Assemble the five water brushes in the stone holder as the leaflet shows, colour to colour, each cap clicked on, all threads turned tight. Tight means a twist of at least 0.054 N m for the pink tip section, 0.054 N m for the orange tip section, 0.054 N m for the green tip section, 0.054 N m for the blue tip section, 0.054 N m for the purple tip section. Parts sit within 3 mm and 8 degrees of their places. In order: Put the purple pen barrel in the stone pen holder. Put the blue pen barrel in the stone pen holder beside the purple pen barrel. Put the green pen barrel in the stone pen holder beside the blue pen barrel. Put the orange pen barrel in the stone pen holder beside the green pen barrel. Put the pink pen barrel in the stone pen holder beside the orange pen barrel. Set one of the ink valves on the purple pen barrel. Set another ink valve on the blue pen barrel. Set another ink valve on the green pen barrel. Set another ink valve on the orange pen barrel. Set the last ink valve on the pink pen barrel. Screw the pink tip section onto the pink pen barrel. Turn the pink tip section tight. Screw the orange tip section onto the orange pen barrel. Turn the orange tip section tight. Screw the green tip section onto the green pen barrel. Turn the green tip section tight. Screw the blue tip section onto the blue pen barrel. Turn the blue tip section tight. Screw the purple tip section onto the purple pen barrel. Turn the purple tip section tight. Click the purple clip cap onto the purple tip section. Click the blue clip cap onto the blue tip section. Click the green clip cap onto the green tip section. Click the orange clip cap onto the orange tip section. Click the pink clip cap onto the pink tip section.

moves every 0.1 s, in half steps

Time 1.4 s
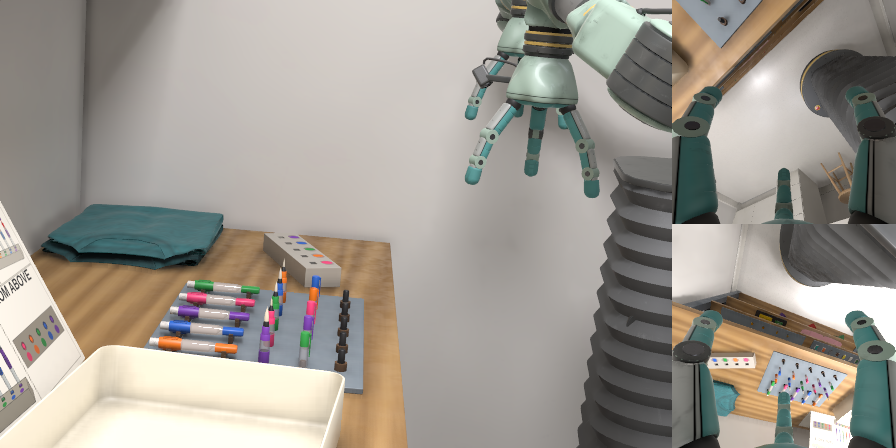C512 R576534652500600500481500402142t500418647i571541647m429541647e588494718 L566545565500600500519500598142t500582647i571459647m429459647e583508501

R504498502 L504498502
B503501500
B511503499
B522505498
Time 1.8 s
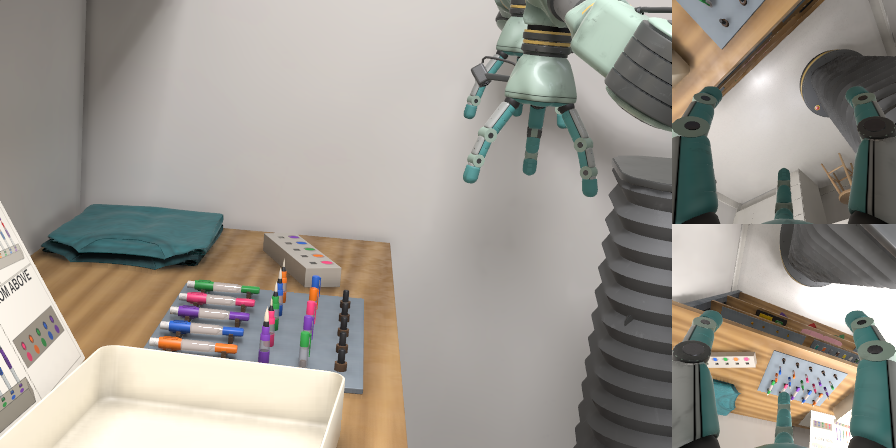C512 R574533652500600500481500402142t500418647i571541647m429541647e587494718 L564545565500600500519500598142t500582647i571459647m429459647e581508501

B533507498
B542510498
B548512497
L500498500 B551512496
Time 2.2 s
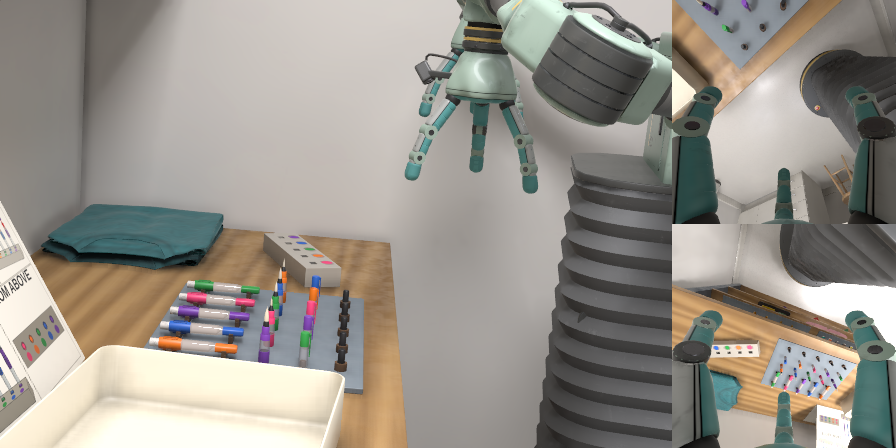C512 R555534652500600500480500402142t500418647i571541647m429541647e571494718 L544546566501600500520500598142t500582647i571459647m429459647e564508501

B552512496
B550512497
B545511497
B538509498
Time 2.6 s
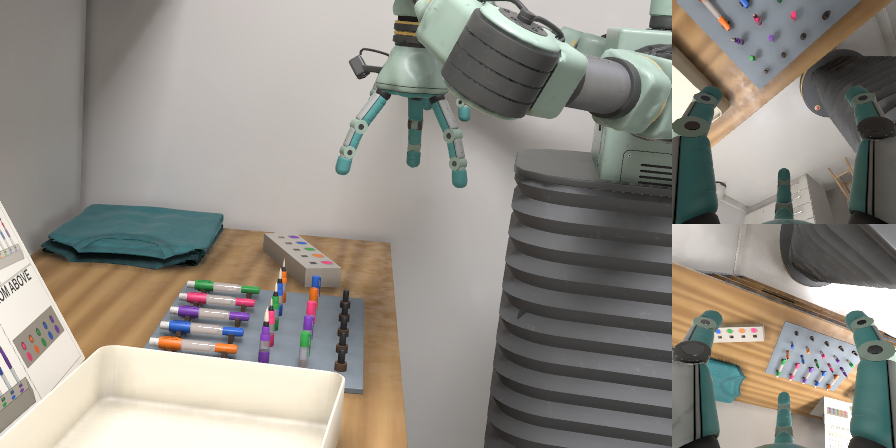C512 R535534652500600500479500402142t500418647i571541647m429541647e552494718 L523545566501600500520500598142t500582647i571459647m429459647e542508501

B529507498
B518504499
hold
hold
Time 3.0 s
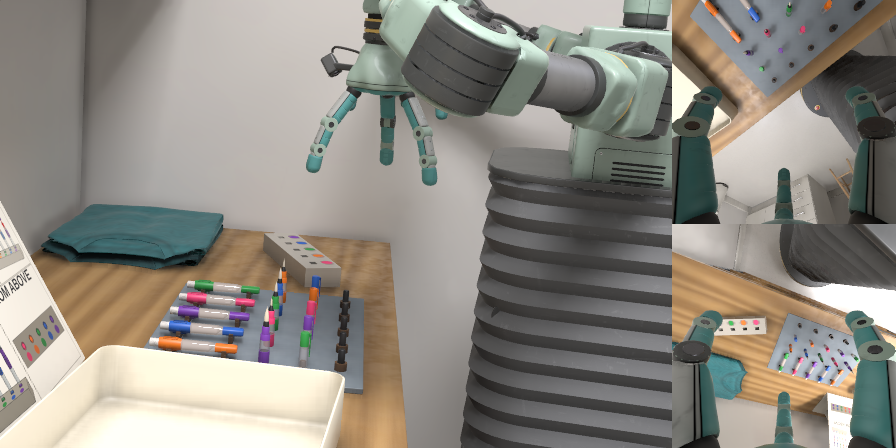C512 R529534652500600500479500402142t500418647i571541647m429541647e543494718 L517545566501600500521500598142t500582647i571459647m429459647e533508501

hold
hold
hold
hold
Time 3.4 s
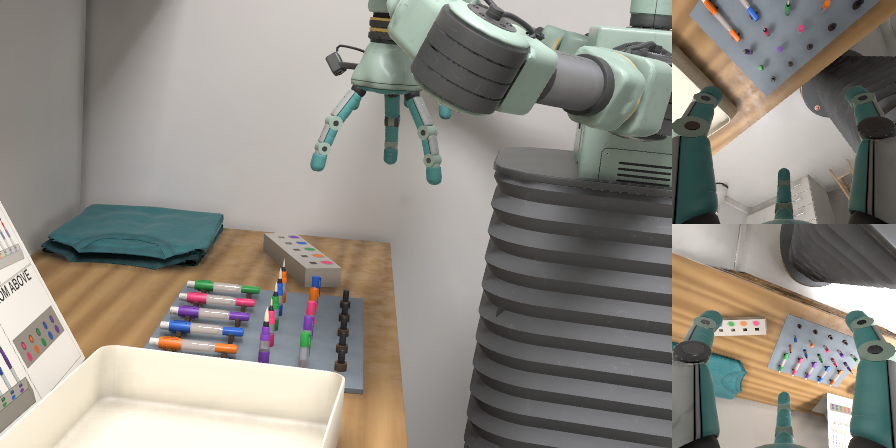C512 R529534652500600500479500402142t500418647i571541647m429541647e544494718 L518545566500600500521500598142t500582647i571459647m429459647e534508501

hold
hold
hold
hold
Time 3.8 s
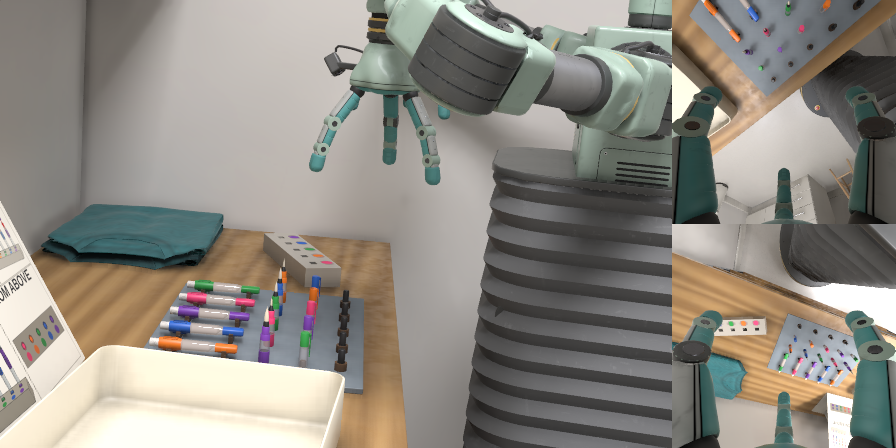C512 R529534652500600500479500402142t500418647i571541647m429541647e544494718 L518545566500600500521500598142t500582647i571459647m429459647e533508501

hold
hold
R495500506496492500500t500506500i495497500m505497500 L497502505500490500500t500494500i495503500m505503500
R486504511489482499500t500512500i490494500m510494500 L491508509500480500500t500488500i489506500m511506500
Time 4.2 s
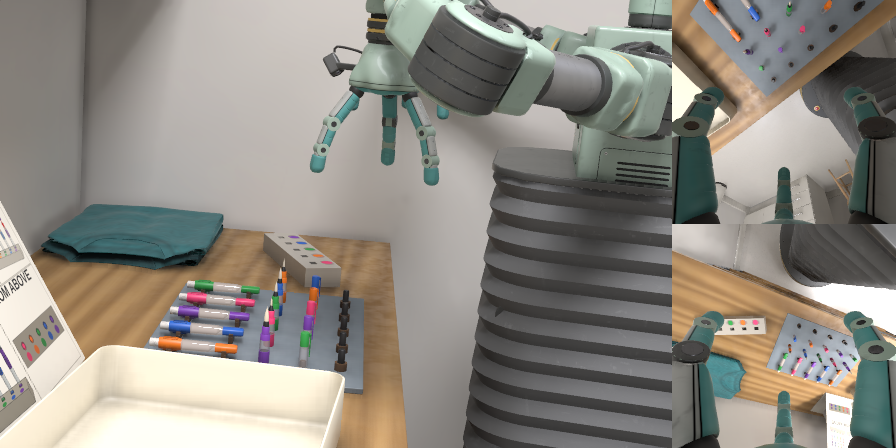C512 R529534653500600499482499402140t500422647i567539647m433539647e544494718 L517546566500600500518500598140t500578647i568461647m432461647e533508501

R473508518480466499500t500511500i490494500m510494500 L483516516500462500500t500489500i490506500m510506500
R462514524471454499500t500509499i491495499m509495499 L474522521500448500500t500491500i491505500m509505500
R452516530465444503500t500506500i491495500m509495500 L467528526500436500500t500494500i490506500m510506500
R444518533462438506500t500505500i490495500m510495500 L462532528500428500500t500495500i490506500m510506500
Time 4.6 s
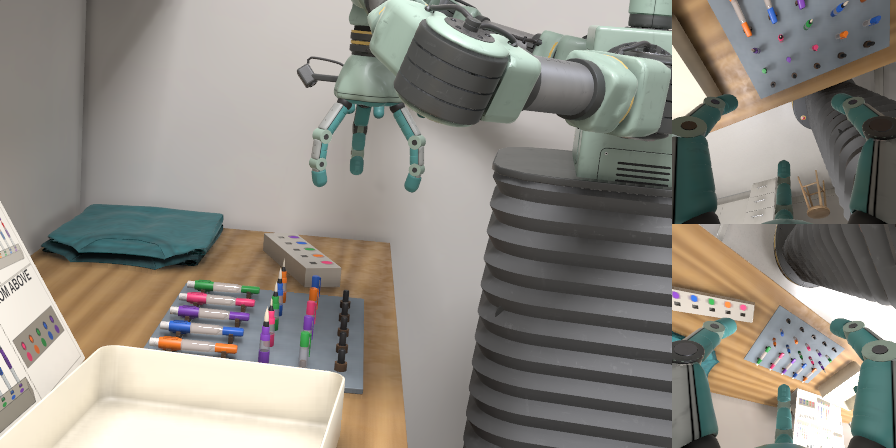C512 R521536656503598482510482402112t500434647i555532647m445532647e547501725 L512550570501600500485500599111t500566647i554469647m446469647e530511504

R441520534459434511500t500506500i490494500m510494500 L461534530499424502500t500495500i491505500m509505500
R441520534457434515500t500507500i490494500m510494500 L462534528499422502500t500493500i490506500m510506500
R441520534455436518500t500508500i490494500m510494500 L462536528499422502500t500492500i490506500m510506500
R441520534455438523500t500508500i490494500m510494500 L462536528500422500500t500492500i490506500m510506500
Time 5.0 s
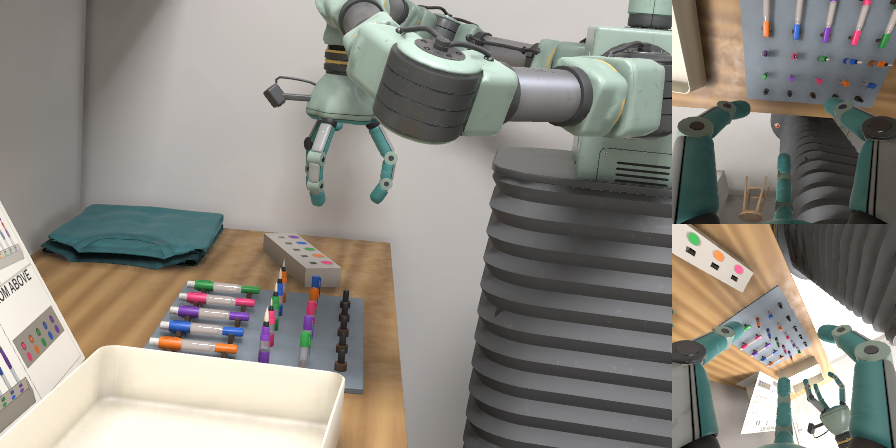C512 R510540661508591458549460422088t500443647i543525647m457525647e551510732 L504557574500600500441500581088t500557647i543476647m457476647e525517510

R441522534455440527500t500508500i490494500m510494500 L460536527500422500500t500491500i490506500m510506500
R442522532456442530500t500508500i490494500m510494500 L461534530500422500500t500491500i489506500m511506500
R445520531458448531500t500508500i489494500m511494500 L461534530499422502500t500492500i489506500m511506500
R451518527461454530500t500511500i489494500m511494500 L461536530499422502500t500489500i490506500m510506500e480526537
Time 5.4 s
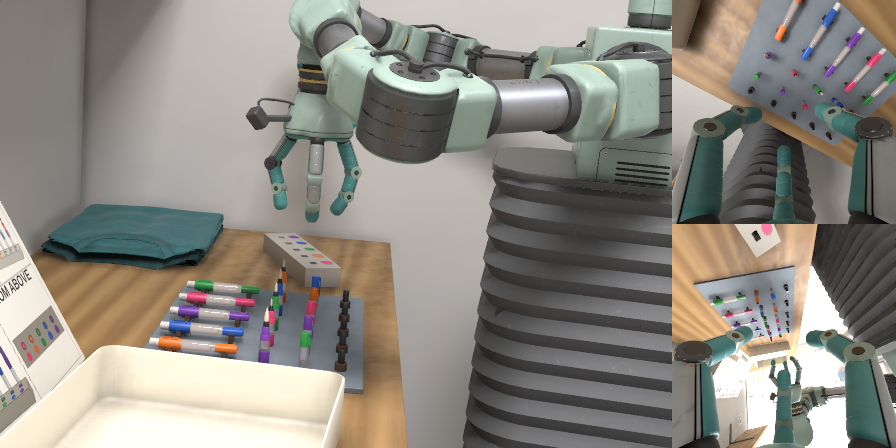C512 R499544666512578439578454457062t500453647i530517647m470517647e552518734 L497564580501600500410501544061t500546647i530483647m470483647e521523516

R461514521469466527500t500512500i489494500m511494500 L460536527499422502500t500488500i495503500m505503500e481518533
R473508514479476521500t500512500i495497500m505497500 L460536527500422500500t500488500i496502500m504502500
R488504507488486512500t500512500i495497500m505497500 L461536525500422500500t500497499i497502499m503501499
Rt500513500 L462534528502422501500t500492497i488507495m512507495e482528540
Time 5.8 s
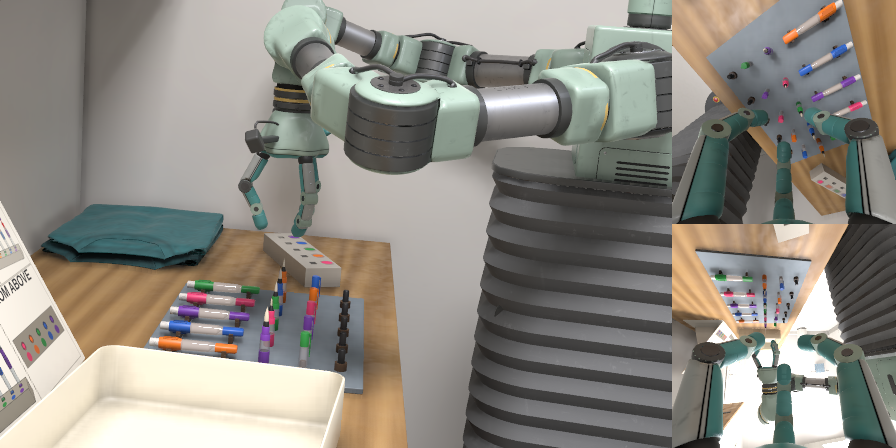C512 R494545668513570430588459475039t500469647i522513647m478513647e551522733 L489571584501600500400501497045t500535646i524486646m476486646e518527522

Rt500503499i494496498m506496498 L460534527499422502500t500496500i500500499m500501500e484518537
Rt500512495i482490491m518490491 L460536527499424502500i503498501m497499501e483514539
Rt500504499i496498499m504498499 L460536527499424502500t500500501i504497502m496497502e484522541
Rt500511497i491495496m509495496 L462534528499422502500t500493498i492505498m508504497e484518541
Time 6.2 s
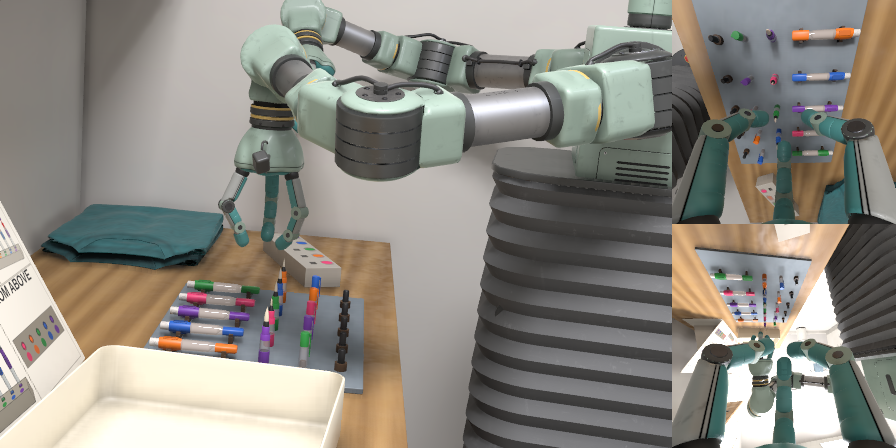C512 R494546668513570430588459475016t500479644i512507643m488507643e551522733 L481578589501600500413501451041t500531646i524486646m476486646e515531528

R503498499t500497502i509505504m491505504 L461534530499422502500t500498500i501500500m499499500e485518544
Rt500497502 L459534529499422502500e485512544
L460534527502422501500e486518547
L460534527502422501500i503498501e490518544
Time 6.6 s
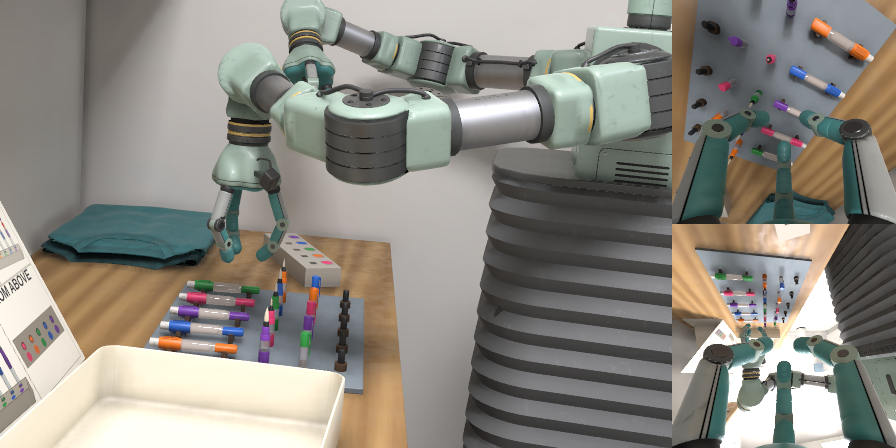C512 R494546668513570430588459475028t500477646i519511646m481511646e551522733 L473584594501600500446500416040t500529646i524486646m476486646e513533535

L463534526502424501500e488516548
L463534526499426502500e490514548
L469532523499438502500e491516545
L476530517499450502500e494518539
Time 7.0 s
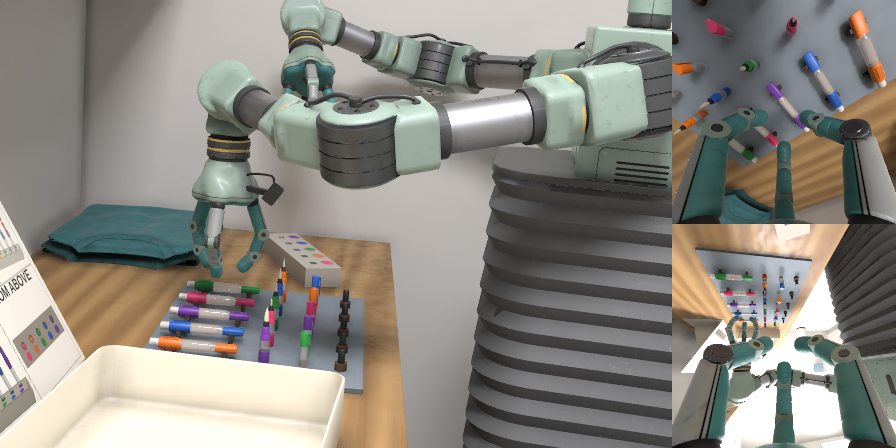C512 R494546668513570430588459475029t500477646i519511646m481511646e551522733 L467591599501600500486500401042t500529647i525486647m475486646e511536543

L485534508499470502500e498518526
L494536504500484500500e498510517
L500526500
hold
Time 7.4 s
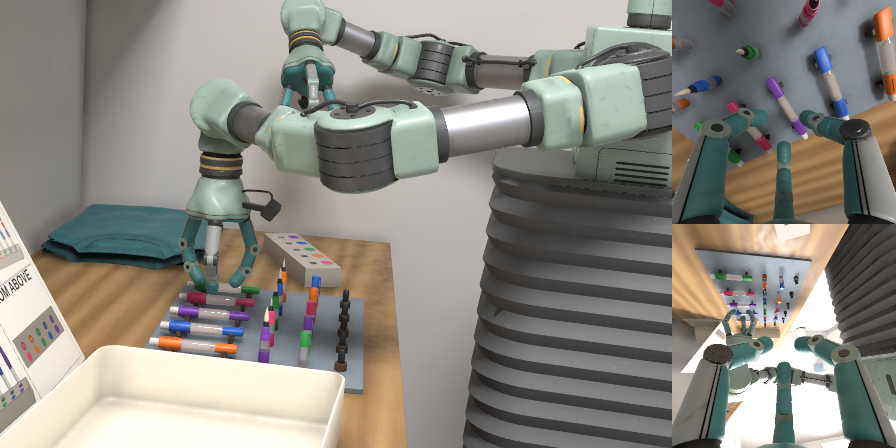C512 R494546668513570430588459475029t500477646i519511646m481511646e551522733 L465597600501600500497500400042t500529647i525486647m475486646e511538546

hold
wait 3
R505496498 L505496498
R505494498
hold
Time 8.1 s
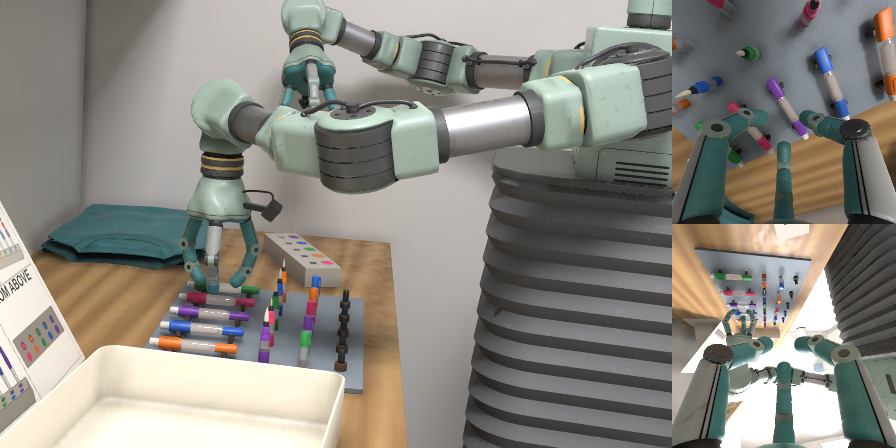C512 R495545668513570430588459475029t500477646i519511646m481511646e551522733 L465596600501600500496500400042t500529647i525486647m475486646e511538545

L503496499
hold
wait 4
L501508498501500503500
L502520496
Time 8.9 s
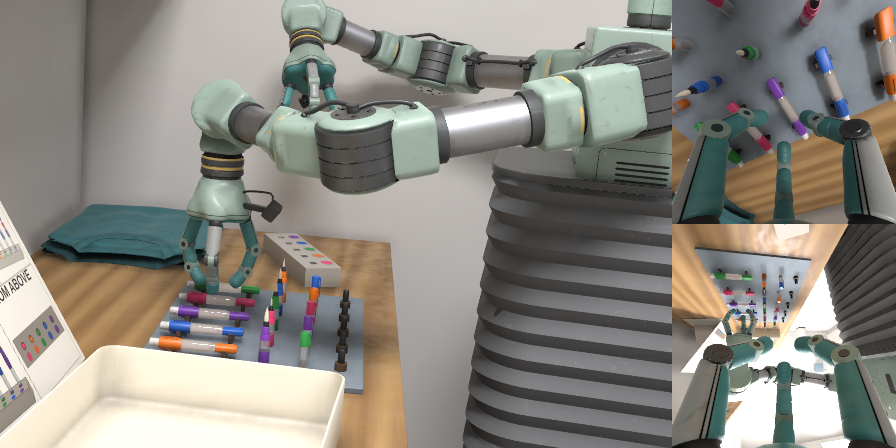C512 R495545668513570430588459475029t500477646i519511646m481511646e551522733 L465597599500600500496500400042t500529647i525486647m475486646e511538545

L501538494
L501544494
L502544496
L503536499
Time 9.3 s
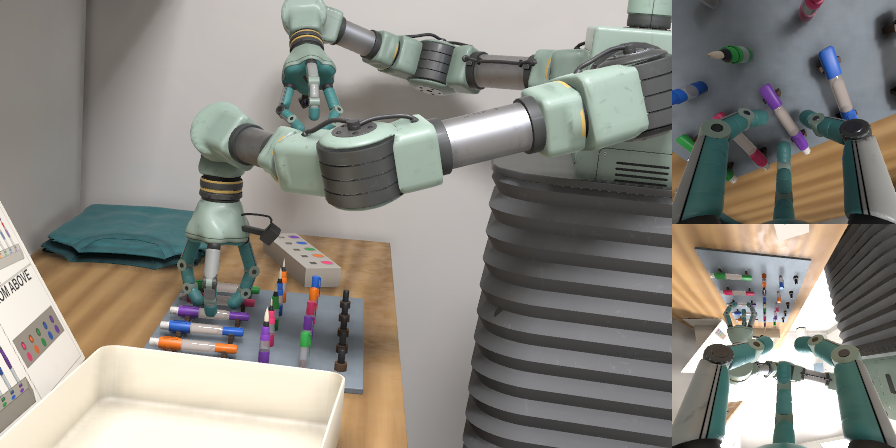C512 R495545668513570430588459475029t500477646i519511646m481511646e551522733 L465605599500600500496500400042t500529647i525486647m475486646e512543545

L503520499
L503508499
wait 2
Lt500492500i493504500m506504500
Lt500488500i490506500m510506500
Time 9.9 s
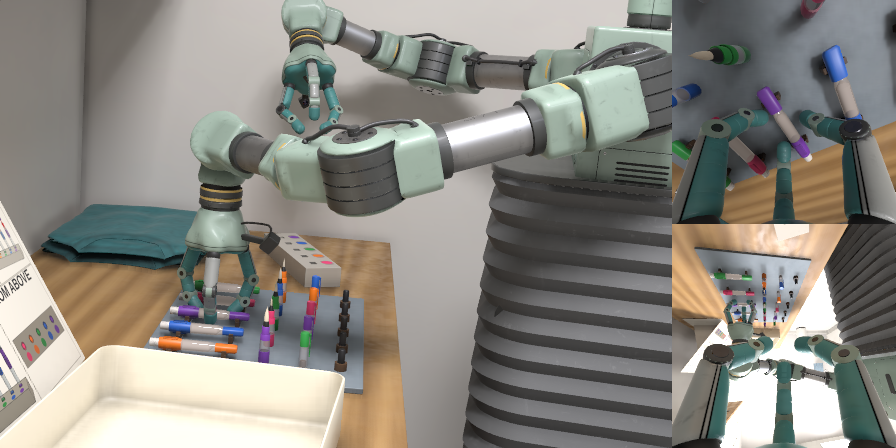C512 R495545668513570430588459475029t500477646i519511646m481511646e551522733 L465607599500600500496500400039t500527647i524486647m476486646e512544545

Lt500488500i489506500m510506500
Lt500492500i490506500m510506500
Lt500498499i497502499m502501499
hold
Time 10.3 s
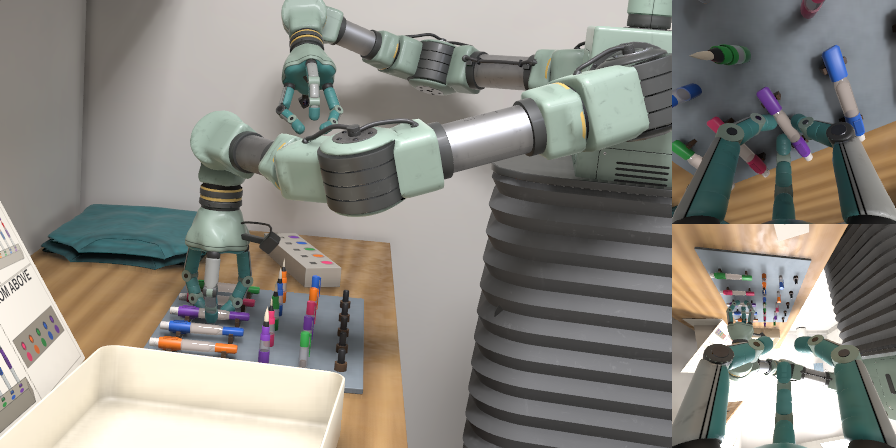C512 R495545668513570430588459475029t500477646i519511646m481511646e551522733 L465607599500600500496500400019t500518648i514491648m486491647e512544545

R504504493 L503490499i501501498m499501498
R505512485 L502476501i500501499m500501499
R508526470 L502452501502502501500
R510540458501500503500 L504430502
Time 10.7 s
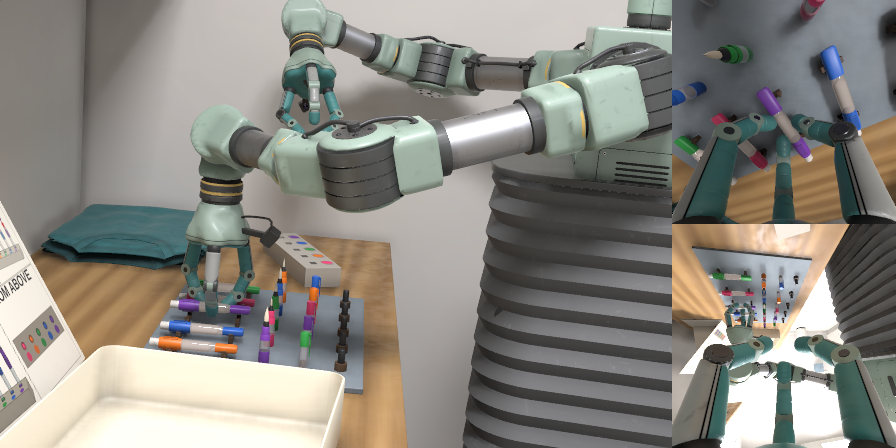C512 R495547666513570430588459475029t500477646i519511646m481511646e551524733 L465604599499600500496500400020t500518647i515491646m485491646e512543545

R510550447 L511422505504508502500
R511556441 L518426513510518503500
R511550445 L531438524516528503500
R510540456 L539446535522538506500
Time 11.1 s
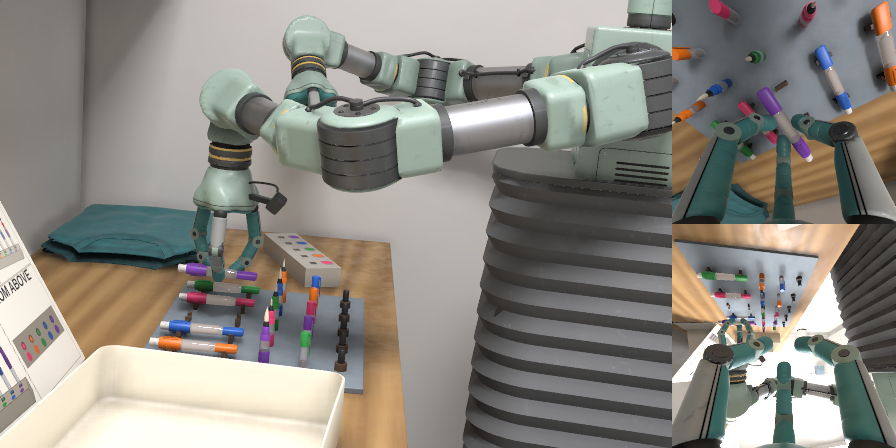C512 R497557657513571431588460475029t500477646i519511646m481511646e550531730 L468591601498600506487505401020t500518647i515491646m485491646e511537541

R506524474 L549452542526546511500
L552454548529554514500
R504502497 L556460550531556515500
L557468552531556518500
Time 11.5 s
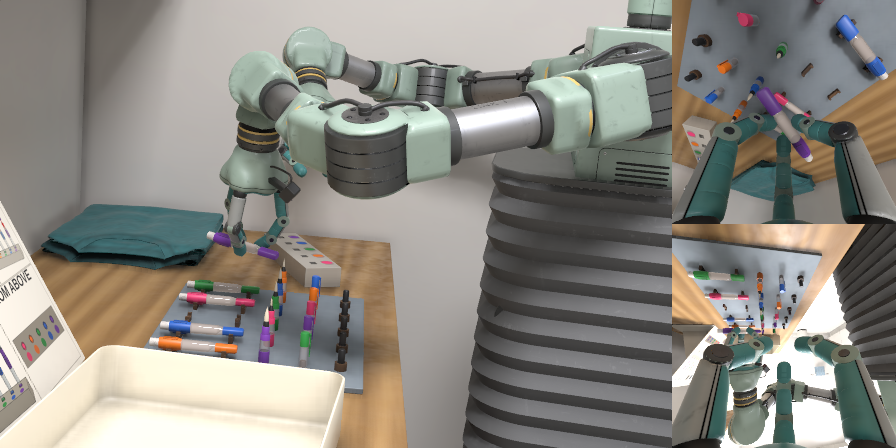C512 R497561653512571431588460475029t500477646i519511646m481511646e550534729 L476583610495597523456519412020t500518647i515491646m485491646e513538536

L558476551530554521500
L558484551530554526500
L558484551529554527500
L555486551530552530500
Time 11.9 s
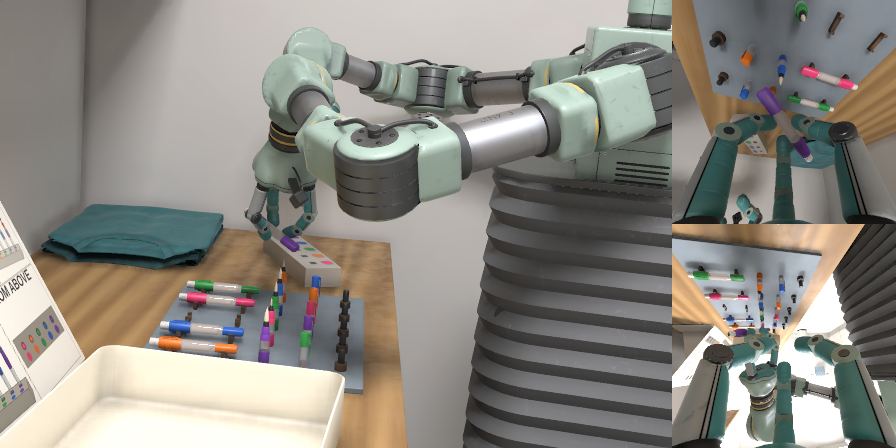C512 R497561653512571430588460475029t500477646i519511646m481511646e550534729 L486580620492590542427523436020t500518647i515491646m485491646e517543532

L557486552529550532500
L557488552529548536500
L554486549526544537500t500497499i498502499m501501500
L550488544525540535500
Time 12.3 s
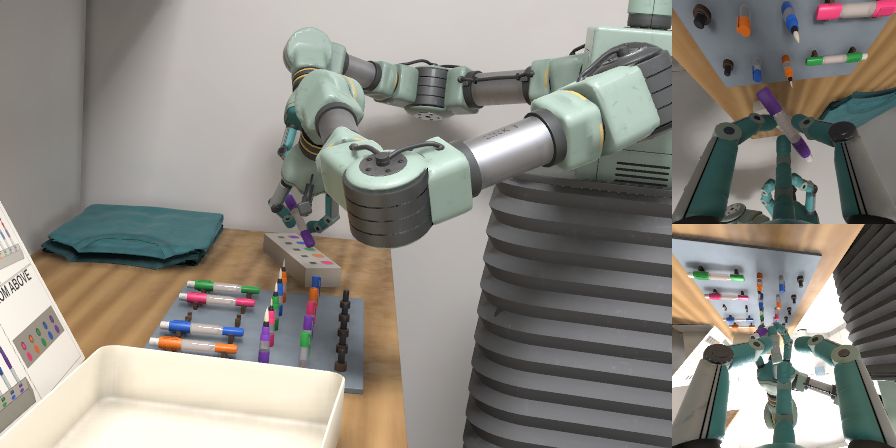C512 R497561653512571430588460475029t500477646i519511646m481511646e550534729 L495578630489579560407514465020t500518647i515491646m485491646e520550530

L542488536519532529500
L532492529515524523500
L523492518510514516500
L512496508505508507500
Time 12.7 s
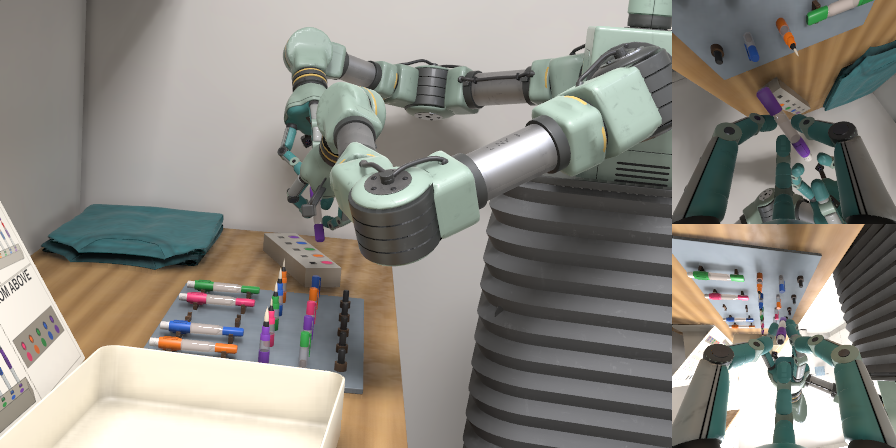C512 R497561653512571430588460475029t500477646i519511646m481511646e550534729 L501576636488571569402501481019t500518647i514491646m485490646e522554529

hold
hold
hold
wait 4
Li499501499m501502499
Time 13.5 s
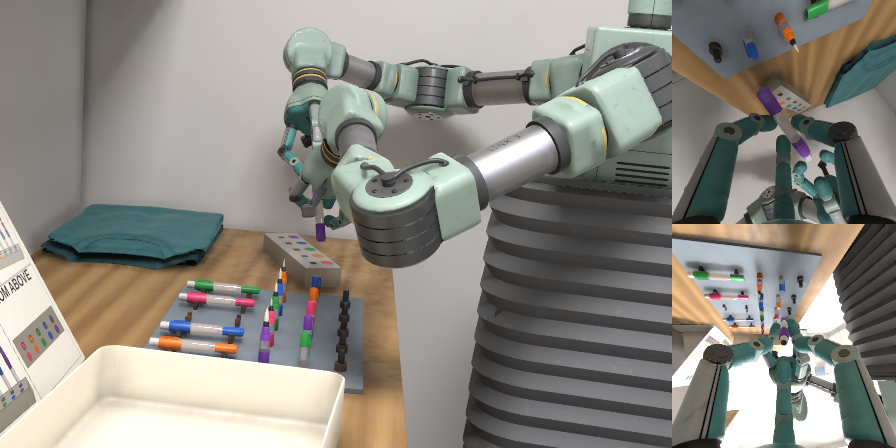C512 R497561653512571430588460475029t500477646i519511646m481511646e550534729 L501576636488570570402500483019t500518647i514491646m485490646e522554529

hold
hold
R504504491
R505514480497500501500
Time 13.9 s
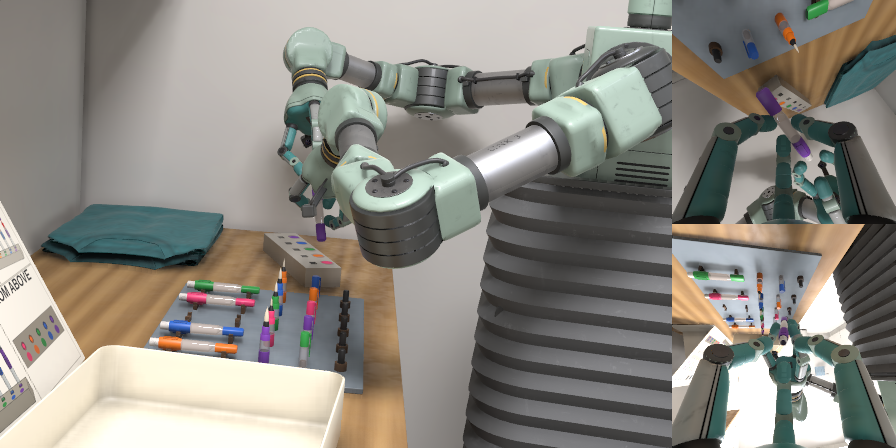C512 R497561653512571430588460475029t500477646i519511646m481511646e550534729 L501576636488570570402501483019t500518647i514491646m485491646e522554529

R507526468
R507532463497498501500
R508530466
R507524472
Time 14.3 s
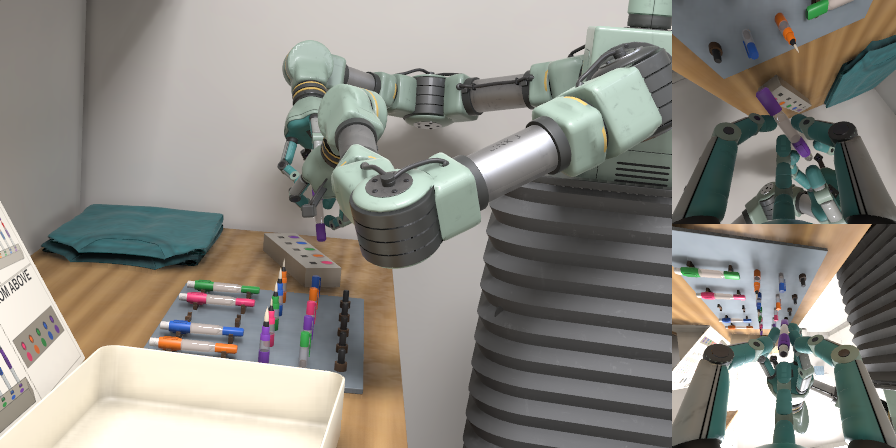C512 R498566647513570430588460476029t500477646i519511646m481511646e549538726 L501576636488570570402501483019t500518647i514491646m485491646e522554529

R506514483
hold
hold
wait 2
Li500502500
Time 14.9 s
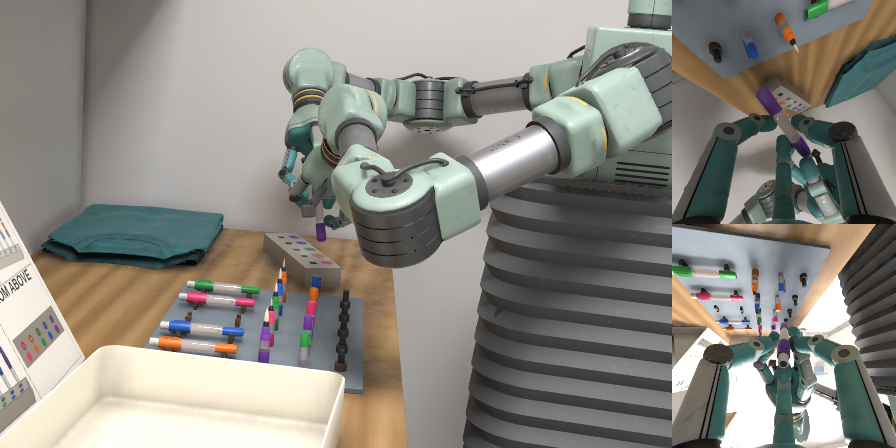C512 R499568645513570430588460476029t500477646i519511646m481511646e549540725 L501576636488570570402501483019t500518647i514491646m485491646e522554529

hold
hold
R502496501
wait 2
Rt500508500i494496500m506496500
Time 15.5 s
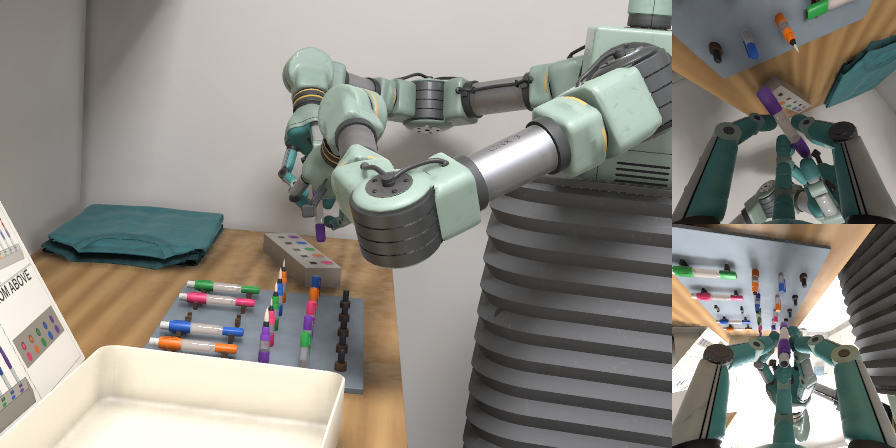C512 R499568645513570430588460476029t500477646i519511646m481511646e549540726 L501576636488570570402501483019t500518647i515491646m486491646e522554529

Rt500503499i497498499m503498499
Rt500512495i484491492m516491492
Rt500504500i496498500m504498500
Rt500501502i502501502m500500502
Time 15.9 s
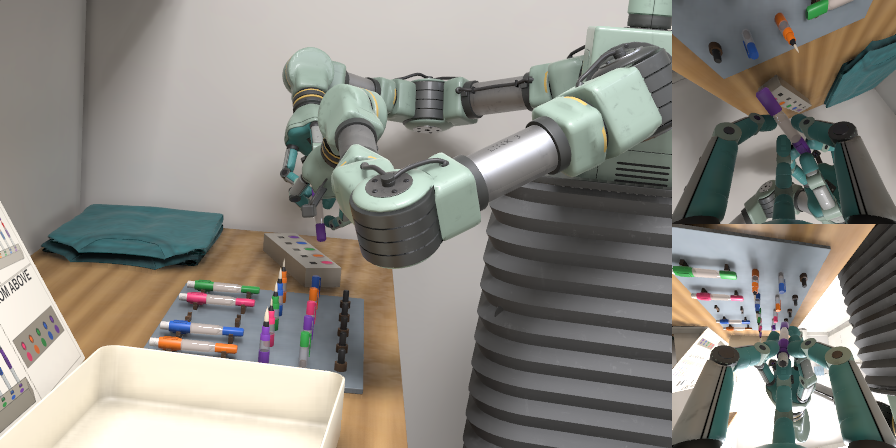C512 R498568645513570430588460476012t500485645i512507644m488507644e549540726 L501576636488570570402501483019t500518647i515491646m485491646e522554529

Rt500504498i494496497m506496497
Rt500516490i478487484m521487484
Rt500525483i469482473m530482473
hold
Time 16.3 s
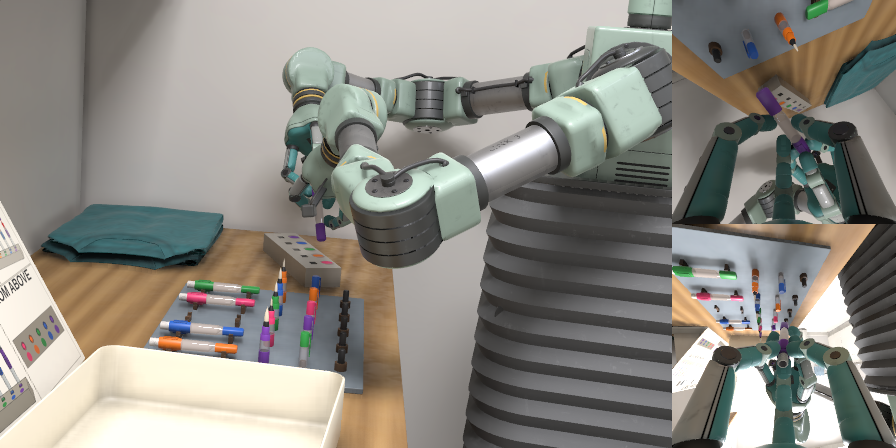C512 R498568645513570430588460476009t500487644i510506643m489506644e549540726 L501576636488570570402500483019t500518647i515491646m485491645e522554529

Ri472484475m529484475
Ri472484476
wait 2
Lt500498500i500501500m500501500
Lt500499500i499500500m501500500
Lt500502500i501499500m499499500
Lt500503500i503499500m497499500
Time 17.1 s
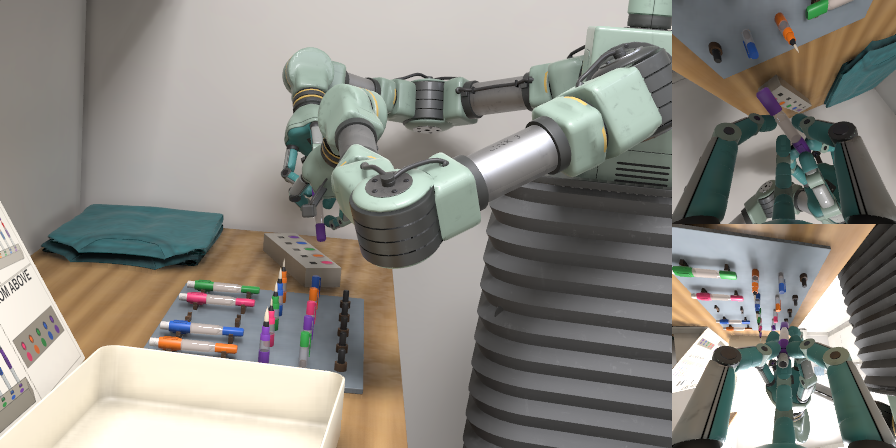C512 R498568645513570430588460476009t500487644i510506643m490506644e549540726 L501576636488570570402501483021t500520647i515490646m485490646e522554529

Lt500504500i505498500m496498500
Lt500508499i508496500m492496500
Lt500508499i508496500
Lm494497501
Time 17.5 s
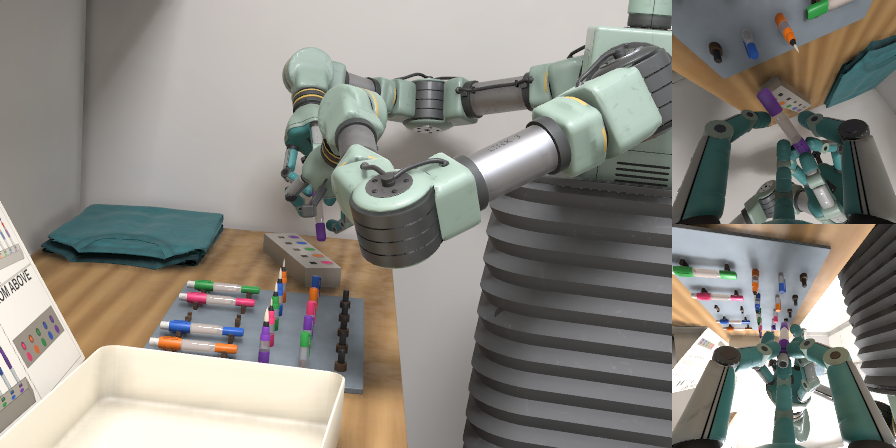C512 R498568645513570430588460476009t500487644i510506643m490506644e549540726 L501576636488570570402501483037t500528646i523486646m478487646e522554529

Lt500502500
hold
R502492505 L503492495
R501482516 L505482485
R498478532502496505500 L502474470499496497500
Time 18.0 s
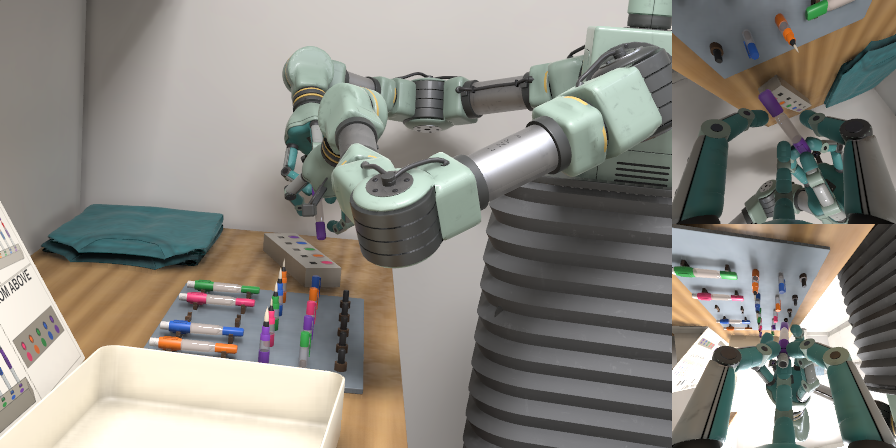C512 R498567646513570430588460476009t500487644i510506643m490506644e549539726 L502575635488570570402501483041t500529646i525486646m476486647e523554528

R494480544505486516500 L496474458495492491500
R492488556512474526500 L482486446488482483500
R490496566515462537500m528483475 L466504439481470471500
R486502573519454543500 L450518433476460464500
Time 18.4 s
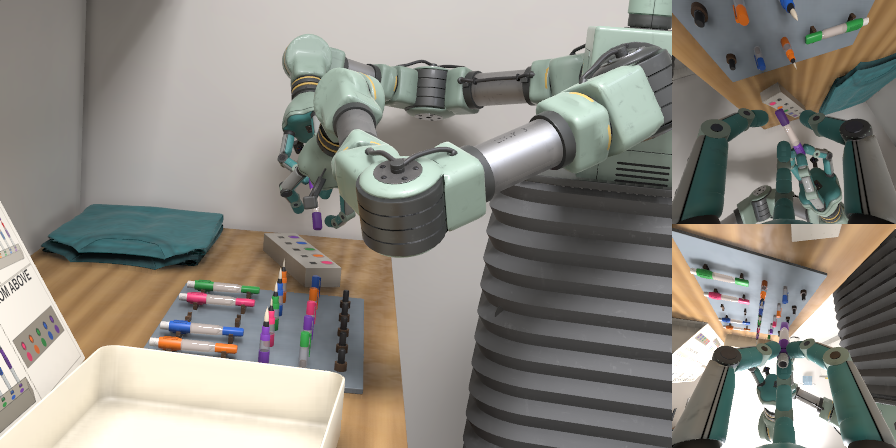C512 R497565656512575435595473486009t500487644i510506643m489506644e550533729 L499573626488575565404508473041t500529646i525486646m476486647e523549523

R485508580523448545500 L442528427471452459500
R486508582524444543500 L438530423468448460500
R486508582524442541500 L439532421467444462500
R486506582525440539500 L439530421466440465500
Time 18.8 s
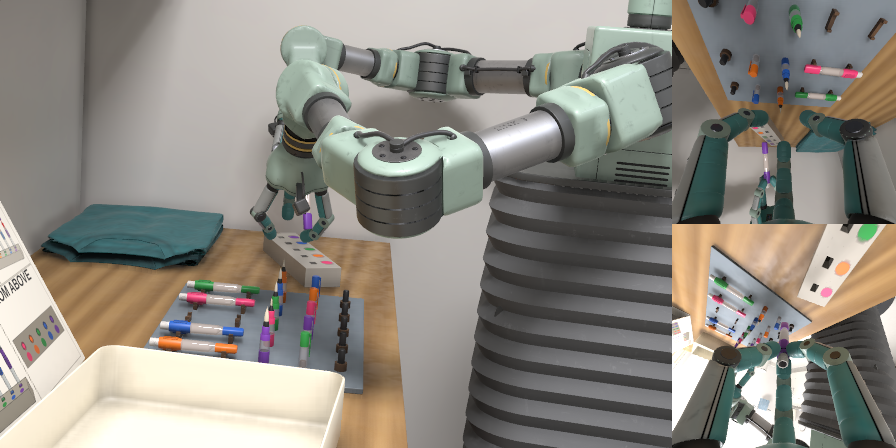C512 R493568671509586449598500518009t500487644i510506643m489506644e551525732 L488579612492588547422523442041t500529646i525486646m476486647e521544522

R486506582524438536500 L439530421466440470500
R485506582525436535500 L438530423465438472500
R485508582525434530500 L438532423465438476500
R485508580527434527500 L438532423465436481500
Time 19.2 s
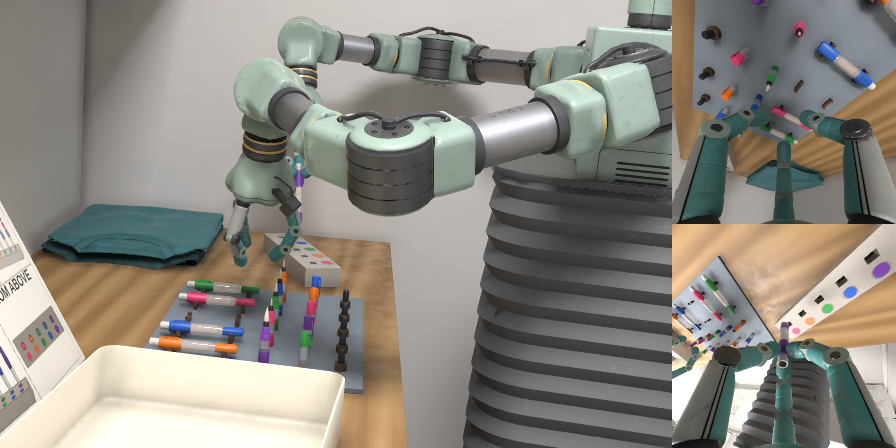C512 R490569686506594466582514555009t500487644i510506643m489506644e551518733 L477585597496597525454520413041t500529646i525486646m476486647e519539525

R486512582528434525500 L439532424465438485500
R487514581527432522500 L447530432468444489500
R486516582529432519500 L458528446472454493500
R486516578527434513500 L472530462479468497500
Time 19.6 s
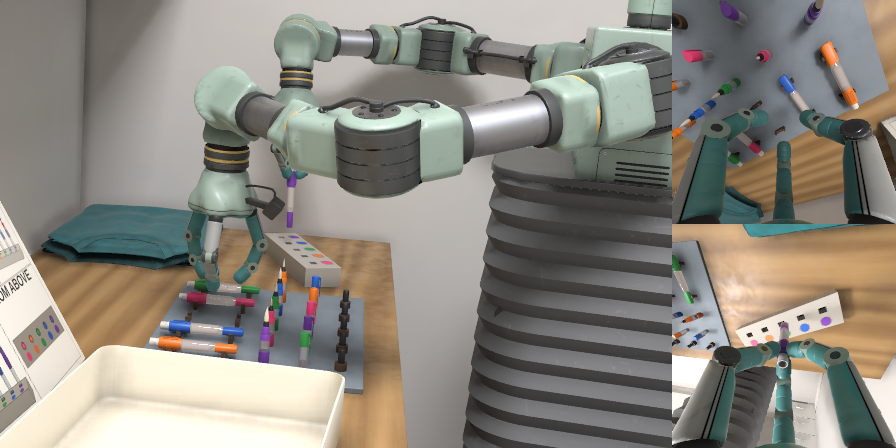C512 R487573701503599484551512585009t500487644i510506643m489506644e552513734 L467591584499600504489504401041t500529646i525486646m476486647e515535530

R488514570526440511500 L486534480
R491514554521452508500 L497530492496494500500
R495516538515466505500 L501518498
R498514521508480502500
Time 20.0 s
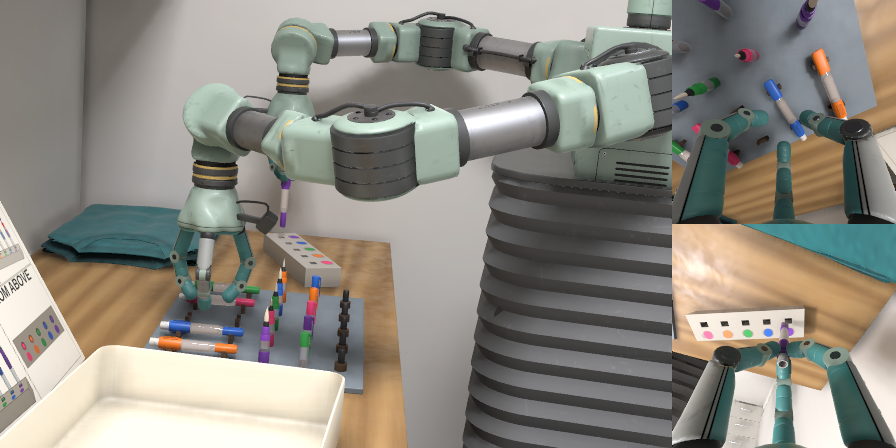C512 R484576712500600498521502598009t500487644i510506643m489506644e552511734 L465597581500600499496499400041t500529646i525486646m476486647e515537531

R502508510
R501500503502498501500
R503498499
hold
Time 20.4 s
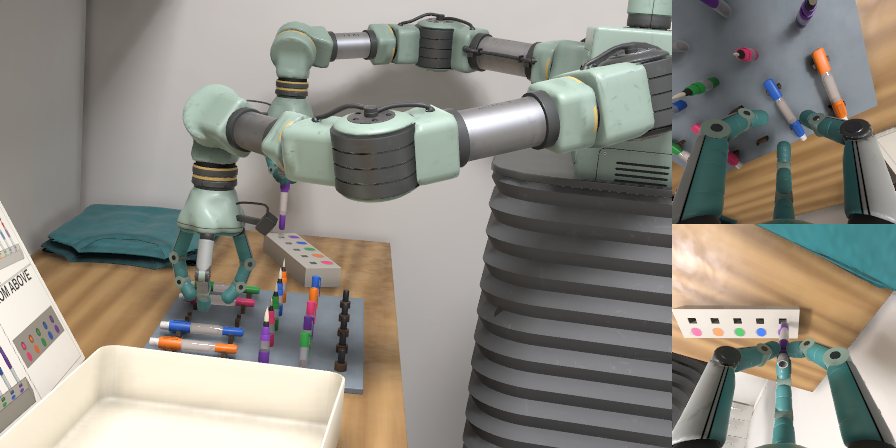C512 R484577714500600500517500598009t500487644i510506643m489506644e552511733 L465597581500600499496499400041t500529646i525486646m476486647e515537532

hold
hold
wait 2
R503500499498496499500 L503508499
R504500497498492499500 L503518499
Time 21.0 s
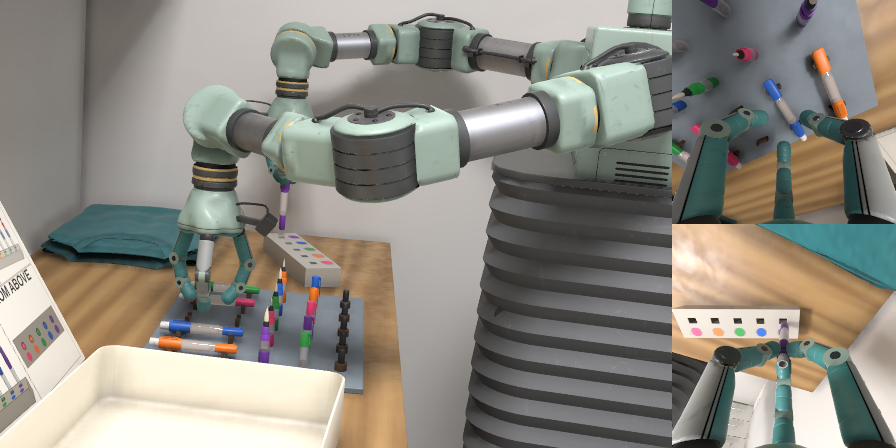C512 R484577713500600499516501599009t500487644i510506643m489506644e552511733 L465598581500600499496499400041t500529646i525486646m476486647e515538532

R504502497497488501500 L504534500
R502504496497488501500 L504542500
R503508499 L503542499502500501500
R503510499498496499500m528482475 L502534501
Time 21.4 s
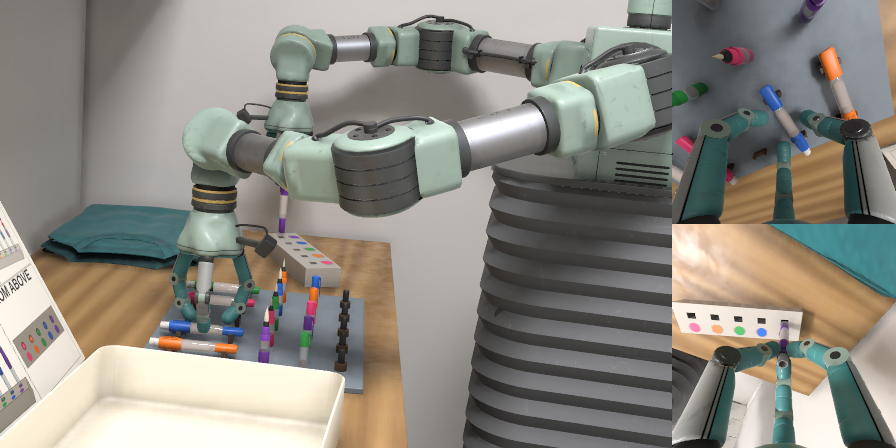C512 R484579713500600498510502599009t500487644i510506643m489506644e552512734 L465605581500600500496500400041t500529646i525486646m476486647e516542532

R503514499 L502518501
R503516499
R503520499 L503500499500500500500
R503522499
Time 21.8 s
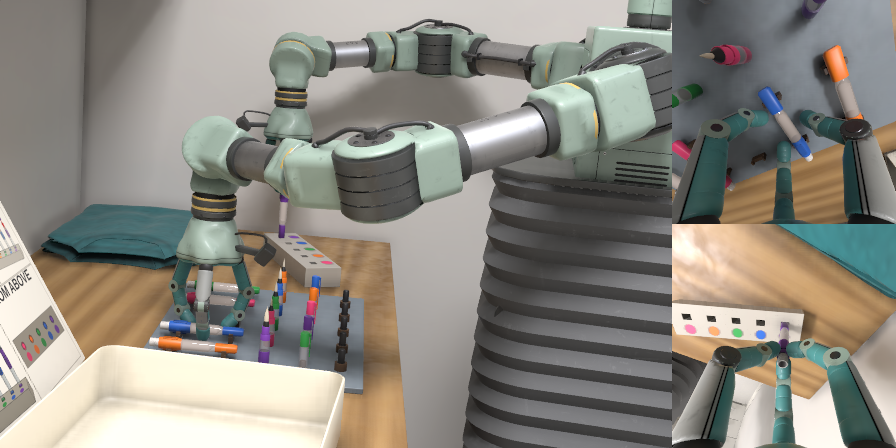C512 R484582713501600498510502599009t500487644i510506643m489506644e552514733 L465607581500600500496500400041t500529646i525486646m476486647e516543532

R503522499
R503522499
R503518499
R503514499
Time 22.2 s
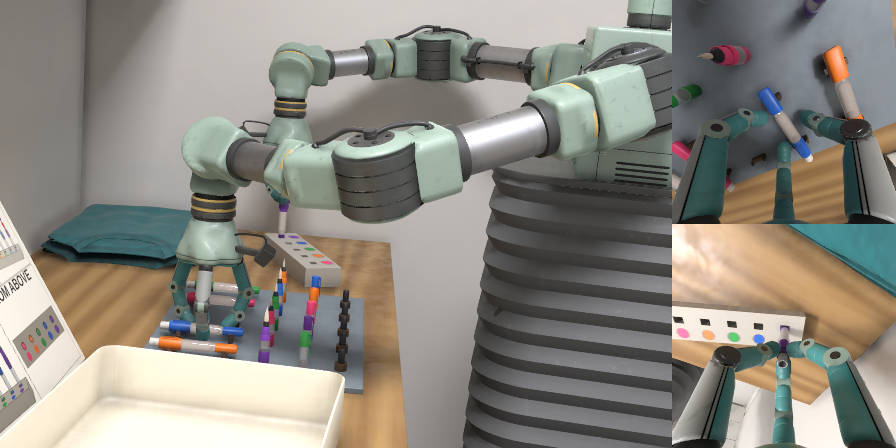C512 R484587713501600498510502599009t500487644i510506643m489506644e551517733 L465607581500600500496500400041t500529646i525486646m476486647e516544533

hold
hold
hold
Rt500518489i478487483m522486483 Lt500496500i497502500m504502500
Rt500506497i492495496m508495496 Lt500489500i491505500m510506500
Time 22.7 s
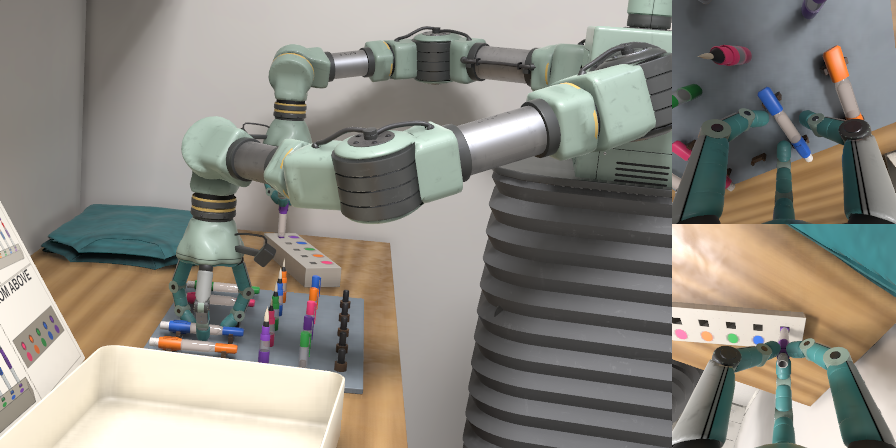C512 R484587713501600498510502599009t500487644i510506643m489506644e551517733 L465607581500600500496500400037t500527646i523486646m477487647e516543533

Rt500499500i501500500m499500500 Lt500489500i491505500m510506500
Rt500498500i502501500m498501500 Lt500488500i490506500m511506500
Rt500498500i502502500m498502500 Lt500495500i492505500m505503500
Rt500497500i503502500m497502500 Lt500499499i500501500m502502499
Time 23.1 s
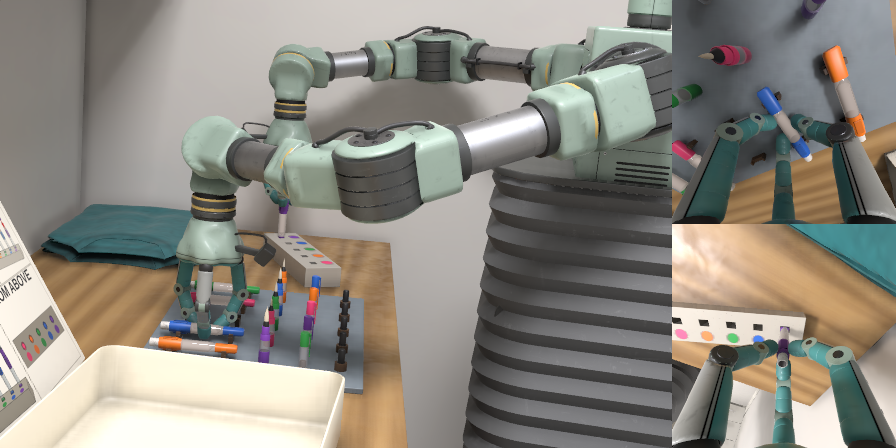C512 R484587713501600498510502599015t500483645i513507644m487507644e551517733 L465607581500600500496500400018t500518648i514491647m486491648e516543533

Rt500492501i508505501m493505501 Lt500497498i499501498m503503497
R503498499i508504502m493504502 Li500501498
Rt500495501i506504502m494504502 Lm502503499
Rt500497501 Lm501503499
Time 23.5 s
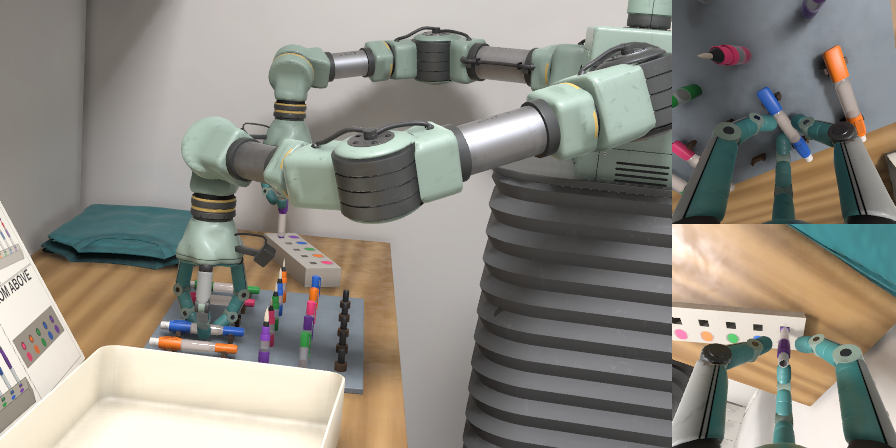C512 R484587713501600498510502599032t500476646i521512646m479512646e551517733 L465607581500600500496500400018t500518647i515491646m487491647e516543533

Ri502501501 L503494499i499501500m502502499
R503496499 L503482499
R503492499 L503466499
R503478499m499500500 L504442502500502500500
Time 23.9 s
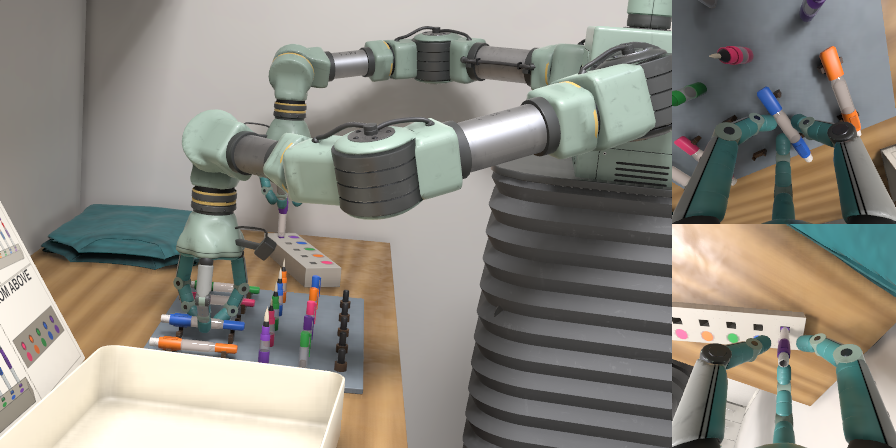C512 R484587713501600498510502599034t500475646i522512646m479513646e551517733 L465604581500600500496500400018t500518647i515491646m487491647e516542532

R504462497 L506426505502504501500
R504450491498508499500 L514420518508512502500
R507448481494518499500 L525428530514524503500
R510456465487534496500 L539436548520536505500
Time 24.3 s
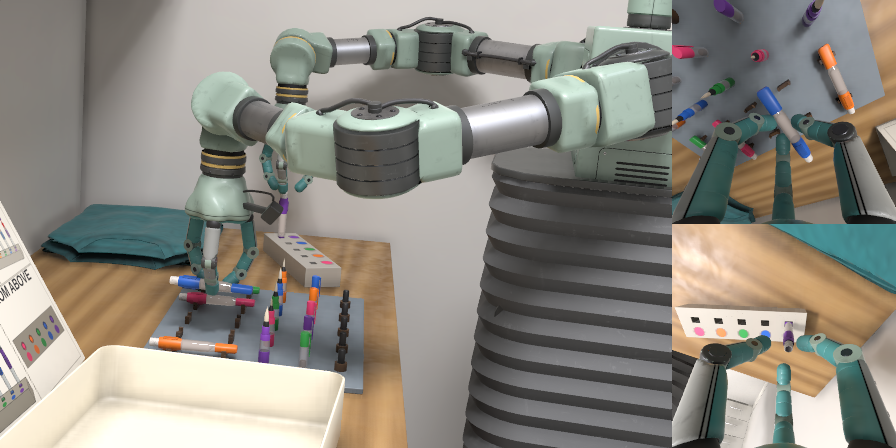C512 R484579711501600495516504599035t500474646i522512647m478513646e552513733 L467591585499600506487505401018t500518647i515491646m487491647e516536530

R513466451481546493500 L548442561525546508500
R516476441478556489500e495516496 L554448571530552512500
R516478435478560487500e495522496 L557458575531556515500
R517478433477564484500 L558468577531556518500
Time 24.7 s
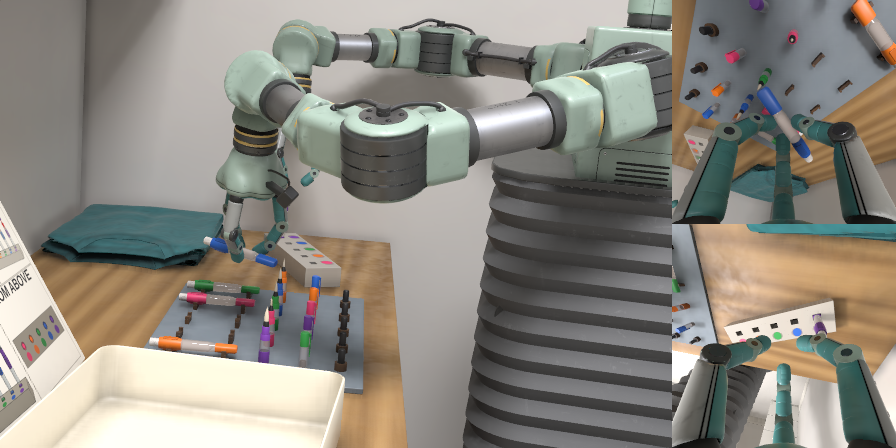C512 R487574700504598482549514586035t500474646i522512647m478512646e552514734 L476583598495597524455519413018t500518647i515491646m487491647e517536526

R516476432477564482500 L558476577530554521500
R517478433477564480500 L557482575529554523500
R518478431477562478500 L557486575530552526500
R518478431477562473500 L556486576529552527500
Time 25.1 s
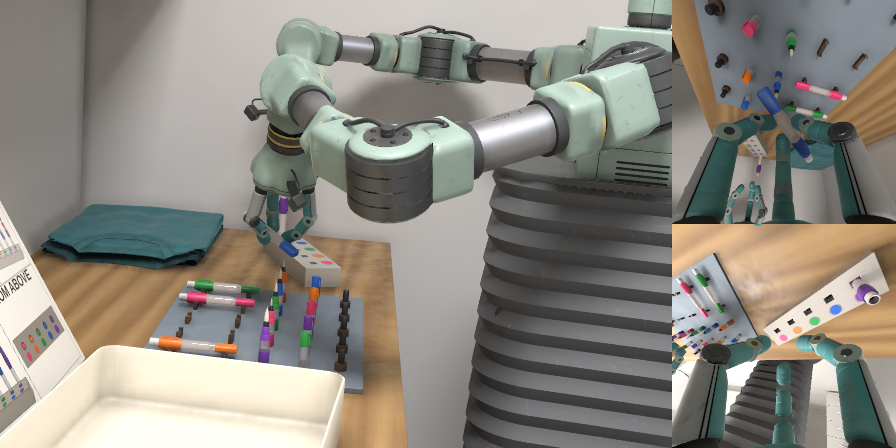C512 R490571687506594467580516558035t500474646i522512647m478512646e552518734 L486580613492590542426524436018t500518647i515491646m487491647e519541525

R516478430478560472500 L558486577529550532500
R516478430477560469500 L558486577528548534500
R516478430478558467500 L557488575529546536500
R516478430479556465500 L552488570525542535500
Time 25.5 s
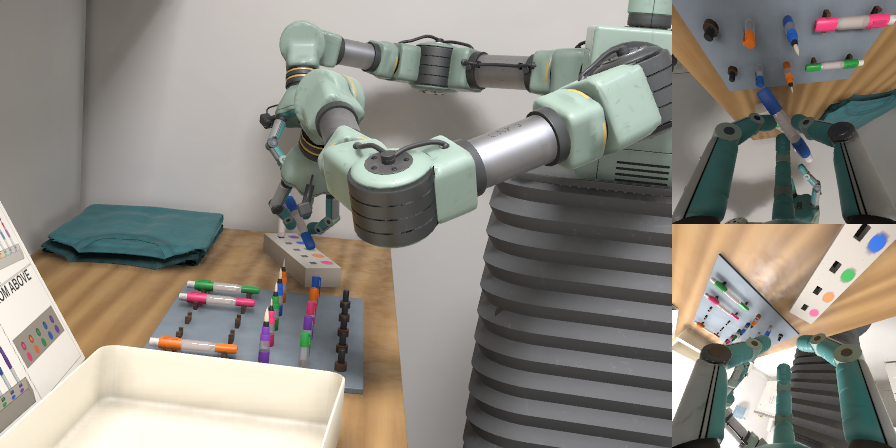C512 R493567675509587452597503524035t500474646i522512647m478512646e551522733 L495577627489580560407514465018t500518647i515491646m487491646e521548527

R516478430479556461500 L546488560524536534500
R516478430480554459500 L537490547518528527500
R517478433481552457500 L528494534513518520500
R516478435482548460500 L515494519506510510500
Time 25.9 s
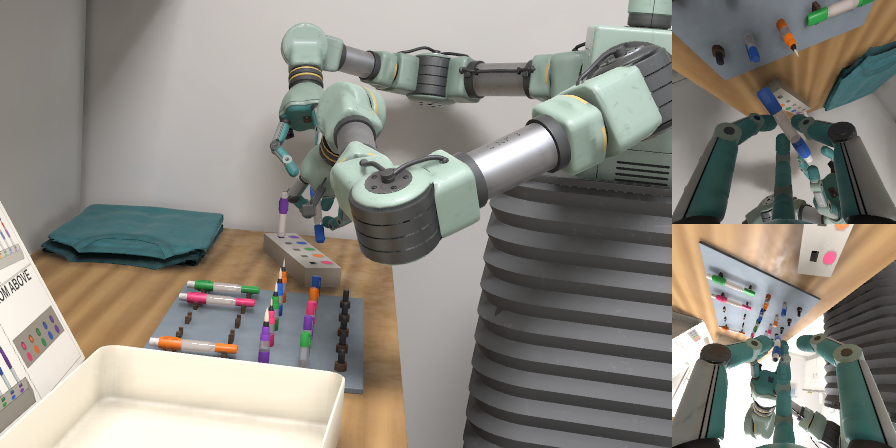C512 R495563662512578439597479492035t500474646i522512647m478512646e550528731 L501576636488571569402501481018t500518647i515491646m487491646e522553529

R515482443484542461500 L510496507503504504500
R512484452486534469500
R510488467491524478500
R507492481495512488500 L500498500
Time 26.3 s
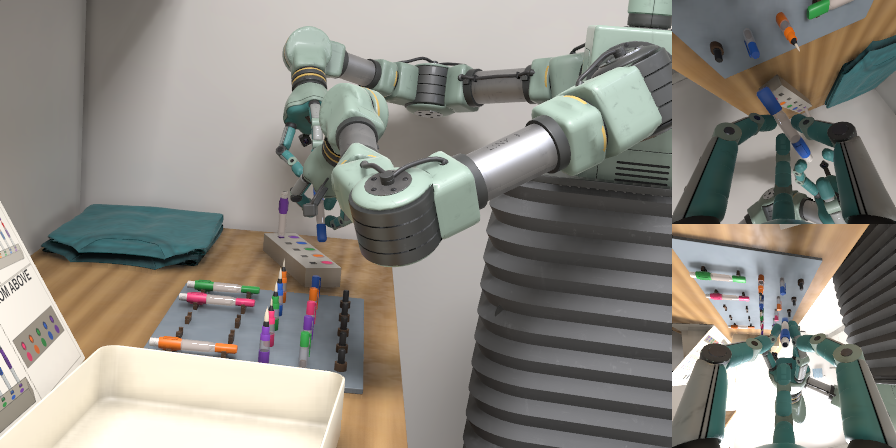C512 R497561654512571431589461475035t500474646i522512647m478512646e550533729 L502576636488571570402500482018t500518647i515491646m487491646e522554529

hold
hold
R502498501500500500500
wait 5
R504506491
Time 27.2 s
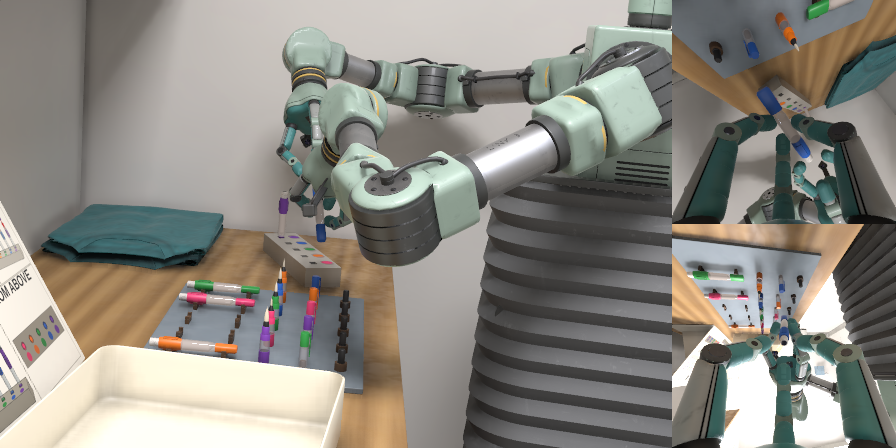C512 R497561653513571430588459475035t500474646i522512647m478512646e550533729 L502576636488571570402501482018t500518647i515491646m487491646e522554530

R505514480503500499500
R510526467
R508530461503500499500
R509530464
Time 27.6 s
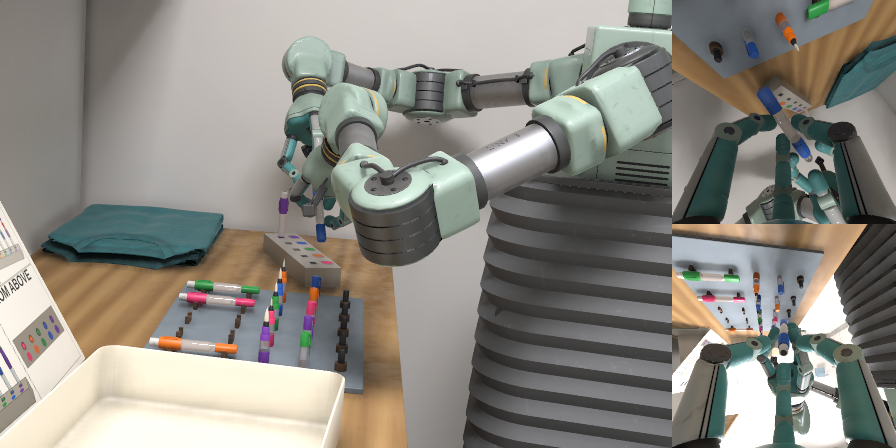C512 R498565648513572431588459474035t500474646i522512647m478512646e549536727 L502576636488571570402501482018t500518647i515491646m487491646e522554530

R507524472
R506514483
hold
hold
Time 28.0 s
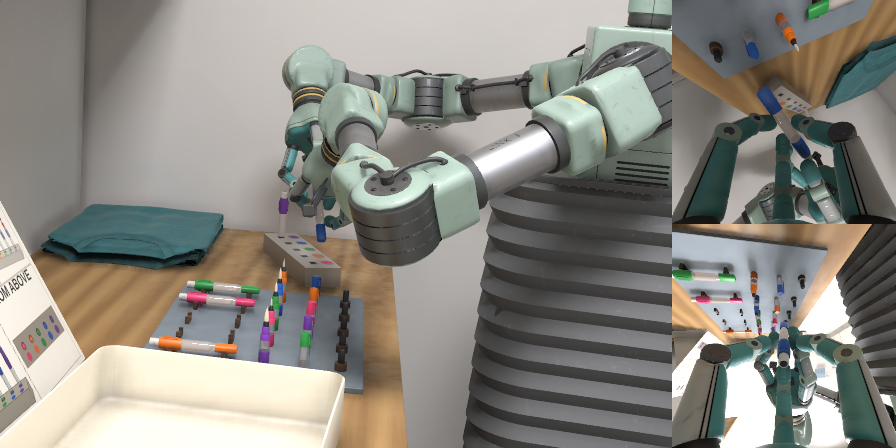C512 R499568645513572431588459474035t500474646i522512647m478512646e548538725 L502576636488571570402501482018t500518647i515491646m487491646e522554530

hold
Rt500504500i496498500m503498500
Rt500511500i490494500m510495500
Rt500511500i490494500m510495500
Rt500503499i496498498m504498498
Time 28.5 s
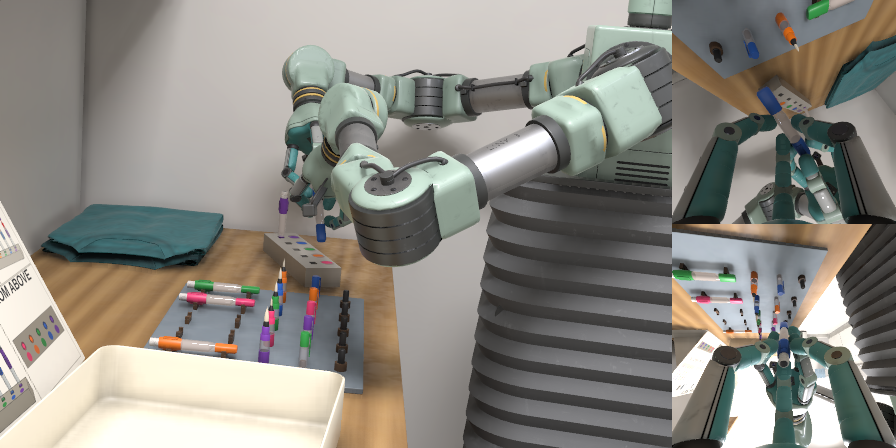C512 R499568645513572431588459474016t500484646i514508647m486508647e548538725 L502576636488571570402501482018t500518647i515491646m487491646e522554530

Rt500512494i483491490m516491491
Rt500521488i474485481m525485482
Ri476486484
Rt500520489i476486483m524486483 L503498499
hold
Rt500521488i475485481m525485482
Rm525485481
Rm526485481
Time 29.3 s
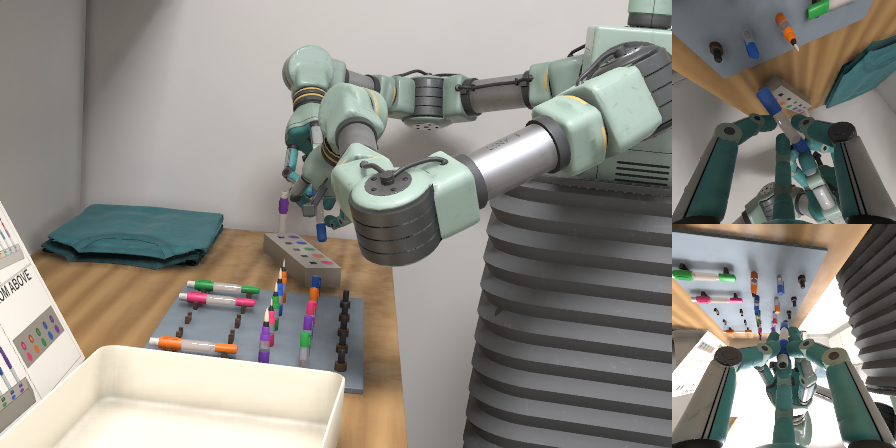C512 R499568645513572431588459474009t500487645i510506645m489507644e548538725 L502576636488571570402501482018t500518647i514490646m487491646e522554529

Rt500522487i474485480m526485480 Lt500498499
Lt500499500i500501500m500501500
Rm526484479 Lt500501500i501500500m499500500
Rt500522486i473484479m527484479 Lt500502500i502499500m498499500
Lt500503500i504498500m497498500
Rt500523486i472484478m528483478 Lt500504500i505497500m496498500
Rt500524485i472483477m528483477 Lt500509499i509495500m490495500
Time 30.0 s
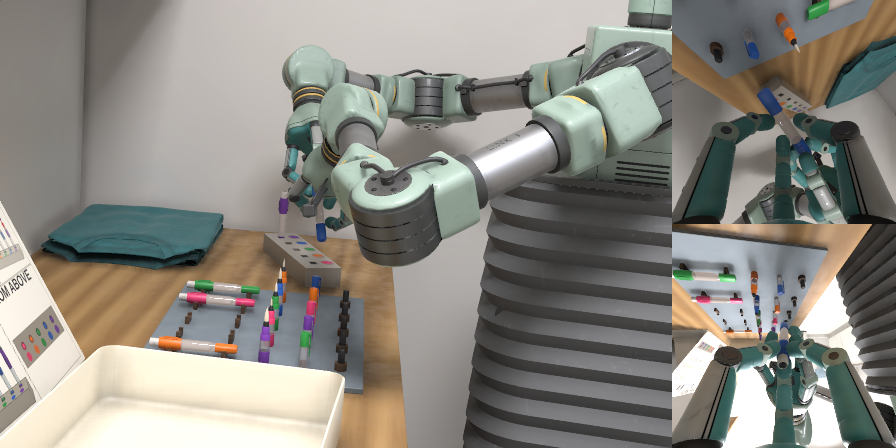C512 R499568645513572431588459474009t500487645i510506645m489507644e548538725 L502576636488571570402501482025t500522647i518489646m484489646e522554529

Li507497500
Ri471483476m529483476 Lm493497500
Rm529482476
R504496502 L503496499
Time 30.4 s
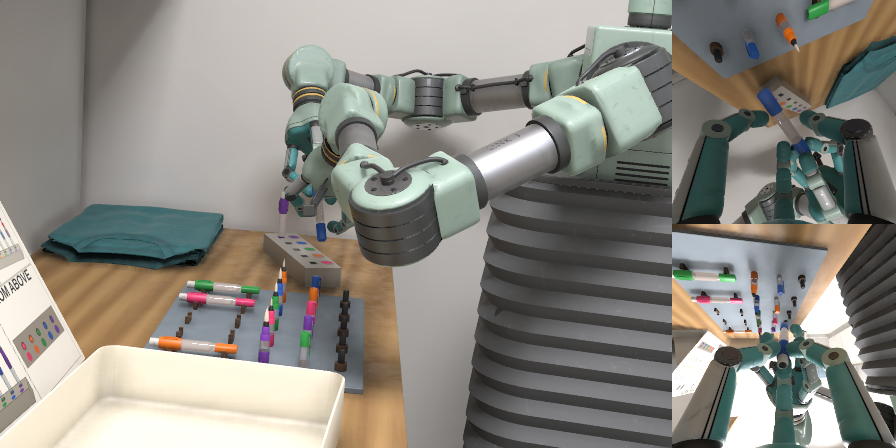C512 R499568645513572431588459474009t500487645i510506645m489507644e548538725 L502576636488571570402501482041t500529646i524486646m476485646e522554529

R502488510 L503486488
R498478521501498503500 L503476479
R495476533505492509500 L500472473497494496500
R495484542508482520500 L494480477493488488500
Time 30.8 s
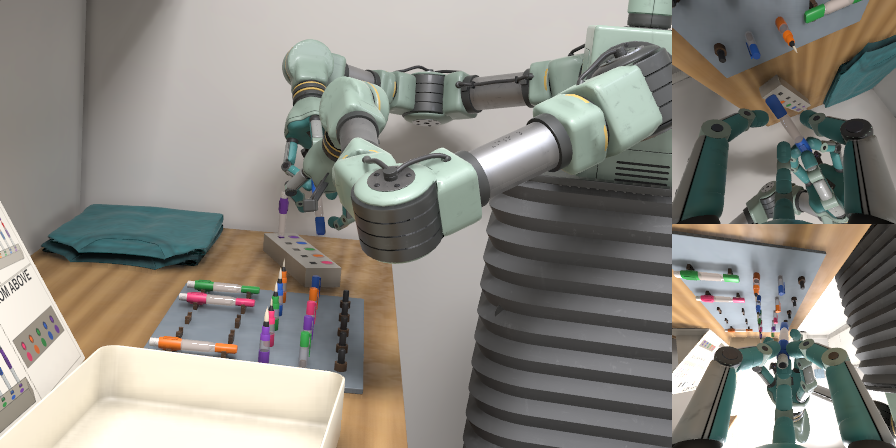C512 R498566648513572432589461475009t500487645i510506645m489506644e548536727 L502573633488571569402501482042t500529646i524486646m475485646e522552527

R493494550512468530500 L478496487485478477500
R492502558517458537500 L462510497480468468500
R491506564519450543500 L451522505474458463500
R492508567521444544500 L445528508470450461500
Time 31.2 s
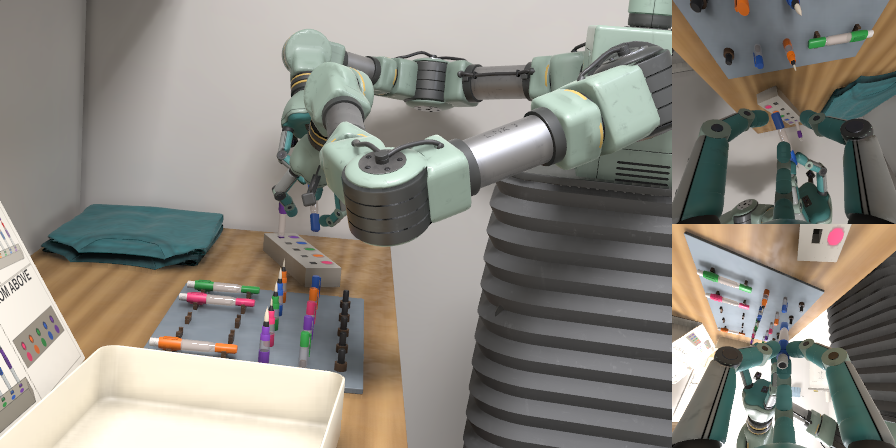C512 R496566658511580442598482495009t500487645i510506645m489506644e549529729 L496575631490580559408515464042t500529646i524486646m475485646e519548532

R492508567522442542500 L442530509467444462500
R492508567523440540500 L442532509467442464500
R492508567524438536500 L443532508468440466500
R492508567525436535500 L443530508466438470500
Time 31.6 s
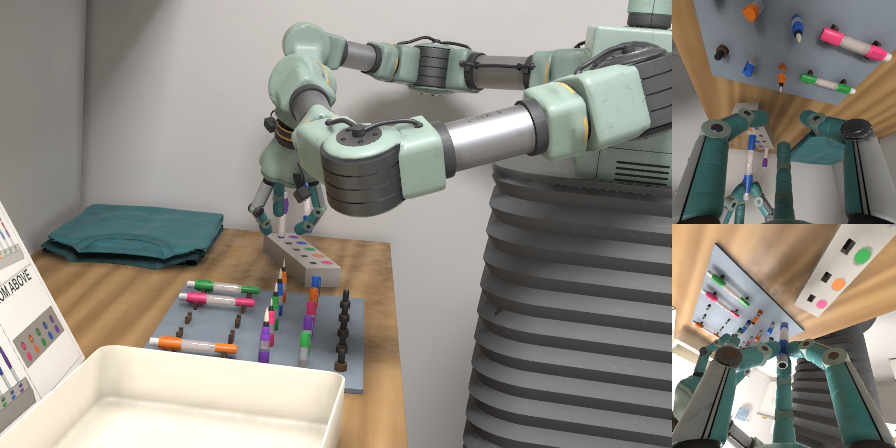C512 R494568671508590457595506530009t500487645i510506645m489506644e550522732 L485581632493592539432524431042t500529646i524486646m475485646e512543545

R490508566524434532500 L443530508466436474500
R490508566525434530500 L440530509464436478500
R490510566525432526500 L443532508466438483500
R492512565527432522500 L445530507466440488500
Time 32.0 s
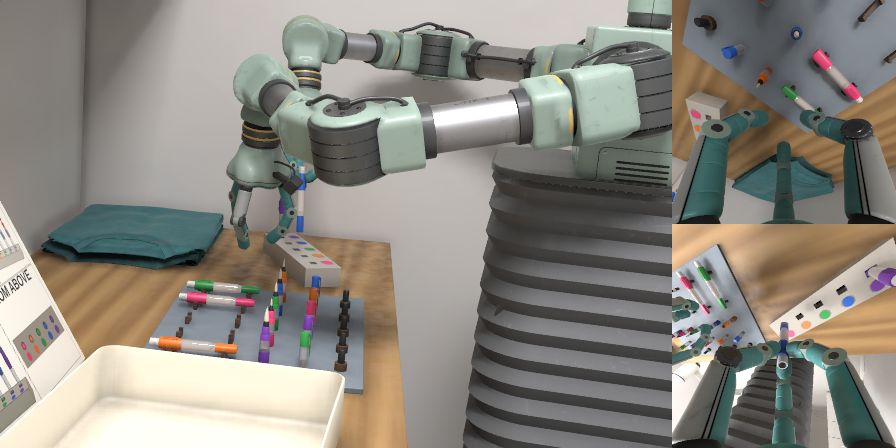C512 R491571684505596474573515567009t500487645i510506645m489506644e551515733 L474587633498599516468515407042t500529646i524486646m475485646e508537561

R492516565527432518500 L455530505470448492500
R491516564527432518500 L464528505476460495500
R491514560525436512500 L479532501486476497500
R492514552522444509500 L491534500494488499500e506508534
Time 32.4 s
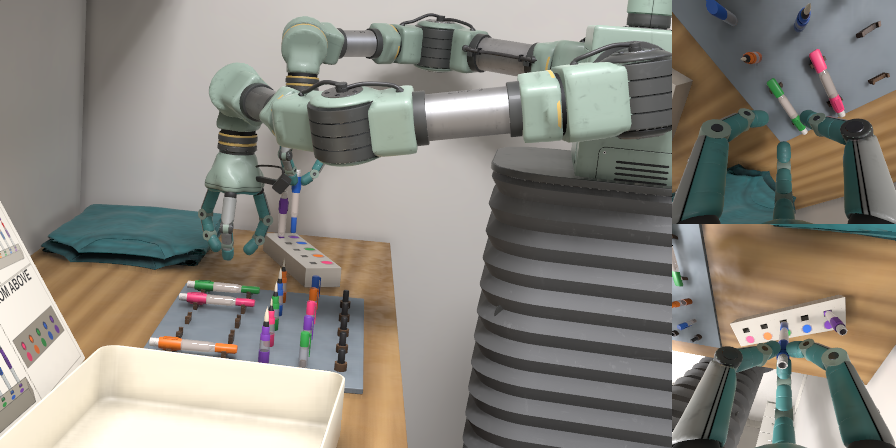C512 R489574696502600491538508592009t500487645i510506644m489506644e551511733 L467593634500600500494500400042t500529646i524486646m475485646e508535576

R496514536517460506500 L501526498e505510513
R498516521512474503500 L502512496e501502507
R500510509508486502500
hold
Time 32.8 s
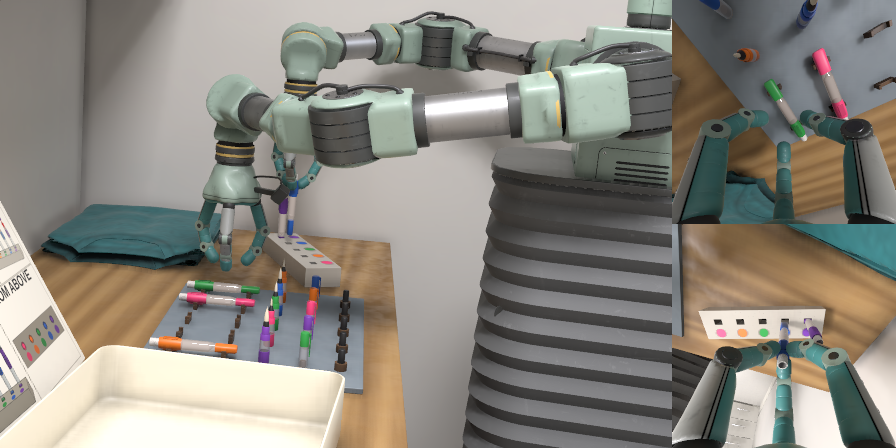C512 R488577702500600499518501598009t500487645i510506644m489506644e551511733 L467597634500600500496500400042t500529646i524486646m475485646e508536577

hold
hold
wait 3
R503496495
hold
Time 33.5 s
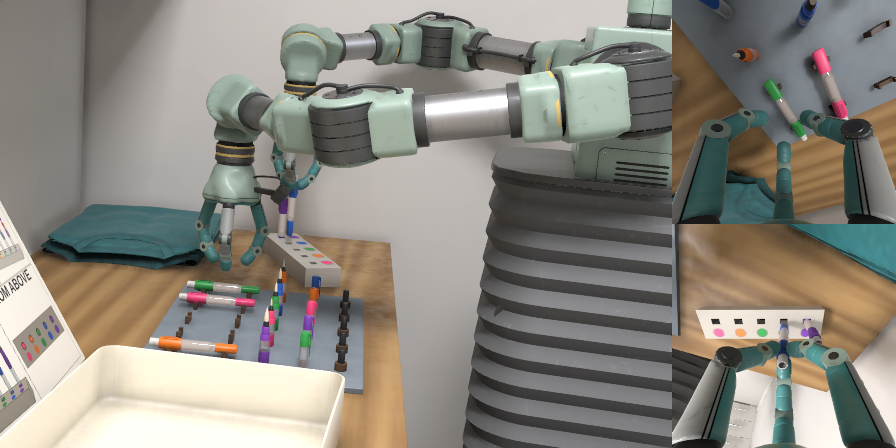C512 R488577702500600500518500598009t500487645i510506644m489506644e551510733 L467597634500600500496500400042t500529646i524486646m475485646e508536576

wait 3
Rt500525484i472483477
hold
hold
R502502501496500498500 L503508499
R499506502495500497500 L503518499
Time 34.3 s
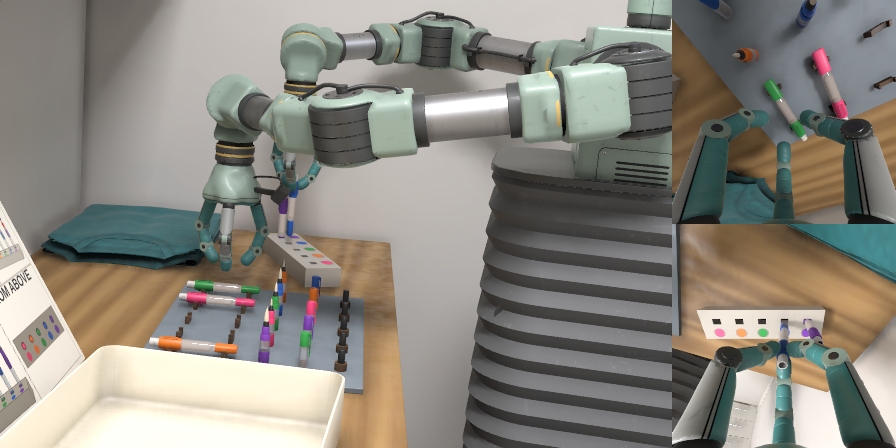C512 R488577702500600500518500598009t500487645i510506645m489506644e551510733 L467597634500600500496500400042t500529646i524486646m475485646e508536576

R499510502 L504534497
R500512500 L502542496501500503500
R503514499 L502542496
R503516499 L504534497
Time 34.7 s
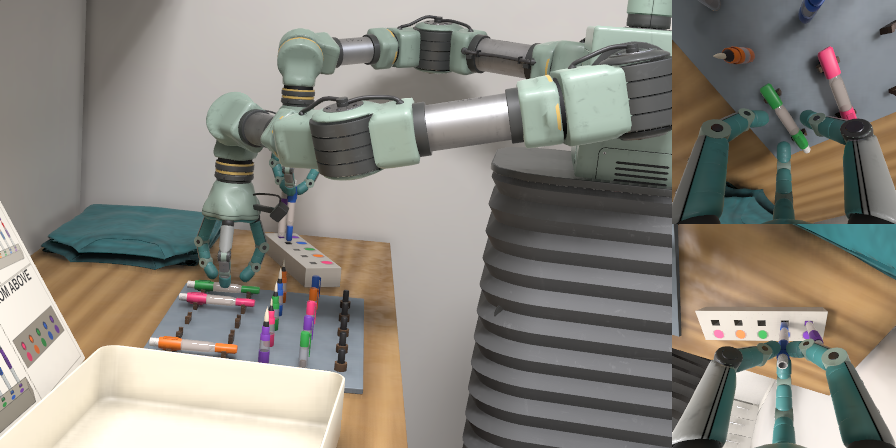C512 R488580702502600498518502598009t500487645i510506645m489506644e551512733 L467604634500600500496500400042t500529646i524486646m475485646e509540577

R503518499 L503518499
R503522499
R502524496 L503498499500500500500
R502522496
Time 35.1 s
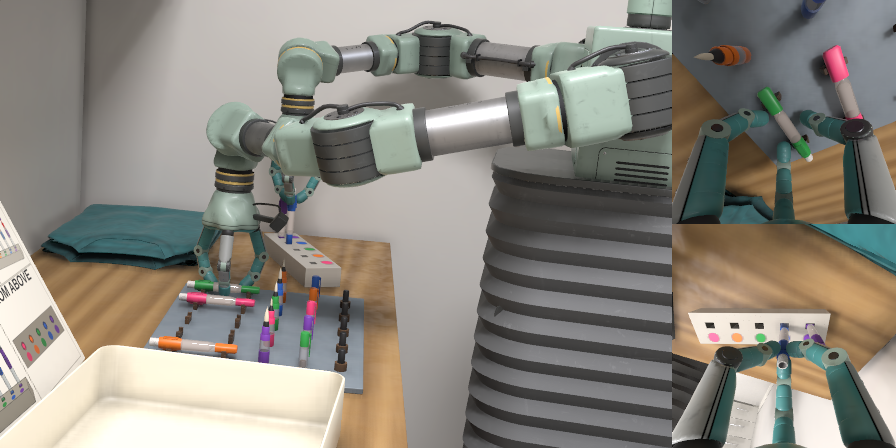C512 R488584702501600498518502598009t500487645i510506645m489506644e551515733 L467607634499600500496500400042t500529646i524486646m475485646e510542577

R502516496
R503512499
R503506499
hold
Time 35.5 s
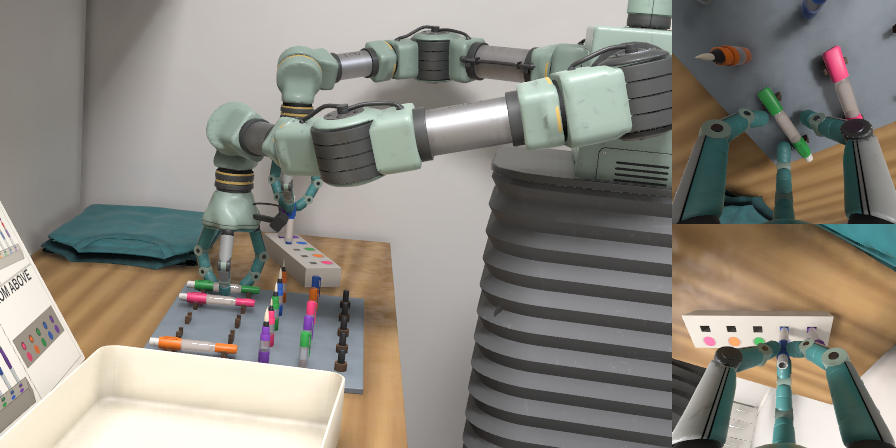C512 R488587702501600498518502598009t500487645i510506645m489506644e551517732 L467607634500600500496500400042t500529646i524486646m475485646e510542577

hold
hold
Rt500513493i485490490m516490490 Lt500493500i494504500m507504500
Rt500499500i499500500m501500500 Lt500489500i491506500m510506500
Rt500499500i501501500m499501500 Lt500489500i490506500m510506500
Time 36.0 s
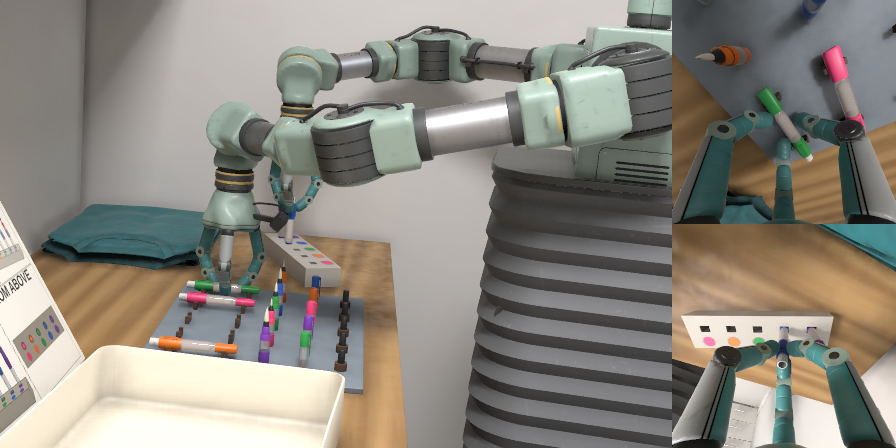C512 R488587702501600498518502598012t500485646i511506645m488507645e551517733 L467607634500600500496500400026t500521646i519489646m482489647e510542577

Rt500498500i502501500m498501500 Lt500489500i490506500m510506500
Rt500497500i503502500m497502500 Lt500498500i497502499m503502499
Rt500494500i507504500m494503500 Lt500500499
Rt500494501i507504501m494503501 Lm501501498
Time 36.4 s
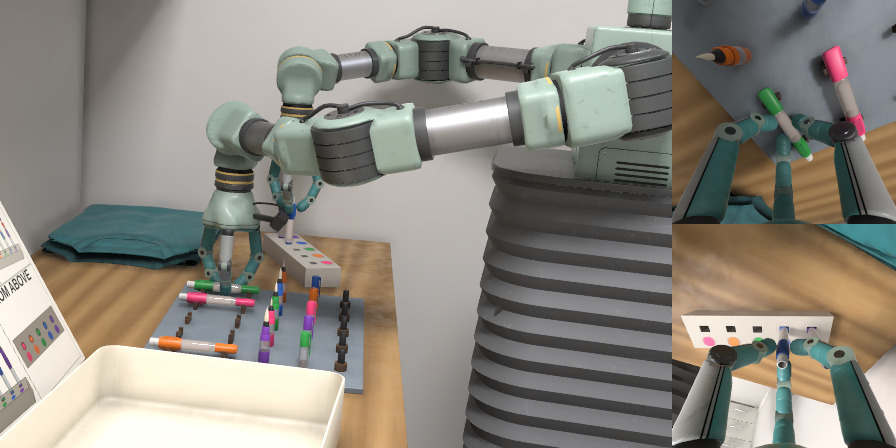C512 R488588702501600498518502598022t500480646i516509645m484509645e551517733 L467607634500600500496500400019t500519647i514491646m486491646e510542577

Rm495503501 Lt500496499i497502499m503503499
Rt500497501i503502501m497502501
hold
L502490496
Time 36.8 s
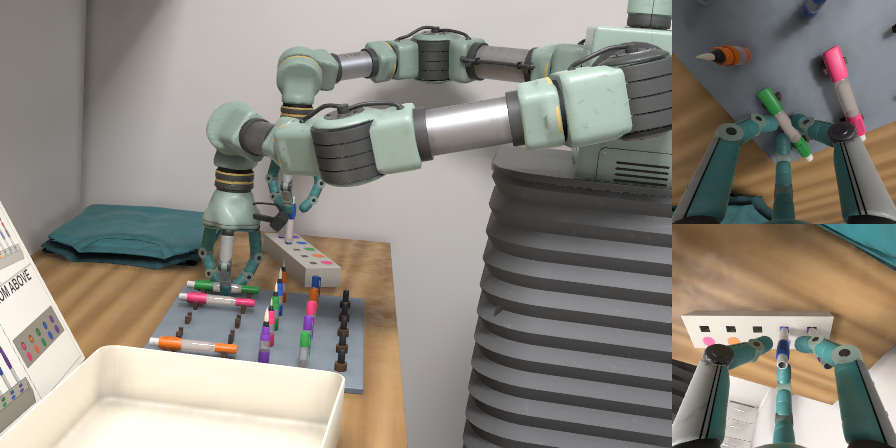C512 R488587702501600498518502598031t500476647i520512646m480512646e551517733 L467607634500600500496500400017t500518647i513492646m487492647e510542577

R502494496 L501476498
R502486496 L501452498
R502472496 L505430498502502501500
R503456495498504499500 L511420496506508501500
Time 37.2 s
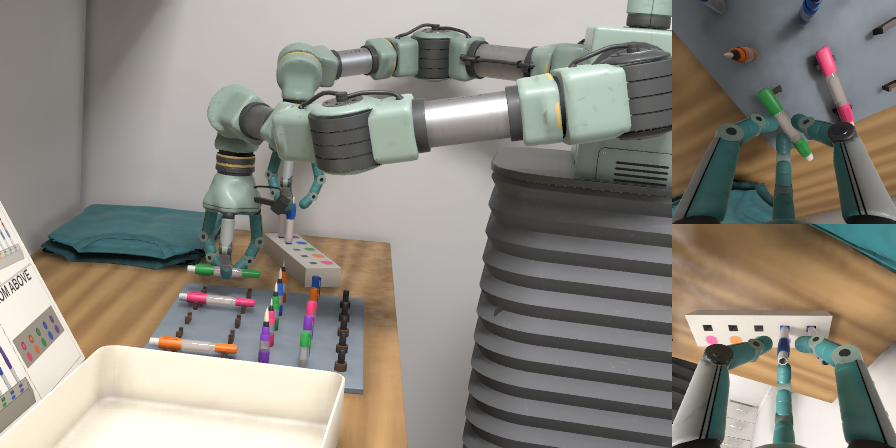C512 R488585702501600498518502598031t500476647i520512646m480512646e551516732 L467599634499600500495500400017t500518647i513491646m487492647e509538576

R505446489496512498500 L520424496510518503500
R507448477492524498500 L530434497516530503500
R509460464487536496500 L539444497522540506500
R511472454481548493500 L546450498527548509500
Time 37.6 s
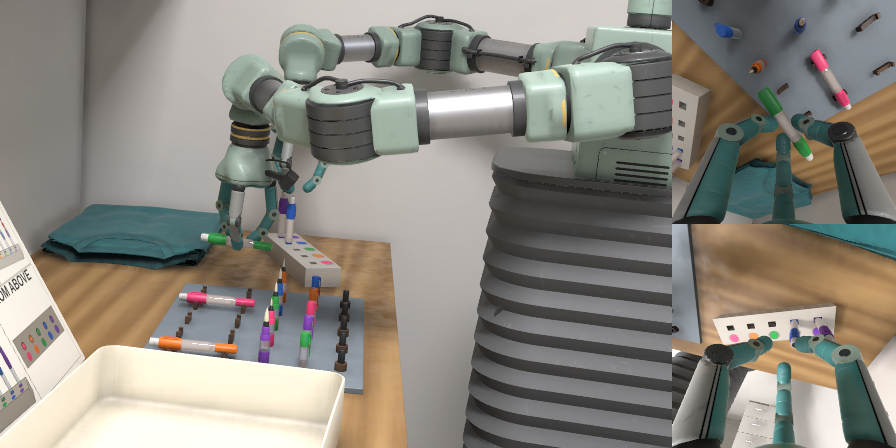C512 R489577698502600491533507594031t500476647i520512646m480512646e551512733 L472587634497599511476510403017t500518647i513491646m487492647e507533567

R510476447478556489500e494522495 L550454498530552512500
R512478444476560486500 L553462497530554517500
R512478444477562484500 L553470497531554519500
R512478444476562481500 L555478498530554521500
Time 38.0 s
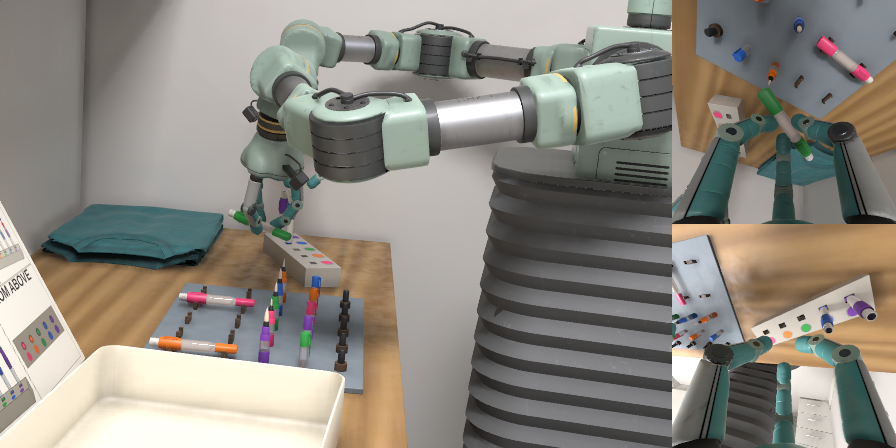C512 R490573688505597476566515574031t500476647i520512646m480512646e551516733 L481581635493595531444522420017t500518647i513491646m487492647e509536553

R512476444477562480500 L554484500529554523500
R513478442478560476500 L554486500529554527500
R513476442479558474500 L554488500530552530500
R513478442478558472500 L555488498528550534500
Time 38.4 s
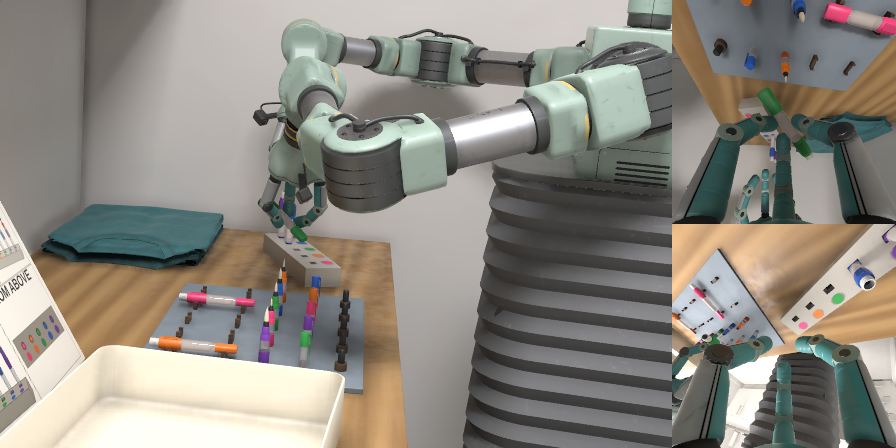C512 R493569677507592461590511542031t500476647i520512646m480512646e551519733 L490579635490586549418521447017t500518647i513491646m487492647e513542541

R512476444479558470500 L555488498527548536500
R512478444478556467500 L552486499527544536500
R513478442479554465500 L547488501524540534500
R513480442478554463500 L538490501521532530500
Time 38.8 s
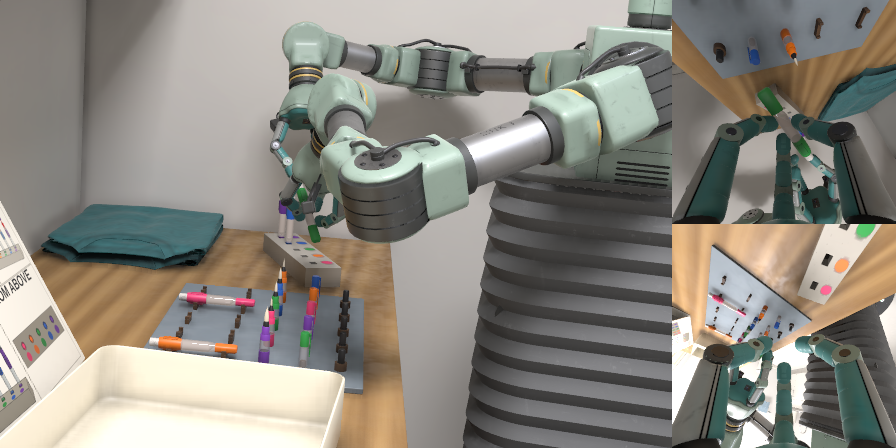C512 R495566667510584447599494509031t500476647i520512646m480512646e550524732 L498576636488575565404507473017t500518647i513491646m487492647e519548532

R513478442479552461500 L529492501515524523500
R513478446480548459500 L521494499510516516500
R511480450484544461500 L512496499
R510482458485536466500
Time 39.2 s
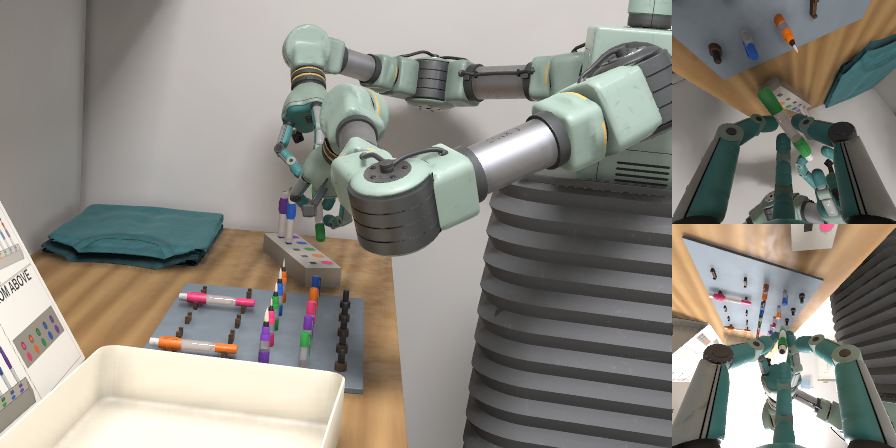C512 R496562657512575435593469482031t500476647i520512646m480512646e550530730 L502576636487570570402499482017t500518647i513491646m487492647e521551528

R509486469490526475500
R507490481492516485500
hold
hold
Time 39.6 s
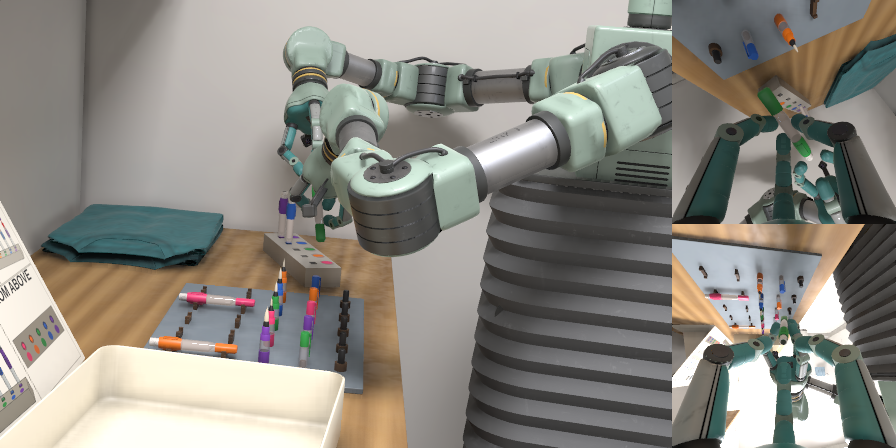C512 R497561653512571431588460474031t500476647i520512646m480512646e550532729 L502576636487570570402500482017t500518647i513491646m487492647e521551528

hold
R503498499500500500500
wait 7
R502496501
hold
R504498502
R504498502
hold
hold
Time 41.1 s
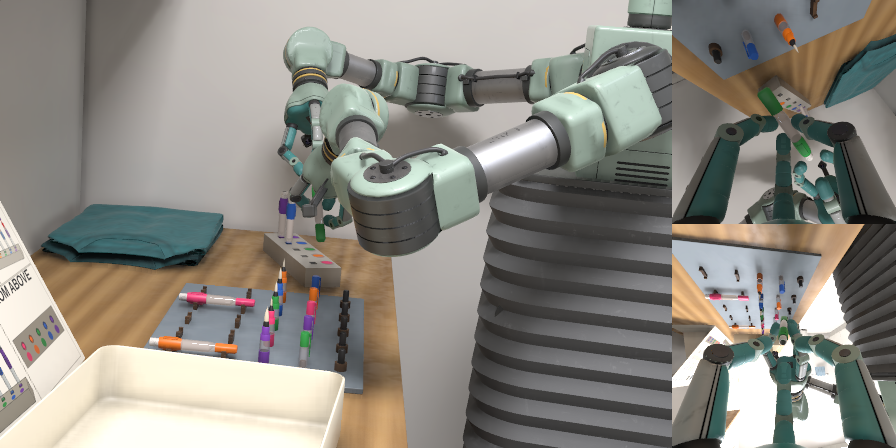C512 R497561654512571431588460474031t500476647i520512646m480512646e550533729 L501576636487570570402500482017t500518647i513491646m487492647e521551528

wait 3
R503506490
R503514479498498499500
R505526467498496499500
R507532463
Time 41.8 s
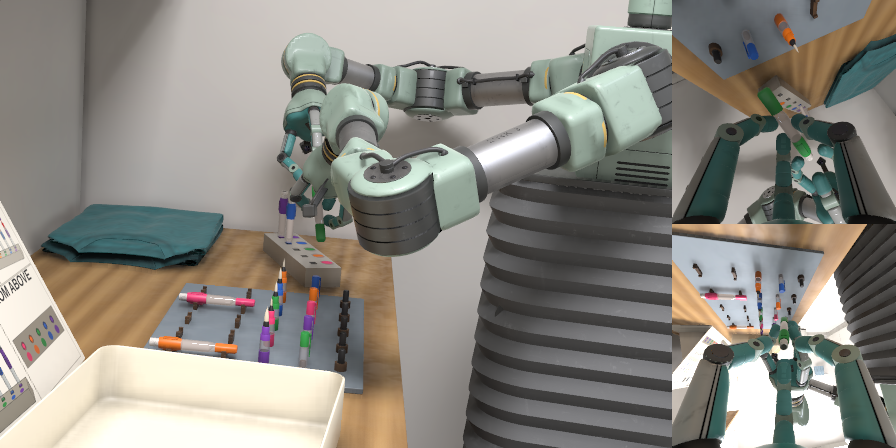C512 R497564650514570430588459476031t500476647i520512646m480512646e549534728 L502576636487570570402500482017t500518647i513491646m487492647e521551528

R507532463
R508526470
R506514483
hold
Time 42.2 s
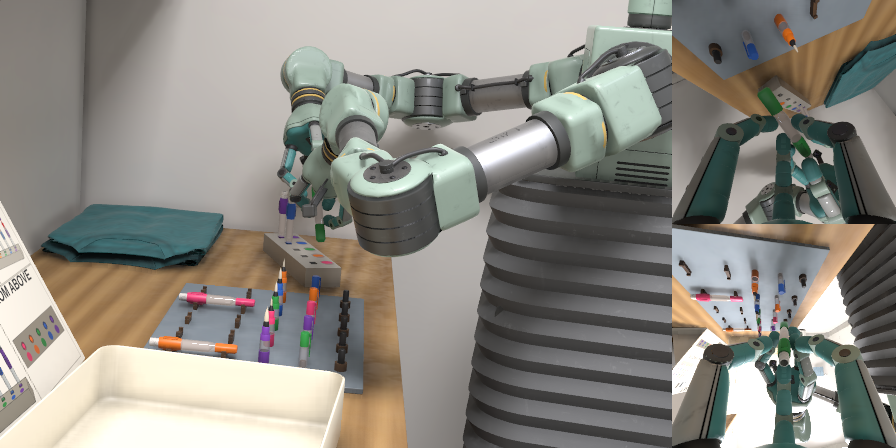C512 R498568645514570430588459476031t500476647i520512646m480512646e548538725 L501576636487570570402500482017t500518647i513491646m487492647e521551528

R503500499
hold
hold
Rt500509500i494496501m506496501
Rt500505499i497498499m503498499
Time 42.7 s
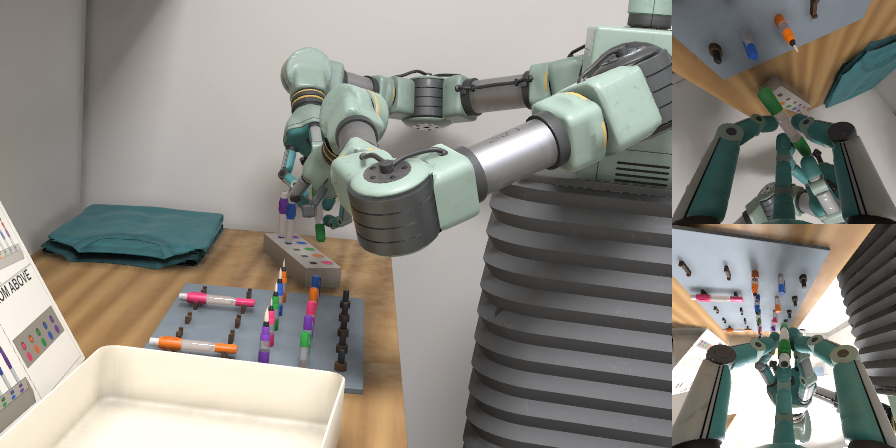C512 R498569645514570430588459476025t500481647i518510647m482510647e548538725 L501576636487570570402500482017t500518647i513491646m487492647e521551528

Rt500513494i484491492m516491492
Rt500505500i495497500m504498500
Rt500501502i499500502
Rt500506497i492495495m508496496
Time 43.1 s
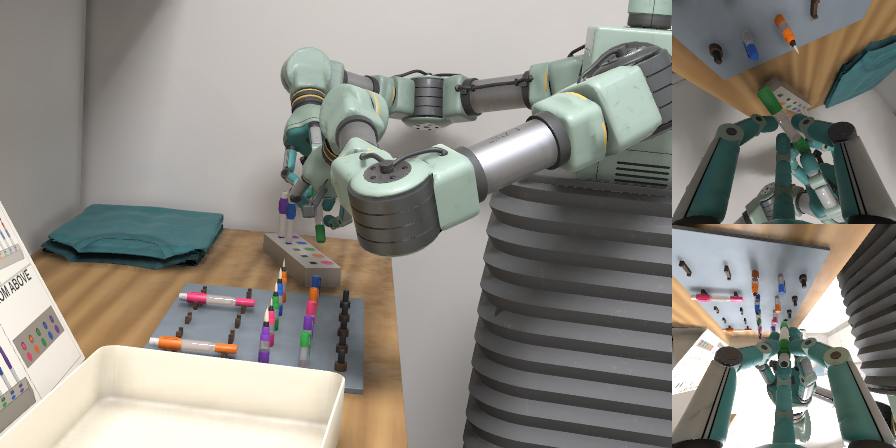C512 R498568645514570430588459476014t500485646i513508646m487508646e548538725 L502576636487570570402500482016t500518647i513491646m488492646e521551528

Rt500517488i477487482m523487482
Rt500522484i471483475m529483475
Rt500523485i472484476
Rt500523484i471484475m528483475
Rm529483475
Rt500523485 Lt500496498i500503499
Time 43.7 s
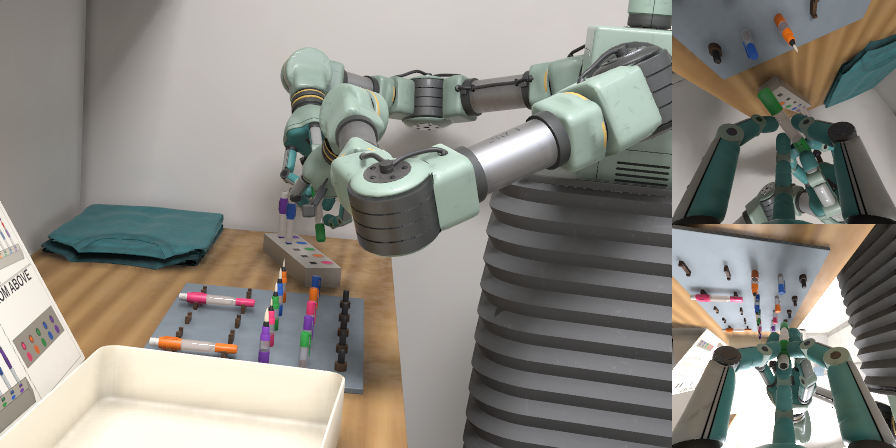C512 R498569645514570430588459476009t500487644i511506644m489507644e548538725 L501576636487570570402500482016t500518647i512491646m488492646e521551528

hold
hold
Lt500498500i500501500m501501500
Lt500500501i500499500m500499500
Lt500501500i501499500m499499500
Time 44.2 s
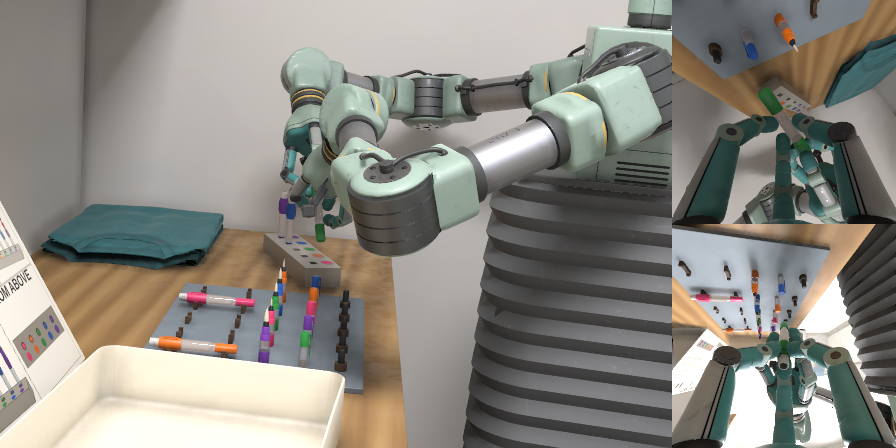C512 R498569645514570430588459476009t500487644i511506644m489507644e548538725 L501576636487570570402500482017t500519648i512491646m487491647e521551528

Lt500503499i503499500m497499500
Lt500504499i504498500m496498500
Lt500507500i508496501m492496500
Lt500508500i510495501m490495500
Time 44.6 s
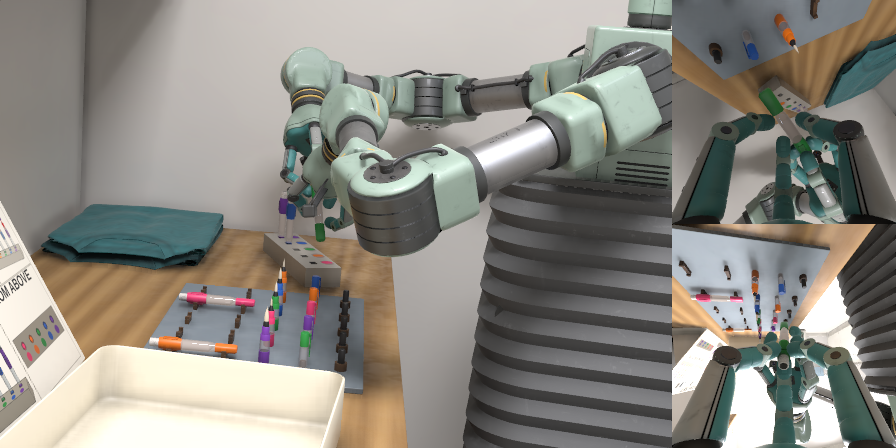C512 R498569645514570430588459476009t500487644i511506644m489507644e548538725 L502576636487570570402500482030t500525647i518488646m482488647e521551528

hold
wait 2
Li501500500
hold
R502492505 L503490495
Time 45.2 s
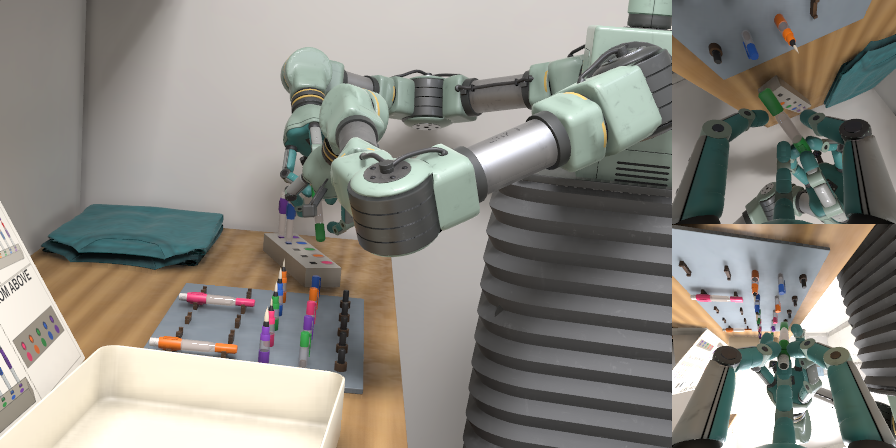C512 R498569645514570430588459476009t500487644i511506644m489507644e548538725 L501576636487570570402500482042t500529647i525485647m475485647e521551528

R499482515m529482474 L505480485
R498476528502494505500 L502474468497496496500
R497478534505486513500 L495476451494490490500
R499488539510474525500 L479488434487480480500
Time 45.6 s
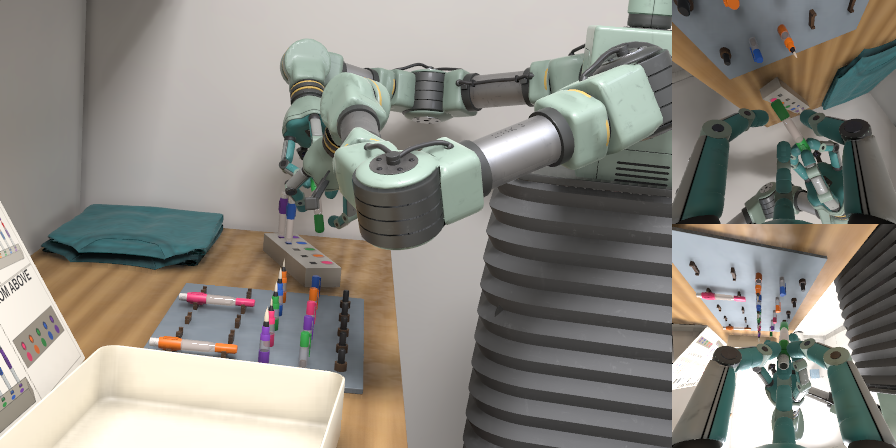C512 R497565650514572432591464480009t500487644i511506644m489507644e548535727 L501572630487572568402503479042t500529647i525485647m475485647e522548524

R497498543515464537500 L463506417482470469500
R496504549519454543500 L448520406476458462500
R495508551521448544500 L441526398472450457500
R494508553521444544500 L437530396468446460500
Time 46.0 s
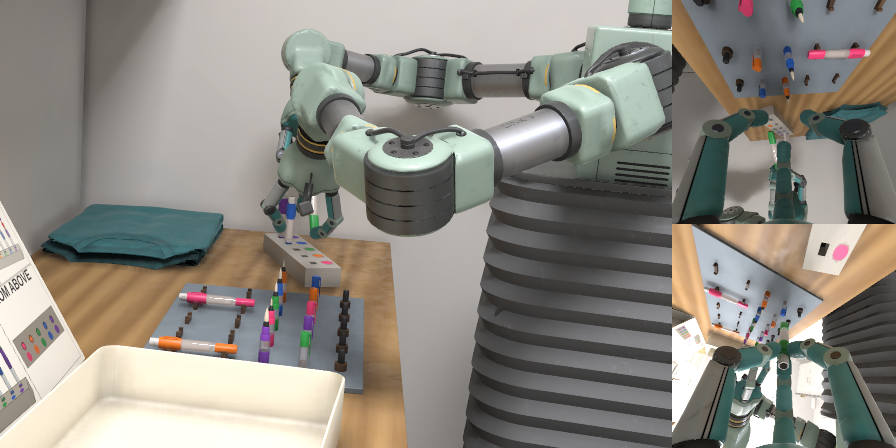C512 R496567659512582444599489505009t500487644i511506644m489507644e549529729 L492576612490584554414520453042t500529647i525485647m475485647e524543518

R497508552524442543500 L437530393467444462500
R496508554523440540500 L437530393468442466500
R496508554524438536500 L437530393467440468500
R496508554526438533500 L438532394467440473500
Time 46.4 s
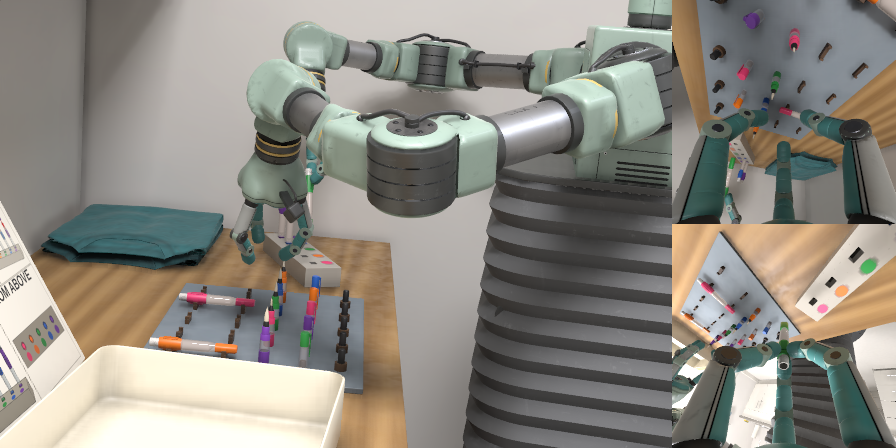C512 R495569669508591460591510541009t500487644i511506644m489507644e549522731 L481583592494594533442524422042t500530647i525486647m475485647e524537515

R497508552525436530500 L437532393465438476500
R497510552526434528500 L437530396465438481500
R497512552526432524500 L439530397463438484500
R496512554527432522500 L446528409468444489500
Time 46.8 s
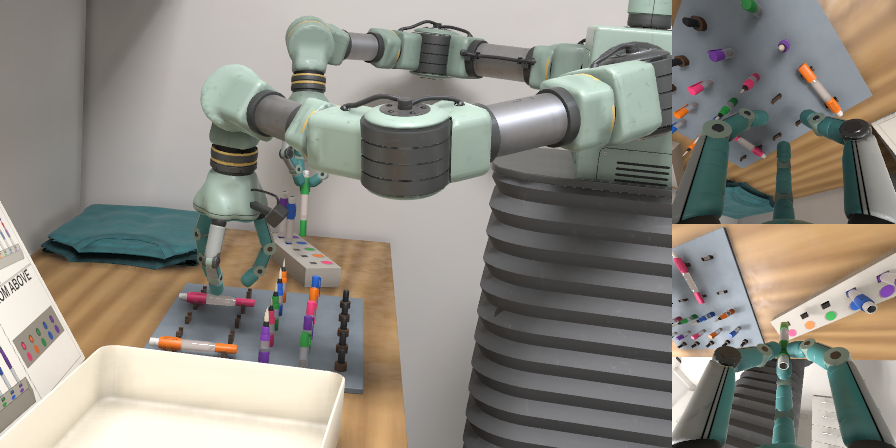C512 R493572679505597478564514575009t500487644i511506644m489507644e550515731 L469589573498599511479510403042t500530647i525486647m475485647e522533517

R496514554527432518500 L456528425472454493500
R495514551526436515500 L471530450481470497500
R498514546526440511500 L485534475489484499500
R498514535521452508500 L497530492
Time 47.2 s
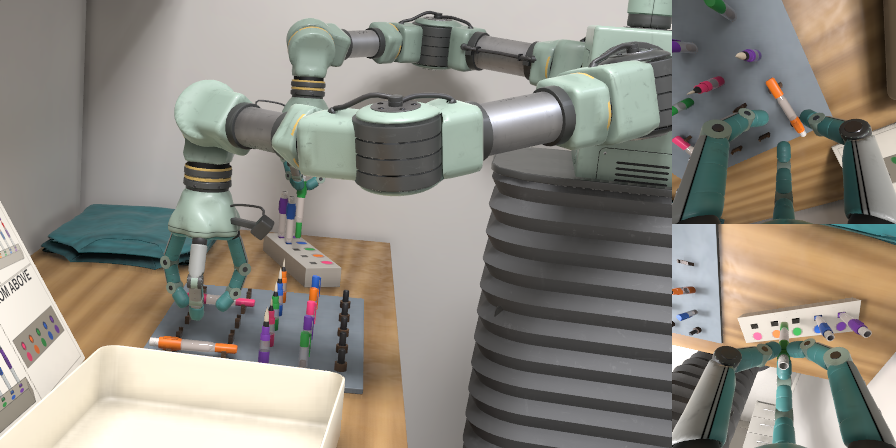C512 R492575688501600495529505595009t500487644i510506644m489507644e550511731 L464595564500600500497500400042t500530647i525486647m475485647e520533520

R499514524515466505500
R502514514508482502500
hold
hold
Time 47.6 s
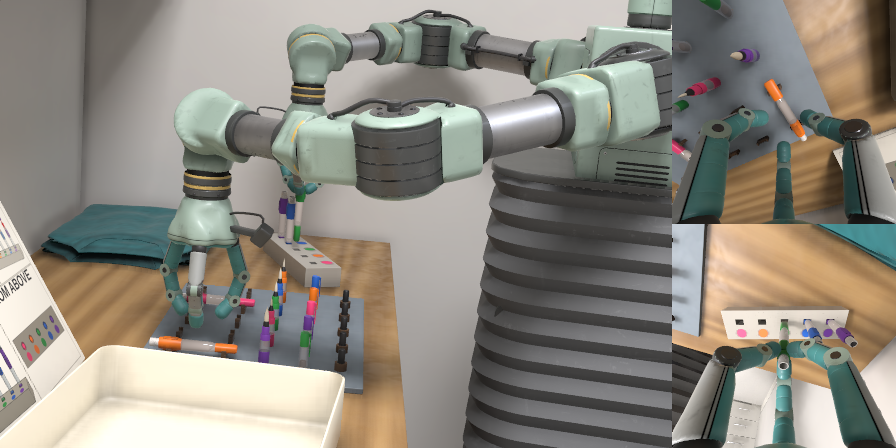C512 R492577691500600500518500598009t500487644i510506644m489507644e550510731 L464597564500600500497500400042t500530647i525486647m475485647e520534520

hold
hold
Rt500522486m529481473
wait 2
R502500501 L502508501
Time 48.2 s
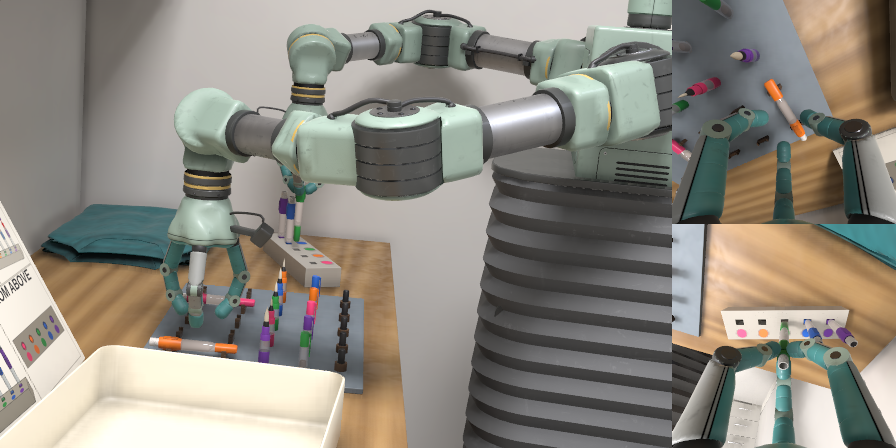C512 R492577691500600500518500598009t500487644i510506643m489506644e550510731 L464597564500600500497500400042t500530647i525486647m475485647e520534520

R501506503499498497500 L502520501
R501512503 L502536501
R502514501 L502544501
R502516501 L502544501
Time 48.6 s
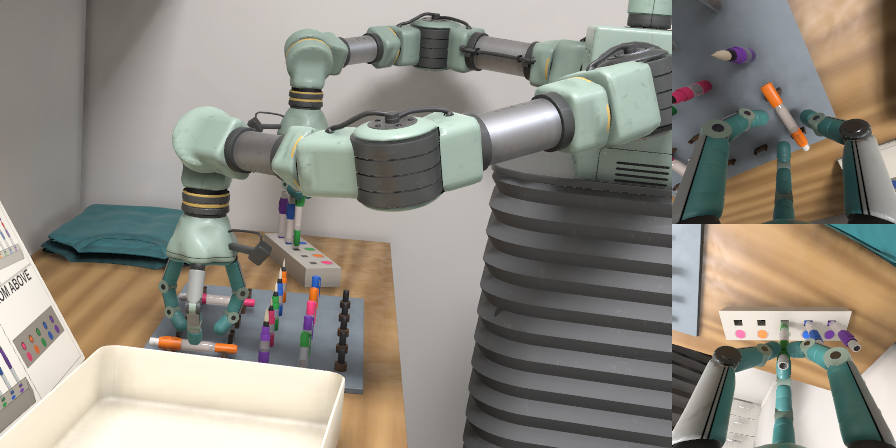C512 R491580691502600500517500598009t500487644i510506643m489506644e549511730 L464604564500600500497500400042t500530647i525486647m475485647e520538521

R502516501 L502534501
R504520502 L502518501
R504522502 L502506501
R504528502
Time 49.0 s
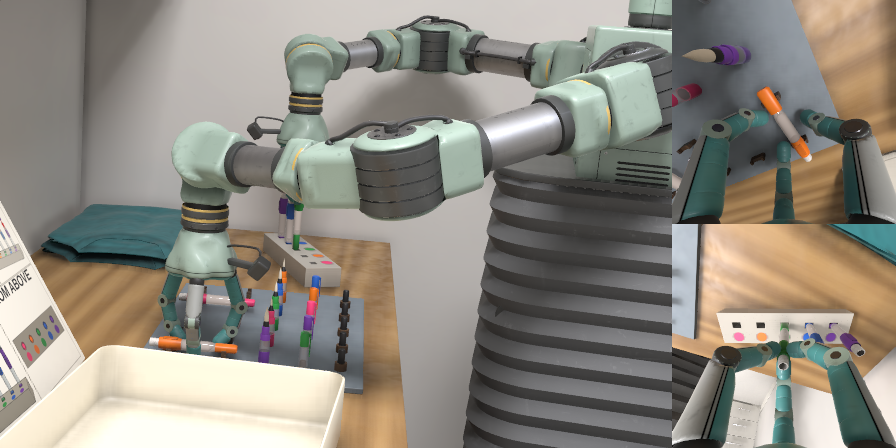C512 R491581691501600499517500598009t500487644i510506643m489506643e549512730 L464607564500600500497500400042t500530647i525486647m475485647e521540522

R504536502
R504540502t500523485m529484476
R505542504
R506542505
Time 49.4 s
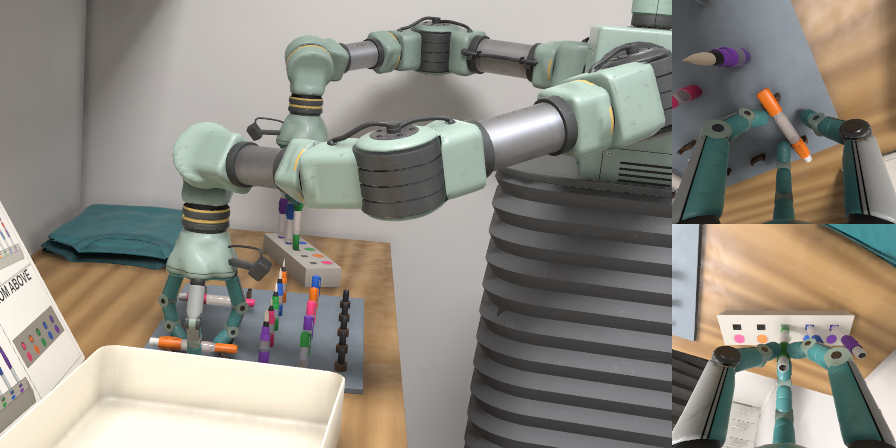C512 R491582690500600499517501598009t500488643i510506642m489507642e549513730 L464607563500600500497500400042t500530647i525486647m475485647e521540522

hold
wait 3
L497498505
hold
hold
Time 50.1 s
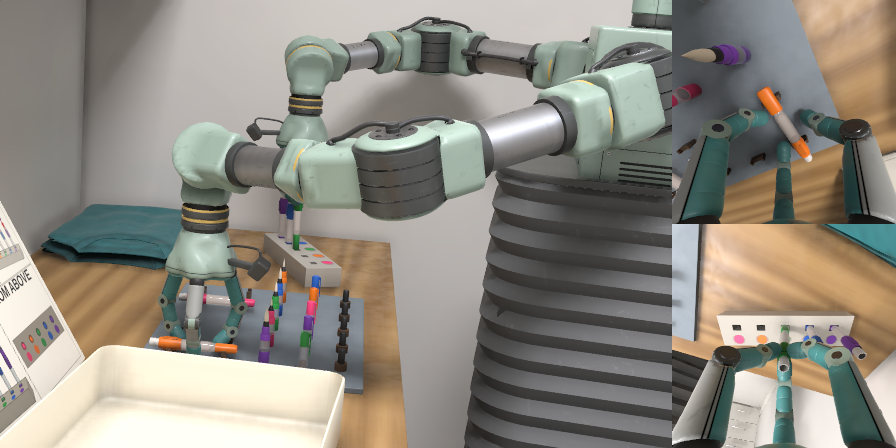C512 R491582690500600499517501598009t500488643i510507642m489507642e549513730 L464607564500600500497500400042t500530647i525486647m475485647e520540523

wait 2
R508532506
R508520506
R506506505e500510500
R507490504
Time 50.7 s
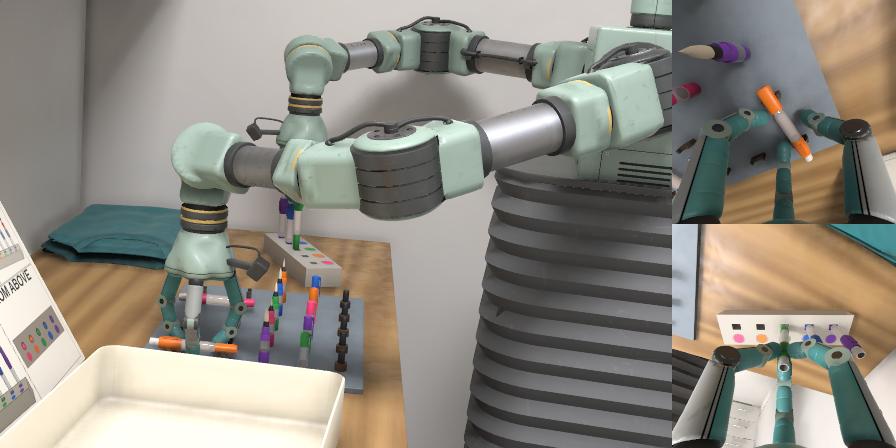C512 R491582691501600499517500598009t500488643i510507642m489507642e549513730 L464608564500600500497500400042t500530647i525486647m475485647e520540523

R508482502
R506476501
R504478500
R504486500
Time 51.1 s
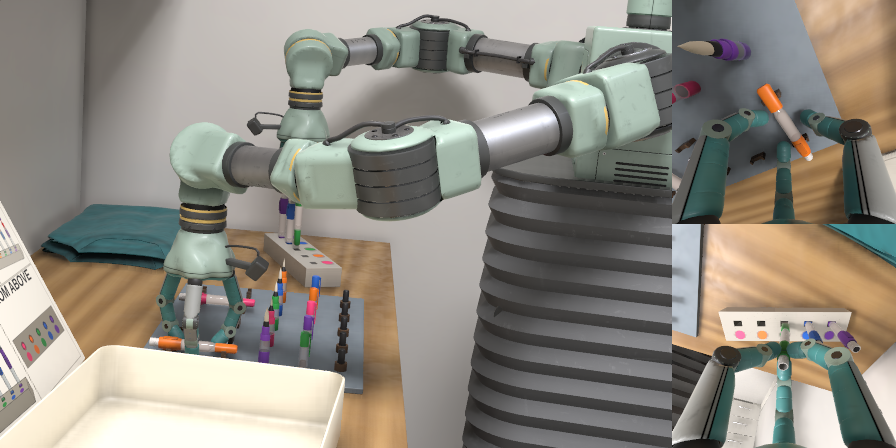C512 R491579691502600499517500598009t500488643i510506643m489507643e549512730 L464607564500600500497500400042t500530647i525486647m475485647e521540522

hold
hold
hold
hold
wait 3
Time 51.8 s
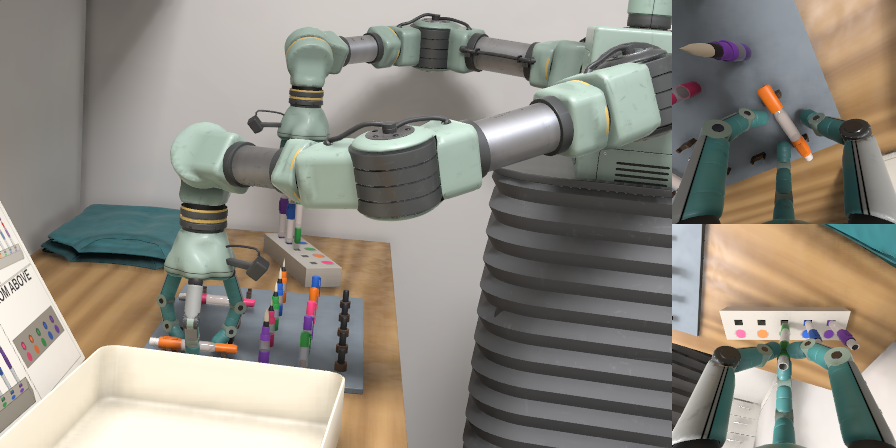C512 R492578691502600500517500598009t500488643i510506643m489507643e549511731 L464607564500600500497500400042t500530647i525486647m475485647e521540522

R504502502497502501500
R505504503496502500500
R505508503496502500500
R504508502497500501500
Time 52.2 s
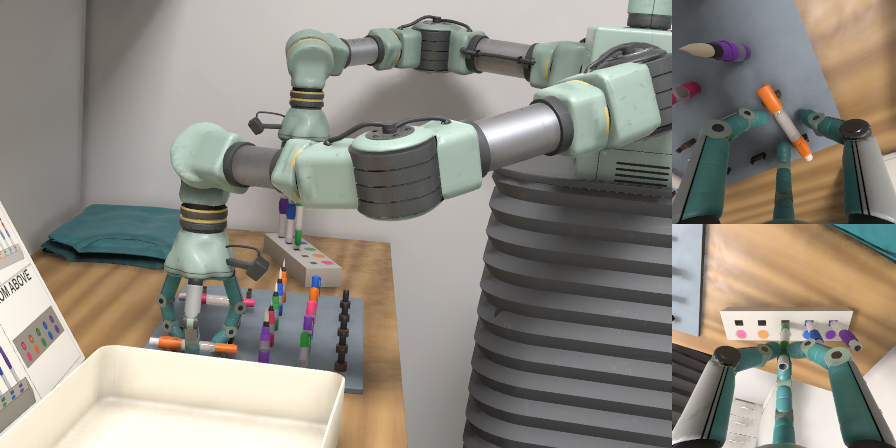C512 R492580691502600498518502598009t500488643i510506643m489507643e550512731 L464607564500600500497500400042t500530647i525486647m475485647e521540522

R502512501
R503514499
R503520499
R503522499
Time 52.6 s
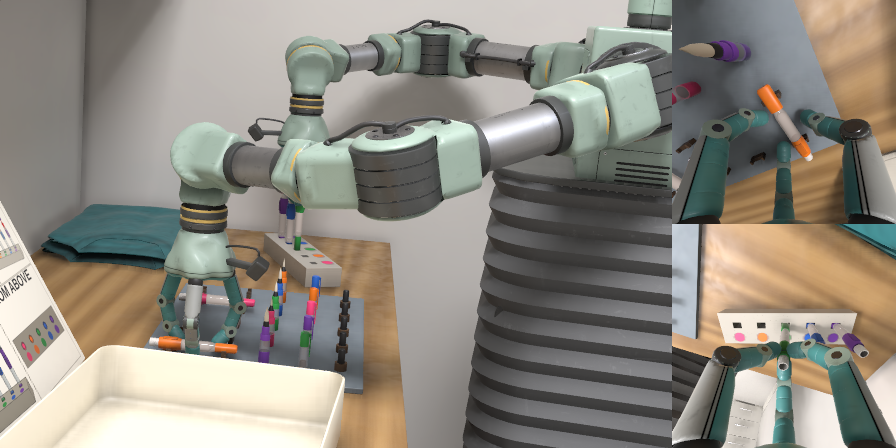C512 R492583691501600497518503598009t500488643i510506643m489507643e550514732 L464607564500600500497500400042t500530647i525486647m475485647e521540522

R504524502
R504522502
R504518502
R502514501
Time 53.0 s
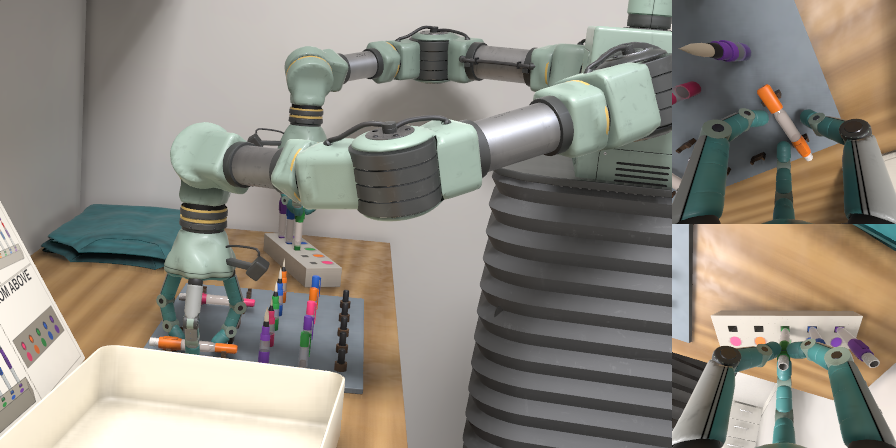C512 R492587691501600497518502598009t500488643i510506643m489507643e550517731 L464607564500600500497500400042t500530647i525486647m475485647e521540522

hold
hold
hold
Rt500517490i478487484m523487484 Lt500495500i496503500m504502500
Rt500506497i492495496m509495496 Lt500487500i489506500m510506500
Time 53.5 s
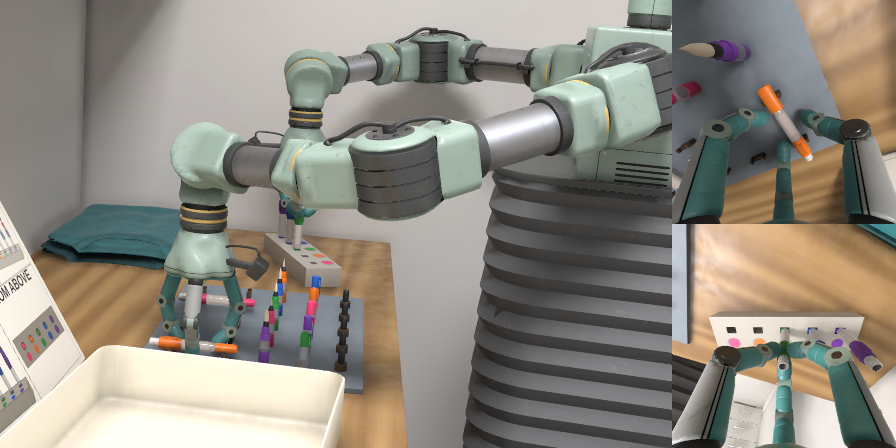C512 R492588691501600497518502598009t500488643i510506643m489507643e550518731 L464607564500600500497500400042t500529647i525486647m475485647e521540522

Rt500499500i501500500m499500500 Lt500487500i489506500m510506500
Rt500498500i501501500m499501500 Lt500488500i489506500m511507500
Rt500498500i502502500m498502500 Lt500497498i496502498m504502498
Rt500497500i503502500m497502500
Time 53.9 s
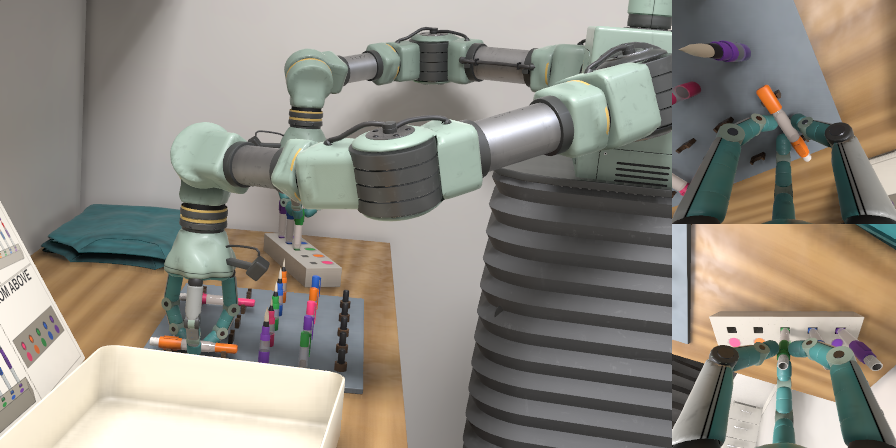C512 R492588691501600497518502598015t500484644i513508643m487508644e550518731 L464607564500600500497500400018t500518648i513491647m486491647e521540522

Rt500492501i508505501m492504501 Li500502498m500502498
Rt500491502i509505502m492504502 Li501502499m499502499
Rt500493502i507504502m493503502 Lt500497499
Rt500496502i504502502m496502502
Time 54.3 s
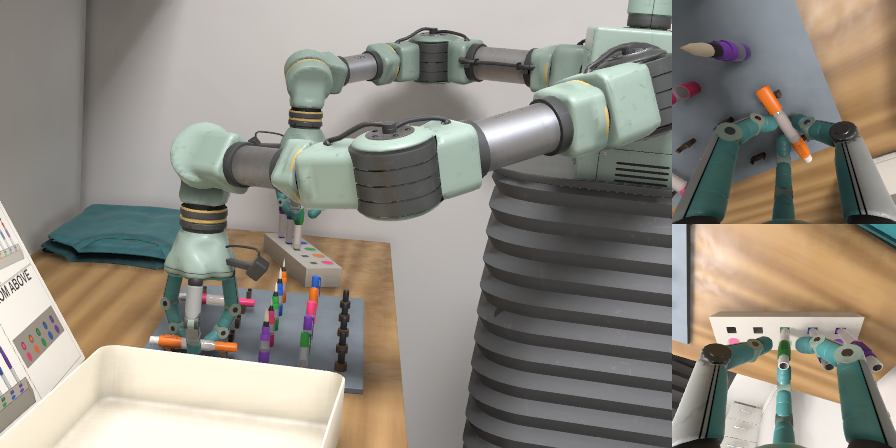C512 R492588691501600497518502598033t500476646i521513645m479512645e550518731 L464607564500600500497500400019t500518646i514491646m485491646e521540522

Rt500497501 L502494501
R503496499i502500501 L502482501
R503492499 L502466501
R503480499i501500500 L504444502500502500500
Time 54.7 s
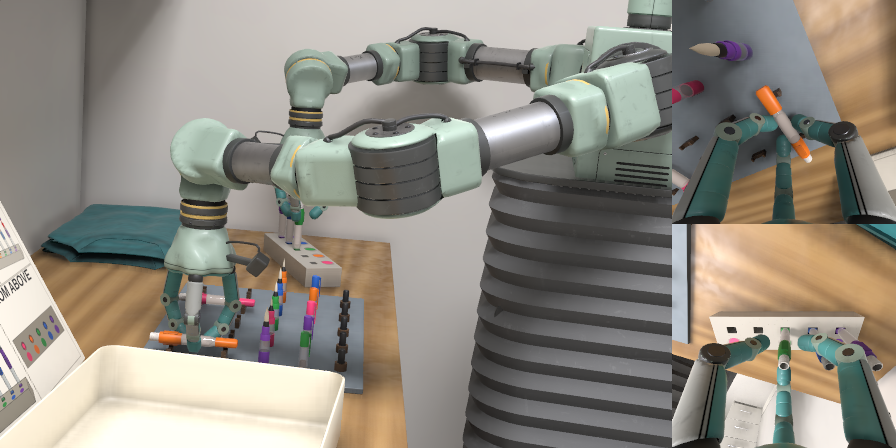C512 R492588691501600497518502598038t500473647i523513646m477513646e550518731 L464605564500600500497500400019t500518646i514491646m485491646e520539522

R503464499 L505428507502504501500
R504452497496508498500 L514424522505512503500
R504446491494516499500 L525428539512522503500
R505454480488532497500 L538438563520536505500
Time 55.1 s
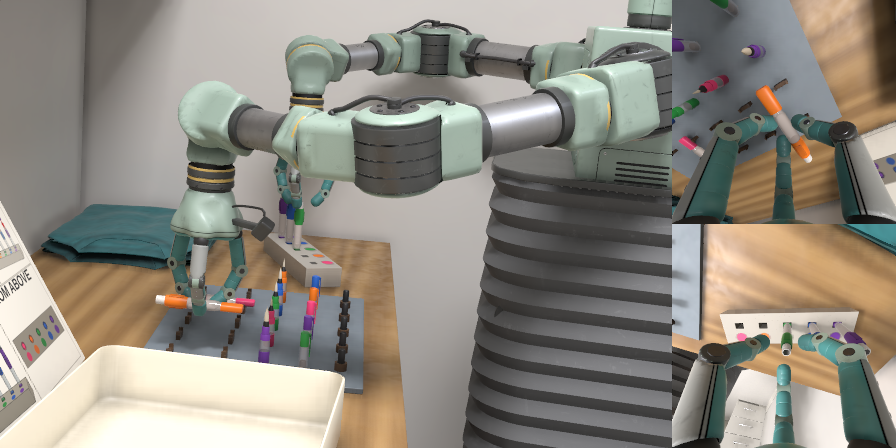C512 R492581690502600496522504597038t500473647i524513646m477513646e550514732 L465593567499600503490503401019t500518646i514491646m485491646e520533520

R505464471483542494500 L549446582525546508500
R506474465478554489500 L555452596530552512500
R508478461478558487500 L558460600531554515500
R508478457477562484500 L559468602531556518500
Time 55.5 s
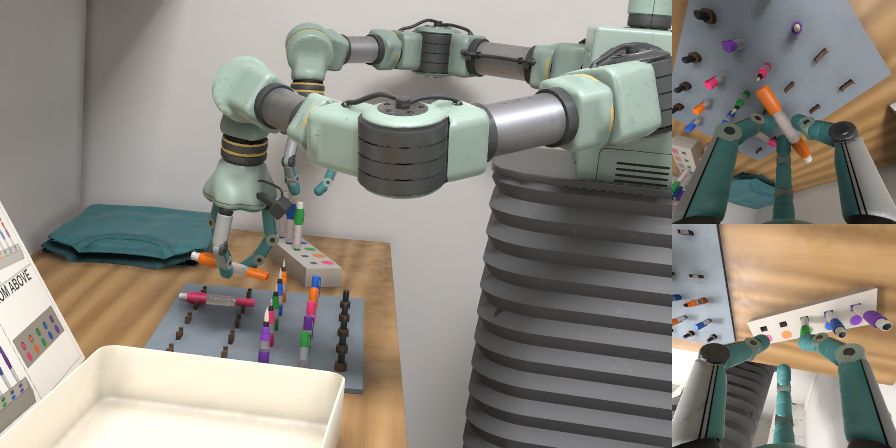C512 R493575684504599483550512585038t500473647i524513646m477513646e550515732 L474585584495598520461517410019t500518646i514491646m485491646e521534518

R508478457477562482500 L559476602531556519500
R508476457477560480500 L561482603531554524500
R508476457477560478500 L559484602530552526500
R508478457477558475500 L561484603528552529500
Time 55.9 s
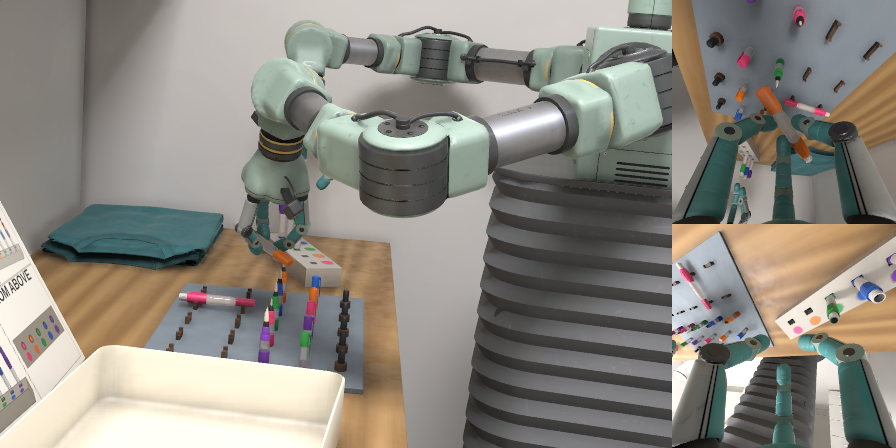C512 R494571676507594468580514559038t500473647i524513646m477513646e550519732 L484581603492591540430523432019t500518646i514491646m485491646e522539519

R508478457478558472500 L558484604529552532500
R508478457479558470500 L558484604528550534500
R508476457480556468500 L557484602529546536500
R508476457479554465500 L556484594527542536500
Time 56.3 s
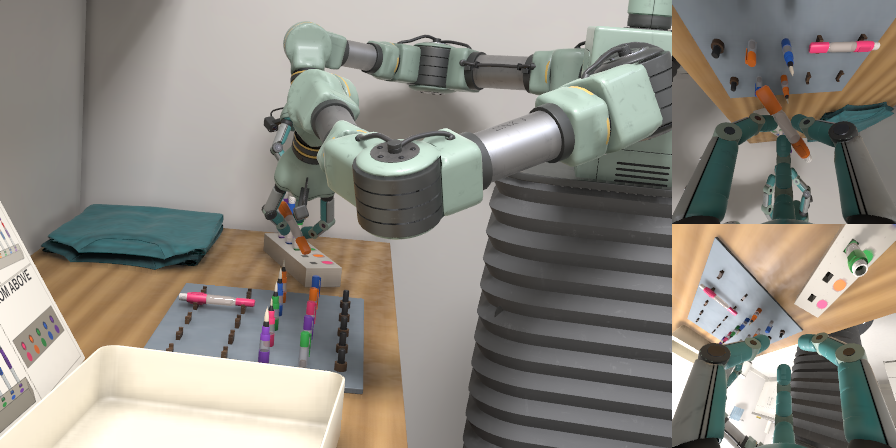C512 R495568668509588453597503525038t500473647i524513646m477513646e550523731 L493578622489581557409516461019t500518646i514491646m485491646e522546524

R510476458480554463500 L551486583524536534500
R510478456481552462500 L537490565518528527500
R509478455482550460500 L528492547513520520500
R507480459482546460500 L515494525
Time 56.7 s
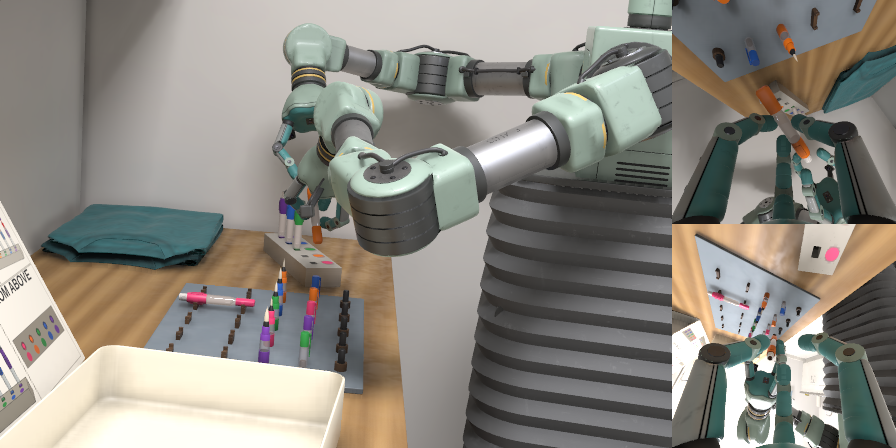C512 R496564660512579440598481494038t500473647i524513646m477513646e550528730 L500576635488572569402502480019t500518646i514491646m485491646e521551528

R507482463485540463500 L509496509
R507484472487530471500
R505488480490522480500
R503492488495512488500
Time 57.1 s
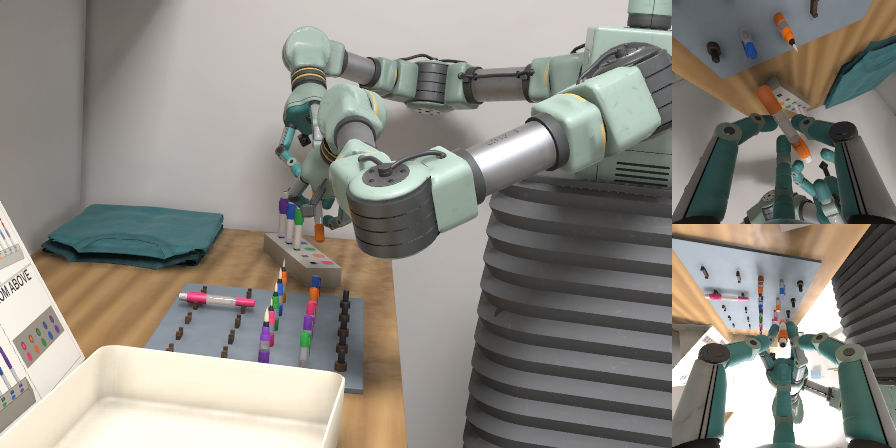C512 R497561654513572431589461476038t500473647i524513646m477513646e550531729 L501576637488571570402500482019t500518646i514491646m485491646e521552529

hold
hold
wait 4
L505498498
hold
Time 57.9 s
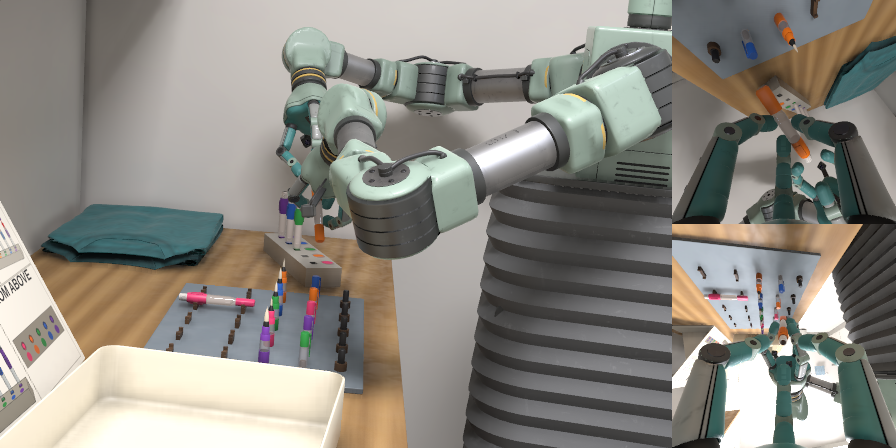C512 R497561654513571430588459475038t500473647i524513646m477513646e549532729 L501576637488571570402501482019t500518646i514491646m485491646e521552529

hold
hold
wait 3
R505504489499498502500
R506514478499496506500
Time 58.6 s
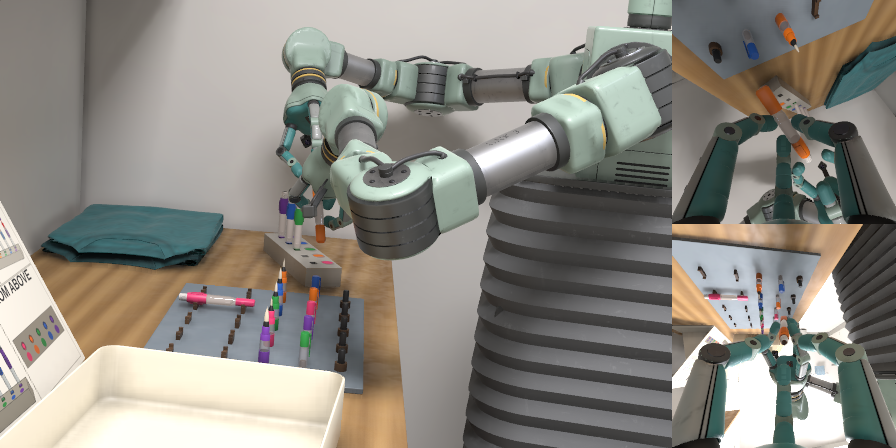C512 R497561653513571430588459475038t500473647i524513646m477513646e549532729 L501576636488571570402501482019t500518646i514491646m485491646e521552529

R510526467499496506500
R508532461499496506500e493536479
R510530462e493534479
R509526469
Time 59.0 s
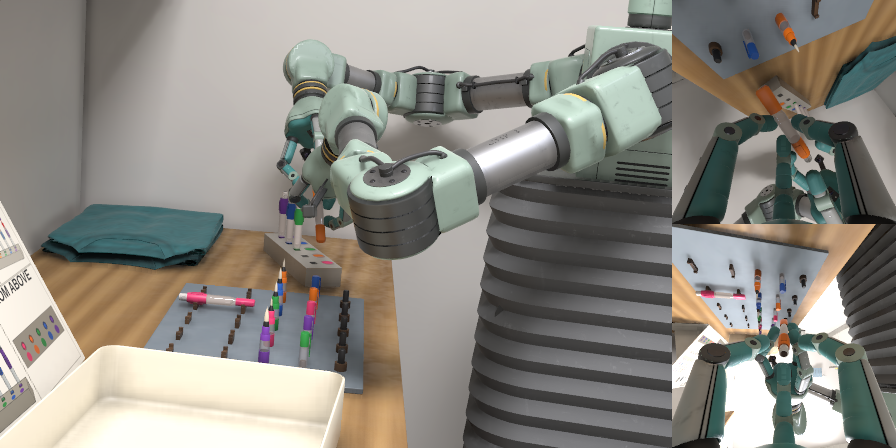C512 R498566647513571430590462478038t500473647i524513646m477513646e549537727 L501576636488571570402501482019t500518646i514491646m485491646e521552529

R506514483
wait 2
R503498499
hold
Rt500504500i497498500m504498500
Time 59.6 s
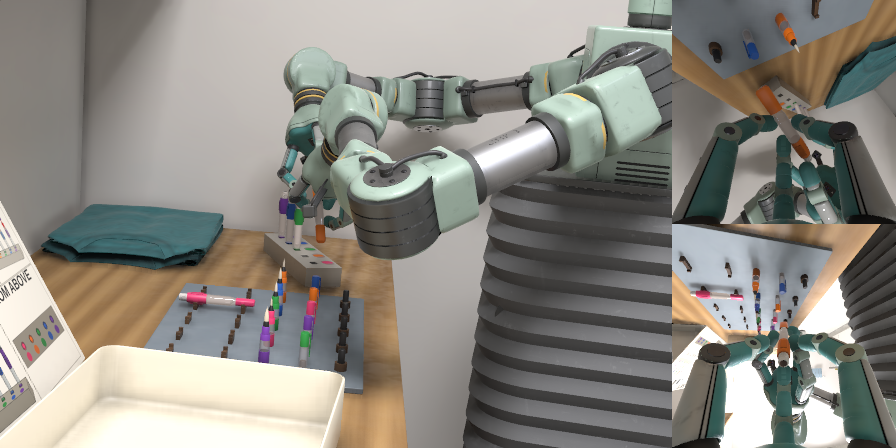C512 R499569645512571430590462477038t500473647i524513646m477513646e549539726 L501576636488571570402501482019t500518646i514491646m485491646e522552529

Rt500512500i490495500m510494500
Rt500512500i490495500m510494500
Ri492496500m507496500
Rt500508496i490494495m511494495
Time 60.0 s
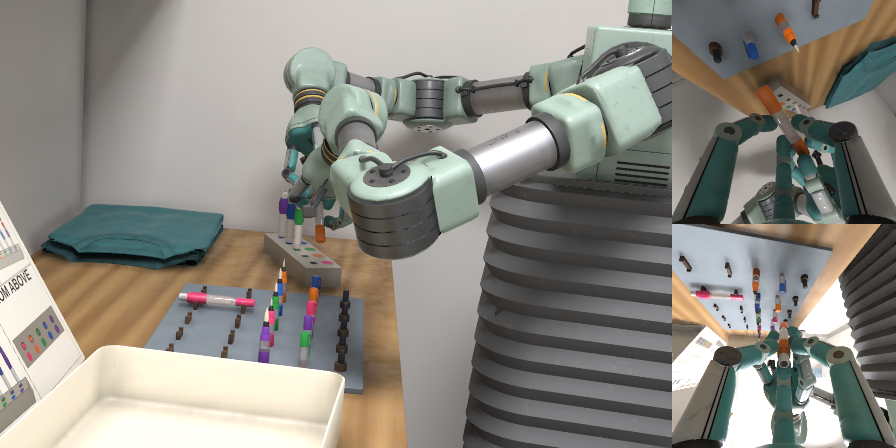C512 R499569645512571430590462477016t500484647i515509647m486508647e549539726 L501576636488571570402501482019t500518646i514491646m485491646e522552529

Rt500518490i478487486m522487485
Rt500520489i477486484m524486483
Rt500521488i475485482m526485481
Rt500522487i474485480m527485479
Rt500521487m526485480
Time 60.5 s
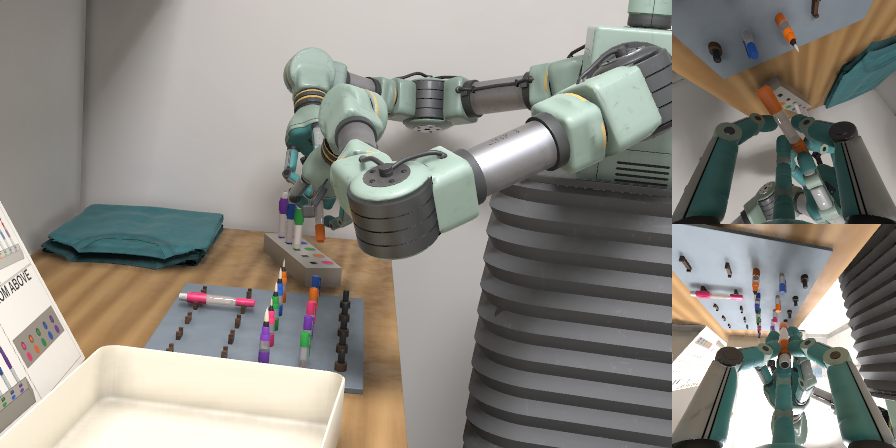C512 R499569645512571430590462477010t500488645i512507645m489506645e549539726 L501576636488571570402500482019t500518646i514491646m485491646e521552529

Ri474485481
hold
Lt500498499i501501500
Lt500499500m500501500
Rt500520488i475486481m525486481 Lt500501500i501500500m499500500
Lt500502500i502499500m498499500
Lt500503500i503498500m497498500
Lt500504500i504497500m496498500
Lt500509500i508495501m492496501
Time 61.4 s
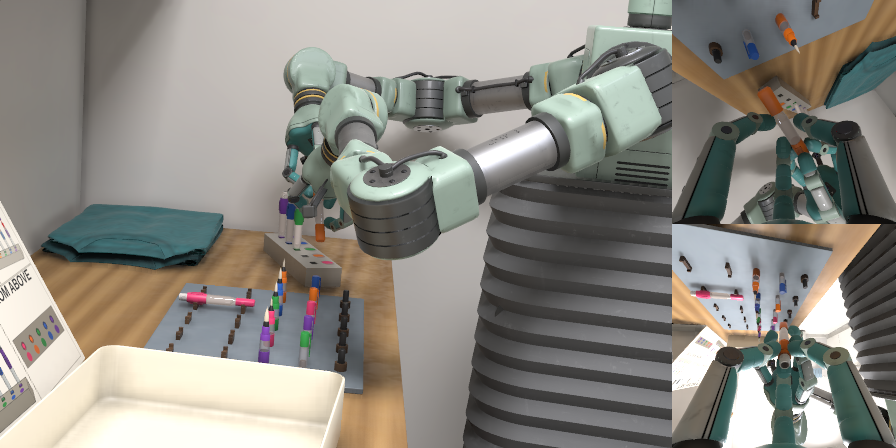C512 R499569645512571430590462477010t500488645i512507645m489506645e549539726 L501576636488571570402501482026t500522647i517490646m482489646e522552529

Li508496501
hold
hold
R502496501 L503494499
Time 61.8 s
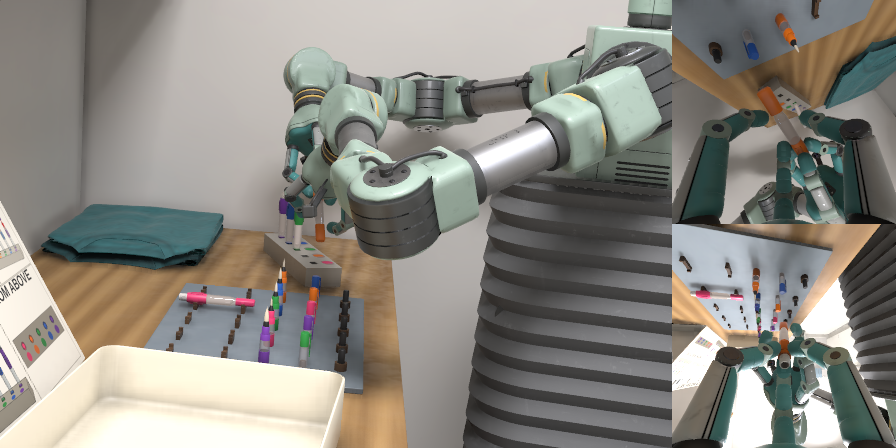C512 R499569645512571430590462477010t500488645i512507645m489506645e549539726 L501576636488571570402501482041t500529647i524486647m476486647e522552529

R499488511 L503486488m499500500
R499478520501498503500 L504476478
R499476529505492509500 L499474470497496496500
R500482531507484517500 L493478470492488489500
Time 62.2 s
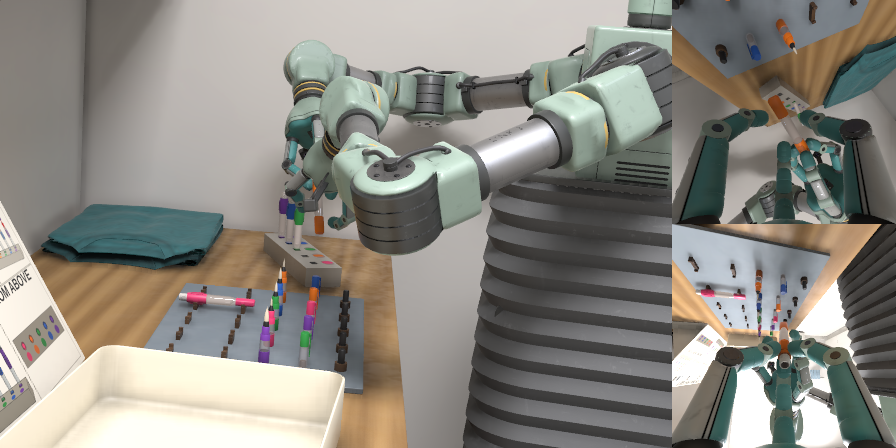C512 R498566648512572432591465480010t500488645i512507645m489506645e549537727 L501573633488572569402502481042t500529647i525486647m475486647e522550526

R499494533513472529500 L477494473486478478500
R500502536515460537500 L462508477480468468500
R499506538520452541500 L450522480475458461500
R501508538522446542500 L443528481470450461500
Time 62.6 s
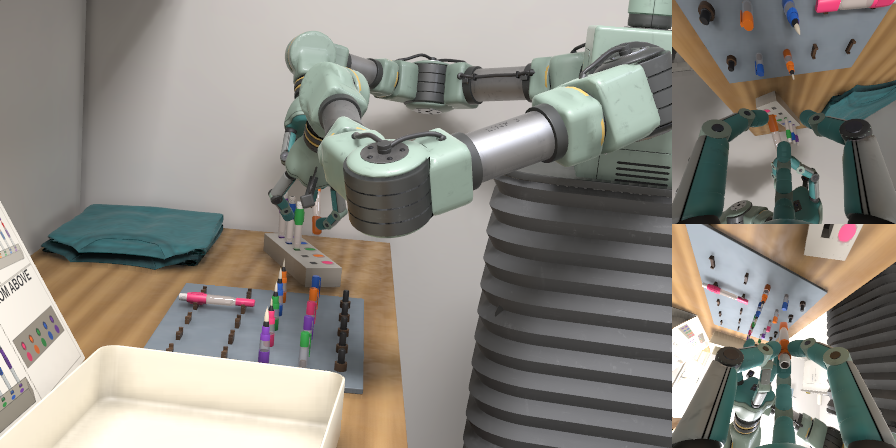C512 R498567655511581442599487501010t500488645i512507645m489506645e549531729 L494575628490581557410517460042t500529647i525486647m475486647e519546528

R500508540524444543500 L441530480467444462500
R501508538524440541500 L441532480467442464500
R500508540526440537500 L442530478466440465500
R500508540525438535500 L439530479466438470500
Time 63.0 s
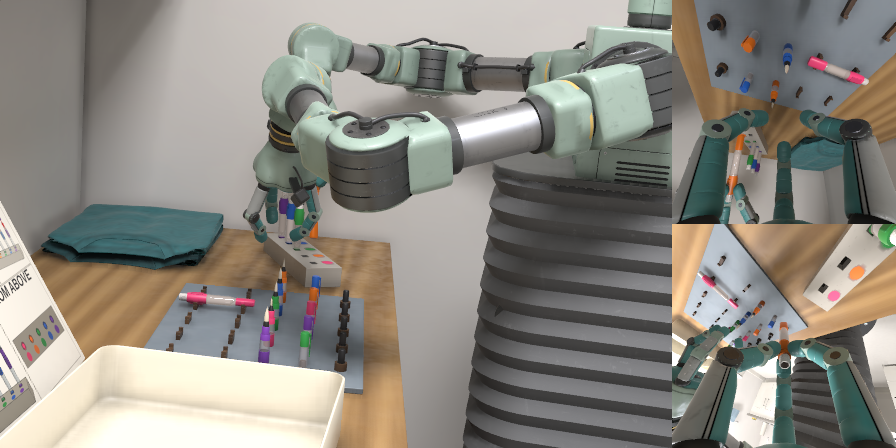C512 R497569663508590458593509536010t500488645i512507645m489506645e549524730 L483582623494593536436524427042t500529647i525486647m475486647e514541537

R500510540525436530500 L439530479466436474500
R501510538526434528500 L439532479464436478500
R501510538527434527500 L442532478464438482500
R501510538527434522500 L445530480467440486500
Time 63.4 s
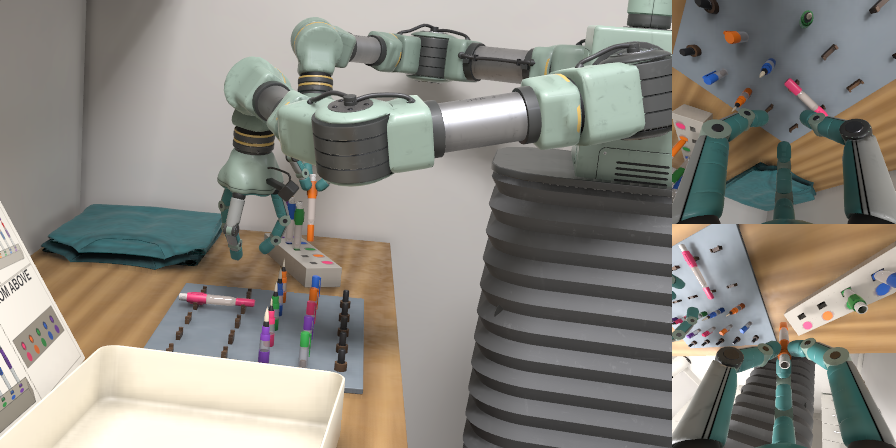C512 R497572670505597475568515572010t500488645i512507645m489506645e548517730 L472588619498599513472512405042t500529647i525486647m475486647e510536548

R500512540527434518500 L452528483470448492500
R501514538528434516500 L464528487476460495500
R500514536527438513500 L479532492485476499500
R501512530524444510500 L492534494494488499500
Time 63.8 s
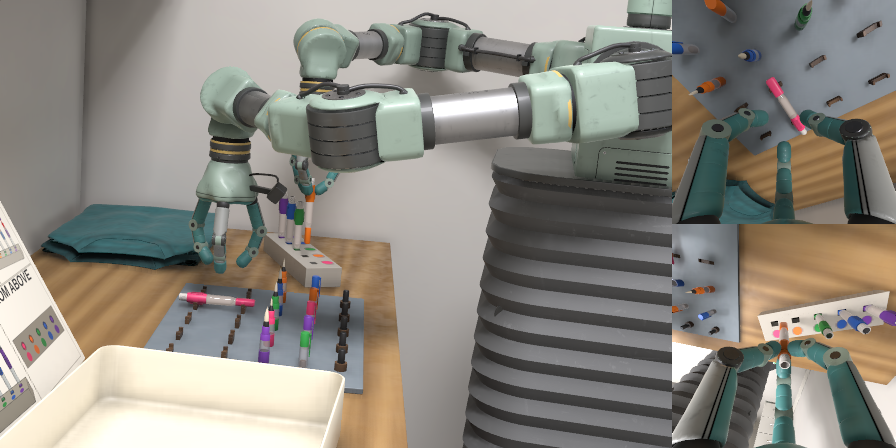C512 R496575678501600493533506594010t500488645i512507645m489506645e548511729 L466594616500600500495500400042t500529647i525486647m475486647e508534559

R503514521518458504500 L501526498
R503514513512474503500
R502510505506488501500 L503500499
R502504501502496501500
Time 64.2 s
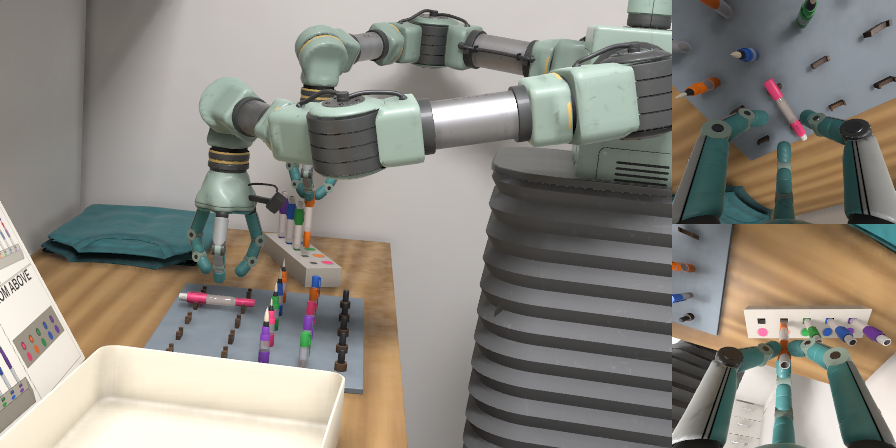C512 R496577681500600500518500598010t500488645i512507645m489506645e548510728 L466597616500600500496500400042t500529647i525486647m475486647e508536559

hold
hold
hold
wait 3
R501500498502500501500 L503508499
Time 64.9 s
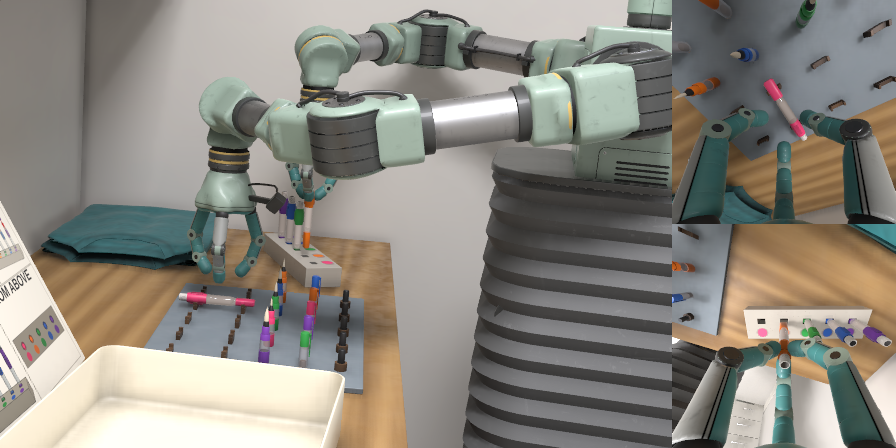C512 R496577681500600500518500598010t500488645i512507645m489506645e547510728 L466597616500600500496500400042t500529647i525486647m475486647e508536559

R502504496504500500500 L503520499
R502510496 L503536499
R502514496 L503544499
R503516499 L503542499
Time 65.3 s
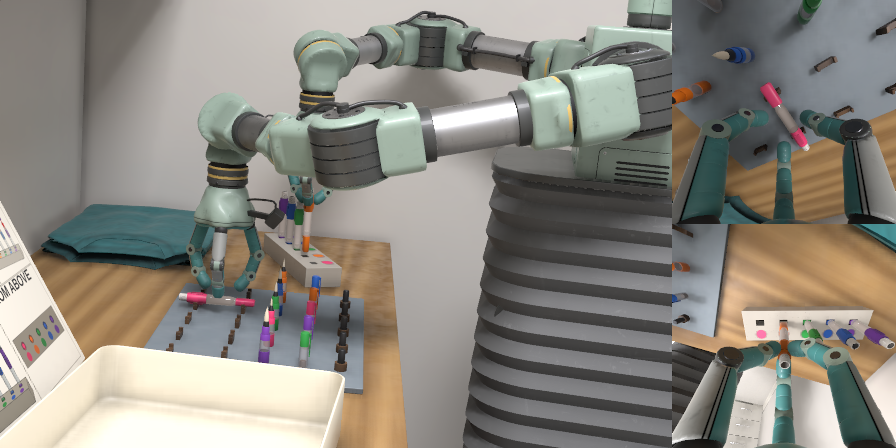C512 R496580680500600502518498598010t500488645i512507645m489506645e547510727 L466604616500600500496500400042t500529647i525486647m475486647e509540560

R503518499 L503534499499500502500
R503520499 L503518499
R503522499
R503522499
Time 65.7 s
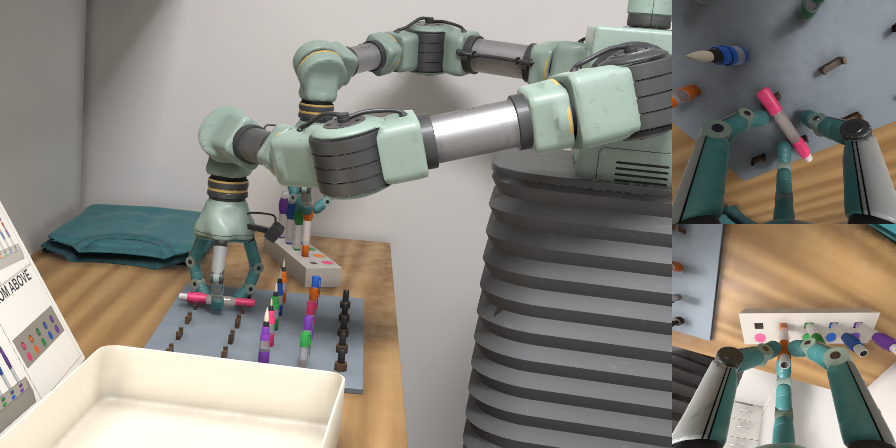C512 R496584680500600502518498598010t500488645i512507645m489506645e546513727 L466607616500600499496499400042t500529647i525486647m475486647e510543561

R503522499
R502518501
R503512499
R503506499
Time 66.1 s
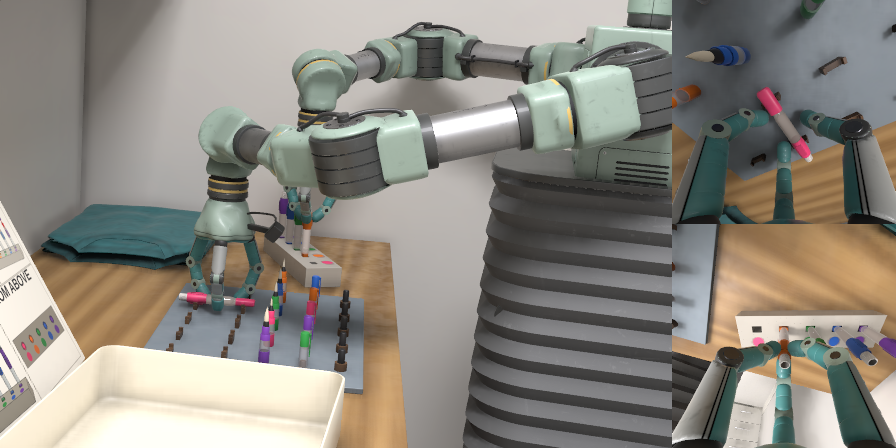C512 R496587680500600502518498598010t500488645i512507645m489506645e546515727 L466607616500600499496499400042t500529647i525486647m475486647e510543561

hold
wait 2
Rt500515492i480489487m520489487 Lt500496500i496502500m504502500
Rt500505497i493496496m507496496 Lt500488500i490506500m510506500
Rt500499500i501500500m499500500 Lt500488500i490506500m510506500
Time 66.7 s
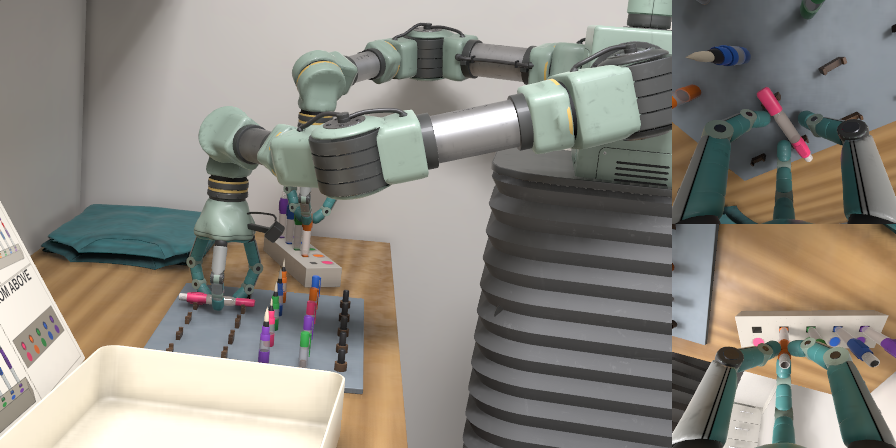C512 R496587680500600502518498598011t500487645i512507645m489506645e546516727 L466607616500600499496499400033t500524647i521488647m479488647e510543561

Rt500498500i502501500m498501500 Lt500488500i489506500m511506500
Rt500497500i502501500m498501500 Lt500497499i496503498m504502498
Rt500496500i503502500m497502500
Rt500494500i505503500m494504500 Li500502498m500502498
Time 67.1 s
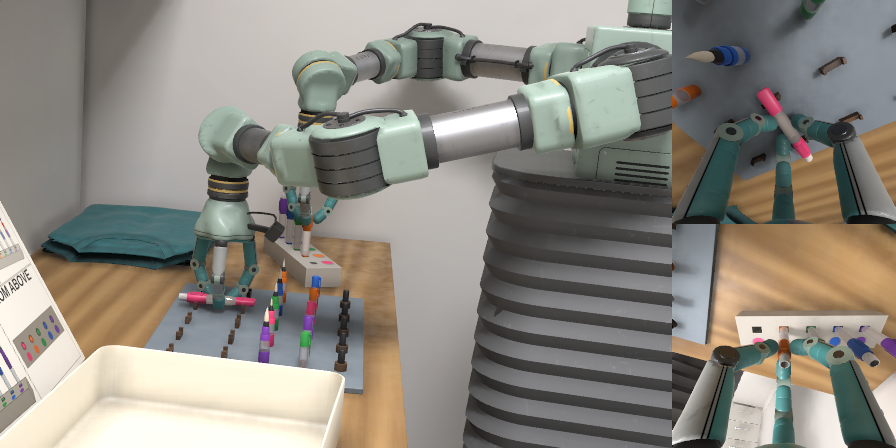C512 R496587680500600502518498598017t500483646i515508645m486508646e546516727 L466607616500600499496499400018t500518647i514491646m486491646e510543561

Rt500494501i505503501 Li500501499m500501499
Rm496503501 Lm500501500
hold
L502494501
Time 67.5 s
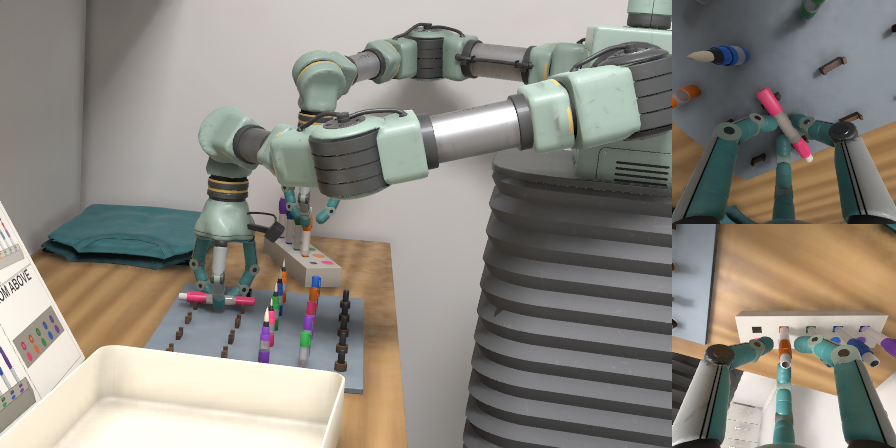C512 R496587680500600502518498598029t500478646i519511646m481511646e546516727 L466607616500600499496499400019t500518647i514491645m485491646e510543561

R503496499 L502482501
R503492499 L502466501
R503478499 L503442499502502501500
R503464499500502500500 L507424499504504502500
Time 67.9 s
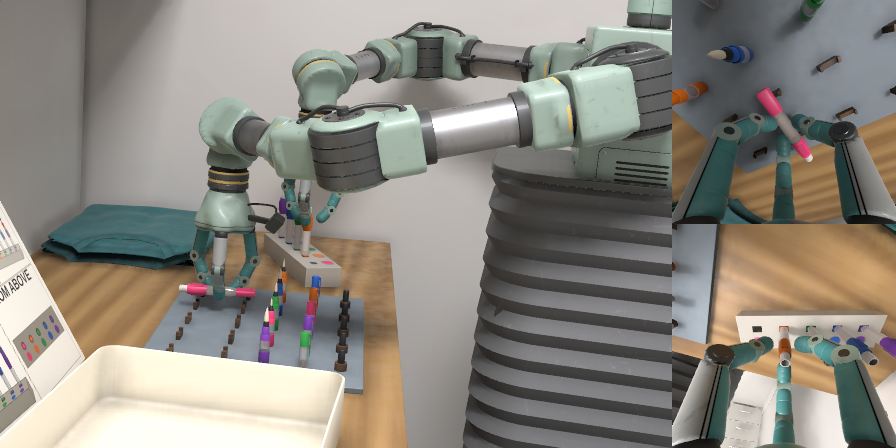C512 R496586680500600502518498598029t500477646i519511646m480511647e546515727 L466603616500600500496500400019t500518647i514491645m485491646e509540560

R502450496497508501500 L516422503508514502500
R502446492494516499500 L525434508513524502500
R501454485486530497500 L535450515520536505500
R502466479480542495500 L542456518525542508500
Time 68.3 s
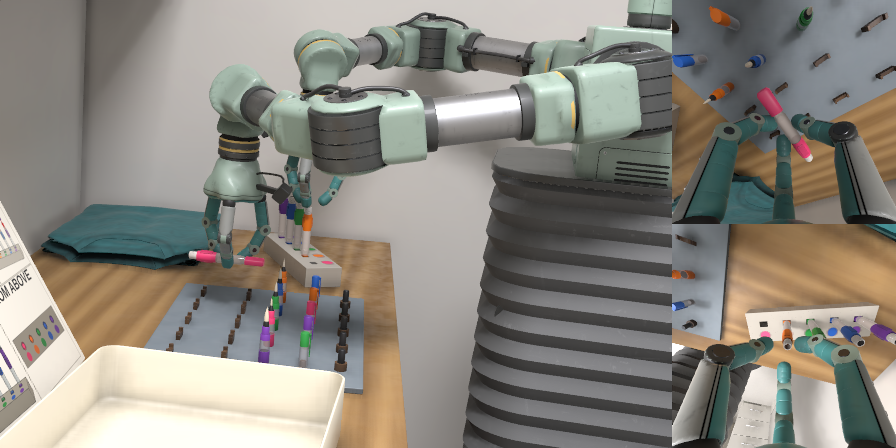C512 R496578679501600498526502596029t500477646i519511646m480512647e547511728 L469591618498600507483506402019t500518647i514491645m485491646e508535554

R502476474478554491500 L549460522528550511500
R502476472477560489500 L553460524529554514500
R503476470476562486500 L555462525530556517500
R503476470476562486500 L555468525531554519500
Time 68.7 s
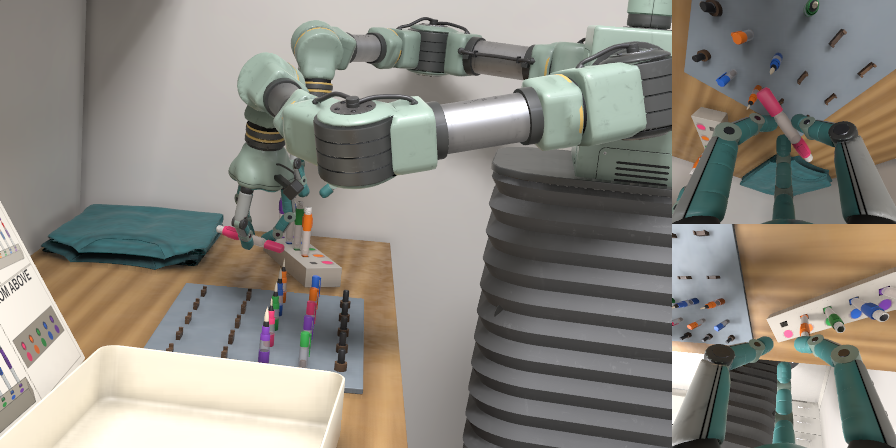C512 R496574674504598483558512580029t500477646i519511646m480512647e548514729 L478584623495597525452520414019t500518647i514491645m485491646e511537545

R503478470476560481500 L555472525531554524500
R503478470475560479500 L557480525530554526500
R503478470477560475500 L555482525530552530500
R503476470477558473500e501536498 L555484525529550532500
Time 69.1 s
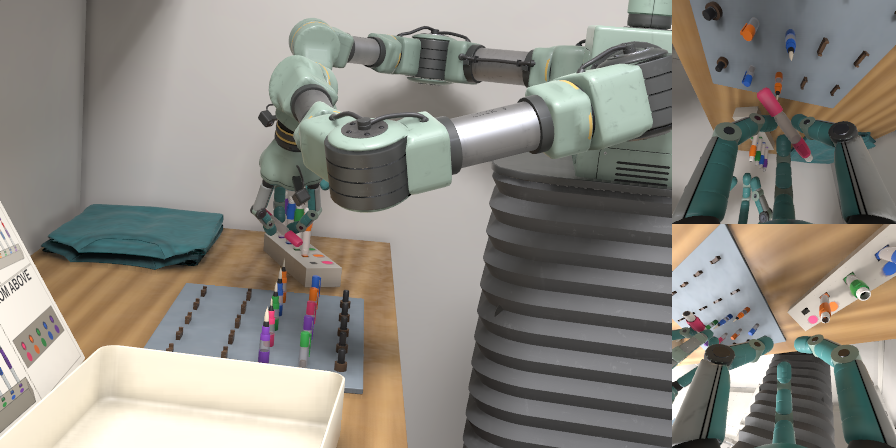C512 R496570668507594466585512551029t500477646i519511646m480512647e549519730 L487580628491589544424523439019t500518647i514491645m485491646e514542537

R503476470477558471500e501534498 L557482525528548534500
R503478470477556469500e498536495 L555484525527548536500
R503478470478556467500 L550486525525542535500i499500500m501501499
R504478469479554465500 L546486520522536533500
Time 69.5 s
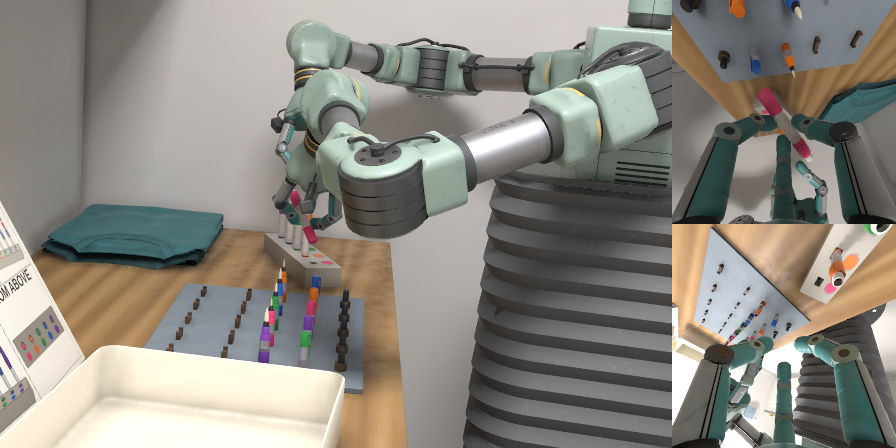C512 R497566662510587451599499517029t500477646i519511646m480512647e549525730 L496577633488578561406511468019t500518647i514491645m486491646e519548531

R502476468478552463500 L537488516518528527500i499502500
R503478470479550461500 L526490511513520520500
R502480472479546461500 L514494507508510511500
R503482475482540464500 L507496504
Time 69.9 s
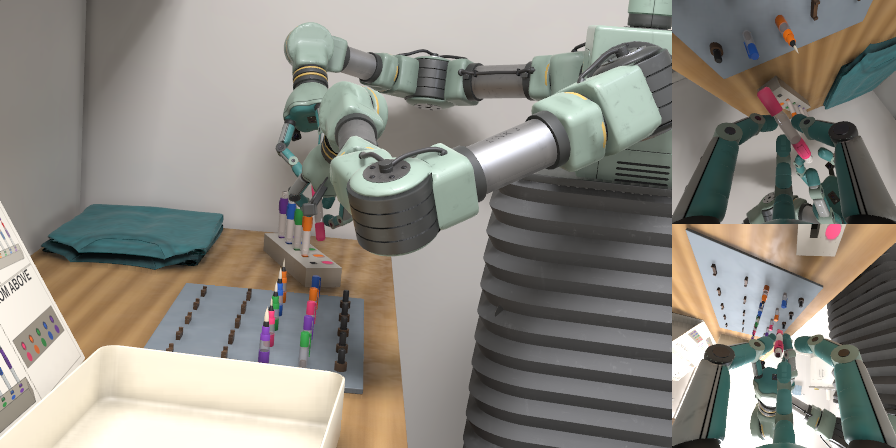C512 R497562657512577438596475487029t500477646i519511646m480512647e549530730 L501575636487571570402500482018t500518647i514491646m486491645e521551528

R503486481485530471500
R503488486491522478500
hold
hold
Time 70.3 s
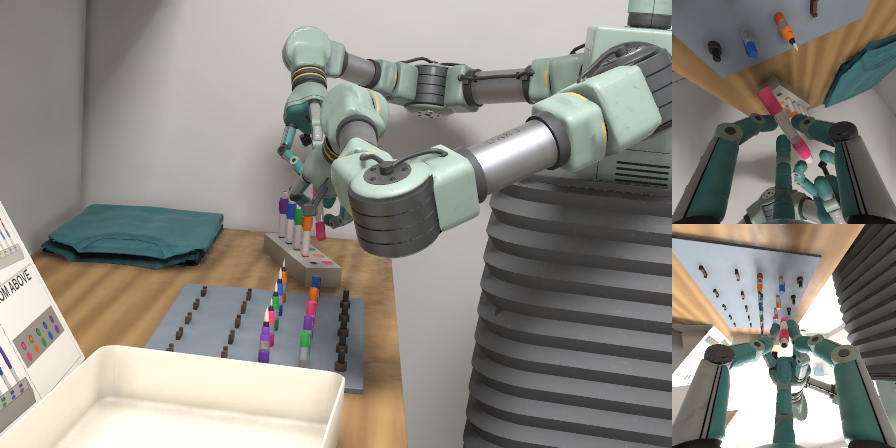C512 R497560654513571431588460475029t500477646i519511646m480512647e549533729 L502575636487570570402500482018t500518647i514491646m486491645e522551528

R503496499
hold
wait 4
R503504488501508494500
R506512478503514488500
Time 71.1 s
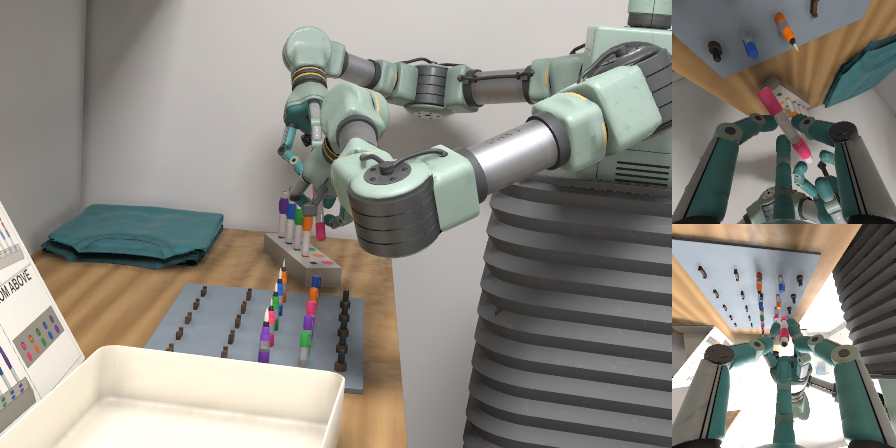C512 R497561653513571431587458473029t500477646i519511646m480512647e549533729 L502576636487570570402500482018t500518647i514491646m486491645e522551528

R508522466505518485500
R508528461504514487500
R510530462
R508526470502504496500
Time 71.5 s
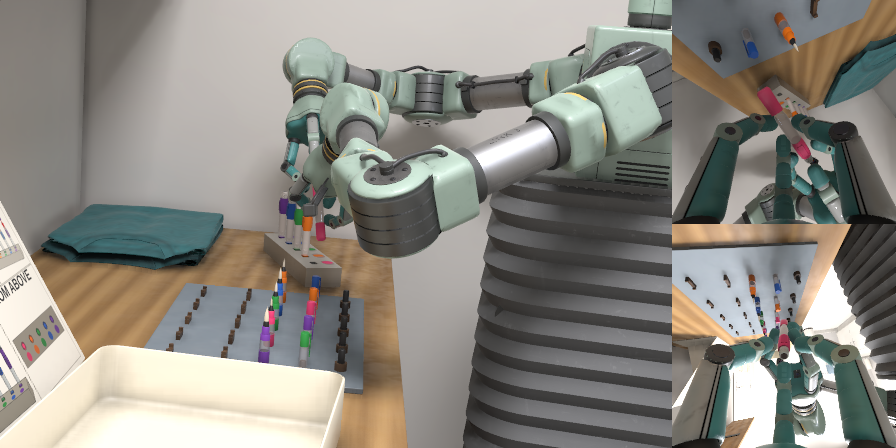C512 R498566646513572431581453465029t500477646i519511646m480512647e548536726 L502576636487570570402500482018t500518647i514491646m486491645e522551528

R506514483
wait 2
R503498499
hold
Rt500504500i497498500m503498500
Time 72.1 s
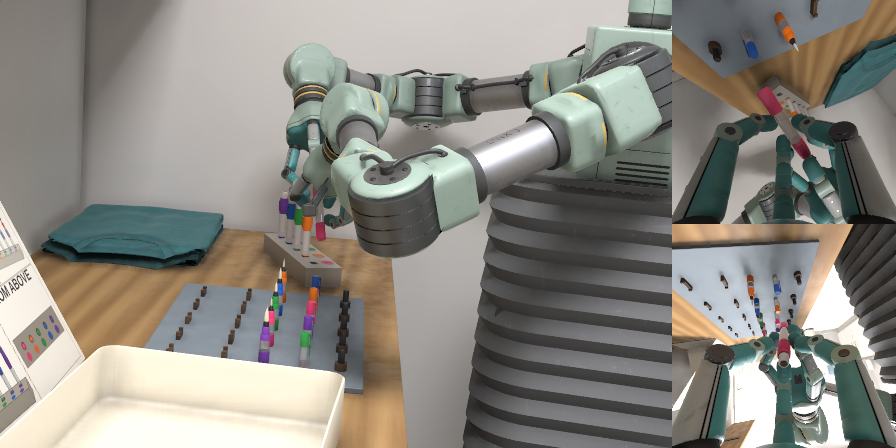C512 R499568645512572432581453465029t500477646i519511646m481511647e548538725 L502576636487570570402500482018t500518647i514491646m486491645e522551528

Rt500508500i493496500m507496500
Rt500508497i490495496m510494496
Rt500502500i498499500m502499500 Li498500499m500502500
Rt500503501i497499501m503498501
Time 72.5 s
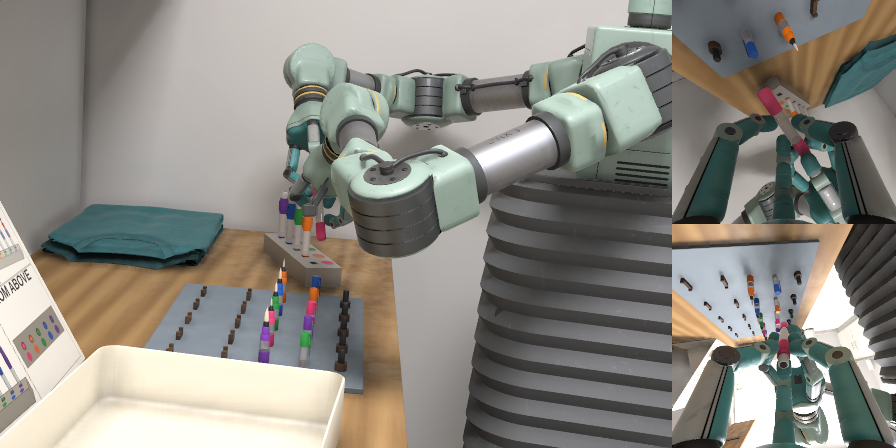C512 R499568645512572432581453465015t500484646i513508646m487508646e548538725 L502576636487570570402500482018t500518647i513491646m486491645e522551528

Rt500509496i489494494m511494494
Rt500520488i475486482m525485482 Lt500497499i500502500m501502500
Rt500525483i470482474m530482474
Rt500522486i474484479m527484478
Ri474484479m527484478
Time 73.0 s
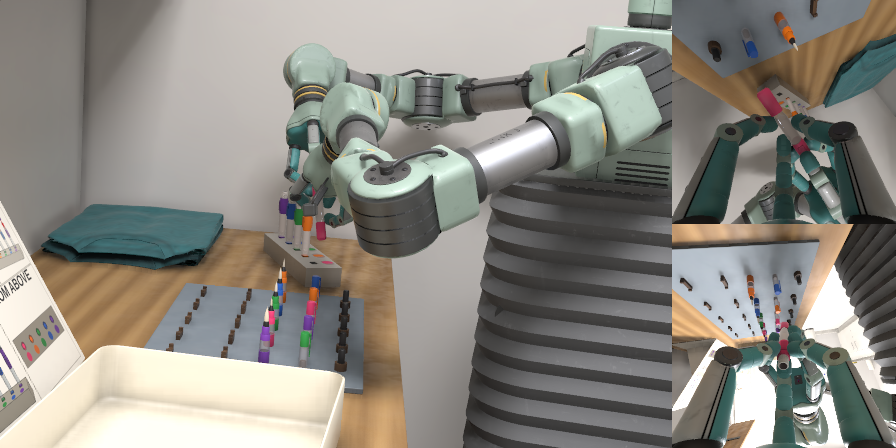C512 R499568645512572432581453465010t500487645i511507645m489507645e548538725 L502575636487570570402500482018t500518647i513491646m486491646e522551528

Rt500522486i473484478m528483477
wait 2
Lt500499500i500501500m501501500
Lt500501500i501500500m501500500
Lt500501500i501499500m499499500
Lt500503500i503498500m497499500
Lt500504500i504498500m496498500
Lt500508500i508496500m492496500
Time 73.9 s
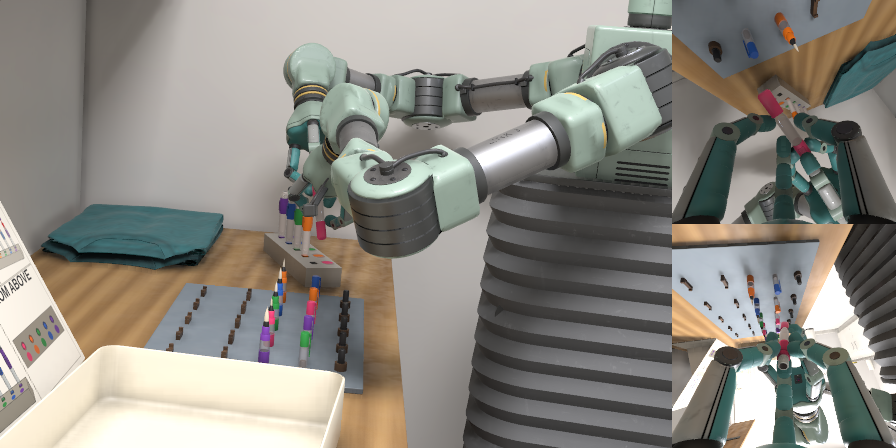C512 R499567645512572432581453465009t500487645i511507645m489507645e548538725 L502576636487570570402500482025t500522647i516489646m483490646e522551528

Lt500507500i509496501m492496501
Lt500505500i508497501
hold
Lm498499500
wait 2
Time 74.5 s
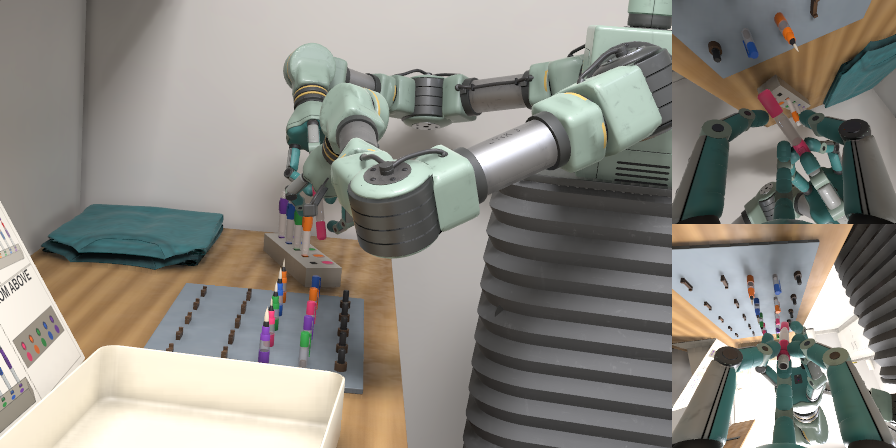C512 R499568645512572432581453465009t500487645i511507645m489507645e548538725 L502576636487570570402500482041t500529647i525486647m475486647e522551528

R502492505 L503492495
R500482513 L505482485
R499476524502496505500 L505472471497496496500
R500478527504488511500 L507468463492490489500
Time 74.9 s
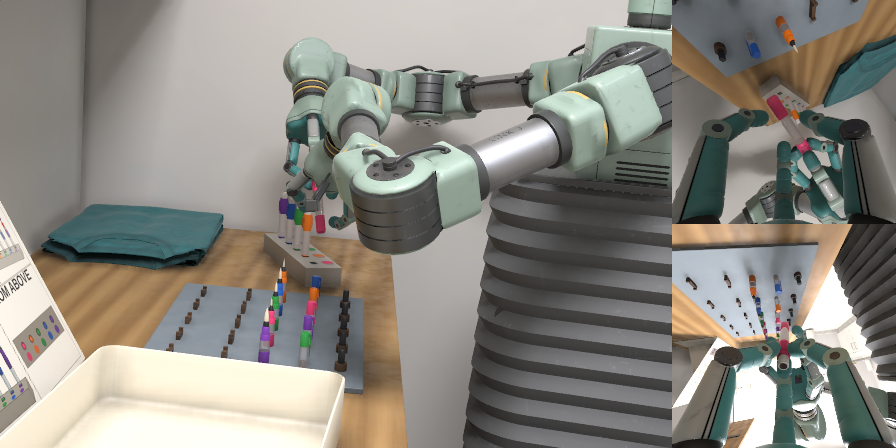C512 R498565647512572432582454465009t500487645i511507645m489507645e548536726 L502573633487571569402501480041t500529647i525486647m475486647e522550526

R501486525507478521500 L506472461486480480500
R503494521512468530500 L504482464480468468500
R504502520516458539500 L501490467475456461500
R506504521517450542500 L500494469470448456500
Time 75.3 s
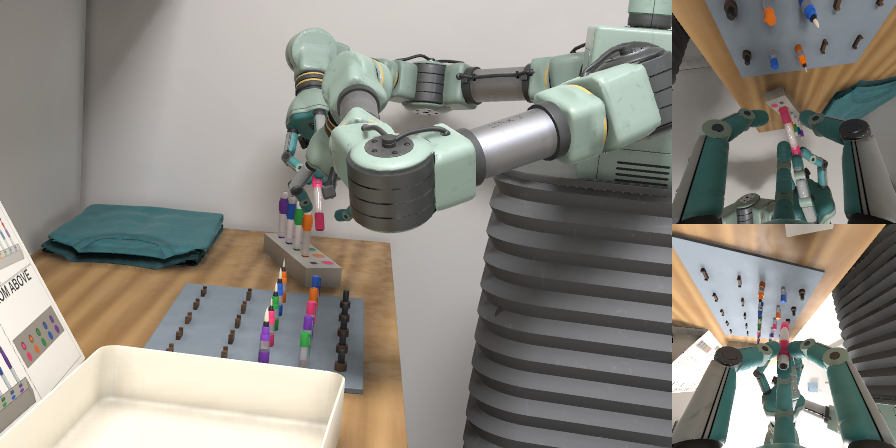C512 R498565652511579440594473481009t500487645i511507645m489507645e548531728 L502570626489581557410516460041t500529647i525486647m475486647e520544526

R506506523519444543500 L499494466467444459500
R506506525520442541500 L499496466466442461500
R506506523521442539500m527482476 L500496464466440465500
R505508522523440536500 L501496467467438468500
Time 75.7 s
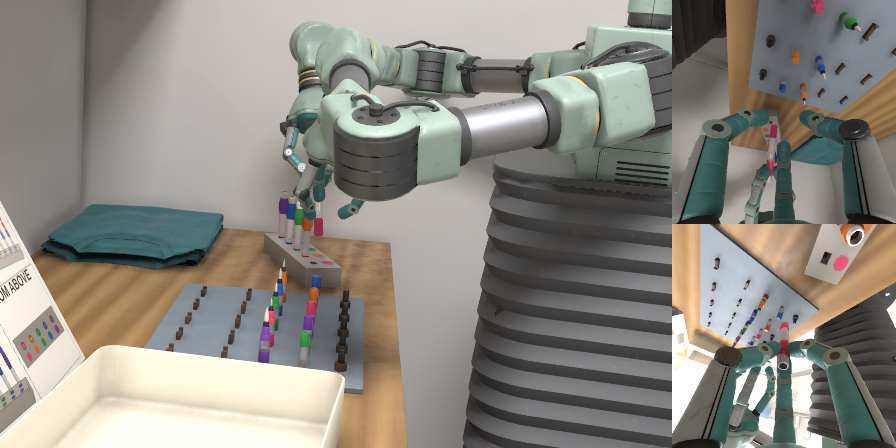C512 R499567656508588453599498515009t500487645i511507644m489506645e548525728 L502570619493593536436524427041t500529647i525486647m475486647e515536531

R505510522522440533500 L502496465464436473500
R505512522523438531500 L501496467463436475500
R506514523522436528500 L501496467465438481500
R506514523523434527500t500523485i473483477m528482476 L499496470467442486500
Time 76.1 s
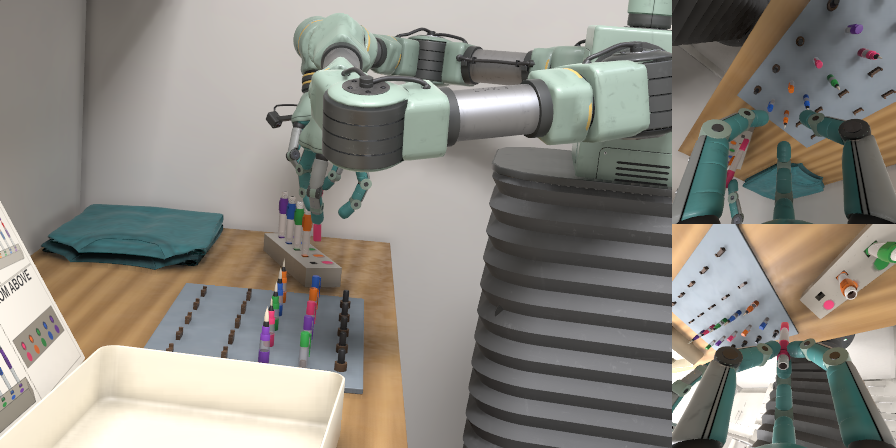C512 R499570661506595469585512552009t500487645i511507644m489506645e547519728 L502570613498599514473513405041t500529647i525486647m475486647e512530536

R506514521523434522500 L500498473471450490500
R506514521523434520500 L501498480478462494500
R505514522524434519500 L502498487486476497500
R505514522523434516500
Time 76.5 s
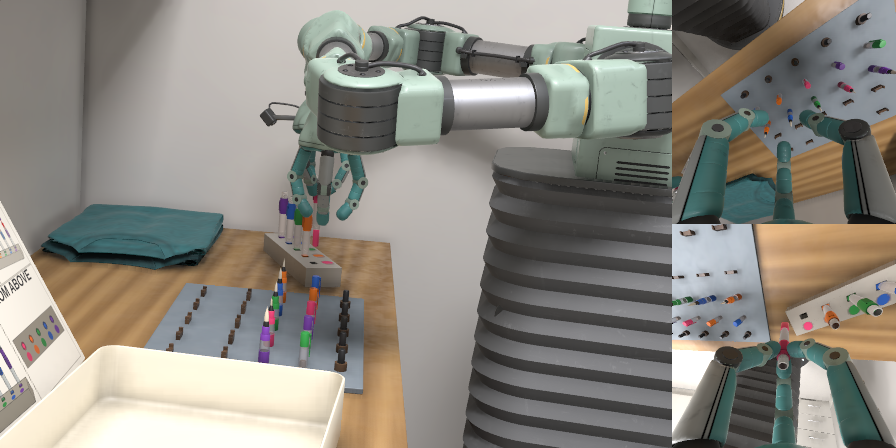C512 R499573665503599485555511583009t500487645i511506644m489506645e546514726 L502571609500600501495501400041t500529647i525486647m475486647e510526540

R506514521523436511500
R505512518522442509500
R506512514517454506500 L503498499500500500500
R504514511512468503500
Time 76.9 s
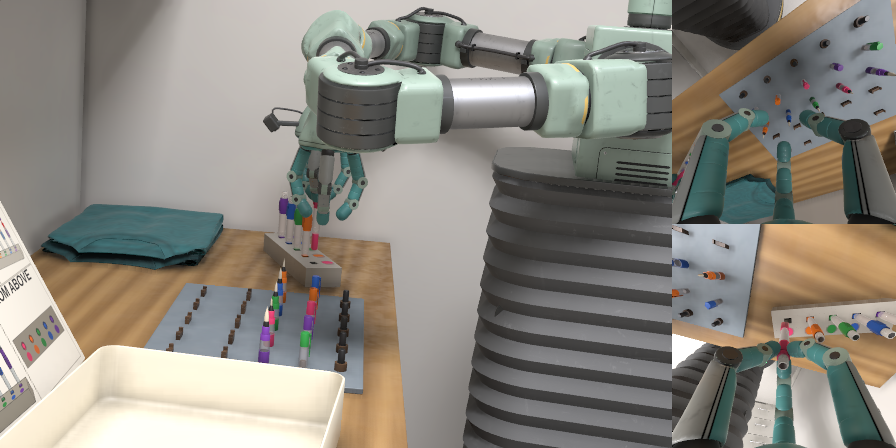C512 R500576669501600498524502597009t500487645i511506644m489506645e544509724 L502570609500600500496500400041t500529647i525486647m475486647e510525541

R504514506506482501500
hold
R503502499502498501500
R503498499
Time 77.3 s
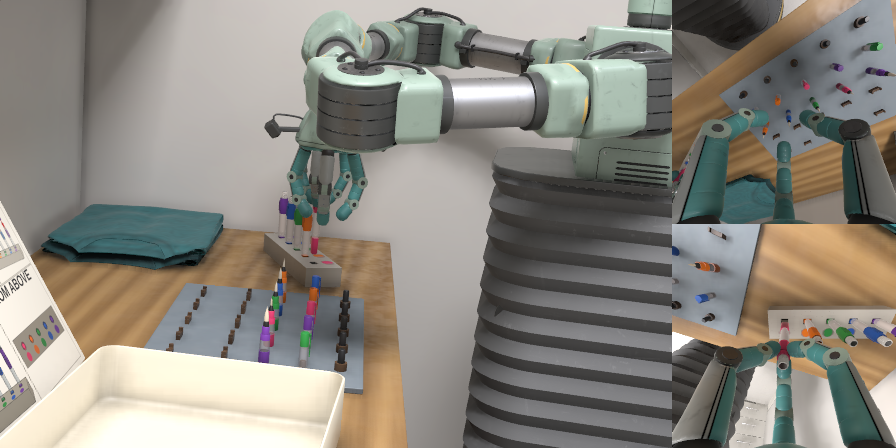C512 R500577669500600500518500598009t500487645i511506644m489506645e544509723 L502570609500600500496500400041t500529647i525486647m475486647e510525540

hold
hold
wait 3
R501500503497500496500
R501506503495500496500
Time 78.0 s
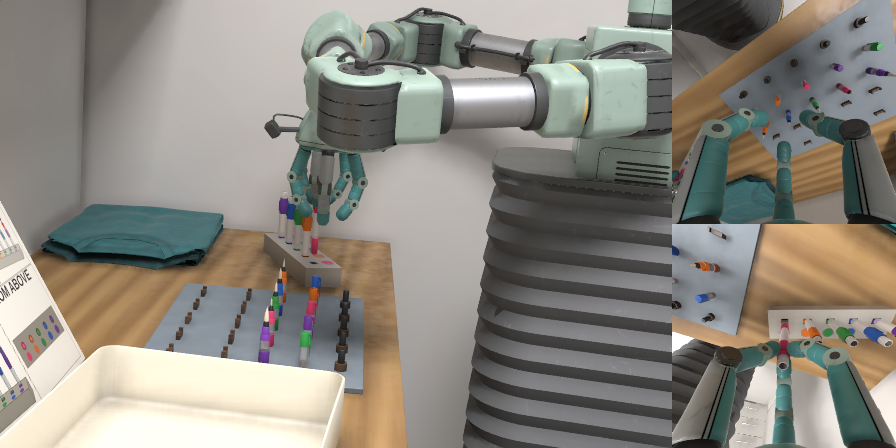C512 R500578670501600499518500598009t500487645i511506644m489506645e544509723 L502570609500600500496500400041t500529647i525486647m475486647e510525540

R501510503
R502514501
R502516501
R502518501
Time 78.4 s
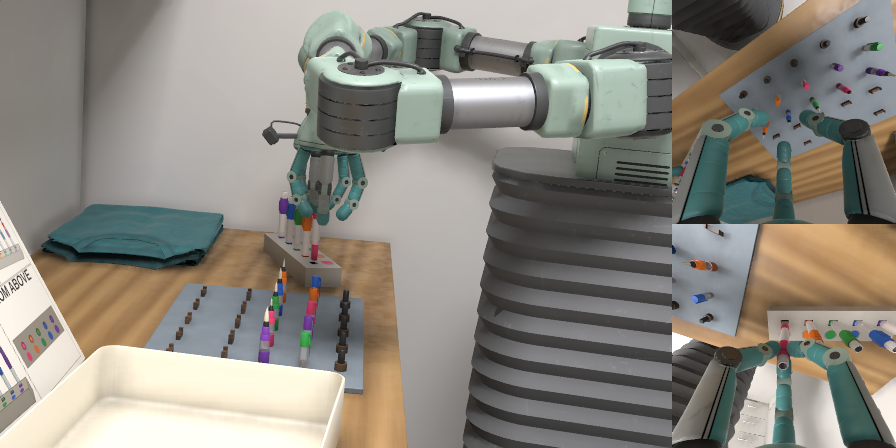C512 R500581670502600498518501598009t500487645i511506644m489506645e544511724 L502570609500600500496500400041t500529647i525486647m475486647e510525540

R503520499
R503522499
R503524499
R503522499
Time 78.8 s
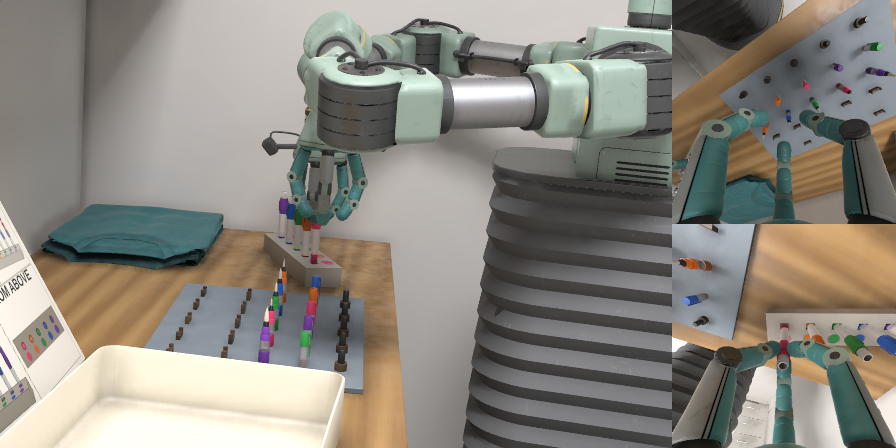C512 R500585670503600498518501598009t500487645i511506644m489506645e544514724 L502570609500600500496500400041t500529647i525486647m475486647e510525540

R501518498
R500512500
R502506501
hold
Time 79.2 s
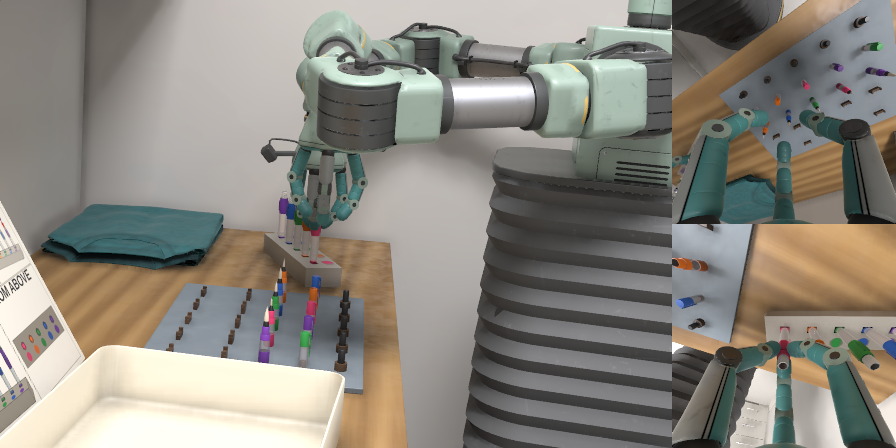C512 R499587670502600498518501598009t500487645i511506644m489506645e544516723 L502570609500600500496500400041t500529647i525486647m475486647e510525540

hold
R503498499
hold
Rt500518489i479486484m522485483 L504496497
Rt500506497i492495496m508494495 L505496485
Rt500499500i501500500m499500500 L508496466
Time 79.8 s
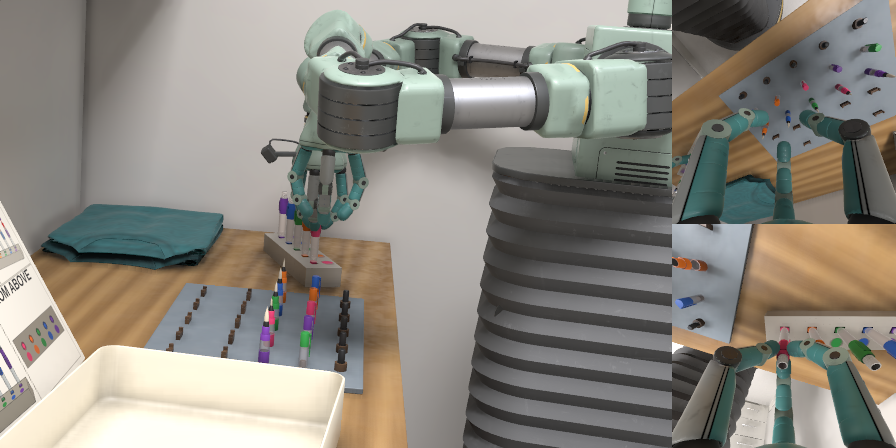C512 R500588670502600498518501598011t500486645i511506645m488506645e544516723 L502570607500600500496500400041t500529647i525486647m475486647e510525540

R503496499t500498500i502501500m499501500 L513498437
R503492499t500498500i502502500m498502500 L518498413
R503478499t500497500i503502500m497502500 L525498390
R504464500t500493500i506504500m493504500 L527496377
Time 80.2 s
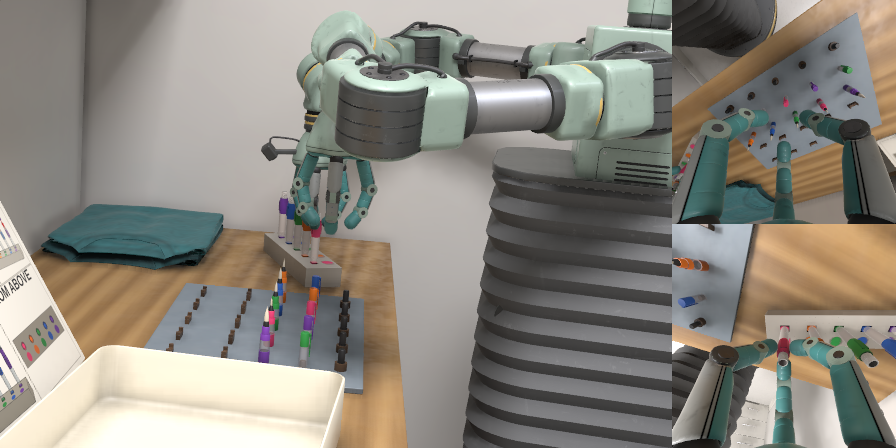C512 R500586670502600498518501598018t500482646i514509645m485508645e544515723 L505570592500600500496500400041t500529647i525486647m475486647e515525526

R513456500t500494501i506503501m494504501 L528498371
R529456501t500496501i505503501m495503501 L528498371
R555468500502500501500t500498501 L528498371
R581482502i502501501 L529496374
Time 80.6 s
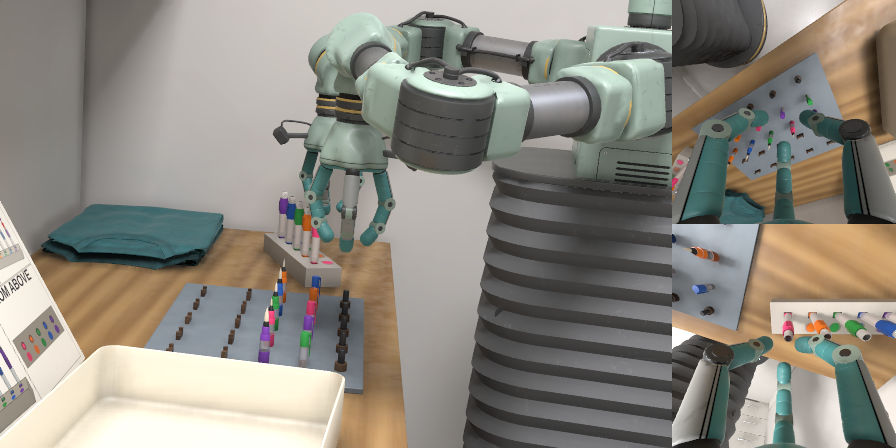C512 R506579670502600499518501598031t500477647i520512646m480512646e546511726 L510570568500600500496500400041t500529647i525486647m475486647e530524505

R599496502501500503500 L527496382
R601502503501500503500e531514537 L523496393
R584502501 L518496418
R561502503502500501500 L513498442
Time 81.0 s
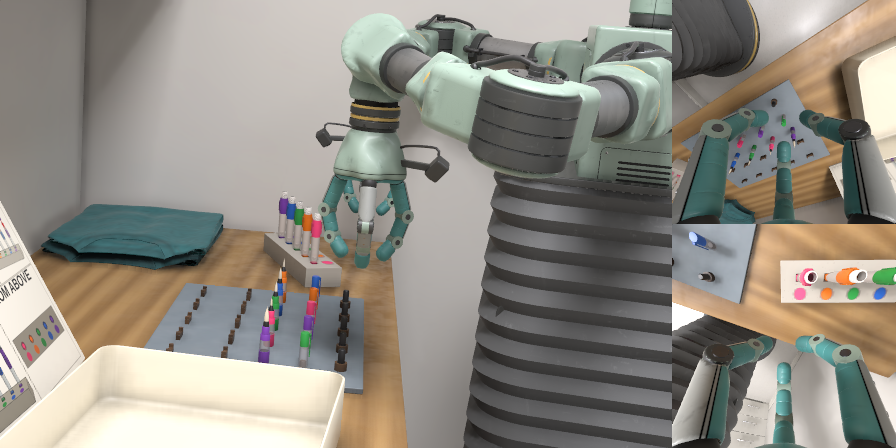C512 R522579670500600500518500598032t500476647i521512646m480512646e551512733 L514570550500600501496501400041t500529647i525486647m475486647e547521490

R532500502 L508498470
L503498488
hold
R504498502
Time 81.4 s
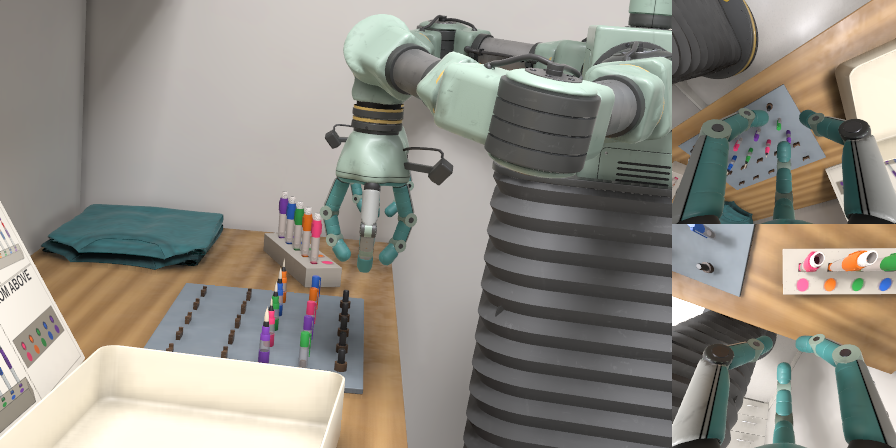C512 R524580670500600500518500598032t500476647i521512646m480512646e552512734 L515570547500600500496500400041t500529647i525486647m475486647e551520488

hold
hold
hold
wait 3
B500502504
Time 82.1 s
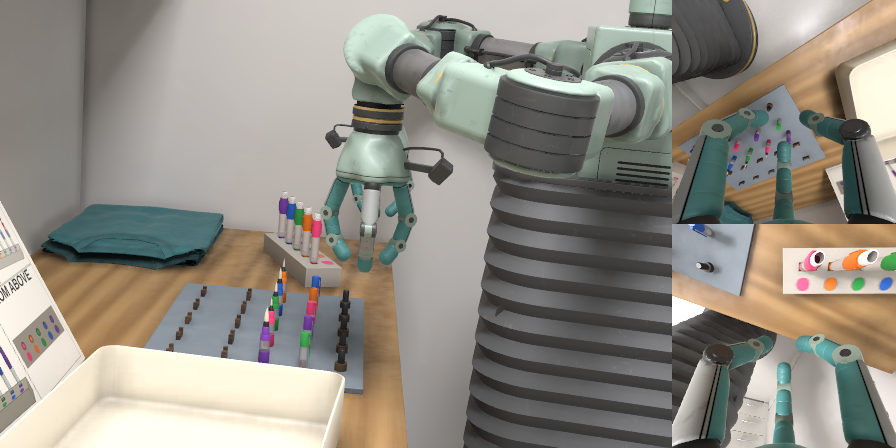C512 R525580670500600500518500598032t500476647i521512646m480512646e552512734 L515570547500600500496500400041t500529647i525486647m475486647e551520488

B498506516
B496513534
R503496495 B494519551
B493524562
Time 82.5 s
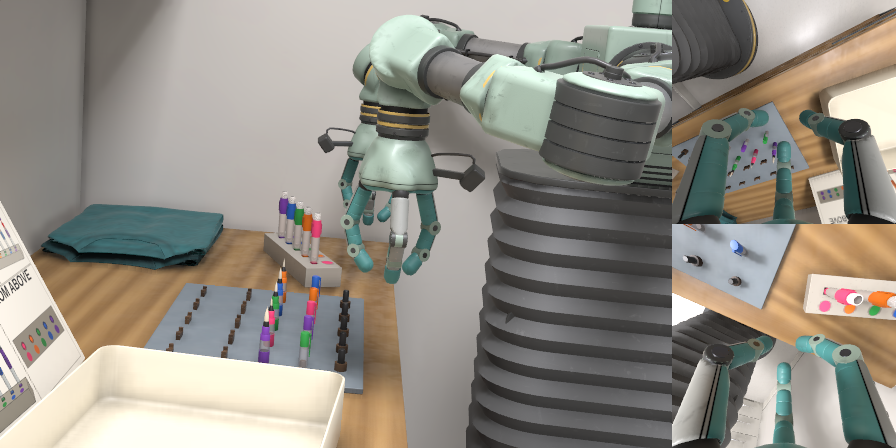C512 R520580655500600500508500600032t500476647i521512646m480512646e543512724 L523570532500600500507500400041t500529647i525486647m475486647e562520478

B492526569
L503498499 B493527569
B493524564
B494520552
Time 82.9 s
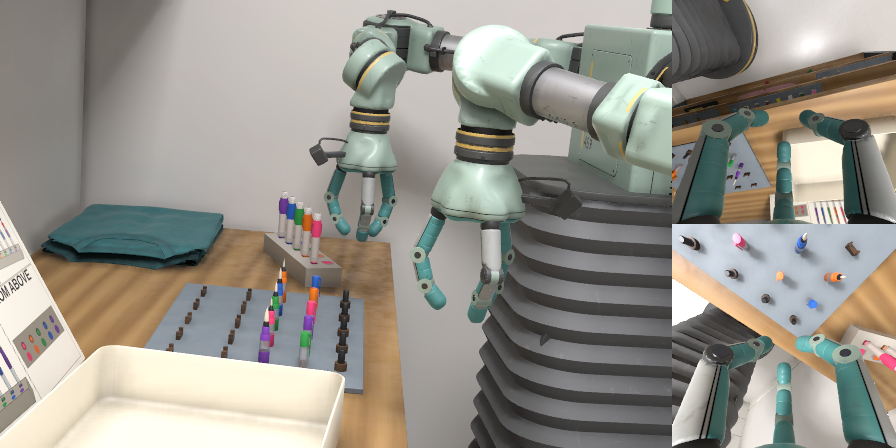C512 R516580624500600500489500599032t500476647i521512646m480512646e526512697 L542571503500600501525500403041t500529647i525486647m475486647e591520459

B496514537
B498507519
hold
hold
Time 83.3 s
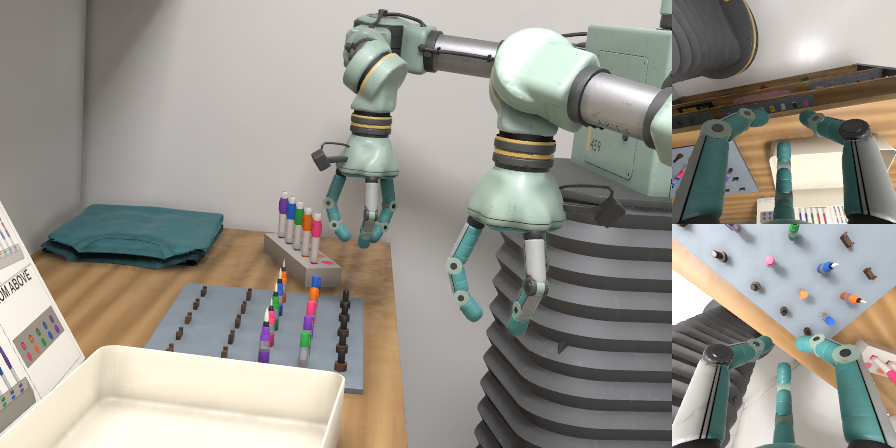C512 R516580617500600500484500599032t500476647i521512646m480512646e521512687 L548570498500600500530500405041t500529647i525486647m475486647e601520454

hold
hold
hold
hold
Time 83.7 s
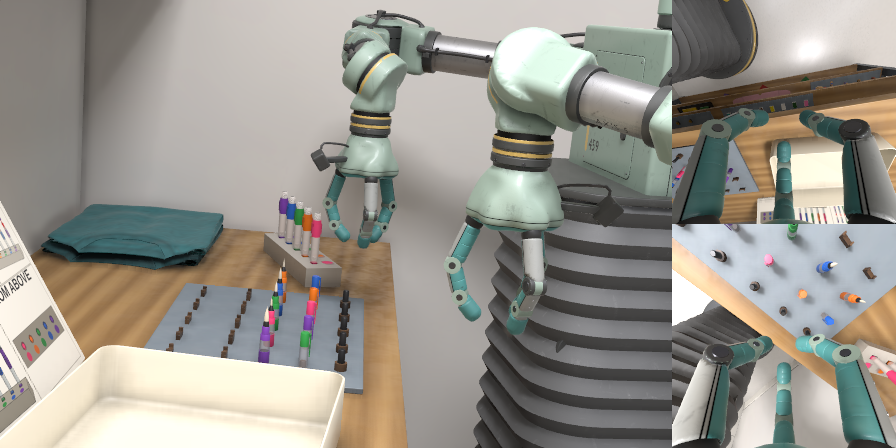C512 R516580617500600500484500599032t500476647i521512646m480512646e521512686 L548570498500600500530500405041t500529647i525486647m475486647e602520454

hold
hold
R501502507500506500500t500503500i498499500m501499500
R501508512500514500500t500503499i496498499m503498499
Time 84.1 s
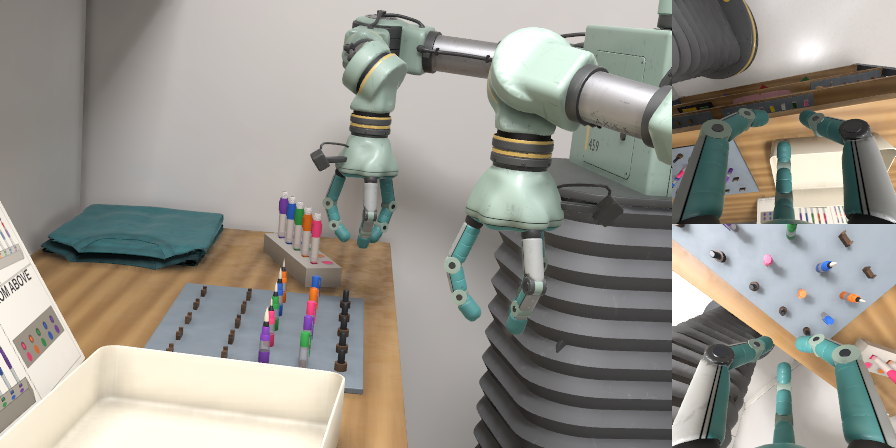C512 R516580617500600500486500599030t500478647i520512646m480512646e521512686 L548570498500600500530500405041t500529647i525486647m475486647e602520454

R499518520500528500500t500512495i485491493m514492493
R498526528500538500500t500503499i497498499m503499499
R496532536500548500500t500509497i490494495m510494496
R495536542500554500500t500495503i506503504m495503504
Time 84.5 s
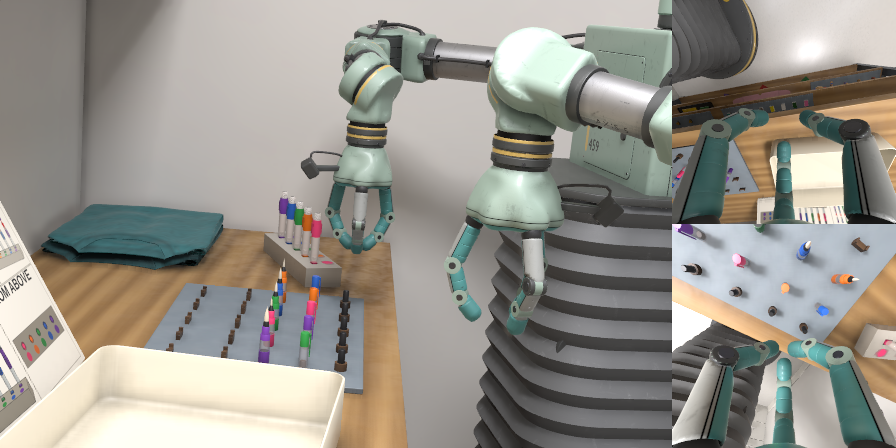C512 R515585622500600500510500600010t500486644i510506643m489506643e522516690 L548570498500600500530500405041t500529647i525486647m475486647e602520454

R494540544499558502500t500501500i497498500m502498500
R494540544499558502500t500494503i507504504m494504504
R495534538499552502500
R496530531500544500500i505503502
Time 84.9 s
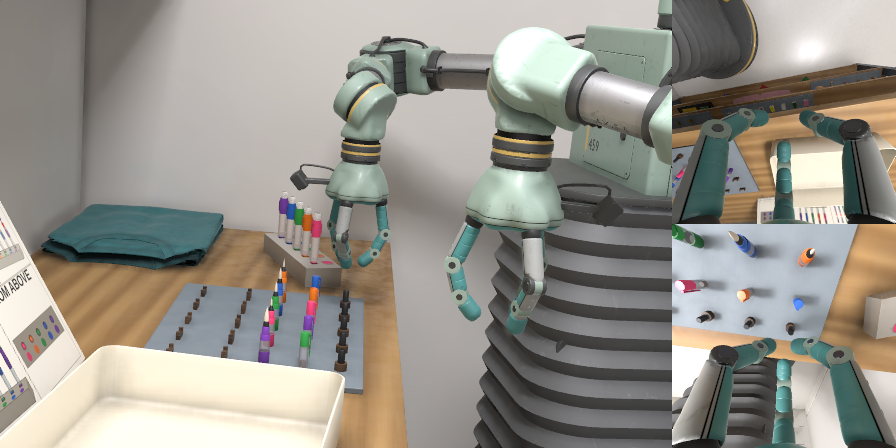C512 R514592629500600500543500590022t500481647i516509646m484510647e526523697 L548570498500600500530500405041t500529647i525486647m475486647e602520454

R498526521500530500500t500499500
R500524513500518500500m499500500
R501516507500508500500
hold
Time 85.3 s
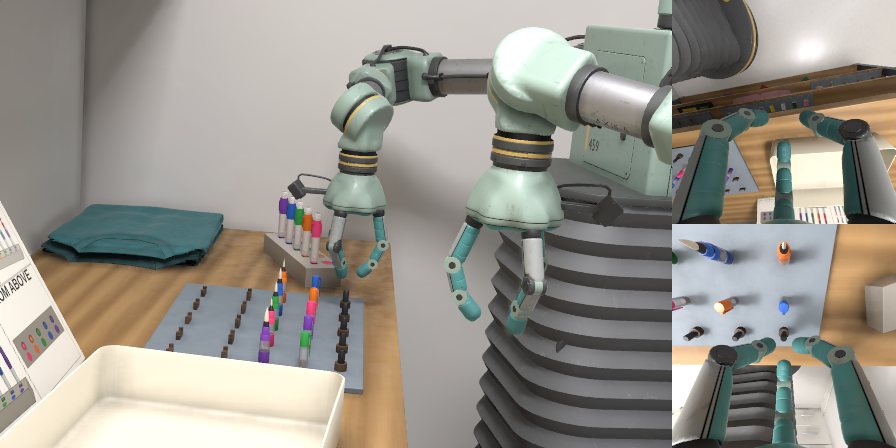C512 R513596631500600500553500585023t500480646i517510647m483510647e528526699 L548570498500600500530500405041t500529647i525486647m475486647e602520454

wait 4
R502498501
hold
hold
R502506501
R502516501
R502530501
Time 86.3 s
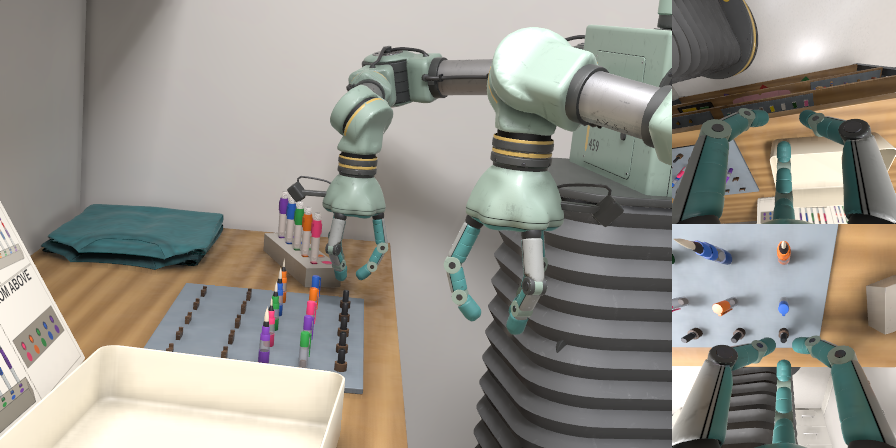C512 R513598631500600500553500585024t500480646i517510647m483510647e528527699 L548570498500600500530500405041t500529647i525486647m475486647e602520454

R500538500
R502536501
R502528501
R502516501
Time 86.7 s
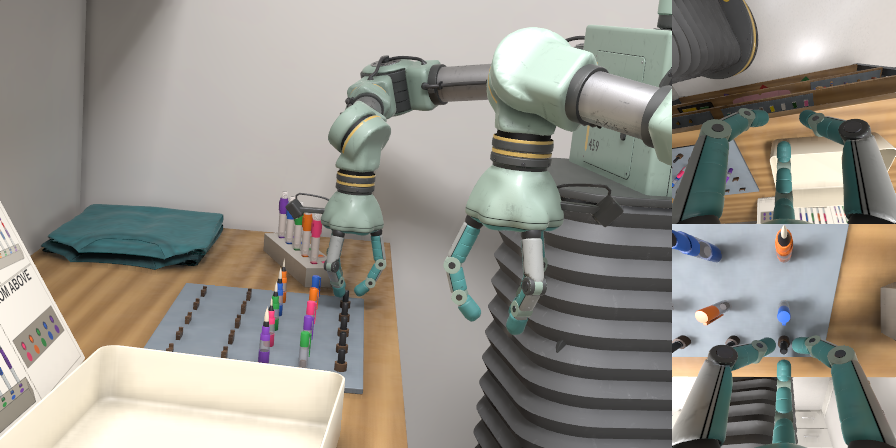C512 R513604631500600500553500585024t500480646i517510647m483510647e528531698 L548570498500600500530500405041t500529647i525486647m475486647e602520454

hold
hold
hold
Rt500504500i496498500m504498500
Rt500505500i495497500m505497500
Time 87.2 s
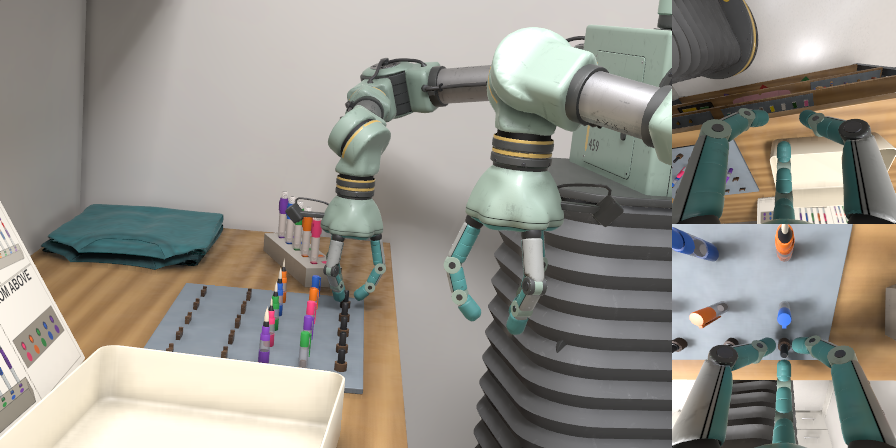C512 R513605631500600500553500585022t500481646i517509647m483510647e528532698 L548570498500600500530500405041t500529647i525486647m475486647e602520454

Rt500505500m505497500
Rt500505500i495497500m505497500
Rt500505500i496498500m504497500
Rt500503499i495497498m505497498
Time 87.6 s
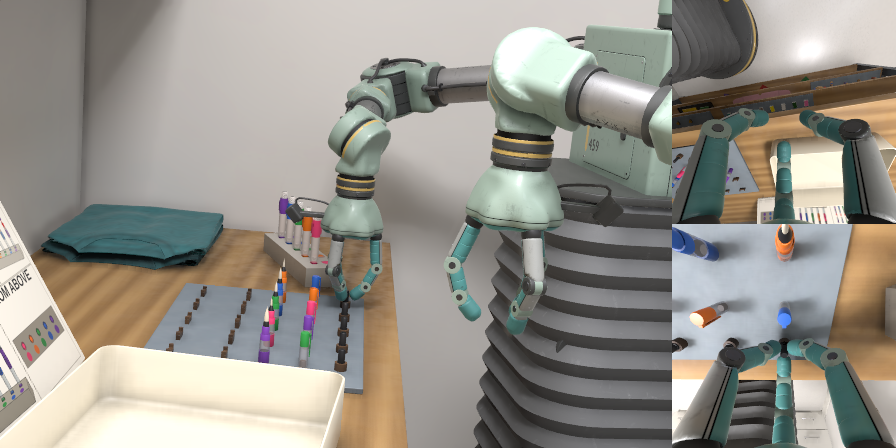C512 R513605631500600500553500585009t500488647i511506647m489506647e528532698 L548570498500600500530500405041t500529647i525486647m475486647e602520454

Rt500509495i487493492m513493492
Rt500513493i482490488m518490488
R502494501i484491490m516491490
R502482501t500513493i483490489m517490489
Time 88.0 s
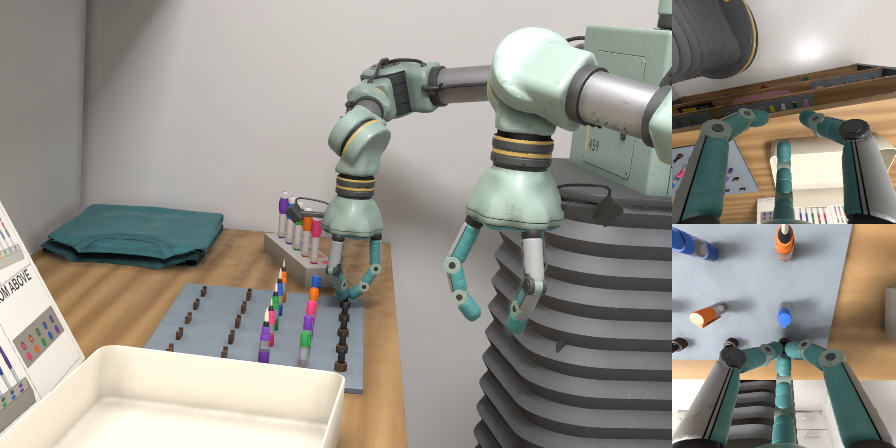C512 R513605631500600500553500585004t500490645i509505646m491505646e528532698 L548570498500600500530500405041t500529647i525486647m475486647e602520454

R501466503
R497446514
R492430530500498500500
R484418555500494500500
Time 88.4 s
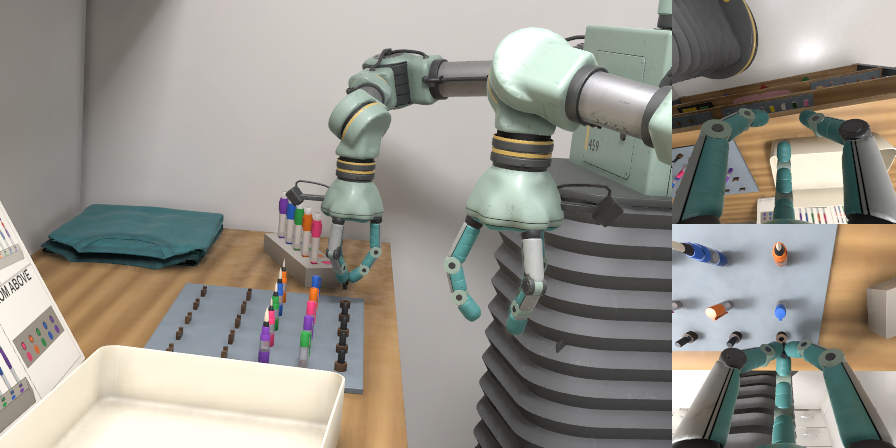C512 R512597633500600500553500585004t500490645i509505646m491504646e529527700 L548570498500600500530500405041t500529647i525486647m475486647e602520454

R476414575500490500500
R472416593500488500500
R469424600500486500500
R469432605500486500500
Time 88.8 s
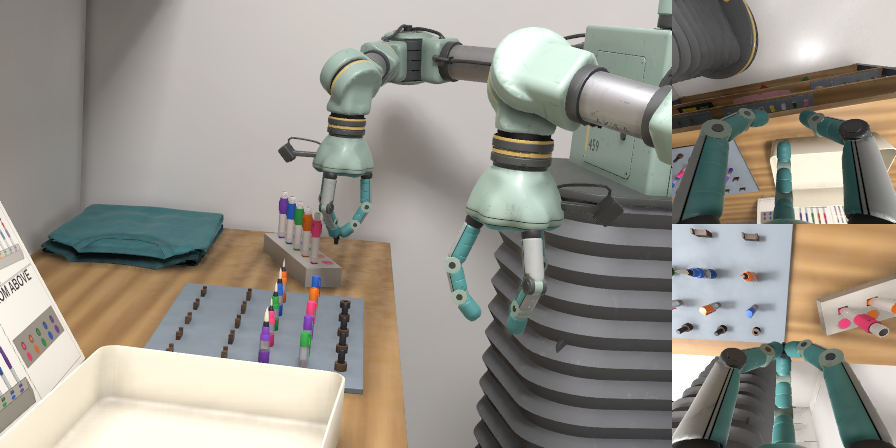C512 R507583647500600500547500588004t500490645i509505646m491504646e536516711 L548570498500600500530500405041t500529647i525486647m475486647e602520454

R467440604500486500500
R467452604500486500500
R466464606502486501500
R466478610502486501500
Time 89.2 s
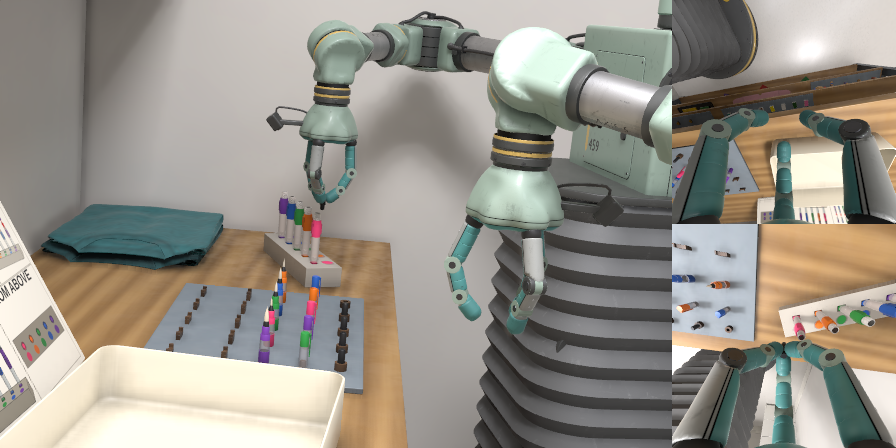C512 R501574666500600499539501592004t500490645i509505646m491504646e546511721 L548570498500600500530500405041t500529647i525486647m475486647e602520454

R463488616502486501500
R462496619500484500500
R461496621502484501500
R461498621502482501500
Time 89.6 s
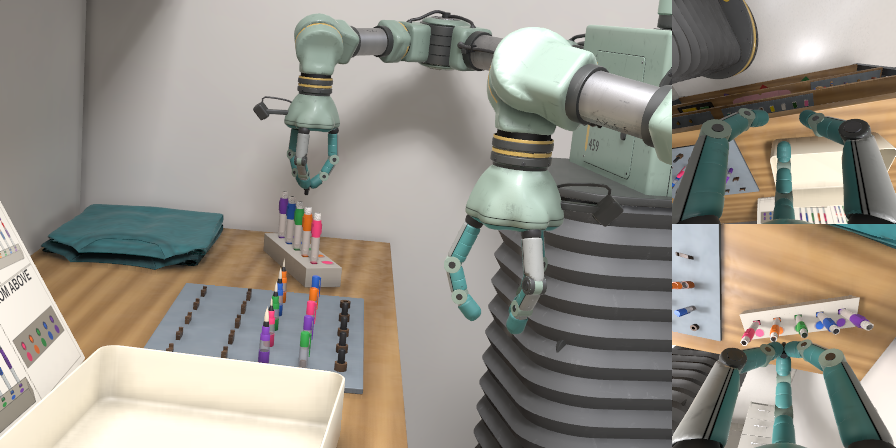C512 R493573687500600499530501595004t500490645i509505646m491504646e553510726 L548570498500600500530500405041t500529647i525486647m475486647e602520454

R462496619502484501500
R465498612502484501500
R469498599502486501500
R478502572502490501500
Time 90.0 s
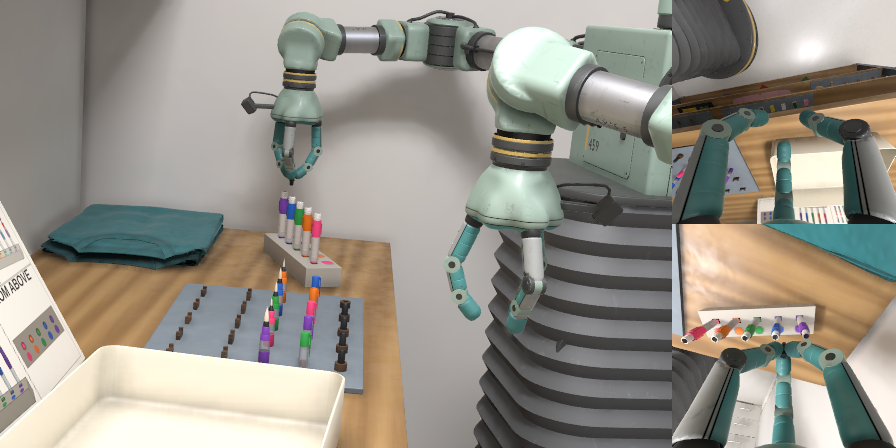C512 R486573707500600499521501598004t500490645i509505646m491504646e554510727 L548570498500600500530500405041t500529647i525486647m475486647e602520454

R487506545502494501500 L503498499
R495506520i484490489m516491489
hold
R502498501
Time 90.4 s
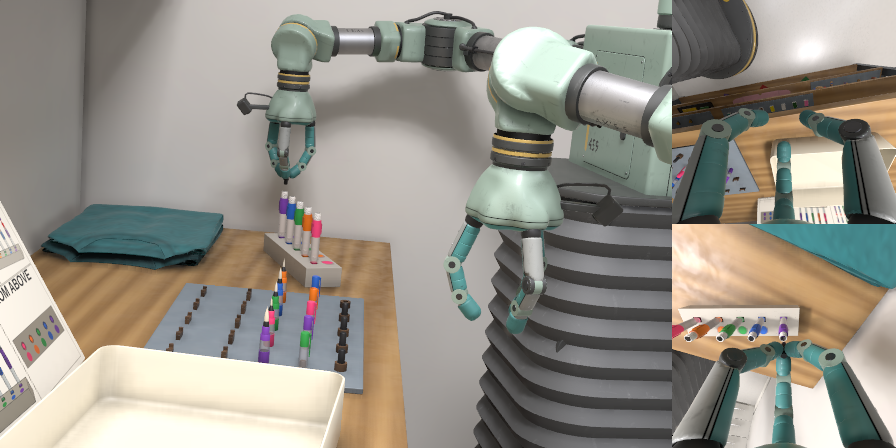C512 R484574713500600500518500598004t500490645i509505646m491504646e554511726 L548570498500600500530500405041t500529647i525486647m475486647e602520454

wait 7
R501498498
hold
hold
R500502496
R499506493
R498508495
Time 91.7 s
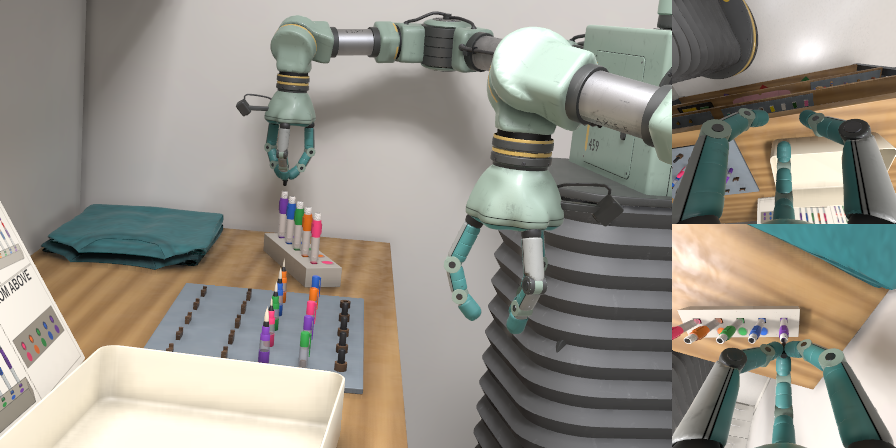C512 R484575713500600500518500598004t500490645i509505646m491504646e553511726 L548570498500600500530500405041t500529647i525486647m475486647e602520454

R499508497
R502508501
R506508501
R508506502
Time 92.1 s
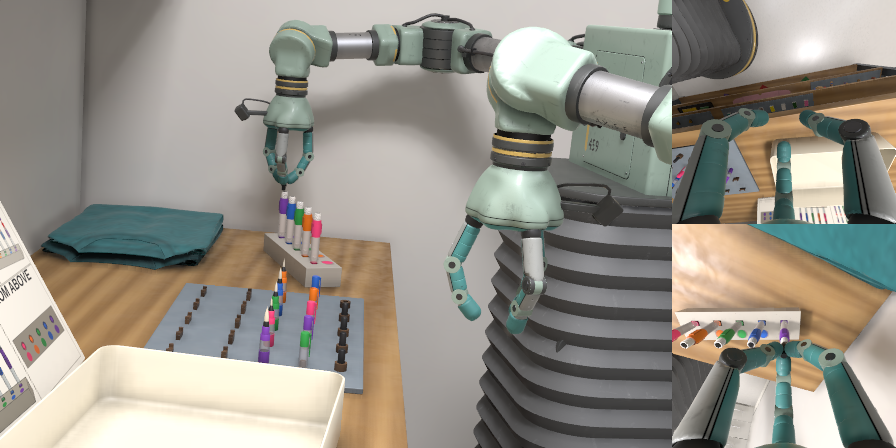C512 R484577712500600500518500598004t500490645i509505646m491504646e553512726 L548570498500600500530500405041t500529647i525486647m475486647e602520454

R508506502
R504506500
R503506499
R499506497
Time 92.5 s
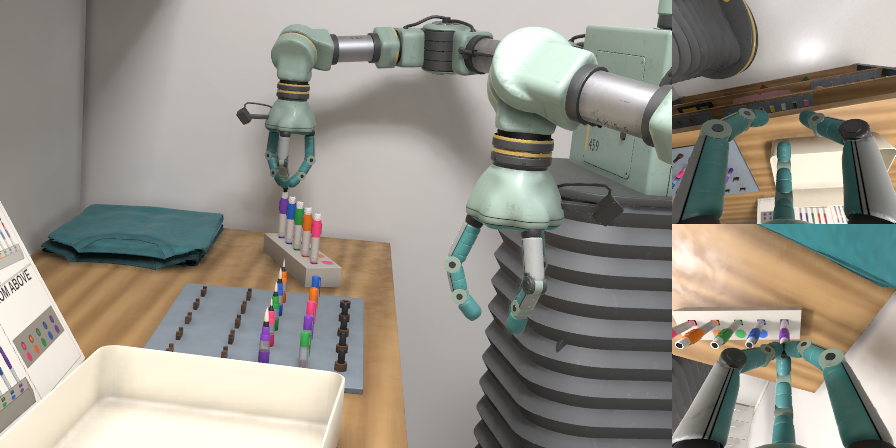C512 R484578713500600500518500598004t500490645i509505646m491504646e553512726 L548570498500600500530500405041t500529647i525486647m475486647e602520454

R499504497
R501502498
hold
hold
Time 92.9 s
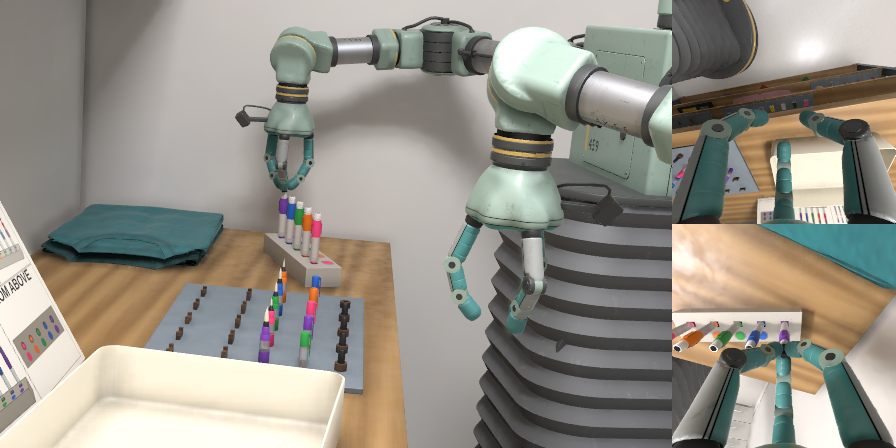C512 R484579712500600500518500598004t500490645i509505646m491504646e553513726 L548570498500600500530500405041t500529647i525486647m475486647e602520454

hold
Rt500507496i492495495m509495495
Rt500501500i499500500m501500500
Rt500498500i501501500m499501500
Rt500497500i502501500m498501500
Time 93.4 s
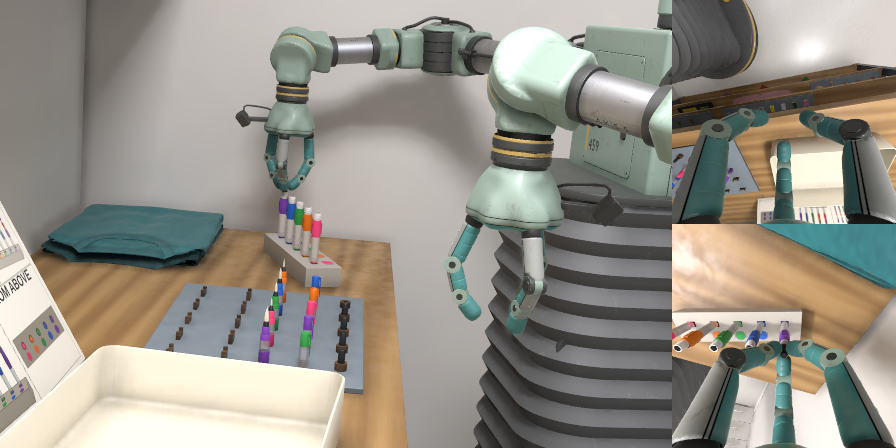C512 R484579712500600500518500598008t500488646i510506646m490506646e553513726 L548570498500600500530500405041t500529647i525486647m475486647e602520454

Rt500496499i503501499m497501499
Rt500494500i506503500m494504500
Rm494504500
Rt500496501i504503501
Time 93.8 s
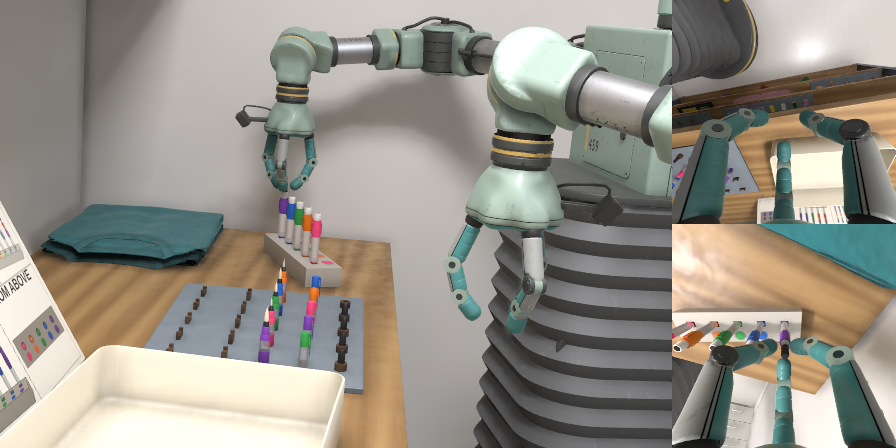C512 R484579712500600500518500598020t500482646i516508646m484509646e553513726 L548570498500600500530500405041t500529647i525486647m475486647e602520454

hold
Rm499501501
hold
R502494501t500499500
R502486501
R503472499
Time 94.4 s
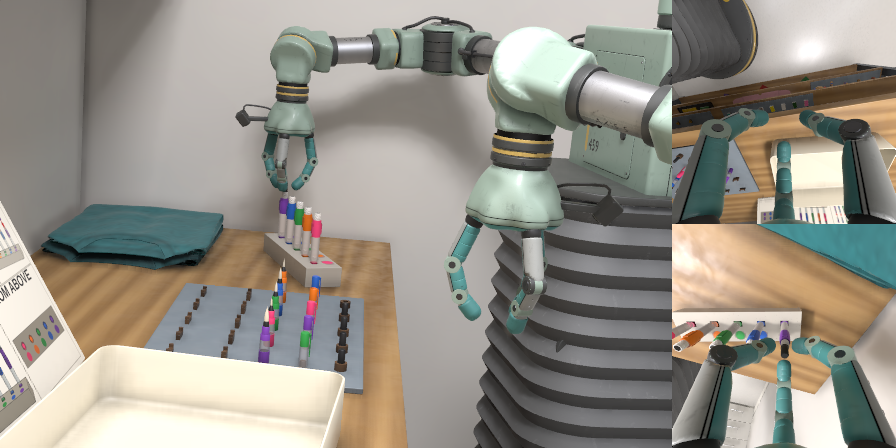C512 R484579712500600500518500598023t500480646i516510646m483510647e553513726 L548570498500600500530500405041t500529647i525486647m475486647e602520454

R505466489i501500500
R508466475500502500500
R516476450500506500500
R523488422500508500500
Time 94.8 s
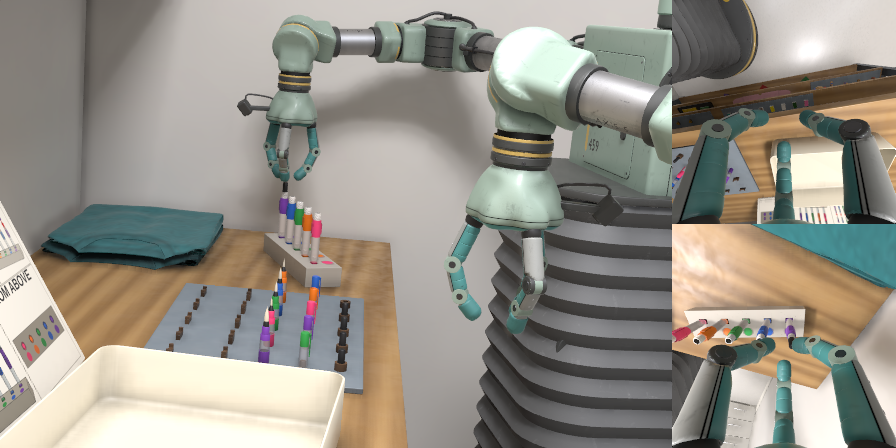C512 R485574709500600500520500598024t500480646i517510646m483510647e554511726 L548570498500600500530500405041t500529647i525486647m475486647e602520454

R530500397500510500500
R533506383498512499500
R537508375498514499500e472496480
R535506374498514499500e464496473
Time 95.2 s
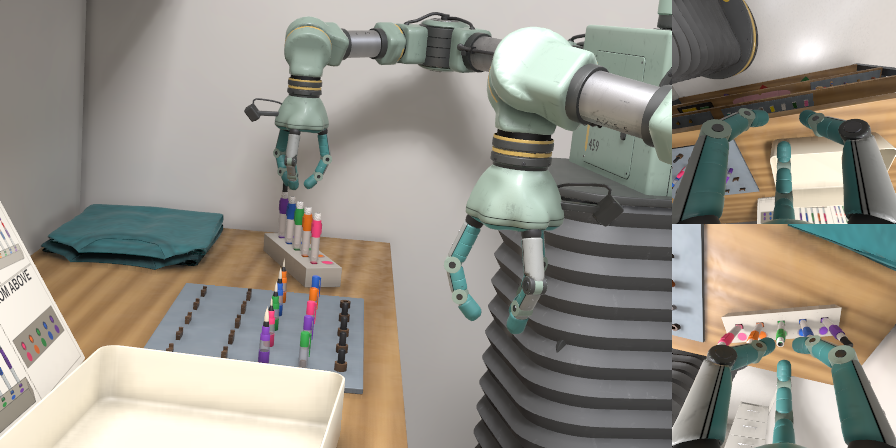C512 R491575689500600500527500596024t500480646i517510646m483510647e552511725 L548570498500600500530500405041t500529647i525486647m475486647e602521454

R537506374500514500500e458500468
R537508375500514500500
R537514375498514499500
R536522377498514499500
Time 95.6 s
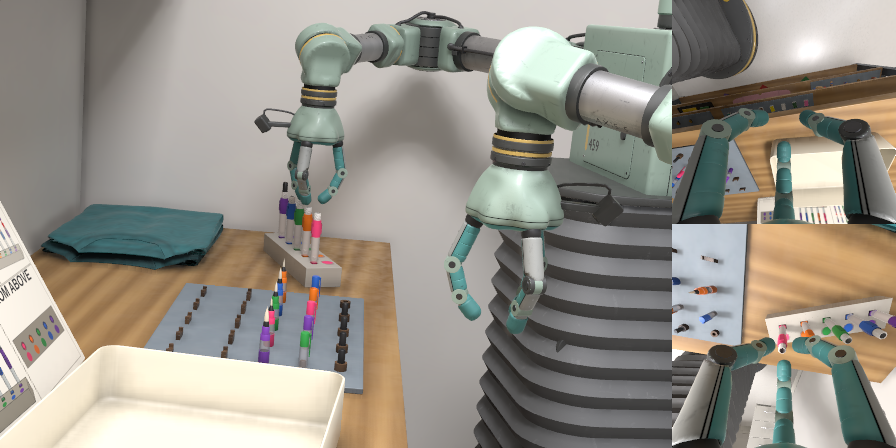C512 R497576667500600501535500594024t500480646i517510646m483510647e544511719 L548570498500600500530500405041t500529647i525486647m475486647e602520454

R535530379498512499500
R536536382498512499500
R534538381497512501500
R534538381499514502500
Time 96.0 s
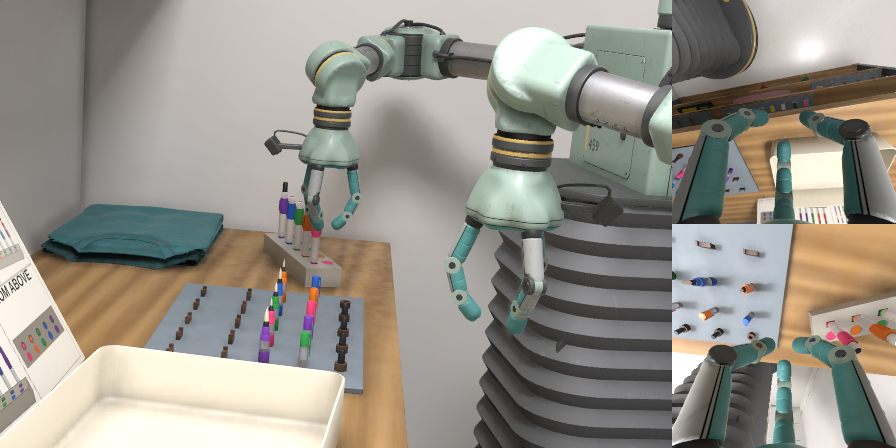C512 R503583645500600500542500591024t500480646i517510646m483510647e534516708 L548570498500600500530500405041t500529647i525486647m475486647e602520454

R536540382499514502500
R535540383500514500500
R531536391498512499500
R528532402498510499500
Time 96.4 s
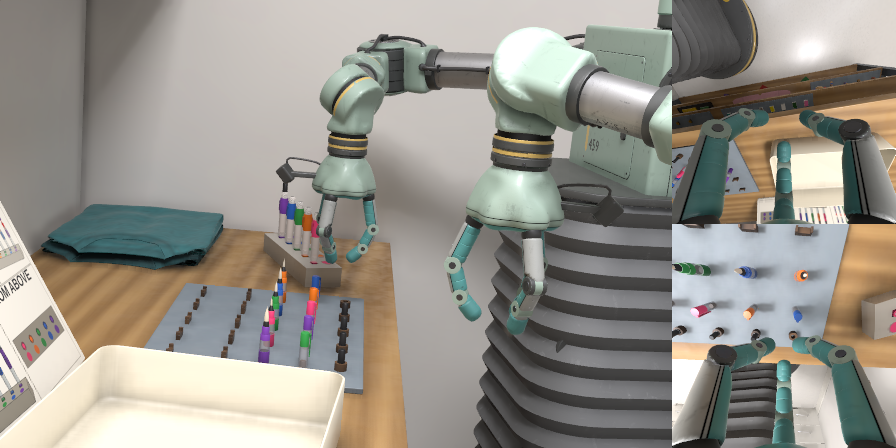C512 R509590624500600500549500587024t500480646i517510646m483510647e523523692 L548570498500600500530500405041t500529647i525486647m475486647e602520454

R524528425498508499500
R517528452499506502500
R510522476
hold
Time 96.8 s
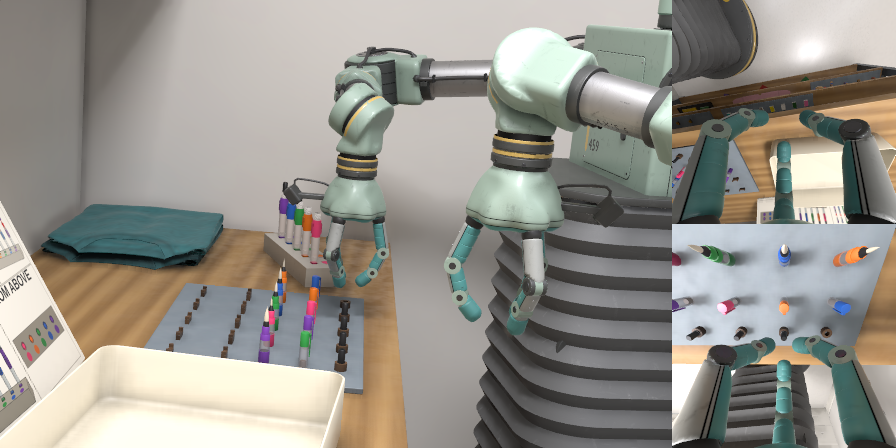C512 R512595613500600500553500585024t500480646i517510646m483510647e520528683 L548570498500600500530500405041t500529647i525486647m475486647e602520454

hold
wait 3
R503498504
R502498505
hold
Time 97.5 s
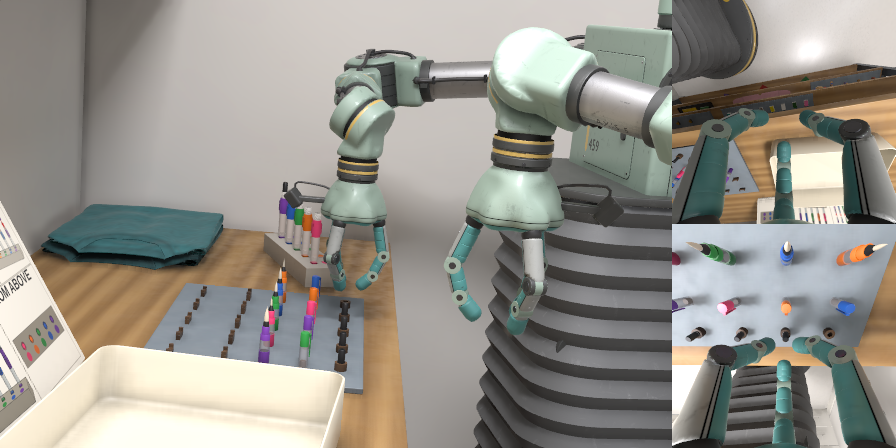C512 R512596613500600500553500585024t500480646i517510646m483510647e520528682 L548570498500600500530500405041t500529647i525486647m475486647e602520454

hold
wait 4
R501506503
R503518504
R503532504501502498500
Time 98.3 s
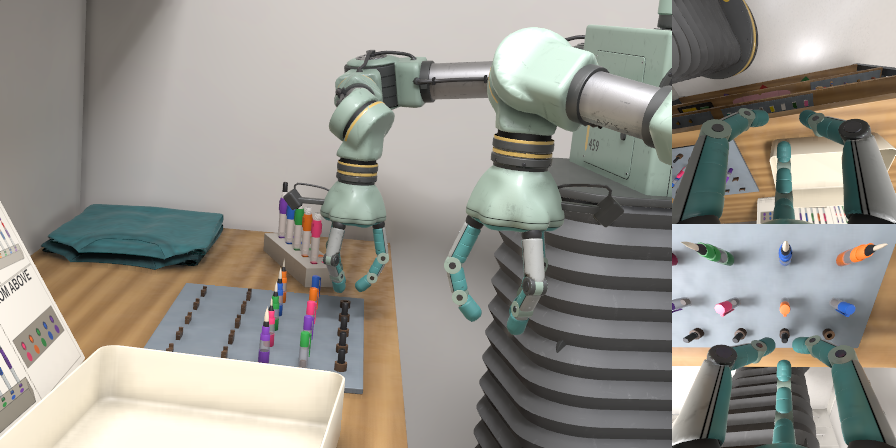C512 R512597613500600500553500585024t500480646i517510646m483510647e520529683 L548570498500600500530500405041t500529647i525486647m475486647e602520454

R503538504
R501536503
R501528503
R502516501
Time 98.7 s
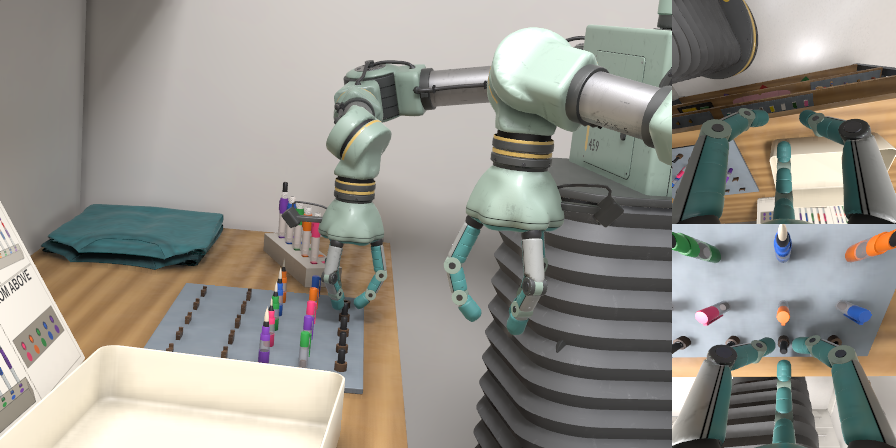C512 R512604614501600500554499584024t500480646i517510646m483510647e520533682 L548570498500600500530500405041t500529647i525486647m475486647e602520454

hold
hold
hold
Rt500503500i496498500m504497500
Rt500504500m505497500
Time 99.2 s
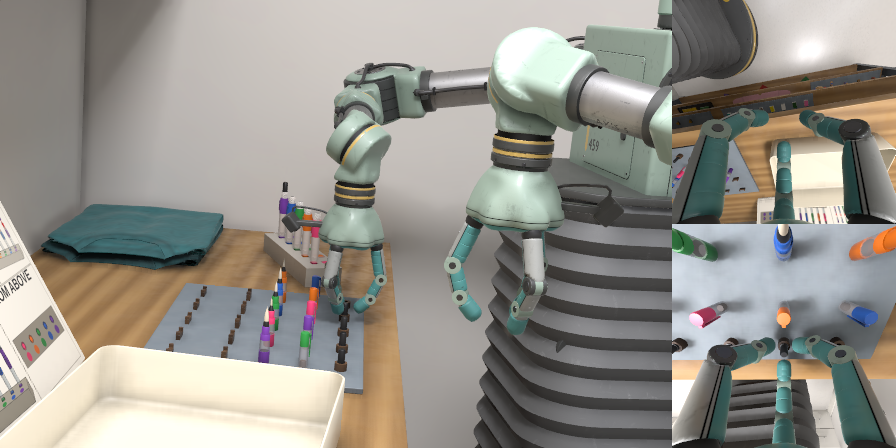C512 R513605613500600500554499584023t500481646i517509647m483510647e521534682 L548570498500600500530500405041t500529647i525486647m475486647e602520454

Rt500504500i496498500m505497500
Rt500504500i496498500m505497499
Rt500504500i496498500m504497499
Rt500504500i496498500m503498500
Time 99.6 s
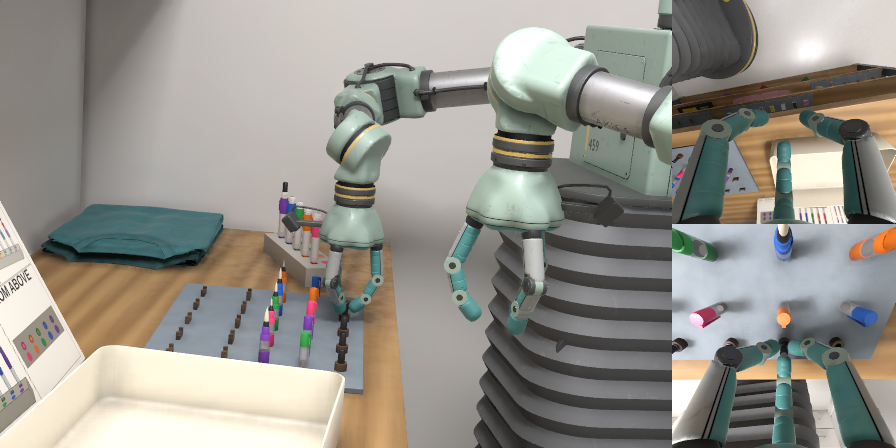C512 R513605613500600500554500584010t500486646i512507647m490506646e521534682 L548570498500600500530500405041t500529647i525486647m475486647e602520454

Rt500501500i499499500m501500500
Rt500506497i491495495m509495495
Rt500513493i483490488m517490488
Rt500517490i478487484m521488484
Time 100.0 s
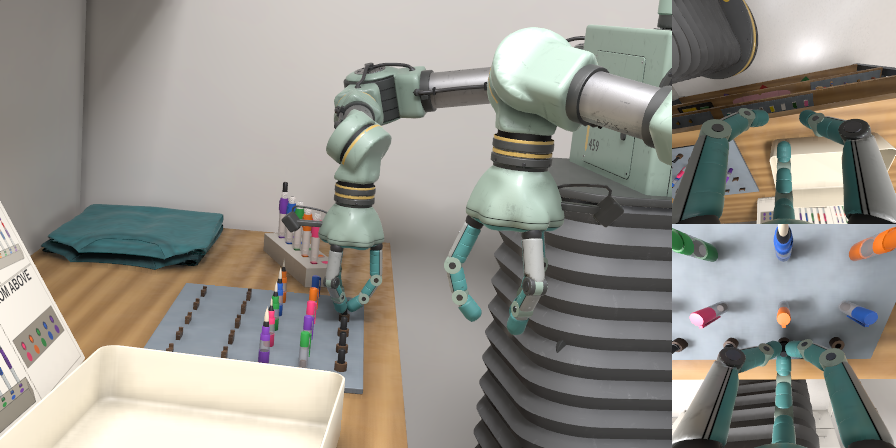C512 R513605613500600500554500584004t500489646i509505646m492504645e521534682 L548570498500600500530500405041t500529647i525486647m475486647e602520454

R501496503m520489486
R501482503t500517490m520489485
R500466504t500512494i484490490m514492491
R498450517499498502500
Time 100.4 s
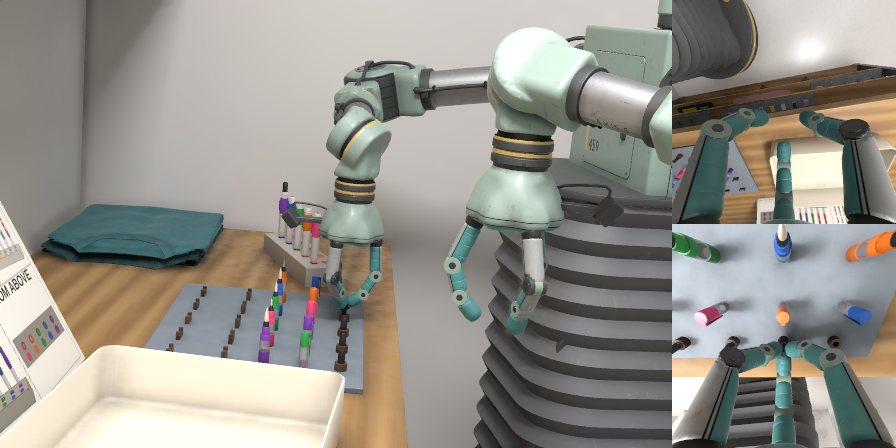C512 R512603614500600500554500584003t500489645i509505645m493504645e520532682 L548570498500600500530500405041t500529647i525486647m475486647e602520454

R493444537500496500500
R485440566500492500500t500512493i484490489
R477442591498488499500
R475442610498486499500t500512494i485490490m514492492
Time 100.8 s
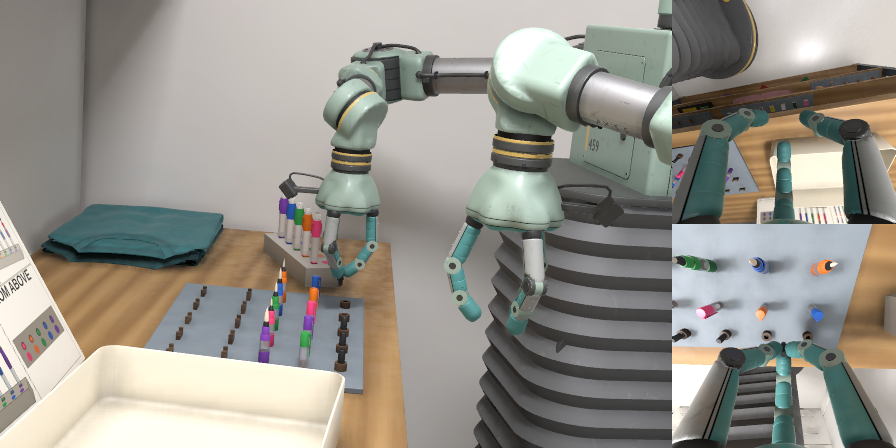C512 R510593623500600500550500587004t500489645i509505646m493504645e523524692 L548570498500600500530500405041t500529647i525486647m475486647e602520454

R472444616500486500500
R472442616500486500500
R472442616500486500500
R471442617500486500500t500511494i487491491m512493492
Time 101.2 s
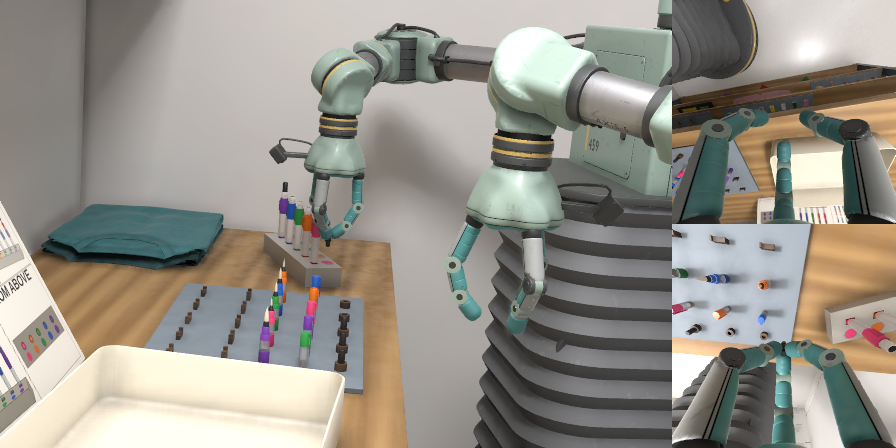C512 R504583644500600499542501591004t500489646i509505646m493504645e533516708 L548570498500600500530500405041t500529647i525486647m475486647e602520454

R471444617503486499500t500510494m511494492
R472450616503486499500i488492492m511494493
R473458614500486500500
R471474617500486500500t500511494i487491491m512493492
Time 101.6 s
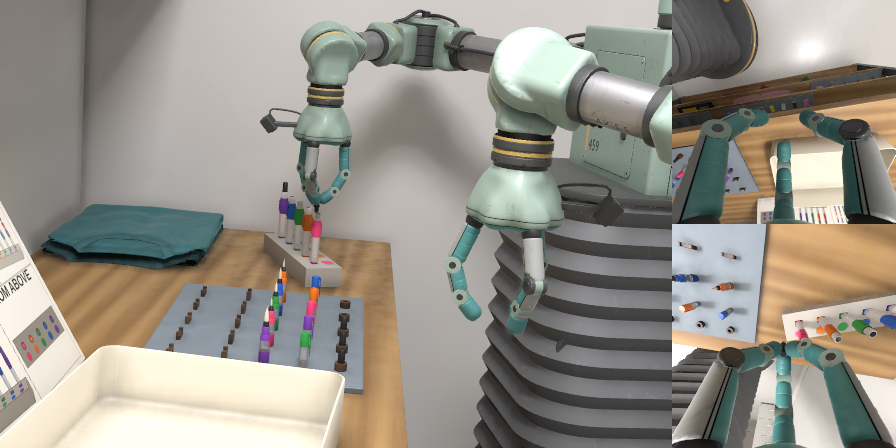C512 R499574664500600500534500594004t500489645i509505646m493504645e544510718 L548570498500600500530500405041t500529647i525486647m475486647e602520454

R470484621500484500500t500512494i486491490m513493492
R470492625502484501500
R470494625502484501500
R471498617502486501500
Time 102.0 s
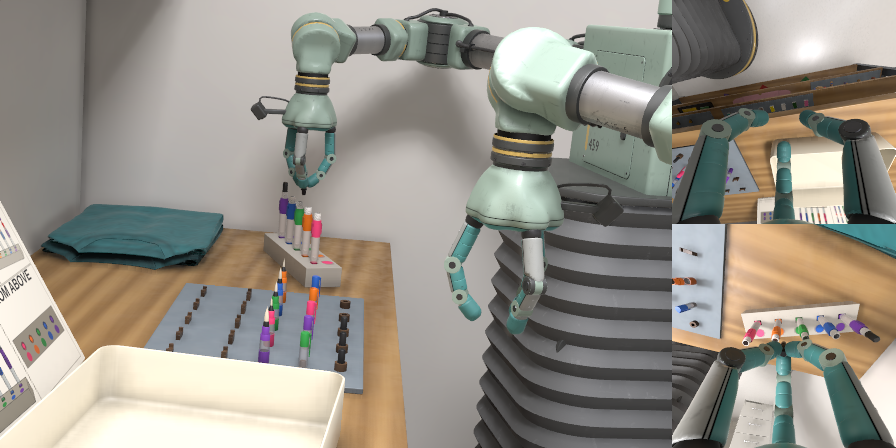C512 R493572686500600499525501597004t500489645i509505645m493504645e552510725 L548570498500600500530500405041t500529647i525486647m475486647e602520454

R476498604502486501500
R481502575502490501500t500513493i485490490m514492491
R490506548502494501500t500512494i486490491m513493492
R496508522
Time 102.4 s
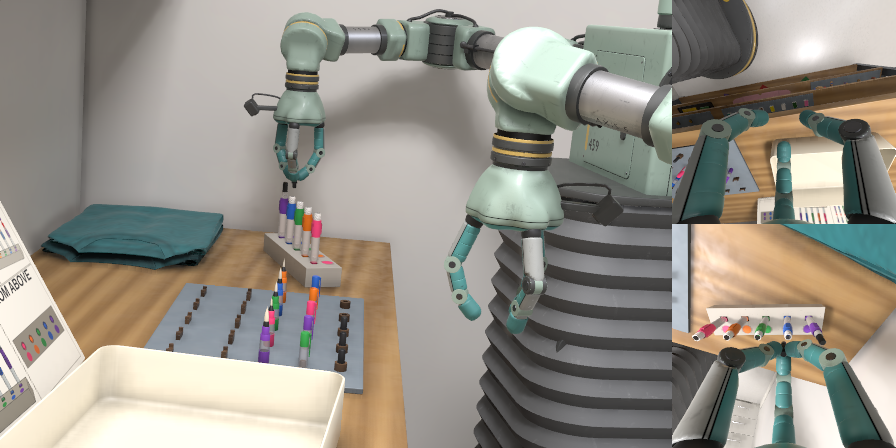C512 R488573701501600500518500598004t500489645i509505646m493504645e554510727 L548570498500600500530500405041t500529647i525486647m475486647e602520454

hold
hold
R503496499t500511494
Rm512493493
Ri487491491
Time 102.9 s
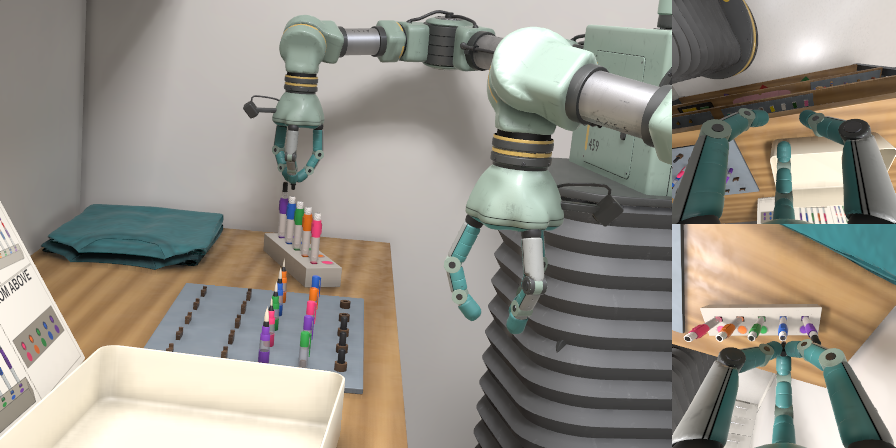C512 R488574702500600500518500598004t500489646i509505646m493504645e554510727 L548570498500600500530500405041t500529647i525486647m475486647e602520454

hold
hold
R502496496
hold
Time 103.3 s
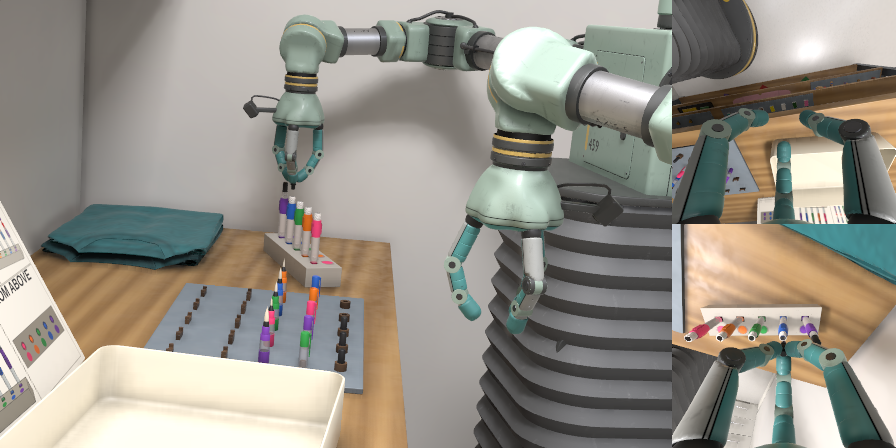C512 R488574702500600500518500598004t500489646i509505646m493504645e554510727 L548570498500600500530500405041t500529647i525486647m475486647e602520454

hold
hold
Ri488491492m511493493
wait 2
R501502498
R499508497
R499512497
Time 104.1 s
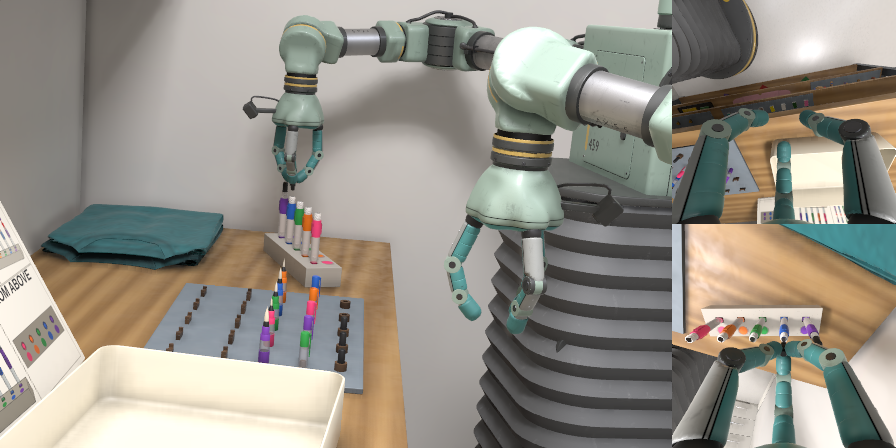C512 R488574702500600500518500598004t500489646i509505646m493504645e554510726 L548570498500600500530500405041t500529647i525486647m475486647e602520454

R500512500
R504508502
R505508503
R508506502
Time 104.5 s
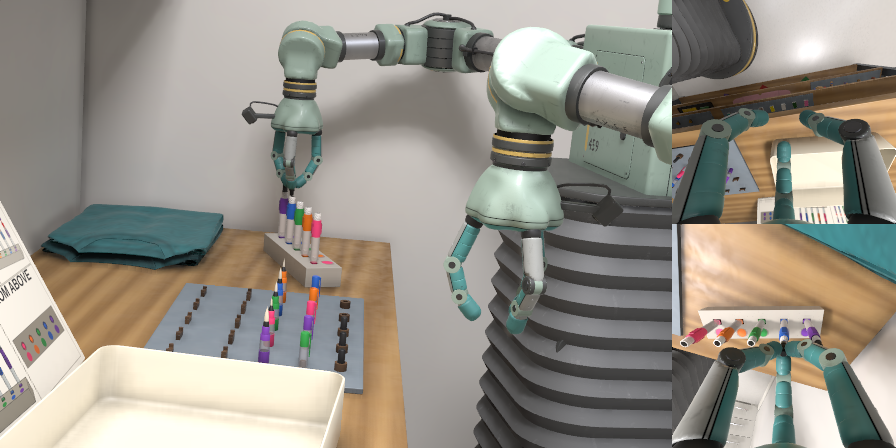C512 R488577702500600500518500598004t500489646i509505646m493504645e554511726 L548570498500600500530500405041t500529647i525486647m475486647e602520454

R506506501
R504504500
R501506498
R501506498
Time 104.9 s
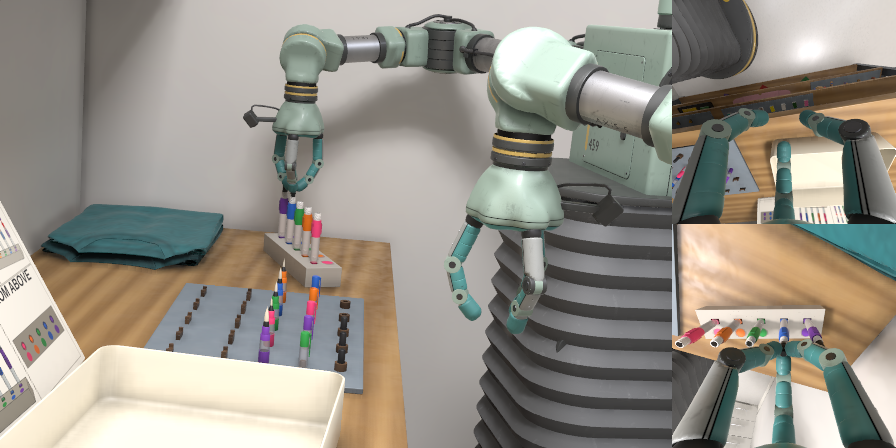C512 R488578702500600500518500598004t500489646i509505646m493504645e554512727 L548570498500600500530500405041t500529647i525486647m475486647e602520454

R501506498
hold
hold
hold
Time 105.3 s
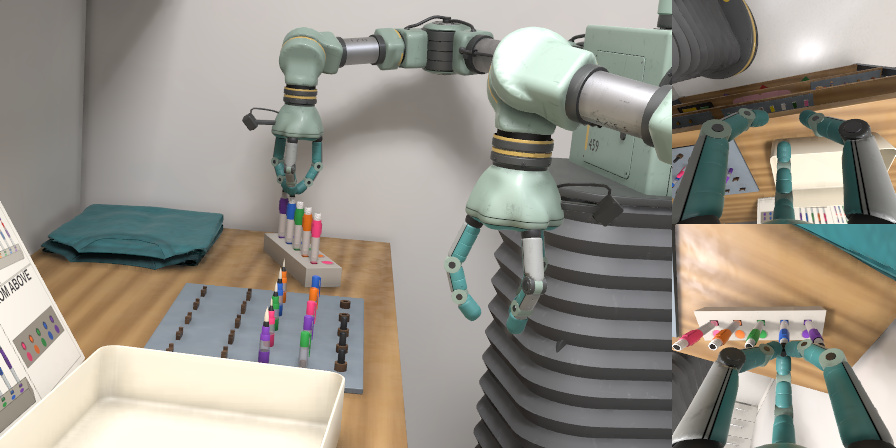C512 R488579702500600500518500598004t500489646i509505646m493504645e554512727 L548570498500600500530500405041t500529647i525486647m475486647e602520454

Rt500508496i491493494m508495495
Rt500503498i497497498m503498498
Rt500499500i501500500m499500500
Rt500498500i502501500m498501500
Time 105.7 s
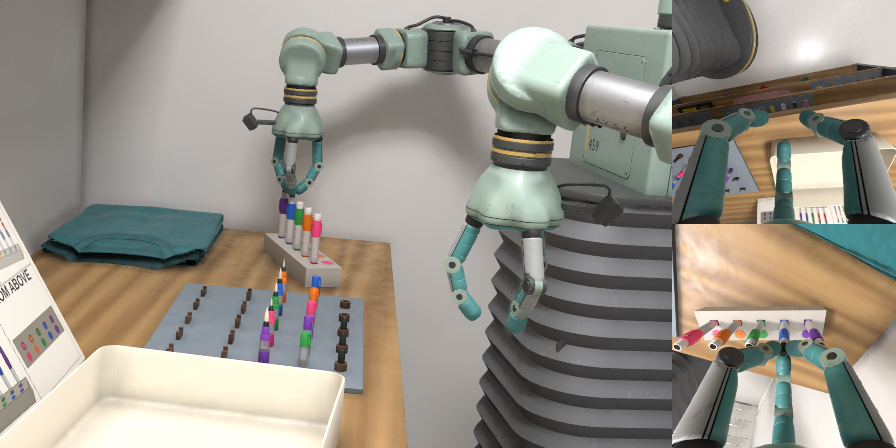C512 R488579702500600500518500598007t500487646i510505646m491504646e554512727 L548570498500600500530500405041t500529647i525486647m475486647e602520454

Rt500497500i503502500m497502500
Rt500496500i503502500m497502500
Rt500494500i505503500m493504500
Rt500496501m494504501
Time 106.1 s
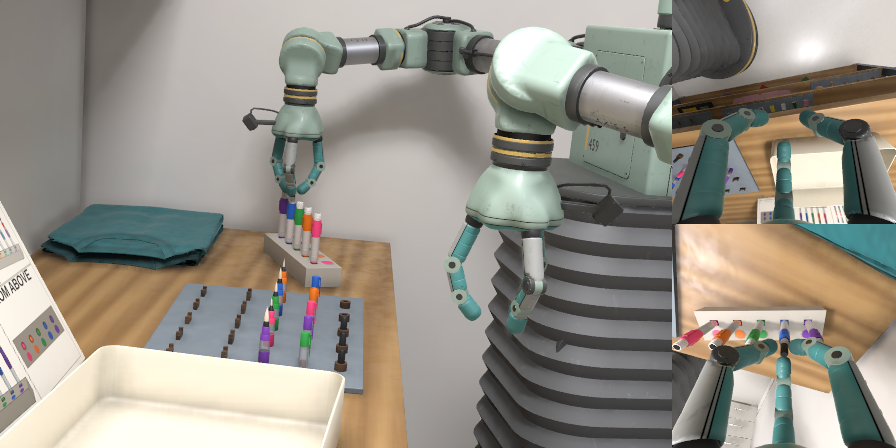C512 R488579702500600500518500598017t500482646i515508646m487507646e554512727 L548570498500600500530500405041t500529647i525486647m475486647e602520454

Ri503502501m495503501
hold
hold
R502496501i501501500m499501500
R502492501t500499500
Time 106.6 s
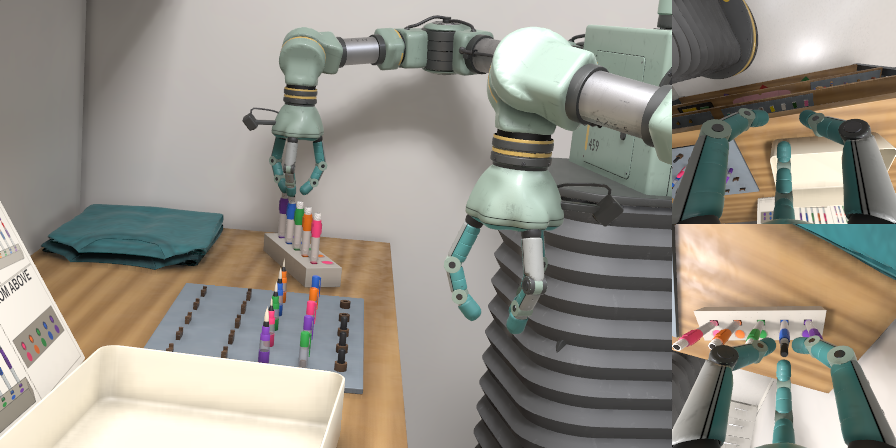C512 R488579702500600500518500598023t500481647i517510647m483510646e554512727 L548570498500600500530500405041t500529647i525486647m475486647e602520454

R502480501
R502468496
R505466480
R511472459500504500500
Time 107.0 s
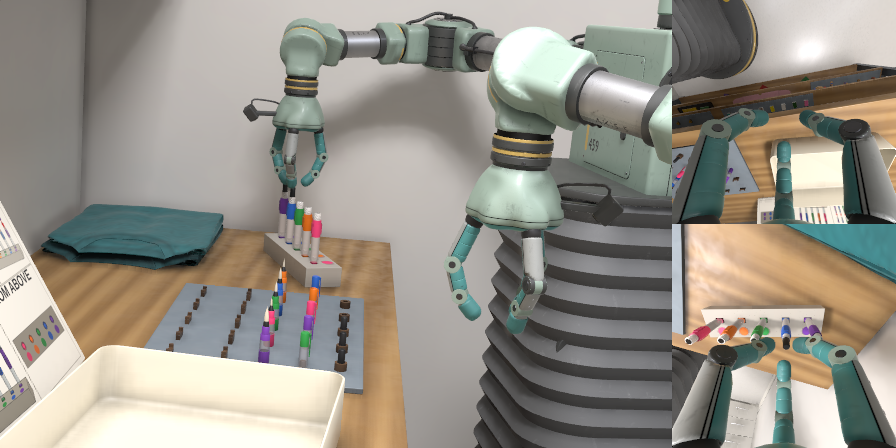C512 R489575700500600500518500598024t500480647i517510647m483510646e554511727 L548570498500600500530500405041t500529647i525486647m475486647e602520454

R517490428500506500500
R522504404500510500500
R526514384500512500500
R529516374500514500500
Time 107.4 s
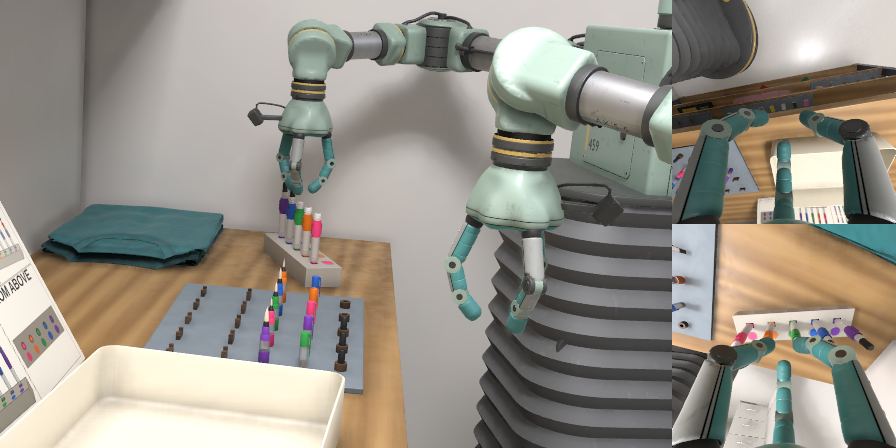C512 R492576683500600501524499597024t500480647i517510647m483510646e551511724 L548570498500600500530500405041t500529647i525486647m475486647e602520454

R528516369500514500500e447506458
R528518369497512501500e443504452
R530518370497512501500e440510446
R530518370498514499500e438516441
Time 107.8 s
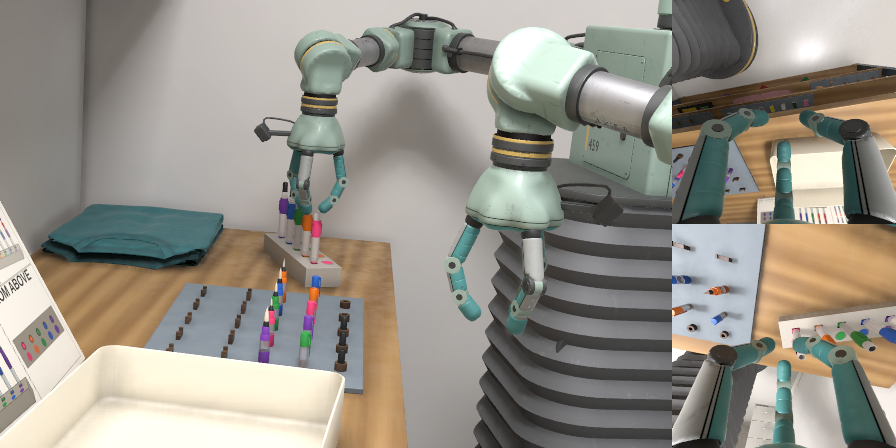C512 R498579660500600500532500595024t500480647i517510647m483510646e542512717 L548570498500600500530500405041t500529647i525486647m475486647e602520454

R530516370500514500500e432516429
R530518370500514500500
R530518370499514502500
R530520370497514501500
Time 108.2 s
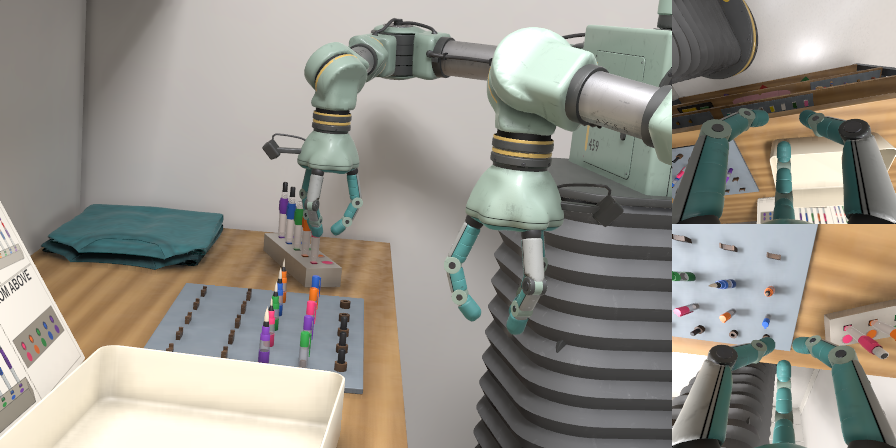C512 R503583636500600501540499592024t500480647i517510647m483510646e530515703 L548570498500600500530500405041t500529647i525486647m475486647e602520454

R529524372497514501500
R529530374498512499500
R529534374500512500500
R527536377500512500500
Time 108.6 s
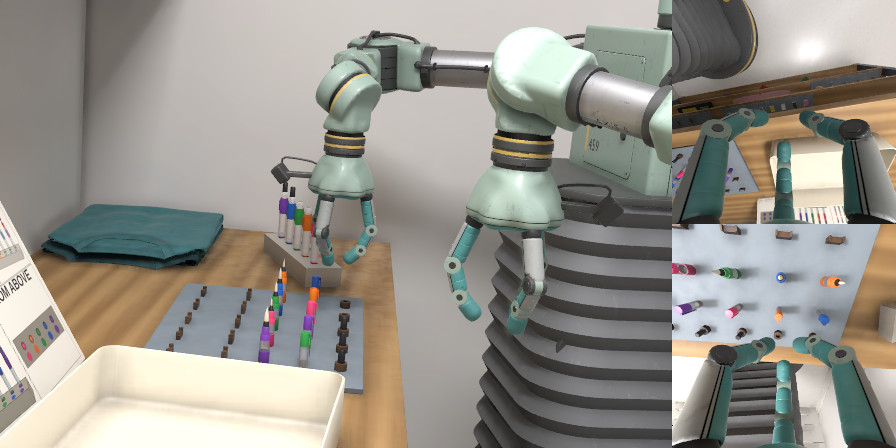C512 R508588613500600501547499588024t500480647i517510647m483510646e520520685 L548570498500600500530500405041t500529647i525486647m475486647e602520454

R526534388499512502500
R522530404497510501500
R517526433497508501500
R510524461
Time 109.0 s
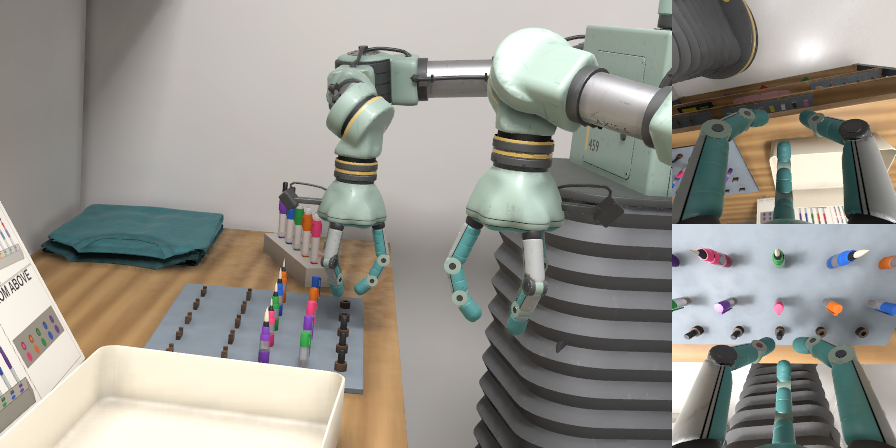C512 R512594597500600500553500585024t500480647i517510647m483510646e515526668 L548570498500600500530500405041t500529647i525486647m475486647e602520454

R505516485
hold
hold
hold
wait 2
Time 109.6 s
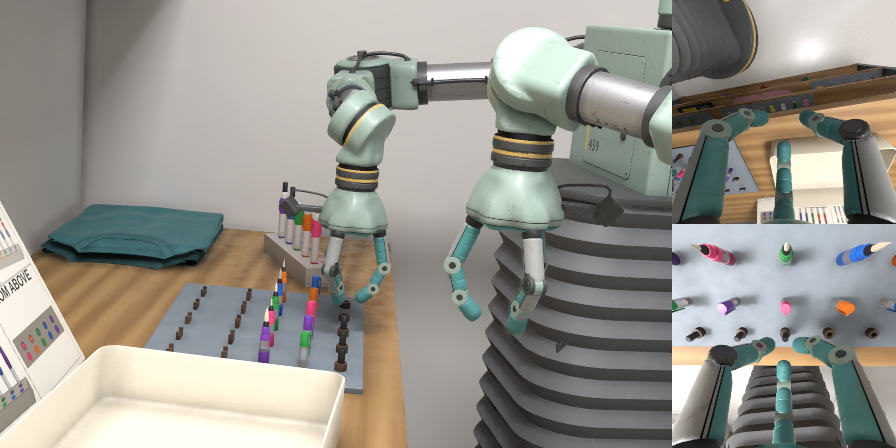C512 R512596595500600500553500585024t500480647i517510647m483510646e515528665 L548570498500600500530500405041t500529647i525486647m475486647e602520454

R503498504
R502498505
hold
hold
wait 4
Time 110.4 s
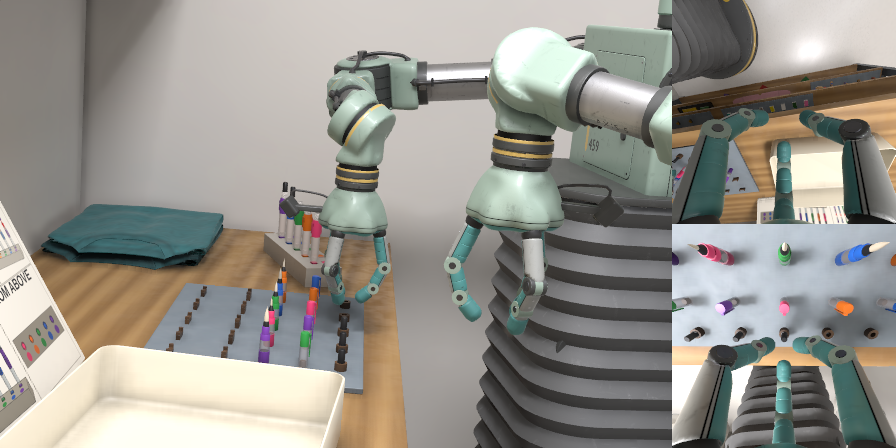C512 R512596596500600500553500585024t500480647i517510647m483510646e515528666 L548570498500600500530500405041t500529647i525486647m475486647e602520454

R503508504
R503518504
R503532504
R501536503
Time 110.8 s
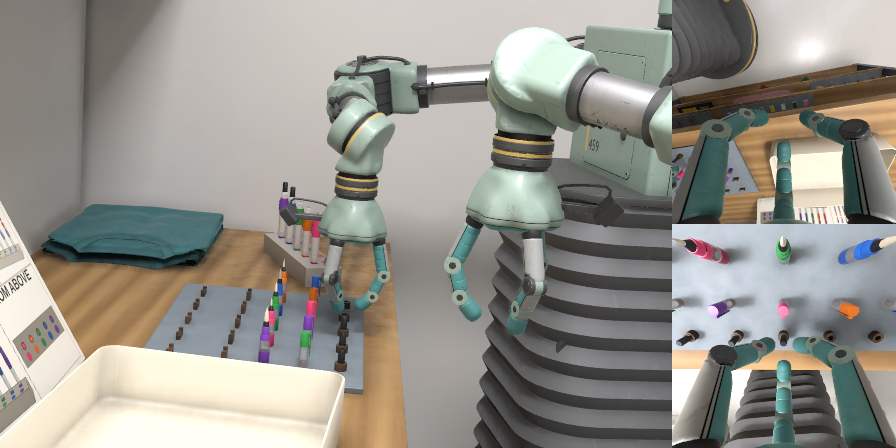C512 R512600596500600500553500585024t500480647i517510647m483510646e516530666 L548570498500600500530500405041t500529647i525486647m475486647e602520454

R502536501
R502528501500500500500
R502516501
hold
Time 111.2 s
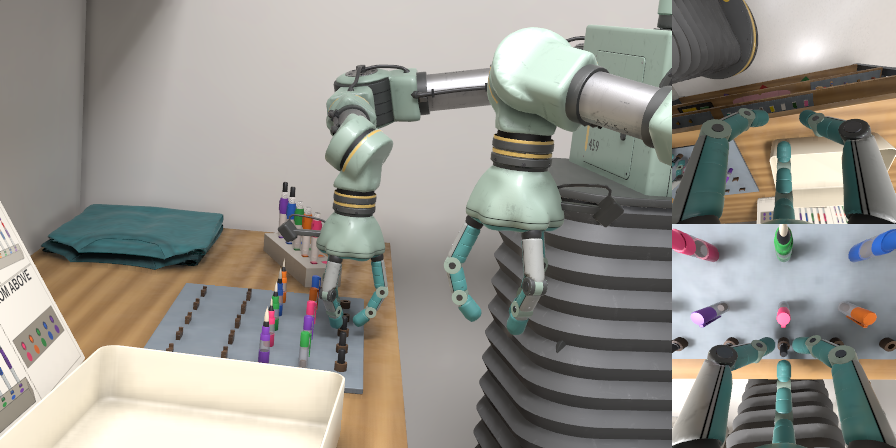C512 R512605596500600500553500585024t500480647i517510647m483510646e516534665 L548570498500600500530500405041t500529647i525486647m475486647e602520454

hold
hold
Rt500505500i496498500m503498500
Rm504498500
Rt500505500i495497500m504498500
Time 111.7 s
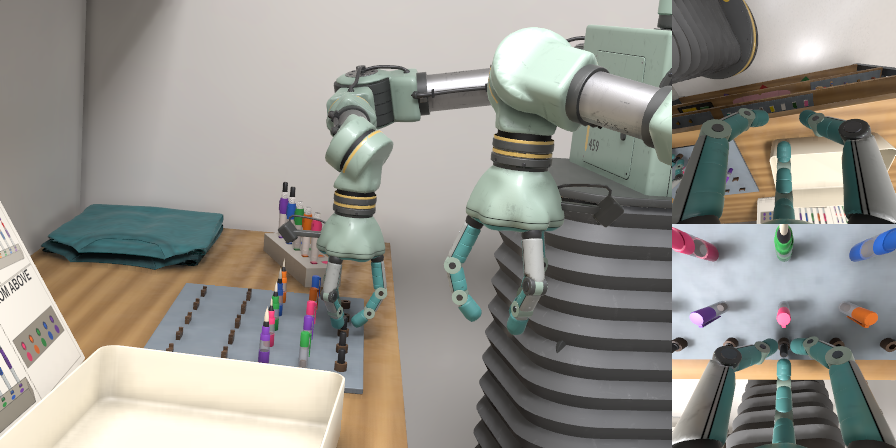C512 R512605596500600500553500585017t500484647i515508647m485509647e516534665 L548570498500600500530500405041t500529647i525486647m475486647e602520454

Rt500505500i495497500m504498500
Rt500505500i495497500m504498500
Rt500504500m504497500
Rt500503499i496498498m503498499
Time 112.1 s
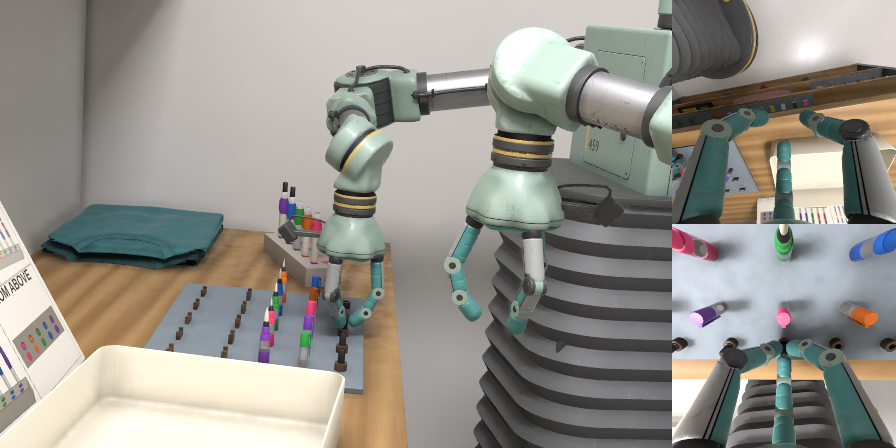C512 R512605596500600500553500585008t500489647i510506647m489506647e516534665 L548570498500600500530500405041t500529647i525486647m475486647e602520454

Rt500508496i490494494m510494495
R501496503t500512493i485491490m515492490
R502482501t500510494i487493492m513493492
R502464505t500509495i489494493m511494493
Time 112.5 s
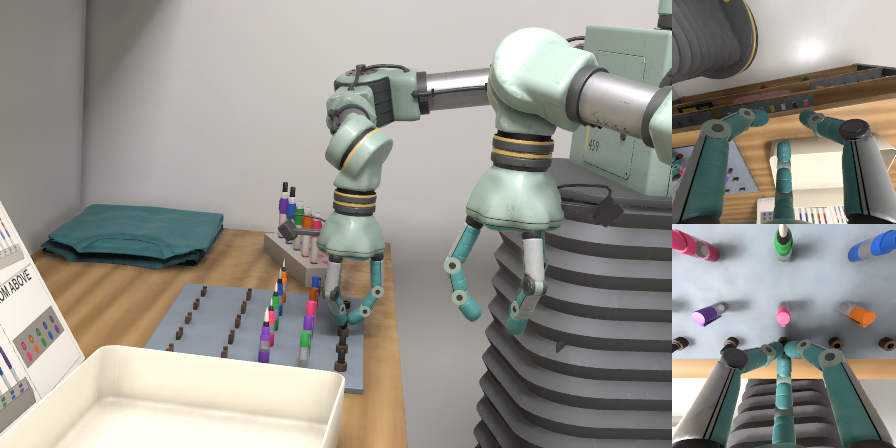C512 R512604596500600500553500585004t500491646i509505646m490506646e516534665 L548570498500600500530500405041t500529647i525486647m475486647e602520454

R498450517i488494493m512493493
R494446539500496500500t500510495i486493492m513492492
R488448570500492500500i486492491m514492491
R483452599500488500500
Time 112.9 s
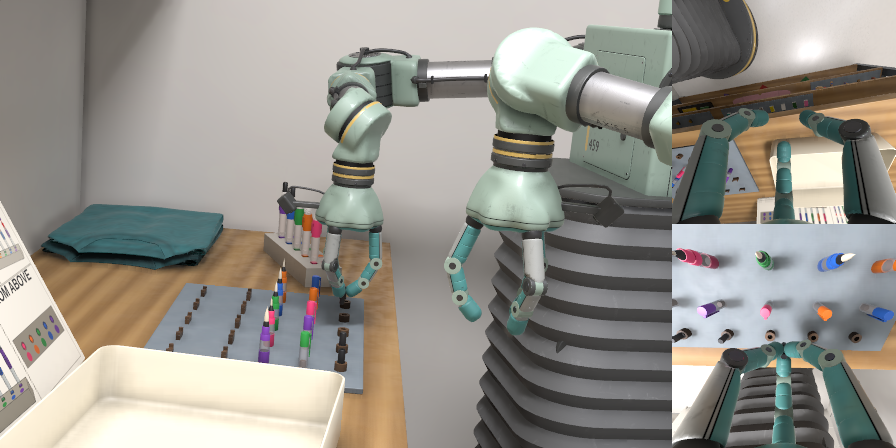C512 R510595604500600500550500586004t500491646i508504646m490505646e516527671 L548570498500600500530500405041t500529647i525486647m475486647e602520454

R480454617500488500500
R479454625501486498500
R478452627501486498500i487493492
R476452626500486500500
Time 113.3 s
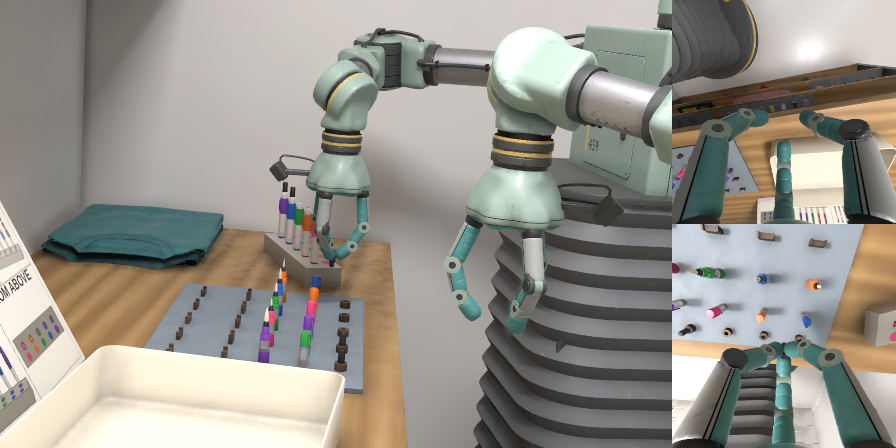C512 R506587626500600500543500590004t500491646i508504646m490505646e523519691 L548570498500600500530500405041t500529647i525486647m475486647e602520454

R476452626500486500500
R478452627500486500500
R478452627502486501500
R478454627502486501500
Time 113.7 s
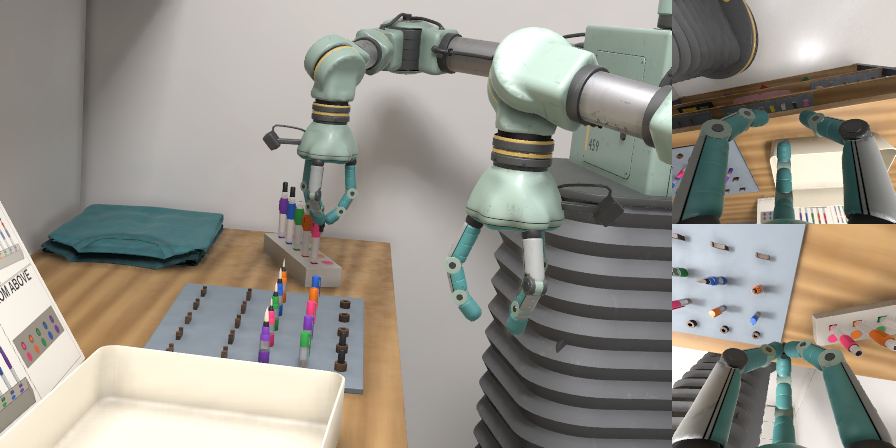C512 R501579648500600500535500594004t500491646i508504646m490505646e534513708 L548570498500600500530500405041t500529647i525486647m475486647e602520453

R478458627503484499500
R477462629501484498500
R476474631500484500500
R476484631500486500500
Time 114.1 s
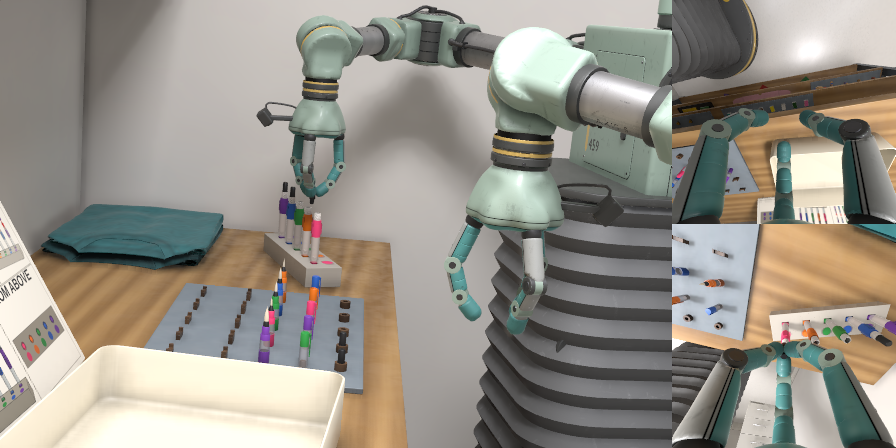C512 R496573671500600500526500597004t500491646i508504646m490505646e545509720 L548570498500600500530500405041t500529647i525486647m475486647e602520454

R477492625502486501500
R479494610502488501500
R487502581502490501500
R492508552i487494492
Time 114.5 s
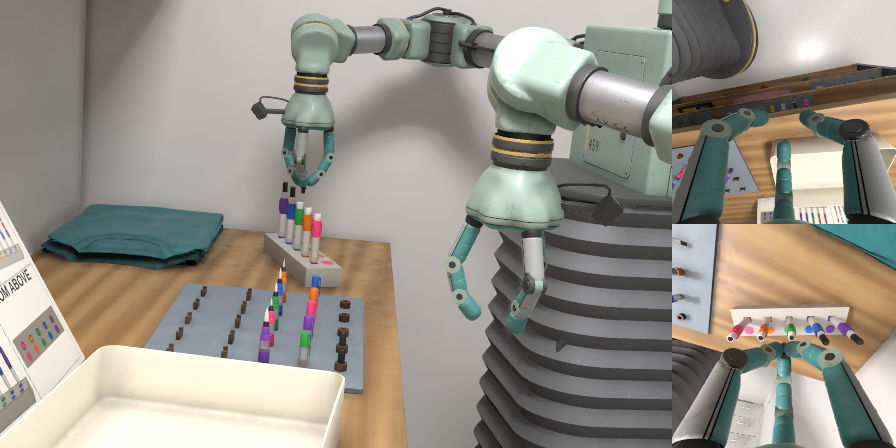C512 R493573690500600500519500598004t500491646i508504646m490505646e553509725 L548570498500600500530500405041t500529647i525486647m475486647e602520454

R497506525502496501500
hold
hold
R503498499
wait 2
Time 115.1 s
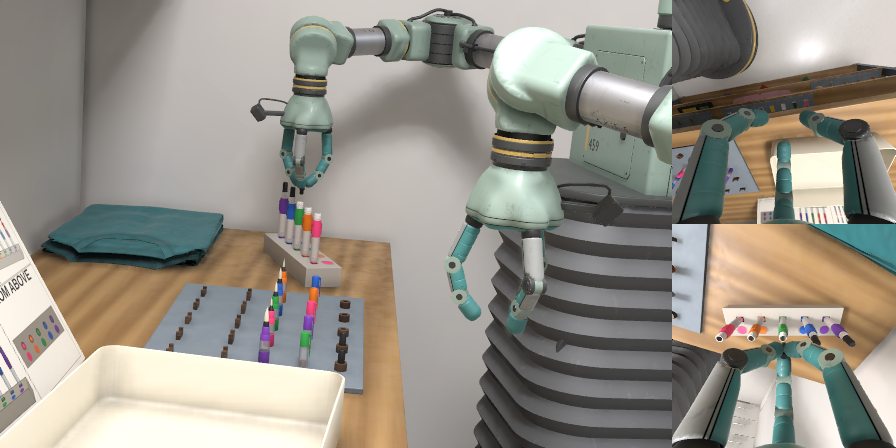C512 R492574692500600500518500598004t500491646i508505646m490505646e553509726 L548570498500600500530500405041t500529647i525486647m475486647e602520454

hold
R503498499
R502498496
hold
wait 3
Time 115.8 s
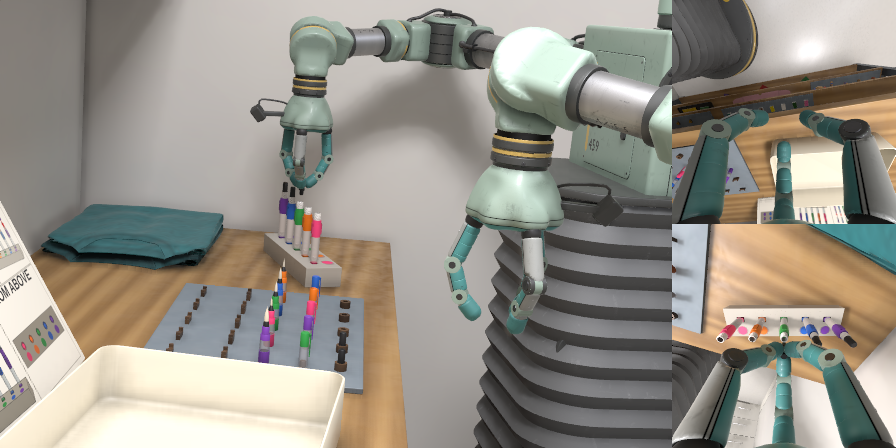C512 R492574691500600500518500598004t500491646i508505646m490505646e553509726 L548570498500600500530500405041t500529647i525486647m475486647e602520454

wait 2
R500502500
R498506499
R498510499
R500510500
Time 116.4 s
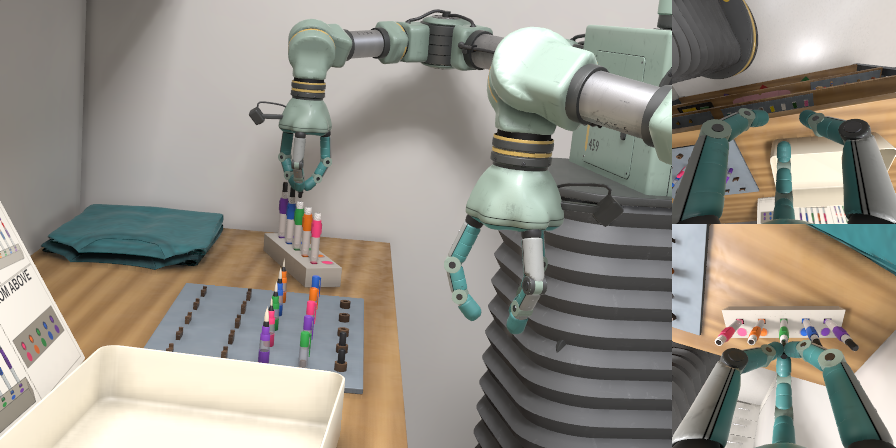C512 R491575691500600500518500598004t500491646i508505646m490505646e553510726 L548570498500600500530500405041t500529647i525486647m475486647e602520454

R503508499
R504506500
R506506501
R507506504
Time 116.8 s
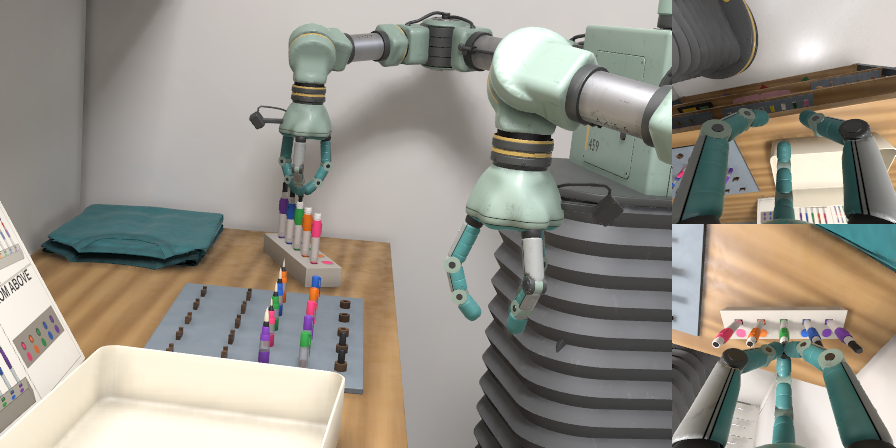C512 R492577691500600500518500598004t500491646i508505646m490505646e553511726 L548570498500600500530500405041t500529647i525486647m475486647e602520454

R505506503i487495493
R502506501
R501506498
R501504498
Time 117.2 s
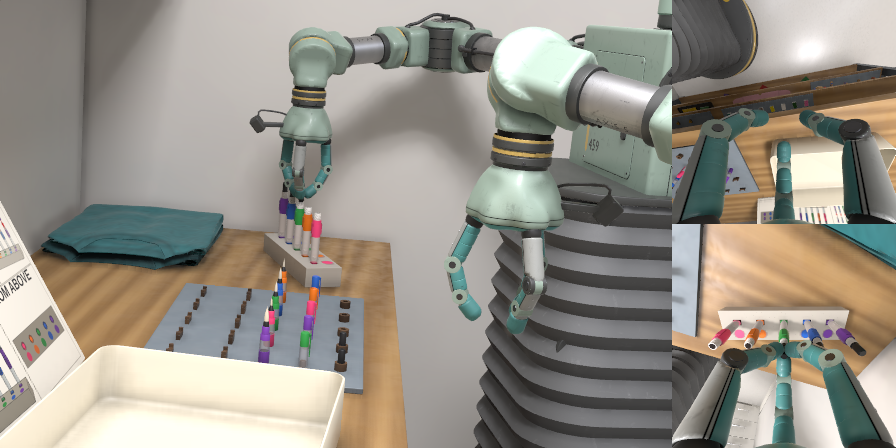C512 R492579691500600500518500598004t500491646i508505646m490506646e553511726 L548570498500600500530500405041t500529647i525486647m475486647e602520454

R501502498
hold
hold
hold
Rt500505498i494497497m507496496
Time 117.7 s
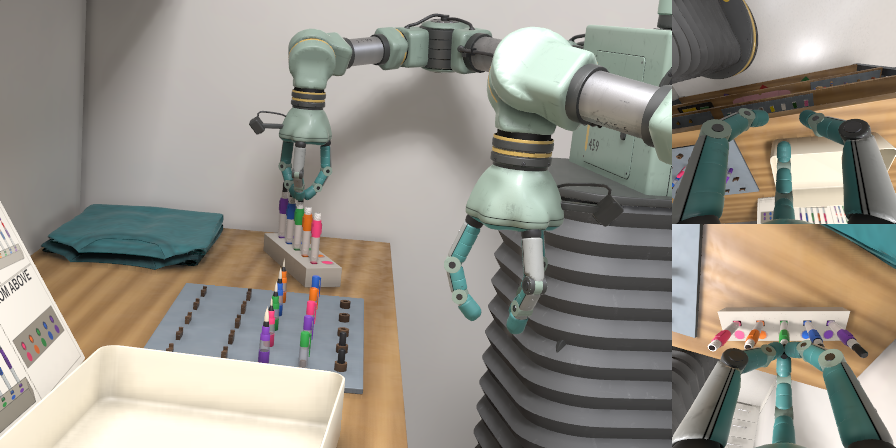C512 R492579691500600500518500598004t500491646i508505646m490506646e553512726 L548570498500600500530500405041t500529647i525486647m475486647e602520454

Rt500501500i499500500m501500500
Rt500499500i501501500m499501500
Rt500497500i502501500m498501500
Rt500496499i503502499m497501499
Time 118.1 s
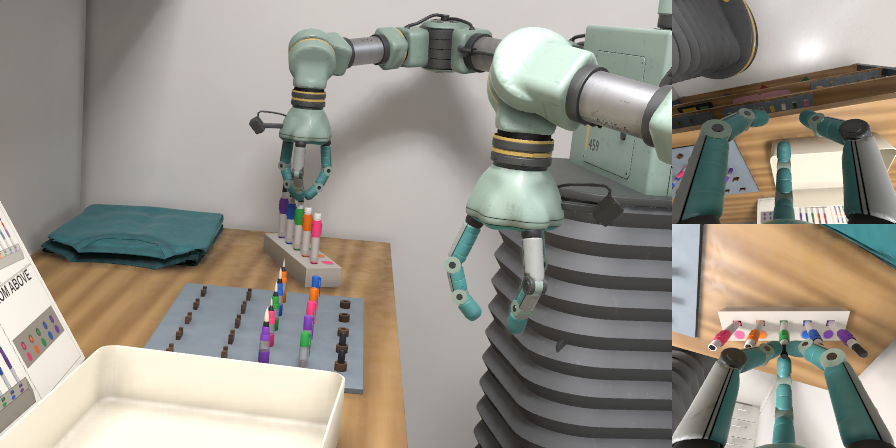C512 R492579691500600500518500598009t500488646i510506646m488507646e553511726 L548570498500600500530500405041t500529647i525486647m475486647e602520454

R502498501t500492500i507504500m494503500
hold
hold
Rt500498500
hold
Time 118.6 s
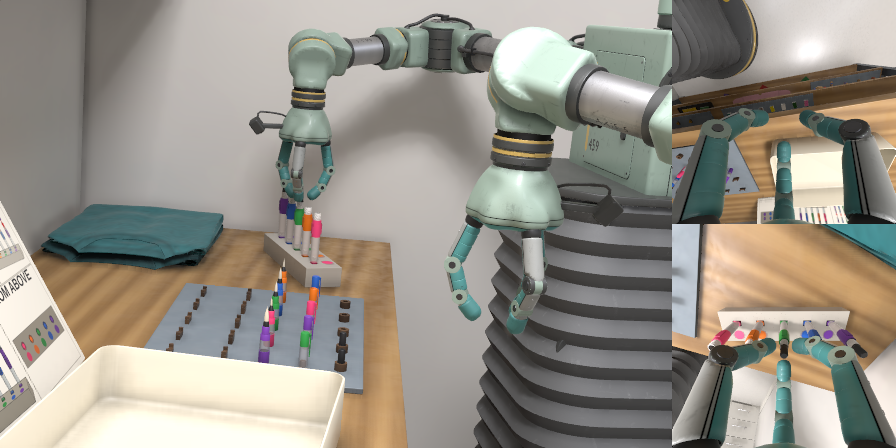C512 R492579691500600500518500598024t500480646i517510646m483510646e553511726 L548570498500600500530500405041t500529647i525486647m475486647e602520454

hold
R502496501
R503486499
R503474499
R504466491
R507468477500502500500
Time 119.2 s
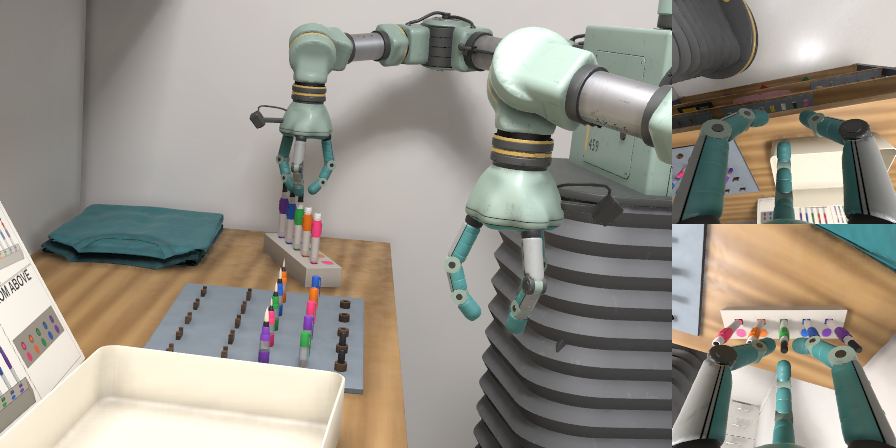C512 R492576691500600500518500598024t500480646i517510646m483510646e553510726 L548570498500600500530500405041t500529647i525486647m475486647e602520454

R509480451500504500500
R514494422500508500500
R516506399498510499500
R521512384498512499500
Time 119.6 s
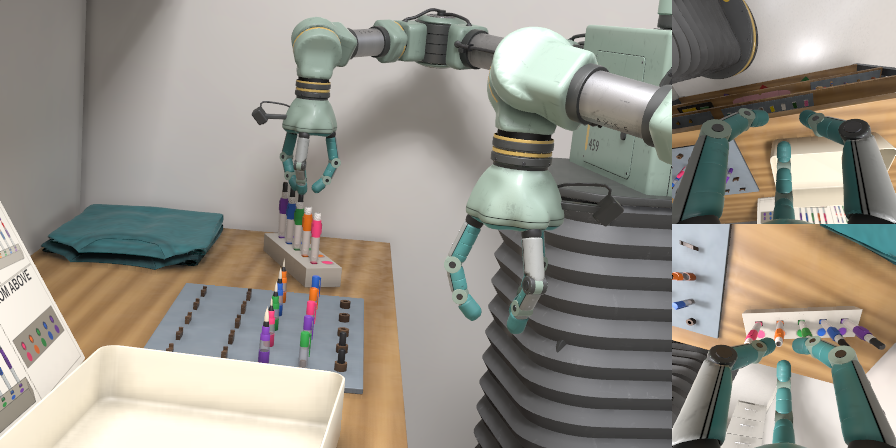C512 R494574679500600500522500598024t500480646i517510646m483510646e549510723 L548570498500600500530500405041t500529647i525486647m475486647e602520454

R523514375498512499500
R524516374500512500500
R522516373500512500500
R521516375500512500500
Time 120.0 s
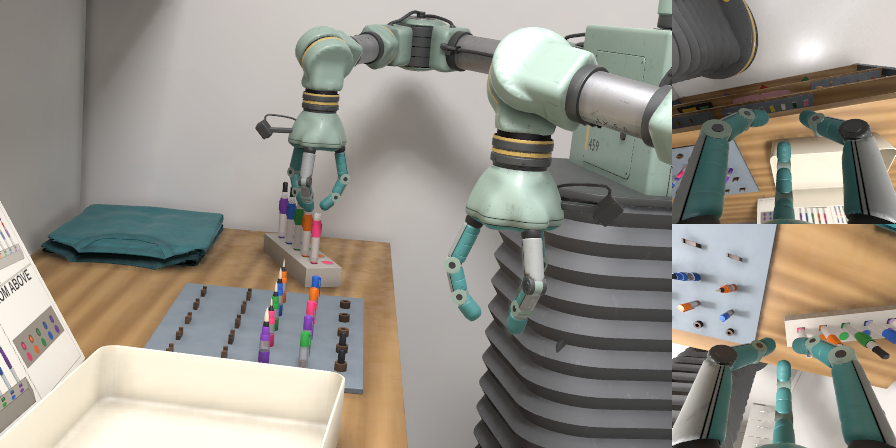C512 R498577657500600501529499596024t500480646i517510646m483510646e539511714 L548570498500600500530500405041t500529647i525486647m475486647e602520454

R521516375497512501500
R523516375497512501500
R523516375497512501500
R522514373500512500500
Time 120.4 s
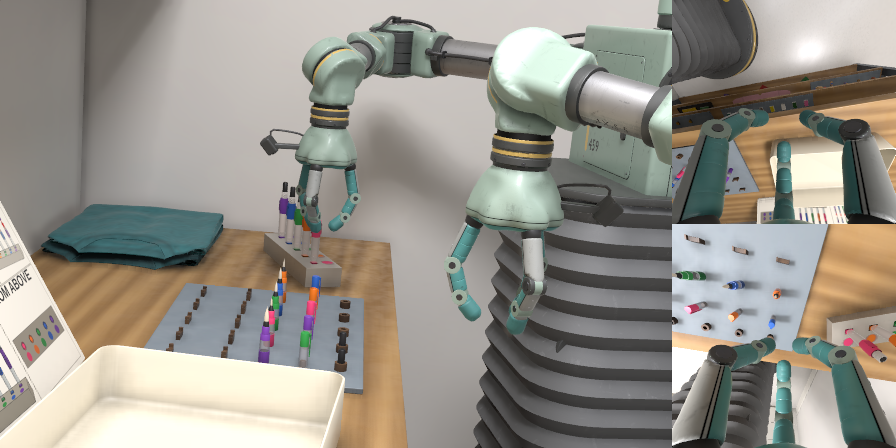C512 R502581634500600500536500593024t500480646i517510646m483510646e527515699 L548570498500600500530500405041t500529647i525486647m475486647e602520454

R522516373500512500500
R521518375500514500500
R522522377498512499500
R521528379497512501500
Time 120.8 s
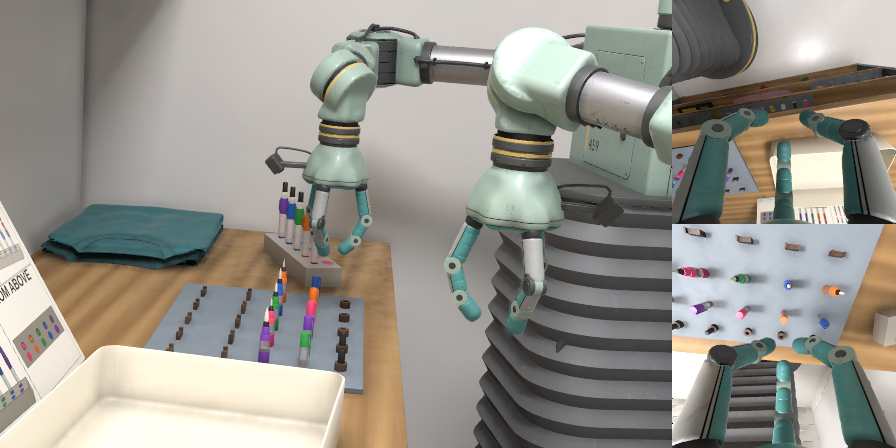C512 R505584611500600501544499590024t500480646i517510646m483510646e518518680 L548570498500600500530500405041t500529647i525486647m475486647e602520454

R523532380497512501500
R522534382499512502500
R520530387500512500500
R518528400499510502500
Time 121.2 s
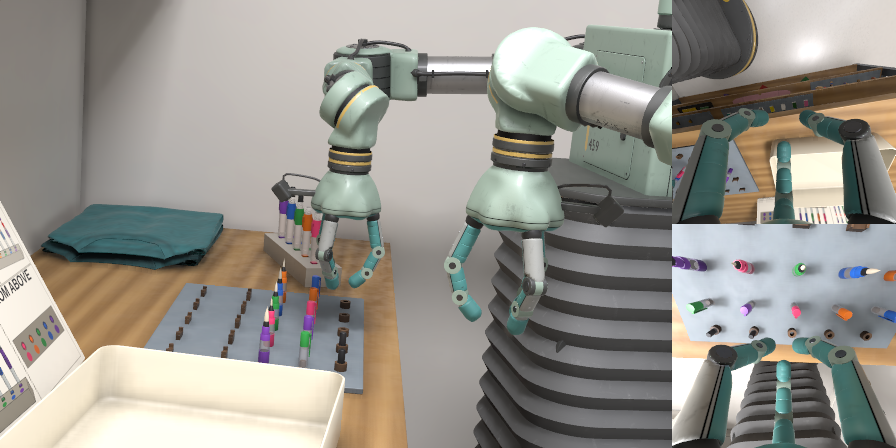C512 R509591590500600500550500587024t500480646i517510646m483510646e514524659 L548570498500600500530500405041t500529647i525486647m475486647e602520454

R515524425499508502500
R512524452
R506520478
R502512492
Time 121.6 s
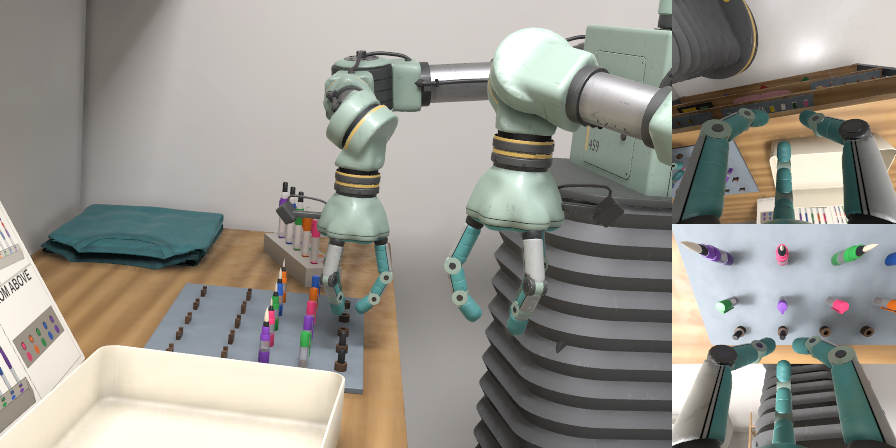C512 R511595579500600500553500585024t500480646i517510646m483510646e514528648 L548570498500600500530500405041t500529647i525486647m475486647e602520454

R503502499498500499500
R502498501
hold
hold
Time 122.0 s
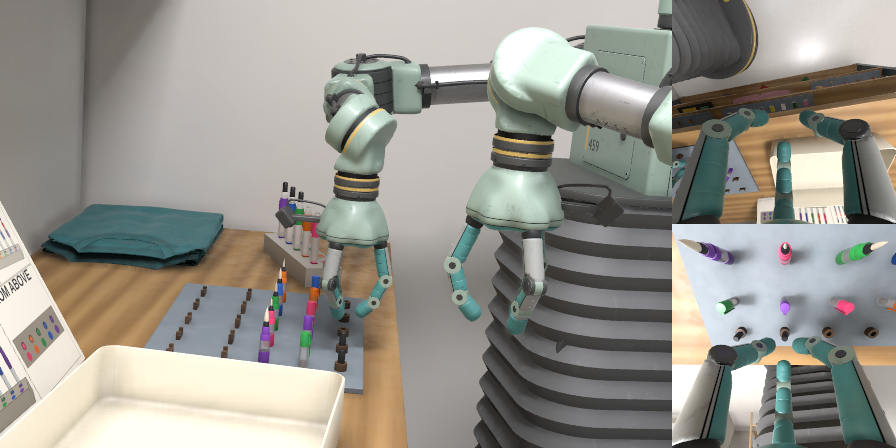C512 R511596578500600500553500585024t500480646i517510646m483510646e514529648 L548570498500600500530500405041t500529647i525486647m475486647e602520454

hold
hold
R502496505
hold
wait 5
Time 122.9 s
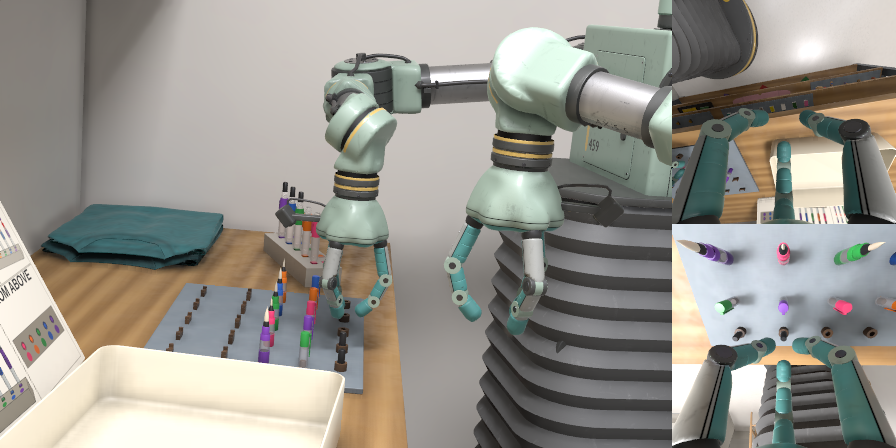C512 R511596579500600500553500585024t500480646i517510646m483510646e514529649 L548570498500600500530500405041t500529647i525486647m475486647e602520454

R502508501
R502518501
R502532501
R500538500
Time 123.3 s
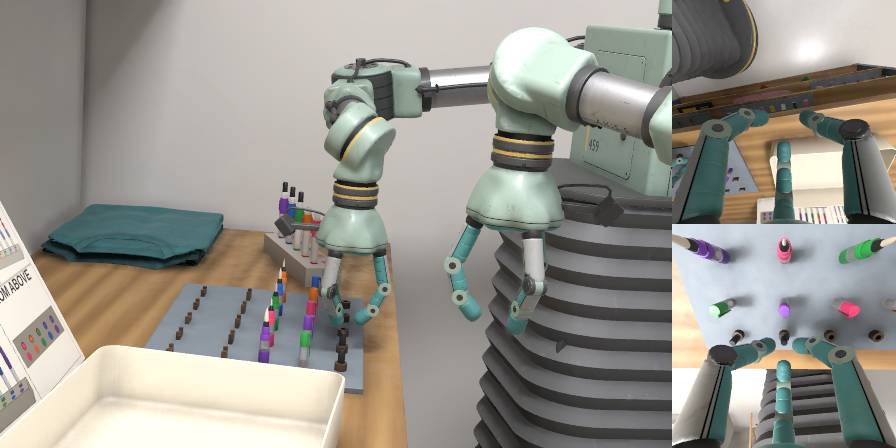C512 R511600578500600500553500585024t500480646i517510646m483510646e514531648 L548570498500600500530500405041t500529647i525486647m475486647e602520454

R499538502
R501530503
R501516503
hold
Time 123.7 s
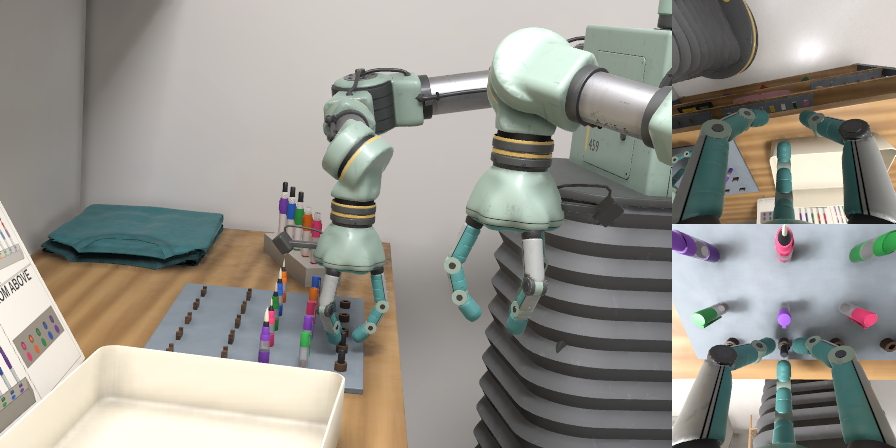C512 R511605578500600500553500585024t500480646i517510646m483510646e515534648 L548570498500600500530500405041t500529647i525486647m475486647e602520454

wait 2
Rt500503500i497498500m503498500
Rt500504500i496498500m504498500
Rt500504500i496497500
Rt500504500i496497500m504498500
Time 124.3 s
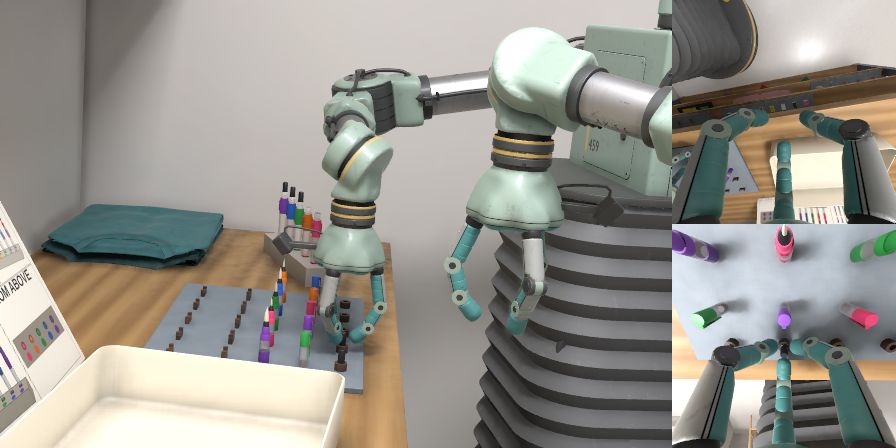C512 R511605578500600500553500585016t500484646i514508647m486508646e515535648 L548570498500600500530500405041t500529647i525486647m475486647e602520454

Rt500504500i496497500m504498500
Rt500504500i496498500m504498500
Rt500501500i499499499m501499499
Rt500506497i491495495m509495495
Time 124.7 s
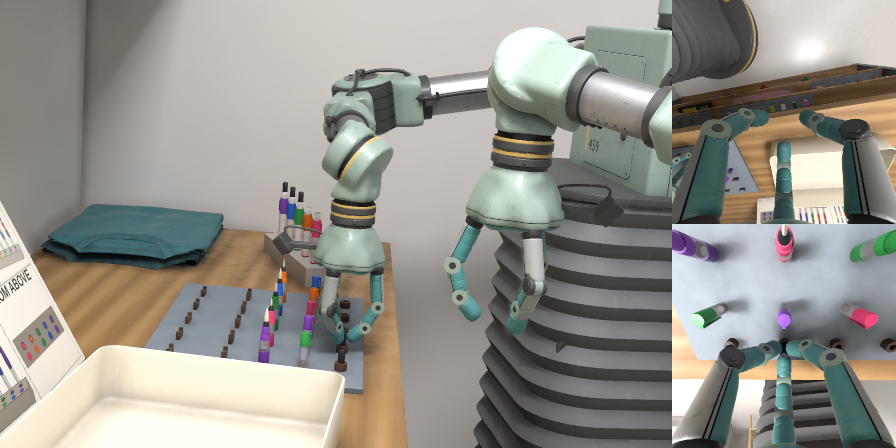C512 R511605578500600500553500585008t500488646i510506647m489506646e515535648 L548570498500600500530500405041t500529647i525486647m475486647e602520454

Rt500513493i483490489m517490489
Rt500519489i476487483m523487483
R504496502i476487482m524487482
R502482501t500518489i478488483m523487483
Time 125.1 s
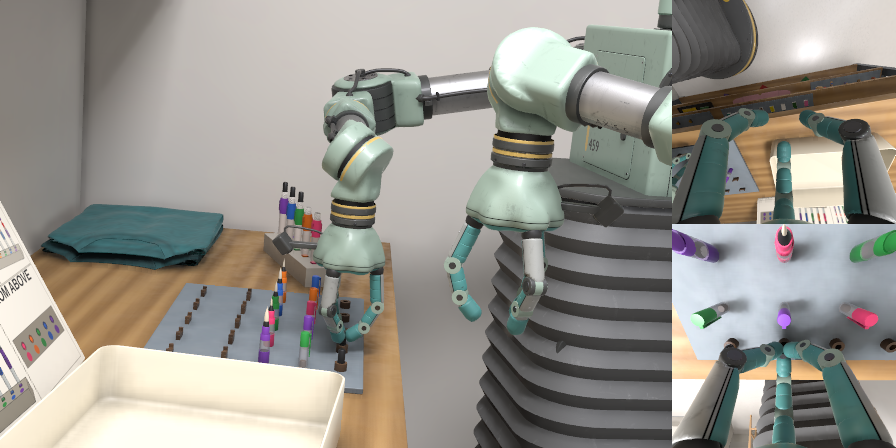C512 R511605578500600500553500585003t500490645i507504645m491505645e515535648 L548570498500600500530500405041t500529647i525486647m475486647e602520454

R503468504t500515491i481490486m520488486
R499454515t500511494i486492491m515491490
R497450534502498501500
R492452563500494500500
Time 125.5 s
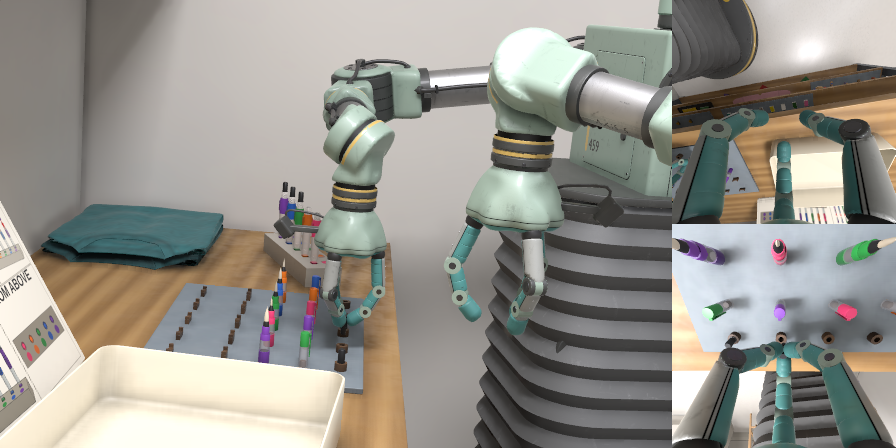C512 R511599580500600500553500585004t500490645i508504645m491505645e514530650 L548570498500600500530500405041t500529647i525486647m475486647e602520454

R489456590500490500500
R487460612500488500500
R485460622500488500500
R486460624500488500500
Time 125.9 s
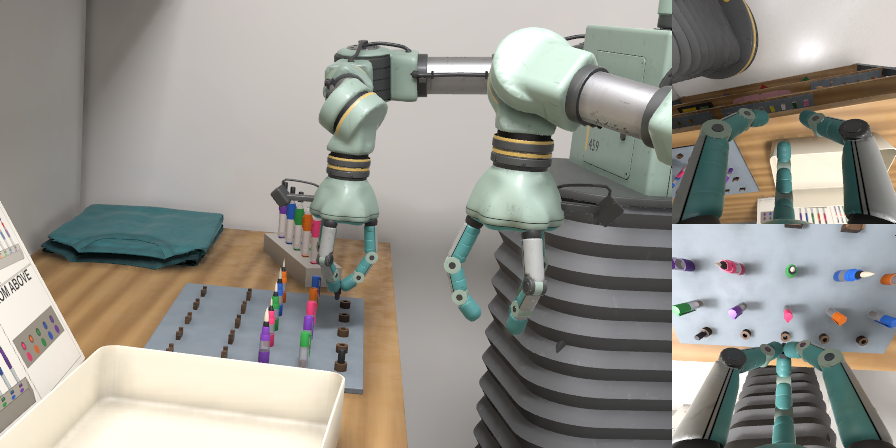C512 R508592598500600500547500588004t500490645i508504645m491505645e515523668 L548570498500600500530500405041t500529647i525486647m475486647e602520454

R484460624500486500500
R487460623500486500500
R484460624501486498500
R486460624501488498500t500511494i486493491m514491491
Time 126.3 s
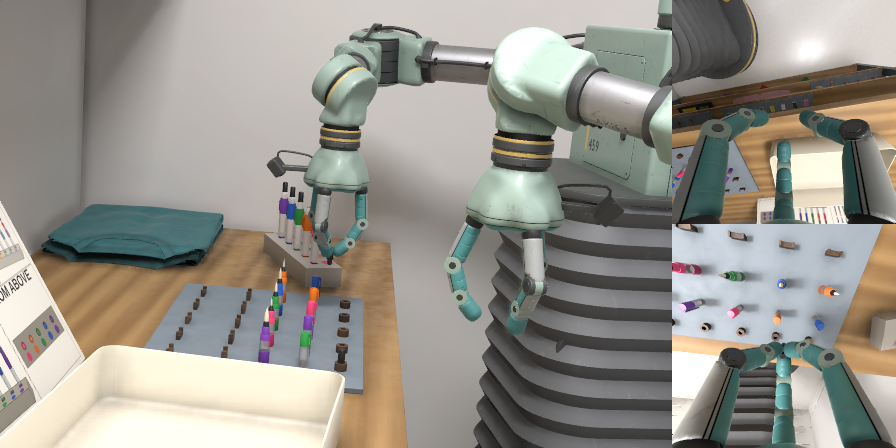C512 R505585620500600499540501592004t500490645i508504645m491505645e521517688 L548570498500600500530500405041t500529647i525486647m475486647e602520454

R484462624503488499500
R486464624502486501500
R484464624500486500500
R485466626500486500500
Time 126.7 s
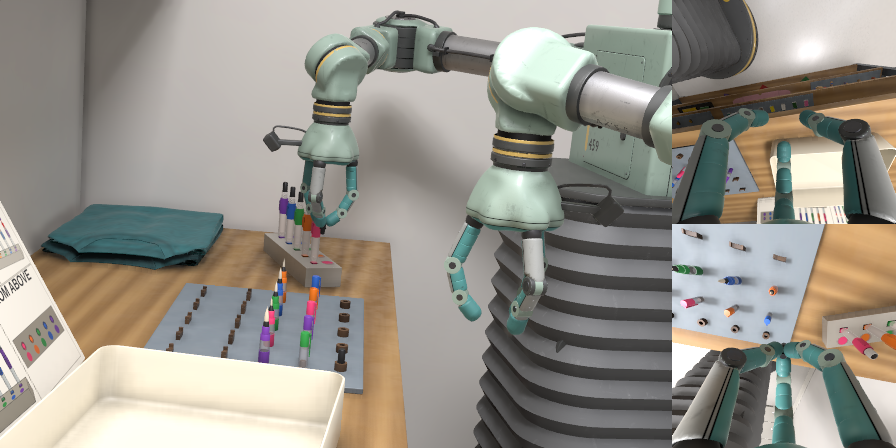C512 R502578642500600500532500595004t500490645i507504645m491505645e532511705 L548570498500600500530500405041t500529647i525486647m475486647e602520454

R483466625500488500500
R485470626502488501500
R486476624502486501500
R486484615500486500500m516491490
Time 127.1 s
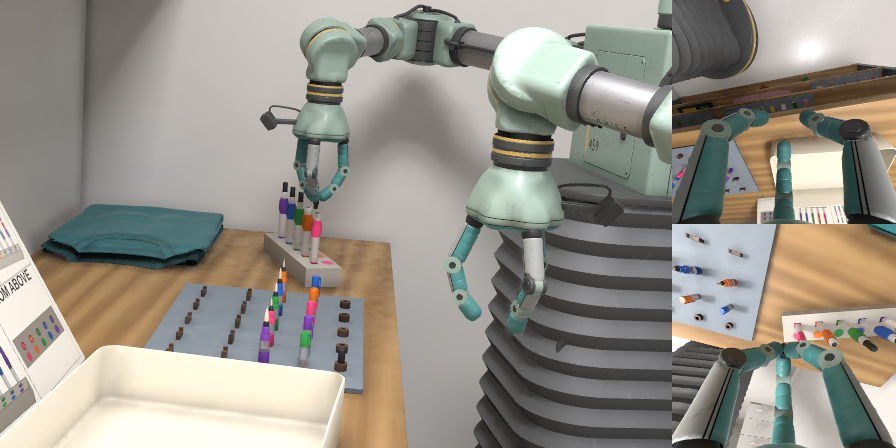C512 R498573664499600500524500597004t500490645i507504645m490505645e544508718 L548570498500600500530500405041t500529647i525486647m475486647e602520454

R487492603500488500500
R492500576t500512493i485492490m517491489
R496508549503496499500
R498508521
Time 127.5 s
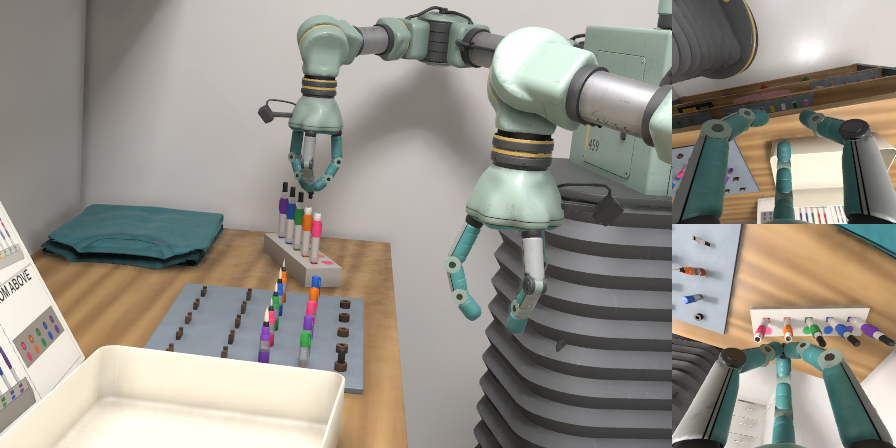C512 R496573680500600499519501598004t500490645i507504645m491505645e551509724 L548570498500600500530500405041t500529647i525486647m475486647e602520454

Rt500513493i484490489m518490488
R502498501m518489487
Rt500514492i483490488m519489487
hold
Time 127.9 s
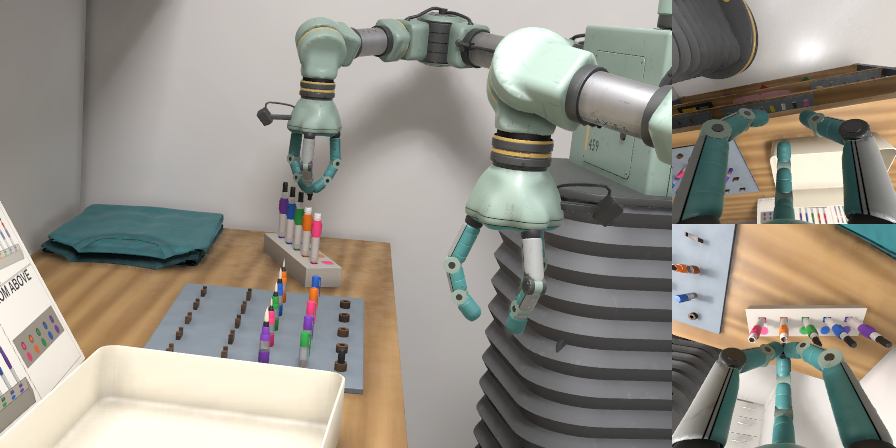C512 R496574680500600500518500598003t500490645i507504645m491505645e551509724 L548570498500600500530500405041t500529647i525486647m475486647e602520454

hold
Ri482489487m520489486
R501498498t500515491
R502498496
Ri481489486m521488485
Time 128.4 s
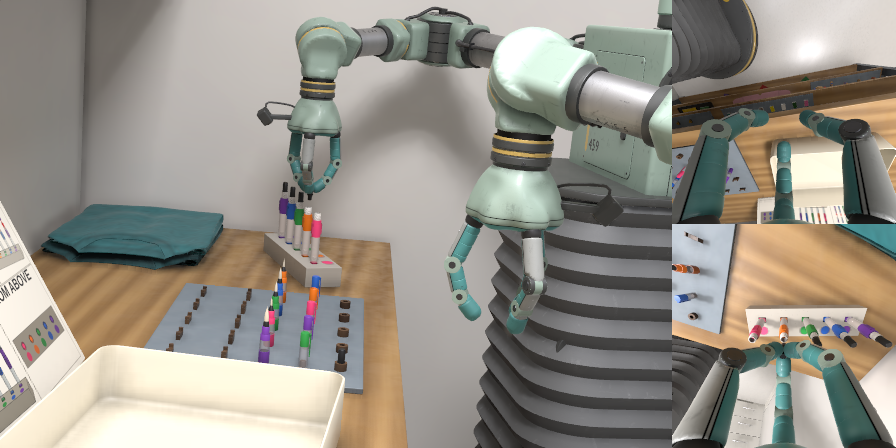C512 R496574680500600500518500598003t500490645i507504645m491505645e551509724 L548570498500600500530500405041t500529647i525486647m475486647e602520454

hold
Rt499516491
hold
Rm522488484
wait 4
R499502502
R497506501
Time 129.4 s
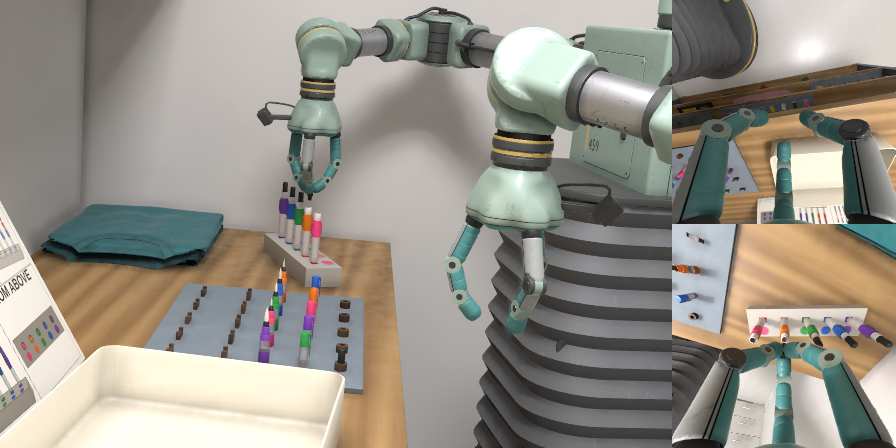C512 R496574680500600500518500598003t500490645i507504645m491505645e550509724 L548570498500600500530500405041t500529647i525486647m475486647e602520454

R497510501
R500510500
R502508501
R504508500
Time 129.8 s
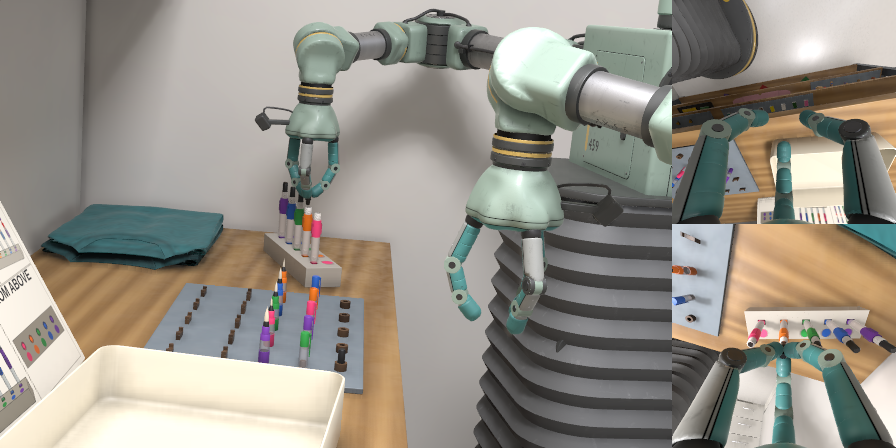C512 R495576680500600500518500598003t500490645i507504645m491505645e550510724 L548570498500600500530500405041t500529647i525486647m475486647e602520454

R506506501
R508506502
R505506503499500502500
R502506501
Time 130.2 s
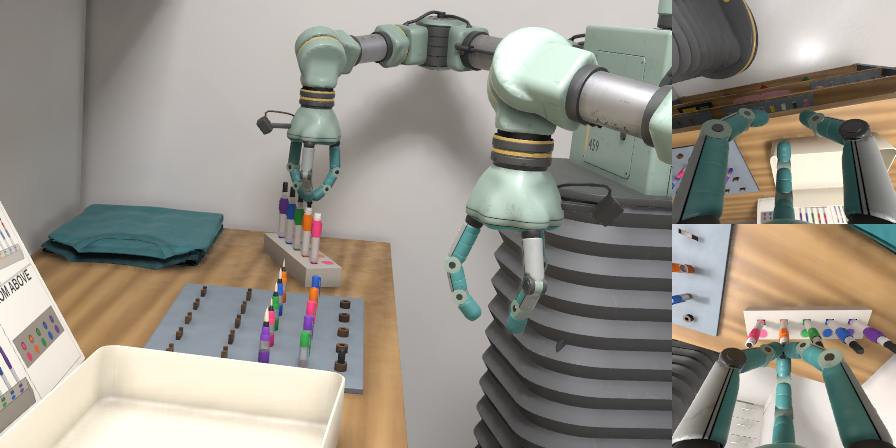C512 R496578680500600500518500598003t500490645i507504645m491505645e551510724 L548570498500600500530500405041t500529647i525486647m475486647e602520454

R500506500
R500506500
hold
hold
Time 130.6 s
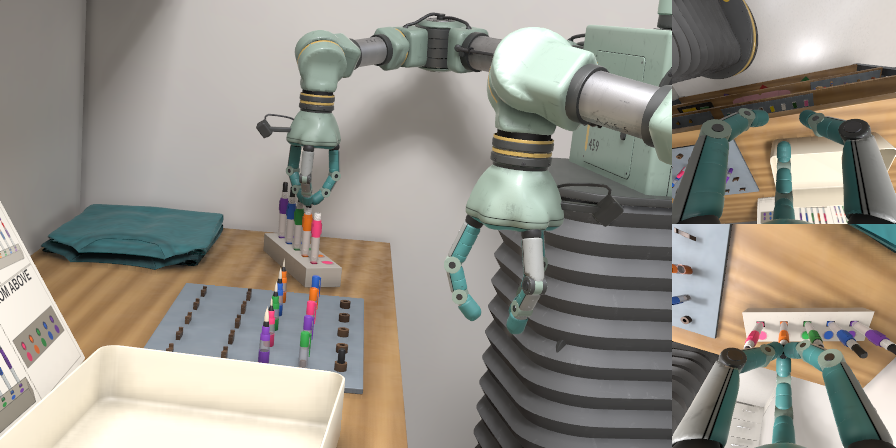C512 R495579680499600500518500598003t500490645i507504645m491505645e551511724 L548570498500600500530500405041t500529647i525486647m475486647e602520454

hold
Rt499512493i486491490m516490489
Rt500504498i495497497m506497497
Rt500499500i501500500m499500500
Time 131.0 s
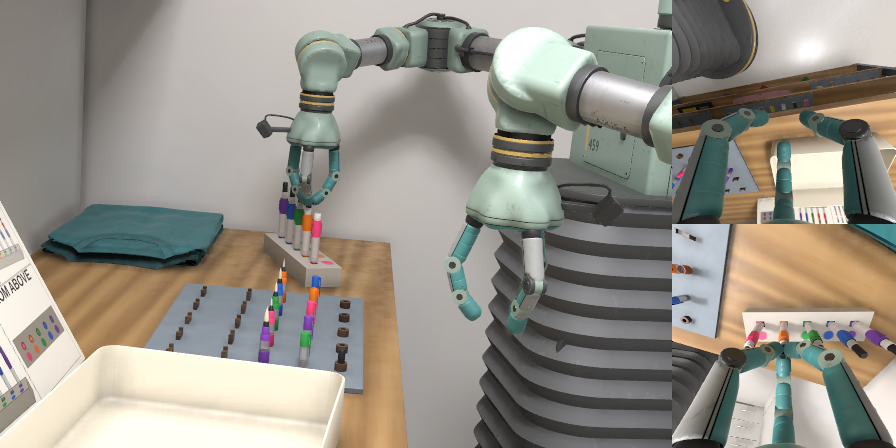C512 R496579680499600500518500598004t500490645i508504645m490505645e551511724 L548570498500600500530500405041t500529647i525486647m475486647e602520454

Rt500498500i502501500m498501500
Rt500497500i502501500m498502500
Rt500496500i503502500m497502500
Rt500494500i507504500m495504500
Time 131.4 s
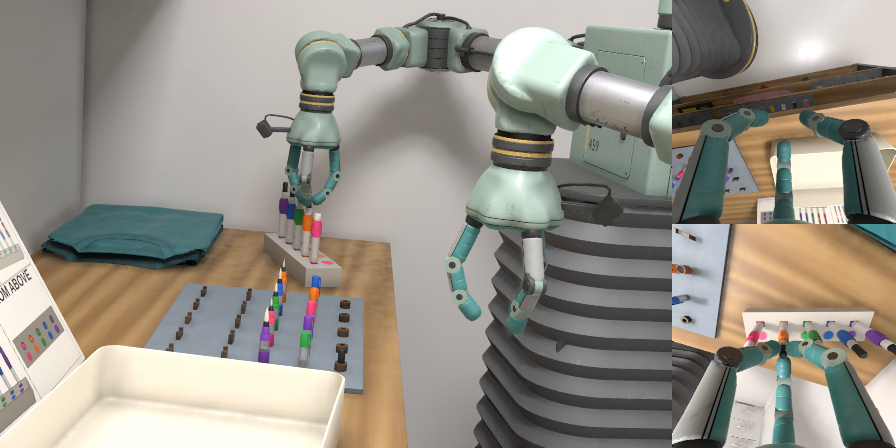C512 R496579680499600500518500598011t500486646i510506645m488507645e551511724 L548570498500600500530500405041t500529647i525486647m475486647e602520454

Rt500495501i506504501m495503501
Rt500496501i505503501
hold
hold
R503496499
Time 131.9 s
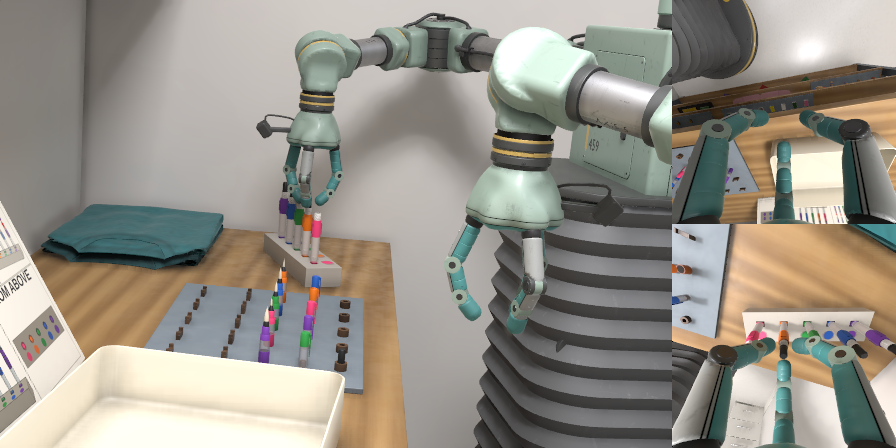C512 R496579680499600500518500598023t500480647i517510646m483510646e551511724 L548570498500600500530500405041t500529647i525486647m475486647e602520454

R503492499
R501480498
R502468496
R503464481
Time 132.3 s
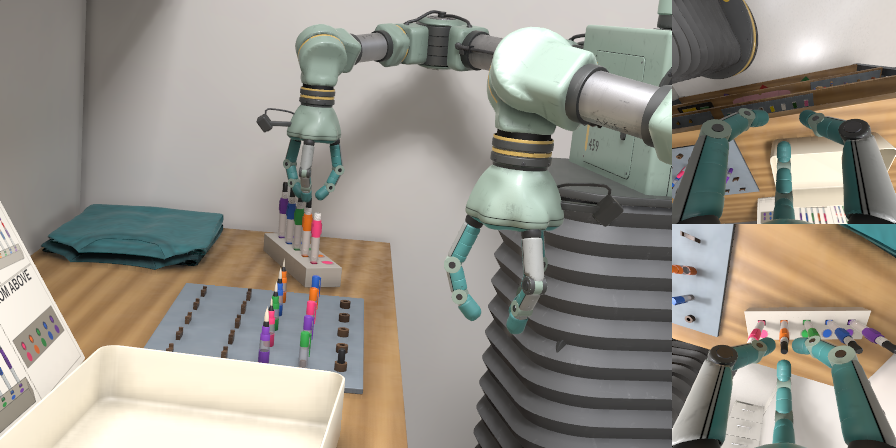C512 R495576680499600500518500598023t500480647i517510646m483510646e551510724 L548570498500600500530500405041t500529647i525486647m475486647e602520454

R506472461500502500500
R510488429500506500500
R513502402500510500500
R515512383500512500500
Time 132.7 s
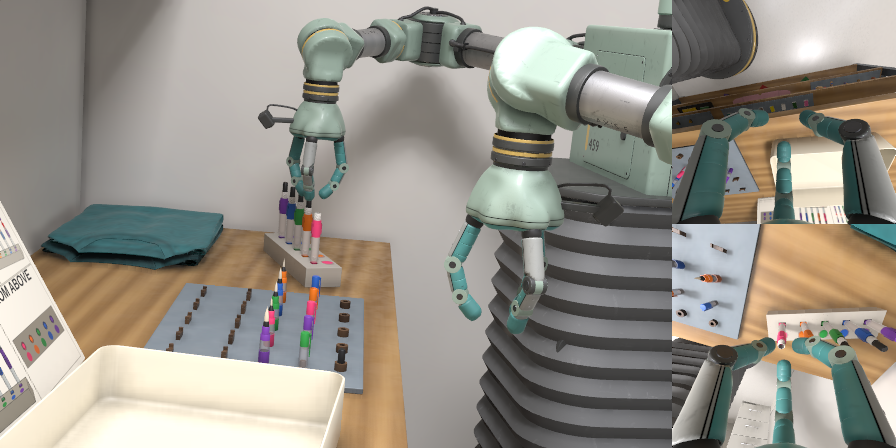C512 R497574667499600500522500597023t500480647i517510646m483510646e546509720 L548570498500600500530500405041t500529647i525486647m475486647e602520454

R516514372500512500500
R518516368500512500500
R519516367498512499500
R518516368498512499500
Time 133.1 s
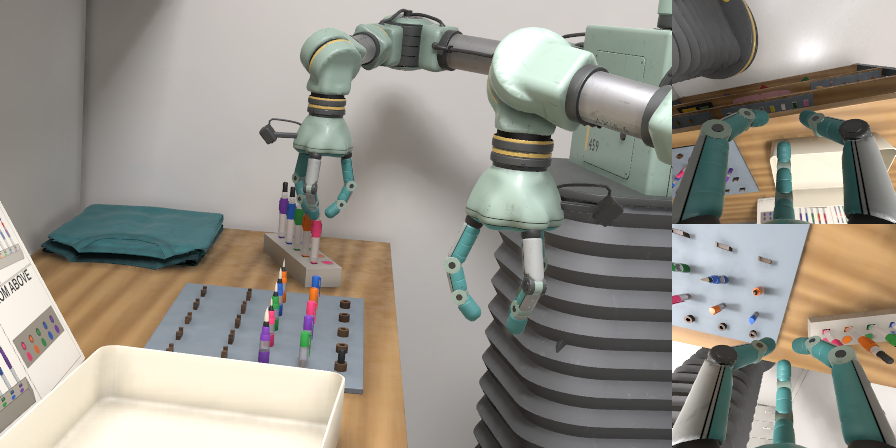C512 R500578643500600500530500596023t500480647i517510646m483510646e533511708 L548570498500600500530500405041t500529647i525486647m475486647e602520454

R518514368498512499500
R517514370500512500500
R517514370499512502500
R517516370499512502500
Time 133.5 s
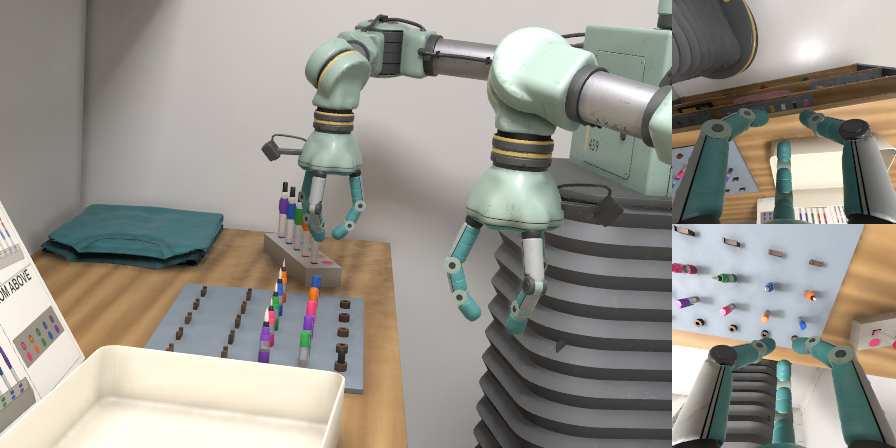C512 R503581620500600501537500593023t500480647i517510646m483510646e522514690 L548570498500600500530500405041t500529647i525486647m475486647e602520454

R518516368499512502500
R518516368498512499500
R517518370498512499500
R515524374499512502500
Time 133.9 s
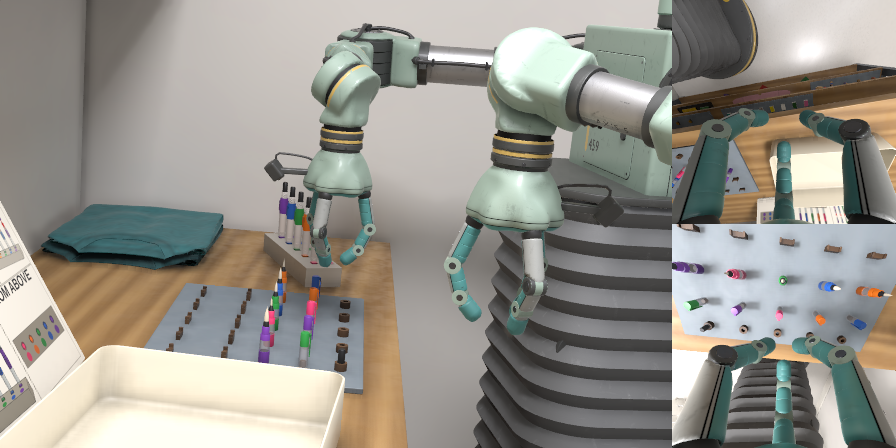C512 R506584596500600500544500590023t500480647i517510646m483510646e515518668 L548570498500600500530500405041t500529647i525486647m475486647e602520454

R517530375499510502500
R517532375499510502500
R518534377497510501500
R515530387499510502500
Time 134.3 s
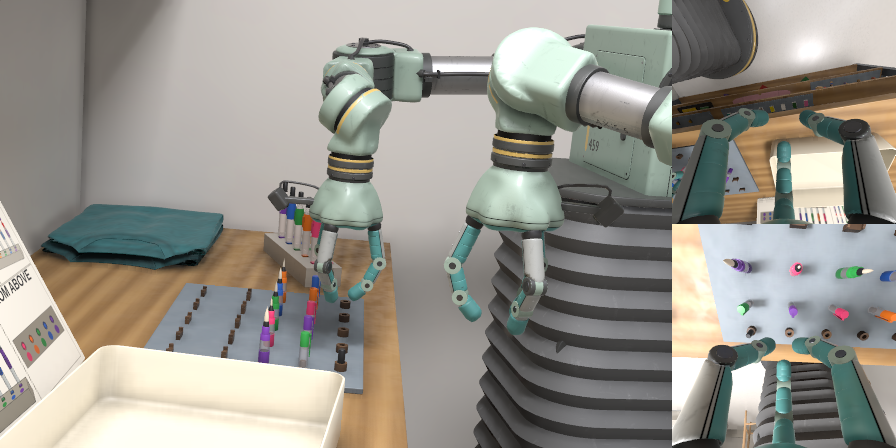C512 R509590573500600500549500587023t500480647i517510646m483510646e514523645 L548570498500600500530500405041t500529647i525486647m475486647e602520454

R514528404499510502500
R510524434
R506524461497504501500
R503516484
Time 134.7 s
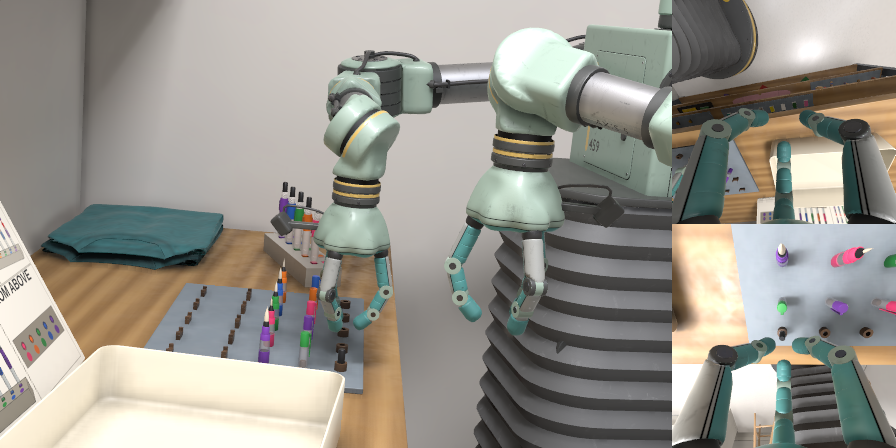C512 R510595561500600500553500585023t500480647i517510646m483510646e516527631 L548570498500600500530500405041t500529647i525486647m475486647e602520454

hold
hold
R502496501500500500500
hold
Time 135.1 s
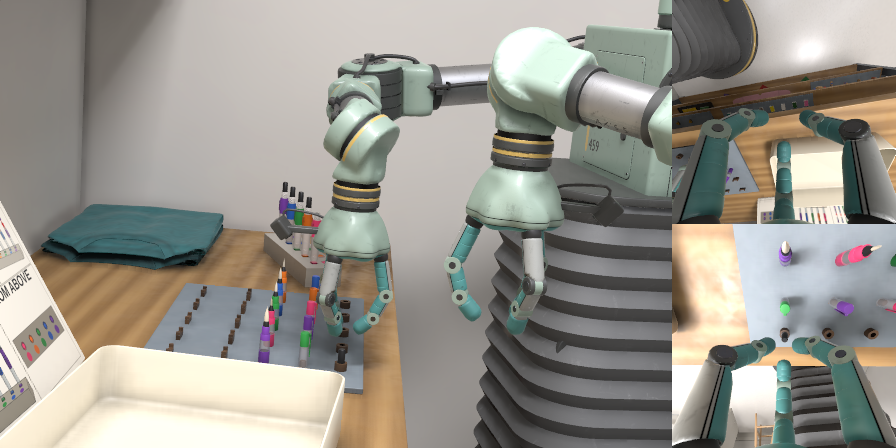C512 R511596561500600500553500585023t500480647i517510646m483510646e516528631 L548570498500600500530500405041t500529647i525486647m475486647e602520454

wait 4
R503498504
hold
R502506505
R502516505
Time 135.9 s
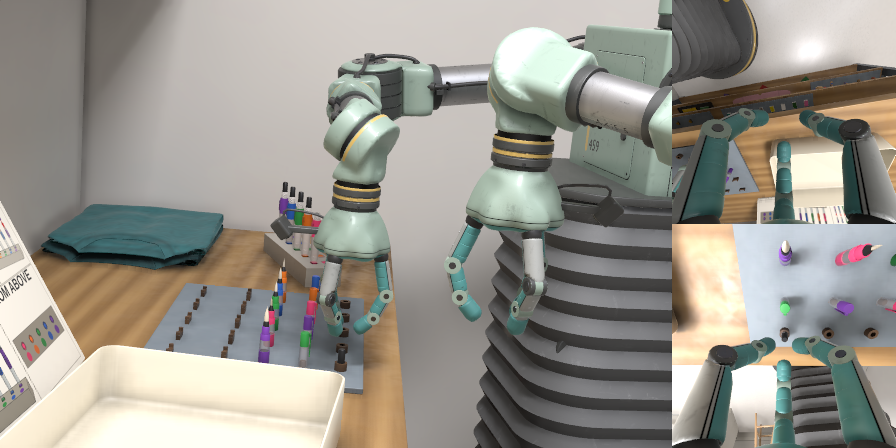C512 R511596561500600500553500585023t500480647i517510646m483510646e516528631 L548570498500600500530500405041t500529647i525486647m475486647e602520454

R502530505
R503538504
R504538502
R502530501
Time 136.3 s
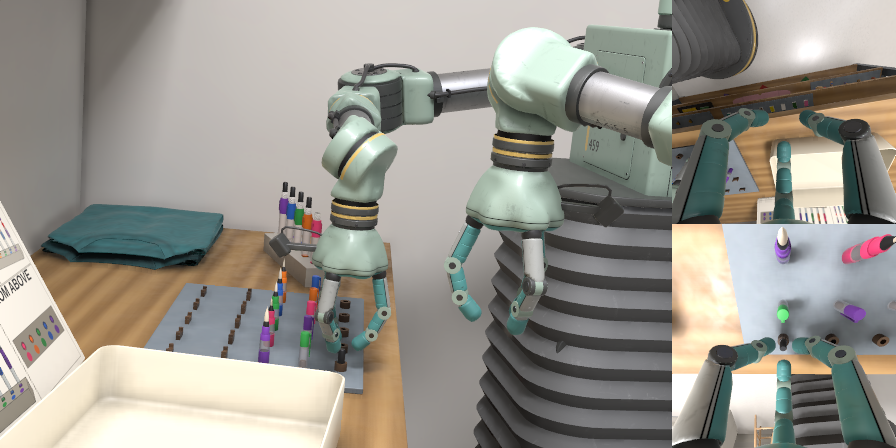C512 R511603561500600500553500585023t500480647i517510646m483510646e517532631 L548570498500600500530500405041t500529647i525486647m475486647e602520454

hold
R501506503
hold
hold
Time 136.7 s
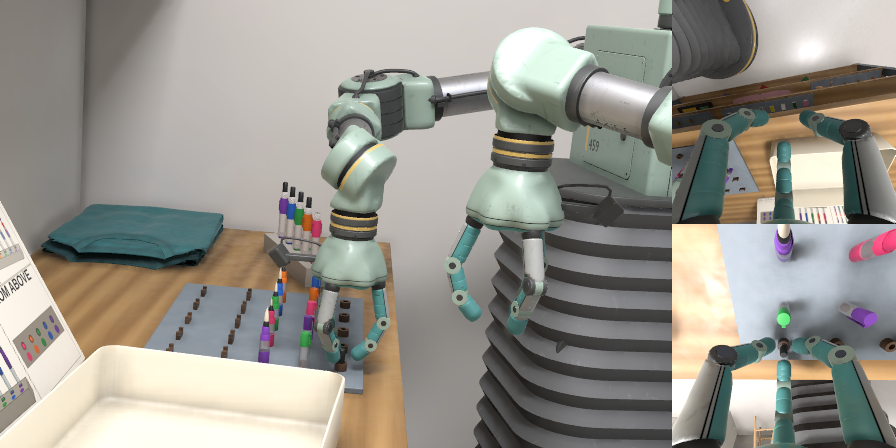C512 R511605561500600500553500585023t500480647i517510646m483510646e517534630 L548570498500600500530500405041t500529647i525486647m475486647e602520454

hold
hold
R503496504
R502496505
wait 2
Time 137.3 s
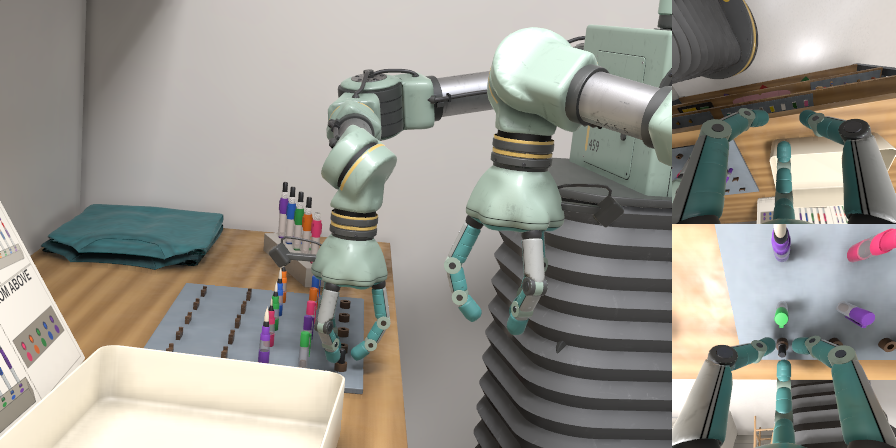C512 R511605562500600500553500585023t500480647i517510646m483510646e517534631 L548570498500600500530500405041t500529647i525486647m475486647e602520454

hold
Rt500504500i497498500m503498500
Rt500505500i496498500m504498500
Rt500505500i496498500m504498500
Rt500505500i496498500m504498500
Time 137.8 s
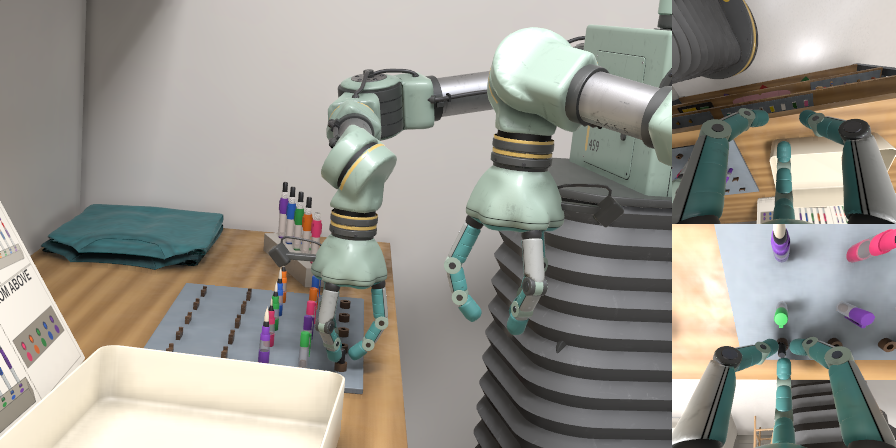C512 R511605562500600500553500585015t500485647i514508646m486508646e517534631 L548570498500600500530500405041t500529647i525486647m475486647e602520454

Rt500505500i496498500m504498500
Rt500504500i496498500m504498500
Rt500505498i494496497m506496497
Rt500512493i485491490m515491490
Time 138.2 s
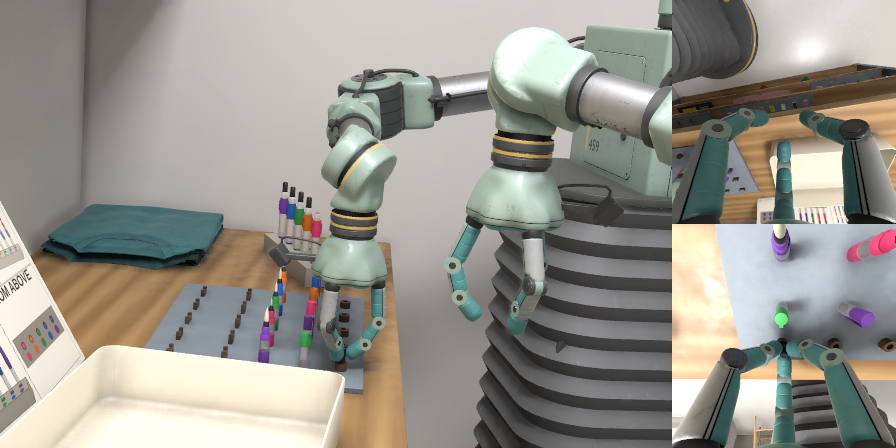C512 R511605562500600500553500585007t500489647i509506646m490506647e517533631 L548570498500600500530500405041t500529647i525486647m475486647e602520454

R502494501t500512493m515490490
R502482501t500510494i489494493m512492492
R502464505t500509495i490495494
R499452520e493478519
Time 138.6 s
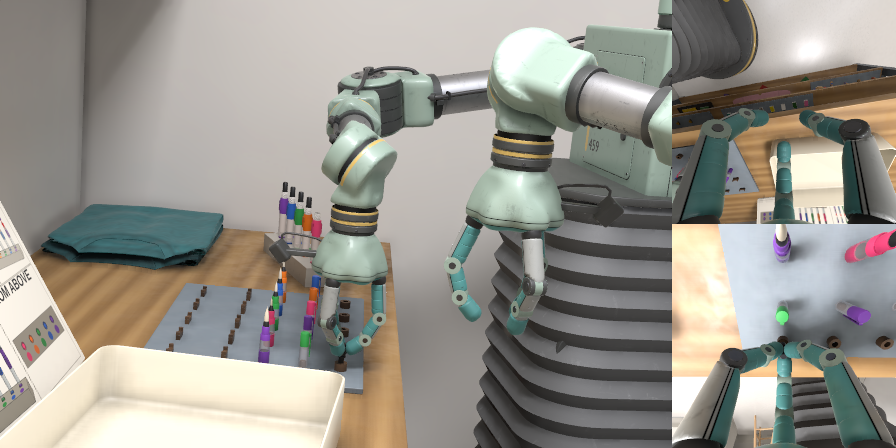C512 R511603562500600500553500585004t500490646i508505645m491506646e517532631 L548570498500600500530500405041t500529647i525486647m475486647e602520454

R499450539500496500500t500510495m512492492
R496454572500494500500
R494458599500490500500
R491462623501488498500
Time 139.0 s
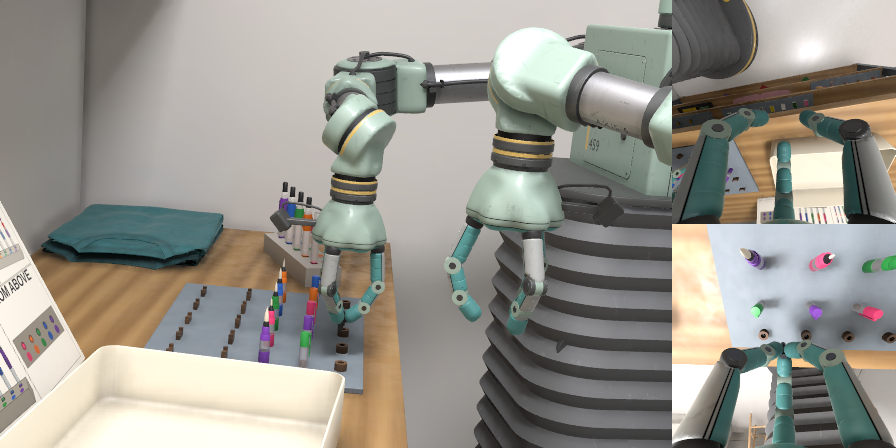C512 R510595572499600500550501587004t500490646i508505645m491506646e514527642 L548570498500600500530500405041t500529647i525486647m475486647e602520454

R490464629501488498500
R491464632501488498500t500511494i488494493m513490491
R491462632500488500500t500512493i486493492m515489490
R491462632500486500500t500511494i489494493m513490491
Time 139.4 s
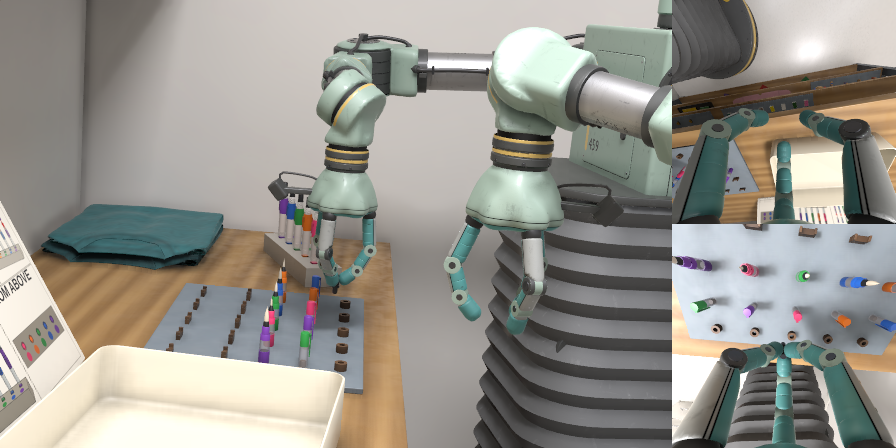C512 R507588595500600500543500590004t500490646i508505645m491506646e514521665 L548570498500600500530500405041t500529647i525486647m475486647e602520454

R489462631500486500500t500510495i490495494m512491492
R491462632501486498500
R491462632501488498500
R491462632501488498500
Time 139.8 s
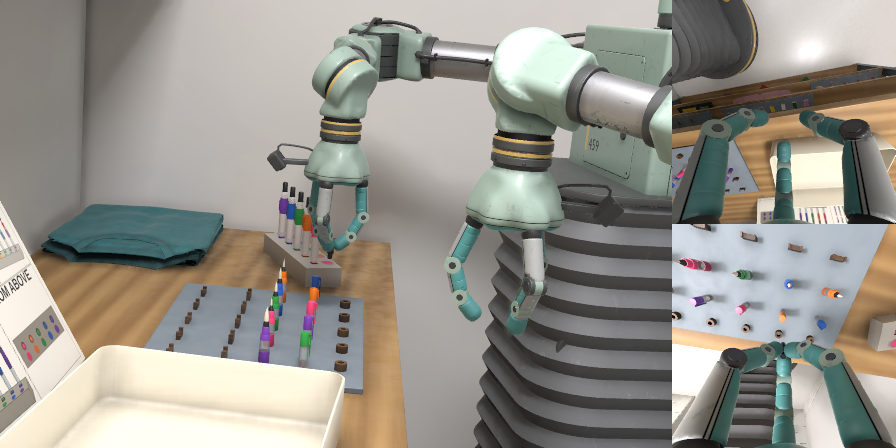C512 R505582618500600499535501594004t500490646i508505645m491506646e521514687 L548570498500600500530500405041t500529647i525486647m475486647e602520454

R491464632500488500500
R489466631500486500500
R490472633502486501500
R490476633503486499500
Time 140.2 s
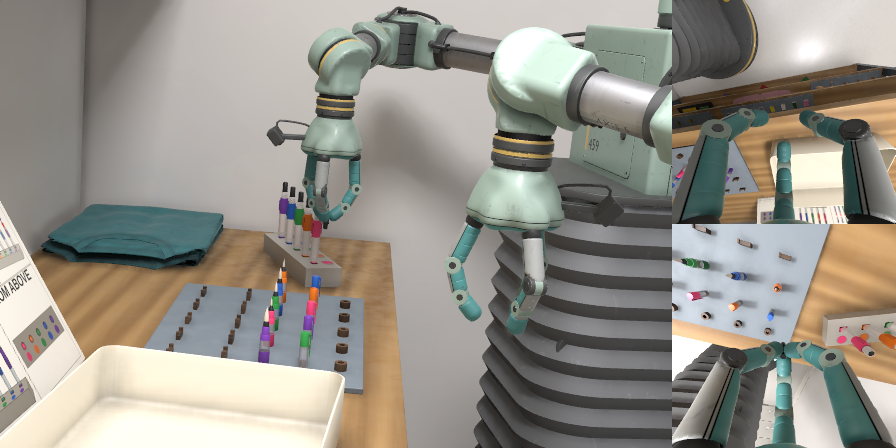C512 R503576642500600499528501596004t500490646i508505645m491506646e532510706 L548570498500600500530500405041t500529647i525486647m475486647e602520453

R491478632503488499500
R490482624500488500500
R493484610500488500500i491495494
R495494582
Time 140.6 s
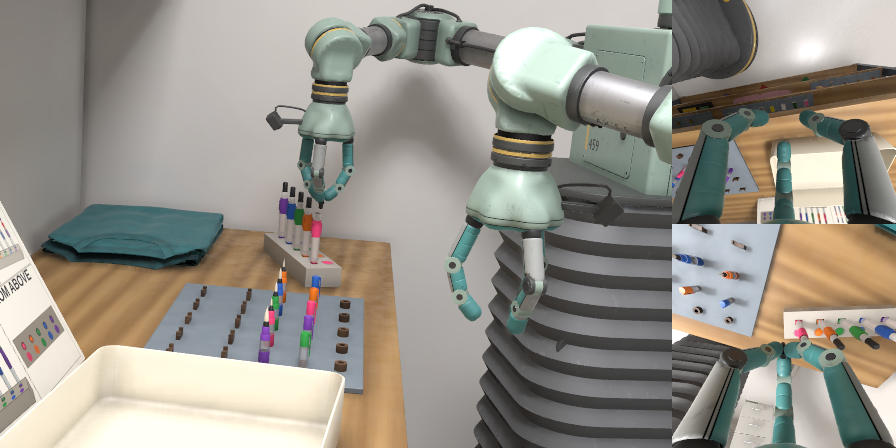C512 R500573664500600499520501598004t500490646i508505645m491506646e545508719 L548570498500600500530500405041t500529647i525486647m475486647e602520454

R497500552502494501500
R498504526
hold
hold
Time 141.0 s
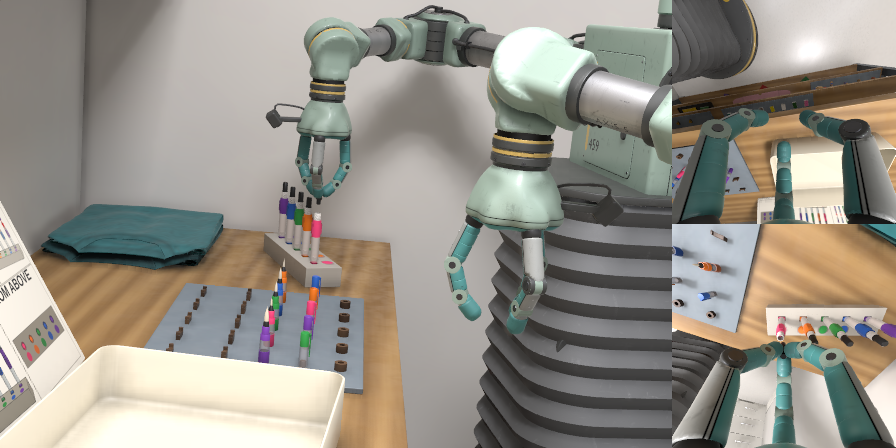C512 R500574671500600500518500598004t500490646i508504645m491506646e548508722 L548570498500600500530500405041t500529647i525486647m475486647e602520454

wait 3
R503498499
R502498496
Rt500511494i490495495m512490492
hold
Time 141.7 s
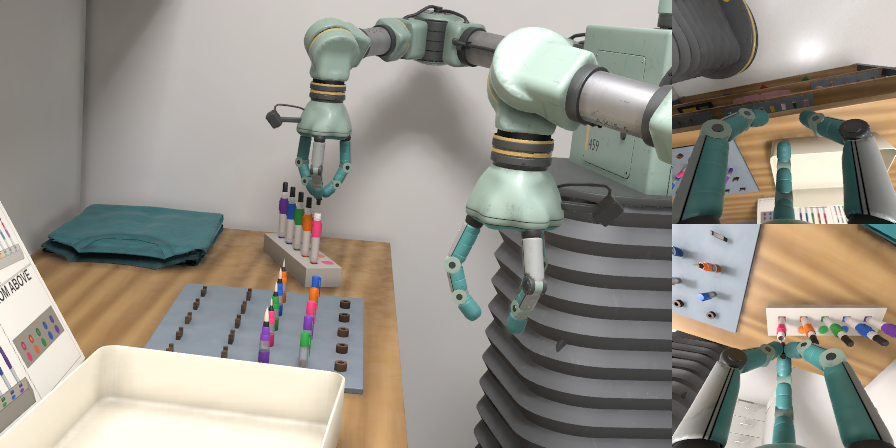C512 R500574671500600500518500598004t500490646i508505645m491505646e548508722 L548570498500600500530500405041t500529647i525486647m475486647e602520454

R502498501
hold
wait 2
Rt500510494i491496495
hold
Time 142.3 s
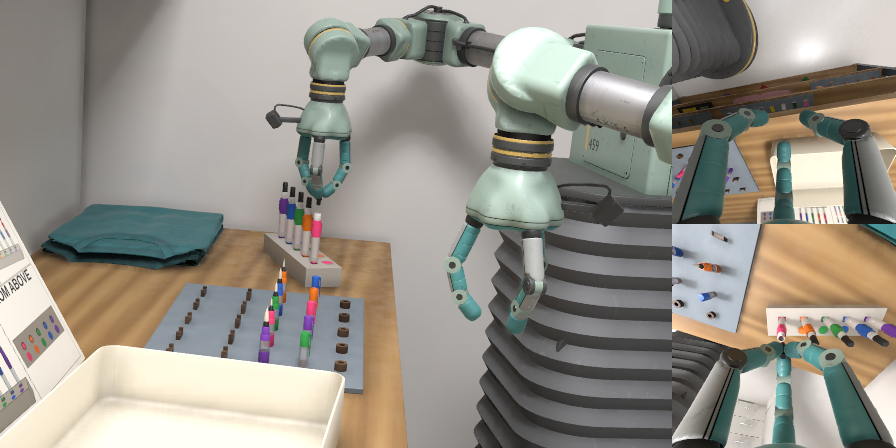C512 R500574671500600500518500598004t500490646i508505645m490505646e548508722 L548570498500600500530500405041t500529647i525486647m475486647e602520454

hold
R502502496
R499508493t500511494i490495494m513490491
R499512493
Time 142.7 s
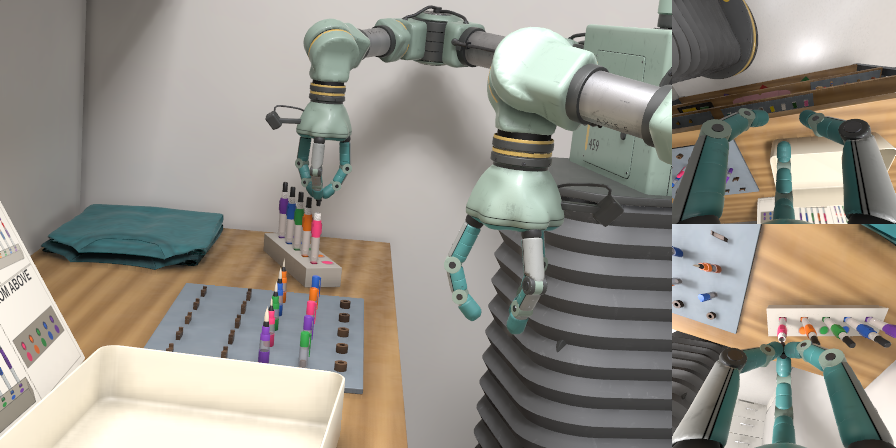C512 R500574670500600500518500598004t500490645i508505645m491505646e547508722 L548570498500600500530500405041t500529647i525486647m475486647e602520454

R499510497
R502508501
R505508503t500512494
R507508504
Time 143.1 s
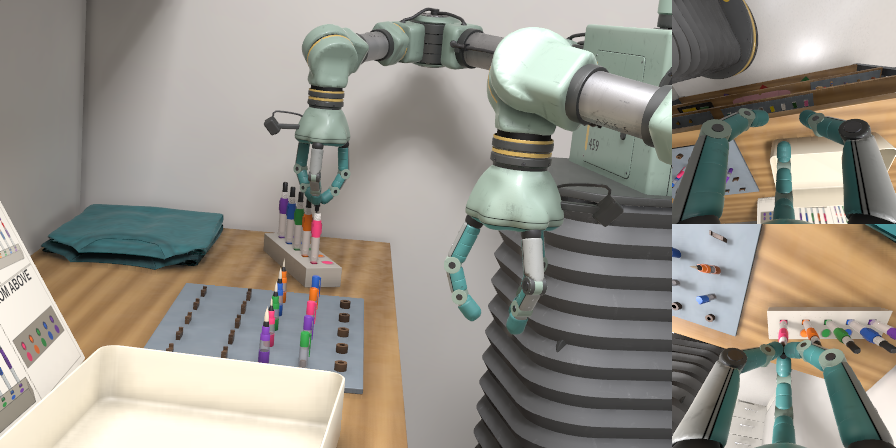C512 R499577670500600500518500598004t500490646i508505645m491505646e547509721 L548570498500600500530500405041t500529647i525486647m475486647e602520454

R507506504
R504506502
R503506499
R501506498
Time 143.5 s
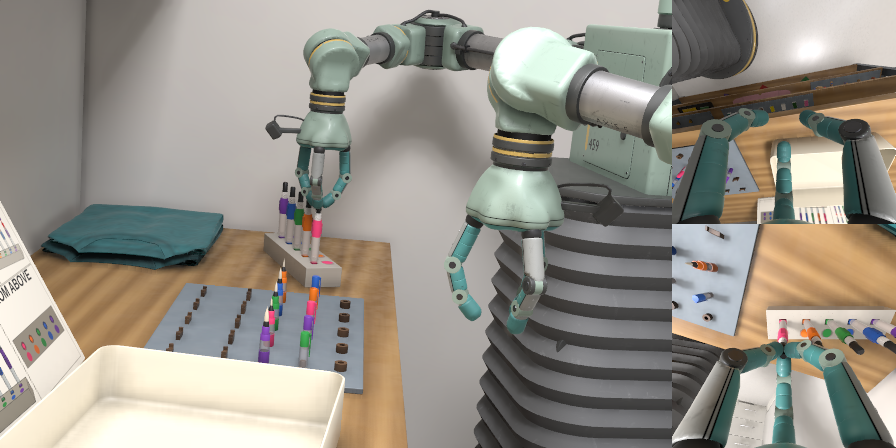C512 R500578670500600500518500598004t500490646i508505645m490505646e547510722 L548570498500600500530500405041t500529647i525486647m475486647e602520454

R501504498t500511494i491495495m512490491
R500502500
hold
hold
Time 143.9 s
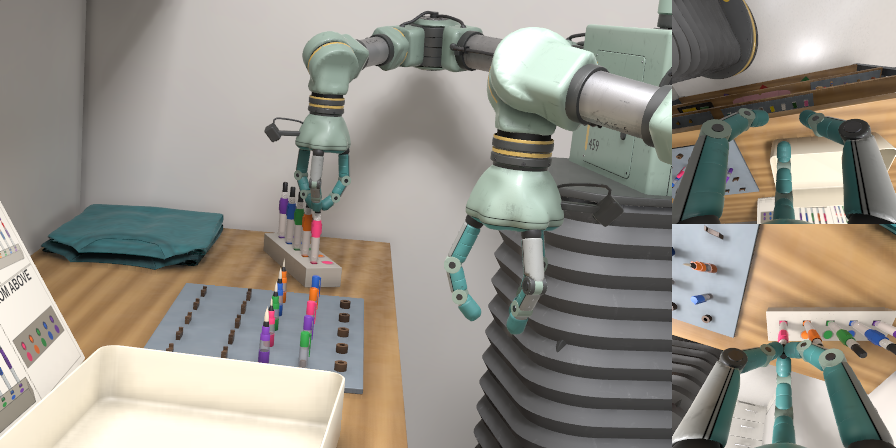C512 R500579670500600500518500598004t500490646i508505645m490505645e547511721 L548570498500600500530500405041t500529647i525486647m475486647e602520454

hold
Rt500505497i495498497m506495496
Rt500499500i499500500m501500500
Rt500499500i501501500m499501500
Rt500498500i502501500m498501500
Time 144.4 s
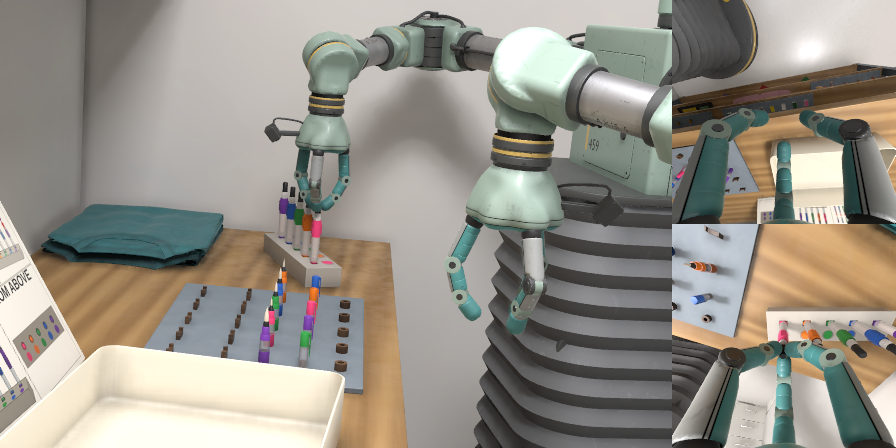C512 R500579670500600500518500598007t500488646i509505645m489506646e547511721 L548570498500600500530500405041t500529647i525486647m475486647e602520454

Rt500497500i503502500m497501500
Rt500493500i506504500m494503500
Ri506504501m495503500
Ri505503501
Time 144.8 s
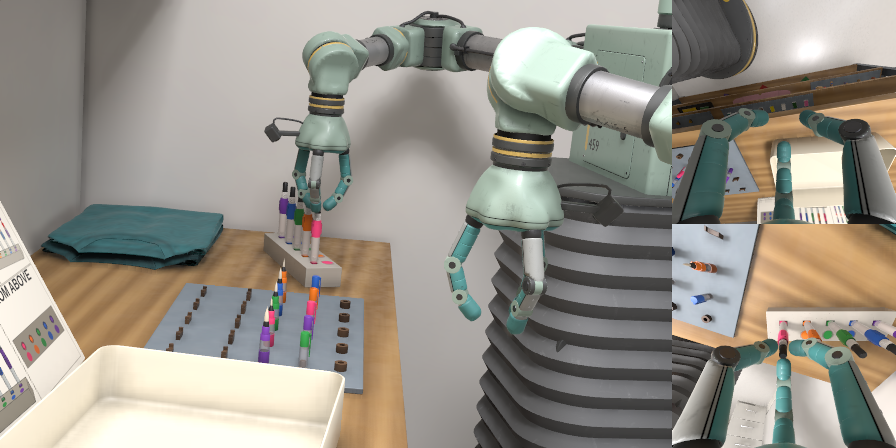C512 R500579670500600500518500598019t500482646i514508645m485509646e547511721 L548570498500600500530500405041t500529647i525486647m475486647e602520454

Rm498501501
hold
Rt500499501
R502496501
R502488501t500499500
R502474501
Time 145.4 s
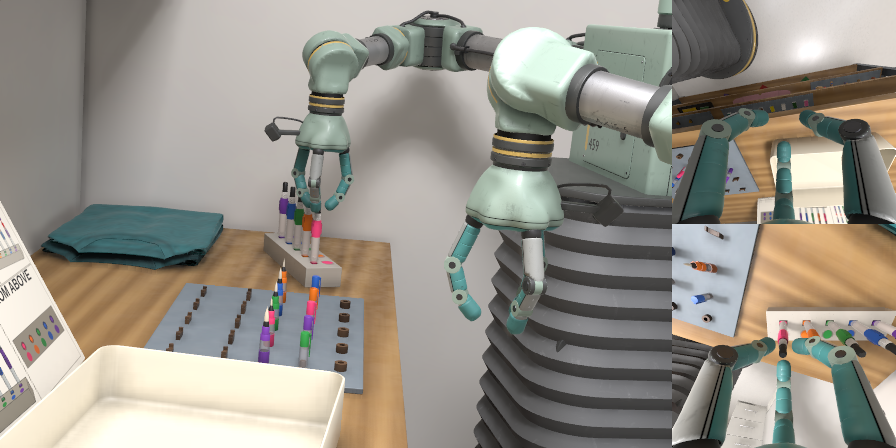C512 R500578670500600500518500598024t500480647i516510646m482510647e547510721 L548570498500600500530500405041t500529647i525486647m475486647e602520454

R502466492500498500500
R498466477500494500500
R495478451500486500500
R489492423500480500500
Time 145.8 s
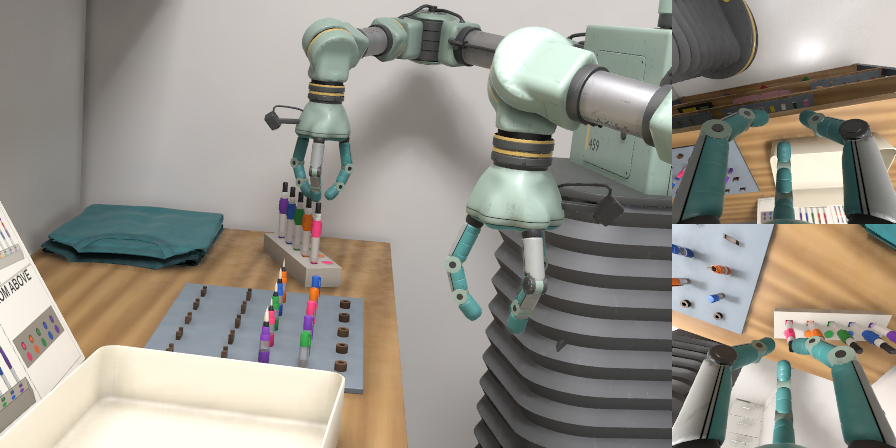C512 R499574665500600500513500599024t500480646i516510646m482510647e545508719 L548570498500600500530500405041t500529647i525486647m475486647e602520454

R485504399500474500500
R483510385500470500500
R482512378500468500500
R484512374498466499500
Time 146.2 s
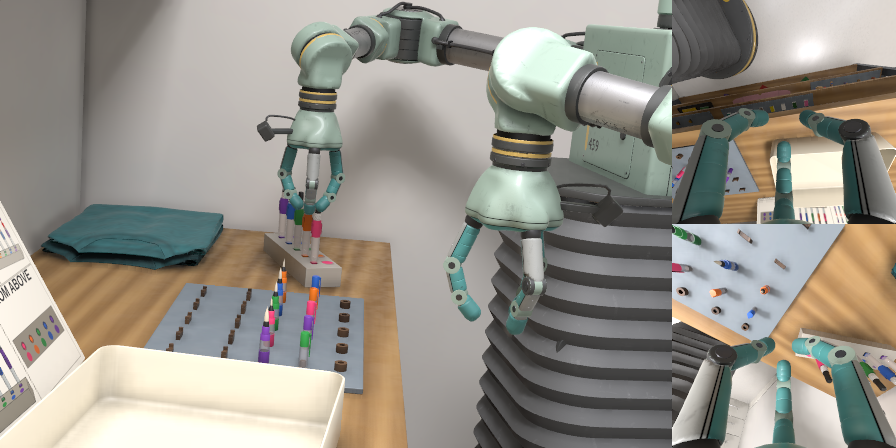C512 R496576644500600501494499600024t500480646i516510646m482510647e533508706 L548570498500600500530500405041t500529647i525486647m475486647e602520454

R482512373498466499500
R481510375498466499500
R481510375499466502500
R483512376499466502500
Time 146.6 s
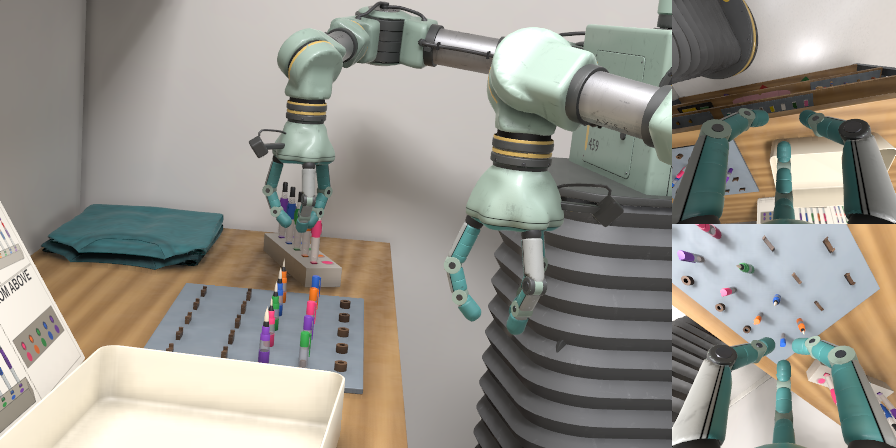C512 R492578621501600500473500596024t500480646i516510646m482510647e521508687 L548570498500600500530500405041t500529647i525486647m475486647e602520454

R483514376499466502500
R482518378499468502500
R482522378500468500500
R483526380500468500500
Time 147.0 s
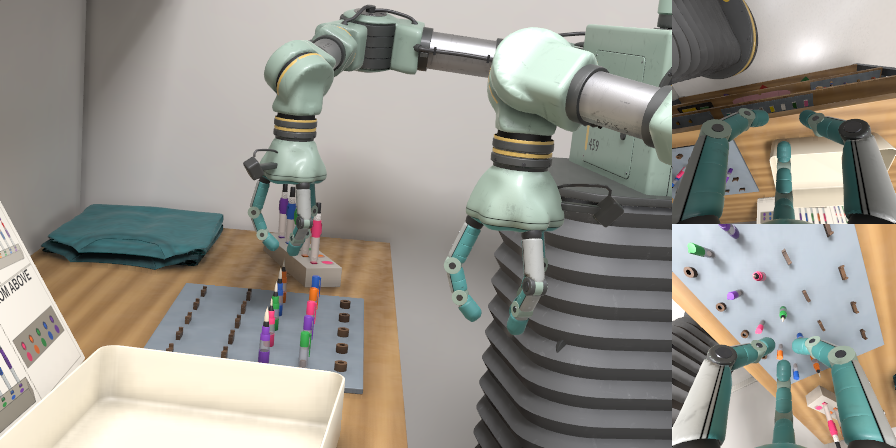C512 R489582599501600501454500589024t500480646i516510646m482510647e515510666 L548570498500600500530500405041t500529647i525486647m475486647e602520454

R484526387497468501500
R486524402497472501500
R490524426499480502500
R494524453499486502500
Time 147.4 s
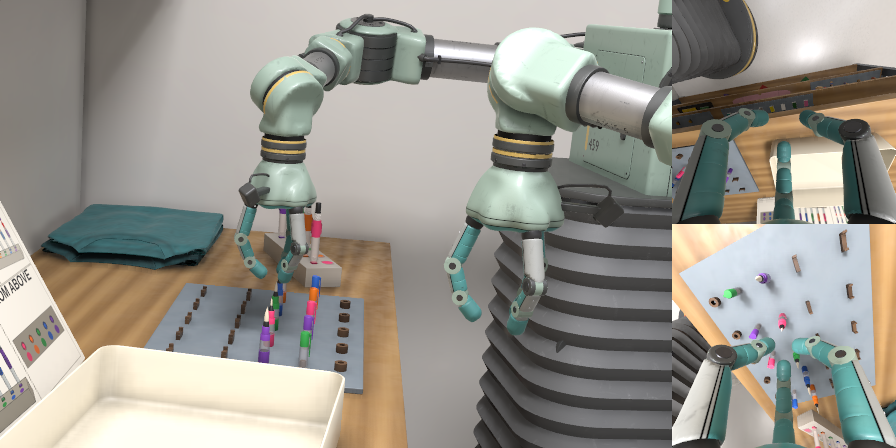C512 R487587581501600501441500580024t500480646i516510646m482510647e513514646 L548570498500600500530500405041t500529647i525486647m475486647e602520454

R498518477
R499510493
hold
hold
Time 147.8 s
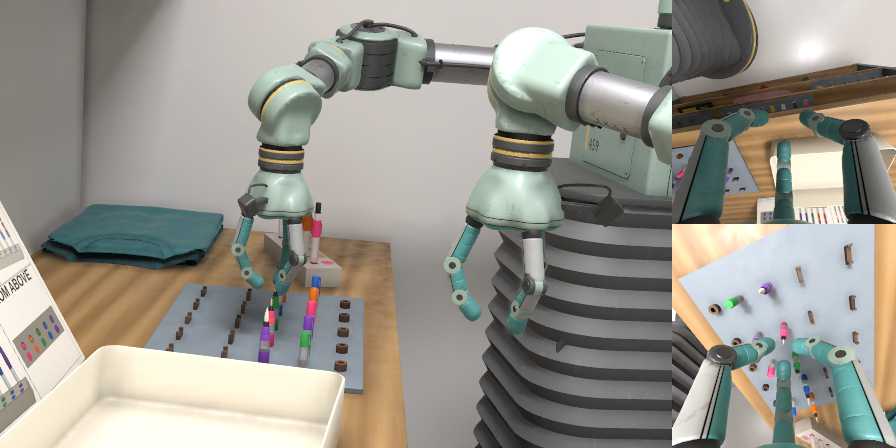C512 R486589579500600500439500579024t500480646i516510646m482510647e514516643 L548570498500600500530500405041t500529647i525486647m475486647e602520454

R504496502
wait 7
R503498504
hold
hold
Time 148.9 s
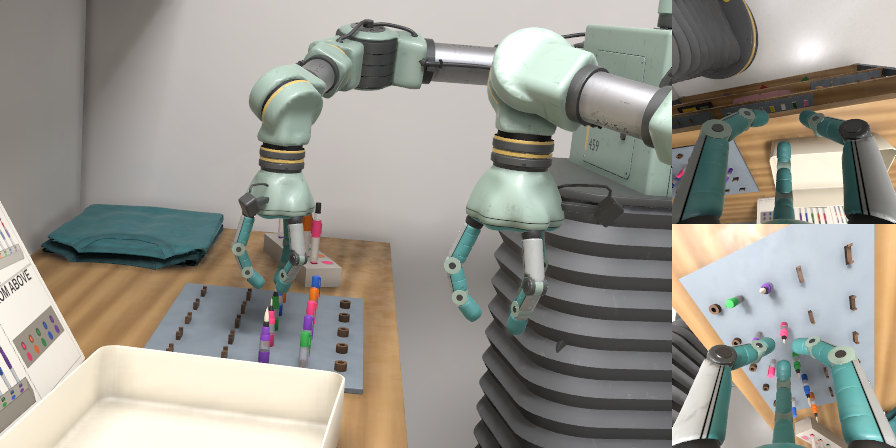C512 R486589579500600500439500579024t500480646i516510646m482510647e514516643 L548570498500600500530500405041t500529647i525486647m475486647e602520454

hold
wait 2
R501508503
R501520503
R503536504
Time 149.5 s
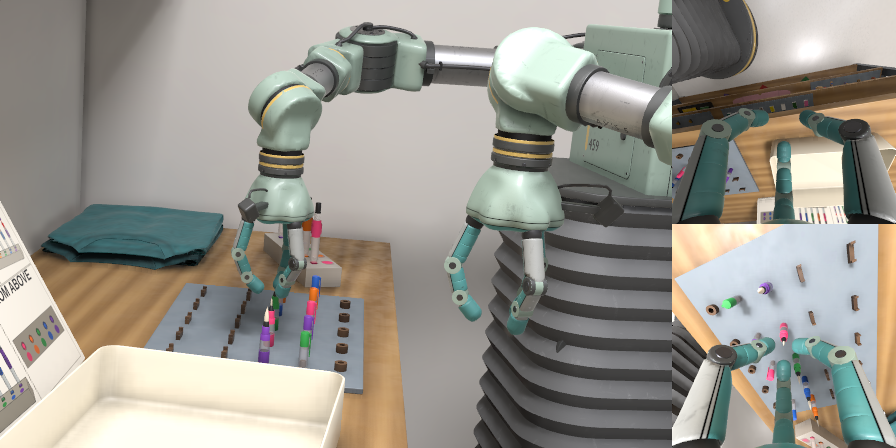C512 R486591580500600500439500579024t500480646i516510646m482510647e514517643 L548570498500600500530500405041t500529647i525486647m475486647e602520454

R502544501
R504542502
R502534501
R502518501
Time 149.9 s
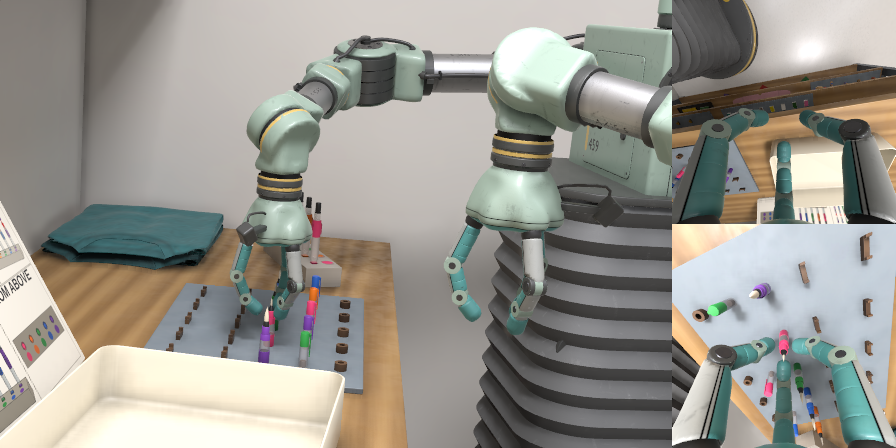C512 R486599579500600500439500579024t500480646i516510646m482510647e514522642 L548570498500600500530500405041t500529647i525486647m475486647e602520454

R504508502
hold
hold
hold
Rt500504500i498498500m504498500
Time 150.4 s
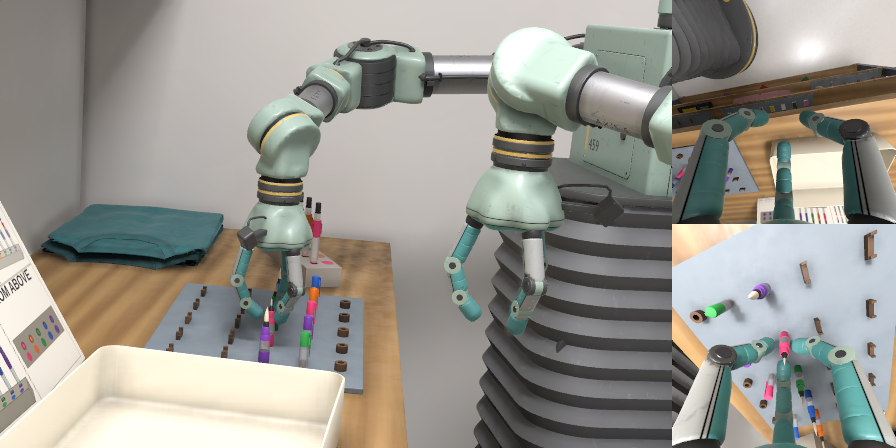C512 R487600579500600500439500579024t500480646i516510646m483510647e514522642 L548570498500600500530500405041t500529647i525486647m475486647e602520454

Ri497498501m505498500
Rt500505500m505497499
Rt500505500i496498500m505497500
Rt500505500i495497500m504497500
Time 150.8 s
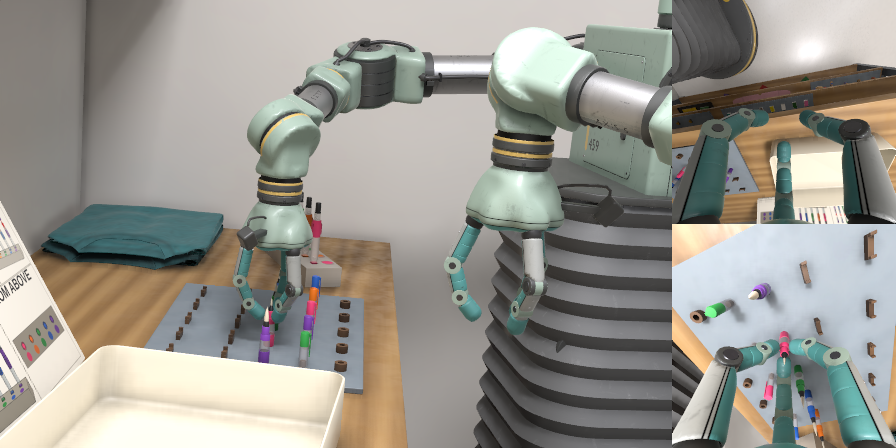C512 R486600579500600500439500579012t500486646i513507647m488507647e514522642 L548570498500600500530500405041t500529647i525486647m475486647e602520454

Rt500505500i495497500m504498500
Rt500502499i496498498m503498498
Rt500505497i492496495m508496495
R501498503t500508495i489493492m512493492
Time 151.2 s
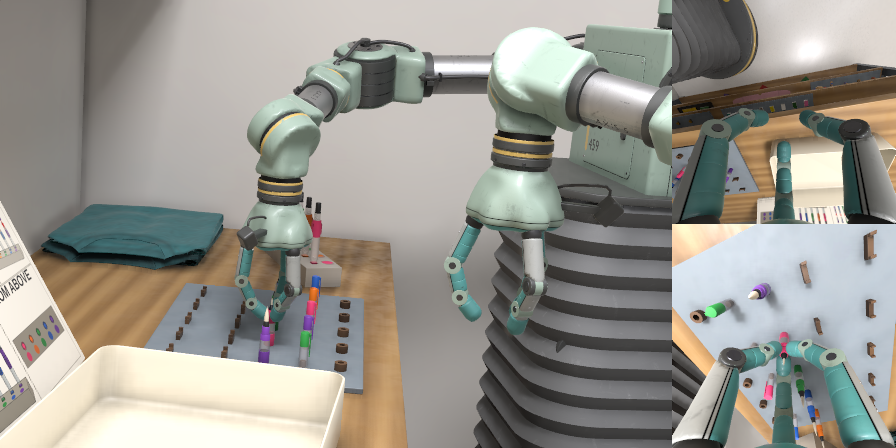C512 R486600579500600500439500579006t500489646i509506646m491505646e514522642 L548570498500600500530500405041t500529647i525486647m475486647e602520454

Rt500509495i489493493
R501496503t500508496m511494494
R504482502i490494494
R503466504
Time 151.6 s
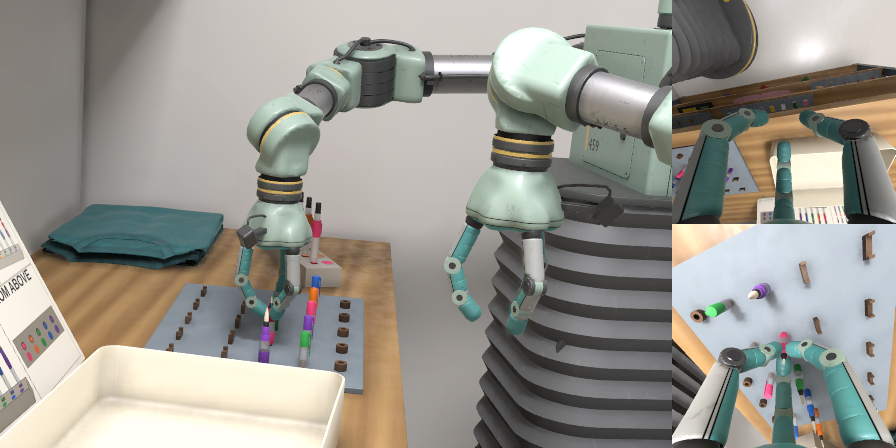C512 R486598579500600500439500579005t500490645i509505646m491505646e514522642 L548570498500600500530500405041t500529647i525486647m475486647e602520454

R505442516500496500500
R507428532500492500500
R508416546500488500500e499452548
R511416559500484500500e501448556
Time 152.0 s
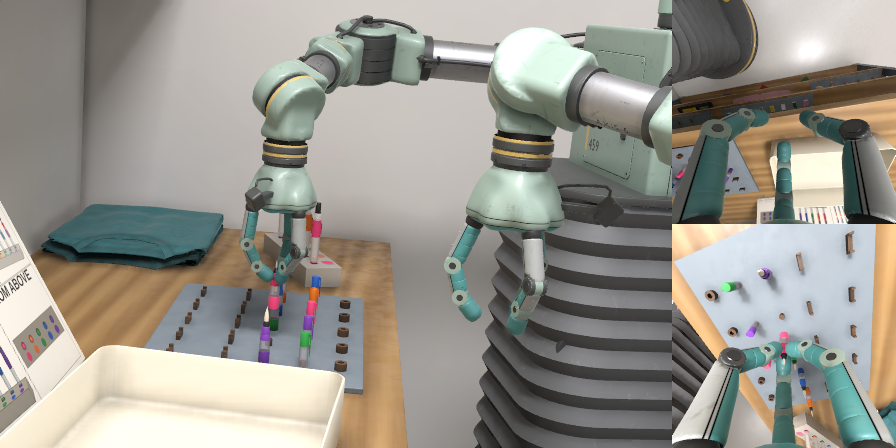C512 R487586585500600500435500576005t500489645i509505646m491505646e513514648 L548570498500600500530500405041t500529647i525486647m475486647e602520454

R512426566500482500500e504456564
R514438576500480500500e508456571
R515452588501476498500
R518464600501472498500
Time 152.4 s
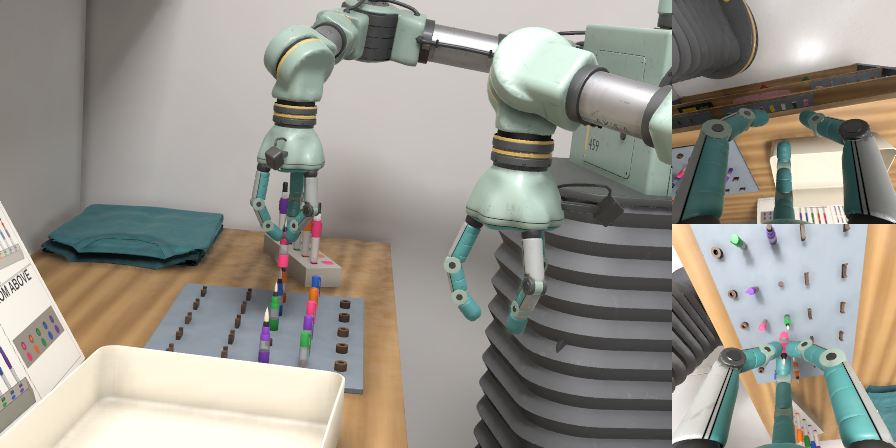C512 R489576599500600500425500566005t500489645i509505646m491505646e515506661 L548570498500600500530500405041t500529647i525486647m475486647e602520454

R521472613501470498500
R522476620500468500500
R522476622500468500500
R522476622500466500500
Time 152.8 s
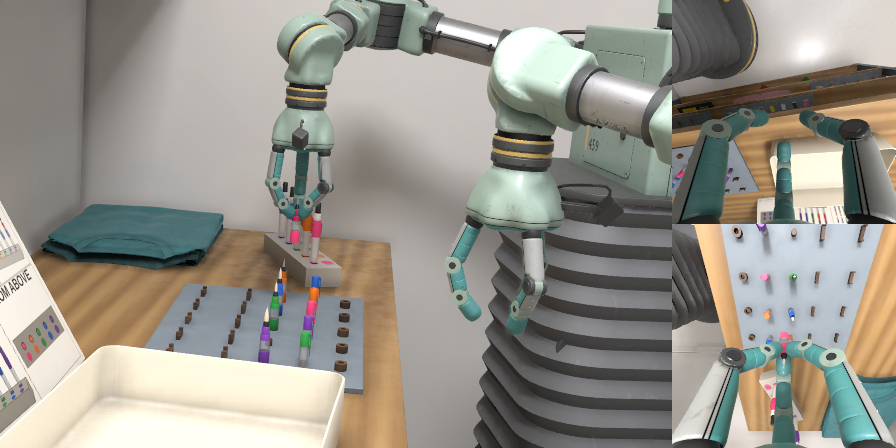C512 R492571620500600500414500550005t500489645i509505646m491505646e520501681 L548570498500600500530500405041t500529647i525486647m475486647e602520454

R522476622501466498500
R522476622501466498500
R522476624501466498500
R520474623500466500500
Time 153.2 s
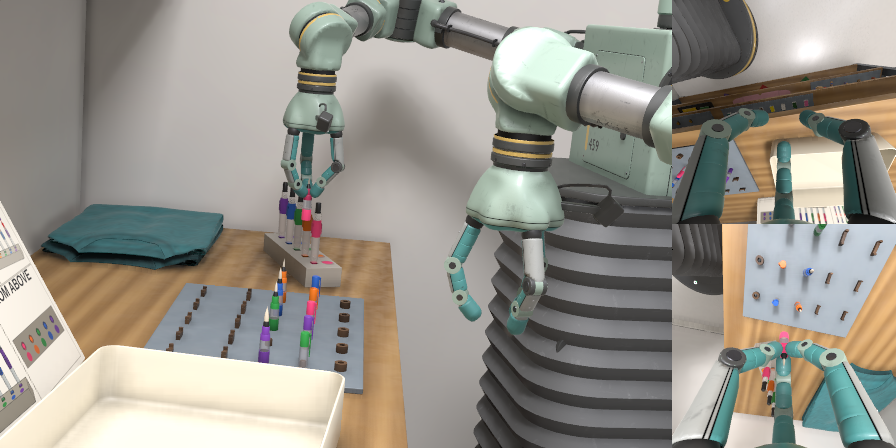C512 R496567641500600500405500531005t500489645i509505646m491505646e530498700 L548570498500600500530500405041t500529647i525486647m475486647e602520453

R520476623500466500500
R522476620500468500500
R521478611503470499500
R518482596503474499500
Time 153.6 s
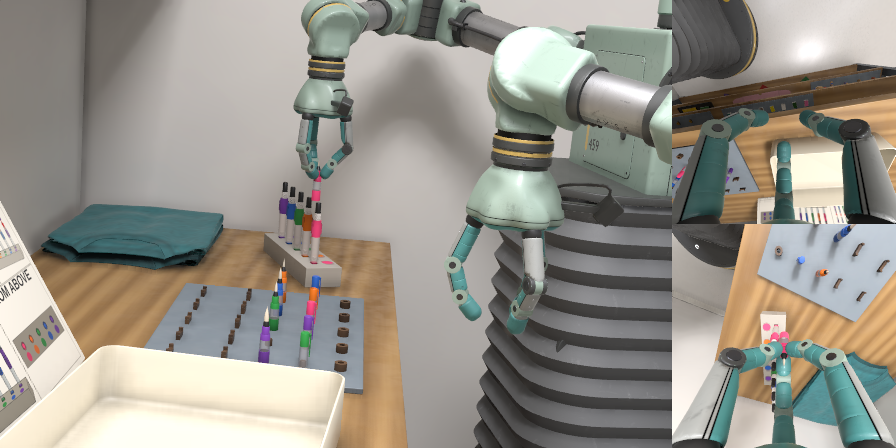C512 R499564662500600500401500511005t500489645i509505646m491505646e543497715 L548570498500600500530500405041t500529647i525486647m475486647e602520454

R513490569503480499500
R508500544500488500500
R506504521500494500500
R503502508
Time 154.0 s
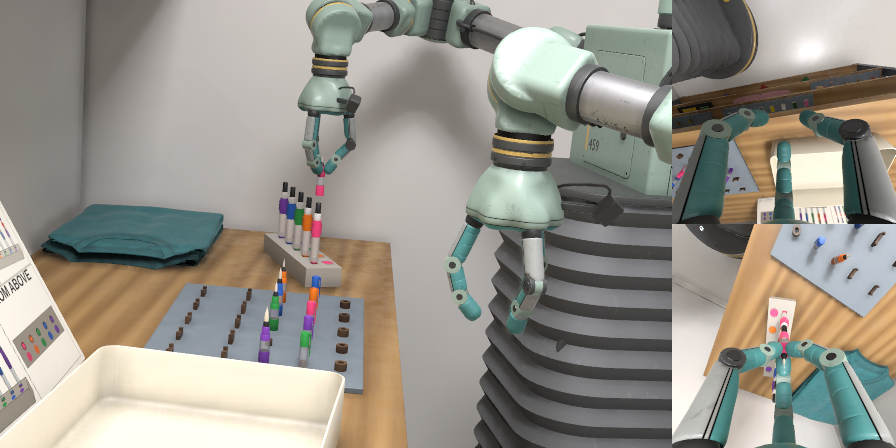C512 R500564670500600500400500504005t500489645i509505646m491505646e549498721 L548570498500600500530500405041t500529647i525486647m475486647e602520454

hold
hold
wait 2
Rt500508496i491493495
R501496498
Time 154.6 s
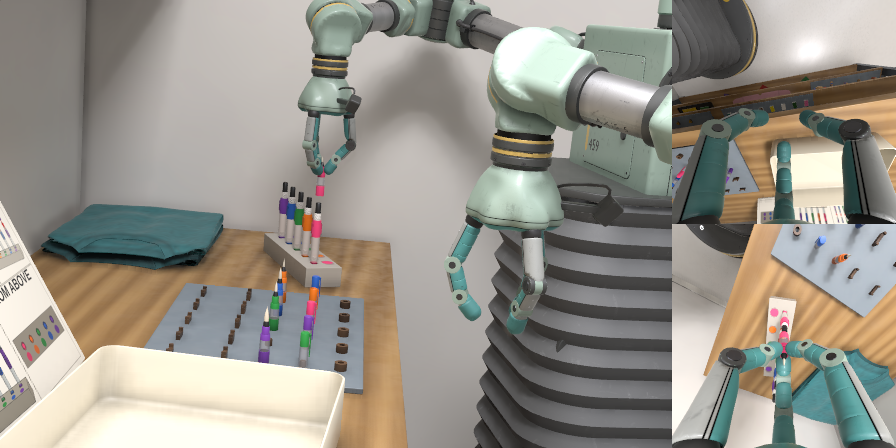C512 R500564670500600500400500504005t500489645i509505646m491505646e549498721 L548570498500600500530500405041t500529647i525486647m475486647e602520454

hold
hold
R502498501
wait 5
R503502499
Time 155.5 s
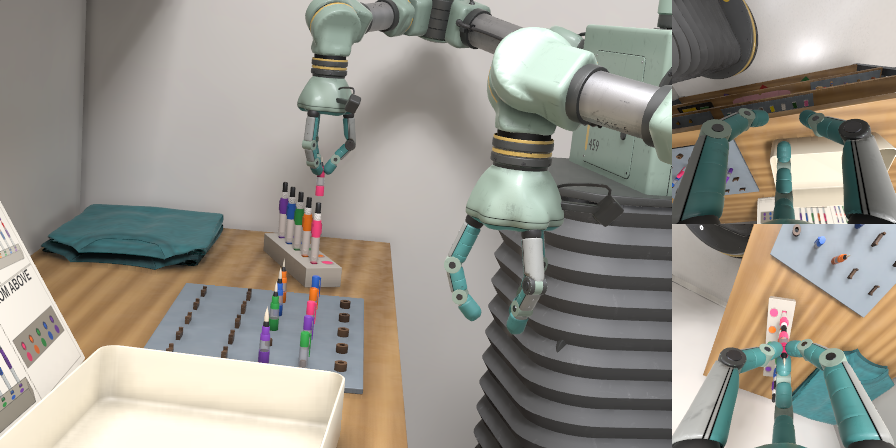C512 R500564670500600500400500504005t500489645i510505646m491505646e549498720 L548570498500600500530500405041t500529647i525486647m475486647e602520454

R503506499
R503510499
R503512499
R502512501
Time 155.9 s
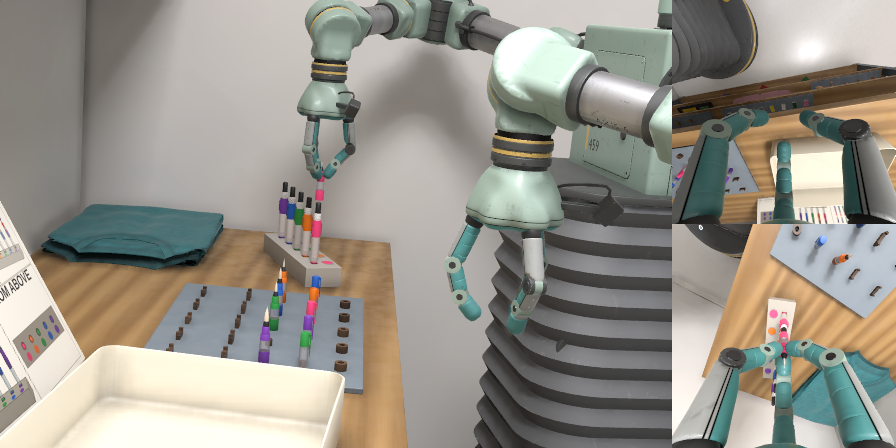C512 R500566669500600500400500504005t500489645i510505646m491505646e548498720 L548570498500600500530500405041t500529647i525486647m475486647e602520454

R501512503
R501512503
R502516501
R503518499
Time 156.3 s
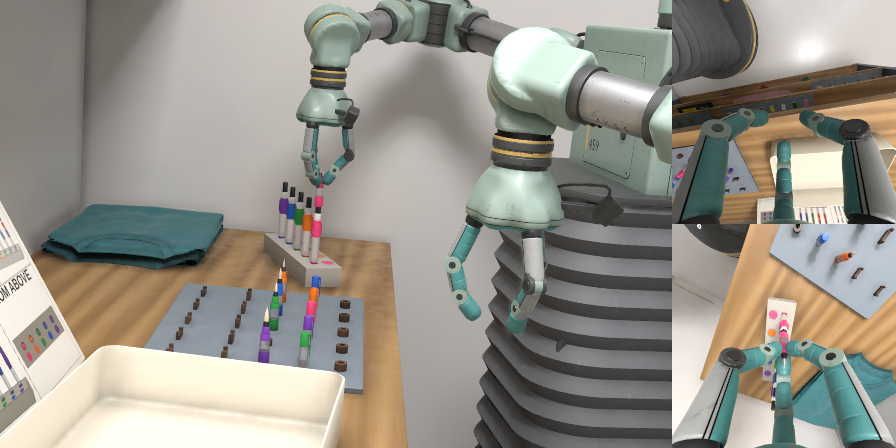C512 R500569670500600500400500504005t500489645i510505646m491505646e548500720 L548570498500600500530500405041t500529647i525486647m475486647e602520454

R503518499
R502516501
R502514501
R502512501
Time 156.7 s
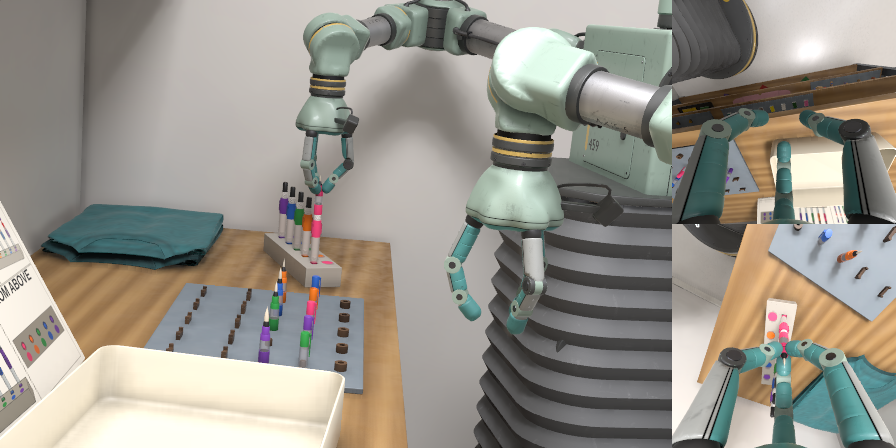C512 R500572670500600500400500504005t500489645i510505646m491505646e548501720 L548570498500600500530500405041t500529647i525486647m475486647e602520454

R502508501
R504504500
hold
hold
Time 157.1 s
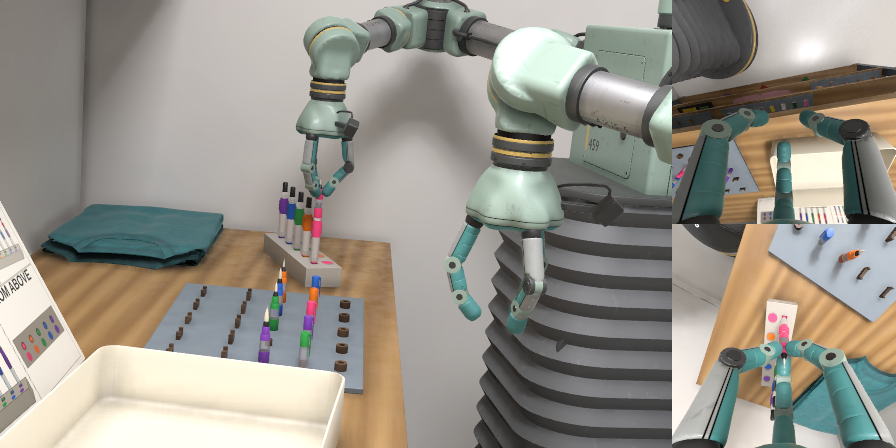C512 R500573670500600500400500504005t500489645i510505646m491505646e547502720 L548570498500600500530500405041t500529647i525486647m475486647e602520454

R502498501
hold
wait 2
R502498501500546500500t500509496i490494494m510494495
R502498501500592500500
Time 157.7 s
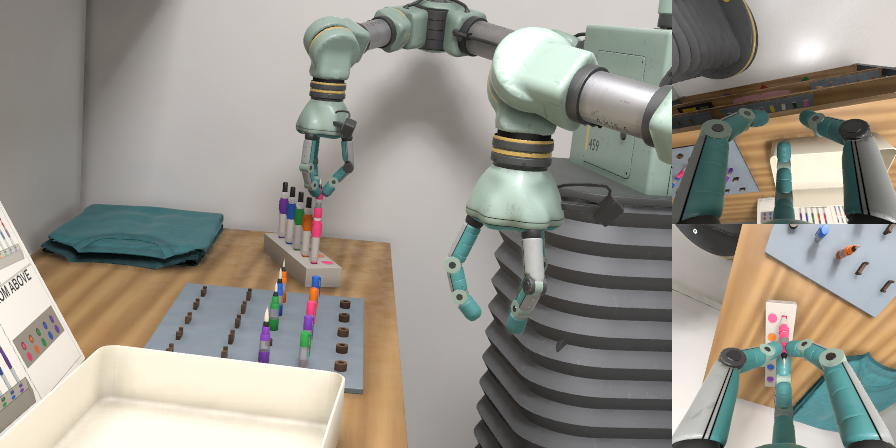C512 R500573670500600500402500518005t500490646i510505646m491505646e547502720 L548570498500600500530500405041t500529647i525486647m475486647e602520454

R502500501500626500500
R503500499500632500500
R504500500500634500500
R503500499500634500500
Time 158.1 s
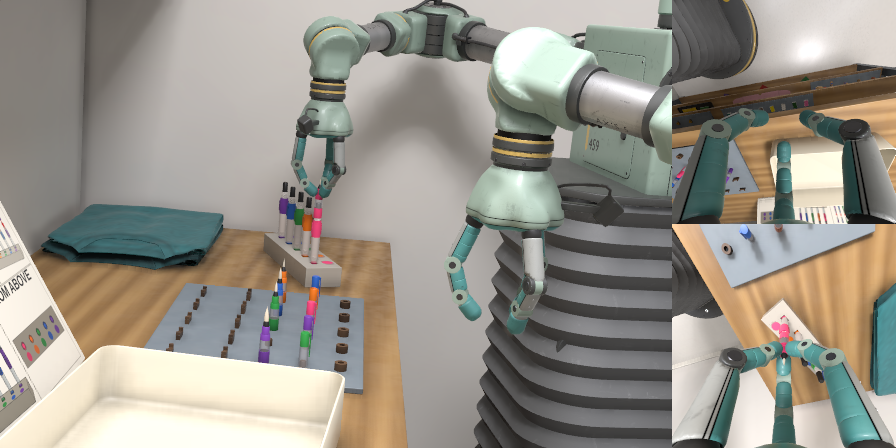C512 R500573669500600500445500584005t500490646i510505646m491505646e547505721 L548570498500600500530500405041t500529647i525486647m475486647e602520454

R502500501500634500500
R502500501500634500500
R502500501500634500500
R502500501500634500500e496510498
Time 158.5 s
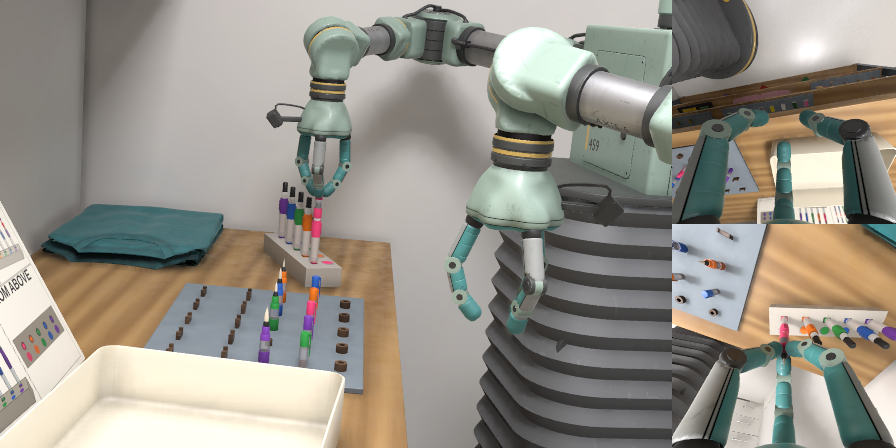C512 R500573669500600500524500597005t500490646i509505646m491505646e547508721 L548570498500600500530500405041t500529647i525486647m475486647e602520454

R503500499500634500500
R502498501500634500500
R500500500500634500500
R500500500500634500500
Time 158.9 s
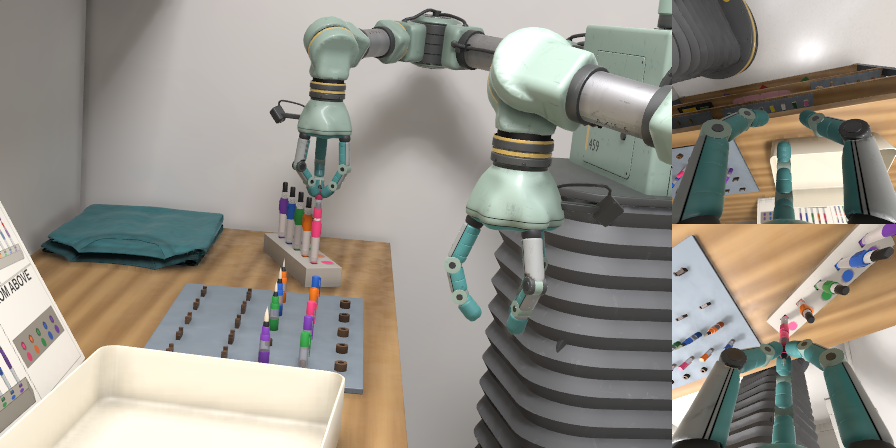C512 R500573669500600500588500548005t500490646i509505646m491505646e547510722 L548570498500600500530500405041t500529647i525486647m475486647e602520454

R502500501502634501500
R502500501502634501500
R502500501500634500500
R500500500500634500500
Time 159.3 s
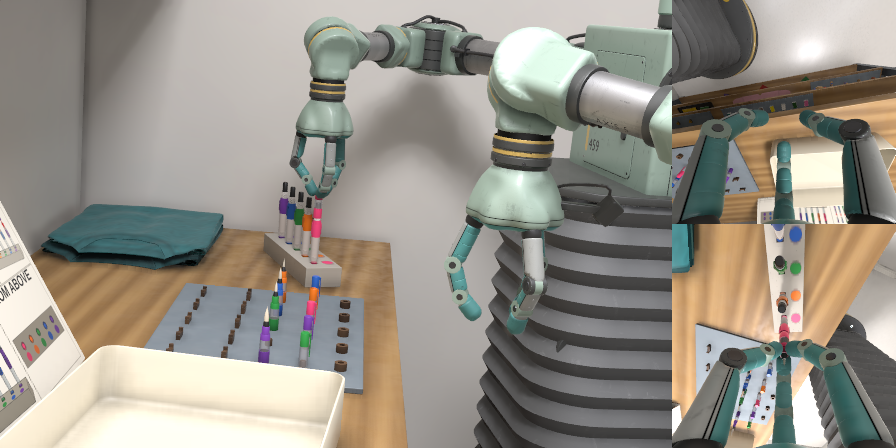C512 R500573669500600500595500467005t500490646i509505646m491505646e547513722 L548570498500600500530500405041t500529647i525486647m475486647e602520454

R502500501500634500500
R502500501500634500500
R502500501500634500500e496514498
R502500501500634500500
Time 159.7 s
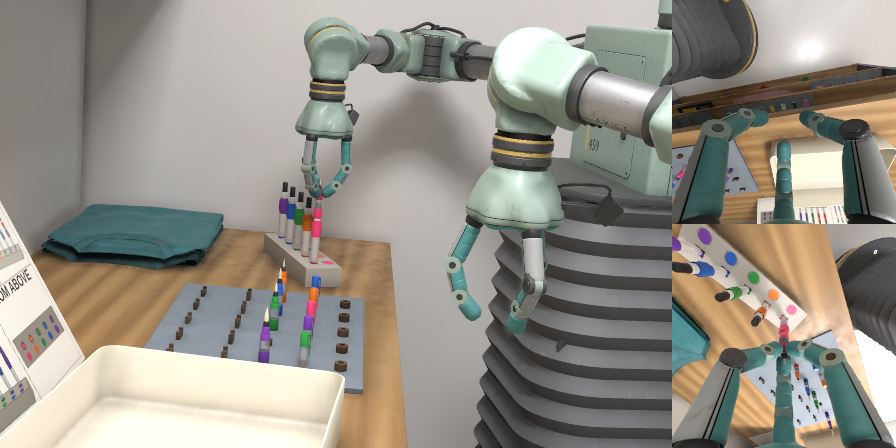C512 R500573670500600500540500408005t500490646i509505646m491505646e547516722 L548570498500600500530500405041t500529647i525486647m475486647e602520454

R502500501500634500500
R502500501500634500500
R502500501500634500500m510493493
R502500501500626500500
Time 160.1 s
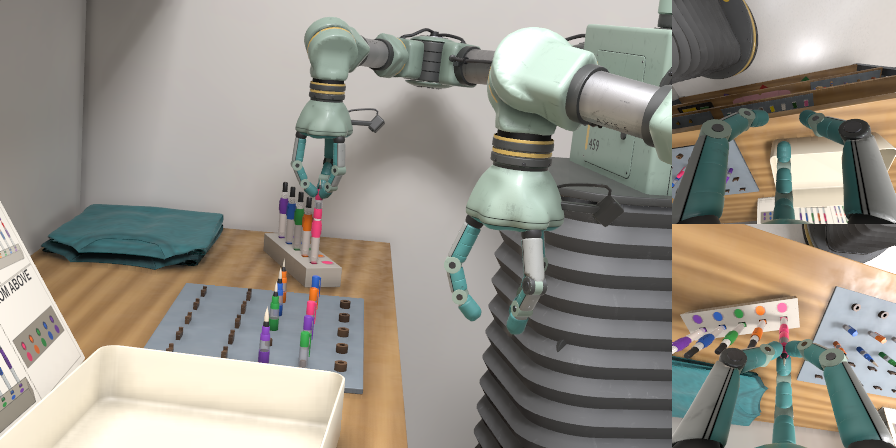C512 R500573670500600500460500409005t500490646i510505646m491505646e547519722 L548570498500600500530500405041t500529647i525486647m475486647e602520454

R502500501500588500500
hold
hold
hold
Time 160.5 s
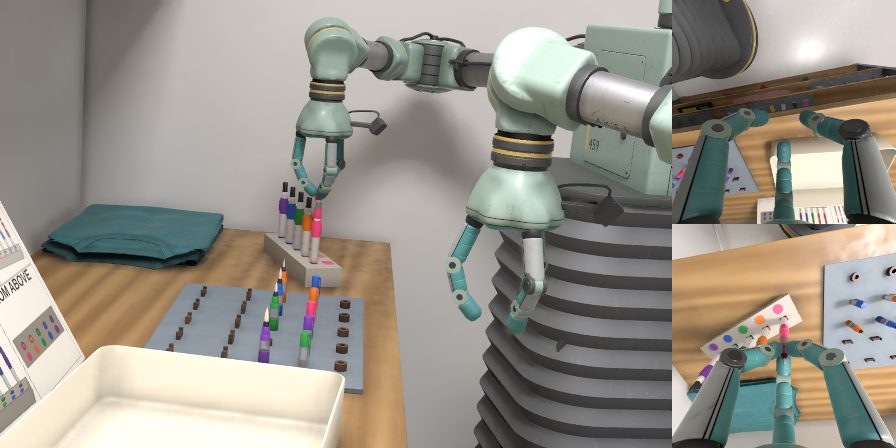C512 R500573670500600500435500424006t500489646i510505646m491505646e547521721 L548570498500600500530500405041t500529647i525486647m475486647e602520454

hold
Rt500504497i495497497m505497497
Rt500500501i499500500m501500500
Rt500499500i501501500m499501500
Rt500497500i502501500m498501500
Rt500496500i503502500m497502500
Rt500496500i503502500m497502500
Rt500498500
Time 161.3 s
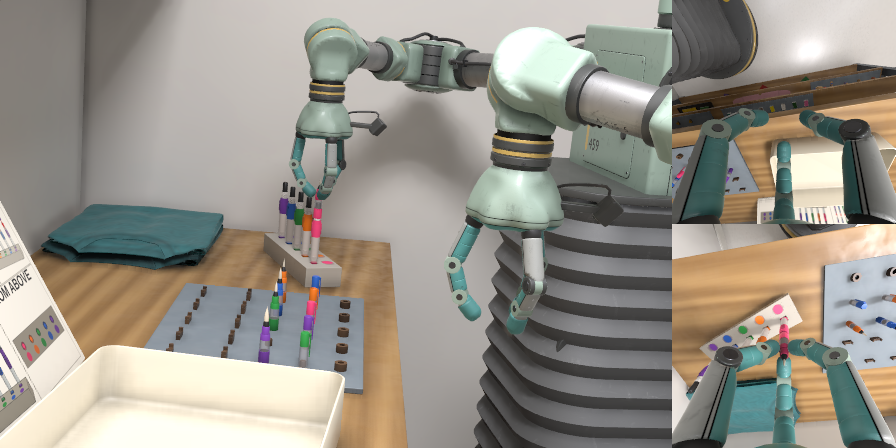C512 R500574670500600500436500424013t500485646i513507646m488507646e547521721 L548570498500600500530500405041t500529647i525486647m475486647e602520454

Rt500499500i502501500m498501500
R503492499500474500500t500499500m498501500
R502486501500430500500
R502480501500388500500
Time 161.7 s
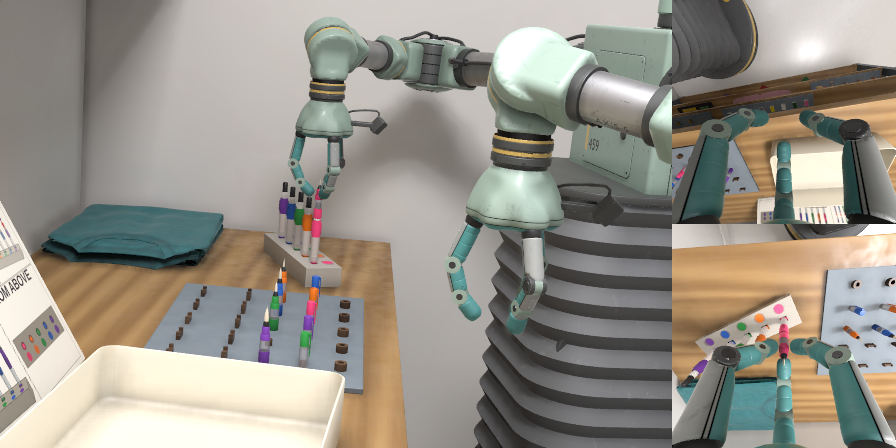C512 R500573670500600500448500414017t500484646i515508646m486508646e547520721 L548570498500600500530500405041t500529647i525486647m475486647e602520454

R502482501499366502500t500499500
R502486501499362502500
R502492501500360500500e498472499 Le496500500
R502494501500360500500
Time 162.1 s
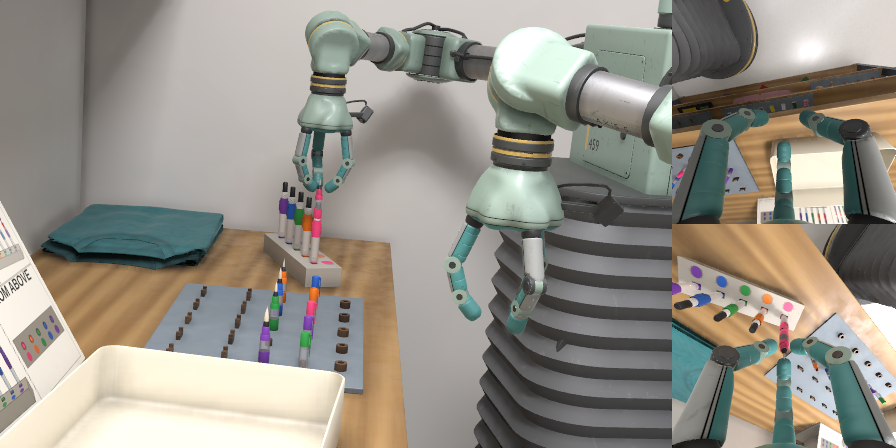C512 R500571670500600500529500404018t500483646i515508646m486508646e547516722 L548570498500600500530500405041t500529647i525486647m475486647e602520454

R502496501500360500500
R503496499500362500500
R503498499500362500500
R502498501500360500500
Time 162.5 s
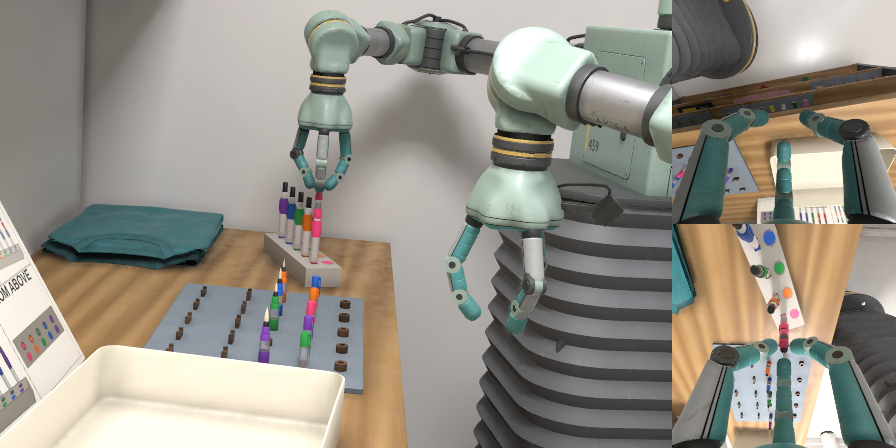C512 R500570670500600500591500459018t500483646i515508646m486508646e547512722 L548570498500600500530500405041t500529647i525486647m475486647e602520454

R502498501500360500500
R502496501500360500500
R502496501499360502500
R503496499500360500500
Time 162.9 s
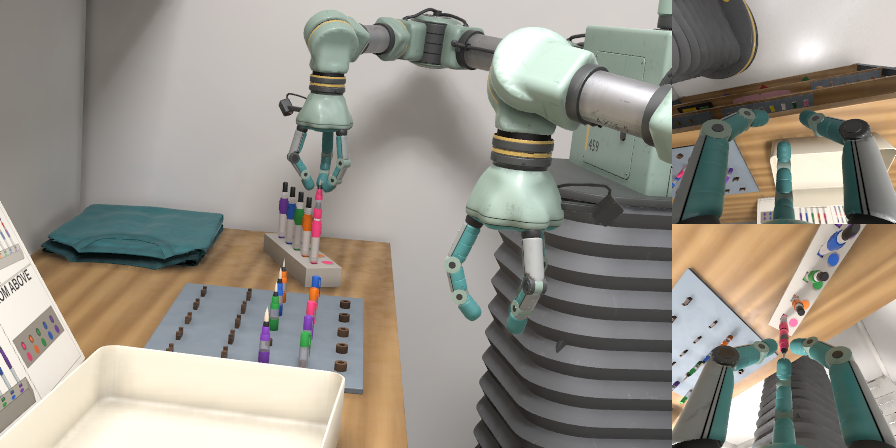C512 R500570670500600500590500543018t500483646i515508646m486508646e547510721 L548570498500600500530500405041t500529647i525486647m475486647e602520454

R502496501500362500500
R503498499500362500500
R502498501498362499500e499482497
R502498501498360499500
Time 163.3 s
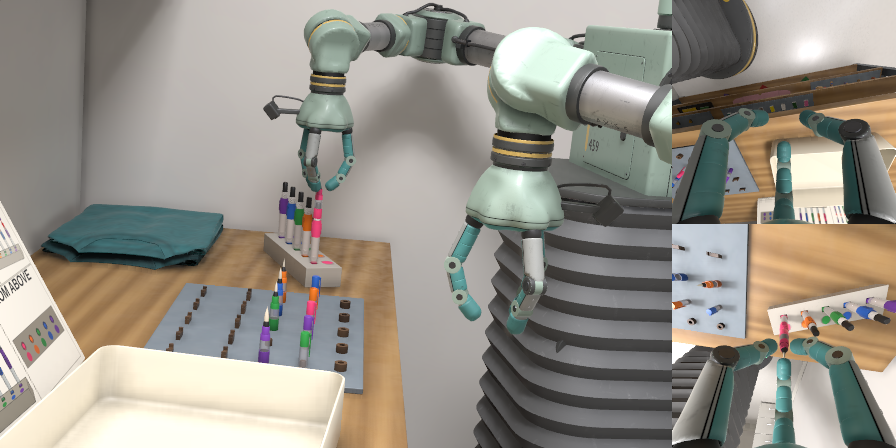C512 R500571670500600500527500596018t500483646i515508646m486508646e547507721 L548570498500600500530500405041t500529647i525486647m475486647e602520454

R502496501500360500500
R502498501500360500500
R502502501500360500500
R502508501500360500500
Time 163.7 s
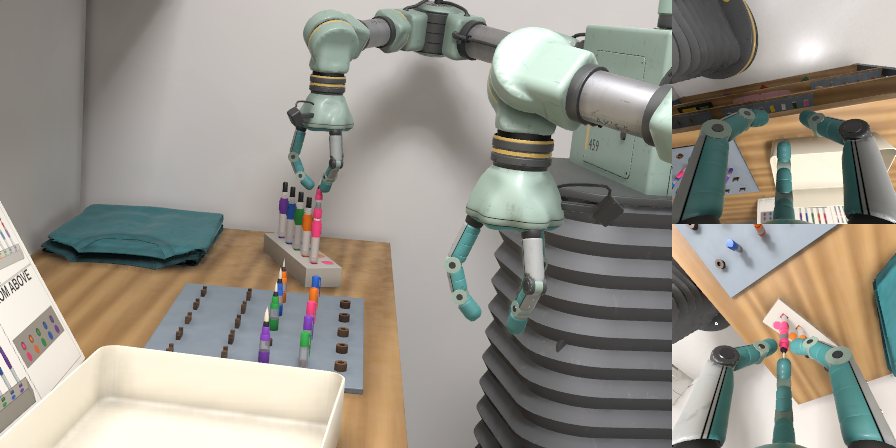C512 R500571670501600500444500583018t500483646i515508646m486508646e547504721 L548570498500600500530500405041t500529647i525486647m475486647e602520454

R502512501500360500500
R504512502500386500500
R504506502500432500500
hold
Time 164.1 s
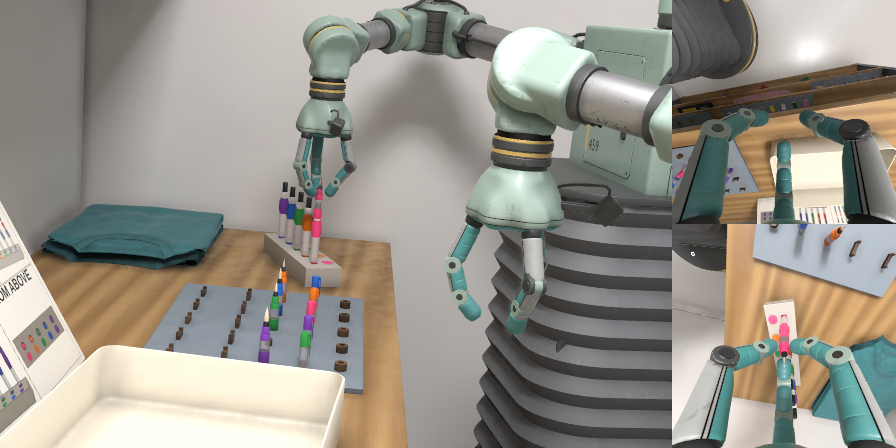C512 R500573670500600501404500526018t500483646i515508646m486508646e547503721 L548570498500600500530500405041t500529647i525486647m475486647e602520454

R503498499
hold
hold
Rt500504500i496498500m503498500
hold
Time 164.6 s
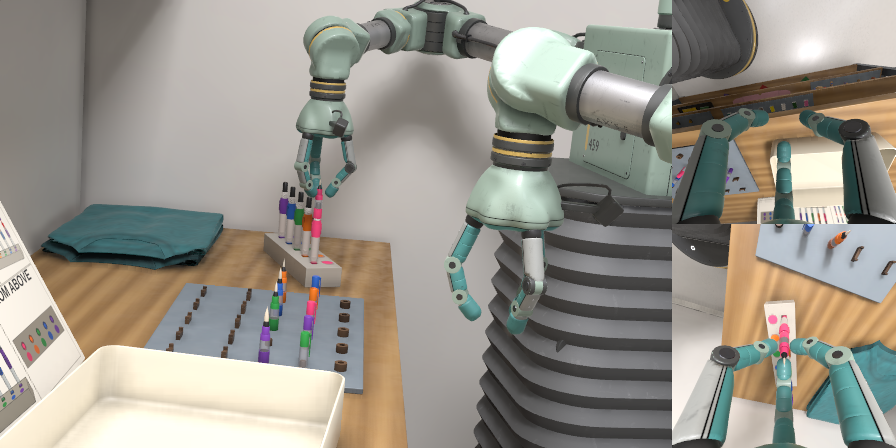C512 R500573670500600501403500524017t500483646i514508646m486508646e547503721 L548570498500600500530500405041t500529647i525486647m475486647e602520454

Rt500504500i496498500m503498500
Rt500504500i496498500m504498500
Rt500504500
Rt500502499i496498498m503498498
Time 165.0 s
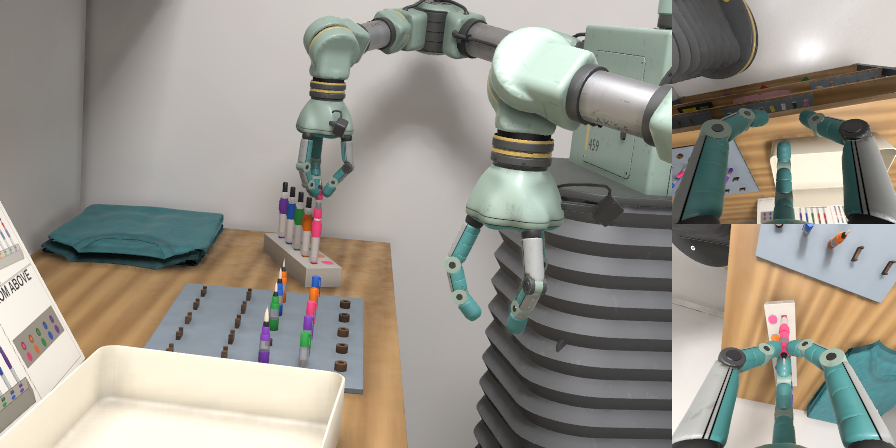C512 R500573670500600501403500524008t500489647i510506647m489506647e547503721 L548570498500600500530500405041t500529647i525486647m475486647e602520454

Rt500505497i492495495m507496495
Rt500508495i488493492m511494493
R502498501500524500500i489494493
R502498501500566500500e498500499
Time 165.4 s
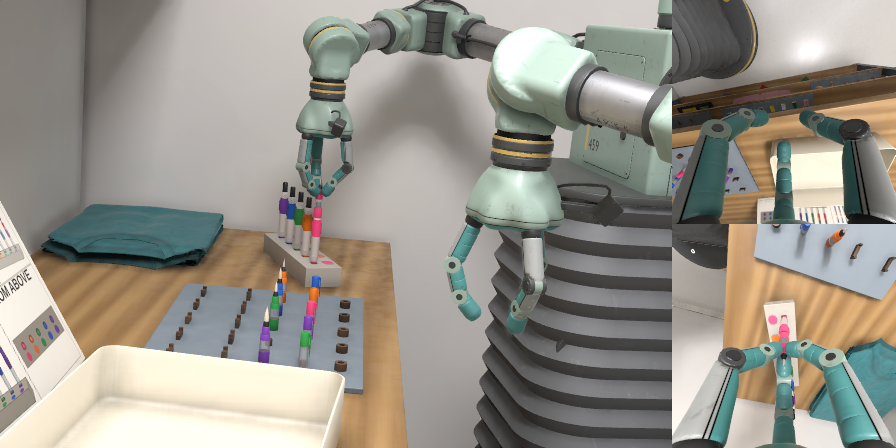C512 R500573670500600501405500532005t500490645i509505646m490506645e547503721 L548570498500600500530500405041t500529647i525486647m475486647e602520454

R502498501500604500500
R502498501499624502500
R502498501500628500500
R502498501500628500500
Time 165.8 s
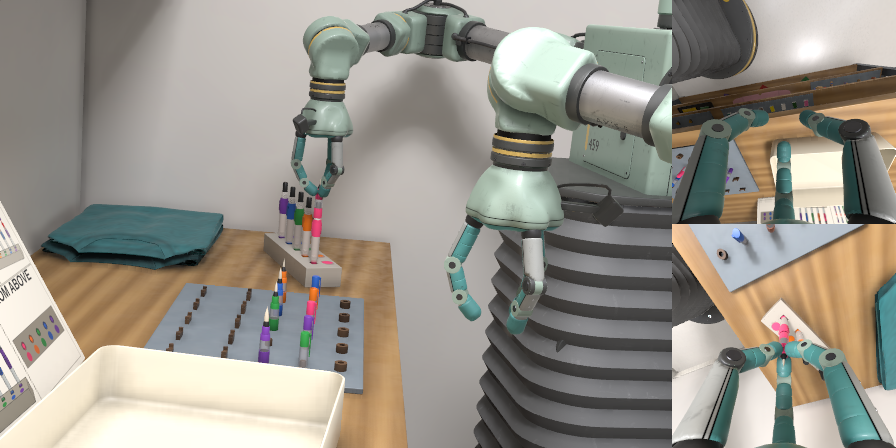C512 R500573670500600500451500587005t500489645i509505646m490506645e547505721 L548570498500600500530500405041t500529647i525486647m475486647e602520454

R502498501500628500500
R503498499499628502500
R504498502500630500500
R502498501500630500500
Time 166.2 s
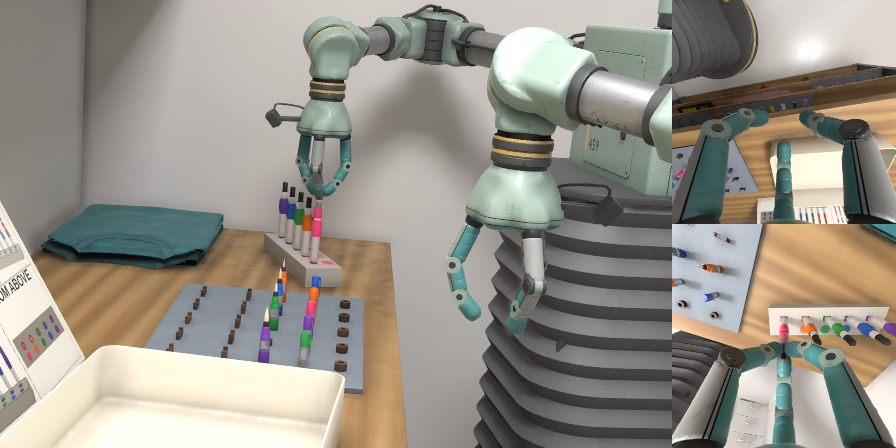C512 R500573670500600500528500596005t500489645i509505646m490506645e547508721 L548570498500600500530500405041t500529647i525486647m475486647e602520454

R502498501500630500500
R503496499502628501500e496508498
R503498499500628500500
R503498499500628500500
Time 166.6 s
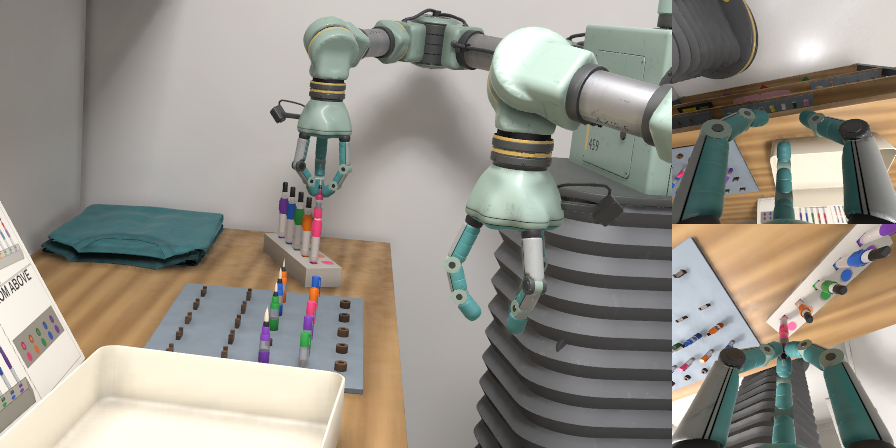C512 R500573670500600500588500547005t500489645i509505646m490506645e547510722 L548570498500600500530500405041t500529647i525486647m475486647e602520454

R502498501500628500500
R502498501500628500500
R502498501500628500500
R502498501500630500500
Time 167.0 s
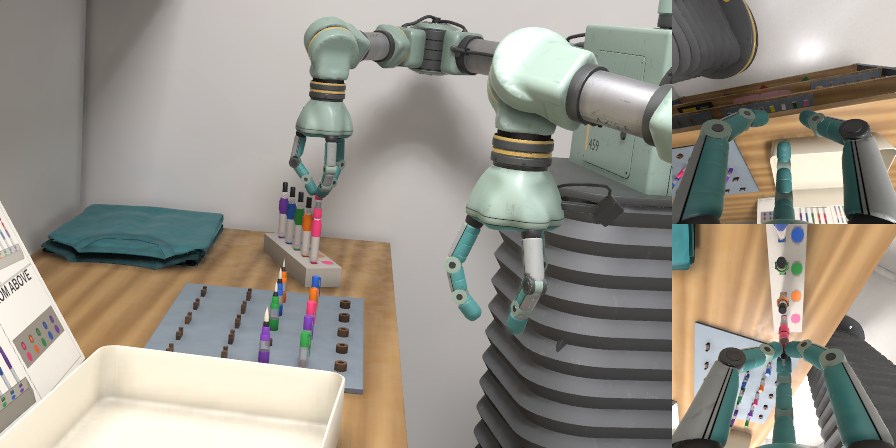C512 R500573670500600500595500470005t500489645i509505646m490506645e547513722 L548570498500600500530500405041t500529647i525486647m475486647e602520453

R503498499500630500500
R503498499500628500500
R502498501500628500500i490495494m509493494
R502498501500628500500e495512497
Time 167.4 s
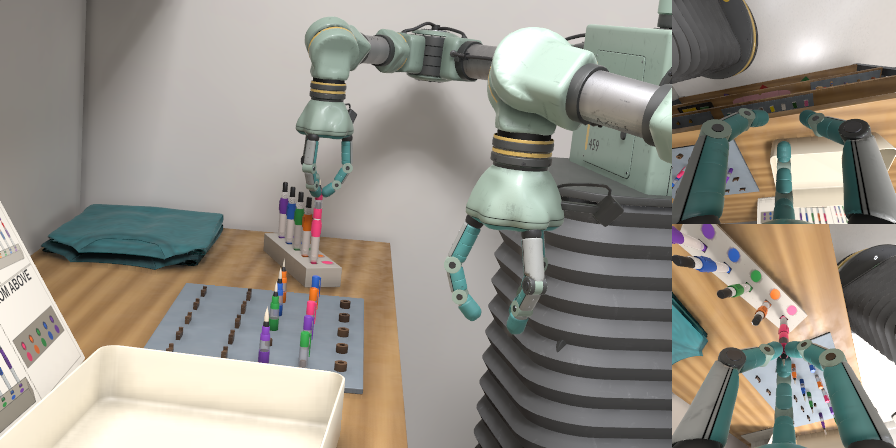C512 R500573670500600500545500411005t500489645i509505645m490505645e547516722 L548570498500600500530500405041t500529647i525486647m475486647e602520454

R502498501500630500500
R502498501500628500500
R503498499500628500500
R503498499500628500500
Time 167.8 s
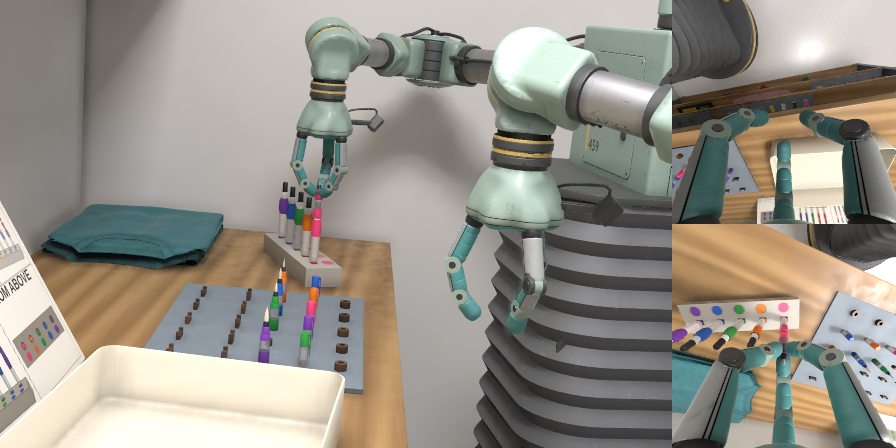C512 R500573670500600500468500405005t500489645i509505645m490505645e547519722 L548570498500600500530500405041t500529647i525486647m475486647e602520454

R503498499500606500500
R502498501500564500500
hold
hold
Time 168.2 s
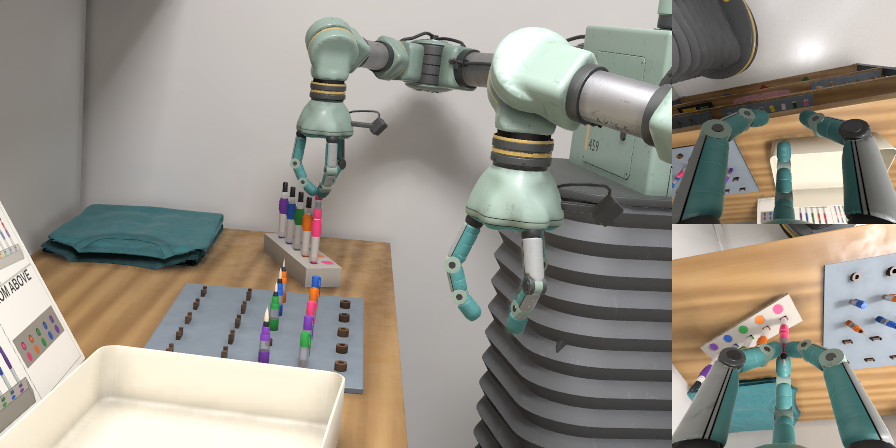C512 R500573670500600500435500424005t500489645i509505645m490505645e547521722 L548570498500600500530500405041t500529647i525486647m475486647e602520454

hold
Rt500505497i492496496m507496496
Rt500502499i497499499m503499499
Rt500499500i501500500m499500500
Rt500498500i502501500m498501500
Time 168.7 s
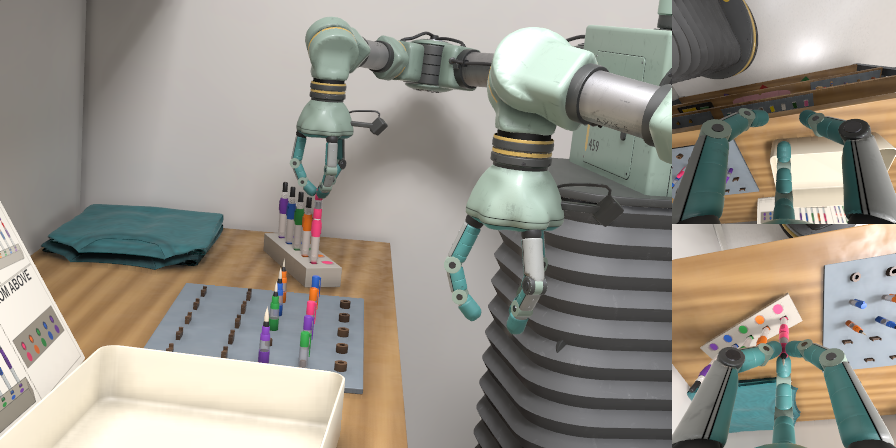C512 R500573670500600500435500424008t500488646i510505646m489506646e547521722 L548570498500600500530500405041t500529647i525486647m475486647e602520454

Rt500497500i503502500m497501500
hold
Ri503502500
Rt500498500m499501500
R502496501500492500500t500498501i502501501m499502501
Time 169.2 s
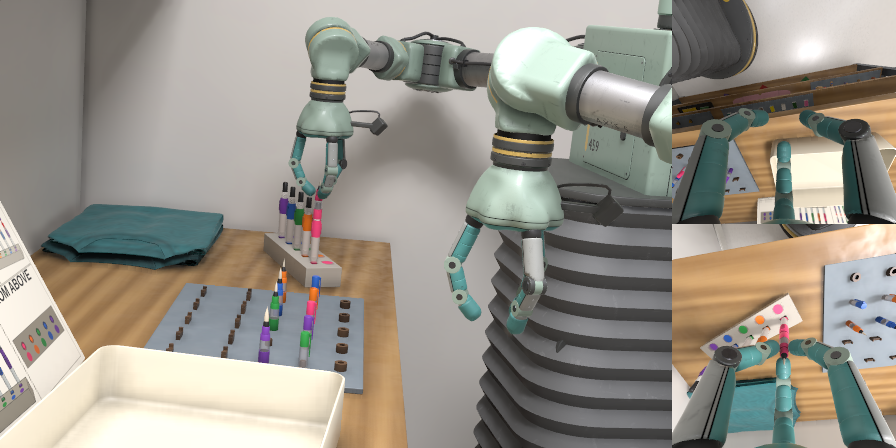C512 R500573670500600500435500424014t500485645i513507646m487507646e547521722 L548570498500600500530500405041t500529647i525486647m475486647e602520454

R502490501500452500500t500498501i502501501m498502501
R502484501500406500500
R502482501500374500500
R503484499500364500500t500499500
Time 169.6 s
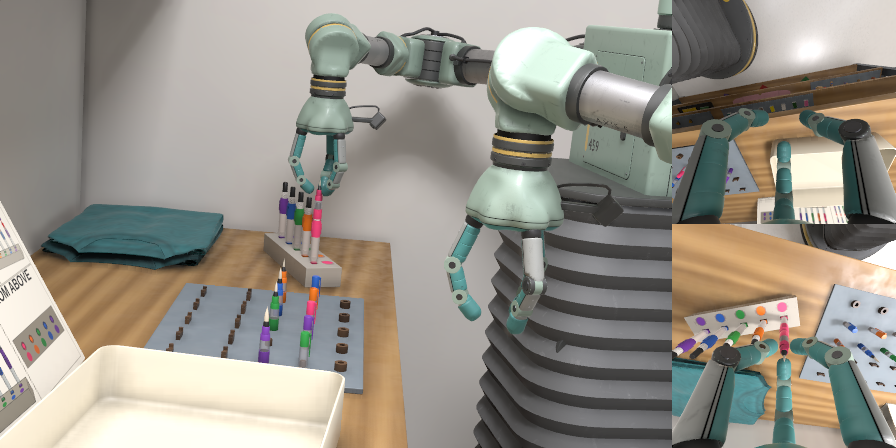C512 R500572670500600500476500403018t500483646i515508647m485508646e547518722 L548570498500600500530500405041t500529647i525486647m475486647e602520454

R503490499500362500500
R502494501500360500500e499472497
R502496501500360500500
R502496501500360500500
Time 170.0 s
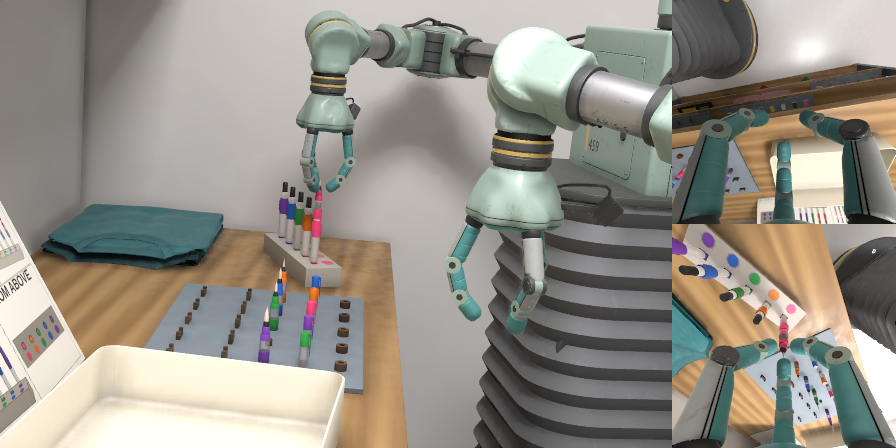C512 R500571670500600500557500418019t500482646i515508647m485509646e547514722 L548570498500600500530500405041t500529647i525486647m475486647e602520454

R503496499500360500500
R502498501500360500500
R502498501500360500500
R502498501500362500500
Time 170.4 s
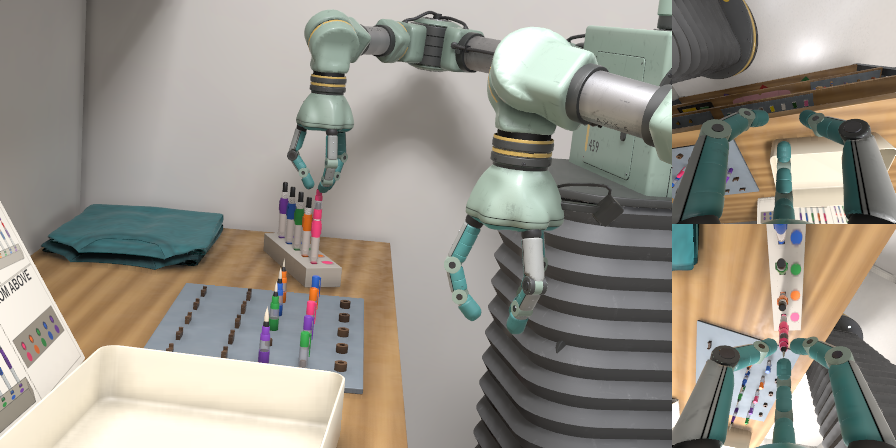C512 R500571670500600500600500491019t500482646i515508647m485509646e547511722 L548570498500600500530500405041t500529647i525486647m475486647e602520454

R502498501500360500500
R503498499500360500500
R502496501500360500500
R502496501498362499500
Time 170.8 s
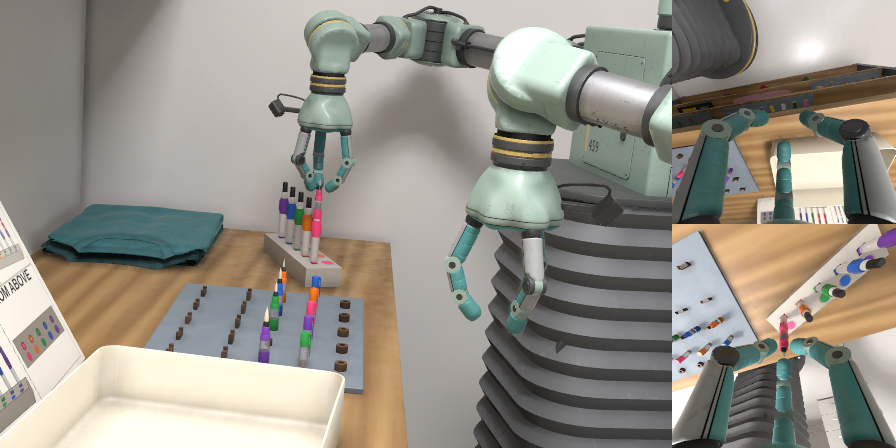C512 R500571670500600500572500569019t500482646i515508647m485509646e547508721 L548570498500600500530500405041t500529647i525486647m475486647e602520454

R502498501498362499500
R502498501500360500500
R502498501499360502500e496480494
R502498501500360500500
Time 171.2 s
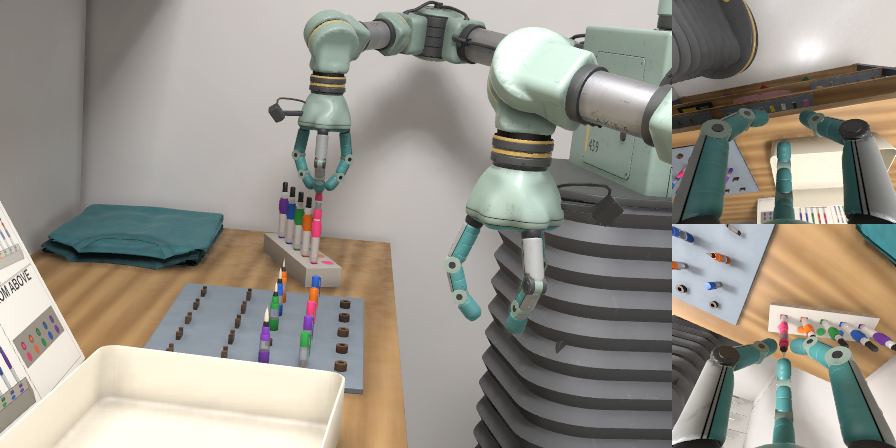C512 R500571670500600500494500600019t500482646i515508647m485509646e547506721 L548570498500600500530500405041t500529647i525486647m475486647e602520454

R502500501500362500500
R503504499500360500500
R503510499500360500500
R502514501500368500500
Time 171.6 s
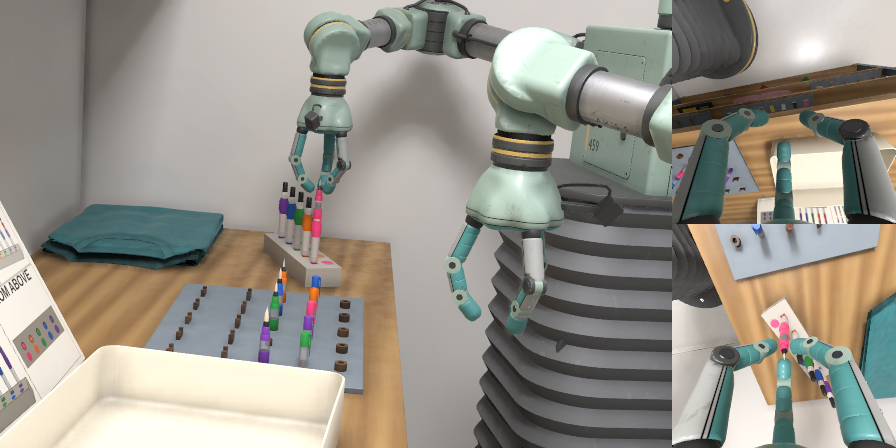C512 R500572670500600500421500561019t500482646i515508647m485509646e547503721 L548570498500600500530500405041t500529647i525486647m475486647e602520454

R502510501500410500500
R502504501500454500500
hold
hold
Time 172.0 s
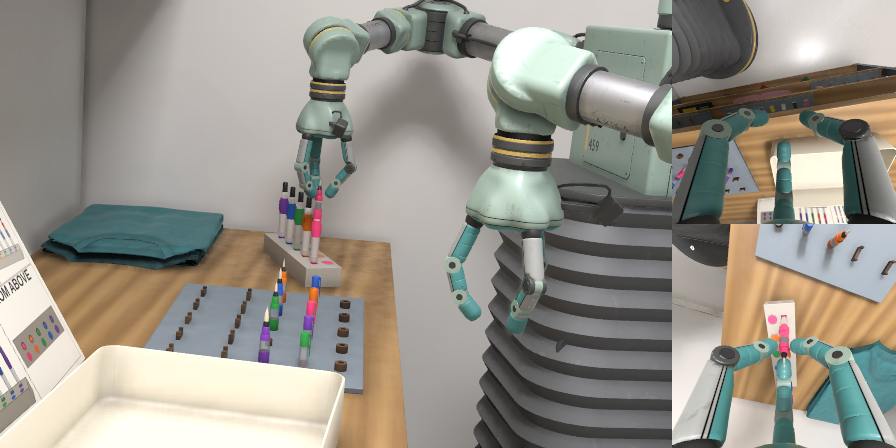C512 R500573670500600500403500524019t500482646i515508647m485509646e547503720 L548570498500600500530500405041t500529647i525486647m475486647e602520454

hold
Rt500504500i496498500m503498500
Ri495498500m504498500
Rt500505500i495497500m504498500
Rt500505500i496498500m504498500
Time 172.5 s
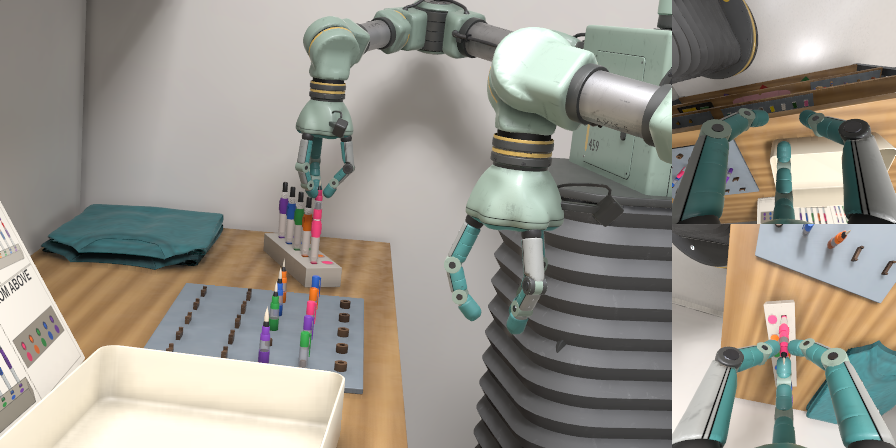C512 R500573670500600501403500524011t500487646i511506647m488507647e547503720 L548570498500600500530500405041t500529647i525486647m475486647e602520454

Rt500501500i498499499m502499499
Rt500504498i493496496m506496497
Rt500507496i489493493m511494494
Rt500509495i488493493m512493493
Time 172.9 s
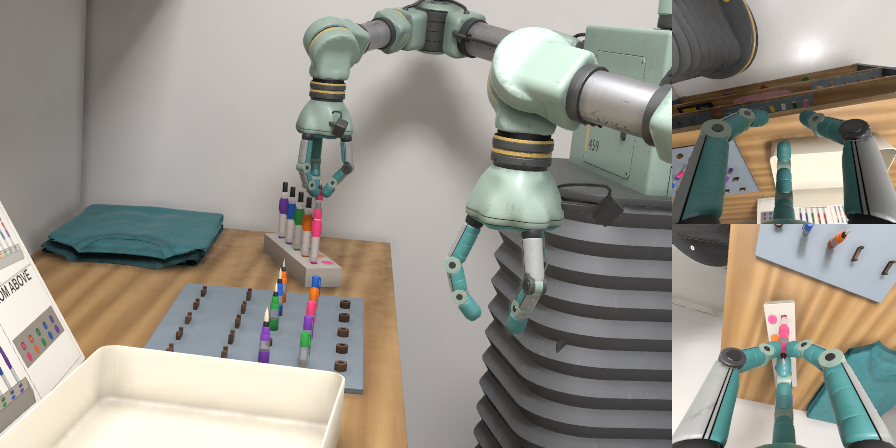C512 R500573670500600501403500524006t500489646i509505646m490505646e547503720 L548570498500600500530500405041t500529647i525486647m475486647e602520454

R502498501500508500500
R502498501500544500500m510494494
R502498501500586500500
R502498501500618500500
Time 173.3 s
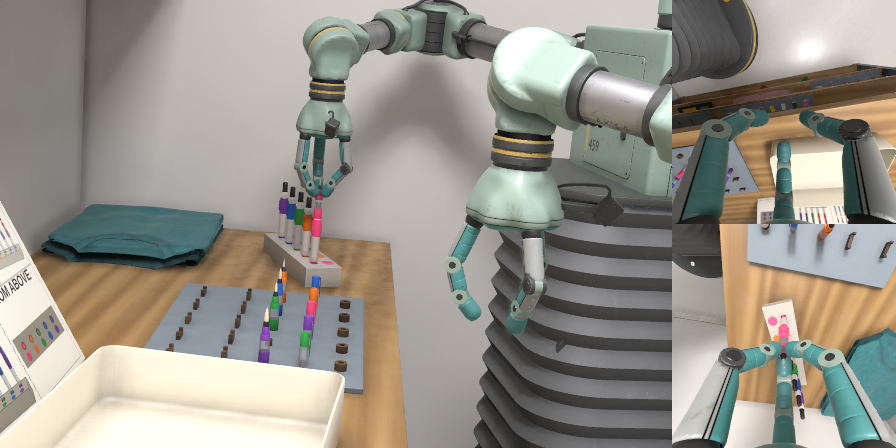C512 R500573670500600501411500546005t500489646i509504646m491506646e547504720 L548570498500600500530500405041t500529647i525486647m475486647e602520454

R502498501500628500500
R502498501500628500500e496508498
R504498500499628502500
R504498500499628502500
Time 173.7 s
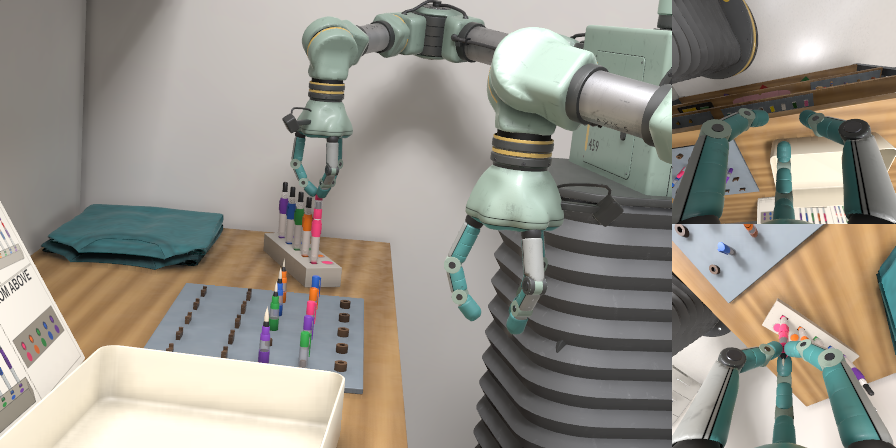C512 R500573670501600500469500595005t500489646i509504646m491506646e547506721 L548570498500600500530500405041t500529647i525486647m475486647e602520454

R504498500500630500500
R502498501500628500500
R502498501500628500500
R502498501500628500500i489495494m509492494
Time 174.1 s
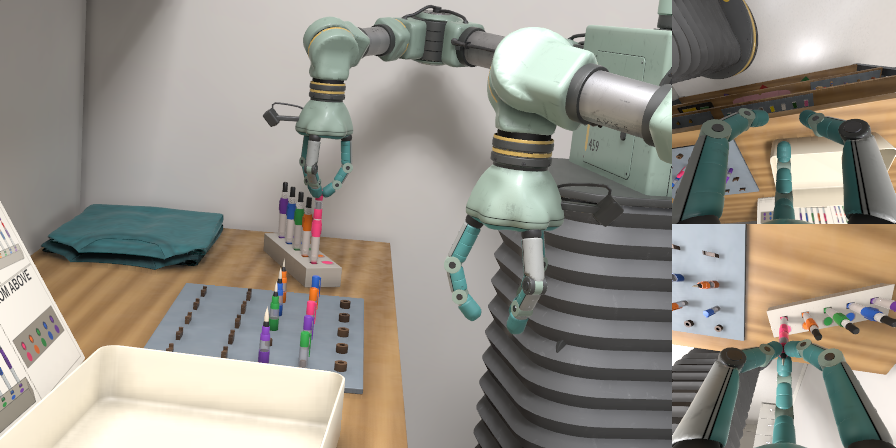C512 R500573670500600500547500589005t500489646i509504646m491506646e547509721 L548570498500600500530500405041t500529647i525486647m475486647e602520454

R502498501500630500500
R502498501500630500500
R502498501500628500500
R503498499500628500500
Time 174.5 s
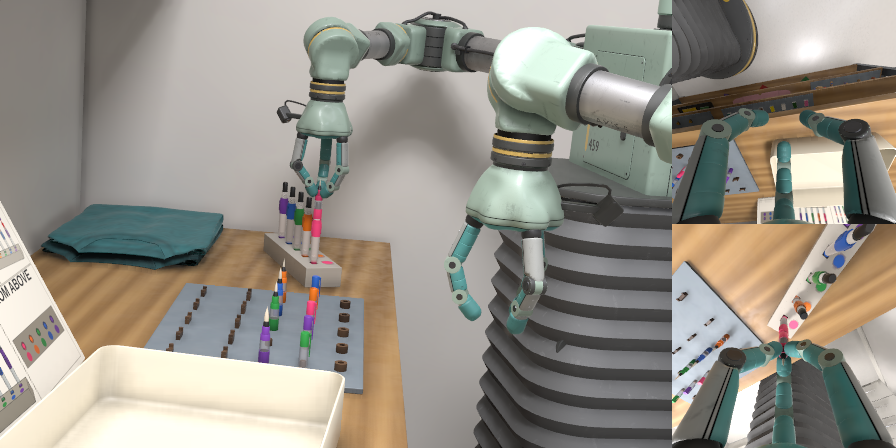C512 R500573670500600499596500528005t500489646i509504646m491505646e548512722 L548570498500600500530500405041t500529647i525486647m475486647e602520454

R503498499500628500500e496512498
R503498499502628501500
R502498501500628500500
R502498501500630500500
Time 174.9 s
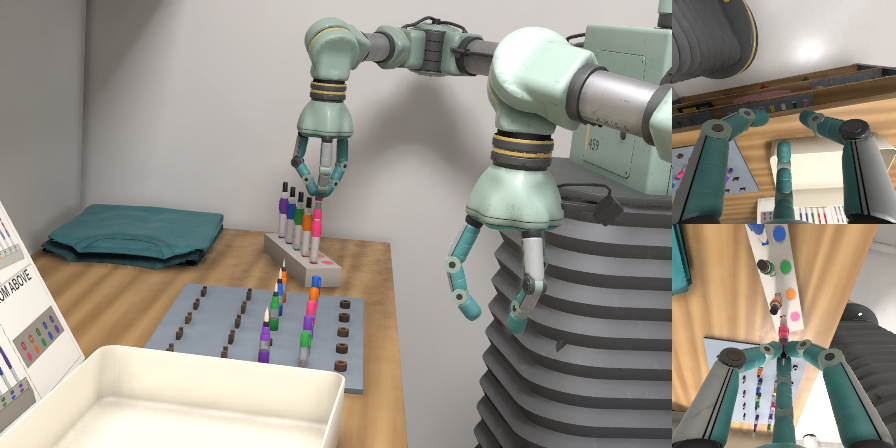C512 R500573670500600500588500452005t500489646i509504646m491505646e547514722 L548570498500600500530500405041t500529647i525486647m475486647e602520454

R502498501500630500500
R502498501500630500500
R500498500500628500500
R503498499500628500500
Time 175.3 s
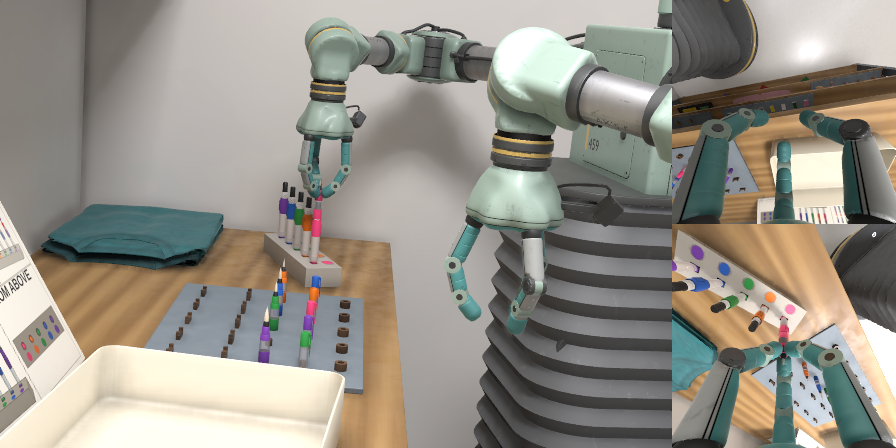C512 R500573670500600500526500404005t500489646i509504646m491505646e547517722 L548570498500600500530500405041t500529647i525486647m475486647e602520454

R503498499500628500500e494512495
R503498499500628500500
R502498501500622500500
R502498501500584500500
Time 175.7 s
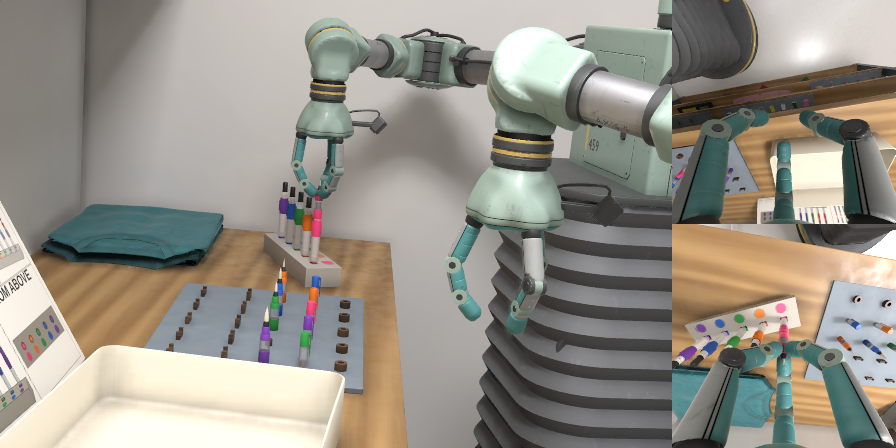C512 R500573670500600500451500413005t500489646i509504646m491505646e547520722 L548570498500600500530500405041t500529647i525486647m475486647e602520454

R502498501500542500500
hold
hold
hold
Rt500504498i494498497m505496497
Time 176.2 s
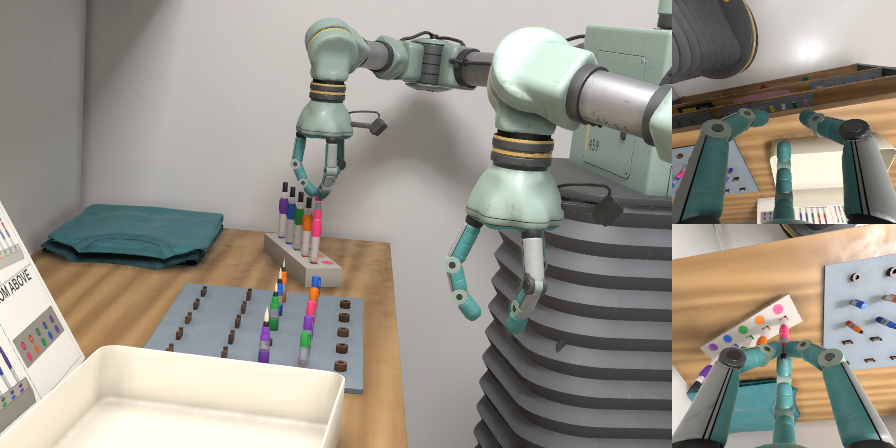C512 R500574670500600500435500424005t500489646i509504646m491505646e547521722 L548570498500600500530500405041t500529647i525486647m475486647e602520454

Rt500500501i499500500m501500500
Rt500499500i501501500m499501500
Rt500497500i502501500m497501500
Rt500496499i503502499m496501499
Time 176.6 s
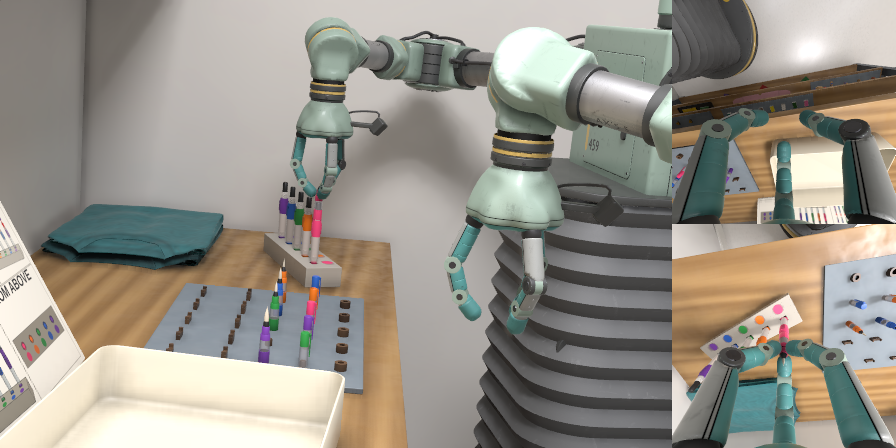C512 R500573670500600500436500423009t500487646i510505646m489507646e547521722 L548570498500600500530500405041t500529647i525486647m475486647e602520454

Rm497501500
Rt500498500i504502500
Ri503502501m498501501
R502494501500476500500t500499501
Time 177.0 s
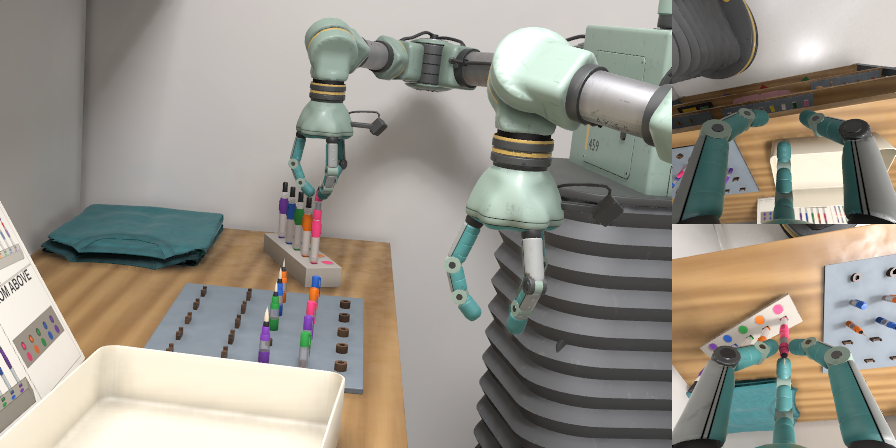C512 R500574670500600500436500423016t500484646i514507646m486508646e547521722 L548570498500600500530500405041t500529647i525486647m475486647e602520454

R502486501500432500500
R502482501500392500500m499501500
R503482499500372500500
R503488499500368500500
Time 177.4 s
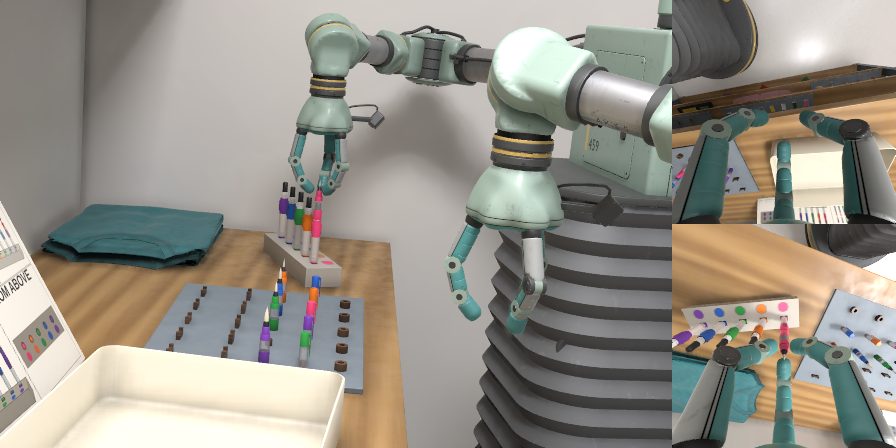C512 R500571670500600500484500401018t500483647i515508646m485508646e547518722 L548570498500600500530500405041t500529647i525486647m475486647e602520454

R502492501500366500500
R502496501500366500500
R502496501500366500500
R502496501500366500500
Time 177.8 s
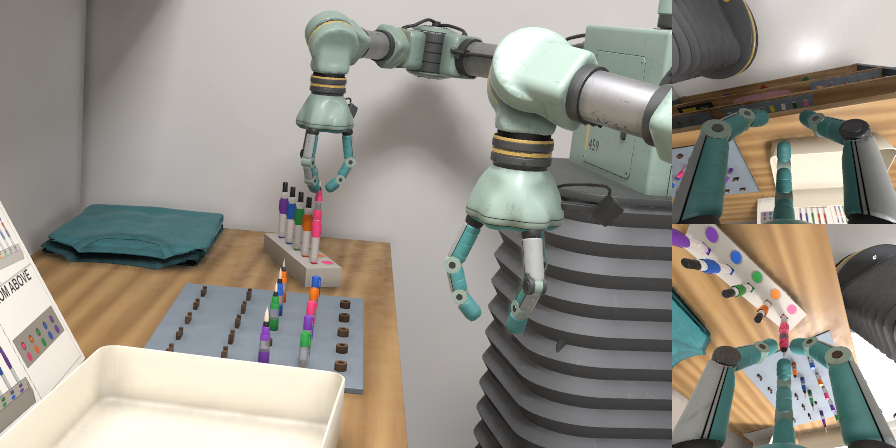C512 R500571670500600500562500421018t500483647i515508646m485509646e547514722 L548570498500600500530500405041t500529647i525486647m475486647e602520454

R502498501500366500500
R502498501500366500500e497480496
R503498499500366500500
R502496501500366500500
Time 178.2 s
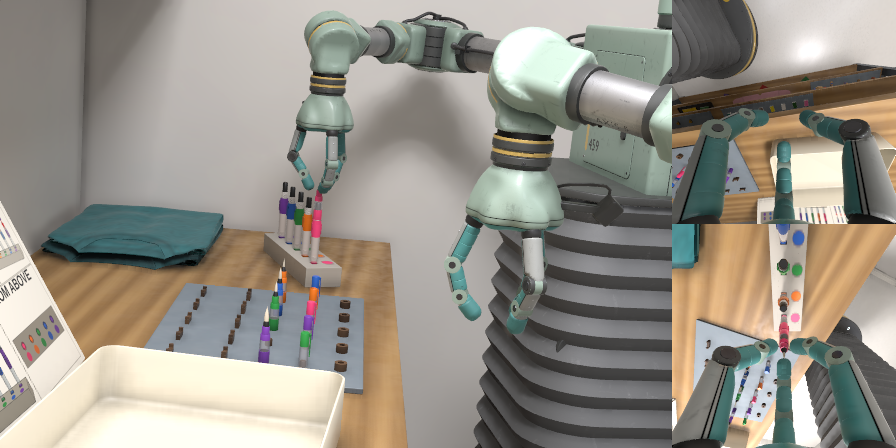C512 R500571670500600500600500492018t500483647i515508646m485509646e547511722 L548570498500600500530500405041t500529647i525486647m475486647e602520454

R502498501500366500500
R502498501500366500500
R503498499498366499500
R503496499500368500500
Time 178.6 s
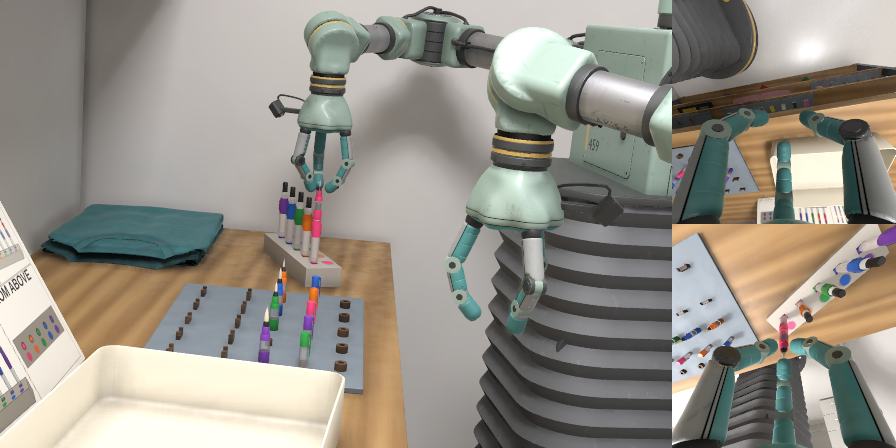C512 R500571670500600500573500568018t500483647i515508646m485509646e547509721 L548570498500600500530500405041t500529647i525486647m475486647e602520454

R502498501500368500500
R502496501500366500500
R502498501500366500500e496480494
R502498501500366500500
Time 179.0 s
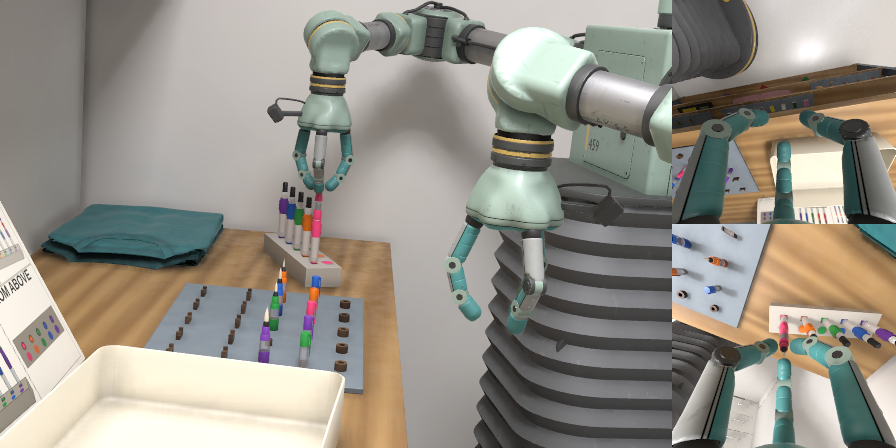C512 R500571670500600500500500600018t500483647i515508646m485509646e547506721 L548570498500600500530500405041t500529647i525486647m475486647e602520454

R502504501500366500500
R504508502498366499500
R502512501498366499500
R502512501500392500500
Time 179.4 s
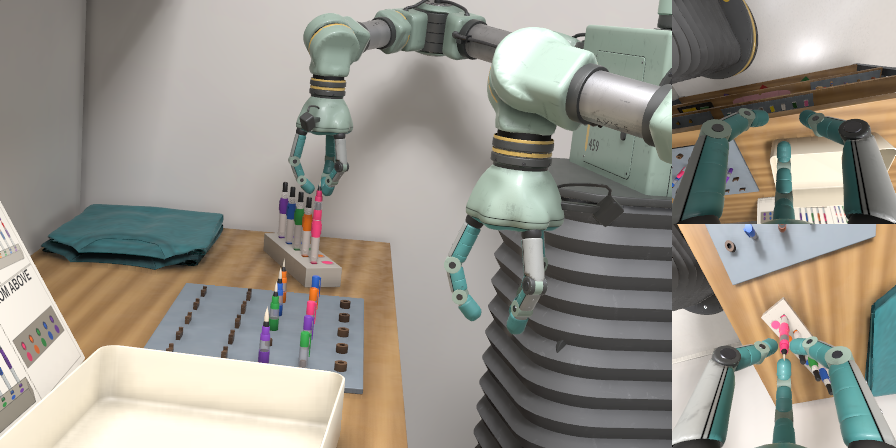C512 R500572670500600500426500568018t500483647i515508646m485509646e547504721 L548570498500600500530500405041t500529647i525486647m475486647e602520454

R502508501500436500500
hold
hold
R503498499500500500500
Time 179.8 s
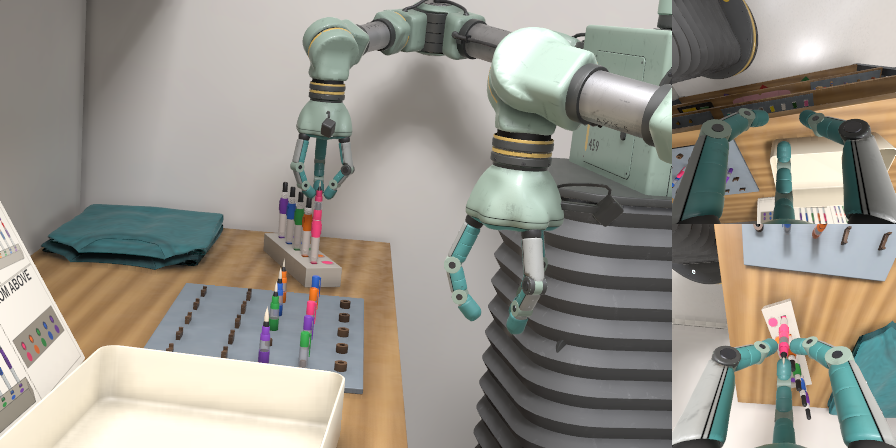C512 R500574670500600500410500544018t500483647i515508646m485509646e547504721 L548570498500600500530500405041t500529647i525486647m475486647e602520454

hold
Rt500505500i496498500m504498500
hold
Rt500505500i495498500m504498500
Rt500504500i496498500m504497500
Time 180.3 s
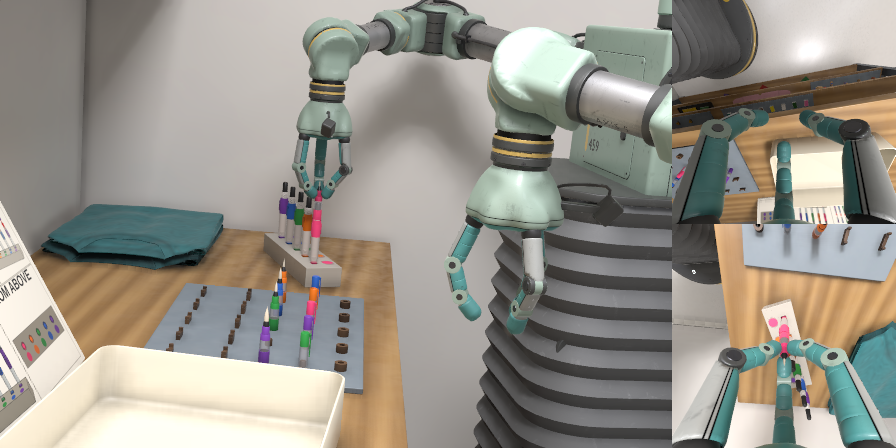C512 R500574670500600500410500544009t500488647i511506647m489507647e547504720 L548570498500600500530500405041t500529647i525486647m475486647e602520454

Rt500502499i497498499m503498499
Rt500505497i493496496m507496496
Rt500509495i489494493m511494493
Ri488494493m511494493
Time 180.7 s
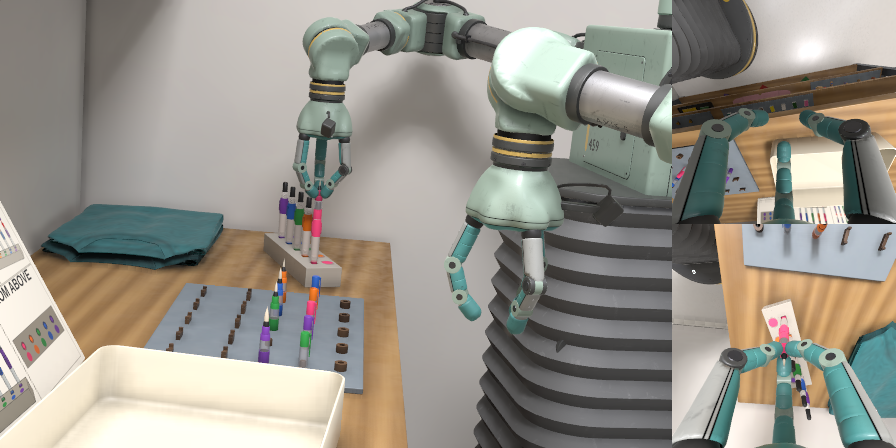C512 R500574670500600500410500544005t500490646i509505646m490506646e547504720 L548570498500600500530500405041t500529647i525486647m475486647e602520454

R502498501500524500500
R502498501500568500500
R504498502500608500500
R502498501500628500500
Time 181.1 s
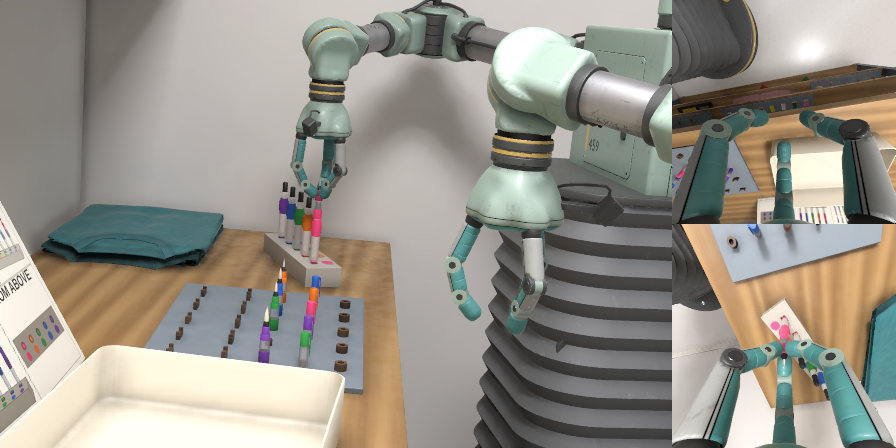C512 R500574670501600500437500578005t500490646i509505646m491506645e547505721 L548570498500600500530500405041t500529647i525486647m475486647e602520454

R502496501500632500500
R502498501500634500500e496508498
R502498501502634501500
R502498501502634501500m509493495
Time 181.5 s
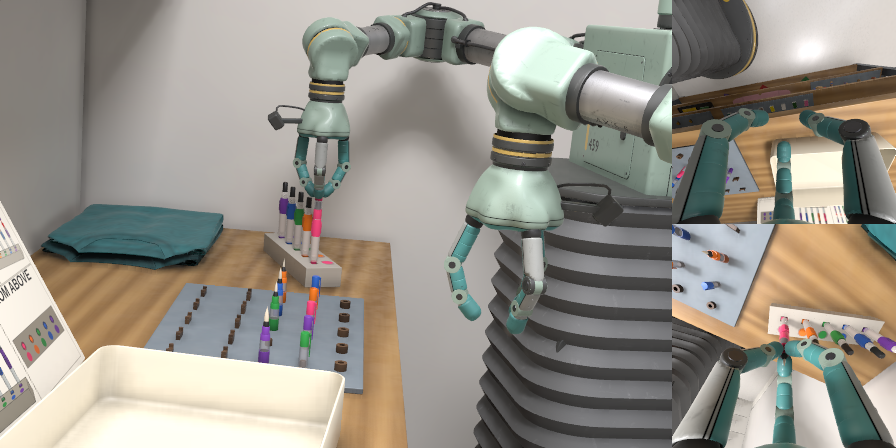C512 R500574670501600500515500599005t500490646i509504646m491506645e547507721 L548570498500600500530500405041t500529647i525486647m475486647e602520454

R502498501500634500500
R504496502500634500500
R504498502500634500500
R503498499502634501500
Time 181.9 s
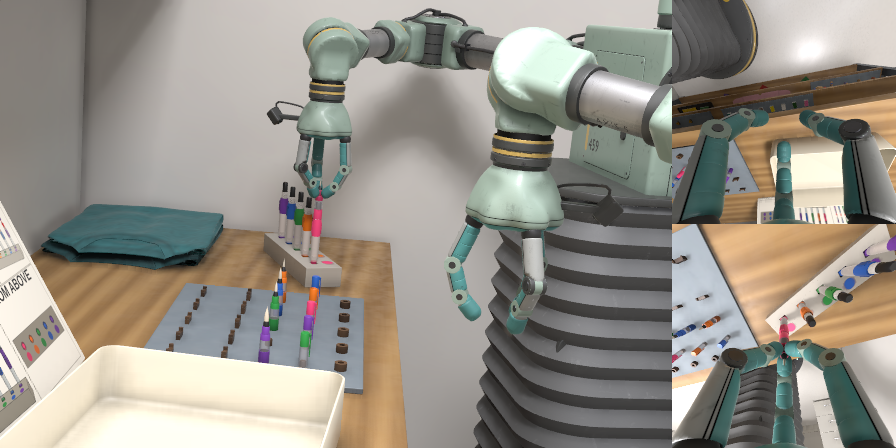C512 R500574670500600500583500556005t500490646i509504646m491506646e547510722 L548570498500600500530500405041t500529647i525486647m475486647e602520453

R503498499500634500500
R503498499500634500500
R502498501500634500500i488496493m509492494
R502498501502634501500
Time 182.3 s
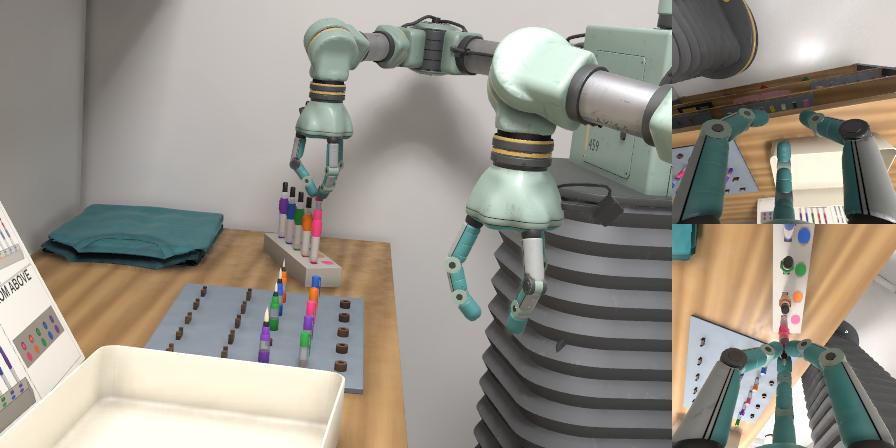C512 R500574670500600500597500477005t500490646i509505646m491506646e547513722 L548570498500600500530500405041t500529647i525486647m475486647e602520453

R502498501500634500500
R503498499500634500500e498512499
R503496499500634500500
R502496501500634500500
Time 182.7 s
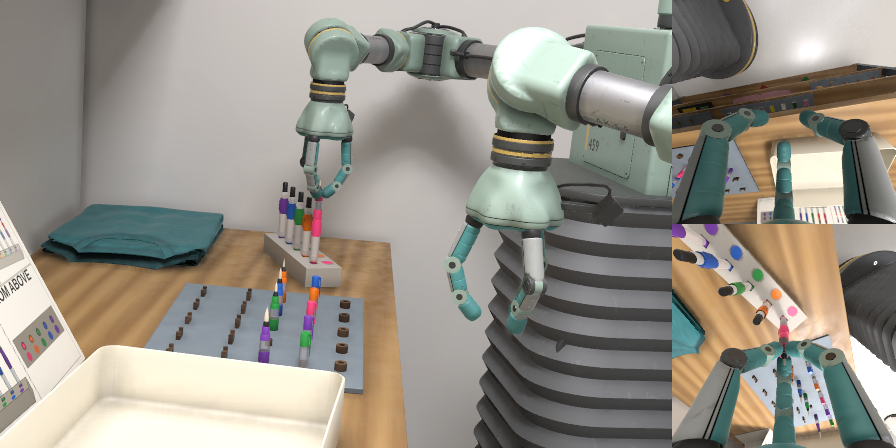C512 R500574670500600500549500413005t500490646i509505646m491506646e547516722 L548570498500600500530500405041t500529647i525486647m475486647e602520453

R502498501500634500500
R502498501500634500500
R503498499500634500500
R503498499500634500500i487499494m507490494
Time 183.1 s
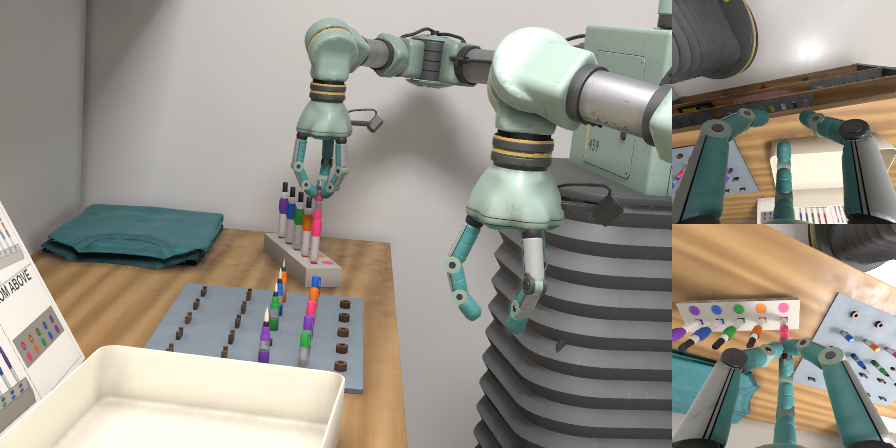C512 R500574670500600500469500405005t500490646i511502645m493508646e547519722 L548570498500600500530500405041t500529647i525486647m475486647e602520453

R503498499500608500500t500505497i490502496m502491496
R502498501500564500500i489503496m501489496
Ri490504497
R500496500500506500500m503488496
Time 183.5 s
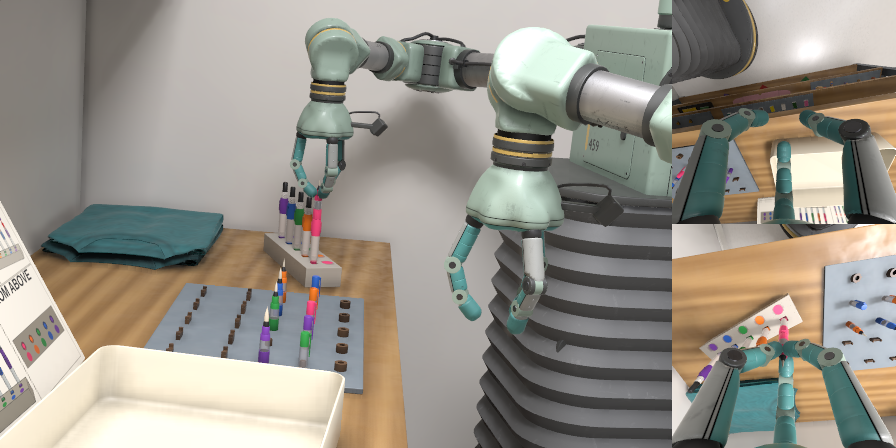C512 R500574670500600500436500423005t500489646i508503645m491508645e547521722 L548570498500600500530500405041t500529647i525486647m475486647e602520454

Rt501507497m504488495
Rt501509496i491501496m505487495
Rt501510495i492497496m506487494
hold
Ri493496496m505487494
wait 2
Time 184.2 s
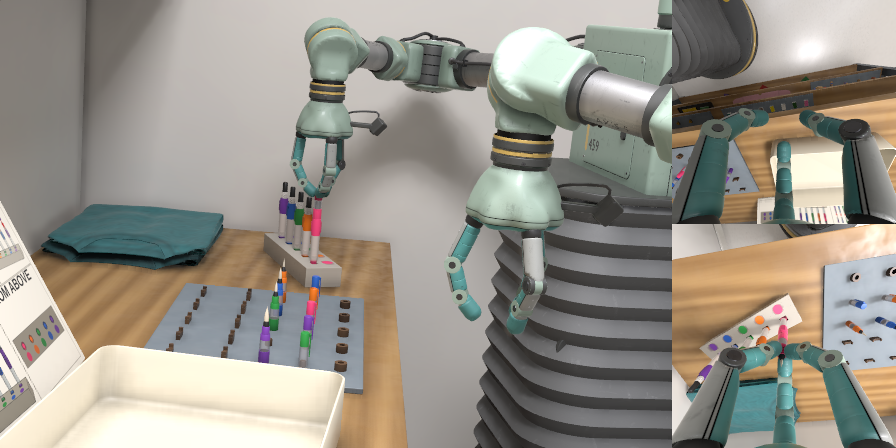C512 R500574670500600500435500424004t500488646i506505645m491506645e547521721 L548570498500600500530500405041t500529647i525486647m475486647e602520454

hold
Ri494496497
hold
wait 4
Ri495496497
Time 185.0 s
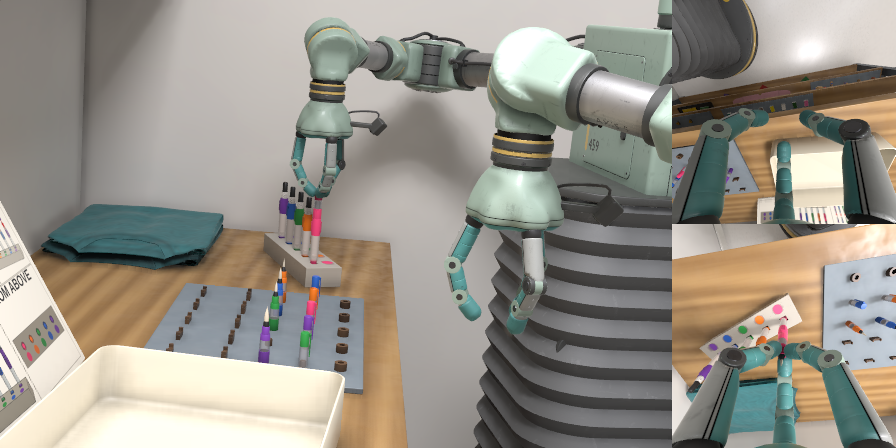C512 R500573670500600500435500424004t500488646i506505645m491506645e547521721 L548570498500600500530500405041t500529647i525486647m475486647e602520454

hold
hold
hold
hold
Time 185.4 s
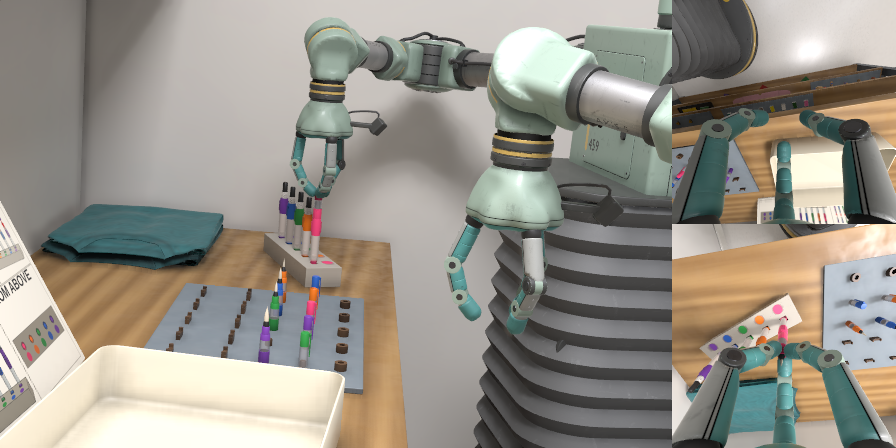C512 R500573670500600500435500424004t500488646i506505645m491506645e547521721 L548570498500600500530500405041t500529647i525486647m475486647e602520454

Rt500511494i496496497
Rt500507497i497497498m504494497
Rt500502499i499499499m501498499
Rt500499500i501501500m499500500
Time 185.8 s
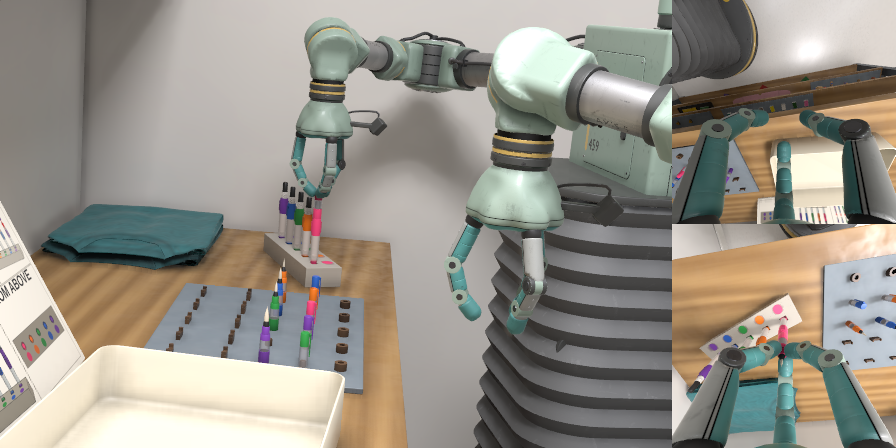C512 R500573670500600500435500424006t500488647i507505645m491507645e547521721 L548570498500600500530500405041t500529647i525486647m475486647e602520454

Rt500498500i502501500m497501500
Rt500497500i503502500m496501500
Rt500495500i506503500m495502500
Rt500495500i507504501m495502501
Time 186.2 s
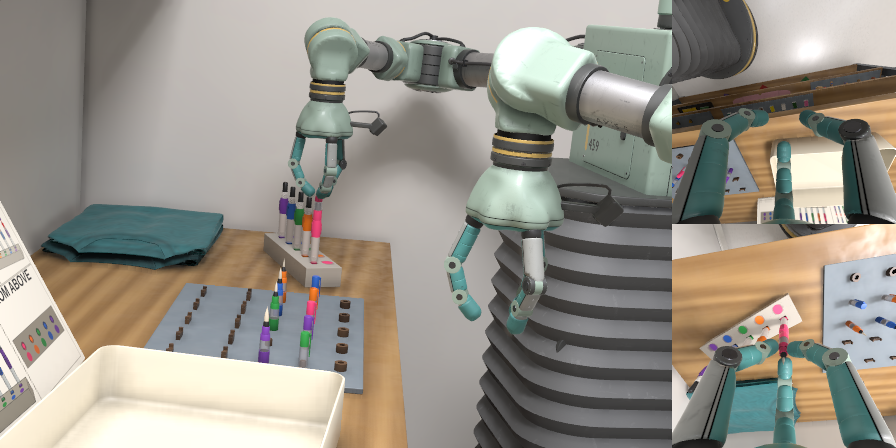C512 R500574670500600500435500424015t500483647i511508645m487509646e547521721 L548570498500600500530500405041t500529647i525486647m475486647e602520454

Rt500496500i506503501m496501501
Ri504502501m497501501
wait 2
Ri501500500m499500500
R502490501
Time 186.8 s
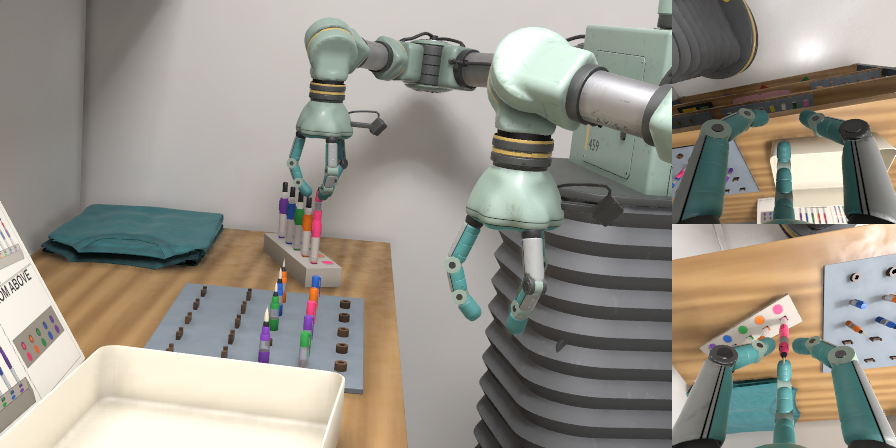C512 R500574670500600500435500424023t500480647i517510646m483510647e547521721 L548570498500600500530500405041t500529647i525486647m475486647e602520454

R502476501
R503460499500498500500
R502450496500492500500
R500452491500484500500
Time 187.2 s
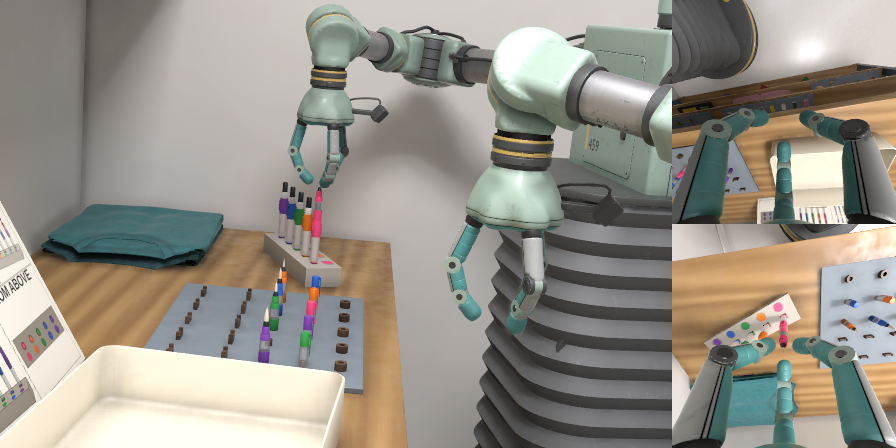C512 R500567669500600500437500422024t500480647i517510646m483510647e547519721 L548570498500600500530500405041t500529647i525486647m475486647e602520454

R495468482500468500500
R493490474500452500500
R491510464500434500500
R489522459500420500500
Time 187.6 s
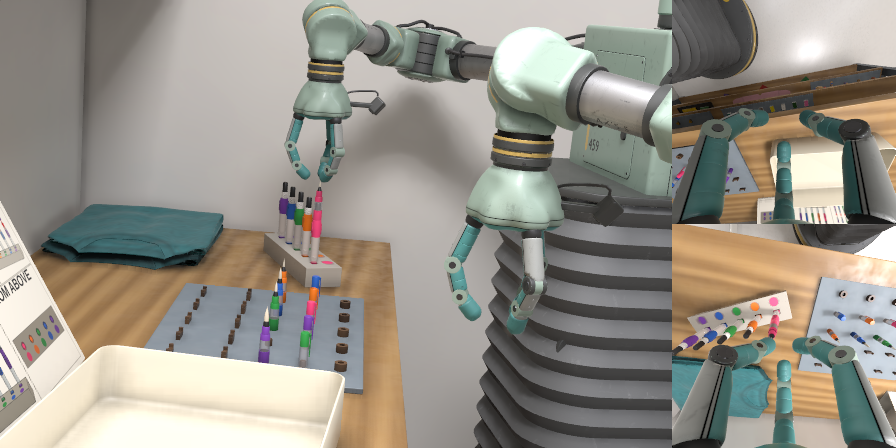C512 R498566664500600500465500406024t500480647i517510646m483510647e543516718 L548570498500600500530500405041t500529647i525486647m475486647e602520454

R487526454500414500500e468496469 Le495500502
R488526452499412502500
R486526451499412502500
R488526452500410500500
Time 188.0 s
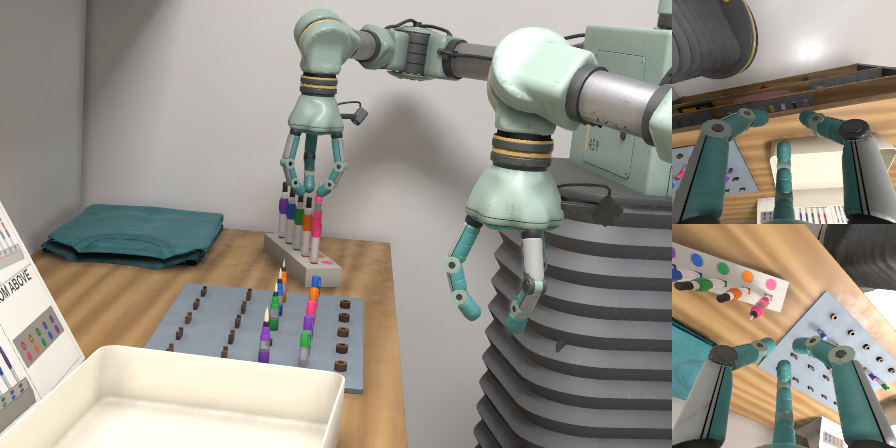C512 R496571655500600500519500402024t500480647i517510646m483510647e538516713 L548570498500600500530500405041t500529647i525486647m475486647e602520454

R487526454500410500500
R487526454500410500500
R487528454499412502500
R488528452499412502500
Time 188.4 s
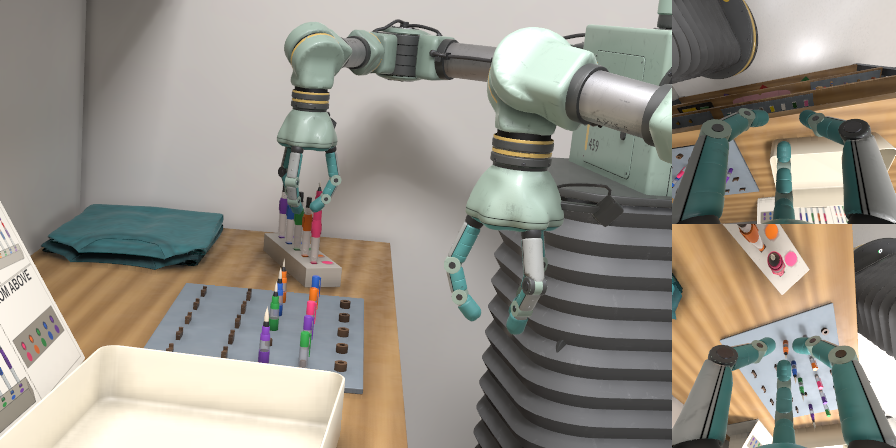C512 R493576647500600500568500426024t500480647i517510646m483510647e532516707 L548570498500600500530500405041t500529647i525486647m475486647e602520453

R487528454500412500500
R487530454500410500500
R487532454500410500500
R487532454497414501500
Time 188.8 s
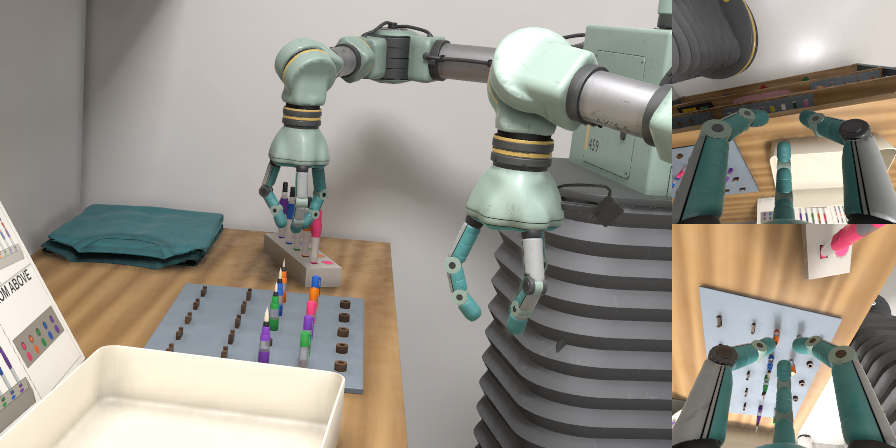C512 R490582638500600500596500473024t500480647i517510646m483510647e527517699 L548570498500600500530500405041t500529647i525486647m475486647e602520453

R489530459500422500500
R492528467500436500500
R495526478500454500500
R497522487497474501500
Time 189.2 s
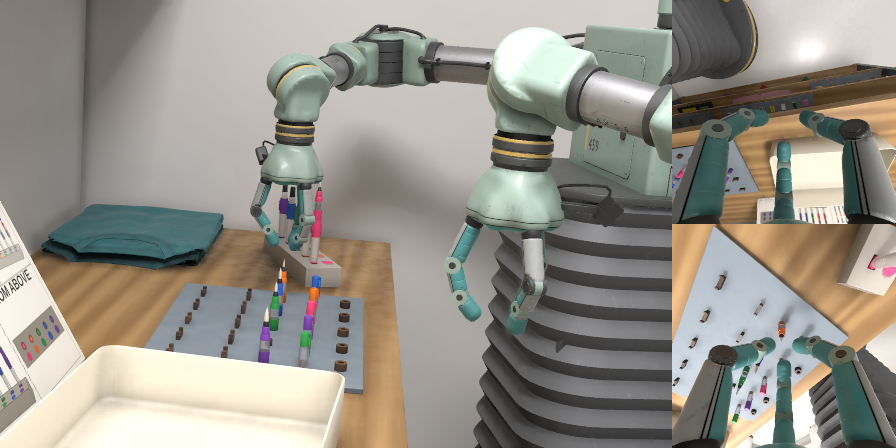C512 R489588632501600500599499511024t500480647i517510646m483510647e524518693 L548570498500600500530500405041t500529647i525486647m475486647e602520453

R500514496499488502500
hold
hold
hold
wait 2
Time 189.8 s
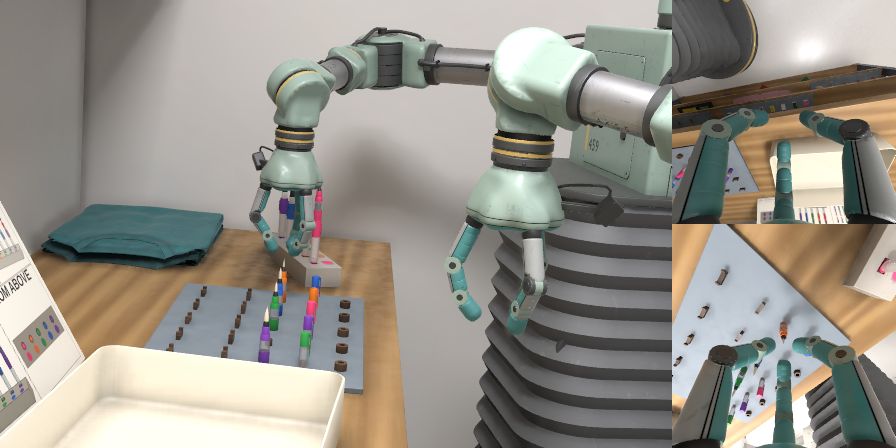C512 R489589632500600500599500514024t500480647i517510646m483510647e523519692 L548570498500600500530500405041t500529647i525486647m475486647e602520453

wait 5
R501508503
R501522503
R500538504
R501544503498500499500
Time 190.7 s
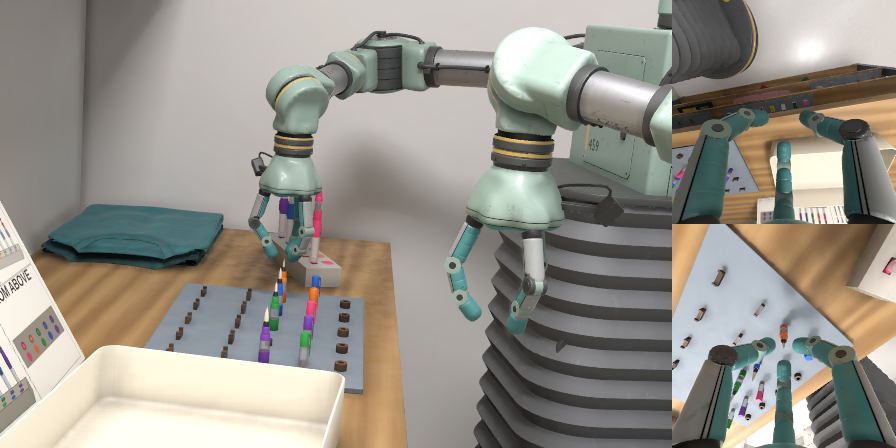C512 R488593632500600500599500514024t500480647i517510646m483510647e523521692 L548570498500600500530500405041t500529647i525486647m475486647e602520453

R501542503
R502534501
R502520501
hold
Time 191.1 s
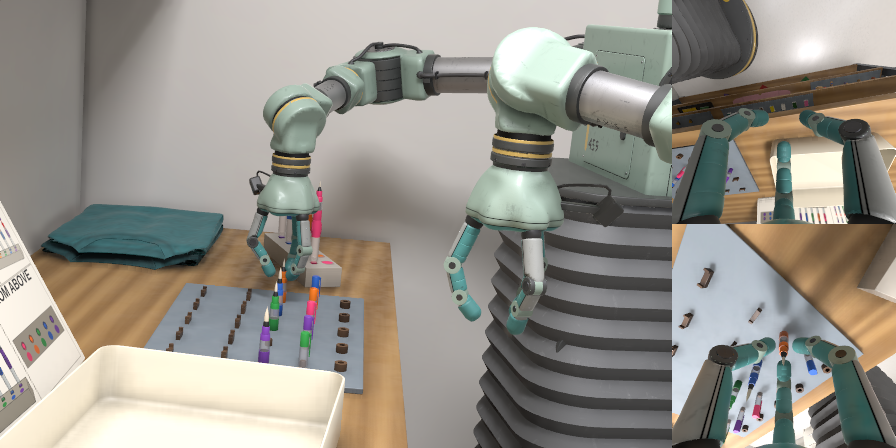C512 R488599632500600499599500514024t500480647i517510646m483510647e523525692 L548570498500600500530500405041t500529647i525486647m475486647e602520453

hold
hold
Rt500504500i497498500m503498500
Rt500505500i496498500m504498500
Rt500505500i496498500m504497500
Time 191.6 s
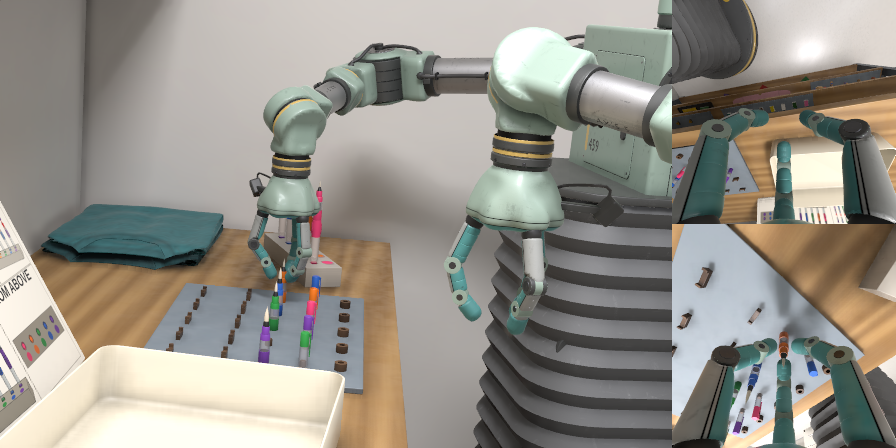C512 R488600632500600499599500514019t500483647i515509646m485509647e523526692 L548570498500600500530500405041t500529647i525486647m475486647e602520453

Rt500505500i496497500m504497500
Rt500505500i496497500m504497500
Rt500504500i496497500m505498500
Rt500502499i498499499m503499499
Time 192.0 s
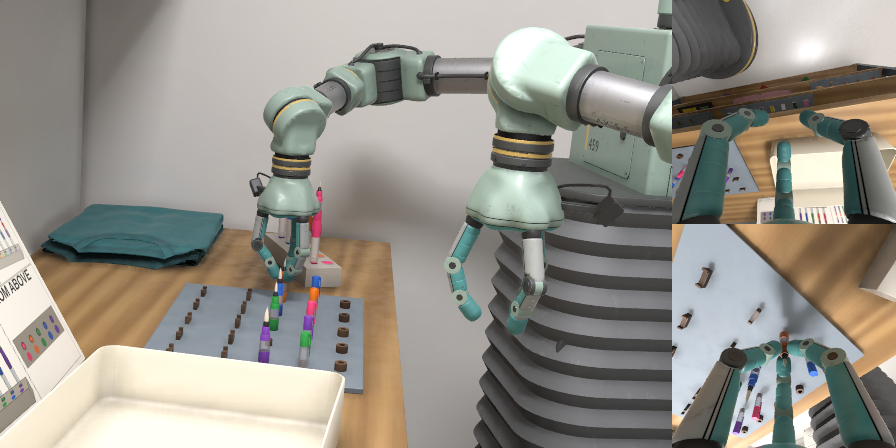C512 R488600632500600499599500514008t500489647i511506647m489506647e523525692 L548570498500600500530500405041t500529647i525486647m475486647e602520453

Rt500505497i494497496m507496496
Rt500509495i489494493m511494493
Rt500509495i488493493m511493493
R503496504i489494494
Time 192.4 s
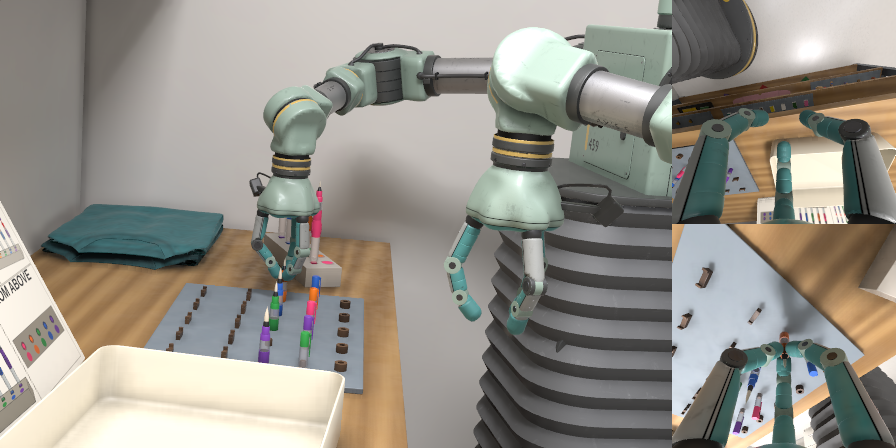C512 R488600632500600499599500514005t500490646i510505646m491505646e523525692 L548570498500600500530500405041t500529647i525486647m475486647e602520453

R503482504t500508496
R503466504500498500500
R504452511500484500500
R506446521500466500500
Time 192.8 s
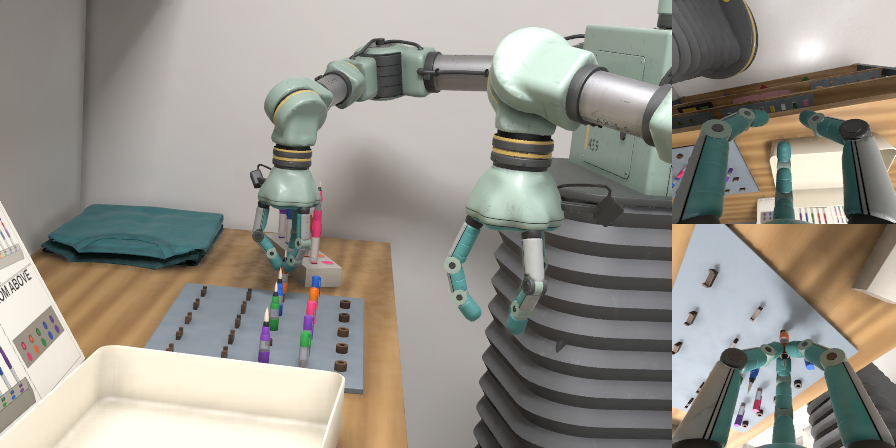C512 R488595633500600499599500516005t500490646i509505646m491505646e524523693 L548570498500600500530500405041t500529647i525486647m475486647e602520453

R507440535500444500500
R509438545500428500500
R509438554500418500500
R511438554500414500500
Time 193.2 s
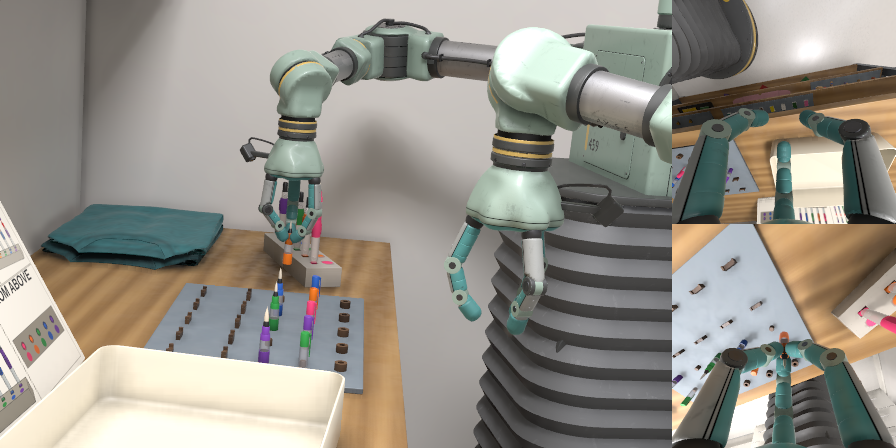C512 R489585640500600500585500553005t500490646i509505646m491505646e527514699 L548570498500600500530500405041t500529647i525486647m475486647e602520453

R511436554501414498500
R512436553501412498500
R509436554500412500500
R509436554500412500500
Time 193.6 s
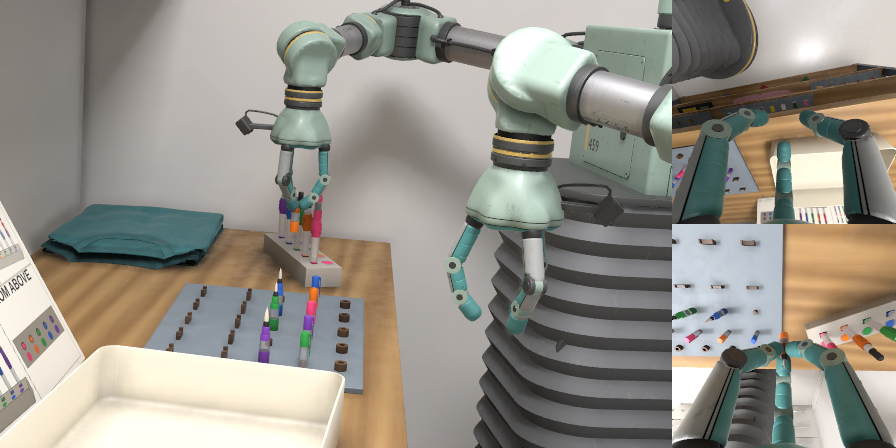C512 R491574649501600500545500589005t500490646i509505646m491505646e532505705 L548570498500600500530500405041t500529647i525486647m475486647e602520453

R511436554500412500500
R511436554500412500500
R511436554500412500500
R511436554500412500500
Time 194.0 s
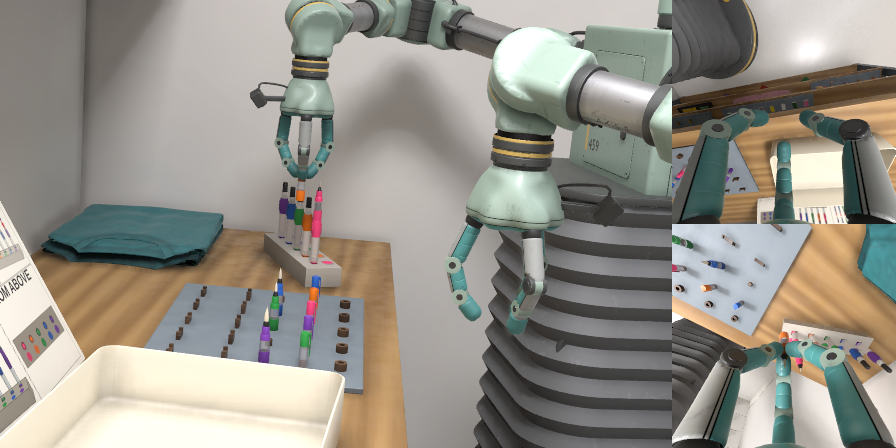C512 R492563659500600500493500600005t500490646i509505646m491505646e539498711 L548570498500600500530500405041t500529647i525486647m475486647e602520453

R509436554500412500500
R510440552501414498500
R511454550503418499500
R510474547502420501500
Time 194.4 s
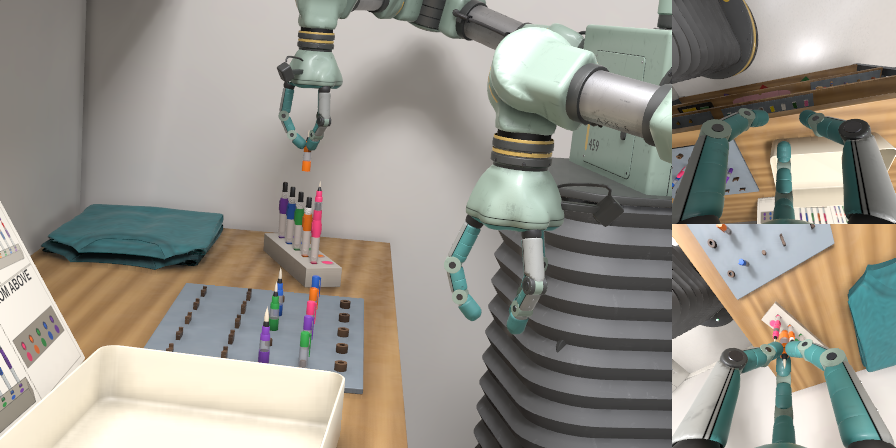C512 R494552668500600500443500582005t500490646i509505646m491505646e545492716 L548570498500600500530500405041t500529647i525486647m475486647e602520453

R510504547500420500500
R509528549500420500500
R510546547501424498500
R508552542500432500500
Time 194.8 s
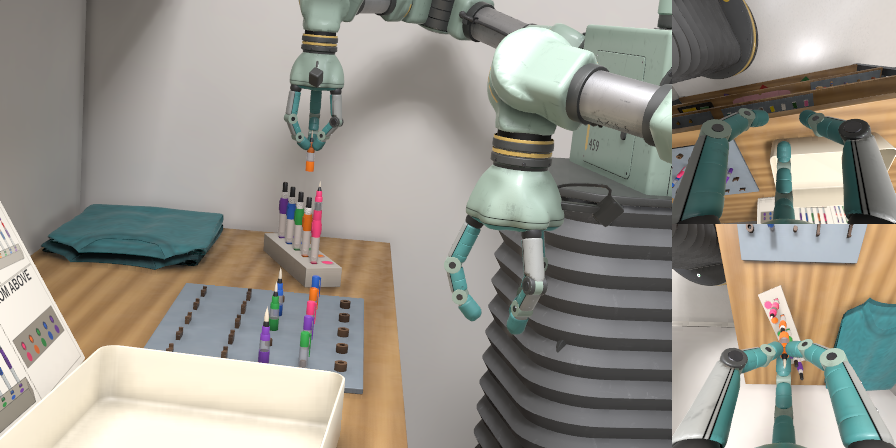C512 R495556676500600500411500546005t500490646i509505646m491505646e550494720 L548570498500600500530500405041t500529647i525486647m475486647e602520453

R507548530500450500500
R506538519500468500500
R505522509502484501500
hold
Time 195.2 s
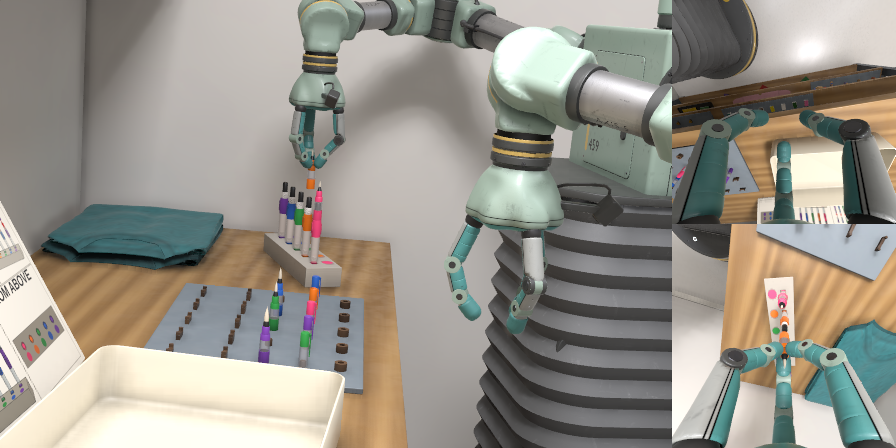C512 R496564681500600500403500523005t500490646i509505646m491505646e552498723 L548570498500600500530500405041t500529647i525486647m475486647e602520454

hold
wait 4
R503496499
Ri490493494m511494493
hold
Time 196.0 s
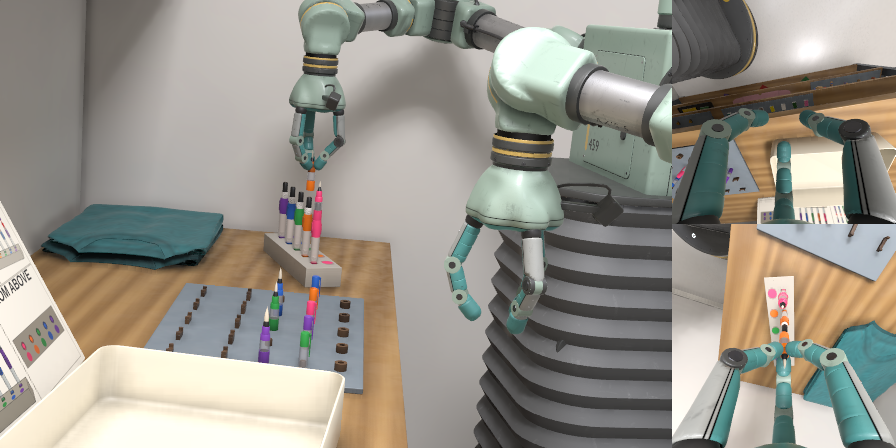C512 R496564681500600501403500522005t500490646i509505646m491505646e552498723 L548570498500600500530500405041t500529647i525486647m475486647e602520454

hold
hold
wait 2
R501502498
R502508496
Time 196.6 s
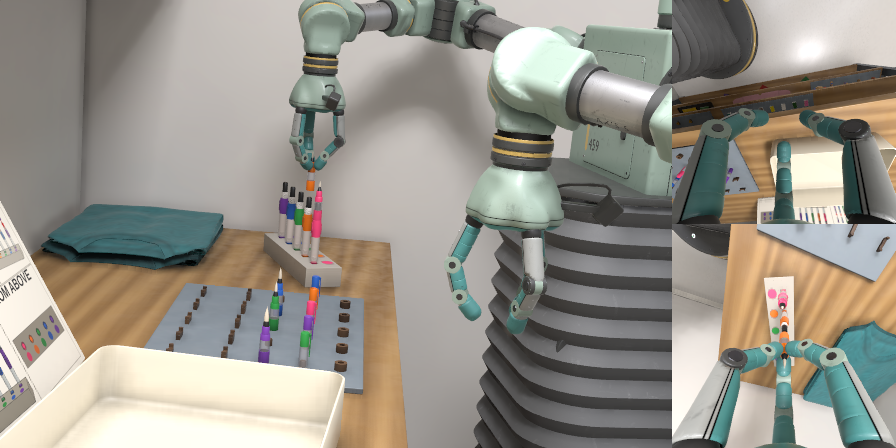C512 R496564681500600501403500522005t500490646i510505646m491505646e552498723 L548570498500600500530500405041t500529647i525486647m475486647e602520453

R502512496
R502512496
R502510501
R501512503
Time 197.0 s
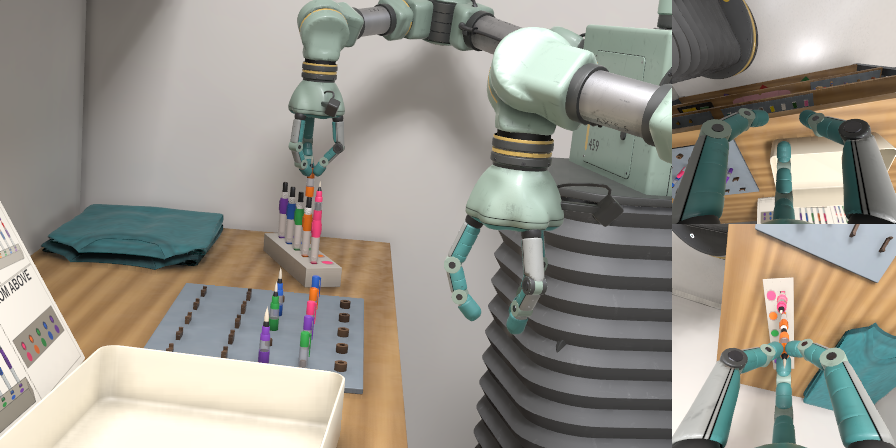C512 R496567680500600501403500522005t500490646i510505646m491505646e551499723 L548570498500600500530500405041t500529647i525486647m475486647e602520453

R503514504
R502516501
R503516499
R503516499
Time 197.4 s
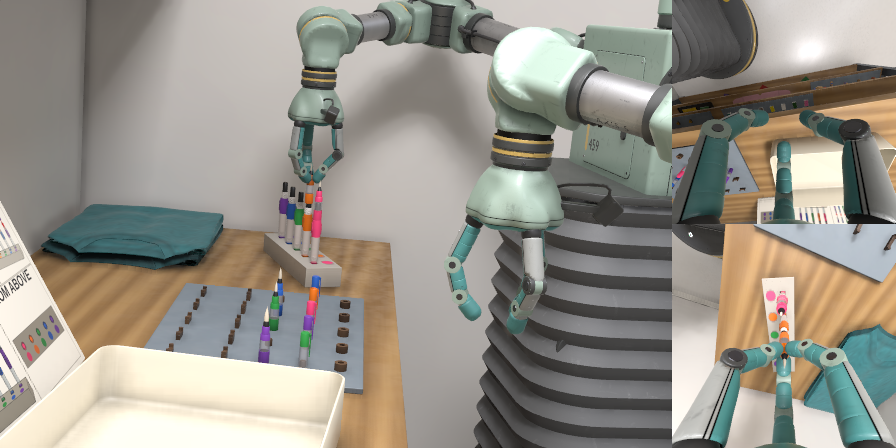C512 R496570680500600501403500522005t500490646i510505646m491505646e551500723 L548570498500600500530500405041t500529647i525486647m475486647e602520453

R503516499
R502516501e496502498
R502512501e494498495
R502508501
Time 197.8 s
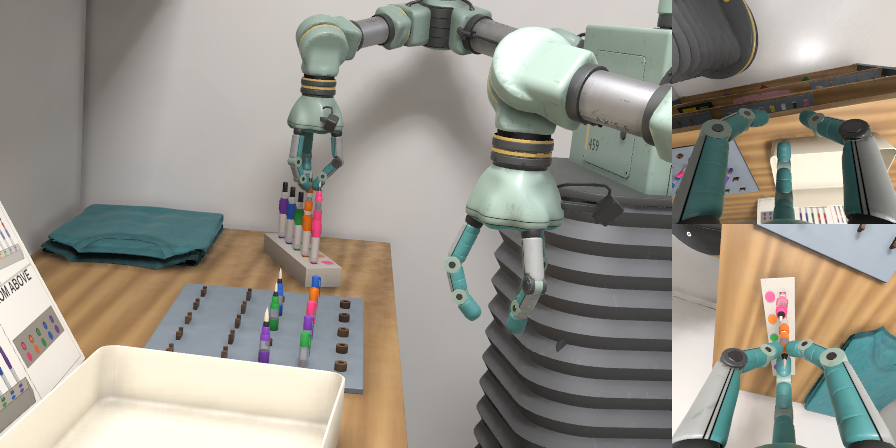C512 R496573680500600501403500522005t500490646i510505646m491505646e551501723 L548570498500600500530500405041t500529647i525486647m475486647e602520453

hold
R503500499
hold
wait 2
R502500501498546499500
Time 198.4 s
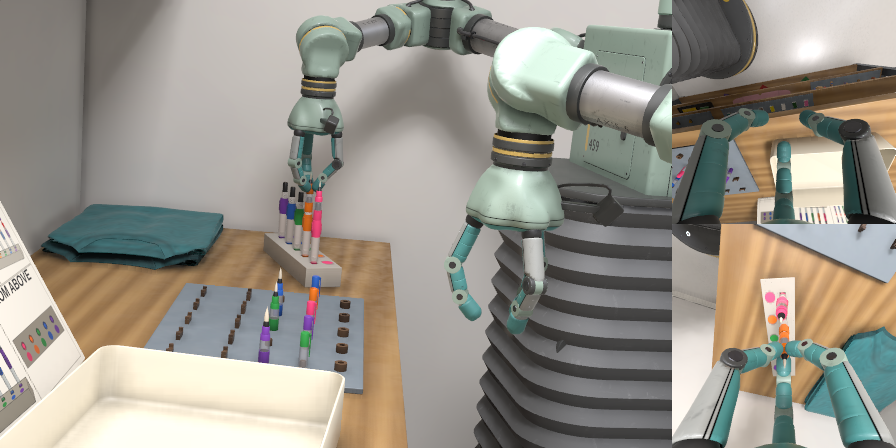C512 R496573680500600501403500522005t500490646i510505646m491505645e550501723 L548570498500600500530500405041t500529647i525486647m475486647e602520454

R502500501498592499500i490494494m510493494
R502500501500626500500
R502500501500634500500
R503500499500636500500
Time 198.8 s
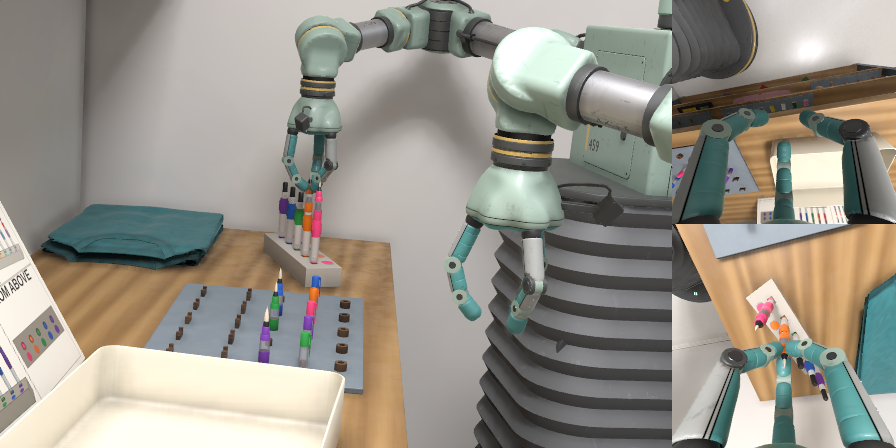C512 R496573680501600501435500576005t500490646i510505645m491505646e550503723 L548570498500600500530500405041t500529647i525486647m475486647e602520454

R503500499499636502500
R502500501500634500500
R502500501500634500500
R502500501500634500500
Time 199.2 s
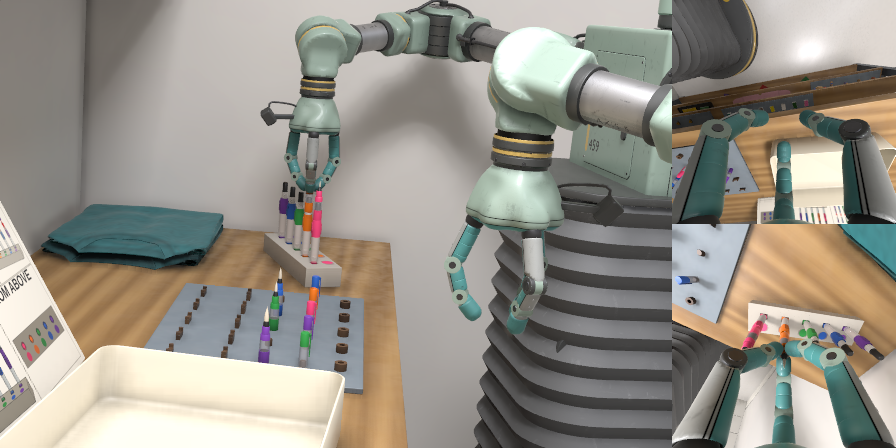C512 R496573680501600500512500599005t500490646i510505645m491505646e550505723 L548570498500600500530500405041t500529647i525486647m475486647e602520454

R502500501500634500500e496506498
R500500500500634500500
R500500500500634500500
R500500500500634500500
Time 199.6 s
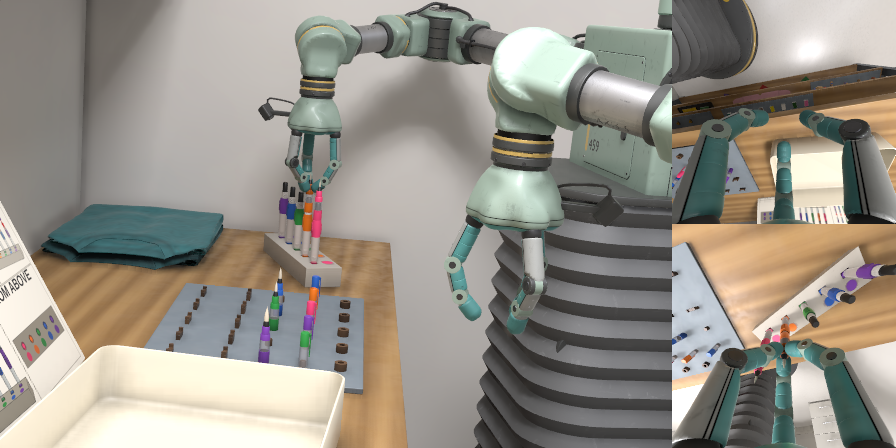C512 R496573680500600499581500558005t500490646i510505645m491505646e550507724 L548570498500600500530500405041t500529647i525486647m475486647e602520454

R502500501500634500500
R502500501500634500500
R502500501500634500500
R502500501500634500500
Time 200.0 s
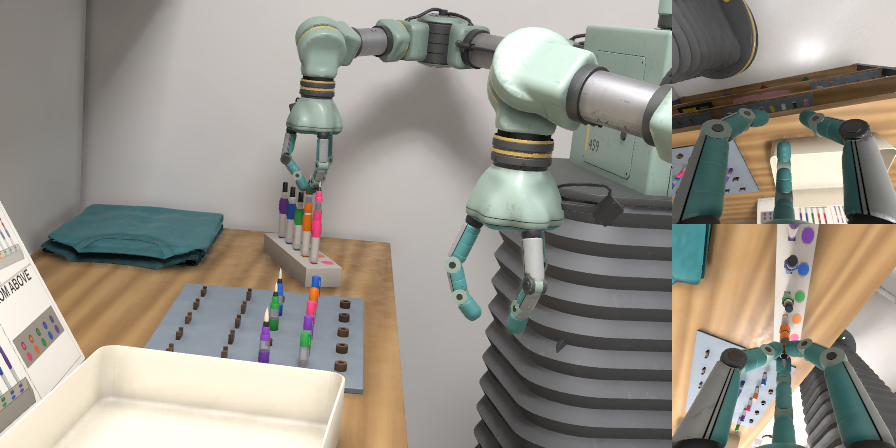C512 R496573680500600499598500479005t500490646i510505645m491505646e551510724 L548570498500600500530500405041t500529647i525486647m475486647e602520454

R501500503500634500500i489495494m509493494
R502500501500634500500
R501500503500634500500e498506499
R504500502500634500500
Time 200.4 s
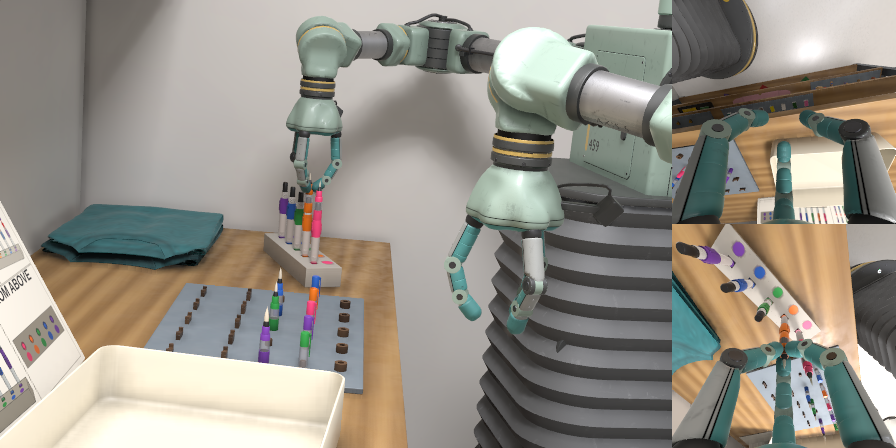C512 R495573680500600500551500414005t500490646i510505645m491505646e551512724 L548570498500600500530500405041t500529647i525486647m475486647e602520454

R504500502500634500500
R504500502500634500500
R502500501500634500500
R502500501500634500500
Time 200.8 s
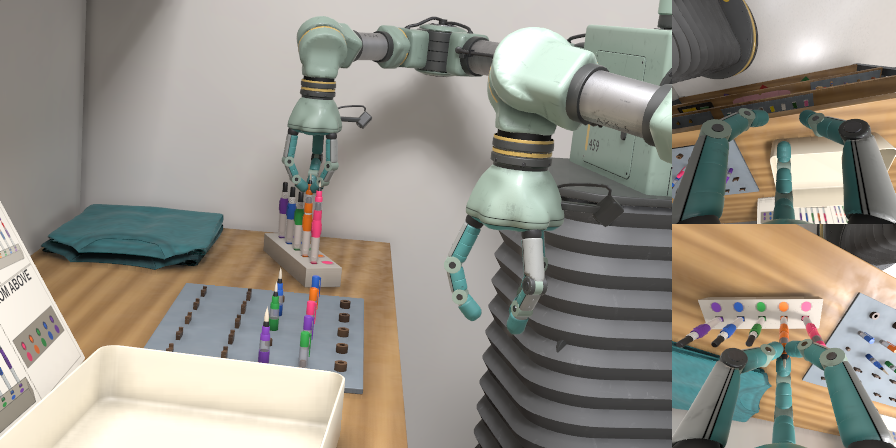C512 R496573680500600500471500404005t500490646i510505645m491505646e551514724 L548570498500600500530500405041t500529647i525486647m475486647e602520454

R502500501500626500500
R502500501500588500500
R502500501500544500500
hold
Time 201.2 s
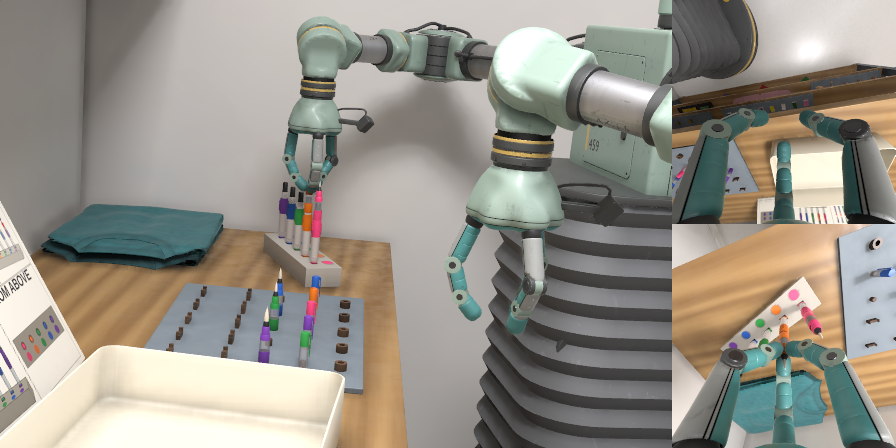C512 R496574680500600500423500436005t500490646i510505645m491505646e551516724 L548570498500600500530500405041t500529647i525486647m475486647e602520454

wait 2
Rt500504498i495498497m505496497
Rt500501500i499500500m501500500
Rt500498500i501501500m499501500
Rt500497500i502501500m498501500
Rt500496500i503502500m497502500
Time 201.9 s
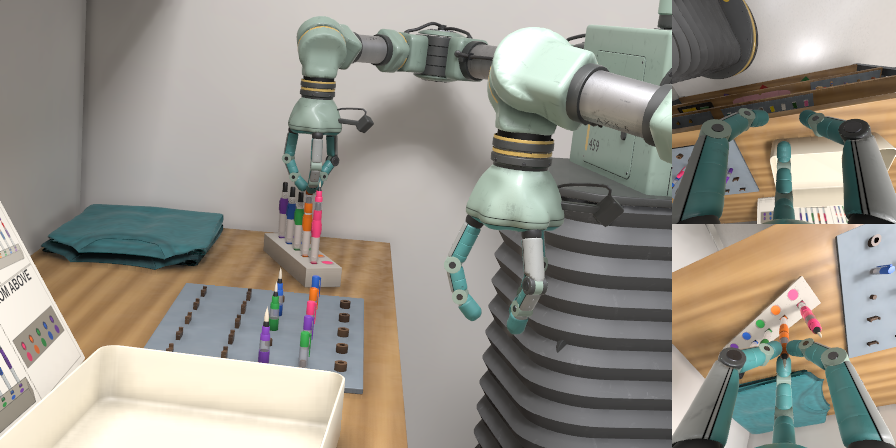C512 R496574680500600500422500437009t500488646i511506646m489506646e551516724 L548570498500600500530500405041t500529647i525486647m475486647e602520454

Rm497501500
Rt500498500
hold
R502492501500474500500t500499500m499501500
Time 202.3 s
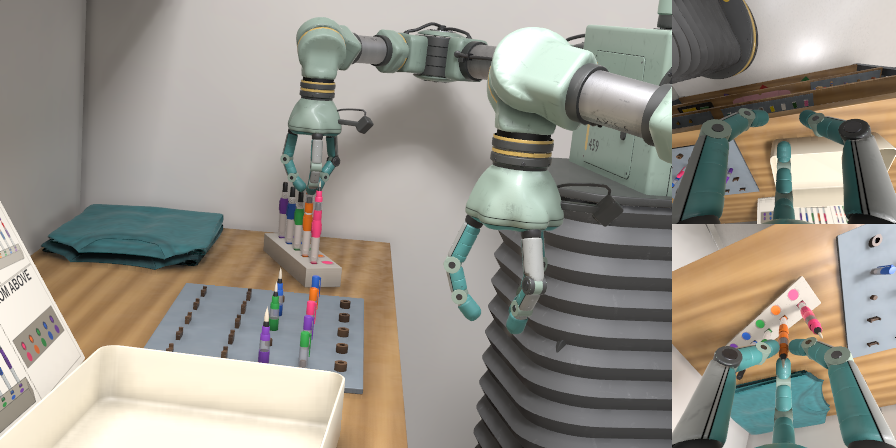C512 R496574680500600500422500437014t500485646i514507646m487507646e551516724 L548570498500600500530500405041t500529647i525486647m475486647e602520454

R502486501500430500500t500498500i501501500
R502482501500388500500m499501500
R503482499500366500500i501501501m499501501
R503486499500360500500e497474496
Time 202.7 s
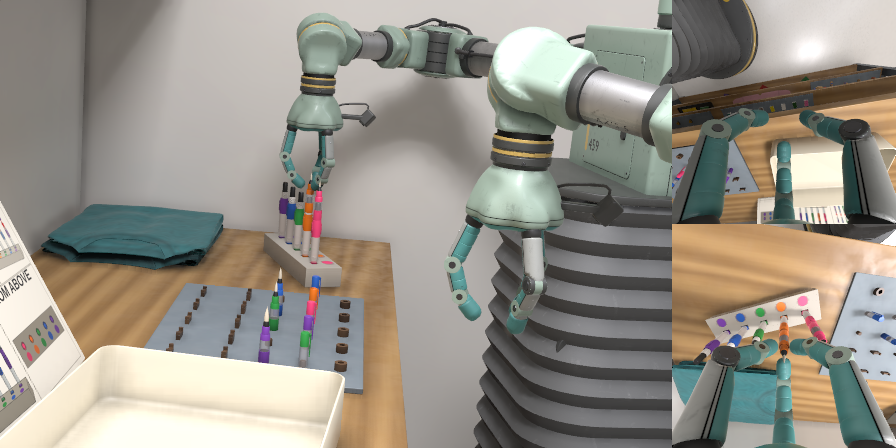C512 R496572680500600500468500405017t500483646i514508646m486508646e551514724 L548570498500600500530500405041t500529647i525486647m475486647e602520453

R503490499501360498500
R502494501502360501500t500499501
R502496501502362501500
R502496501500362500500
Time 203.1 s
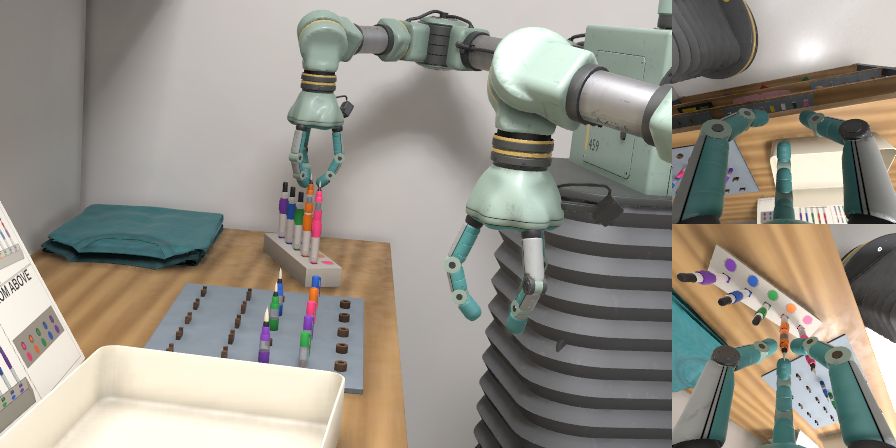C512 R496571680499600501551501414019t500482647i515509647m485508647e551510724 L548570498500600500530500405041t500529647i525486647m475486647e602520453

R502496501501362498500
R503496499501360498500
R502498501500360500500
R503496499500360500500
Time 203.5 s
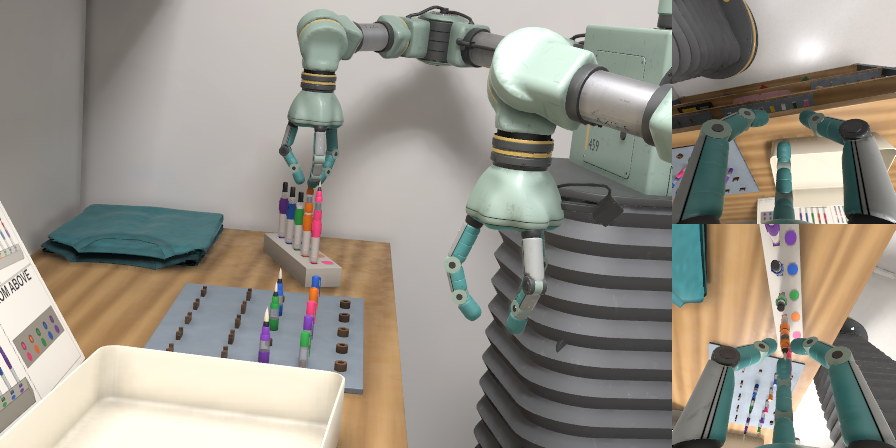C512 R496571680500600501598500482019t500482647i515509647m485508647e551508724 L548570498500600500530500405041t500529647i525486647m475486647e602520453

R504498502500360500500e501482498
R502496501500360500500
R502496501500360500500
R503496499500362500500
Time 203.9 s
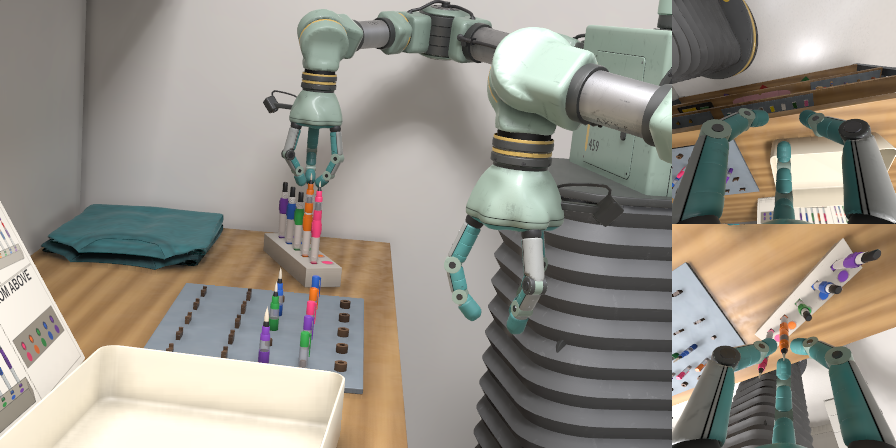C512 R496570680499600500577500563019t500482647i515509647m485508647e551505724 L548570498500600500530500405041t500529647i525486647m475486647e602520453

R503498499500362500500
R503496499500360500500
R502496501500360500500
R502498501500360500500
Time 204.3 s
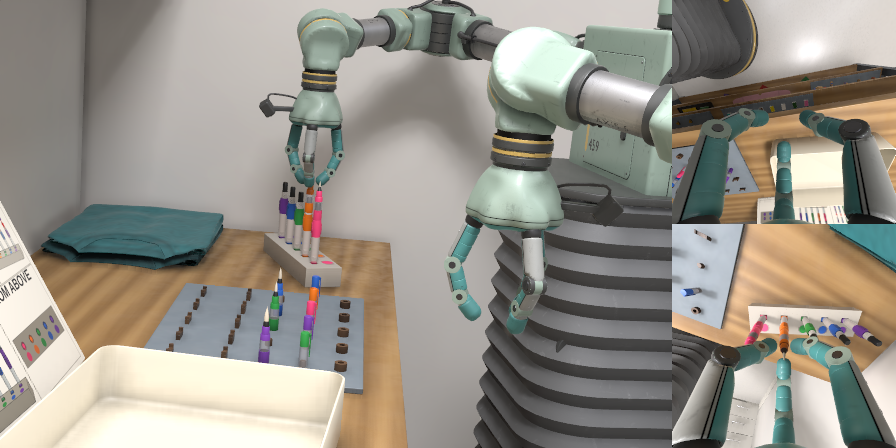C512 R496570680499600500502500600019t500482647i515509647m485508647e551504724 L548570498500600500530500405041t500529647i525486647m475486647e602520454

R502502501500360500500
R502506501500360500500e493486492
R502512501500362500500
R502512501500388500500
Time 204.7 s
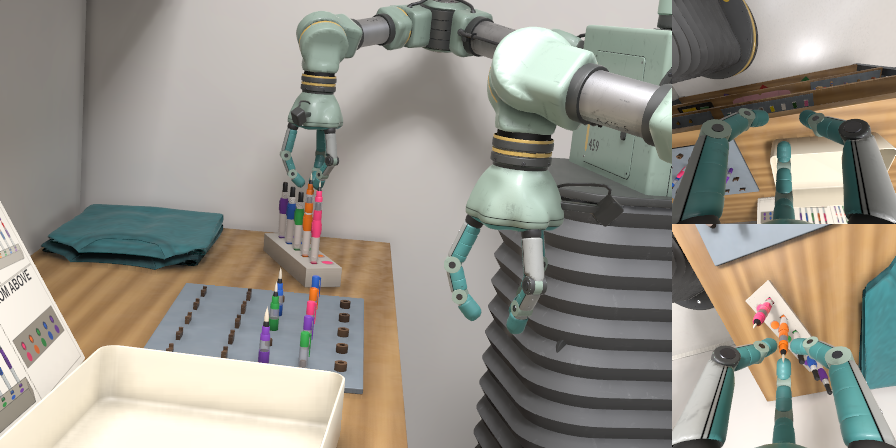C512 R496572680500600500426500567019t500482647i515509647m485508647e551502723 L548570498500600500530500405041t500529647i525486647m475486647e602520454

R502508501500432500500
hold
hold
hold
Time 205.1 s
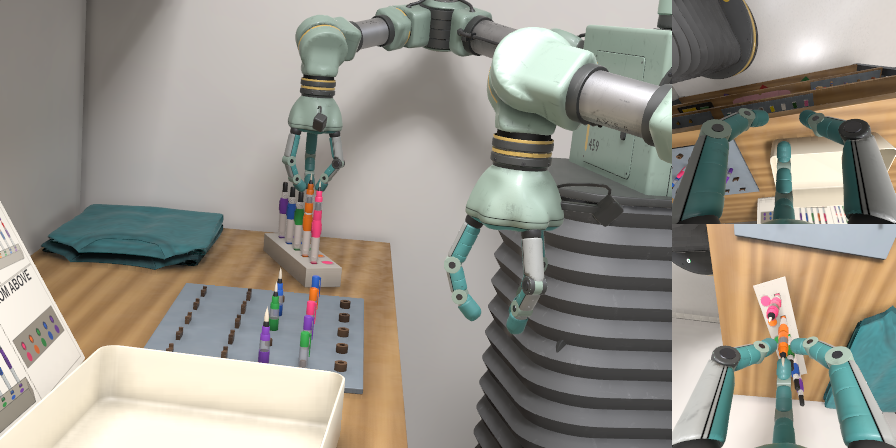C512 R496573680500600500409500542019t500482647i515509647m485508647e551501723 L548570498500600500530500405041t500529647i525486647m475486647e602520454

Rt500505500i496498500m504498500
Rt500506500i495497500m505497500
Rt500506500i495497500m505497500
Rt500503499i497498499m503498499
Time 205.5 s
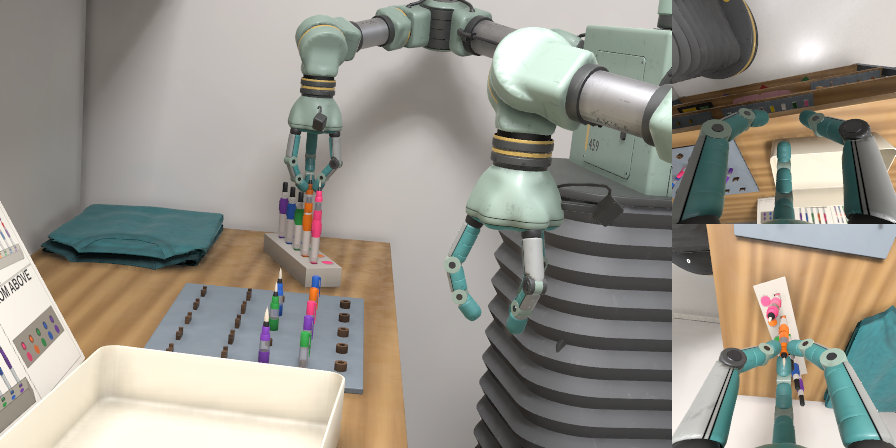C512 R496573680500600500409500542008t500488647i511506647m489506647e551501723 L548570498500600500530500405041t500529647i525486647m475486647e602520454

Rt500506497i493496496m507496496
Rt500509495i489494493m512494493
R504498500500508500500t500510495i488493493m513493493
R503496499500544500500m512493493
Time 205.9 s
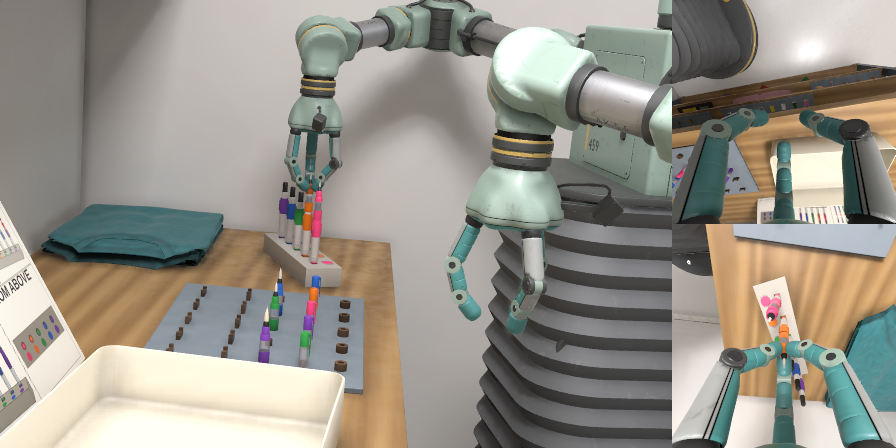C512 R496573680500600500411500545005t500490646i509505646m491505646e551502723 L548570498500600500530500405041t500529647i525486647m475486647e602520453

R503496499500586500500
R502498501500616500500
R502498501500626500500m511493493
R502498501500628500500
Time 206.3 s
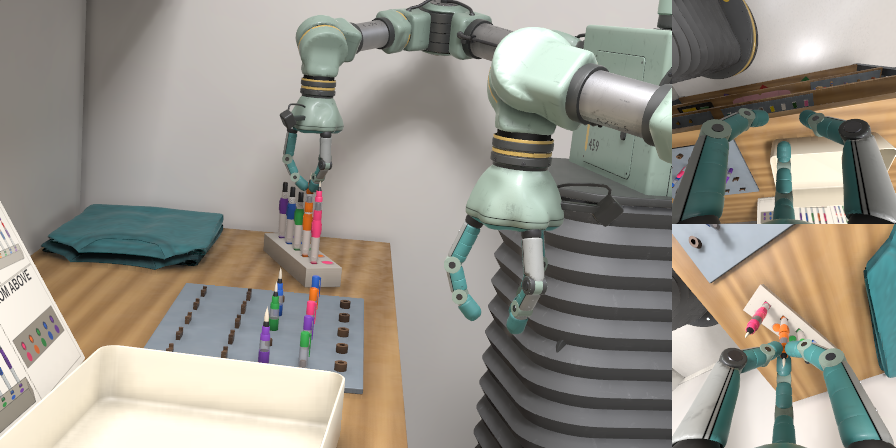C512 R496573680500600499459501591005t500490646i509505646m491505646e551503723 L548570498500600500530500405041t500529647i525486647m475486647e602520453

R502498501500630500500
R502498501502630501500e496506498
R503498499502628501500
R503496499502628501500
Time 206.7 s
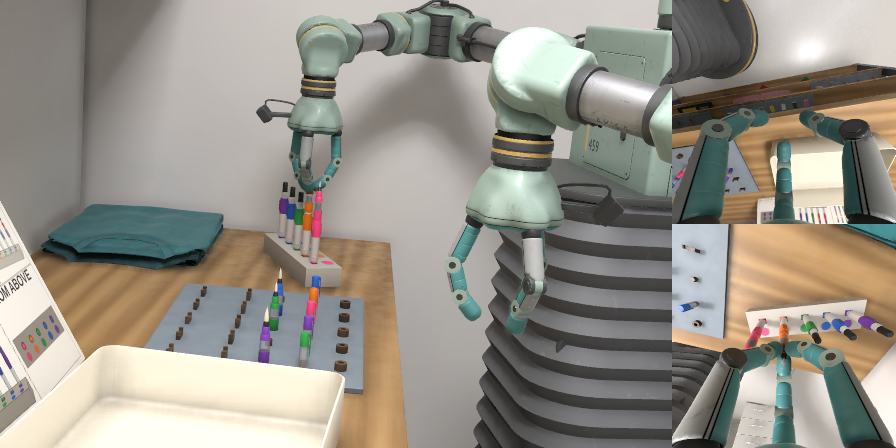C512 R496573680500600500537500593005t500490646i509505646m491505646e551505724 L548570498500600500530500405041t500529647i525486647m475486647e602520453

R503498499499628502500
R502498501499630502500
R502498501500628500500
R502498501500628500500
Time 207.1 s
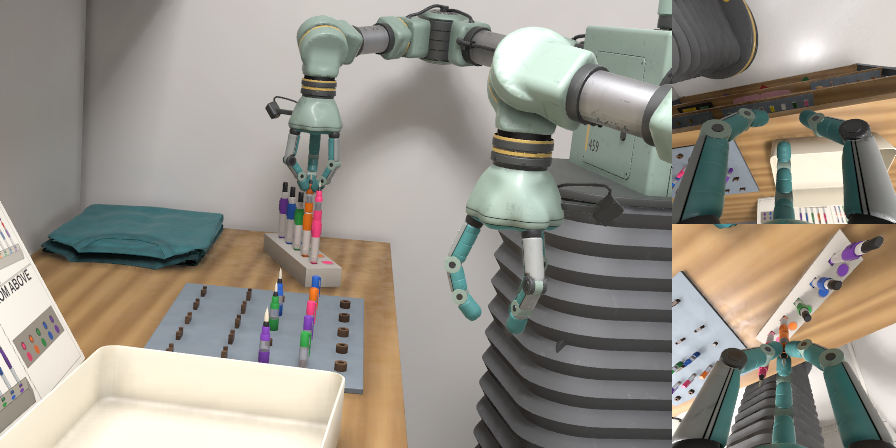C512 R496573681500600500592500539005t500490646i509505646m491505646e551508724 L548570498500600500530500405041t500529647i525486647m475486647e602520453

R503498499500628500500
R503498499500630500500e496506498
R503498499500630500500
R502498501500628500500
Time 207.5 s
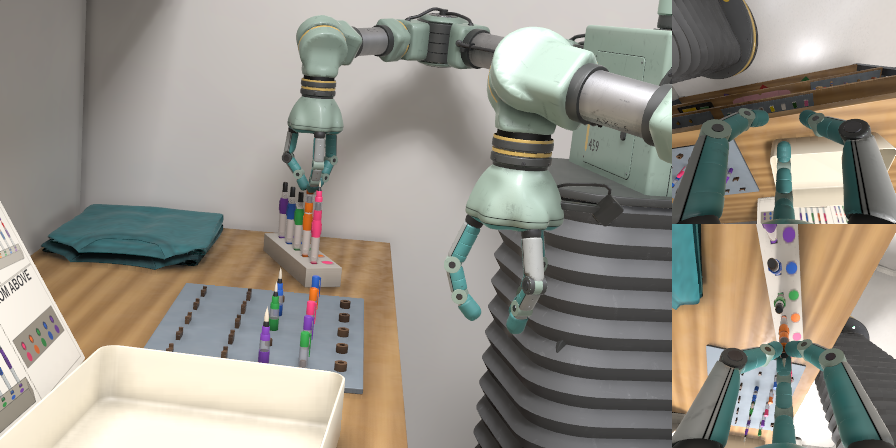C512 R496573680500600500592500461005t500490646i509505646m491505646e551509724 L548570498500600500530500405041t500529647i525486647m475486647e602520454

R502498501500628500500
R502498501500628500500
R502498501500630500500
R502498501500630500500
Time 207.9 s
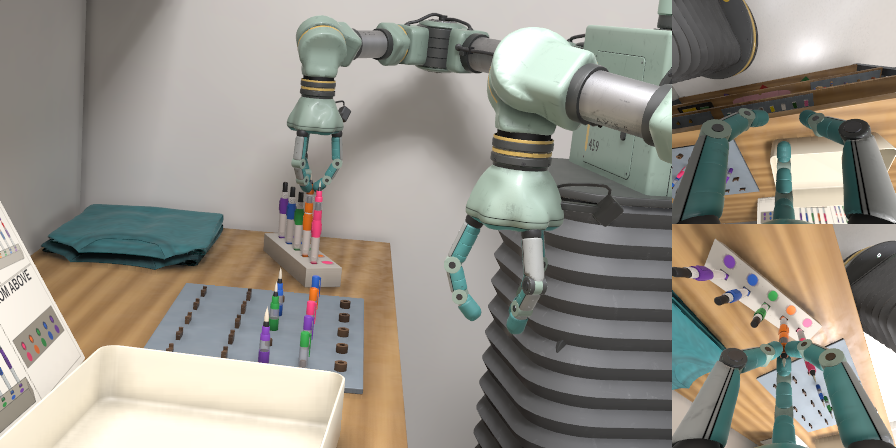C512 R496573680501600500537500407005t500490646i509505646m491505646e551512724 L548570498500600500530500405041t500529647i525486647m475486647e602520454

R502498501500628500500
R503498499500628500500
R503498499500628500500e496510498
R503498499500628500500
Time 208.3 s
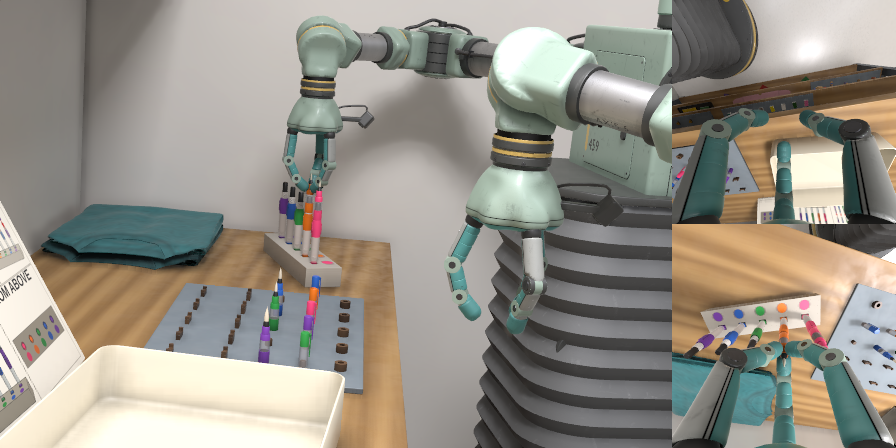C512 R496573680501600500460500408005t500490646i509505646m491505646e551515724 L548570498500600500530500405041t500529647i525486647m475486647e602520454

R502498501500622500500
R502498501500584500500
R502496501500542500500
R503496499500512500500
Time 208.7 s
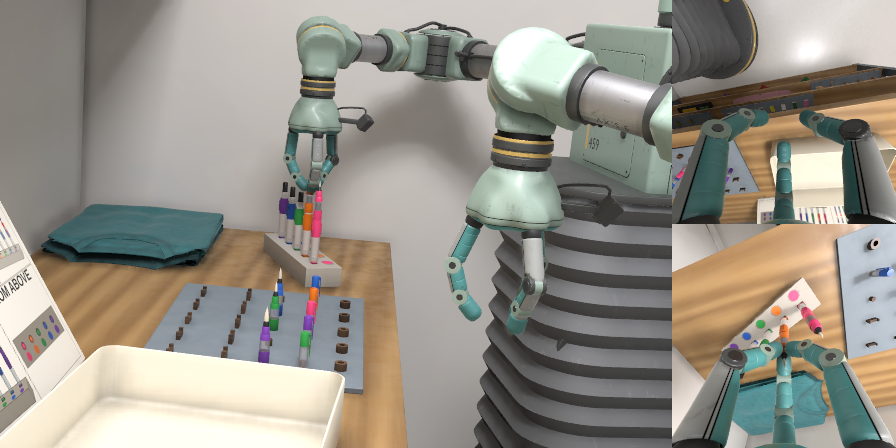C512 R496573681501600500423500437005t500490646i509505646m491505646e551516725 L548570498500600500530500405041t500529647i525486647m475486647e602520453

hold
R503498499
Rt500507497i491496495m508494495
Rt500502499i497499499m503498499
Rt500499500i501500500m499500500
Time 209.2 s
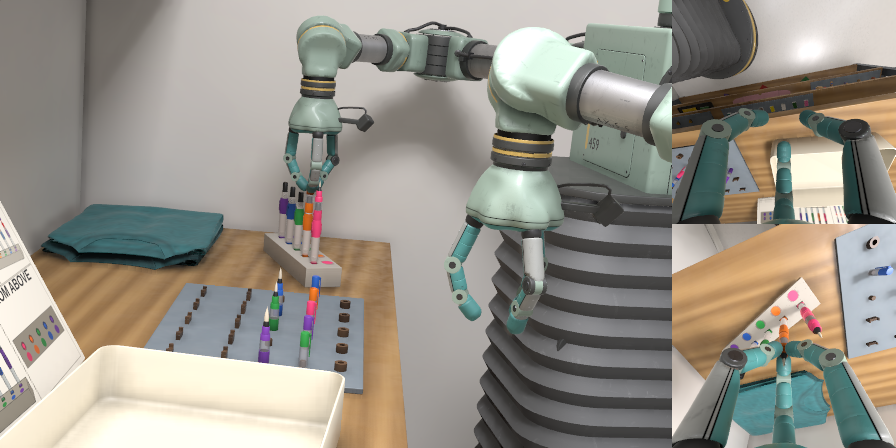C512 R496573680500600500422500437006t500489646i509505646m491505646e551516725 L548570498500600500530500405041t500529647i525486647m475486647e602520453

Rt500498500i502501500m498501500
Rt500497500i503502500m497502500
Rt500496500i503502500m497502500
Ri503502500m497502500
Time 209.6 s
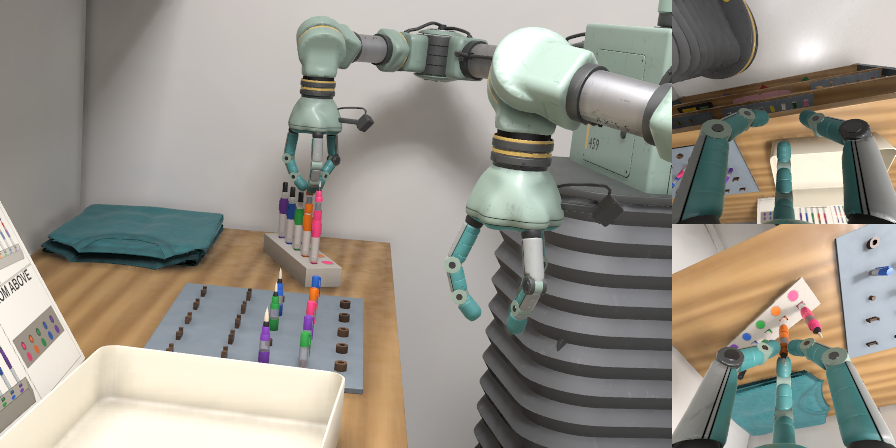C512 R496573680501600500422500437012t500486646i512507646m488507646e551516725 L548570498500600500530500405041t500529647i525486647m475486647e602520453

hold
Rt500499500i502501500m498501500
Rt500499500
R502496501500492500500t500499500
R502490501500452500500
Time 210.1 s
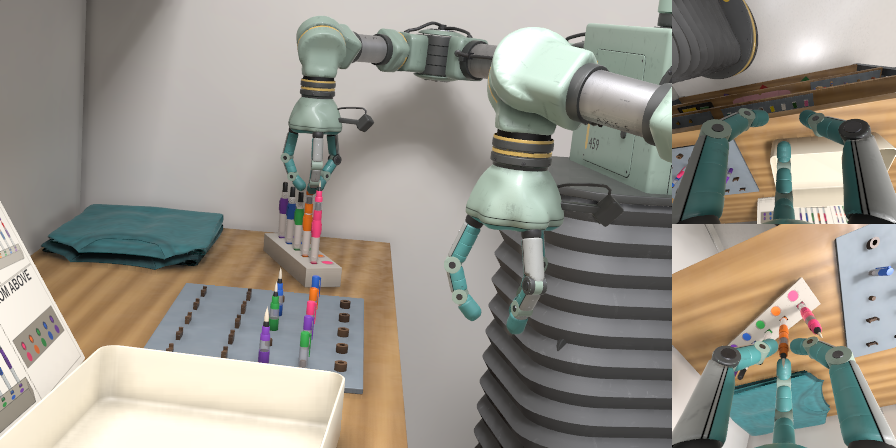C512 R496573680501600500423500436018t500483646i515508646m485508646e551516725 L548570498500600500530500405041t500529647i525486647m475486647e602520453

R502484501500406500500
R503482499500372500500
R500484500500362500500
R503488499500362500500e497478496
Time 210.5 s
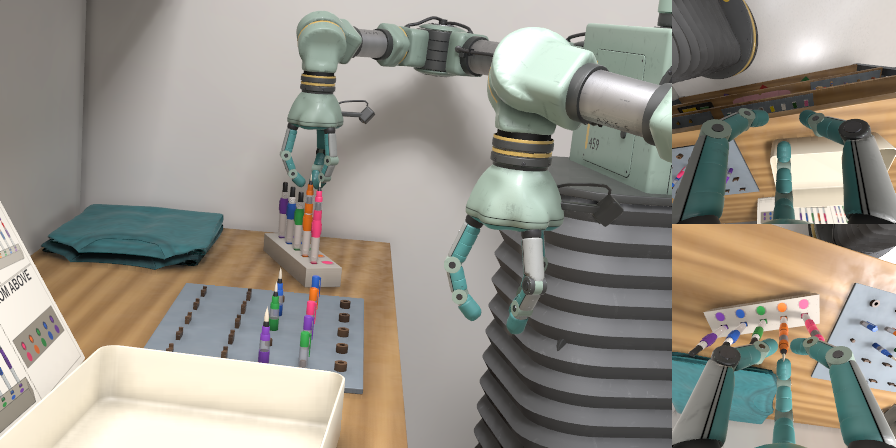C512 R496571680501600500478500402018t500483646i515508646m485508646e551513724 L548570498500600500530500405041t500529647i525486647m475486647e602520453

R502494501500362500500e497478496
R502496501500360500500
R502496501500360500500
R503498499500360500500
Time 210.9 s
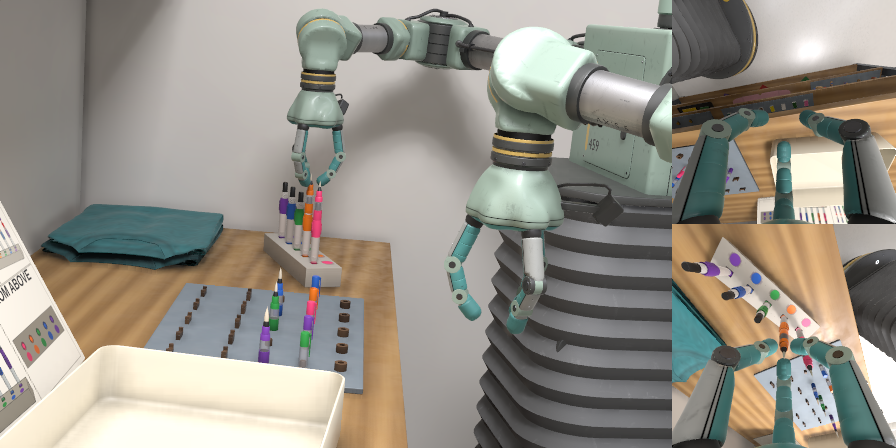C512 R496570680501600501560500420018t500483646i515508646m485508646e551510724 L548570498500600500530500405041t500529647i525486647m475486647e602520453

R503498499500362500500
R503498499500360500500
R502496501499360502500
R502498501500360500500
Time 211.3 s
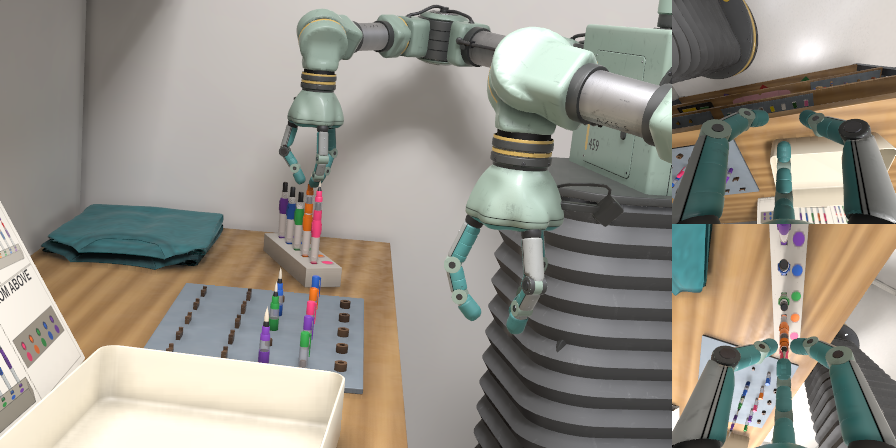C512 R496571680500600501600500493018t500483646i515508646m485508646e551508724 L548570498500600500530500405041t500529647i525486647m475486647e602520453

R502498501500362500500e501482498
R502498501500362500500
R502496501500360500500
R502496501500360500500
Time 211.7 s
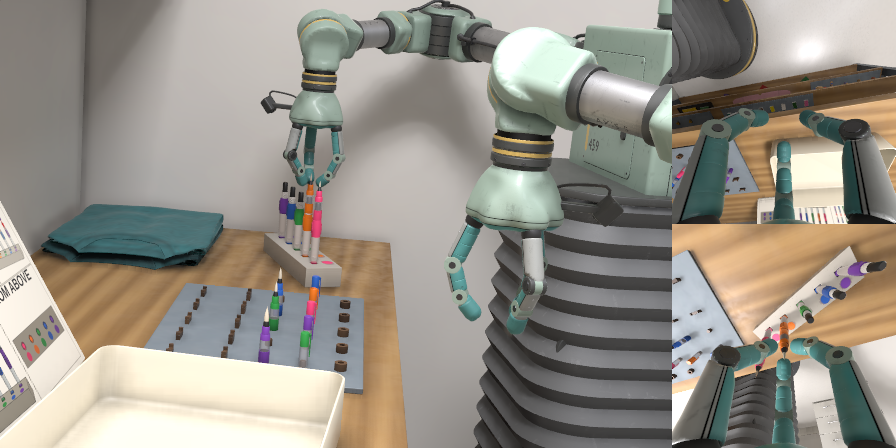C512 R496571680499600500570500571018t500483646i515508646m485508646e551505724 L548570498500600500530500405041t500529647i525486647m475486647e602520453

R503498499500360500500
R503498499500362500500
R502498501500360500500
R502500501500360500500
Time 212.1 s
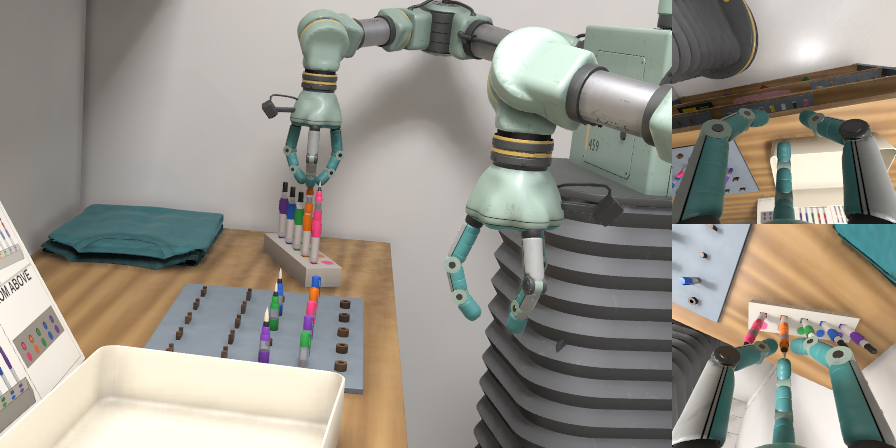C512 R496571680499600500492500600018t500483646i515508646m485508646e551503724 L548570498500600500530500405041t500529647i525486647m475486647e602520454

R502504501500360500500
R503510499500362500500e493486492
R502514501500368500500
R502510501500408500500
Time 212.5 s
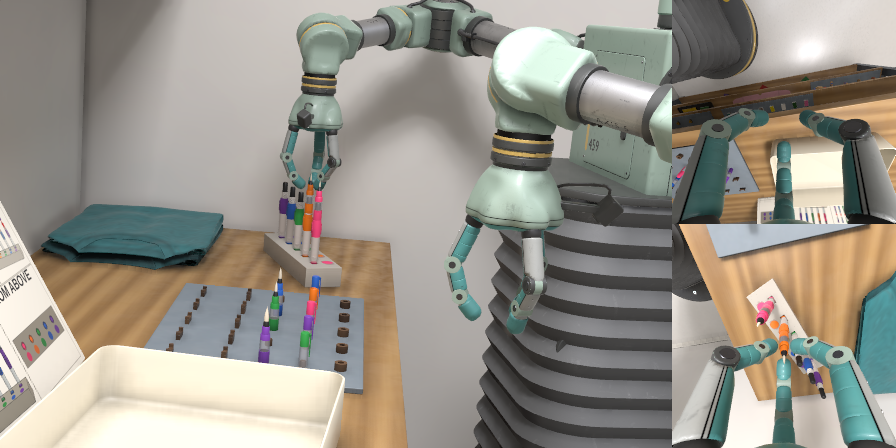C512 R496572680500600500420500559018t500483646i515508646m485508646e551501723 L548570498500600500530500405041t500529647i525486647m475486647e602520454

hold
R502498501500488500500
hold
hold
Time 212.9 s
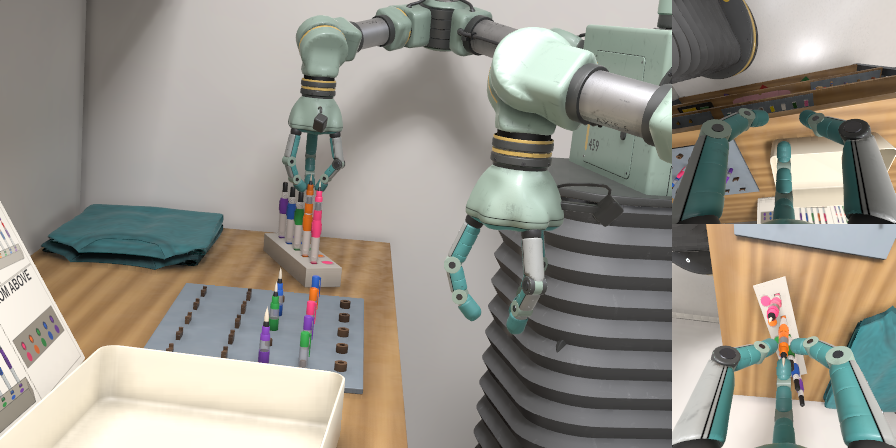C512 R496573680500600500409500542018t500483646i515508646m485508646e551501723 L548570498500600500530500405041t500529647i525486647m475486647e602520454

R503498499t500504500i497498500m503498500
Rt500505500i496498500m504498500
Rt500505500i496498500m504498500
Rt500505500i496498500m504498500
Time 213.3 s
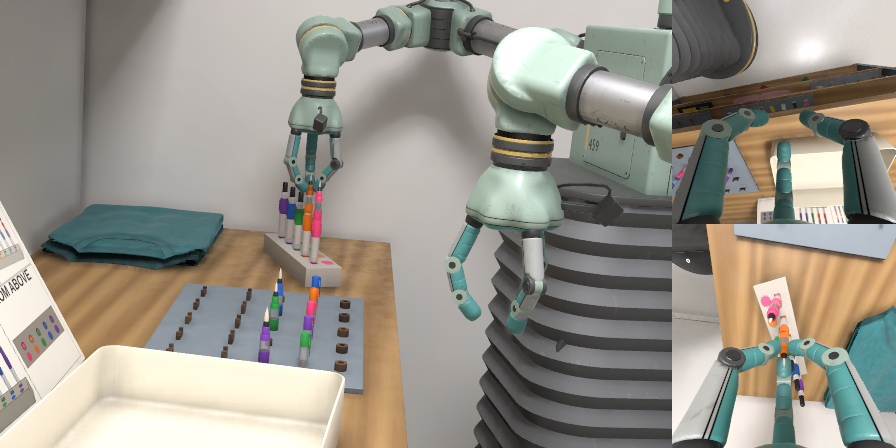C512 R496573680500600500409500542010t500488647i511506646m489507647e551501723 L548570498500600500530500405041t500529647i525486647m475486647e602520453

Rt500501499i498499499m502499499
Rt500504498i494497497m506496497
R502498501500508500500t500506497i492495495m509495495
R502498501500544500500
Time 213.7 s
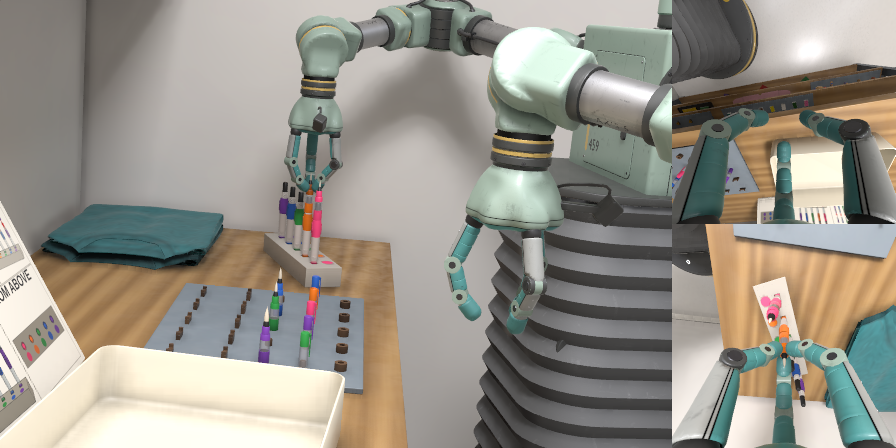C512 R496573680500600500410500545006t500490646i510505646m490506646e551501723 L548570498500600500530500405041t500529647i525486647m475486647e602520453

R502498501500586500500t500506497i492496496
R502498501500618500500
R502498501500626500500t500507497i490496495m508494495
R502498501500628500500t500508496i489496494m509492494
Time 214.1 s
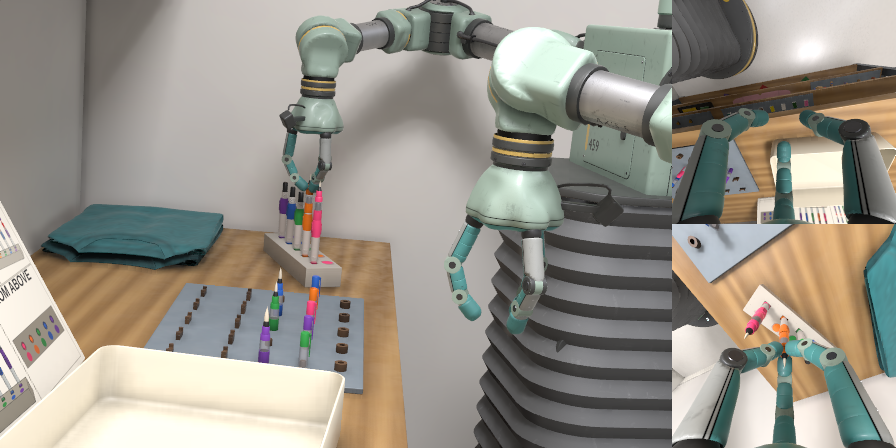C512 R496573680500600500459500591005t500490646i510505646m491506646e551503723 L548570498500600500530500405041t500529647i525486647m475486647e602520453

R503498499500628500500m510492494
R503496499500630500500
R503496499500630500500i489496494
R502498501502628501500e496506498
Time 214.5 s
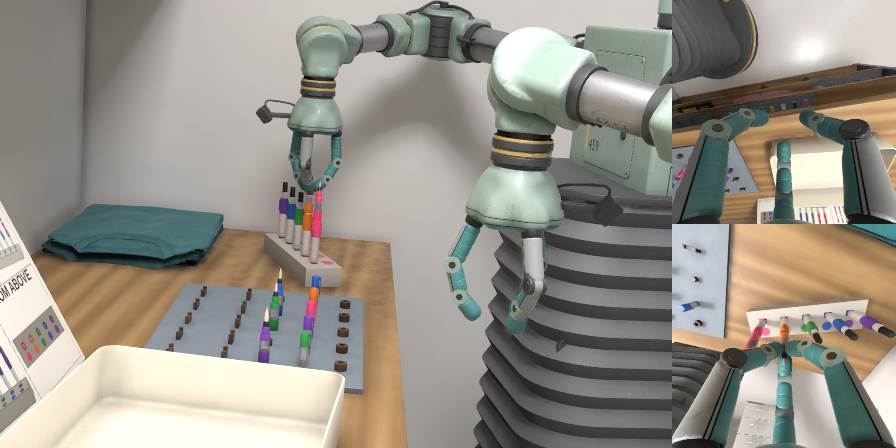C512 R496573680500600500537500593005t500490646i510505646m491506646e551506724 L548570498500600500530500405041t500529647i525486647m475486647e602520453

R502498501502628501500
R503498499502628501500
R503498499499630502500
R502498501499628502500
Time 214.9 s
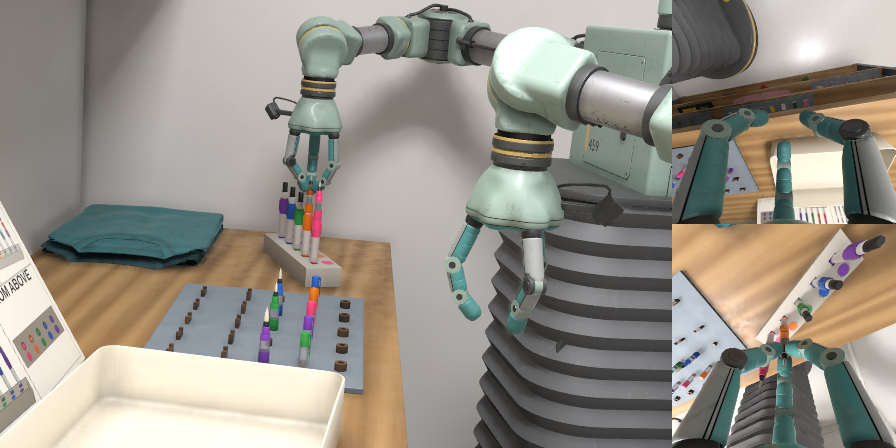C512 R496573680500600500592500539005t500490646i510505646m491506646e551507724 L548570498500600500530500405041t500529647i525486647m475486647e602520453

R502498501500628500500i488496494m509491494
R502498501500628500500
R503498499500630500500e496506498
R503498499500630500500
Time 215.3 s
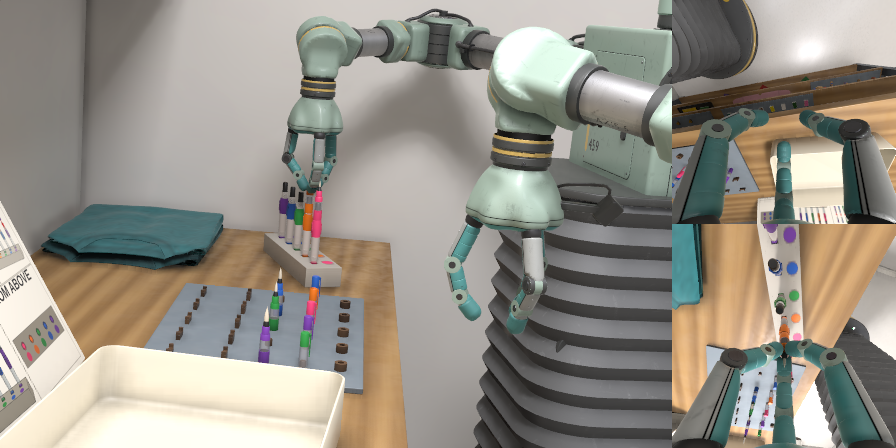C512 R496573680500600500592500461005t500490646i510505646m491506646e551510724 L548570498500600500530500405041t500529647i525486647m475486647e602520453

R503498499500628500500
R502498501500628500500
R502498501500628500500
R502498501500630500500
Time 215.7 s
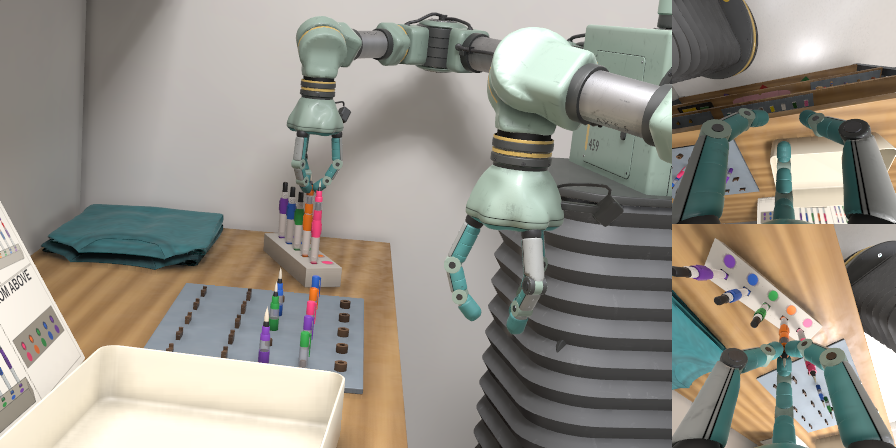C512 R496574680500600500537500407005t500490646i510505646m491505646e551512724 L548570498500600500530500405041t500529647i525486647m475486647e602520453

R502498501500630500500
R502498501500628500500
R502498501500628500500
R502498501500628500500e498510499
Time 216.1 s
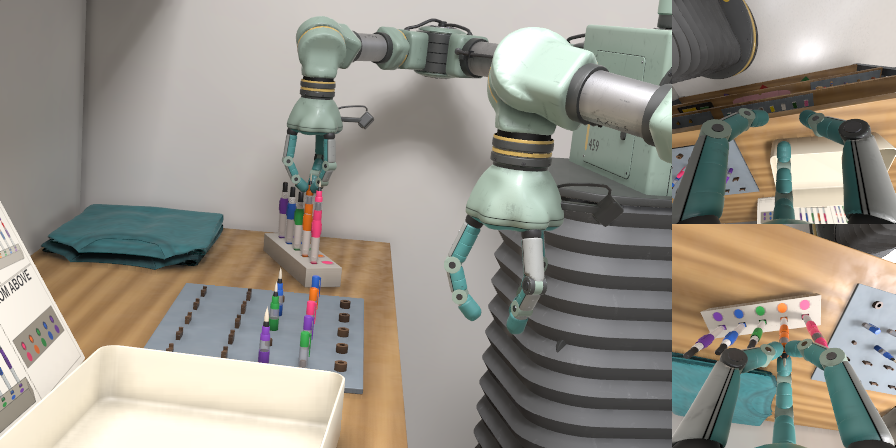C512 R496574681501600500460500408005t500490646i510505646m491505646e551515724 L548570498500600500530500405041t500529647i525486647m475486647e602520453

R503498499500622500500
R503496499500584500500
R503498499500542500500
hold
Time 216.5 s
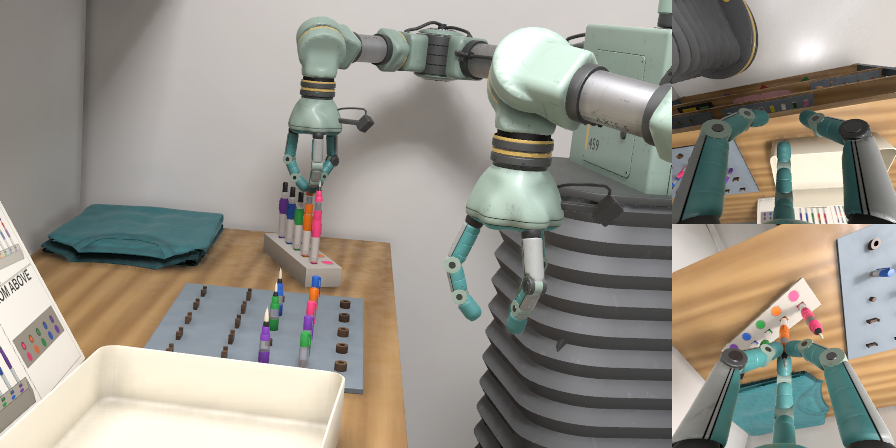C512 R496574680501600500422500437005t500490646i510505646m491505646e551516725 L548570498500600500530500405041t500529647i525486647m475486647e602520454

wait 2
Rt500504498i494499497m505495497
Rt500501500i499500500m501500500
Rt500499500i501501500m499501500
Rt500497500i502501500m497501500
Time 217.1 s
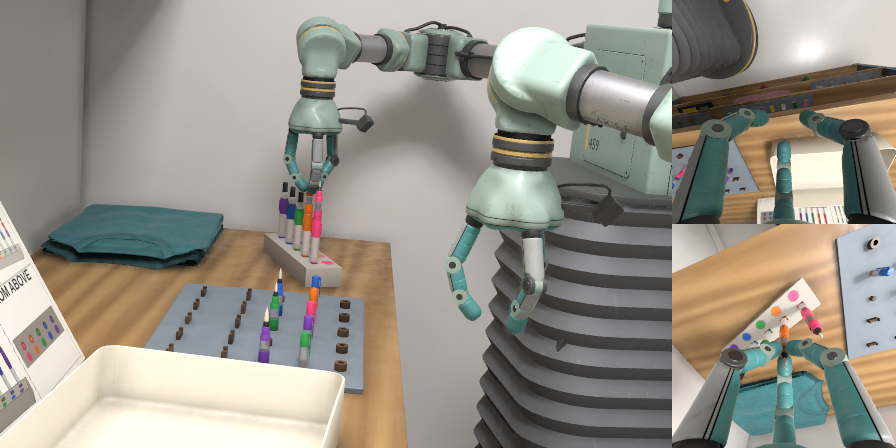C512 R496574680501600500422500437007t500489646i511505646m490507647e551516725 L548570498500600500530500405041t500529647i525486647m475486647e602520453

Rt500496499i503502499m496501499
Ri503502500m497501500
Rt500497500m497502500
Rt500497501
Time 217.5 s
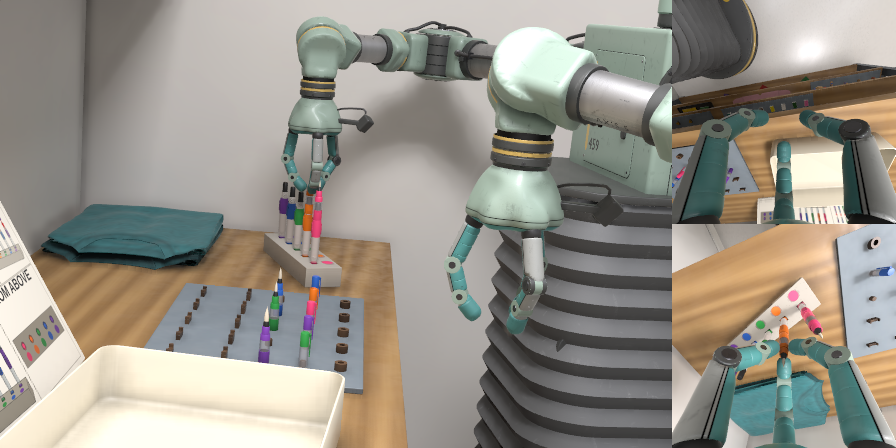C512 R496574680501600500422500437015t500485646i514507646m487508646e551516725 L548570498500600500530500405041t500529647i525486647m475486647e602520453

R502492501500476500500i501501501
R502486501500432500500i501501501
R502482501500392500500
R503484499500372500500i500501500
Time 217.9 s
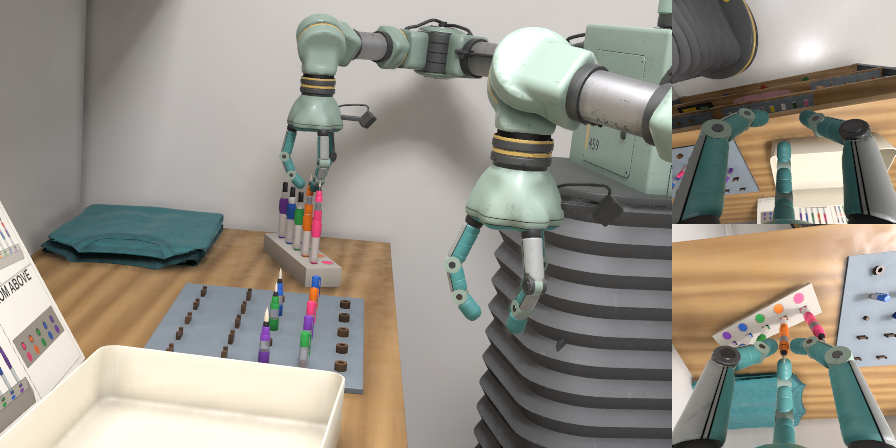C512 R496572681501600500447500415018t500483646i515508647m486509646e551514724 L548570498500600500530500405041t500529647i525486647m475486647e602520453

R503486499500368500500
R503492499500366500500
R502496501500366500500
R500498500500366500500e497480496
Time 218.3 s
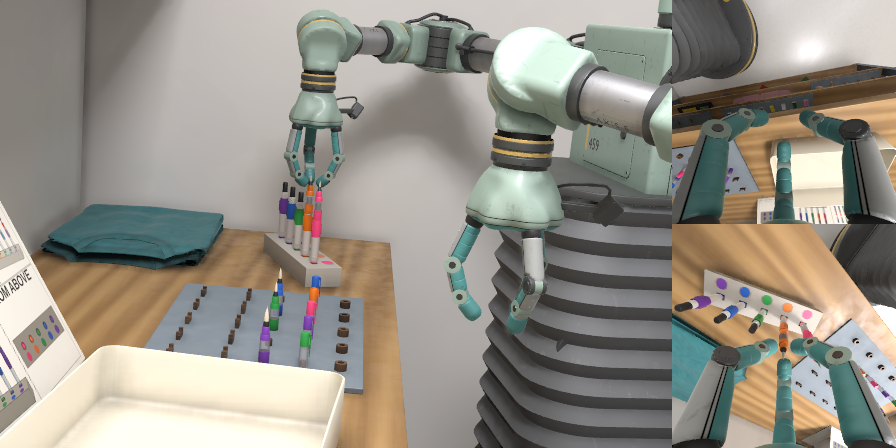C512 R496571680500600500527500404018t500483646i515509647m486509646e551512724 L548570498500600500530500405041t500529647i525486647m475486647e602520453

R502498501500366500500
R502496501500366500500
R503496499500366500500
R503498499500366500500
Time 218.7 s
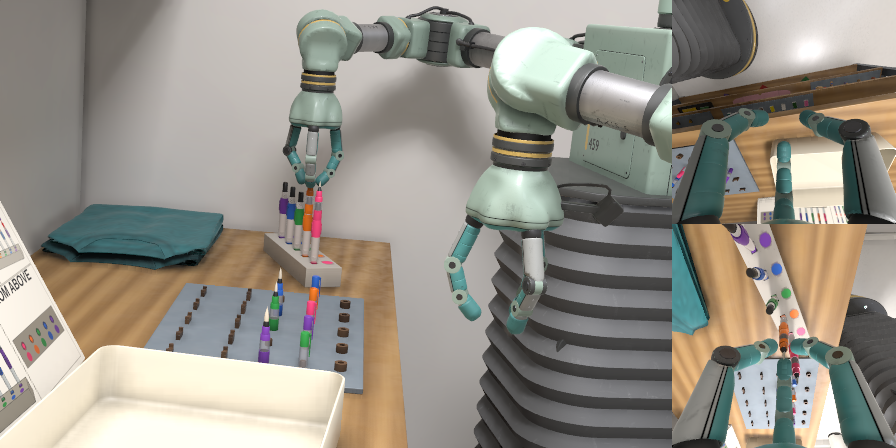C512 R496571680500600501589500454018t500483646i515509647m486509646e551508724 L548570498500600500530500405041t500529647i525486647m475486647e602520453

R503498499500366500500
R502498501500366500500
R502496501500366500500
R502498501500366500500
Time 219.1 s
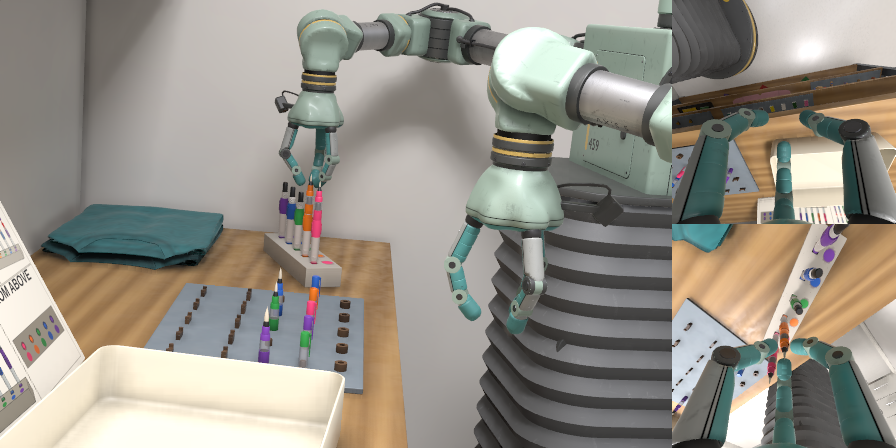C512 R496571680500600501594500535018t500483646i515509647m486509646e551507724 L548570498500600500530500405041t500529647i525486647m475486647e602520453

R502498501500366500500e499486497
R502498501498366499500
R502496501500368500500
R503496499500368500500
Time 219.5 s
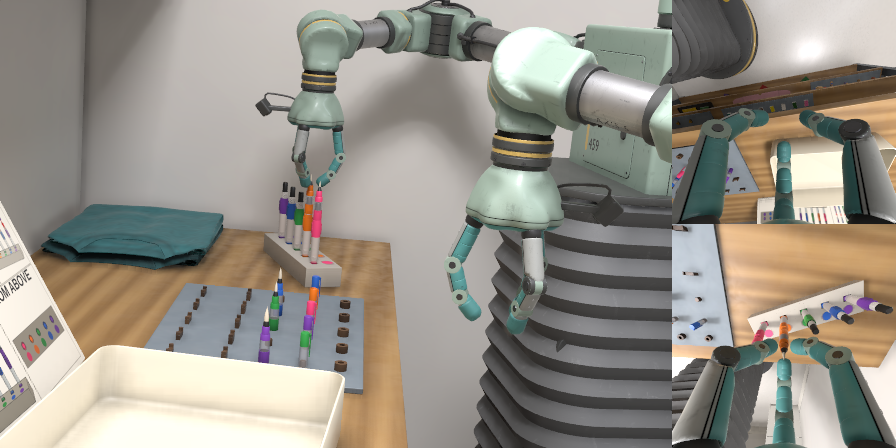C512 R496571680500600500538500592018t500483646i515509647m486509646e551505724 L548570498500600500530500405041t500529647i525486647m475486647e602520453

R503498499500366500500
R503502499500366500500
R502508501500366500500e495486493
R502514501500366500500
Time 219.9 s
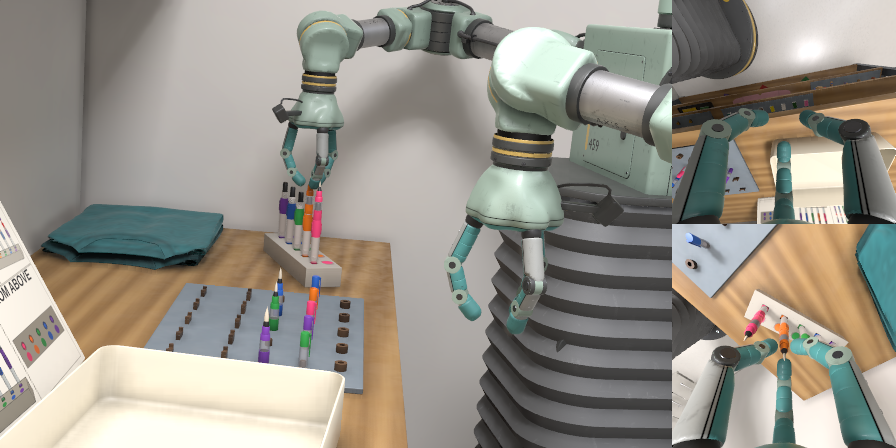C512 R496572680500600500458500591018t500483646i515509647m486509646e551503724 L548570498500600500530500405041t500529647i525486647m475486647e602520453

R502512501500390500500
R502506501498436499500
R502500501500476500500
hold
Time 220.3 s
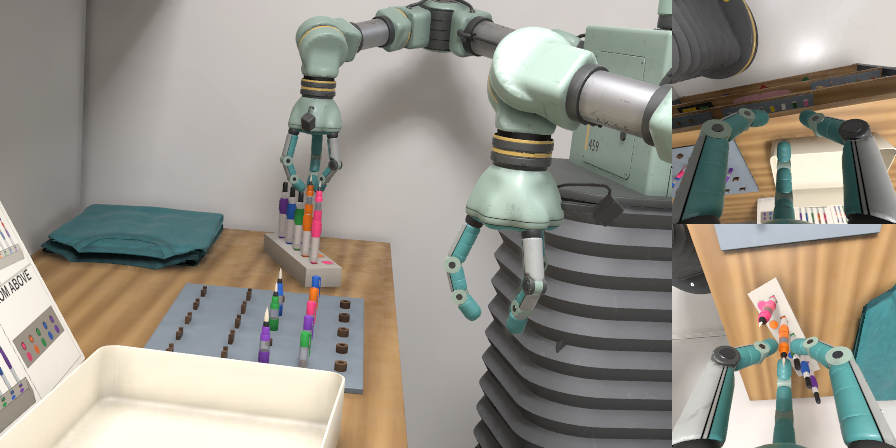C512 R496573680500600499420500560018t500483646i515509647m486509646e551502723 L548570498500600500530500405041t500529647i525486647m475486647e602520453

hold
hold
Rt500505500i496497500m503498500
hold
Rt500505500i496497500
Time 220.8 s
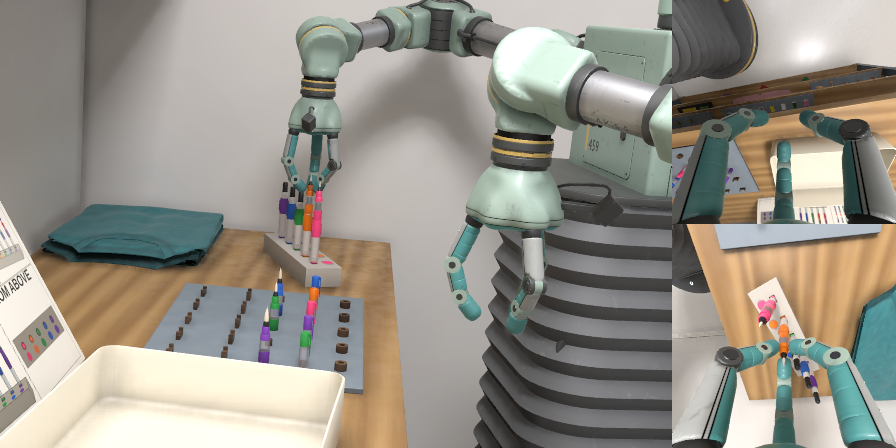C512 R496573680500600500420500560012t500487647i512507647m487508646e551502723 L548570498500600500530500405041t500529647i525486647m475486647e602520454

Rt500504500i496498500m503498500
Rm503498500
Rt500501500i499500499m500499500
Rt500504497i494497496m504497497
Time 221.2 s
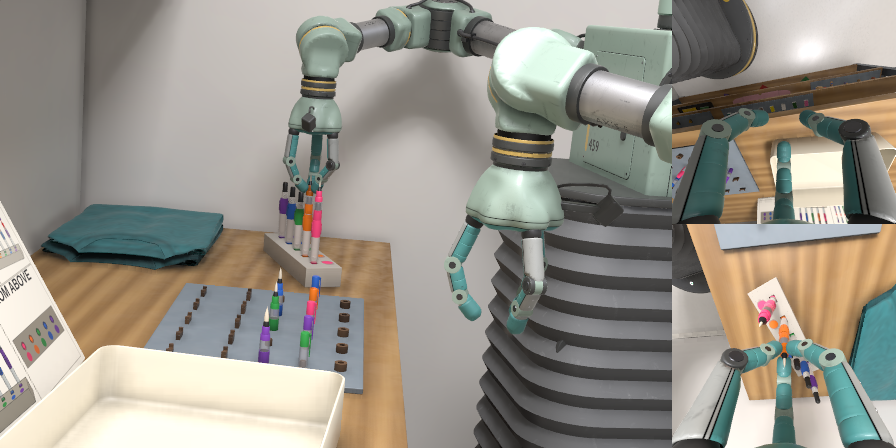C512 R496573680500600500420500560008t500489647i510506647m489507647e551502723 L548570498500600500530500405041t500529647i525486647m475486647e602520454

Rt500507496i490494494m509495495
Rt500509495i488493493m512494493
hold
R502498501500524500500
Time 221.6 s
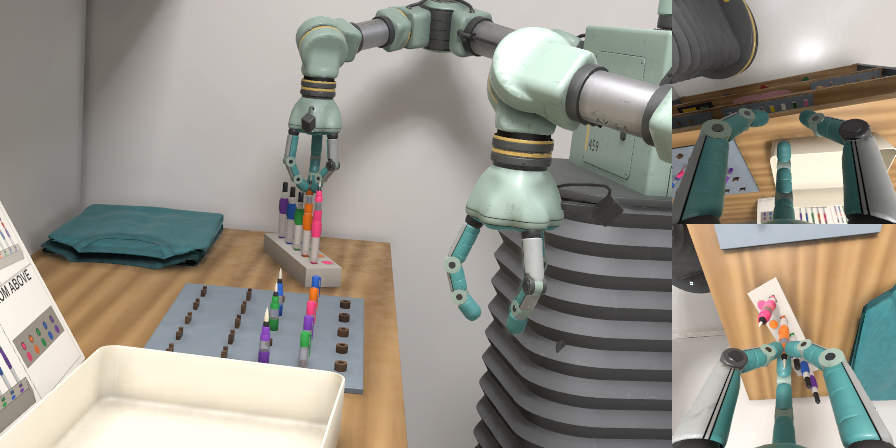C512 R496573680500600500420500560005t500491646i509504646m490506646e551502723 L548570498500600500530500405041t500529647i525486647m475486647e602520454

R502498501500568500500
R502498501500608500500
R503498499500628500500i489495494m510494494
R503498499499634502500
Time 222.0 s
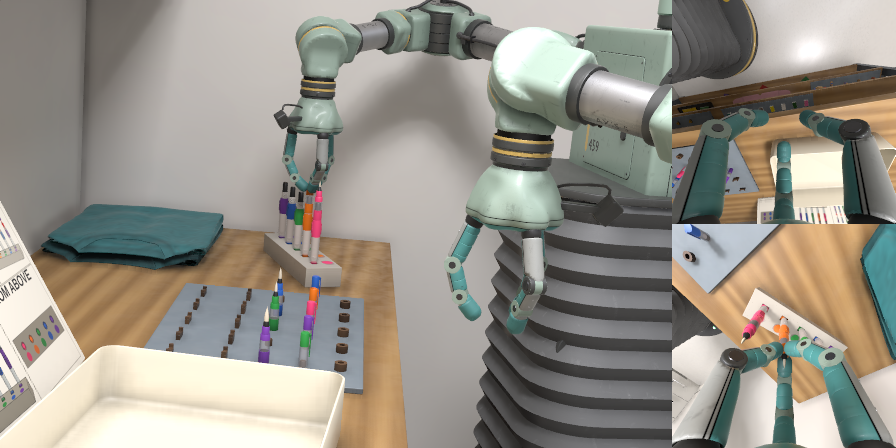C512 R496574680500600500472500596005t500491646i509504646m490506645e551504723 L548570498500600500530500405041t500529647i525486647m475486647e602520453

R503498499499634502500
R504498502500634500500
R502498501500634500500
R502498501500634500500e495506497
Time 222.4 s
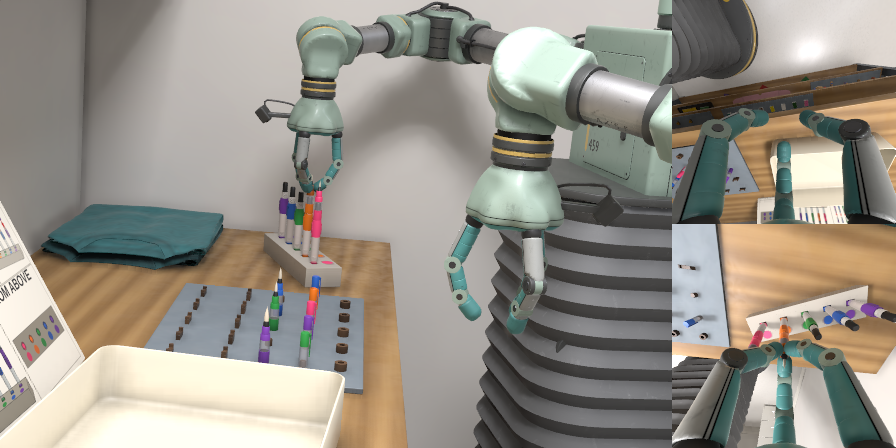C512 R496574681500600500552500586005t500491646i509504646m490506645e551506724 L548570498500600500530500405041t500529647i525486647m475486647e602520453

R503498499500634500500
R503498499500634500500
R503498499500634500500
R502496501500634500500i488496494m509492494
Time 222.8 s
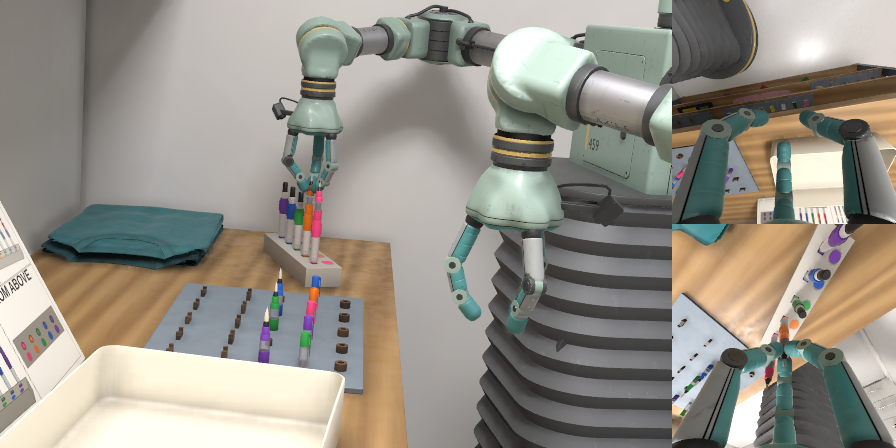C512 R496574680500600500598500520005t500491646i509504646m490506645e551508724 L548570498500600500530500405041t500529647i525486647m475486647e602520453

R502498501500634500500
R502498501500634500500
R503498499502634501500
R503498499500634500500e496510498
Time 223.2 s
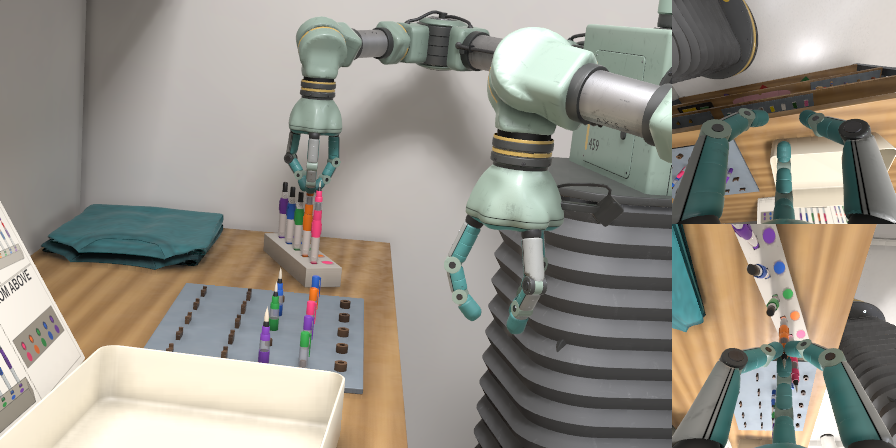C512 R496574680500600501581500441005t500490646i509504646m490506645e551511724 L548570498500600500530500405041t500529647i525486647m475486647e602520453

R502496501500634500500
R502496501500634500500
R502496501500634500500
R501498498500634500500
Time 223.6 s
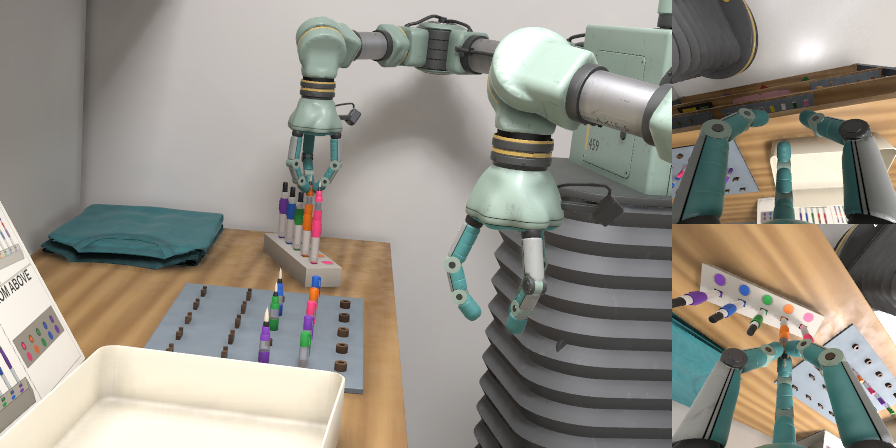C512 R496574680501600500512500401005t500490646i510504646m491507645e551513724 L548570498500600500530500405041t500529647i525486647m475486647e602520453

R503498499500634500500
R503498499500634500500i487498493m508491494e498512499
R502498501500632500500
R502496501500608500500i485501493m506489494
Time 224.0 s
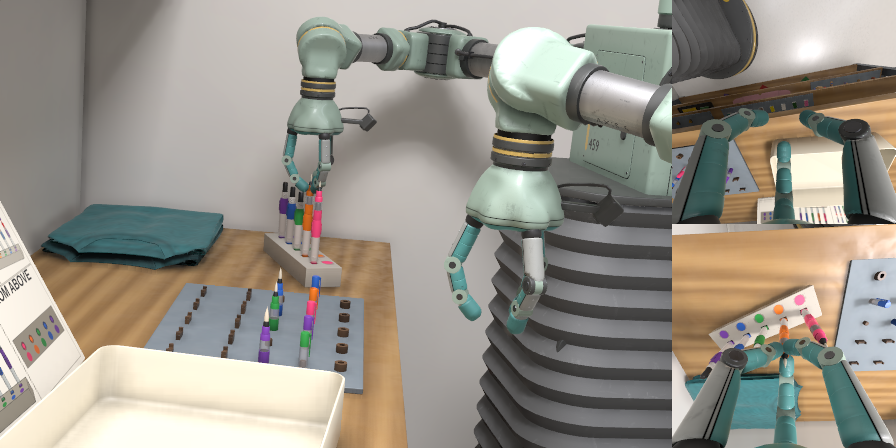C512 R496574680501600500436500423005t500491646i510501645m493509645e551515725 L548570498500600500530500405041t500529647i525486647m475486647e602520454

R500496500500566500500
Ri486503494m505487494
hold
Ri487504495m505485494
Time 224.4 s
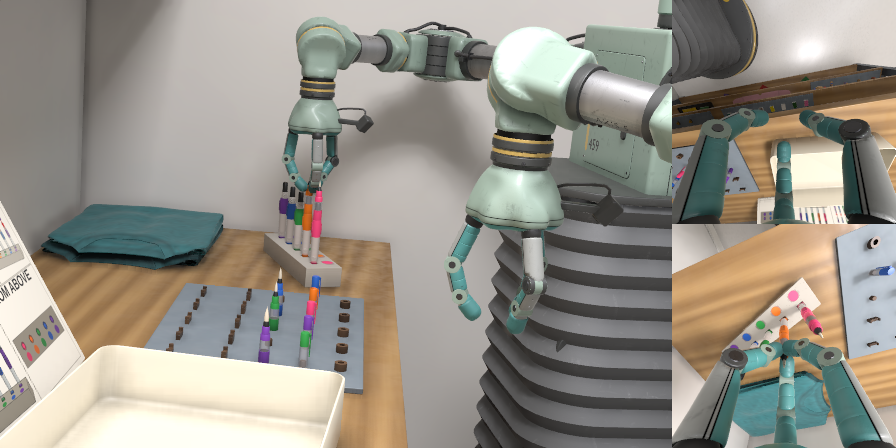C512 R496574680501600500422500437004t500491646i509501645m492509645e551516724 L548570498500600500530500405041t500529647i525486647m475486647e602520454

hold
hold
hold
hold
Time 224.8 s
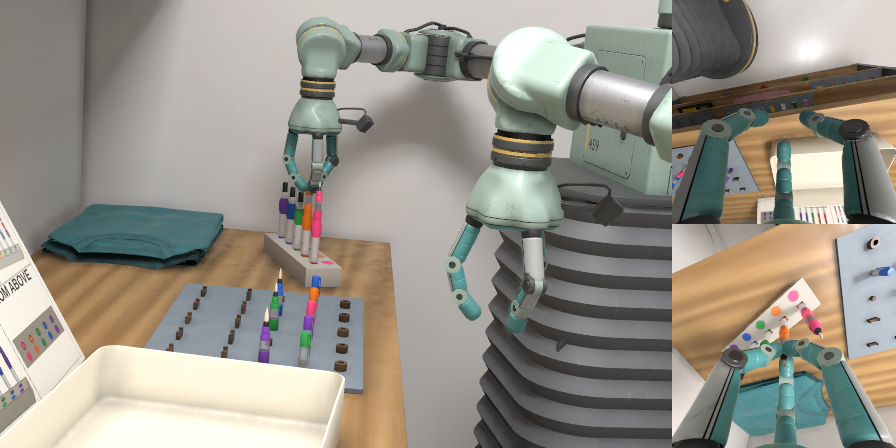C512 R496574680501600500422500437004t500490646i509501645m492508645e551516724 L548570498500600500530500405041t500529647i525486647m475486647e602520454

hold
Rt500504498i494501498m504494497
Rt500501500i500499500m501500500
Rt500499500i501501500m499501500
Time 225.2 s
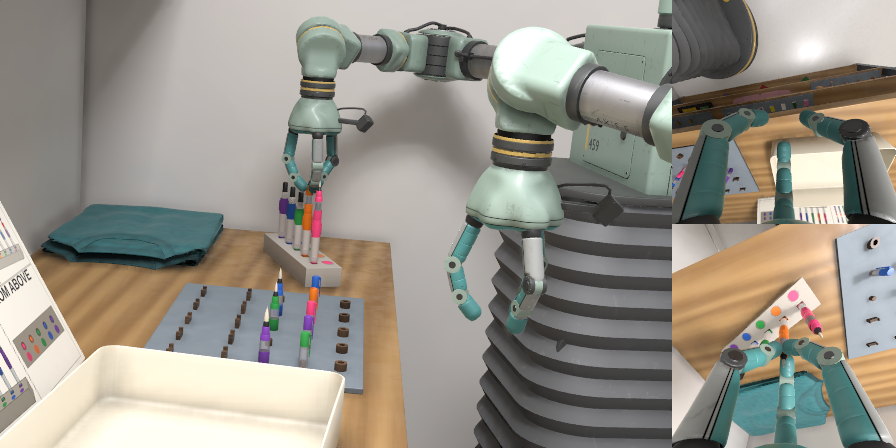C512 R496574680501600500422500437006t500489646i510501645m492509645e551516724 L548570498500600500530500405041t500529647i525486647m475486647e602520454

Rt500498500i502502500m497501500
Rt500497500i502503500m496501500
Rt500497499i502503500
Rt500497499i502503500m498500500
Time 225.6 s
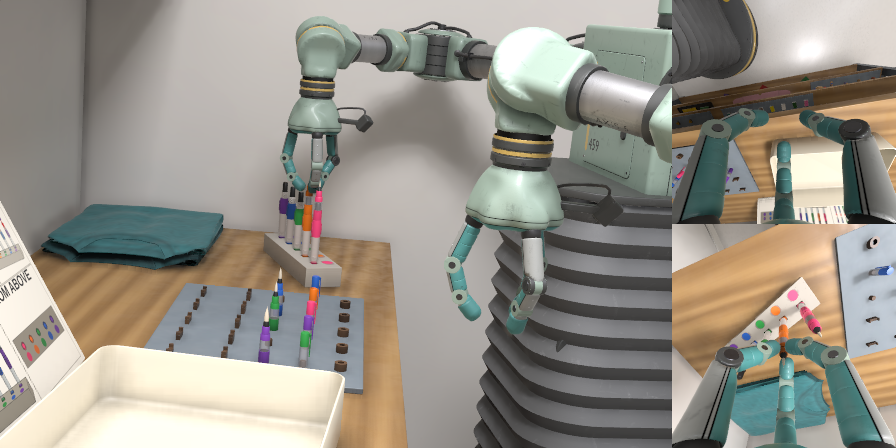C512 R496573680501600500422500437013t500486646i512504645m488510645e551516724 L548570498500600500530500405041t500529647i525486647m475486647e602520454

Rt500497500i502503501m498499501
R504494502500482500500i502504501m498499501
R504488502500450500500m498499501
R502484501500420500500t500499501
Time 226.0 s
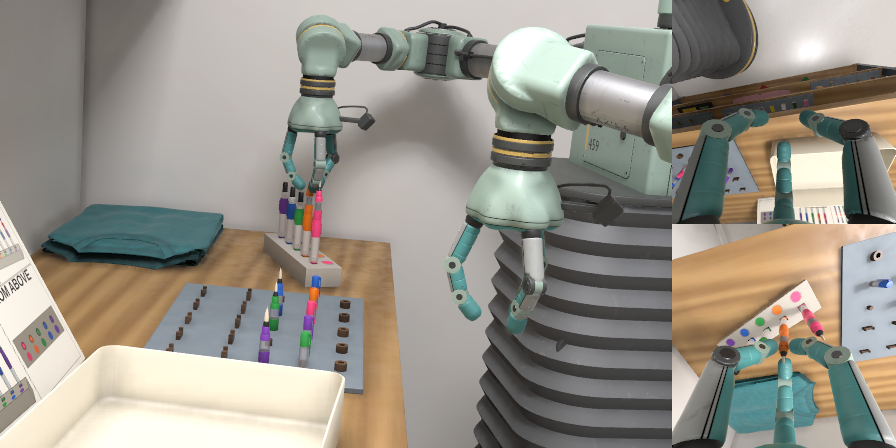C512 R496573680501600500434500424017t500483646i514508646m486509646e551515724 L548570498500600500530500405041t500529647i525486647m475486647e602520453

R503484499500404500500i501501500m499499500
R503490499500402500500
R503496499500402500500m499500500
R502506501500402500500e495486496
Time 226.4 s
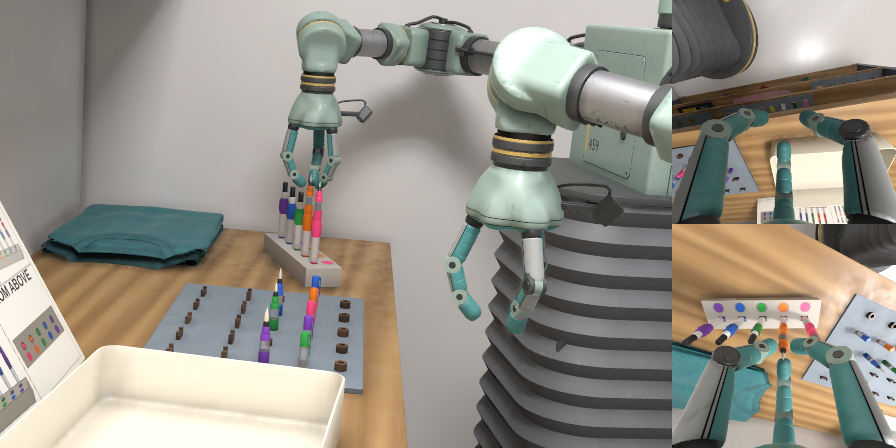C512 R496571680501600500489500401018t500483647i515508646m485509646e551513724 L548570498500600500530500405041t500529647i525486647m475486647e602520453

R502512501500400500500
R502514501500420500500
R502508501500452500500
hold
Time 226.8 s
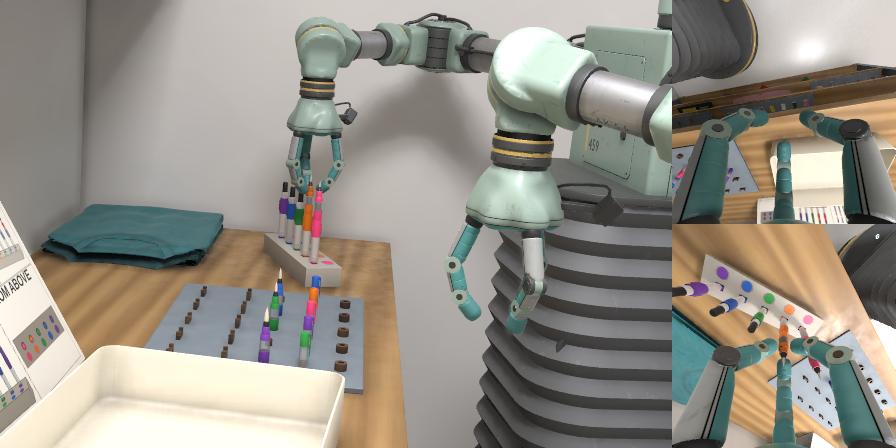C512 R496574680501600500532500405019t500483647i515508646m485509646e550512724 L548570498500600500530500405041t500529647i525486647m475486647e602520453

hold
hold
Rt500505500i497499500m503498500
Ri496498500m504498500
Rt500506500m504498500
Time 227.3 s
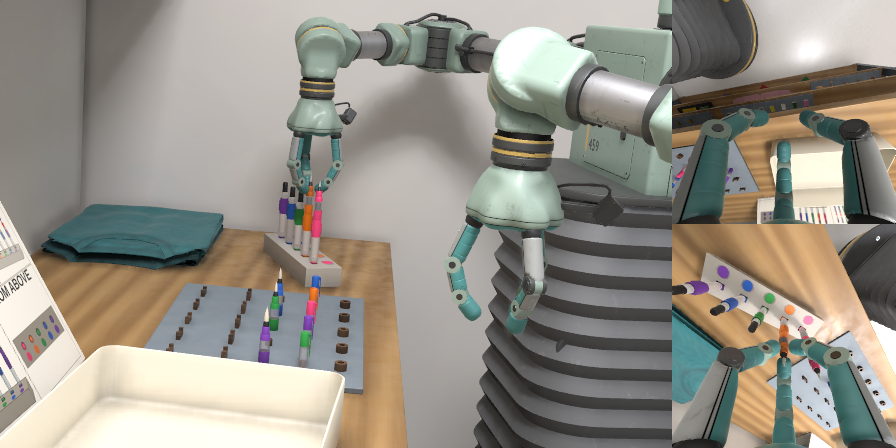C512 R496574681501600500533500405012t500487647i513507646m488507647e550512724 L548570498500600500530500405041t500529647i525486647m475486647e602520454

Rt500504500i496498500m504497500
Rt500501500i498499500m502499500
Rt500504498i496498498m505497498
Rt500508496i491495495m509495495
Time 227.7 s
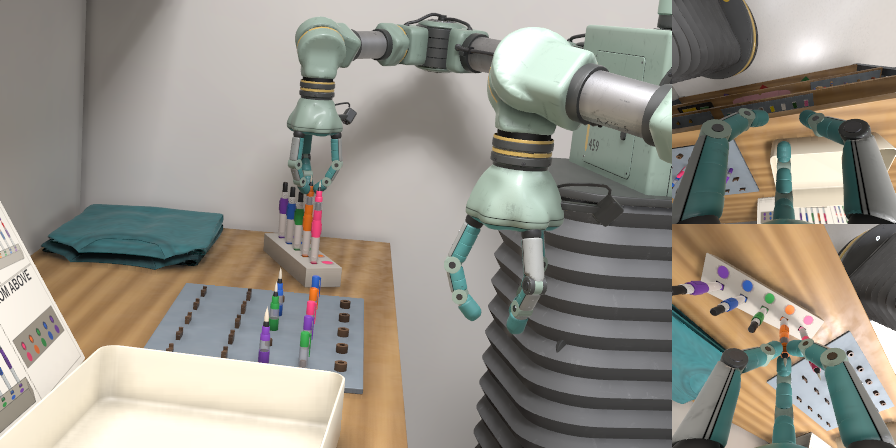C512 R496574681501600500533500405007t500490647i511506646m490506647e550512724 L548570498500600500530500405041t500529647i525486647m475486647e602520454

Rt500510495i488493493m512493493
R503498499499508502500
R503496499499544502500
R503496499500588500500
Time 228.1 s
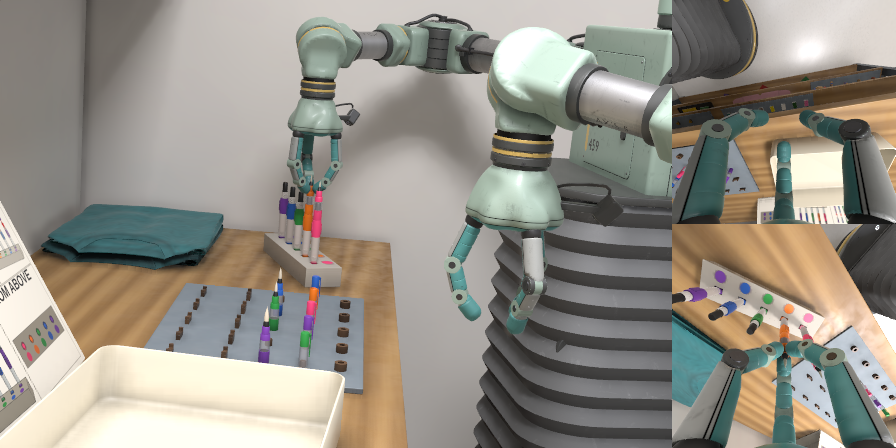C512 R496574680500600500519500402005t500491646i510505646m491505646e551512724 L548570498500600500530500405041t500529647i525486647m475486647e602520454

R502496501500620500500m511494493
R502498501500630500500
R502498501500632500500
R503498499500624500500i487497494m508492494
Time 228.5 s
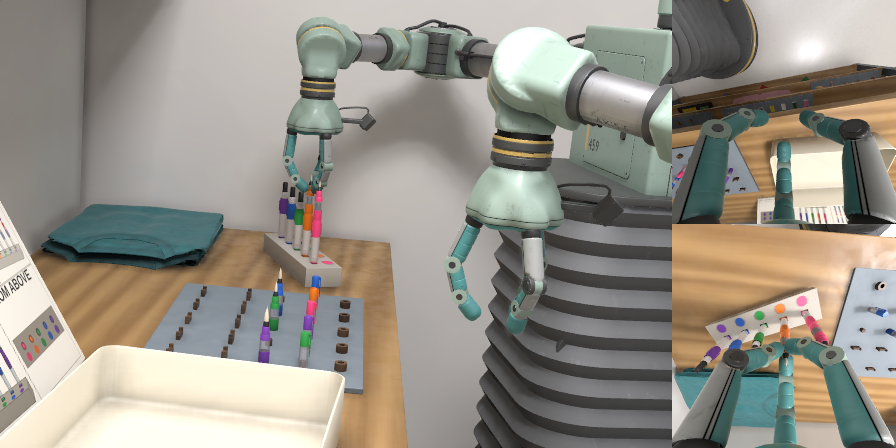C512 R496574681501600500443500418005t500491646i512502646m493508645e551515725 L548570498500600500530500405041t500529647i525486647m475486647e602520453

R503498499500588500500t500506497i488500495m505491496
Rt500505497i489502496m502491497
Ri489503496
R500498500i487503495m503491496
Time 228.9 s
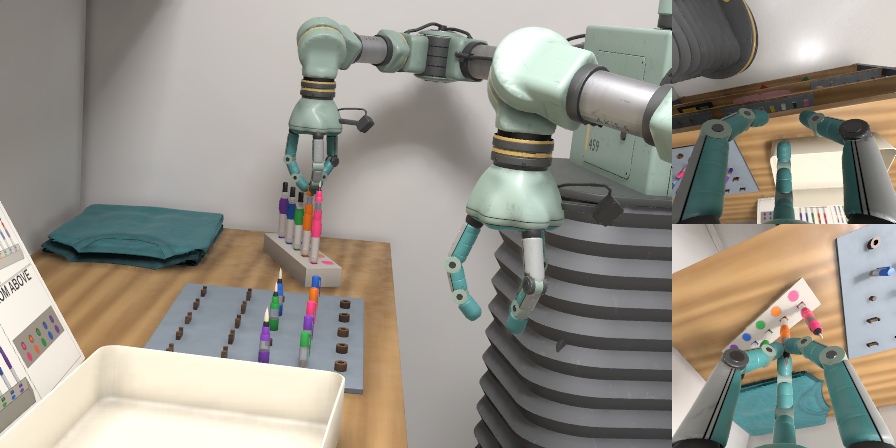C512 R496574680500600500422500437005t500491646i512502646m492505646e551516725 L548570498500600500530500405041t500529647i525486647m475486647e602520454

Rt500506497i485502494m505493496
Rt500508496i484501493m508492494
hold
hold
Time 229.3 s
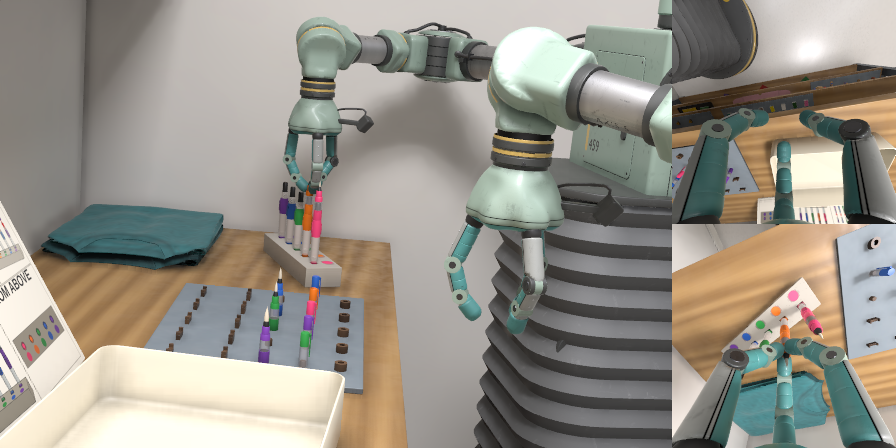C512 R496574680501600500423500437004t500492646i512503646m492505645e551516724 L548570498500600500530500405041t500529647i525486647m475486647e602520454

Rt501507496i484502493
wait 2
Rt500503498i493500497m504495497
Rt500500501i500499500m501500500
Rt500499500i501501500m499501500
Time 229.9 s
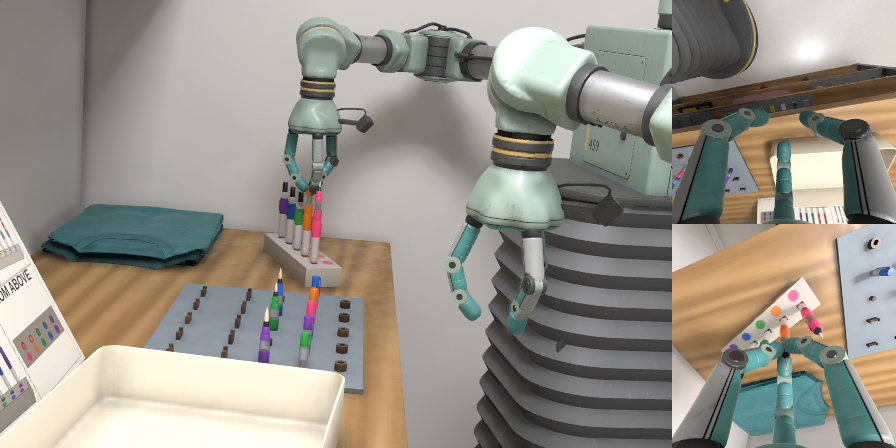C512 R496574680500600500423500437006t500490646i513502646m491506646e551516724 L548570498500600500530500405041t500529647i525486647m475486647e602520454

Rt500498500i502502500m497501500
Rt500496499i502503500m496502500
Rt500492500i505506500m494503500
Rt500492500i504506500m494503500
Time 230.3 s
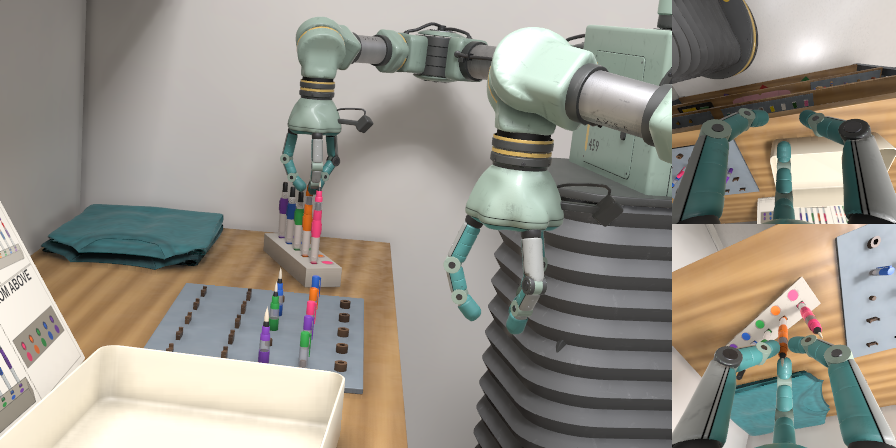C512 R496574680500600500423500437017t500484646i517506646m487508645e551516724 L548570498500600500530500405041t500529647i525486647m475486647e602520454

Ri502504501m496502501
Ri500502501m497501501
Rt500499501
Ri499501500
R502496501
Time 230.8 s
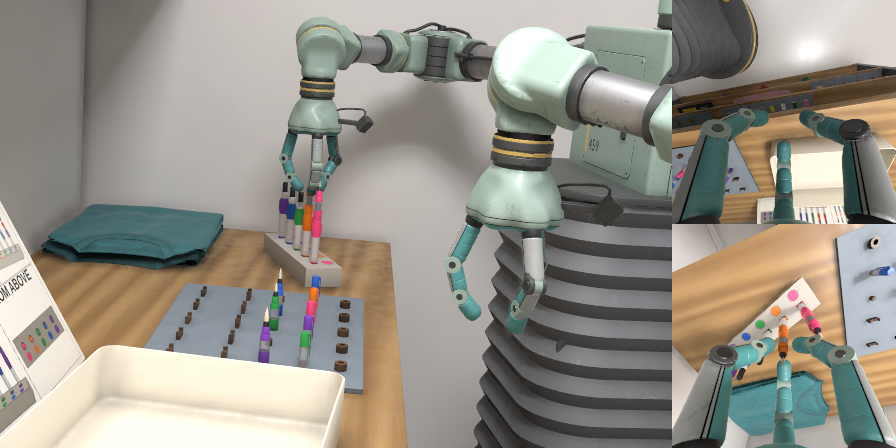C512 R496574680500600500423500437024t500480647i517510647m483510646e551516724 L548570498500600500530500405041t500529647i525486647m475486647e602520453

R502486501
R502472501
R502454496500498500500
R502438492500494500500e489466490
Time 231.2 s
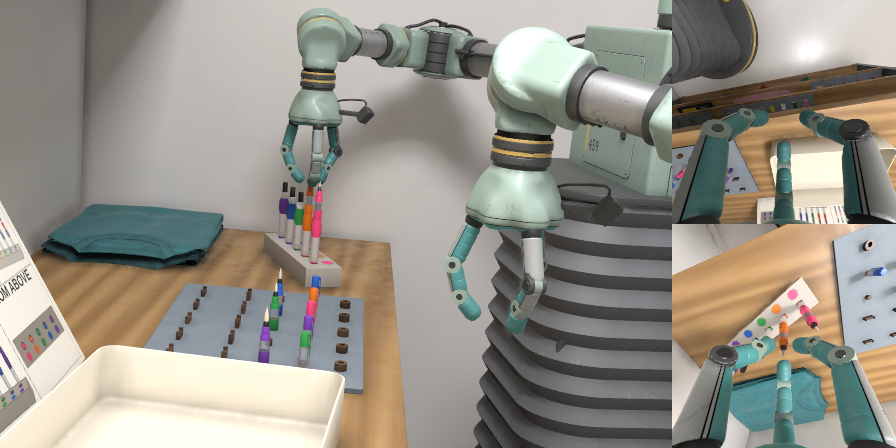C512 R496569680500600500423500436024t500480647i517510647m483510646e551515724 L548570498500600500530500405041t500529647i525486647m475486647e602520453

R500438478500480500500
R497448461500464500500
R494470439500446500500
R492486420500430500500
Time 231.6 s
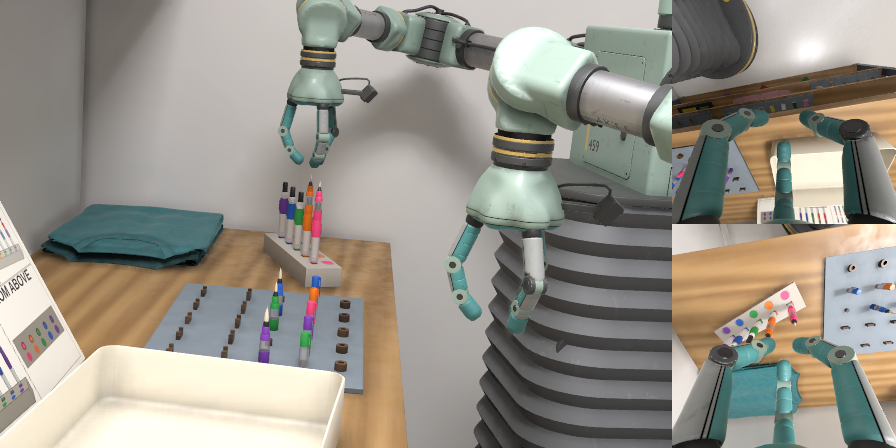C512 R495561673501600500440500420024t500480647i517510647m483510646e547509721 L548570498500600500530500405041t500529647i525486647m475486647e602520454

R491504409500420500500
R491516404500416500500
R491528404500414500500
R491534404500414500500
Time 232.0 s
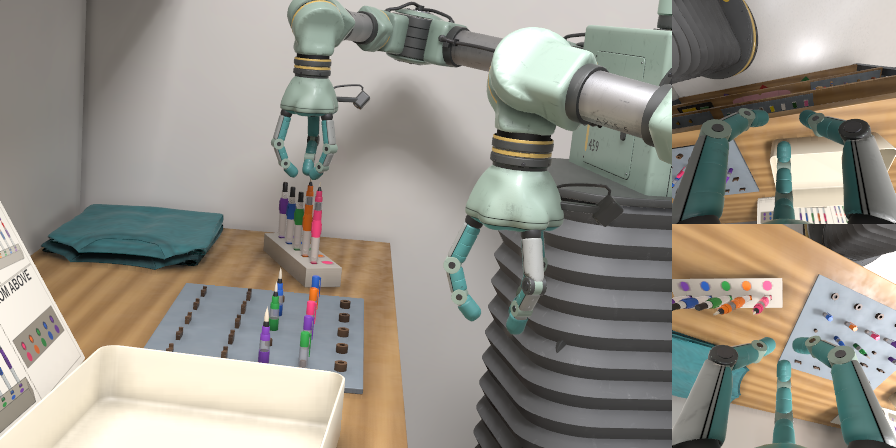C512 R493564655501600501488501401024t500480647i517510647m483510646e537508712 L548570498500600500530500405041t500529647i525486647m475486647e602520454

R491536404500414500500
R491534404499414502500
R491534404497414501500
R491534404498414499500
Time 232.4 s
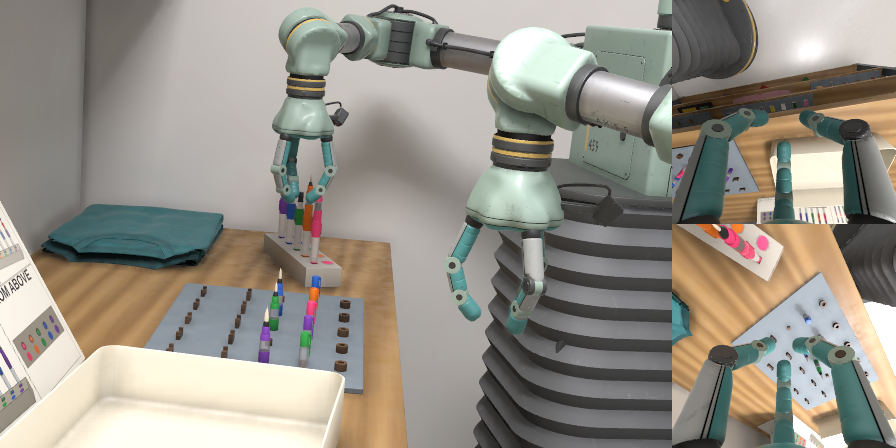C512 R491571638500600501541500409024t500480647i517510647m483510646e528510700 L548570498500600500530500405041t500529647i525486647m475486647e602520453

R491536404500414500500
R489536403499414502500
R491536404499414502500
R491534404497414501500
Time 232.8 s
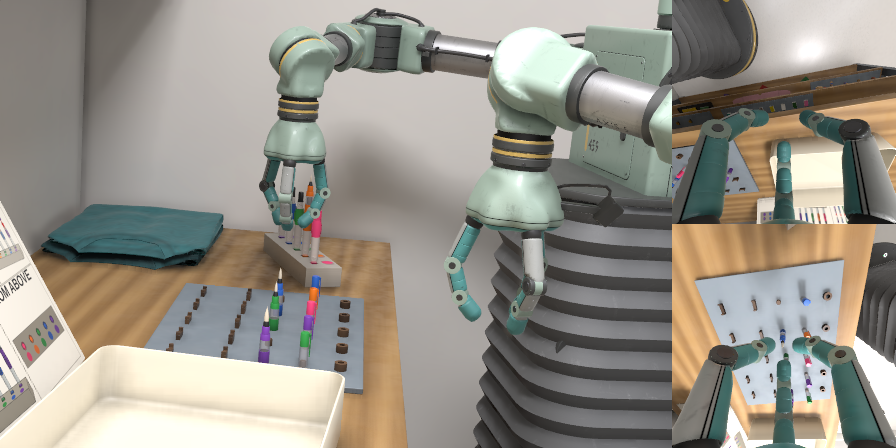C512 R489578620500600501582500443024t500480647i517510647m483510646e520511685 L548570498500600500530500405041t500529647i525486647m475486647e602520453

R490534406500412500500
R490534406500414500500
R491532413499418502500
R493530423497428501500
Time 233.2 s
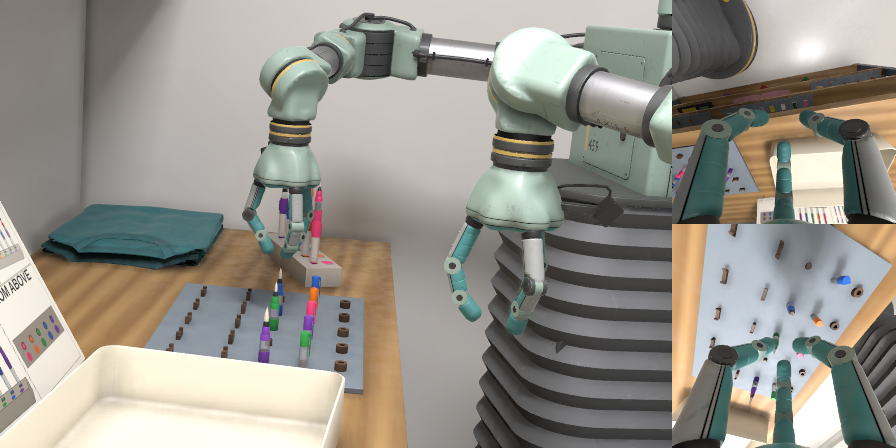C512 R488584604500600501600500491024t500480647i517510647m483510646e515513669 L548570498500600500530500405041t500529647i525486647m475486647e602520453

R495526442497444501500
R498524463500464500500
R500518482499482502500
R501510494
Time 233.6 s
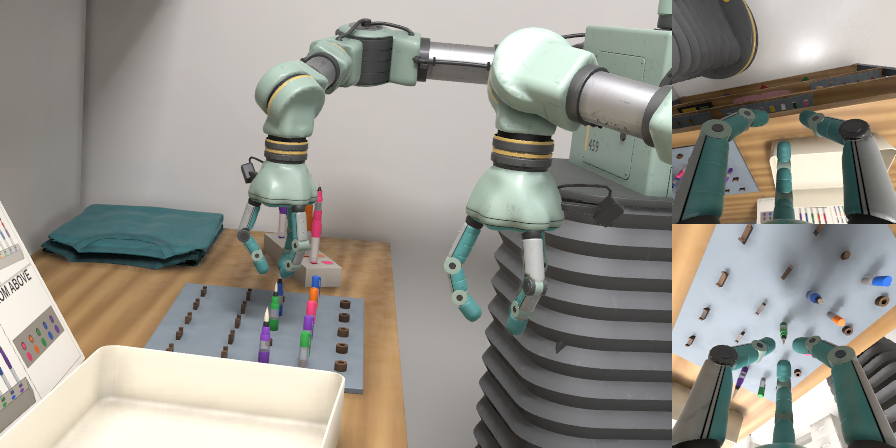C512 R487589597500600501599500513024t500480647i517510647m483510646e514516660 L548570498500600500530500405041t500529647i525486647m475486647e602520453

hold
hold
R501498503500500500500
hold
hold
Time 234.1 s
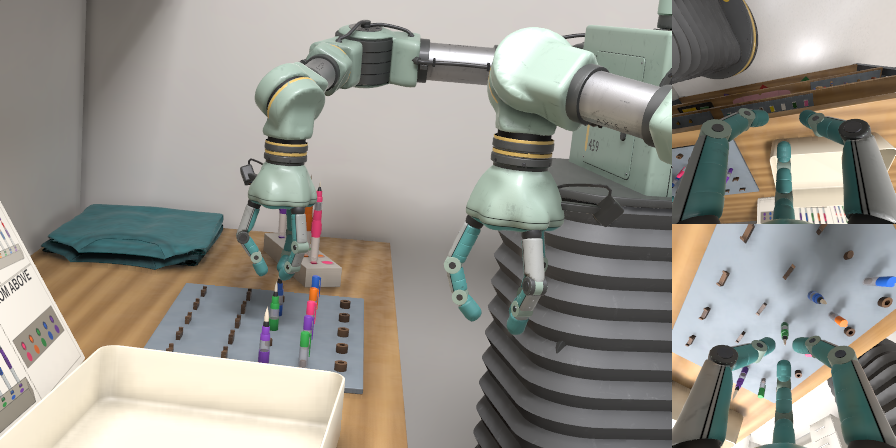C512 R487589597500600500599500514024t500480647i517510647m483510646e514516660 L548570498500600500530500405041t500529647i525486647m475486647e602520453

R504496502
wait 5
R501498503
hold
R502498505
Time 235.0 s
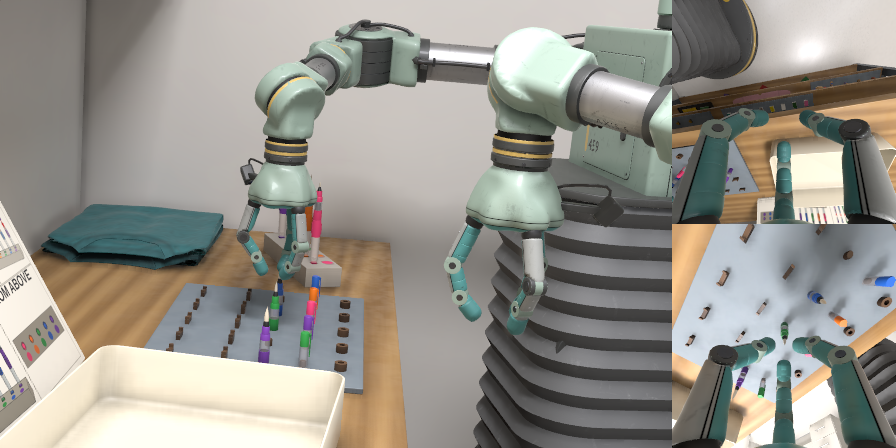C512 R487589597500600501599500513024t500480647i517510647m483510646e514516660 L548570498500600500530500405041t500529647i525486647m475486647e602520453

R503498504
hold
hold
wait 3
R501508503
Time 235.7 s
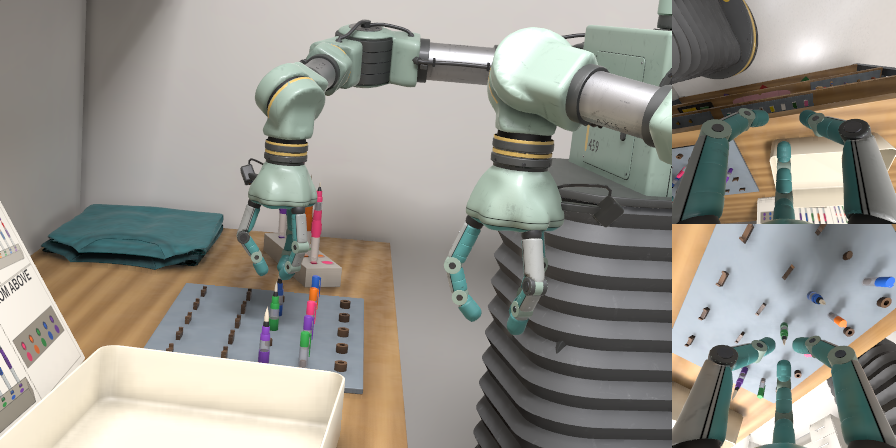C512 R487589597500600501599500513024t500480647i517510647m483510646e514516660 L548570498500600500530500405041t500529647i525486647m475486647e602520453

R503520504
R503536504
R504544502
R504544502498500499500
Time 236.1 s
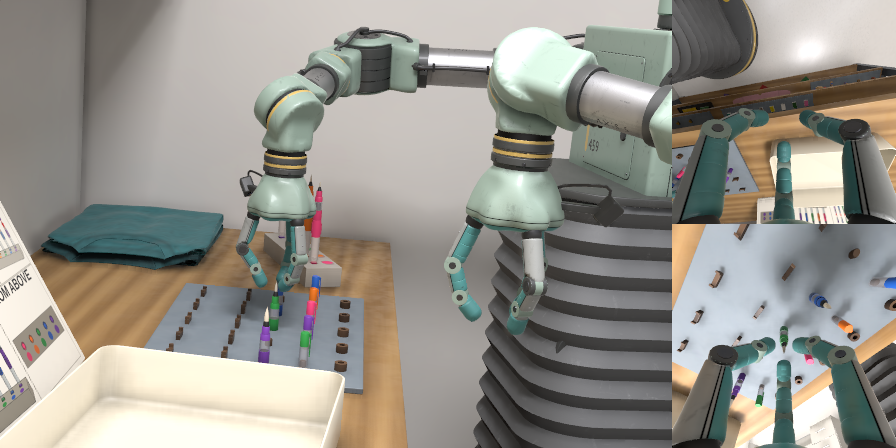C512 R487595597500600501599500514024t500480647i517510647m483510646e514520660 L548570498500600500530500405041t500529647i525486647m475486647e602520453

R502534501
R501520503
hold
hold
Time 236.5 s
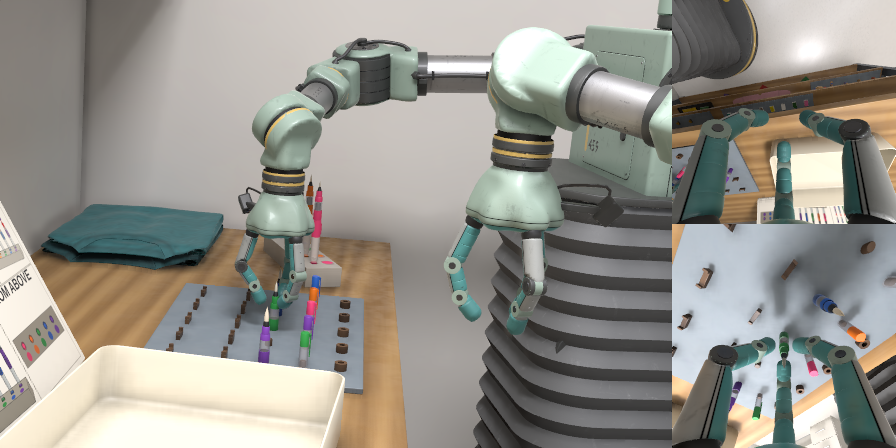C512 R487600597500600500599500514024t500480647i517510647m483510646e514523660 L548570498500600500530500405041t500529647i525486647m475486647e602520453

hold
Rt500505500i496498500m503498500
Rt500506500i495497500m504498500
Rt500506500m504498500
Rt500506500i495497500m504498500
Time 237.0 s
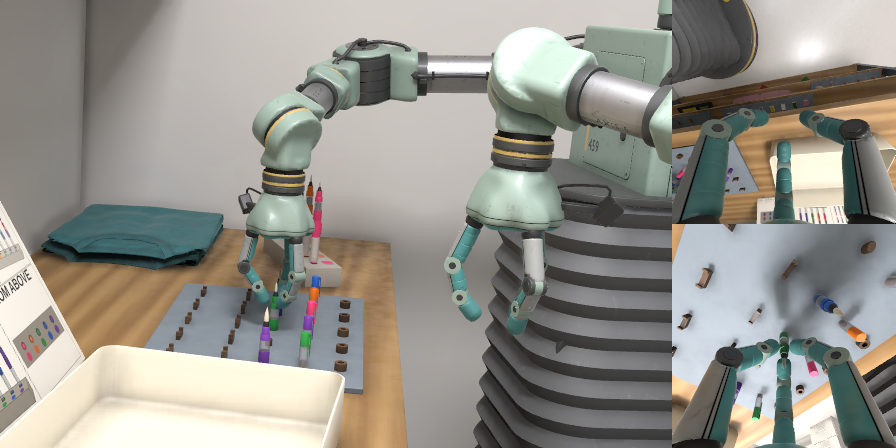C512 R487600597500600500599500514015t500486647i513508647m486508646e514523660 L548570498500600500530500405041t500529647i525486647m475486647e602520453

Rt500505500i495497500m504498500
Rm504498500
Rt500503499i497498499m502499499
Rt500506496i493496495m506496496
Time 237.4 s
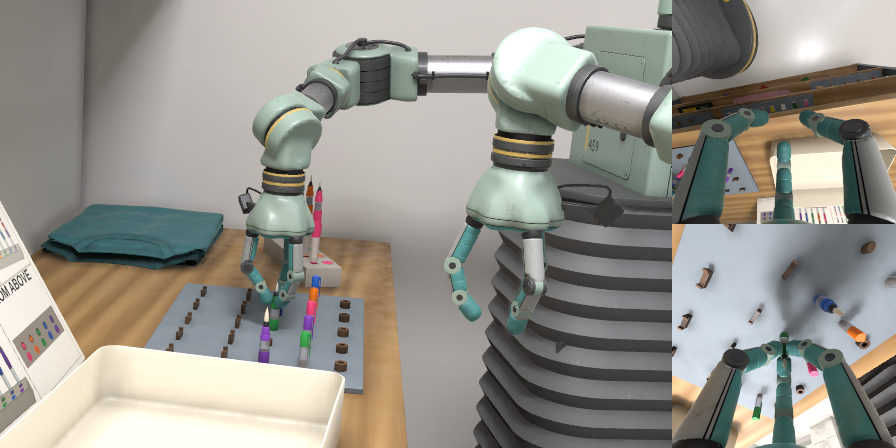C512 R487600597500600500599500514007t500489647i510506647m489506647e514523660 L548570498500600500530500405041t500529647i525486647m475486647e602520453

R504494502t500509495i490494493m510494494
R504482502t500507496i491495494m508495495
R502464505500498500500t500508496i490494494m511494494
R502440519500486500500t500509496i489493494
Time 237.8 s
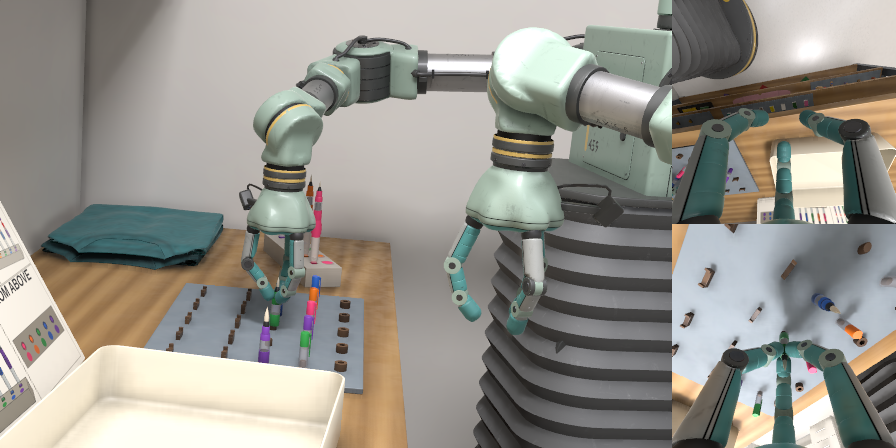C512 R487597597500600500599500514005t500491646i509505646m490506646e514521660 L548570498500600500530500405041t500529647i525486647m475486647e602520453

R502420537500472500500
R506408556500458500500i489493493
R507406568500448500500
R508416580500440500500
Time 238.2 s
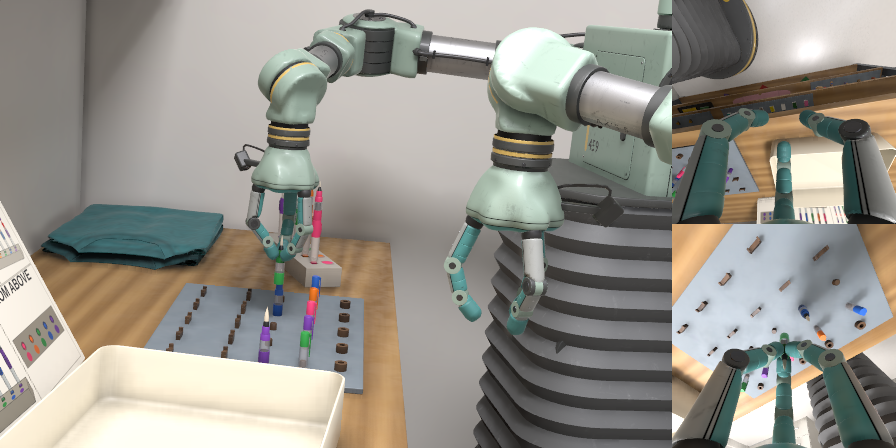C512 R487583605500600500594500535005t500491646i509505646m490506646e515510669 L548570498500600500530500405041t500529647i525486647m475486647e602520453

R507430586500432500500
R507446595500424500500
R508454602501418498500
R509458609501414498500
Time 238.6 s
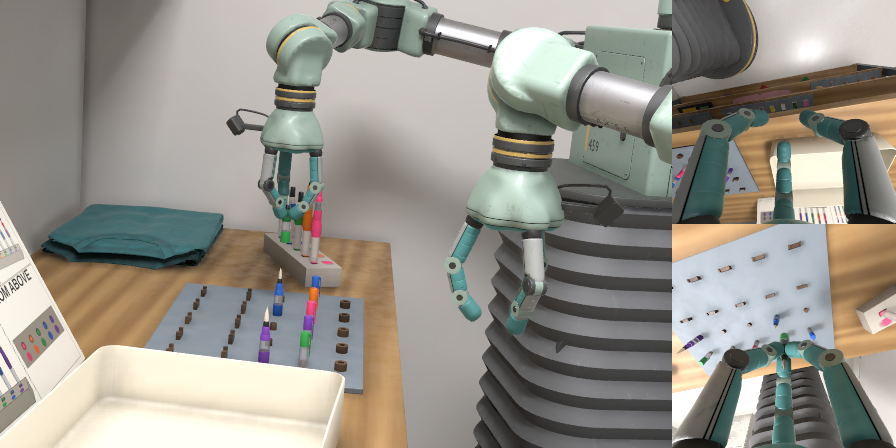C512 R488572621500600500569500573005t500491646i509505646m490506646e521501683 L548570498500600500530500405041t500529647i525486647m475486647e602520453

R511456610501412498500
R511456610500412500500
R509456609500412500500
R508458611500412500500
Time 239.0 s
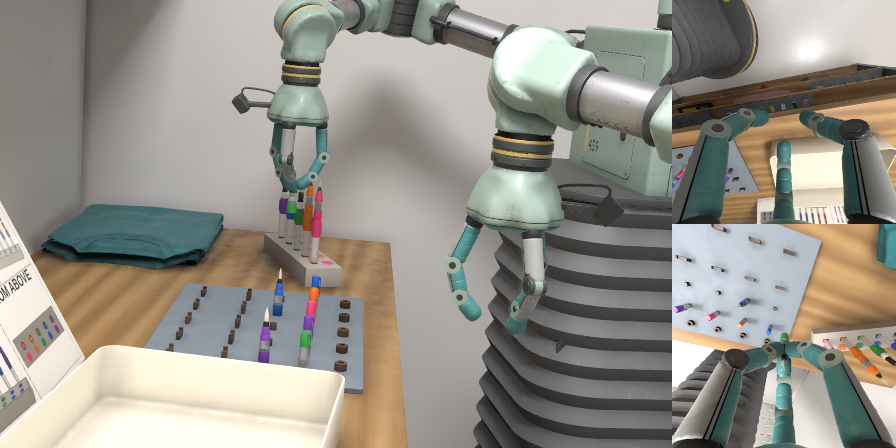C512 R489564641500600500522500598005t500491646i509505646m490506646e530495698 L548570498500600500530500405041t500529647i525486647m475486647e602520453

R508458611500412500500
R508458611500412500500
R509456609502410501500
R509456609502410501500
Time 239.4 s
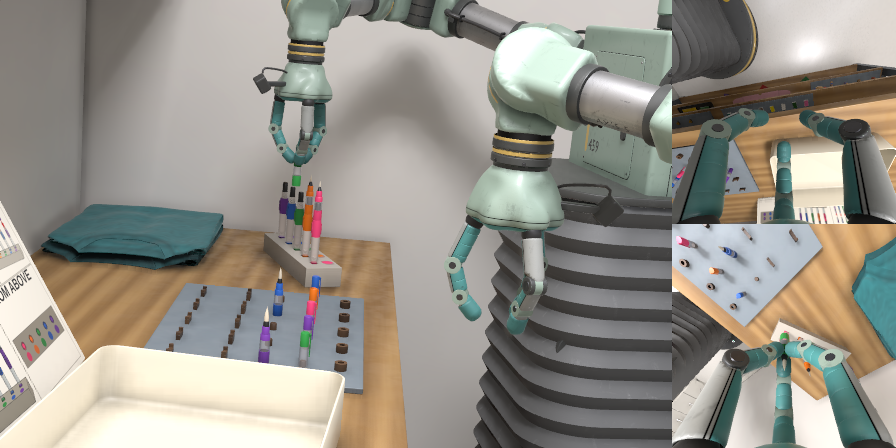C512 R490557660500600499468501595005t500491646i509505646m490506646e540491710 L548570498500600500530500405041t500529647i525486647m475486647e602520453

R510458607503412499500
R508466602501418498500
R508476593501424498500
R508494575500438500500
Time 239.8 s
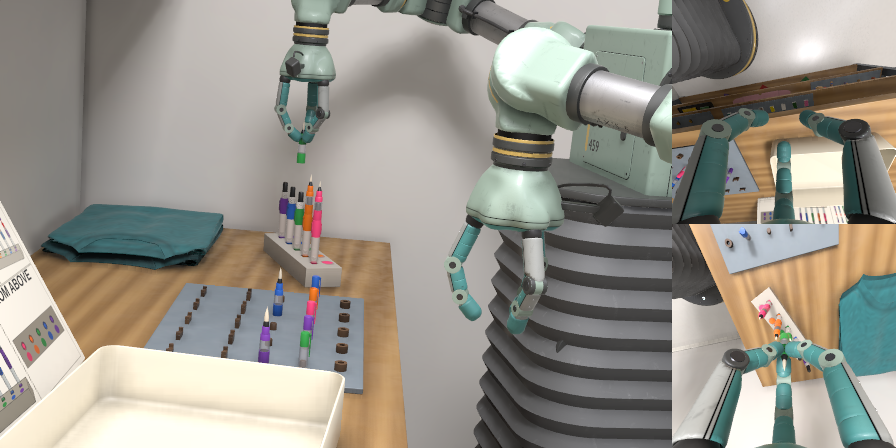C512 R491551679500600499425501567005t500491646i509505646m490506646e550490718 L548570498500600500530500405041t500529647i525486647m475486647e602520453

R507514559502450501500
R506540547502460501500
R505558545503464499500
R504560533501472498500
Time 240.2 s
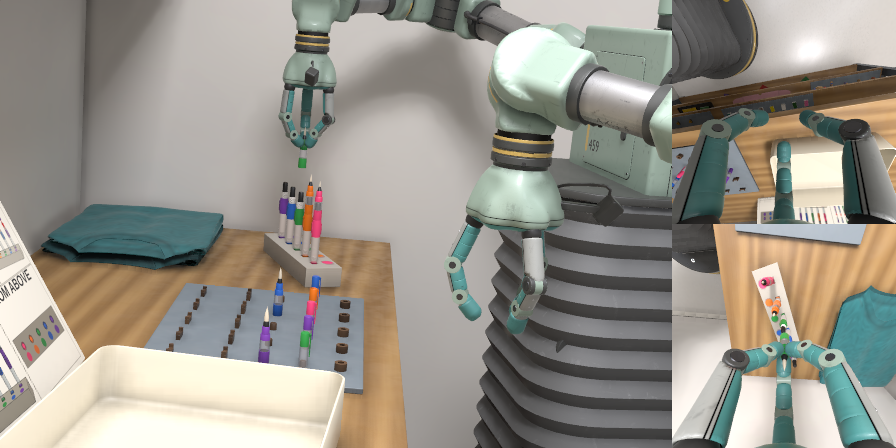C512 R492557688500600500410500543005t500491646i509505646m490506646e553493723 L548570498500600500530500405041t500529647i525486647m475486647e602520454

R504548524500482500500
R504528511
R503510504501496503500
hold
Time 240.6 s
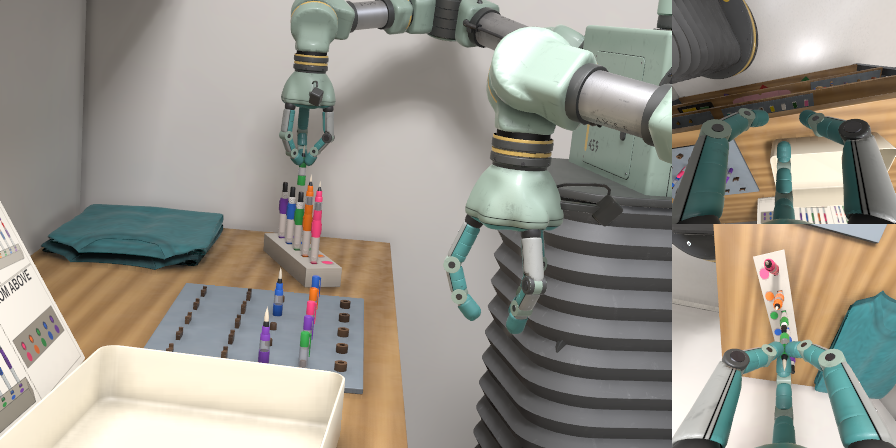C512 R492564692500600500406500535005t500491646i509505646m490506646e554496724 L548570498500600500530500405041t500529647i525486647m475486647e602520454

hold
hold
R502498501
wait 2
Rt500509495i490493494m512495494
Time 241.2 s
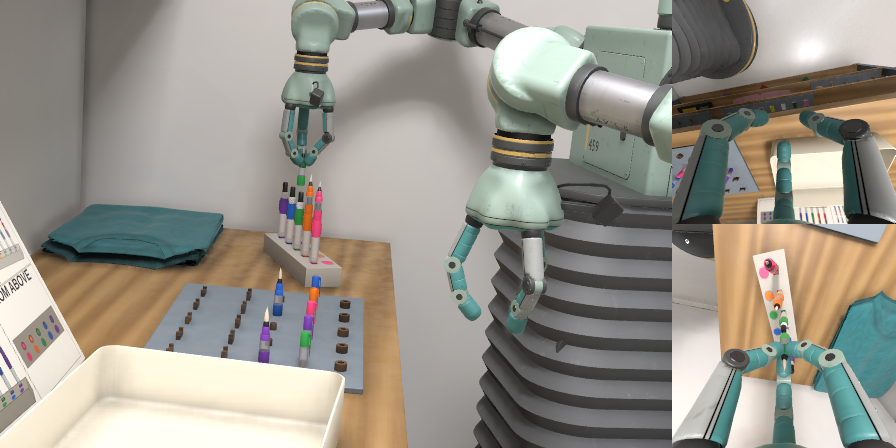C512 R492564692500600500406500535005t500491646i509505646m490506646e554496724 L548570498500600500530500405041t500529647i525486647m475486647e602520454

hold
hold
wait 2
R504496497
R504496497498500499500
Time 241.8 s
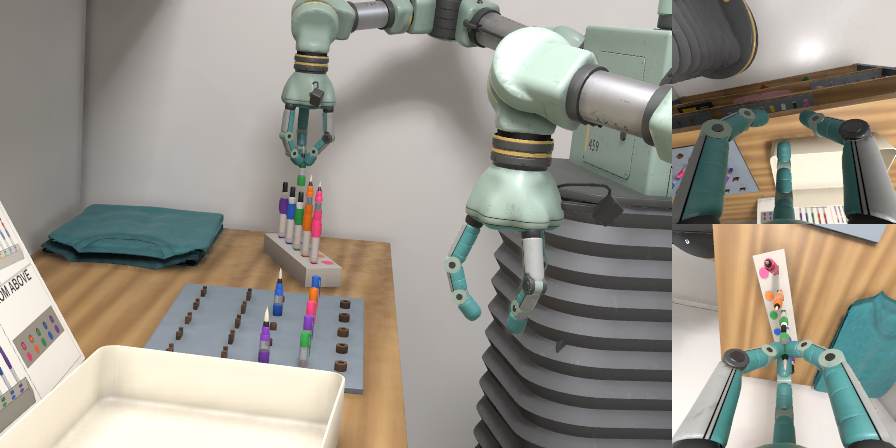C512 R492564691500600500406500535005t500491646i509505646m490506646e554496724 L548570498500600500530500405041t500529647i525486647m475486647e602520454

hold
hold
hold
hold
Rm511493493
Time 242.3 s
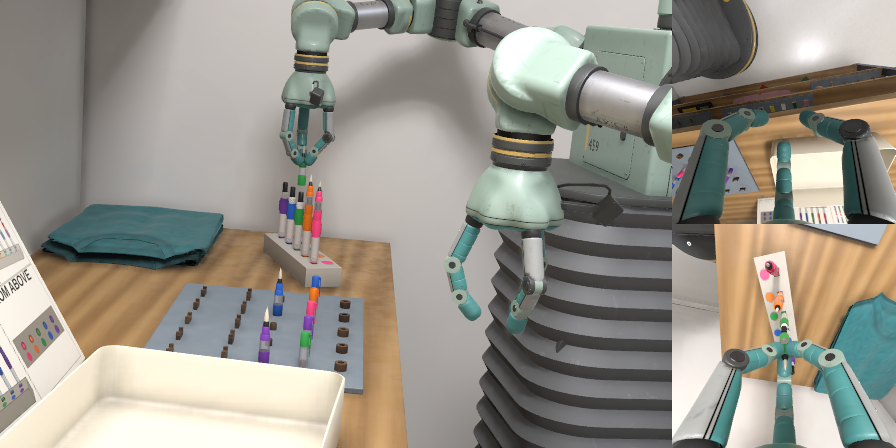C512 R492564691500600500406500535005t500491646i509505646m490506646e554496724 L548570498500600500530500405041t500529647i525486647m475486647e602520454

hold
hold
R503504499
R503508499
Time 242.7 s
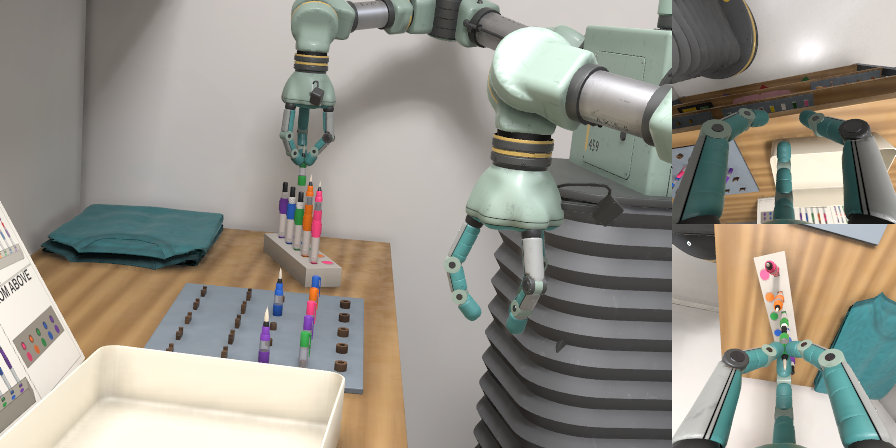C512 R492564691500600500406500535005t500491646i509505646m490506646e554496724 L548570498500600500530500405041t500529647i525486647m475486647e602520454

R503512499
R503512499
R502510501
R501510503
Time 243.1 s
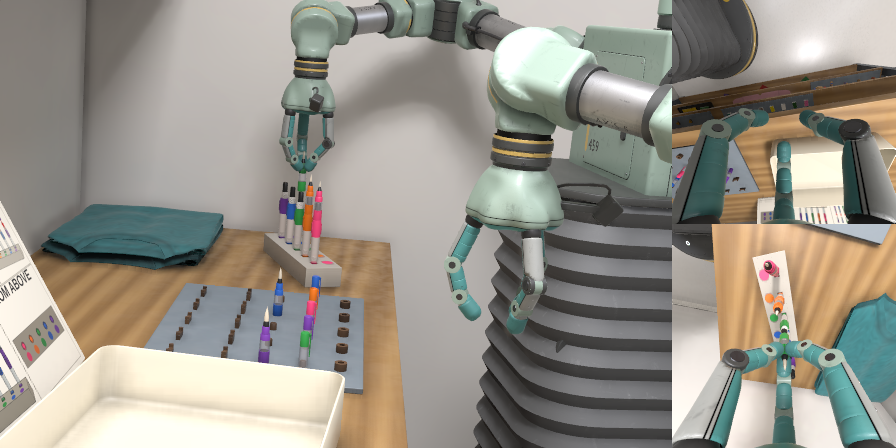C512 R492567691500600500406500535005t500491646i509505646m490506646e554498724 L548570498500600500530500405041t500529647i525486647m475486647e602520454

R502512501
R503516499e492498494
R503518499e493502496
R502516501
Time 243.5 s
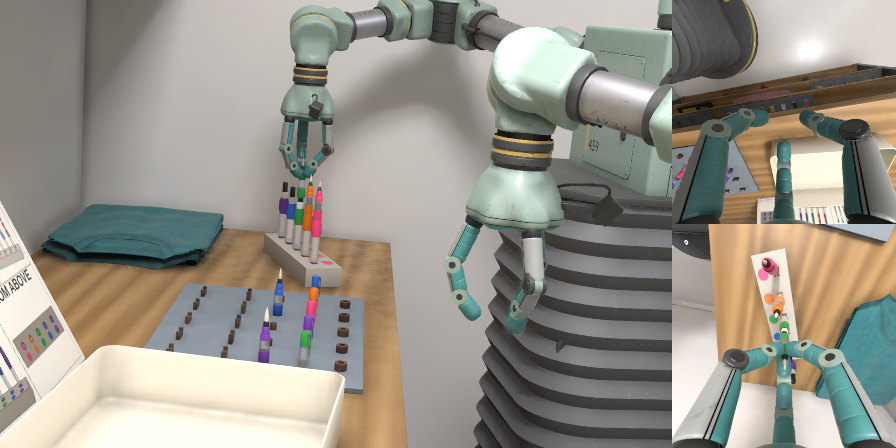C512 R492570691500600500406500535005t500491646i509505646m490506646e553498724 L548570498500600500530500405041t500529647i525486647m475486647e602520454

R503516499
R503514499
R503512499
R502508501
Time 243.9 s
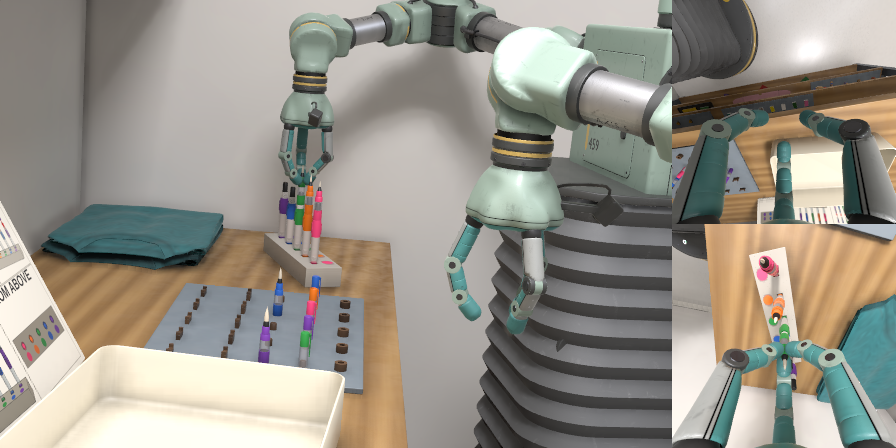C512 R492573691500600500406500535005t500491646i509505646m490506646e553499724 L548570498500600500530500405041t500529647i525486647m475486647e602520454

R502504501
hold
hold
R502500501500546500500e496516500
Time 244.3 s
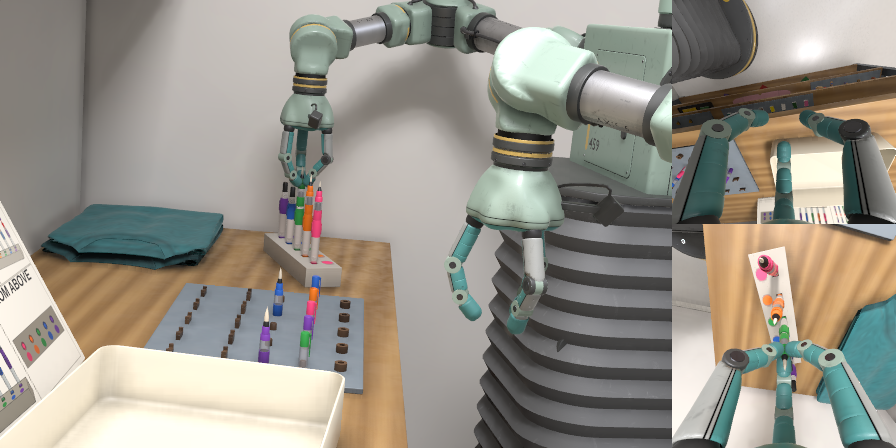C512 R492573691500600500407500536005t500491646i509505646m490506646e553500724 L548570498500600500530500405041t500529647i525486647m475486647e602520453

R502500501500592500500
R502502501500626500500
R503500499500634500500
R503500499500636500500
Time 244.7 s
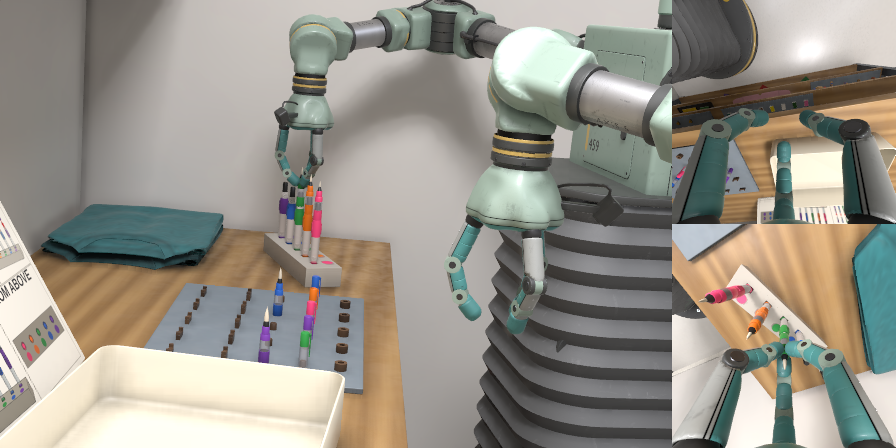C512 R492573691500600500455500589005t500491646i509505646m490506646e553503725 L548570498500600500530500405041t500529647i525486647m475486647e602520454

R502500501500636500500
R500500500500634500500
R500500500500634500500
R502500501500634500500
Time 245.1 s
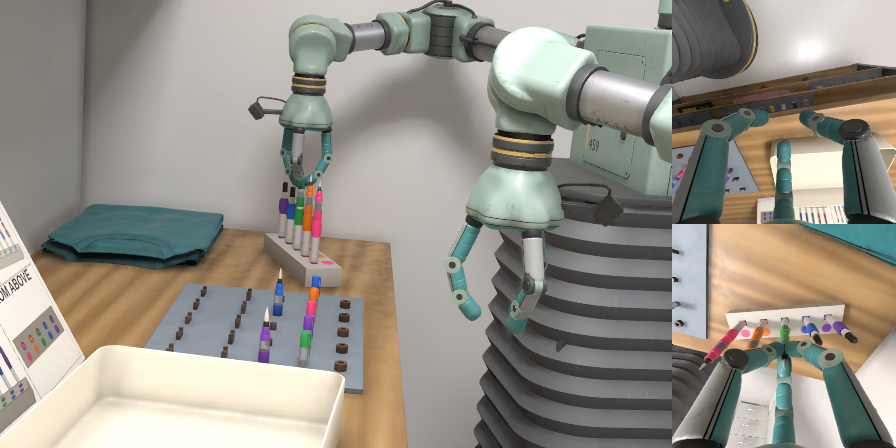C512 R491573691500600500535500594005t500491646i509505646m490506646e553505725 L548570498500600500530500405041t500529647i525486647m475486647e602520454

R501500503500636500500
R501500503500634500500e495506497
R501500503500634500500
R502500501500634500500
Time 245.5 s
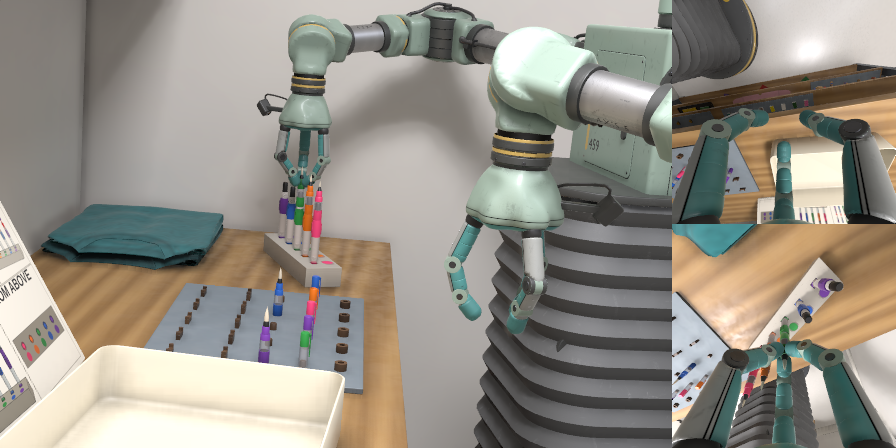C512 R491573691500600500593500538005t500491646i509505646m490506646e553506725 L548570498500600500530500405041t500529647i525486647m475486647e602520454

R502500501500634500500
R504500502500634500500
R504500502500634500500
R504500502500634500500
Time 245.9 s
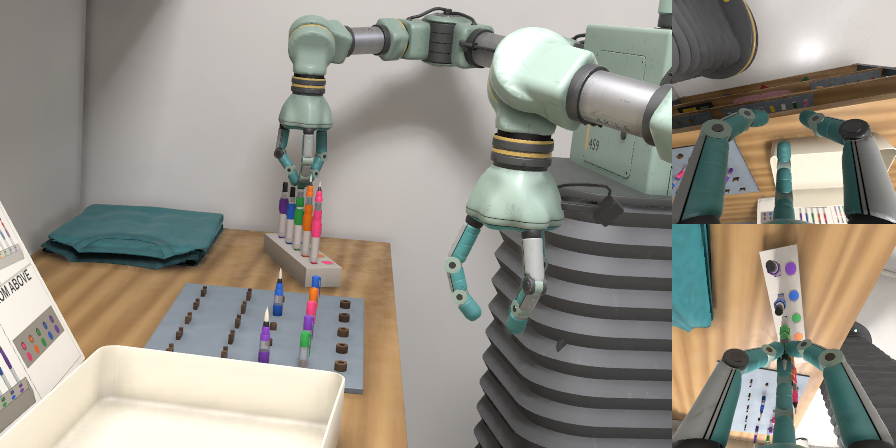C512 R491573691500600500590500457005t500491646i509505646m490506646e553509726 L548570498500600500530500405041t500529647i525486647m475486647e602520454

R504500502500634500500
R504500502500634500500i489494493m510494494e498506499
R504500502500634500500
R504500500500634500500
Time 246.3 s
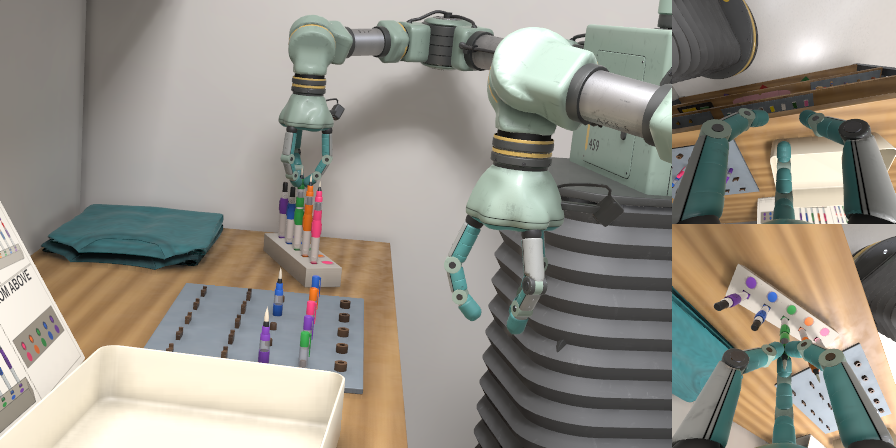C512 R492573692500600500530500405005t500491646i509505646m490506646e553510726 L548570498500600500530500405041t500529647i525486647m475486647e602520454

R504500500500634500500
R503500499500634500500
R503500499500634500500
R503500499500634500500
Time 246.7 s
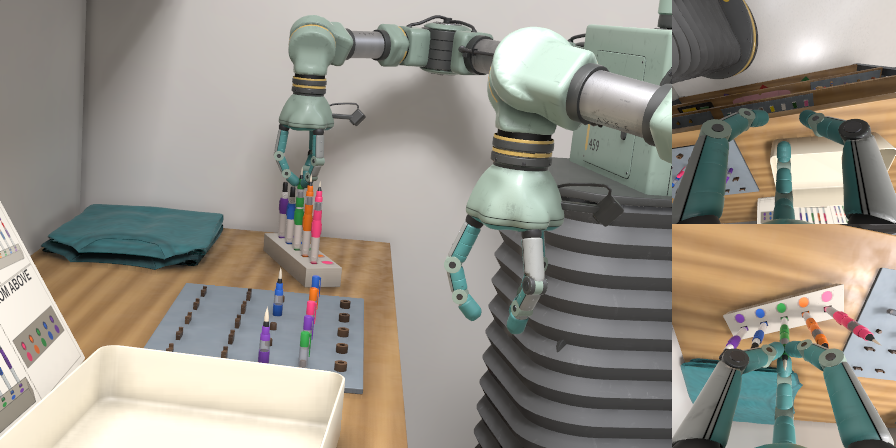C512 R492573691500600500450500414005t500491646i509505646m490506646e553513726 L548570498500600500530500405041t500529647i525486647m475486647e602520454

R504500500500626500500
R503500499500588500500
R502500501500544500500
hold
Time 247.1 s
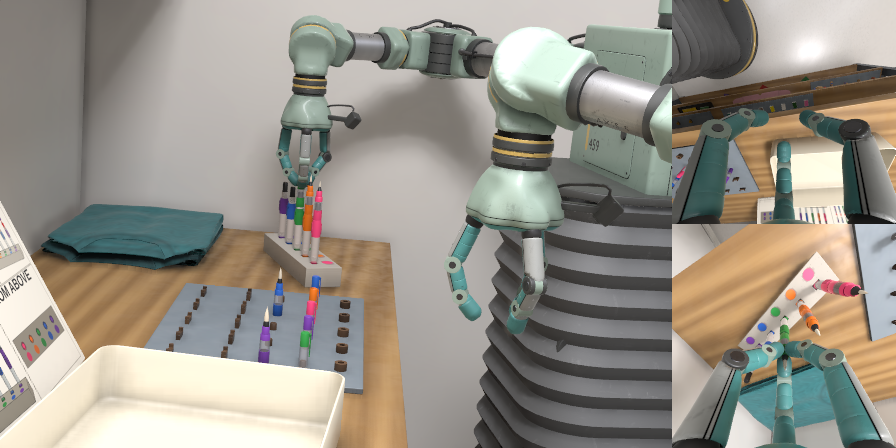C512 R492574691500600500415500448005t500491646i509505646m490506646e553515726 L548570498500600500530500405041t500529647i525486647m475486647e602520454

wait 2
Rt500504498i494497497m505497497
Rt500501500i499500500m501500500
Rt500498500i501501500m499501500
Rt500497500i502501500m498501500
Rt500496500i503502500m497502500
Rt500494500i504502500m495502500
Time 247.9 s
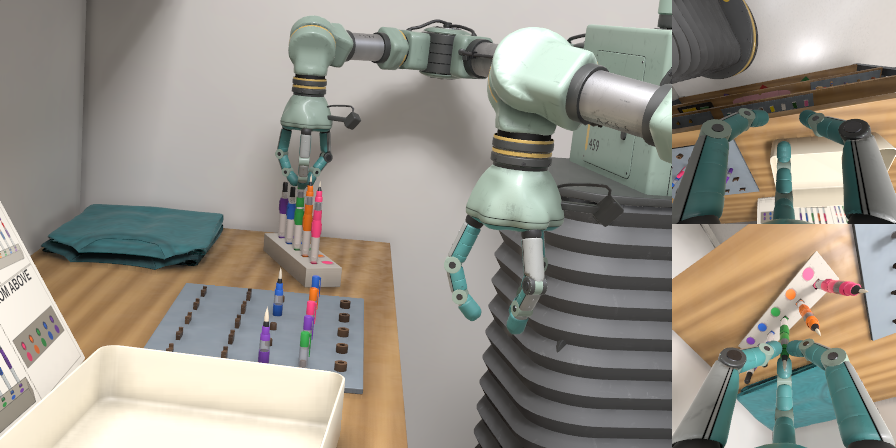C512 R492574692500600500415500448010t500488646i511507646m488508646e553515726 L548570498500600500530500405041t500529647i525486647m475486647e602520454

R503498499t500495500i505502500
Ri503501500m499500500
R503492499499474502500e496488498 Le496500500
R503486499499430502500
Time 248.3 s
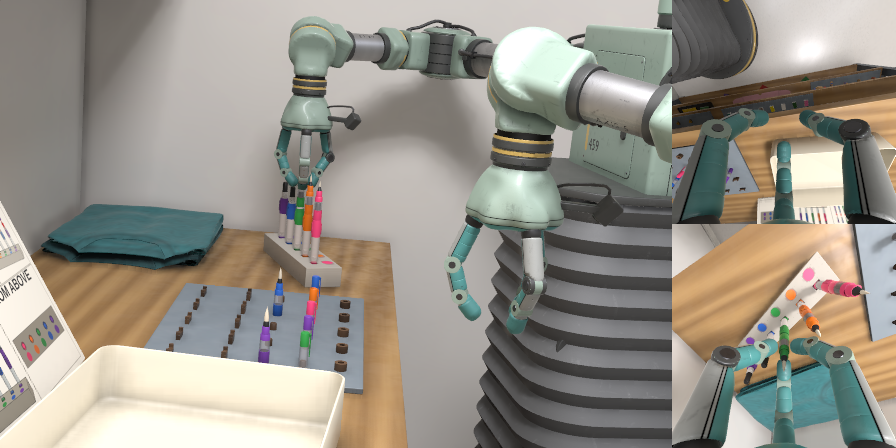C512 R492574691500600500416500445019t500483646i515508646m485509646e553515726 L548570498500600500530500405041t500529647i525486647m475486647e602520453

R502480501499388502500
R502482501500366500500
R500486500500360500500
R501492498500360500500m500500501
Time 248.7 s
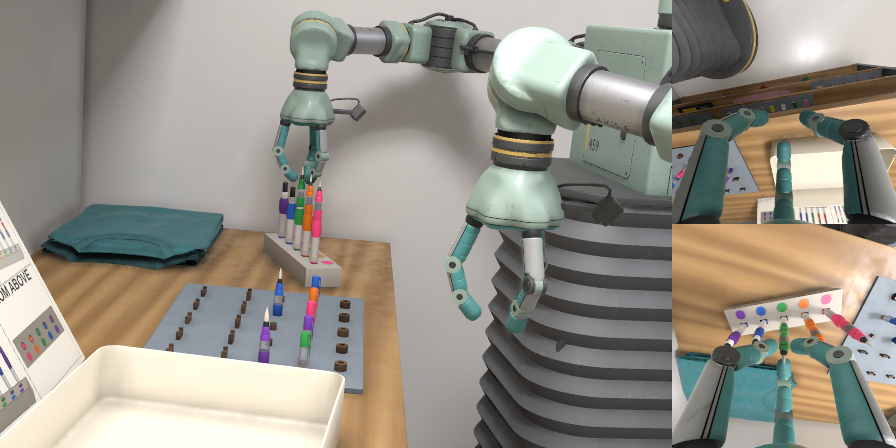C512 R492571692500600500476500403018t500483646i515508646m485508646e554511726 L548570498500600500530500405041t500529647i525486647m475486647e602520453

R501494498500360500500
R503496499500362500500
R502496501500360500500
R502498501499360502500e497484496
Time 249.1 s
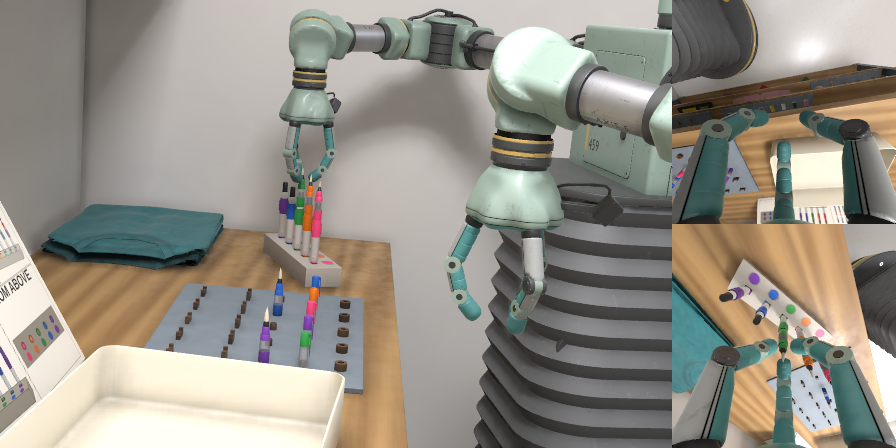C512 R492571691501600500558499418018t500483646i515508646m485508647e553510726 L548570498500600500530500405041t500529647i525486647m475486647e602520453

R502496501499360502500
R503496499500362500500
R503496499500362500500
R503498499500360500500
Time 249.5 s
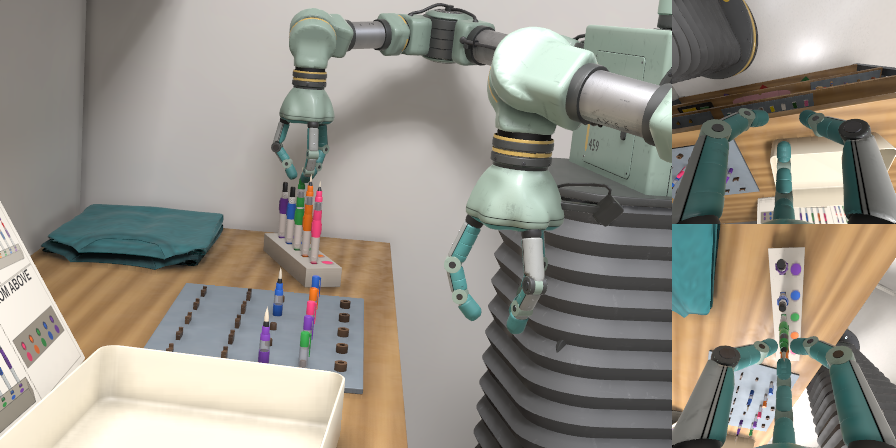C512 R492571691501600500600499490018t500483646i515508646m485508647e553507726 L548570498500600500530500405041t500529647i525486647m475486647e602520453

R502498501500360500500
R503496499500360500500
R503496499500360500500
R503496499500360500500e495482493
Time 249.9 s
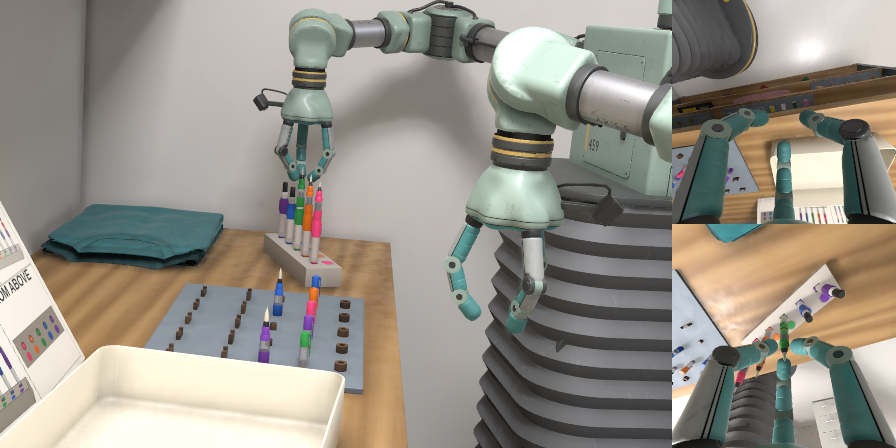C512 R492571691501600500572499569018t500483646i515508646m485508647e553505725 L548570498500600500530500405041t500529647i525486647m475486647e602520453

R502496501500360500500
R502496501500362500500
R502498501498362499500
R503502499498362499500
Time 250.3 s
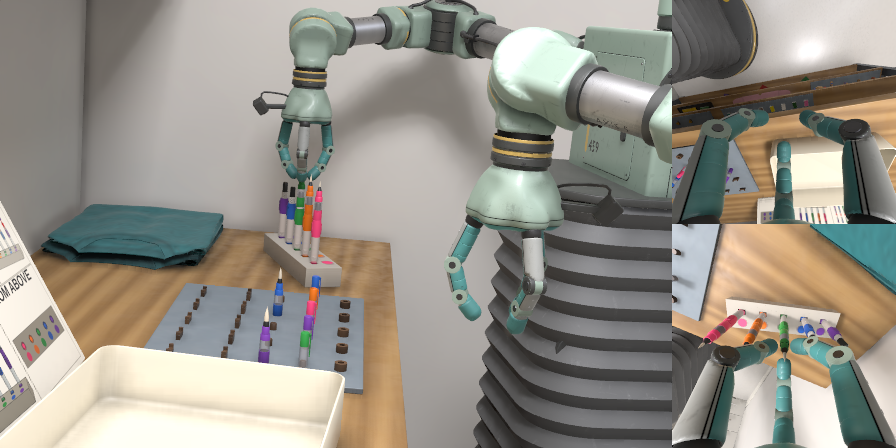C512 R492570691500600501494499600018t500483646i515508646m485508647e553503725 L548570498500600500530500405041t500529647i525486647m475486647e602520453

R503508499500360500500
R503512499500360500500
R502512501500386500500
R502506501500432500500
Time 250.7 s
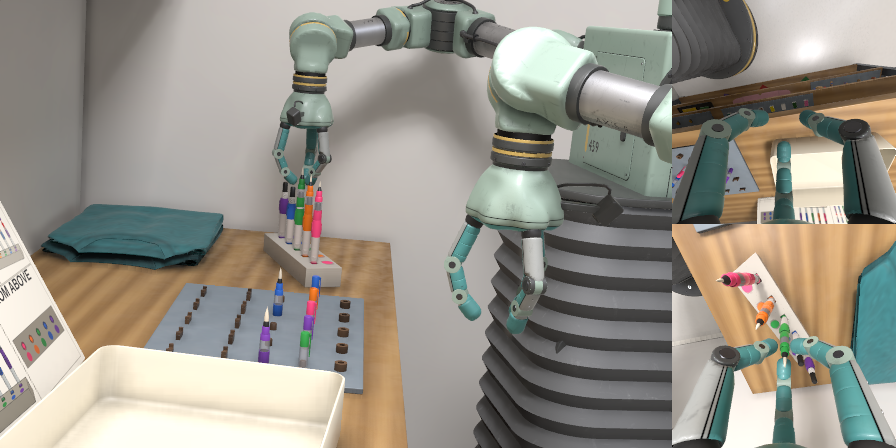C512 R492573691500600501422500563018t500483646i515508646m485508647e553502725 L548570498500600500530500405041t500529647i525486647m475486647e602520453

hold
hold
hold
Rt500504500i497499500m504498500
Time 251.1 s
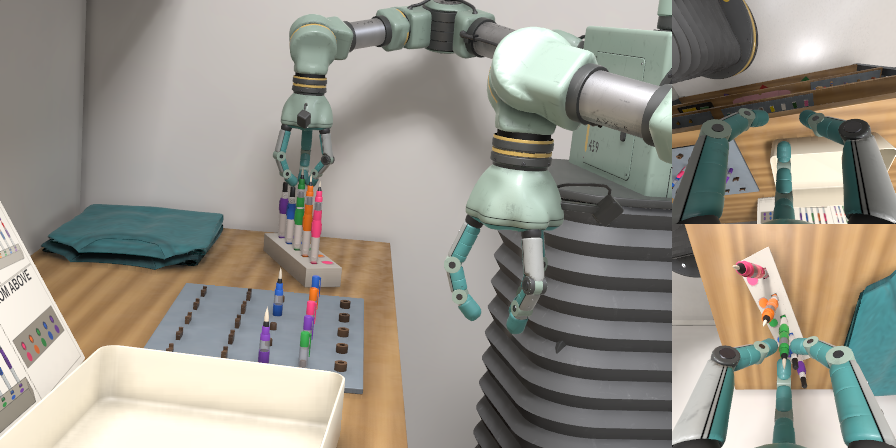C512 R492573691500600501416500554018t500483646i515508646m485508647e553502725 L548570498500600500530500405041t500529647i525486647m475486647e602520453

Ri496498501m505497500
Rt500504500i496498500
Rt500504500i496498500m504498500
Rt500502499i497498498m503498498
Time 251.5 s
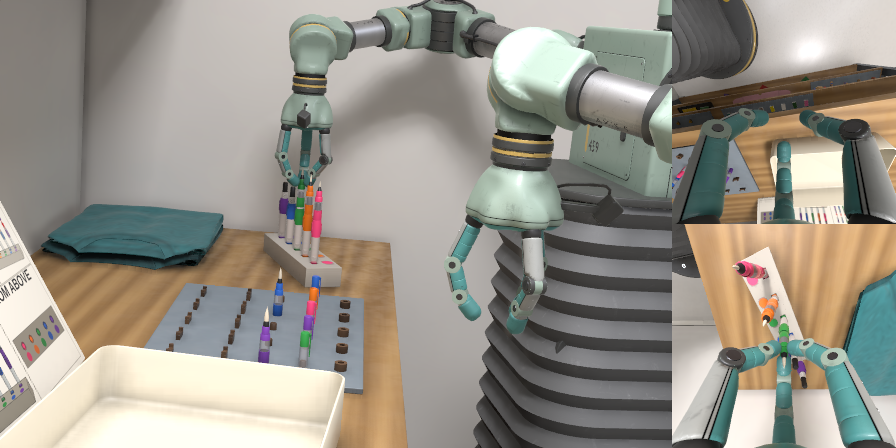C512 R492573691500600501416500554008t500488647i511506647m490506647e553502725 L548570498500600500530500405041t500529647i525486647m475486647e602520453

Rt500505498i493496497m507496496
R502498501500506500500t500506497i491495495m509495494
R502498501500544500500
R503498499500586500500
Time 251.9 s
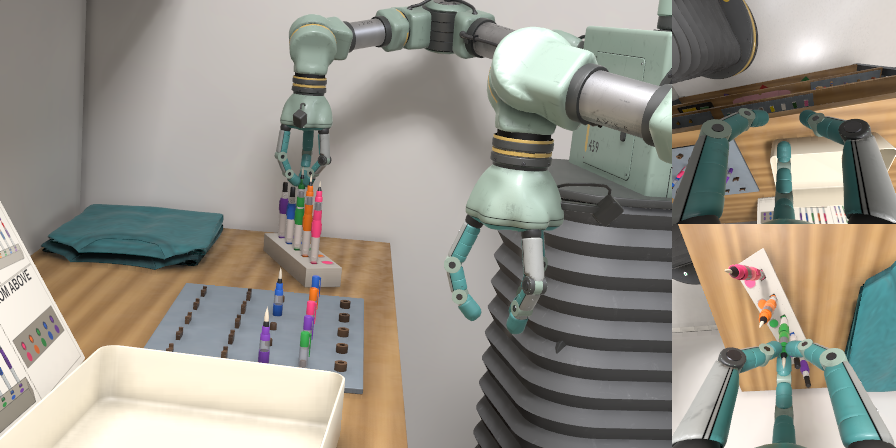C512 R492573691500600501424500565006t500489646i510505646m491505646e553502725 L548570498500600500530500405041t500529647i525486647m475486647e602520453

R503498499500618500500m508495496e495502497
R502498501500626500500t500506497
R502498501500628500500t500507497i491495495m509494495
R502498501500628500500t500508496i489494494m511494494
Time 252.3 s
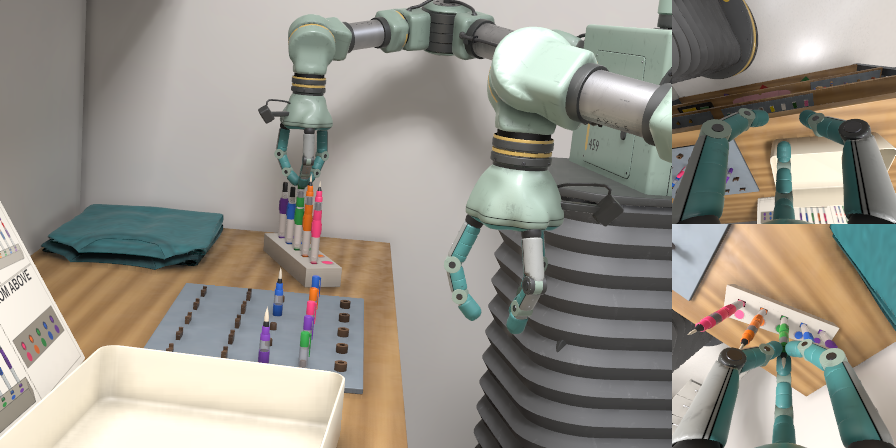C512 R492573691501600500491500600005t500489646i510505646m491505646e553503725 L548570498500600500530500405041t500529647i525486647m475486647e602520453

R503498499502630501500
R503498499502630501500
R503498499502628501500
R502498501499628502500
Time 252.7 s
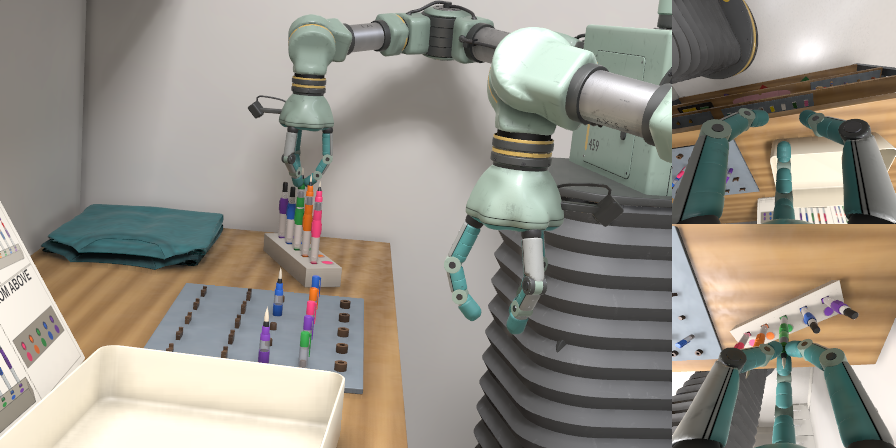C512 R492573691501600500565499576005t500489646i510505646m492505646e553506725 L548570498500600500530500405041t500529647i525486647m475486647e602520453

R502496501499628502500
R502498501500630500500e498506499
R503498499500628500500
R501498498500628500500
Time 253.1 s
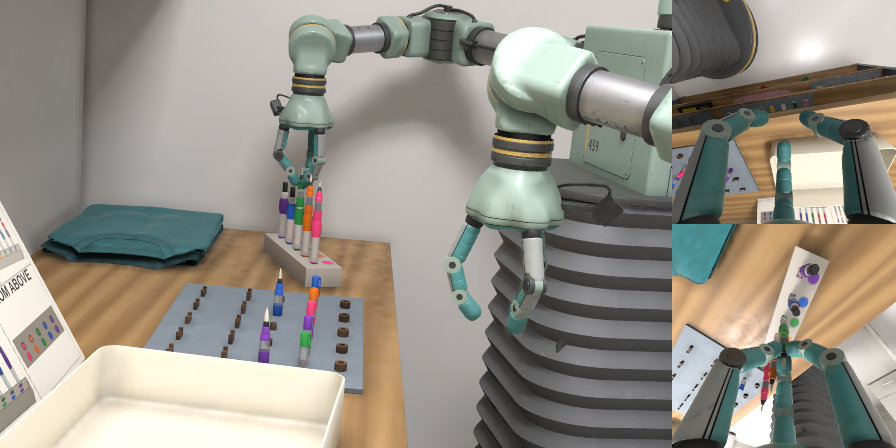C512 R492573691500600500600500507005t500489646i510505646m492505646e553507726 L548570498500600500530500405041t500529647i525486647m475486647e602520453

R503496499500628500500
R503498499500630500500
R502498501500630500500m510493494
R503498499500628500500
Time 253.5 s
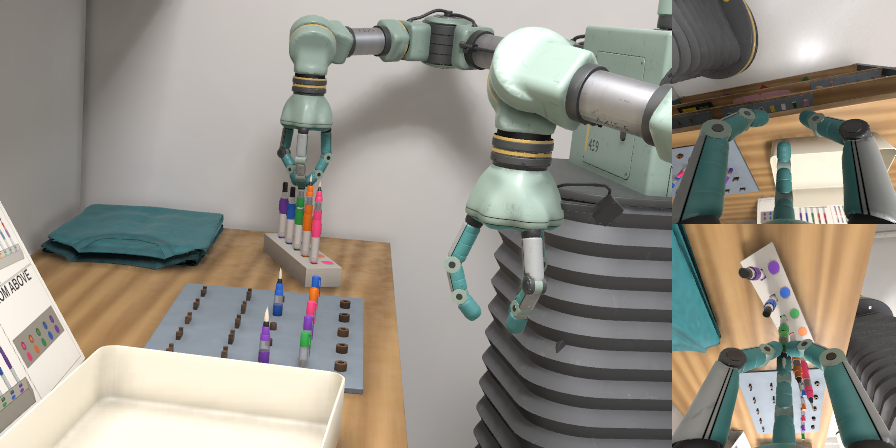C512 R492573691500600499575499434005t500489646i510505646m492505646e553510726 L548570498500600500530500405041t500529647i525486647m475486647e602520453

R502498501500628500500
R502498501500628500500e496506498
R502498501500630500500
R503496499500630500500
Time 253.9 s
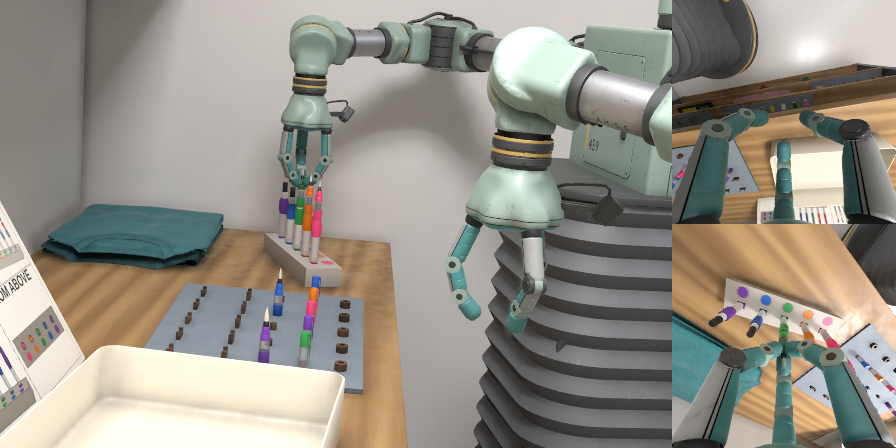C512 R492573691500600499505499400005t500489646i509505646m492505646e554511726 L548570498500600500530500405041t500529647i525486647m475486647e602520453

R503498499500628500500
R503498499500628500500
R503498499500628500500
R503498499500622500500
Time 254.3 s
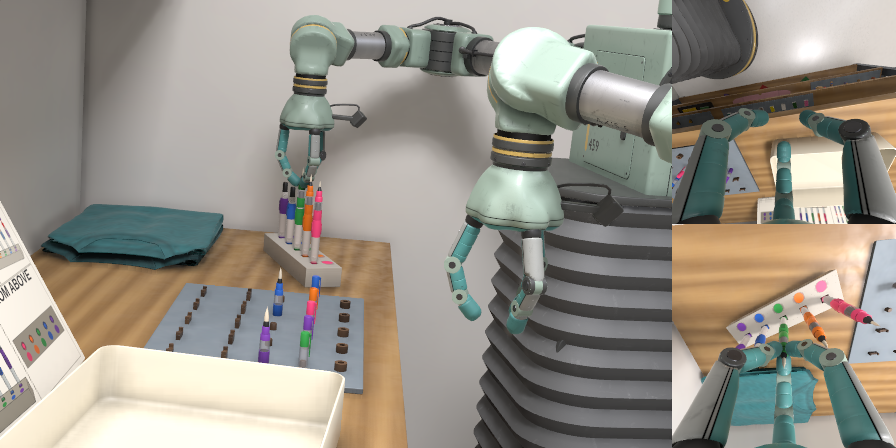C512 R492573691499600500432499426005t500489646i509505646m492505646e554513726 L548570498500600500530500405041t500529647i525486647m475486647e602520453

R503498499500586500500
hold
hold
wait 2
Rt500504498i495497497m505496497
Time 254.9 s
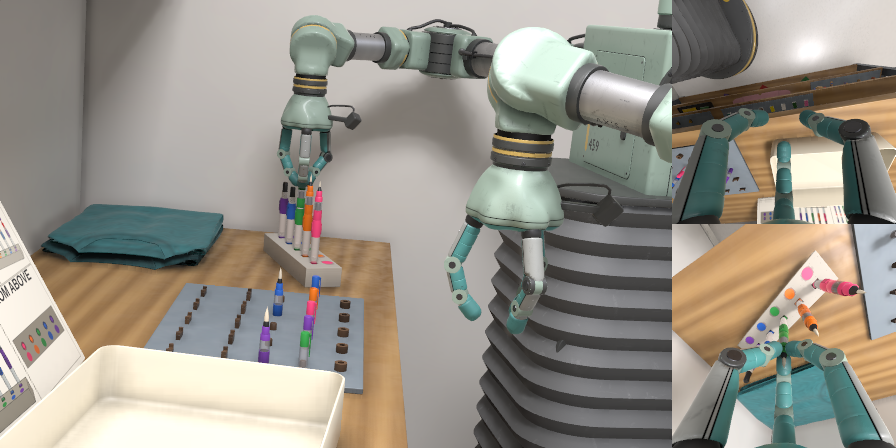C512 R492573691499600500415500448005t500489646i510505646m492505646e553515726 L548570498500600500530500405041t500529647i525486647m475486647e602520453

Rt500499500i499500500m501500500
Rt500499500i501501500m499501500
Rt500498500i502501500m498501500
Rt500497500i503502500m497502500
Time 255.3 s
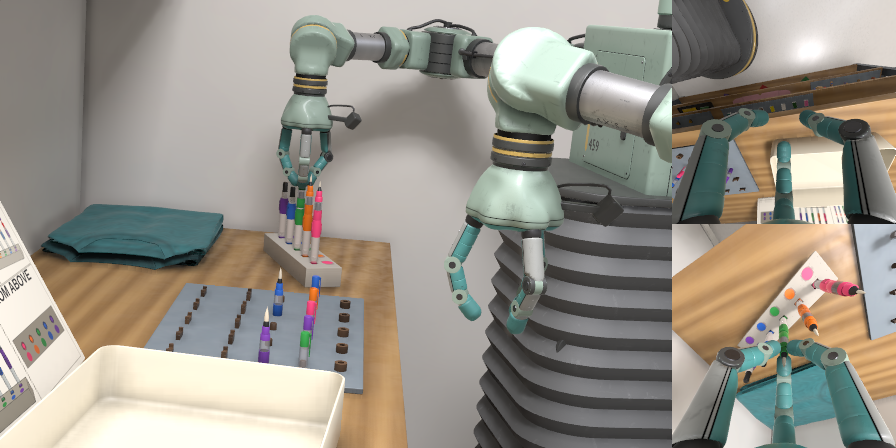C512 R492573691499600500415500448010t500487646i512506646m490506646e553515726 L548570498500600500530500405041t500529647i525486647m475486647e602520453

Rt500497500i503502500m497502500
Rm496502500
R502496501t500498500
Ri501501500
hold
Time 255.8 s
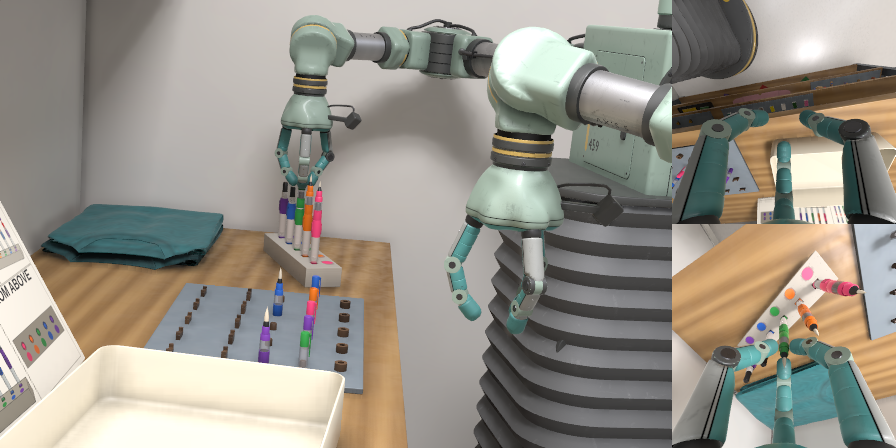C512 R492573691499600500415500448017t500483646i514508646m486508646e553515726 L548570498500600500530500405041t500529647i525486647m475486647e602520453

R502494501500474500500m499501500e494488495
R502488501500430500500
R503482499500388500500
R503482499500366500500
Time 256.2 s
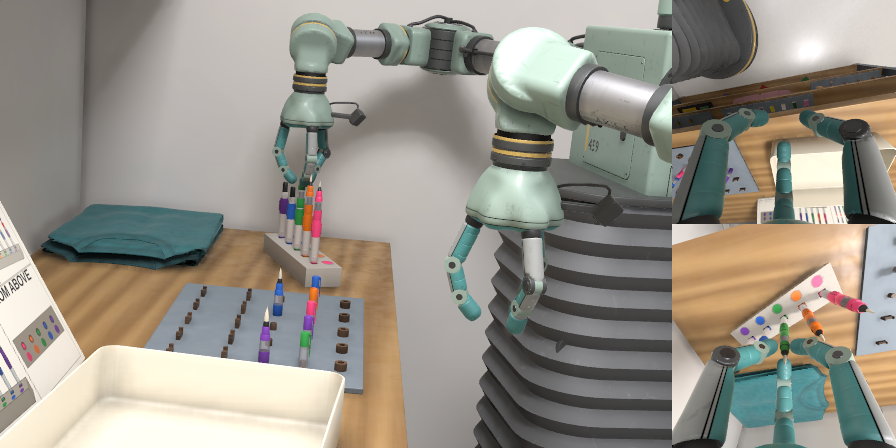C512 R492572691500600500438500422018t500483646i515508646m485509646e554512726 L548570498500600500530500405041t500529647i525486647m475486647e602520453

R503486499500362500500
R502492501500360500500
R502496501500360500500
R502498501500360500500
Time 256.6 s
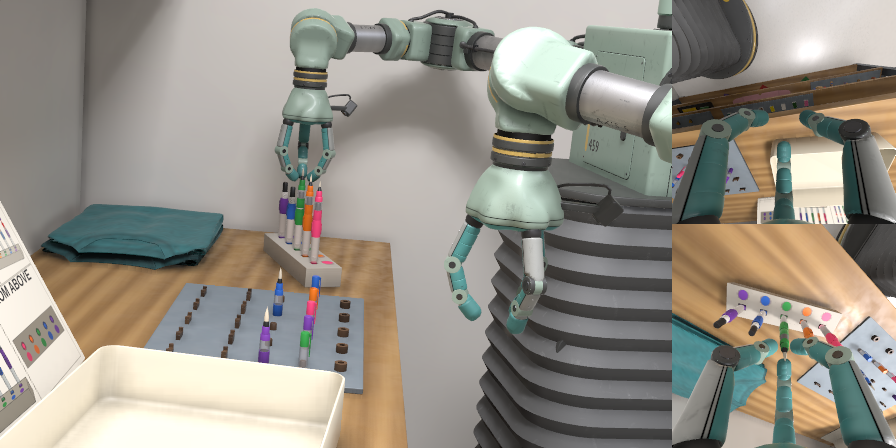C512 R492571691500600499519499402018t500483646i515508646m485509646e554510726 L548570498500600500530500405041t500529647i525486647m475486647e602520453

R502498501500360500500
R502496501500360500500e497484496
R503496499500360500500
R503496499500362500500
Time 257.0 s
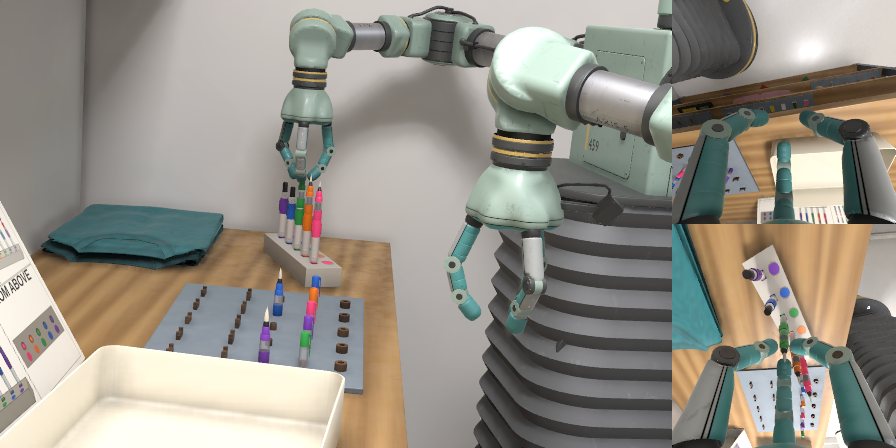C512 R492571691500600500587499450018t500483646i515508646m485509646e553508726 L548570498500600500530500405041t500529647i525486647m475486647e602520453

R503498499500362500500
R503498499500362500500
R502498501500360500500
R502496501500360500500e495482493
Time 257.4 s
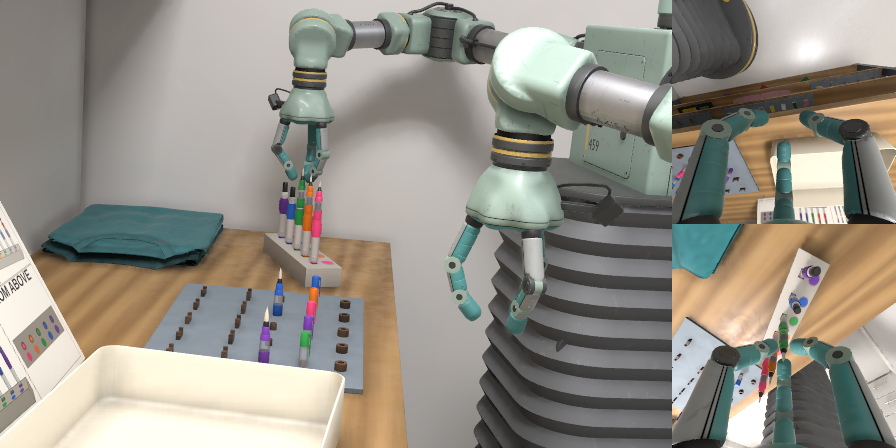C512 R492571691501600500594499533018t500483646i515508646m485509646e553506725 L548570498500600500530500405041t500529647i525486647m475486647e602520453

R502496501500360500500
R503496499500360500500
R503498499498360499500
R503498499498360499500
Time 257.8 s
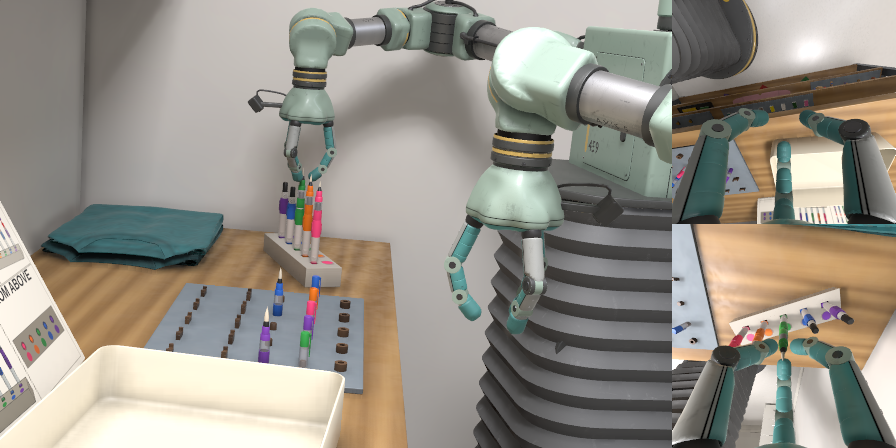C512 R492571691501600501536499593018t500483646i515508646m485509646e553504725 L548570498500600500530500405041t500529647i525486647m475486647e602520453

R502500501500362500500
R502502501499362502500
R502508501500360500500
R502512501500360500500
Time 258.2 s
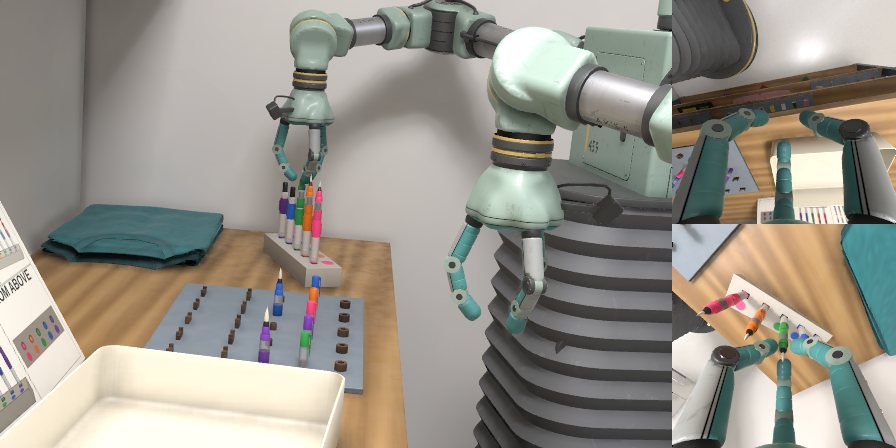C512 R492572691500600500453500588018t500483646i515508646m485509646e553503725 L548570498500600500530500405041t500529647i525486647m475486647e602520453

R502512501500386500500e492492494
R503506499500432500500
R503500499
hold
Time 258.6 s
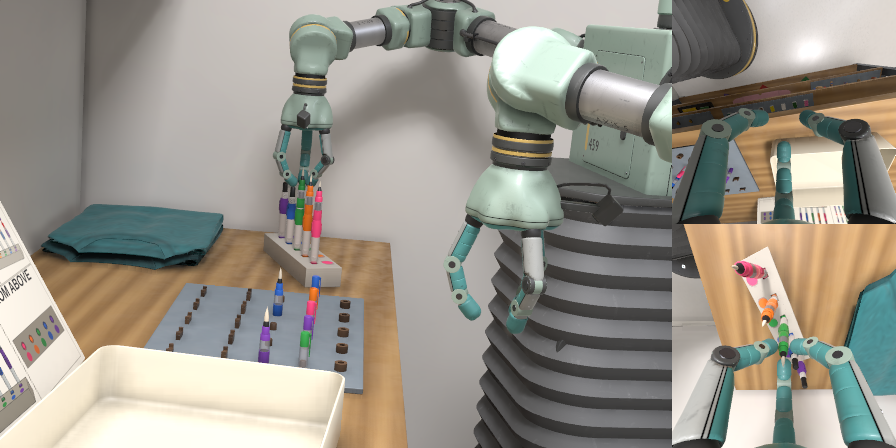C512 R492573691500600501416500554018t500483646i515508646m485509646e553501725 L548570498500600500530500405041t500529647i525486647m475486647e602520454

hold
hold
Rt500504500i496498500m504498500
hold
Rt500504500i496498500m504497500
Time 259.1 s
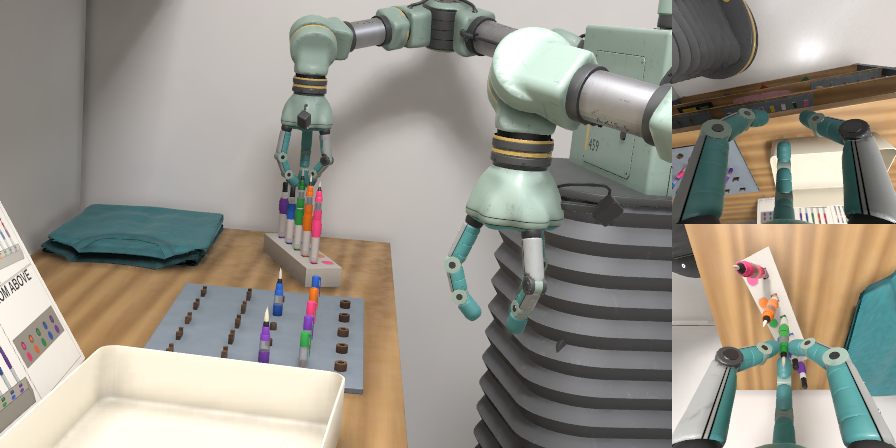C512 R492573691500600501416500554012t500486646i512507646m488507647e553502725 L548570498500600500530500405041t500529647i525486647m475486647e602520453

Rt500504500i496498500m504497500
Rt500501500i498499499m502498499
Rt500505498i493496496m507496496
Rt500506497i492495495m508496495
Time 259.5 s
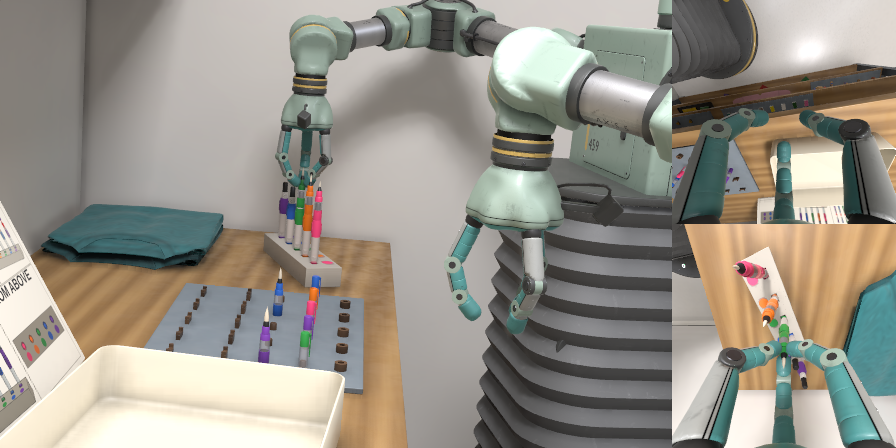C512 R492573691500600501416500554006t500489646i509506646m490505646e553502725 L548570498500600500530500405041t500529647i525486647m475486647e602520453

Rt500506497
R502498501500524500500t500506497i492495496m507496496
R502498501500566500500
R502498501500604500500
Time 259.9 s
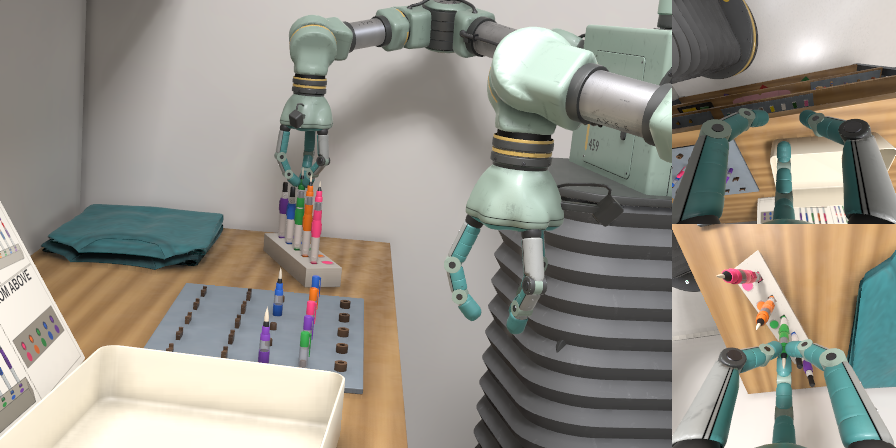C512 R492573691500600501430500572005t500489646i509505646m491505646e553502725 L548570498500600500530500405041t500529647i525486647m475486647e602520453

R503498499500624500500t500506497i491495495m508495496
R503498499500628500500t500507496i490495494m508494495
R502498501500628500500t500508496i488494494m509493495
R502498501500628500500
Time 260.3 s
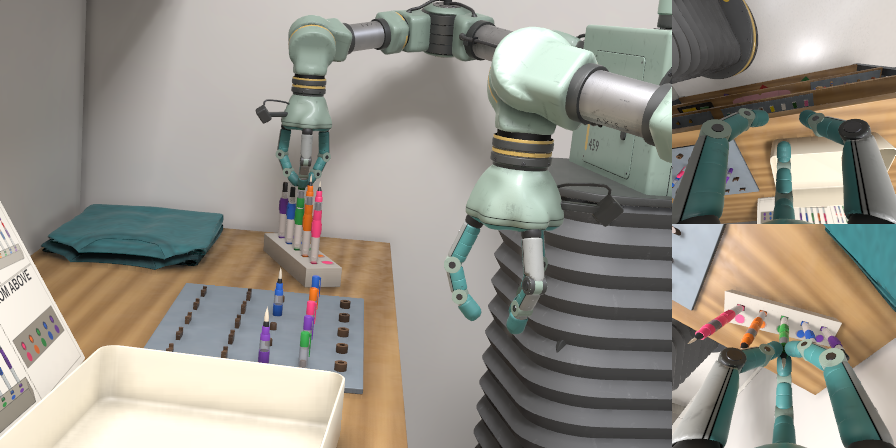C512 R492574691501600500501500600005t500489646i509505646m491505646e553504725 L548570498500600500530500405041t500529647i525486647m475486647e602520453

R502496501500628500500
R503498499502630501500e496504498
R503498499502630501500
R501498498502628501500
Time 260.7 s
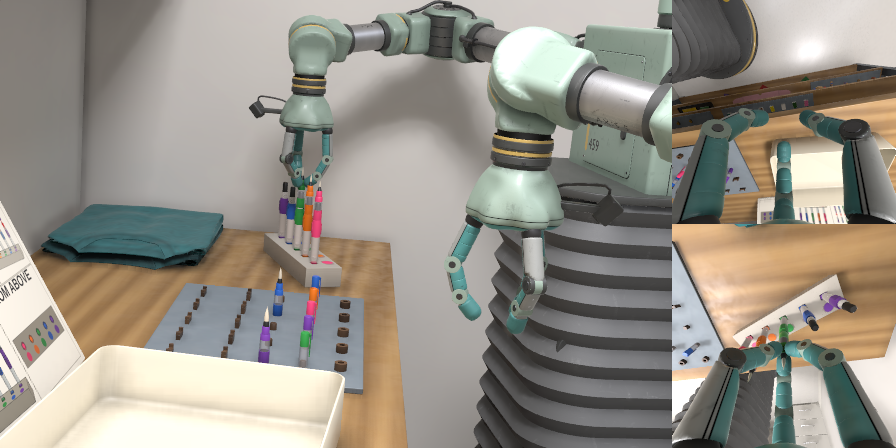C512 R492574691501600500572499569005t500489646i509505646m491505646e553505725 L548570498500600500530500405041t500529647i525486647m475486647e602520453

R503498499500628500500
R502498501499628502500
R502498501499630502500
R502498501500628500500
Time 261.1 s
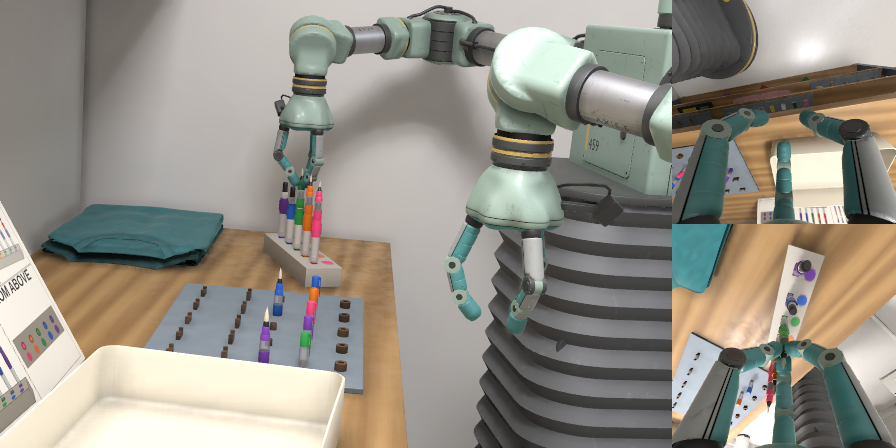C512 R492574691500600499600500497005t500489646i509505646m491505646e553508726 L548570498500600500530500405041t500529647i525486647m475486647e602520453

R503498499500628500500
R503498499500628500500
R503498499500630500500e498506499
R502498501500630500500t500509496i488495493m509493494
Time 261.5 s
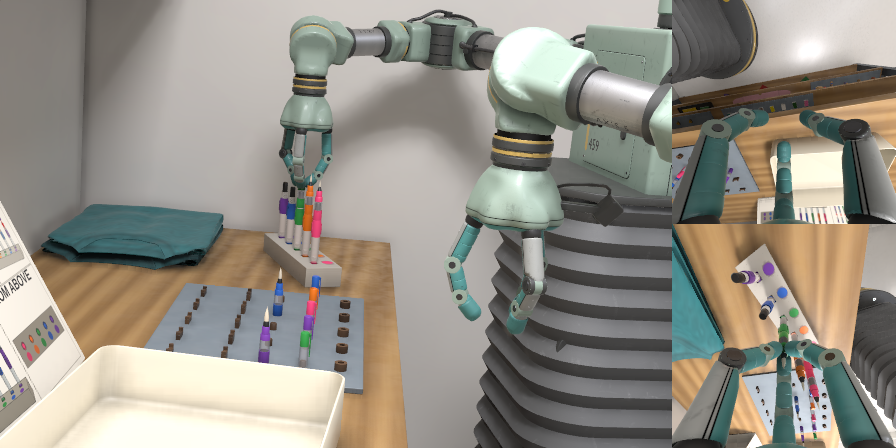C512 R492574691500600499568500426005t500489646i509505646m491505646e553510726 L548570498500600500530500405041t500529647i525486647m475486647e602520453

R502496501500630500500
R502498501500628500500
R503498499500628500500
R503498499500628500500
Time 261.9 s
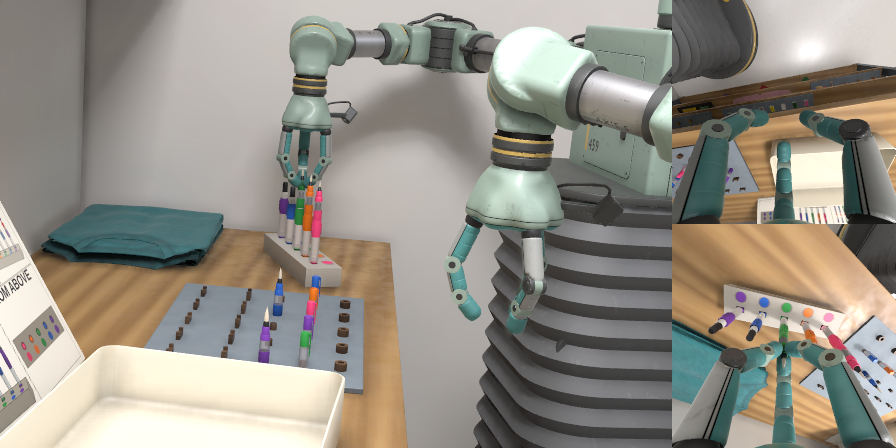C512 R492574691500600500495500400005t500489646i509505646m491505646e554512726 L548570498500600500530500405041t500529647i525486647m475486647e602520453

R503498499500628500500
R503498499500628500500e496508498
R502498501500628500500
R502496501500606500500
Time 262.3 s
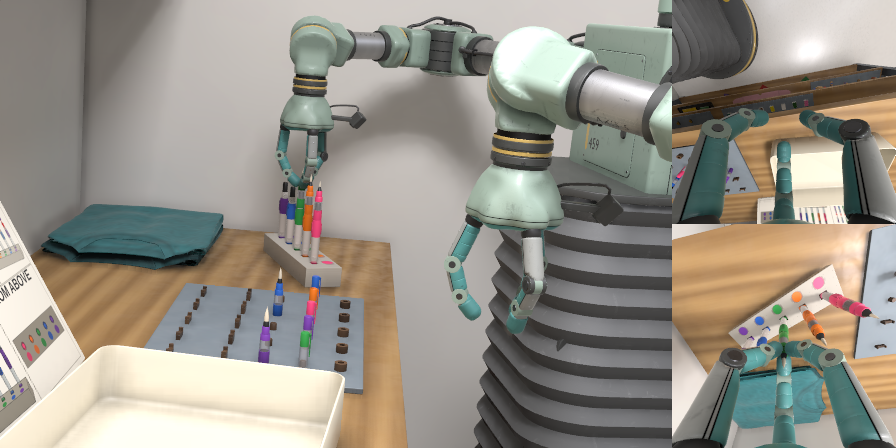C512 R492574691500600500426500433005t500489646i509505646m491505646e553513726 L548570498500600500530500405041t500529647i525486647m475486647e602520453

R502498501500564500500
hold
hold
hold
Rt500507496i491497495m506494496
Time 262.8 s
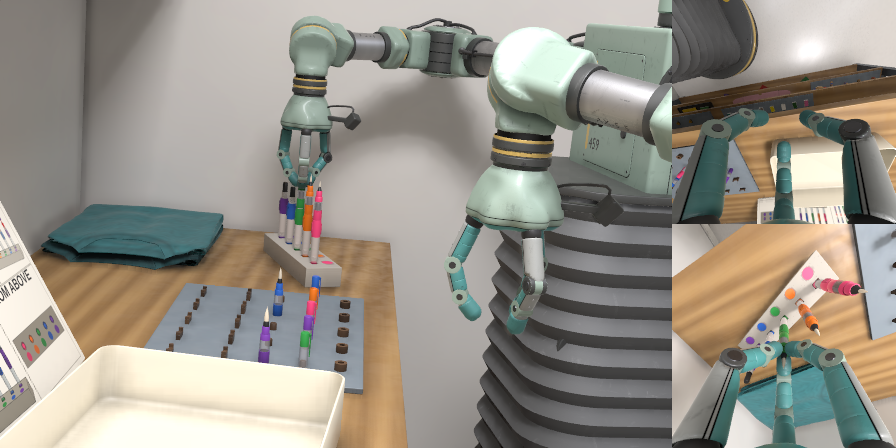C512 R492574691500600500415500448005t500489646i509505646m491505646e553514726 L548570498500600500530500405041t500529647i525486647m475486647e602520453

Rt500502499i497499499m502498499
Rt500499500i501500500m499500500
Rt500498500i502501500m498501500
Rt500497500i503502500m497502500
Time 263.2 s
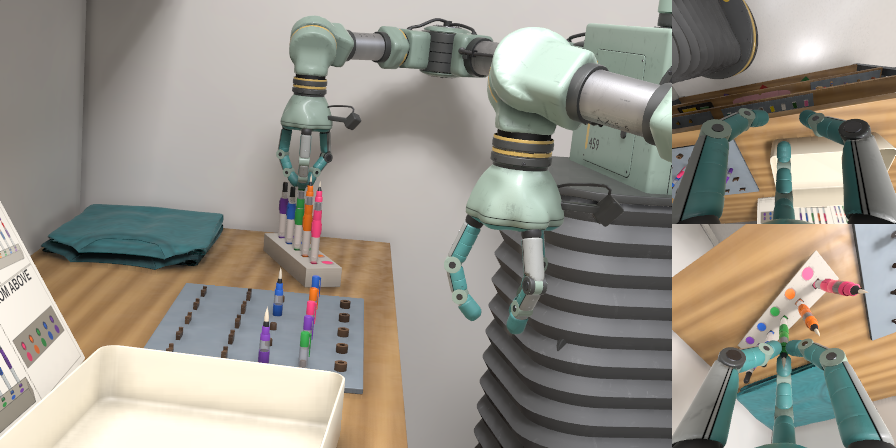C512 R492574691500600500415500448008t500488646i511506646m490506646e553514726 L548570498500600500530500405041t500529647i525486647m475486647e602520453

Rt500496500i503502500m497502500
Ri503502500m497502500
hold
R503496499500492500500t500499500i502501500m498501500
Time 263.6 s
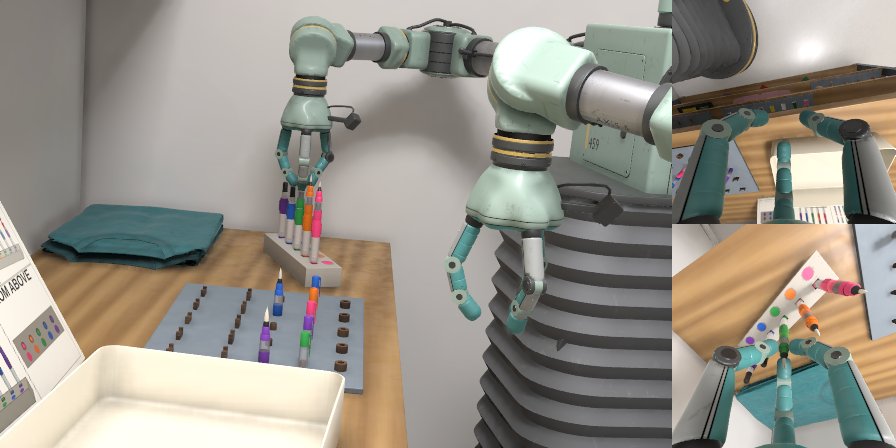C512 R492574691500600500415500448016t500484646i514508646m487508646e553514726 L548570498500600500530500405041t500529647i525486647m475486647e602520453

R503490499500454500500t500499500
R503484499500410500500i501501500
R502482501500380500500
R502484501500370500500
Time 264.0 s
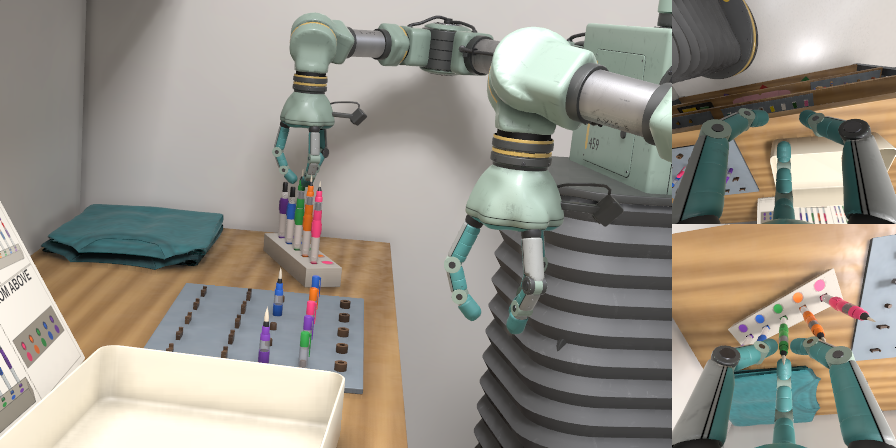C512 R492572691500600500445500417018t500483646i515509646m485508646e553513726 L548570498500600500530500405041t500529647i525486647m475486647e602520453

R502488501500366500500e497482496
R501492498500366500500e497482496
R503496499500366500500e497484496
R503498499500366500500
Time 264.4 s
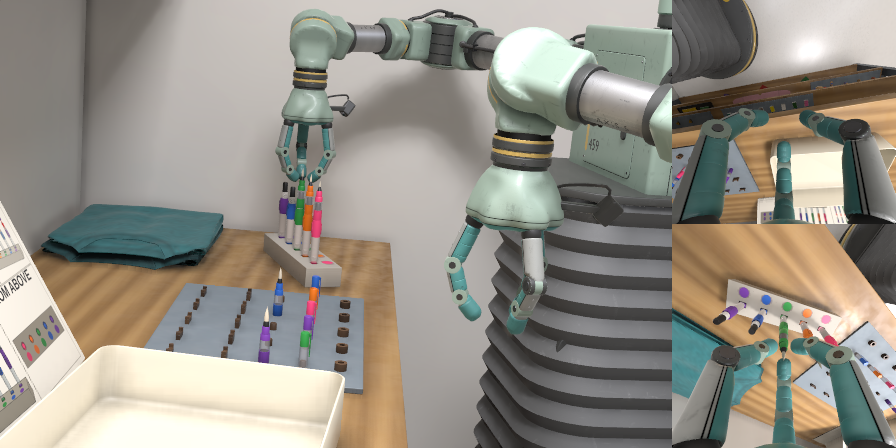C512 R492571691500600500524500403018t500483646i515509646m485508646e553510726 L548570498500600500530500405041t500529647i525486647m475486647e602520453

R502498501500366500500
R502498501500366500500
R502496501500366500500
R502496501500366500500
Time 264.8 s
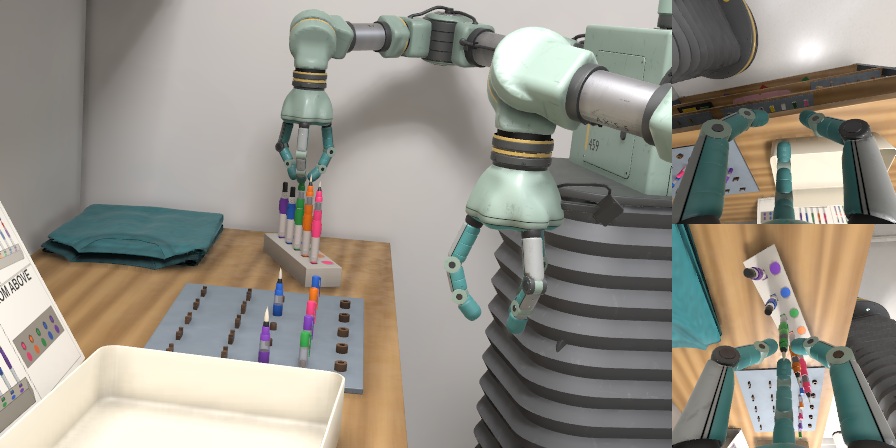C512 R492571691500600500588500452018t500483646i515509646m485508646e553508726 L548570498500600500530500405041t500529647i525486647m475486647e602520453

R503498499500366500500
R503498499500366500500e497486496
R503498499500366500500
R502496501500366500500
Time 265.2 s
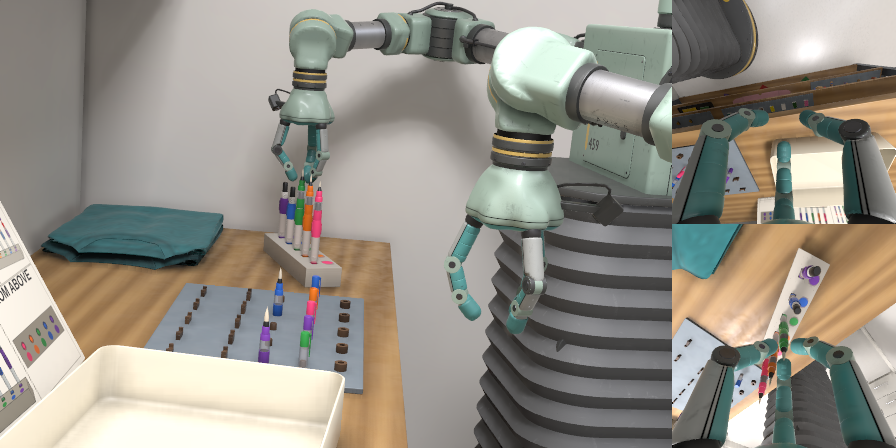C512 R492571691500600500595499532018t500483646i515509646m485508646e553506726 L548570498500600500530500405041t500529647i525486647m475486647e602520453

R502496501500368500500
R502498501500368500500
R501496498500366500500
R503498499500366500500e495484493
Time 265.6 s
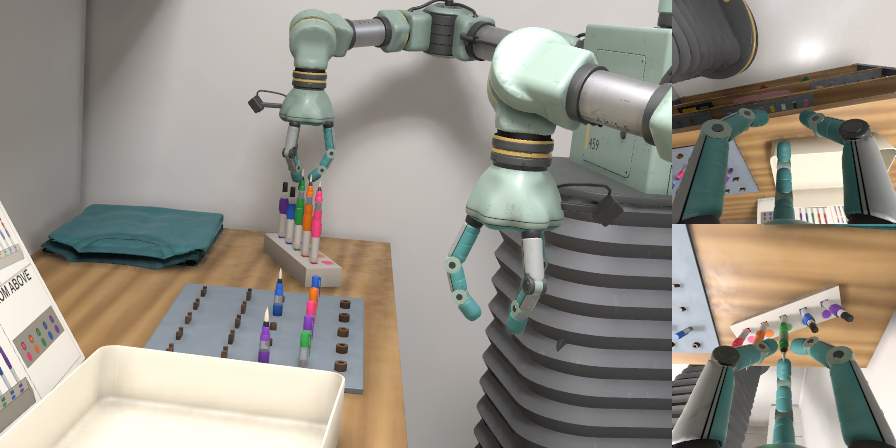C512 R492571691500600501541499591018t500483646i515509646m485508646e553504725 L548570498500600500530500405041t500529647i525486647m475486647e602520453

R503500499498366499500
R502506501498366499500
R502510501500366500500
R502514501500374500500
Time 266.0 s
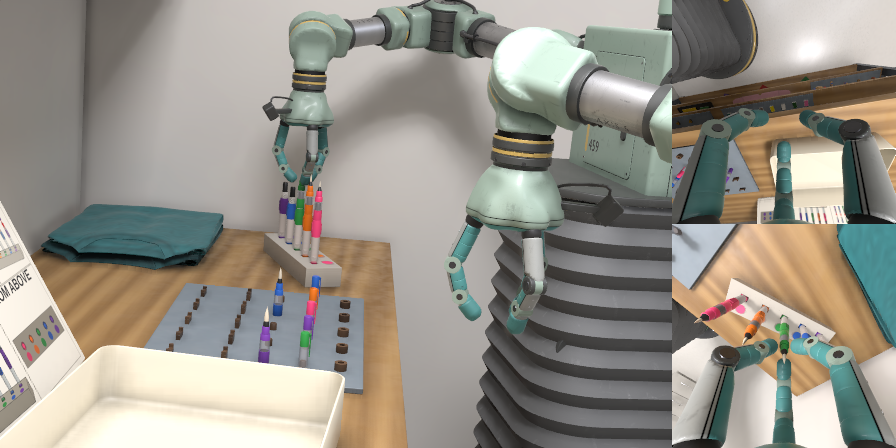C512 R492572691500600500461500592018t500483646i515509646m485508646e553502725 L548570498500600500530500405041t500529647i525486647m475486647e602520453

R503510499500412500500
hold
hold
hold
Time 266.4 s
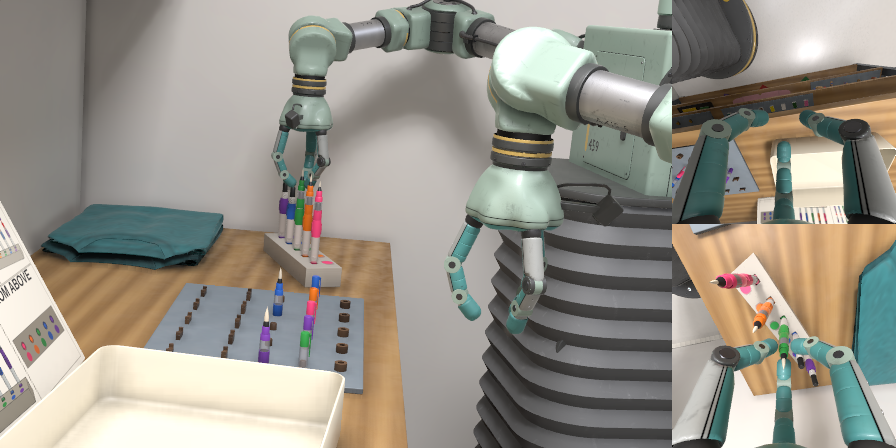C512 R492574691500600500429500570018t500483646i515509646m485508646e553502725 L548570498500600500530500405041t500529647i525486647m475486647e602520453

R504496502500500500500
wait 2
Rt500504500i497498500m503498500
Ri496498500
Rt500504500i496498500m504498500
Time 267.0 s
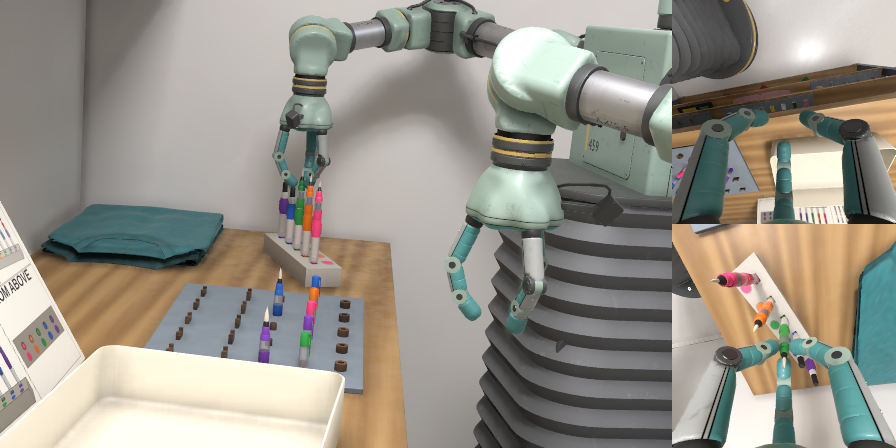C512 R492574691500600500429500570014t500486646i513508646m487507646e553502725 L548570498500600500530500405041t500529647i525486647m475486647e602520453

Rt500504500i496498500m504498500
Rt500502500i498499500m502499500
Rt500503499i495497498m504498498
Rt500506497i491495495m508495495
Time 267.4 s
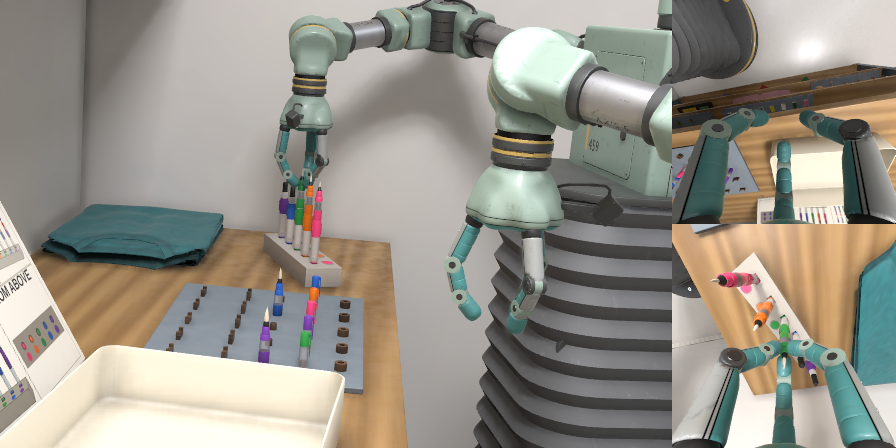C512 R492574691500600500429500570008t500488646i510506647m490506646e553502725 L548570498500600500530500405041t500529647i525486647m475486647e602520453

Rt500509495i488493493m511493493
R501498498500508500500
R503498499500546500500i490494494
R503498499500590500500
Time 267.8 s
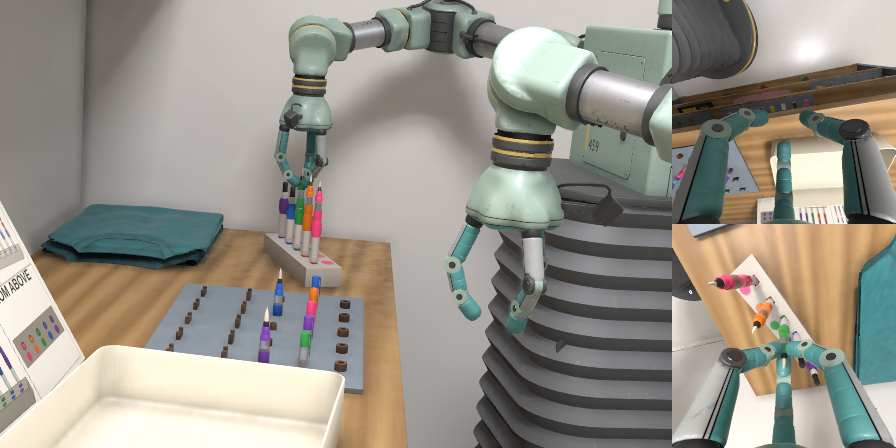C512 R492574691500600500434500575005t500490646i509505646m491505645e553503725 L548570498500600500530500405041t500529647i525486647m475486647e602520453

R502498501500622500500m510495494
R502498501502632501500
R502498501502634501500e496504498
R503498499500634500500
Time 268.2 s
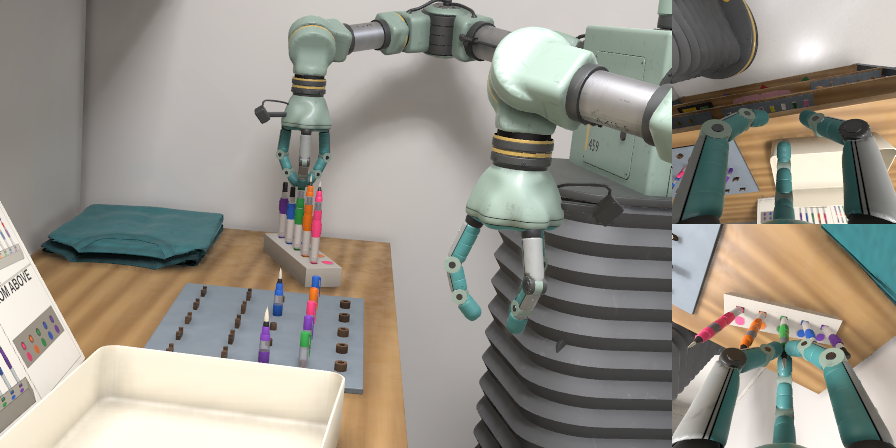C512 R492574691501600501506499600005t500490645i510504646m492506645e553505725 L548570498500600500530500405041t500529647i525486647m475486647e602520453

R502498501499634502500i489496494m508493495
R502498501500634500500
R502498501500632500500
R503498499500632500500
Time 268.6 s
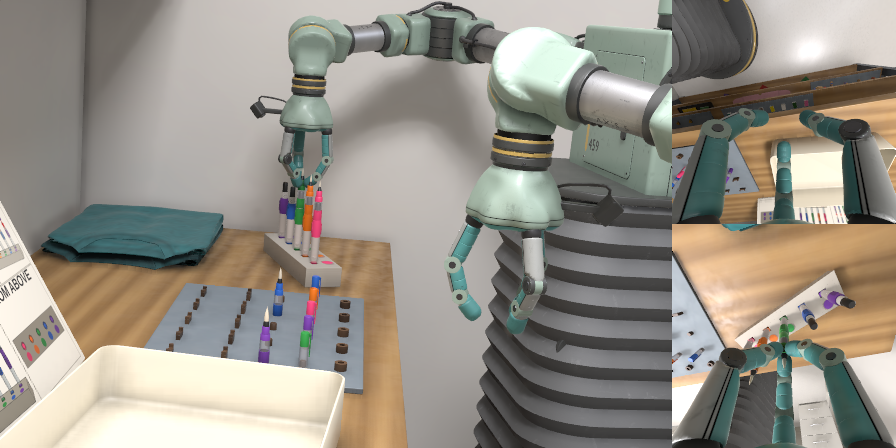C512 R492574691501600500577500564005t500490646i510505646m491506645e553506725 L548570498500600500530500405041t500529647i525486647m475486647e602520453

R503498499500634500500
R503496499502634501500
R503498499500634500500e496506498
R503496499500634500500
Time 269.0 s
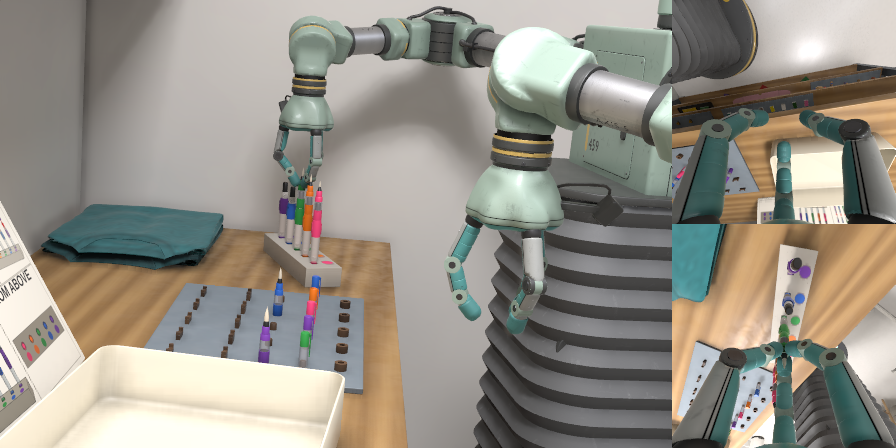C512 R492574691500600500599500487005t500490645i510505646m491506645e553508726 L548570498500600500530500405041t500529647i525486647m475486647e602520453

R502498501500634500500
R502498501500634500500
R502498501500634500500
R503498499500634500500i488496493m508492494
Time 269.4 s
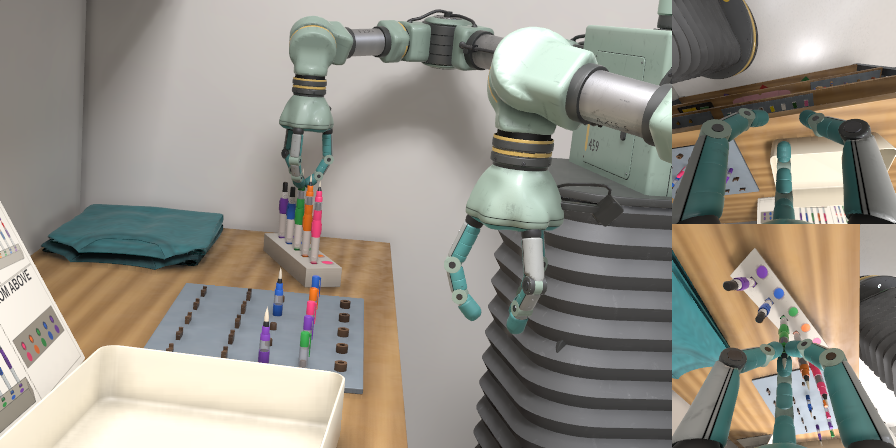C512 R492574691500600499557499418005t500490645i510505646m491506645e553510726 L548570498500600500530500405041t500529647i525486647m475486647e602520453

R503496499500634500500
R503496499500634500500e496508498
R502496501500634500500
R503498499500634500500
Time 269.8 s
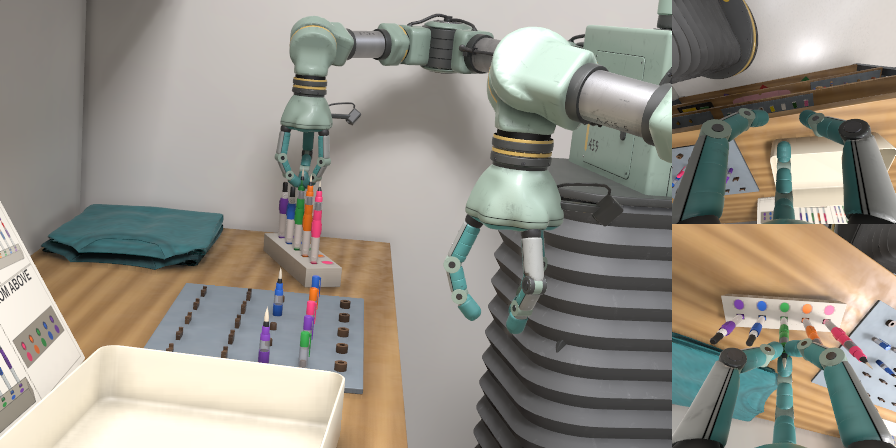C512 R492574691500600500479500402005t500490645i510504646m492506645e554512726 L548570498500600500530500405041t500529647i525486647m475486647e602520453

R503498499500634500500i487498494m506491495
R503498499500626500500
R502496501500588500500t500506497i488501495m504490496
R502498501500544500500i488502495m503489496
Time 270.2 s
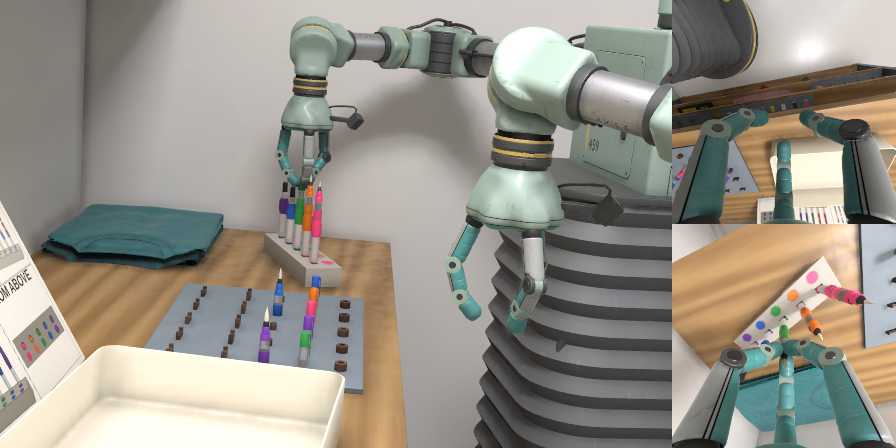C512 R492574691500600500418500443005t500490645i510502645m492508645e553514726 L548570498500600500530500405041t500529647i525486647m475486647e602520453

Ri489503496m503487496
Rt500507497i489504496m504486495
Rt500508496i488504495m505485494
hold
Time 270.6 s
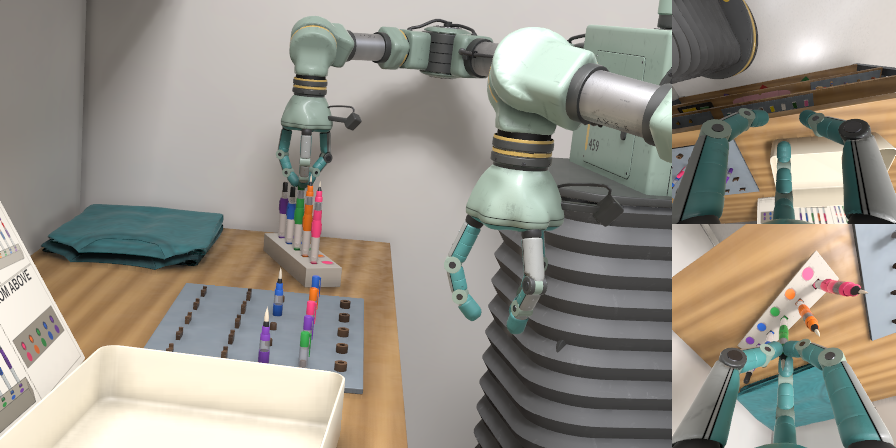C512 R492574691500600500415500448004t500490646i508503645m491507646e553514726 L548570498500600500530500405041t500529647i525486647m475486647e602520453

hold
Ri489503496
R503498499i492500496
hold
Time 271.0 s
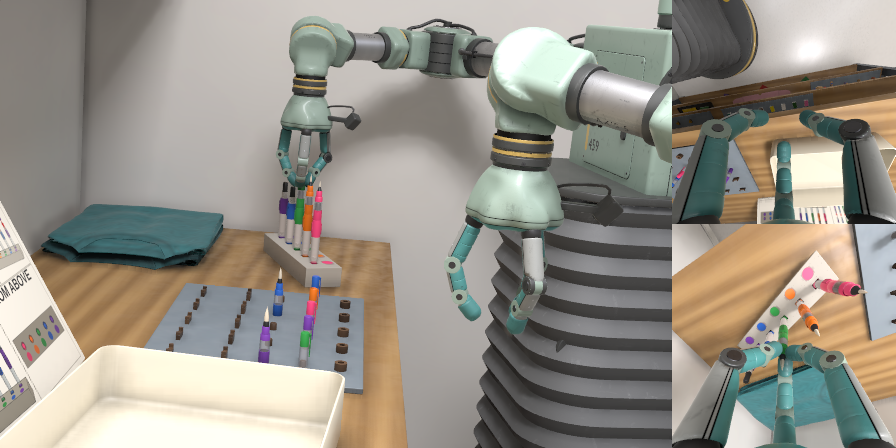C512 R492574691500600500415500447005t500489646i505508644m491507645e553514726 L548570498500600500530500405041t500529647i525486647m475486647e602520453

Ri495496497
hold
Ri496495498
hold
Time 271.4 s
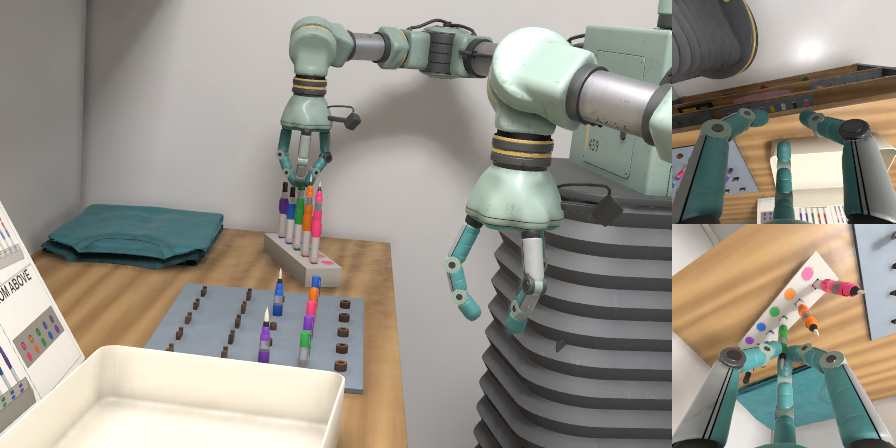C512 R492574691500600500415500447005t500489646i505508644m492506645e553514726 L548570498500600500530500405041t500529647i525486647m475486647e602520453

Rt500507496i497496498m504490495
Rt500503499i499499499m501497499
Rt500499500i501501500m499500500
Rt500498500i502502500m498501500
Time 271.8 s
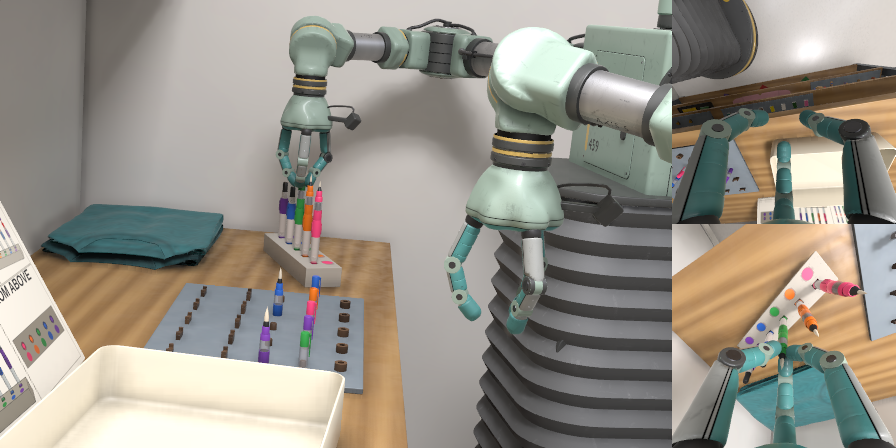C512 R492574691500600500415500447007t500488646i506508645m491507646e553514726 L548570498500600500530500405041t500529647i525486647m475486647e602520453

Rt500497500i503502500m496501500
R502498501t500496500i504502500m496501500
Rt500495500i507501501m494502501
Rt500496500i507500501m495502501
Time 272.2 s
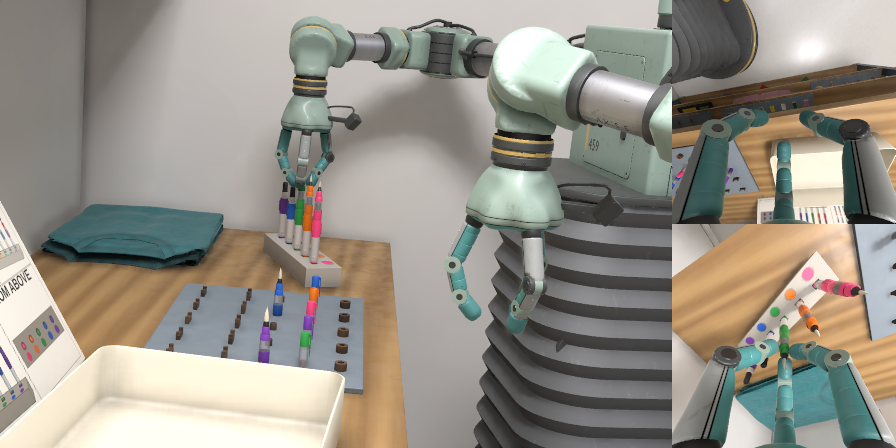C512 R492574691500600500415500448016t500483646i510510645m487509646e553514726 L548570498500600500530500405041t500529647i525486647m475486647e602520453

Rt500497500i506500501
Ri504500501m498501500
hold
R502496501i502500501m499500500
R502492501
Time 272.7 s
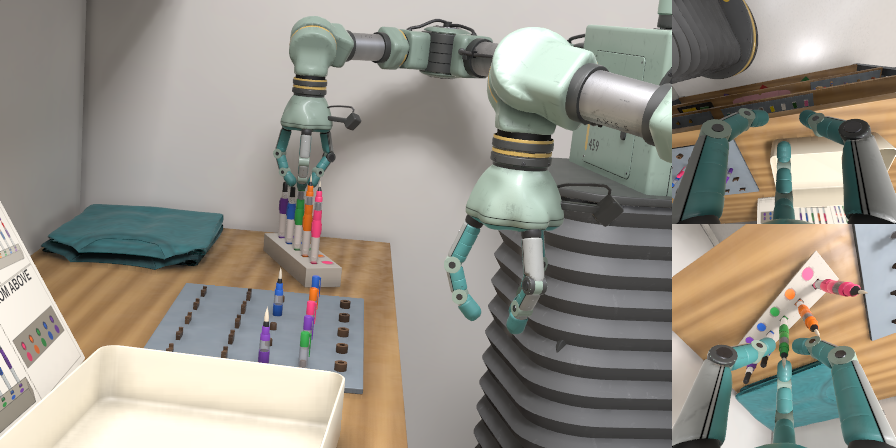C512 R492574691500600500415500447023t500480646i516510646m483510646e553514726 L548570498500600500530500405041t500529647i525486647m475486647e602520453

R503480499
R503464499
R503446495500496500500
R500436487500488500500e489466490
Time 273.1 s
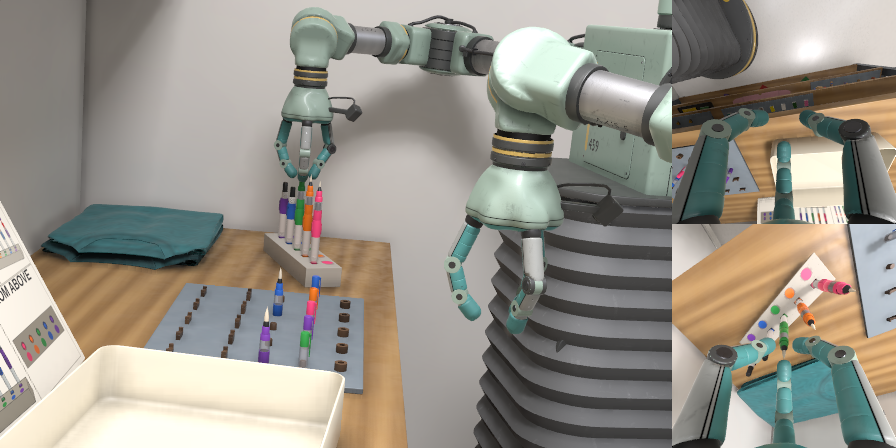C512 R492569691500600500415500447024t500480646i517510647m483510646e553513726 L548570498500600500530500405041t500529647i525486647m475486647e602520453

R499442470500474500500
R498458454500458500500
R498478437500440500500
R498492423500426500500
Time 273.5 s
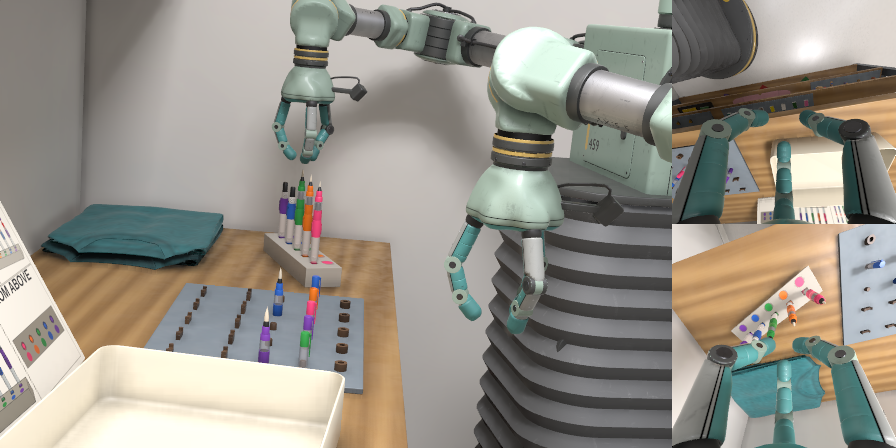C512 R491561684500600500429500429024t500480646i517510647m483510646e550507723 L548570498500600500530500405041t500529647i525486647m475486647e602520453

R498502414500418500500
R497508411500416500500
R497514411500414500500
R497520411500414500500
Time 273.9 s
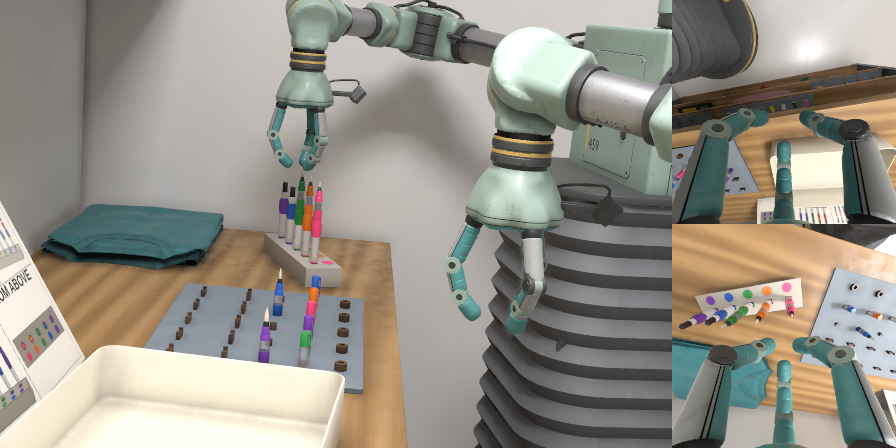C512 R491562668500600500474500404024t500480646i517510647m483510646e542506717 L548570498500600500530500405041t500529647i525486647m475486647e602520453

R497528411499414502500
R495536411499414502500
R495540411498416499500
R495542411498416499500
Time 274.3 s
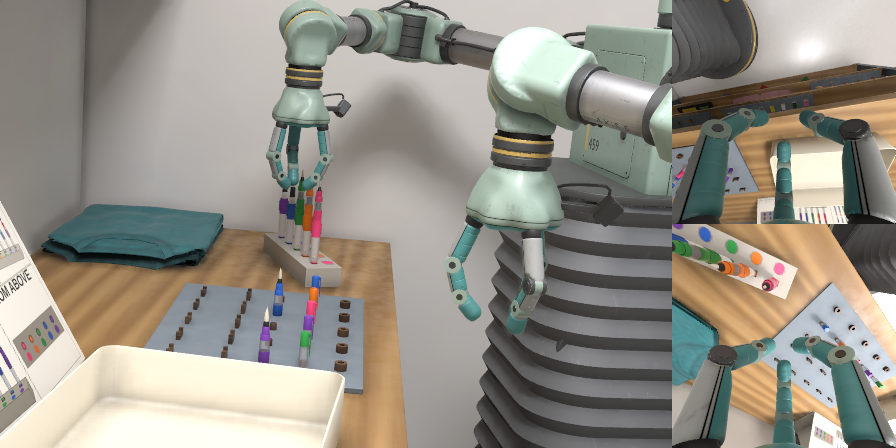C512 R490568652500600500527500404024t500480646i517510647m483510646e534507708 L548570498500600500530500405041t500529647i525486647m475486647e602520453

R497542411500416500500e453508437
R497542411499414502500e455506433
R497540411499414502500
R497540411498414499500
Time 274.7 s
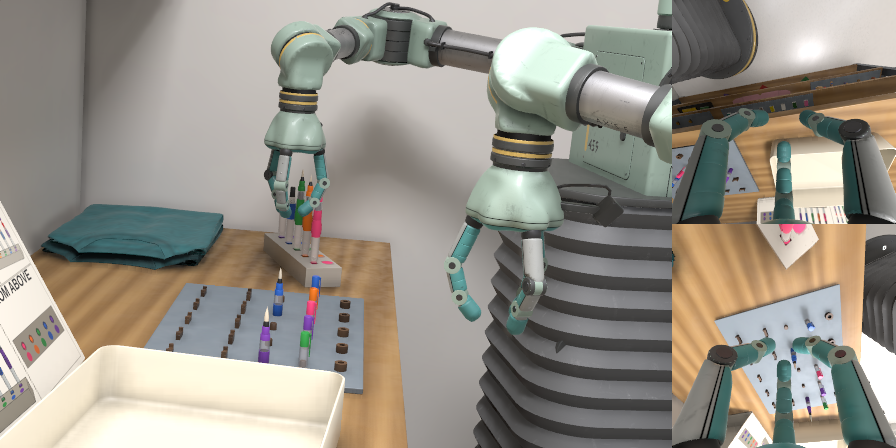C512 R489576636500600500572500431024t500480646i517510647m483510646e526509696 L548570498500600500530500405041t500529647i525486647m475486647e602520453

R496540413500416500500
R497540416500418500500
R497536425499426502500
R498532437497436501500
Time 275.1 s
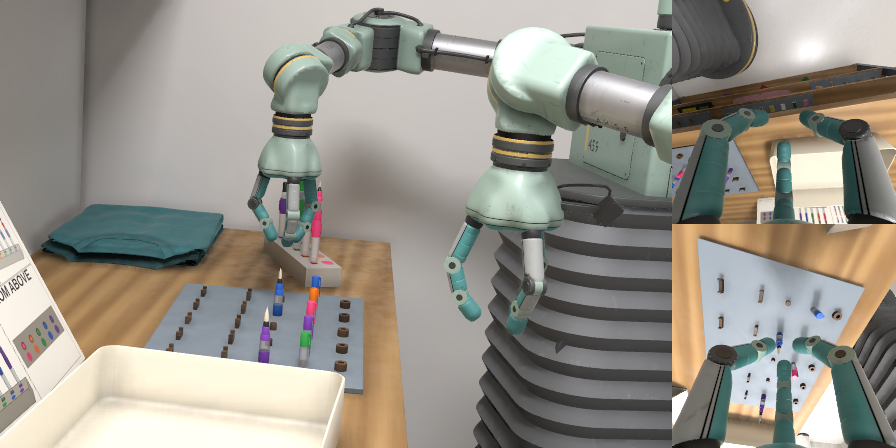C512 R488584621501600500597499475024t500480646i517510647m483510646e519511682 L548570498500600500530500405041t500529647i525486647m475486647e602520453

R500528455497456501500
R501524476499474502500
R503516490499488502500
R501506498
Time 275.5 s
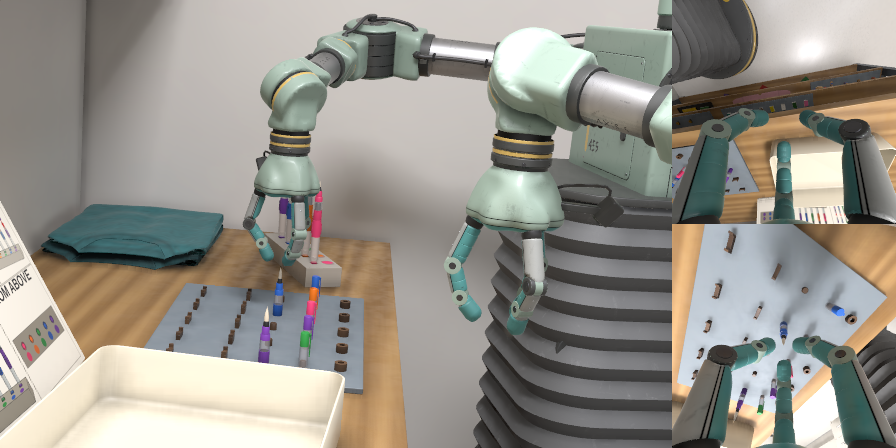C512 R488589614500600500600500496024t500480646i517510647m483510646e517514677 L548570498500600500530500405041t500529647i525486647m475486647e602520453

hold
hold
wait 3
R502498505
hold
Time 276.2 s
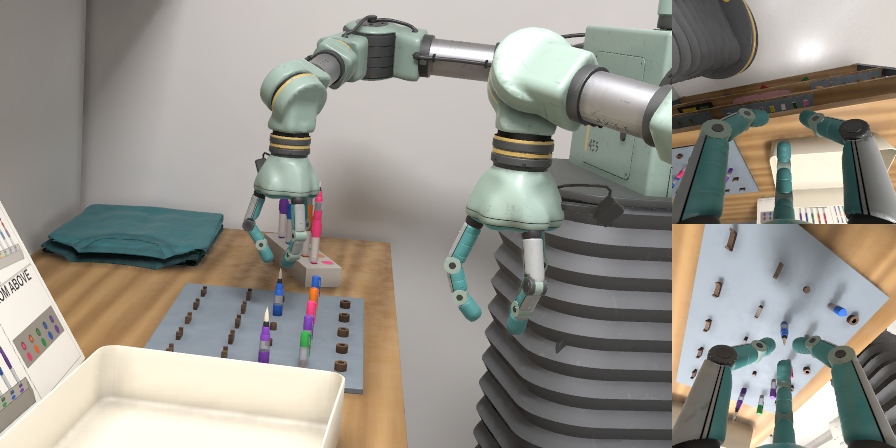C512 R488589614500600499600500496024t500480646i517510647m483510646e517514677 L548570498500600500530500405041t500529647i525486647m475486647e602520453

hold
hold
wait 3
R502508501
R502520501
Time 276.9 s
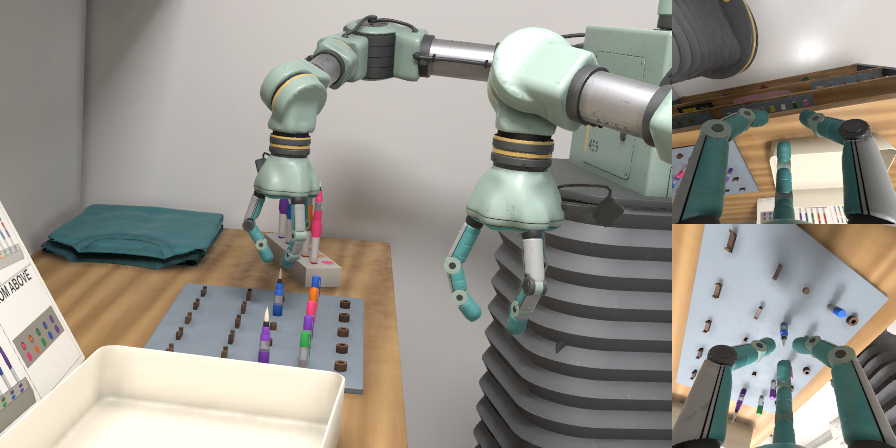C512 R488589614500600499600500496024t500480646i517510647m483510646e517514677 L548570498500600500530500405041t500529647i525486647m475486647e602520453

R504536502
R503542504502500501500
R503542504
R501534503
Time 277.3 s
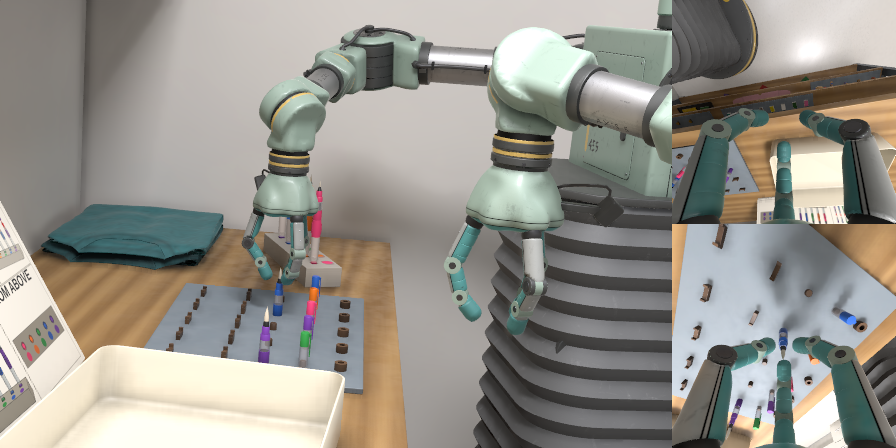C512 R488597615500600500600500496024t500480646i517510647m483510646e517519676 L548570498500600500530500405041t500529647i525486647m475486647e602520453

R502520501
hold
hold
hold
Rt500504500i495497500m504498500
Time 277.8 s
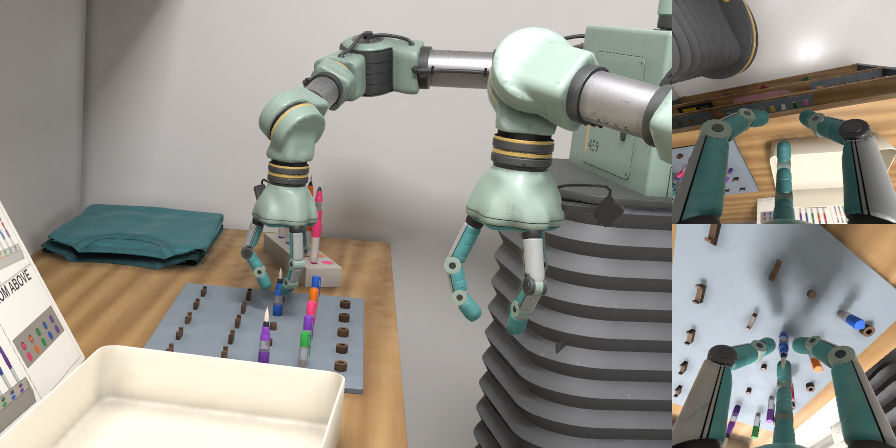C512 R488599614500600500600500496024t500480646i517510647m483510646e517520675 L548570498500600500530500405041t500529647i525486647m475486647e602520453

hold
Rt500504500i495497500m504498500
Rt500504500i495497499m504497500
Rt500504500i495497500m504497500
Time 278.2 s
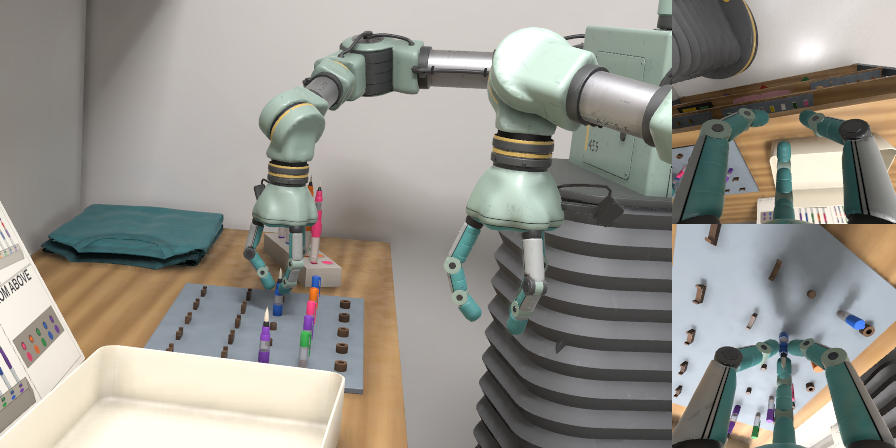C512 R488599614500600500600500496011t500486646i511506647m488507647e517520675 L548570498500600500530500405041t500529647i525486647m475486647e602520453

Rt500504500m504497500
Rt500501500i499499500m501499500
Rt500504498i495497496m505497497
Rt500507496i490494493m510494494
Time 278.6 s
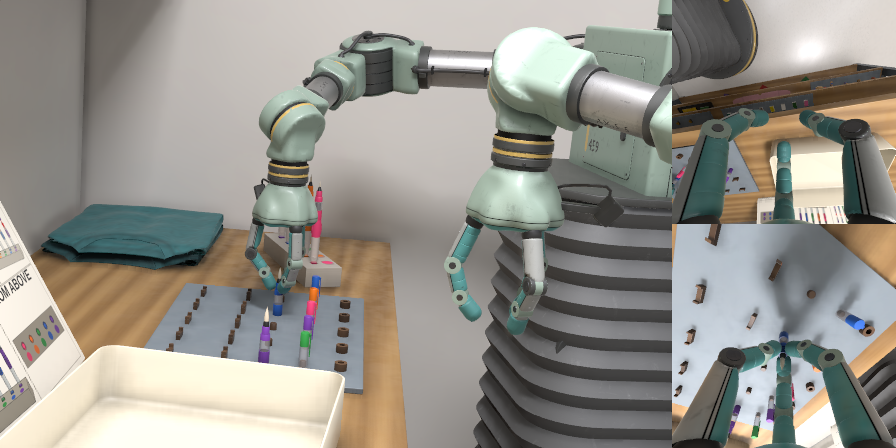C512 R488599614500600500600500496006t500488646i508505646m490506646e517520675 L548570498500600500530500405041t500529647i525486647m475486647e602520453

Rt500509495i489493492m512493492
R501490503i490494494m511494493
R501476503
R502460510500492500500
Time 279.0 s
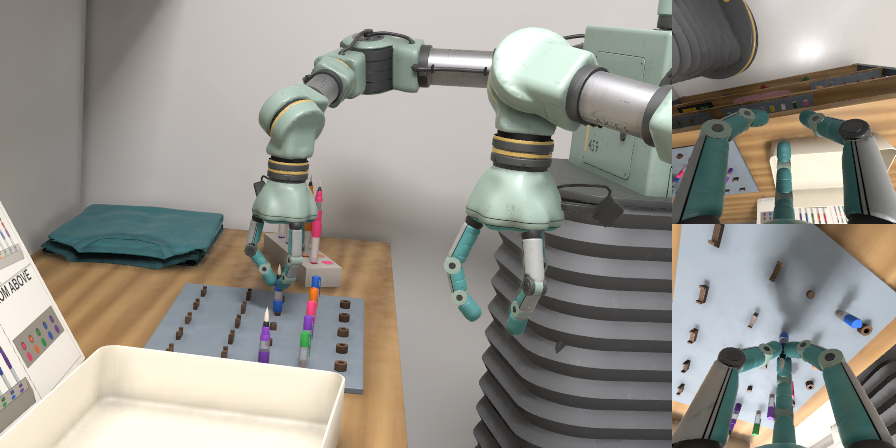C512 R487597615500600500600500496005t500489646i508504645m491506646e517520676 L548570498500600500530500405041t500529647i525486647m475486647e602520453

R503450526500478500500t500505498i494497497m506496497
R505446549500458500500
R502444572500438500500m506495496
R503444589499426497500
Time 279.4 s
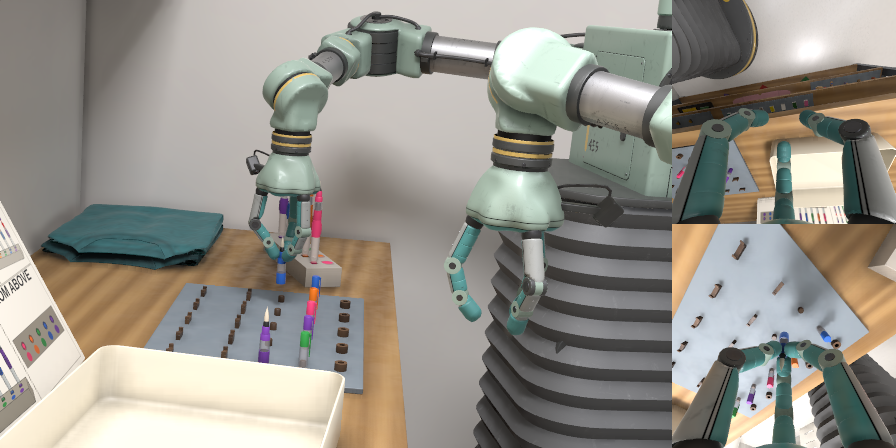C512 R488588623500600500597500524006t500488646i508505646m490505646e519512682 L548570498500600500530500405041t500529647i525486647m475486647e602520453

R504442596501418498500
R503442597501416498500t500507496i492496495m509495495
R504442596500414500500t500508496i491495495m510494494
R503442597500416500500
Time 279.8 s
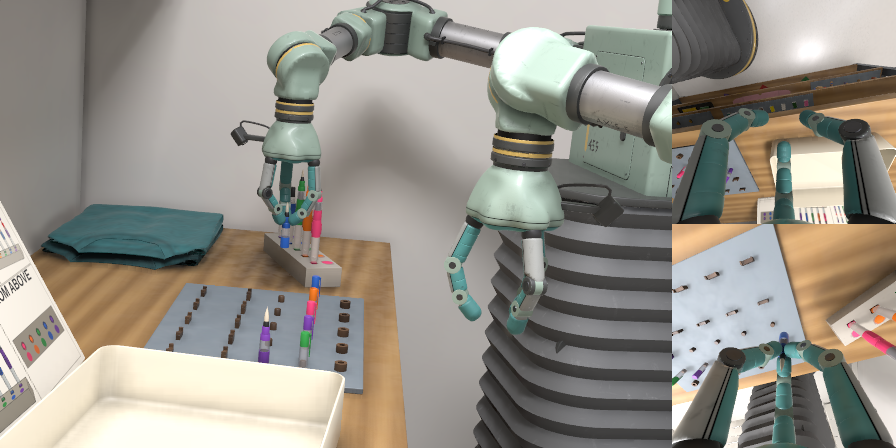C512 R488578640500600500573500569005t500489646i508505645m490506646e526504695 L548570498500600500530500405041t500529647i525486647m475486647e602520453

R503440597500414500500m510493494
R503440597500414500500
R503440597500414500500t500508496
R504442596500416500500
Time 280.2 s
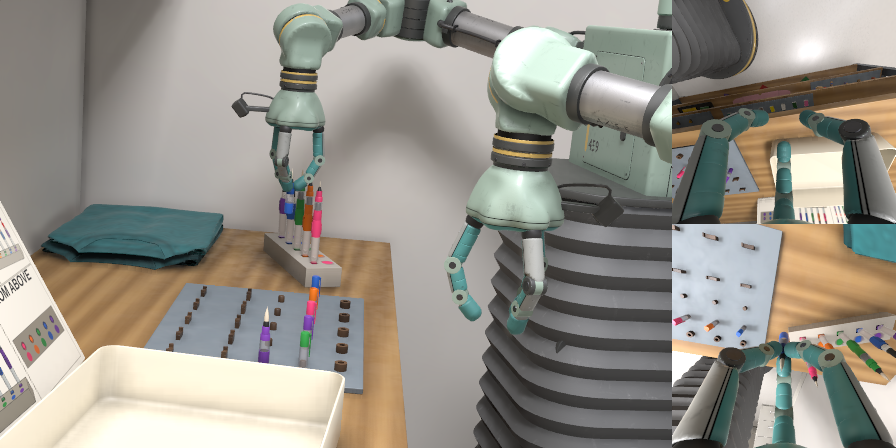C512 R488568658500600500528500596005t500489646i508505646m490505646e535497707 L548570498500600500530500405041t500529647i525486647m475486647e602520453

R504442596501416498500
R503442595501414498500
R502442597502414501500
R503442597502414501500
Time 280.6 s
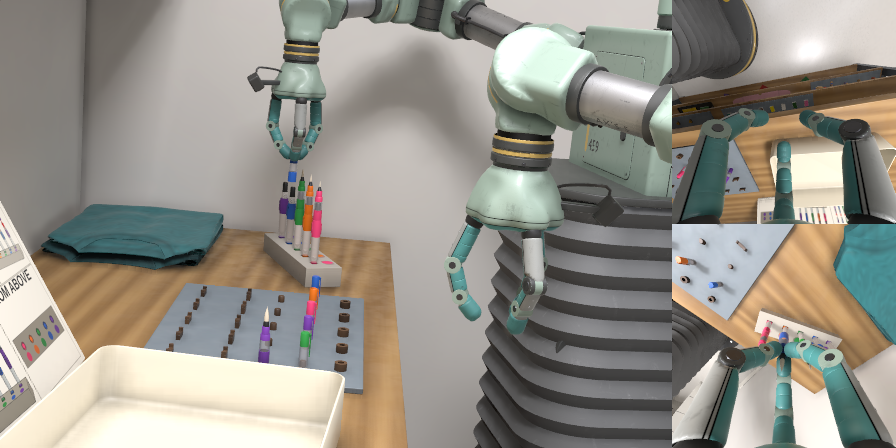C512 R488558675500600500477500597005t500489646i508505646m490505646e544492715 L548570498500600500530500405041t500529647i525486647m475486647e602520453

R504444596502414501500
R504454591501418498500
R504470582501424498500e526498519
R503490571501436498500e518510518
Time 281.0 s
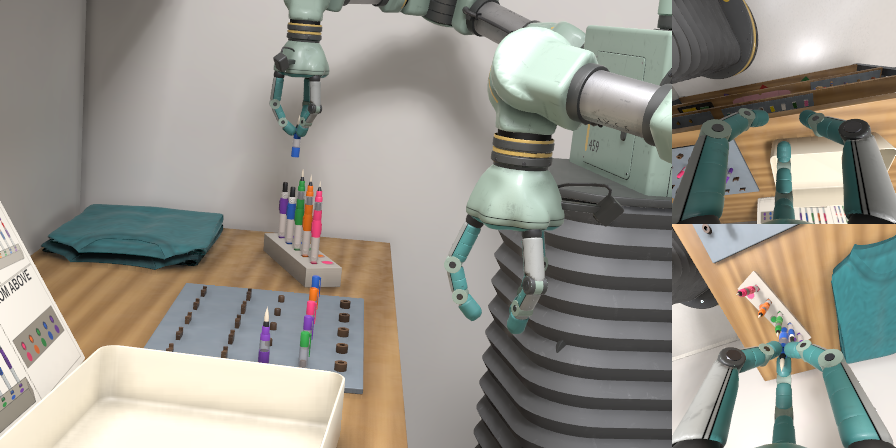C512 R488551691500600500433500575005t500489646i508505646m490505646e552490720 L548570498500600500530500405041t500529647i525486647m475486647e602520453

R503510557502448501500e513516515
R502532546502458501500
R502552541502462501500
R502558537500468500500
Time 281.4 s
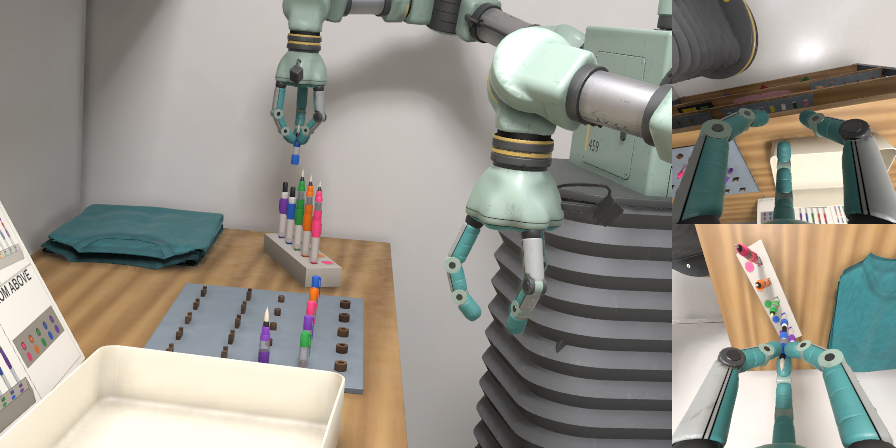C512 R488557699500600500416500554005t500489646i508505646m490505646e554494723 L548570498500600500530500405041t500529647i525486647m475486647e602520453

R502552528500476500500
R503536517500486500500
hold
hold
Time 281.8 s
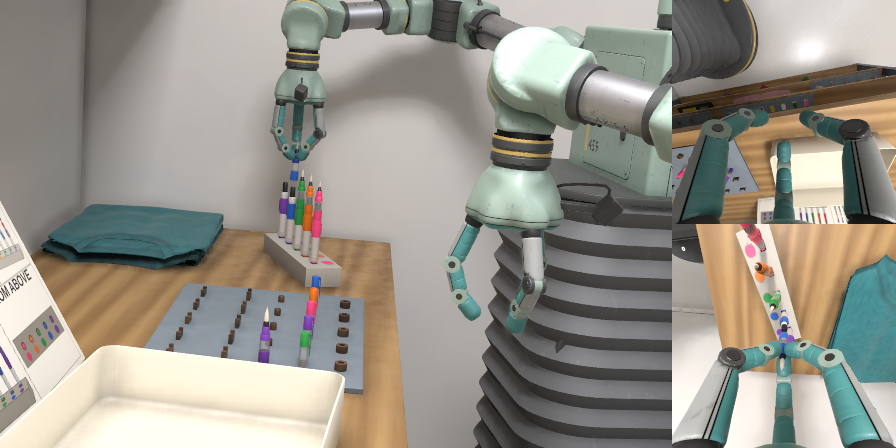C512 R488564703500600500412500547005t500489646i508505646m490505646e555497725 L548570498500600500530500405041t500529647i525486647m475486647e602520453

hold
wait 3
R502496496
hold
hold
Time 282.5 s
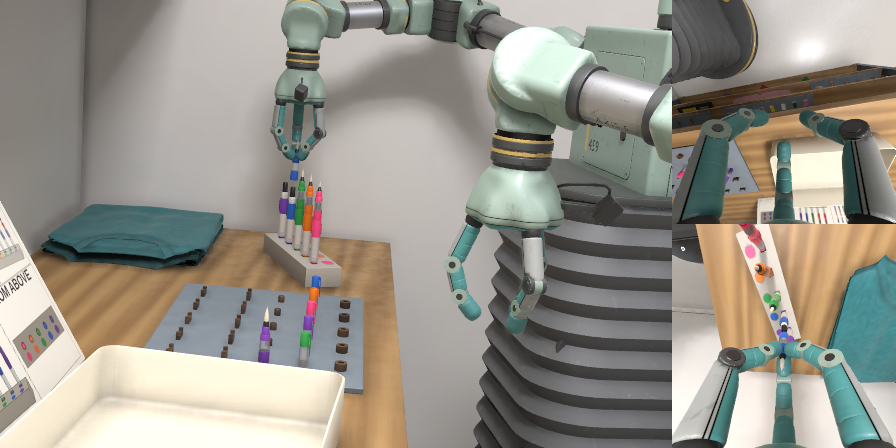C512 R488563702500600500412500547005t500489646i508505646m490505646e555497725 L548570498500600500530500405041t500529647i525486647m475486647e602520453

hold
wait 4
R503504499
R504510497
R504514497
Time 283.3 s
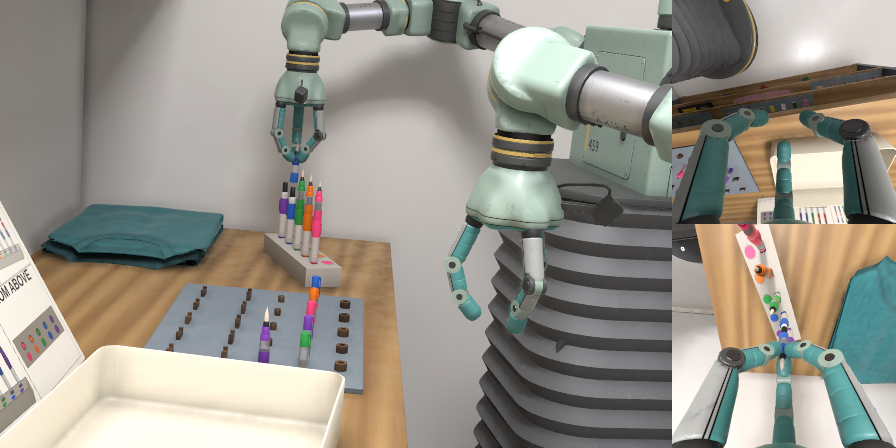C512 R488565702500600500412500547005t500489646i508505646m490505646e554498725 L548570498500600500530500405041t500529647i525486647m475486647e602520453

R503512499
R502510501
R503510504
R502512501
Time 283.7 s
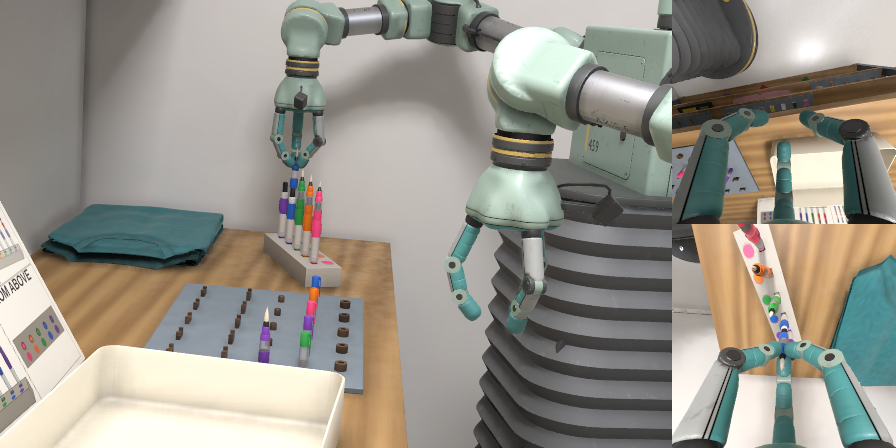C512 R488567702500600500412500547005t500489646i508505646m490505646e554499725 L548570498500600500530500405041t500529647i525486647m475486647e602520453

R502516501
R503516499
R503516499
R503516499
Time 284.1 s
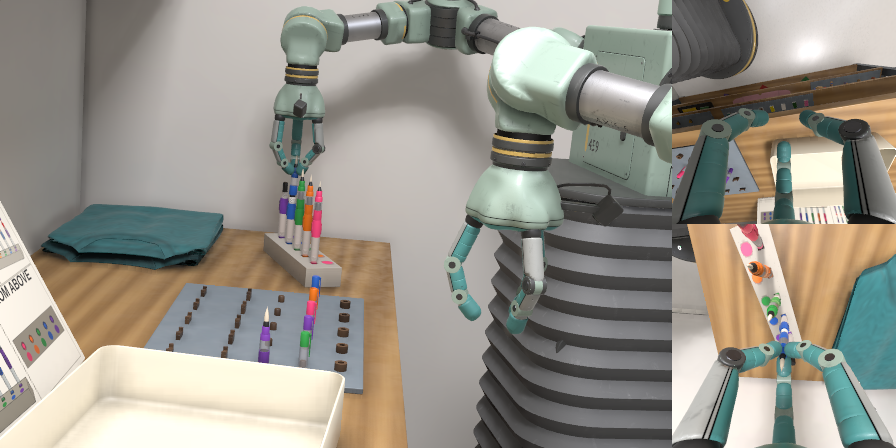C512 R488571702500600500412500547005t500489646i508505646m490505646e554500725 L548570498500600500530500405041t500529647i525486647m475486647e602520453

R503516499
R503512499
R502508501
R502504501
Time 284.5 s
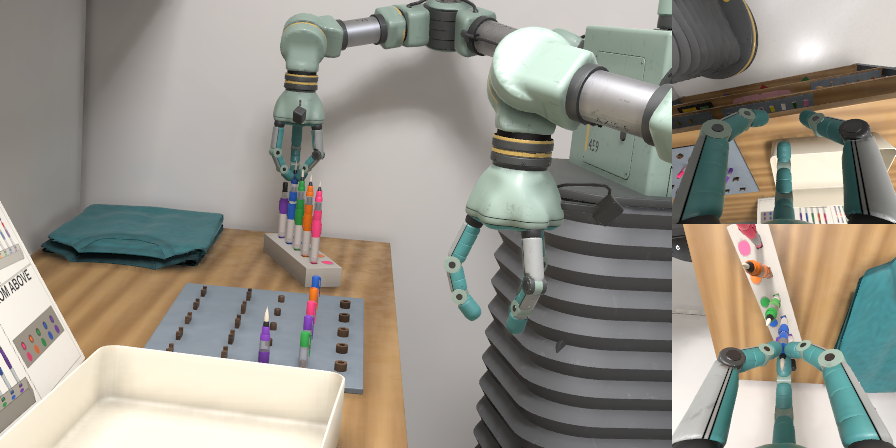C512 R488573702500600500412500547005t500489646i508505646m490505646e554501725 L548570498500600500530500405041t500529647i525486647m475486647e602520453

hold
hold
R502500501500546500500
R504500502500592500500i492495496m510492494
R504500502500626500500
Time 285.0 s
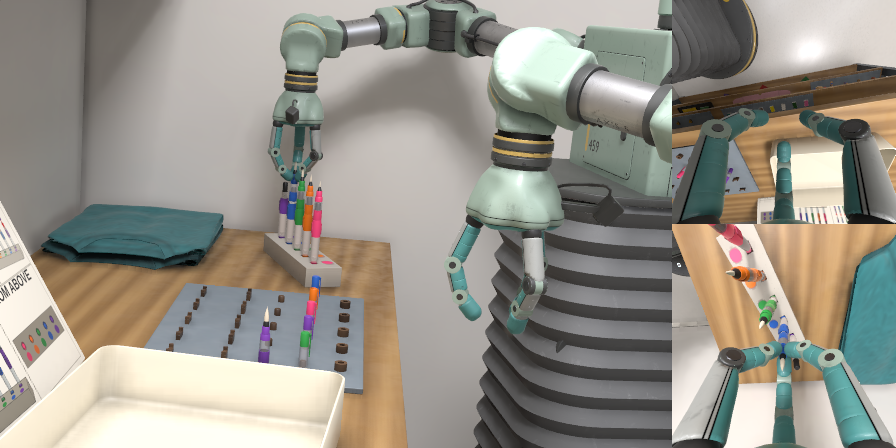C512 R488573702500600500419500558005t500489646i508504646m491506646e554502725 L548570498500600500530500405041t500529647i525486647m475486647e602520453

R504500502499634502500
R504500502500636500500
R504500502500636500500e496504498
R504500502500636500500
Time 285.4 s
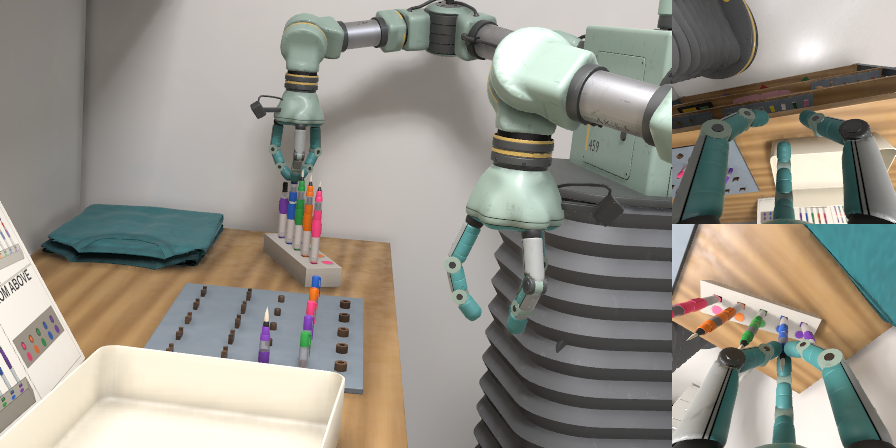C512 R488573702500600500497500600005t500489646i508504646m491505646e554504726 L548570498500600500530500405041t500529647i525486647m475486647e602520453

R504500500500636500500
R504500500500636500500
R504500500500634500500
R504500500500634500500
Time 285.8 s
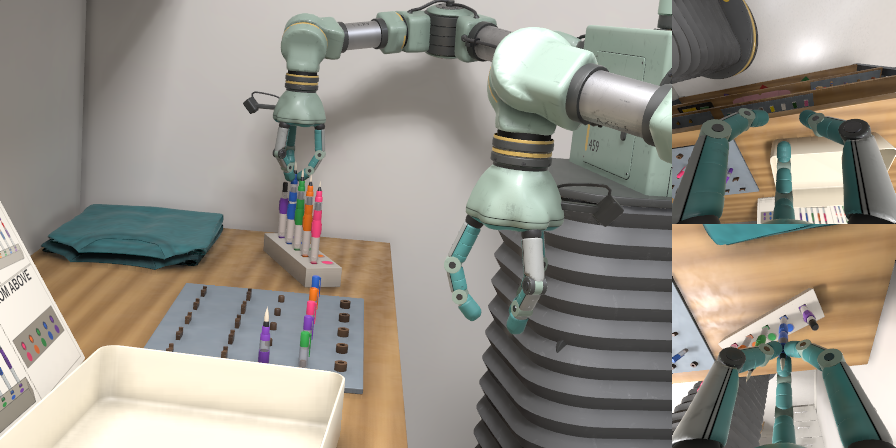C512 R488573702500600500572500570005t500489646i508504646m491505646e554505726 L548570498500600500530500405041t500529647i525486647m475486647e602520453

R504500500500634500500
R504500500500634500500t500509495i491497495m508492494
R503500499500634500500e495504497
R503500499500634500500
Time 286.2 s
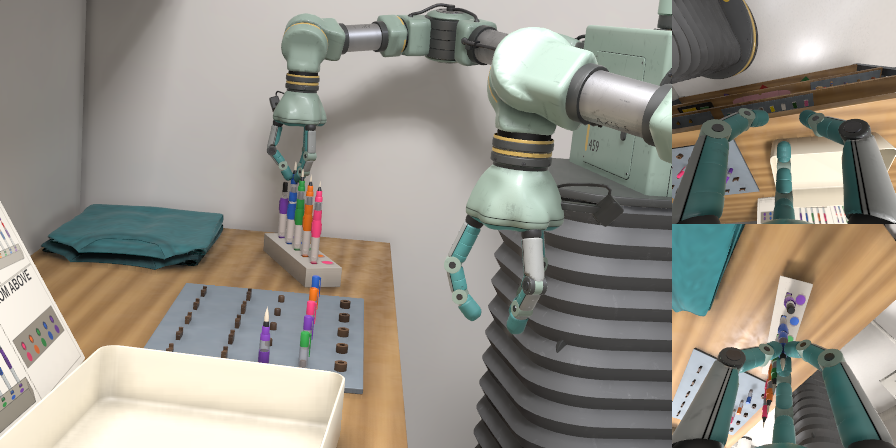C512 R489573702500600500600500495005t500489645i508504646m491505646e555507727 L548570498500600500530500405041t500529647i525486647m475486647e602520453

R503500499500634500500
R503500499500634500500
R503500499500634500500
R503500499500634500500
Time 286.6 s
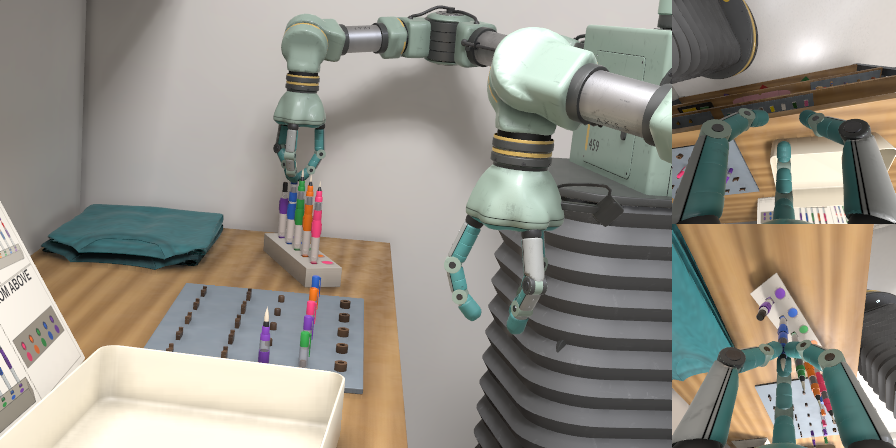C512 R489573702500600500564500423005t500489645i508505646m491505646e555508727 L548570498500600500530500405041t500529647i525486647m475486647e602520453

R503500499500634500500
R501500498500634500500
R501500498500634500500e491508496
R501500498500634500500
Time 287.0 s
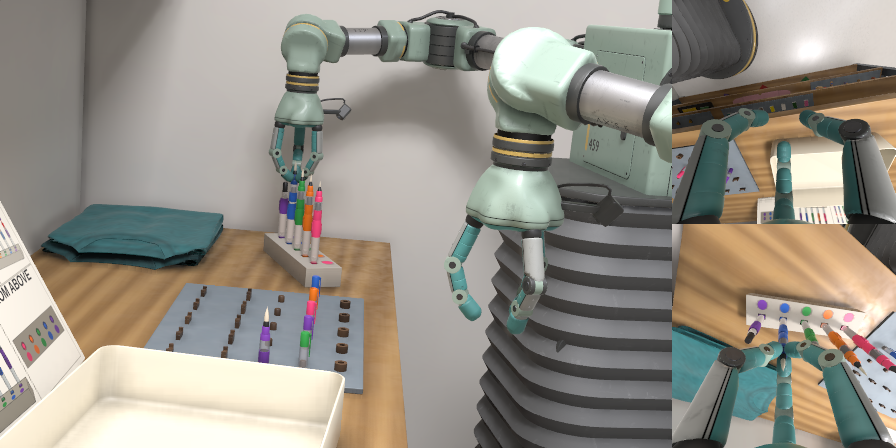C512 R488573702500600500487500401005t500489645i508505646m491505645e554510727 L548570498500600500530500405041t500529647i525486647m475486647e602520453

R502500501500634500500
R500500500500634500500
R502500501500628500500
R503500499500588500500
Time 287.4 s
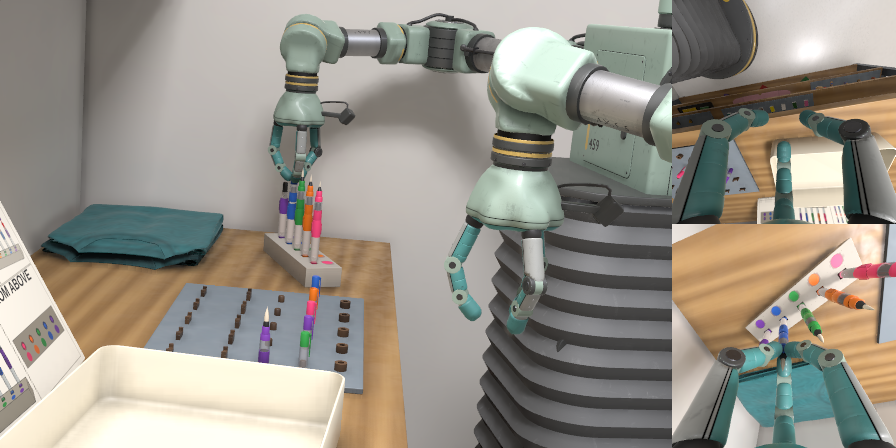C512 R488573702500600500418500442005t500489645i508505646m491505645e554512727 L548570498500600500530500405041t500529647i525486647m475486647e602520453

R502500501499544502500e495500497
hold
hold
hold
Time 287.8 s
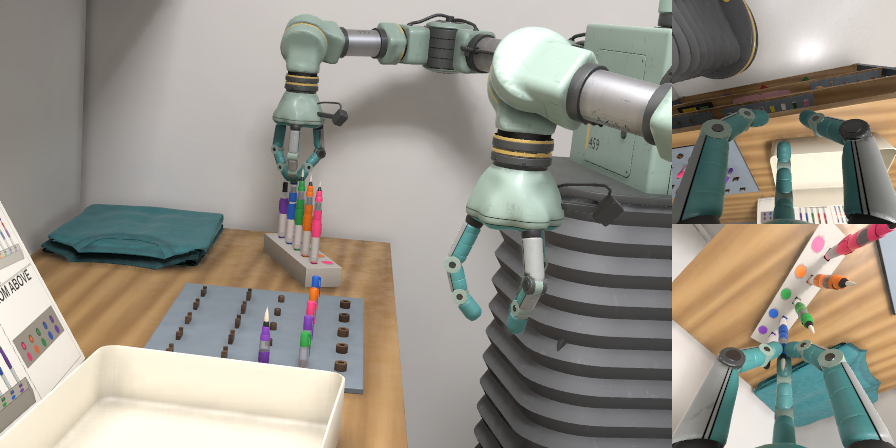C512 R488573702500600500409500460005t500489645i508505646m491505645e554512727 L548570498500600500530500405041t500529647i525486647m475486647e602520453

Rt500506497i493497497m507493496
Rt500502499i498499499m502498499
R503500499t500499500i501500500m499500500
Rt500498500i502501500m498501500
Rt500497500i503502500m497501500
hold
Rm498501500
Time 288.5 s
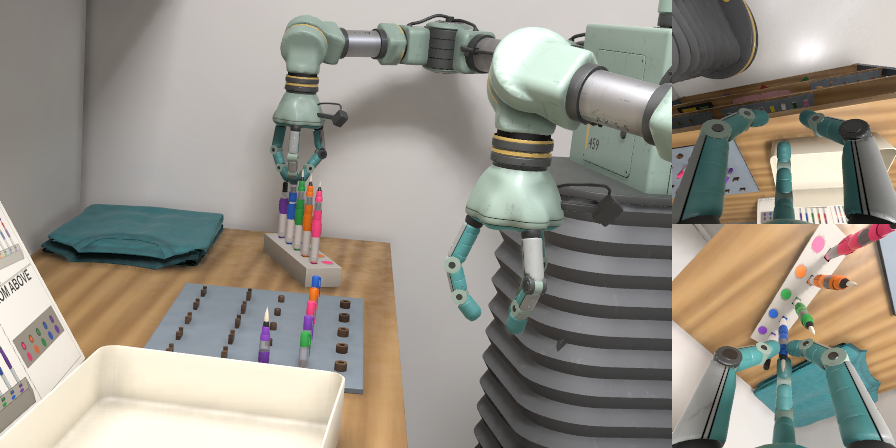C512 R488574702500600500409500459012t500486646i511506646m488507646e554512727 L548570498500600500530500405041t500529647i525486647m475486647e602520453

hold
R503494499500492500500t500499500i502502500m499501500
R503488499500452500500t500498501i503502501m499501501
R502482501500406500500m498501501
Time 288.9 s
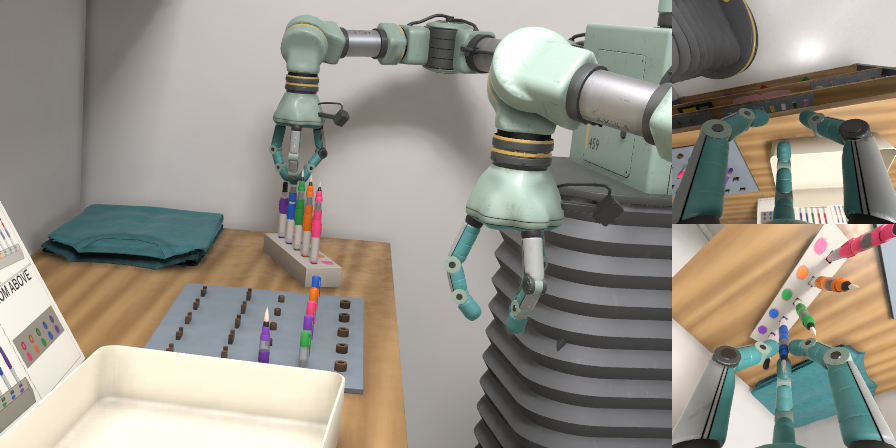C512 R488573702500600500412500452015t500484646i513508646m487508646e555512727 L548570498500600500530500405041t500529647i525486647m475486647e602520453

R500480500500374500500
R502484501501364498500
R503490499501362498500t500499500
R503494499500360500500e492484494
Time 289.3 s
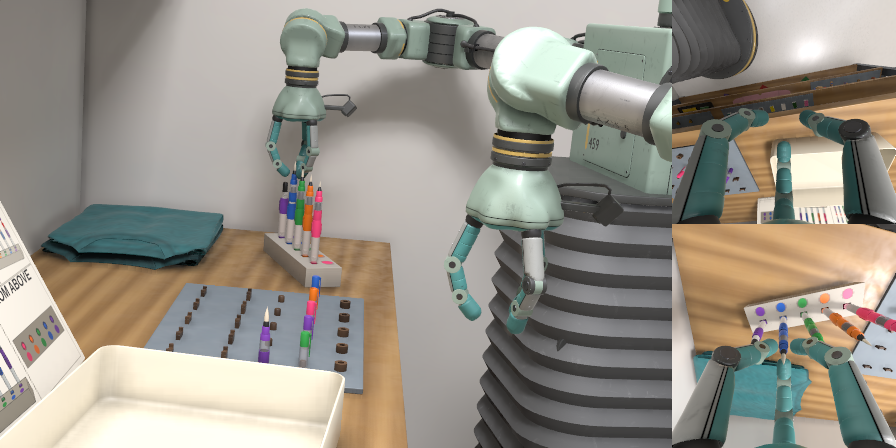C512 R488571702501600500473500404018t500483646i514509647m485508647e554509727 L548570498500600500530500405041t500529647i525486647m475486647e602520453

R500496500500360500500
R502496501500360500500
R502496501500360500500
R503496499500360500500
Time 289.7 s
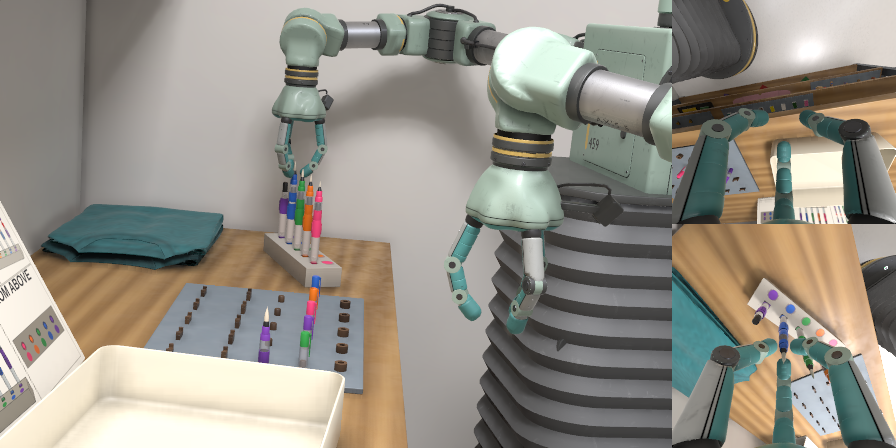C512 R488571702501600500556500417018t500482646i514509647m485508647e554507726 L548570498500600500530500405041t500529647i525486647m475486647e602520453

R503496499500360500500
R502498501500360500500
R502496501500360500500e494488495
R502496501500362500500
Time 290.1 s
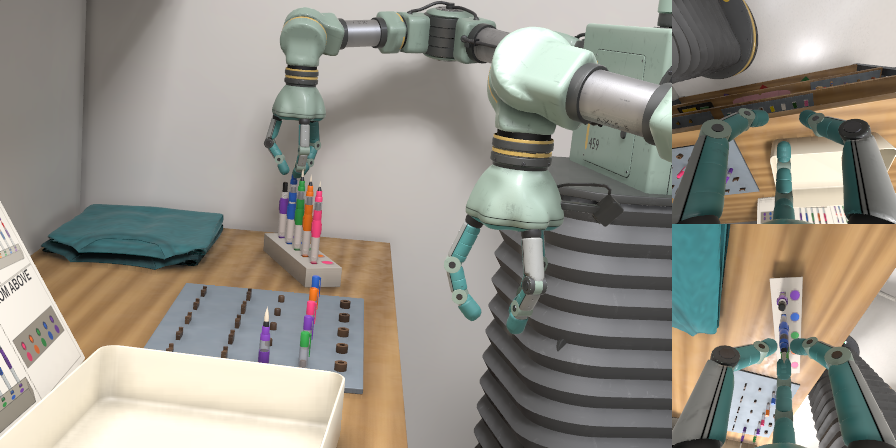C512 R488571702500600500599500489018t500482646i514509647m485508647e554506726 L548570498500600500530500405041t500529647i525486647m475486647e602520453

R503496499500362500500
R503496499500362500500
R503498499500360500500
R502496501500360500500e496484494
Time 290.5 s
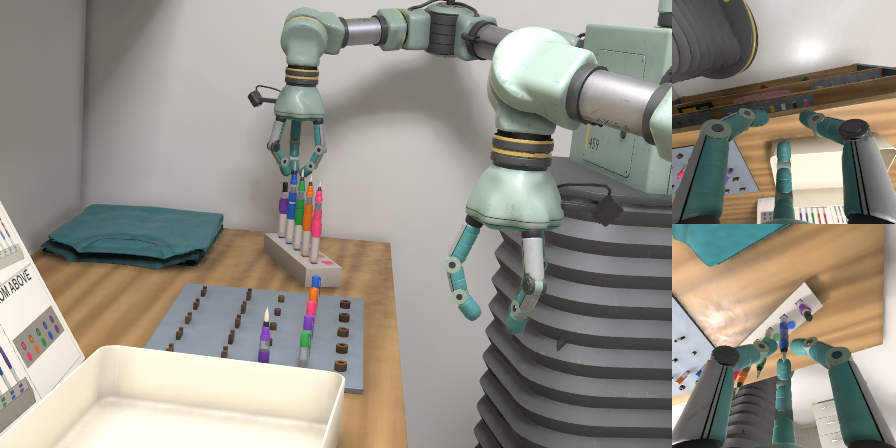C512 R488570702500600501574500568018t500482646i514509647m485508647e554504726 L548570498500600500530500405041t500529647i525486647m475486647e602520453

R502498501500360500500
R502496501500360500500
R502500501500360500500
R503504499500360500500
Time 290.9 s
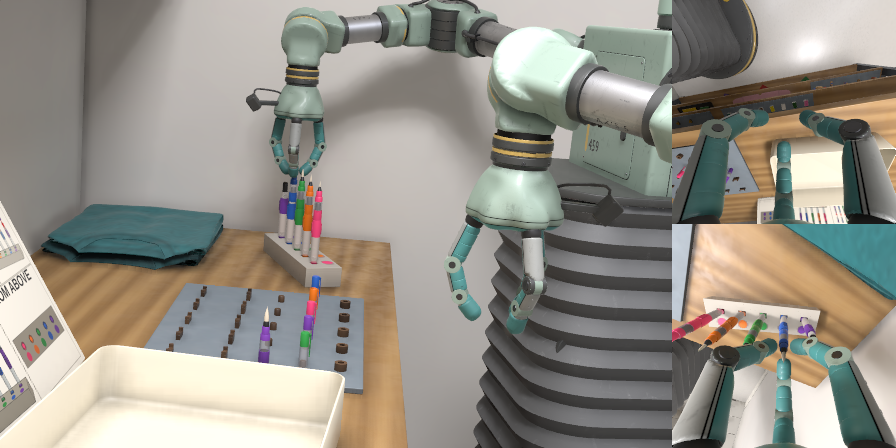C512 R488571702500600500496500600018t500482646i514509647m485508647e554502725 L548570498500600500530500405041t500529647i525486647m475486647e602520453

R502510501500362500500
R502512501500368500500
R502510501500408500500
hold
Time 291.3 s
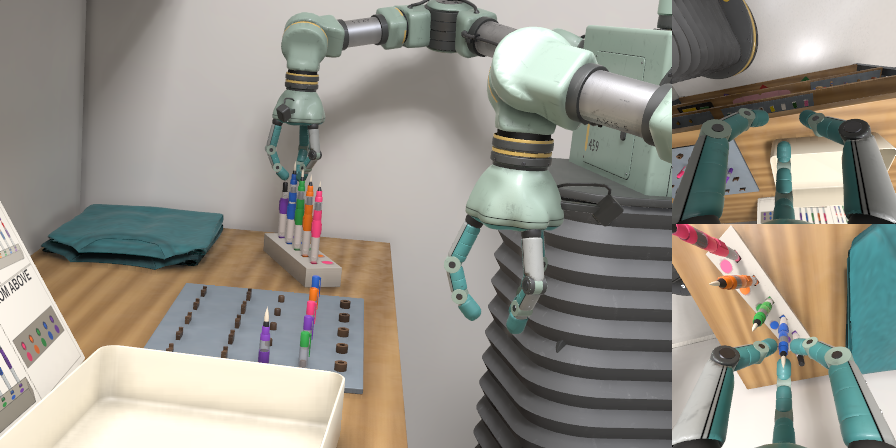C512 R488573702499600500427500568018t500482646i514509647m485508647e554502725 L548570498500600500530500405041t500529647i525486647m475486647e602520453

R503498499500488500500
hold
hold
Rt500504500i496498500m504498500
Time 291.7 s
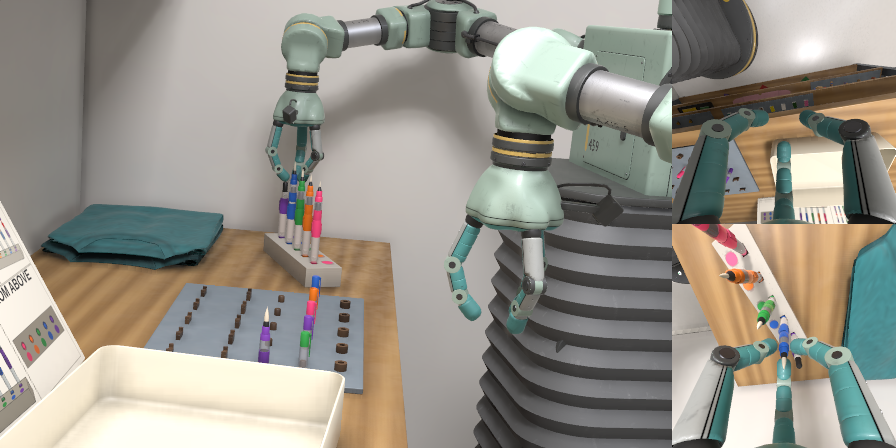C512 R488573702500600500423500564018t500483646i514509647m485508647e554502725 L548570498500600500530500405041t500529647i525486647m475486647e602520453

Ri495497500
Rt500505500m505497500
Rt500505500i496498500m504497500
Rt500501500i497498499m502499499
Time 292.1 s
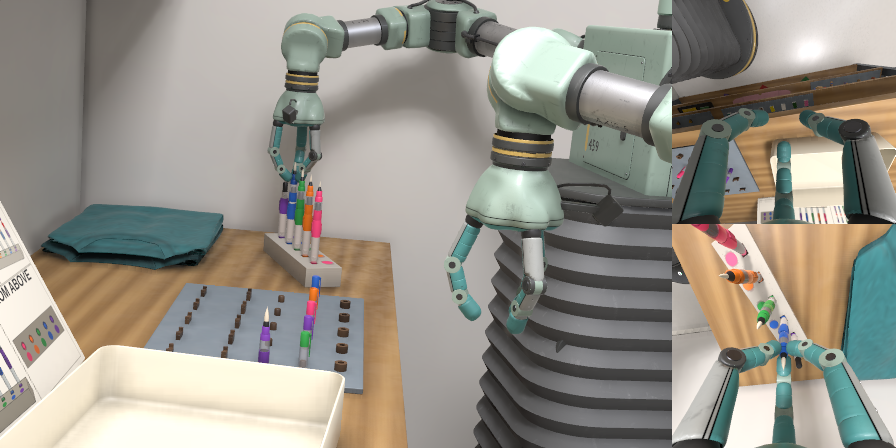C512 R488573702500600500423500564008t500488647i510506647m490506647e554502725 L548570498500600500530500405041t500529647i525486647m475486647e602520453

Rt500504498i493495496m507496496
Rt500508496i489493493m511494493
Rt500509495i488493492m512493493
R503498499500508500500
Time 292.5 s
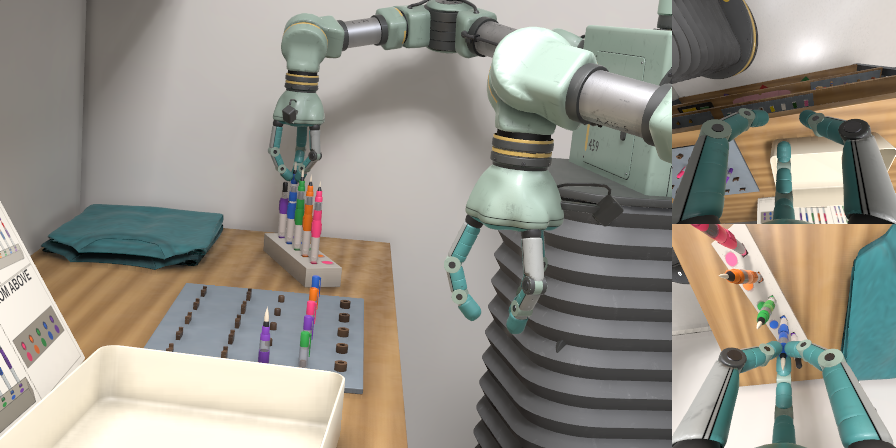C512 R488573702500600500423500564005t500489646i508505646m491505646e554502725 L548570498500600500530500405041t500529647i525486647m475486647e602520453

R503498499500544500500
R503498499500586500500m510494494
R502498501500616500500
R502498501500626500500e493504496
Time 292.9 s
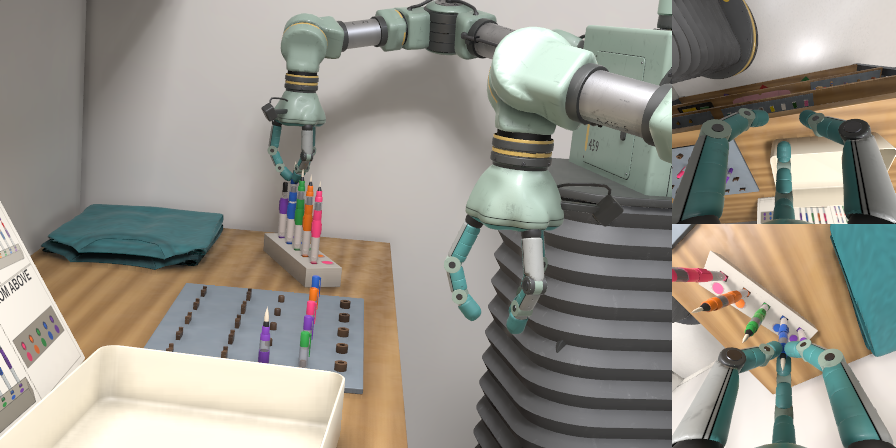C512 R488573702500600500465500594005t500489646i508505646m491505646e554503725 L548570498500600500530500405041t500529647i525486647m475486647e602520453

R502498501500628500500
R503498499500630500500
R503498499500630500500
R503496499500630500500
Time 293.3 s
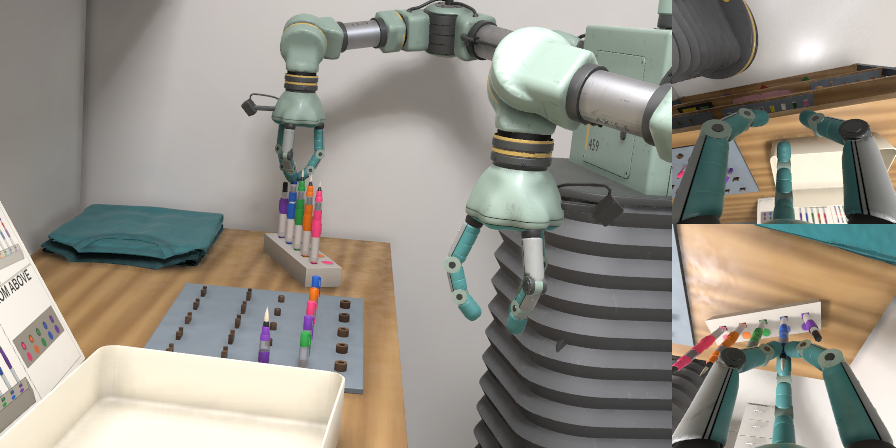C512 R488573702500600500543500590005t500489646i508505646m491505646e554504726 L548570498500600500530500405041t500529647i525486647m475486647e602520453

R502496501500628500500
R502498501502628501500e495506497
R503498499502628501500
R503498499502630501500
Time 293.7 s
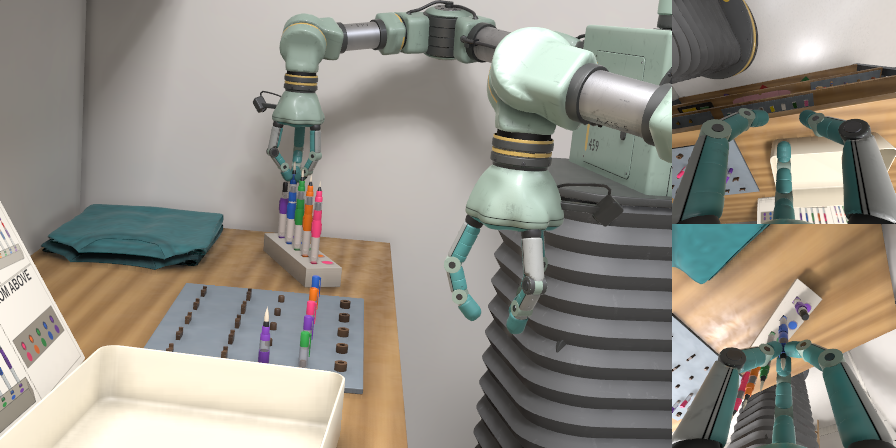C512 R488573702500600501594499533005t500489646i508505646m491505646e554505726 L548570498500600500530500405041t500529647i525486647m475486647e602520453

R503498499499630502500
R502498501499628502500
R502496501500628500500e495506497
R503498499500628500500
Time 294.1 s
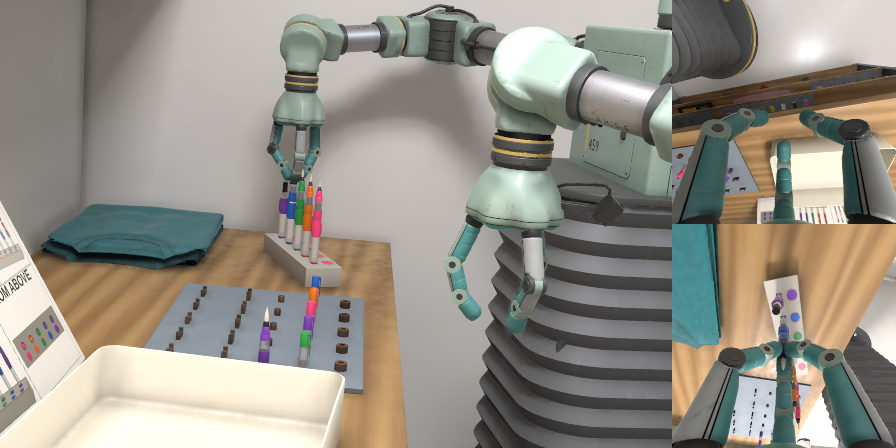C512 R488573702500600500590500456005t500489646i508505646m491505646e554507726 L548570498500600500530500405041t500529647i525486647m475486647e602520453

R503498499500630500500
R503498499500628500500
R503496499500628500500
R502498501500628500500e493506496
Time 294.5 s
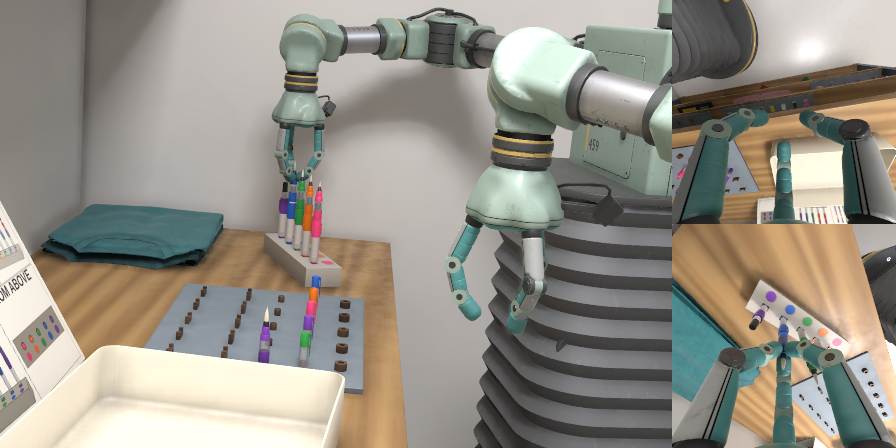C512 R488573702500600500532500405005t500489646i508505646m491505646e554509726 L548570498500600500530500405041t500529647i525486647m475486647e602520453

R502498501500630500500
R503496499500630500500i489495494m510493494
R503496499500628500500
R503498499500628500500
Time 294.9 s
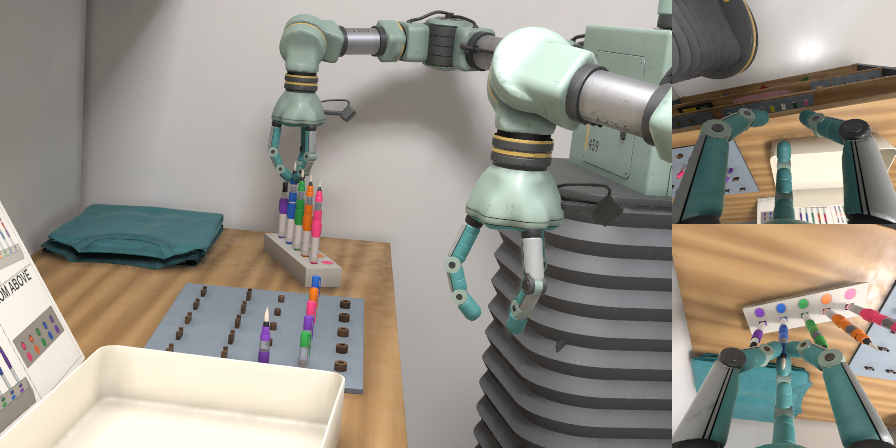C512 R488573702500600500454500411005t500489646i508505646m491505646e554510727 L548570498500600500530500405041t500529647i525486647m475486647e602520453

R502498501500628500500
R503498499500622500500e495506497
R503498499500586500500
hold
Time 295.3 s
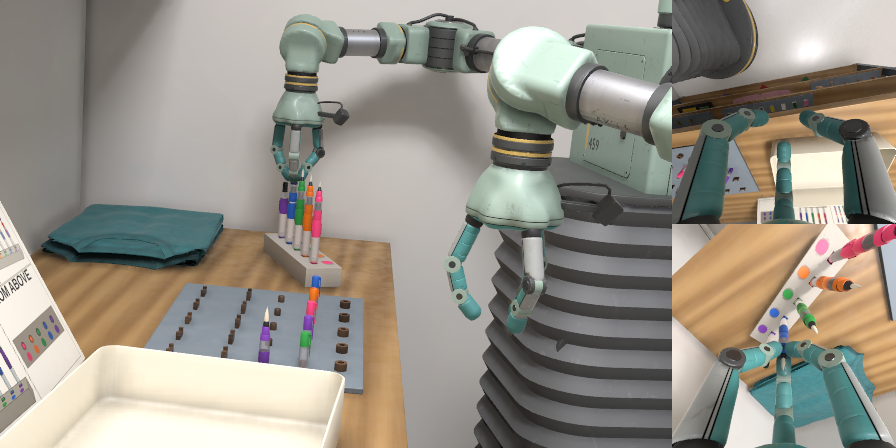C512 R488573702500600500409500458005t500489646i508505646m491505646e554512727 L548570498500600500530500405041t500529647i525486647m475486647e602520453

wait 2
R502496501
Rt500506497i492496496m507495496
Rt500502499i497498499m503498499
Rt500499500i501500500m499500500
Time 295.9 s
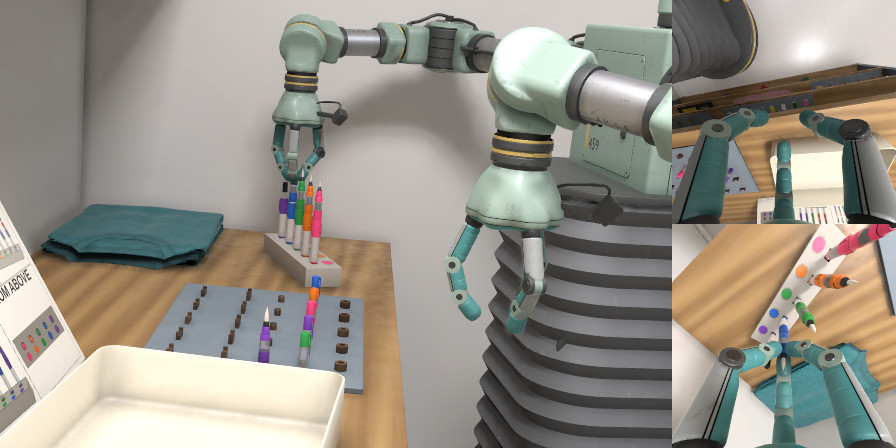C512 R488573702500600499409500459006t500488646i509505647m491505646e554512727 L548570498500600500530500405041t500529647i525486647m475486647e602520453

Rt500498500i502501500m498501500
R503498499t500497500i503502500m497502500
Rt500497500m497502500
Ri503502500m497502500
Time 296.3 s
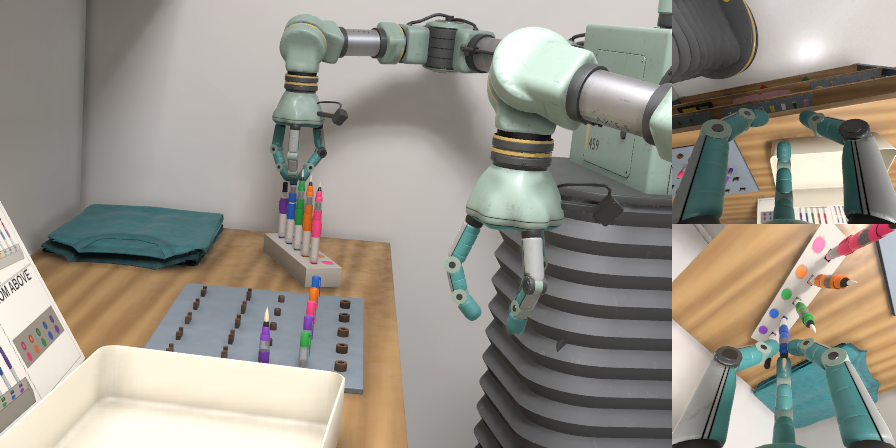C512 R488573702500600499409500459013t500485646i512507647m488507646e554512727 L548570498500600500530500405041t500529647i525486647m475486647e602520453

Rt500498500i503502500
Rm498501500
hold
R502496501500492500500
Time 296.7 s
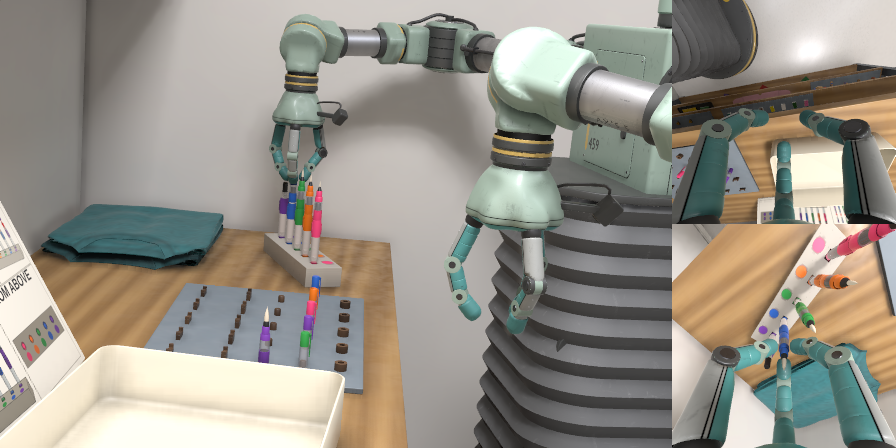C512 R488573702500600499409500459018t500483646i515508647m485508646e554512727 L548570498500600500530500405041t500529647i525486647m475486647e602520453

R502490501500452500500
R503484499500408500500
R503482499500374500500
R503484499500364500500
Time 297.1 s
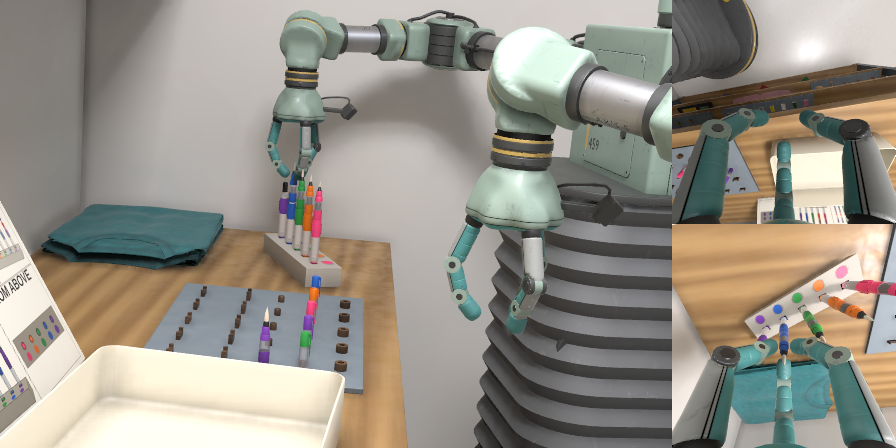C512 R488571702500600499444500417018t500483646i515508647m485508646e554510727 L548570498500600500530500405041t500529647i525486647m475486647e602520453

R500488500500360500500
R500494500500360500500e495480493
R503496499500360500500
R503498499500360500500
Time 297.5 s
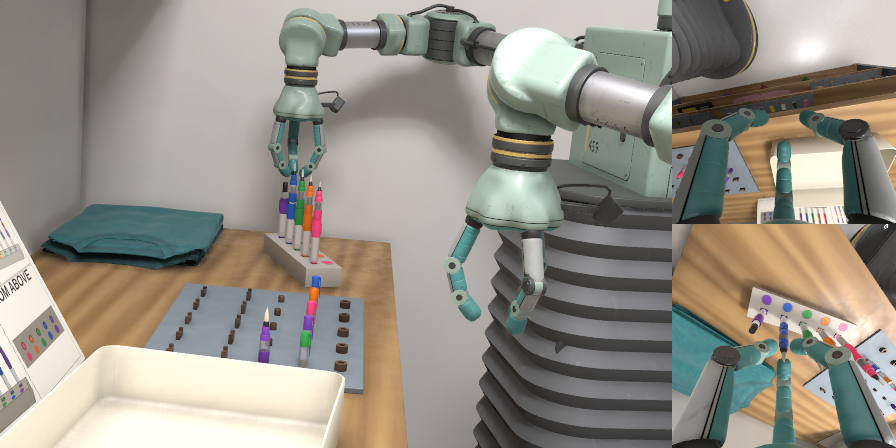C512 R488571702501600500527500404018t500483646i515508647m485508646e554507726 L548570498500600500530500405041t500529647i525486647m475486647e602520453

R503496499500360500500
R503498499500360500500
R502496501499362502500
R502496501499362502500
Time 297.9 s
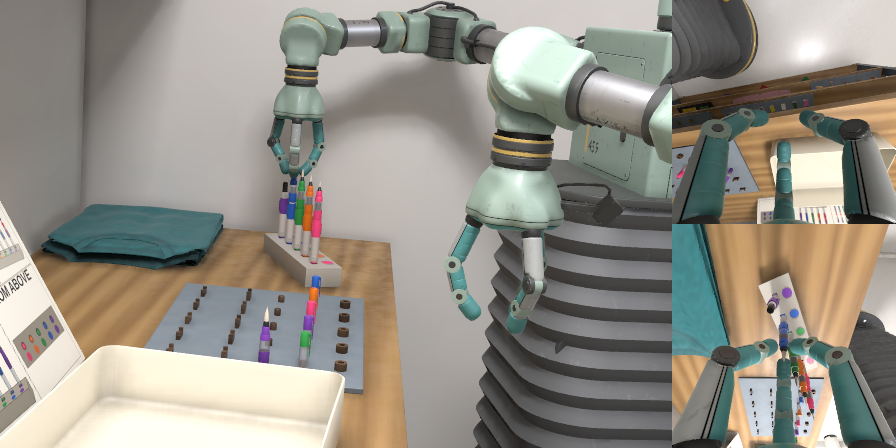C512 R488571702500600500591500458018t500483646i515508647m485508646e554506726 L548570498500600500530500405041t500529647i525486647m475486647e602520453

R504498502500362500500
R503498499500360500500
R503498499500360500500
R503496499500360500500e494486495
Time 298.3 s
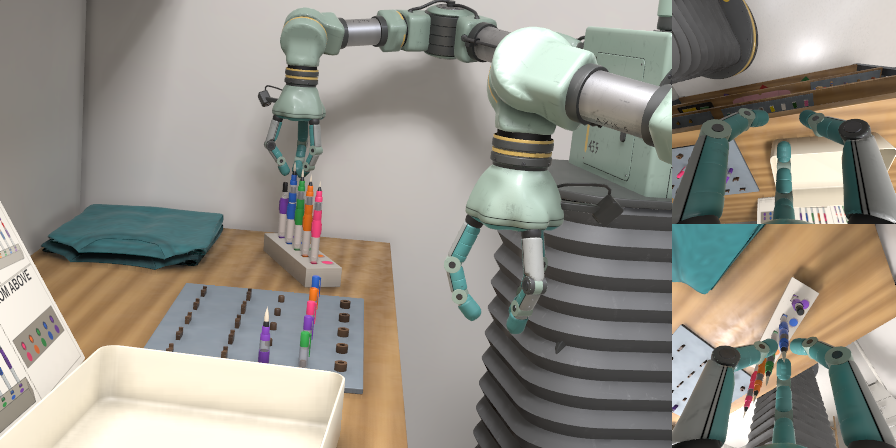C512 R488571702500600500591500541018t500483646i515508647m485508646e554505726 L548570498500600500530500405041t500529647i525486647m475486647e602520453

R503496499500360500500
R503496499500360500500
R503498499500360500500
R502498501500360500500
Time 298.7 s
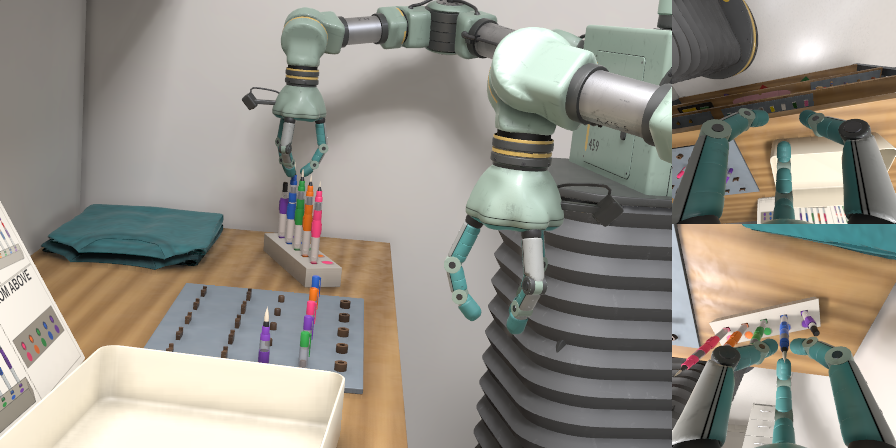C512 R488571702500600500528500596018t500483646i515508647m485508646e554503726 L548570498500600500530500405041t500529647i525486647m475486647e602520453

R502500501500360500500
R502504501500362500500
R503510499500362500500e494494495
R503514499500368500500e490494493
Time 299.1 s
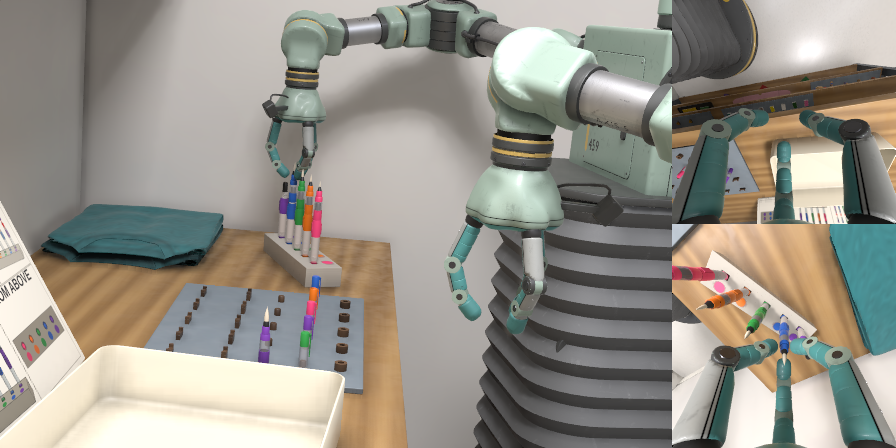C512 R488572702500600500446500584018t500483646i515508647m485508646e554502725 L548570498500600500530500405041t500529647i525486647m475486647e602520453

R502510501500408500500e494494495
R502504501500454500500
hold
hold
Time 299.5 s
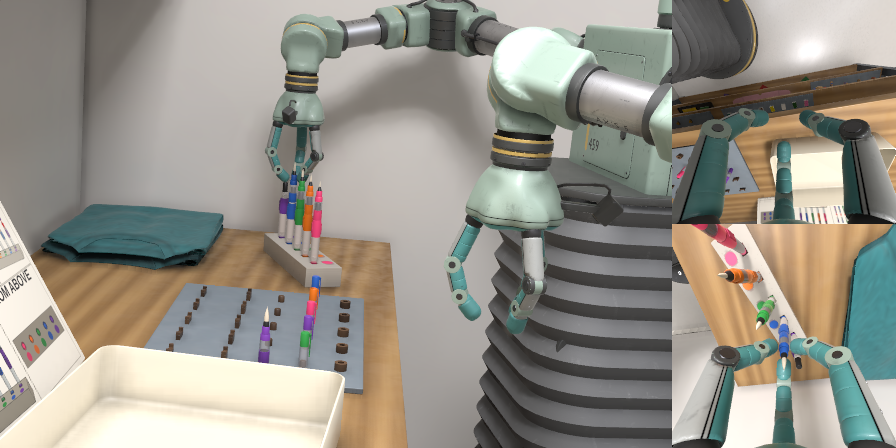C512 R488573702500600500423500564018t500483646i515508647m485508646e554501725 L548570498500600500530500405041t500529647i525486647m475486647e602520453

hold
Rt500503500i496498500m503498500
Rt500504500m504498500
Rt500504500i495497500m504498500
Rt500504500i496498500m504498500
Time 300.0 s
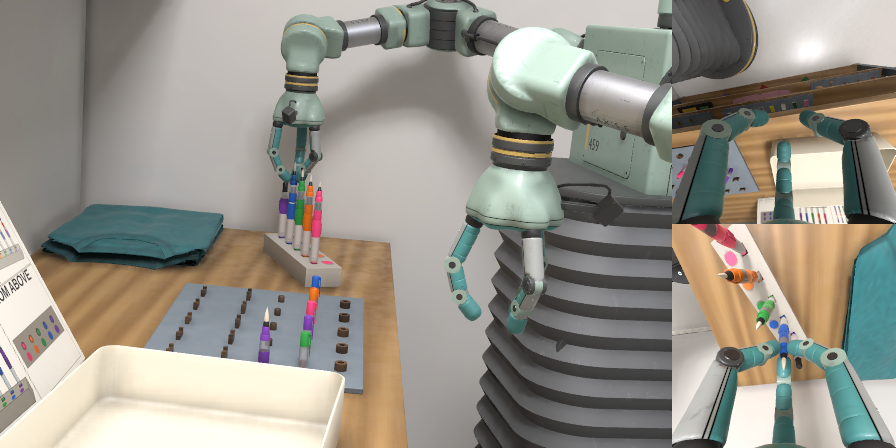C512 R488573702500600500423500564009t500487646i511506647m489506646e554501725 L548570498500600500530500405041t500529647i525486647m475486647e602520453

Rt500500501i498499499m501500499
Rt500503498i494497496m505497497
Rt500507496i490494494m510494494
Rt500509495i489493493m511493493
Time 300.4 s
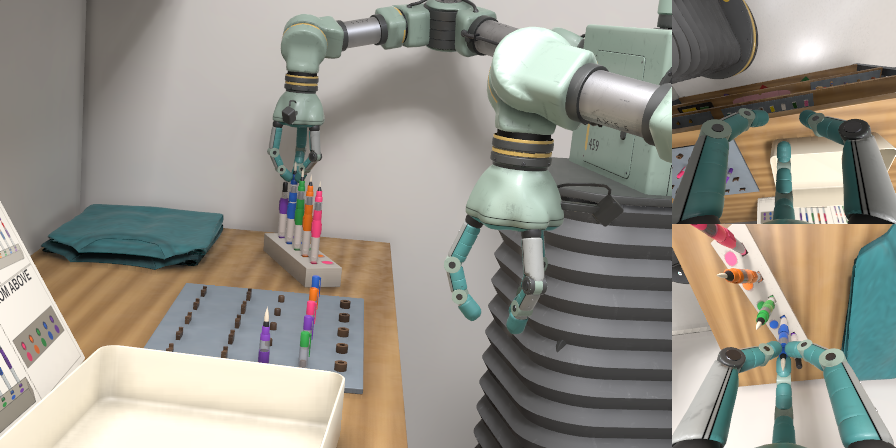C512 R488573702500600500423500564005t500489646i509505646m490505645e554501725 L548570498500600500530500405041t500529647i525486647m475486647e602520453

R503496499500508500500i490494494m511494494
R503496499500544500500e497516501
R503496499500586500500
R503498499499616502500
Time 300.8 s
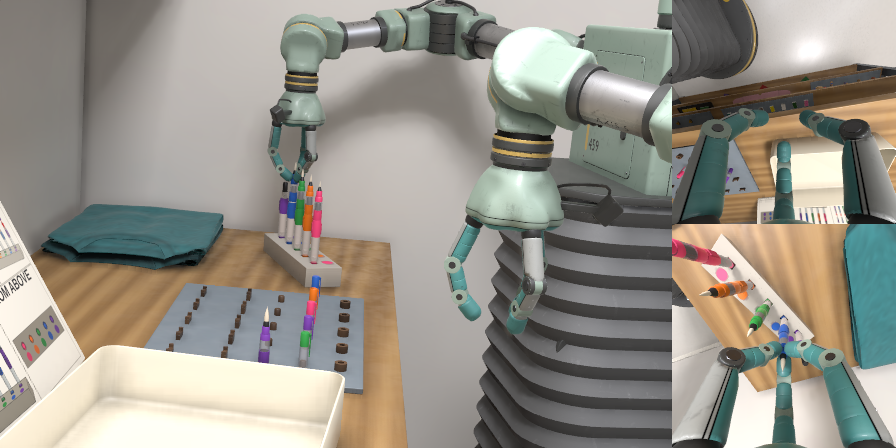C512 R488573702500600500448500585005t500489645i509505646m491505645e554503726 L548570498500600500530500405041t500529647i525486647m475486647e602520453

R503498499499626502500
R503498499500628500500
R503498499500630500500
R502498501500630500500
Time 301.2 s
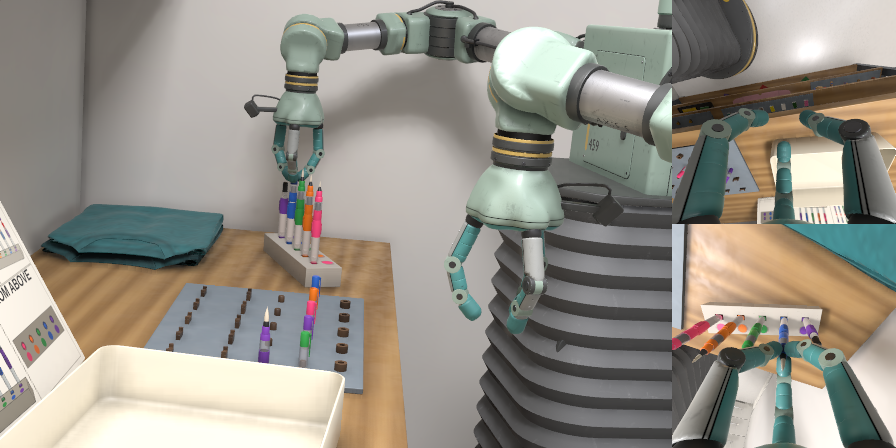C512 R488573702500600500524500597005t500489645i509504646m491505645e554505726 L548570498500600500530500405041t500529647i525486647m475486647e602520453

R502498501500628500500
R502498501500628500500
R503498499500628500500e493504496
R503498499500630500500
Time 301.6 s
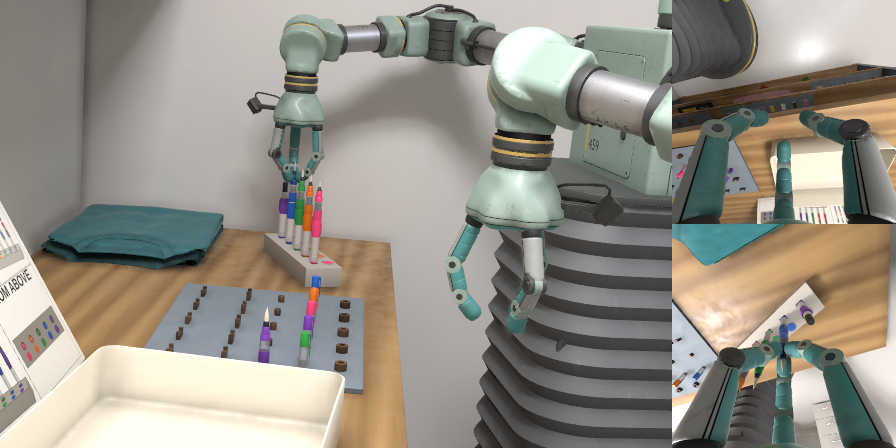C512 R488574702500600500586500551005t500489645i509504646m491505645e554507726 L548570498500600500530500405041t500529647i525486647m475486647e602520453

R503498499502630501500m509494494
R502498501502628501500
R502498501500628500500
R502498501499628502500
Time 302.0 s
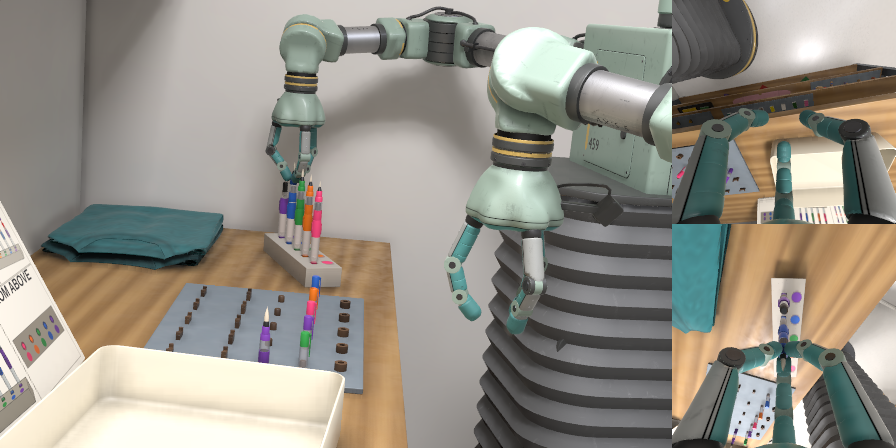C512 R488574702500600500597500475005t500489645i509504646m491505645e554508726 L548570498500600500530500405041t500529647i525486647m475486647e602520453

R503498499500630500500
R503496499500628500500
R501498498500628500500e491506496
R501498498500628500500 Le495506502
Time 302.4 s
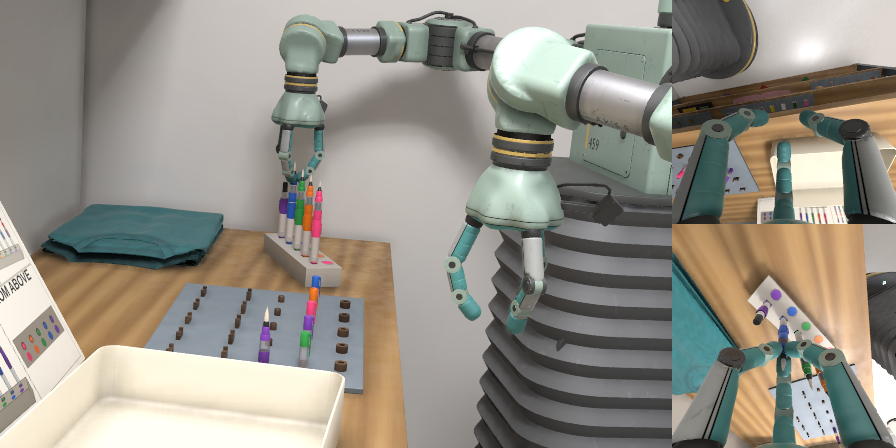C512 R488574702500600500550500413005t500489645i509504646m491505645e554510727 L548570498500600500530500405041t500529647i525486647m475486647e602520453

R503498499500630500500e493506496
R503498499500630500500
R502496501500628500500
R502496501500628500500
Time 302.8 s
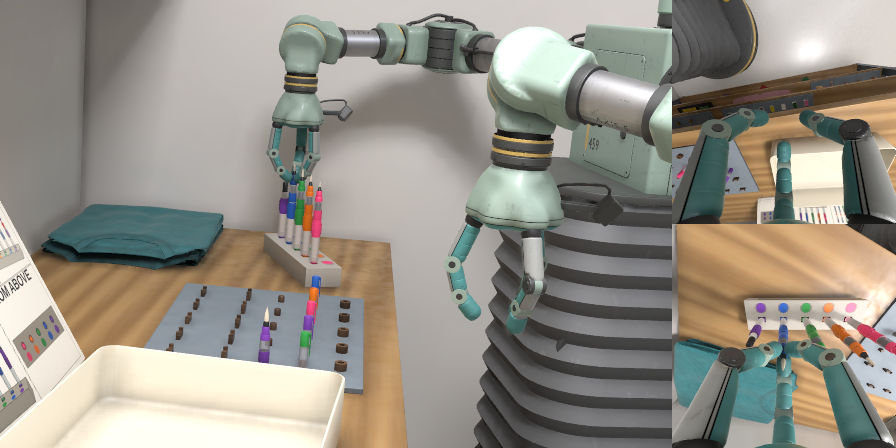C512 R488574702500600500473500404005t500489645i509504646m491505645e554512727 L548570498500600500530500405041t500529647i525486647m475486647e602520454

R503496499500628500500i490495495m509493495
R503496499500630500500
R503496499500622500500
R503498499500584500500e497500496
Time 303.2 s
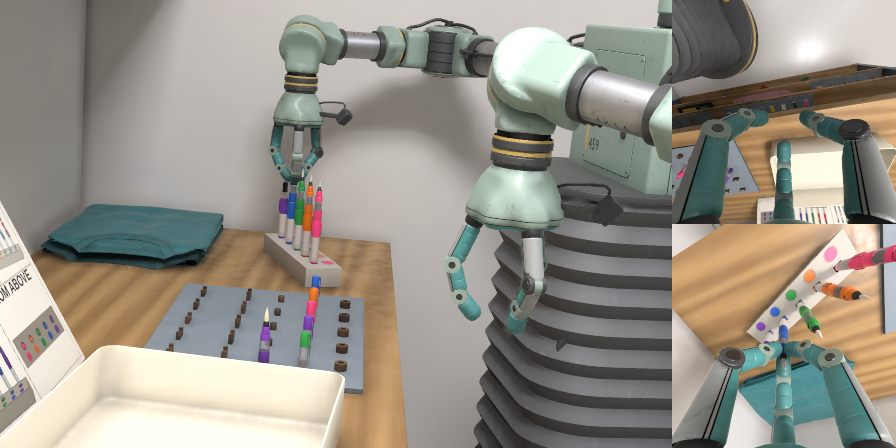C512 R488574702500600499413500450005t500489645i508505646m490505646e554514727 L548570498500600500530500405041t500529647i525486647m475486647e602520454

R502498501500542500500
hold
hold
hold
Rt500506497i493496496m507495496
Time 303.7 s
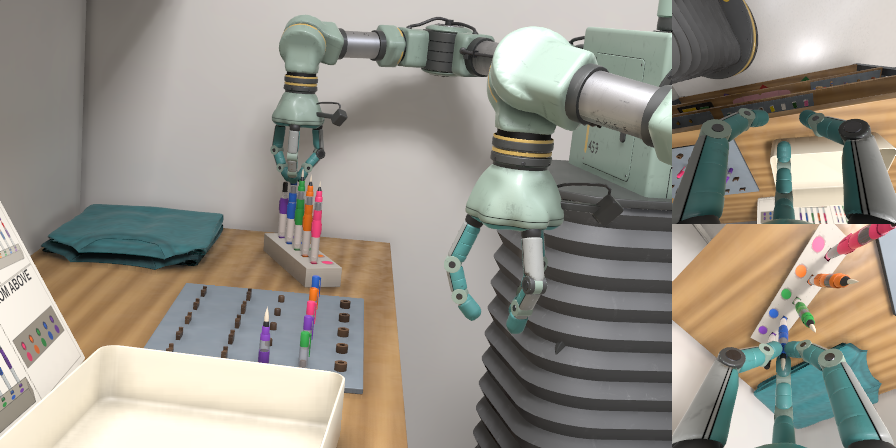C512 R488574702500600499409500459005t500489645i508505646m490505646e554513727 L548570498500600500530500405041t500529647i525486647m475486647e602521454

Rt500502499i498499499m502498499
Rt500499500i501500500m499500500
Rt500498500i502501500m498501500
Rt500497500i503502500m497502500
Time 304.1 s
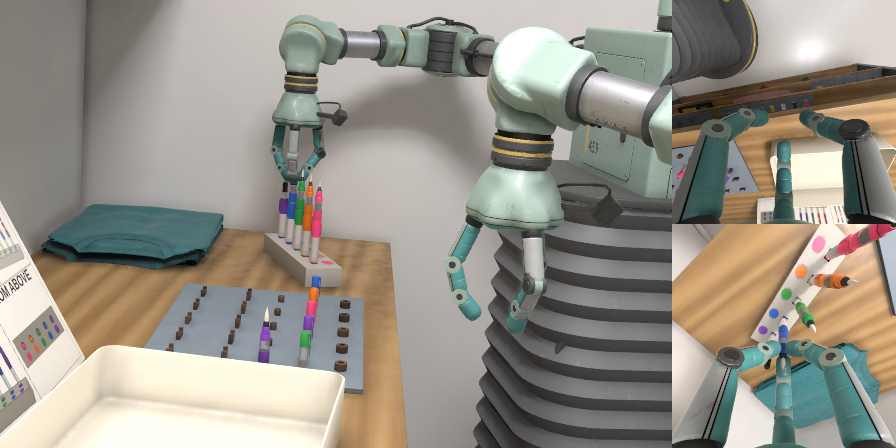C512 R488574702500600499409500459009t500487646i510505646m489506646e554513727 L548570498500600500530500405041t500529647i525486647m475486647e602521454

Rt500497500
Rt500498500i503502500m498501500
R503496499i503502500m498501500
R503496499502492501500t500499500m498501500
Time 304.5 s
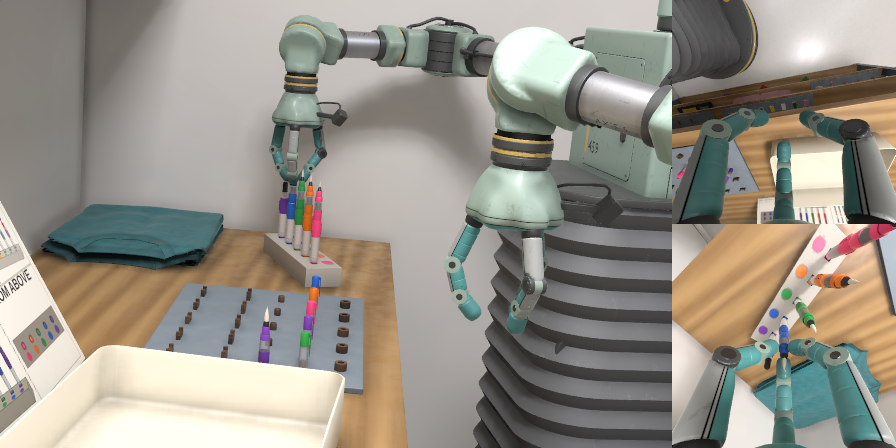C512 R488574702500600499409500459015t500484646i513507646m487507646e554514727 L548570498500600500530500405041t500529647i525486647m475486647e602521454

R503490499502454501500t500499501
R503484499500410500500t500499501m499501501
R503480499500378500500
R501484498500368500500
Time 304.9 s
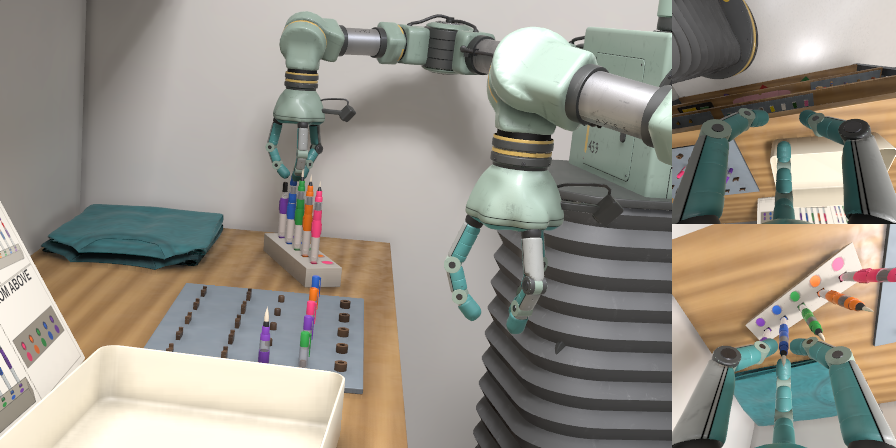C512 R488572702500600500435500424018t500483647i514508646m485508647e554512727 L548570498500600500530500405041t500529647i525486647m475486647e602521454

R503490499500366500500
R501494498500366500500
R502496501500368500500
R502496501500366500500
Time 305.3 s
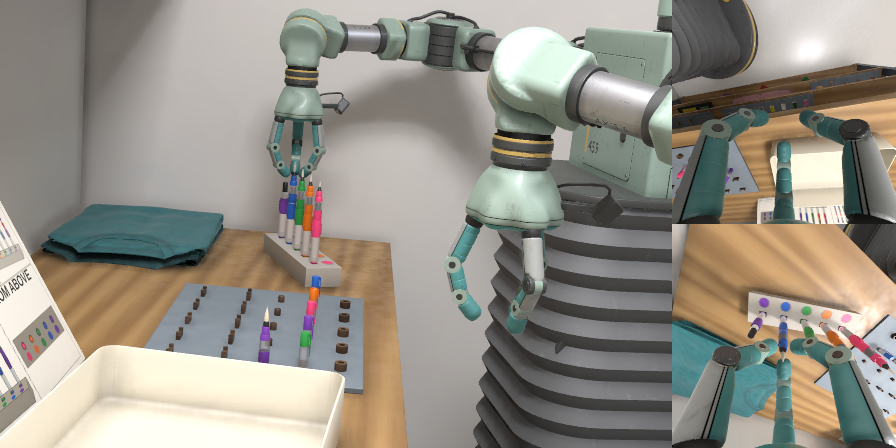C512 R488571702500600500511500401018t500483647i514508646m485509647e554510727 L548570498500600500530500405041t500529647i525486647m475486647e602521454

R502498501500366500500
R503498499500366500500e495482496
R503496499500366500500
R503496499500366500500
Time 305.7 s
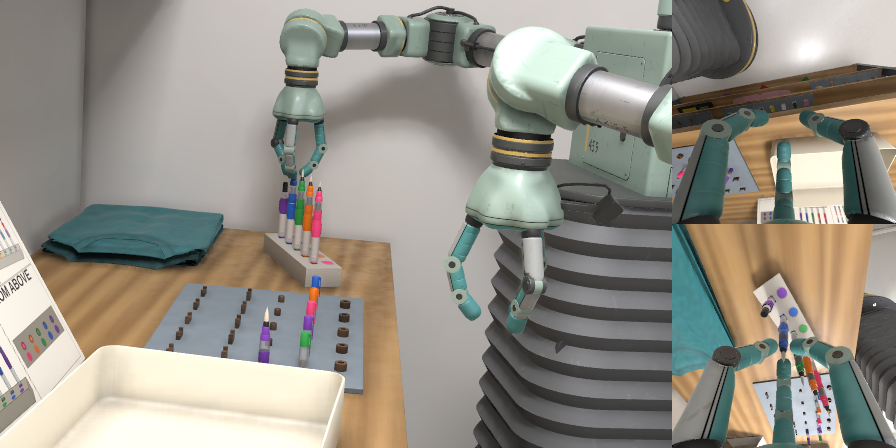C512 R488571702500600500581500441018t500483647i514508646m485509647e554508726 L548570498500600500530500405041t500529647i525486647m475486647e602520454

R503498499500366500500
R502498501500368500500
R502496501500366500500
R502496501500366500500
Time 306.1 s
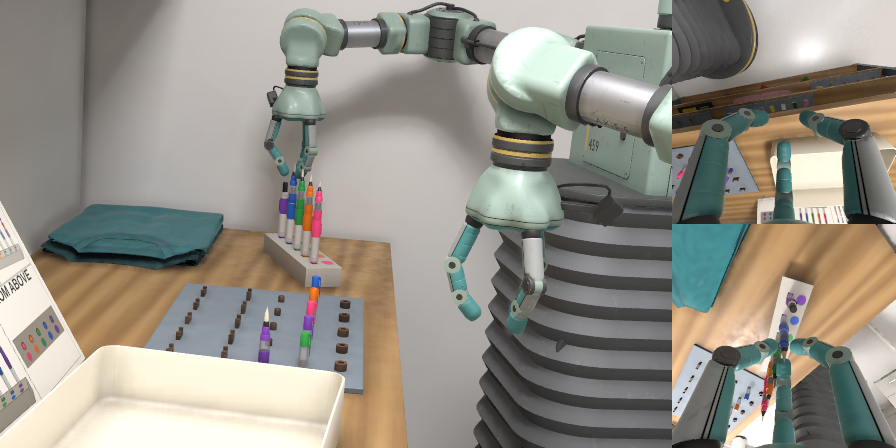C512 R488571702500600500598500519018t500483647i514508646m485509647e554506726 L548570498500600500530500405041t500529647i525486647m475486647e602520454

R503498499500366500500
R503496499500368500500
R503498499500366500500
R502498501500366500500
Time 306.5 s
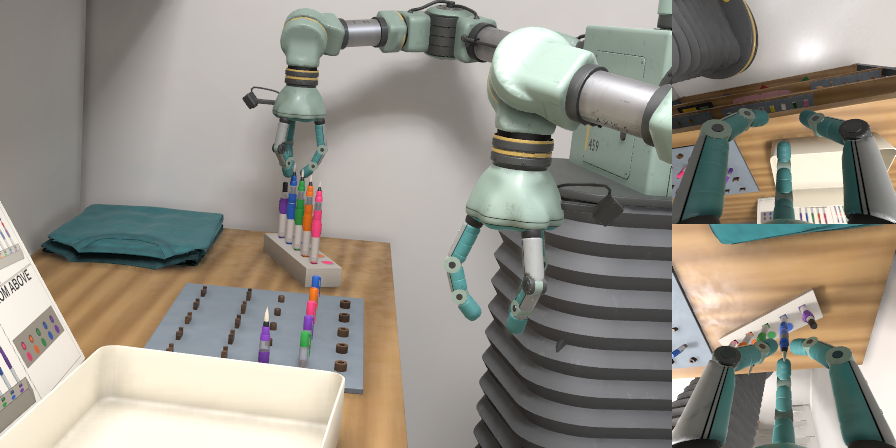C512 R488571702500600501553500585018t500483647i514508646m485509647e554505726 L548570498500600500530500405041t500529647i525486647m475486647e602520454

R502502501500366500500
R503504499500366500500e494490495
R503510499500366500500
R503512499500374500500
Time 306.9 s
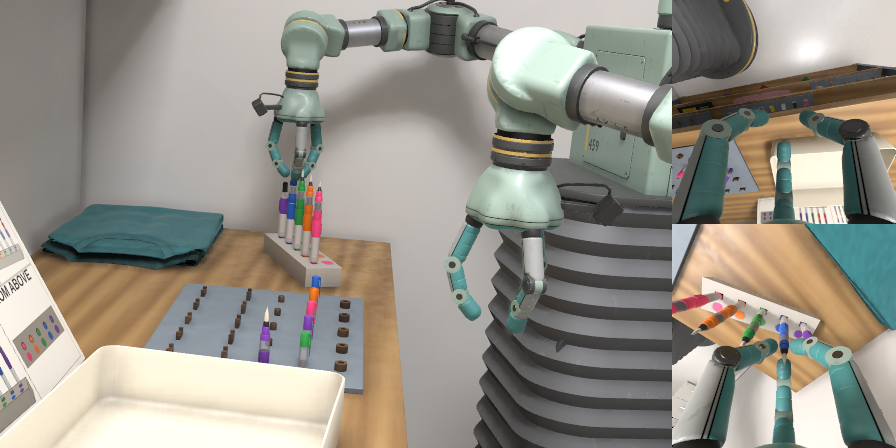C512 R488572702500600500473500596018t500483647i514508646m485509647e554504726 L548570498500600500530500405041t500529647i525486647m475486647e602520454

R502510501500412500500
hold
hold
hold
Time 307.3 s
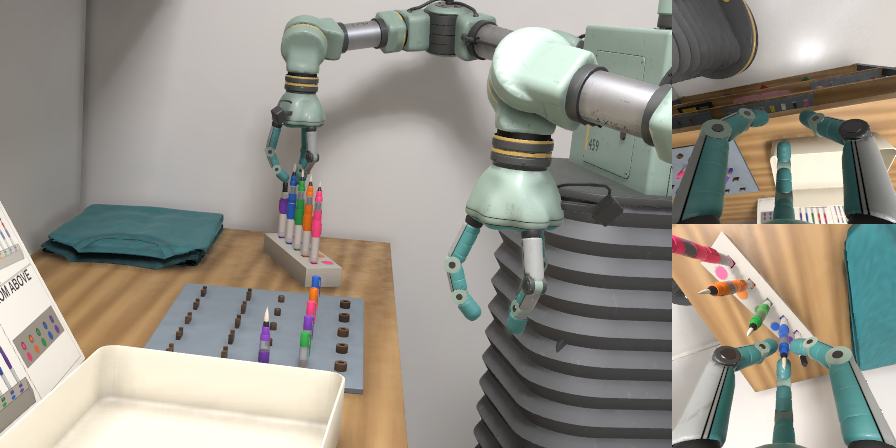C512 R488574702500600500438500579018t500483647i514508646m485509647e554504726 L548570498500600500530500405041t500529647i525486647m475486647e602520454

R503496499
Rt500505500i497499501m504498500
Ri497498501m505497500
Rt500506500i496498500m505497500
Rt500501499i498499499m502499499
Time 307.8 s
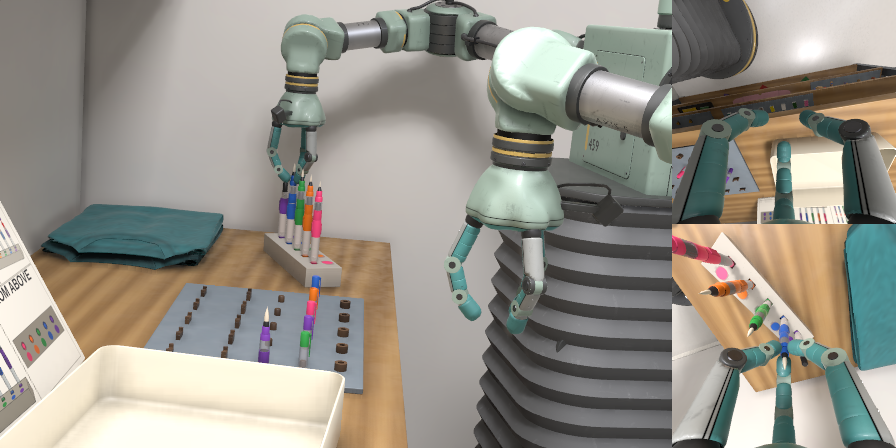C512 R488574702500600500439500579009t500489647i511507647m489506647e554504726 L548570498500600500530500405041t500529647i525486647m475486647e602520454

Rt500505498i494497497m506497497
Rt500508496i490494494m510494494
R503498499500506500500t500510495i487493493m513493493
R503498499500544500500
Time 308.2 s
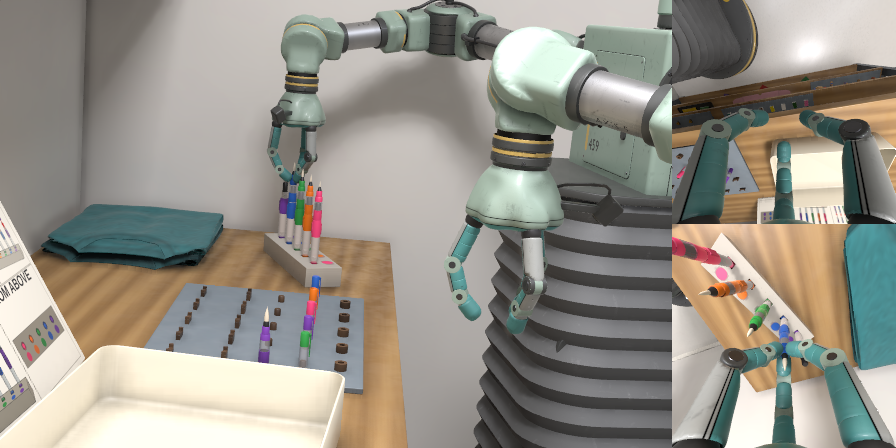C512 R488574702500600500440500580005t500490646i509506646m491505646e554504726 L548570498500600500530500405041t500529647i525486647m475486647e602520454

R503498499500590500500
R502496501500622500500
R502496501500632500500m511493493
R502498501499634502500e496504498
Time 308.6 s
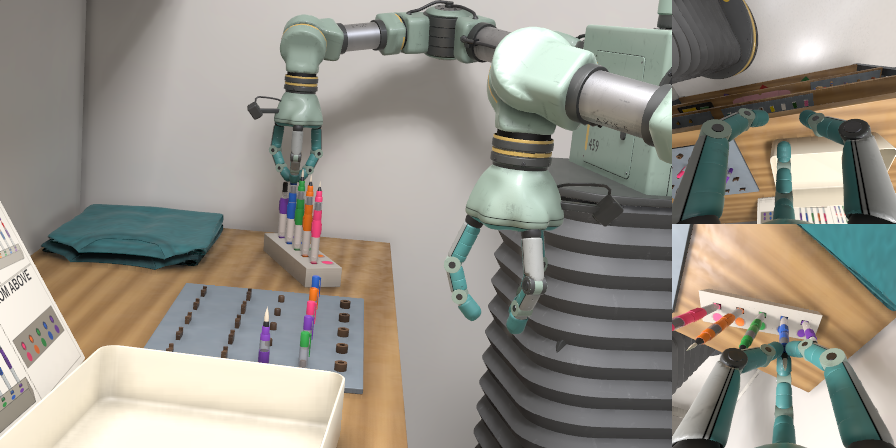C512 R488574702500600500508500600005t500490646i510505646m491505646e554505726 L548570498500600500530500405041t500529647i525486647m475486647e602520454

R503498499499634502500
R503498499500634500500
R503496499500634500500
R502498501500634500500
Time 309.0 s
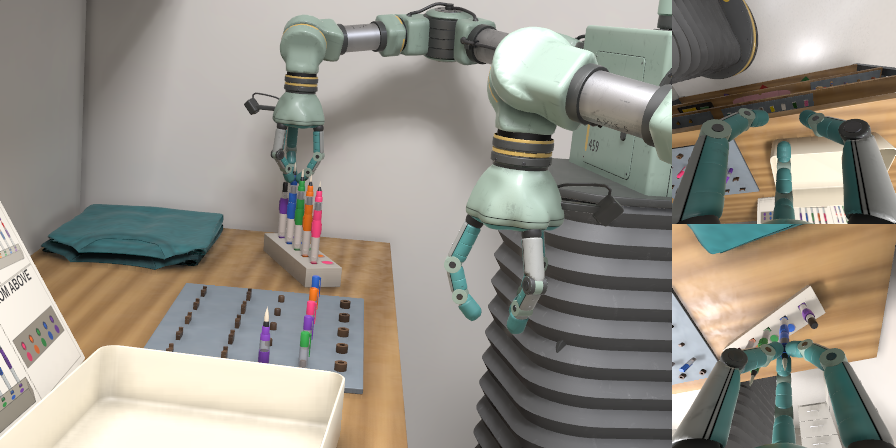C512 R488574702500600500579500562005t500490646i510505646m491505646e554506726 L548570498500600500530500405041t500529647i525486647m475486647e602520454

R502498501500634500500
R503498499500634500500
R503496499500634500500
R503496499502634501500
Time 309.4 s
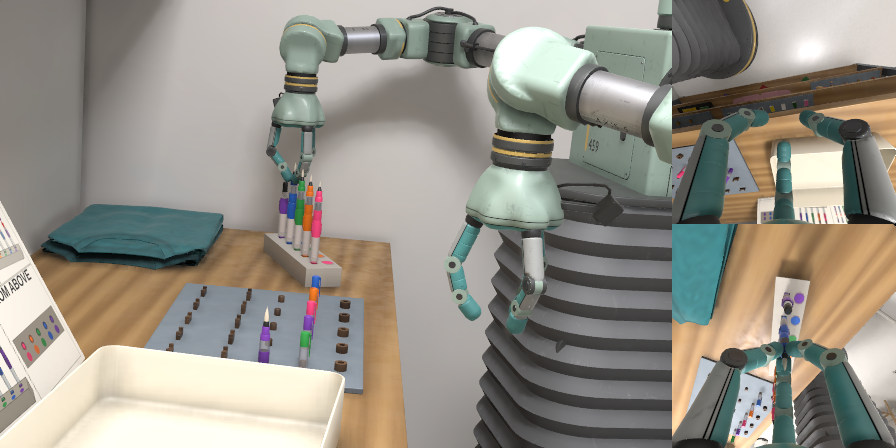C512 R488574702500600500599500484005t500490646i510505646m491505646e554508726 L548570498500600500530500405041t500529647i525486647m475486647e602520454

R503496499500634500500e495504497
R503498499500634500500
R503498499500634500500
R502498501500634500500
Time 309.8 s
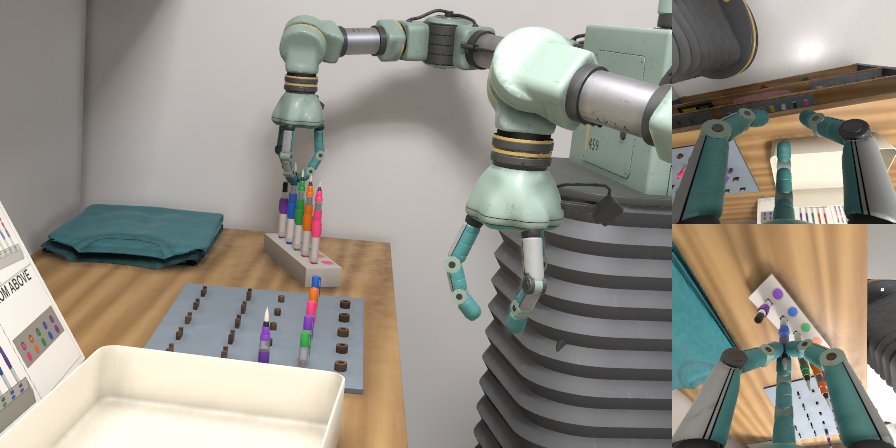C512 R488574702500600500555500416005t500490646i510505646m491505646e554510727 L548570498500600500530500405041t500529647i525486647m475486647e602520454

R502498501500634500500
R502496501500634500500
R503496499500634500500
R503496499500634500500
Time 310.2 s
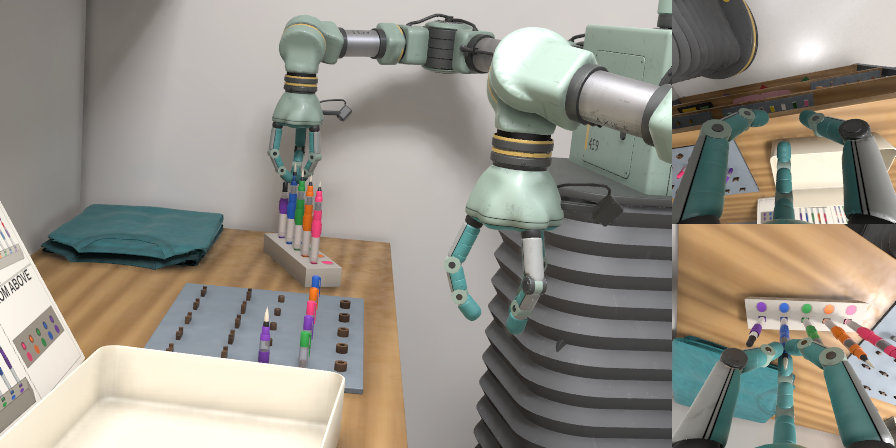C512 R488574702500600500476500403005t500490646i511503646m492507646e554512727 L548570498500600500530500405041t500529647i525486647m475486647e602520454

R503498499500634500500i486497493m509491494e495508497
R503498499500634500500t500505498i489500496m504492497
R503496499500626500500i488502496m503491497
R503498499500588500500i487502495
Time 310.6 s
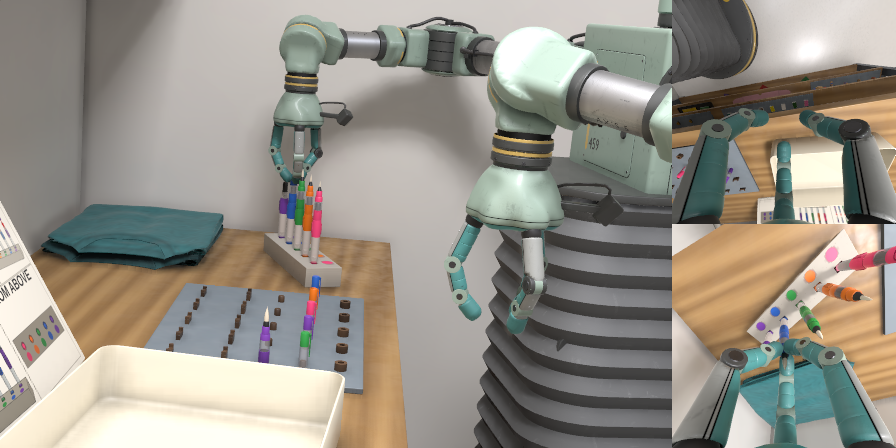C512 R488574702500600500414500450005t500490646i510502646m493508646e554513727 L548570498500600500530500405041t500529647i525486647m475486647e602520454

R502498501500544500500t500506497i488503496m503489496
Ri489504496m504488495
Rt500507496i488504495m505486494
Rt500508496i487504495m506485493
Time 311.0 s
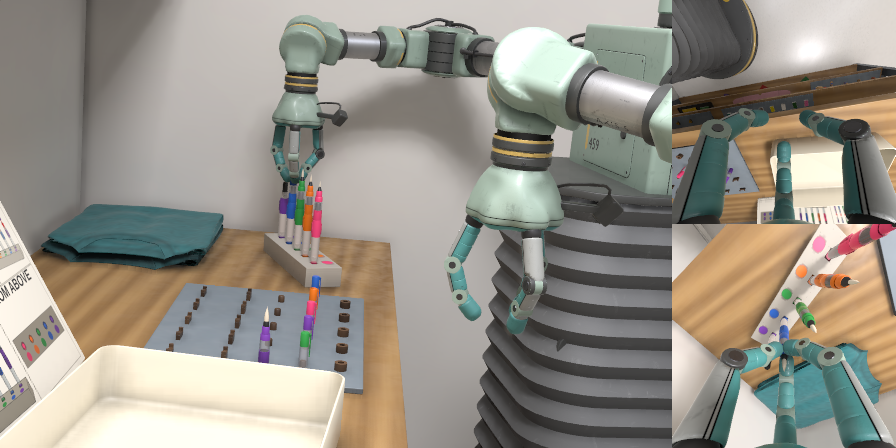C512 R488574702500600500409500459005t500490646i510502645m492508646e554514727 L548570498500600500530500405041t500529647i525486647m475486647e602520454

Rt500509495i486504494m507484492
hold
hold
hold
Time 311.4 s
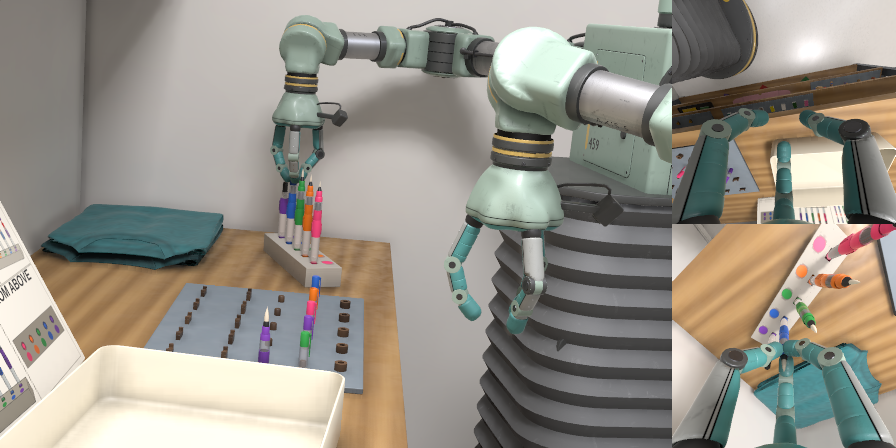C512 R488574702500600500409500459004t500490646i509502645m492508646e554514727 L548570498500600500530500405041t500529647i525486647m475486647e602520454

hold
hold
hold
hold
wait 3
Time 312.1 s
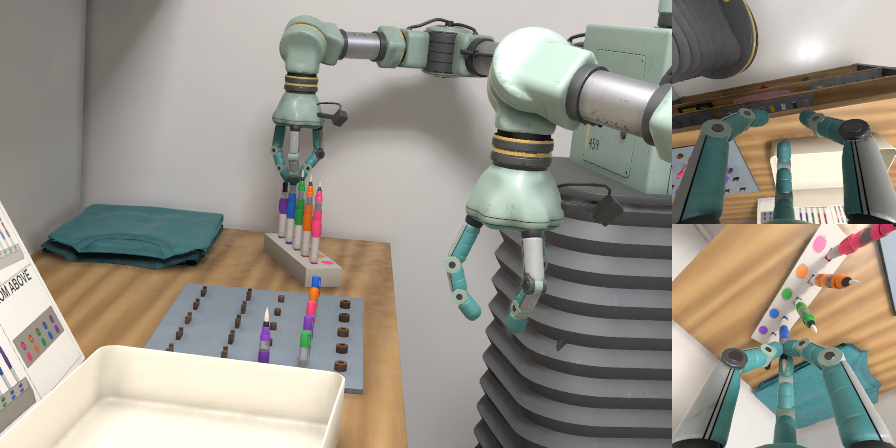C512 R488574702500600500409500459004t500490646i509502645m492508646e554514727 L548570498500600500530500405041t500529647i525486647m475486647e602520454

hold
hold
hold
hold
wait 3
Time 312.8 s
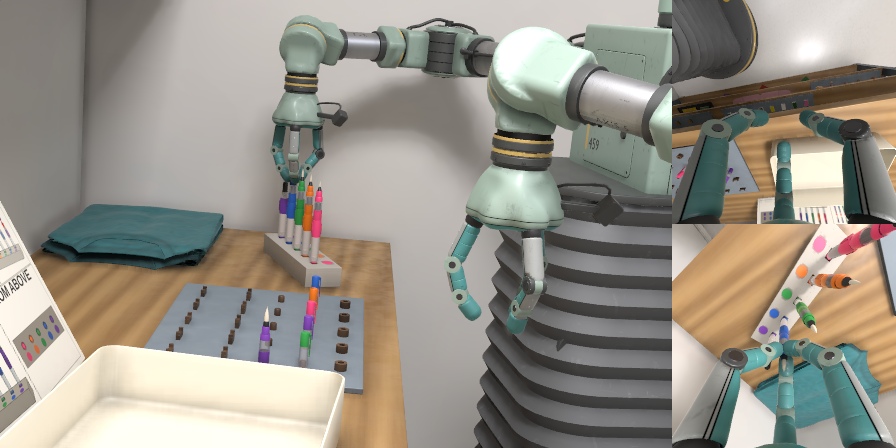C512 R488574702500600500409500459004t500490646i509502645m492508646e554514727 L548570498500600500530500405041t500529647i525486647m475486647e602520454

hold
Rt500505498i494500498m505493497
Rt500501500i499500500m501499500
Rt500499500i501501500m499500500
Rt500497500i502502500m497501500
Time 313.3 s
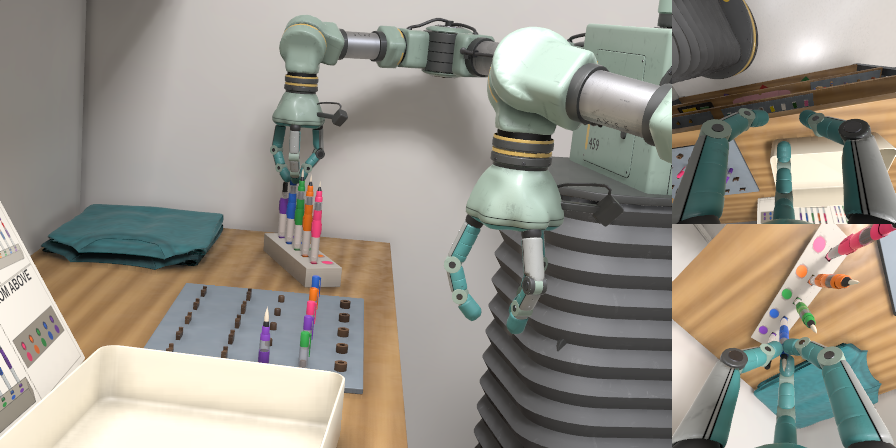C512 R488574702500600500409500459007t500489646i511501646m491509647e554514727 L548570498500600500530500405041t500529647i525486647m475486647e602520454

Rt500496499i503503499m496501499
R503498499t500493500i505505500m493502500
Ri505506501m494501500
Rt500496501
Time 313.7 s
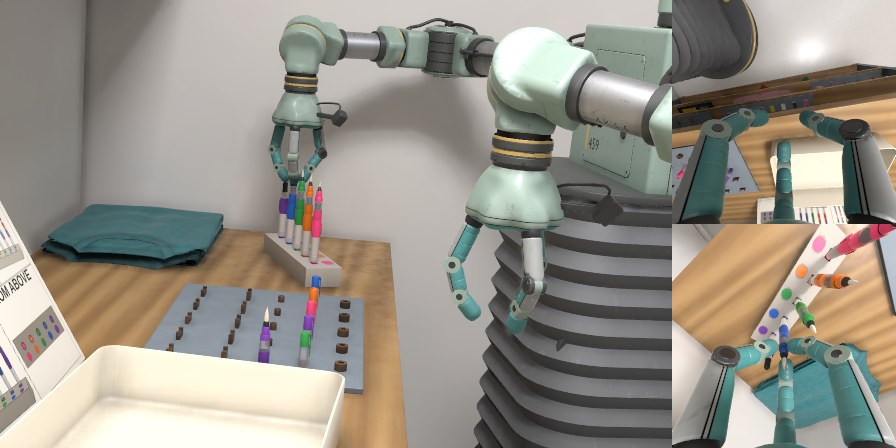C512 R488574702500600500409500459019t500482646i515506645m485511646e554514727 L548570498500600500530500405041t500529647i525486647m475486647e602520454

Rt500498500i502503501
Rm499500500
Rt500499500i501501500
R503494499i501501500
R503488499
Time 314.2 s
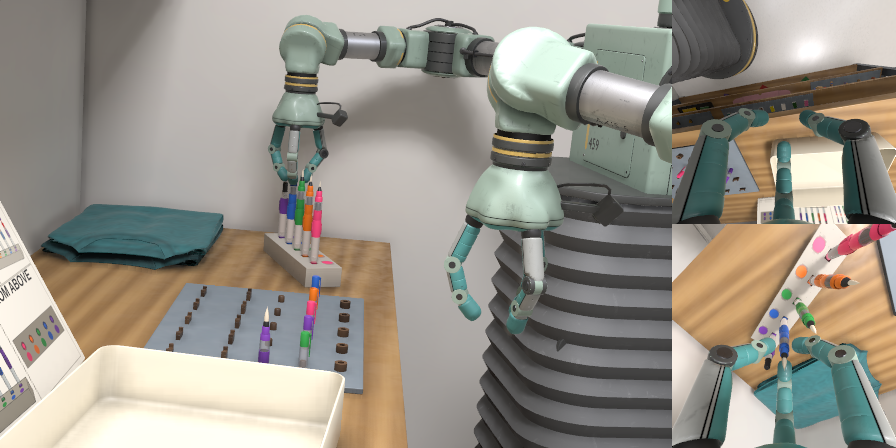C512 R488574702500600500409500459023t500480646i517509646m483511646e554514727 L548570498500600500530500405041t500529647i525486647m475486647e602520454

R503474499
R501458498
R501440494500496500500
R502436479500488500500
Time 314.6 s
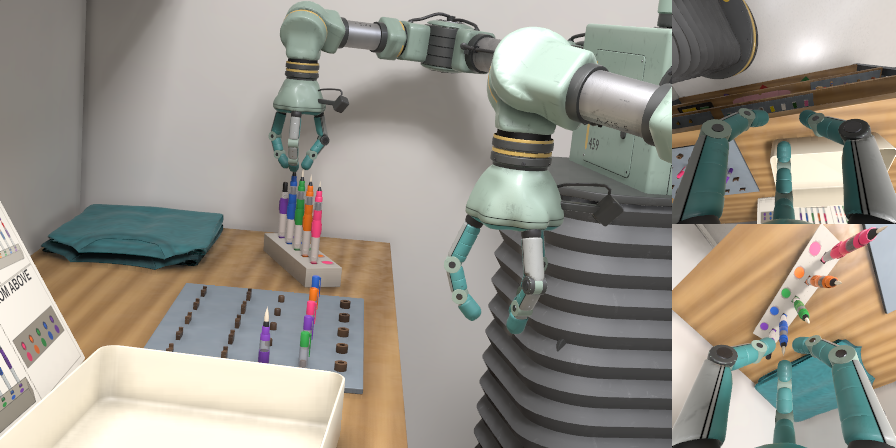C512 R488566702500600499409500458024t500480646i517510646m483511646e554512727 L548570498500600500530500405041t500529647i525486647m475486647e602520454

R501446456500478500500
R499464428500464500500
R498484403500452500500e461482470
R498498386500442500500
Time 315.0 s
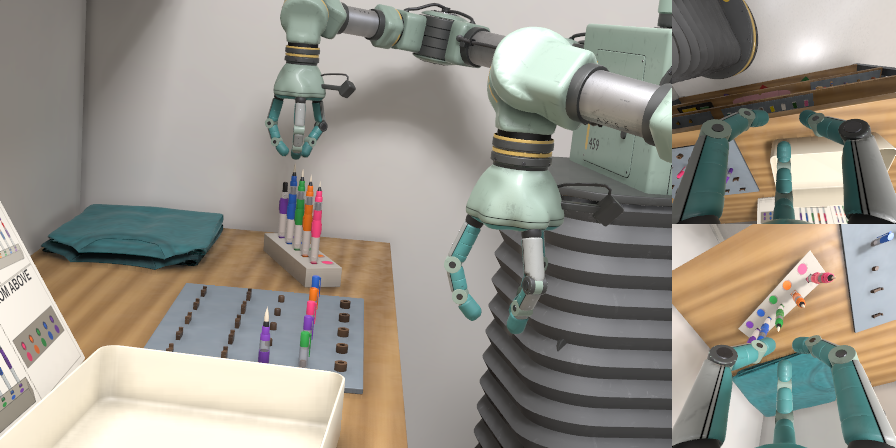C512 R488561688500600500421500438024t500480646i517510646m483511646e550508724 L548570498500600500530500405041t500529647i525486647m475486647e602520454

R499508375500436500500
R498512372500434500500
R498516372500434500500
R499520375500436500500
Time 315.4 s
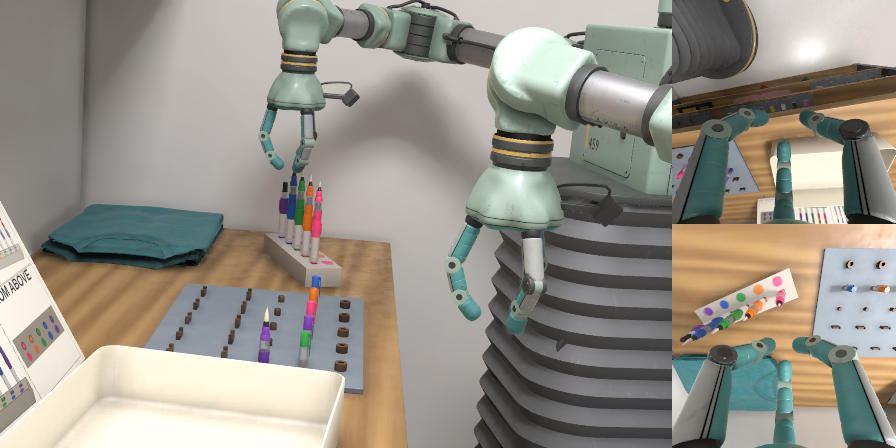C512 R487563666500600500452501412024t500480646i517510646m483511646e540507715 L548570498500600500530500405041t500529647i525486647m475486647e602520454

R499522375498436499500
R499522375498436499500
R498522377498436499500
R498520377499436502500
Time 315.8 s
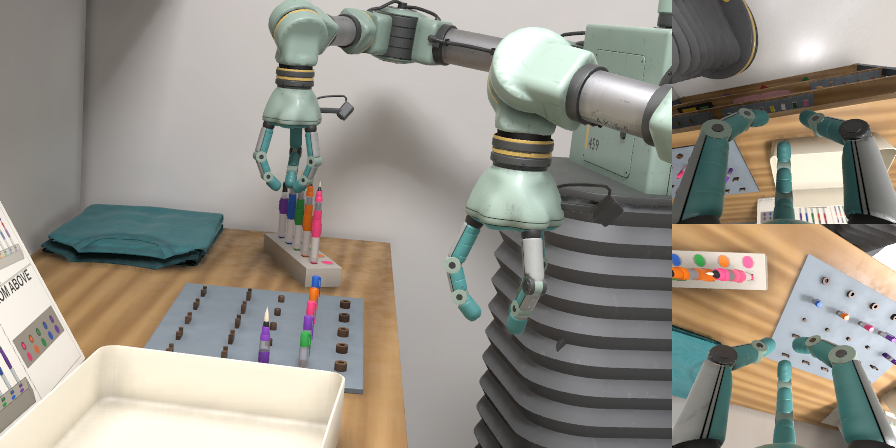C512 R487568643501600500490500400024t500480646i517510646m483511646e529508702 L548570498500600500530500405041t500529647i525486647m475486647e602520454

R498520377499436502500
R499522375499436502500
R498522377498436499500
R498522377498436499500
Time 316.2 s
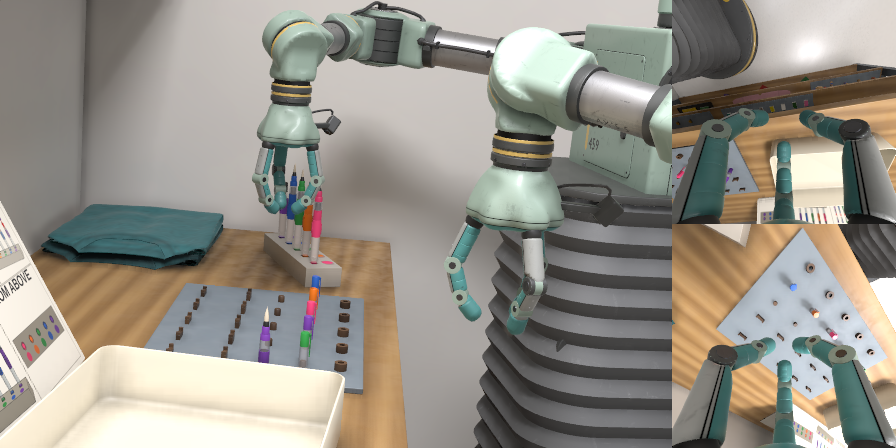C512 R487572620501600500530500405024t500480646i517510646m483511646e520509685 L548570498500600500530500405041t500529647i525486647m475486647e602520453

R500522377498436499500
R500524377499436502500
R499526379499436502500
R497528378499436502500
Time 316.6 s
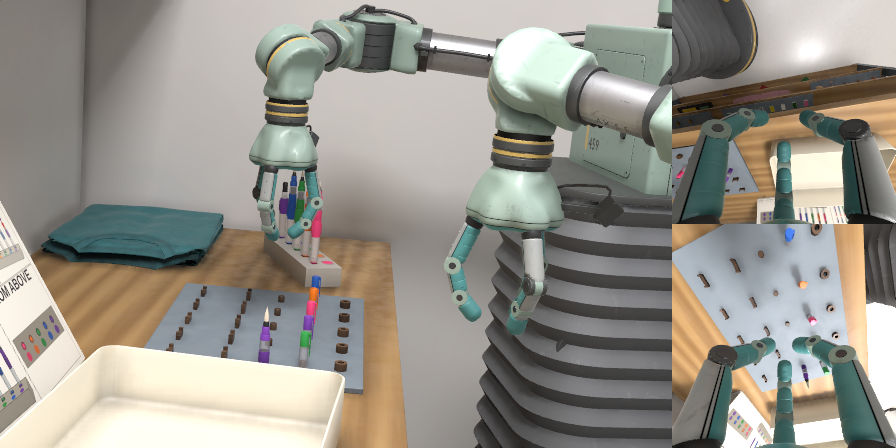C512 R486577598501600501565500424024t500480646i517510646m483511646e515510665 L548570498500600500530500405041t500529647i525486647m475486647e602520453

R499530379499436502500
R499532379499438502500
R498532381499438502500
R497530387497440501500
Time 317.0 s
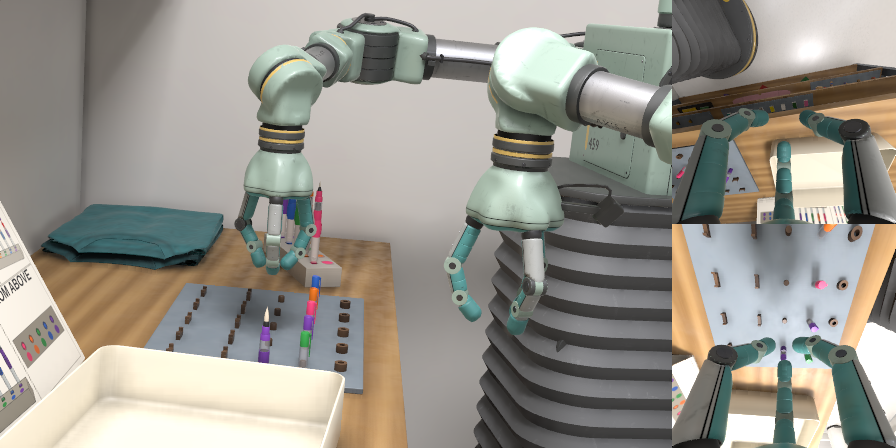C512 R486583576500600501589500454024t500480646i517510646m483511646e514513642 L548570498500600500530500405041t500529647i525486647m475486647e602520454

R500526400497446501500
R500524422499458502500
R502522450499472502500
R501518476
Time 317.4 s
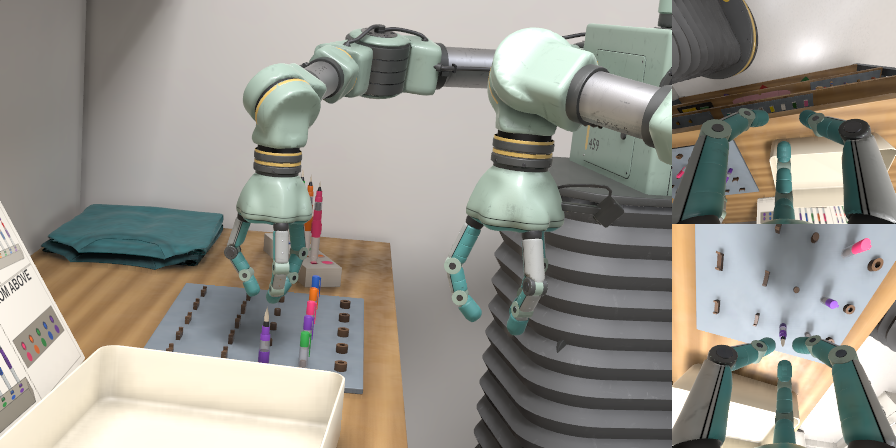C512 R486588562500600501597500478024t500480646i517510646m483511646e517517625 L548570498500600500530500405041t500529647i525486647m475486647e602520454

R502510492
R502504501500498500500
hold
R503496504500500500500
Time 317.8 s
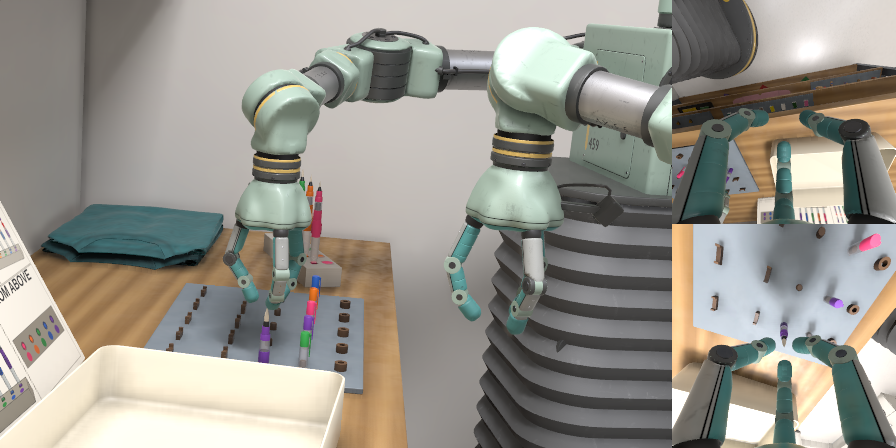C512 R486589562501600501598500479024t500480646i517510646m483511646e517518624 L548570498500600500530500405041t500529647i525486647m475486647e602520454

R502496501
hold
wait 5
R504498506
hold
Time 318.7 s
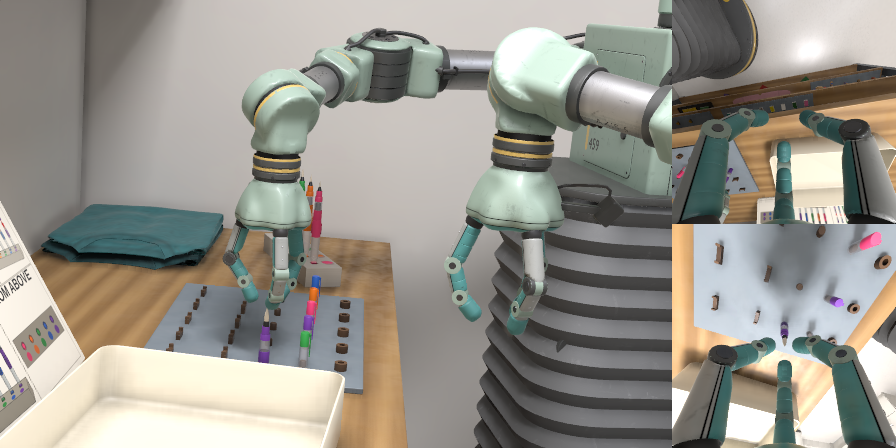C512 R486589562500600500598500479024t500480646i517510646m483511646e517518624 L548570498500600500530500405041t500529647i525486647m475486647e602520454

hold
hold
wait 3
R503508504
R504520502
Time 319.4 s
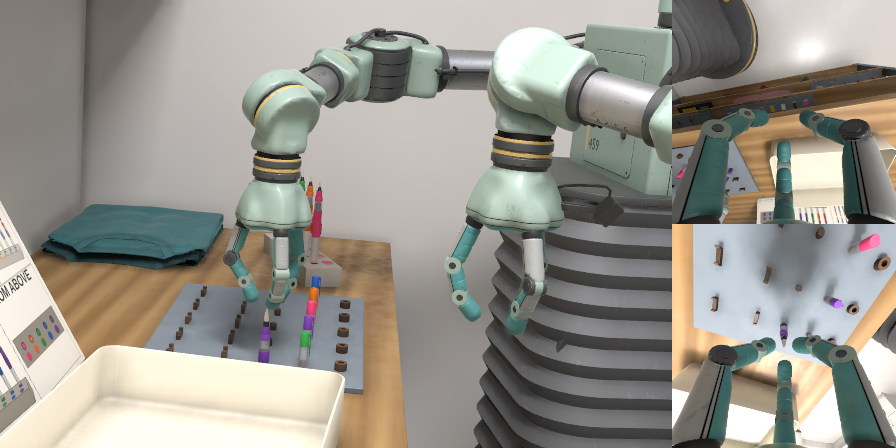C512 R486589562500600500598500479024t500480646i517510646m483511646e517518624 L548570498500600500530500405041t500529647i525486647m475486647e602520454

R504536502
R504542502
R503542504
R503532504
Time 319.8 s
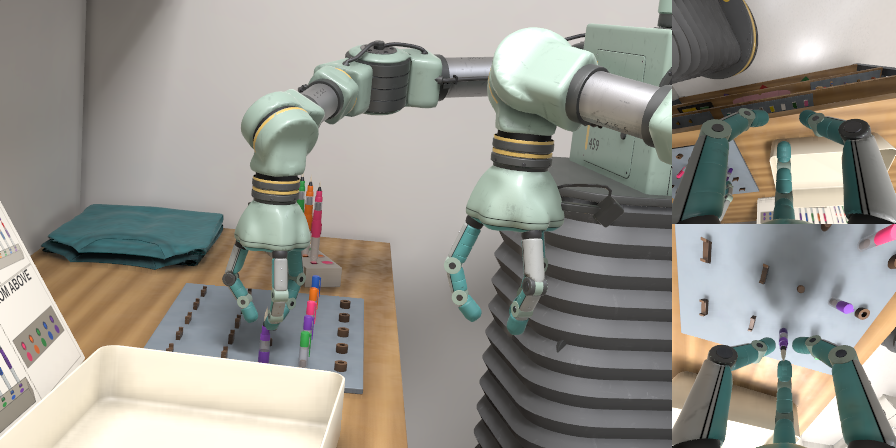C512 R486597562500600500598500479024t500480646i517510646m483511646e518523623 L548570498500600500530500405041t500529647i525486647m475486647e602520454

R503518504
hold
hold
hold
Rt500504500i497499500m502498500
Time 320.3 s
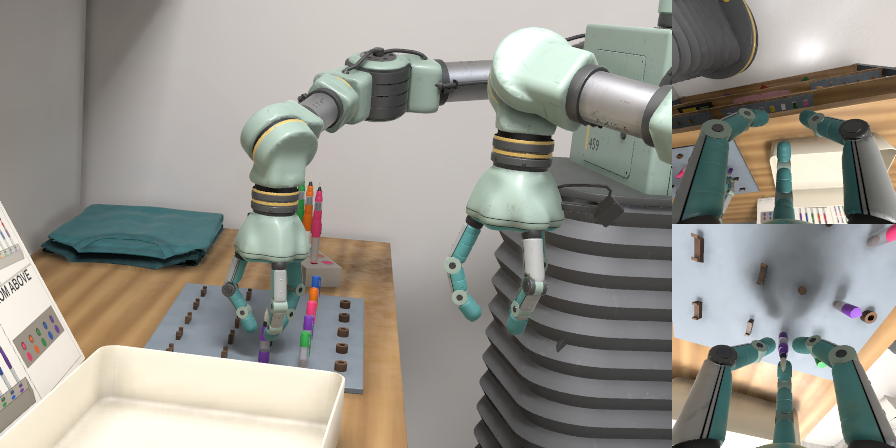C512 R486600562500600500598500479024t500480646i517510646m483511646e518525623 L548570498500600500530500405041t500529647i525486647m475486647e602520454

Rt500505500i496498500m503497500
Rt500505500
Rt500505500i496498500m504498500
Rt500505500i496498500m504498500
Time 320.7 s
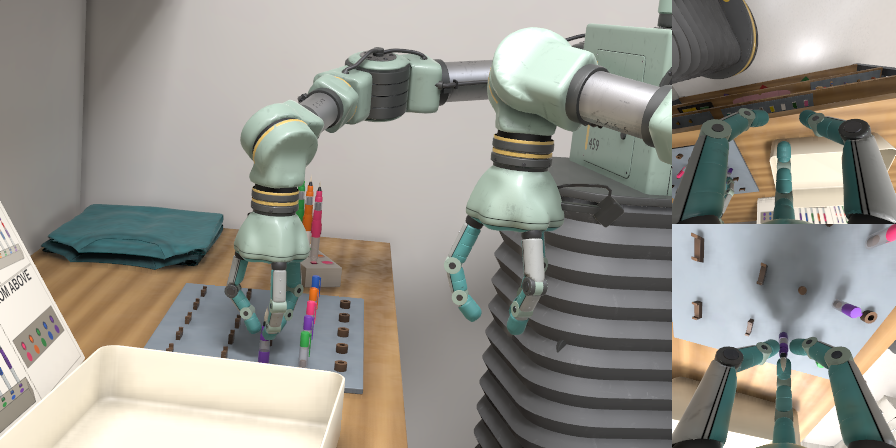C512 R486600562500600500598500479014t500486647i514508646m486508646e518525623 L548570498500600500530500405041t500529647i525486647m475486647e602520454

Rt500504500i496498500m504498500
Ri496498500m504498500
Rt500502499i497498499m503498499
Rt500505497i494496496m506496496
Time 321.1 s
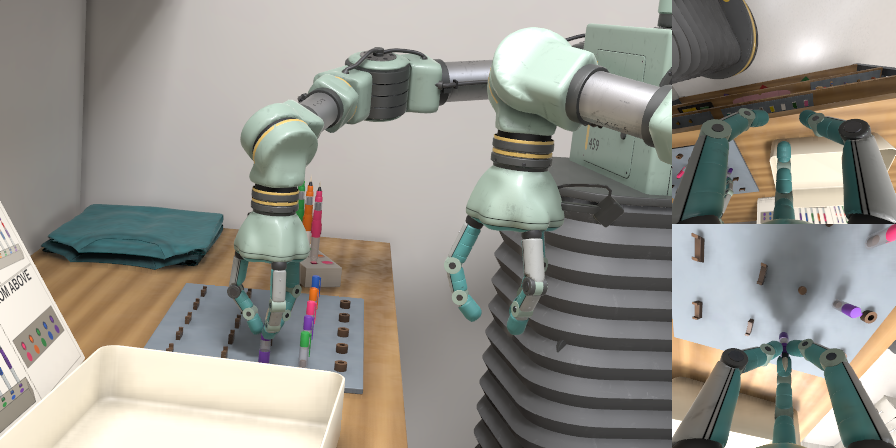C512 R486599562500600500598500479007t500489647i510506647m489506647e518525623 L548570498500600500530500405041t500529647i525486647m475486647e602520454

Rt500507496i492495495m508495495
R502496501
R502482501i493496496
R502468505497498501500
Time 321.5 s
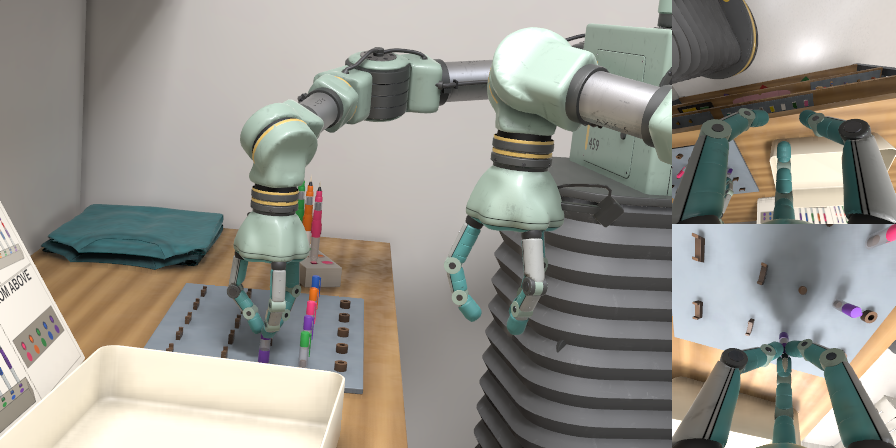C512 R486599562500600501598500479005t500490646i510505646m490506646e518525623 L548570498500600500530500405041t500529647i525486647m475486647e602520454

R502456523497490501500
R504456546500478500500
R502456577500462500500
R504458602500450500500
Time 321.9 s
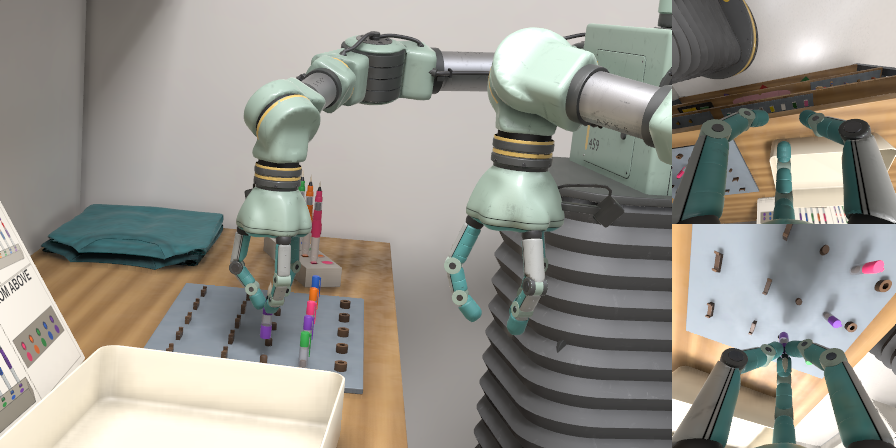C512 R486592568500600500600500490005t500490646i510505646m490506646e515519631 L548570498500600500530500405041t500529647i525486647m475486647e602520454

R502458619500442500500
R504460624501440498500i492496495m508495495
R503458626501438498500t500507497
R503458626501438498500t500508496i490495494m509494494
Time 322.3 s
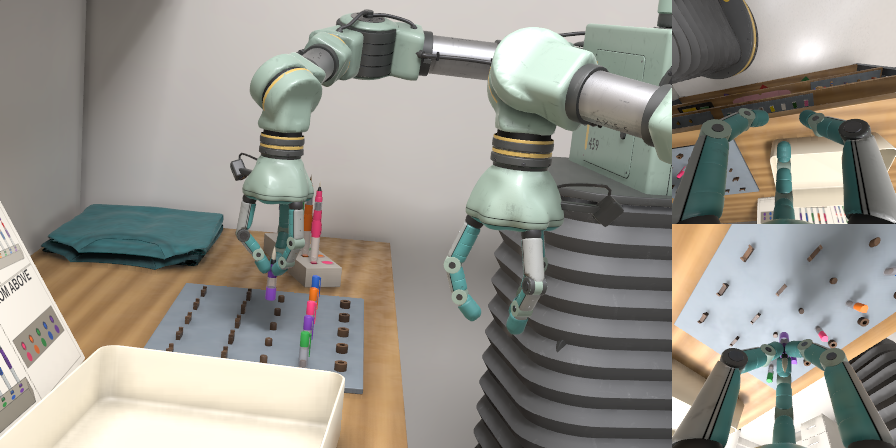C512 R485585590500600500596500527005t500490646i509505645m490506646e514511653 L548570498500600500530500405041t500529647i525486647m475486647e602520454

R503458626500436500500m510494494
R503458626500438500500
R501458625501438498500
R501458625501438498500
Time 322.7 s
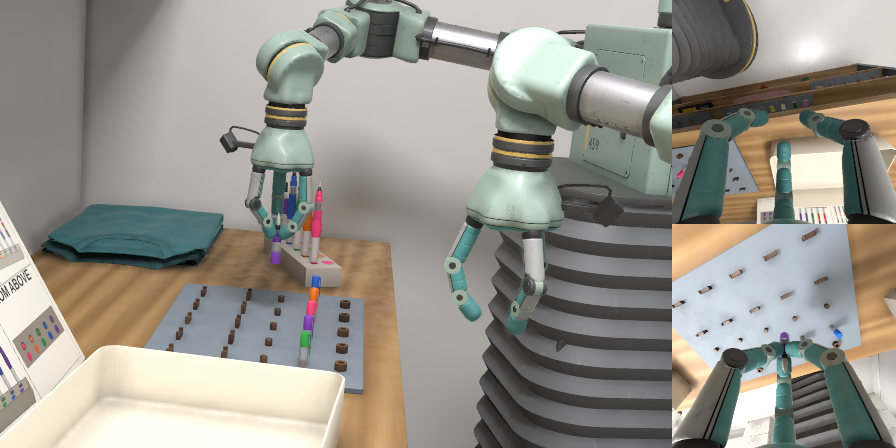C512 R485578612500600499579501561005t500491646i509505645m490506646e517504674 L548570498500600500530500405041t500529647i525486647m475486647e602520453

R501458625501436498500
R503458626500436500500
R503458626500436500500
R503458626500438500500
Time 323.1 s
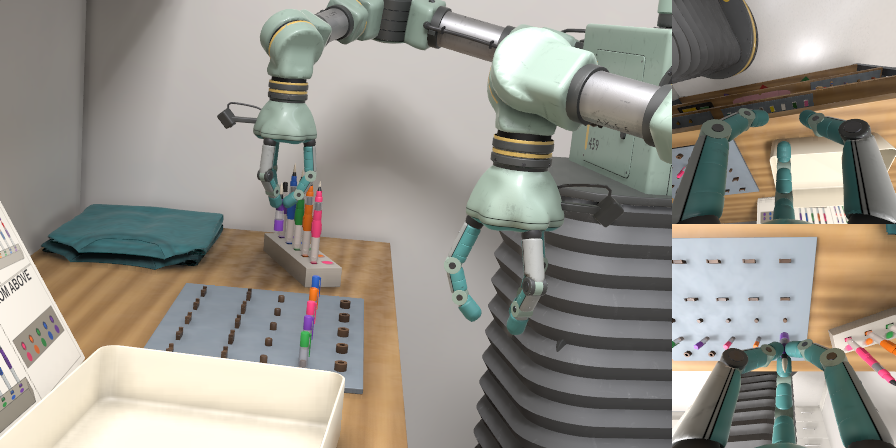C512 R485570634500600499549501587005t500491646i509505645m490506646e525498691 L548570498500600500530500405041t500529647i525486647m475486647e602520453

R503458626500438500500
R503458626502438501500
R503460626503436499500
R501458625503436499500
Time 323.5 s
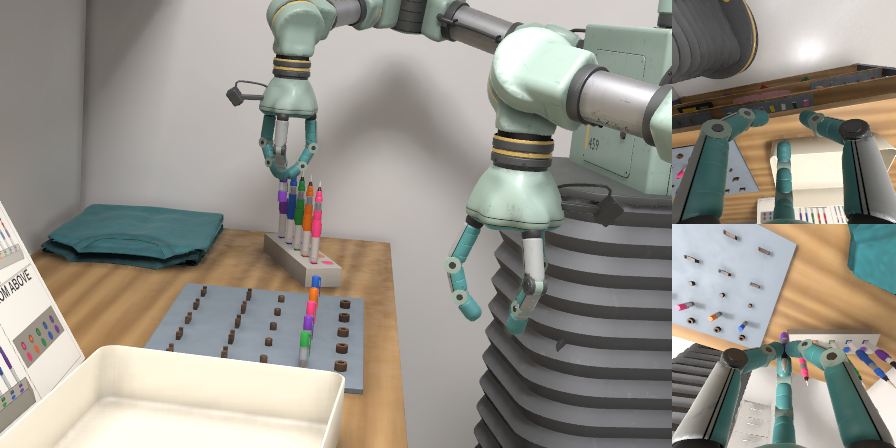C512 R485563657500600500513500599005t500491646i509505645m490506646e535494706 L548570498500600500530500405041t500529647i525486647m475486647e602520453

R501458625501436498500
R501458625500436500500
R502458623500436500500
R502460623502436501500
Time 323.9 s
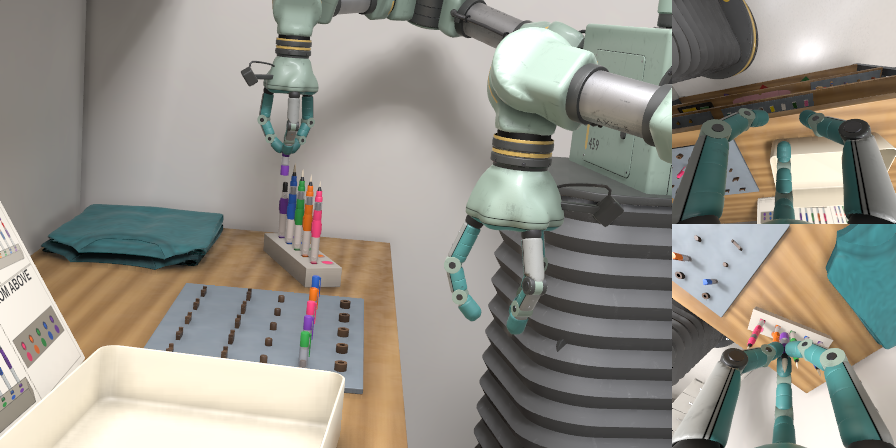C512 R484556679500600499474501597005t500491646i509505645m490506646e545491715 L548570498500600500530500405041t500529647i525486647m475486647e602520453

R502462623502438501500e537498529
R503470622502438501500e532506527
R503488608501444498500
R503508590501452498500
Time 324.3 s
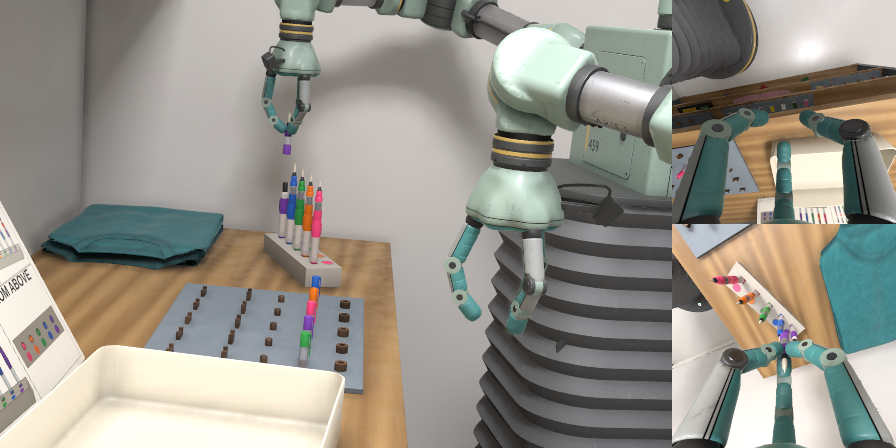C512 R484551700500600499440500580005t500491646i509505645m490506646e552492721 L548570498500600500530500405041t500529647i525486647m475486647e602520454

R502536572503462499500
R501556556502470501500
R503558539502480501500
R502548523500488500500
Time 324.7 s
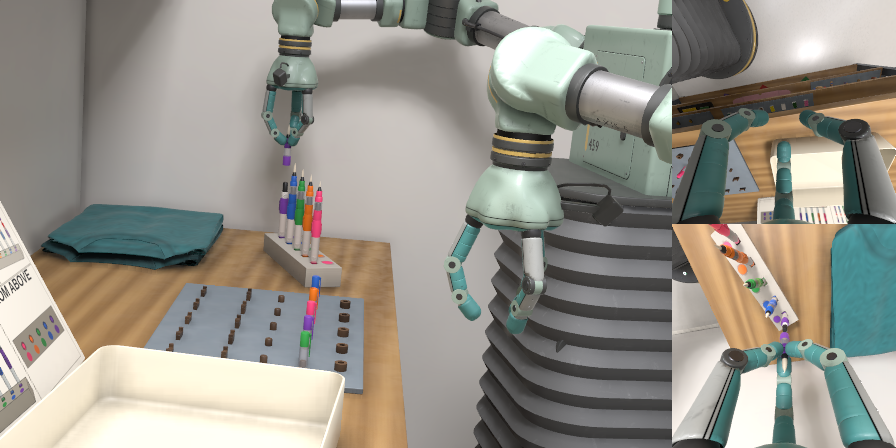C512 R484560712501600500426500567005t500491646i509505645m490506646e553496724 L548570498500600500530500405041t500529647i525486647m475486647e602520454

R502526510
hold
hold
hold
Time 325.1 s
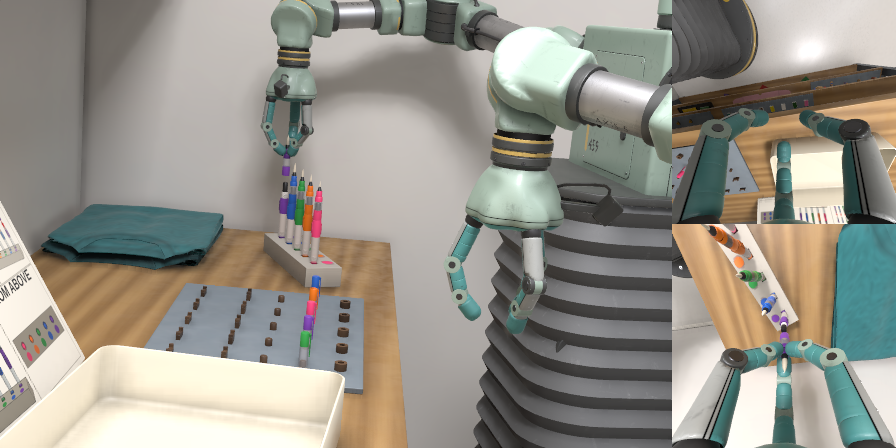C512 R484564713501600500424501565005t500491646i509505645m490506646e553498724 L548570498500600500530500405041t500529647i525486647m475486647e602520454

hold
hold
R504496497
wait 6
R502504496t500508496m509493494
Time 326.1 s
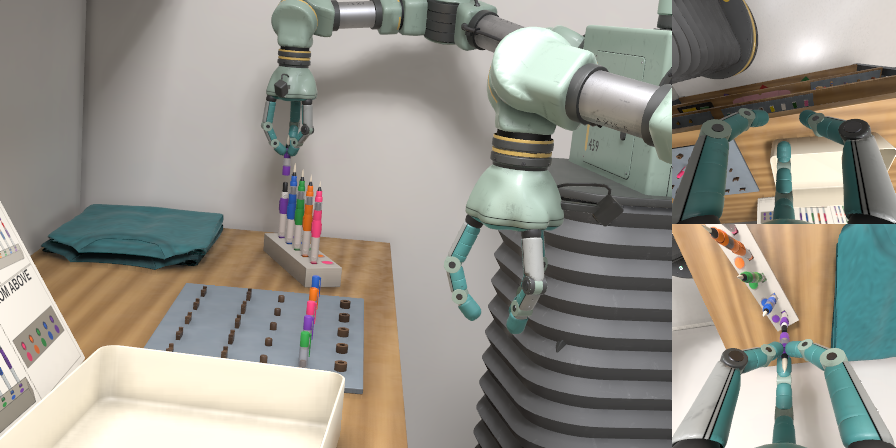C512 R484563713501600500424500565005t500491646i509505645m490506646e553498724 L548570498500600500530500405041t500529647i525486647m475486647e602520454

R502508496
R502512496
R501510498
R503512499
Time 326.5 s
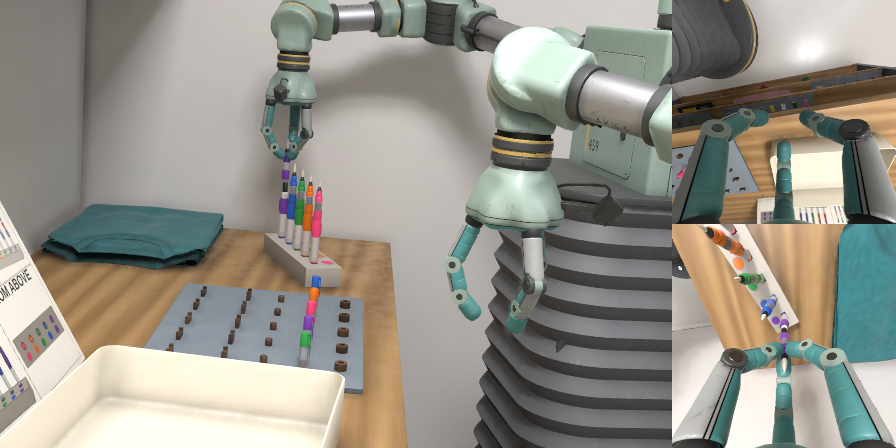C512 R484565712501600500424501565005t500491646i509505645m490505646e553499724 L548570498500600500530500405041t500529647i525486647m475486647e602520454

R504512502
R504514502
R503514499
R503516499
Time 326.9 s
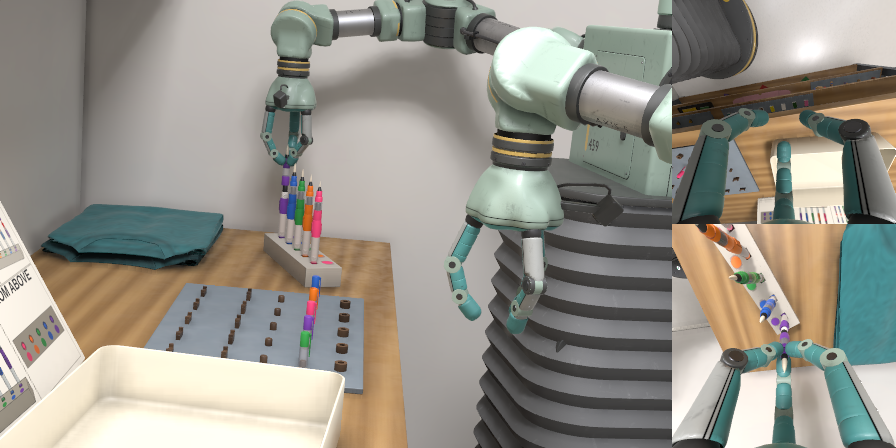C512 R484568713501600500424501565005t500491646i509505645m490505646e553500724 L548570498500600500530500405041t500529647i525486647m475486647e602520454

R503516499
R503516499
R503514499
R503512499
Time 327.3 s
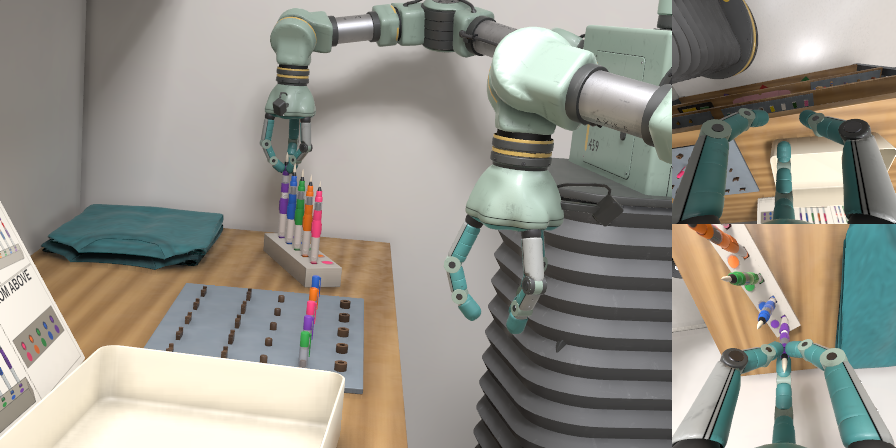C512 R484572712501600500424501565005t500491646i509505645m490505646e553502724 L548570498500600500530500405041t500529647i525486647m475486647e602520454

R502508501
R503504499
Ri491494495m510493494
R503498499
hold
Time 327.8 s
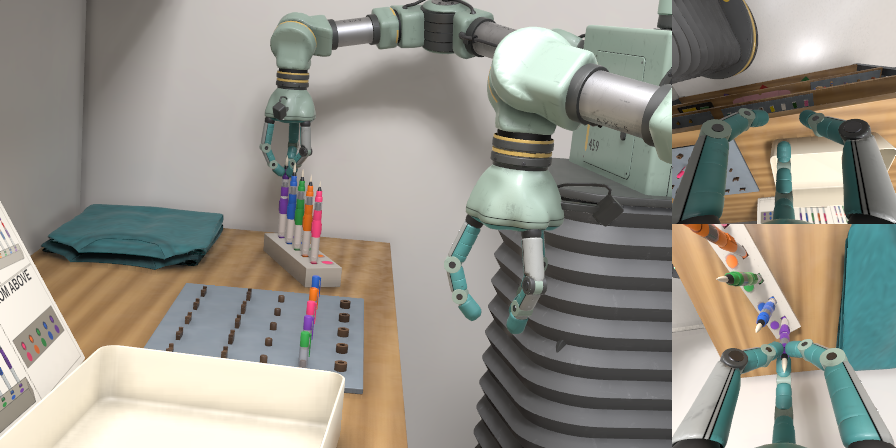C512 R484573712501600500424500565005t500491646i509505645m490505645e552502724 L548570498500600500530500405041t500529647i525486647m475486647e602520454

hold
hold
hold
R502500501
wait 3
R503500499500546500500
R503500499500592500500
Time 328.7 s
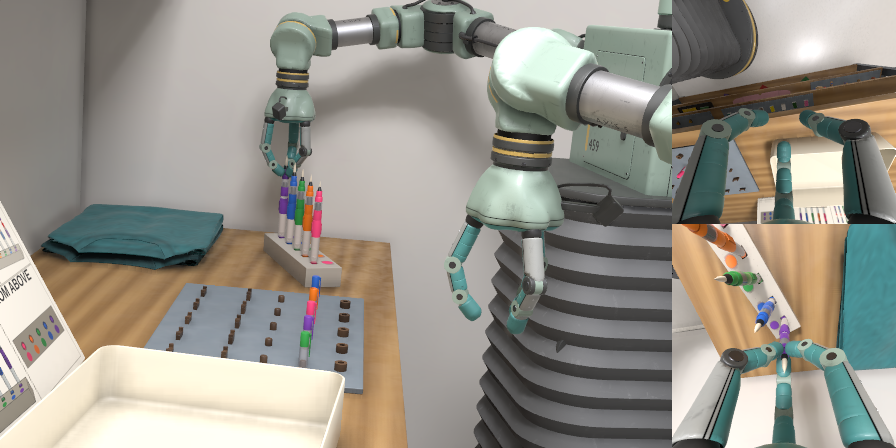C512 R484573712501600500428500569005t500491646i509505645m490505645e552502724 L548570498500600500530500405041t500529647i525486647m475486647e602520454

R503500499500626500500
R500500500502634501500
R502500501502634501500
R502500501502636501500
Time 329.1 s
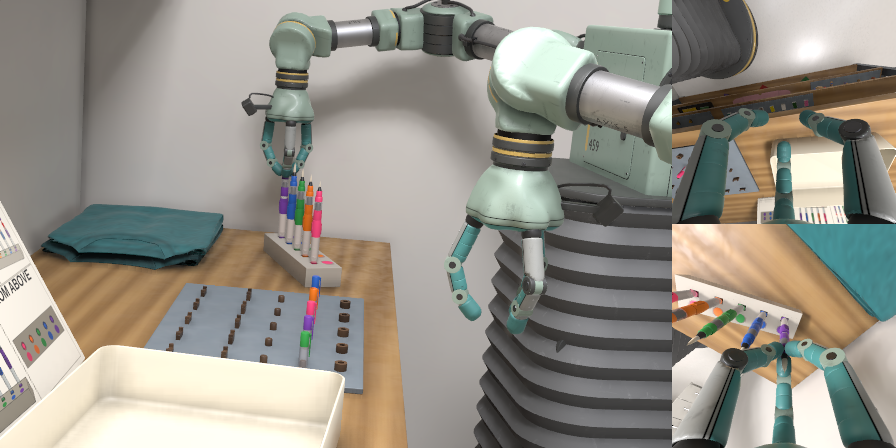C512 R484573712501600500498500600005t500491646i510505645m491505645e552504724 L548570498500600500530500405041t500529647i525486647m475486647e602520454

R502500501499636502500e496502498
R501500503499636502500
R501500503499634502500
R502500501500634500500
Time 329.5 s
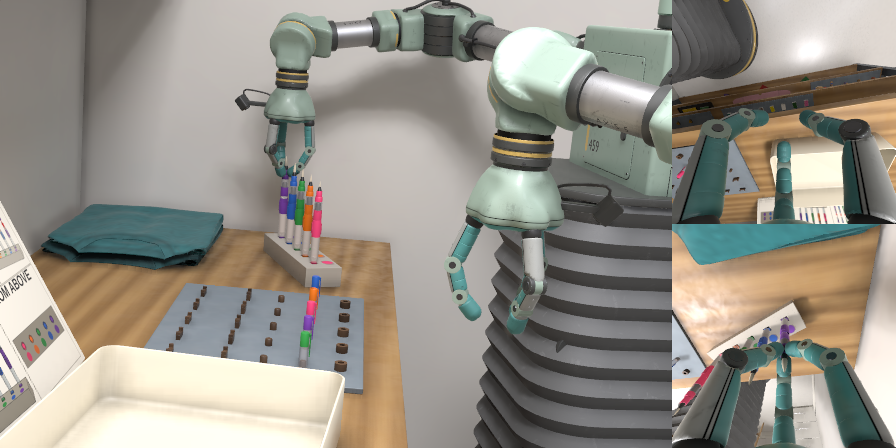C512 R484573712500600500573500569005t500491646i510505645m491505645e553505725 L548570498500600500530500405041t500529647i525486647m475486647e602520454

R502500501500634500500
R501500503500634500500
R503500504500634500500
R504500502500634500500
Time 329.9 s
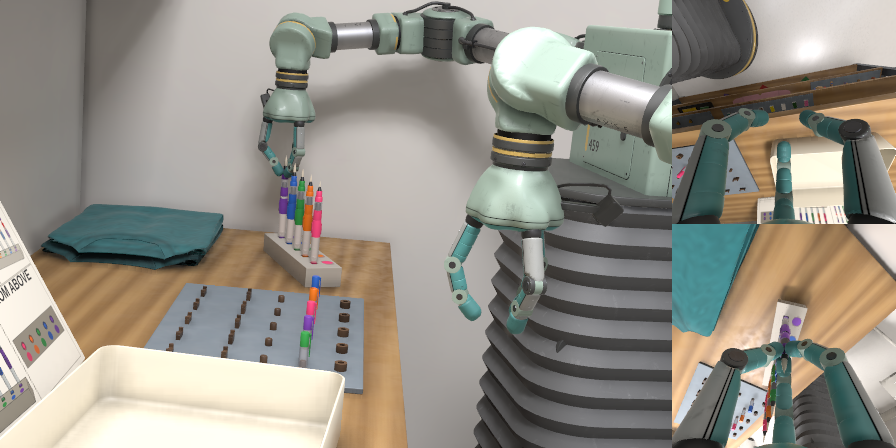C512 R483573713500600500600500493005t500491646i510505645m491506645e553506725 L548570498500600500530500405041t500529647i525486647m475486647e602520454

R504500502500634500500
R504500500500634500500t500509495i491496495m509493494
R504500502500634500500
R503500499500634500500
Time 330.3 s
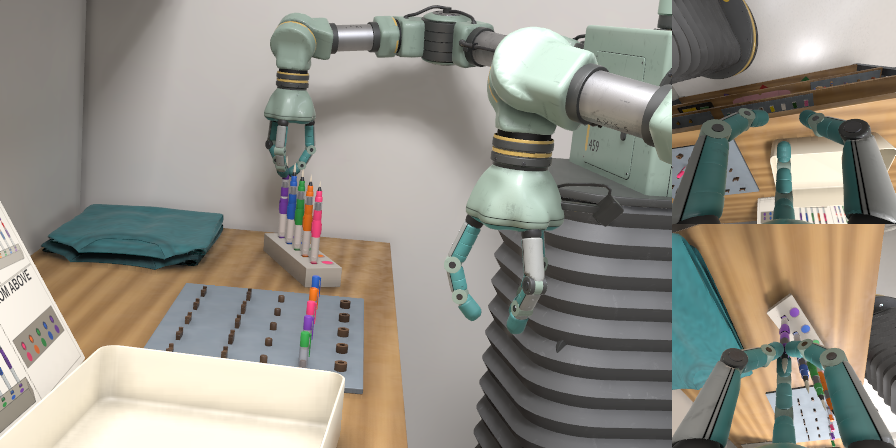C512 R484573713500600500563500422005t500491646i509505645m491506645e553508726 L548570498500600500530500405041t500529647i525486647m475486647e602520454

R502500501500634500500e495506497
R504500500500634500500
R504500500500634500500
R504500500500634500500
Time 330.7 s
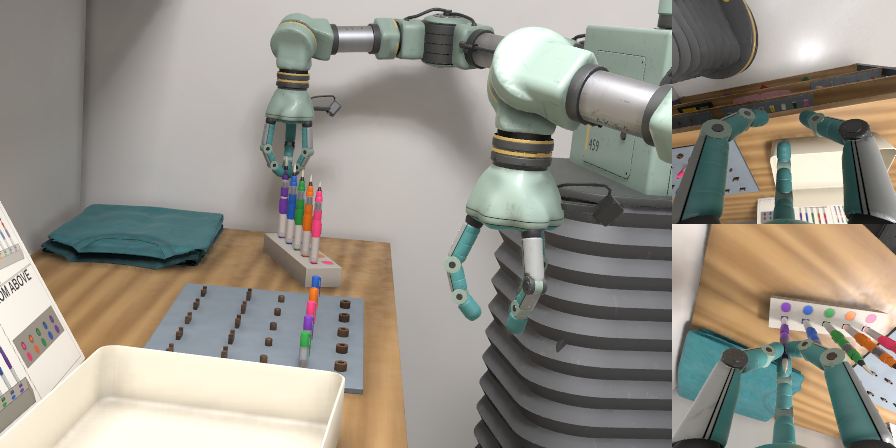C512 R484573713500600500485500401005t500491645i509505645m491506645e553509726 L548570498500600500530500405041t500529647i525486647m475486647e602520454

R503500499500634500500
R503500499500634500500
R503500499500634500500e495506497
R503500499500628500500
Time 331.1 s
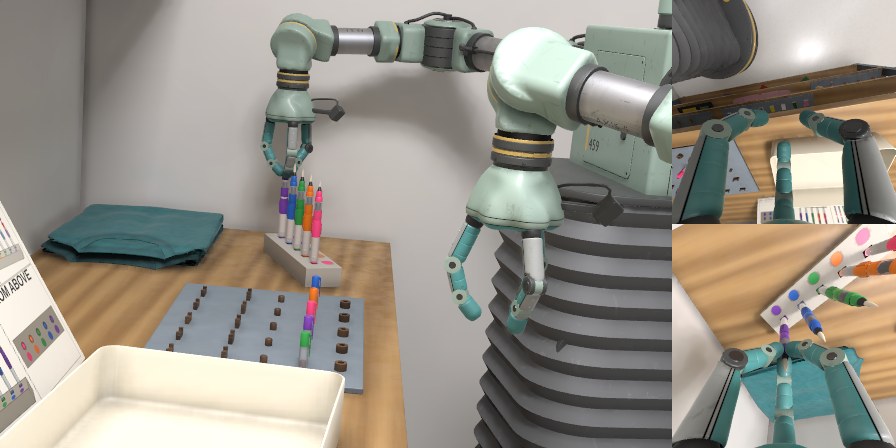C512 R484573713500600500417500444005t500491645i509505645m491506645e553511726 L548570498500600500530500405041t500529647i525486647m475486647e602520454

R503500499500588500500
R503500499500544500500
hold
hold
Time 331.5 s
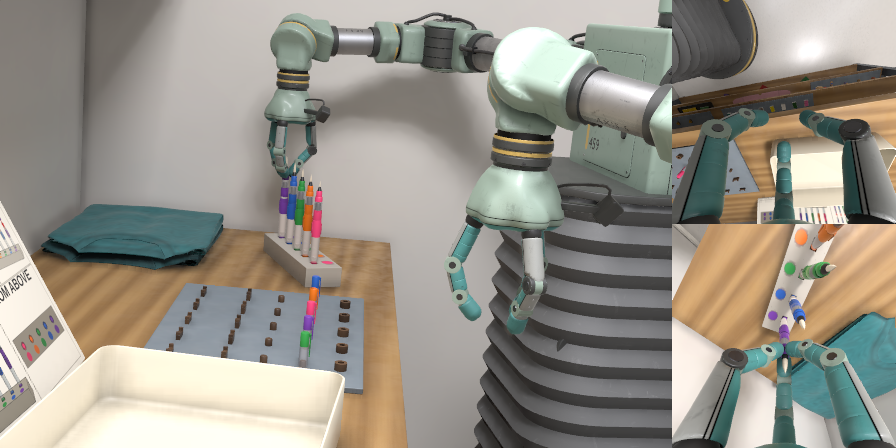C512 R484573713500600500402500480005t500491645i509505645m491506645e553512726 L548570498500600500530500405041t500529647i525486647m475486647e602520454

hold
Rt500504498i495498498m505496497
Rt500499500i499500500m501500500
Rt500499500i501501500m499501500
Rt500498500i502501500m498501500
Rt500497500i503502500m497502500
Rt500497500
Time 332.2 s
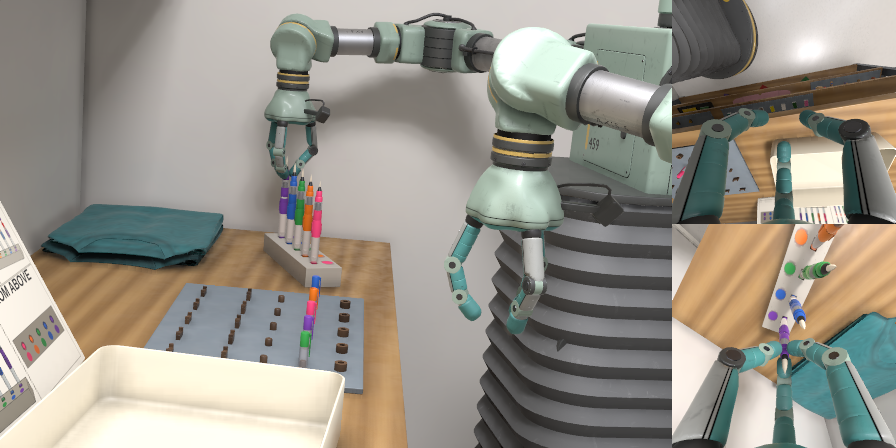C512 R484574713500600500402500480010t500488646i512506646m488507646e553512726 L548570498500600500530500405041t500529647i525486647m475486647e602520454

hold
Rm499500500
R503492499500474500500t500498500
R502486501500430500500t500497500i501501500m499500500
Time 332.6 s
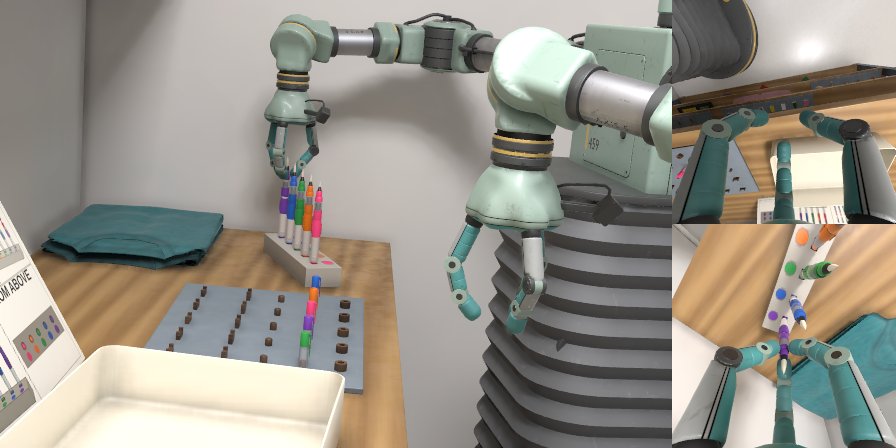C512 R484574713500600500403500477014t500486646i513507646m487508646e553512726 L548570498500600500530500405041t500529647i525486647m475486647e602520454

R502480501500388500500t500497501m499501501
R502482501500366500500i502501501m499501501
R503486499500360500500
R503492499498360499500m499500500
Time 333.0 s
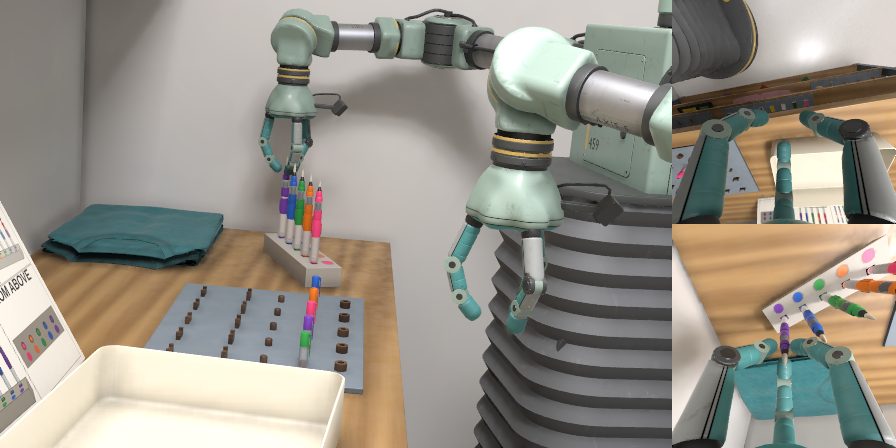C512 R484571713500600500444500417018t500483647i515508646m486509647e553510726 L548570498500600500530500405041t500529647i525486647m475486647e602520454

R501494498498360499500e495482493
R501496498498362499500
R501496498500360500500
R503496499500360500500
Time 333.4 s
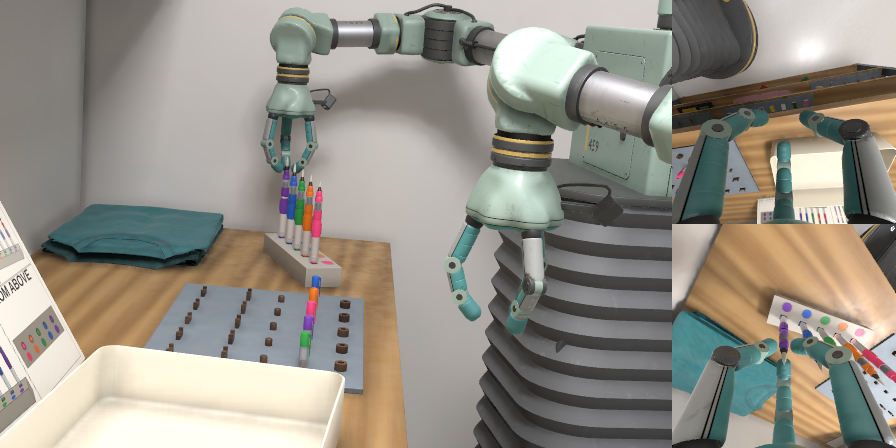C512 R484571713501600500526499403019t500483647i515509647m485509646e553507725 L548570498500600500530500405041t500529647i525486647m475486647e602520454

R502496501500360500500
R503496499500360500500
R503496499500362500500
R503496499500360500500
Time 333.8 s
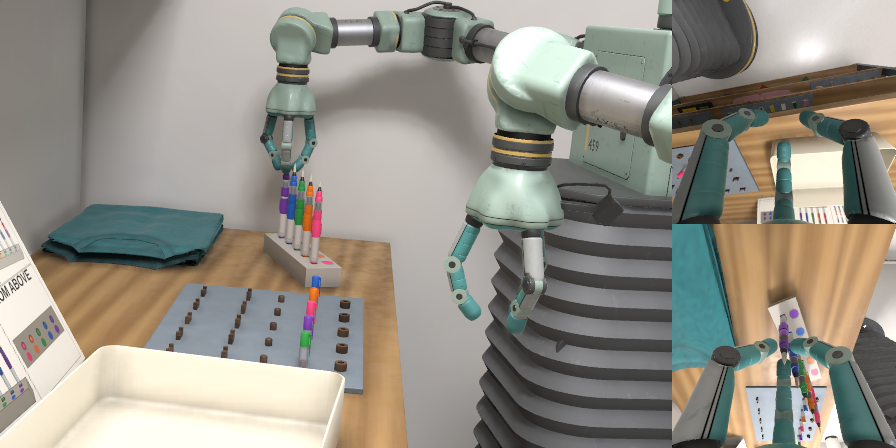C512 R484571713501600500590499457019t500483647i515509647m485509646e553506725 L548570498500600500530500405041t500529647i525486647m475486647e602520454

R503496499500360500500
R503498499500360500500
R503496499500362500500
R502496501500362500500e494488495
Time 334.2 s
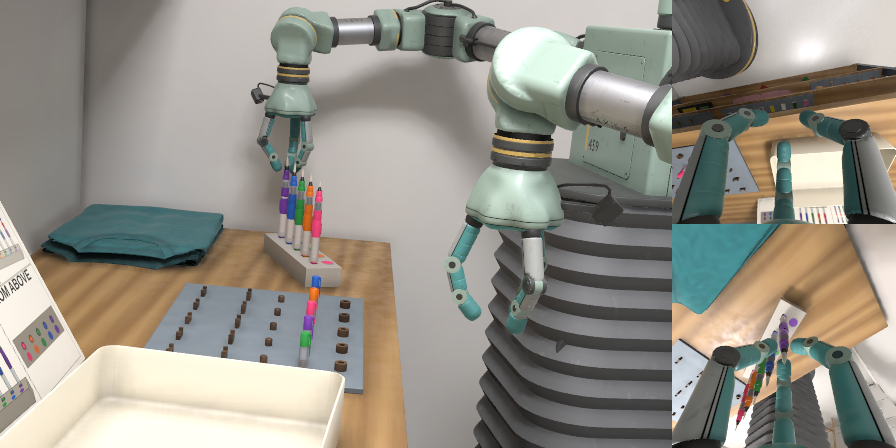C512 R484571713500600501591499541019t500483647i515509647m485509646e553505725 L548570498500600500530500405041t500529647i525486647m475486647e602520454

R502496501500360500500
R502498501500360500500
R503500499498360499500
R503502499498362499500
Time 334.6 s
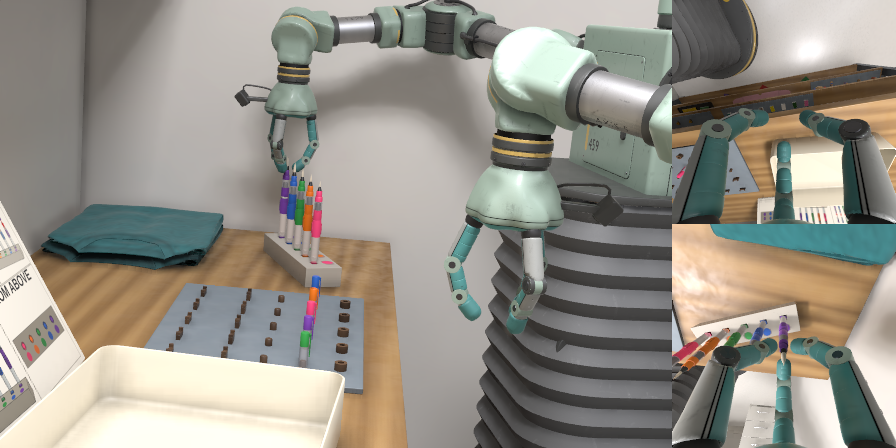C512 R484571713500600501529499596019t500483647i515509647m485509646e553503725 L548570498500600500530500405041t500529647i525486647m475486647e602520454

R502506501500362500500
R502512501500360500500
R503512499500386500500
R503506499500432500500
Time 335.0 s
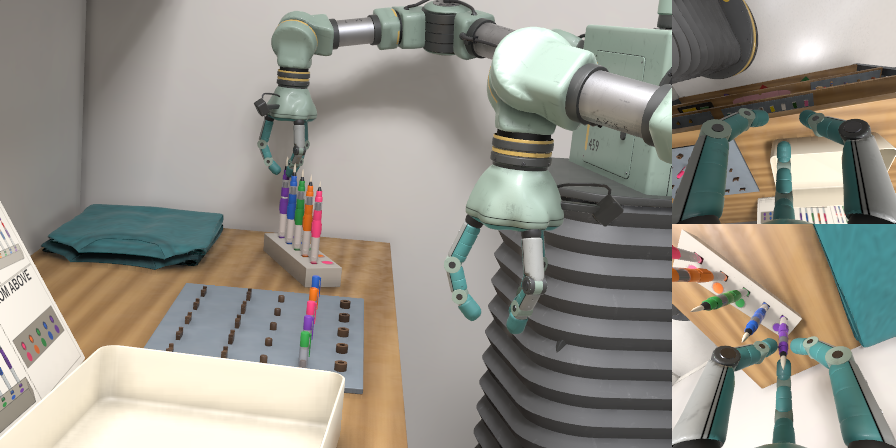C512 R484573713500600500449500586019t500483647i515509647m485509646e553503725 L548570498500600500530500405041t500529647i525486647m475486647e602520454

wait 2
R503498499500500500500
hold
Rt500505500i495497500m504498500
hold
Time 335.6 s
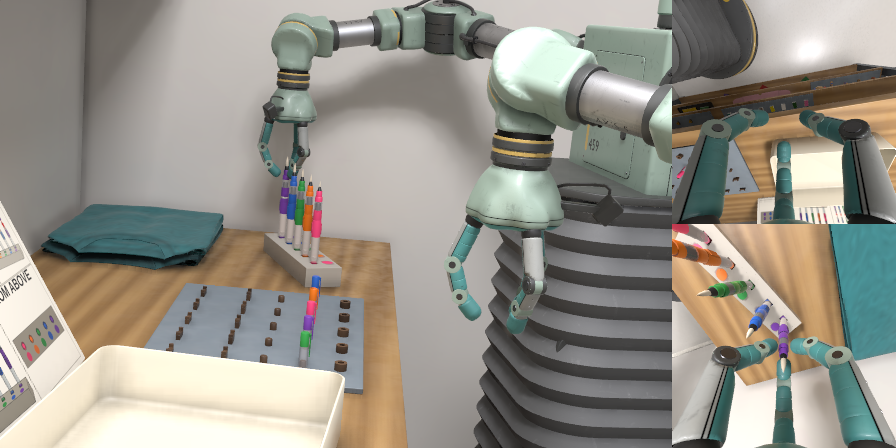C512 R484573713500600500439500579017t500484647i514508647m485508647e553503725 L548570498500600500530500405041t500529647i525486647m475486647e602520454

Rt500505500i495497500m504498500
Rt500504500i496498500m504498500
Rt500503499i496498498m503498499
Rt500506497i492495495m508495496
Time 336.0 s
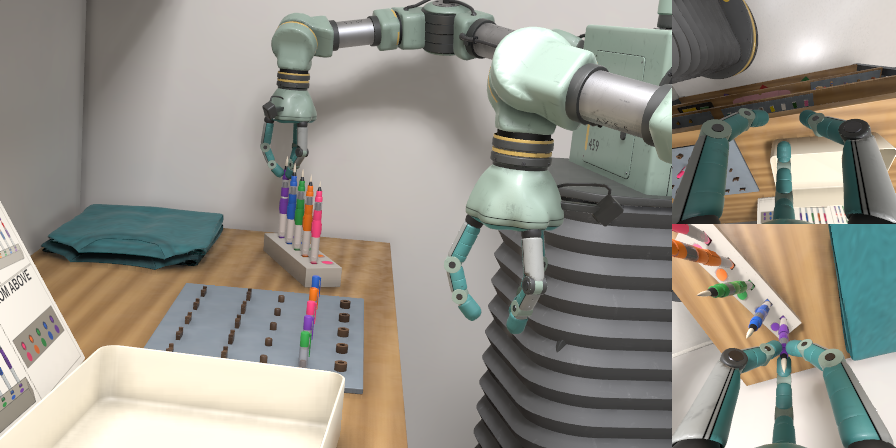C512 R484573713500600500439500579008t500489647i510506647m489506647e553503725 L548570498500600500530500405041t500529647i525486647m475486647e602520454

Rt500509494i488493492m512493492
Rt500509495
R502496501500524500500
R503496499500566500500
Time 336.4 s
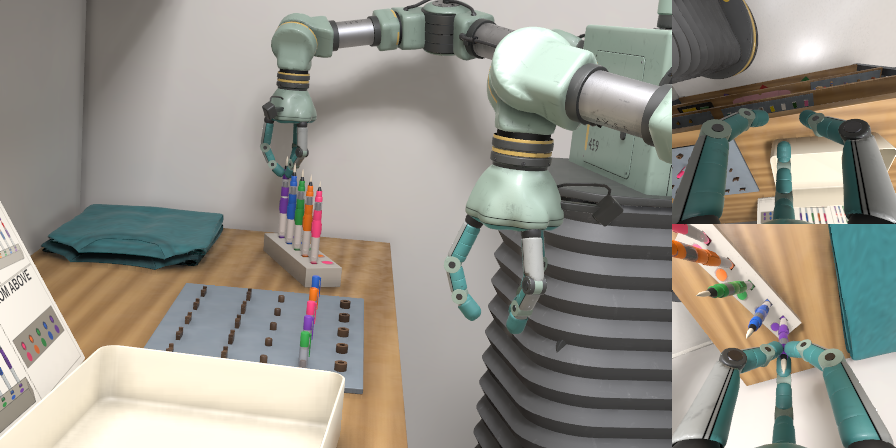C512 R484573713500600500442500581005t500490646i509505646m490506646e553503725 L548570498500600500530500405041t500529647i525486647m475486647e602520454

R503496499500604500500
R503496499500622500500
R503496499500628500500
R503496499502628501500
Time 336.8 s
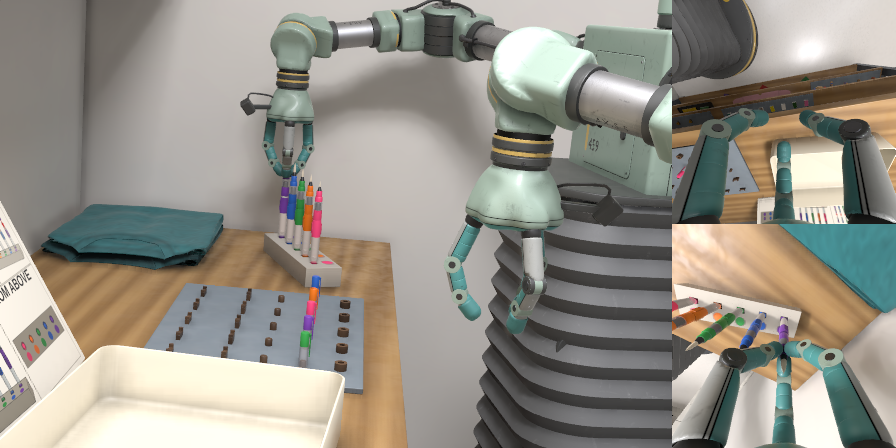C512 R484573713500600500506500600005t500490646i509504646m490506646e553504725 L548570498500600500530500405041t500529647i525486647m475486647e602520454

R503498499502630501500
R503496499502628501500
R502496501499630502500
R502496501499628502500
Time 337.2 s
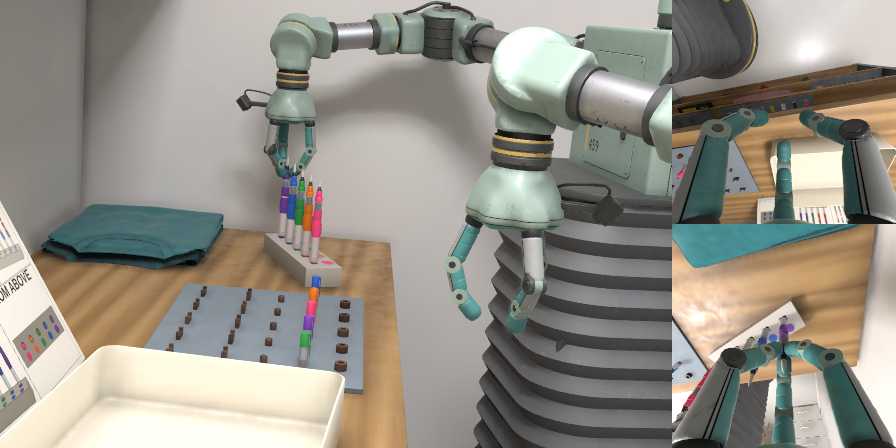C512 R484573713500600501576499565005t500490646i509504646m490506646e553506725 L548570498500600500530500405041t500529647i525486647m475486647e602520454

R503498499499628502500
R503498499500628500500
R503498499500628500500
R503498499500630500500
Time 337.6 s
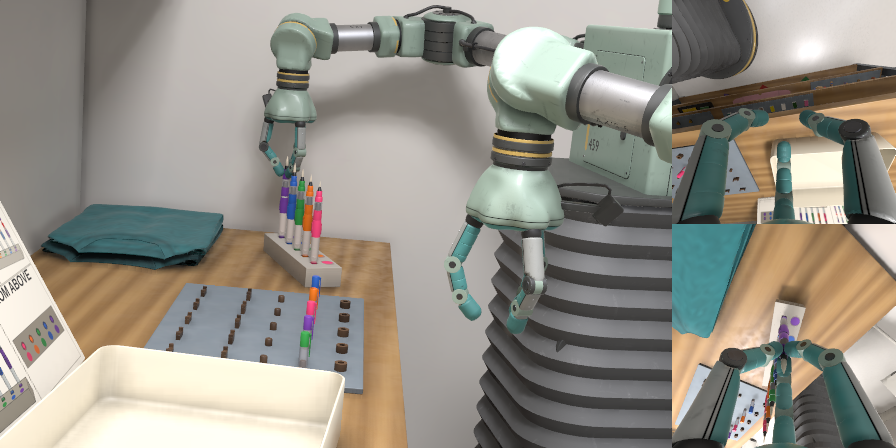C512 R484573713500600500600500492005t500490646i509504646m490506646e553508726 L548570498500600500530500405041t500529647i525486647m475486647e602520454

R503498499500630500500
R503498499500630500500
R503496499500628500500
R502498501500628500500
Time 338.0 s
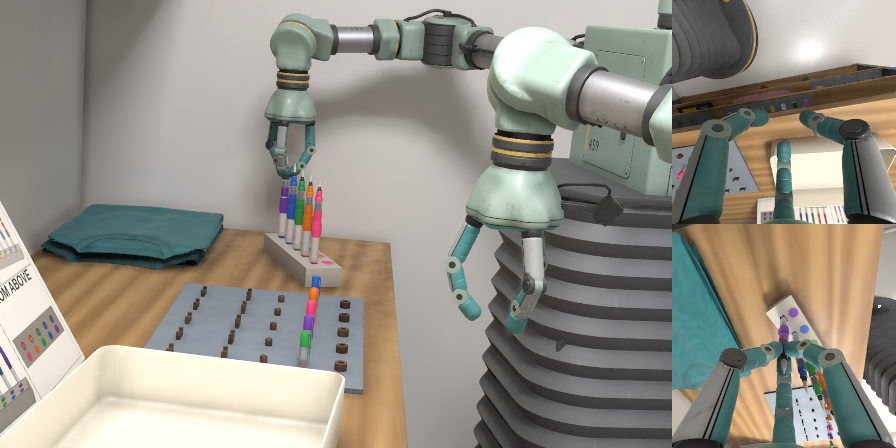C512 R484573713500600500564500423005t500490646i509504646m490506646e553510726 L548570498500600500530500405041t500529647i525486647m475486647e602520454

R503498499500628500500e493504496
R503498499500628500500
R503496499500628500500
R503496499500628500500i489495494m510493494
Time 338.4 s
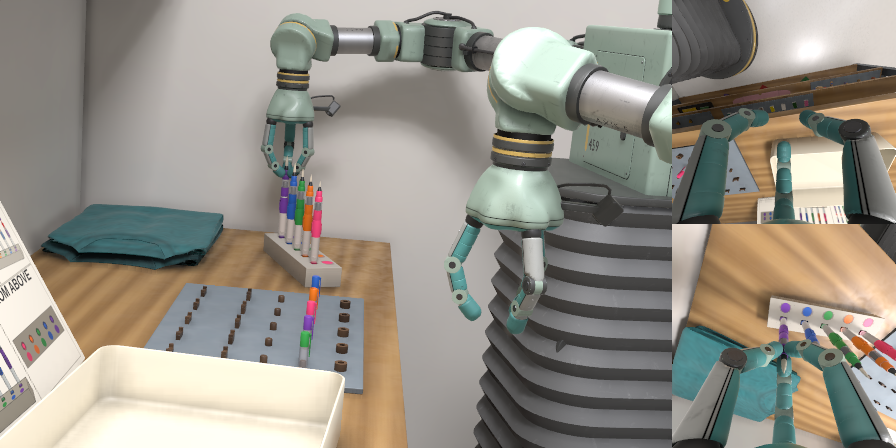C512 R484573713500600499490500400005t500490646i509504646m490506646e553511726 L548570498500600500530500405041t500529647i525486647m475486647e602520454

R500498500500630500500
R501498498500630500500
R503498499500630500500
R503496499500628500500
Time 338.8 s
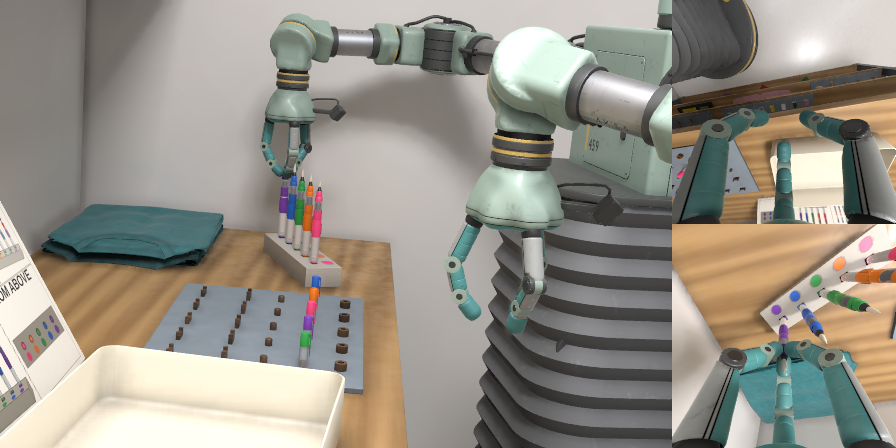C512 R484574713500600499422500438005t500490646i509504646m490505646e553513726 L548570498500600500530500405041t500529647i525486647m475486647e602520454

R503496499500604500500
R502496501500562500500
hold
hold
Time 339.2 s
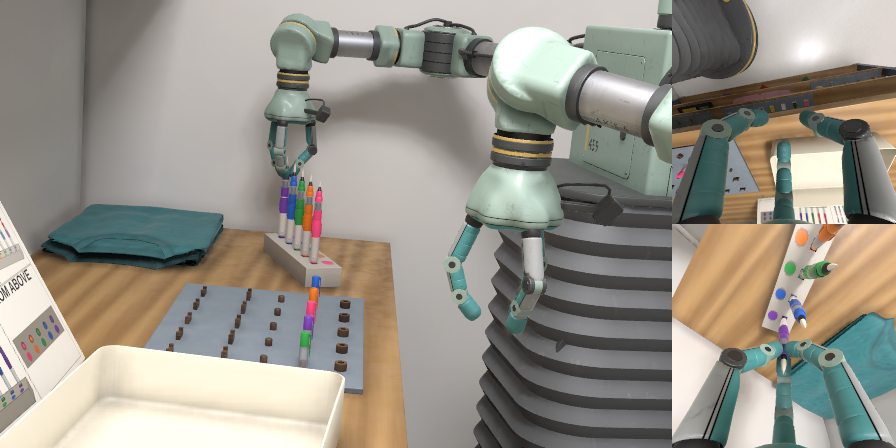C512 R484573713500600499402500480005t500490646i509504646m490505646e554514726 L548570498500600500530500405041t500529647i525486647m475486647e602520454

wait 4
R501496498
hold
hold
R503496499t500504498i495498497m505496497
Rt500501500i499500500m501500500e499492497
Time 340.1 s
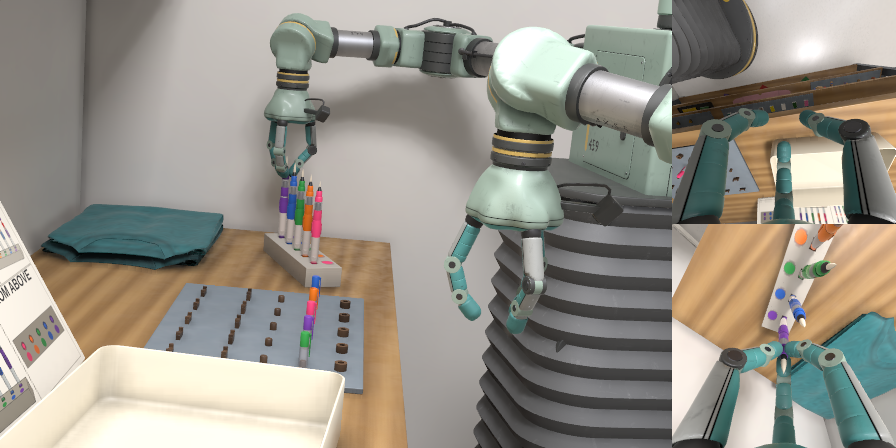C512 R484573713500600499402500480006t500489646i509505646m490506646e553514726 L548570498500600500530500405041t500529647i525486647m475486647e602520454

Rt500498500i501501500m499501500
Rt500497500i502501500m498501500
Rt500496499i503502499m497502499
Rt500497500i503502500
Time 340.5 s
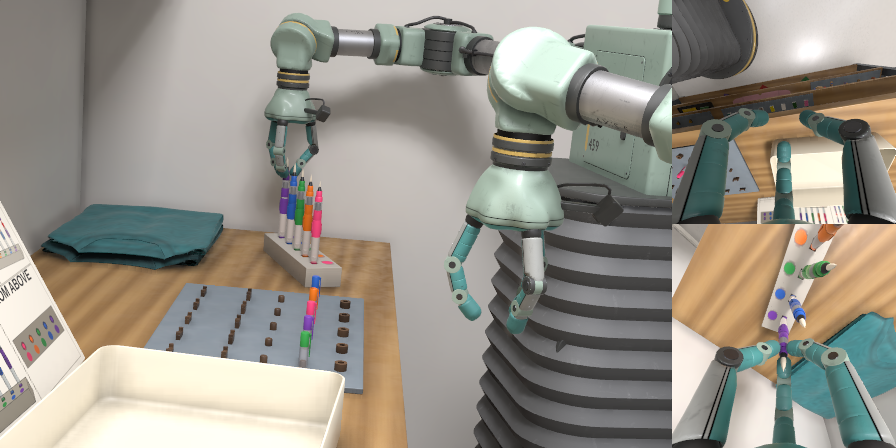C512 R484573713500600499402500480012t500485646i511506646m488507646e554513726 L548570498500600500530500405041t500529647i525486647m475486647e602520454

Ri503502500m498501500
Rt500498501i503502501m498501501
R503494499502476501500
R503486499500430500500
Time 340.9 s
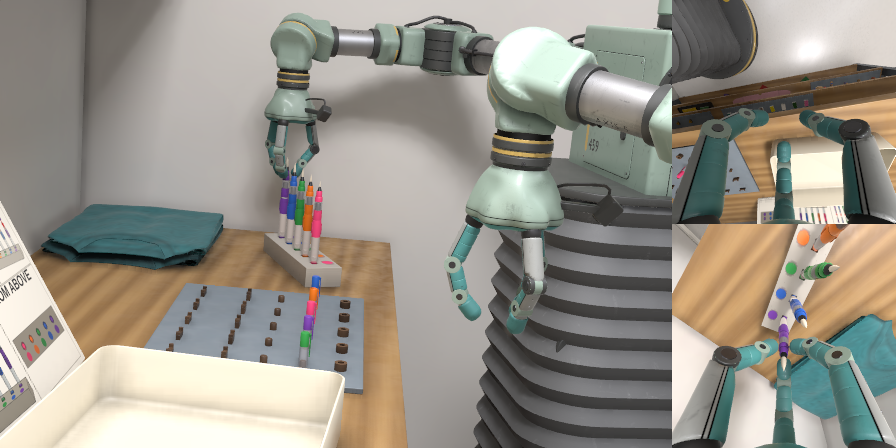C512 R484573713500600500404500472017t500483647i514508646m486508646e554513726 L548570498500600500530500405041t500529647i525486647m475486647e602520454

R503482499500388500500t500499500
R503482499500366500500
R503486499500360500500
R501492498500360500500
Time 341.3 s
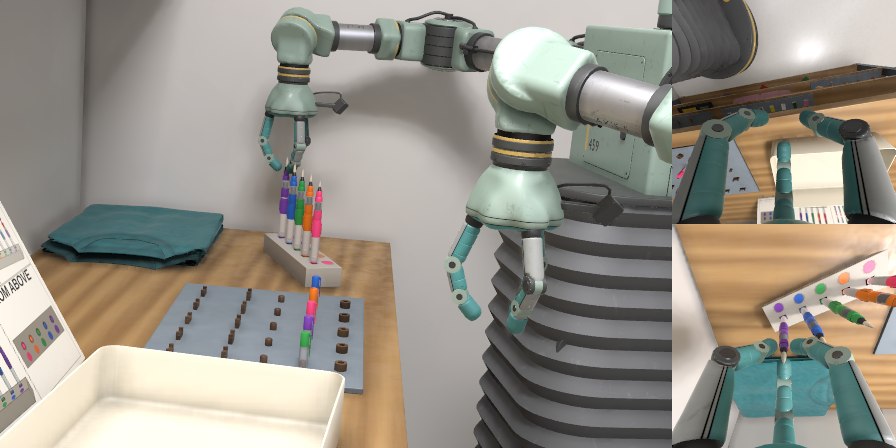C512 R484571713500600500453500412018t500483647i515508647m485508646e554511726 L548570498500600500530500405041t500529647i525486647m475486647e602520454

R500496500500360500500
R502498501500360500500
R502496501500360500500
R503496499500362500500
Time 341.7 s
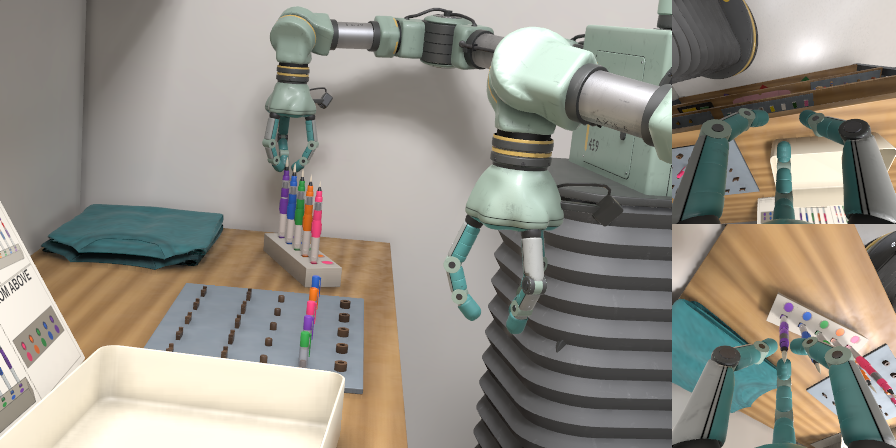C512 R484570713501600500537499407018t500483647i515508647m485508646e553509726 L548570498500600500530500405041t500529647i525486647m475486647e602520454

R503498499500362500500e492486494
R503498499500360500500
R503496499500360500500
R503496499500360500500
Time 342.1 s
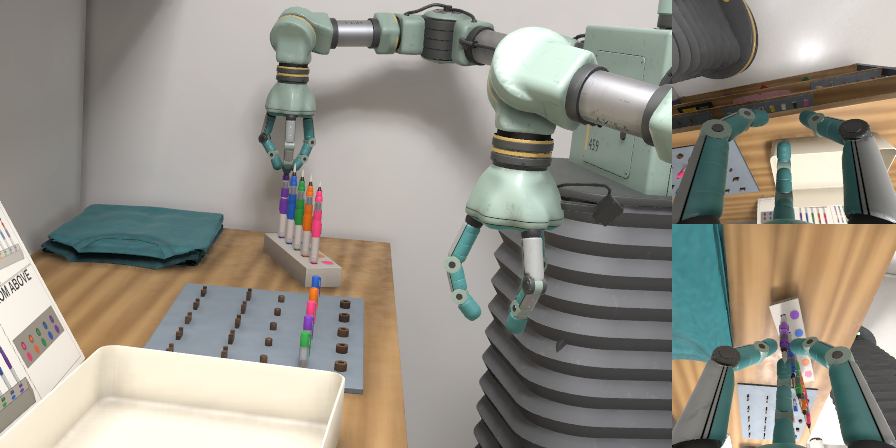C512 R484571713501600500594499467018t500483647i515508647m485508646e553507726 L548570498500600500530500405041t500529647i525486647m475486647e602520454

R503496499500360500500
R503496499500360500500
R503496499500360500500
R503498499500362500500
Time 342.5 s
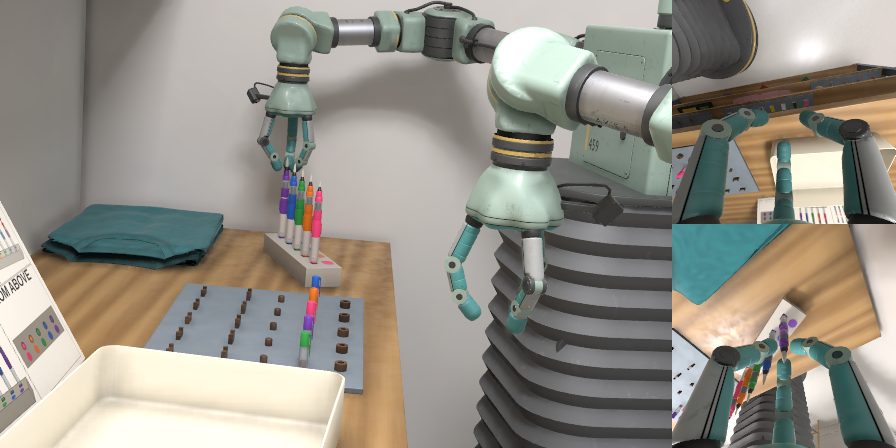C512 R484571713500600501586499550018t500483647i515508647m485508646e553506725 L548570498500600500530500405041t500529647i525486647m475486647e602520454

R503498499500362500500
R503496499500360500500
R502498501500360500500e495490496
R502502501500360500500
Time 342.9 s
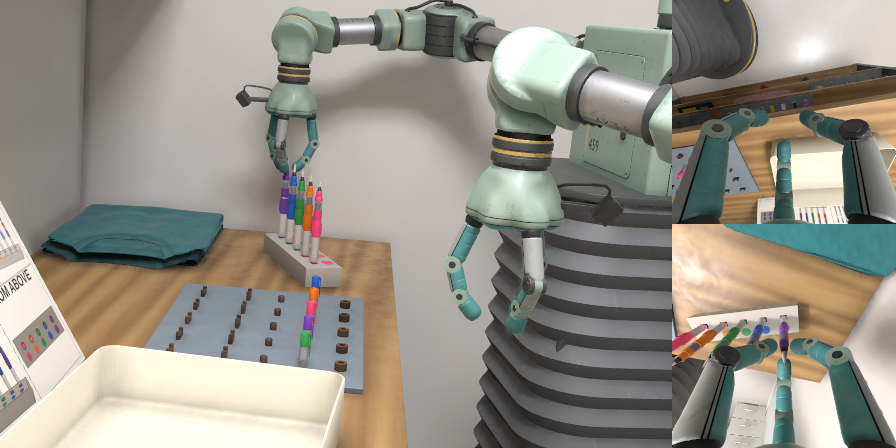C512 R484571713500600501518499598018t500483647i515508647m485508646e553505725 L548570498500600500530500405041t500529647i525486647m475486647e602520454

R502508501500362500500
R503514499500360500500
R503512499500386500500
R503506499500432500500
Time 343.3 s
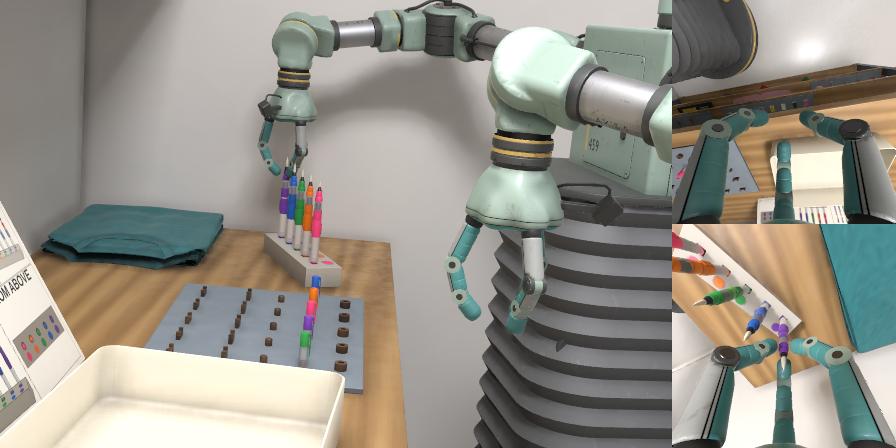C512 R484573713499600500443499582018t500483647i515508647m485508646e553504725 L548570498500600500530500405041t500529647i525486647m475486647e602520454

hold
hold
hold
R502498501t500504500i496498500m503498500
Rt500505500m504498500
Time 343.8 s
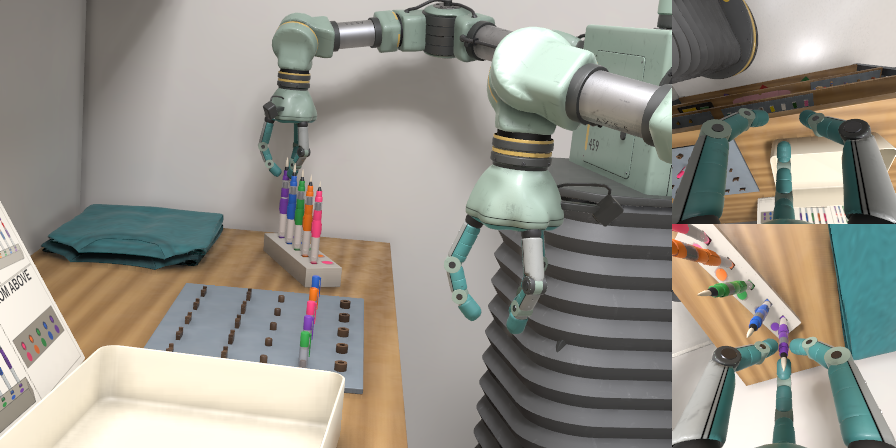C512 R484573713499600500439499580015t500485647i513508647m487508647e553504725 L548570498500600500530500405041t500529647i525486647m475486647e602520454

Rt500505500i495498500m504498500
Rt500505500i496498500m504498500
Rt500503499i496498498m503498498
Rt500506497i492495496m508495496
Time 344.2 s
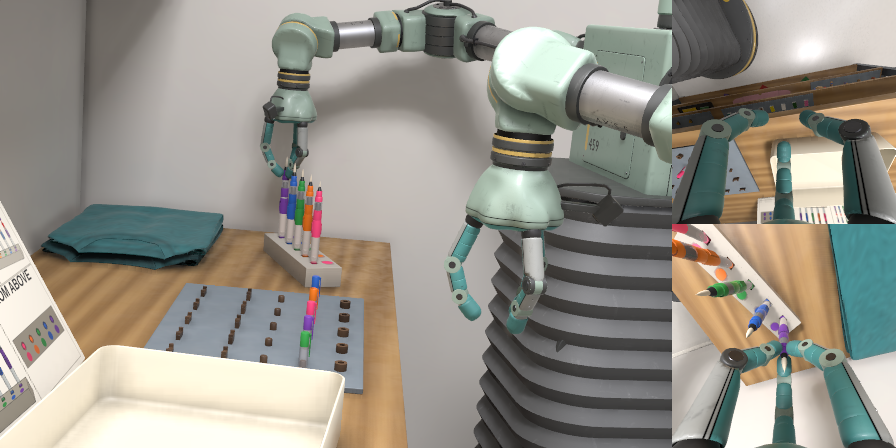C512 R484573713499600500439499580007t500489647i510506647m490506646e553504725 L548570498500600500530500405041t500529647i525486647m475486647e602520454

Rt500509495i488493493m512493493
Ri489493493
R503496499500506500500
R503496499500544500500
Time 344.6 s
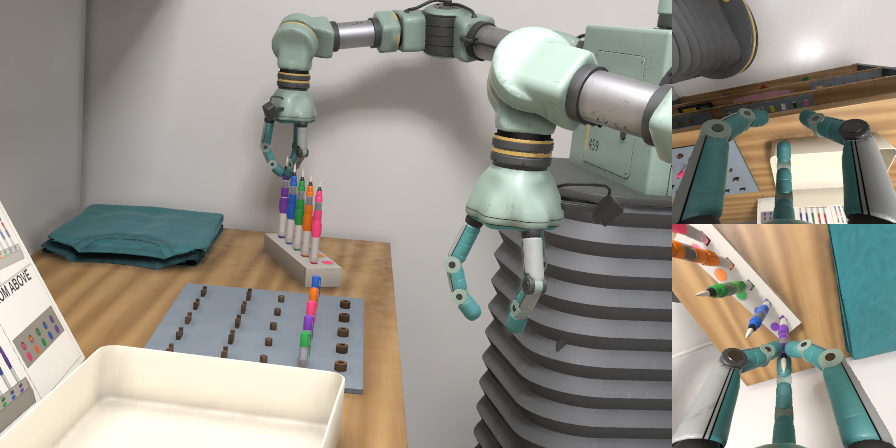C512 R484573713499600500441499581005t500490646i509505646m491506646e553504725 L548570498500600500530500405041t500529647i525486647m475486647e602520454

R503496499500586500500
R503498499500618500500e495498496
R503498499500626500500
R503498499500628500500i488496493m509493494
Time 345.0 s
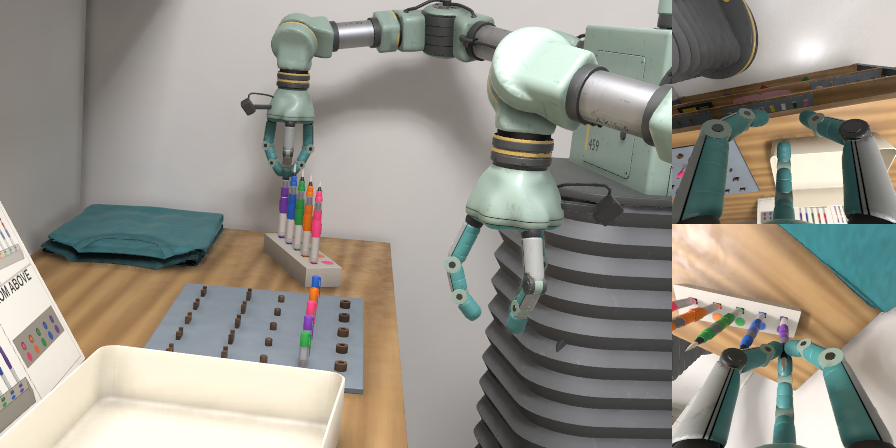C512 R484573713500600501506499600005t500490646i510504646m492506646e553504725 L548570498500600500530500405041t500529647i525486647m475486647e602520454

R503498499500628500500
R502496501499630502500
R502496501499630502500
R502496501500628500500
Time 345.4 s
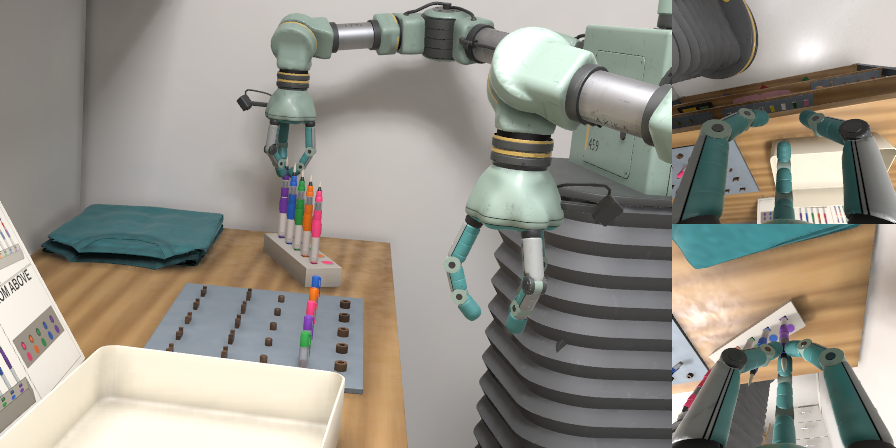C512 R484573713500600500576500565005t500490646i509504646m492506646e553506726 L548570498500600500530500405041t500529647i525486647m475486647e602520454

R503498499500628500500
R501498498500628500500m508492494
R503498499502628501500
R503498499500628500500
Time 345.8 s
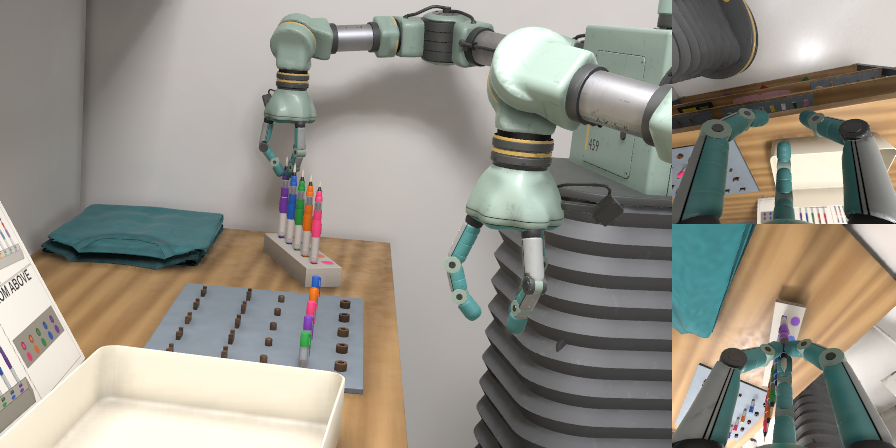C512 R484573713500600500600500492005t500490646i509504646m491506646e553508726 L548570498500600500530500405041t500529647i525486647m475486647e602520454

R503498499500628500500i488497493m508492494
R503496499500630500500
R503498499500630500500e493504496
R503496499500630500500
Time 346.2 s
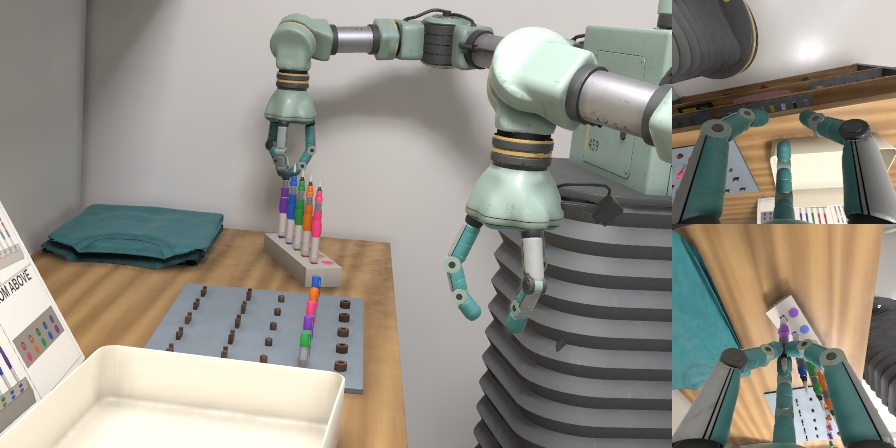C512 R484574713500600500564499423005t500490646i509505645m491506645e553509726 L548570498500600500530500405041t500529647i525486647m475486647e602520454

R503496499500628500500
R503496499500628500500
R503498499500628500500
R503498499500628500500
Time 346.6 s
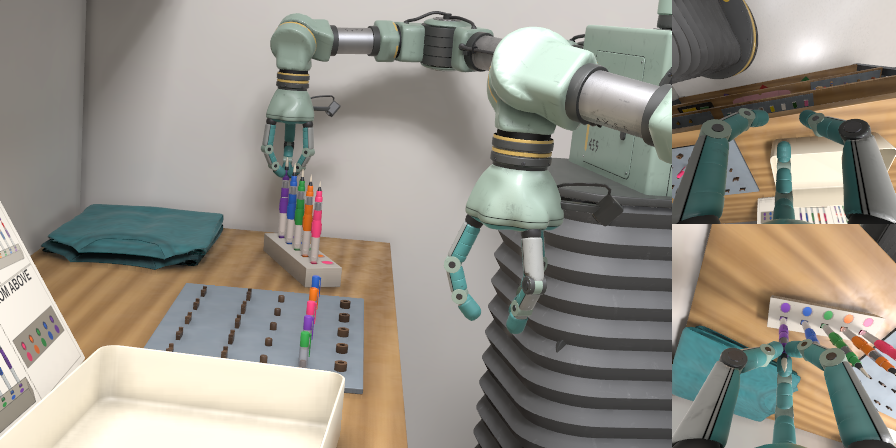C512 R484574713500600499490499401005t500490646i509505645m491506645e553511726 L548570498500600500530500405041t500529647i525486647m475486647e602520454

R503498499500628500500
R503496499500630500500i488497494m508491494
R503496499500630500500e495506497
R500496500500628500500
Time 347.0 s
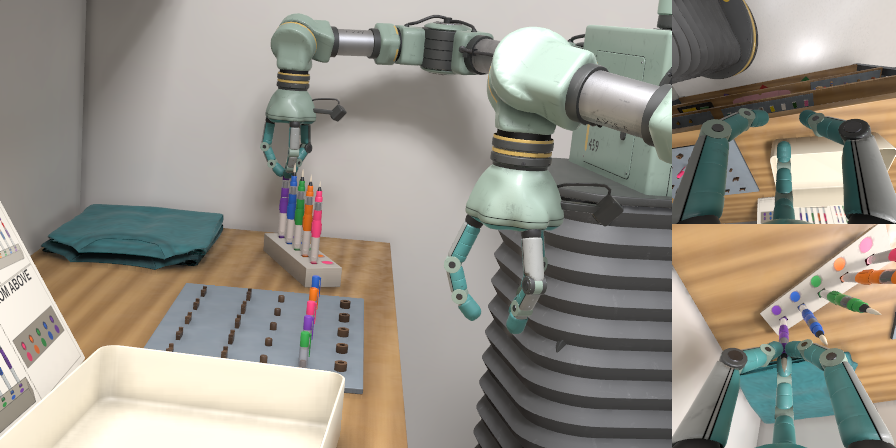C512 R484574713500600500422500438005t500490646i509505645m491506645e554513726 L548570498500600500530500405041t500529647i525486647m475486647e602520454

R501498498500620500500
R503498499500584500500
R503496499500544500500
hold
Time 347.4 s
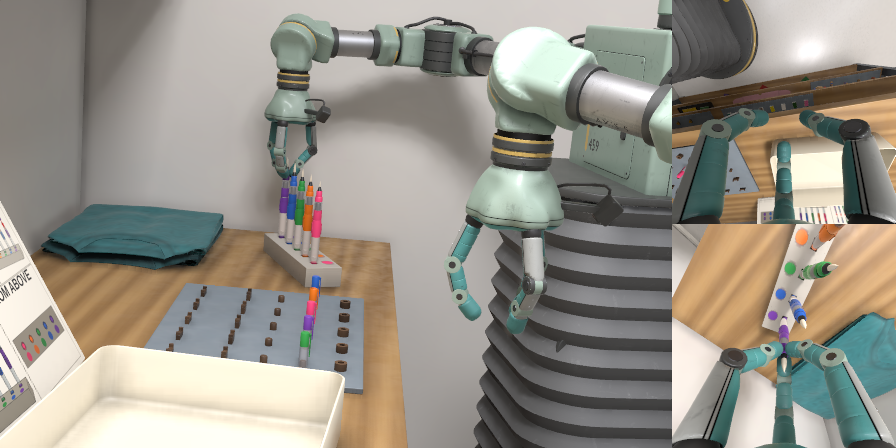C512 R484574713500600500402500480005t500490646i509505645m491505645e554514726 L548570498500600500530500405041t500529647i525486647m475486647e602520454

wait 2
Rt500506497i491498496m506493496
Rt500502499i497499499m502498499
Rt500499500i501500500m499500500
R503498499t500498500i502501500m498501500
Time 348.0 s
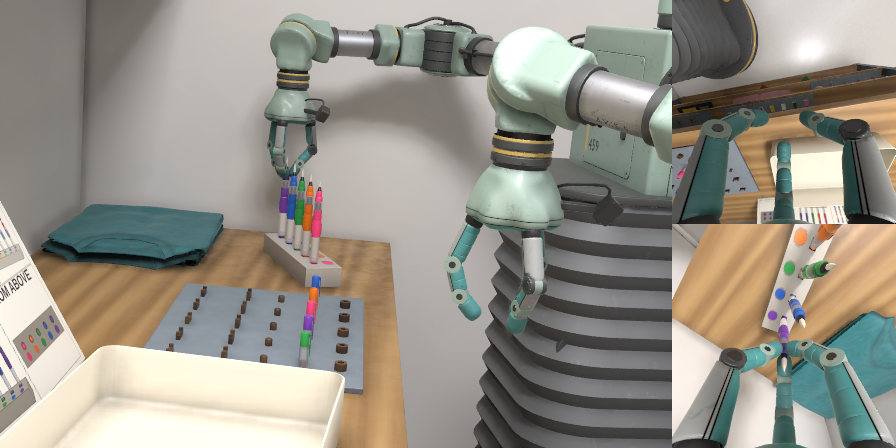C512 R484573713500600499402500480007t500489646i510505646m490506646e553513726 L548570498500600500530500405041t500529647i525486647m475486647e602520454

Rt500497500i503502500m497501500
Rt500497500m497502500
Rt500497500i502502500
Rt500497500i502502500m498501500
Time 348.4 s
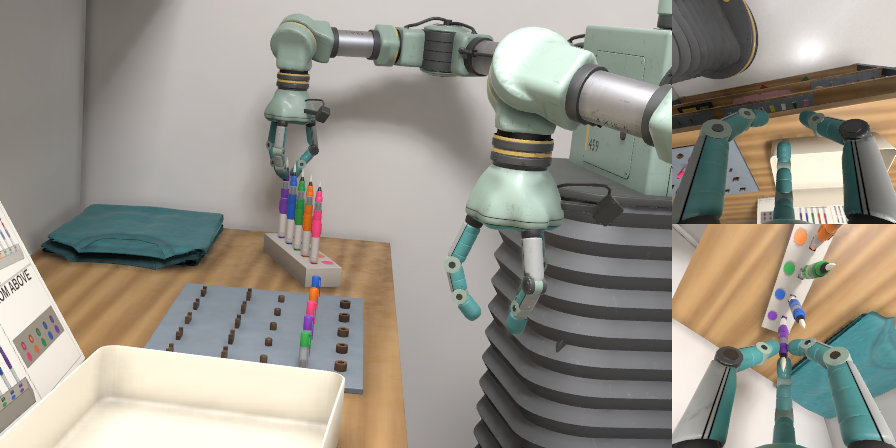C512 R484574713500600499402500480014t500485646i513507646m487508646e554514726 L548570498500600500530500405041t500529647i525486647m475486647e602520454

R503496499500492500500
R503490499500454500500m498501500
R503484499500410500500i501500501m499501501
R502480501499378502500
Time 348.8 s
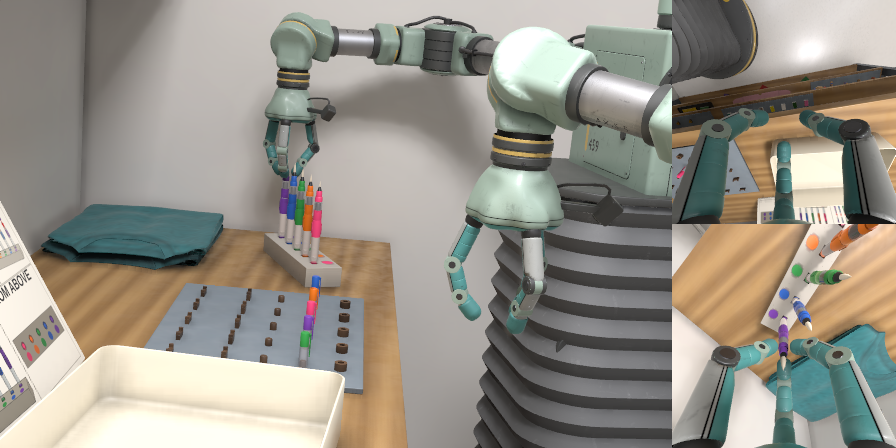C512 R484573713500600499409500458018t500483646i514508646m485509646e554513726 L548570498500600500530500405041t500529647i525486647m475486647e602520454

R502484501500368500500
R502490501500366500500e492484494
R501494498500366500500e490484493
R501496498500366500500
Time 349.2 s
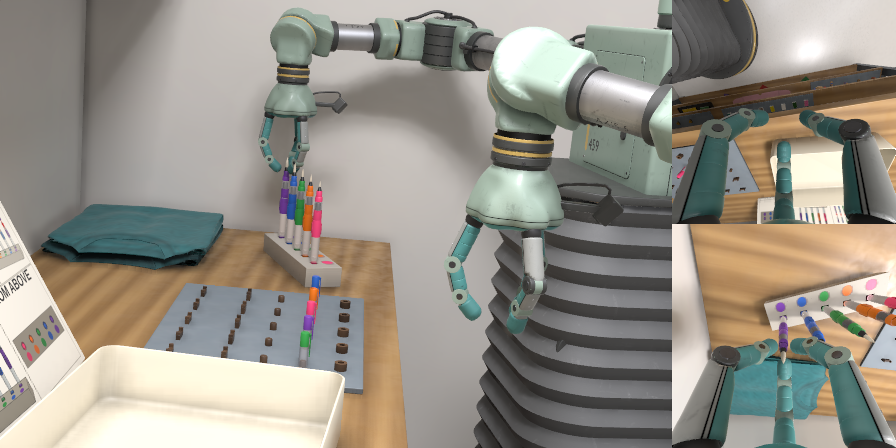C512 R484571713500600499469499405018t500483646i515508647m485509647e553510726 L548570498500600500530500405041t500529647i525486647m475486647e602520454

R503496499500366500500
R503496499500366500500
R502496501500366500500
R503498499500366500500
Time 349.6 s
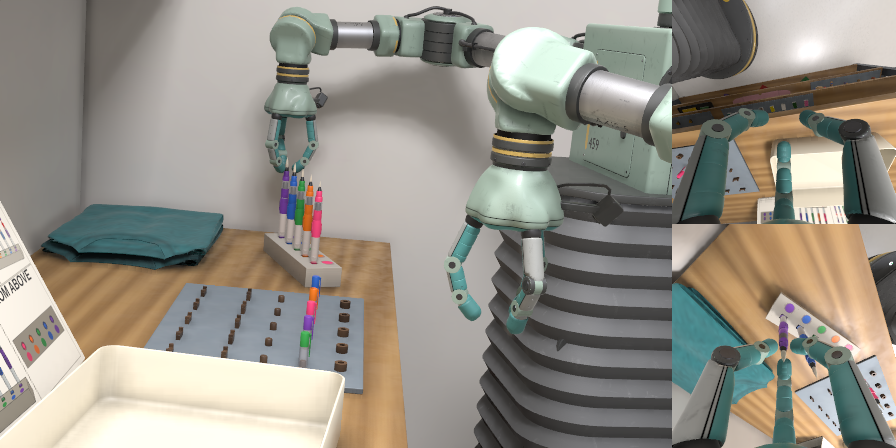C512 R484571713501600500549499413018t500483646i515508647m485509647e553508726 L548570498500600500530500405041t500529647i525486647m475486647e602520454

R503498499500368500500
R503498499500366500500
R502496501500366500500
R502496501499366502500e495486496
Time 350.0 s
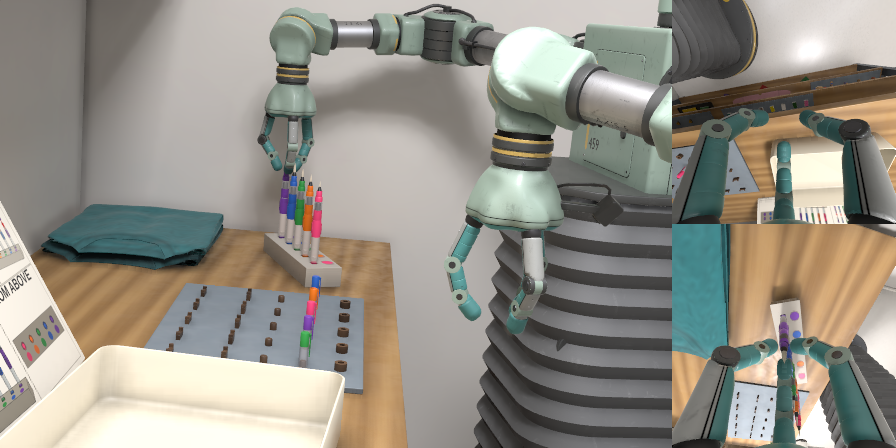C512 R484571713501600500597499477018t500483646i515508647m485509647e553507726 L548570498500600500530500405041t500529647i525486647m475486647e602520454

R503496499500366500500
R503498499500366500500
R504496497500366500500
R503498499500368500500
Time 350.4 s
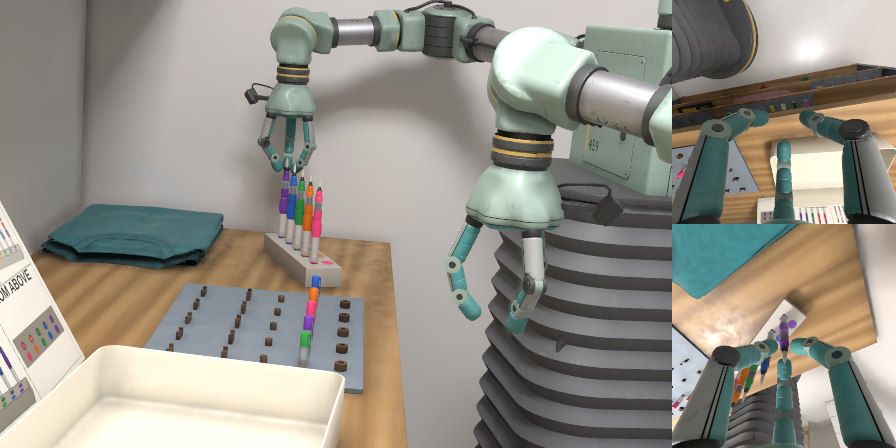C512 R484571713500600501583499556018t500483646i515508647m485509647e553505725 L548570498500600500530500405041t500529647i525486647m475486647e602520454

R503498499500368500500
R502500501500366500500
R503504499500366500500
R502510501500366500500
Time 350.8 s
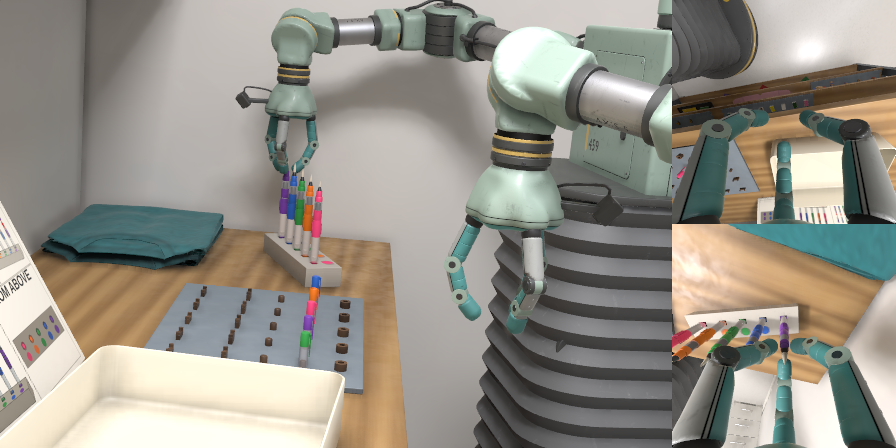C512 R484571713500600501515499599018t500483646i515508647m485509647e553504725 L548570498500600500530500405041t500529647i525486647m475486647e602520454

R502514501500374500500
R502510501500412500500
R503504499500456500500
hold
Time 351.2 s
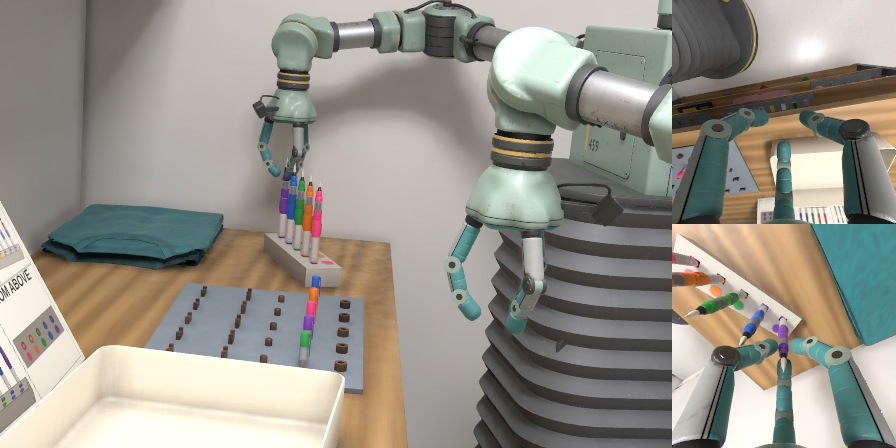C512 R484574713499600500458499591018t500483646i515508647m485509647e553505725 L548570498500600500530500405041t500529647i525486647m475486647e602520454

hold
hold
Rt500504501i495497500m505497500
hold
Rt500505500i495497500m505497500
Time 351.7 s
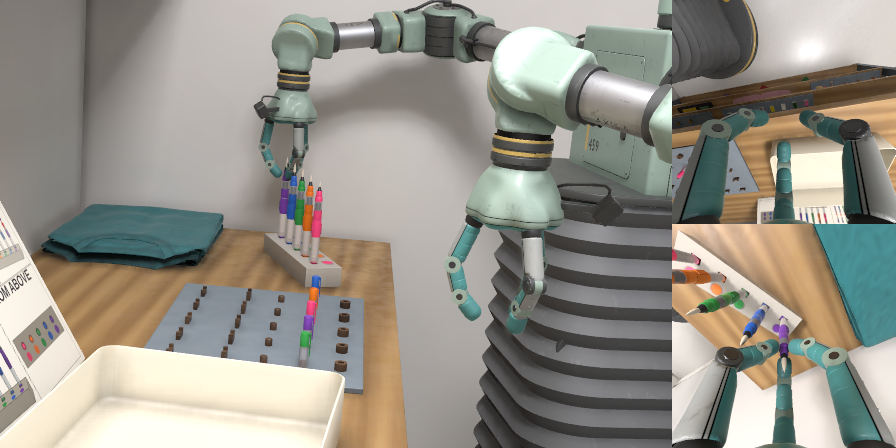C512 R484574713499600500457499590012t500486647i512507647m488507647e553505725 L548570498500600500530500405041t500529647i525486647m475486647e602520454

Rt500503499i497498499m503498499
Rt500506497i493496496m507496496
Rt500509495i489494493m511493493
Rt500510495i487493492m512492492
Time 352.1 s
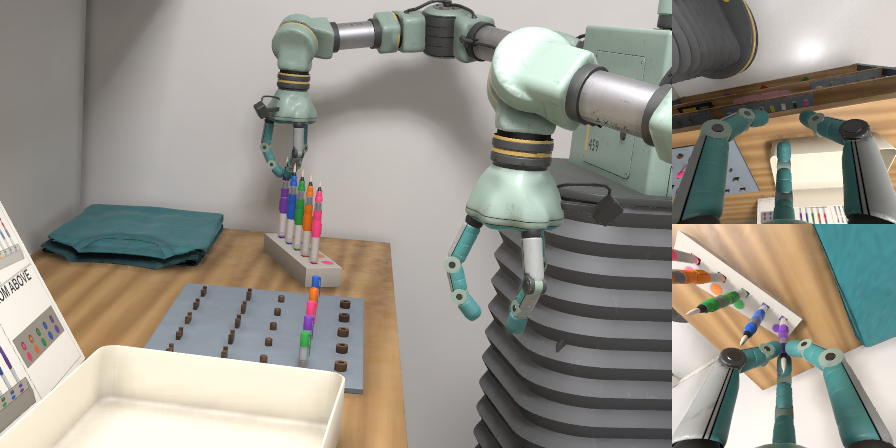C512 R484574713499600500457499590006t500489646i509505646m491506646e553505725 L548570498500600500530500405041t500529647i525486647m475486647e602520454

Rm512493493
R503496499500524500500i488494493
R503496499500568500500
R503496499500608500500e494496495
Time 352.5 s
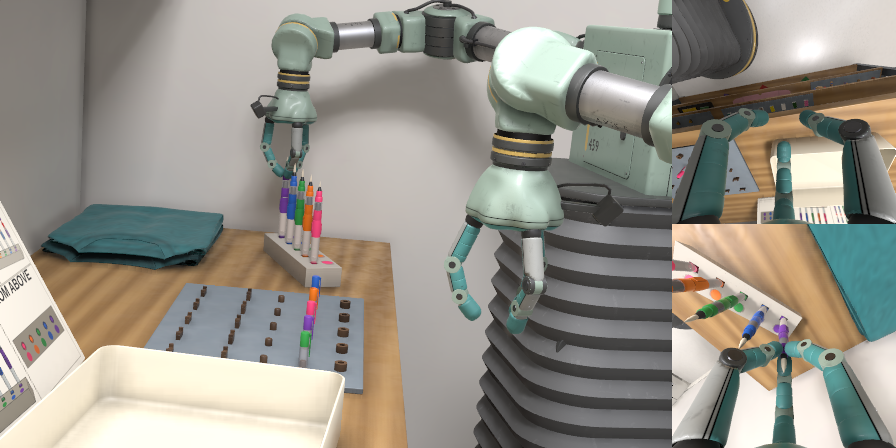C512 R484574713500600501471499596005t500489646i509505646m491506646e553505725 L548570498500600500530500405041t500529647i525486647m475486647e602520454

R503496499500628500500
R500496500500632500500
R502498501500634500500
R503498499500634500500
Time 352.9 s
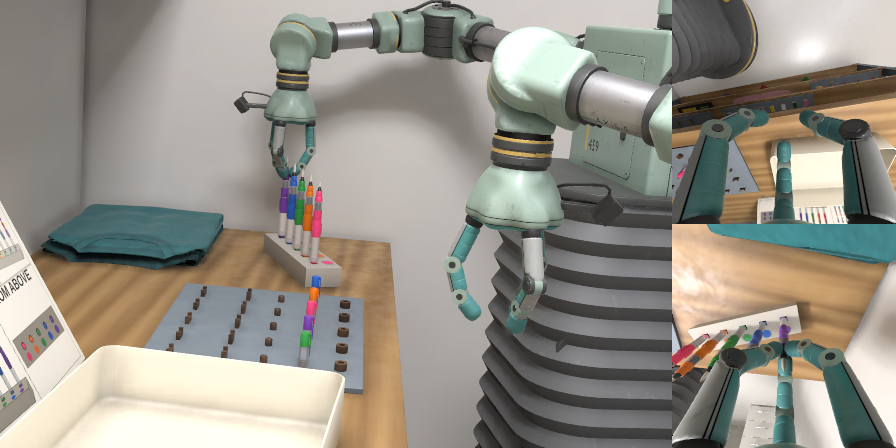C512 R484574713500600501548499588005t500490646i509504646m492506646e553505725 L548570498500600500530500405041t500529647i525486647m475486647e602520454

R503498499500634500500t500508496m510492494
R503498499502634501500
R502496501502634501500
R503496499502634501500
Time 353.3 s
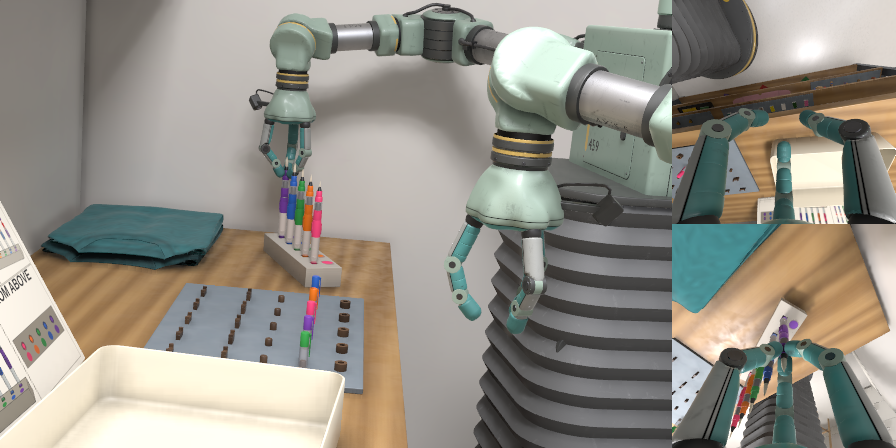C512 R484574713501600501597499524005t500489646i509504646m492506646e553507725 L548570498500600500530500405041t500529647i525486647m475486647e602520454

R503496499500634500500
R501498498499634502500
R503498499499634502500
R503498499500634500500i487496494m510491494
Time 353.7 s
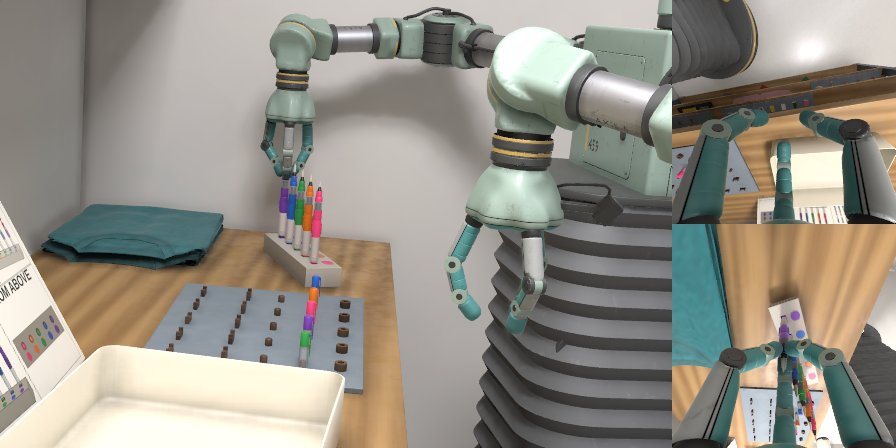C512 R484574713500600500583500445005t500489646i509504646m492506646e553509726 L548570498500600500530500405041t500529647i525486647m475486647e602520454

R503498499500634500500e493502496
R502498501500634500500
R502498501500634500500
R503498499500634500500
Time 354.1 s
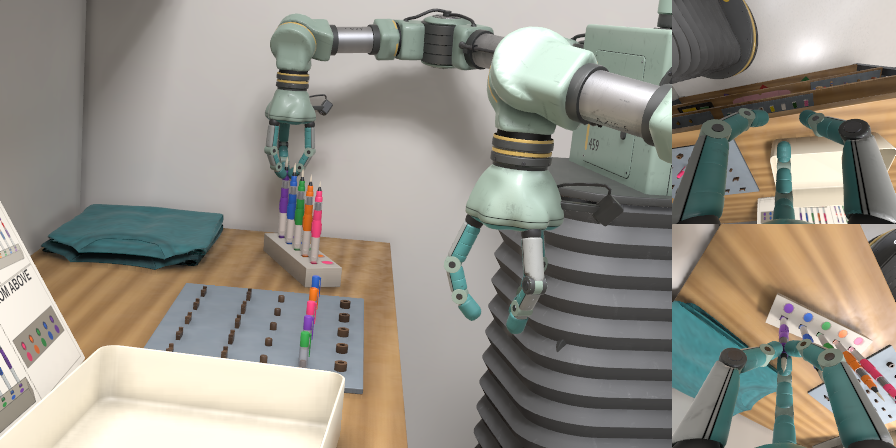C512 R484574713500600499516499401005t500489646i509504646m492506646e553510726 L548570498500600500530500405041t500529647i525486647m475486647e602520454

R503498499500634500500
R503496499500634500500
R502498501500634500500
R503498499500634500500i486497493m508490493
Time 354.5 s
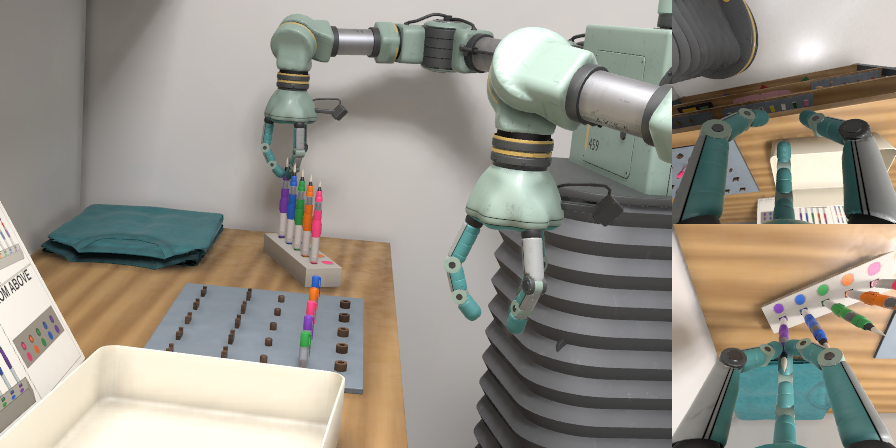C512 R484574713500600499438499422005t500489646i510503646m493507646e554512726 L548570498500600500530500405041t500529647i525486647m475486647e602520454

R503498499500634500500
R503496499500610500500t500507497i486500494m505489495
R503496499500566500500t500506497i489503495m503489496
hold
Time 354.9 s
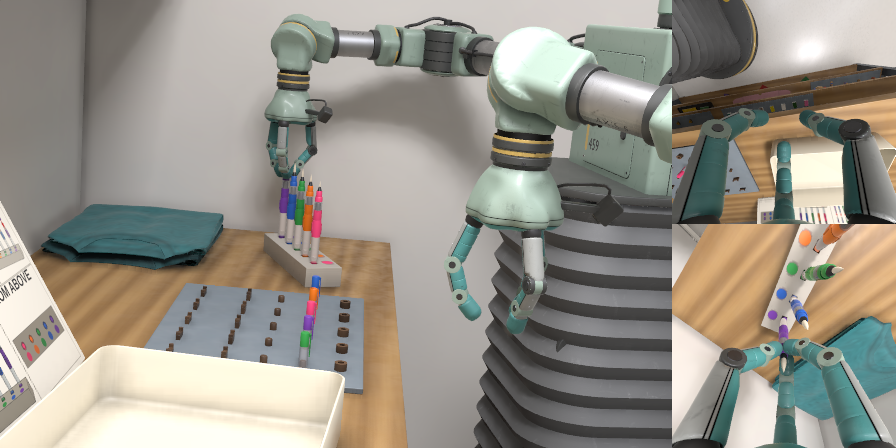C512 R484574713500600500402500478005t500489646i510502646m493508646e554514726 L548570498500600500530500405041t500529647i525486647m475486647e602520454

Ri489504496m503488495
Rm504487495
Rt501507496i490501496m506486493
R502498501t501509496i490498496m507485493
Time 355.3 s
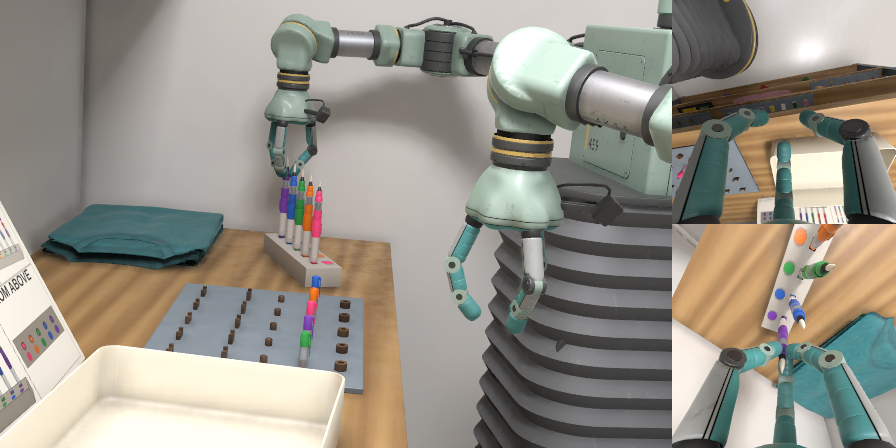C512 R484574713500600500402500480005t500489646i506507645m492507646e554514727 L548570498500600500530500405041t500529647i525486647m475486647e602520454

Rt501510495i492495495
Rm507485493
hold
Ri493496496
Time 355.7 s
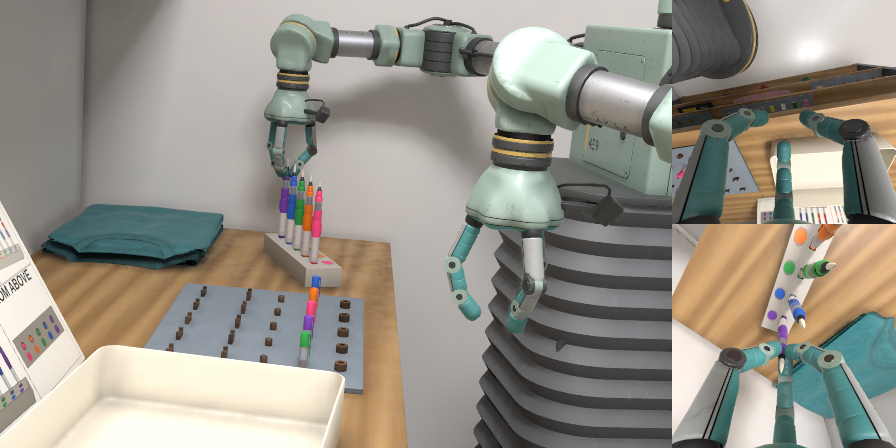C512 R484574713500600499402500480004t500488646i506506645m492507646e554514726 L548570498500600500530500405041t500529647i525486647m475486647e602520453

hold
hold
Rt500505498i496498498m504494497
Rt500501500i499500500m500500501
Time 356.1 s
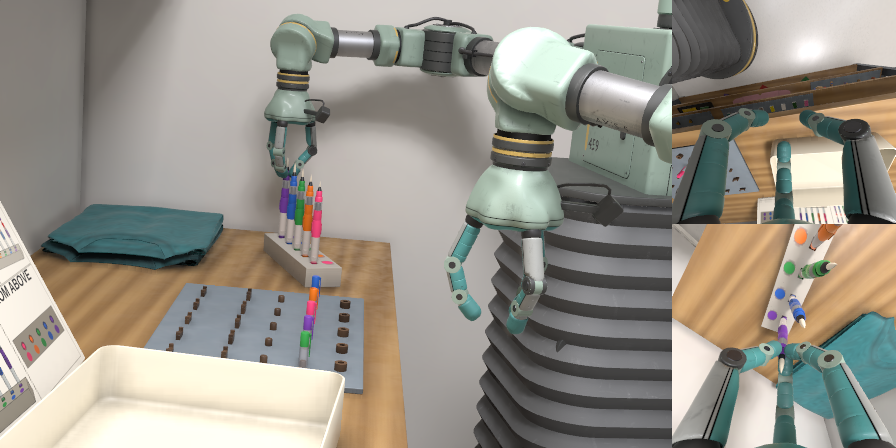C512 R484574713500600500402500480004t500488646i506505645m492507646e554514726 L548570498500600500530500405041t500529647i525486647m475486647e602520454

Rt500498500i501501500m499501500
Rt500497500i502501500m497500500
Rt500496499i503502499m496500499
Rt500494500i508504500m492502500
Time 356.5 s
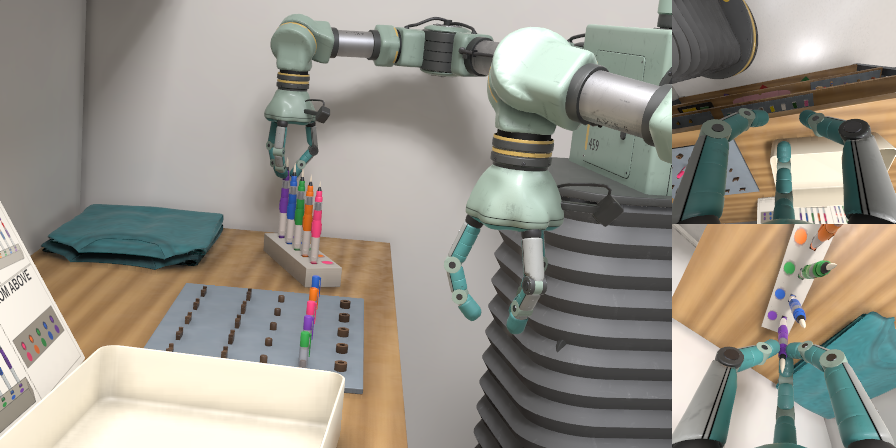C512 R484574713500600500402500480010t500485646i508507645m490508646e554514726 L548570498500600500530500405041t500529647i525486647m475486647e602520454

Ri508503501m493502500
hold
Ri504501501
hold
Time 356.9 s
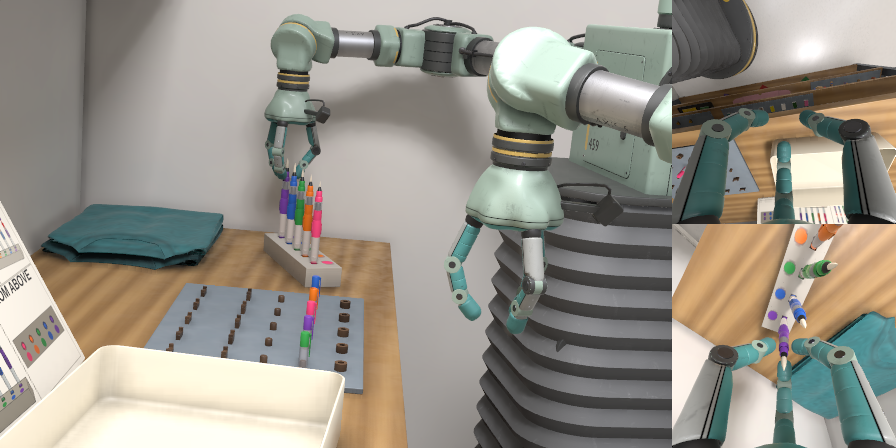C512 R484574713500600499402500480023t500480647i516510646m483510646e554514727 L548570498500600500530500405041t500529647i525486647m475486647e602520454

R503496499
R503494499
R503486499
R503472499
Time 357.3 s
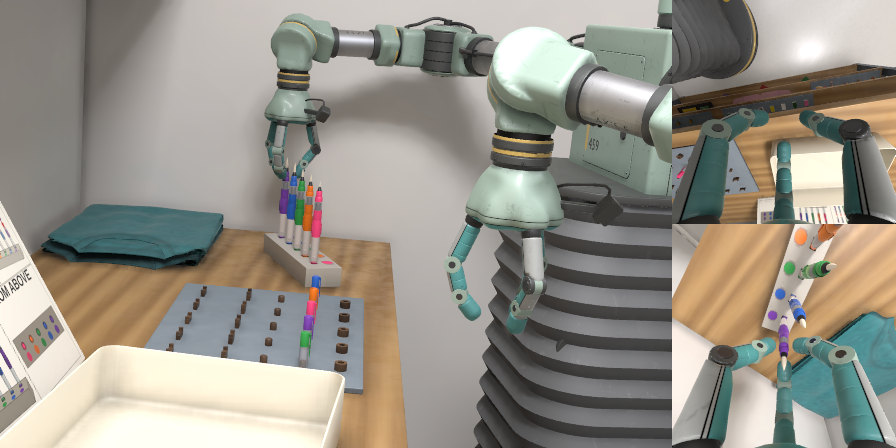C512 R484573713500600499402500480024t500480647i517510646m483510646e554513727 L548570498500600500530500405041t500529647i525486647m475486647e602520454

R502454496500498500500
R503436490500494500500e496468494
R503434475500486500500
R506448456500474500500
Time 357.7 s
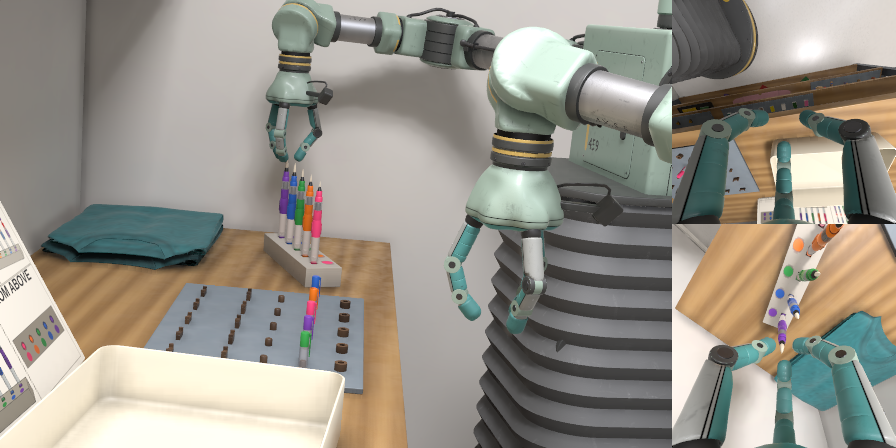C512 R484564711500600499403499477024t500480647i517510646m483510646e554509726 L548570498500600500530500405041t500529647i525486647m475486647e602520454

R508468433500458500500
R512486412500446500500
R513496397500436500500
R513500391500432500500
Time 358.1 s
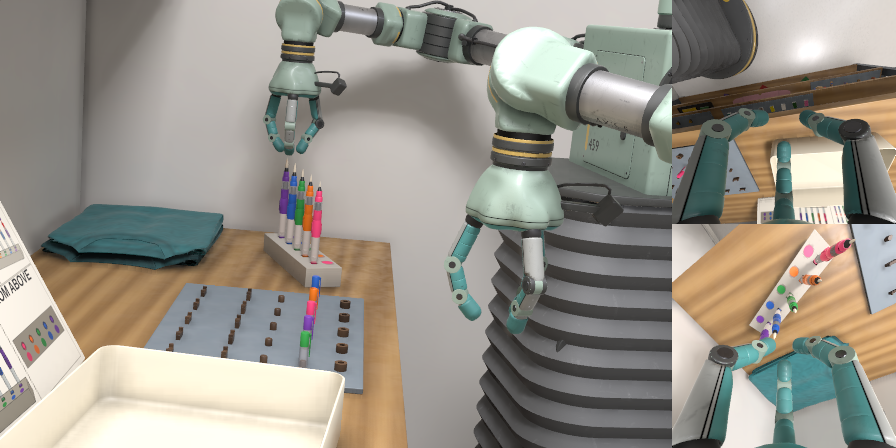C512 R486560697500600500414499449024t500480647i517510646m483510646e551507724 L548570498500600500530500405041t500529647i525486647m475486647e602520454

R513502391500432500500
R512502390500432500500
R512506390500432500500
R513510388498432499500
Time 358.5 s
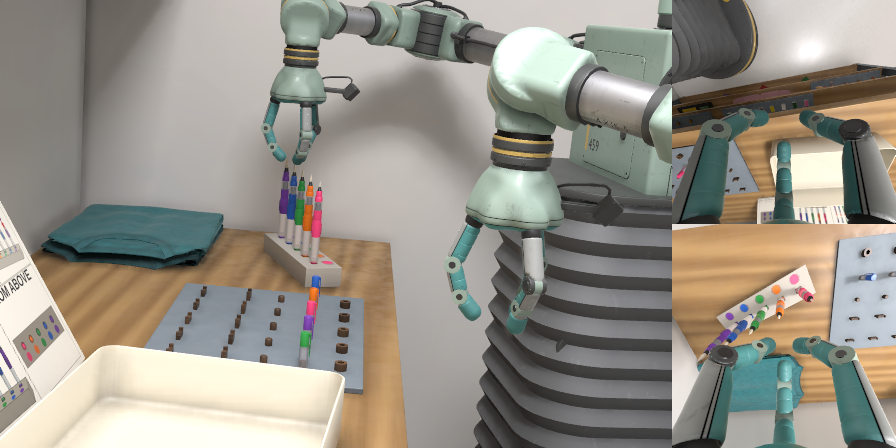C512 R488561678500600500443500418024t500480647i517510646m483510646e545506719 L548570498500600500530500405041t500529647i525486647m475486647e602520454

R514518389498432499500e451496454
R513524391498432499500
R513528391500432500500
R513532391500432500500
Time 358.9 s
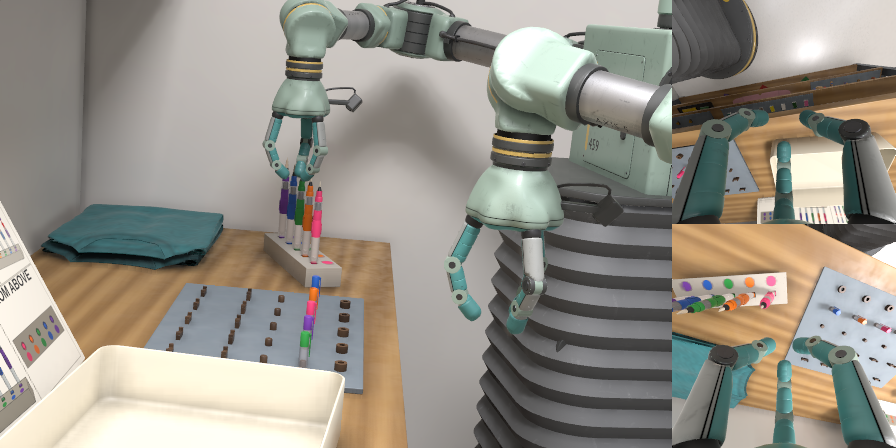C512 R490566658500600500482500402024t500480647i517510646m483510646e537506711 L548570498500600500530500405041t500529647i525486647m475486647e602520454

R513532391500430500500
R513534391498430499500
R513534391498432499500
R513534391497432501500
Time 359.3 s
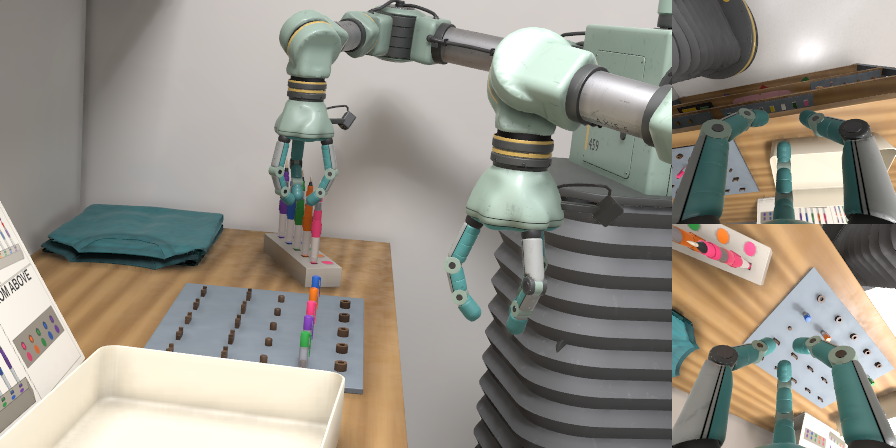C512 R492572638501600500525500403024t500480647i517510646m483510646e527507698 L548570498500600500530500405041t500529647i525486647m475486647e602520454

R513534393497432501500
R513534393499432502500
R513534393500432500500
R513534393500432500500
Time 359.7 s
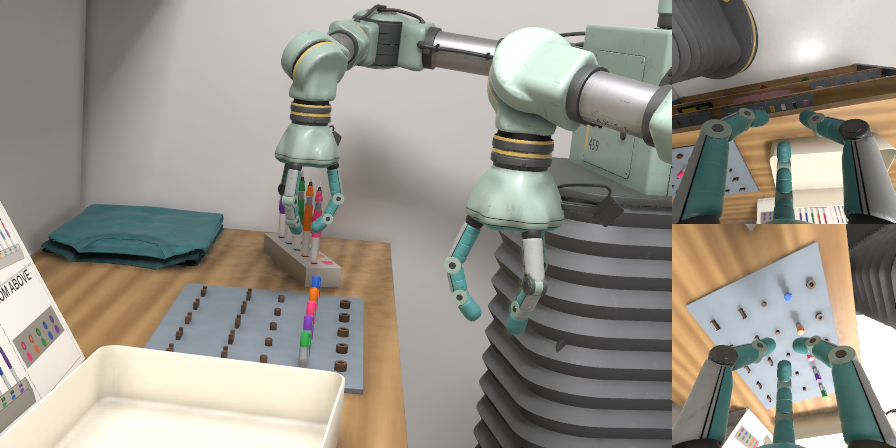C512 R495579618501600500563500422024t500480647i517510646m483510646e520510683 L548570498500600500530500405041t500529647i525486647m475486647e602520453

R513534393498432499500
R515534392497432501500
R513532393499432502500
R513534393499432502500
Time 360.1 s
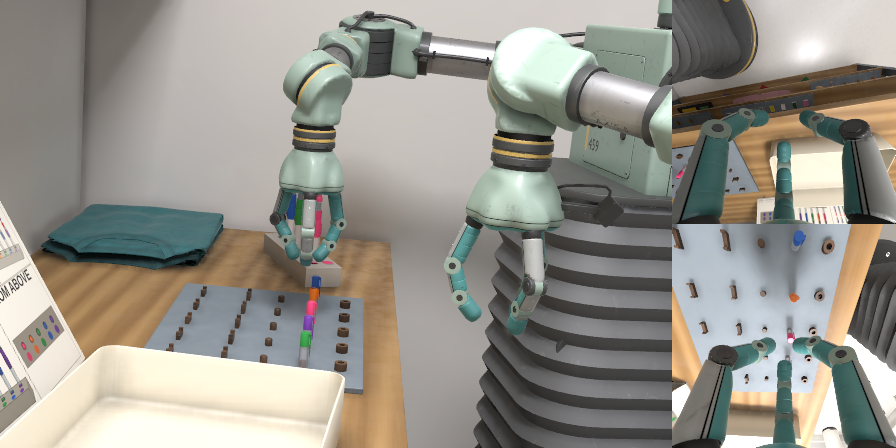C512 R497585598501600500589499455024t500480647i517510646m483510646e515513665 L548570498500600500530500405041t500529647i525486647m475486647e602520453

R511532401500436500500
R512528412498444499500
R510524434499456502500
R508524457497472501500
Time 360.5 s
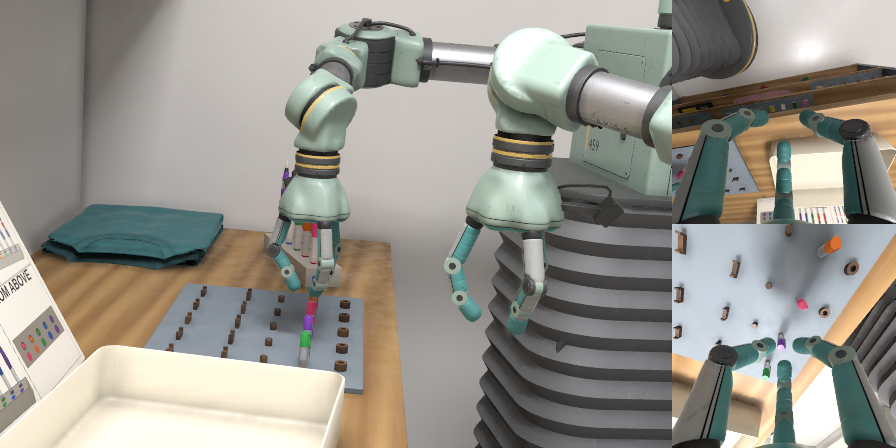C512 R499591582501600501599499490024t500480647i517510646m483510646e513516648 L548570498500600500530500405041t500529647i525486647m475486647e602520454

R504518478499486502500
hold
hold
R501498503
hold
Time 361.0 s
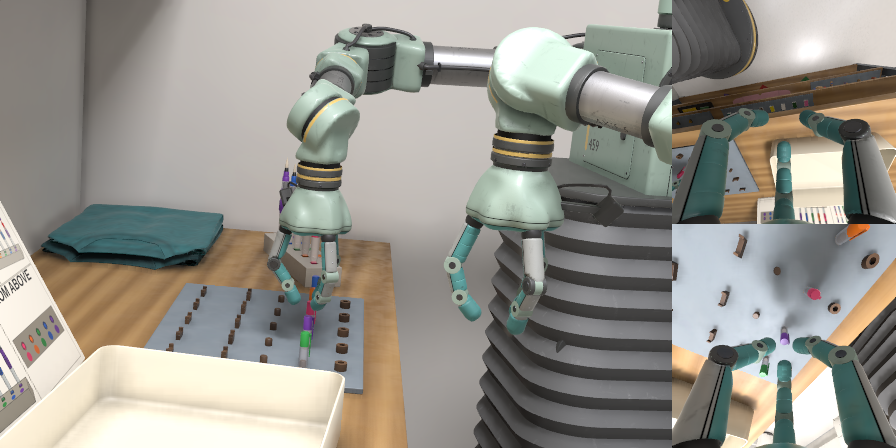C512 R499594579500600501600500496024t500480647i517510646m483510646e514517645 L548570498500600500530500405041t500529647i525486647m475486647e602520454

hold
hold
hold
R502498505
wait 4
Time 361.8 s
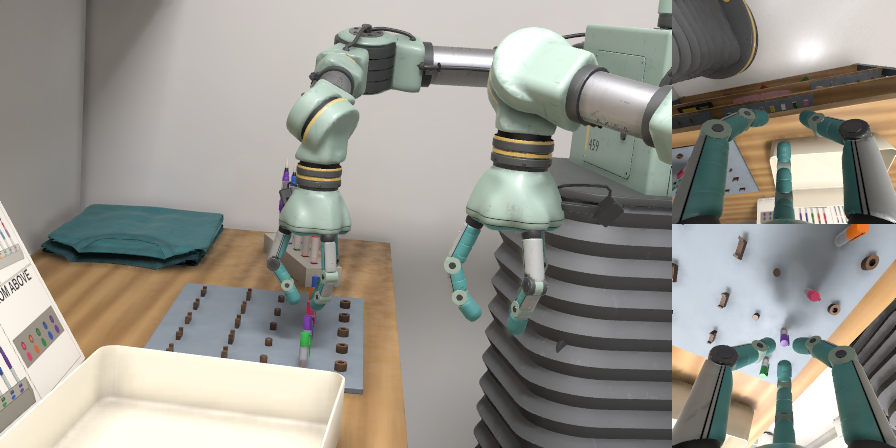C512 R499594579500600501600500496024t500480647i517510646m483510646e513517646 L548570498500600500530500405041t500529647i525486647m475486647e602520454

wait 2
R504514502498498499500t500499500i501500500m499500500
R504528502497498501500
R504542502t500499500
R503538504
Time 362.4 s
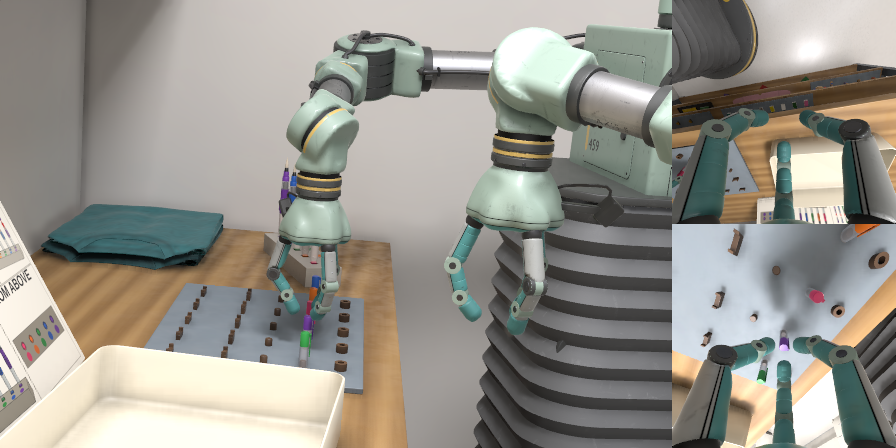C512 R499598579500600500600500497025t500480647i518510646m482510646e514520646 L548570498500600500530500405041t500529647i525486647m475486647e602520454

R502526501
hold
R502500501
hold
hold
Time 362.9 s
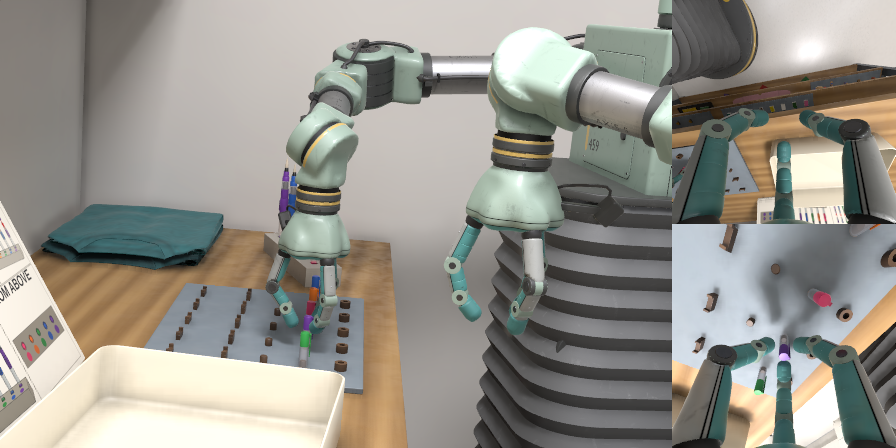C512 R499602579500600500600500497025t500479647i518510647m482510646e514523645 L548570498500600500530500405041t500529647i525486647m475486647e602520454

Rt500509500i493496500m507496500
Rt500504498i496498498m504498498
Rt500513494i483490491m516490491
Rt500504500i496498500m503498500
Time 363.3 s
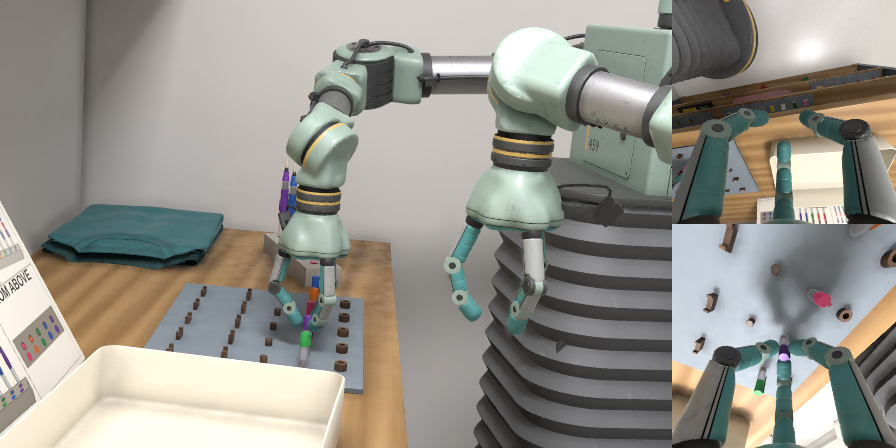C512 R499602579500600500600500497010t500487644i511506644m489506644e514523645 L548570498500600500530500405041t500529647i525486647m475486647e602520454

Rt500498502i505503503m497502503
Rt500507497i491495495m509495495
Rt500518488i476486482m523486482
Rt500528481i466480470m533481470
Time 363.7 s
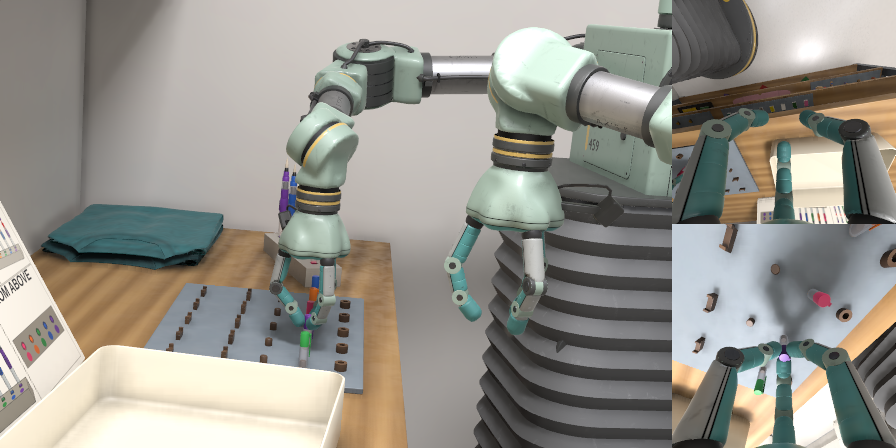C512 R499602579500600500600500497006t500489644i510506644m490505644e514523645 L548570498500600500530500405041t500529647i525486647m475486647e602520454

R501490503t500526482i468482472m531483473
R503476504
R501456512i469481473m531484474
R498442530t500525483
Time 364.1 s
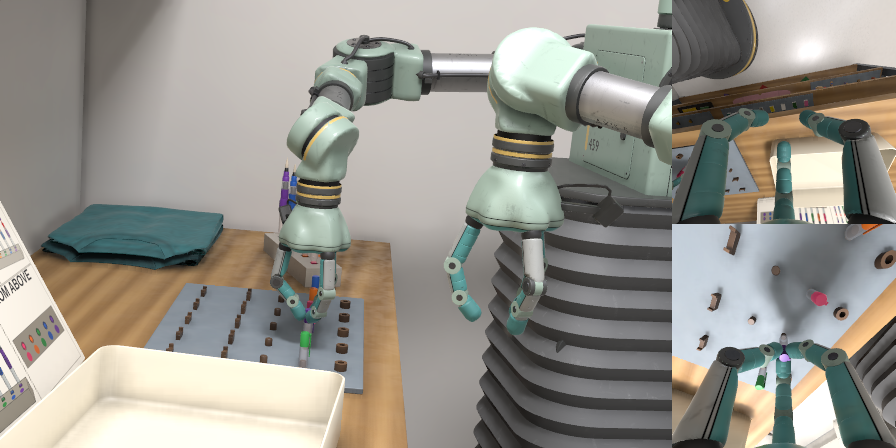C512 R499598579500600500600500497005t500490644i509506644m491505643e514521646 L548570498500600500530500405041t500529647i525486647m475486647e602520454

R497434556500498500500i469481472
R493430583500496500500
R492434603
R491442614500496500500
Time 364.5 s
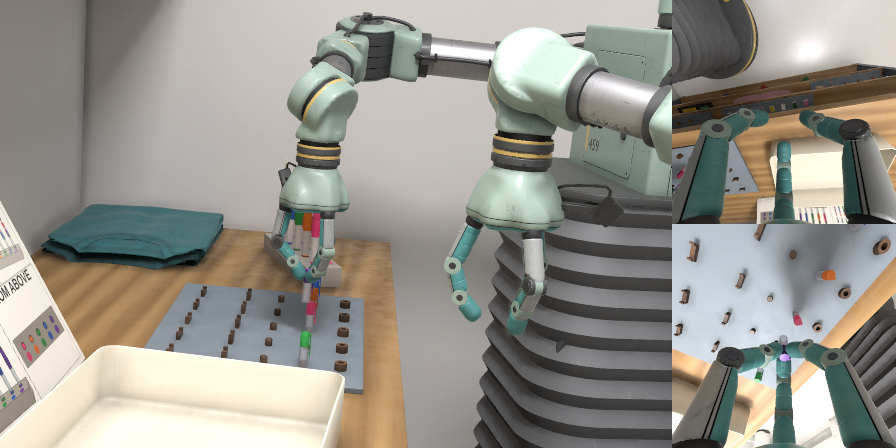C512 R498587592500600499600500498005t500490644i509506644m491505644e514512659 L548570498500600500530500405041t500529647i525486647m475486647e602520454

R491450618501494498500
R492454621501494498500
R489456622501494498500
R491456623500494500500
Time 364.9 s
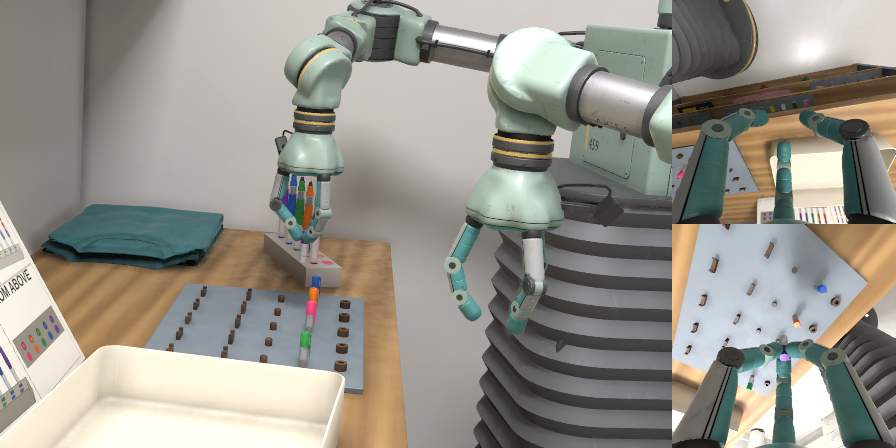C512 R495579613500600499600500502005t500490644i509506644m491505644e518506678 L548570498500600500530500405041t500529647i525486647m475486647e602520454

R489456622
R491456623500496500500
R489458622500496500500
R489458622502494501500
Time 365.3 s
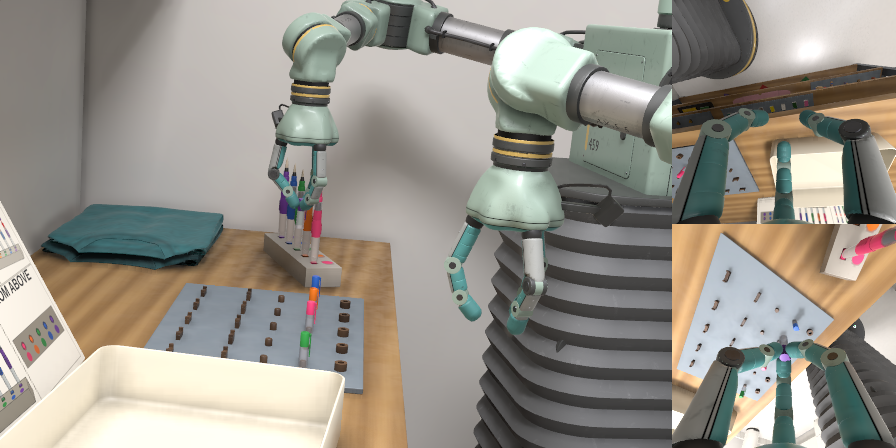C512 R493571634500600499600500505005t500490644i509506644m491505644e527501696 L548570498500600500530500405041t500529647i525486647m475486647e602520453

R489458622503494499500
R490456620501494498500e554474562
R492456621501496498500
R490456620500496500500i469480471
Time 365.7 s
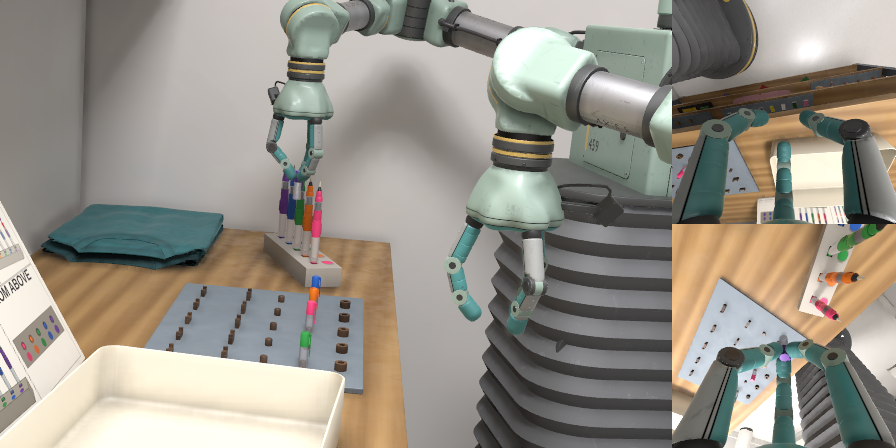C512 R491564656501600499600500508005t500490644i509506644m491505644e537497709 L548570498500600500530500405041t500529647i525486647m475486647e602520453

R489456622502496501500
R489456622502494501500
R491460623502494501500
R491462623500494500500
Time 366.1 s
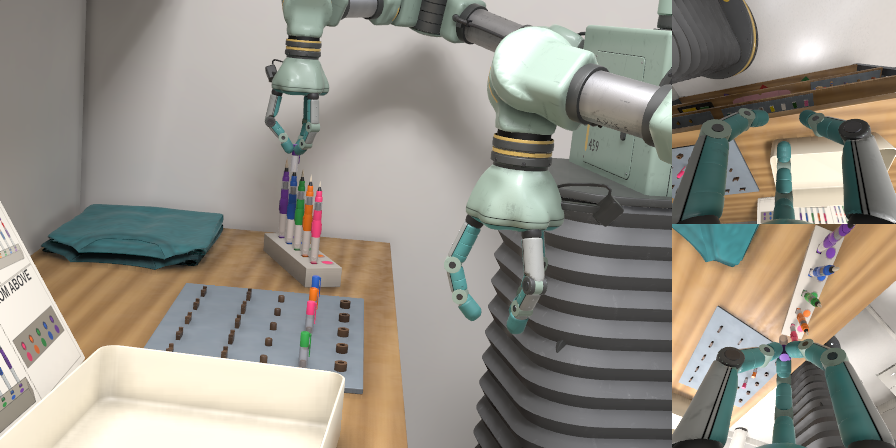C512 R488556678500600499599500511005t500490644i509505644m491505644e547495718 L548570498500600500530500405041t500529647i525486647m475486647e602520454

R491470623500494500500
R490480624
R490490620502494501500
R491496609
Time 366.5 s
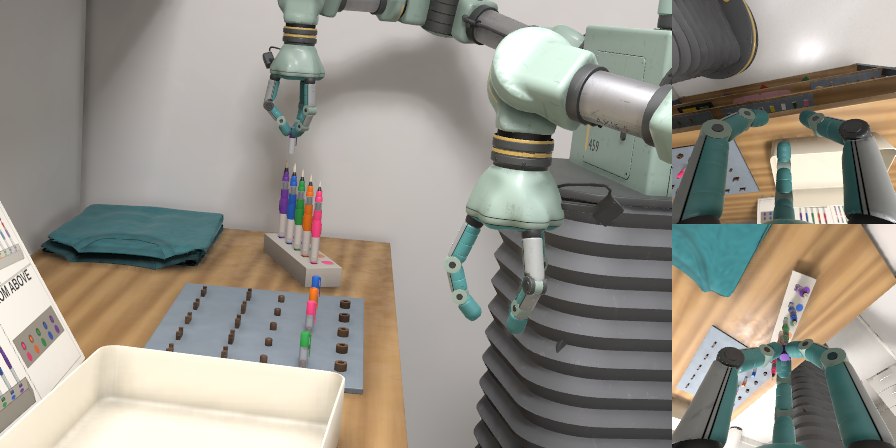C512 R486553700500600499599500514005t500490644i509505644m491505644e553495723 L548570498500600500530500405041t500529647i525486647m475486647e602520454

R494500586502496501500
R496508558
R499510533503498499500
Ri468481470m530484475
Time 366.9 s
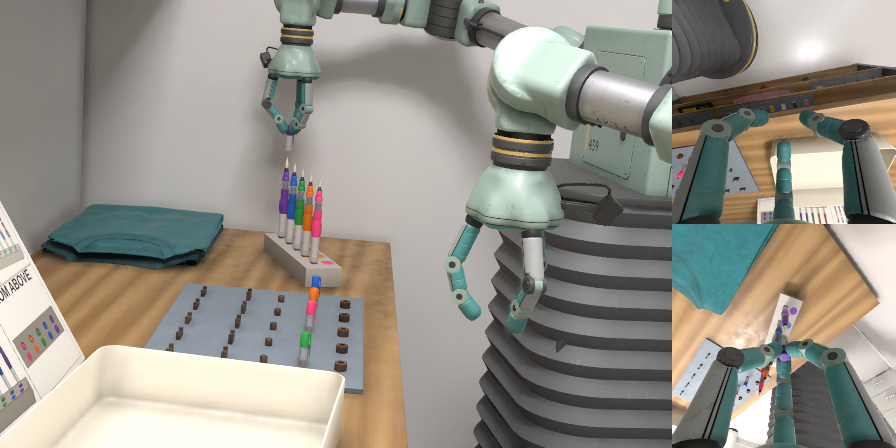C512 R484554712500600499599500516005t500490644i509505644m491505644e554496724 L548570498500600500530500405041t500529647i525486647m475486647e602520454

hold
R503496499
hold
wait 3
R502496496
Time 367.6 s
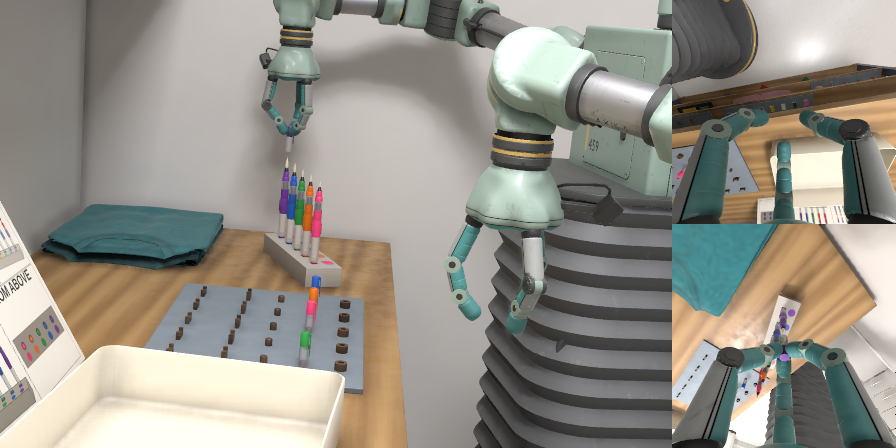C512 R484554713501600500599499517005t500490644i509505644m491505644e554496724 L548570498500600500530500405041t500529647i525486647m475486647e602520454

hold
hold
hold
R503498499
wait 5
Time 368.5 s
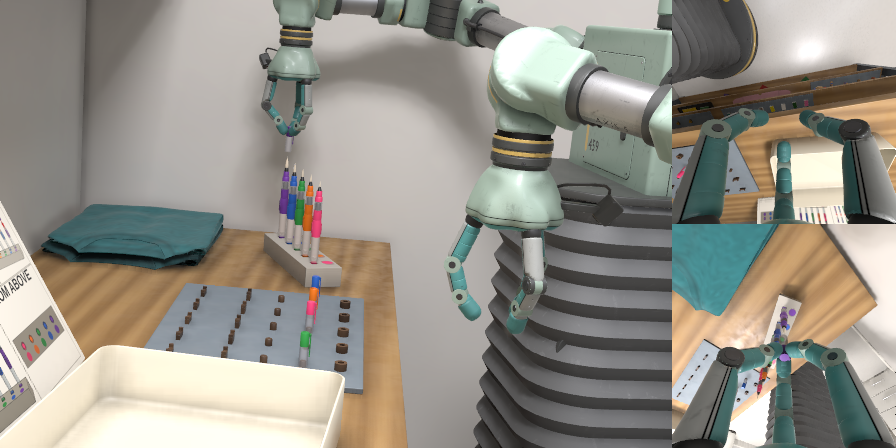C512 R484554712501600500599499517005t500490644i509505644m491505644e554496724 L548570498500600500530500405041t500529647i525486647m475486647e602520454

R502514501501496498500
R502530501502490496500
R502538501
R500530500502494496500
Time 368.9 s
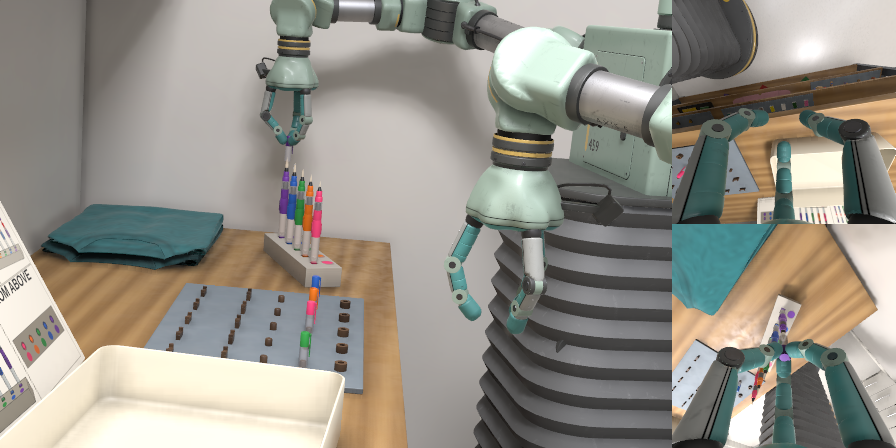C512 R484560713502600501598497521005t500490644i509505644m491505644e553498723 L548570498500600500530500405041t500529647i525486647m475486647e602520454

R502522501
R502516501500500500500
R502512501
R503510499i469480469
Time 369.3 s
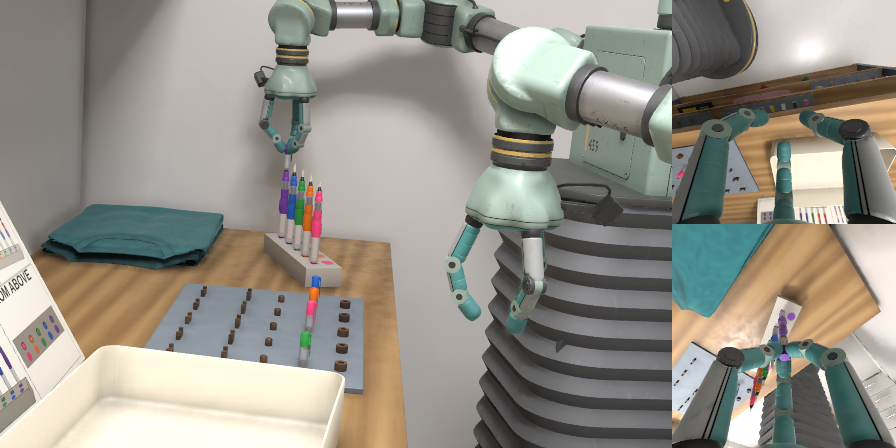C512 R484563713503600501598497521005t500490644i509505644m491505644e552500724 L548570498500600500530500405041t500529647i525486647m475486647e602520454

R504508497
R504508497
R503510499
R503512499
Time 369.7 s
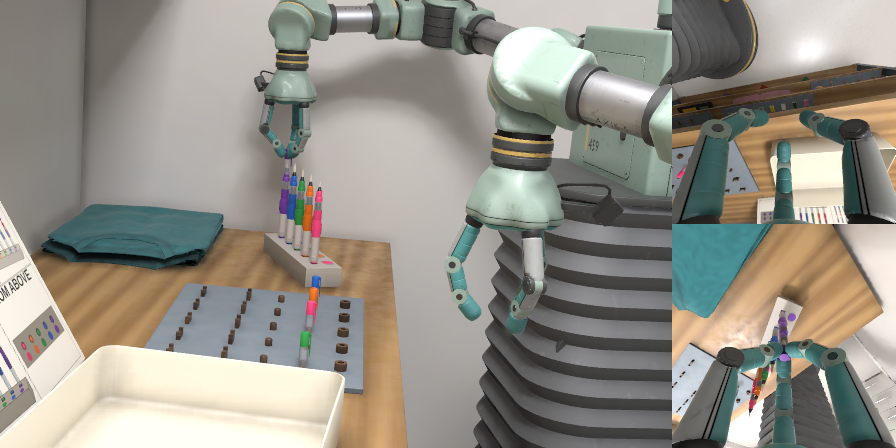C512 R484565713503600501598497521005t500490644i509505644m491505644e552501724 L548570498500600500530500405041t500529647i525486647m475486647e602520454

R502514501
R503514499
R502516501
R504520502
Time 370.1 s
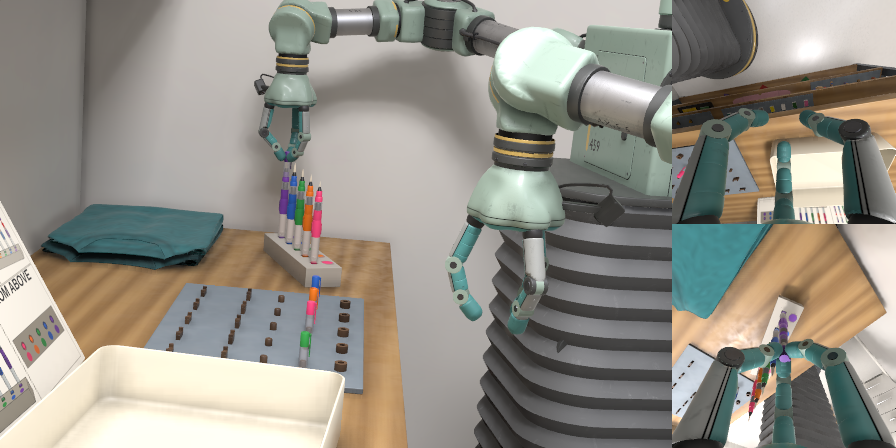C512 R484566712502600501598498521005t500490644i509505644m491505644e552501724 L548570498500600500530500405041t500529647i525486647m475486647e602520454

R503522504
R503524504
R505522504i469480471
R505520504i469482473m531483473
R506514505
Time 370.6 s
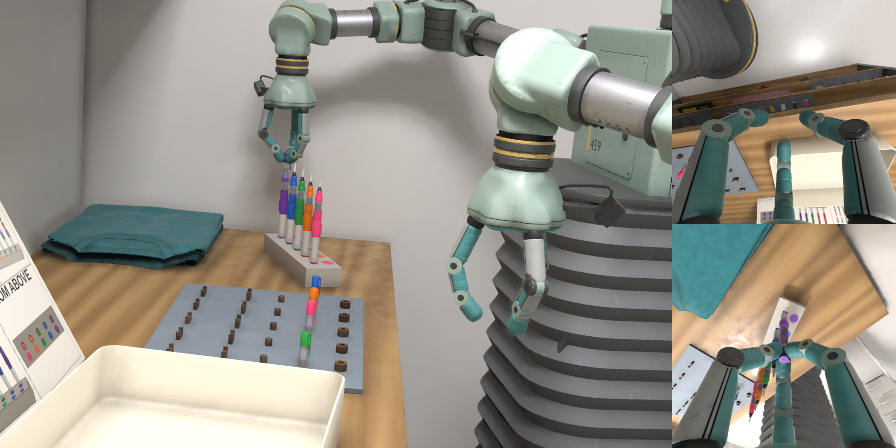C512 R484567712502600501598498521004t500490644i509505643m491504644e552502724 L548570497500600500530500405041t500529647i525486647m475486647e602520454

R505506507
R505498507501496498500
R505494504501492498500
R504490502499482497500
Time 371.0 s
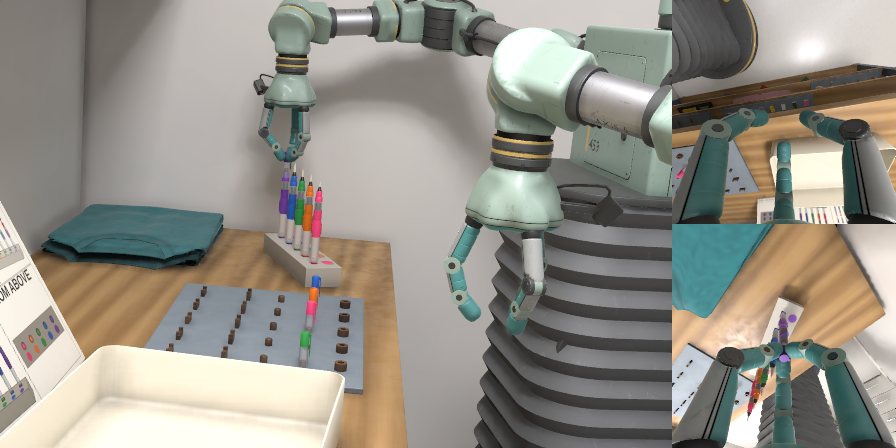C512 R484566713502600501597497523005t500490644i509505644m491504644e552501724 L548570498500600500530500405041t500529647i525486647m475486647e602520454

R504486502498476499500
R503484499498476499500e496486494
R504486500500480500500
R503490499500488500500
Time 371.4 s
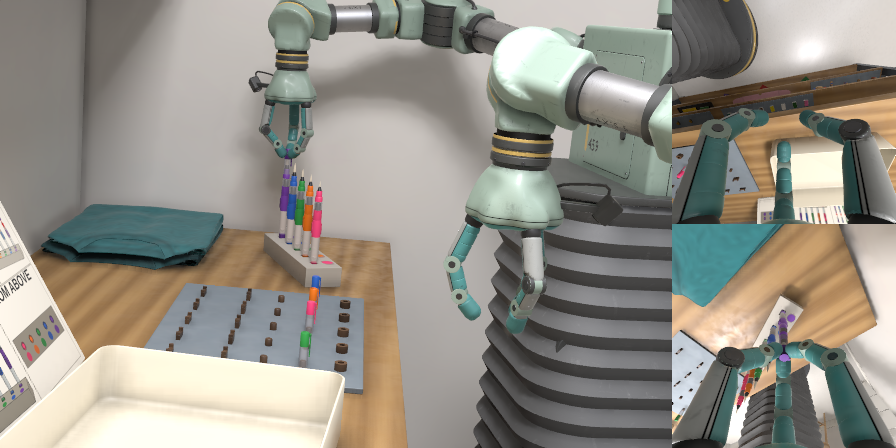C512 R484565713503600501593497536005t500490644i509505644m491504644e552499723 L548570498500600500530500405041t500529647i525486647m475486647e602520454

Ri468481471
hold
R503498499
hold
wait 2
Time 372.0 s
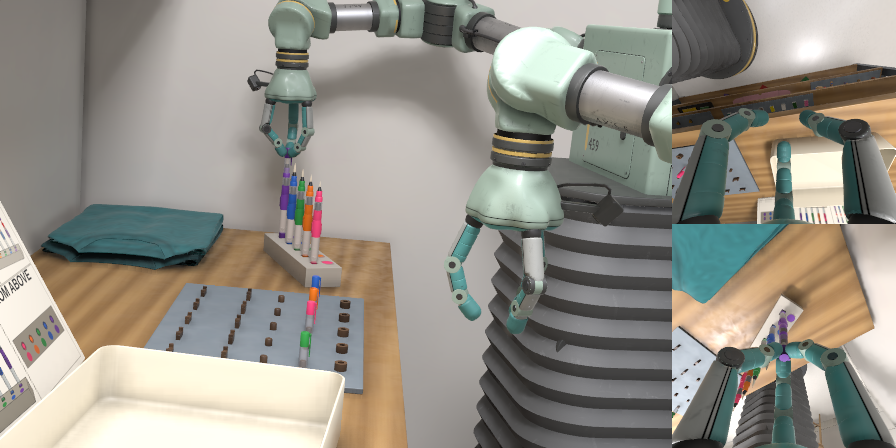C512 R484564713503600501592497538005t500490644i509505644m491504644e552499723 L548570498500600500530500405041t500529647i525486647m475486647e602520454

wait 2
R502502501
R503506499
R503510499
R503510499
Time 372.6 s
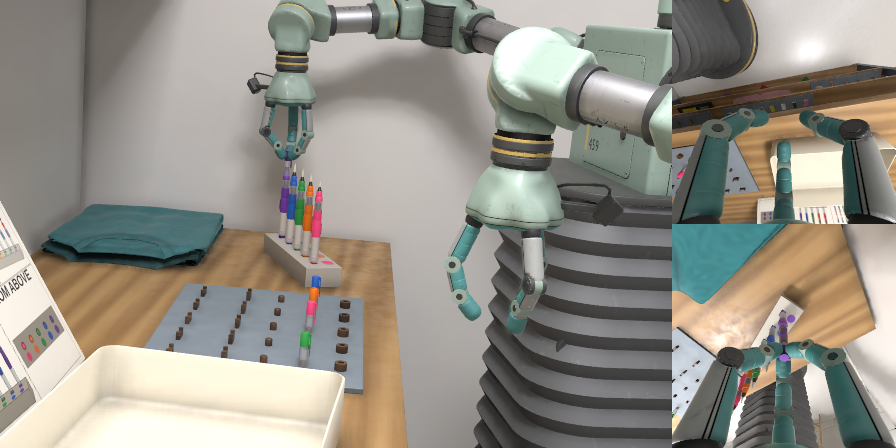C512 R484566713503600501592497538005t500490644i509505644m491504644e552500724 L548570498500600500530500405041t500529647i525486647m475486647e602520454

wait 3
Rt500513493i482489488m517491489
Rt500501500i499500500m501500500
Rt500499500i501501500m499501500
Rt500498500i502501500m498501500
Rt500497499i502501499m498501499
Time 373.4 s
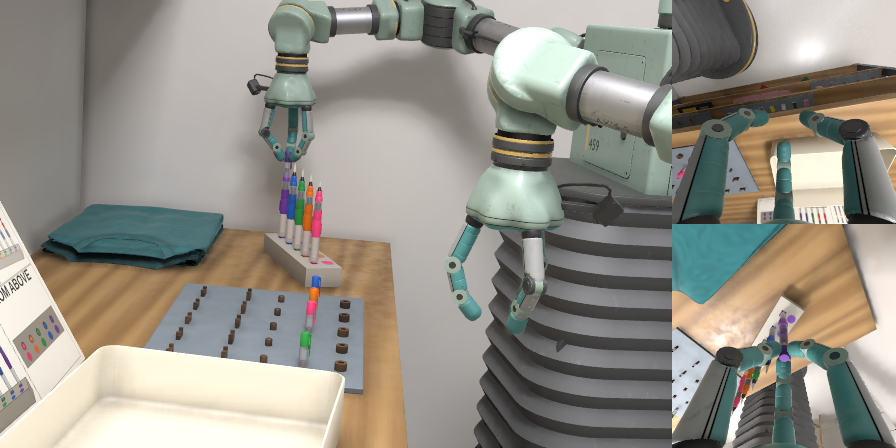C512 R484566713503600501592497538010t500487645i511507645m489506645e552500724 L548570498500600500530500405041t500529647i525486647m475486647e602520454

Rt500493500i506503500m494503500
Rt500491501i508504501m493505501
R503498499t500494502m494504502
Rt500497502i504502502m496503502
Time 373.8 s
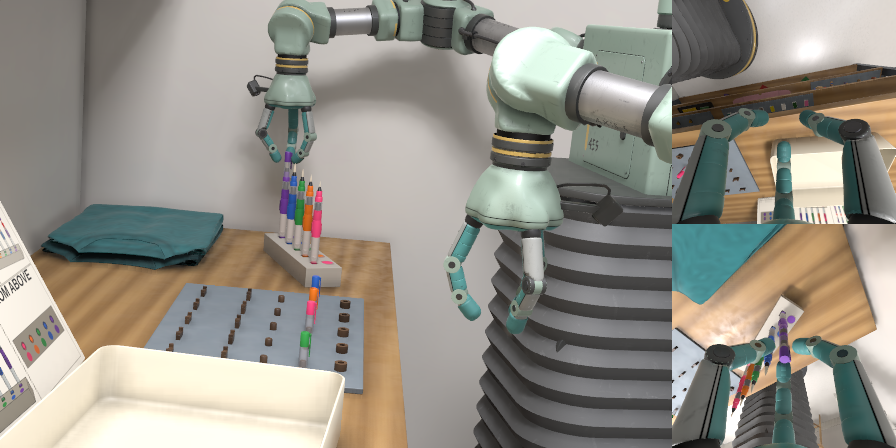C512 R484567713503600501592497538025t500479646i518510645m482510645e552500724 L548570498500600500530500405041t500529647i525486647m475486647e602520454

hold
Rt500499500
R502494501
R502486501
R503470499
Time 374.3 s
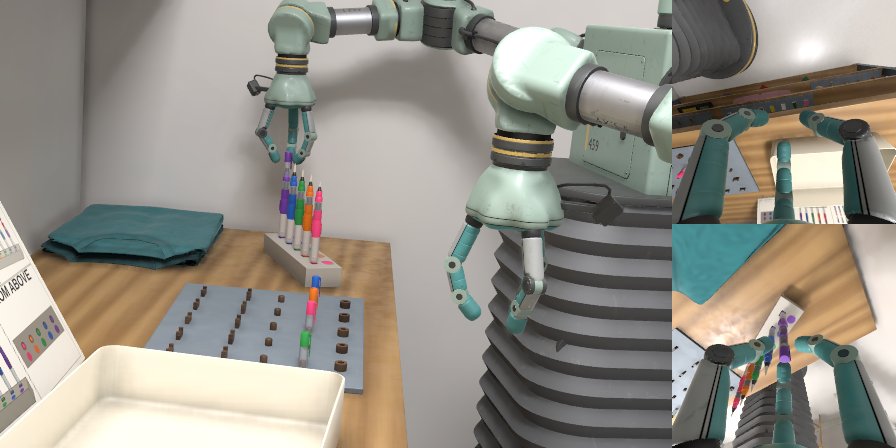C512 R484566713503600501592497538029t500477646i520511647m481511646e552500724 L548570498500600500530500405041t500529647i525486647m475486647e602520454

R504460491
R506456478500502500500
R512466452500506500500
R517480424502512501500
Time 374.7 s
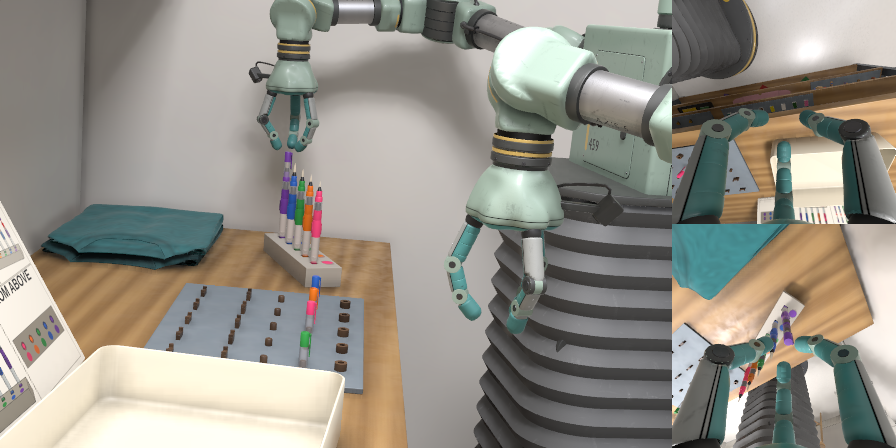C512 R485560709503600501593497537029t500477646i520511647m481511646e552497723 L548570498500600500530500405041t500529647i525486647m475486647e602520454

R522496395501516503500
R526504379499518502500
R528508371499520502500
R527508368499520502500
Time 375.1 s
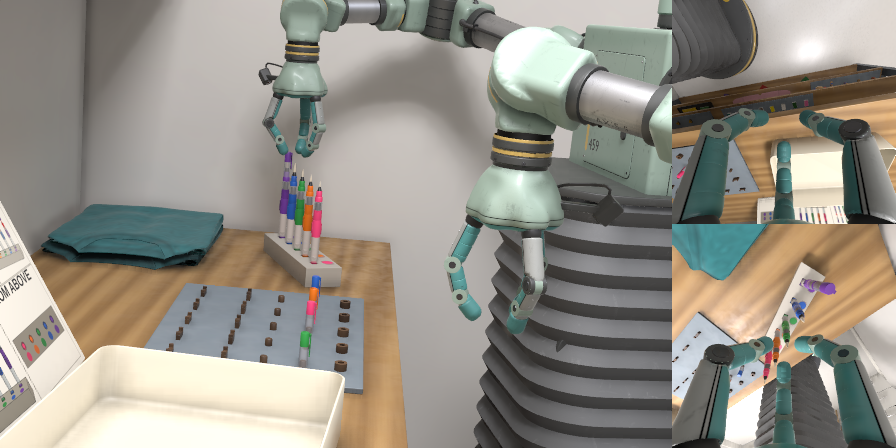C512 R489560689502600501596498527029t500477646i520511647m481511646e550497722 L548570498500600500530500405041t500529647i525486647m475486647e602520454

R528508367499520502500e458494464
R529510367497520501500e452492457
R528516375497520501500e452498457
R524526392497518501500
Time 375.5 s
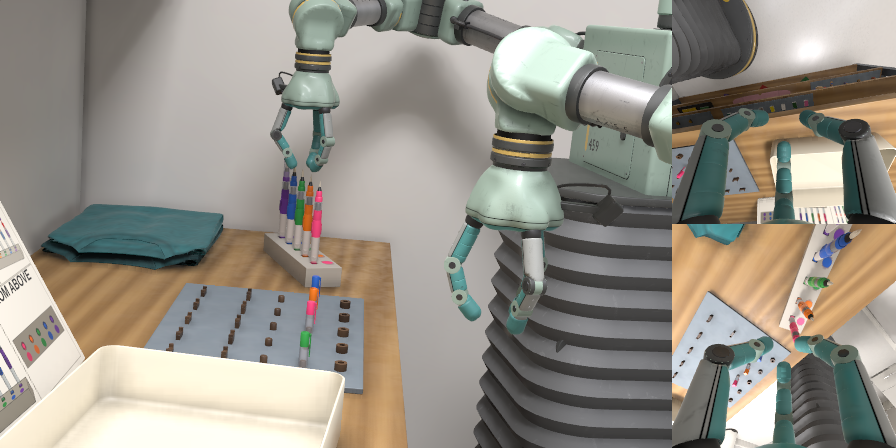C512 R494562666501600501599499515029t500477646i520511647m481511646e543496715 L548570498500600500530500405041t500529647i525486647m475486647e602520454

R522544404497516501500
R519564411497514501500
R519580411499514502500
R520590410499514502500
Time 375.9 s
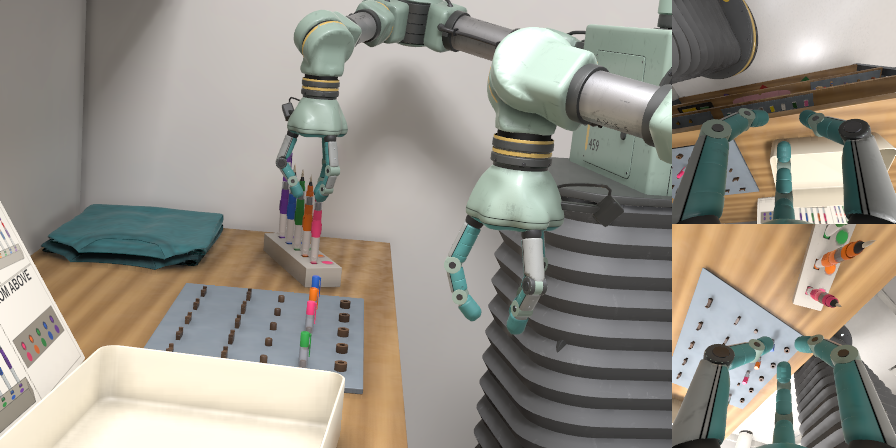C512 R497573649500600500600500506029t500477646i520511647m481511646e535501707 L548570498500600500530500405041t500529647i525486647m475486647e602520454

R521590412499514502500
R520584418497514501500
R516572436497510501500
R511556459497506501500
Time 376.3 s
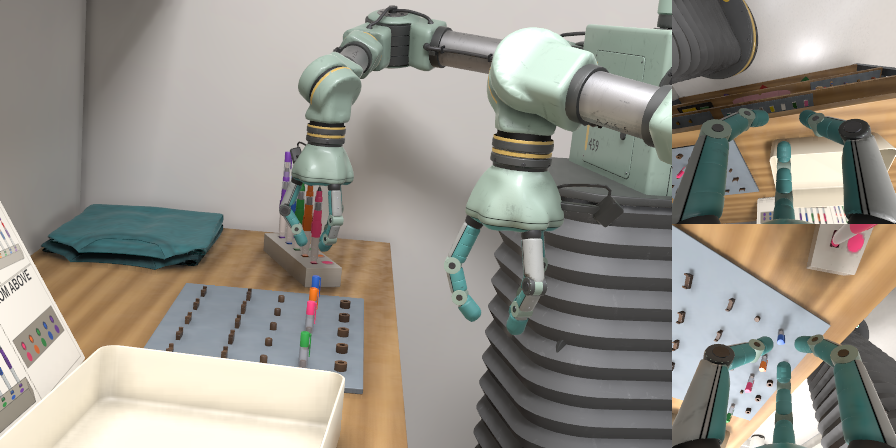C512 R501588634500600500600500498029t500477646i520511647m481511646e526510697 L548570498500600500530500405041t500529647i525486647m475486647e602520454

R506538478499504502500
hold
hold
hold
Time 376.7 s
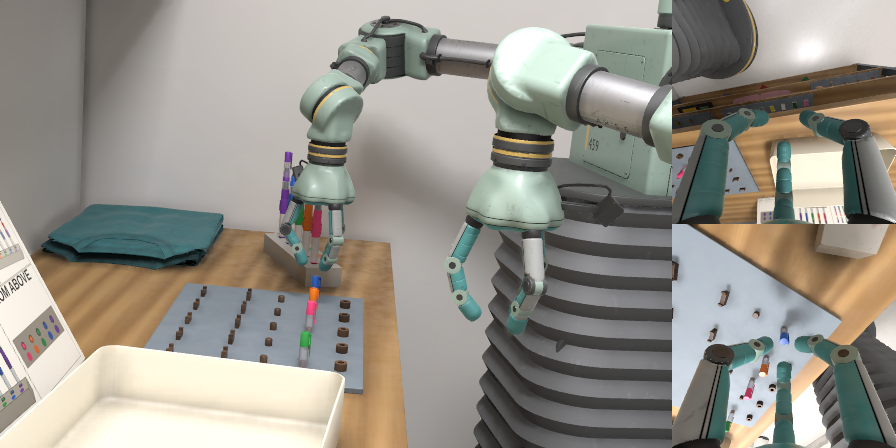C512 R501594631499600500600501496029t500477646i520511647m481511646e525514694 L548570498500600500530500405041t500529647i525486647m475486647e602520453

hold
hold
R503498504
R502498505
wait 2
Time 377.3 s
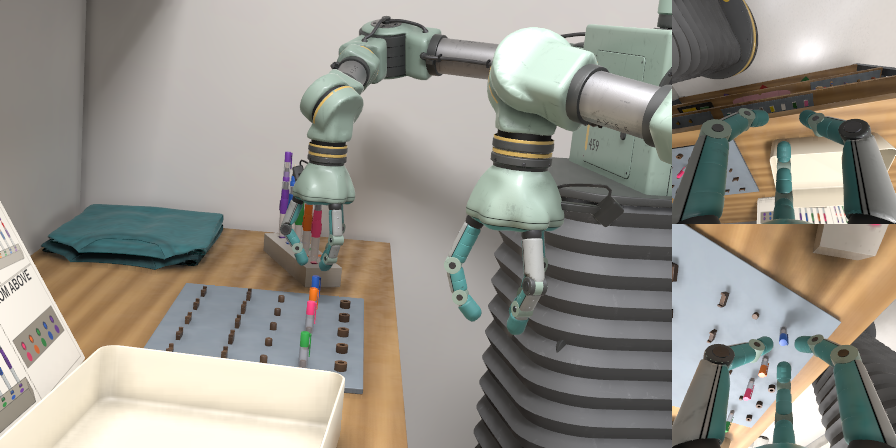C512 R501594632499600500600501496029t500477646i520511647m481511646e525514695 L548570498500600500530500405041t500529647i525486647m475486647e602520453

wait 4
R500514500t500501500i497498499m502499500
R500528500501498498500t500506498i492495496m508496497
R500542500t500502500i497498499m503499499
R501540503t500506498i493496497m507496497
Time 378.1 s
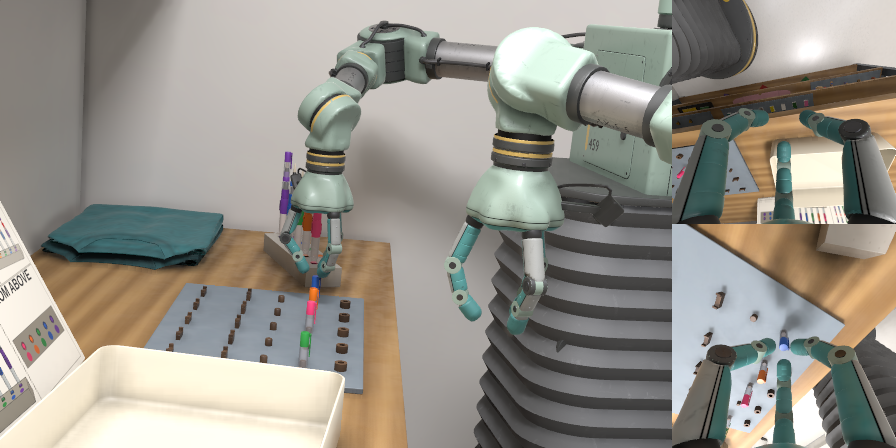C512 R501598631500600500600500497019t500481645i515508645m485509645e524516694 L548570498500600500530500405041t500529647i525486647m475486647e602520453

R501528503t500498501i504502502m497502502
Rm496502502
hold
hold
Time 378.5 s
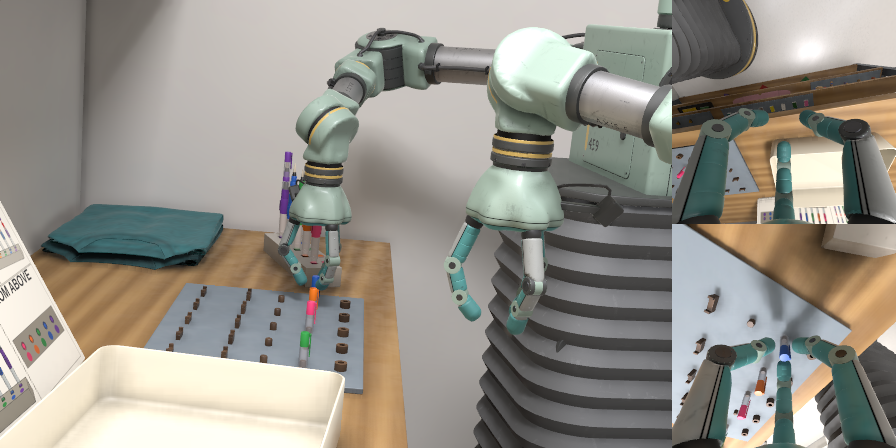C512 R501602631500600500600500497025t500479646i518510646m482510647e524519693 L548570498500600500530500405041t500529647i525486647m475486647e602520453

hold
Rt500508500i493496500m507496500
Rt500503499i496498498m504497498
Rt500513494i483491491m517490491
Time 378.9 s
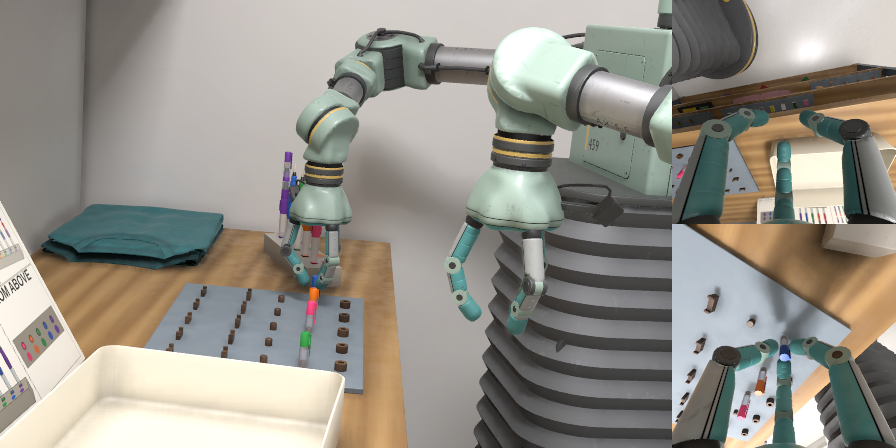C512 R501602631500600500600500497015t500484646i513507645m487507645e524519694 L548570498500600500530500405041t500529647i525486647m475486647e602520453

Rt500504500i496498500m504498500
Rt500498502i503502503m497502503
Rt500506497i491495495m509495495
Rt500518488i477486481m523486481
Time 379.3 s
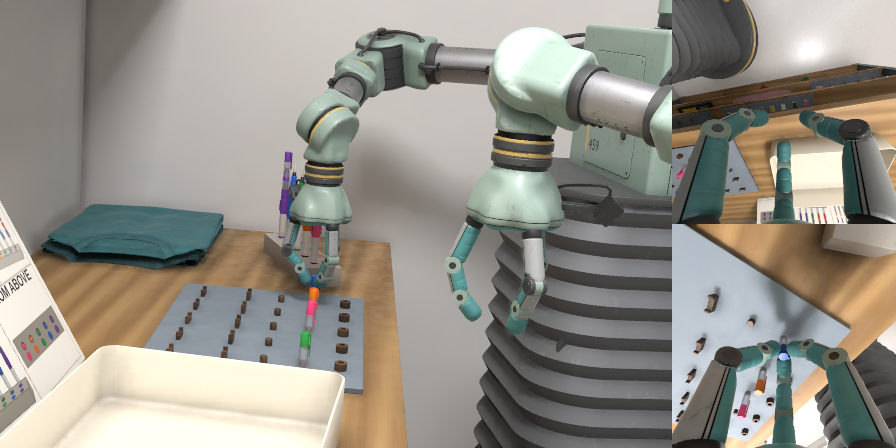C512 R501601631500600500600500497007t500487645i509506644m491505645e524519694 L548570498500600500530500405041t500529647i525486647m475486647e602520453

Rt500528481i467481470m533481469
R502490501t500527483i469482473m531482473
R502476501t500526483i470482474m530483474
R502454510
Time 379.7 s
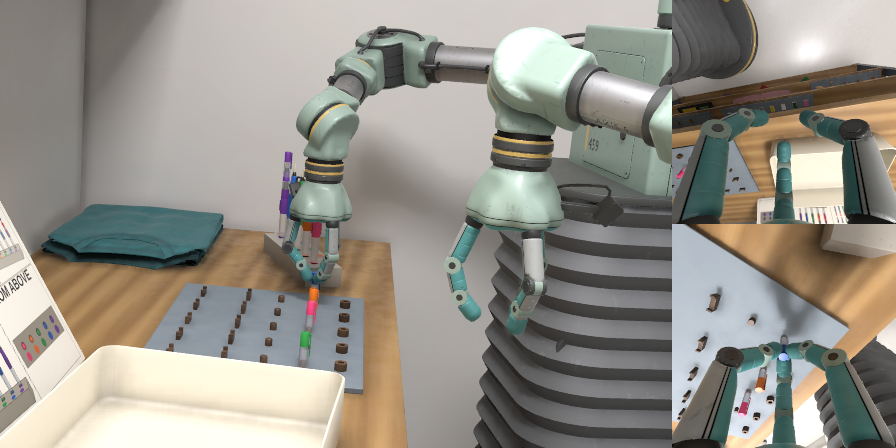C512 R501599631500600500600500497004t500489644i508506644m492505644e524518694 L548570498500600500530500405041t500529647i525486647m475486647e602520453

R498434526
R493418546500498500500
R490408562500494500500
R489402573500494500500e542436552
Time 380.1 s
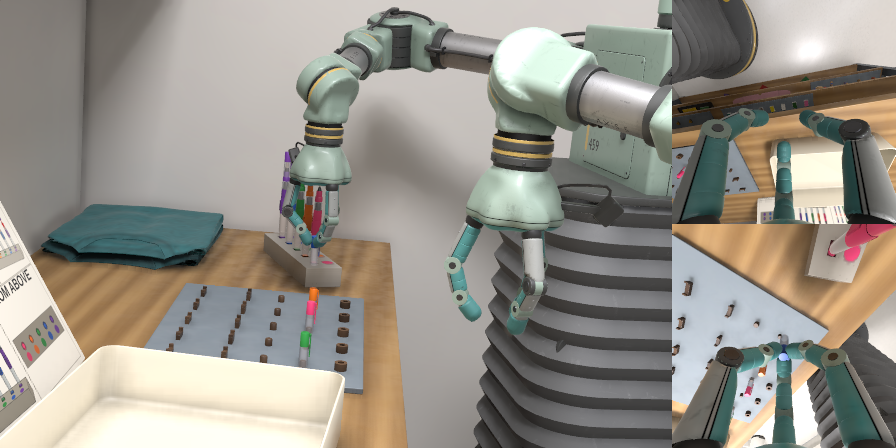C512 R499585639500600500600500499004t500489644i508506644m492505644e528510700 L548570498500600500530500405041t500529647i525486647m475486647e602520453

R489400577500494500500
R490400580500494500500
R489400581500494500500i471480473
R487404581500494500500
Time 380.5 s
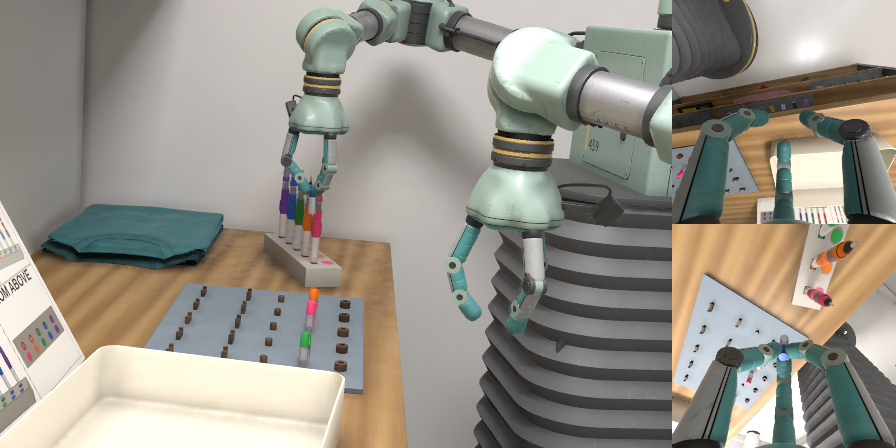C512 R497568654500600500600500502004t500489644i508506644m492505644e537500709 L548570498500600500530500405041t500529647i525486647m475486647e602520453

R487410581501494498500
R489424577501494498500
R489440577501494498500
R488458583500492500500
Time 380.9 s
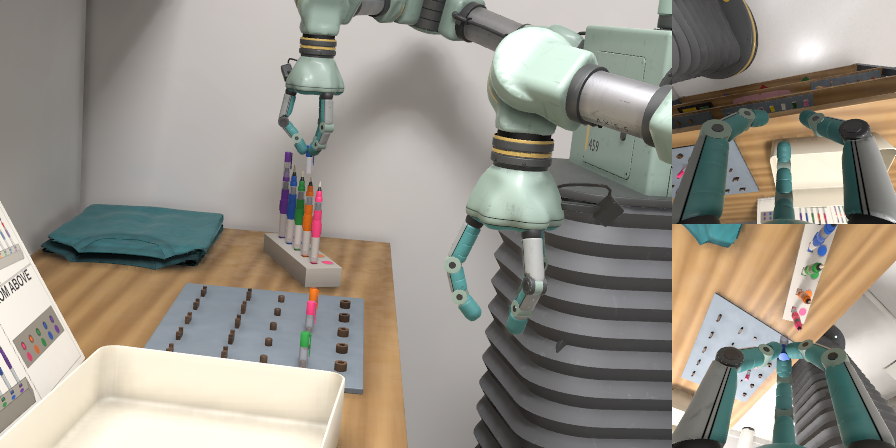C512 R494555667500600499600500506004t500489644i508506644m492505644e545494716 L548570498500600500530500405041t500529647i525486647m475486647e602520454

R486476596502492501500
R482488609502492501500
R482498618502492501500
R483500616500490500500
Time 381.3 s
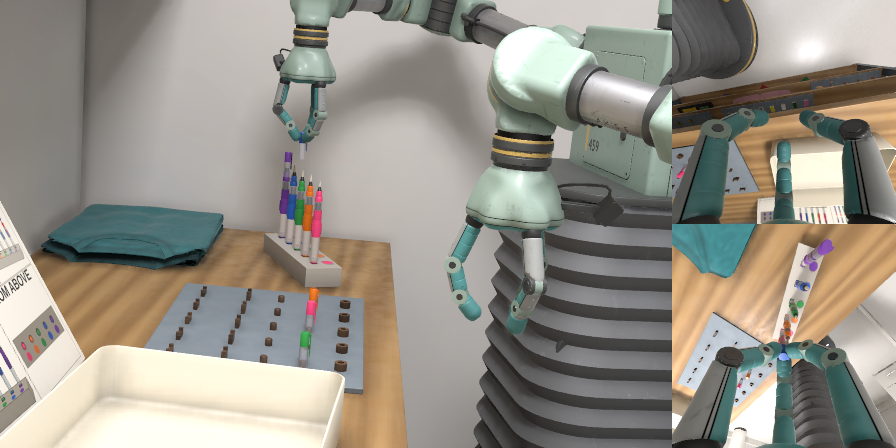C512 R491553687500600500599500511004t500489644i508506644m492505644e551494721 L548570498500600500530500405041t500529647i525486647m475486647e602520454

R486500607500490500500
R487502585502492501500
R492506558
R496508531
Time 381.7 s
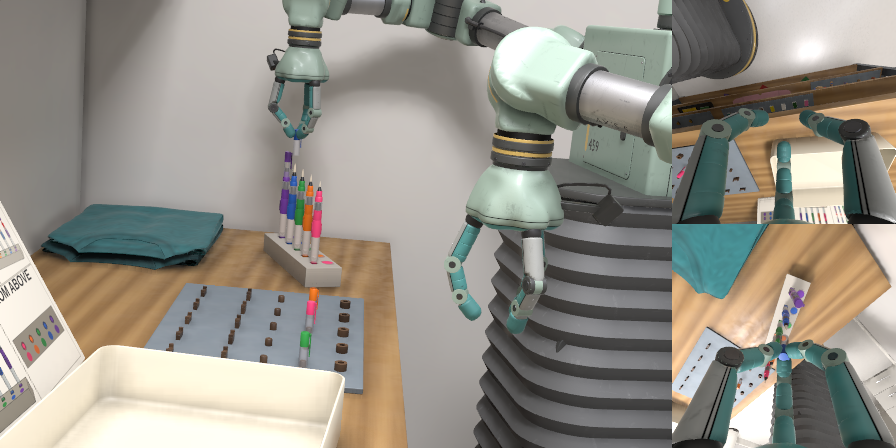C512 R488554701500600500599500516004t500489644i508506644m492505644e555496724 L548570498500600500530500405041t500529647i525486647m475486647e602520454

R500506513
hold
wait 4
R501496498
R502496496
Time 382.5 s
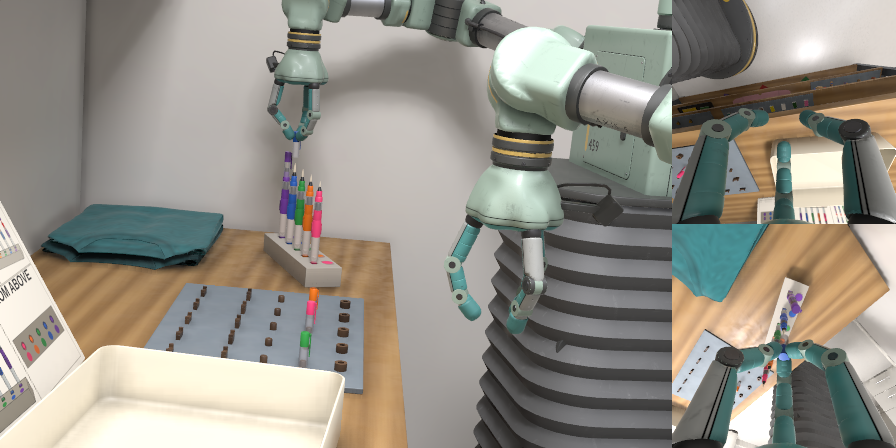C512 R488555702500600500599500516004t500489644i508506644m492505644e555497725 L548570498500600500530500405041t500529647i525486647m475486647e602520454

hold
hold
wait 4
R503498499500496500500t500526482i471480473m529483475
R504498500500492500500
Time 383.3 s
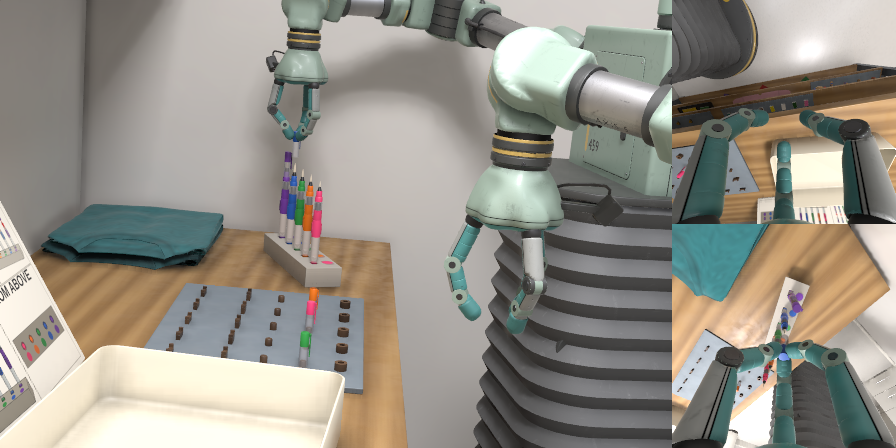C512 R488555702500600500599500516004t500489644i508505644m492505644e555496725 L548570498500600500530500405041t500529647i525486647m475486647e602520454

R504500500500488500500
R504502500500488500500
R504512502
R502524501
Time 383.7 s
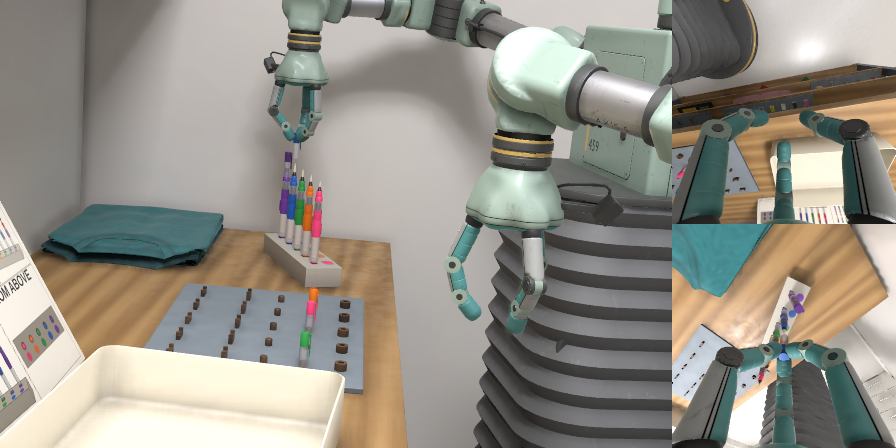C512 R488556702500600500597500523004t500489644i509505644m492505644e555497725 L548570498500600500530500405041t500529647i525486647m475486647e602520454

R502528501
R503524499e495504497
R502518501
R502514501
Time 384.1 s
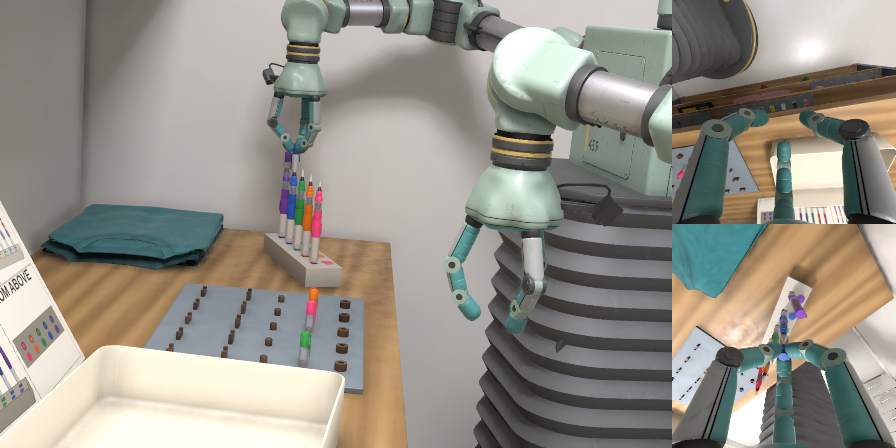C512 R488561702500600500597500523004t500489644i509505644m492505644e555498725 L548570498500600500530500405041t500529647i525486647m475486647e602520454

R503512499
R503512499
R504510497
R503508499
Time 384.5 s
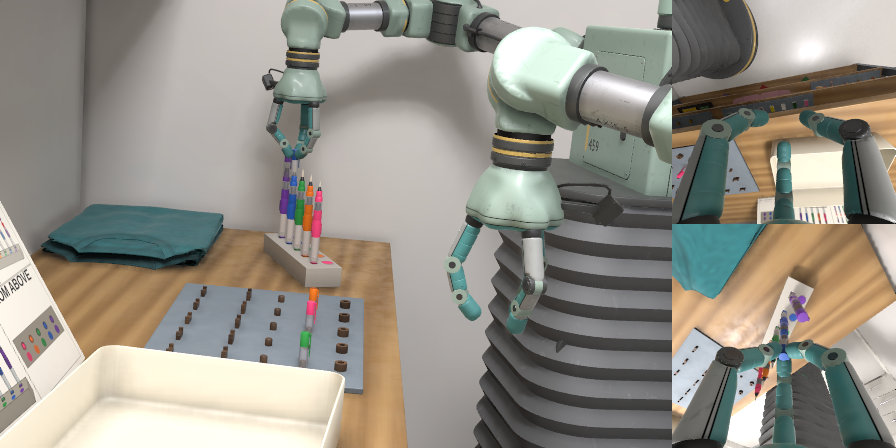C512 R488563702500600500597500523004t500489644i509505644m492505644e554499725 L548570498500600500530500405041t500529647i525486647m475486647e602520454

R504510500
R502512501
R502514501
R502514501
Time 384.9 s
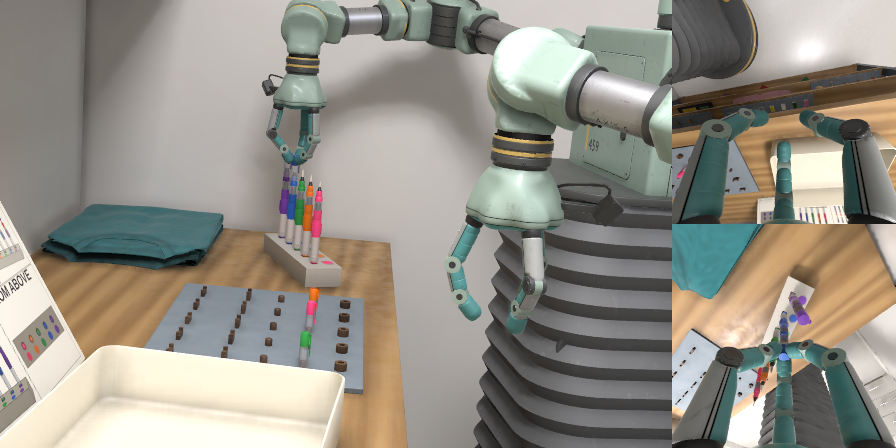C512 R488566702500600500597500523004t500489644i509505644m492505644e554500725 L548570498500600500530500405041t500529647i525486647m475486647e602520454

R503516499
R504520500
R504522502
R503524504i472479474
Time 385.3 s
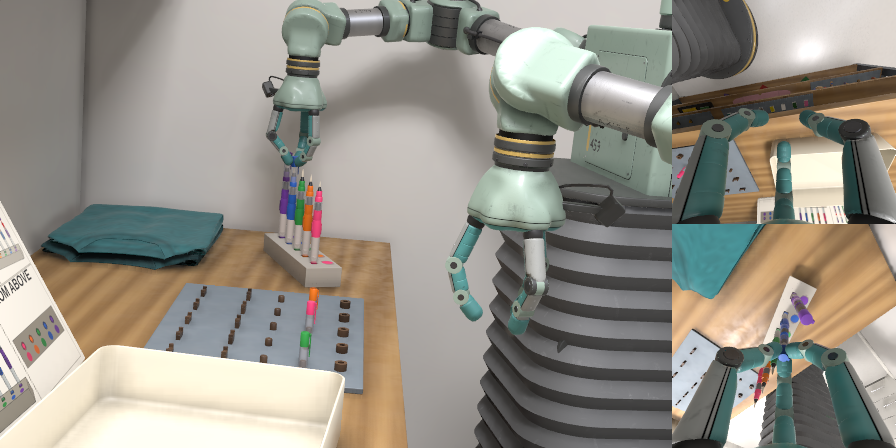C512 R488567701499600500597501523004t500489644i508505644m492505644e554501725 L548570498500600500530500405041t500529647i525486647m475486647e602520454

Rt500526483i470482473m530482472
hold
R504512506
R505504507
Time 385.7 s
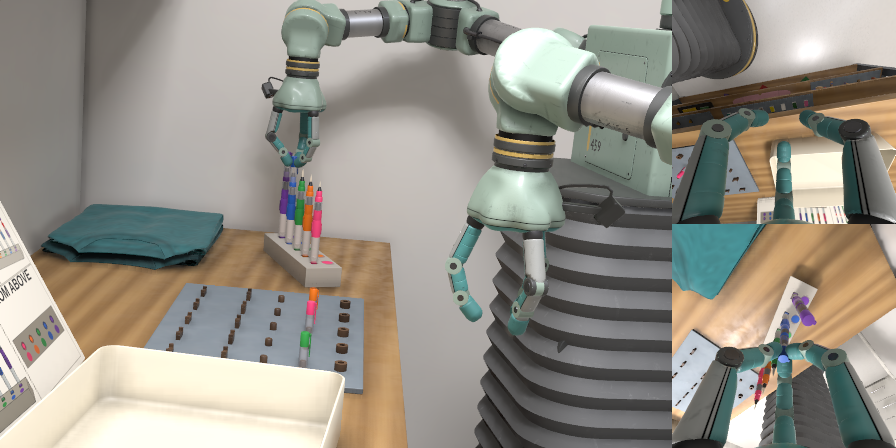C512 R488567701499600500597501523004t500489644i508506643m492505643e554501725 L548570498500600500530500405041t500529647i525486647m475486647e602520454

R506498505499496497500
R505494504499490497500
R504488502500482500500
R504484502500476500500
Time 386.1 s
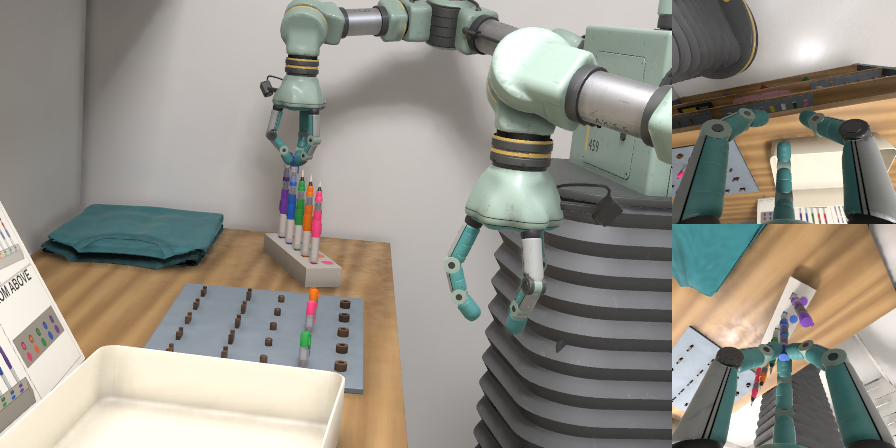C512 R488566702500600500596500528004t500489644i508506644m492505644e554500725 L548570498500600500530500405041t500529647i525486647m475486647e602520454

R504484500500476500500
R504486500500480500500
R503492499500488500500
hold
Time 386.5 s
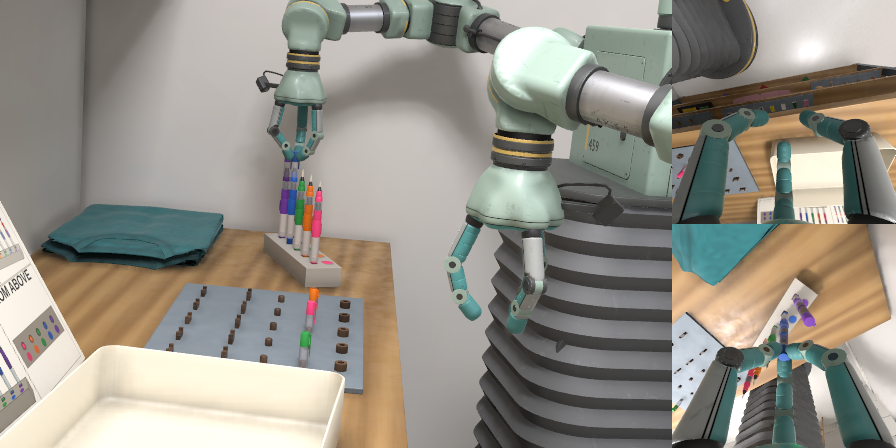C512 R488564702500600500592500540004t500489644i508506644m492505644e555500725 L548570498500600500530500405041t500529647i525486647m475486647e602520454

hold
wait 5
R503502499
R503506499
R503510499
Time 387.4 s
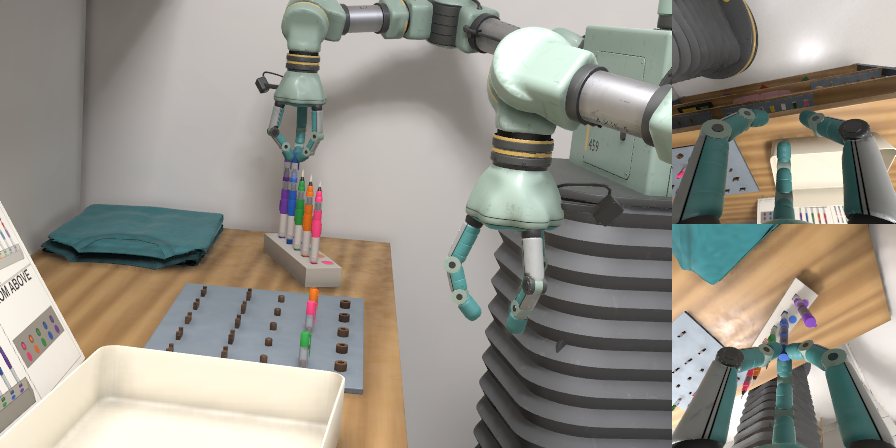C512 R488565702500600500591500540004t500489644i508506644m492505644e555500725 L548570498500600500530500405041t500529647i525486647m475486647e602520454

R502510501
hold
hold
hold
R503500499t500514493i483489489m518490488
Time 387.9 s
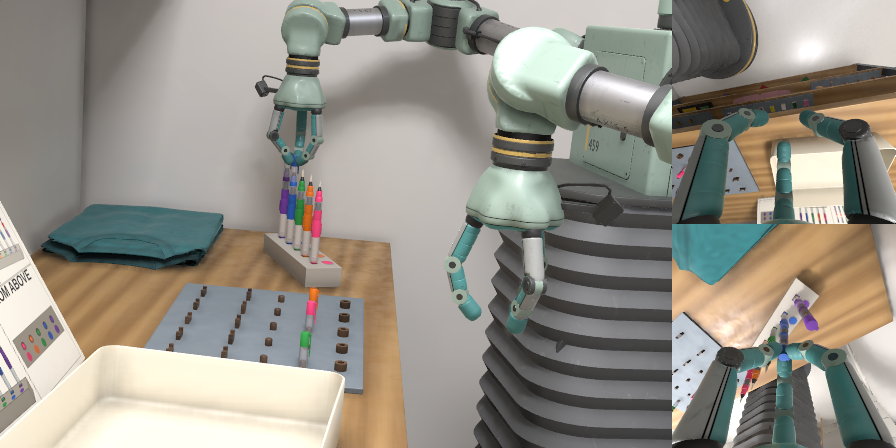C512 R488566702500600500592500540005t500488645i508506644m492506644e555501725 L548570498500600500530500405041t500529647i525486647m475486647e602520454

Rt500499500i499500500m501500500
Rt500499500i501501500m499501500
Rt500498499i502501499m498501499
Rt500497499i502501499m498501499
Rt500493501i506503501m493504501
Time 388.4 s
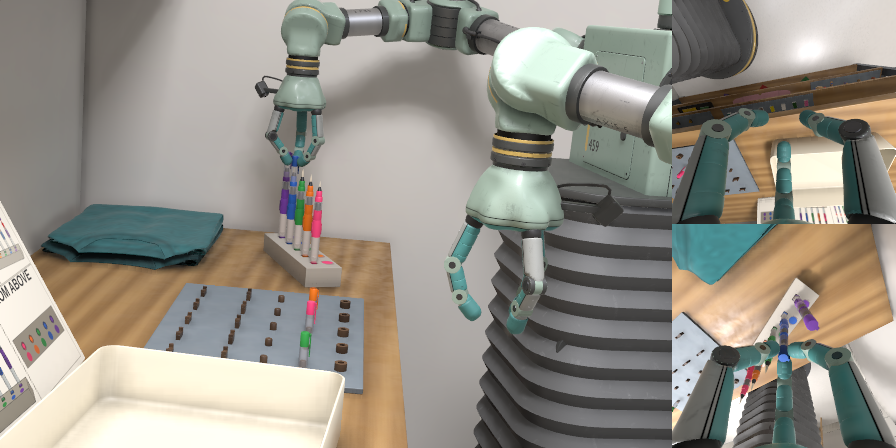C512 R488566702500600500592500540012t500485644i511508644m489507644e554501725 L548570498500600500530500405041t500529647i525486647m475486647e602520454

Rt500492502i509504502m491504502
Ri507503502
Rt500497501i505502502m496502501
hold
hold
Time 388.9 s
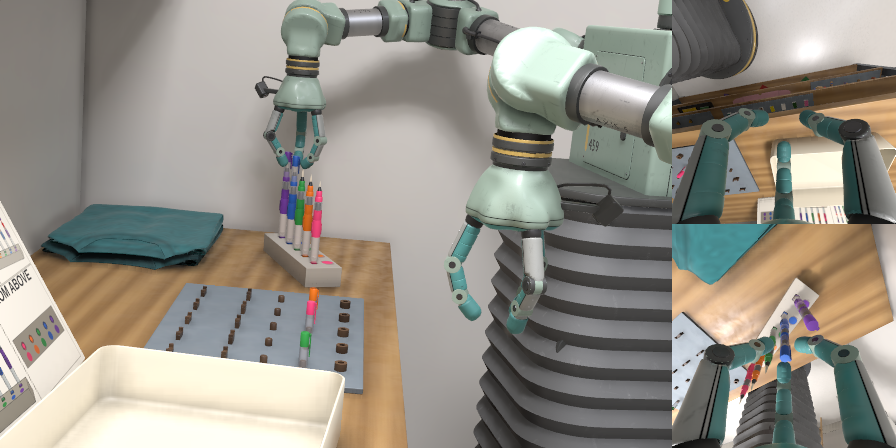C512 R488567702500600500592500540029t500478646i519512646m481511646e554501725 L548570498500600500530500405041t500529647i525486647m475486647e602520454

R502494501
R502486501
R503470499t500499500
R504460493
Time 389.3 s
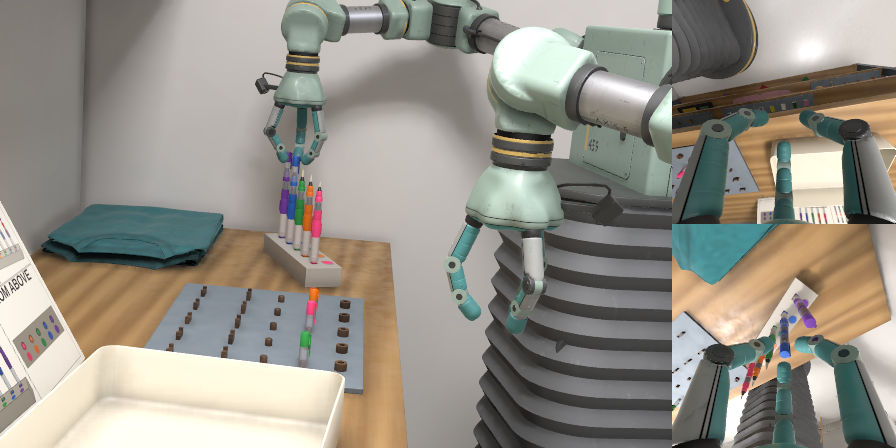C512 R488564702500600500592500540029t500477646i519512647m481511646e555500725 L548570498500600500530500405041t500529647i525486647m475486647e602520454

R503456479500502500500
R505468453500504500500
R507484423500506500500
R509500395500508500500
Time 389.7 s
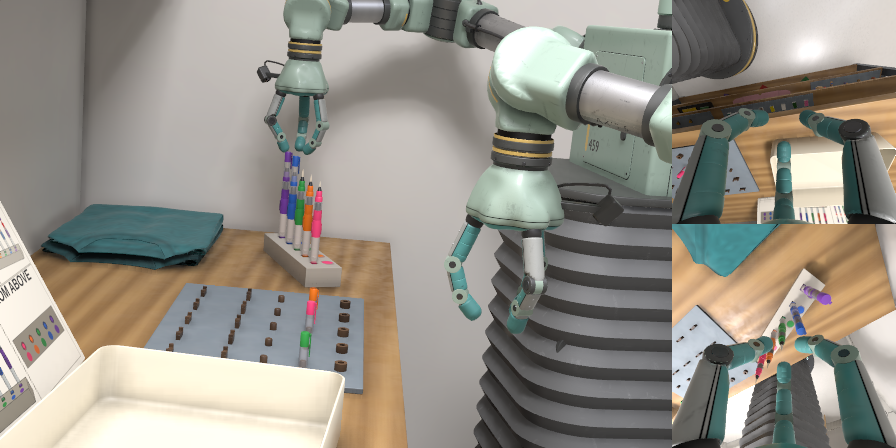C512 R489559693500600500593500538030t500477646i519512647m481511646e553497724 L548570498500600500530500405041t500529647i525486647m475486647e602520454

R509510377500512500500
R509512368500512500500e447488454
R510514367500512500500
R511518368500512500500
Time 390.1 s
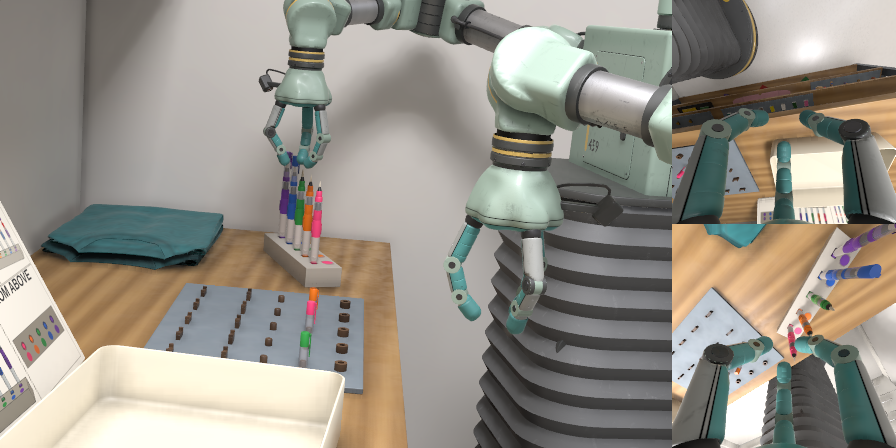C512 R490562669500600501595500531030t500477646i520512647m481511646e545495716 L548570498500600500530500405041t500529647i525486647m475486647e602520454

R511522368498512499500
R511526369497512501500
R510526371497512501500
R510528371499512502500
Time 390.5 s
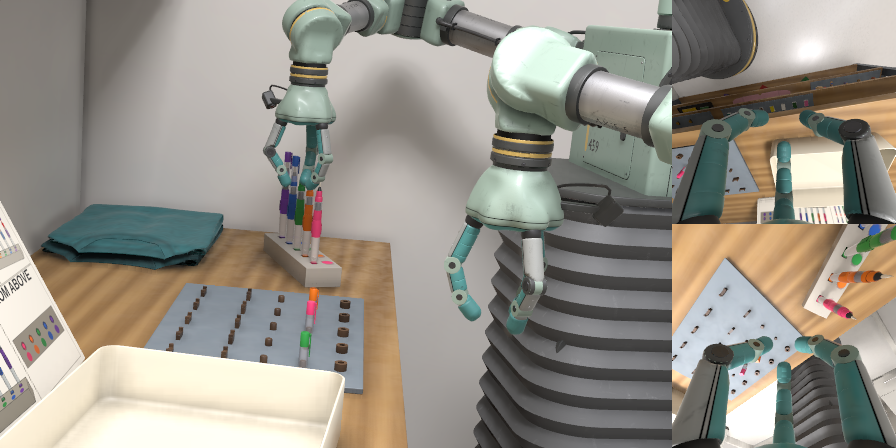C512 R492567646500600500597500524030t500477646i520512647m481511646e534496705 L548570498500600500530500405041t500529647i525486647m475486647e602520454

R511528369500512500500
R511528369498512499500
R510528371498512499500
R510528371497512501500
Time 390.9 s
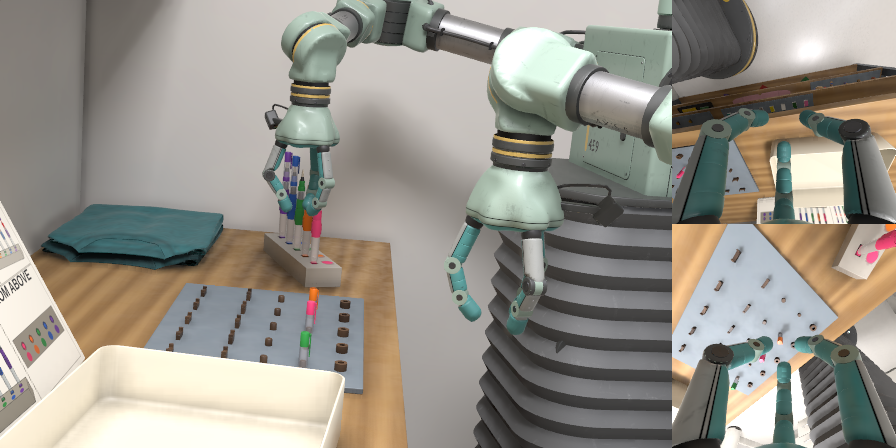C512 R494572622501600500599499516030t500477646i520512647m481511646e523500688 L548570498500600500530500405041t500529647i525486647m475486647e602520454

R510530371499512502500
R510530371499512502500
R509534373499512502500
R511538374497512501500
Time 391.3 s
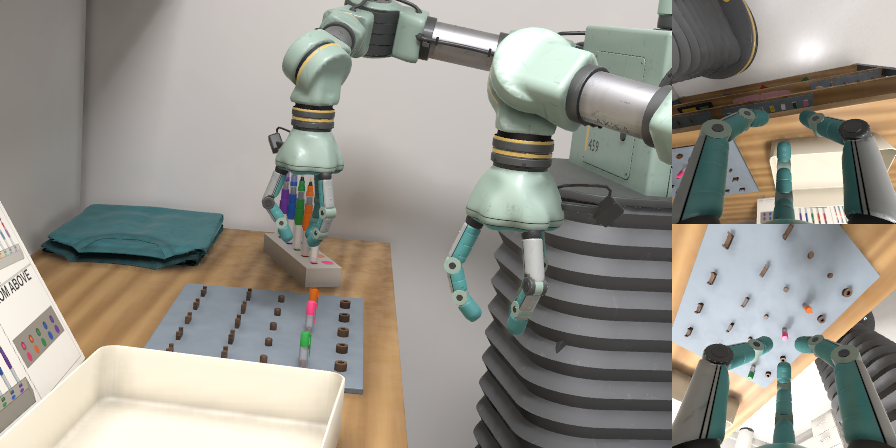C512 R495578599500600500600500509030t500477646i520512647m481511646e516504667 L548570498500600500530500405041t500529647i525486647m475486647e602520454

R510540376497512501500
R510542376500512500500
R510540376500512500500
R509538382499510502500
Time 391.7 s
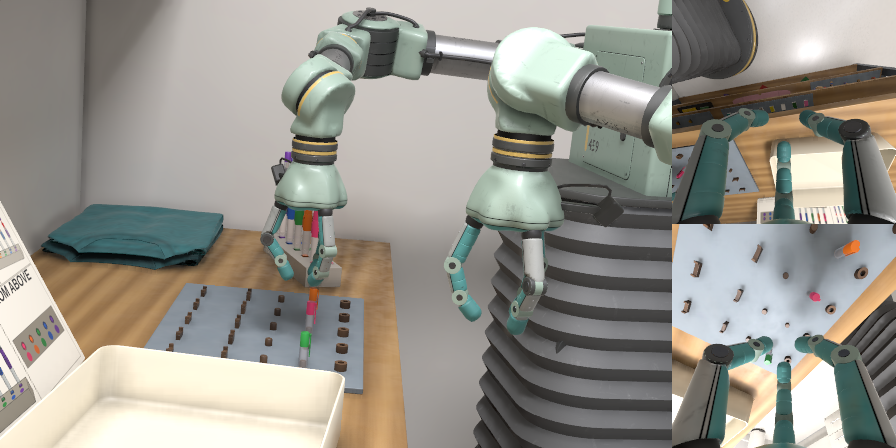C512 R497585579501600501600499502030t500477646i520512647m481511646e514511645 L548570498500600500530500405041t500529647i525486647m475486647e602520454

R509534395497510501500
R507532419499508502500
R505528449
R503522475499502502500
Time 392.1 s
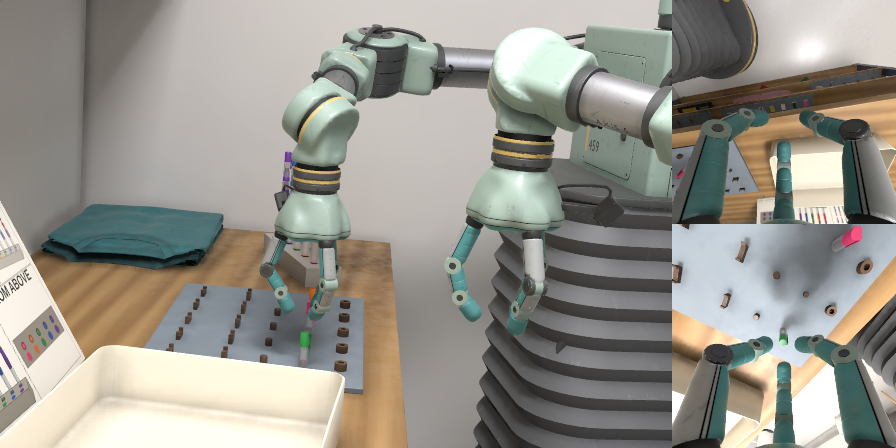C512 R498592562500600501600500497030t500477646i519512647m481511646e516517629 L548570498500600500530500405041t500529647i525486647m475486647e602520454

hold
R503502499
hold
hold
hold
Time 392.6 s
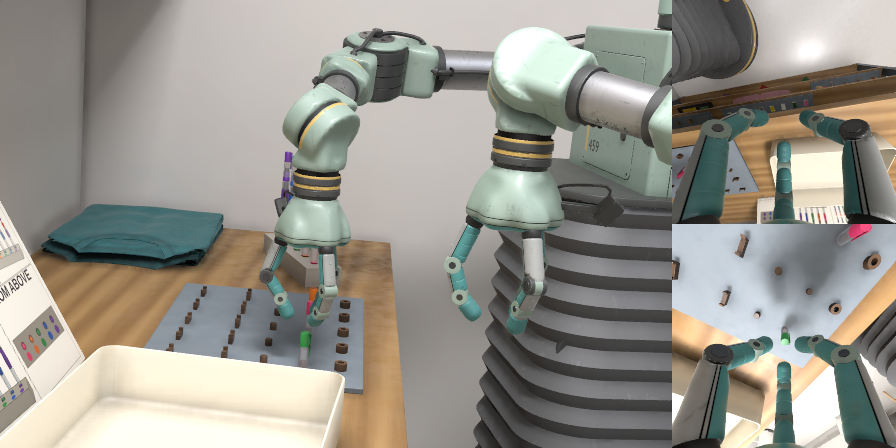C512 R498593561500600500600500497030t500477646i520512647m481511646e516518628 L548570498500600500530500405041t500529647i525486647m475486647e602520454

hold
R502498505
hold
R502498505
hold
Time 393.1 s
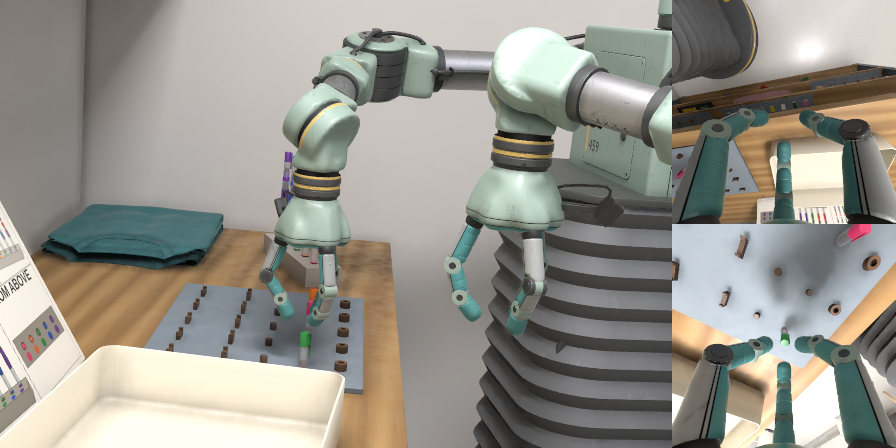C512 R498594561500600500600500497030t500477646i520512647m481511646e516518628 L548570498500600500530500405041t500529647i525486647m475486647e602520454

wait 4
R503512504500502500500t500501500i498498499m502499500
R505528504t500507497i490494495m509495496
R505542503t500502500i497498499m503498499
R504540502t500507498i491495496m509495496
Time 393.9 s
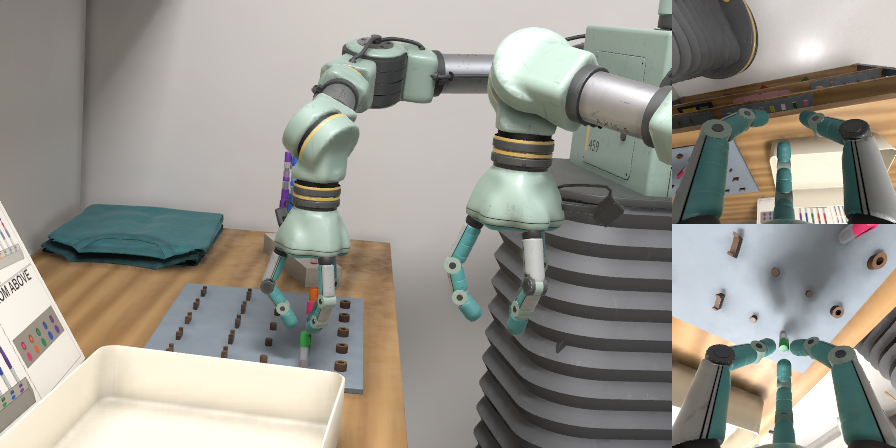C512 R499598562500600500600500496018t500481645i514508644m486508644e516521628 L548570498500600500530500405041t500529647i525486647m475486647e602520454

R504526502t500499501i501501501m499500501
R501510503t500498502i505503503m495503503
Rt500496502
hold
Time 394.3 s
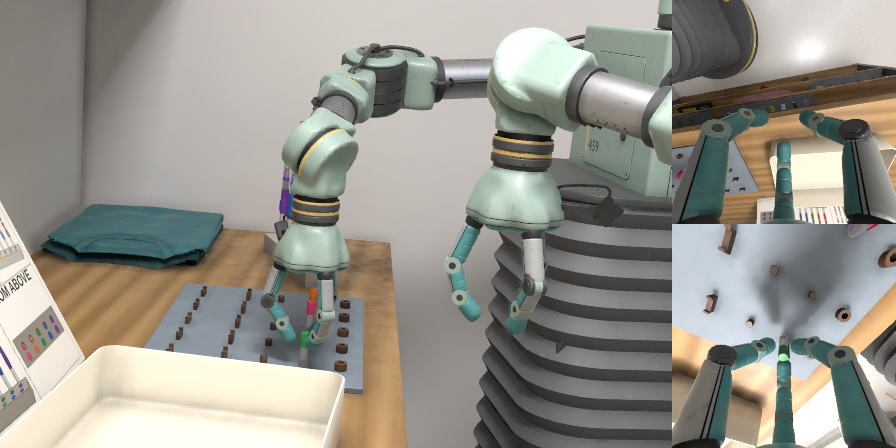C512 R499602562500600500600500496023t500480647i517510646m483510646e517524627 L548570498500600500530500405041t500529647i525486647m475486647e602520454

hold
Rt500509500i496497500m504497500
Rt500510500
Rt500505500i495497500m505497500
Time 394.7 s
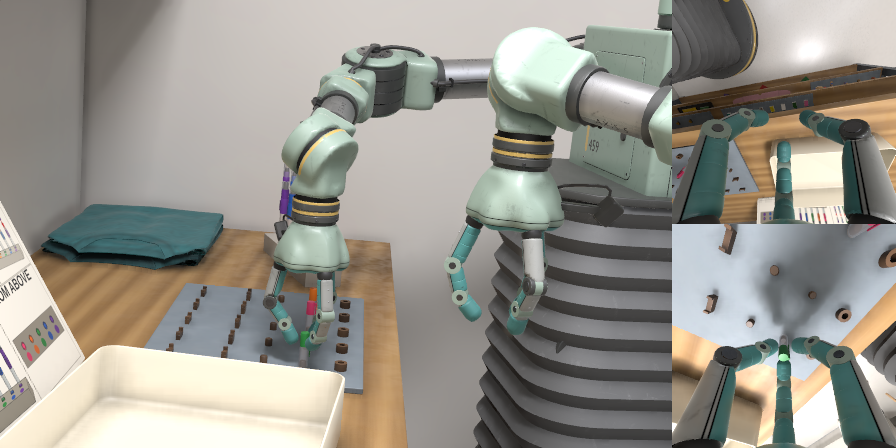C512 R499602562500600500600500496017t500486647i515509647m485509647e517524627 L548570498500600500530500405041t500529647i525486647m475486647e602520454

Rt500504500i495497500m505497500
Rt500502500i495497500m505497500
Rt500506497i493496496m507496496
Rt500511494i487493491m513493491
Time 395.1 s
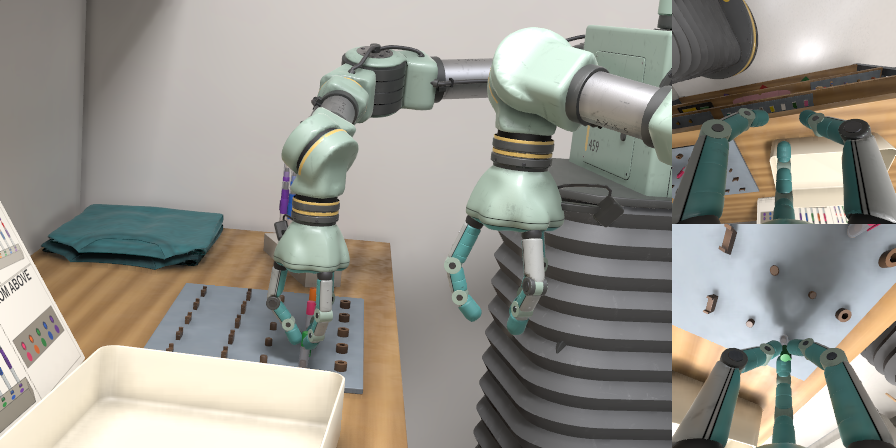C512 R499602562500600500600500496008t500489647i511506647m489506647e517524627 L548570498500600500530500405041t500529647i525486647m475486647e602520454

Rt500512494i486492491m514492491
R503490504
R503474504t500513493i484491490m517491490
R502460514
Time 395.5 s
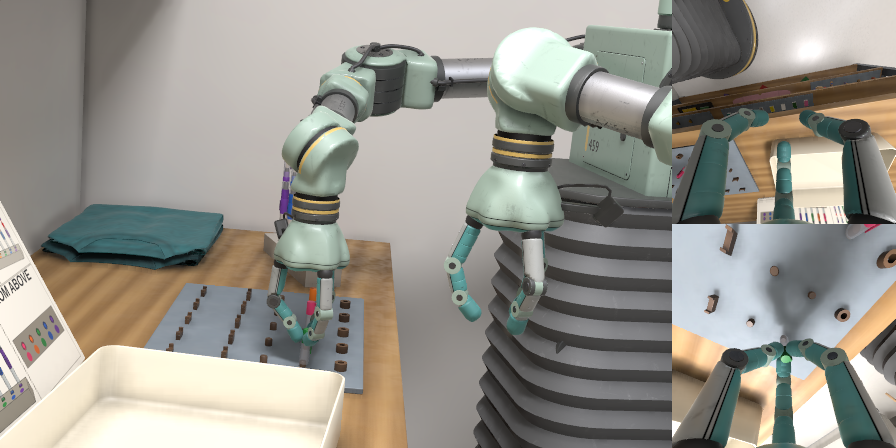C512 R499600562500600500600500496006t500491646i510506646m490506646e516523628 L548570498500600500530500405041t500529647i525486647m475486647e602520454

R501450534m516491490
R500450564500498500500
R498448595500496500500
R497448615500494500500t500511494i485492491m515492491
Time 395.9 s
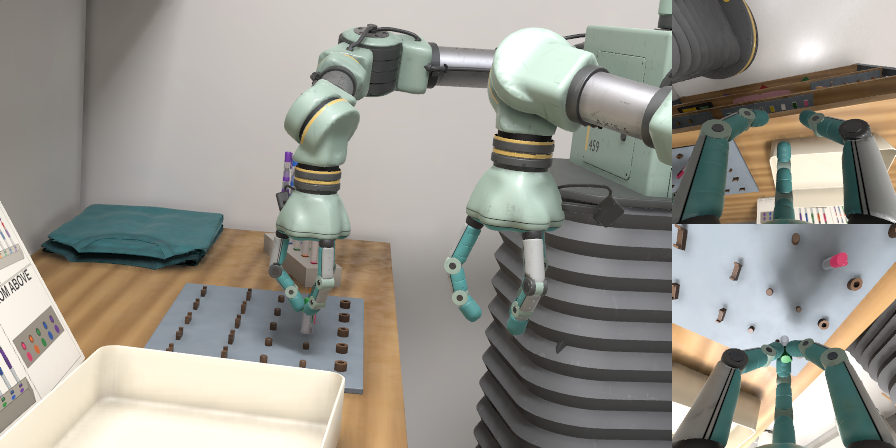C512 R498592571500600500600500497006t500491646i510506646m490506646e514516638 L548570498500600500530500405041t500529647i525486647m475486647e602520454

R497446623500494500500
R499446624501494498500
R499448624501494498500
R497448623
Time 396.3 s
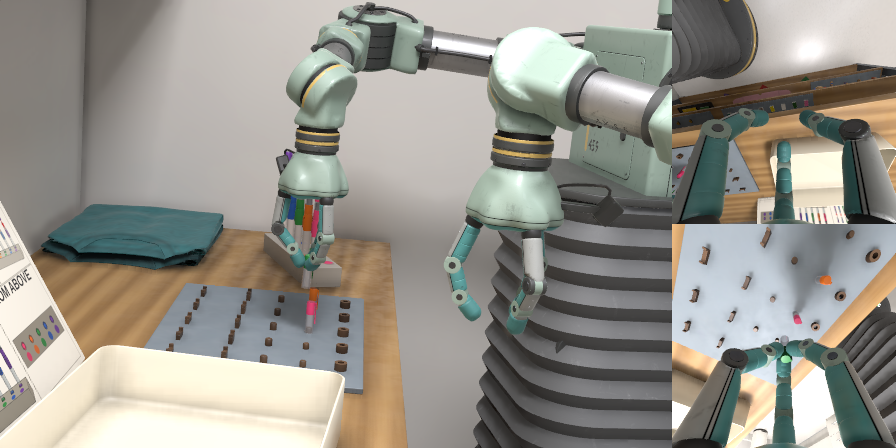C512 R497583593500600500600500501006t500491646i510506646m490506646e514508660 L548570498500600500530500405041t500529647i525486647m475486647e602520454

R497448625500496500500
R497448625500494500500
R497448628
R498450626501494498500
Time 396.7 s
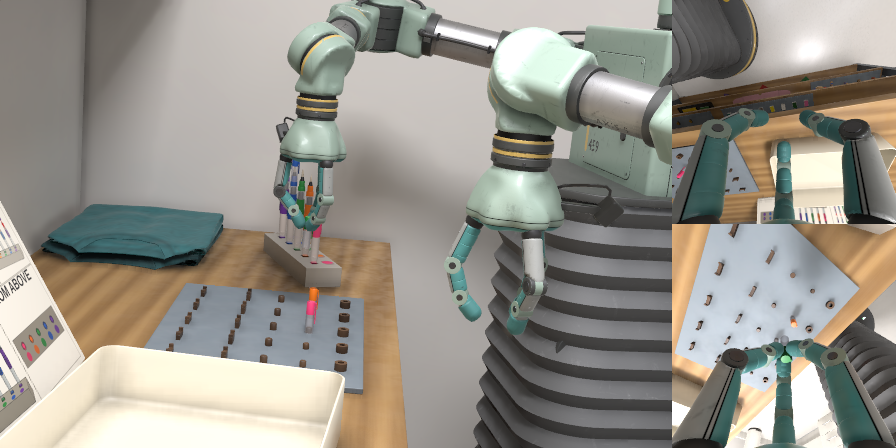C512 R496574615499600499600501504006t500491646i510506646m490506646e520502681 L548570498500600500530500405041t500529647i525486647m475486647e602520453

R497452628501494498500
R497454628501494498500
R497456628500494500500
R496456627500494500500
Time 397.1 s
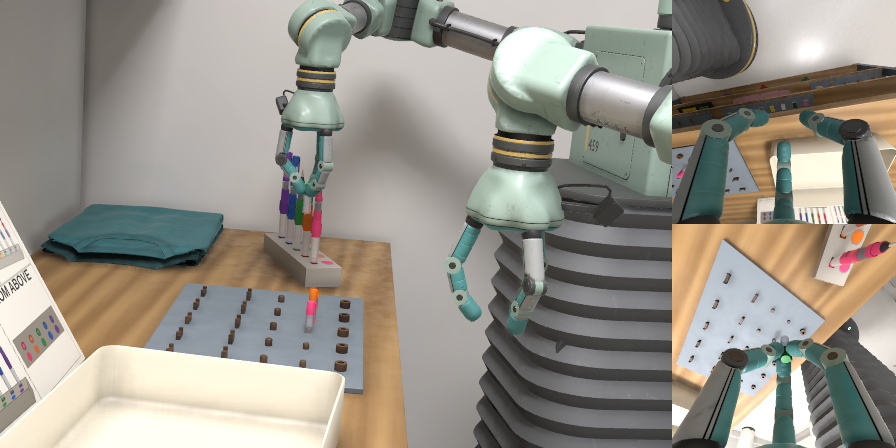C512 R495566638500600499600500508006t500491646i511506646m490506646e530497699 L548570498500600500530500405041t500529647i525486647m475486647e602520453

R497456628
R497454628503496499500
R497454628503494499500
R497458628
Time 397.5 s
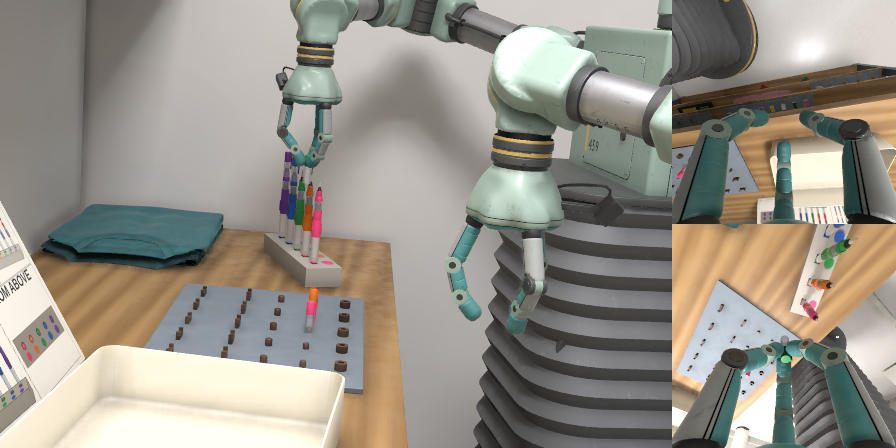C512 R494558660500600500599500511006t500491646i511505646m490506646e541494713 L548570498500600500530500405041t500529647i525486647m475486647e602520453

R497464628500494500500e559488549
R497474623500494500500
R497486615i485493491
R498500595502496501500
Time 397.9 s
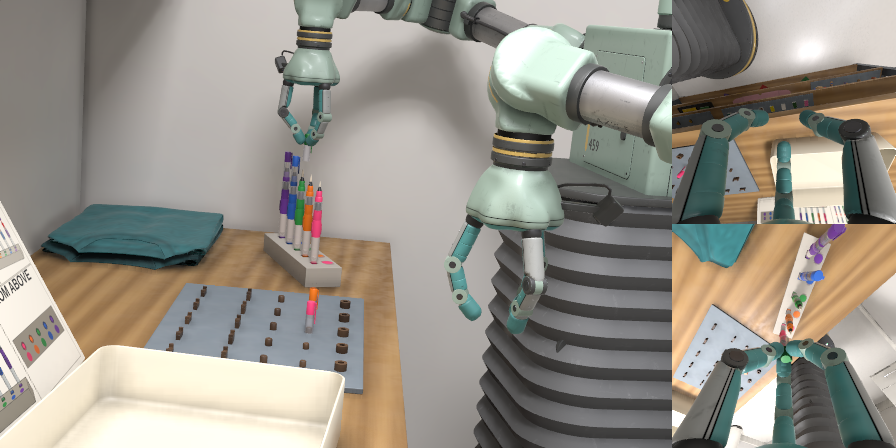C512 R493553682500600499599500514006t500491646i511506646m490506646e552494721 L548570498500600500530500405041t500529647i525486647m475486647e602520454

R499510566
R499512538502498501500
hold
hold
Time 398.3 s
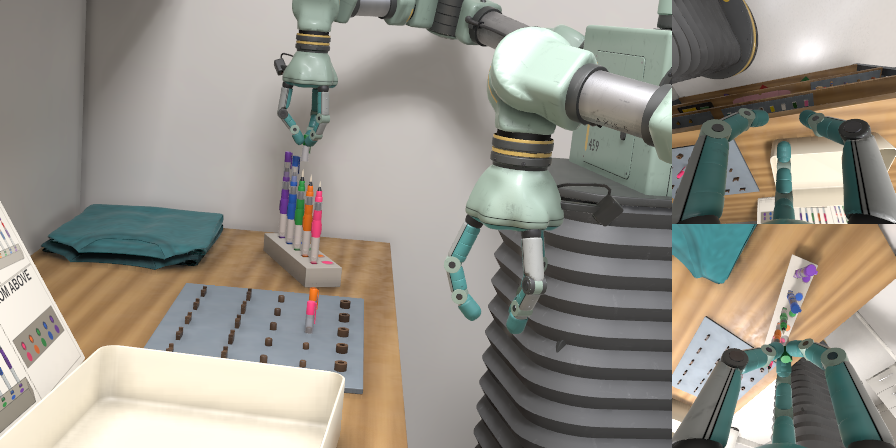C512 R492555692500600499599500516006t500491646i510506646m490506646e555496724 L548570498500600500530500405041t500529647i525486647m475486647e602520454

hold
hold
hold
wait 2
R504496497
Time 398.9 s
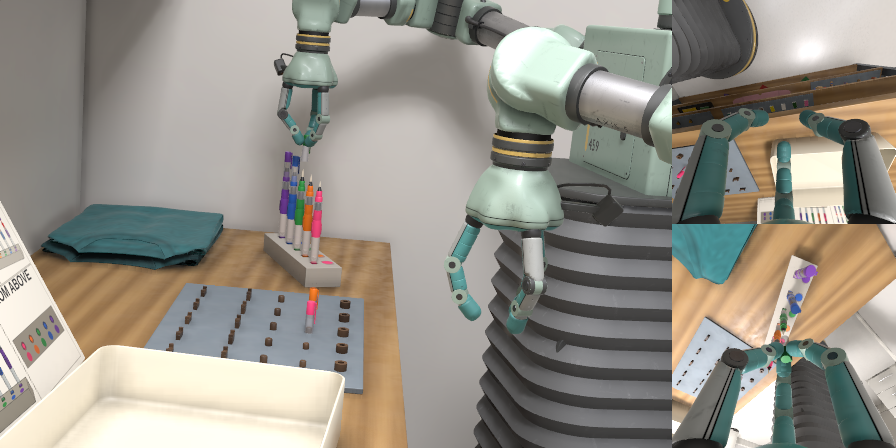C512 R492555692500600500599500516006t500491646i510506646m490506646e555496724 L548570498500600500530500405041t500529647i525486647m475486647e602520454

hold
hold
R502498501
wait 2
Ri484494491m515493491
hold
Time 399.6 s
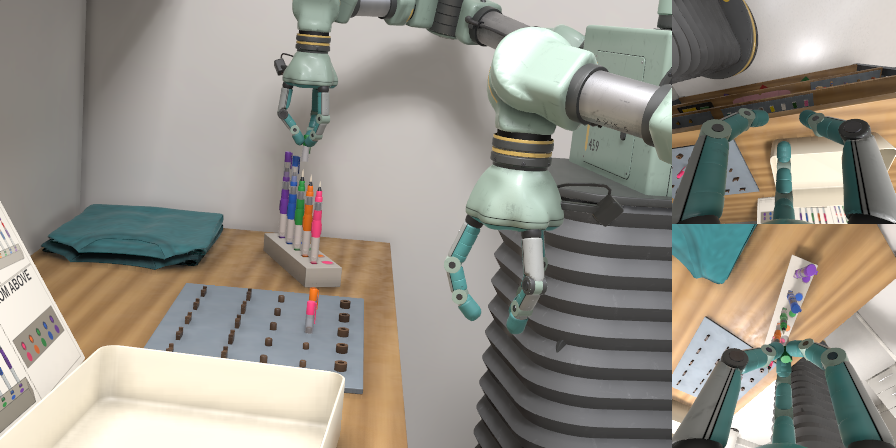C512 R492555691500600500599500516006t500491646i510506646m490506646e555496724 L548570498500600500530500405041t500529647i525486647m475486647e602520454

hold
hold
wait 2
R501514498500498500500
R499528497
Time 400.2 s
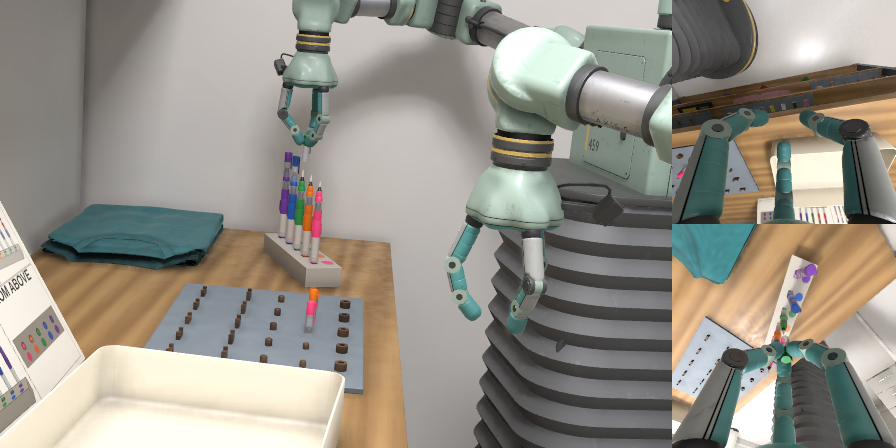C512 R492556691500600500599500516006t500491646i510506646m490506646e555496724 L548570498500600500530500405041t500529647i525486647m475486647e602520454

R499534497
R500524500500498500500
R502518501
R502514501
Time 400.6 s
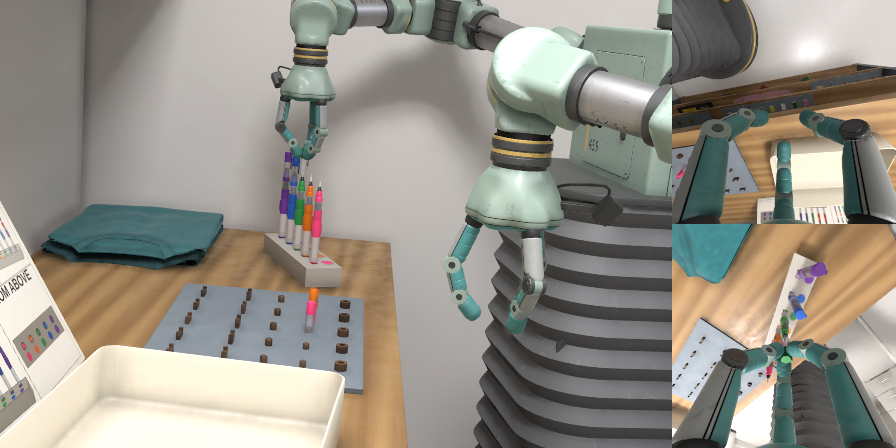C512 R492561691500600500599500517006t500491645i510506646m490506646e554498724 L548570498500600500530500405041t500529647i525486647m475486647e602520454

R502512501
R503510499
R504508497
R504508497
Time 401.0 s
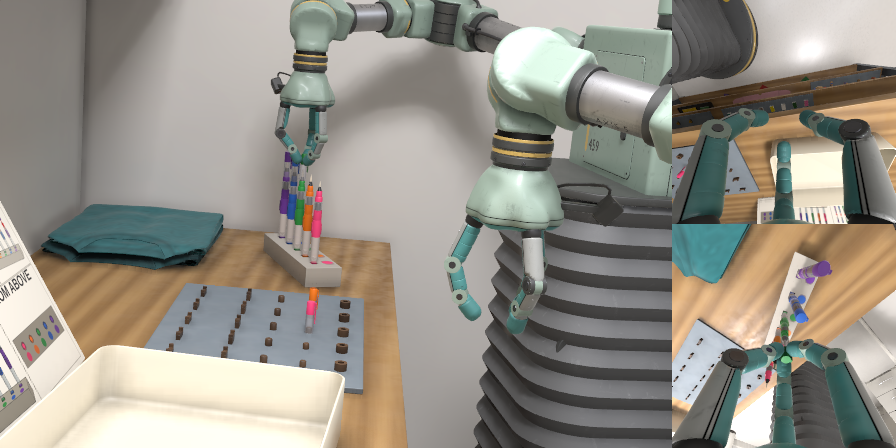C512 R492564691500600500599500517006t500491645i510506646m490506646e554499724 L548570498500600500530500405041t500529647i525486647m475486647e602520454

R503510499
R502512501
R502514501
R502516501
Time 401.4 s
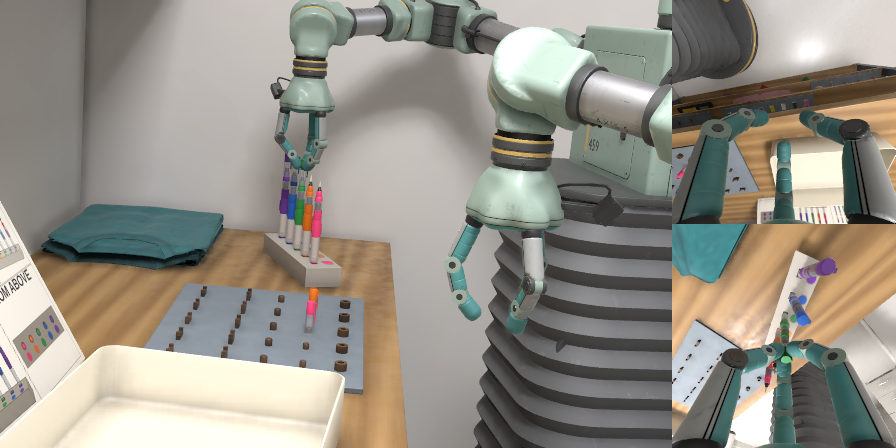C512 R492566691500600500598500517006t500491645i510506646m490506646e553500725 L548570498500600500530500405041t500529647i525486647m475486647e602520454

R502516501
R504518502i484493491m516492490
R504522502t500511494i484492491m517492490
R503524504t500512493i483491489m518491489
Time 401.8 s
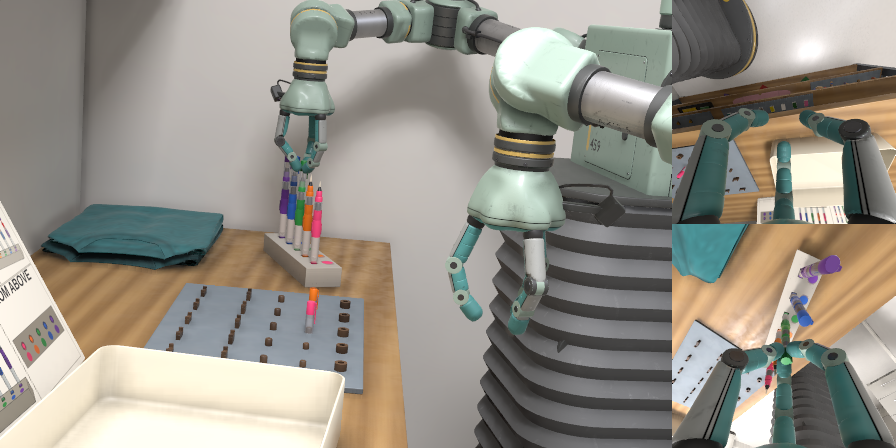C512 R491567690499600500598501517005t500492645i510506645m490506645e553501724 L548570498500600500530500405041t500529647i525486647m475486647e602520454

Rt500513493i482491489m519491489
Rt500513492i482489488m518489488
R505512504t500515492i480488487m520488487
R505504504t500515491i480488486m521488486
R505498504501496498500t500516490i479488485m522488485
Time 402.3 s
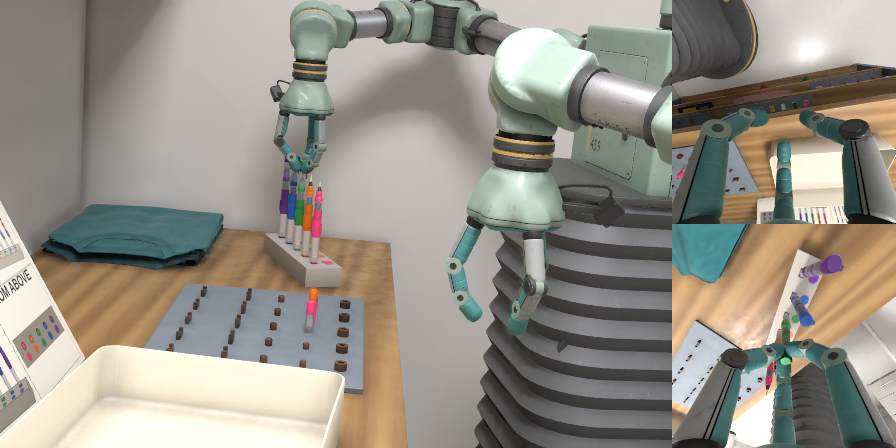C512 R491567690500600500599500517005t500492645i510506645m490506645e553501724 L548570498500600500530500405041t500529647i525486647m475486647e602520454

R505492504500492500500
R503488504500482500500
R504484502500476500500
R503484499500476500500
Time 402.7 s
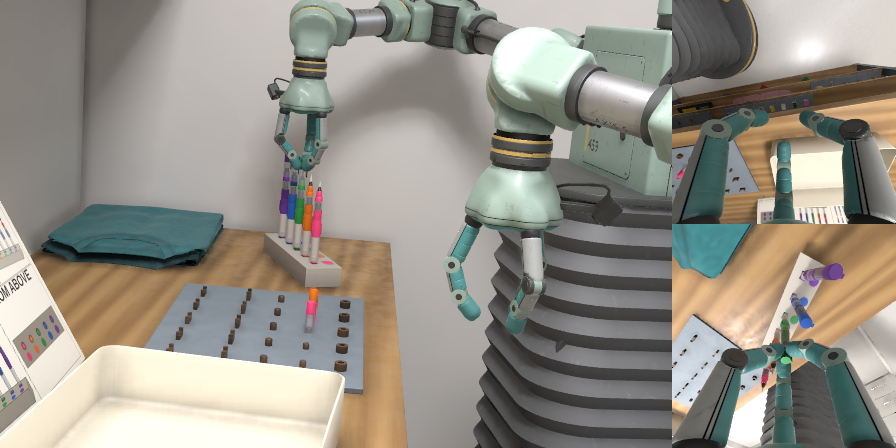C512 R491566691500600500597500526005t500492645i510506645m490506645e553500725 L548570498500600500530500405041t500529647i525486647m475486647e602520454

R503486499500480500500
R503492499500488500500
hold
hold
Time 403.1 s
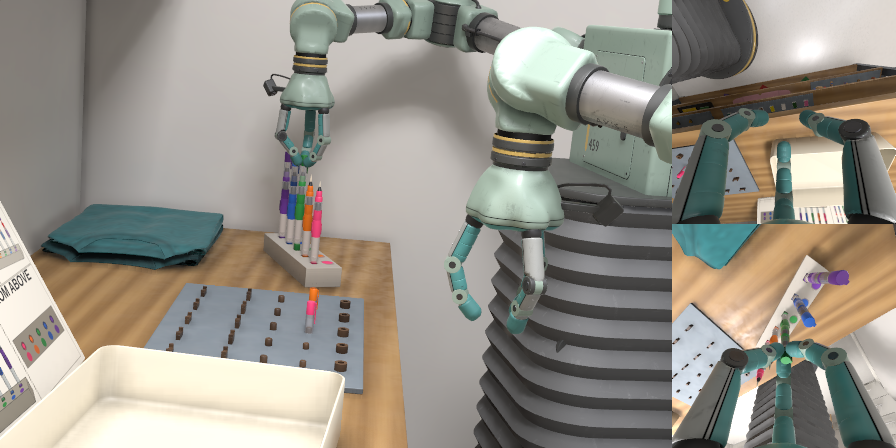C512 R492565691500600500594500535005t500492645i510506645m490506645e554499724 L548570498500600500530500405041t500529647i525486647m475486647e602520454

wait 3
R502502501
R502508501
R502512501
R503512499
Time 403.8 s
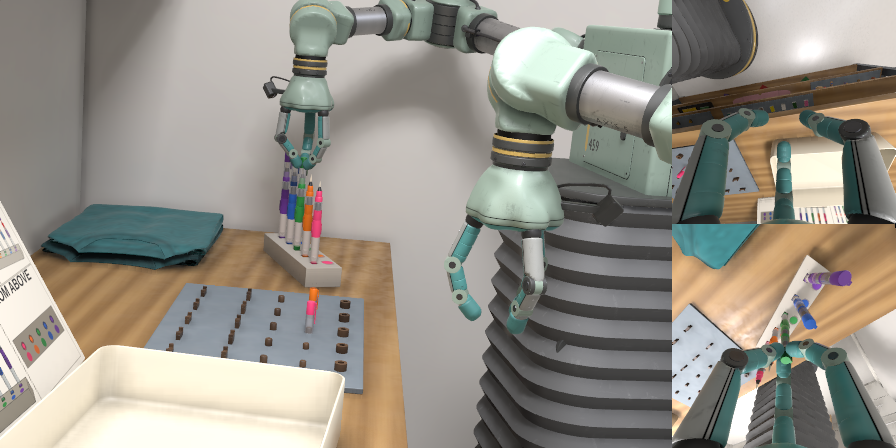C512 R491566691500600500594500535005t500492645i510506645m490506645e553500724 L548570498500600500530500405041t500529647i525486647m475486647e602520454

R503508499
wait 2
Rt500513493i483491490m517490490
Rt500504498i494497497m506497497
Rt500499500i501500500m499500500
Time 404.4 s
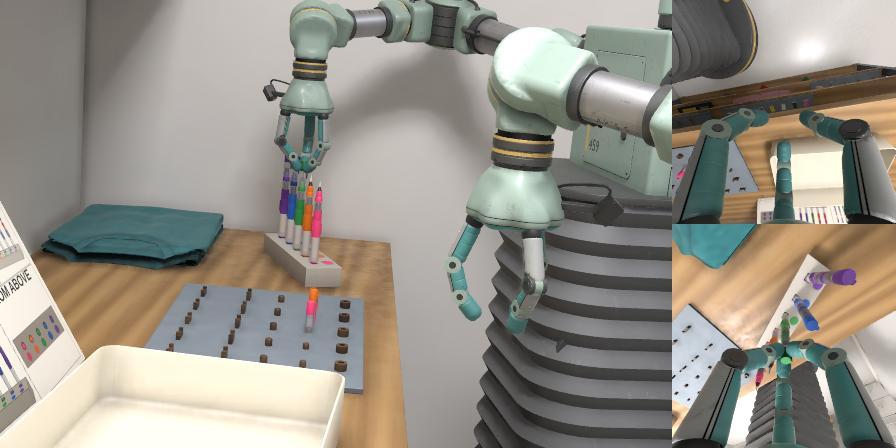C512 R492567691500600500594500535006t500491645i510506645m489506645e553501724 L548570498500600500530500405041t500529647i525486647m475486647e602520454

Rt500498500i502501500m498501500
Rt500497500i502501500m498501500
Rt500496500i503502500m497502500
Rt500491500i506504500m494504500
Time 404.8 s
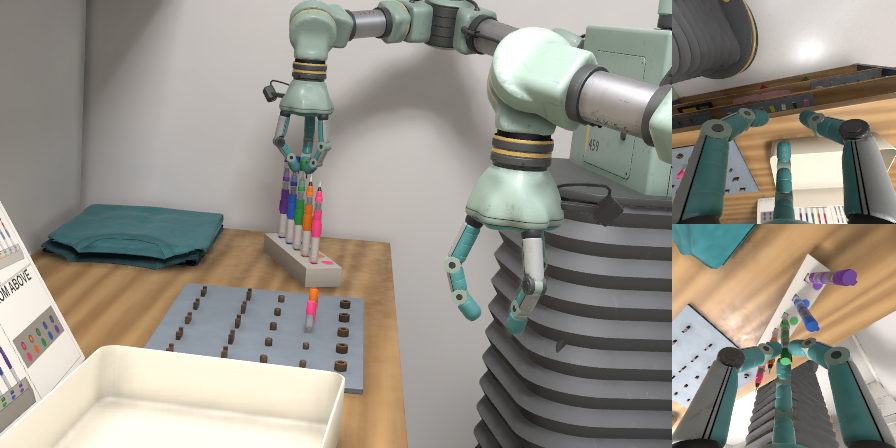C512 R492567691500600500594500535012t500488645i513507645m487507646e553501724 L548570498500600500530500405041t500529647i525486647m475486647e602520454

Rt500492501i505503501m496503501
Rm497502501
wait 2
R502496501t500499500
R502492501
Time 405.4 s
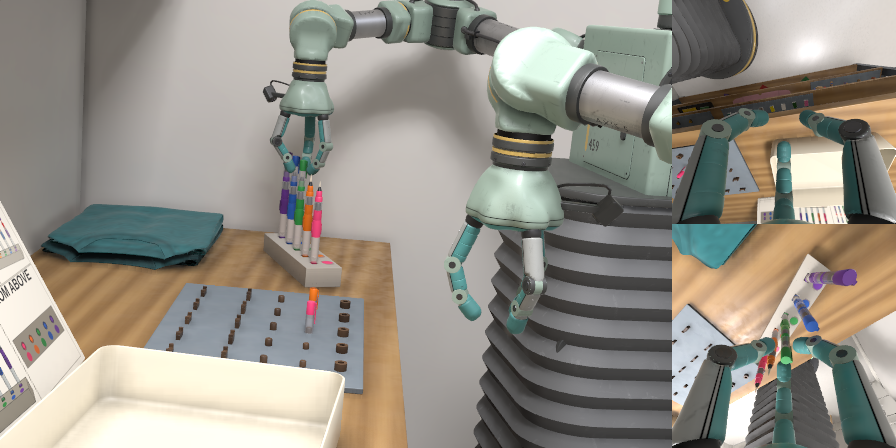C512 R492567691500600500594500535025t500480646i518510646m482510646e553501725 L548570498500600500530500405041t500529647i525486647m475486647e602520454

R502480501
R503468499
R504460491
R505460476500502500500
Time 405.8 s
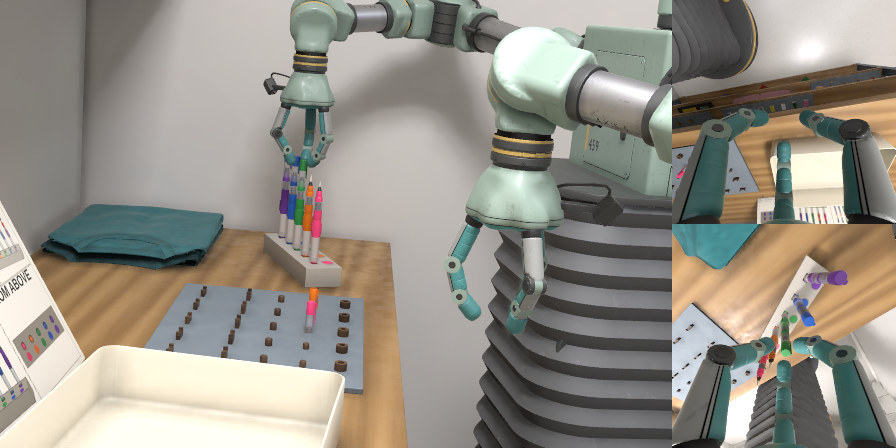C512 R492563691500600500594500535025t500479646i518510646m482510646e554499724 L548570498500600500530500405041t500529647i525486647m475486647e602520454

R507472450500506500500
R509490427500512500500
R512506403500514500500e460490467
R514512389500516500500e450492457
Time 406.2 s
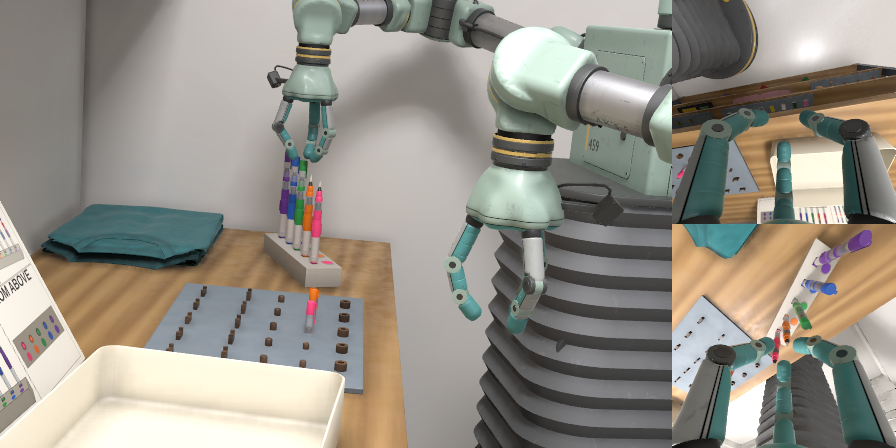C512 R493560679500600500596500529025t500479646i518510646m482510646e550497721 L548570498500600500530500405041t500529647i525486647m475486647e602520454

R515516383500516500500e444494450
R514522385498518499500e444502450
R513534391498516499500
R513546395498516499500
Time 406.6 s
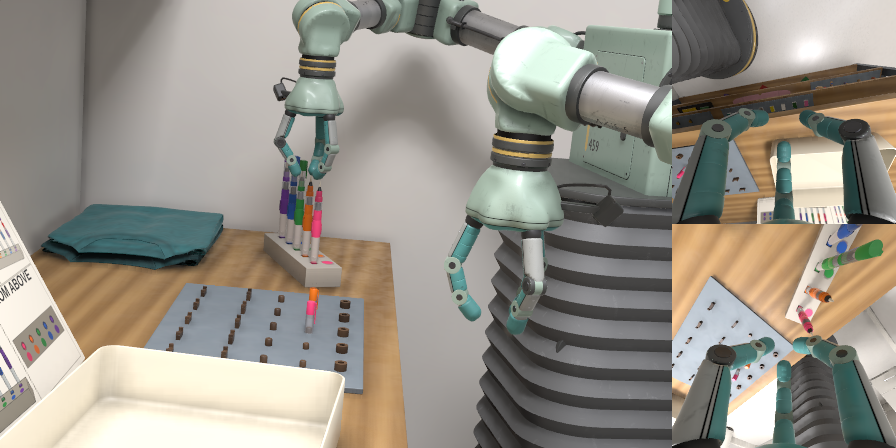C512 R495565659500600500598500519025t500479646i518510646m482510646e540496712 L548570498500600500530500405041t500529647i525486647m475486647e602520454

R513556395500516500500
R513560395499516502500
R513562395499516502500
R513562395497514501500
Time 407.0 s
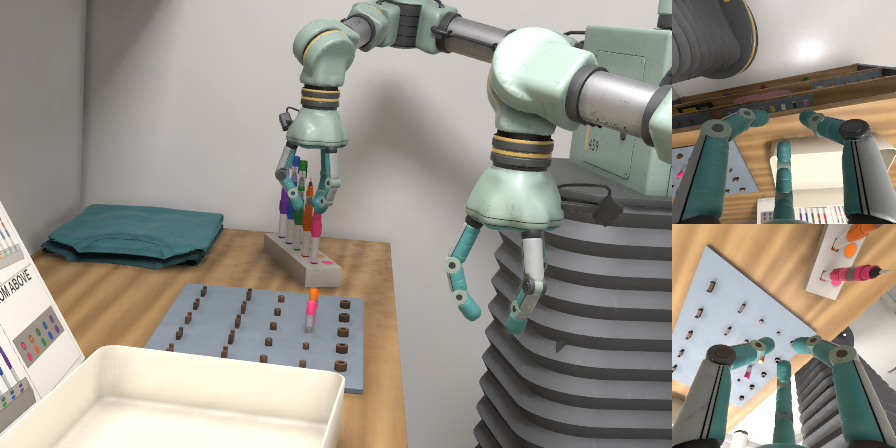C512 R497575640500600500600500510025t500479646i518510646m482510646e530502701 L548570498500600500530500405041t500529647i525486647m475486647e602520454

R513562397498514499500
R512562399500514500500
R512556408500514500500
R510550420499512502500
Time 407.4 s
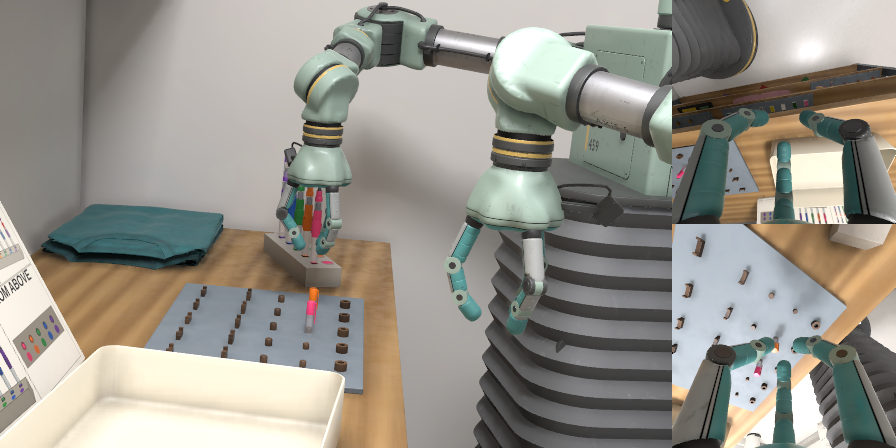C512 R500587621501600501600499501025t500479646i518510646m482510646e521509686 L548570498500600500530500405041t500529647i525486647m475486647e602520454

R508540448497508501500
R505532471
R503518490499502502500
hold
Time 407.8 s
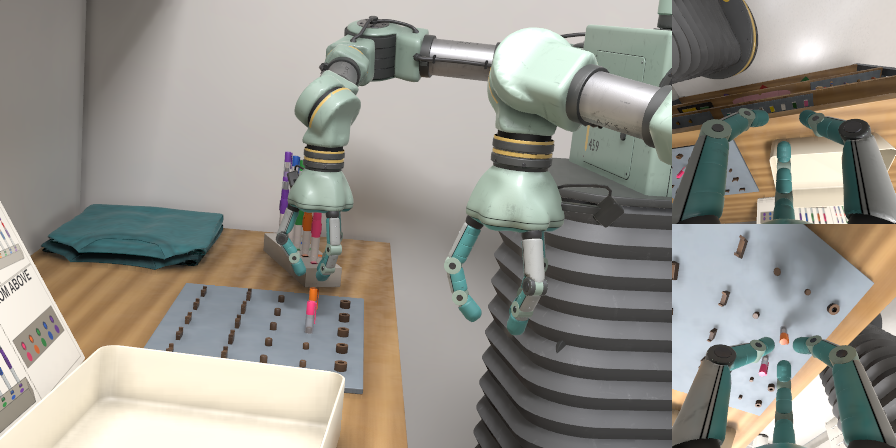C512 R500593614500600500600500497025t500479646i518510646m482510646e518515679 L548570498500600500530500405041t500529647i525486647m475486647e602520453

hold
hold
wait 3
R502498505
hold
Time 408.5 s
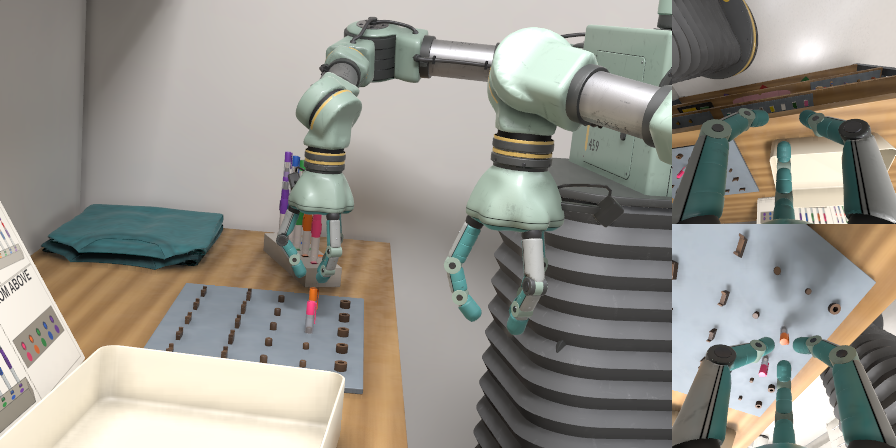C512 R500594614500600500600500497025t500479646i518510646m482510646e518515679 L548570498500600500530500405041t500529647i525486647m475486647e602520453

hold
hold
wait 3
R501512503498502499500
R501528503
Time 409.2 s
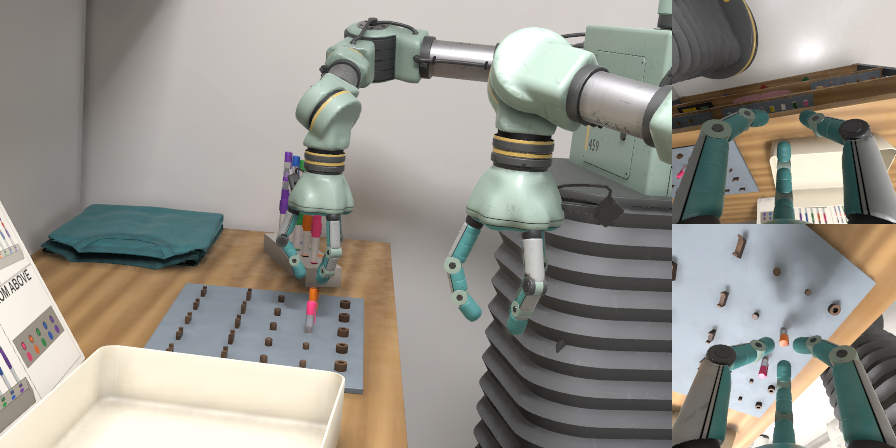C512 R500595614500600500600500496025t500479646i518510646m482510646e518515679 L548570498500600500530500405041t500529647i525486647m475486647e602520453

R501540503
R502540501
R502526501
hold
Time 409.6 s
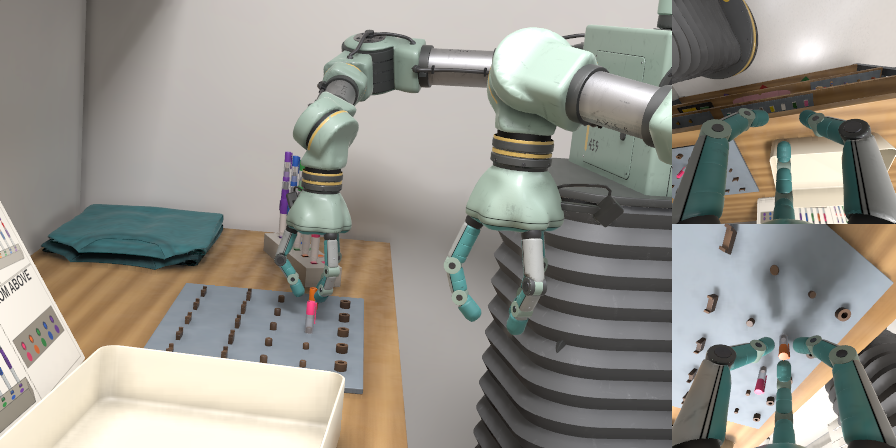C512 R500601614501600500600499496025t500479646i518510646m482510646e518520679 L548570498500600500530500405041t500529647i525486647m475486647e602520453

hold
R501498503
hold
Rt500504500i497498500m503498500
Rt500511500i491495500m508495500
Rt500507497i491495496m510495496
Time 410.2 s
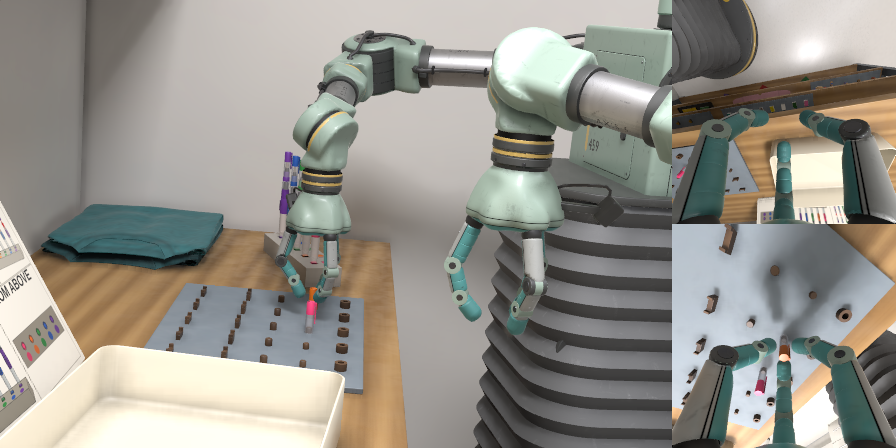C512 R500601614500600500600500496018t500483647i515509647m485509647e518520679 L548570498500600500530500405041t500529647i525486647m475486647e602520453

Rt500502500i498499500m502499500
Rt500502500i497498499m503498499
Rt500514494i484491490m516491490
Rt500524485i471484477m529483477
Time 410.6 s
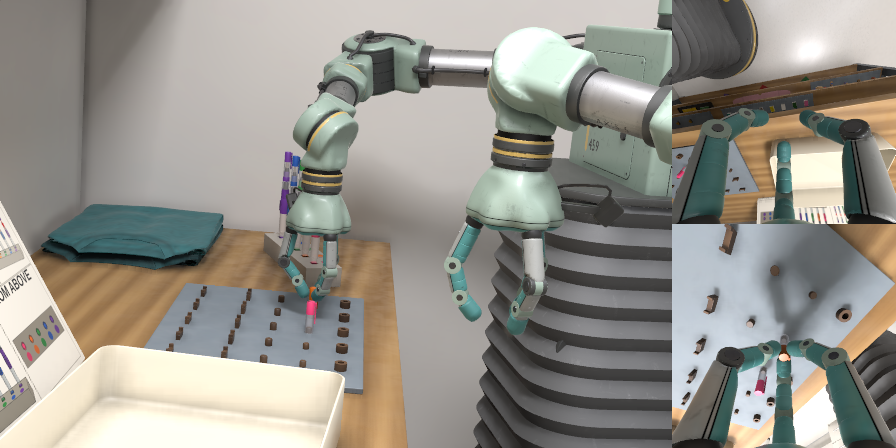C512 R500601614500600500600500496007t500488646i510506645m490506645e518520679 L548570498500600500530500405041t500529647i525486647m475486647e602520453

Rt500526482i468482472m532482472
R502496501t500524484i470483475m530483474
R502484501i471483476m529483475
R502468505t500523485i472484476
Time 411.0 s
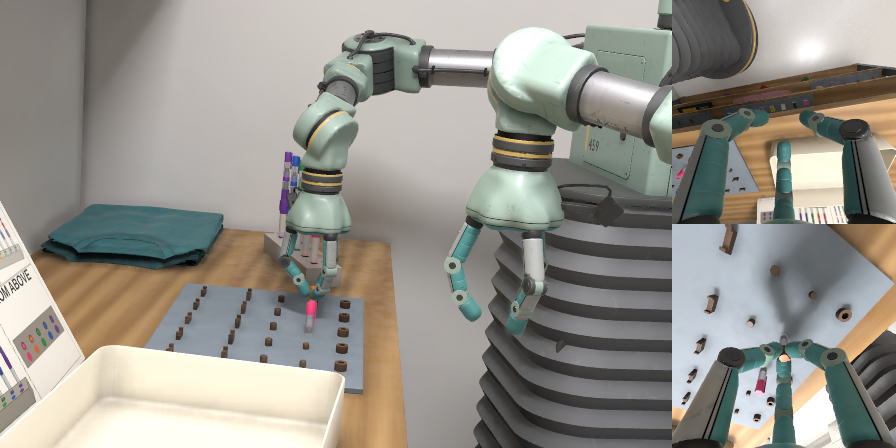C512 R500601614500600500600500496005t500490645i509505644m491505645e518520679 L548570498500600500530500405041t500529647i525486647m475486647e602520453

R501448521500498500500
R500436540i472484477m529484476
R500426564500494500500e525442554
R497422583500494500500
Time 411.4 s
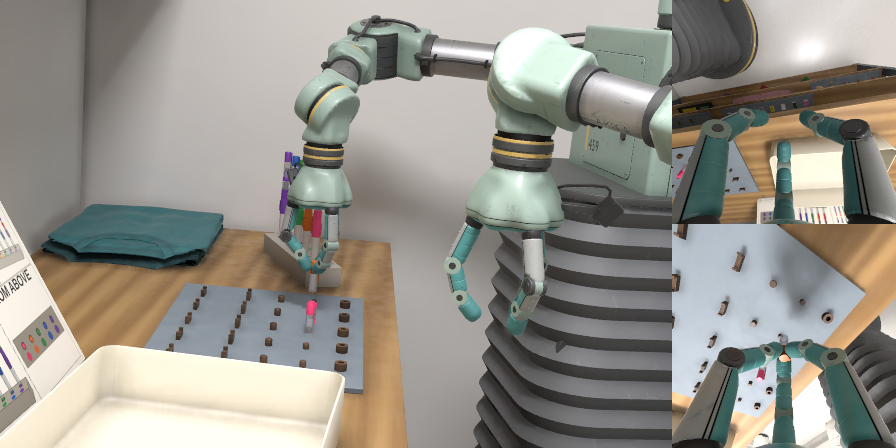C512 R500591620500600500600500497005t500490645i509505644m491505645e520513685 L548570498500600500530500405041t500529647i525486647m475486647e602520453

R498418595500492500500t500522485
R497416597501492498500
R497418597501490498500
R497418597501492498500
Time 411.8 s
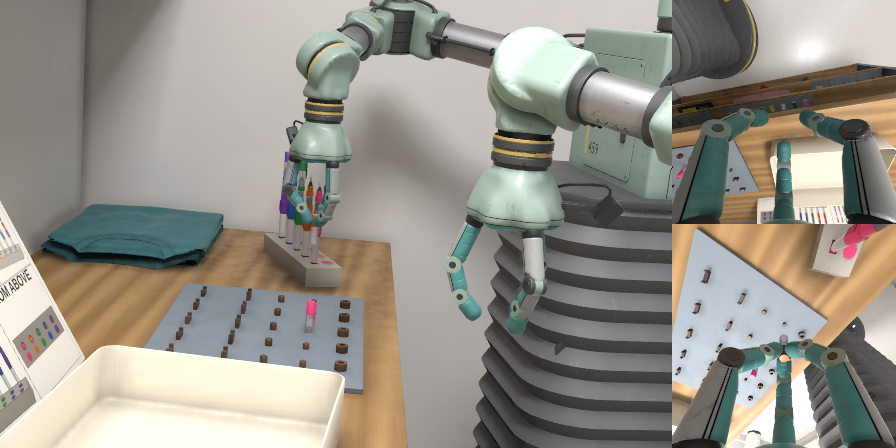C512 R499576636500600499600500503005t500490645i509505644m491505645e528503699 L548570498500600500530500405041t500529647i525486647m475486647e602521454

R497418597500492500500
R497418597500492500500
R496418598502492501500
R496422598502492501500
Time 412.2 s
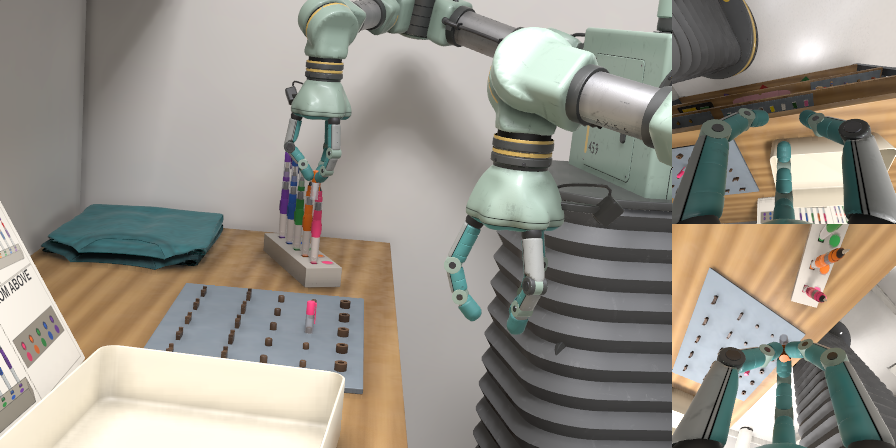C512 R498562654500600499600500508005t500490645i509505644m491505645e539496711 L548570498500600500530500405041t500529647i525486647m475486647e602521453

R497436597503492499500
R497454597501492498500
R496478594501492498500
R496494589500492500500
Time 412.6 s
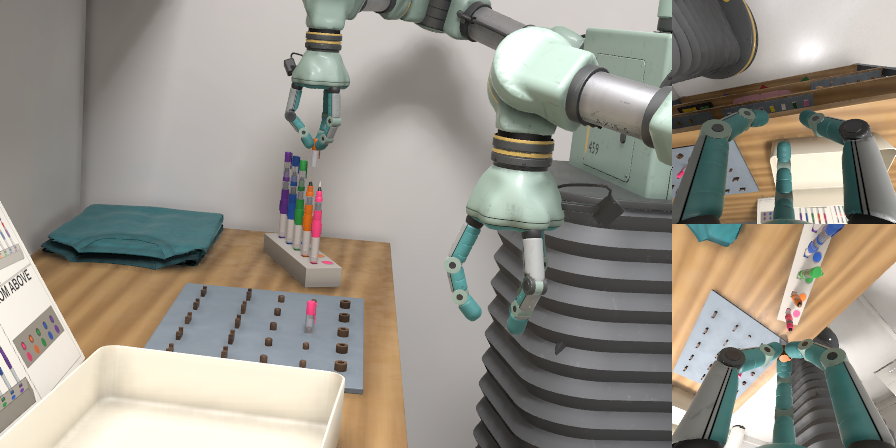C512 R497553671501600499599500513005t500490645i509505644m491505645e549493719 L548570498500600500530500405041t500529647i525486647m475486647e602521454

R498510568
R500514545502496501500
R501512521
R501506507
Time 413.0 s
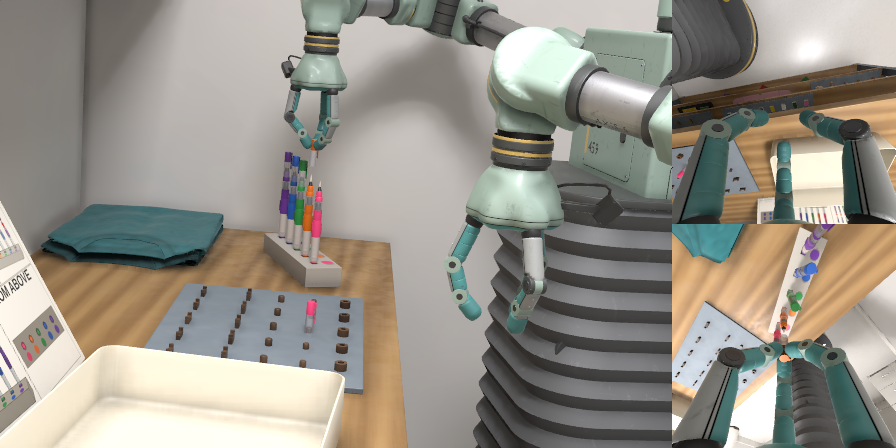C512 R496556681501600500599499516005t500490645i509505644m491505645e553495722 L548570498500600500530500405041t500529647i525486647m475486647e602521454

hold
hold
Rt500523485i471485476m529483475
hold
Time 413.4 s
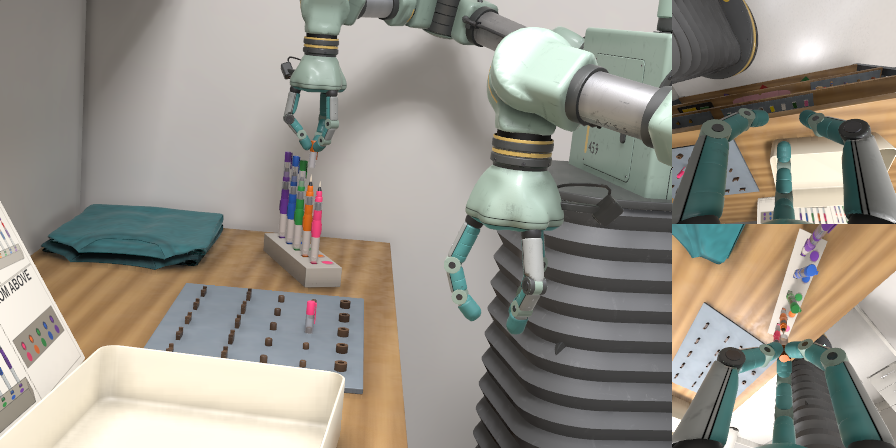C512 R496556681501600500599499516005t500490645i509505644m491505645e552496722 L548570498500600500530500405041t500529647i525486647m475486647e602521454

hold
R503496499
R504496497
hold
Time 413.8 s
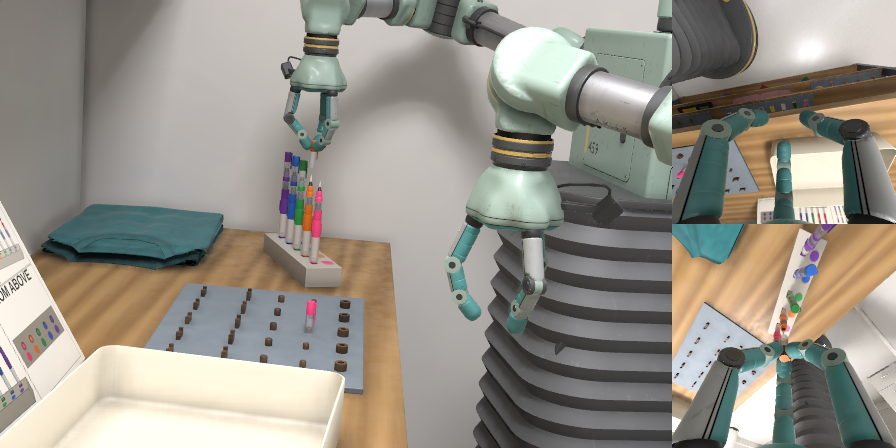C512 R496556680501600500599499516005t500490645i509505644m491505645e552495722 L548570498500600500530500405041t500529647i525486647m475486647e602521454

R503498499
hold
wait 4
R502512501498500499500
R500526500496500498500
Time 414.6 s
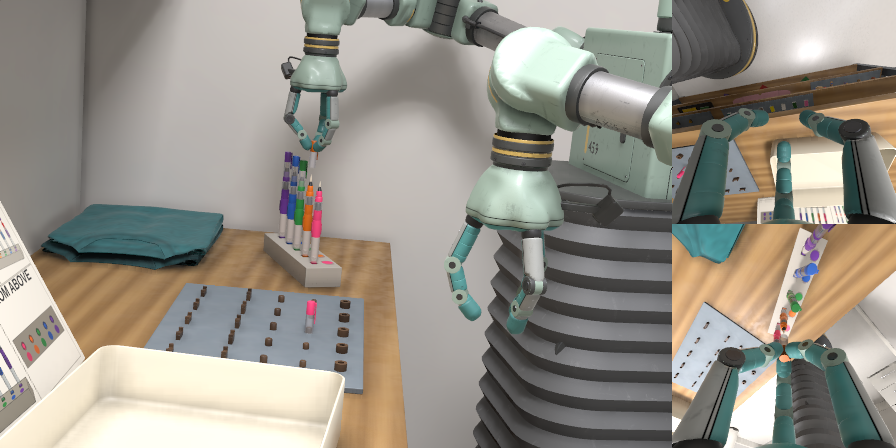C512 R496556680501600500599499516005t500490645i509505644m491505645e552496722 L548570498500600500530500405041t500529647i525486647m475486647e602521454

R499530502
R501524503
R501516503
R504514502
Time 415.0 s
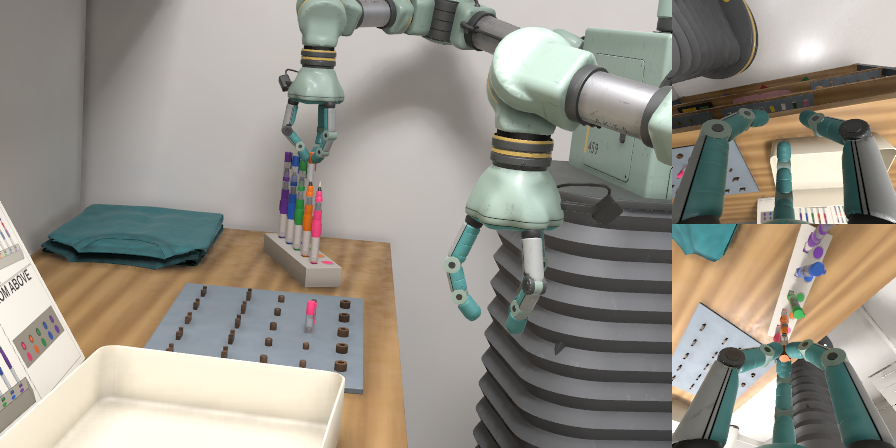C512 R496561681502600499599499516005t500490645i509505644m491505645e552498723 L548570498500600500530500405041t500529647i525486647m475486647e602521454

R503512499
R503510499
R504510497
R504510497
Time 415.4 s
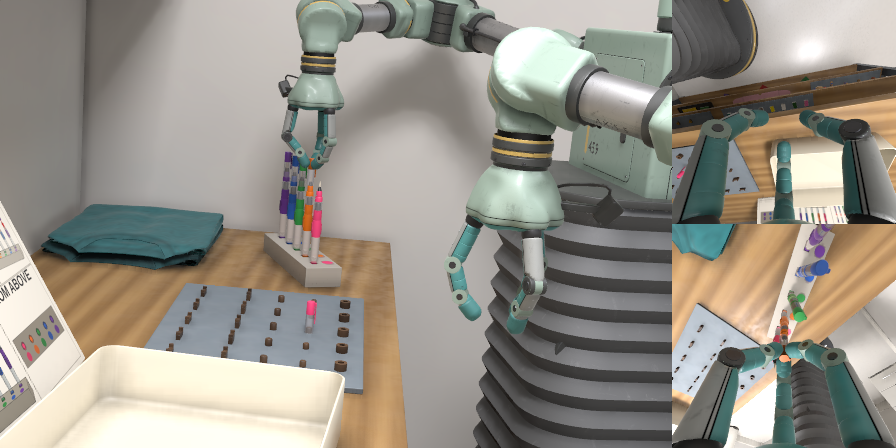C512 R496564680501600499599499516005t500490645i509505644m491505645e552499723 L548570498500600500530500405041t500529647i525486647m475486647e602521454

R503510499
R502512501
R502514501
R502516501
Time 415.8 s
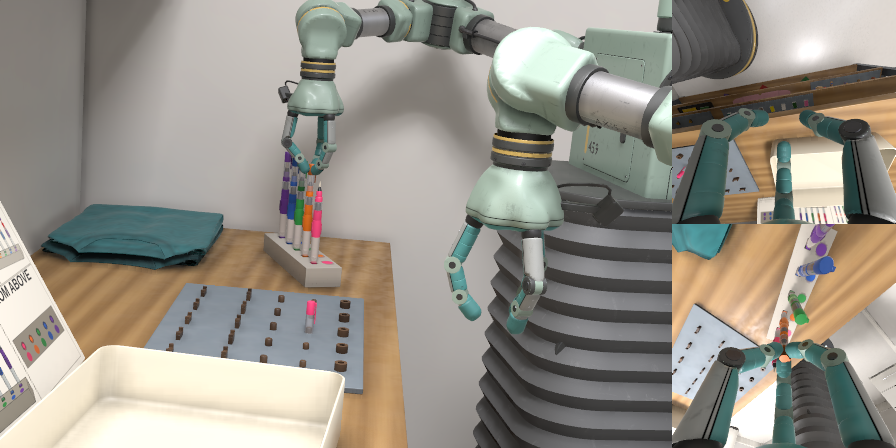C512 R496566680501600499599499516005t500490645i509505644m491505645e551501723 L548570498500600500530500405041t500529647i525486647m475486647e602521454

R504516502
R504520502
R503522504
R503524504i471484476m530484474
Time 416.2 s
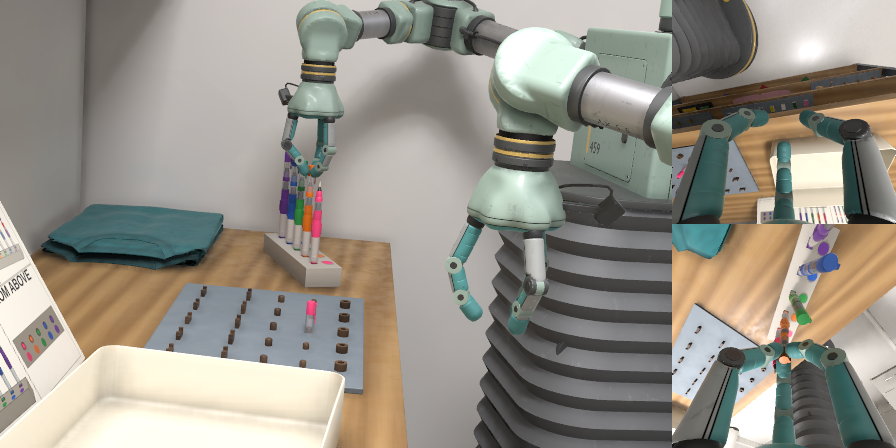C512 R496567680501600498599500516005t500490644i509505644m491505644e551501723 L548570498500600500530500405041t500529647i525486647m475486647e602521454

Rt500524484i471483475m530483474
hold
R504514506t500524483i470483474m531483473
R504506506t500525483
R504498506501496498500i469482473
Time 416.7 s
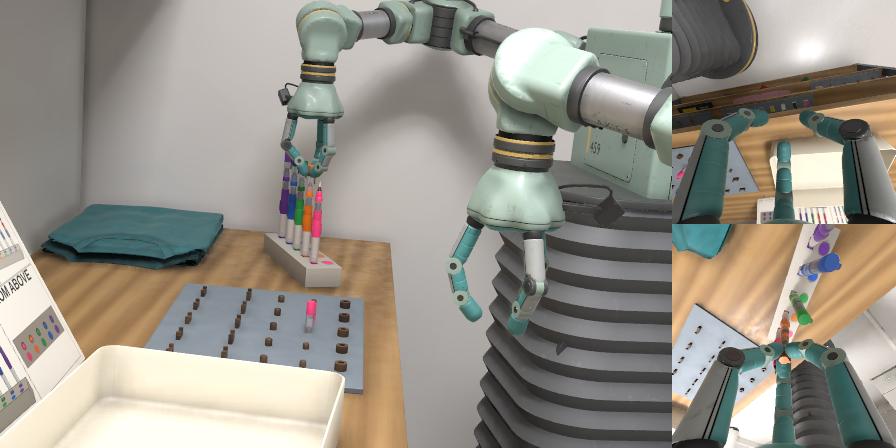C512 R496567680501600499599500516004t500490644i509505644m491505644e551501723 L548570498500600500530500405041t500529647i525486647m475486647e601521454

R505494504501492498500m532482472
R505490503501482498500
R504486502500476500500
R502484501500476500500
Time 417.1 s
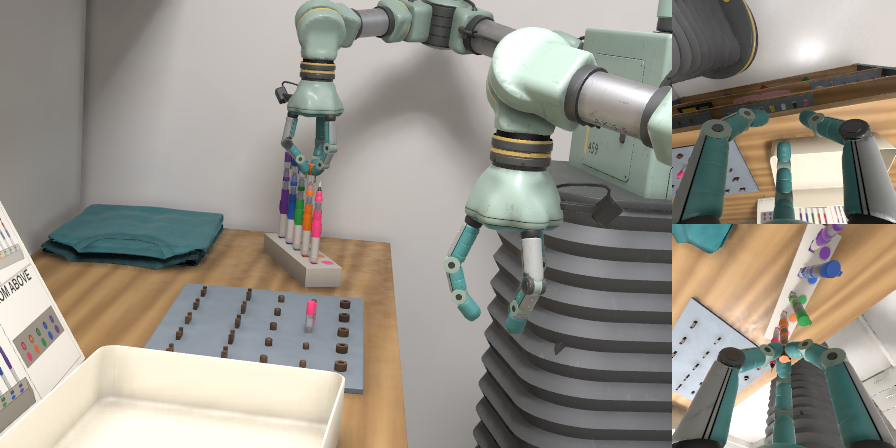C512 R496566680502600499597498525005t500490644i509505644m491505645e551500723 L548570498500600500530500405041t500529647i525486647m475486647e602521454

R502486501500480500500i470483474m531482473
R503490499500488500500
Rt500524483m530482473
hold
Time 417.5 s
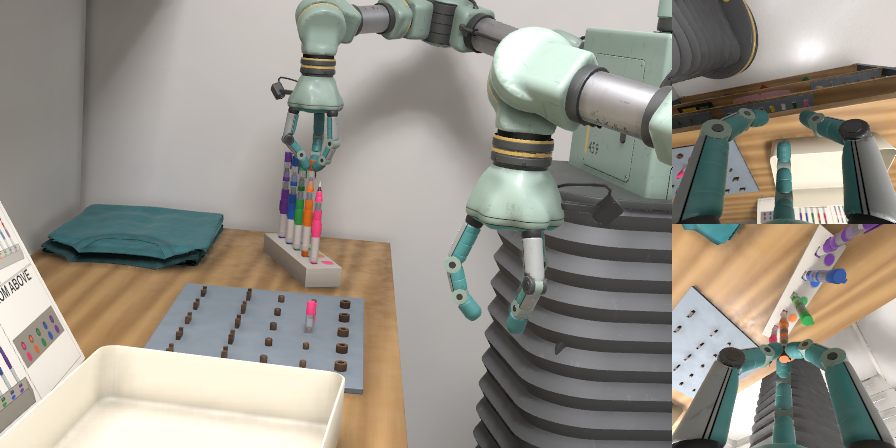C512 R496564680502600499594499533005t500490644i509505644m490505645e551499723 L548570498500600500530500405041t500529647i525486647m475486647e602521454

hold
hold
hold
hold
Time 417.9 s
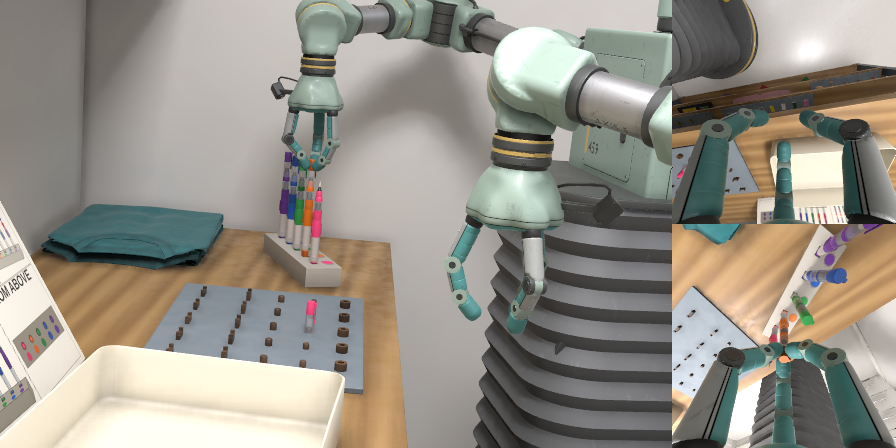C512 R496564680502600499594499533005t500490644i509505644m490505645e551499723 L548570498500600500530500405041t500529647i525486647m475486647e602521454

hold
hold
hold
R502502501
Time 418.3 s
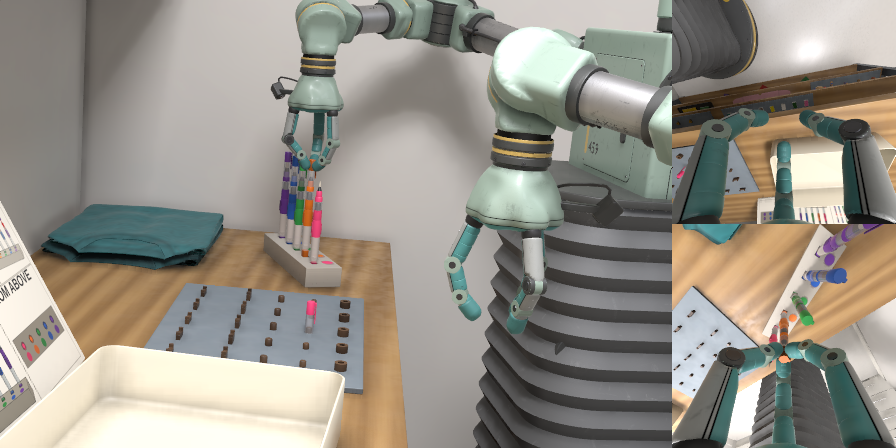C512 R496564680502600499594499533005t500490644i509505644m490505645e551499723 L548570498500600500530500405041t500529647i525486647m475486647e602521454

R502506501
R502510501
R502510501
R502508501
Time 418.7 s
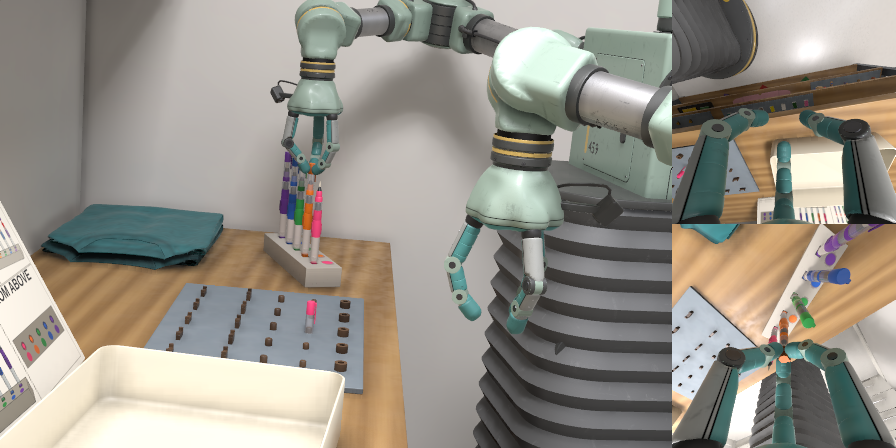C512 R496566680502600499594499533005t500490644i509505644m490505645e551500723 L548570498500600500530500405041t500529647i525486647m475486647e602521454

R503508499
hold
hold
hold
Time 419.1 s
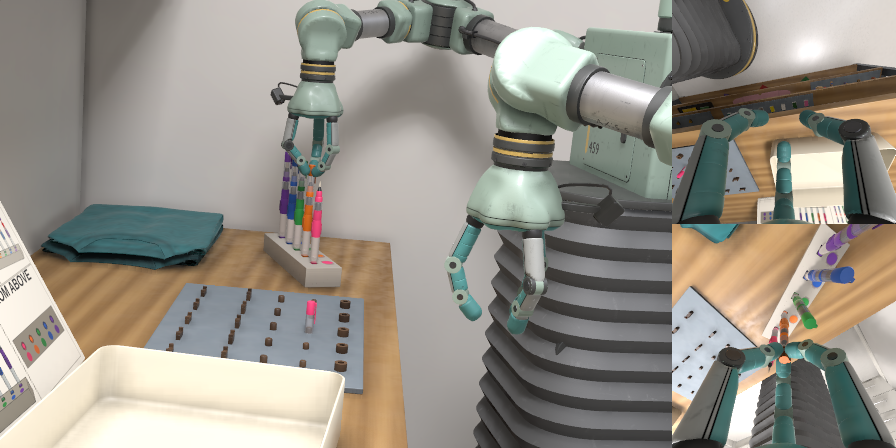C512 R496567680501600499594499533005t500490644i509505644m490505645e551501723 L548570498500600500530500405041t500529647i525486647m475486647e602521454

Rt500518489i477486482m525486481
Rt500507497i491495495m509495495
Rt500499500i501500500m499500500
Rt500498500i501501500m498501500
Rt500497500i502501500m498501500
Rt500497500i503502500m497502500
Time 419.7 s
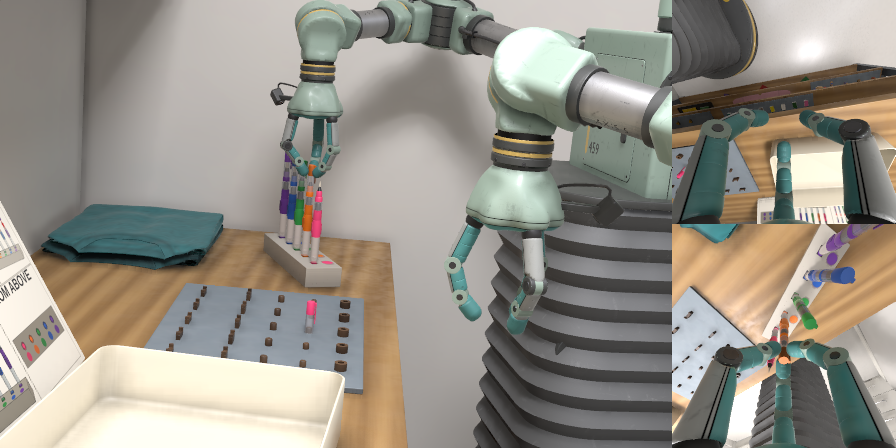C512 R496567680502600499594499533010t500487645i511506644m488506645e551501723 L548570498500600500530500405041t500529647i525486647m475486647e602521454

Rt500492501i507504501m494504501
Ri507504502m494504501
Rt500495501
Rt500498501m498502501
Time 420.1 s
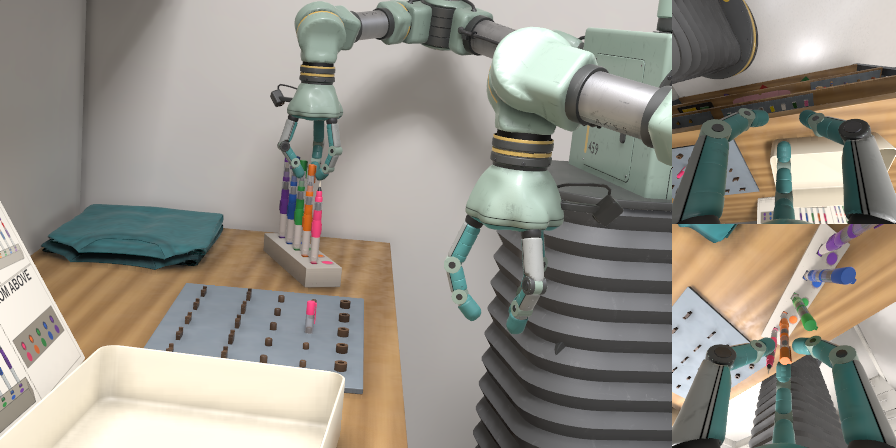C512 R496568680502600499594499533025t500479646i518510646m482510646e551501723 L548570498500600500530500405041t500529647i525486647m475486647e602521454

Ri502501501
R502496501t500499500
R502492501t500499500
R502480501
R503468499
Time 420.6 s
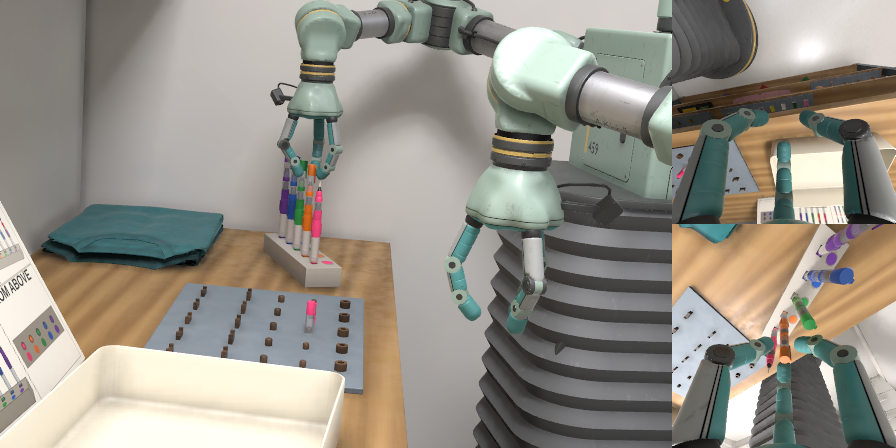C512 R496567680502600499594499533028t500478646i519511647m481511647e551501723 L548570498500600500530500405041t500529647i525486647m475486647e602521454

R503458488
R503460475500502500500
R504474446500506500500
R504490419500510500500
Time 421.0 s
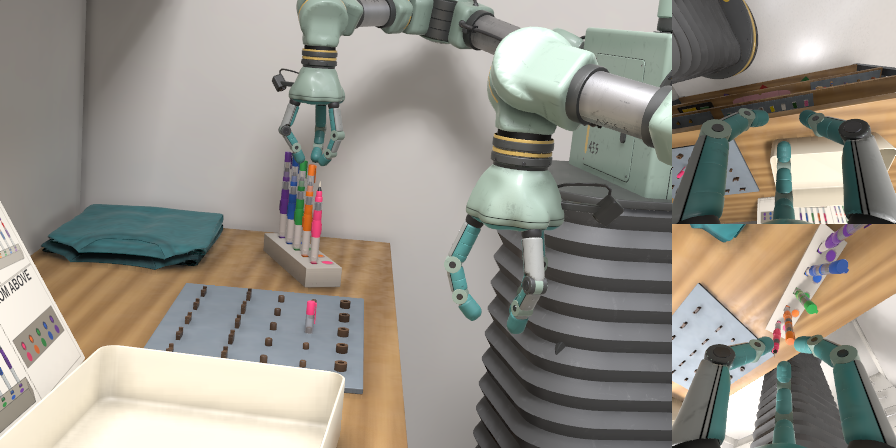C512 R496560676502600499595499532028t500478646i519511647m481511647e550497721 L548570498500600500530500405041t500529647i525486647m475486647e602521454

R505510395500514500500e446490451
R505524385500516500500
R505536380500516500500
R507542381499516502500
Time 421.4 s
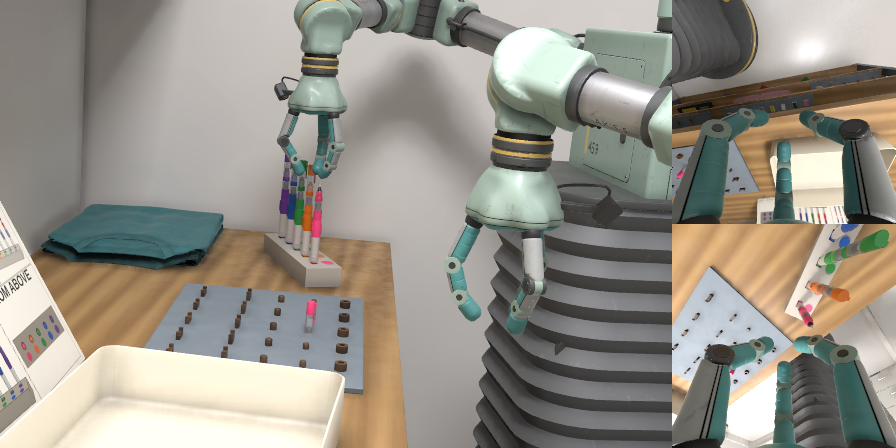C512 R497564657502600499597498523028t500478646i519511647m481511647e540497712 L548570498500600500530500405041t500529647i525486647m475486647e602521454

R506546383499514502500
R506548383499514502500
R506550383499514502500
R508550384499516502500
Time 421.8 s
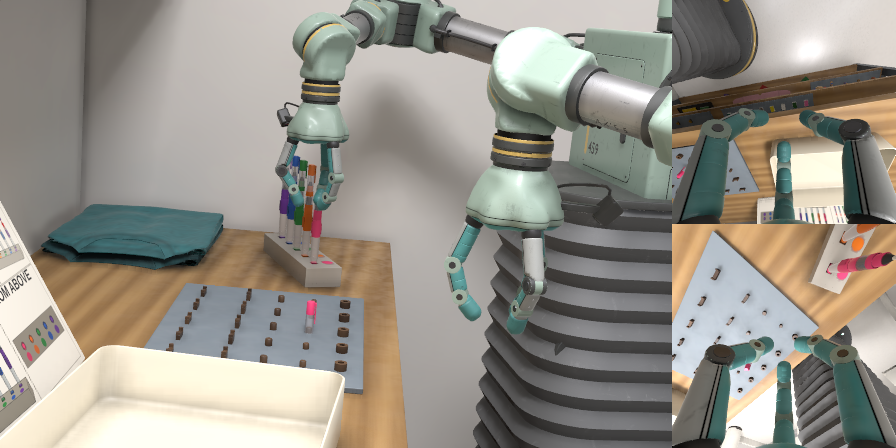C512 R498573635501600500599499514028t500478646i519511647m481511647e528501698 L548570498500600500530500405041t500529647i525486647m475486647e602521454

R507550385499516502500
R507552385500516500500
R504554386499514502500
R505554389499514502500
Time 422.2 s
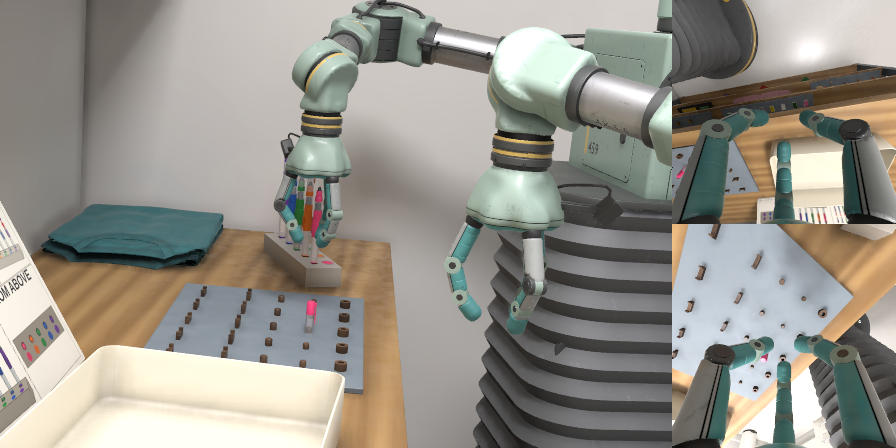C512 R499582614501600500600499505028t500478646i519511647m481511647e519508680 L548570498500600500530500405041t500529647i525486647m475486647e602521454

R506548401499514502500
R506542414499512502500
R504534442499508502500
R503530466
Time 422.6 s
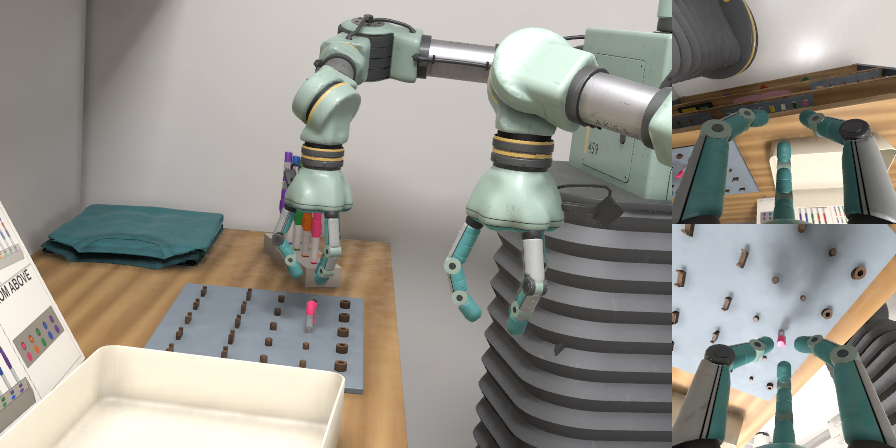C512 R500591598500600500600500497028t500478646i519511647m481511647e514514665 L548570498500600500530500405041t500529647i525486647m475486647e602521454

R502518487
hold
hold
hold
hold
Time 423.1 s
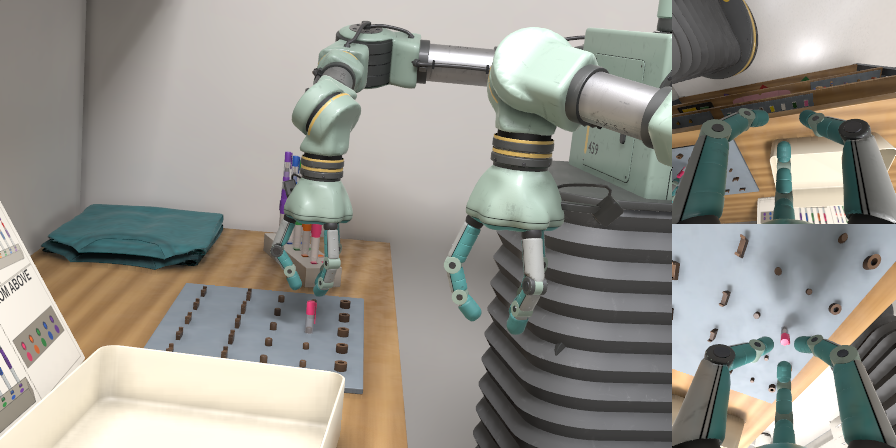C512 R500593596500600500600500497028t500478646i519511647m481511647e514516663 L548570498500600500530500405041t500529647i525486647m475486647e602521454

hold
R503498504
R502498505
hold
hold
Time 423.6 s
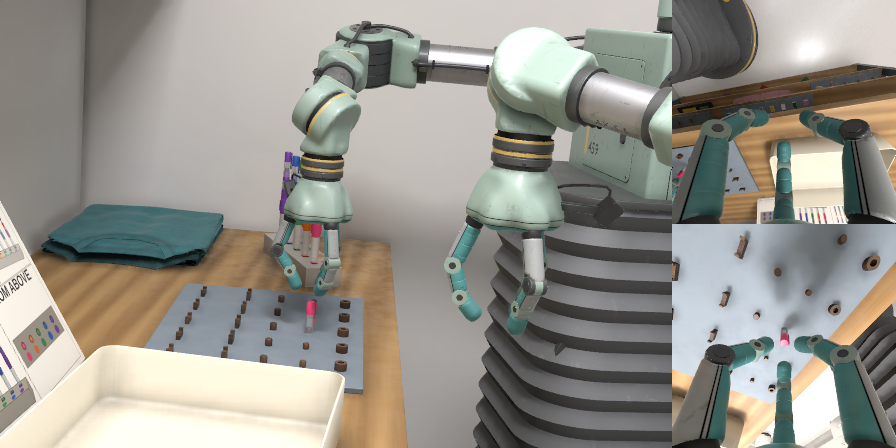C512 R500594597500600500600500497028t500478646i519511647m481511647e514516663 L548570498500600500530500405041t500529647i525486647m475486647e602521454

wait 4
R504514502500502500500t500502500i496498499m503498499
R504528502t500505498i492495497m507496497
R504542502t500501500i499500500m500499500
R502540501i502501501m498501501
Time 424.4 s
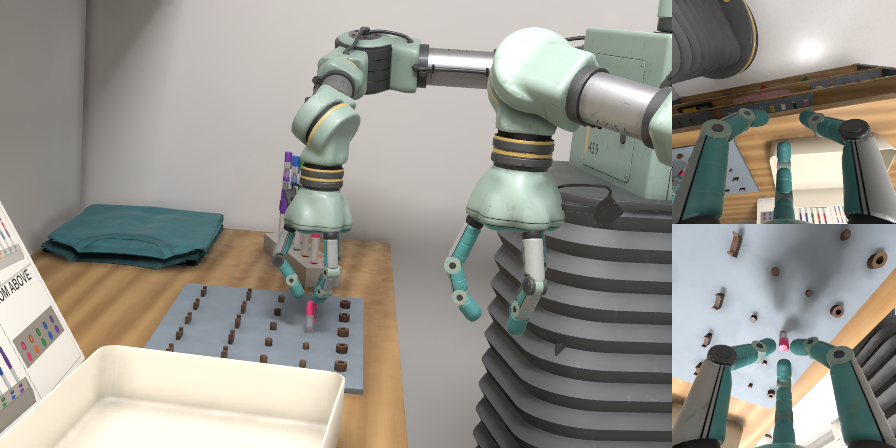C512 R500598597500600500600500496019t500481645i514508645m485509645e514519663 L548570498500600500530500405041t500529647i525486647m475486647e602521454

R502528501
hold
hold
hold
Rt500504500i496498500m504498500
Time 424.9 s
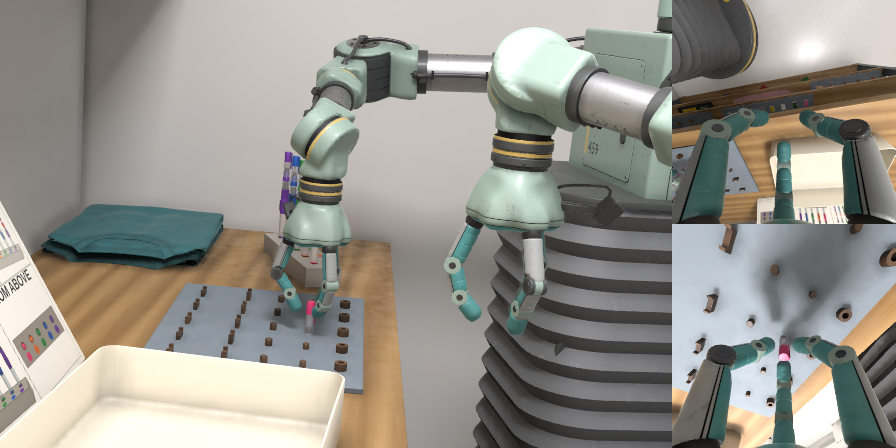C512 R500602596500600500600500496025t500479646i518510647m482510647e514522662 L548570498500600500530500405041t500529647i525486647m475486647e602521454

Rt500510500i495497500m509495500
Rt500505500m505497500
Rt500505500i495497500m505497500
Rt500502499i496498498m504498498
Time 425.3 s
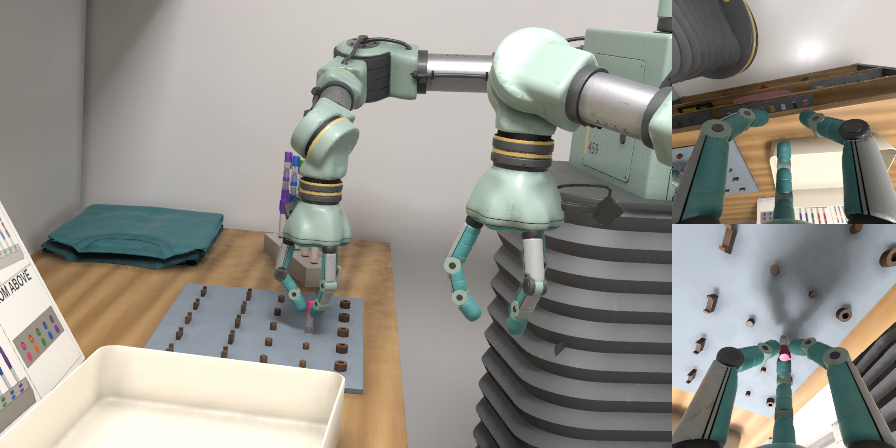C512 R500602596500600500600500496012t500487647i513507647m488507647e514522662 L548570498500600500530500405041t500529647i525486647m475486647e602521454

Rt500511495i486492492m515492492
R501494503t500519489i477487483m523487483
R501482503t500520488i476486482m524486481
R502468505t500518489i478487483m523487483
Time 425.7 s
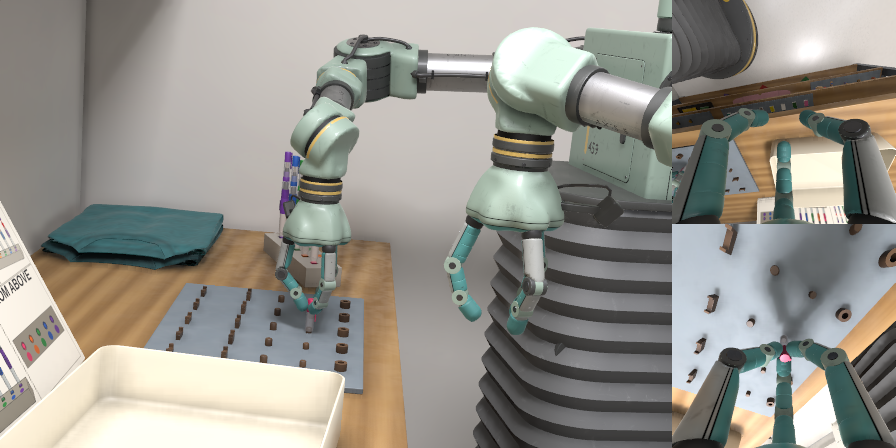C512 R500601597500600500600500496005t500490645i510506645m491505645e514521662 L548570498500600500530500405041t500529647i525486647m475486647e602521454

R504454520t500517490i478487484m522488484
R502446541500498500500i478488485
R501440570500494500500
R503436590500492500500e522446582
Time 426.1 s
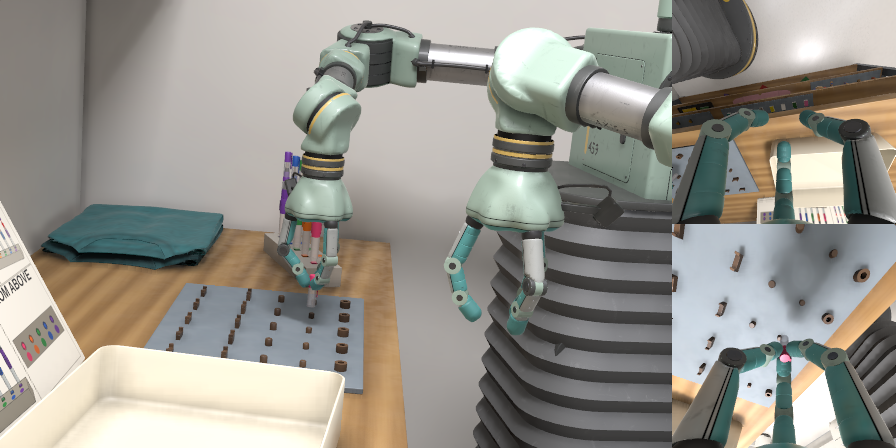C512 R500592602500600500600500497005t500490645i510506645m491505645e515515669 L548570498500600500530500405041t500529647i525486647m475486647e602521454

R504434605500492500500
R504432609500492500500
R504434609501492498500
R503434608501492498500
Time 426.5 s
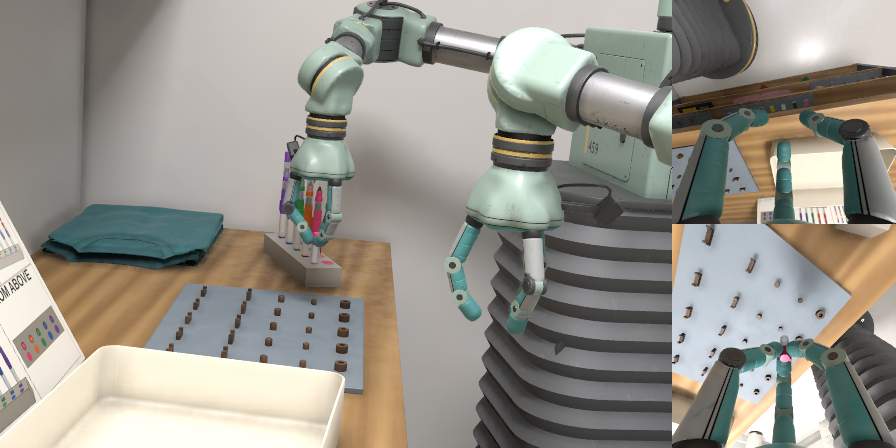C512 R500581621499600500600501502005t500490645i510506645m491505645e522506687 L548570498500600500530500405041t500529647i525486647m475486647e602521454

R503434608501492498500
R504434611500492500500
R504434611500490500500
R504436611500490500500
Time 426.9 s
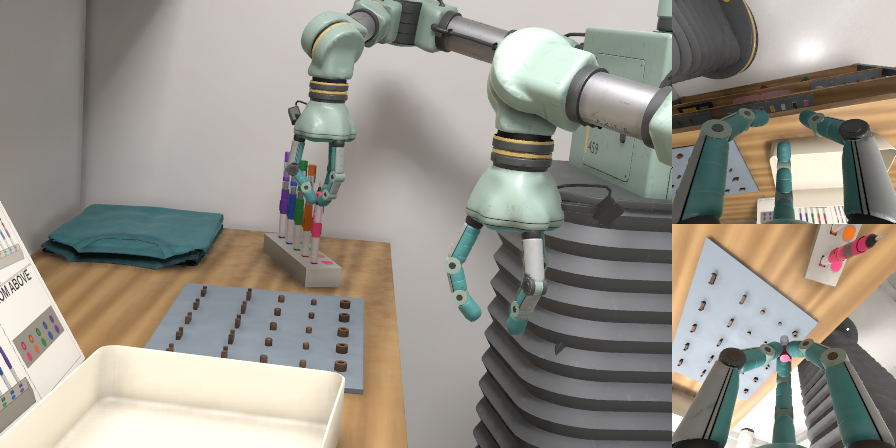C512 R500569640500600499600501508005t500490645i510506645m491505645e532499703 L548570498500600500530500405041t500529647i525486647m475486647e602521453

R504440611501490498500
R504446611503492499500
R503452604503492499500
R503458590502494501500
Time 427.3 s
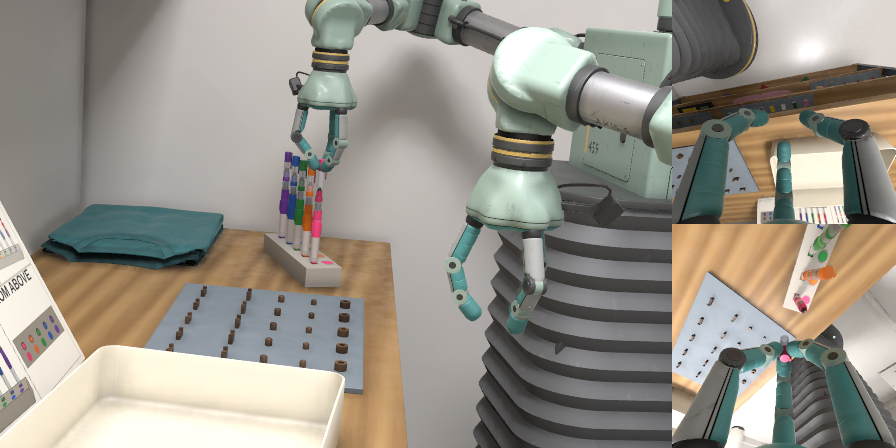C512 R500560660500600500599500513005t500490645i510506645m491505645e544496715 L548570498500600500530500405041t500529647i525486647m475486647e602521454

R503474566500494500500
R503490544
R503500521
hold
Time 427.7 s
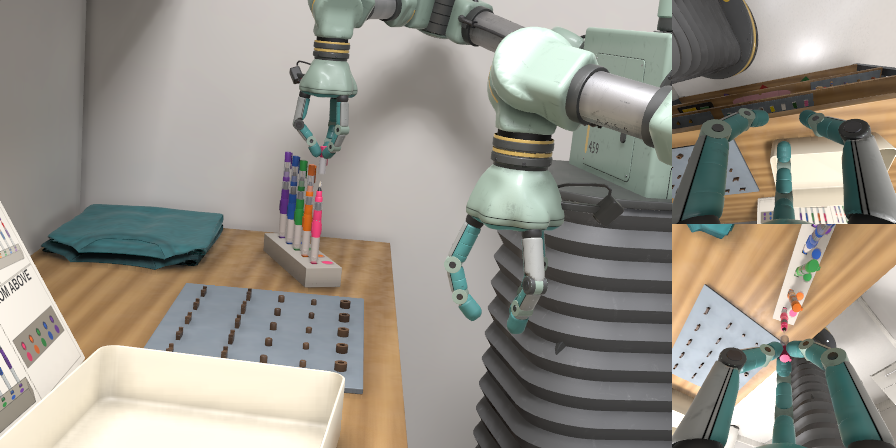C512 R500557670500600499599500516005t500490645i510506645m491505645e549496720 L548570498500600500530500405041t500529647i525486647m475486647e602521454

R502498501
hold
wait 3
R501498498
hold
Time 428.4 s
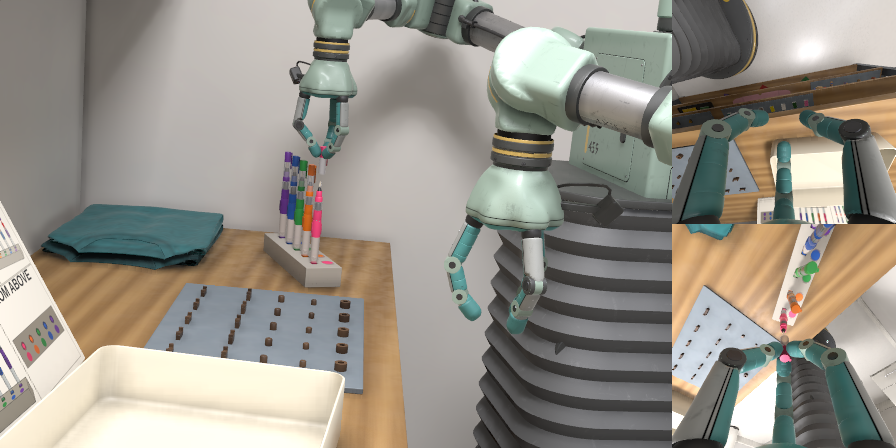C512 R500557670500600500599500516005t500490645i510506645m491505645e549496720 L548570498500600500530500405041t500529647i525486647m475486647e602521454

hold
hold
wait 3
R502510501500498500500
R502522501500496500500m521489485
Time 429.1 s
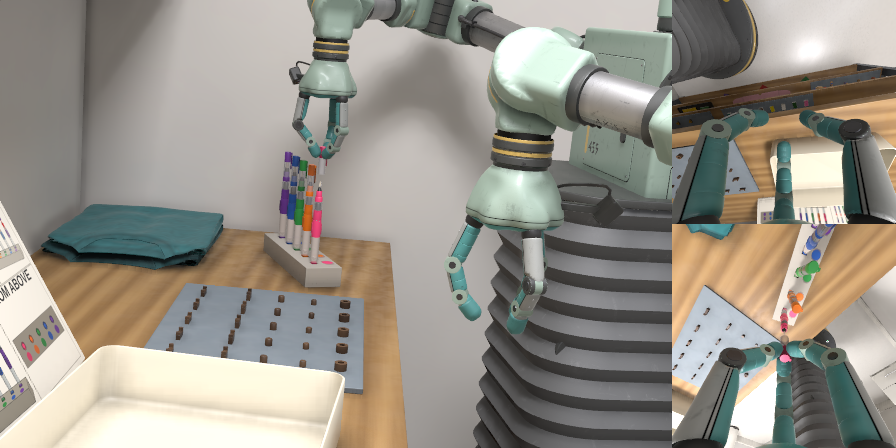C512 R500557669500600500599500516005t500490645i510506645m491505645e549496720 L548570498500600500530500405041t500529647i525486647m475486647e602521454

R502526501
R502518501
R502512501
R502512501
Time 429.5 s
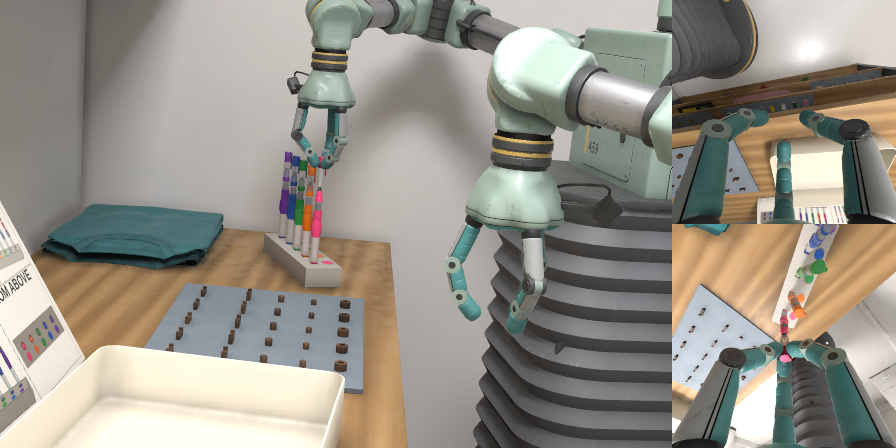C512 R500561669500600500598500518005t500490645i510506645m491505645e549498720 L548570498500600500530500405041t500529647i525486647m475486647e602521454

R502512501
R502510501
R503508499
R505510498
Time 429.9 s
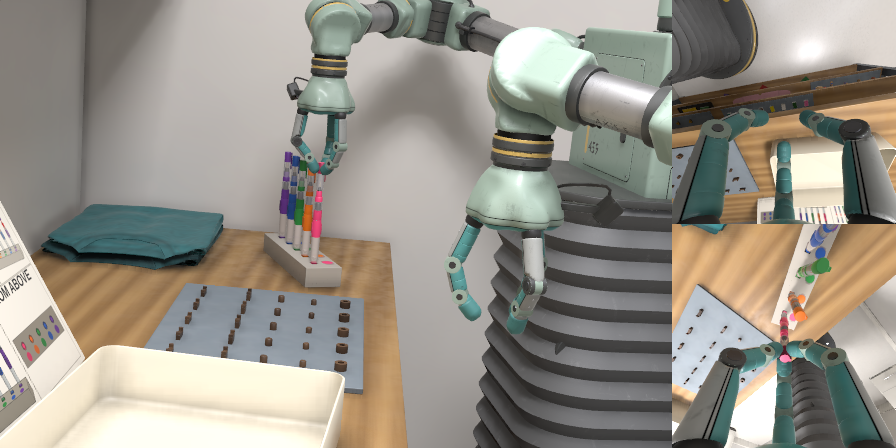C512 R500564669500600500598500518005t500490645i510506645m491505645e548499720 L548570498500600500530500405041t500529647i525486647m475486647e602521454

R503512499
R502512501
R501514503
R502514501
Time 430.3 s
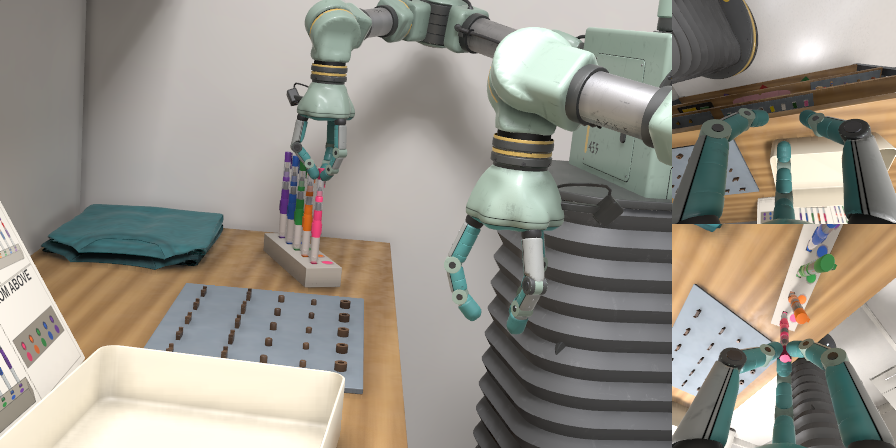C512 R500566669500600500598500518005t500490645i510506645m491505645e548500720 L548570498500600500530500405041t500529647i525486647m475486647e602521454

R502516501
R504520502
R504522502
R503524504t501518489i477488484m522488484
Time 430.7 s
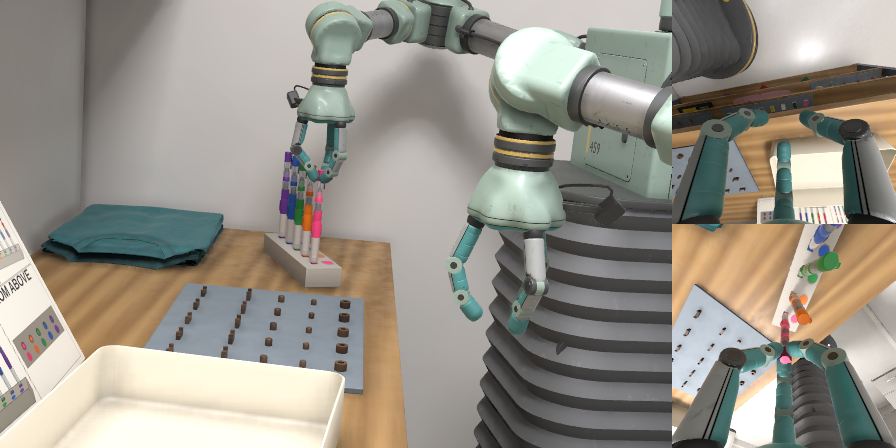C512 R500567669499600500598501518005t500490645i510506645m491505645e548501720 L548570498500600500530500405041t500529647i525486647m475486647e602521454

Ri476487483m524486483
Rt500518489i476486482m525486482
R505514504t500519488i475485481m526485480
R505506504t500520488i474485481e499494497
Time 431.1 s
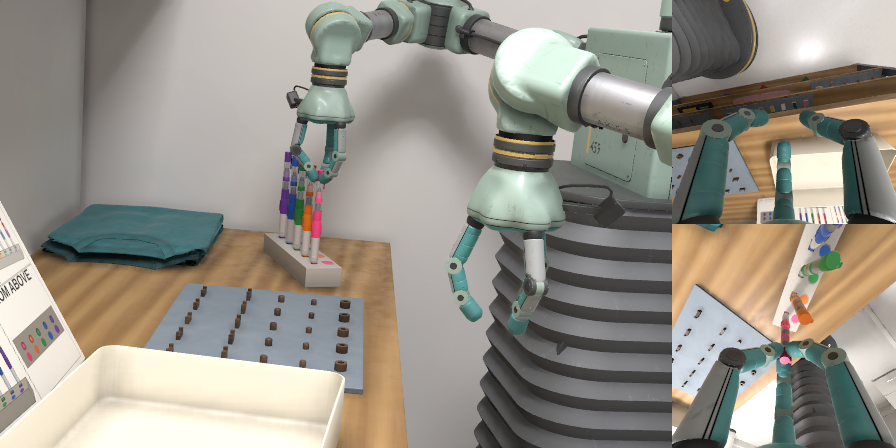C512 R500567669499600500598501518005t500490645i510505645m491505645e548501720 L548570498500600500530500405041t500529647i525486647m475486647e601521454

R505498504501496498500
R505494504501490498500i474485480
R505488504500482500500
R504486502500476500500
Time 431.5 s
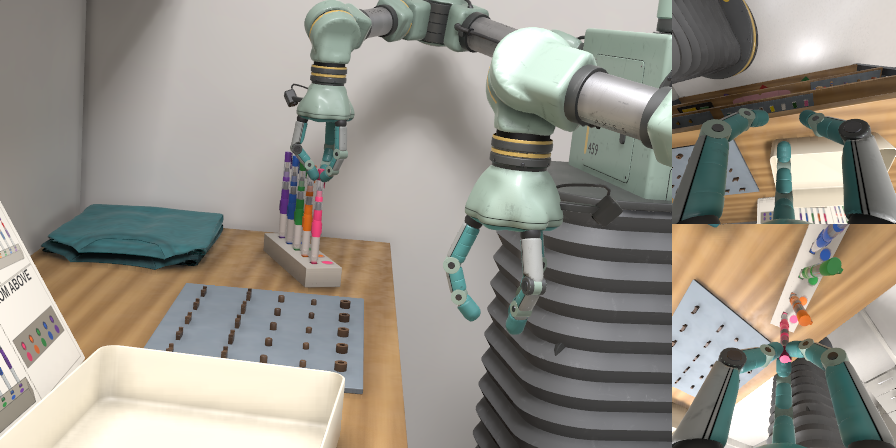C512 R500566669500600500597500525005t500490645i510505645m491505645e548499720 L548570498500600500530500405041t500529647i525486647m475486647e602521454

R504484500500476500500t500520488i475486481m525486481
R503486499500480500500
R502490501500488500500
R502496501
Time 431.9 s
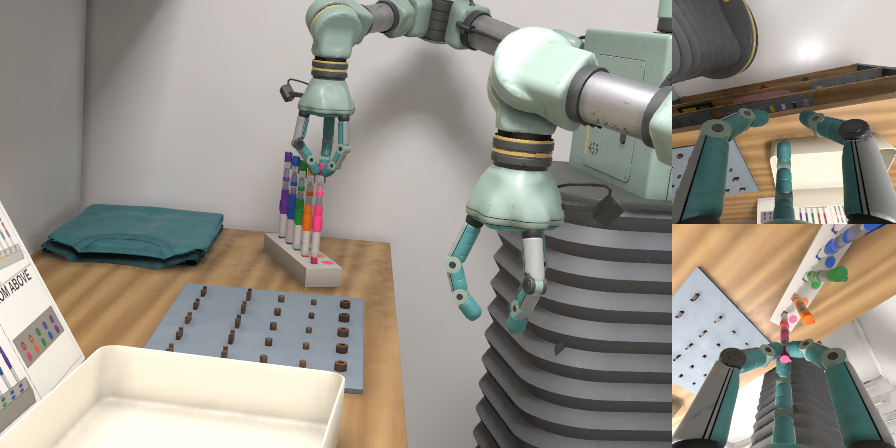C512 R500564669500600500594500535005t500490645i510506645m491505645e549498720 L548570498500600500530500405041t500529647i525486647m475486647e602521454

Rt500519489i476486482m524486482
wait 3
Rt500518489i477486483m523487483
hold
Ri478487484m523487484
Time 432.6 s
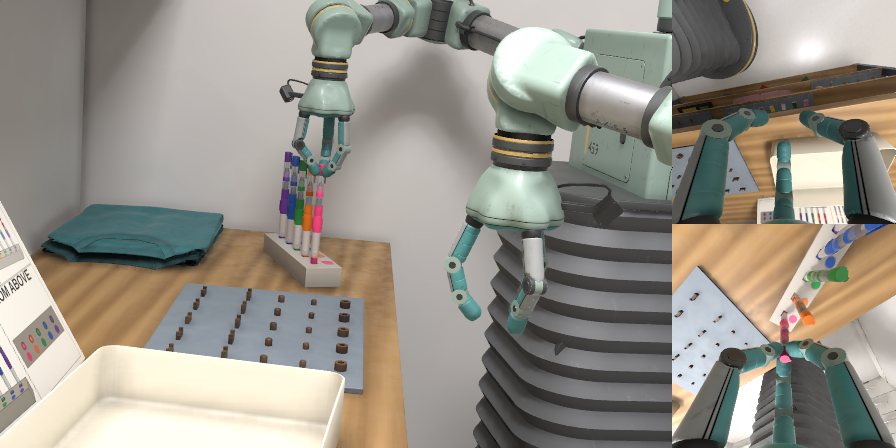C512 R500565669500600500594500535005t500490645i510506645m491505645e549498720 L548570498500600500530500405041t500529647i525486647m475486647e602521454

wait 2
R502502501
R502506501t500517490
R502510501
R502508501i479487485m522488484
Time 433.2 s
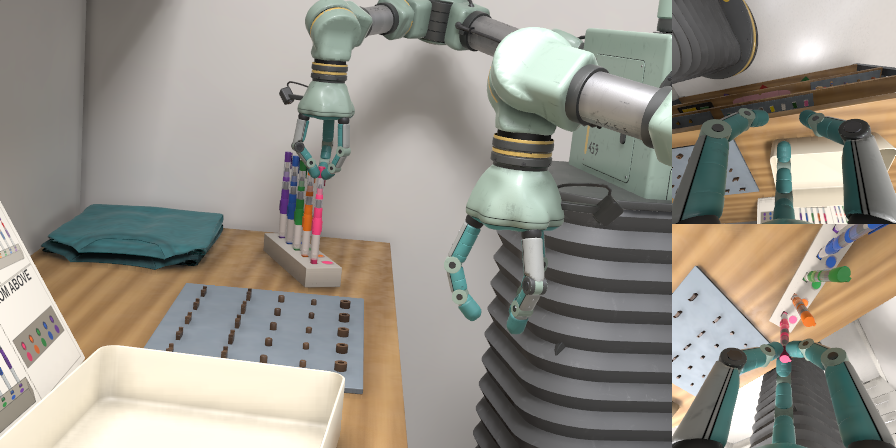C512 R500566669500600500594500535005t500490645i510505645m491505645e548499720 L548570498500600500530500405041t500529647i525486647m475486647e602521454

R502506501
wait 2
Rt500512493i483491489m516490489
Rt500504498i494497497m506497497
Rt500499500i501500500m499500500
Rt500498500i502501500m498501500
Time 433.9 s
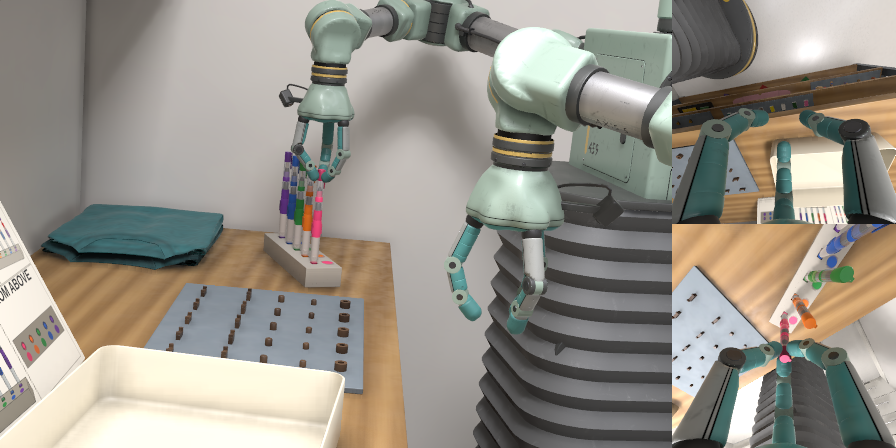C512 R500567669500600500594500535008t500489646i511506646m490506646e548499720 L548570498500600500530500405041t500529647i525486647m475486647e602521454

Rt500497500i502501500m498501500
Rt500496500i503502500m497502500
Rt500493500i506504500m493504500
Rt500494501i505503501m494504501
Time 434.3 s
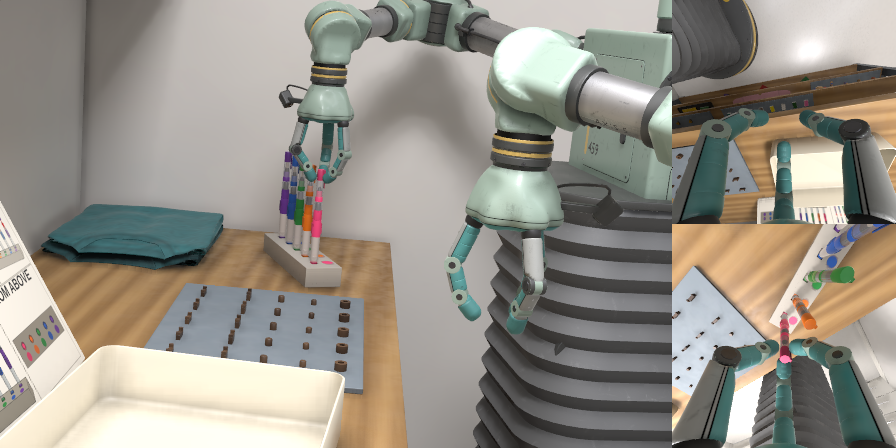C512 R500567669500600500594500535017t500484646i515508646m486508646e548499720 L548570498500600500530500405041t500529647i525486647m475486647e602521454

Ri503502501
Rt500498501
hold
R503496499
R503492499
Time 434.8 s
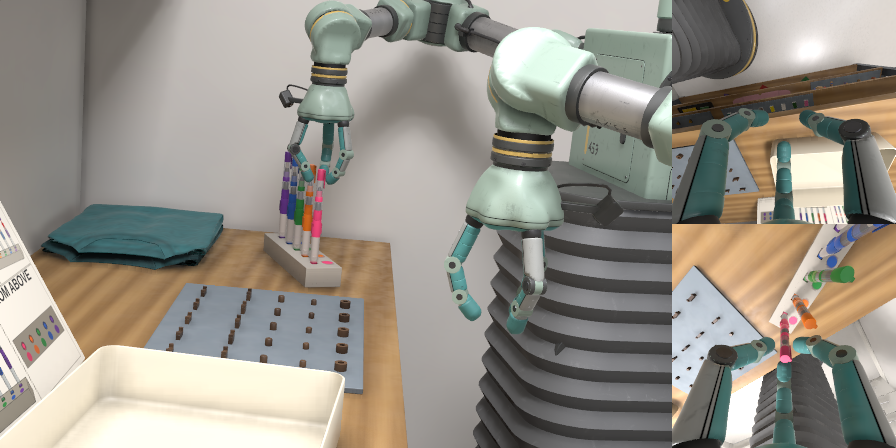C512 R500567669500600500594500535025t500479647i518510646m482510647e548499720 L548570498500600500530500405041t500529647i525486647m475486647e602521454

R503480499
R502466501
R502448501
R501438503
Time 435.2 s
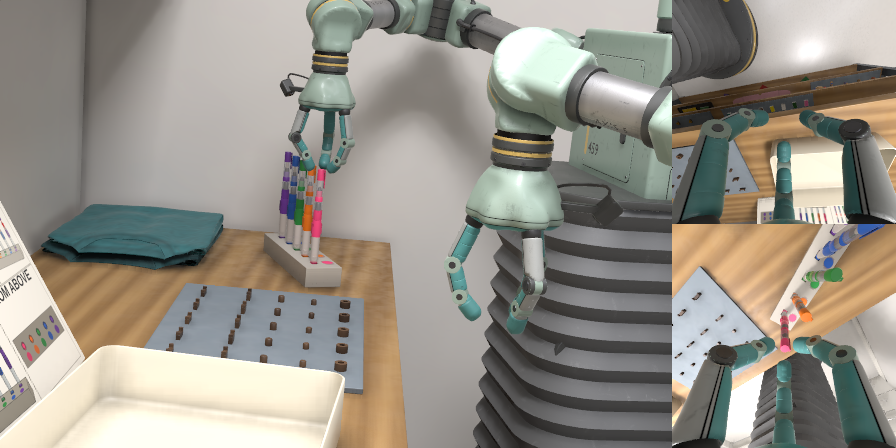C512 R500561669500600500594500535025t500479647i518510646m482510647e549497720 L548570498500600500530500405041t500529647i525486647m475486647e602521454

R497440510
R491454522
R481472544
R471486568
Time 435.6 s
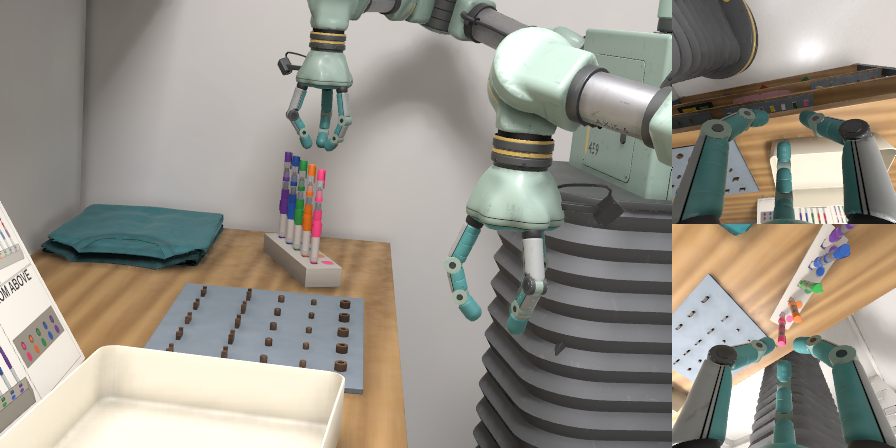C512 R497553674500600500594500535025t500479647i518510646m482510647e550494720 L548570498500600500530500405041t500529647i525486647m475486647e602521454

R460494590
R453496604
R451494610
R451494610
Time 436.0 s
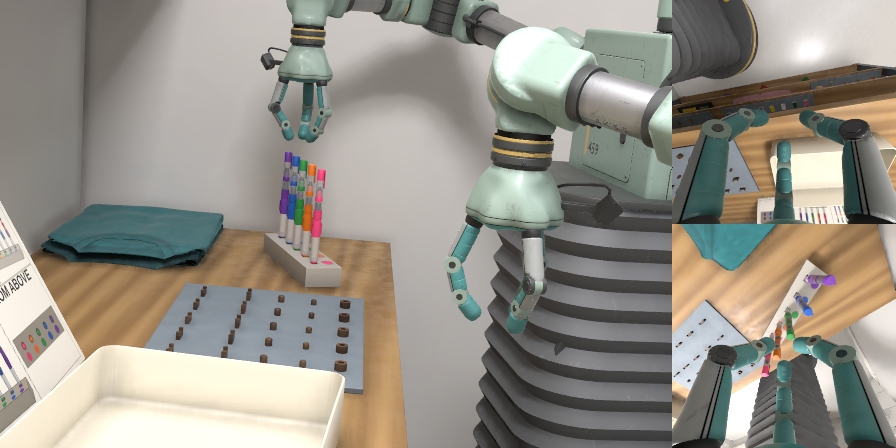C512 R489553692500600499594500535025t500479647i518510646m482510647e553495722 L548570498500600500530500405041t500529647i525486647m475486647e602521454

R451494610
R452496608
R456494599
R462496586
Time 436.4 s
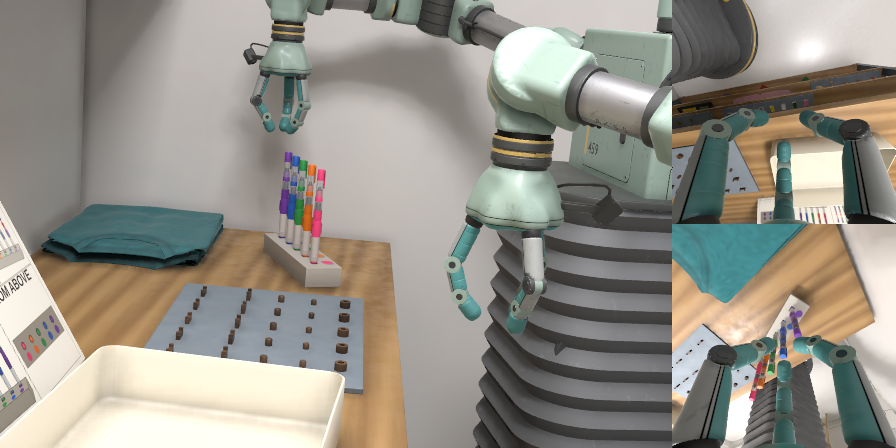C512 R480552711501600499594500535025t500479647i518510646m482510647e550495720 L548570498500600500530500405041t500529647i525486647m475486647e602521454

R472496566
R481496548
R490496524
R497496510
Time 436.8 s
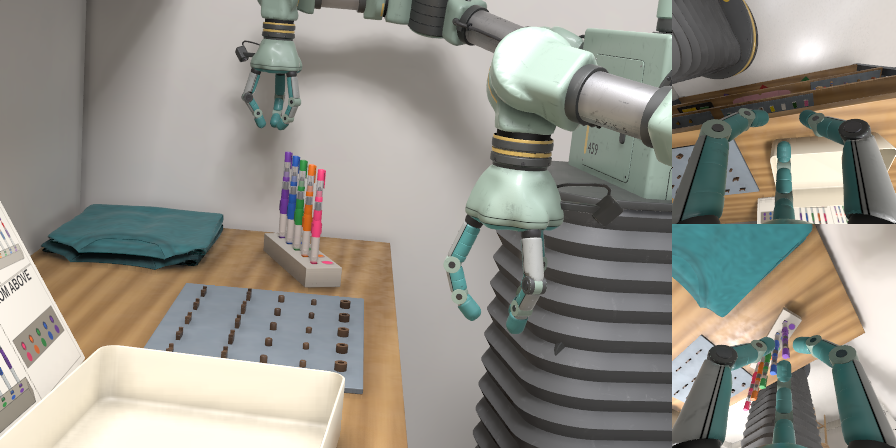C512 R476552719500600500594500535025t500479647i518510646m482510647e547495717 L548570498500600500530500405041t500529647i525486647m475486647e602521454

hold
hold
hold
hold
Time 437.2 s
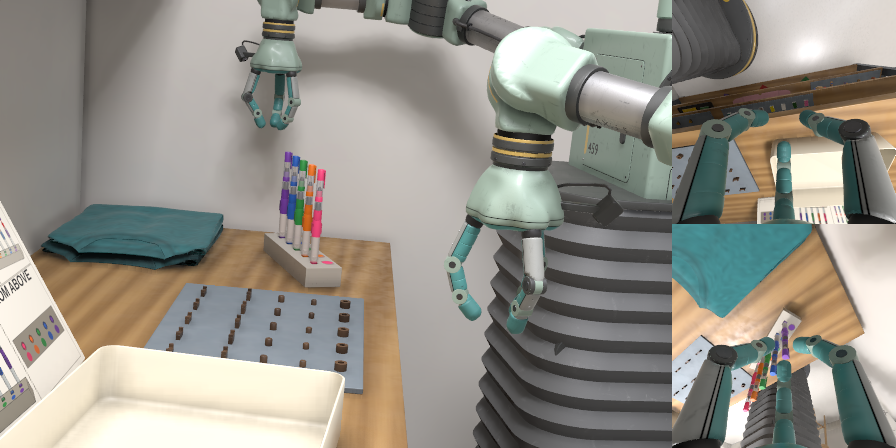C512 R476552719500600500594500535025t500479647i518510646m482510647e546495717 L548570498500600500530500405041t500529647i525486647m475486647e602521454

hold
hold
hold
hold
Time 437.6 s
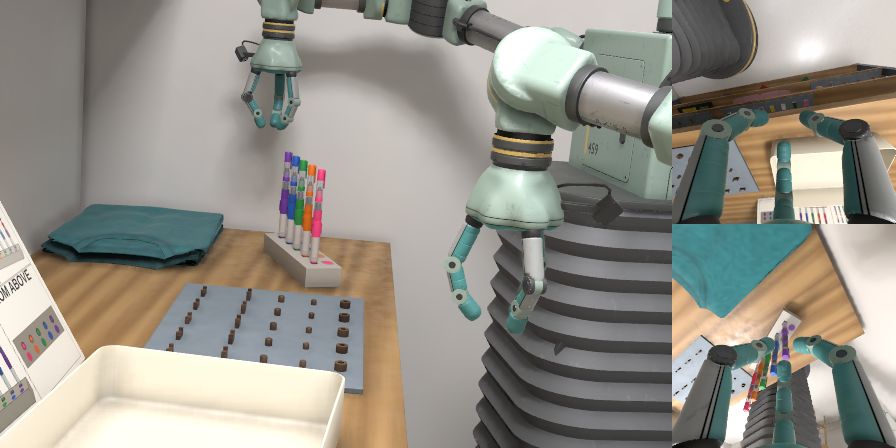C512 R476552719500600500594500535025t500479647i518510646m482510647e546495717 L548570498500600500530500405041t500529647i525486647m475486647e602521454

done
